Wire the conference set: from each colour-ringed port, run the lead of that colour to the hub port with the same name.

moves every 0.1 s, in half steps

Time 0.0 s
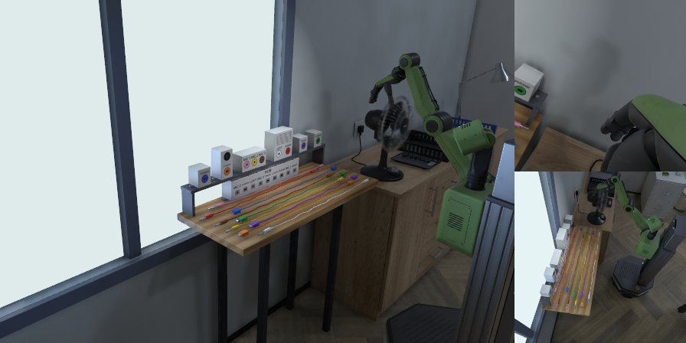C521 R639604736500600500443500582096t515488623i521606624m504606625r487607622e685613686

hold
R500498500
R500494500e500494500
R500486500e499488502
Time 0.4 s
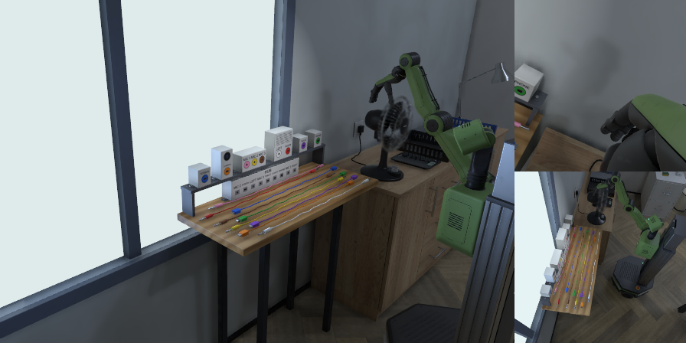C521 R639603736500600500443500582096t515488623i521606624m504606625r487607622e685613686

R500480500e499480502
R500474500e500474500
R500466500e499468502
R498460499e499462502
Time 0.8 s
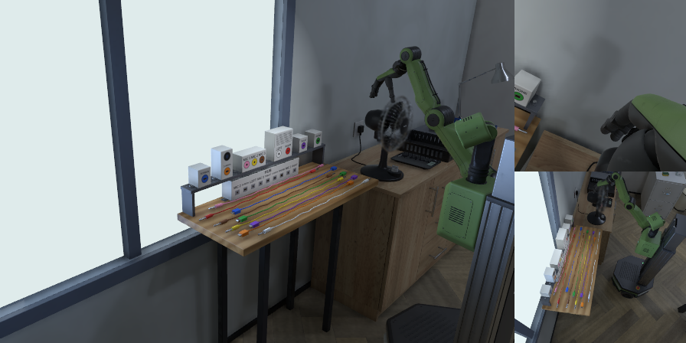C521 R639596736500600500443500582096t515488623i521606624m504606625r487607622e685607686

R498456499e502454496
R498452499e508440486
R500446500e517428477
R500450500e510440487
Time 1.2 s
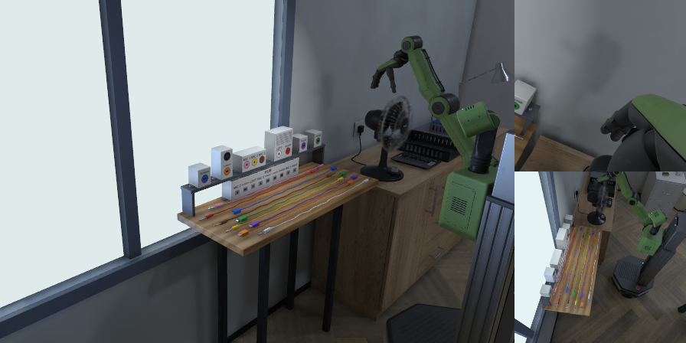C521 R639586735500600500443500582096t515488623i521606624m504606625r487607622e687594684

R500450500e506448492
R499456502e500456500
R500454500e501456498
R499456502e500458500
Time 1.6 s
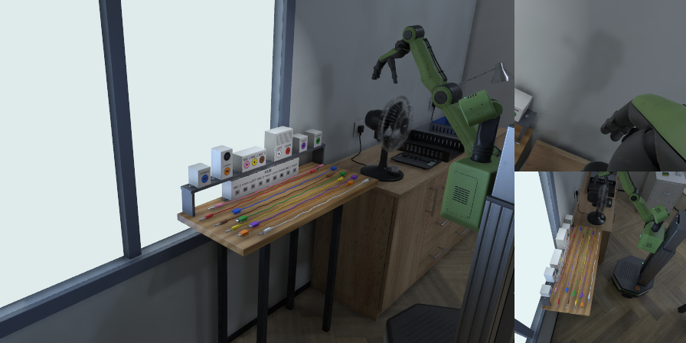C521 R639577736500600500443500582096t515488623i521606624m504606625r487607622e688583683

R500454500e499458502
R498452499e502452496
R497452501e503450493
R500452500e502454496
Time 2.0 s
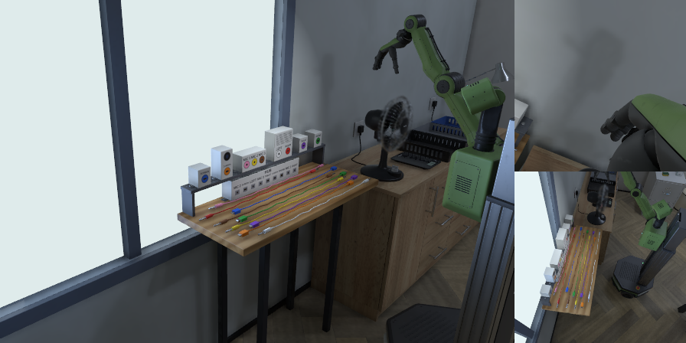C521 R639565735500600501443499582096t515488623i521606624m504606625r487607622e688573683

R500458500e498462505
R499458502e498462504
R497456501e501456498
R500452500e502452496
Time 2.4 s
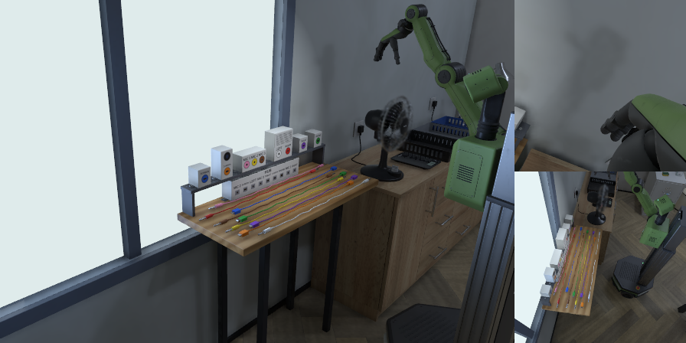C521 R639556736500600500443500582096t515488623i521606624m504606625r487607622e688563683

R501450498e502452496
R500456500e499460502
R497458501e498460504
R497456501e500456500
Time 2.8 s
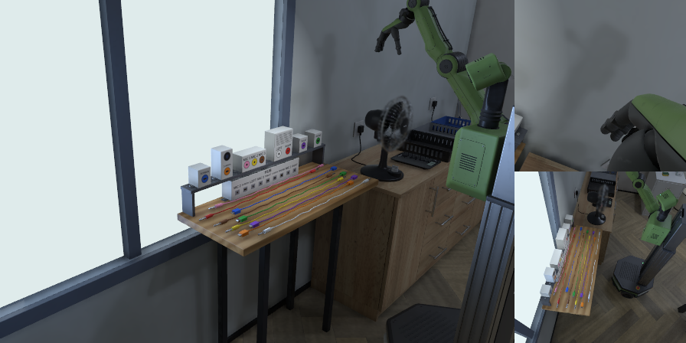C521 R639547736500600500443500582096t515488623i521606624m504606625r487607622e687554683

R500452500e501454498
R501452498e501456498
R500454500e500456500
R499454502e502452496
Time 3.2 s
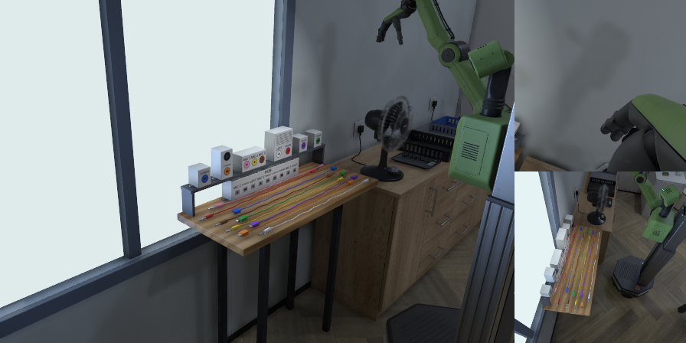C521 R639537735500600500443500582096t515488623i521606624m504606625r487607622e687543683

R499454502e501454498
R500454500e501454498
R500456500e498460504
R498454499e501456498
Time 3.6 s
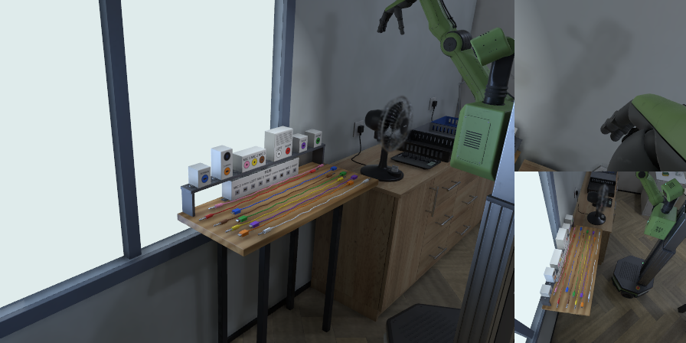C521 R639526736500600500443500582096t515488623i521606624m504606625r487607622e688533683

R497456501e501456498
R500454500e500456500
R500452500e501454498
R500454500e501456498
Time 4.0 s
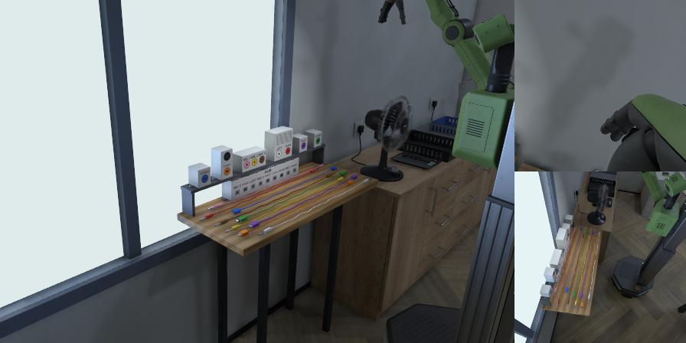C521 R639515736500600501443500582096t515488623i521606624m504606625r487607622e688523683

R500456500e498460504
R498460499e493468510
R498464499e487482520
R500472500e488488519
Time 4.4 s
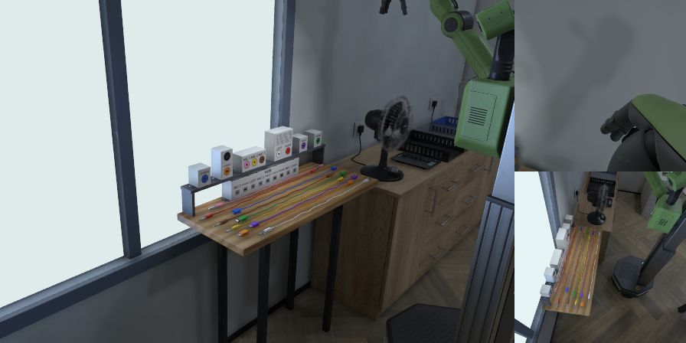C521 R639507735500600500443500582096t515488623i521606624m504606625r487607622e686516685

R499480502e494486508
R500486500e499486502
R501490498e501490498
hold
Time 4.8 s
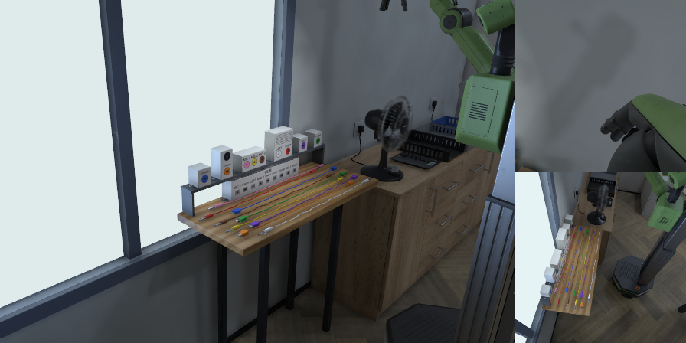C521 R639504736500600500443500582096t515488623i521606624m504606625r487607622e685514687

hold
hold
Ri499500500m500496500
Ri497500500m500476497r500484501
Ri496500500m501450480r500456492
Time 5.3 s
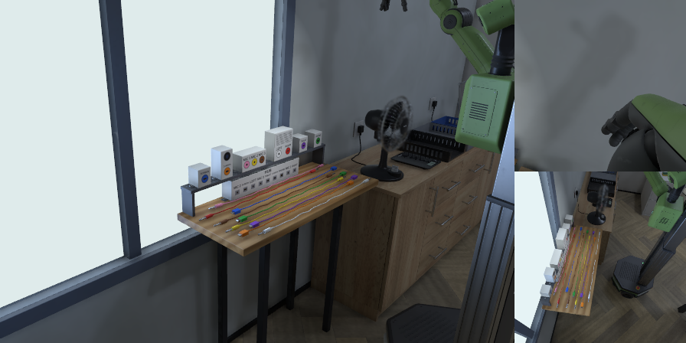C521 R639504736500600500443500582096t515488623i520606624m504597625r487602622e685514686

Ri495500500m502446456r502439465
Rm502468458r503455448
Rm501489476
Rm500498493r501497482
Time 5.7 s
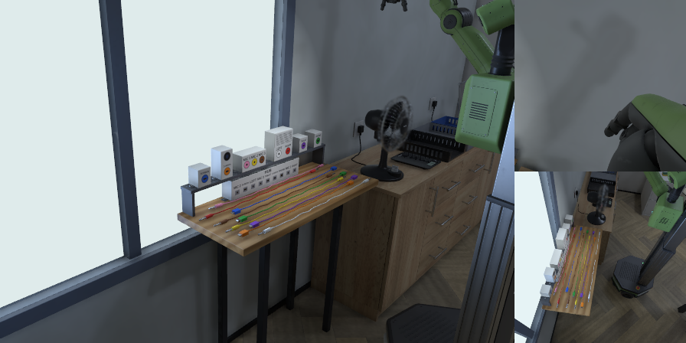C521 R639504736500600500443500582072t515488623i515605624m506544579r490540571e685514686

Rm500499495r500499494
Rr500501496
Rr500501497
B500500503
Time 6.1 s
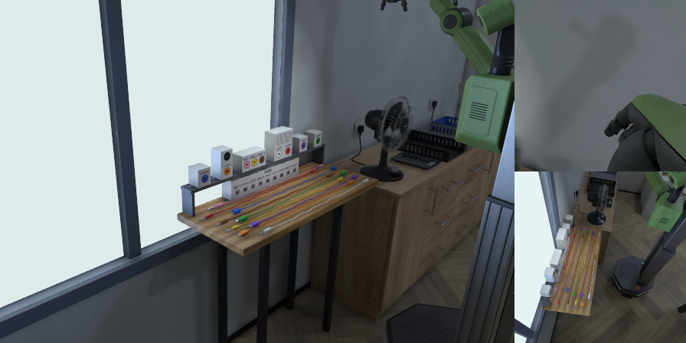C521 R639504736500600500443500582072t515488623i515605624m506543575r490540566e685514686

B499500511
B498500520
B498500529
R497498497 B497500537
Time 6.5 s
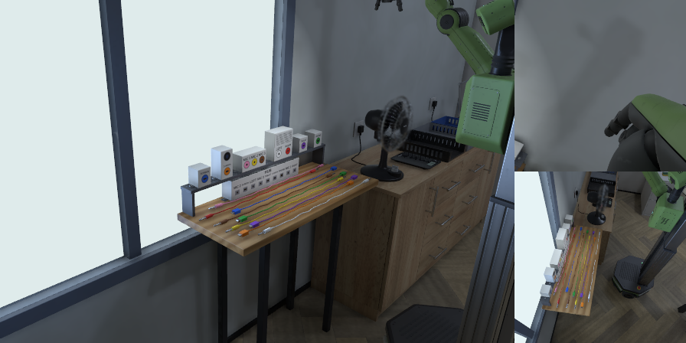C521 R632504731500600500439500579072t515488623i515605624m506543575r490540566e681514685

B496500546
B496500553
R499500497 B496500559
B495500565
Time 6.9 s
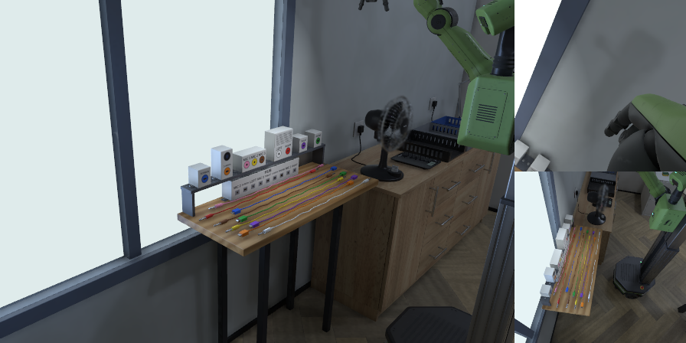C521 R610504715500600500425500566072t515488623i515605624m506543575r490540566e669514679

R496500498 B494500569
B494500573
B494500577
B494499580
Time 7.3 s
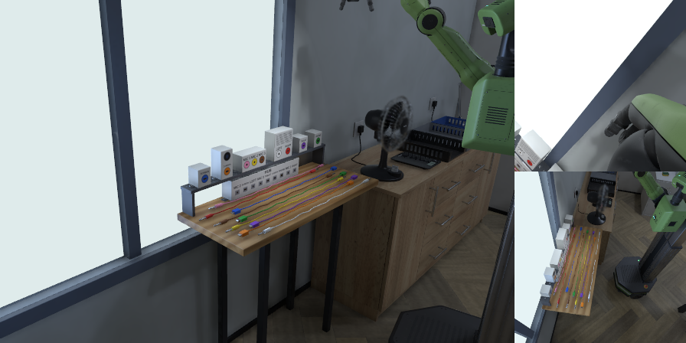C521 R589504688500600500412500548072t515488623i515605624m506543575r490540566e654513667

B494499581
B494499582
B494499580
B493499579
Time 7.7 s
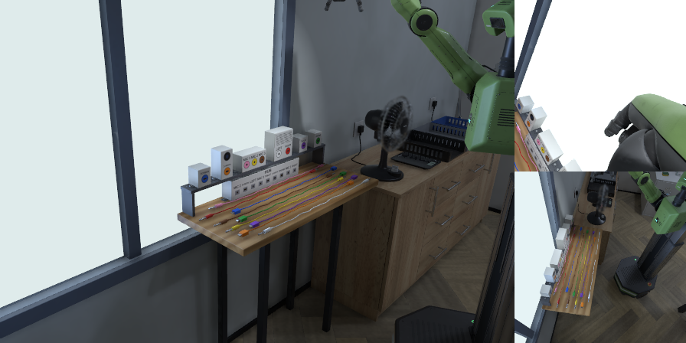C521 R573504660500600500404500527072t515488623i515605624m506543575r490540566e641513651

B493499576
B494500572
B495500567
B496500562
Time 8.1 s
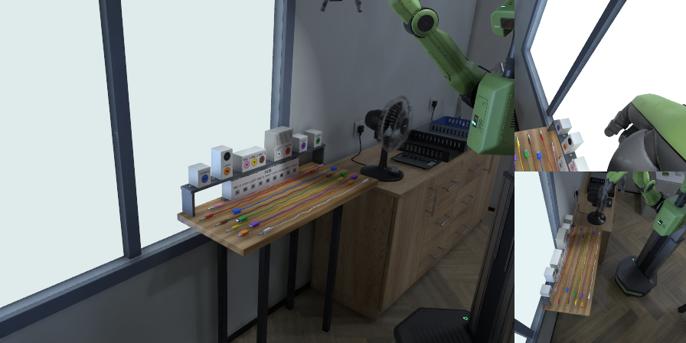C521 R566504627500600500400500505072t515488623i515605624m506543575r490540566e634513634

B496500556
B496500549
B496500541
R503500503 B497500533
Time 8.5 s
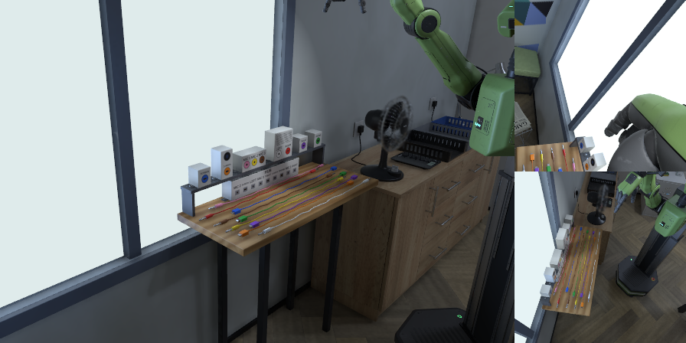C521 R564504603500600500401500489072t515488623i515605624m506543575r490540566e630513622

B498500525
B499500516
R498500504 B500500507
B505500508
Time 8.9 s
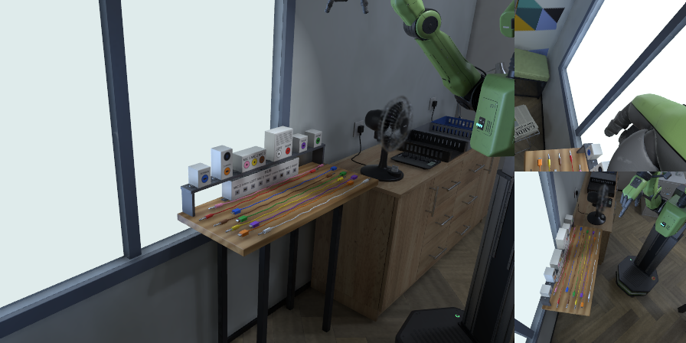C521 R564504597500600500401500484072t515488623i515605624m506543575r490540566e629514617

B516500519
R495502496 B530501535
B542502549
B550502559
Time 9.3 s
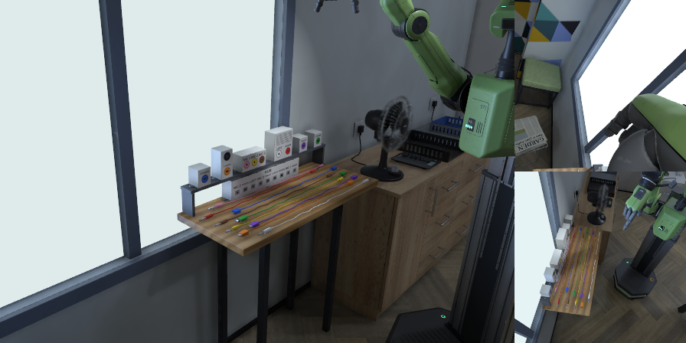C521 R551504576500600500404500473072t515488623i515605624m506543575r490540566e616514607

R493504490 B556503566
B558504571
B557504569
B553503562
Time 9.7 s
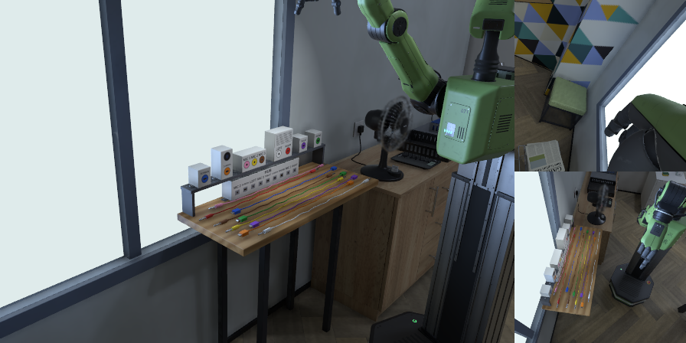C521 R534505535500600500412500453072t515488623i515605624m506543575r490540566e592514579

B546502553
B537502543
R508494508 B525501529
B511500512
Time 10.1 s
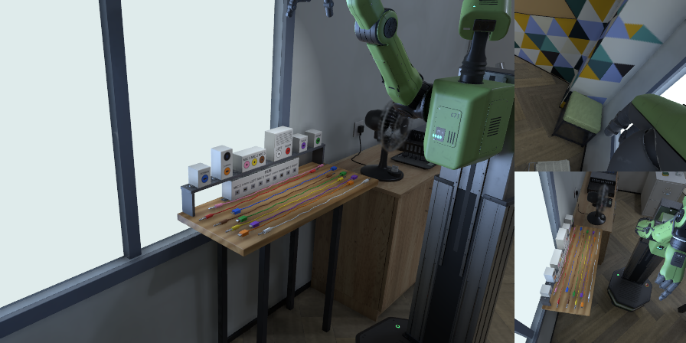C521 R528505511500600501418501443072t515488623i515605624m506543575r490540566e579513559

R506496511
hold
hold
hold
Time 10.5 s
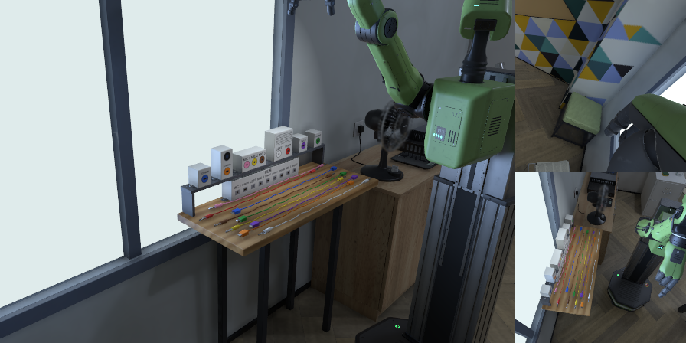C521 R529504513500600500418500443072t515488623i515605624m506543575r490540566e578514559

hold
hold
hold
hold
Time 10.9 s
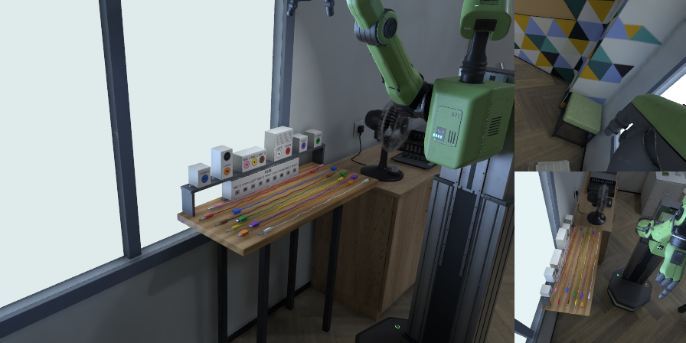C521 R529504513500600500418500443072t515488623i515605624m506543575r490540566e578514559

hold
hold
hold
hold
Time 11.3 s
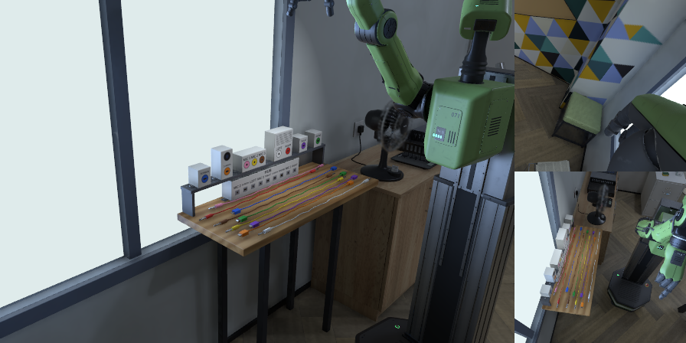C521 R529504513500600500418500443072t515488623i515605624m506543575r490540566e578514559

hold
hold
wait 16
R497500501t500501500i500498501
R488508503t500509502i500485502
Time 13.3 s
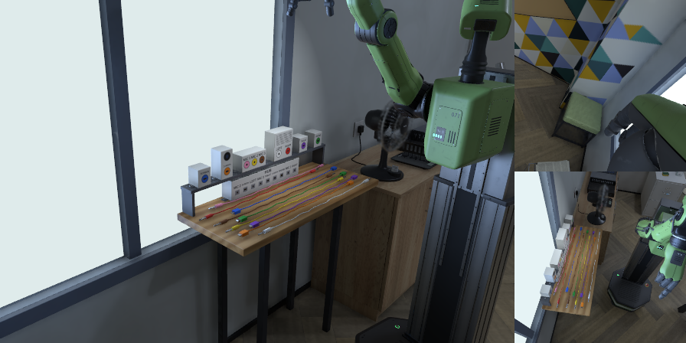C521 R529504513500600500418500443071t515488623i515605624m506543575r490540566e578514559

R473516508499498502500t500513501i500483501
R448526519498498504500t500514501i500487500
R427536531497498507500t500511500i500490500
R421544540493500512500t500511500i500487500
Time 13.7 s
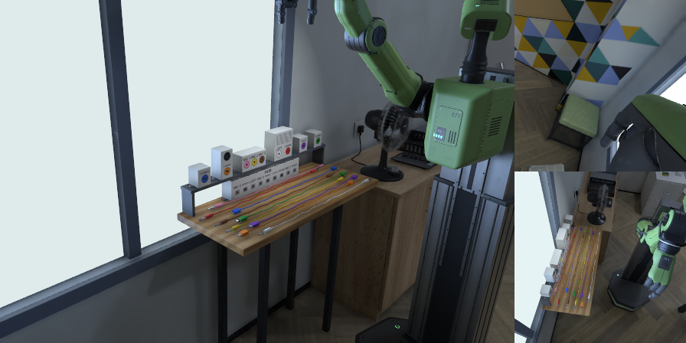C521 R518510517497600499418497442046t515504625i515586625m506543575r490540566e570521559

R422550544494504515500t500512500i500488500
R428556549496506514500t500511500i500488500
R435560553499506513500t500510500i500495500
R442564558501508513500t500509500i500495500
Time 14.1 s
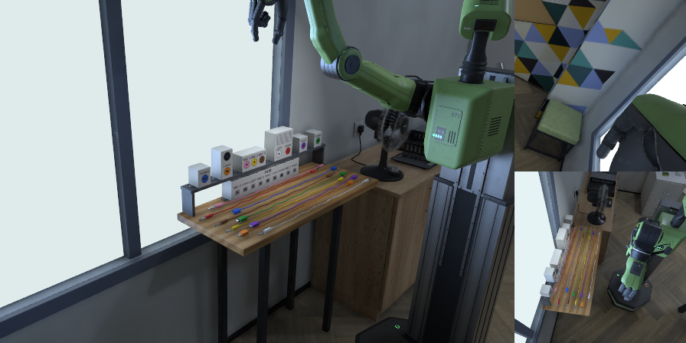C521 R502522527486599495417486445025t515518625i515572626m506543575r490540566e556541562

R448566560503508512500t500502499i500495499
R455570563506508511500t501516496i502478494m500500498r500500498
R461572564506510511500t500503499i500497499m500500499r500500499
R469574565508510512500t501516497i502488497m500500498r500500498
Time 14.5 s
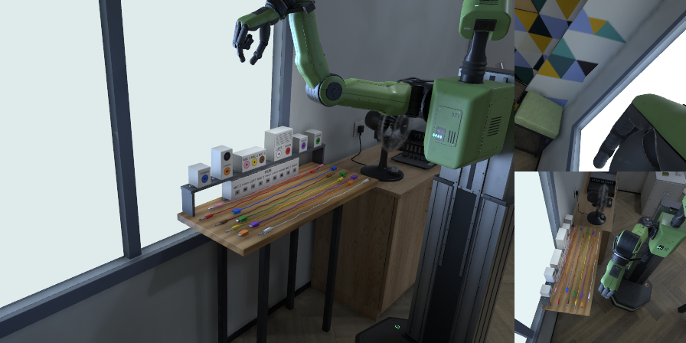C521 R491537541477597499416479451006t516529623i516558622m506543573r490540565e548560568

R476576566510510511500t500496502i499511503m500500501r500500501
R482578566514510508500t499495502
R487578569516508509500t499492502
R494578569518508508500
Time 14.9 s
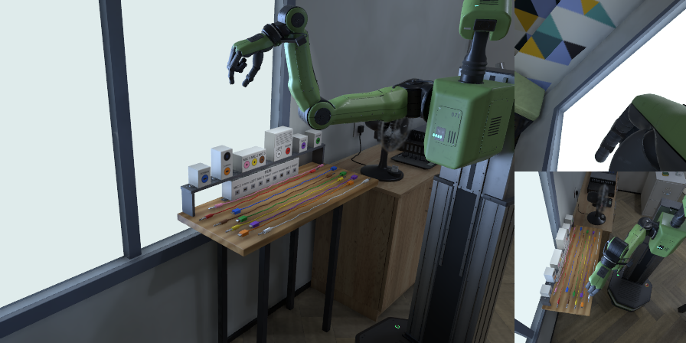C521 R487554556469594510414477454014t515526624i515568625m506543574r490540566e545580577

R499578567518508508500
R505578568519508506500
R510578568522508505500
R516576568524506504500
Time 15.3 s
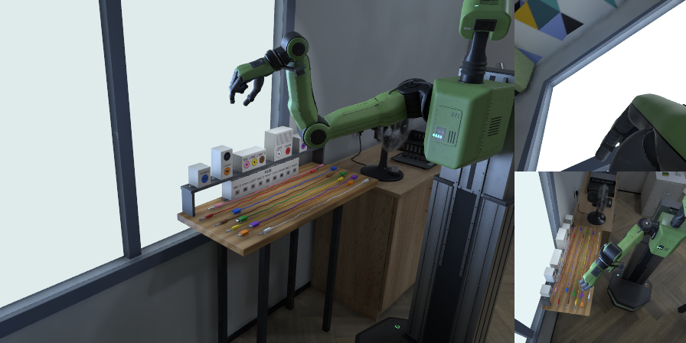C521 R487569569465591524413478456015t515525625i515568625m506543574r490540566e546598590

R520576568524506504500
R525576568527506503500
R529574567529504499500
R533572565531504498500
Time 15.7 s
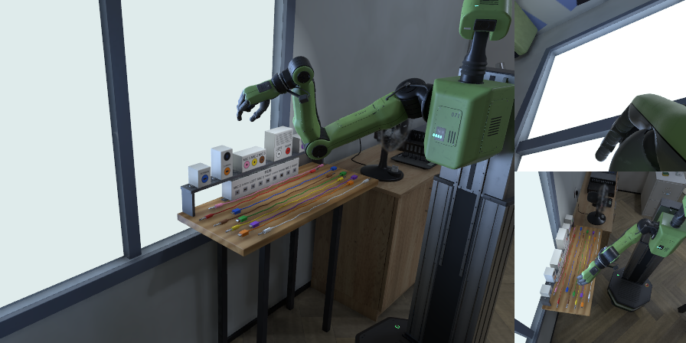C521 R493587586464581545411485456015t515525625i515568625m506543574r490540566e552612606

R535572564531502498500
R539570565533502495500
R541568566534502493500
R542568564534502491500
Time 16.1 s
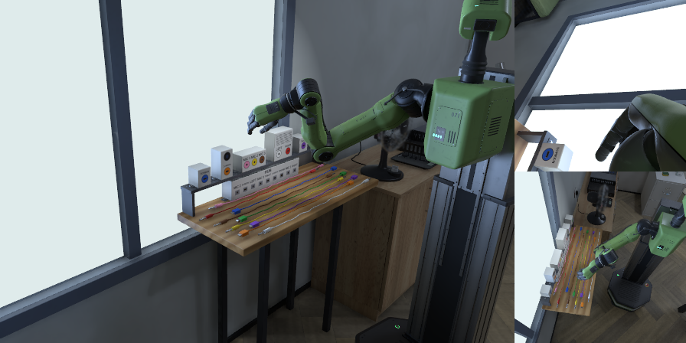C521 R501602601466569565411499455015t515525625i515568625m506543574r490540566e561620625

R544568565533502488500
R543566567534502487500
R542564569535504485500
R537564571534504482500
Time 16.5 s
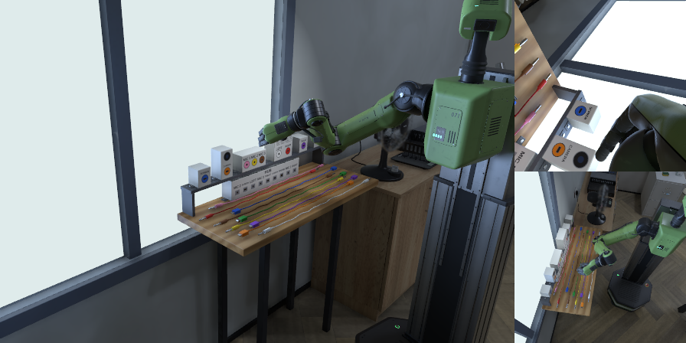C521 R511616617473552581411519458015t515525625i515568625m506543574r490540566e572620645

R532568571534502482500
R527568573531502483500
R524568574529504484500
R522568575525506483500
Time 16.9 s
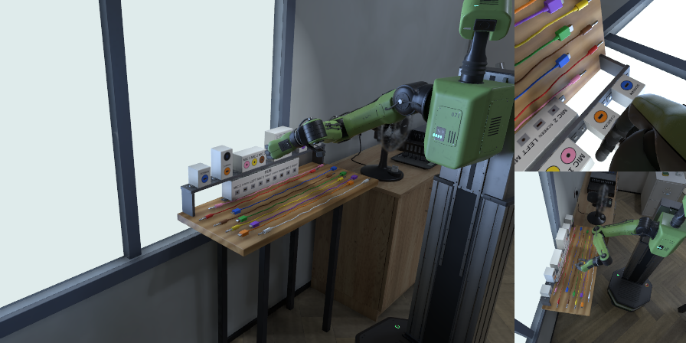C521 R518631634480533592414539467015t515525625i515568625m506543574r490540566e581613660

R522568575522510484500
R526562570517514486500
R527554562515516487500
R525540544508512491500
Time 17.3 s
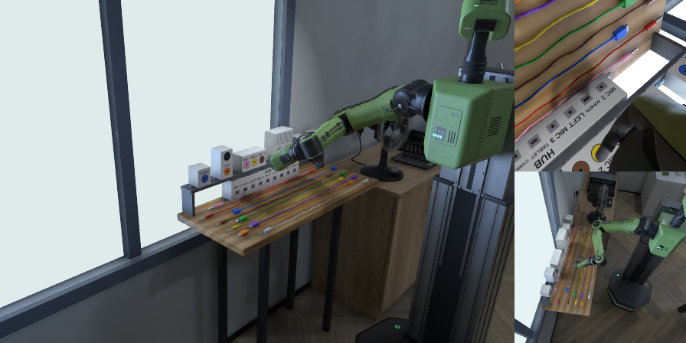C521 R524644650492521598417553482015t515525625i515568625m506543574r490540566e587609666

R520526524504510495500
R511512509502506496500
R504504502
hold
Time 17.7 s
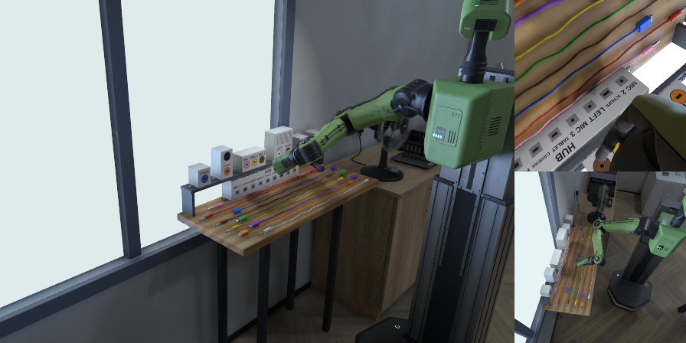C521 R526647654497519598418555487015t515525625i515568625m506543574r490540566e588609667

hold
Rt500499500i499502500
Rt500491502i499511502
Rt500478502i499524502
Rt500469499i500531498
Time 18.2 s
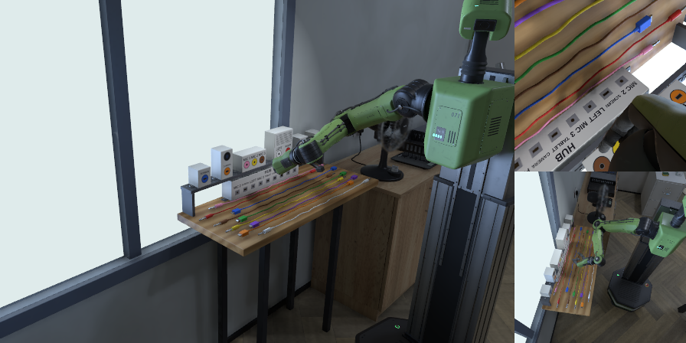C521 R526647654497519598418555487032t515515627i514582628m506543574r490540566e588609667

Rt500473497i501524496
hold
Rt500493498
hold
hold
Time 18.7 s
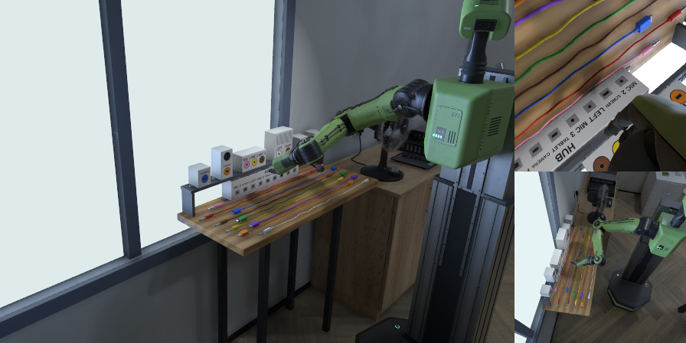C521 R526647654497519598418555487071t515488623i515605624m506543574r490540566e588609667

R490504493493502506500t500512501i500492501
R476510485484506511500t500511501i500489501
R464516478475512517500t500512500i500488501
R456520472468518523500t501509496i500487491
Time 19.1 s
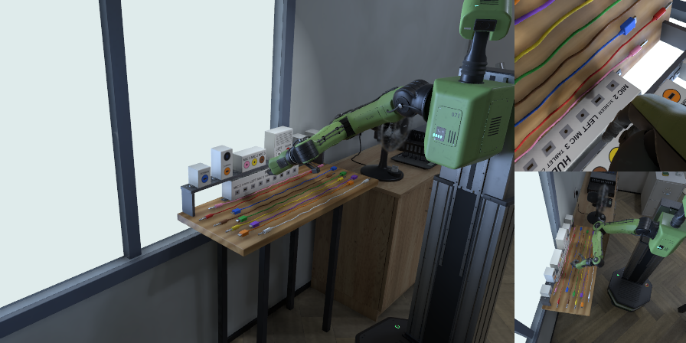C521 R522650651500529596413547486054t515500624i515594625m506543574r490540566e587613664

R453522468464520528500t500512489i500487486
R453522468463520530500t501512484i501489484
R456522472463522530500t500510487i501490491
R457520473463524530500t501512492i501490496
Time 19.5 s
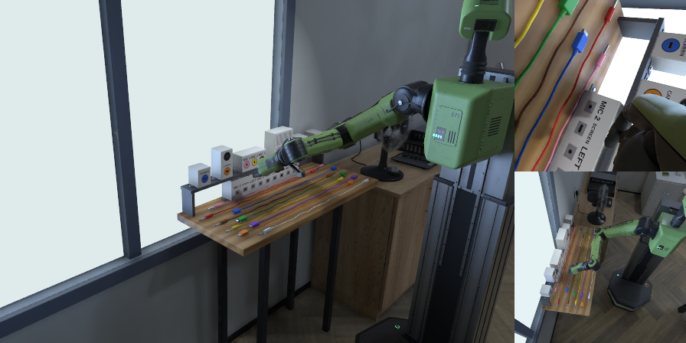C521 R512656644506555583403524491029t516516609i516577608m506543574r490540566e585620657

R459518473465524530500t501510497i501490499
R461520474465524530500t501510499i500495500
R463520475465524530500i501495500
R463518475466524529500t500500499i501495498m500500499r500500499
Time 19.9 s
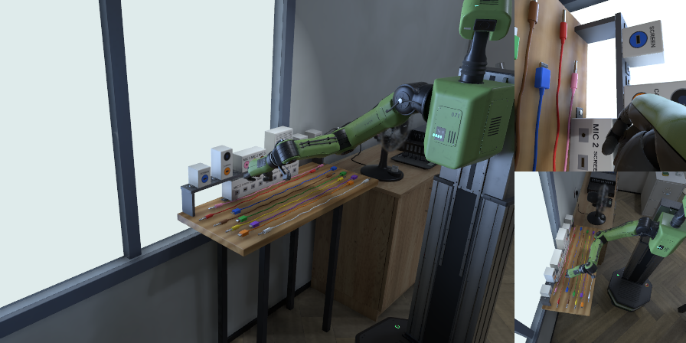C521 R503661637505577564400501507013t517528606i517567608m506543574r490540566e583624651

R461518474464524528500t500497500i500498500m500501500r500500501
R463520475464526528500t500501500r500500501
R463520475462526527500t500504499i500496499m500501500r500500499
R463520475462524527500t501513495i502487494m500500497r500500497
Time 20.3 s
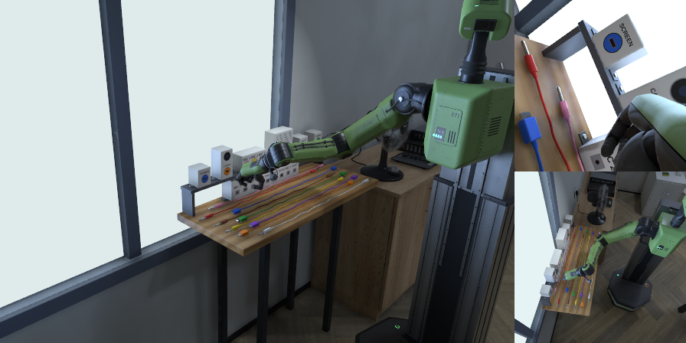C521 R494666631498592539405486528011t517528606i518564607m506544574r490540566e581627646

R463520475462524527500t501500500i500501500m500499501r500499500
R460518476460524526500t500497502r500500501
R459520473461524524500m500500502
R459522473459524524500
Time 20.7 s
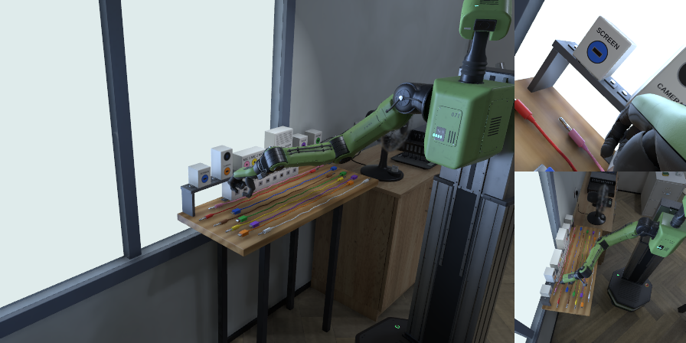C521 R485670624484598512416480551009t517530606i518565607m506543574r490540566e579629642

R456524470457524523500
R454522471458522521500
R453524468462520518500
R455522469463518514500
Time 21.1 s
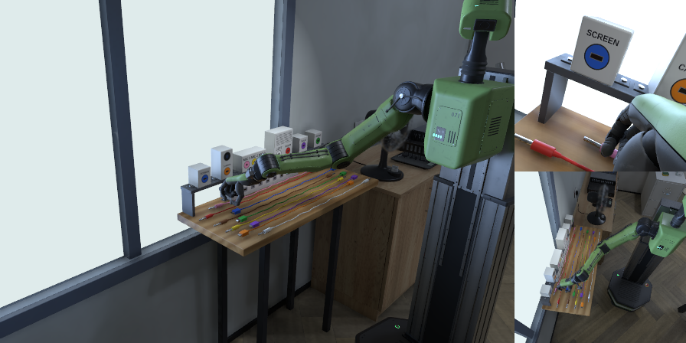C521 R474676616469594486429487569010t517529606i518565607m506544574r490540566e576632634

R463518475471514511500
R474512484482510507500
R487504494492504503500
hold
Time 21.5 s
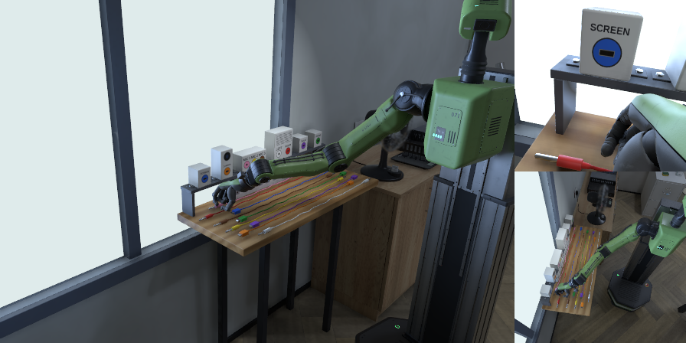C521 R467679612462589474435495576010t517529606i518565607m506544574r490540566e573632628

hold
R502500501
hold
R501498492500498500500
R503494477498496499500
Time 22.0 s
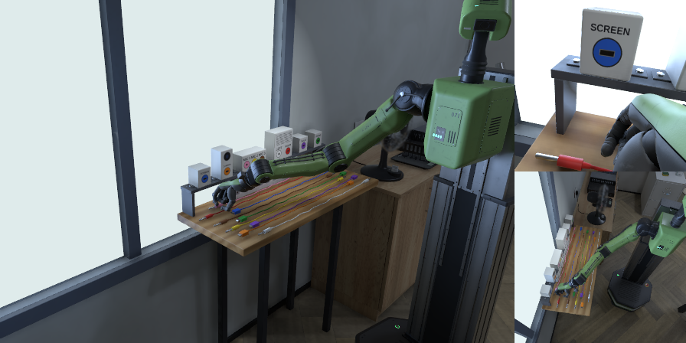C521 R468679612462589474435495576010t517529606i518565607m506544574r490540566e573632628

R507490455498492499500
R507486433498486499500
R509482419501482498500
R511480411501478498500
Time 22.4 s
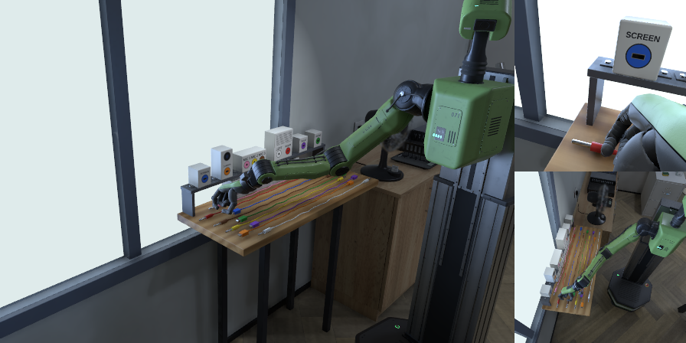C521 R469676598466589470428496569010t517529606i518565607m506544574r490540566e574634623

R512482409500478500500
R511484415498480499500
R509486430498484499500
R506490450498490499500
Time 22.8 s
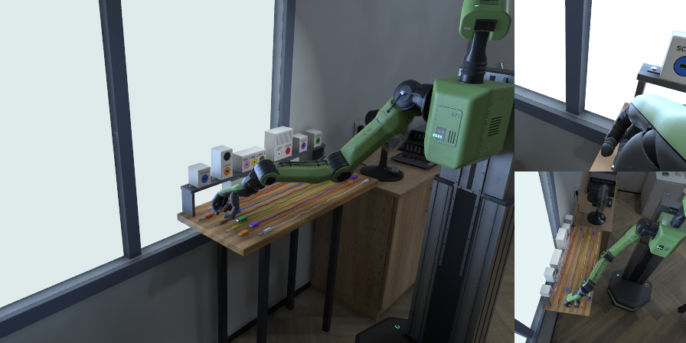C521 R472672582470589465419496559010t517529606i518565607m506544574r490540566e574636615

R504494471
hold
hold
hold
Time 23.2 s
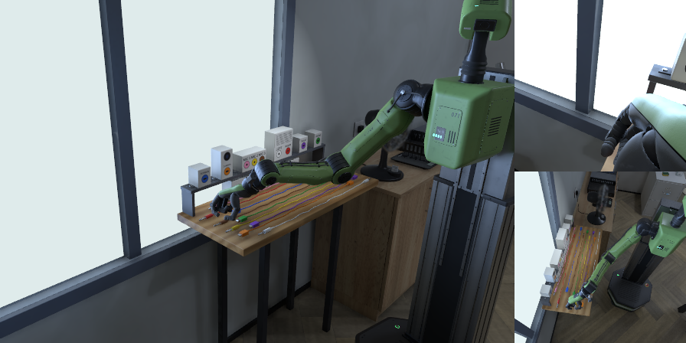C521 R472671577472589464417497556010t517529606i518565607m506544574r490540566e573637613

B500500495
B500500481
B500500463
R501500503 B500500452
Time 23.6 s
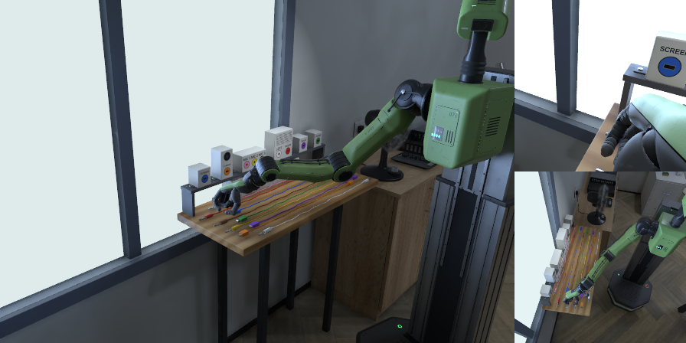C521 R473671587470589465421497561010t517529606i518565607m506544574r490540566e576637618

B500500453
R500500500 B500500465
B500500483
R500500496500498500500
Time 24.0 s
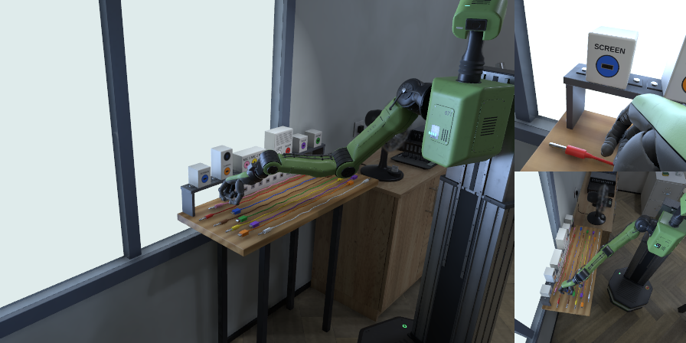C521 R475671608466589469428497569010t517529606i518565607m506544574r490540566e581637627

hold
R500500500500500500500
hold
hold
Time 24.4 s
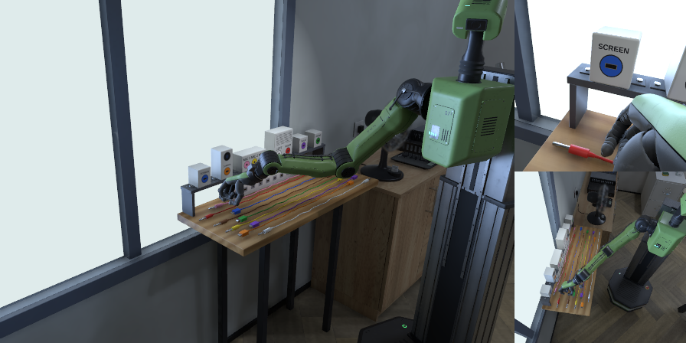C521 R475671607467589468427497568010t517529606i518565607m506544574r490540566e581637627

R487506501
R472512503
R455522504498500499500
R442530507
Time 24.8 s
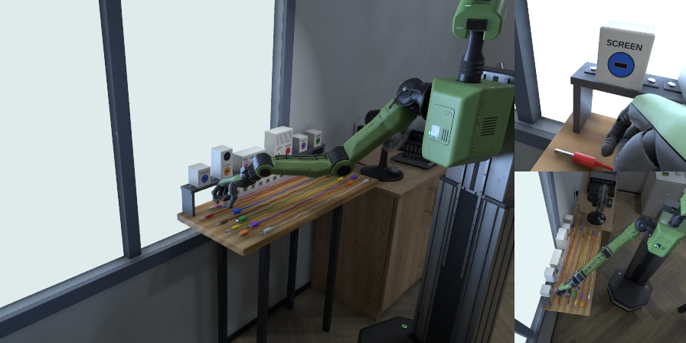C521 R467675608467589467427498568010t517529606i518565607m506544574r490540566e576634623

R444540508498498499500
R453544508498498499500
R473540506498498499500
R492534503498498499500
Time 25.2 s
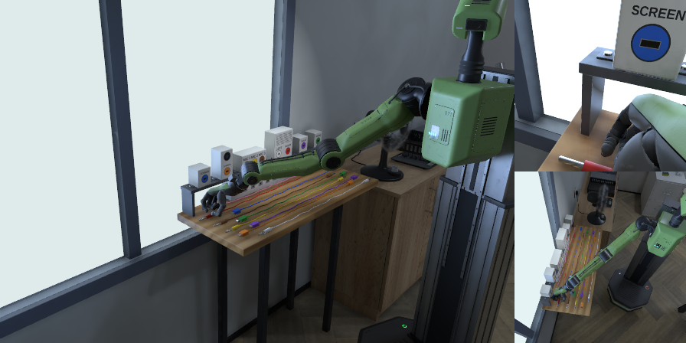C521 R459683608468588466426500567010t517529606i518565607m506544574r490540566e565625615

R499526502
R499516502
R501510503
R502504501500500500500
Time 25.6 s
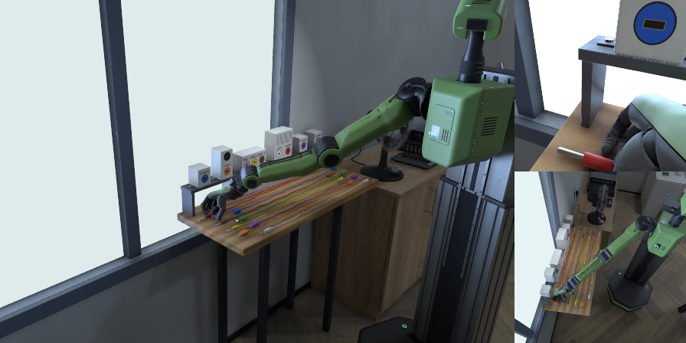C521 R459687609469588465425500567010t518529606i518565607m506544574r490540566e563622613

hold
hold
Rt500505500i501496500
hold
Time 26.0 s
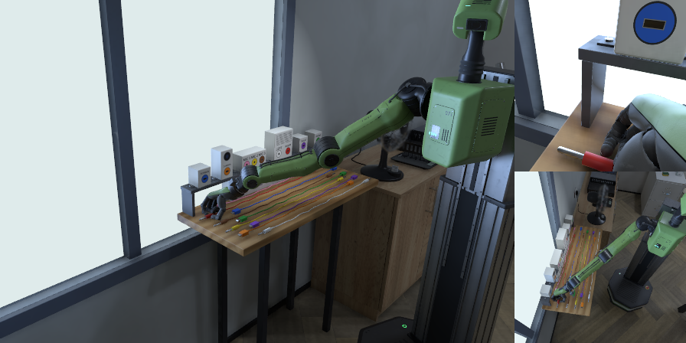C521 R459687609469588465425500567007t518531606i518563607m506544574r490540566e563622613

Ri500496500
Ri500496500
Ri500496500
Rt499502500i500496500
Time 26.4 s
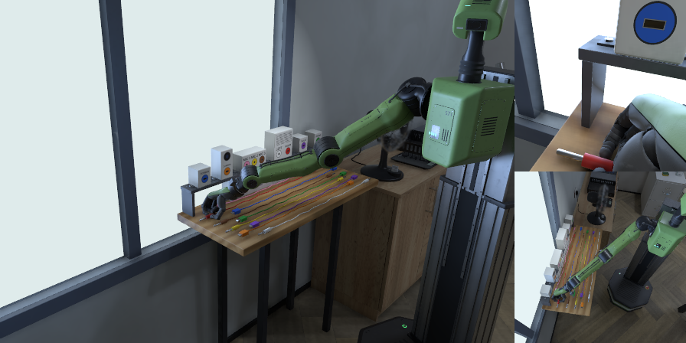C521 R459687609468588465425500567003t518534606i518559608m506544574r490540566e563622613

Rt499500499i500499499
Rt500505497i501494497m500500498r500500498
Rt501510494i502490494m500500497r500500497
Rt501512494i502489494m500500497r500500497
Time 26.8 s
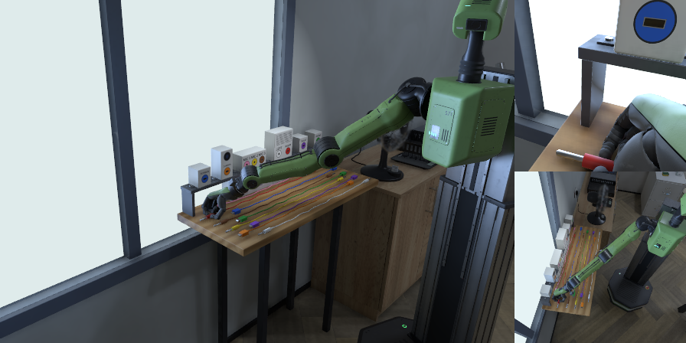C521 R459687609469588465425500567000t518535605i519557606m506544572r490540563e563622613

R503494499t501513494i502488494m500500497r500500497
R509480495499504497500m500500497r500500497
R516458494495510496500t501509496i502492496m500500497r500500497
R523438497493518490500t501505498i501495498m500500497r500500497
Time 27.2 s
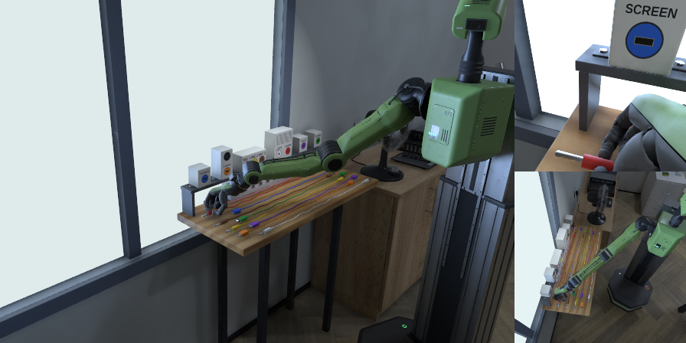C521 R462681608469588465429503571000t518535606i519557607m506544568r490540560e567626616

R530428500492526488500t501506497m500500497r500501497
R537426501490530487500t501507496i500493497m500500497
R540428504491534485500t501509495i501492495m500500497r500501498
R542426510491536485500t501510495i502491495m500501498r500501499
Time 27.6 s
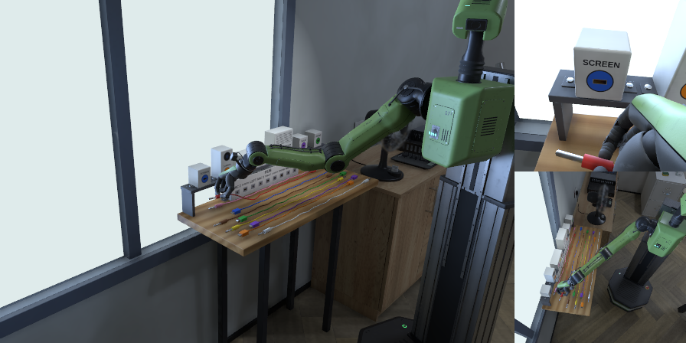C521 R470665609470589466449515585000t518535606i519557607m507544564r490542557e570629620

R546430514490536487500t501511494i502490494m500501498
R549436517492538488500t502513493i503488493r500501499
R553440523494538489500
R555446529497538492500t502514493
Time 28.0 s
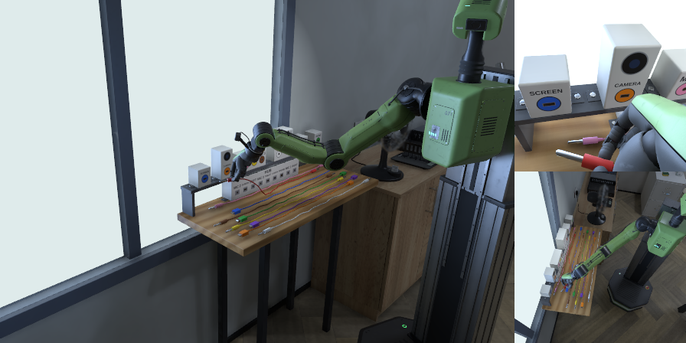C521 R480653613468590469473522594001t518535606i518557607m507545563r490543556e570628624

R559456535500536496500
R560464542503534499500
R562474547506528507500
R563486551512522518500
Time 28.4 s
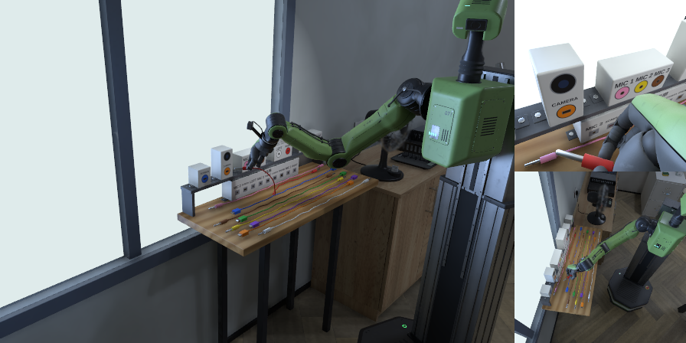C521 R494644623458589482498519598000t518536606i519557607m507545563r490543556e574629632

R563498556512518523500
R560508557514516519500
R556518557511518514500
R551528557512518507500t501512494i502489494
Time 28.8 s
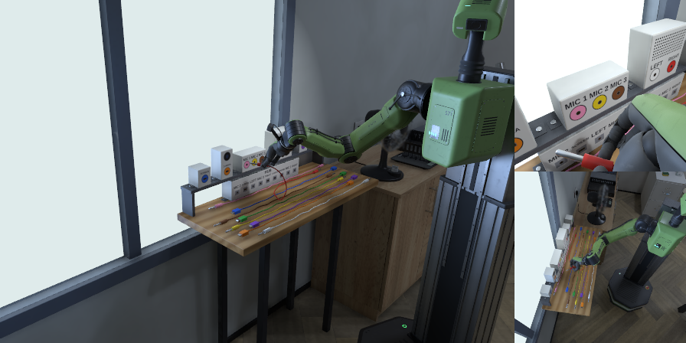C521 R506646635446584494507512599000t518536606i519557607m507545563r490543556e587631649

R547536558510520502500t501508496i501492496
R541542555509520500500t501506498i501494498
R538548554507520494500
R534554552507522490500t501506497
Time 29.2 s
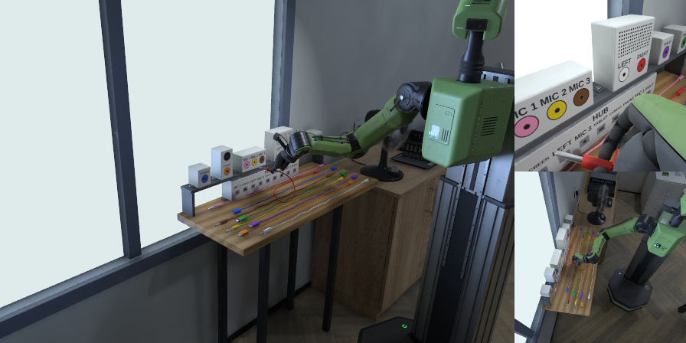C521 R516657649447584510524504597001t518535607i518557608m507545563r490543556e596629658

R527558547504522486500
R519562541501522483500
R511556531498520484500
R504542517497516486500
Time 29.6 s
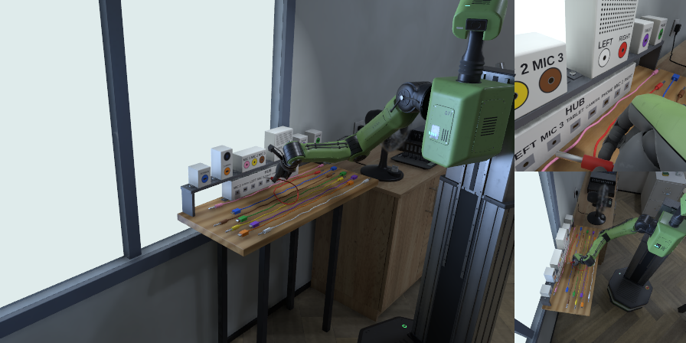C521 R520669658459589518539500592001t518535606i518557608m507545563r490543556e597631656

R500524509498510490500
R501510503
hold
hold
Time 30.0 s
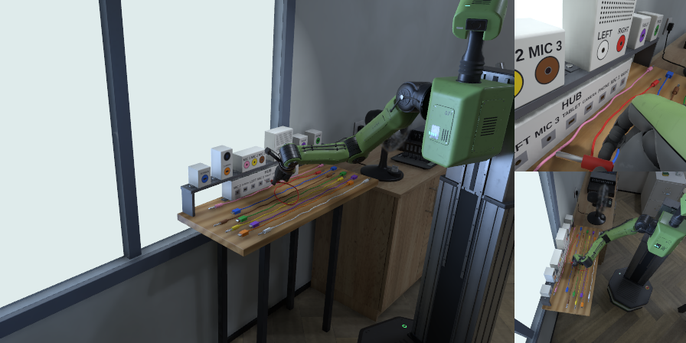C521 R520672658462591518542499591001t518535606i518557608m507545563r490543556e596632654

hold
hold
hold
hold
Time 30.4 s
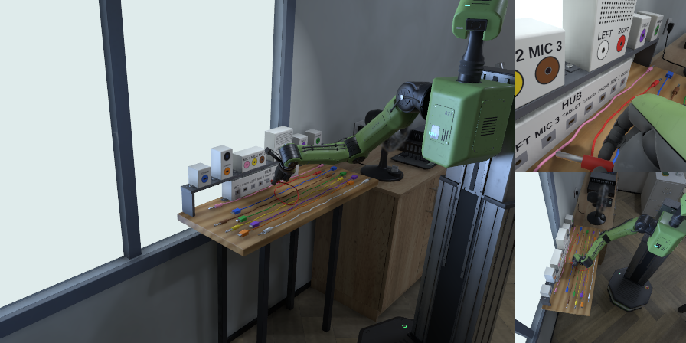C521 R520672658462591518542499591001t518535606i518557608m507545563r490543556e596632654

B500500498
B500500487
B500500470
R501500503 B500500453
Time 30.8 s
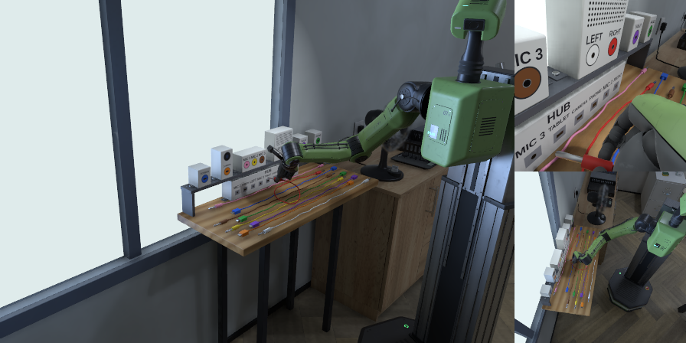C521 R525672667464591521547499588001t518535606i518557608m507545563r490543556e599632657

B500500442
B500500437
R500500500 B500500439
B500500447
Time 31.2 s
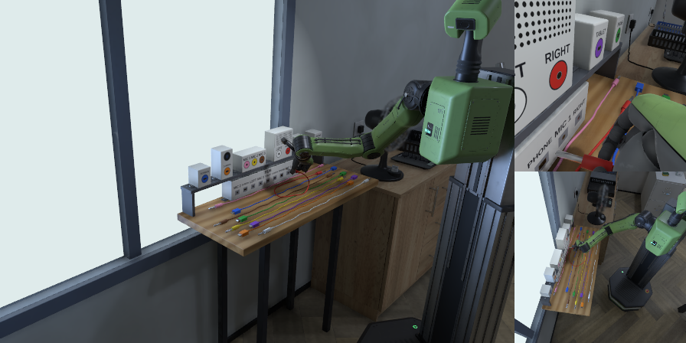C521 R545672691468591527563499578001t518535606i518557608m507545563r490543556e615632667

B500500461
B500500479
R499498497
hold
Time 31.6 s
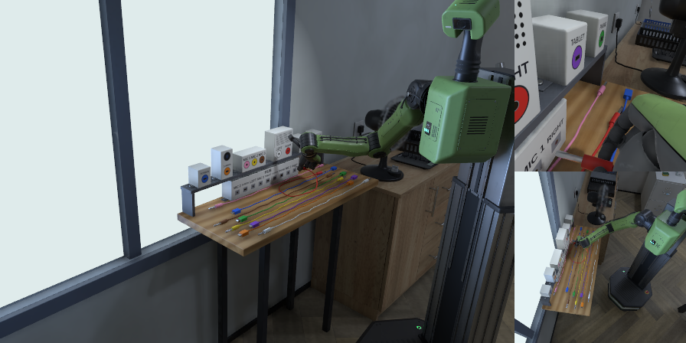C521 R551672698469591529567499574001t518535606i518557608m507545563r490543556e622632671

hold
hold
hold
R508510506502502501500
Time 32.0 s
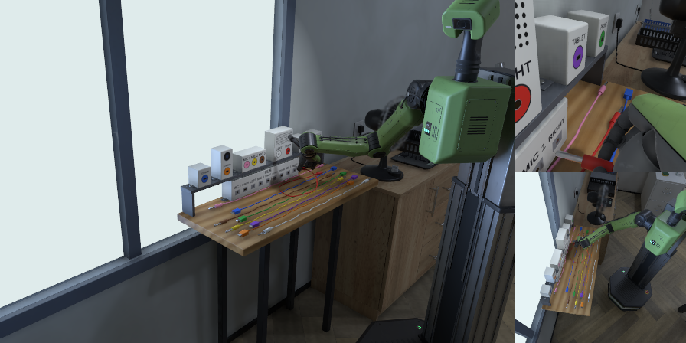C521 R551672697469591529567499574001t518535606i518557608m507545563r490543556e622632671

R519520512503504499500
R523530521504506500500
R523536527504508502500
R512530527502506501500
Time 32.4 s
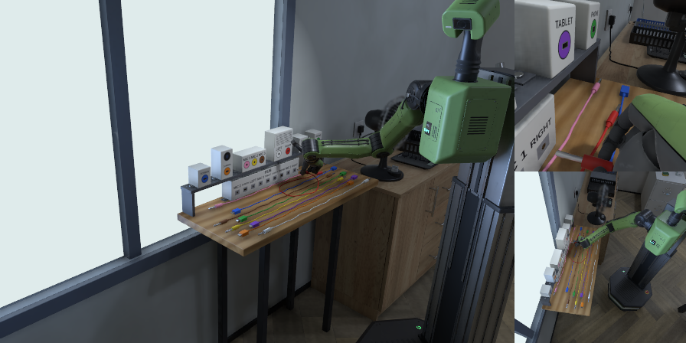C521 R556678702470590532570498571001t518535606i518557608m507545563r490543556e625633672

R499520522502504501500
R494510515499502502500
R492504509
hold
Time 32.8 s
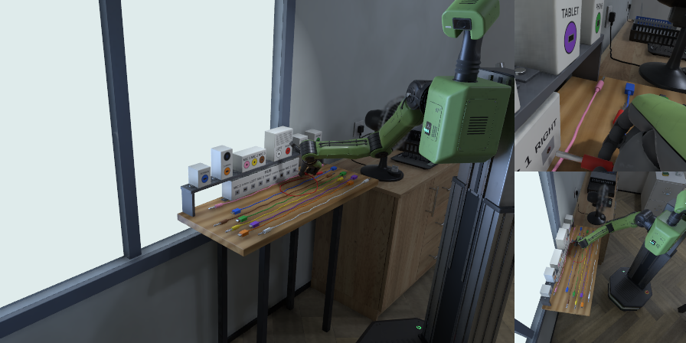C521 R555681706470590533571498570001t518535606i518557608m507545563r490543556e624632671

R497500501
R500500500
hold
hold
hold
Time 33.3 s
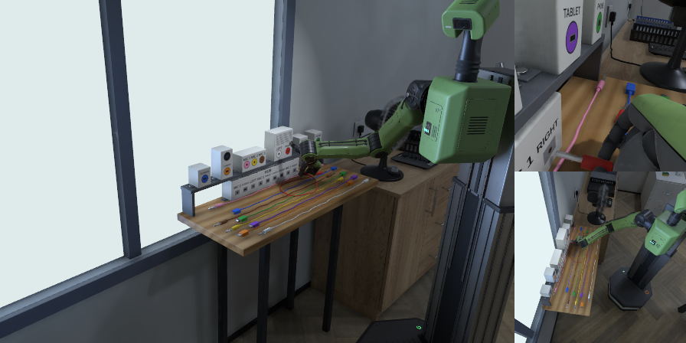C521 R554681706470590532571498570001t518535606i518557608m507545563r490543556e624632671

R499498502499502497500
R496498505
R494500504
R493500506
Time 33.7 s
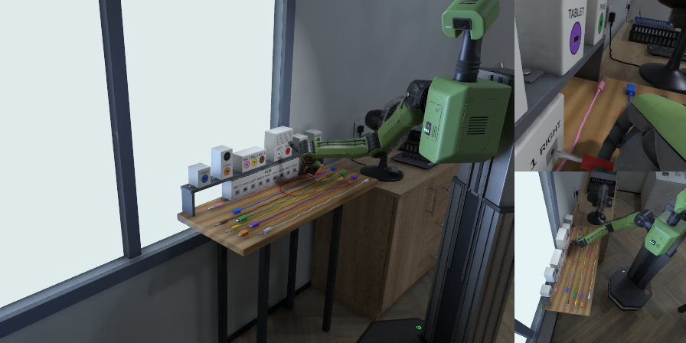C521 R554681707472590532572498569001t518535606i518557608m507545563r490543556e622632671

R492500509500502500500
R492498509
R490500507500500500500
hold
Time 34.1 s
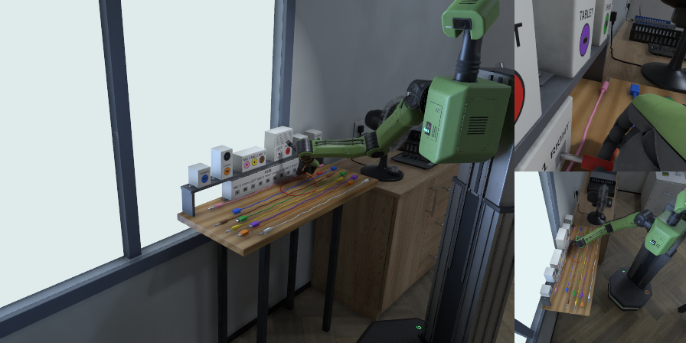C521 R552681709472591532572498569001t518535606i518557608m507545563r490543556e620632671

hold
hold
R493498506499500502500t502509495i502491494r500500501
R485498513t502512494i502489493
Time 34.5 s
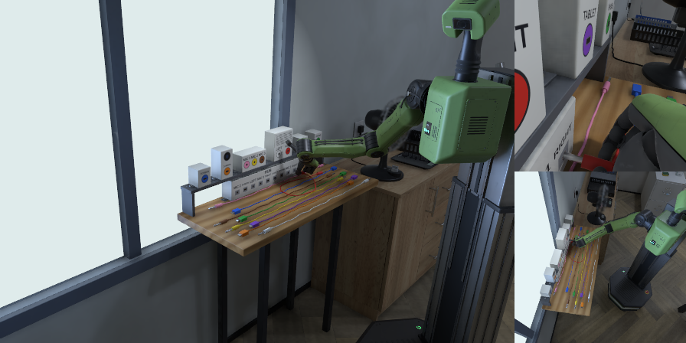C521 R552681709472590532572499569001t518535606i518557608m507545563r490543556e619632671

R482500516i502488493
R479500519497500501500t503515493i503486492
R477500518t504517491i504484490r500500499
R477498518498500504500t505519489i504482488
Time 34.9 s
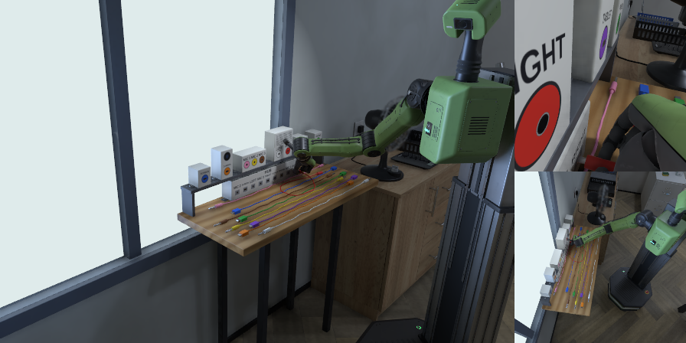C521 R548681712471591530573500569000t516536606i518557607m507545563r490543556e616631670

R483500514t506521487i505480486
Rt506523485i505478484
R497498503500498500500t506524484i505477483
R502498501
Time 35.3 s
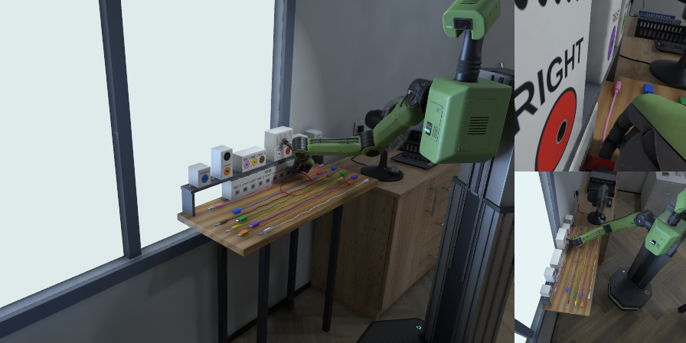C521 R547681713470590530573501569000t516536606i518557608m507545563r490543556e615631670

R503498499501500498500i506477482
hold
R500498500500500500500t505523484i505478483
Rt505524484
Rt504520488i504482487
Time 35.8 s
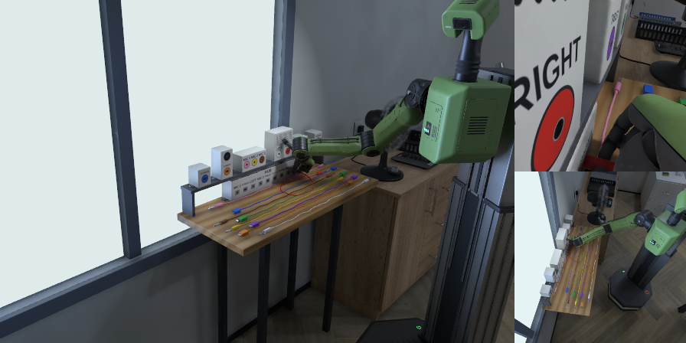C521 R547681713470591530572500569000t517536606i519557608m507545563r490543556e616631670

Rt501507497i501493497
Rt500499500i500501500
R500498500t500498500i500502500
R500498500t501497500i500503500
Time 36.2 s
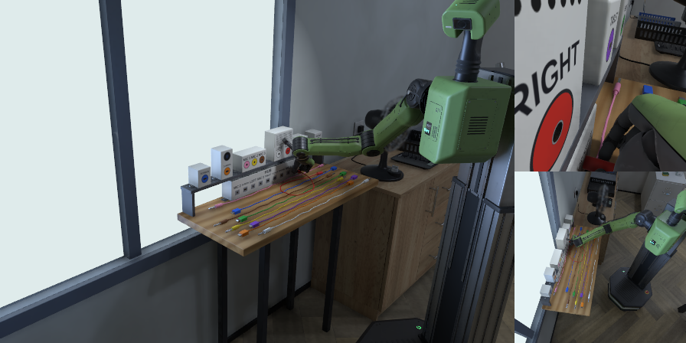C521 R548681713470590531572500569003t517534607i518559608m507545563r490543556e616631670

R500498500t501496500i500504500
R501494498t500494501i499506499m500499505r500498505
R504482495503500499500t500497500m500498507r500497506
R508468492505500498500i499502500m500498507r500498508
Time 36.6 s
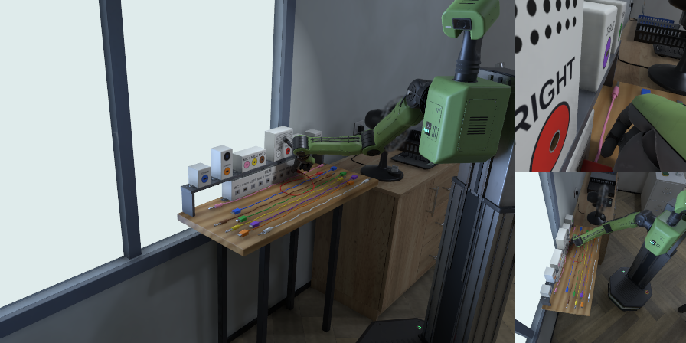C521 R548678712471590532572499569010t517528607i518565607m507543568r490540561e616630671

R508456491505502498500m500500506
R509452489506502496500m500501504r500500504
R508460491m500501503
R507472494503502497500
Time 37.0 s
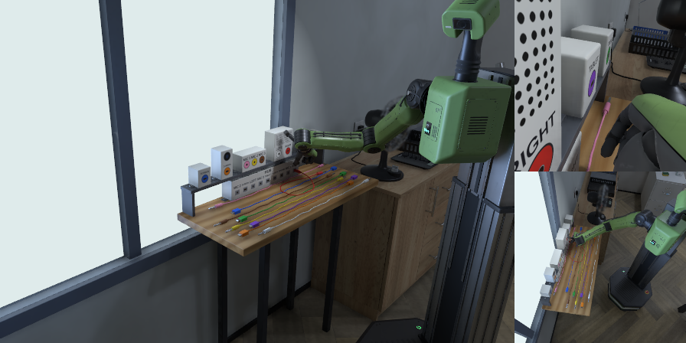C521 R550669710473589536573495568010t517529607i517565608m507543573r490540566e618628673

R503486499
R500496500
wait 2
Rt500499501i499501502
Rt501493509i498509511
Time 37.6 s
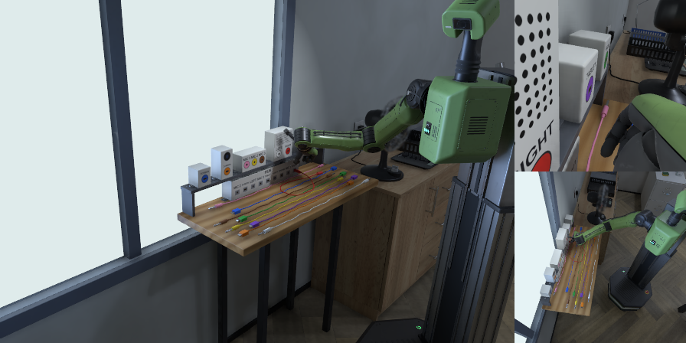C521 R550668710474589536573494568011t517528607i517565609m507543574r490540566e617628674

Rt501479517i497524517
Rt500468515i499532512
Rt498469506i501525504
Rt497482500i501515499
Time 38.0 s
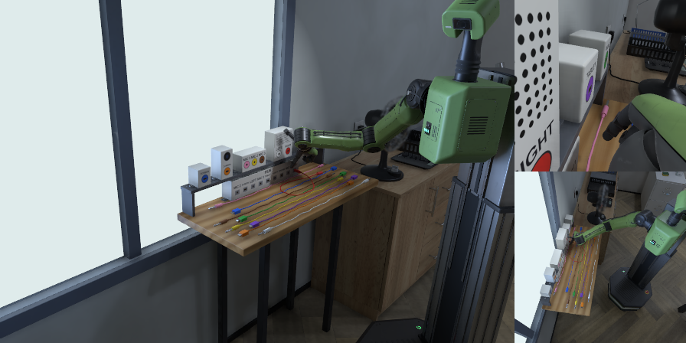C521 R550668710474589536573494568060t517497625i515599625m507543574r490540566e617628674

Rt498491498
hold
hold
Ri500502499
hold
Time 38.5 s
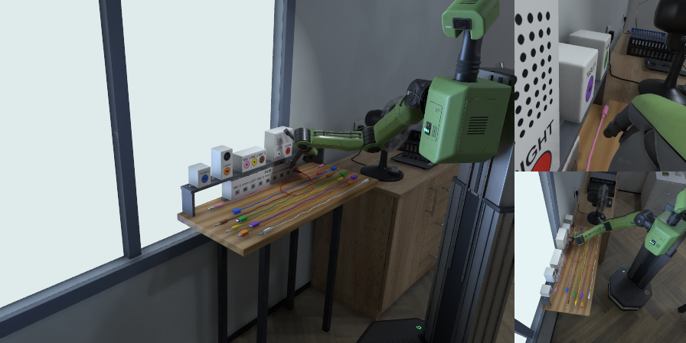C521 R550668710474589536573494568070t515488623i515603625m507543574r490540566e617628674

hold
hold
R512500507502494495500t500514502i500492501
R523502517506486487500t500518502i500489501
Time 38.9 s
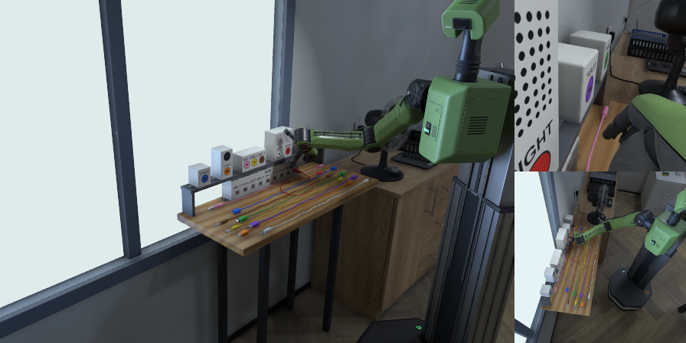C521 R550668710474590536573494568069t515488623i515601625m507543574r490540566e618628675

R533504523507478479500t500515501
R540504528508472471500t500511500i500497498
R542504529508466466500t500512500i500494499
R540504528507464464500t500513500i500491500
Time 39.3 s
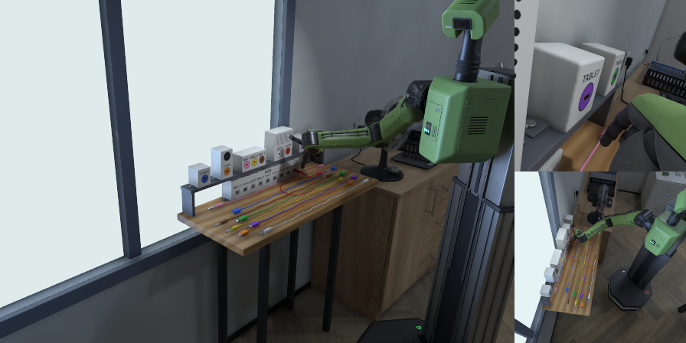C521 R560669717485592537553475581041t515510625i516588626m507543574r490540566e627624680

R536504527505466463500t500511500i500489500
R533504525506466461500t500509500i500489500
R532504523506466461500t500508500i500488500
R532504523506466461500t500498500i500497500
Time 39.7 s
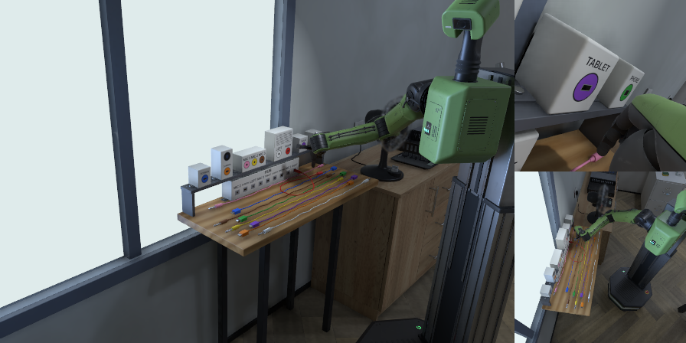C521 R568670723502592539520461590020t515523625i516574626m507543574r490540566e634618686

R530506522504466460500t501512497i501486497m500500499r500500499
R529506519504466460500t500503500i500495500m500500501r500501500
R529506519503468462500t501512497i501488497m500500499r500500499
R531506520504468460500t502525491i503475490m500500497r500500497
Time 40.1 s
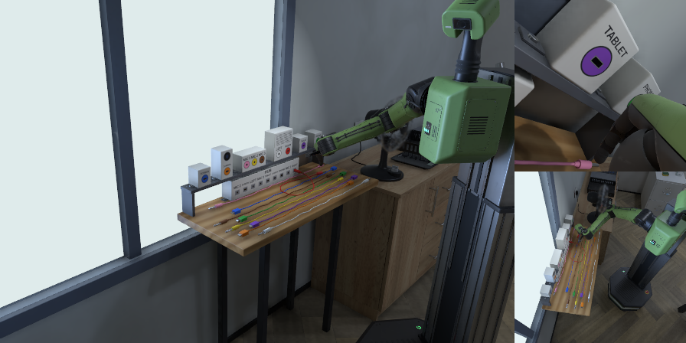C521 R574671727517588544488457590010t516529624i516565625m507543574r490540565e639610691

R531506520504468460500t499497501i499503501m500500501r500500501
R531506520504470460500
R532506521505470459500
R534508522505470459500
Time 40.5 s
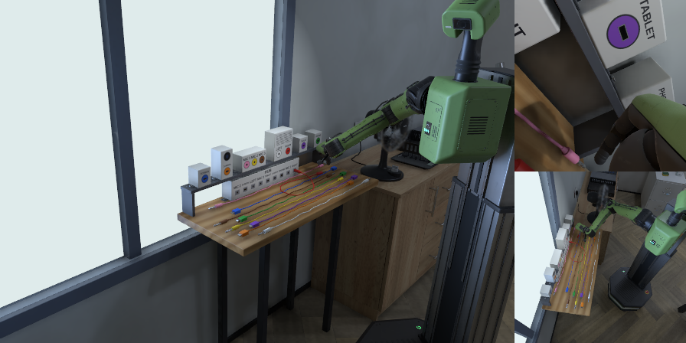C521 R583672733533577555451464580011t515528624i515565625m507543575r490540566e642602694

R536508522505472463500
R536506522504474467500
R527506518503482473500
R519504512503488484500
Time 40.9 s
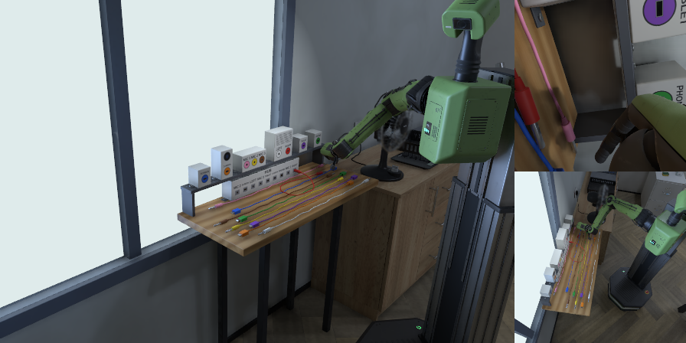C521 R591673738540566564430477567013t515527625i515566626m507543575r490540566e642594697

R511502505501494492500
hold
hold
hold
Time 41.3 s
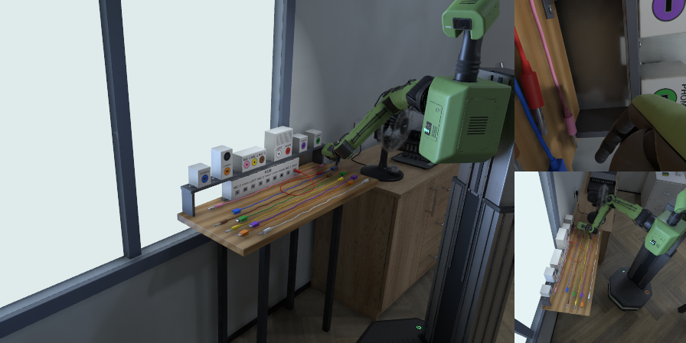C521 R592673738540564565427480565013t515527625i515566626m507543575r490540566e642593698

hold
R500492500e500492500
R500476500e500478500
R500460500e500462500
R500450500e497450501
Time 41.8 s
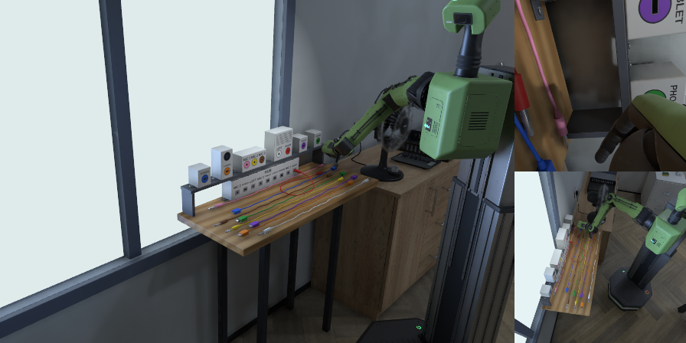C521 R592669739540564565427480565013t515527625i515566626m507543575r490540566e642588698

R500444500e495446502
R500446500e495448502
R502452501e497454501
R503454499e500456500
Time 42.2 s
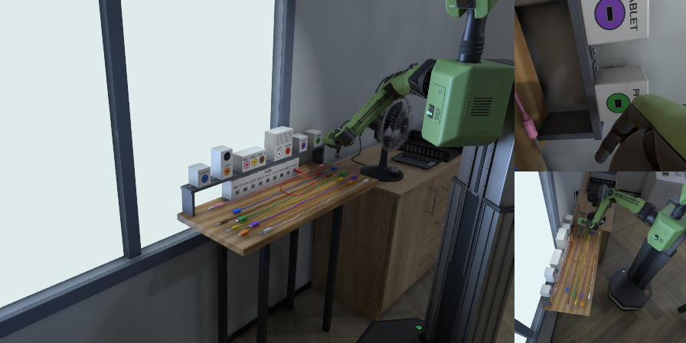C521 R592657739540563566427479565013t515527625i515566626m507543575r490540566e641577698

R503454499e500456500
R500456500e500458500
R500468500e505468498
R500484500e503484499
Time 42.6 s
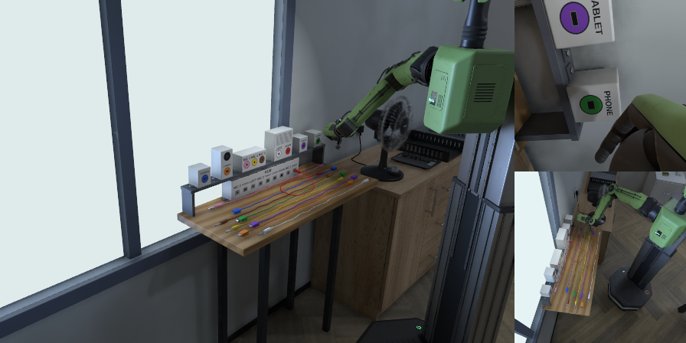C521 R592649739540564566427479565013t515527625i515566626m507543575r490540566e642568698

hold
hold
R500518500494502499500
R500538500487502501500
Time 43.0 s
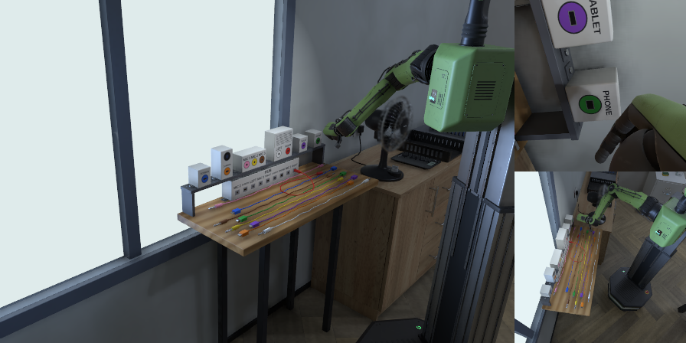C521 R592649739541564565427480565013t515527625i515566626m507543575r490540566e643570697

R501562503479502502500
R501584503473502501500
R499596502472498503500
R500594500473494506500
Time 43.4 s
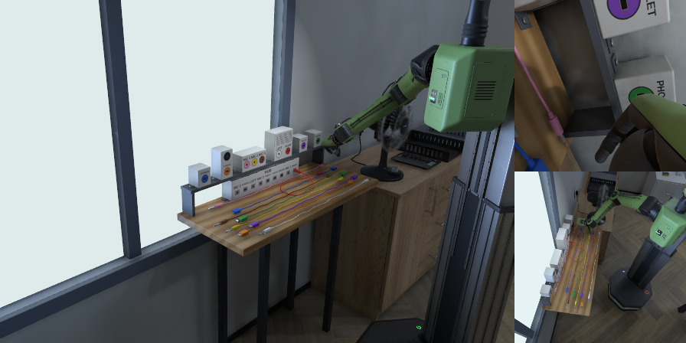C521 R592668739541576551428492569013t515527625i515566626m507543575r490540566e648585691

R502578501479494504500
R502556501486496503500
R500536500491498500500
R500524500
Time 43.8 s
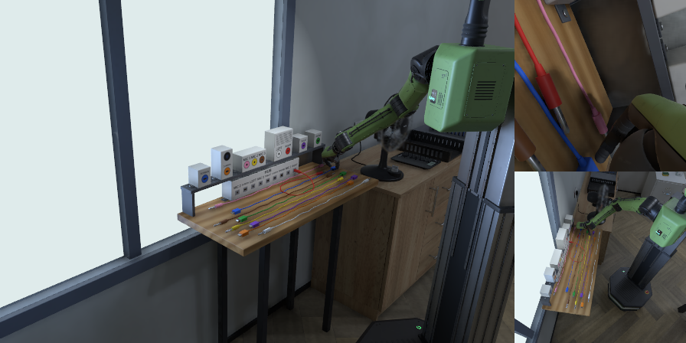C521 R592682738538582542426499567013t515527625i515566626m507543575r490540566e647594685

R500510500497500501500
R500504500
Rt501500500
hold
Rt502507500i501496500
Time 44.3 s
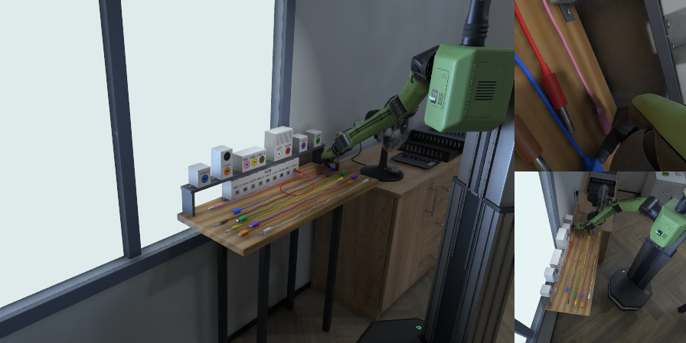C521 R592683738538583542426499567013t514527624i515566625m507543575r490540566e647595684

Rt501506500i500495500
Rt501506500i501494500
Rt501506500i501493500
Rt501501500i501492500
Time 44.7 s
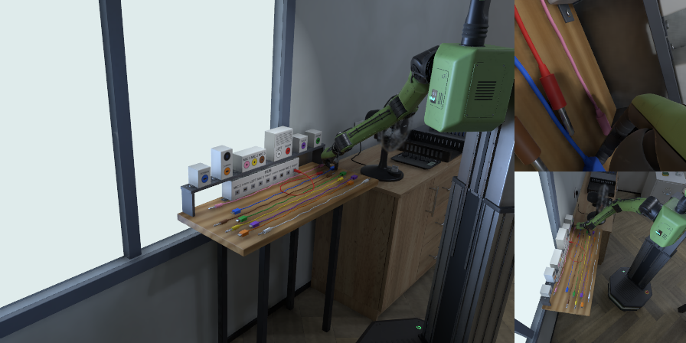C521 R592682739537583542426499567007t514532625i515564626m507543575r490540566e647595684

Rt502508498i502490497m500500499r500500499
Rt502516494i503483493m500500497r500500497
Rt502523491i504477490
R503502499m500500497r500500497
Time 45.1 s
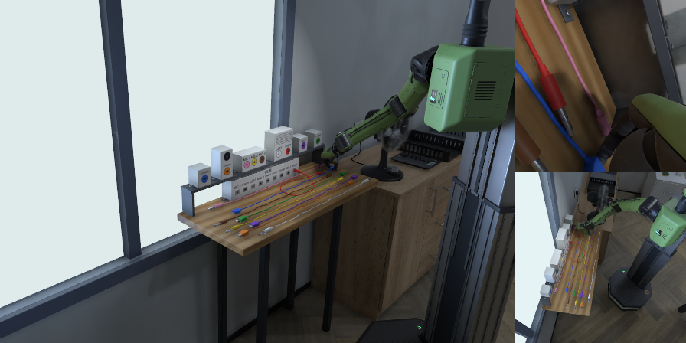C521 R592683739537583542426499567004t515534624i515562626m507544572r490540564e647595685

R503488497503498499500i504477491m500500497r500500497
R504466495504492500500m500500497r500500497
R506442492507482499500t502515495i503483494m500500497r500500497
R509426484509476495500t501509498i502488497m500500497r500501497
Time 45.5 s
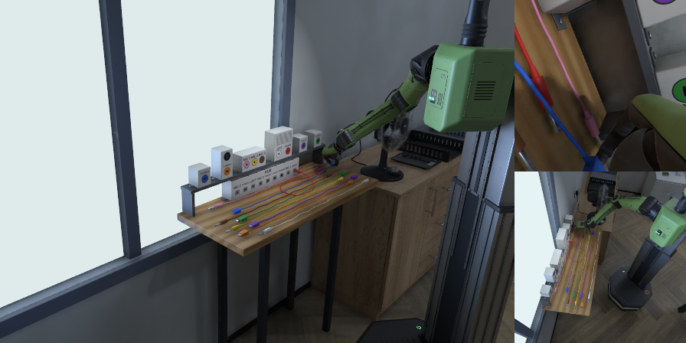C521 R592677738535582545423498564004t514534624i515562626m507544569r490540561e650586690

R507426479511476490500t501510497i502487496m500500497
R506434476515480485500t502513496i503485495m500500497r500501498
R504440476522488479500t502516495i503483494m500500497r500501498
R502444477529494473500t502519494i503482494m500500497
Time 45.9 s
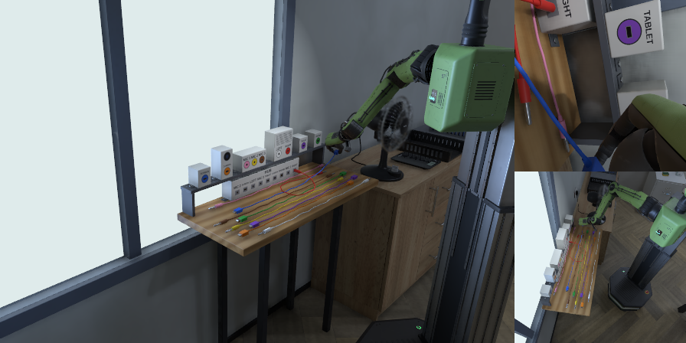C521 R593661735533573559413499550005t515533624i516561626m507544566r490542557e643565698

R502442477531498470500t502521492i503480492m500501498r500501499
R499436473529498469500t502522492i503478491
R493434466524496469500t503522492i503477491
R485440460519494471500
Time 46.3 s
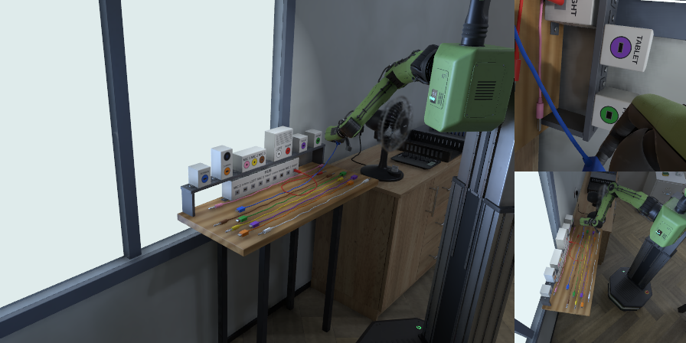C521 R594647729545549575412508548004t515534624i515561626m507545563r490543556e642567698

R475476463502484481500
R465518470484474491500t502518494i503481493
R467546481474472495500t502516495i503483494
R471562492470472500500t502514496i503485495m500500499
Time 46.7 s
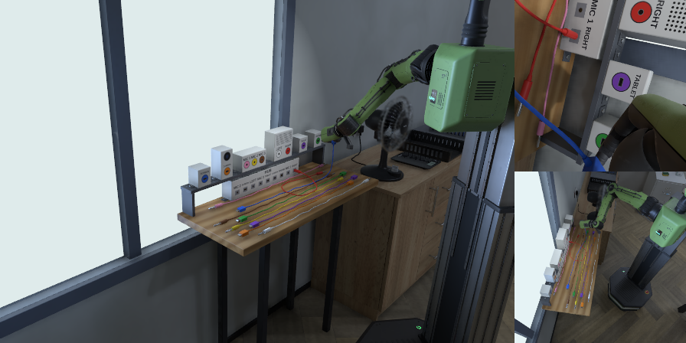C521 R586647722537548580407521531005t515533624i515561626m507545563r490543556e641568698

R475566498466472503500t502517495i503482494
R478564501466472503500t502519493i503481493
R483558504468476503500t502521492i503479492
R489548506469480506500t503522492i504478491
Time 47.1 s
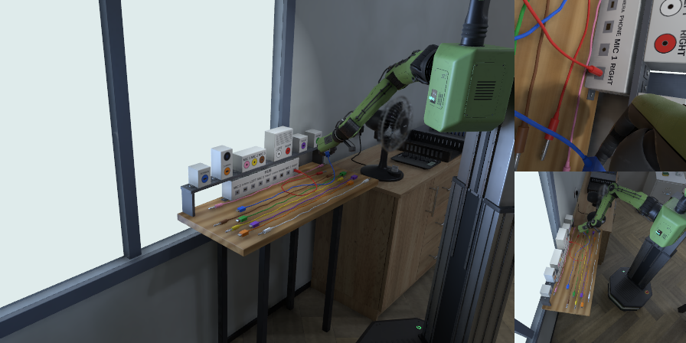C521 R581661722521567572403523507005t514533624i515561626m507545562r490543556e643568698

R492536508474484504500
R495524507483490504500
R497512501492496503500t503519494i501481493
R496502498497498501500t502512496i499487495
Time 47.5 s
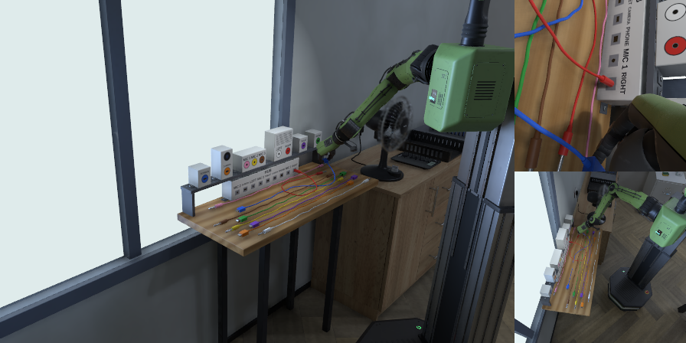C521 R580667723514576564402521496004t514534624i518561626m507545562r490543556e644568698

Rt502510497i499489496
Ri501489497
hold
B500500507
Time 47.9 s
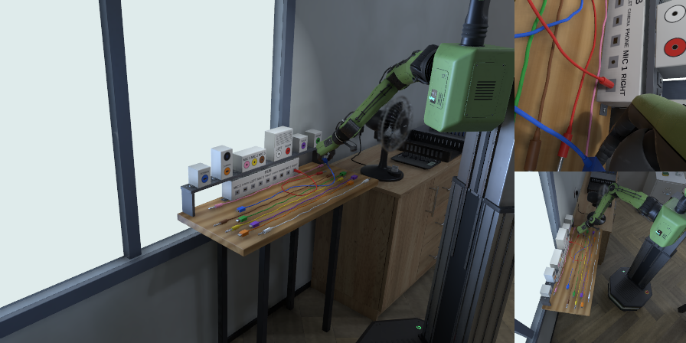C521 R579667723513576563402521495006t515533624i515562626m507545562r490543556e644568698

B500500519
B500500533
B500500545
R497498497 B500500555
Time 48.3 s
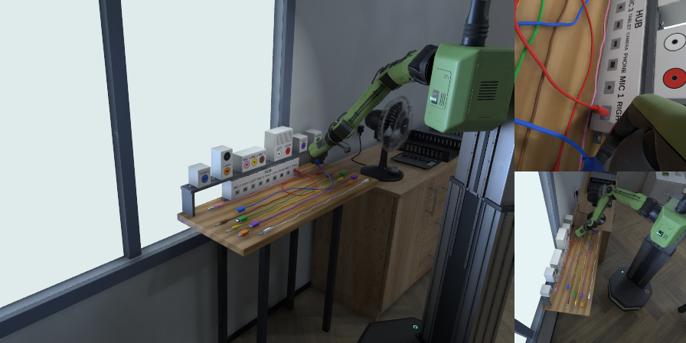C521 R567667715507576564403521487006t515533624i515562626m507545562r490543556e633568695

B500500564
B500500570
B500500573
B500500574
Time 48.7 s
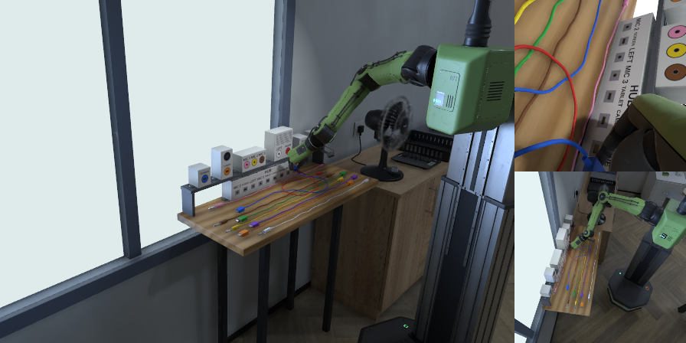C521 R543667694496576564407520469006t515533624i515562626m507545562r490543556e609568686

B500500573
B500500569
B500500562
B500500554
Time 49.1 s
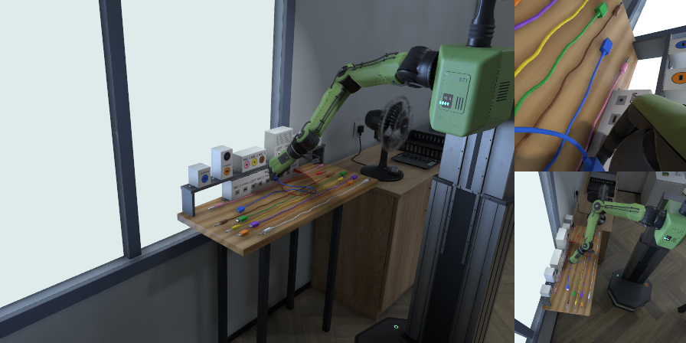C521 R518667662480576562417521448005t515533624i515562626m507545562r490543556e587568672

B500500544
B500500532
B500500519
R501500503
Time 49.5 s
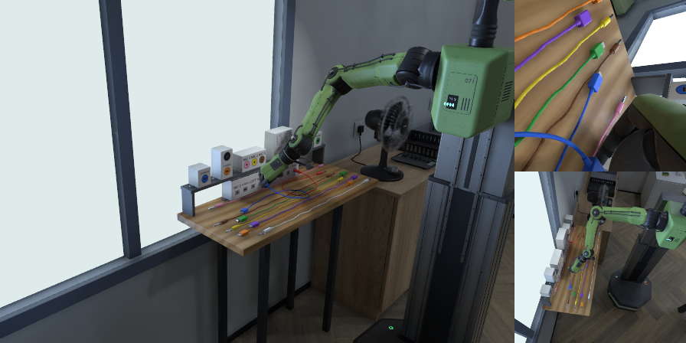C521 R510667646474576559423521440005t515533624i515562626m507545562r490543556e577568663

hold
hold
R500500500
hold
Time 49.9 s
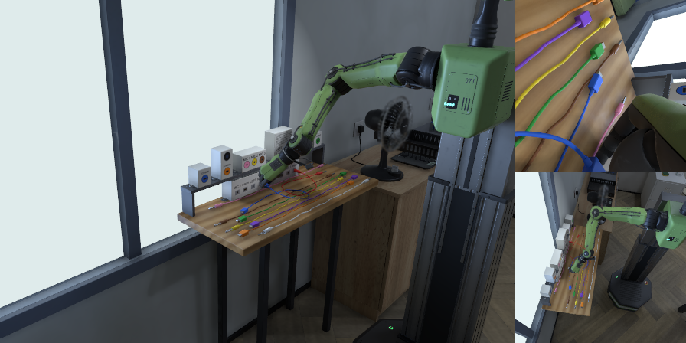C521 R510667647474576559423521440005t515533624i515562626m507545562r490543556e577568663

hold
R490508502496498500500
R479516504490496502500
R468524508485494504500
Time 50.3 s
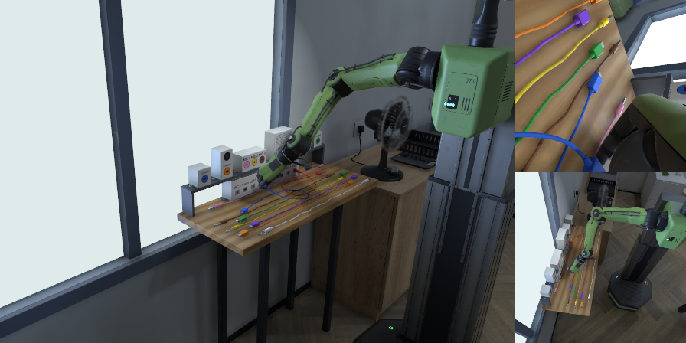C521 R508669647473578556424518438005t515533624i515562626m507545562r490543556e579571664

R462528512481492505500
R464526513480490506500t501512497i502487496
R468520512482490507500t502514496i503485495
R475514513486494507500t502516495i503483494
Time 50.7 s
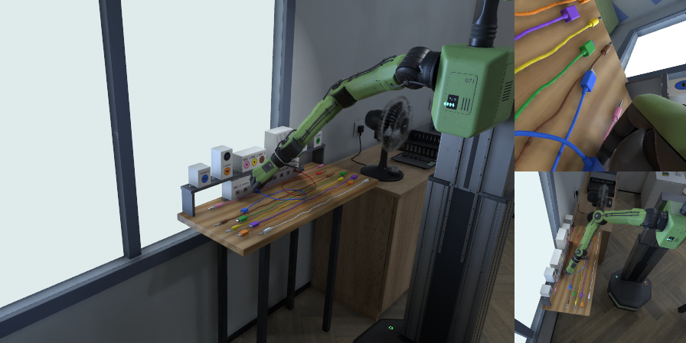C521 R500675650466584542428506431005t515533625i516562626m507545562r490543556e583581662

R481508514491496505500t502514495i502486495
R486506511496498505500t501511497i501489497
R490504509498498504500
hold
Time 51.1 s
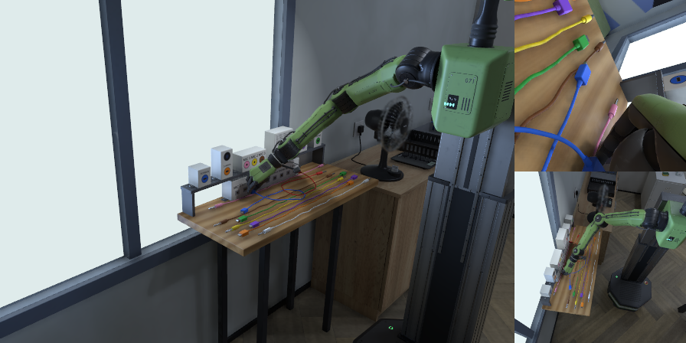C521 R497676652462585538429500429005t515533624i515562626m507545562r490543556e584585660

R497500501499500502500
hold
hold
R499498502500502500500
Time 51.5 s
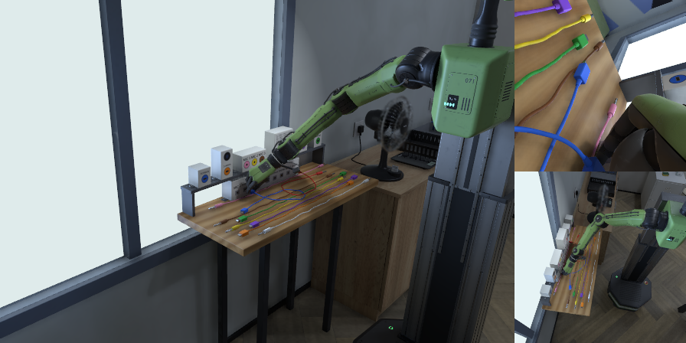C521 R497676652462585537429499429005t515533625i515562626m507545562r490543556e584585660

R496498505
R492500508499502502500
R492500509501500503500
R492500508
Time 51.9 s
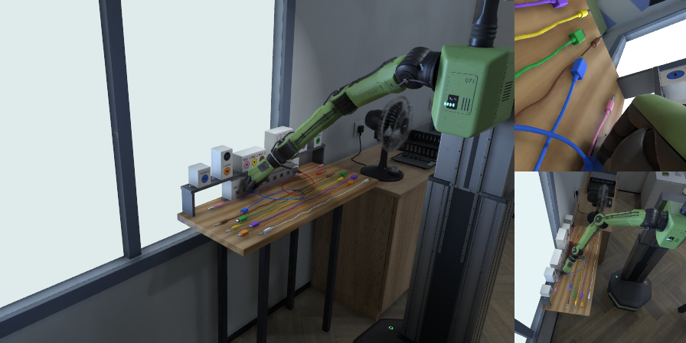C521 R495676654461584538429499430005t515533625i515562626m507545562r490543556e584586659

R494500508504500502500
Rt500513496i502486495
Rt500515495i502484494
Rt500517494i503482493
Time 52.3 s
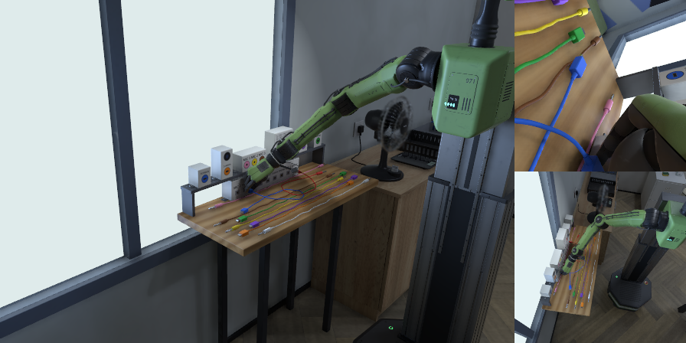C521 R495676654461583539429499430005t516533625i515561626m507545562r490543556e583586659

Rt500519493i503480493
Rt501522492i504478491
R499502508
R498502510
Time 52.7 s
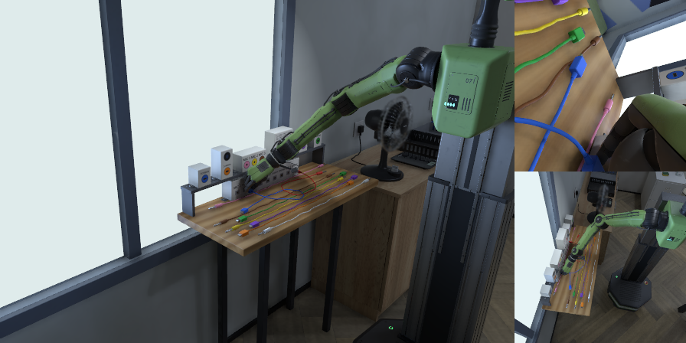C521 R495676654460583539429499430005t516533624i515561626m507545562r490543556e583587659

R498502510502502501500t500521492
R499502513
R499502513504500500500
R499502513
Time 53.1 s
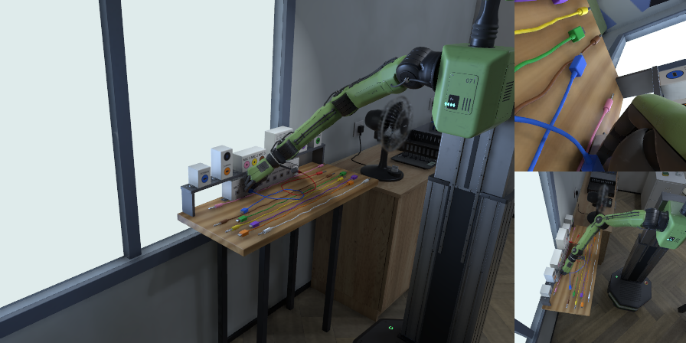C521 R495676654460583539429499430004t516534624i516562626m507545562r490543556e583587658

R498502514
R498502514504502500500
R497502512
R495504511504502502500
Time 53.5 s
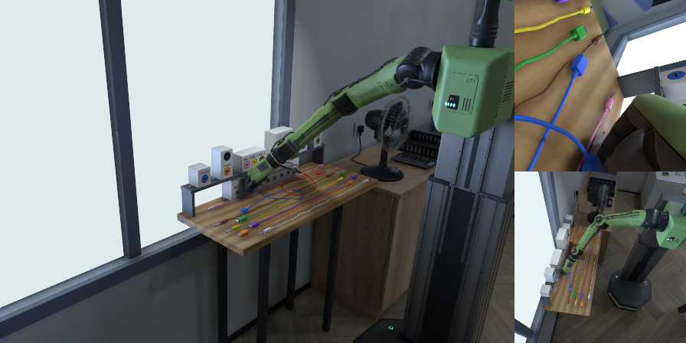C521 R495676654460582540429500430004t516534624i516562626m507545562r490543556e583587658

R495504511502502501500
R497502512
R499500513
hold
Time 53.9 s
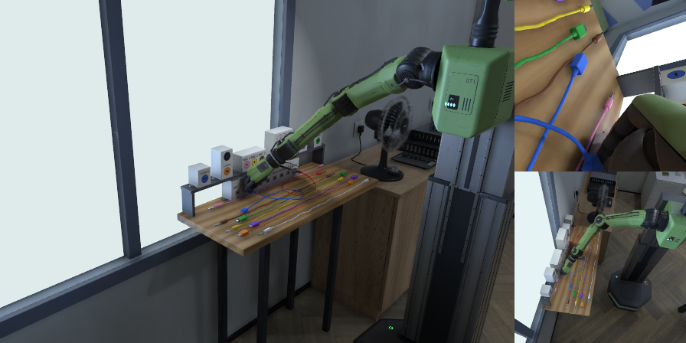C521 R494676655460582541429500430004t516534624i516562626m507545562r490543556e583587658

Rt499520493i504476491
hold
hold
hold
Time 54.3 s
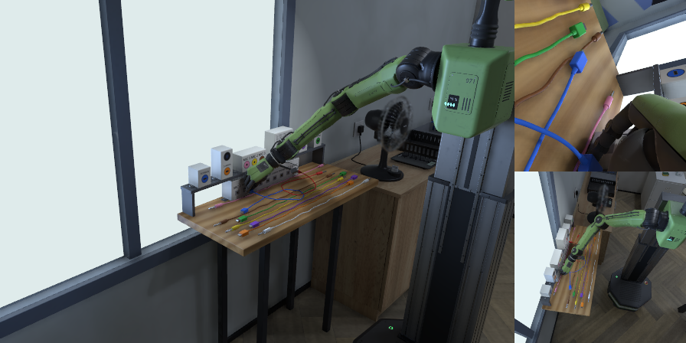C521 R494676655460582541429500430004t518533624i523561626m507545562r490543556e583587658

Rt497522492i496478491
Rt498525490i497476489
Rt500528488i502472487
hold
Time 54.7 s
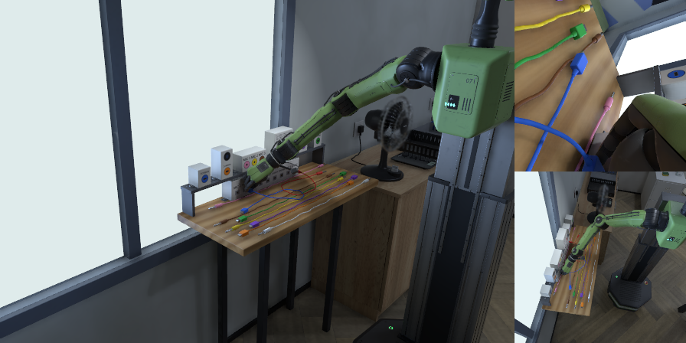C521 R495676655460582541429500430004t515534624i516561625m507545562r490543556e583587658

R496502514
R495500517
R494500519
R493502521504502502500
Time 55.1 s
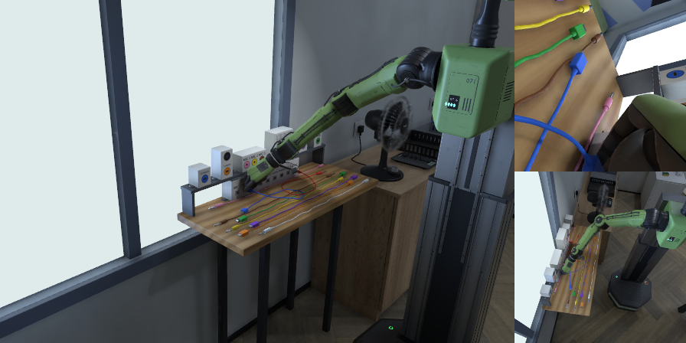C521 R494676655460582540429499430004t516534624i515561625m507545562r490543556e583587658

R492502523
R491500525t502528488
hold
hold
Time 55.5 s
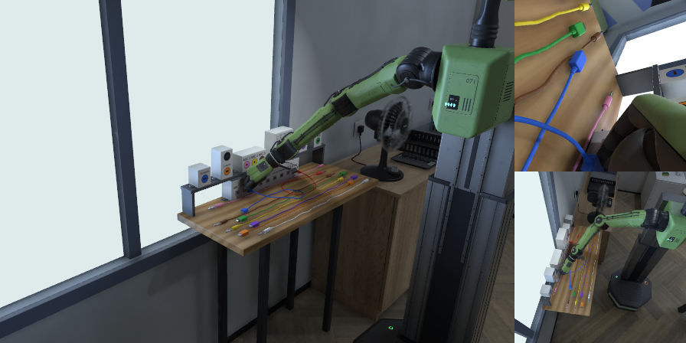C521 R494676655459582540429499429004t516534624i516561626m507545562r490543556e583587658

R494502519502502501500
R495502517499502502500
R494502515497502501500
R494502513
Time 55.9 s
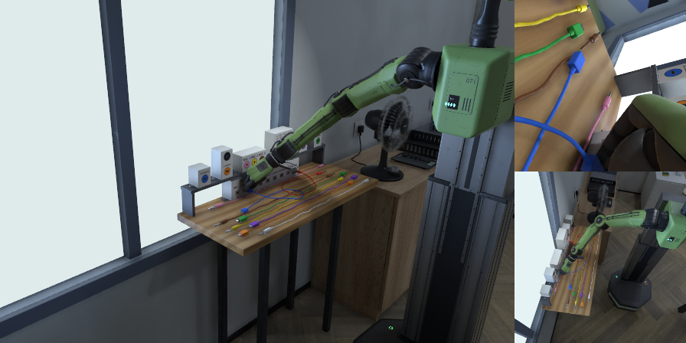C521 R494676655459583538429497429004t517534624i516561626m507545562r490543556e583588658

R496502514500502500500
hold
hold
Rt501516495i503483495
Rt500501500i500498500
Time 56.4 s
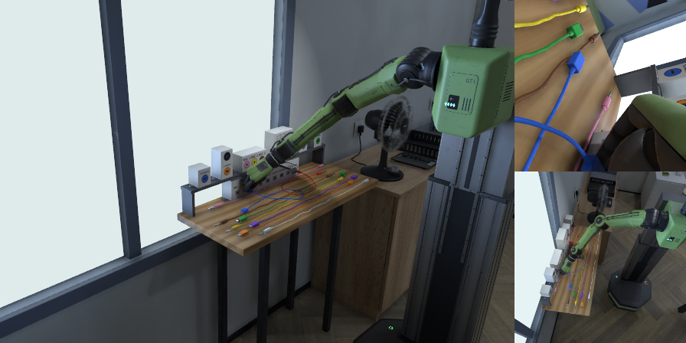C521 R494676655459583538429497429004t516534624i516562626m507545562r490543556e583588658

Rt500499500i500501500
R495500511t499497500i499502499
R498498505t499496500i499501499
R501496503t499495500i499502499m500499502r500499502
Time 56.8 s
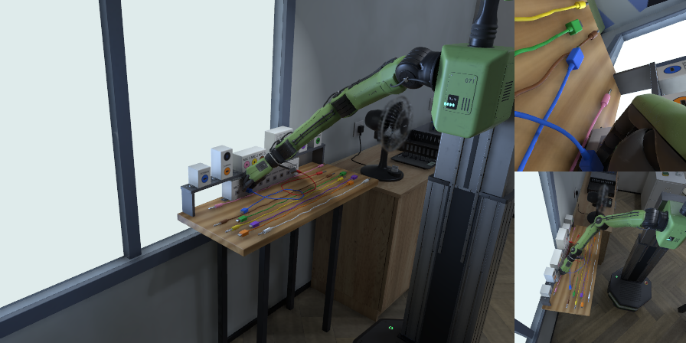C521 R493676657459583539429497430009t516531624i515566626m507545562r490543556e583588658

R503490503499502497500t499496500m500499506r500497504
R504484500500502496500m499499509r500498508
R505480498501500494500m499500508
R506480496501500494500i500499500r500500506
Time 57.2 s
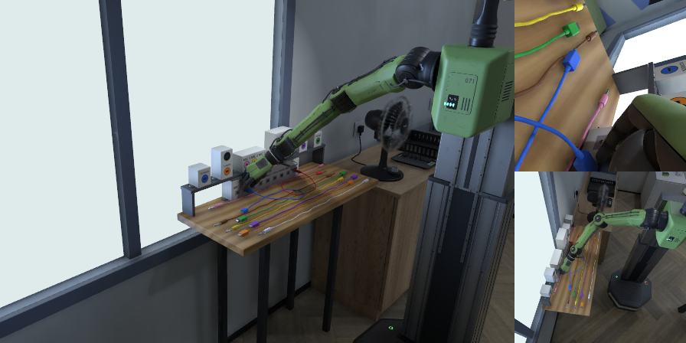C521 R494674657461584539429499430013t516528624i515568625m506543571r490540563e582583660

R504486495r500500507
Rm500500502r500500506
Rm500500502r500500501
R500500500r500500497
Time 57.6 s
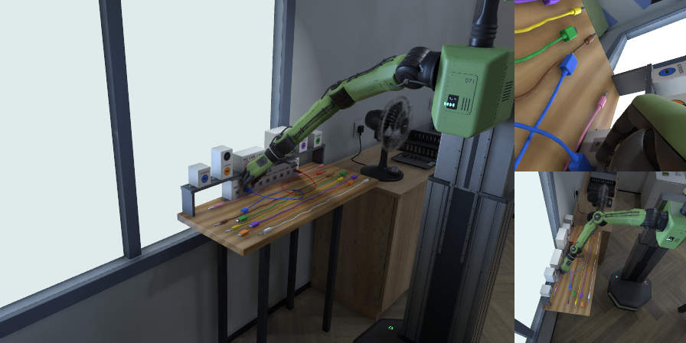C521 R494672656463584539428501430013t516527624i515567625m506543573r490540570e581580661

R500498500
R503484497500502496500
R507470490498508490500
R506466476493522490500
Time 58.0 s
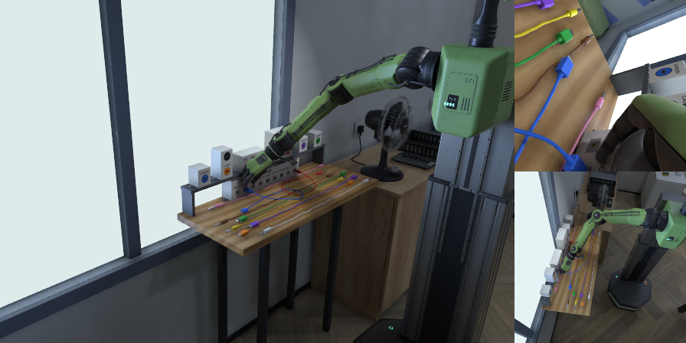C521 R495669655467586539427503432013t516527624i515567625m506543574r490540566e579574662

R506470466489536495500
R507478459484544502500
R506484457478546506500
R505488459469542506500
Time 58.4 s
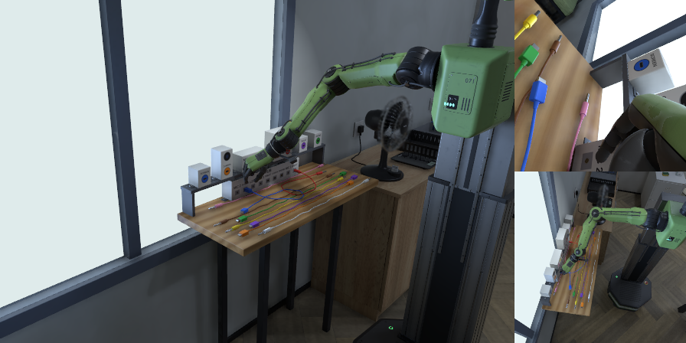C521 R497664646479590537410496458013t516527624i515567625m506543574r490540566e574567662

R503492462463538504500
R503496464462536503500
R502498466460534502500
R502498466458534501500
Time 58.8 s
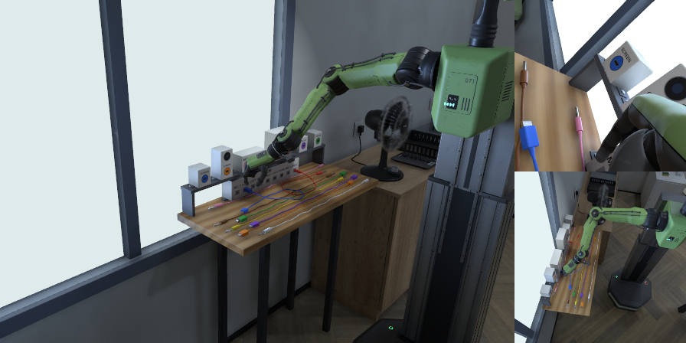C521 R498663638483598514402485487013t516527624i515567625m506543574r490540566e574567662

R503498464460534502500
R503500464461536505500
R503502464463538505500
R503502462464538506500
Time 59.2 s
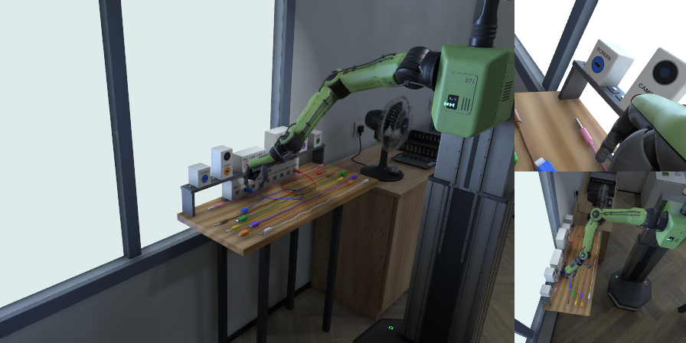C521 R498663629481598490403483520013t516527624i515567625m506543574r490540566e577572662

R504502460465540504500
R505504459465540504500
R505504454465538504500
R505504454468538503500
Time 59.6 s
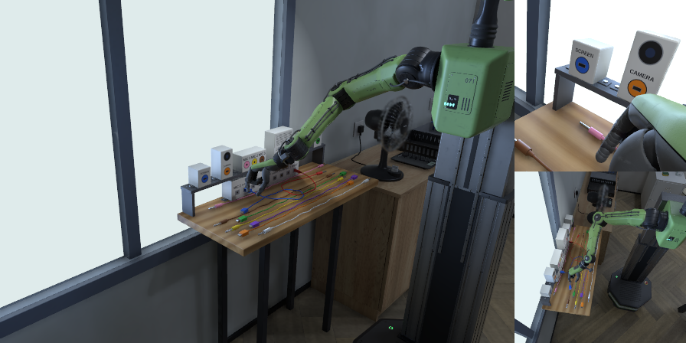C521 R499664620473592473413488548013t516527624i515567625m506543574r490540566e582583660

R505504454471534502500
R502504461478526501500
R501502472487516501500
R502502486
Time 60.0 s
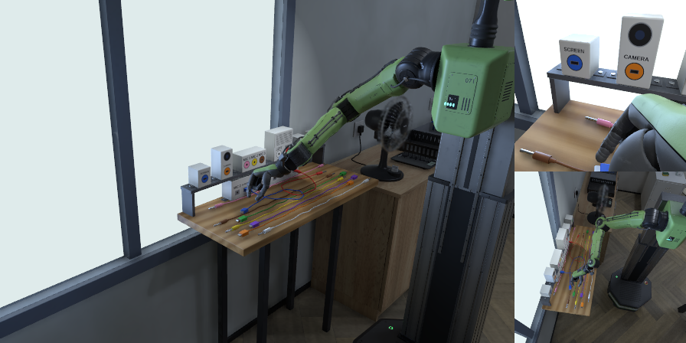C521 R499664610464585463427499568013t516527624i515567625m506543574r490540566e585592655

R502500496498502499500
hold
R500500500
hold
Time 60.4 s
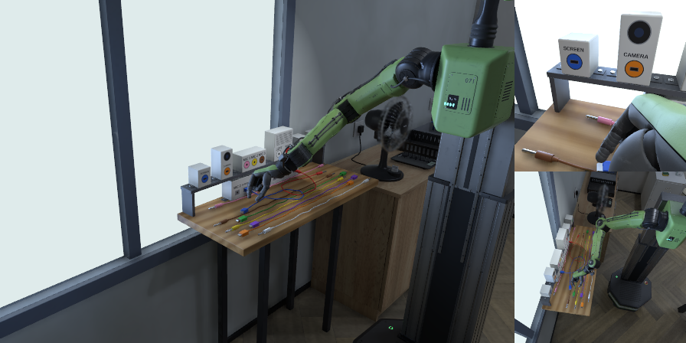C521 R499664610463585462428500569013t516527624i515567625m506543574r490540566e586593655

R500510500e500510500
R500526500e500526500
R500540500e500538500
R500542500e500542500
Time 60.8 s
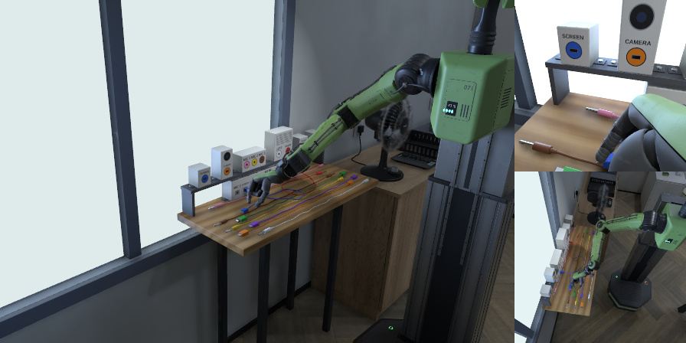C521 R499671610464585462428500569013t516527624i515567625m506543574r490540566e586598655

R500534500e498534504
R501518498e498518505
hold
hold
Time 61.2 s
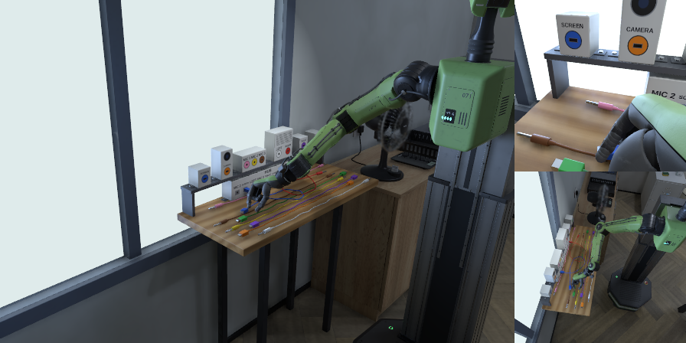C521 R499674610463585462428500569013t516527624i515567625m506543574r490540566e585603655

R500500500500500500500
hold
hold
R491500496
R480502491501500503500
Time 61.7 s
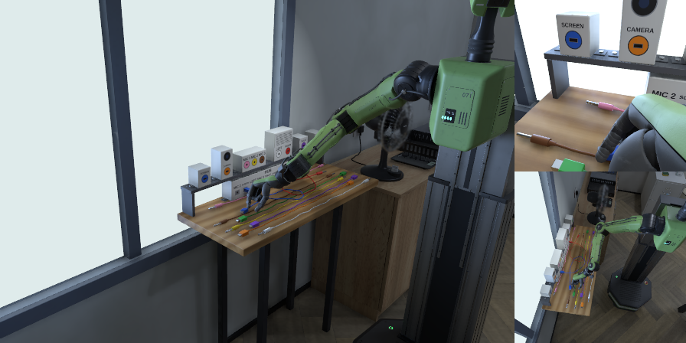C521 R499674610463585462428500569013t516527624i515567625m506543574r490540566e585604654

R468512488502502501500
R461522485
R471528487
R485528494499500497500
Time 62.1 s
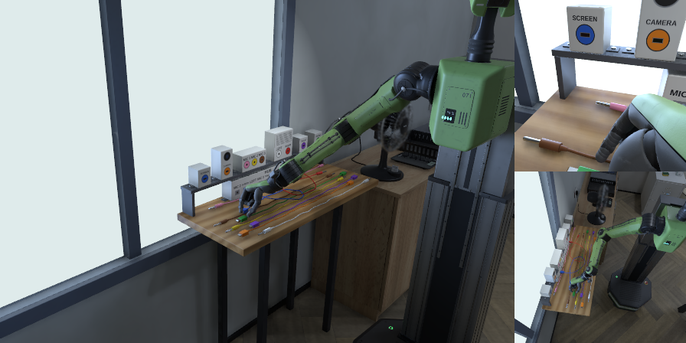C521 R491679607463585463428499569013t516527624i515567625m506543574r490540566e585612646

R496524500
R499518502
hold
R500506500500500500500
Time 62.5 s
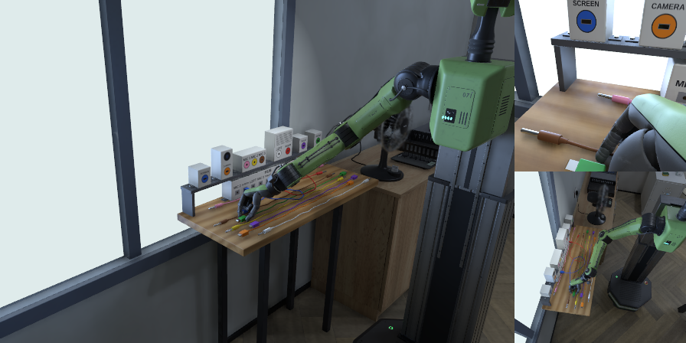C521 R491682607464585462428500569013t516528624i515567625m506543574r490540566e585615643

Rt499499500i500499500
hold
Rt499501500i500498500
Rt499504500i500495500
hold
Rt499505500i500494500
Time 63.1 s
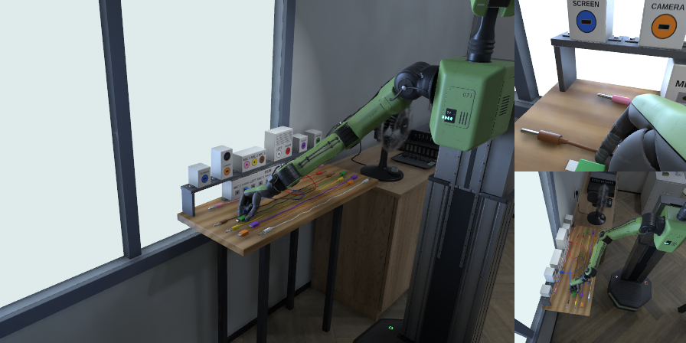C521 R491682607464585463428500569010t516530624i515565626m506543574r490540566e585615643

Rt499504500i500494500
Rt499504500i500493500
Rt500501500i501495499
Rt501509497i502488496m500500499r500501498
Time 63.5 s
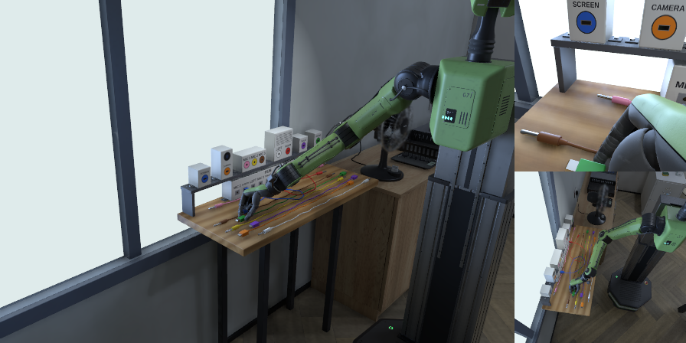C521 R491682607464585463428500569006t515532625i515563627m506543574r490540566e585615643

Rt501517494i503481493m500500497r500500497
R501506498t502522492i504478491r500500497
Rm500500497r500500497
R501492498500504500500i503478491m500500497r500500497
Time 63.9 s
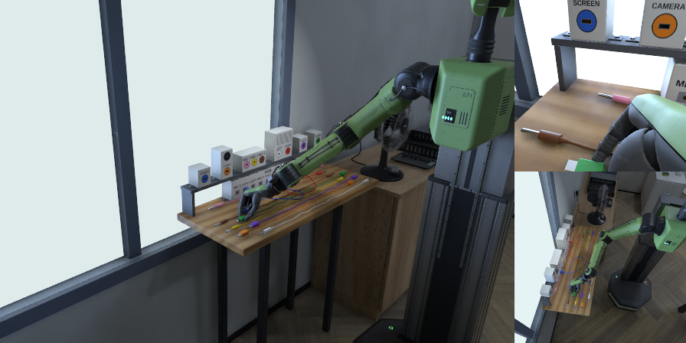C521 R491683607464585462428500569004t516533624i518561626m506544571r490540563e585615643

R503474499500508500500m500500497r500500497
R505450498501518503500t502517494i501482493m500500497r500500497
R514432497501530503500t501511497i501488496m500500497r500501497
R519426495502538501500m500500497r500501497
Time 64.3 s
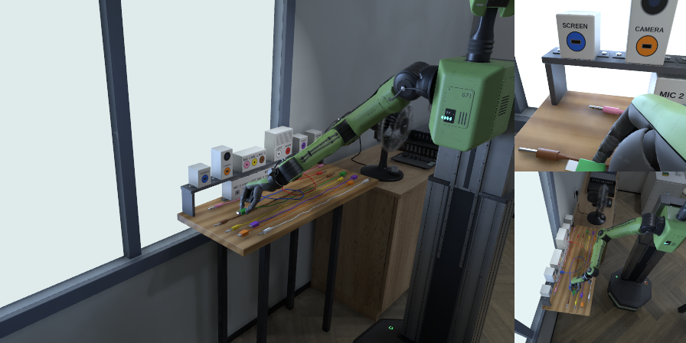C521 R492675607460585467436500576004t515533624i516561626m506544567r490540559e584611646

R519428495502542501500t502513496i502486495m500500497
R517430496502544501500t503516495i503484495m500500497r500501498
R516432498503544499500t503519494i503482494m500501498
R520432500503544499500t503521492i503480492r500502499
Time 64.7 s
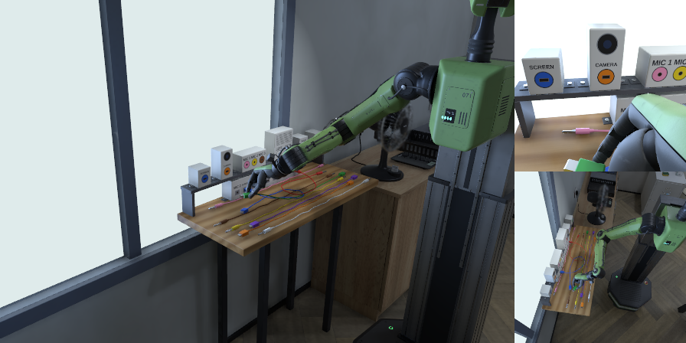C521 R496659607451585482463498593005t516532624i516561626m506544564r490542556e580611643

R522430505502544501500t502522492i503478491
R527432514502538505500t502521492
R532436523503530514500
R535458539502524521500
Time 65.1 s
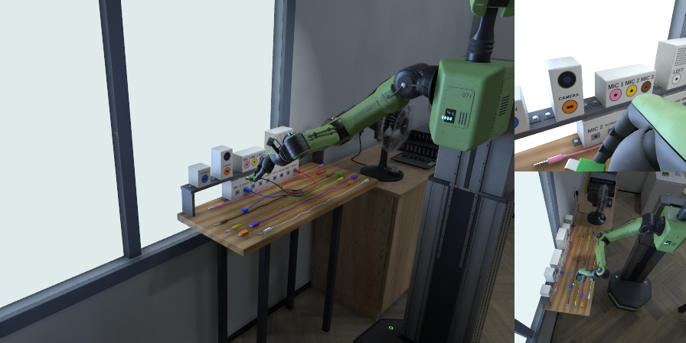C521 R501645609445583499492496600005t516533624i515561626m506545563r490543556e576610641

R536486557503522523500
R528516565504524515500t502517494i503482493
R516544559502528505500t501510497i502488496m500500499
R504562550500532496500i502490497
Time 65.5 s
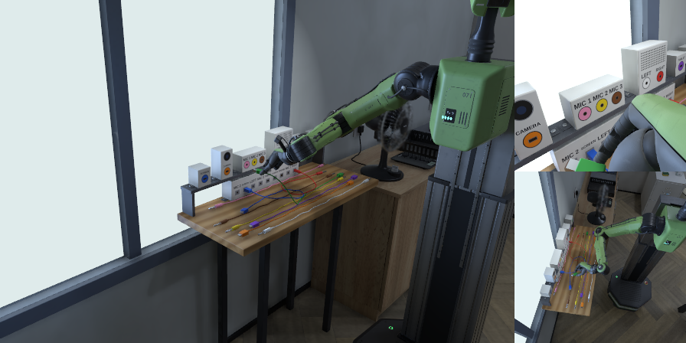C521 R507645623436575514514494599005t516532624i515561626m506545563r490543556e579606648

R499570543499534487500t501510497
R496572535497530486500t501511497
R495570531496522489500t501513496i501487496
R494558524496514494500t502515496i502485495
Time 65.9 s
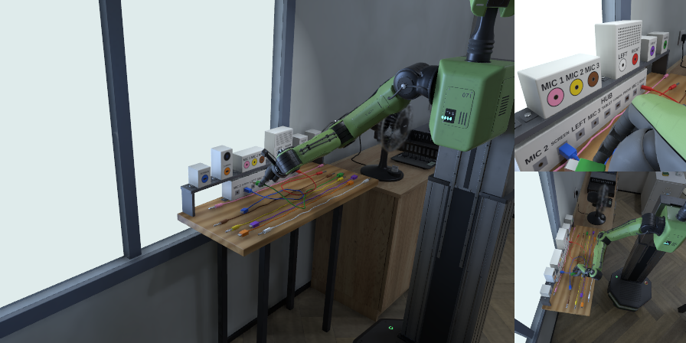C521 R507661632447581525534493594006t516532624i515561626m506545562r490543556e580614640

R494542513495506498500t502517495i503482494
R498526505t502518494
Rt501511496i502488496
Rt500510497i501489497
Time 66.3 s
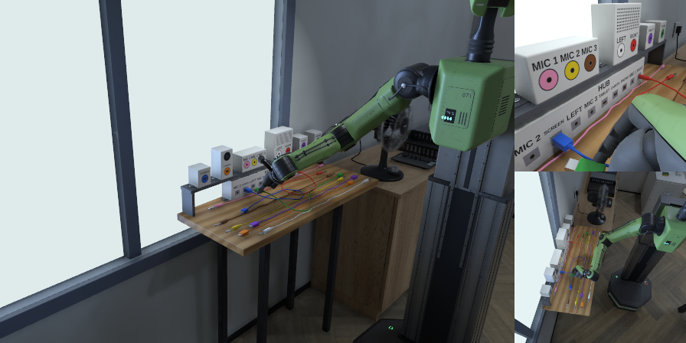C521 R506668634449582525537495593005t516533624i516561626m506545562r490543556e580615638

hold
Rt501510497
B500500494
B500500481
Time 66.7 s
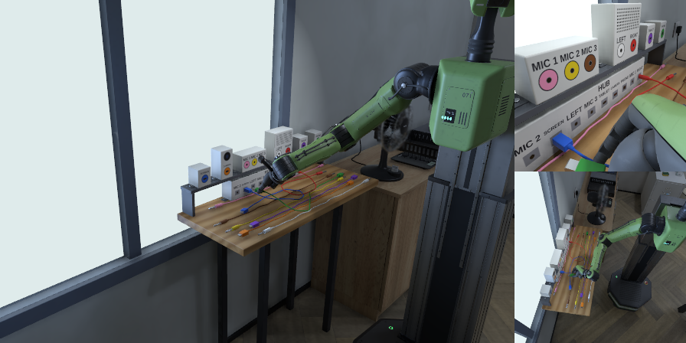C521 R506667634449582525537495593006t516532624i515561626m506545562r490543556e580615639

B500500464
R501500503 B500500449
B500500439
R501500503 B500500434
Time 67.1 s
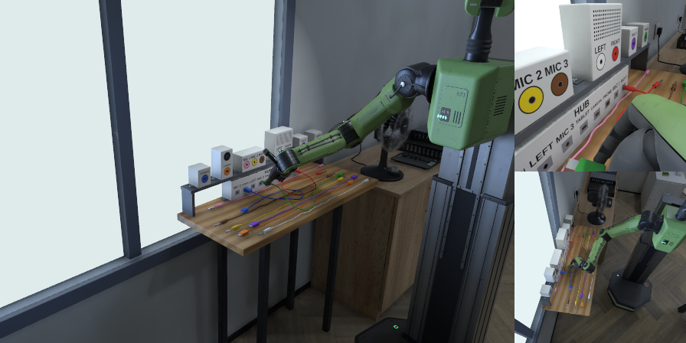C521 R516667657453582532550495586006t516532624i515561626m506545562r490543556e590615650

B500500435
B500500440
B500500450
B500500464
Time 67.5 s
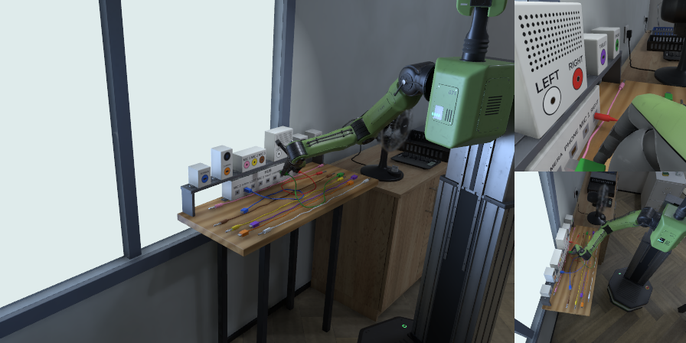C521 R534668683459582540565495576006t516532624i515561626m506545562r490543556e605615662

R499498497 B500500480
hold
R499498497
hold
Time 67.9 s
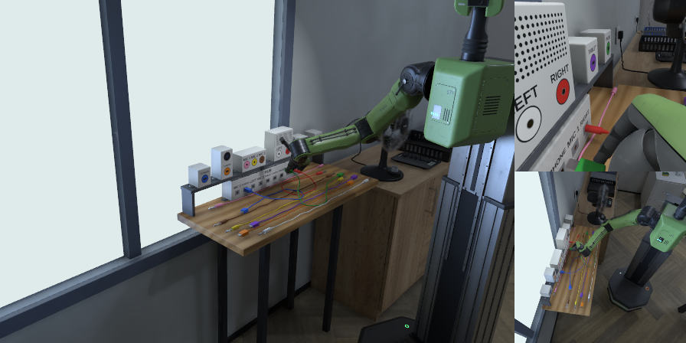C521 R537667687461582542568495573006t516532624i515561626m506545562r490543556e608615664

hold
hold
R506510501
R510522502498500499500
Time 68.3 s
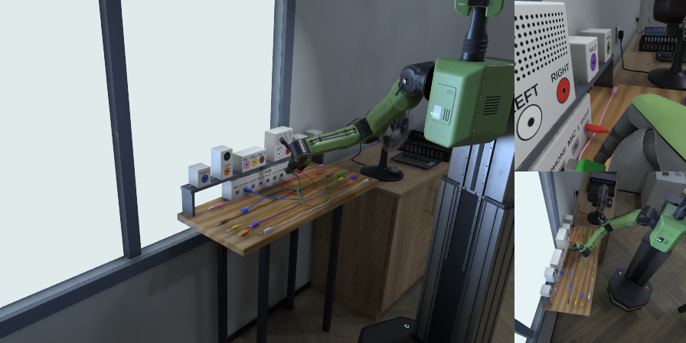C521 R537668687461582542568495574006t516532624i515561626m506545562r490543556e608615664

R509532508497498497500
R507536514497498497500
R499530513496500498500t500510497
R493518512
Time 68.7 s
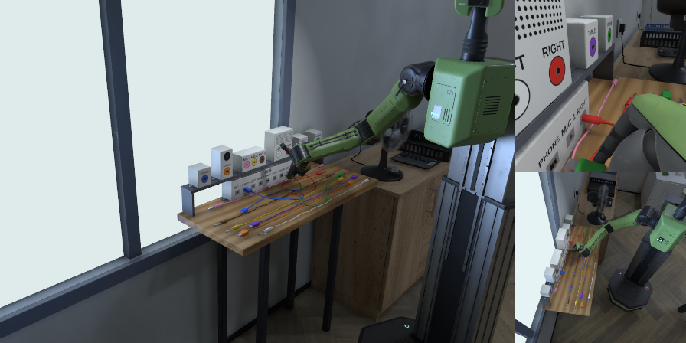C521 R539675689462584539567496574006t516532624i515561626m506545562r490544556e609617663

R491508511
R490502509
R493500506500498500500
hold
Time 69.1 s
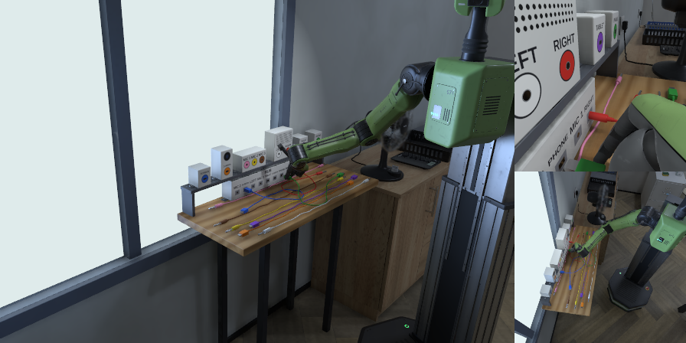C521 R537676691462584539567496574006t516532624i515561626m506545562r490544556e608617662

hold
hold
R500500500501502498500
R498500499499504497500
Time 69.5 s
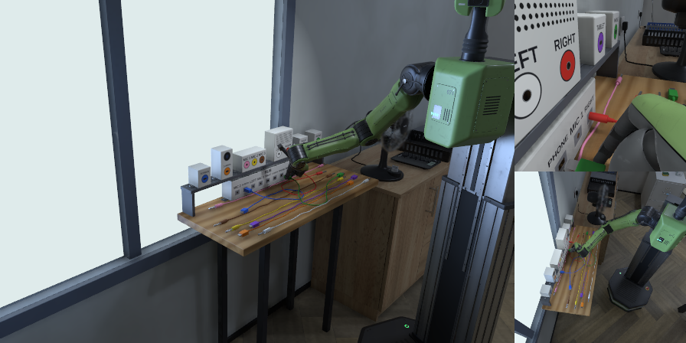C521 R537677692463584539567496574006t516532624i515561626m506545562r490543556e607617662

R496498498
R496498500501502498500
R495498507
R492500509500502500500
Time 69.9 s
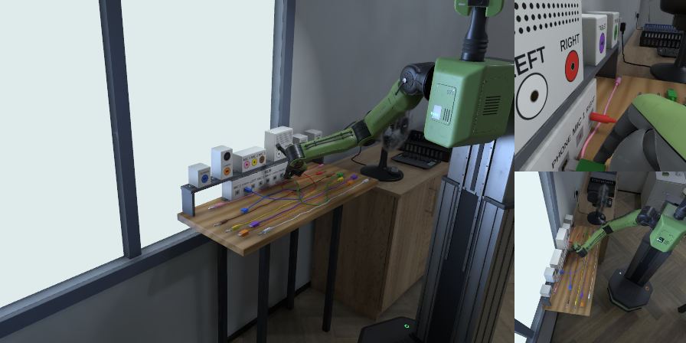C521 R536676692464585539568495573006t516532624i515561626m506545562r490543556e606617661

R490500509
R490500507
R494500504
Rt501512497i502486495
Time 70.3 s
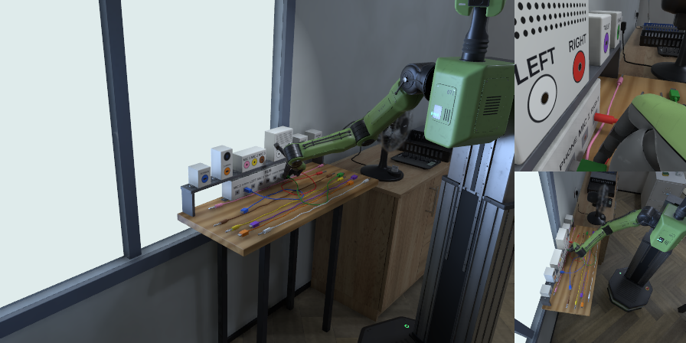C521 R535676693465585539569496572005t515533624i515562626m506545562r490543556e604617661

R497500503t502514496i503484494
Rt502516495i503482493
Rt503521492i504478491m500500501
Rt503527489i505472488
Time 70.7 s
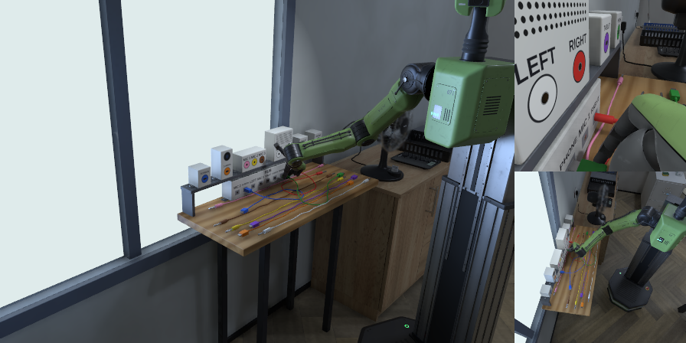C521 R535676693465585539569496572005t515533624i515561626m506545562r490543556e604617661

Rt504528489
R495500502499500502500t504527489i505472487
R492500503i505471487
R491500505500498504500
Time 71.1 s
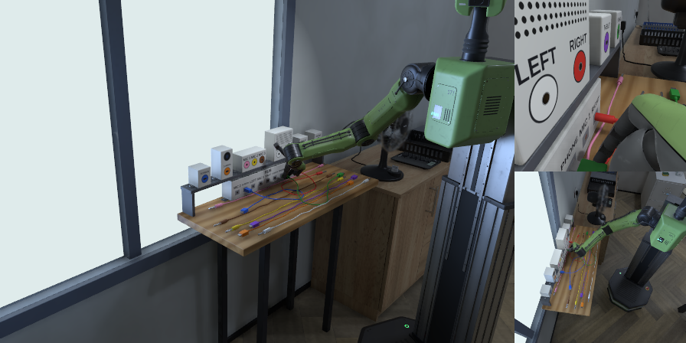C521 R534677694464585539569496572004t515534624i515561626m506545563r490543556e604617660

R491498505
R491498505
R487498505
R484500506
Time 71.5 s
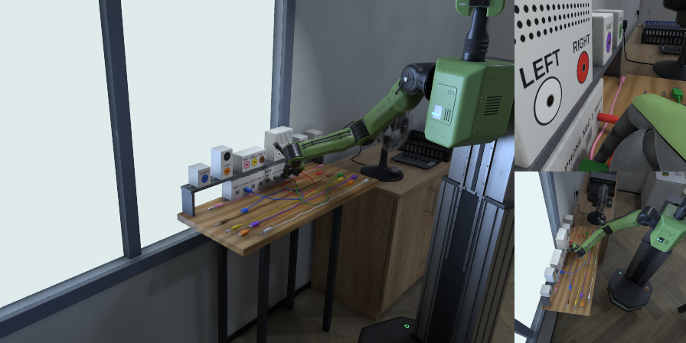C521 R534676694463585539569497572004t514534624i515562626m507545563r490543556e603617661

R483500508499498502500
R483498510
R481498509499498502500
hold
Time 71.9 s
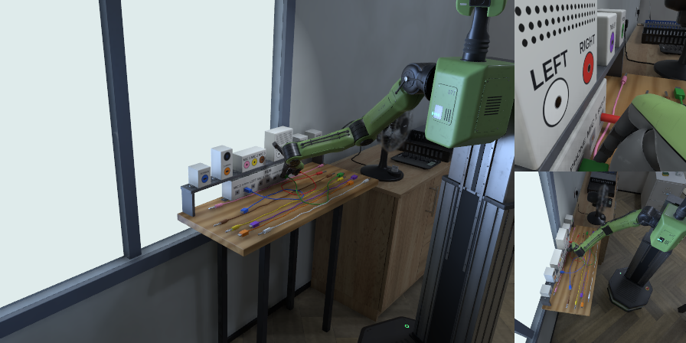C521 R533676695463585538569497572004t514535624i515562626m507545563r490544556e602616660

hold
R489498504500498500500
R491498505
R494498504
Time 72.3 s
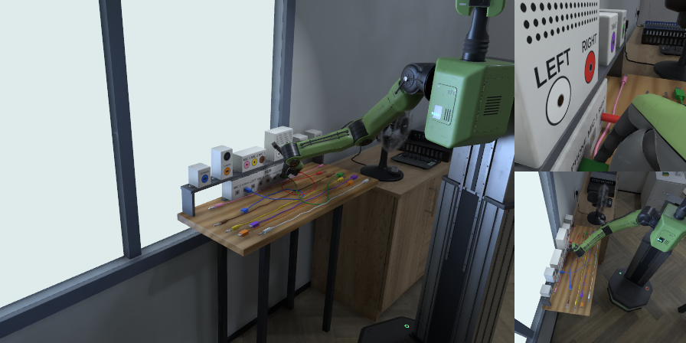C521 R533677695464585538569497572004t514535624i515562626m507545563r490544556e602616660

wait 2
Rt502520493i504477491
Rt501507498i501492498
R494496504t500499500i500501500
Rt501498500i500502500
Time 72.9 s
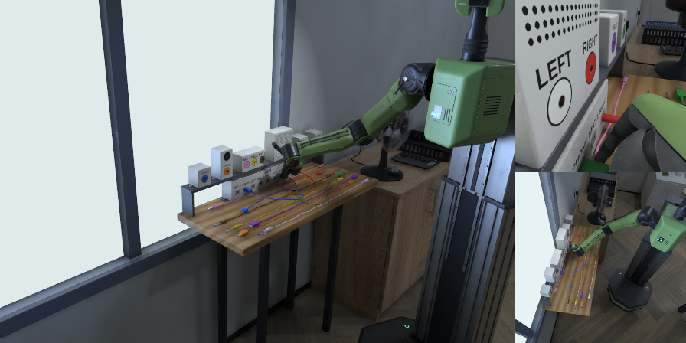C521 R532676695464585538569497573006t513533624i515565626m507545563r490544556e602616660

Rt501497500i500502500
R500500500500500500500t501496500i500503500
Rt501496500i500503499m500498503r500498504
Rt501496500i500501499m500499507r500497506
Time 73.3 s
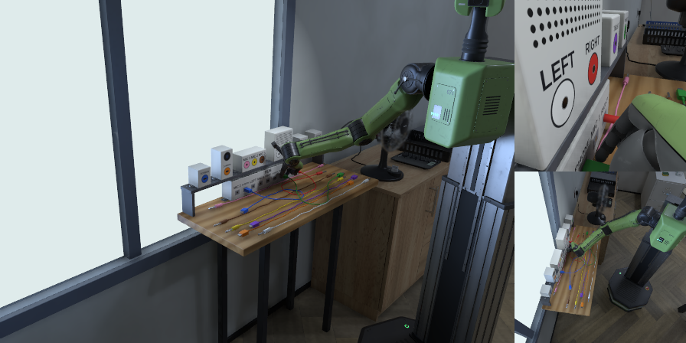C521 R532676695463585538569497573011t514529624i515567626m507544564r490543557e602616660

R500500500r500497507
Rt500499501i500499500m500500504r500499506
Rm500500502
Rm500500502r500500502
R501498498i500499500m500500502r500500501
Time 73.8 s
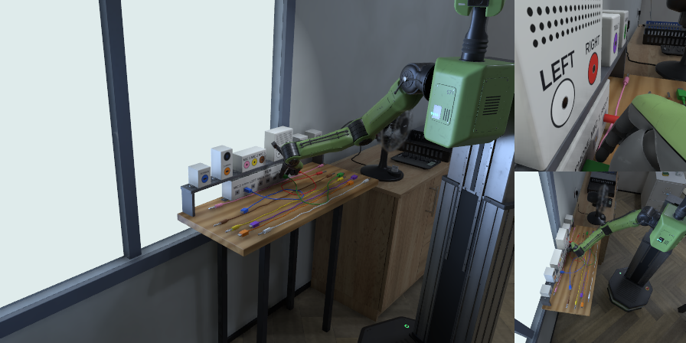C521 R532676695464585538569497573013t515527625i515567626m507543571r490540565e602616660

R501496498m500500502
R501494498m500500502
R503490497503500499500m500500502
R504486495
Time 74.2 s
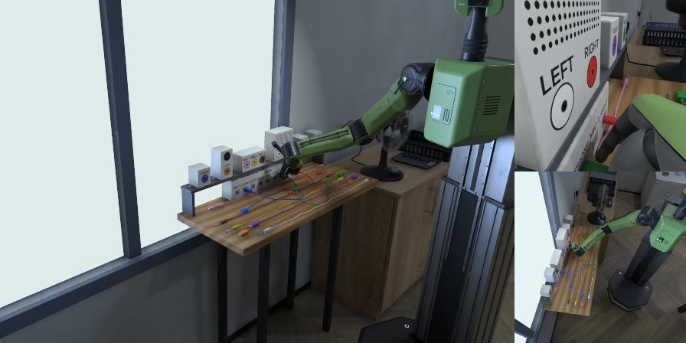C521 R532675695464585539569496573012t515527625i515567626m507543573r490540566e602616661

R504484495503500499500m499501501
R504482495503500499500
R503488497
hold
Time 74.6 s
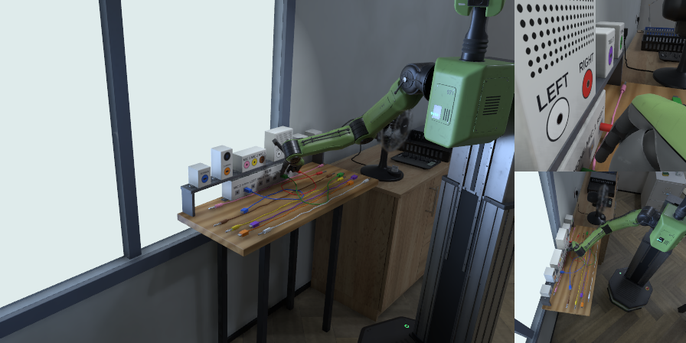C521 R533672694464584541569494573013t515527625i515567626m506543574r490540566e603615662

hold
R505484493504496502500
R509468489506490501500
R513464480507476503500
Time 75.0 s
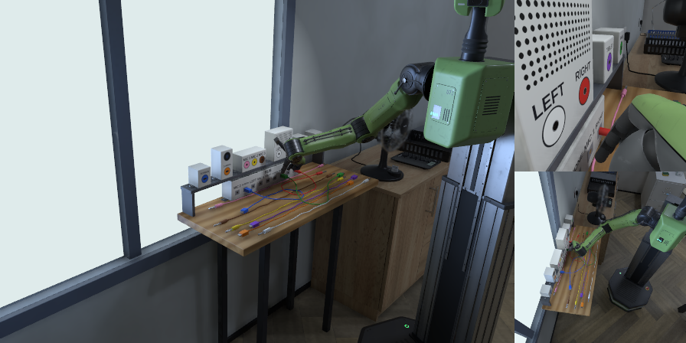C521 R534668693462583541566493575013t515527625i515567626m506544574r490540566e605614664

R518470469507460505500
R516482463504450502500
R512494462501446498500
R508500462498446495500
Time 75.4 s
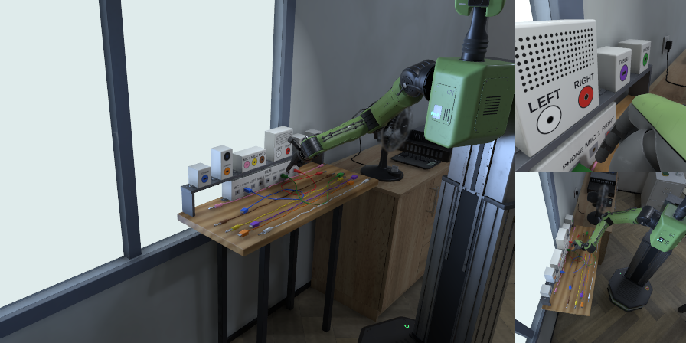C521 R537664685449581528536491593013t515527625i515567626m506544574r490540566e616606675

R507504464497446492500
R507506464497446492500
R505508463496448489500
R503510462497450488500
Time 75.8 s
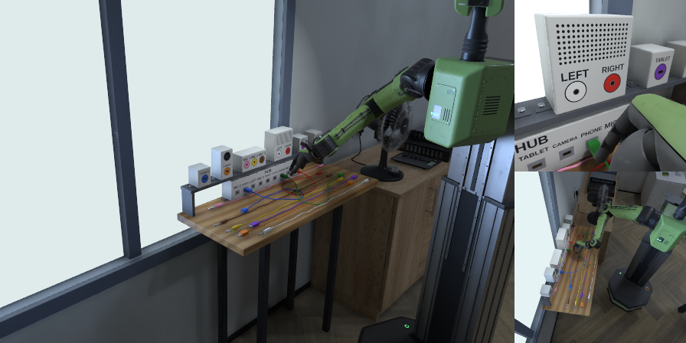C521 R538665676448585505496492600013t515527625i515567626m506544574r490540566e620594684

R505510463496454489500
R505508469495466491500
R503508477496478494500
hold
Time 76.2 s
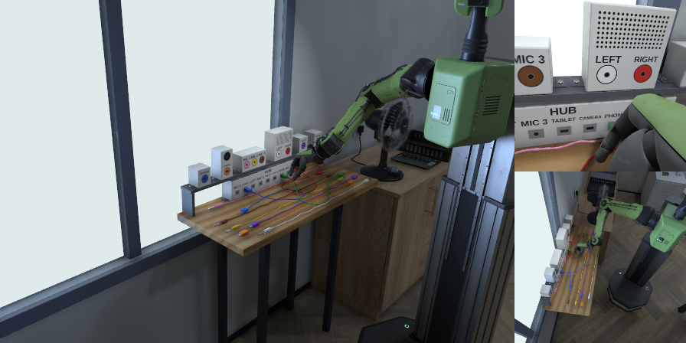C521 R539667669454588489469496595013t515527625i515567626m506544574r490540566e618585687

R502502496
R501500498500500500500
hold
hold
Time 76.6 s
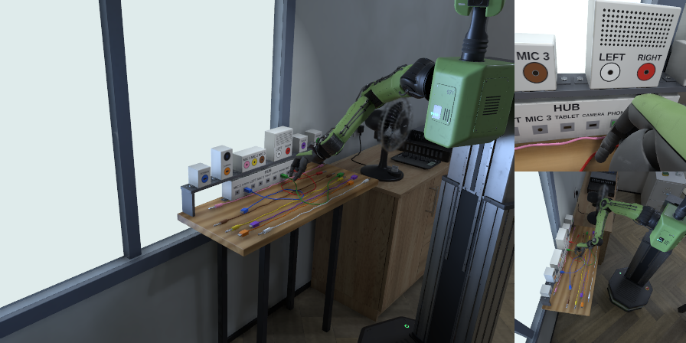C521 R539667668455588488468496595013t515527625i515567626m506544574r490540566e618585687

B500500508
B500500521
R498500499 B500500537
B500500551
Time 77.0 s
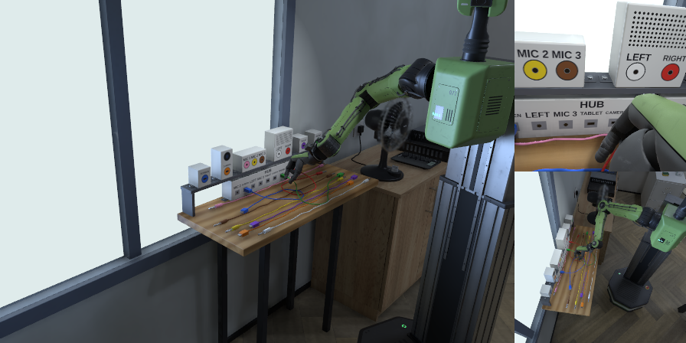C521 R534667661455588485463496593013t515527625i515567626m506544574r490540566e612585684

R497500497 B500500561
R499500497500498500500 B500500567
R501500498 B500500569
B500500569
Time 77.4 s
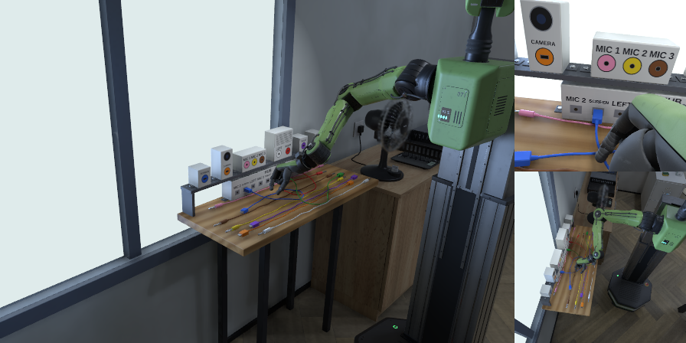C521 R518667629460588476442496581013t515527625i515567626m506544574r490540566e591585672

B500500567
B500500559
B500500548
B500500536
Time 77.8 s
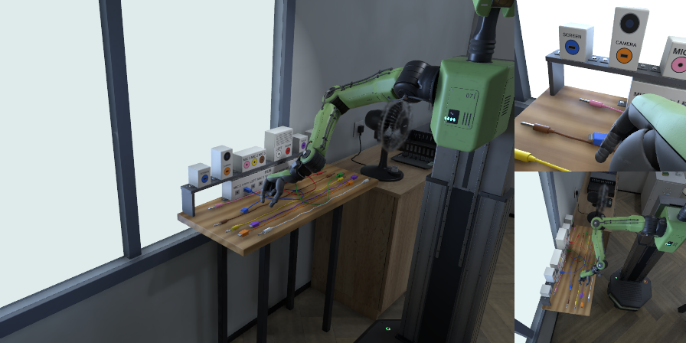C521 R511667604465588469429496570013t515527625i515567626m506544574r490540566e575586657

R501498503 B500500522
hold
R501500503500502500500
R501500503
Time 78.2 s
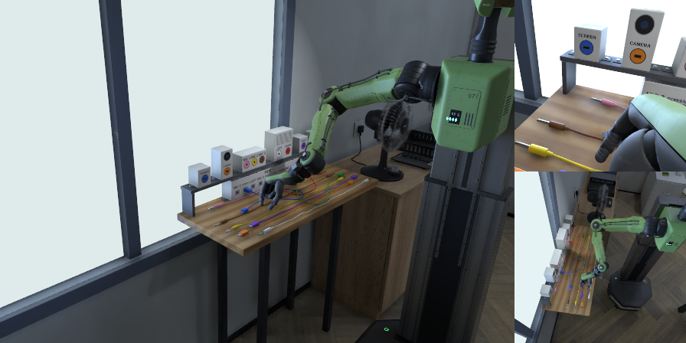C521 R510667600465588468428496569013t515527625i515567626m506544574r490540566e572585653

R500500500500500500500
R500500500
hold
hold
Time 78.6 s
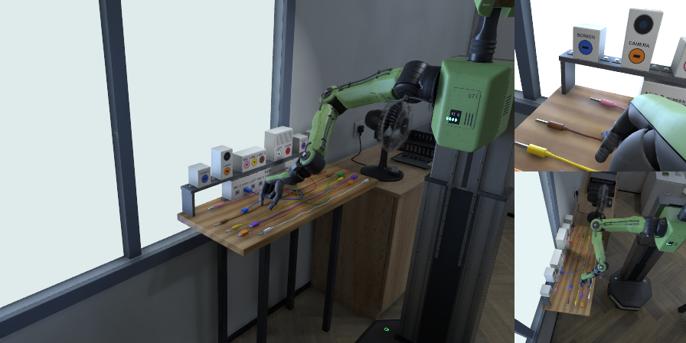C521 R510667600465588469428496569013t515527625i515567626m506544574r490540566e572585653

R489510495
R476522490
R464538482501500498500
R459550480502500496500
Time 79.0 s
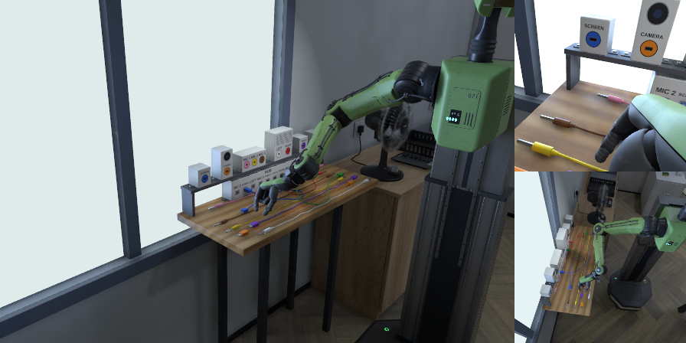C521 R506672599466589469428497569013t515527625i515567626m506544574r490540566e577597650

R470550485501498494500
R485542494500498496500
R495530498500498496500
R498520499
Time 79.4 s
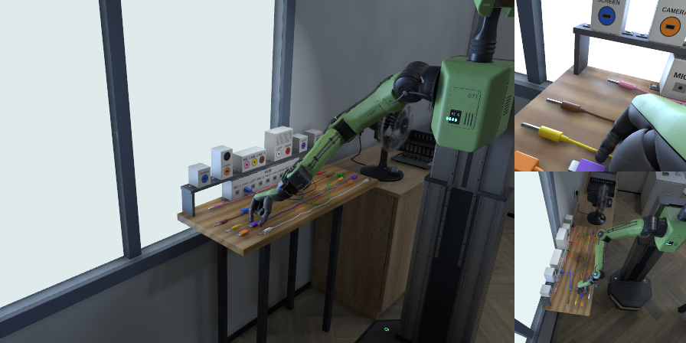C521 R502682596470590468427500568012t515528625i515567626m506544574r490540566e581609643

R500510500
hold
Rt499497500
hold
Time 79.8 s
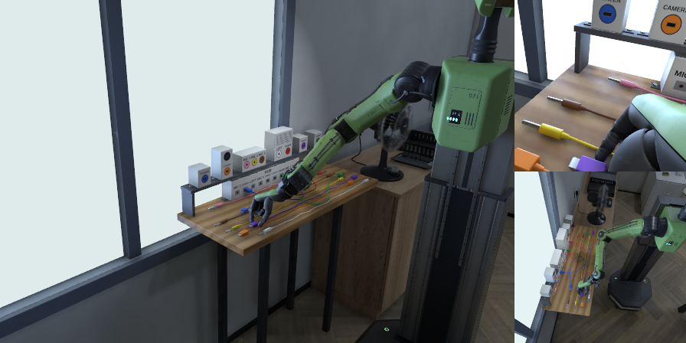C521 R502682596471590468427500568011t516529624i515567625m506544574r490540566e581609643

R497504503t499502500i500495500
hold
Rt499504500i500494500
Rt499505500i500493500
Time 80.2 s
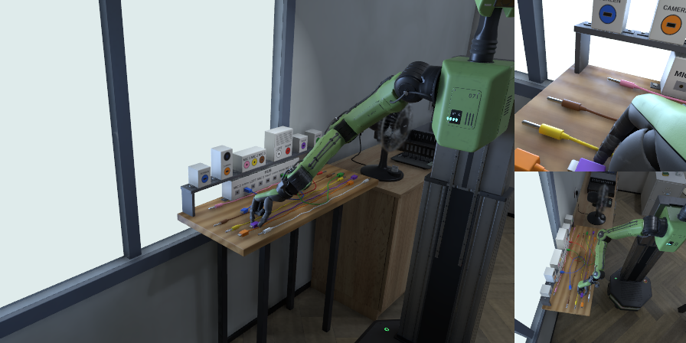C521 R502682596471590468427500568009t516529624i515562626m506544574r490540566e581609643

Ri500494500
Rt499501500i500496499
Rt500511497i502487496m500500499r500500499
Rt501519494i503480493m501500497r500500497
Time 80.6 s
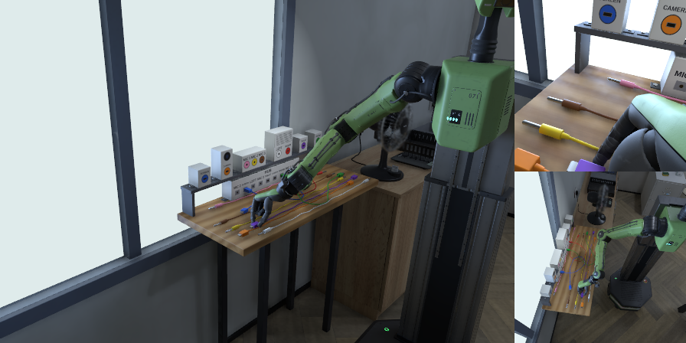C521 R502682596471590468426500568006t516530625i516559626m506544573r490540565e581609643

R497502503500502500500t502525492i505476490
R496490505501506503500m500500497r500500497
R497472503501510503500m500500497r500500497
R497456501502522505500t501521493i504480492m500500497
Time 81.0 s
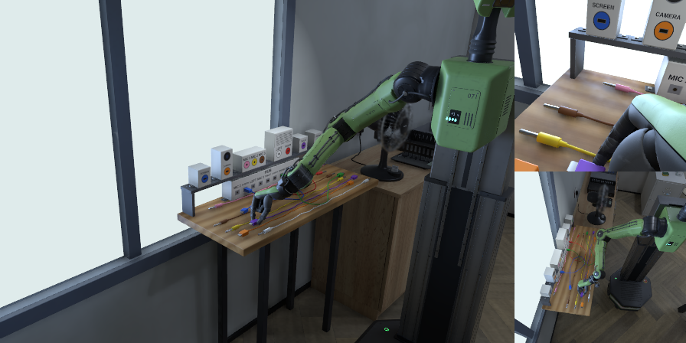C521 R502679596467590470431499572005t516531625i516559626m506544569r490540561e580608644

R500450500502532505500t501514496i503486495m500500497r500500497
R500448500502538505500t500513497i502487496m500500497
R500452500503540503500t501515496i502485495m500500497r500501497
R497456501503542503500t501518494i502482493m500500497
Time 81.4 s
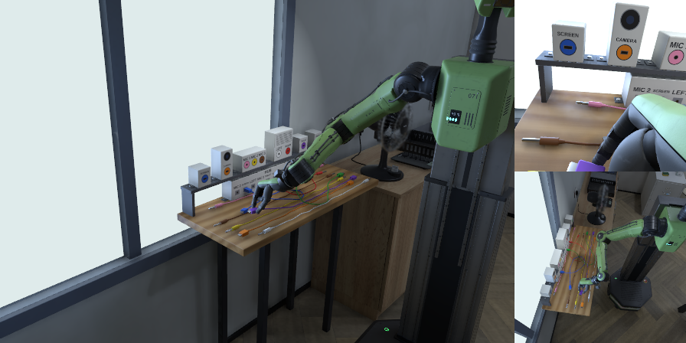C521 R501668597457589483455495589006t515531625i516559626m507544566r490541558e578609640

R497458503501542503500t502520493i503480492m500500497
R496460505501542503500t503522493i504478491m500501498r500501499
R494462508502542501500t502519494i503480493m500501498
R492472514502542501500t503521493i501478491r500501499
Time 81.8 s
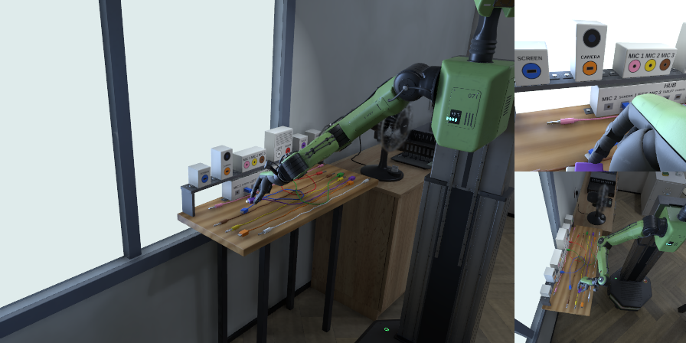C521 R500660599452588499485493599006t513532624i518559627m507545563r490542556e574613632

R489482521502542501500t505514496i498484494r500501499
R489502526500542500500t505511497i501487495
R491522525498540499500
R492532523497538497500
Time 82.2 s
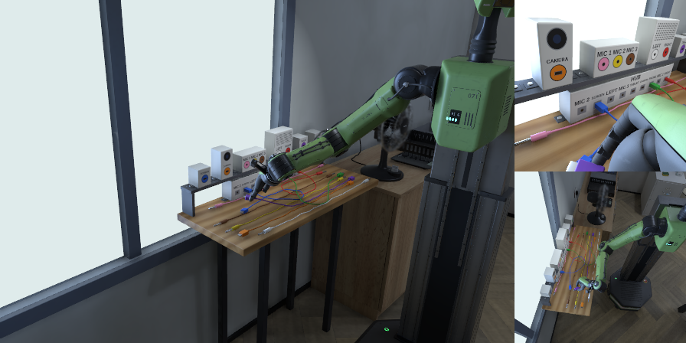C521 R498662604455588513517494598007t516530625i516559626m507545562r490543555e570616623

R495534517497534497500t501512497i501488496
R499526513498526499500
R501518507498516499500
R500508504500508500500
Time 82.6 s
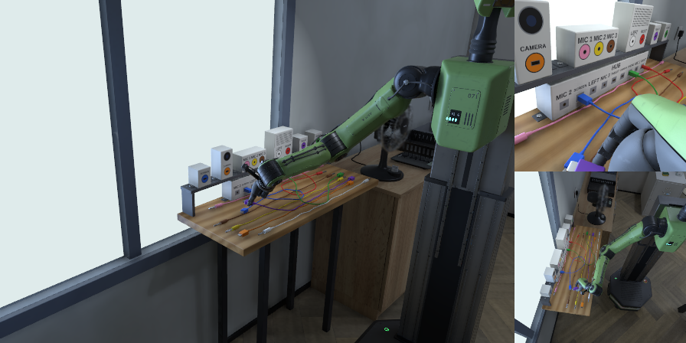C521 R497667607459589519533495594007t516530625i516559626m507545562r490543555e568617615

hold
hold
hold
B500500496
B500500485
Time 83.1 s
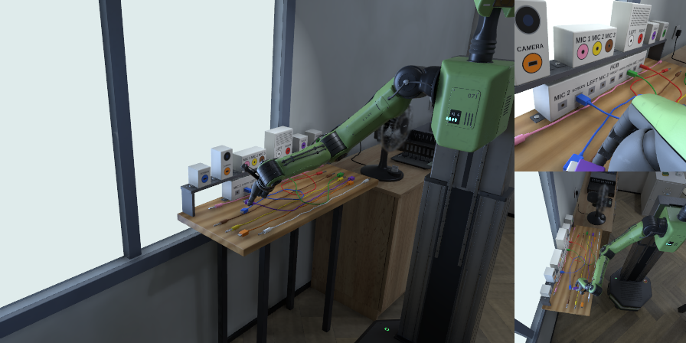C521 R498667608459589520535495594007t516530625i516559626m507545562r490543555e568618615

B500500469
R501500503 B500500453
B500500441
B500500434
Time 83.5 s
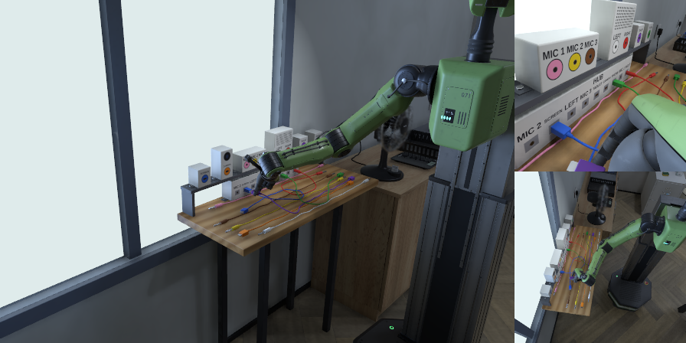C521 R503667629462589525546495589007t516530625i516559626m507545562r490543555e574617628

R500500500 B500500432
Rt500513496 B500500434
B500500440
B500500449
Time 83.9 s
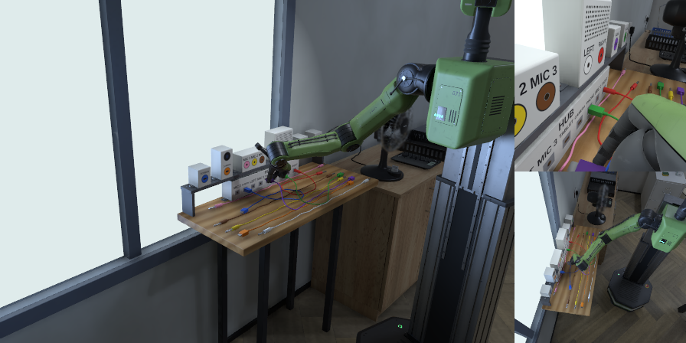C521 R519667663468589532564495576007t515530625i516559626m507545562r490543555e586617645

B500500461
B500500477
hold
R500498496
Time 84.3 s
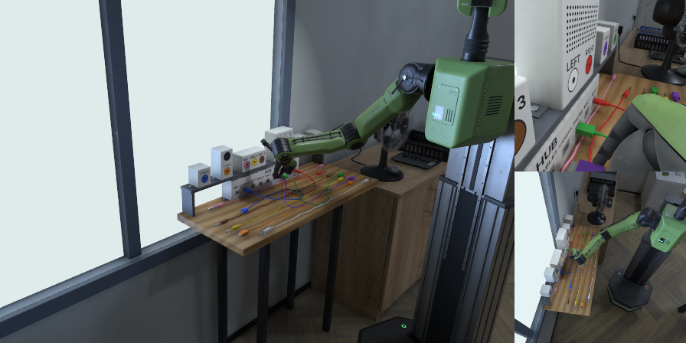C521 R524667672470589534569495572007t515530625i516559626m507545562r490543555e592618651

hold
hold
hold
R501512503498502499500
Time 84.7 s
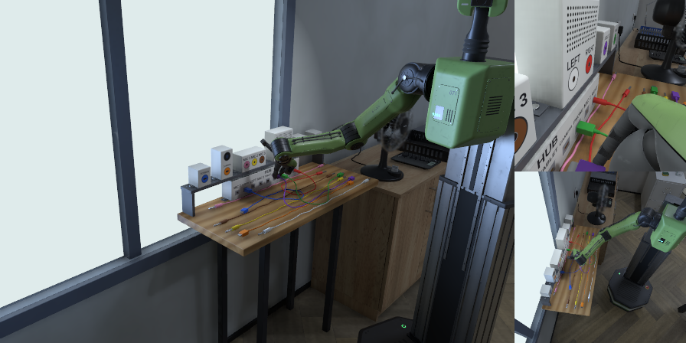C521 R524667671470589534569495573007t515530625i516559626m507545562r490543555e592618650

R502524505
R498534510497502497500
R495536515495504496500
R491528516495504498500t499512497i502487496
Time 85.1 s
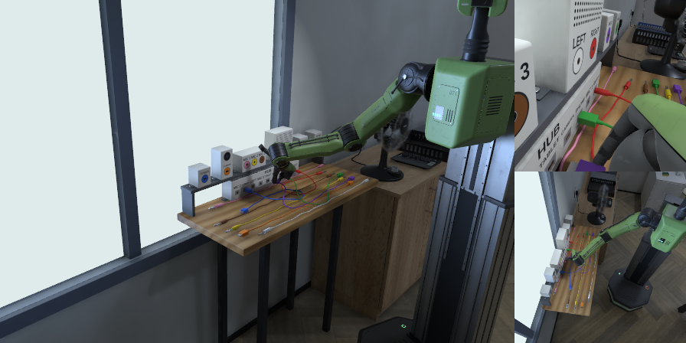C521 R523675674473591532570496571007t515530625i516559626m507545562r490543555e590618648

R487516514496502498500
R489508510t500512497
R492502509
R496500505500500500500
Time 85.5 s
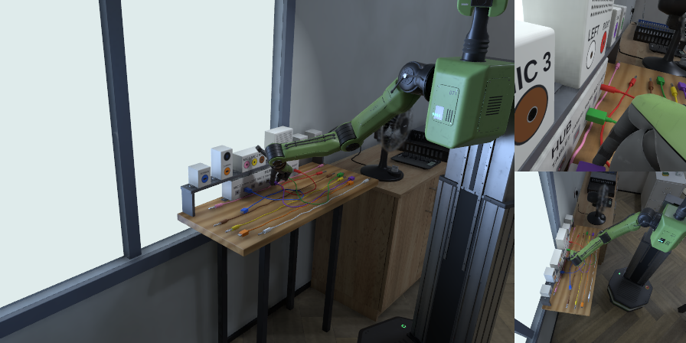C521 R521676676474591531571496571007t514530625i516559626m507545562r490543555e587617646

hold
R500500500
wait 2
R500498500500502500500
R498498499500504500500
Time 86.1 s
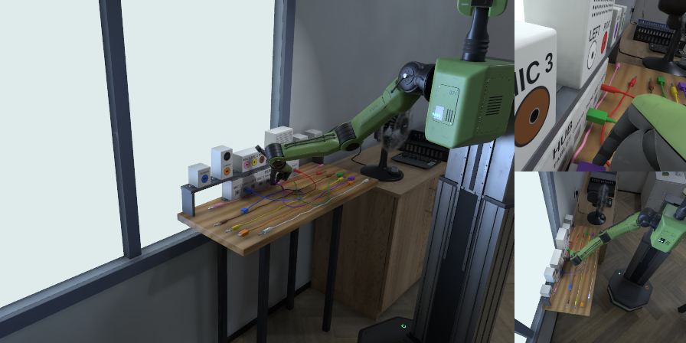C521 R521676676474592531571497570007t514530625i516559626m507545562r490543555e587617646

R498500499500504500500
R500500500500504500500
R500500500500504500500
R500500500500504500500
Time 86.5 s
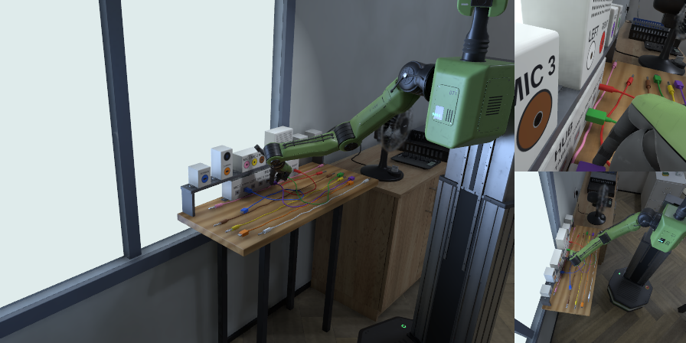C521 R521676676475592531573497568007t514530625i516559626m507545562r490543555e585617645

R498500499500504500500
R499498497500504500500t502513497i502488496
R499498497500504500500
R499500502
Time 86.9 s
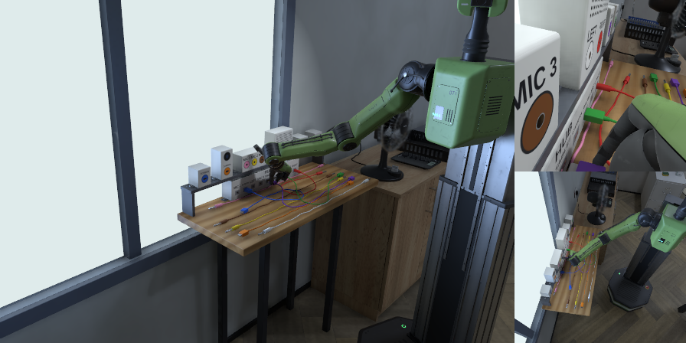C521 R521676676476592532575497566007t514530625i516559626m507545562r490543555e584617644

R498500505500502500500
R493500510
R489500510499500502500
R490500509
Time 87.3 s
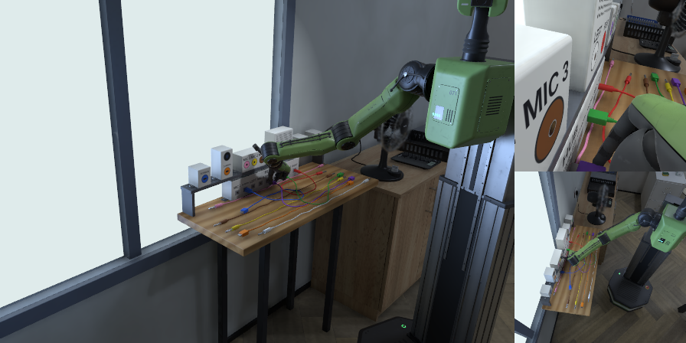C521 R519676678476592532576498565007t513531625i516559626m507545562r490543555e582616644

R493498506t503513496i502486495
Rt504514496i503483494
R493500506500500500500t504516495i503481493
Rt505519494i504479492
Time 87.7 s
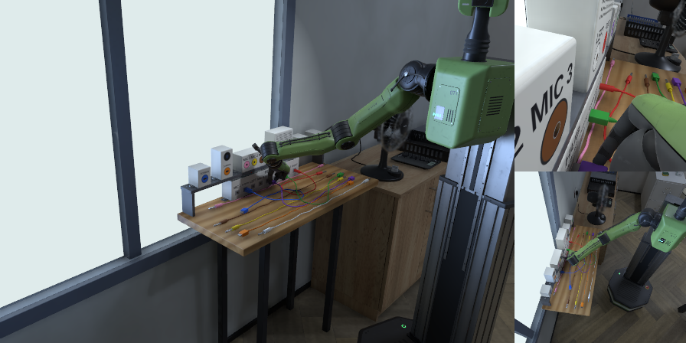C521 R519676678476592531576498565006t513531624i515560626m507545562r490543555e582615644

Rt505521493i504477491
R496500505t505522492i504475489
R499502502i503476490
R506502496t507522493
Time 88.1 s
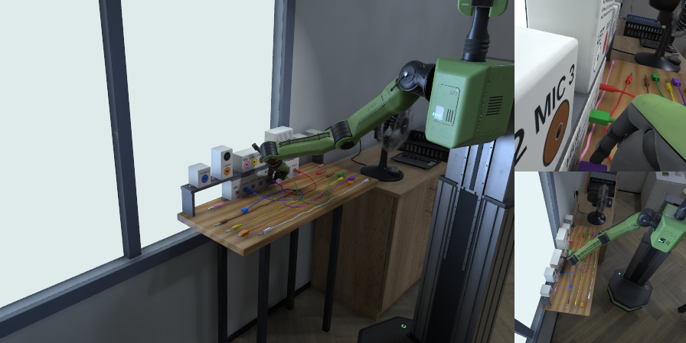C521 R519676678476592531576498565005t512532624i518559626m507545562r490543555e582615644

R510500491503500499500
R510500491t507520494i504480492
Rt503514496i502486495
Rt502512497i502488496
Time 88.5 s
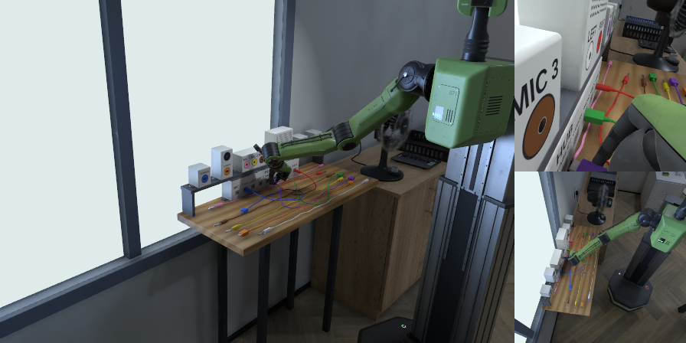C521 R521676677476592532576497565006t516531625i516559626m507545562r490543555e584616644

Rt501512497
hold
hold
R501498498500498500500
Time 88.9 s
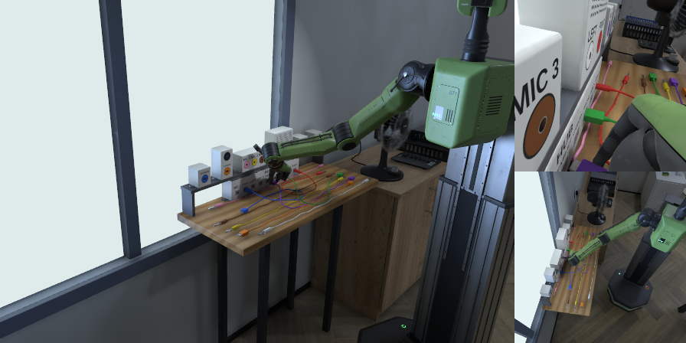C521 R521676677476592532576497565007t516530625i516559626m507545562r490543555e584616644

R502500501500496500500
R502500501500496500500
R502500501500496500500
R502500501500496500500
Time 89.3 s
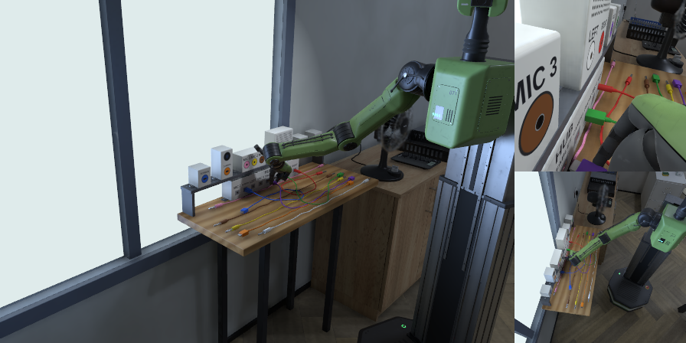C521 R521676677475592532574497567007t516530625i516559626m507545562r490543555e585617645

R500498500500496500500
R500498500500496500500t500512497
R500500500500496500500
R500500500500496500500
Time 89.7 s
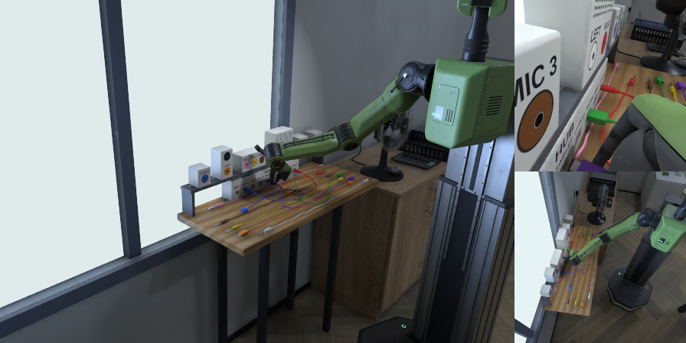C521 R521676677474592531572497569007t515530625i516559626m507545562r490543555e586617646

R502500501502496501500
R502500501502496501500
R500500500500496500500
R499500502500496500500
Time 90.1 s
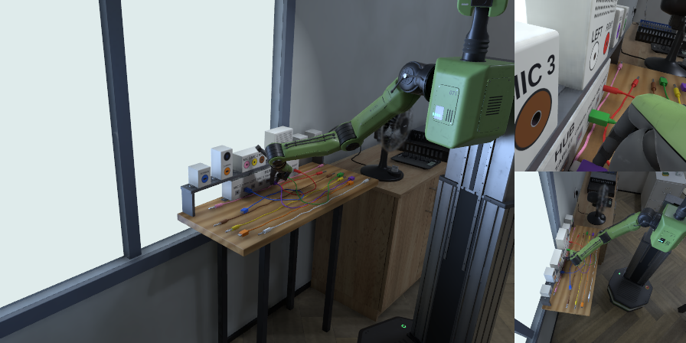C521 R521676677473591531570497571007t515530625i516559626m507545562r490543555e587617647

hold
R500498500500496500500
R501498498500496500500
R502500501500496500500
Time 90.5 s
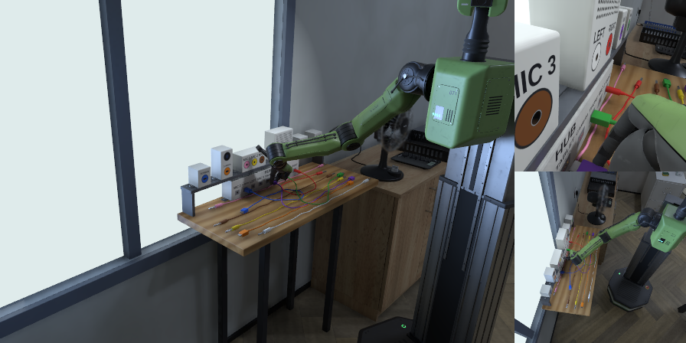C521 R521676677472591530568496573007t515530625i516559626m507545562r490543555e588617647

R502500501500496500500
R500500500500496500500
R500500500500496500500
R500500500500496500500
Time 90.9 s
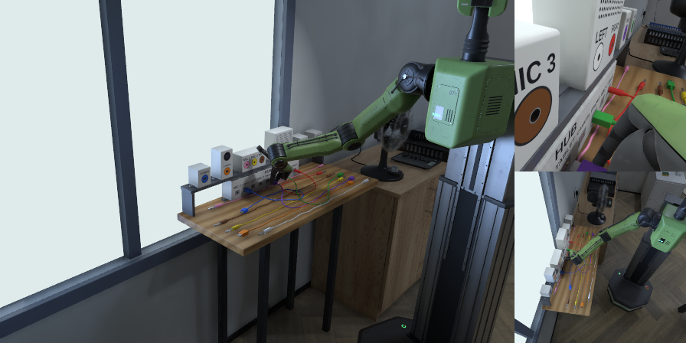C521 R521676677472591530566496575007t515530625i516559626m507545562r490543555e589617648

R500500500500496500500
R500500500500496500500
R500500500500496500500
hold
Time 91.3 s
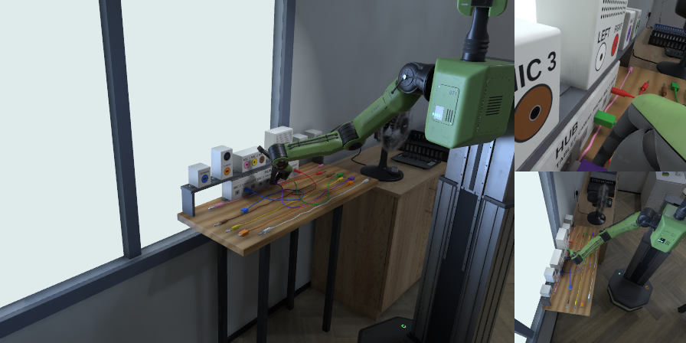C521 R521677678471591529563496577007t515530625i516559626m507545562r490543555e590617649

R502498501500496500500t500513496
hold
R500500500500496500500
R500500500500496500500
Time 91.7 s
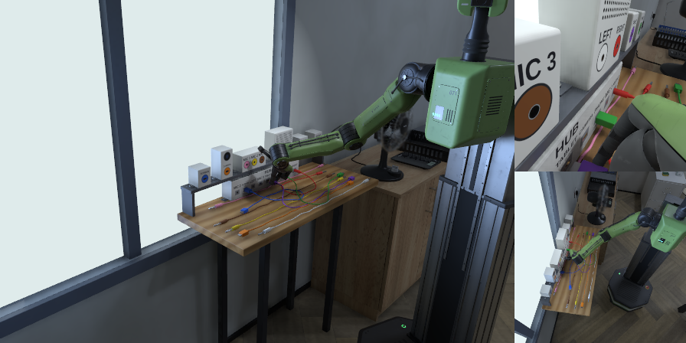C521 R521676678470591528561496579007t514530625i516559626m507545562r490543555e591617650

R500500500500496500500
R496500500
R490498502499498502500
R489498506
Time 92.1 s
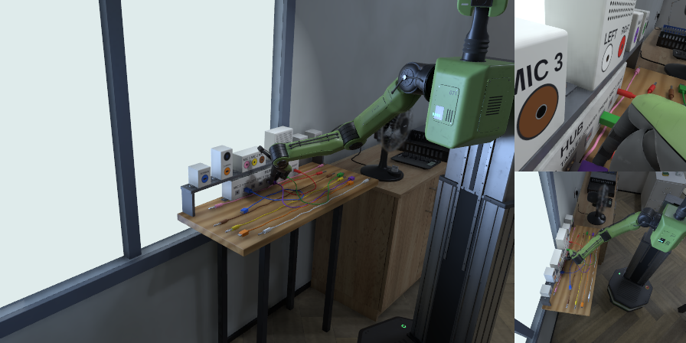C521 R519676678469591527560496580007t514530625i516559626m507545562r490543555e591617650

R490500507
R494500504
R495500502t504514496i503485495
R495500502500500500500t504516496i503483494
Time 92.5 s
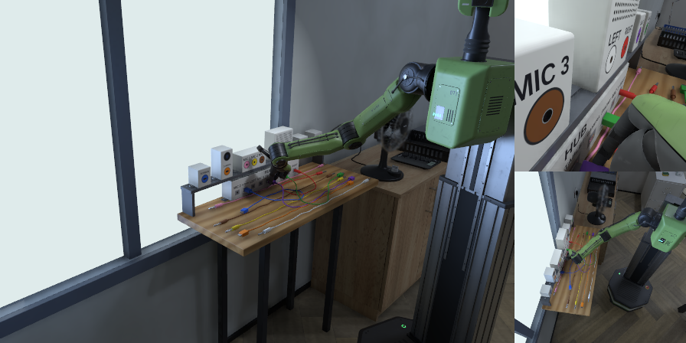C521 R519676679469591527560496580006t512531624i516560626m507545562r490543555e590617650

Rt505518495i503481493
Rt505521493i503478491
R491500500499500502500t506523492i505476490
R487502499497500501500
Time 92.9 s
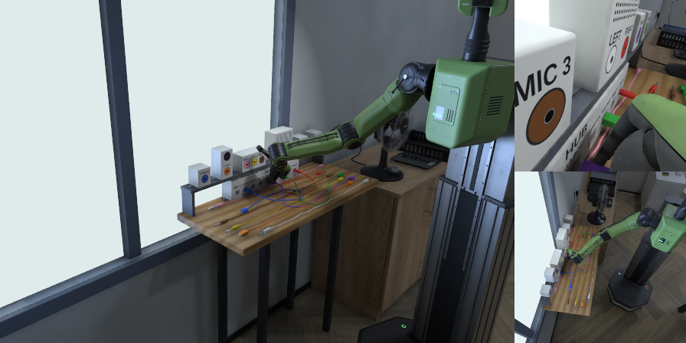C521 R519676679469591527560497580006t512532624i515560626m507545562r490543555e589617649

R486502498
R486500498
R488500503
R490502507500498504500
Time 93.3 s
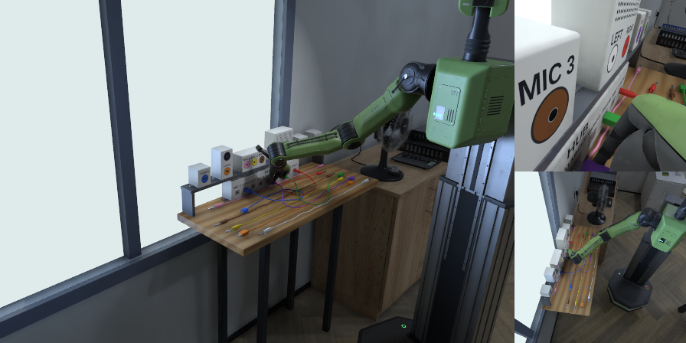C521 R519676679470592526560497580005t512533624i515560626m507545562r490543555e588617649

R489500504
R488500501499498502500
Rt507521493
hold
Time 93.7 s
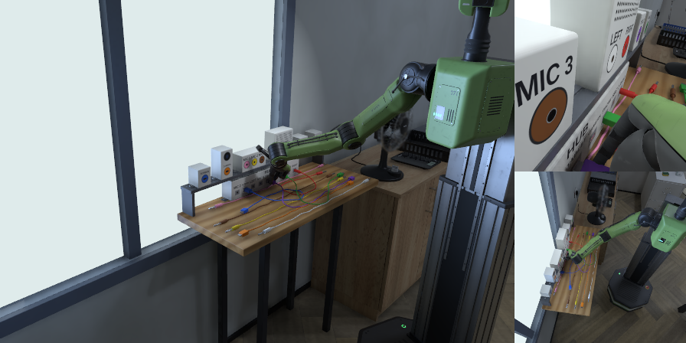C521 R518676678469591527560497580005t512533624i515561626m507545562r490543555e589617649

hold
R483500499497498501500
R482500496
R485500500
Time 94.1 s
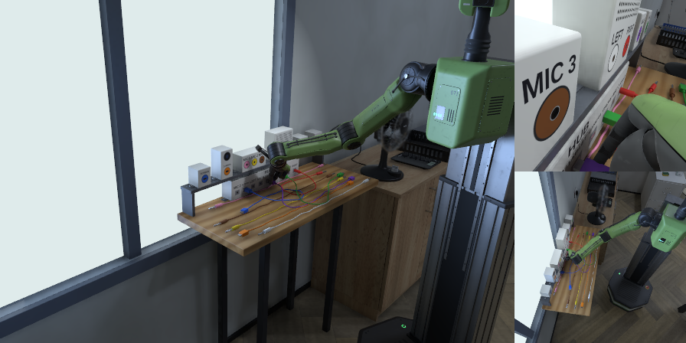C521 R518676678470592526560497580005t513533624i515562626m507545562r490543555e588617648

R487500505t507519494
R487500505
R486500503
hold
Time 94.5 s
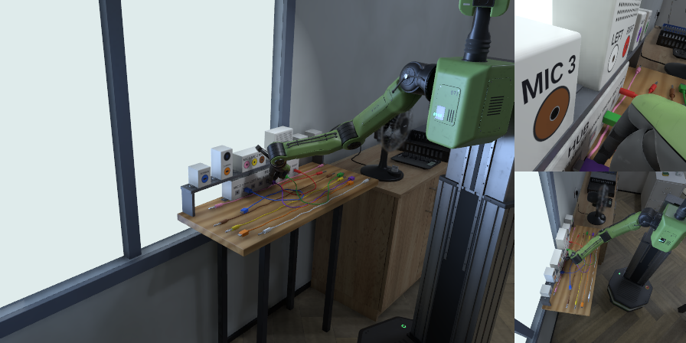C521 R518676678470592526560497580005t513533624i515561626m507545562r490543555e588617649

R484502502
hold
Rt504521493
R486500503
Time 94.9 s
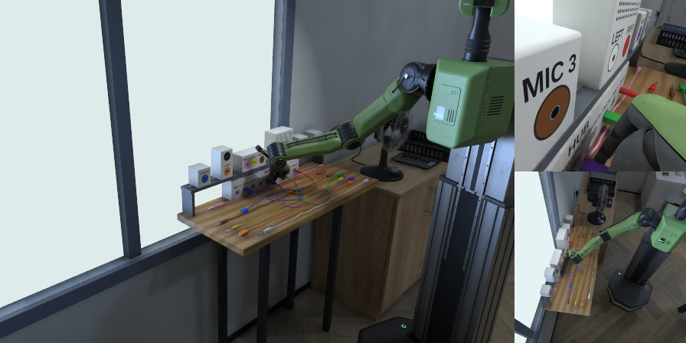C521 R518676678470592526560497580005t513534624i515562626m507545562r490543555e588617648

R492500499
R499500493500498504500
R504500491
R508500491501498503500
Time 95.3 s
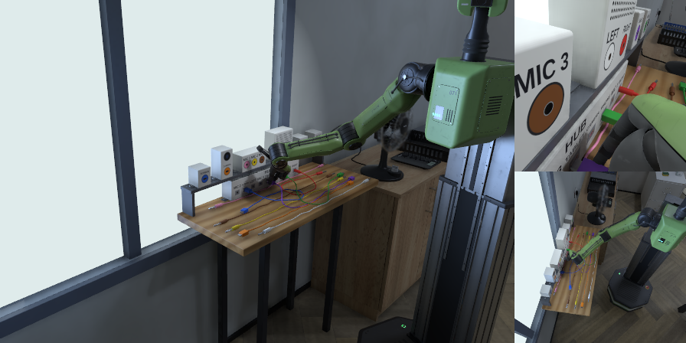C521 R519676677468591527560498580005t515532625i515561626m507545562r490543555e590617649

Rt501519494i504478492
R503500497500500500500t500512496i502485495
Rt500511497i502487496
R500502500
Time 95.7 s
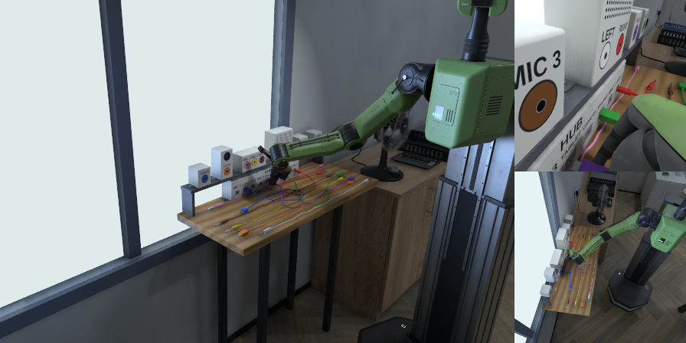C521 R519676676468591527560498580006t514531625i515560626m507545562r490543555e591618650

R503500499
R510498493502502501500
R515496491502506501500
R512498497502506501500
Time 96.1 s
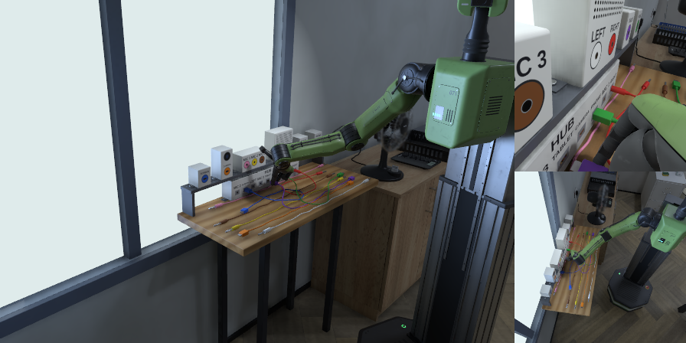C521 R522676675468590528562497578006t514531625i515560626m507545562r490543555e592618650

R502502505500506500500
R494502508
R492502508
R496500505
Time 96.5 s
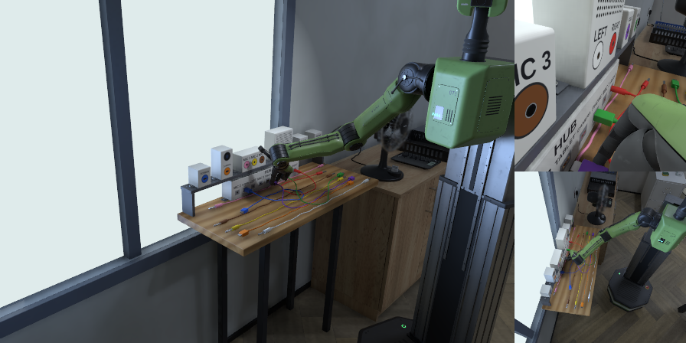C521 R521677677469591529563497577006t514531625i515560626m507545562r490543555e591618649

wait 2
R500500500
hold
R497500501499502502500
R497498501499504502500
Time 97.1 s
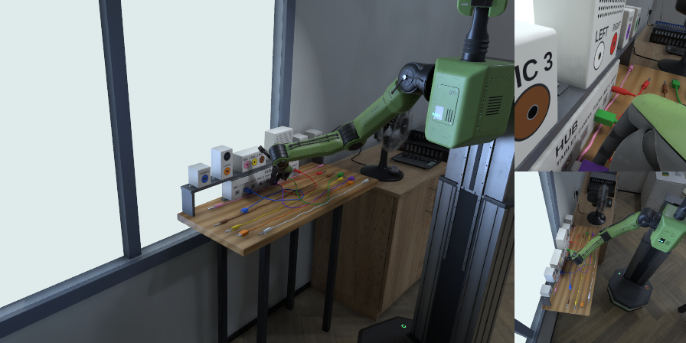C521 R520677677469590529564498577006t514531625i515560626m507545562r490543555e590618649

R494498504
R490498507
R490500509
R490500509499500502500
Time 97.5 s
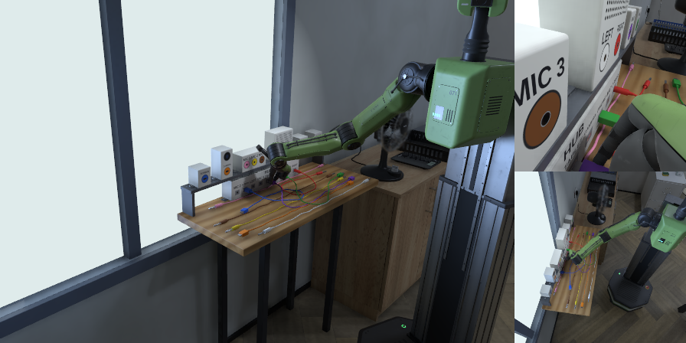C521 R519676678469591529565498576006t513531625i515560626m507545562r490543555e588617648

Rt503514496
Rt505516495i503484495
Rt505518494i503482494
Rt506519494i504480493
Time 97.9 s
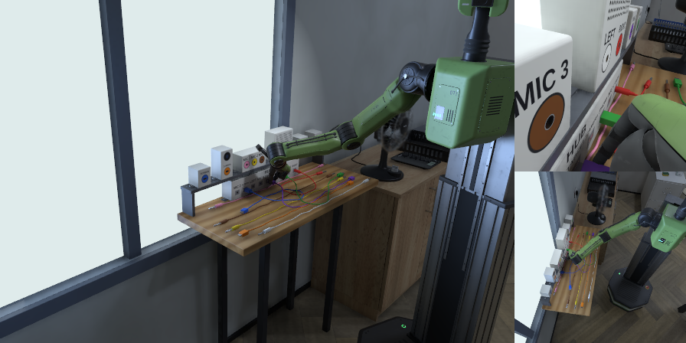C521 R518676679468590529565499576005t512532624i516561626m507545562r490543555e588617648

Rt506520493i504477491
Rt506522492i504475490
R492500503
R490500502498500499500t507522492
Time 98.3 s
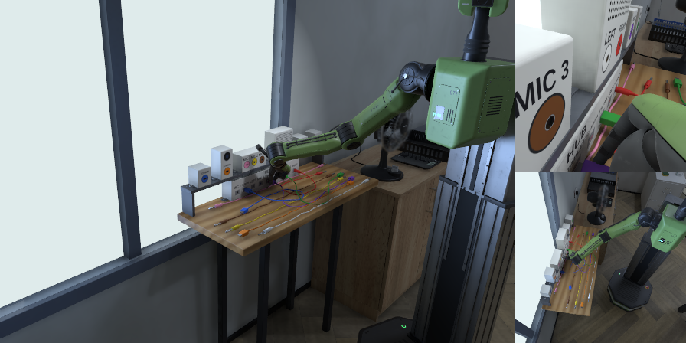C521 R518676679469590529565499576005t511533624i515561626m507545562r490543555e588617648

R490500502
R488500501498500499500
R488500501
R488500501
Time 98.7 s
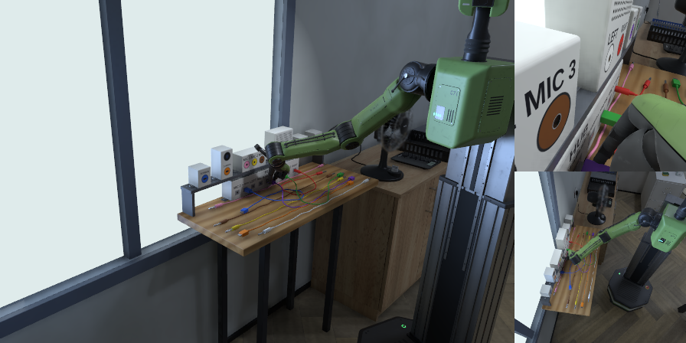C521 R518676678470591528566498575005t512534624i515561627m507545562r490543555e586616647

R489500504
R490500507501498503500
hold
R489502504499498502500
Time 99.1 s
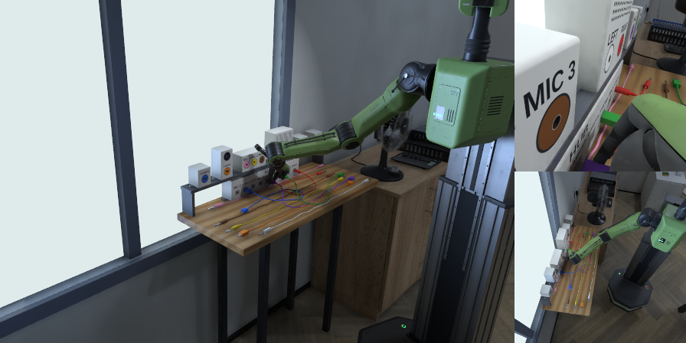C521 R518676679470591528566498576004t512534624i515561627m507545562r490543555e587616647

hold
hold
R486500503
R485500500497498501500t508521492
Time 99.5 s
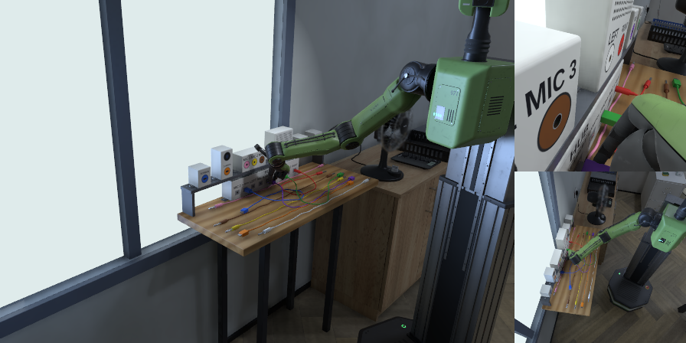C521 R518676679470591528565498576004t512534624i515561627m507545562r490543555e586616647

R486500503
R489502506501498503500
hold
R489500504499498502500
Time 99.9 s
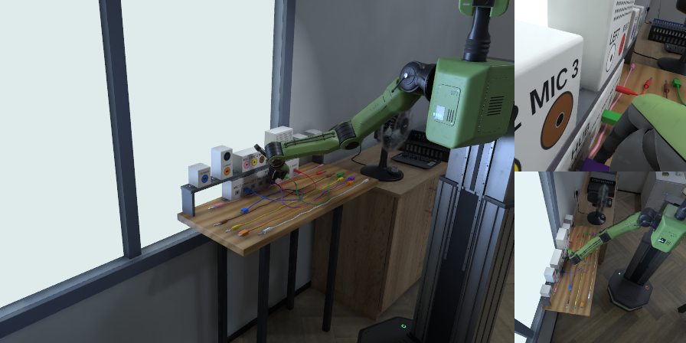C521 R518676678470591528565499576004t513534624i515562627m507545562r490543555e586616647

R488500503
hold
hold
Rt507525490i506469487
Rt507526489i506468486
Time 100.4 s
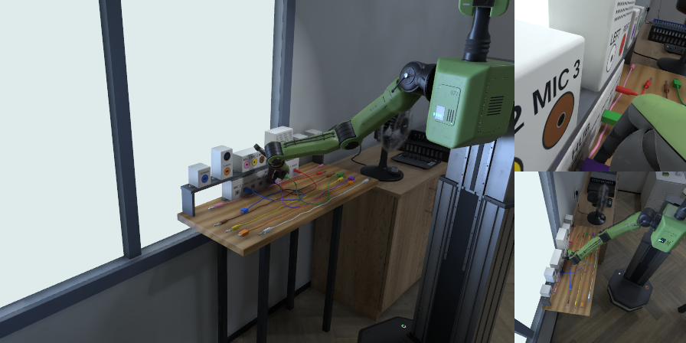C521 R517676678470592527565498576004t514534624i515562627m507545562r490543555e586616647

R486502507
R481502509
R478500510497498501500
R477500512t505526489i506467485
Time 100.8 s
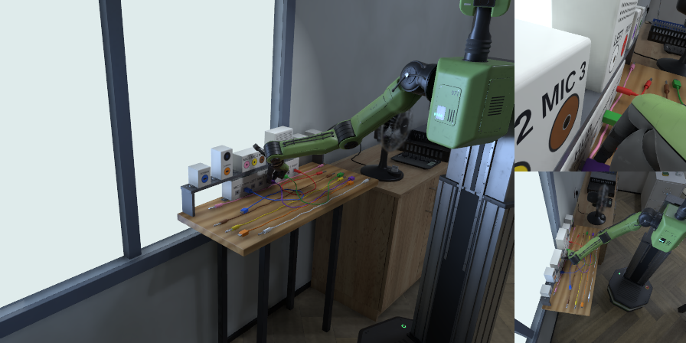C521 R517676679471592527566499576004t513535623i515562627m507545562r490543555e585616646

R477502514
R477502514498498504500
R478502510
hold
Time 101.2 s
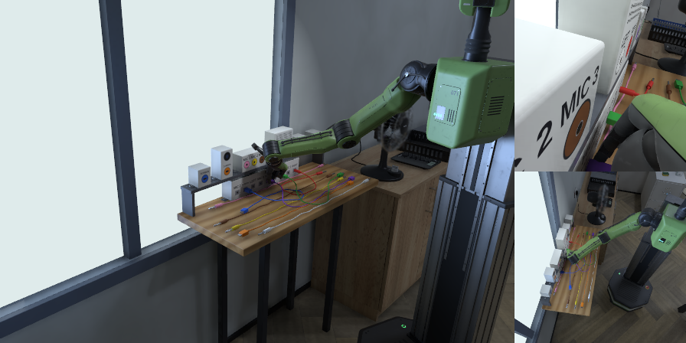C521 R516676680472592526566499575003t508536623i515563627m507545562r490543555e583615646

R485502504
R488502503499496502500
R490502502
hold
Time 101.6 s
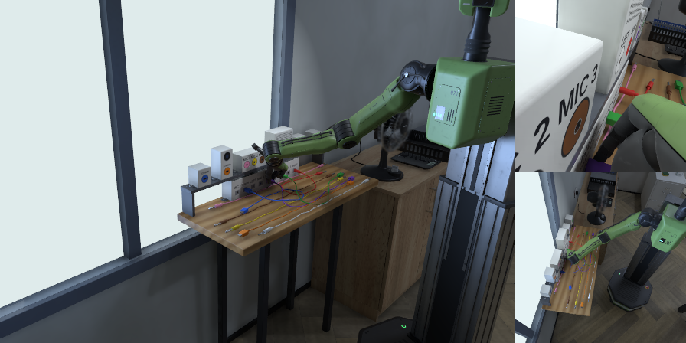C521 R516676680472592526565498576003t509536623i515563627m507545562r490543555e584615646

R490500502499498502500
hold
hold
R485502504
R482502505498498504500
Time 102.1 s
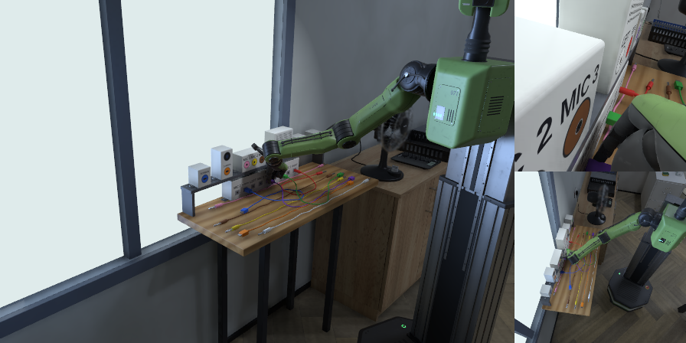C521 R516676680472592526566498575003t509536623i515563627m507545562r490543555e583615646

R480502506
R477502507
R478502506498496504500
hold
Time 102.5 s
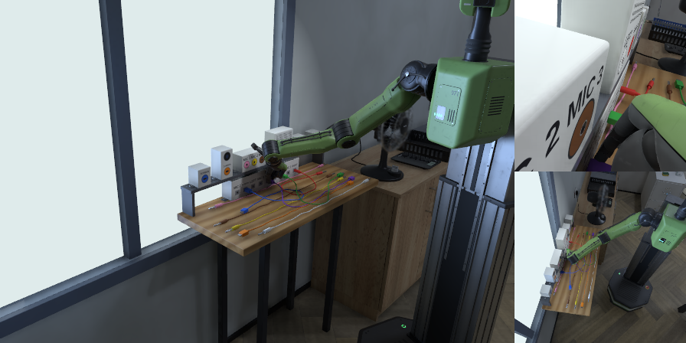C521 R516676680472593526566499575003t508536622i515563627m507545562r490543555e582615645

R482500505
R487500505
R488500503499498502500
R489500504
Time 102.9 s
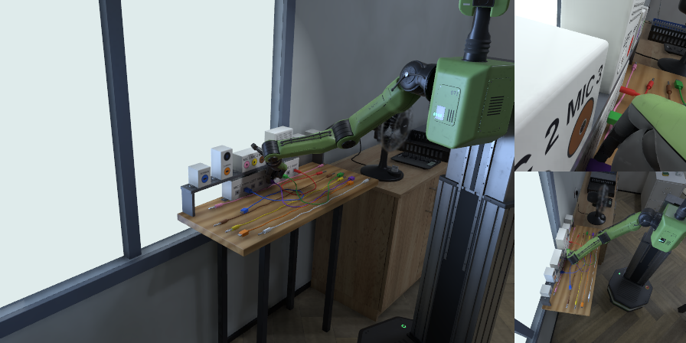C521 R516676680472593526566499575003t509536623i515563627m507545562r490543555e583615646

hold
R489500504501496503500
hold
hold
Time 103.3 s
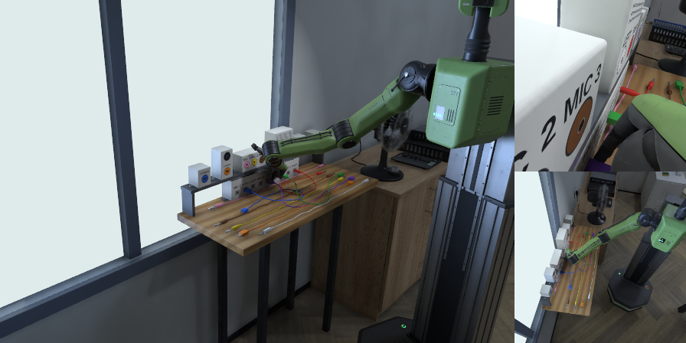C521 R516676680472592526565499576003t509536623i515563627m507545562r490543555e583615646

R487500505499498502500t506519493i504473490
Rt502507499i501491498
R487498505t500499500i497500500
Rt499498500i495501499
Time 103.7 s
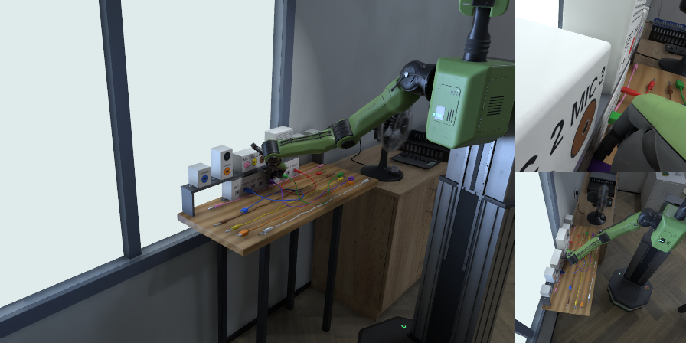C521 R515676680472592526566499576006t509535623i516566628m507545562r490543555e583615646

R492498503t500496500i499502499
R498494499t500496500i499503499
R501480498504498502500t502495501i499503499m500499505r500498505
R504466495505500498500t504496501i499500498m500498507r500499505
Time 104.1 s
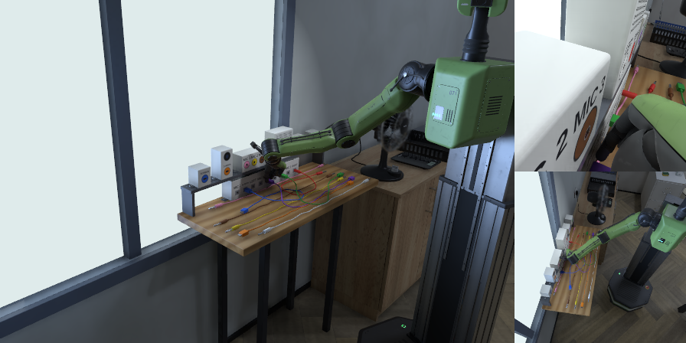C521 R514674680471592526565498576011t510531623i515569626m507545563r490542557e583615647

R508456492506500496500t504497501i500498499m500499508r500499506
R510452491508500497500t503498500r500499505
R508460492t502499500m499500505r500499505
R505472493503502499500i500498500m499500502
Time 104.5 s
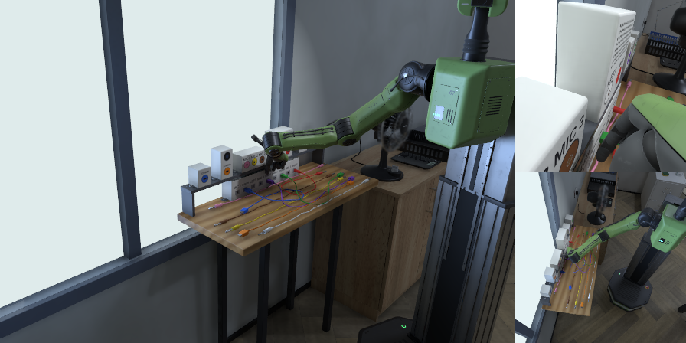C521 R516664678473591531565494576013t514527624i515568625m506543573r490540565e585613650

R503486497503502499500m500500502
hold
Ri500499500
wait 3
Rt501498500i500502500
Rt500490502i499511502
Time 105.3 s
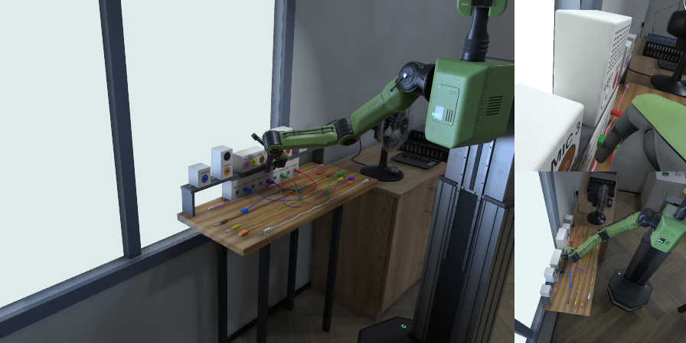C521 R517663678474591532566493575013t515527624i515567626m507543574r490540566e585613650

Rt500477502i499525501
Rt500468499i500532498
Rt500471497i501526496
hold
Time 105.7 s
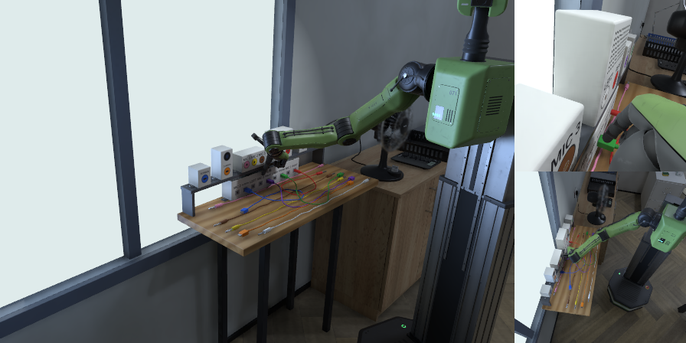C521 R517663678474591532566493575062t515495625i514601625m506543574r490540566e585613650

hold
hold
hold
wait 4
R493502486497490501500t501503501i500492502
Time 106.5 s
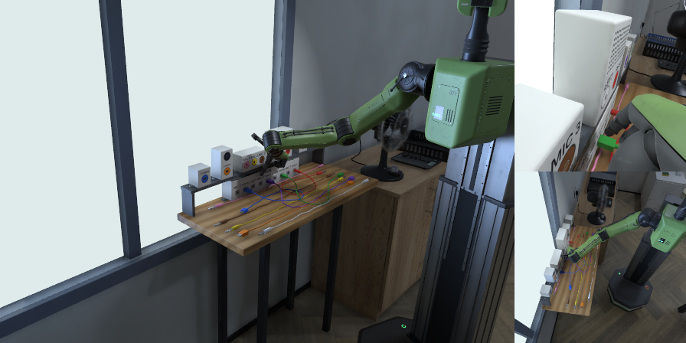C521 R517663678474591532566493575072t514488623i515606624m506543574r490540566e585613650

R487504470495480502500t501511502i500483500
R480508456493468501500t500515501i500484497
R474510449492456503500t500513498i500488490
R473512447494448504500t500509494i501488484
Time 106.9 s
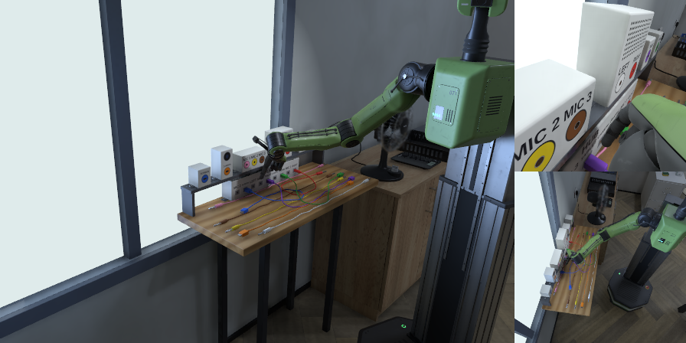C521 R512665669466592520546497589047t515503624i515586620m506543574r490540566e589615651

R473510447494446504500t500510487i501489487
R475510448496446505500t500510485i501490493
R474510449498446505500t501511488i501491498
R473510451498446505500t501511494i500495500
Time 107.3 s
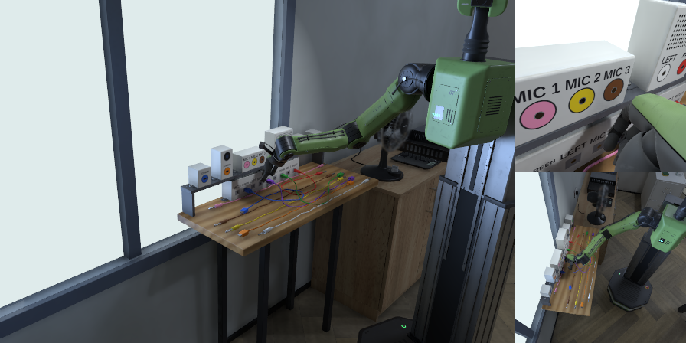C521 R506667657459591502507501600026t516516608i517571608m506543574r490540566e595617653

R474512449499446508500t501510498i500495500
R474512449499448508500t500505500i500499500
R473510447500448509500t500502499i501494498m500500499r500500499
R472510444500450511500t500501500i500497500m500500501r500500501
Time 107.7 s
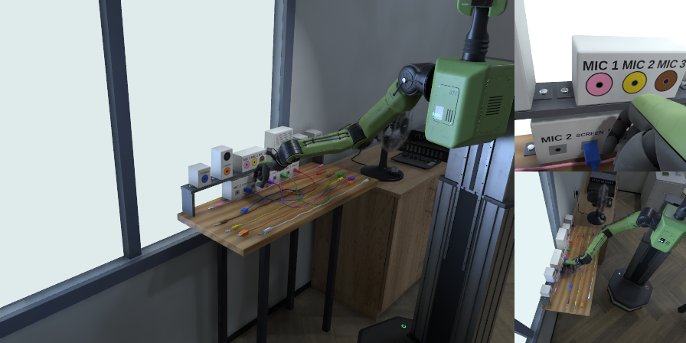C521 R501669647457589486471501596015t517525607i517568607m506543574r490540566e599618655

R473512447500454511500t501502500r500500501
R477510457501466507500t501503500i500501501
R484506467502478505500t501505498i501494498m500500498r500500498
R491504481500488504500t500502500i500500501m500501500r500499500
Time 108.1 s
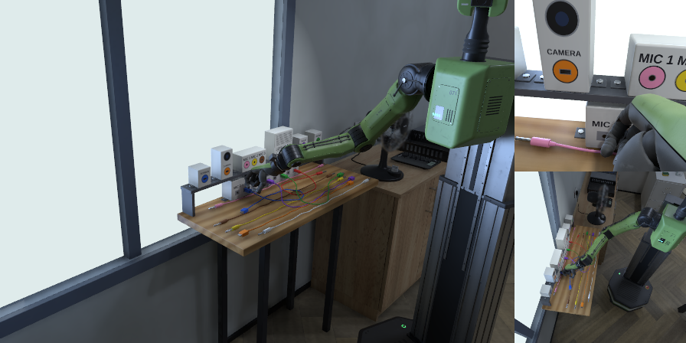C521 R495671635457586474443497582010t518529606i518564607m507543574r490540566e600621652

Ri500501501
Rm500500501r500500501
hold
B500500501
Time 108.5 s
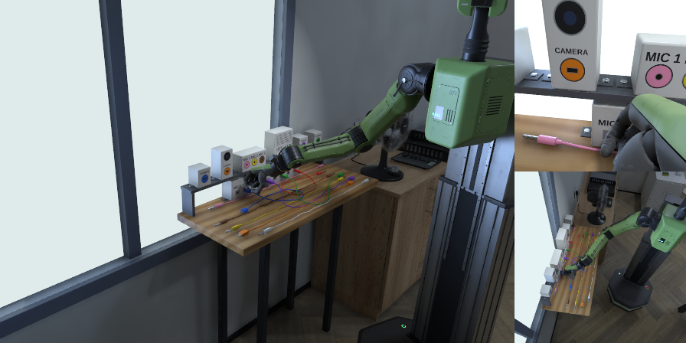C521 R495671635457586472441497581010t517529606i518565608m507543574r490540566e600621652

B500500511
B500500529
R499498497 B500500546
R498498495 B500500553
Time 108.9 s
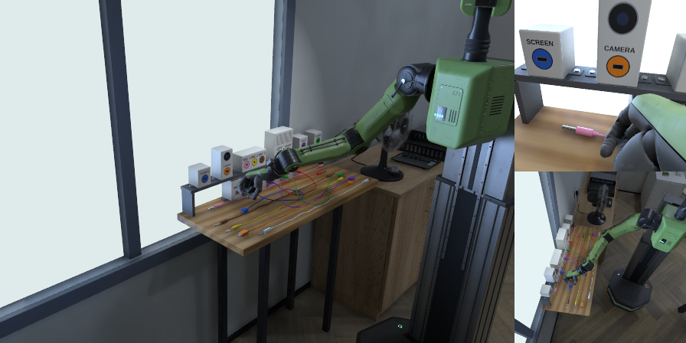C521 R490671618460586468434497575010t517529606i518565608m507543574r490540566e594621647

B500500550
R500500500500500500500 B500500539
B500500520
R501500503
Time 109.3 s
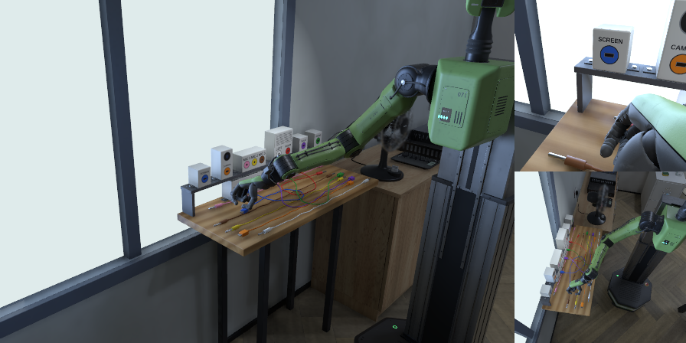C521 R486671600463586465427496568010t517529606i518565608m507543574r490540566e586621638

R503500503
hold
R500500500
hold
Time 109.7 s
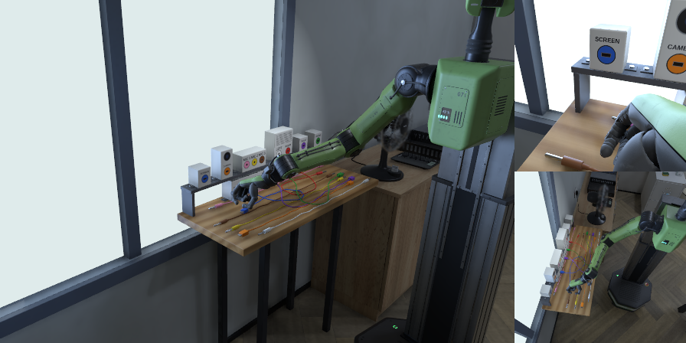C521 R487671601463586465427496568010t517529606i518565608m507543574r490540566e587621639

hold
R484508497
R466520494499500497500
R448538490
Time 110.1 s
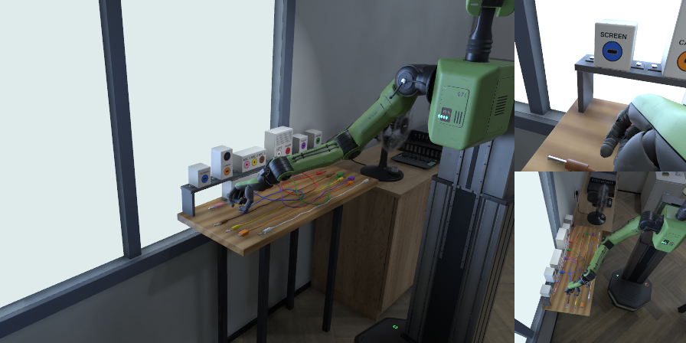C521 R483673601463586465427497568010t517529606i518565608m507543574r490540566e584622634

R437548490498500495500
R453550493
R477546497497498497500
R493534501
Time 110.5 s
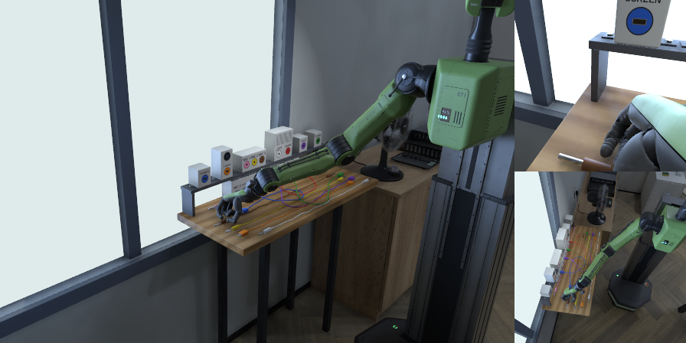C521 R473685598467586463426501568010t517529606i518565608m507543574r490540566e576622621

R498522504
hold
R502504501501500498500
Ri499501500
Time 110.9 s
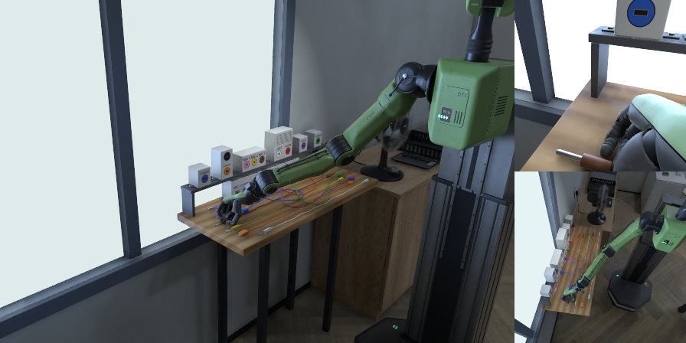C521 R473687599467587462426501567010t517529606i518564608m507543574r490540566e575622619

hold
Rt500504500i500496500
Rt500505500
Ri501495500
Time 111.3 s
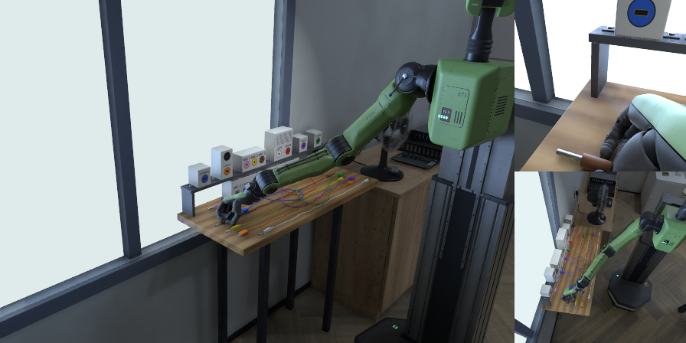C521 R473687599467587462426501567006t518532606i518562608m507543574r490540566e575622619

Ri501495500
hold
Rt500497500i499500500
Rt500503498i500496498m500500499r500500499
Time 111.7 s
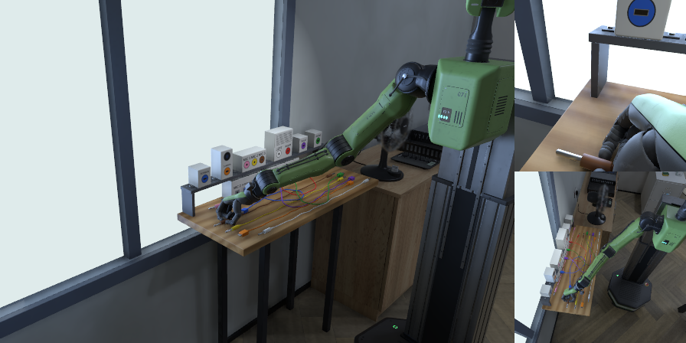C521 R473687599467587462426501567003t518533606i519559608m507543574r490540566e575622619

Rt501509495i502492495m500500497r500500497
R502500501t501513494i502489494
R502484501501504498500t501509496i502491496m500500497r500500497
R504464502499510497500t500506498i501493498m500500497r500500497
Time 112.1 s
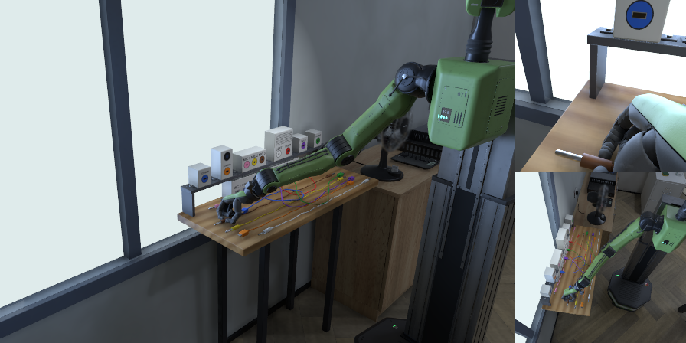C521 R473686599467587463427501568000t518535605i519557607m507543571r490540563e576622620

R511444505499522493500t501504498i501495498m500500497r500500497
R521432507501532487500m500500497r500500497
R526432511500538485500t501505498i501494497m500500497r500501497
R529436515499540487500t501507497i501493496m500500497r500501497
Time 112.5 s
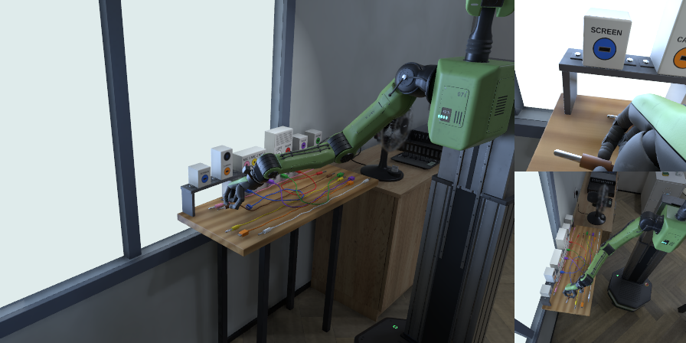C521 R478671602467590472447507585001t518535606i519557608m507543566r490541559e576621624

R531438520501542487500t500508496i501491495m500500497
R533442523501542487500t501509495i502490494r500501498
R534448526503542488500t501511495i502489494m500501498
R535452530505544489500t502512494i502488493r500501499
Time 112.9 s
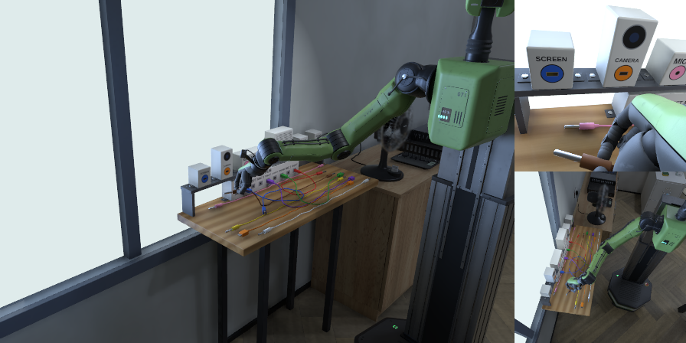C521 R486659607467593484477509597001t518535605i519557607m507544563r490542556e574619625

R536458538506544492500m500501499r500501499
R540464544507542494500t502514494i503487493
R542470549509540500500
R544476554510538507500
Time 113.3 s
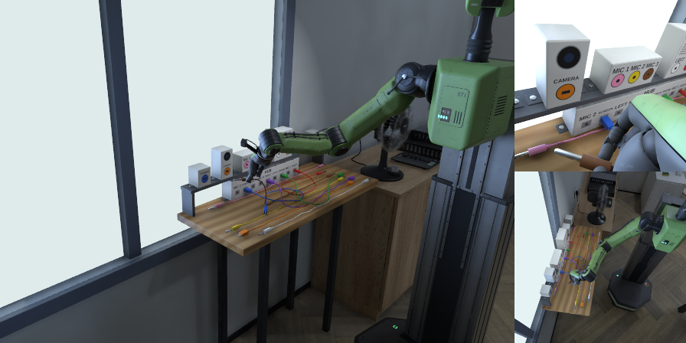C521 R494652618466594499509504600000t518535606i518557608m507545563r490543555e572616628

R548484560512530516500
R550492566516522524500
R550500570516518524500t502511494i503488493
R547508571515520522500t501507496i502492495
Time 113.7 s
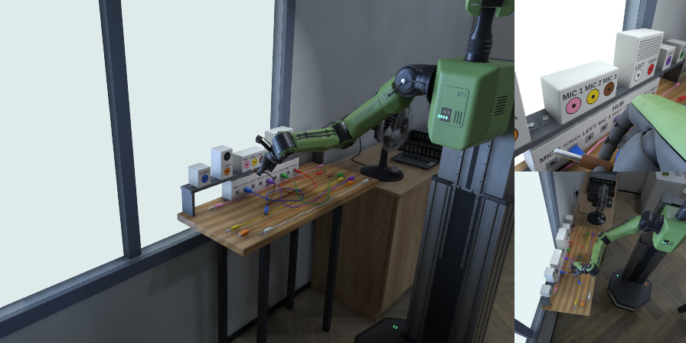C521 R505651633451586516525497597001t518535606i518557608m507545563r490543555e579614641

R543518571513522515500t501505497i502493496
R539524570513522510500
R536530568514524504500
R532538566512526499500
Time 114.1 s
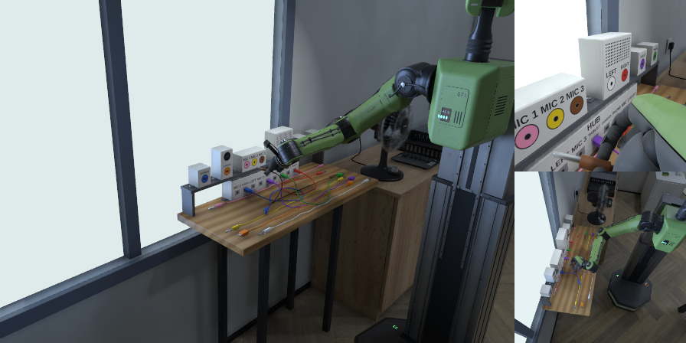C521 R513656649450580533542490590001t518534606i520557608m507545563r490543555e585612650

R529544563510528493500
R525548557507530488500
R515548546503532484500t500507497
R509542534499530482500
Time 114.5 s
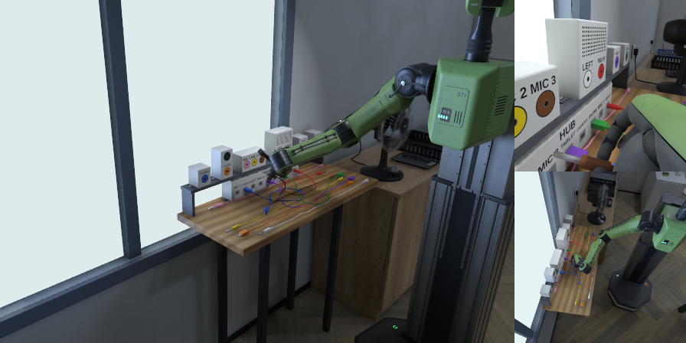C521 R518667661467583545560481577001t518534606i520557608m507545563r490543555e584614646

R505534519497524486500t501508497i501491495
R500524511497516492500t502510496i501490494
R500512504498508495500t501506498i500493496
hold
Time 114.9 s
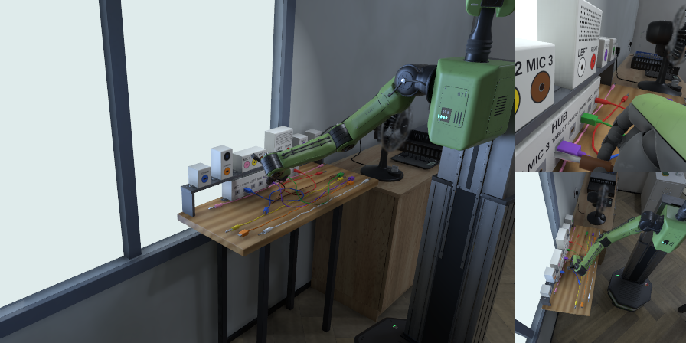C521 R519672663478586547567479571001t518534606i519556608m507545563r490543555e580616639

hold
hold
hold
B500500496
B500500486
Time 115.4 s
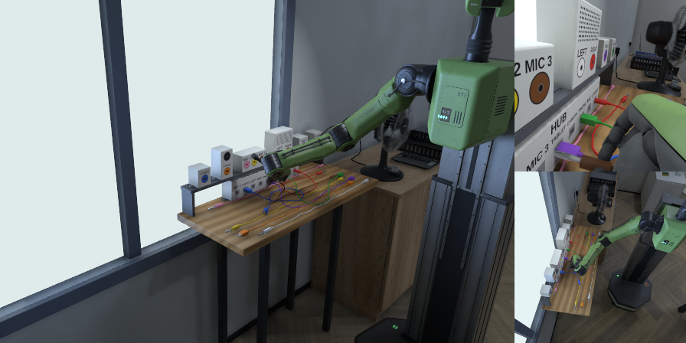C521 R519672664478586547567479571001t518534606i519556608m507545563r490543555e580616640

R500500500 B500500478
B500500480
hold
hold
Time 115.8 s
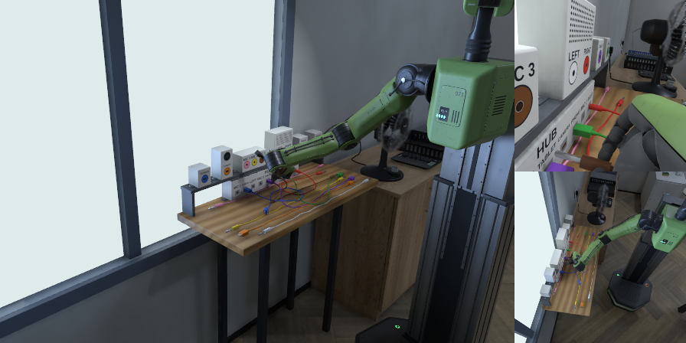C521 R524672671480586548571479568001t518534606i519556608m507545563r490543555e583616644

hold
hold
hold
hold
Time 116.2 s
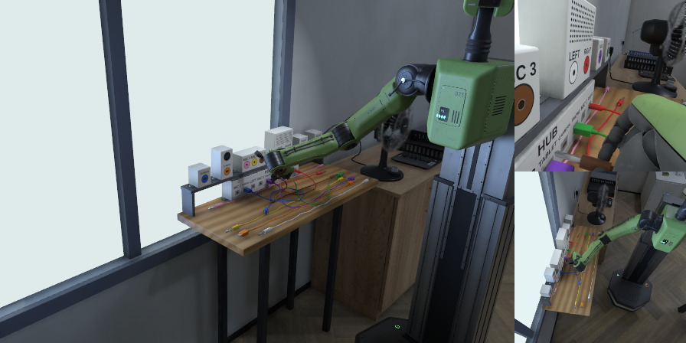C521 R523672671480586548570479568001t518534606i519556608m507545563r490543555e583616644

R496510489497500503500
R493520477493498506500
R487530470490498507500
R482534470488498508500
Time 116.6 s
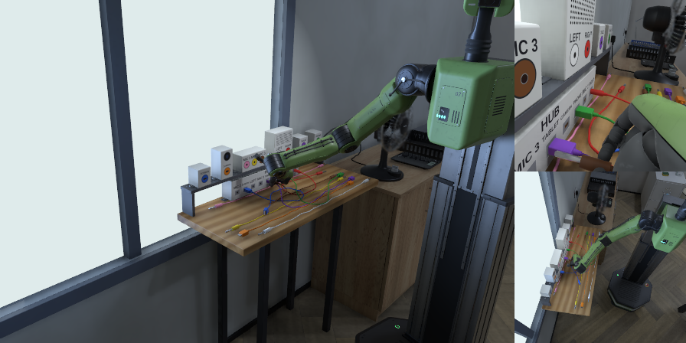C521 R521677666476587542571486569001t518534606i519556608m507545563r490543555e583618641

R479528482490498507500
R480520496493498506500
R483512504
R488506508497500501500
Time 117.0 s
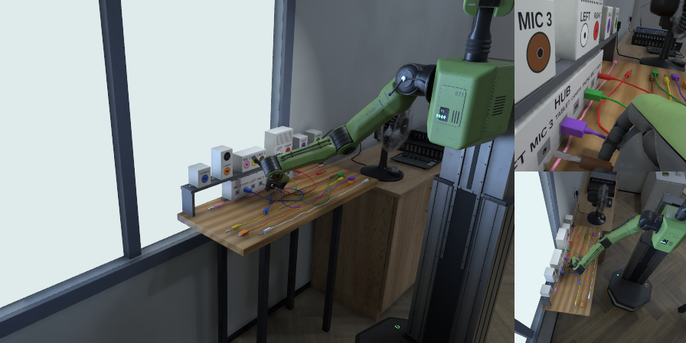C521 R517681665473588538570491571001t518534606i519556608m507545563r490543555e581618637

hold
hold
hold
R497498503
R490498507499500502500
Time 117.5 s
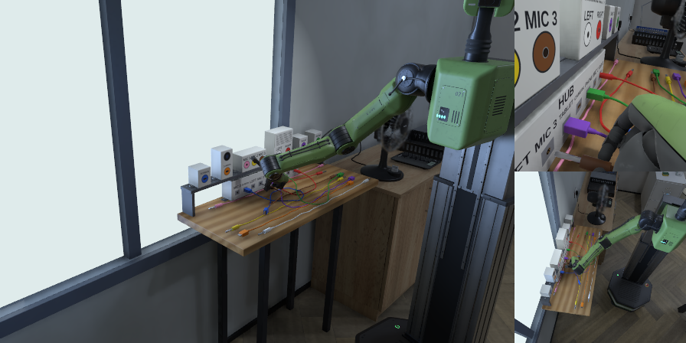C521 R516681666473588538570492571001t518534606i519556608m507545563r490543555e580618637

R490500509
R490500509
R490500507499500502500
R493500506
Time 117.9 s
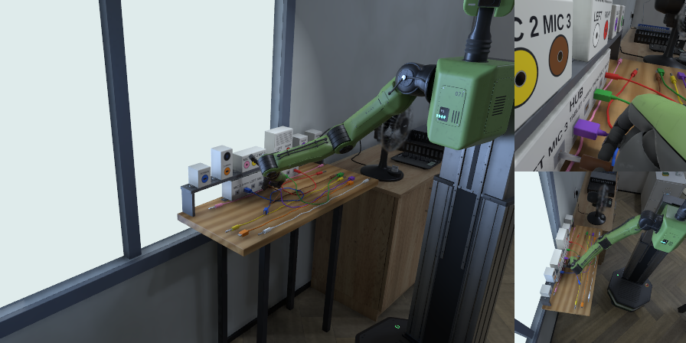C521 R514681667472588537571493571001t518534606i519556608m507545563r490543555e578617636

R496500505500500500500
hold
hold
hold
R497500503500500500500t502510495i502491494r500500501
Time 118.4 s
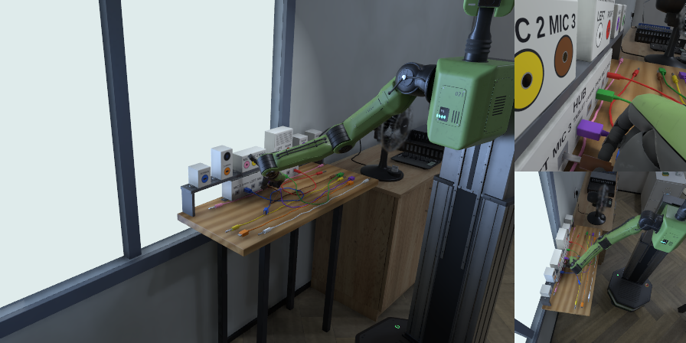C521 R513681668471589537571493571001t518534606i519556608m507545563r490543555e578616636

R493500506t502512494i503489493
R492498508499500502500t502513494i503488493
R490498509t501514494i500486491
Rt502516492i499483488
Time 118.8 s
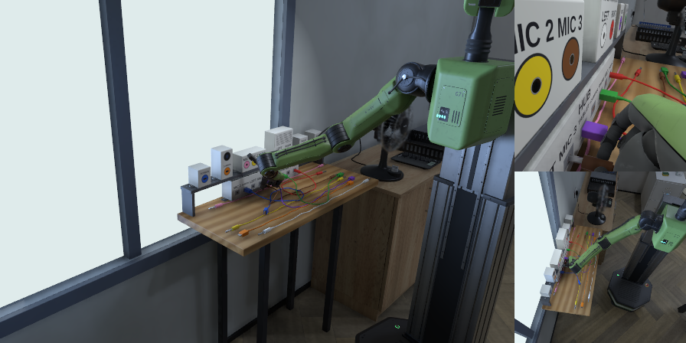C521 R512681669471589536571494571001t516535606i518557608m507545563r490543556e576615636

Rt504513494i503486491r500500499
Rt504516492i504484489
Rt504518490i504482487
Rt503515492i503485490
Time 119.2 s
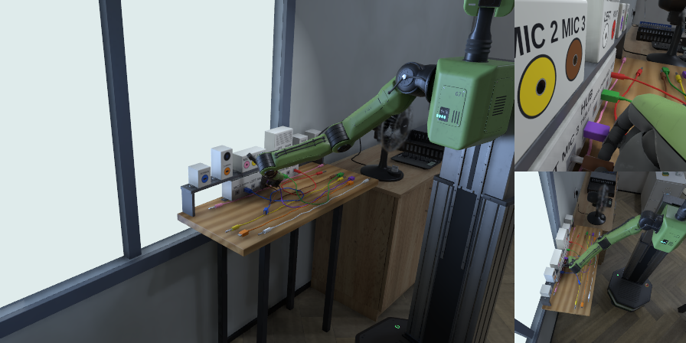C521 R512681670471588536571495571000t517535606i518557608m507545563r490543555e576615636

Rt501505498i501494497
R498500499t500499500i500501500
Rt500498500i500502500
R500498500t501496502i500503500
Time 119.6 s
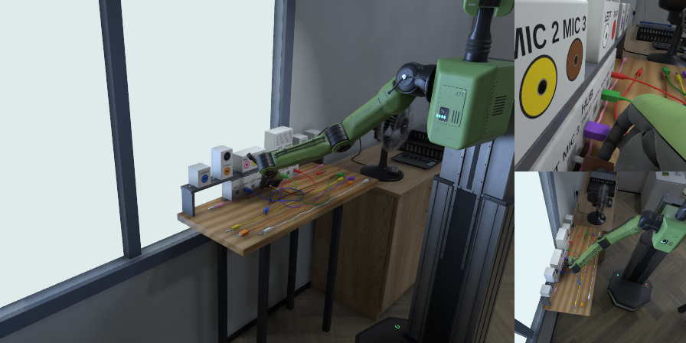C521 R511681669471589536571495571003t516534606i518559609m507545563r490543555e576615636

Rt501495501i500504499
R503498499t500495500i499506499m500499505r500498505
R508500491501500498500t500499499i499504500m500498507r500499506
R515502485m500498507r500500506
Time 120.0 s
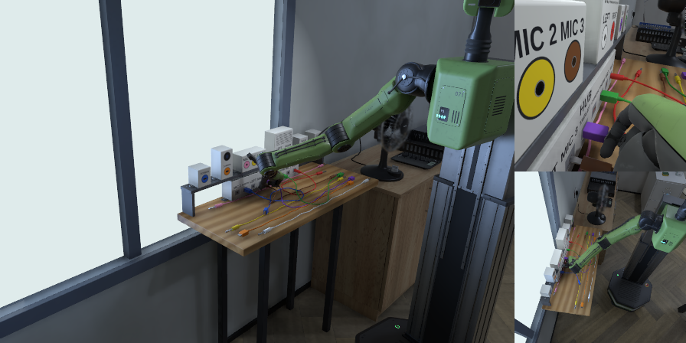C521 R512680669471588536571494571010t517529607i518564608m507544566r490541558e577616636

R518506484m500500506r500499505
R515508487500500500500r500499504
R508506491m500501503r500499503
hold
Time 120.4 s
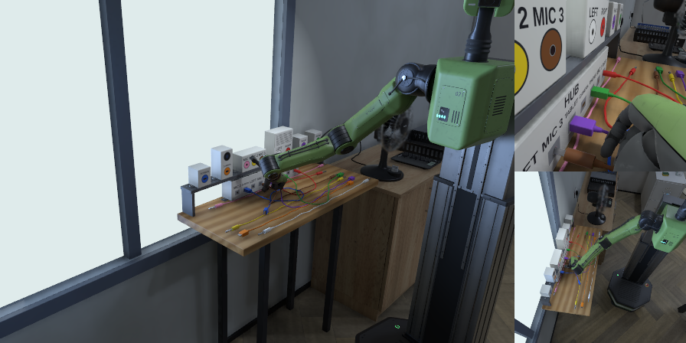C521 R515682666471588537571493571009t517530606i518565608m507543573r490541565e579617636

hold
R500500500
Rt501504500i501495500
Rt501505500
Ri500494500
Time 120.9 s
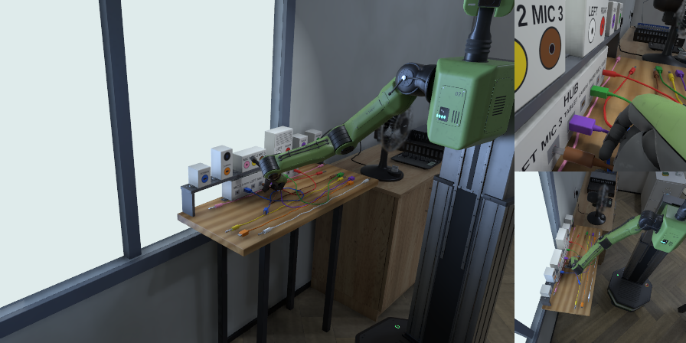C521 R515682666472588537571493571003t518533606i518560608m507544574r490540566e579617636

Rt500502500i500495500
Ri501495500
Rt500502500i501494500
Rt500503500i501494499
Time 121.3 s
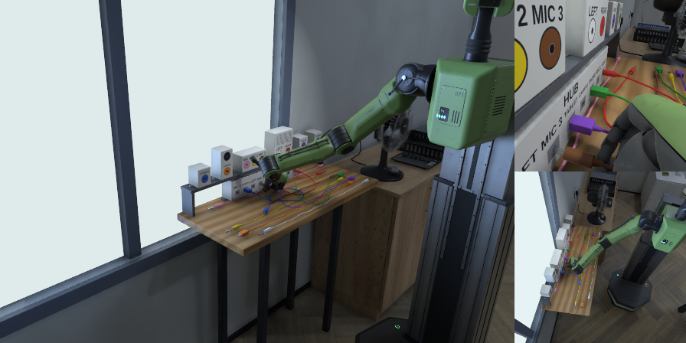C521 R515682666472588537571493571000t518535606i519555609m507544574r490540566e579617636

Rt500503500i500500499
Rt500501499i500497498
Rt500504497i501493496m500500498r500500498
Rt501507496i502490495m500500497r500500497
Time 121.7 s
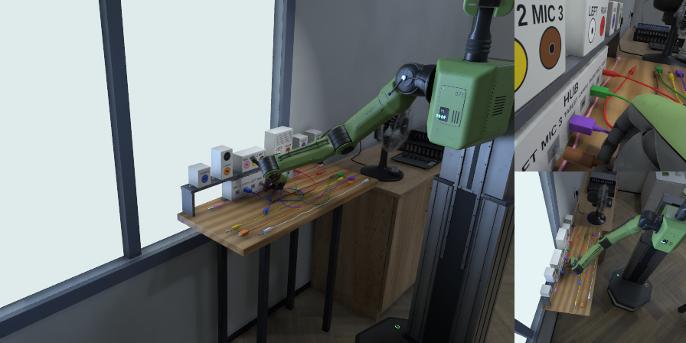C521 R515682666472588537571493571000t518537606i519553608m507544573r490540564e579617636

Rt501508496i502490495m500500497r500500497
R500498500m500500497r500500497
R493498506m500500497r500500497
R485496513m500500497r500500497
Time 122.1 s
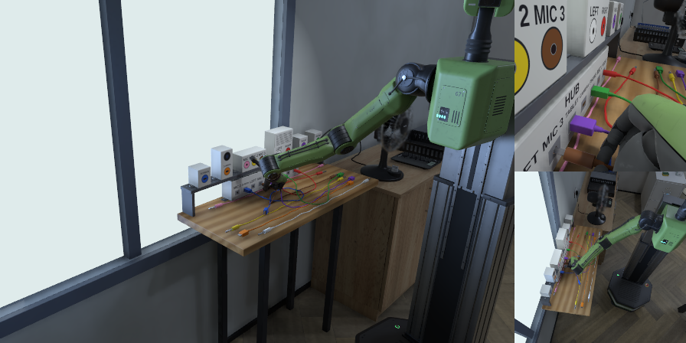C521 R515682667472589537571493570000t517537606i519552608m507544569r490541560e579617636

R479496519499500502500t501508496m500500497r500501497
R475496522497500503500m500500497r500501497
R473496523
R473496521497500503500i502490494m500500497r500501498
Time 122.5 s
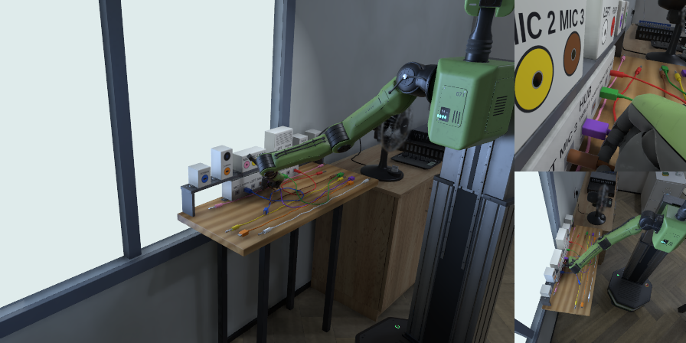C521 R512682669471589535571495570000t515538605i519553608m507544566r490542557e576615635

R480496515
hold
R484496511499498502500m500501499r500501499
R489496506500498500500
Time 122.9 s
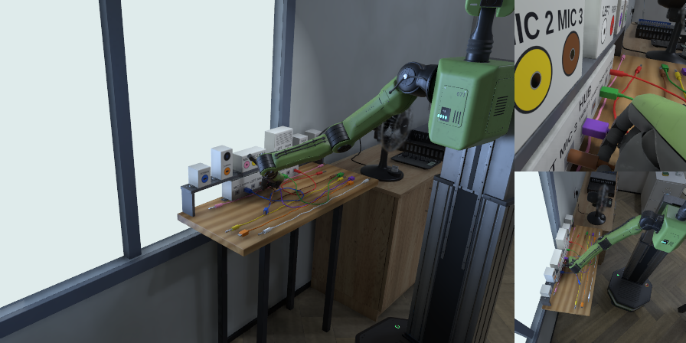C521 R512682669470589536571496570000t515538605i519553608m507544563r490543556e576615635

R491496505
R495498502
hold
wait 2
Rt502503499i500495496m500500502r500499503
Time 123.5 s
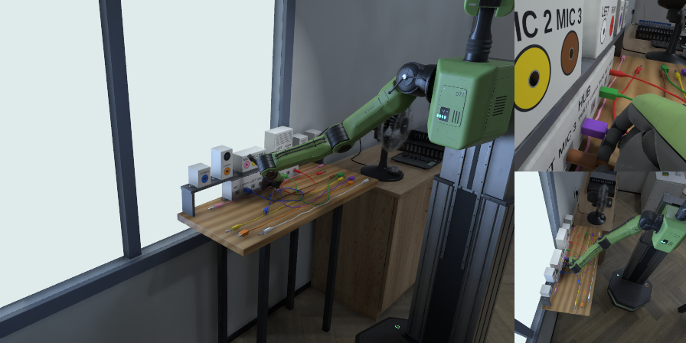C521 R512682669471589536571495570000t516538605i519553609m507545563r490543555e576616635

R495496502t502497501i499505498m499499507r500497506
R495496502500500500500t502492502i499511499m499499507r500498506
R497494503t501491502i499511500r500499506
R500494500501500498500t500494501i499508501m500500502r500500505
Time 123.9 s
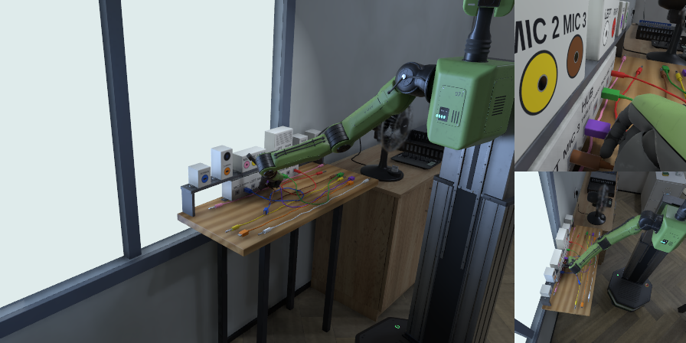C521 R511681669471589536571495570009t517530607i518564608m506544570r490540563e576615636

R503490497t500498500m500500502
R503486497503500499500m500500504
R504482495503500499500i500499500
R504480495504500500500
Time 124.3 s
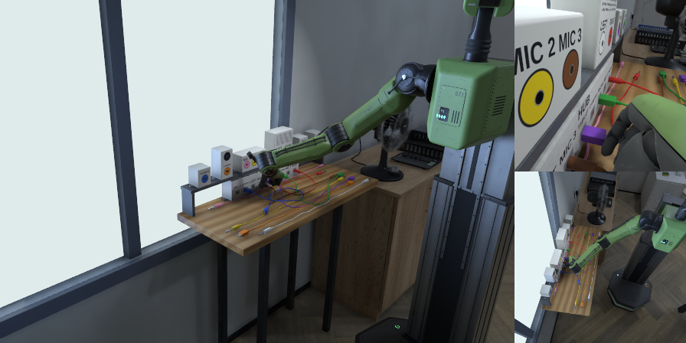C521 R512678669471588538571493570011t518529607i518566608m506543574r490541566e577615637

R503488497
R503496499
hold
hold
R502482495503496499500
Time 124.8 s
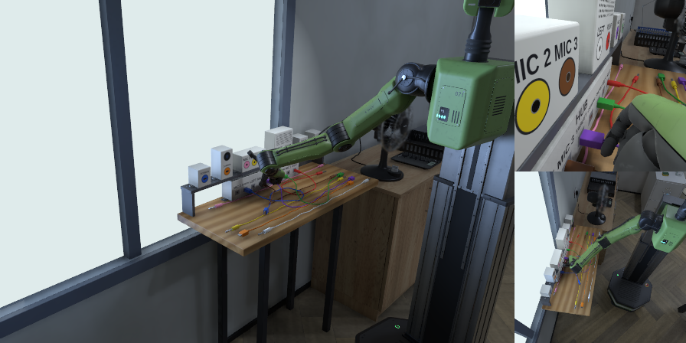C521 R512677668471588539571492570011t518529607i518566608m506543574r490541566e577615638

R507466488506492501500
R518462475508478506500
R525464463509462510500
R530470456504452511500
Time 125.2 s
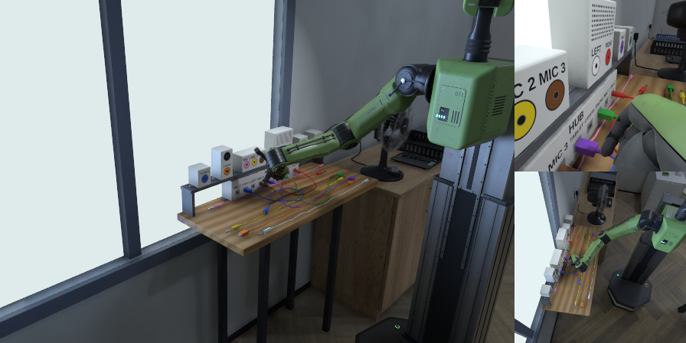C521 R515669663461584538558491581011t518529607i518566608m506543574r490541566e586615647

R529480454499446506500
R525488454497444503500
R524492456496446498500
R524494456498446495500
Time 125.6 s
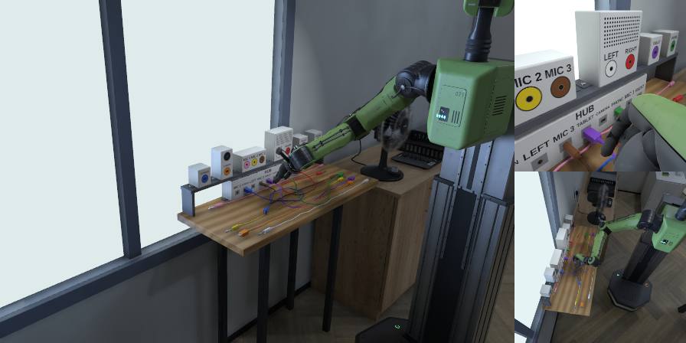C521 R520666654448583520526493596011t518529607i518566608m506543574r490541566e598610661

R522494455499446493500
R522496455497446492500
R524498456498446490500
R525498454498448490500
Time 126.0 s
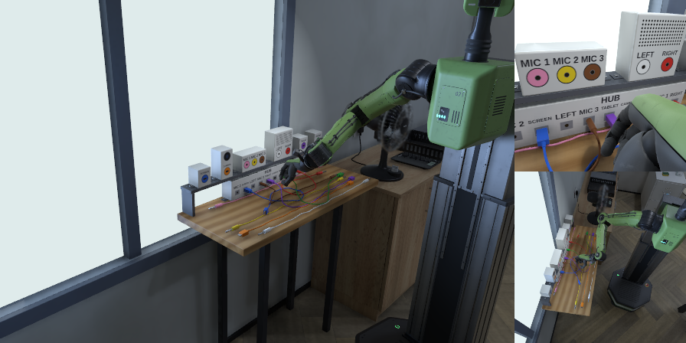C521 R526664642450587495479494598011t518529607i518566608m506543574r490541566e601598670

R523498453498454490500
R519498461497464492500
R517498470498476495500
R509500484497488497500
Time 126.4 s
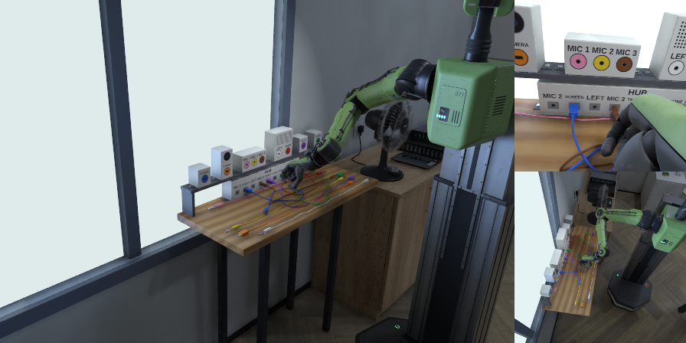C521 R531664633459589481453497588011t518529607i518566608m506543574r490541566e599589675

R504502495
R500502500500500500500
R500500500
hold
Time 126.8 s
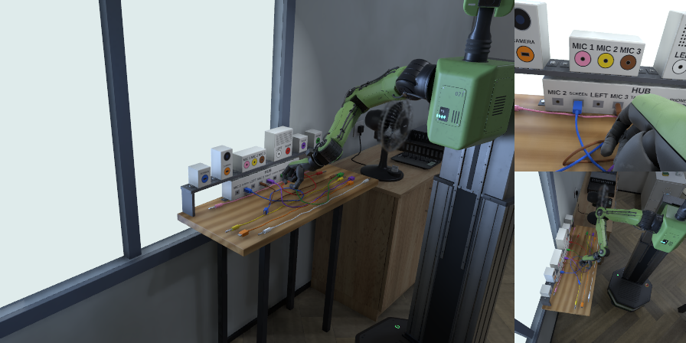C521 R531664633459589479452498587011t518529607i518566608m506543574r490541566e599589675

B500500508
B500500524
R499500497 B500500542
R498500495 B500500555
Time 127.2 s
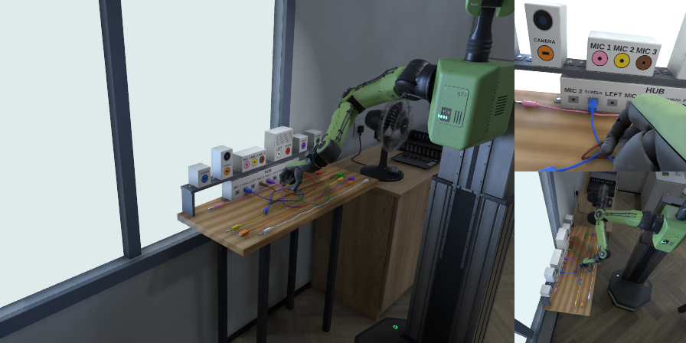C521 R528664624461589477446498584011t518529607i518566608m506543574r490541566e593589670

B500500562
R501500498 B500500563
B500500558
B500500548
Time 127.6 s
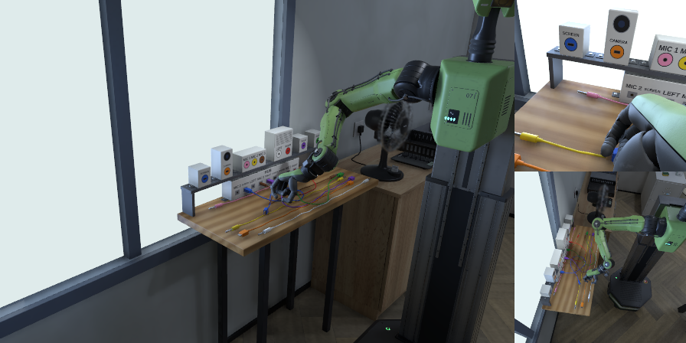C521 R521664600465589471433498574011t518529607i518566608m506543574r490541566e577589655

B500500533
R501500503 B500500515
hold
hold
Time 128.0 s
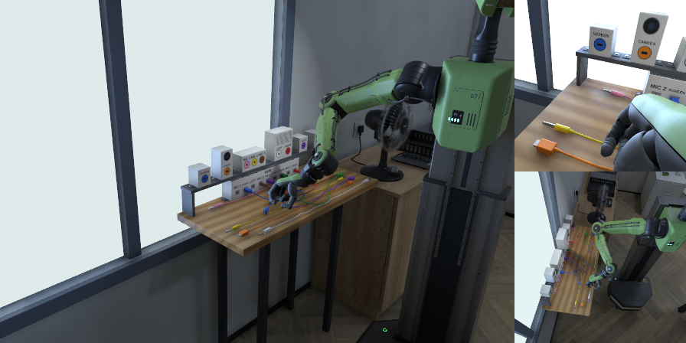C521 R520664588468589468427498568011t518529607i518566608m506543574r490541566e572589649

hold
R500500500
hold
hold
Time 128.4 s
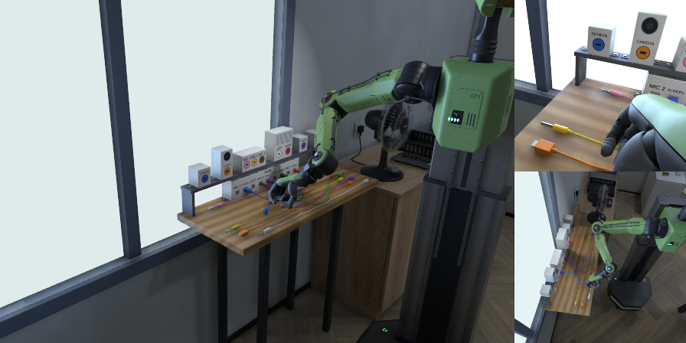C521 R520664589468589468427498568011t518529607i518566608m506543574r490541566e572589650

R500502500
R500514500e500514500
R501530498e500532500
R501544498e503546499
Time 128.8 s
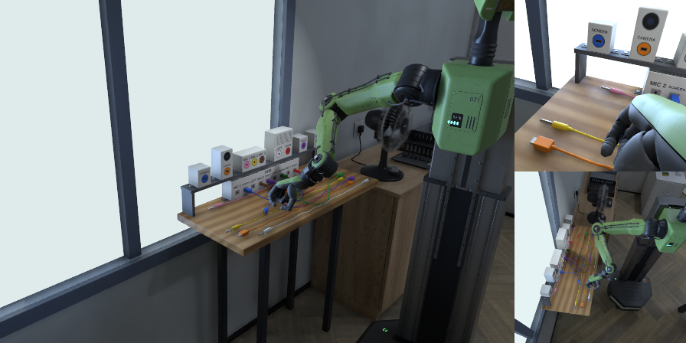C521 R520666589468589468427498568011t518529607i518566608m506543574r490541566e572592650

R500550500e506552501
R502550501e504550500
R503540499e497540501
R503526499e496524500
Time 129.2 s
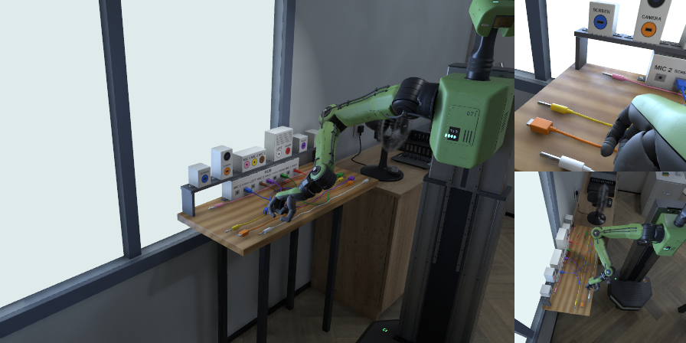C521 R520677589468589468427498568011t518529607i518566608m506543574r490541566e572603650

hold
hold
hold
hold
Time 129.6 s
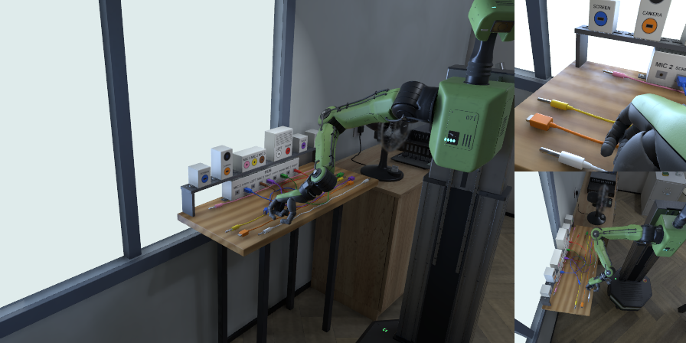C521 R520679589468589468427498568011t518529607i518566608m506543574r490541566e572604650

R487502494
R474504489501500503500
R463514486
R461524485500502500500
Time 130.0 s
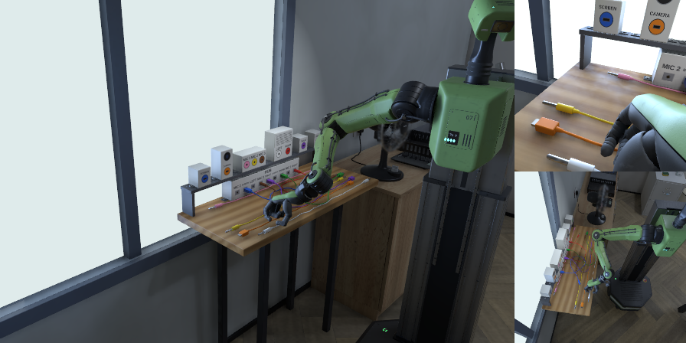C521 R515680587467589468427497568011t518529607i518566608m506543574r490541566e574610648

R474528489499502497500
R489528495500500496500
R497522501
R500516500499500497500
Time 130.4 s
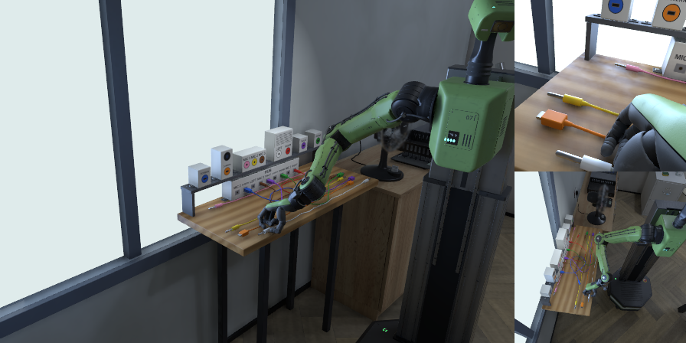C521 R512686585469590468427499569011t518529607i518566608m506543574r490541566e577618644

R500508500
hold
hold
Rt499504500i500495500
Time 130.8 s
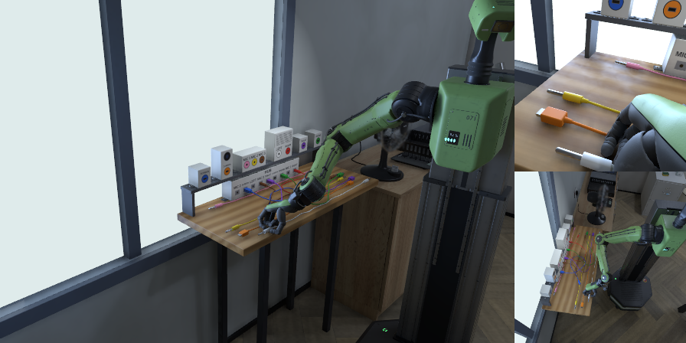C521 R512687585470590468427500569010t518530606i518566608m506544574r490541566e578619644

hold
Ri500495500
Ri501496500
Rt500502501i501496501
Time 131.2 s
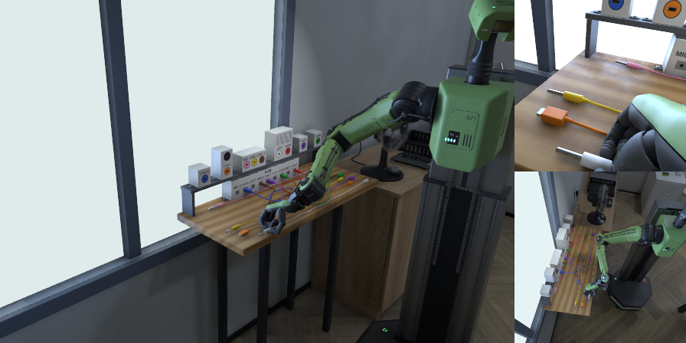C521 R512687585470590468427500569003t518533606i519560607m506544574r490541566e578619644

Ri500496501
Rt499499500i499500500
Rt500503498i500496498m500500499r500500499
Rt501509495i502491495m500500497r500500497
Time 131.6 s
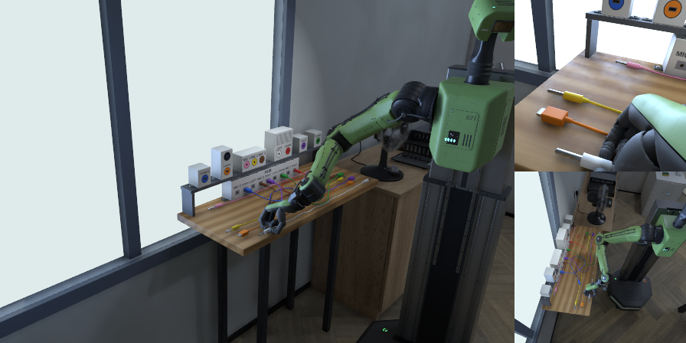C521 R512687585470590468427500569002t518534605i518558607m506544574r490541565e578619644

R499504502t501513494i502489494
R499494502500502500500m500500497r500500497
R497482503500506504500t501513494i502488494m500500497r500500497
R491470505499516506500t501511495i502490495m500500497
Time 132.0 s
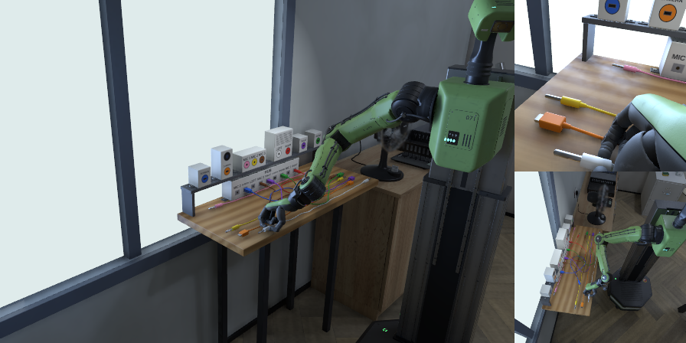C521 R511686585468589469429499570000t518535605i520557607m506544570r490541561e577618644

R489466510499528508500t500506497i500493497m500500497r500500497
R485468513496536509500t501505498i499495498m500500497
R483474514496540509500i500495498m500500497r500501497
R479478513494542508500m500500497
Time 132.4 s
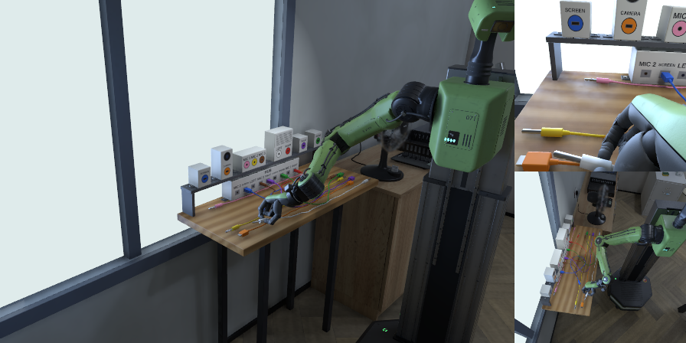C521 R507679589454586478452497588001t517535606i519557607m506544566r490541558e575620641

R479478513494542508500t501505497m500500497r500501498
R480480511495542507500
R476482509496542505500m500501499r500501499
R476484505494542504500
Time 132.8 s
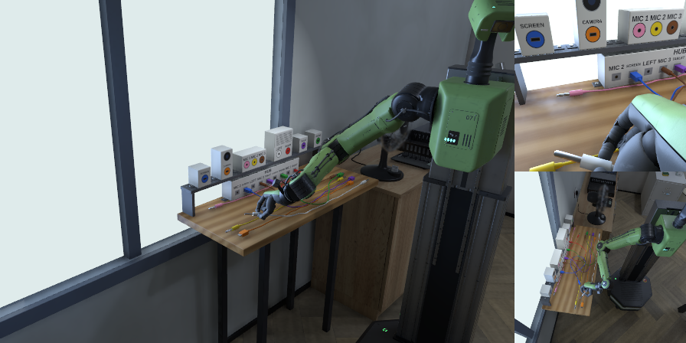C521 R502674591445583491483500599001t518535606i518557607m506544563r490542556e573626632

R475486502494542504500
R475488498493540501500
R477490492493538501500
R482492490494530499500
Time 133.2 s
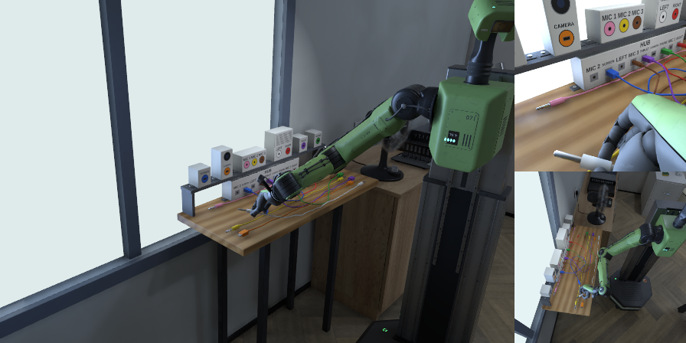C521 R497672591443582502509505599001t518535606i518557607m506545563r490543556e569631620

R489496491494522499500
R493498495496514500500
R498498499
hold
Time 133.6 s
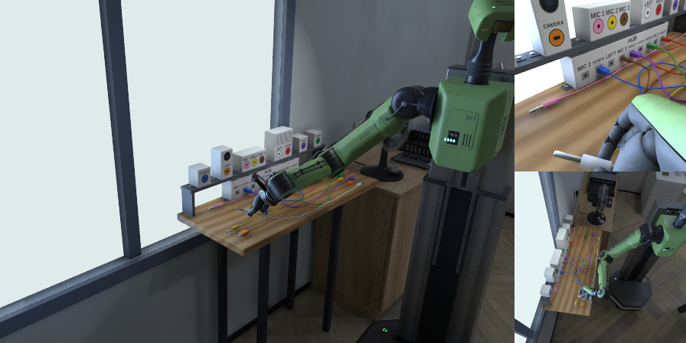C521 R495672590443582506521508597001t518535606i518557607m506545563r490543556e567632615

hold
B500500496
B500500485
B500500470
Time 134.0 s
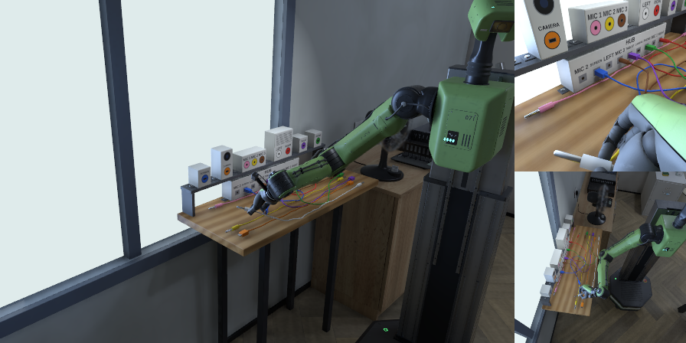C521 R496672594444582507524507597001t518535606i518557607m506545563r490543556e568632616

B500500455
R501500503500500500500 B500500443
B500500435
B500500431
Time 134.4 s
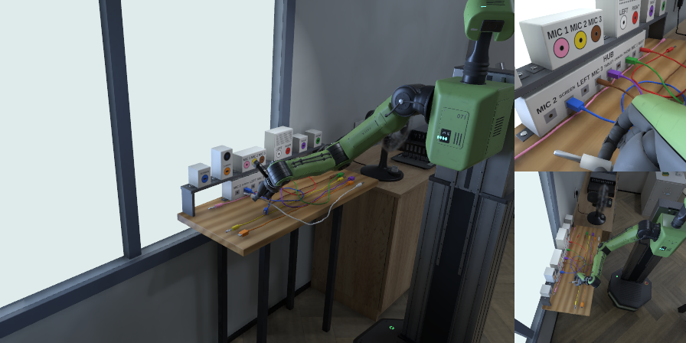C521 R502672625446582517540507591001t518535606i518557607m506545563r490543556e576632632

R500500500 B500500431
B500500436
B500500444
B500500455
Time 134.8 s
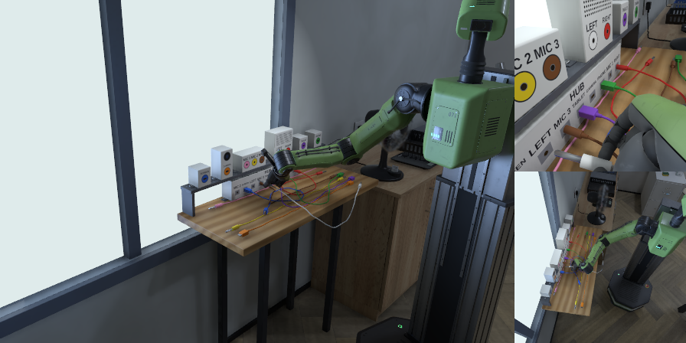C521 R514672654450582527557507582001t518535606i518557607m506545563r490543556e588632648

R501498498 B500500468
B500500483
R499498497
hold
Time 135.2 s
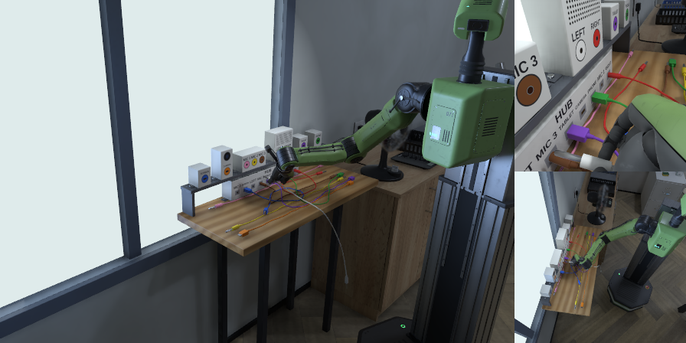C521 R517672660451582529560508579001t518535606i518557607m506545563r490543556e593632653

hold
hold
hold
hold
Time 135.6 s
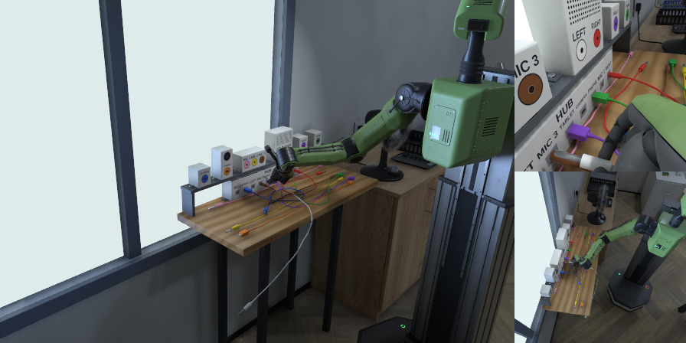C521 R517672660451582529560508579001t518535606i518557607m506545563r490543556e593632652

hold
hold
hold
hold
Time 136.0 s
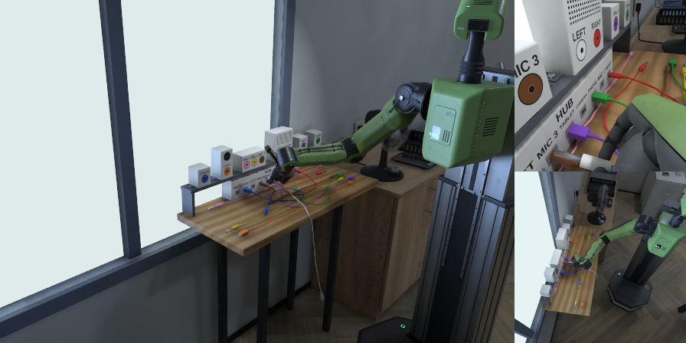C521 R517672660451582529560507579001t518535606i518557607m506545563r490543556e593632652

hold
hold
hold
hold
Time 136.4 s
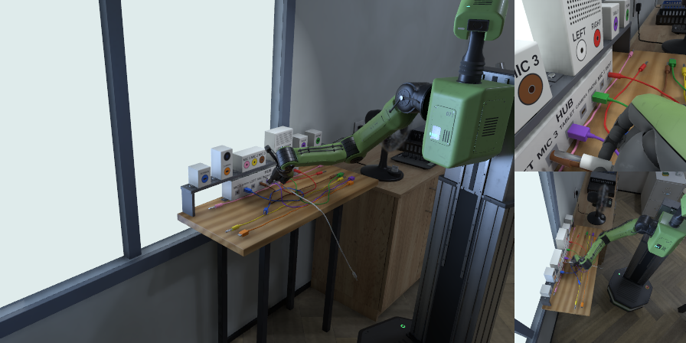C521 R517672660451582529560507579001t518535606i518557607m506545563r490543556e593632652

hold
hold
hold
hold
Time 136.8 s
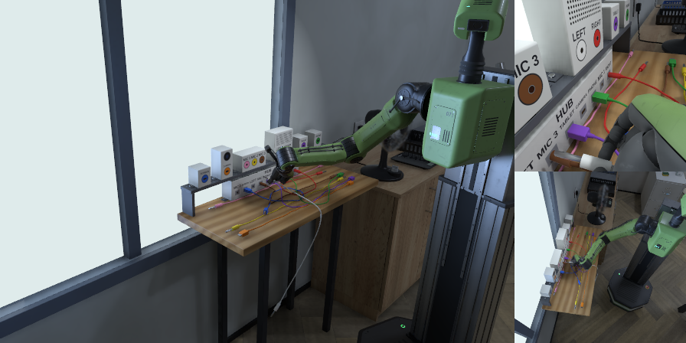C521 R517672660451582529560507579001t518535606i518557607m506545563r490543556e593632652

hold
R493510490496504498500
R486520483491510496500
R477528477488514493500
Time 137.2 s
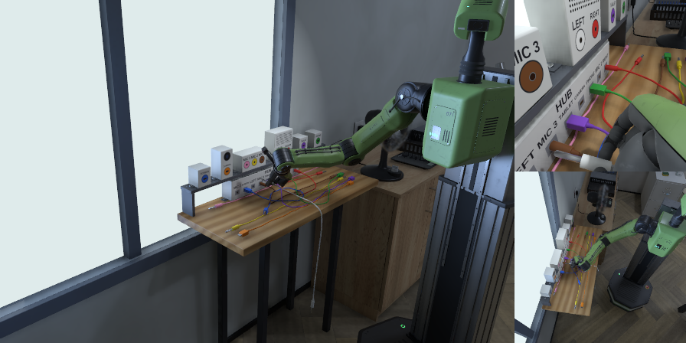C521 R516674659453584528563509577001t518535606i518557607m506545563r490543556e591633649

R471532476485516489500
R471528485487514490500
R474522495490510493500
R481514505495506498500
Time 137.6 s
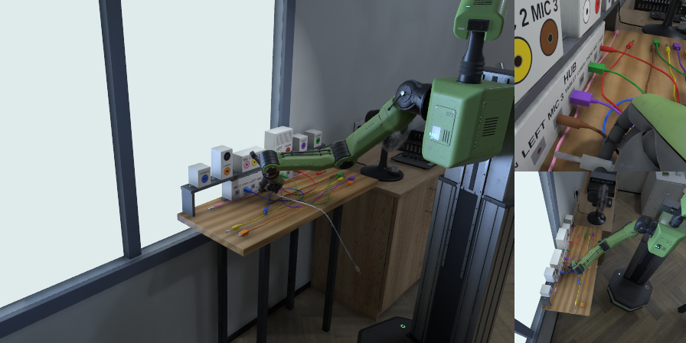C521 R510680655462589524572511569001t518535606i518557607m506545563r490543556e582633639

R485506509496502498500t500506498i501494497
R492502508
R497500503500500500500
hold
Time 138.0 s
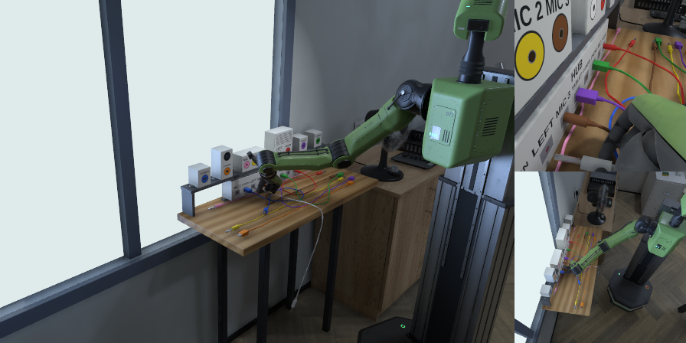C521 R508681657463590523572512568001t517535606i518557607m506545563r490543556e579632638

R500498500
hold
hold
hold
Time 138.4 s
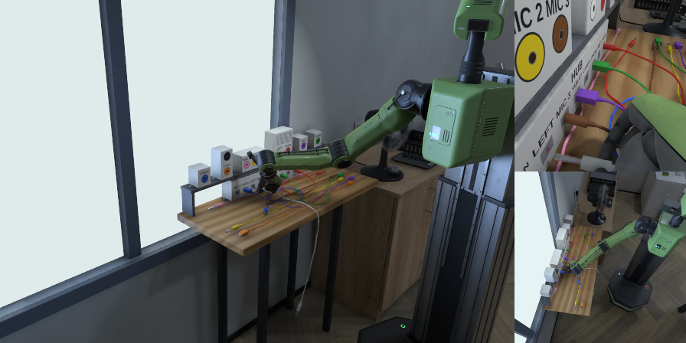C521 R508681657463590523572512568001t517535606i518557607m506545563r490543556e579632638

hold
R500500500499502502500
hold
R500500500501502503500
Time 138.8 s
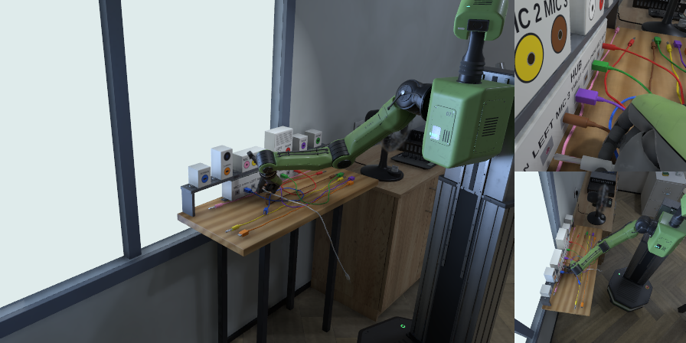C521 R508681657463590524573512567001t517535606i518557607m506545563r490543556e579632638

R500500500501504503500
R500500500501504503500
R498500499501502503500
R498502499501502503500
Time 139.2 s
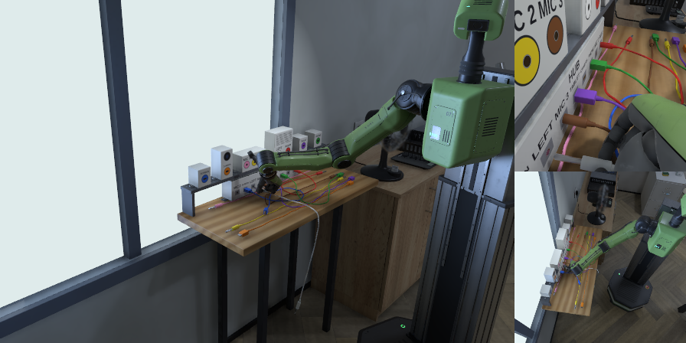C521 R508681657461589525574514566001t517535606i518557607m506545563r490543556e579632638

R500500500501502503500
R499500502501502503500
R498498505501502503500
R494498508
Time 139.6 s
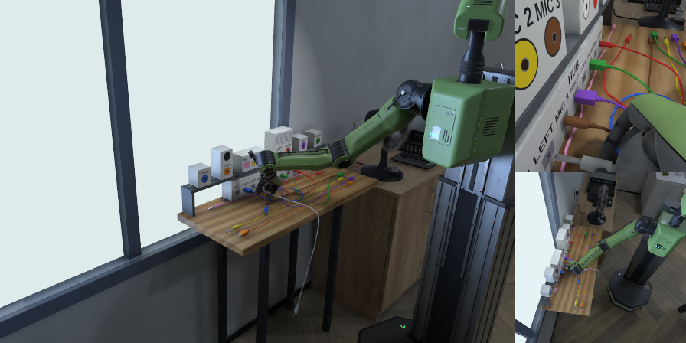C521 R508681657460588526575515565001t517535606i518557607m506545563r490543556e580632638

R489498510
R489500510
R490500509
hold
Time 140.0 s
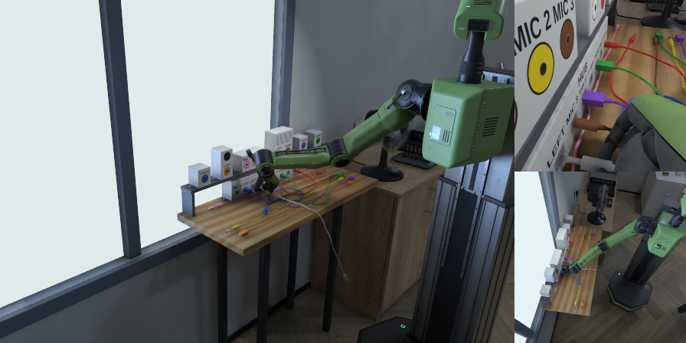C521 R506681659460588526575515565001t516535606i518557607m506545563r490543556e578631638

R497500501500500500500
hold
R500500500
hold
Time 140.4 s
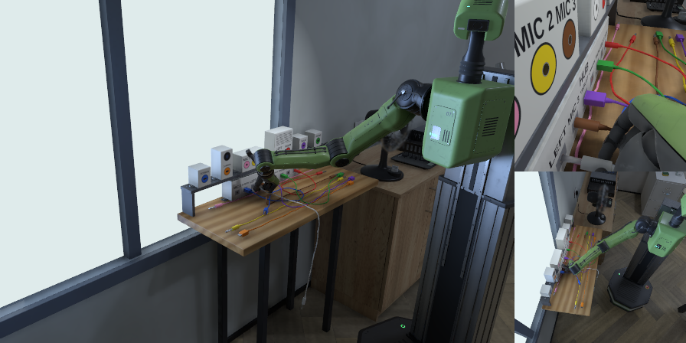C521 R505681660460588526575515565001t516535606i518557607m506545563r490543556e577630638

Rt502507497i501493497
R496500505t502510495i502490495
R492500509499502502500t502512494i502489494
R492500509t502513493i502488493
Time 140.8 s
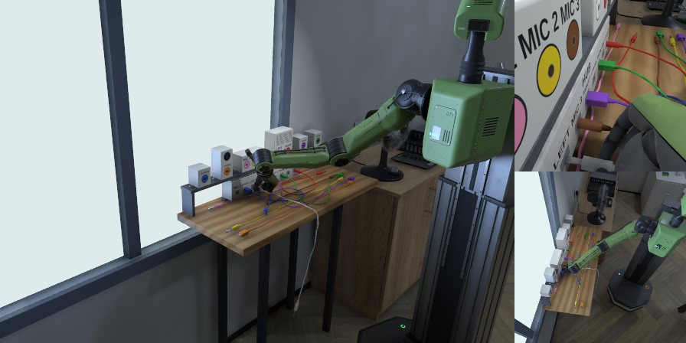C521 R504681661459588526575516564001t516535606i519557607m506545563r490543556e577630638

R495500507500500500500t503516492i503486492
Rt504518490i502483490
Rt504520488i500481487
Rt506523485i504479484
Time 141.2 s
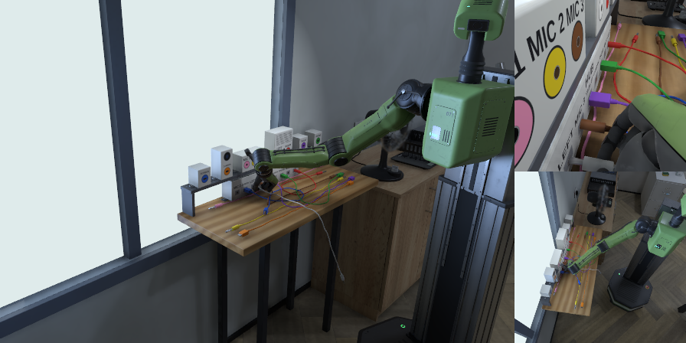C521 R504681661459588526575516564000t515535606i519556608m506545563r490543556e576629638

Rt507525483i505477482
Rt507523485i505479484
Rt504515492i503487492
Rt501503499i501497499
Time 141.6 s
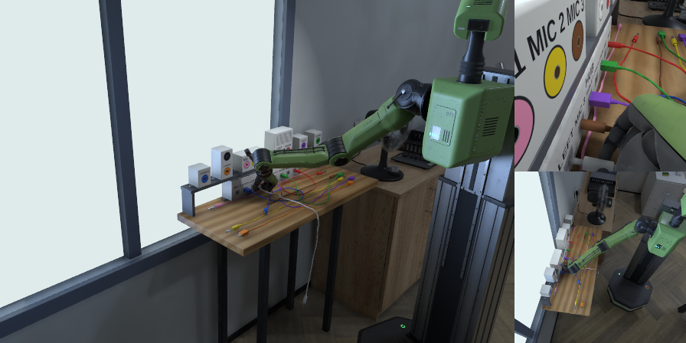C521 R504681661460588526575516564000t515535606i519556608m506545563r490543556e576629638

Rt500499500i500501500
R500498500t500497500i500503500
Rt500496500i500503500
R500498500t500495500i499506500m500500502r500499502
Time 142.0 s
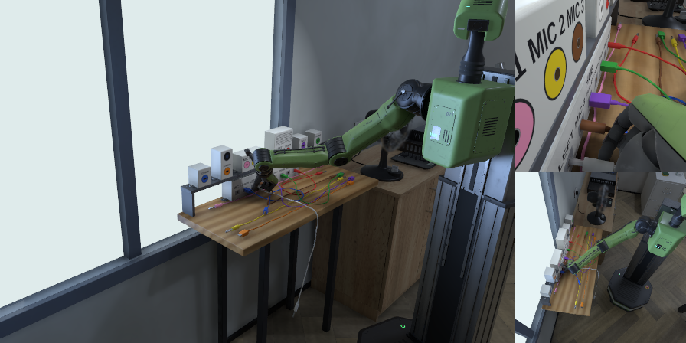C521 R504681661460588526575516564006t514531606i519559608m506545563r490543556e576629638

R503498497t502496500i499507500m500499506r500499505
R509500489t503500500m500500506r500499505
R514502482t502501500i499504500m500500506r500499506
R514506482500500500500t501501500m500500505r500499505
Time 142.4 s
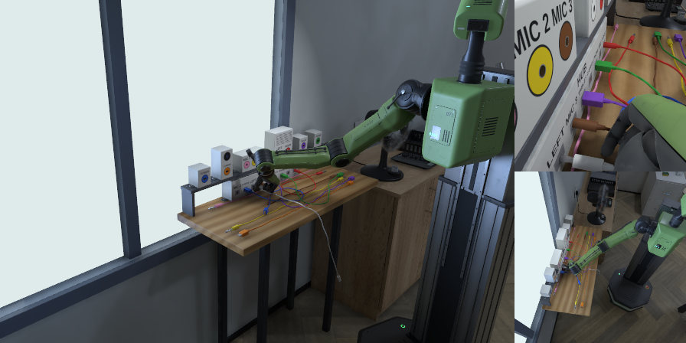C521 R506681659460588526575515564010t517530606i518566608m506544571r490541563e578631638

R513506486m500499504r500499504
R508504492m500500502
R502502496m500500501
Rm500500501
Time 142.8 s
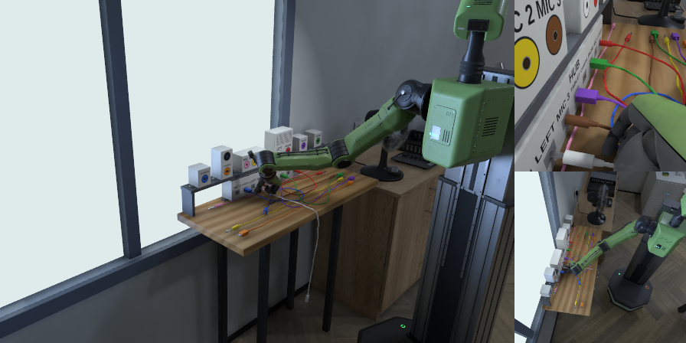C521 R507682657460588526575515564010t517530606i517566608m506543573r490540566e579632638

Ri500499500r500500501
hold
hold
Ri500499500
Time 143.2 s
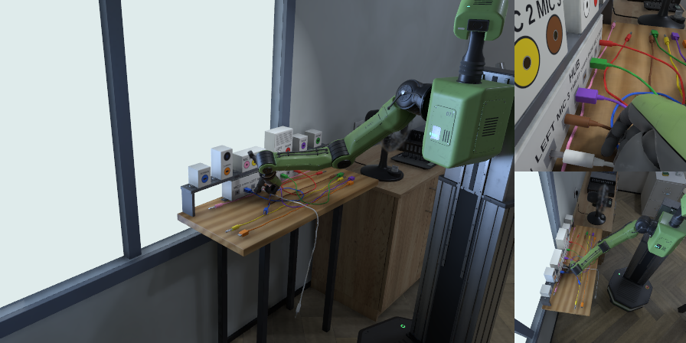C521 R507682657460588526575515564010t517530606i517565608m506543574r490540566e579632638

Ri500499500
Ri500499500
Rt500502500i500497500
Rt500504500i500495500
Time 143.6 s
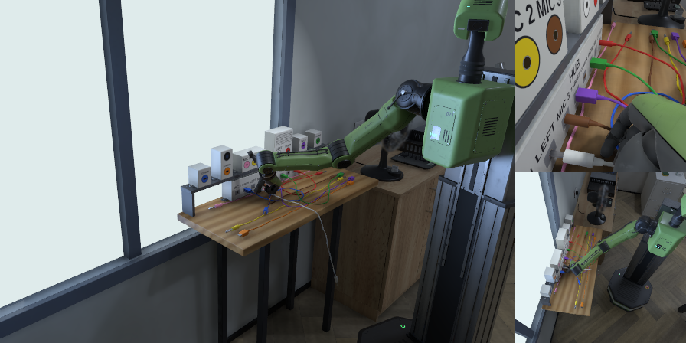C521 R507682657460588526575516564007t517531606i518563608m506543574r490540566e579632638

Rt500504500
Rt500503500i500495500
Ri500495500
Rt500502500i500495500
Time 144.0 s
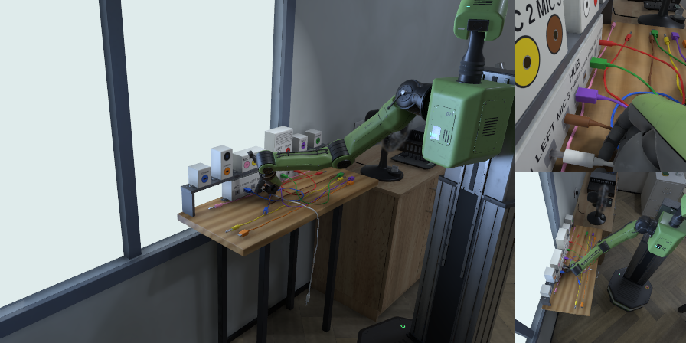C521 R507682657460588526575516564001t517535606i518557608m506543574r490540566e579632638

Rt501502500i501495500
Rt500503500i500499500
Rt500503500
Rt500499500i500498499
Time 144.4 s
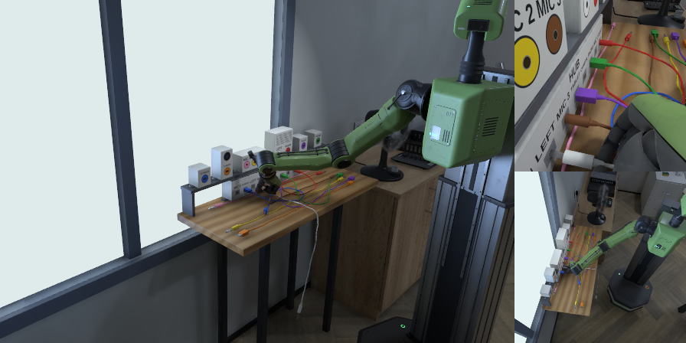C521 R507682657460588526575516564000t517537607i518556609m506543574r490540566e579632638

Rt500502498i501494497m500500499r500500499
Rt500503497i501493496m500500497r500500497
Ri501495498m500500497
R495498507m500500497r500500497
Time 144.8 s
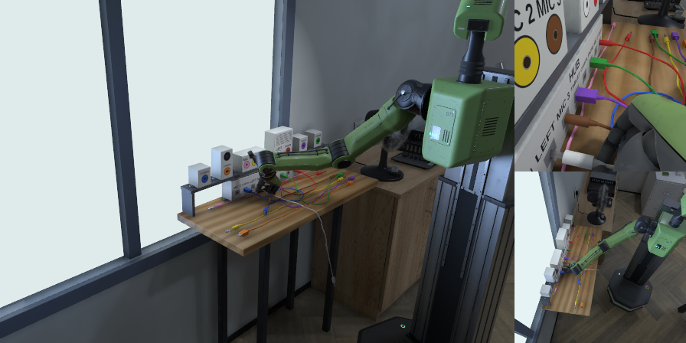C521 R507682657460588526575516564000t517537606i519554608m506543571r490540564e579632638

R488498512m500500497r500500497
R481498518i501495498m500500497r500500497
R477498523499500502500t502505498i501494497m500500497r500500497
R476498524i501493496m500500497r500500497
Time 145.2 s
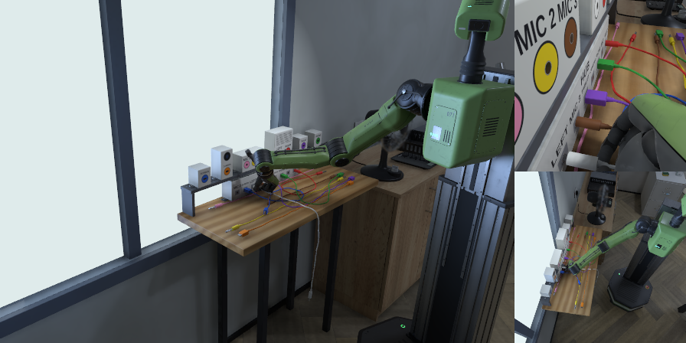C521 R504682660459588525575516564000t515537605i519554608m506543567r490540560e577630637

R477498523499500502500t503506498i501492496m500500497
R482498516t504507497i502492495m500500497r500501498
Ri502491495m500501498
R488498512m500501498r500501499
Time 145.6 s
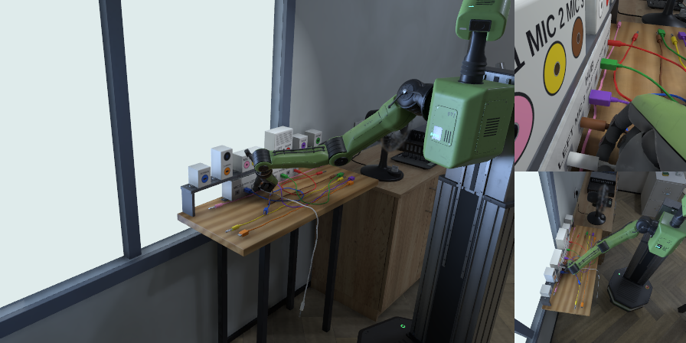C521 R504682661459588525575516564000t515538604i520554608m507544564r490541557e576629637

R490496509t504507498r500501499
R493496506
R495496502
R495496502m500501500r499501499
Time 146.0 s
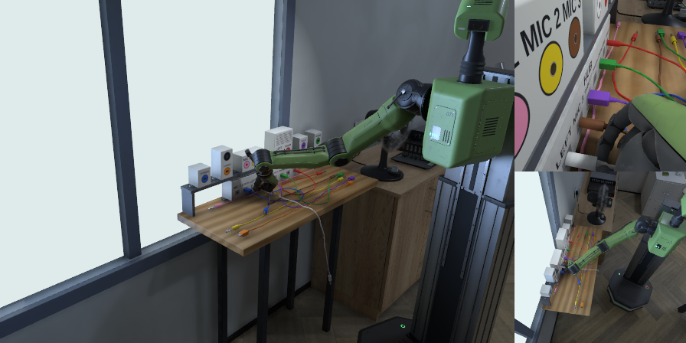C521 R504682661459588526575516564000t516537605i521554609m507544563r490542557e577630637

R495498502
hold
hold
hold
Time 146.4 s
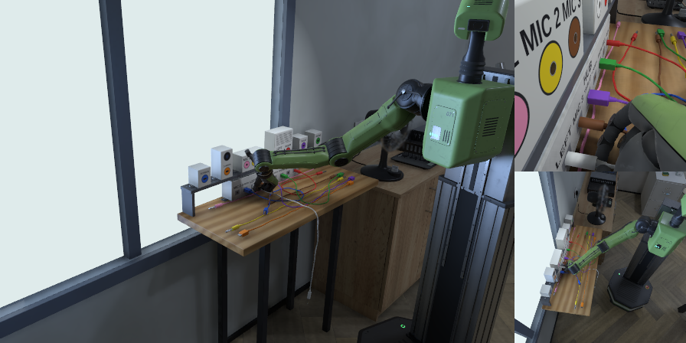C521 R504682661459588526575516564000t516538605i521554609m506545563r489543556e577630637

hold
Rt502503499i499495496m500499502r501499502
R494496504t502497501i498503498m500498507r501499505
Rt502492502i498510499m500499507r501497507
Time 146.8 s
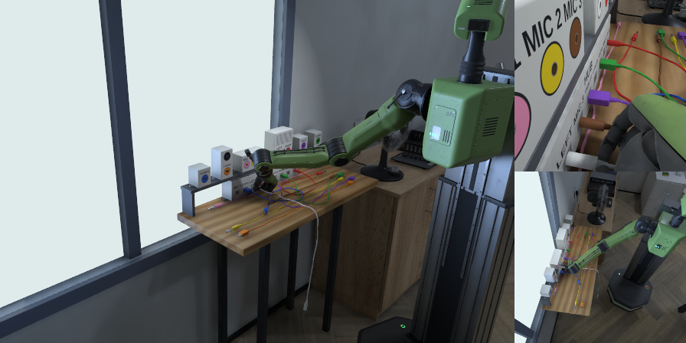C521 R504682661459588525575517564000t516536605i519556607m507544568r490542559e576630637

Rt502491503i498511500m500500506r500498507
Rt502492502m500500505r500499505
R497502501t502492502i498506501r500500503
Rt502495501i499505501
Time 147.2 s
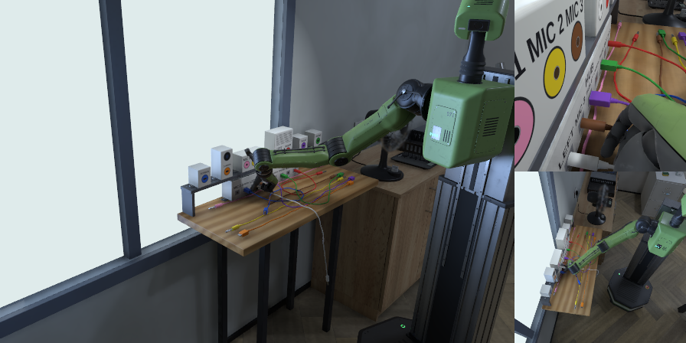C521 R503681661459587525575517564010t517529606i518564607m507543574r490540566e576629637

Rt502495501
Rt502496501
hold
R499502502
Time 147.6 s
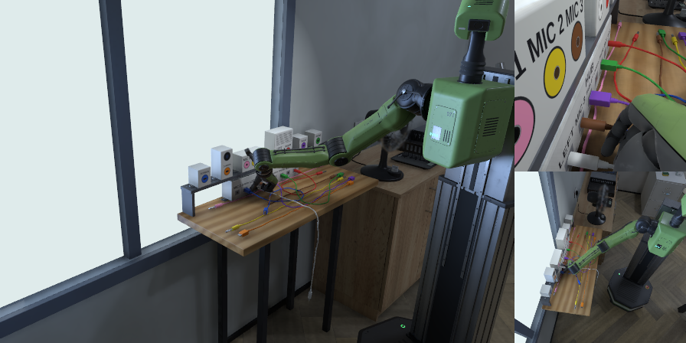C521 R503681661458587525575517564012t518527606i517565608m507543574r490540566e576629637

R501498503501500498500t501498501
R504488502
R507478499503502497500
R511470496t500502500i499500500
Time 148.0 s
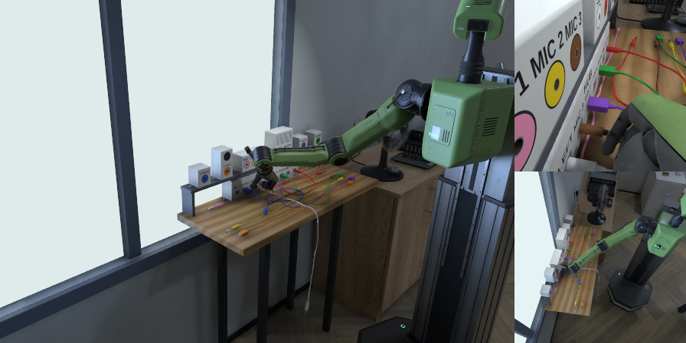C521 R504678660460588527575515564015t518526607i517568608m507543574r490540566e577629638

R509470495503500499500t499503500i500498500
R506482496
Ri500498500
R502500501500500500500
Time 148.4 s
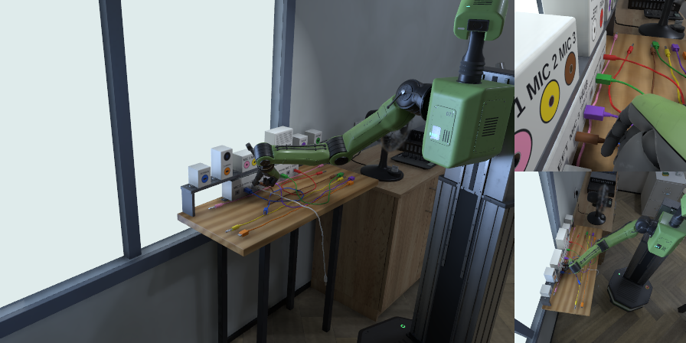C521 R505674660460587528575514564011t517529607i517566608m507543574r490540566e577629639

hold
hold
hold
hold
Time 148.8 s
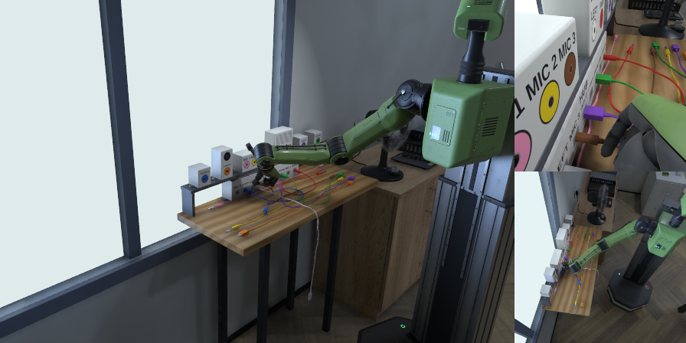C521 R505674660460587528575514564011t517529607i517565608m507543574r490540566e577629640

hold
hold
hold
hold
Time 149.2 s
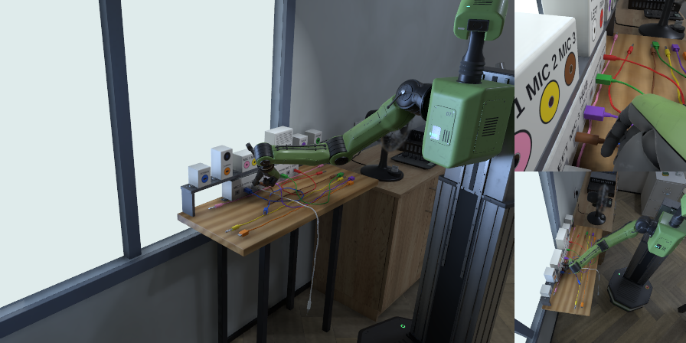C521 R505674660460587528575514564011t517529607i517565608m507543574r490540566e577629640

hold
hold
hold
hold
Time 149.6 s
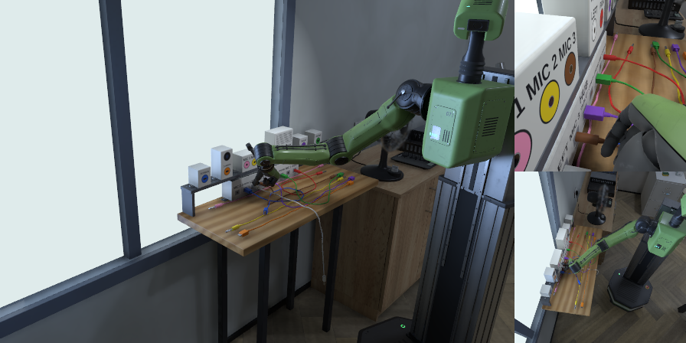C521 R505674660460587528575514564011t517529607i517565608m507543574r490540566e577629640

hold
hold
hold
hold
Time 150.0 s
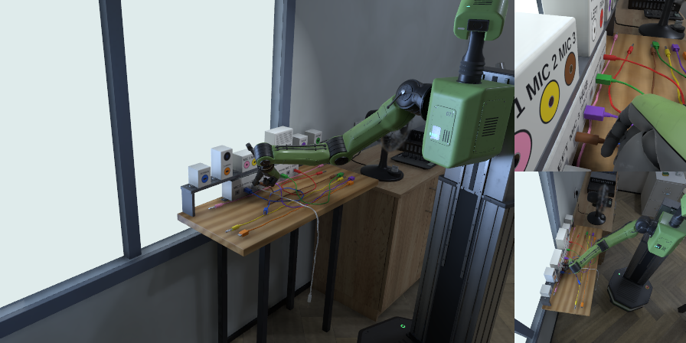C521 R505674660460587528575514564011t517529607i517565608m507543574r490540566e577629640

hold
hold
hold
hold
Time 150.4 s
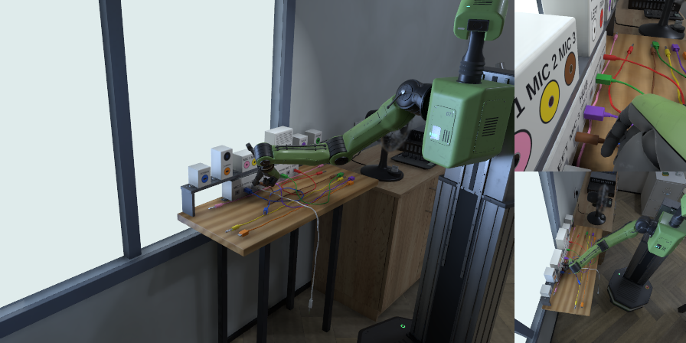C521 R505674660460587528575514564011t517529607i517565608m507543574r490540566e577629640

hold
hold
hold
hold
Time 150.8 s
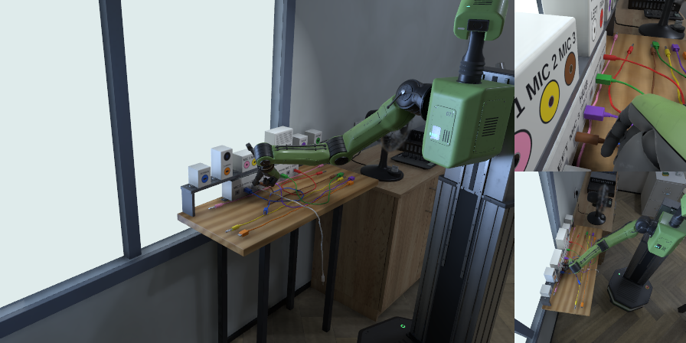C521 R505674660460587528575514564011t517529607i517565608m507543574r490540566e577629640

hold
hold
hold
hold
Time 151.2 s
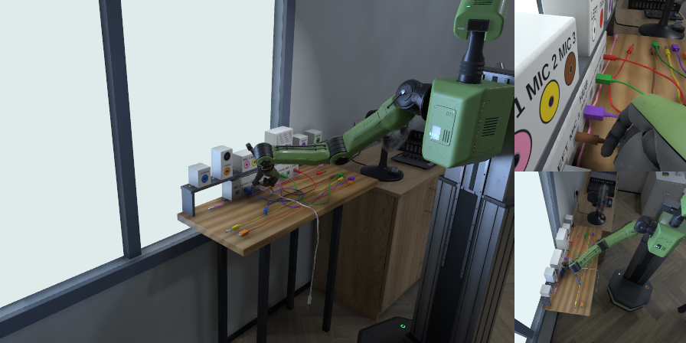C521 R505674660460587528575514564011t517529607i517565608m507543574r490540566e577629640

hold
hold
hold
hold
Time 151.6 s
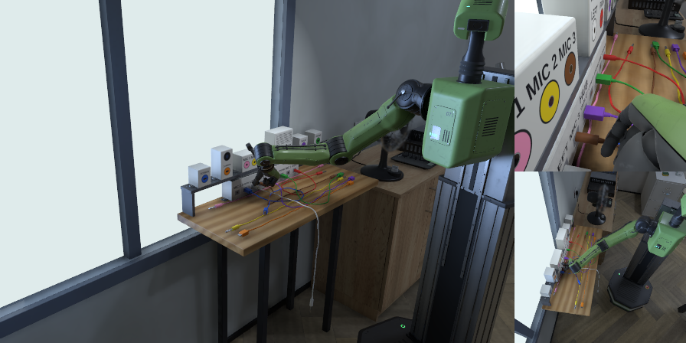C521 R505674660460587528575514564011t517529607i517565608m507543574r490540566e577629640

hold
hold
hold
hold
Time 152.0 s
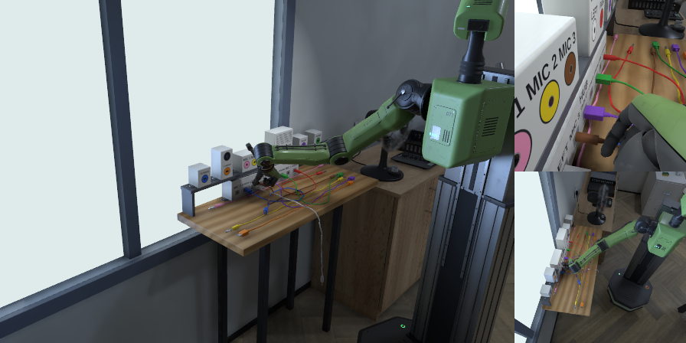C521 R505674660460587528575514564011t517529607i517565608m507543574r490540566e577629640

hold
hold
hold
hold
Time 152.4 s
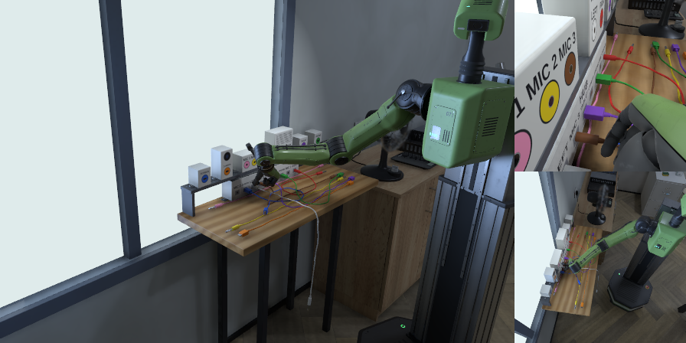C521 R505674660460587528575514564011t517529607i517565608m507543574r490540566e577629640

hold
hold
hold
hold
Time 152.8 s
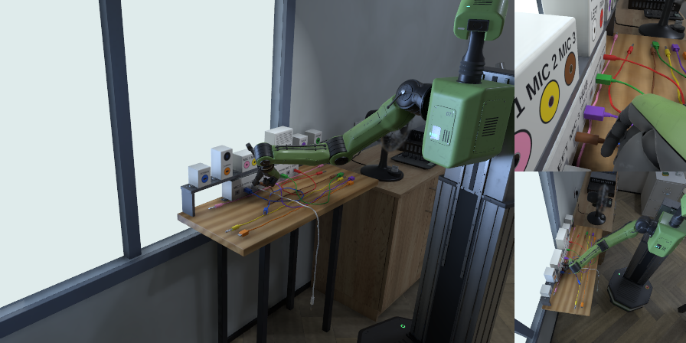C521 R505674660460587528575514564011t517529607i517565608m507543574r490540566e577629640

hold
hold
hold
hold
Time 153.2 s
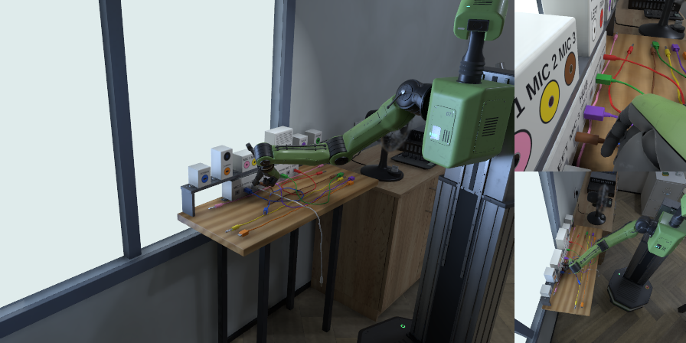C521 R505674660460587528575514564011t517529607i517565608m507543574r490540566e577629640

hold
hold
hold
hold
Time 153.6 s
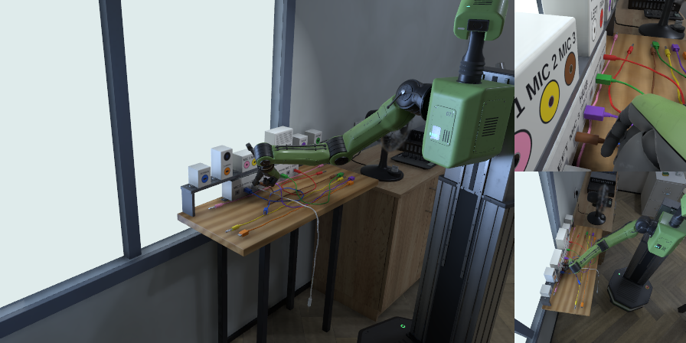C521 R505674660460587528575514564011t517529607i517565608m507543574r490540566e577629640

hold
hold
hold
hold
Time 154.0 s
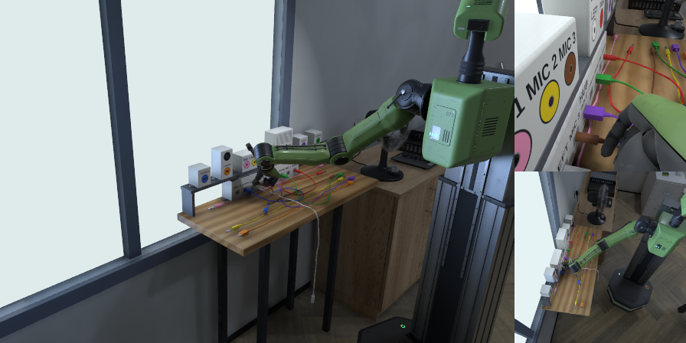C521 R505674660460587528575514564011t517529607i517565608m507543574r490540566e577629640

hold
hold
hold
hold
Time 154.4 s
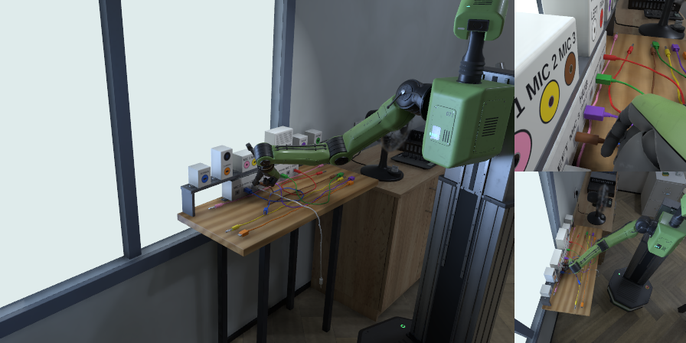C521 R505674660460587528575514564011t517529607i517565608m507543574r490540566e577629640

hold
hold
hold
hold
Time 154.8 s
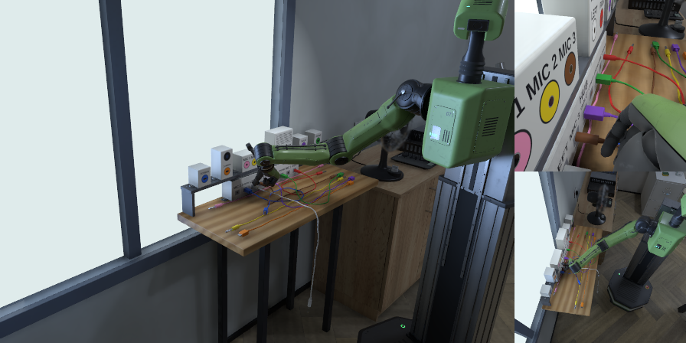C521 R505674660460587528575514564011t517529607i517565608m507543574r490540566e577629640

hold
hold
hold
hold
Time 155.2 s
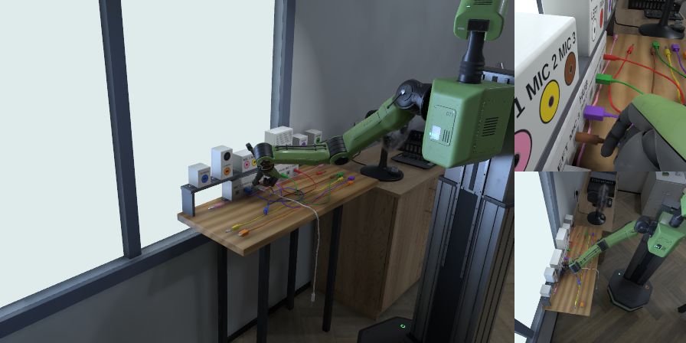C521 R505674660460587528575514564011t517529607i517565608m507543574r490540566e577629640

hold
hold
hold
hold
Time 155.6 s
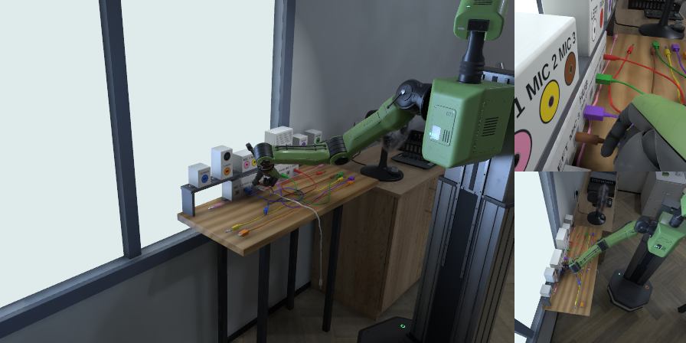C521 R505674660460587528575514564011t517529607i517565608m507543574r490540566e577629640

hold
hold
hold
hold
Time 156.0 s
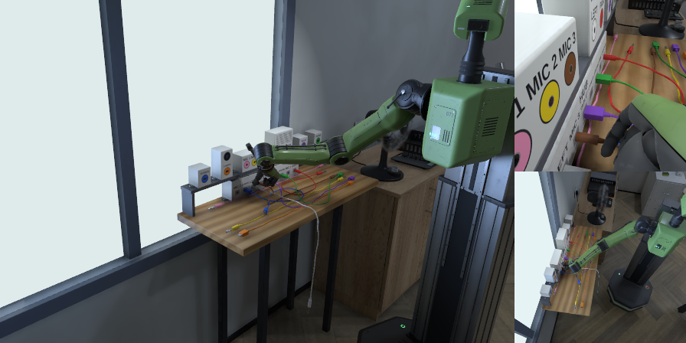C521 R505674660460587528575514564011t517529607i517565608m507543574r490540566e577629640

hold
hold
hold
hold
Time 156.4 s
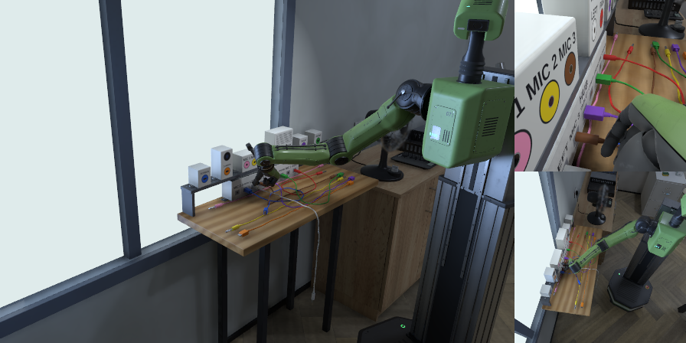C521 R505674660460587528575514564011t517529607i517565608m507543574r490540566e577629640

hold
hold
hold
hold
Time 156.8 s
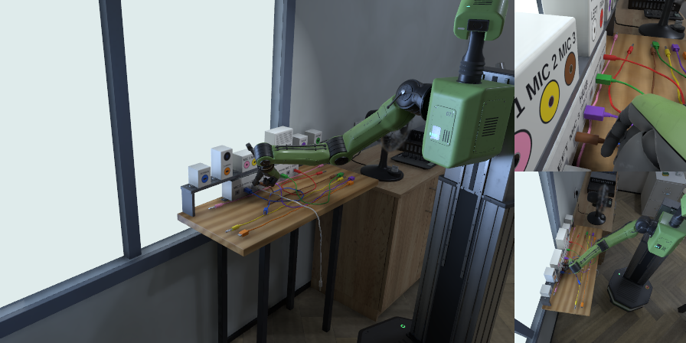C521 R505674660460587528575514564011t517529607i517565608m507543574r490540566e577629640

hold
hold
hold
hold
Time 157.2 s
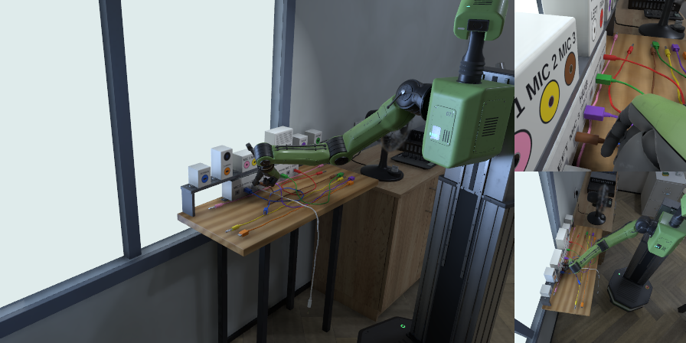C521 R505674660460587528575514564011t517529607i517565608m507543574r490540566e577629640

hold
hold
hold
hold
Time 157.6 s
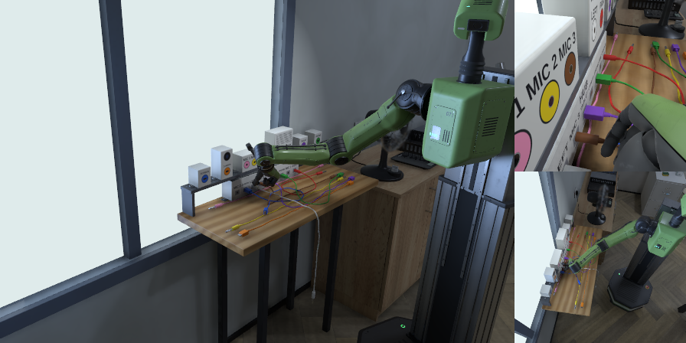C521 R505674660460587528575514564011t517529607i517565608m507543574r490540566e577629640

hold
hold
hold
hold
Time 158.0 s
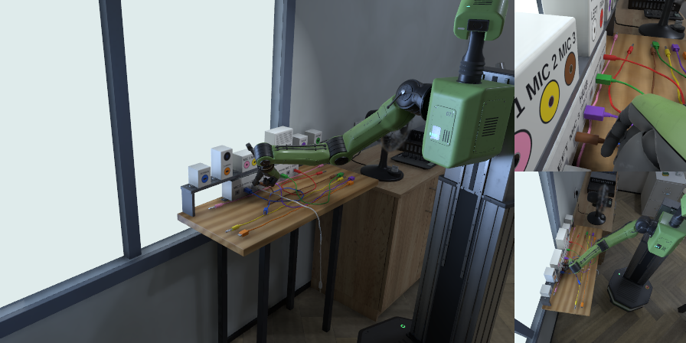C521 R505674660460587528575514564011t517529607i517565608m507543574r490540566e577629640

hold
hold
hold
hold
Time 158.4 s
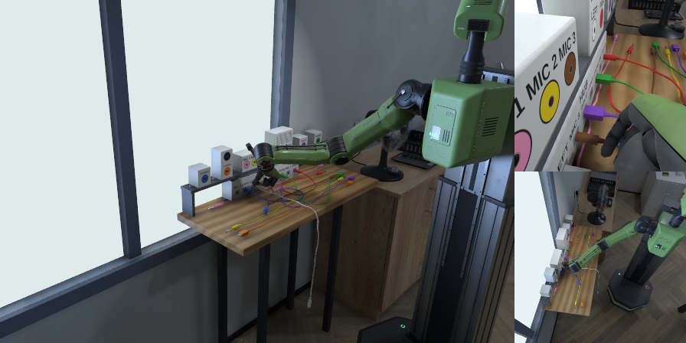C521 R505674660460587528575514564011t517529607i517565608m507543574r490540566e577629640

hold
hold
R503486497502498501500t500500499i500499499
R507474494505492502500t500502499i501497499r500500499
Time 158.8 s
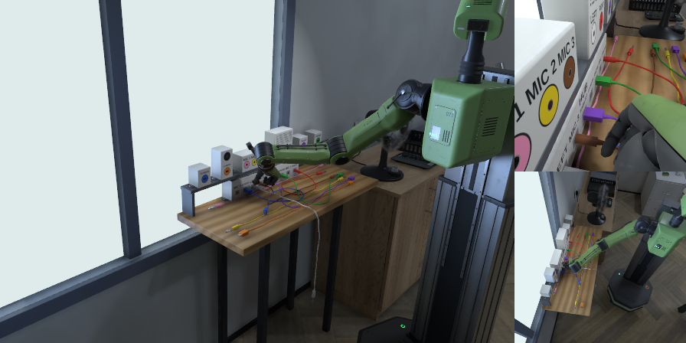C521 R506672660459587528574514566010t517529606i517565608m507543574r490540566e578629640

R509472495508480508500t500502500i500498500r499500500
R509478495510466513500t500501499i500498499
R508482492511456514500t501505498i501495498m500500498r500501498
R507486488510452511500t500500499i500499500m500500501r501500500
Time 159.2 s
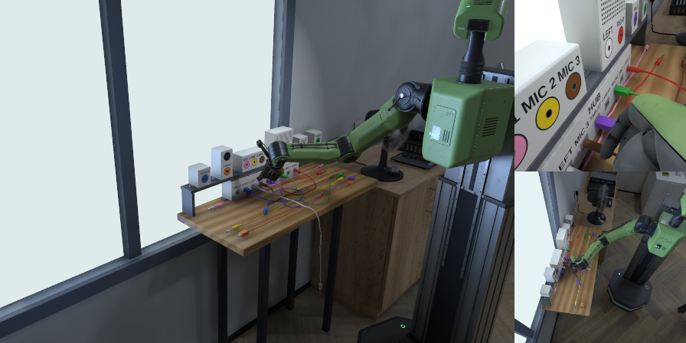C521 R507667658445581522552513584004t518533605i518561606m507543573r490540565e587631649

R505490485509452508500t500503499i500497499m500500499r500500499
R505494483510450507500t500498501i500502501m500500501r500500502
R504500482510450502500i500502501r500500501
R503502484511450500500
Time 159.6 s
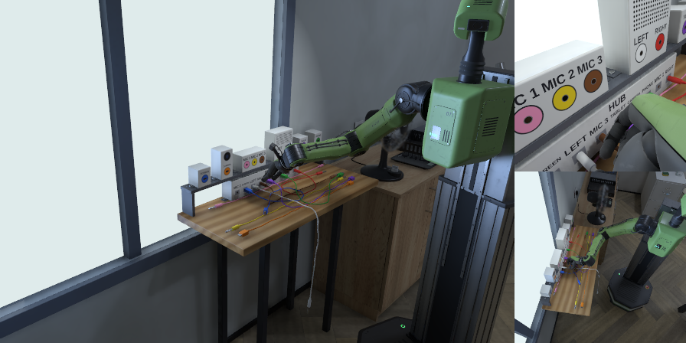C521 R508666654437578505517507598006t518531606i518562607m507543574r490540566e597628660

R502504486511450500500t500499501
R502504486512450499500
R500506485512452499500
R501506483512452499500
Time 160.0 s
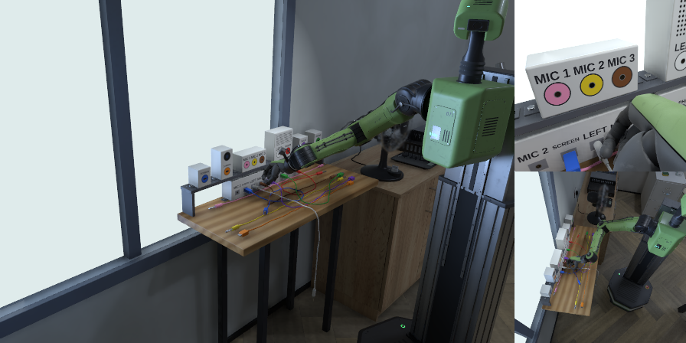C521 R508667650439578489480498598007t518531606i518563608m507543574r490540566e603620670

R501508483512450497500
R501508483511450496500
R501508483508454497500
R500508485506460496500
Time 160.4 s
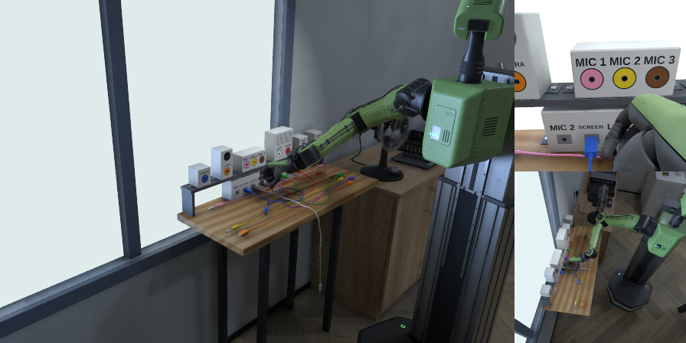C521 R508669646446581476449492586007t518531606i518563608m507543574r490540566e604609677

R501508487503470497500
R501504492501480498500
R500502496501490498500
hold
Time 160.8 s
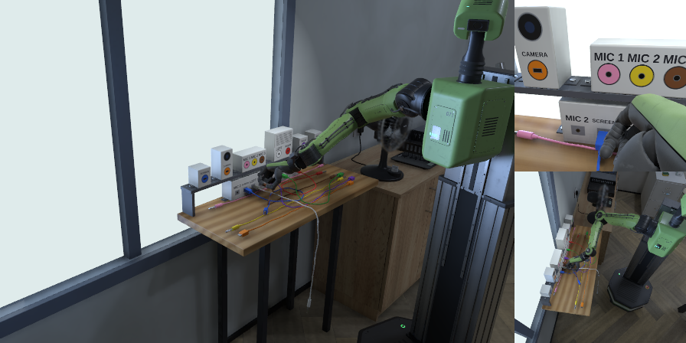C521 R509670644452582469435491576007t518531606i518563608m507543574r490540566e603604680

R500500500500500500500
hold
hold
hold
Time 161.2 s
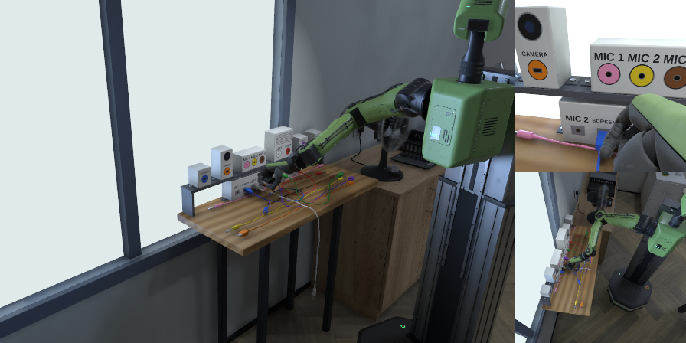C521 R509670644452582469435491576007t518531606i518563608m507543574r490540566e603604680

R501494498
R501482498e500480500
R500466500e500464500
R500452500e497448503
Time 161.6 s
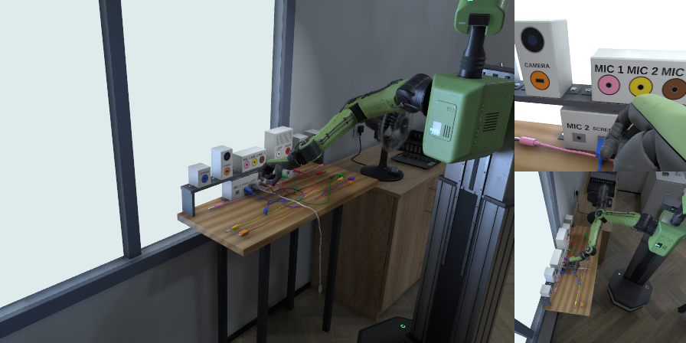C521 R509665644452582469435491576007t518531606i518563608m507543574r490540566e602599680

R500450500e494444504
R500454500e497450503
R500458500e499456502
R500458500e500458500
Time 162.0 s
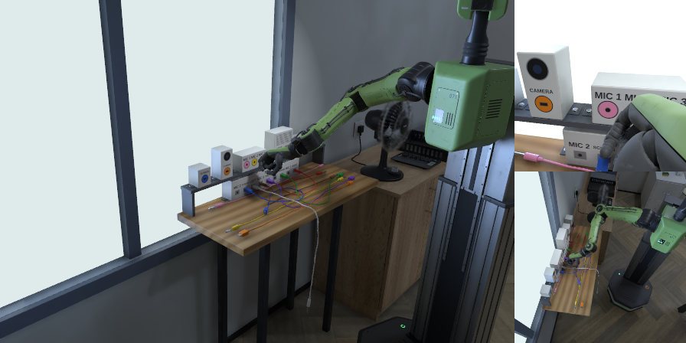C521 R509654644452582469435491576007t518531606i518563608m507543574r490540566e601588680

R500458500e500458500
R500458500e500458500
R498462499e503466497
R498472499e510484493
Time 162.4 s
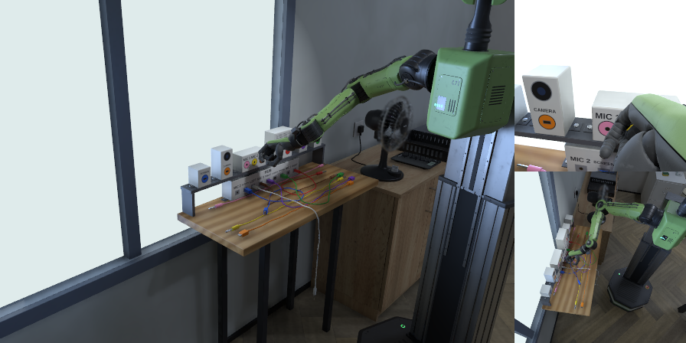C521 R509646644452582469435491576007t518531606i518563608m507543574r490540566e602579680

hold
hold
R501500498
hold
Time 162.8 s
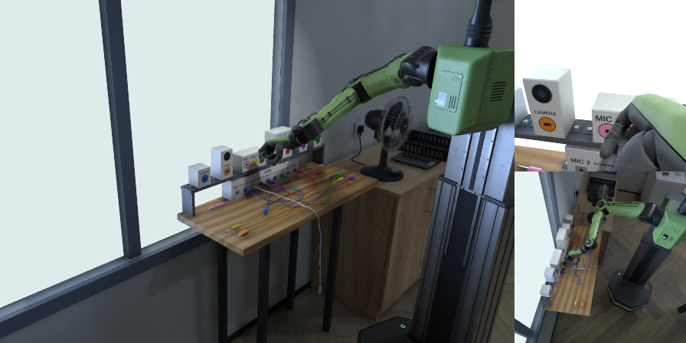C521 R509645644452582469435491576007t518531606i518563608m507543574r490540566e603579680

hold
hold
hold
B500500507
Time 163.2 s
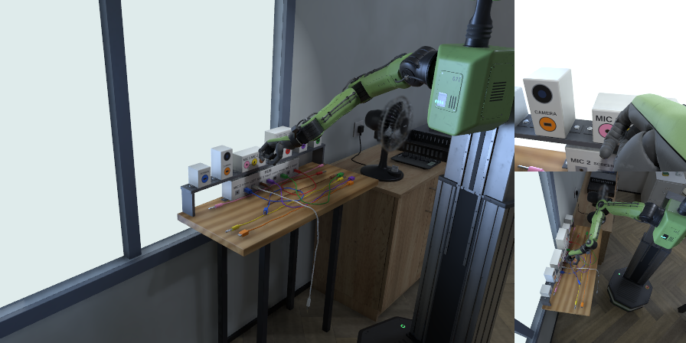C521 R509645644452582469435491576007t518531606i518563608m507543574r490540566e603579680

B500500522
R499500497 B500500541
B500500555
R498500495 B500500562
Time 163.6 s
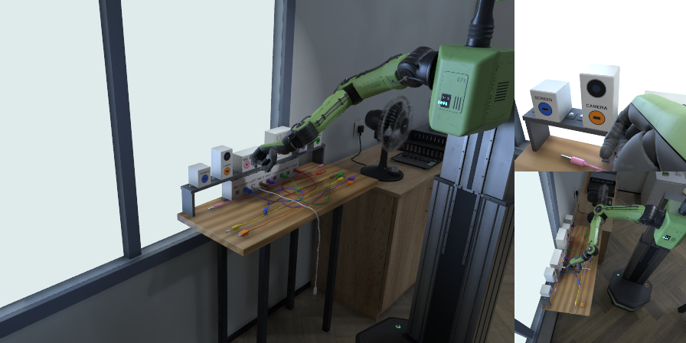C521 R501645622457582463426491567007t518531606i518563608m507543574r490540566e592579672

B500500563
B500500556
B500500544
B500500529
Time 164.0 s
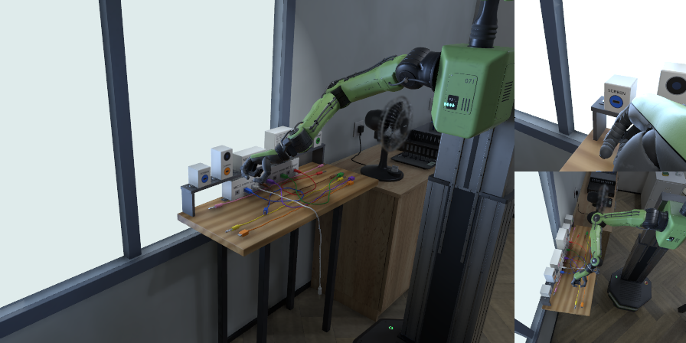C521 R496645596463582457416491554007t518531606i518563608m507543574r490540566e577580658

R501498503
R502498505
hold
R500500500
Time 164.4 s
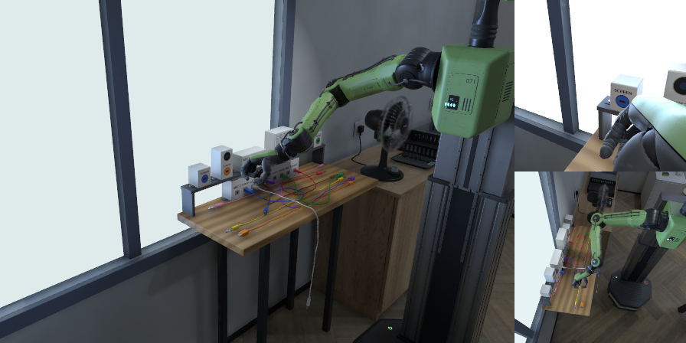C521 R496645595464582456416491553007t518531606i518563608m507543574r490540566e575578657

hold
hold
hold
hold
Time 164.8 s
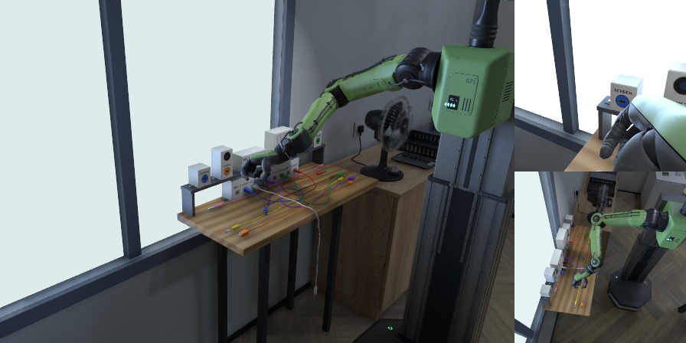C521 R496645595463582456416491554007t518531606i518563608m507543574r490540566e575579657

hold
hold
hold
hold
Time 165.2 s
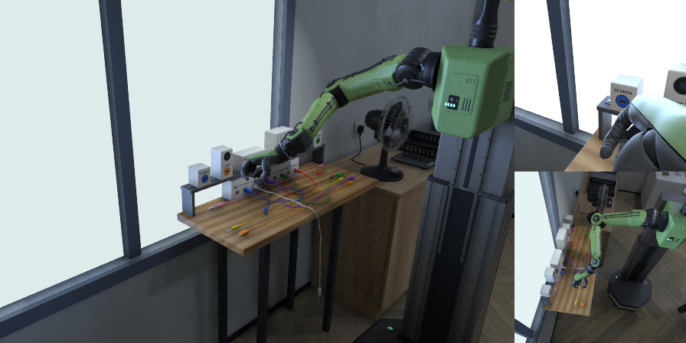C521 R496645595463582456416491553007t518531606i518563608m507543574r490540566e575579657

R498514499
R497532497501502498500
R494552493502504496500
R491568492502504495500
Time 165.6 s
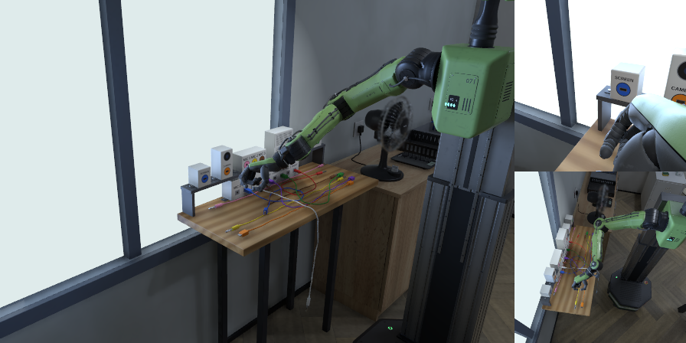C521 R495654594465583458417493555007t518531606i518563608m507543574r490540566e580590653

R490580489501504492500
R490586489502502490500
R491582490501500492500
R494570493501498494500
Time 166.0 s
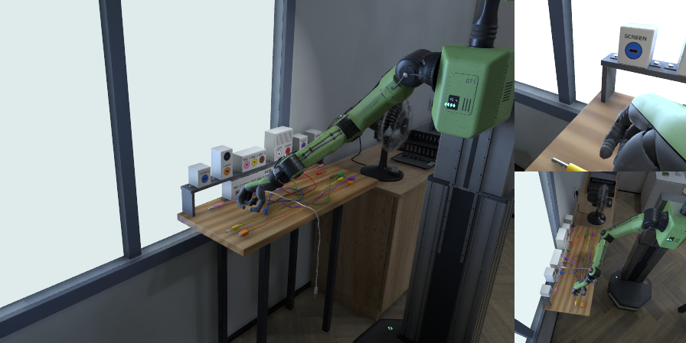C521 R493673592470586458417498555007t518531606i518563608m507543574r490540566e585607640

R496552498500498496500
R498532499
R498516499
R498504499500500500500
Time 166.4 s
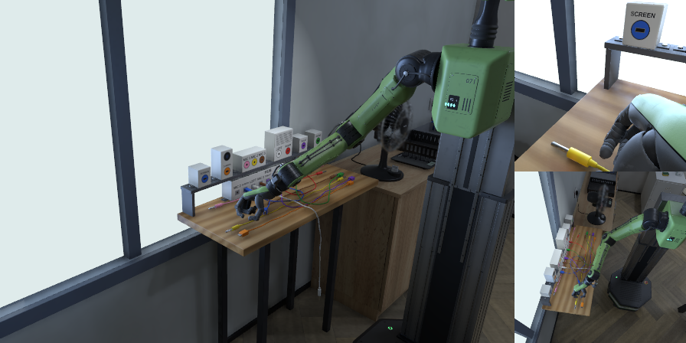C521 R492679591472586458416500555007t518531606i518563608m507543574r490540566e586611635

hold
R502498501
hold
hold
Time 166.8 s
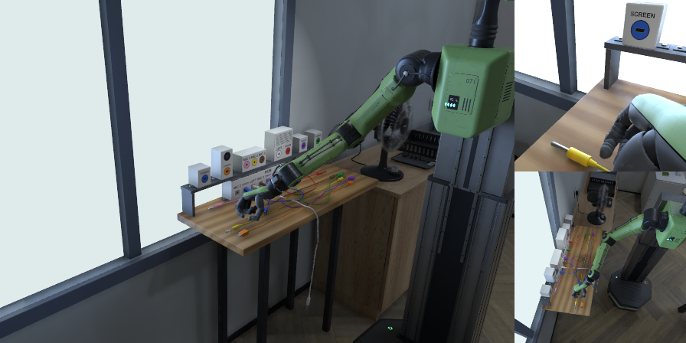C521 R493679592472586458416500555007t518531606i518563608m507543574r490540566e586611635

hold
R498500499
R486500496
R475504491502500501500
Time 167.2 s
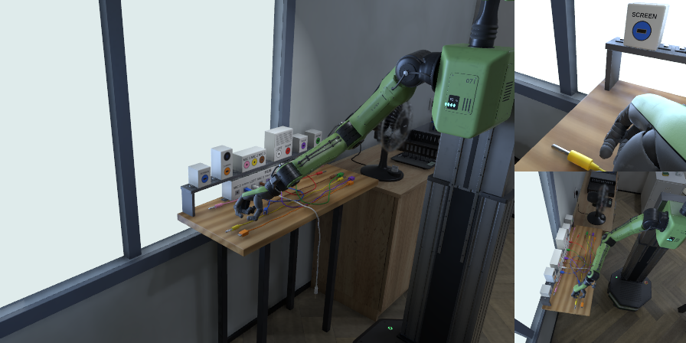C521 R491679591472586458416499555007t518531606i518563608m507543574r490540566e585611634

R464514487
R461524485
R472526490
R488526497500498500500
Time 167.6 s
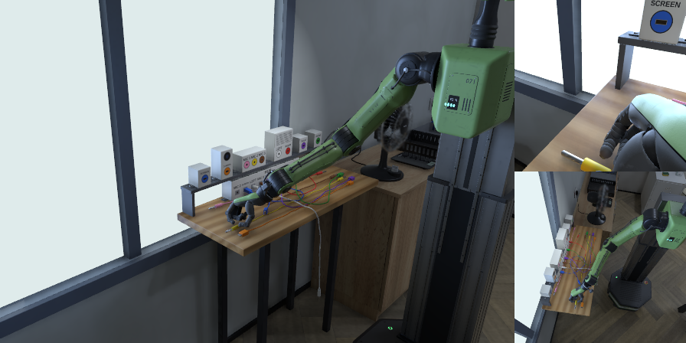C521 R484684588472587459416499554007t518531606i518563608m507543574r490540566e581614624

R497522501
R502516501498500499500
R500508500
R499504502
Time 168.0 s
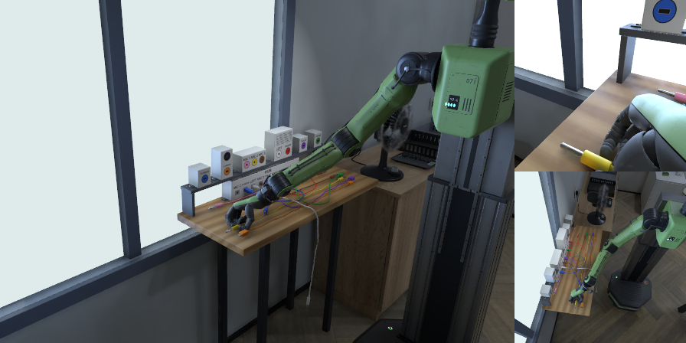C521 R484687588473586458416500554007t518531606i518563608m507543574r490540566e580615621

hold
Ri499500500
Rt499500501
hold
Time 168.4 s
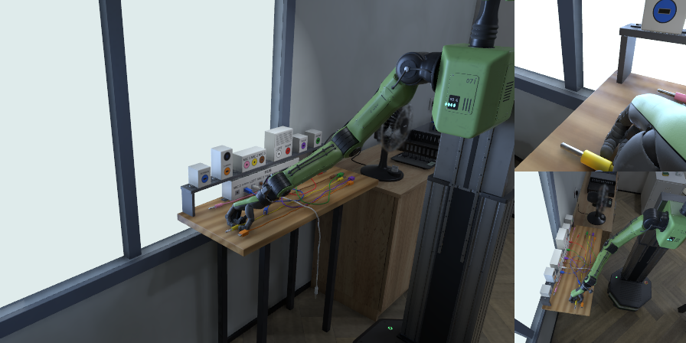C521 R484687588472586458416500554007t518531606i518563607m507543574r490540566e580615621

hold
hold
Rt499502501i500498501
Rt499505500i500496500
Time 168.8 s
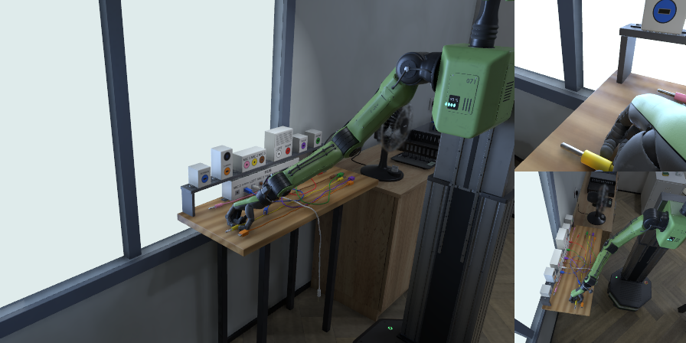C521 R484687588472586458416500554006t518532606i518562608m507543574r490540566e580615621

R499504502i501495500
Rt500503500i501495500
Rt500499499i500499499
Rt501505497i501494496m500500498r500500498
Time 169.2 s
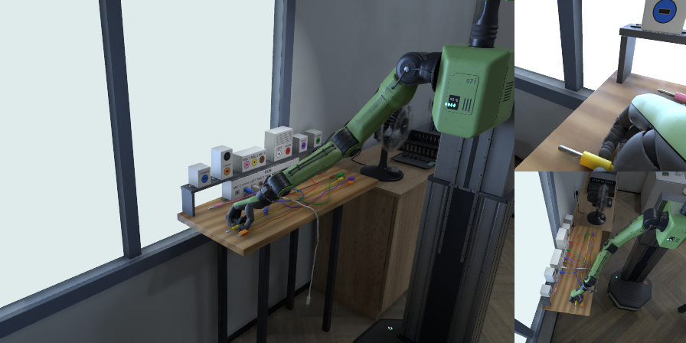C521 R484687588472586458416500554002t518534606i518559607m507543574r490540566e580615621

Rt501510494i502490494m500500497r500500497
Rt501512494i502489494m500500497r500500497
R500500500t501512495i502488494m500500497r500500497
R499490502501504498500m500500497r500500497
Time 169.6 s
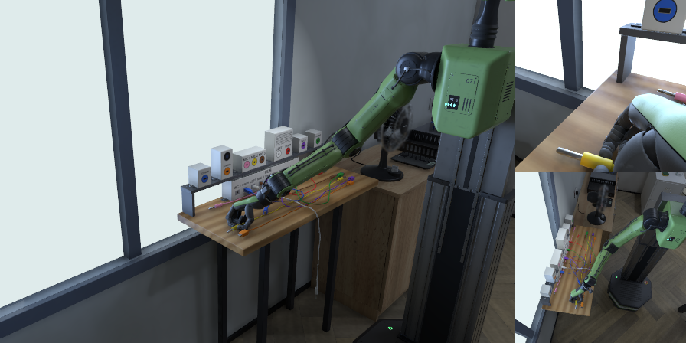C521 R484687588473586458416500554000t518536605i518558607m507543570r490540562e580615621

R498474504501510498500m500500497r500500497
R495464511500520496500t501509496i502491495m500500497r500500497
R496466518500532491500t501504498i501495497m500500497r500501497
R498470525498540490500m500500497
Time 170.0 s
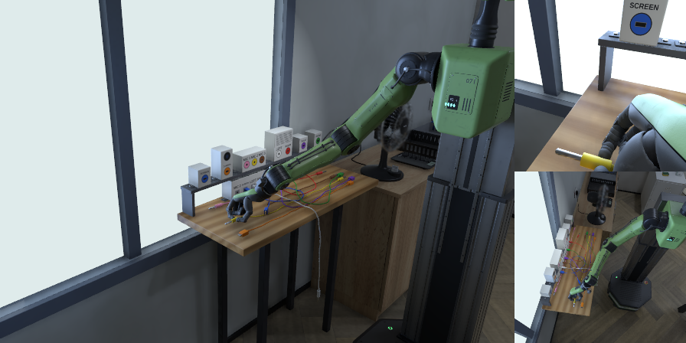C521 R483680592470588463428504569000t518535605i519558607m507544566r490541558e579613624

R499474528498542490500m500500497r500501498
R501476529500542491500i501495498m500501498r500501499
R501478529500544491500r500501499
R501480529499544493500m500501499r500501499
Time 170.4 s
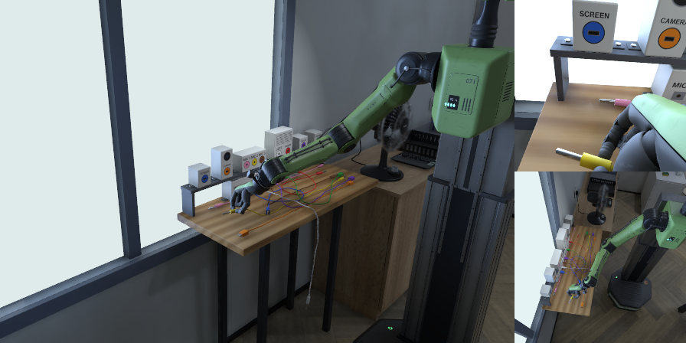C521 R483675599465590473455509589001t518535605i519558608m507544563r490542556e576612623

R502480529499544493500t501506498i501494497
R502480529501544494500
R502482529500542496500
R504482530500542496500
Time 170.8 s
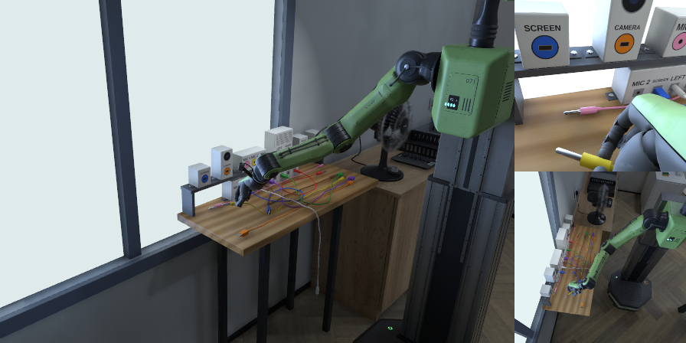C521 R483672605461591483482511598001t518535606i519558608m507545563r490543556e572610619

R504482530502544496500
R504480530502544496500
R505482533502544496500
R506480536503544499500
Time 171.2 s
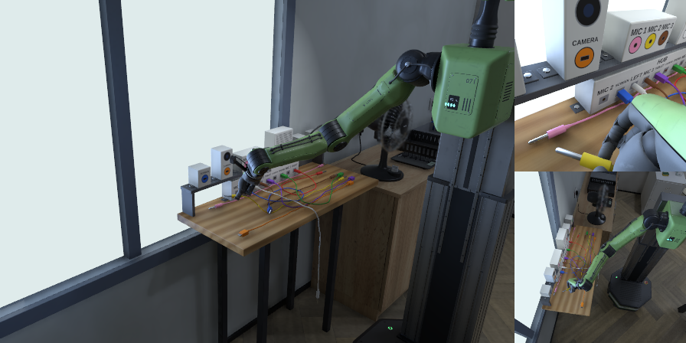C521 R484668612460592497516510598001t518535606i519558608m507545563r490543556e567607614

R509480539504544500500
R510478542504544500500
R510478546506544501500
R514476552509540500500
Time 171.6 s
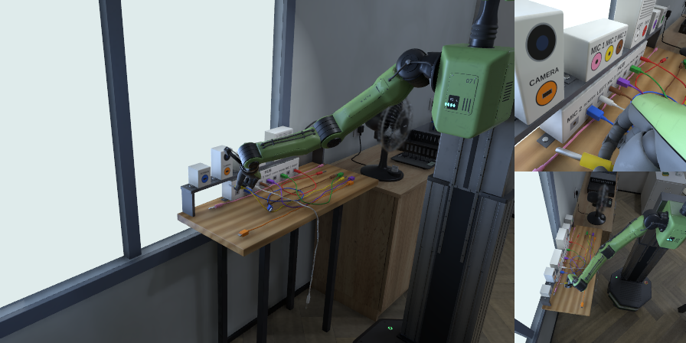C521 R486663622462591514548507587001t518535606i519558608m507545563r490543556e561603611

R519474556512536499500
R520478548511528500500
R519488537509516500500
R513494521505508498500
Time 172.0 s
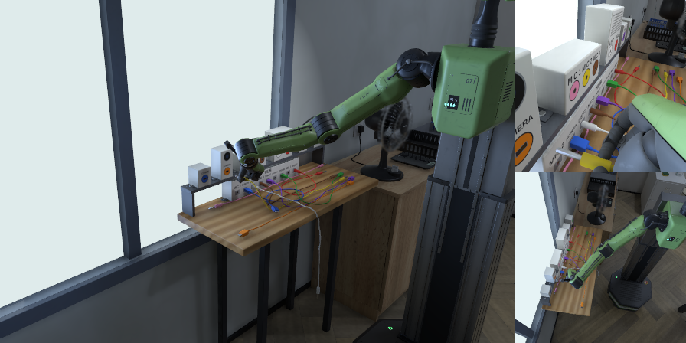C521 R490659633467590528565500576001t518535606i519558608m507545563r490543556e559600613

R505496509
R502498501
hold
hold
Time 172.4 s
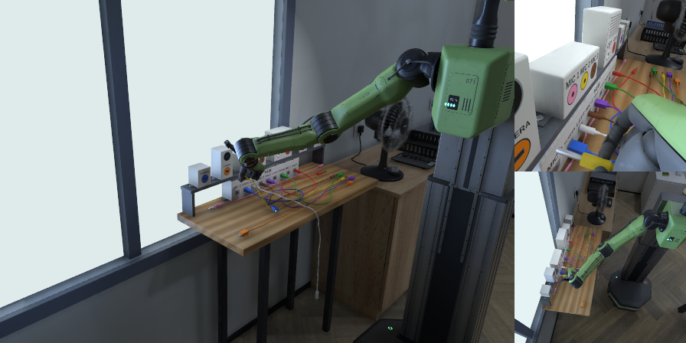C521 R491659634468590530566499575001t518535606i519558608m507545563r490543556e559600613

hold
hold
hold
hold
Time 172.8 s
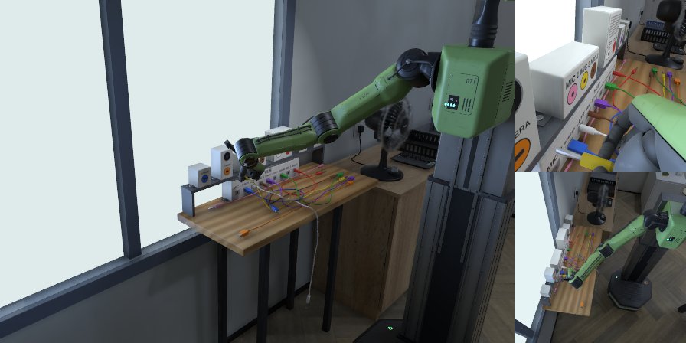C521 R491659634468590529566499575001t518535606i519558608m507545563r490543556e559600613

hold
hold
hold
hold
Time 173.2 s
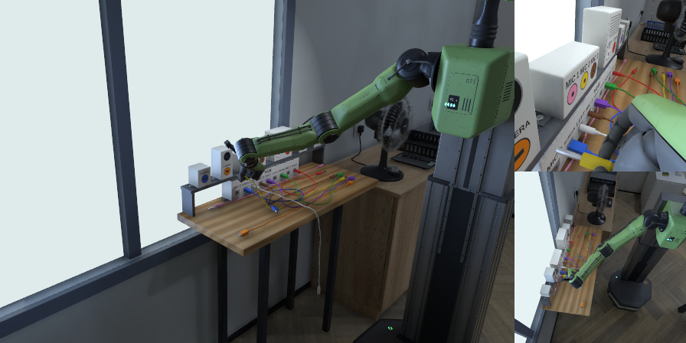C521 R491659634468590529566499575001t518535606i519558608m507545563r490543556e559600613

hold
hold
hold
hold
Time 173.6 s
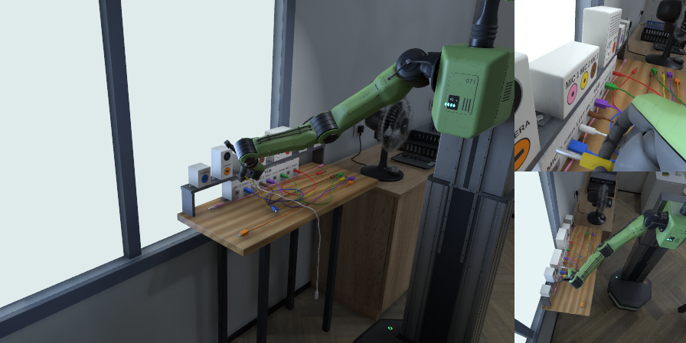C521 R491659634468590529566499575001t518535606i519558608m507545563r490543556e559600613

R500502500
R500512500e502514501
R501528498e501532503
R500544500e502542501
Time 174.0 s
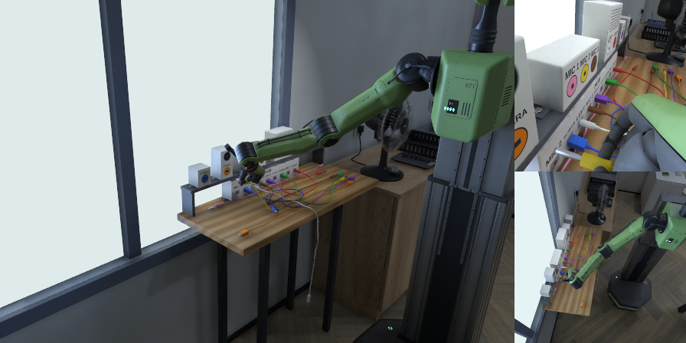C521 R491664634468590529566499575001t518535606i519558608m507545563r490543556e559603613

R500552500e501544498
R500550500e501544498
R498546499e500544500
R500542500502500501500e502544501
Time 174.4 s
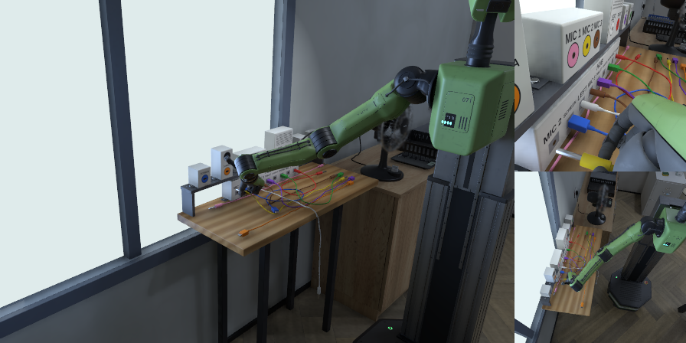C521 R491674634468590529566500575001t518535606i519558608m507545563r490543556e559613613

R500536500e501542503
R500524500e500534504
hold
hold
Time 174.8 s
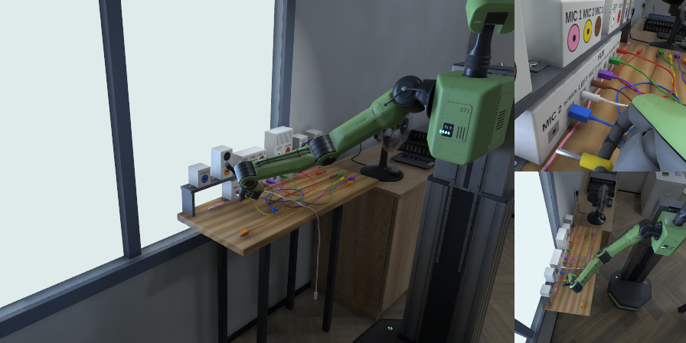C521 R491679634467590530566499575001t518535606i519558608m507545563r490543556e559620613

hold
hold
hold
hold
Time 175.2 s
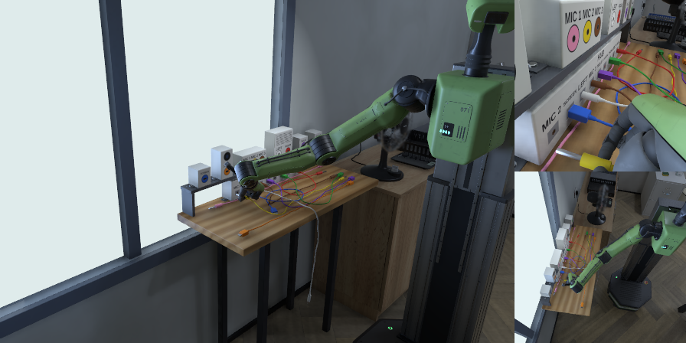C521 R491679634467590530566499575001t518535606i519558608m507545563r490543556e559620613

hold
hold
Rt502505498
hold
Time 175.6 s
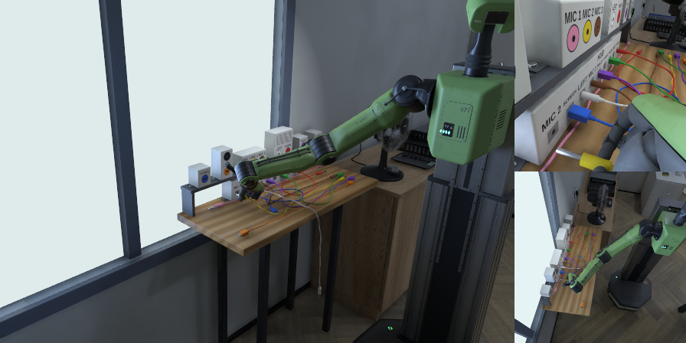C521 R491679634467590530566499575001t518535606i519558608m507545563r490543556e559620613

hold
hold
hold
hold
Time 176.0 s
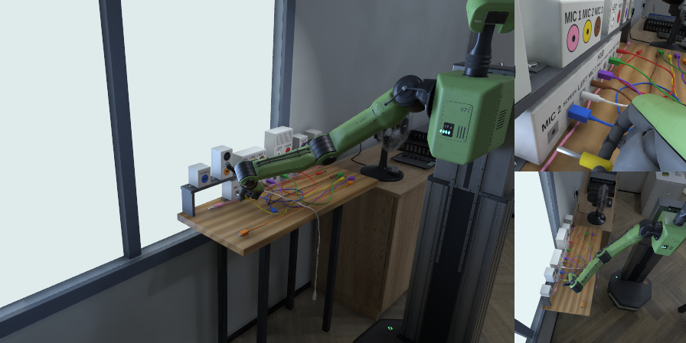C521 R491679634467590530566499575001t519535606i519558608m507545563r490543556e559620613

hold
hold
R512504507504500500500
R523506517507502499500
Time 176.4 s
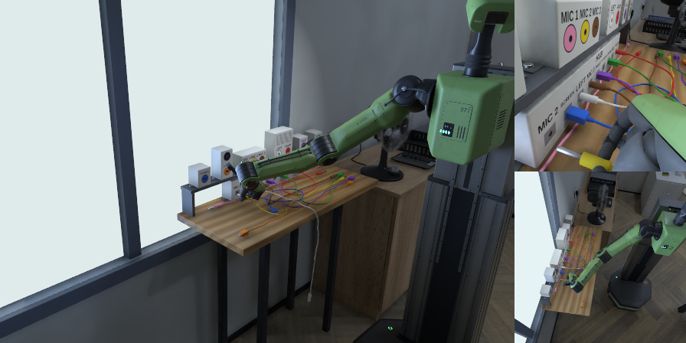C521 R492679634468589531566498575001t519535606i519558608m507545563r490543556e560621614

R517508525507502499500
R504508526
R496508520500502500500
R493504512
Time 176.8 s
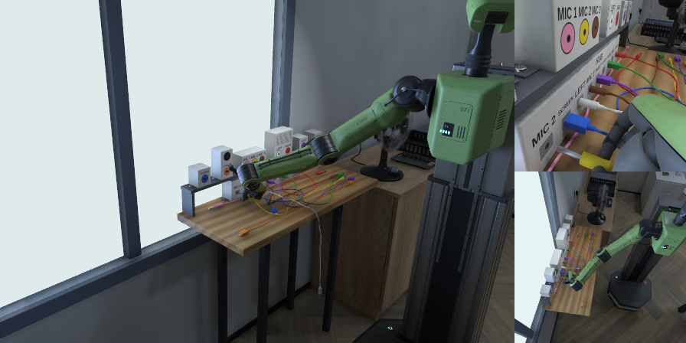C521 R494681640468589534567496574001t519535606i519558608m507545563r490543556e561621616

R495502507499500502500
hold
hold
hold
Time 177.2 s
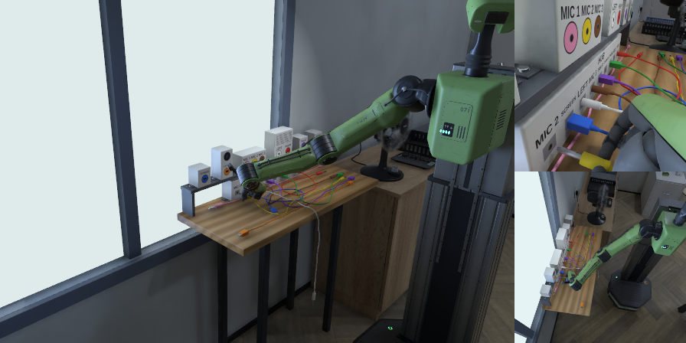C521 R493681640468589533567497574001t519535606i519558608m507545563r490543556e560620616

hold
hold
R500498500
hold
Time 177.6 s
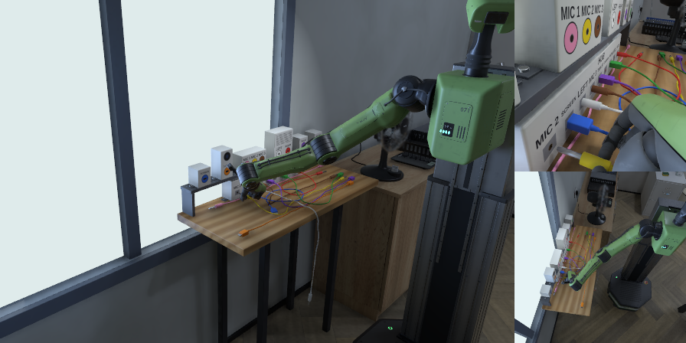C521 R493681640468589534567497574001t519535606i519558608m507545563r490543556e560620616

R500500500500498500500
R500500500500496500500
hold
R499498502501496498500
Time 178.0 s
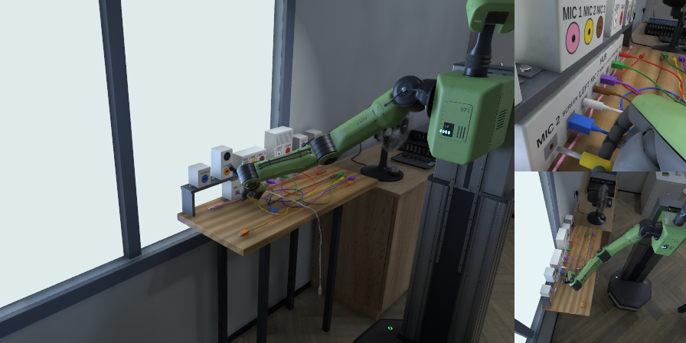C521 R493681641467589533566496575001t519535606i519558608m507545563r490543556e561621616

Rt500505499i501493496
R499500502502498501500
R499500502502498501500
R496498505500498500500
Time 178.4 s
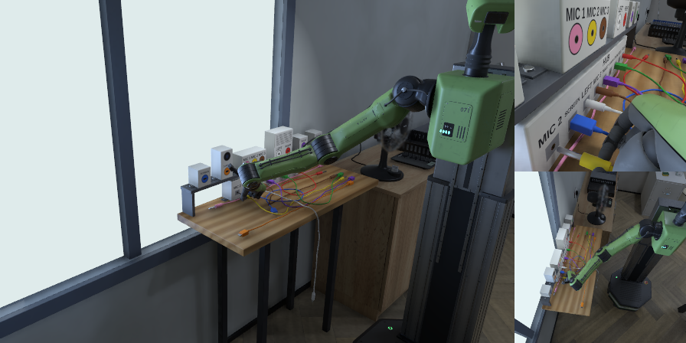C521 R492681641467588533564496577002t518534607i518557608m507545563r490543556e561621617

R490498507499498502500
R490500509
R490500509497500501500
R493500506
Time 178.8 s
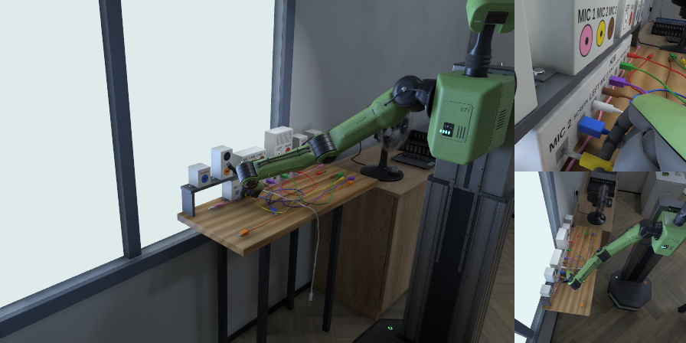C521 R490681643466589531564497577002t518534607i518557608m507545563r490543556e560620617

R497498503
hold
hold
hold
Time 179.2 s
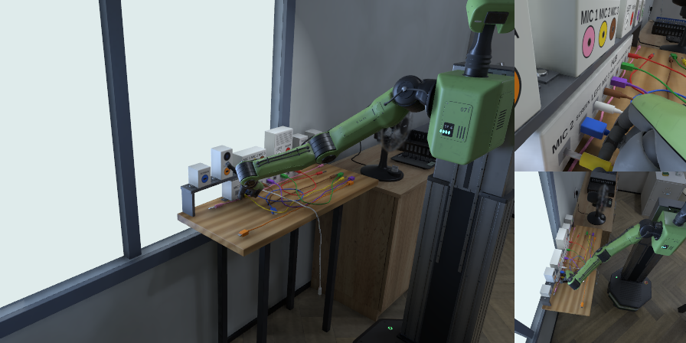C521 R490681643466589531564498577002t518534607i518557608m507545563r490543556e560619617

hold
R497500503
R493500506499500502500t501510496i502491495
R492500509t502512494i503489493
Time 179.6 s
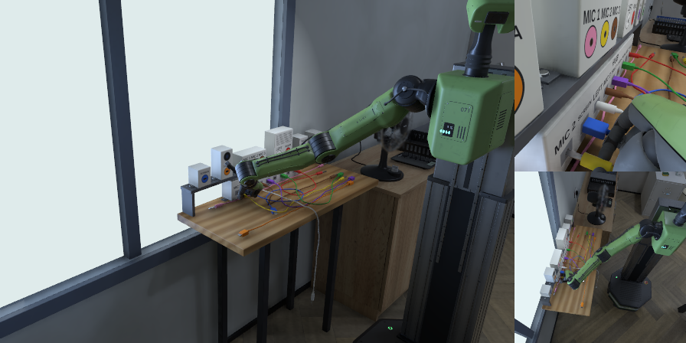C521 R489681644465589531564498577001t518535606i519558608m507545563r490543556e559619616

R492500509499500502500t502515492i503486491
Rt503517491i501483488
R493500501t503519489i499480485
Rt504521488i504479484
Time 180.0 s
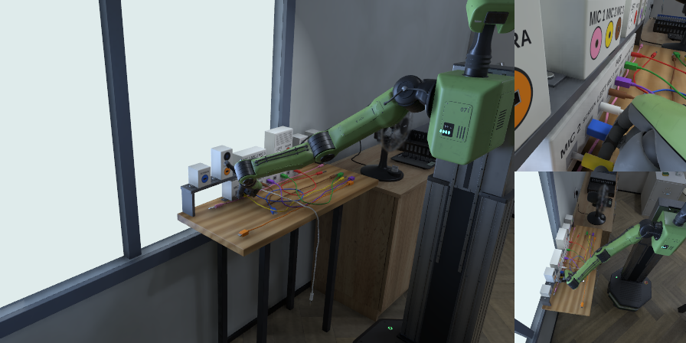C521 R488681645465589531564499577000t517536606i519558608m507545563r490543556e559618616

Rt504517491i504483488r500501499
Rt503512494i503486491m500501499
Ri503487491
Rt504514493i504485490
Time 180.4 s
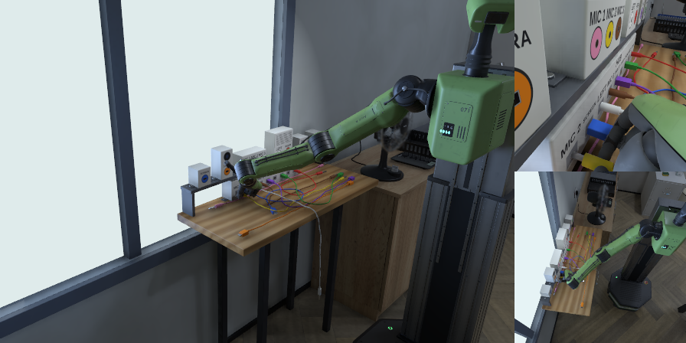C521 R488681645465588530564499577001t517536606i518558608m507546562r490544555e559618616

Rt502509496i502490494
R500500500t500502499i500498499
Rt500499500i500501500
Rt500497500i500503500
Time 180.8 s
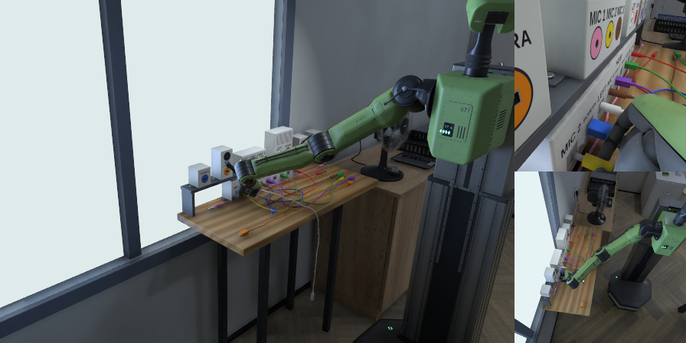C521 R488681645465588530564499577003t517534606i518559608m507546562r490544555e559618616

R500498500t501496501i500504499
Ri499504500
R503498499501500498500t500498500
R510500491t499500499i499504501
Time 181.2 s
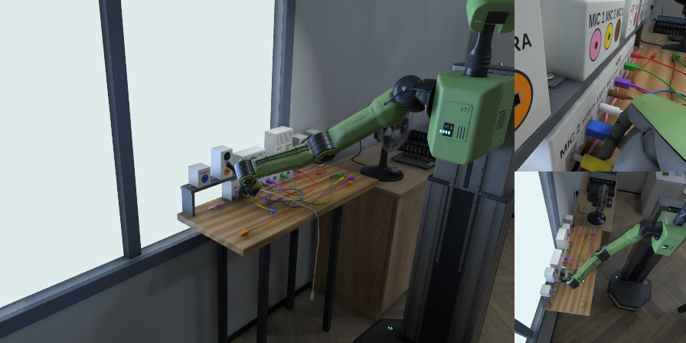C521 R489680644465589531564498577008t517531606i518562608m507546562r490544555e559618616

R515502485503500497500t500501499
R516506483t501500500m500499504r500498503
R513508486m500499506r500499505
Rt500499501m500498508r500499505
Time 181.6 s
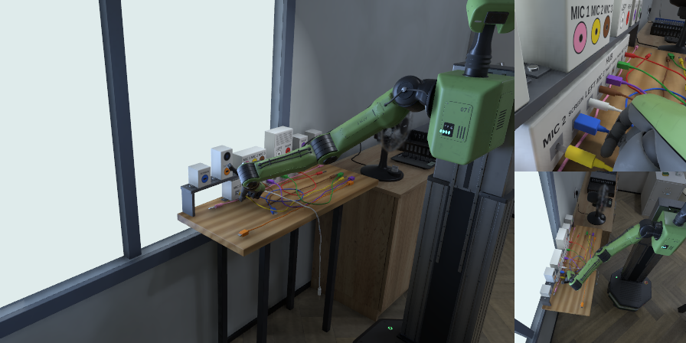C521 R492682641466588532564497577009t518531606i517565608m507545567r490542559e561620617

Rm500499507r500499505
Rm500500505r500499505
R500498500m500500503r500499505
Rm499500502
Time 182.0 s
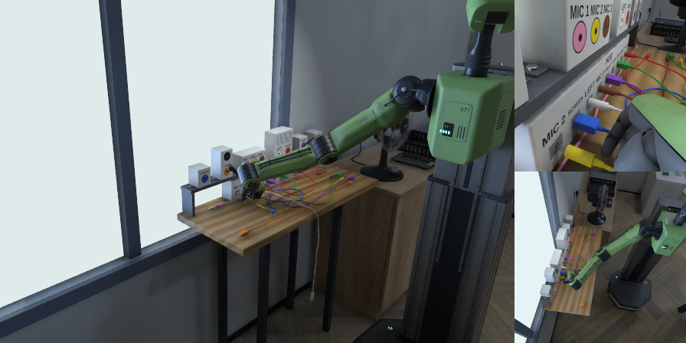C521 R492682641466589532564497577009t517530607i517565608m507544573r490541565e561621617

Rr500499502
Rm500500501
hold
hold
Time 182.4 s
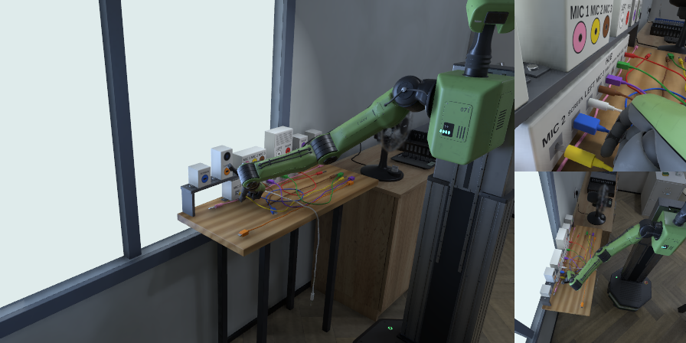C521 R492682641466589532564497577009t517530607i517565608m506543574r490540566e561621617

hold
Rt500505500i501494500
hold
Ri501494500
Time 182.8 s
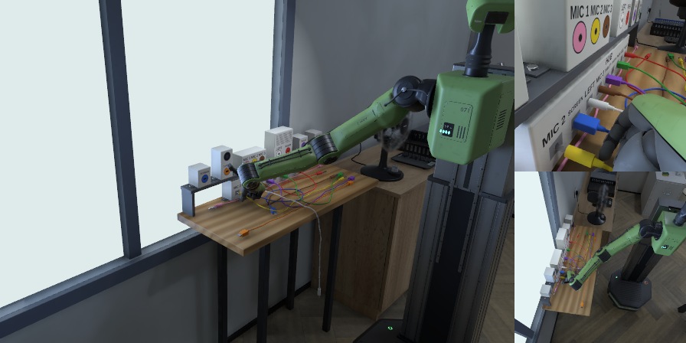C521 R492682641466589532564497577002t517534607i518560608m506543574r490540566e561621617

Ri501494500
Ri500494500
Rt500501499i500494499
Rt500503499i500499499
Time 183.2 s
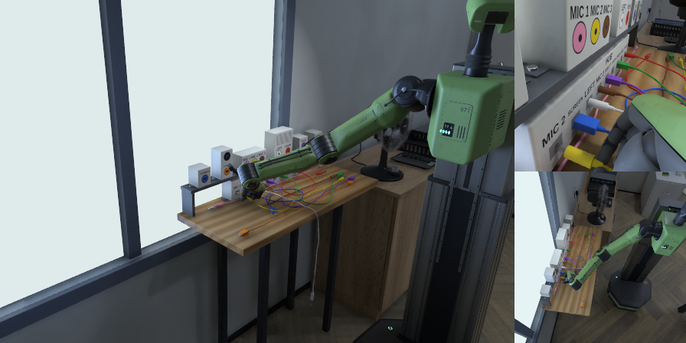C521 R492682641466588532564497577000t517536607i519554609m506544574r490540566e561621617

Rt500499500i500498499
Rt500503498i501495497m500500499r500500499
Rt501506497i502492496m500500497r500500497
R497500501t501508496i502490495
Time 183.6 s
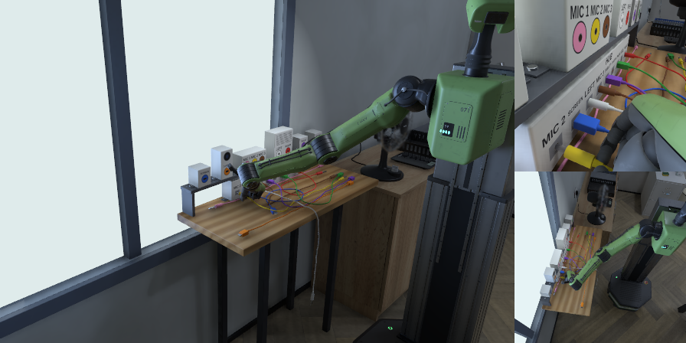C521 R492682642466589532564497577000t518536606i520553608m507544572r490540564e561621617

R492498508t501508496m500500497r500500497
R485496515499500502500i501491495m500500497r500500497
R478496521497500503500m500500497r500500497
R474496524497498503500m500500497r500500497
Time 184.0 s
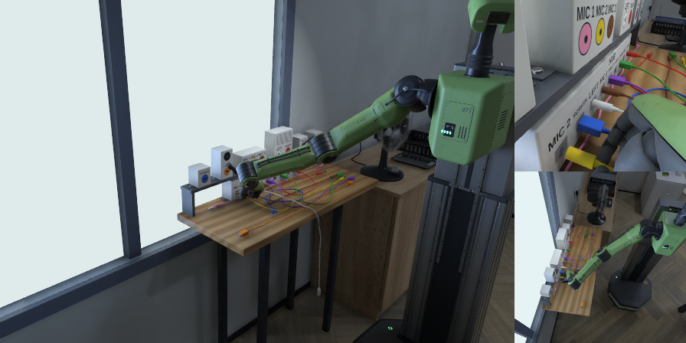C521 R490681643466589531564498577000t517537605i519553608m507544568r490540560e560619616

R471496527496498505500m500500497r500501497
R474496524
Rm500500497r500501498
hold
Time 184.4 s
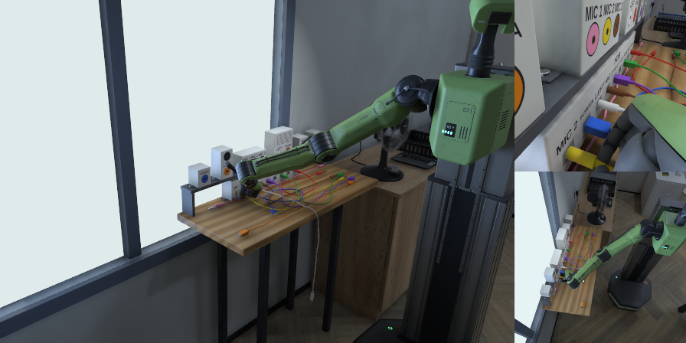C521 R489682644465589530564500577000t516537605i519553607m507544565r490541557e558618615

R483496514
R486496511500500500500m500501498r500501499
R490496507
R491496505
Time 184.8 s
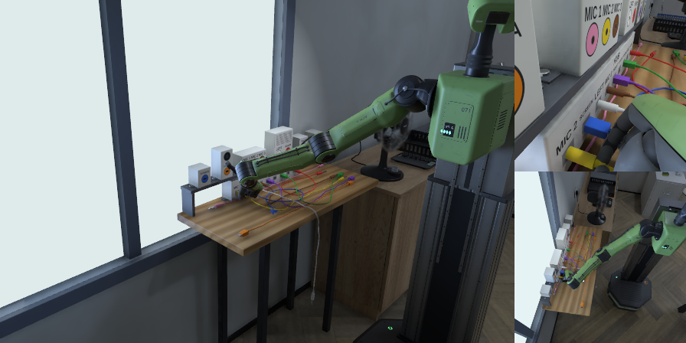C521 R489682644465588530564499577000t516537605i519553607m507545563r490542556e559618616

R492498503
hold
hold
hold
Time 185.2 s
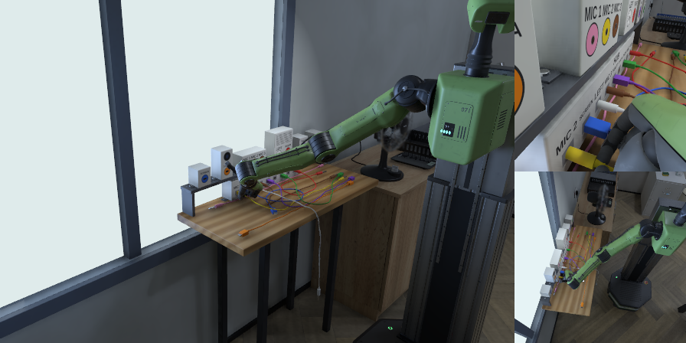C521 R489682644465589530564499577000t516537605i519553607m507545562r490542556e559618616

R488496512
R484496517497498501500
R478494521
R474494524497500503500
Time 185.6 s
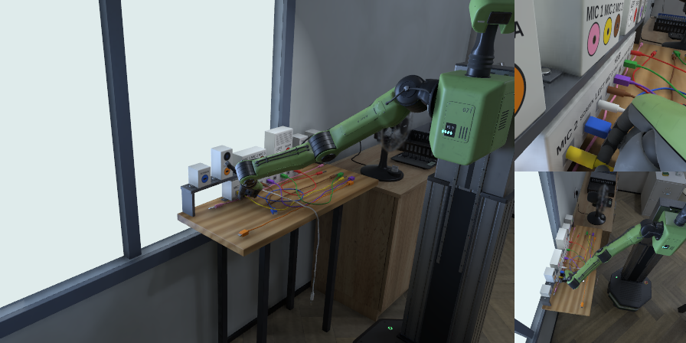C521 R489682644465589529564500577000t516537605i519553607m507545562r490542556e558618615

R474494526498500504500
hold
R480494520
R485494515500500500500
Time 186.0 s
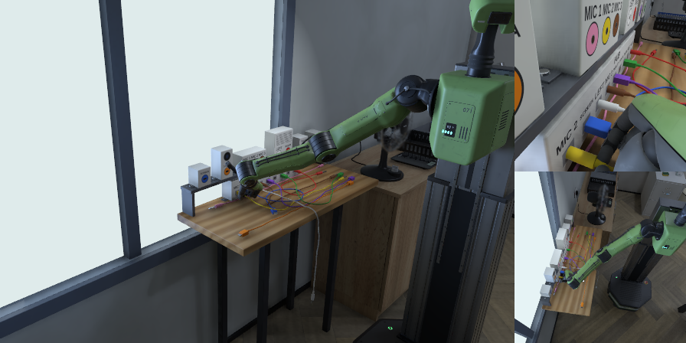C521 R489682644464588530564500577000t516537605i519553607m507545562r490542556e558618615

R489496510
R491496505500498500500
R492496503
hold
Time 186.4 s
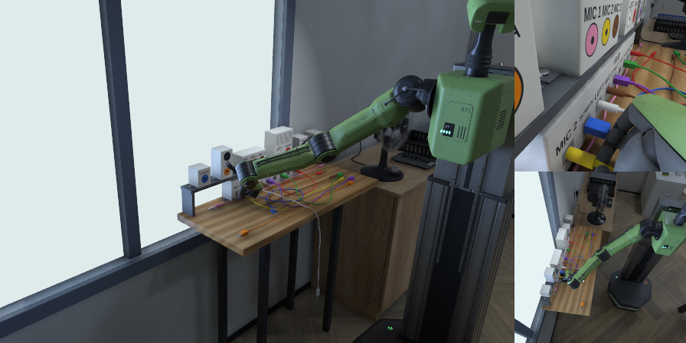C521 R489682644464588531564499577000t516537605i519553607m507545562r490542556e559619616

R493498506
hold
hold
hold
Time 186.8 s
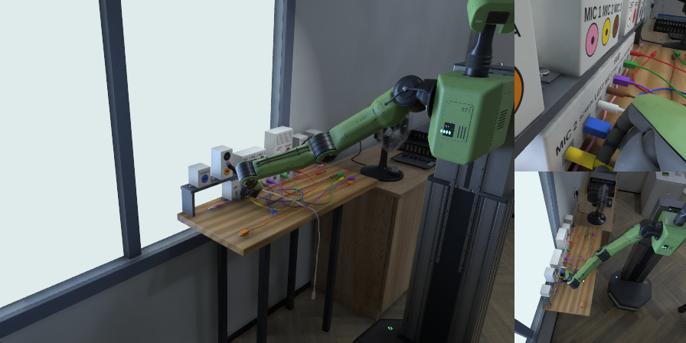C521 R489682644464588531564499577000t516537605i519553607m507545562r490542556e559619616

R491498505t502506497i502493496m500500501
Rt501501499i500500498m500499505r500499504
Rt501494501i499509500m500499509r500499505
Rt500492502i498511500m499501508r500499505
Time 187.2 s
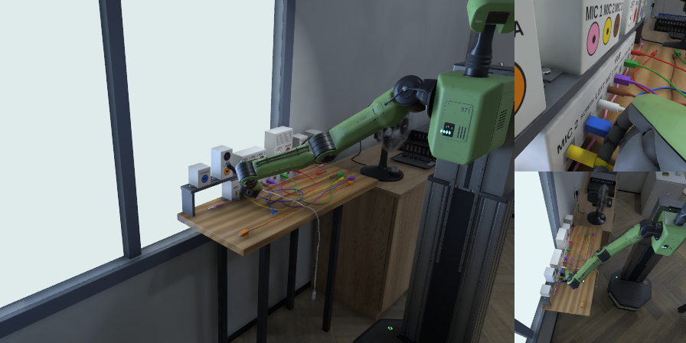C521 R489682644464588530563499577001t517534606i519558606m507543569r490541560e559619616

R494494504t500492502i498511501m499500506r500499506
R498490505501500498500t500496500i498509501m500500502r500499505
R504482500503502497500i498506501m500500502
R508468497505502498500i499504502m500500501
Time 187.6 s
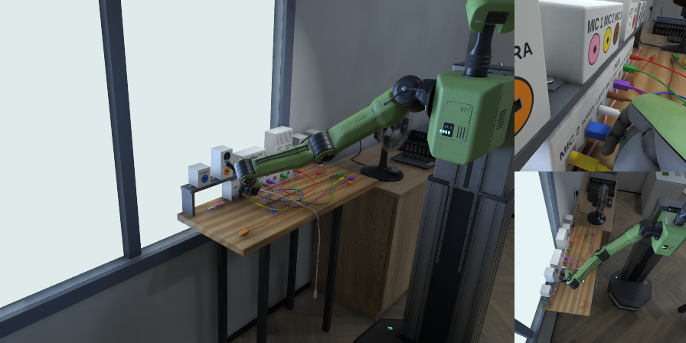C521 R488679644465588531564498577012t517528606i517567607m506544573r490540566e559618617

R510458491508502497500i500500501
R511452490508502497500i500498500
R510458491507502499500i500497499
R509472495505500498500
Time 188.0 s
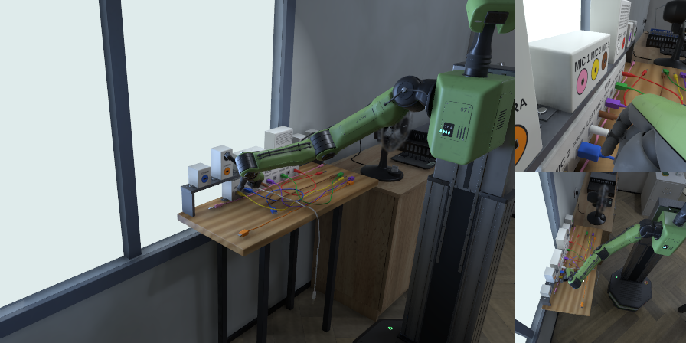C521 R491669643467587537565492576012t517528606i517566608m506544574r490540566e560618620

R505486498t500501500
Ri500499500
hold
hold
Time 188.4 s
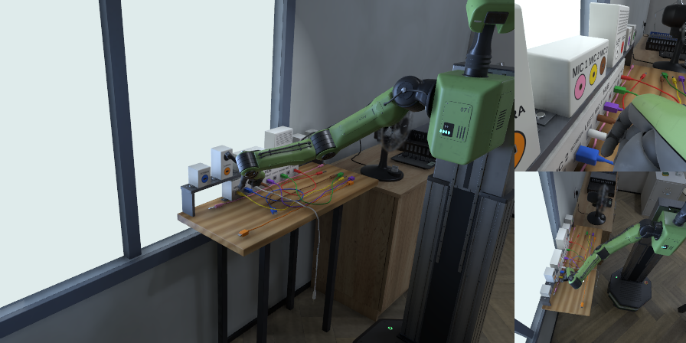C521 R491668643468587538565491576011t518529606i517565608m506544574r490540566e560618621

hold
hold
hold
hold
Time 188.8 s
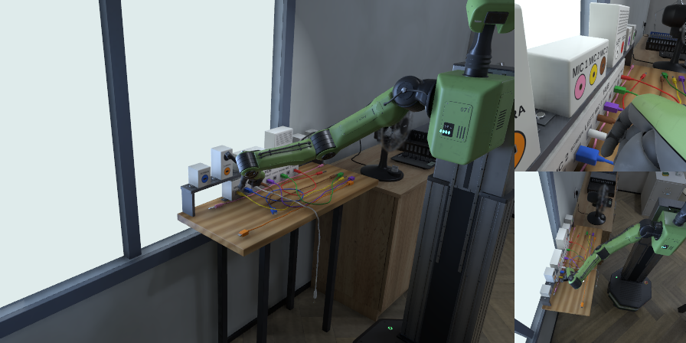C521 R491668643468587538565491576010t518529606i517565608m506544574r490540566e560618621

hold
Rt500498503i499502504
Rt501489512i498513513
Rt500475517i497528516
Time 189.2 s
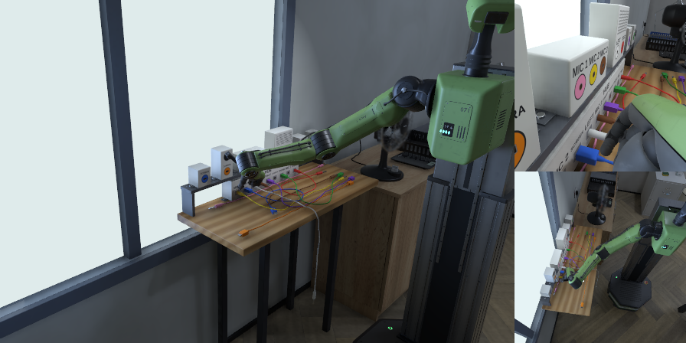C521 R491668643468587538565491576022t518522615i515575618m506544574r490540566e560618621

Rt499468513i499531510
Rt498471504i500524502
Rt498484500i501512499
Rt498493499
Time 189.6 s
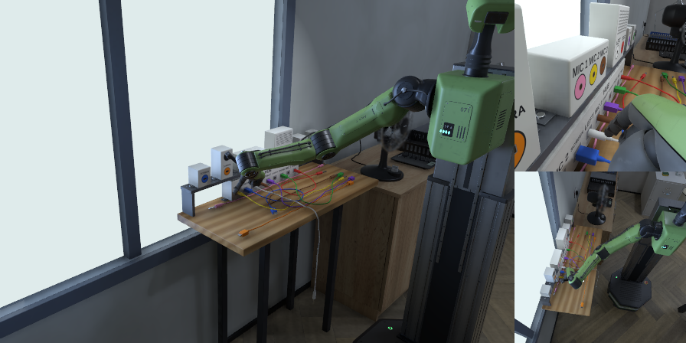C521 R491668643468587538565491576070t516489623i515605624m506544574r490540566e560618621

hold
hold
hold
hold
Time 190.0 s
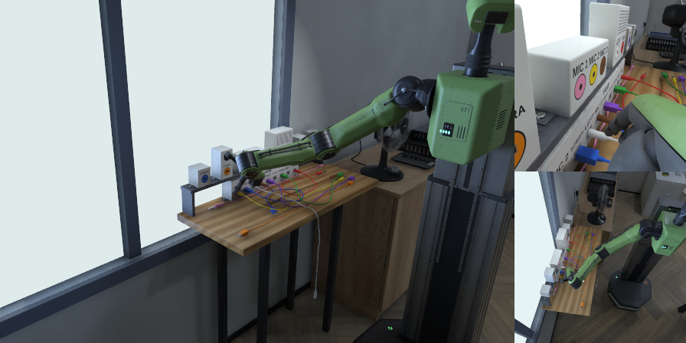C521 R491668643468587538565491576072t515488623i515606624m506544574r490540566e560618621

R512498497503494497500t500501500i500498500
R527496494509486495500t500509501i500490501
R536494494514472497500t500513501i500487501
R542494494516462498500t500515501i500484501
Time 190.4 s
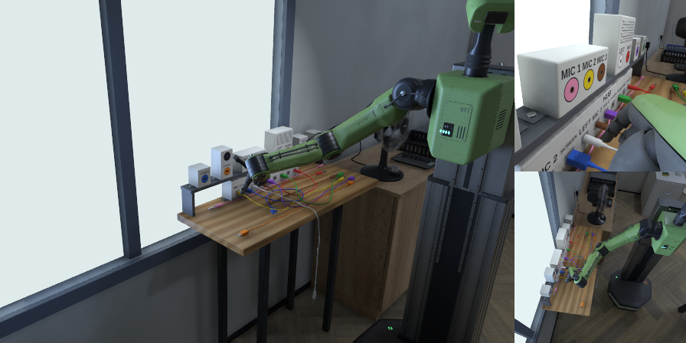C521 R497667641463584539552484584054t515499624i515593625m506544574r490540566e566620628

R548494495516456494500t500512500i500485500
R549494493515454487500t500513500i500487500
R547494492515456480500t500513500i500487500
R544496493515458476500t500512500i500488500
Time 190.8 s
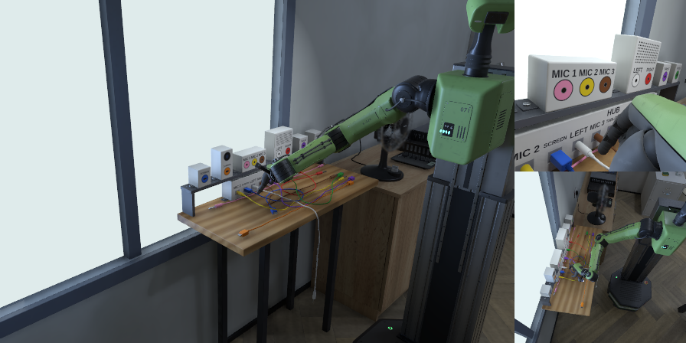C521 R507666640460585535518470594029t515515625i515575625m506544574r490540566e576618643

R540496493515460471500t500510500i500489500
R538496493516462468500t500509500i500496500
R537498495517464466500t500504500
R536498494517466466500t500503499i500495499r500500499
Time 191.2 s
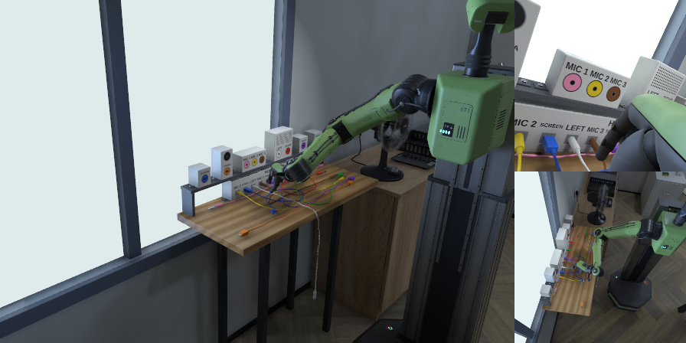C521 R515665639469588535487459590017t515524625i515569625m506544574r490540566e580613652

R534498493517466466500t500502500i500497500r499500500
R533498495517464466500t500504499i500497499r500500499
R533500495516462468500t501510498i501493498m500500498r500500498
R533502495515462470500t500502500i500499500m500500501r500500501
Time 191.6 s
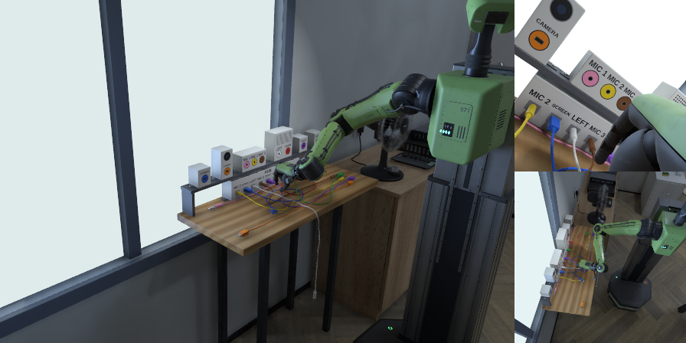C521 R524665638483589541448456573007t516531623i516562624m506544573r490540564e582606657

R534502493515462470500t500504499i500495499m500500499r500500499
R534500493518462469500t499496501i499505501m500500501r500500501
R536502494518464469500i499504501m500500501r500500501
R537504495518464469500
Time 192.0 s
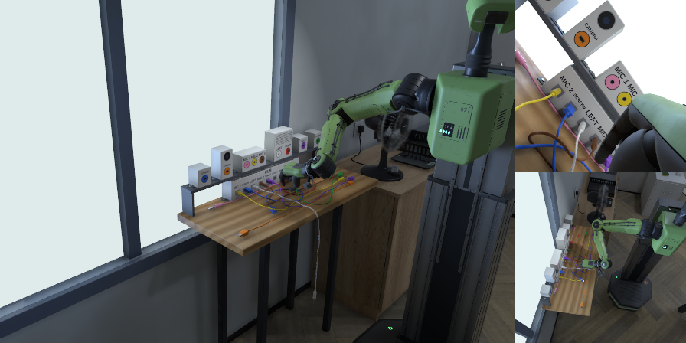C521 R531665637490587548423462552010t515529624i515565625m506544574r490540565e582598661

R537504495518462469500
R540504493515464470500
R542506494515466470500t500499500
R539508495515470471500
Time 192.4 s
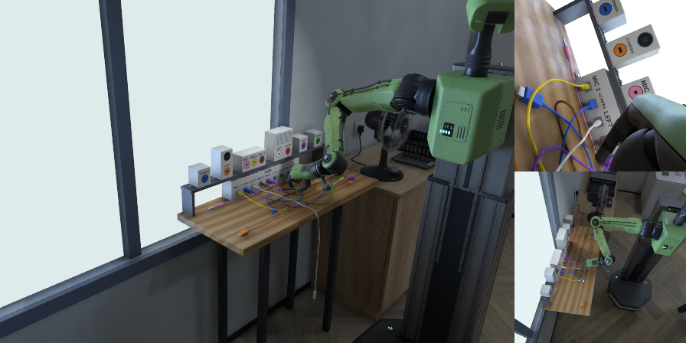C521 R541666636496581558404480520012t515527624i515566625m506544574r490540566e579590664

R532506497509478480500
R525506498506486487500
R514504497503494493500
hold
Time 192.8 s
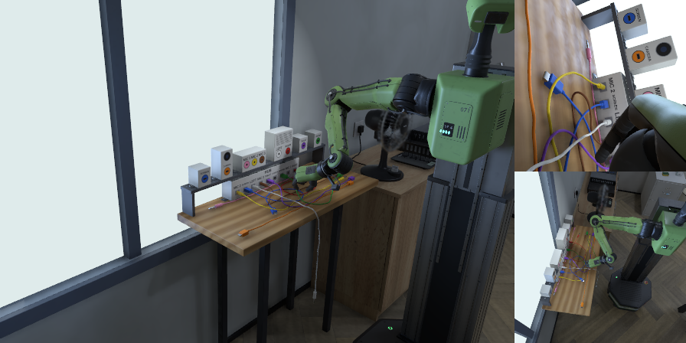C521 R545667636497579561401488511013t515527624i515566625m506544574r490540566e579587664

hold
hold
B500500497
B500500488
B500500474
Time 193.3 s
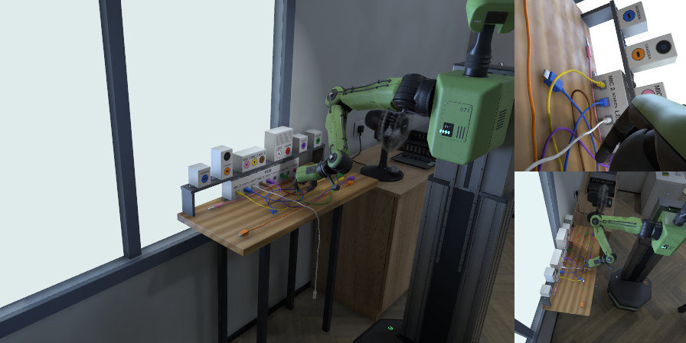C521 R546667638498579561401488513013t515527624i515566625m506544574r490540566e580588665

R501500503 B500500461
B500500450
B500500441
R502500501 B500500434
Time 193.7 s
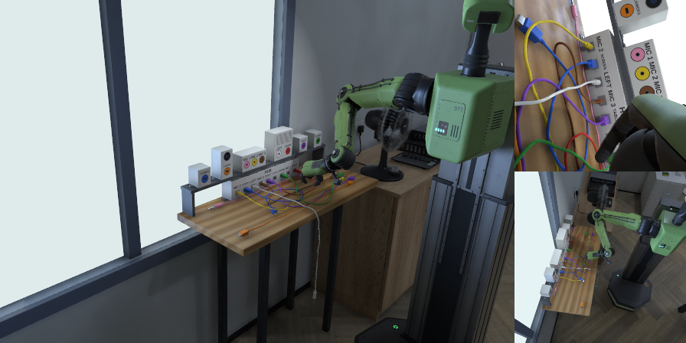C521 R555667652506579561404488524013t515527624i515566625m506544574r490540566e594587677

B500500429
B500500426
B500500426
B500500428
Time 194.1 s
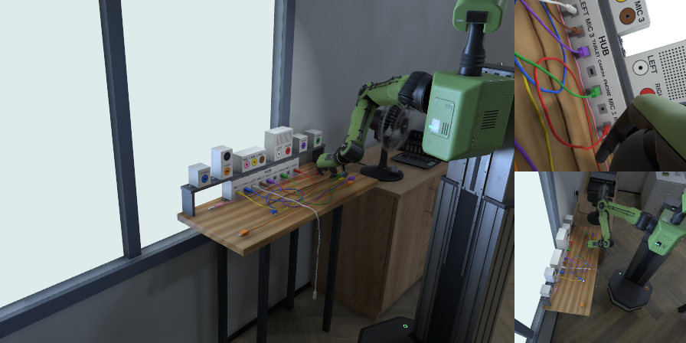C521 R577667676520579557413488547013t515527624i515566625m506544574r490540566e618587690

B500500432
B500500439
B500500448
B500500459
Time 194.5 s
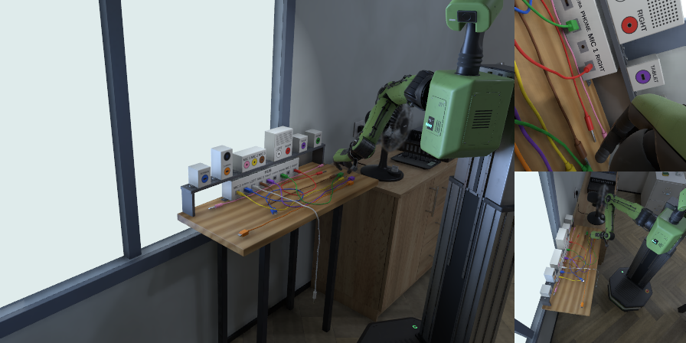C521 R595667690530579553422488562013t515527624i515566625m506544574r490540566e640587696

B500500471
R496498498 B500500484
hold
hold
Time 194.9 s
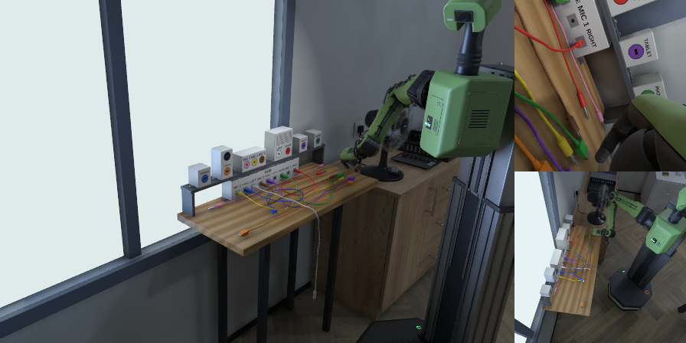C521 R604667695534579551427488567013t515527624i515566625m506544574r490540566e647587698

hold
hold
hold
R501514498496502498500
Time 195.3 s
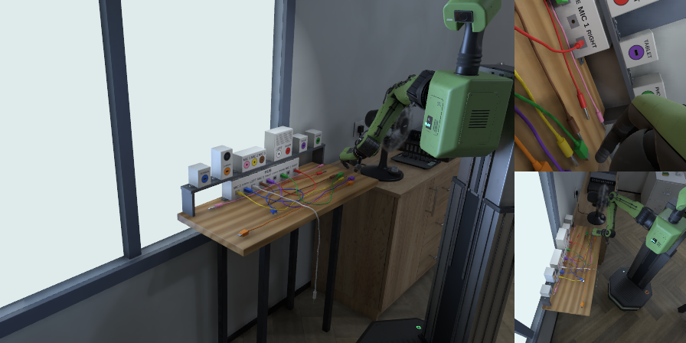C521 R604667695534579551427488567013t515527624i515566625m506544574r490540566e647587698

R499530497490502498500
R499546497486502498500
R499554497484502497500
R499548497486502498500
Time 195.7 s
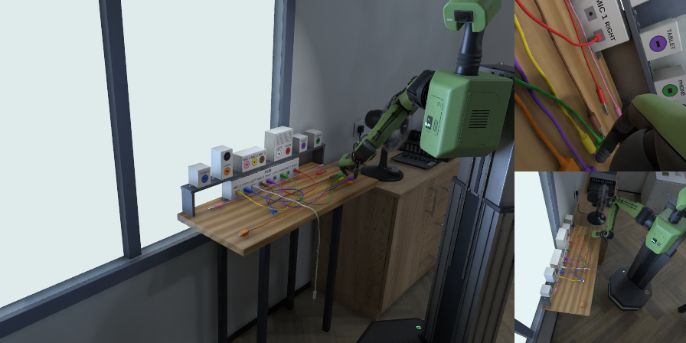C521 R604675694536582544428495569013t515527624i515566625m506544574r490540566e654596694

R498538499490500498500
R499526502494500499500
R500518500496500500500
hold
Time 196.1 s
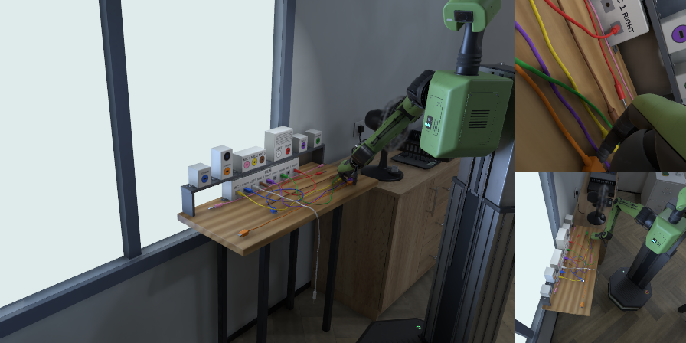C521 R603682694537585538428500570013t515527624i515566625m506544574r490540566e657601691

hold
hold
Rt500503500i500497500
R500502500t500504500i500496500
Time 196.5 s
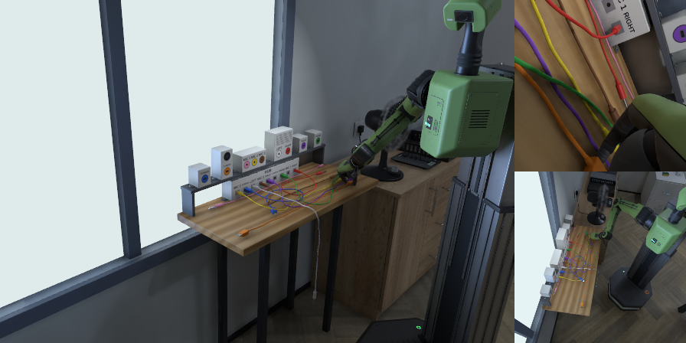C521 R603683694537585538428501570011t515528624i515566625m506544574r490540566e657601691

hold
Rt501504500i501495500
Rt500503500i501494500
Rt500503501i501494500
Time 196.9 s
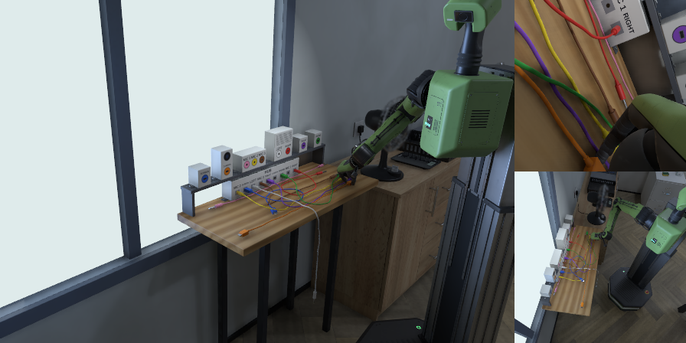C521 R603682694537585538428500570007t515532624i515565626m506544574r490540566e657601691

Rt500499500
Rt501506498i502489497m500500499r500500499
Rt501514495i503482494m500500497r500500497
Rt502520493i504477491
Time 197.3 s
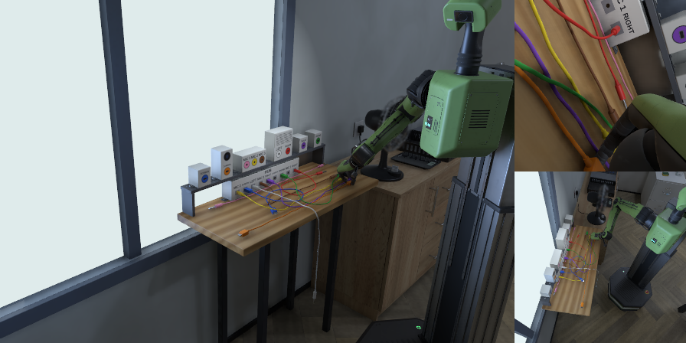C521 R603682694537585538428500570004t515534624i515562626m506544572r490540564e657600691

R503502499m500500497r500500497
R497490503503496499500t502520493i504477491m500500497r500500497
R490474509506492501500m500500497
R469468526511482500500t502514496i503484495m500500497r500500497
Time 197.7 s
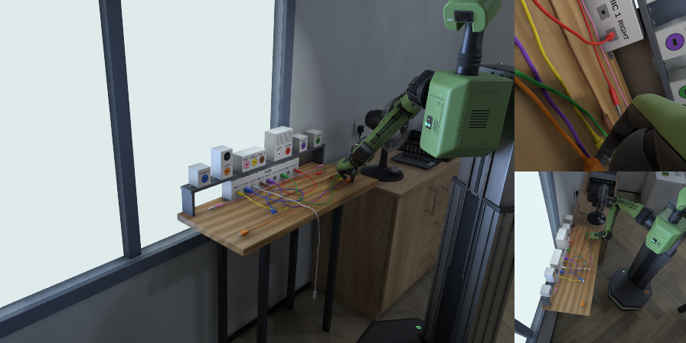C521 R601679696535584542425498566004t515533624i515561626m506544569r490540561e655597693

R449470541512472497500t501509497i502490497m500500497
R436474546513466490500m500500497r500501497
R432478545515466487500t501511497i501489497m500500497
R426482540514466484500t501514496i501487496m500500497r500501498
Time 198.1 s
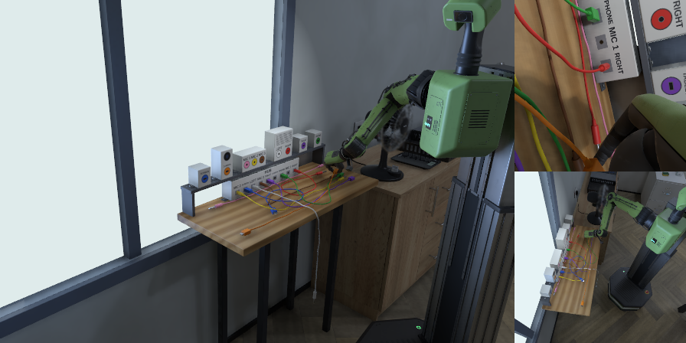C521 R589674705529577557412498548005t515532624i516561626m506544566r490541558e644588698

R425484531512464483500t501516495i502485495r500501498
R427486518507460484500t502517494i503482493m500501498r500501499
R427488507505456485500t502519493i503480492r500502499
R432492492503456488500t503521492i504479491
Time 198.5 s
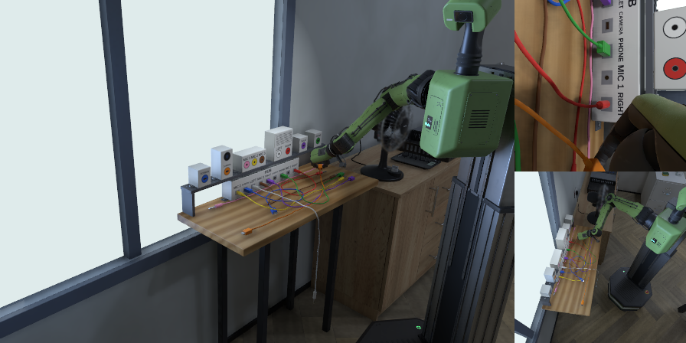C521 R570671710517570570402509516005t515533624i515561626m507545563r490543556e640589697

R439492480500456491500i504479492
R449494471499458493500
R457494468501462494500t502518494i502482493
R471498472500470496500t502520493i502479492
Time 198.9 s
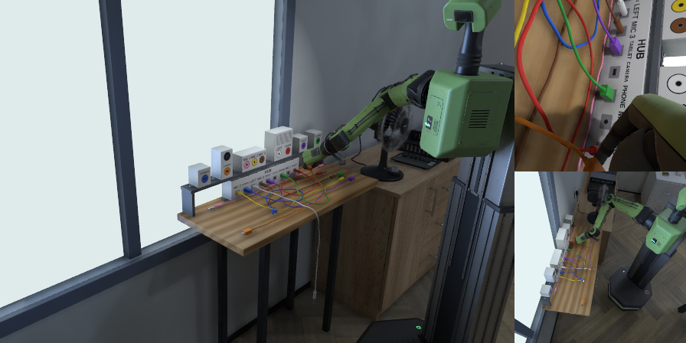C521 R559670704500569572402514486005t515533624i515561626m507545563r490544556e639590697

R480498480502480496500t502513496i502486495
R490500489501490498500t502509497i502490497
hold
R500500500
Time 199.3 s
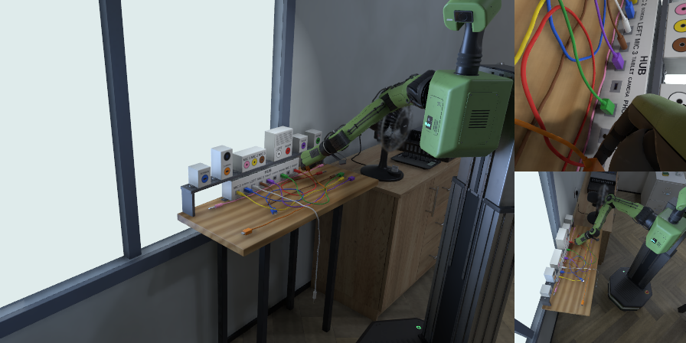C521 R557670702496569573403516479006t516532624i516562626m507545563r490544556e639591697

Ri501490497
R500498500
R500490500e500492500
R500474500e503480499
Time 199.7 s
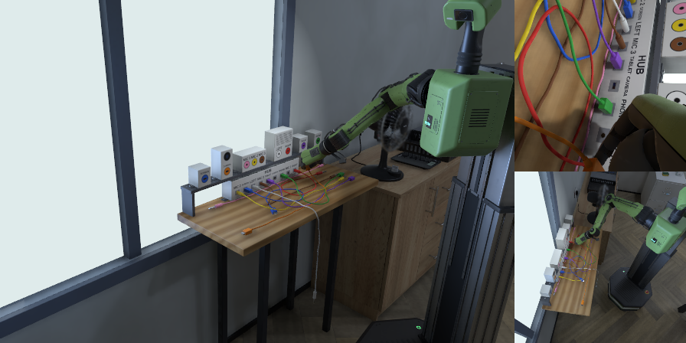C521 R557669702496569572403515480006t516532624i516562626m507545563r490544556e639589697

R500460500e503464499
R501450498e495446502
R501444498e486430507
R498446499e487434505
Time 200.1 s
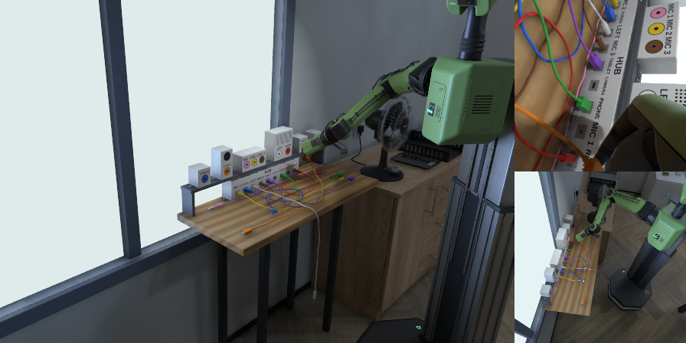C521 R557657702495569573403515479006t516532624i516562626m507545563r490544556e637577698

R500454500e495450502
R500462500e508470497
R500474500e519496491
hold
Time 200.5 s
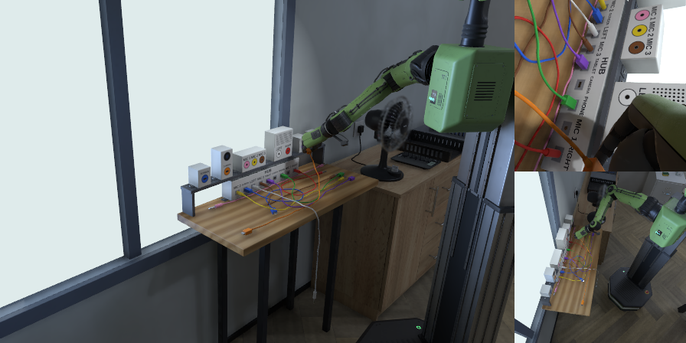C521 R557650702496569572403515480006t516532624i516562626m507545563r490544556e638570697

R500498500
hold
hold
hold
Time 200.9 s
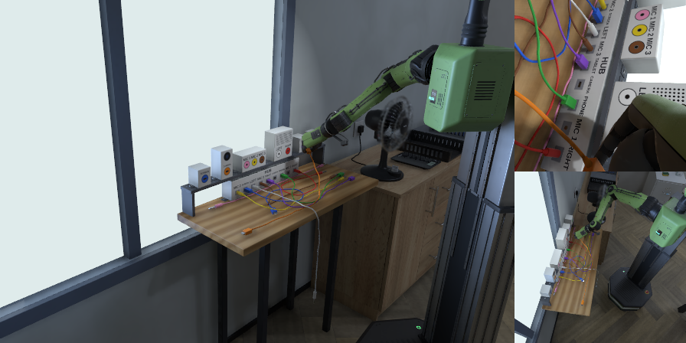C521 R557650702496569572403516480006t516532624i516562626m507545563r490544556e639570697

B500500501
B500500510
B500500526
R497500497 B500500544
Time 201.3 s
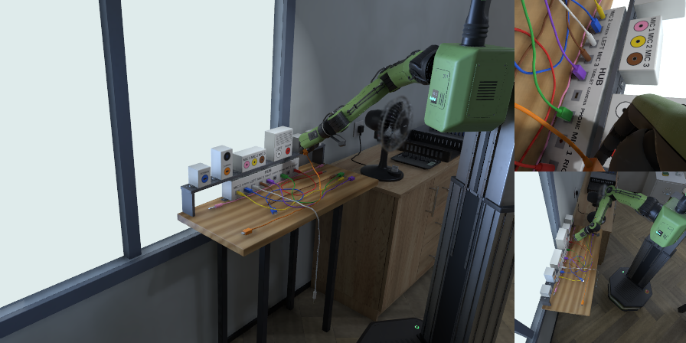C521 R553650699493569572404515476006t516532624i516562626m507545563r490544556e635570696

B500500557
B500500564
R499498497500500500500 B500500565
B500500561
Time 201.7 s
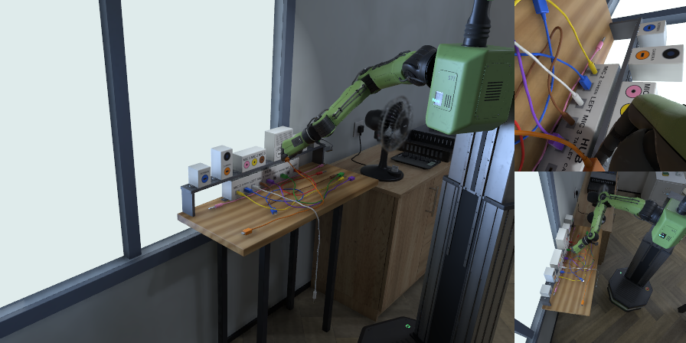C521 R530650672478569569411515457006t516532624i516562626m507545563r490544556e613571688

B500500552
R502500501 B500500539
B500500523
hold
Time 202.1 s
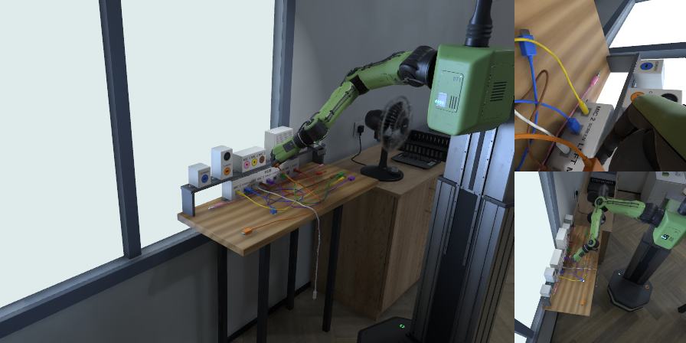C521 R521650658471569567416515448006t516532624i516562626m507545563r490544556e600571681

R503500503
hold
hold
hold
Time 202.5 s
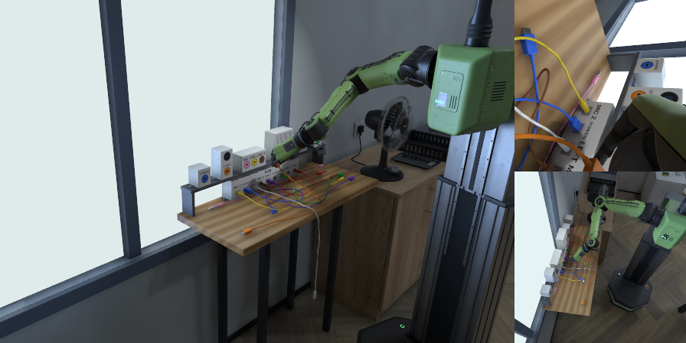C521 R521650659472569567416515448006t516532624i516562626m507545563r490544556e599570681

R502510510497498497500
R507524525496496494500
R509538539493494490500
R512548547490492489500
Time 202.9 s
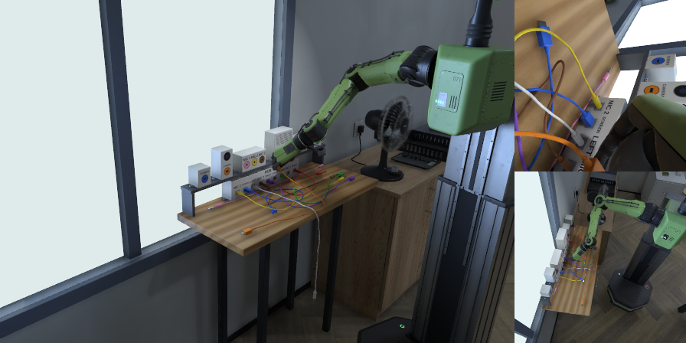C521 R523657665473573563419517444006t516532624i516562626m507545563r490544556e599567682

R512552551485488489500
R511548549481484489500
R509538539478484490500
R508524527477484492500
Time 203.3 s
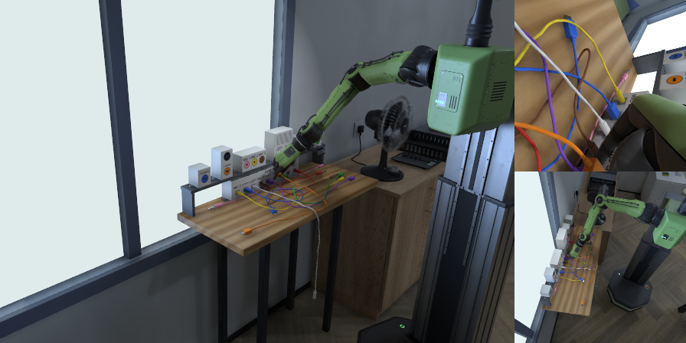C521 R525667674472583548427514433006t516532624i516562626m507545563r490544556e601567683

R505514519478484495500
R504508515479486497500
R505510513484490502500
R505514513489496506500
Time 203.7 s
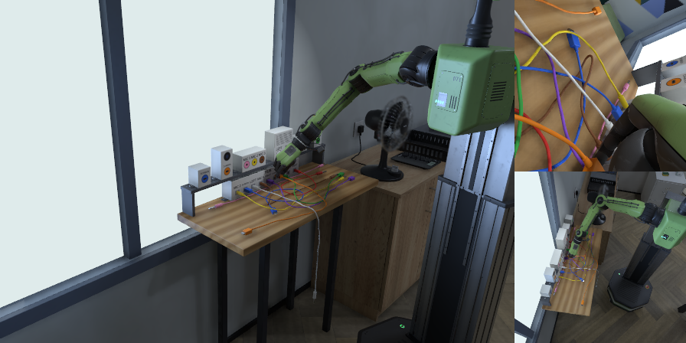C521 R526669677469589534434505425006t516532624i516562626m507545563r490544556e603569683

R503510508496498505500
hold
R500500500
hold
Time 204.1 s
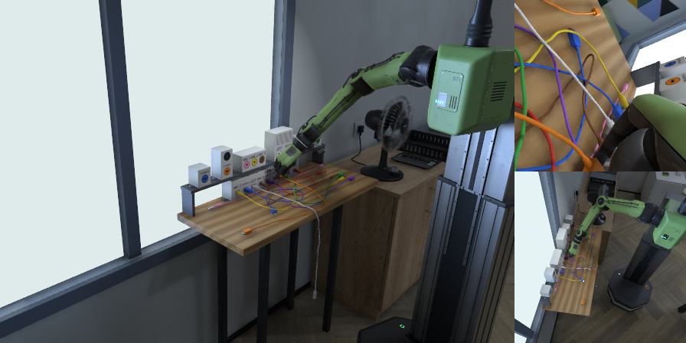C521 R526670678467589533434503425006t516532624i516562626m507545563r490544556e604572683

R503500499
R509498500500500496500
R517500501500498491500
R520514513498498499500
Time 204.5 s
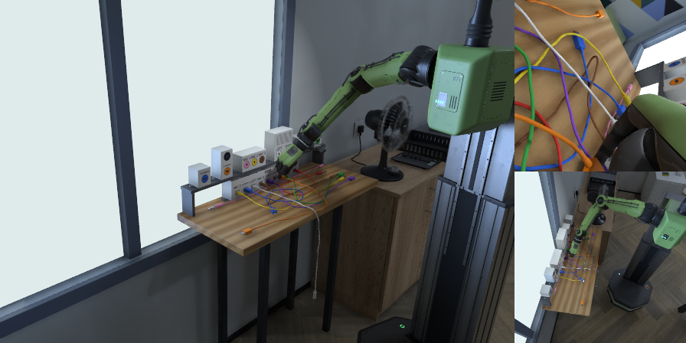C521 R529671678470590532435505424006t516532624i516562626m507545563r490544556e604570683

R517528527497500507500
R508528527497502512500t501512497i501489497
R496520520499502513500t501510497i501490497
R490512513500502509500
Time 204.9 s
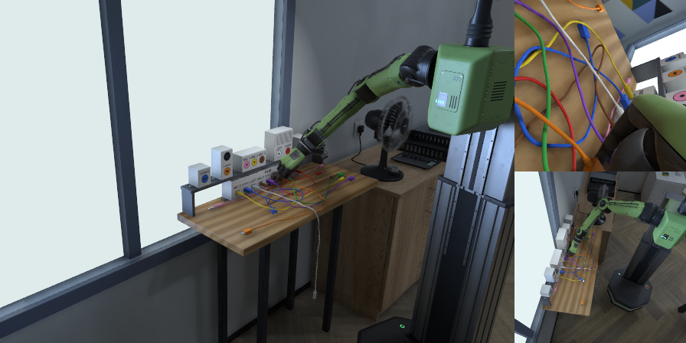C521 R529676683463588531434498425006t516533624i515562626m507545563r490544556e610579681

R490508509501502507500
hold
R499500502
hold
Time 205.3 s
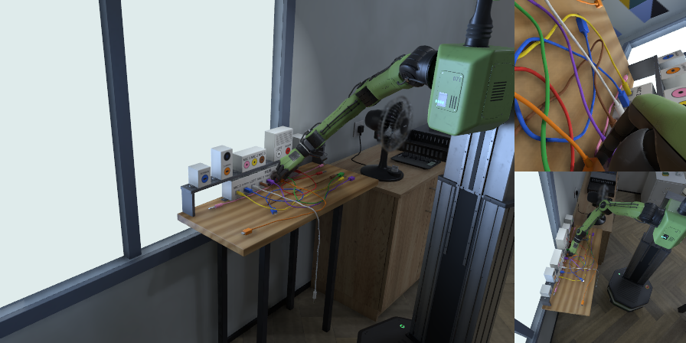C521 R528677684461587532433497426006t516533624i515562626m507545563r490544556e610582680

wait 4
R498498499
hold
hold
hold
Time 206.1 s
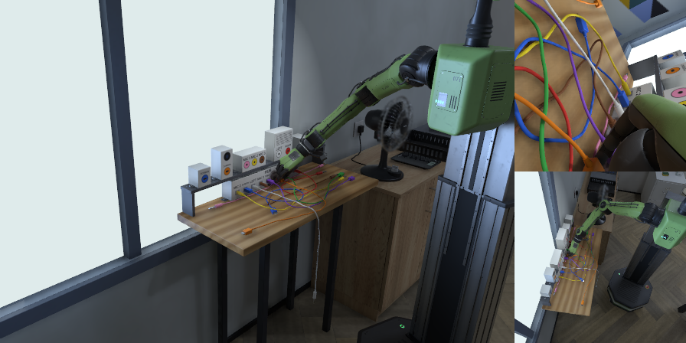C521 R528676684461587532433497426006t516533624i515562626m507545563r490544556e610582680

R499500502502500501500
R496500505
R492502508503500503500
R492502509502502505500
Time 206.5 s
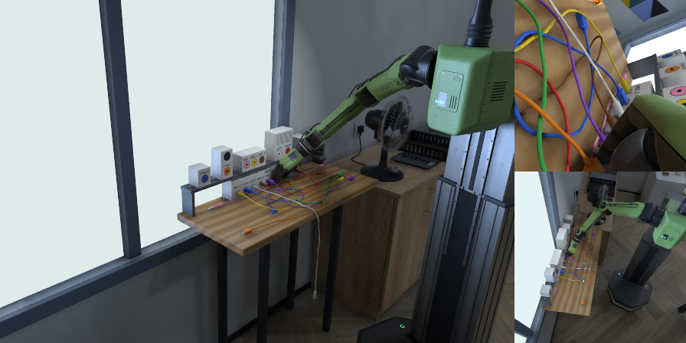C521 R527677686460585533433497426006t516533624i515562626m507545563r490544556e610583680

R494502508
R494500508504502502500t500511497i502489497
Rt499513496i502486496
Rt499515495i503484495
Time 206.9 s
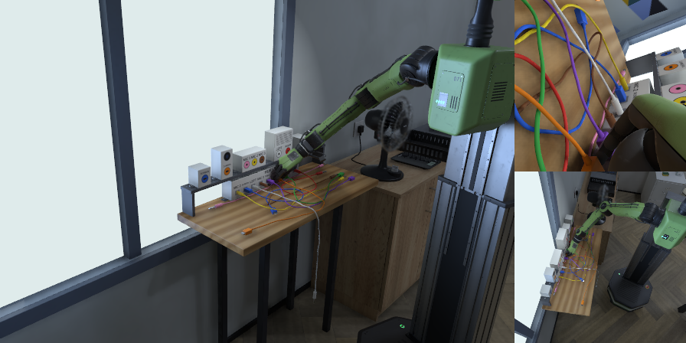C521 R526677686459584534433497426005t517533624i516562626m507545563r490544556e610584679

Rt499517495i503482494
Rt499519494i503480493
Rt499521492i502478491
hold
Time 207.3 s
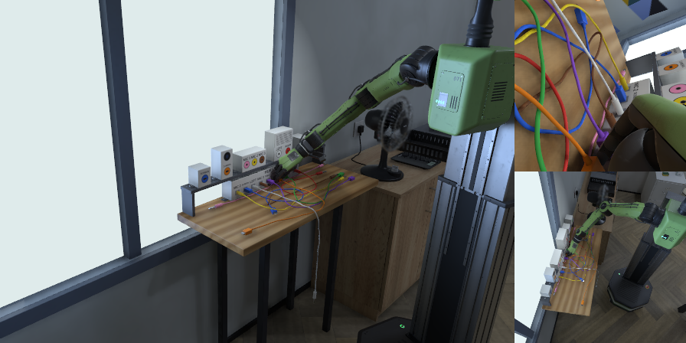C521 R526677686459584534433497426005t517534624i515562626m507545563r490544556e610584679

R497500507502500501500
Rt499520493
R496500509504500502500
R496500509504500500500
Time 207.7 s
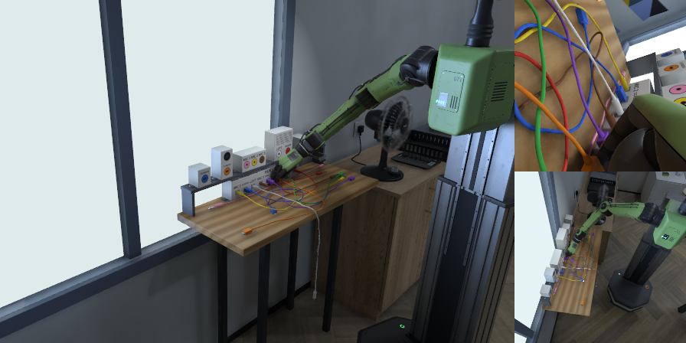C521 R526677686458584535433497426005t517534624i515561626m507545563r490544556e610584679

hold
R496500509504500500500
R495500511
R495498511
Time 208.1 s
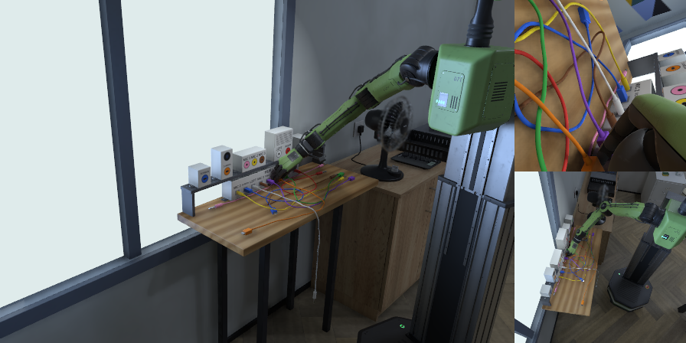C521 R526677686458583536433499426005t517533624i515561626m507545563r490544556e610584679

hold
R497500512504500500500
hold
R497500512504502500500
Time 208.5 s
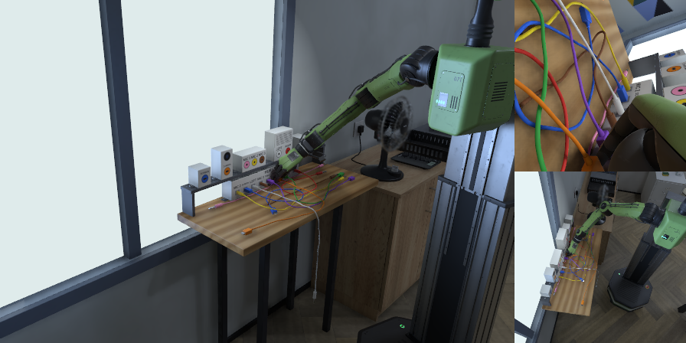C521 R526676687458583537434500425005t517533624i515561626m507545563r490544556e610584679

R493500510t498520493
R492500509
hold
R495502511
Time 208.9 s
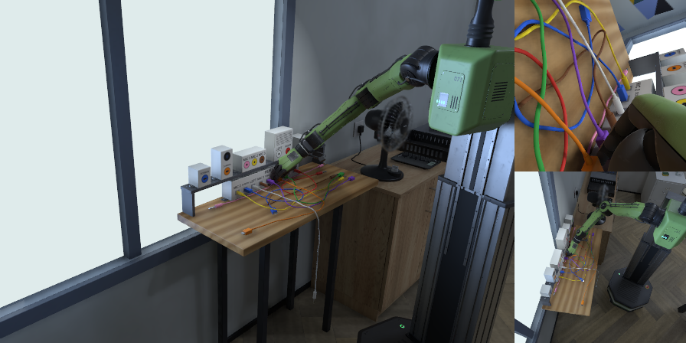C521 R526676687458583538433500426005t517533624i515561625m507545563r490544556e610584679

Rt497521492
R494500513
hold
hold
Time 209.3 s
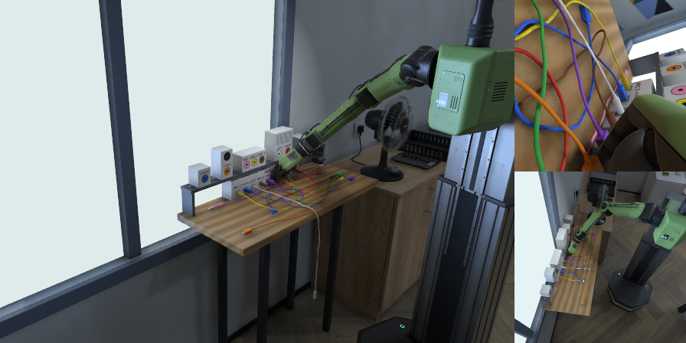C521 R526676687458583538433500426005t517533624i515561625m507545563r490544556e610584679

hold
Rt497524490i505475490
Rt497526489i505473488
R494502515504500502500t497527489i505472488
R492502518
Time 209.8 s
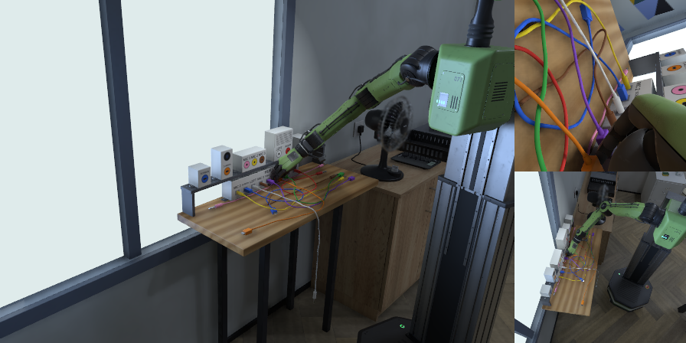C521 R526676687458582538433500425004t517534624i517561626m507545563r490544556e610584679

R489500519504502502500
R488500519504502502500t501526489i503472487
R489500521504502502500
R489502521504502502500
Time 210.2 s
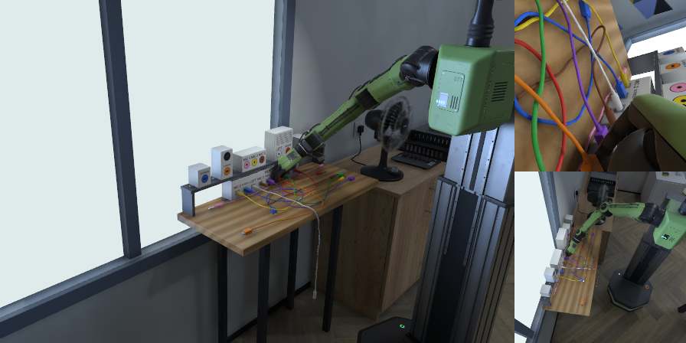C521 R525676688457582538433500426004t519534624i517561626m507545563r490544556e610585678

hold
hold
R494502515500500500500
R494502513499500502500
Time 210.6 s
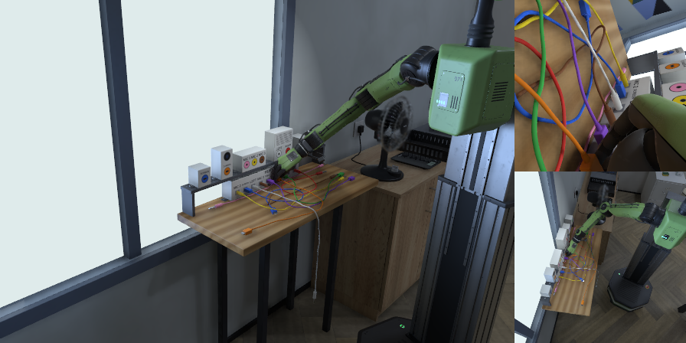C521 R525676688456582538433499425004t520534624i517562626m507545563r490544556e610585678

R495502511497502501500
R496502509497502501500
hold
hold
Rt500520492i503478491
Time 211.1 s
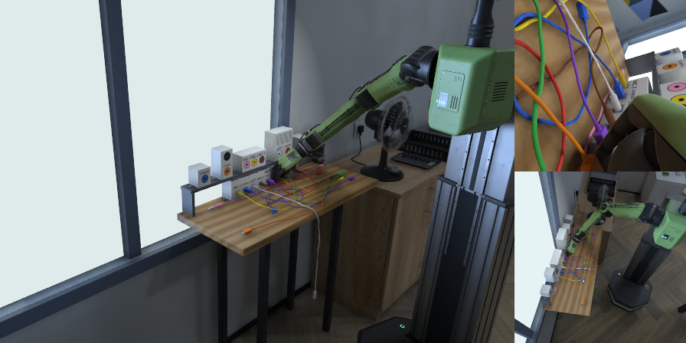C521 R525676688456582536433497425004t519534624i517562626m507545563r490544556e610586678

R493502510t500507498i501492498
Rt500499500i499501500
Rt498498500i498502500
R498500505501500498500t499497500i499502500
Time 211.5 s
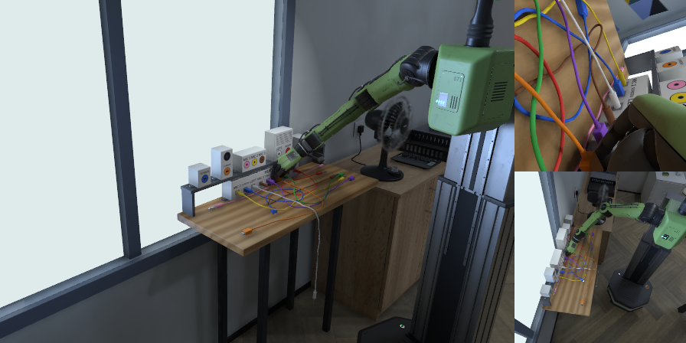C521 R524677689456582537433497426007t520533624i518565626m507545563r490544556e610586678

R502496501t499496500i499502499
R505490498499498497500i499502499
R504484495498498495500
R504480495500498491500
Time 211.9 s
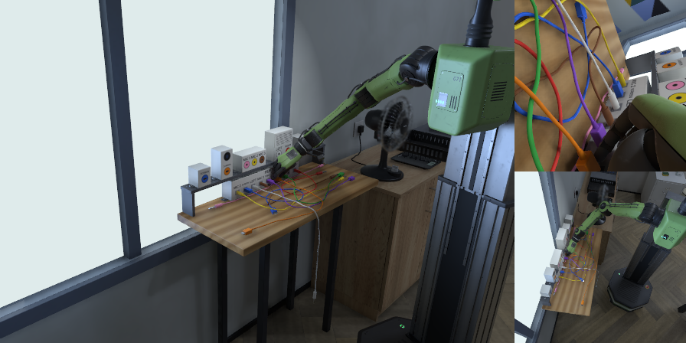C521 R524675689458583536434499425012t519529624i517567625m507545563r490544555e609583679

R504480495498498490500t499499500m500499503r500499502
R503488497498498495500t498499500i499500500m500499507r500499505
Rt497499500m500498507r500499505
Rt498499501m500500506r500499505
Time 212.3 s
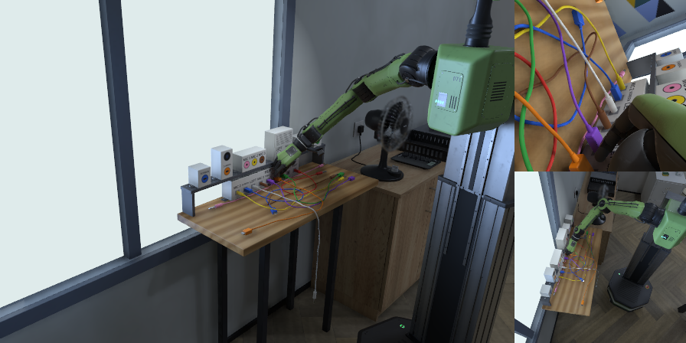C521 R525672688461585535435501424012t517528624i516567625m507543569r490542560e607578681

R501498498t498499501i499499500m500500505r500499505
Rm500500502r500499504
R501496498501498498500t499504500i499497500m500500502r500499503
R503484497499496493500t500506500i501490500
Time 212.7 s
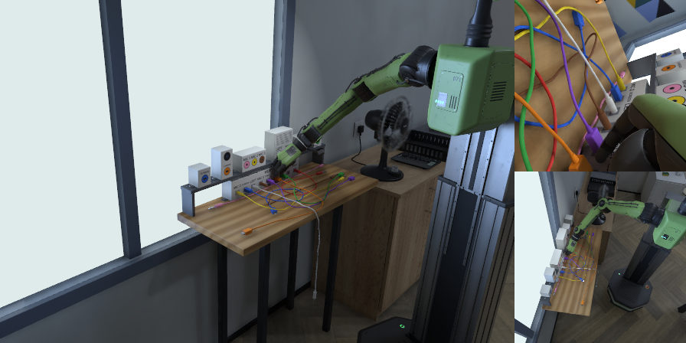C521 R525672688461585535435501424013t515527625i515567625m507543573r490541565e607577681

R507472494495490487500i500495500
R508466492490476487500t500505500i501494500
R506462487487466494500t500501499i500498499
R498466479491462505500t500508497i501491497m500500499r500500499
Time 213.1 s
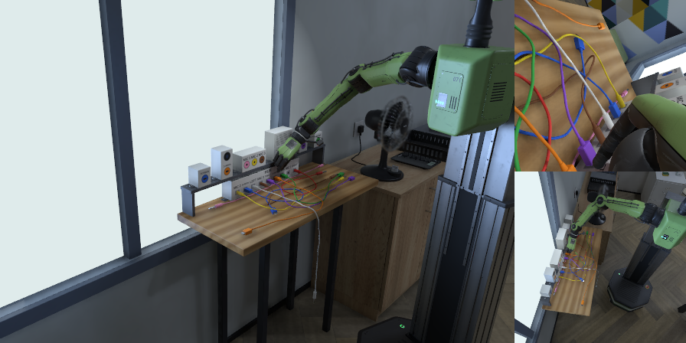C521 R527666686464590525446502416002t515534625i516559626m507543574r490541566e602568683

R491474470497464512500t500503500i500499500m500500501r500499500
R486486468501474513500t501507498i501494498m499500500r500500499
R486494472501486512500t502514495i503486495m500500497r500500497
R492500483t502522491i504478490
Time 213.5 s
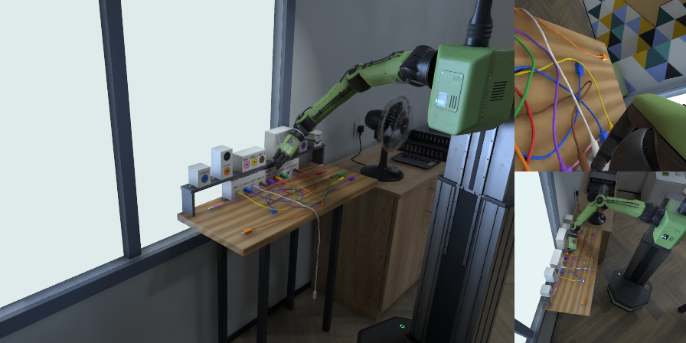C521 R524661679451586514467497406000t516541622i517552623m506543573r490540564e601568682

Rt501515494i502485493m500500497r500500497
R498500499502500501500t499493502i498507502m500500503r500500503
Rt500494502
R500500500500500500500
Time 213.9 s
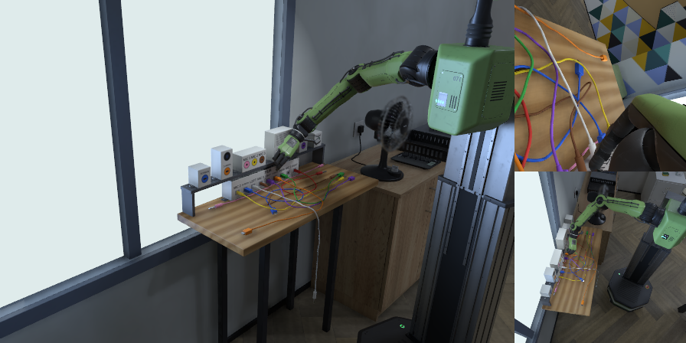C521 R523661679450586514467497406000t515538624i518555625m506543573r490540565e601568682

B500500499
Rt500499500 B500500491
B500500476
R501500503t500501500i500499500 B500500459
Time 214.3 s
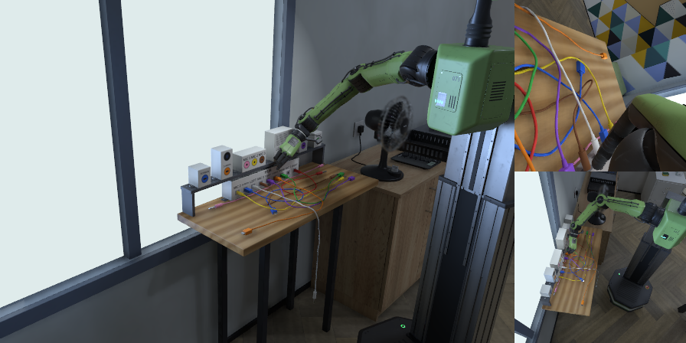C521 R525662681451586515465497406000t515536624i516558625m506543574r490540566e605569684

Rt500501500 B500500446
R503500503 B500500437
B500500433
B500500434
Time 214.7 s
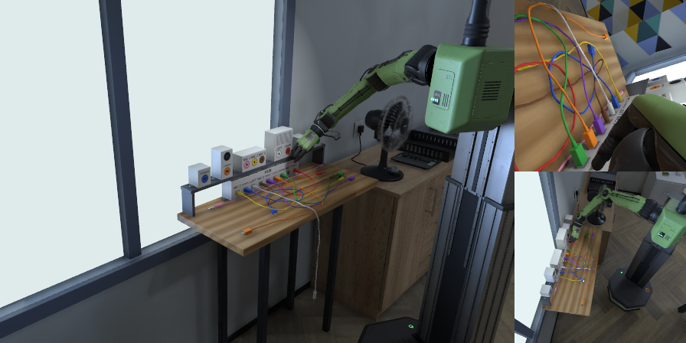C521 R549662707455586525448497415000t515537624i516557625m506543574r490540566e625569693

B500500440
B500500450
B500500464
B500500479
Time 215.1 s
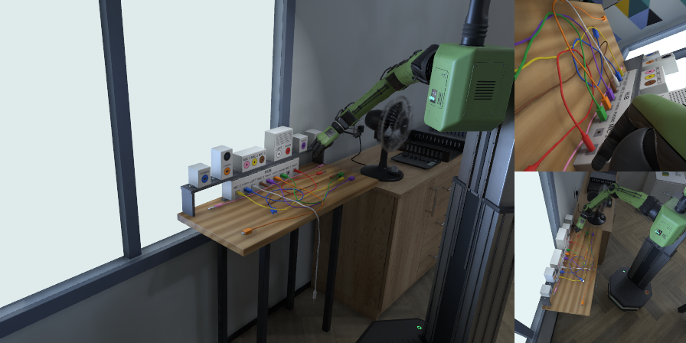C521 R571662723459586531435497424000t515537624i516557625m506543574r490540566e644569698

R496500498
R495498496
hold
R500500500
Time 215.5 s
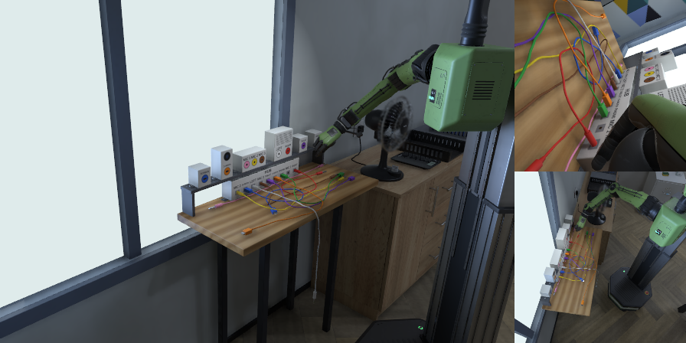C521 R572661724459586532434497425000t515537624i516557625m506543574r490540566e646568698

hold
hold
hold
hold
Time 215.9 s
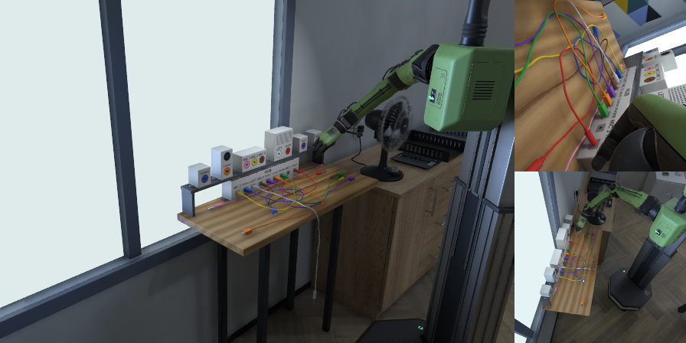C521 R572661724459586532434497425000t515537624i516557625m506543574r490540566e646569698

R500508500e500508500
R500520500e500522500
R500528500e500528500
R500524500e500524500
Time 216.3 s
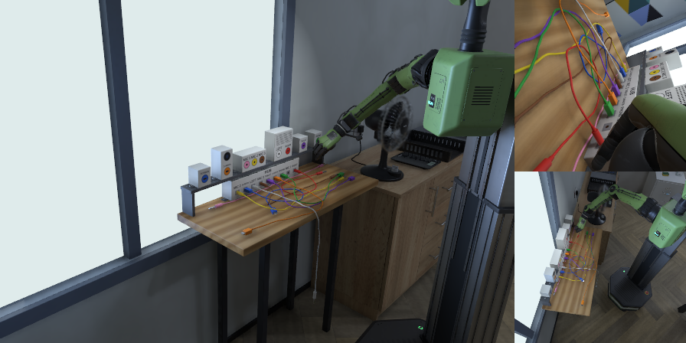C521 R572666724460586532434497425000t515537624i516557625m506543574r490540566e646572698

hold
hold
hold
hold
hold
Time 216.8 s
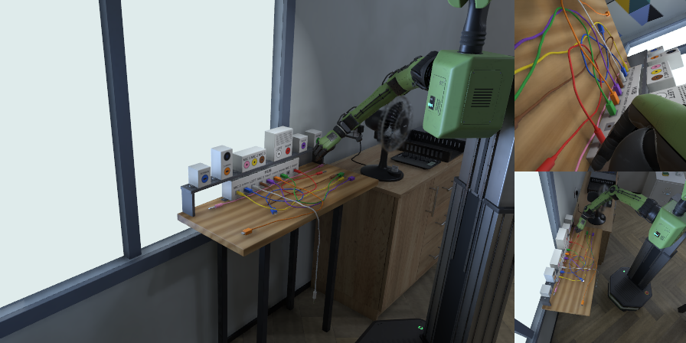C521 R572667724459586532434497425000t515537624i516557625m506543574r490540566e646574698

R501506512503504503500
R506512527508506508500
R512518542513510510500
R516524557518516514500
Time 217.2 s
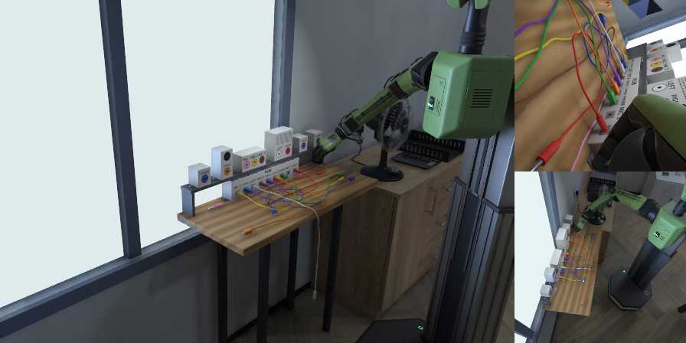C521 R573669730457582538431498428000t515537624i516557625m506543574r490540566e648579697

R517526562520518513500
R515524555518518510500
R510520542514514508500
R505514528508510506500
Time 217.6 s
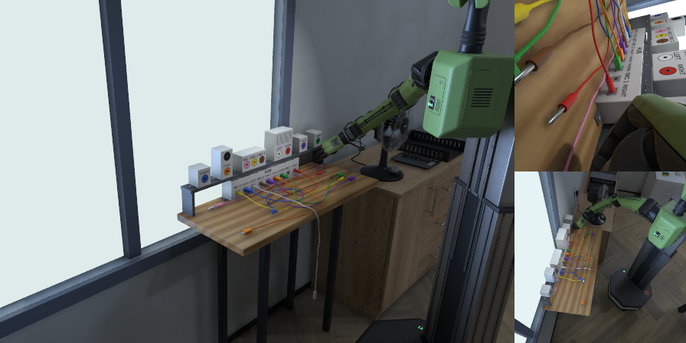C521 R576673742456572553423500437000t515537624i516557625m506543574r490540566e649589692

R503506514
R500502504502502501500
hold
hold
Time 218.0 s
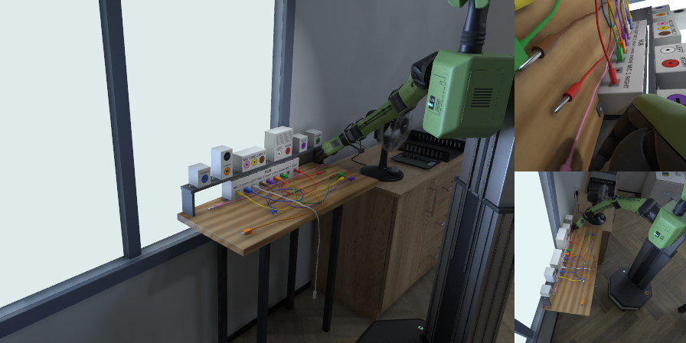C521 R577674744457571556421500439000t515537624i516557625m506543574r490540566e649591691

R493508490503500499500
R485518485504502500500
R482522492507508503500
R481520505508512506500
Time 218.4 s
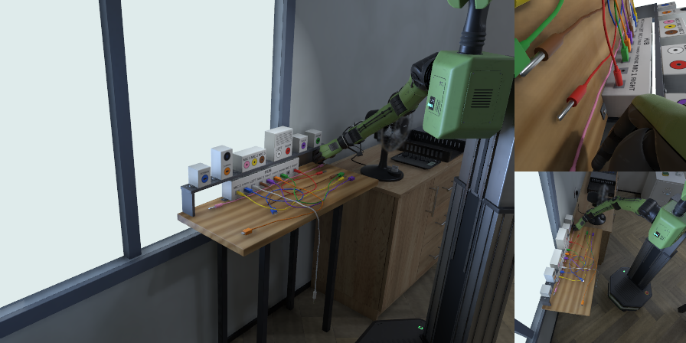C521 R574678743458568560419501441000t515537624i516557625m506543574r490540566e648594689

R483516510508510508500
R487516510508506506500
R493516506507506505500
R497516503
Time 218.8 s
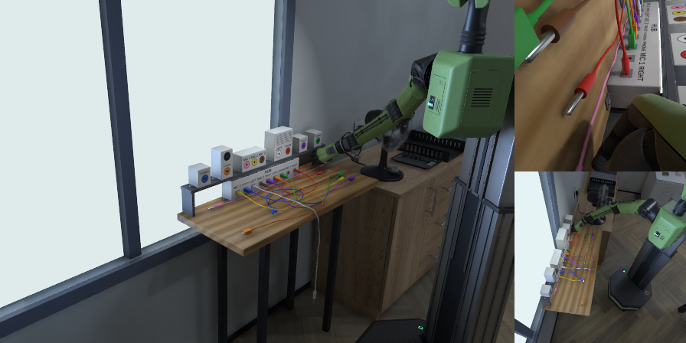C521 R571681745459563566416501446000t515537624i516557625m506543574r490540566e644601685

R504514495
R508508491498498499500
R515502487497496497500
R517500486495496496500
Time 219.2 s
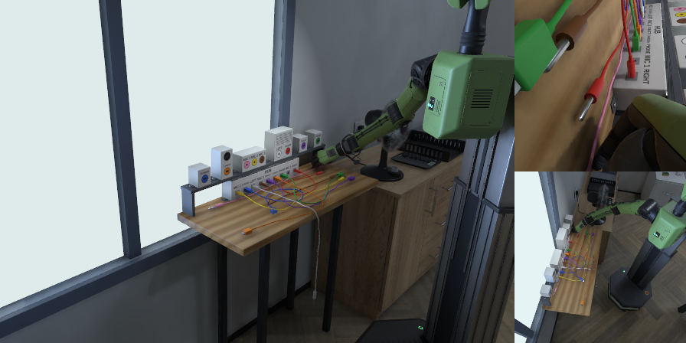C521 R573683743458564565416501445000t512537624i516557625m506543574r490540566e645602685

R519500486495494496500t504499501
R517498486493494495500
R511490490493494495500
R506482496493494495500
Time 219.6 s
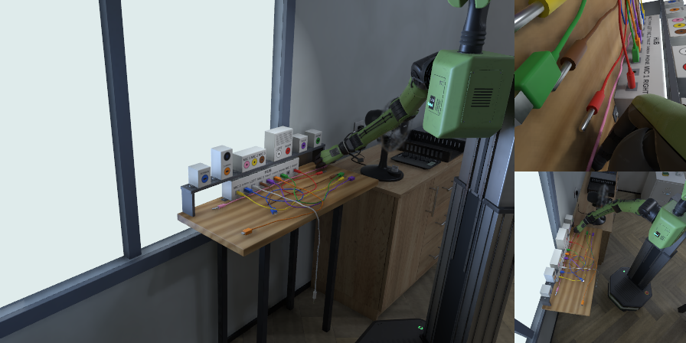C521 R576682740458568560419502442000t515537625i516557625m506543574r490540566e649598687

R505476498494494493500
R504474495492492492500
R508478492492492494500t499500500
R510484491492492494500
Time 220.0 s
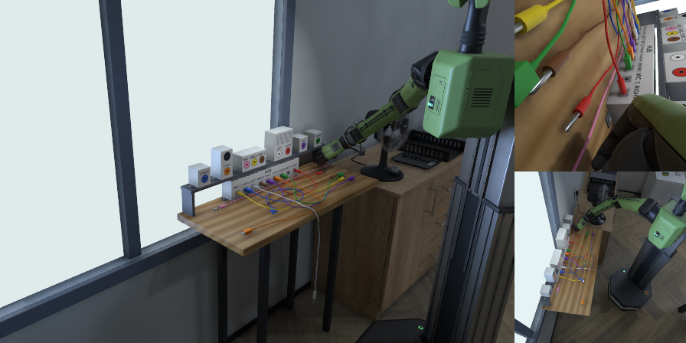C521 R577678739459572555421502438000t516537625i516557625m506543574r490540566e651590691

R510488491493492495500
R508490492495492498500
R505494493496496498500
hold
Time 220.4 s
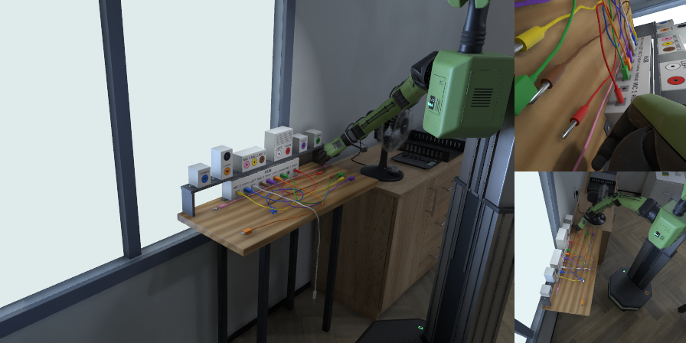C521 R579675737458576550425501434000t515537625i516557625m506543574r490540566e651587693

hold
R502500501500500500500
hold
Ri500501500
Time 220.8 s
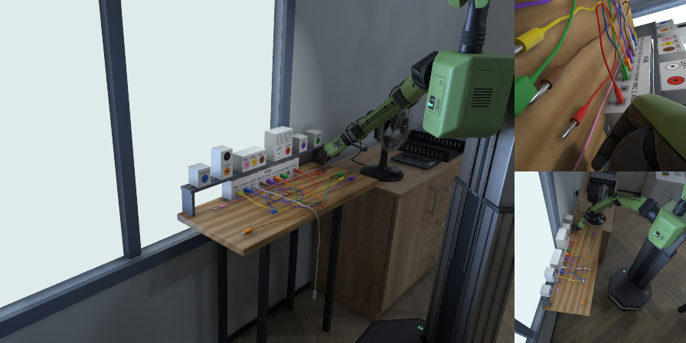C521 R579675737458576549425502434000t515537625i516557625m506543574r490540566e651587693

Rt500495501i499508502
Rt499480503i498523503
Rt500464501i499536500
Rt501461498i500537497
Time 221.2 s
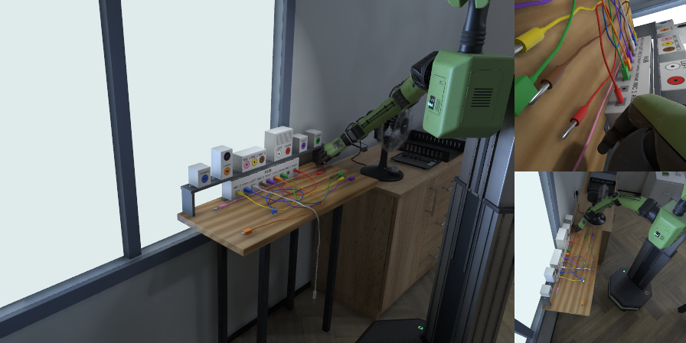C521 R579675737458576549425501434041t515510627i515587628m506544574r490540566e651587693

Rt501471495i501526495
hold
Ri500504499
hold
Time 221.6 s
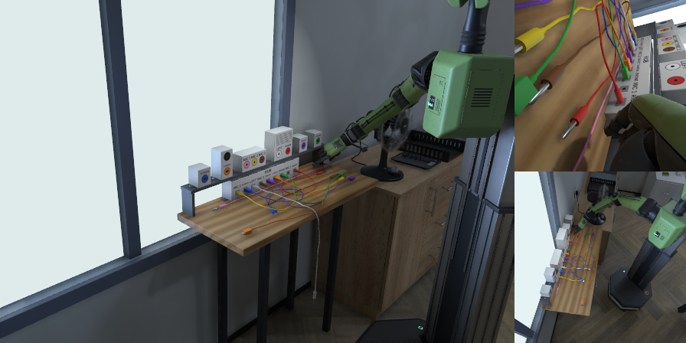C521 R579675737458576549425501434071t516489623i515606623m506544574r490540566e651587693

hold
hold
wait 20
R497500501497506497500t500506502i500498501
R496500500494516493500t500516502i500490502
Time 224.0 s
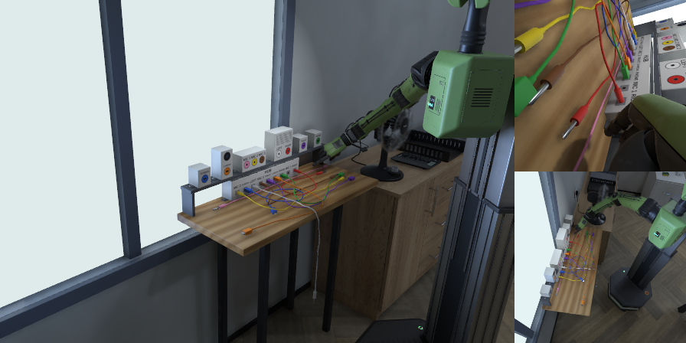C521 R579675737459576549424501434071t515488623i515606624m506544574r490540566e651586693

R493500501492526488500t500517497i500489501
R494500499491536485500t500512495i500488499
R493498497491544485500t500509489i500489492
R494496493494548489500t500510486i500486483
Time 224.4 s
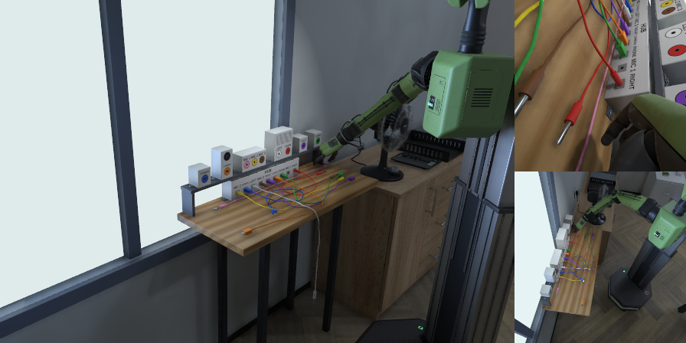C521 R579676738478583552412506453045t516507620i515590624m506544574r490540566e650581696

R494492489500548491500t501512488i501489485
R496486485502550495500t501513493i501490491
R496480483505550498500t501508498i501490498
R500472480510550502500i501489499
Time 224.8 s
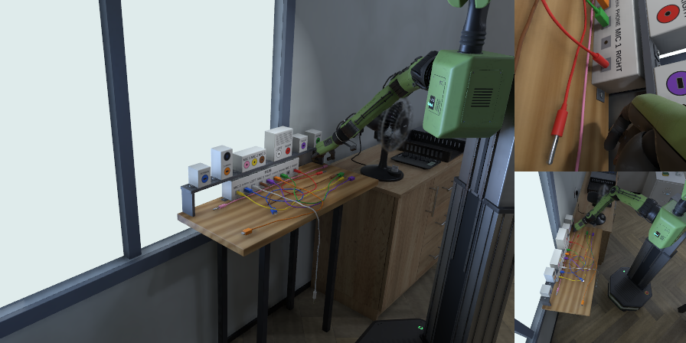C521 R579673735505583555401510493020t517523607i517572608m506544574r490540566e647575698

R501462478517548505500t501506500i501495500
R502452477522544505500t500501500
R500442476525538507500t500502498i501494498m500500498r500500499
R497440477526530505500t500501499i500498500m499500500r500500501
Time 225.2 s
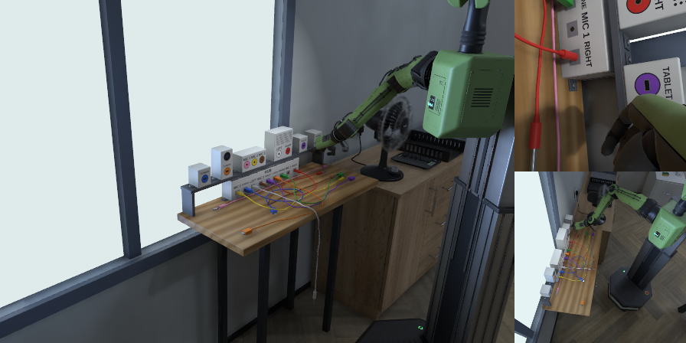C521 R579664730519576562403505524013t517527607i518567608m506544574r490540566e644571699

R493452482522520501500t500501499i500498499r500500501
R491470485513510499500t501507498i501494498m500500498r500500498
R494484493t500501501i499501501m500500501r500500499
R498494499503500499500i499503501
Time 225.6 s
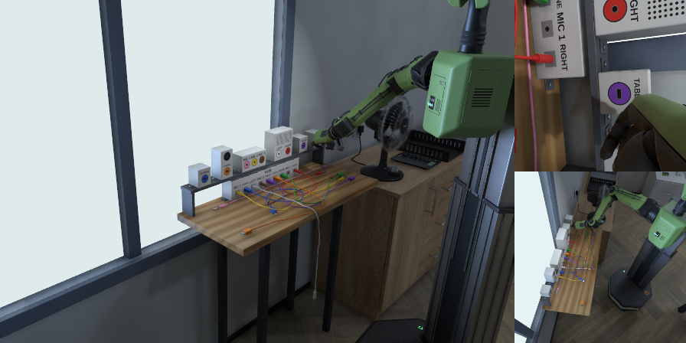C521 R578655727526568568407500537006t518531605i518561606m506543573r490540565e644574698

Rr500500501
Rr500500501
B500500499
B500500489
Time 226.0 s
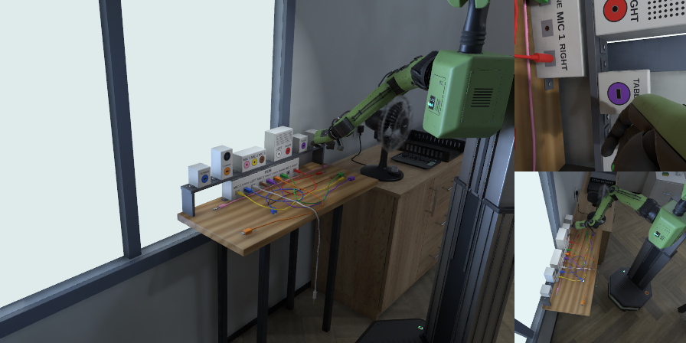C521 R578655727527568568407500536010t517529607i517565607m506543575r490540566e644574698

B500500473
R504500502 B500500461
B500500463
B500500478
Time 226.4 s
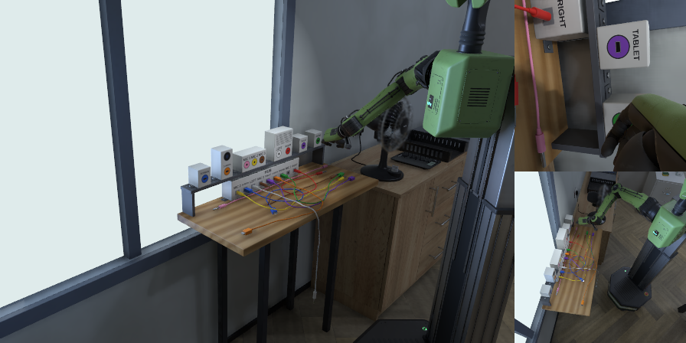C521 R591655734532568566410500544010t517529607i517565607m506543575r490540566e656573700

hold
R495500498
hold
hold
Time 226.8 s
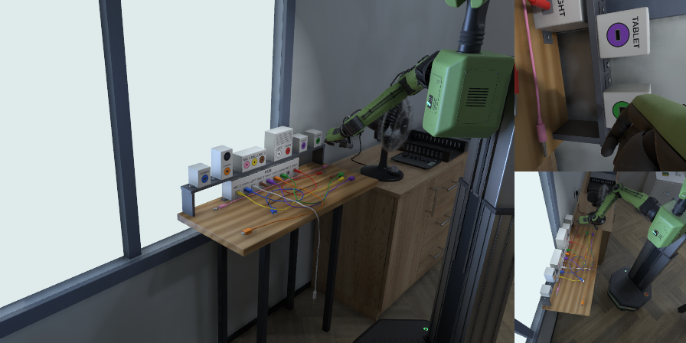C521 R594655735534568565411500546010t517529607i517565607m506543575r490540566e657574700

hold
hold
hold
hold
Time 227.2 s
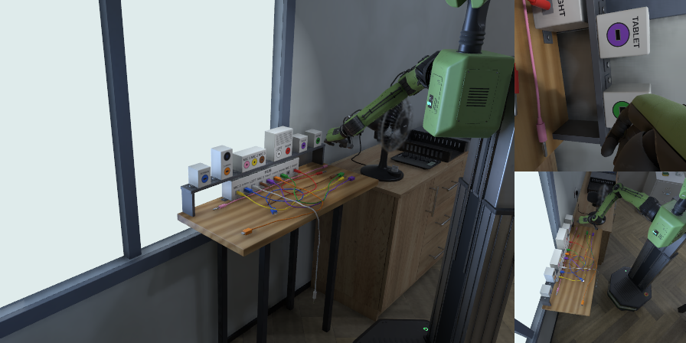C521 R594655735534568565411500546010t517529607i517565607m506543575r490540566e657574700

R500510500e500512500
R500528500e500528500
R500544500e503546499
R500552500e503554497
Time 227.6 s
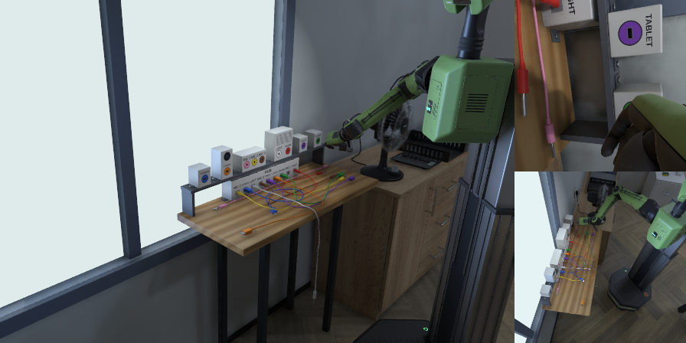C521 R594660735534568565411500546010t517529607i517565607m506543575r490540566e657580700

R499550497e503554497
R499542497e500542500
R501530498e497526503
R500512500
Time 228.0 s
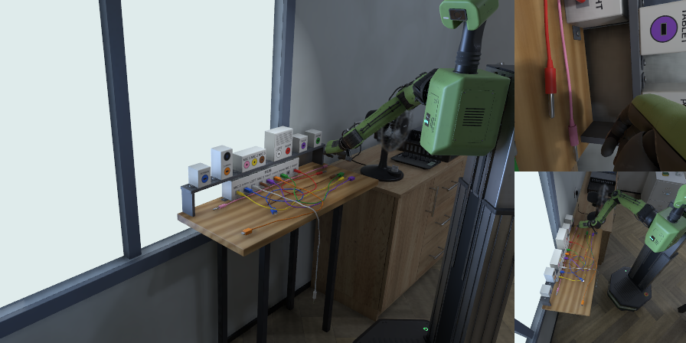C521 R594669735534568565411500546010t517529607i517565607m506543575r490540566e657589700

hold
hold
hold
hold
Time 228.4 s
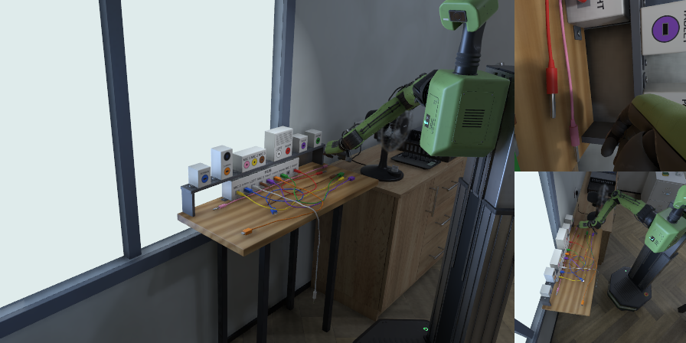C521 R594670735534568565411500546010t517529607i517565607m506543575r490540566e657589700

R496494505502500501500
R488490512
R475508526497496503500
R463532540489492506500
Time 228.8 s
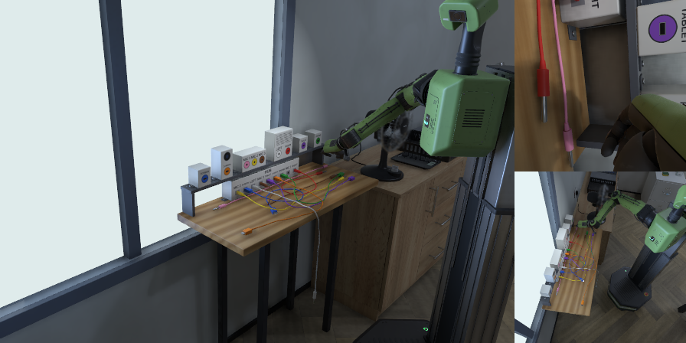C521 R592669737533568566411499546010t517529607i517565607m506543575r490540566e657591699

R459550543486490507500
R462558538486488507500
R474550524491490505500
R486536511495494502500
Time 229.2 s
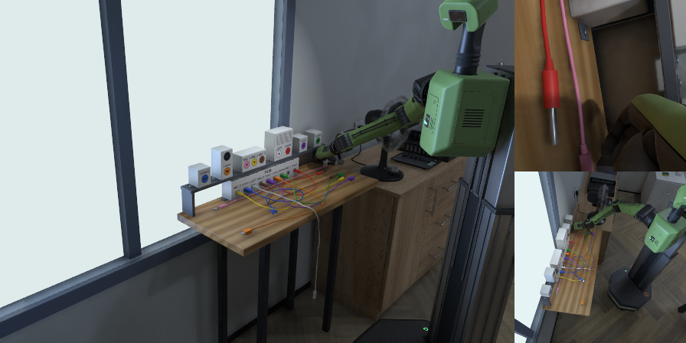C521 R584682746525575561408499539010t517529607i517565607m506543575r490540566e656607692

R494526504496496500500
R499520502
hold
R500504500
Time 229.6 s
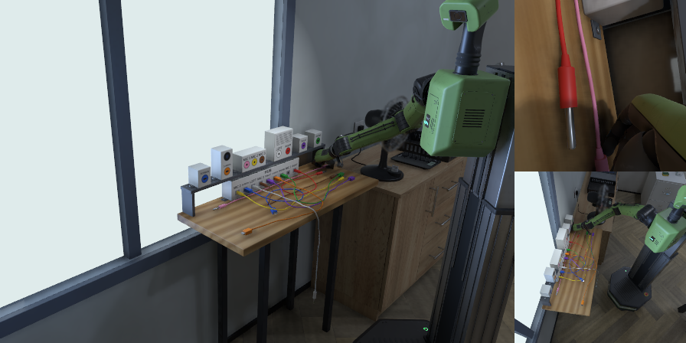C521 R583686746524577560407500537010t517529606i517565607m506543575r490540566e655611690

Ri500500501
Rt501499500
Rt501504500i500497501
Rt501505500i500496500
Ri501495500
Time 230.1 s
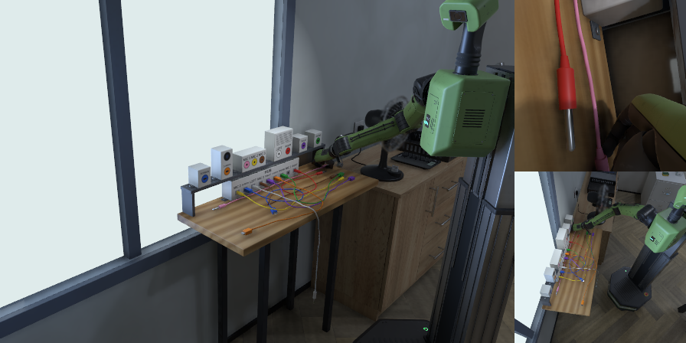C521 R583686746523577560407500537006t517532606i518564608m506543574r490540566e655611690

hold
Ri500495500
Rt500501500
Rt500502500i500495500
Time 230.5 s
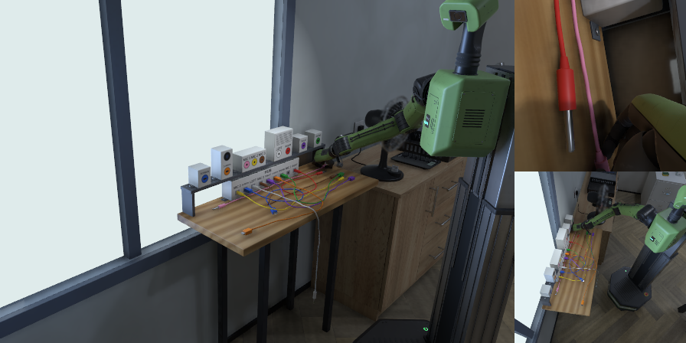C521 R582686746523577560407500537003t517534606i518561608m506543574r490540566e655611690

Rt501499500i500499500
Rt501503498i501495498m500500498r500500499
Rt502509495i502491495m500500497r500500497
R504502500t502513493i503488493m500500497
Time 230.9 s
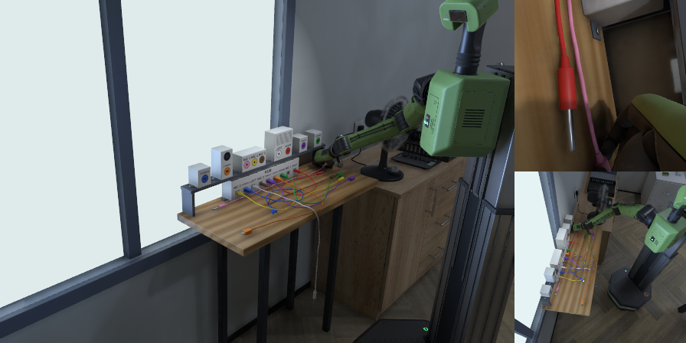C521 R583686746523577560407500537001t517534605i519559606m506543572r490540565e655612690

R509490495t502512494i502489495m500500497r500500497
R510474487502500501500t502513494i501488495m500500497r500500497
R497460472499492506500t502511495i500490496m501500497
R481458453494484508500t501507496i500494497m501500497r500500497
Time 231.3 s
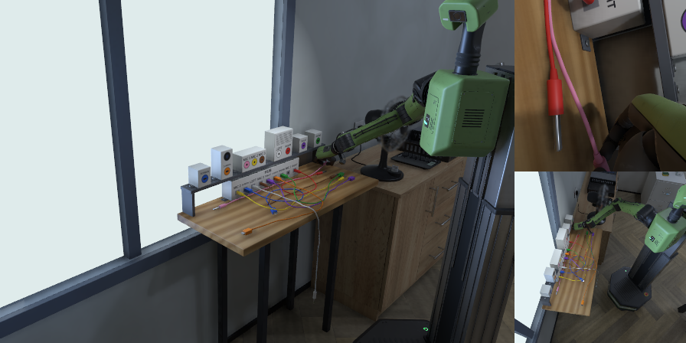C521 R583681743520577560406498535001t517535607i518558607m506543569r490540561e658604694

R470472443490474509500t501506497i501496498m500500497
R466488444487466505500t501506496m500500497r500501497
R467498446485462504500m500500497
R471500452485462504500m500501498r500501498
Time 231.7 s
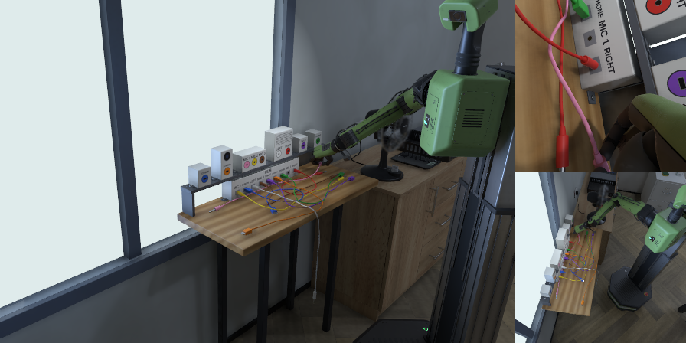C521 R574677730500584555400495508001t518535606i519559607m507543564r490541557e657594698

R475500458488462503500i501495497m500501498r500501499
R478502460488460503500i501495498m500501499r500501499
R479500463489460504500m500501499r500501499
R485498465489460504500i500496498r500501499
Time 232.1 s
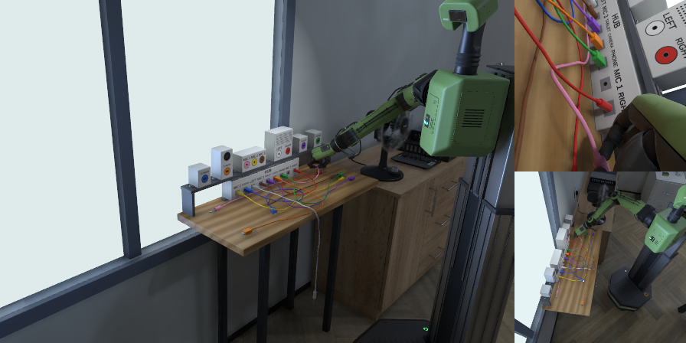C521 R569678722485587546402493483002t518535606i519558607m507545563r490543556e656590699

R488496468490460507500
R491494470492460509500i501495498
R493492471492462509500t501508496i501494497
R497488472492462509500t501506497i501495498
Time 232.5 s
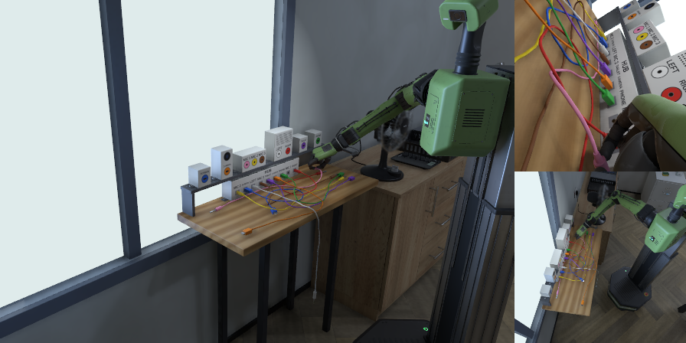C521 R566677714468589533412485455002t518535606i519559607m507545563r490543556e656589700

R502486477493464512500
R504486480494468513500
R506488487495478511500
R505492493495486507500
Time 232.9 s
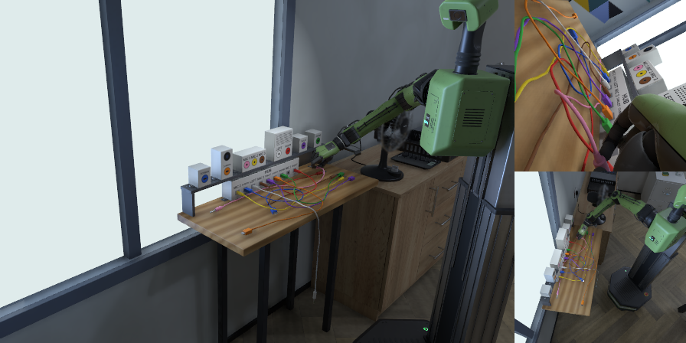C521 R566673710453586519427475436002t518535606i519558607m507545563r490543556e656590699

hold
hold
hold
R497504501501504498500
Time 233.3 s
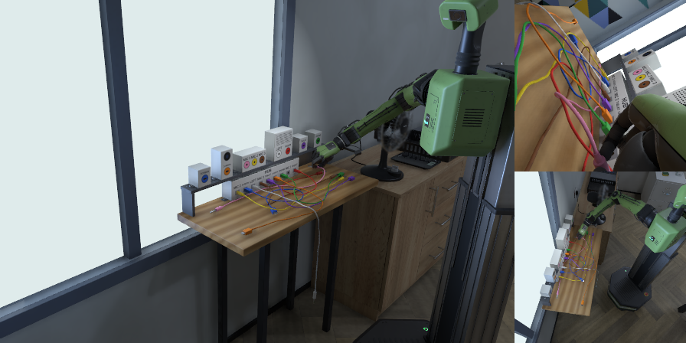C521 R567673709452586518428474435002t518535606i519558607m507545563r490543556e656590699

R497508503502510496500
R495510507506518492500
R493510506511522490500
R495510507516524489500
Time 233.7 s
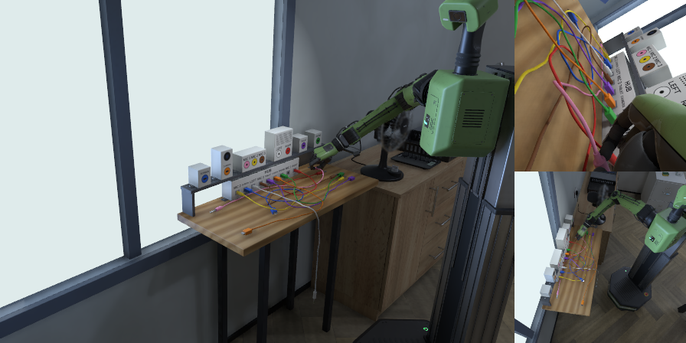C521 R566676711462588529419483445002t518535606i519558607m507545563r490543556e656589700

R499510508518526488500
R503506508520524489500
R508502508520522489500
R514500508523520488500
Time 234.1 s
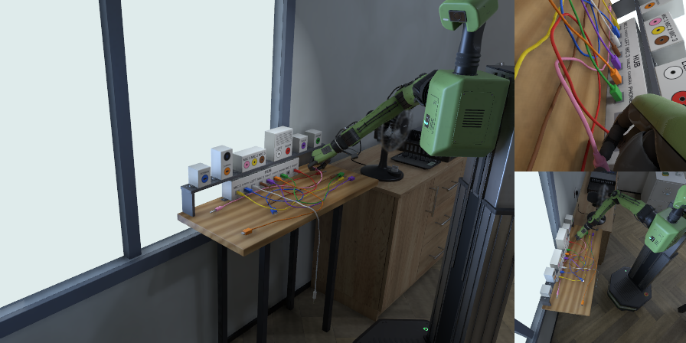C521 R567677714476584548409498459002t518535606i519558607m507545563r490543556e656589700

R518498508525518487500
R523494508528516486500
R525490509528512486500
R526488509529508484500
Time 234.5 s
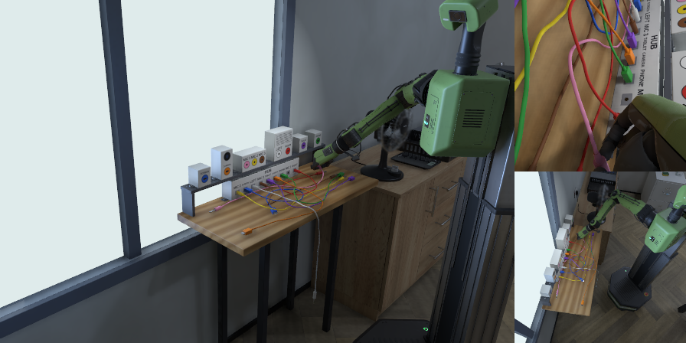C521 R572676716489576564406513469002t518535606i519558607m507545563r490543556e656588700

R528488510529506484500
R528488510526506485500
R528490510522504484500
R521494511518502488500
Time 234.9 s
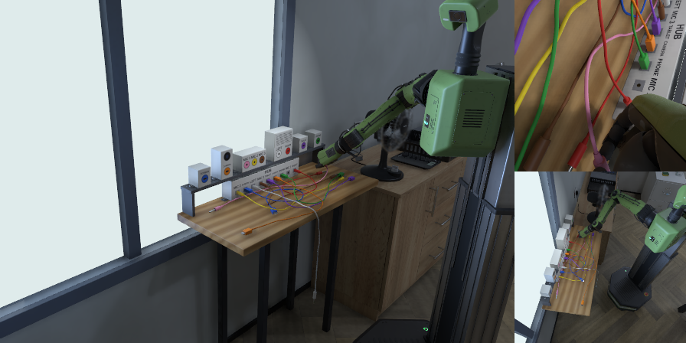C521 R579672719501561579408531477002t518535606i519558607m507545563r490543556e656588700

R512496512512502492500
R508498508
hold
hold
hold
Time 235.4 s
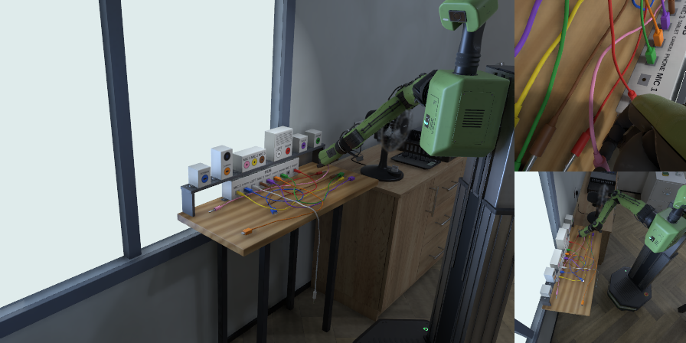C521 R581672721503558581408534479002t518535606i519558607m507545563r490543556e656588700

R501496498e503500497
R500482500e503488497
R500466500e503468499
R501454498e494448504
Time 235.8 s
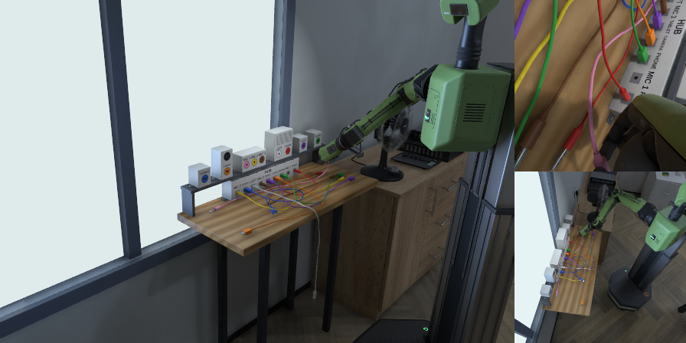C521 R581667721503558581408534479002t518535606i519558607m507545563r490543556e657584700

R501448498e485434509
R500450500e486438507
R500460500e503464499
R500476500e519496491
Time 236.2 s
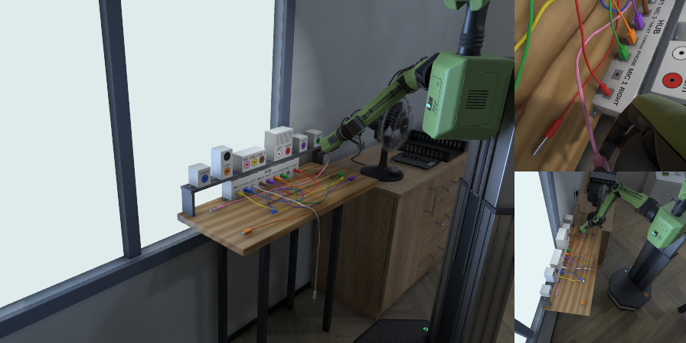C521 R580657721503558581408534479002t518535606i519558607m507545563r490543556e655572701

hold
hold
R498500499
hold
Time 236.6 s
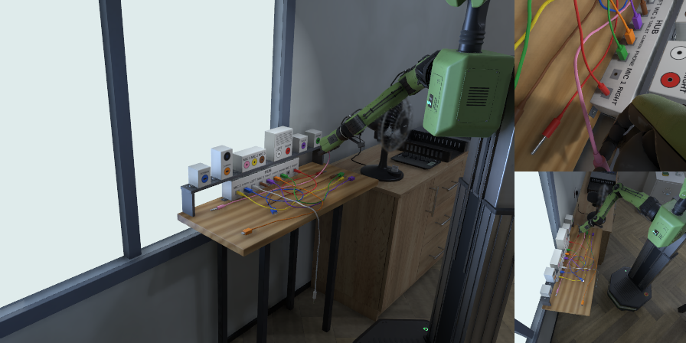C521 R580657721503558581408533479002t518535606i519558607m507545563r490543556e657574700

hold
B500500504
B500500515
B500500533
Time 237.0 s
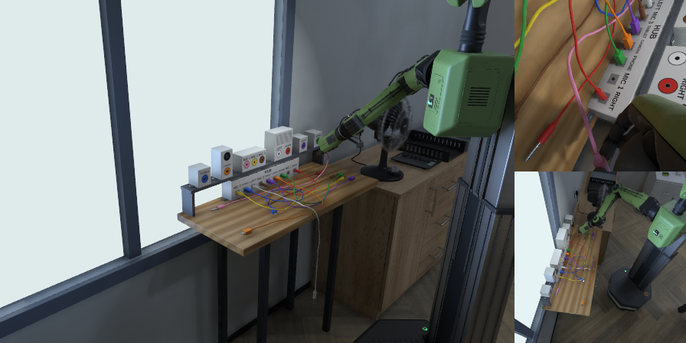C521 R576657718500558581409533476002t518535606i519558607m507545563r490543556e655573700

B500500549
R497498497 B500500559
R497498497 B500500563
B500500561
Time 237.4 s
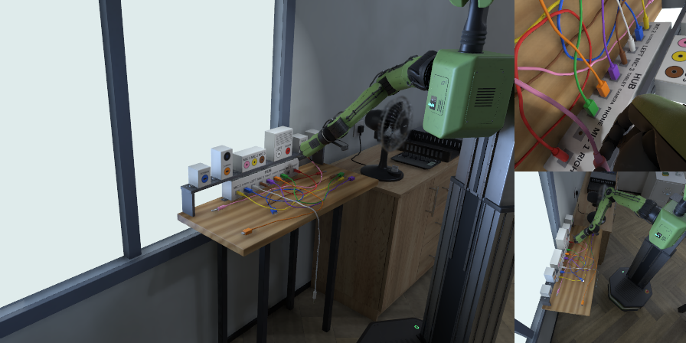C521 R552657700486558580414533460002t518535606i519558607m507545563r490543556e634574696

B500500554
B500500541
B500500524
R502500501
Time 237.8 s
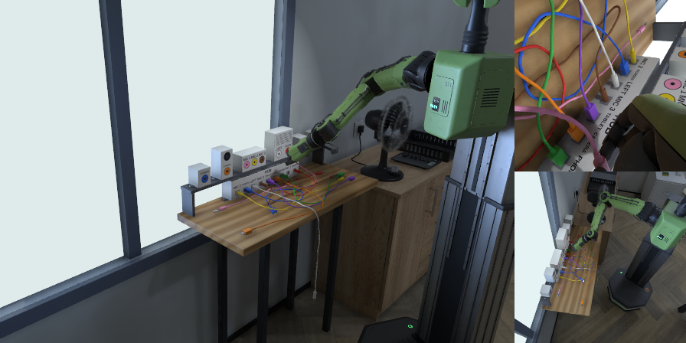C521 R539657687477558578419534452002t518535606i519558607m507545563r490543556e619574691

R503500503
hold
hold
hold
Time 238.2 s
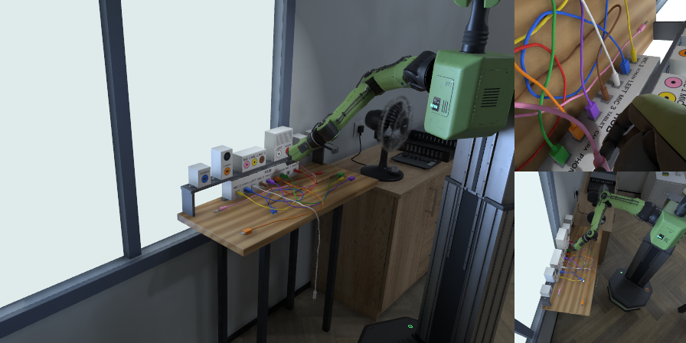C521 R540657688477558578419534452002t518535606i519558607m507545563r490543556e619573691

hold
R508514506496498498500
R517532512492494494500
R524552519486490492500
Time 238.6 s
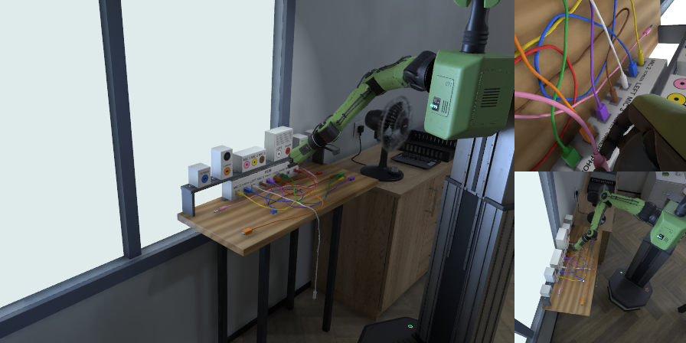C521 R542662690477562575422534448002t518535606i519558607m507545563r490543556e620573692

R528564525482486492500
R527568529478482495500
R522562529478480499500
R513546525483484504500
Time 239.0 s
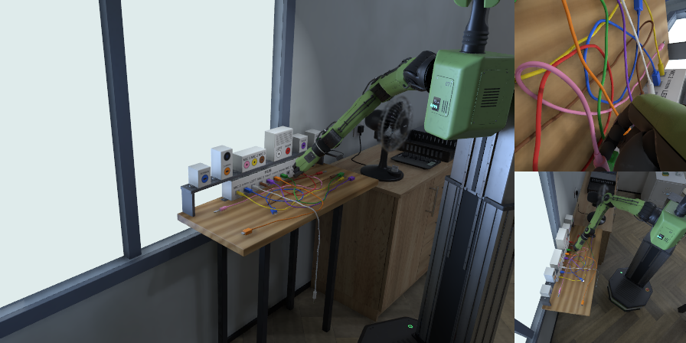C521 R547675695470572563429528435002t518535606i519558607m507545563r490543556e627579691

R503530519490490507500
R495518515495496507500
R491510511498498505500
hold
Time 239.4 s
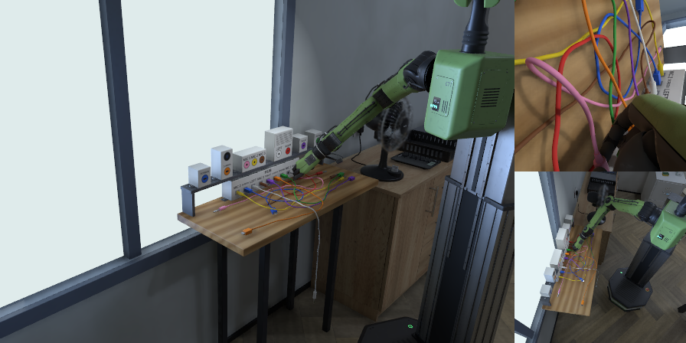C521 R546680698463573557432520430002t518535606i519558607m507545563r490543556e630585688

R497500501
R500498500500500500500
hold
R500500500
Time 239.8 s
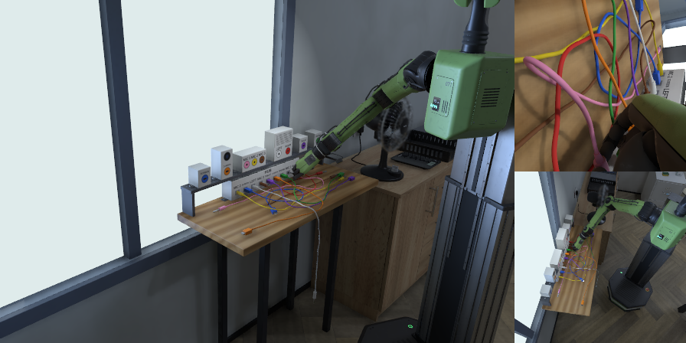C521 R546680699463573557432520430002t518535606i519558607m507545563r490543556e630586688

R499500502499498502500
R499500502497496501500
R499498502497496503500
R499498502497496503500
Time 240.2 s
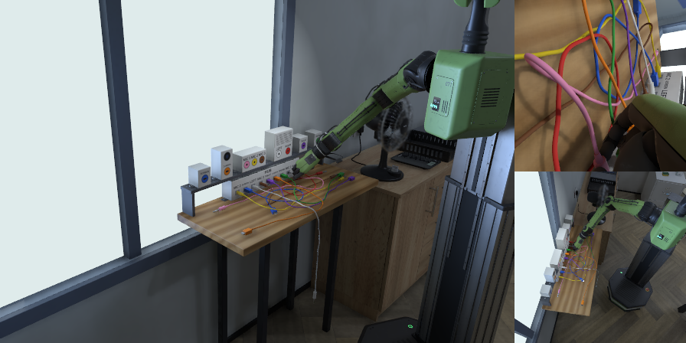C521 R546680699461574555433518428002t518535606i519558607m507545563r490543556e629586688

R497500503497496503500
R494500504496496505500
R492500508495498507500
R490500509495500507500
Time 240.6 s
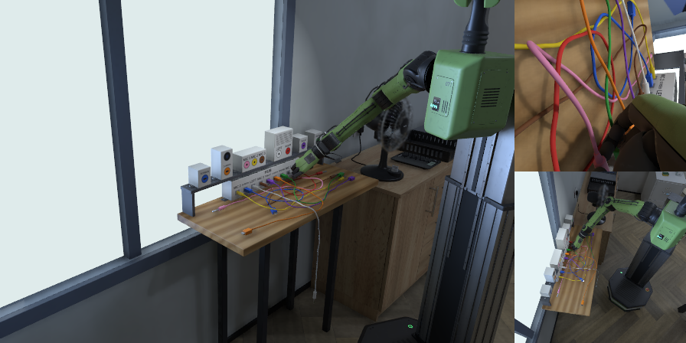C521 R544680700458575551434514426002t518535606i519558607m507545563r490543556e629587688

R490502507496502505500
R493502506498502505500
R496500505
R499498502
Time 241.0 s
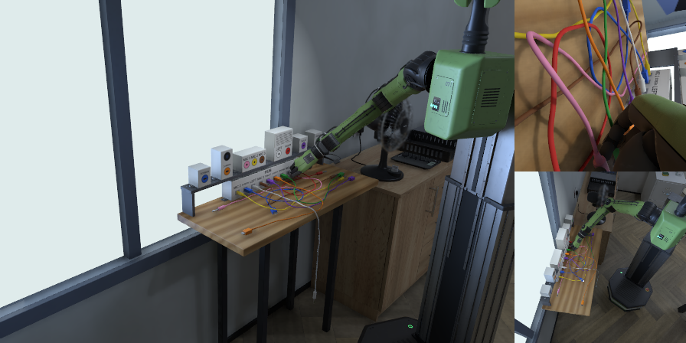C521 R543680701456574550433510426002t518535606i519558607m507545563r490543556e629589687

hold
hold
R496500505499500502500t500507496
R492500508498500504500t500508495i501493496
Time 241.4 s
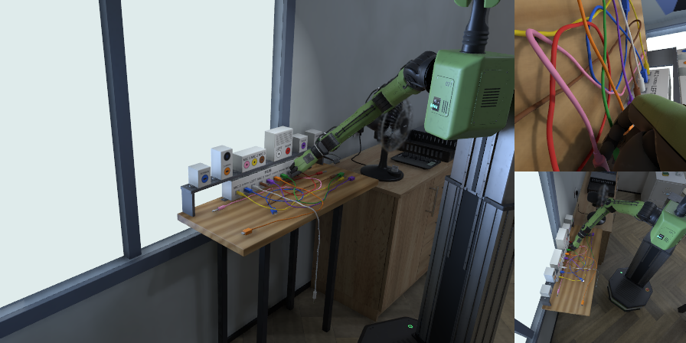C521 R542680701455574550433510426002t518535606i519559607m507545563r490543556e629589686

R492500509498500505500t500511494i501491495
R492500509t501513494i502489494
R493500506499500502500t501515492i503487492
Rt501517490i503485491
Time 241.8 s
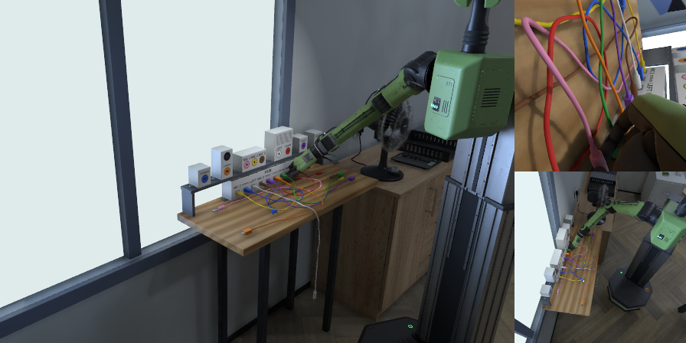C521 R541680703453574549433507426002t518535606i518558607m507545563r490543556e629591686

Rt501518489i503484490
R499500502t502519488i504483489
hold
hold
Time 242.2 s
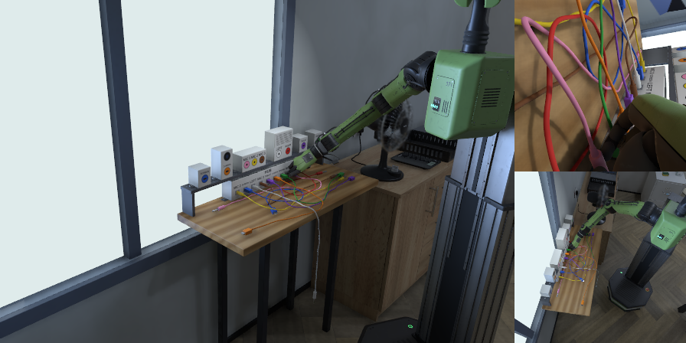C521 R541680703453574549433507426002t518535606i518558607m507545563r490543556e629591686

R498500504
R498498505
R499496508
R498496510
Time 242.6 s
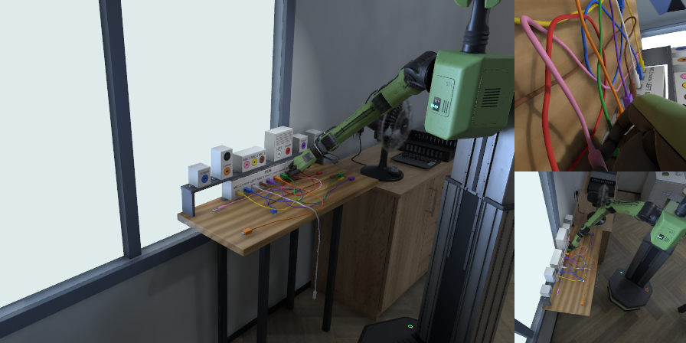C521 R541679703453574549433507426001t519535606i518558607m507545563r490543556e629590686

R498498510
R498498510
R498498510
hold
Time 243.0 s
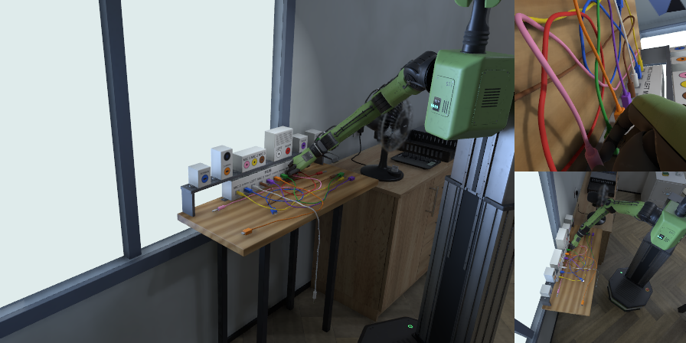C521 R541679704453574549433507426001t519536605i518558607m507545563r490543556e628590686

R501502507
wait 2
R499502506
R498504505500502500500
R498506504499502502500
R497506503
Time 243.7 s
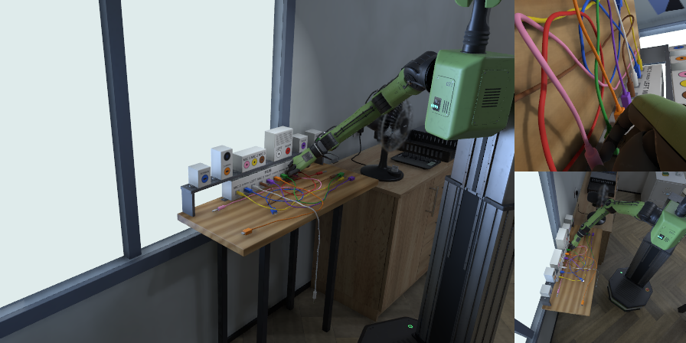C521 R541679704453573549433506426001t519536605i518558607m507545563r490543556e628591686

R497506503499500502500
R495506502499500502500
R495508502499502502500t500518489
R494508499499502502500
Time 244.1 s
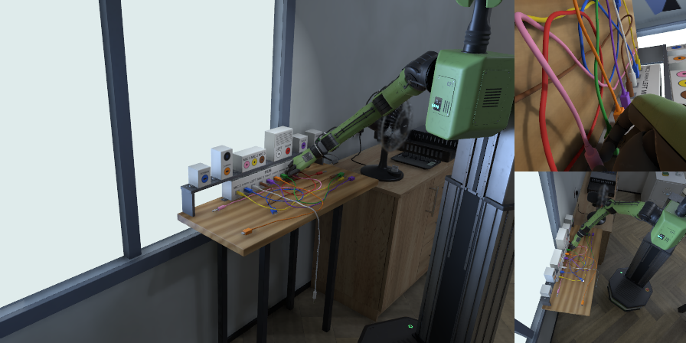C521 R540679704452573548432504426001t519536605i518558607m507545563r490543556e628592685

R492508499
R490510498499500502500
hold
hold
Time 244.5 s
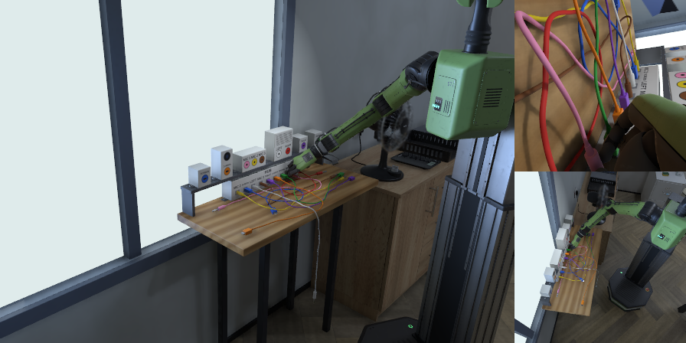C521 R540679703450572548433503426001t516535606i519557606m507545563r490543556e628593684

R495510502
R498510505501502498500
R499510506
R499510506
R500510509501504498500
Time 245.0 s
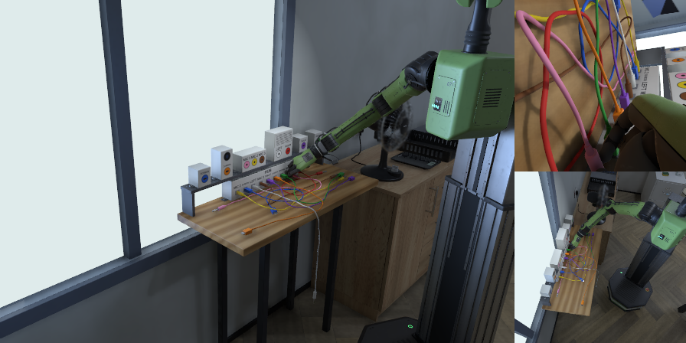C521 R540679704450573547433503425001t516535606i519557606m507545563r490543556e628593685

hold
R499510506
hold
hold
R498508505501502498500
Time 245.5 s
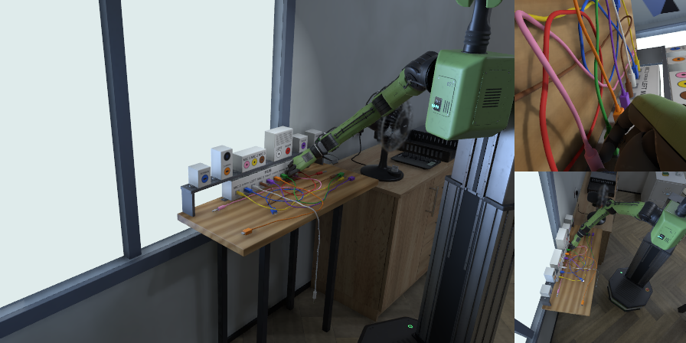C521 R540679704451573548433503426001t515535606i519557606m507545563r490543556e628592685

R498506504
R497504503
R497502503501502498500
R495500502
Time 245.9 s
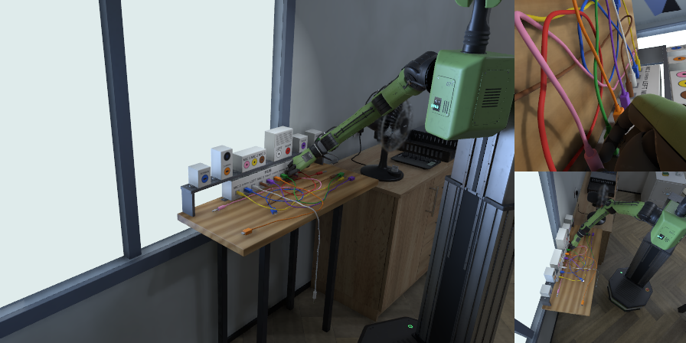C521 R540679704452573548433504426001t515535606i519557606m507545563r490543556e628592685

R496500500
hold
hold
R497500501501500498500t502510495i501492496
Rt499500500i500499500
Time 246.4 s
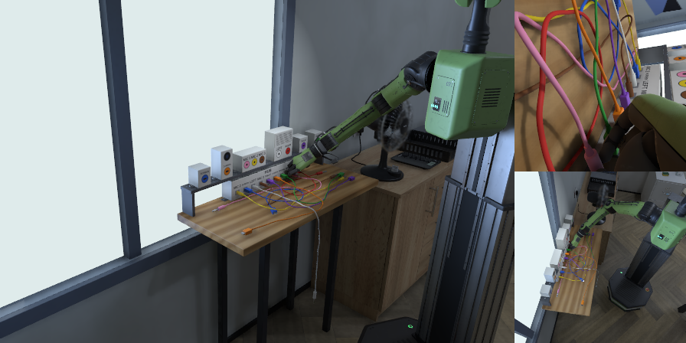C521 R540679704452573548433505426001t516535606i519557606m507545563r490543556e628591685

R500500500t500498500i500501500
Rt500497500i500503500
Rt500496500i499505500
Rt501496500i499508501m500499503r500499502
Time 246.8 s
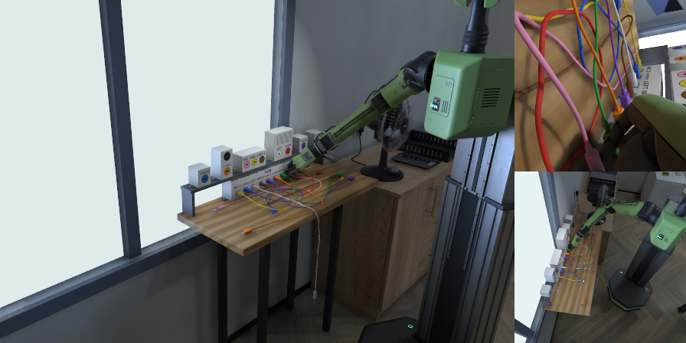C521 R540679704452574548433505426005t515531606i519557605m507545563r490543556e628590686

Ri498509502m500499506r500498506
Rt501499500i498509503m500500506r500498508
Rt501500500i498509503m500500506r500498506
Ri498509503m500500502r500499504
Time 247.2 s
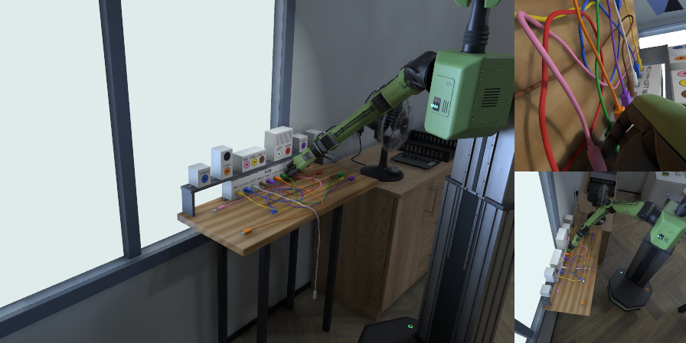C521 R541679704453574548433505426009t516529606i518562606m507544570r490540563e628590686

R499502493503500499500t501499500i498509503m500500502
R502504490503500497500t502499500i499509503m500500502r500500502
R506506487502500496500i498509503
R506506487502500496500i499508503m500499503
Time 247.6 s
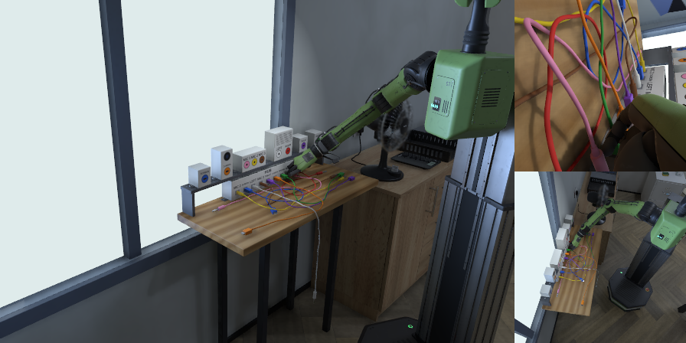C521 R542679703453574549434507426012t517529606i517567608m507544572r490540566e629590686

R502504495i499505502
hold
Ri500502500
Rt500500501i500501500
Ri500499500
R499502497i500499500
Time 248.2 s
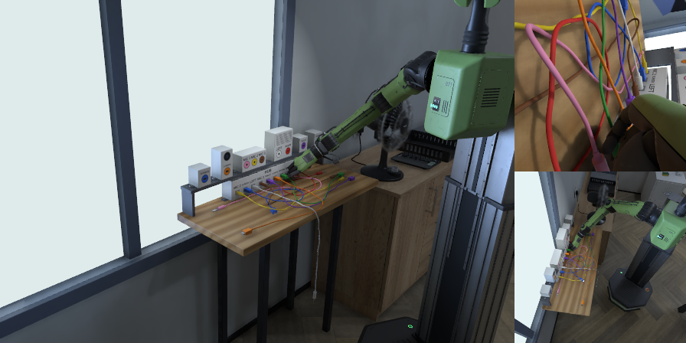C521 R542680703454574549434508426012t518529607i517569609m507543574r490540566e629590686

R498504499499502502500i500499500
Ri500499500
R500502500500500500500t500500499i500499499
hold
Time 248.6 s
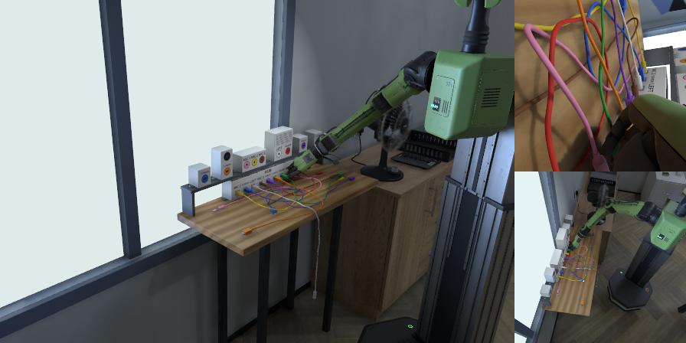C521 R542680702454574549433508426011t517529607i517566608m507543574r490540566e629591686

hold
Rt501504500i501495500
hold
Ri500495500
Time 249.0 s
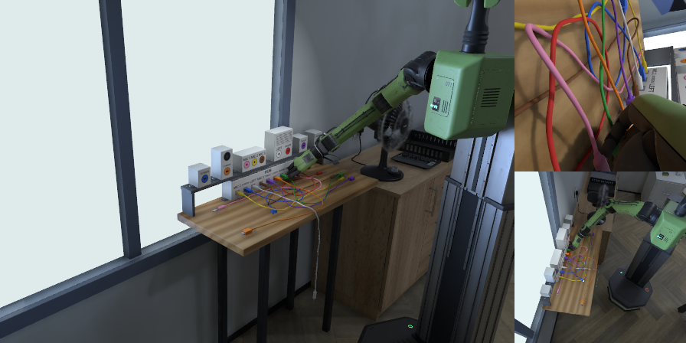C521 R542680702454574549433508426006t518532606i518562608m507543574r490540566e629591686

Rt500502500i500495500
Ri501495500
Rt500502500i501495500
Rt500501499i500498498
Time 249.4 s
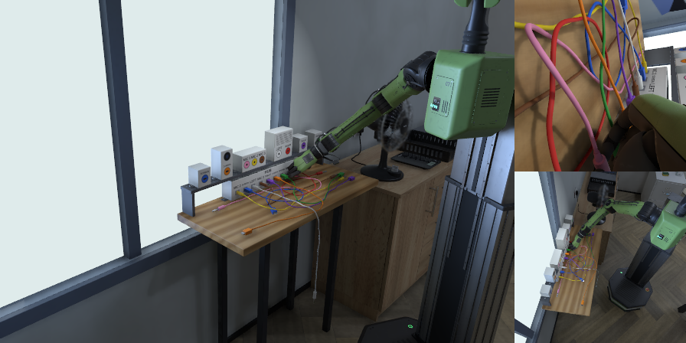C521 R542680702454574549433508426003t518533607i519558608m507543574r490540566e629591686

Rt501506496i501494495m500500497r500500498
Rt501512493i502489492r500500497
Ri502488493m500500497r500500497
Rt501513494i503487493m500500497r500500497
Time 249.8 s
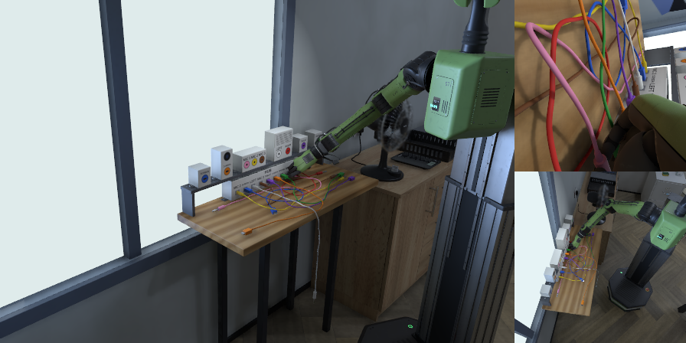C521 R542680702454574549433508426001t518534606i518558607m507543571r490540563e629591686

R498500499m500500497r500500497
R498500499499500502500m500500497r500500497
R497500501t501513493m500500497r500501497
R497500501
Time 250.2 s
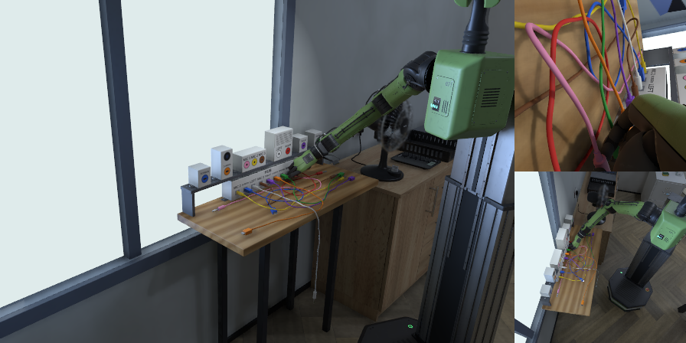C521 R541680702453574549433507426001t518534606i518557608m507543567r490541559e629591685

Rm500500497r500501497
hold
hold
R497500503t502518489i504482488m500501498r500501499
R497500503499500502500t502519489
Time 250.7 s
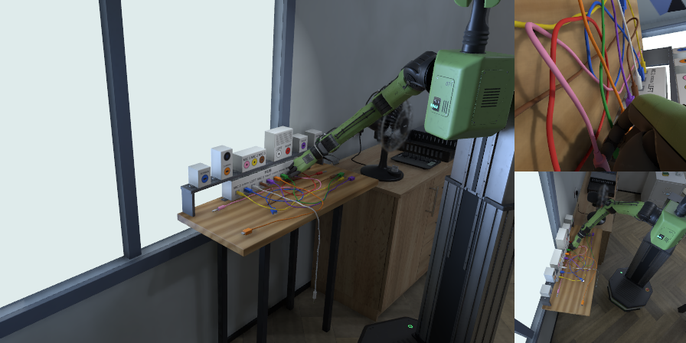C521 R541680702453573549433506426001t518534606i519557608m507544564r490542556e629591685

R496498505t502520488i504480487m500501499r500502499
R495498507
hold
R497500503
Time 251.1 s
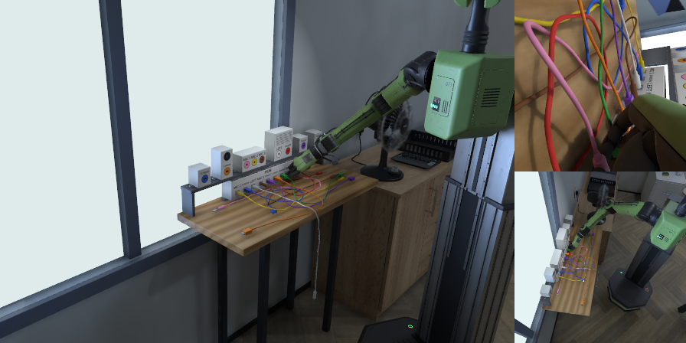C521 R541680703452573549433506426002t519534606i519557608m507544563r490544555e629592685

hold
hold
R498500499t501511494i502489494
R497500497t500500499i500499500
Rt500498500i499502500
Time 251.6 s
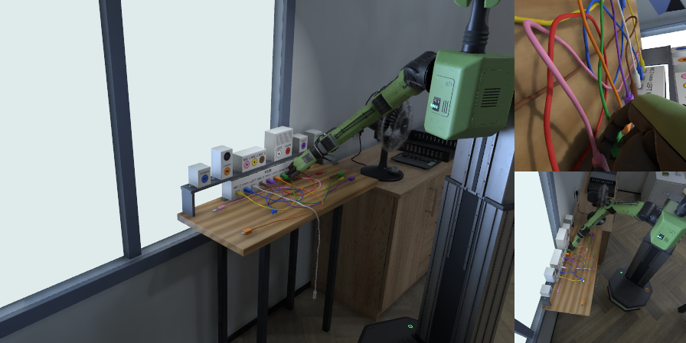C521 R541680703453573549433506426002t519534606i521556608m507544563r490544555e629592685

Rt500497501i498503500
Rt500496501i499504499
Rt499495501i499506499m500499503r500499502
Rm500500506r500497506
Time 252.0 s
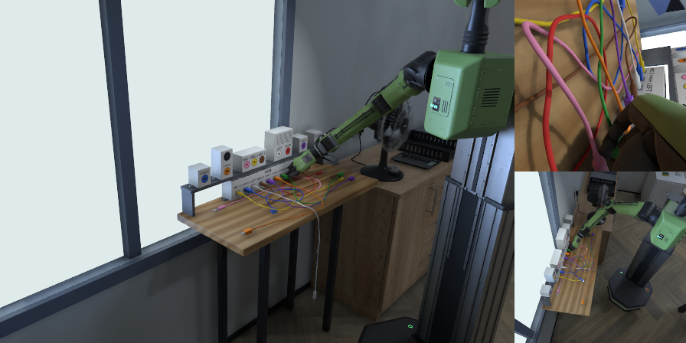C521 R540680702453573549433506426007t519530607i519560608m507544563r490544556e629592685

Rt498498500i498505501m500499507r500497506
Rt498498499i498505501m499500506r500498506
R497498501i498505501m499500505r500500505
Ri498505502m500500502
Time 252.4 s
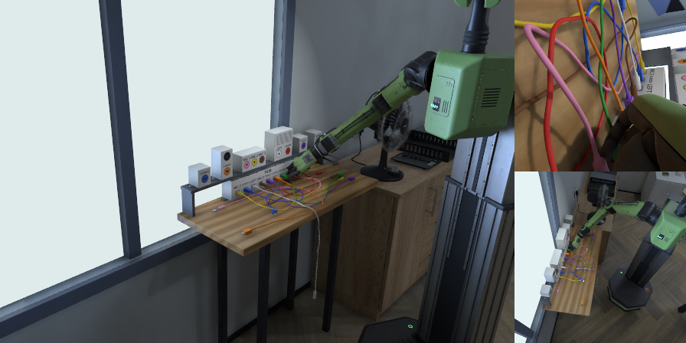C521 R541680702452573549433506426009t517529606i518562607m506543571r490540563e629592685

R496496500i499505502m500500502r500500502
R496494500501502498500i498505502
Rt500499501
Rt501502501
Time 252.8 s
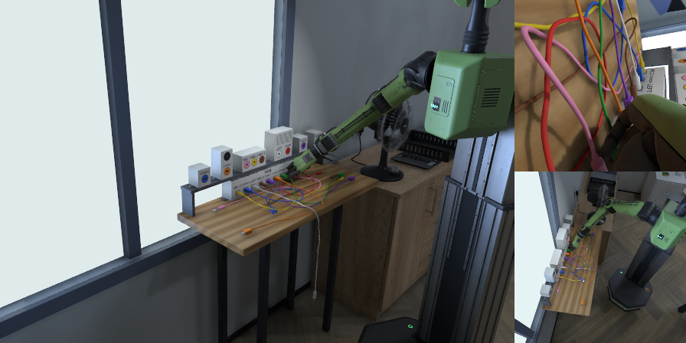C521 R541680702453574549433507426011t517527606i518564607m506543574r490540566e629591686

hold
hold
hold
R501498498501500498500i499504502
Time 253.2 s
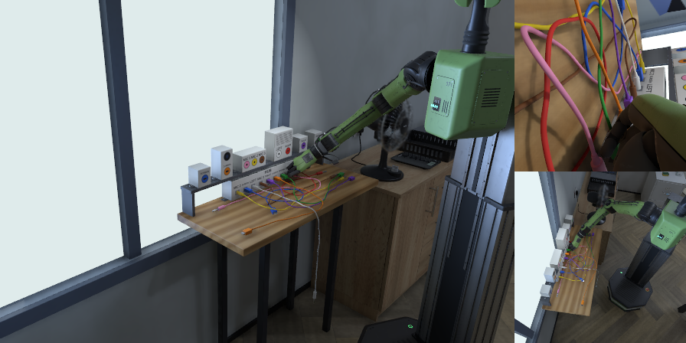C521 R541680702453574549433507426010t518529607i518564608m506543574r490540566e629591686

R504498495502500495500
R511500490505500493500
R516502488506500492500
R516504489505500493500i499501500
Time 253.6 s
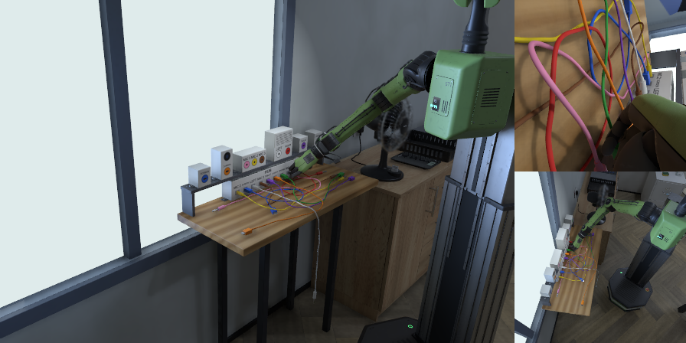C521 R543680700457574551434513426011t518529607i517568609m506543574r490540566e629588687

R513504490502500495500i500498499
Ri501497499
hold
Ri500498499
hold
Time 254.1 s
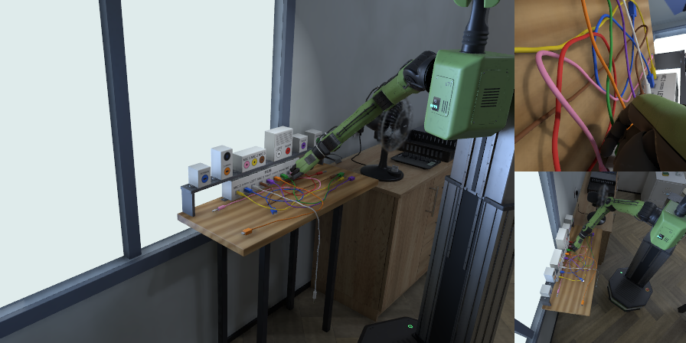C521 R545680699458575552434514426010t518529607i518565608m506543574r490540566e630587687

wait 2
Rt500504500i501495500
hold
Ri501495500
Rt500502500i500495500
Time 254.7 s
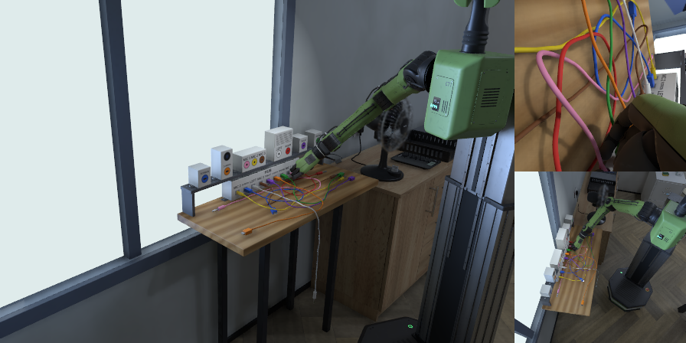C521 R545680699458575552434514426004t518533607i519560608m506543574r490540566e630587687

Rt500502500i500495500
Rt500502500i501495500
Rt500503500i501495500
Rt500503499i501495499
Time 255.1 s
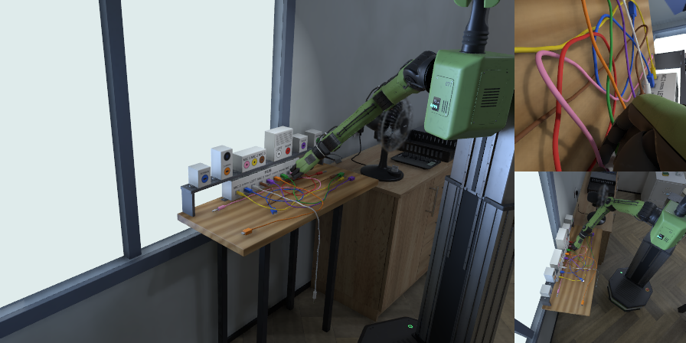C521 R545680699458575552434514426000t518535607i519554608m506543574r490540566e630587687

Rt500499499i500499499
Rt500503498i500496498r500500499
Rt501507496i501493496m500500497r500500497
Rt501509495i502491495
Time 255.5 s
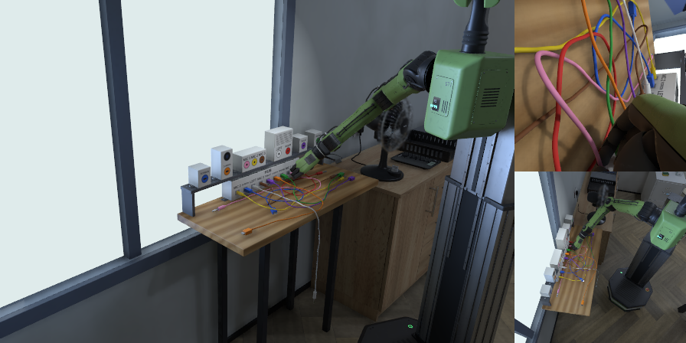C521 R545680699458575552434514426000t518536606i519553608m506543572r490540564e630587687

R499500502500500500500m500500497r500500497
R494500508498500504500t501508496m500500497r500500497
R487498514497500507500t500505498i499495497m500500497
R481496518496500509500t500506498m500500497r500500497
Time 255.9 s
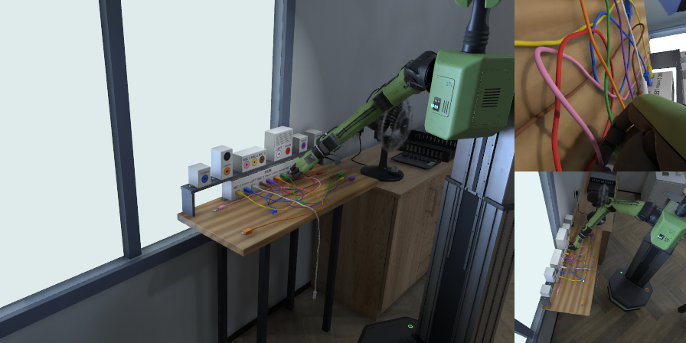C521 R544680700456575550434511426000t518536605i520552607m506543569r490540561e630589687

R478496525496502509500t500506498i501494497m500500497
R476496531496502509500t500507498i502492497m500500497r500501497
R476494531496502509500i501491496m500500497
R481496524497502507500t499507498r500501498
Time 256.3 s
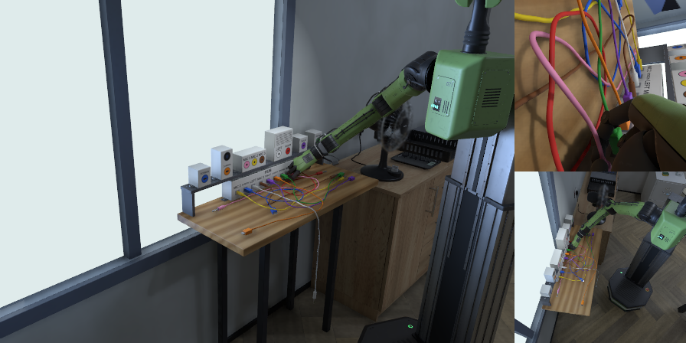C521 R541681704452573548432503427000t522541602i525552608m506544565r490541557e629593684

R485494520m500501498r500501499
R485492515501500503500i495493495r500501499
R486492511503500499500
R489492504503500497500
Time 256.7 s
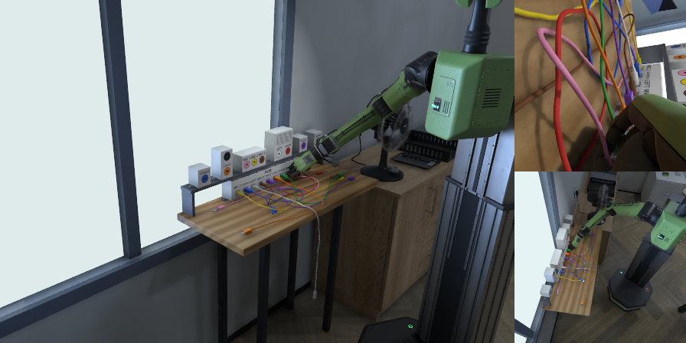C521 R541682704451573548432502427000t520541604i520552606m506545563r490542556e629595683

R492486503504498495500i501491496r500501500
R497484501502498495500
R498486499t499505498m500501500
Rt499506497i502492495
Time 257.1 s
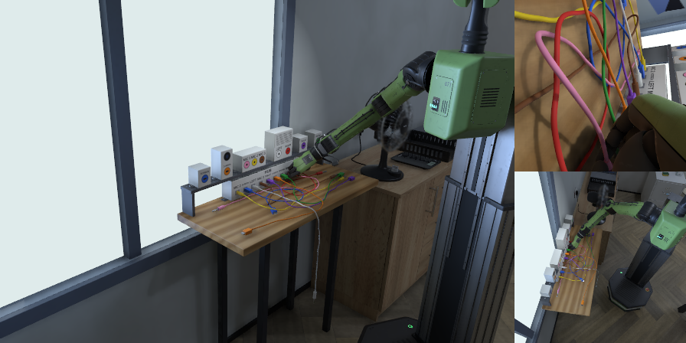C521 R541681703453573549433505426000t520540605i519550607m506545563r490543556e629593684

Rt499507497
Ri502492495
hold
R495490502t499506497i501494496m500500501
Rt498499500i500502498m500499505r500498504
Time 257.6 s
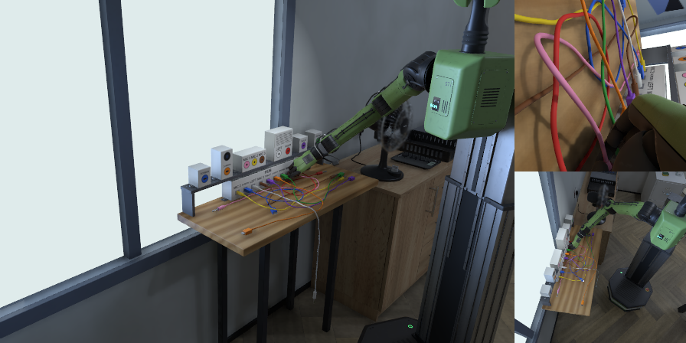C521 R541681703453574548433505426000t520540605i519550608m506545563r490543556e629592685

R497488503501500498500t498492502i499512500m500499508r500498507
Rt498489502i498514501m500499508r500500507
R493486497500498500500t499490501i498514500r500499506
R496488498t498491502i498509500m500499503
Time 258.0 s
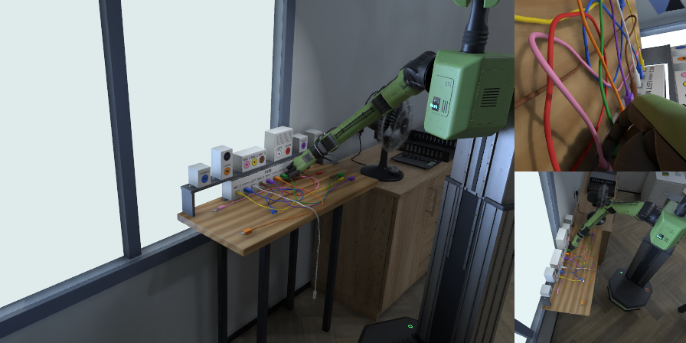C521 R541680703453574549433506426005t518533606i518562607m506544572r490541564e629591685

R499486502499498497500t499492501m500500502
R497480501498498495500t499495500i499505501m500500502
R496470498498496490500t500499499i499504501
R500466496497496488500t500502499
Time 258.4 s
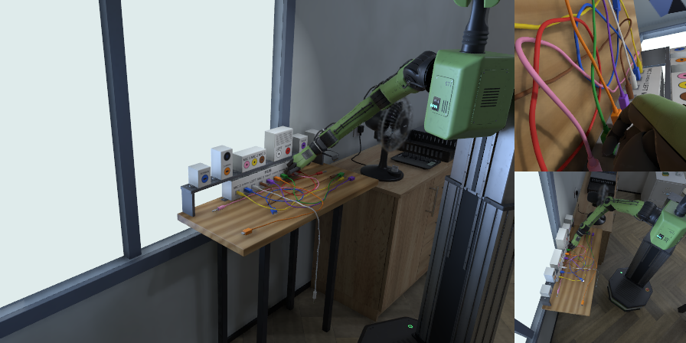C521 R541676703455576547435508425015t517526606i517568607m506543574r490540566e627585688

R502472496497498488500t500503500i500498501
Ri500497500
hold
R500500500
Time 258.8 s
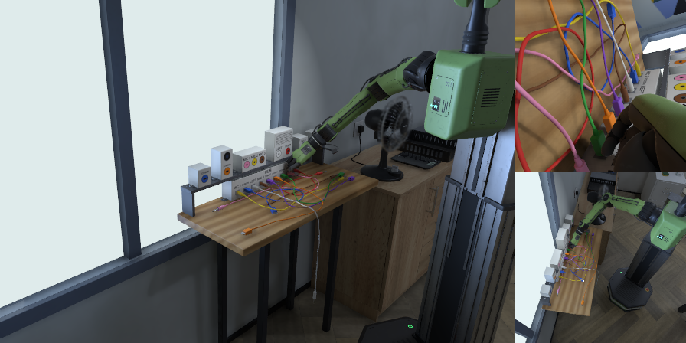C521 R541673703459579546436511424011t517529606i517566608m506543574r490540566e624578691

Ri500499500
R502492496496496498500
R505482493490490493500
R506478492481494489500
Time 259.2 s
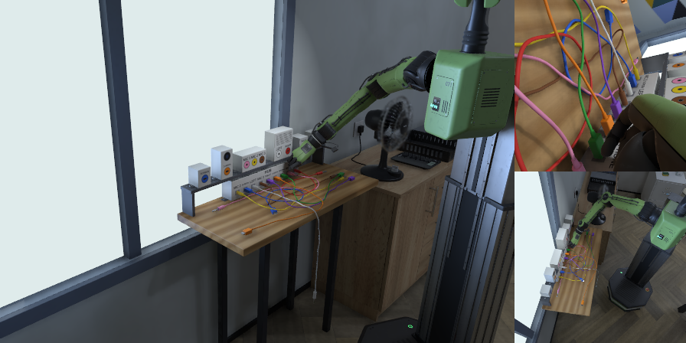C521 R542671702459582541439509421010t517529606i517566608m506543574r490540566e622575691

R506484487472508490500
R502492486469524491500
R502500486472536490500
R504506486474544489500
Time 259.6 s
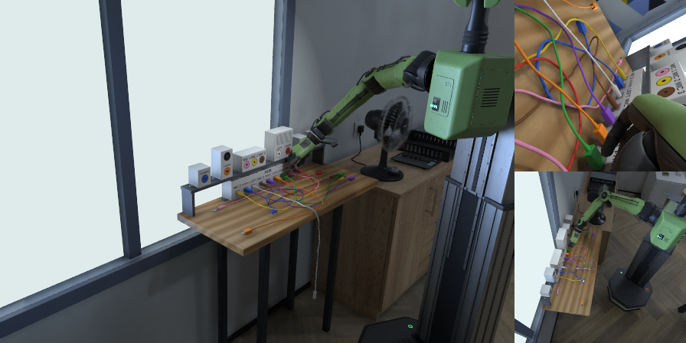C521 R543670699471592528428498431010t517529606i517565608m506543574r490540566e620572692

R503508488476548490500
R502508490478550490500
R502508490479550493500
R502506490481552494500
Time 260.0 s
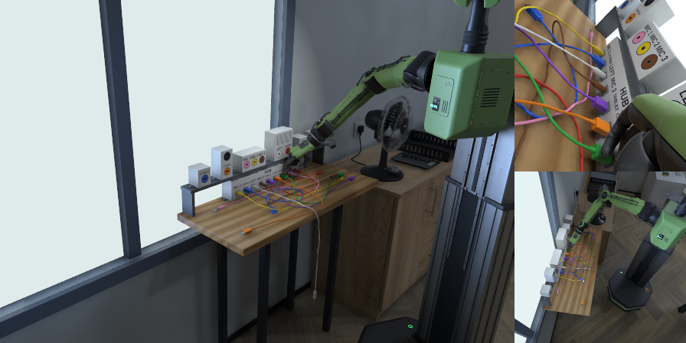C521 R544671696485597520409495459010t517529606i517565608m506543574r490540566e620572692

R502506490482552496500
R501504492481552498500
R502502495482552501500
R502500496483552504500
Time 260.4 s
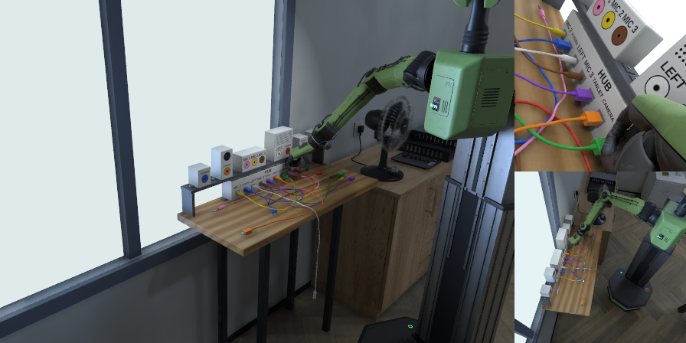C521 R545673694493599510400494498010t517529606i517565608m506543574r490540566e621572692

R502500496482550505500
R503498497484550506500
R503496499485552509500
R504494502484552511500
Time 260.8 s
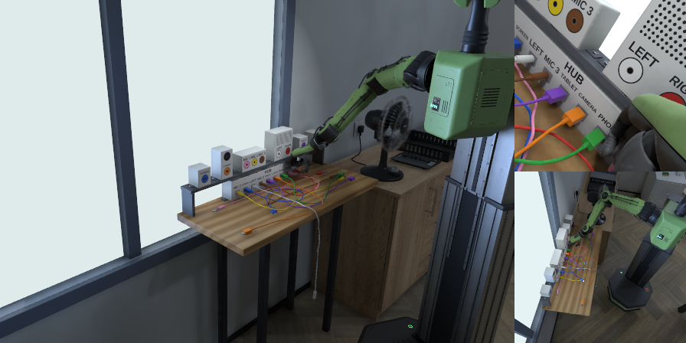C521 R545672693490600499410492542010t517529606i517565608m506543574r490540566e622573692

R505492504486552511500
R507490505487550514500
R507490505486550516500
R508490508488550517500
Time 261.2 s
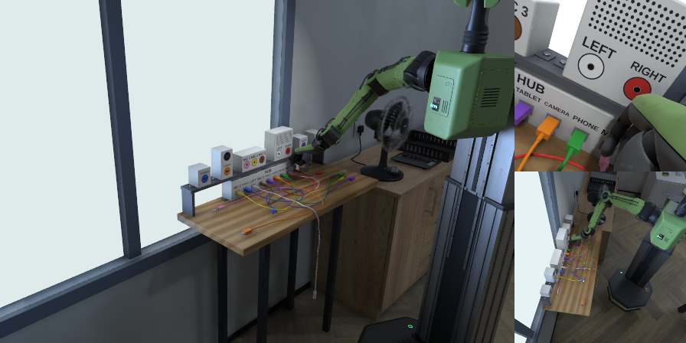C521 R546671694480598495430490571010t517529606i517565608m506543574r490540566e623574692

R509488510489550519500
R510488513491550520500
R511488514493550521500
R513488515492548523500
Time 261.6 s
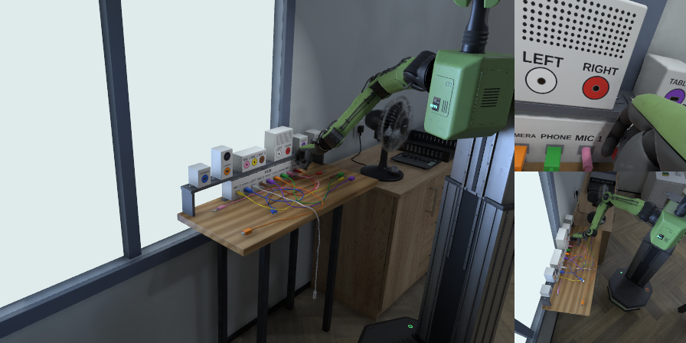C521 R548668697462593499468488594010t517529606i517565608m506543574r490540566e625577691

R516490518491548525500
R516498522492548523500
R516506524493546521500
R516516524494538515500
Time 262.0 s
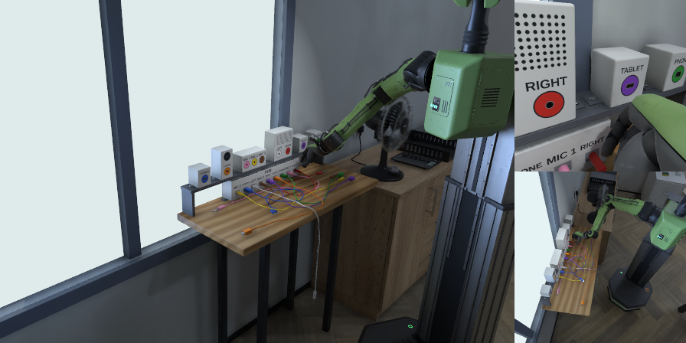C521 R551667702448585510506492599010t517529606i517565608m506543574r490540566e629584689

R514524519495524507500
R508522512497512503500
R504510506
R502502501
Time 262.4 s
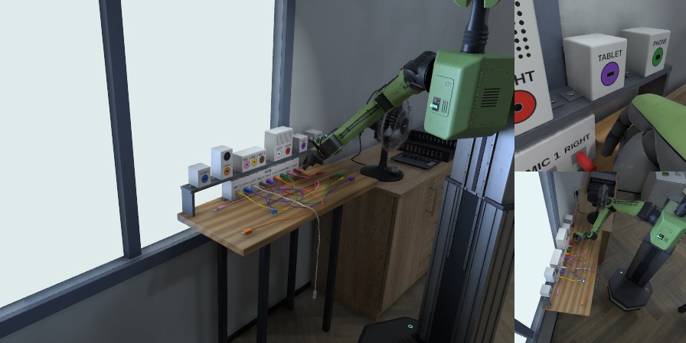C521 R552671706447583514518495598010t517529606i517565608m506543574r490540566e631589686

hold
hold
B500500503
B500500513
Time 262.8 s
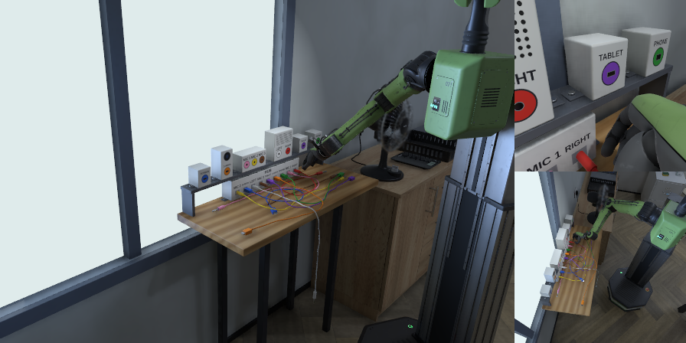C521 R552671705447583513517495598010t517529606i517565608m506543574r490540566e631589686

B500500527
R496500498 B500500541
R497500497 B500500553
R497500497 B500500562
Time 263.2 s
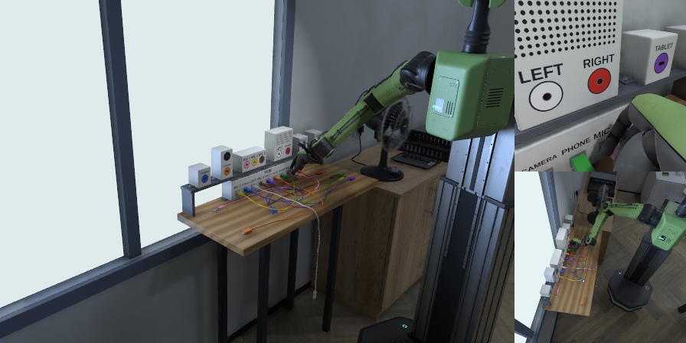C521 R535671688445583506503495600010t517529606i517565608m506543574r490540566e618589682

B500500568
B500500572
R501500498500498500500 B500500573
B500500571
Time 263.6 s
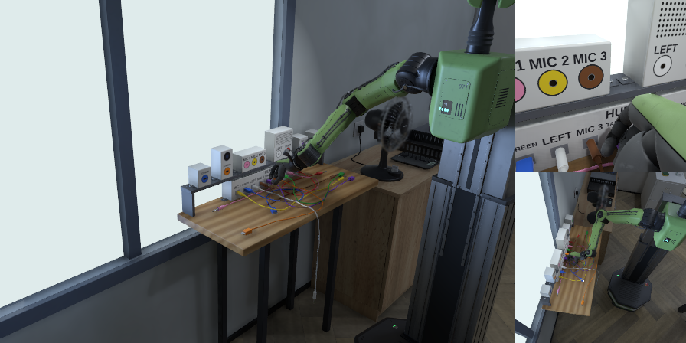C521 R513671657445584493481495598010t517529606i517565608m506543574r490540566e596590669

R501498498500500500500 B500500566
B500500559
R502500501 B500500549
R501500503 B500500538
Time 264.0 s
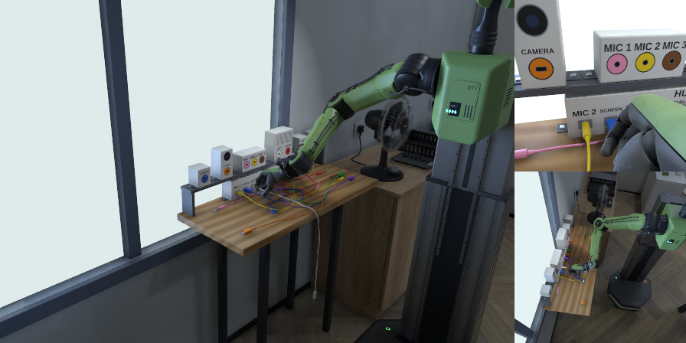C521 R502671630447584485465495593010t517529606i517565608m506543574r490540566e581590655

B500500524
R501500503 B500500510
R502500505
hold
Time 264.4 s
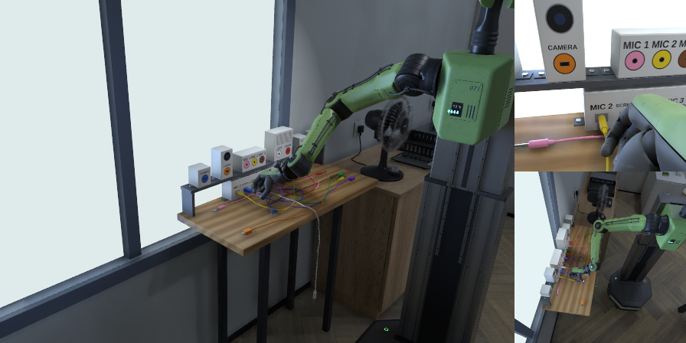C521 R501671626448584483462495592010t517529606i517565608m506543574r490540566e577589652

hold
hold
R485502500
R464504502502500501500
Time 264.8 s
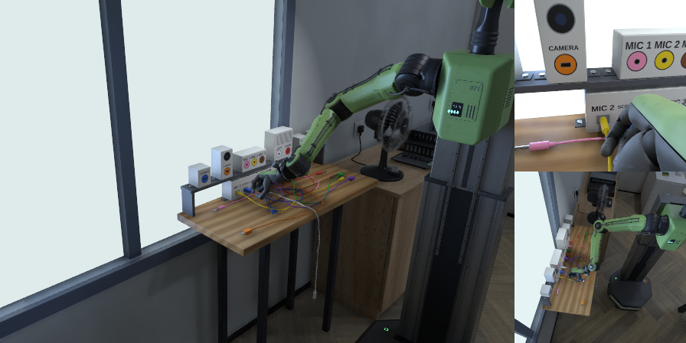C521 R498671626448583483462495592010t517529606i517565608m506543574r490540566e577590651

R442508503502502501500
R422510503502502501500
R411514503
R409518504501500498500
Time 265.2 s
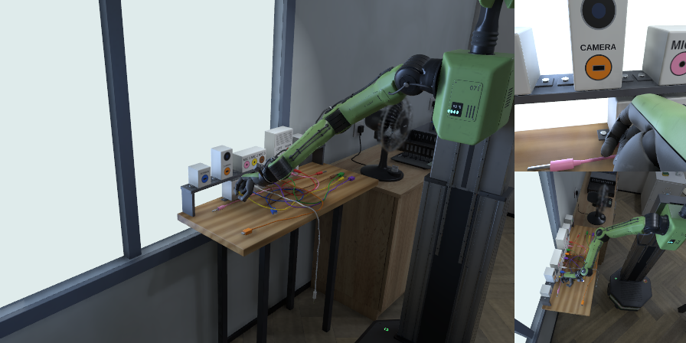C521 R484674627447584484463494593010t517529606i517565608m506543574r490540566e574599642

R419528506500498496500
R432536505499496493500
R455538504497494492500
R478536501496496494500
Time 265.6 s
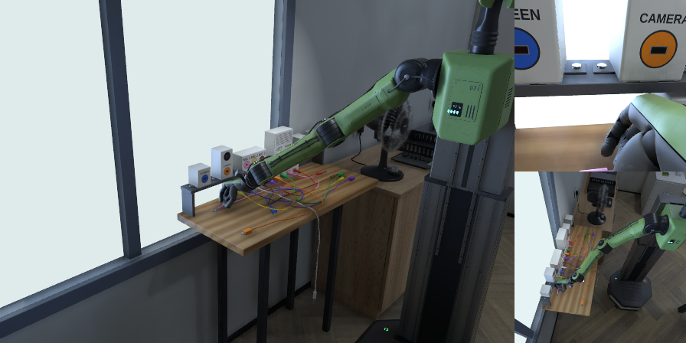C521 R469682628452586482460497592010t517529606i517565608m506543574r490540566e567607623

R493530501498498495500
R499522502497498497500
R502512501
hold
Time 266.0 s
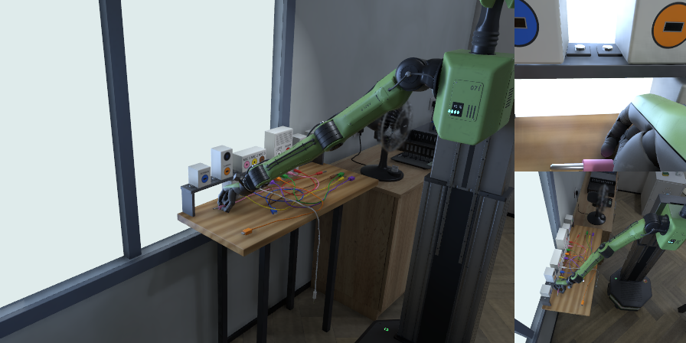C521 R468687627455587479458500591010t518529606i518565608m506543574r490540566e563608616

hold
Rt500501500i500499500
Rt500504500i501495500
hold
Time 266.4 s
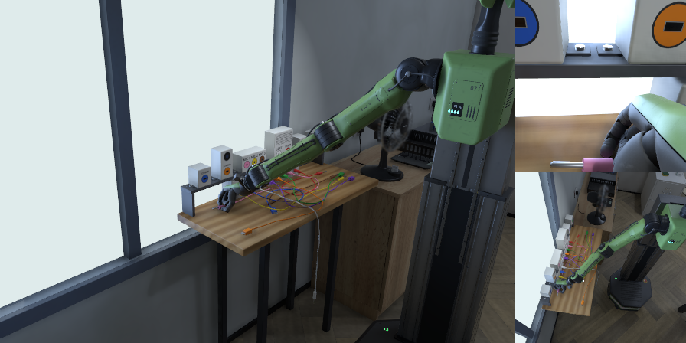C521 R468687627455587479458500591007t518531606i518563607m506543574r490540566e563608616

Ri500496500
Rt499502500i500496500
Ri500496501
Rt499499500i500499500
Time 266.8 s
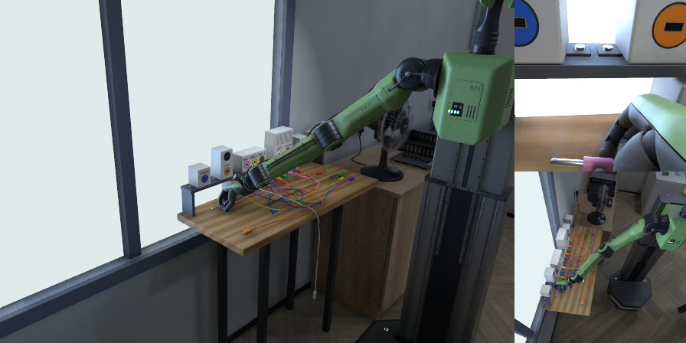C521 R468687627455587479458500591004t518533606i518560608m506543574r490540566e563608616

Rt500506497i501494497m500500498r500500498
Rt501512495i502489494m500500497r500500497
Rt501514494i502487493m500500497r500500497
Rm500500497r500500497
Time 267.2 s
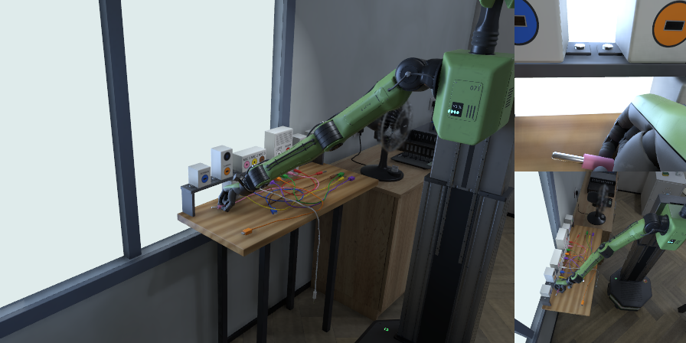C521 R468687627455587479458500591001t518535605i519557607m506543571r490540563e563608616

R505494498500504500500m500500497r500500497
R510482493502510501500i502488494m500500497r500500497
R514474489502520501500t501510495i502490495m500500497r500501497
R520472485501530498500t500505497i501494497m500500497r500501497
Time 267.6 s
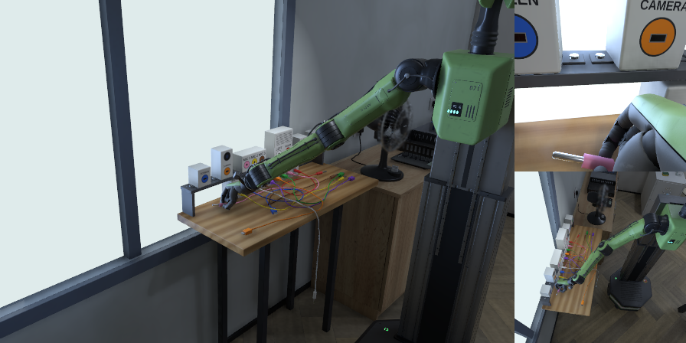C521 R470683626453587485469499595000t518535606i518558607m507544567r490541559e566608620

R521474481500538496500t500504498i501494498m500500497r500501497
R523478482501542494500t500506497i501493497m500500497r500501498
R523482482499542493500t501508496i502492496
R525482483498542495500t501510496i502491495m500501498r500501499
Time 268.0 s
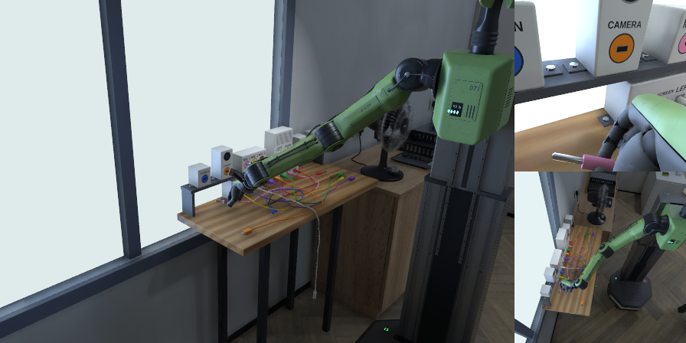C521 R475679623454589499500500600001t518535606i519558608m507544564r490542556e564609616

R528480482499542493500t501510495i502490494
R529480480499542493500t501506497i501493496m500501499
R531478479500542496500t501507497i501492496
R536478477502542496500t500506497i501493496
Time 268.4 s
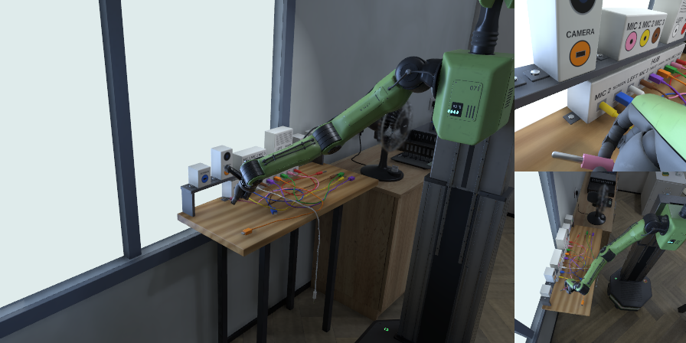C521 R482674618459590513531500595001t518535606i519558608m507545563r490543556e561608609

R545474472504540495500t500508497i501492496
R551470468506536496500t501509496i502491495
R548474471506526496500t501511495i502490494
R536480478505514498500t501512494i502488493
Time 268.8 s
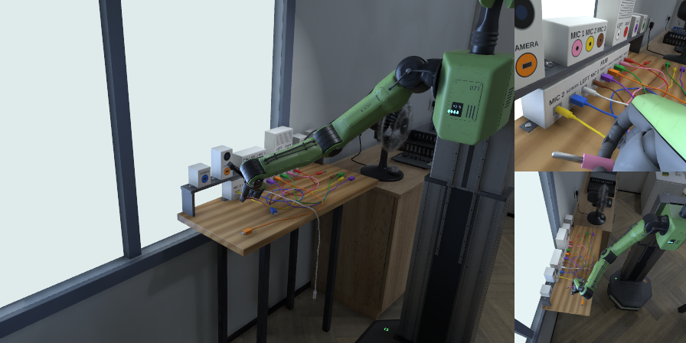C521 R493669612466591525552496585001t518535606i518558607m507545563r490543556e561609605

R520490489t501513493
R508496497t501510495i502490494
R502500501501500498500t500505498i501494497
hold
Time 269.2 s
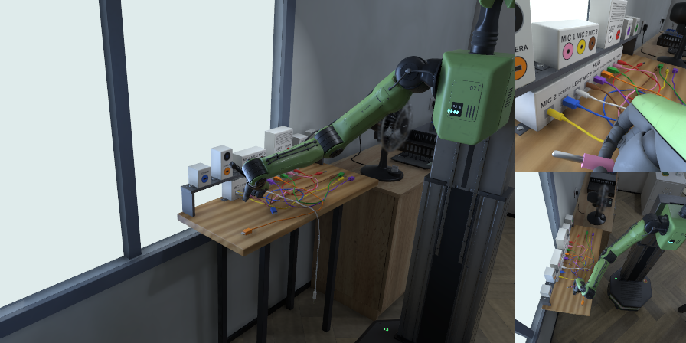C521 R494668612467590527553495584002t518535606i518558608m507545563r490543556e562610605

hold
B500500494
B500500479
R501500503 B500500460
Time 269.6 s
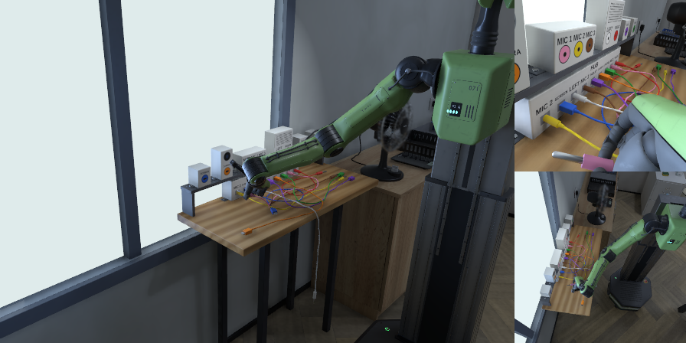C521 R496668618468590528557495582002t518534606i518558608m507545563r490543556e563610608

B500500446
B500500440
R499500502 B500500441
B500500449
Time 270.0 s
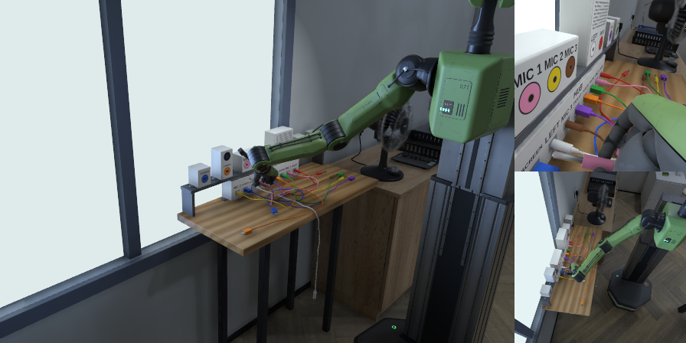C521 R506668648474590533570494571002t518534606i518558608m507545563r490543556e570610625

B500500464
B500500482
R500500496
hold
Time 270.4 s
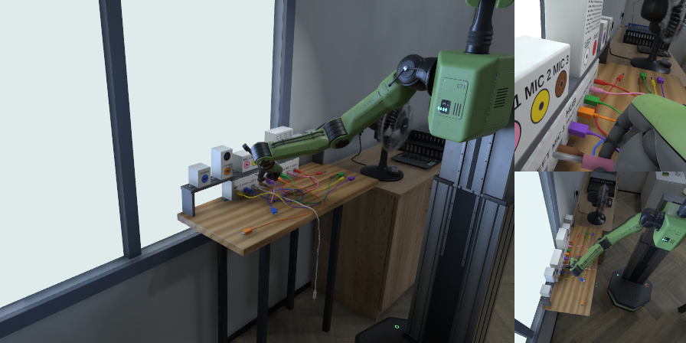C521 R510668656475591534574495567002t518534606i518558608m507545563r490543556e573610631

hold
hold
R502498501
hold
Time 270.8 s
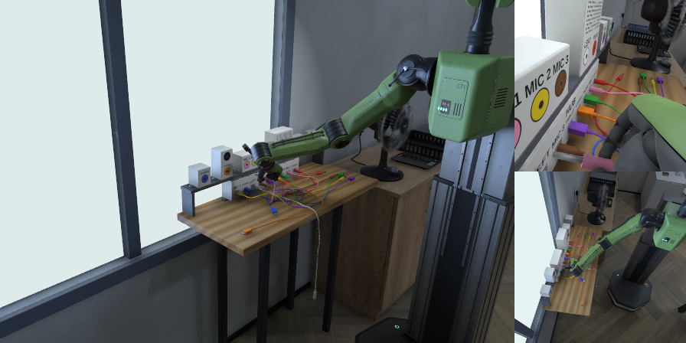C521 R510668655475590535574495567002t518534606i518558608m507545563r490543556e573610631

hold
hold
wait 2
R497494497500504504500
R493488495501510507500
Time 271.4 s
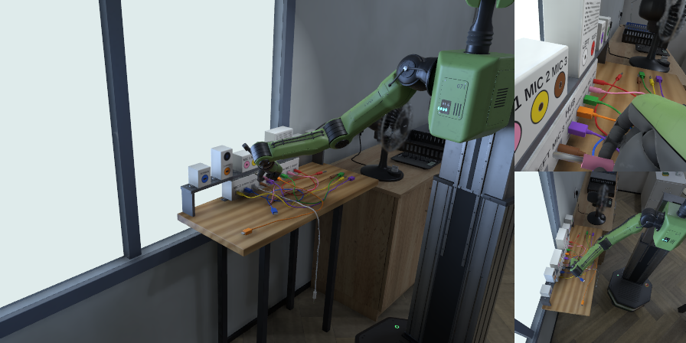C521 R510667655474590535575495566002t518534606i518558608m507545563r490543556e573610631

R493486495503518512500
R493486495503524514500
R488482493499530506500
R482474490495530498500
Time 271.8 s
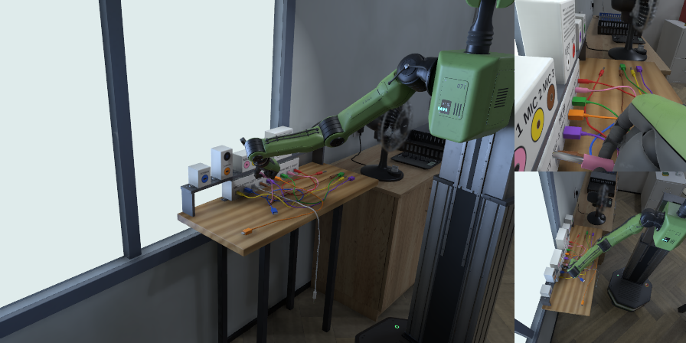C521 R507663654476588541587501550002t518534606i518558608m507545563r490543556e568607627

R480468485488522488500
R481466483481512483500
R486468483477500479500
R489474484478490481500
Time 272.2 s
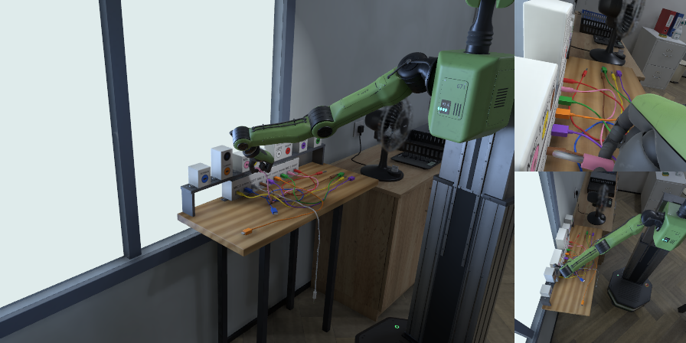C521 R504657650491595528589496545002t518534606i518558608m507545563r490543556e557597620

R491484492489484491500
R491492500499482502500
R494498504506484507500
R497500503508486508500
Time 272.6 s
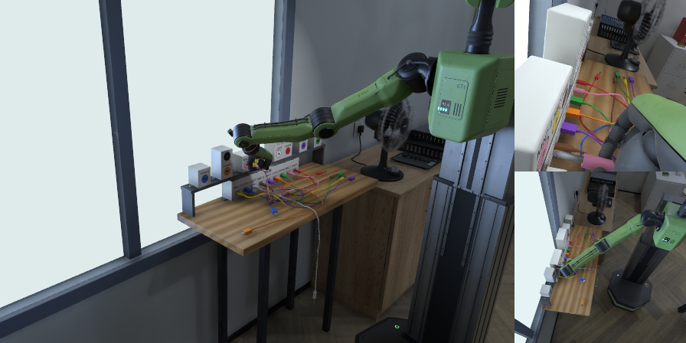C521 R502655650487595527583496555002t518534606i518558608m507545563r490543556e558598622

R500502500506492507500
hold
R500500500500500500500
hold
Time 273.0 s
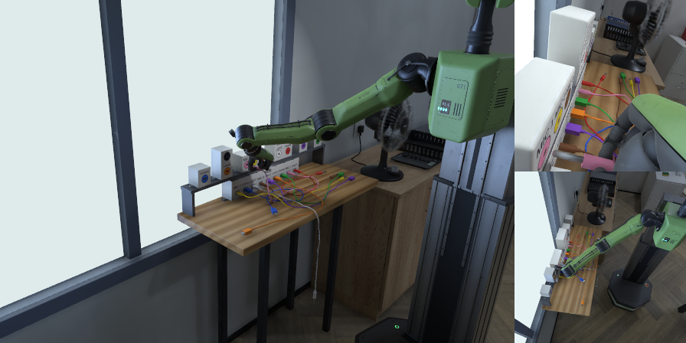C521 R502655650484595528582497557002t518534606i518558608m507545563r490543556e561600623

hold
R500498500498498499500
R499498502
R499500502499498497500
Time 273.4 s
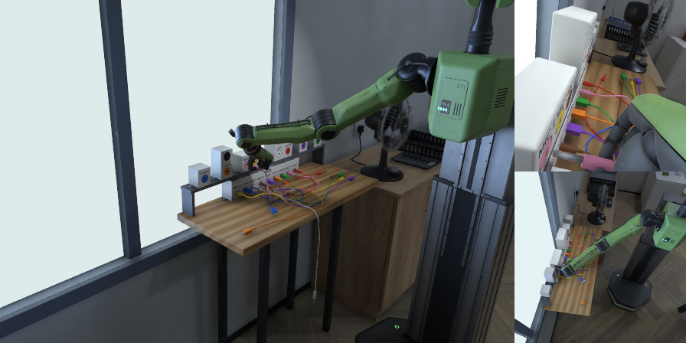C521 R502655650485595527581497558002t518534606i518558608m507545563r490543556e560600623

R498500504497498497500
R493500506498498499500
R490500509497500503500
R487500510497500503500
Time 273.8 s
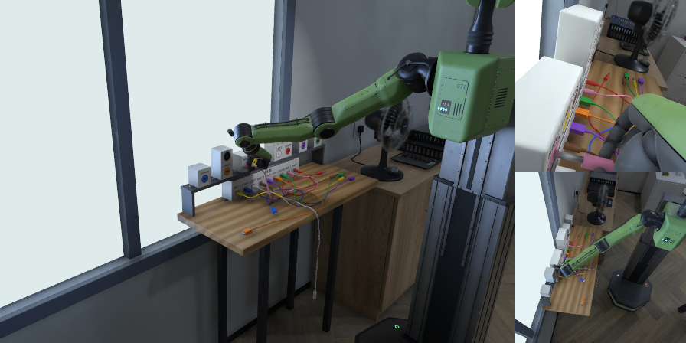C521 R500655651485596525581498559002t518534606i518558608m507545563r490543556e559599623

R490498509
R495498507499500502500
hold
hold
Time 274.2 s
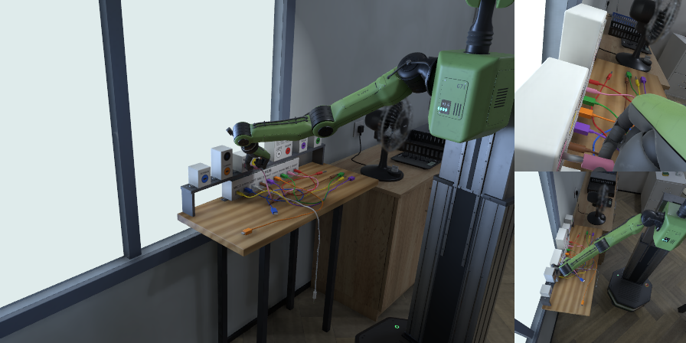C521 R499655653484596524581499559002t518534606i518558608m507545563r490543556e558597623

hold
R497500503t501508496i502492496
R492500508499500502500t501509496
R490500509497500503500t501510495i502491495
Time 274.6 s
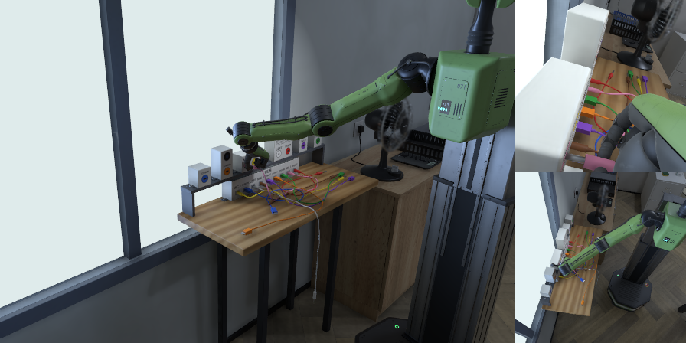C521 R498655653483596523581500559001t517535606i519557608m507545563r490543556e558596623

R492500508t502512494i502489494
R495500507t503513494i502487493
Rt503515492i500485491
Rt502514493i500486492
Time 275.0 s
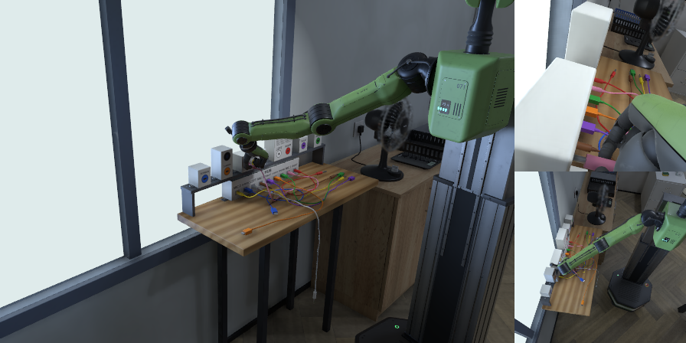C521 R497656654482596522581502559000t517536605i519557608m507545563r490543556e557595623

Rt503511495i502489494
Rt503510495i501490494
Rt503509496i502491495
R500500500500500500500t501505498i501495498
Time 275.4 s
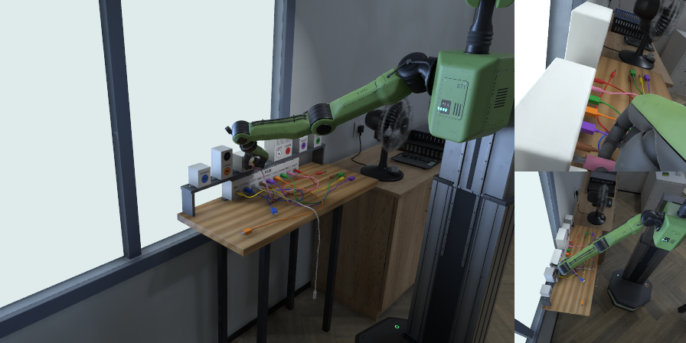C521 R497655654482596522581501559001t517535606i519557608m507545563r490543556e557595623

Rt500501500i500499500
R500498500t500499500i499501500
Rt500498500i499503500
Rt500496501i499503499
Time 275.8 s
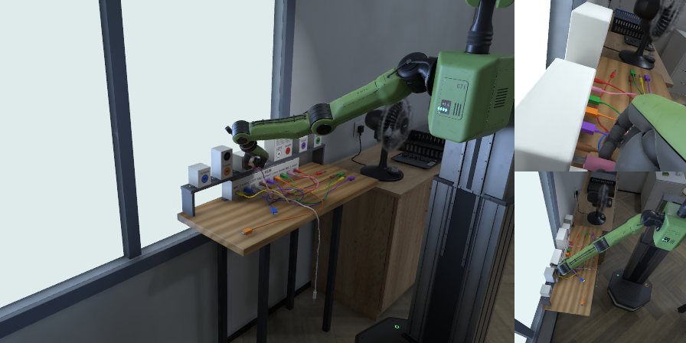C521 R497655654482596522581502559004t516533606i518560608m507545563r490543556e557595623

Rt500494500i499507499m500499503r500499502
Rt501495500m500499507r500499505
Rt501498500m500498507r500499505
Rt501500500i500501500m500500506r500499506
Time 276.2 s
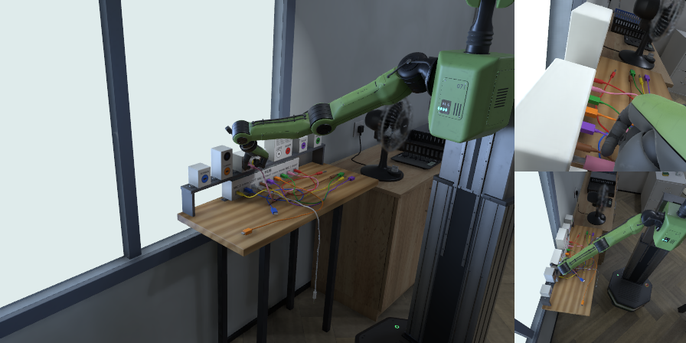C521 R497655654482596522581502559012t517528607i517566608m507543570r490541561e557595623

Rm500500505r500499505
Rr500499504
hold
R500498500
R500496500
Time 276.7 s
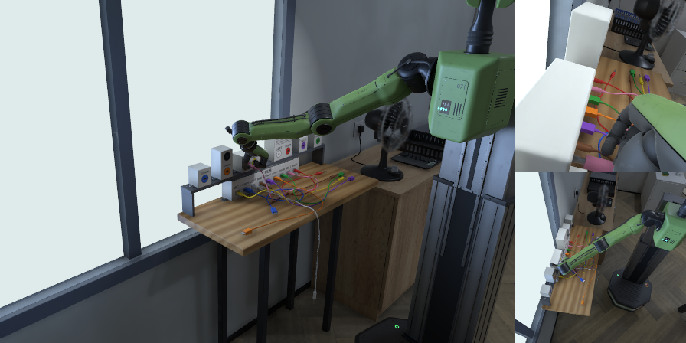C521 R497655654482596522581502559012t517528606i517566608m507543574r490540565e557595623

R504496495503500499500
R512498488503500497500
R516502483504500495500
R516504483
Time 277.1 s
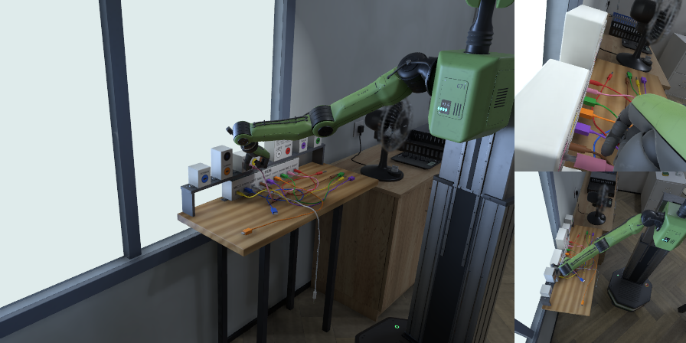C521 R499655653483596524581499559012t517528606i517566608m507543574r490540566e558597623

R513504486503500497500
hold
hold
hold
Rt500505500i500495500
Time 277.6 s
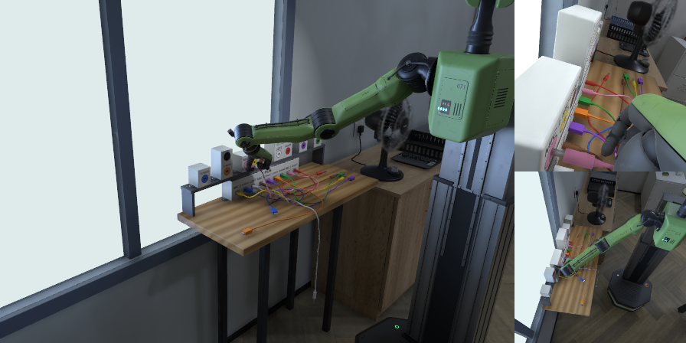C521 R501655651485595526581497559012t517528606i517566608m507543574r490540566e560599623

hold
Ri501495500
Rt500502500i501495500
Ri501495500
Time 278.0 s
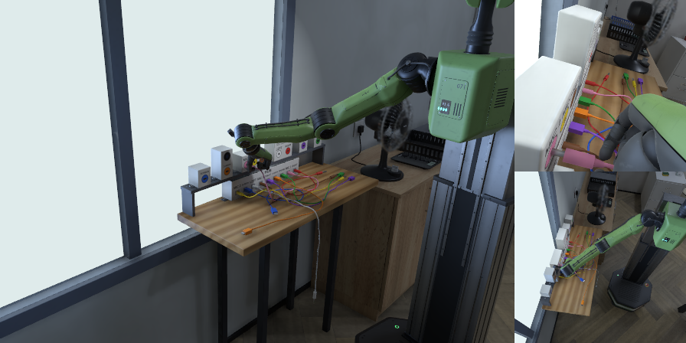C521 R501655651485595525581497559003t517533607i518560608m507543574r490540566e560599623

Rt500502500i500495500
Rt500503500i500495500
Rt500503500i500495500
Rt500503500i500499500
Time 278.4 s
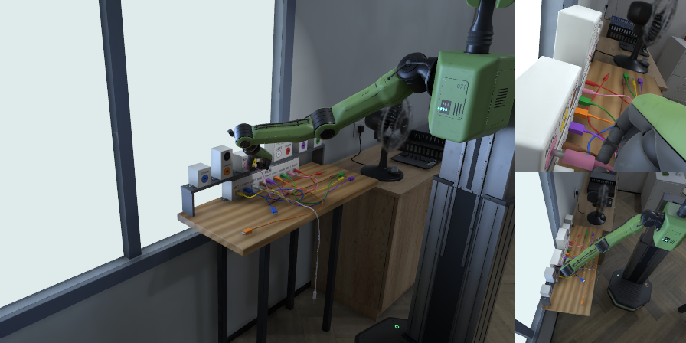C521 R501655651485595525581497559000t517536607i519554608m507543574r490540566e560599623

Rt500500499i500498499
Rt500504497i501495497m500500499r500500499
Rt501507496i502491495m500500497r500500497
R497500503499500502500t501508496i502491495m500500497
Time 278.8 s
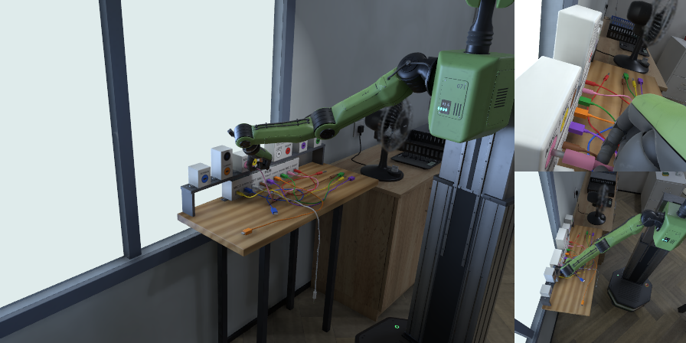C521 R501655651485595525581497559000t517537606i519553608m507543572r490540564e560599623

R489498510497500503500t501508496m500500497r500500497
R483498519497500503500m500500497r500500497
R476498524496500505500m500500497
R472500529495500507500i500491495m500500497r500500497
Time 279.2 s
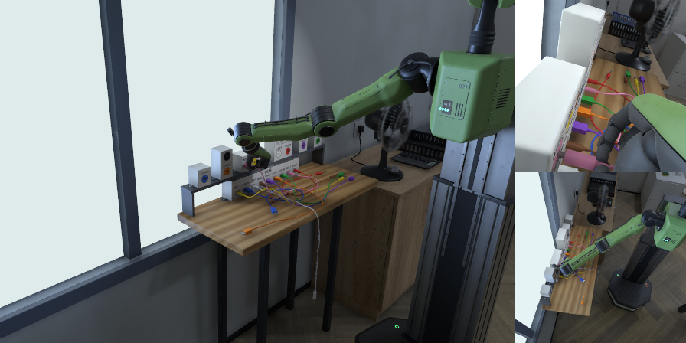C521 R500655652483596524581499559000t517537605i521553608m507543569r490540561e557596623

R473500527495498507500
R478498521496498505500m500500497r500501497
R484498517
R486500516
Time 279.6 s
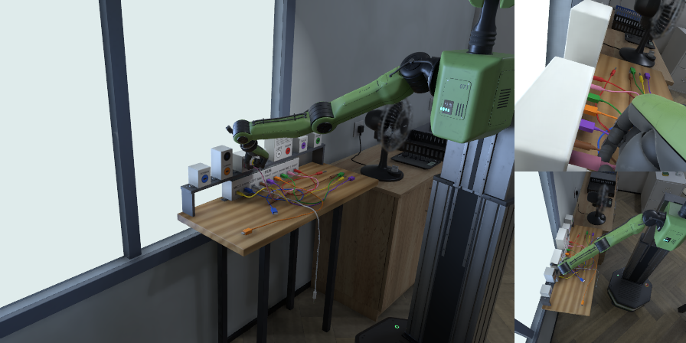C521 R497655654481596521581503559000t514539604i519555608m507543565r490541557e556594622

R491500511500500500500m500501498r500501499
R495500507503500499500
R499500502
R500500500501498498500
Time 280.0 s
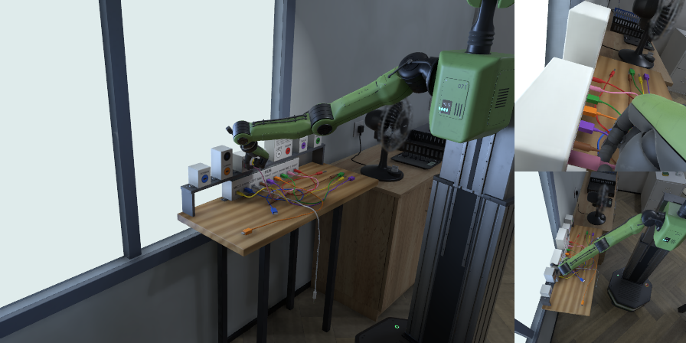C521 R497655654481596523581502559000t515539604i519554608m507544563r490542556e557596623

hold
hold
R497498503m500501500r500501500
Rt503503499i501495497m500500502r500500502
Rt503496501i500504499m500499507r500499505
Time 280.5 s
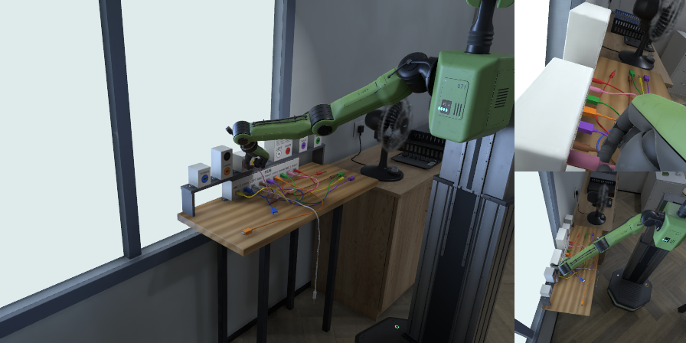C521 R498655654482596523581501559000t515538605i519554608m507545563r490543557e557596623

Rt502491503i499510499r500499505
R497496501t503490502i499511500m500500505r500499506
R499494502t502492502m499500506r500499505
R503490499501502498500t500498500i499502500r500499504
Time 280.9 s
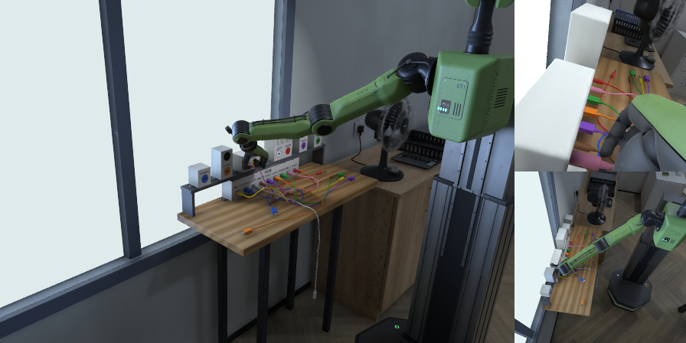C521 R497655654482596523580501559011t518529607i518565608m506543572r490541564e557596623

R503484497
R503480497501500498500
R503480497501500498500
hold
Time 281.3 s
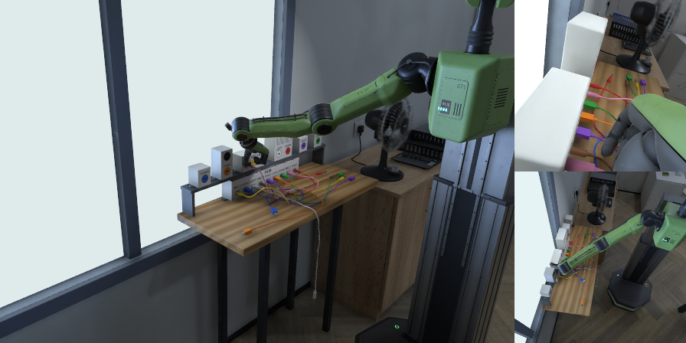C521 R498651653483596524581500559011t517529607i517566608m506543574r490540566e557595624

R503496499
R503498499500500500500
hold
R500498500t500502500i500497500
R498490499493506495500t500503499i500498499m500500499
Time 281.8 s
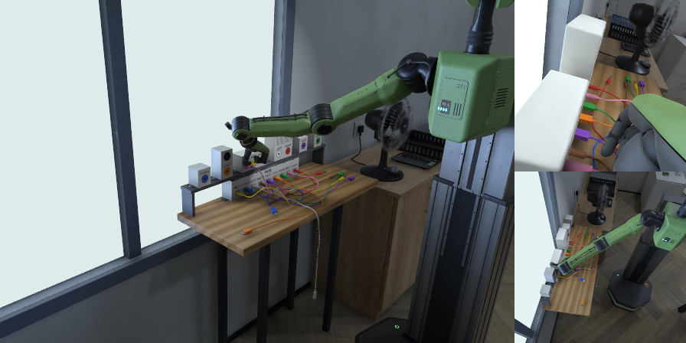C521 R498650653484596524581499559011t517529607i517565608m506543574r490540566e557596624

R500482500487512490500t500502500i500498500m500501500
R503490508495510496500t500502499i500497499m500500499r500500499
R508504521510502502500t501505498i501494498m500500497r500500497
R518518534525486509500t500500499i500499500m500500501r500500501
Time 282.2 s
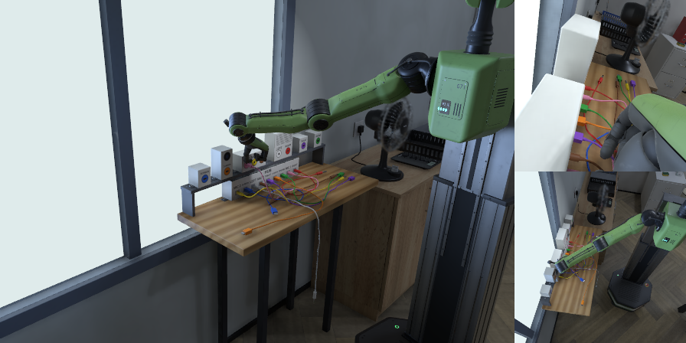C521 R498648654488597521584499554006t517532606i518562607m506543573r490540565e555592624

R530526541532470512500t500498501r500500501
R546528540533460506500
R559524535528456497500
R570524531523454486500
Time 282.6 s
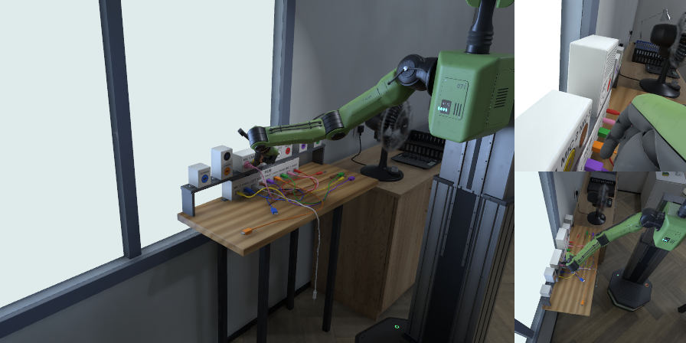C521 R505653663476589538570489571007t518531606i518563608m506543574r490540566e573605639

R572518529520454478500
R573512528519458471500
R576510527516460468500
R574508526516464463500
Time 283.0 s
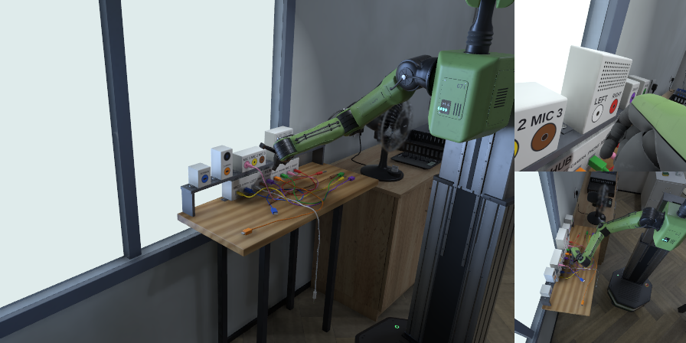C521 R524657670478587544534465587007t518531606i518563608m506543574r490540566e590604656

R571506527515466461500
R568504530516470459500
R570504531515472456500
R567504532515474456500
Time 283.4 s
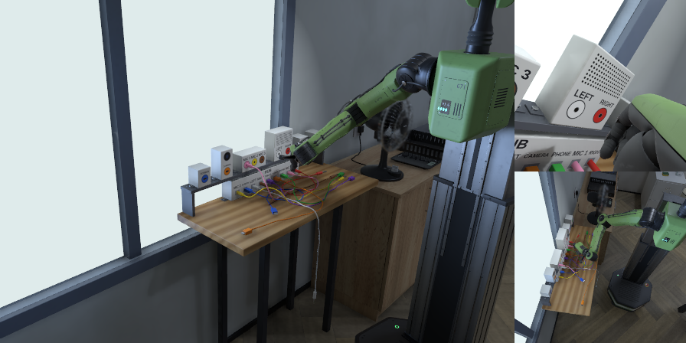C521 R540658677494586551499449586007t518531606i518563608m506543574r490540566e599597666

R563504532513474455500
R553510528508470456500
R544518524504468456500
R542522523501468457500
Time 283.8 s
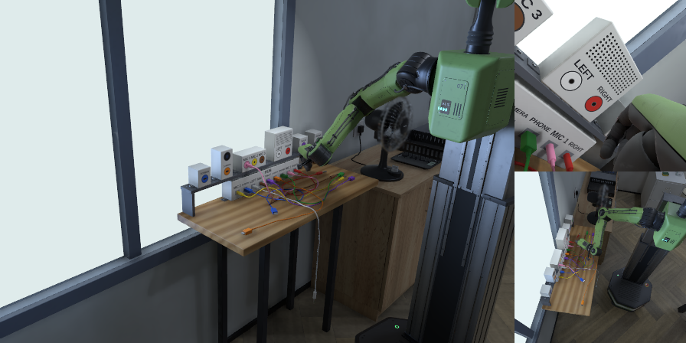C521 R551659683508582557467448579007t518531606i518563608m506543574r490540566e604589673

R544526524501468457500
R551528529500470456500
R560530533500474454500
R571528538502478455500
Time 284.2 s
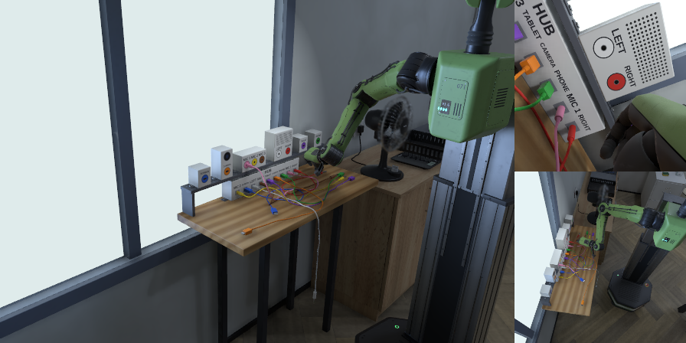C521 R563665689521576561434465567007t518531606i518563608m506543574r490540566e608582678

R579524543502484460500
R577518543505492469500
R571512538505500478500
R558508528505504485500
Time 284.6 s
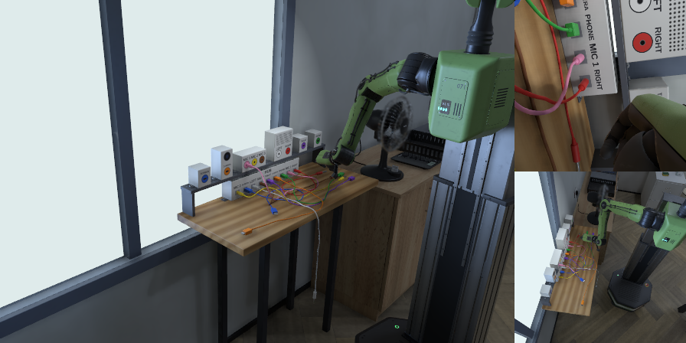C521 R580669699535567566421483559007t518531606i518563608m506543574r490540566e613578680

R542504518504504491500
R524502510
hold
R501500498
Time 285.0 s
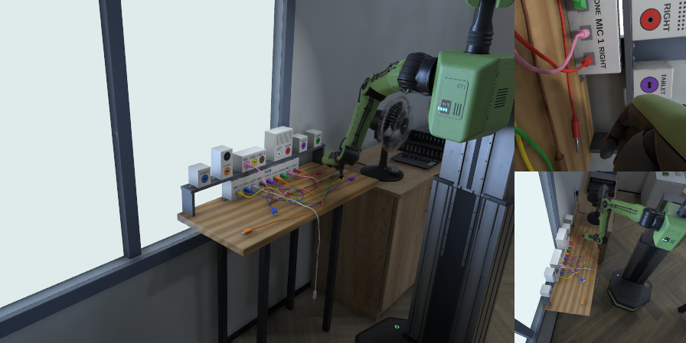C521 R587670702540563566421487560007t518531606i518563608m506543574r490540566e616578681

hold
B500500499
B500500490
B500500478
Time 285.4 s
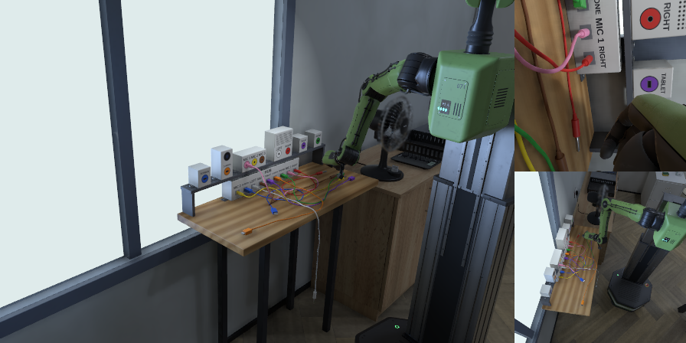C521 R588670702540563566421487560007t518531606i518563608m506543574r490540566e617578681

R502500501 B500500471
B500500477
R500500500
hold
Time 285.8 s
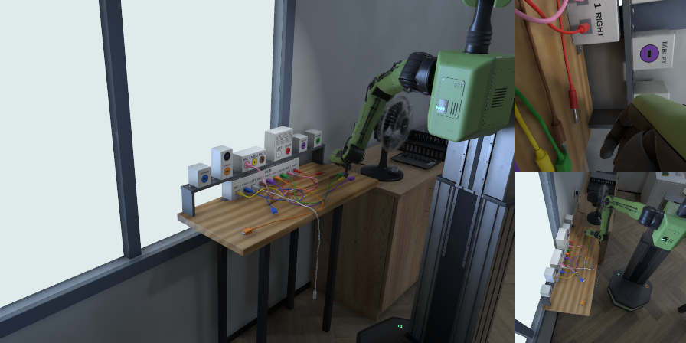C521 R597670708545564563426487566007t518531606i518563608m506543574r490540566e624578684

hold
hold
hold
hold
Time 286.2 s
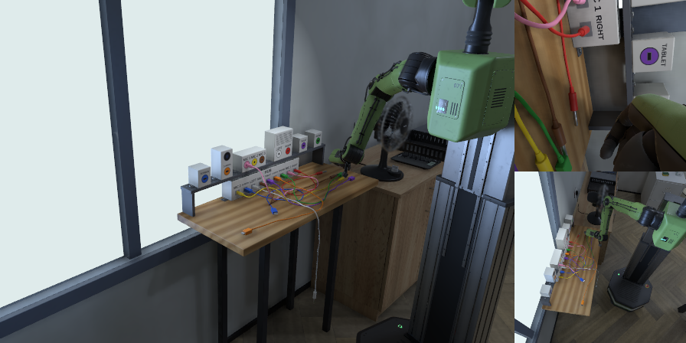C521 R596670707545563563426487566007t518531606i518563608m506543574r490540566e623578684

R500514500494500499500
R502530501487498501500
R504544502479496504500
R504550502474496504500
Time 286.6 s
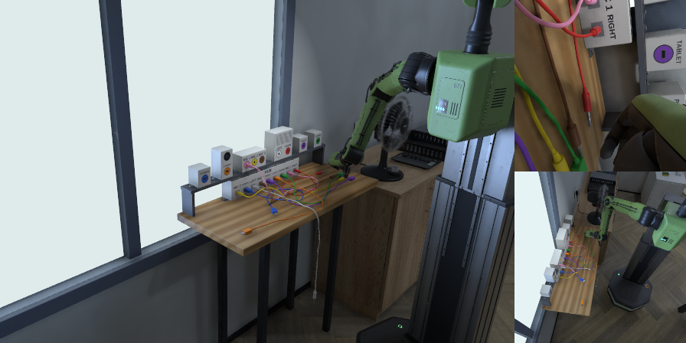C521 R597676707543569558425492566007t518531606i518563608m506543574r490540566e625579684

R504546502477498503500
R500538500484498502500
R498530499489500500500
R501522498
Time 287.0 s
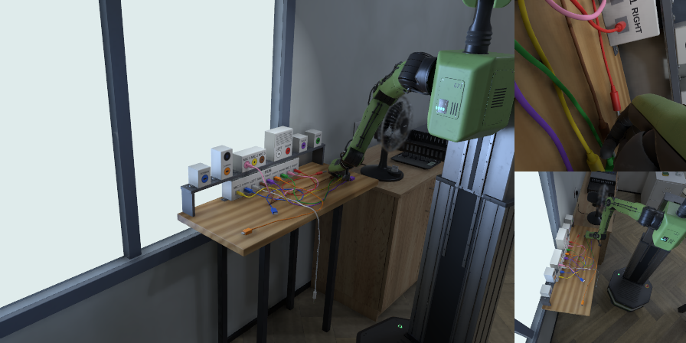C521 R597684707542576549424500565007t518531606i518563608m506543574r490540566e628582682

R500510500498502499500
R500504500
hold
Ri500500501
hold
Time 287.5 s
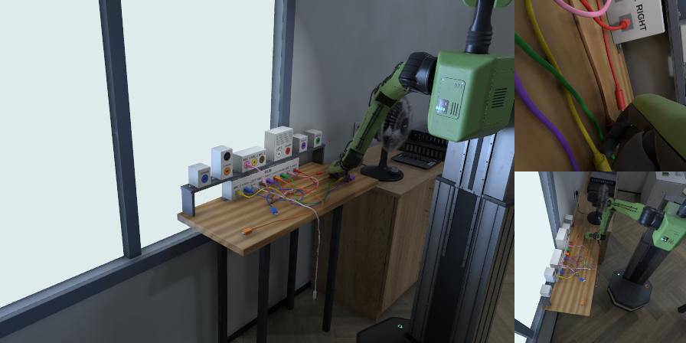C521 R597686707542577548425500566007t517531606i518563607m506543574r490540566e629583682

Rt500504501i500497501
Ri500496501
Rt501504500i501495500
hold
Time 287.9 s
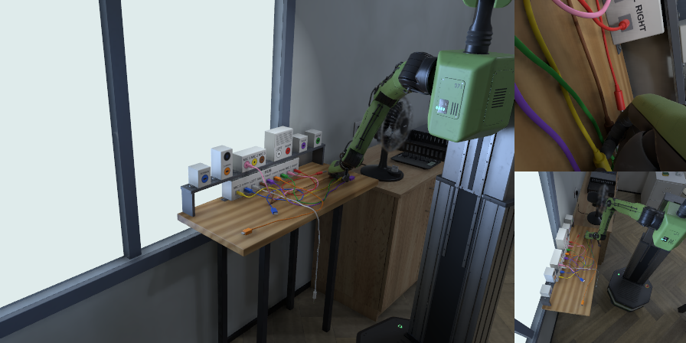C521 R597686707542577548425500566002t517535607i518562608m506543574r490540566e628583682

Ri501495500
Rt501497500
Rt501500499i501497499m500500499
Rt501507496i501492496m500500497r500500498
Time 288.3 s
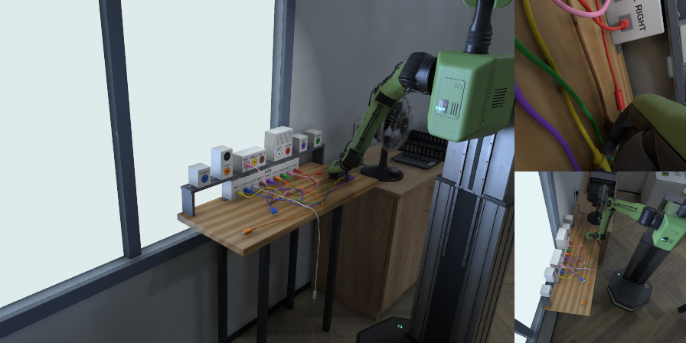C521 R597686707542577548425500566002t517534606i518560607m506543574r490540566e628583682

Rt501513494i502488494r500500497
Rt502512494i503488494m500500497r500500497
R499500497t502512494m500500497r500500497
R487492490499498502500m500500497r500500497
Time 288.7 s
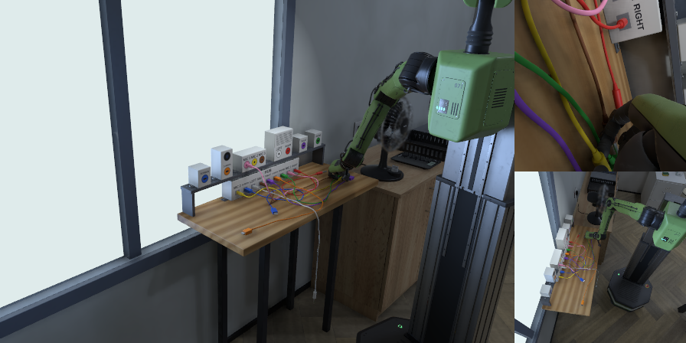C521 R597685708542577548425500566000t518536605i522559607m506543570r490540562e628583682

R469482480500494504500m500500497r500500497
R451466478507486499500t502512494i498488493m500500497r500501497
R438458473510478491500t502510495i497489494m500500497r500501497
R430460465508474491500t502505498i496493497m500500497
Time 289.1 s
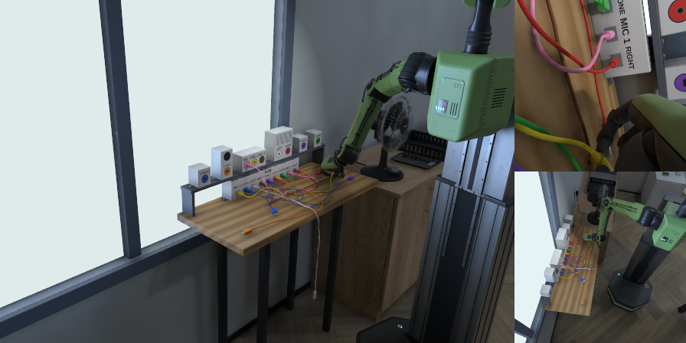C521 R585678702537574556417499556000t516537605i521559608m506543566r490541558e622579683

R427466462505474493500t502504498i497494497m500500497r500501498
R426470459503474493500m500501498
R427470457503474493500r500501499
R427470457502474495500m500501499r500501499
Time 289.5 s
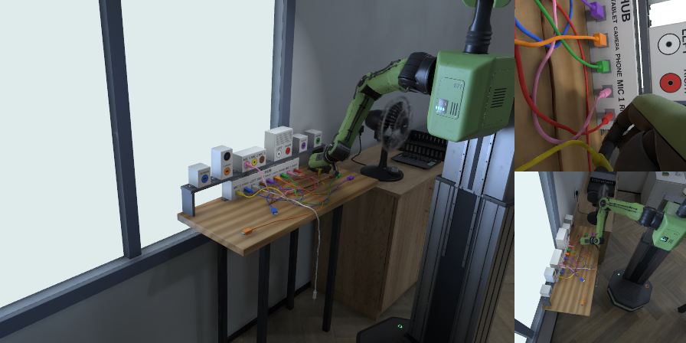C521 R569671693528571565408502538001t517536606i519559608m506544563r490542556e613577683

R428470455502474495500
R429470453502472495500
R429470453502472495500
R431472454502472495500
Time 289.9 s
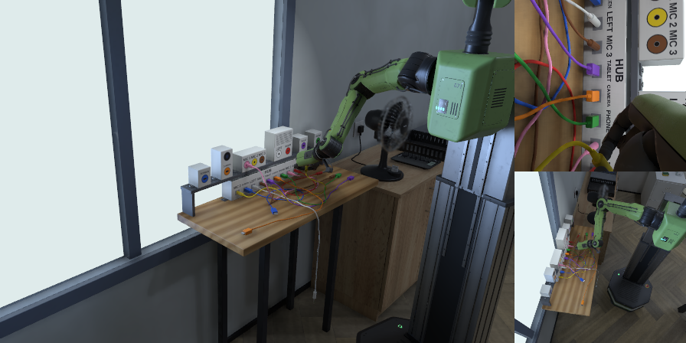C521 R554665685518568571402505521001t517536606i519559608m506545563r490543555e605575682

R431470454502470495500
R433468453504470495500
R433468453504470495500
R432468455504468495500t500507497i501493496
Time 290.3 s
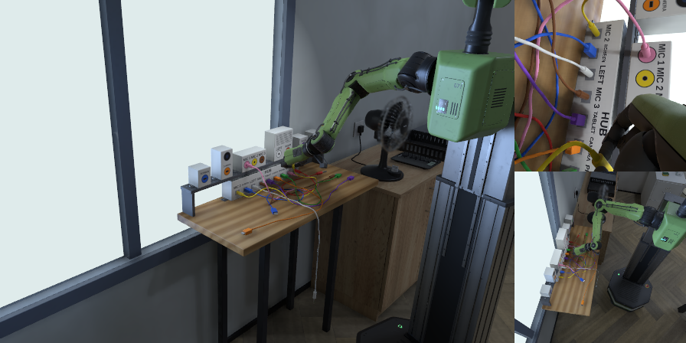C521 R537658674503566575401510495001t517536606i519559608m506545563r490543555e599574680

R432466455503468497500t500506497
R432466455505468498500t500508496i501492496
R432466457505468498500t501509496i501491495
R433468460504468500500t502510495i502490494
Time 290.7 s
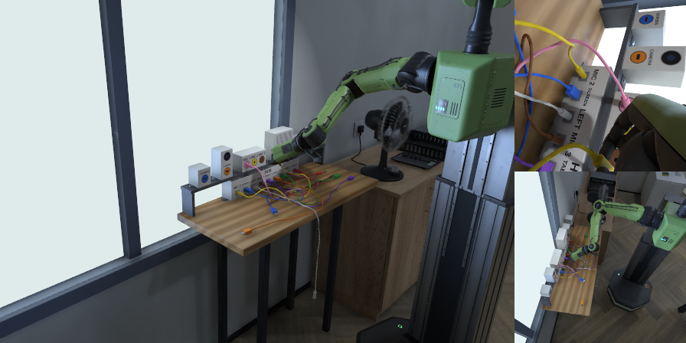C521 R521651664485563577405512472001t516536605i518559608m506545563r490543555e594574678

R434470460504470502500t502512494i502488493
R448476469501478503500t502513493i502487492
R466482478498484504500
R483490488t502511494i502489493
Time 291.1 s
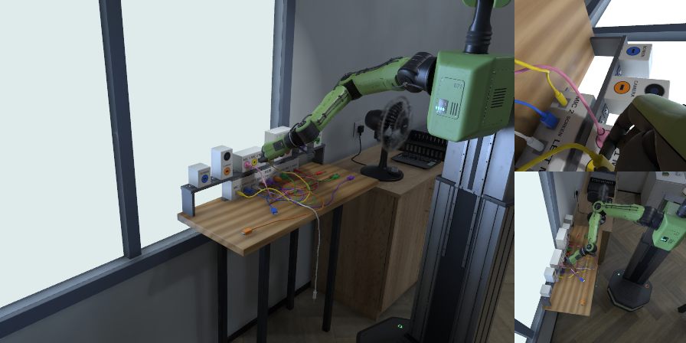C521 R511646658473562574410511458000t515536605i518559608m506545563r490543555e592575677

Rt502506497i502493496
Rt501504498i501494497
hold
Rt501505498
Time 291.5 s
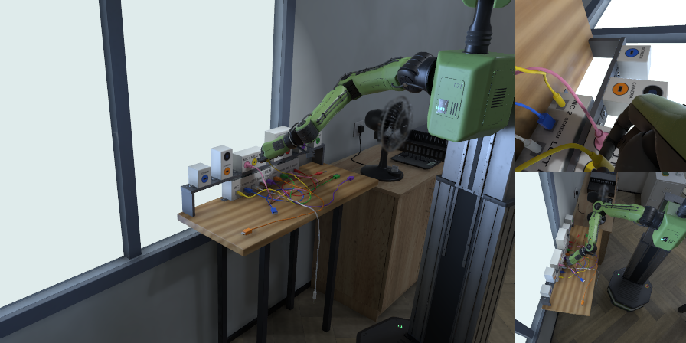C521 R511646658473562574410511457001t516536605i518559608m506545563r490543555e592575677

hold
hold
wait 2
R500498500
R500486500e503488499
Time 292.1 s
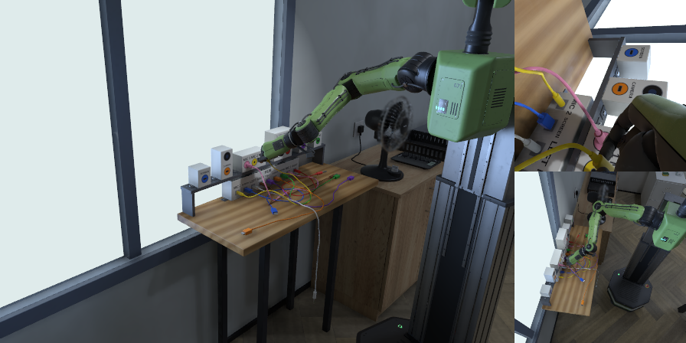C521 R511646658473562574410511457001t516536605i518559608m506545563r490543555e592575677

R500470500e503474499
R501454498e497452501
R501444498e488434501
R500448500e493440501
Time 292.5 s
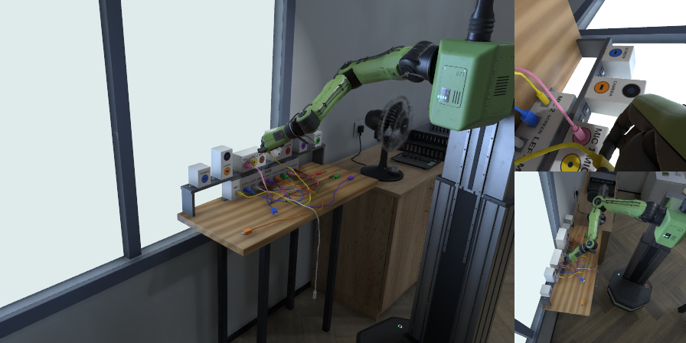C521 R511637658472562574410510457001t516536605i518559608m506545563r490543555e591565677

R500452500501500498500e496448500
R500456500e500458500
R500456500e500456500
R500456500e500458500
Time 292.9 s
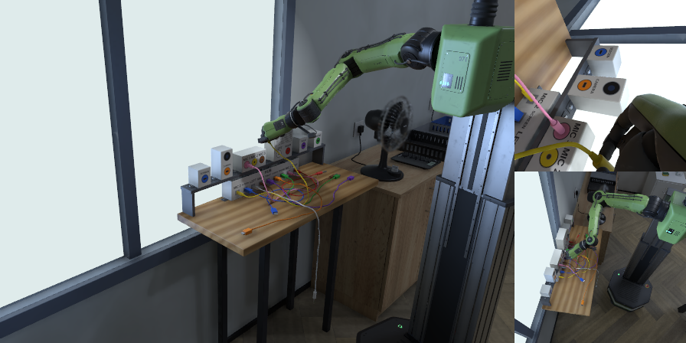C521 R511625658472561574410511457001t516536605i518559608m506545563r490543555e591554677

R500462500e507472499
R500476500e512492499
hold
hold
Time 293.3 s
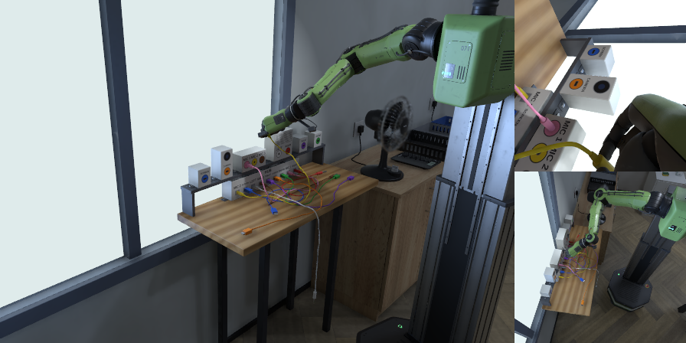C521 R511621658473562574410511457001t516536605i518559608m506545563r490543555e592551677

hold
hold
hold
B500500503
B500500516
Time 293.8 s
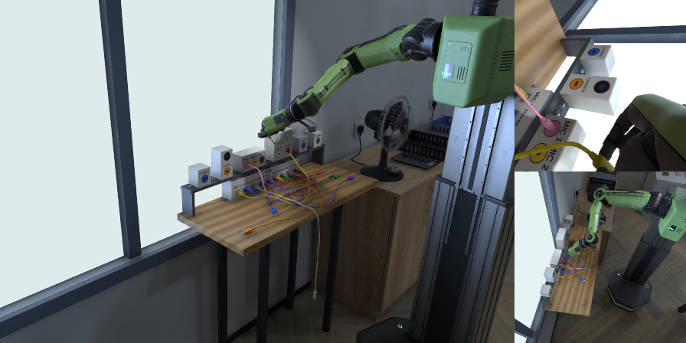C521 R510621658473562574410511457001t516536605i518559608m506545563r490543555e592551677

B500500534
R498500495 B500500547
B500500547
B500500537
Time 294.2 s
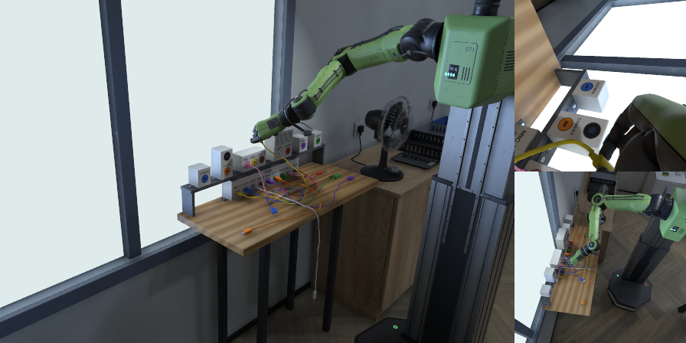C521 R501621638464562570416511446001t516536605i518559608m506545563r490543555e581551667

B500500519
hold
R504500506
hold
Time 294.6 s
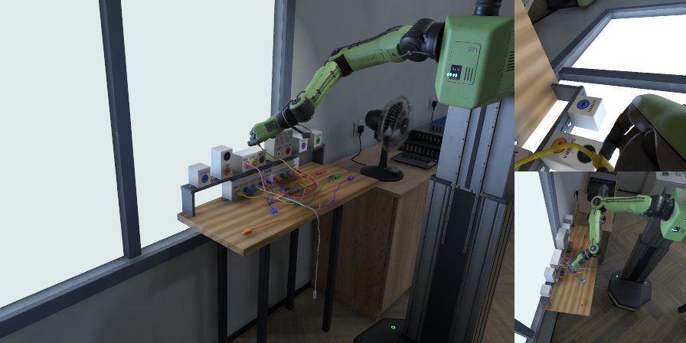C521 R500621633461562569418511444001t516536605i518559608m506545563r490543555e577551664

hold
hold
hold
R500498500
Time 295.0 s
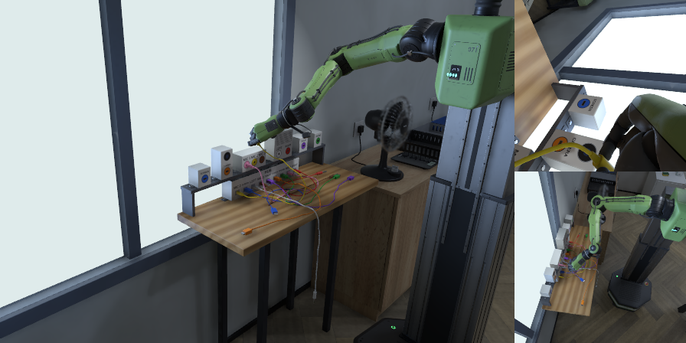C521 R500621633462562569418511444001t516536605i518559608m506545563r490543555e577550664

hold
hold
hold
hold
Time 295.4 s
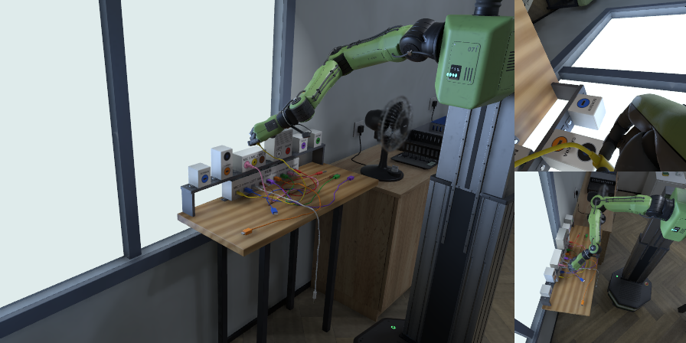C521 R500621633461562569418511444001t516536605i518559608m506545563r490543555e577550664

hold
hold
hold
hold
hold
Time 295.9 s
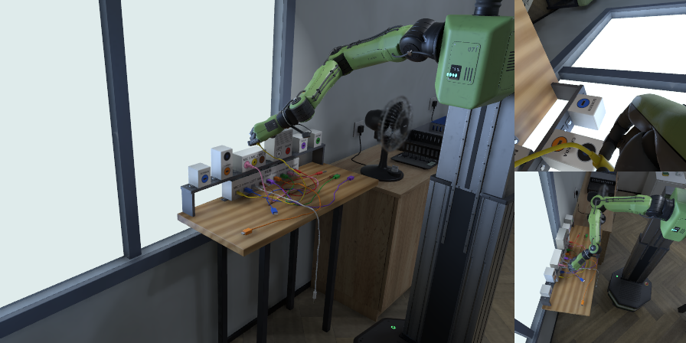C521 R500621633461562569418511444001t516536605i518559608m506545563r490543555e577550664

R507512510497500497500
R513528521493500495500
R518544534491502492500
R522556545488504488500
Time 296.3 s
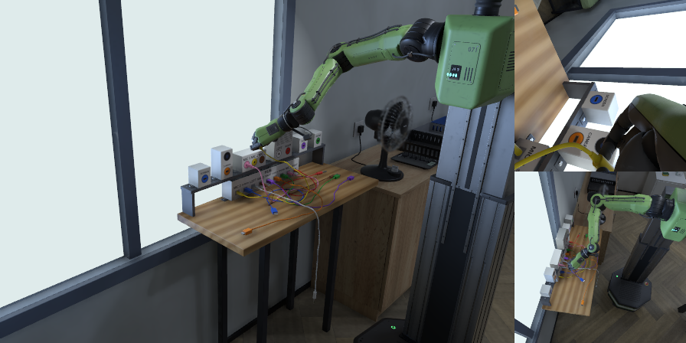C521 R503629638465567565418512444001t516536605i518559608m506545563r490543555e577547665

R525562548484504486500
R525564548480502485500
R523562547477498483500
R518554543474496484500t500506497
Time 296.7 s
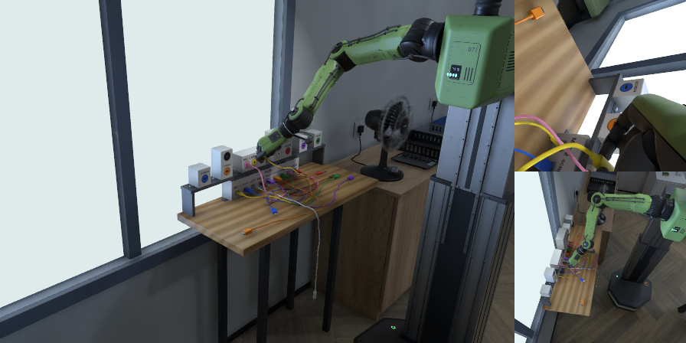C521 R508643648473580554420512442001t515536605i518559608m506545563r490543555e580546667

R513542536471492485500t501507497i502492496
R509532528471488485500t501506497i502493496
R506524522474488491500t501505498i501494497
R505524519476490496500t501506497i500493496
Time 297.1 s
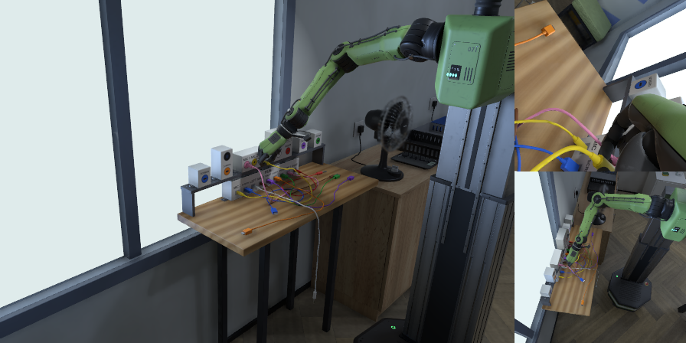C521 R510650654477591534425506434001t515536605i519558608m506545563r490543555e582547668

R502522521481492503500t502508497i501492496
R499520522487496505500t502509496i502490495
R495512517493500506500t502511495i502489493
R492506509498500505500t502506497i501493495
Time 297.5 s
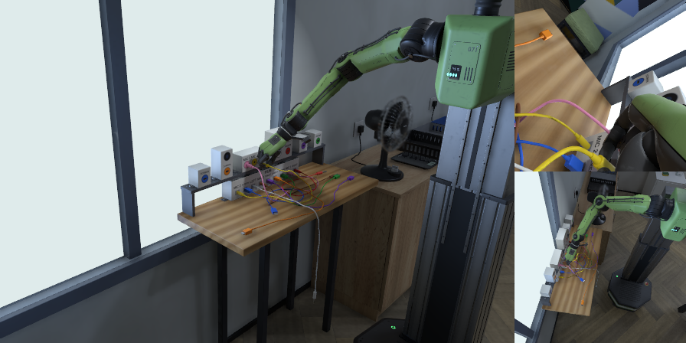C521 R509654658473593525427498432000t514536605i518558608m506545563r490543555e587555668

R494504504498500504500t502505498i502494496
hold
Ri501494497
Ri500495497
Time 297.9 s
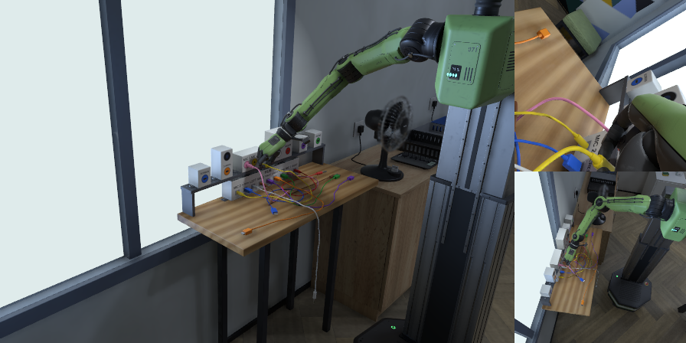C521 R509654658472593525427496432001t515536605i519558608m506545563r490543555e588557668

hold
hold
hold
hold
R500500500502502501500
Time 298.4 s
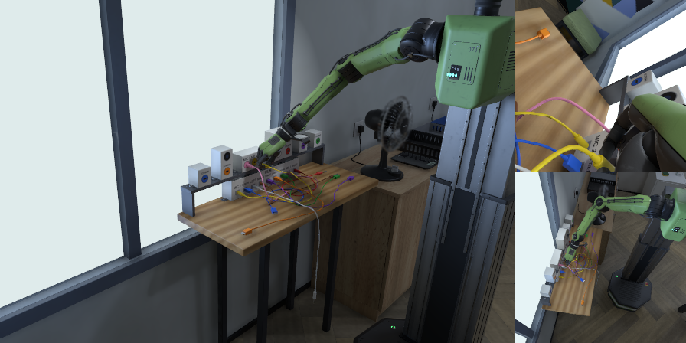C521 R508654658472593525427497432001t515536605i518559608m506545563r490543555e588557668

R498500499502504501500
R498500499502504501500
R500500500504504500500
hold
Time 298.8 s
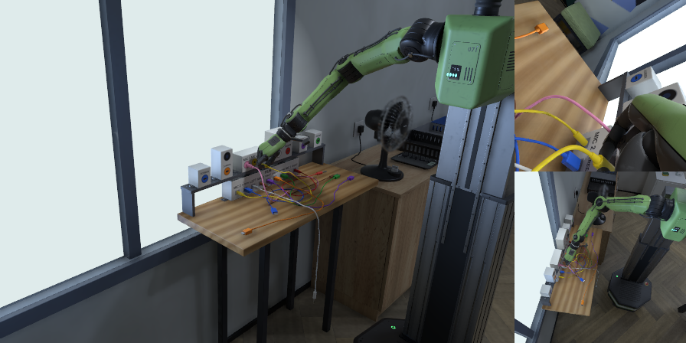C521 R508655658473592528425498434001t515536605i518559608m506545563r490543555e588557668

R500498500502502501500
R498498499502504501500
R499498502
R498498504502502501500
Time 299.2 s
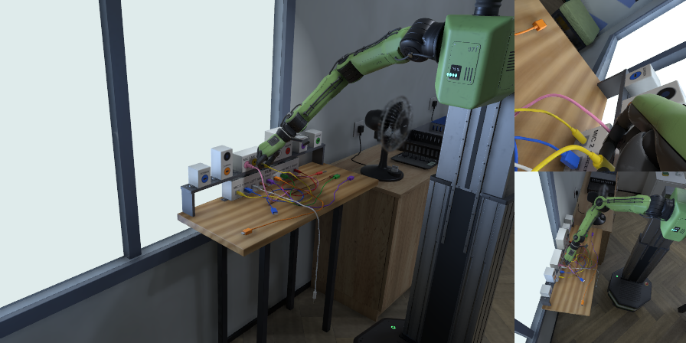C521 R508654659473592530424499435001t515536605i518559608m506545563r490543555e588557668

R495498507
R492498509498500504500
R491500511
R492500509498500504500
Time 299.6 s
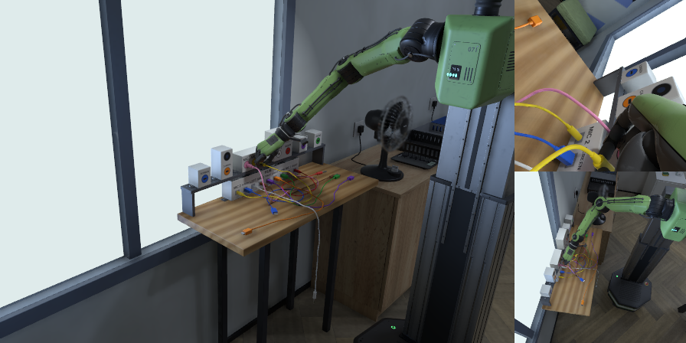C521 R506654661472591529424497436001t515536605i518559608m506545563r490543555e588558667

hold
hold
R500500500
hold
hold
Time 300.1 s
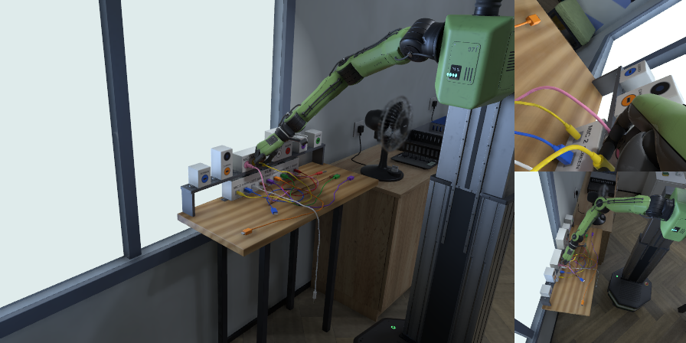C521 R506654661471591529424496436001t515536605i518559608m506545563r490543555e588559667

R497498503497500501500t501506498i501492496
R492498508497500503500t502510495i502489493m500500501r500500501
R492500509498500504500t502511495
R492500509t503513494i503487492
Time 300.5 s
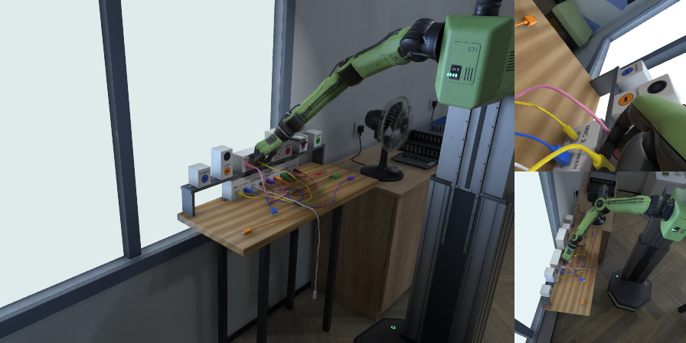C521 R505654662470591527424494436001t515536605i518559608m506545563r490543556e588560666

R495498507499502502500t503515492i504484490
R496498505t503518490i504482488m500500499
Rt504520488i505480486r500500499
Rt504522486i505478483
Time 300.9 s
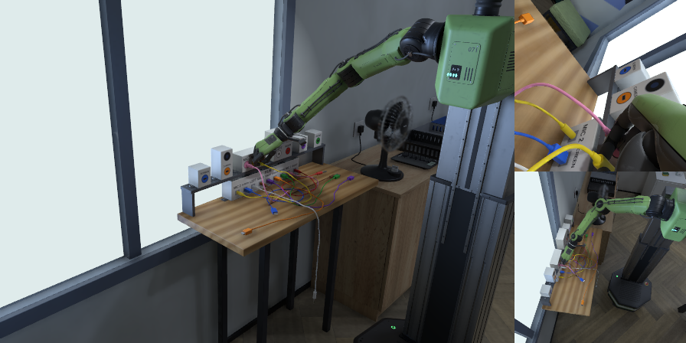C521 R504654663469591527423493436001t515536605i518559608m506545563r490543556e588561666

Rt503518490i504482488
R499498502t501506497i501493496r500500501
R500498500t500499500i500501500r500500501
Rt500497500i500502500
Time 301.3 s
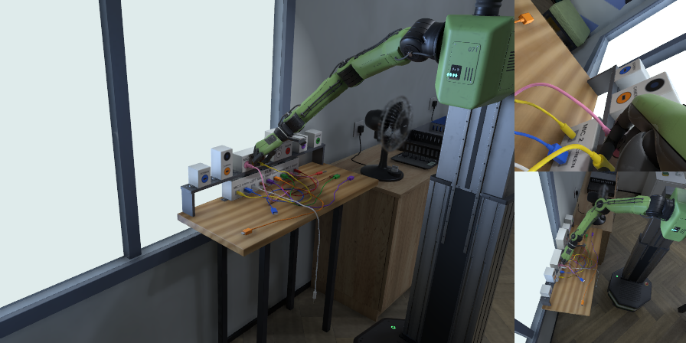C521 R504654663469591527423493436001t515536605i518559608m506545562r490543556e588560666

R500498500500498500500t500496502i500504500
R501496498t500496501i499504500
R501496498501500498500i499504500m500499503r500499502
R508498492503500497500t502499500m500499506r500499505
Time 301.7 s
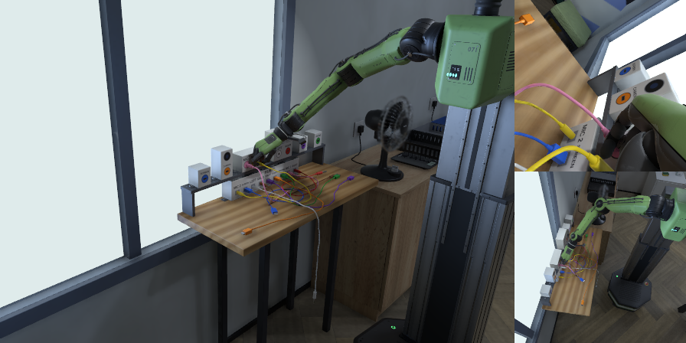C521 R504654663470591527424494436008t515531606i518564608m506544563r490543557e588559666

R513500486504500495500t502499500i500501499m500500507r500498506
R515504485t502499500m500500506r500498506
R515508487502500496500m500500505r500499504
R510506491m500500502r500500503
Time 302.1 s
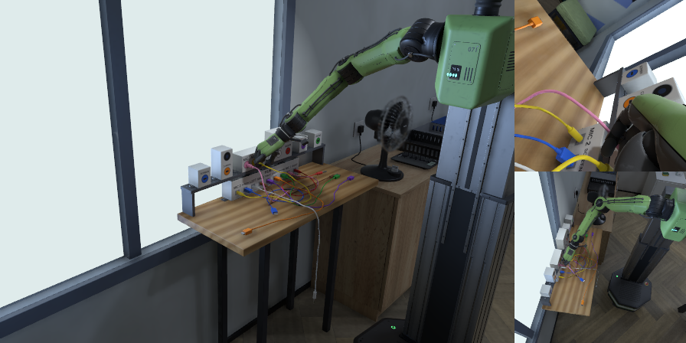C521 R507655660472591529424497436009t517530606i518565608m506544571r490540564e588558667

Ri500499500m500500502
R501500498m500500502r500500501
hold
Rt500504500i500496500
Rt500505500i500495500
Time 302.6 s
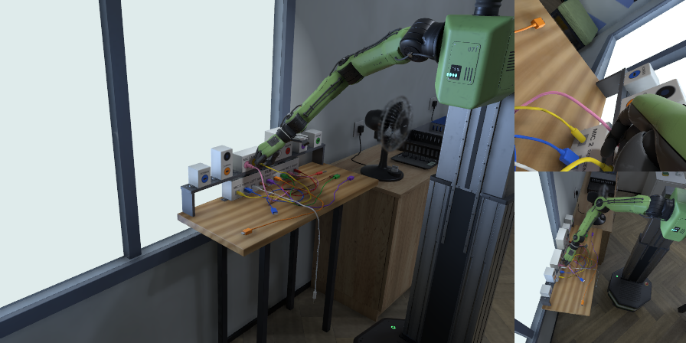C521 R507655659472591529424498436008t517531606i518563608m506543574r490540566e588558667

Ri500495500
Ri501495500
Ri501495500
Rt501501500i501495500
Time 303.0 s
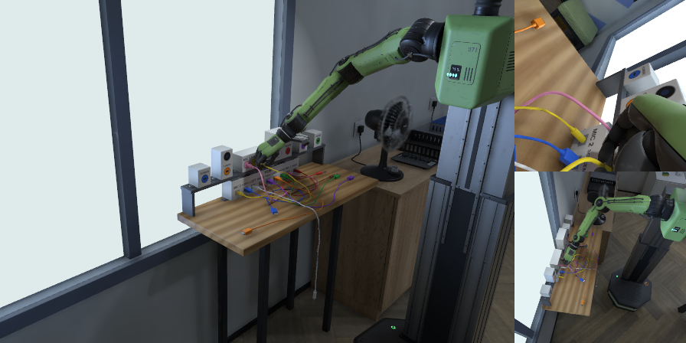C521 R507655659472591529424498436000t517535606i519557608m506543574r490540566e588558667

Rt500502500i500495500
Rt500503500i500495499
Rt500501500i500500499
Rt501502499i501497498
Rt500505497i501493496m500500497r500500497
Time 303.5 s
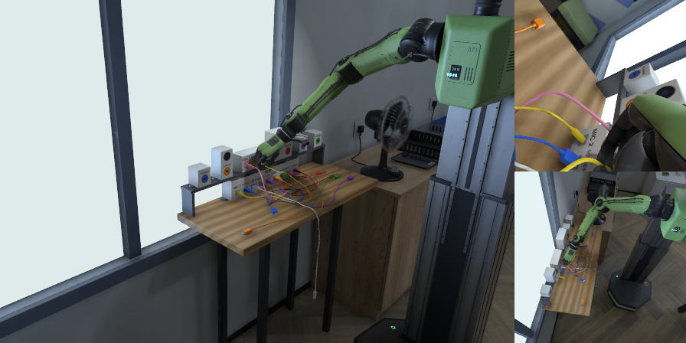C521 R507655659472591529424498436000t518537606i519554608m506543574r490540566e588558667

Rt501507496i502491495
R499500502t501507496m500500497r500500497
R494498508499500502500i501492496m500500497r500500497
R486498516498500505500t500506498i499494497m500500497
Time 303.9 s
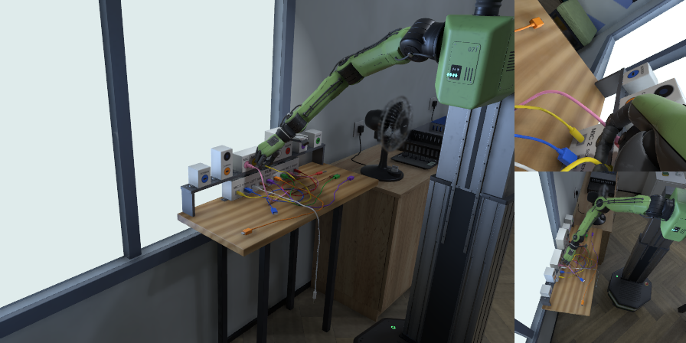C521 R507655660472591529424497436000t519537605i522552607m506544570r490541562e588558667

R481498524495500507500t500505498m500500497r500500497
R478498530495502507500t500506498m500500497r500500497
R480498531498502505500t500507497i500493496m500500497
R483498530498502505500t499508496i500492495m500500497r500501498
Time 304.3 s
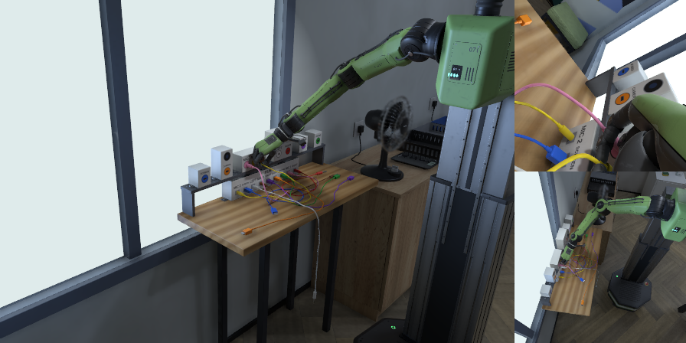C521 R503654663467591525424490436000t520537605i522552607m506544565r490541558e588562665

R487498525r500501498
R492498523m500501498
R495500517503500499500i498492496r500501499
R497500512503500497500
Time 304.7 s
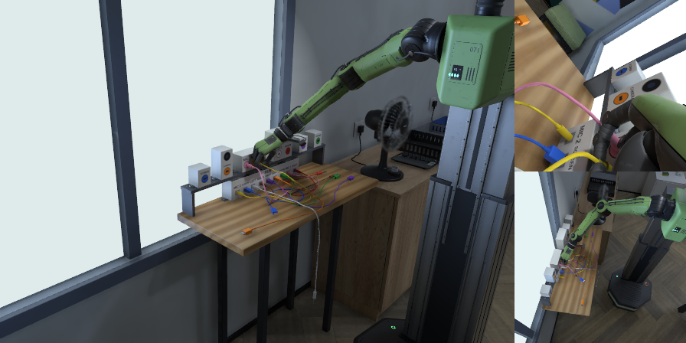C521 R503654663466591525424490436000t521537605i524552607m506545563r490542556e588563665

R501500507504502495500
R503500503
R502500501
hold
hold
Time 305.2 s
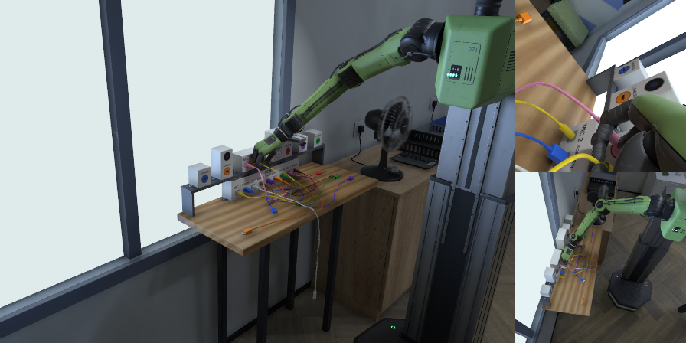C521 R504655663468591527423492437000t519537605i524552608m506545563r490542556e588562666

hold
Rr500501500
Rt499504498i496496497m500500502r500500502
Rt499497500i495505499m500499507r500499505
Rt498492502i495511500m500499509r500497509
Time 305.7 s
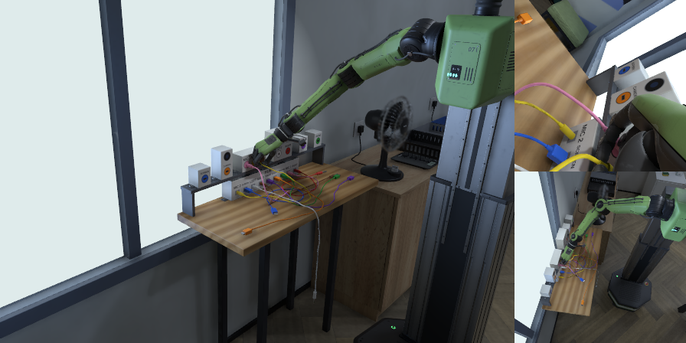C521 R504655663469591527423492436000t519536605i520555607m506544568r490542560e588562666

Rt498492501i497512500m500500506
Rt499494501i498511501m500500505
R500498500500498500500t500498500i499504500
hold
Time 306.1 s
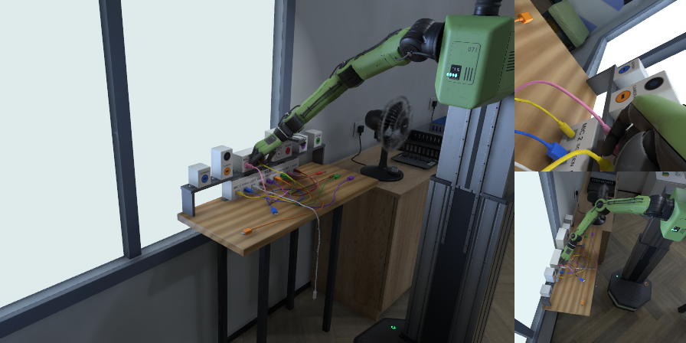C521 R504655663468591527424492436011t517529607i518566607m506543574r490540565e588561666

Ri499500501
hold
hold
R502498501501500498500
R503494499
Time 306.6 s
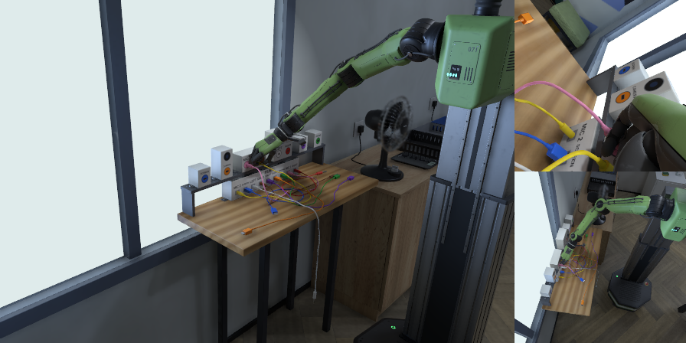C521 R504654663469591527424493436011t517529607i517566608m506543574r490540566e588561666

R502490496500500496500
R503486497500500496500i500499500
R503480497501498494500
R503480497501498492500
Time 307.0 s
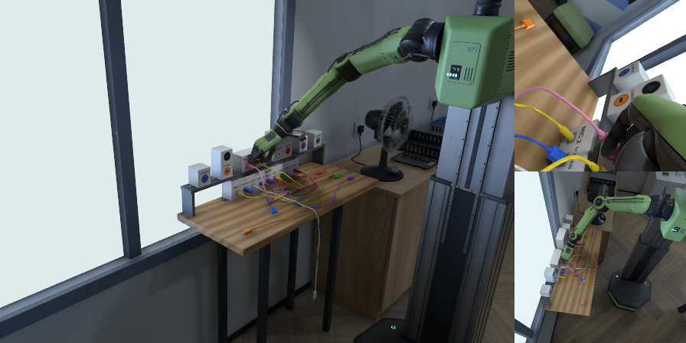C521 R504651662472592527424496435011t517529607i517565608m506543574r490540566e586556667

R503486497501500494500
hold
hold
hold
hold
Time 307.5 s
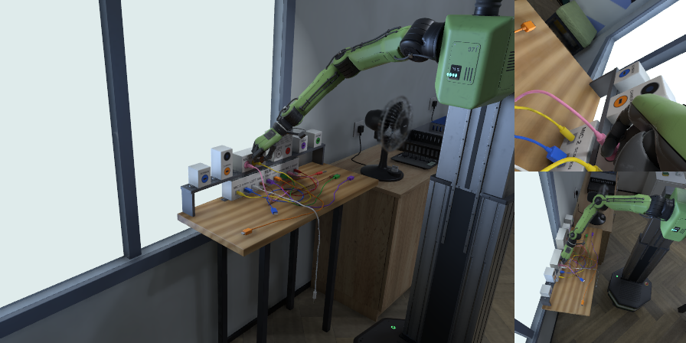C521 R505650662475593527424498435011t517529607i517565608m506543574r490540566e584552668

R501490498500498496500
R503482497500498491500
R502480495493494490500
R502482496486488492500
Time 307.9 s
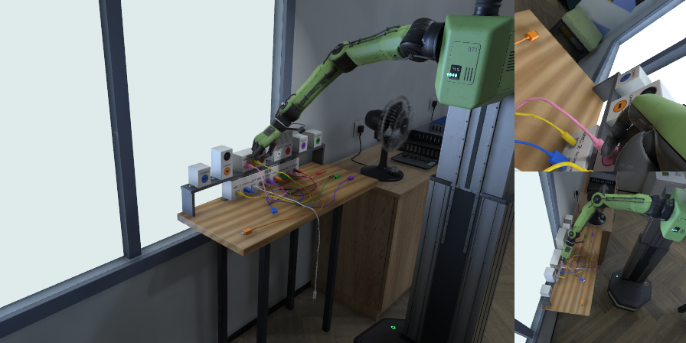C521 R505646661479595522426500432011t517529607i517565608m506543574r490540566e581547668

R503480497479486493500
R509480495476486494500
R516490488481488494500
R524502480490490493500
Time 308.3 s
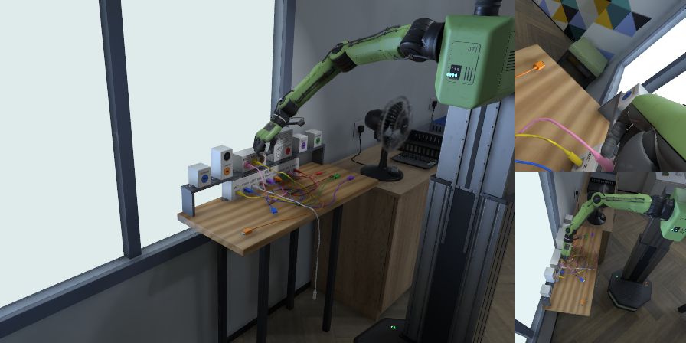C521 R508644659482598506433493426011t517529607i517565608m506543574r490540566e581547668

R521512481497496497500
R515516487503502499500
R507512494
hold
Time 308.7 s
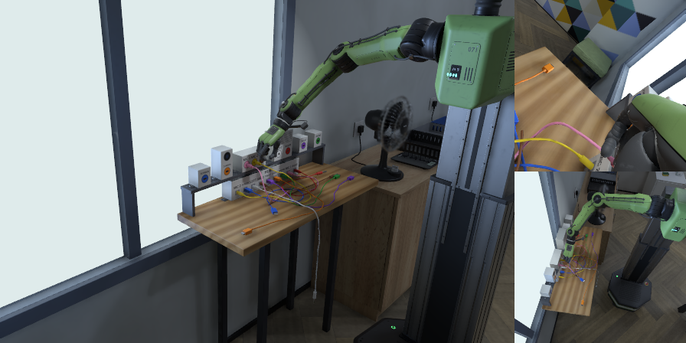C521 R511646656483598507433494426011t517529607i517565608m506543574r490540566e582547668

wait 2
Rt500500501i500501502
Rt501494509i498509511
Rt501479517i497524517
Rt500469515i498532512
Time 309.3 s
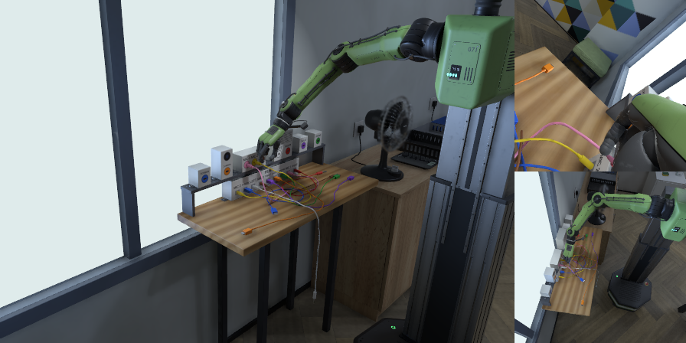C521 R511646656483598507433494426018t518525613i516572617m506543575r490540566e582547668

Rt498468506i500525503
Rt498481500i501515498
Rt498490498
hold
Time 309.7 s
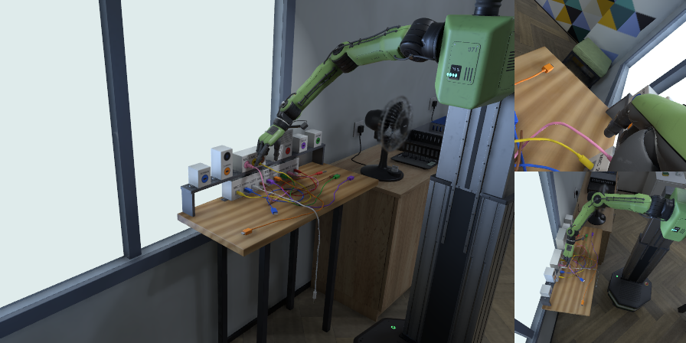C521 R511646656483598507433494426070t516489623i515605624m506543575r490540566e582547668

hold
hold
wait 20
R500486500493494497500t500512502i500488502
R505474504484492493500t500518502i500482502
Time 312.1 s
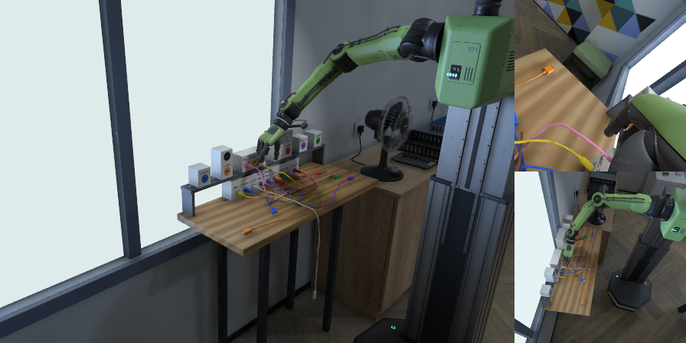C521 R511646656484598506433493426071t515488623i515605624m506543575r490540566e581547668

R519482517479506482500t500516501i500485501
R537498529481522474500t500512500i500489500
R554518537487534470500t500512500i500489500
R561532540492542468500t500514500i500489500
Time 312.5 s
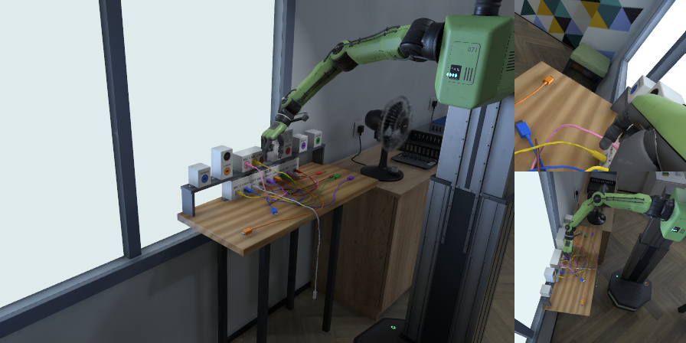C521 R518645662500600492424495436038t515510625i515583626m506543575r490540566e582546669

R565540541500548470500t500512500i500488500
R562542543505550474500t500509500i500488500
R559544545509550480500t499509500i500487500
R556544546513552486500t500509500i500494500
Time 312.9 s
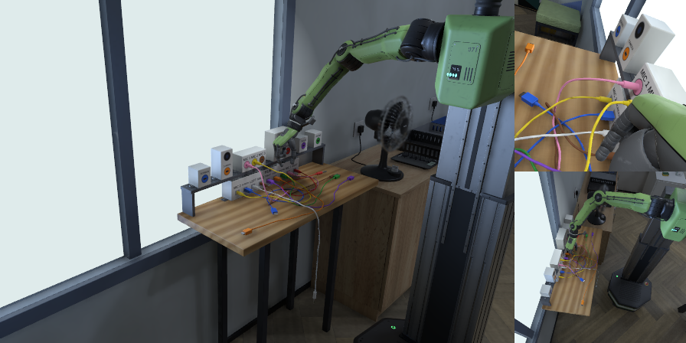C521 R533654671517598490406513469016t515524625i515567626m506543575r490540566e588546672

R551544544517552492500t500509500i500494500
R544540543521552498500t501504499i501493499m500500499
R542536544525548502500t500502500i500497500m500500499
R543532545531546505500t500504499i501496499
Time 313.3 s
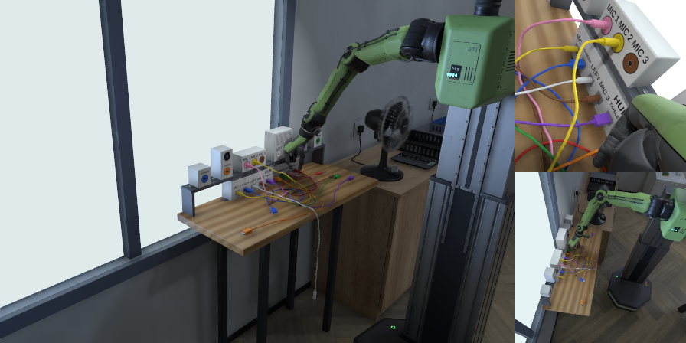C521 R542662680517598496402517505005t516531624i516560625m506543574r490540566e595549674

R546524544536542507500t500509498i501492498m500500498r500501498
R546516540541538507500t500501500i500501500m500500501r500500501
R544508530545534507500i499504501m500500501r500500501
R539502519547532503500
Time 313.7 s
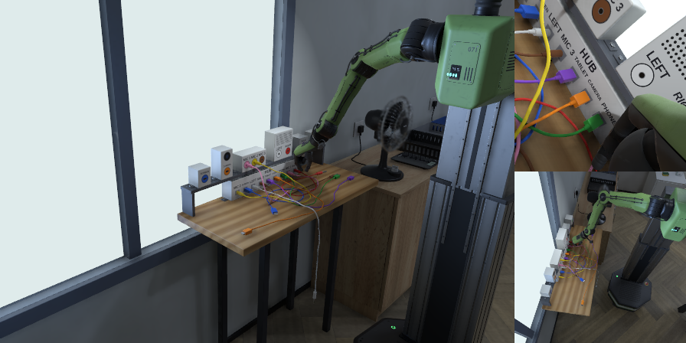C521 R553667691515596523409504541001t515535624i516559625m506543574r490540566e603554675

R538498508545528498500
R536498498543524492500
R529500498532518488500
R522502501520512489500
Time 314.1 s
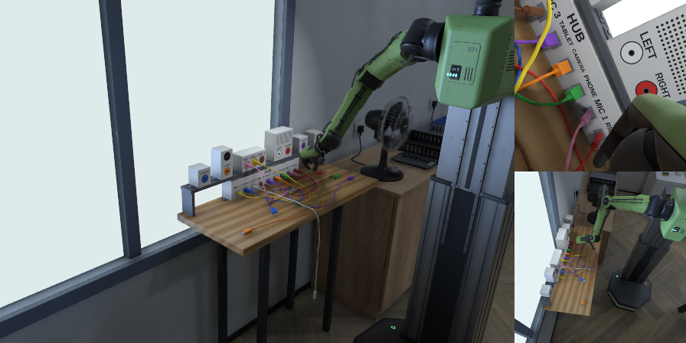C521 R561667692525585546418494557003t515533624i516560626m506544574r490540566e609565671

R512500503511506494500
hold
R502500501500500500500
hold
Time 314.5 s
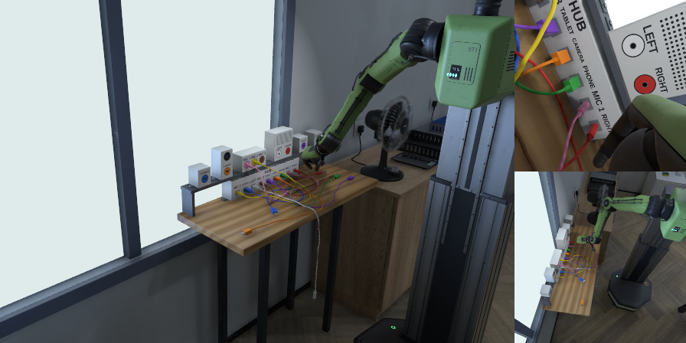C521 R562666693529582549419493559003t515533624i516560626m506544574r490540566e609567670

B500500499
B500500489
B500500472
B500500457
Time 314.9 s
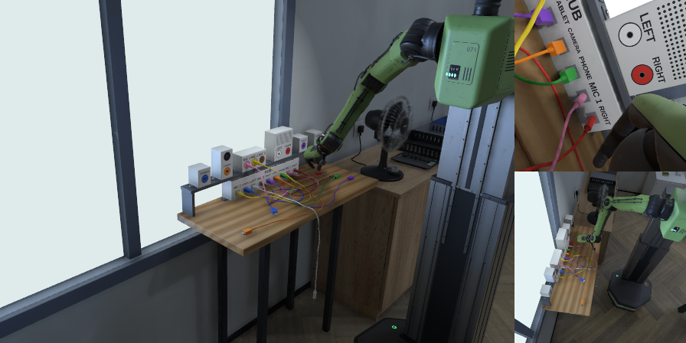C521 R567667696530582548421493561003t515533624i516560626m506544574r490540566e613567672

R503500503 B500500455
B500500465
B500500484
R495498496
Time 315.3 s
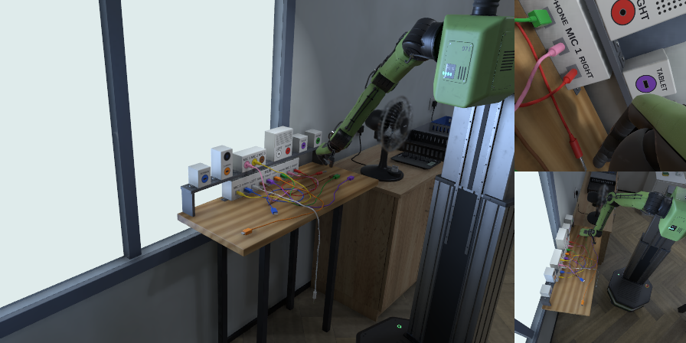C521 R580667706535583544428493569003t515533624i516560626m506544574r490540566e623567677

hold
hold
hold
hold
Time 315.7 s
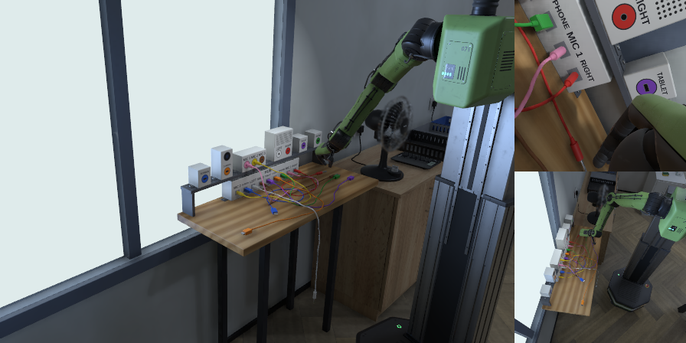C521 R579667706535582545428493569003t515533624i516560626m506544574r490540566e623567677

hold
hold
R499514502498502499500
R500530504497504497500
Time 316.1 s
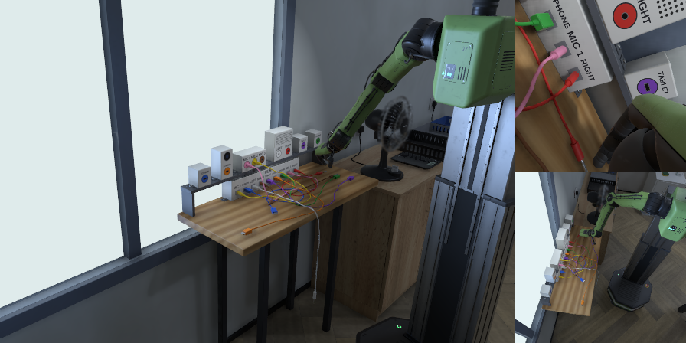C521 R579668706535582544428494569003t515533624i516560626m506544574r490540566e623568676

R499546506493504495500
R499554506492504494500
R500548504493502495500
R499536502495502496500
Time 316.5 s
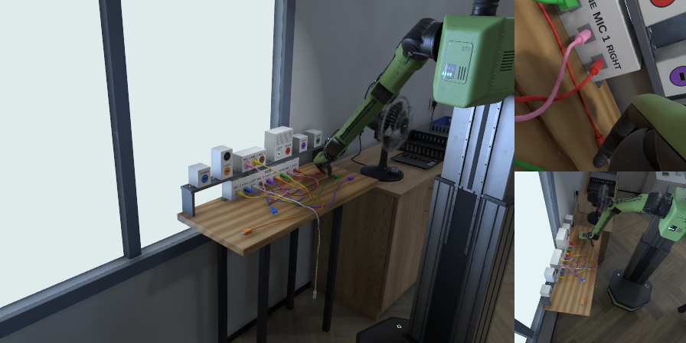C521 R580679707540583539430500572003t515533624i516560626m506544574r490540566e622578669

R498524499496502498500
R501516498
R500508500498500499500
hold
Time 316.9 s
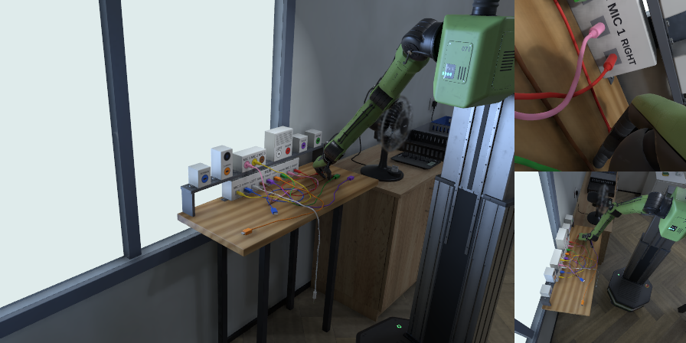C521 R579682707541583537431502572003t515533624i516560625m506544574r490540566e621582666

hold
Ri500501500
Rt500504500i501496500
Rt500505500
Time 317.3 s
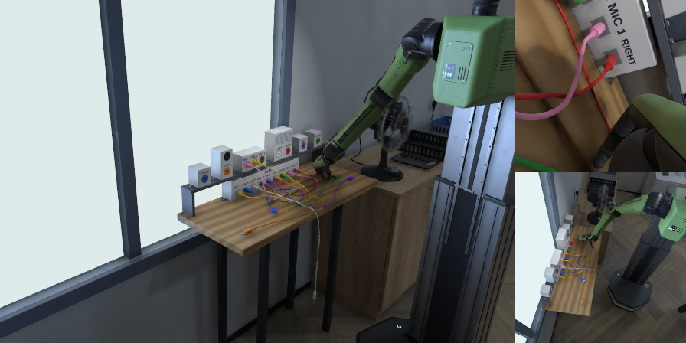C521 R579682707541583537431502572002t515534624i516559625m506544574r490540566e621582666

Ri501495500
Rt500504500i501494500
Rt500504500i501493499
Rt499504500i501492498
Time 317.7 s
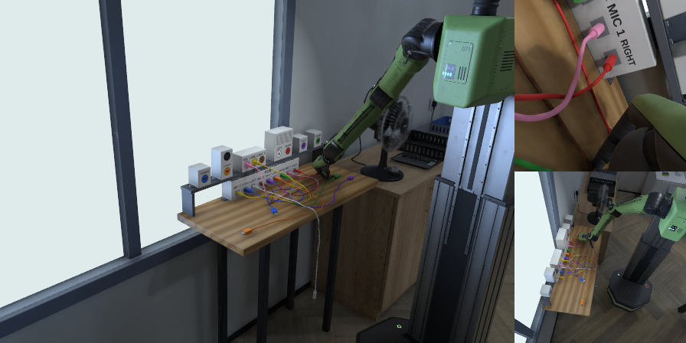C521 R579682707541583537431502572000t516540625i516556626m506543574r490540566e621582666

Rt499505500i501492498
R494498499500500500500t499506500
R487494501t500504500i501495499
R477496503501498503500t500507497i502490497m500500499r500500499
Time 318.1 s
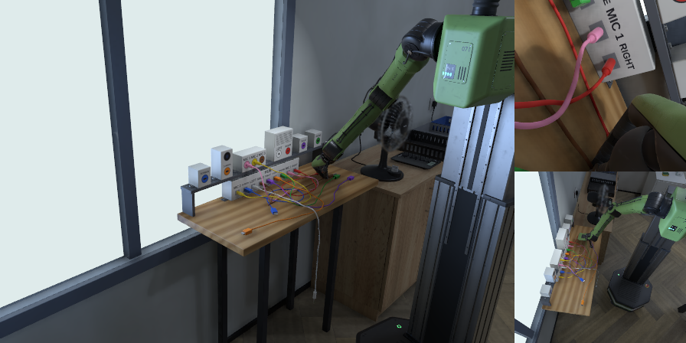C521 R577682707541583538430502572000t515542626i516556627m506543574r490540566e620582666

R472500503t500508496i502487496m500500497r500500497
R475504502500500500500t500507497i502489497
R483506499m500500497r500500497
R492504499m500500497r500500497
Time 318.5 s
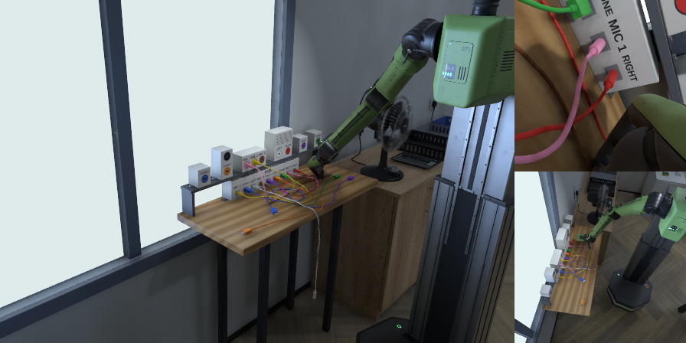C521 R573682708541583538430501572000t516539625i516554626m506544570r490540562e617584664

Rt500511497i502490497m500500497
Rt500512496i502488496m500500497r500501498
Rt500513496i502487496m500500497r500501498
Rr500500498
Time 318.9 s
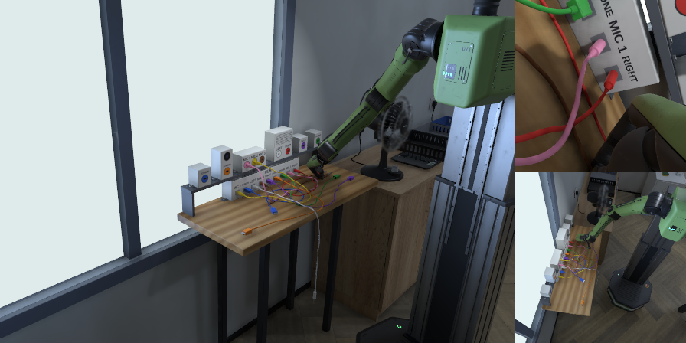C521 R573682707541583538430501572000t516540625i516554626m506544566r490541559e617584664

Rt500508497i501492497m500500501r500499500
Rt500499498i500501499m500500505r500499504
Rt500493499i499509500m500500506r500499506
Rt500492499i498513500m500500506r500500505
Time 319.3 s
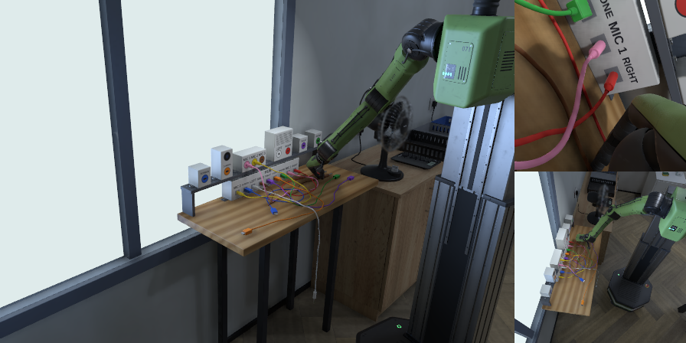C521 R572682707541583538430501572000t515535624i516555626m506543572r490540564e616584663

Rt500493500i499512498r500501503
Rt500497500i499510498
Rr500500501
Rt501502500i500506500
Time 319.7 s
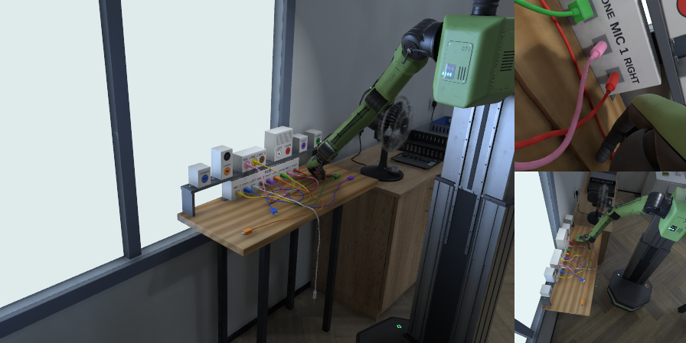C521 R572683707541583538430502572009t514530624i515566623m506544574r490540566e616584663

Rt501507499i500497501m500500499r500500499
R501500503t502511498i501491500m500500497r500500497
Rt502511497i502489499
R502498501m500500497r500500497
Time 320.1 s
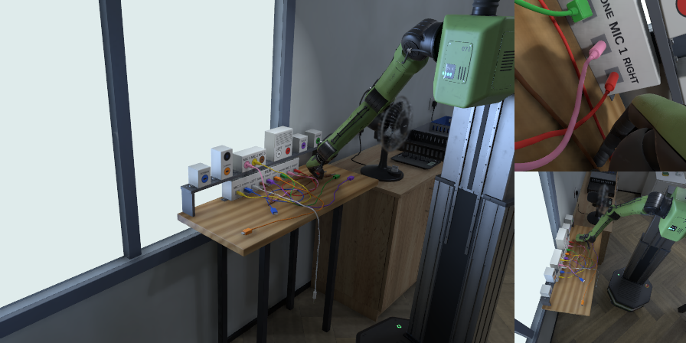C521 R572683708540583538430501572000t516541622i516559624m507544571r490540563e616584663

R503484499502498501500t501505498i501494498m500500497r500500497
R503466497505498502500t499489503i498504502m500500502r500500503
R512452488507498505500t499487503i498506502m500499503
R525448478505496504500t499488503m500499503
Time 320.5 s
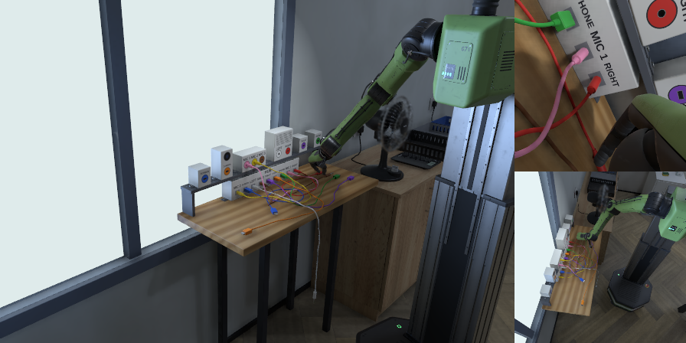C521 R574675706538583542429497570006t515532624i515563625m507543573r490540565e619578669

R527460477t500497500i500501500m500500502
R522478479t500501500i500499500
R513494486
R504500495
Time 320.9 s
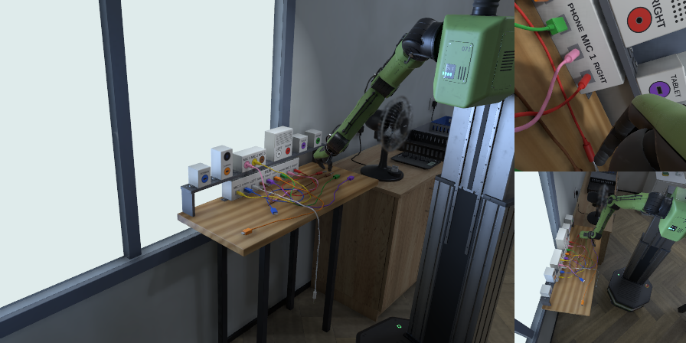C521 R578670702537583543428496569007t515531625i515563625m507543574r490540566e623572674

R500502500500500500500
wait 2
R501500498
Rt500499500i500502501
Rt499490502i499512502
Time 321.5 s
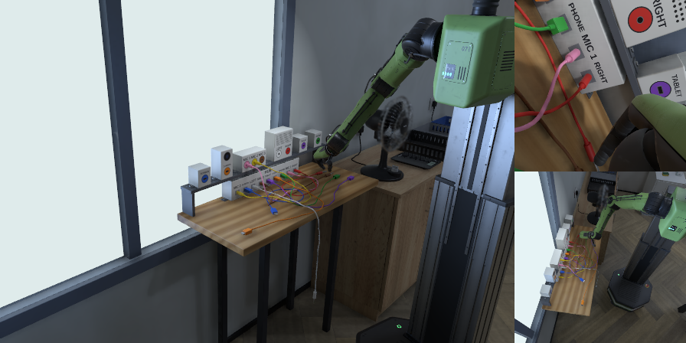C521 R578670702537583543428496569007t515531625i515563626m507543574r490540566e623572674

Rt500476502i499522502
Rt500464499i499530499
Rt501471497i500525497
Rt500482497i501518497
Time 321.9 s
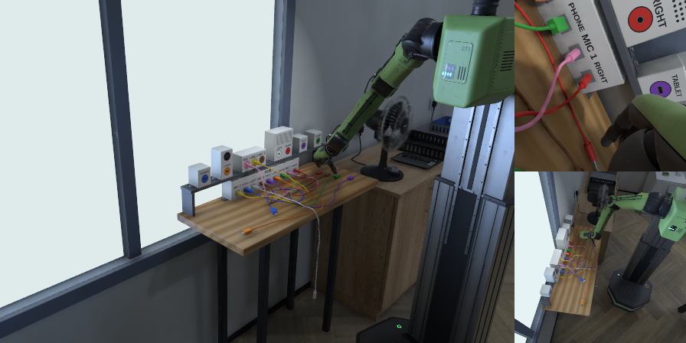C521 R578670702537583543428496569057t515497625i514594626m507543574r490540566e623572674

Rt500491498i501510498
Rt500495499i501506499
hold
hold
R503506512503504499500t500508501i500492501
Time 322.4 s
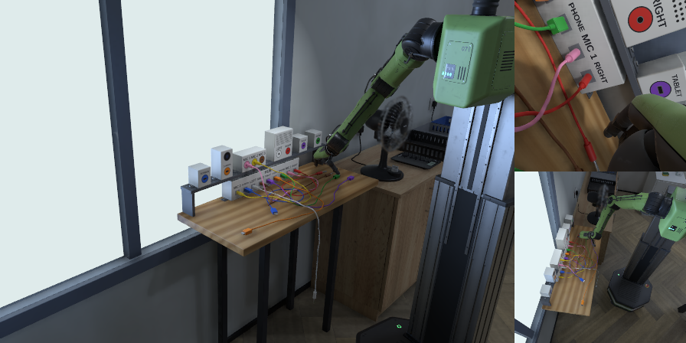C521 R578670702537583543428496569071t515488623i515604624m507543574r490540566e623572674

R508512527503508499500t500516501i500488501
R514522543505512498500t500515498i500489500
R520530555508518497500t500512493i500494498
R518540554507520494500t500512486i499492488
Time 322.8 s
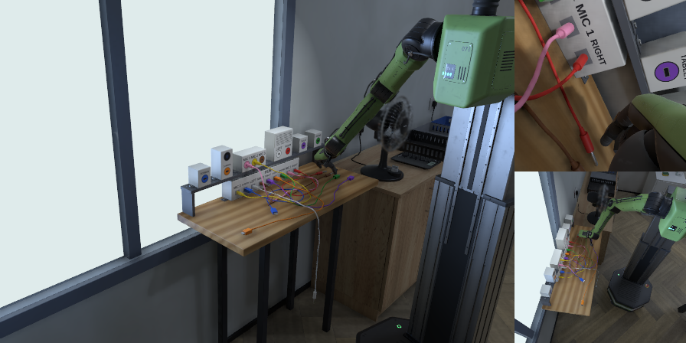C521 R581675711542580542435494576045t515506621i515590625m507543574r490540566e622578670

R514546543504518491500t501510485i501489482
R508540526499514493500t501511490i501490485
R502532510495508496500t501511495i501490493
R501522503t501510499i501490499
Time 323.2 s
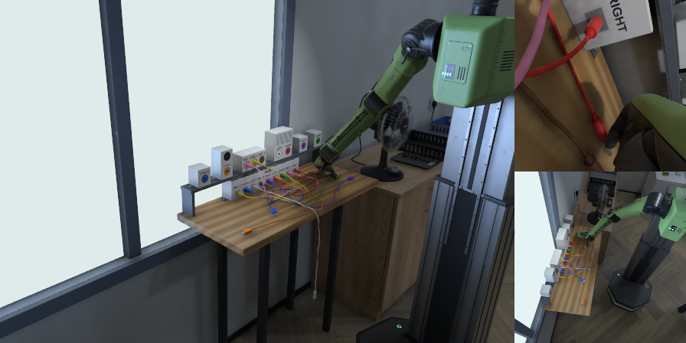C521 R584683717550578537443497582026t516519607i516577608m507543574r490540566e614587659

R500514500496502498500t501510499i501488500
R501516498t501506500i501496501
Ri500496501
Rt500497500i500499500
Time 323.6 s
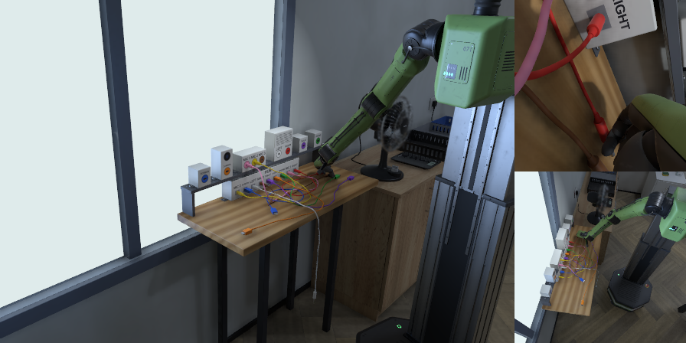C521 R583684717551578536445498583010t518530607i517566607m507543574r490540566e612588658

Rt499496499i500496499m500500499r500500499
Rt500501498i501493498m500500497r500500497
Rm500500497
Rt500504499i501494499m500500497r500500497
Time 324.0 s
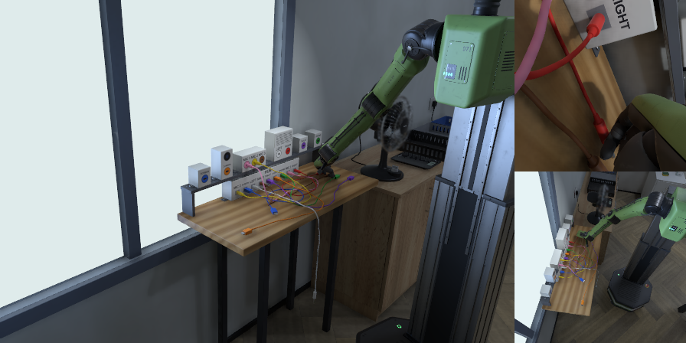C521 R583685717551578536444498583006t518529605i519559605m507543571r490540563e612588658

R500506500t500504499i500497500m500500497r500500497
R500492500503498499500t500501502i499506504m500500502r500500504
R500480500504498500500t500500501i498508504m499500505
R502478501507500499500t500499501i499506502r500500504
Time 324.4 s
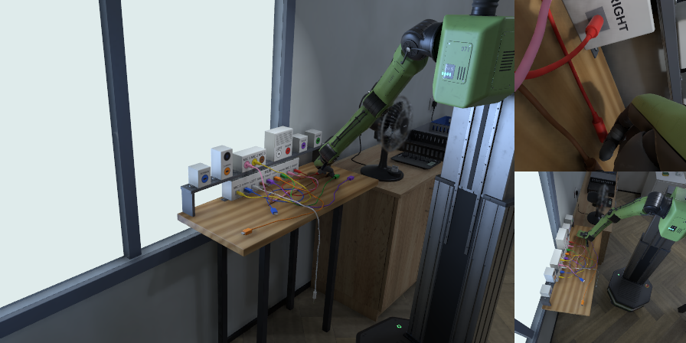C521 R583684717550578537444497583004t517532606i518560607m507543571r490540564e615587660

R503490499505504498500i500501500
R501512498499504497500
R500526500495504498500
R497524501494502499500
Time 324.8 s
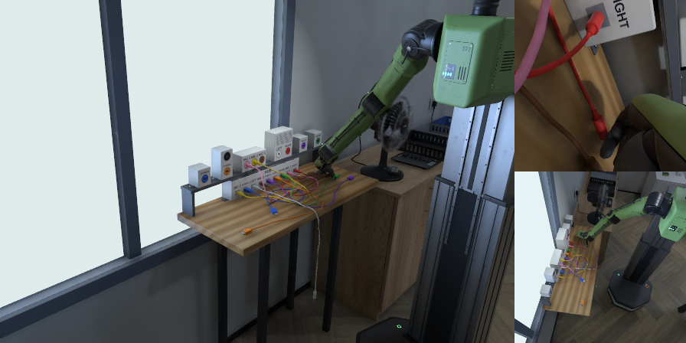C521 R584685718553577536446498584007t517531606i518563608m506543574r490540566e612589658

R498514499496502500500
hold
hold
R503504499
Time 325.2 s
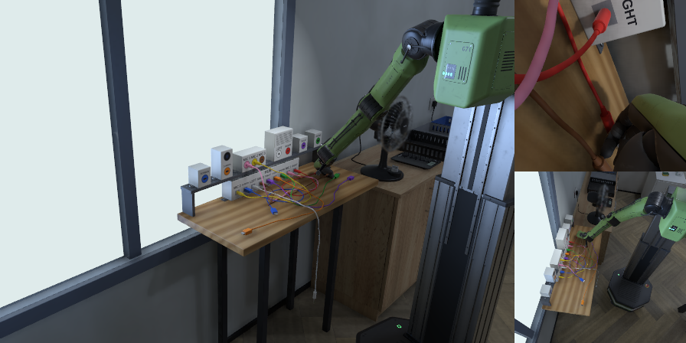C521 R584686718553577534447499585007t517531606i518563607m506543574r490540566e609590655

hold
Rt501499501
Rt501504501i501496501
hold
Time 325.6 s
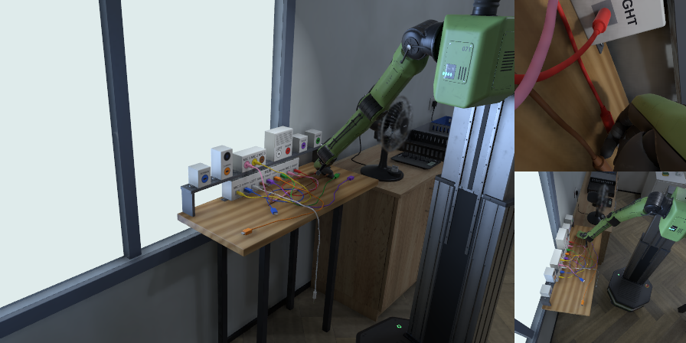C521 R584686718553578534447499585006t517532606i518563607m506543574r490540566e609590655

Ri500495500
Rt500503500i500495500
Rt501499499i500498499
Rt501505497i501493497m500501498r500500498
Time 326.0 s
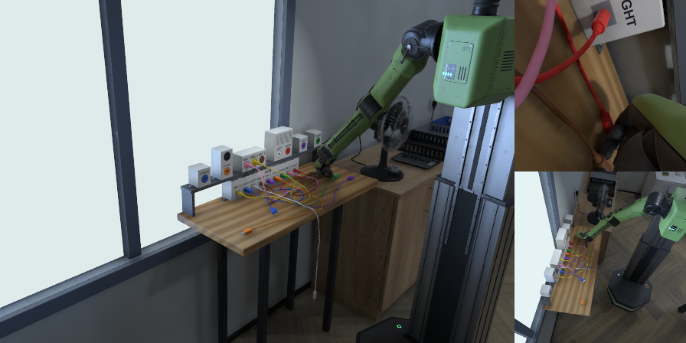C521 R583686718553578534447499585002t517535606i518561608m506543574r490540566e609590656

Rt502510494i502488494m501500497r500500497
Rt502512494i503487494m500500497r500500497
R502496496500496500500m500500497r500500497
R500482496501492503500m500500497r500500497
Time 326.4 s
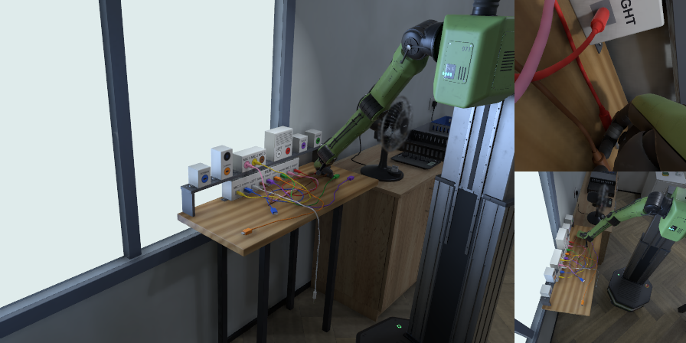C521 R584686718553577535447499584000t518536605i520560607m506543571r490540563e611589657

R491472492500482504500t501512494i500487493m500500497r500500497
R479464484495470507500t501508496i498490494m500500497r500500497
R470464474489464506500t501504499i497494497m500500497r500501497
R467470470486460503500t502505498i498492496m500500497r500501497
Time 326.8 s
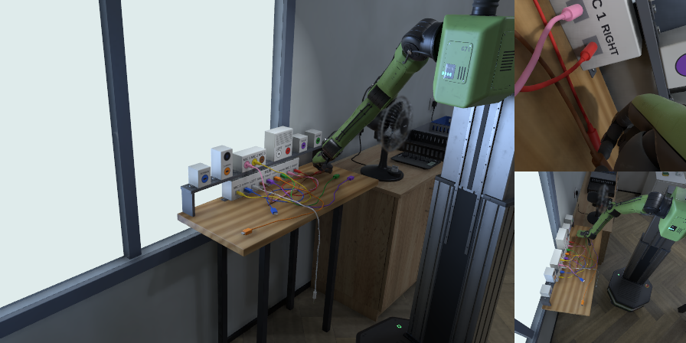C521 R579678715541581542430499572000t517536605i519559608m506543567r490541559e620579668

R465476470483458499500i501493496m500500497
R467478470484458497500t501505497i501494496m500501498r500501498
R469480471485458495500m500501498
R468480473485456494500m500501499r499502499
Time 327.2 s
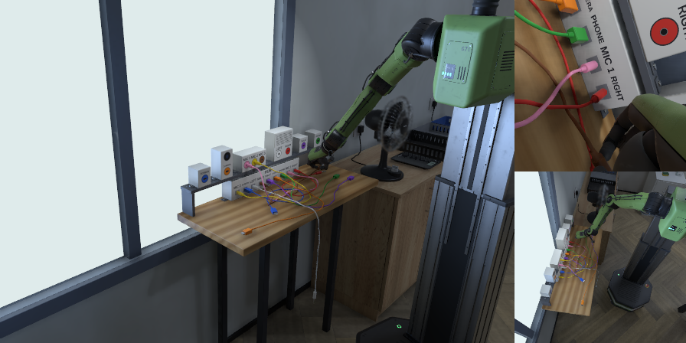C521 R571673708529585543411508546001t518535606i518559608m506544563r490542556e620568676

R468480473488456493500
R468480473488458493500
R469482476491458492500
R469482476491456492500
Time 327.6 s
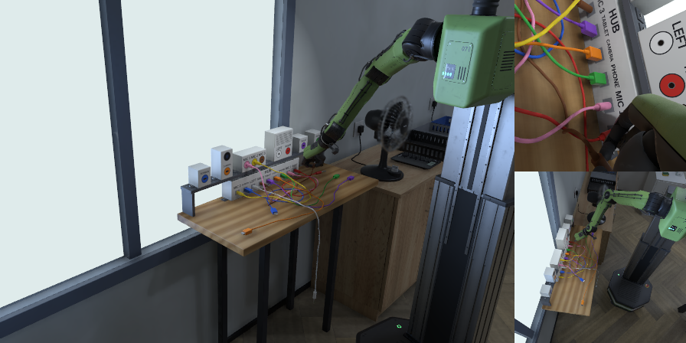C521 R564669703520587544402516513001t518535606i518559608m506545563r489543555e616560680

R468482473490456493500
R468480473490456493500
R468480473490458493500
R468480473487458494500
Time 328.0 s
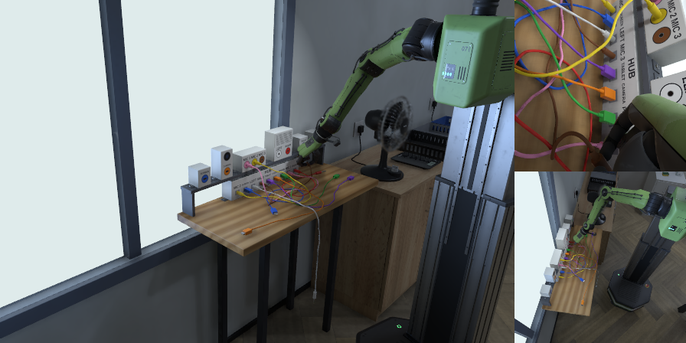C521 R556665697511590542405521479001t518535606i518559608m506545563r489543555e610553682

R467482475485458495500t500505498
R467482475483458499500t500507497i501493496
R466482472481458503500t501508496i502492495
R463478469482460507500t501510496i502490495
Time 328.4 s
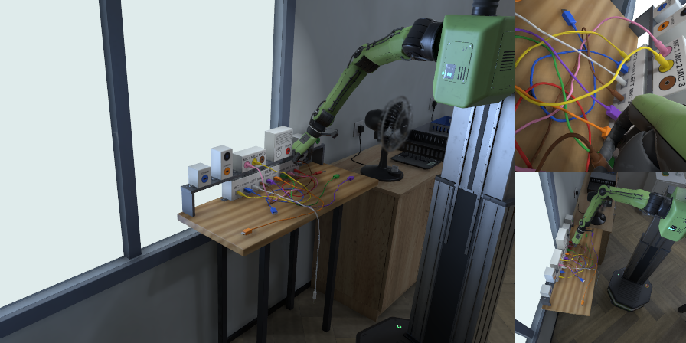C521 R548661690499595533417518447001t518535606i518559608m506545563r489543555e605549681

R457474464484462511500t501511495i502489494
R449470456488464512500t501512494i502488493
R443466451490470513500t501513493i503487492
R441466450494478513500t501514493i503486492
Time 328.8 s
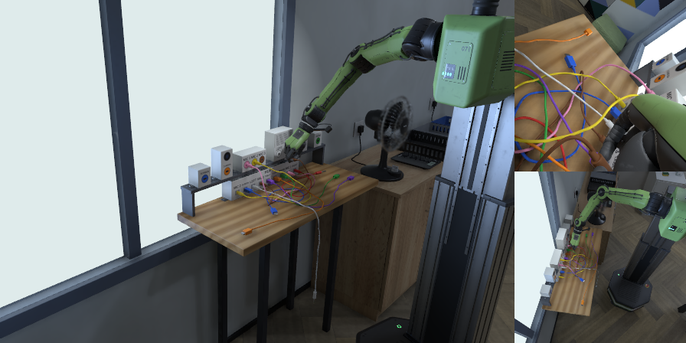C521 R537655681484596521434505425001t518535606i518559608m506545563r489543555e601549680

R446470454498486510500t501512494i502488493
R461478465499494506500t501508496i502491495m500501499
R475486478t501506497i502493496
R491494490499500502500
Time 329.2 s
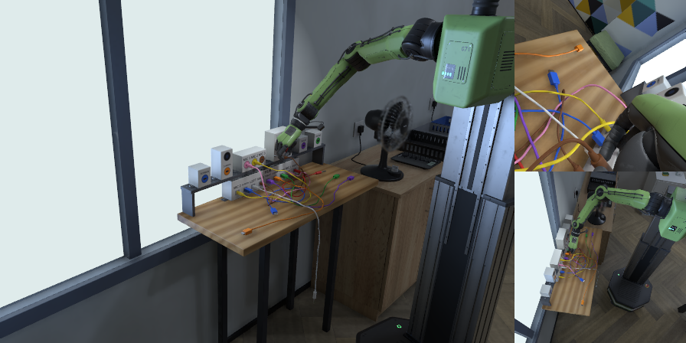C521 R527650673478596519439501421002t518535606i519559608m506545562r489543555e596547679

Ri501493496
Rm500500501
hold
hold
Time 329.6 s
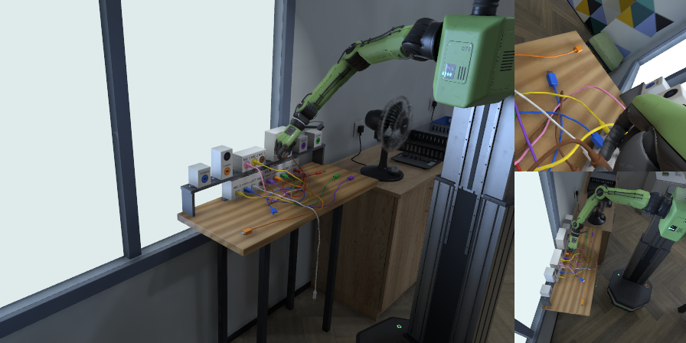C521 R527650673477596519439501421002t518535606i518559608m506546563r489543555e596547679

R490502487499504506500
R481506474500508511500
R470512465499512517500
R463514464497516521500
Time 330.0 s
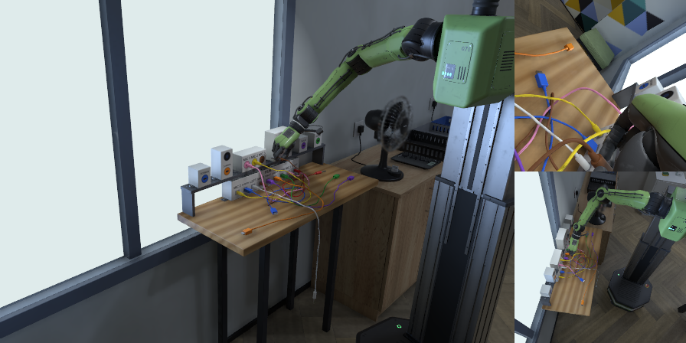C521 R523651668471594519435496424002t518535606i518559608m506546563r489543555e599552678

R465514476498514519500t501507497
R471510492501510513500t501506498
R479508504500506509500
R486506507499504506500
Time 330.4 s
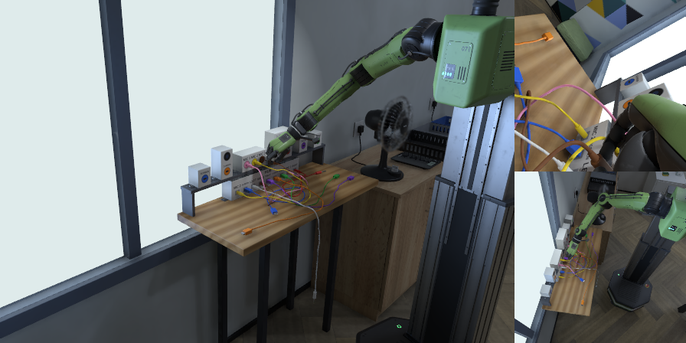C521 R517653666464591522430488430002t518535606i518559608m506546563r489543555e602562675

R493502506
R497500501499500502500
hold
hold
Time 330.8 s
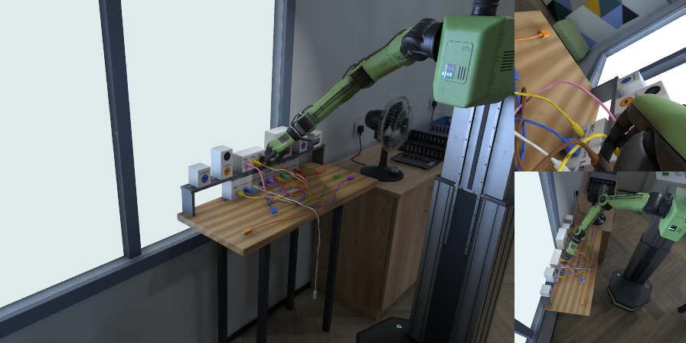C521 R515654666461590521429486431002t518535606i518558608m506546563r489543555e602563675

R499500502502498501500
R498500505501498503500
R492500508498498504500
R490500509498500505500
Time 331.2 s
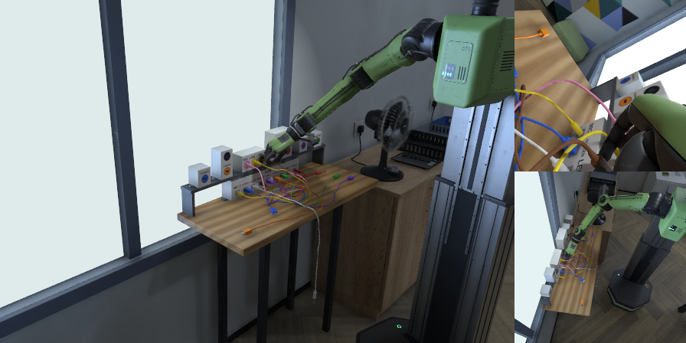C521 R514654668460589521431485430002t518535606i518558608m506546563r489543555e602564674

R490500509498502505500
R490500507496502505500
hold
R497500501499500502500
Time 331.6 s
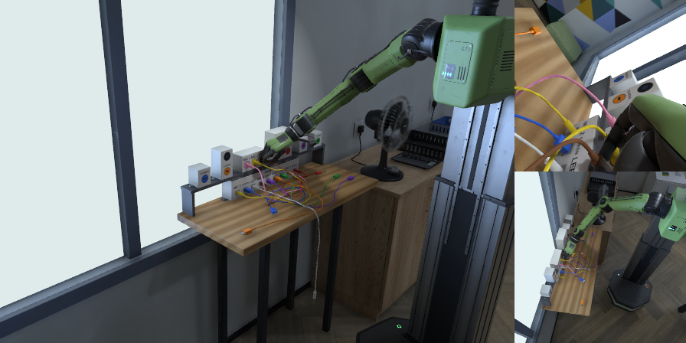C521 R512654669457588519430481431002t518535606i518558608m506546563r489543555e602567673

R500500500
hold
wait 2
R497498503499500502500t501509496i502490494r500500501
R492498508498502504500t501512494i502488492
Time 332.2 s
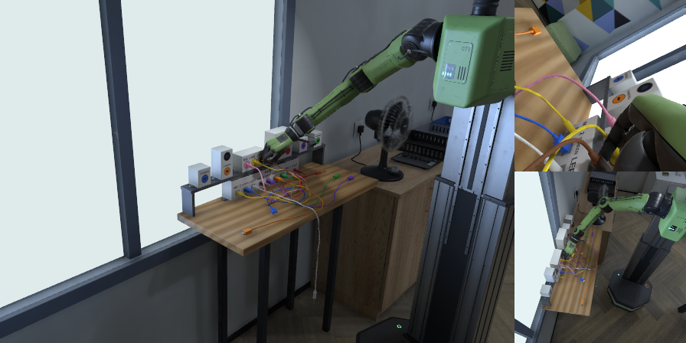C521 R512654669456588519431480430002t518535606i518558608m506546563r489543556e602567672

R492498509498502504500
R493498510t501515492i503485491
R495500507499500502500t502518490i504483489
Rt502520488i504481487r500500499
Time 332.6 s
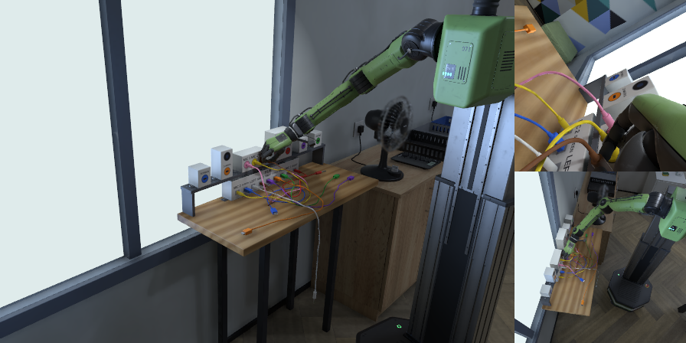C521 R511654671454587518431478431002t518535606i519558608m506546563r489543556e601568671

Rt503522486i505479485
R499500502t503524484i505477483
Rt502520488i504481487
R499500502t501507496i502493496
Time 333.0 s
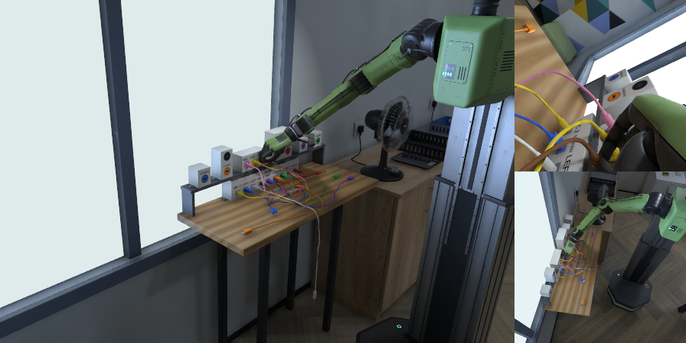C521 R511654671454587518431478431001t518535606i518558608m506546563r489543555e601569671

Rt500499500i500501500
R500498500t500497500i500502500
Rt500496501i499504500
Rt500496500i500504500
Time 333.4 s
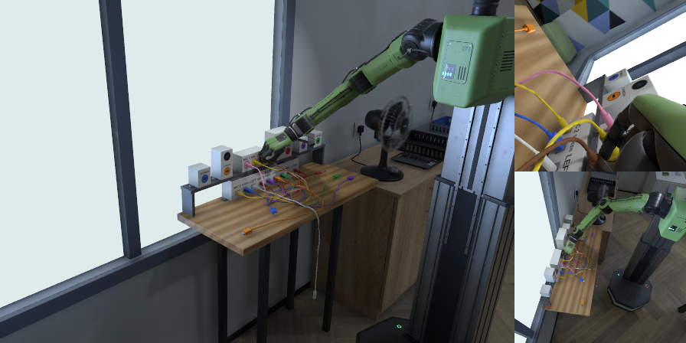C521 R511654671454587518431478431005t518533606i519561608m506546563r489543555e601568671

R501496498501500498500i499504500r500500501
R503496497502500496500m500499505r500499505
R507500494503500497500m500499506r501497506
R511502490504500495500m500500506r501497507
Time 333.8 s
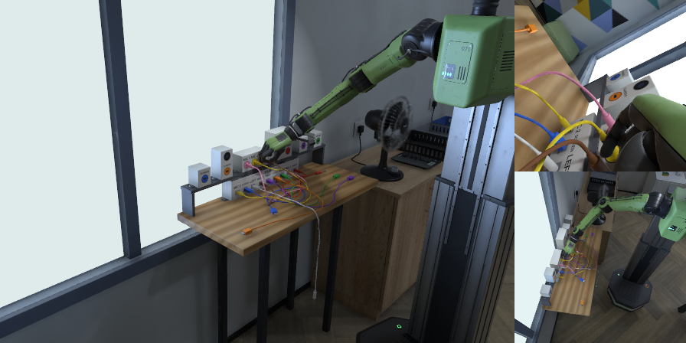C521 R511653670456588519431480431009t518530606i518564608m506544567r490542560e601567672

R514504484505500493500m500500506r500499505
R515506485m500499505r500500504
R512506488502498496500m500500502
Rm500500502
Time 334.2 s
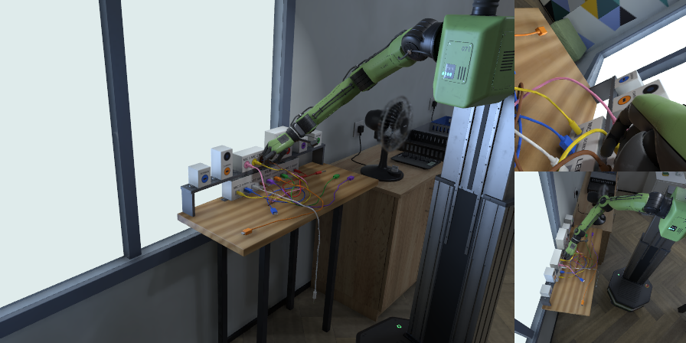C521 R514655667459589521430485430009t518530606i518565608m506544573r490540565e602566674

R503500497m500500501
hold
R500500500
Rt500504500i501495499
Rt500505500i501494499
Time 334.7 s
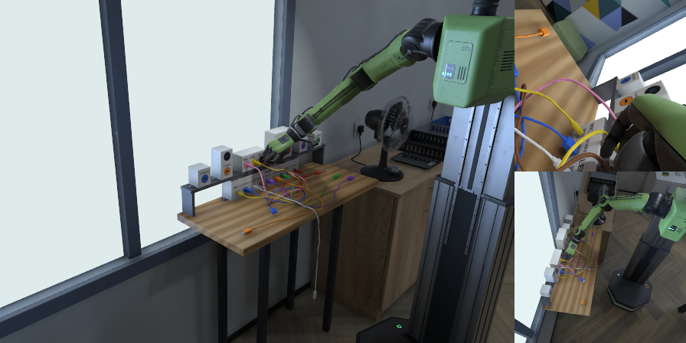C521 R515655667459589521430485430006t518532606i518562608m506544574r490540566e602565674

hold
Ri500495500
Ri500496500
Rt499501500i500495500
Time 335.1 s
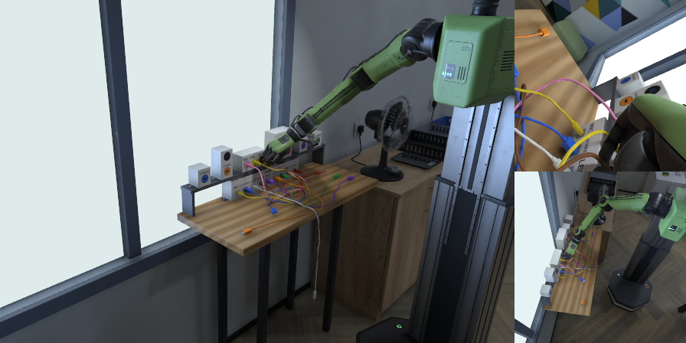C521 R515655667459589521430485430000t518535606i519556608m506544574r490540566e602565674

Rt500502500i501495500
Rt500503500i501495500
Rt500504500i500501500
Rt500501499i500497499
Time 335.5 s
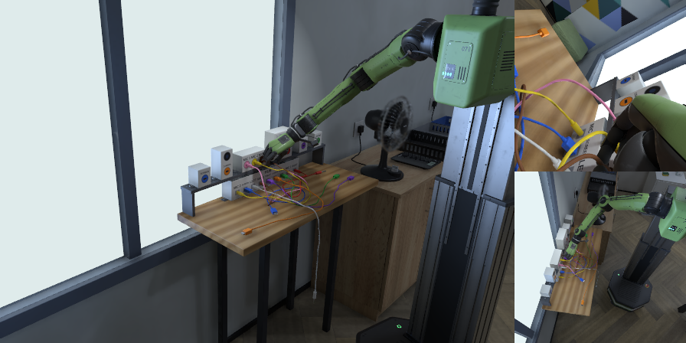C521 R515655667459589521430485430000t518537607i519555609m506544574r490540566e602565674

Rt501505497i501493496m500500498r500500498
Rt501508495i502490494m500500497r500500497
Rm500500497r500500497
R494500504499500502500i501492495m500500497r500500497
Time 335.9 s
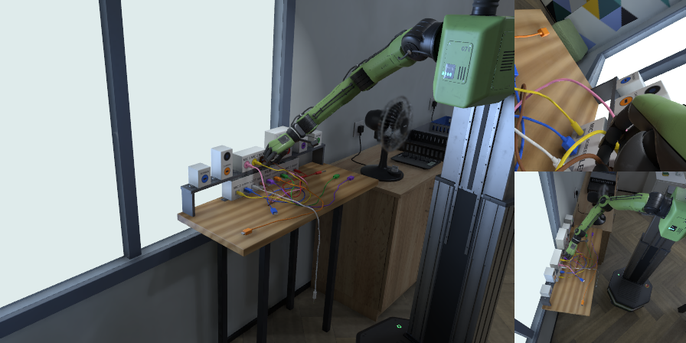C521 R514655667459589521430485430000t518538606i520552607m506544571r490541563e602565674

R491498511498500505500t500507497i500493496m500500497r500500497
R486496516496502505500t500506497i500494497m500500497r500500497
R483498523495502507500t500507497i501493497m500500497r500501497
R480498531497502507500i502492496m500500497r500501497
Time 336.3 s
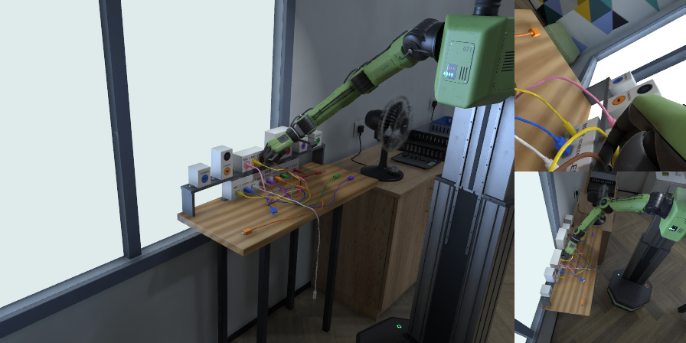C521 R512654669455587518431478431000t519537605i519552607m506544567r490541559e602568672

R480498531497502507500t499508497m500500497
R483498528498502505500t499508496m500500497r500501498
R488498523498502504500m500501498
R489496519501502503500
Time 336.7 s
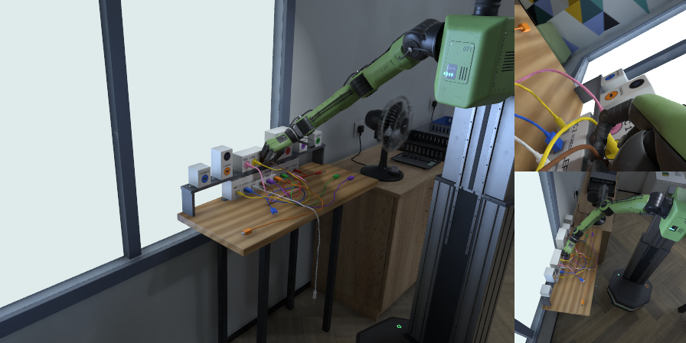C521 R510655671451586517431474432000t523539604i526553609m506545563r490542556e601571669

R491496516
R494496508502500496500
R501496503502500495500
R503496497502498495500
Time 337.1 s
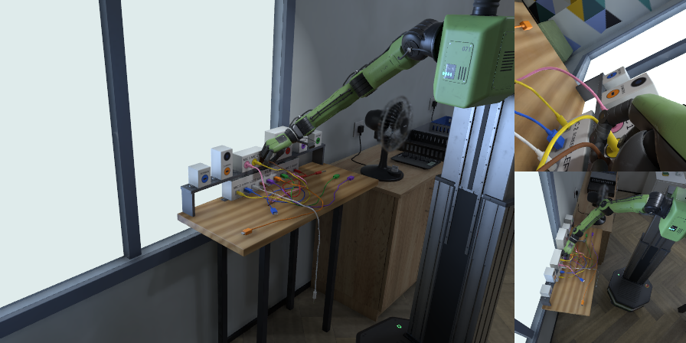C521 R510655671453586518430476432000t521540604i525552608m506545563r490542556e601571670

R504496495
R502494495501498498500
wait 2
R501494498t500506498i496493495r500501499
Rr500501500
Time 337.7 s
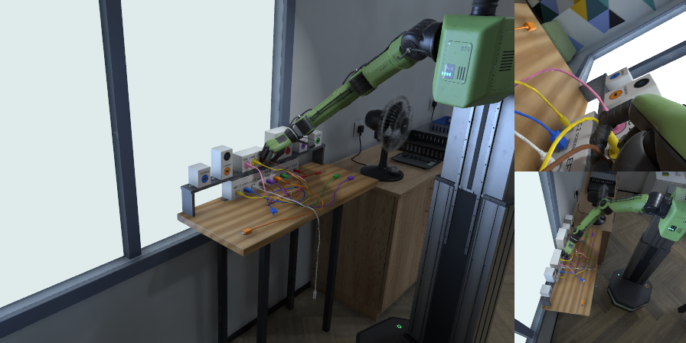C521 R511655671454587518431478432000t519540604i525551609m506545563r490543556e602570671

R503494499t499502499i495497496m500499502r500500502
R503494499501500498500t498495501i494506498m500499507r500499505
Rt498490502i495512499r500497507
R500492500t499489502i498511498m500500506r500498507
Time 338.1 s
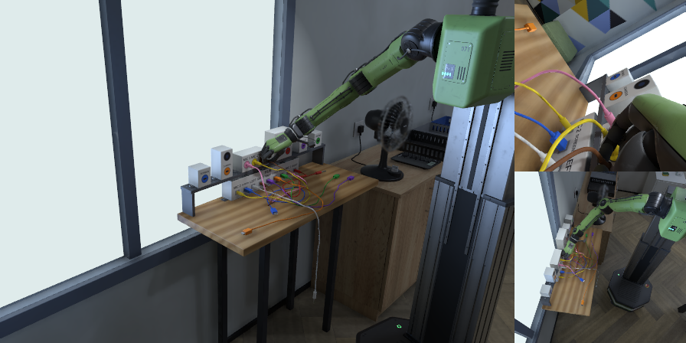C521 R511654671454587518431478431001t518535606i519558608m506544569r490541561e601569671

R504496500t500491502i498509500m500500505r500499505
R504498500499498497500t500497500i499503500r500500503
R504492500499498497500t500500499
R505486498500496496500i500499500
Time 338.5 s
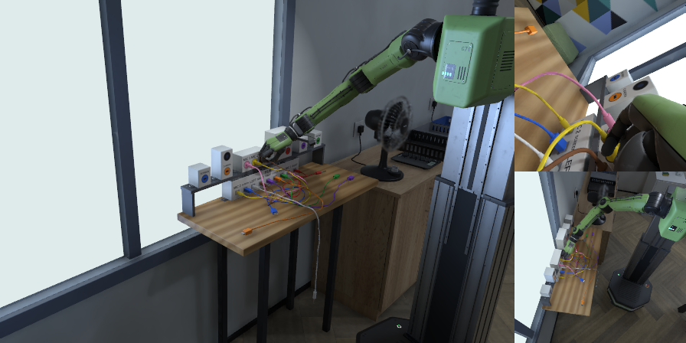C521 R511653671456588517431479431012t517528607i517566608m506544574r490540566e601567672

R506480496499496493500t500501500
R506480496499496493500
R503488499
R503496499499498497500
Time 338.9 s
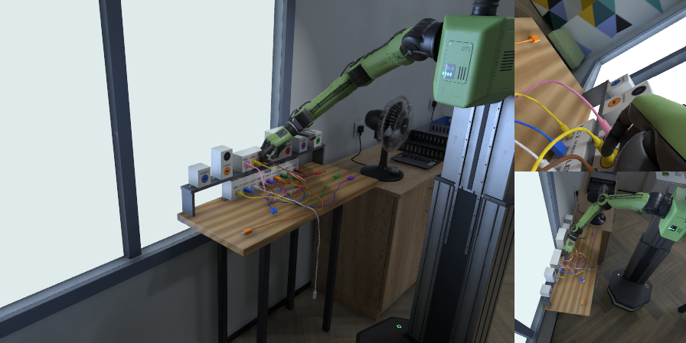C521 R512650670459590516432481429011t517529607i517565608m506544574r490540566e600562675

hold
R500500500500500500500
R500496500500500500500t500497500i500503500
R503482497499496493500
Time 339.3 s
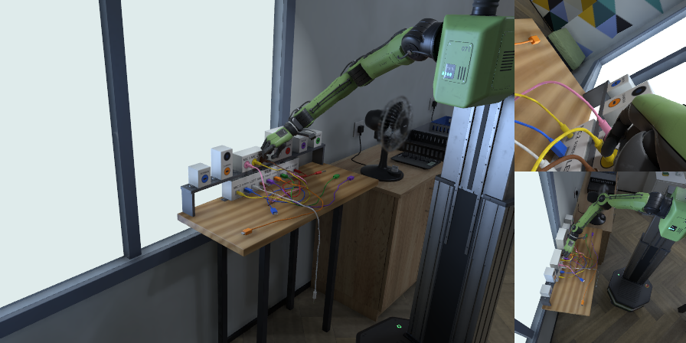C521 R513650670459590515432482429012t517528607i517566608m506544574r490540566e600561675

R510474487495492487500
R517490455497490488500
R526512426501494494500
R533524410507498499500
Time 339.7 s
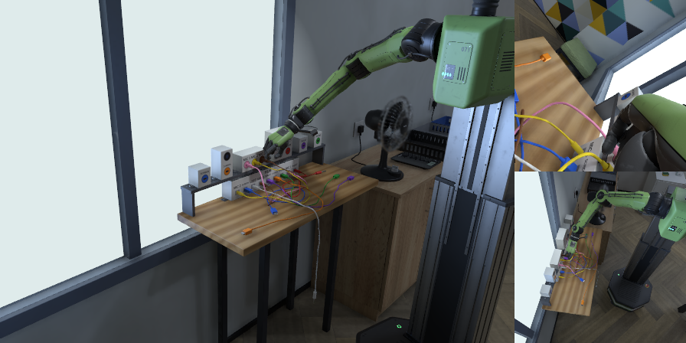C521 R516648661466593512435486425015t517526607i517568608m506544574r490540566e598555677

R541526407515500500500
R546522409527502503500
R551516418540504504500
R551508444548504501500
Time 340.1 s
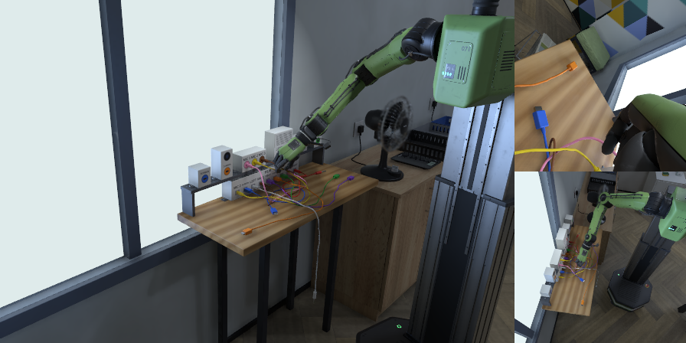C521 R526653642464588531434499425015t517526607i517568608m506544574r490540566e606563676

R548504471552502496500
R544502493554500491500
R542502508553498484500
R543506517551494479500
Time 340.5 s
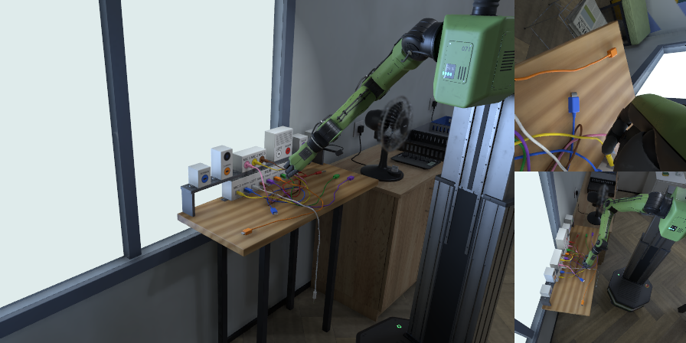C521 R536653640469571563435532431015t517526607i517568608m506544574r490540566e614575670

R541508520549492473500
R541510520546492470500
R541512520541490466500
R539514519538490462500
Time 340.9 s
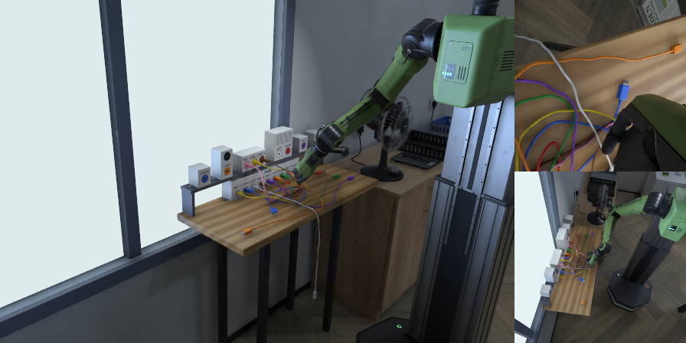C521 R546654645477552582451567444015t517526607i517568608m506544574r490540566e618585663

R538514519536488459500
R537516514530486456500
R539518511526486455500
R538520508523484453500
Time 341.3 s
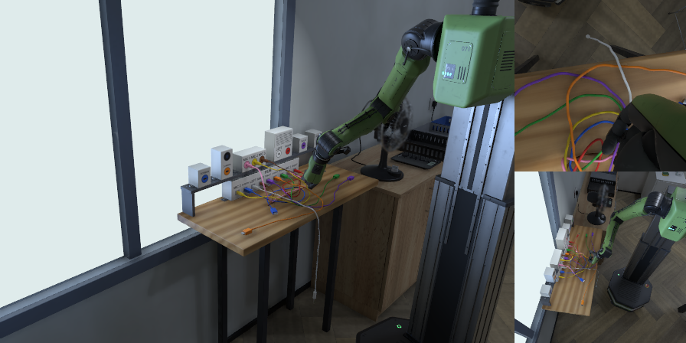C521 R553657649483539590477588458015t517526607i517568608m506544574r490540566e619593654

R536522507519484452500
R534522502515484450500
R533524499511484450500
R534524497509484449500
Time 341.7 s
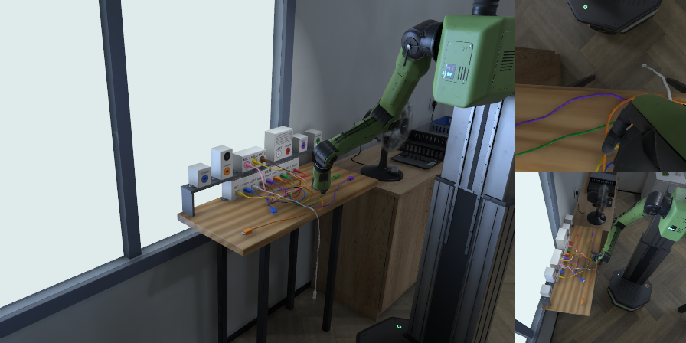C521 R561662650484533593517594470015t517526607i517568608m506544574r490540566e618598645

R536524494505482450500
R534526491500482450500
R533526490498484449500
R533526488496484448500
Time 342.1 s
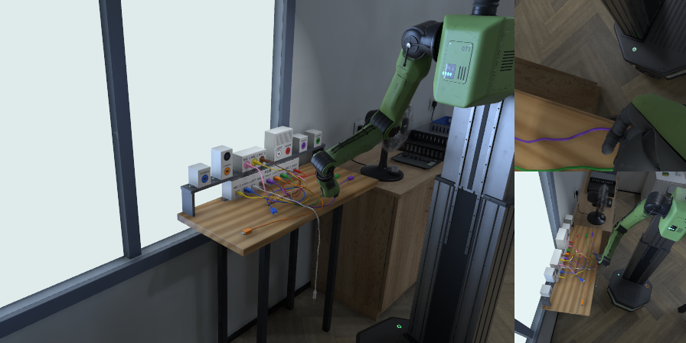C521 R569667649485536592555581477015t517526607i517568608m506544574r490540566e617602637

R532526488494484449500
R534528487492484448500
R535526485490486448500
R536526483488486449500
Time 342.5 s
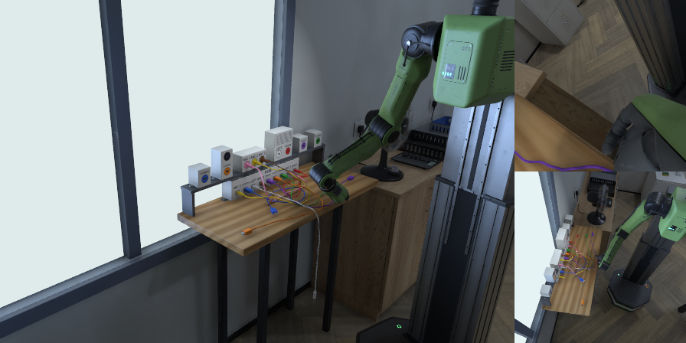C521 R578674646492547588587547483015t517526607i517568608m506544574r490540566e614605629

R536524483484486452500
R536522483485488454500
R535520485485490459500
R526514490488494467500
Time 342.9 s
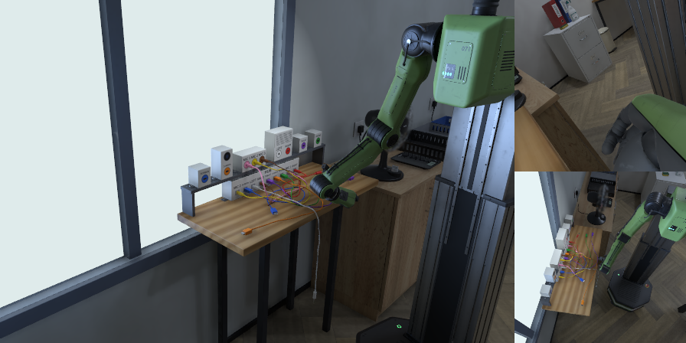C521 R586680642502558582599512489015t517526607i517568608m506544574r490540566e611607621

R518510495492496479500
R509506495496498489500
hold
hold
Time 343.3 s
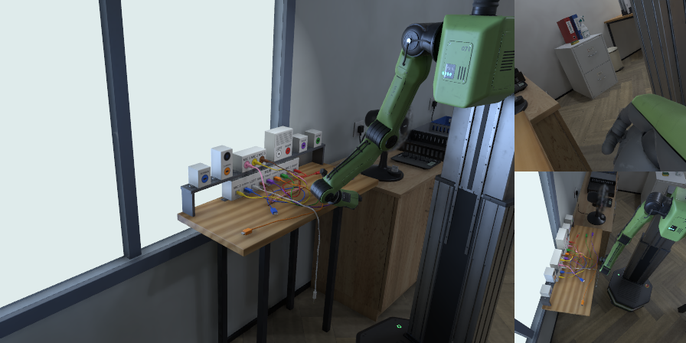C521 R589681641507560579600501490015t517526607i517568608m506544574r490540566e610607619

hold
B500500504
B500500516
B500500533
R498500499 B500500549
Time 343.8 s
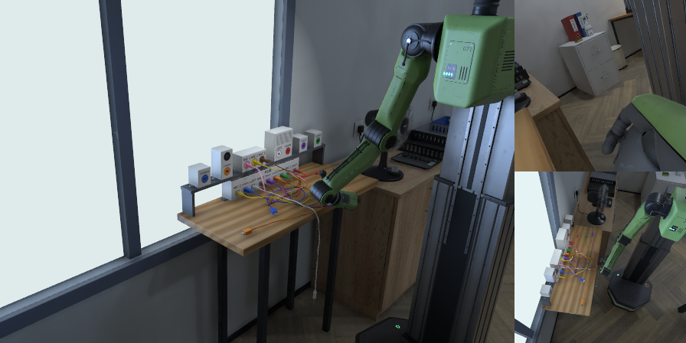C521 R586681637503560580600502495015t517526607i517568608m506544574r490540566e608607616

B500500559
R499498497 B500500565
B500500566
B500500563
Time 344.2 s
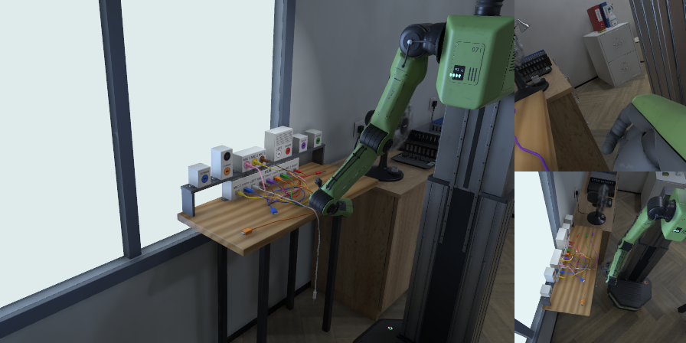C521 R575681621488560579599502514015t517526607i517568608m506544574r490540566e601607605

B500500553
B500500540
B500500524
hold
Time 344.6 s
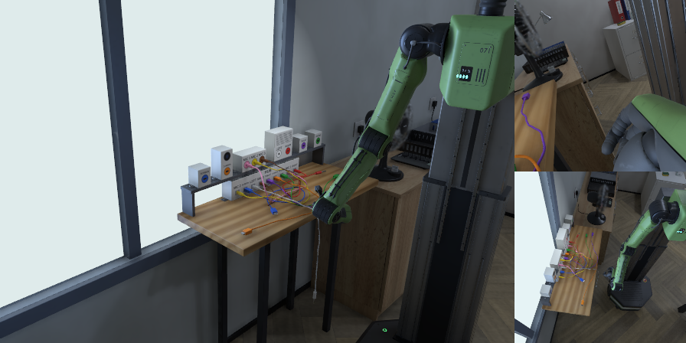C521 R570681609478560577596502527015t517526607i517568608m506544574r490540566e598607596

R501500503
hold
hold
hold
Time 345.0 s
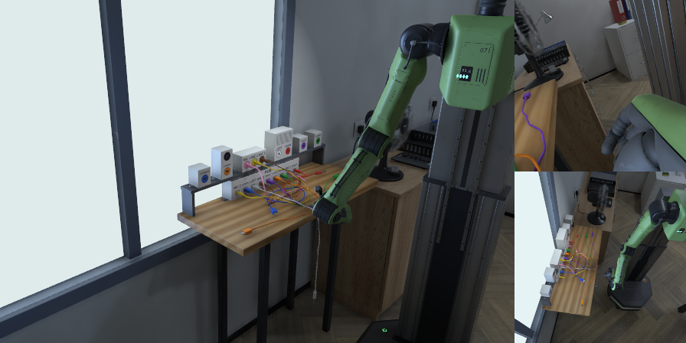C521 R570681609478560577596502527015t517526607i517568608m506544574r490540566e598607597

hold
R500502500
R500508500e500508500
R500514500e502516501
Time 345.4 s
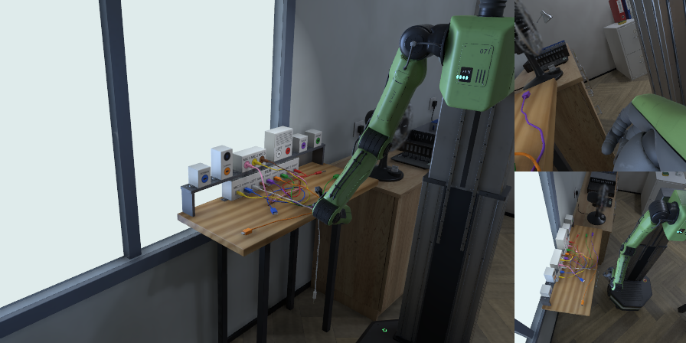C521 R570682609478560577596502527015t517526607i517568608m506544574r490540566e598608597

R500522500e502524501
R500528500e500530500
R501536498e500536500
R501542498e499540497
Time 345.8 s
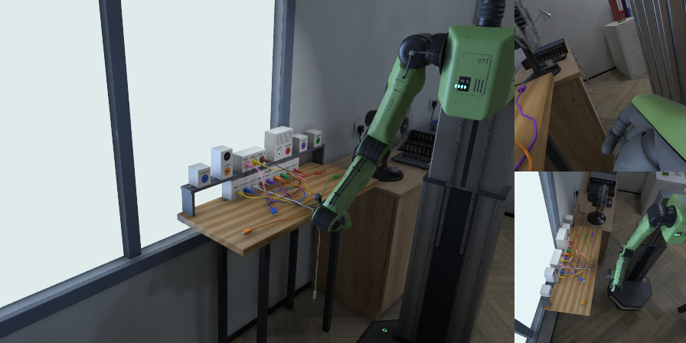C521 R570688610478560577596502527015t517526607i517568608m506544574r490540566e598614597

R501548498e498542495
R500552500e495542491
R500548500e496542494
R501544498e499542497
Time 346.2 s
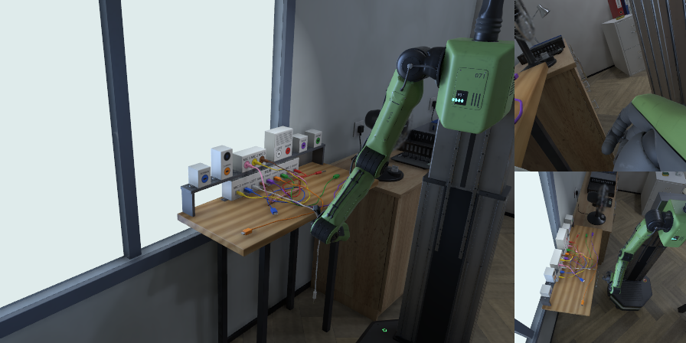C521 R570700610478560577596501526015t517526607i517568608m506544574r490540566e597623595

R501546498e499542497
R500544500e500542500
R498542499e500542500
R500542500e500542500
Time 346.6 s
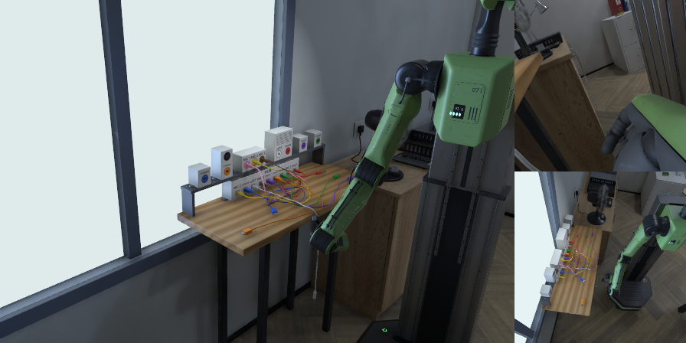C521 R570710609478560577596502527015t517526607i517568608m506544574r490540566e597633595

R501542498e501542498
R501544498e501542498
R500546500e499544497
R500546500e499544497
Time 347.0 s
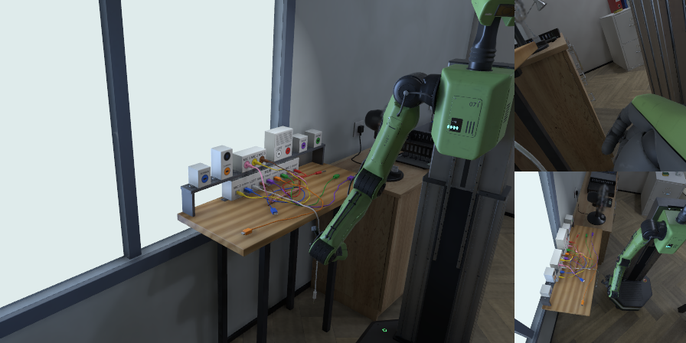C521 R570718609478560577596501526015t517526607i517568608m506544574r490540566e597643595

R500542500e502542501
R501542498e500542500
R500544500e499542497
R500544500e500542500
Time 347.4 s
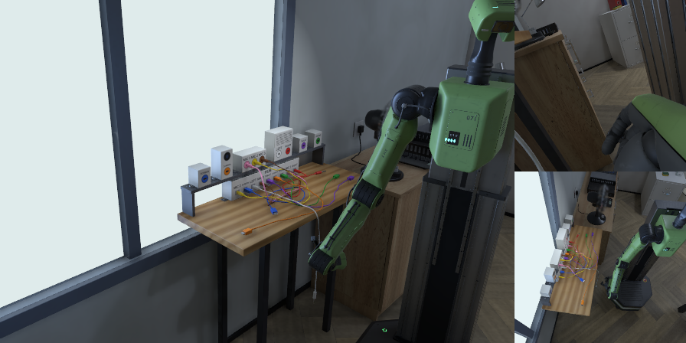C521 R570729609478560577596502526015t517526607i517568608m506544574r490540566e597653595

R500544500e500542500
R500544500e499542497
R501544498e499542497
R501544498e499542497
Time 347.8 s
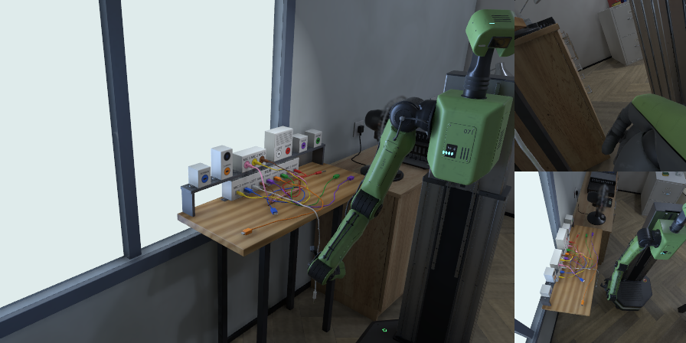C521 R570739609478560577596502526015t517526607i517568608m506544574r490540566e597662595

R501540498e502542501
R500544500e500542500
R500544500e500542500
R500544500e498542499
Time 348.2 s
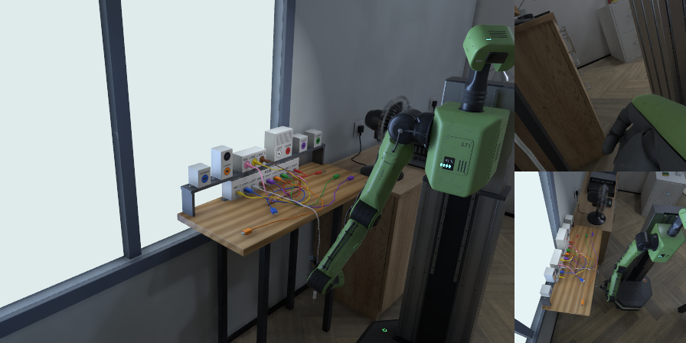C521 R570749609478561577596502527015t517526607i517568608m506544574r490540566e597672595

R500542500e500542500
R500544500e498542499
R500546500e499542497
R501544498e501542498
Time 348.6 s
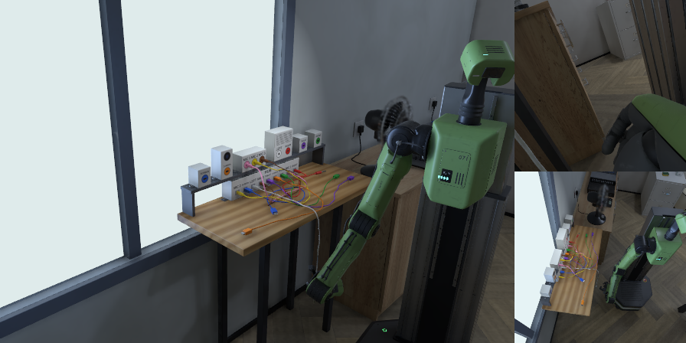C521 R570757610478560577596502526015t517526607i517568608m506544574r490540566e597682595

R501542498e500542500
R500542500e500542500
R500538500e501542503
R500532500e503542508
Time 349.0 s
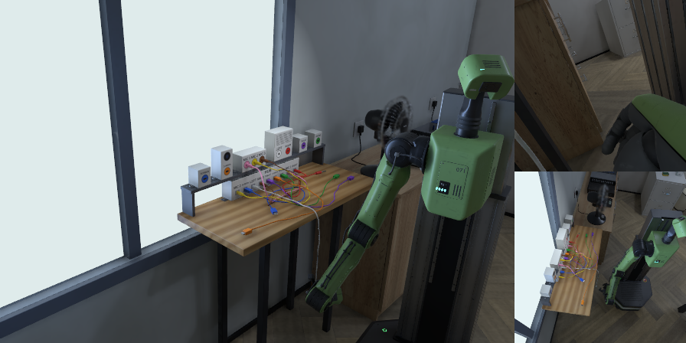C521 R570767609478560577596502527015t517526607i517568608m506544574r490540566e598691596

R500526500e503536508
R500520500e501524503
R500512500e500512500
hold
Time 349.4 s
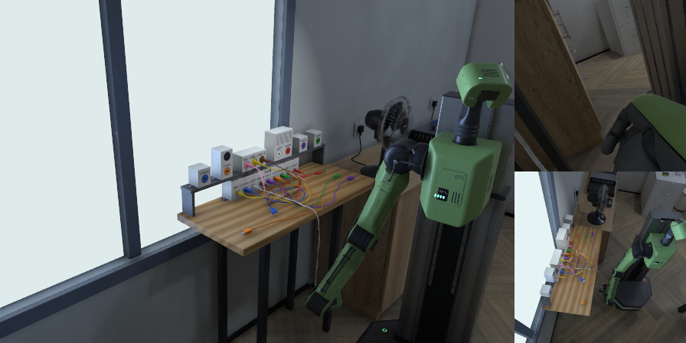C521 R570771609478560577596502527015t517526607i517568608m506544574r490540566e598697597

hold
hold
hold
B500500502
B500500511
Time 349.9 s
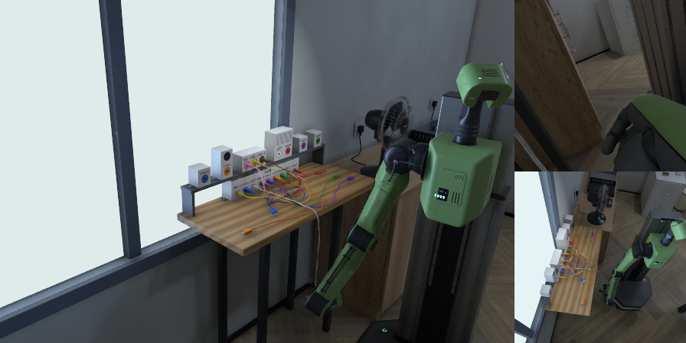C521 R570771609477560577596502527015t517526607i517568608m506544574r490540566e598697597

B500500528
B500500541
B500500541
B500500528
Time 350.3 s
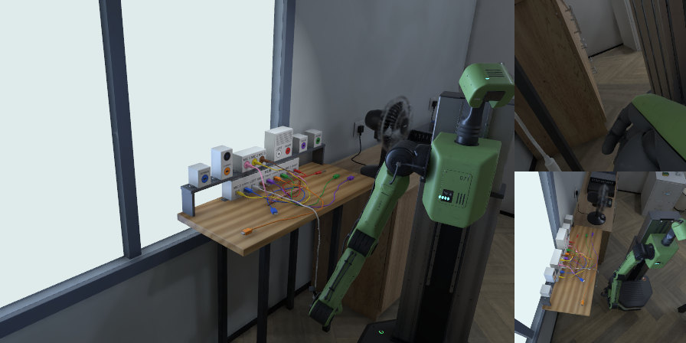C521 R567771598469560574593502538015t517526607i517568608m506544574r490540566e596697590

hold
hold
hold
hold
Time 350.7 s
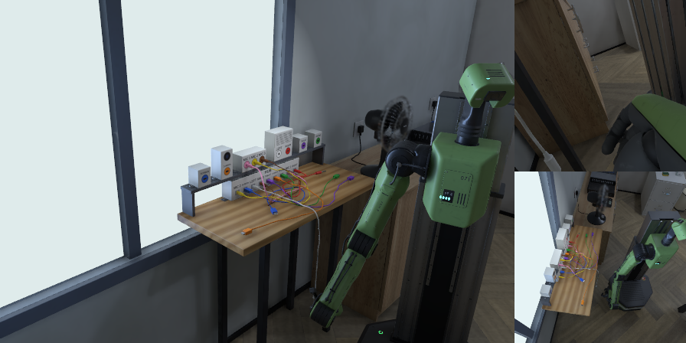C521 R567771598468560573592502539015t517526607i517568608m506544574r490540566e596697588

hold
hold
R499498513502500501500
R496498529504500502500
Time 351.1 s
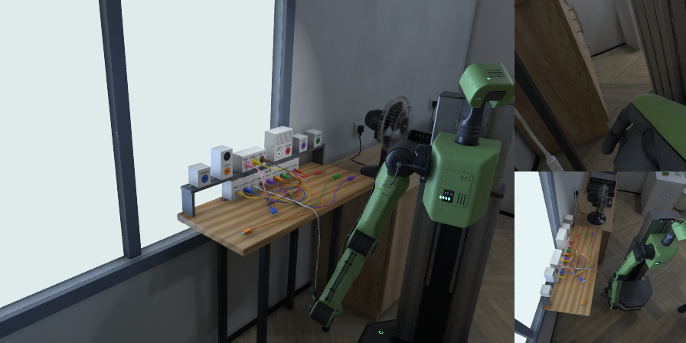C521 R567770600468559574592502539015t517526607i517568608m506544574r490540566e596697589

R493498547507500499500
R491500555511500494500
R491504551510500493500
R492506538506500496500
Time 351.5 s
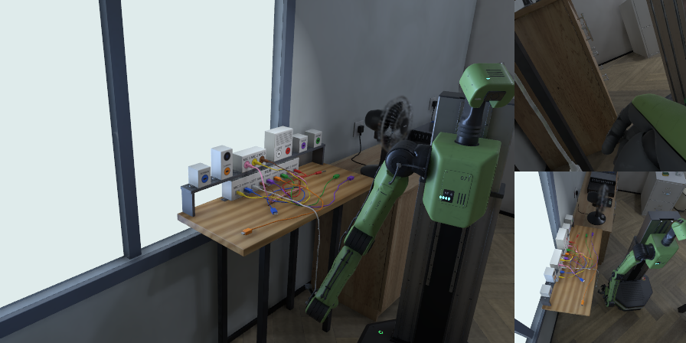C521 R565771611470555578592496539015t517526607i517568608m506544574r490540566e594696592

R494506524
R495506515503500499500
hold
R499502502500500500500
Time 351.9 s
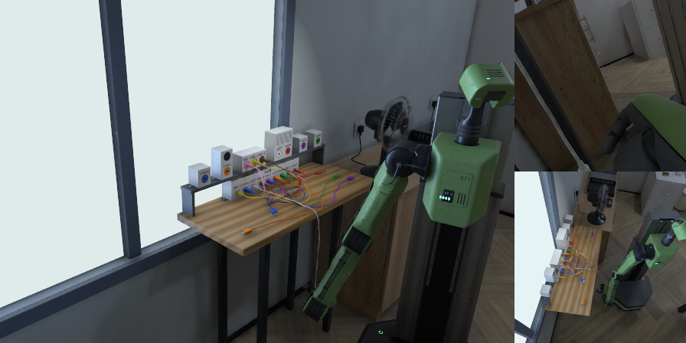C521 R564772614470555578592495538015t517526607i517568608m506544574r490540566e592696591

hold
hold
R497508512
R495514522497498501500
R493516525495496502500
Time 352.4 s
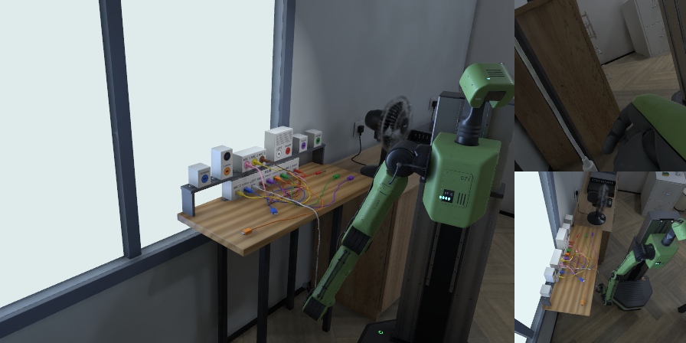C521 R563774617469555577592496539015t517526607i517568608m506544574r490540566e592695591

R494516524495496502500
R494514519497498503500
R496510514497498503500
R497506507
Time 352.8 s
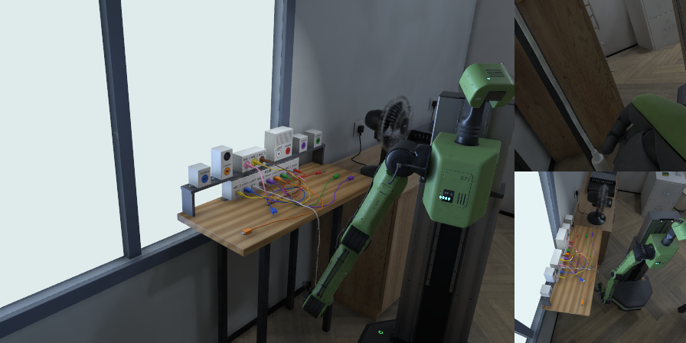C521 R562777621467557575591499541015t517526607i517568608m506544574r490540566e591695593

hold
R501500498
hold
Rt500504500i500496500
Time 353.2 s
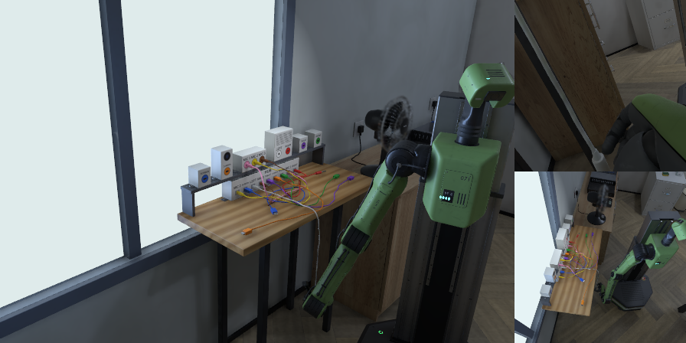C521 R562777621467557575591499541015t517526607i517568608m506544574r490540566e591695593

Rt500505500i500495500
Ri500495500
Ri501495500
Rt500501500i501495500
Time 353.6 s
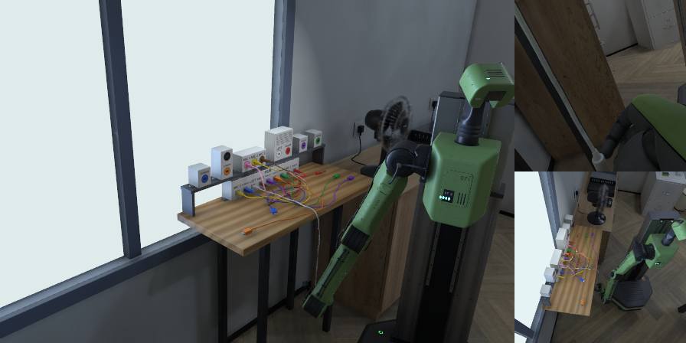C521 R562777621467557575591499541007t517531607i518562608m506544574r490540566e591695593

Rt500502500i501495500
Rt500503500i500495500
Rt500503500i500495500
Rt500504500i500495500
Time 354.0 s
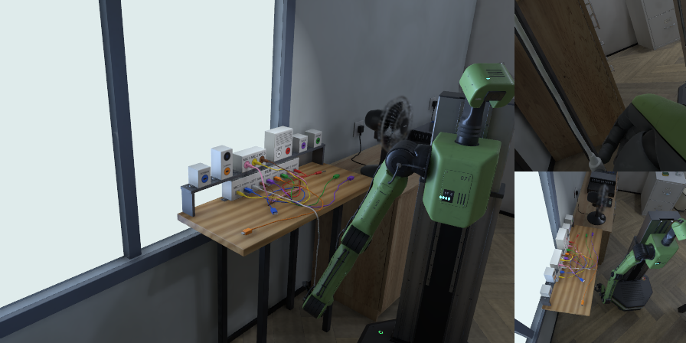C521 R562777621467557575591499541002t517533607i518556609m506544574r490540566e591695593

Rt500501498i500498498
Rt501506496i501494495m500500498r500500498
Rt501510494i502490493m500500497r500500497
R501498498t502512493i503489493m500500497r500500497
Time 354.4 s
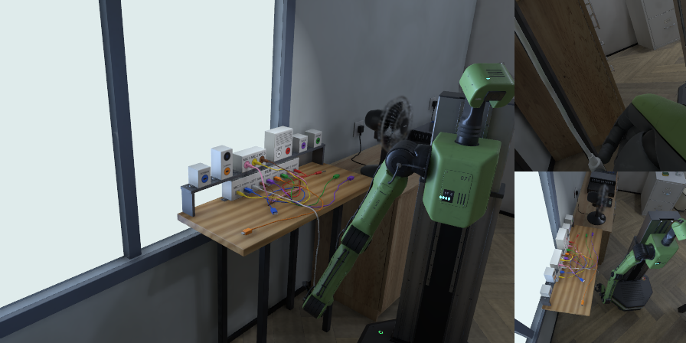C521 R562777620467557575591499541001t517534607i519556608m507544572r490540564e591695593

R508492491500500504500t502513493i503487493m500500497r500500497
R516484483500500511500m500500497r500500497
R516478479495500522500m500500497r500500497
R511474474492502534500t502514492i503487492m500500497r500500497
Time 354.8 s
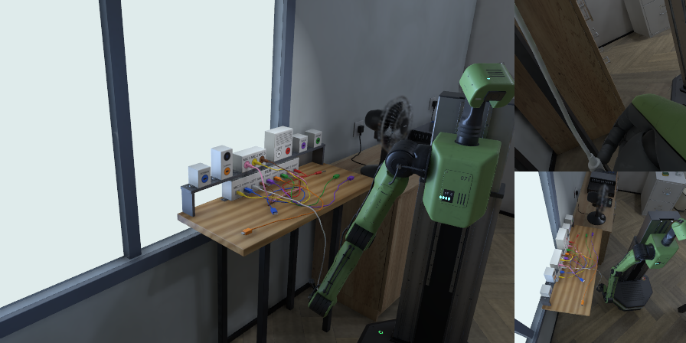C521 R564774617462555574591508541001t517533607i518556608m507544568r490540560e596695599

R505470474488504538500
R496470474485506539500t502515491i503486491m500500497r500501497
R492472474484508541500m500500497
R489474475481508539500
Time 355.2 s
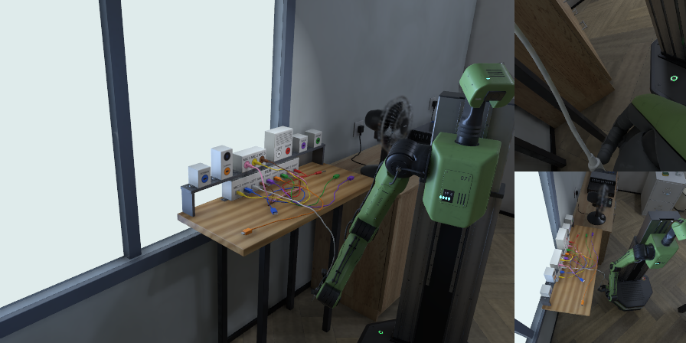C521 R563767610448549570584543533001t517534607i519556609m507544564r490541557e602694610

R486474477479506539500m500501498r500501499
R484474476477506538500
R484474476474506534500
R484474478472504534500
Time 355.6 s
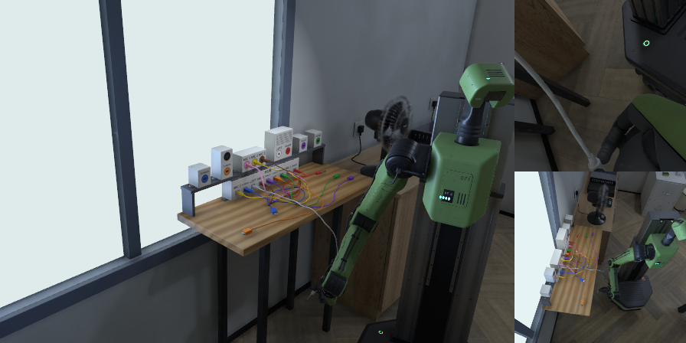C521 R560761605439546565572566521002t517534607i519556609m507545563r490542556e603690619

R484472478470504533500
R482472477467502529500
R482474477466500527500
R482472477465498526500
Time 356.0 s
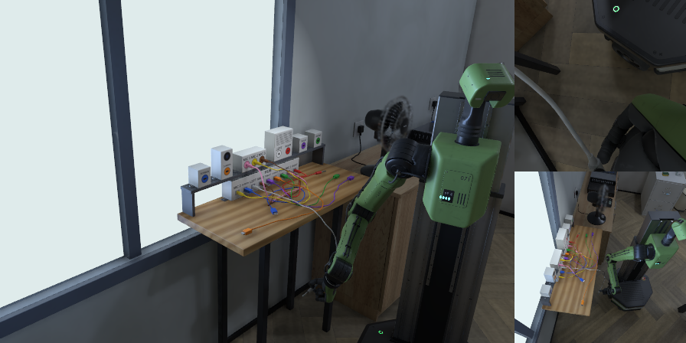C521 R556755599429545553553585498002t517534607i519556609m507545563r490542556e603685628

R480472476463498525500
R478470475462496523500
R477468473461496520500
R475468472460496517500
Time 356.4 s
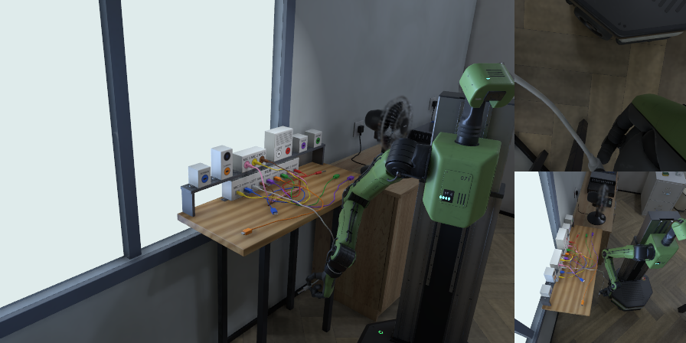C521 R550748592420547538539588473002t517534607i519556609m507545563r490542556e599675639

R473466471459496515500
R473464471457496509500
R473464471459498504500
R473468471461498498500
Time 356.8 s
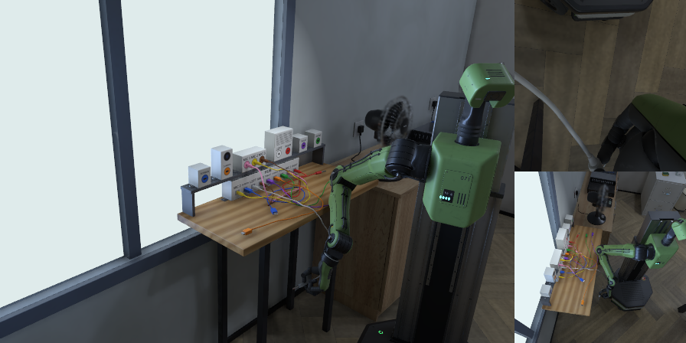C521 R545741585417551521534577447002t517534607i519556609m507545563r490542556e586660646

R477474477472498494500
R486482483483498495500
R493492490491498496500
hold
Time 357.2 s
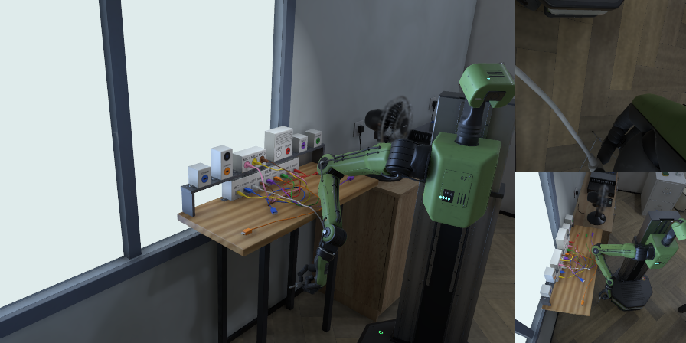C521 R542738582419557513538569438002t517534607i519556609m507545563r490542556e574648646

hold
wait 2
R500498500
R500492500e500492500
R500484500e502484501
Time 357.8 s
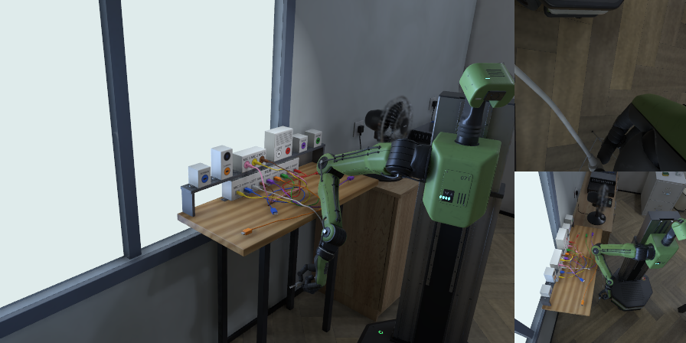C521 R542737582418556513538569438002t517534607i519556609m507545563r490542556e573648646

R500476500e502478501
R500468500e502470501
R500460500e500462500
R502454501e494452499
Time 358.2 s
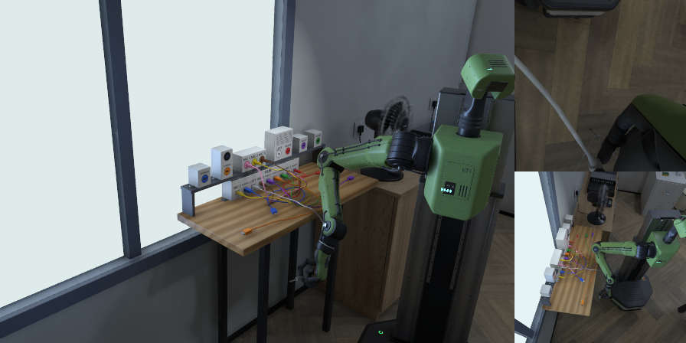C521 R542730582418556513538569439002t517534607i519556609m507545563r490542556e573641646

R501448503e485444495
R500448500e486444496
R500452500e495452498
R502456501e502458501
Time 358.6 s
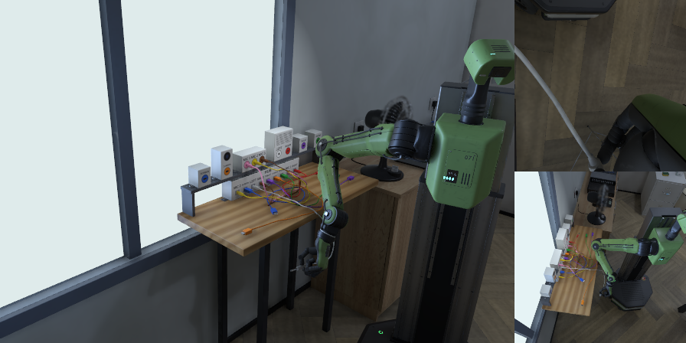C521 R542719582419557513538569439002t517534607i519556609m507545563r490542556e571629645

R502456501e500458500
R500456500e498458499
R500456500e498456499
R500456500e500458500
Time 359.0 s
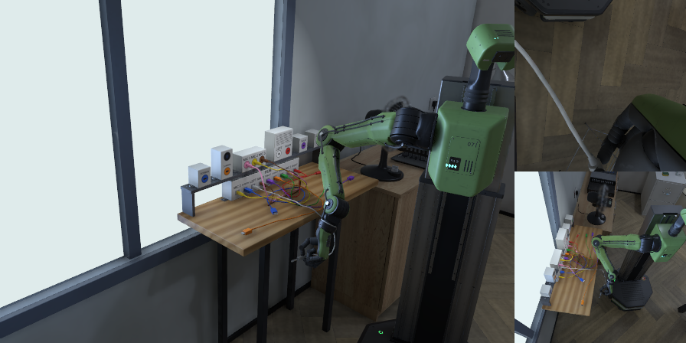C521 R542709582419557513538569439002t517534607i519556609m507545563r490542556e571619645

R500456500e500456500
R500454500e498456499
R500454500e498456499
R502454501e500456500
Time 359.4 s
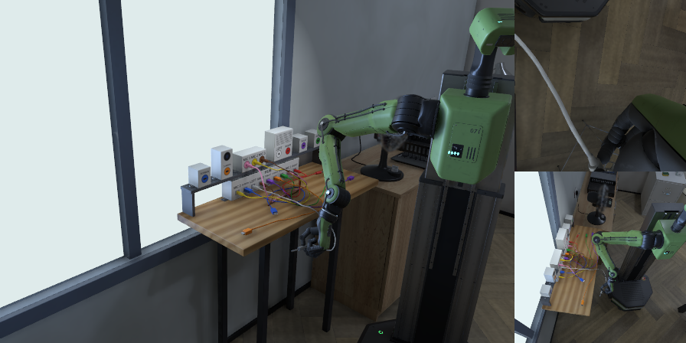C521 R542699582419557513538569439002t517534607i519556609m507545563r490542556e570609645

R502456501e500456500
R500458500e504462502
R500456500e500458500
R500454500e498456499
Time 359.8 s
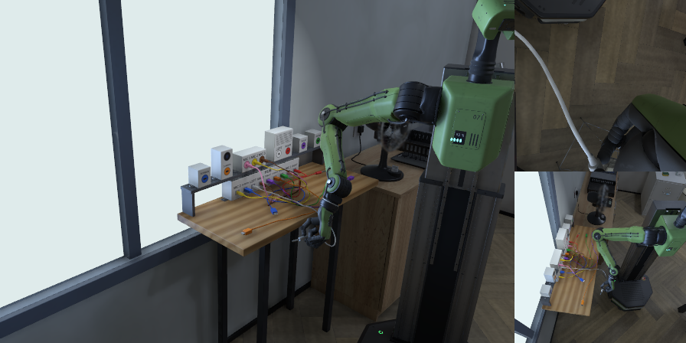C521 R542689582419557513538569439002t517534607i519556609m507545563r490542556e571599645

R500456500e502458501
R502456501e502458501
R502454501e500456500
R500456500e500458500
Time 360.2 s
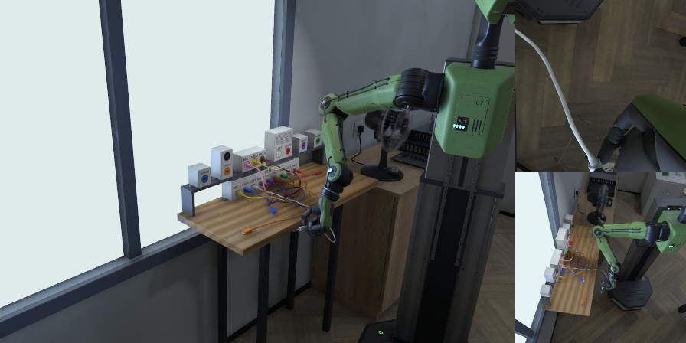C521 R542679582419557513538569439002t517534607i519556609m507545563r490542556e571589645

R500456500e500458500
R500454500e498456499
R500454500e498454499
R502458501e504460502
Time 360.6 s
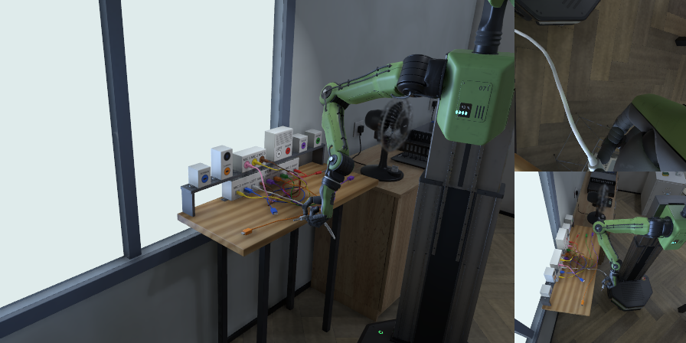C521 R542671582419557513538569439002t517534607i519556609m507545563r490542556e571579645

R502464501e514470504
R500472500e518480504
R500480500e510486502
R500488500e502490501
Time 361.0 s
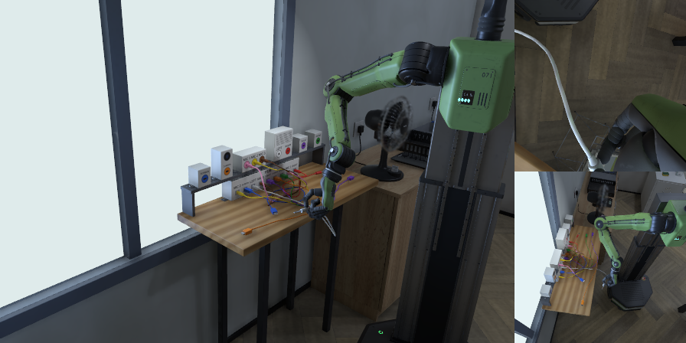C521 R542663582418556513538569439002t517534607i519556609m507545563r490542556e574574646

Re496496498
hold
hold
hold
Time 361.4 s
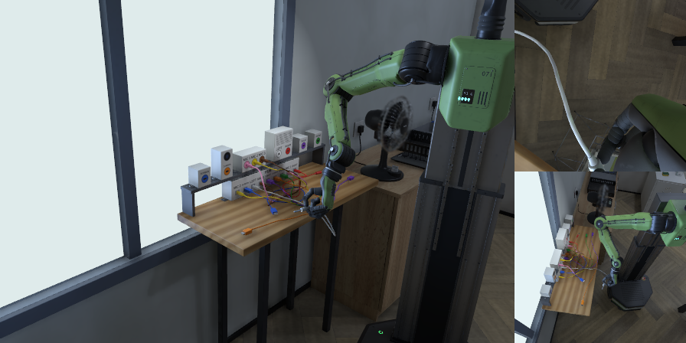C521 R542663582418556513538569439002t517534607i519556609m507545563r490542556e574573646

B500500499
B500500492
B500500480
B500500467
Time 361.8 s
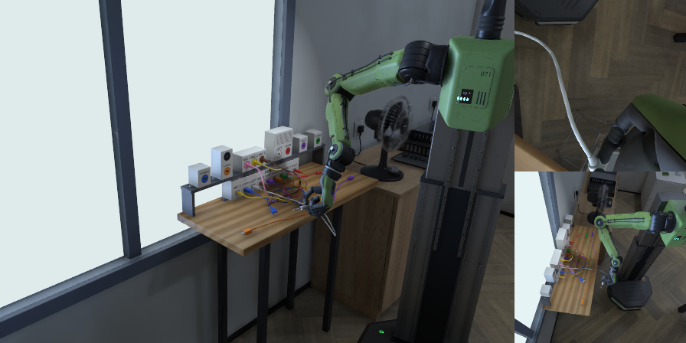C521 R542663585419556515536569438002t517534607i519556609m507545563r490542556e575573648

R501500503 B500500457
R501500503500502500500 B500500448
B500500441
B500500434
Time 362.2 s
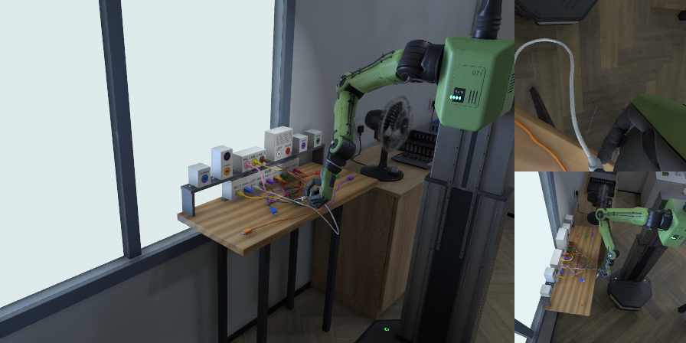C521 R546663607423556530524569432002t517534607i519556609m507545563r490542556e588573661

B500500428
B500500425
B500500423
B500500423
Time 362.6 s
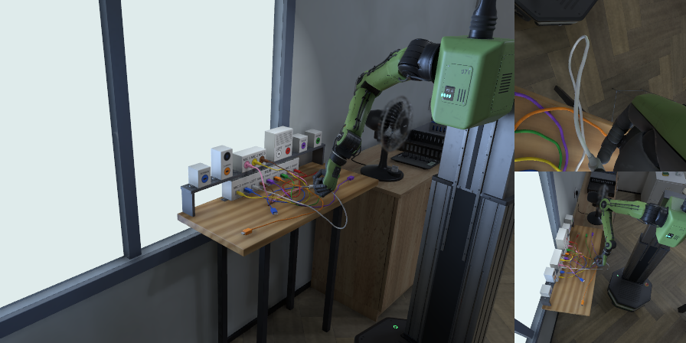C521 R554663630431556545510569428002t517534607i519556609m507545563r490542556e609573676

B500500424
B500500429
B500500435
B500500442
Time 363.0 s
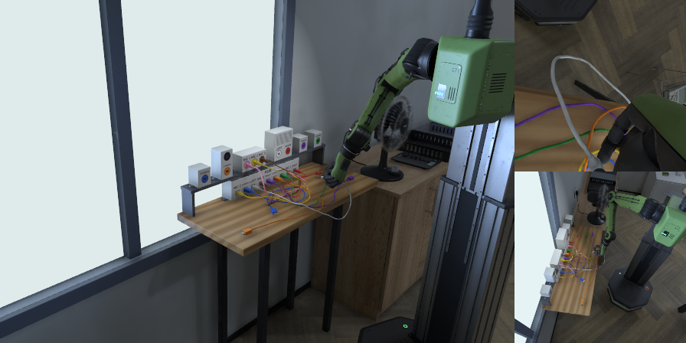C521 R571663655444556560492569428002t517534607i519556609m507545563r490542556e632573686

Rt503514492i503486490r500501500 B500500450
B500500460
B500500470
B500500481
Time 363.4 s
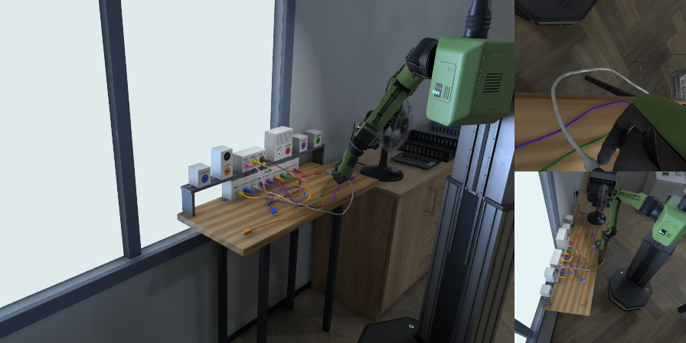C521 R580663665451556566484569429001t519533607i519555607m507545563r490543556e647573689

Rt501511494i502490494r500500499
R499498497t500507496i501495497
Rt499503499i500497500
R498500499t499505498i500496499
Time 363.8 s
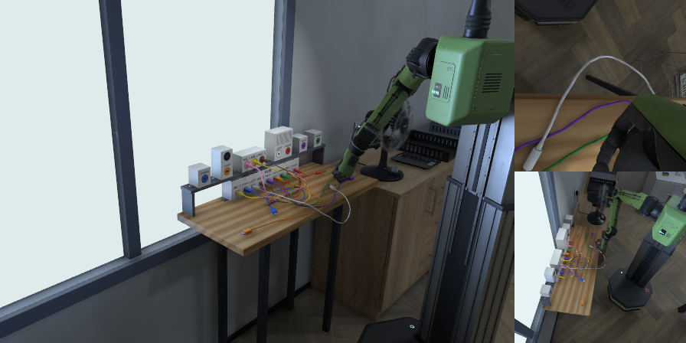C521 R581663665451556567484569430000t519539605i520550605m507545563r490543555e648574689

Rt498502502i499501503m500499512r500497511
Rt499503502
Rt500504501
Rt500502499i500497499m499500502
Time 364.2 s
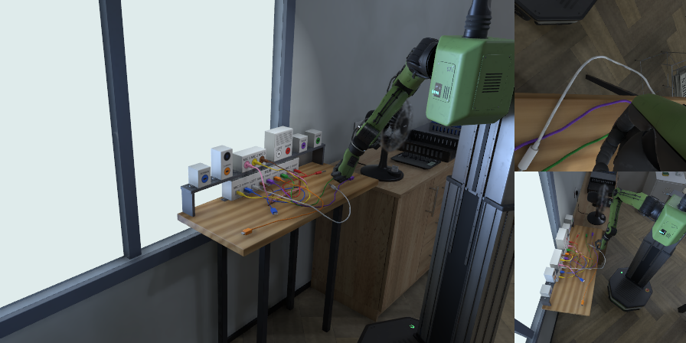C521 R580663665451556567484569430000t518540607i519552608m507544574r490540566e648574689

Rt500505496i501494496m499500498r500500498
Rt501509494i502491494m500500497r500500497
Ri502491494m500500497r500500497
Rm500500497r500500497
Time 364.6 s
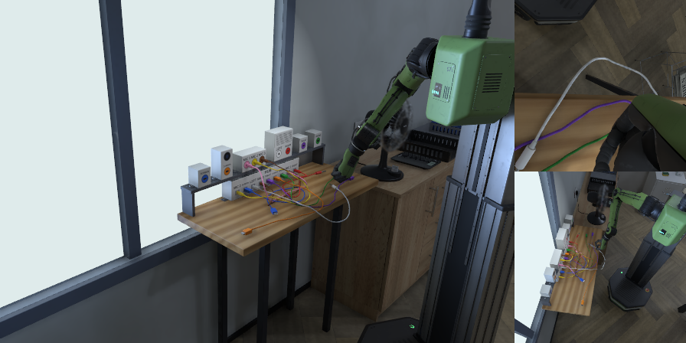C521 R580663665451556567484569430000t517541606i519550607m506544571r490540563e648574689

Rt501508495i502493495m500500497r500500497
Rm500500497r500500497
Rm500500497r500500497
Rt501507494i501494495m500500497r500501497
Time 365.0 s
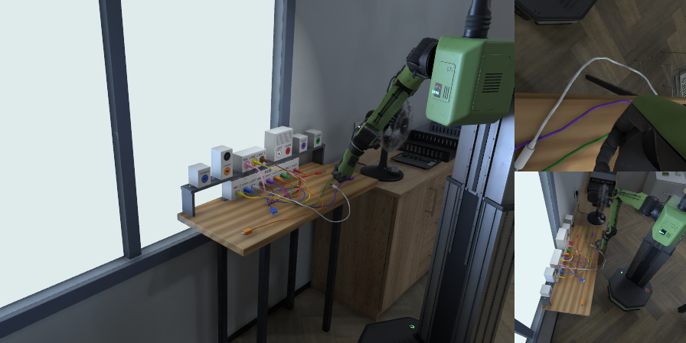C521 R580663665451556567484569430000t517541606i519551607m506544567r490540559e648574689

Rt501507495m500500497
Rt501506495m500500497r500501498
Ri500495497m500501498r500501499
Rt501505496i499496497m500501498r500501499
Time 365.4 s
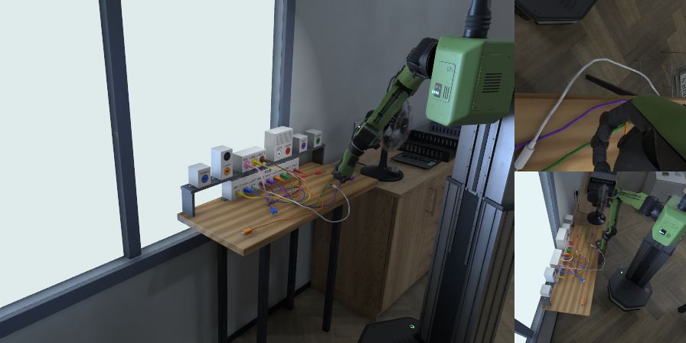C521 R580663665451556567484569430000t518541605i524549605m506544564r490542556e648574689

Ri498497498m500501499r500501499
Ri498498498r500501499
R498502495497502501500t500503497i498499499m500500501r500501500
R492508488493508506500t500495500i498507501m500499505r500499504
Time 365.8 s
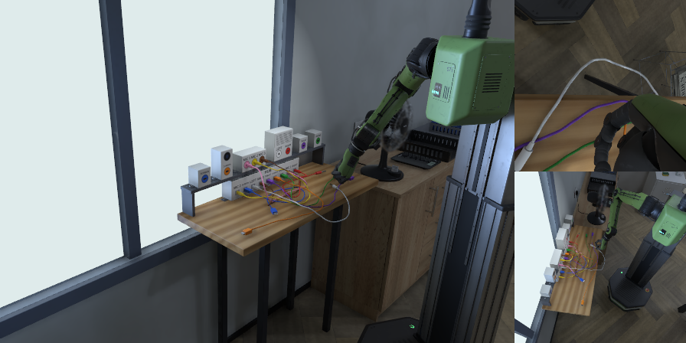C521 R580663665451557566482568429000t517540604i522551605m506545564r490543556e648574689

R487514479485516509500t499487503i497516503m500499509r500499505
R482516470478522510500t499485503i497517503m500501507r500497507
R481518468473528512500t500490501m500500506r500498507
R481520470468532512500t500497500i499503500r500499505
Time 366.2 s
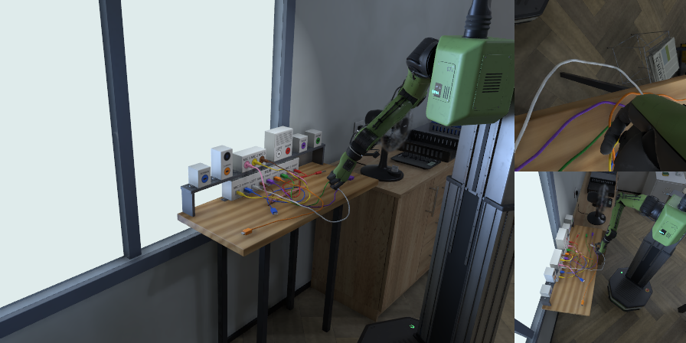C521 R577667658459565564463553423015t517526606i518568608m506544573r490540565e653583683

R479520469467532512500
R479520469464530513500t500501500
R481518470465530511500t500501500i499499500
R483520469463530510500t500501500i499499500
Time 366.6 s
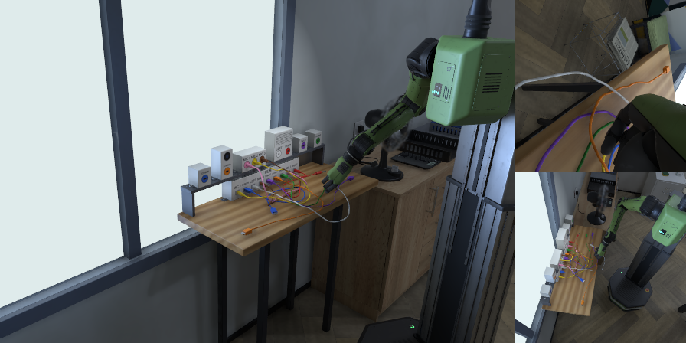C521 R573672652466576556443531424014t517526606i518567608m506544574r490540566e655590678

R481520468463528510500t500501500i499499500
R481520470467524510500t500501500i500499500
R482518472474520508500t500501500
R488514477482514505500t500501500i500499500
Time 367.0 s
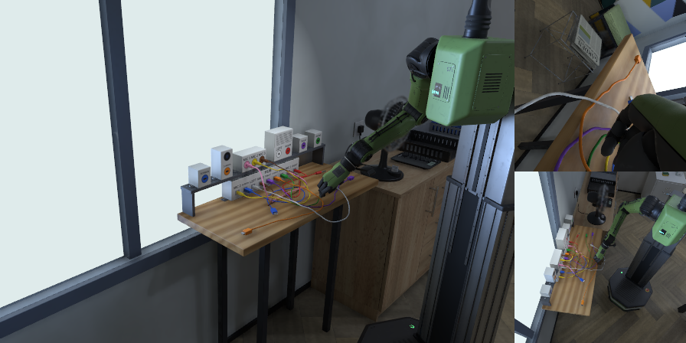C521 R569676645470586542428508431012t517528606i518566608m506544574r490540566e657597672

R493508486489508504500
R496504494
hold
hold
hold
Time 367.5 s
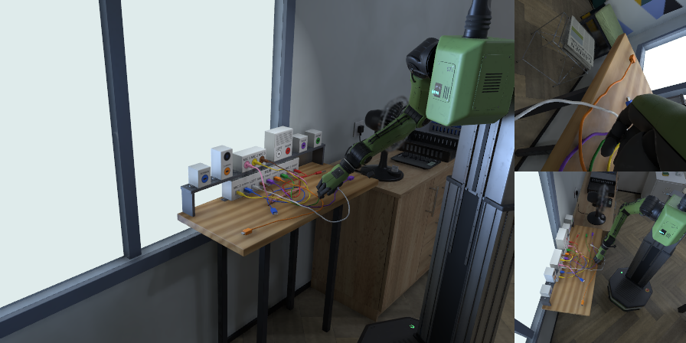C521 R568678643470587539426504433012t517528606i517566608m506544574r490540566e657599670

R502494501500500500500
R502482501e499482502
R500468500e501468498
R501456498e500458500
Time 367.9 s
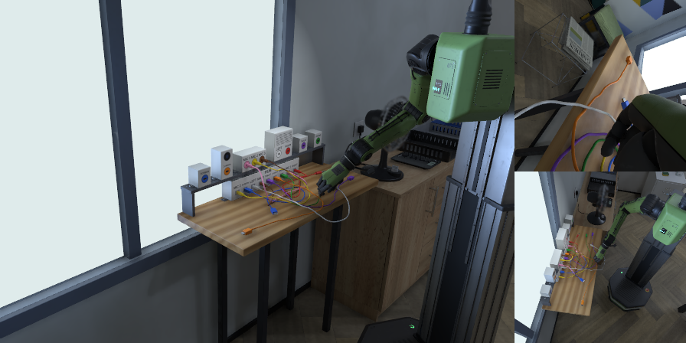C521 R568674643470587539426504433012t517528606i517566608m506544574r490540566e657595670

R501448498e499452508
R500450500e498452505
R500456500e499456502
R500458500e500458500
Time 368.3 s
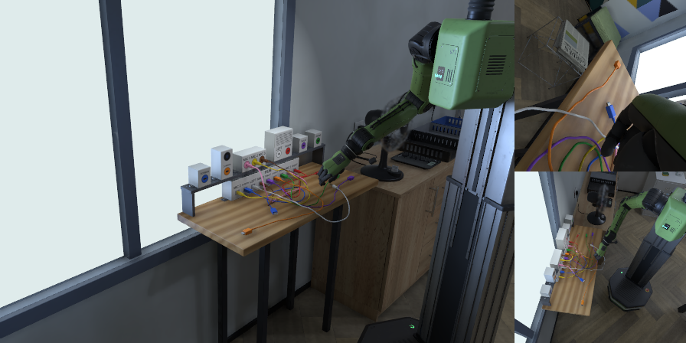C521 R568663643470587538426504433012t517528606i517566608m506544574r490540566e657584671

R500464500e502462496
R500478500e504474491
Re503490493
hold
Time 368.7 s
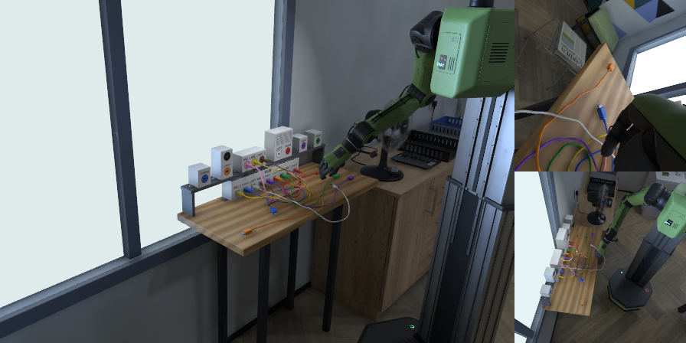C521 R568658643470587539426504433012t517528606i517566608m506544574r490540566e657579670

R500500500
R500498500
hold
B500500497
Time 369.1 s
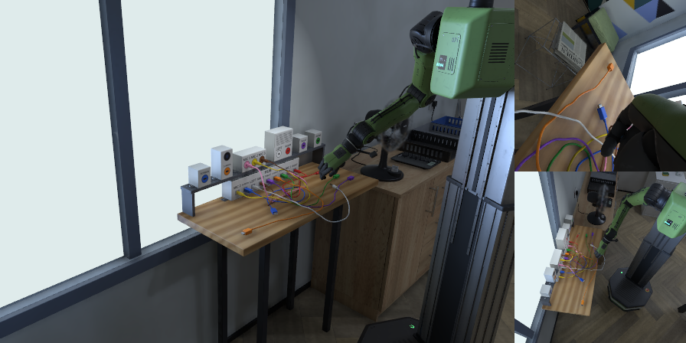C521 R568658643470587539426504433012t517528606i517566608m506544574r490540566e657579670

B500500486
B500500469
B500500452
R503500503 B500500441
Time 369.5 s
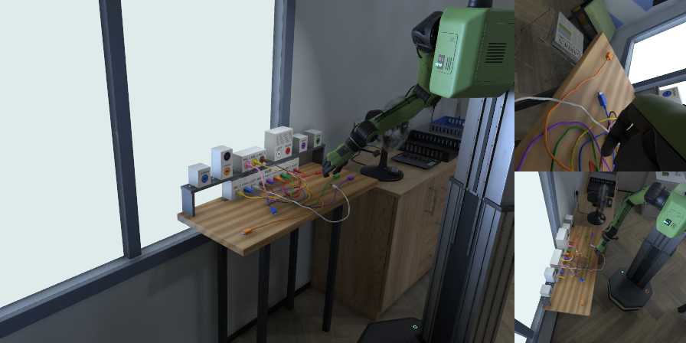C521 R572658649473587540422504438012t517528606i517566608m506544574r490540566e665579670

B500500436
B500500438
B500500446
B500500459
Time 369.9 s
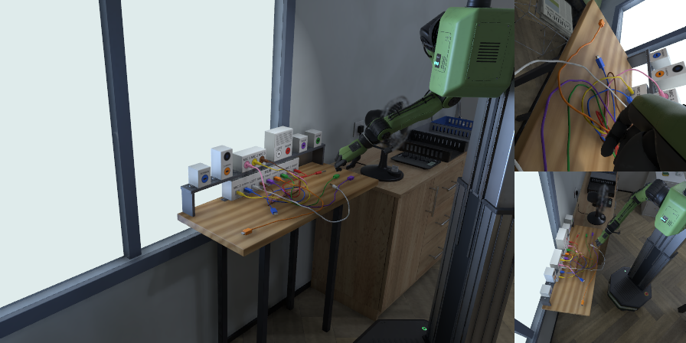C521 R590658667481587545411504456012t517528606i517566608m506544574r490540566e683578669

B500500476
R496498498
hold
R497500497
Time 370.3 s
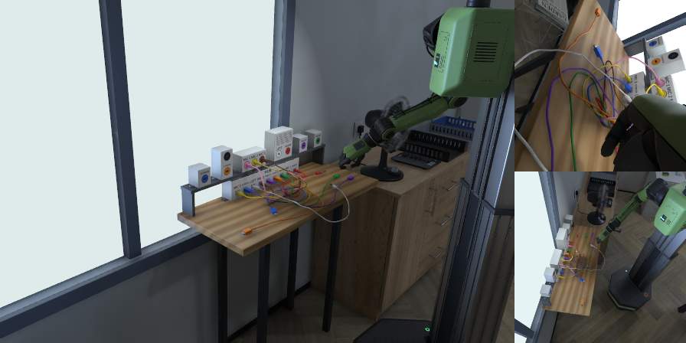C521 R594658670483587546409504460012t517528606i517566608m506544574r490540566e687579668

hold
hold
hold
R494514508502500501500
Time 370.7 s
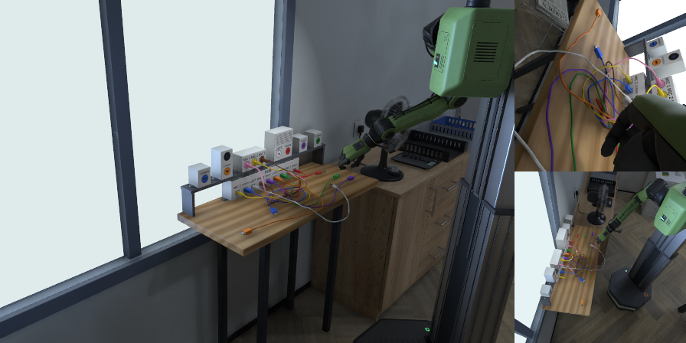C521 R593658669483587546409504459012t517528606i517566608m506544574r490540566e686579667

R487530520503502503500
R478550534505504504500
R474566543507504505500
R474578545506504507500
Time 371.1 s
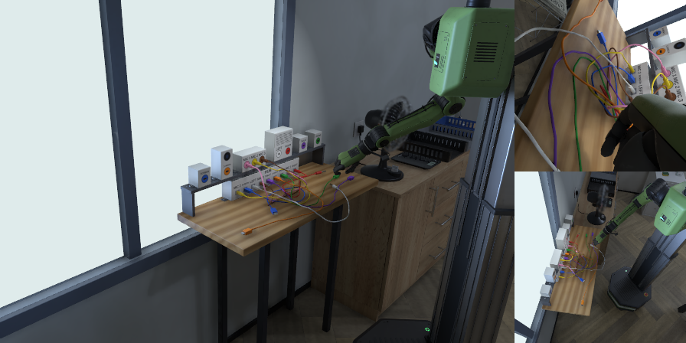C521 R590666675482586549408503461012t517528606i517566608m506544574r490540566e681586663

R476578540504504506500
R482568527504504506500
R490552513
R498536505
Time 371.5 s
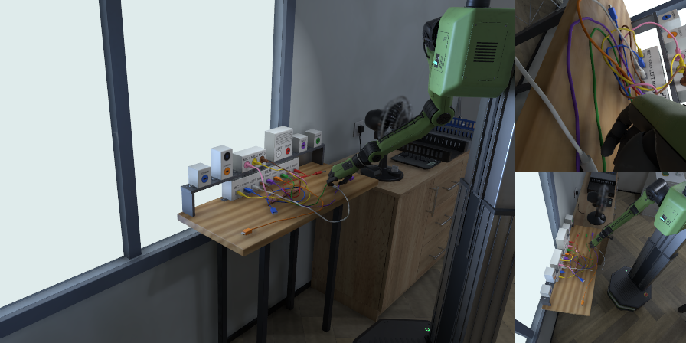C521 R586682683480583552407500464012t517528606i517566608m506544574r490540566e670594656

R500522500
R501512498
hold
R500502500t501501500
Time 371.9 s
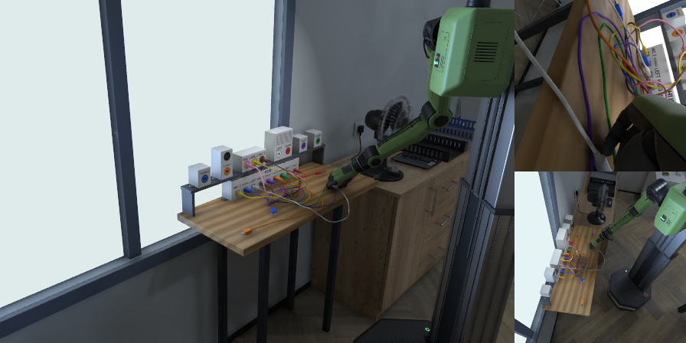C521 R585686683480583552407500464012t516528606i517566608m506544574r490540566e668595654

hold
R500502500500500500500t502504501i501495500
Rt502504501
Ri500495500
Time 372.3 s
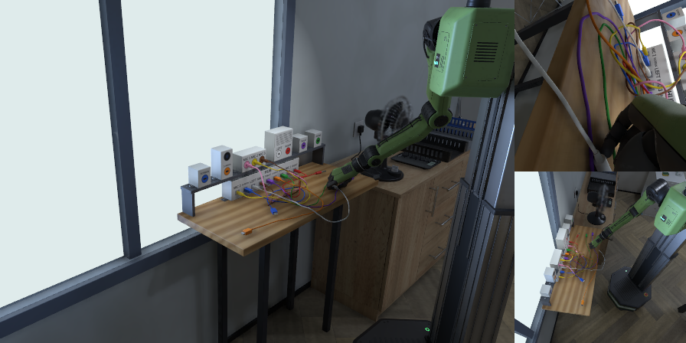C521 R586686683479583552407500464008t516529606i518562608m506544574r490540566e668595655

Rt501499500i500495500
Ri500495500
Ri501494500
Ri501494499
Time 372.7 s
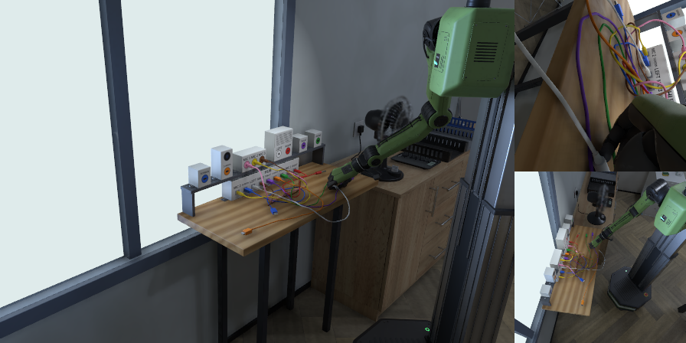C521 R585686683479583552407500464007t516529606i518558608m506544574r490540566e668595654

R502502501i501494499
Rt501502500i500498499
Rt502508498i501494497m500500498r500500498
Rt502513495i502490493m500500497r500500497
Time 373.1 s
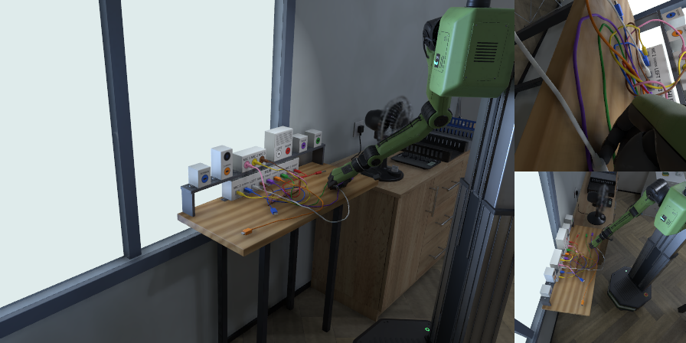C521 R585686683479583552407500464004t516529606i519554608m506544574r490540566e668595655

Rt503515493i503486491m500500497r500500497
R499500502t503514492i503485490m500500497r500500497
R499486502t503514492i503484490m500500497r500500497
R496466505m500500497r500500497
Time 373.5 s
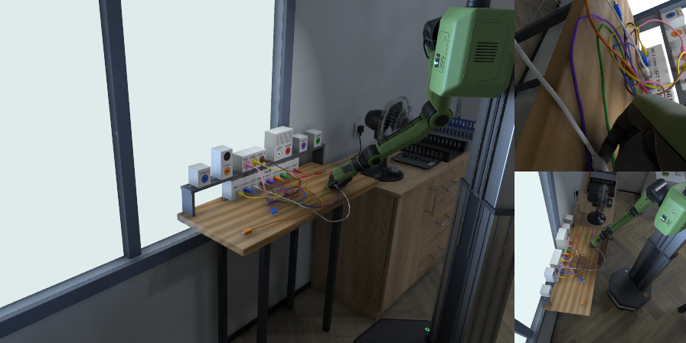C521 R585685683480583552407500464002t517532607i519555609m507544569r490540561e669594655

R488444517t501513492i503485491m500500497r500500497
R483430528499502502500t500508495i502489494m500500497r500501497
R478426534501504503500t500506496i502491495m500500497
R476428540501502503500m500500497r500501498
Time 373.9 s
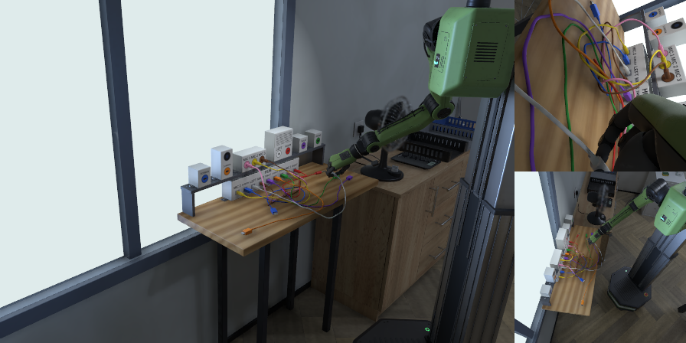C521 R582670688480583552406499465001t517533607i521555609m507544565r490541558e673588665

R473430541500502504500r500501499
R473430543502502505500m500501498r500501499
R473430543
R473430543502500505500
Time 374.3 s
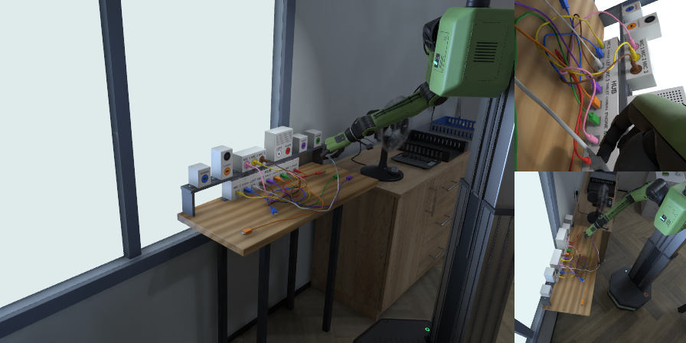C521 R577655697478582553406497466002t517533607i520555609m507545563r490542556e672577677

R472432540
R474436539501500503500
R478450530501500503500
R485468520
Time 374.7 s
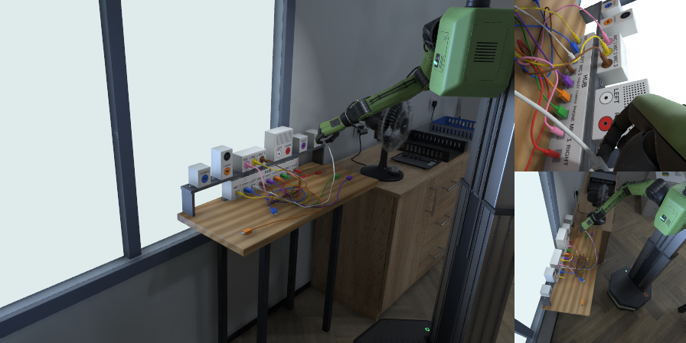C521 R571641706475581554406494466002t517533607i520555609m507545562r490542556e668565689

R493484510
R498494504
hold
hold
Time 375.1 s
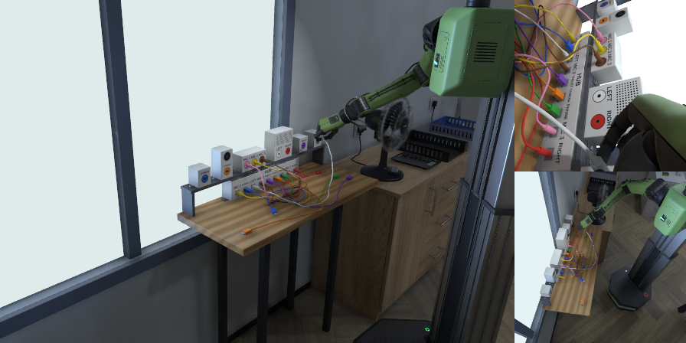C521 R570639707475580554406494466002t517533607i520555609m507545562r490542556e667563690

R509500508498500499500
R522500520493496497500t502506496r500501499
R532498532487492494500
R540498537482490492500
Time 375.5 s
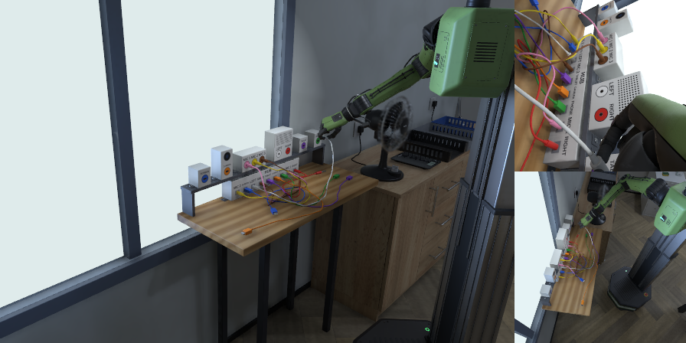C521 R574639711475584549407494463002t518533607i520555609m507545562r490543555e666555694

R541500540477488492500
R541500540476486494500
R543498541477488497500
R544496539479492497500
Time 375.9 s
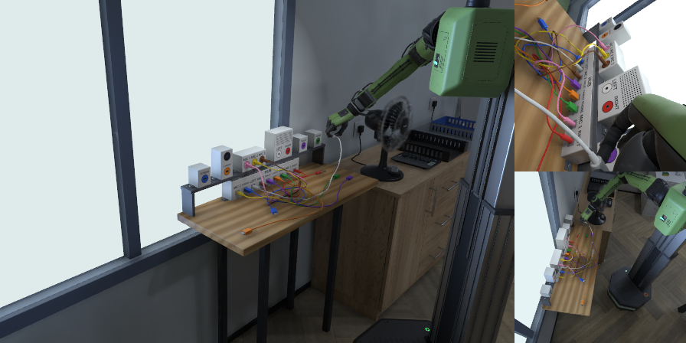C521 R585639720475592529411490456002t518533607i520555609m507545562r490543555e663544699

R537498531486496498500
R523498521
R511500509498500499500
hold
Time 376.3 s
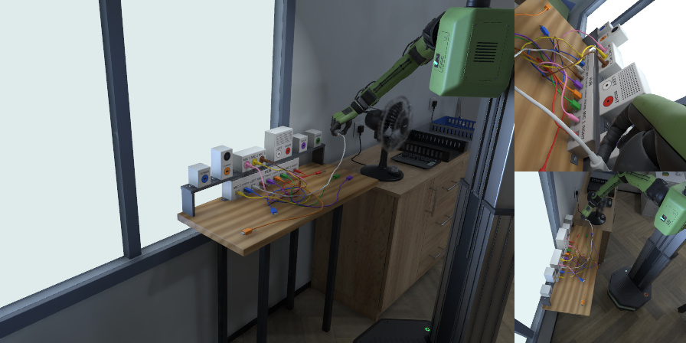C521 R589639724476594524411489455002t518533607i520555609m507545562r490543555e663543700

hold
hold
B500500501
B500500508
B500500521
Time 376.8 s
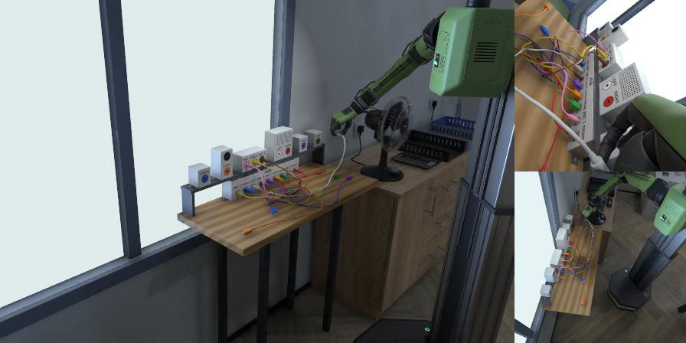C521 R588639723475594524412489454002t518533607i520555609m507545562r490543555e662543700

B500500536
R497498497 B500500550
R495498496 B500500560
B500500567
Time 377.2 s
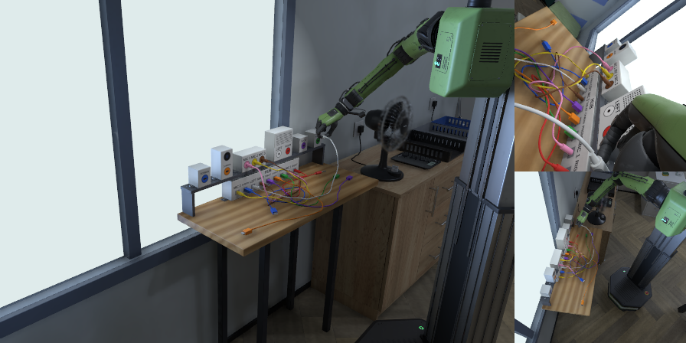C521 R572639713473594521418489444002t518533607i520555609m507545562r490543555e645543698

B500500570
B500500570
R501498498 B500500567
B500500560
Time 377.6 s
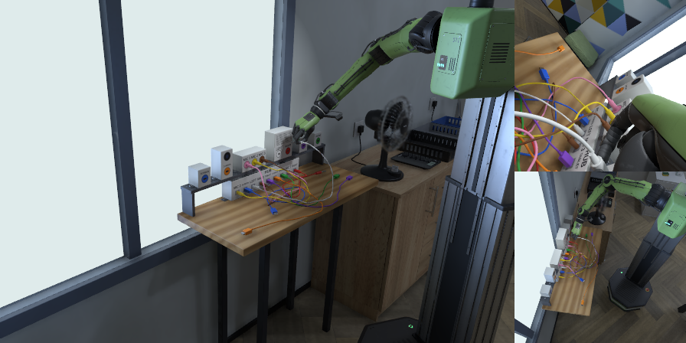C521 R544639690469594515431489428002t518533607i520555609m507545562r490543555e619543691

B500500550
R502500501 B500500538
B500500524
R503500503 B500500510
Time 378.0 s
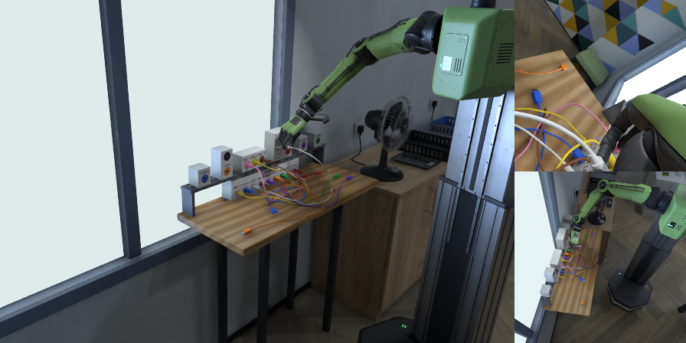C521 R529639672467594511442489419002t518533607i520555609m507545562r490543555e605543685

R503500503
hold
Rt502506496i501490494
hold
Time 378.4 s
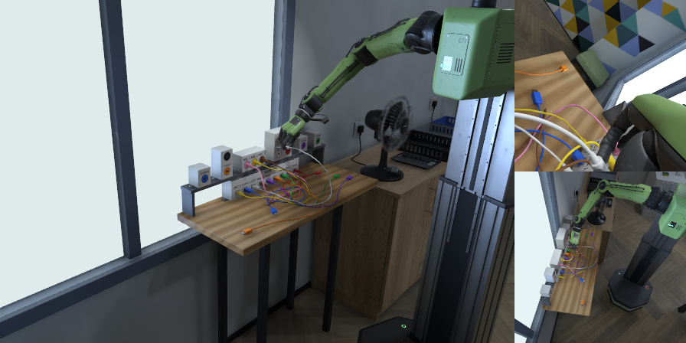C521 R529639672467594510443489419002t518533607i519555609m507545562r490543555e605543685

hold
hold
hold
hold
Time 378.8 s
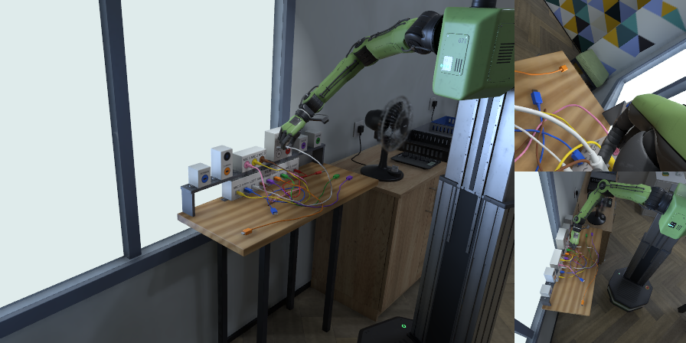C521 R529639672467594510443489419002t519533607i519555609m507545562r490543555e605543685

hold
hold
hold
R505510509505504502500
R508520517512506503500
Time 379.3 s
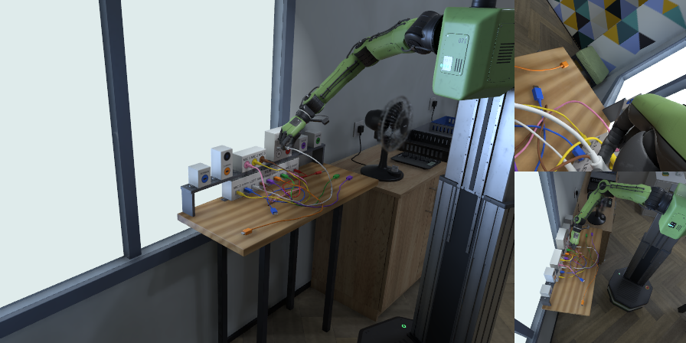C521 R529641673466593514441491420002t520533607i519555609m507545562r490543555e606544685

R512528523518510504500
R513530525520512504500
R512526523518510504500
R508520517514508504500
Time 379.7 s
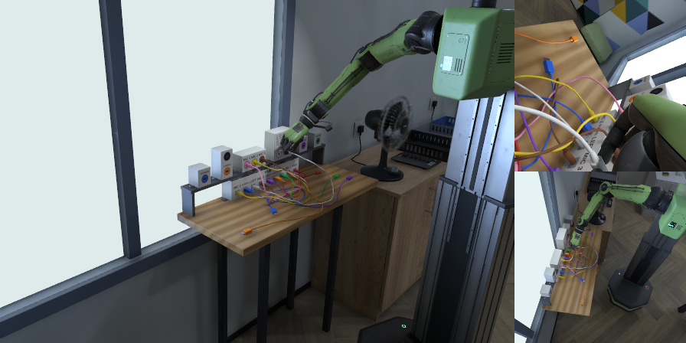C521 R532647679466589528436500423002t520533607i519555609m507545562r490543555e610548684

R503512508
hold
hold
hold
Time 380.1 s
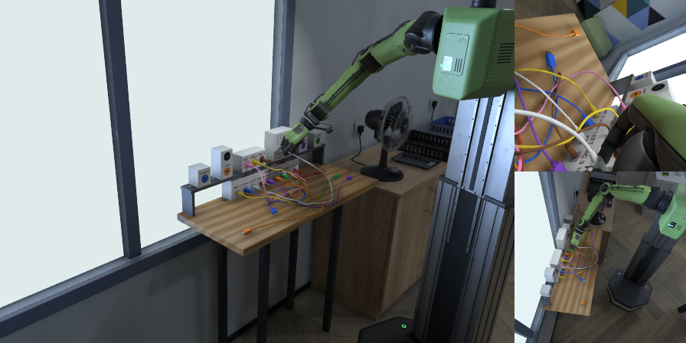C521 R532648679465589530435500424002t520533607i519555609m507545562r490543555e611550684

Rt499506497
hold
hold
hold
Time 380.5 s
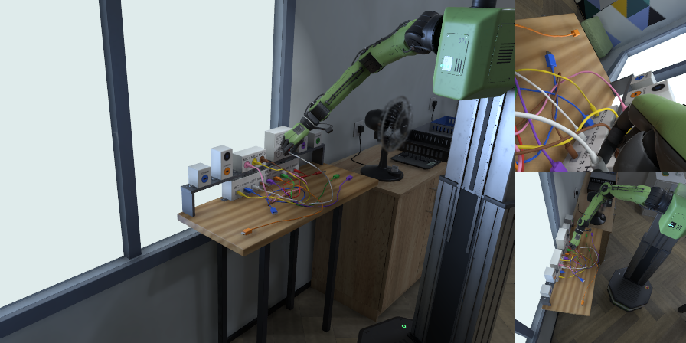C521 R532648679465589530435500424002t519533608i519555609m507545562r490543555e611550684

R509508504499496502500
R518518508497494503500
R518522514494494508500
R512522518495494511500
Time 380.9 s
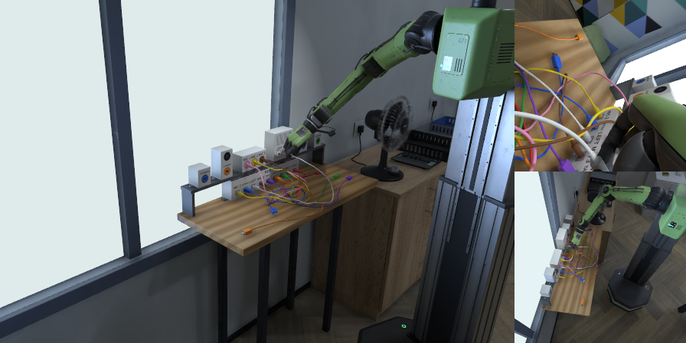C521 R535651681461588527438496422002t519533608i519555609m507545562r490543555e614554683

R504518517497496512500
R494510513500498511500
R492506509501500507500
R492504508500502504500
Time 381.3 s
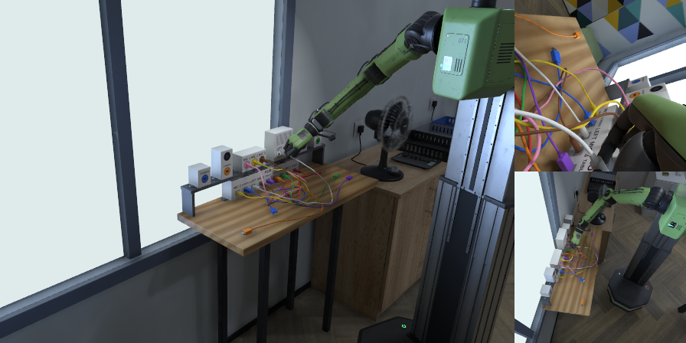C521 R534654684454585525439491421002t519533608i519555609m507545562r490543555e616561680

hold
R499500502
hold
hold
R498500499502502501500
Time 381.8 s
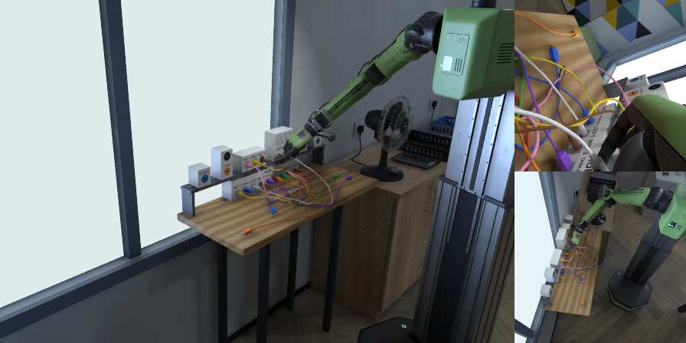C521 R533654685454585526439490421002t519533608i519555609m507545562r490543555e616561680

R498500499503504499500
R498500499503504497500
R497500501503504499500
R497500503500504500500
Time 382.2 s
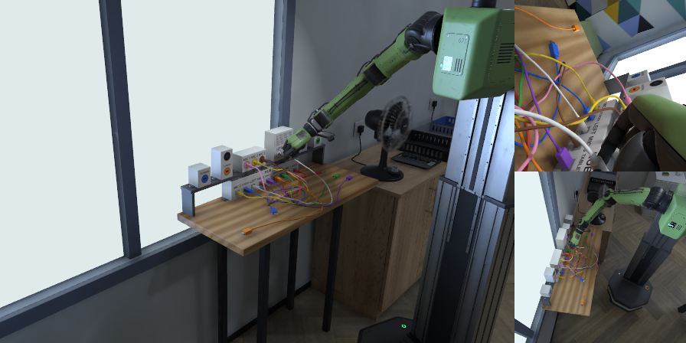C521 R533654685455585528437492423002t519533608i519555609m507545562r490543555e616561680

R496500505499504502500
R492500508498502504500
R490500509498502505500
R490500509498502505500
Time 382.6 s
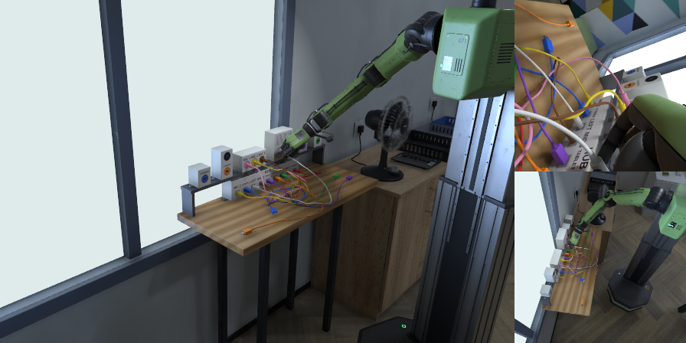C521 R531654687454584528435490424002t519533608i519555609m507545562r490543555e616563679

R490500507498502505500
hold
hold
hold
R500500500
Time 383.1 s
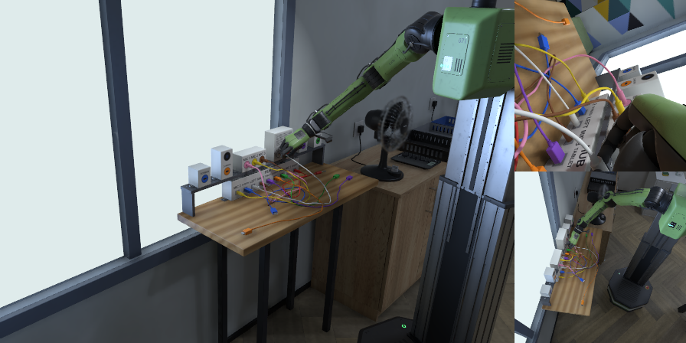C521 R530654688452583527435487425002t518533608i519555609m507545562r490543555e615564678

R498500504499502502500t500510494i503488493m500500501r500500501
R494498508t500512493i503485491
R490496513500502504500t501514492i504484490
R486498516500504504500t501517490i504482487
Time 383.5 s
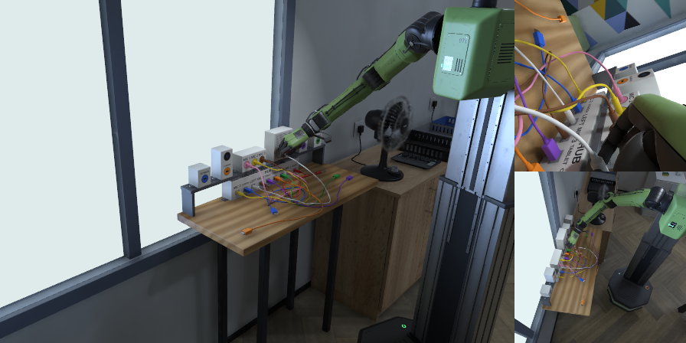C521 R529653689450582528434485426002t518533607i518555609m507545563r490543556e615566677

R486500518499504506500t501519488i505480485m500500499
R485498520501504507500t501521486i505478483
R484496521502504505500t501523484i506476480
R484496521503506503500t501525483i506474478
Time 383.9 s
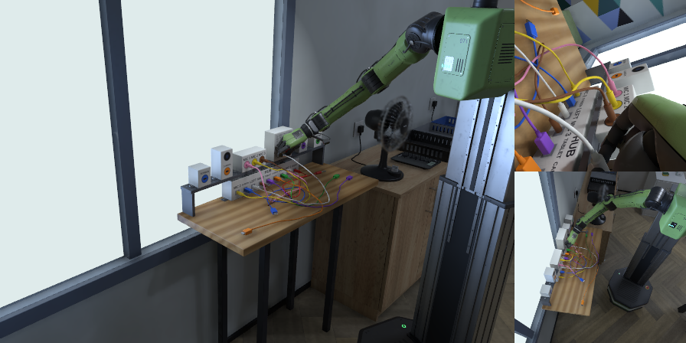C521 R526654691448580529433483428001t520534606i519555609m507545562r490543556e613568675

R486496518501504503500
R492496514r500500499
R495496511
R498498505500500496500
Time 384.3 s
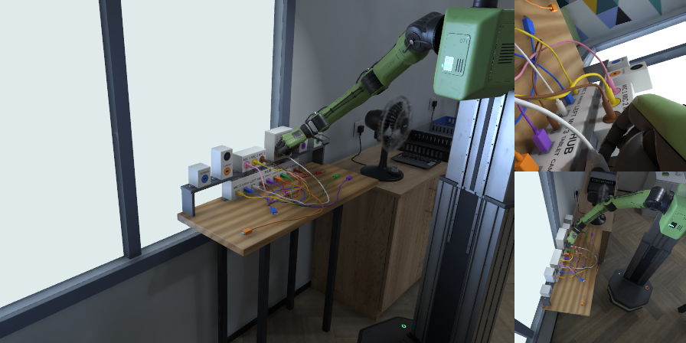C521 R526654692447580529433482428001t520534607i519555609m507545562r490543556e613569674

R499498502
hold
hold
Rt501519487i504479484
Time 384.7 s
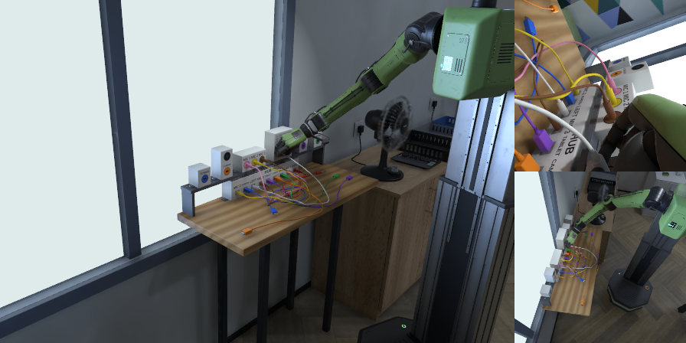C521 R526654692448580529433483428001t519534607i519555610m507545562r490543555e613568675

R498498504500500500500t500507497i501492496
Rt500499500i500501500
R499496502t500498500i500502500
R499496502499500497500t500496501i500503500
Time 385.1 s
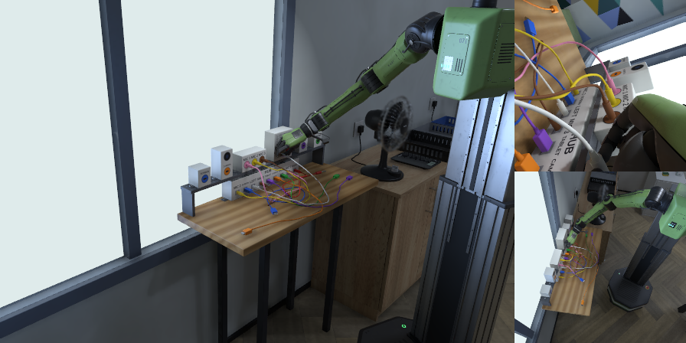C521 R526653692448580529433483428004t520532607i519558610m507545562r490543555e613568675

R500494500t500496499i500503499
R503484499498496495500t499493500i499509498m500499505r500497503
R508474497497492492500t498497499i499507498m500499506r500498508
R511470494496490489500t498501500i499504499m500500507r500498507
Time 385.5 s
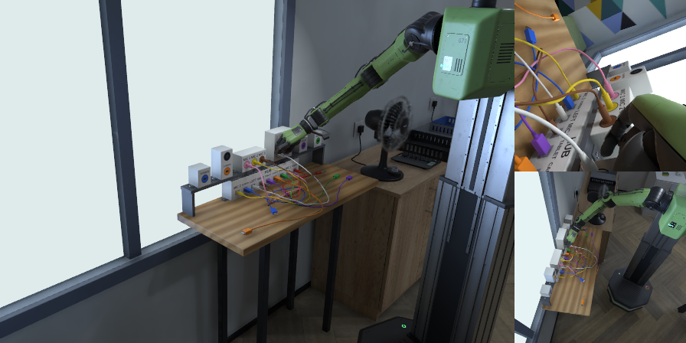C521 R527650692451583526435485425013t518526607i518566608m507544568r490541561e613564678

R511472494494490489500m500500506r500499508
R506482496i500499500m500500505r500500504
hold
R501498498m500500502
hold
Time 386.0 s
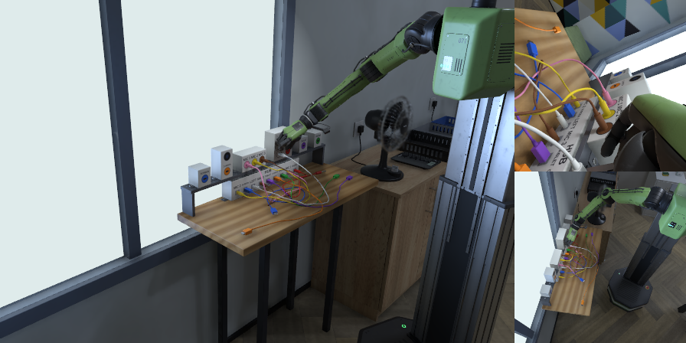C521 R528647691453586522437485423011t517529607i518565608m507544573r490540566e612558681

hold
R501500498501500498500
R501502498503502497500
R501502498505502498500
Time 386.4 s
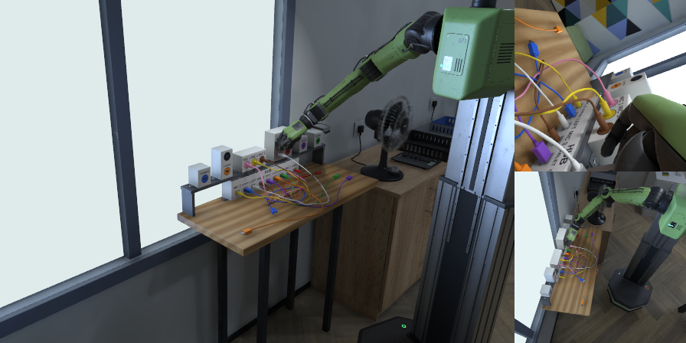C521 R529647691454586523437486423010t517529607i518565608m507544574r490540566e612557681

R501502498505500498500
R501500498505500498500
R500500500506502496500
R501502498505502498500
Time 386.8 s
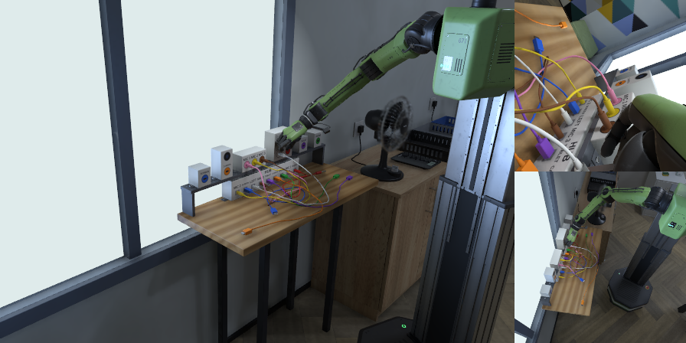C521 R529647691456586527436492424010t517529607i518565608m507544574r490540566e612556682

R502504496505500498500
R507510494503500499500
R511518490499502502500
R511524490498502505500
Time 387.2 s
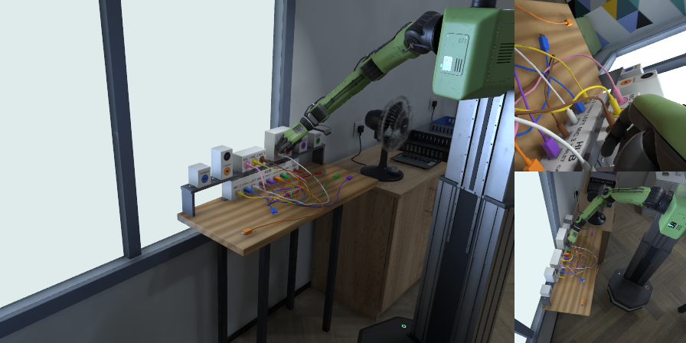C521 R530650689457585529435493424010t517529607i518565608m507544574r490540566e613558681

R508524492498502505500
R504520495498502505500
R501514498498502505500
R500508500
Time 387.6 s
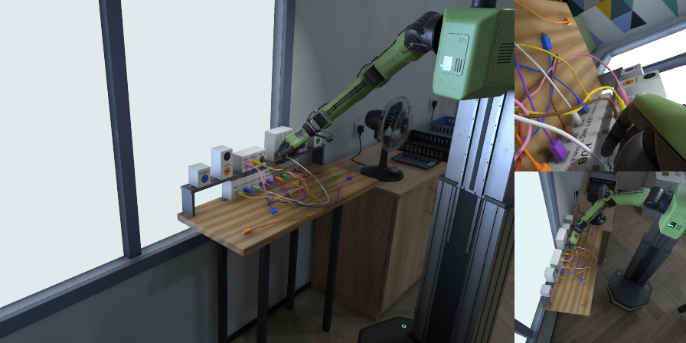C521 R531654688453584528435489425010t517529607i518565608m507544574r490540566e615564678

hold
hold
R503500497
R506500496501498498500
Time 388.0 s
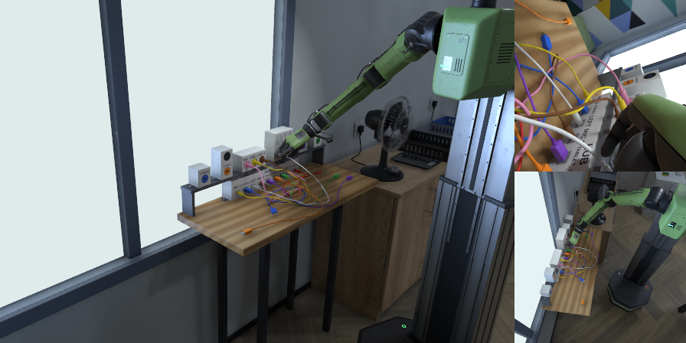C521 R531655688453584528435489425010t517529607i518565608m507544574r490540566e616564678

R507500494
R506500496501500498500
R503498497501500498500
R501498498
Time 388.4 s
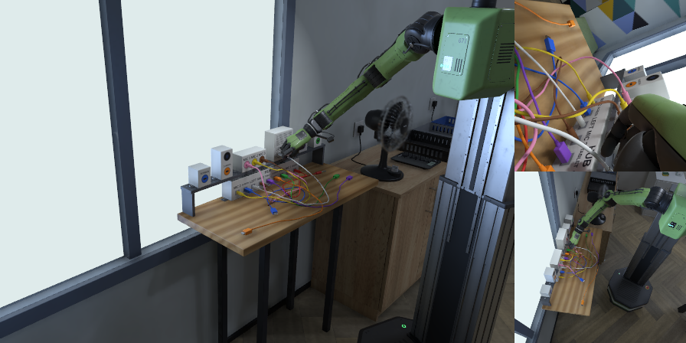C521 R532655687454584528435490425010t517529607i518565608m507544574r490540566e616563679

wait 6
Rt500505500i500495500
hold
Ri501495500
Ri501495500
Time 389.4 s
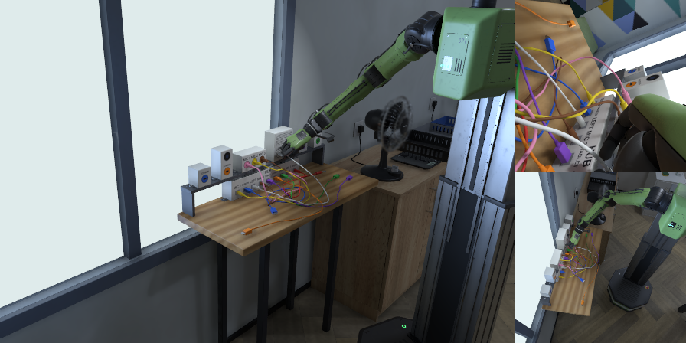C521 R532655687454584528435490425004t517533607i518560608m507544574r490540566e616563679

Rt500501500i501495500
Rt500502500i500495500
Rt500503500i500495500
Rt500503500i500495500
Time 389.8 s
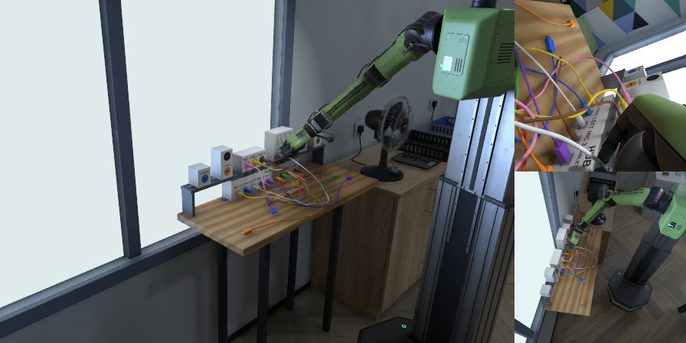C521 R532655687454584528435490425000t517536607i519555608m507544574r490540566e616563679

Rt500503500i501495499
Rt500503499i501495498
Rt500505499i501497498
Rt500505499i500499499
Rt500501499i500498499
Rt501503497i501494497m500500499r500500499
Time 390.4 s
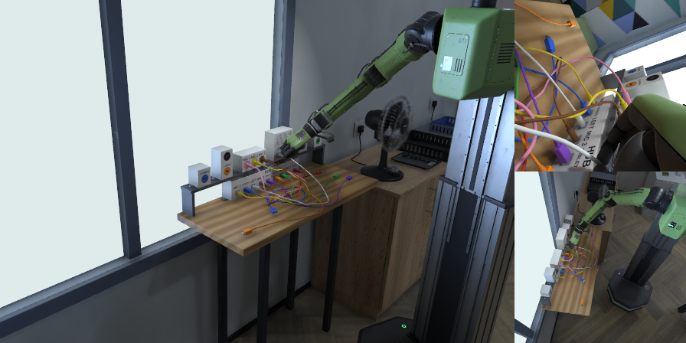C521 R532655687454584528435490425000t517538607i519553609m507544574r490540566e616563679

Rt501507495i502491495m500500497r500500497
Rt501510495i502490494
Rm500500497r500500497
R500498500m500500497r500500497
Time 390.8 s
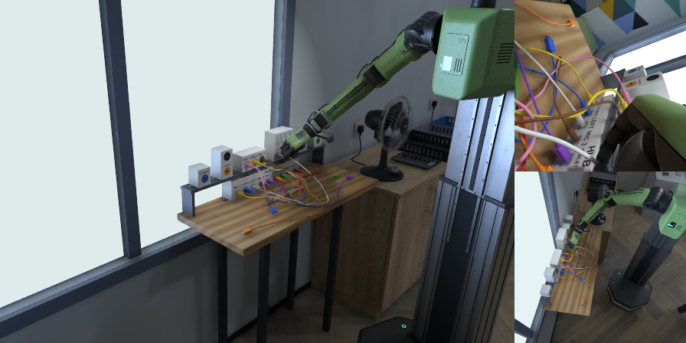C521 R532655687454584528435490425000t518539606i519552608m507544570r490540562e616563679

R499498502m500500497
R498500504499500502500m500500497r500500497
R496500505m500500497
R493498506499502502500t501508495m500500497r500501497
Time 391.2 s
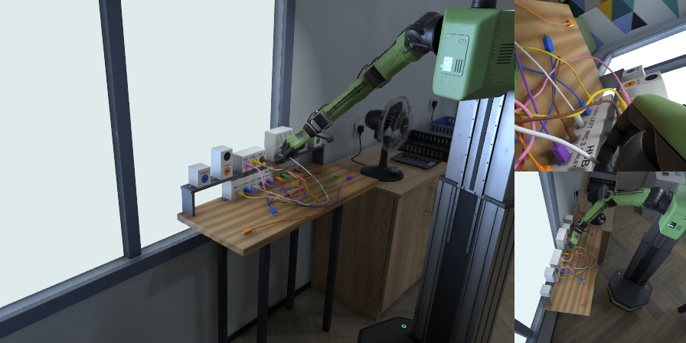C521 R532655687454584528435489425000t518540606i519551608m507544566r490541559e616564678

R493498506498502504500m500500497
Rm500500497r500501498
Rm500501498r500501499
Rr500501499
Rr500501499
hold
Rt500506497i501494497r500500501
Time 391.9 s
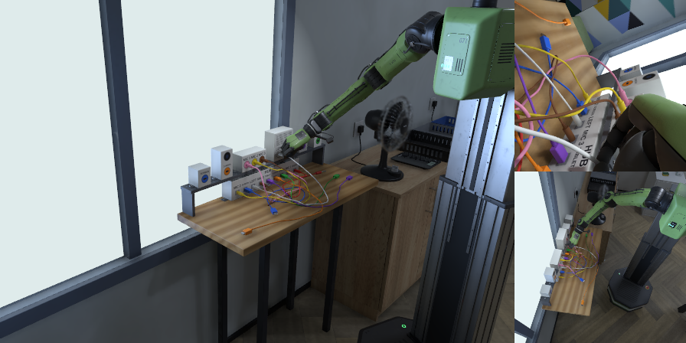C521 R531655688453584528435488425000t518540605i519551607m507545563r490543556e616565678

R495498507t500500499i500502499m500499505r500499504
Rt500492502i499511501m499499509r500499505
Rt499489501i498514501m499499506r500497507
R497496503t499489502i498512501r500498507
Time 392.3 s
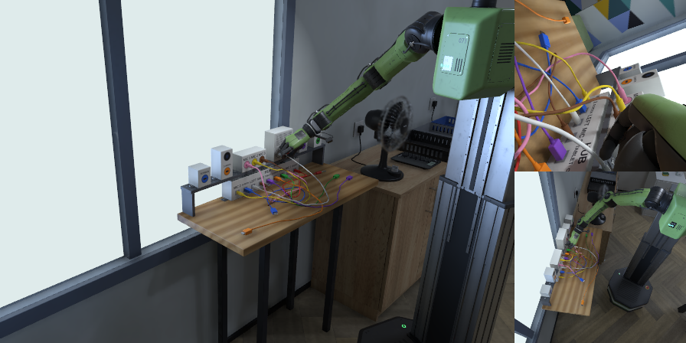C521 R531654689453583528434488425007t518531606i518563607m506544570r490540563e615565678

R500496500t500495500i499505500m500500502
R501488498499498497500t500499500i500501500
R502480496498496495500i500499500m500500503
R503472499497494492500
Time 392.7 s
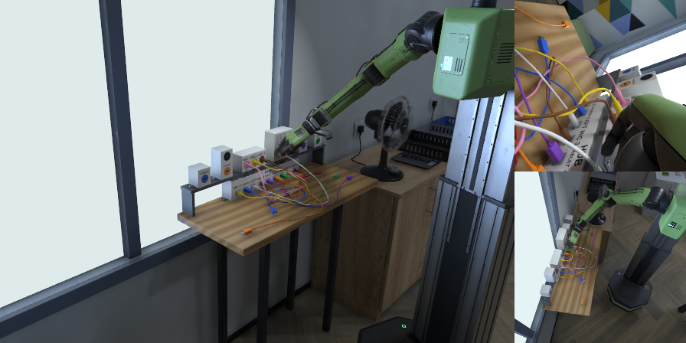C521 R531652688454585527435488425011t517528606i517566608m506543573r490540566e615562679

R501474498497494492500m500500502
hold
hold
R503500499500500500500
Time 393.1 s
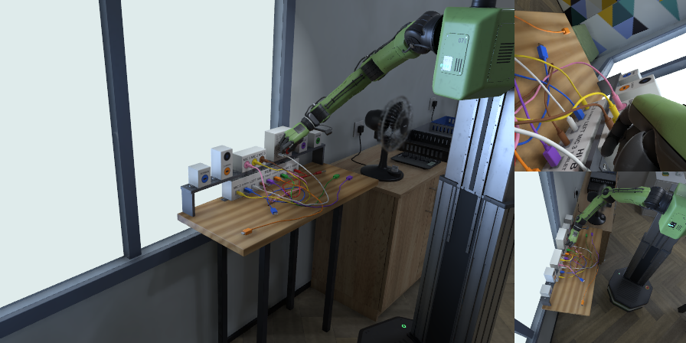C521 R531649688456587524437490423011t517529606i517565608m506543574r490540566e613557681

hold
hold
hold
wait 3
R499490502499498497500
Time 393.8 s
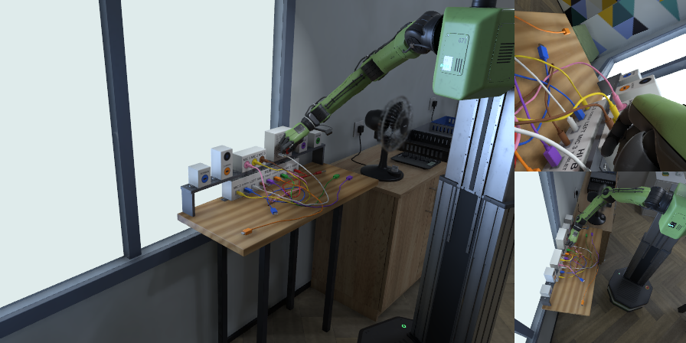C521 R531649688457587524437490423011t517529606i517565608m506543574r490540566e614557681

R499482502498496495500
R500480500498494495500
R501482498498494495500
hold
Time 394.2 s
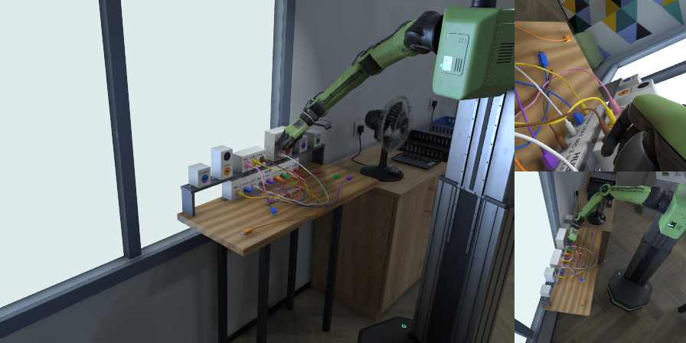C521 R531645688459589521440491421011t517529606i517565608m506543574r490540566e611552683

hold
hold
R500500500503502497500
R498502499509504495500
R498504499512504497500
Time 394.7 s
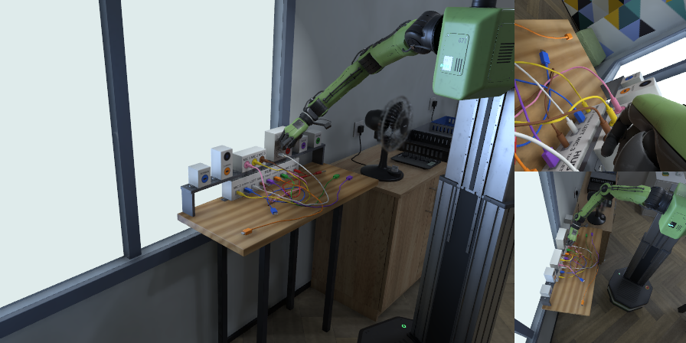C521 R531645688461589524439495421011t517529606i517565608m506543574r490540566e611550684

R500504500512502497500
R501506498510502498500
R500510500505504502500
R500518500499504508500
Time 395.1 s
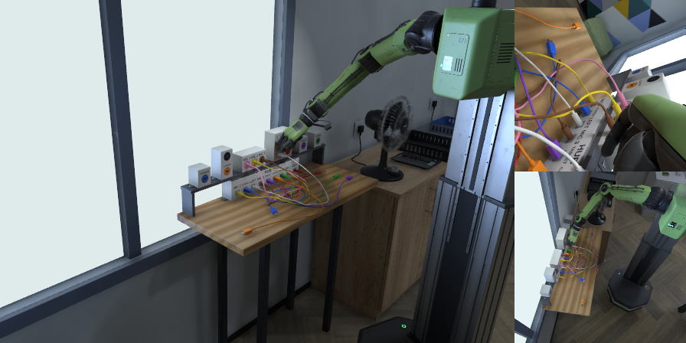C521 R531647688462587532437501423011t517529606i517565608m506543574r490540566e611550684

R499526502493502512500
R499528502492502514500
R500528500494504515500
R501522498495504511500
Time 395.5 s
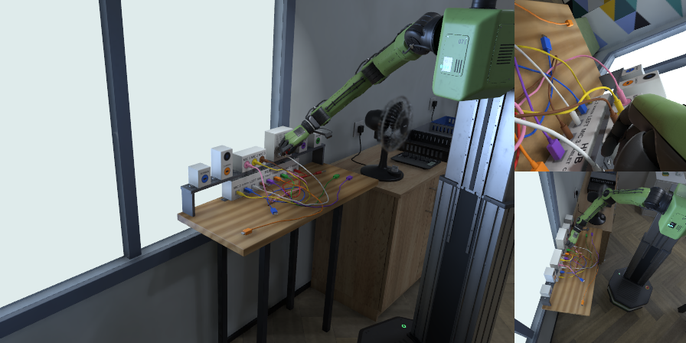C521 R531652689454585528435490424011t517529606i517565608m506543574r490540566e615561680

R501516498498502505500
R500508500499502502500
R500502500
hold
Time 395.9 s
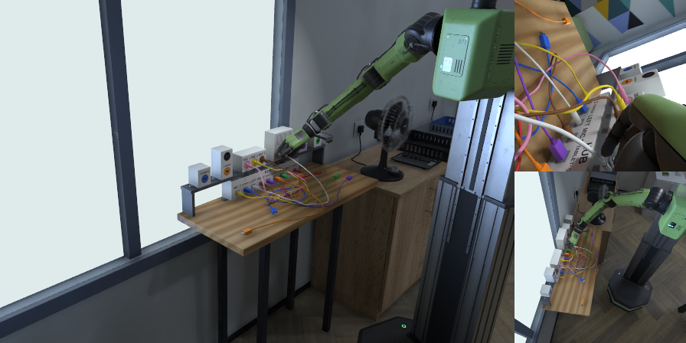C521 R531655689453584527435488425011t517529606i517565608m506543574r490540566e615565678

hold
R503498497502500501500
R506500496503500499500
R507502494
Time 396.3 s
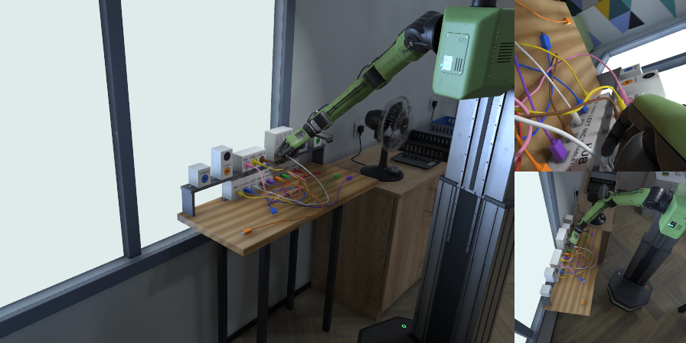C521 R531654688453584528435488425011t517529606i517565608m506543574r490540566e616564678

R506502496499498497500
hold
hold
hold
Rt500505500i501495500
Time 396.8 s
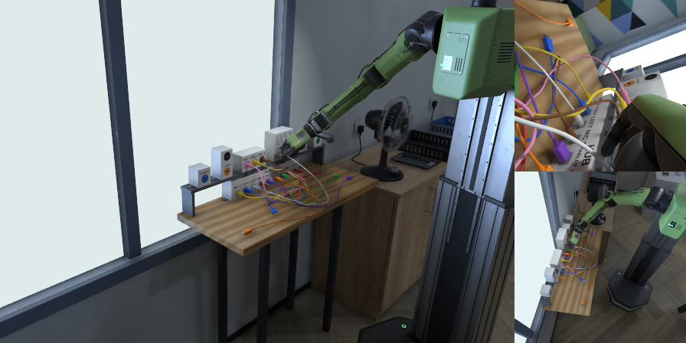C521 R532655688453584528435489425011t517529606i517565608m506543574r490540566e616564678

hold
Ri500495500
Rt500502500i500495500
Ri500495500
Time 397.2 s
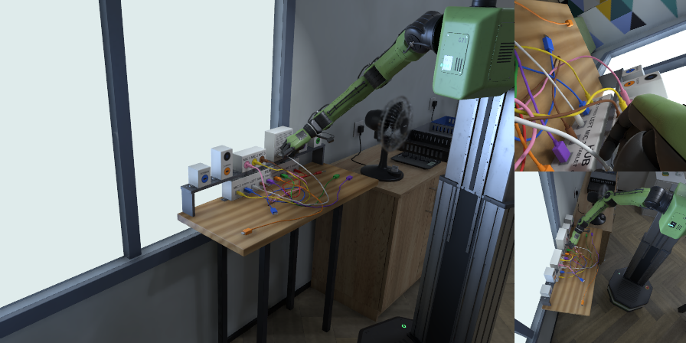C521 R532655688453584528435489425003t517534606i518559608m506543574r490540566e616564678

Rt500502500i501495500
Rt500503500i501495500
Rt500503500i501495500
Rt500503500i500495499
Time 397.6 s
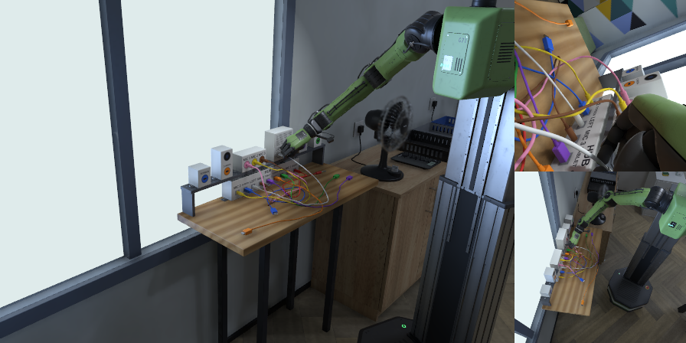C521 R532655688453584528435489425000t517536607i519555609m506543574r490540566e616564678

Rt500503500i500494499
Rt500504500i501494498
R499502502500500500500t500505499i500499499
R498502504t500501499i501498498
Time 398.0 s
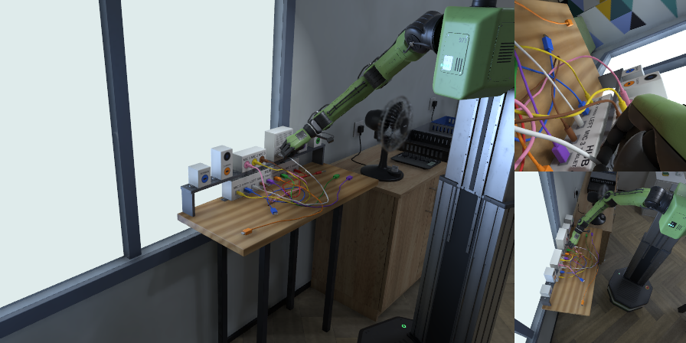C521 R532655688453584528435489425000t518539607i519553609m506543574r490540566e616564678

R498502504500500500500t500504497i501494496m500500499r500500499
R496500505499500502500t501507496i502491495m500500497r500500497
R493496506t501509495i502489494
R493496506501502503500m500500497r500500497
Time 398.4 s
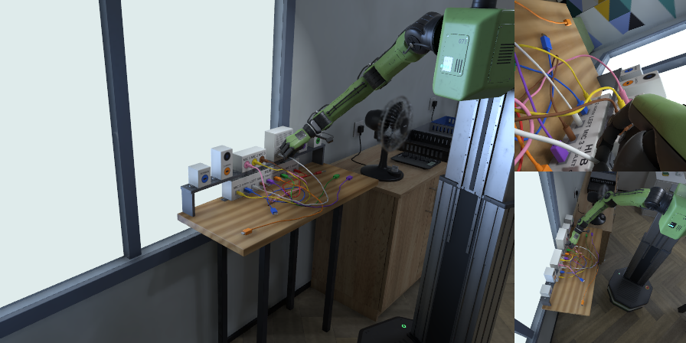C521 R531655688453584527435488425000t519540606i520551607m506543572r490540563e616565678

Rt500507496i500492495m500500497r500500497
Rt499504499i500495498m500500497r500500497
Rt500503499i501496498m500500497r500501498
hold
Rr500501500
R495498507t499502499i500498499m500500501
Rt499497501i499504500m500500503r500500503
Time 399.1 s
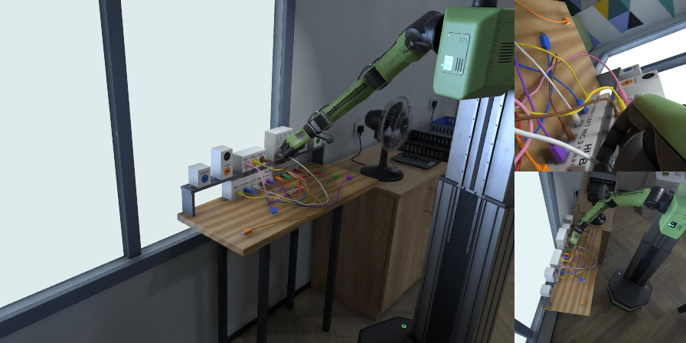C521 R531655688452583528435487425000t518539605i520551607m506543568r490541560e616565677

R495498507t499491502i498512501m500500502r500499505
Rt499490501i498513501m500500502r500499505
R496496505i498511500m500500502
R500496500i499504500m500500502
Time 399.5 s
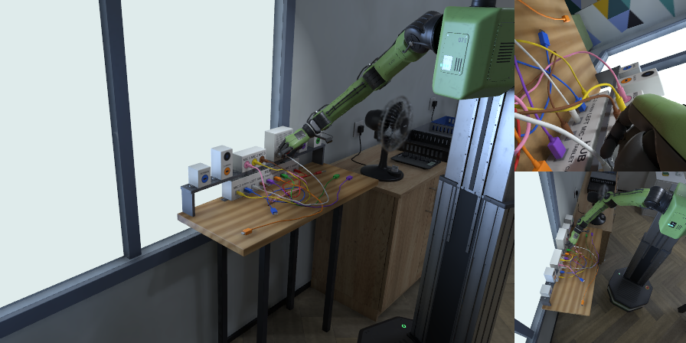C521 R530654689452583528434488426008t517531607i518563608m506543570r490540565e615565677

R502486496497498497500t500499500i500501500m500500504
R502474496497494492500
R501460498494490489500
R502452501491486485500
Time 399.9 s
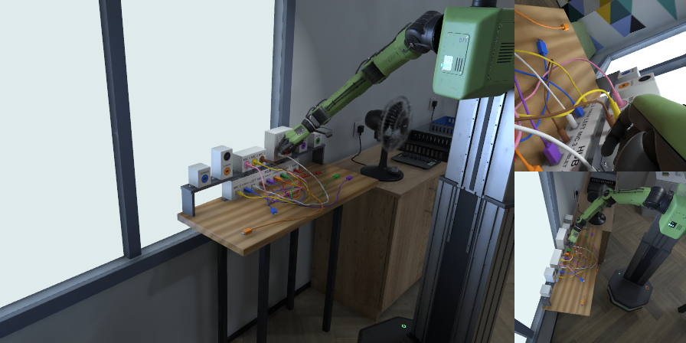C521 R531649689455586524437489423011t517529606i518566608m506543574r490540566e614558681

R501454498491486485500
R502464496491490490500
R503476497494494493500
R503490499497496497500
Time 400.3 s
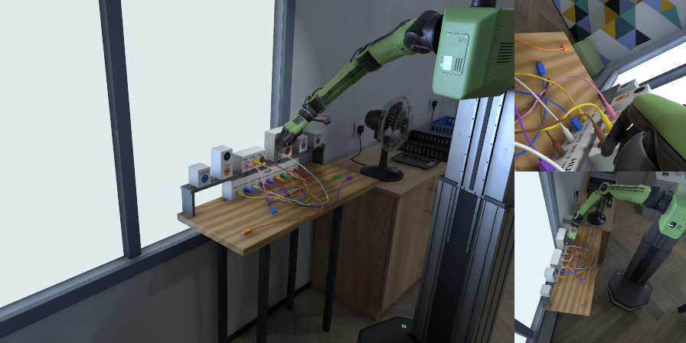C521 R531641688461591516442490419011t517529606i518566608m506543574r490540566e609548684

hold
hold
hold
hold
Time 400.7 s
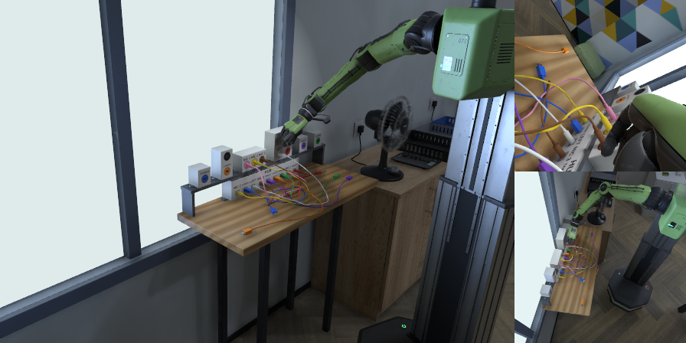C521 R531641688461591515443489419011t517529606i518566608m506543574r490540566e609548684

R510504511502506496500
R522512525502512490500
R535522535505524485500
R545530542504534480500
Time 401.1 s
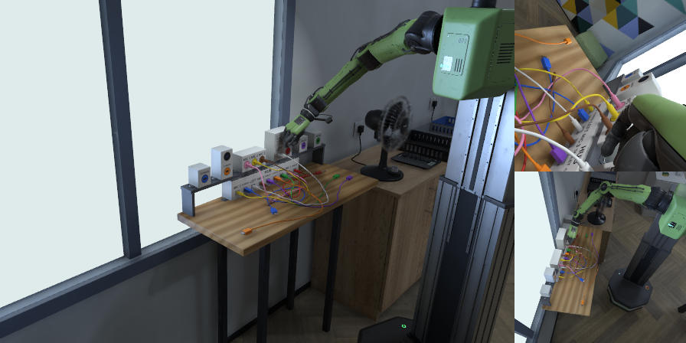C521 R536644693470593520434495425011t517529606i518566608m506543574r490540566e610547685

R551534538505540478500
R550532531505546478500
R546528525504548482500
R542524518504550486500
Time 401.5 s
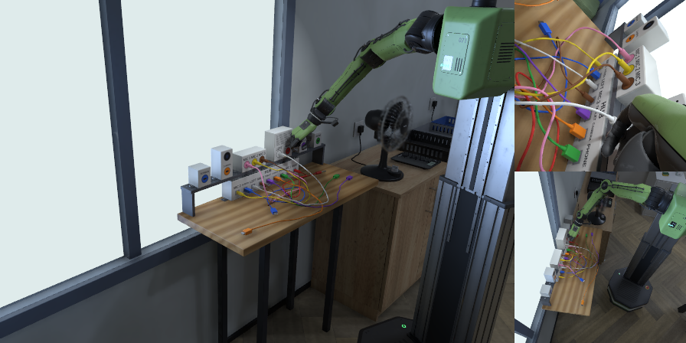C521 R548651700492595529413508451011t517529606i518566608m506543574r490540566e613545686

R537520514504552491500
R532516512506550496500
R526512511509550500500
R522506510509550504500
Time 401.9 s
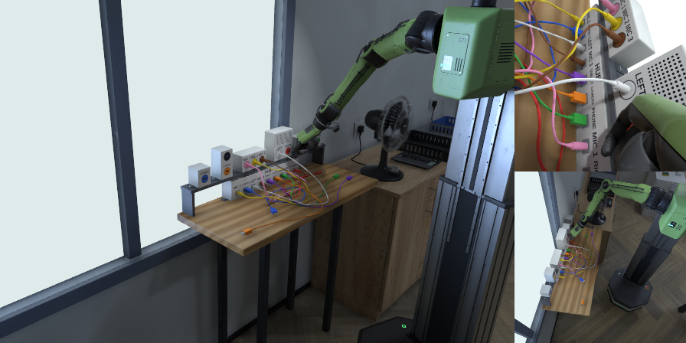C521 R556655704508594533402512488011t517529606i518566608m506543574r490540566e615545686

R516504509512550507500
R509502508515548511500
R508500508516548514500
R505500509517548512500
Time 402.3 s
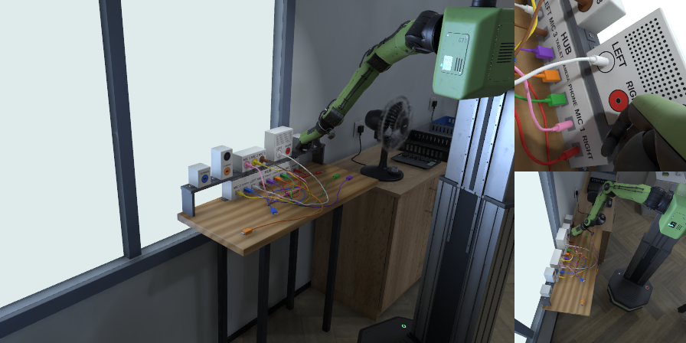C521 R558655706514591538404504526011t517529606i518566608m506543574r490540566e619550685

R506502507519546511500
R509504504521546507500
R516508503522546499500
R526512505521546492500
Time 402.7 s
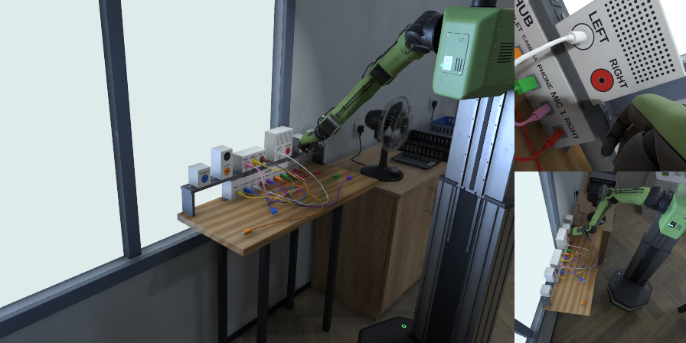C521 R561657707525586544419493558011t517529606i518566608m506543574r490540566e621563679

R540510513522540485500
R549506524520532480500
R543502526515522485500
R531498520508512491500
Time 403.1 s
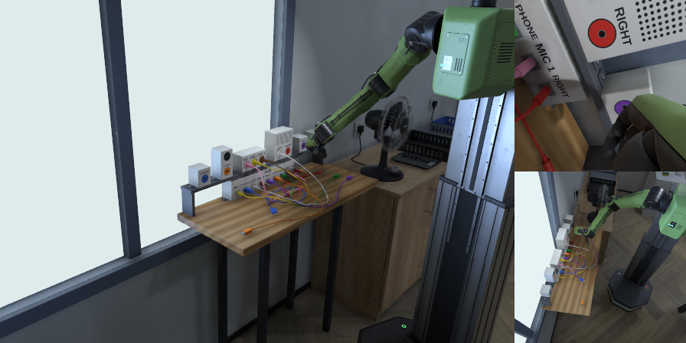C521 R571658711546576546435493576011t517529606i518566608m506543574r490540566e621572673

R515498511504504495500
R505498504
hold
hold
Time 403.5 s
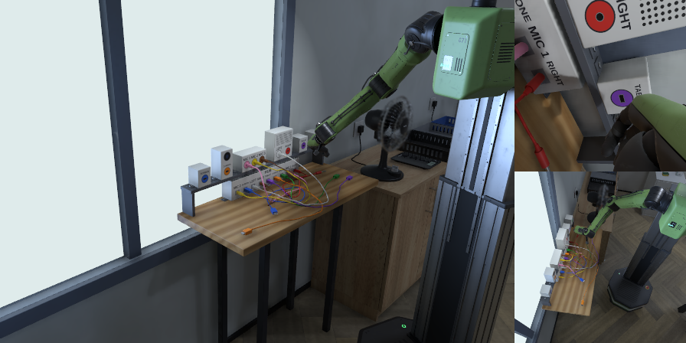C521 R573658713548574547436493577011t517529606i518566608m506543574r490540566e621572673

hold
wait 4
B500500496
B500500484
B500500473
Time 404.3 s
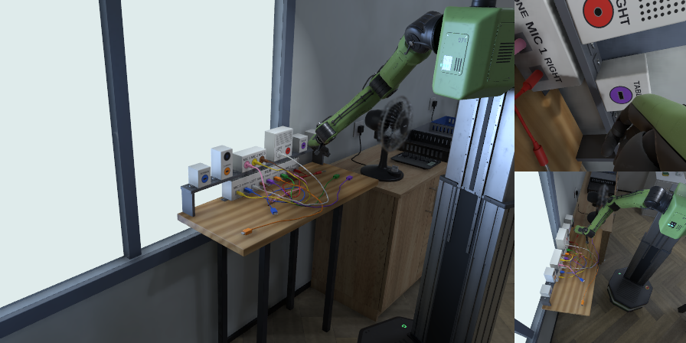C521 R576658714549574546438493578011t517529606i518566608m506543574r490540566e623572674

B500500472
B500500485
hold
hold
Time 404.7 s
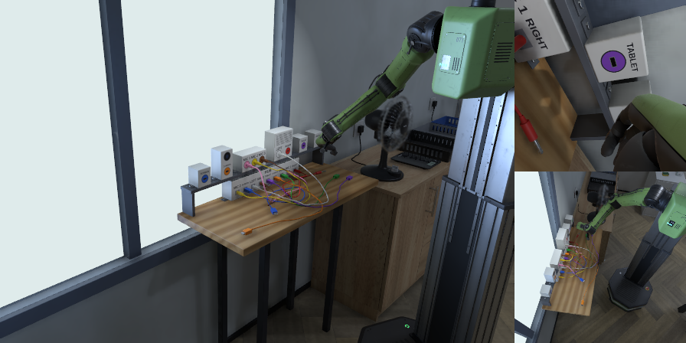C521 R584658719551574543442493581011t517529606i518566608m506543574r490540566e628572676

hold
hold
hold
hold
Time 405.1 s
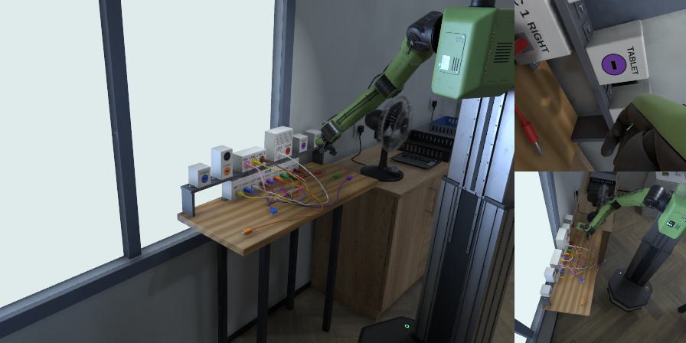C521 R583658719551574543442493581011t517529606i518566608m506543574r490540566e628572676

R500508500e500508500
R498522499e500524500
R499538497e501538498
R500550500e499548497
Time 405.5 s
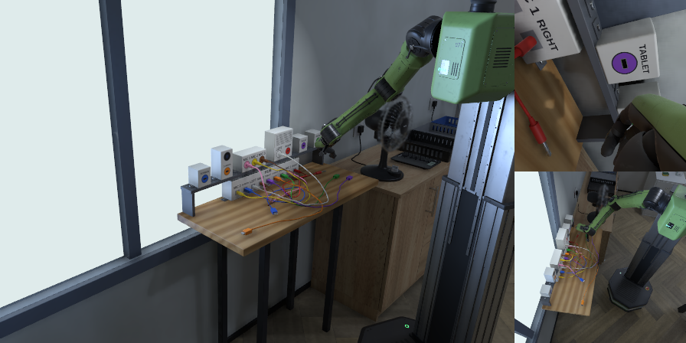C521 R583661719551574543442493581011t517529606i518566608m506543574r490540566e627577676

R500558500e498552495
R500550500e499548497
R501544498e500544500
R501540498e501542503
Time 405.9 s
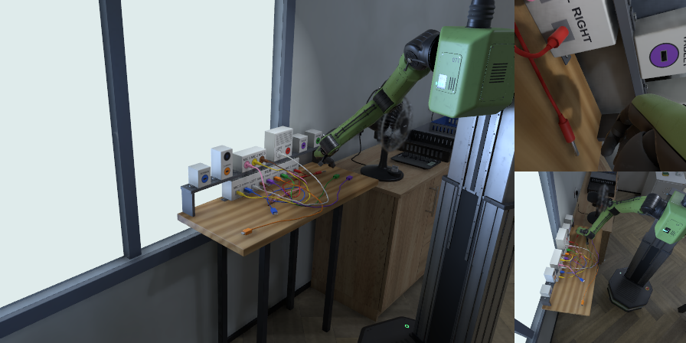C521 R583674719551574543442494581011t517529606i518566608m506543574r490540566e627588675

R501534498e502536505
R500518500e500520504
hold
hold
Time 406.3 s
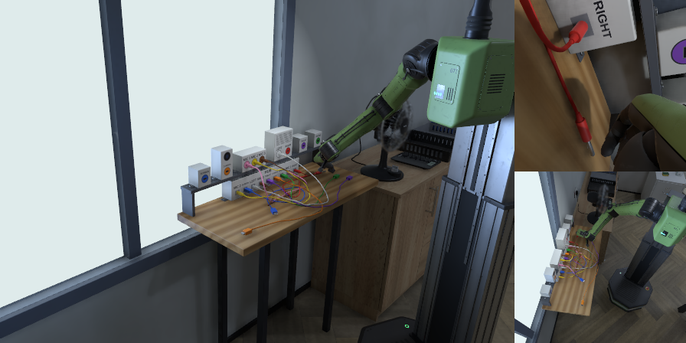C521 R583678719551574543442493581011t517529606i518566608m506543574r490540566e628593676

hold
hold
R487500510
R472502518500502500500
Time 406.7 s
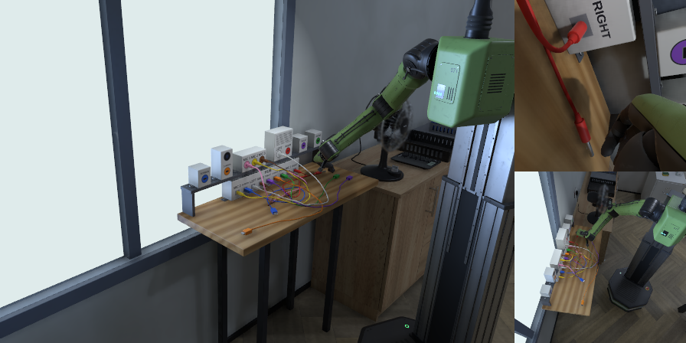C521 R582678719551574543442493581011t517529606i518566608m506543574r490540566e627593675

R460510526498504499500
R457520529495506498500
R470526519492504499500
R486528507491502500500
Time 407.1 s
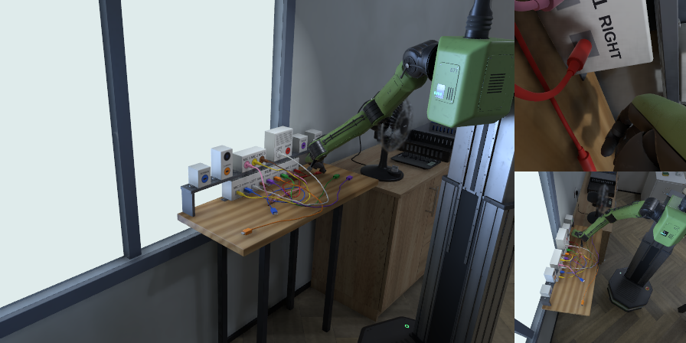C521 R574681724554575539445496583011t517529606i518566608m506543574r490540566e617598669

R497524501493500501500
R502518501496500500500
hold
R501504498
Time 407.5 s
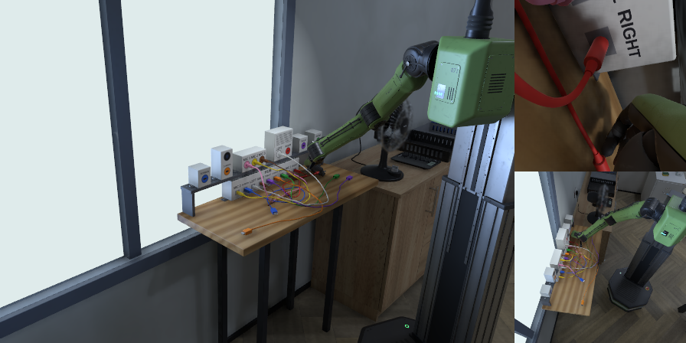C521 R574686725554576535445500584010t517529606i518565607m506543574r490540566e614600667

Rt501500500
hold
Rt501504501i500496501
Rt501505500
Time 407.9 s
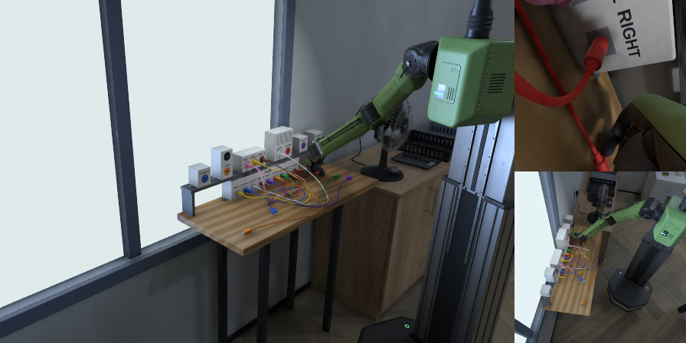C521 R574686725554577535445500584010t517530606i517565608m506543574r490540566e614600667

Ri501495500
Ri501495500
Ri501495500
Rt500501500i501495500
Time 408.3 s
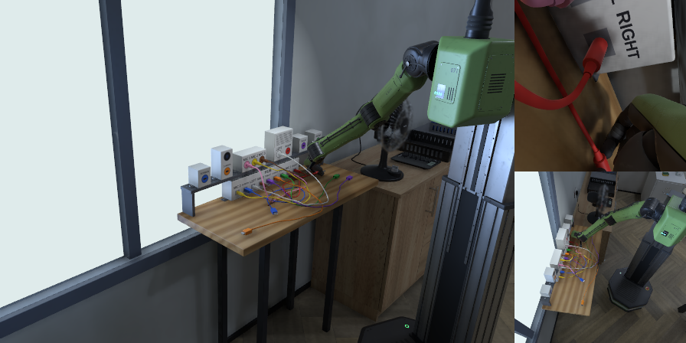C521 R573686725554577535445500584003t518534606i518562608m506543574r490540566e614600667

Rt500502500i501495500
Ri500495500
Rt500500499i500498499
Rt501505496i501493496m500500497r500501498
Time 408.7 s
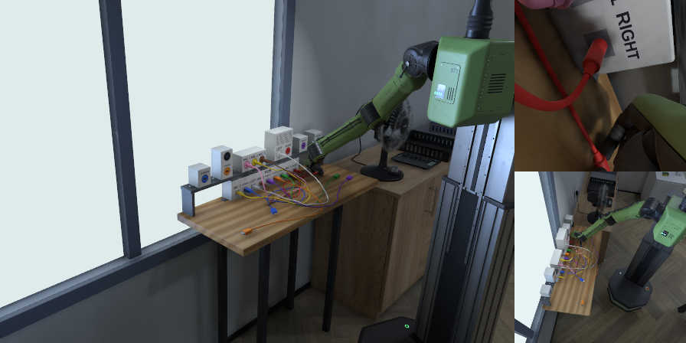C521 R573686725554577535445500584002t517535606i518560608m506543574r490540566e614600667

Rt501511494i502489494r500500497
Rt502512494i503488494m500500497r500500497
R502502496m500500497r500500497
R501496487502498501500i502487494m500500497r500500497
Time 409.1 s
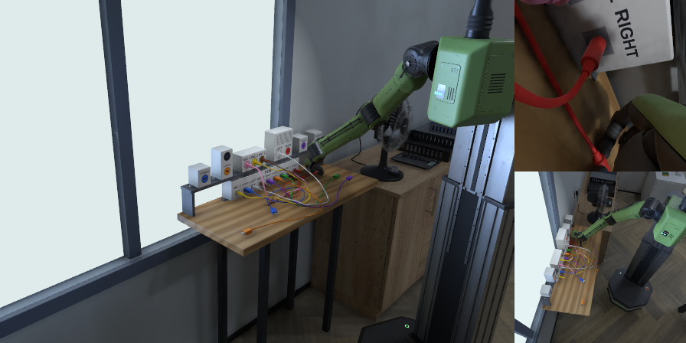C521 R574685725554576536445499584000t518536605i522559607m506543570r490540562e614600667

R499492478501492503500t501512494m500500497r500500497
R494490484498480505500m500500497r500500497
R488490493493468510500
R488490501492460509500t503507497i495491495m500500497r500501497
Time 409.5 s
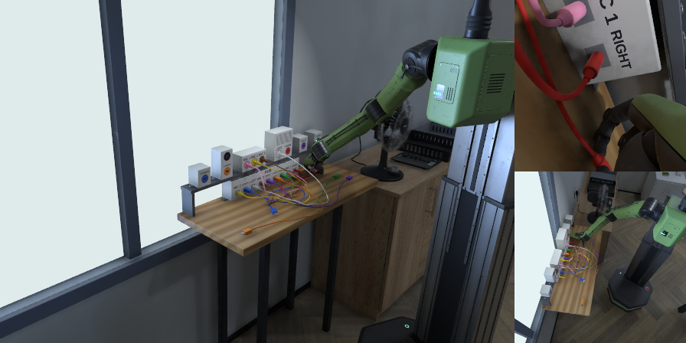C521 R572684722547579541437498577000t516537605i525557608m506543567r490540559e622596672

R492490508489458504500t504505498i495493495m500500497
R494492508488456501500t504505498i497493495
R496492505487456499500t503506497i501495497m500501498r500501499
R496490498488458497500t501506497i501496498r500502499
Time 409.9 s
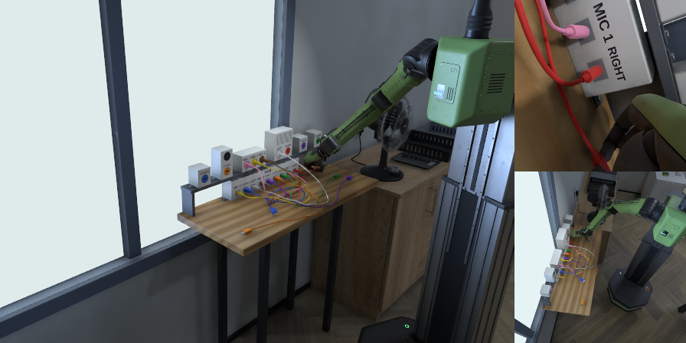C521 R569682724528584547413502549001t519535606i518558607m506544564r490542556e627586680

R499490493486458496500t500506497m500501499
R499490488485458494500
R497490486485458494500
R496490483485458494500
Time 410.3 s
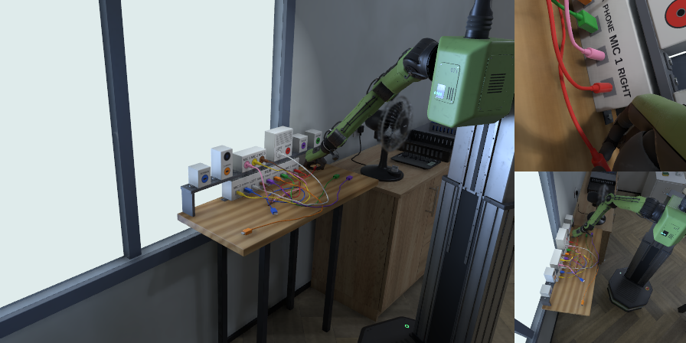C521 R568680722518587546403508522002t519535606i519558607m506545563r490543555e628576686

R496490479486458492500
R498488475486458492500
R499488473485458494500
R496486474485458494500
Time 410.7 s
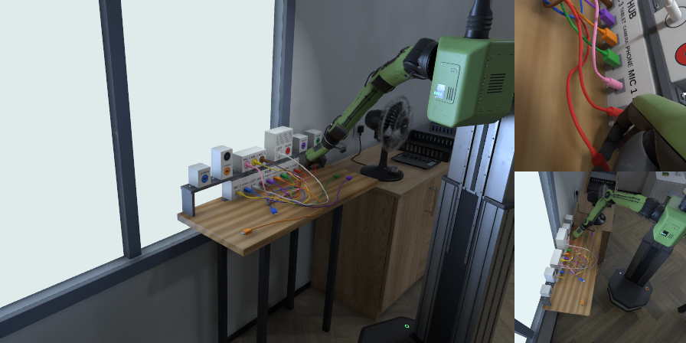C521 R567678717509591541402515489002t519535606i519558607m506545563r490543555e626569689

R494482473487458494500
R493480471486458496500
R491478470486458496500
R489474471486458498500
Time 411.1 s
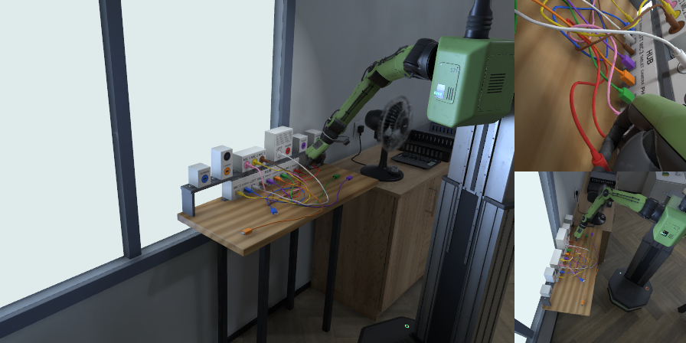C521 R565673710499595531413515453002t519535606i519558607m506545563r490543555e622564690

R486472472487458501500
R482470472487458505500
R479466473488458508500
R476462474486458511500
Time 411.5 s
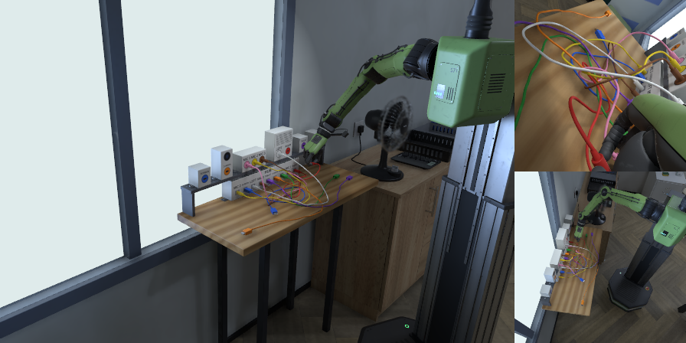C521 R562668704489597522430508429002t519535606i519558607m506545563r490543555e617561690

R474460475486460516500t499507497i500495498
R472460479488466519500t499508496i501493497
R474464480489472521500t500507496i501495497
R484478482489484519500t500506497i501495497
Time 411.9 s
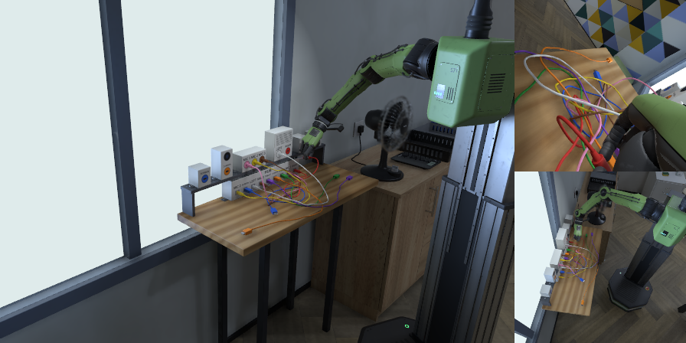C521 R554658698471595506455492411001t518535606i518558608m506545563r490543555e615561689

R493492486489494515500
R497498492
hold
hold
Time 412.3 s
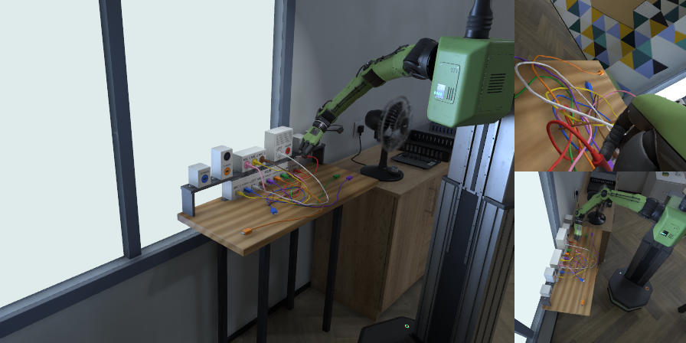C521 R553657696464593500458484411001t518535606i518558608m506545563r490543555e617564689

hold
R501500498
hold
R500490500e500492500
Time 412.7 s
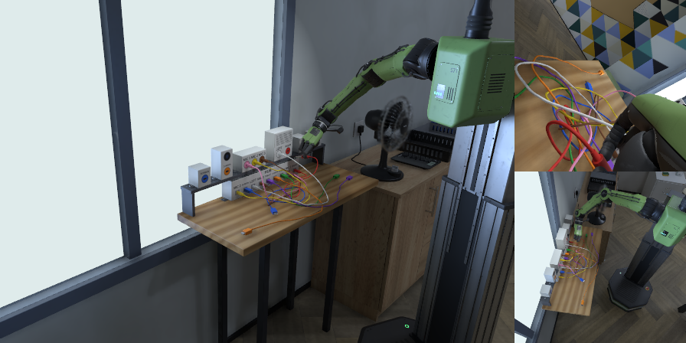C521 R553657696465594500458484411001t518535606i518558608m506545563r490543555e617564689

R500474500e500476500
R501458498e500462500
R503448499e498454499
R503442499e496452500
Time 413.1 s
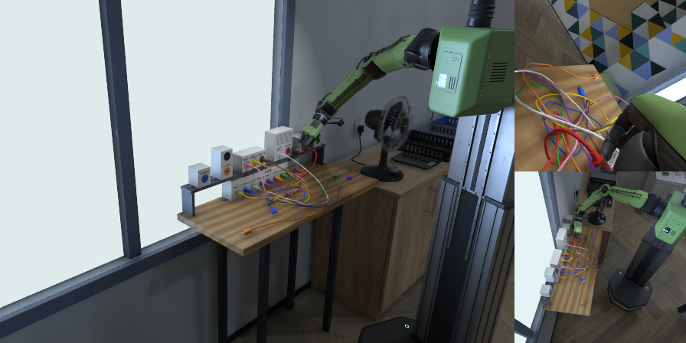C521 R553649696465594500458484411001t518535606i518558608m506545563r490543555e616556689

R501448498e497454501
R502452496e500456500
R503458497e503460499
R503470497e506468501
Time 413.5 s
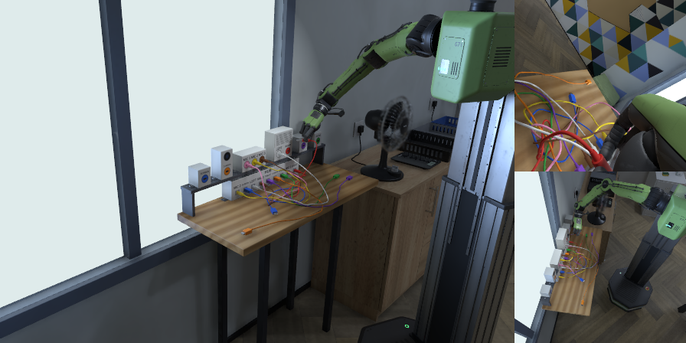C521 R553639696465594500458484411001t518535606i518558608m506545563r490543555e616546689

R502486496
hold
hold
hold
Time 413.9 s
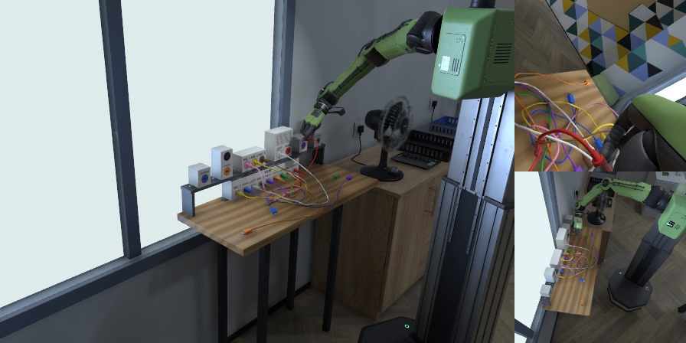C521 R553638696465594500458484411001t518535606i518558608m506545563r490543555e617544689

hold
R497510497503504503500
R492526492507510505500
R487540490512518507500
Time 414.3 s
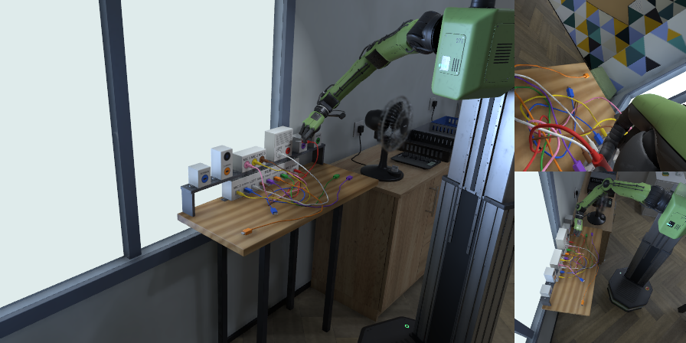C521 R552641695462592506453486413001t518535606i518558608m506545563r490543555e618546689

R482550490516524507500
R480548491517526505500i501494497
R481542494517524505500t500508496i501493496
R482530501515520506500t501509495i502492495
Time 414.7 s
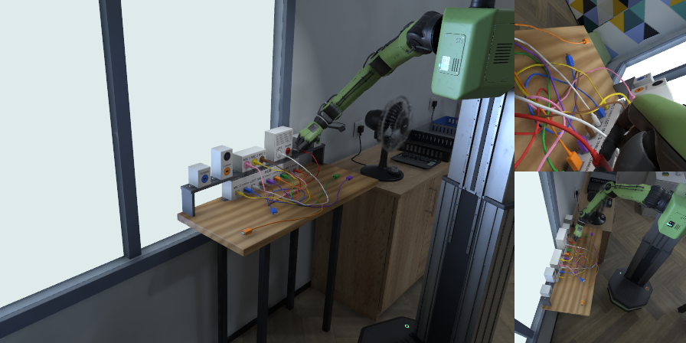C521 R547651695461589524438494421001t518535606i518558608m506545563r490543555e622553687

R482520505510516507500t501510495i502490495
R485512509507512505500t501509495i502491495
R489506510505506504500t500505497i500495497
R493502506503502503500
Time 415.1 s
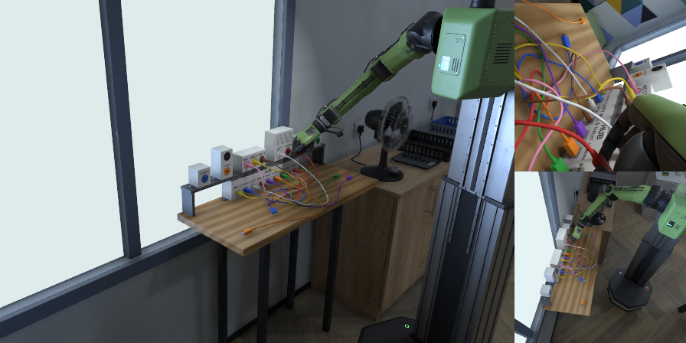C521 R544653697460586531433496426002t518535606i518558608m506545563r490543555e623558685

hold
hold
R498500499500504500500
R496500500498506499500
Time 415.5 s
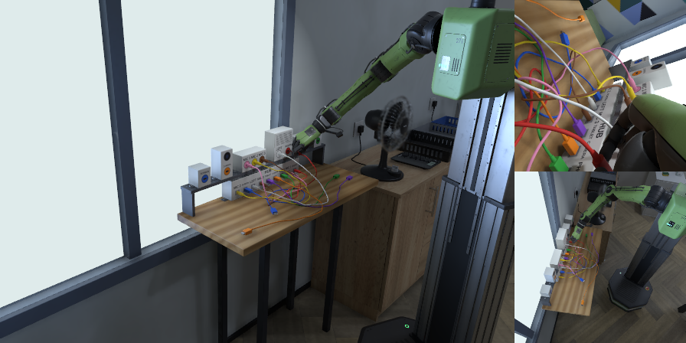C521 R544654697460586532432496427002t517535606i518558607m506545563r490543555e623559684

R497500503497504501500
R495500507497504503500
R492502508496504505500
R492502508497502507500
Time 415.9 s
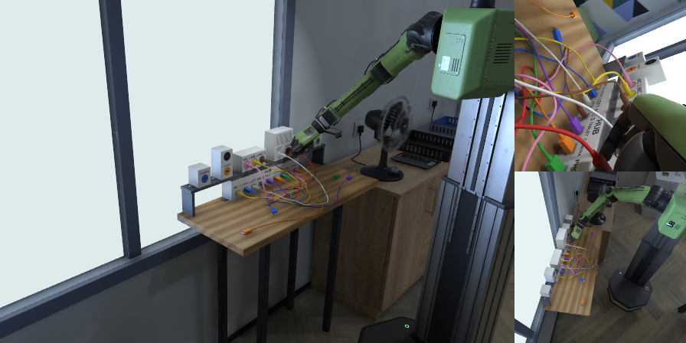C521 R543654698459586531430492429002t518535605i518558607m506545563r490543555e623560683

R492500508498502505500
R492498508500502504500t500507497i501494497
R494500504t501508496i502492496
R497500503499500502500t501510496i502491496
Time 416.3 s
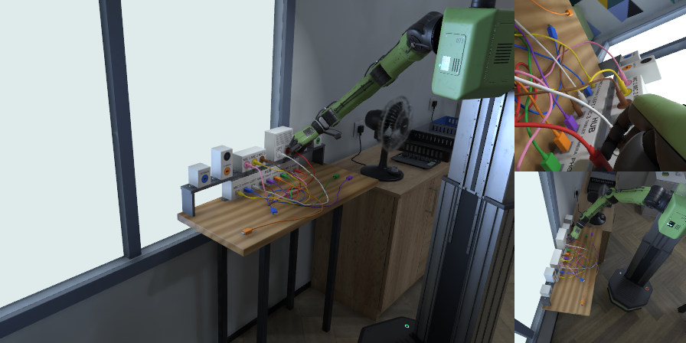C521 R541654699457585530430489430001t518535605i519558607m506545563r490543555e623563682

Rt501511495i502490495
Rt500512494i501489494
Rt501513494i502488493
Rt501513493i503487493
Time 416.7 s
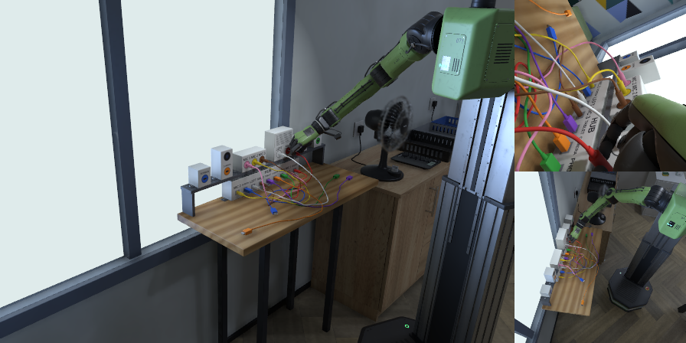C521 R542654699457585530430489430001t518536605i520558608m506545563r490543555e623563682

R496498505t502519488i502482487r500500501
R495500507501502503500t503515491i497485490
R492498509500502504500t504510495i497488492m500501499r500500499
R488496512500502504500t506511495i501486491r500500499
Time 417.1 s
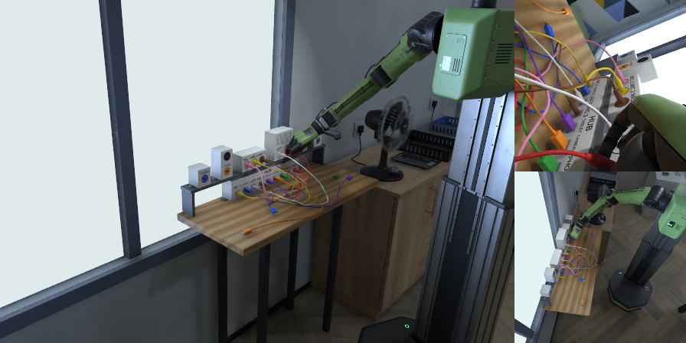C521 R541654700455584530430488430000t515537604i519558607m506545562r490543556e623564681

R489498510501502503500t505514494i502485490
Rt505517491i502483489m500500501
Rt505520488i503481487
Rt505523485i504479485
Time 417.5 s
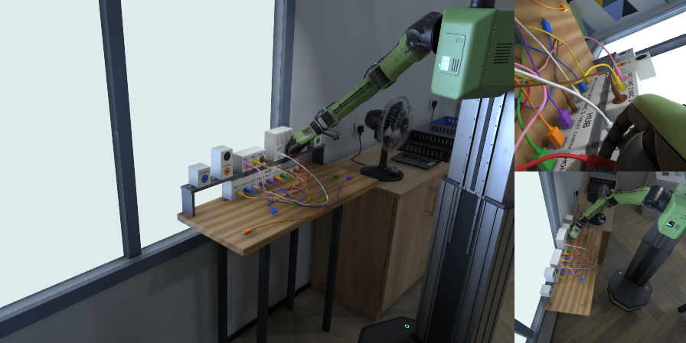C521 R539654701454583531429487430000t517537605i519557607m506546563r490543555e622565681

hold
hold
R498500504
Rt503514492i503486492
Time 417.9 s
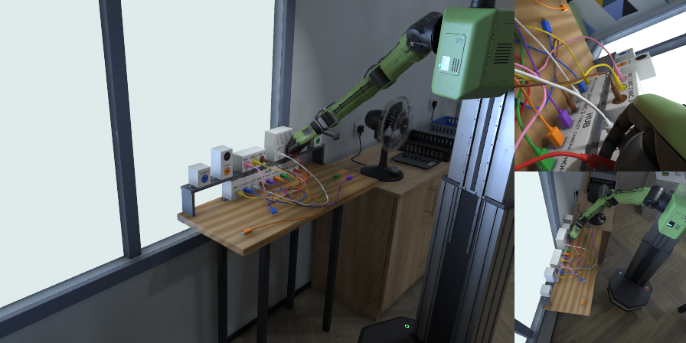C521 R539654701454583531429487431000t517537605i519557607m506546563r490543555e622565681

R500500500t500503499i500497499
Rt500499500i500501500
Rt500498500i500502500
Rt500496501i500503499
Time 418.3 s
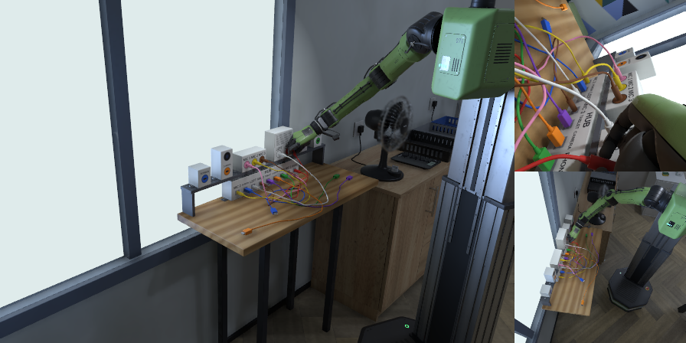C521 R539654701454583531429487431003t516535605i518560608m506546563r490543555e622565681

Rt500494500i499505499m500499502r500499502
Rt501494501i499506500m500499505r500499505
Ri499504501m500500506r500499505
Rt501499501i500501501m500500506r500499505
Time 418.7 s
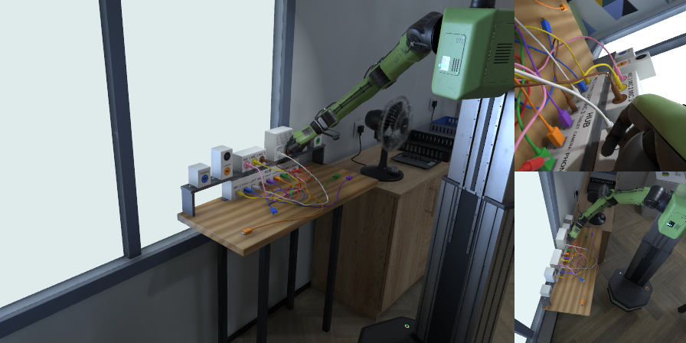C521 R539654701454583531429487431012t517528606i517566608m506545568r490542560e622565681

Rm500499505r500499505
Rm500499504r500499505
Rm500499503r500499503
hold
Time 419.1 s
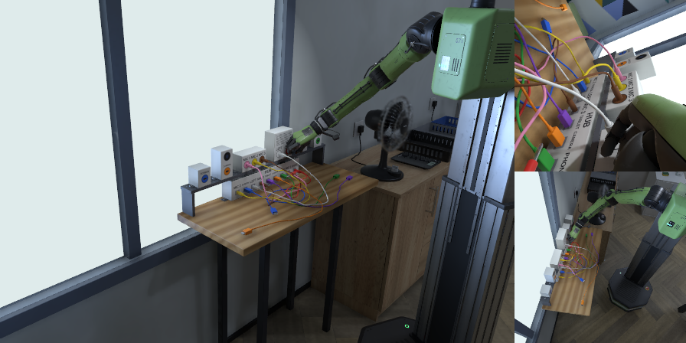C521 R539654701454583531429487431011t517528607i518566608m506543573r490540565e622565681

R502490495497498497500
R508478486492494492500
R504472467486494487500
R493470440480496487500
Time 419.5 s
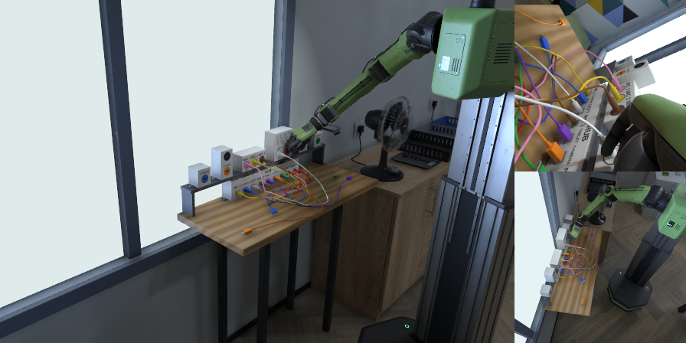C521 R540650695459588523431486429011t517528607i518566608m506543574r490540566e622559684

R481472419479500489500
R471476411480508491500
R464480408478514495500
R462482411478518499500
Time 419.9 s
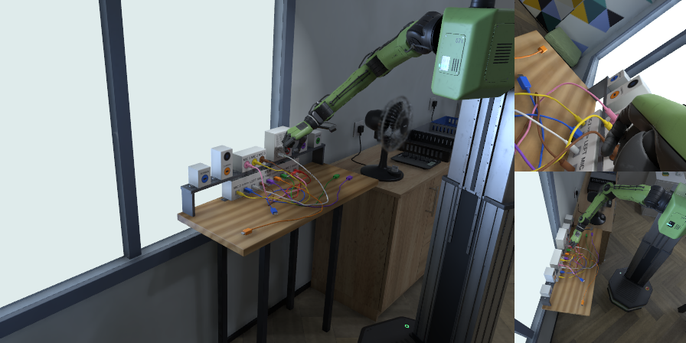C521 R534645676465593511425479437011t517528607i518566608m506543574r490540566e619554686

R462484411476518505500r500500501
R462486411475518507500
R461486411472518509500
R460488412471518511500
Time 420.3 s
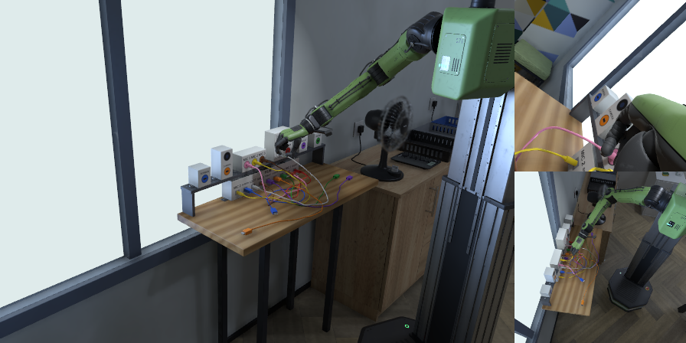C521 R525642656461592497419464454011t517528607i518566608m506543574r490540566e620562682

R460490412471516511500
R460488412469516511500
R460488412469514511500
R459490414471512511500
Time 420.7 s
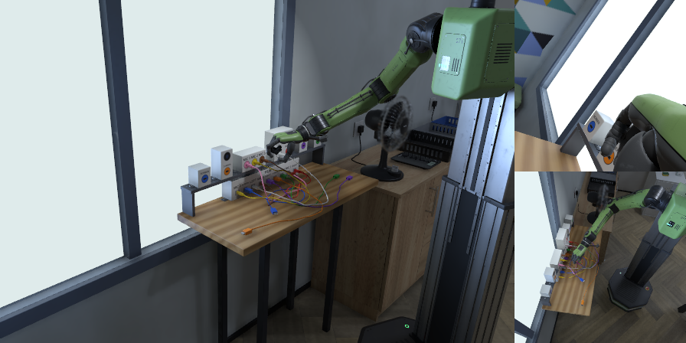C521 R517639638454587484418451471011t517528607i518566608m506543574r490540566e621576672

R459492414472512509500
R459492414473512508500
R460490417475508507500
R463490420480508506500
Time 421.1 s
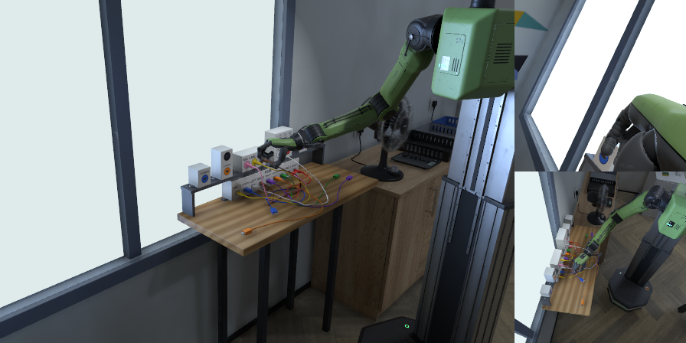C521 R507637617446578470420441491011t517528607i518566608m506543574r490540566e618590656

R469494436485506504500
R480496456489502504500
R490496478495502502500
R497498492
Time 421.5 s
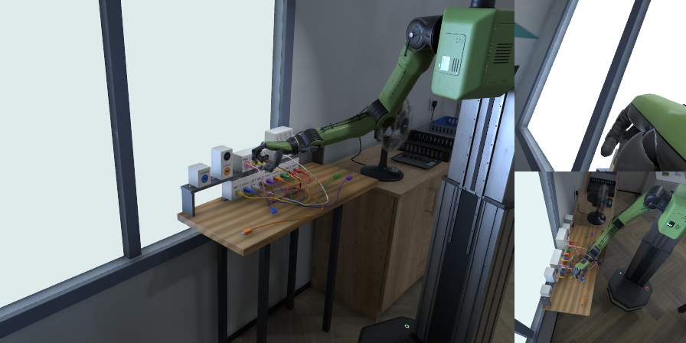C521 R502636608443575466421439497011t517528607i518566608m506543574r490540566e615595647

hold
hold
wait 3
R502500501
hold
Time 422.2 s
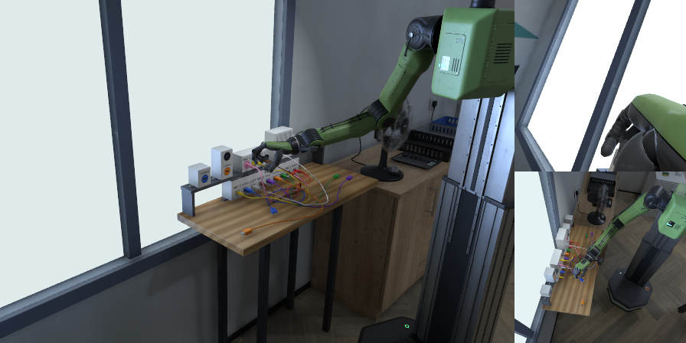C521 R502636608444575466421439497011t517528607i518566608m506543574r490540566e616595647

hold
R500500500
B500500496
B500500486
B500500473
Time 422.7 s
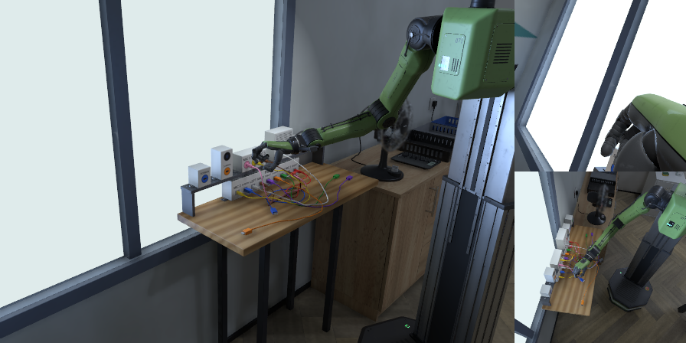C521 R503636611443575467421439498011t517528607i518566608m506543574r490540566e617595648

R501500503 B500500460
B500500449
R503500503 B500500439
B500500433
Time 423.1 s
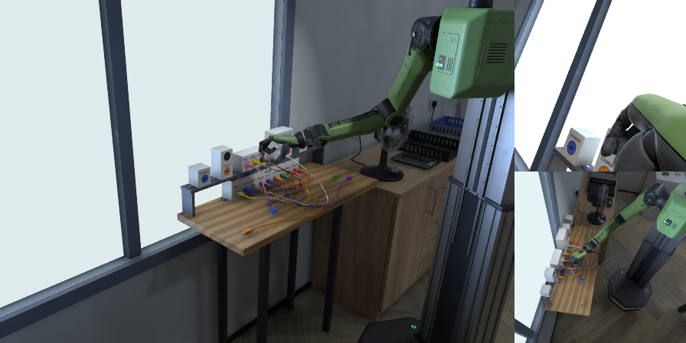C521 R510636635439575476421439510011t517528607i518566608m506543574r490540566e628595654

B500500428
B500500426
R500500500 B500500426
B500500429
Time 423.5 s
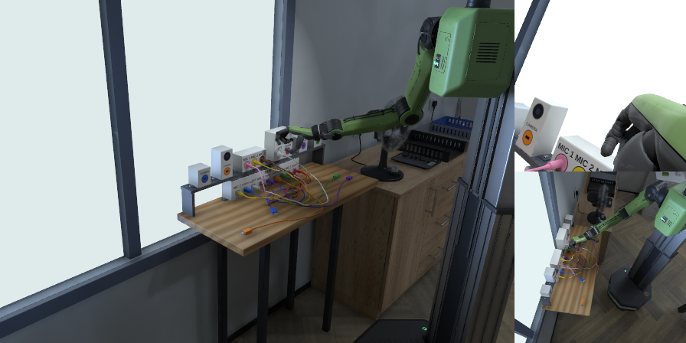C521 R525636664435575488425439525011t517528607i518566608m506543574r490540566e646595660

R500500500500500500500 B500500433
B500500441
R498498499 B500500450
B500500461
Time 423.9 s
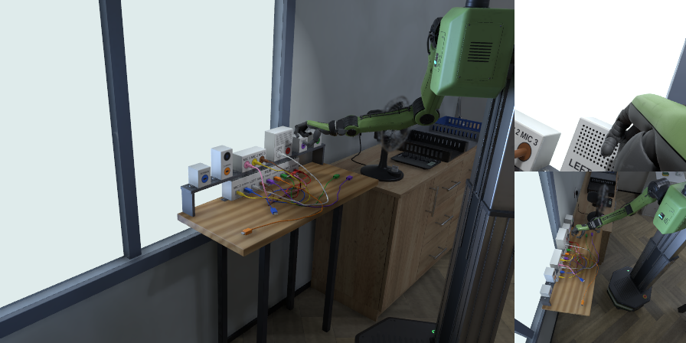C521 R545636690434575501431439539011t517528607i518566608m506543574r490540566e662594662

R496500498 B500500473
B500500487
R497500497
hold
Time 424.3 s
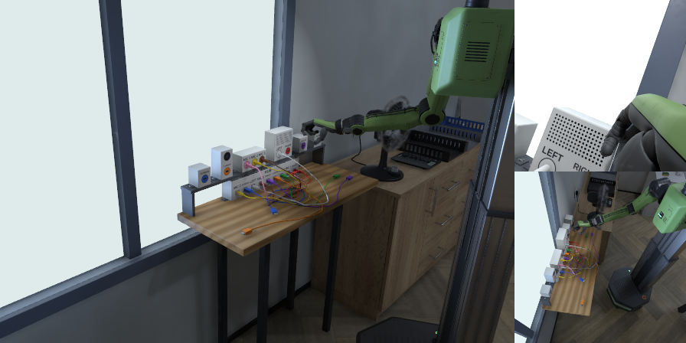C521 R553636698434575506434439544011t517528607i518566608m506543574r490540566e667595662

hold
hold
R500500500
hold
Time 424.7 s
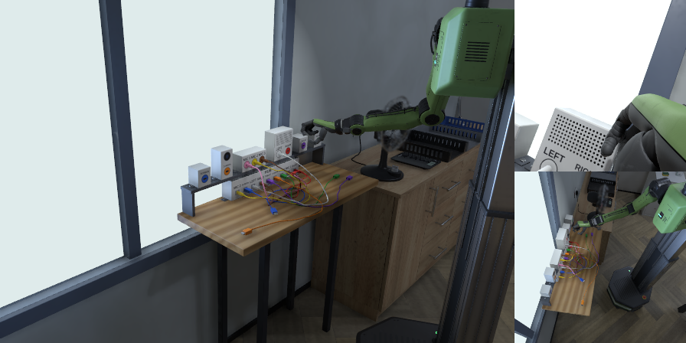C521 R552636697434575505434439544011t517528607i518566608m506543574r490540566e666595662

hold
hold
R500510500e500510500
R500526500e500526500
R500542500e498540499
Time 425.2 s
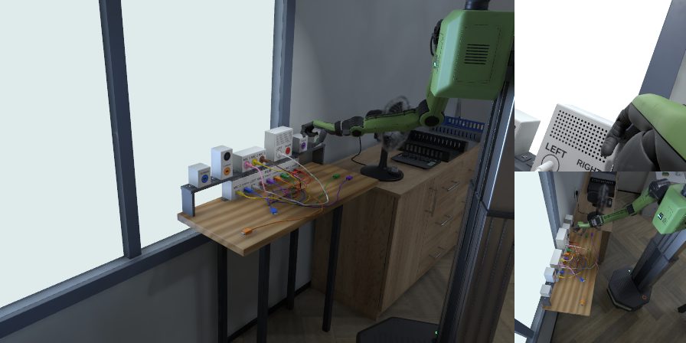C521 R552639697434575505434439544011t517528607i518566608m506543574r490540566e666597662

R500550500e497544497
R498550499e495544496
R498542499e498542499
R500540500e500542500
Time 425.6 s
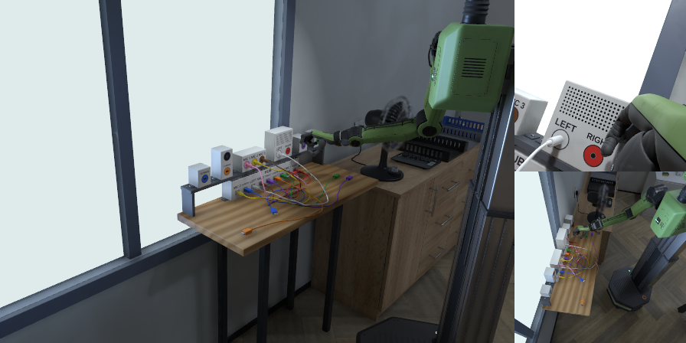C521 R552649697434575506434439544011t517528607i518566608m506543574r490540566e666607661

R500538500e502540501
R500532500e505538504
R500516500e507524505
hold
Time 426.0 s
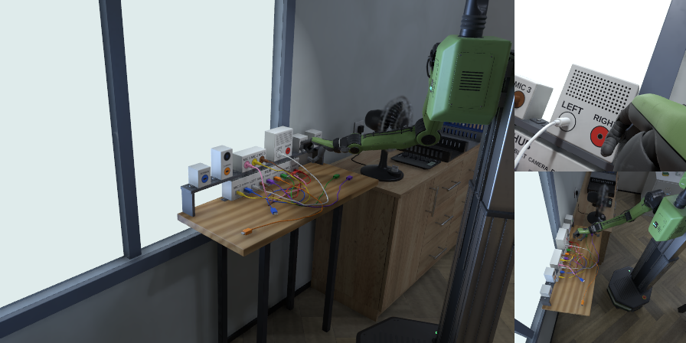C521 R552656697434575505434439544011t517528607i518566608m506543574r490540566e666615662

hold
hold
hold
R494518499
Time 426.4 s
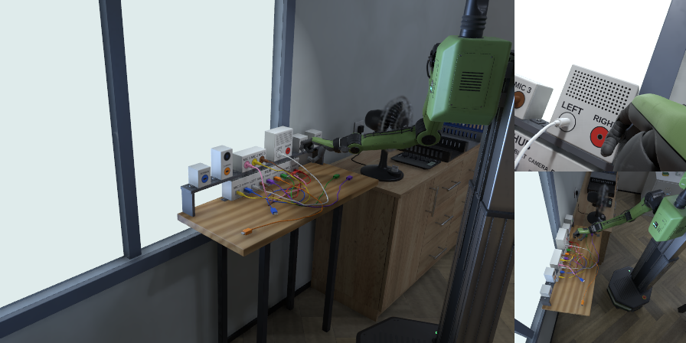C521 R552656697434575505434439544011t517528607i518566608m506543574r490540566e666615662

R484538502502502501500
R472560505502504501500
R464574506504506502500
R463570505504504502500
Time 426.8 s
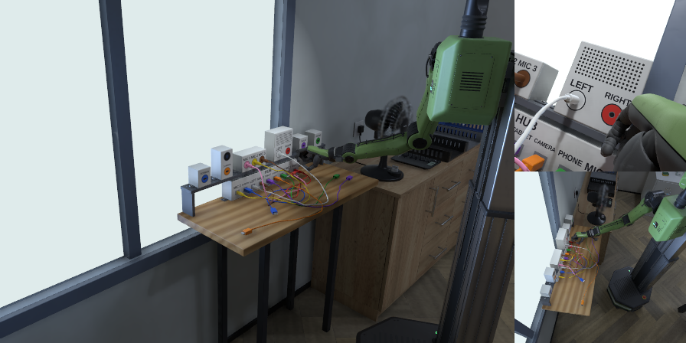C521 R547668698434574509436438545011t517528607i518566608m506543574r490540566e655618657

R464552506504504502500
R471536507502504501500
R481526505500504500500
R486518503
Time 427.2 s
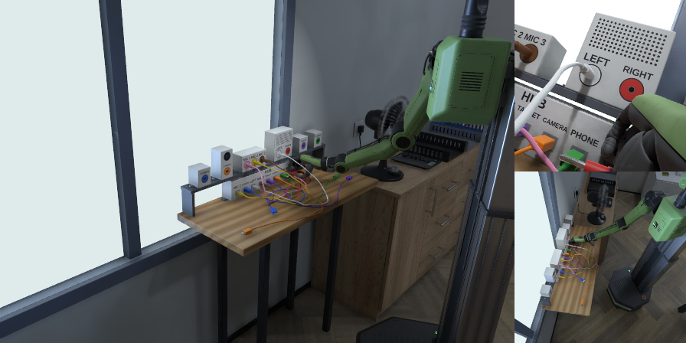C521 R541676699433573511438436545011t518528607i518566608m506543574r490540566e640617654

R488514503
R492510503
R495506502500500500500
R497504501
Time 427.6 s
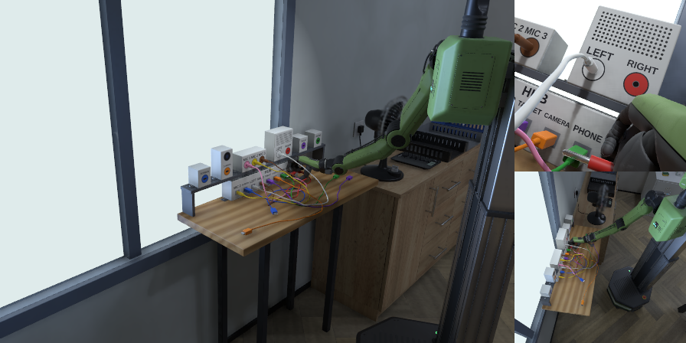C521 R540678700433573512438436546011t518529606i518566608m506543573r490540566e636616654

Rm500500501
hold
Rm500501502
Rt500503501i500496500
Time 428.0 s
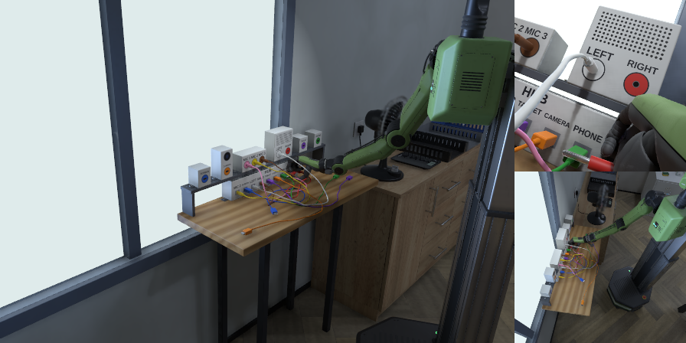C521 R539678700433573512438436546011t517529606i518566608m506543573r490540566e636616654

R497506501t500504501i500495500m500500501
Ri501495500
R495506502t500503500i501495500
Rt500498500i501495500
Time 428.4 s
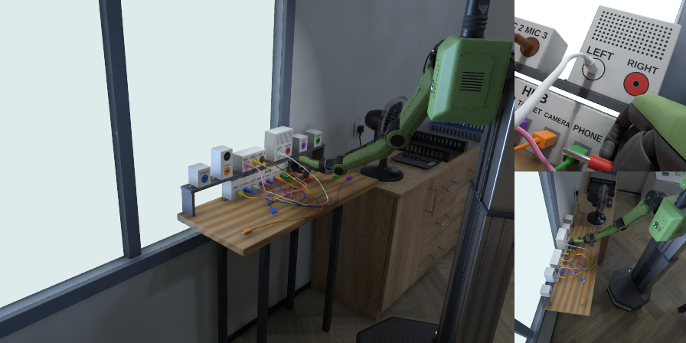C521 R539678700433573513439436546005t518531607i518560608m507543573r490540566e635616654

Ri500495500
Rt499500500i500499499
Rt500505499i501497498m500500501r500500499
Rt500510497i501493495m500500498r500500497
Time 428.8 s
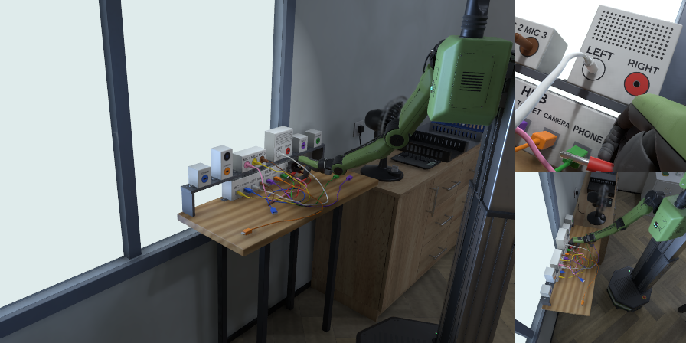C521 R539678700433573513439436546004t518531606i519557608m507543572r490540566e635616654

R500506500t501514494i502488493m500500497
Rt501514494i503487493m500500497r500500497
Rm500500497r500500497
R503500499498500499500t501513494m500500497r500500497
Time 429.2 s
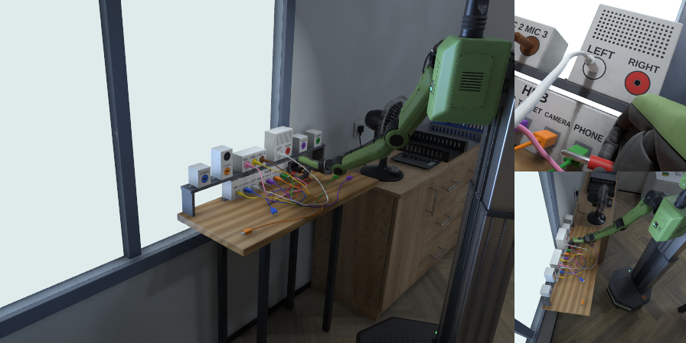C521 R539679700433573512439436546001t519534606i519556607m507544568r490540562e635616654

R507492494495500498500m500500497r500500497
R513482490489500495500t501514493i503486492m500500497r500500497
R521474492479506493500
R527472494470512489500m500501498r500501498
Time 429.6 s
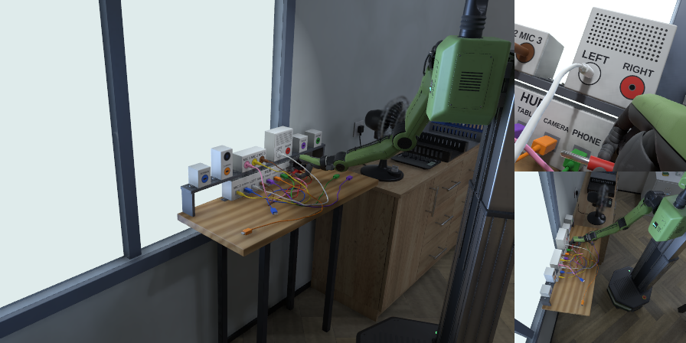C521 R542676698436577507437443553000t518534606i519556608m507544565r490540558e644618654

R525474498466518487500
R523476503466520487500
R522480505467524490500m500501499r500501499
R523482508467526490500
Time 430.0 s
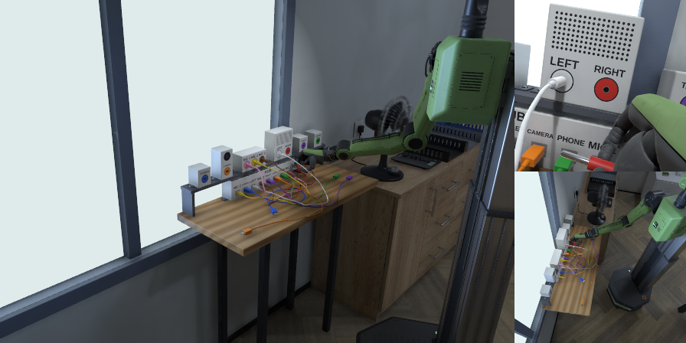C521 R547671698443582495443465574001t518534606i519556608m507545563r490542557e654618656

R523482508470528489500
R521482507472530490500r500501499
R520484509474532491500
R520484509475532491500
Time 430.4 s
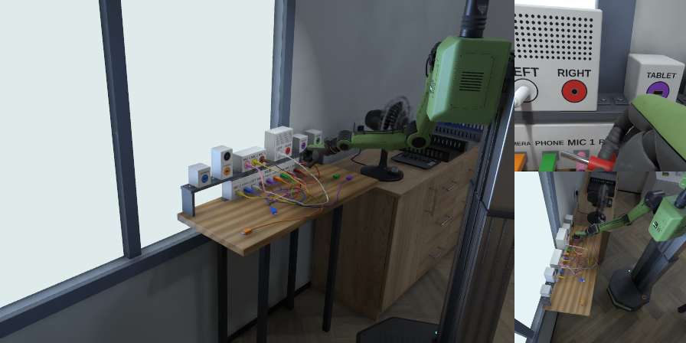C521 R552667699447584490458485589001t518534606i519556608m507545563r490543556e657617659

R520484509477534492500
R520484509477536492500
R520482509479536493500
R520484509481536494500
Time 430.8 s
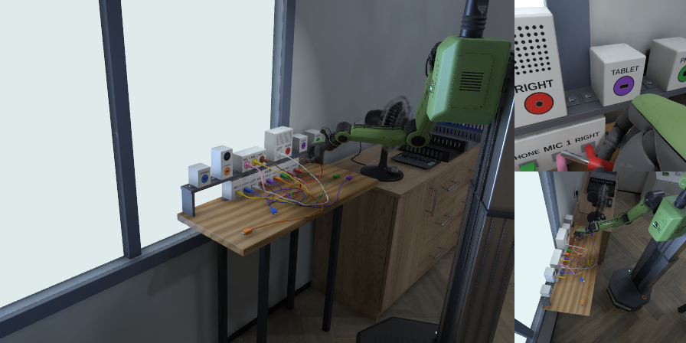C521 R557663702449585488486505599001t518534606i519556608m507545563r490543556e657616661

R520484509481538494500
R520484509482538492500
R520484509484538493500
R520484509485540494500
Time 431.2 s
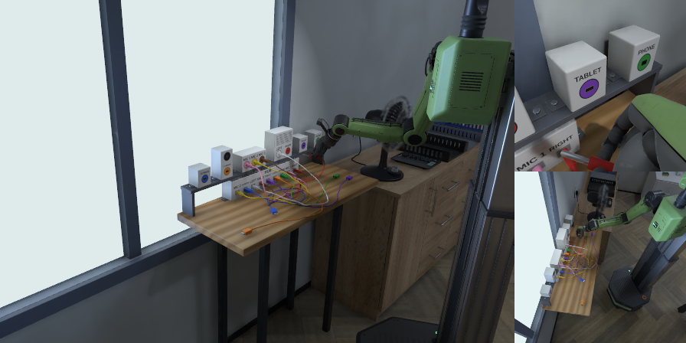C521 R561660703450586491512517598001t518534606i519556608m507545563r490543556e654615662

R521484511487540494500
R521482511490540493500
R521482511490540493500
R523480512492540494500
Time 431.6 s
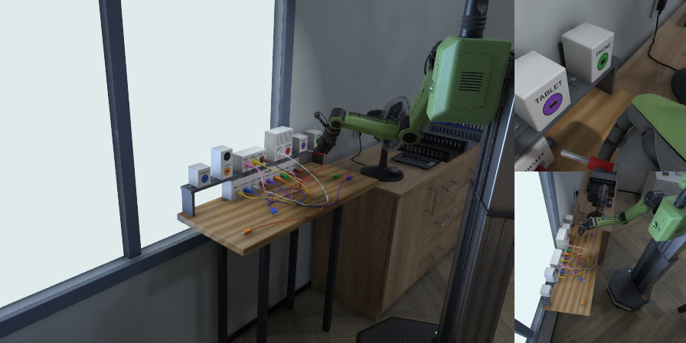C521 R566656706452588499545526585001t518534606i519556608m507545563r490543556e649614664

R525480513492542494500
R526480516494542493500
R530478517496542494500
R530476517499540493500
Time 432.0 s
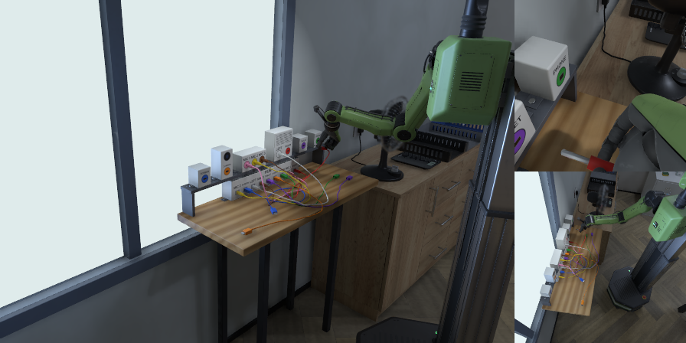C521 R572652710457590510571527565001t518534606i519556608m507545563r490543556e645612666

R533474519499538493500
R533474519501534492500
R529478515502524495500
R521484511503514497500
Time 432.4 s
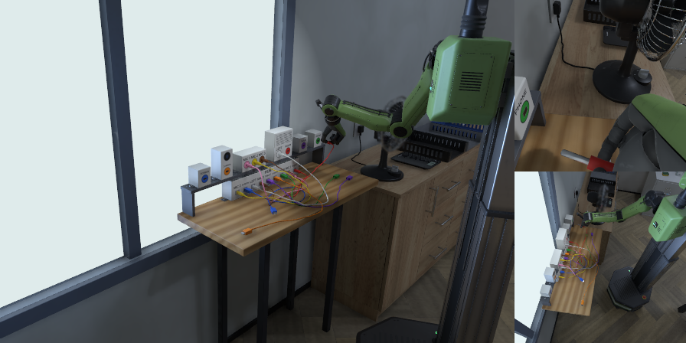C521 R579646714465591520586523546001t518534606i519556608m507545563r490543556e643609669

hold
R504498502501502498500
hold
hold
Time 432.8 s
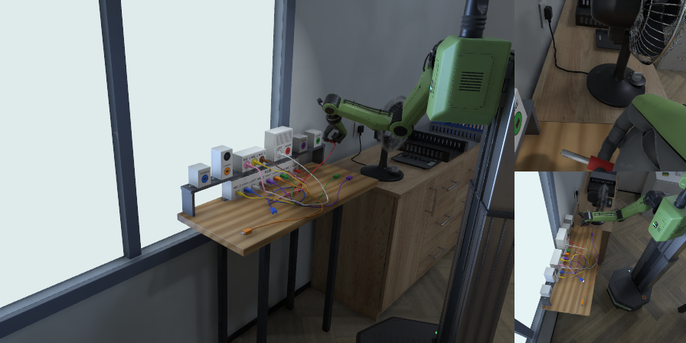C521 R581645715466592522588522543001t518534606i519556608m507545563r490543556e643609670

hold
R500500500
R498500499500500500500
hold
R498500499
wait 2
B500500502
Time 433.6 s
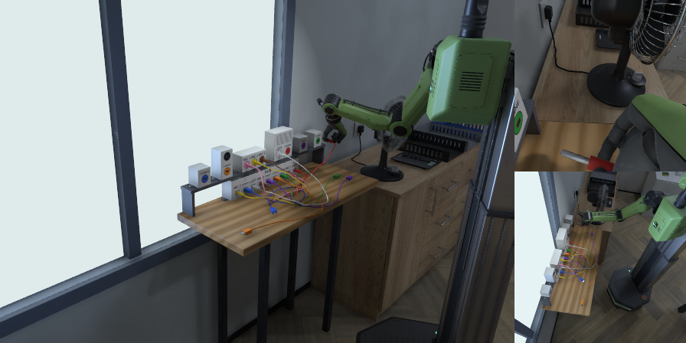C521 R581646715466592522588522543001t518534606i519556608m507545563r490543556e643609670

B500500512
B500500528
R496500498 B500500545
B500500557
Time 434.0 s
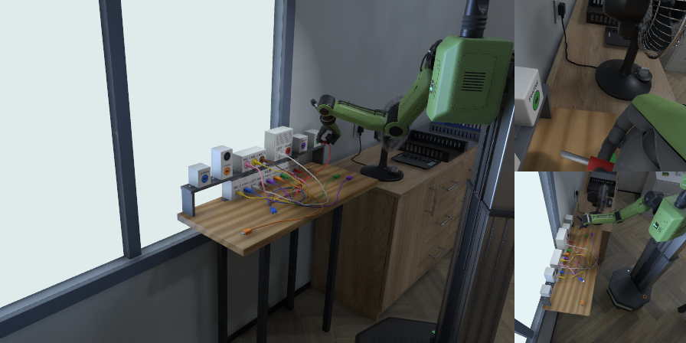C521 R570646708464592519584522550001t518534606i519556608m507545563r490543556e636609668

R497500497 B500500564
B500500566
R501498498500498500500 B500500563
B500500554
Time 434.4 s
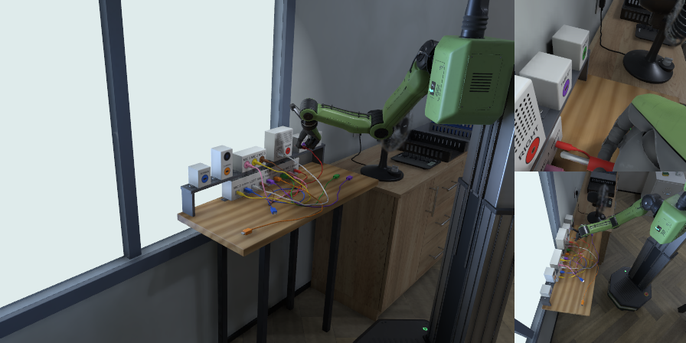C521 R546646687461592511572522565001t518534606i519556608m507545563r490543556e618609660

R502500501500500500500 B500500542
B500500526
B500500510
R501500503
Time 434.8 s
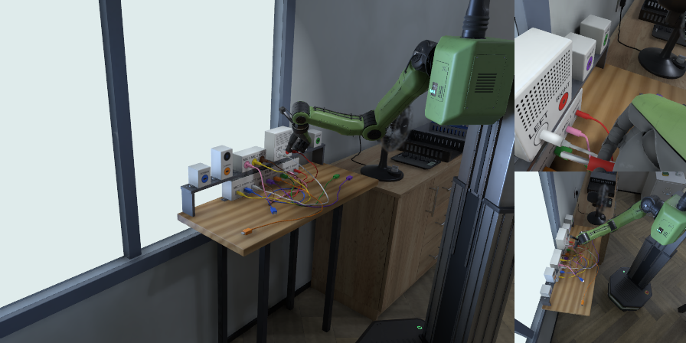C521 R536646676461592508566522572001t518534606i519556608m507545563r490543556e611609656

hold
hold
hold
hold
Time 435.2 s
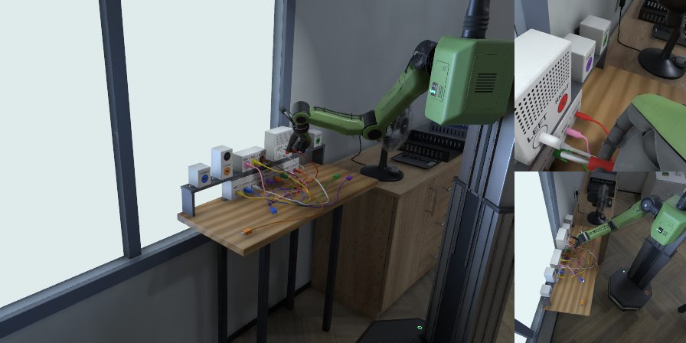C521 R537646677461592508566522572001t518534606i519556608m507545563r490543556e611609656

B500500505
B500500516
B500500524
B500500521
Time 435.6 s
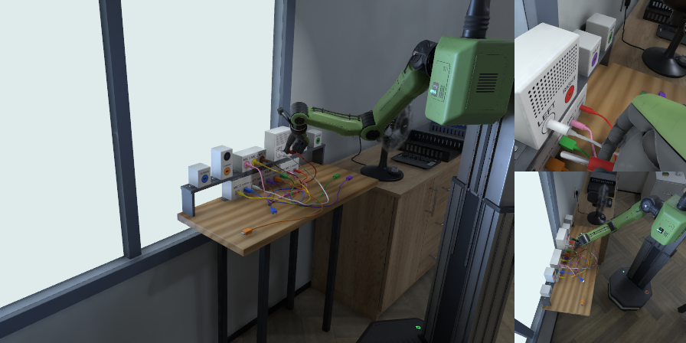C521 R533646672460592507563522574001t518534606i519556608m507545563r490543556e608609654

hold
R502500501500500500500
hold
hold
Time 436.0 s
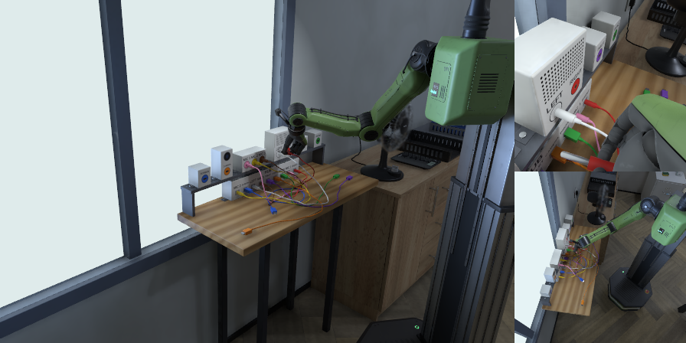C521 R532646669460592506562522575001t518534606i519556608m507545563r490543556e607609653

hold
hold
R511500509503500499500
R524500524507502499500
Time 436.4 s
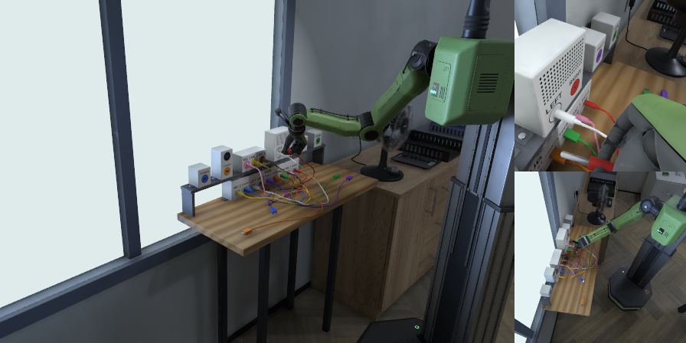C521 R532646670461592507562521575001t518534606i519556608m507545563r490543556e607609654

R537504540511506496500
R543512552513508495500
R542518560513510490500
R536522562512512488500
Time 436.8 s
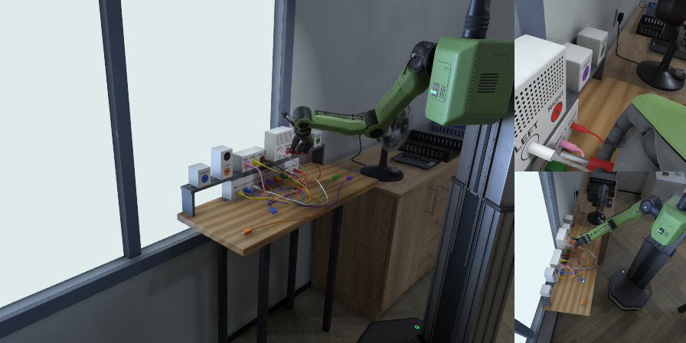C521 R540648679464592516566513574001t518534606i519556608m507545563r490543556e613607660

R527524562508512491500
R518526558508510492500
R508522547
R499514532503502499500
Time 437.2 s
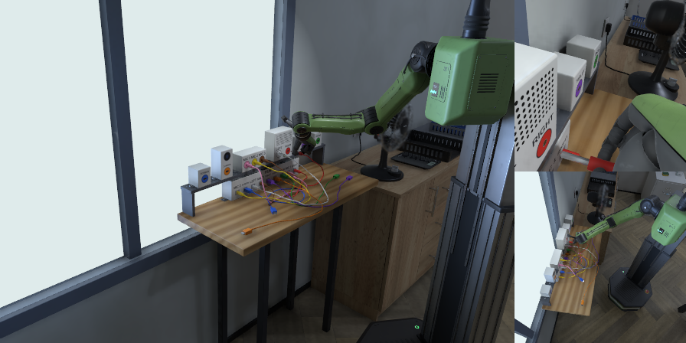C521 R545654694472593524572504569001t518534606i519556608m507545563r490543556e614605663

R495508522
R493504512500502500500
R495500507
R497500501
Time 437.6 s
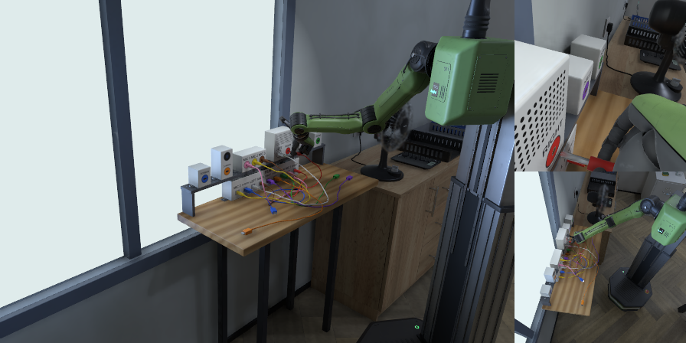C521 R544655697473593525573504568001t518534606i519556608m507545563r490543556e612604663

hold
hold
hold
R500498500499502497500
hold
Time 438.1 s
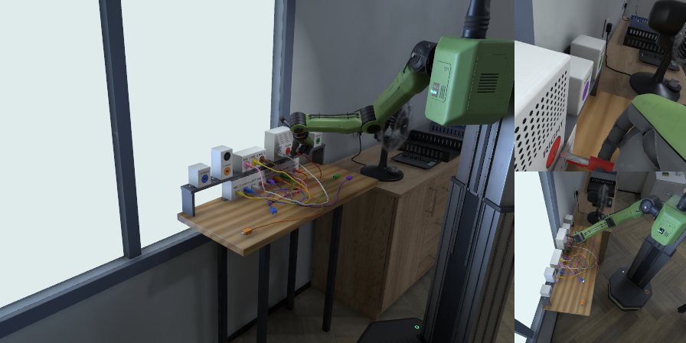C521 R544655697473593524574503568001t518534606i519556608m507545563r490543556e611604663

R498498499499502497500
R498500499497502497500
R500500500497502497500
R499500502499502497500
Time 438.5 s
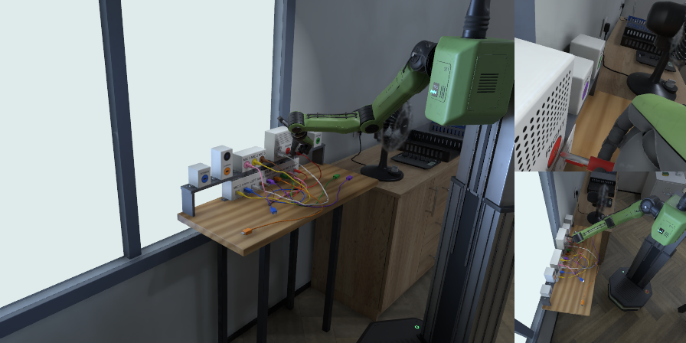C521 R544655697476594523575502566001t518534606i519556608m507545563r490543556e609604663

R497498503499502497500
R493500506498502499500
R492502509
R492500509
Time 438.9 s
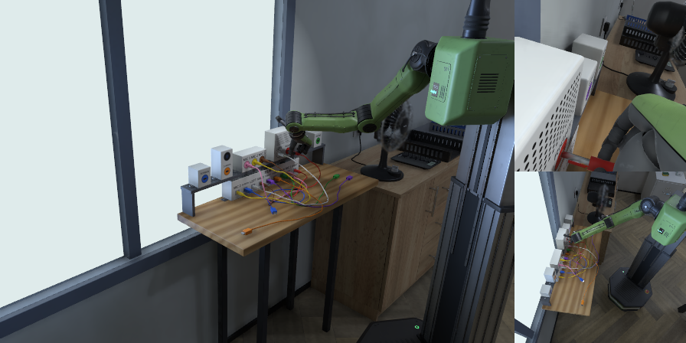C521 R543655699477595523576503565001t518534606i519556608m507545563r490543556e607603662

R492498509499500502500
R495500507
hold
hold
hold
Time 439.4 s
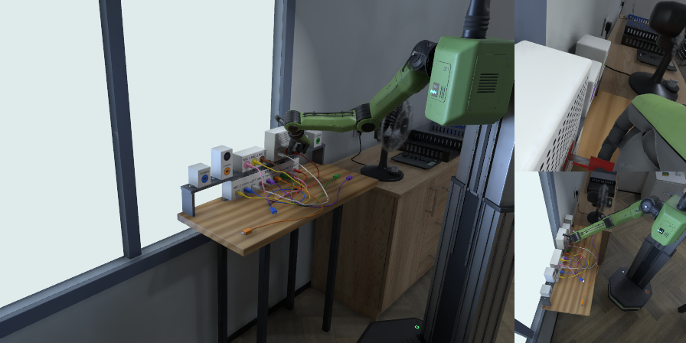C521 R542655700477595523576503565001t518534606i519556608m507545563r490543556e606603662

R500500500
R497500501t503518490i504483490
R492500508t504524484i506478483
R485500513499500502500t504525483i506477482
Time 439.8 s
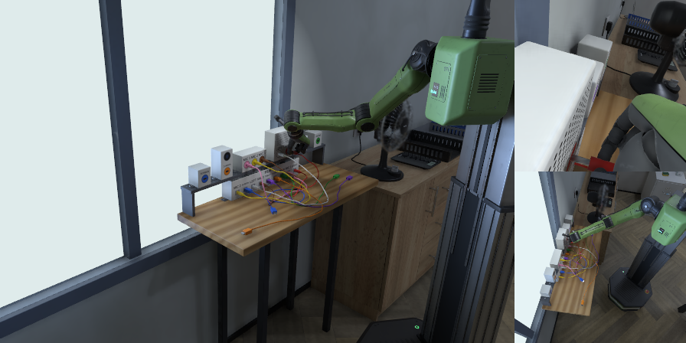C521 R541655700476595522576503565001t517534606i519555608m507545563r490543556e605602662

R482500516498500504500t504526482i506476482
R479500517497500501500
R479498519497500503500
R479500519
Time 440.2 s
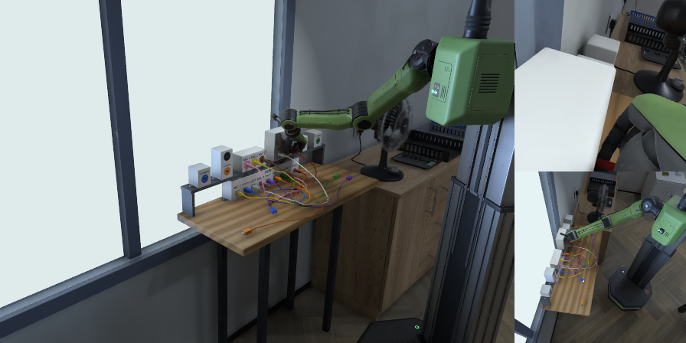C521 R538655703475595521576505565000t516535606i519555608m507545563r490543556e602601662

R484500512
R490500507
R496500505
R499500502
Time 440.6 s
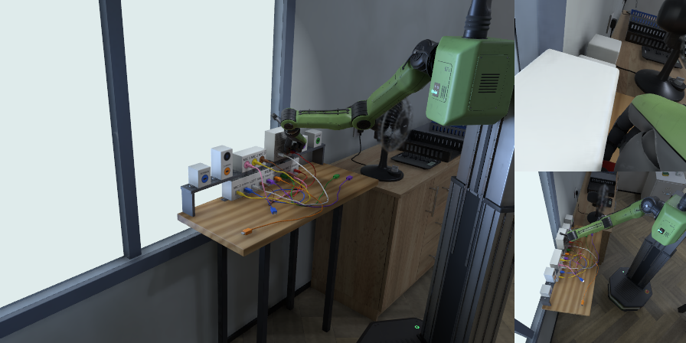C521 R537655704475594521576506565000t516535606i519555608m507545563r490543556e601600662

R499500502
hold
R497500501500500500500
hold
R497500501t503519489i504482488
R500500500t501506497i501494497
Rt500499500i500501500
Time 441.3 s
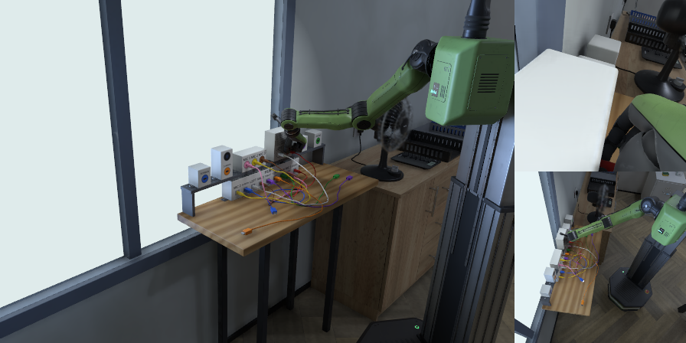C521 R537655704475594521576506565001t517535607i518556608m507545563r490543556e602600662

R500500500t500498500i500501500
Rt500497500i500502499
Rt500495500i499504499m500500501
Rt501492501i499509499m500499505r500498505
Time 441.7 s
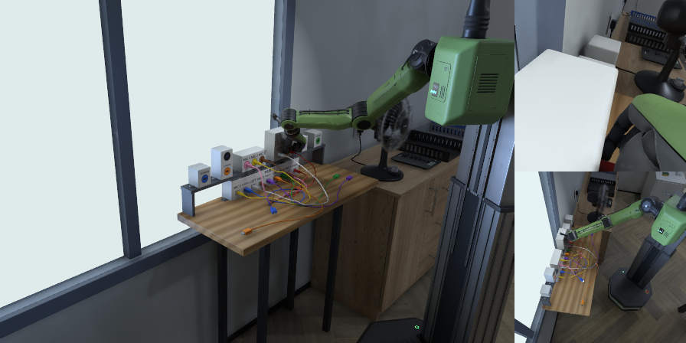C521 R537655704475594521576505565005t516532607i518559608m507545563r490543556e602601662

Rt501496500i499507500m500499506r500497506
Rt501500499i500503500m500500506r500498507
R502500496t500503499m499500505r500499505
R508500492501500498500m499499505r500500504
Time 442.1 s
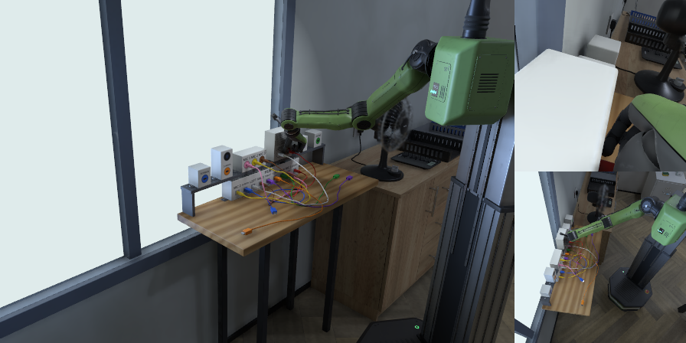C521 R537655703475594521576505565012t517528606i518566608m506545571r490540564e602601662

R514502489t500501500
R516502483501500498500
R517502481501500498500
R515502485
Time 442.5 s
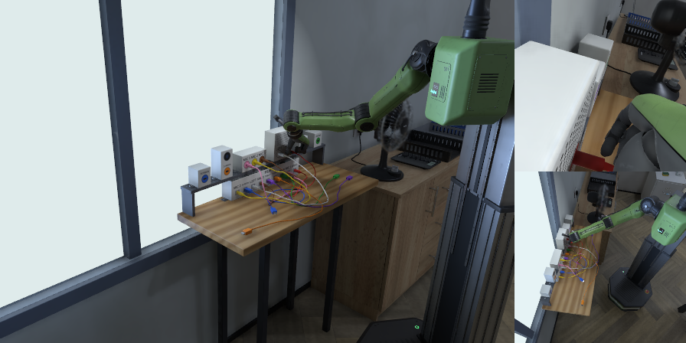C521 R540655701476595522576504565011t517529606i518566608m506543574r490540566e605602662

R511502490
R507502494500500500500
hold
hold
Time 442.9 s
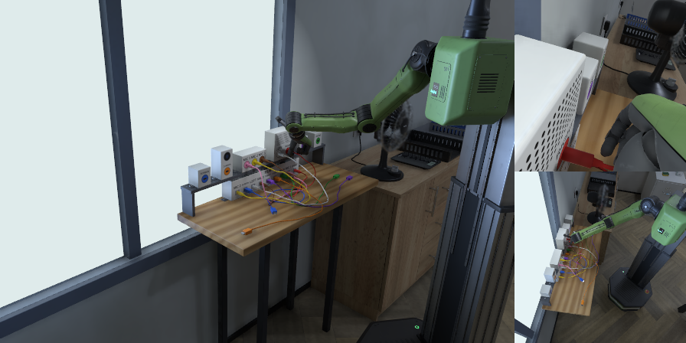C521 R542656699477595523576503565011t517529606i518566608m506543574r490540566e607603662

hold
hold
R500498500
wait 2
R500496500500500500500
R501492498
R503482497503500499500
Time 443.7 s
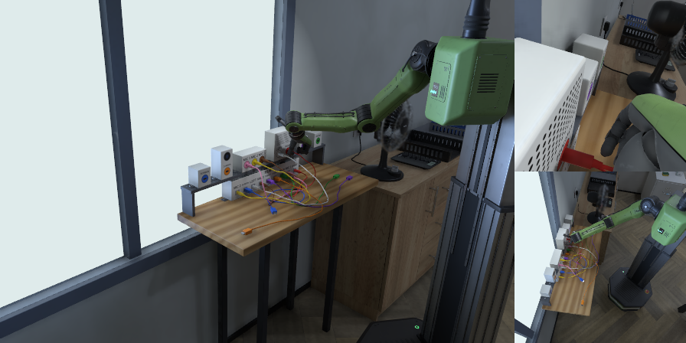C521 R542655699477595523576503565011t517529606i518566608m506543574r490540566e607603662

R506468496
R508456492505500498500
R508450492505500498500
R507458494504498500500
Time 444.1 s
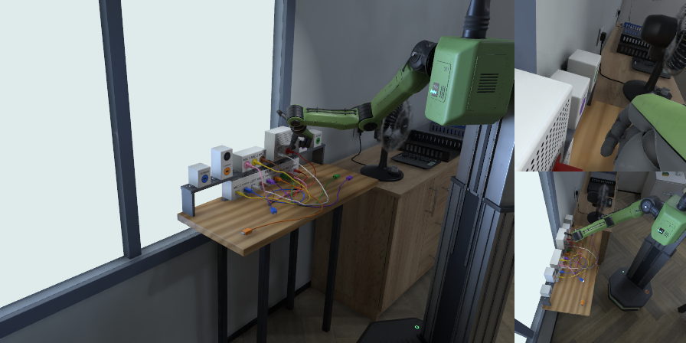C521 R544648698478594526576500565011t517529606i518566608m506543574r490540566e608602665

R506472496505496502500
R503486497
hold
R500500500
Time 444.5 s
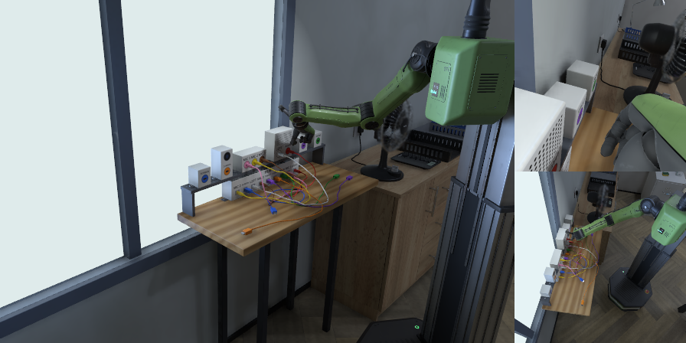C521 R544642697476593528574499567011t517529606i518566608m506543574r490540566e610601666

hold
R500500500
Rt501497504i499504506
Rt501487514i497516515
Rt501474518i497530516
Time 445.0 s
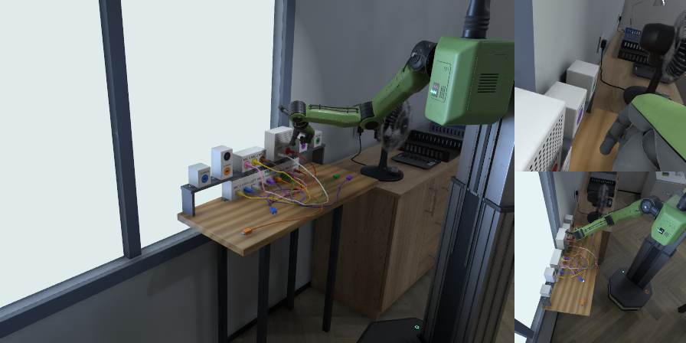C521 R544642697476593528575499567019t518524613i516572616m506543574r490540566e610601666

Rt498470512i499533507
Rt498474502i501520500
Rt498486499i501509499
Rt498492498
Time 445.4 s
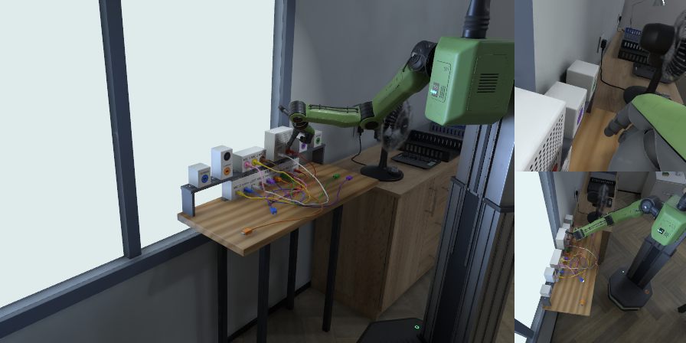C521 R544642697476593528575499567070t516490624i515606624m506543574r490540566e610601666

hold
R502500501500498500500t500507501i500496501
R509502500503492503500t500516501i500489501
R519506502507486503500t500514501i500488500
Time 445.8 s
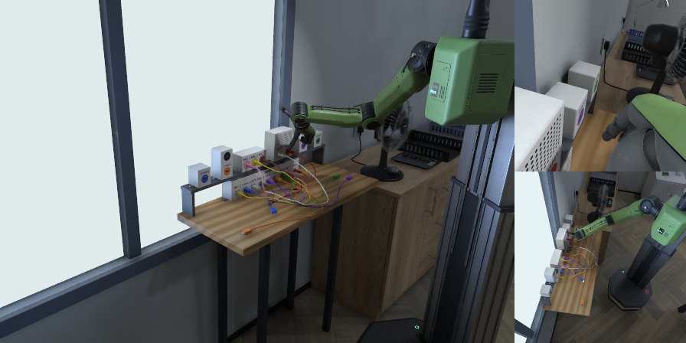C521 R545643697474592529572498570056t515498624i515595626m506543574r490540566e612602667

R545510507508478491500i500490500
R569516513510472476500i500490500
R573520512508466471500t500503498i500488500
R569518513507462468500t500511500i500489500
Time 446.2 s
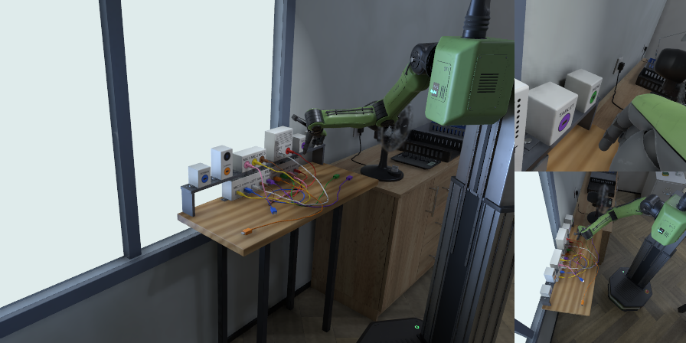C521 R560646700483594530552483583041t515506624i515581626m506543574r490540566e625600674

R562516512506458467500t500512500i500489500
R557516510505458469500t500511500i500488500
R553514508505460469500t500509500i500494500
R549514508503460469500t500509500i500494500
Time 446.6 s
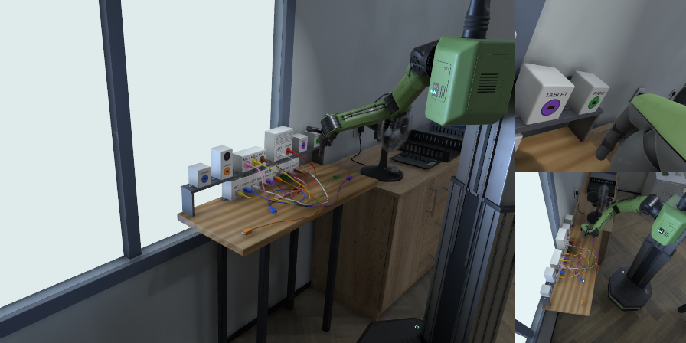C521 R573650702497595531518471594022t515520624i516570626m506543574r490540566e638594681

R547514507503460469500t500502500i499498500
R547514507501460468500t501509498i501485497m500500499r500500499
R547514507502460466500t500502500i500498500m500500501r500500501
R545514507502462466500i499500500
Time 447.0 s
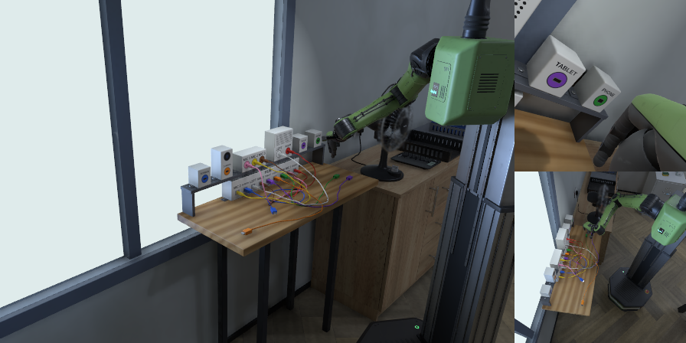C521 R583652704509594533485469594011t516526624i516561625m506543573r490540566e646584688

R546516505500462465500t499501501i499506501r500500501
R548516506500462465500
R551516507499462467500
R553516508497462466500
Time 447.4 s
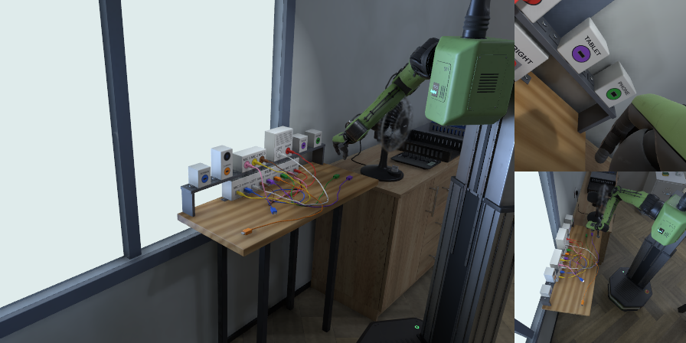C521 R594655706523590538451477584013t515527625i515566626m506544575r490540567e649573693

R553518508497464466500
R552518505496470470500
R544514504496478479500
R531510503497486486500
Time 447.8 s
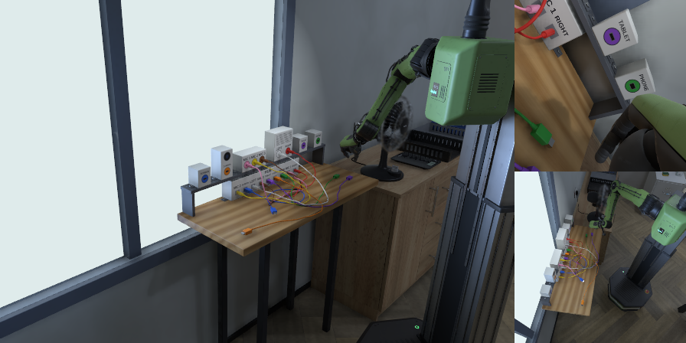C521 R606659708533584542428493570012t515527625i515566626m506544575r490540567e648562697

R516506503499494493500
R504502500499498497500
hold
hold
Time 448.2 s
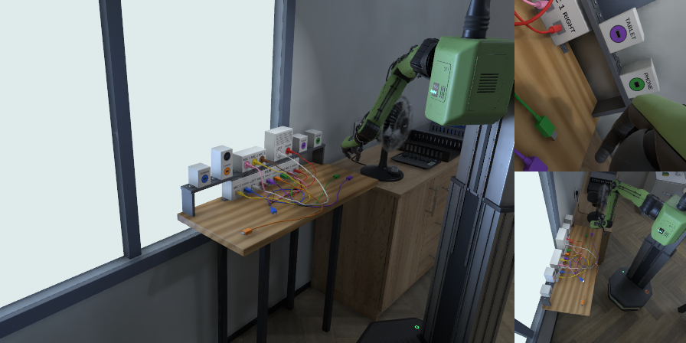C521 R607659708534584542427495568012t515527625i515566626m506544575r490540567e647561697

R500502500
R500510500e503512499
R500526500e500526500
R500542500e503542499
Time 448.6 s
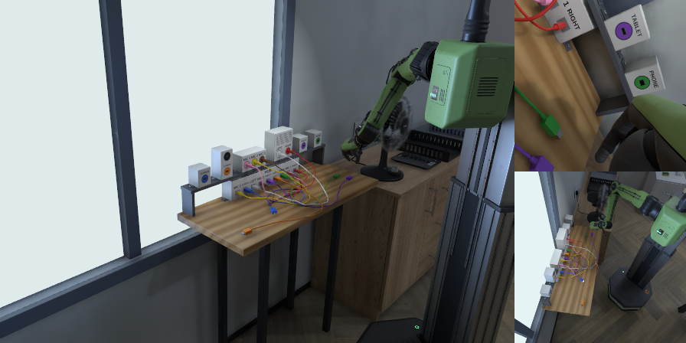C521 R607662708534584542427495568012t515527625i515566626m506544575r490540567e648564697

R500550500e508552497
R501550498e508554497
R501542498e500544500
R501530498e492528503
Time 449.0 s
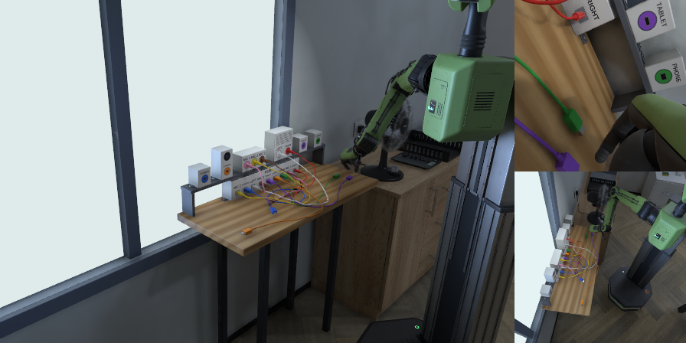C521 R607673708535584542427496569012t515527625i515566626m506544575r490540567e648575696

Re492512503
R500502500
hold
hold
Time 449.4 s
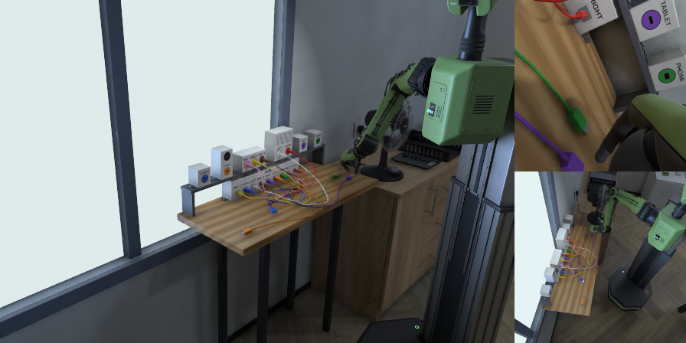C521 R607674708534584542427495568012t515527625i515566626m506544575r490540567e647576697

hold
R493508506496496498500
R488518512495490498500
R490526509491490496500
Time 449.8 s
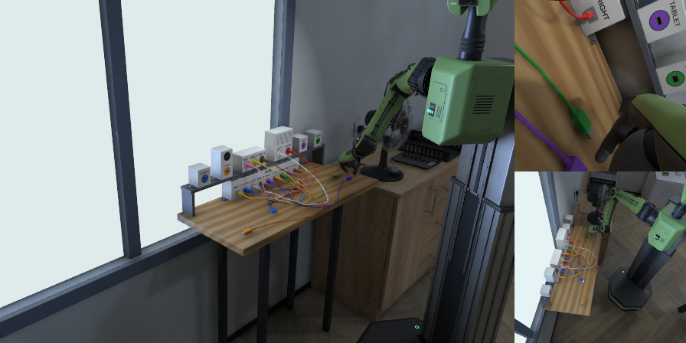C521 R606677709534585541424499565012t515527625i515566626m506544575r490540567e648577697

R494532504490492498500
R499528502493498497500
R499520502
R500512500498500499500
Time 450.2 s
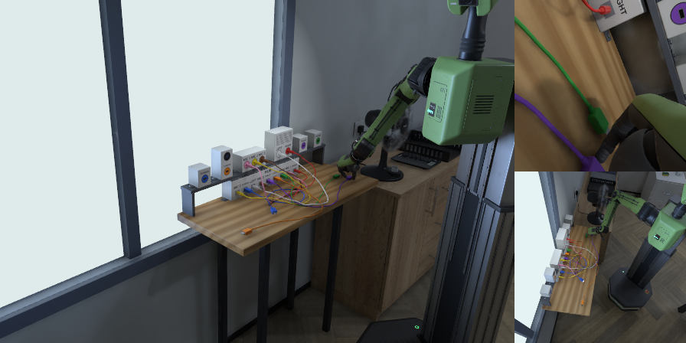C521 R606682710535586538423503564012t515527625i515566625m506543575r490540567e652583694

R498504499
hold
hold
Rt500506500i500495500
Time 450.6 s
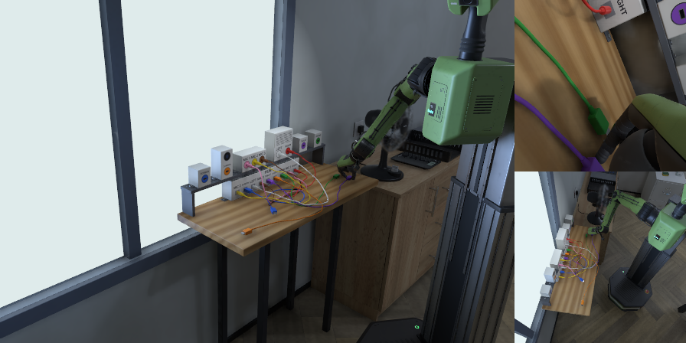C521 R605682710535586538423503564012t515528625i515566625m506543575r490540567e652583694

hold
Rt500506500i501495500
Rt500506500i501493500
Rt501505498i501493498m500500499r500500499
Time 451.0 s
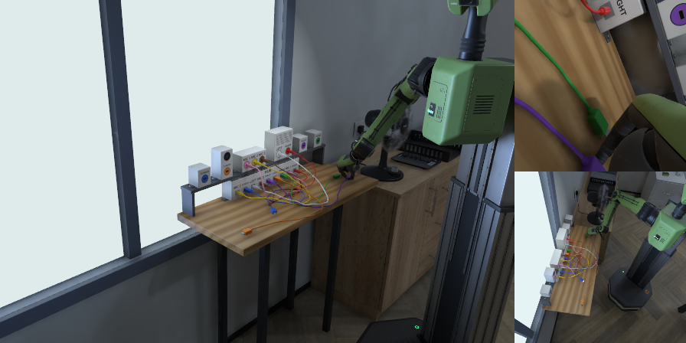C521 R605682710535586538423503564006t515533625i515564626m506543575r490540567e652583694

R503504499t501512495i502486495m500500497r500500497
Rt502520492i504478491
Rt502521492i504478491m500500497r500500497
R503496499500498500500t502520493m500500497r500500497
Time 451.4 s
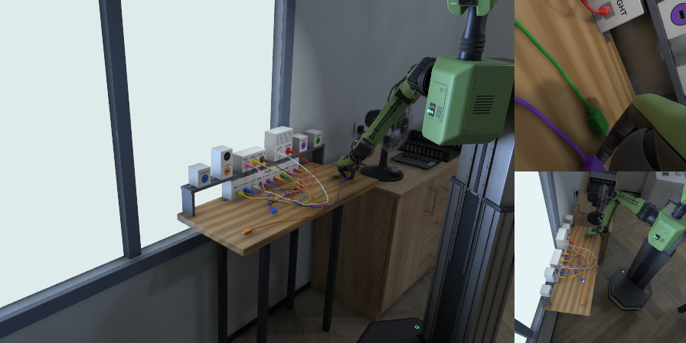C521 R605682710535586538423503564004t515534624i515562625m506544571r490540563e652583694

R503484499503496499500m500500497r500500497
R498480505505490493500t502517494i503482494m500500497r500500497
R492486514506480485500t501511497i502489497m500500497r500500497
R480490520506472481500t501509497i501491497m500500497
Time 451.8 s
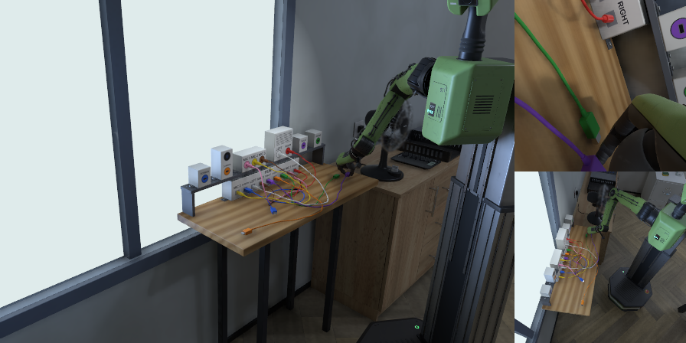C521 R604679712536582545416506554005t515534624i516563626m506544567r490540559e648578696

R469494526506466481500m500500497r500501497
R459498530503462484500m500500497
R450500530500460485500t501510497i502489497m500500497
R445502531497460488500t501512496i502487496m500501498r500501499
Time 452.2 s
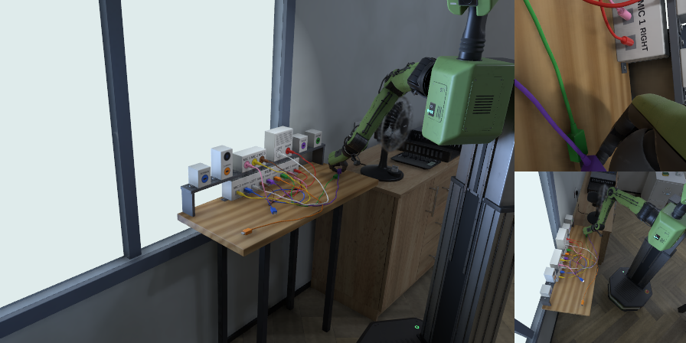C521 R594678719531577556406517529005t515533624i515563625m506544564r490541556e642575698

R442502532495460491500t502515495i503485495r500502499
R442502532492460492500t502517495i503483494
R445502531491460496500t502518494i503481493
R450502528488460497500t502520493i503479492
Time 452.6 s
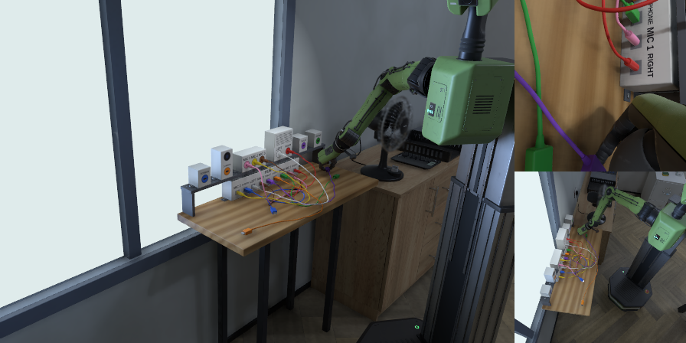C521 R582679726517579559403523498004t515534624i516562625m506545563r490543555e638573698

R456500525487460499500
R464496522485462500500
R475494517481462503500
R485492515481462505500
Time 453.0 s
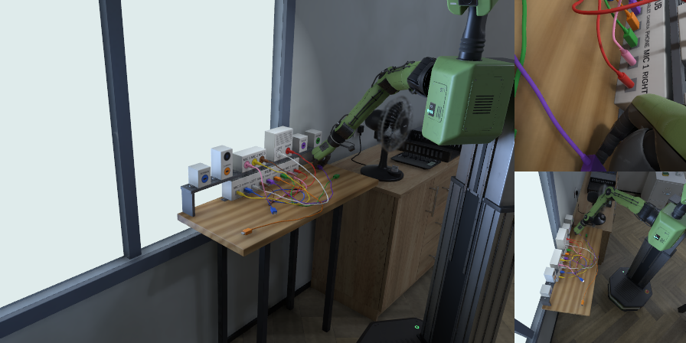C521 R575678730502585553407521471004t515534624i516562625m506545563r490543555e636572698

R495488511478464506500
R506484507477466507500
R517480501475468507500
R529478498475470507500
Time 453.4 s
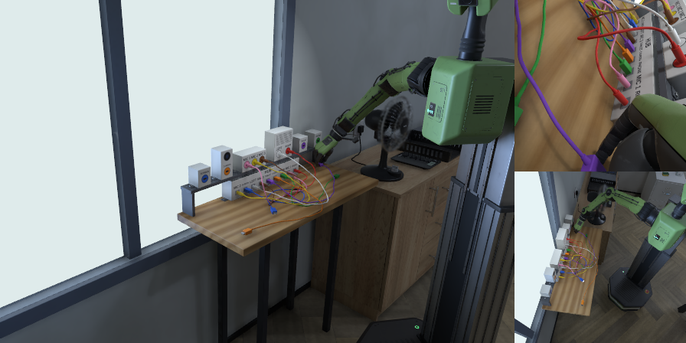C521 R576675732485593534419508442004t515534624i516562625m506545563r490543555e637574698

R537476495474472508500
R536478492477480507500
R530484491482486505500
R520490494489492504500t502517494i502482493
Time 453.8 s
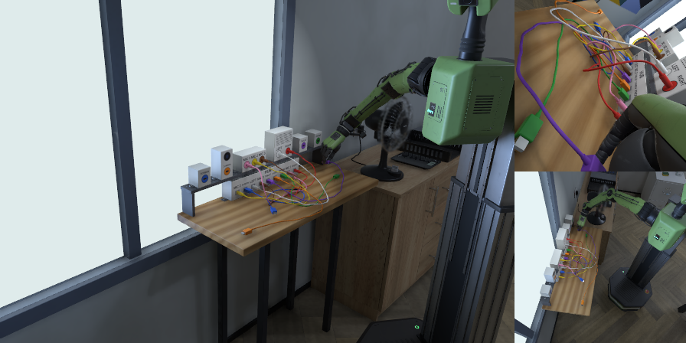C521 R582671730476595518427495432004t515534624i516562625m506545563r490543555e639577697

Rt502510497i501488496m500500499
Rt501508498i501490498
hold
hold
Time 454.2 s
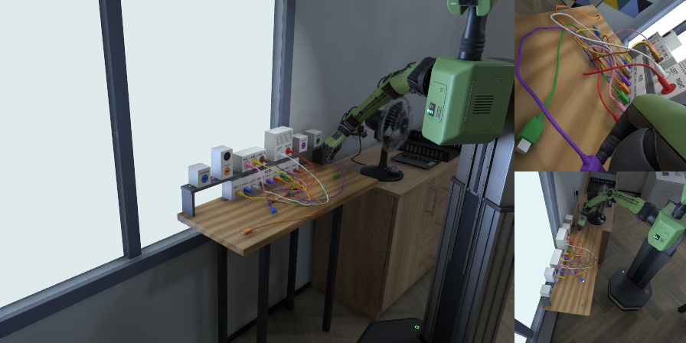C521 R583671730475595516428493431005t516533624i515563626m506545562r490543555e640577697

Ri502490497
R501496498
R501486498e500486500
R500472500e500472500
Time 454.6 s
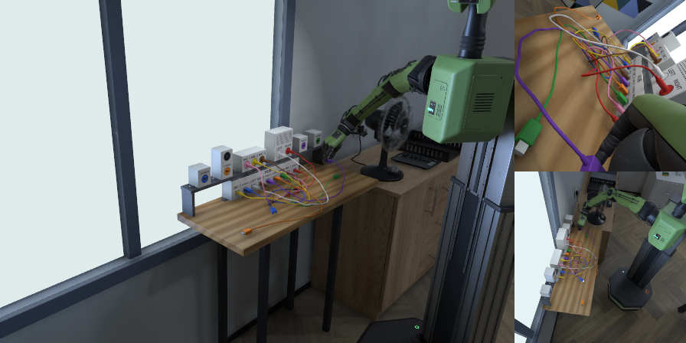C521 R583668730475596516428493431005t516533624i516562626m506545562r490543555e640576697

R500458500e497460501
R501446498e496452500
R501442498e495450502
R502448496e497452501
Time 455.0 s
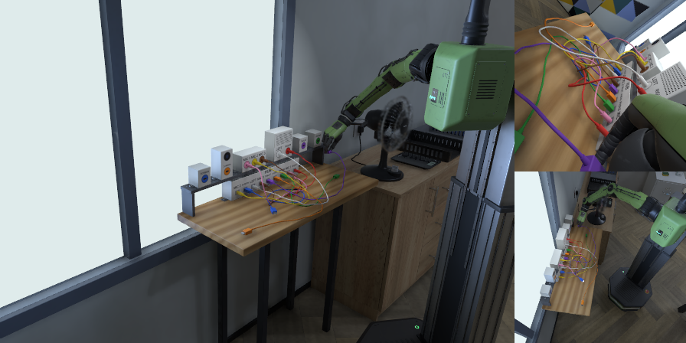C521 R583657730476596515429493430005t516533624i516562626m506545562r490543555e639566697

R502452496e497454501
R502454496e500456500
R502454496e500456500
R502454496e500456500
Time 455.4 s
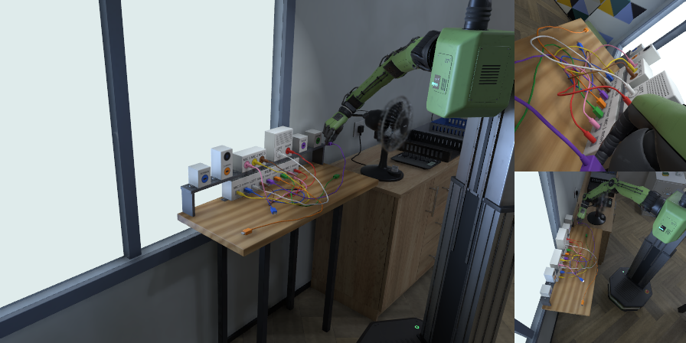C521 R583648730476596515429493430005t516533624i516562626m506545562r490543555e639556697

R502454496e500456500
R502460496e503458499
R502474496e503468499
hold
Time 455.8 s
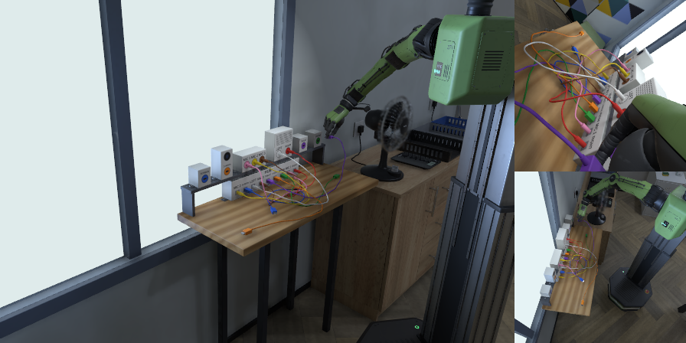C521 R583640729475596516428493431005t516533624i516562626m506545562r490543555e640547697

hold
R499500502
hold
hold
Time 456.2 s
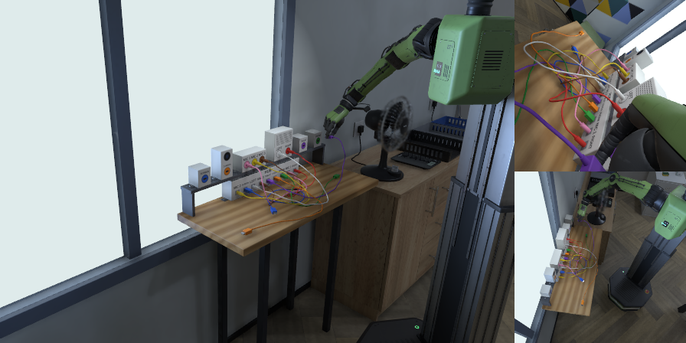C521 R583641729475596516428493431005t516533624i516562626m506545562r490543555e640547697

B500500502
B500500513
B500500530
R496498498 B500500542
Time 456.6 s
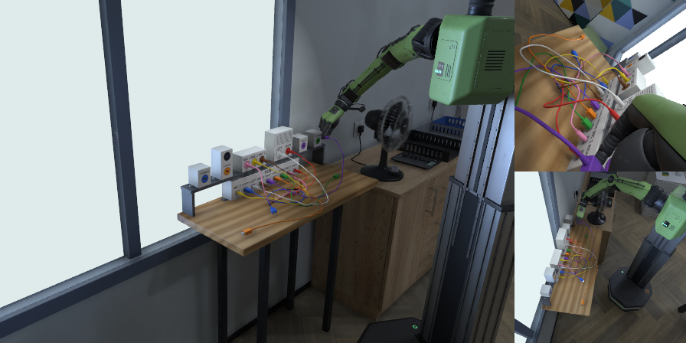C521 R578641726474595515431493428006t516533624i516562626m506545562r490543555e635547696

B500500540
B500500526
hold
R505500502
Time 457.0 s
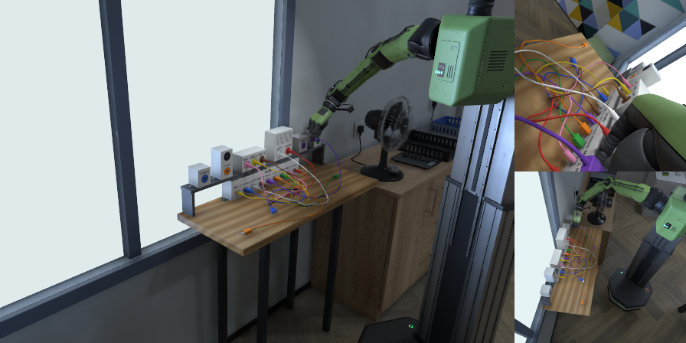C521 R564640718474596513437494422006t516533624i516562626m506545562r490543555e624547693

R505500502
hold
hold
hold
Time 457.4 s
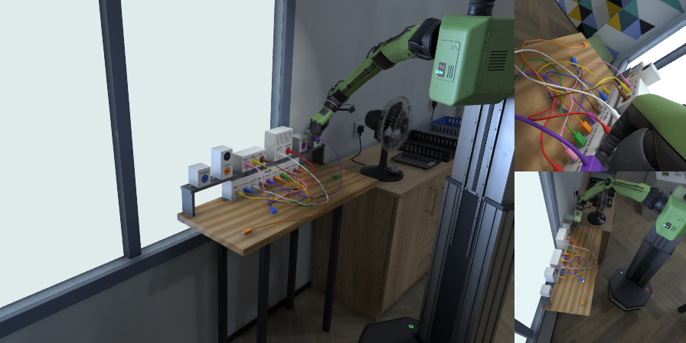C521 R565641719474596513437493423006t516533624i516562626m506545562r490543555e625547693

hold
hold
R492508494504502502500
R482516486507504503500
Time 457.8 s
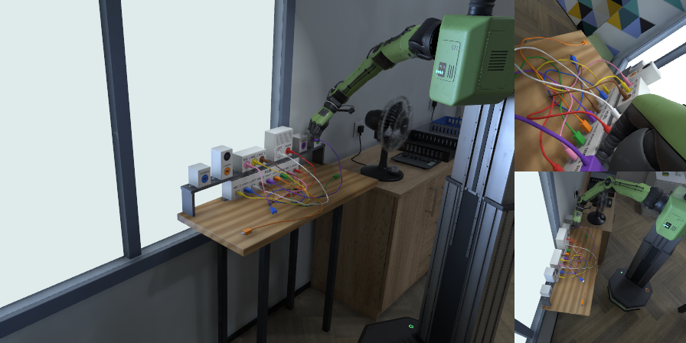C521 R565641718473595514437494423006t516533624i516562626m506545562r490543555e625547693

R475524478510504507500
R472528475512506507500
R478524480510506507500
R486516487509504504500t501512496i501488496m500500501
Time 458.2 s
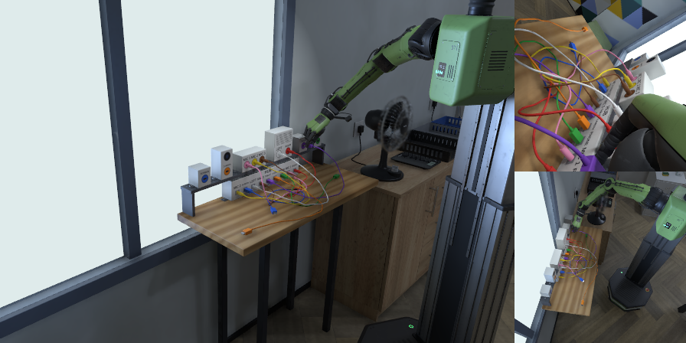C521 R559647714469592524434497425005t516533624i516562626m506545562r490543555e627550693

R492508494t501510497i501490497
hold
hold
hold
R514504508499500502500
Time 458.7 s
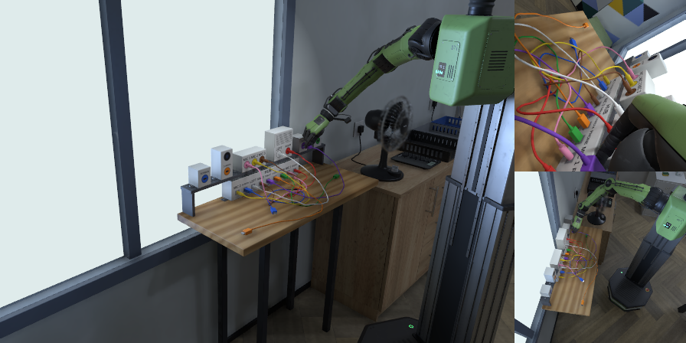C521 R558648713469592525433498426005t516533624i515562626m506545563r490543555e627550692

R524506519
R520508524502502505500
R505510524508504508500
R496508518508506508500
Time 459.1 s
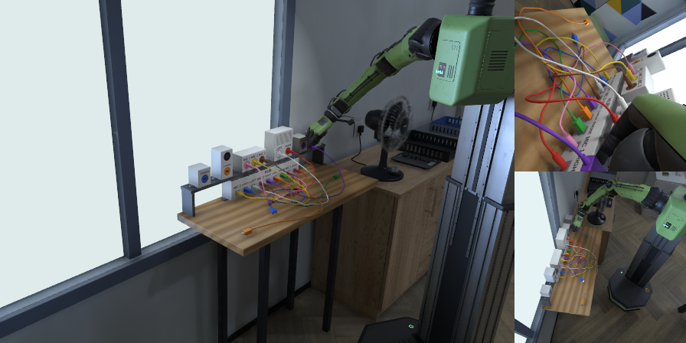C521 R562650718466590528432497427005t516533624i515562626m506545563r490543555e629554691

R491504511507504505500
hold
R497500501
hold
hold
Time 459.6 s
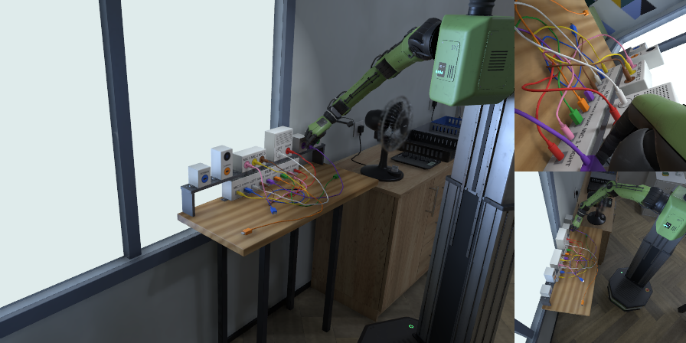C521 R560650720465588531431497428005t516533624i515562626m506545563r490543555e630556691

hold
R497500503502502501500
R491500505504504502500
R490500507504504502500
R490500507503504503500
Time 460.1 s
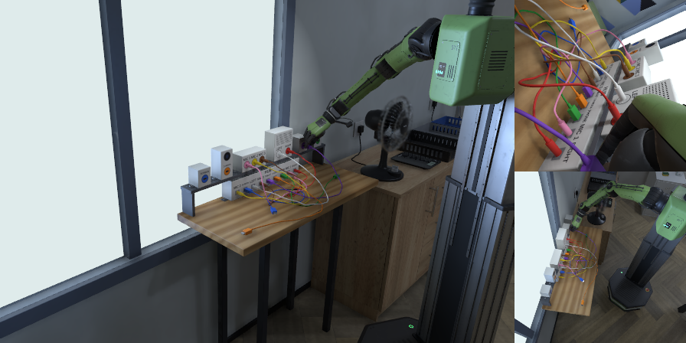C521 R559650721464587533429498429005t516533624i515562626m506545563r490543555e629556690

R491500505504504502500
R493500506504502500500t499510497i502489496
Rt498512496i502487495
R496500505502500501500t498514495i502485495
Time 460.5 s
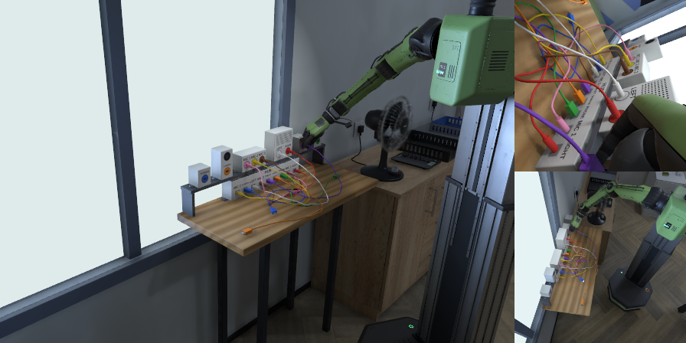C521 R558650721464586536428499430005t517533624i516562625m506545563r490543555e629557690

Rt498517494i502483494
Rt498519494i503481494
Rt499520493i504479493
R495500507502500501500i504479492
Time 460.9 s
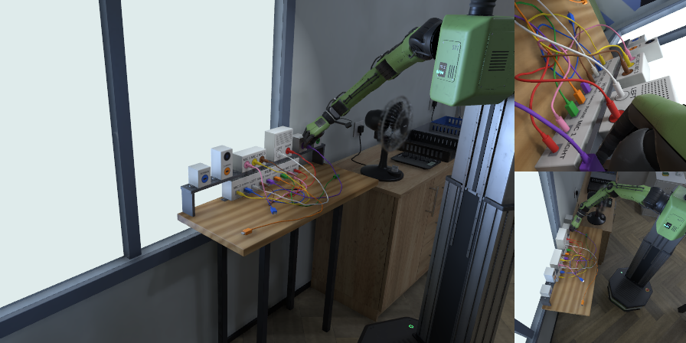C521 R558650721464586536428499430005t517534624i516562625m506545563r490543555e629557690

R497502507504500502500t498520493
R497502507
R497500507502500501500
R497500507502500501500
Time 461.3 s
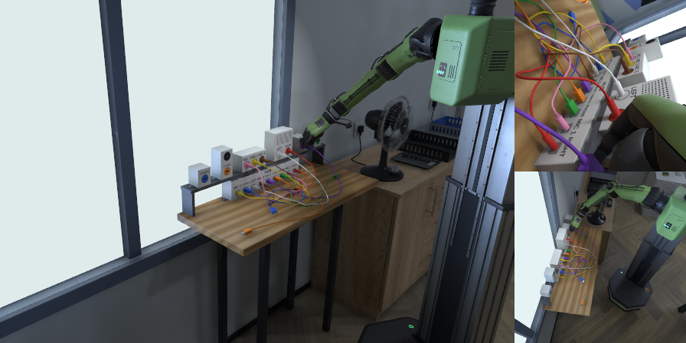C521 R558650722463585537428499430005t517534624i518561626m506545563r490543555e629558690

R496500509
R496500509503500499500
hold
R493500506
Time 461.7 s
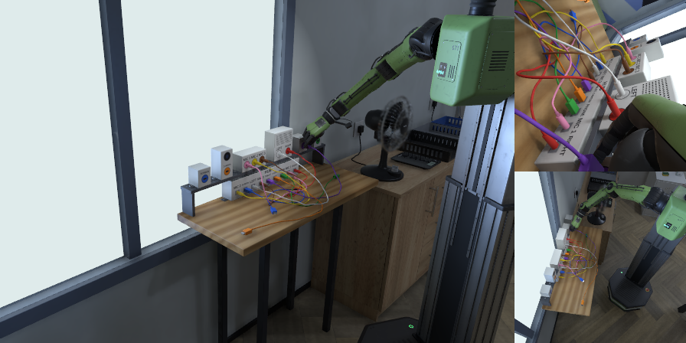C521 R558650722463585537429500430005t517534624i518561625m506545563r490543555e629558690

R491500505502500501500t500521493
hold
R495500507
hold
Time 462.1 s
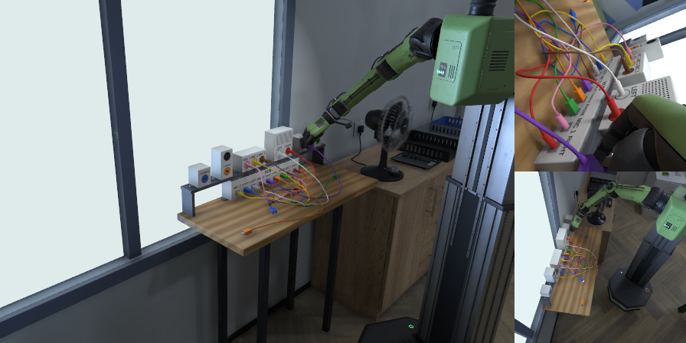C521 R558650722463585538429500430005t517533624i518561625m506545563r490543555e629558690

hold
Rt501526489i502475489
Rt501527488i502474488
R492500509504500502500t501528488
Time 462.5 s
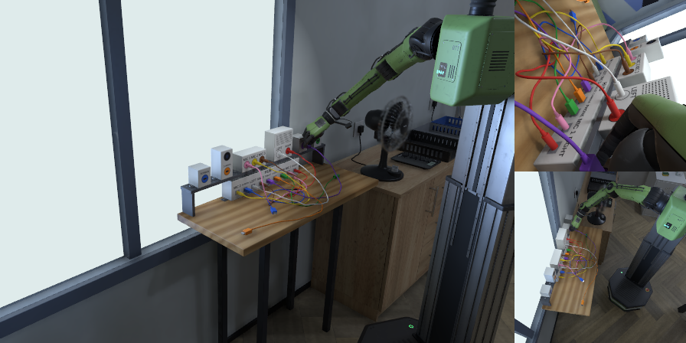C521 R558650722463585537429500430004t517534624i515561625m506545563r490543555e629558690

R490500513t501527489
R489498515504502502500
R488498517504502502500
R488500519505502502500
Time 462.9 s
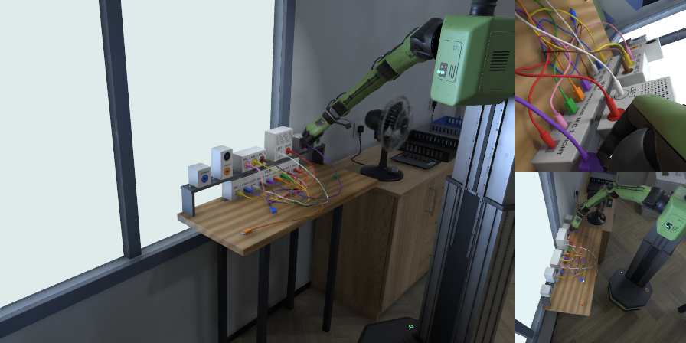C521 R557650722462584538429500430004t519534624i516561625m506545563r490543555e629558690

R486500518
R488500519504502502500
hold
R491500516501502503500
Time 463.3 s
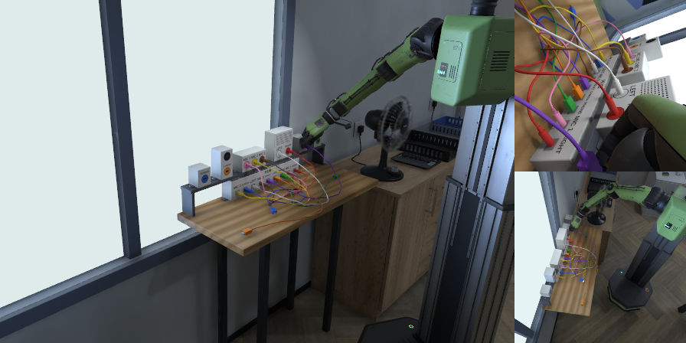C521 R557650723461583540429500430004t521534624i516561625m506545563r490543555e629559689

R492502514499502502500
R493502512499500502500
R493502512497500501500
hold
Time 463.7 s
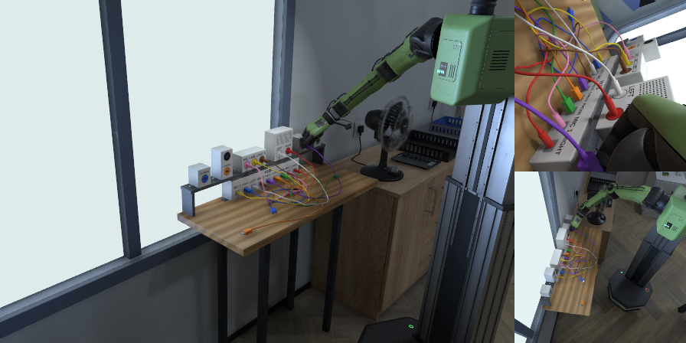C521 R557650723460583538429498430004t520534624i516561625m506545563r490543555e629559689

hold
hold
R494500508500500500500t498521492i503480492
R496500505t499507498i501493498
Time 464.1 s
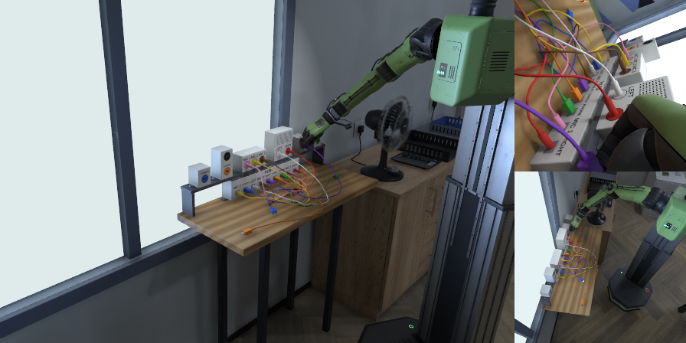C521 R557650722461584537429498430004t520534624i515562625m506545563r490543555e629559689

Rt500499500i500501500
R494500504500500500500t500498500i500502500
Rt500497500i500502500
Rt500496500i500503500
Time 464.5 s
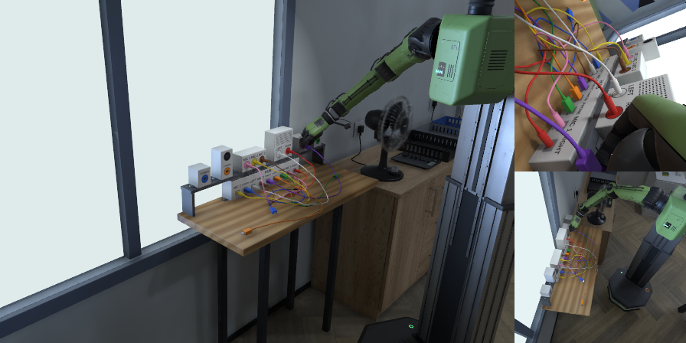C521 R556650723461584537429498430009t521531624i515565625m506545563r490543555e629559689

Rt497494500i500504500m500499505r500498504
Rt496495500i500502500m500499504r500499505
R503502499498500499500t496497500i500501500m500500506r500499505
R507504494497500497500t497499500m500500504r500499506
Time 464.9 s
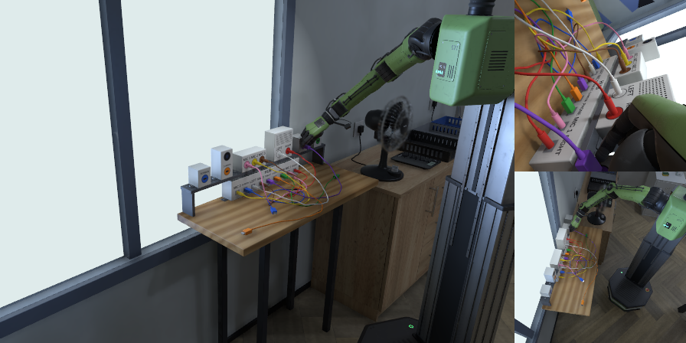C521 R557650723461584537429497430015t517526624i515568625m506544568r490542560e629559689

R512504488496498494500m500501504
R518502479492498492500m500500502r500499504
R523504473489498491500m500500502
R521504477491498492500m500500502
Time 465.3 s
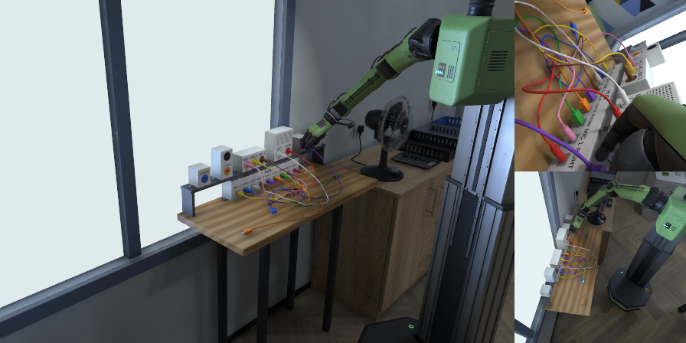C521 R560651719465588531430498429016t515525624i515568625m506544571r490540566e630557691

R515502485494498493500m500500502
R508502492m500500502
R502500496
hold
hold
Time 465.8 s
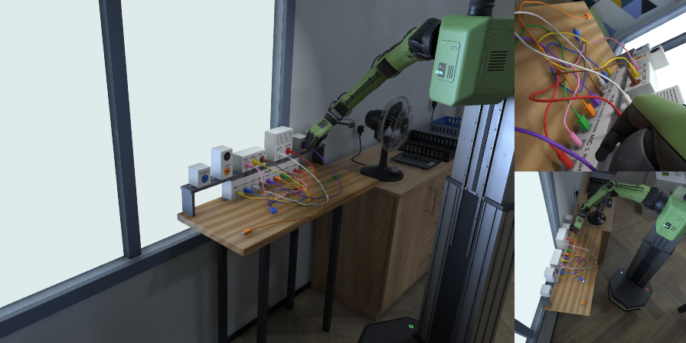C521 R562652717468590529430498428016t515525624i515568625m506544574r490540566e630555691

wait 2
Rt500504500i500495500
hold
Rt500504500i500495500
Rt499504500i500495500
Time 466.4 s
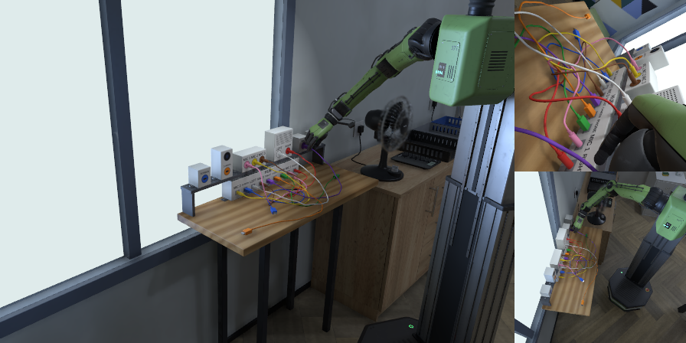C521 R562652717468590529430498428009t516529624i516563625m506544574r490540566e630555691

Ri500495500
Rt500504500i501495500
Rt500504500
Rt500504500i500498500
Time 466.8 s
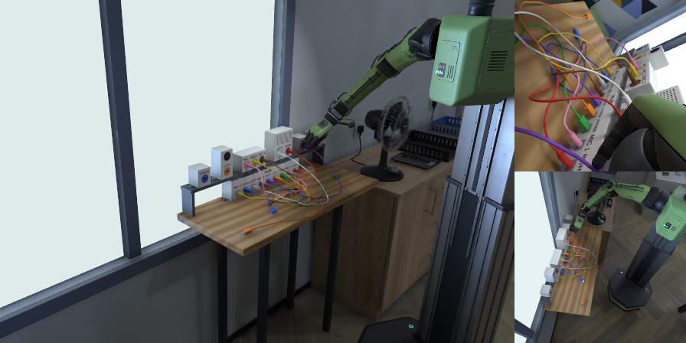C521 R562652717468590529430498428002t515534624i516557626m506544574r490540566e630555691

Rt500501500
Rt500504499i500494498m500500499r500500499
R499500502t500502500i500499500m500500501r499500500
R497500503501502503500t500503499i500497499m500499500
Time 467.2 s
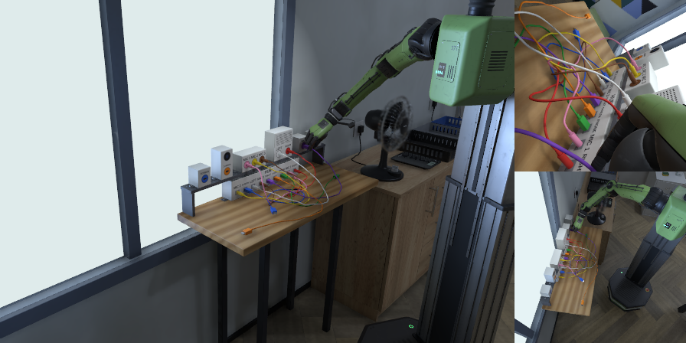C521 R562652717468590529430498428000t515536624i516555625m506544574r490540566e630555691

R495498507503502503500t500507498i501493498m500500497r500500498
R496494509502500501500t500504499i501495499m500500497r501500497
R499494508m500500497
R497496507t499505499i501495499m500500497r500500497
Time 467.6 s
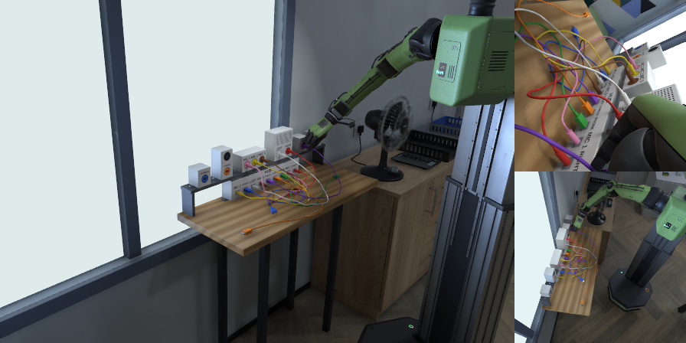C521 R562651718467590530430498429000t517537624i517554625m506544571r490540563e630556691

R496498505t499505499m500500497r500500497
Rm500500497r500501498
hold
R493498506502500501500t498503499i500497499m500500501
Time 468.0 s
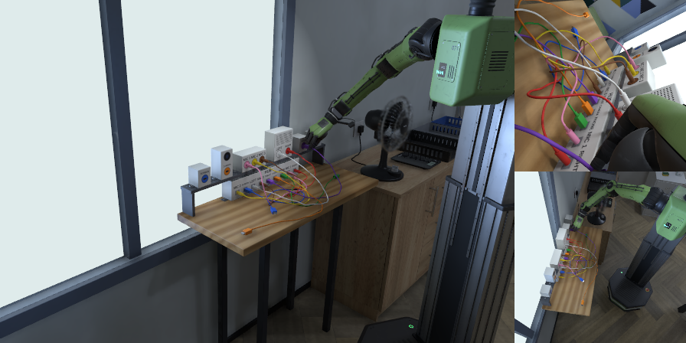C521 R562651718467590529430498429000t517537624i517554626m507544567r490541560e630556691

R487496510503502503500r500500501
R483494514505502504500t498502499i500498499m500500502r500500502
R481496518507502505500m500500502
R485500515505500504500m500500502r500500502
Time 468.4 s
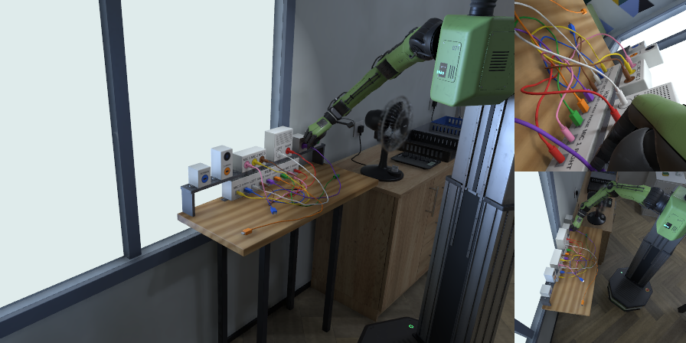C521 R560651719465588531429497429000t518536624i517554625m506544570r490541562e630557691

Rm500500502
R491498511t497503500i499499500
R494498508501502498500m500500501r500499501
R498498504500500496500
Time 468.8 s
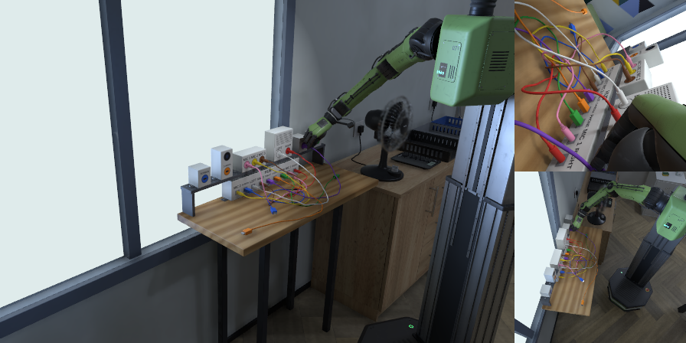C521 R560651719465588531430497429000t518536625i517554626m506543572r490540564e630557690

R500498500500500496500
R500500500499500497500
R500498500m500500501
R500498500
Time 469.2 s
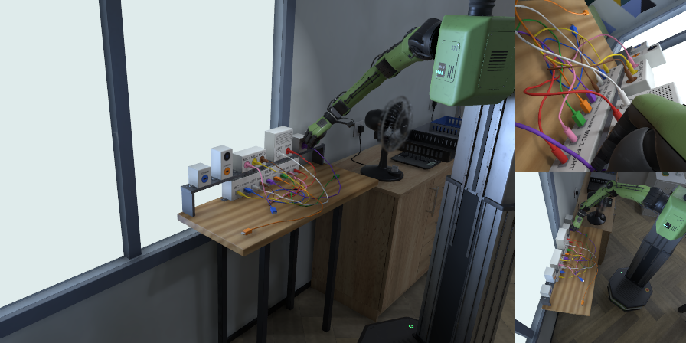C521 R561651719467589530430498429000t516536625i516555626m506543572r490540564e630555691

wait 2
Rt499501499i500499499r500500501
R500498500500500500500t499497499i500504500m500500501
R500496500t499492500i499510500r500500502
Rt499491500i499511500m500500501
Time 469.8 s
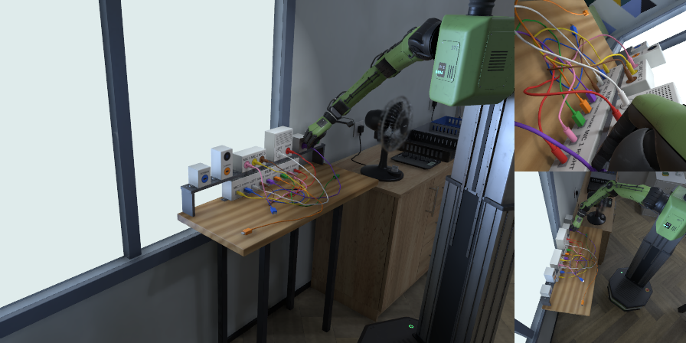C521 R561651719467589530430498429000t516535624i516557626m506543573r490540565e630555691

R501496498498500499500i499510500
R501494498496498498500i499504500
R500486500495496496500
R499478502493494495500
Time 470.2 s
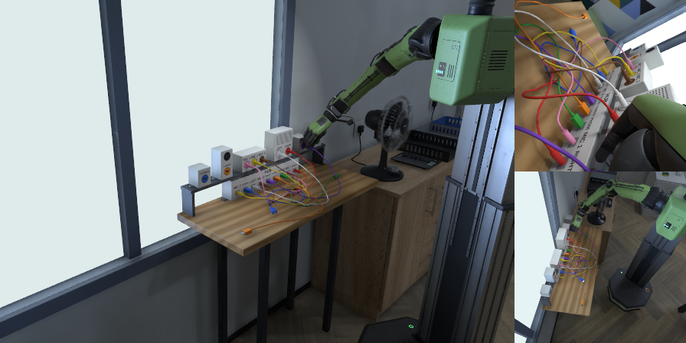C521 R561649719468590528431498428013t515527624i515567626m507544574r490540566e629553692

R500468500490490493500
R502462501487488494500
R502468501489492495500
R500478500493494497500
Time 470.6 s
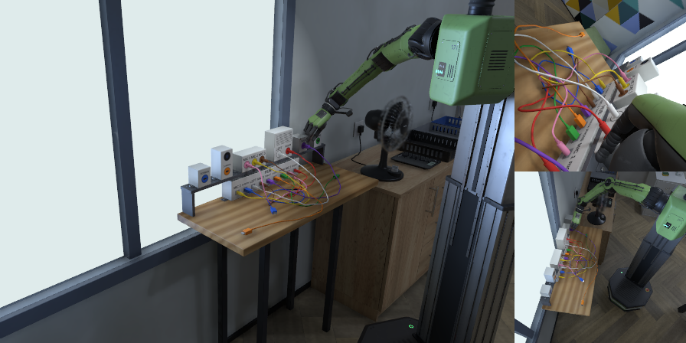C521 R561642718470594518436494424013t515527624i515567626m507544574r490540566e625548693

R500488500496496498500
hold
hold
R495500496495508498500
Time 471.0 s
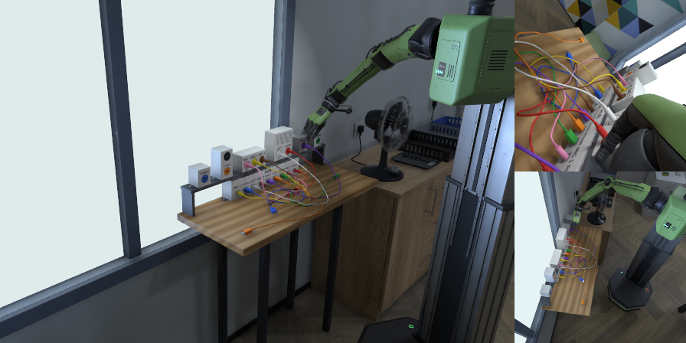C521 R561640718470594516437493423013t515527624i515567626m507544574r490540566e625547693

R490502489490516493500
R487508479483526488500
R487516470480534485500
R485522465480540485500
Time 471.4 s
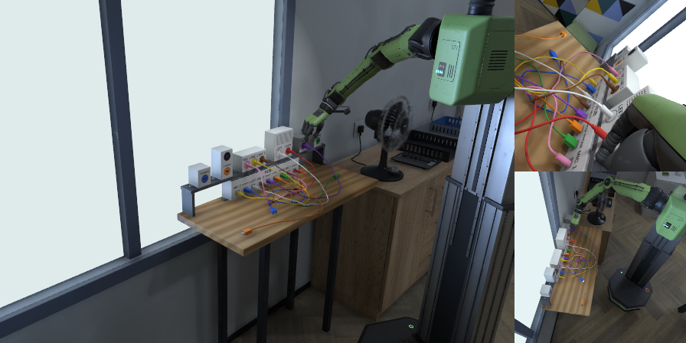C521 R559642714480597510423491437013t515527624i515567626m507544574r490540566e624547693

R486524463480544485500
R487526464483548484500
R489526465487550485500
R488522467491550490500
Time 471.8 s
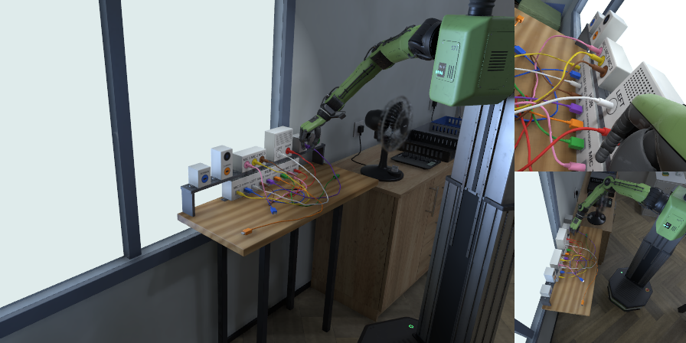C521 R557648706494600502405495470013t515527624i515567626m507544574r490540566e624547693

R491520470495550491500
R497518472499552493500
R499512478506552496500
R505504483514550497500
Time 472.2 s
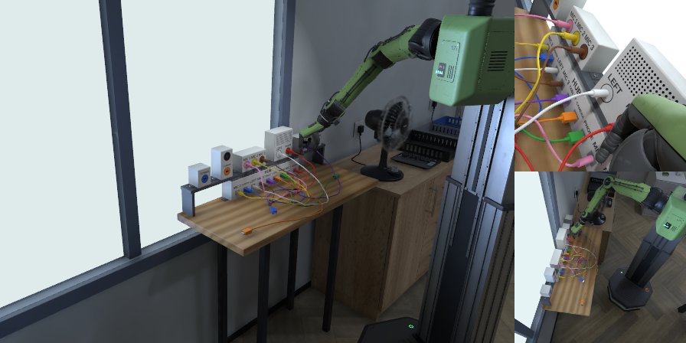C521 R556652700500600503400500509013t515527624i515567626m507544574r490540566e624546693

R516498488518548499500
R527488492527546499500
R538476499533542499500
R549466504538534497500
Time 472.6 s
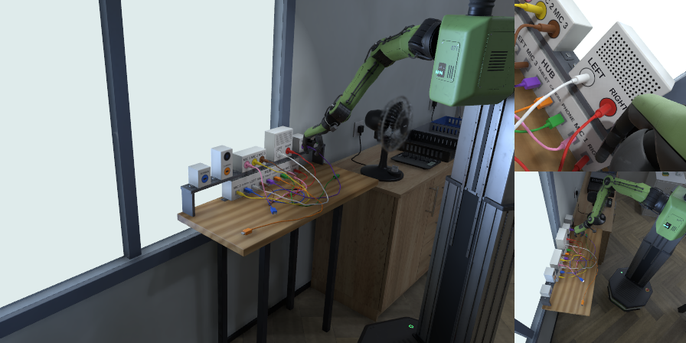C521 R561650698505598520409496542013t515527624i515567626m507544574r490540566e624545694

R559458504543528492500
R567450501547522488500
R571446496545518483500
R572448486537510479500
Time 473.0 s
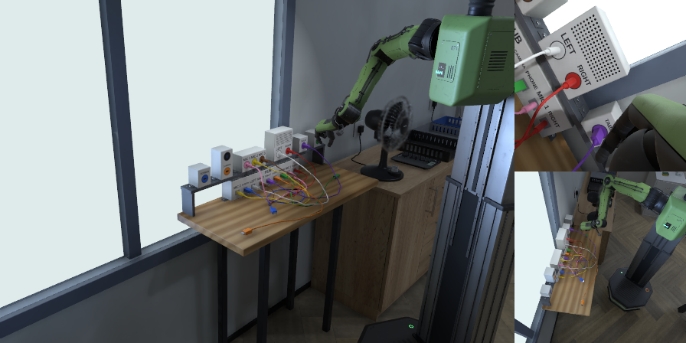C521 R573640699516588546417487554013t515527624i515567626m507544574r490540566e625544694

R566456479527504477500
R548474475515498480500
R528492475503496488500
R513498486499498493500
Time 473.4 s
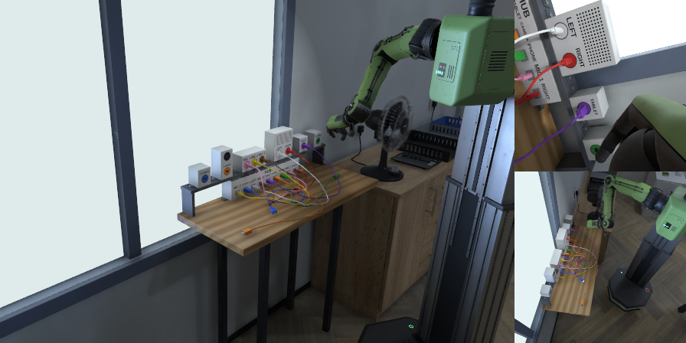C521 R586632694528576558416490553013t515527624i515567626m507544574r490540566e627544694

hold
hold
hold
R500500500 B500500495
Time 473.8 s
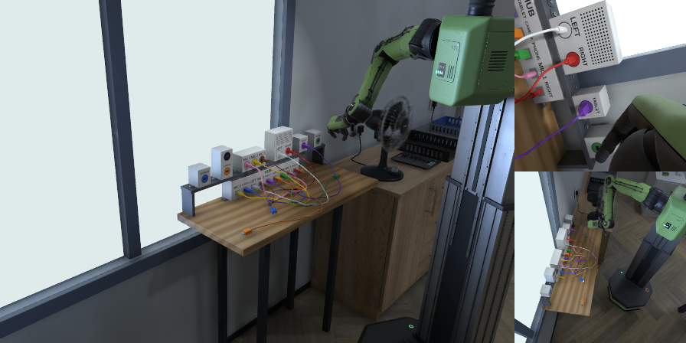C521 R587632694529576559415491553013t515527624i515567626m507544574r490540566e628545694

B500500481
R502500501 B500500465
B500500457
B500500464
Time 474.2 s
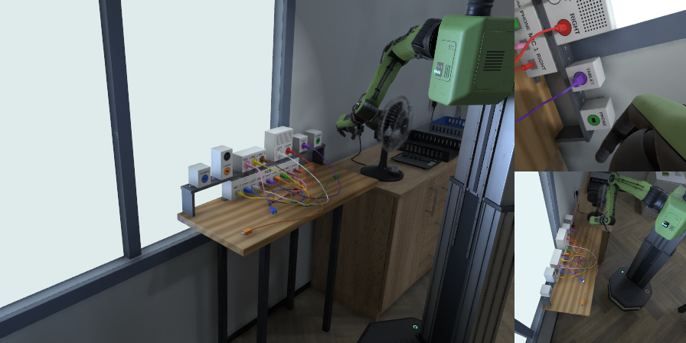C521 R600632701535576555421492561013t515527624i515567626m507544574r490540566e638545697

B500500481
hold
hold
hold
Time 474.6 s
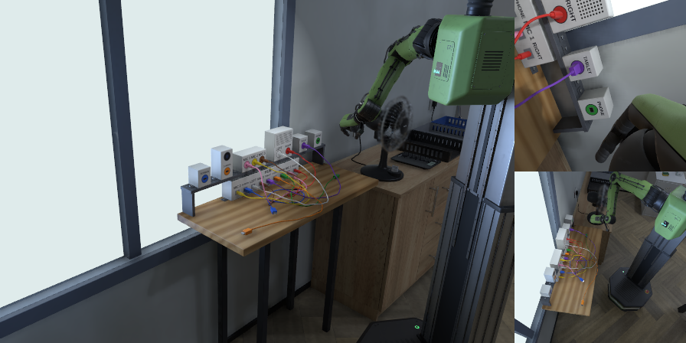C521 R602632702536576555422492562013t515527624i515567626m507544574r490540566e643545698

R500500500
hold
hold
hold
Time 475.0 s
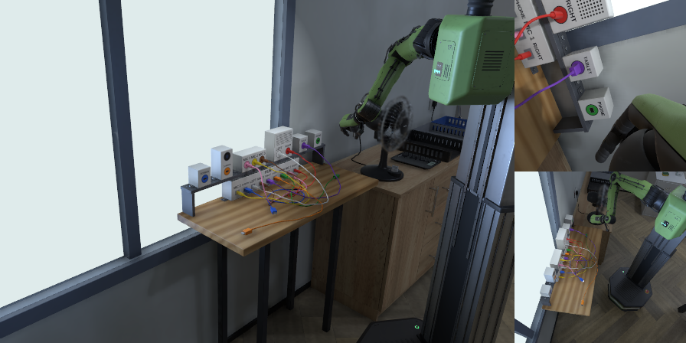C521 R602632702536576555422492562013t515527624i515567626m507544574r490540566e643545697

hold
R500506500
R500518500e500518500
R501532498e497534501
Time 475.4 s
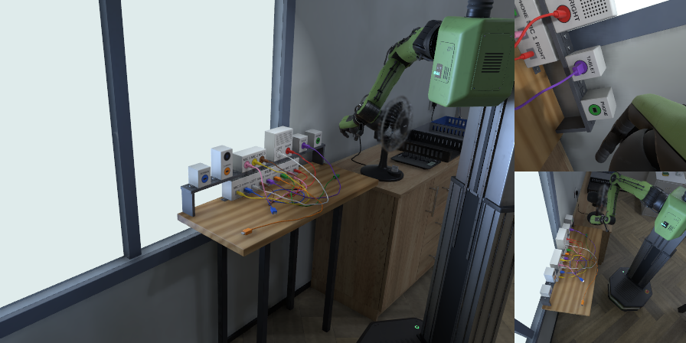C521 R602634702536576554422492562013t515527624i515567626m507544574r490540566e643547697

R501546498e503546499
R500554500e510554498
R501554498e508552497
R501548498e503546499
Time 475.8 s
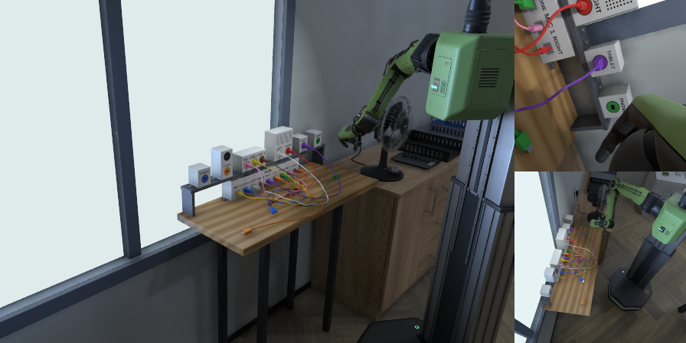C521 R602646702536576553423493563013t515527624i515567626m507544574r490540566e644558697

R501546498e500544500
R499544497e500544500
R499544497e500544500
R501544498e500544500
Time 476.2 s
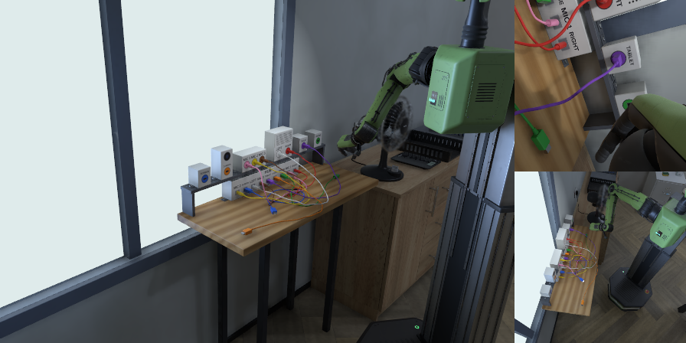C521 R602656702536576554423493563013t515527624i515567626m507544574r490540566e644568697

R501542498e497540501
R501534498e490534502
R500518500e491520500
Re497506501
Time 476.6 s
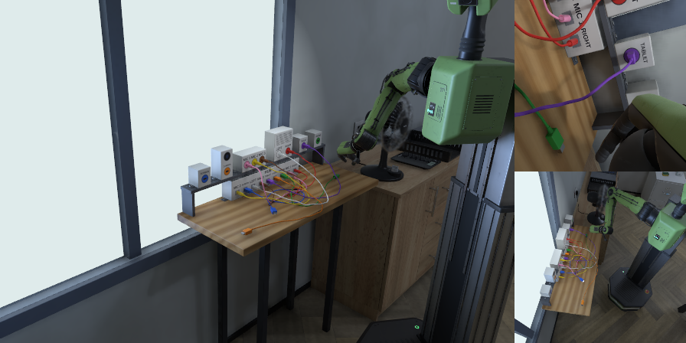C521 R602662702536576555422492562013t515527624i515567626m507544574r490540566e643575698

hold
R500500500
hold
hold
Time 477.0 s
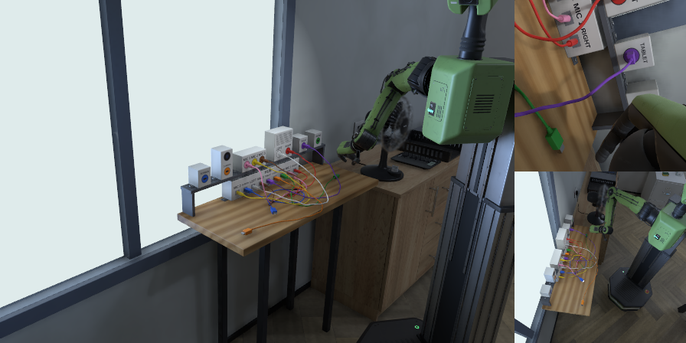C521 R602662702536576554422492562013t515527624i515567626m507544574r490540566e643575697

R492510508
R482520516497500501500
R472534529492498503500
R463546539489494504500
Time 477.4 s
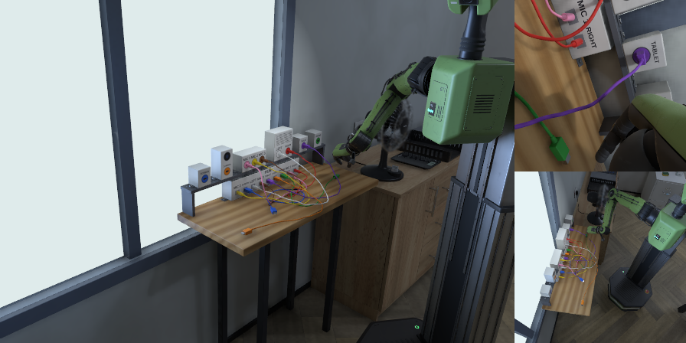C521 R597668707535579551422494562013t515527624i515567626m507544574r490540566e645578696

R463556539485494504500
R468558534483494504500
R480548522488494503500
R492538509491498500500
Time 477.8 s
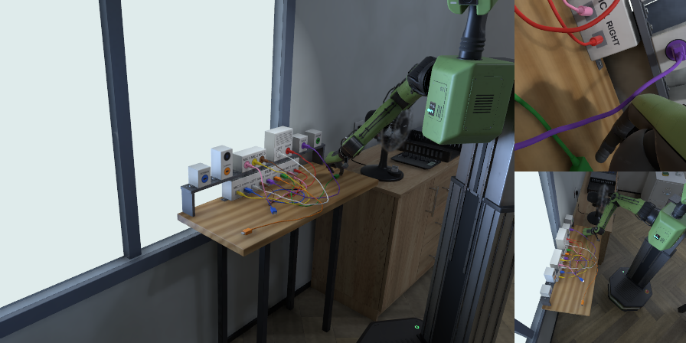C521 R591680713532584544420499560013t515527624i515567626m507544574r490540566e649587693

R497528503494500499500
R498518499
R500508500
R502504501500500500500
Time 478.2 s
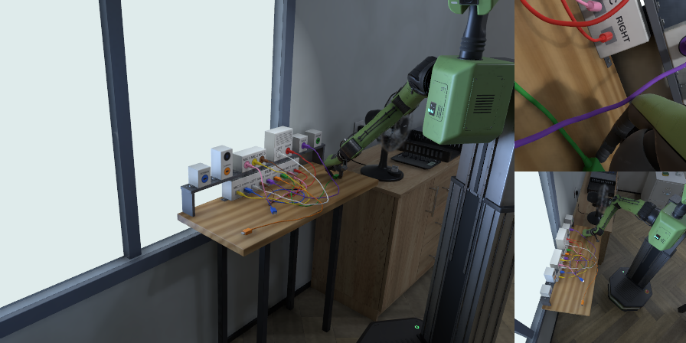C521 R591683713532585542420501560013t515527624i515567626m507544574r490540566e650592690

Ri500499500
hold
Rt500505500i501495500
Ri501494500
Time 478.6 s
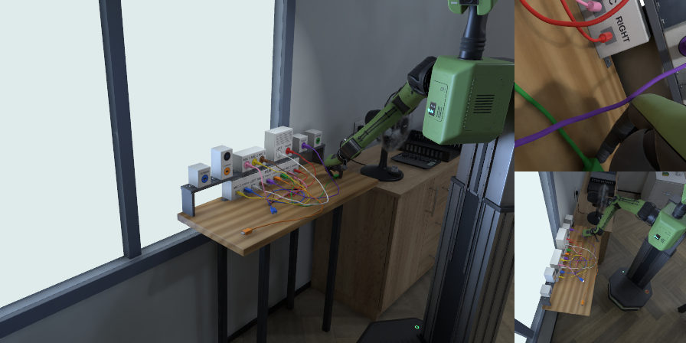C521 R591683713532585542420501560013t515527625i515567626m507543574r490540566e650592691

Rt500505500i501493500
Rt500505500i501492499
Rt500505500i501491499
Rt500501500i501494499
Rt501508497i502487496m500500499r500500499
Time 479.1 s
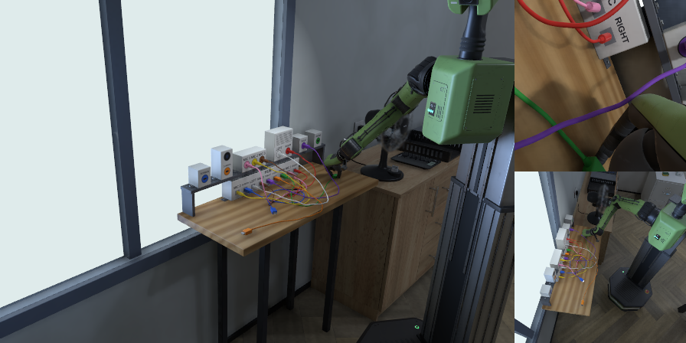C521 R591682713532585542420500560006t515532625i515564627m507543574r490540566e650592691

Rt502516494i504479492m500500497r500500497
R504504500t502522491i504476490
R503490503502500501500t502521492m500500497r500500497
R500476515505498502500i504477491m500500497r500500497
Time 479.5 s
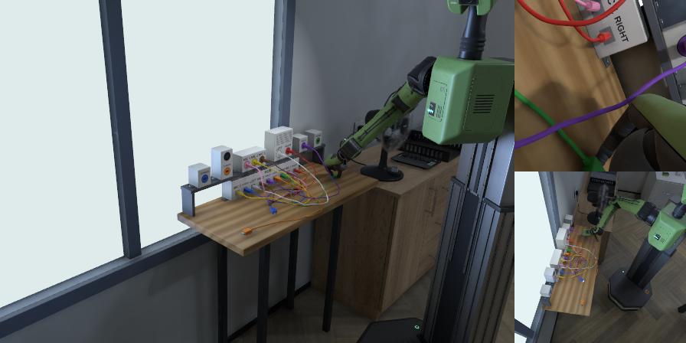C521 R591682714532585543420500560004t515533624i515561626m507544571r490540563e650590691

R489472541505490502500t502515496i503484495m500500497r500500497
R475480561502480501500t501509498i502489497m500500497r500500497
R464488567496470498500t501510497m500500497r500500497
R459494558489462495500m500500497
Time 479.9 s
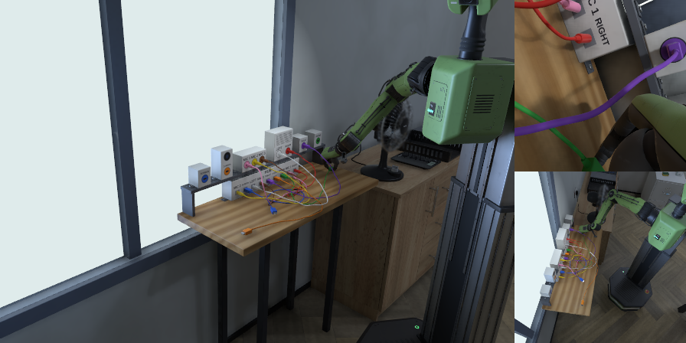C521 R586677725524584548412498547005t515532625i516561626m507544567r490540559e642578696

R464498543484460493500t502512496i502488496m500500497r500501498
R471500531482460490500t502514495i502486495m500500497
R488508519481460489500t502516495i503483494m500501498
R503512512479460489500t502518494i503482494r499501499
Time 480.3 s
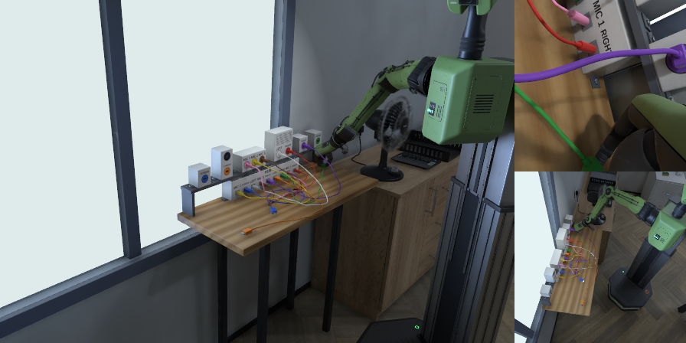C521 R580677733517588544403508522005t515532624i516561626m507544564r490541557e636571698

R508508508480460491500t502520493i503480492
R504500502481460494500t502522492i503478491r500501499
R501492498484458497500r500501499
R497486497488456501500
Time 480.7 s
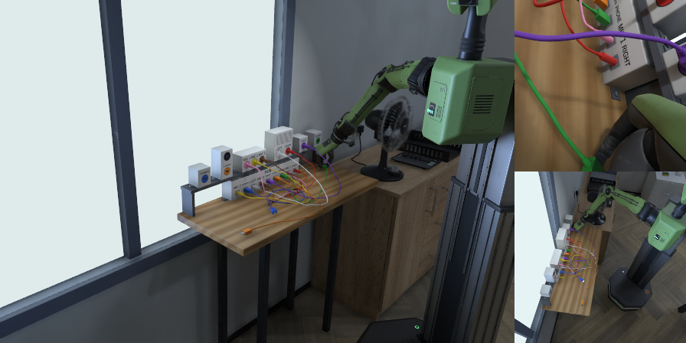C521 R580678734509594534402515485005t515533624i517561626m507545563r490542556e635571698

R491480496492456503500
R487476494493456506500
R483472495494456508500t502516495i501484495m500500499
R483472495497456512500t502514496i501486496
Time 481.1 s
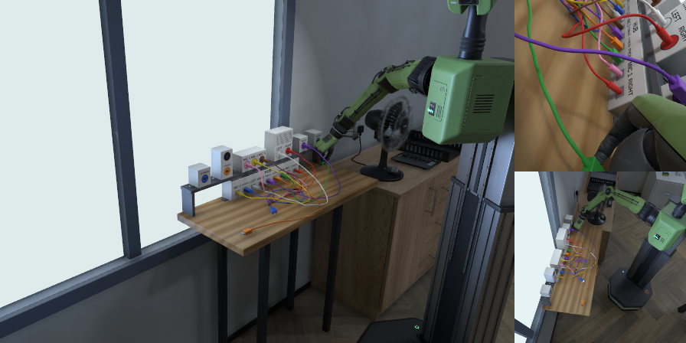C521 R577673733494595530412509453005t515533624i516561626m507545563r490543555e635571698

R492476494498458514500t502510497i501489497
R504482491498460519500t501512496i502486495
R511488490501464522500t501510497i502488496
R514494493503468523500t500511497i502488496
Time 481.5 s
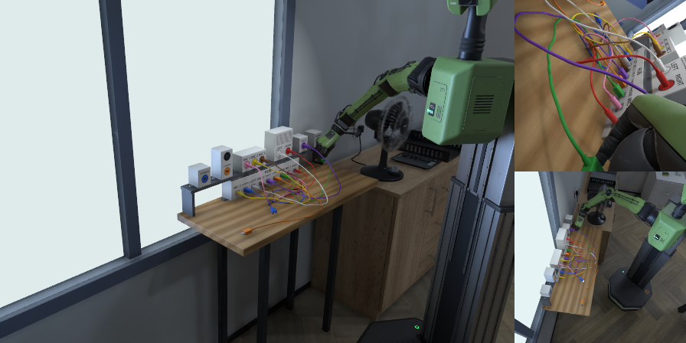C521 R576669731475594525428500431005t516533624i515561626m507545562r490543555e637575697

R515496500505480518500t500511497i502489497
R514498508506490511500
hold
R503500503
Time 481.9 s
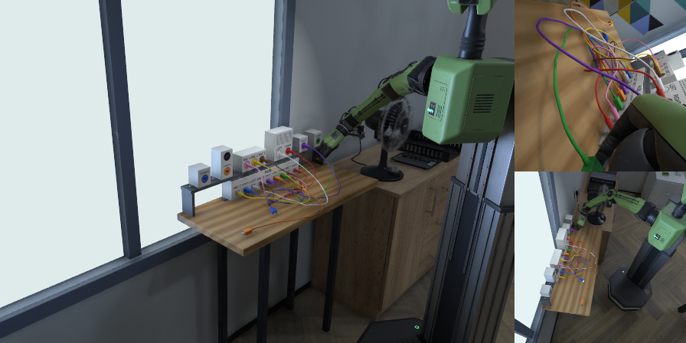C521 R578668732461589524438495421005t516533624i516562626m507545562r490543555e640579696

hold
hold
R498484499495496502500
R497468501489492506500
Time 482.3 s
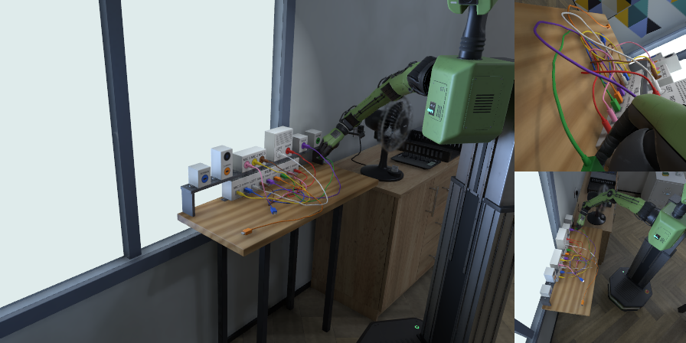C521 R578666732460589521440492420005t516533624i516562626m507545562r490543555e639579696

R497448501484488511500
R496432500479484517500
R496422500479484519500i502487496
R496422498480486520500t501513496i502485495
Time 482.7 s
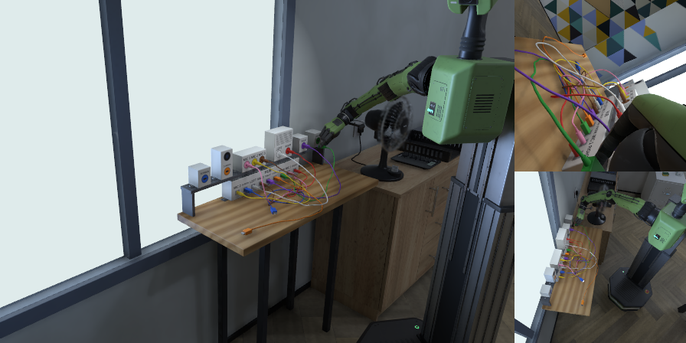C521 R577653732449586506449476417005t516533624i516562626m507545562r490543555e636579696

R497436497485488515500t501515495i502483494
R497456497490492509500t501518494i503481493
R499476497t502520493i504479492
Rt502522492i504477491
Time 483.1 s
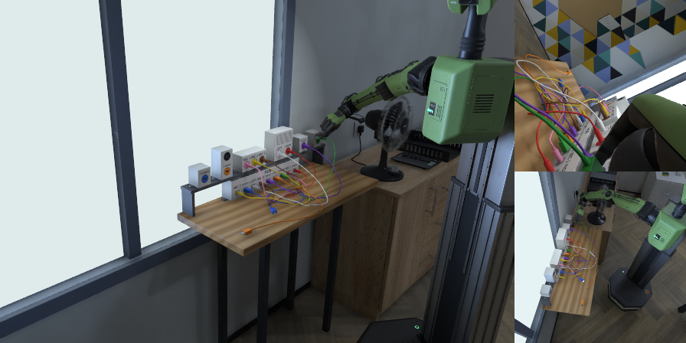C521 R576643731443582496457465417005t516533624i516561626m507545562r490543555e634579696

Rt501519494i503480493
R498500499500500500500t501512497i502487496
R498498499t500510497i502489496
R500490500e500492500
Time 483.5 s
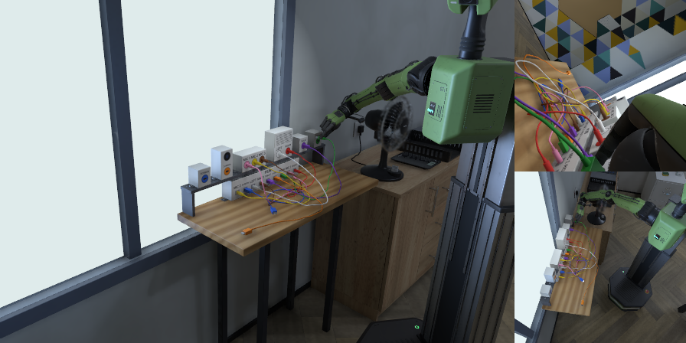C521 R576642731443582496457465417006t516533624i516562626m507545562r490543555e634579696

R500474500e500476500
R501458498e500462500
R501450498e498454499
R501450498e498454499
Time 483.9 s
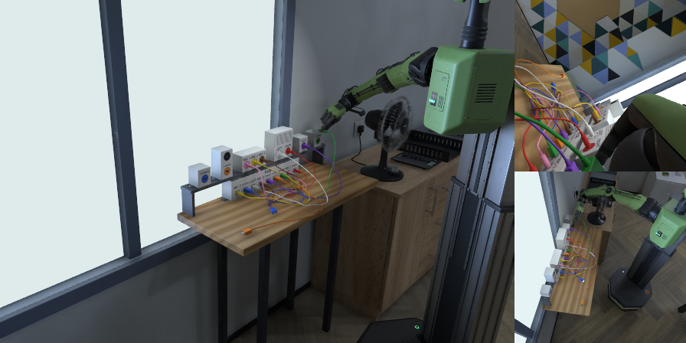C521 R576633731443582495457465417006t515532624i516561626m507545562r490543555e633571696

R501456498e500458500
R501468498e503466499
hold
R501498498
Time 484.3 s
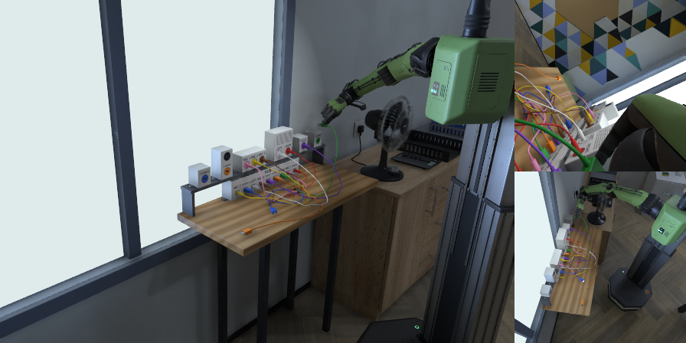C521 R576628731443582496457465417006t515532624i516561626m507545562r490543555e634564696

hold
hold
hold
B500500499
B500500492
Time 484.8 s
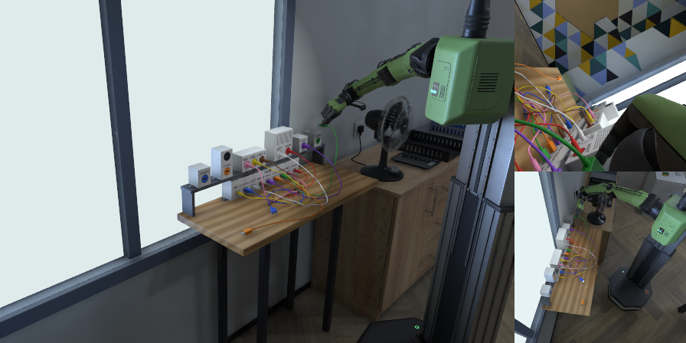C521 R576628731443582495457465417006t515532624i516561626m507545562r490543555e634564696

B500500481
B500500476
B500500484
hold
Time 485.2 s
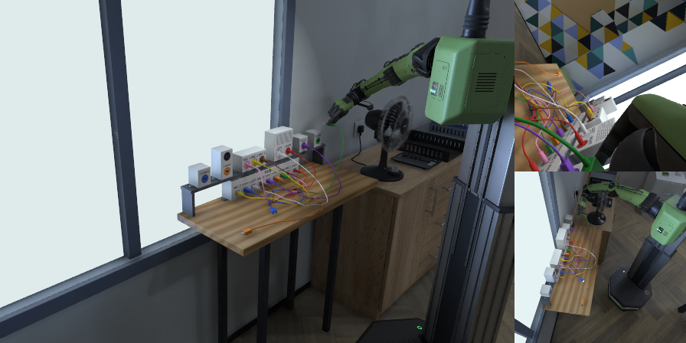C521 R584628735443582498453465419006t515532624i516561626m507545562r490543555e640564698

hold
hold
hold
hold
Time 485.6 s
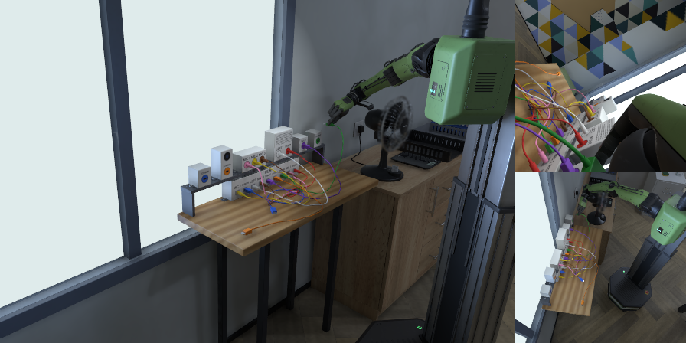C521 R584628735443582499452465419006t515532624i516561626m507545562r490543555e640564698

R500512500502502496500
R499524497505504493500
R499538497507506490500
R499546497508510486500
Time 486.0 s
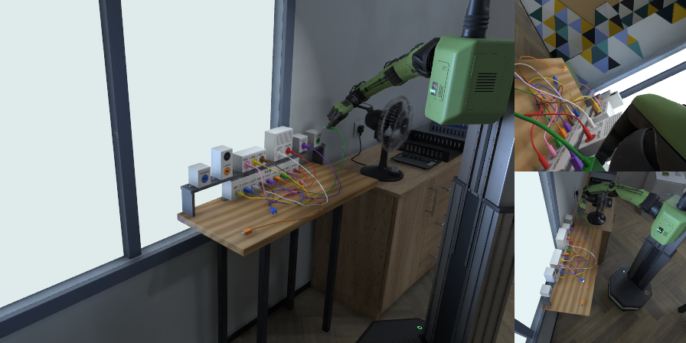C521 R584632735445584502450469419006t515532624i516561626m507545562r490543555e641564698

R497548497509510484500t501512496
R497542497508510486500t502514496i502486496
R499532497507508490500t502516495i503484495
R499522497505506493500t502518494i503481494
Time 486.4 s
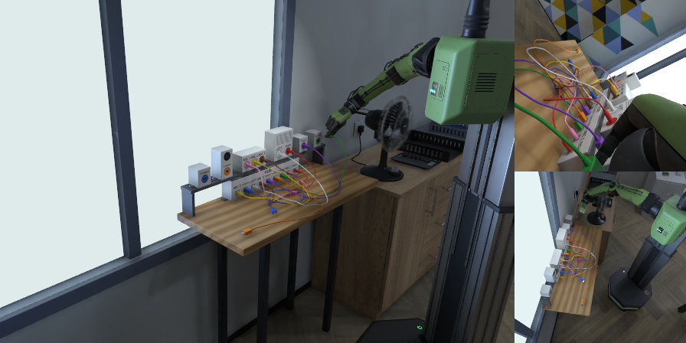C521 R584642735456589511441480422005t516533624i516562626m507545562r490543555e643563698

R500512500503502497500t501511497i501488497
R500504500t501510497i501489497
hold
hold
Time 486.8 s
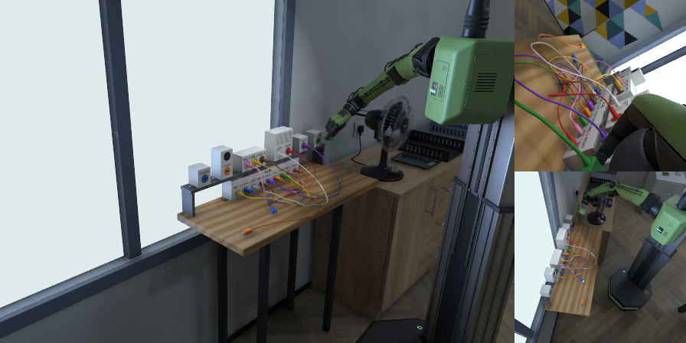C521 R584644735457589513439482422005t516533624i515562626m507545562r490543555e643563698

R497508501503502499500
R495516502508504497500
R491520505511506496500
R490520509513506495500
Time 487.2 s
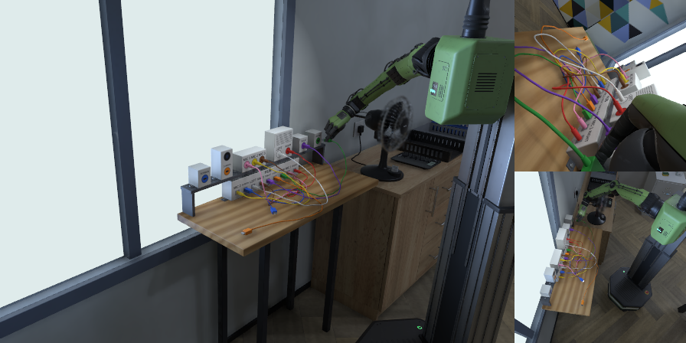C521 R583647736459589519437487424005t516533624i516562626m507545562r490543555e644563698

R487516510513506495500
R485508509512506499500
R487504510509504500500
R490504507506504501500
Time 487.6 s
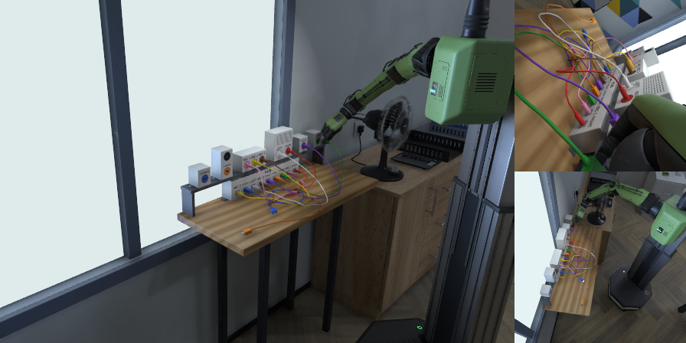C521 R581650738462588528434495425005t516533624i516562626m507545562r490543555e643562698

hold
hold
hold
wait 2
R502498501
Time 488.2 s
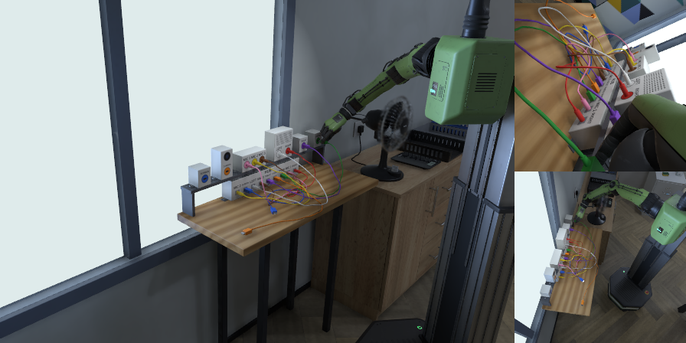C521 R580650739462588530433496426005t516533624i516562626m507545562r490543555e643562698

hold
hold
R500500500
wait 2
R497500501502500501500
R492500503504502500500
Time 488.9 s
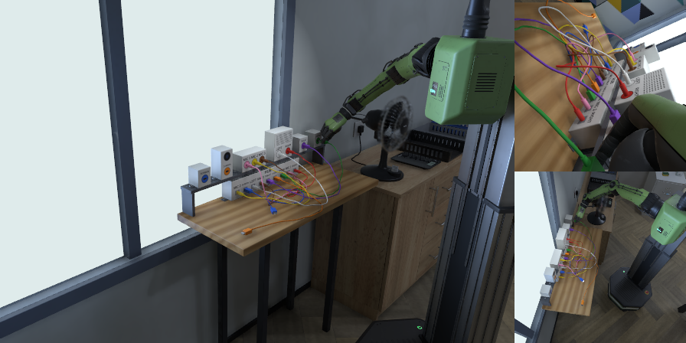C521 R580650739462587530433496426005t516533624i516562626m507545562r490543555e643563698

R489502504506502501500
R489500506506504501500
R490500507504504500500
R491498505504502500500
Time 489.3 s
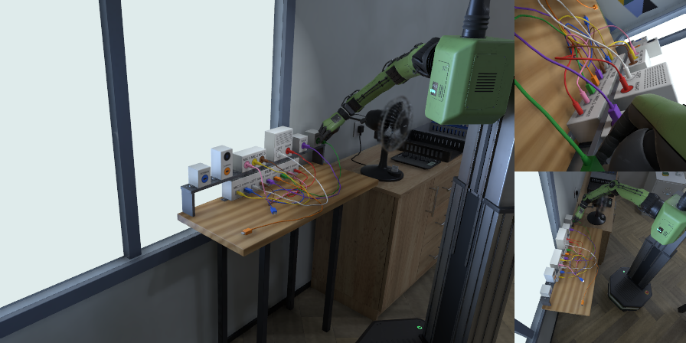C521 R578650740462586534431499428005t517533624i516562626m507545562r490543555e643562698

Rt500512496i502486495
Rt499514495i502484494
Rt499517495i502482494
Rt500519493i503481493
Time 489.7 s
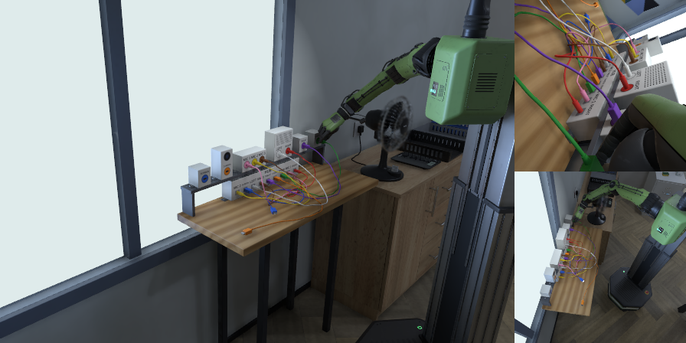C521 R578650741463586535431500428005t517533624i516561626m507545562r490543555e642562698

R498500504t500524491i504476490m500500501
Rt501527489i505471488
Ri503471487
R497500503502500501500t501528488
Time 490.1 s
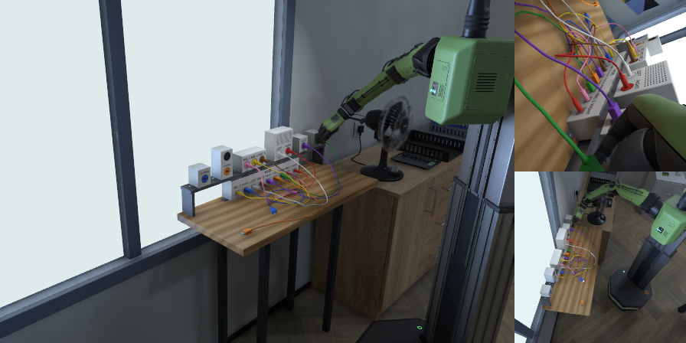C521 R578650741463586535431500428004t517534624i517561626m507545563r490543555e642562698

R496500505504500502500
R495502507504500502500
R495502507503500503500
R495500507503500503500
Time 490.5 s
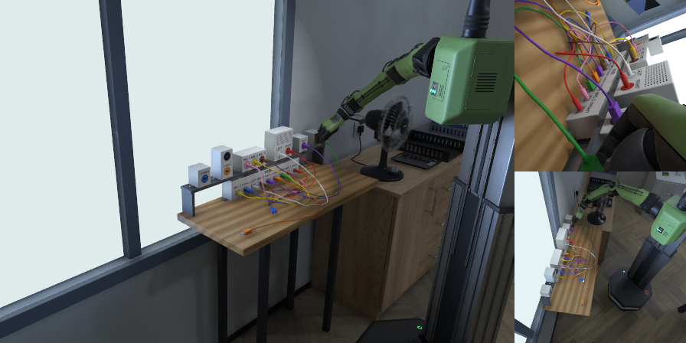C521 R577650741461584537431500428004t517534624i516561626m507545563r490543555e643563698

R494498508504500502500
R491498511505502502500
R490500513505502502500
R492500514505502502500t499526489
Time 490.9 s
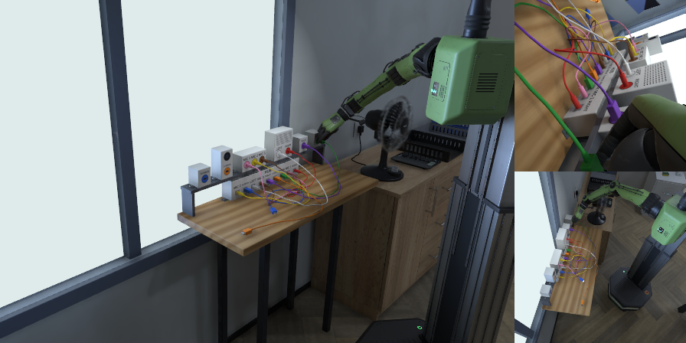C521 R577650742460583539431500428004t518534624i516561626m507545563r490543555e643564698

R491500516
R489500515505502502500
R488500517t500526489i505470486
hold
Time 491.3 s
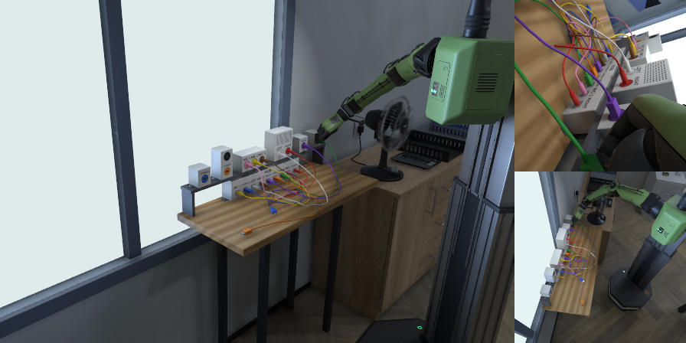C521 R576650742459582541430501428004t518534624i516561626m507545563r490543555e643565698

hold
hold
R493498510501502503500
hold
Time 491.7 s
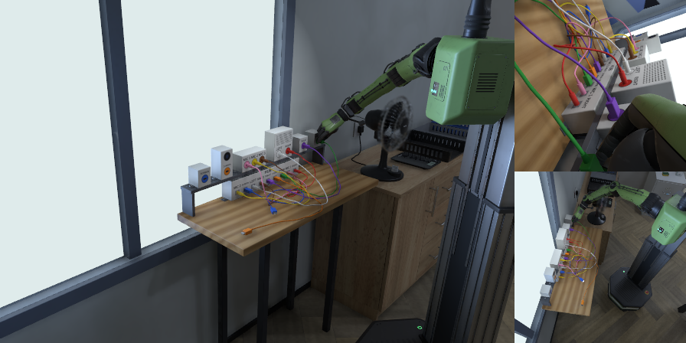C521 R576650742458581540430500428004t518534624i516561626m507545563r490543555e643565697

R495500511501502503500
R496500509
hold
R494500508499502502500
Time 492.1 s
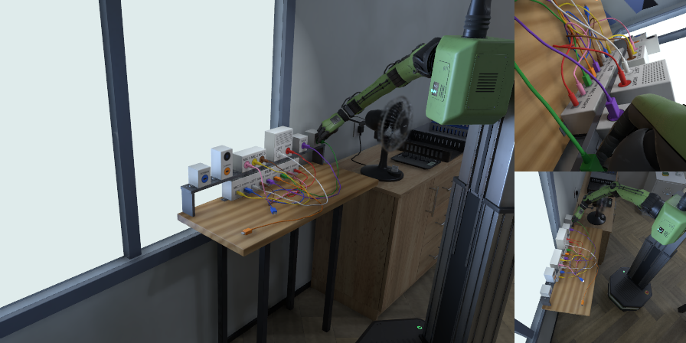C521 R576650742458581540430499428004t518534624i516561626m507545563r490543555e643565697

hold
R495500507
R495500507502500501500
hold
hold
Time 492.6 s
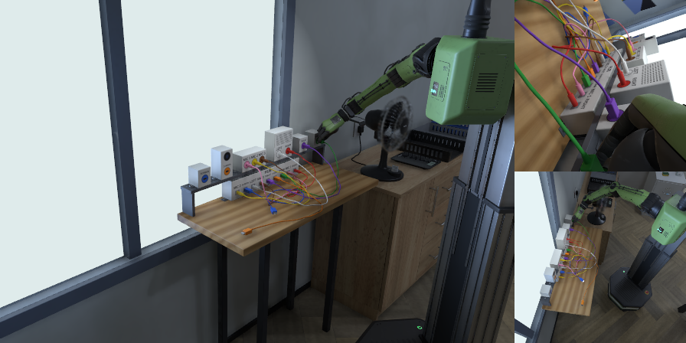C521 R576650742457581539430498428004t518534624i516561626m507545563r490543555e643566697

R494500508t500514496i502484495
Rt500499500i500499500
Rt500499500i500501500
Rt500498500i500502500
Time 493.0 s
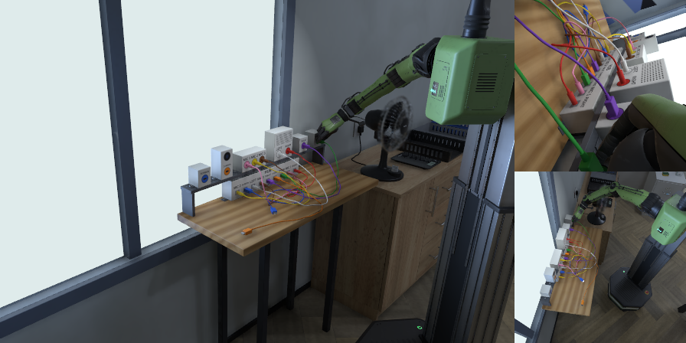C521 R575650743457581540430498428007t518532624i516564626m507545563r490543555e643566697

R498498504t500497500i500503500
R502494501498498499500t499495500i500504499m500500502r500499503
R503488497496496498500t498496500i499504499m500499506r500498506
R504486495494496499500t498498500i499501499r500497506
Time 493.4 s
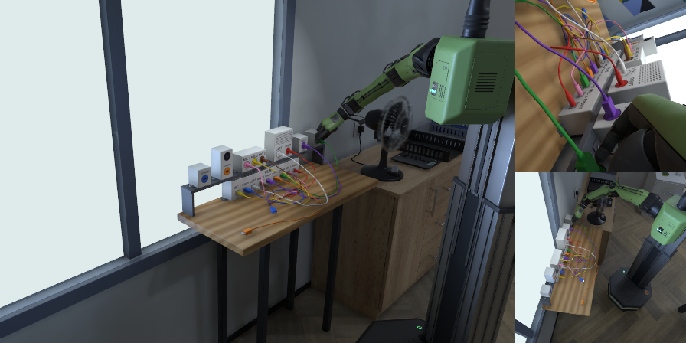C521 R576649743457582538431497427013t517527624i516568625m507544567r490541560e643565697

R505482498492494499500t498499500m499500506r500499506
R506480496492492499500m499500505r500500504
Rt499500500m500499504r500500503
R503496499i500499500m500500502
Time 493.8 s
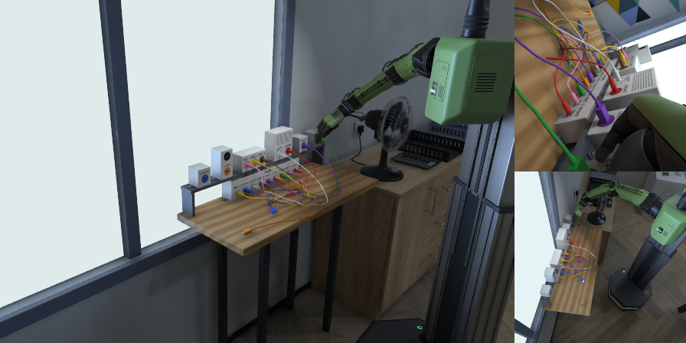C521 R577646742456584532434494425013t515527624i515567625m506543573r490540565e642563698

Rm500500502
Rr500500501
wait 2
R506484496493494501500
R513470486484488502500
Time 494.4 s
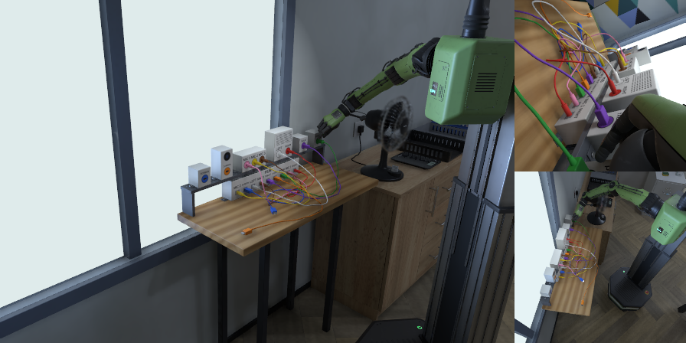C521 R577645742456584531435494424013t515527624i515567625m506543574r490540566e642563698

R517482462473490497500
R521504433465492491500
R523520418461496485500
R527526414461500481500
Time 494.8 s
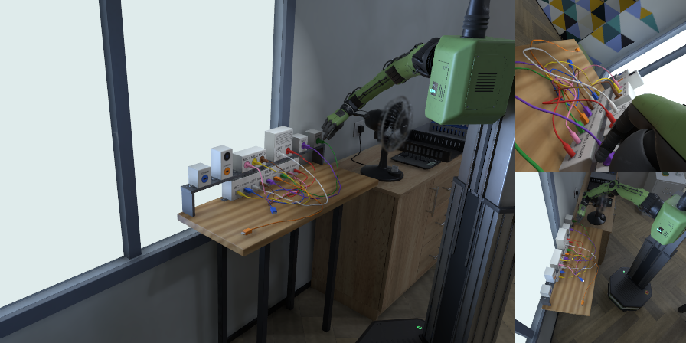C521 R582645729459591506439478424013t515527624i515567625m506543574r490540566e643562698

R531528413461502479500
R536526413462504477500
R538524414462508472500
R540524415463510471500
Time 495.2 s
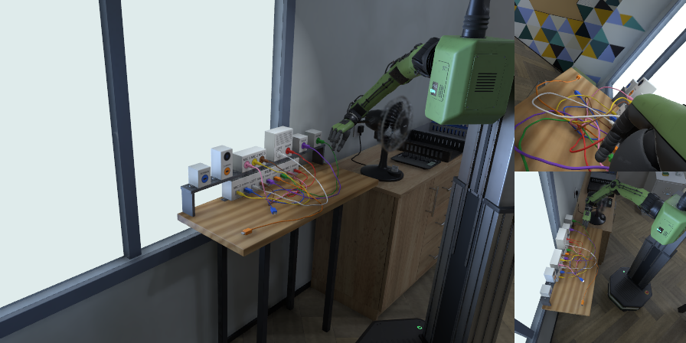C521 R590651709476595480431468434013t515527624i515567625m506543574r490540566e646562698

R543522416465512471500
R546520420465514470500
R548518421466518468500
R547518422467520466500
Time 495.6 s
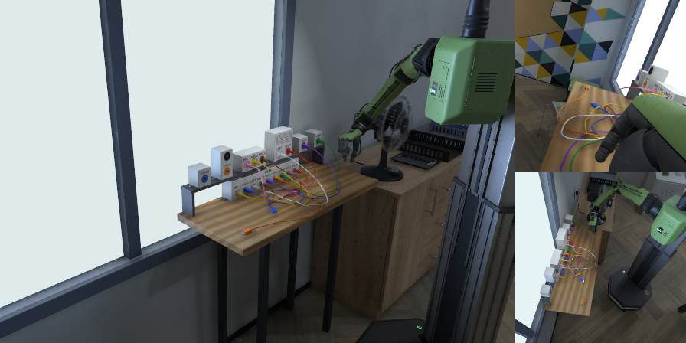C521 R599655692492591459420470449013t515527624i515567625m506543574r490540566e652563697

R547516427470522465500
R545516432472526464500
R543516438474528465500
R540516443475530467500
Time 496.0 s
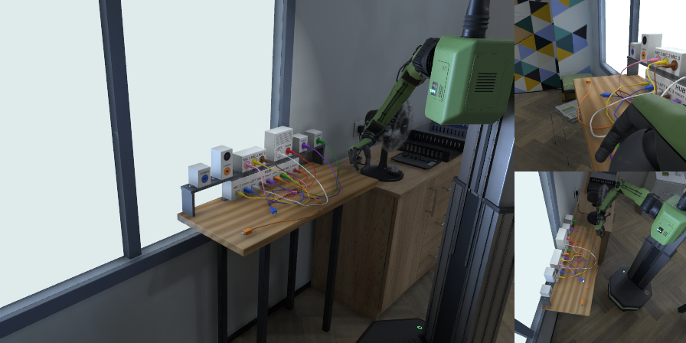C521 R611659674506578437404487474013t515527624i515567625m506543574r490540566e659564696

R532518451477534468500
R526520457481536470500
R521524468483536473500
R519524478486536477500
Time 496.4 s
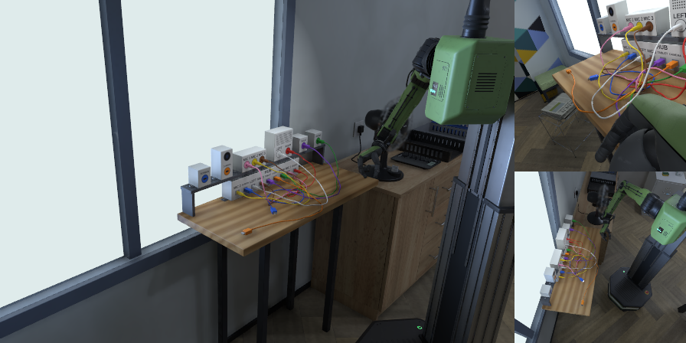C521 R617663664503565425400507502013t515527624i515567625m506543574r490540566e668567692

R516520483490526483500
R514514489495516491500
R507508494497508497500
hold
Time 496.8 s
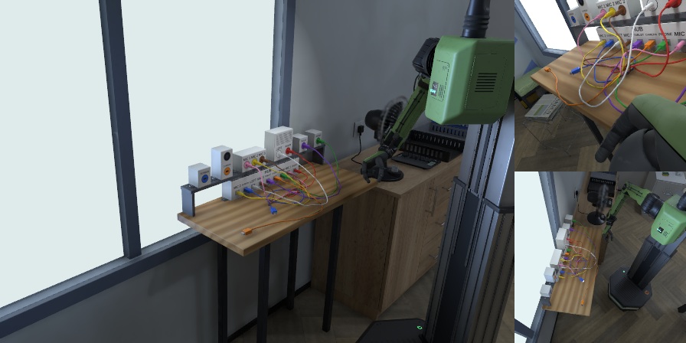C521 R619666661497561421403516516013t515527624i515567625m506543574r490540566e673569689

R500500500
hold
hold
B501500505
B502500515
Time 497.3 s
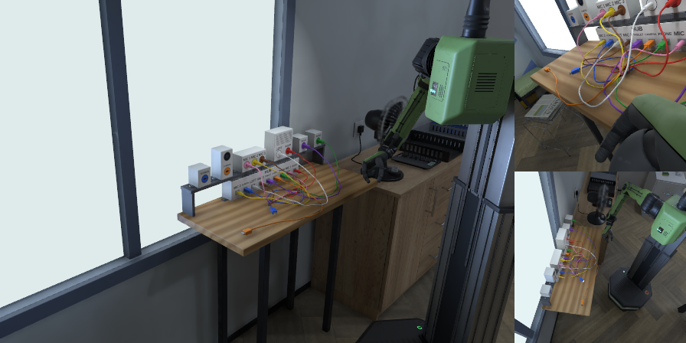C521 R619666661498561421402516515013t515527624i515567625m506543574r490540566e673569689

B503500527
R496500498 B504500538
B506500548
B507500556
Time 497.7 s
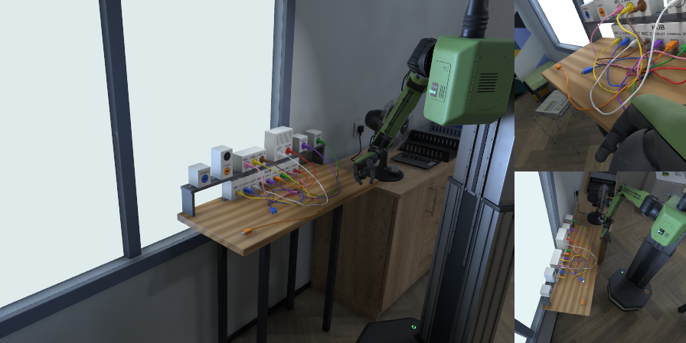C521 R608666655506561421401516505013t515527624i515567625m506543574r490540566e658569689

B508500563
R499498497 B508501569
B509501573
B509501576
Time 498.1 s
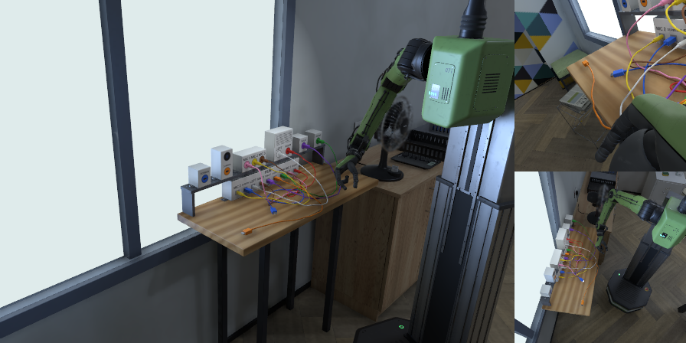C521 R592666643520561423402516487013t515527624i515567625m506543574r490540566e631569685

B510501578
B510501578
B509501576
B509501573
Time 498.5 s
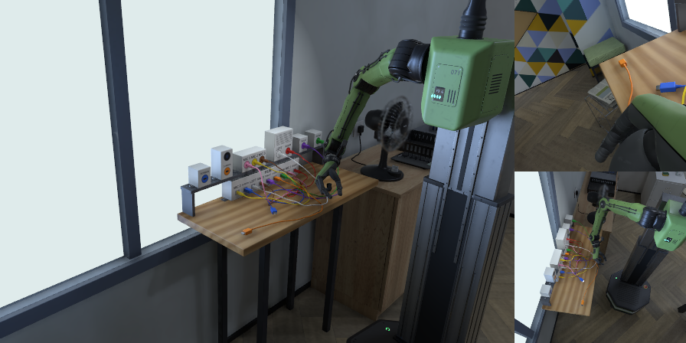C521 R572666620540561432409516461013t515527624i515567625m506543574r490540566e602569673

B508501568
R500500500 B507501561
B507501555
B506500546
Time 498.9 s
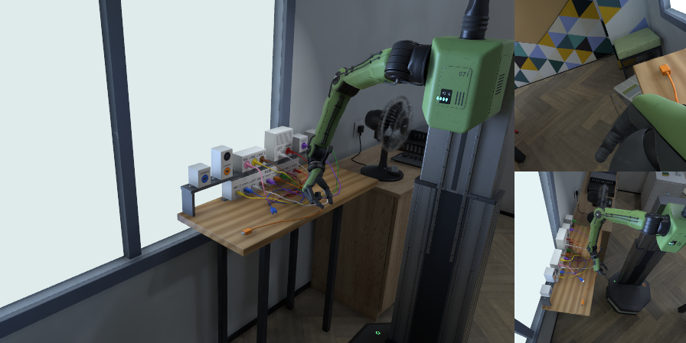C521 R563666603551561440417516446013t515527624i515567625m506543574r490540566e581569659

B504500536
R502500501 B503500526
R503500503 B502500516
hold
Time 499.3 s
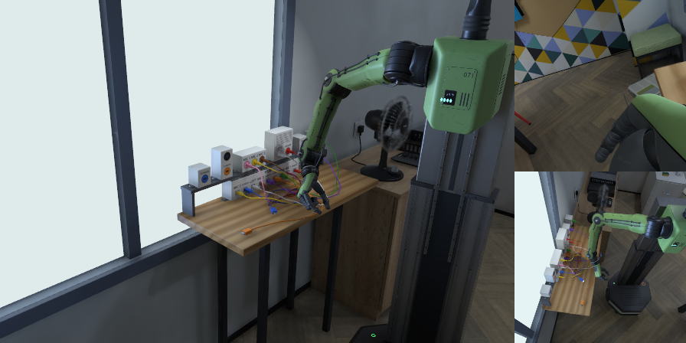C521 R559666592557561445423516438013t515527624i515567625m506543574r490540566e573569651

hold
B500500500
R500506500e500506500
R501518498e500518500
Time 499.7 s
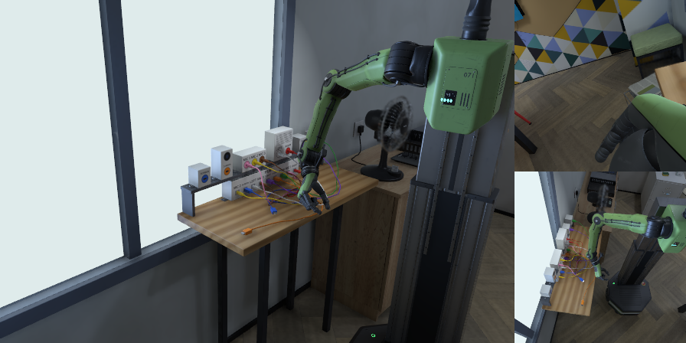C521 R559667592557561445424516438013t515527624i515567625m506543574r490540566e573570651

R501526498e500528500
R500524500e500524500
R500512500e500512500
hold
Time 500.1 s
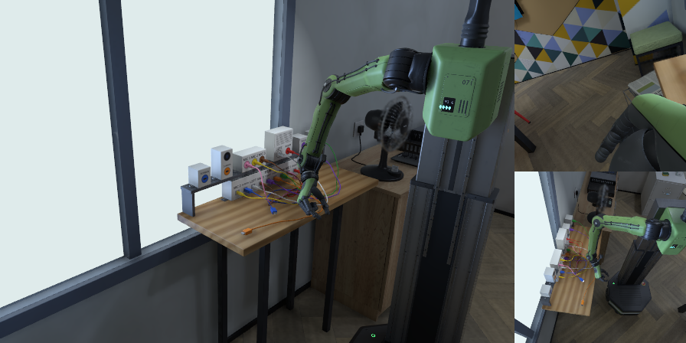C521 R559671592557561445424516438013t515527624i515567625m506543574r490540566e573574651

hold
R500500500
hold
R497500501
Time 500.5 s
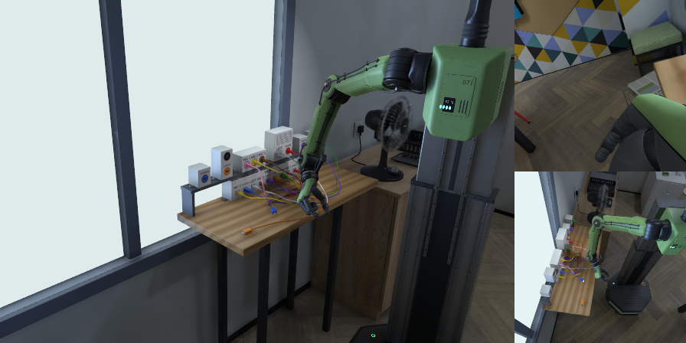C521 R559671592557561445423516438013t515527624i515567625m506543574r490540566e573574651

R488496508
R473492517499498497500
R454488530499496497500
R438484541
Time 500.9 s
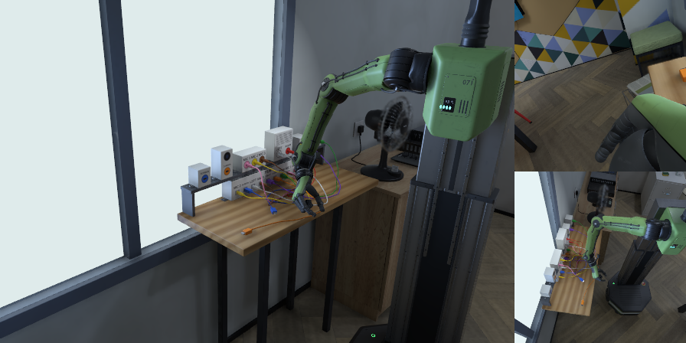C521 R553669596559560446425517436013t515527624i515567625m506543574r490540566e570573649

R430480546
R426478549497502501500
R425478552498504504500
R425480552501506507500
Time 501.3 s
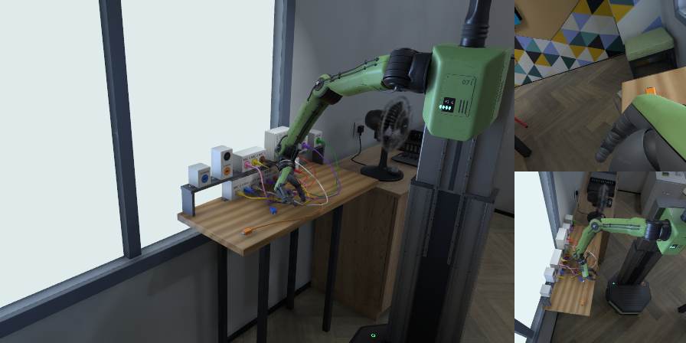C521 R537665607558560445424515437013t515527624i515567625m506543574r490540566e564573646

R426482550502510510500
R427482551504512511500
R433486549505514513500
R440492543507516514500
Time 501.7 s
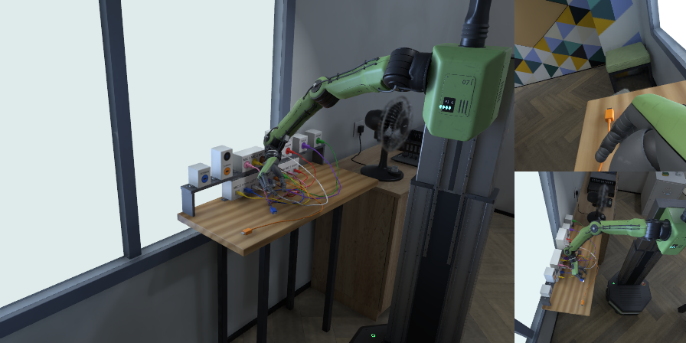C521 R522661617549566443419511443013t515527624i515567625m506543574r490540566e561576643

R459502530506514511500
R477510518506510507500
R490508509505506504500
hold
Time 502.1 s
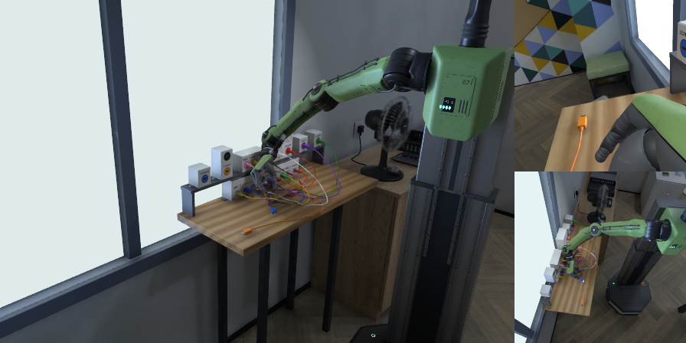C521 R513662623539571442413507451013t515527624i515567625m506543574r490540566e561578642

hold
hold
R517500492497496497500
R535500485494490493500
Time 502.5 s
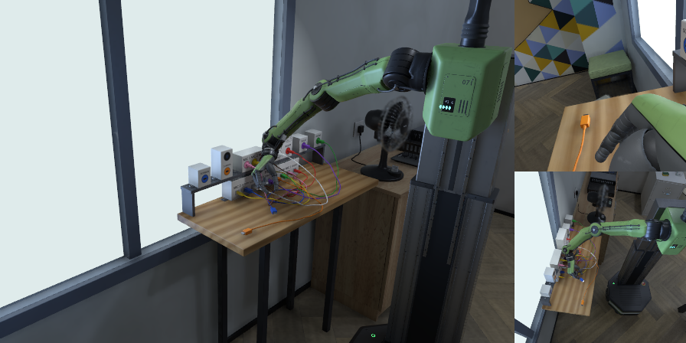C521 R516662622541570442414508449013t515527624i515567625m506543574r490540566e561578642

R561500476490484489500
R579502469486482487500
R591504468486482487500
R598506466487484490500
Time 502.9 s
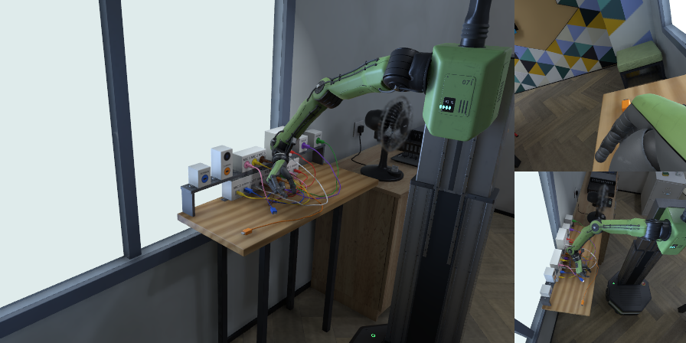C521 R534663615554560442422510438013t515527624i515567625m506543574r490540566e565576645

R600510467488488493500
R599512469489492495500
R593514473492496499500
R585514476494498499500
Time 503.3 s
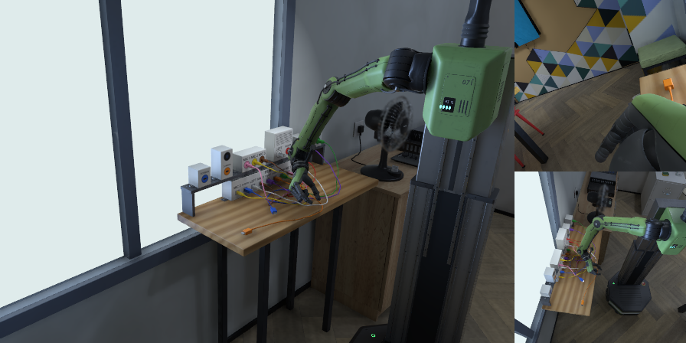C521 R555666608559554440426507433013t515527624i515567625m506543574r490540566e573576650

R564512482497500501500
R542510490499502502500
R519506495
hold
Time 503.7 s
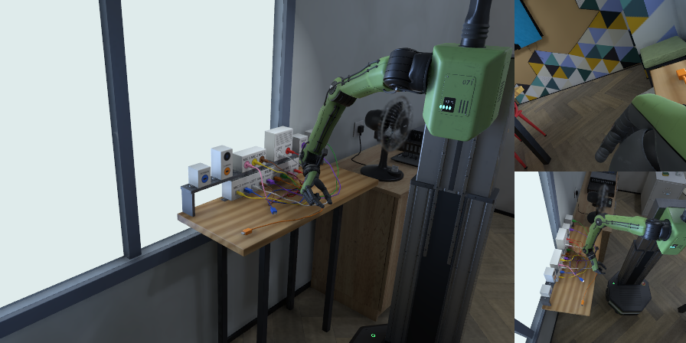C521 R563667606558554439425506434013t515527624i515567625m506543574r490540566e579576652

hold
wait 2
B504500496
B517500484
B530499470
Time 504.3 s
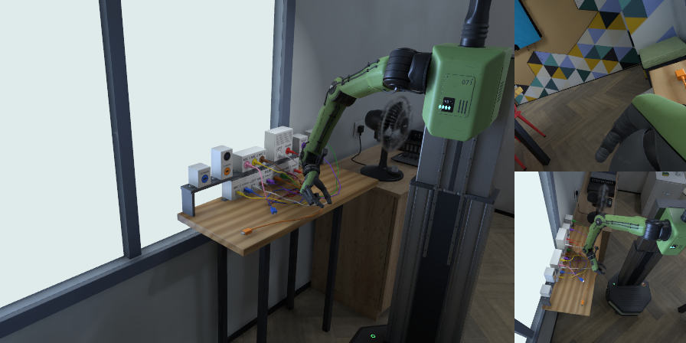C521 R563667606557554439425506434013t515527624i515567625m506543574r490540566e579576651

B536499462
B531499469
B517500484
hold
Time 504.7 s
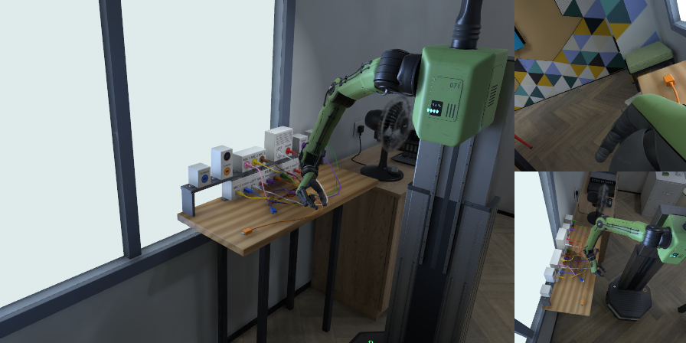C521 R557668603551554434419506442013t515527624i515567625m506543574r490540566e579576647

hold
hold
hold
hold
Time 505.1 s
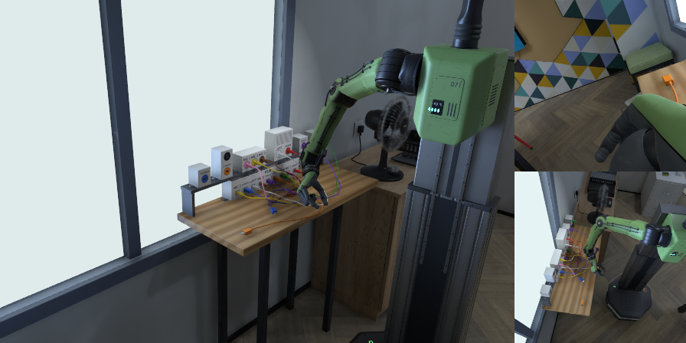C521 R558667604551554433419506442013t515527624i515567625m506543574r490540566e579576648

hold
R502500501
hold
hold
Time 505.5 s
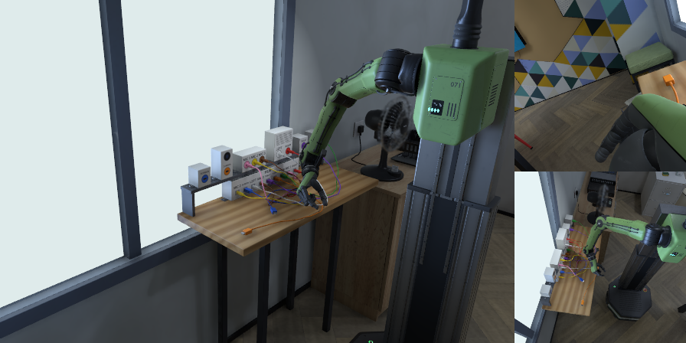C521 R558667604551554434419506442013t515527624i515567625m506543574r490540566e579576648

R488500508502500501500
R473500521
R454498535504502502500
R441498544507502503500
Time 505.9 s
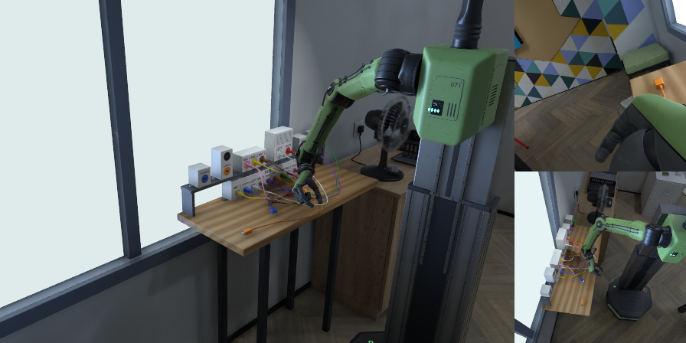C521 R552667608550556434418506443013t515527624i515567625m506543574r490540566e576577647

R432498551511504505500
R428498554513508506500
R428500556514512508500
R429502556513514510500
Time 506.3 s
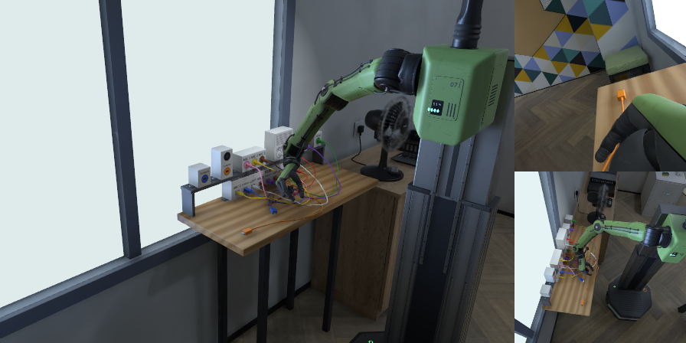C521 R538667618546563437416508447013t515527624i515567625m506543574r490540566e570578644

R435504553515516511500
R442510547515518511500
R461516533513514510500
R479518517509510508500
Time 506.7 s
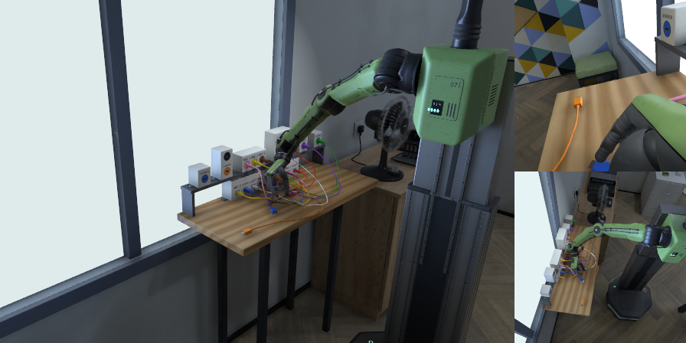C521 R524669630531573440409506459013t515527624i515567625m506543574r490540566e568582641

R492512508
hold
hold
R500500500500500500500
R499502497
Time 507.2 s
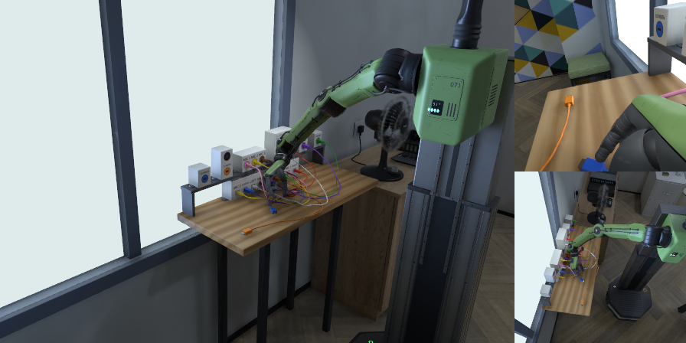C521 R523671631528575441408504461013t515527624i515567625m506543574r490540566e568583641

R491506490500502500500
R485514480501504503500
R477528473505508504500
R476538470507512505500
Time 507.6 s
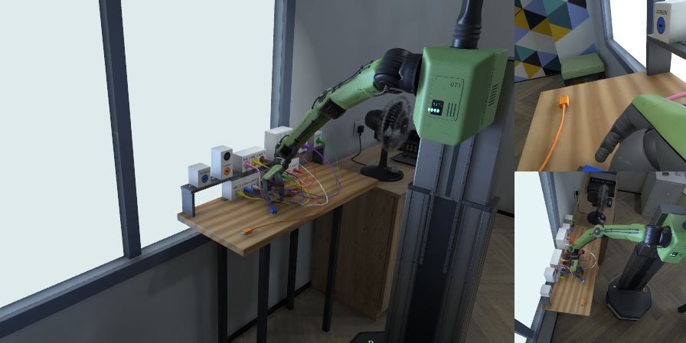C521 R520674627525577441406503465013t515527624i515567625m506543574r490540566e568585640

R484538478507512505500
R493534490507510505500
R499528497505508504500
R502520501505504504500
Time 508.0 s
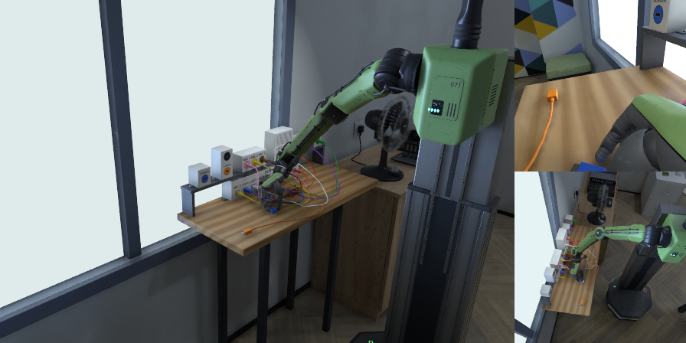C521 R517682624517580443404501473013t515527624i515567625m506543574r490540566e570589638

Rr501500500
R503504499500502500500
Ri499500500
R501504498500500500500
Rt499503500i500498500
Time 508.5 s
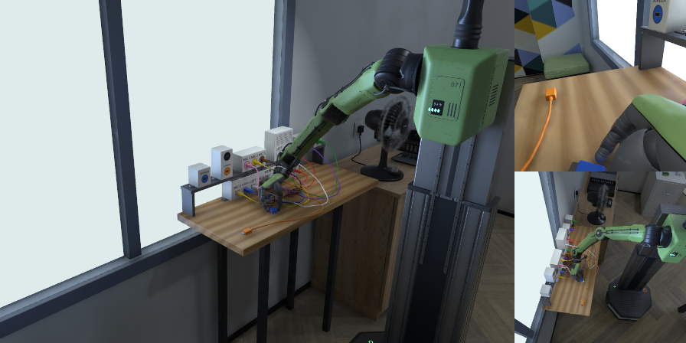C521 R517683624516581443404500473013t516527624i516566625m506543574r491540566e570590637

Rt500508498i501493498m500500498r499500498
R503504499t500515496i502486496m500500497r499500497
R503502499t500520494i502481494m500500497r500500497
R495488502499498497500m500500497r500500497
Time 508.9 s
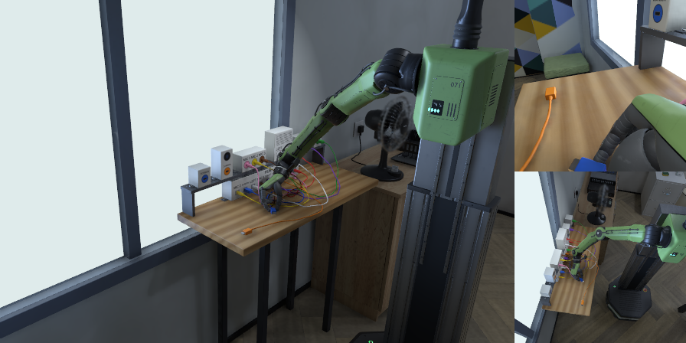C521 R517683624516581443404500473005t517532623i516561624m506543571r490540564e571590637

R486476503498498495500m500500497r500500497
R459476493501506492500t500515495i502486495m500500497r500500497
R436484481506516492500t500509498i501492498m500500497r500500497
R429494462506522492500t500507498i501494498m500500497r500501497
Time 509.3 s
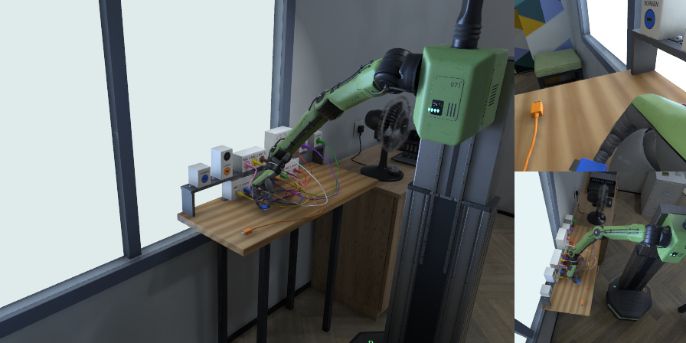C521 R507679622517581444402507480005t516532624i515562625m507543567r490540559e566585638

R433502449503528493500t500509498i501492498m500500497r500501497
R435504443501532494500t501511497i502489497m500500497
R438502438498534495500t501513496i502487496m500501498r500501498
R439500434497534497500t501516495i503485495m500501498
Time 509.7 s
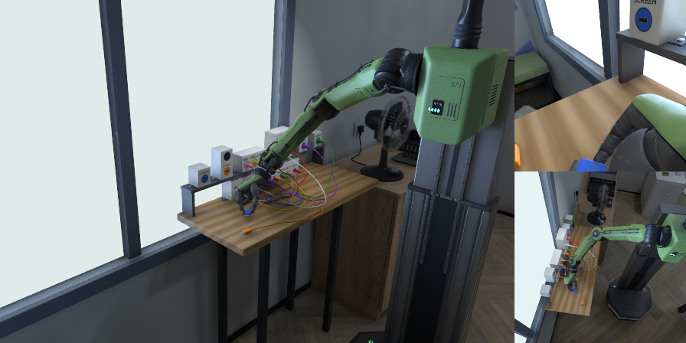C521 R492679610505580441401511506005t516533624i516561625m507544564r490542556e562585636

R440496439499536497500t501518494i503483494m500501499r500502499
R443492446499540497500t501520493i503481493
R446488454498542499500
R448486464499542502500t502519493
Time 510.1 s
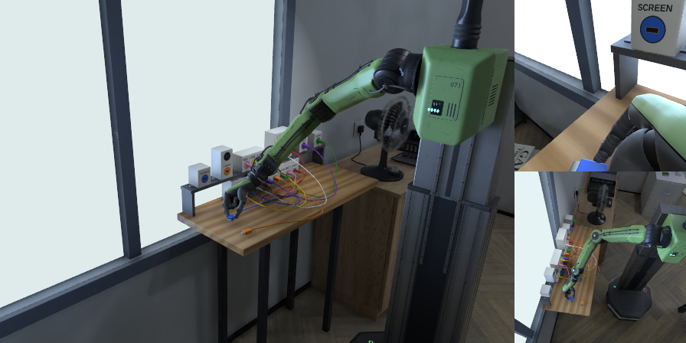C521 R480678600490580440406512532005t515533624i516561625m507545563r490543556e559586633

R452484470498542504500t502516495i503484495
R455482478498544504500t501510497i501490497m500501499
R458480486498544504500t501507498i501492498
R460478491498544505500
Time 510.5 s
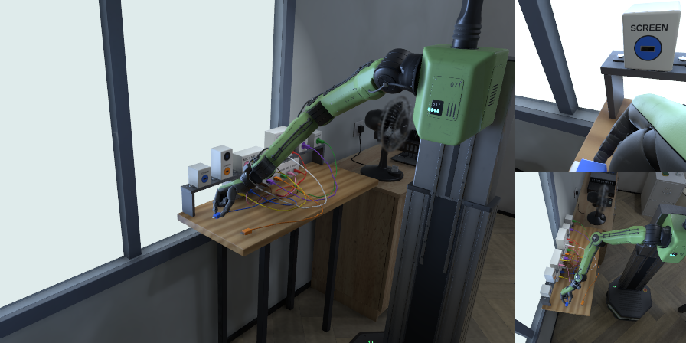C521 R468673595467578447424511564006t515533624i516562625m507546562r490544556e556589630

R465476496499544506500t501508498
R469474502499544506500
R473474506499542506500
R478474510500542504500
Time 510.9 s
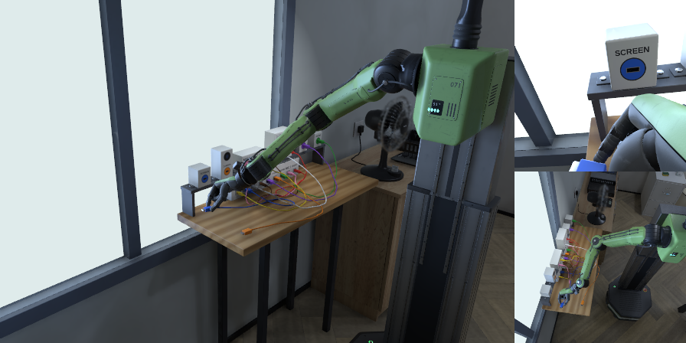C521 R462669596450576459445509583006t515533624i516562625m507546562r490544556e554592626

R481474514500544504500
R486476518500544504500
R489476519502544505500
R496476520503544503500
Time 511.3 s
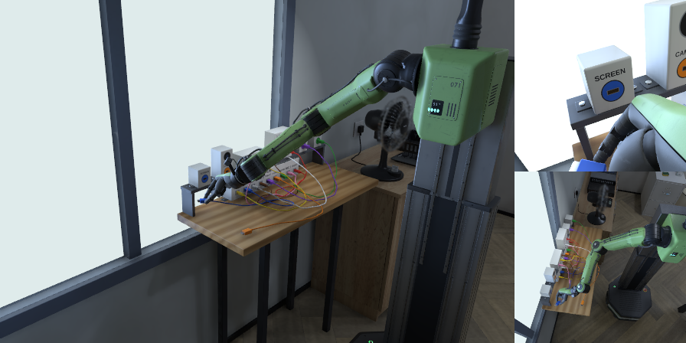C521 R458663601435574481479507598006t515533624i516562625m507546562r490544556e552596620

R499476522504544502500
R506478522504542502500
R510480522502542501500t501509498i501490497m500500501
R515482520503544499500t501508498i501491497
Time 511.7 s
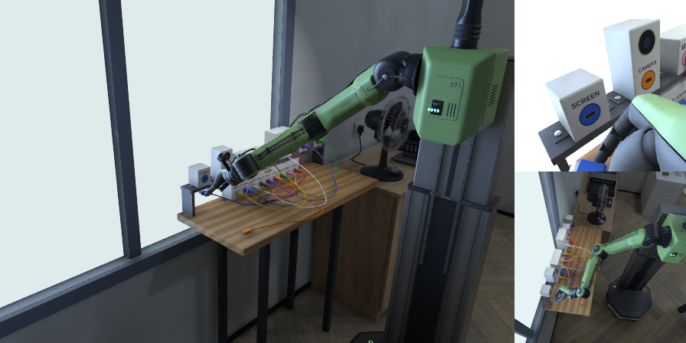C521 R459658607432573505512505599006t515533624i515562625m507546562r490544556e549599614

R518482519504544495500
R521484516505542493500t501509497i501490497
R525484513505542493500t501508498i501492498
R526484509504542491500
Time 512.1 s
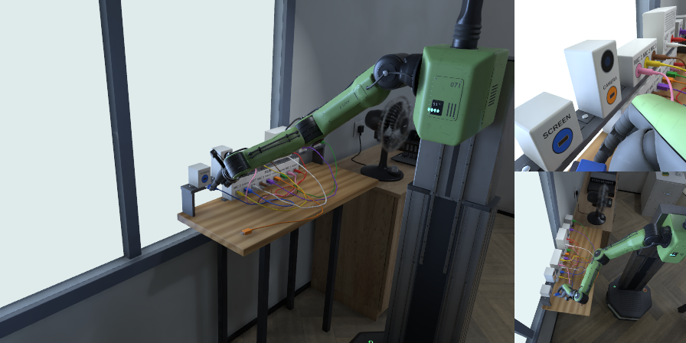C521 R464655611441576528543500590006t515533624i515562625m507546563r490544556e545601606

R527484508504542491500t502509497i502490497
R522480505502540490500t501508498i501491497
R515478505502536490500
R501476507501524494500
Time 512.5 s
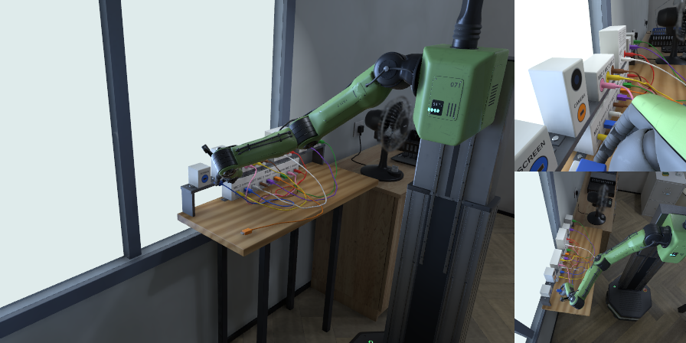C521 R469651612457579544566495575006t515532624i515562625m507546563r490544556e540600597

R490478509498512499500
R490486507499506502500
hold
hold
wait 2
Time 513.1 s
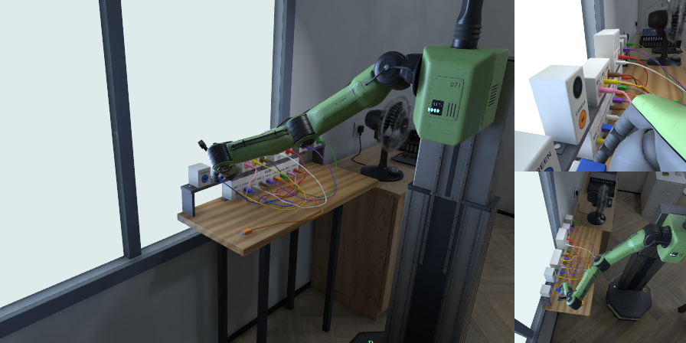C521 R467649614459579545569495572006t515532624i515562625m507546563r490544556e537598595

B500500501
B500500507
B500500515
B500500517
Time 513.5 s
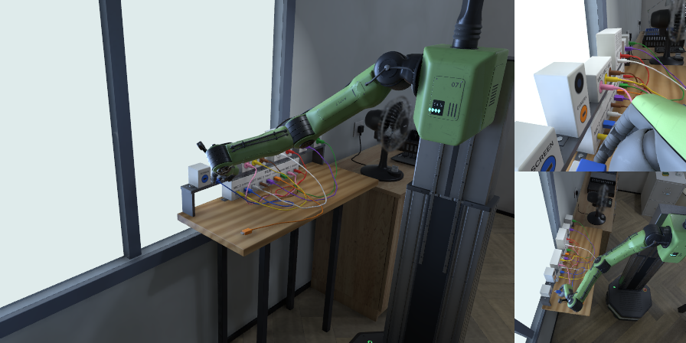C521 R466649609457579544567496574006t515532624i515562625m507546563r490544556e536598593

hold
hold
hold
R496502514499502497500 B500500500
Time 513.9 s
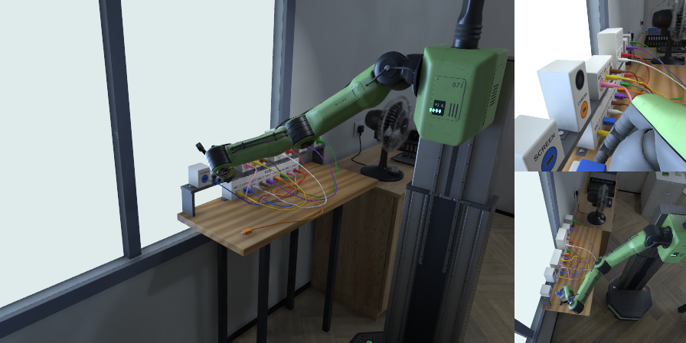C521 R465649607457579543567495574006t515532624i515562625m507546563r490544556e536598591

R490504522498506495500
R485504524496506494500
R484504521494504493500
R488504519493502495500
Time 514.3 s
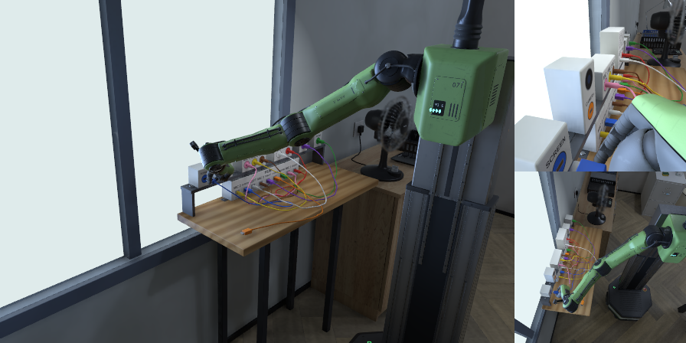C521 R462650612463583542569495572006t515532624i515562625m507546563r490544556e532595588

R491502511
R494500504
hold
R500500500
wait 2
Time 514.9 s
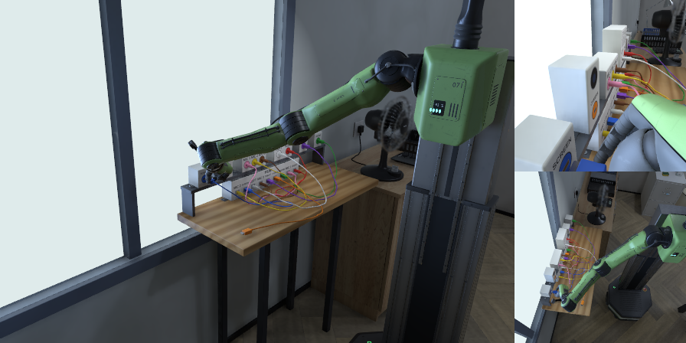C521 R461650614463583541569495572006t515532624i515562625m507546563r490544556e531594587

R500500500499500502500
R498500499501500503500
R500500500501498503500
R499500502501498503500
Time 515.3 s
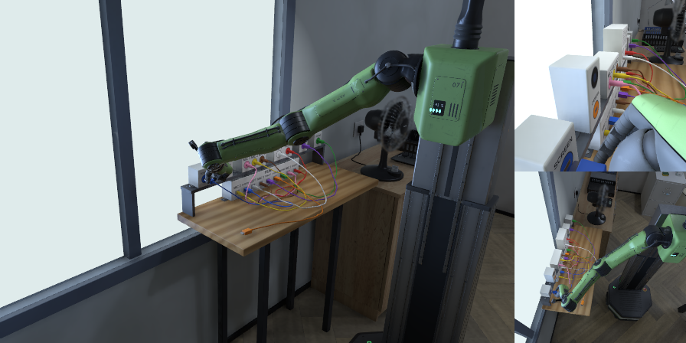C521 R461650614461582541569496573006t515532624i515562625m507546563r490544556e531594587

R496500505
R493498506499498502500
R490498507
R492500509497500501500
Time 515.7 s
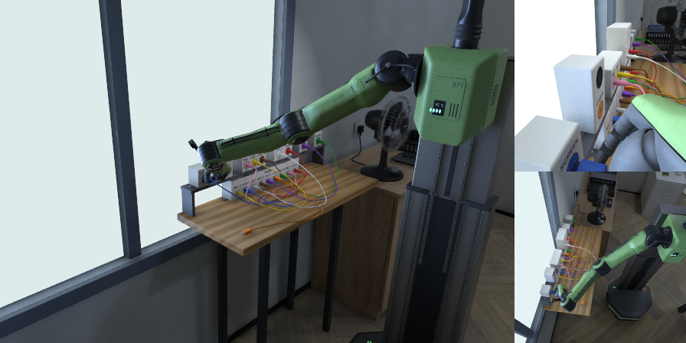C521 R460650615460582540568497573006t514532624i515562625m507546563r490544556e531594588

Rt502510497
R496500505t503512497i502489497
Rt503514496i502486496
Rt504515495i503484495
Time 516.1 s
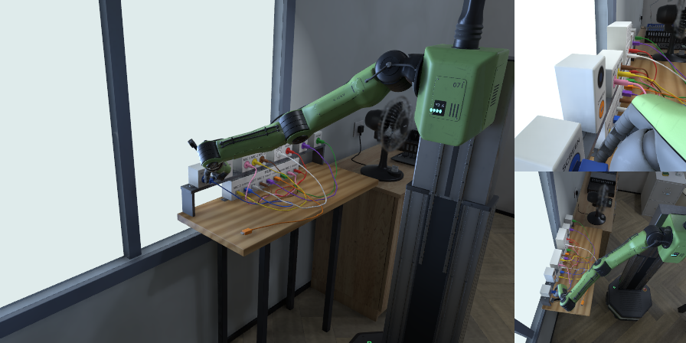C521 R459650615460582540568498573005t513534624i515562625m507546563r490544556e530593587

Rt504517494i503481493
Rt505519493i504480492
R494500504
R492500503498498499500
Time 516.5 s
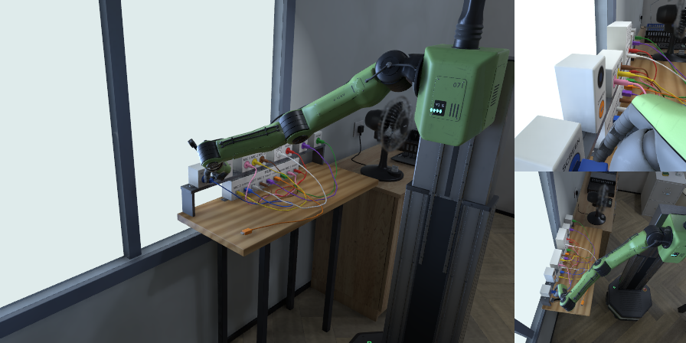C521 R459650615460583540568498573004t514534623i517562625m507546563r490544556e530593587

R491500505
R489500506497498501500
hold
R489500506
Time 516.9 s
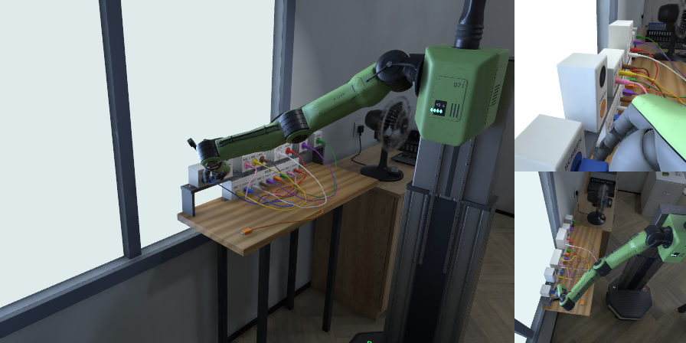C521 R459650615460583538568499574004t514535623i517563625m507546563r490544556e530592586

Rt504516494
R492502508
hold
R494502508501500503500
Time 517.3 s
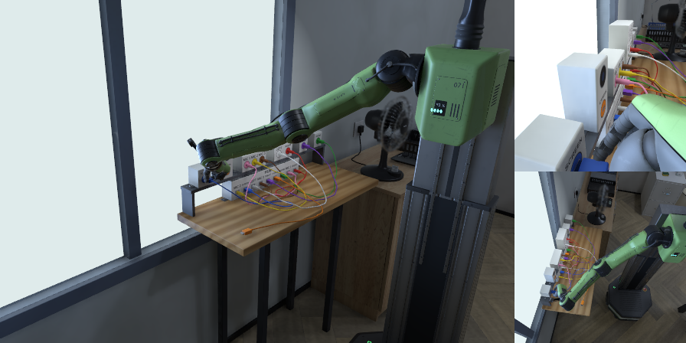C521 R459650615460583539568499573004t514535623i517563625m507546563r490544556e530592586

R492500508
R490500507500498500500
hold
Rt506516495
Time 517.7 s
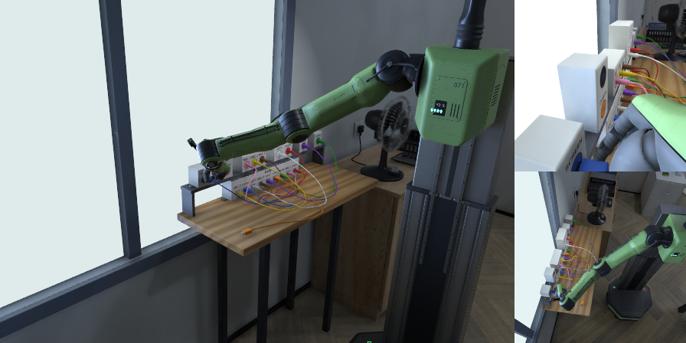C521 R459650615460583539568499574004t514535623i517563625m507546563r490544556e530592587

hold
hold
Rt506521491i503474489
R490502507t507523491i504472489
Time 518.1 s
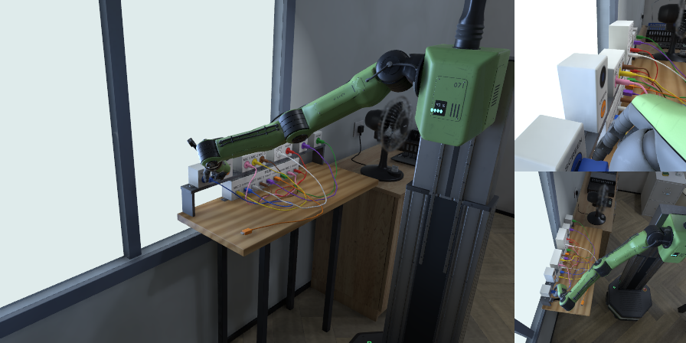C521 R459650615460583539568499574004t514535623i518563625m507546563r490544556e530592587

R488502508497498501500i502472488
R485502509t506522491
R486502511497498501500
R485502513
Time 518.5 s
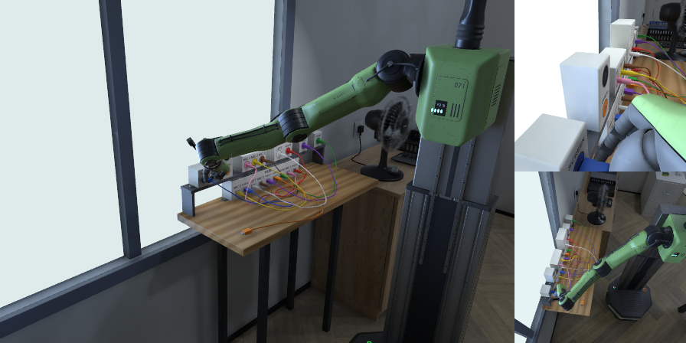C521 R458650615460584537567500574004t514535623i516563625m507546563r490544556e529591586

R484504512497496501500t504524490i505473488
R484504511
R485502509
R485502509
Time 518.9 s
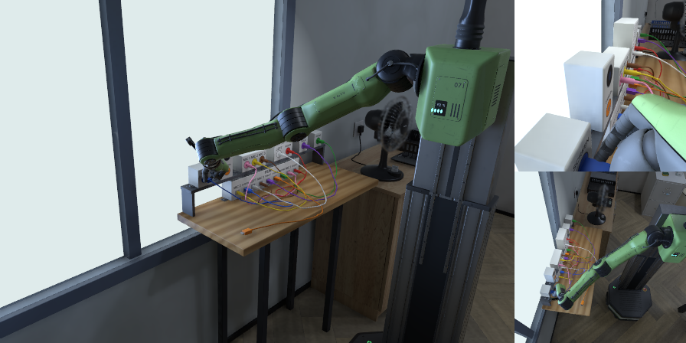C521 R457650616460584536567500575004t512536623i515564625m507546563r490544556e529591586

R484504511499498502500
R485504509
R488502508
R490502507
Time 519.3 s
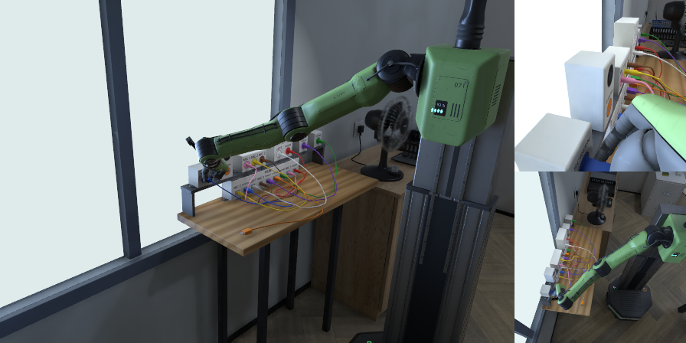C521 R457650616460584536567500575003t512536623i515564625m507546563r490544556e528591585

R491502505500498500500
R493502506500498500500
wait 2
Rt503512496i503485496
R491502505t499500500i500499500
Rt500498500i500501500
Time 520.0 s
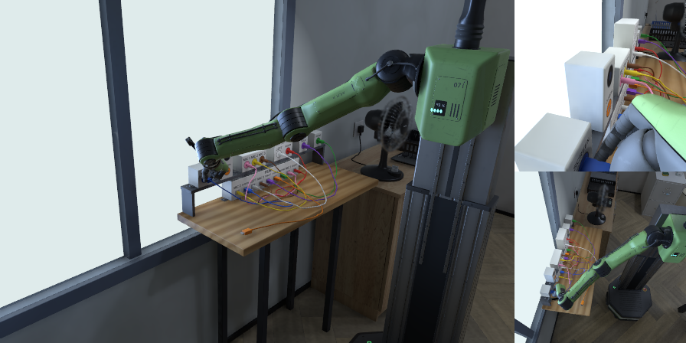C521 R457650616460584536566500575005t512536623i515565626m507546563r490544556e529591586

R493502506t501497500i500502500
R497498501
R502494496
R504488495503500499500t500499500i500500499
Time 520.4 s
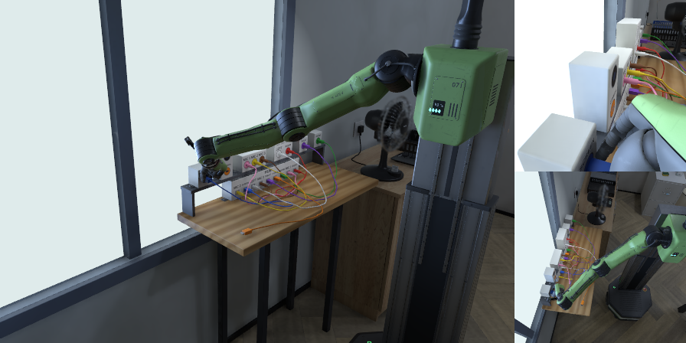C521 R456650617460584536566500575009t512533623i515568626m507546563r490544556e529591586

R506486496503502499500
R504484495503502499500
R504482495503502497500t501497500i500499500m500499504r500498503
R506486496t502496501m500499506r500499505
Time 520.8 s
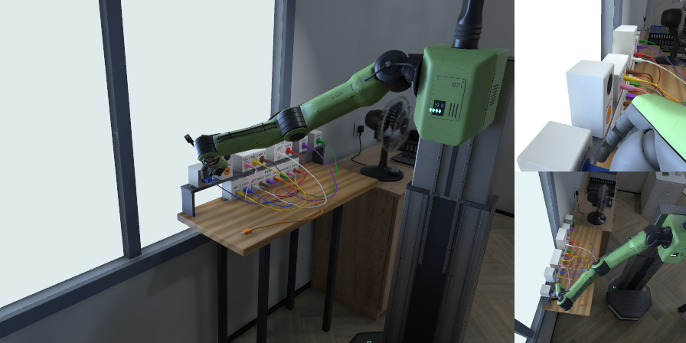C521 R457647616461584538567497574009t512532623i515567625m507545564r490543556e529591587

Rt502496501m500500505r500499505
Rm500499505r500499506
R500500500m499499505
R500498500r500499504
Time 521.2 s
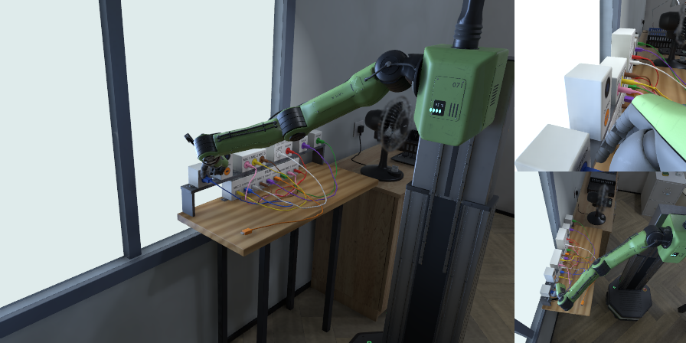C521 R457646616462584539567496574012t514528624i515567625m507543571r490541564e529591587

R504484495504500500500
R512472488511496500500m500500502
R527476477517486505500
R546488470523476512500
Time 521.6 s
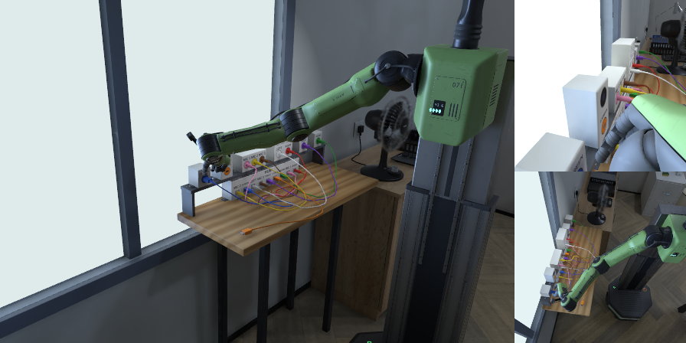C521 R459642614460581542565493575012t514528624i515567625m506543573r490541566e532593593

R558502467520466513500
R564514469514456513500
R561520470508450508500
R555522474503450499500
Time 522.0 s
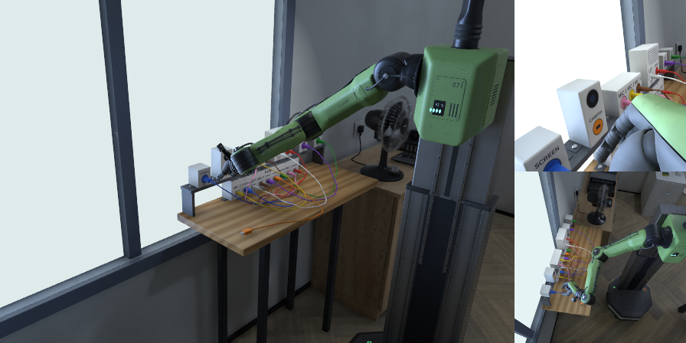C521 R471643607441571538542488590012t514528624i515567625m506543574r490541566e546597611

R548522475501450494500
R544520475500450491500
R544520475501450487500
R541520476500450485500
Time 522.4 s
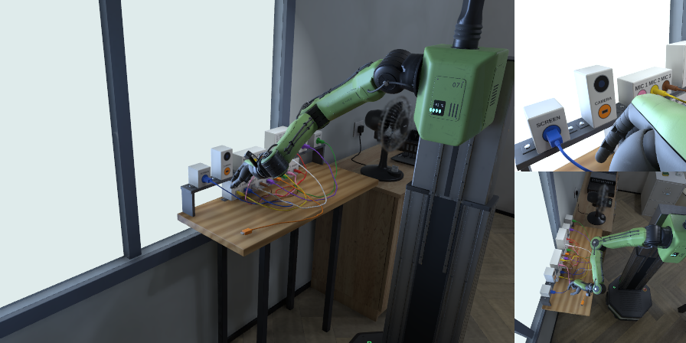C521 R482647600435575511500485599012t514528624i515567625m506543574r490541566e552590625

R541522476501452483500
R541522476502452481500
R542524475501452478500
R543526471502454477500
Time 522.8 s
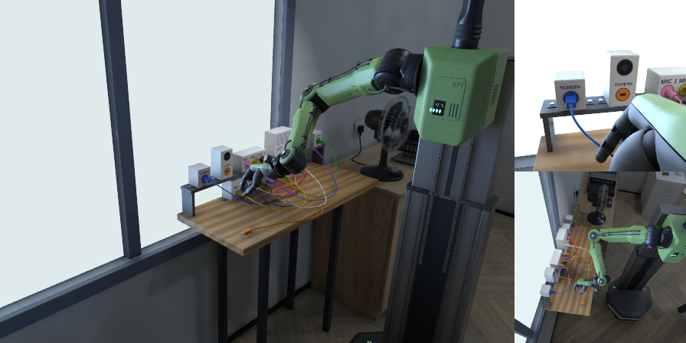C521 R492652594446583489462487592012t514528624i515567625m506543574r490541566e551578632

R546528470499458478500
R546528470497462477500
R539524476497470481500
R528518482497480488500
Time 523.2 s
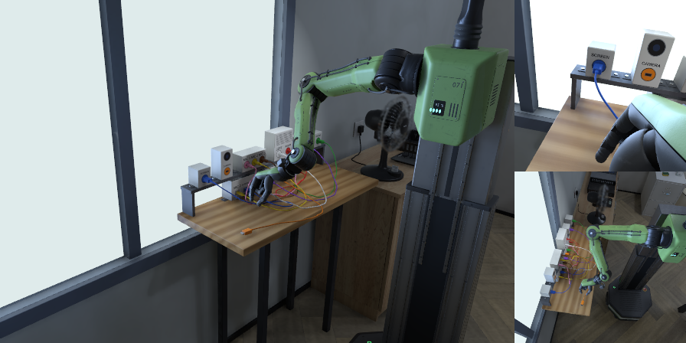C521 R501657588463590476438495578012t514528624i515567625m506543574r490541566e549570634

R517510490497490492500
hold
hold
hold
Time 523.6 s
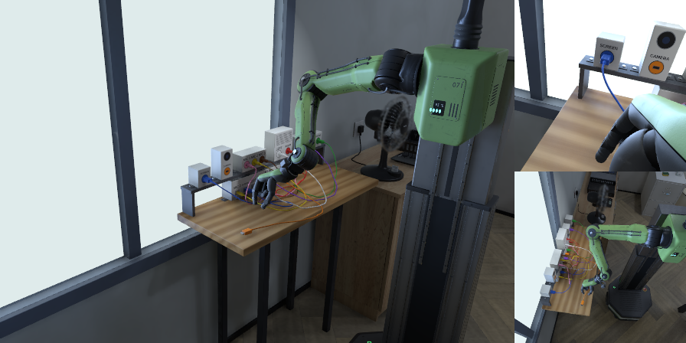C521 R504659586469591472433500574012t514528624i515567625m506543574r490541566e549569634

R500504500
R500514500e502518501
R500530500e500532500
R500544500e505548502
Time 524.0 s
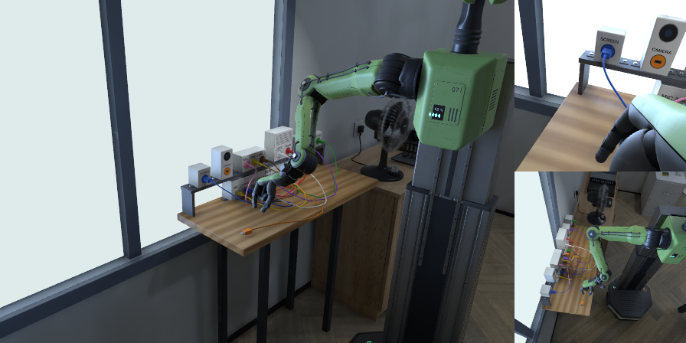C521 R504664586469591473433500574012t514528624i515567625m506543574r490541566e550573634

R500550500e512558503
R500548500e508554501
R502540501e496538498
R502526501e485518495
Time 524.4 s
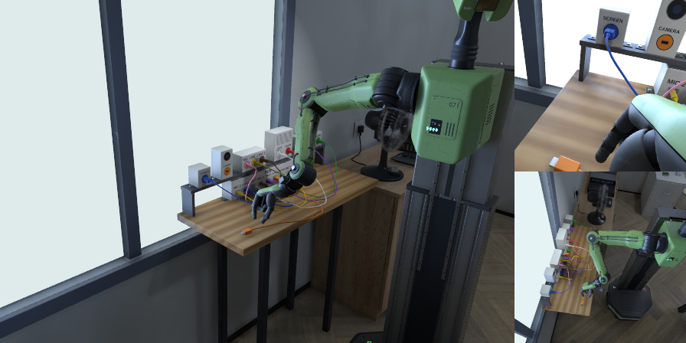C521 R504674586470591473433500574012t514528624i515567625m506543574r490541566e551584635

Re488504497
R501500498
hold
hold
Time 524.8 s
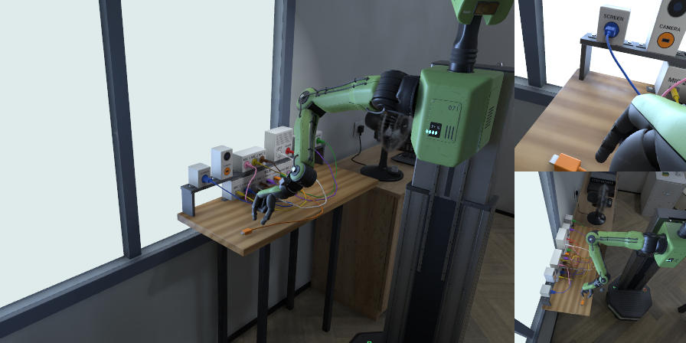C521 R504674586469591473433500574012t514528624i515567625m506543574r490541566e549584634

hold
R486502496501502503500
R474504491
R464514488501502503500
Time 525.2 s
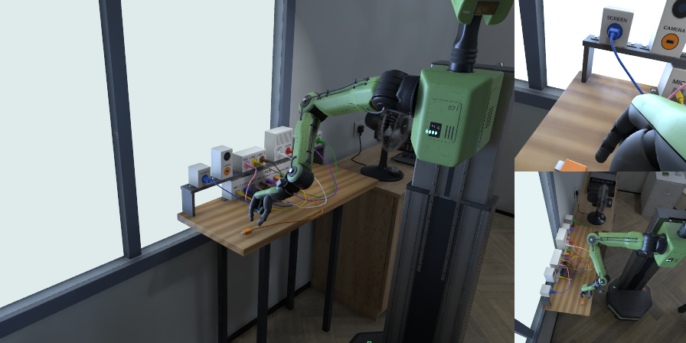C521 R501675585468591473434499575012t514528624i515567625m506543574r490541566e551588634

R459522489501504503500
R472528490500504500500
R489528495499500497500
R498522499499500497500
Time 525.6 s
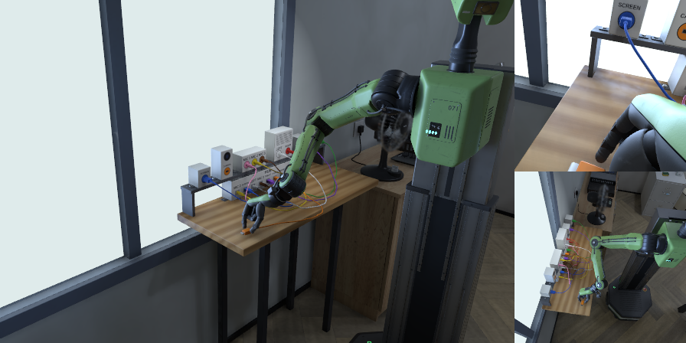C521 R495681583469591474435499576012t514528624i515567625m506543574r490541566e557600632

R499516502499500497500
hold
R500504500t500499501
Rt500502500i501497500
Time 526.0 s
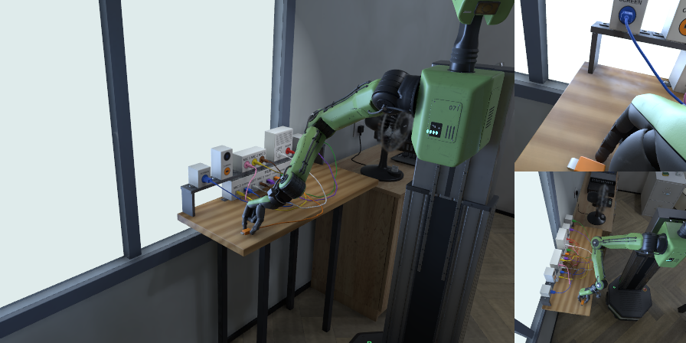C521 R496682583469591473435500576011t516529624i515567625m506543574r490541566e559602632

R497504501t500509498i501490498m500500497r500500497
Rt501515496i502484496
Rt501518494i502483494m500500497r500500497
R495500502502502501500t501518494i503484494m500500497r500500497
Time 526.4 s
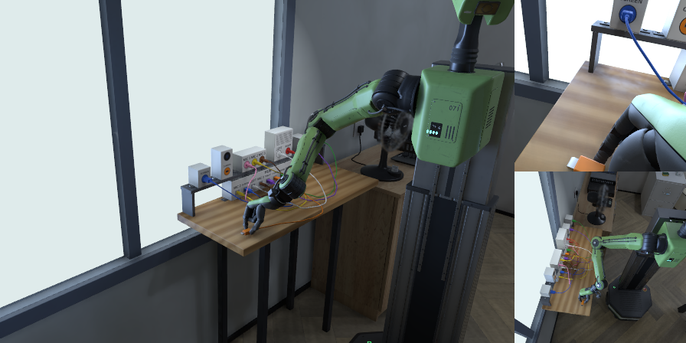C521 R496683583469591473435500576005t516532623i516561624m506543571r490541562e559602632

R495490502501506503500m500500497
R497480501499510506500t500518494m500500497r500500497
R500474500499518508500t500511497i500490497m500500497r500501497
R501476498496528509500t500506499i499495499m500500497
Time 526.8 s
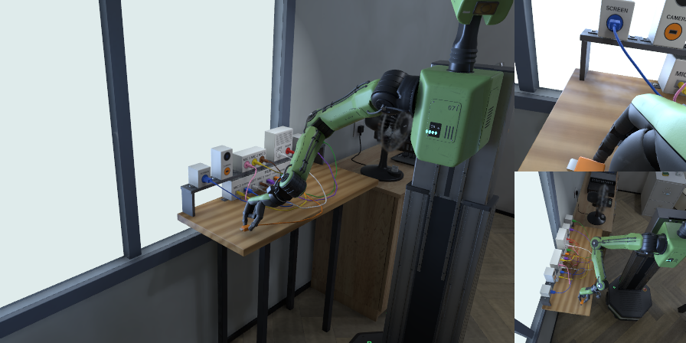C521 R495679583463590476443498582005t515532623i516562624m506543567r490541559e558602631

R497478497495536511500t502506499m500500497r500501497
R495478498495538511500r500501498
R495480498493538510500t501508498i501492498m500501498
R493480497493538510500
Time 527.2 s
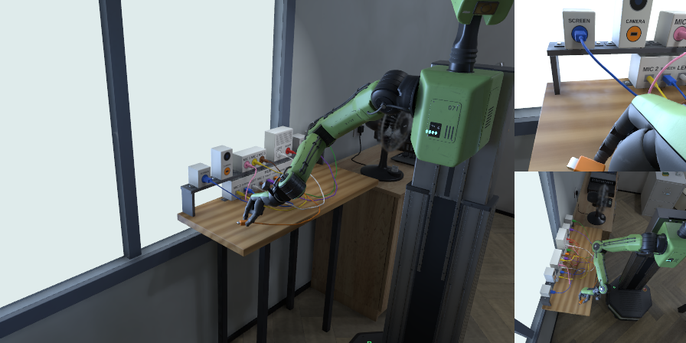C521 R494675583452586483466499594005t516532624i515562625m506544564r490542556e559609627

R490480498493538510500
R488478497495538511500
R487476499495538511500
R484474497495538511500
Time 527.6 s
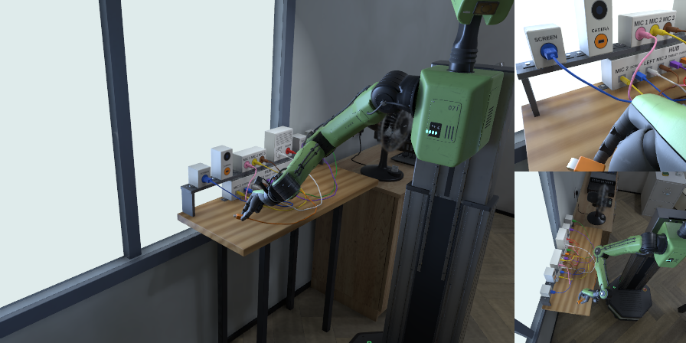C521 R491669583441581497498502600006t516532624i515562625m506544563r490542556e558615620

R479472497497536512500
R477468498498530510500
R478470499500522509500
R483476499502512505500
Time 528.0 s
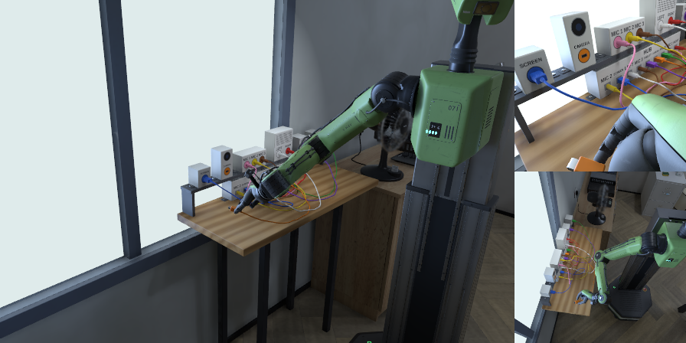C521 R486663583436577508518504598006t515532624i515562625m506544563r490542556e554618612

R489486500501506503500
hold
R500498500
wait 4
R499500497
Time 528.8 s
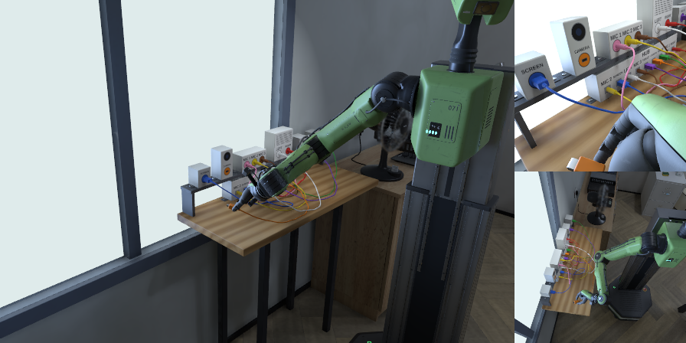C521 R485661583436576510520504598006t515532624i515562625m506544563r490542556e552618611

hold
R500500500
hold
hold
R500496500
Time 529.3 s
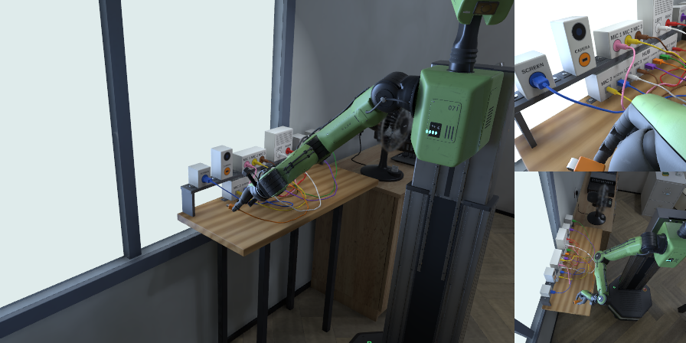C521 R485661583436576510520504598006t515532624i515562625m506544563r490542556e552618611

R501484498e500486500
R501468498e500470500
R500456500e499458502
R501448503e497454501
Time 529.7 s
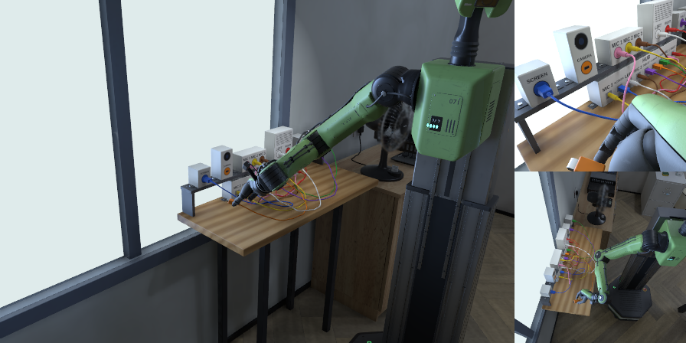C521 R485655582436576510519504598006t515532624i515562625m506544563r490542556e552612611

R501448503e499454502
R500452500e499454502
R500456500e500456500
R500454500e499456502
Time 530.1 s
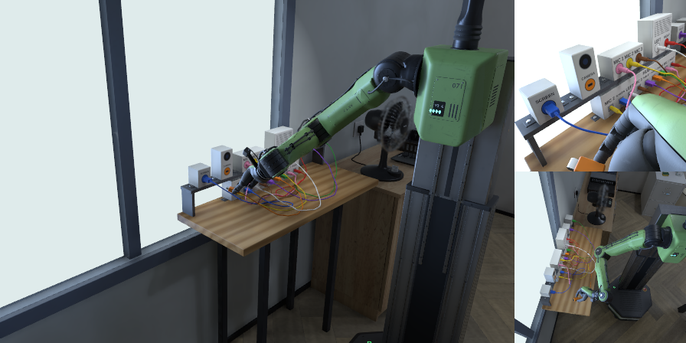C521 R485644582436576510520504598006t515532624i515562625m506544563r490542556e552602611

R501454503e499456502
R501462503e502458501
R500478500e504470500
hold
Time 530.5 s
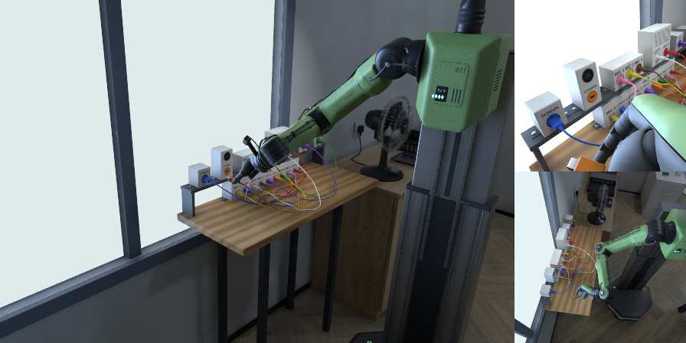C521 R485637583436576510520504598006t515532624i515562625m506544563r490542556e552593611

hold
hold
hold
hold
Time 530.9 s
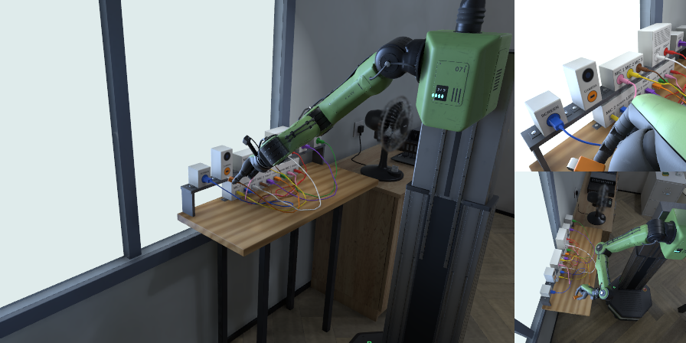C521 R485637583436576510520504598006t515532624i515562625m506544563r490542556e552593611

B500500497
R500498500 B500500485
B500500467
R501500503 B500500451
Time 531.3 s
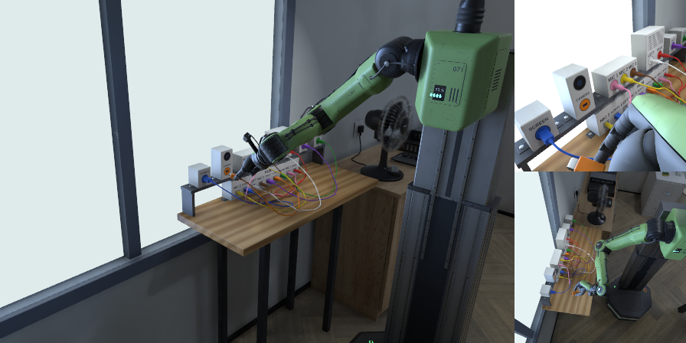C521 R487636593437576514526504596006t515532624i515562625m506544563r490542556e555593615

B500500442
R503500503 B500500441
B500500447
B500500461
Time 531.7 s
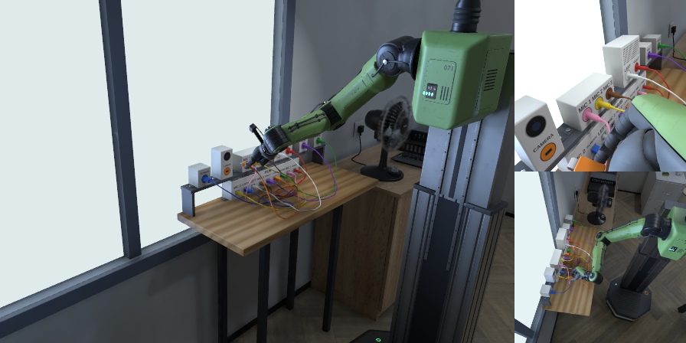C521 R495637619440576525542504591006t516532624i515562625m506544563r490542556e567593630

R499498497 B500500480
hold
R497498497
hold
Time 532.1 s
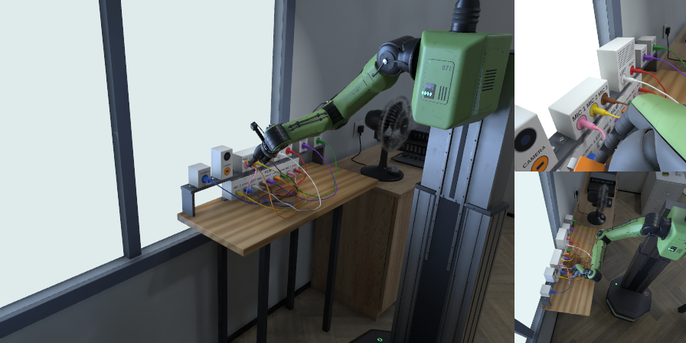C521 R496636622440576526544504590006t516532624i515562625m506544563r490542556e569593632

hold
R502500501
hold
hold
R498502499
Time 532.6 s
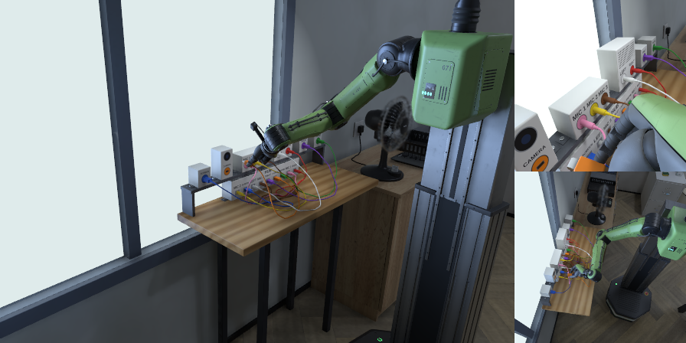C521 R496637622440576526544504590006t516532624i515562625m506544563r490542556e569593632

R491508505499504497500
R483516510499510493500
R472526514499516488500
R466530518497522486500
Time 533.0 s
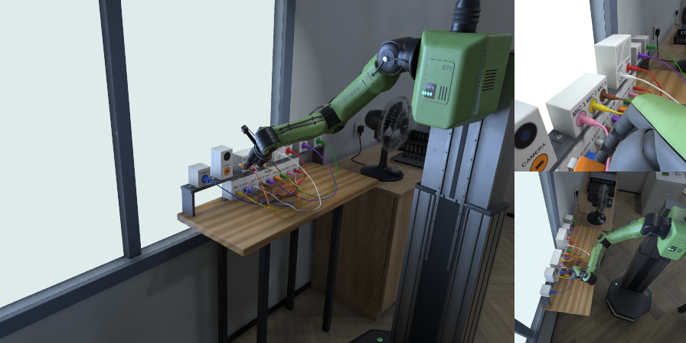C521 R492641625448580530552502585006t516532624i515562625m506544563r490542556e566595627

R463530519497524481500t501508498i501490497m500501499r500501499
R465528520494522478500t502510497i502488496
R465526520492520479500t502513496i503486495
R469522521491516481500t502515495i503485494
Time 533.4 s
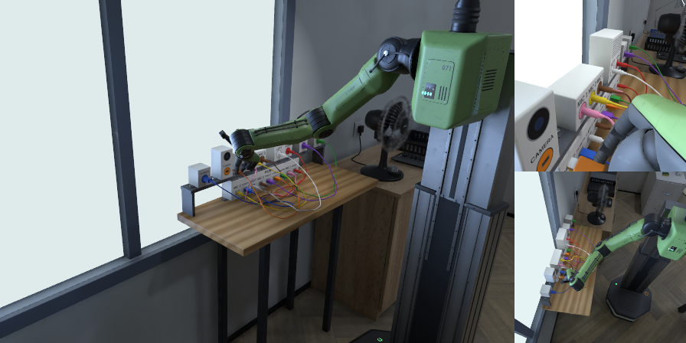C521 R484648629467588533565496576006t516532624i516561625m506545562r490543555e555596614

R474516519491512485500t501517494i502483494
R480510515493508490500t501520493i502482493
R485506513496504494500
R491502511497500497500t502516495i503484494
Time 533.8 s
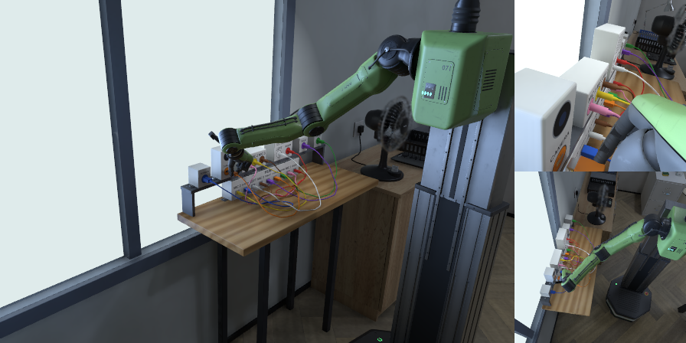C521 R481650632475592530569495572005t516533624i516561625m506545562r490543555e547592608

R495500507498500499500t501509497i501490497
Rt501507498i501493498
hold
Ri501492498
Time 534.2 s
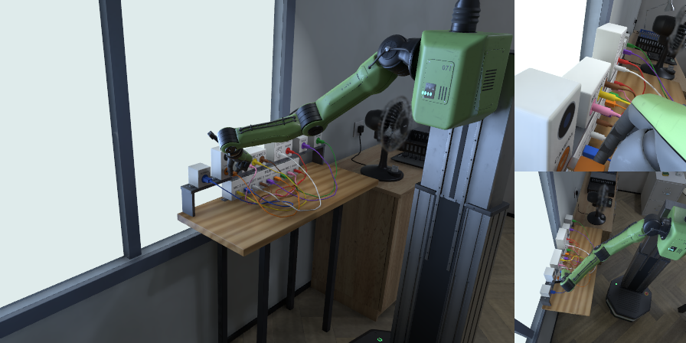C521 R480650633475592530569495572006t516532624i515561625m506545562r490543555e546592607

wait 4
R500498500
hold
hold
R500500500
hold
R499500502500498500500
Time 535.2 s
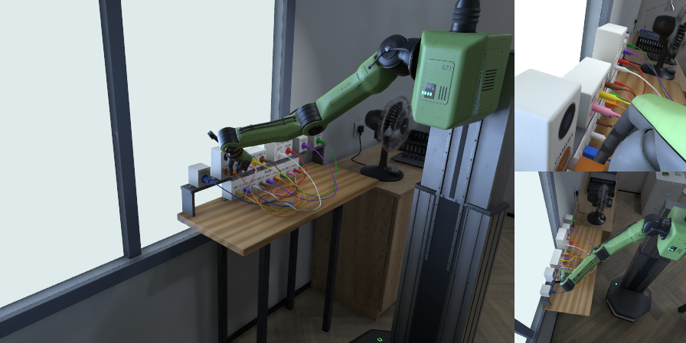C521 R480650633475592530569495572006t516532624i515562625m506545562r490543555e546592608

R498500504500496500500
R495500507
R492500509499498502500
R489500510
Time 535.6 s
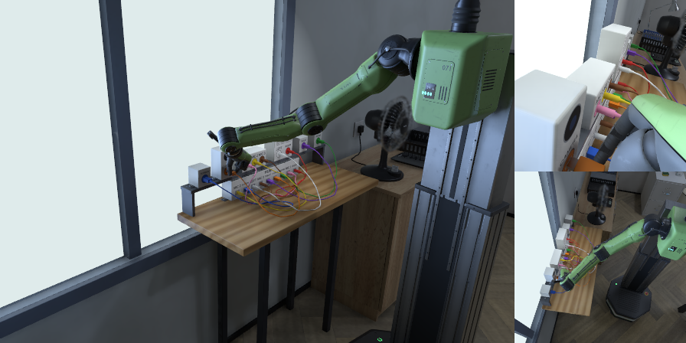C521 R479650635474592529567496574006t516532624i515562625m506545562r490543555e545591608

R490500507499500502500
Rt502510498i502489497
Rt502512497i502487496
Rt503514496i503485495
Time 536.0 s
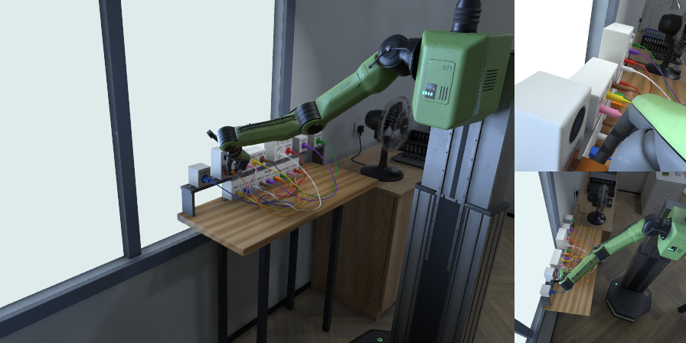C521 R478650635474592528567497574006t514533624i515562625m506545562r490543555e545591608

Rt504516495i503483494
Rt504517494i503481492
R494500504t504518494i503480492
R491500505499500502500
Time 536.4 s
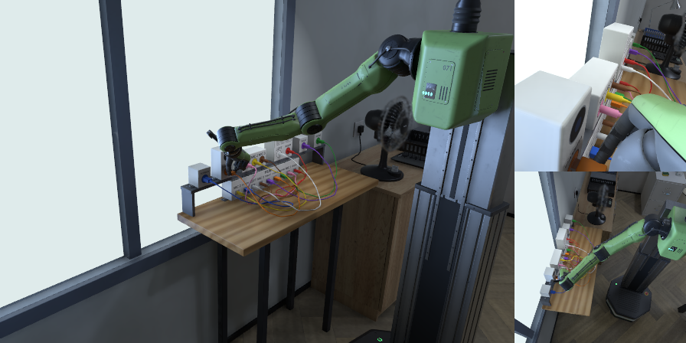C521 R478650635474592528567497574005t514533624i515561625m506545562r490543555e545591608

R491500505
R489500504
R489502504499498502500
R493502506
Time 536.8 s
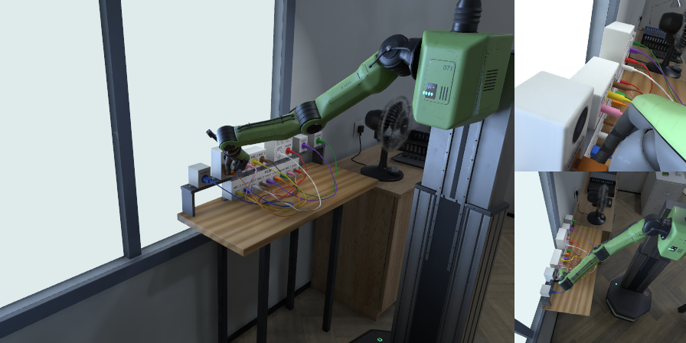C521 R478650635473592528567498574005t514533624i515562625m506545562r490543555e544590607

hold
R494500508
hold
R493500506
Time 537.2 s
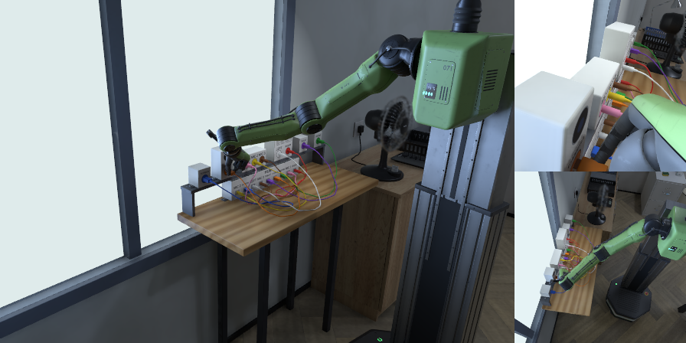C521 R478650635473592528567497574005t514533624i515561625m506545562r490543555e544590607

Rt506518494
hold
hold
Rt506523491i505476490
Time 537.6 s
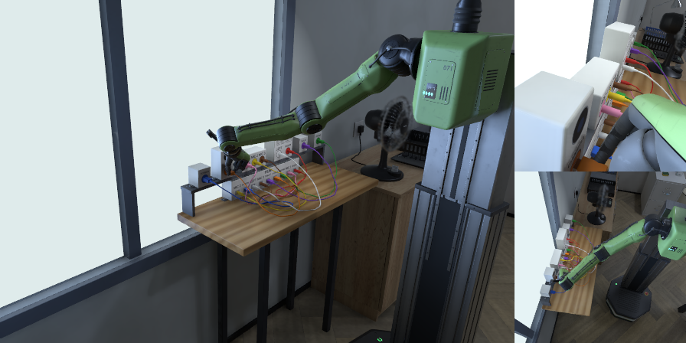C521 R478650635473592528567497574005t514533624i515561625m506545562r490543555e544590607

Rt506525490i505475489
R490502509497500501500
R486502511
R484500512497498501500
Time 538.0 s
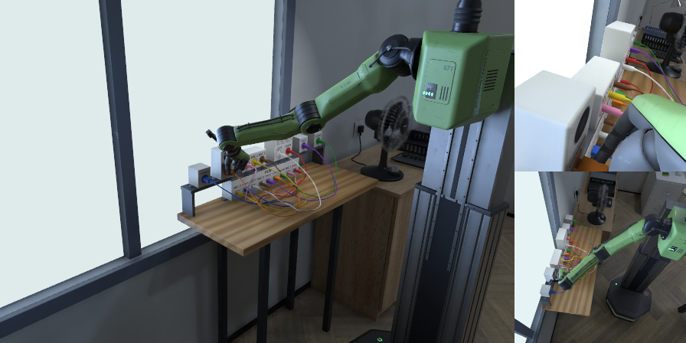C521 R478651635473592527567498574004t514534624i515562625m506545562r490543555e543590607

R481500514497498501500
R484502512
R484502511497498501500t504524490
R484502511
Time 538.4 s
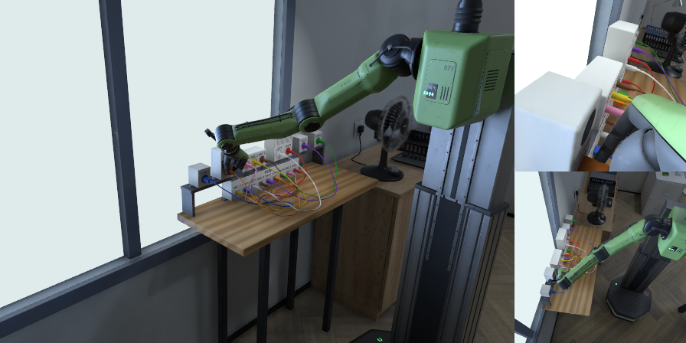C521 R476650636474593525567499574004t513535623i515562625m506545562r490543555e542588606

hold
R489502510
R492502508
R493502506502498501500
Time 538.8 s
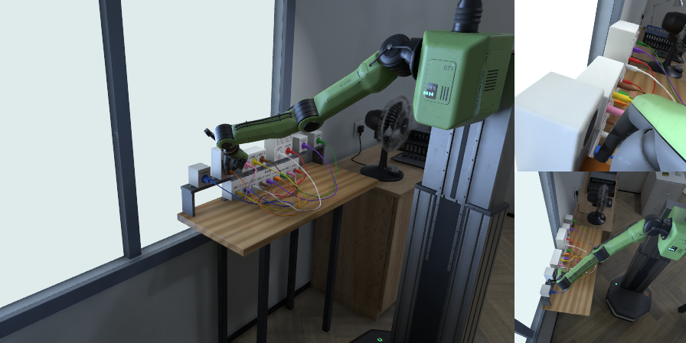C521 R476650636474593525567499574004t512535623i515563625m506545562r490543555e542588606

R495502507
hold
hold
Rt502512496i502486496
R493500506t499500500i500499500
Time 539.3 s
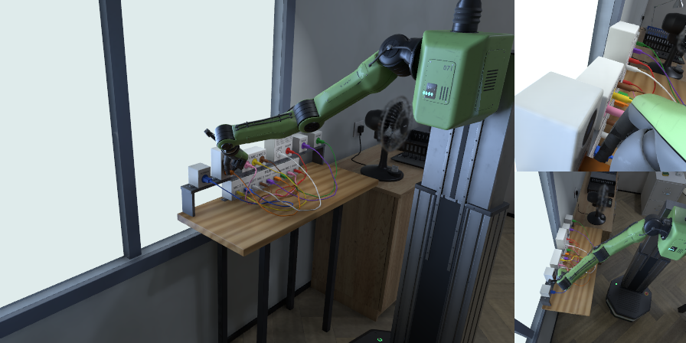C521 R476650636474593526567498574005t512535623i515563625m506545562r490543555e542589606

Rt500499500i500501500
Rt501497500i500502500
R499498502i500502500
R501492498
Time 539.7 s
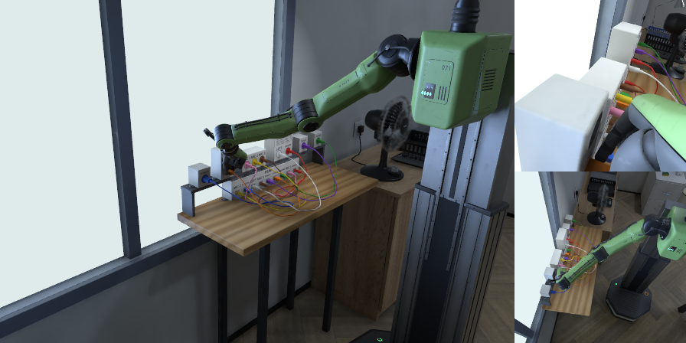C521 R475650637474593526567498575009t512532623i515566625m506545562r490543555e542588607

R504480495503502499500t501497500m500499502r500499502
R507468494503502497500t502497501i500499500m500499506r500499505
R508458492506500496500t502497501r500499505
R508452491506500496500t502498501i500499500r500499505
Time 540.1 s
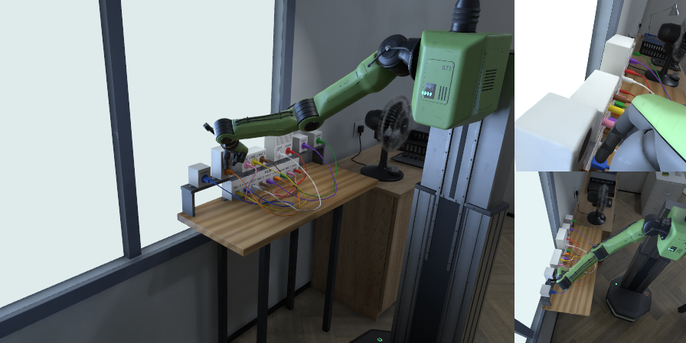C521 R477642636476592529567494574012t514528624i515566626m506544567r490542560e543588609

R508458492505502498500i500500499m500498504r500499505
R507470494503502499500i500501500m500498504r500499504
Rm500499504r500499503
R501496498
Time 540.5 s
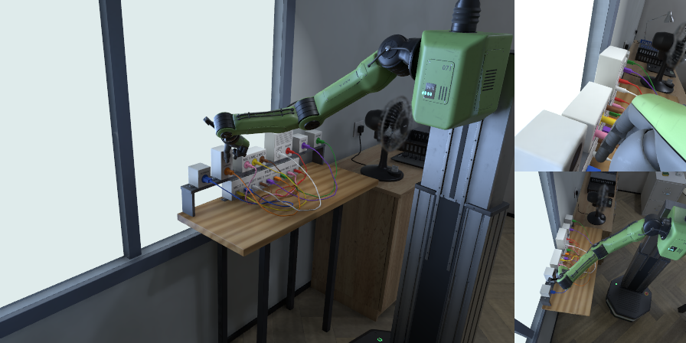C521 R478637635477592531568492573012t515527624i515567625m507542571r490541565e543588611

Ri500499500m500501502
R502500501500500500500
R503500499502498501500
R511502496507494505500m500501501
R521504492512488512500
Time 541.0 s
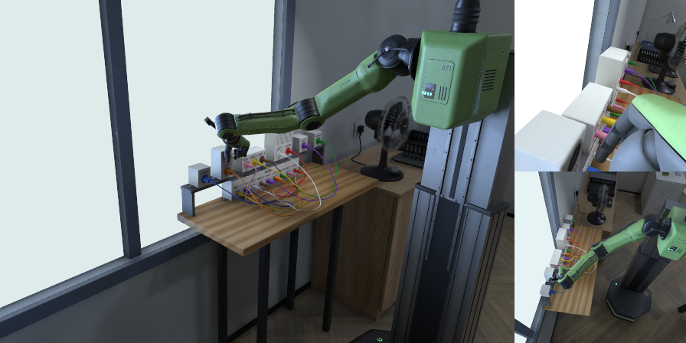C521 R478637635476592532567492574012t515527624i515567626m507543573r490540566e545589612

R534506487515476522500
R546508485514466528500
R549508487510458526500
R546506485504458521500
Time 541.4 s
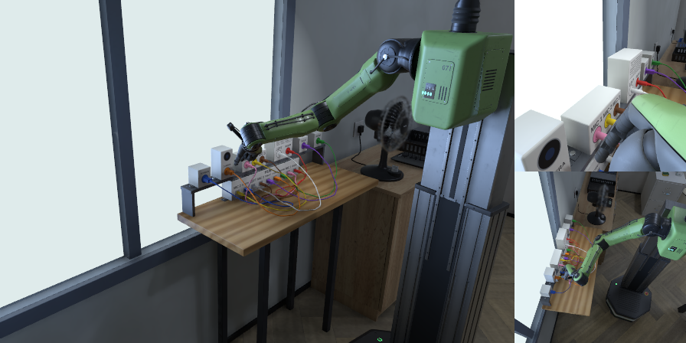C521 R485638632454582534552493585013t515527624i515567626m507543574r490540566e561592627

R536506487501466513500
R526506490499476506500
R514504493
hold
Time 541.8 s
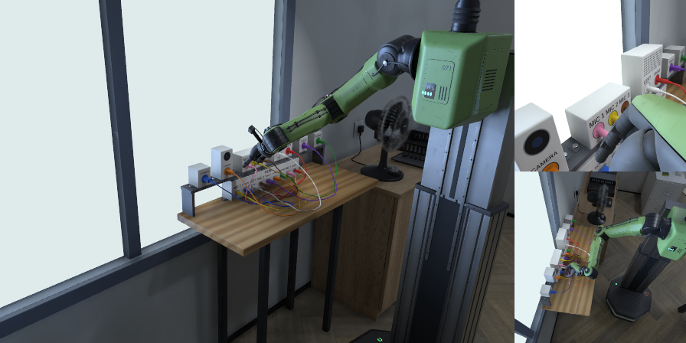C521 R492639629440577523531496595013t515527624i515567626m507543574r490540566e569589637

R499502497500500500500
hold
R500500500 B500500499
B500500492
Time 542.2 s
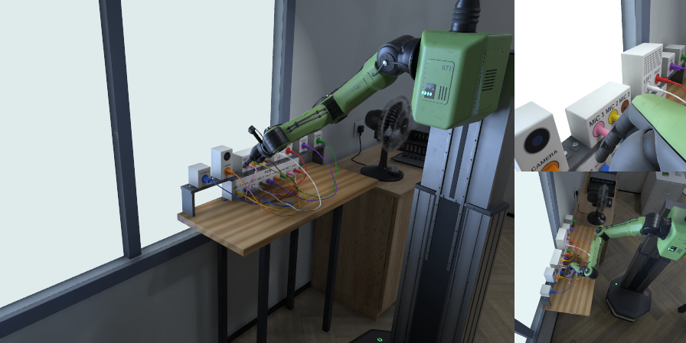C521 R492639629440577522531497595013t515527624i515567626m507543574r490540566e569589637

B500500478
R502500501 B500500461
R503500503 B500500448
B500500439
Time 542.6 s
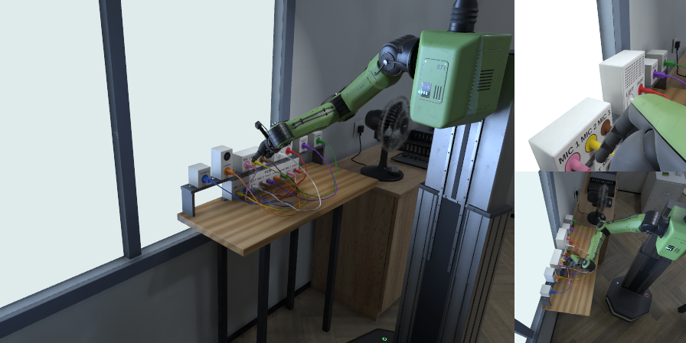C521 R503639648444577530543496590013t515527624i515567626m507543574r490540566e578589644

B500500433
B500500431
B500500432
R502500501 B500500438
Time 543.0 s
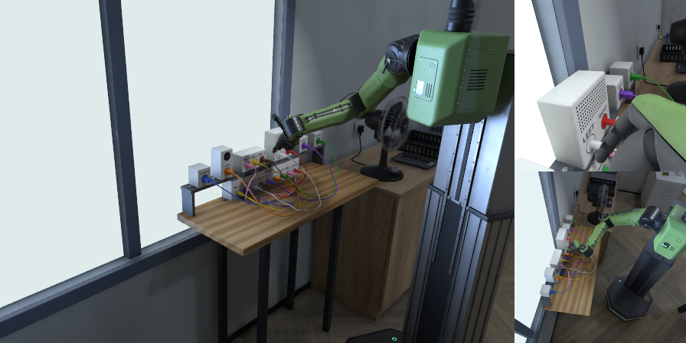C521 R522639672450577540559496581013t515527624i515567626m507543574r490540566e598589656

B500500447
B500500460
R499498497 B500500475
R497498497 B500500490
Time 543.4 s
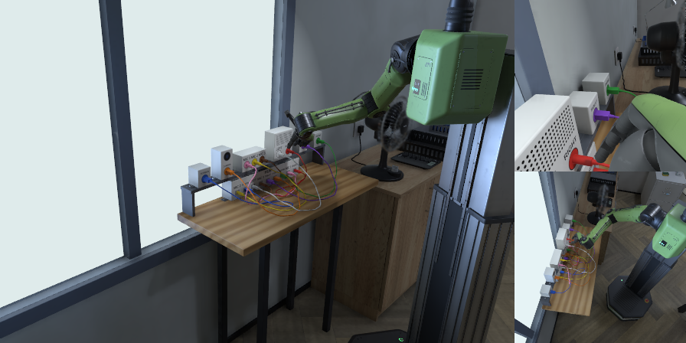C521 R539639687456577546569496572013t515527624i515567626m507543574r490540566e611588661

R495498496
hold
R500500500
hold
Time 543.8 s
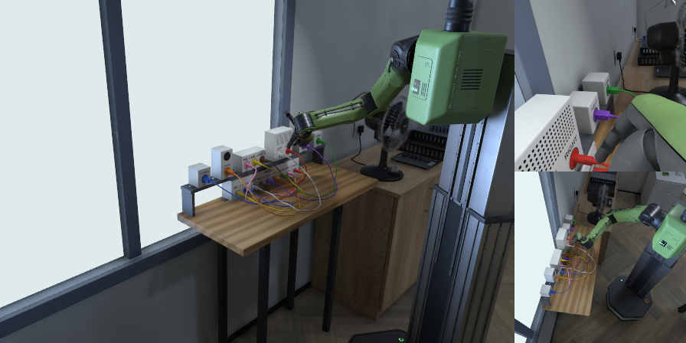C521 R538639687456577546569496572013t515527624i515567626m507543574r490540566e611589661

hold
hold
R504492495502496496500
R508482492503490493500
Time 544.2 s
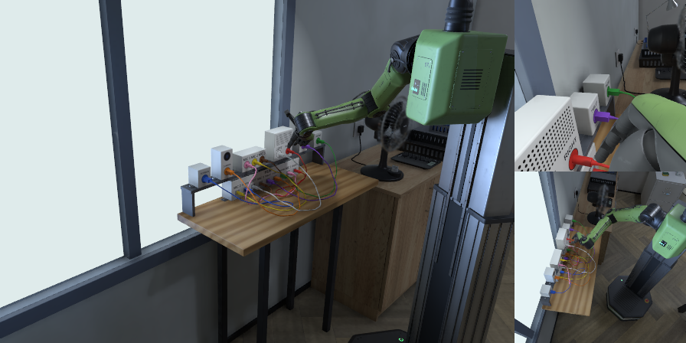C521 R539638686456577546567494574013t515527624i515567626m507543574r490540566e611588661

R511476490506484487500
R512472488507480484500
R512470488508478482500
R510472487507480484500
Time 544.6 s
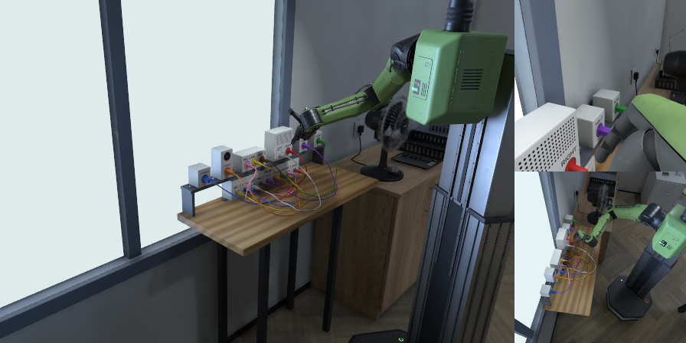C521 R541633684458580544556484582013t515527624i515567626m507543574r490540566e614583665

R509478489506484487500
R506484492504490491500
R504492495502496495500
R501496498
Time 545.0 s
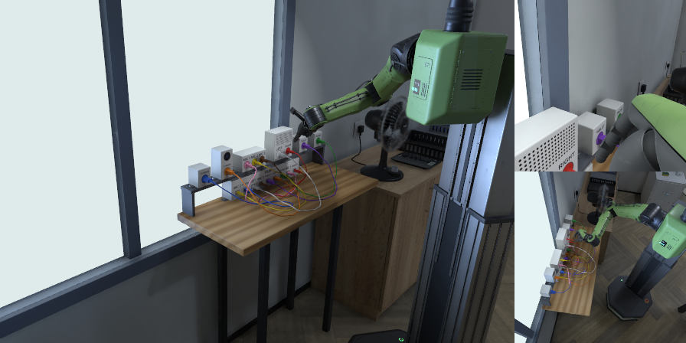C521 R543629682461581543547477585013t515527624i515567626m507543574r490540566e614579668

hold
R500500500
hold
hold
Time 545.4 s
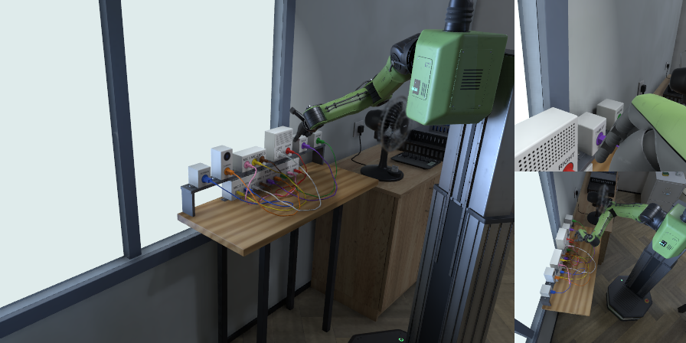C521 R543629682461581543547477585013t515527624i515567626m507543574r490540566e614579668

hold
hold
hold
hold
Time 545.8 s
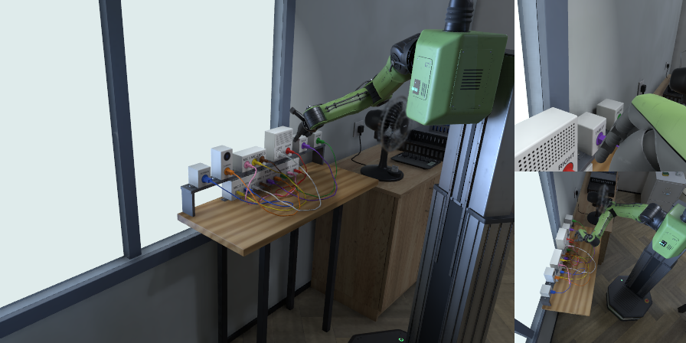C521 R543629682461581543547477585013t515527624i515567626m507543574r490540566e614579668

done
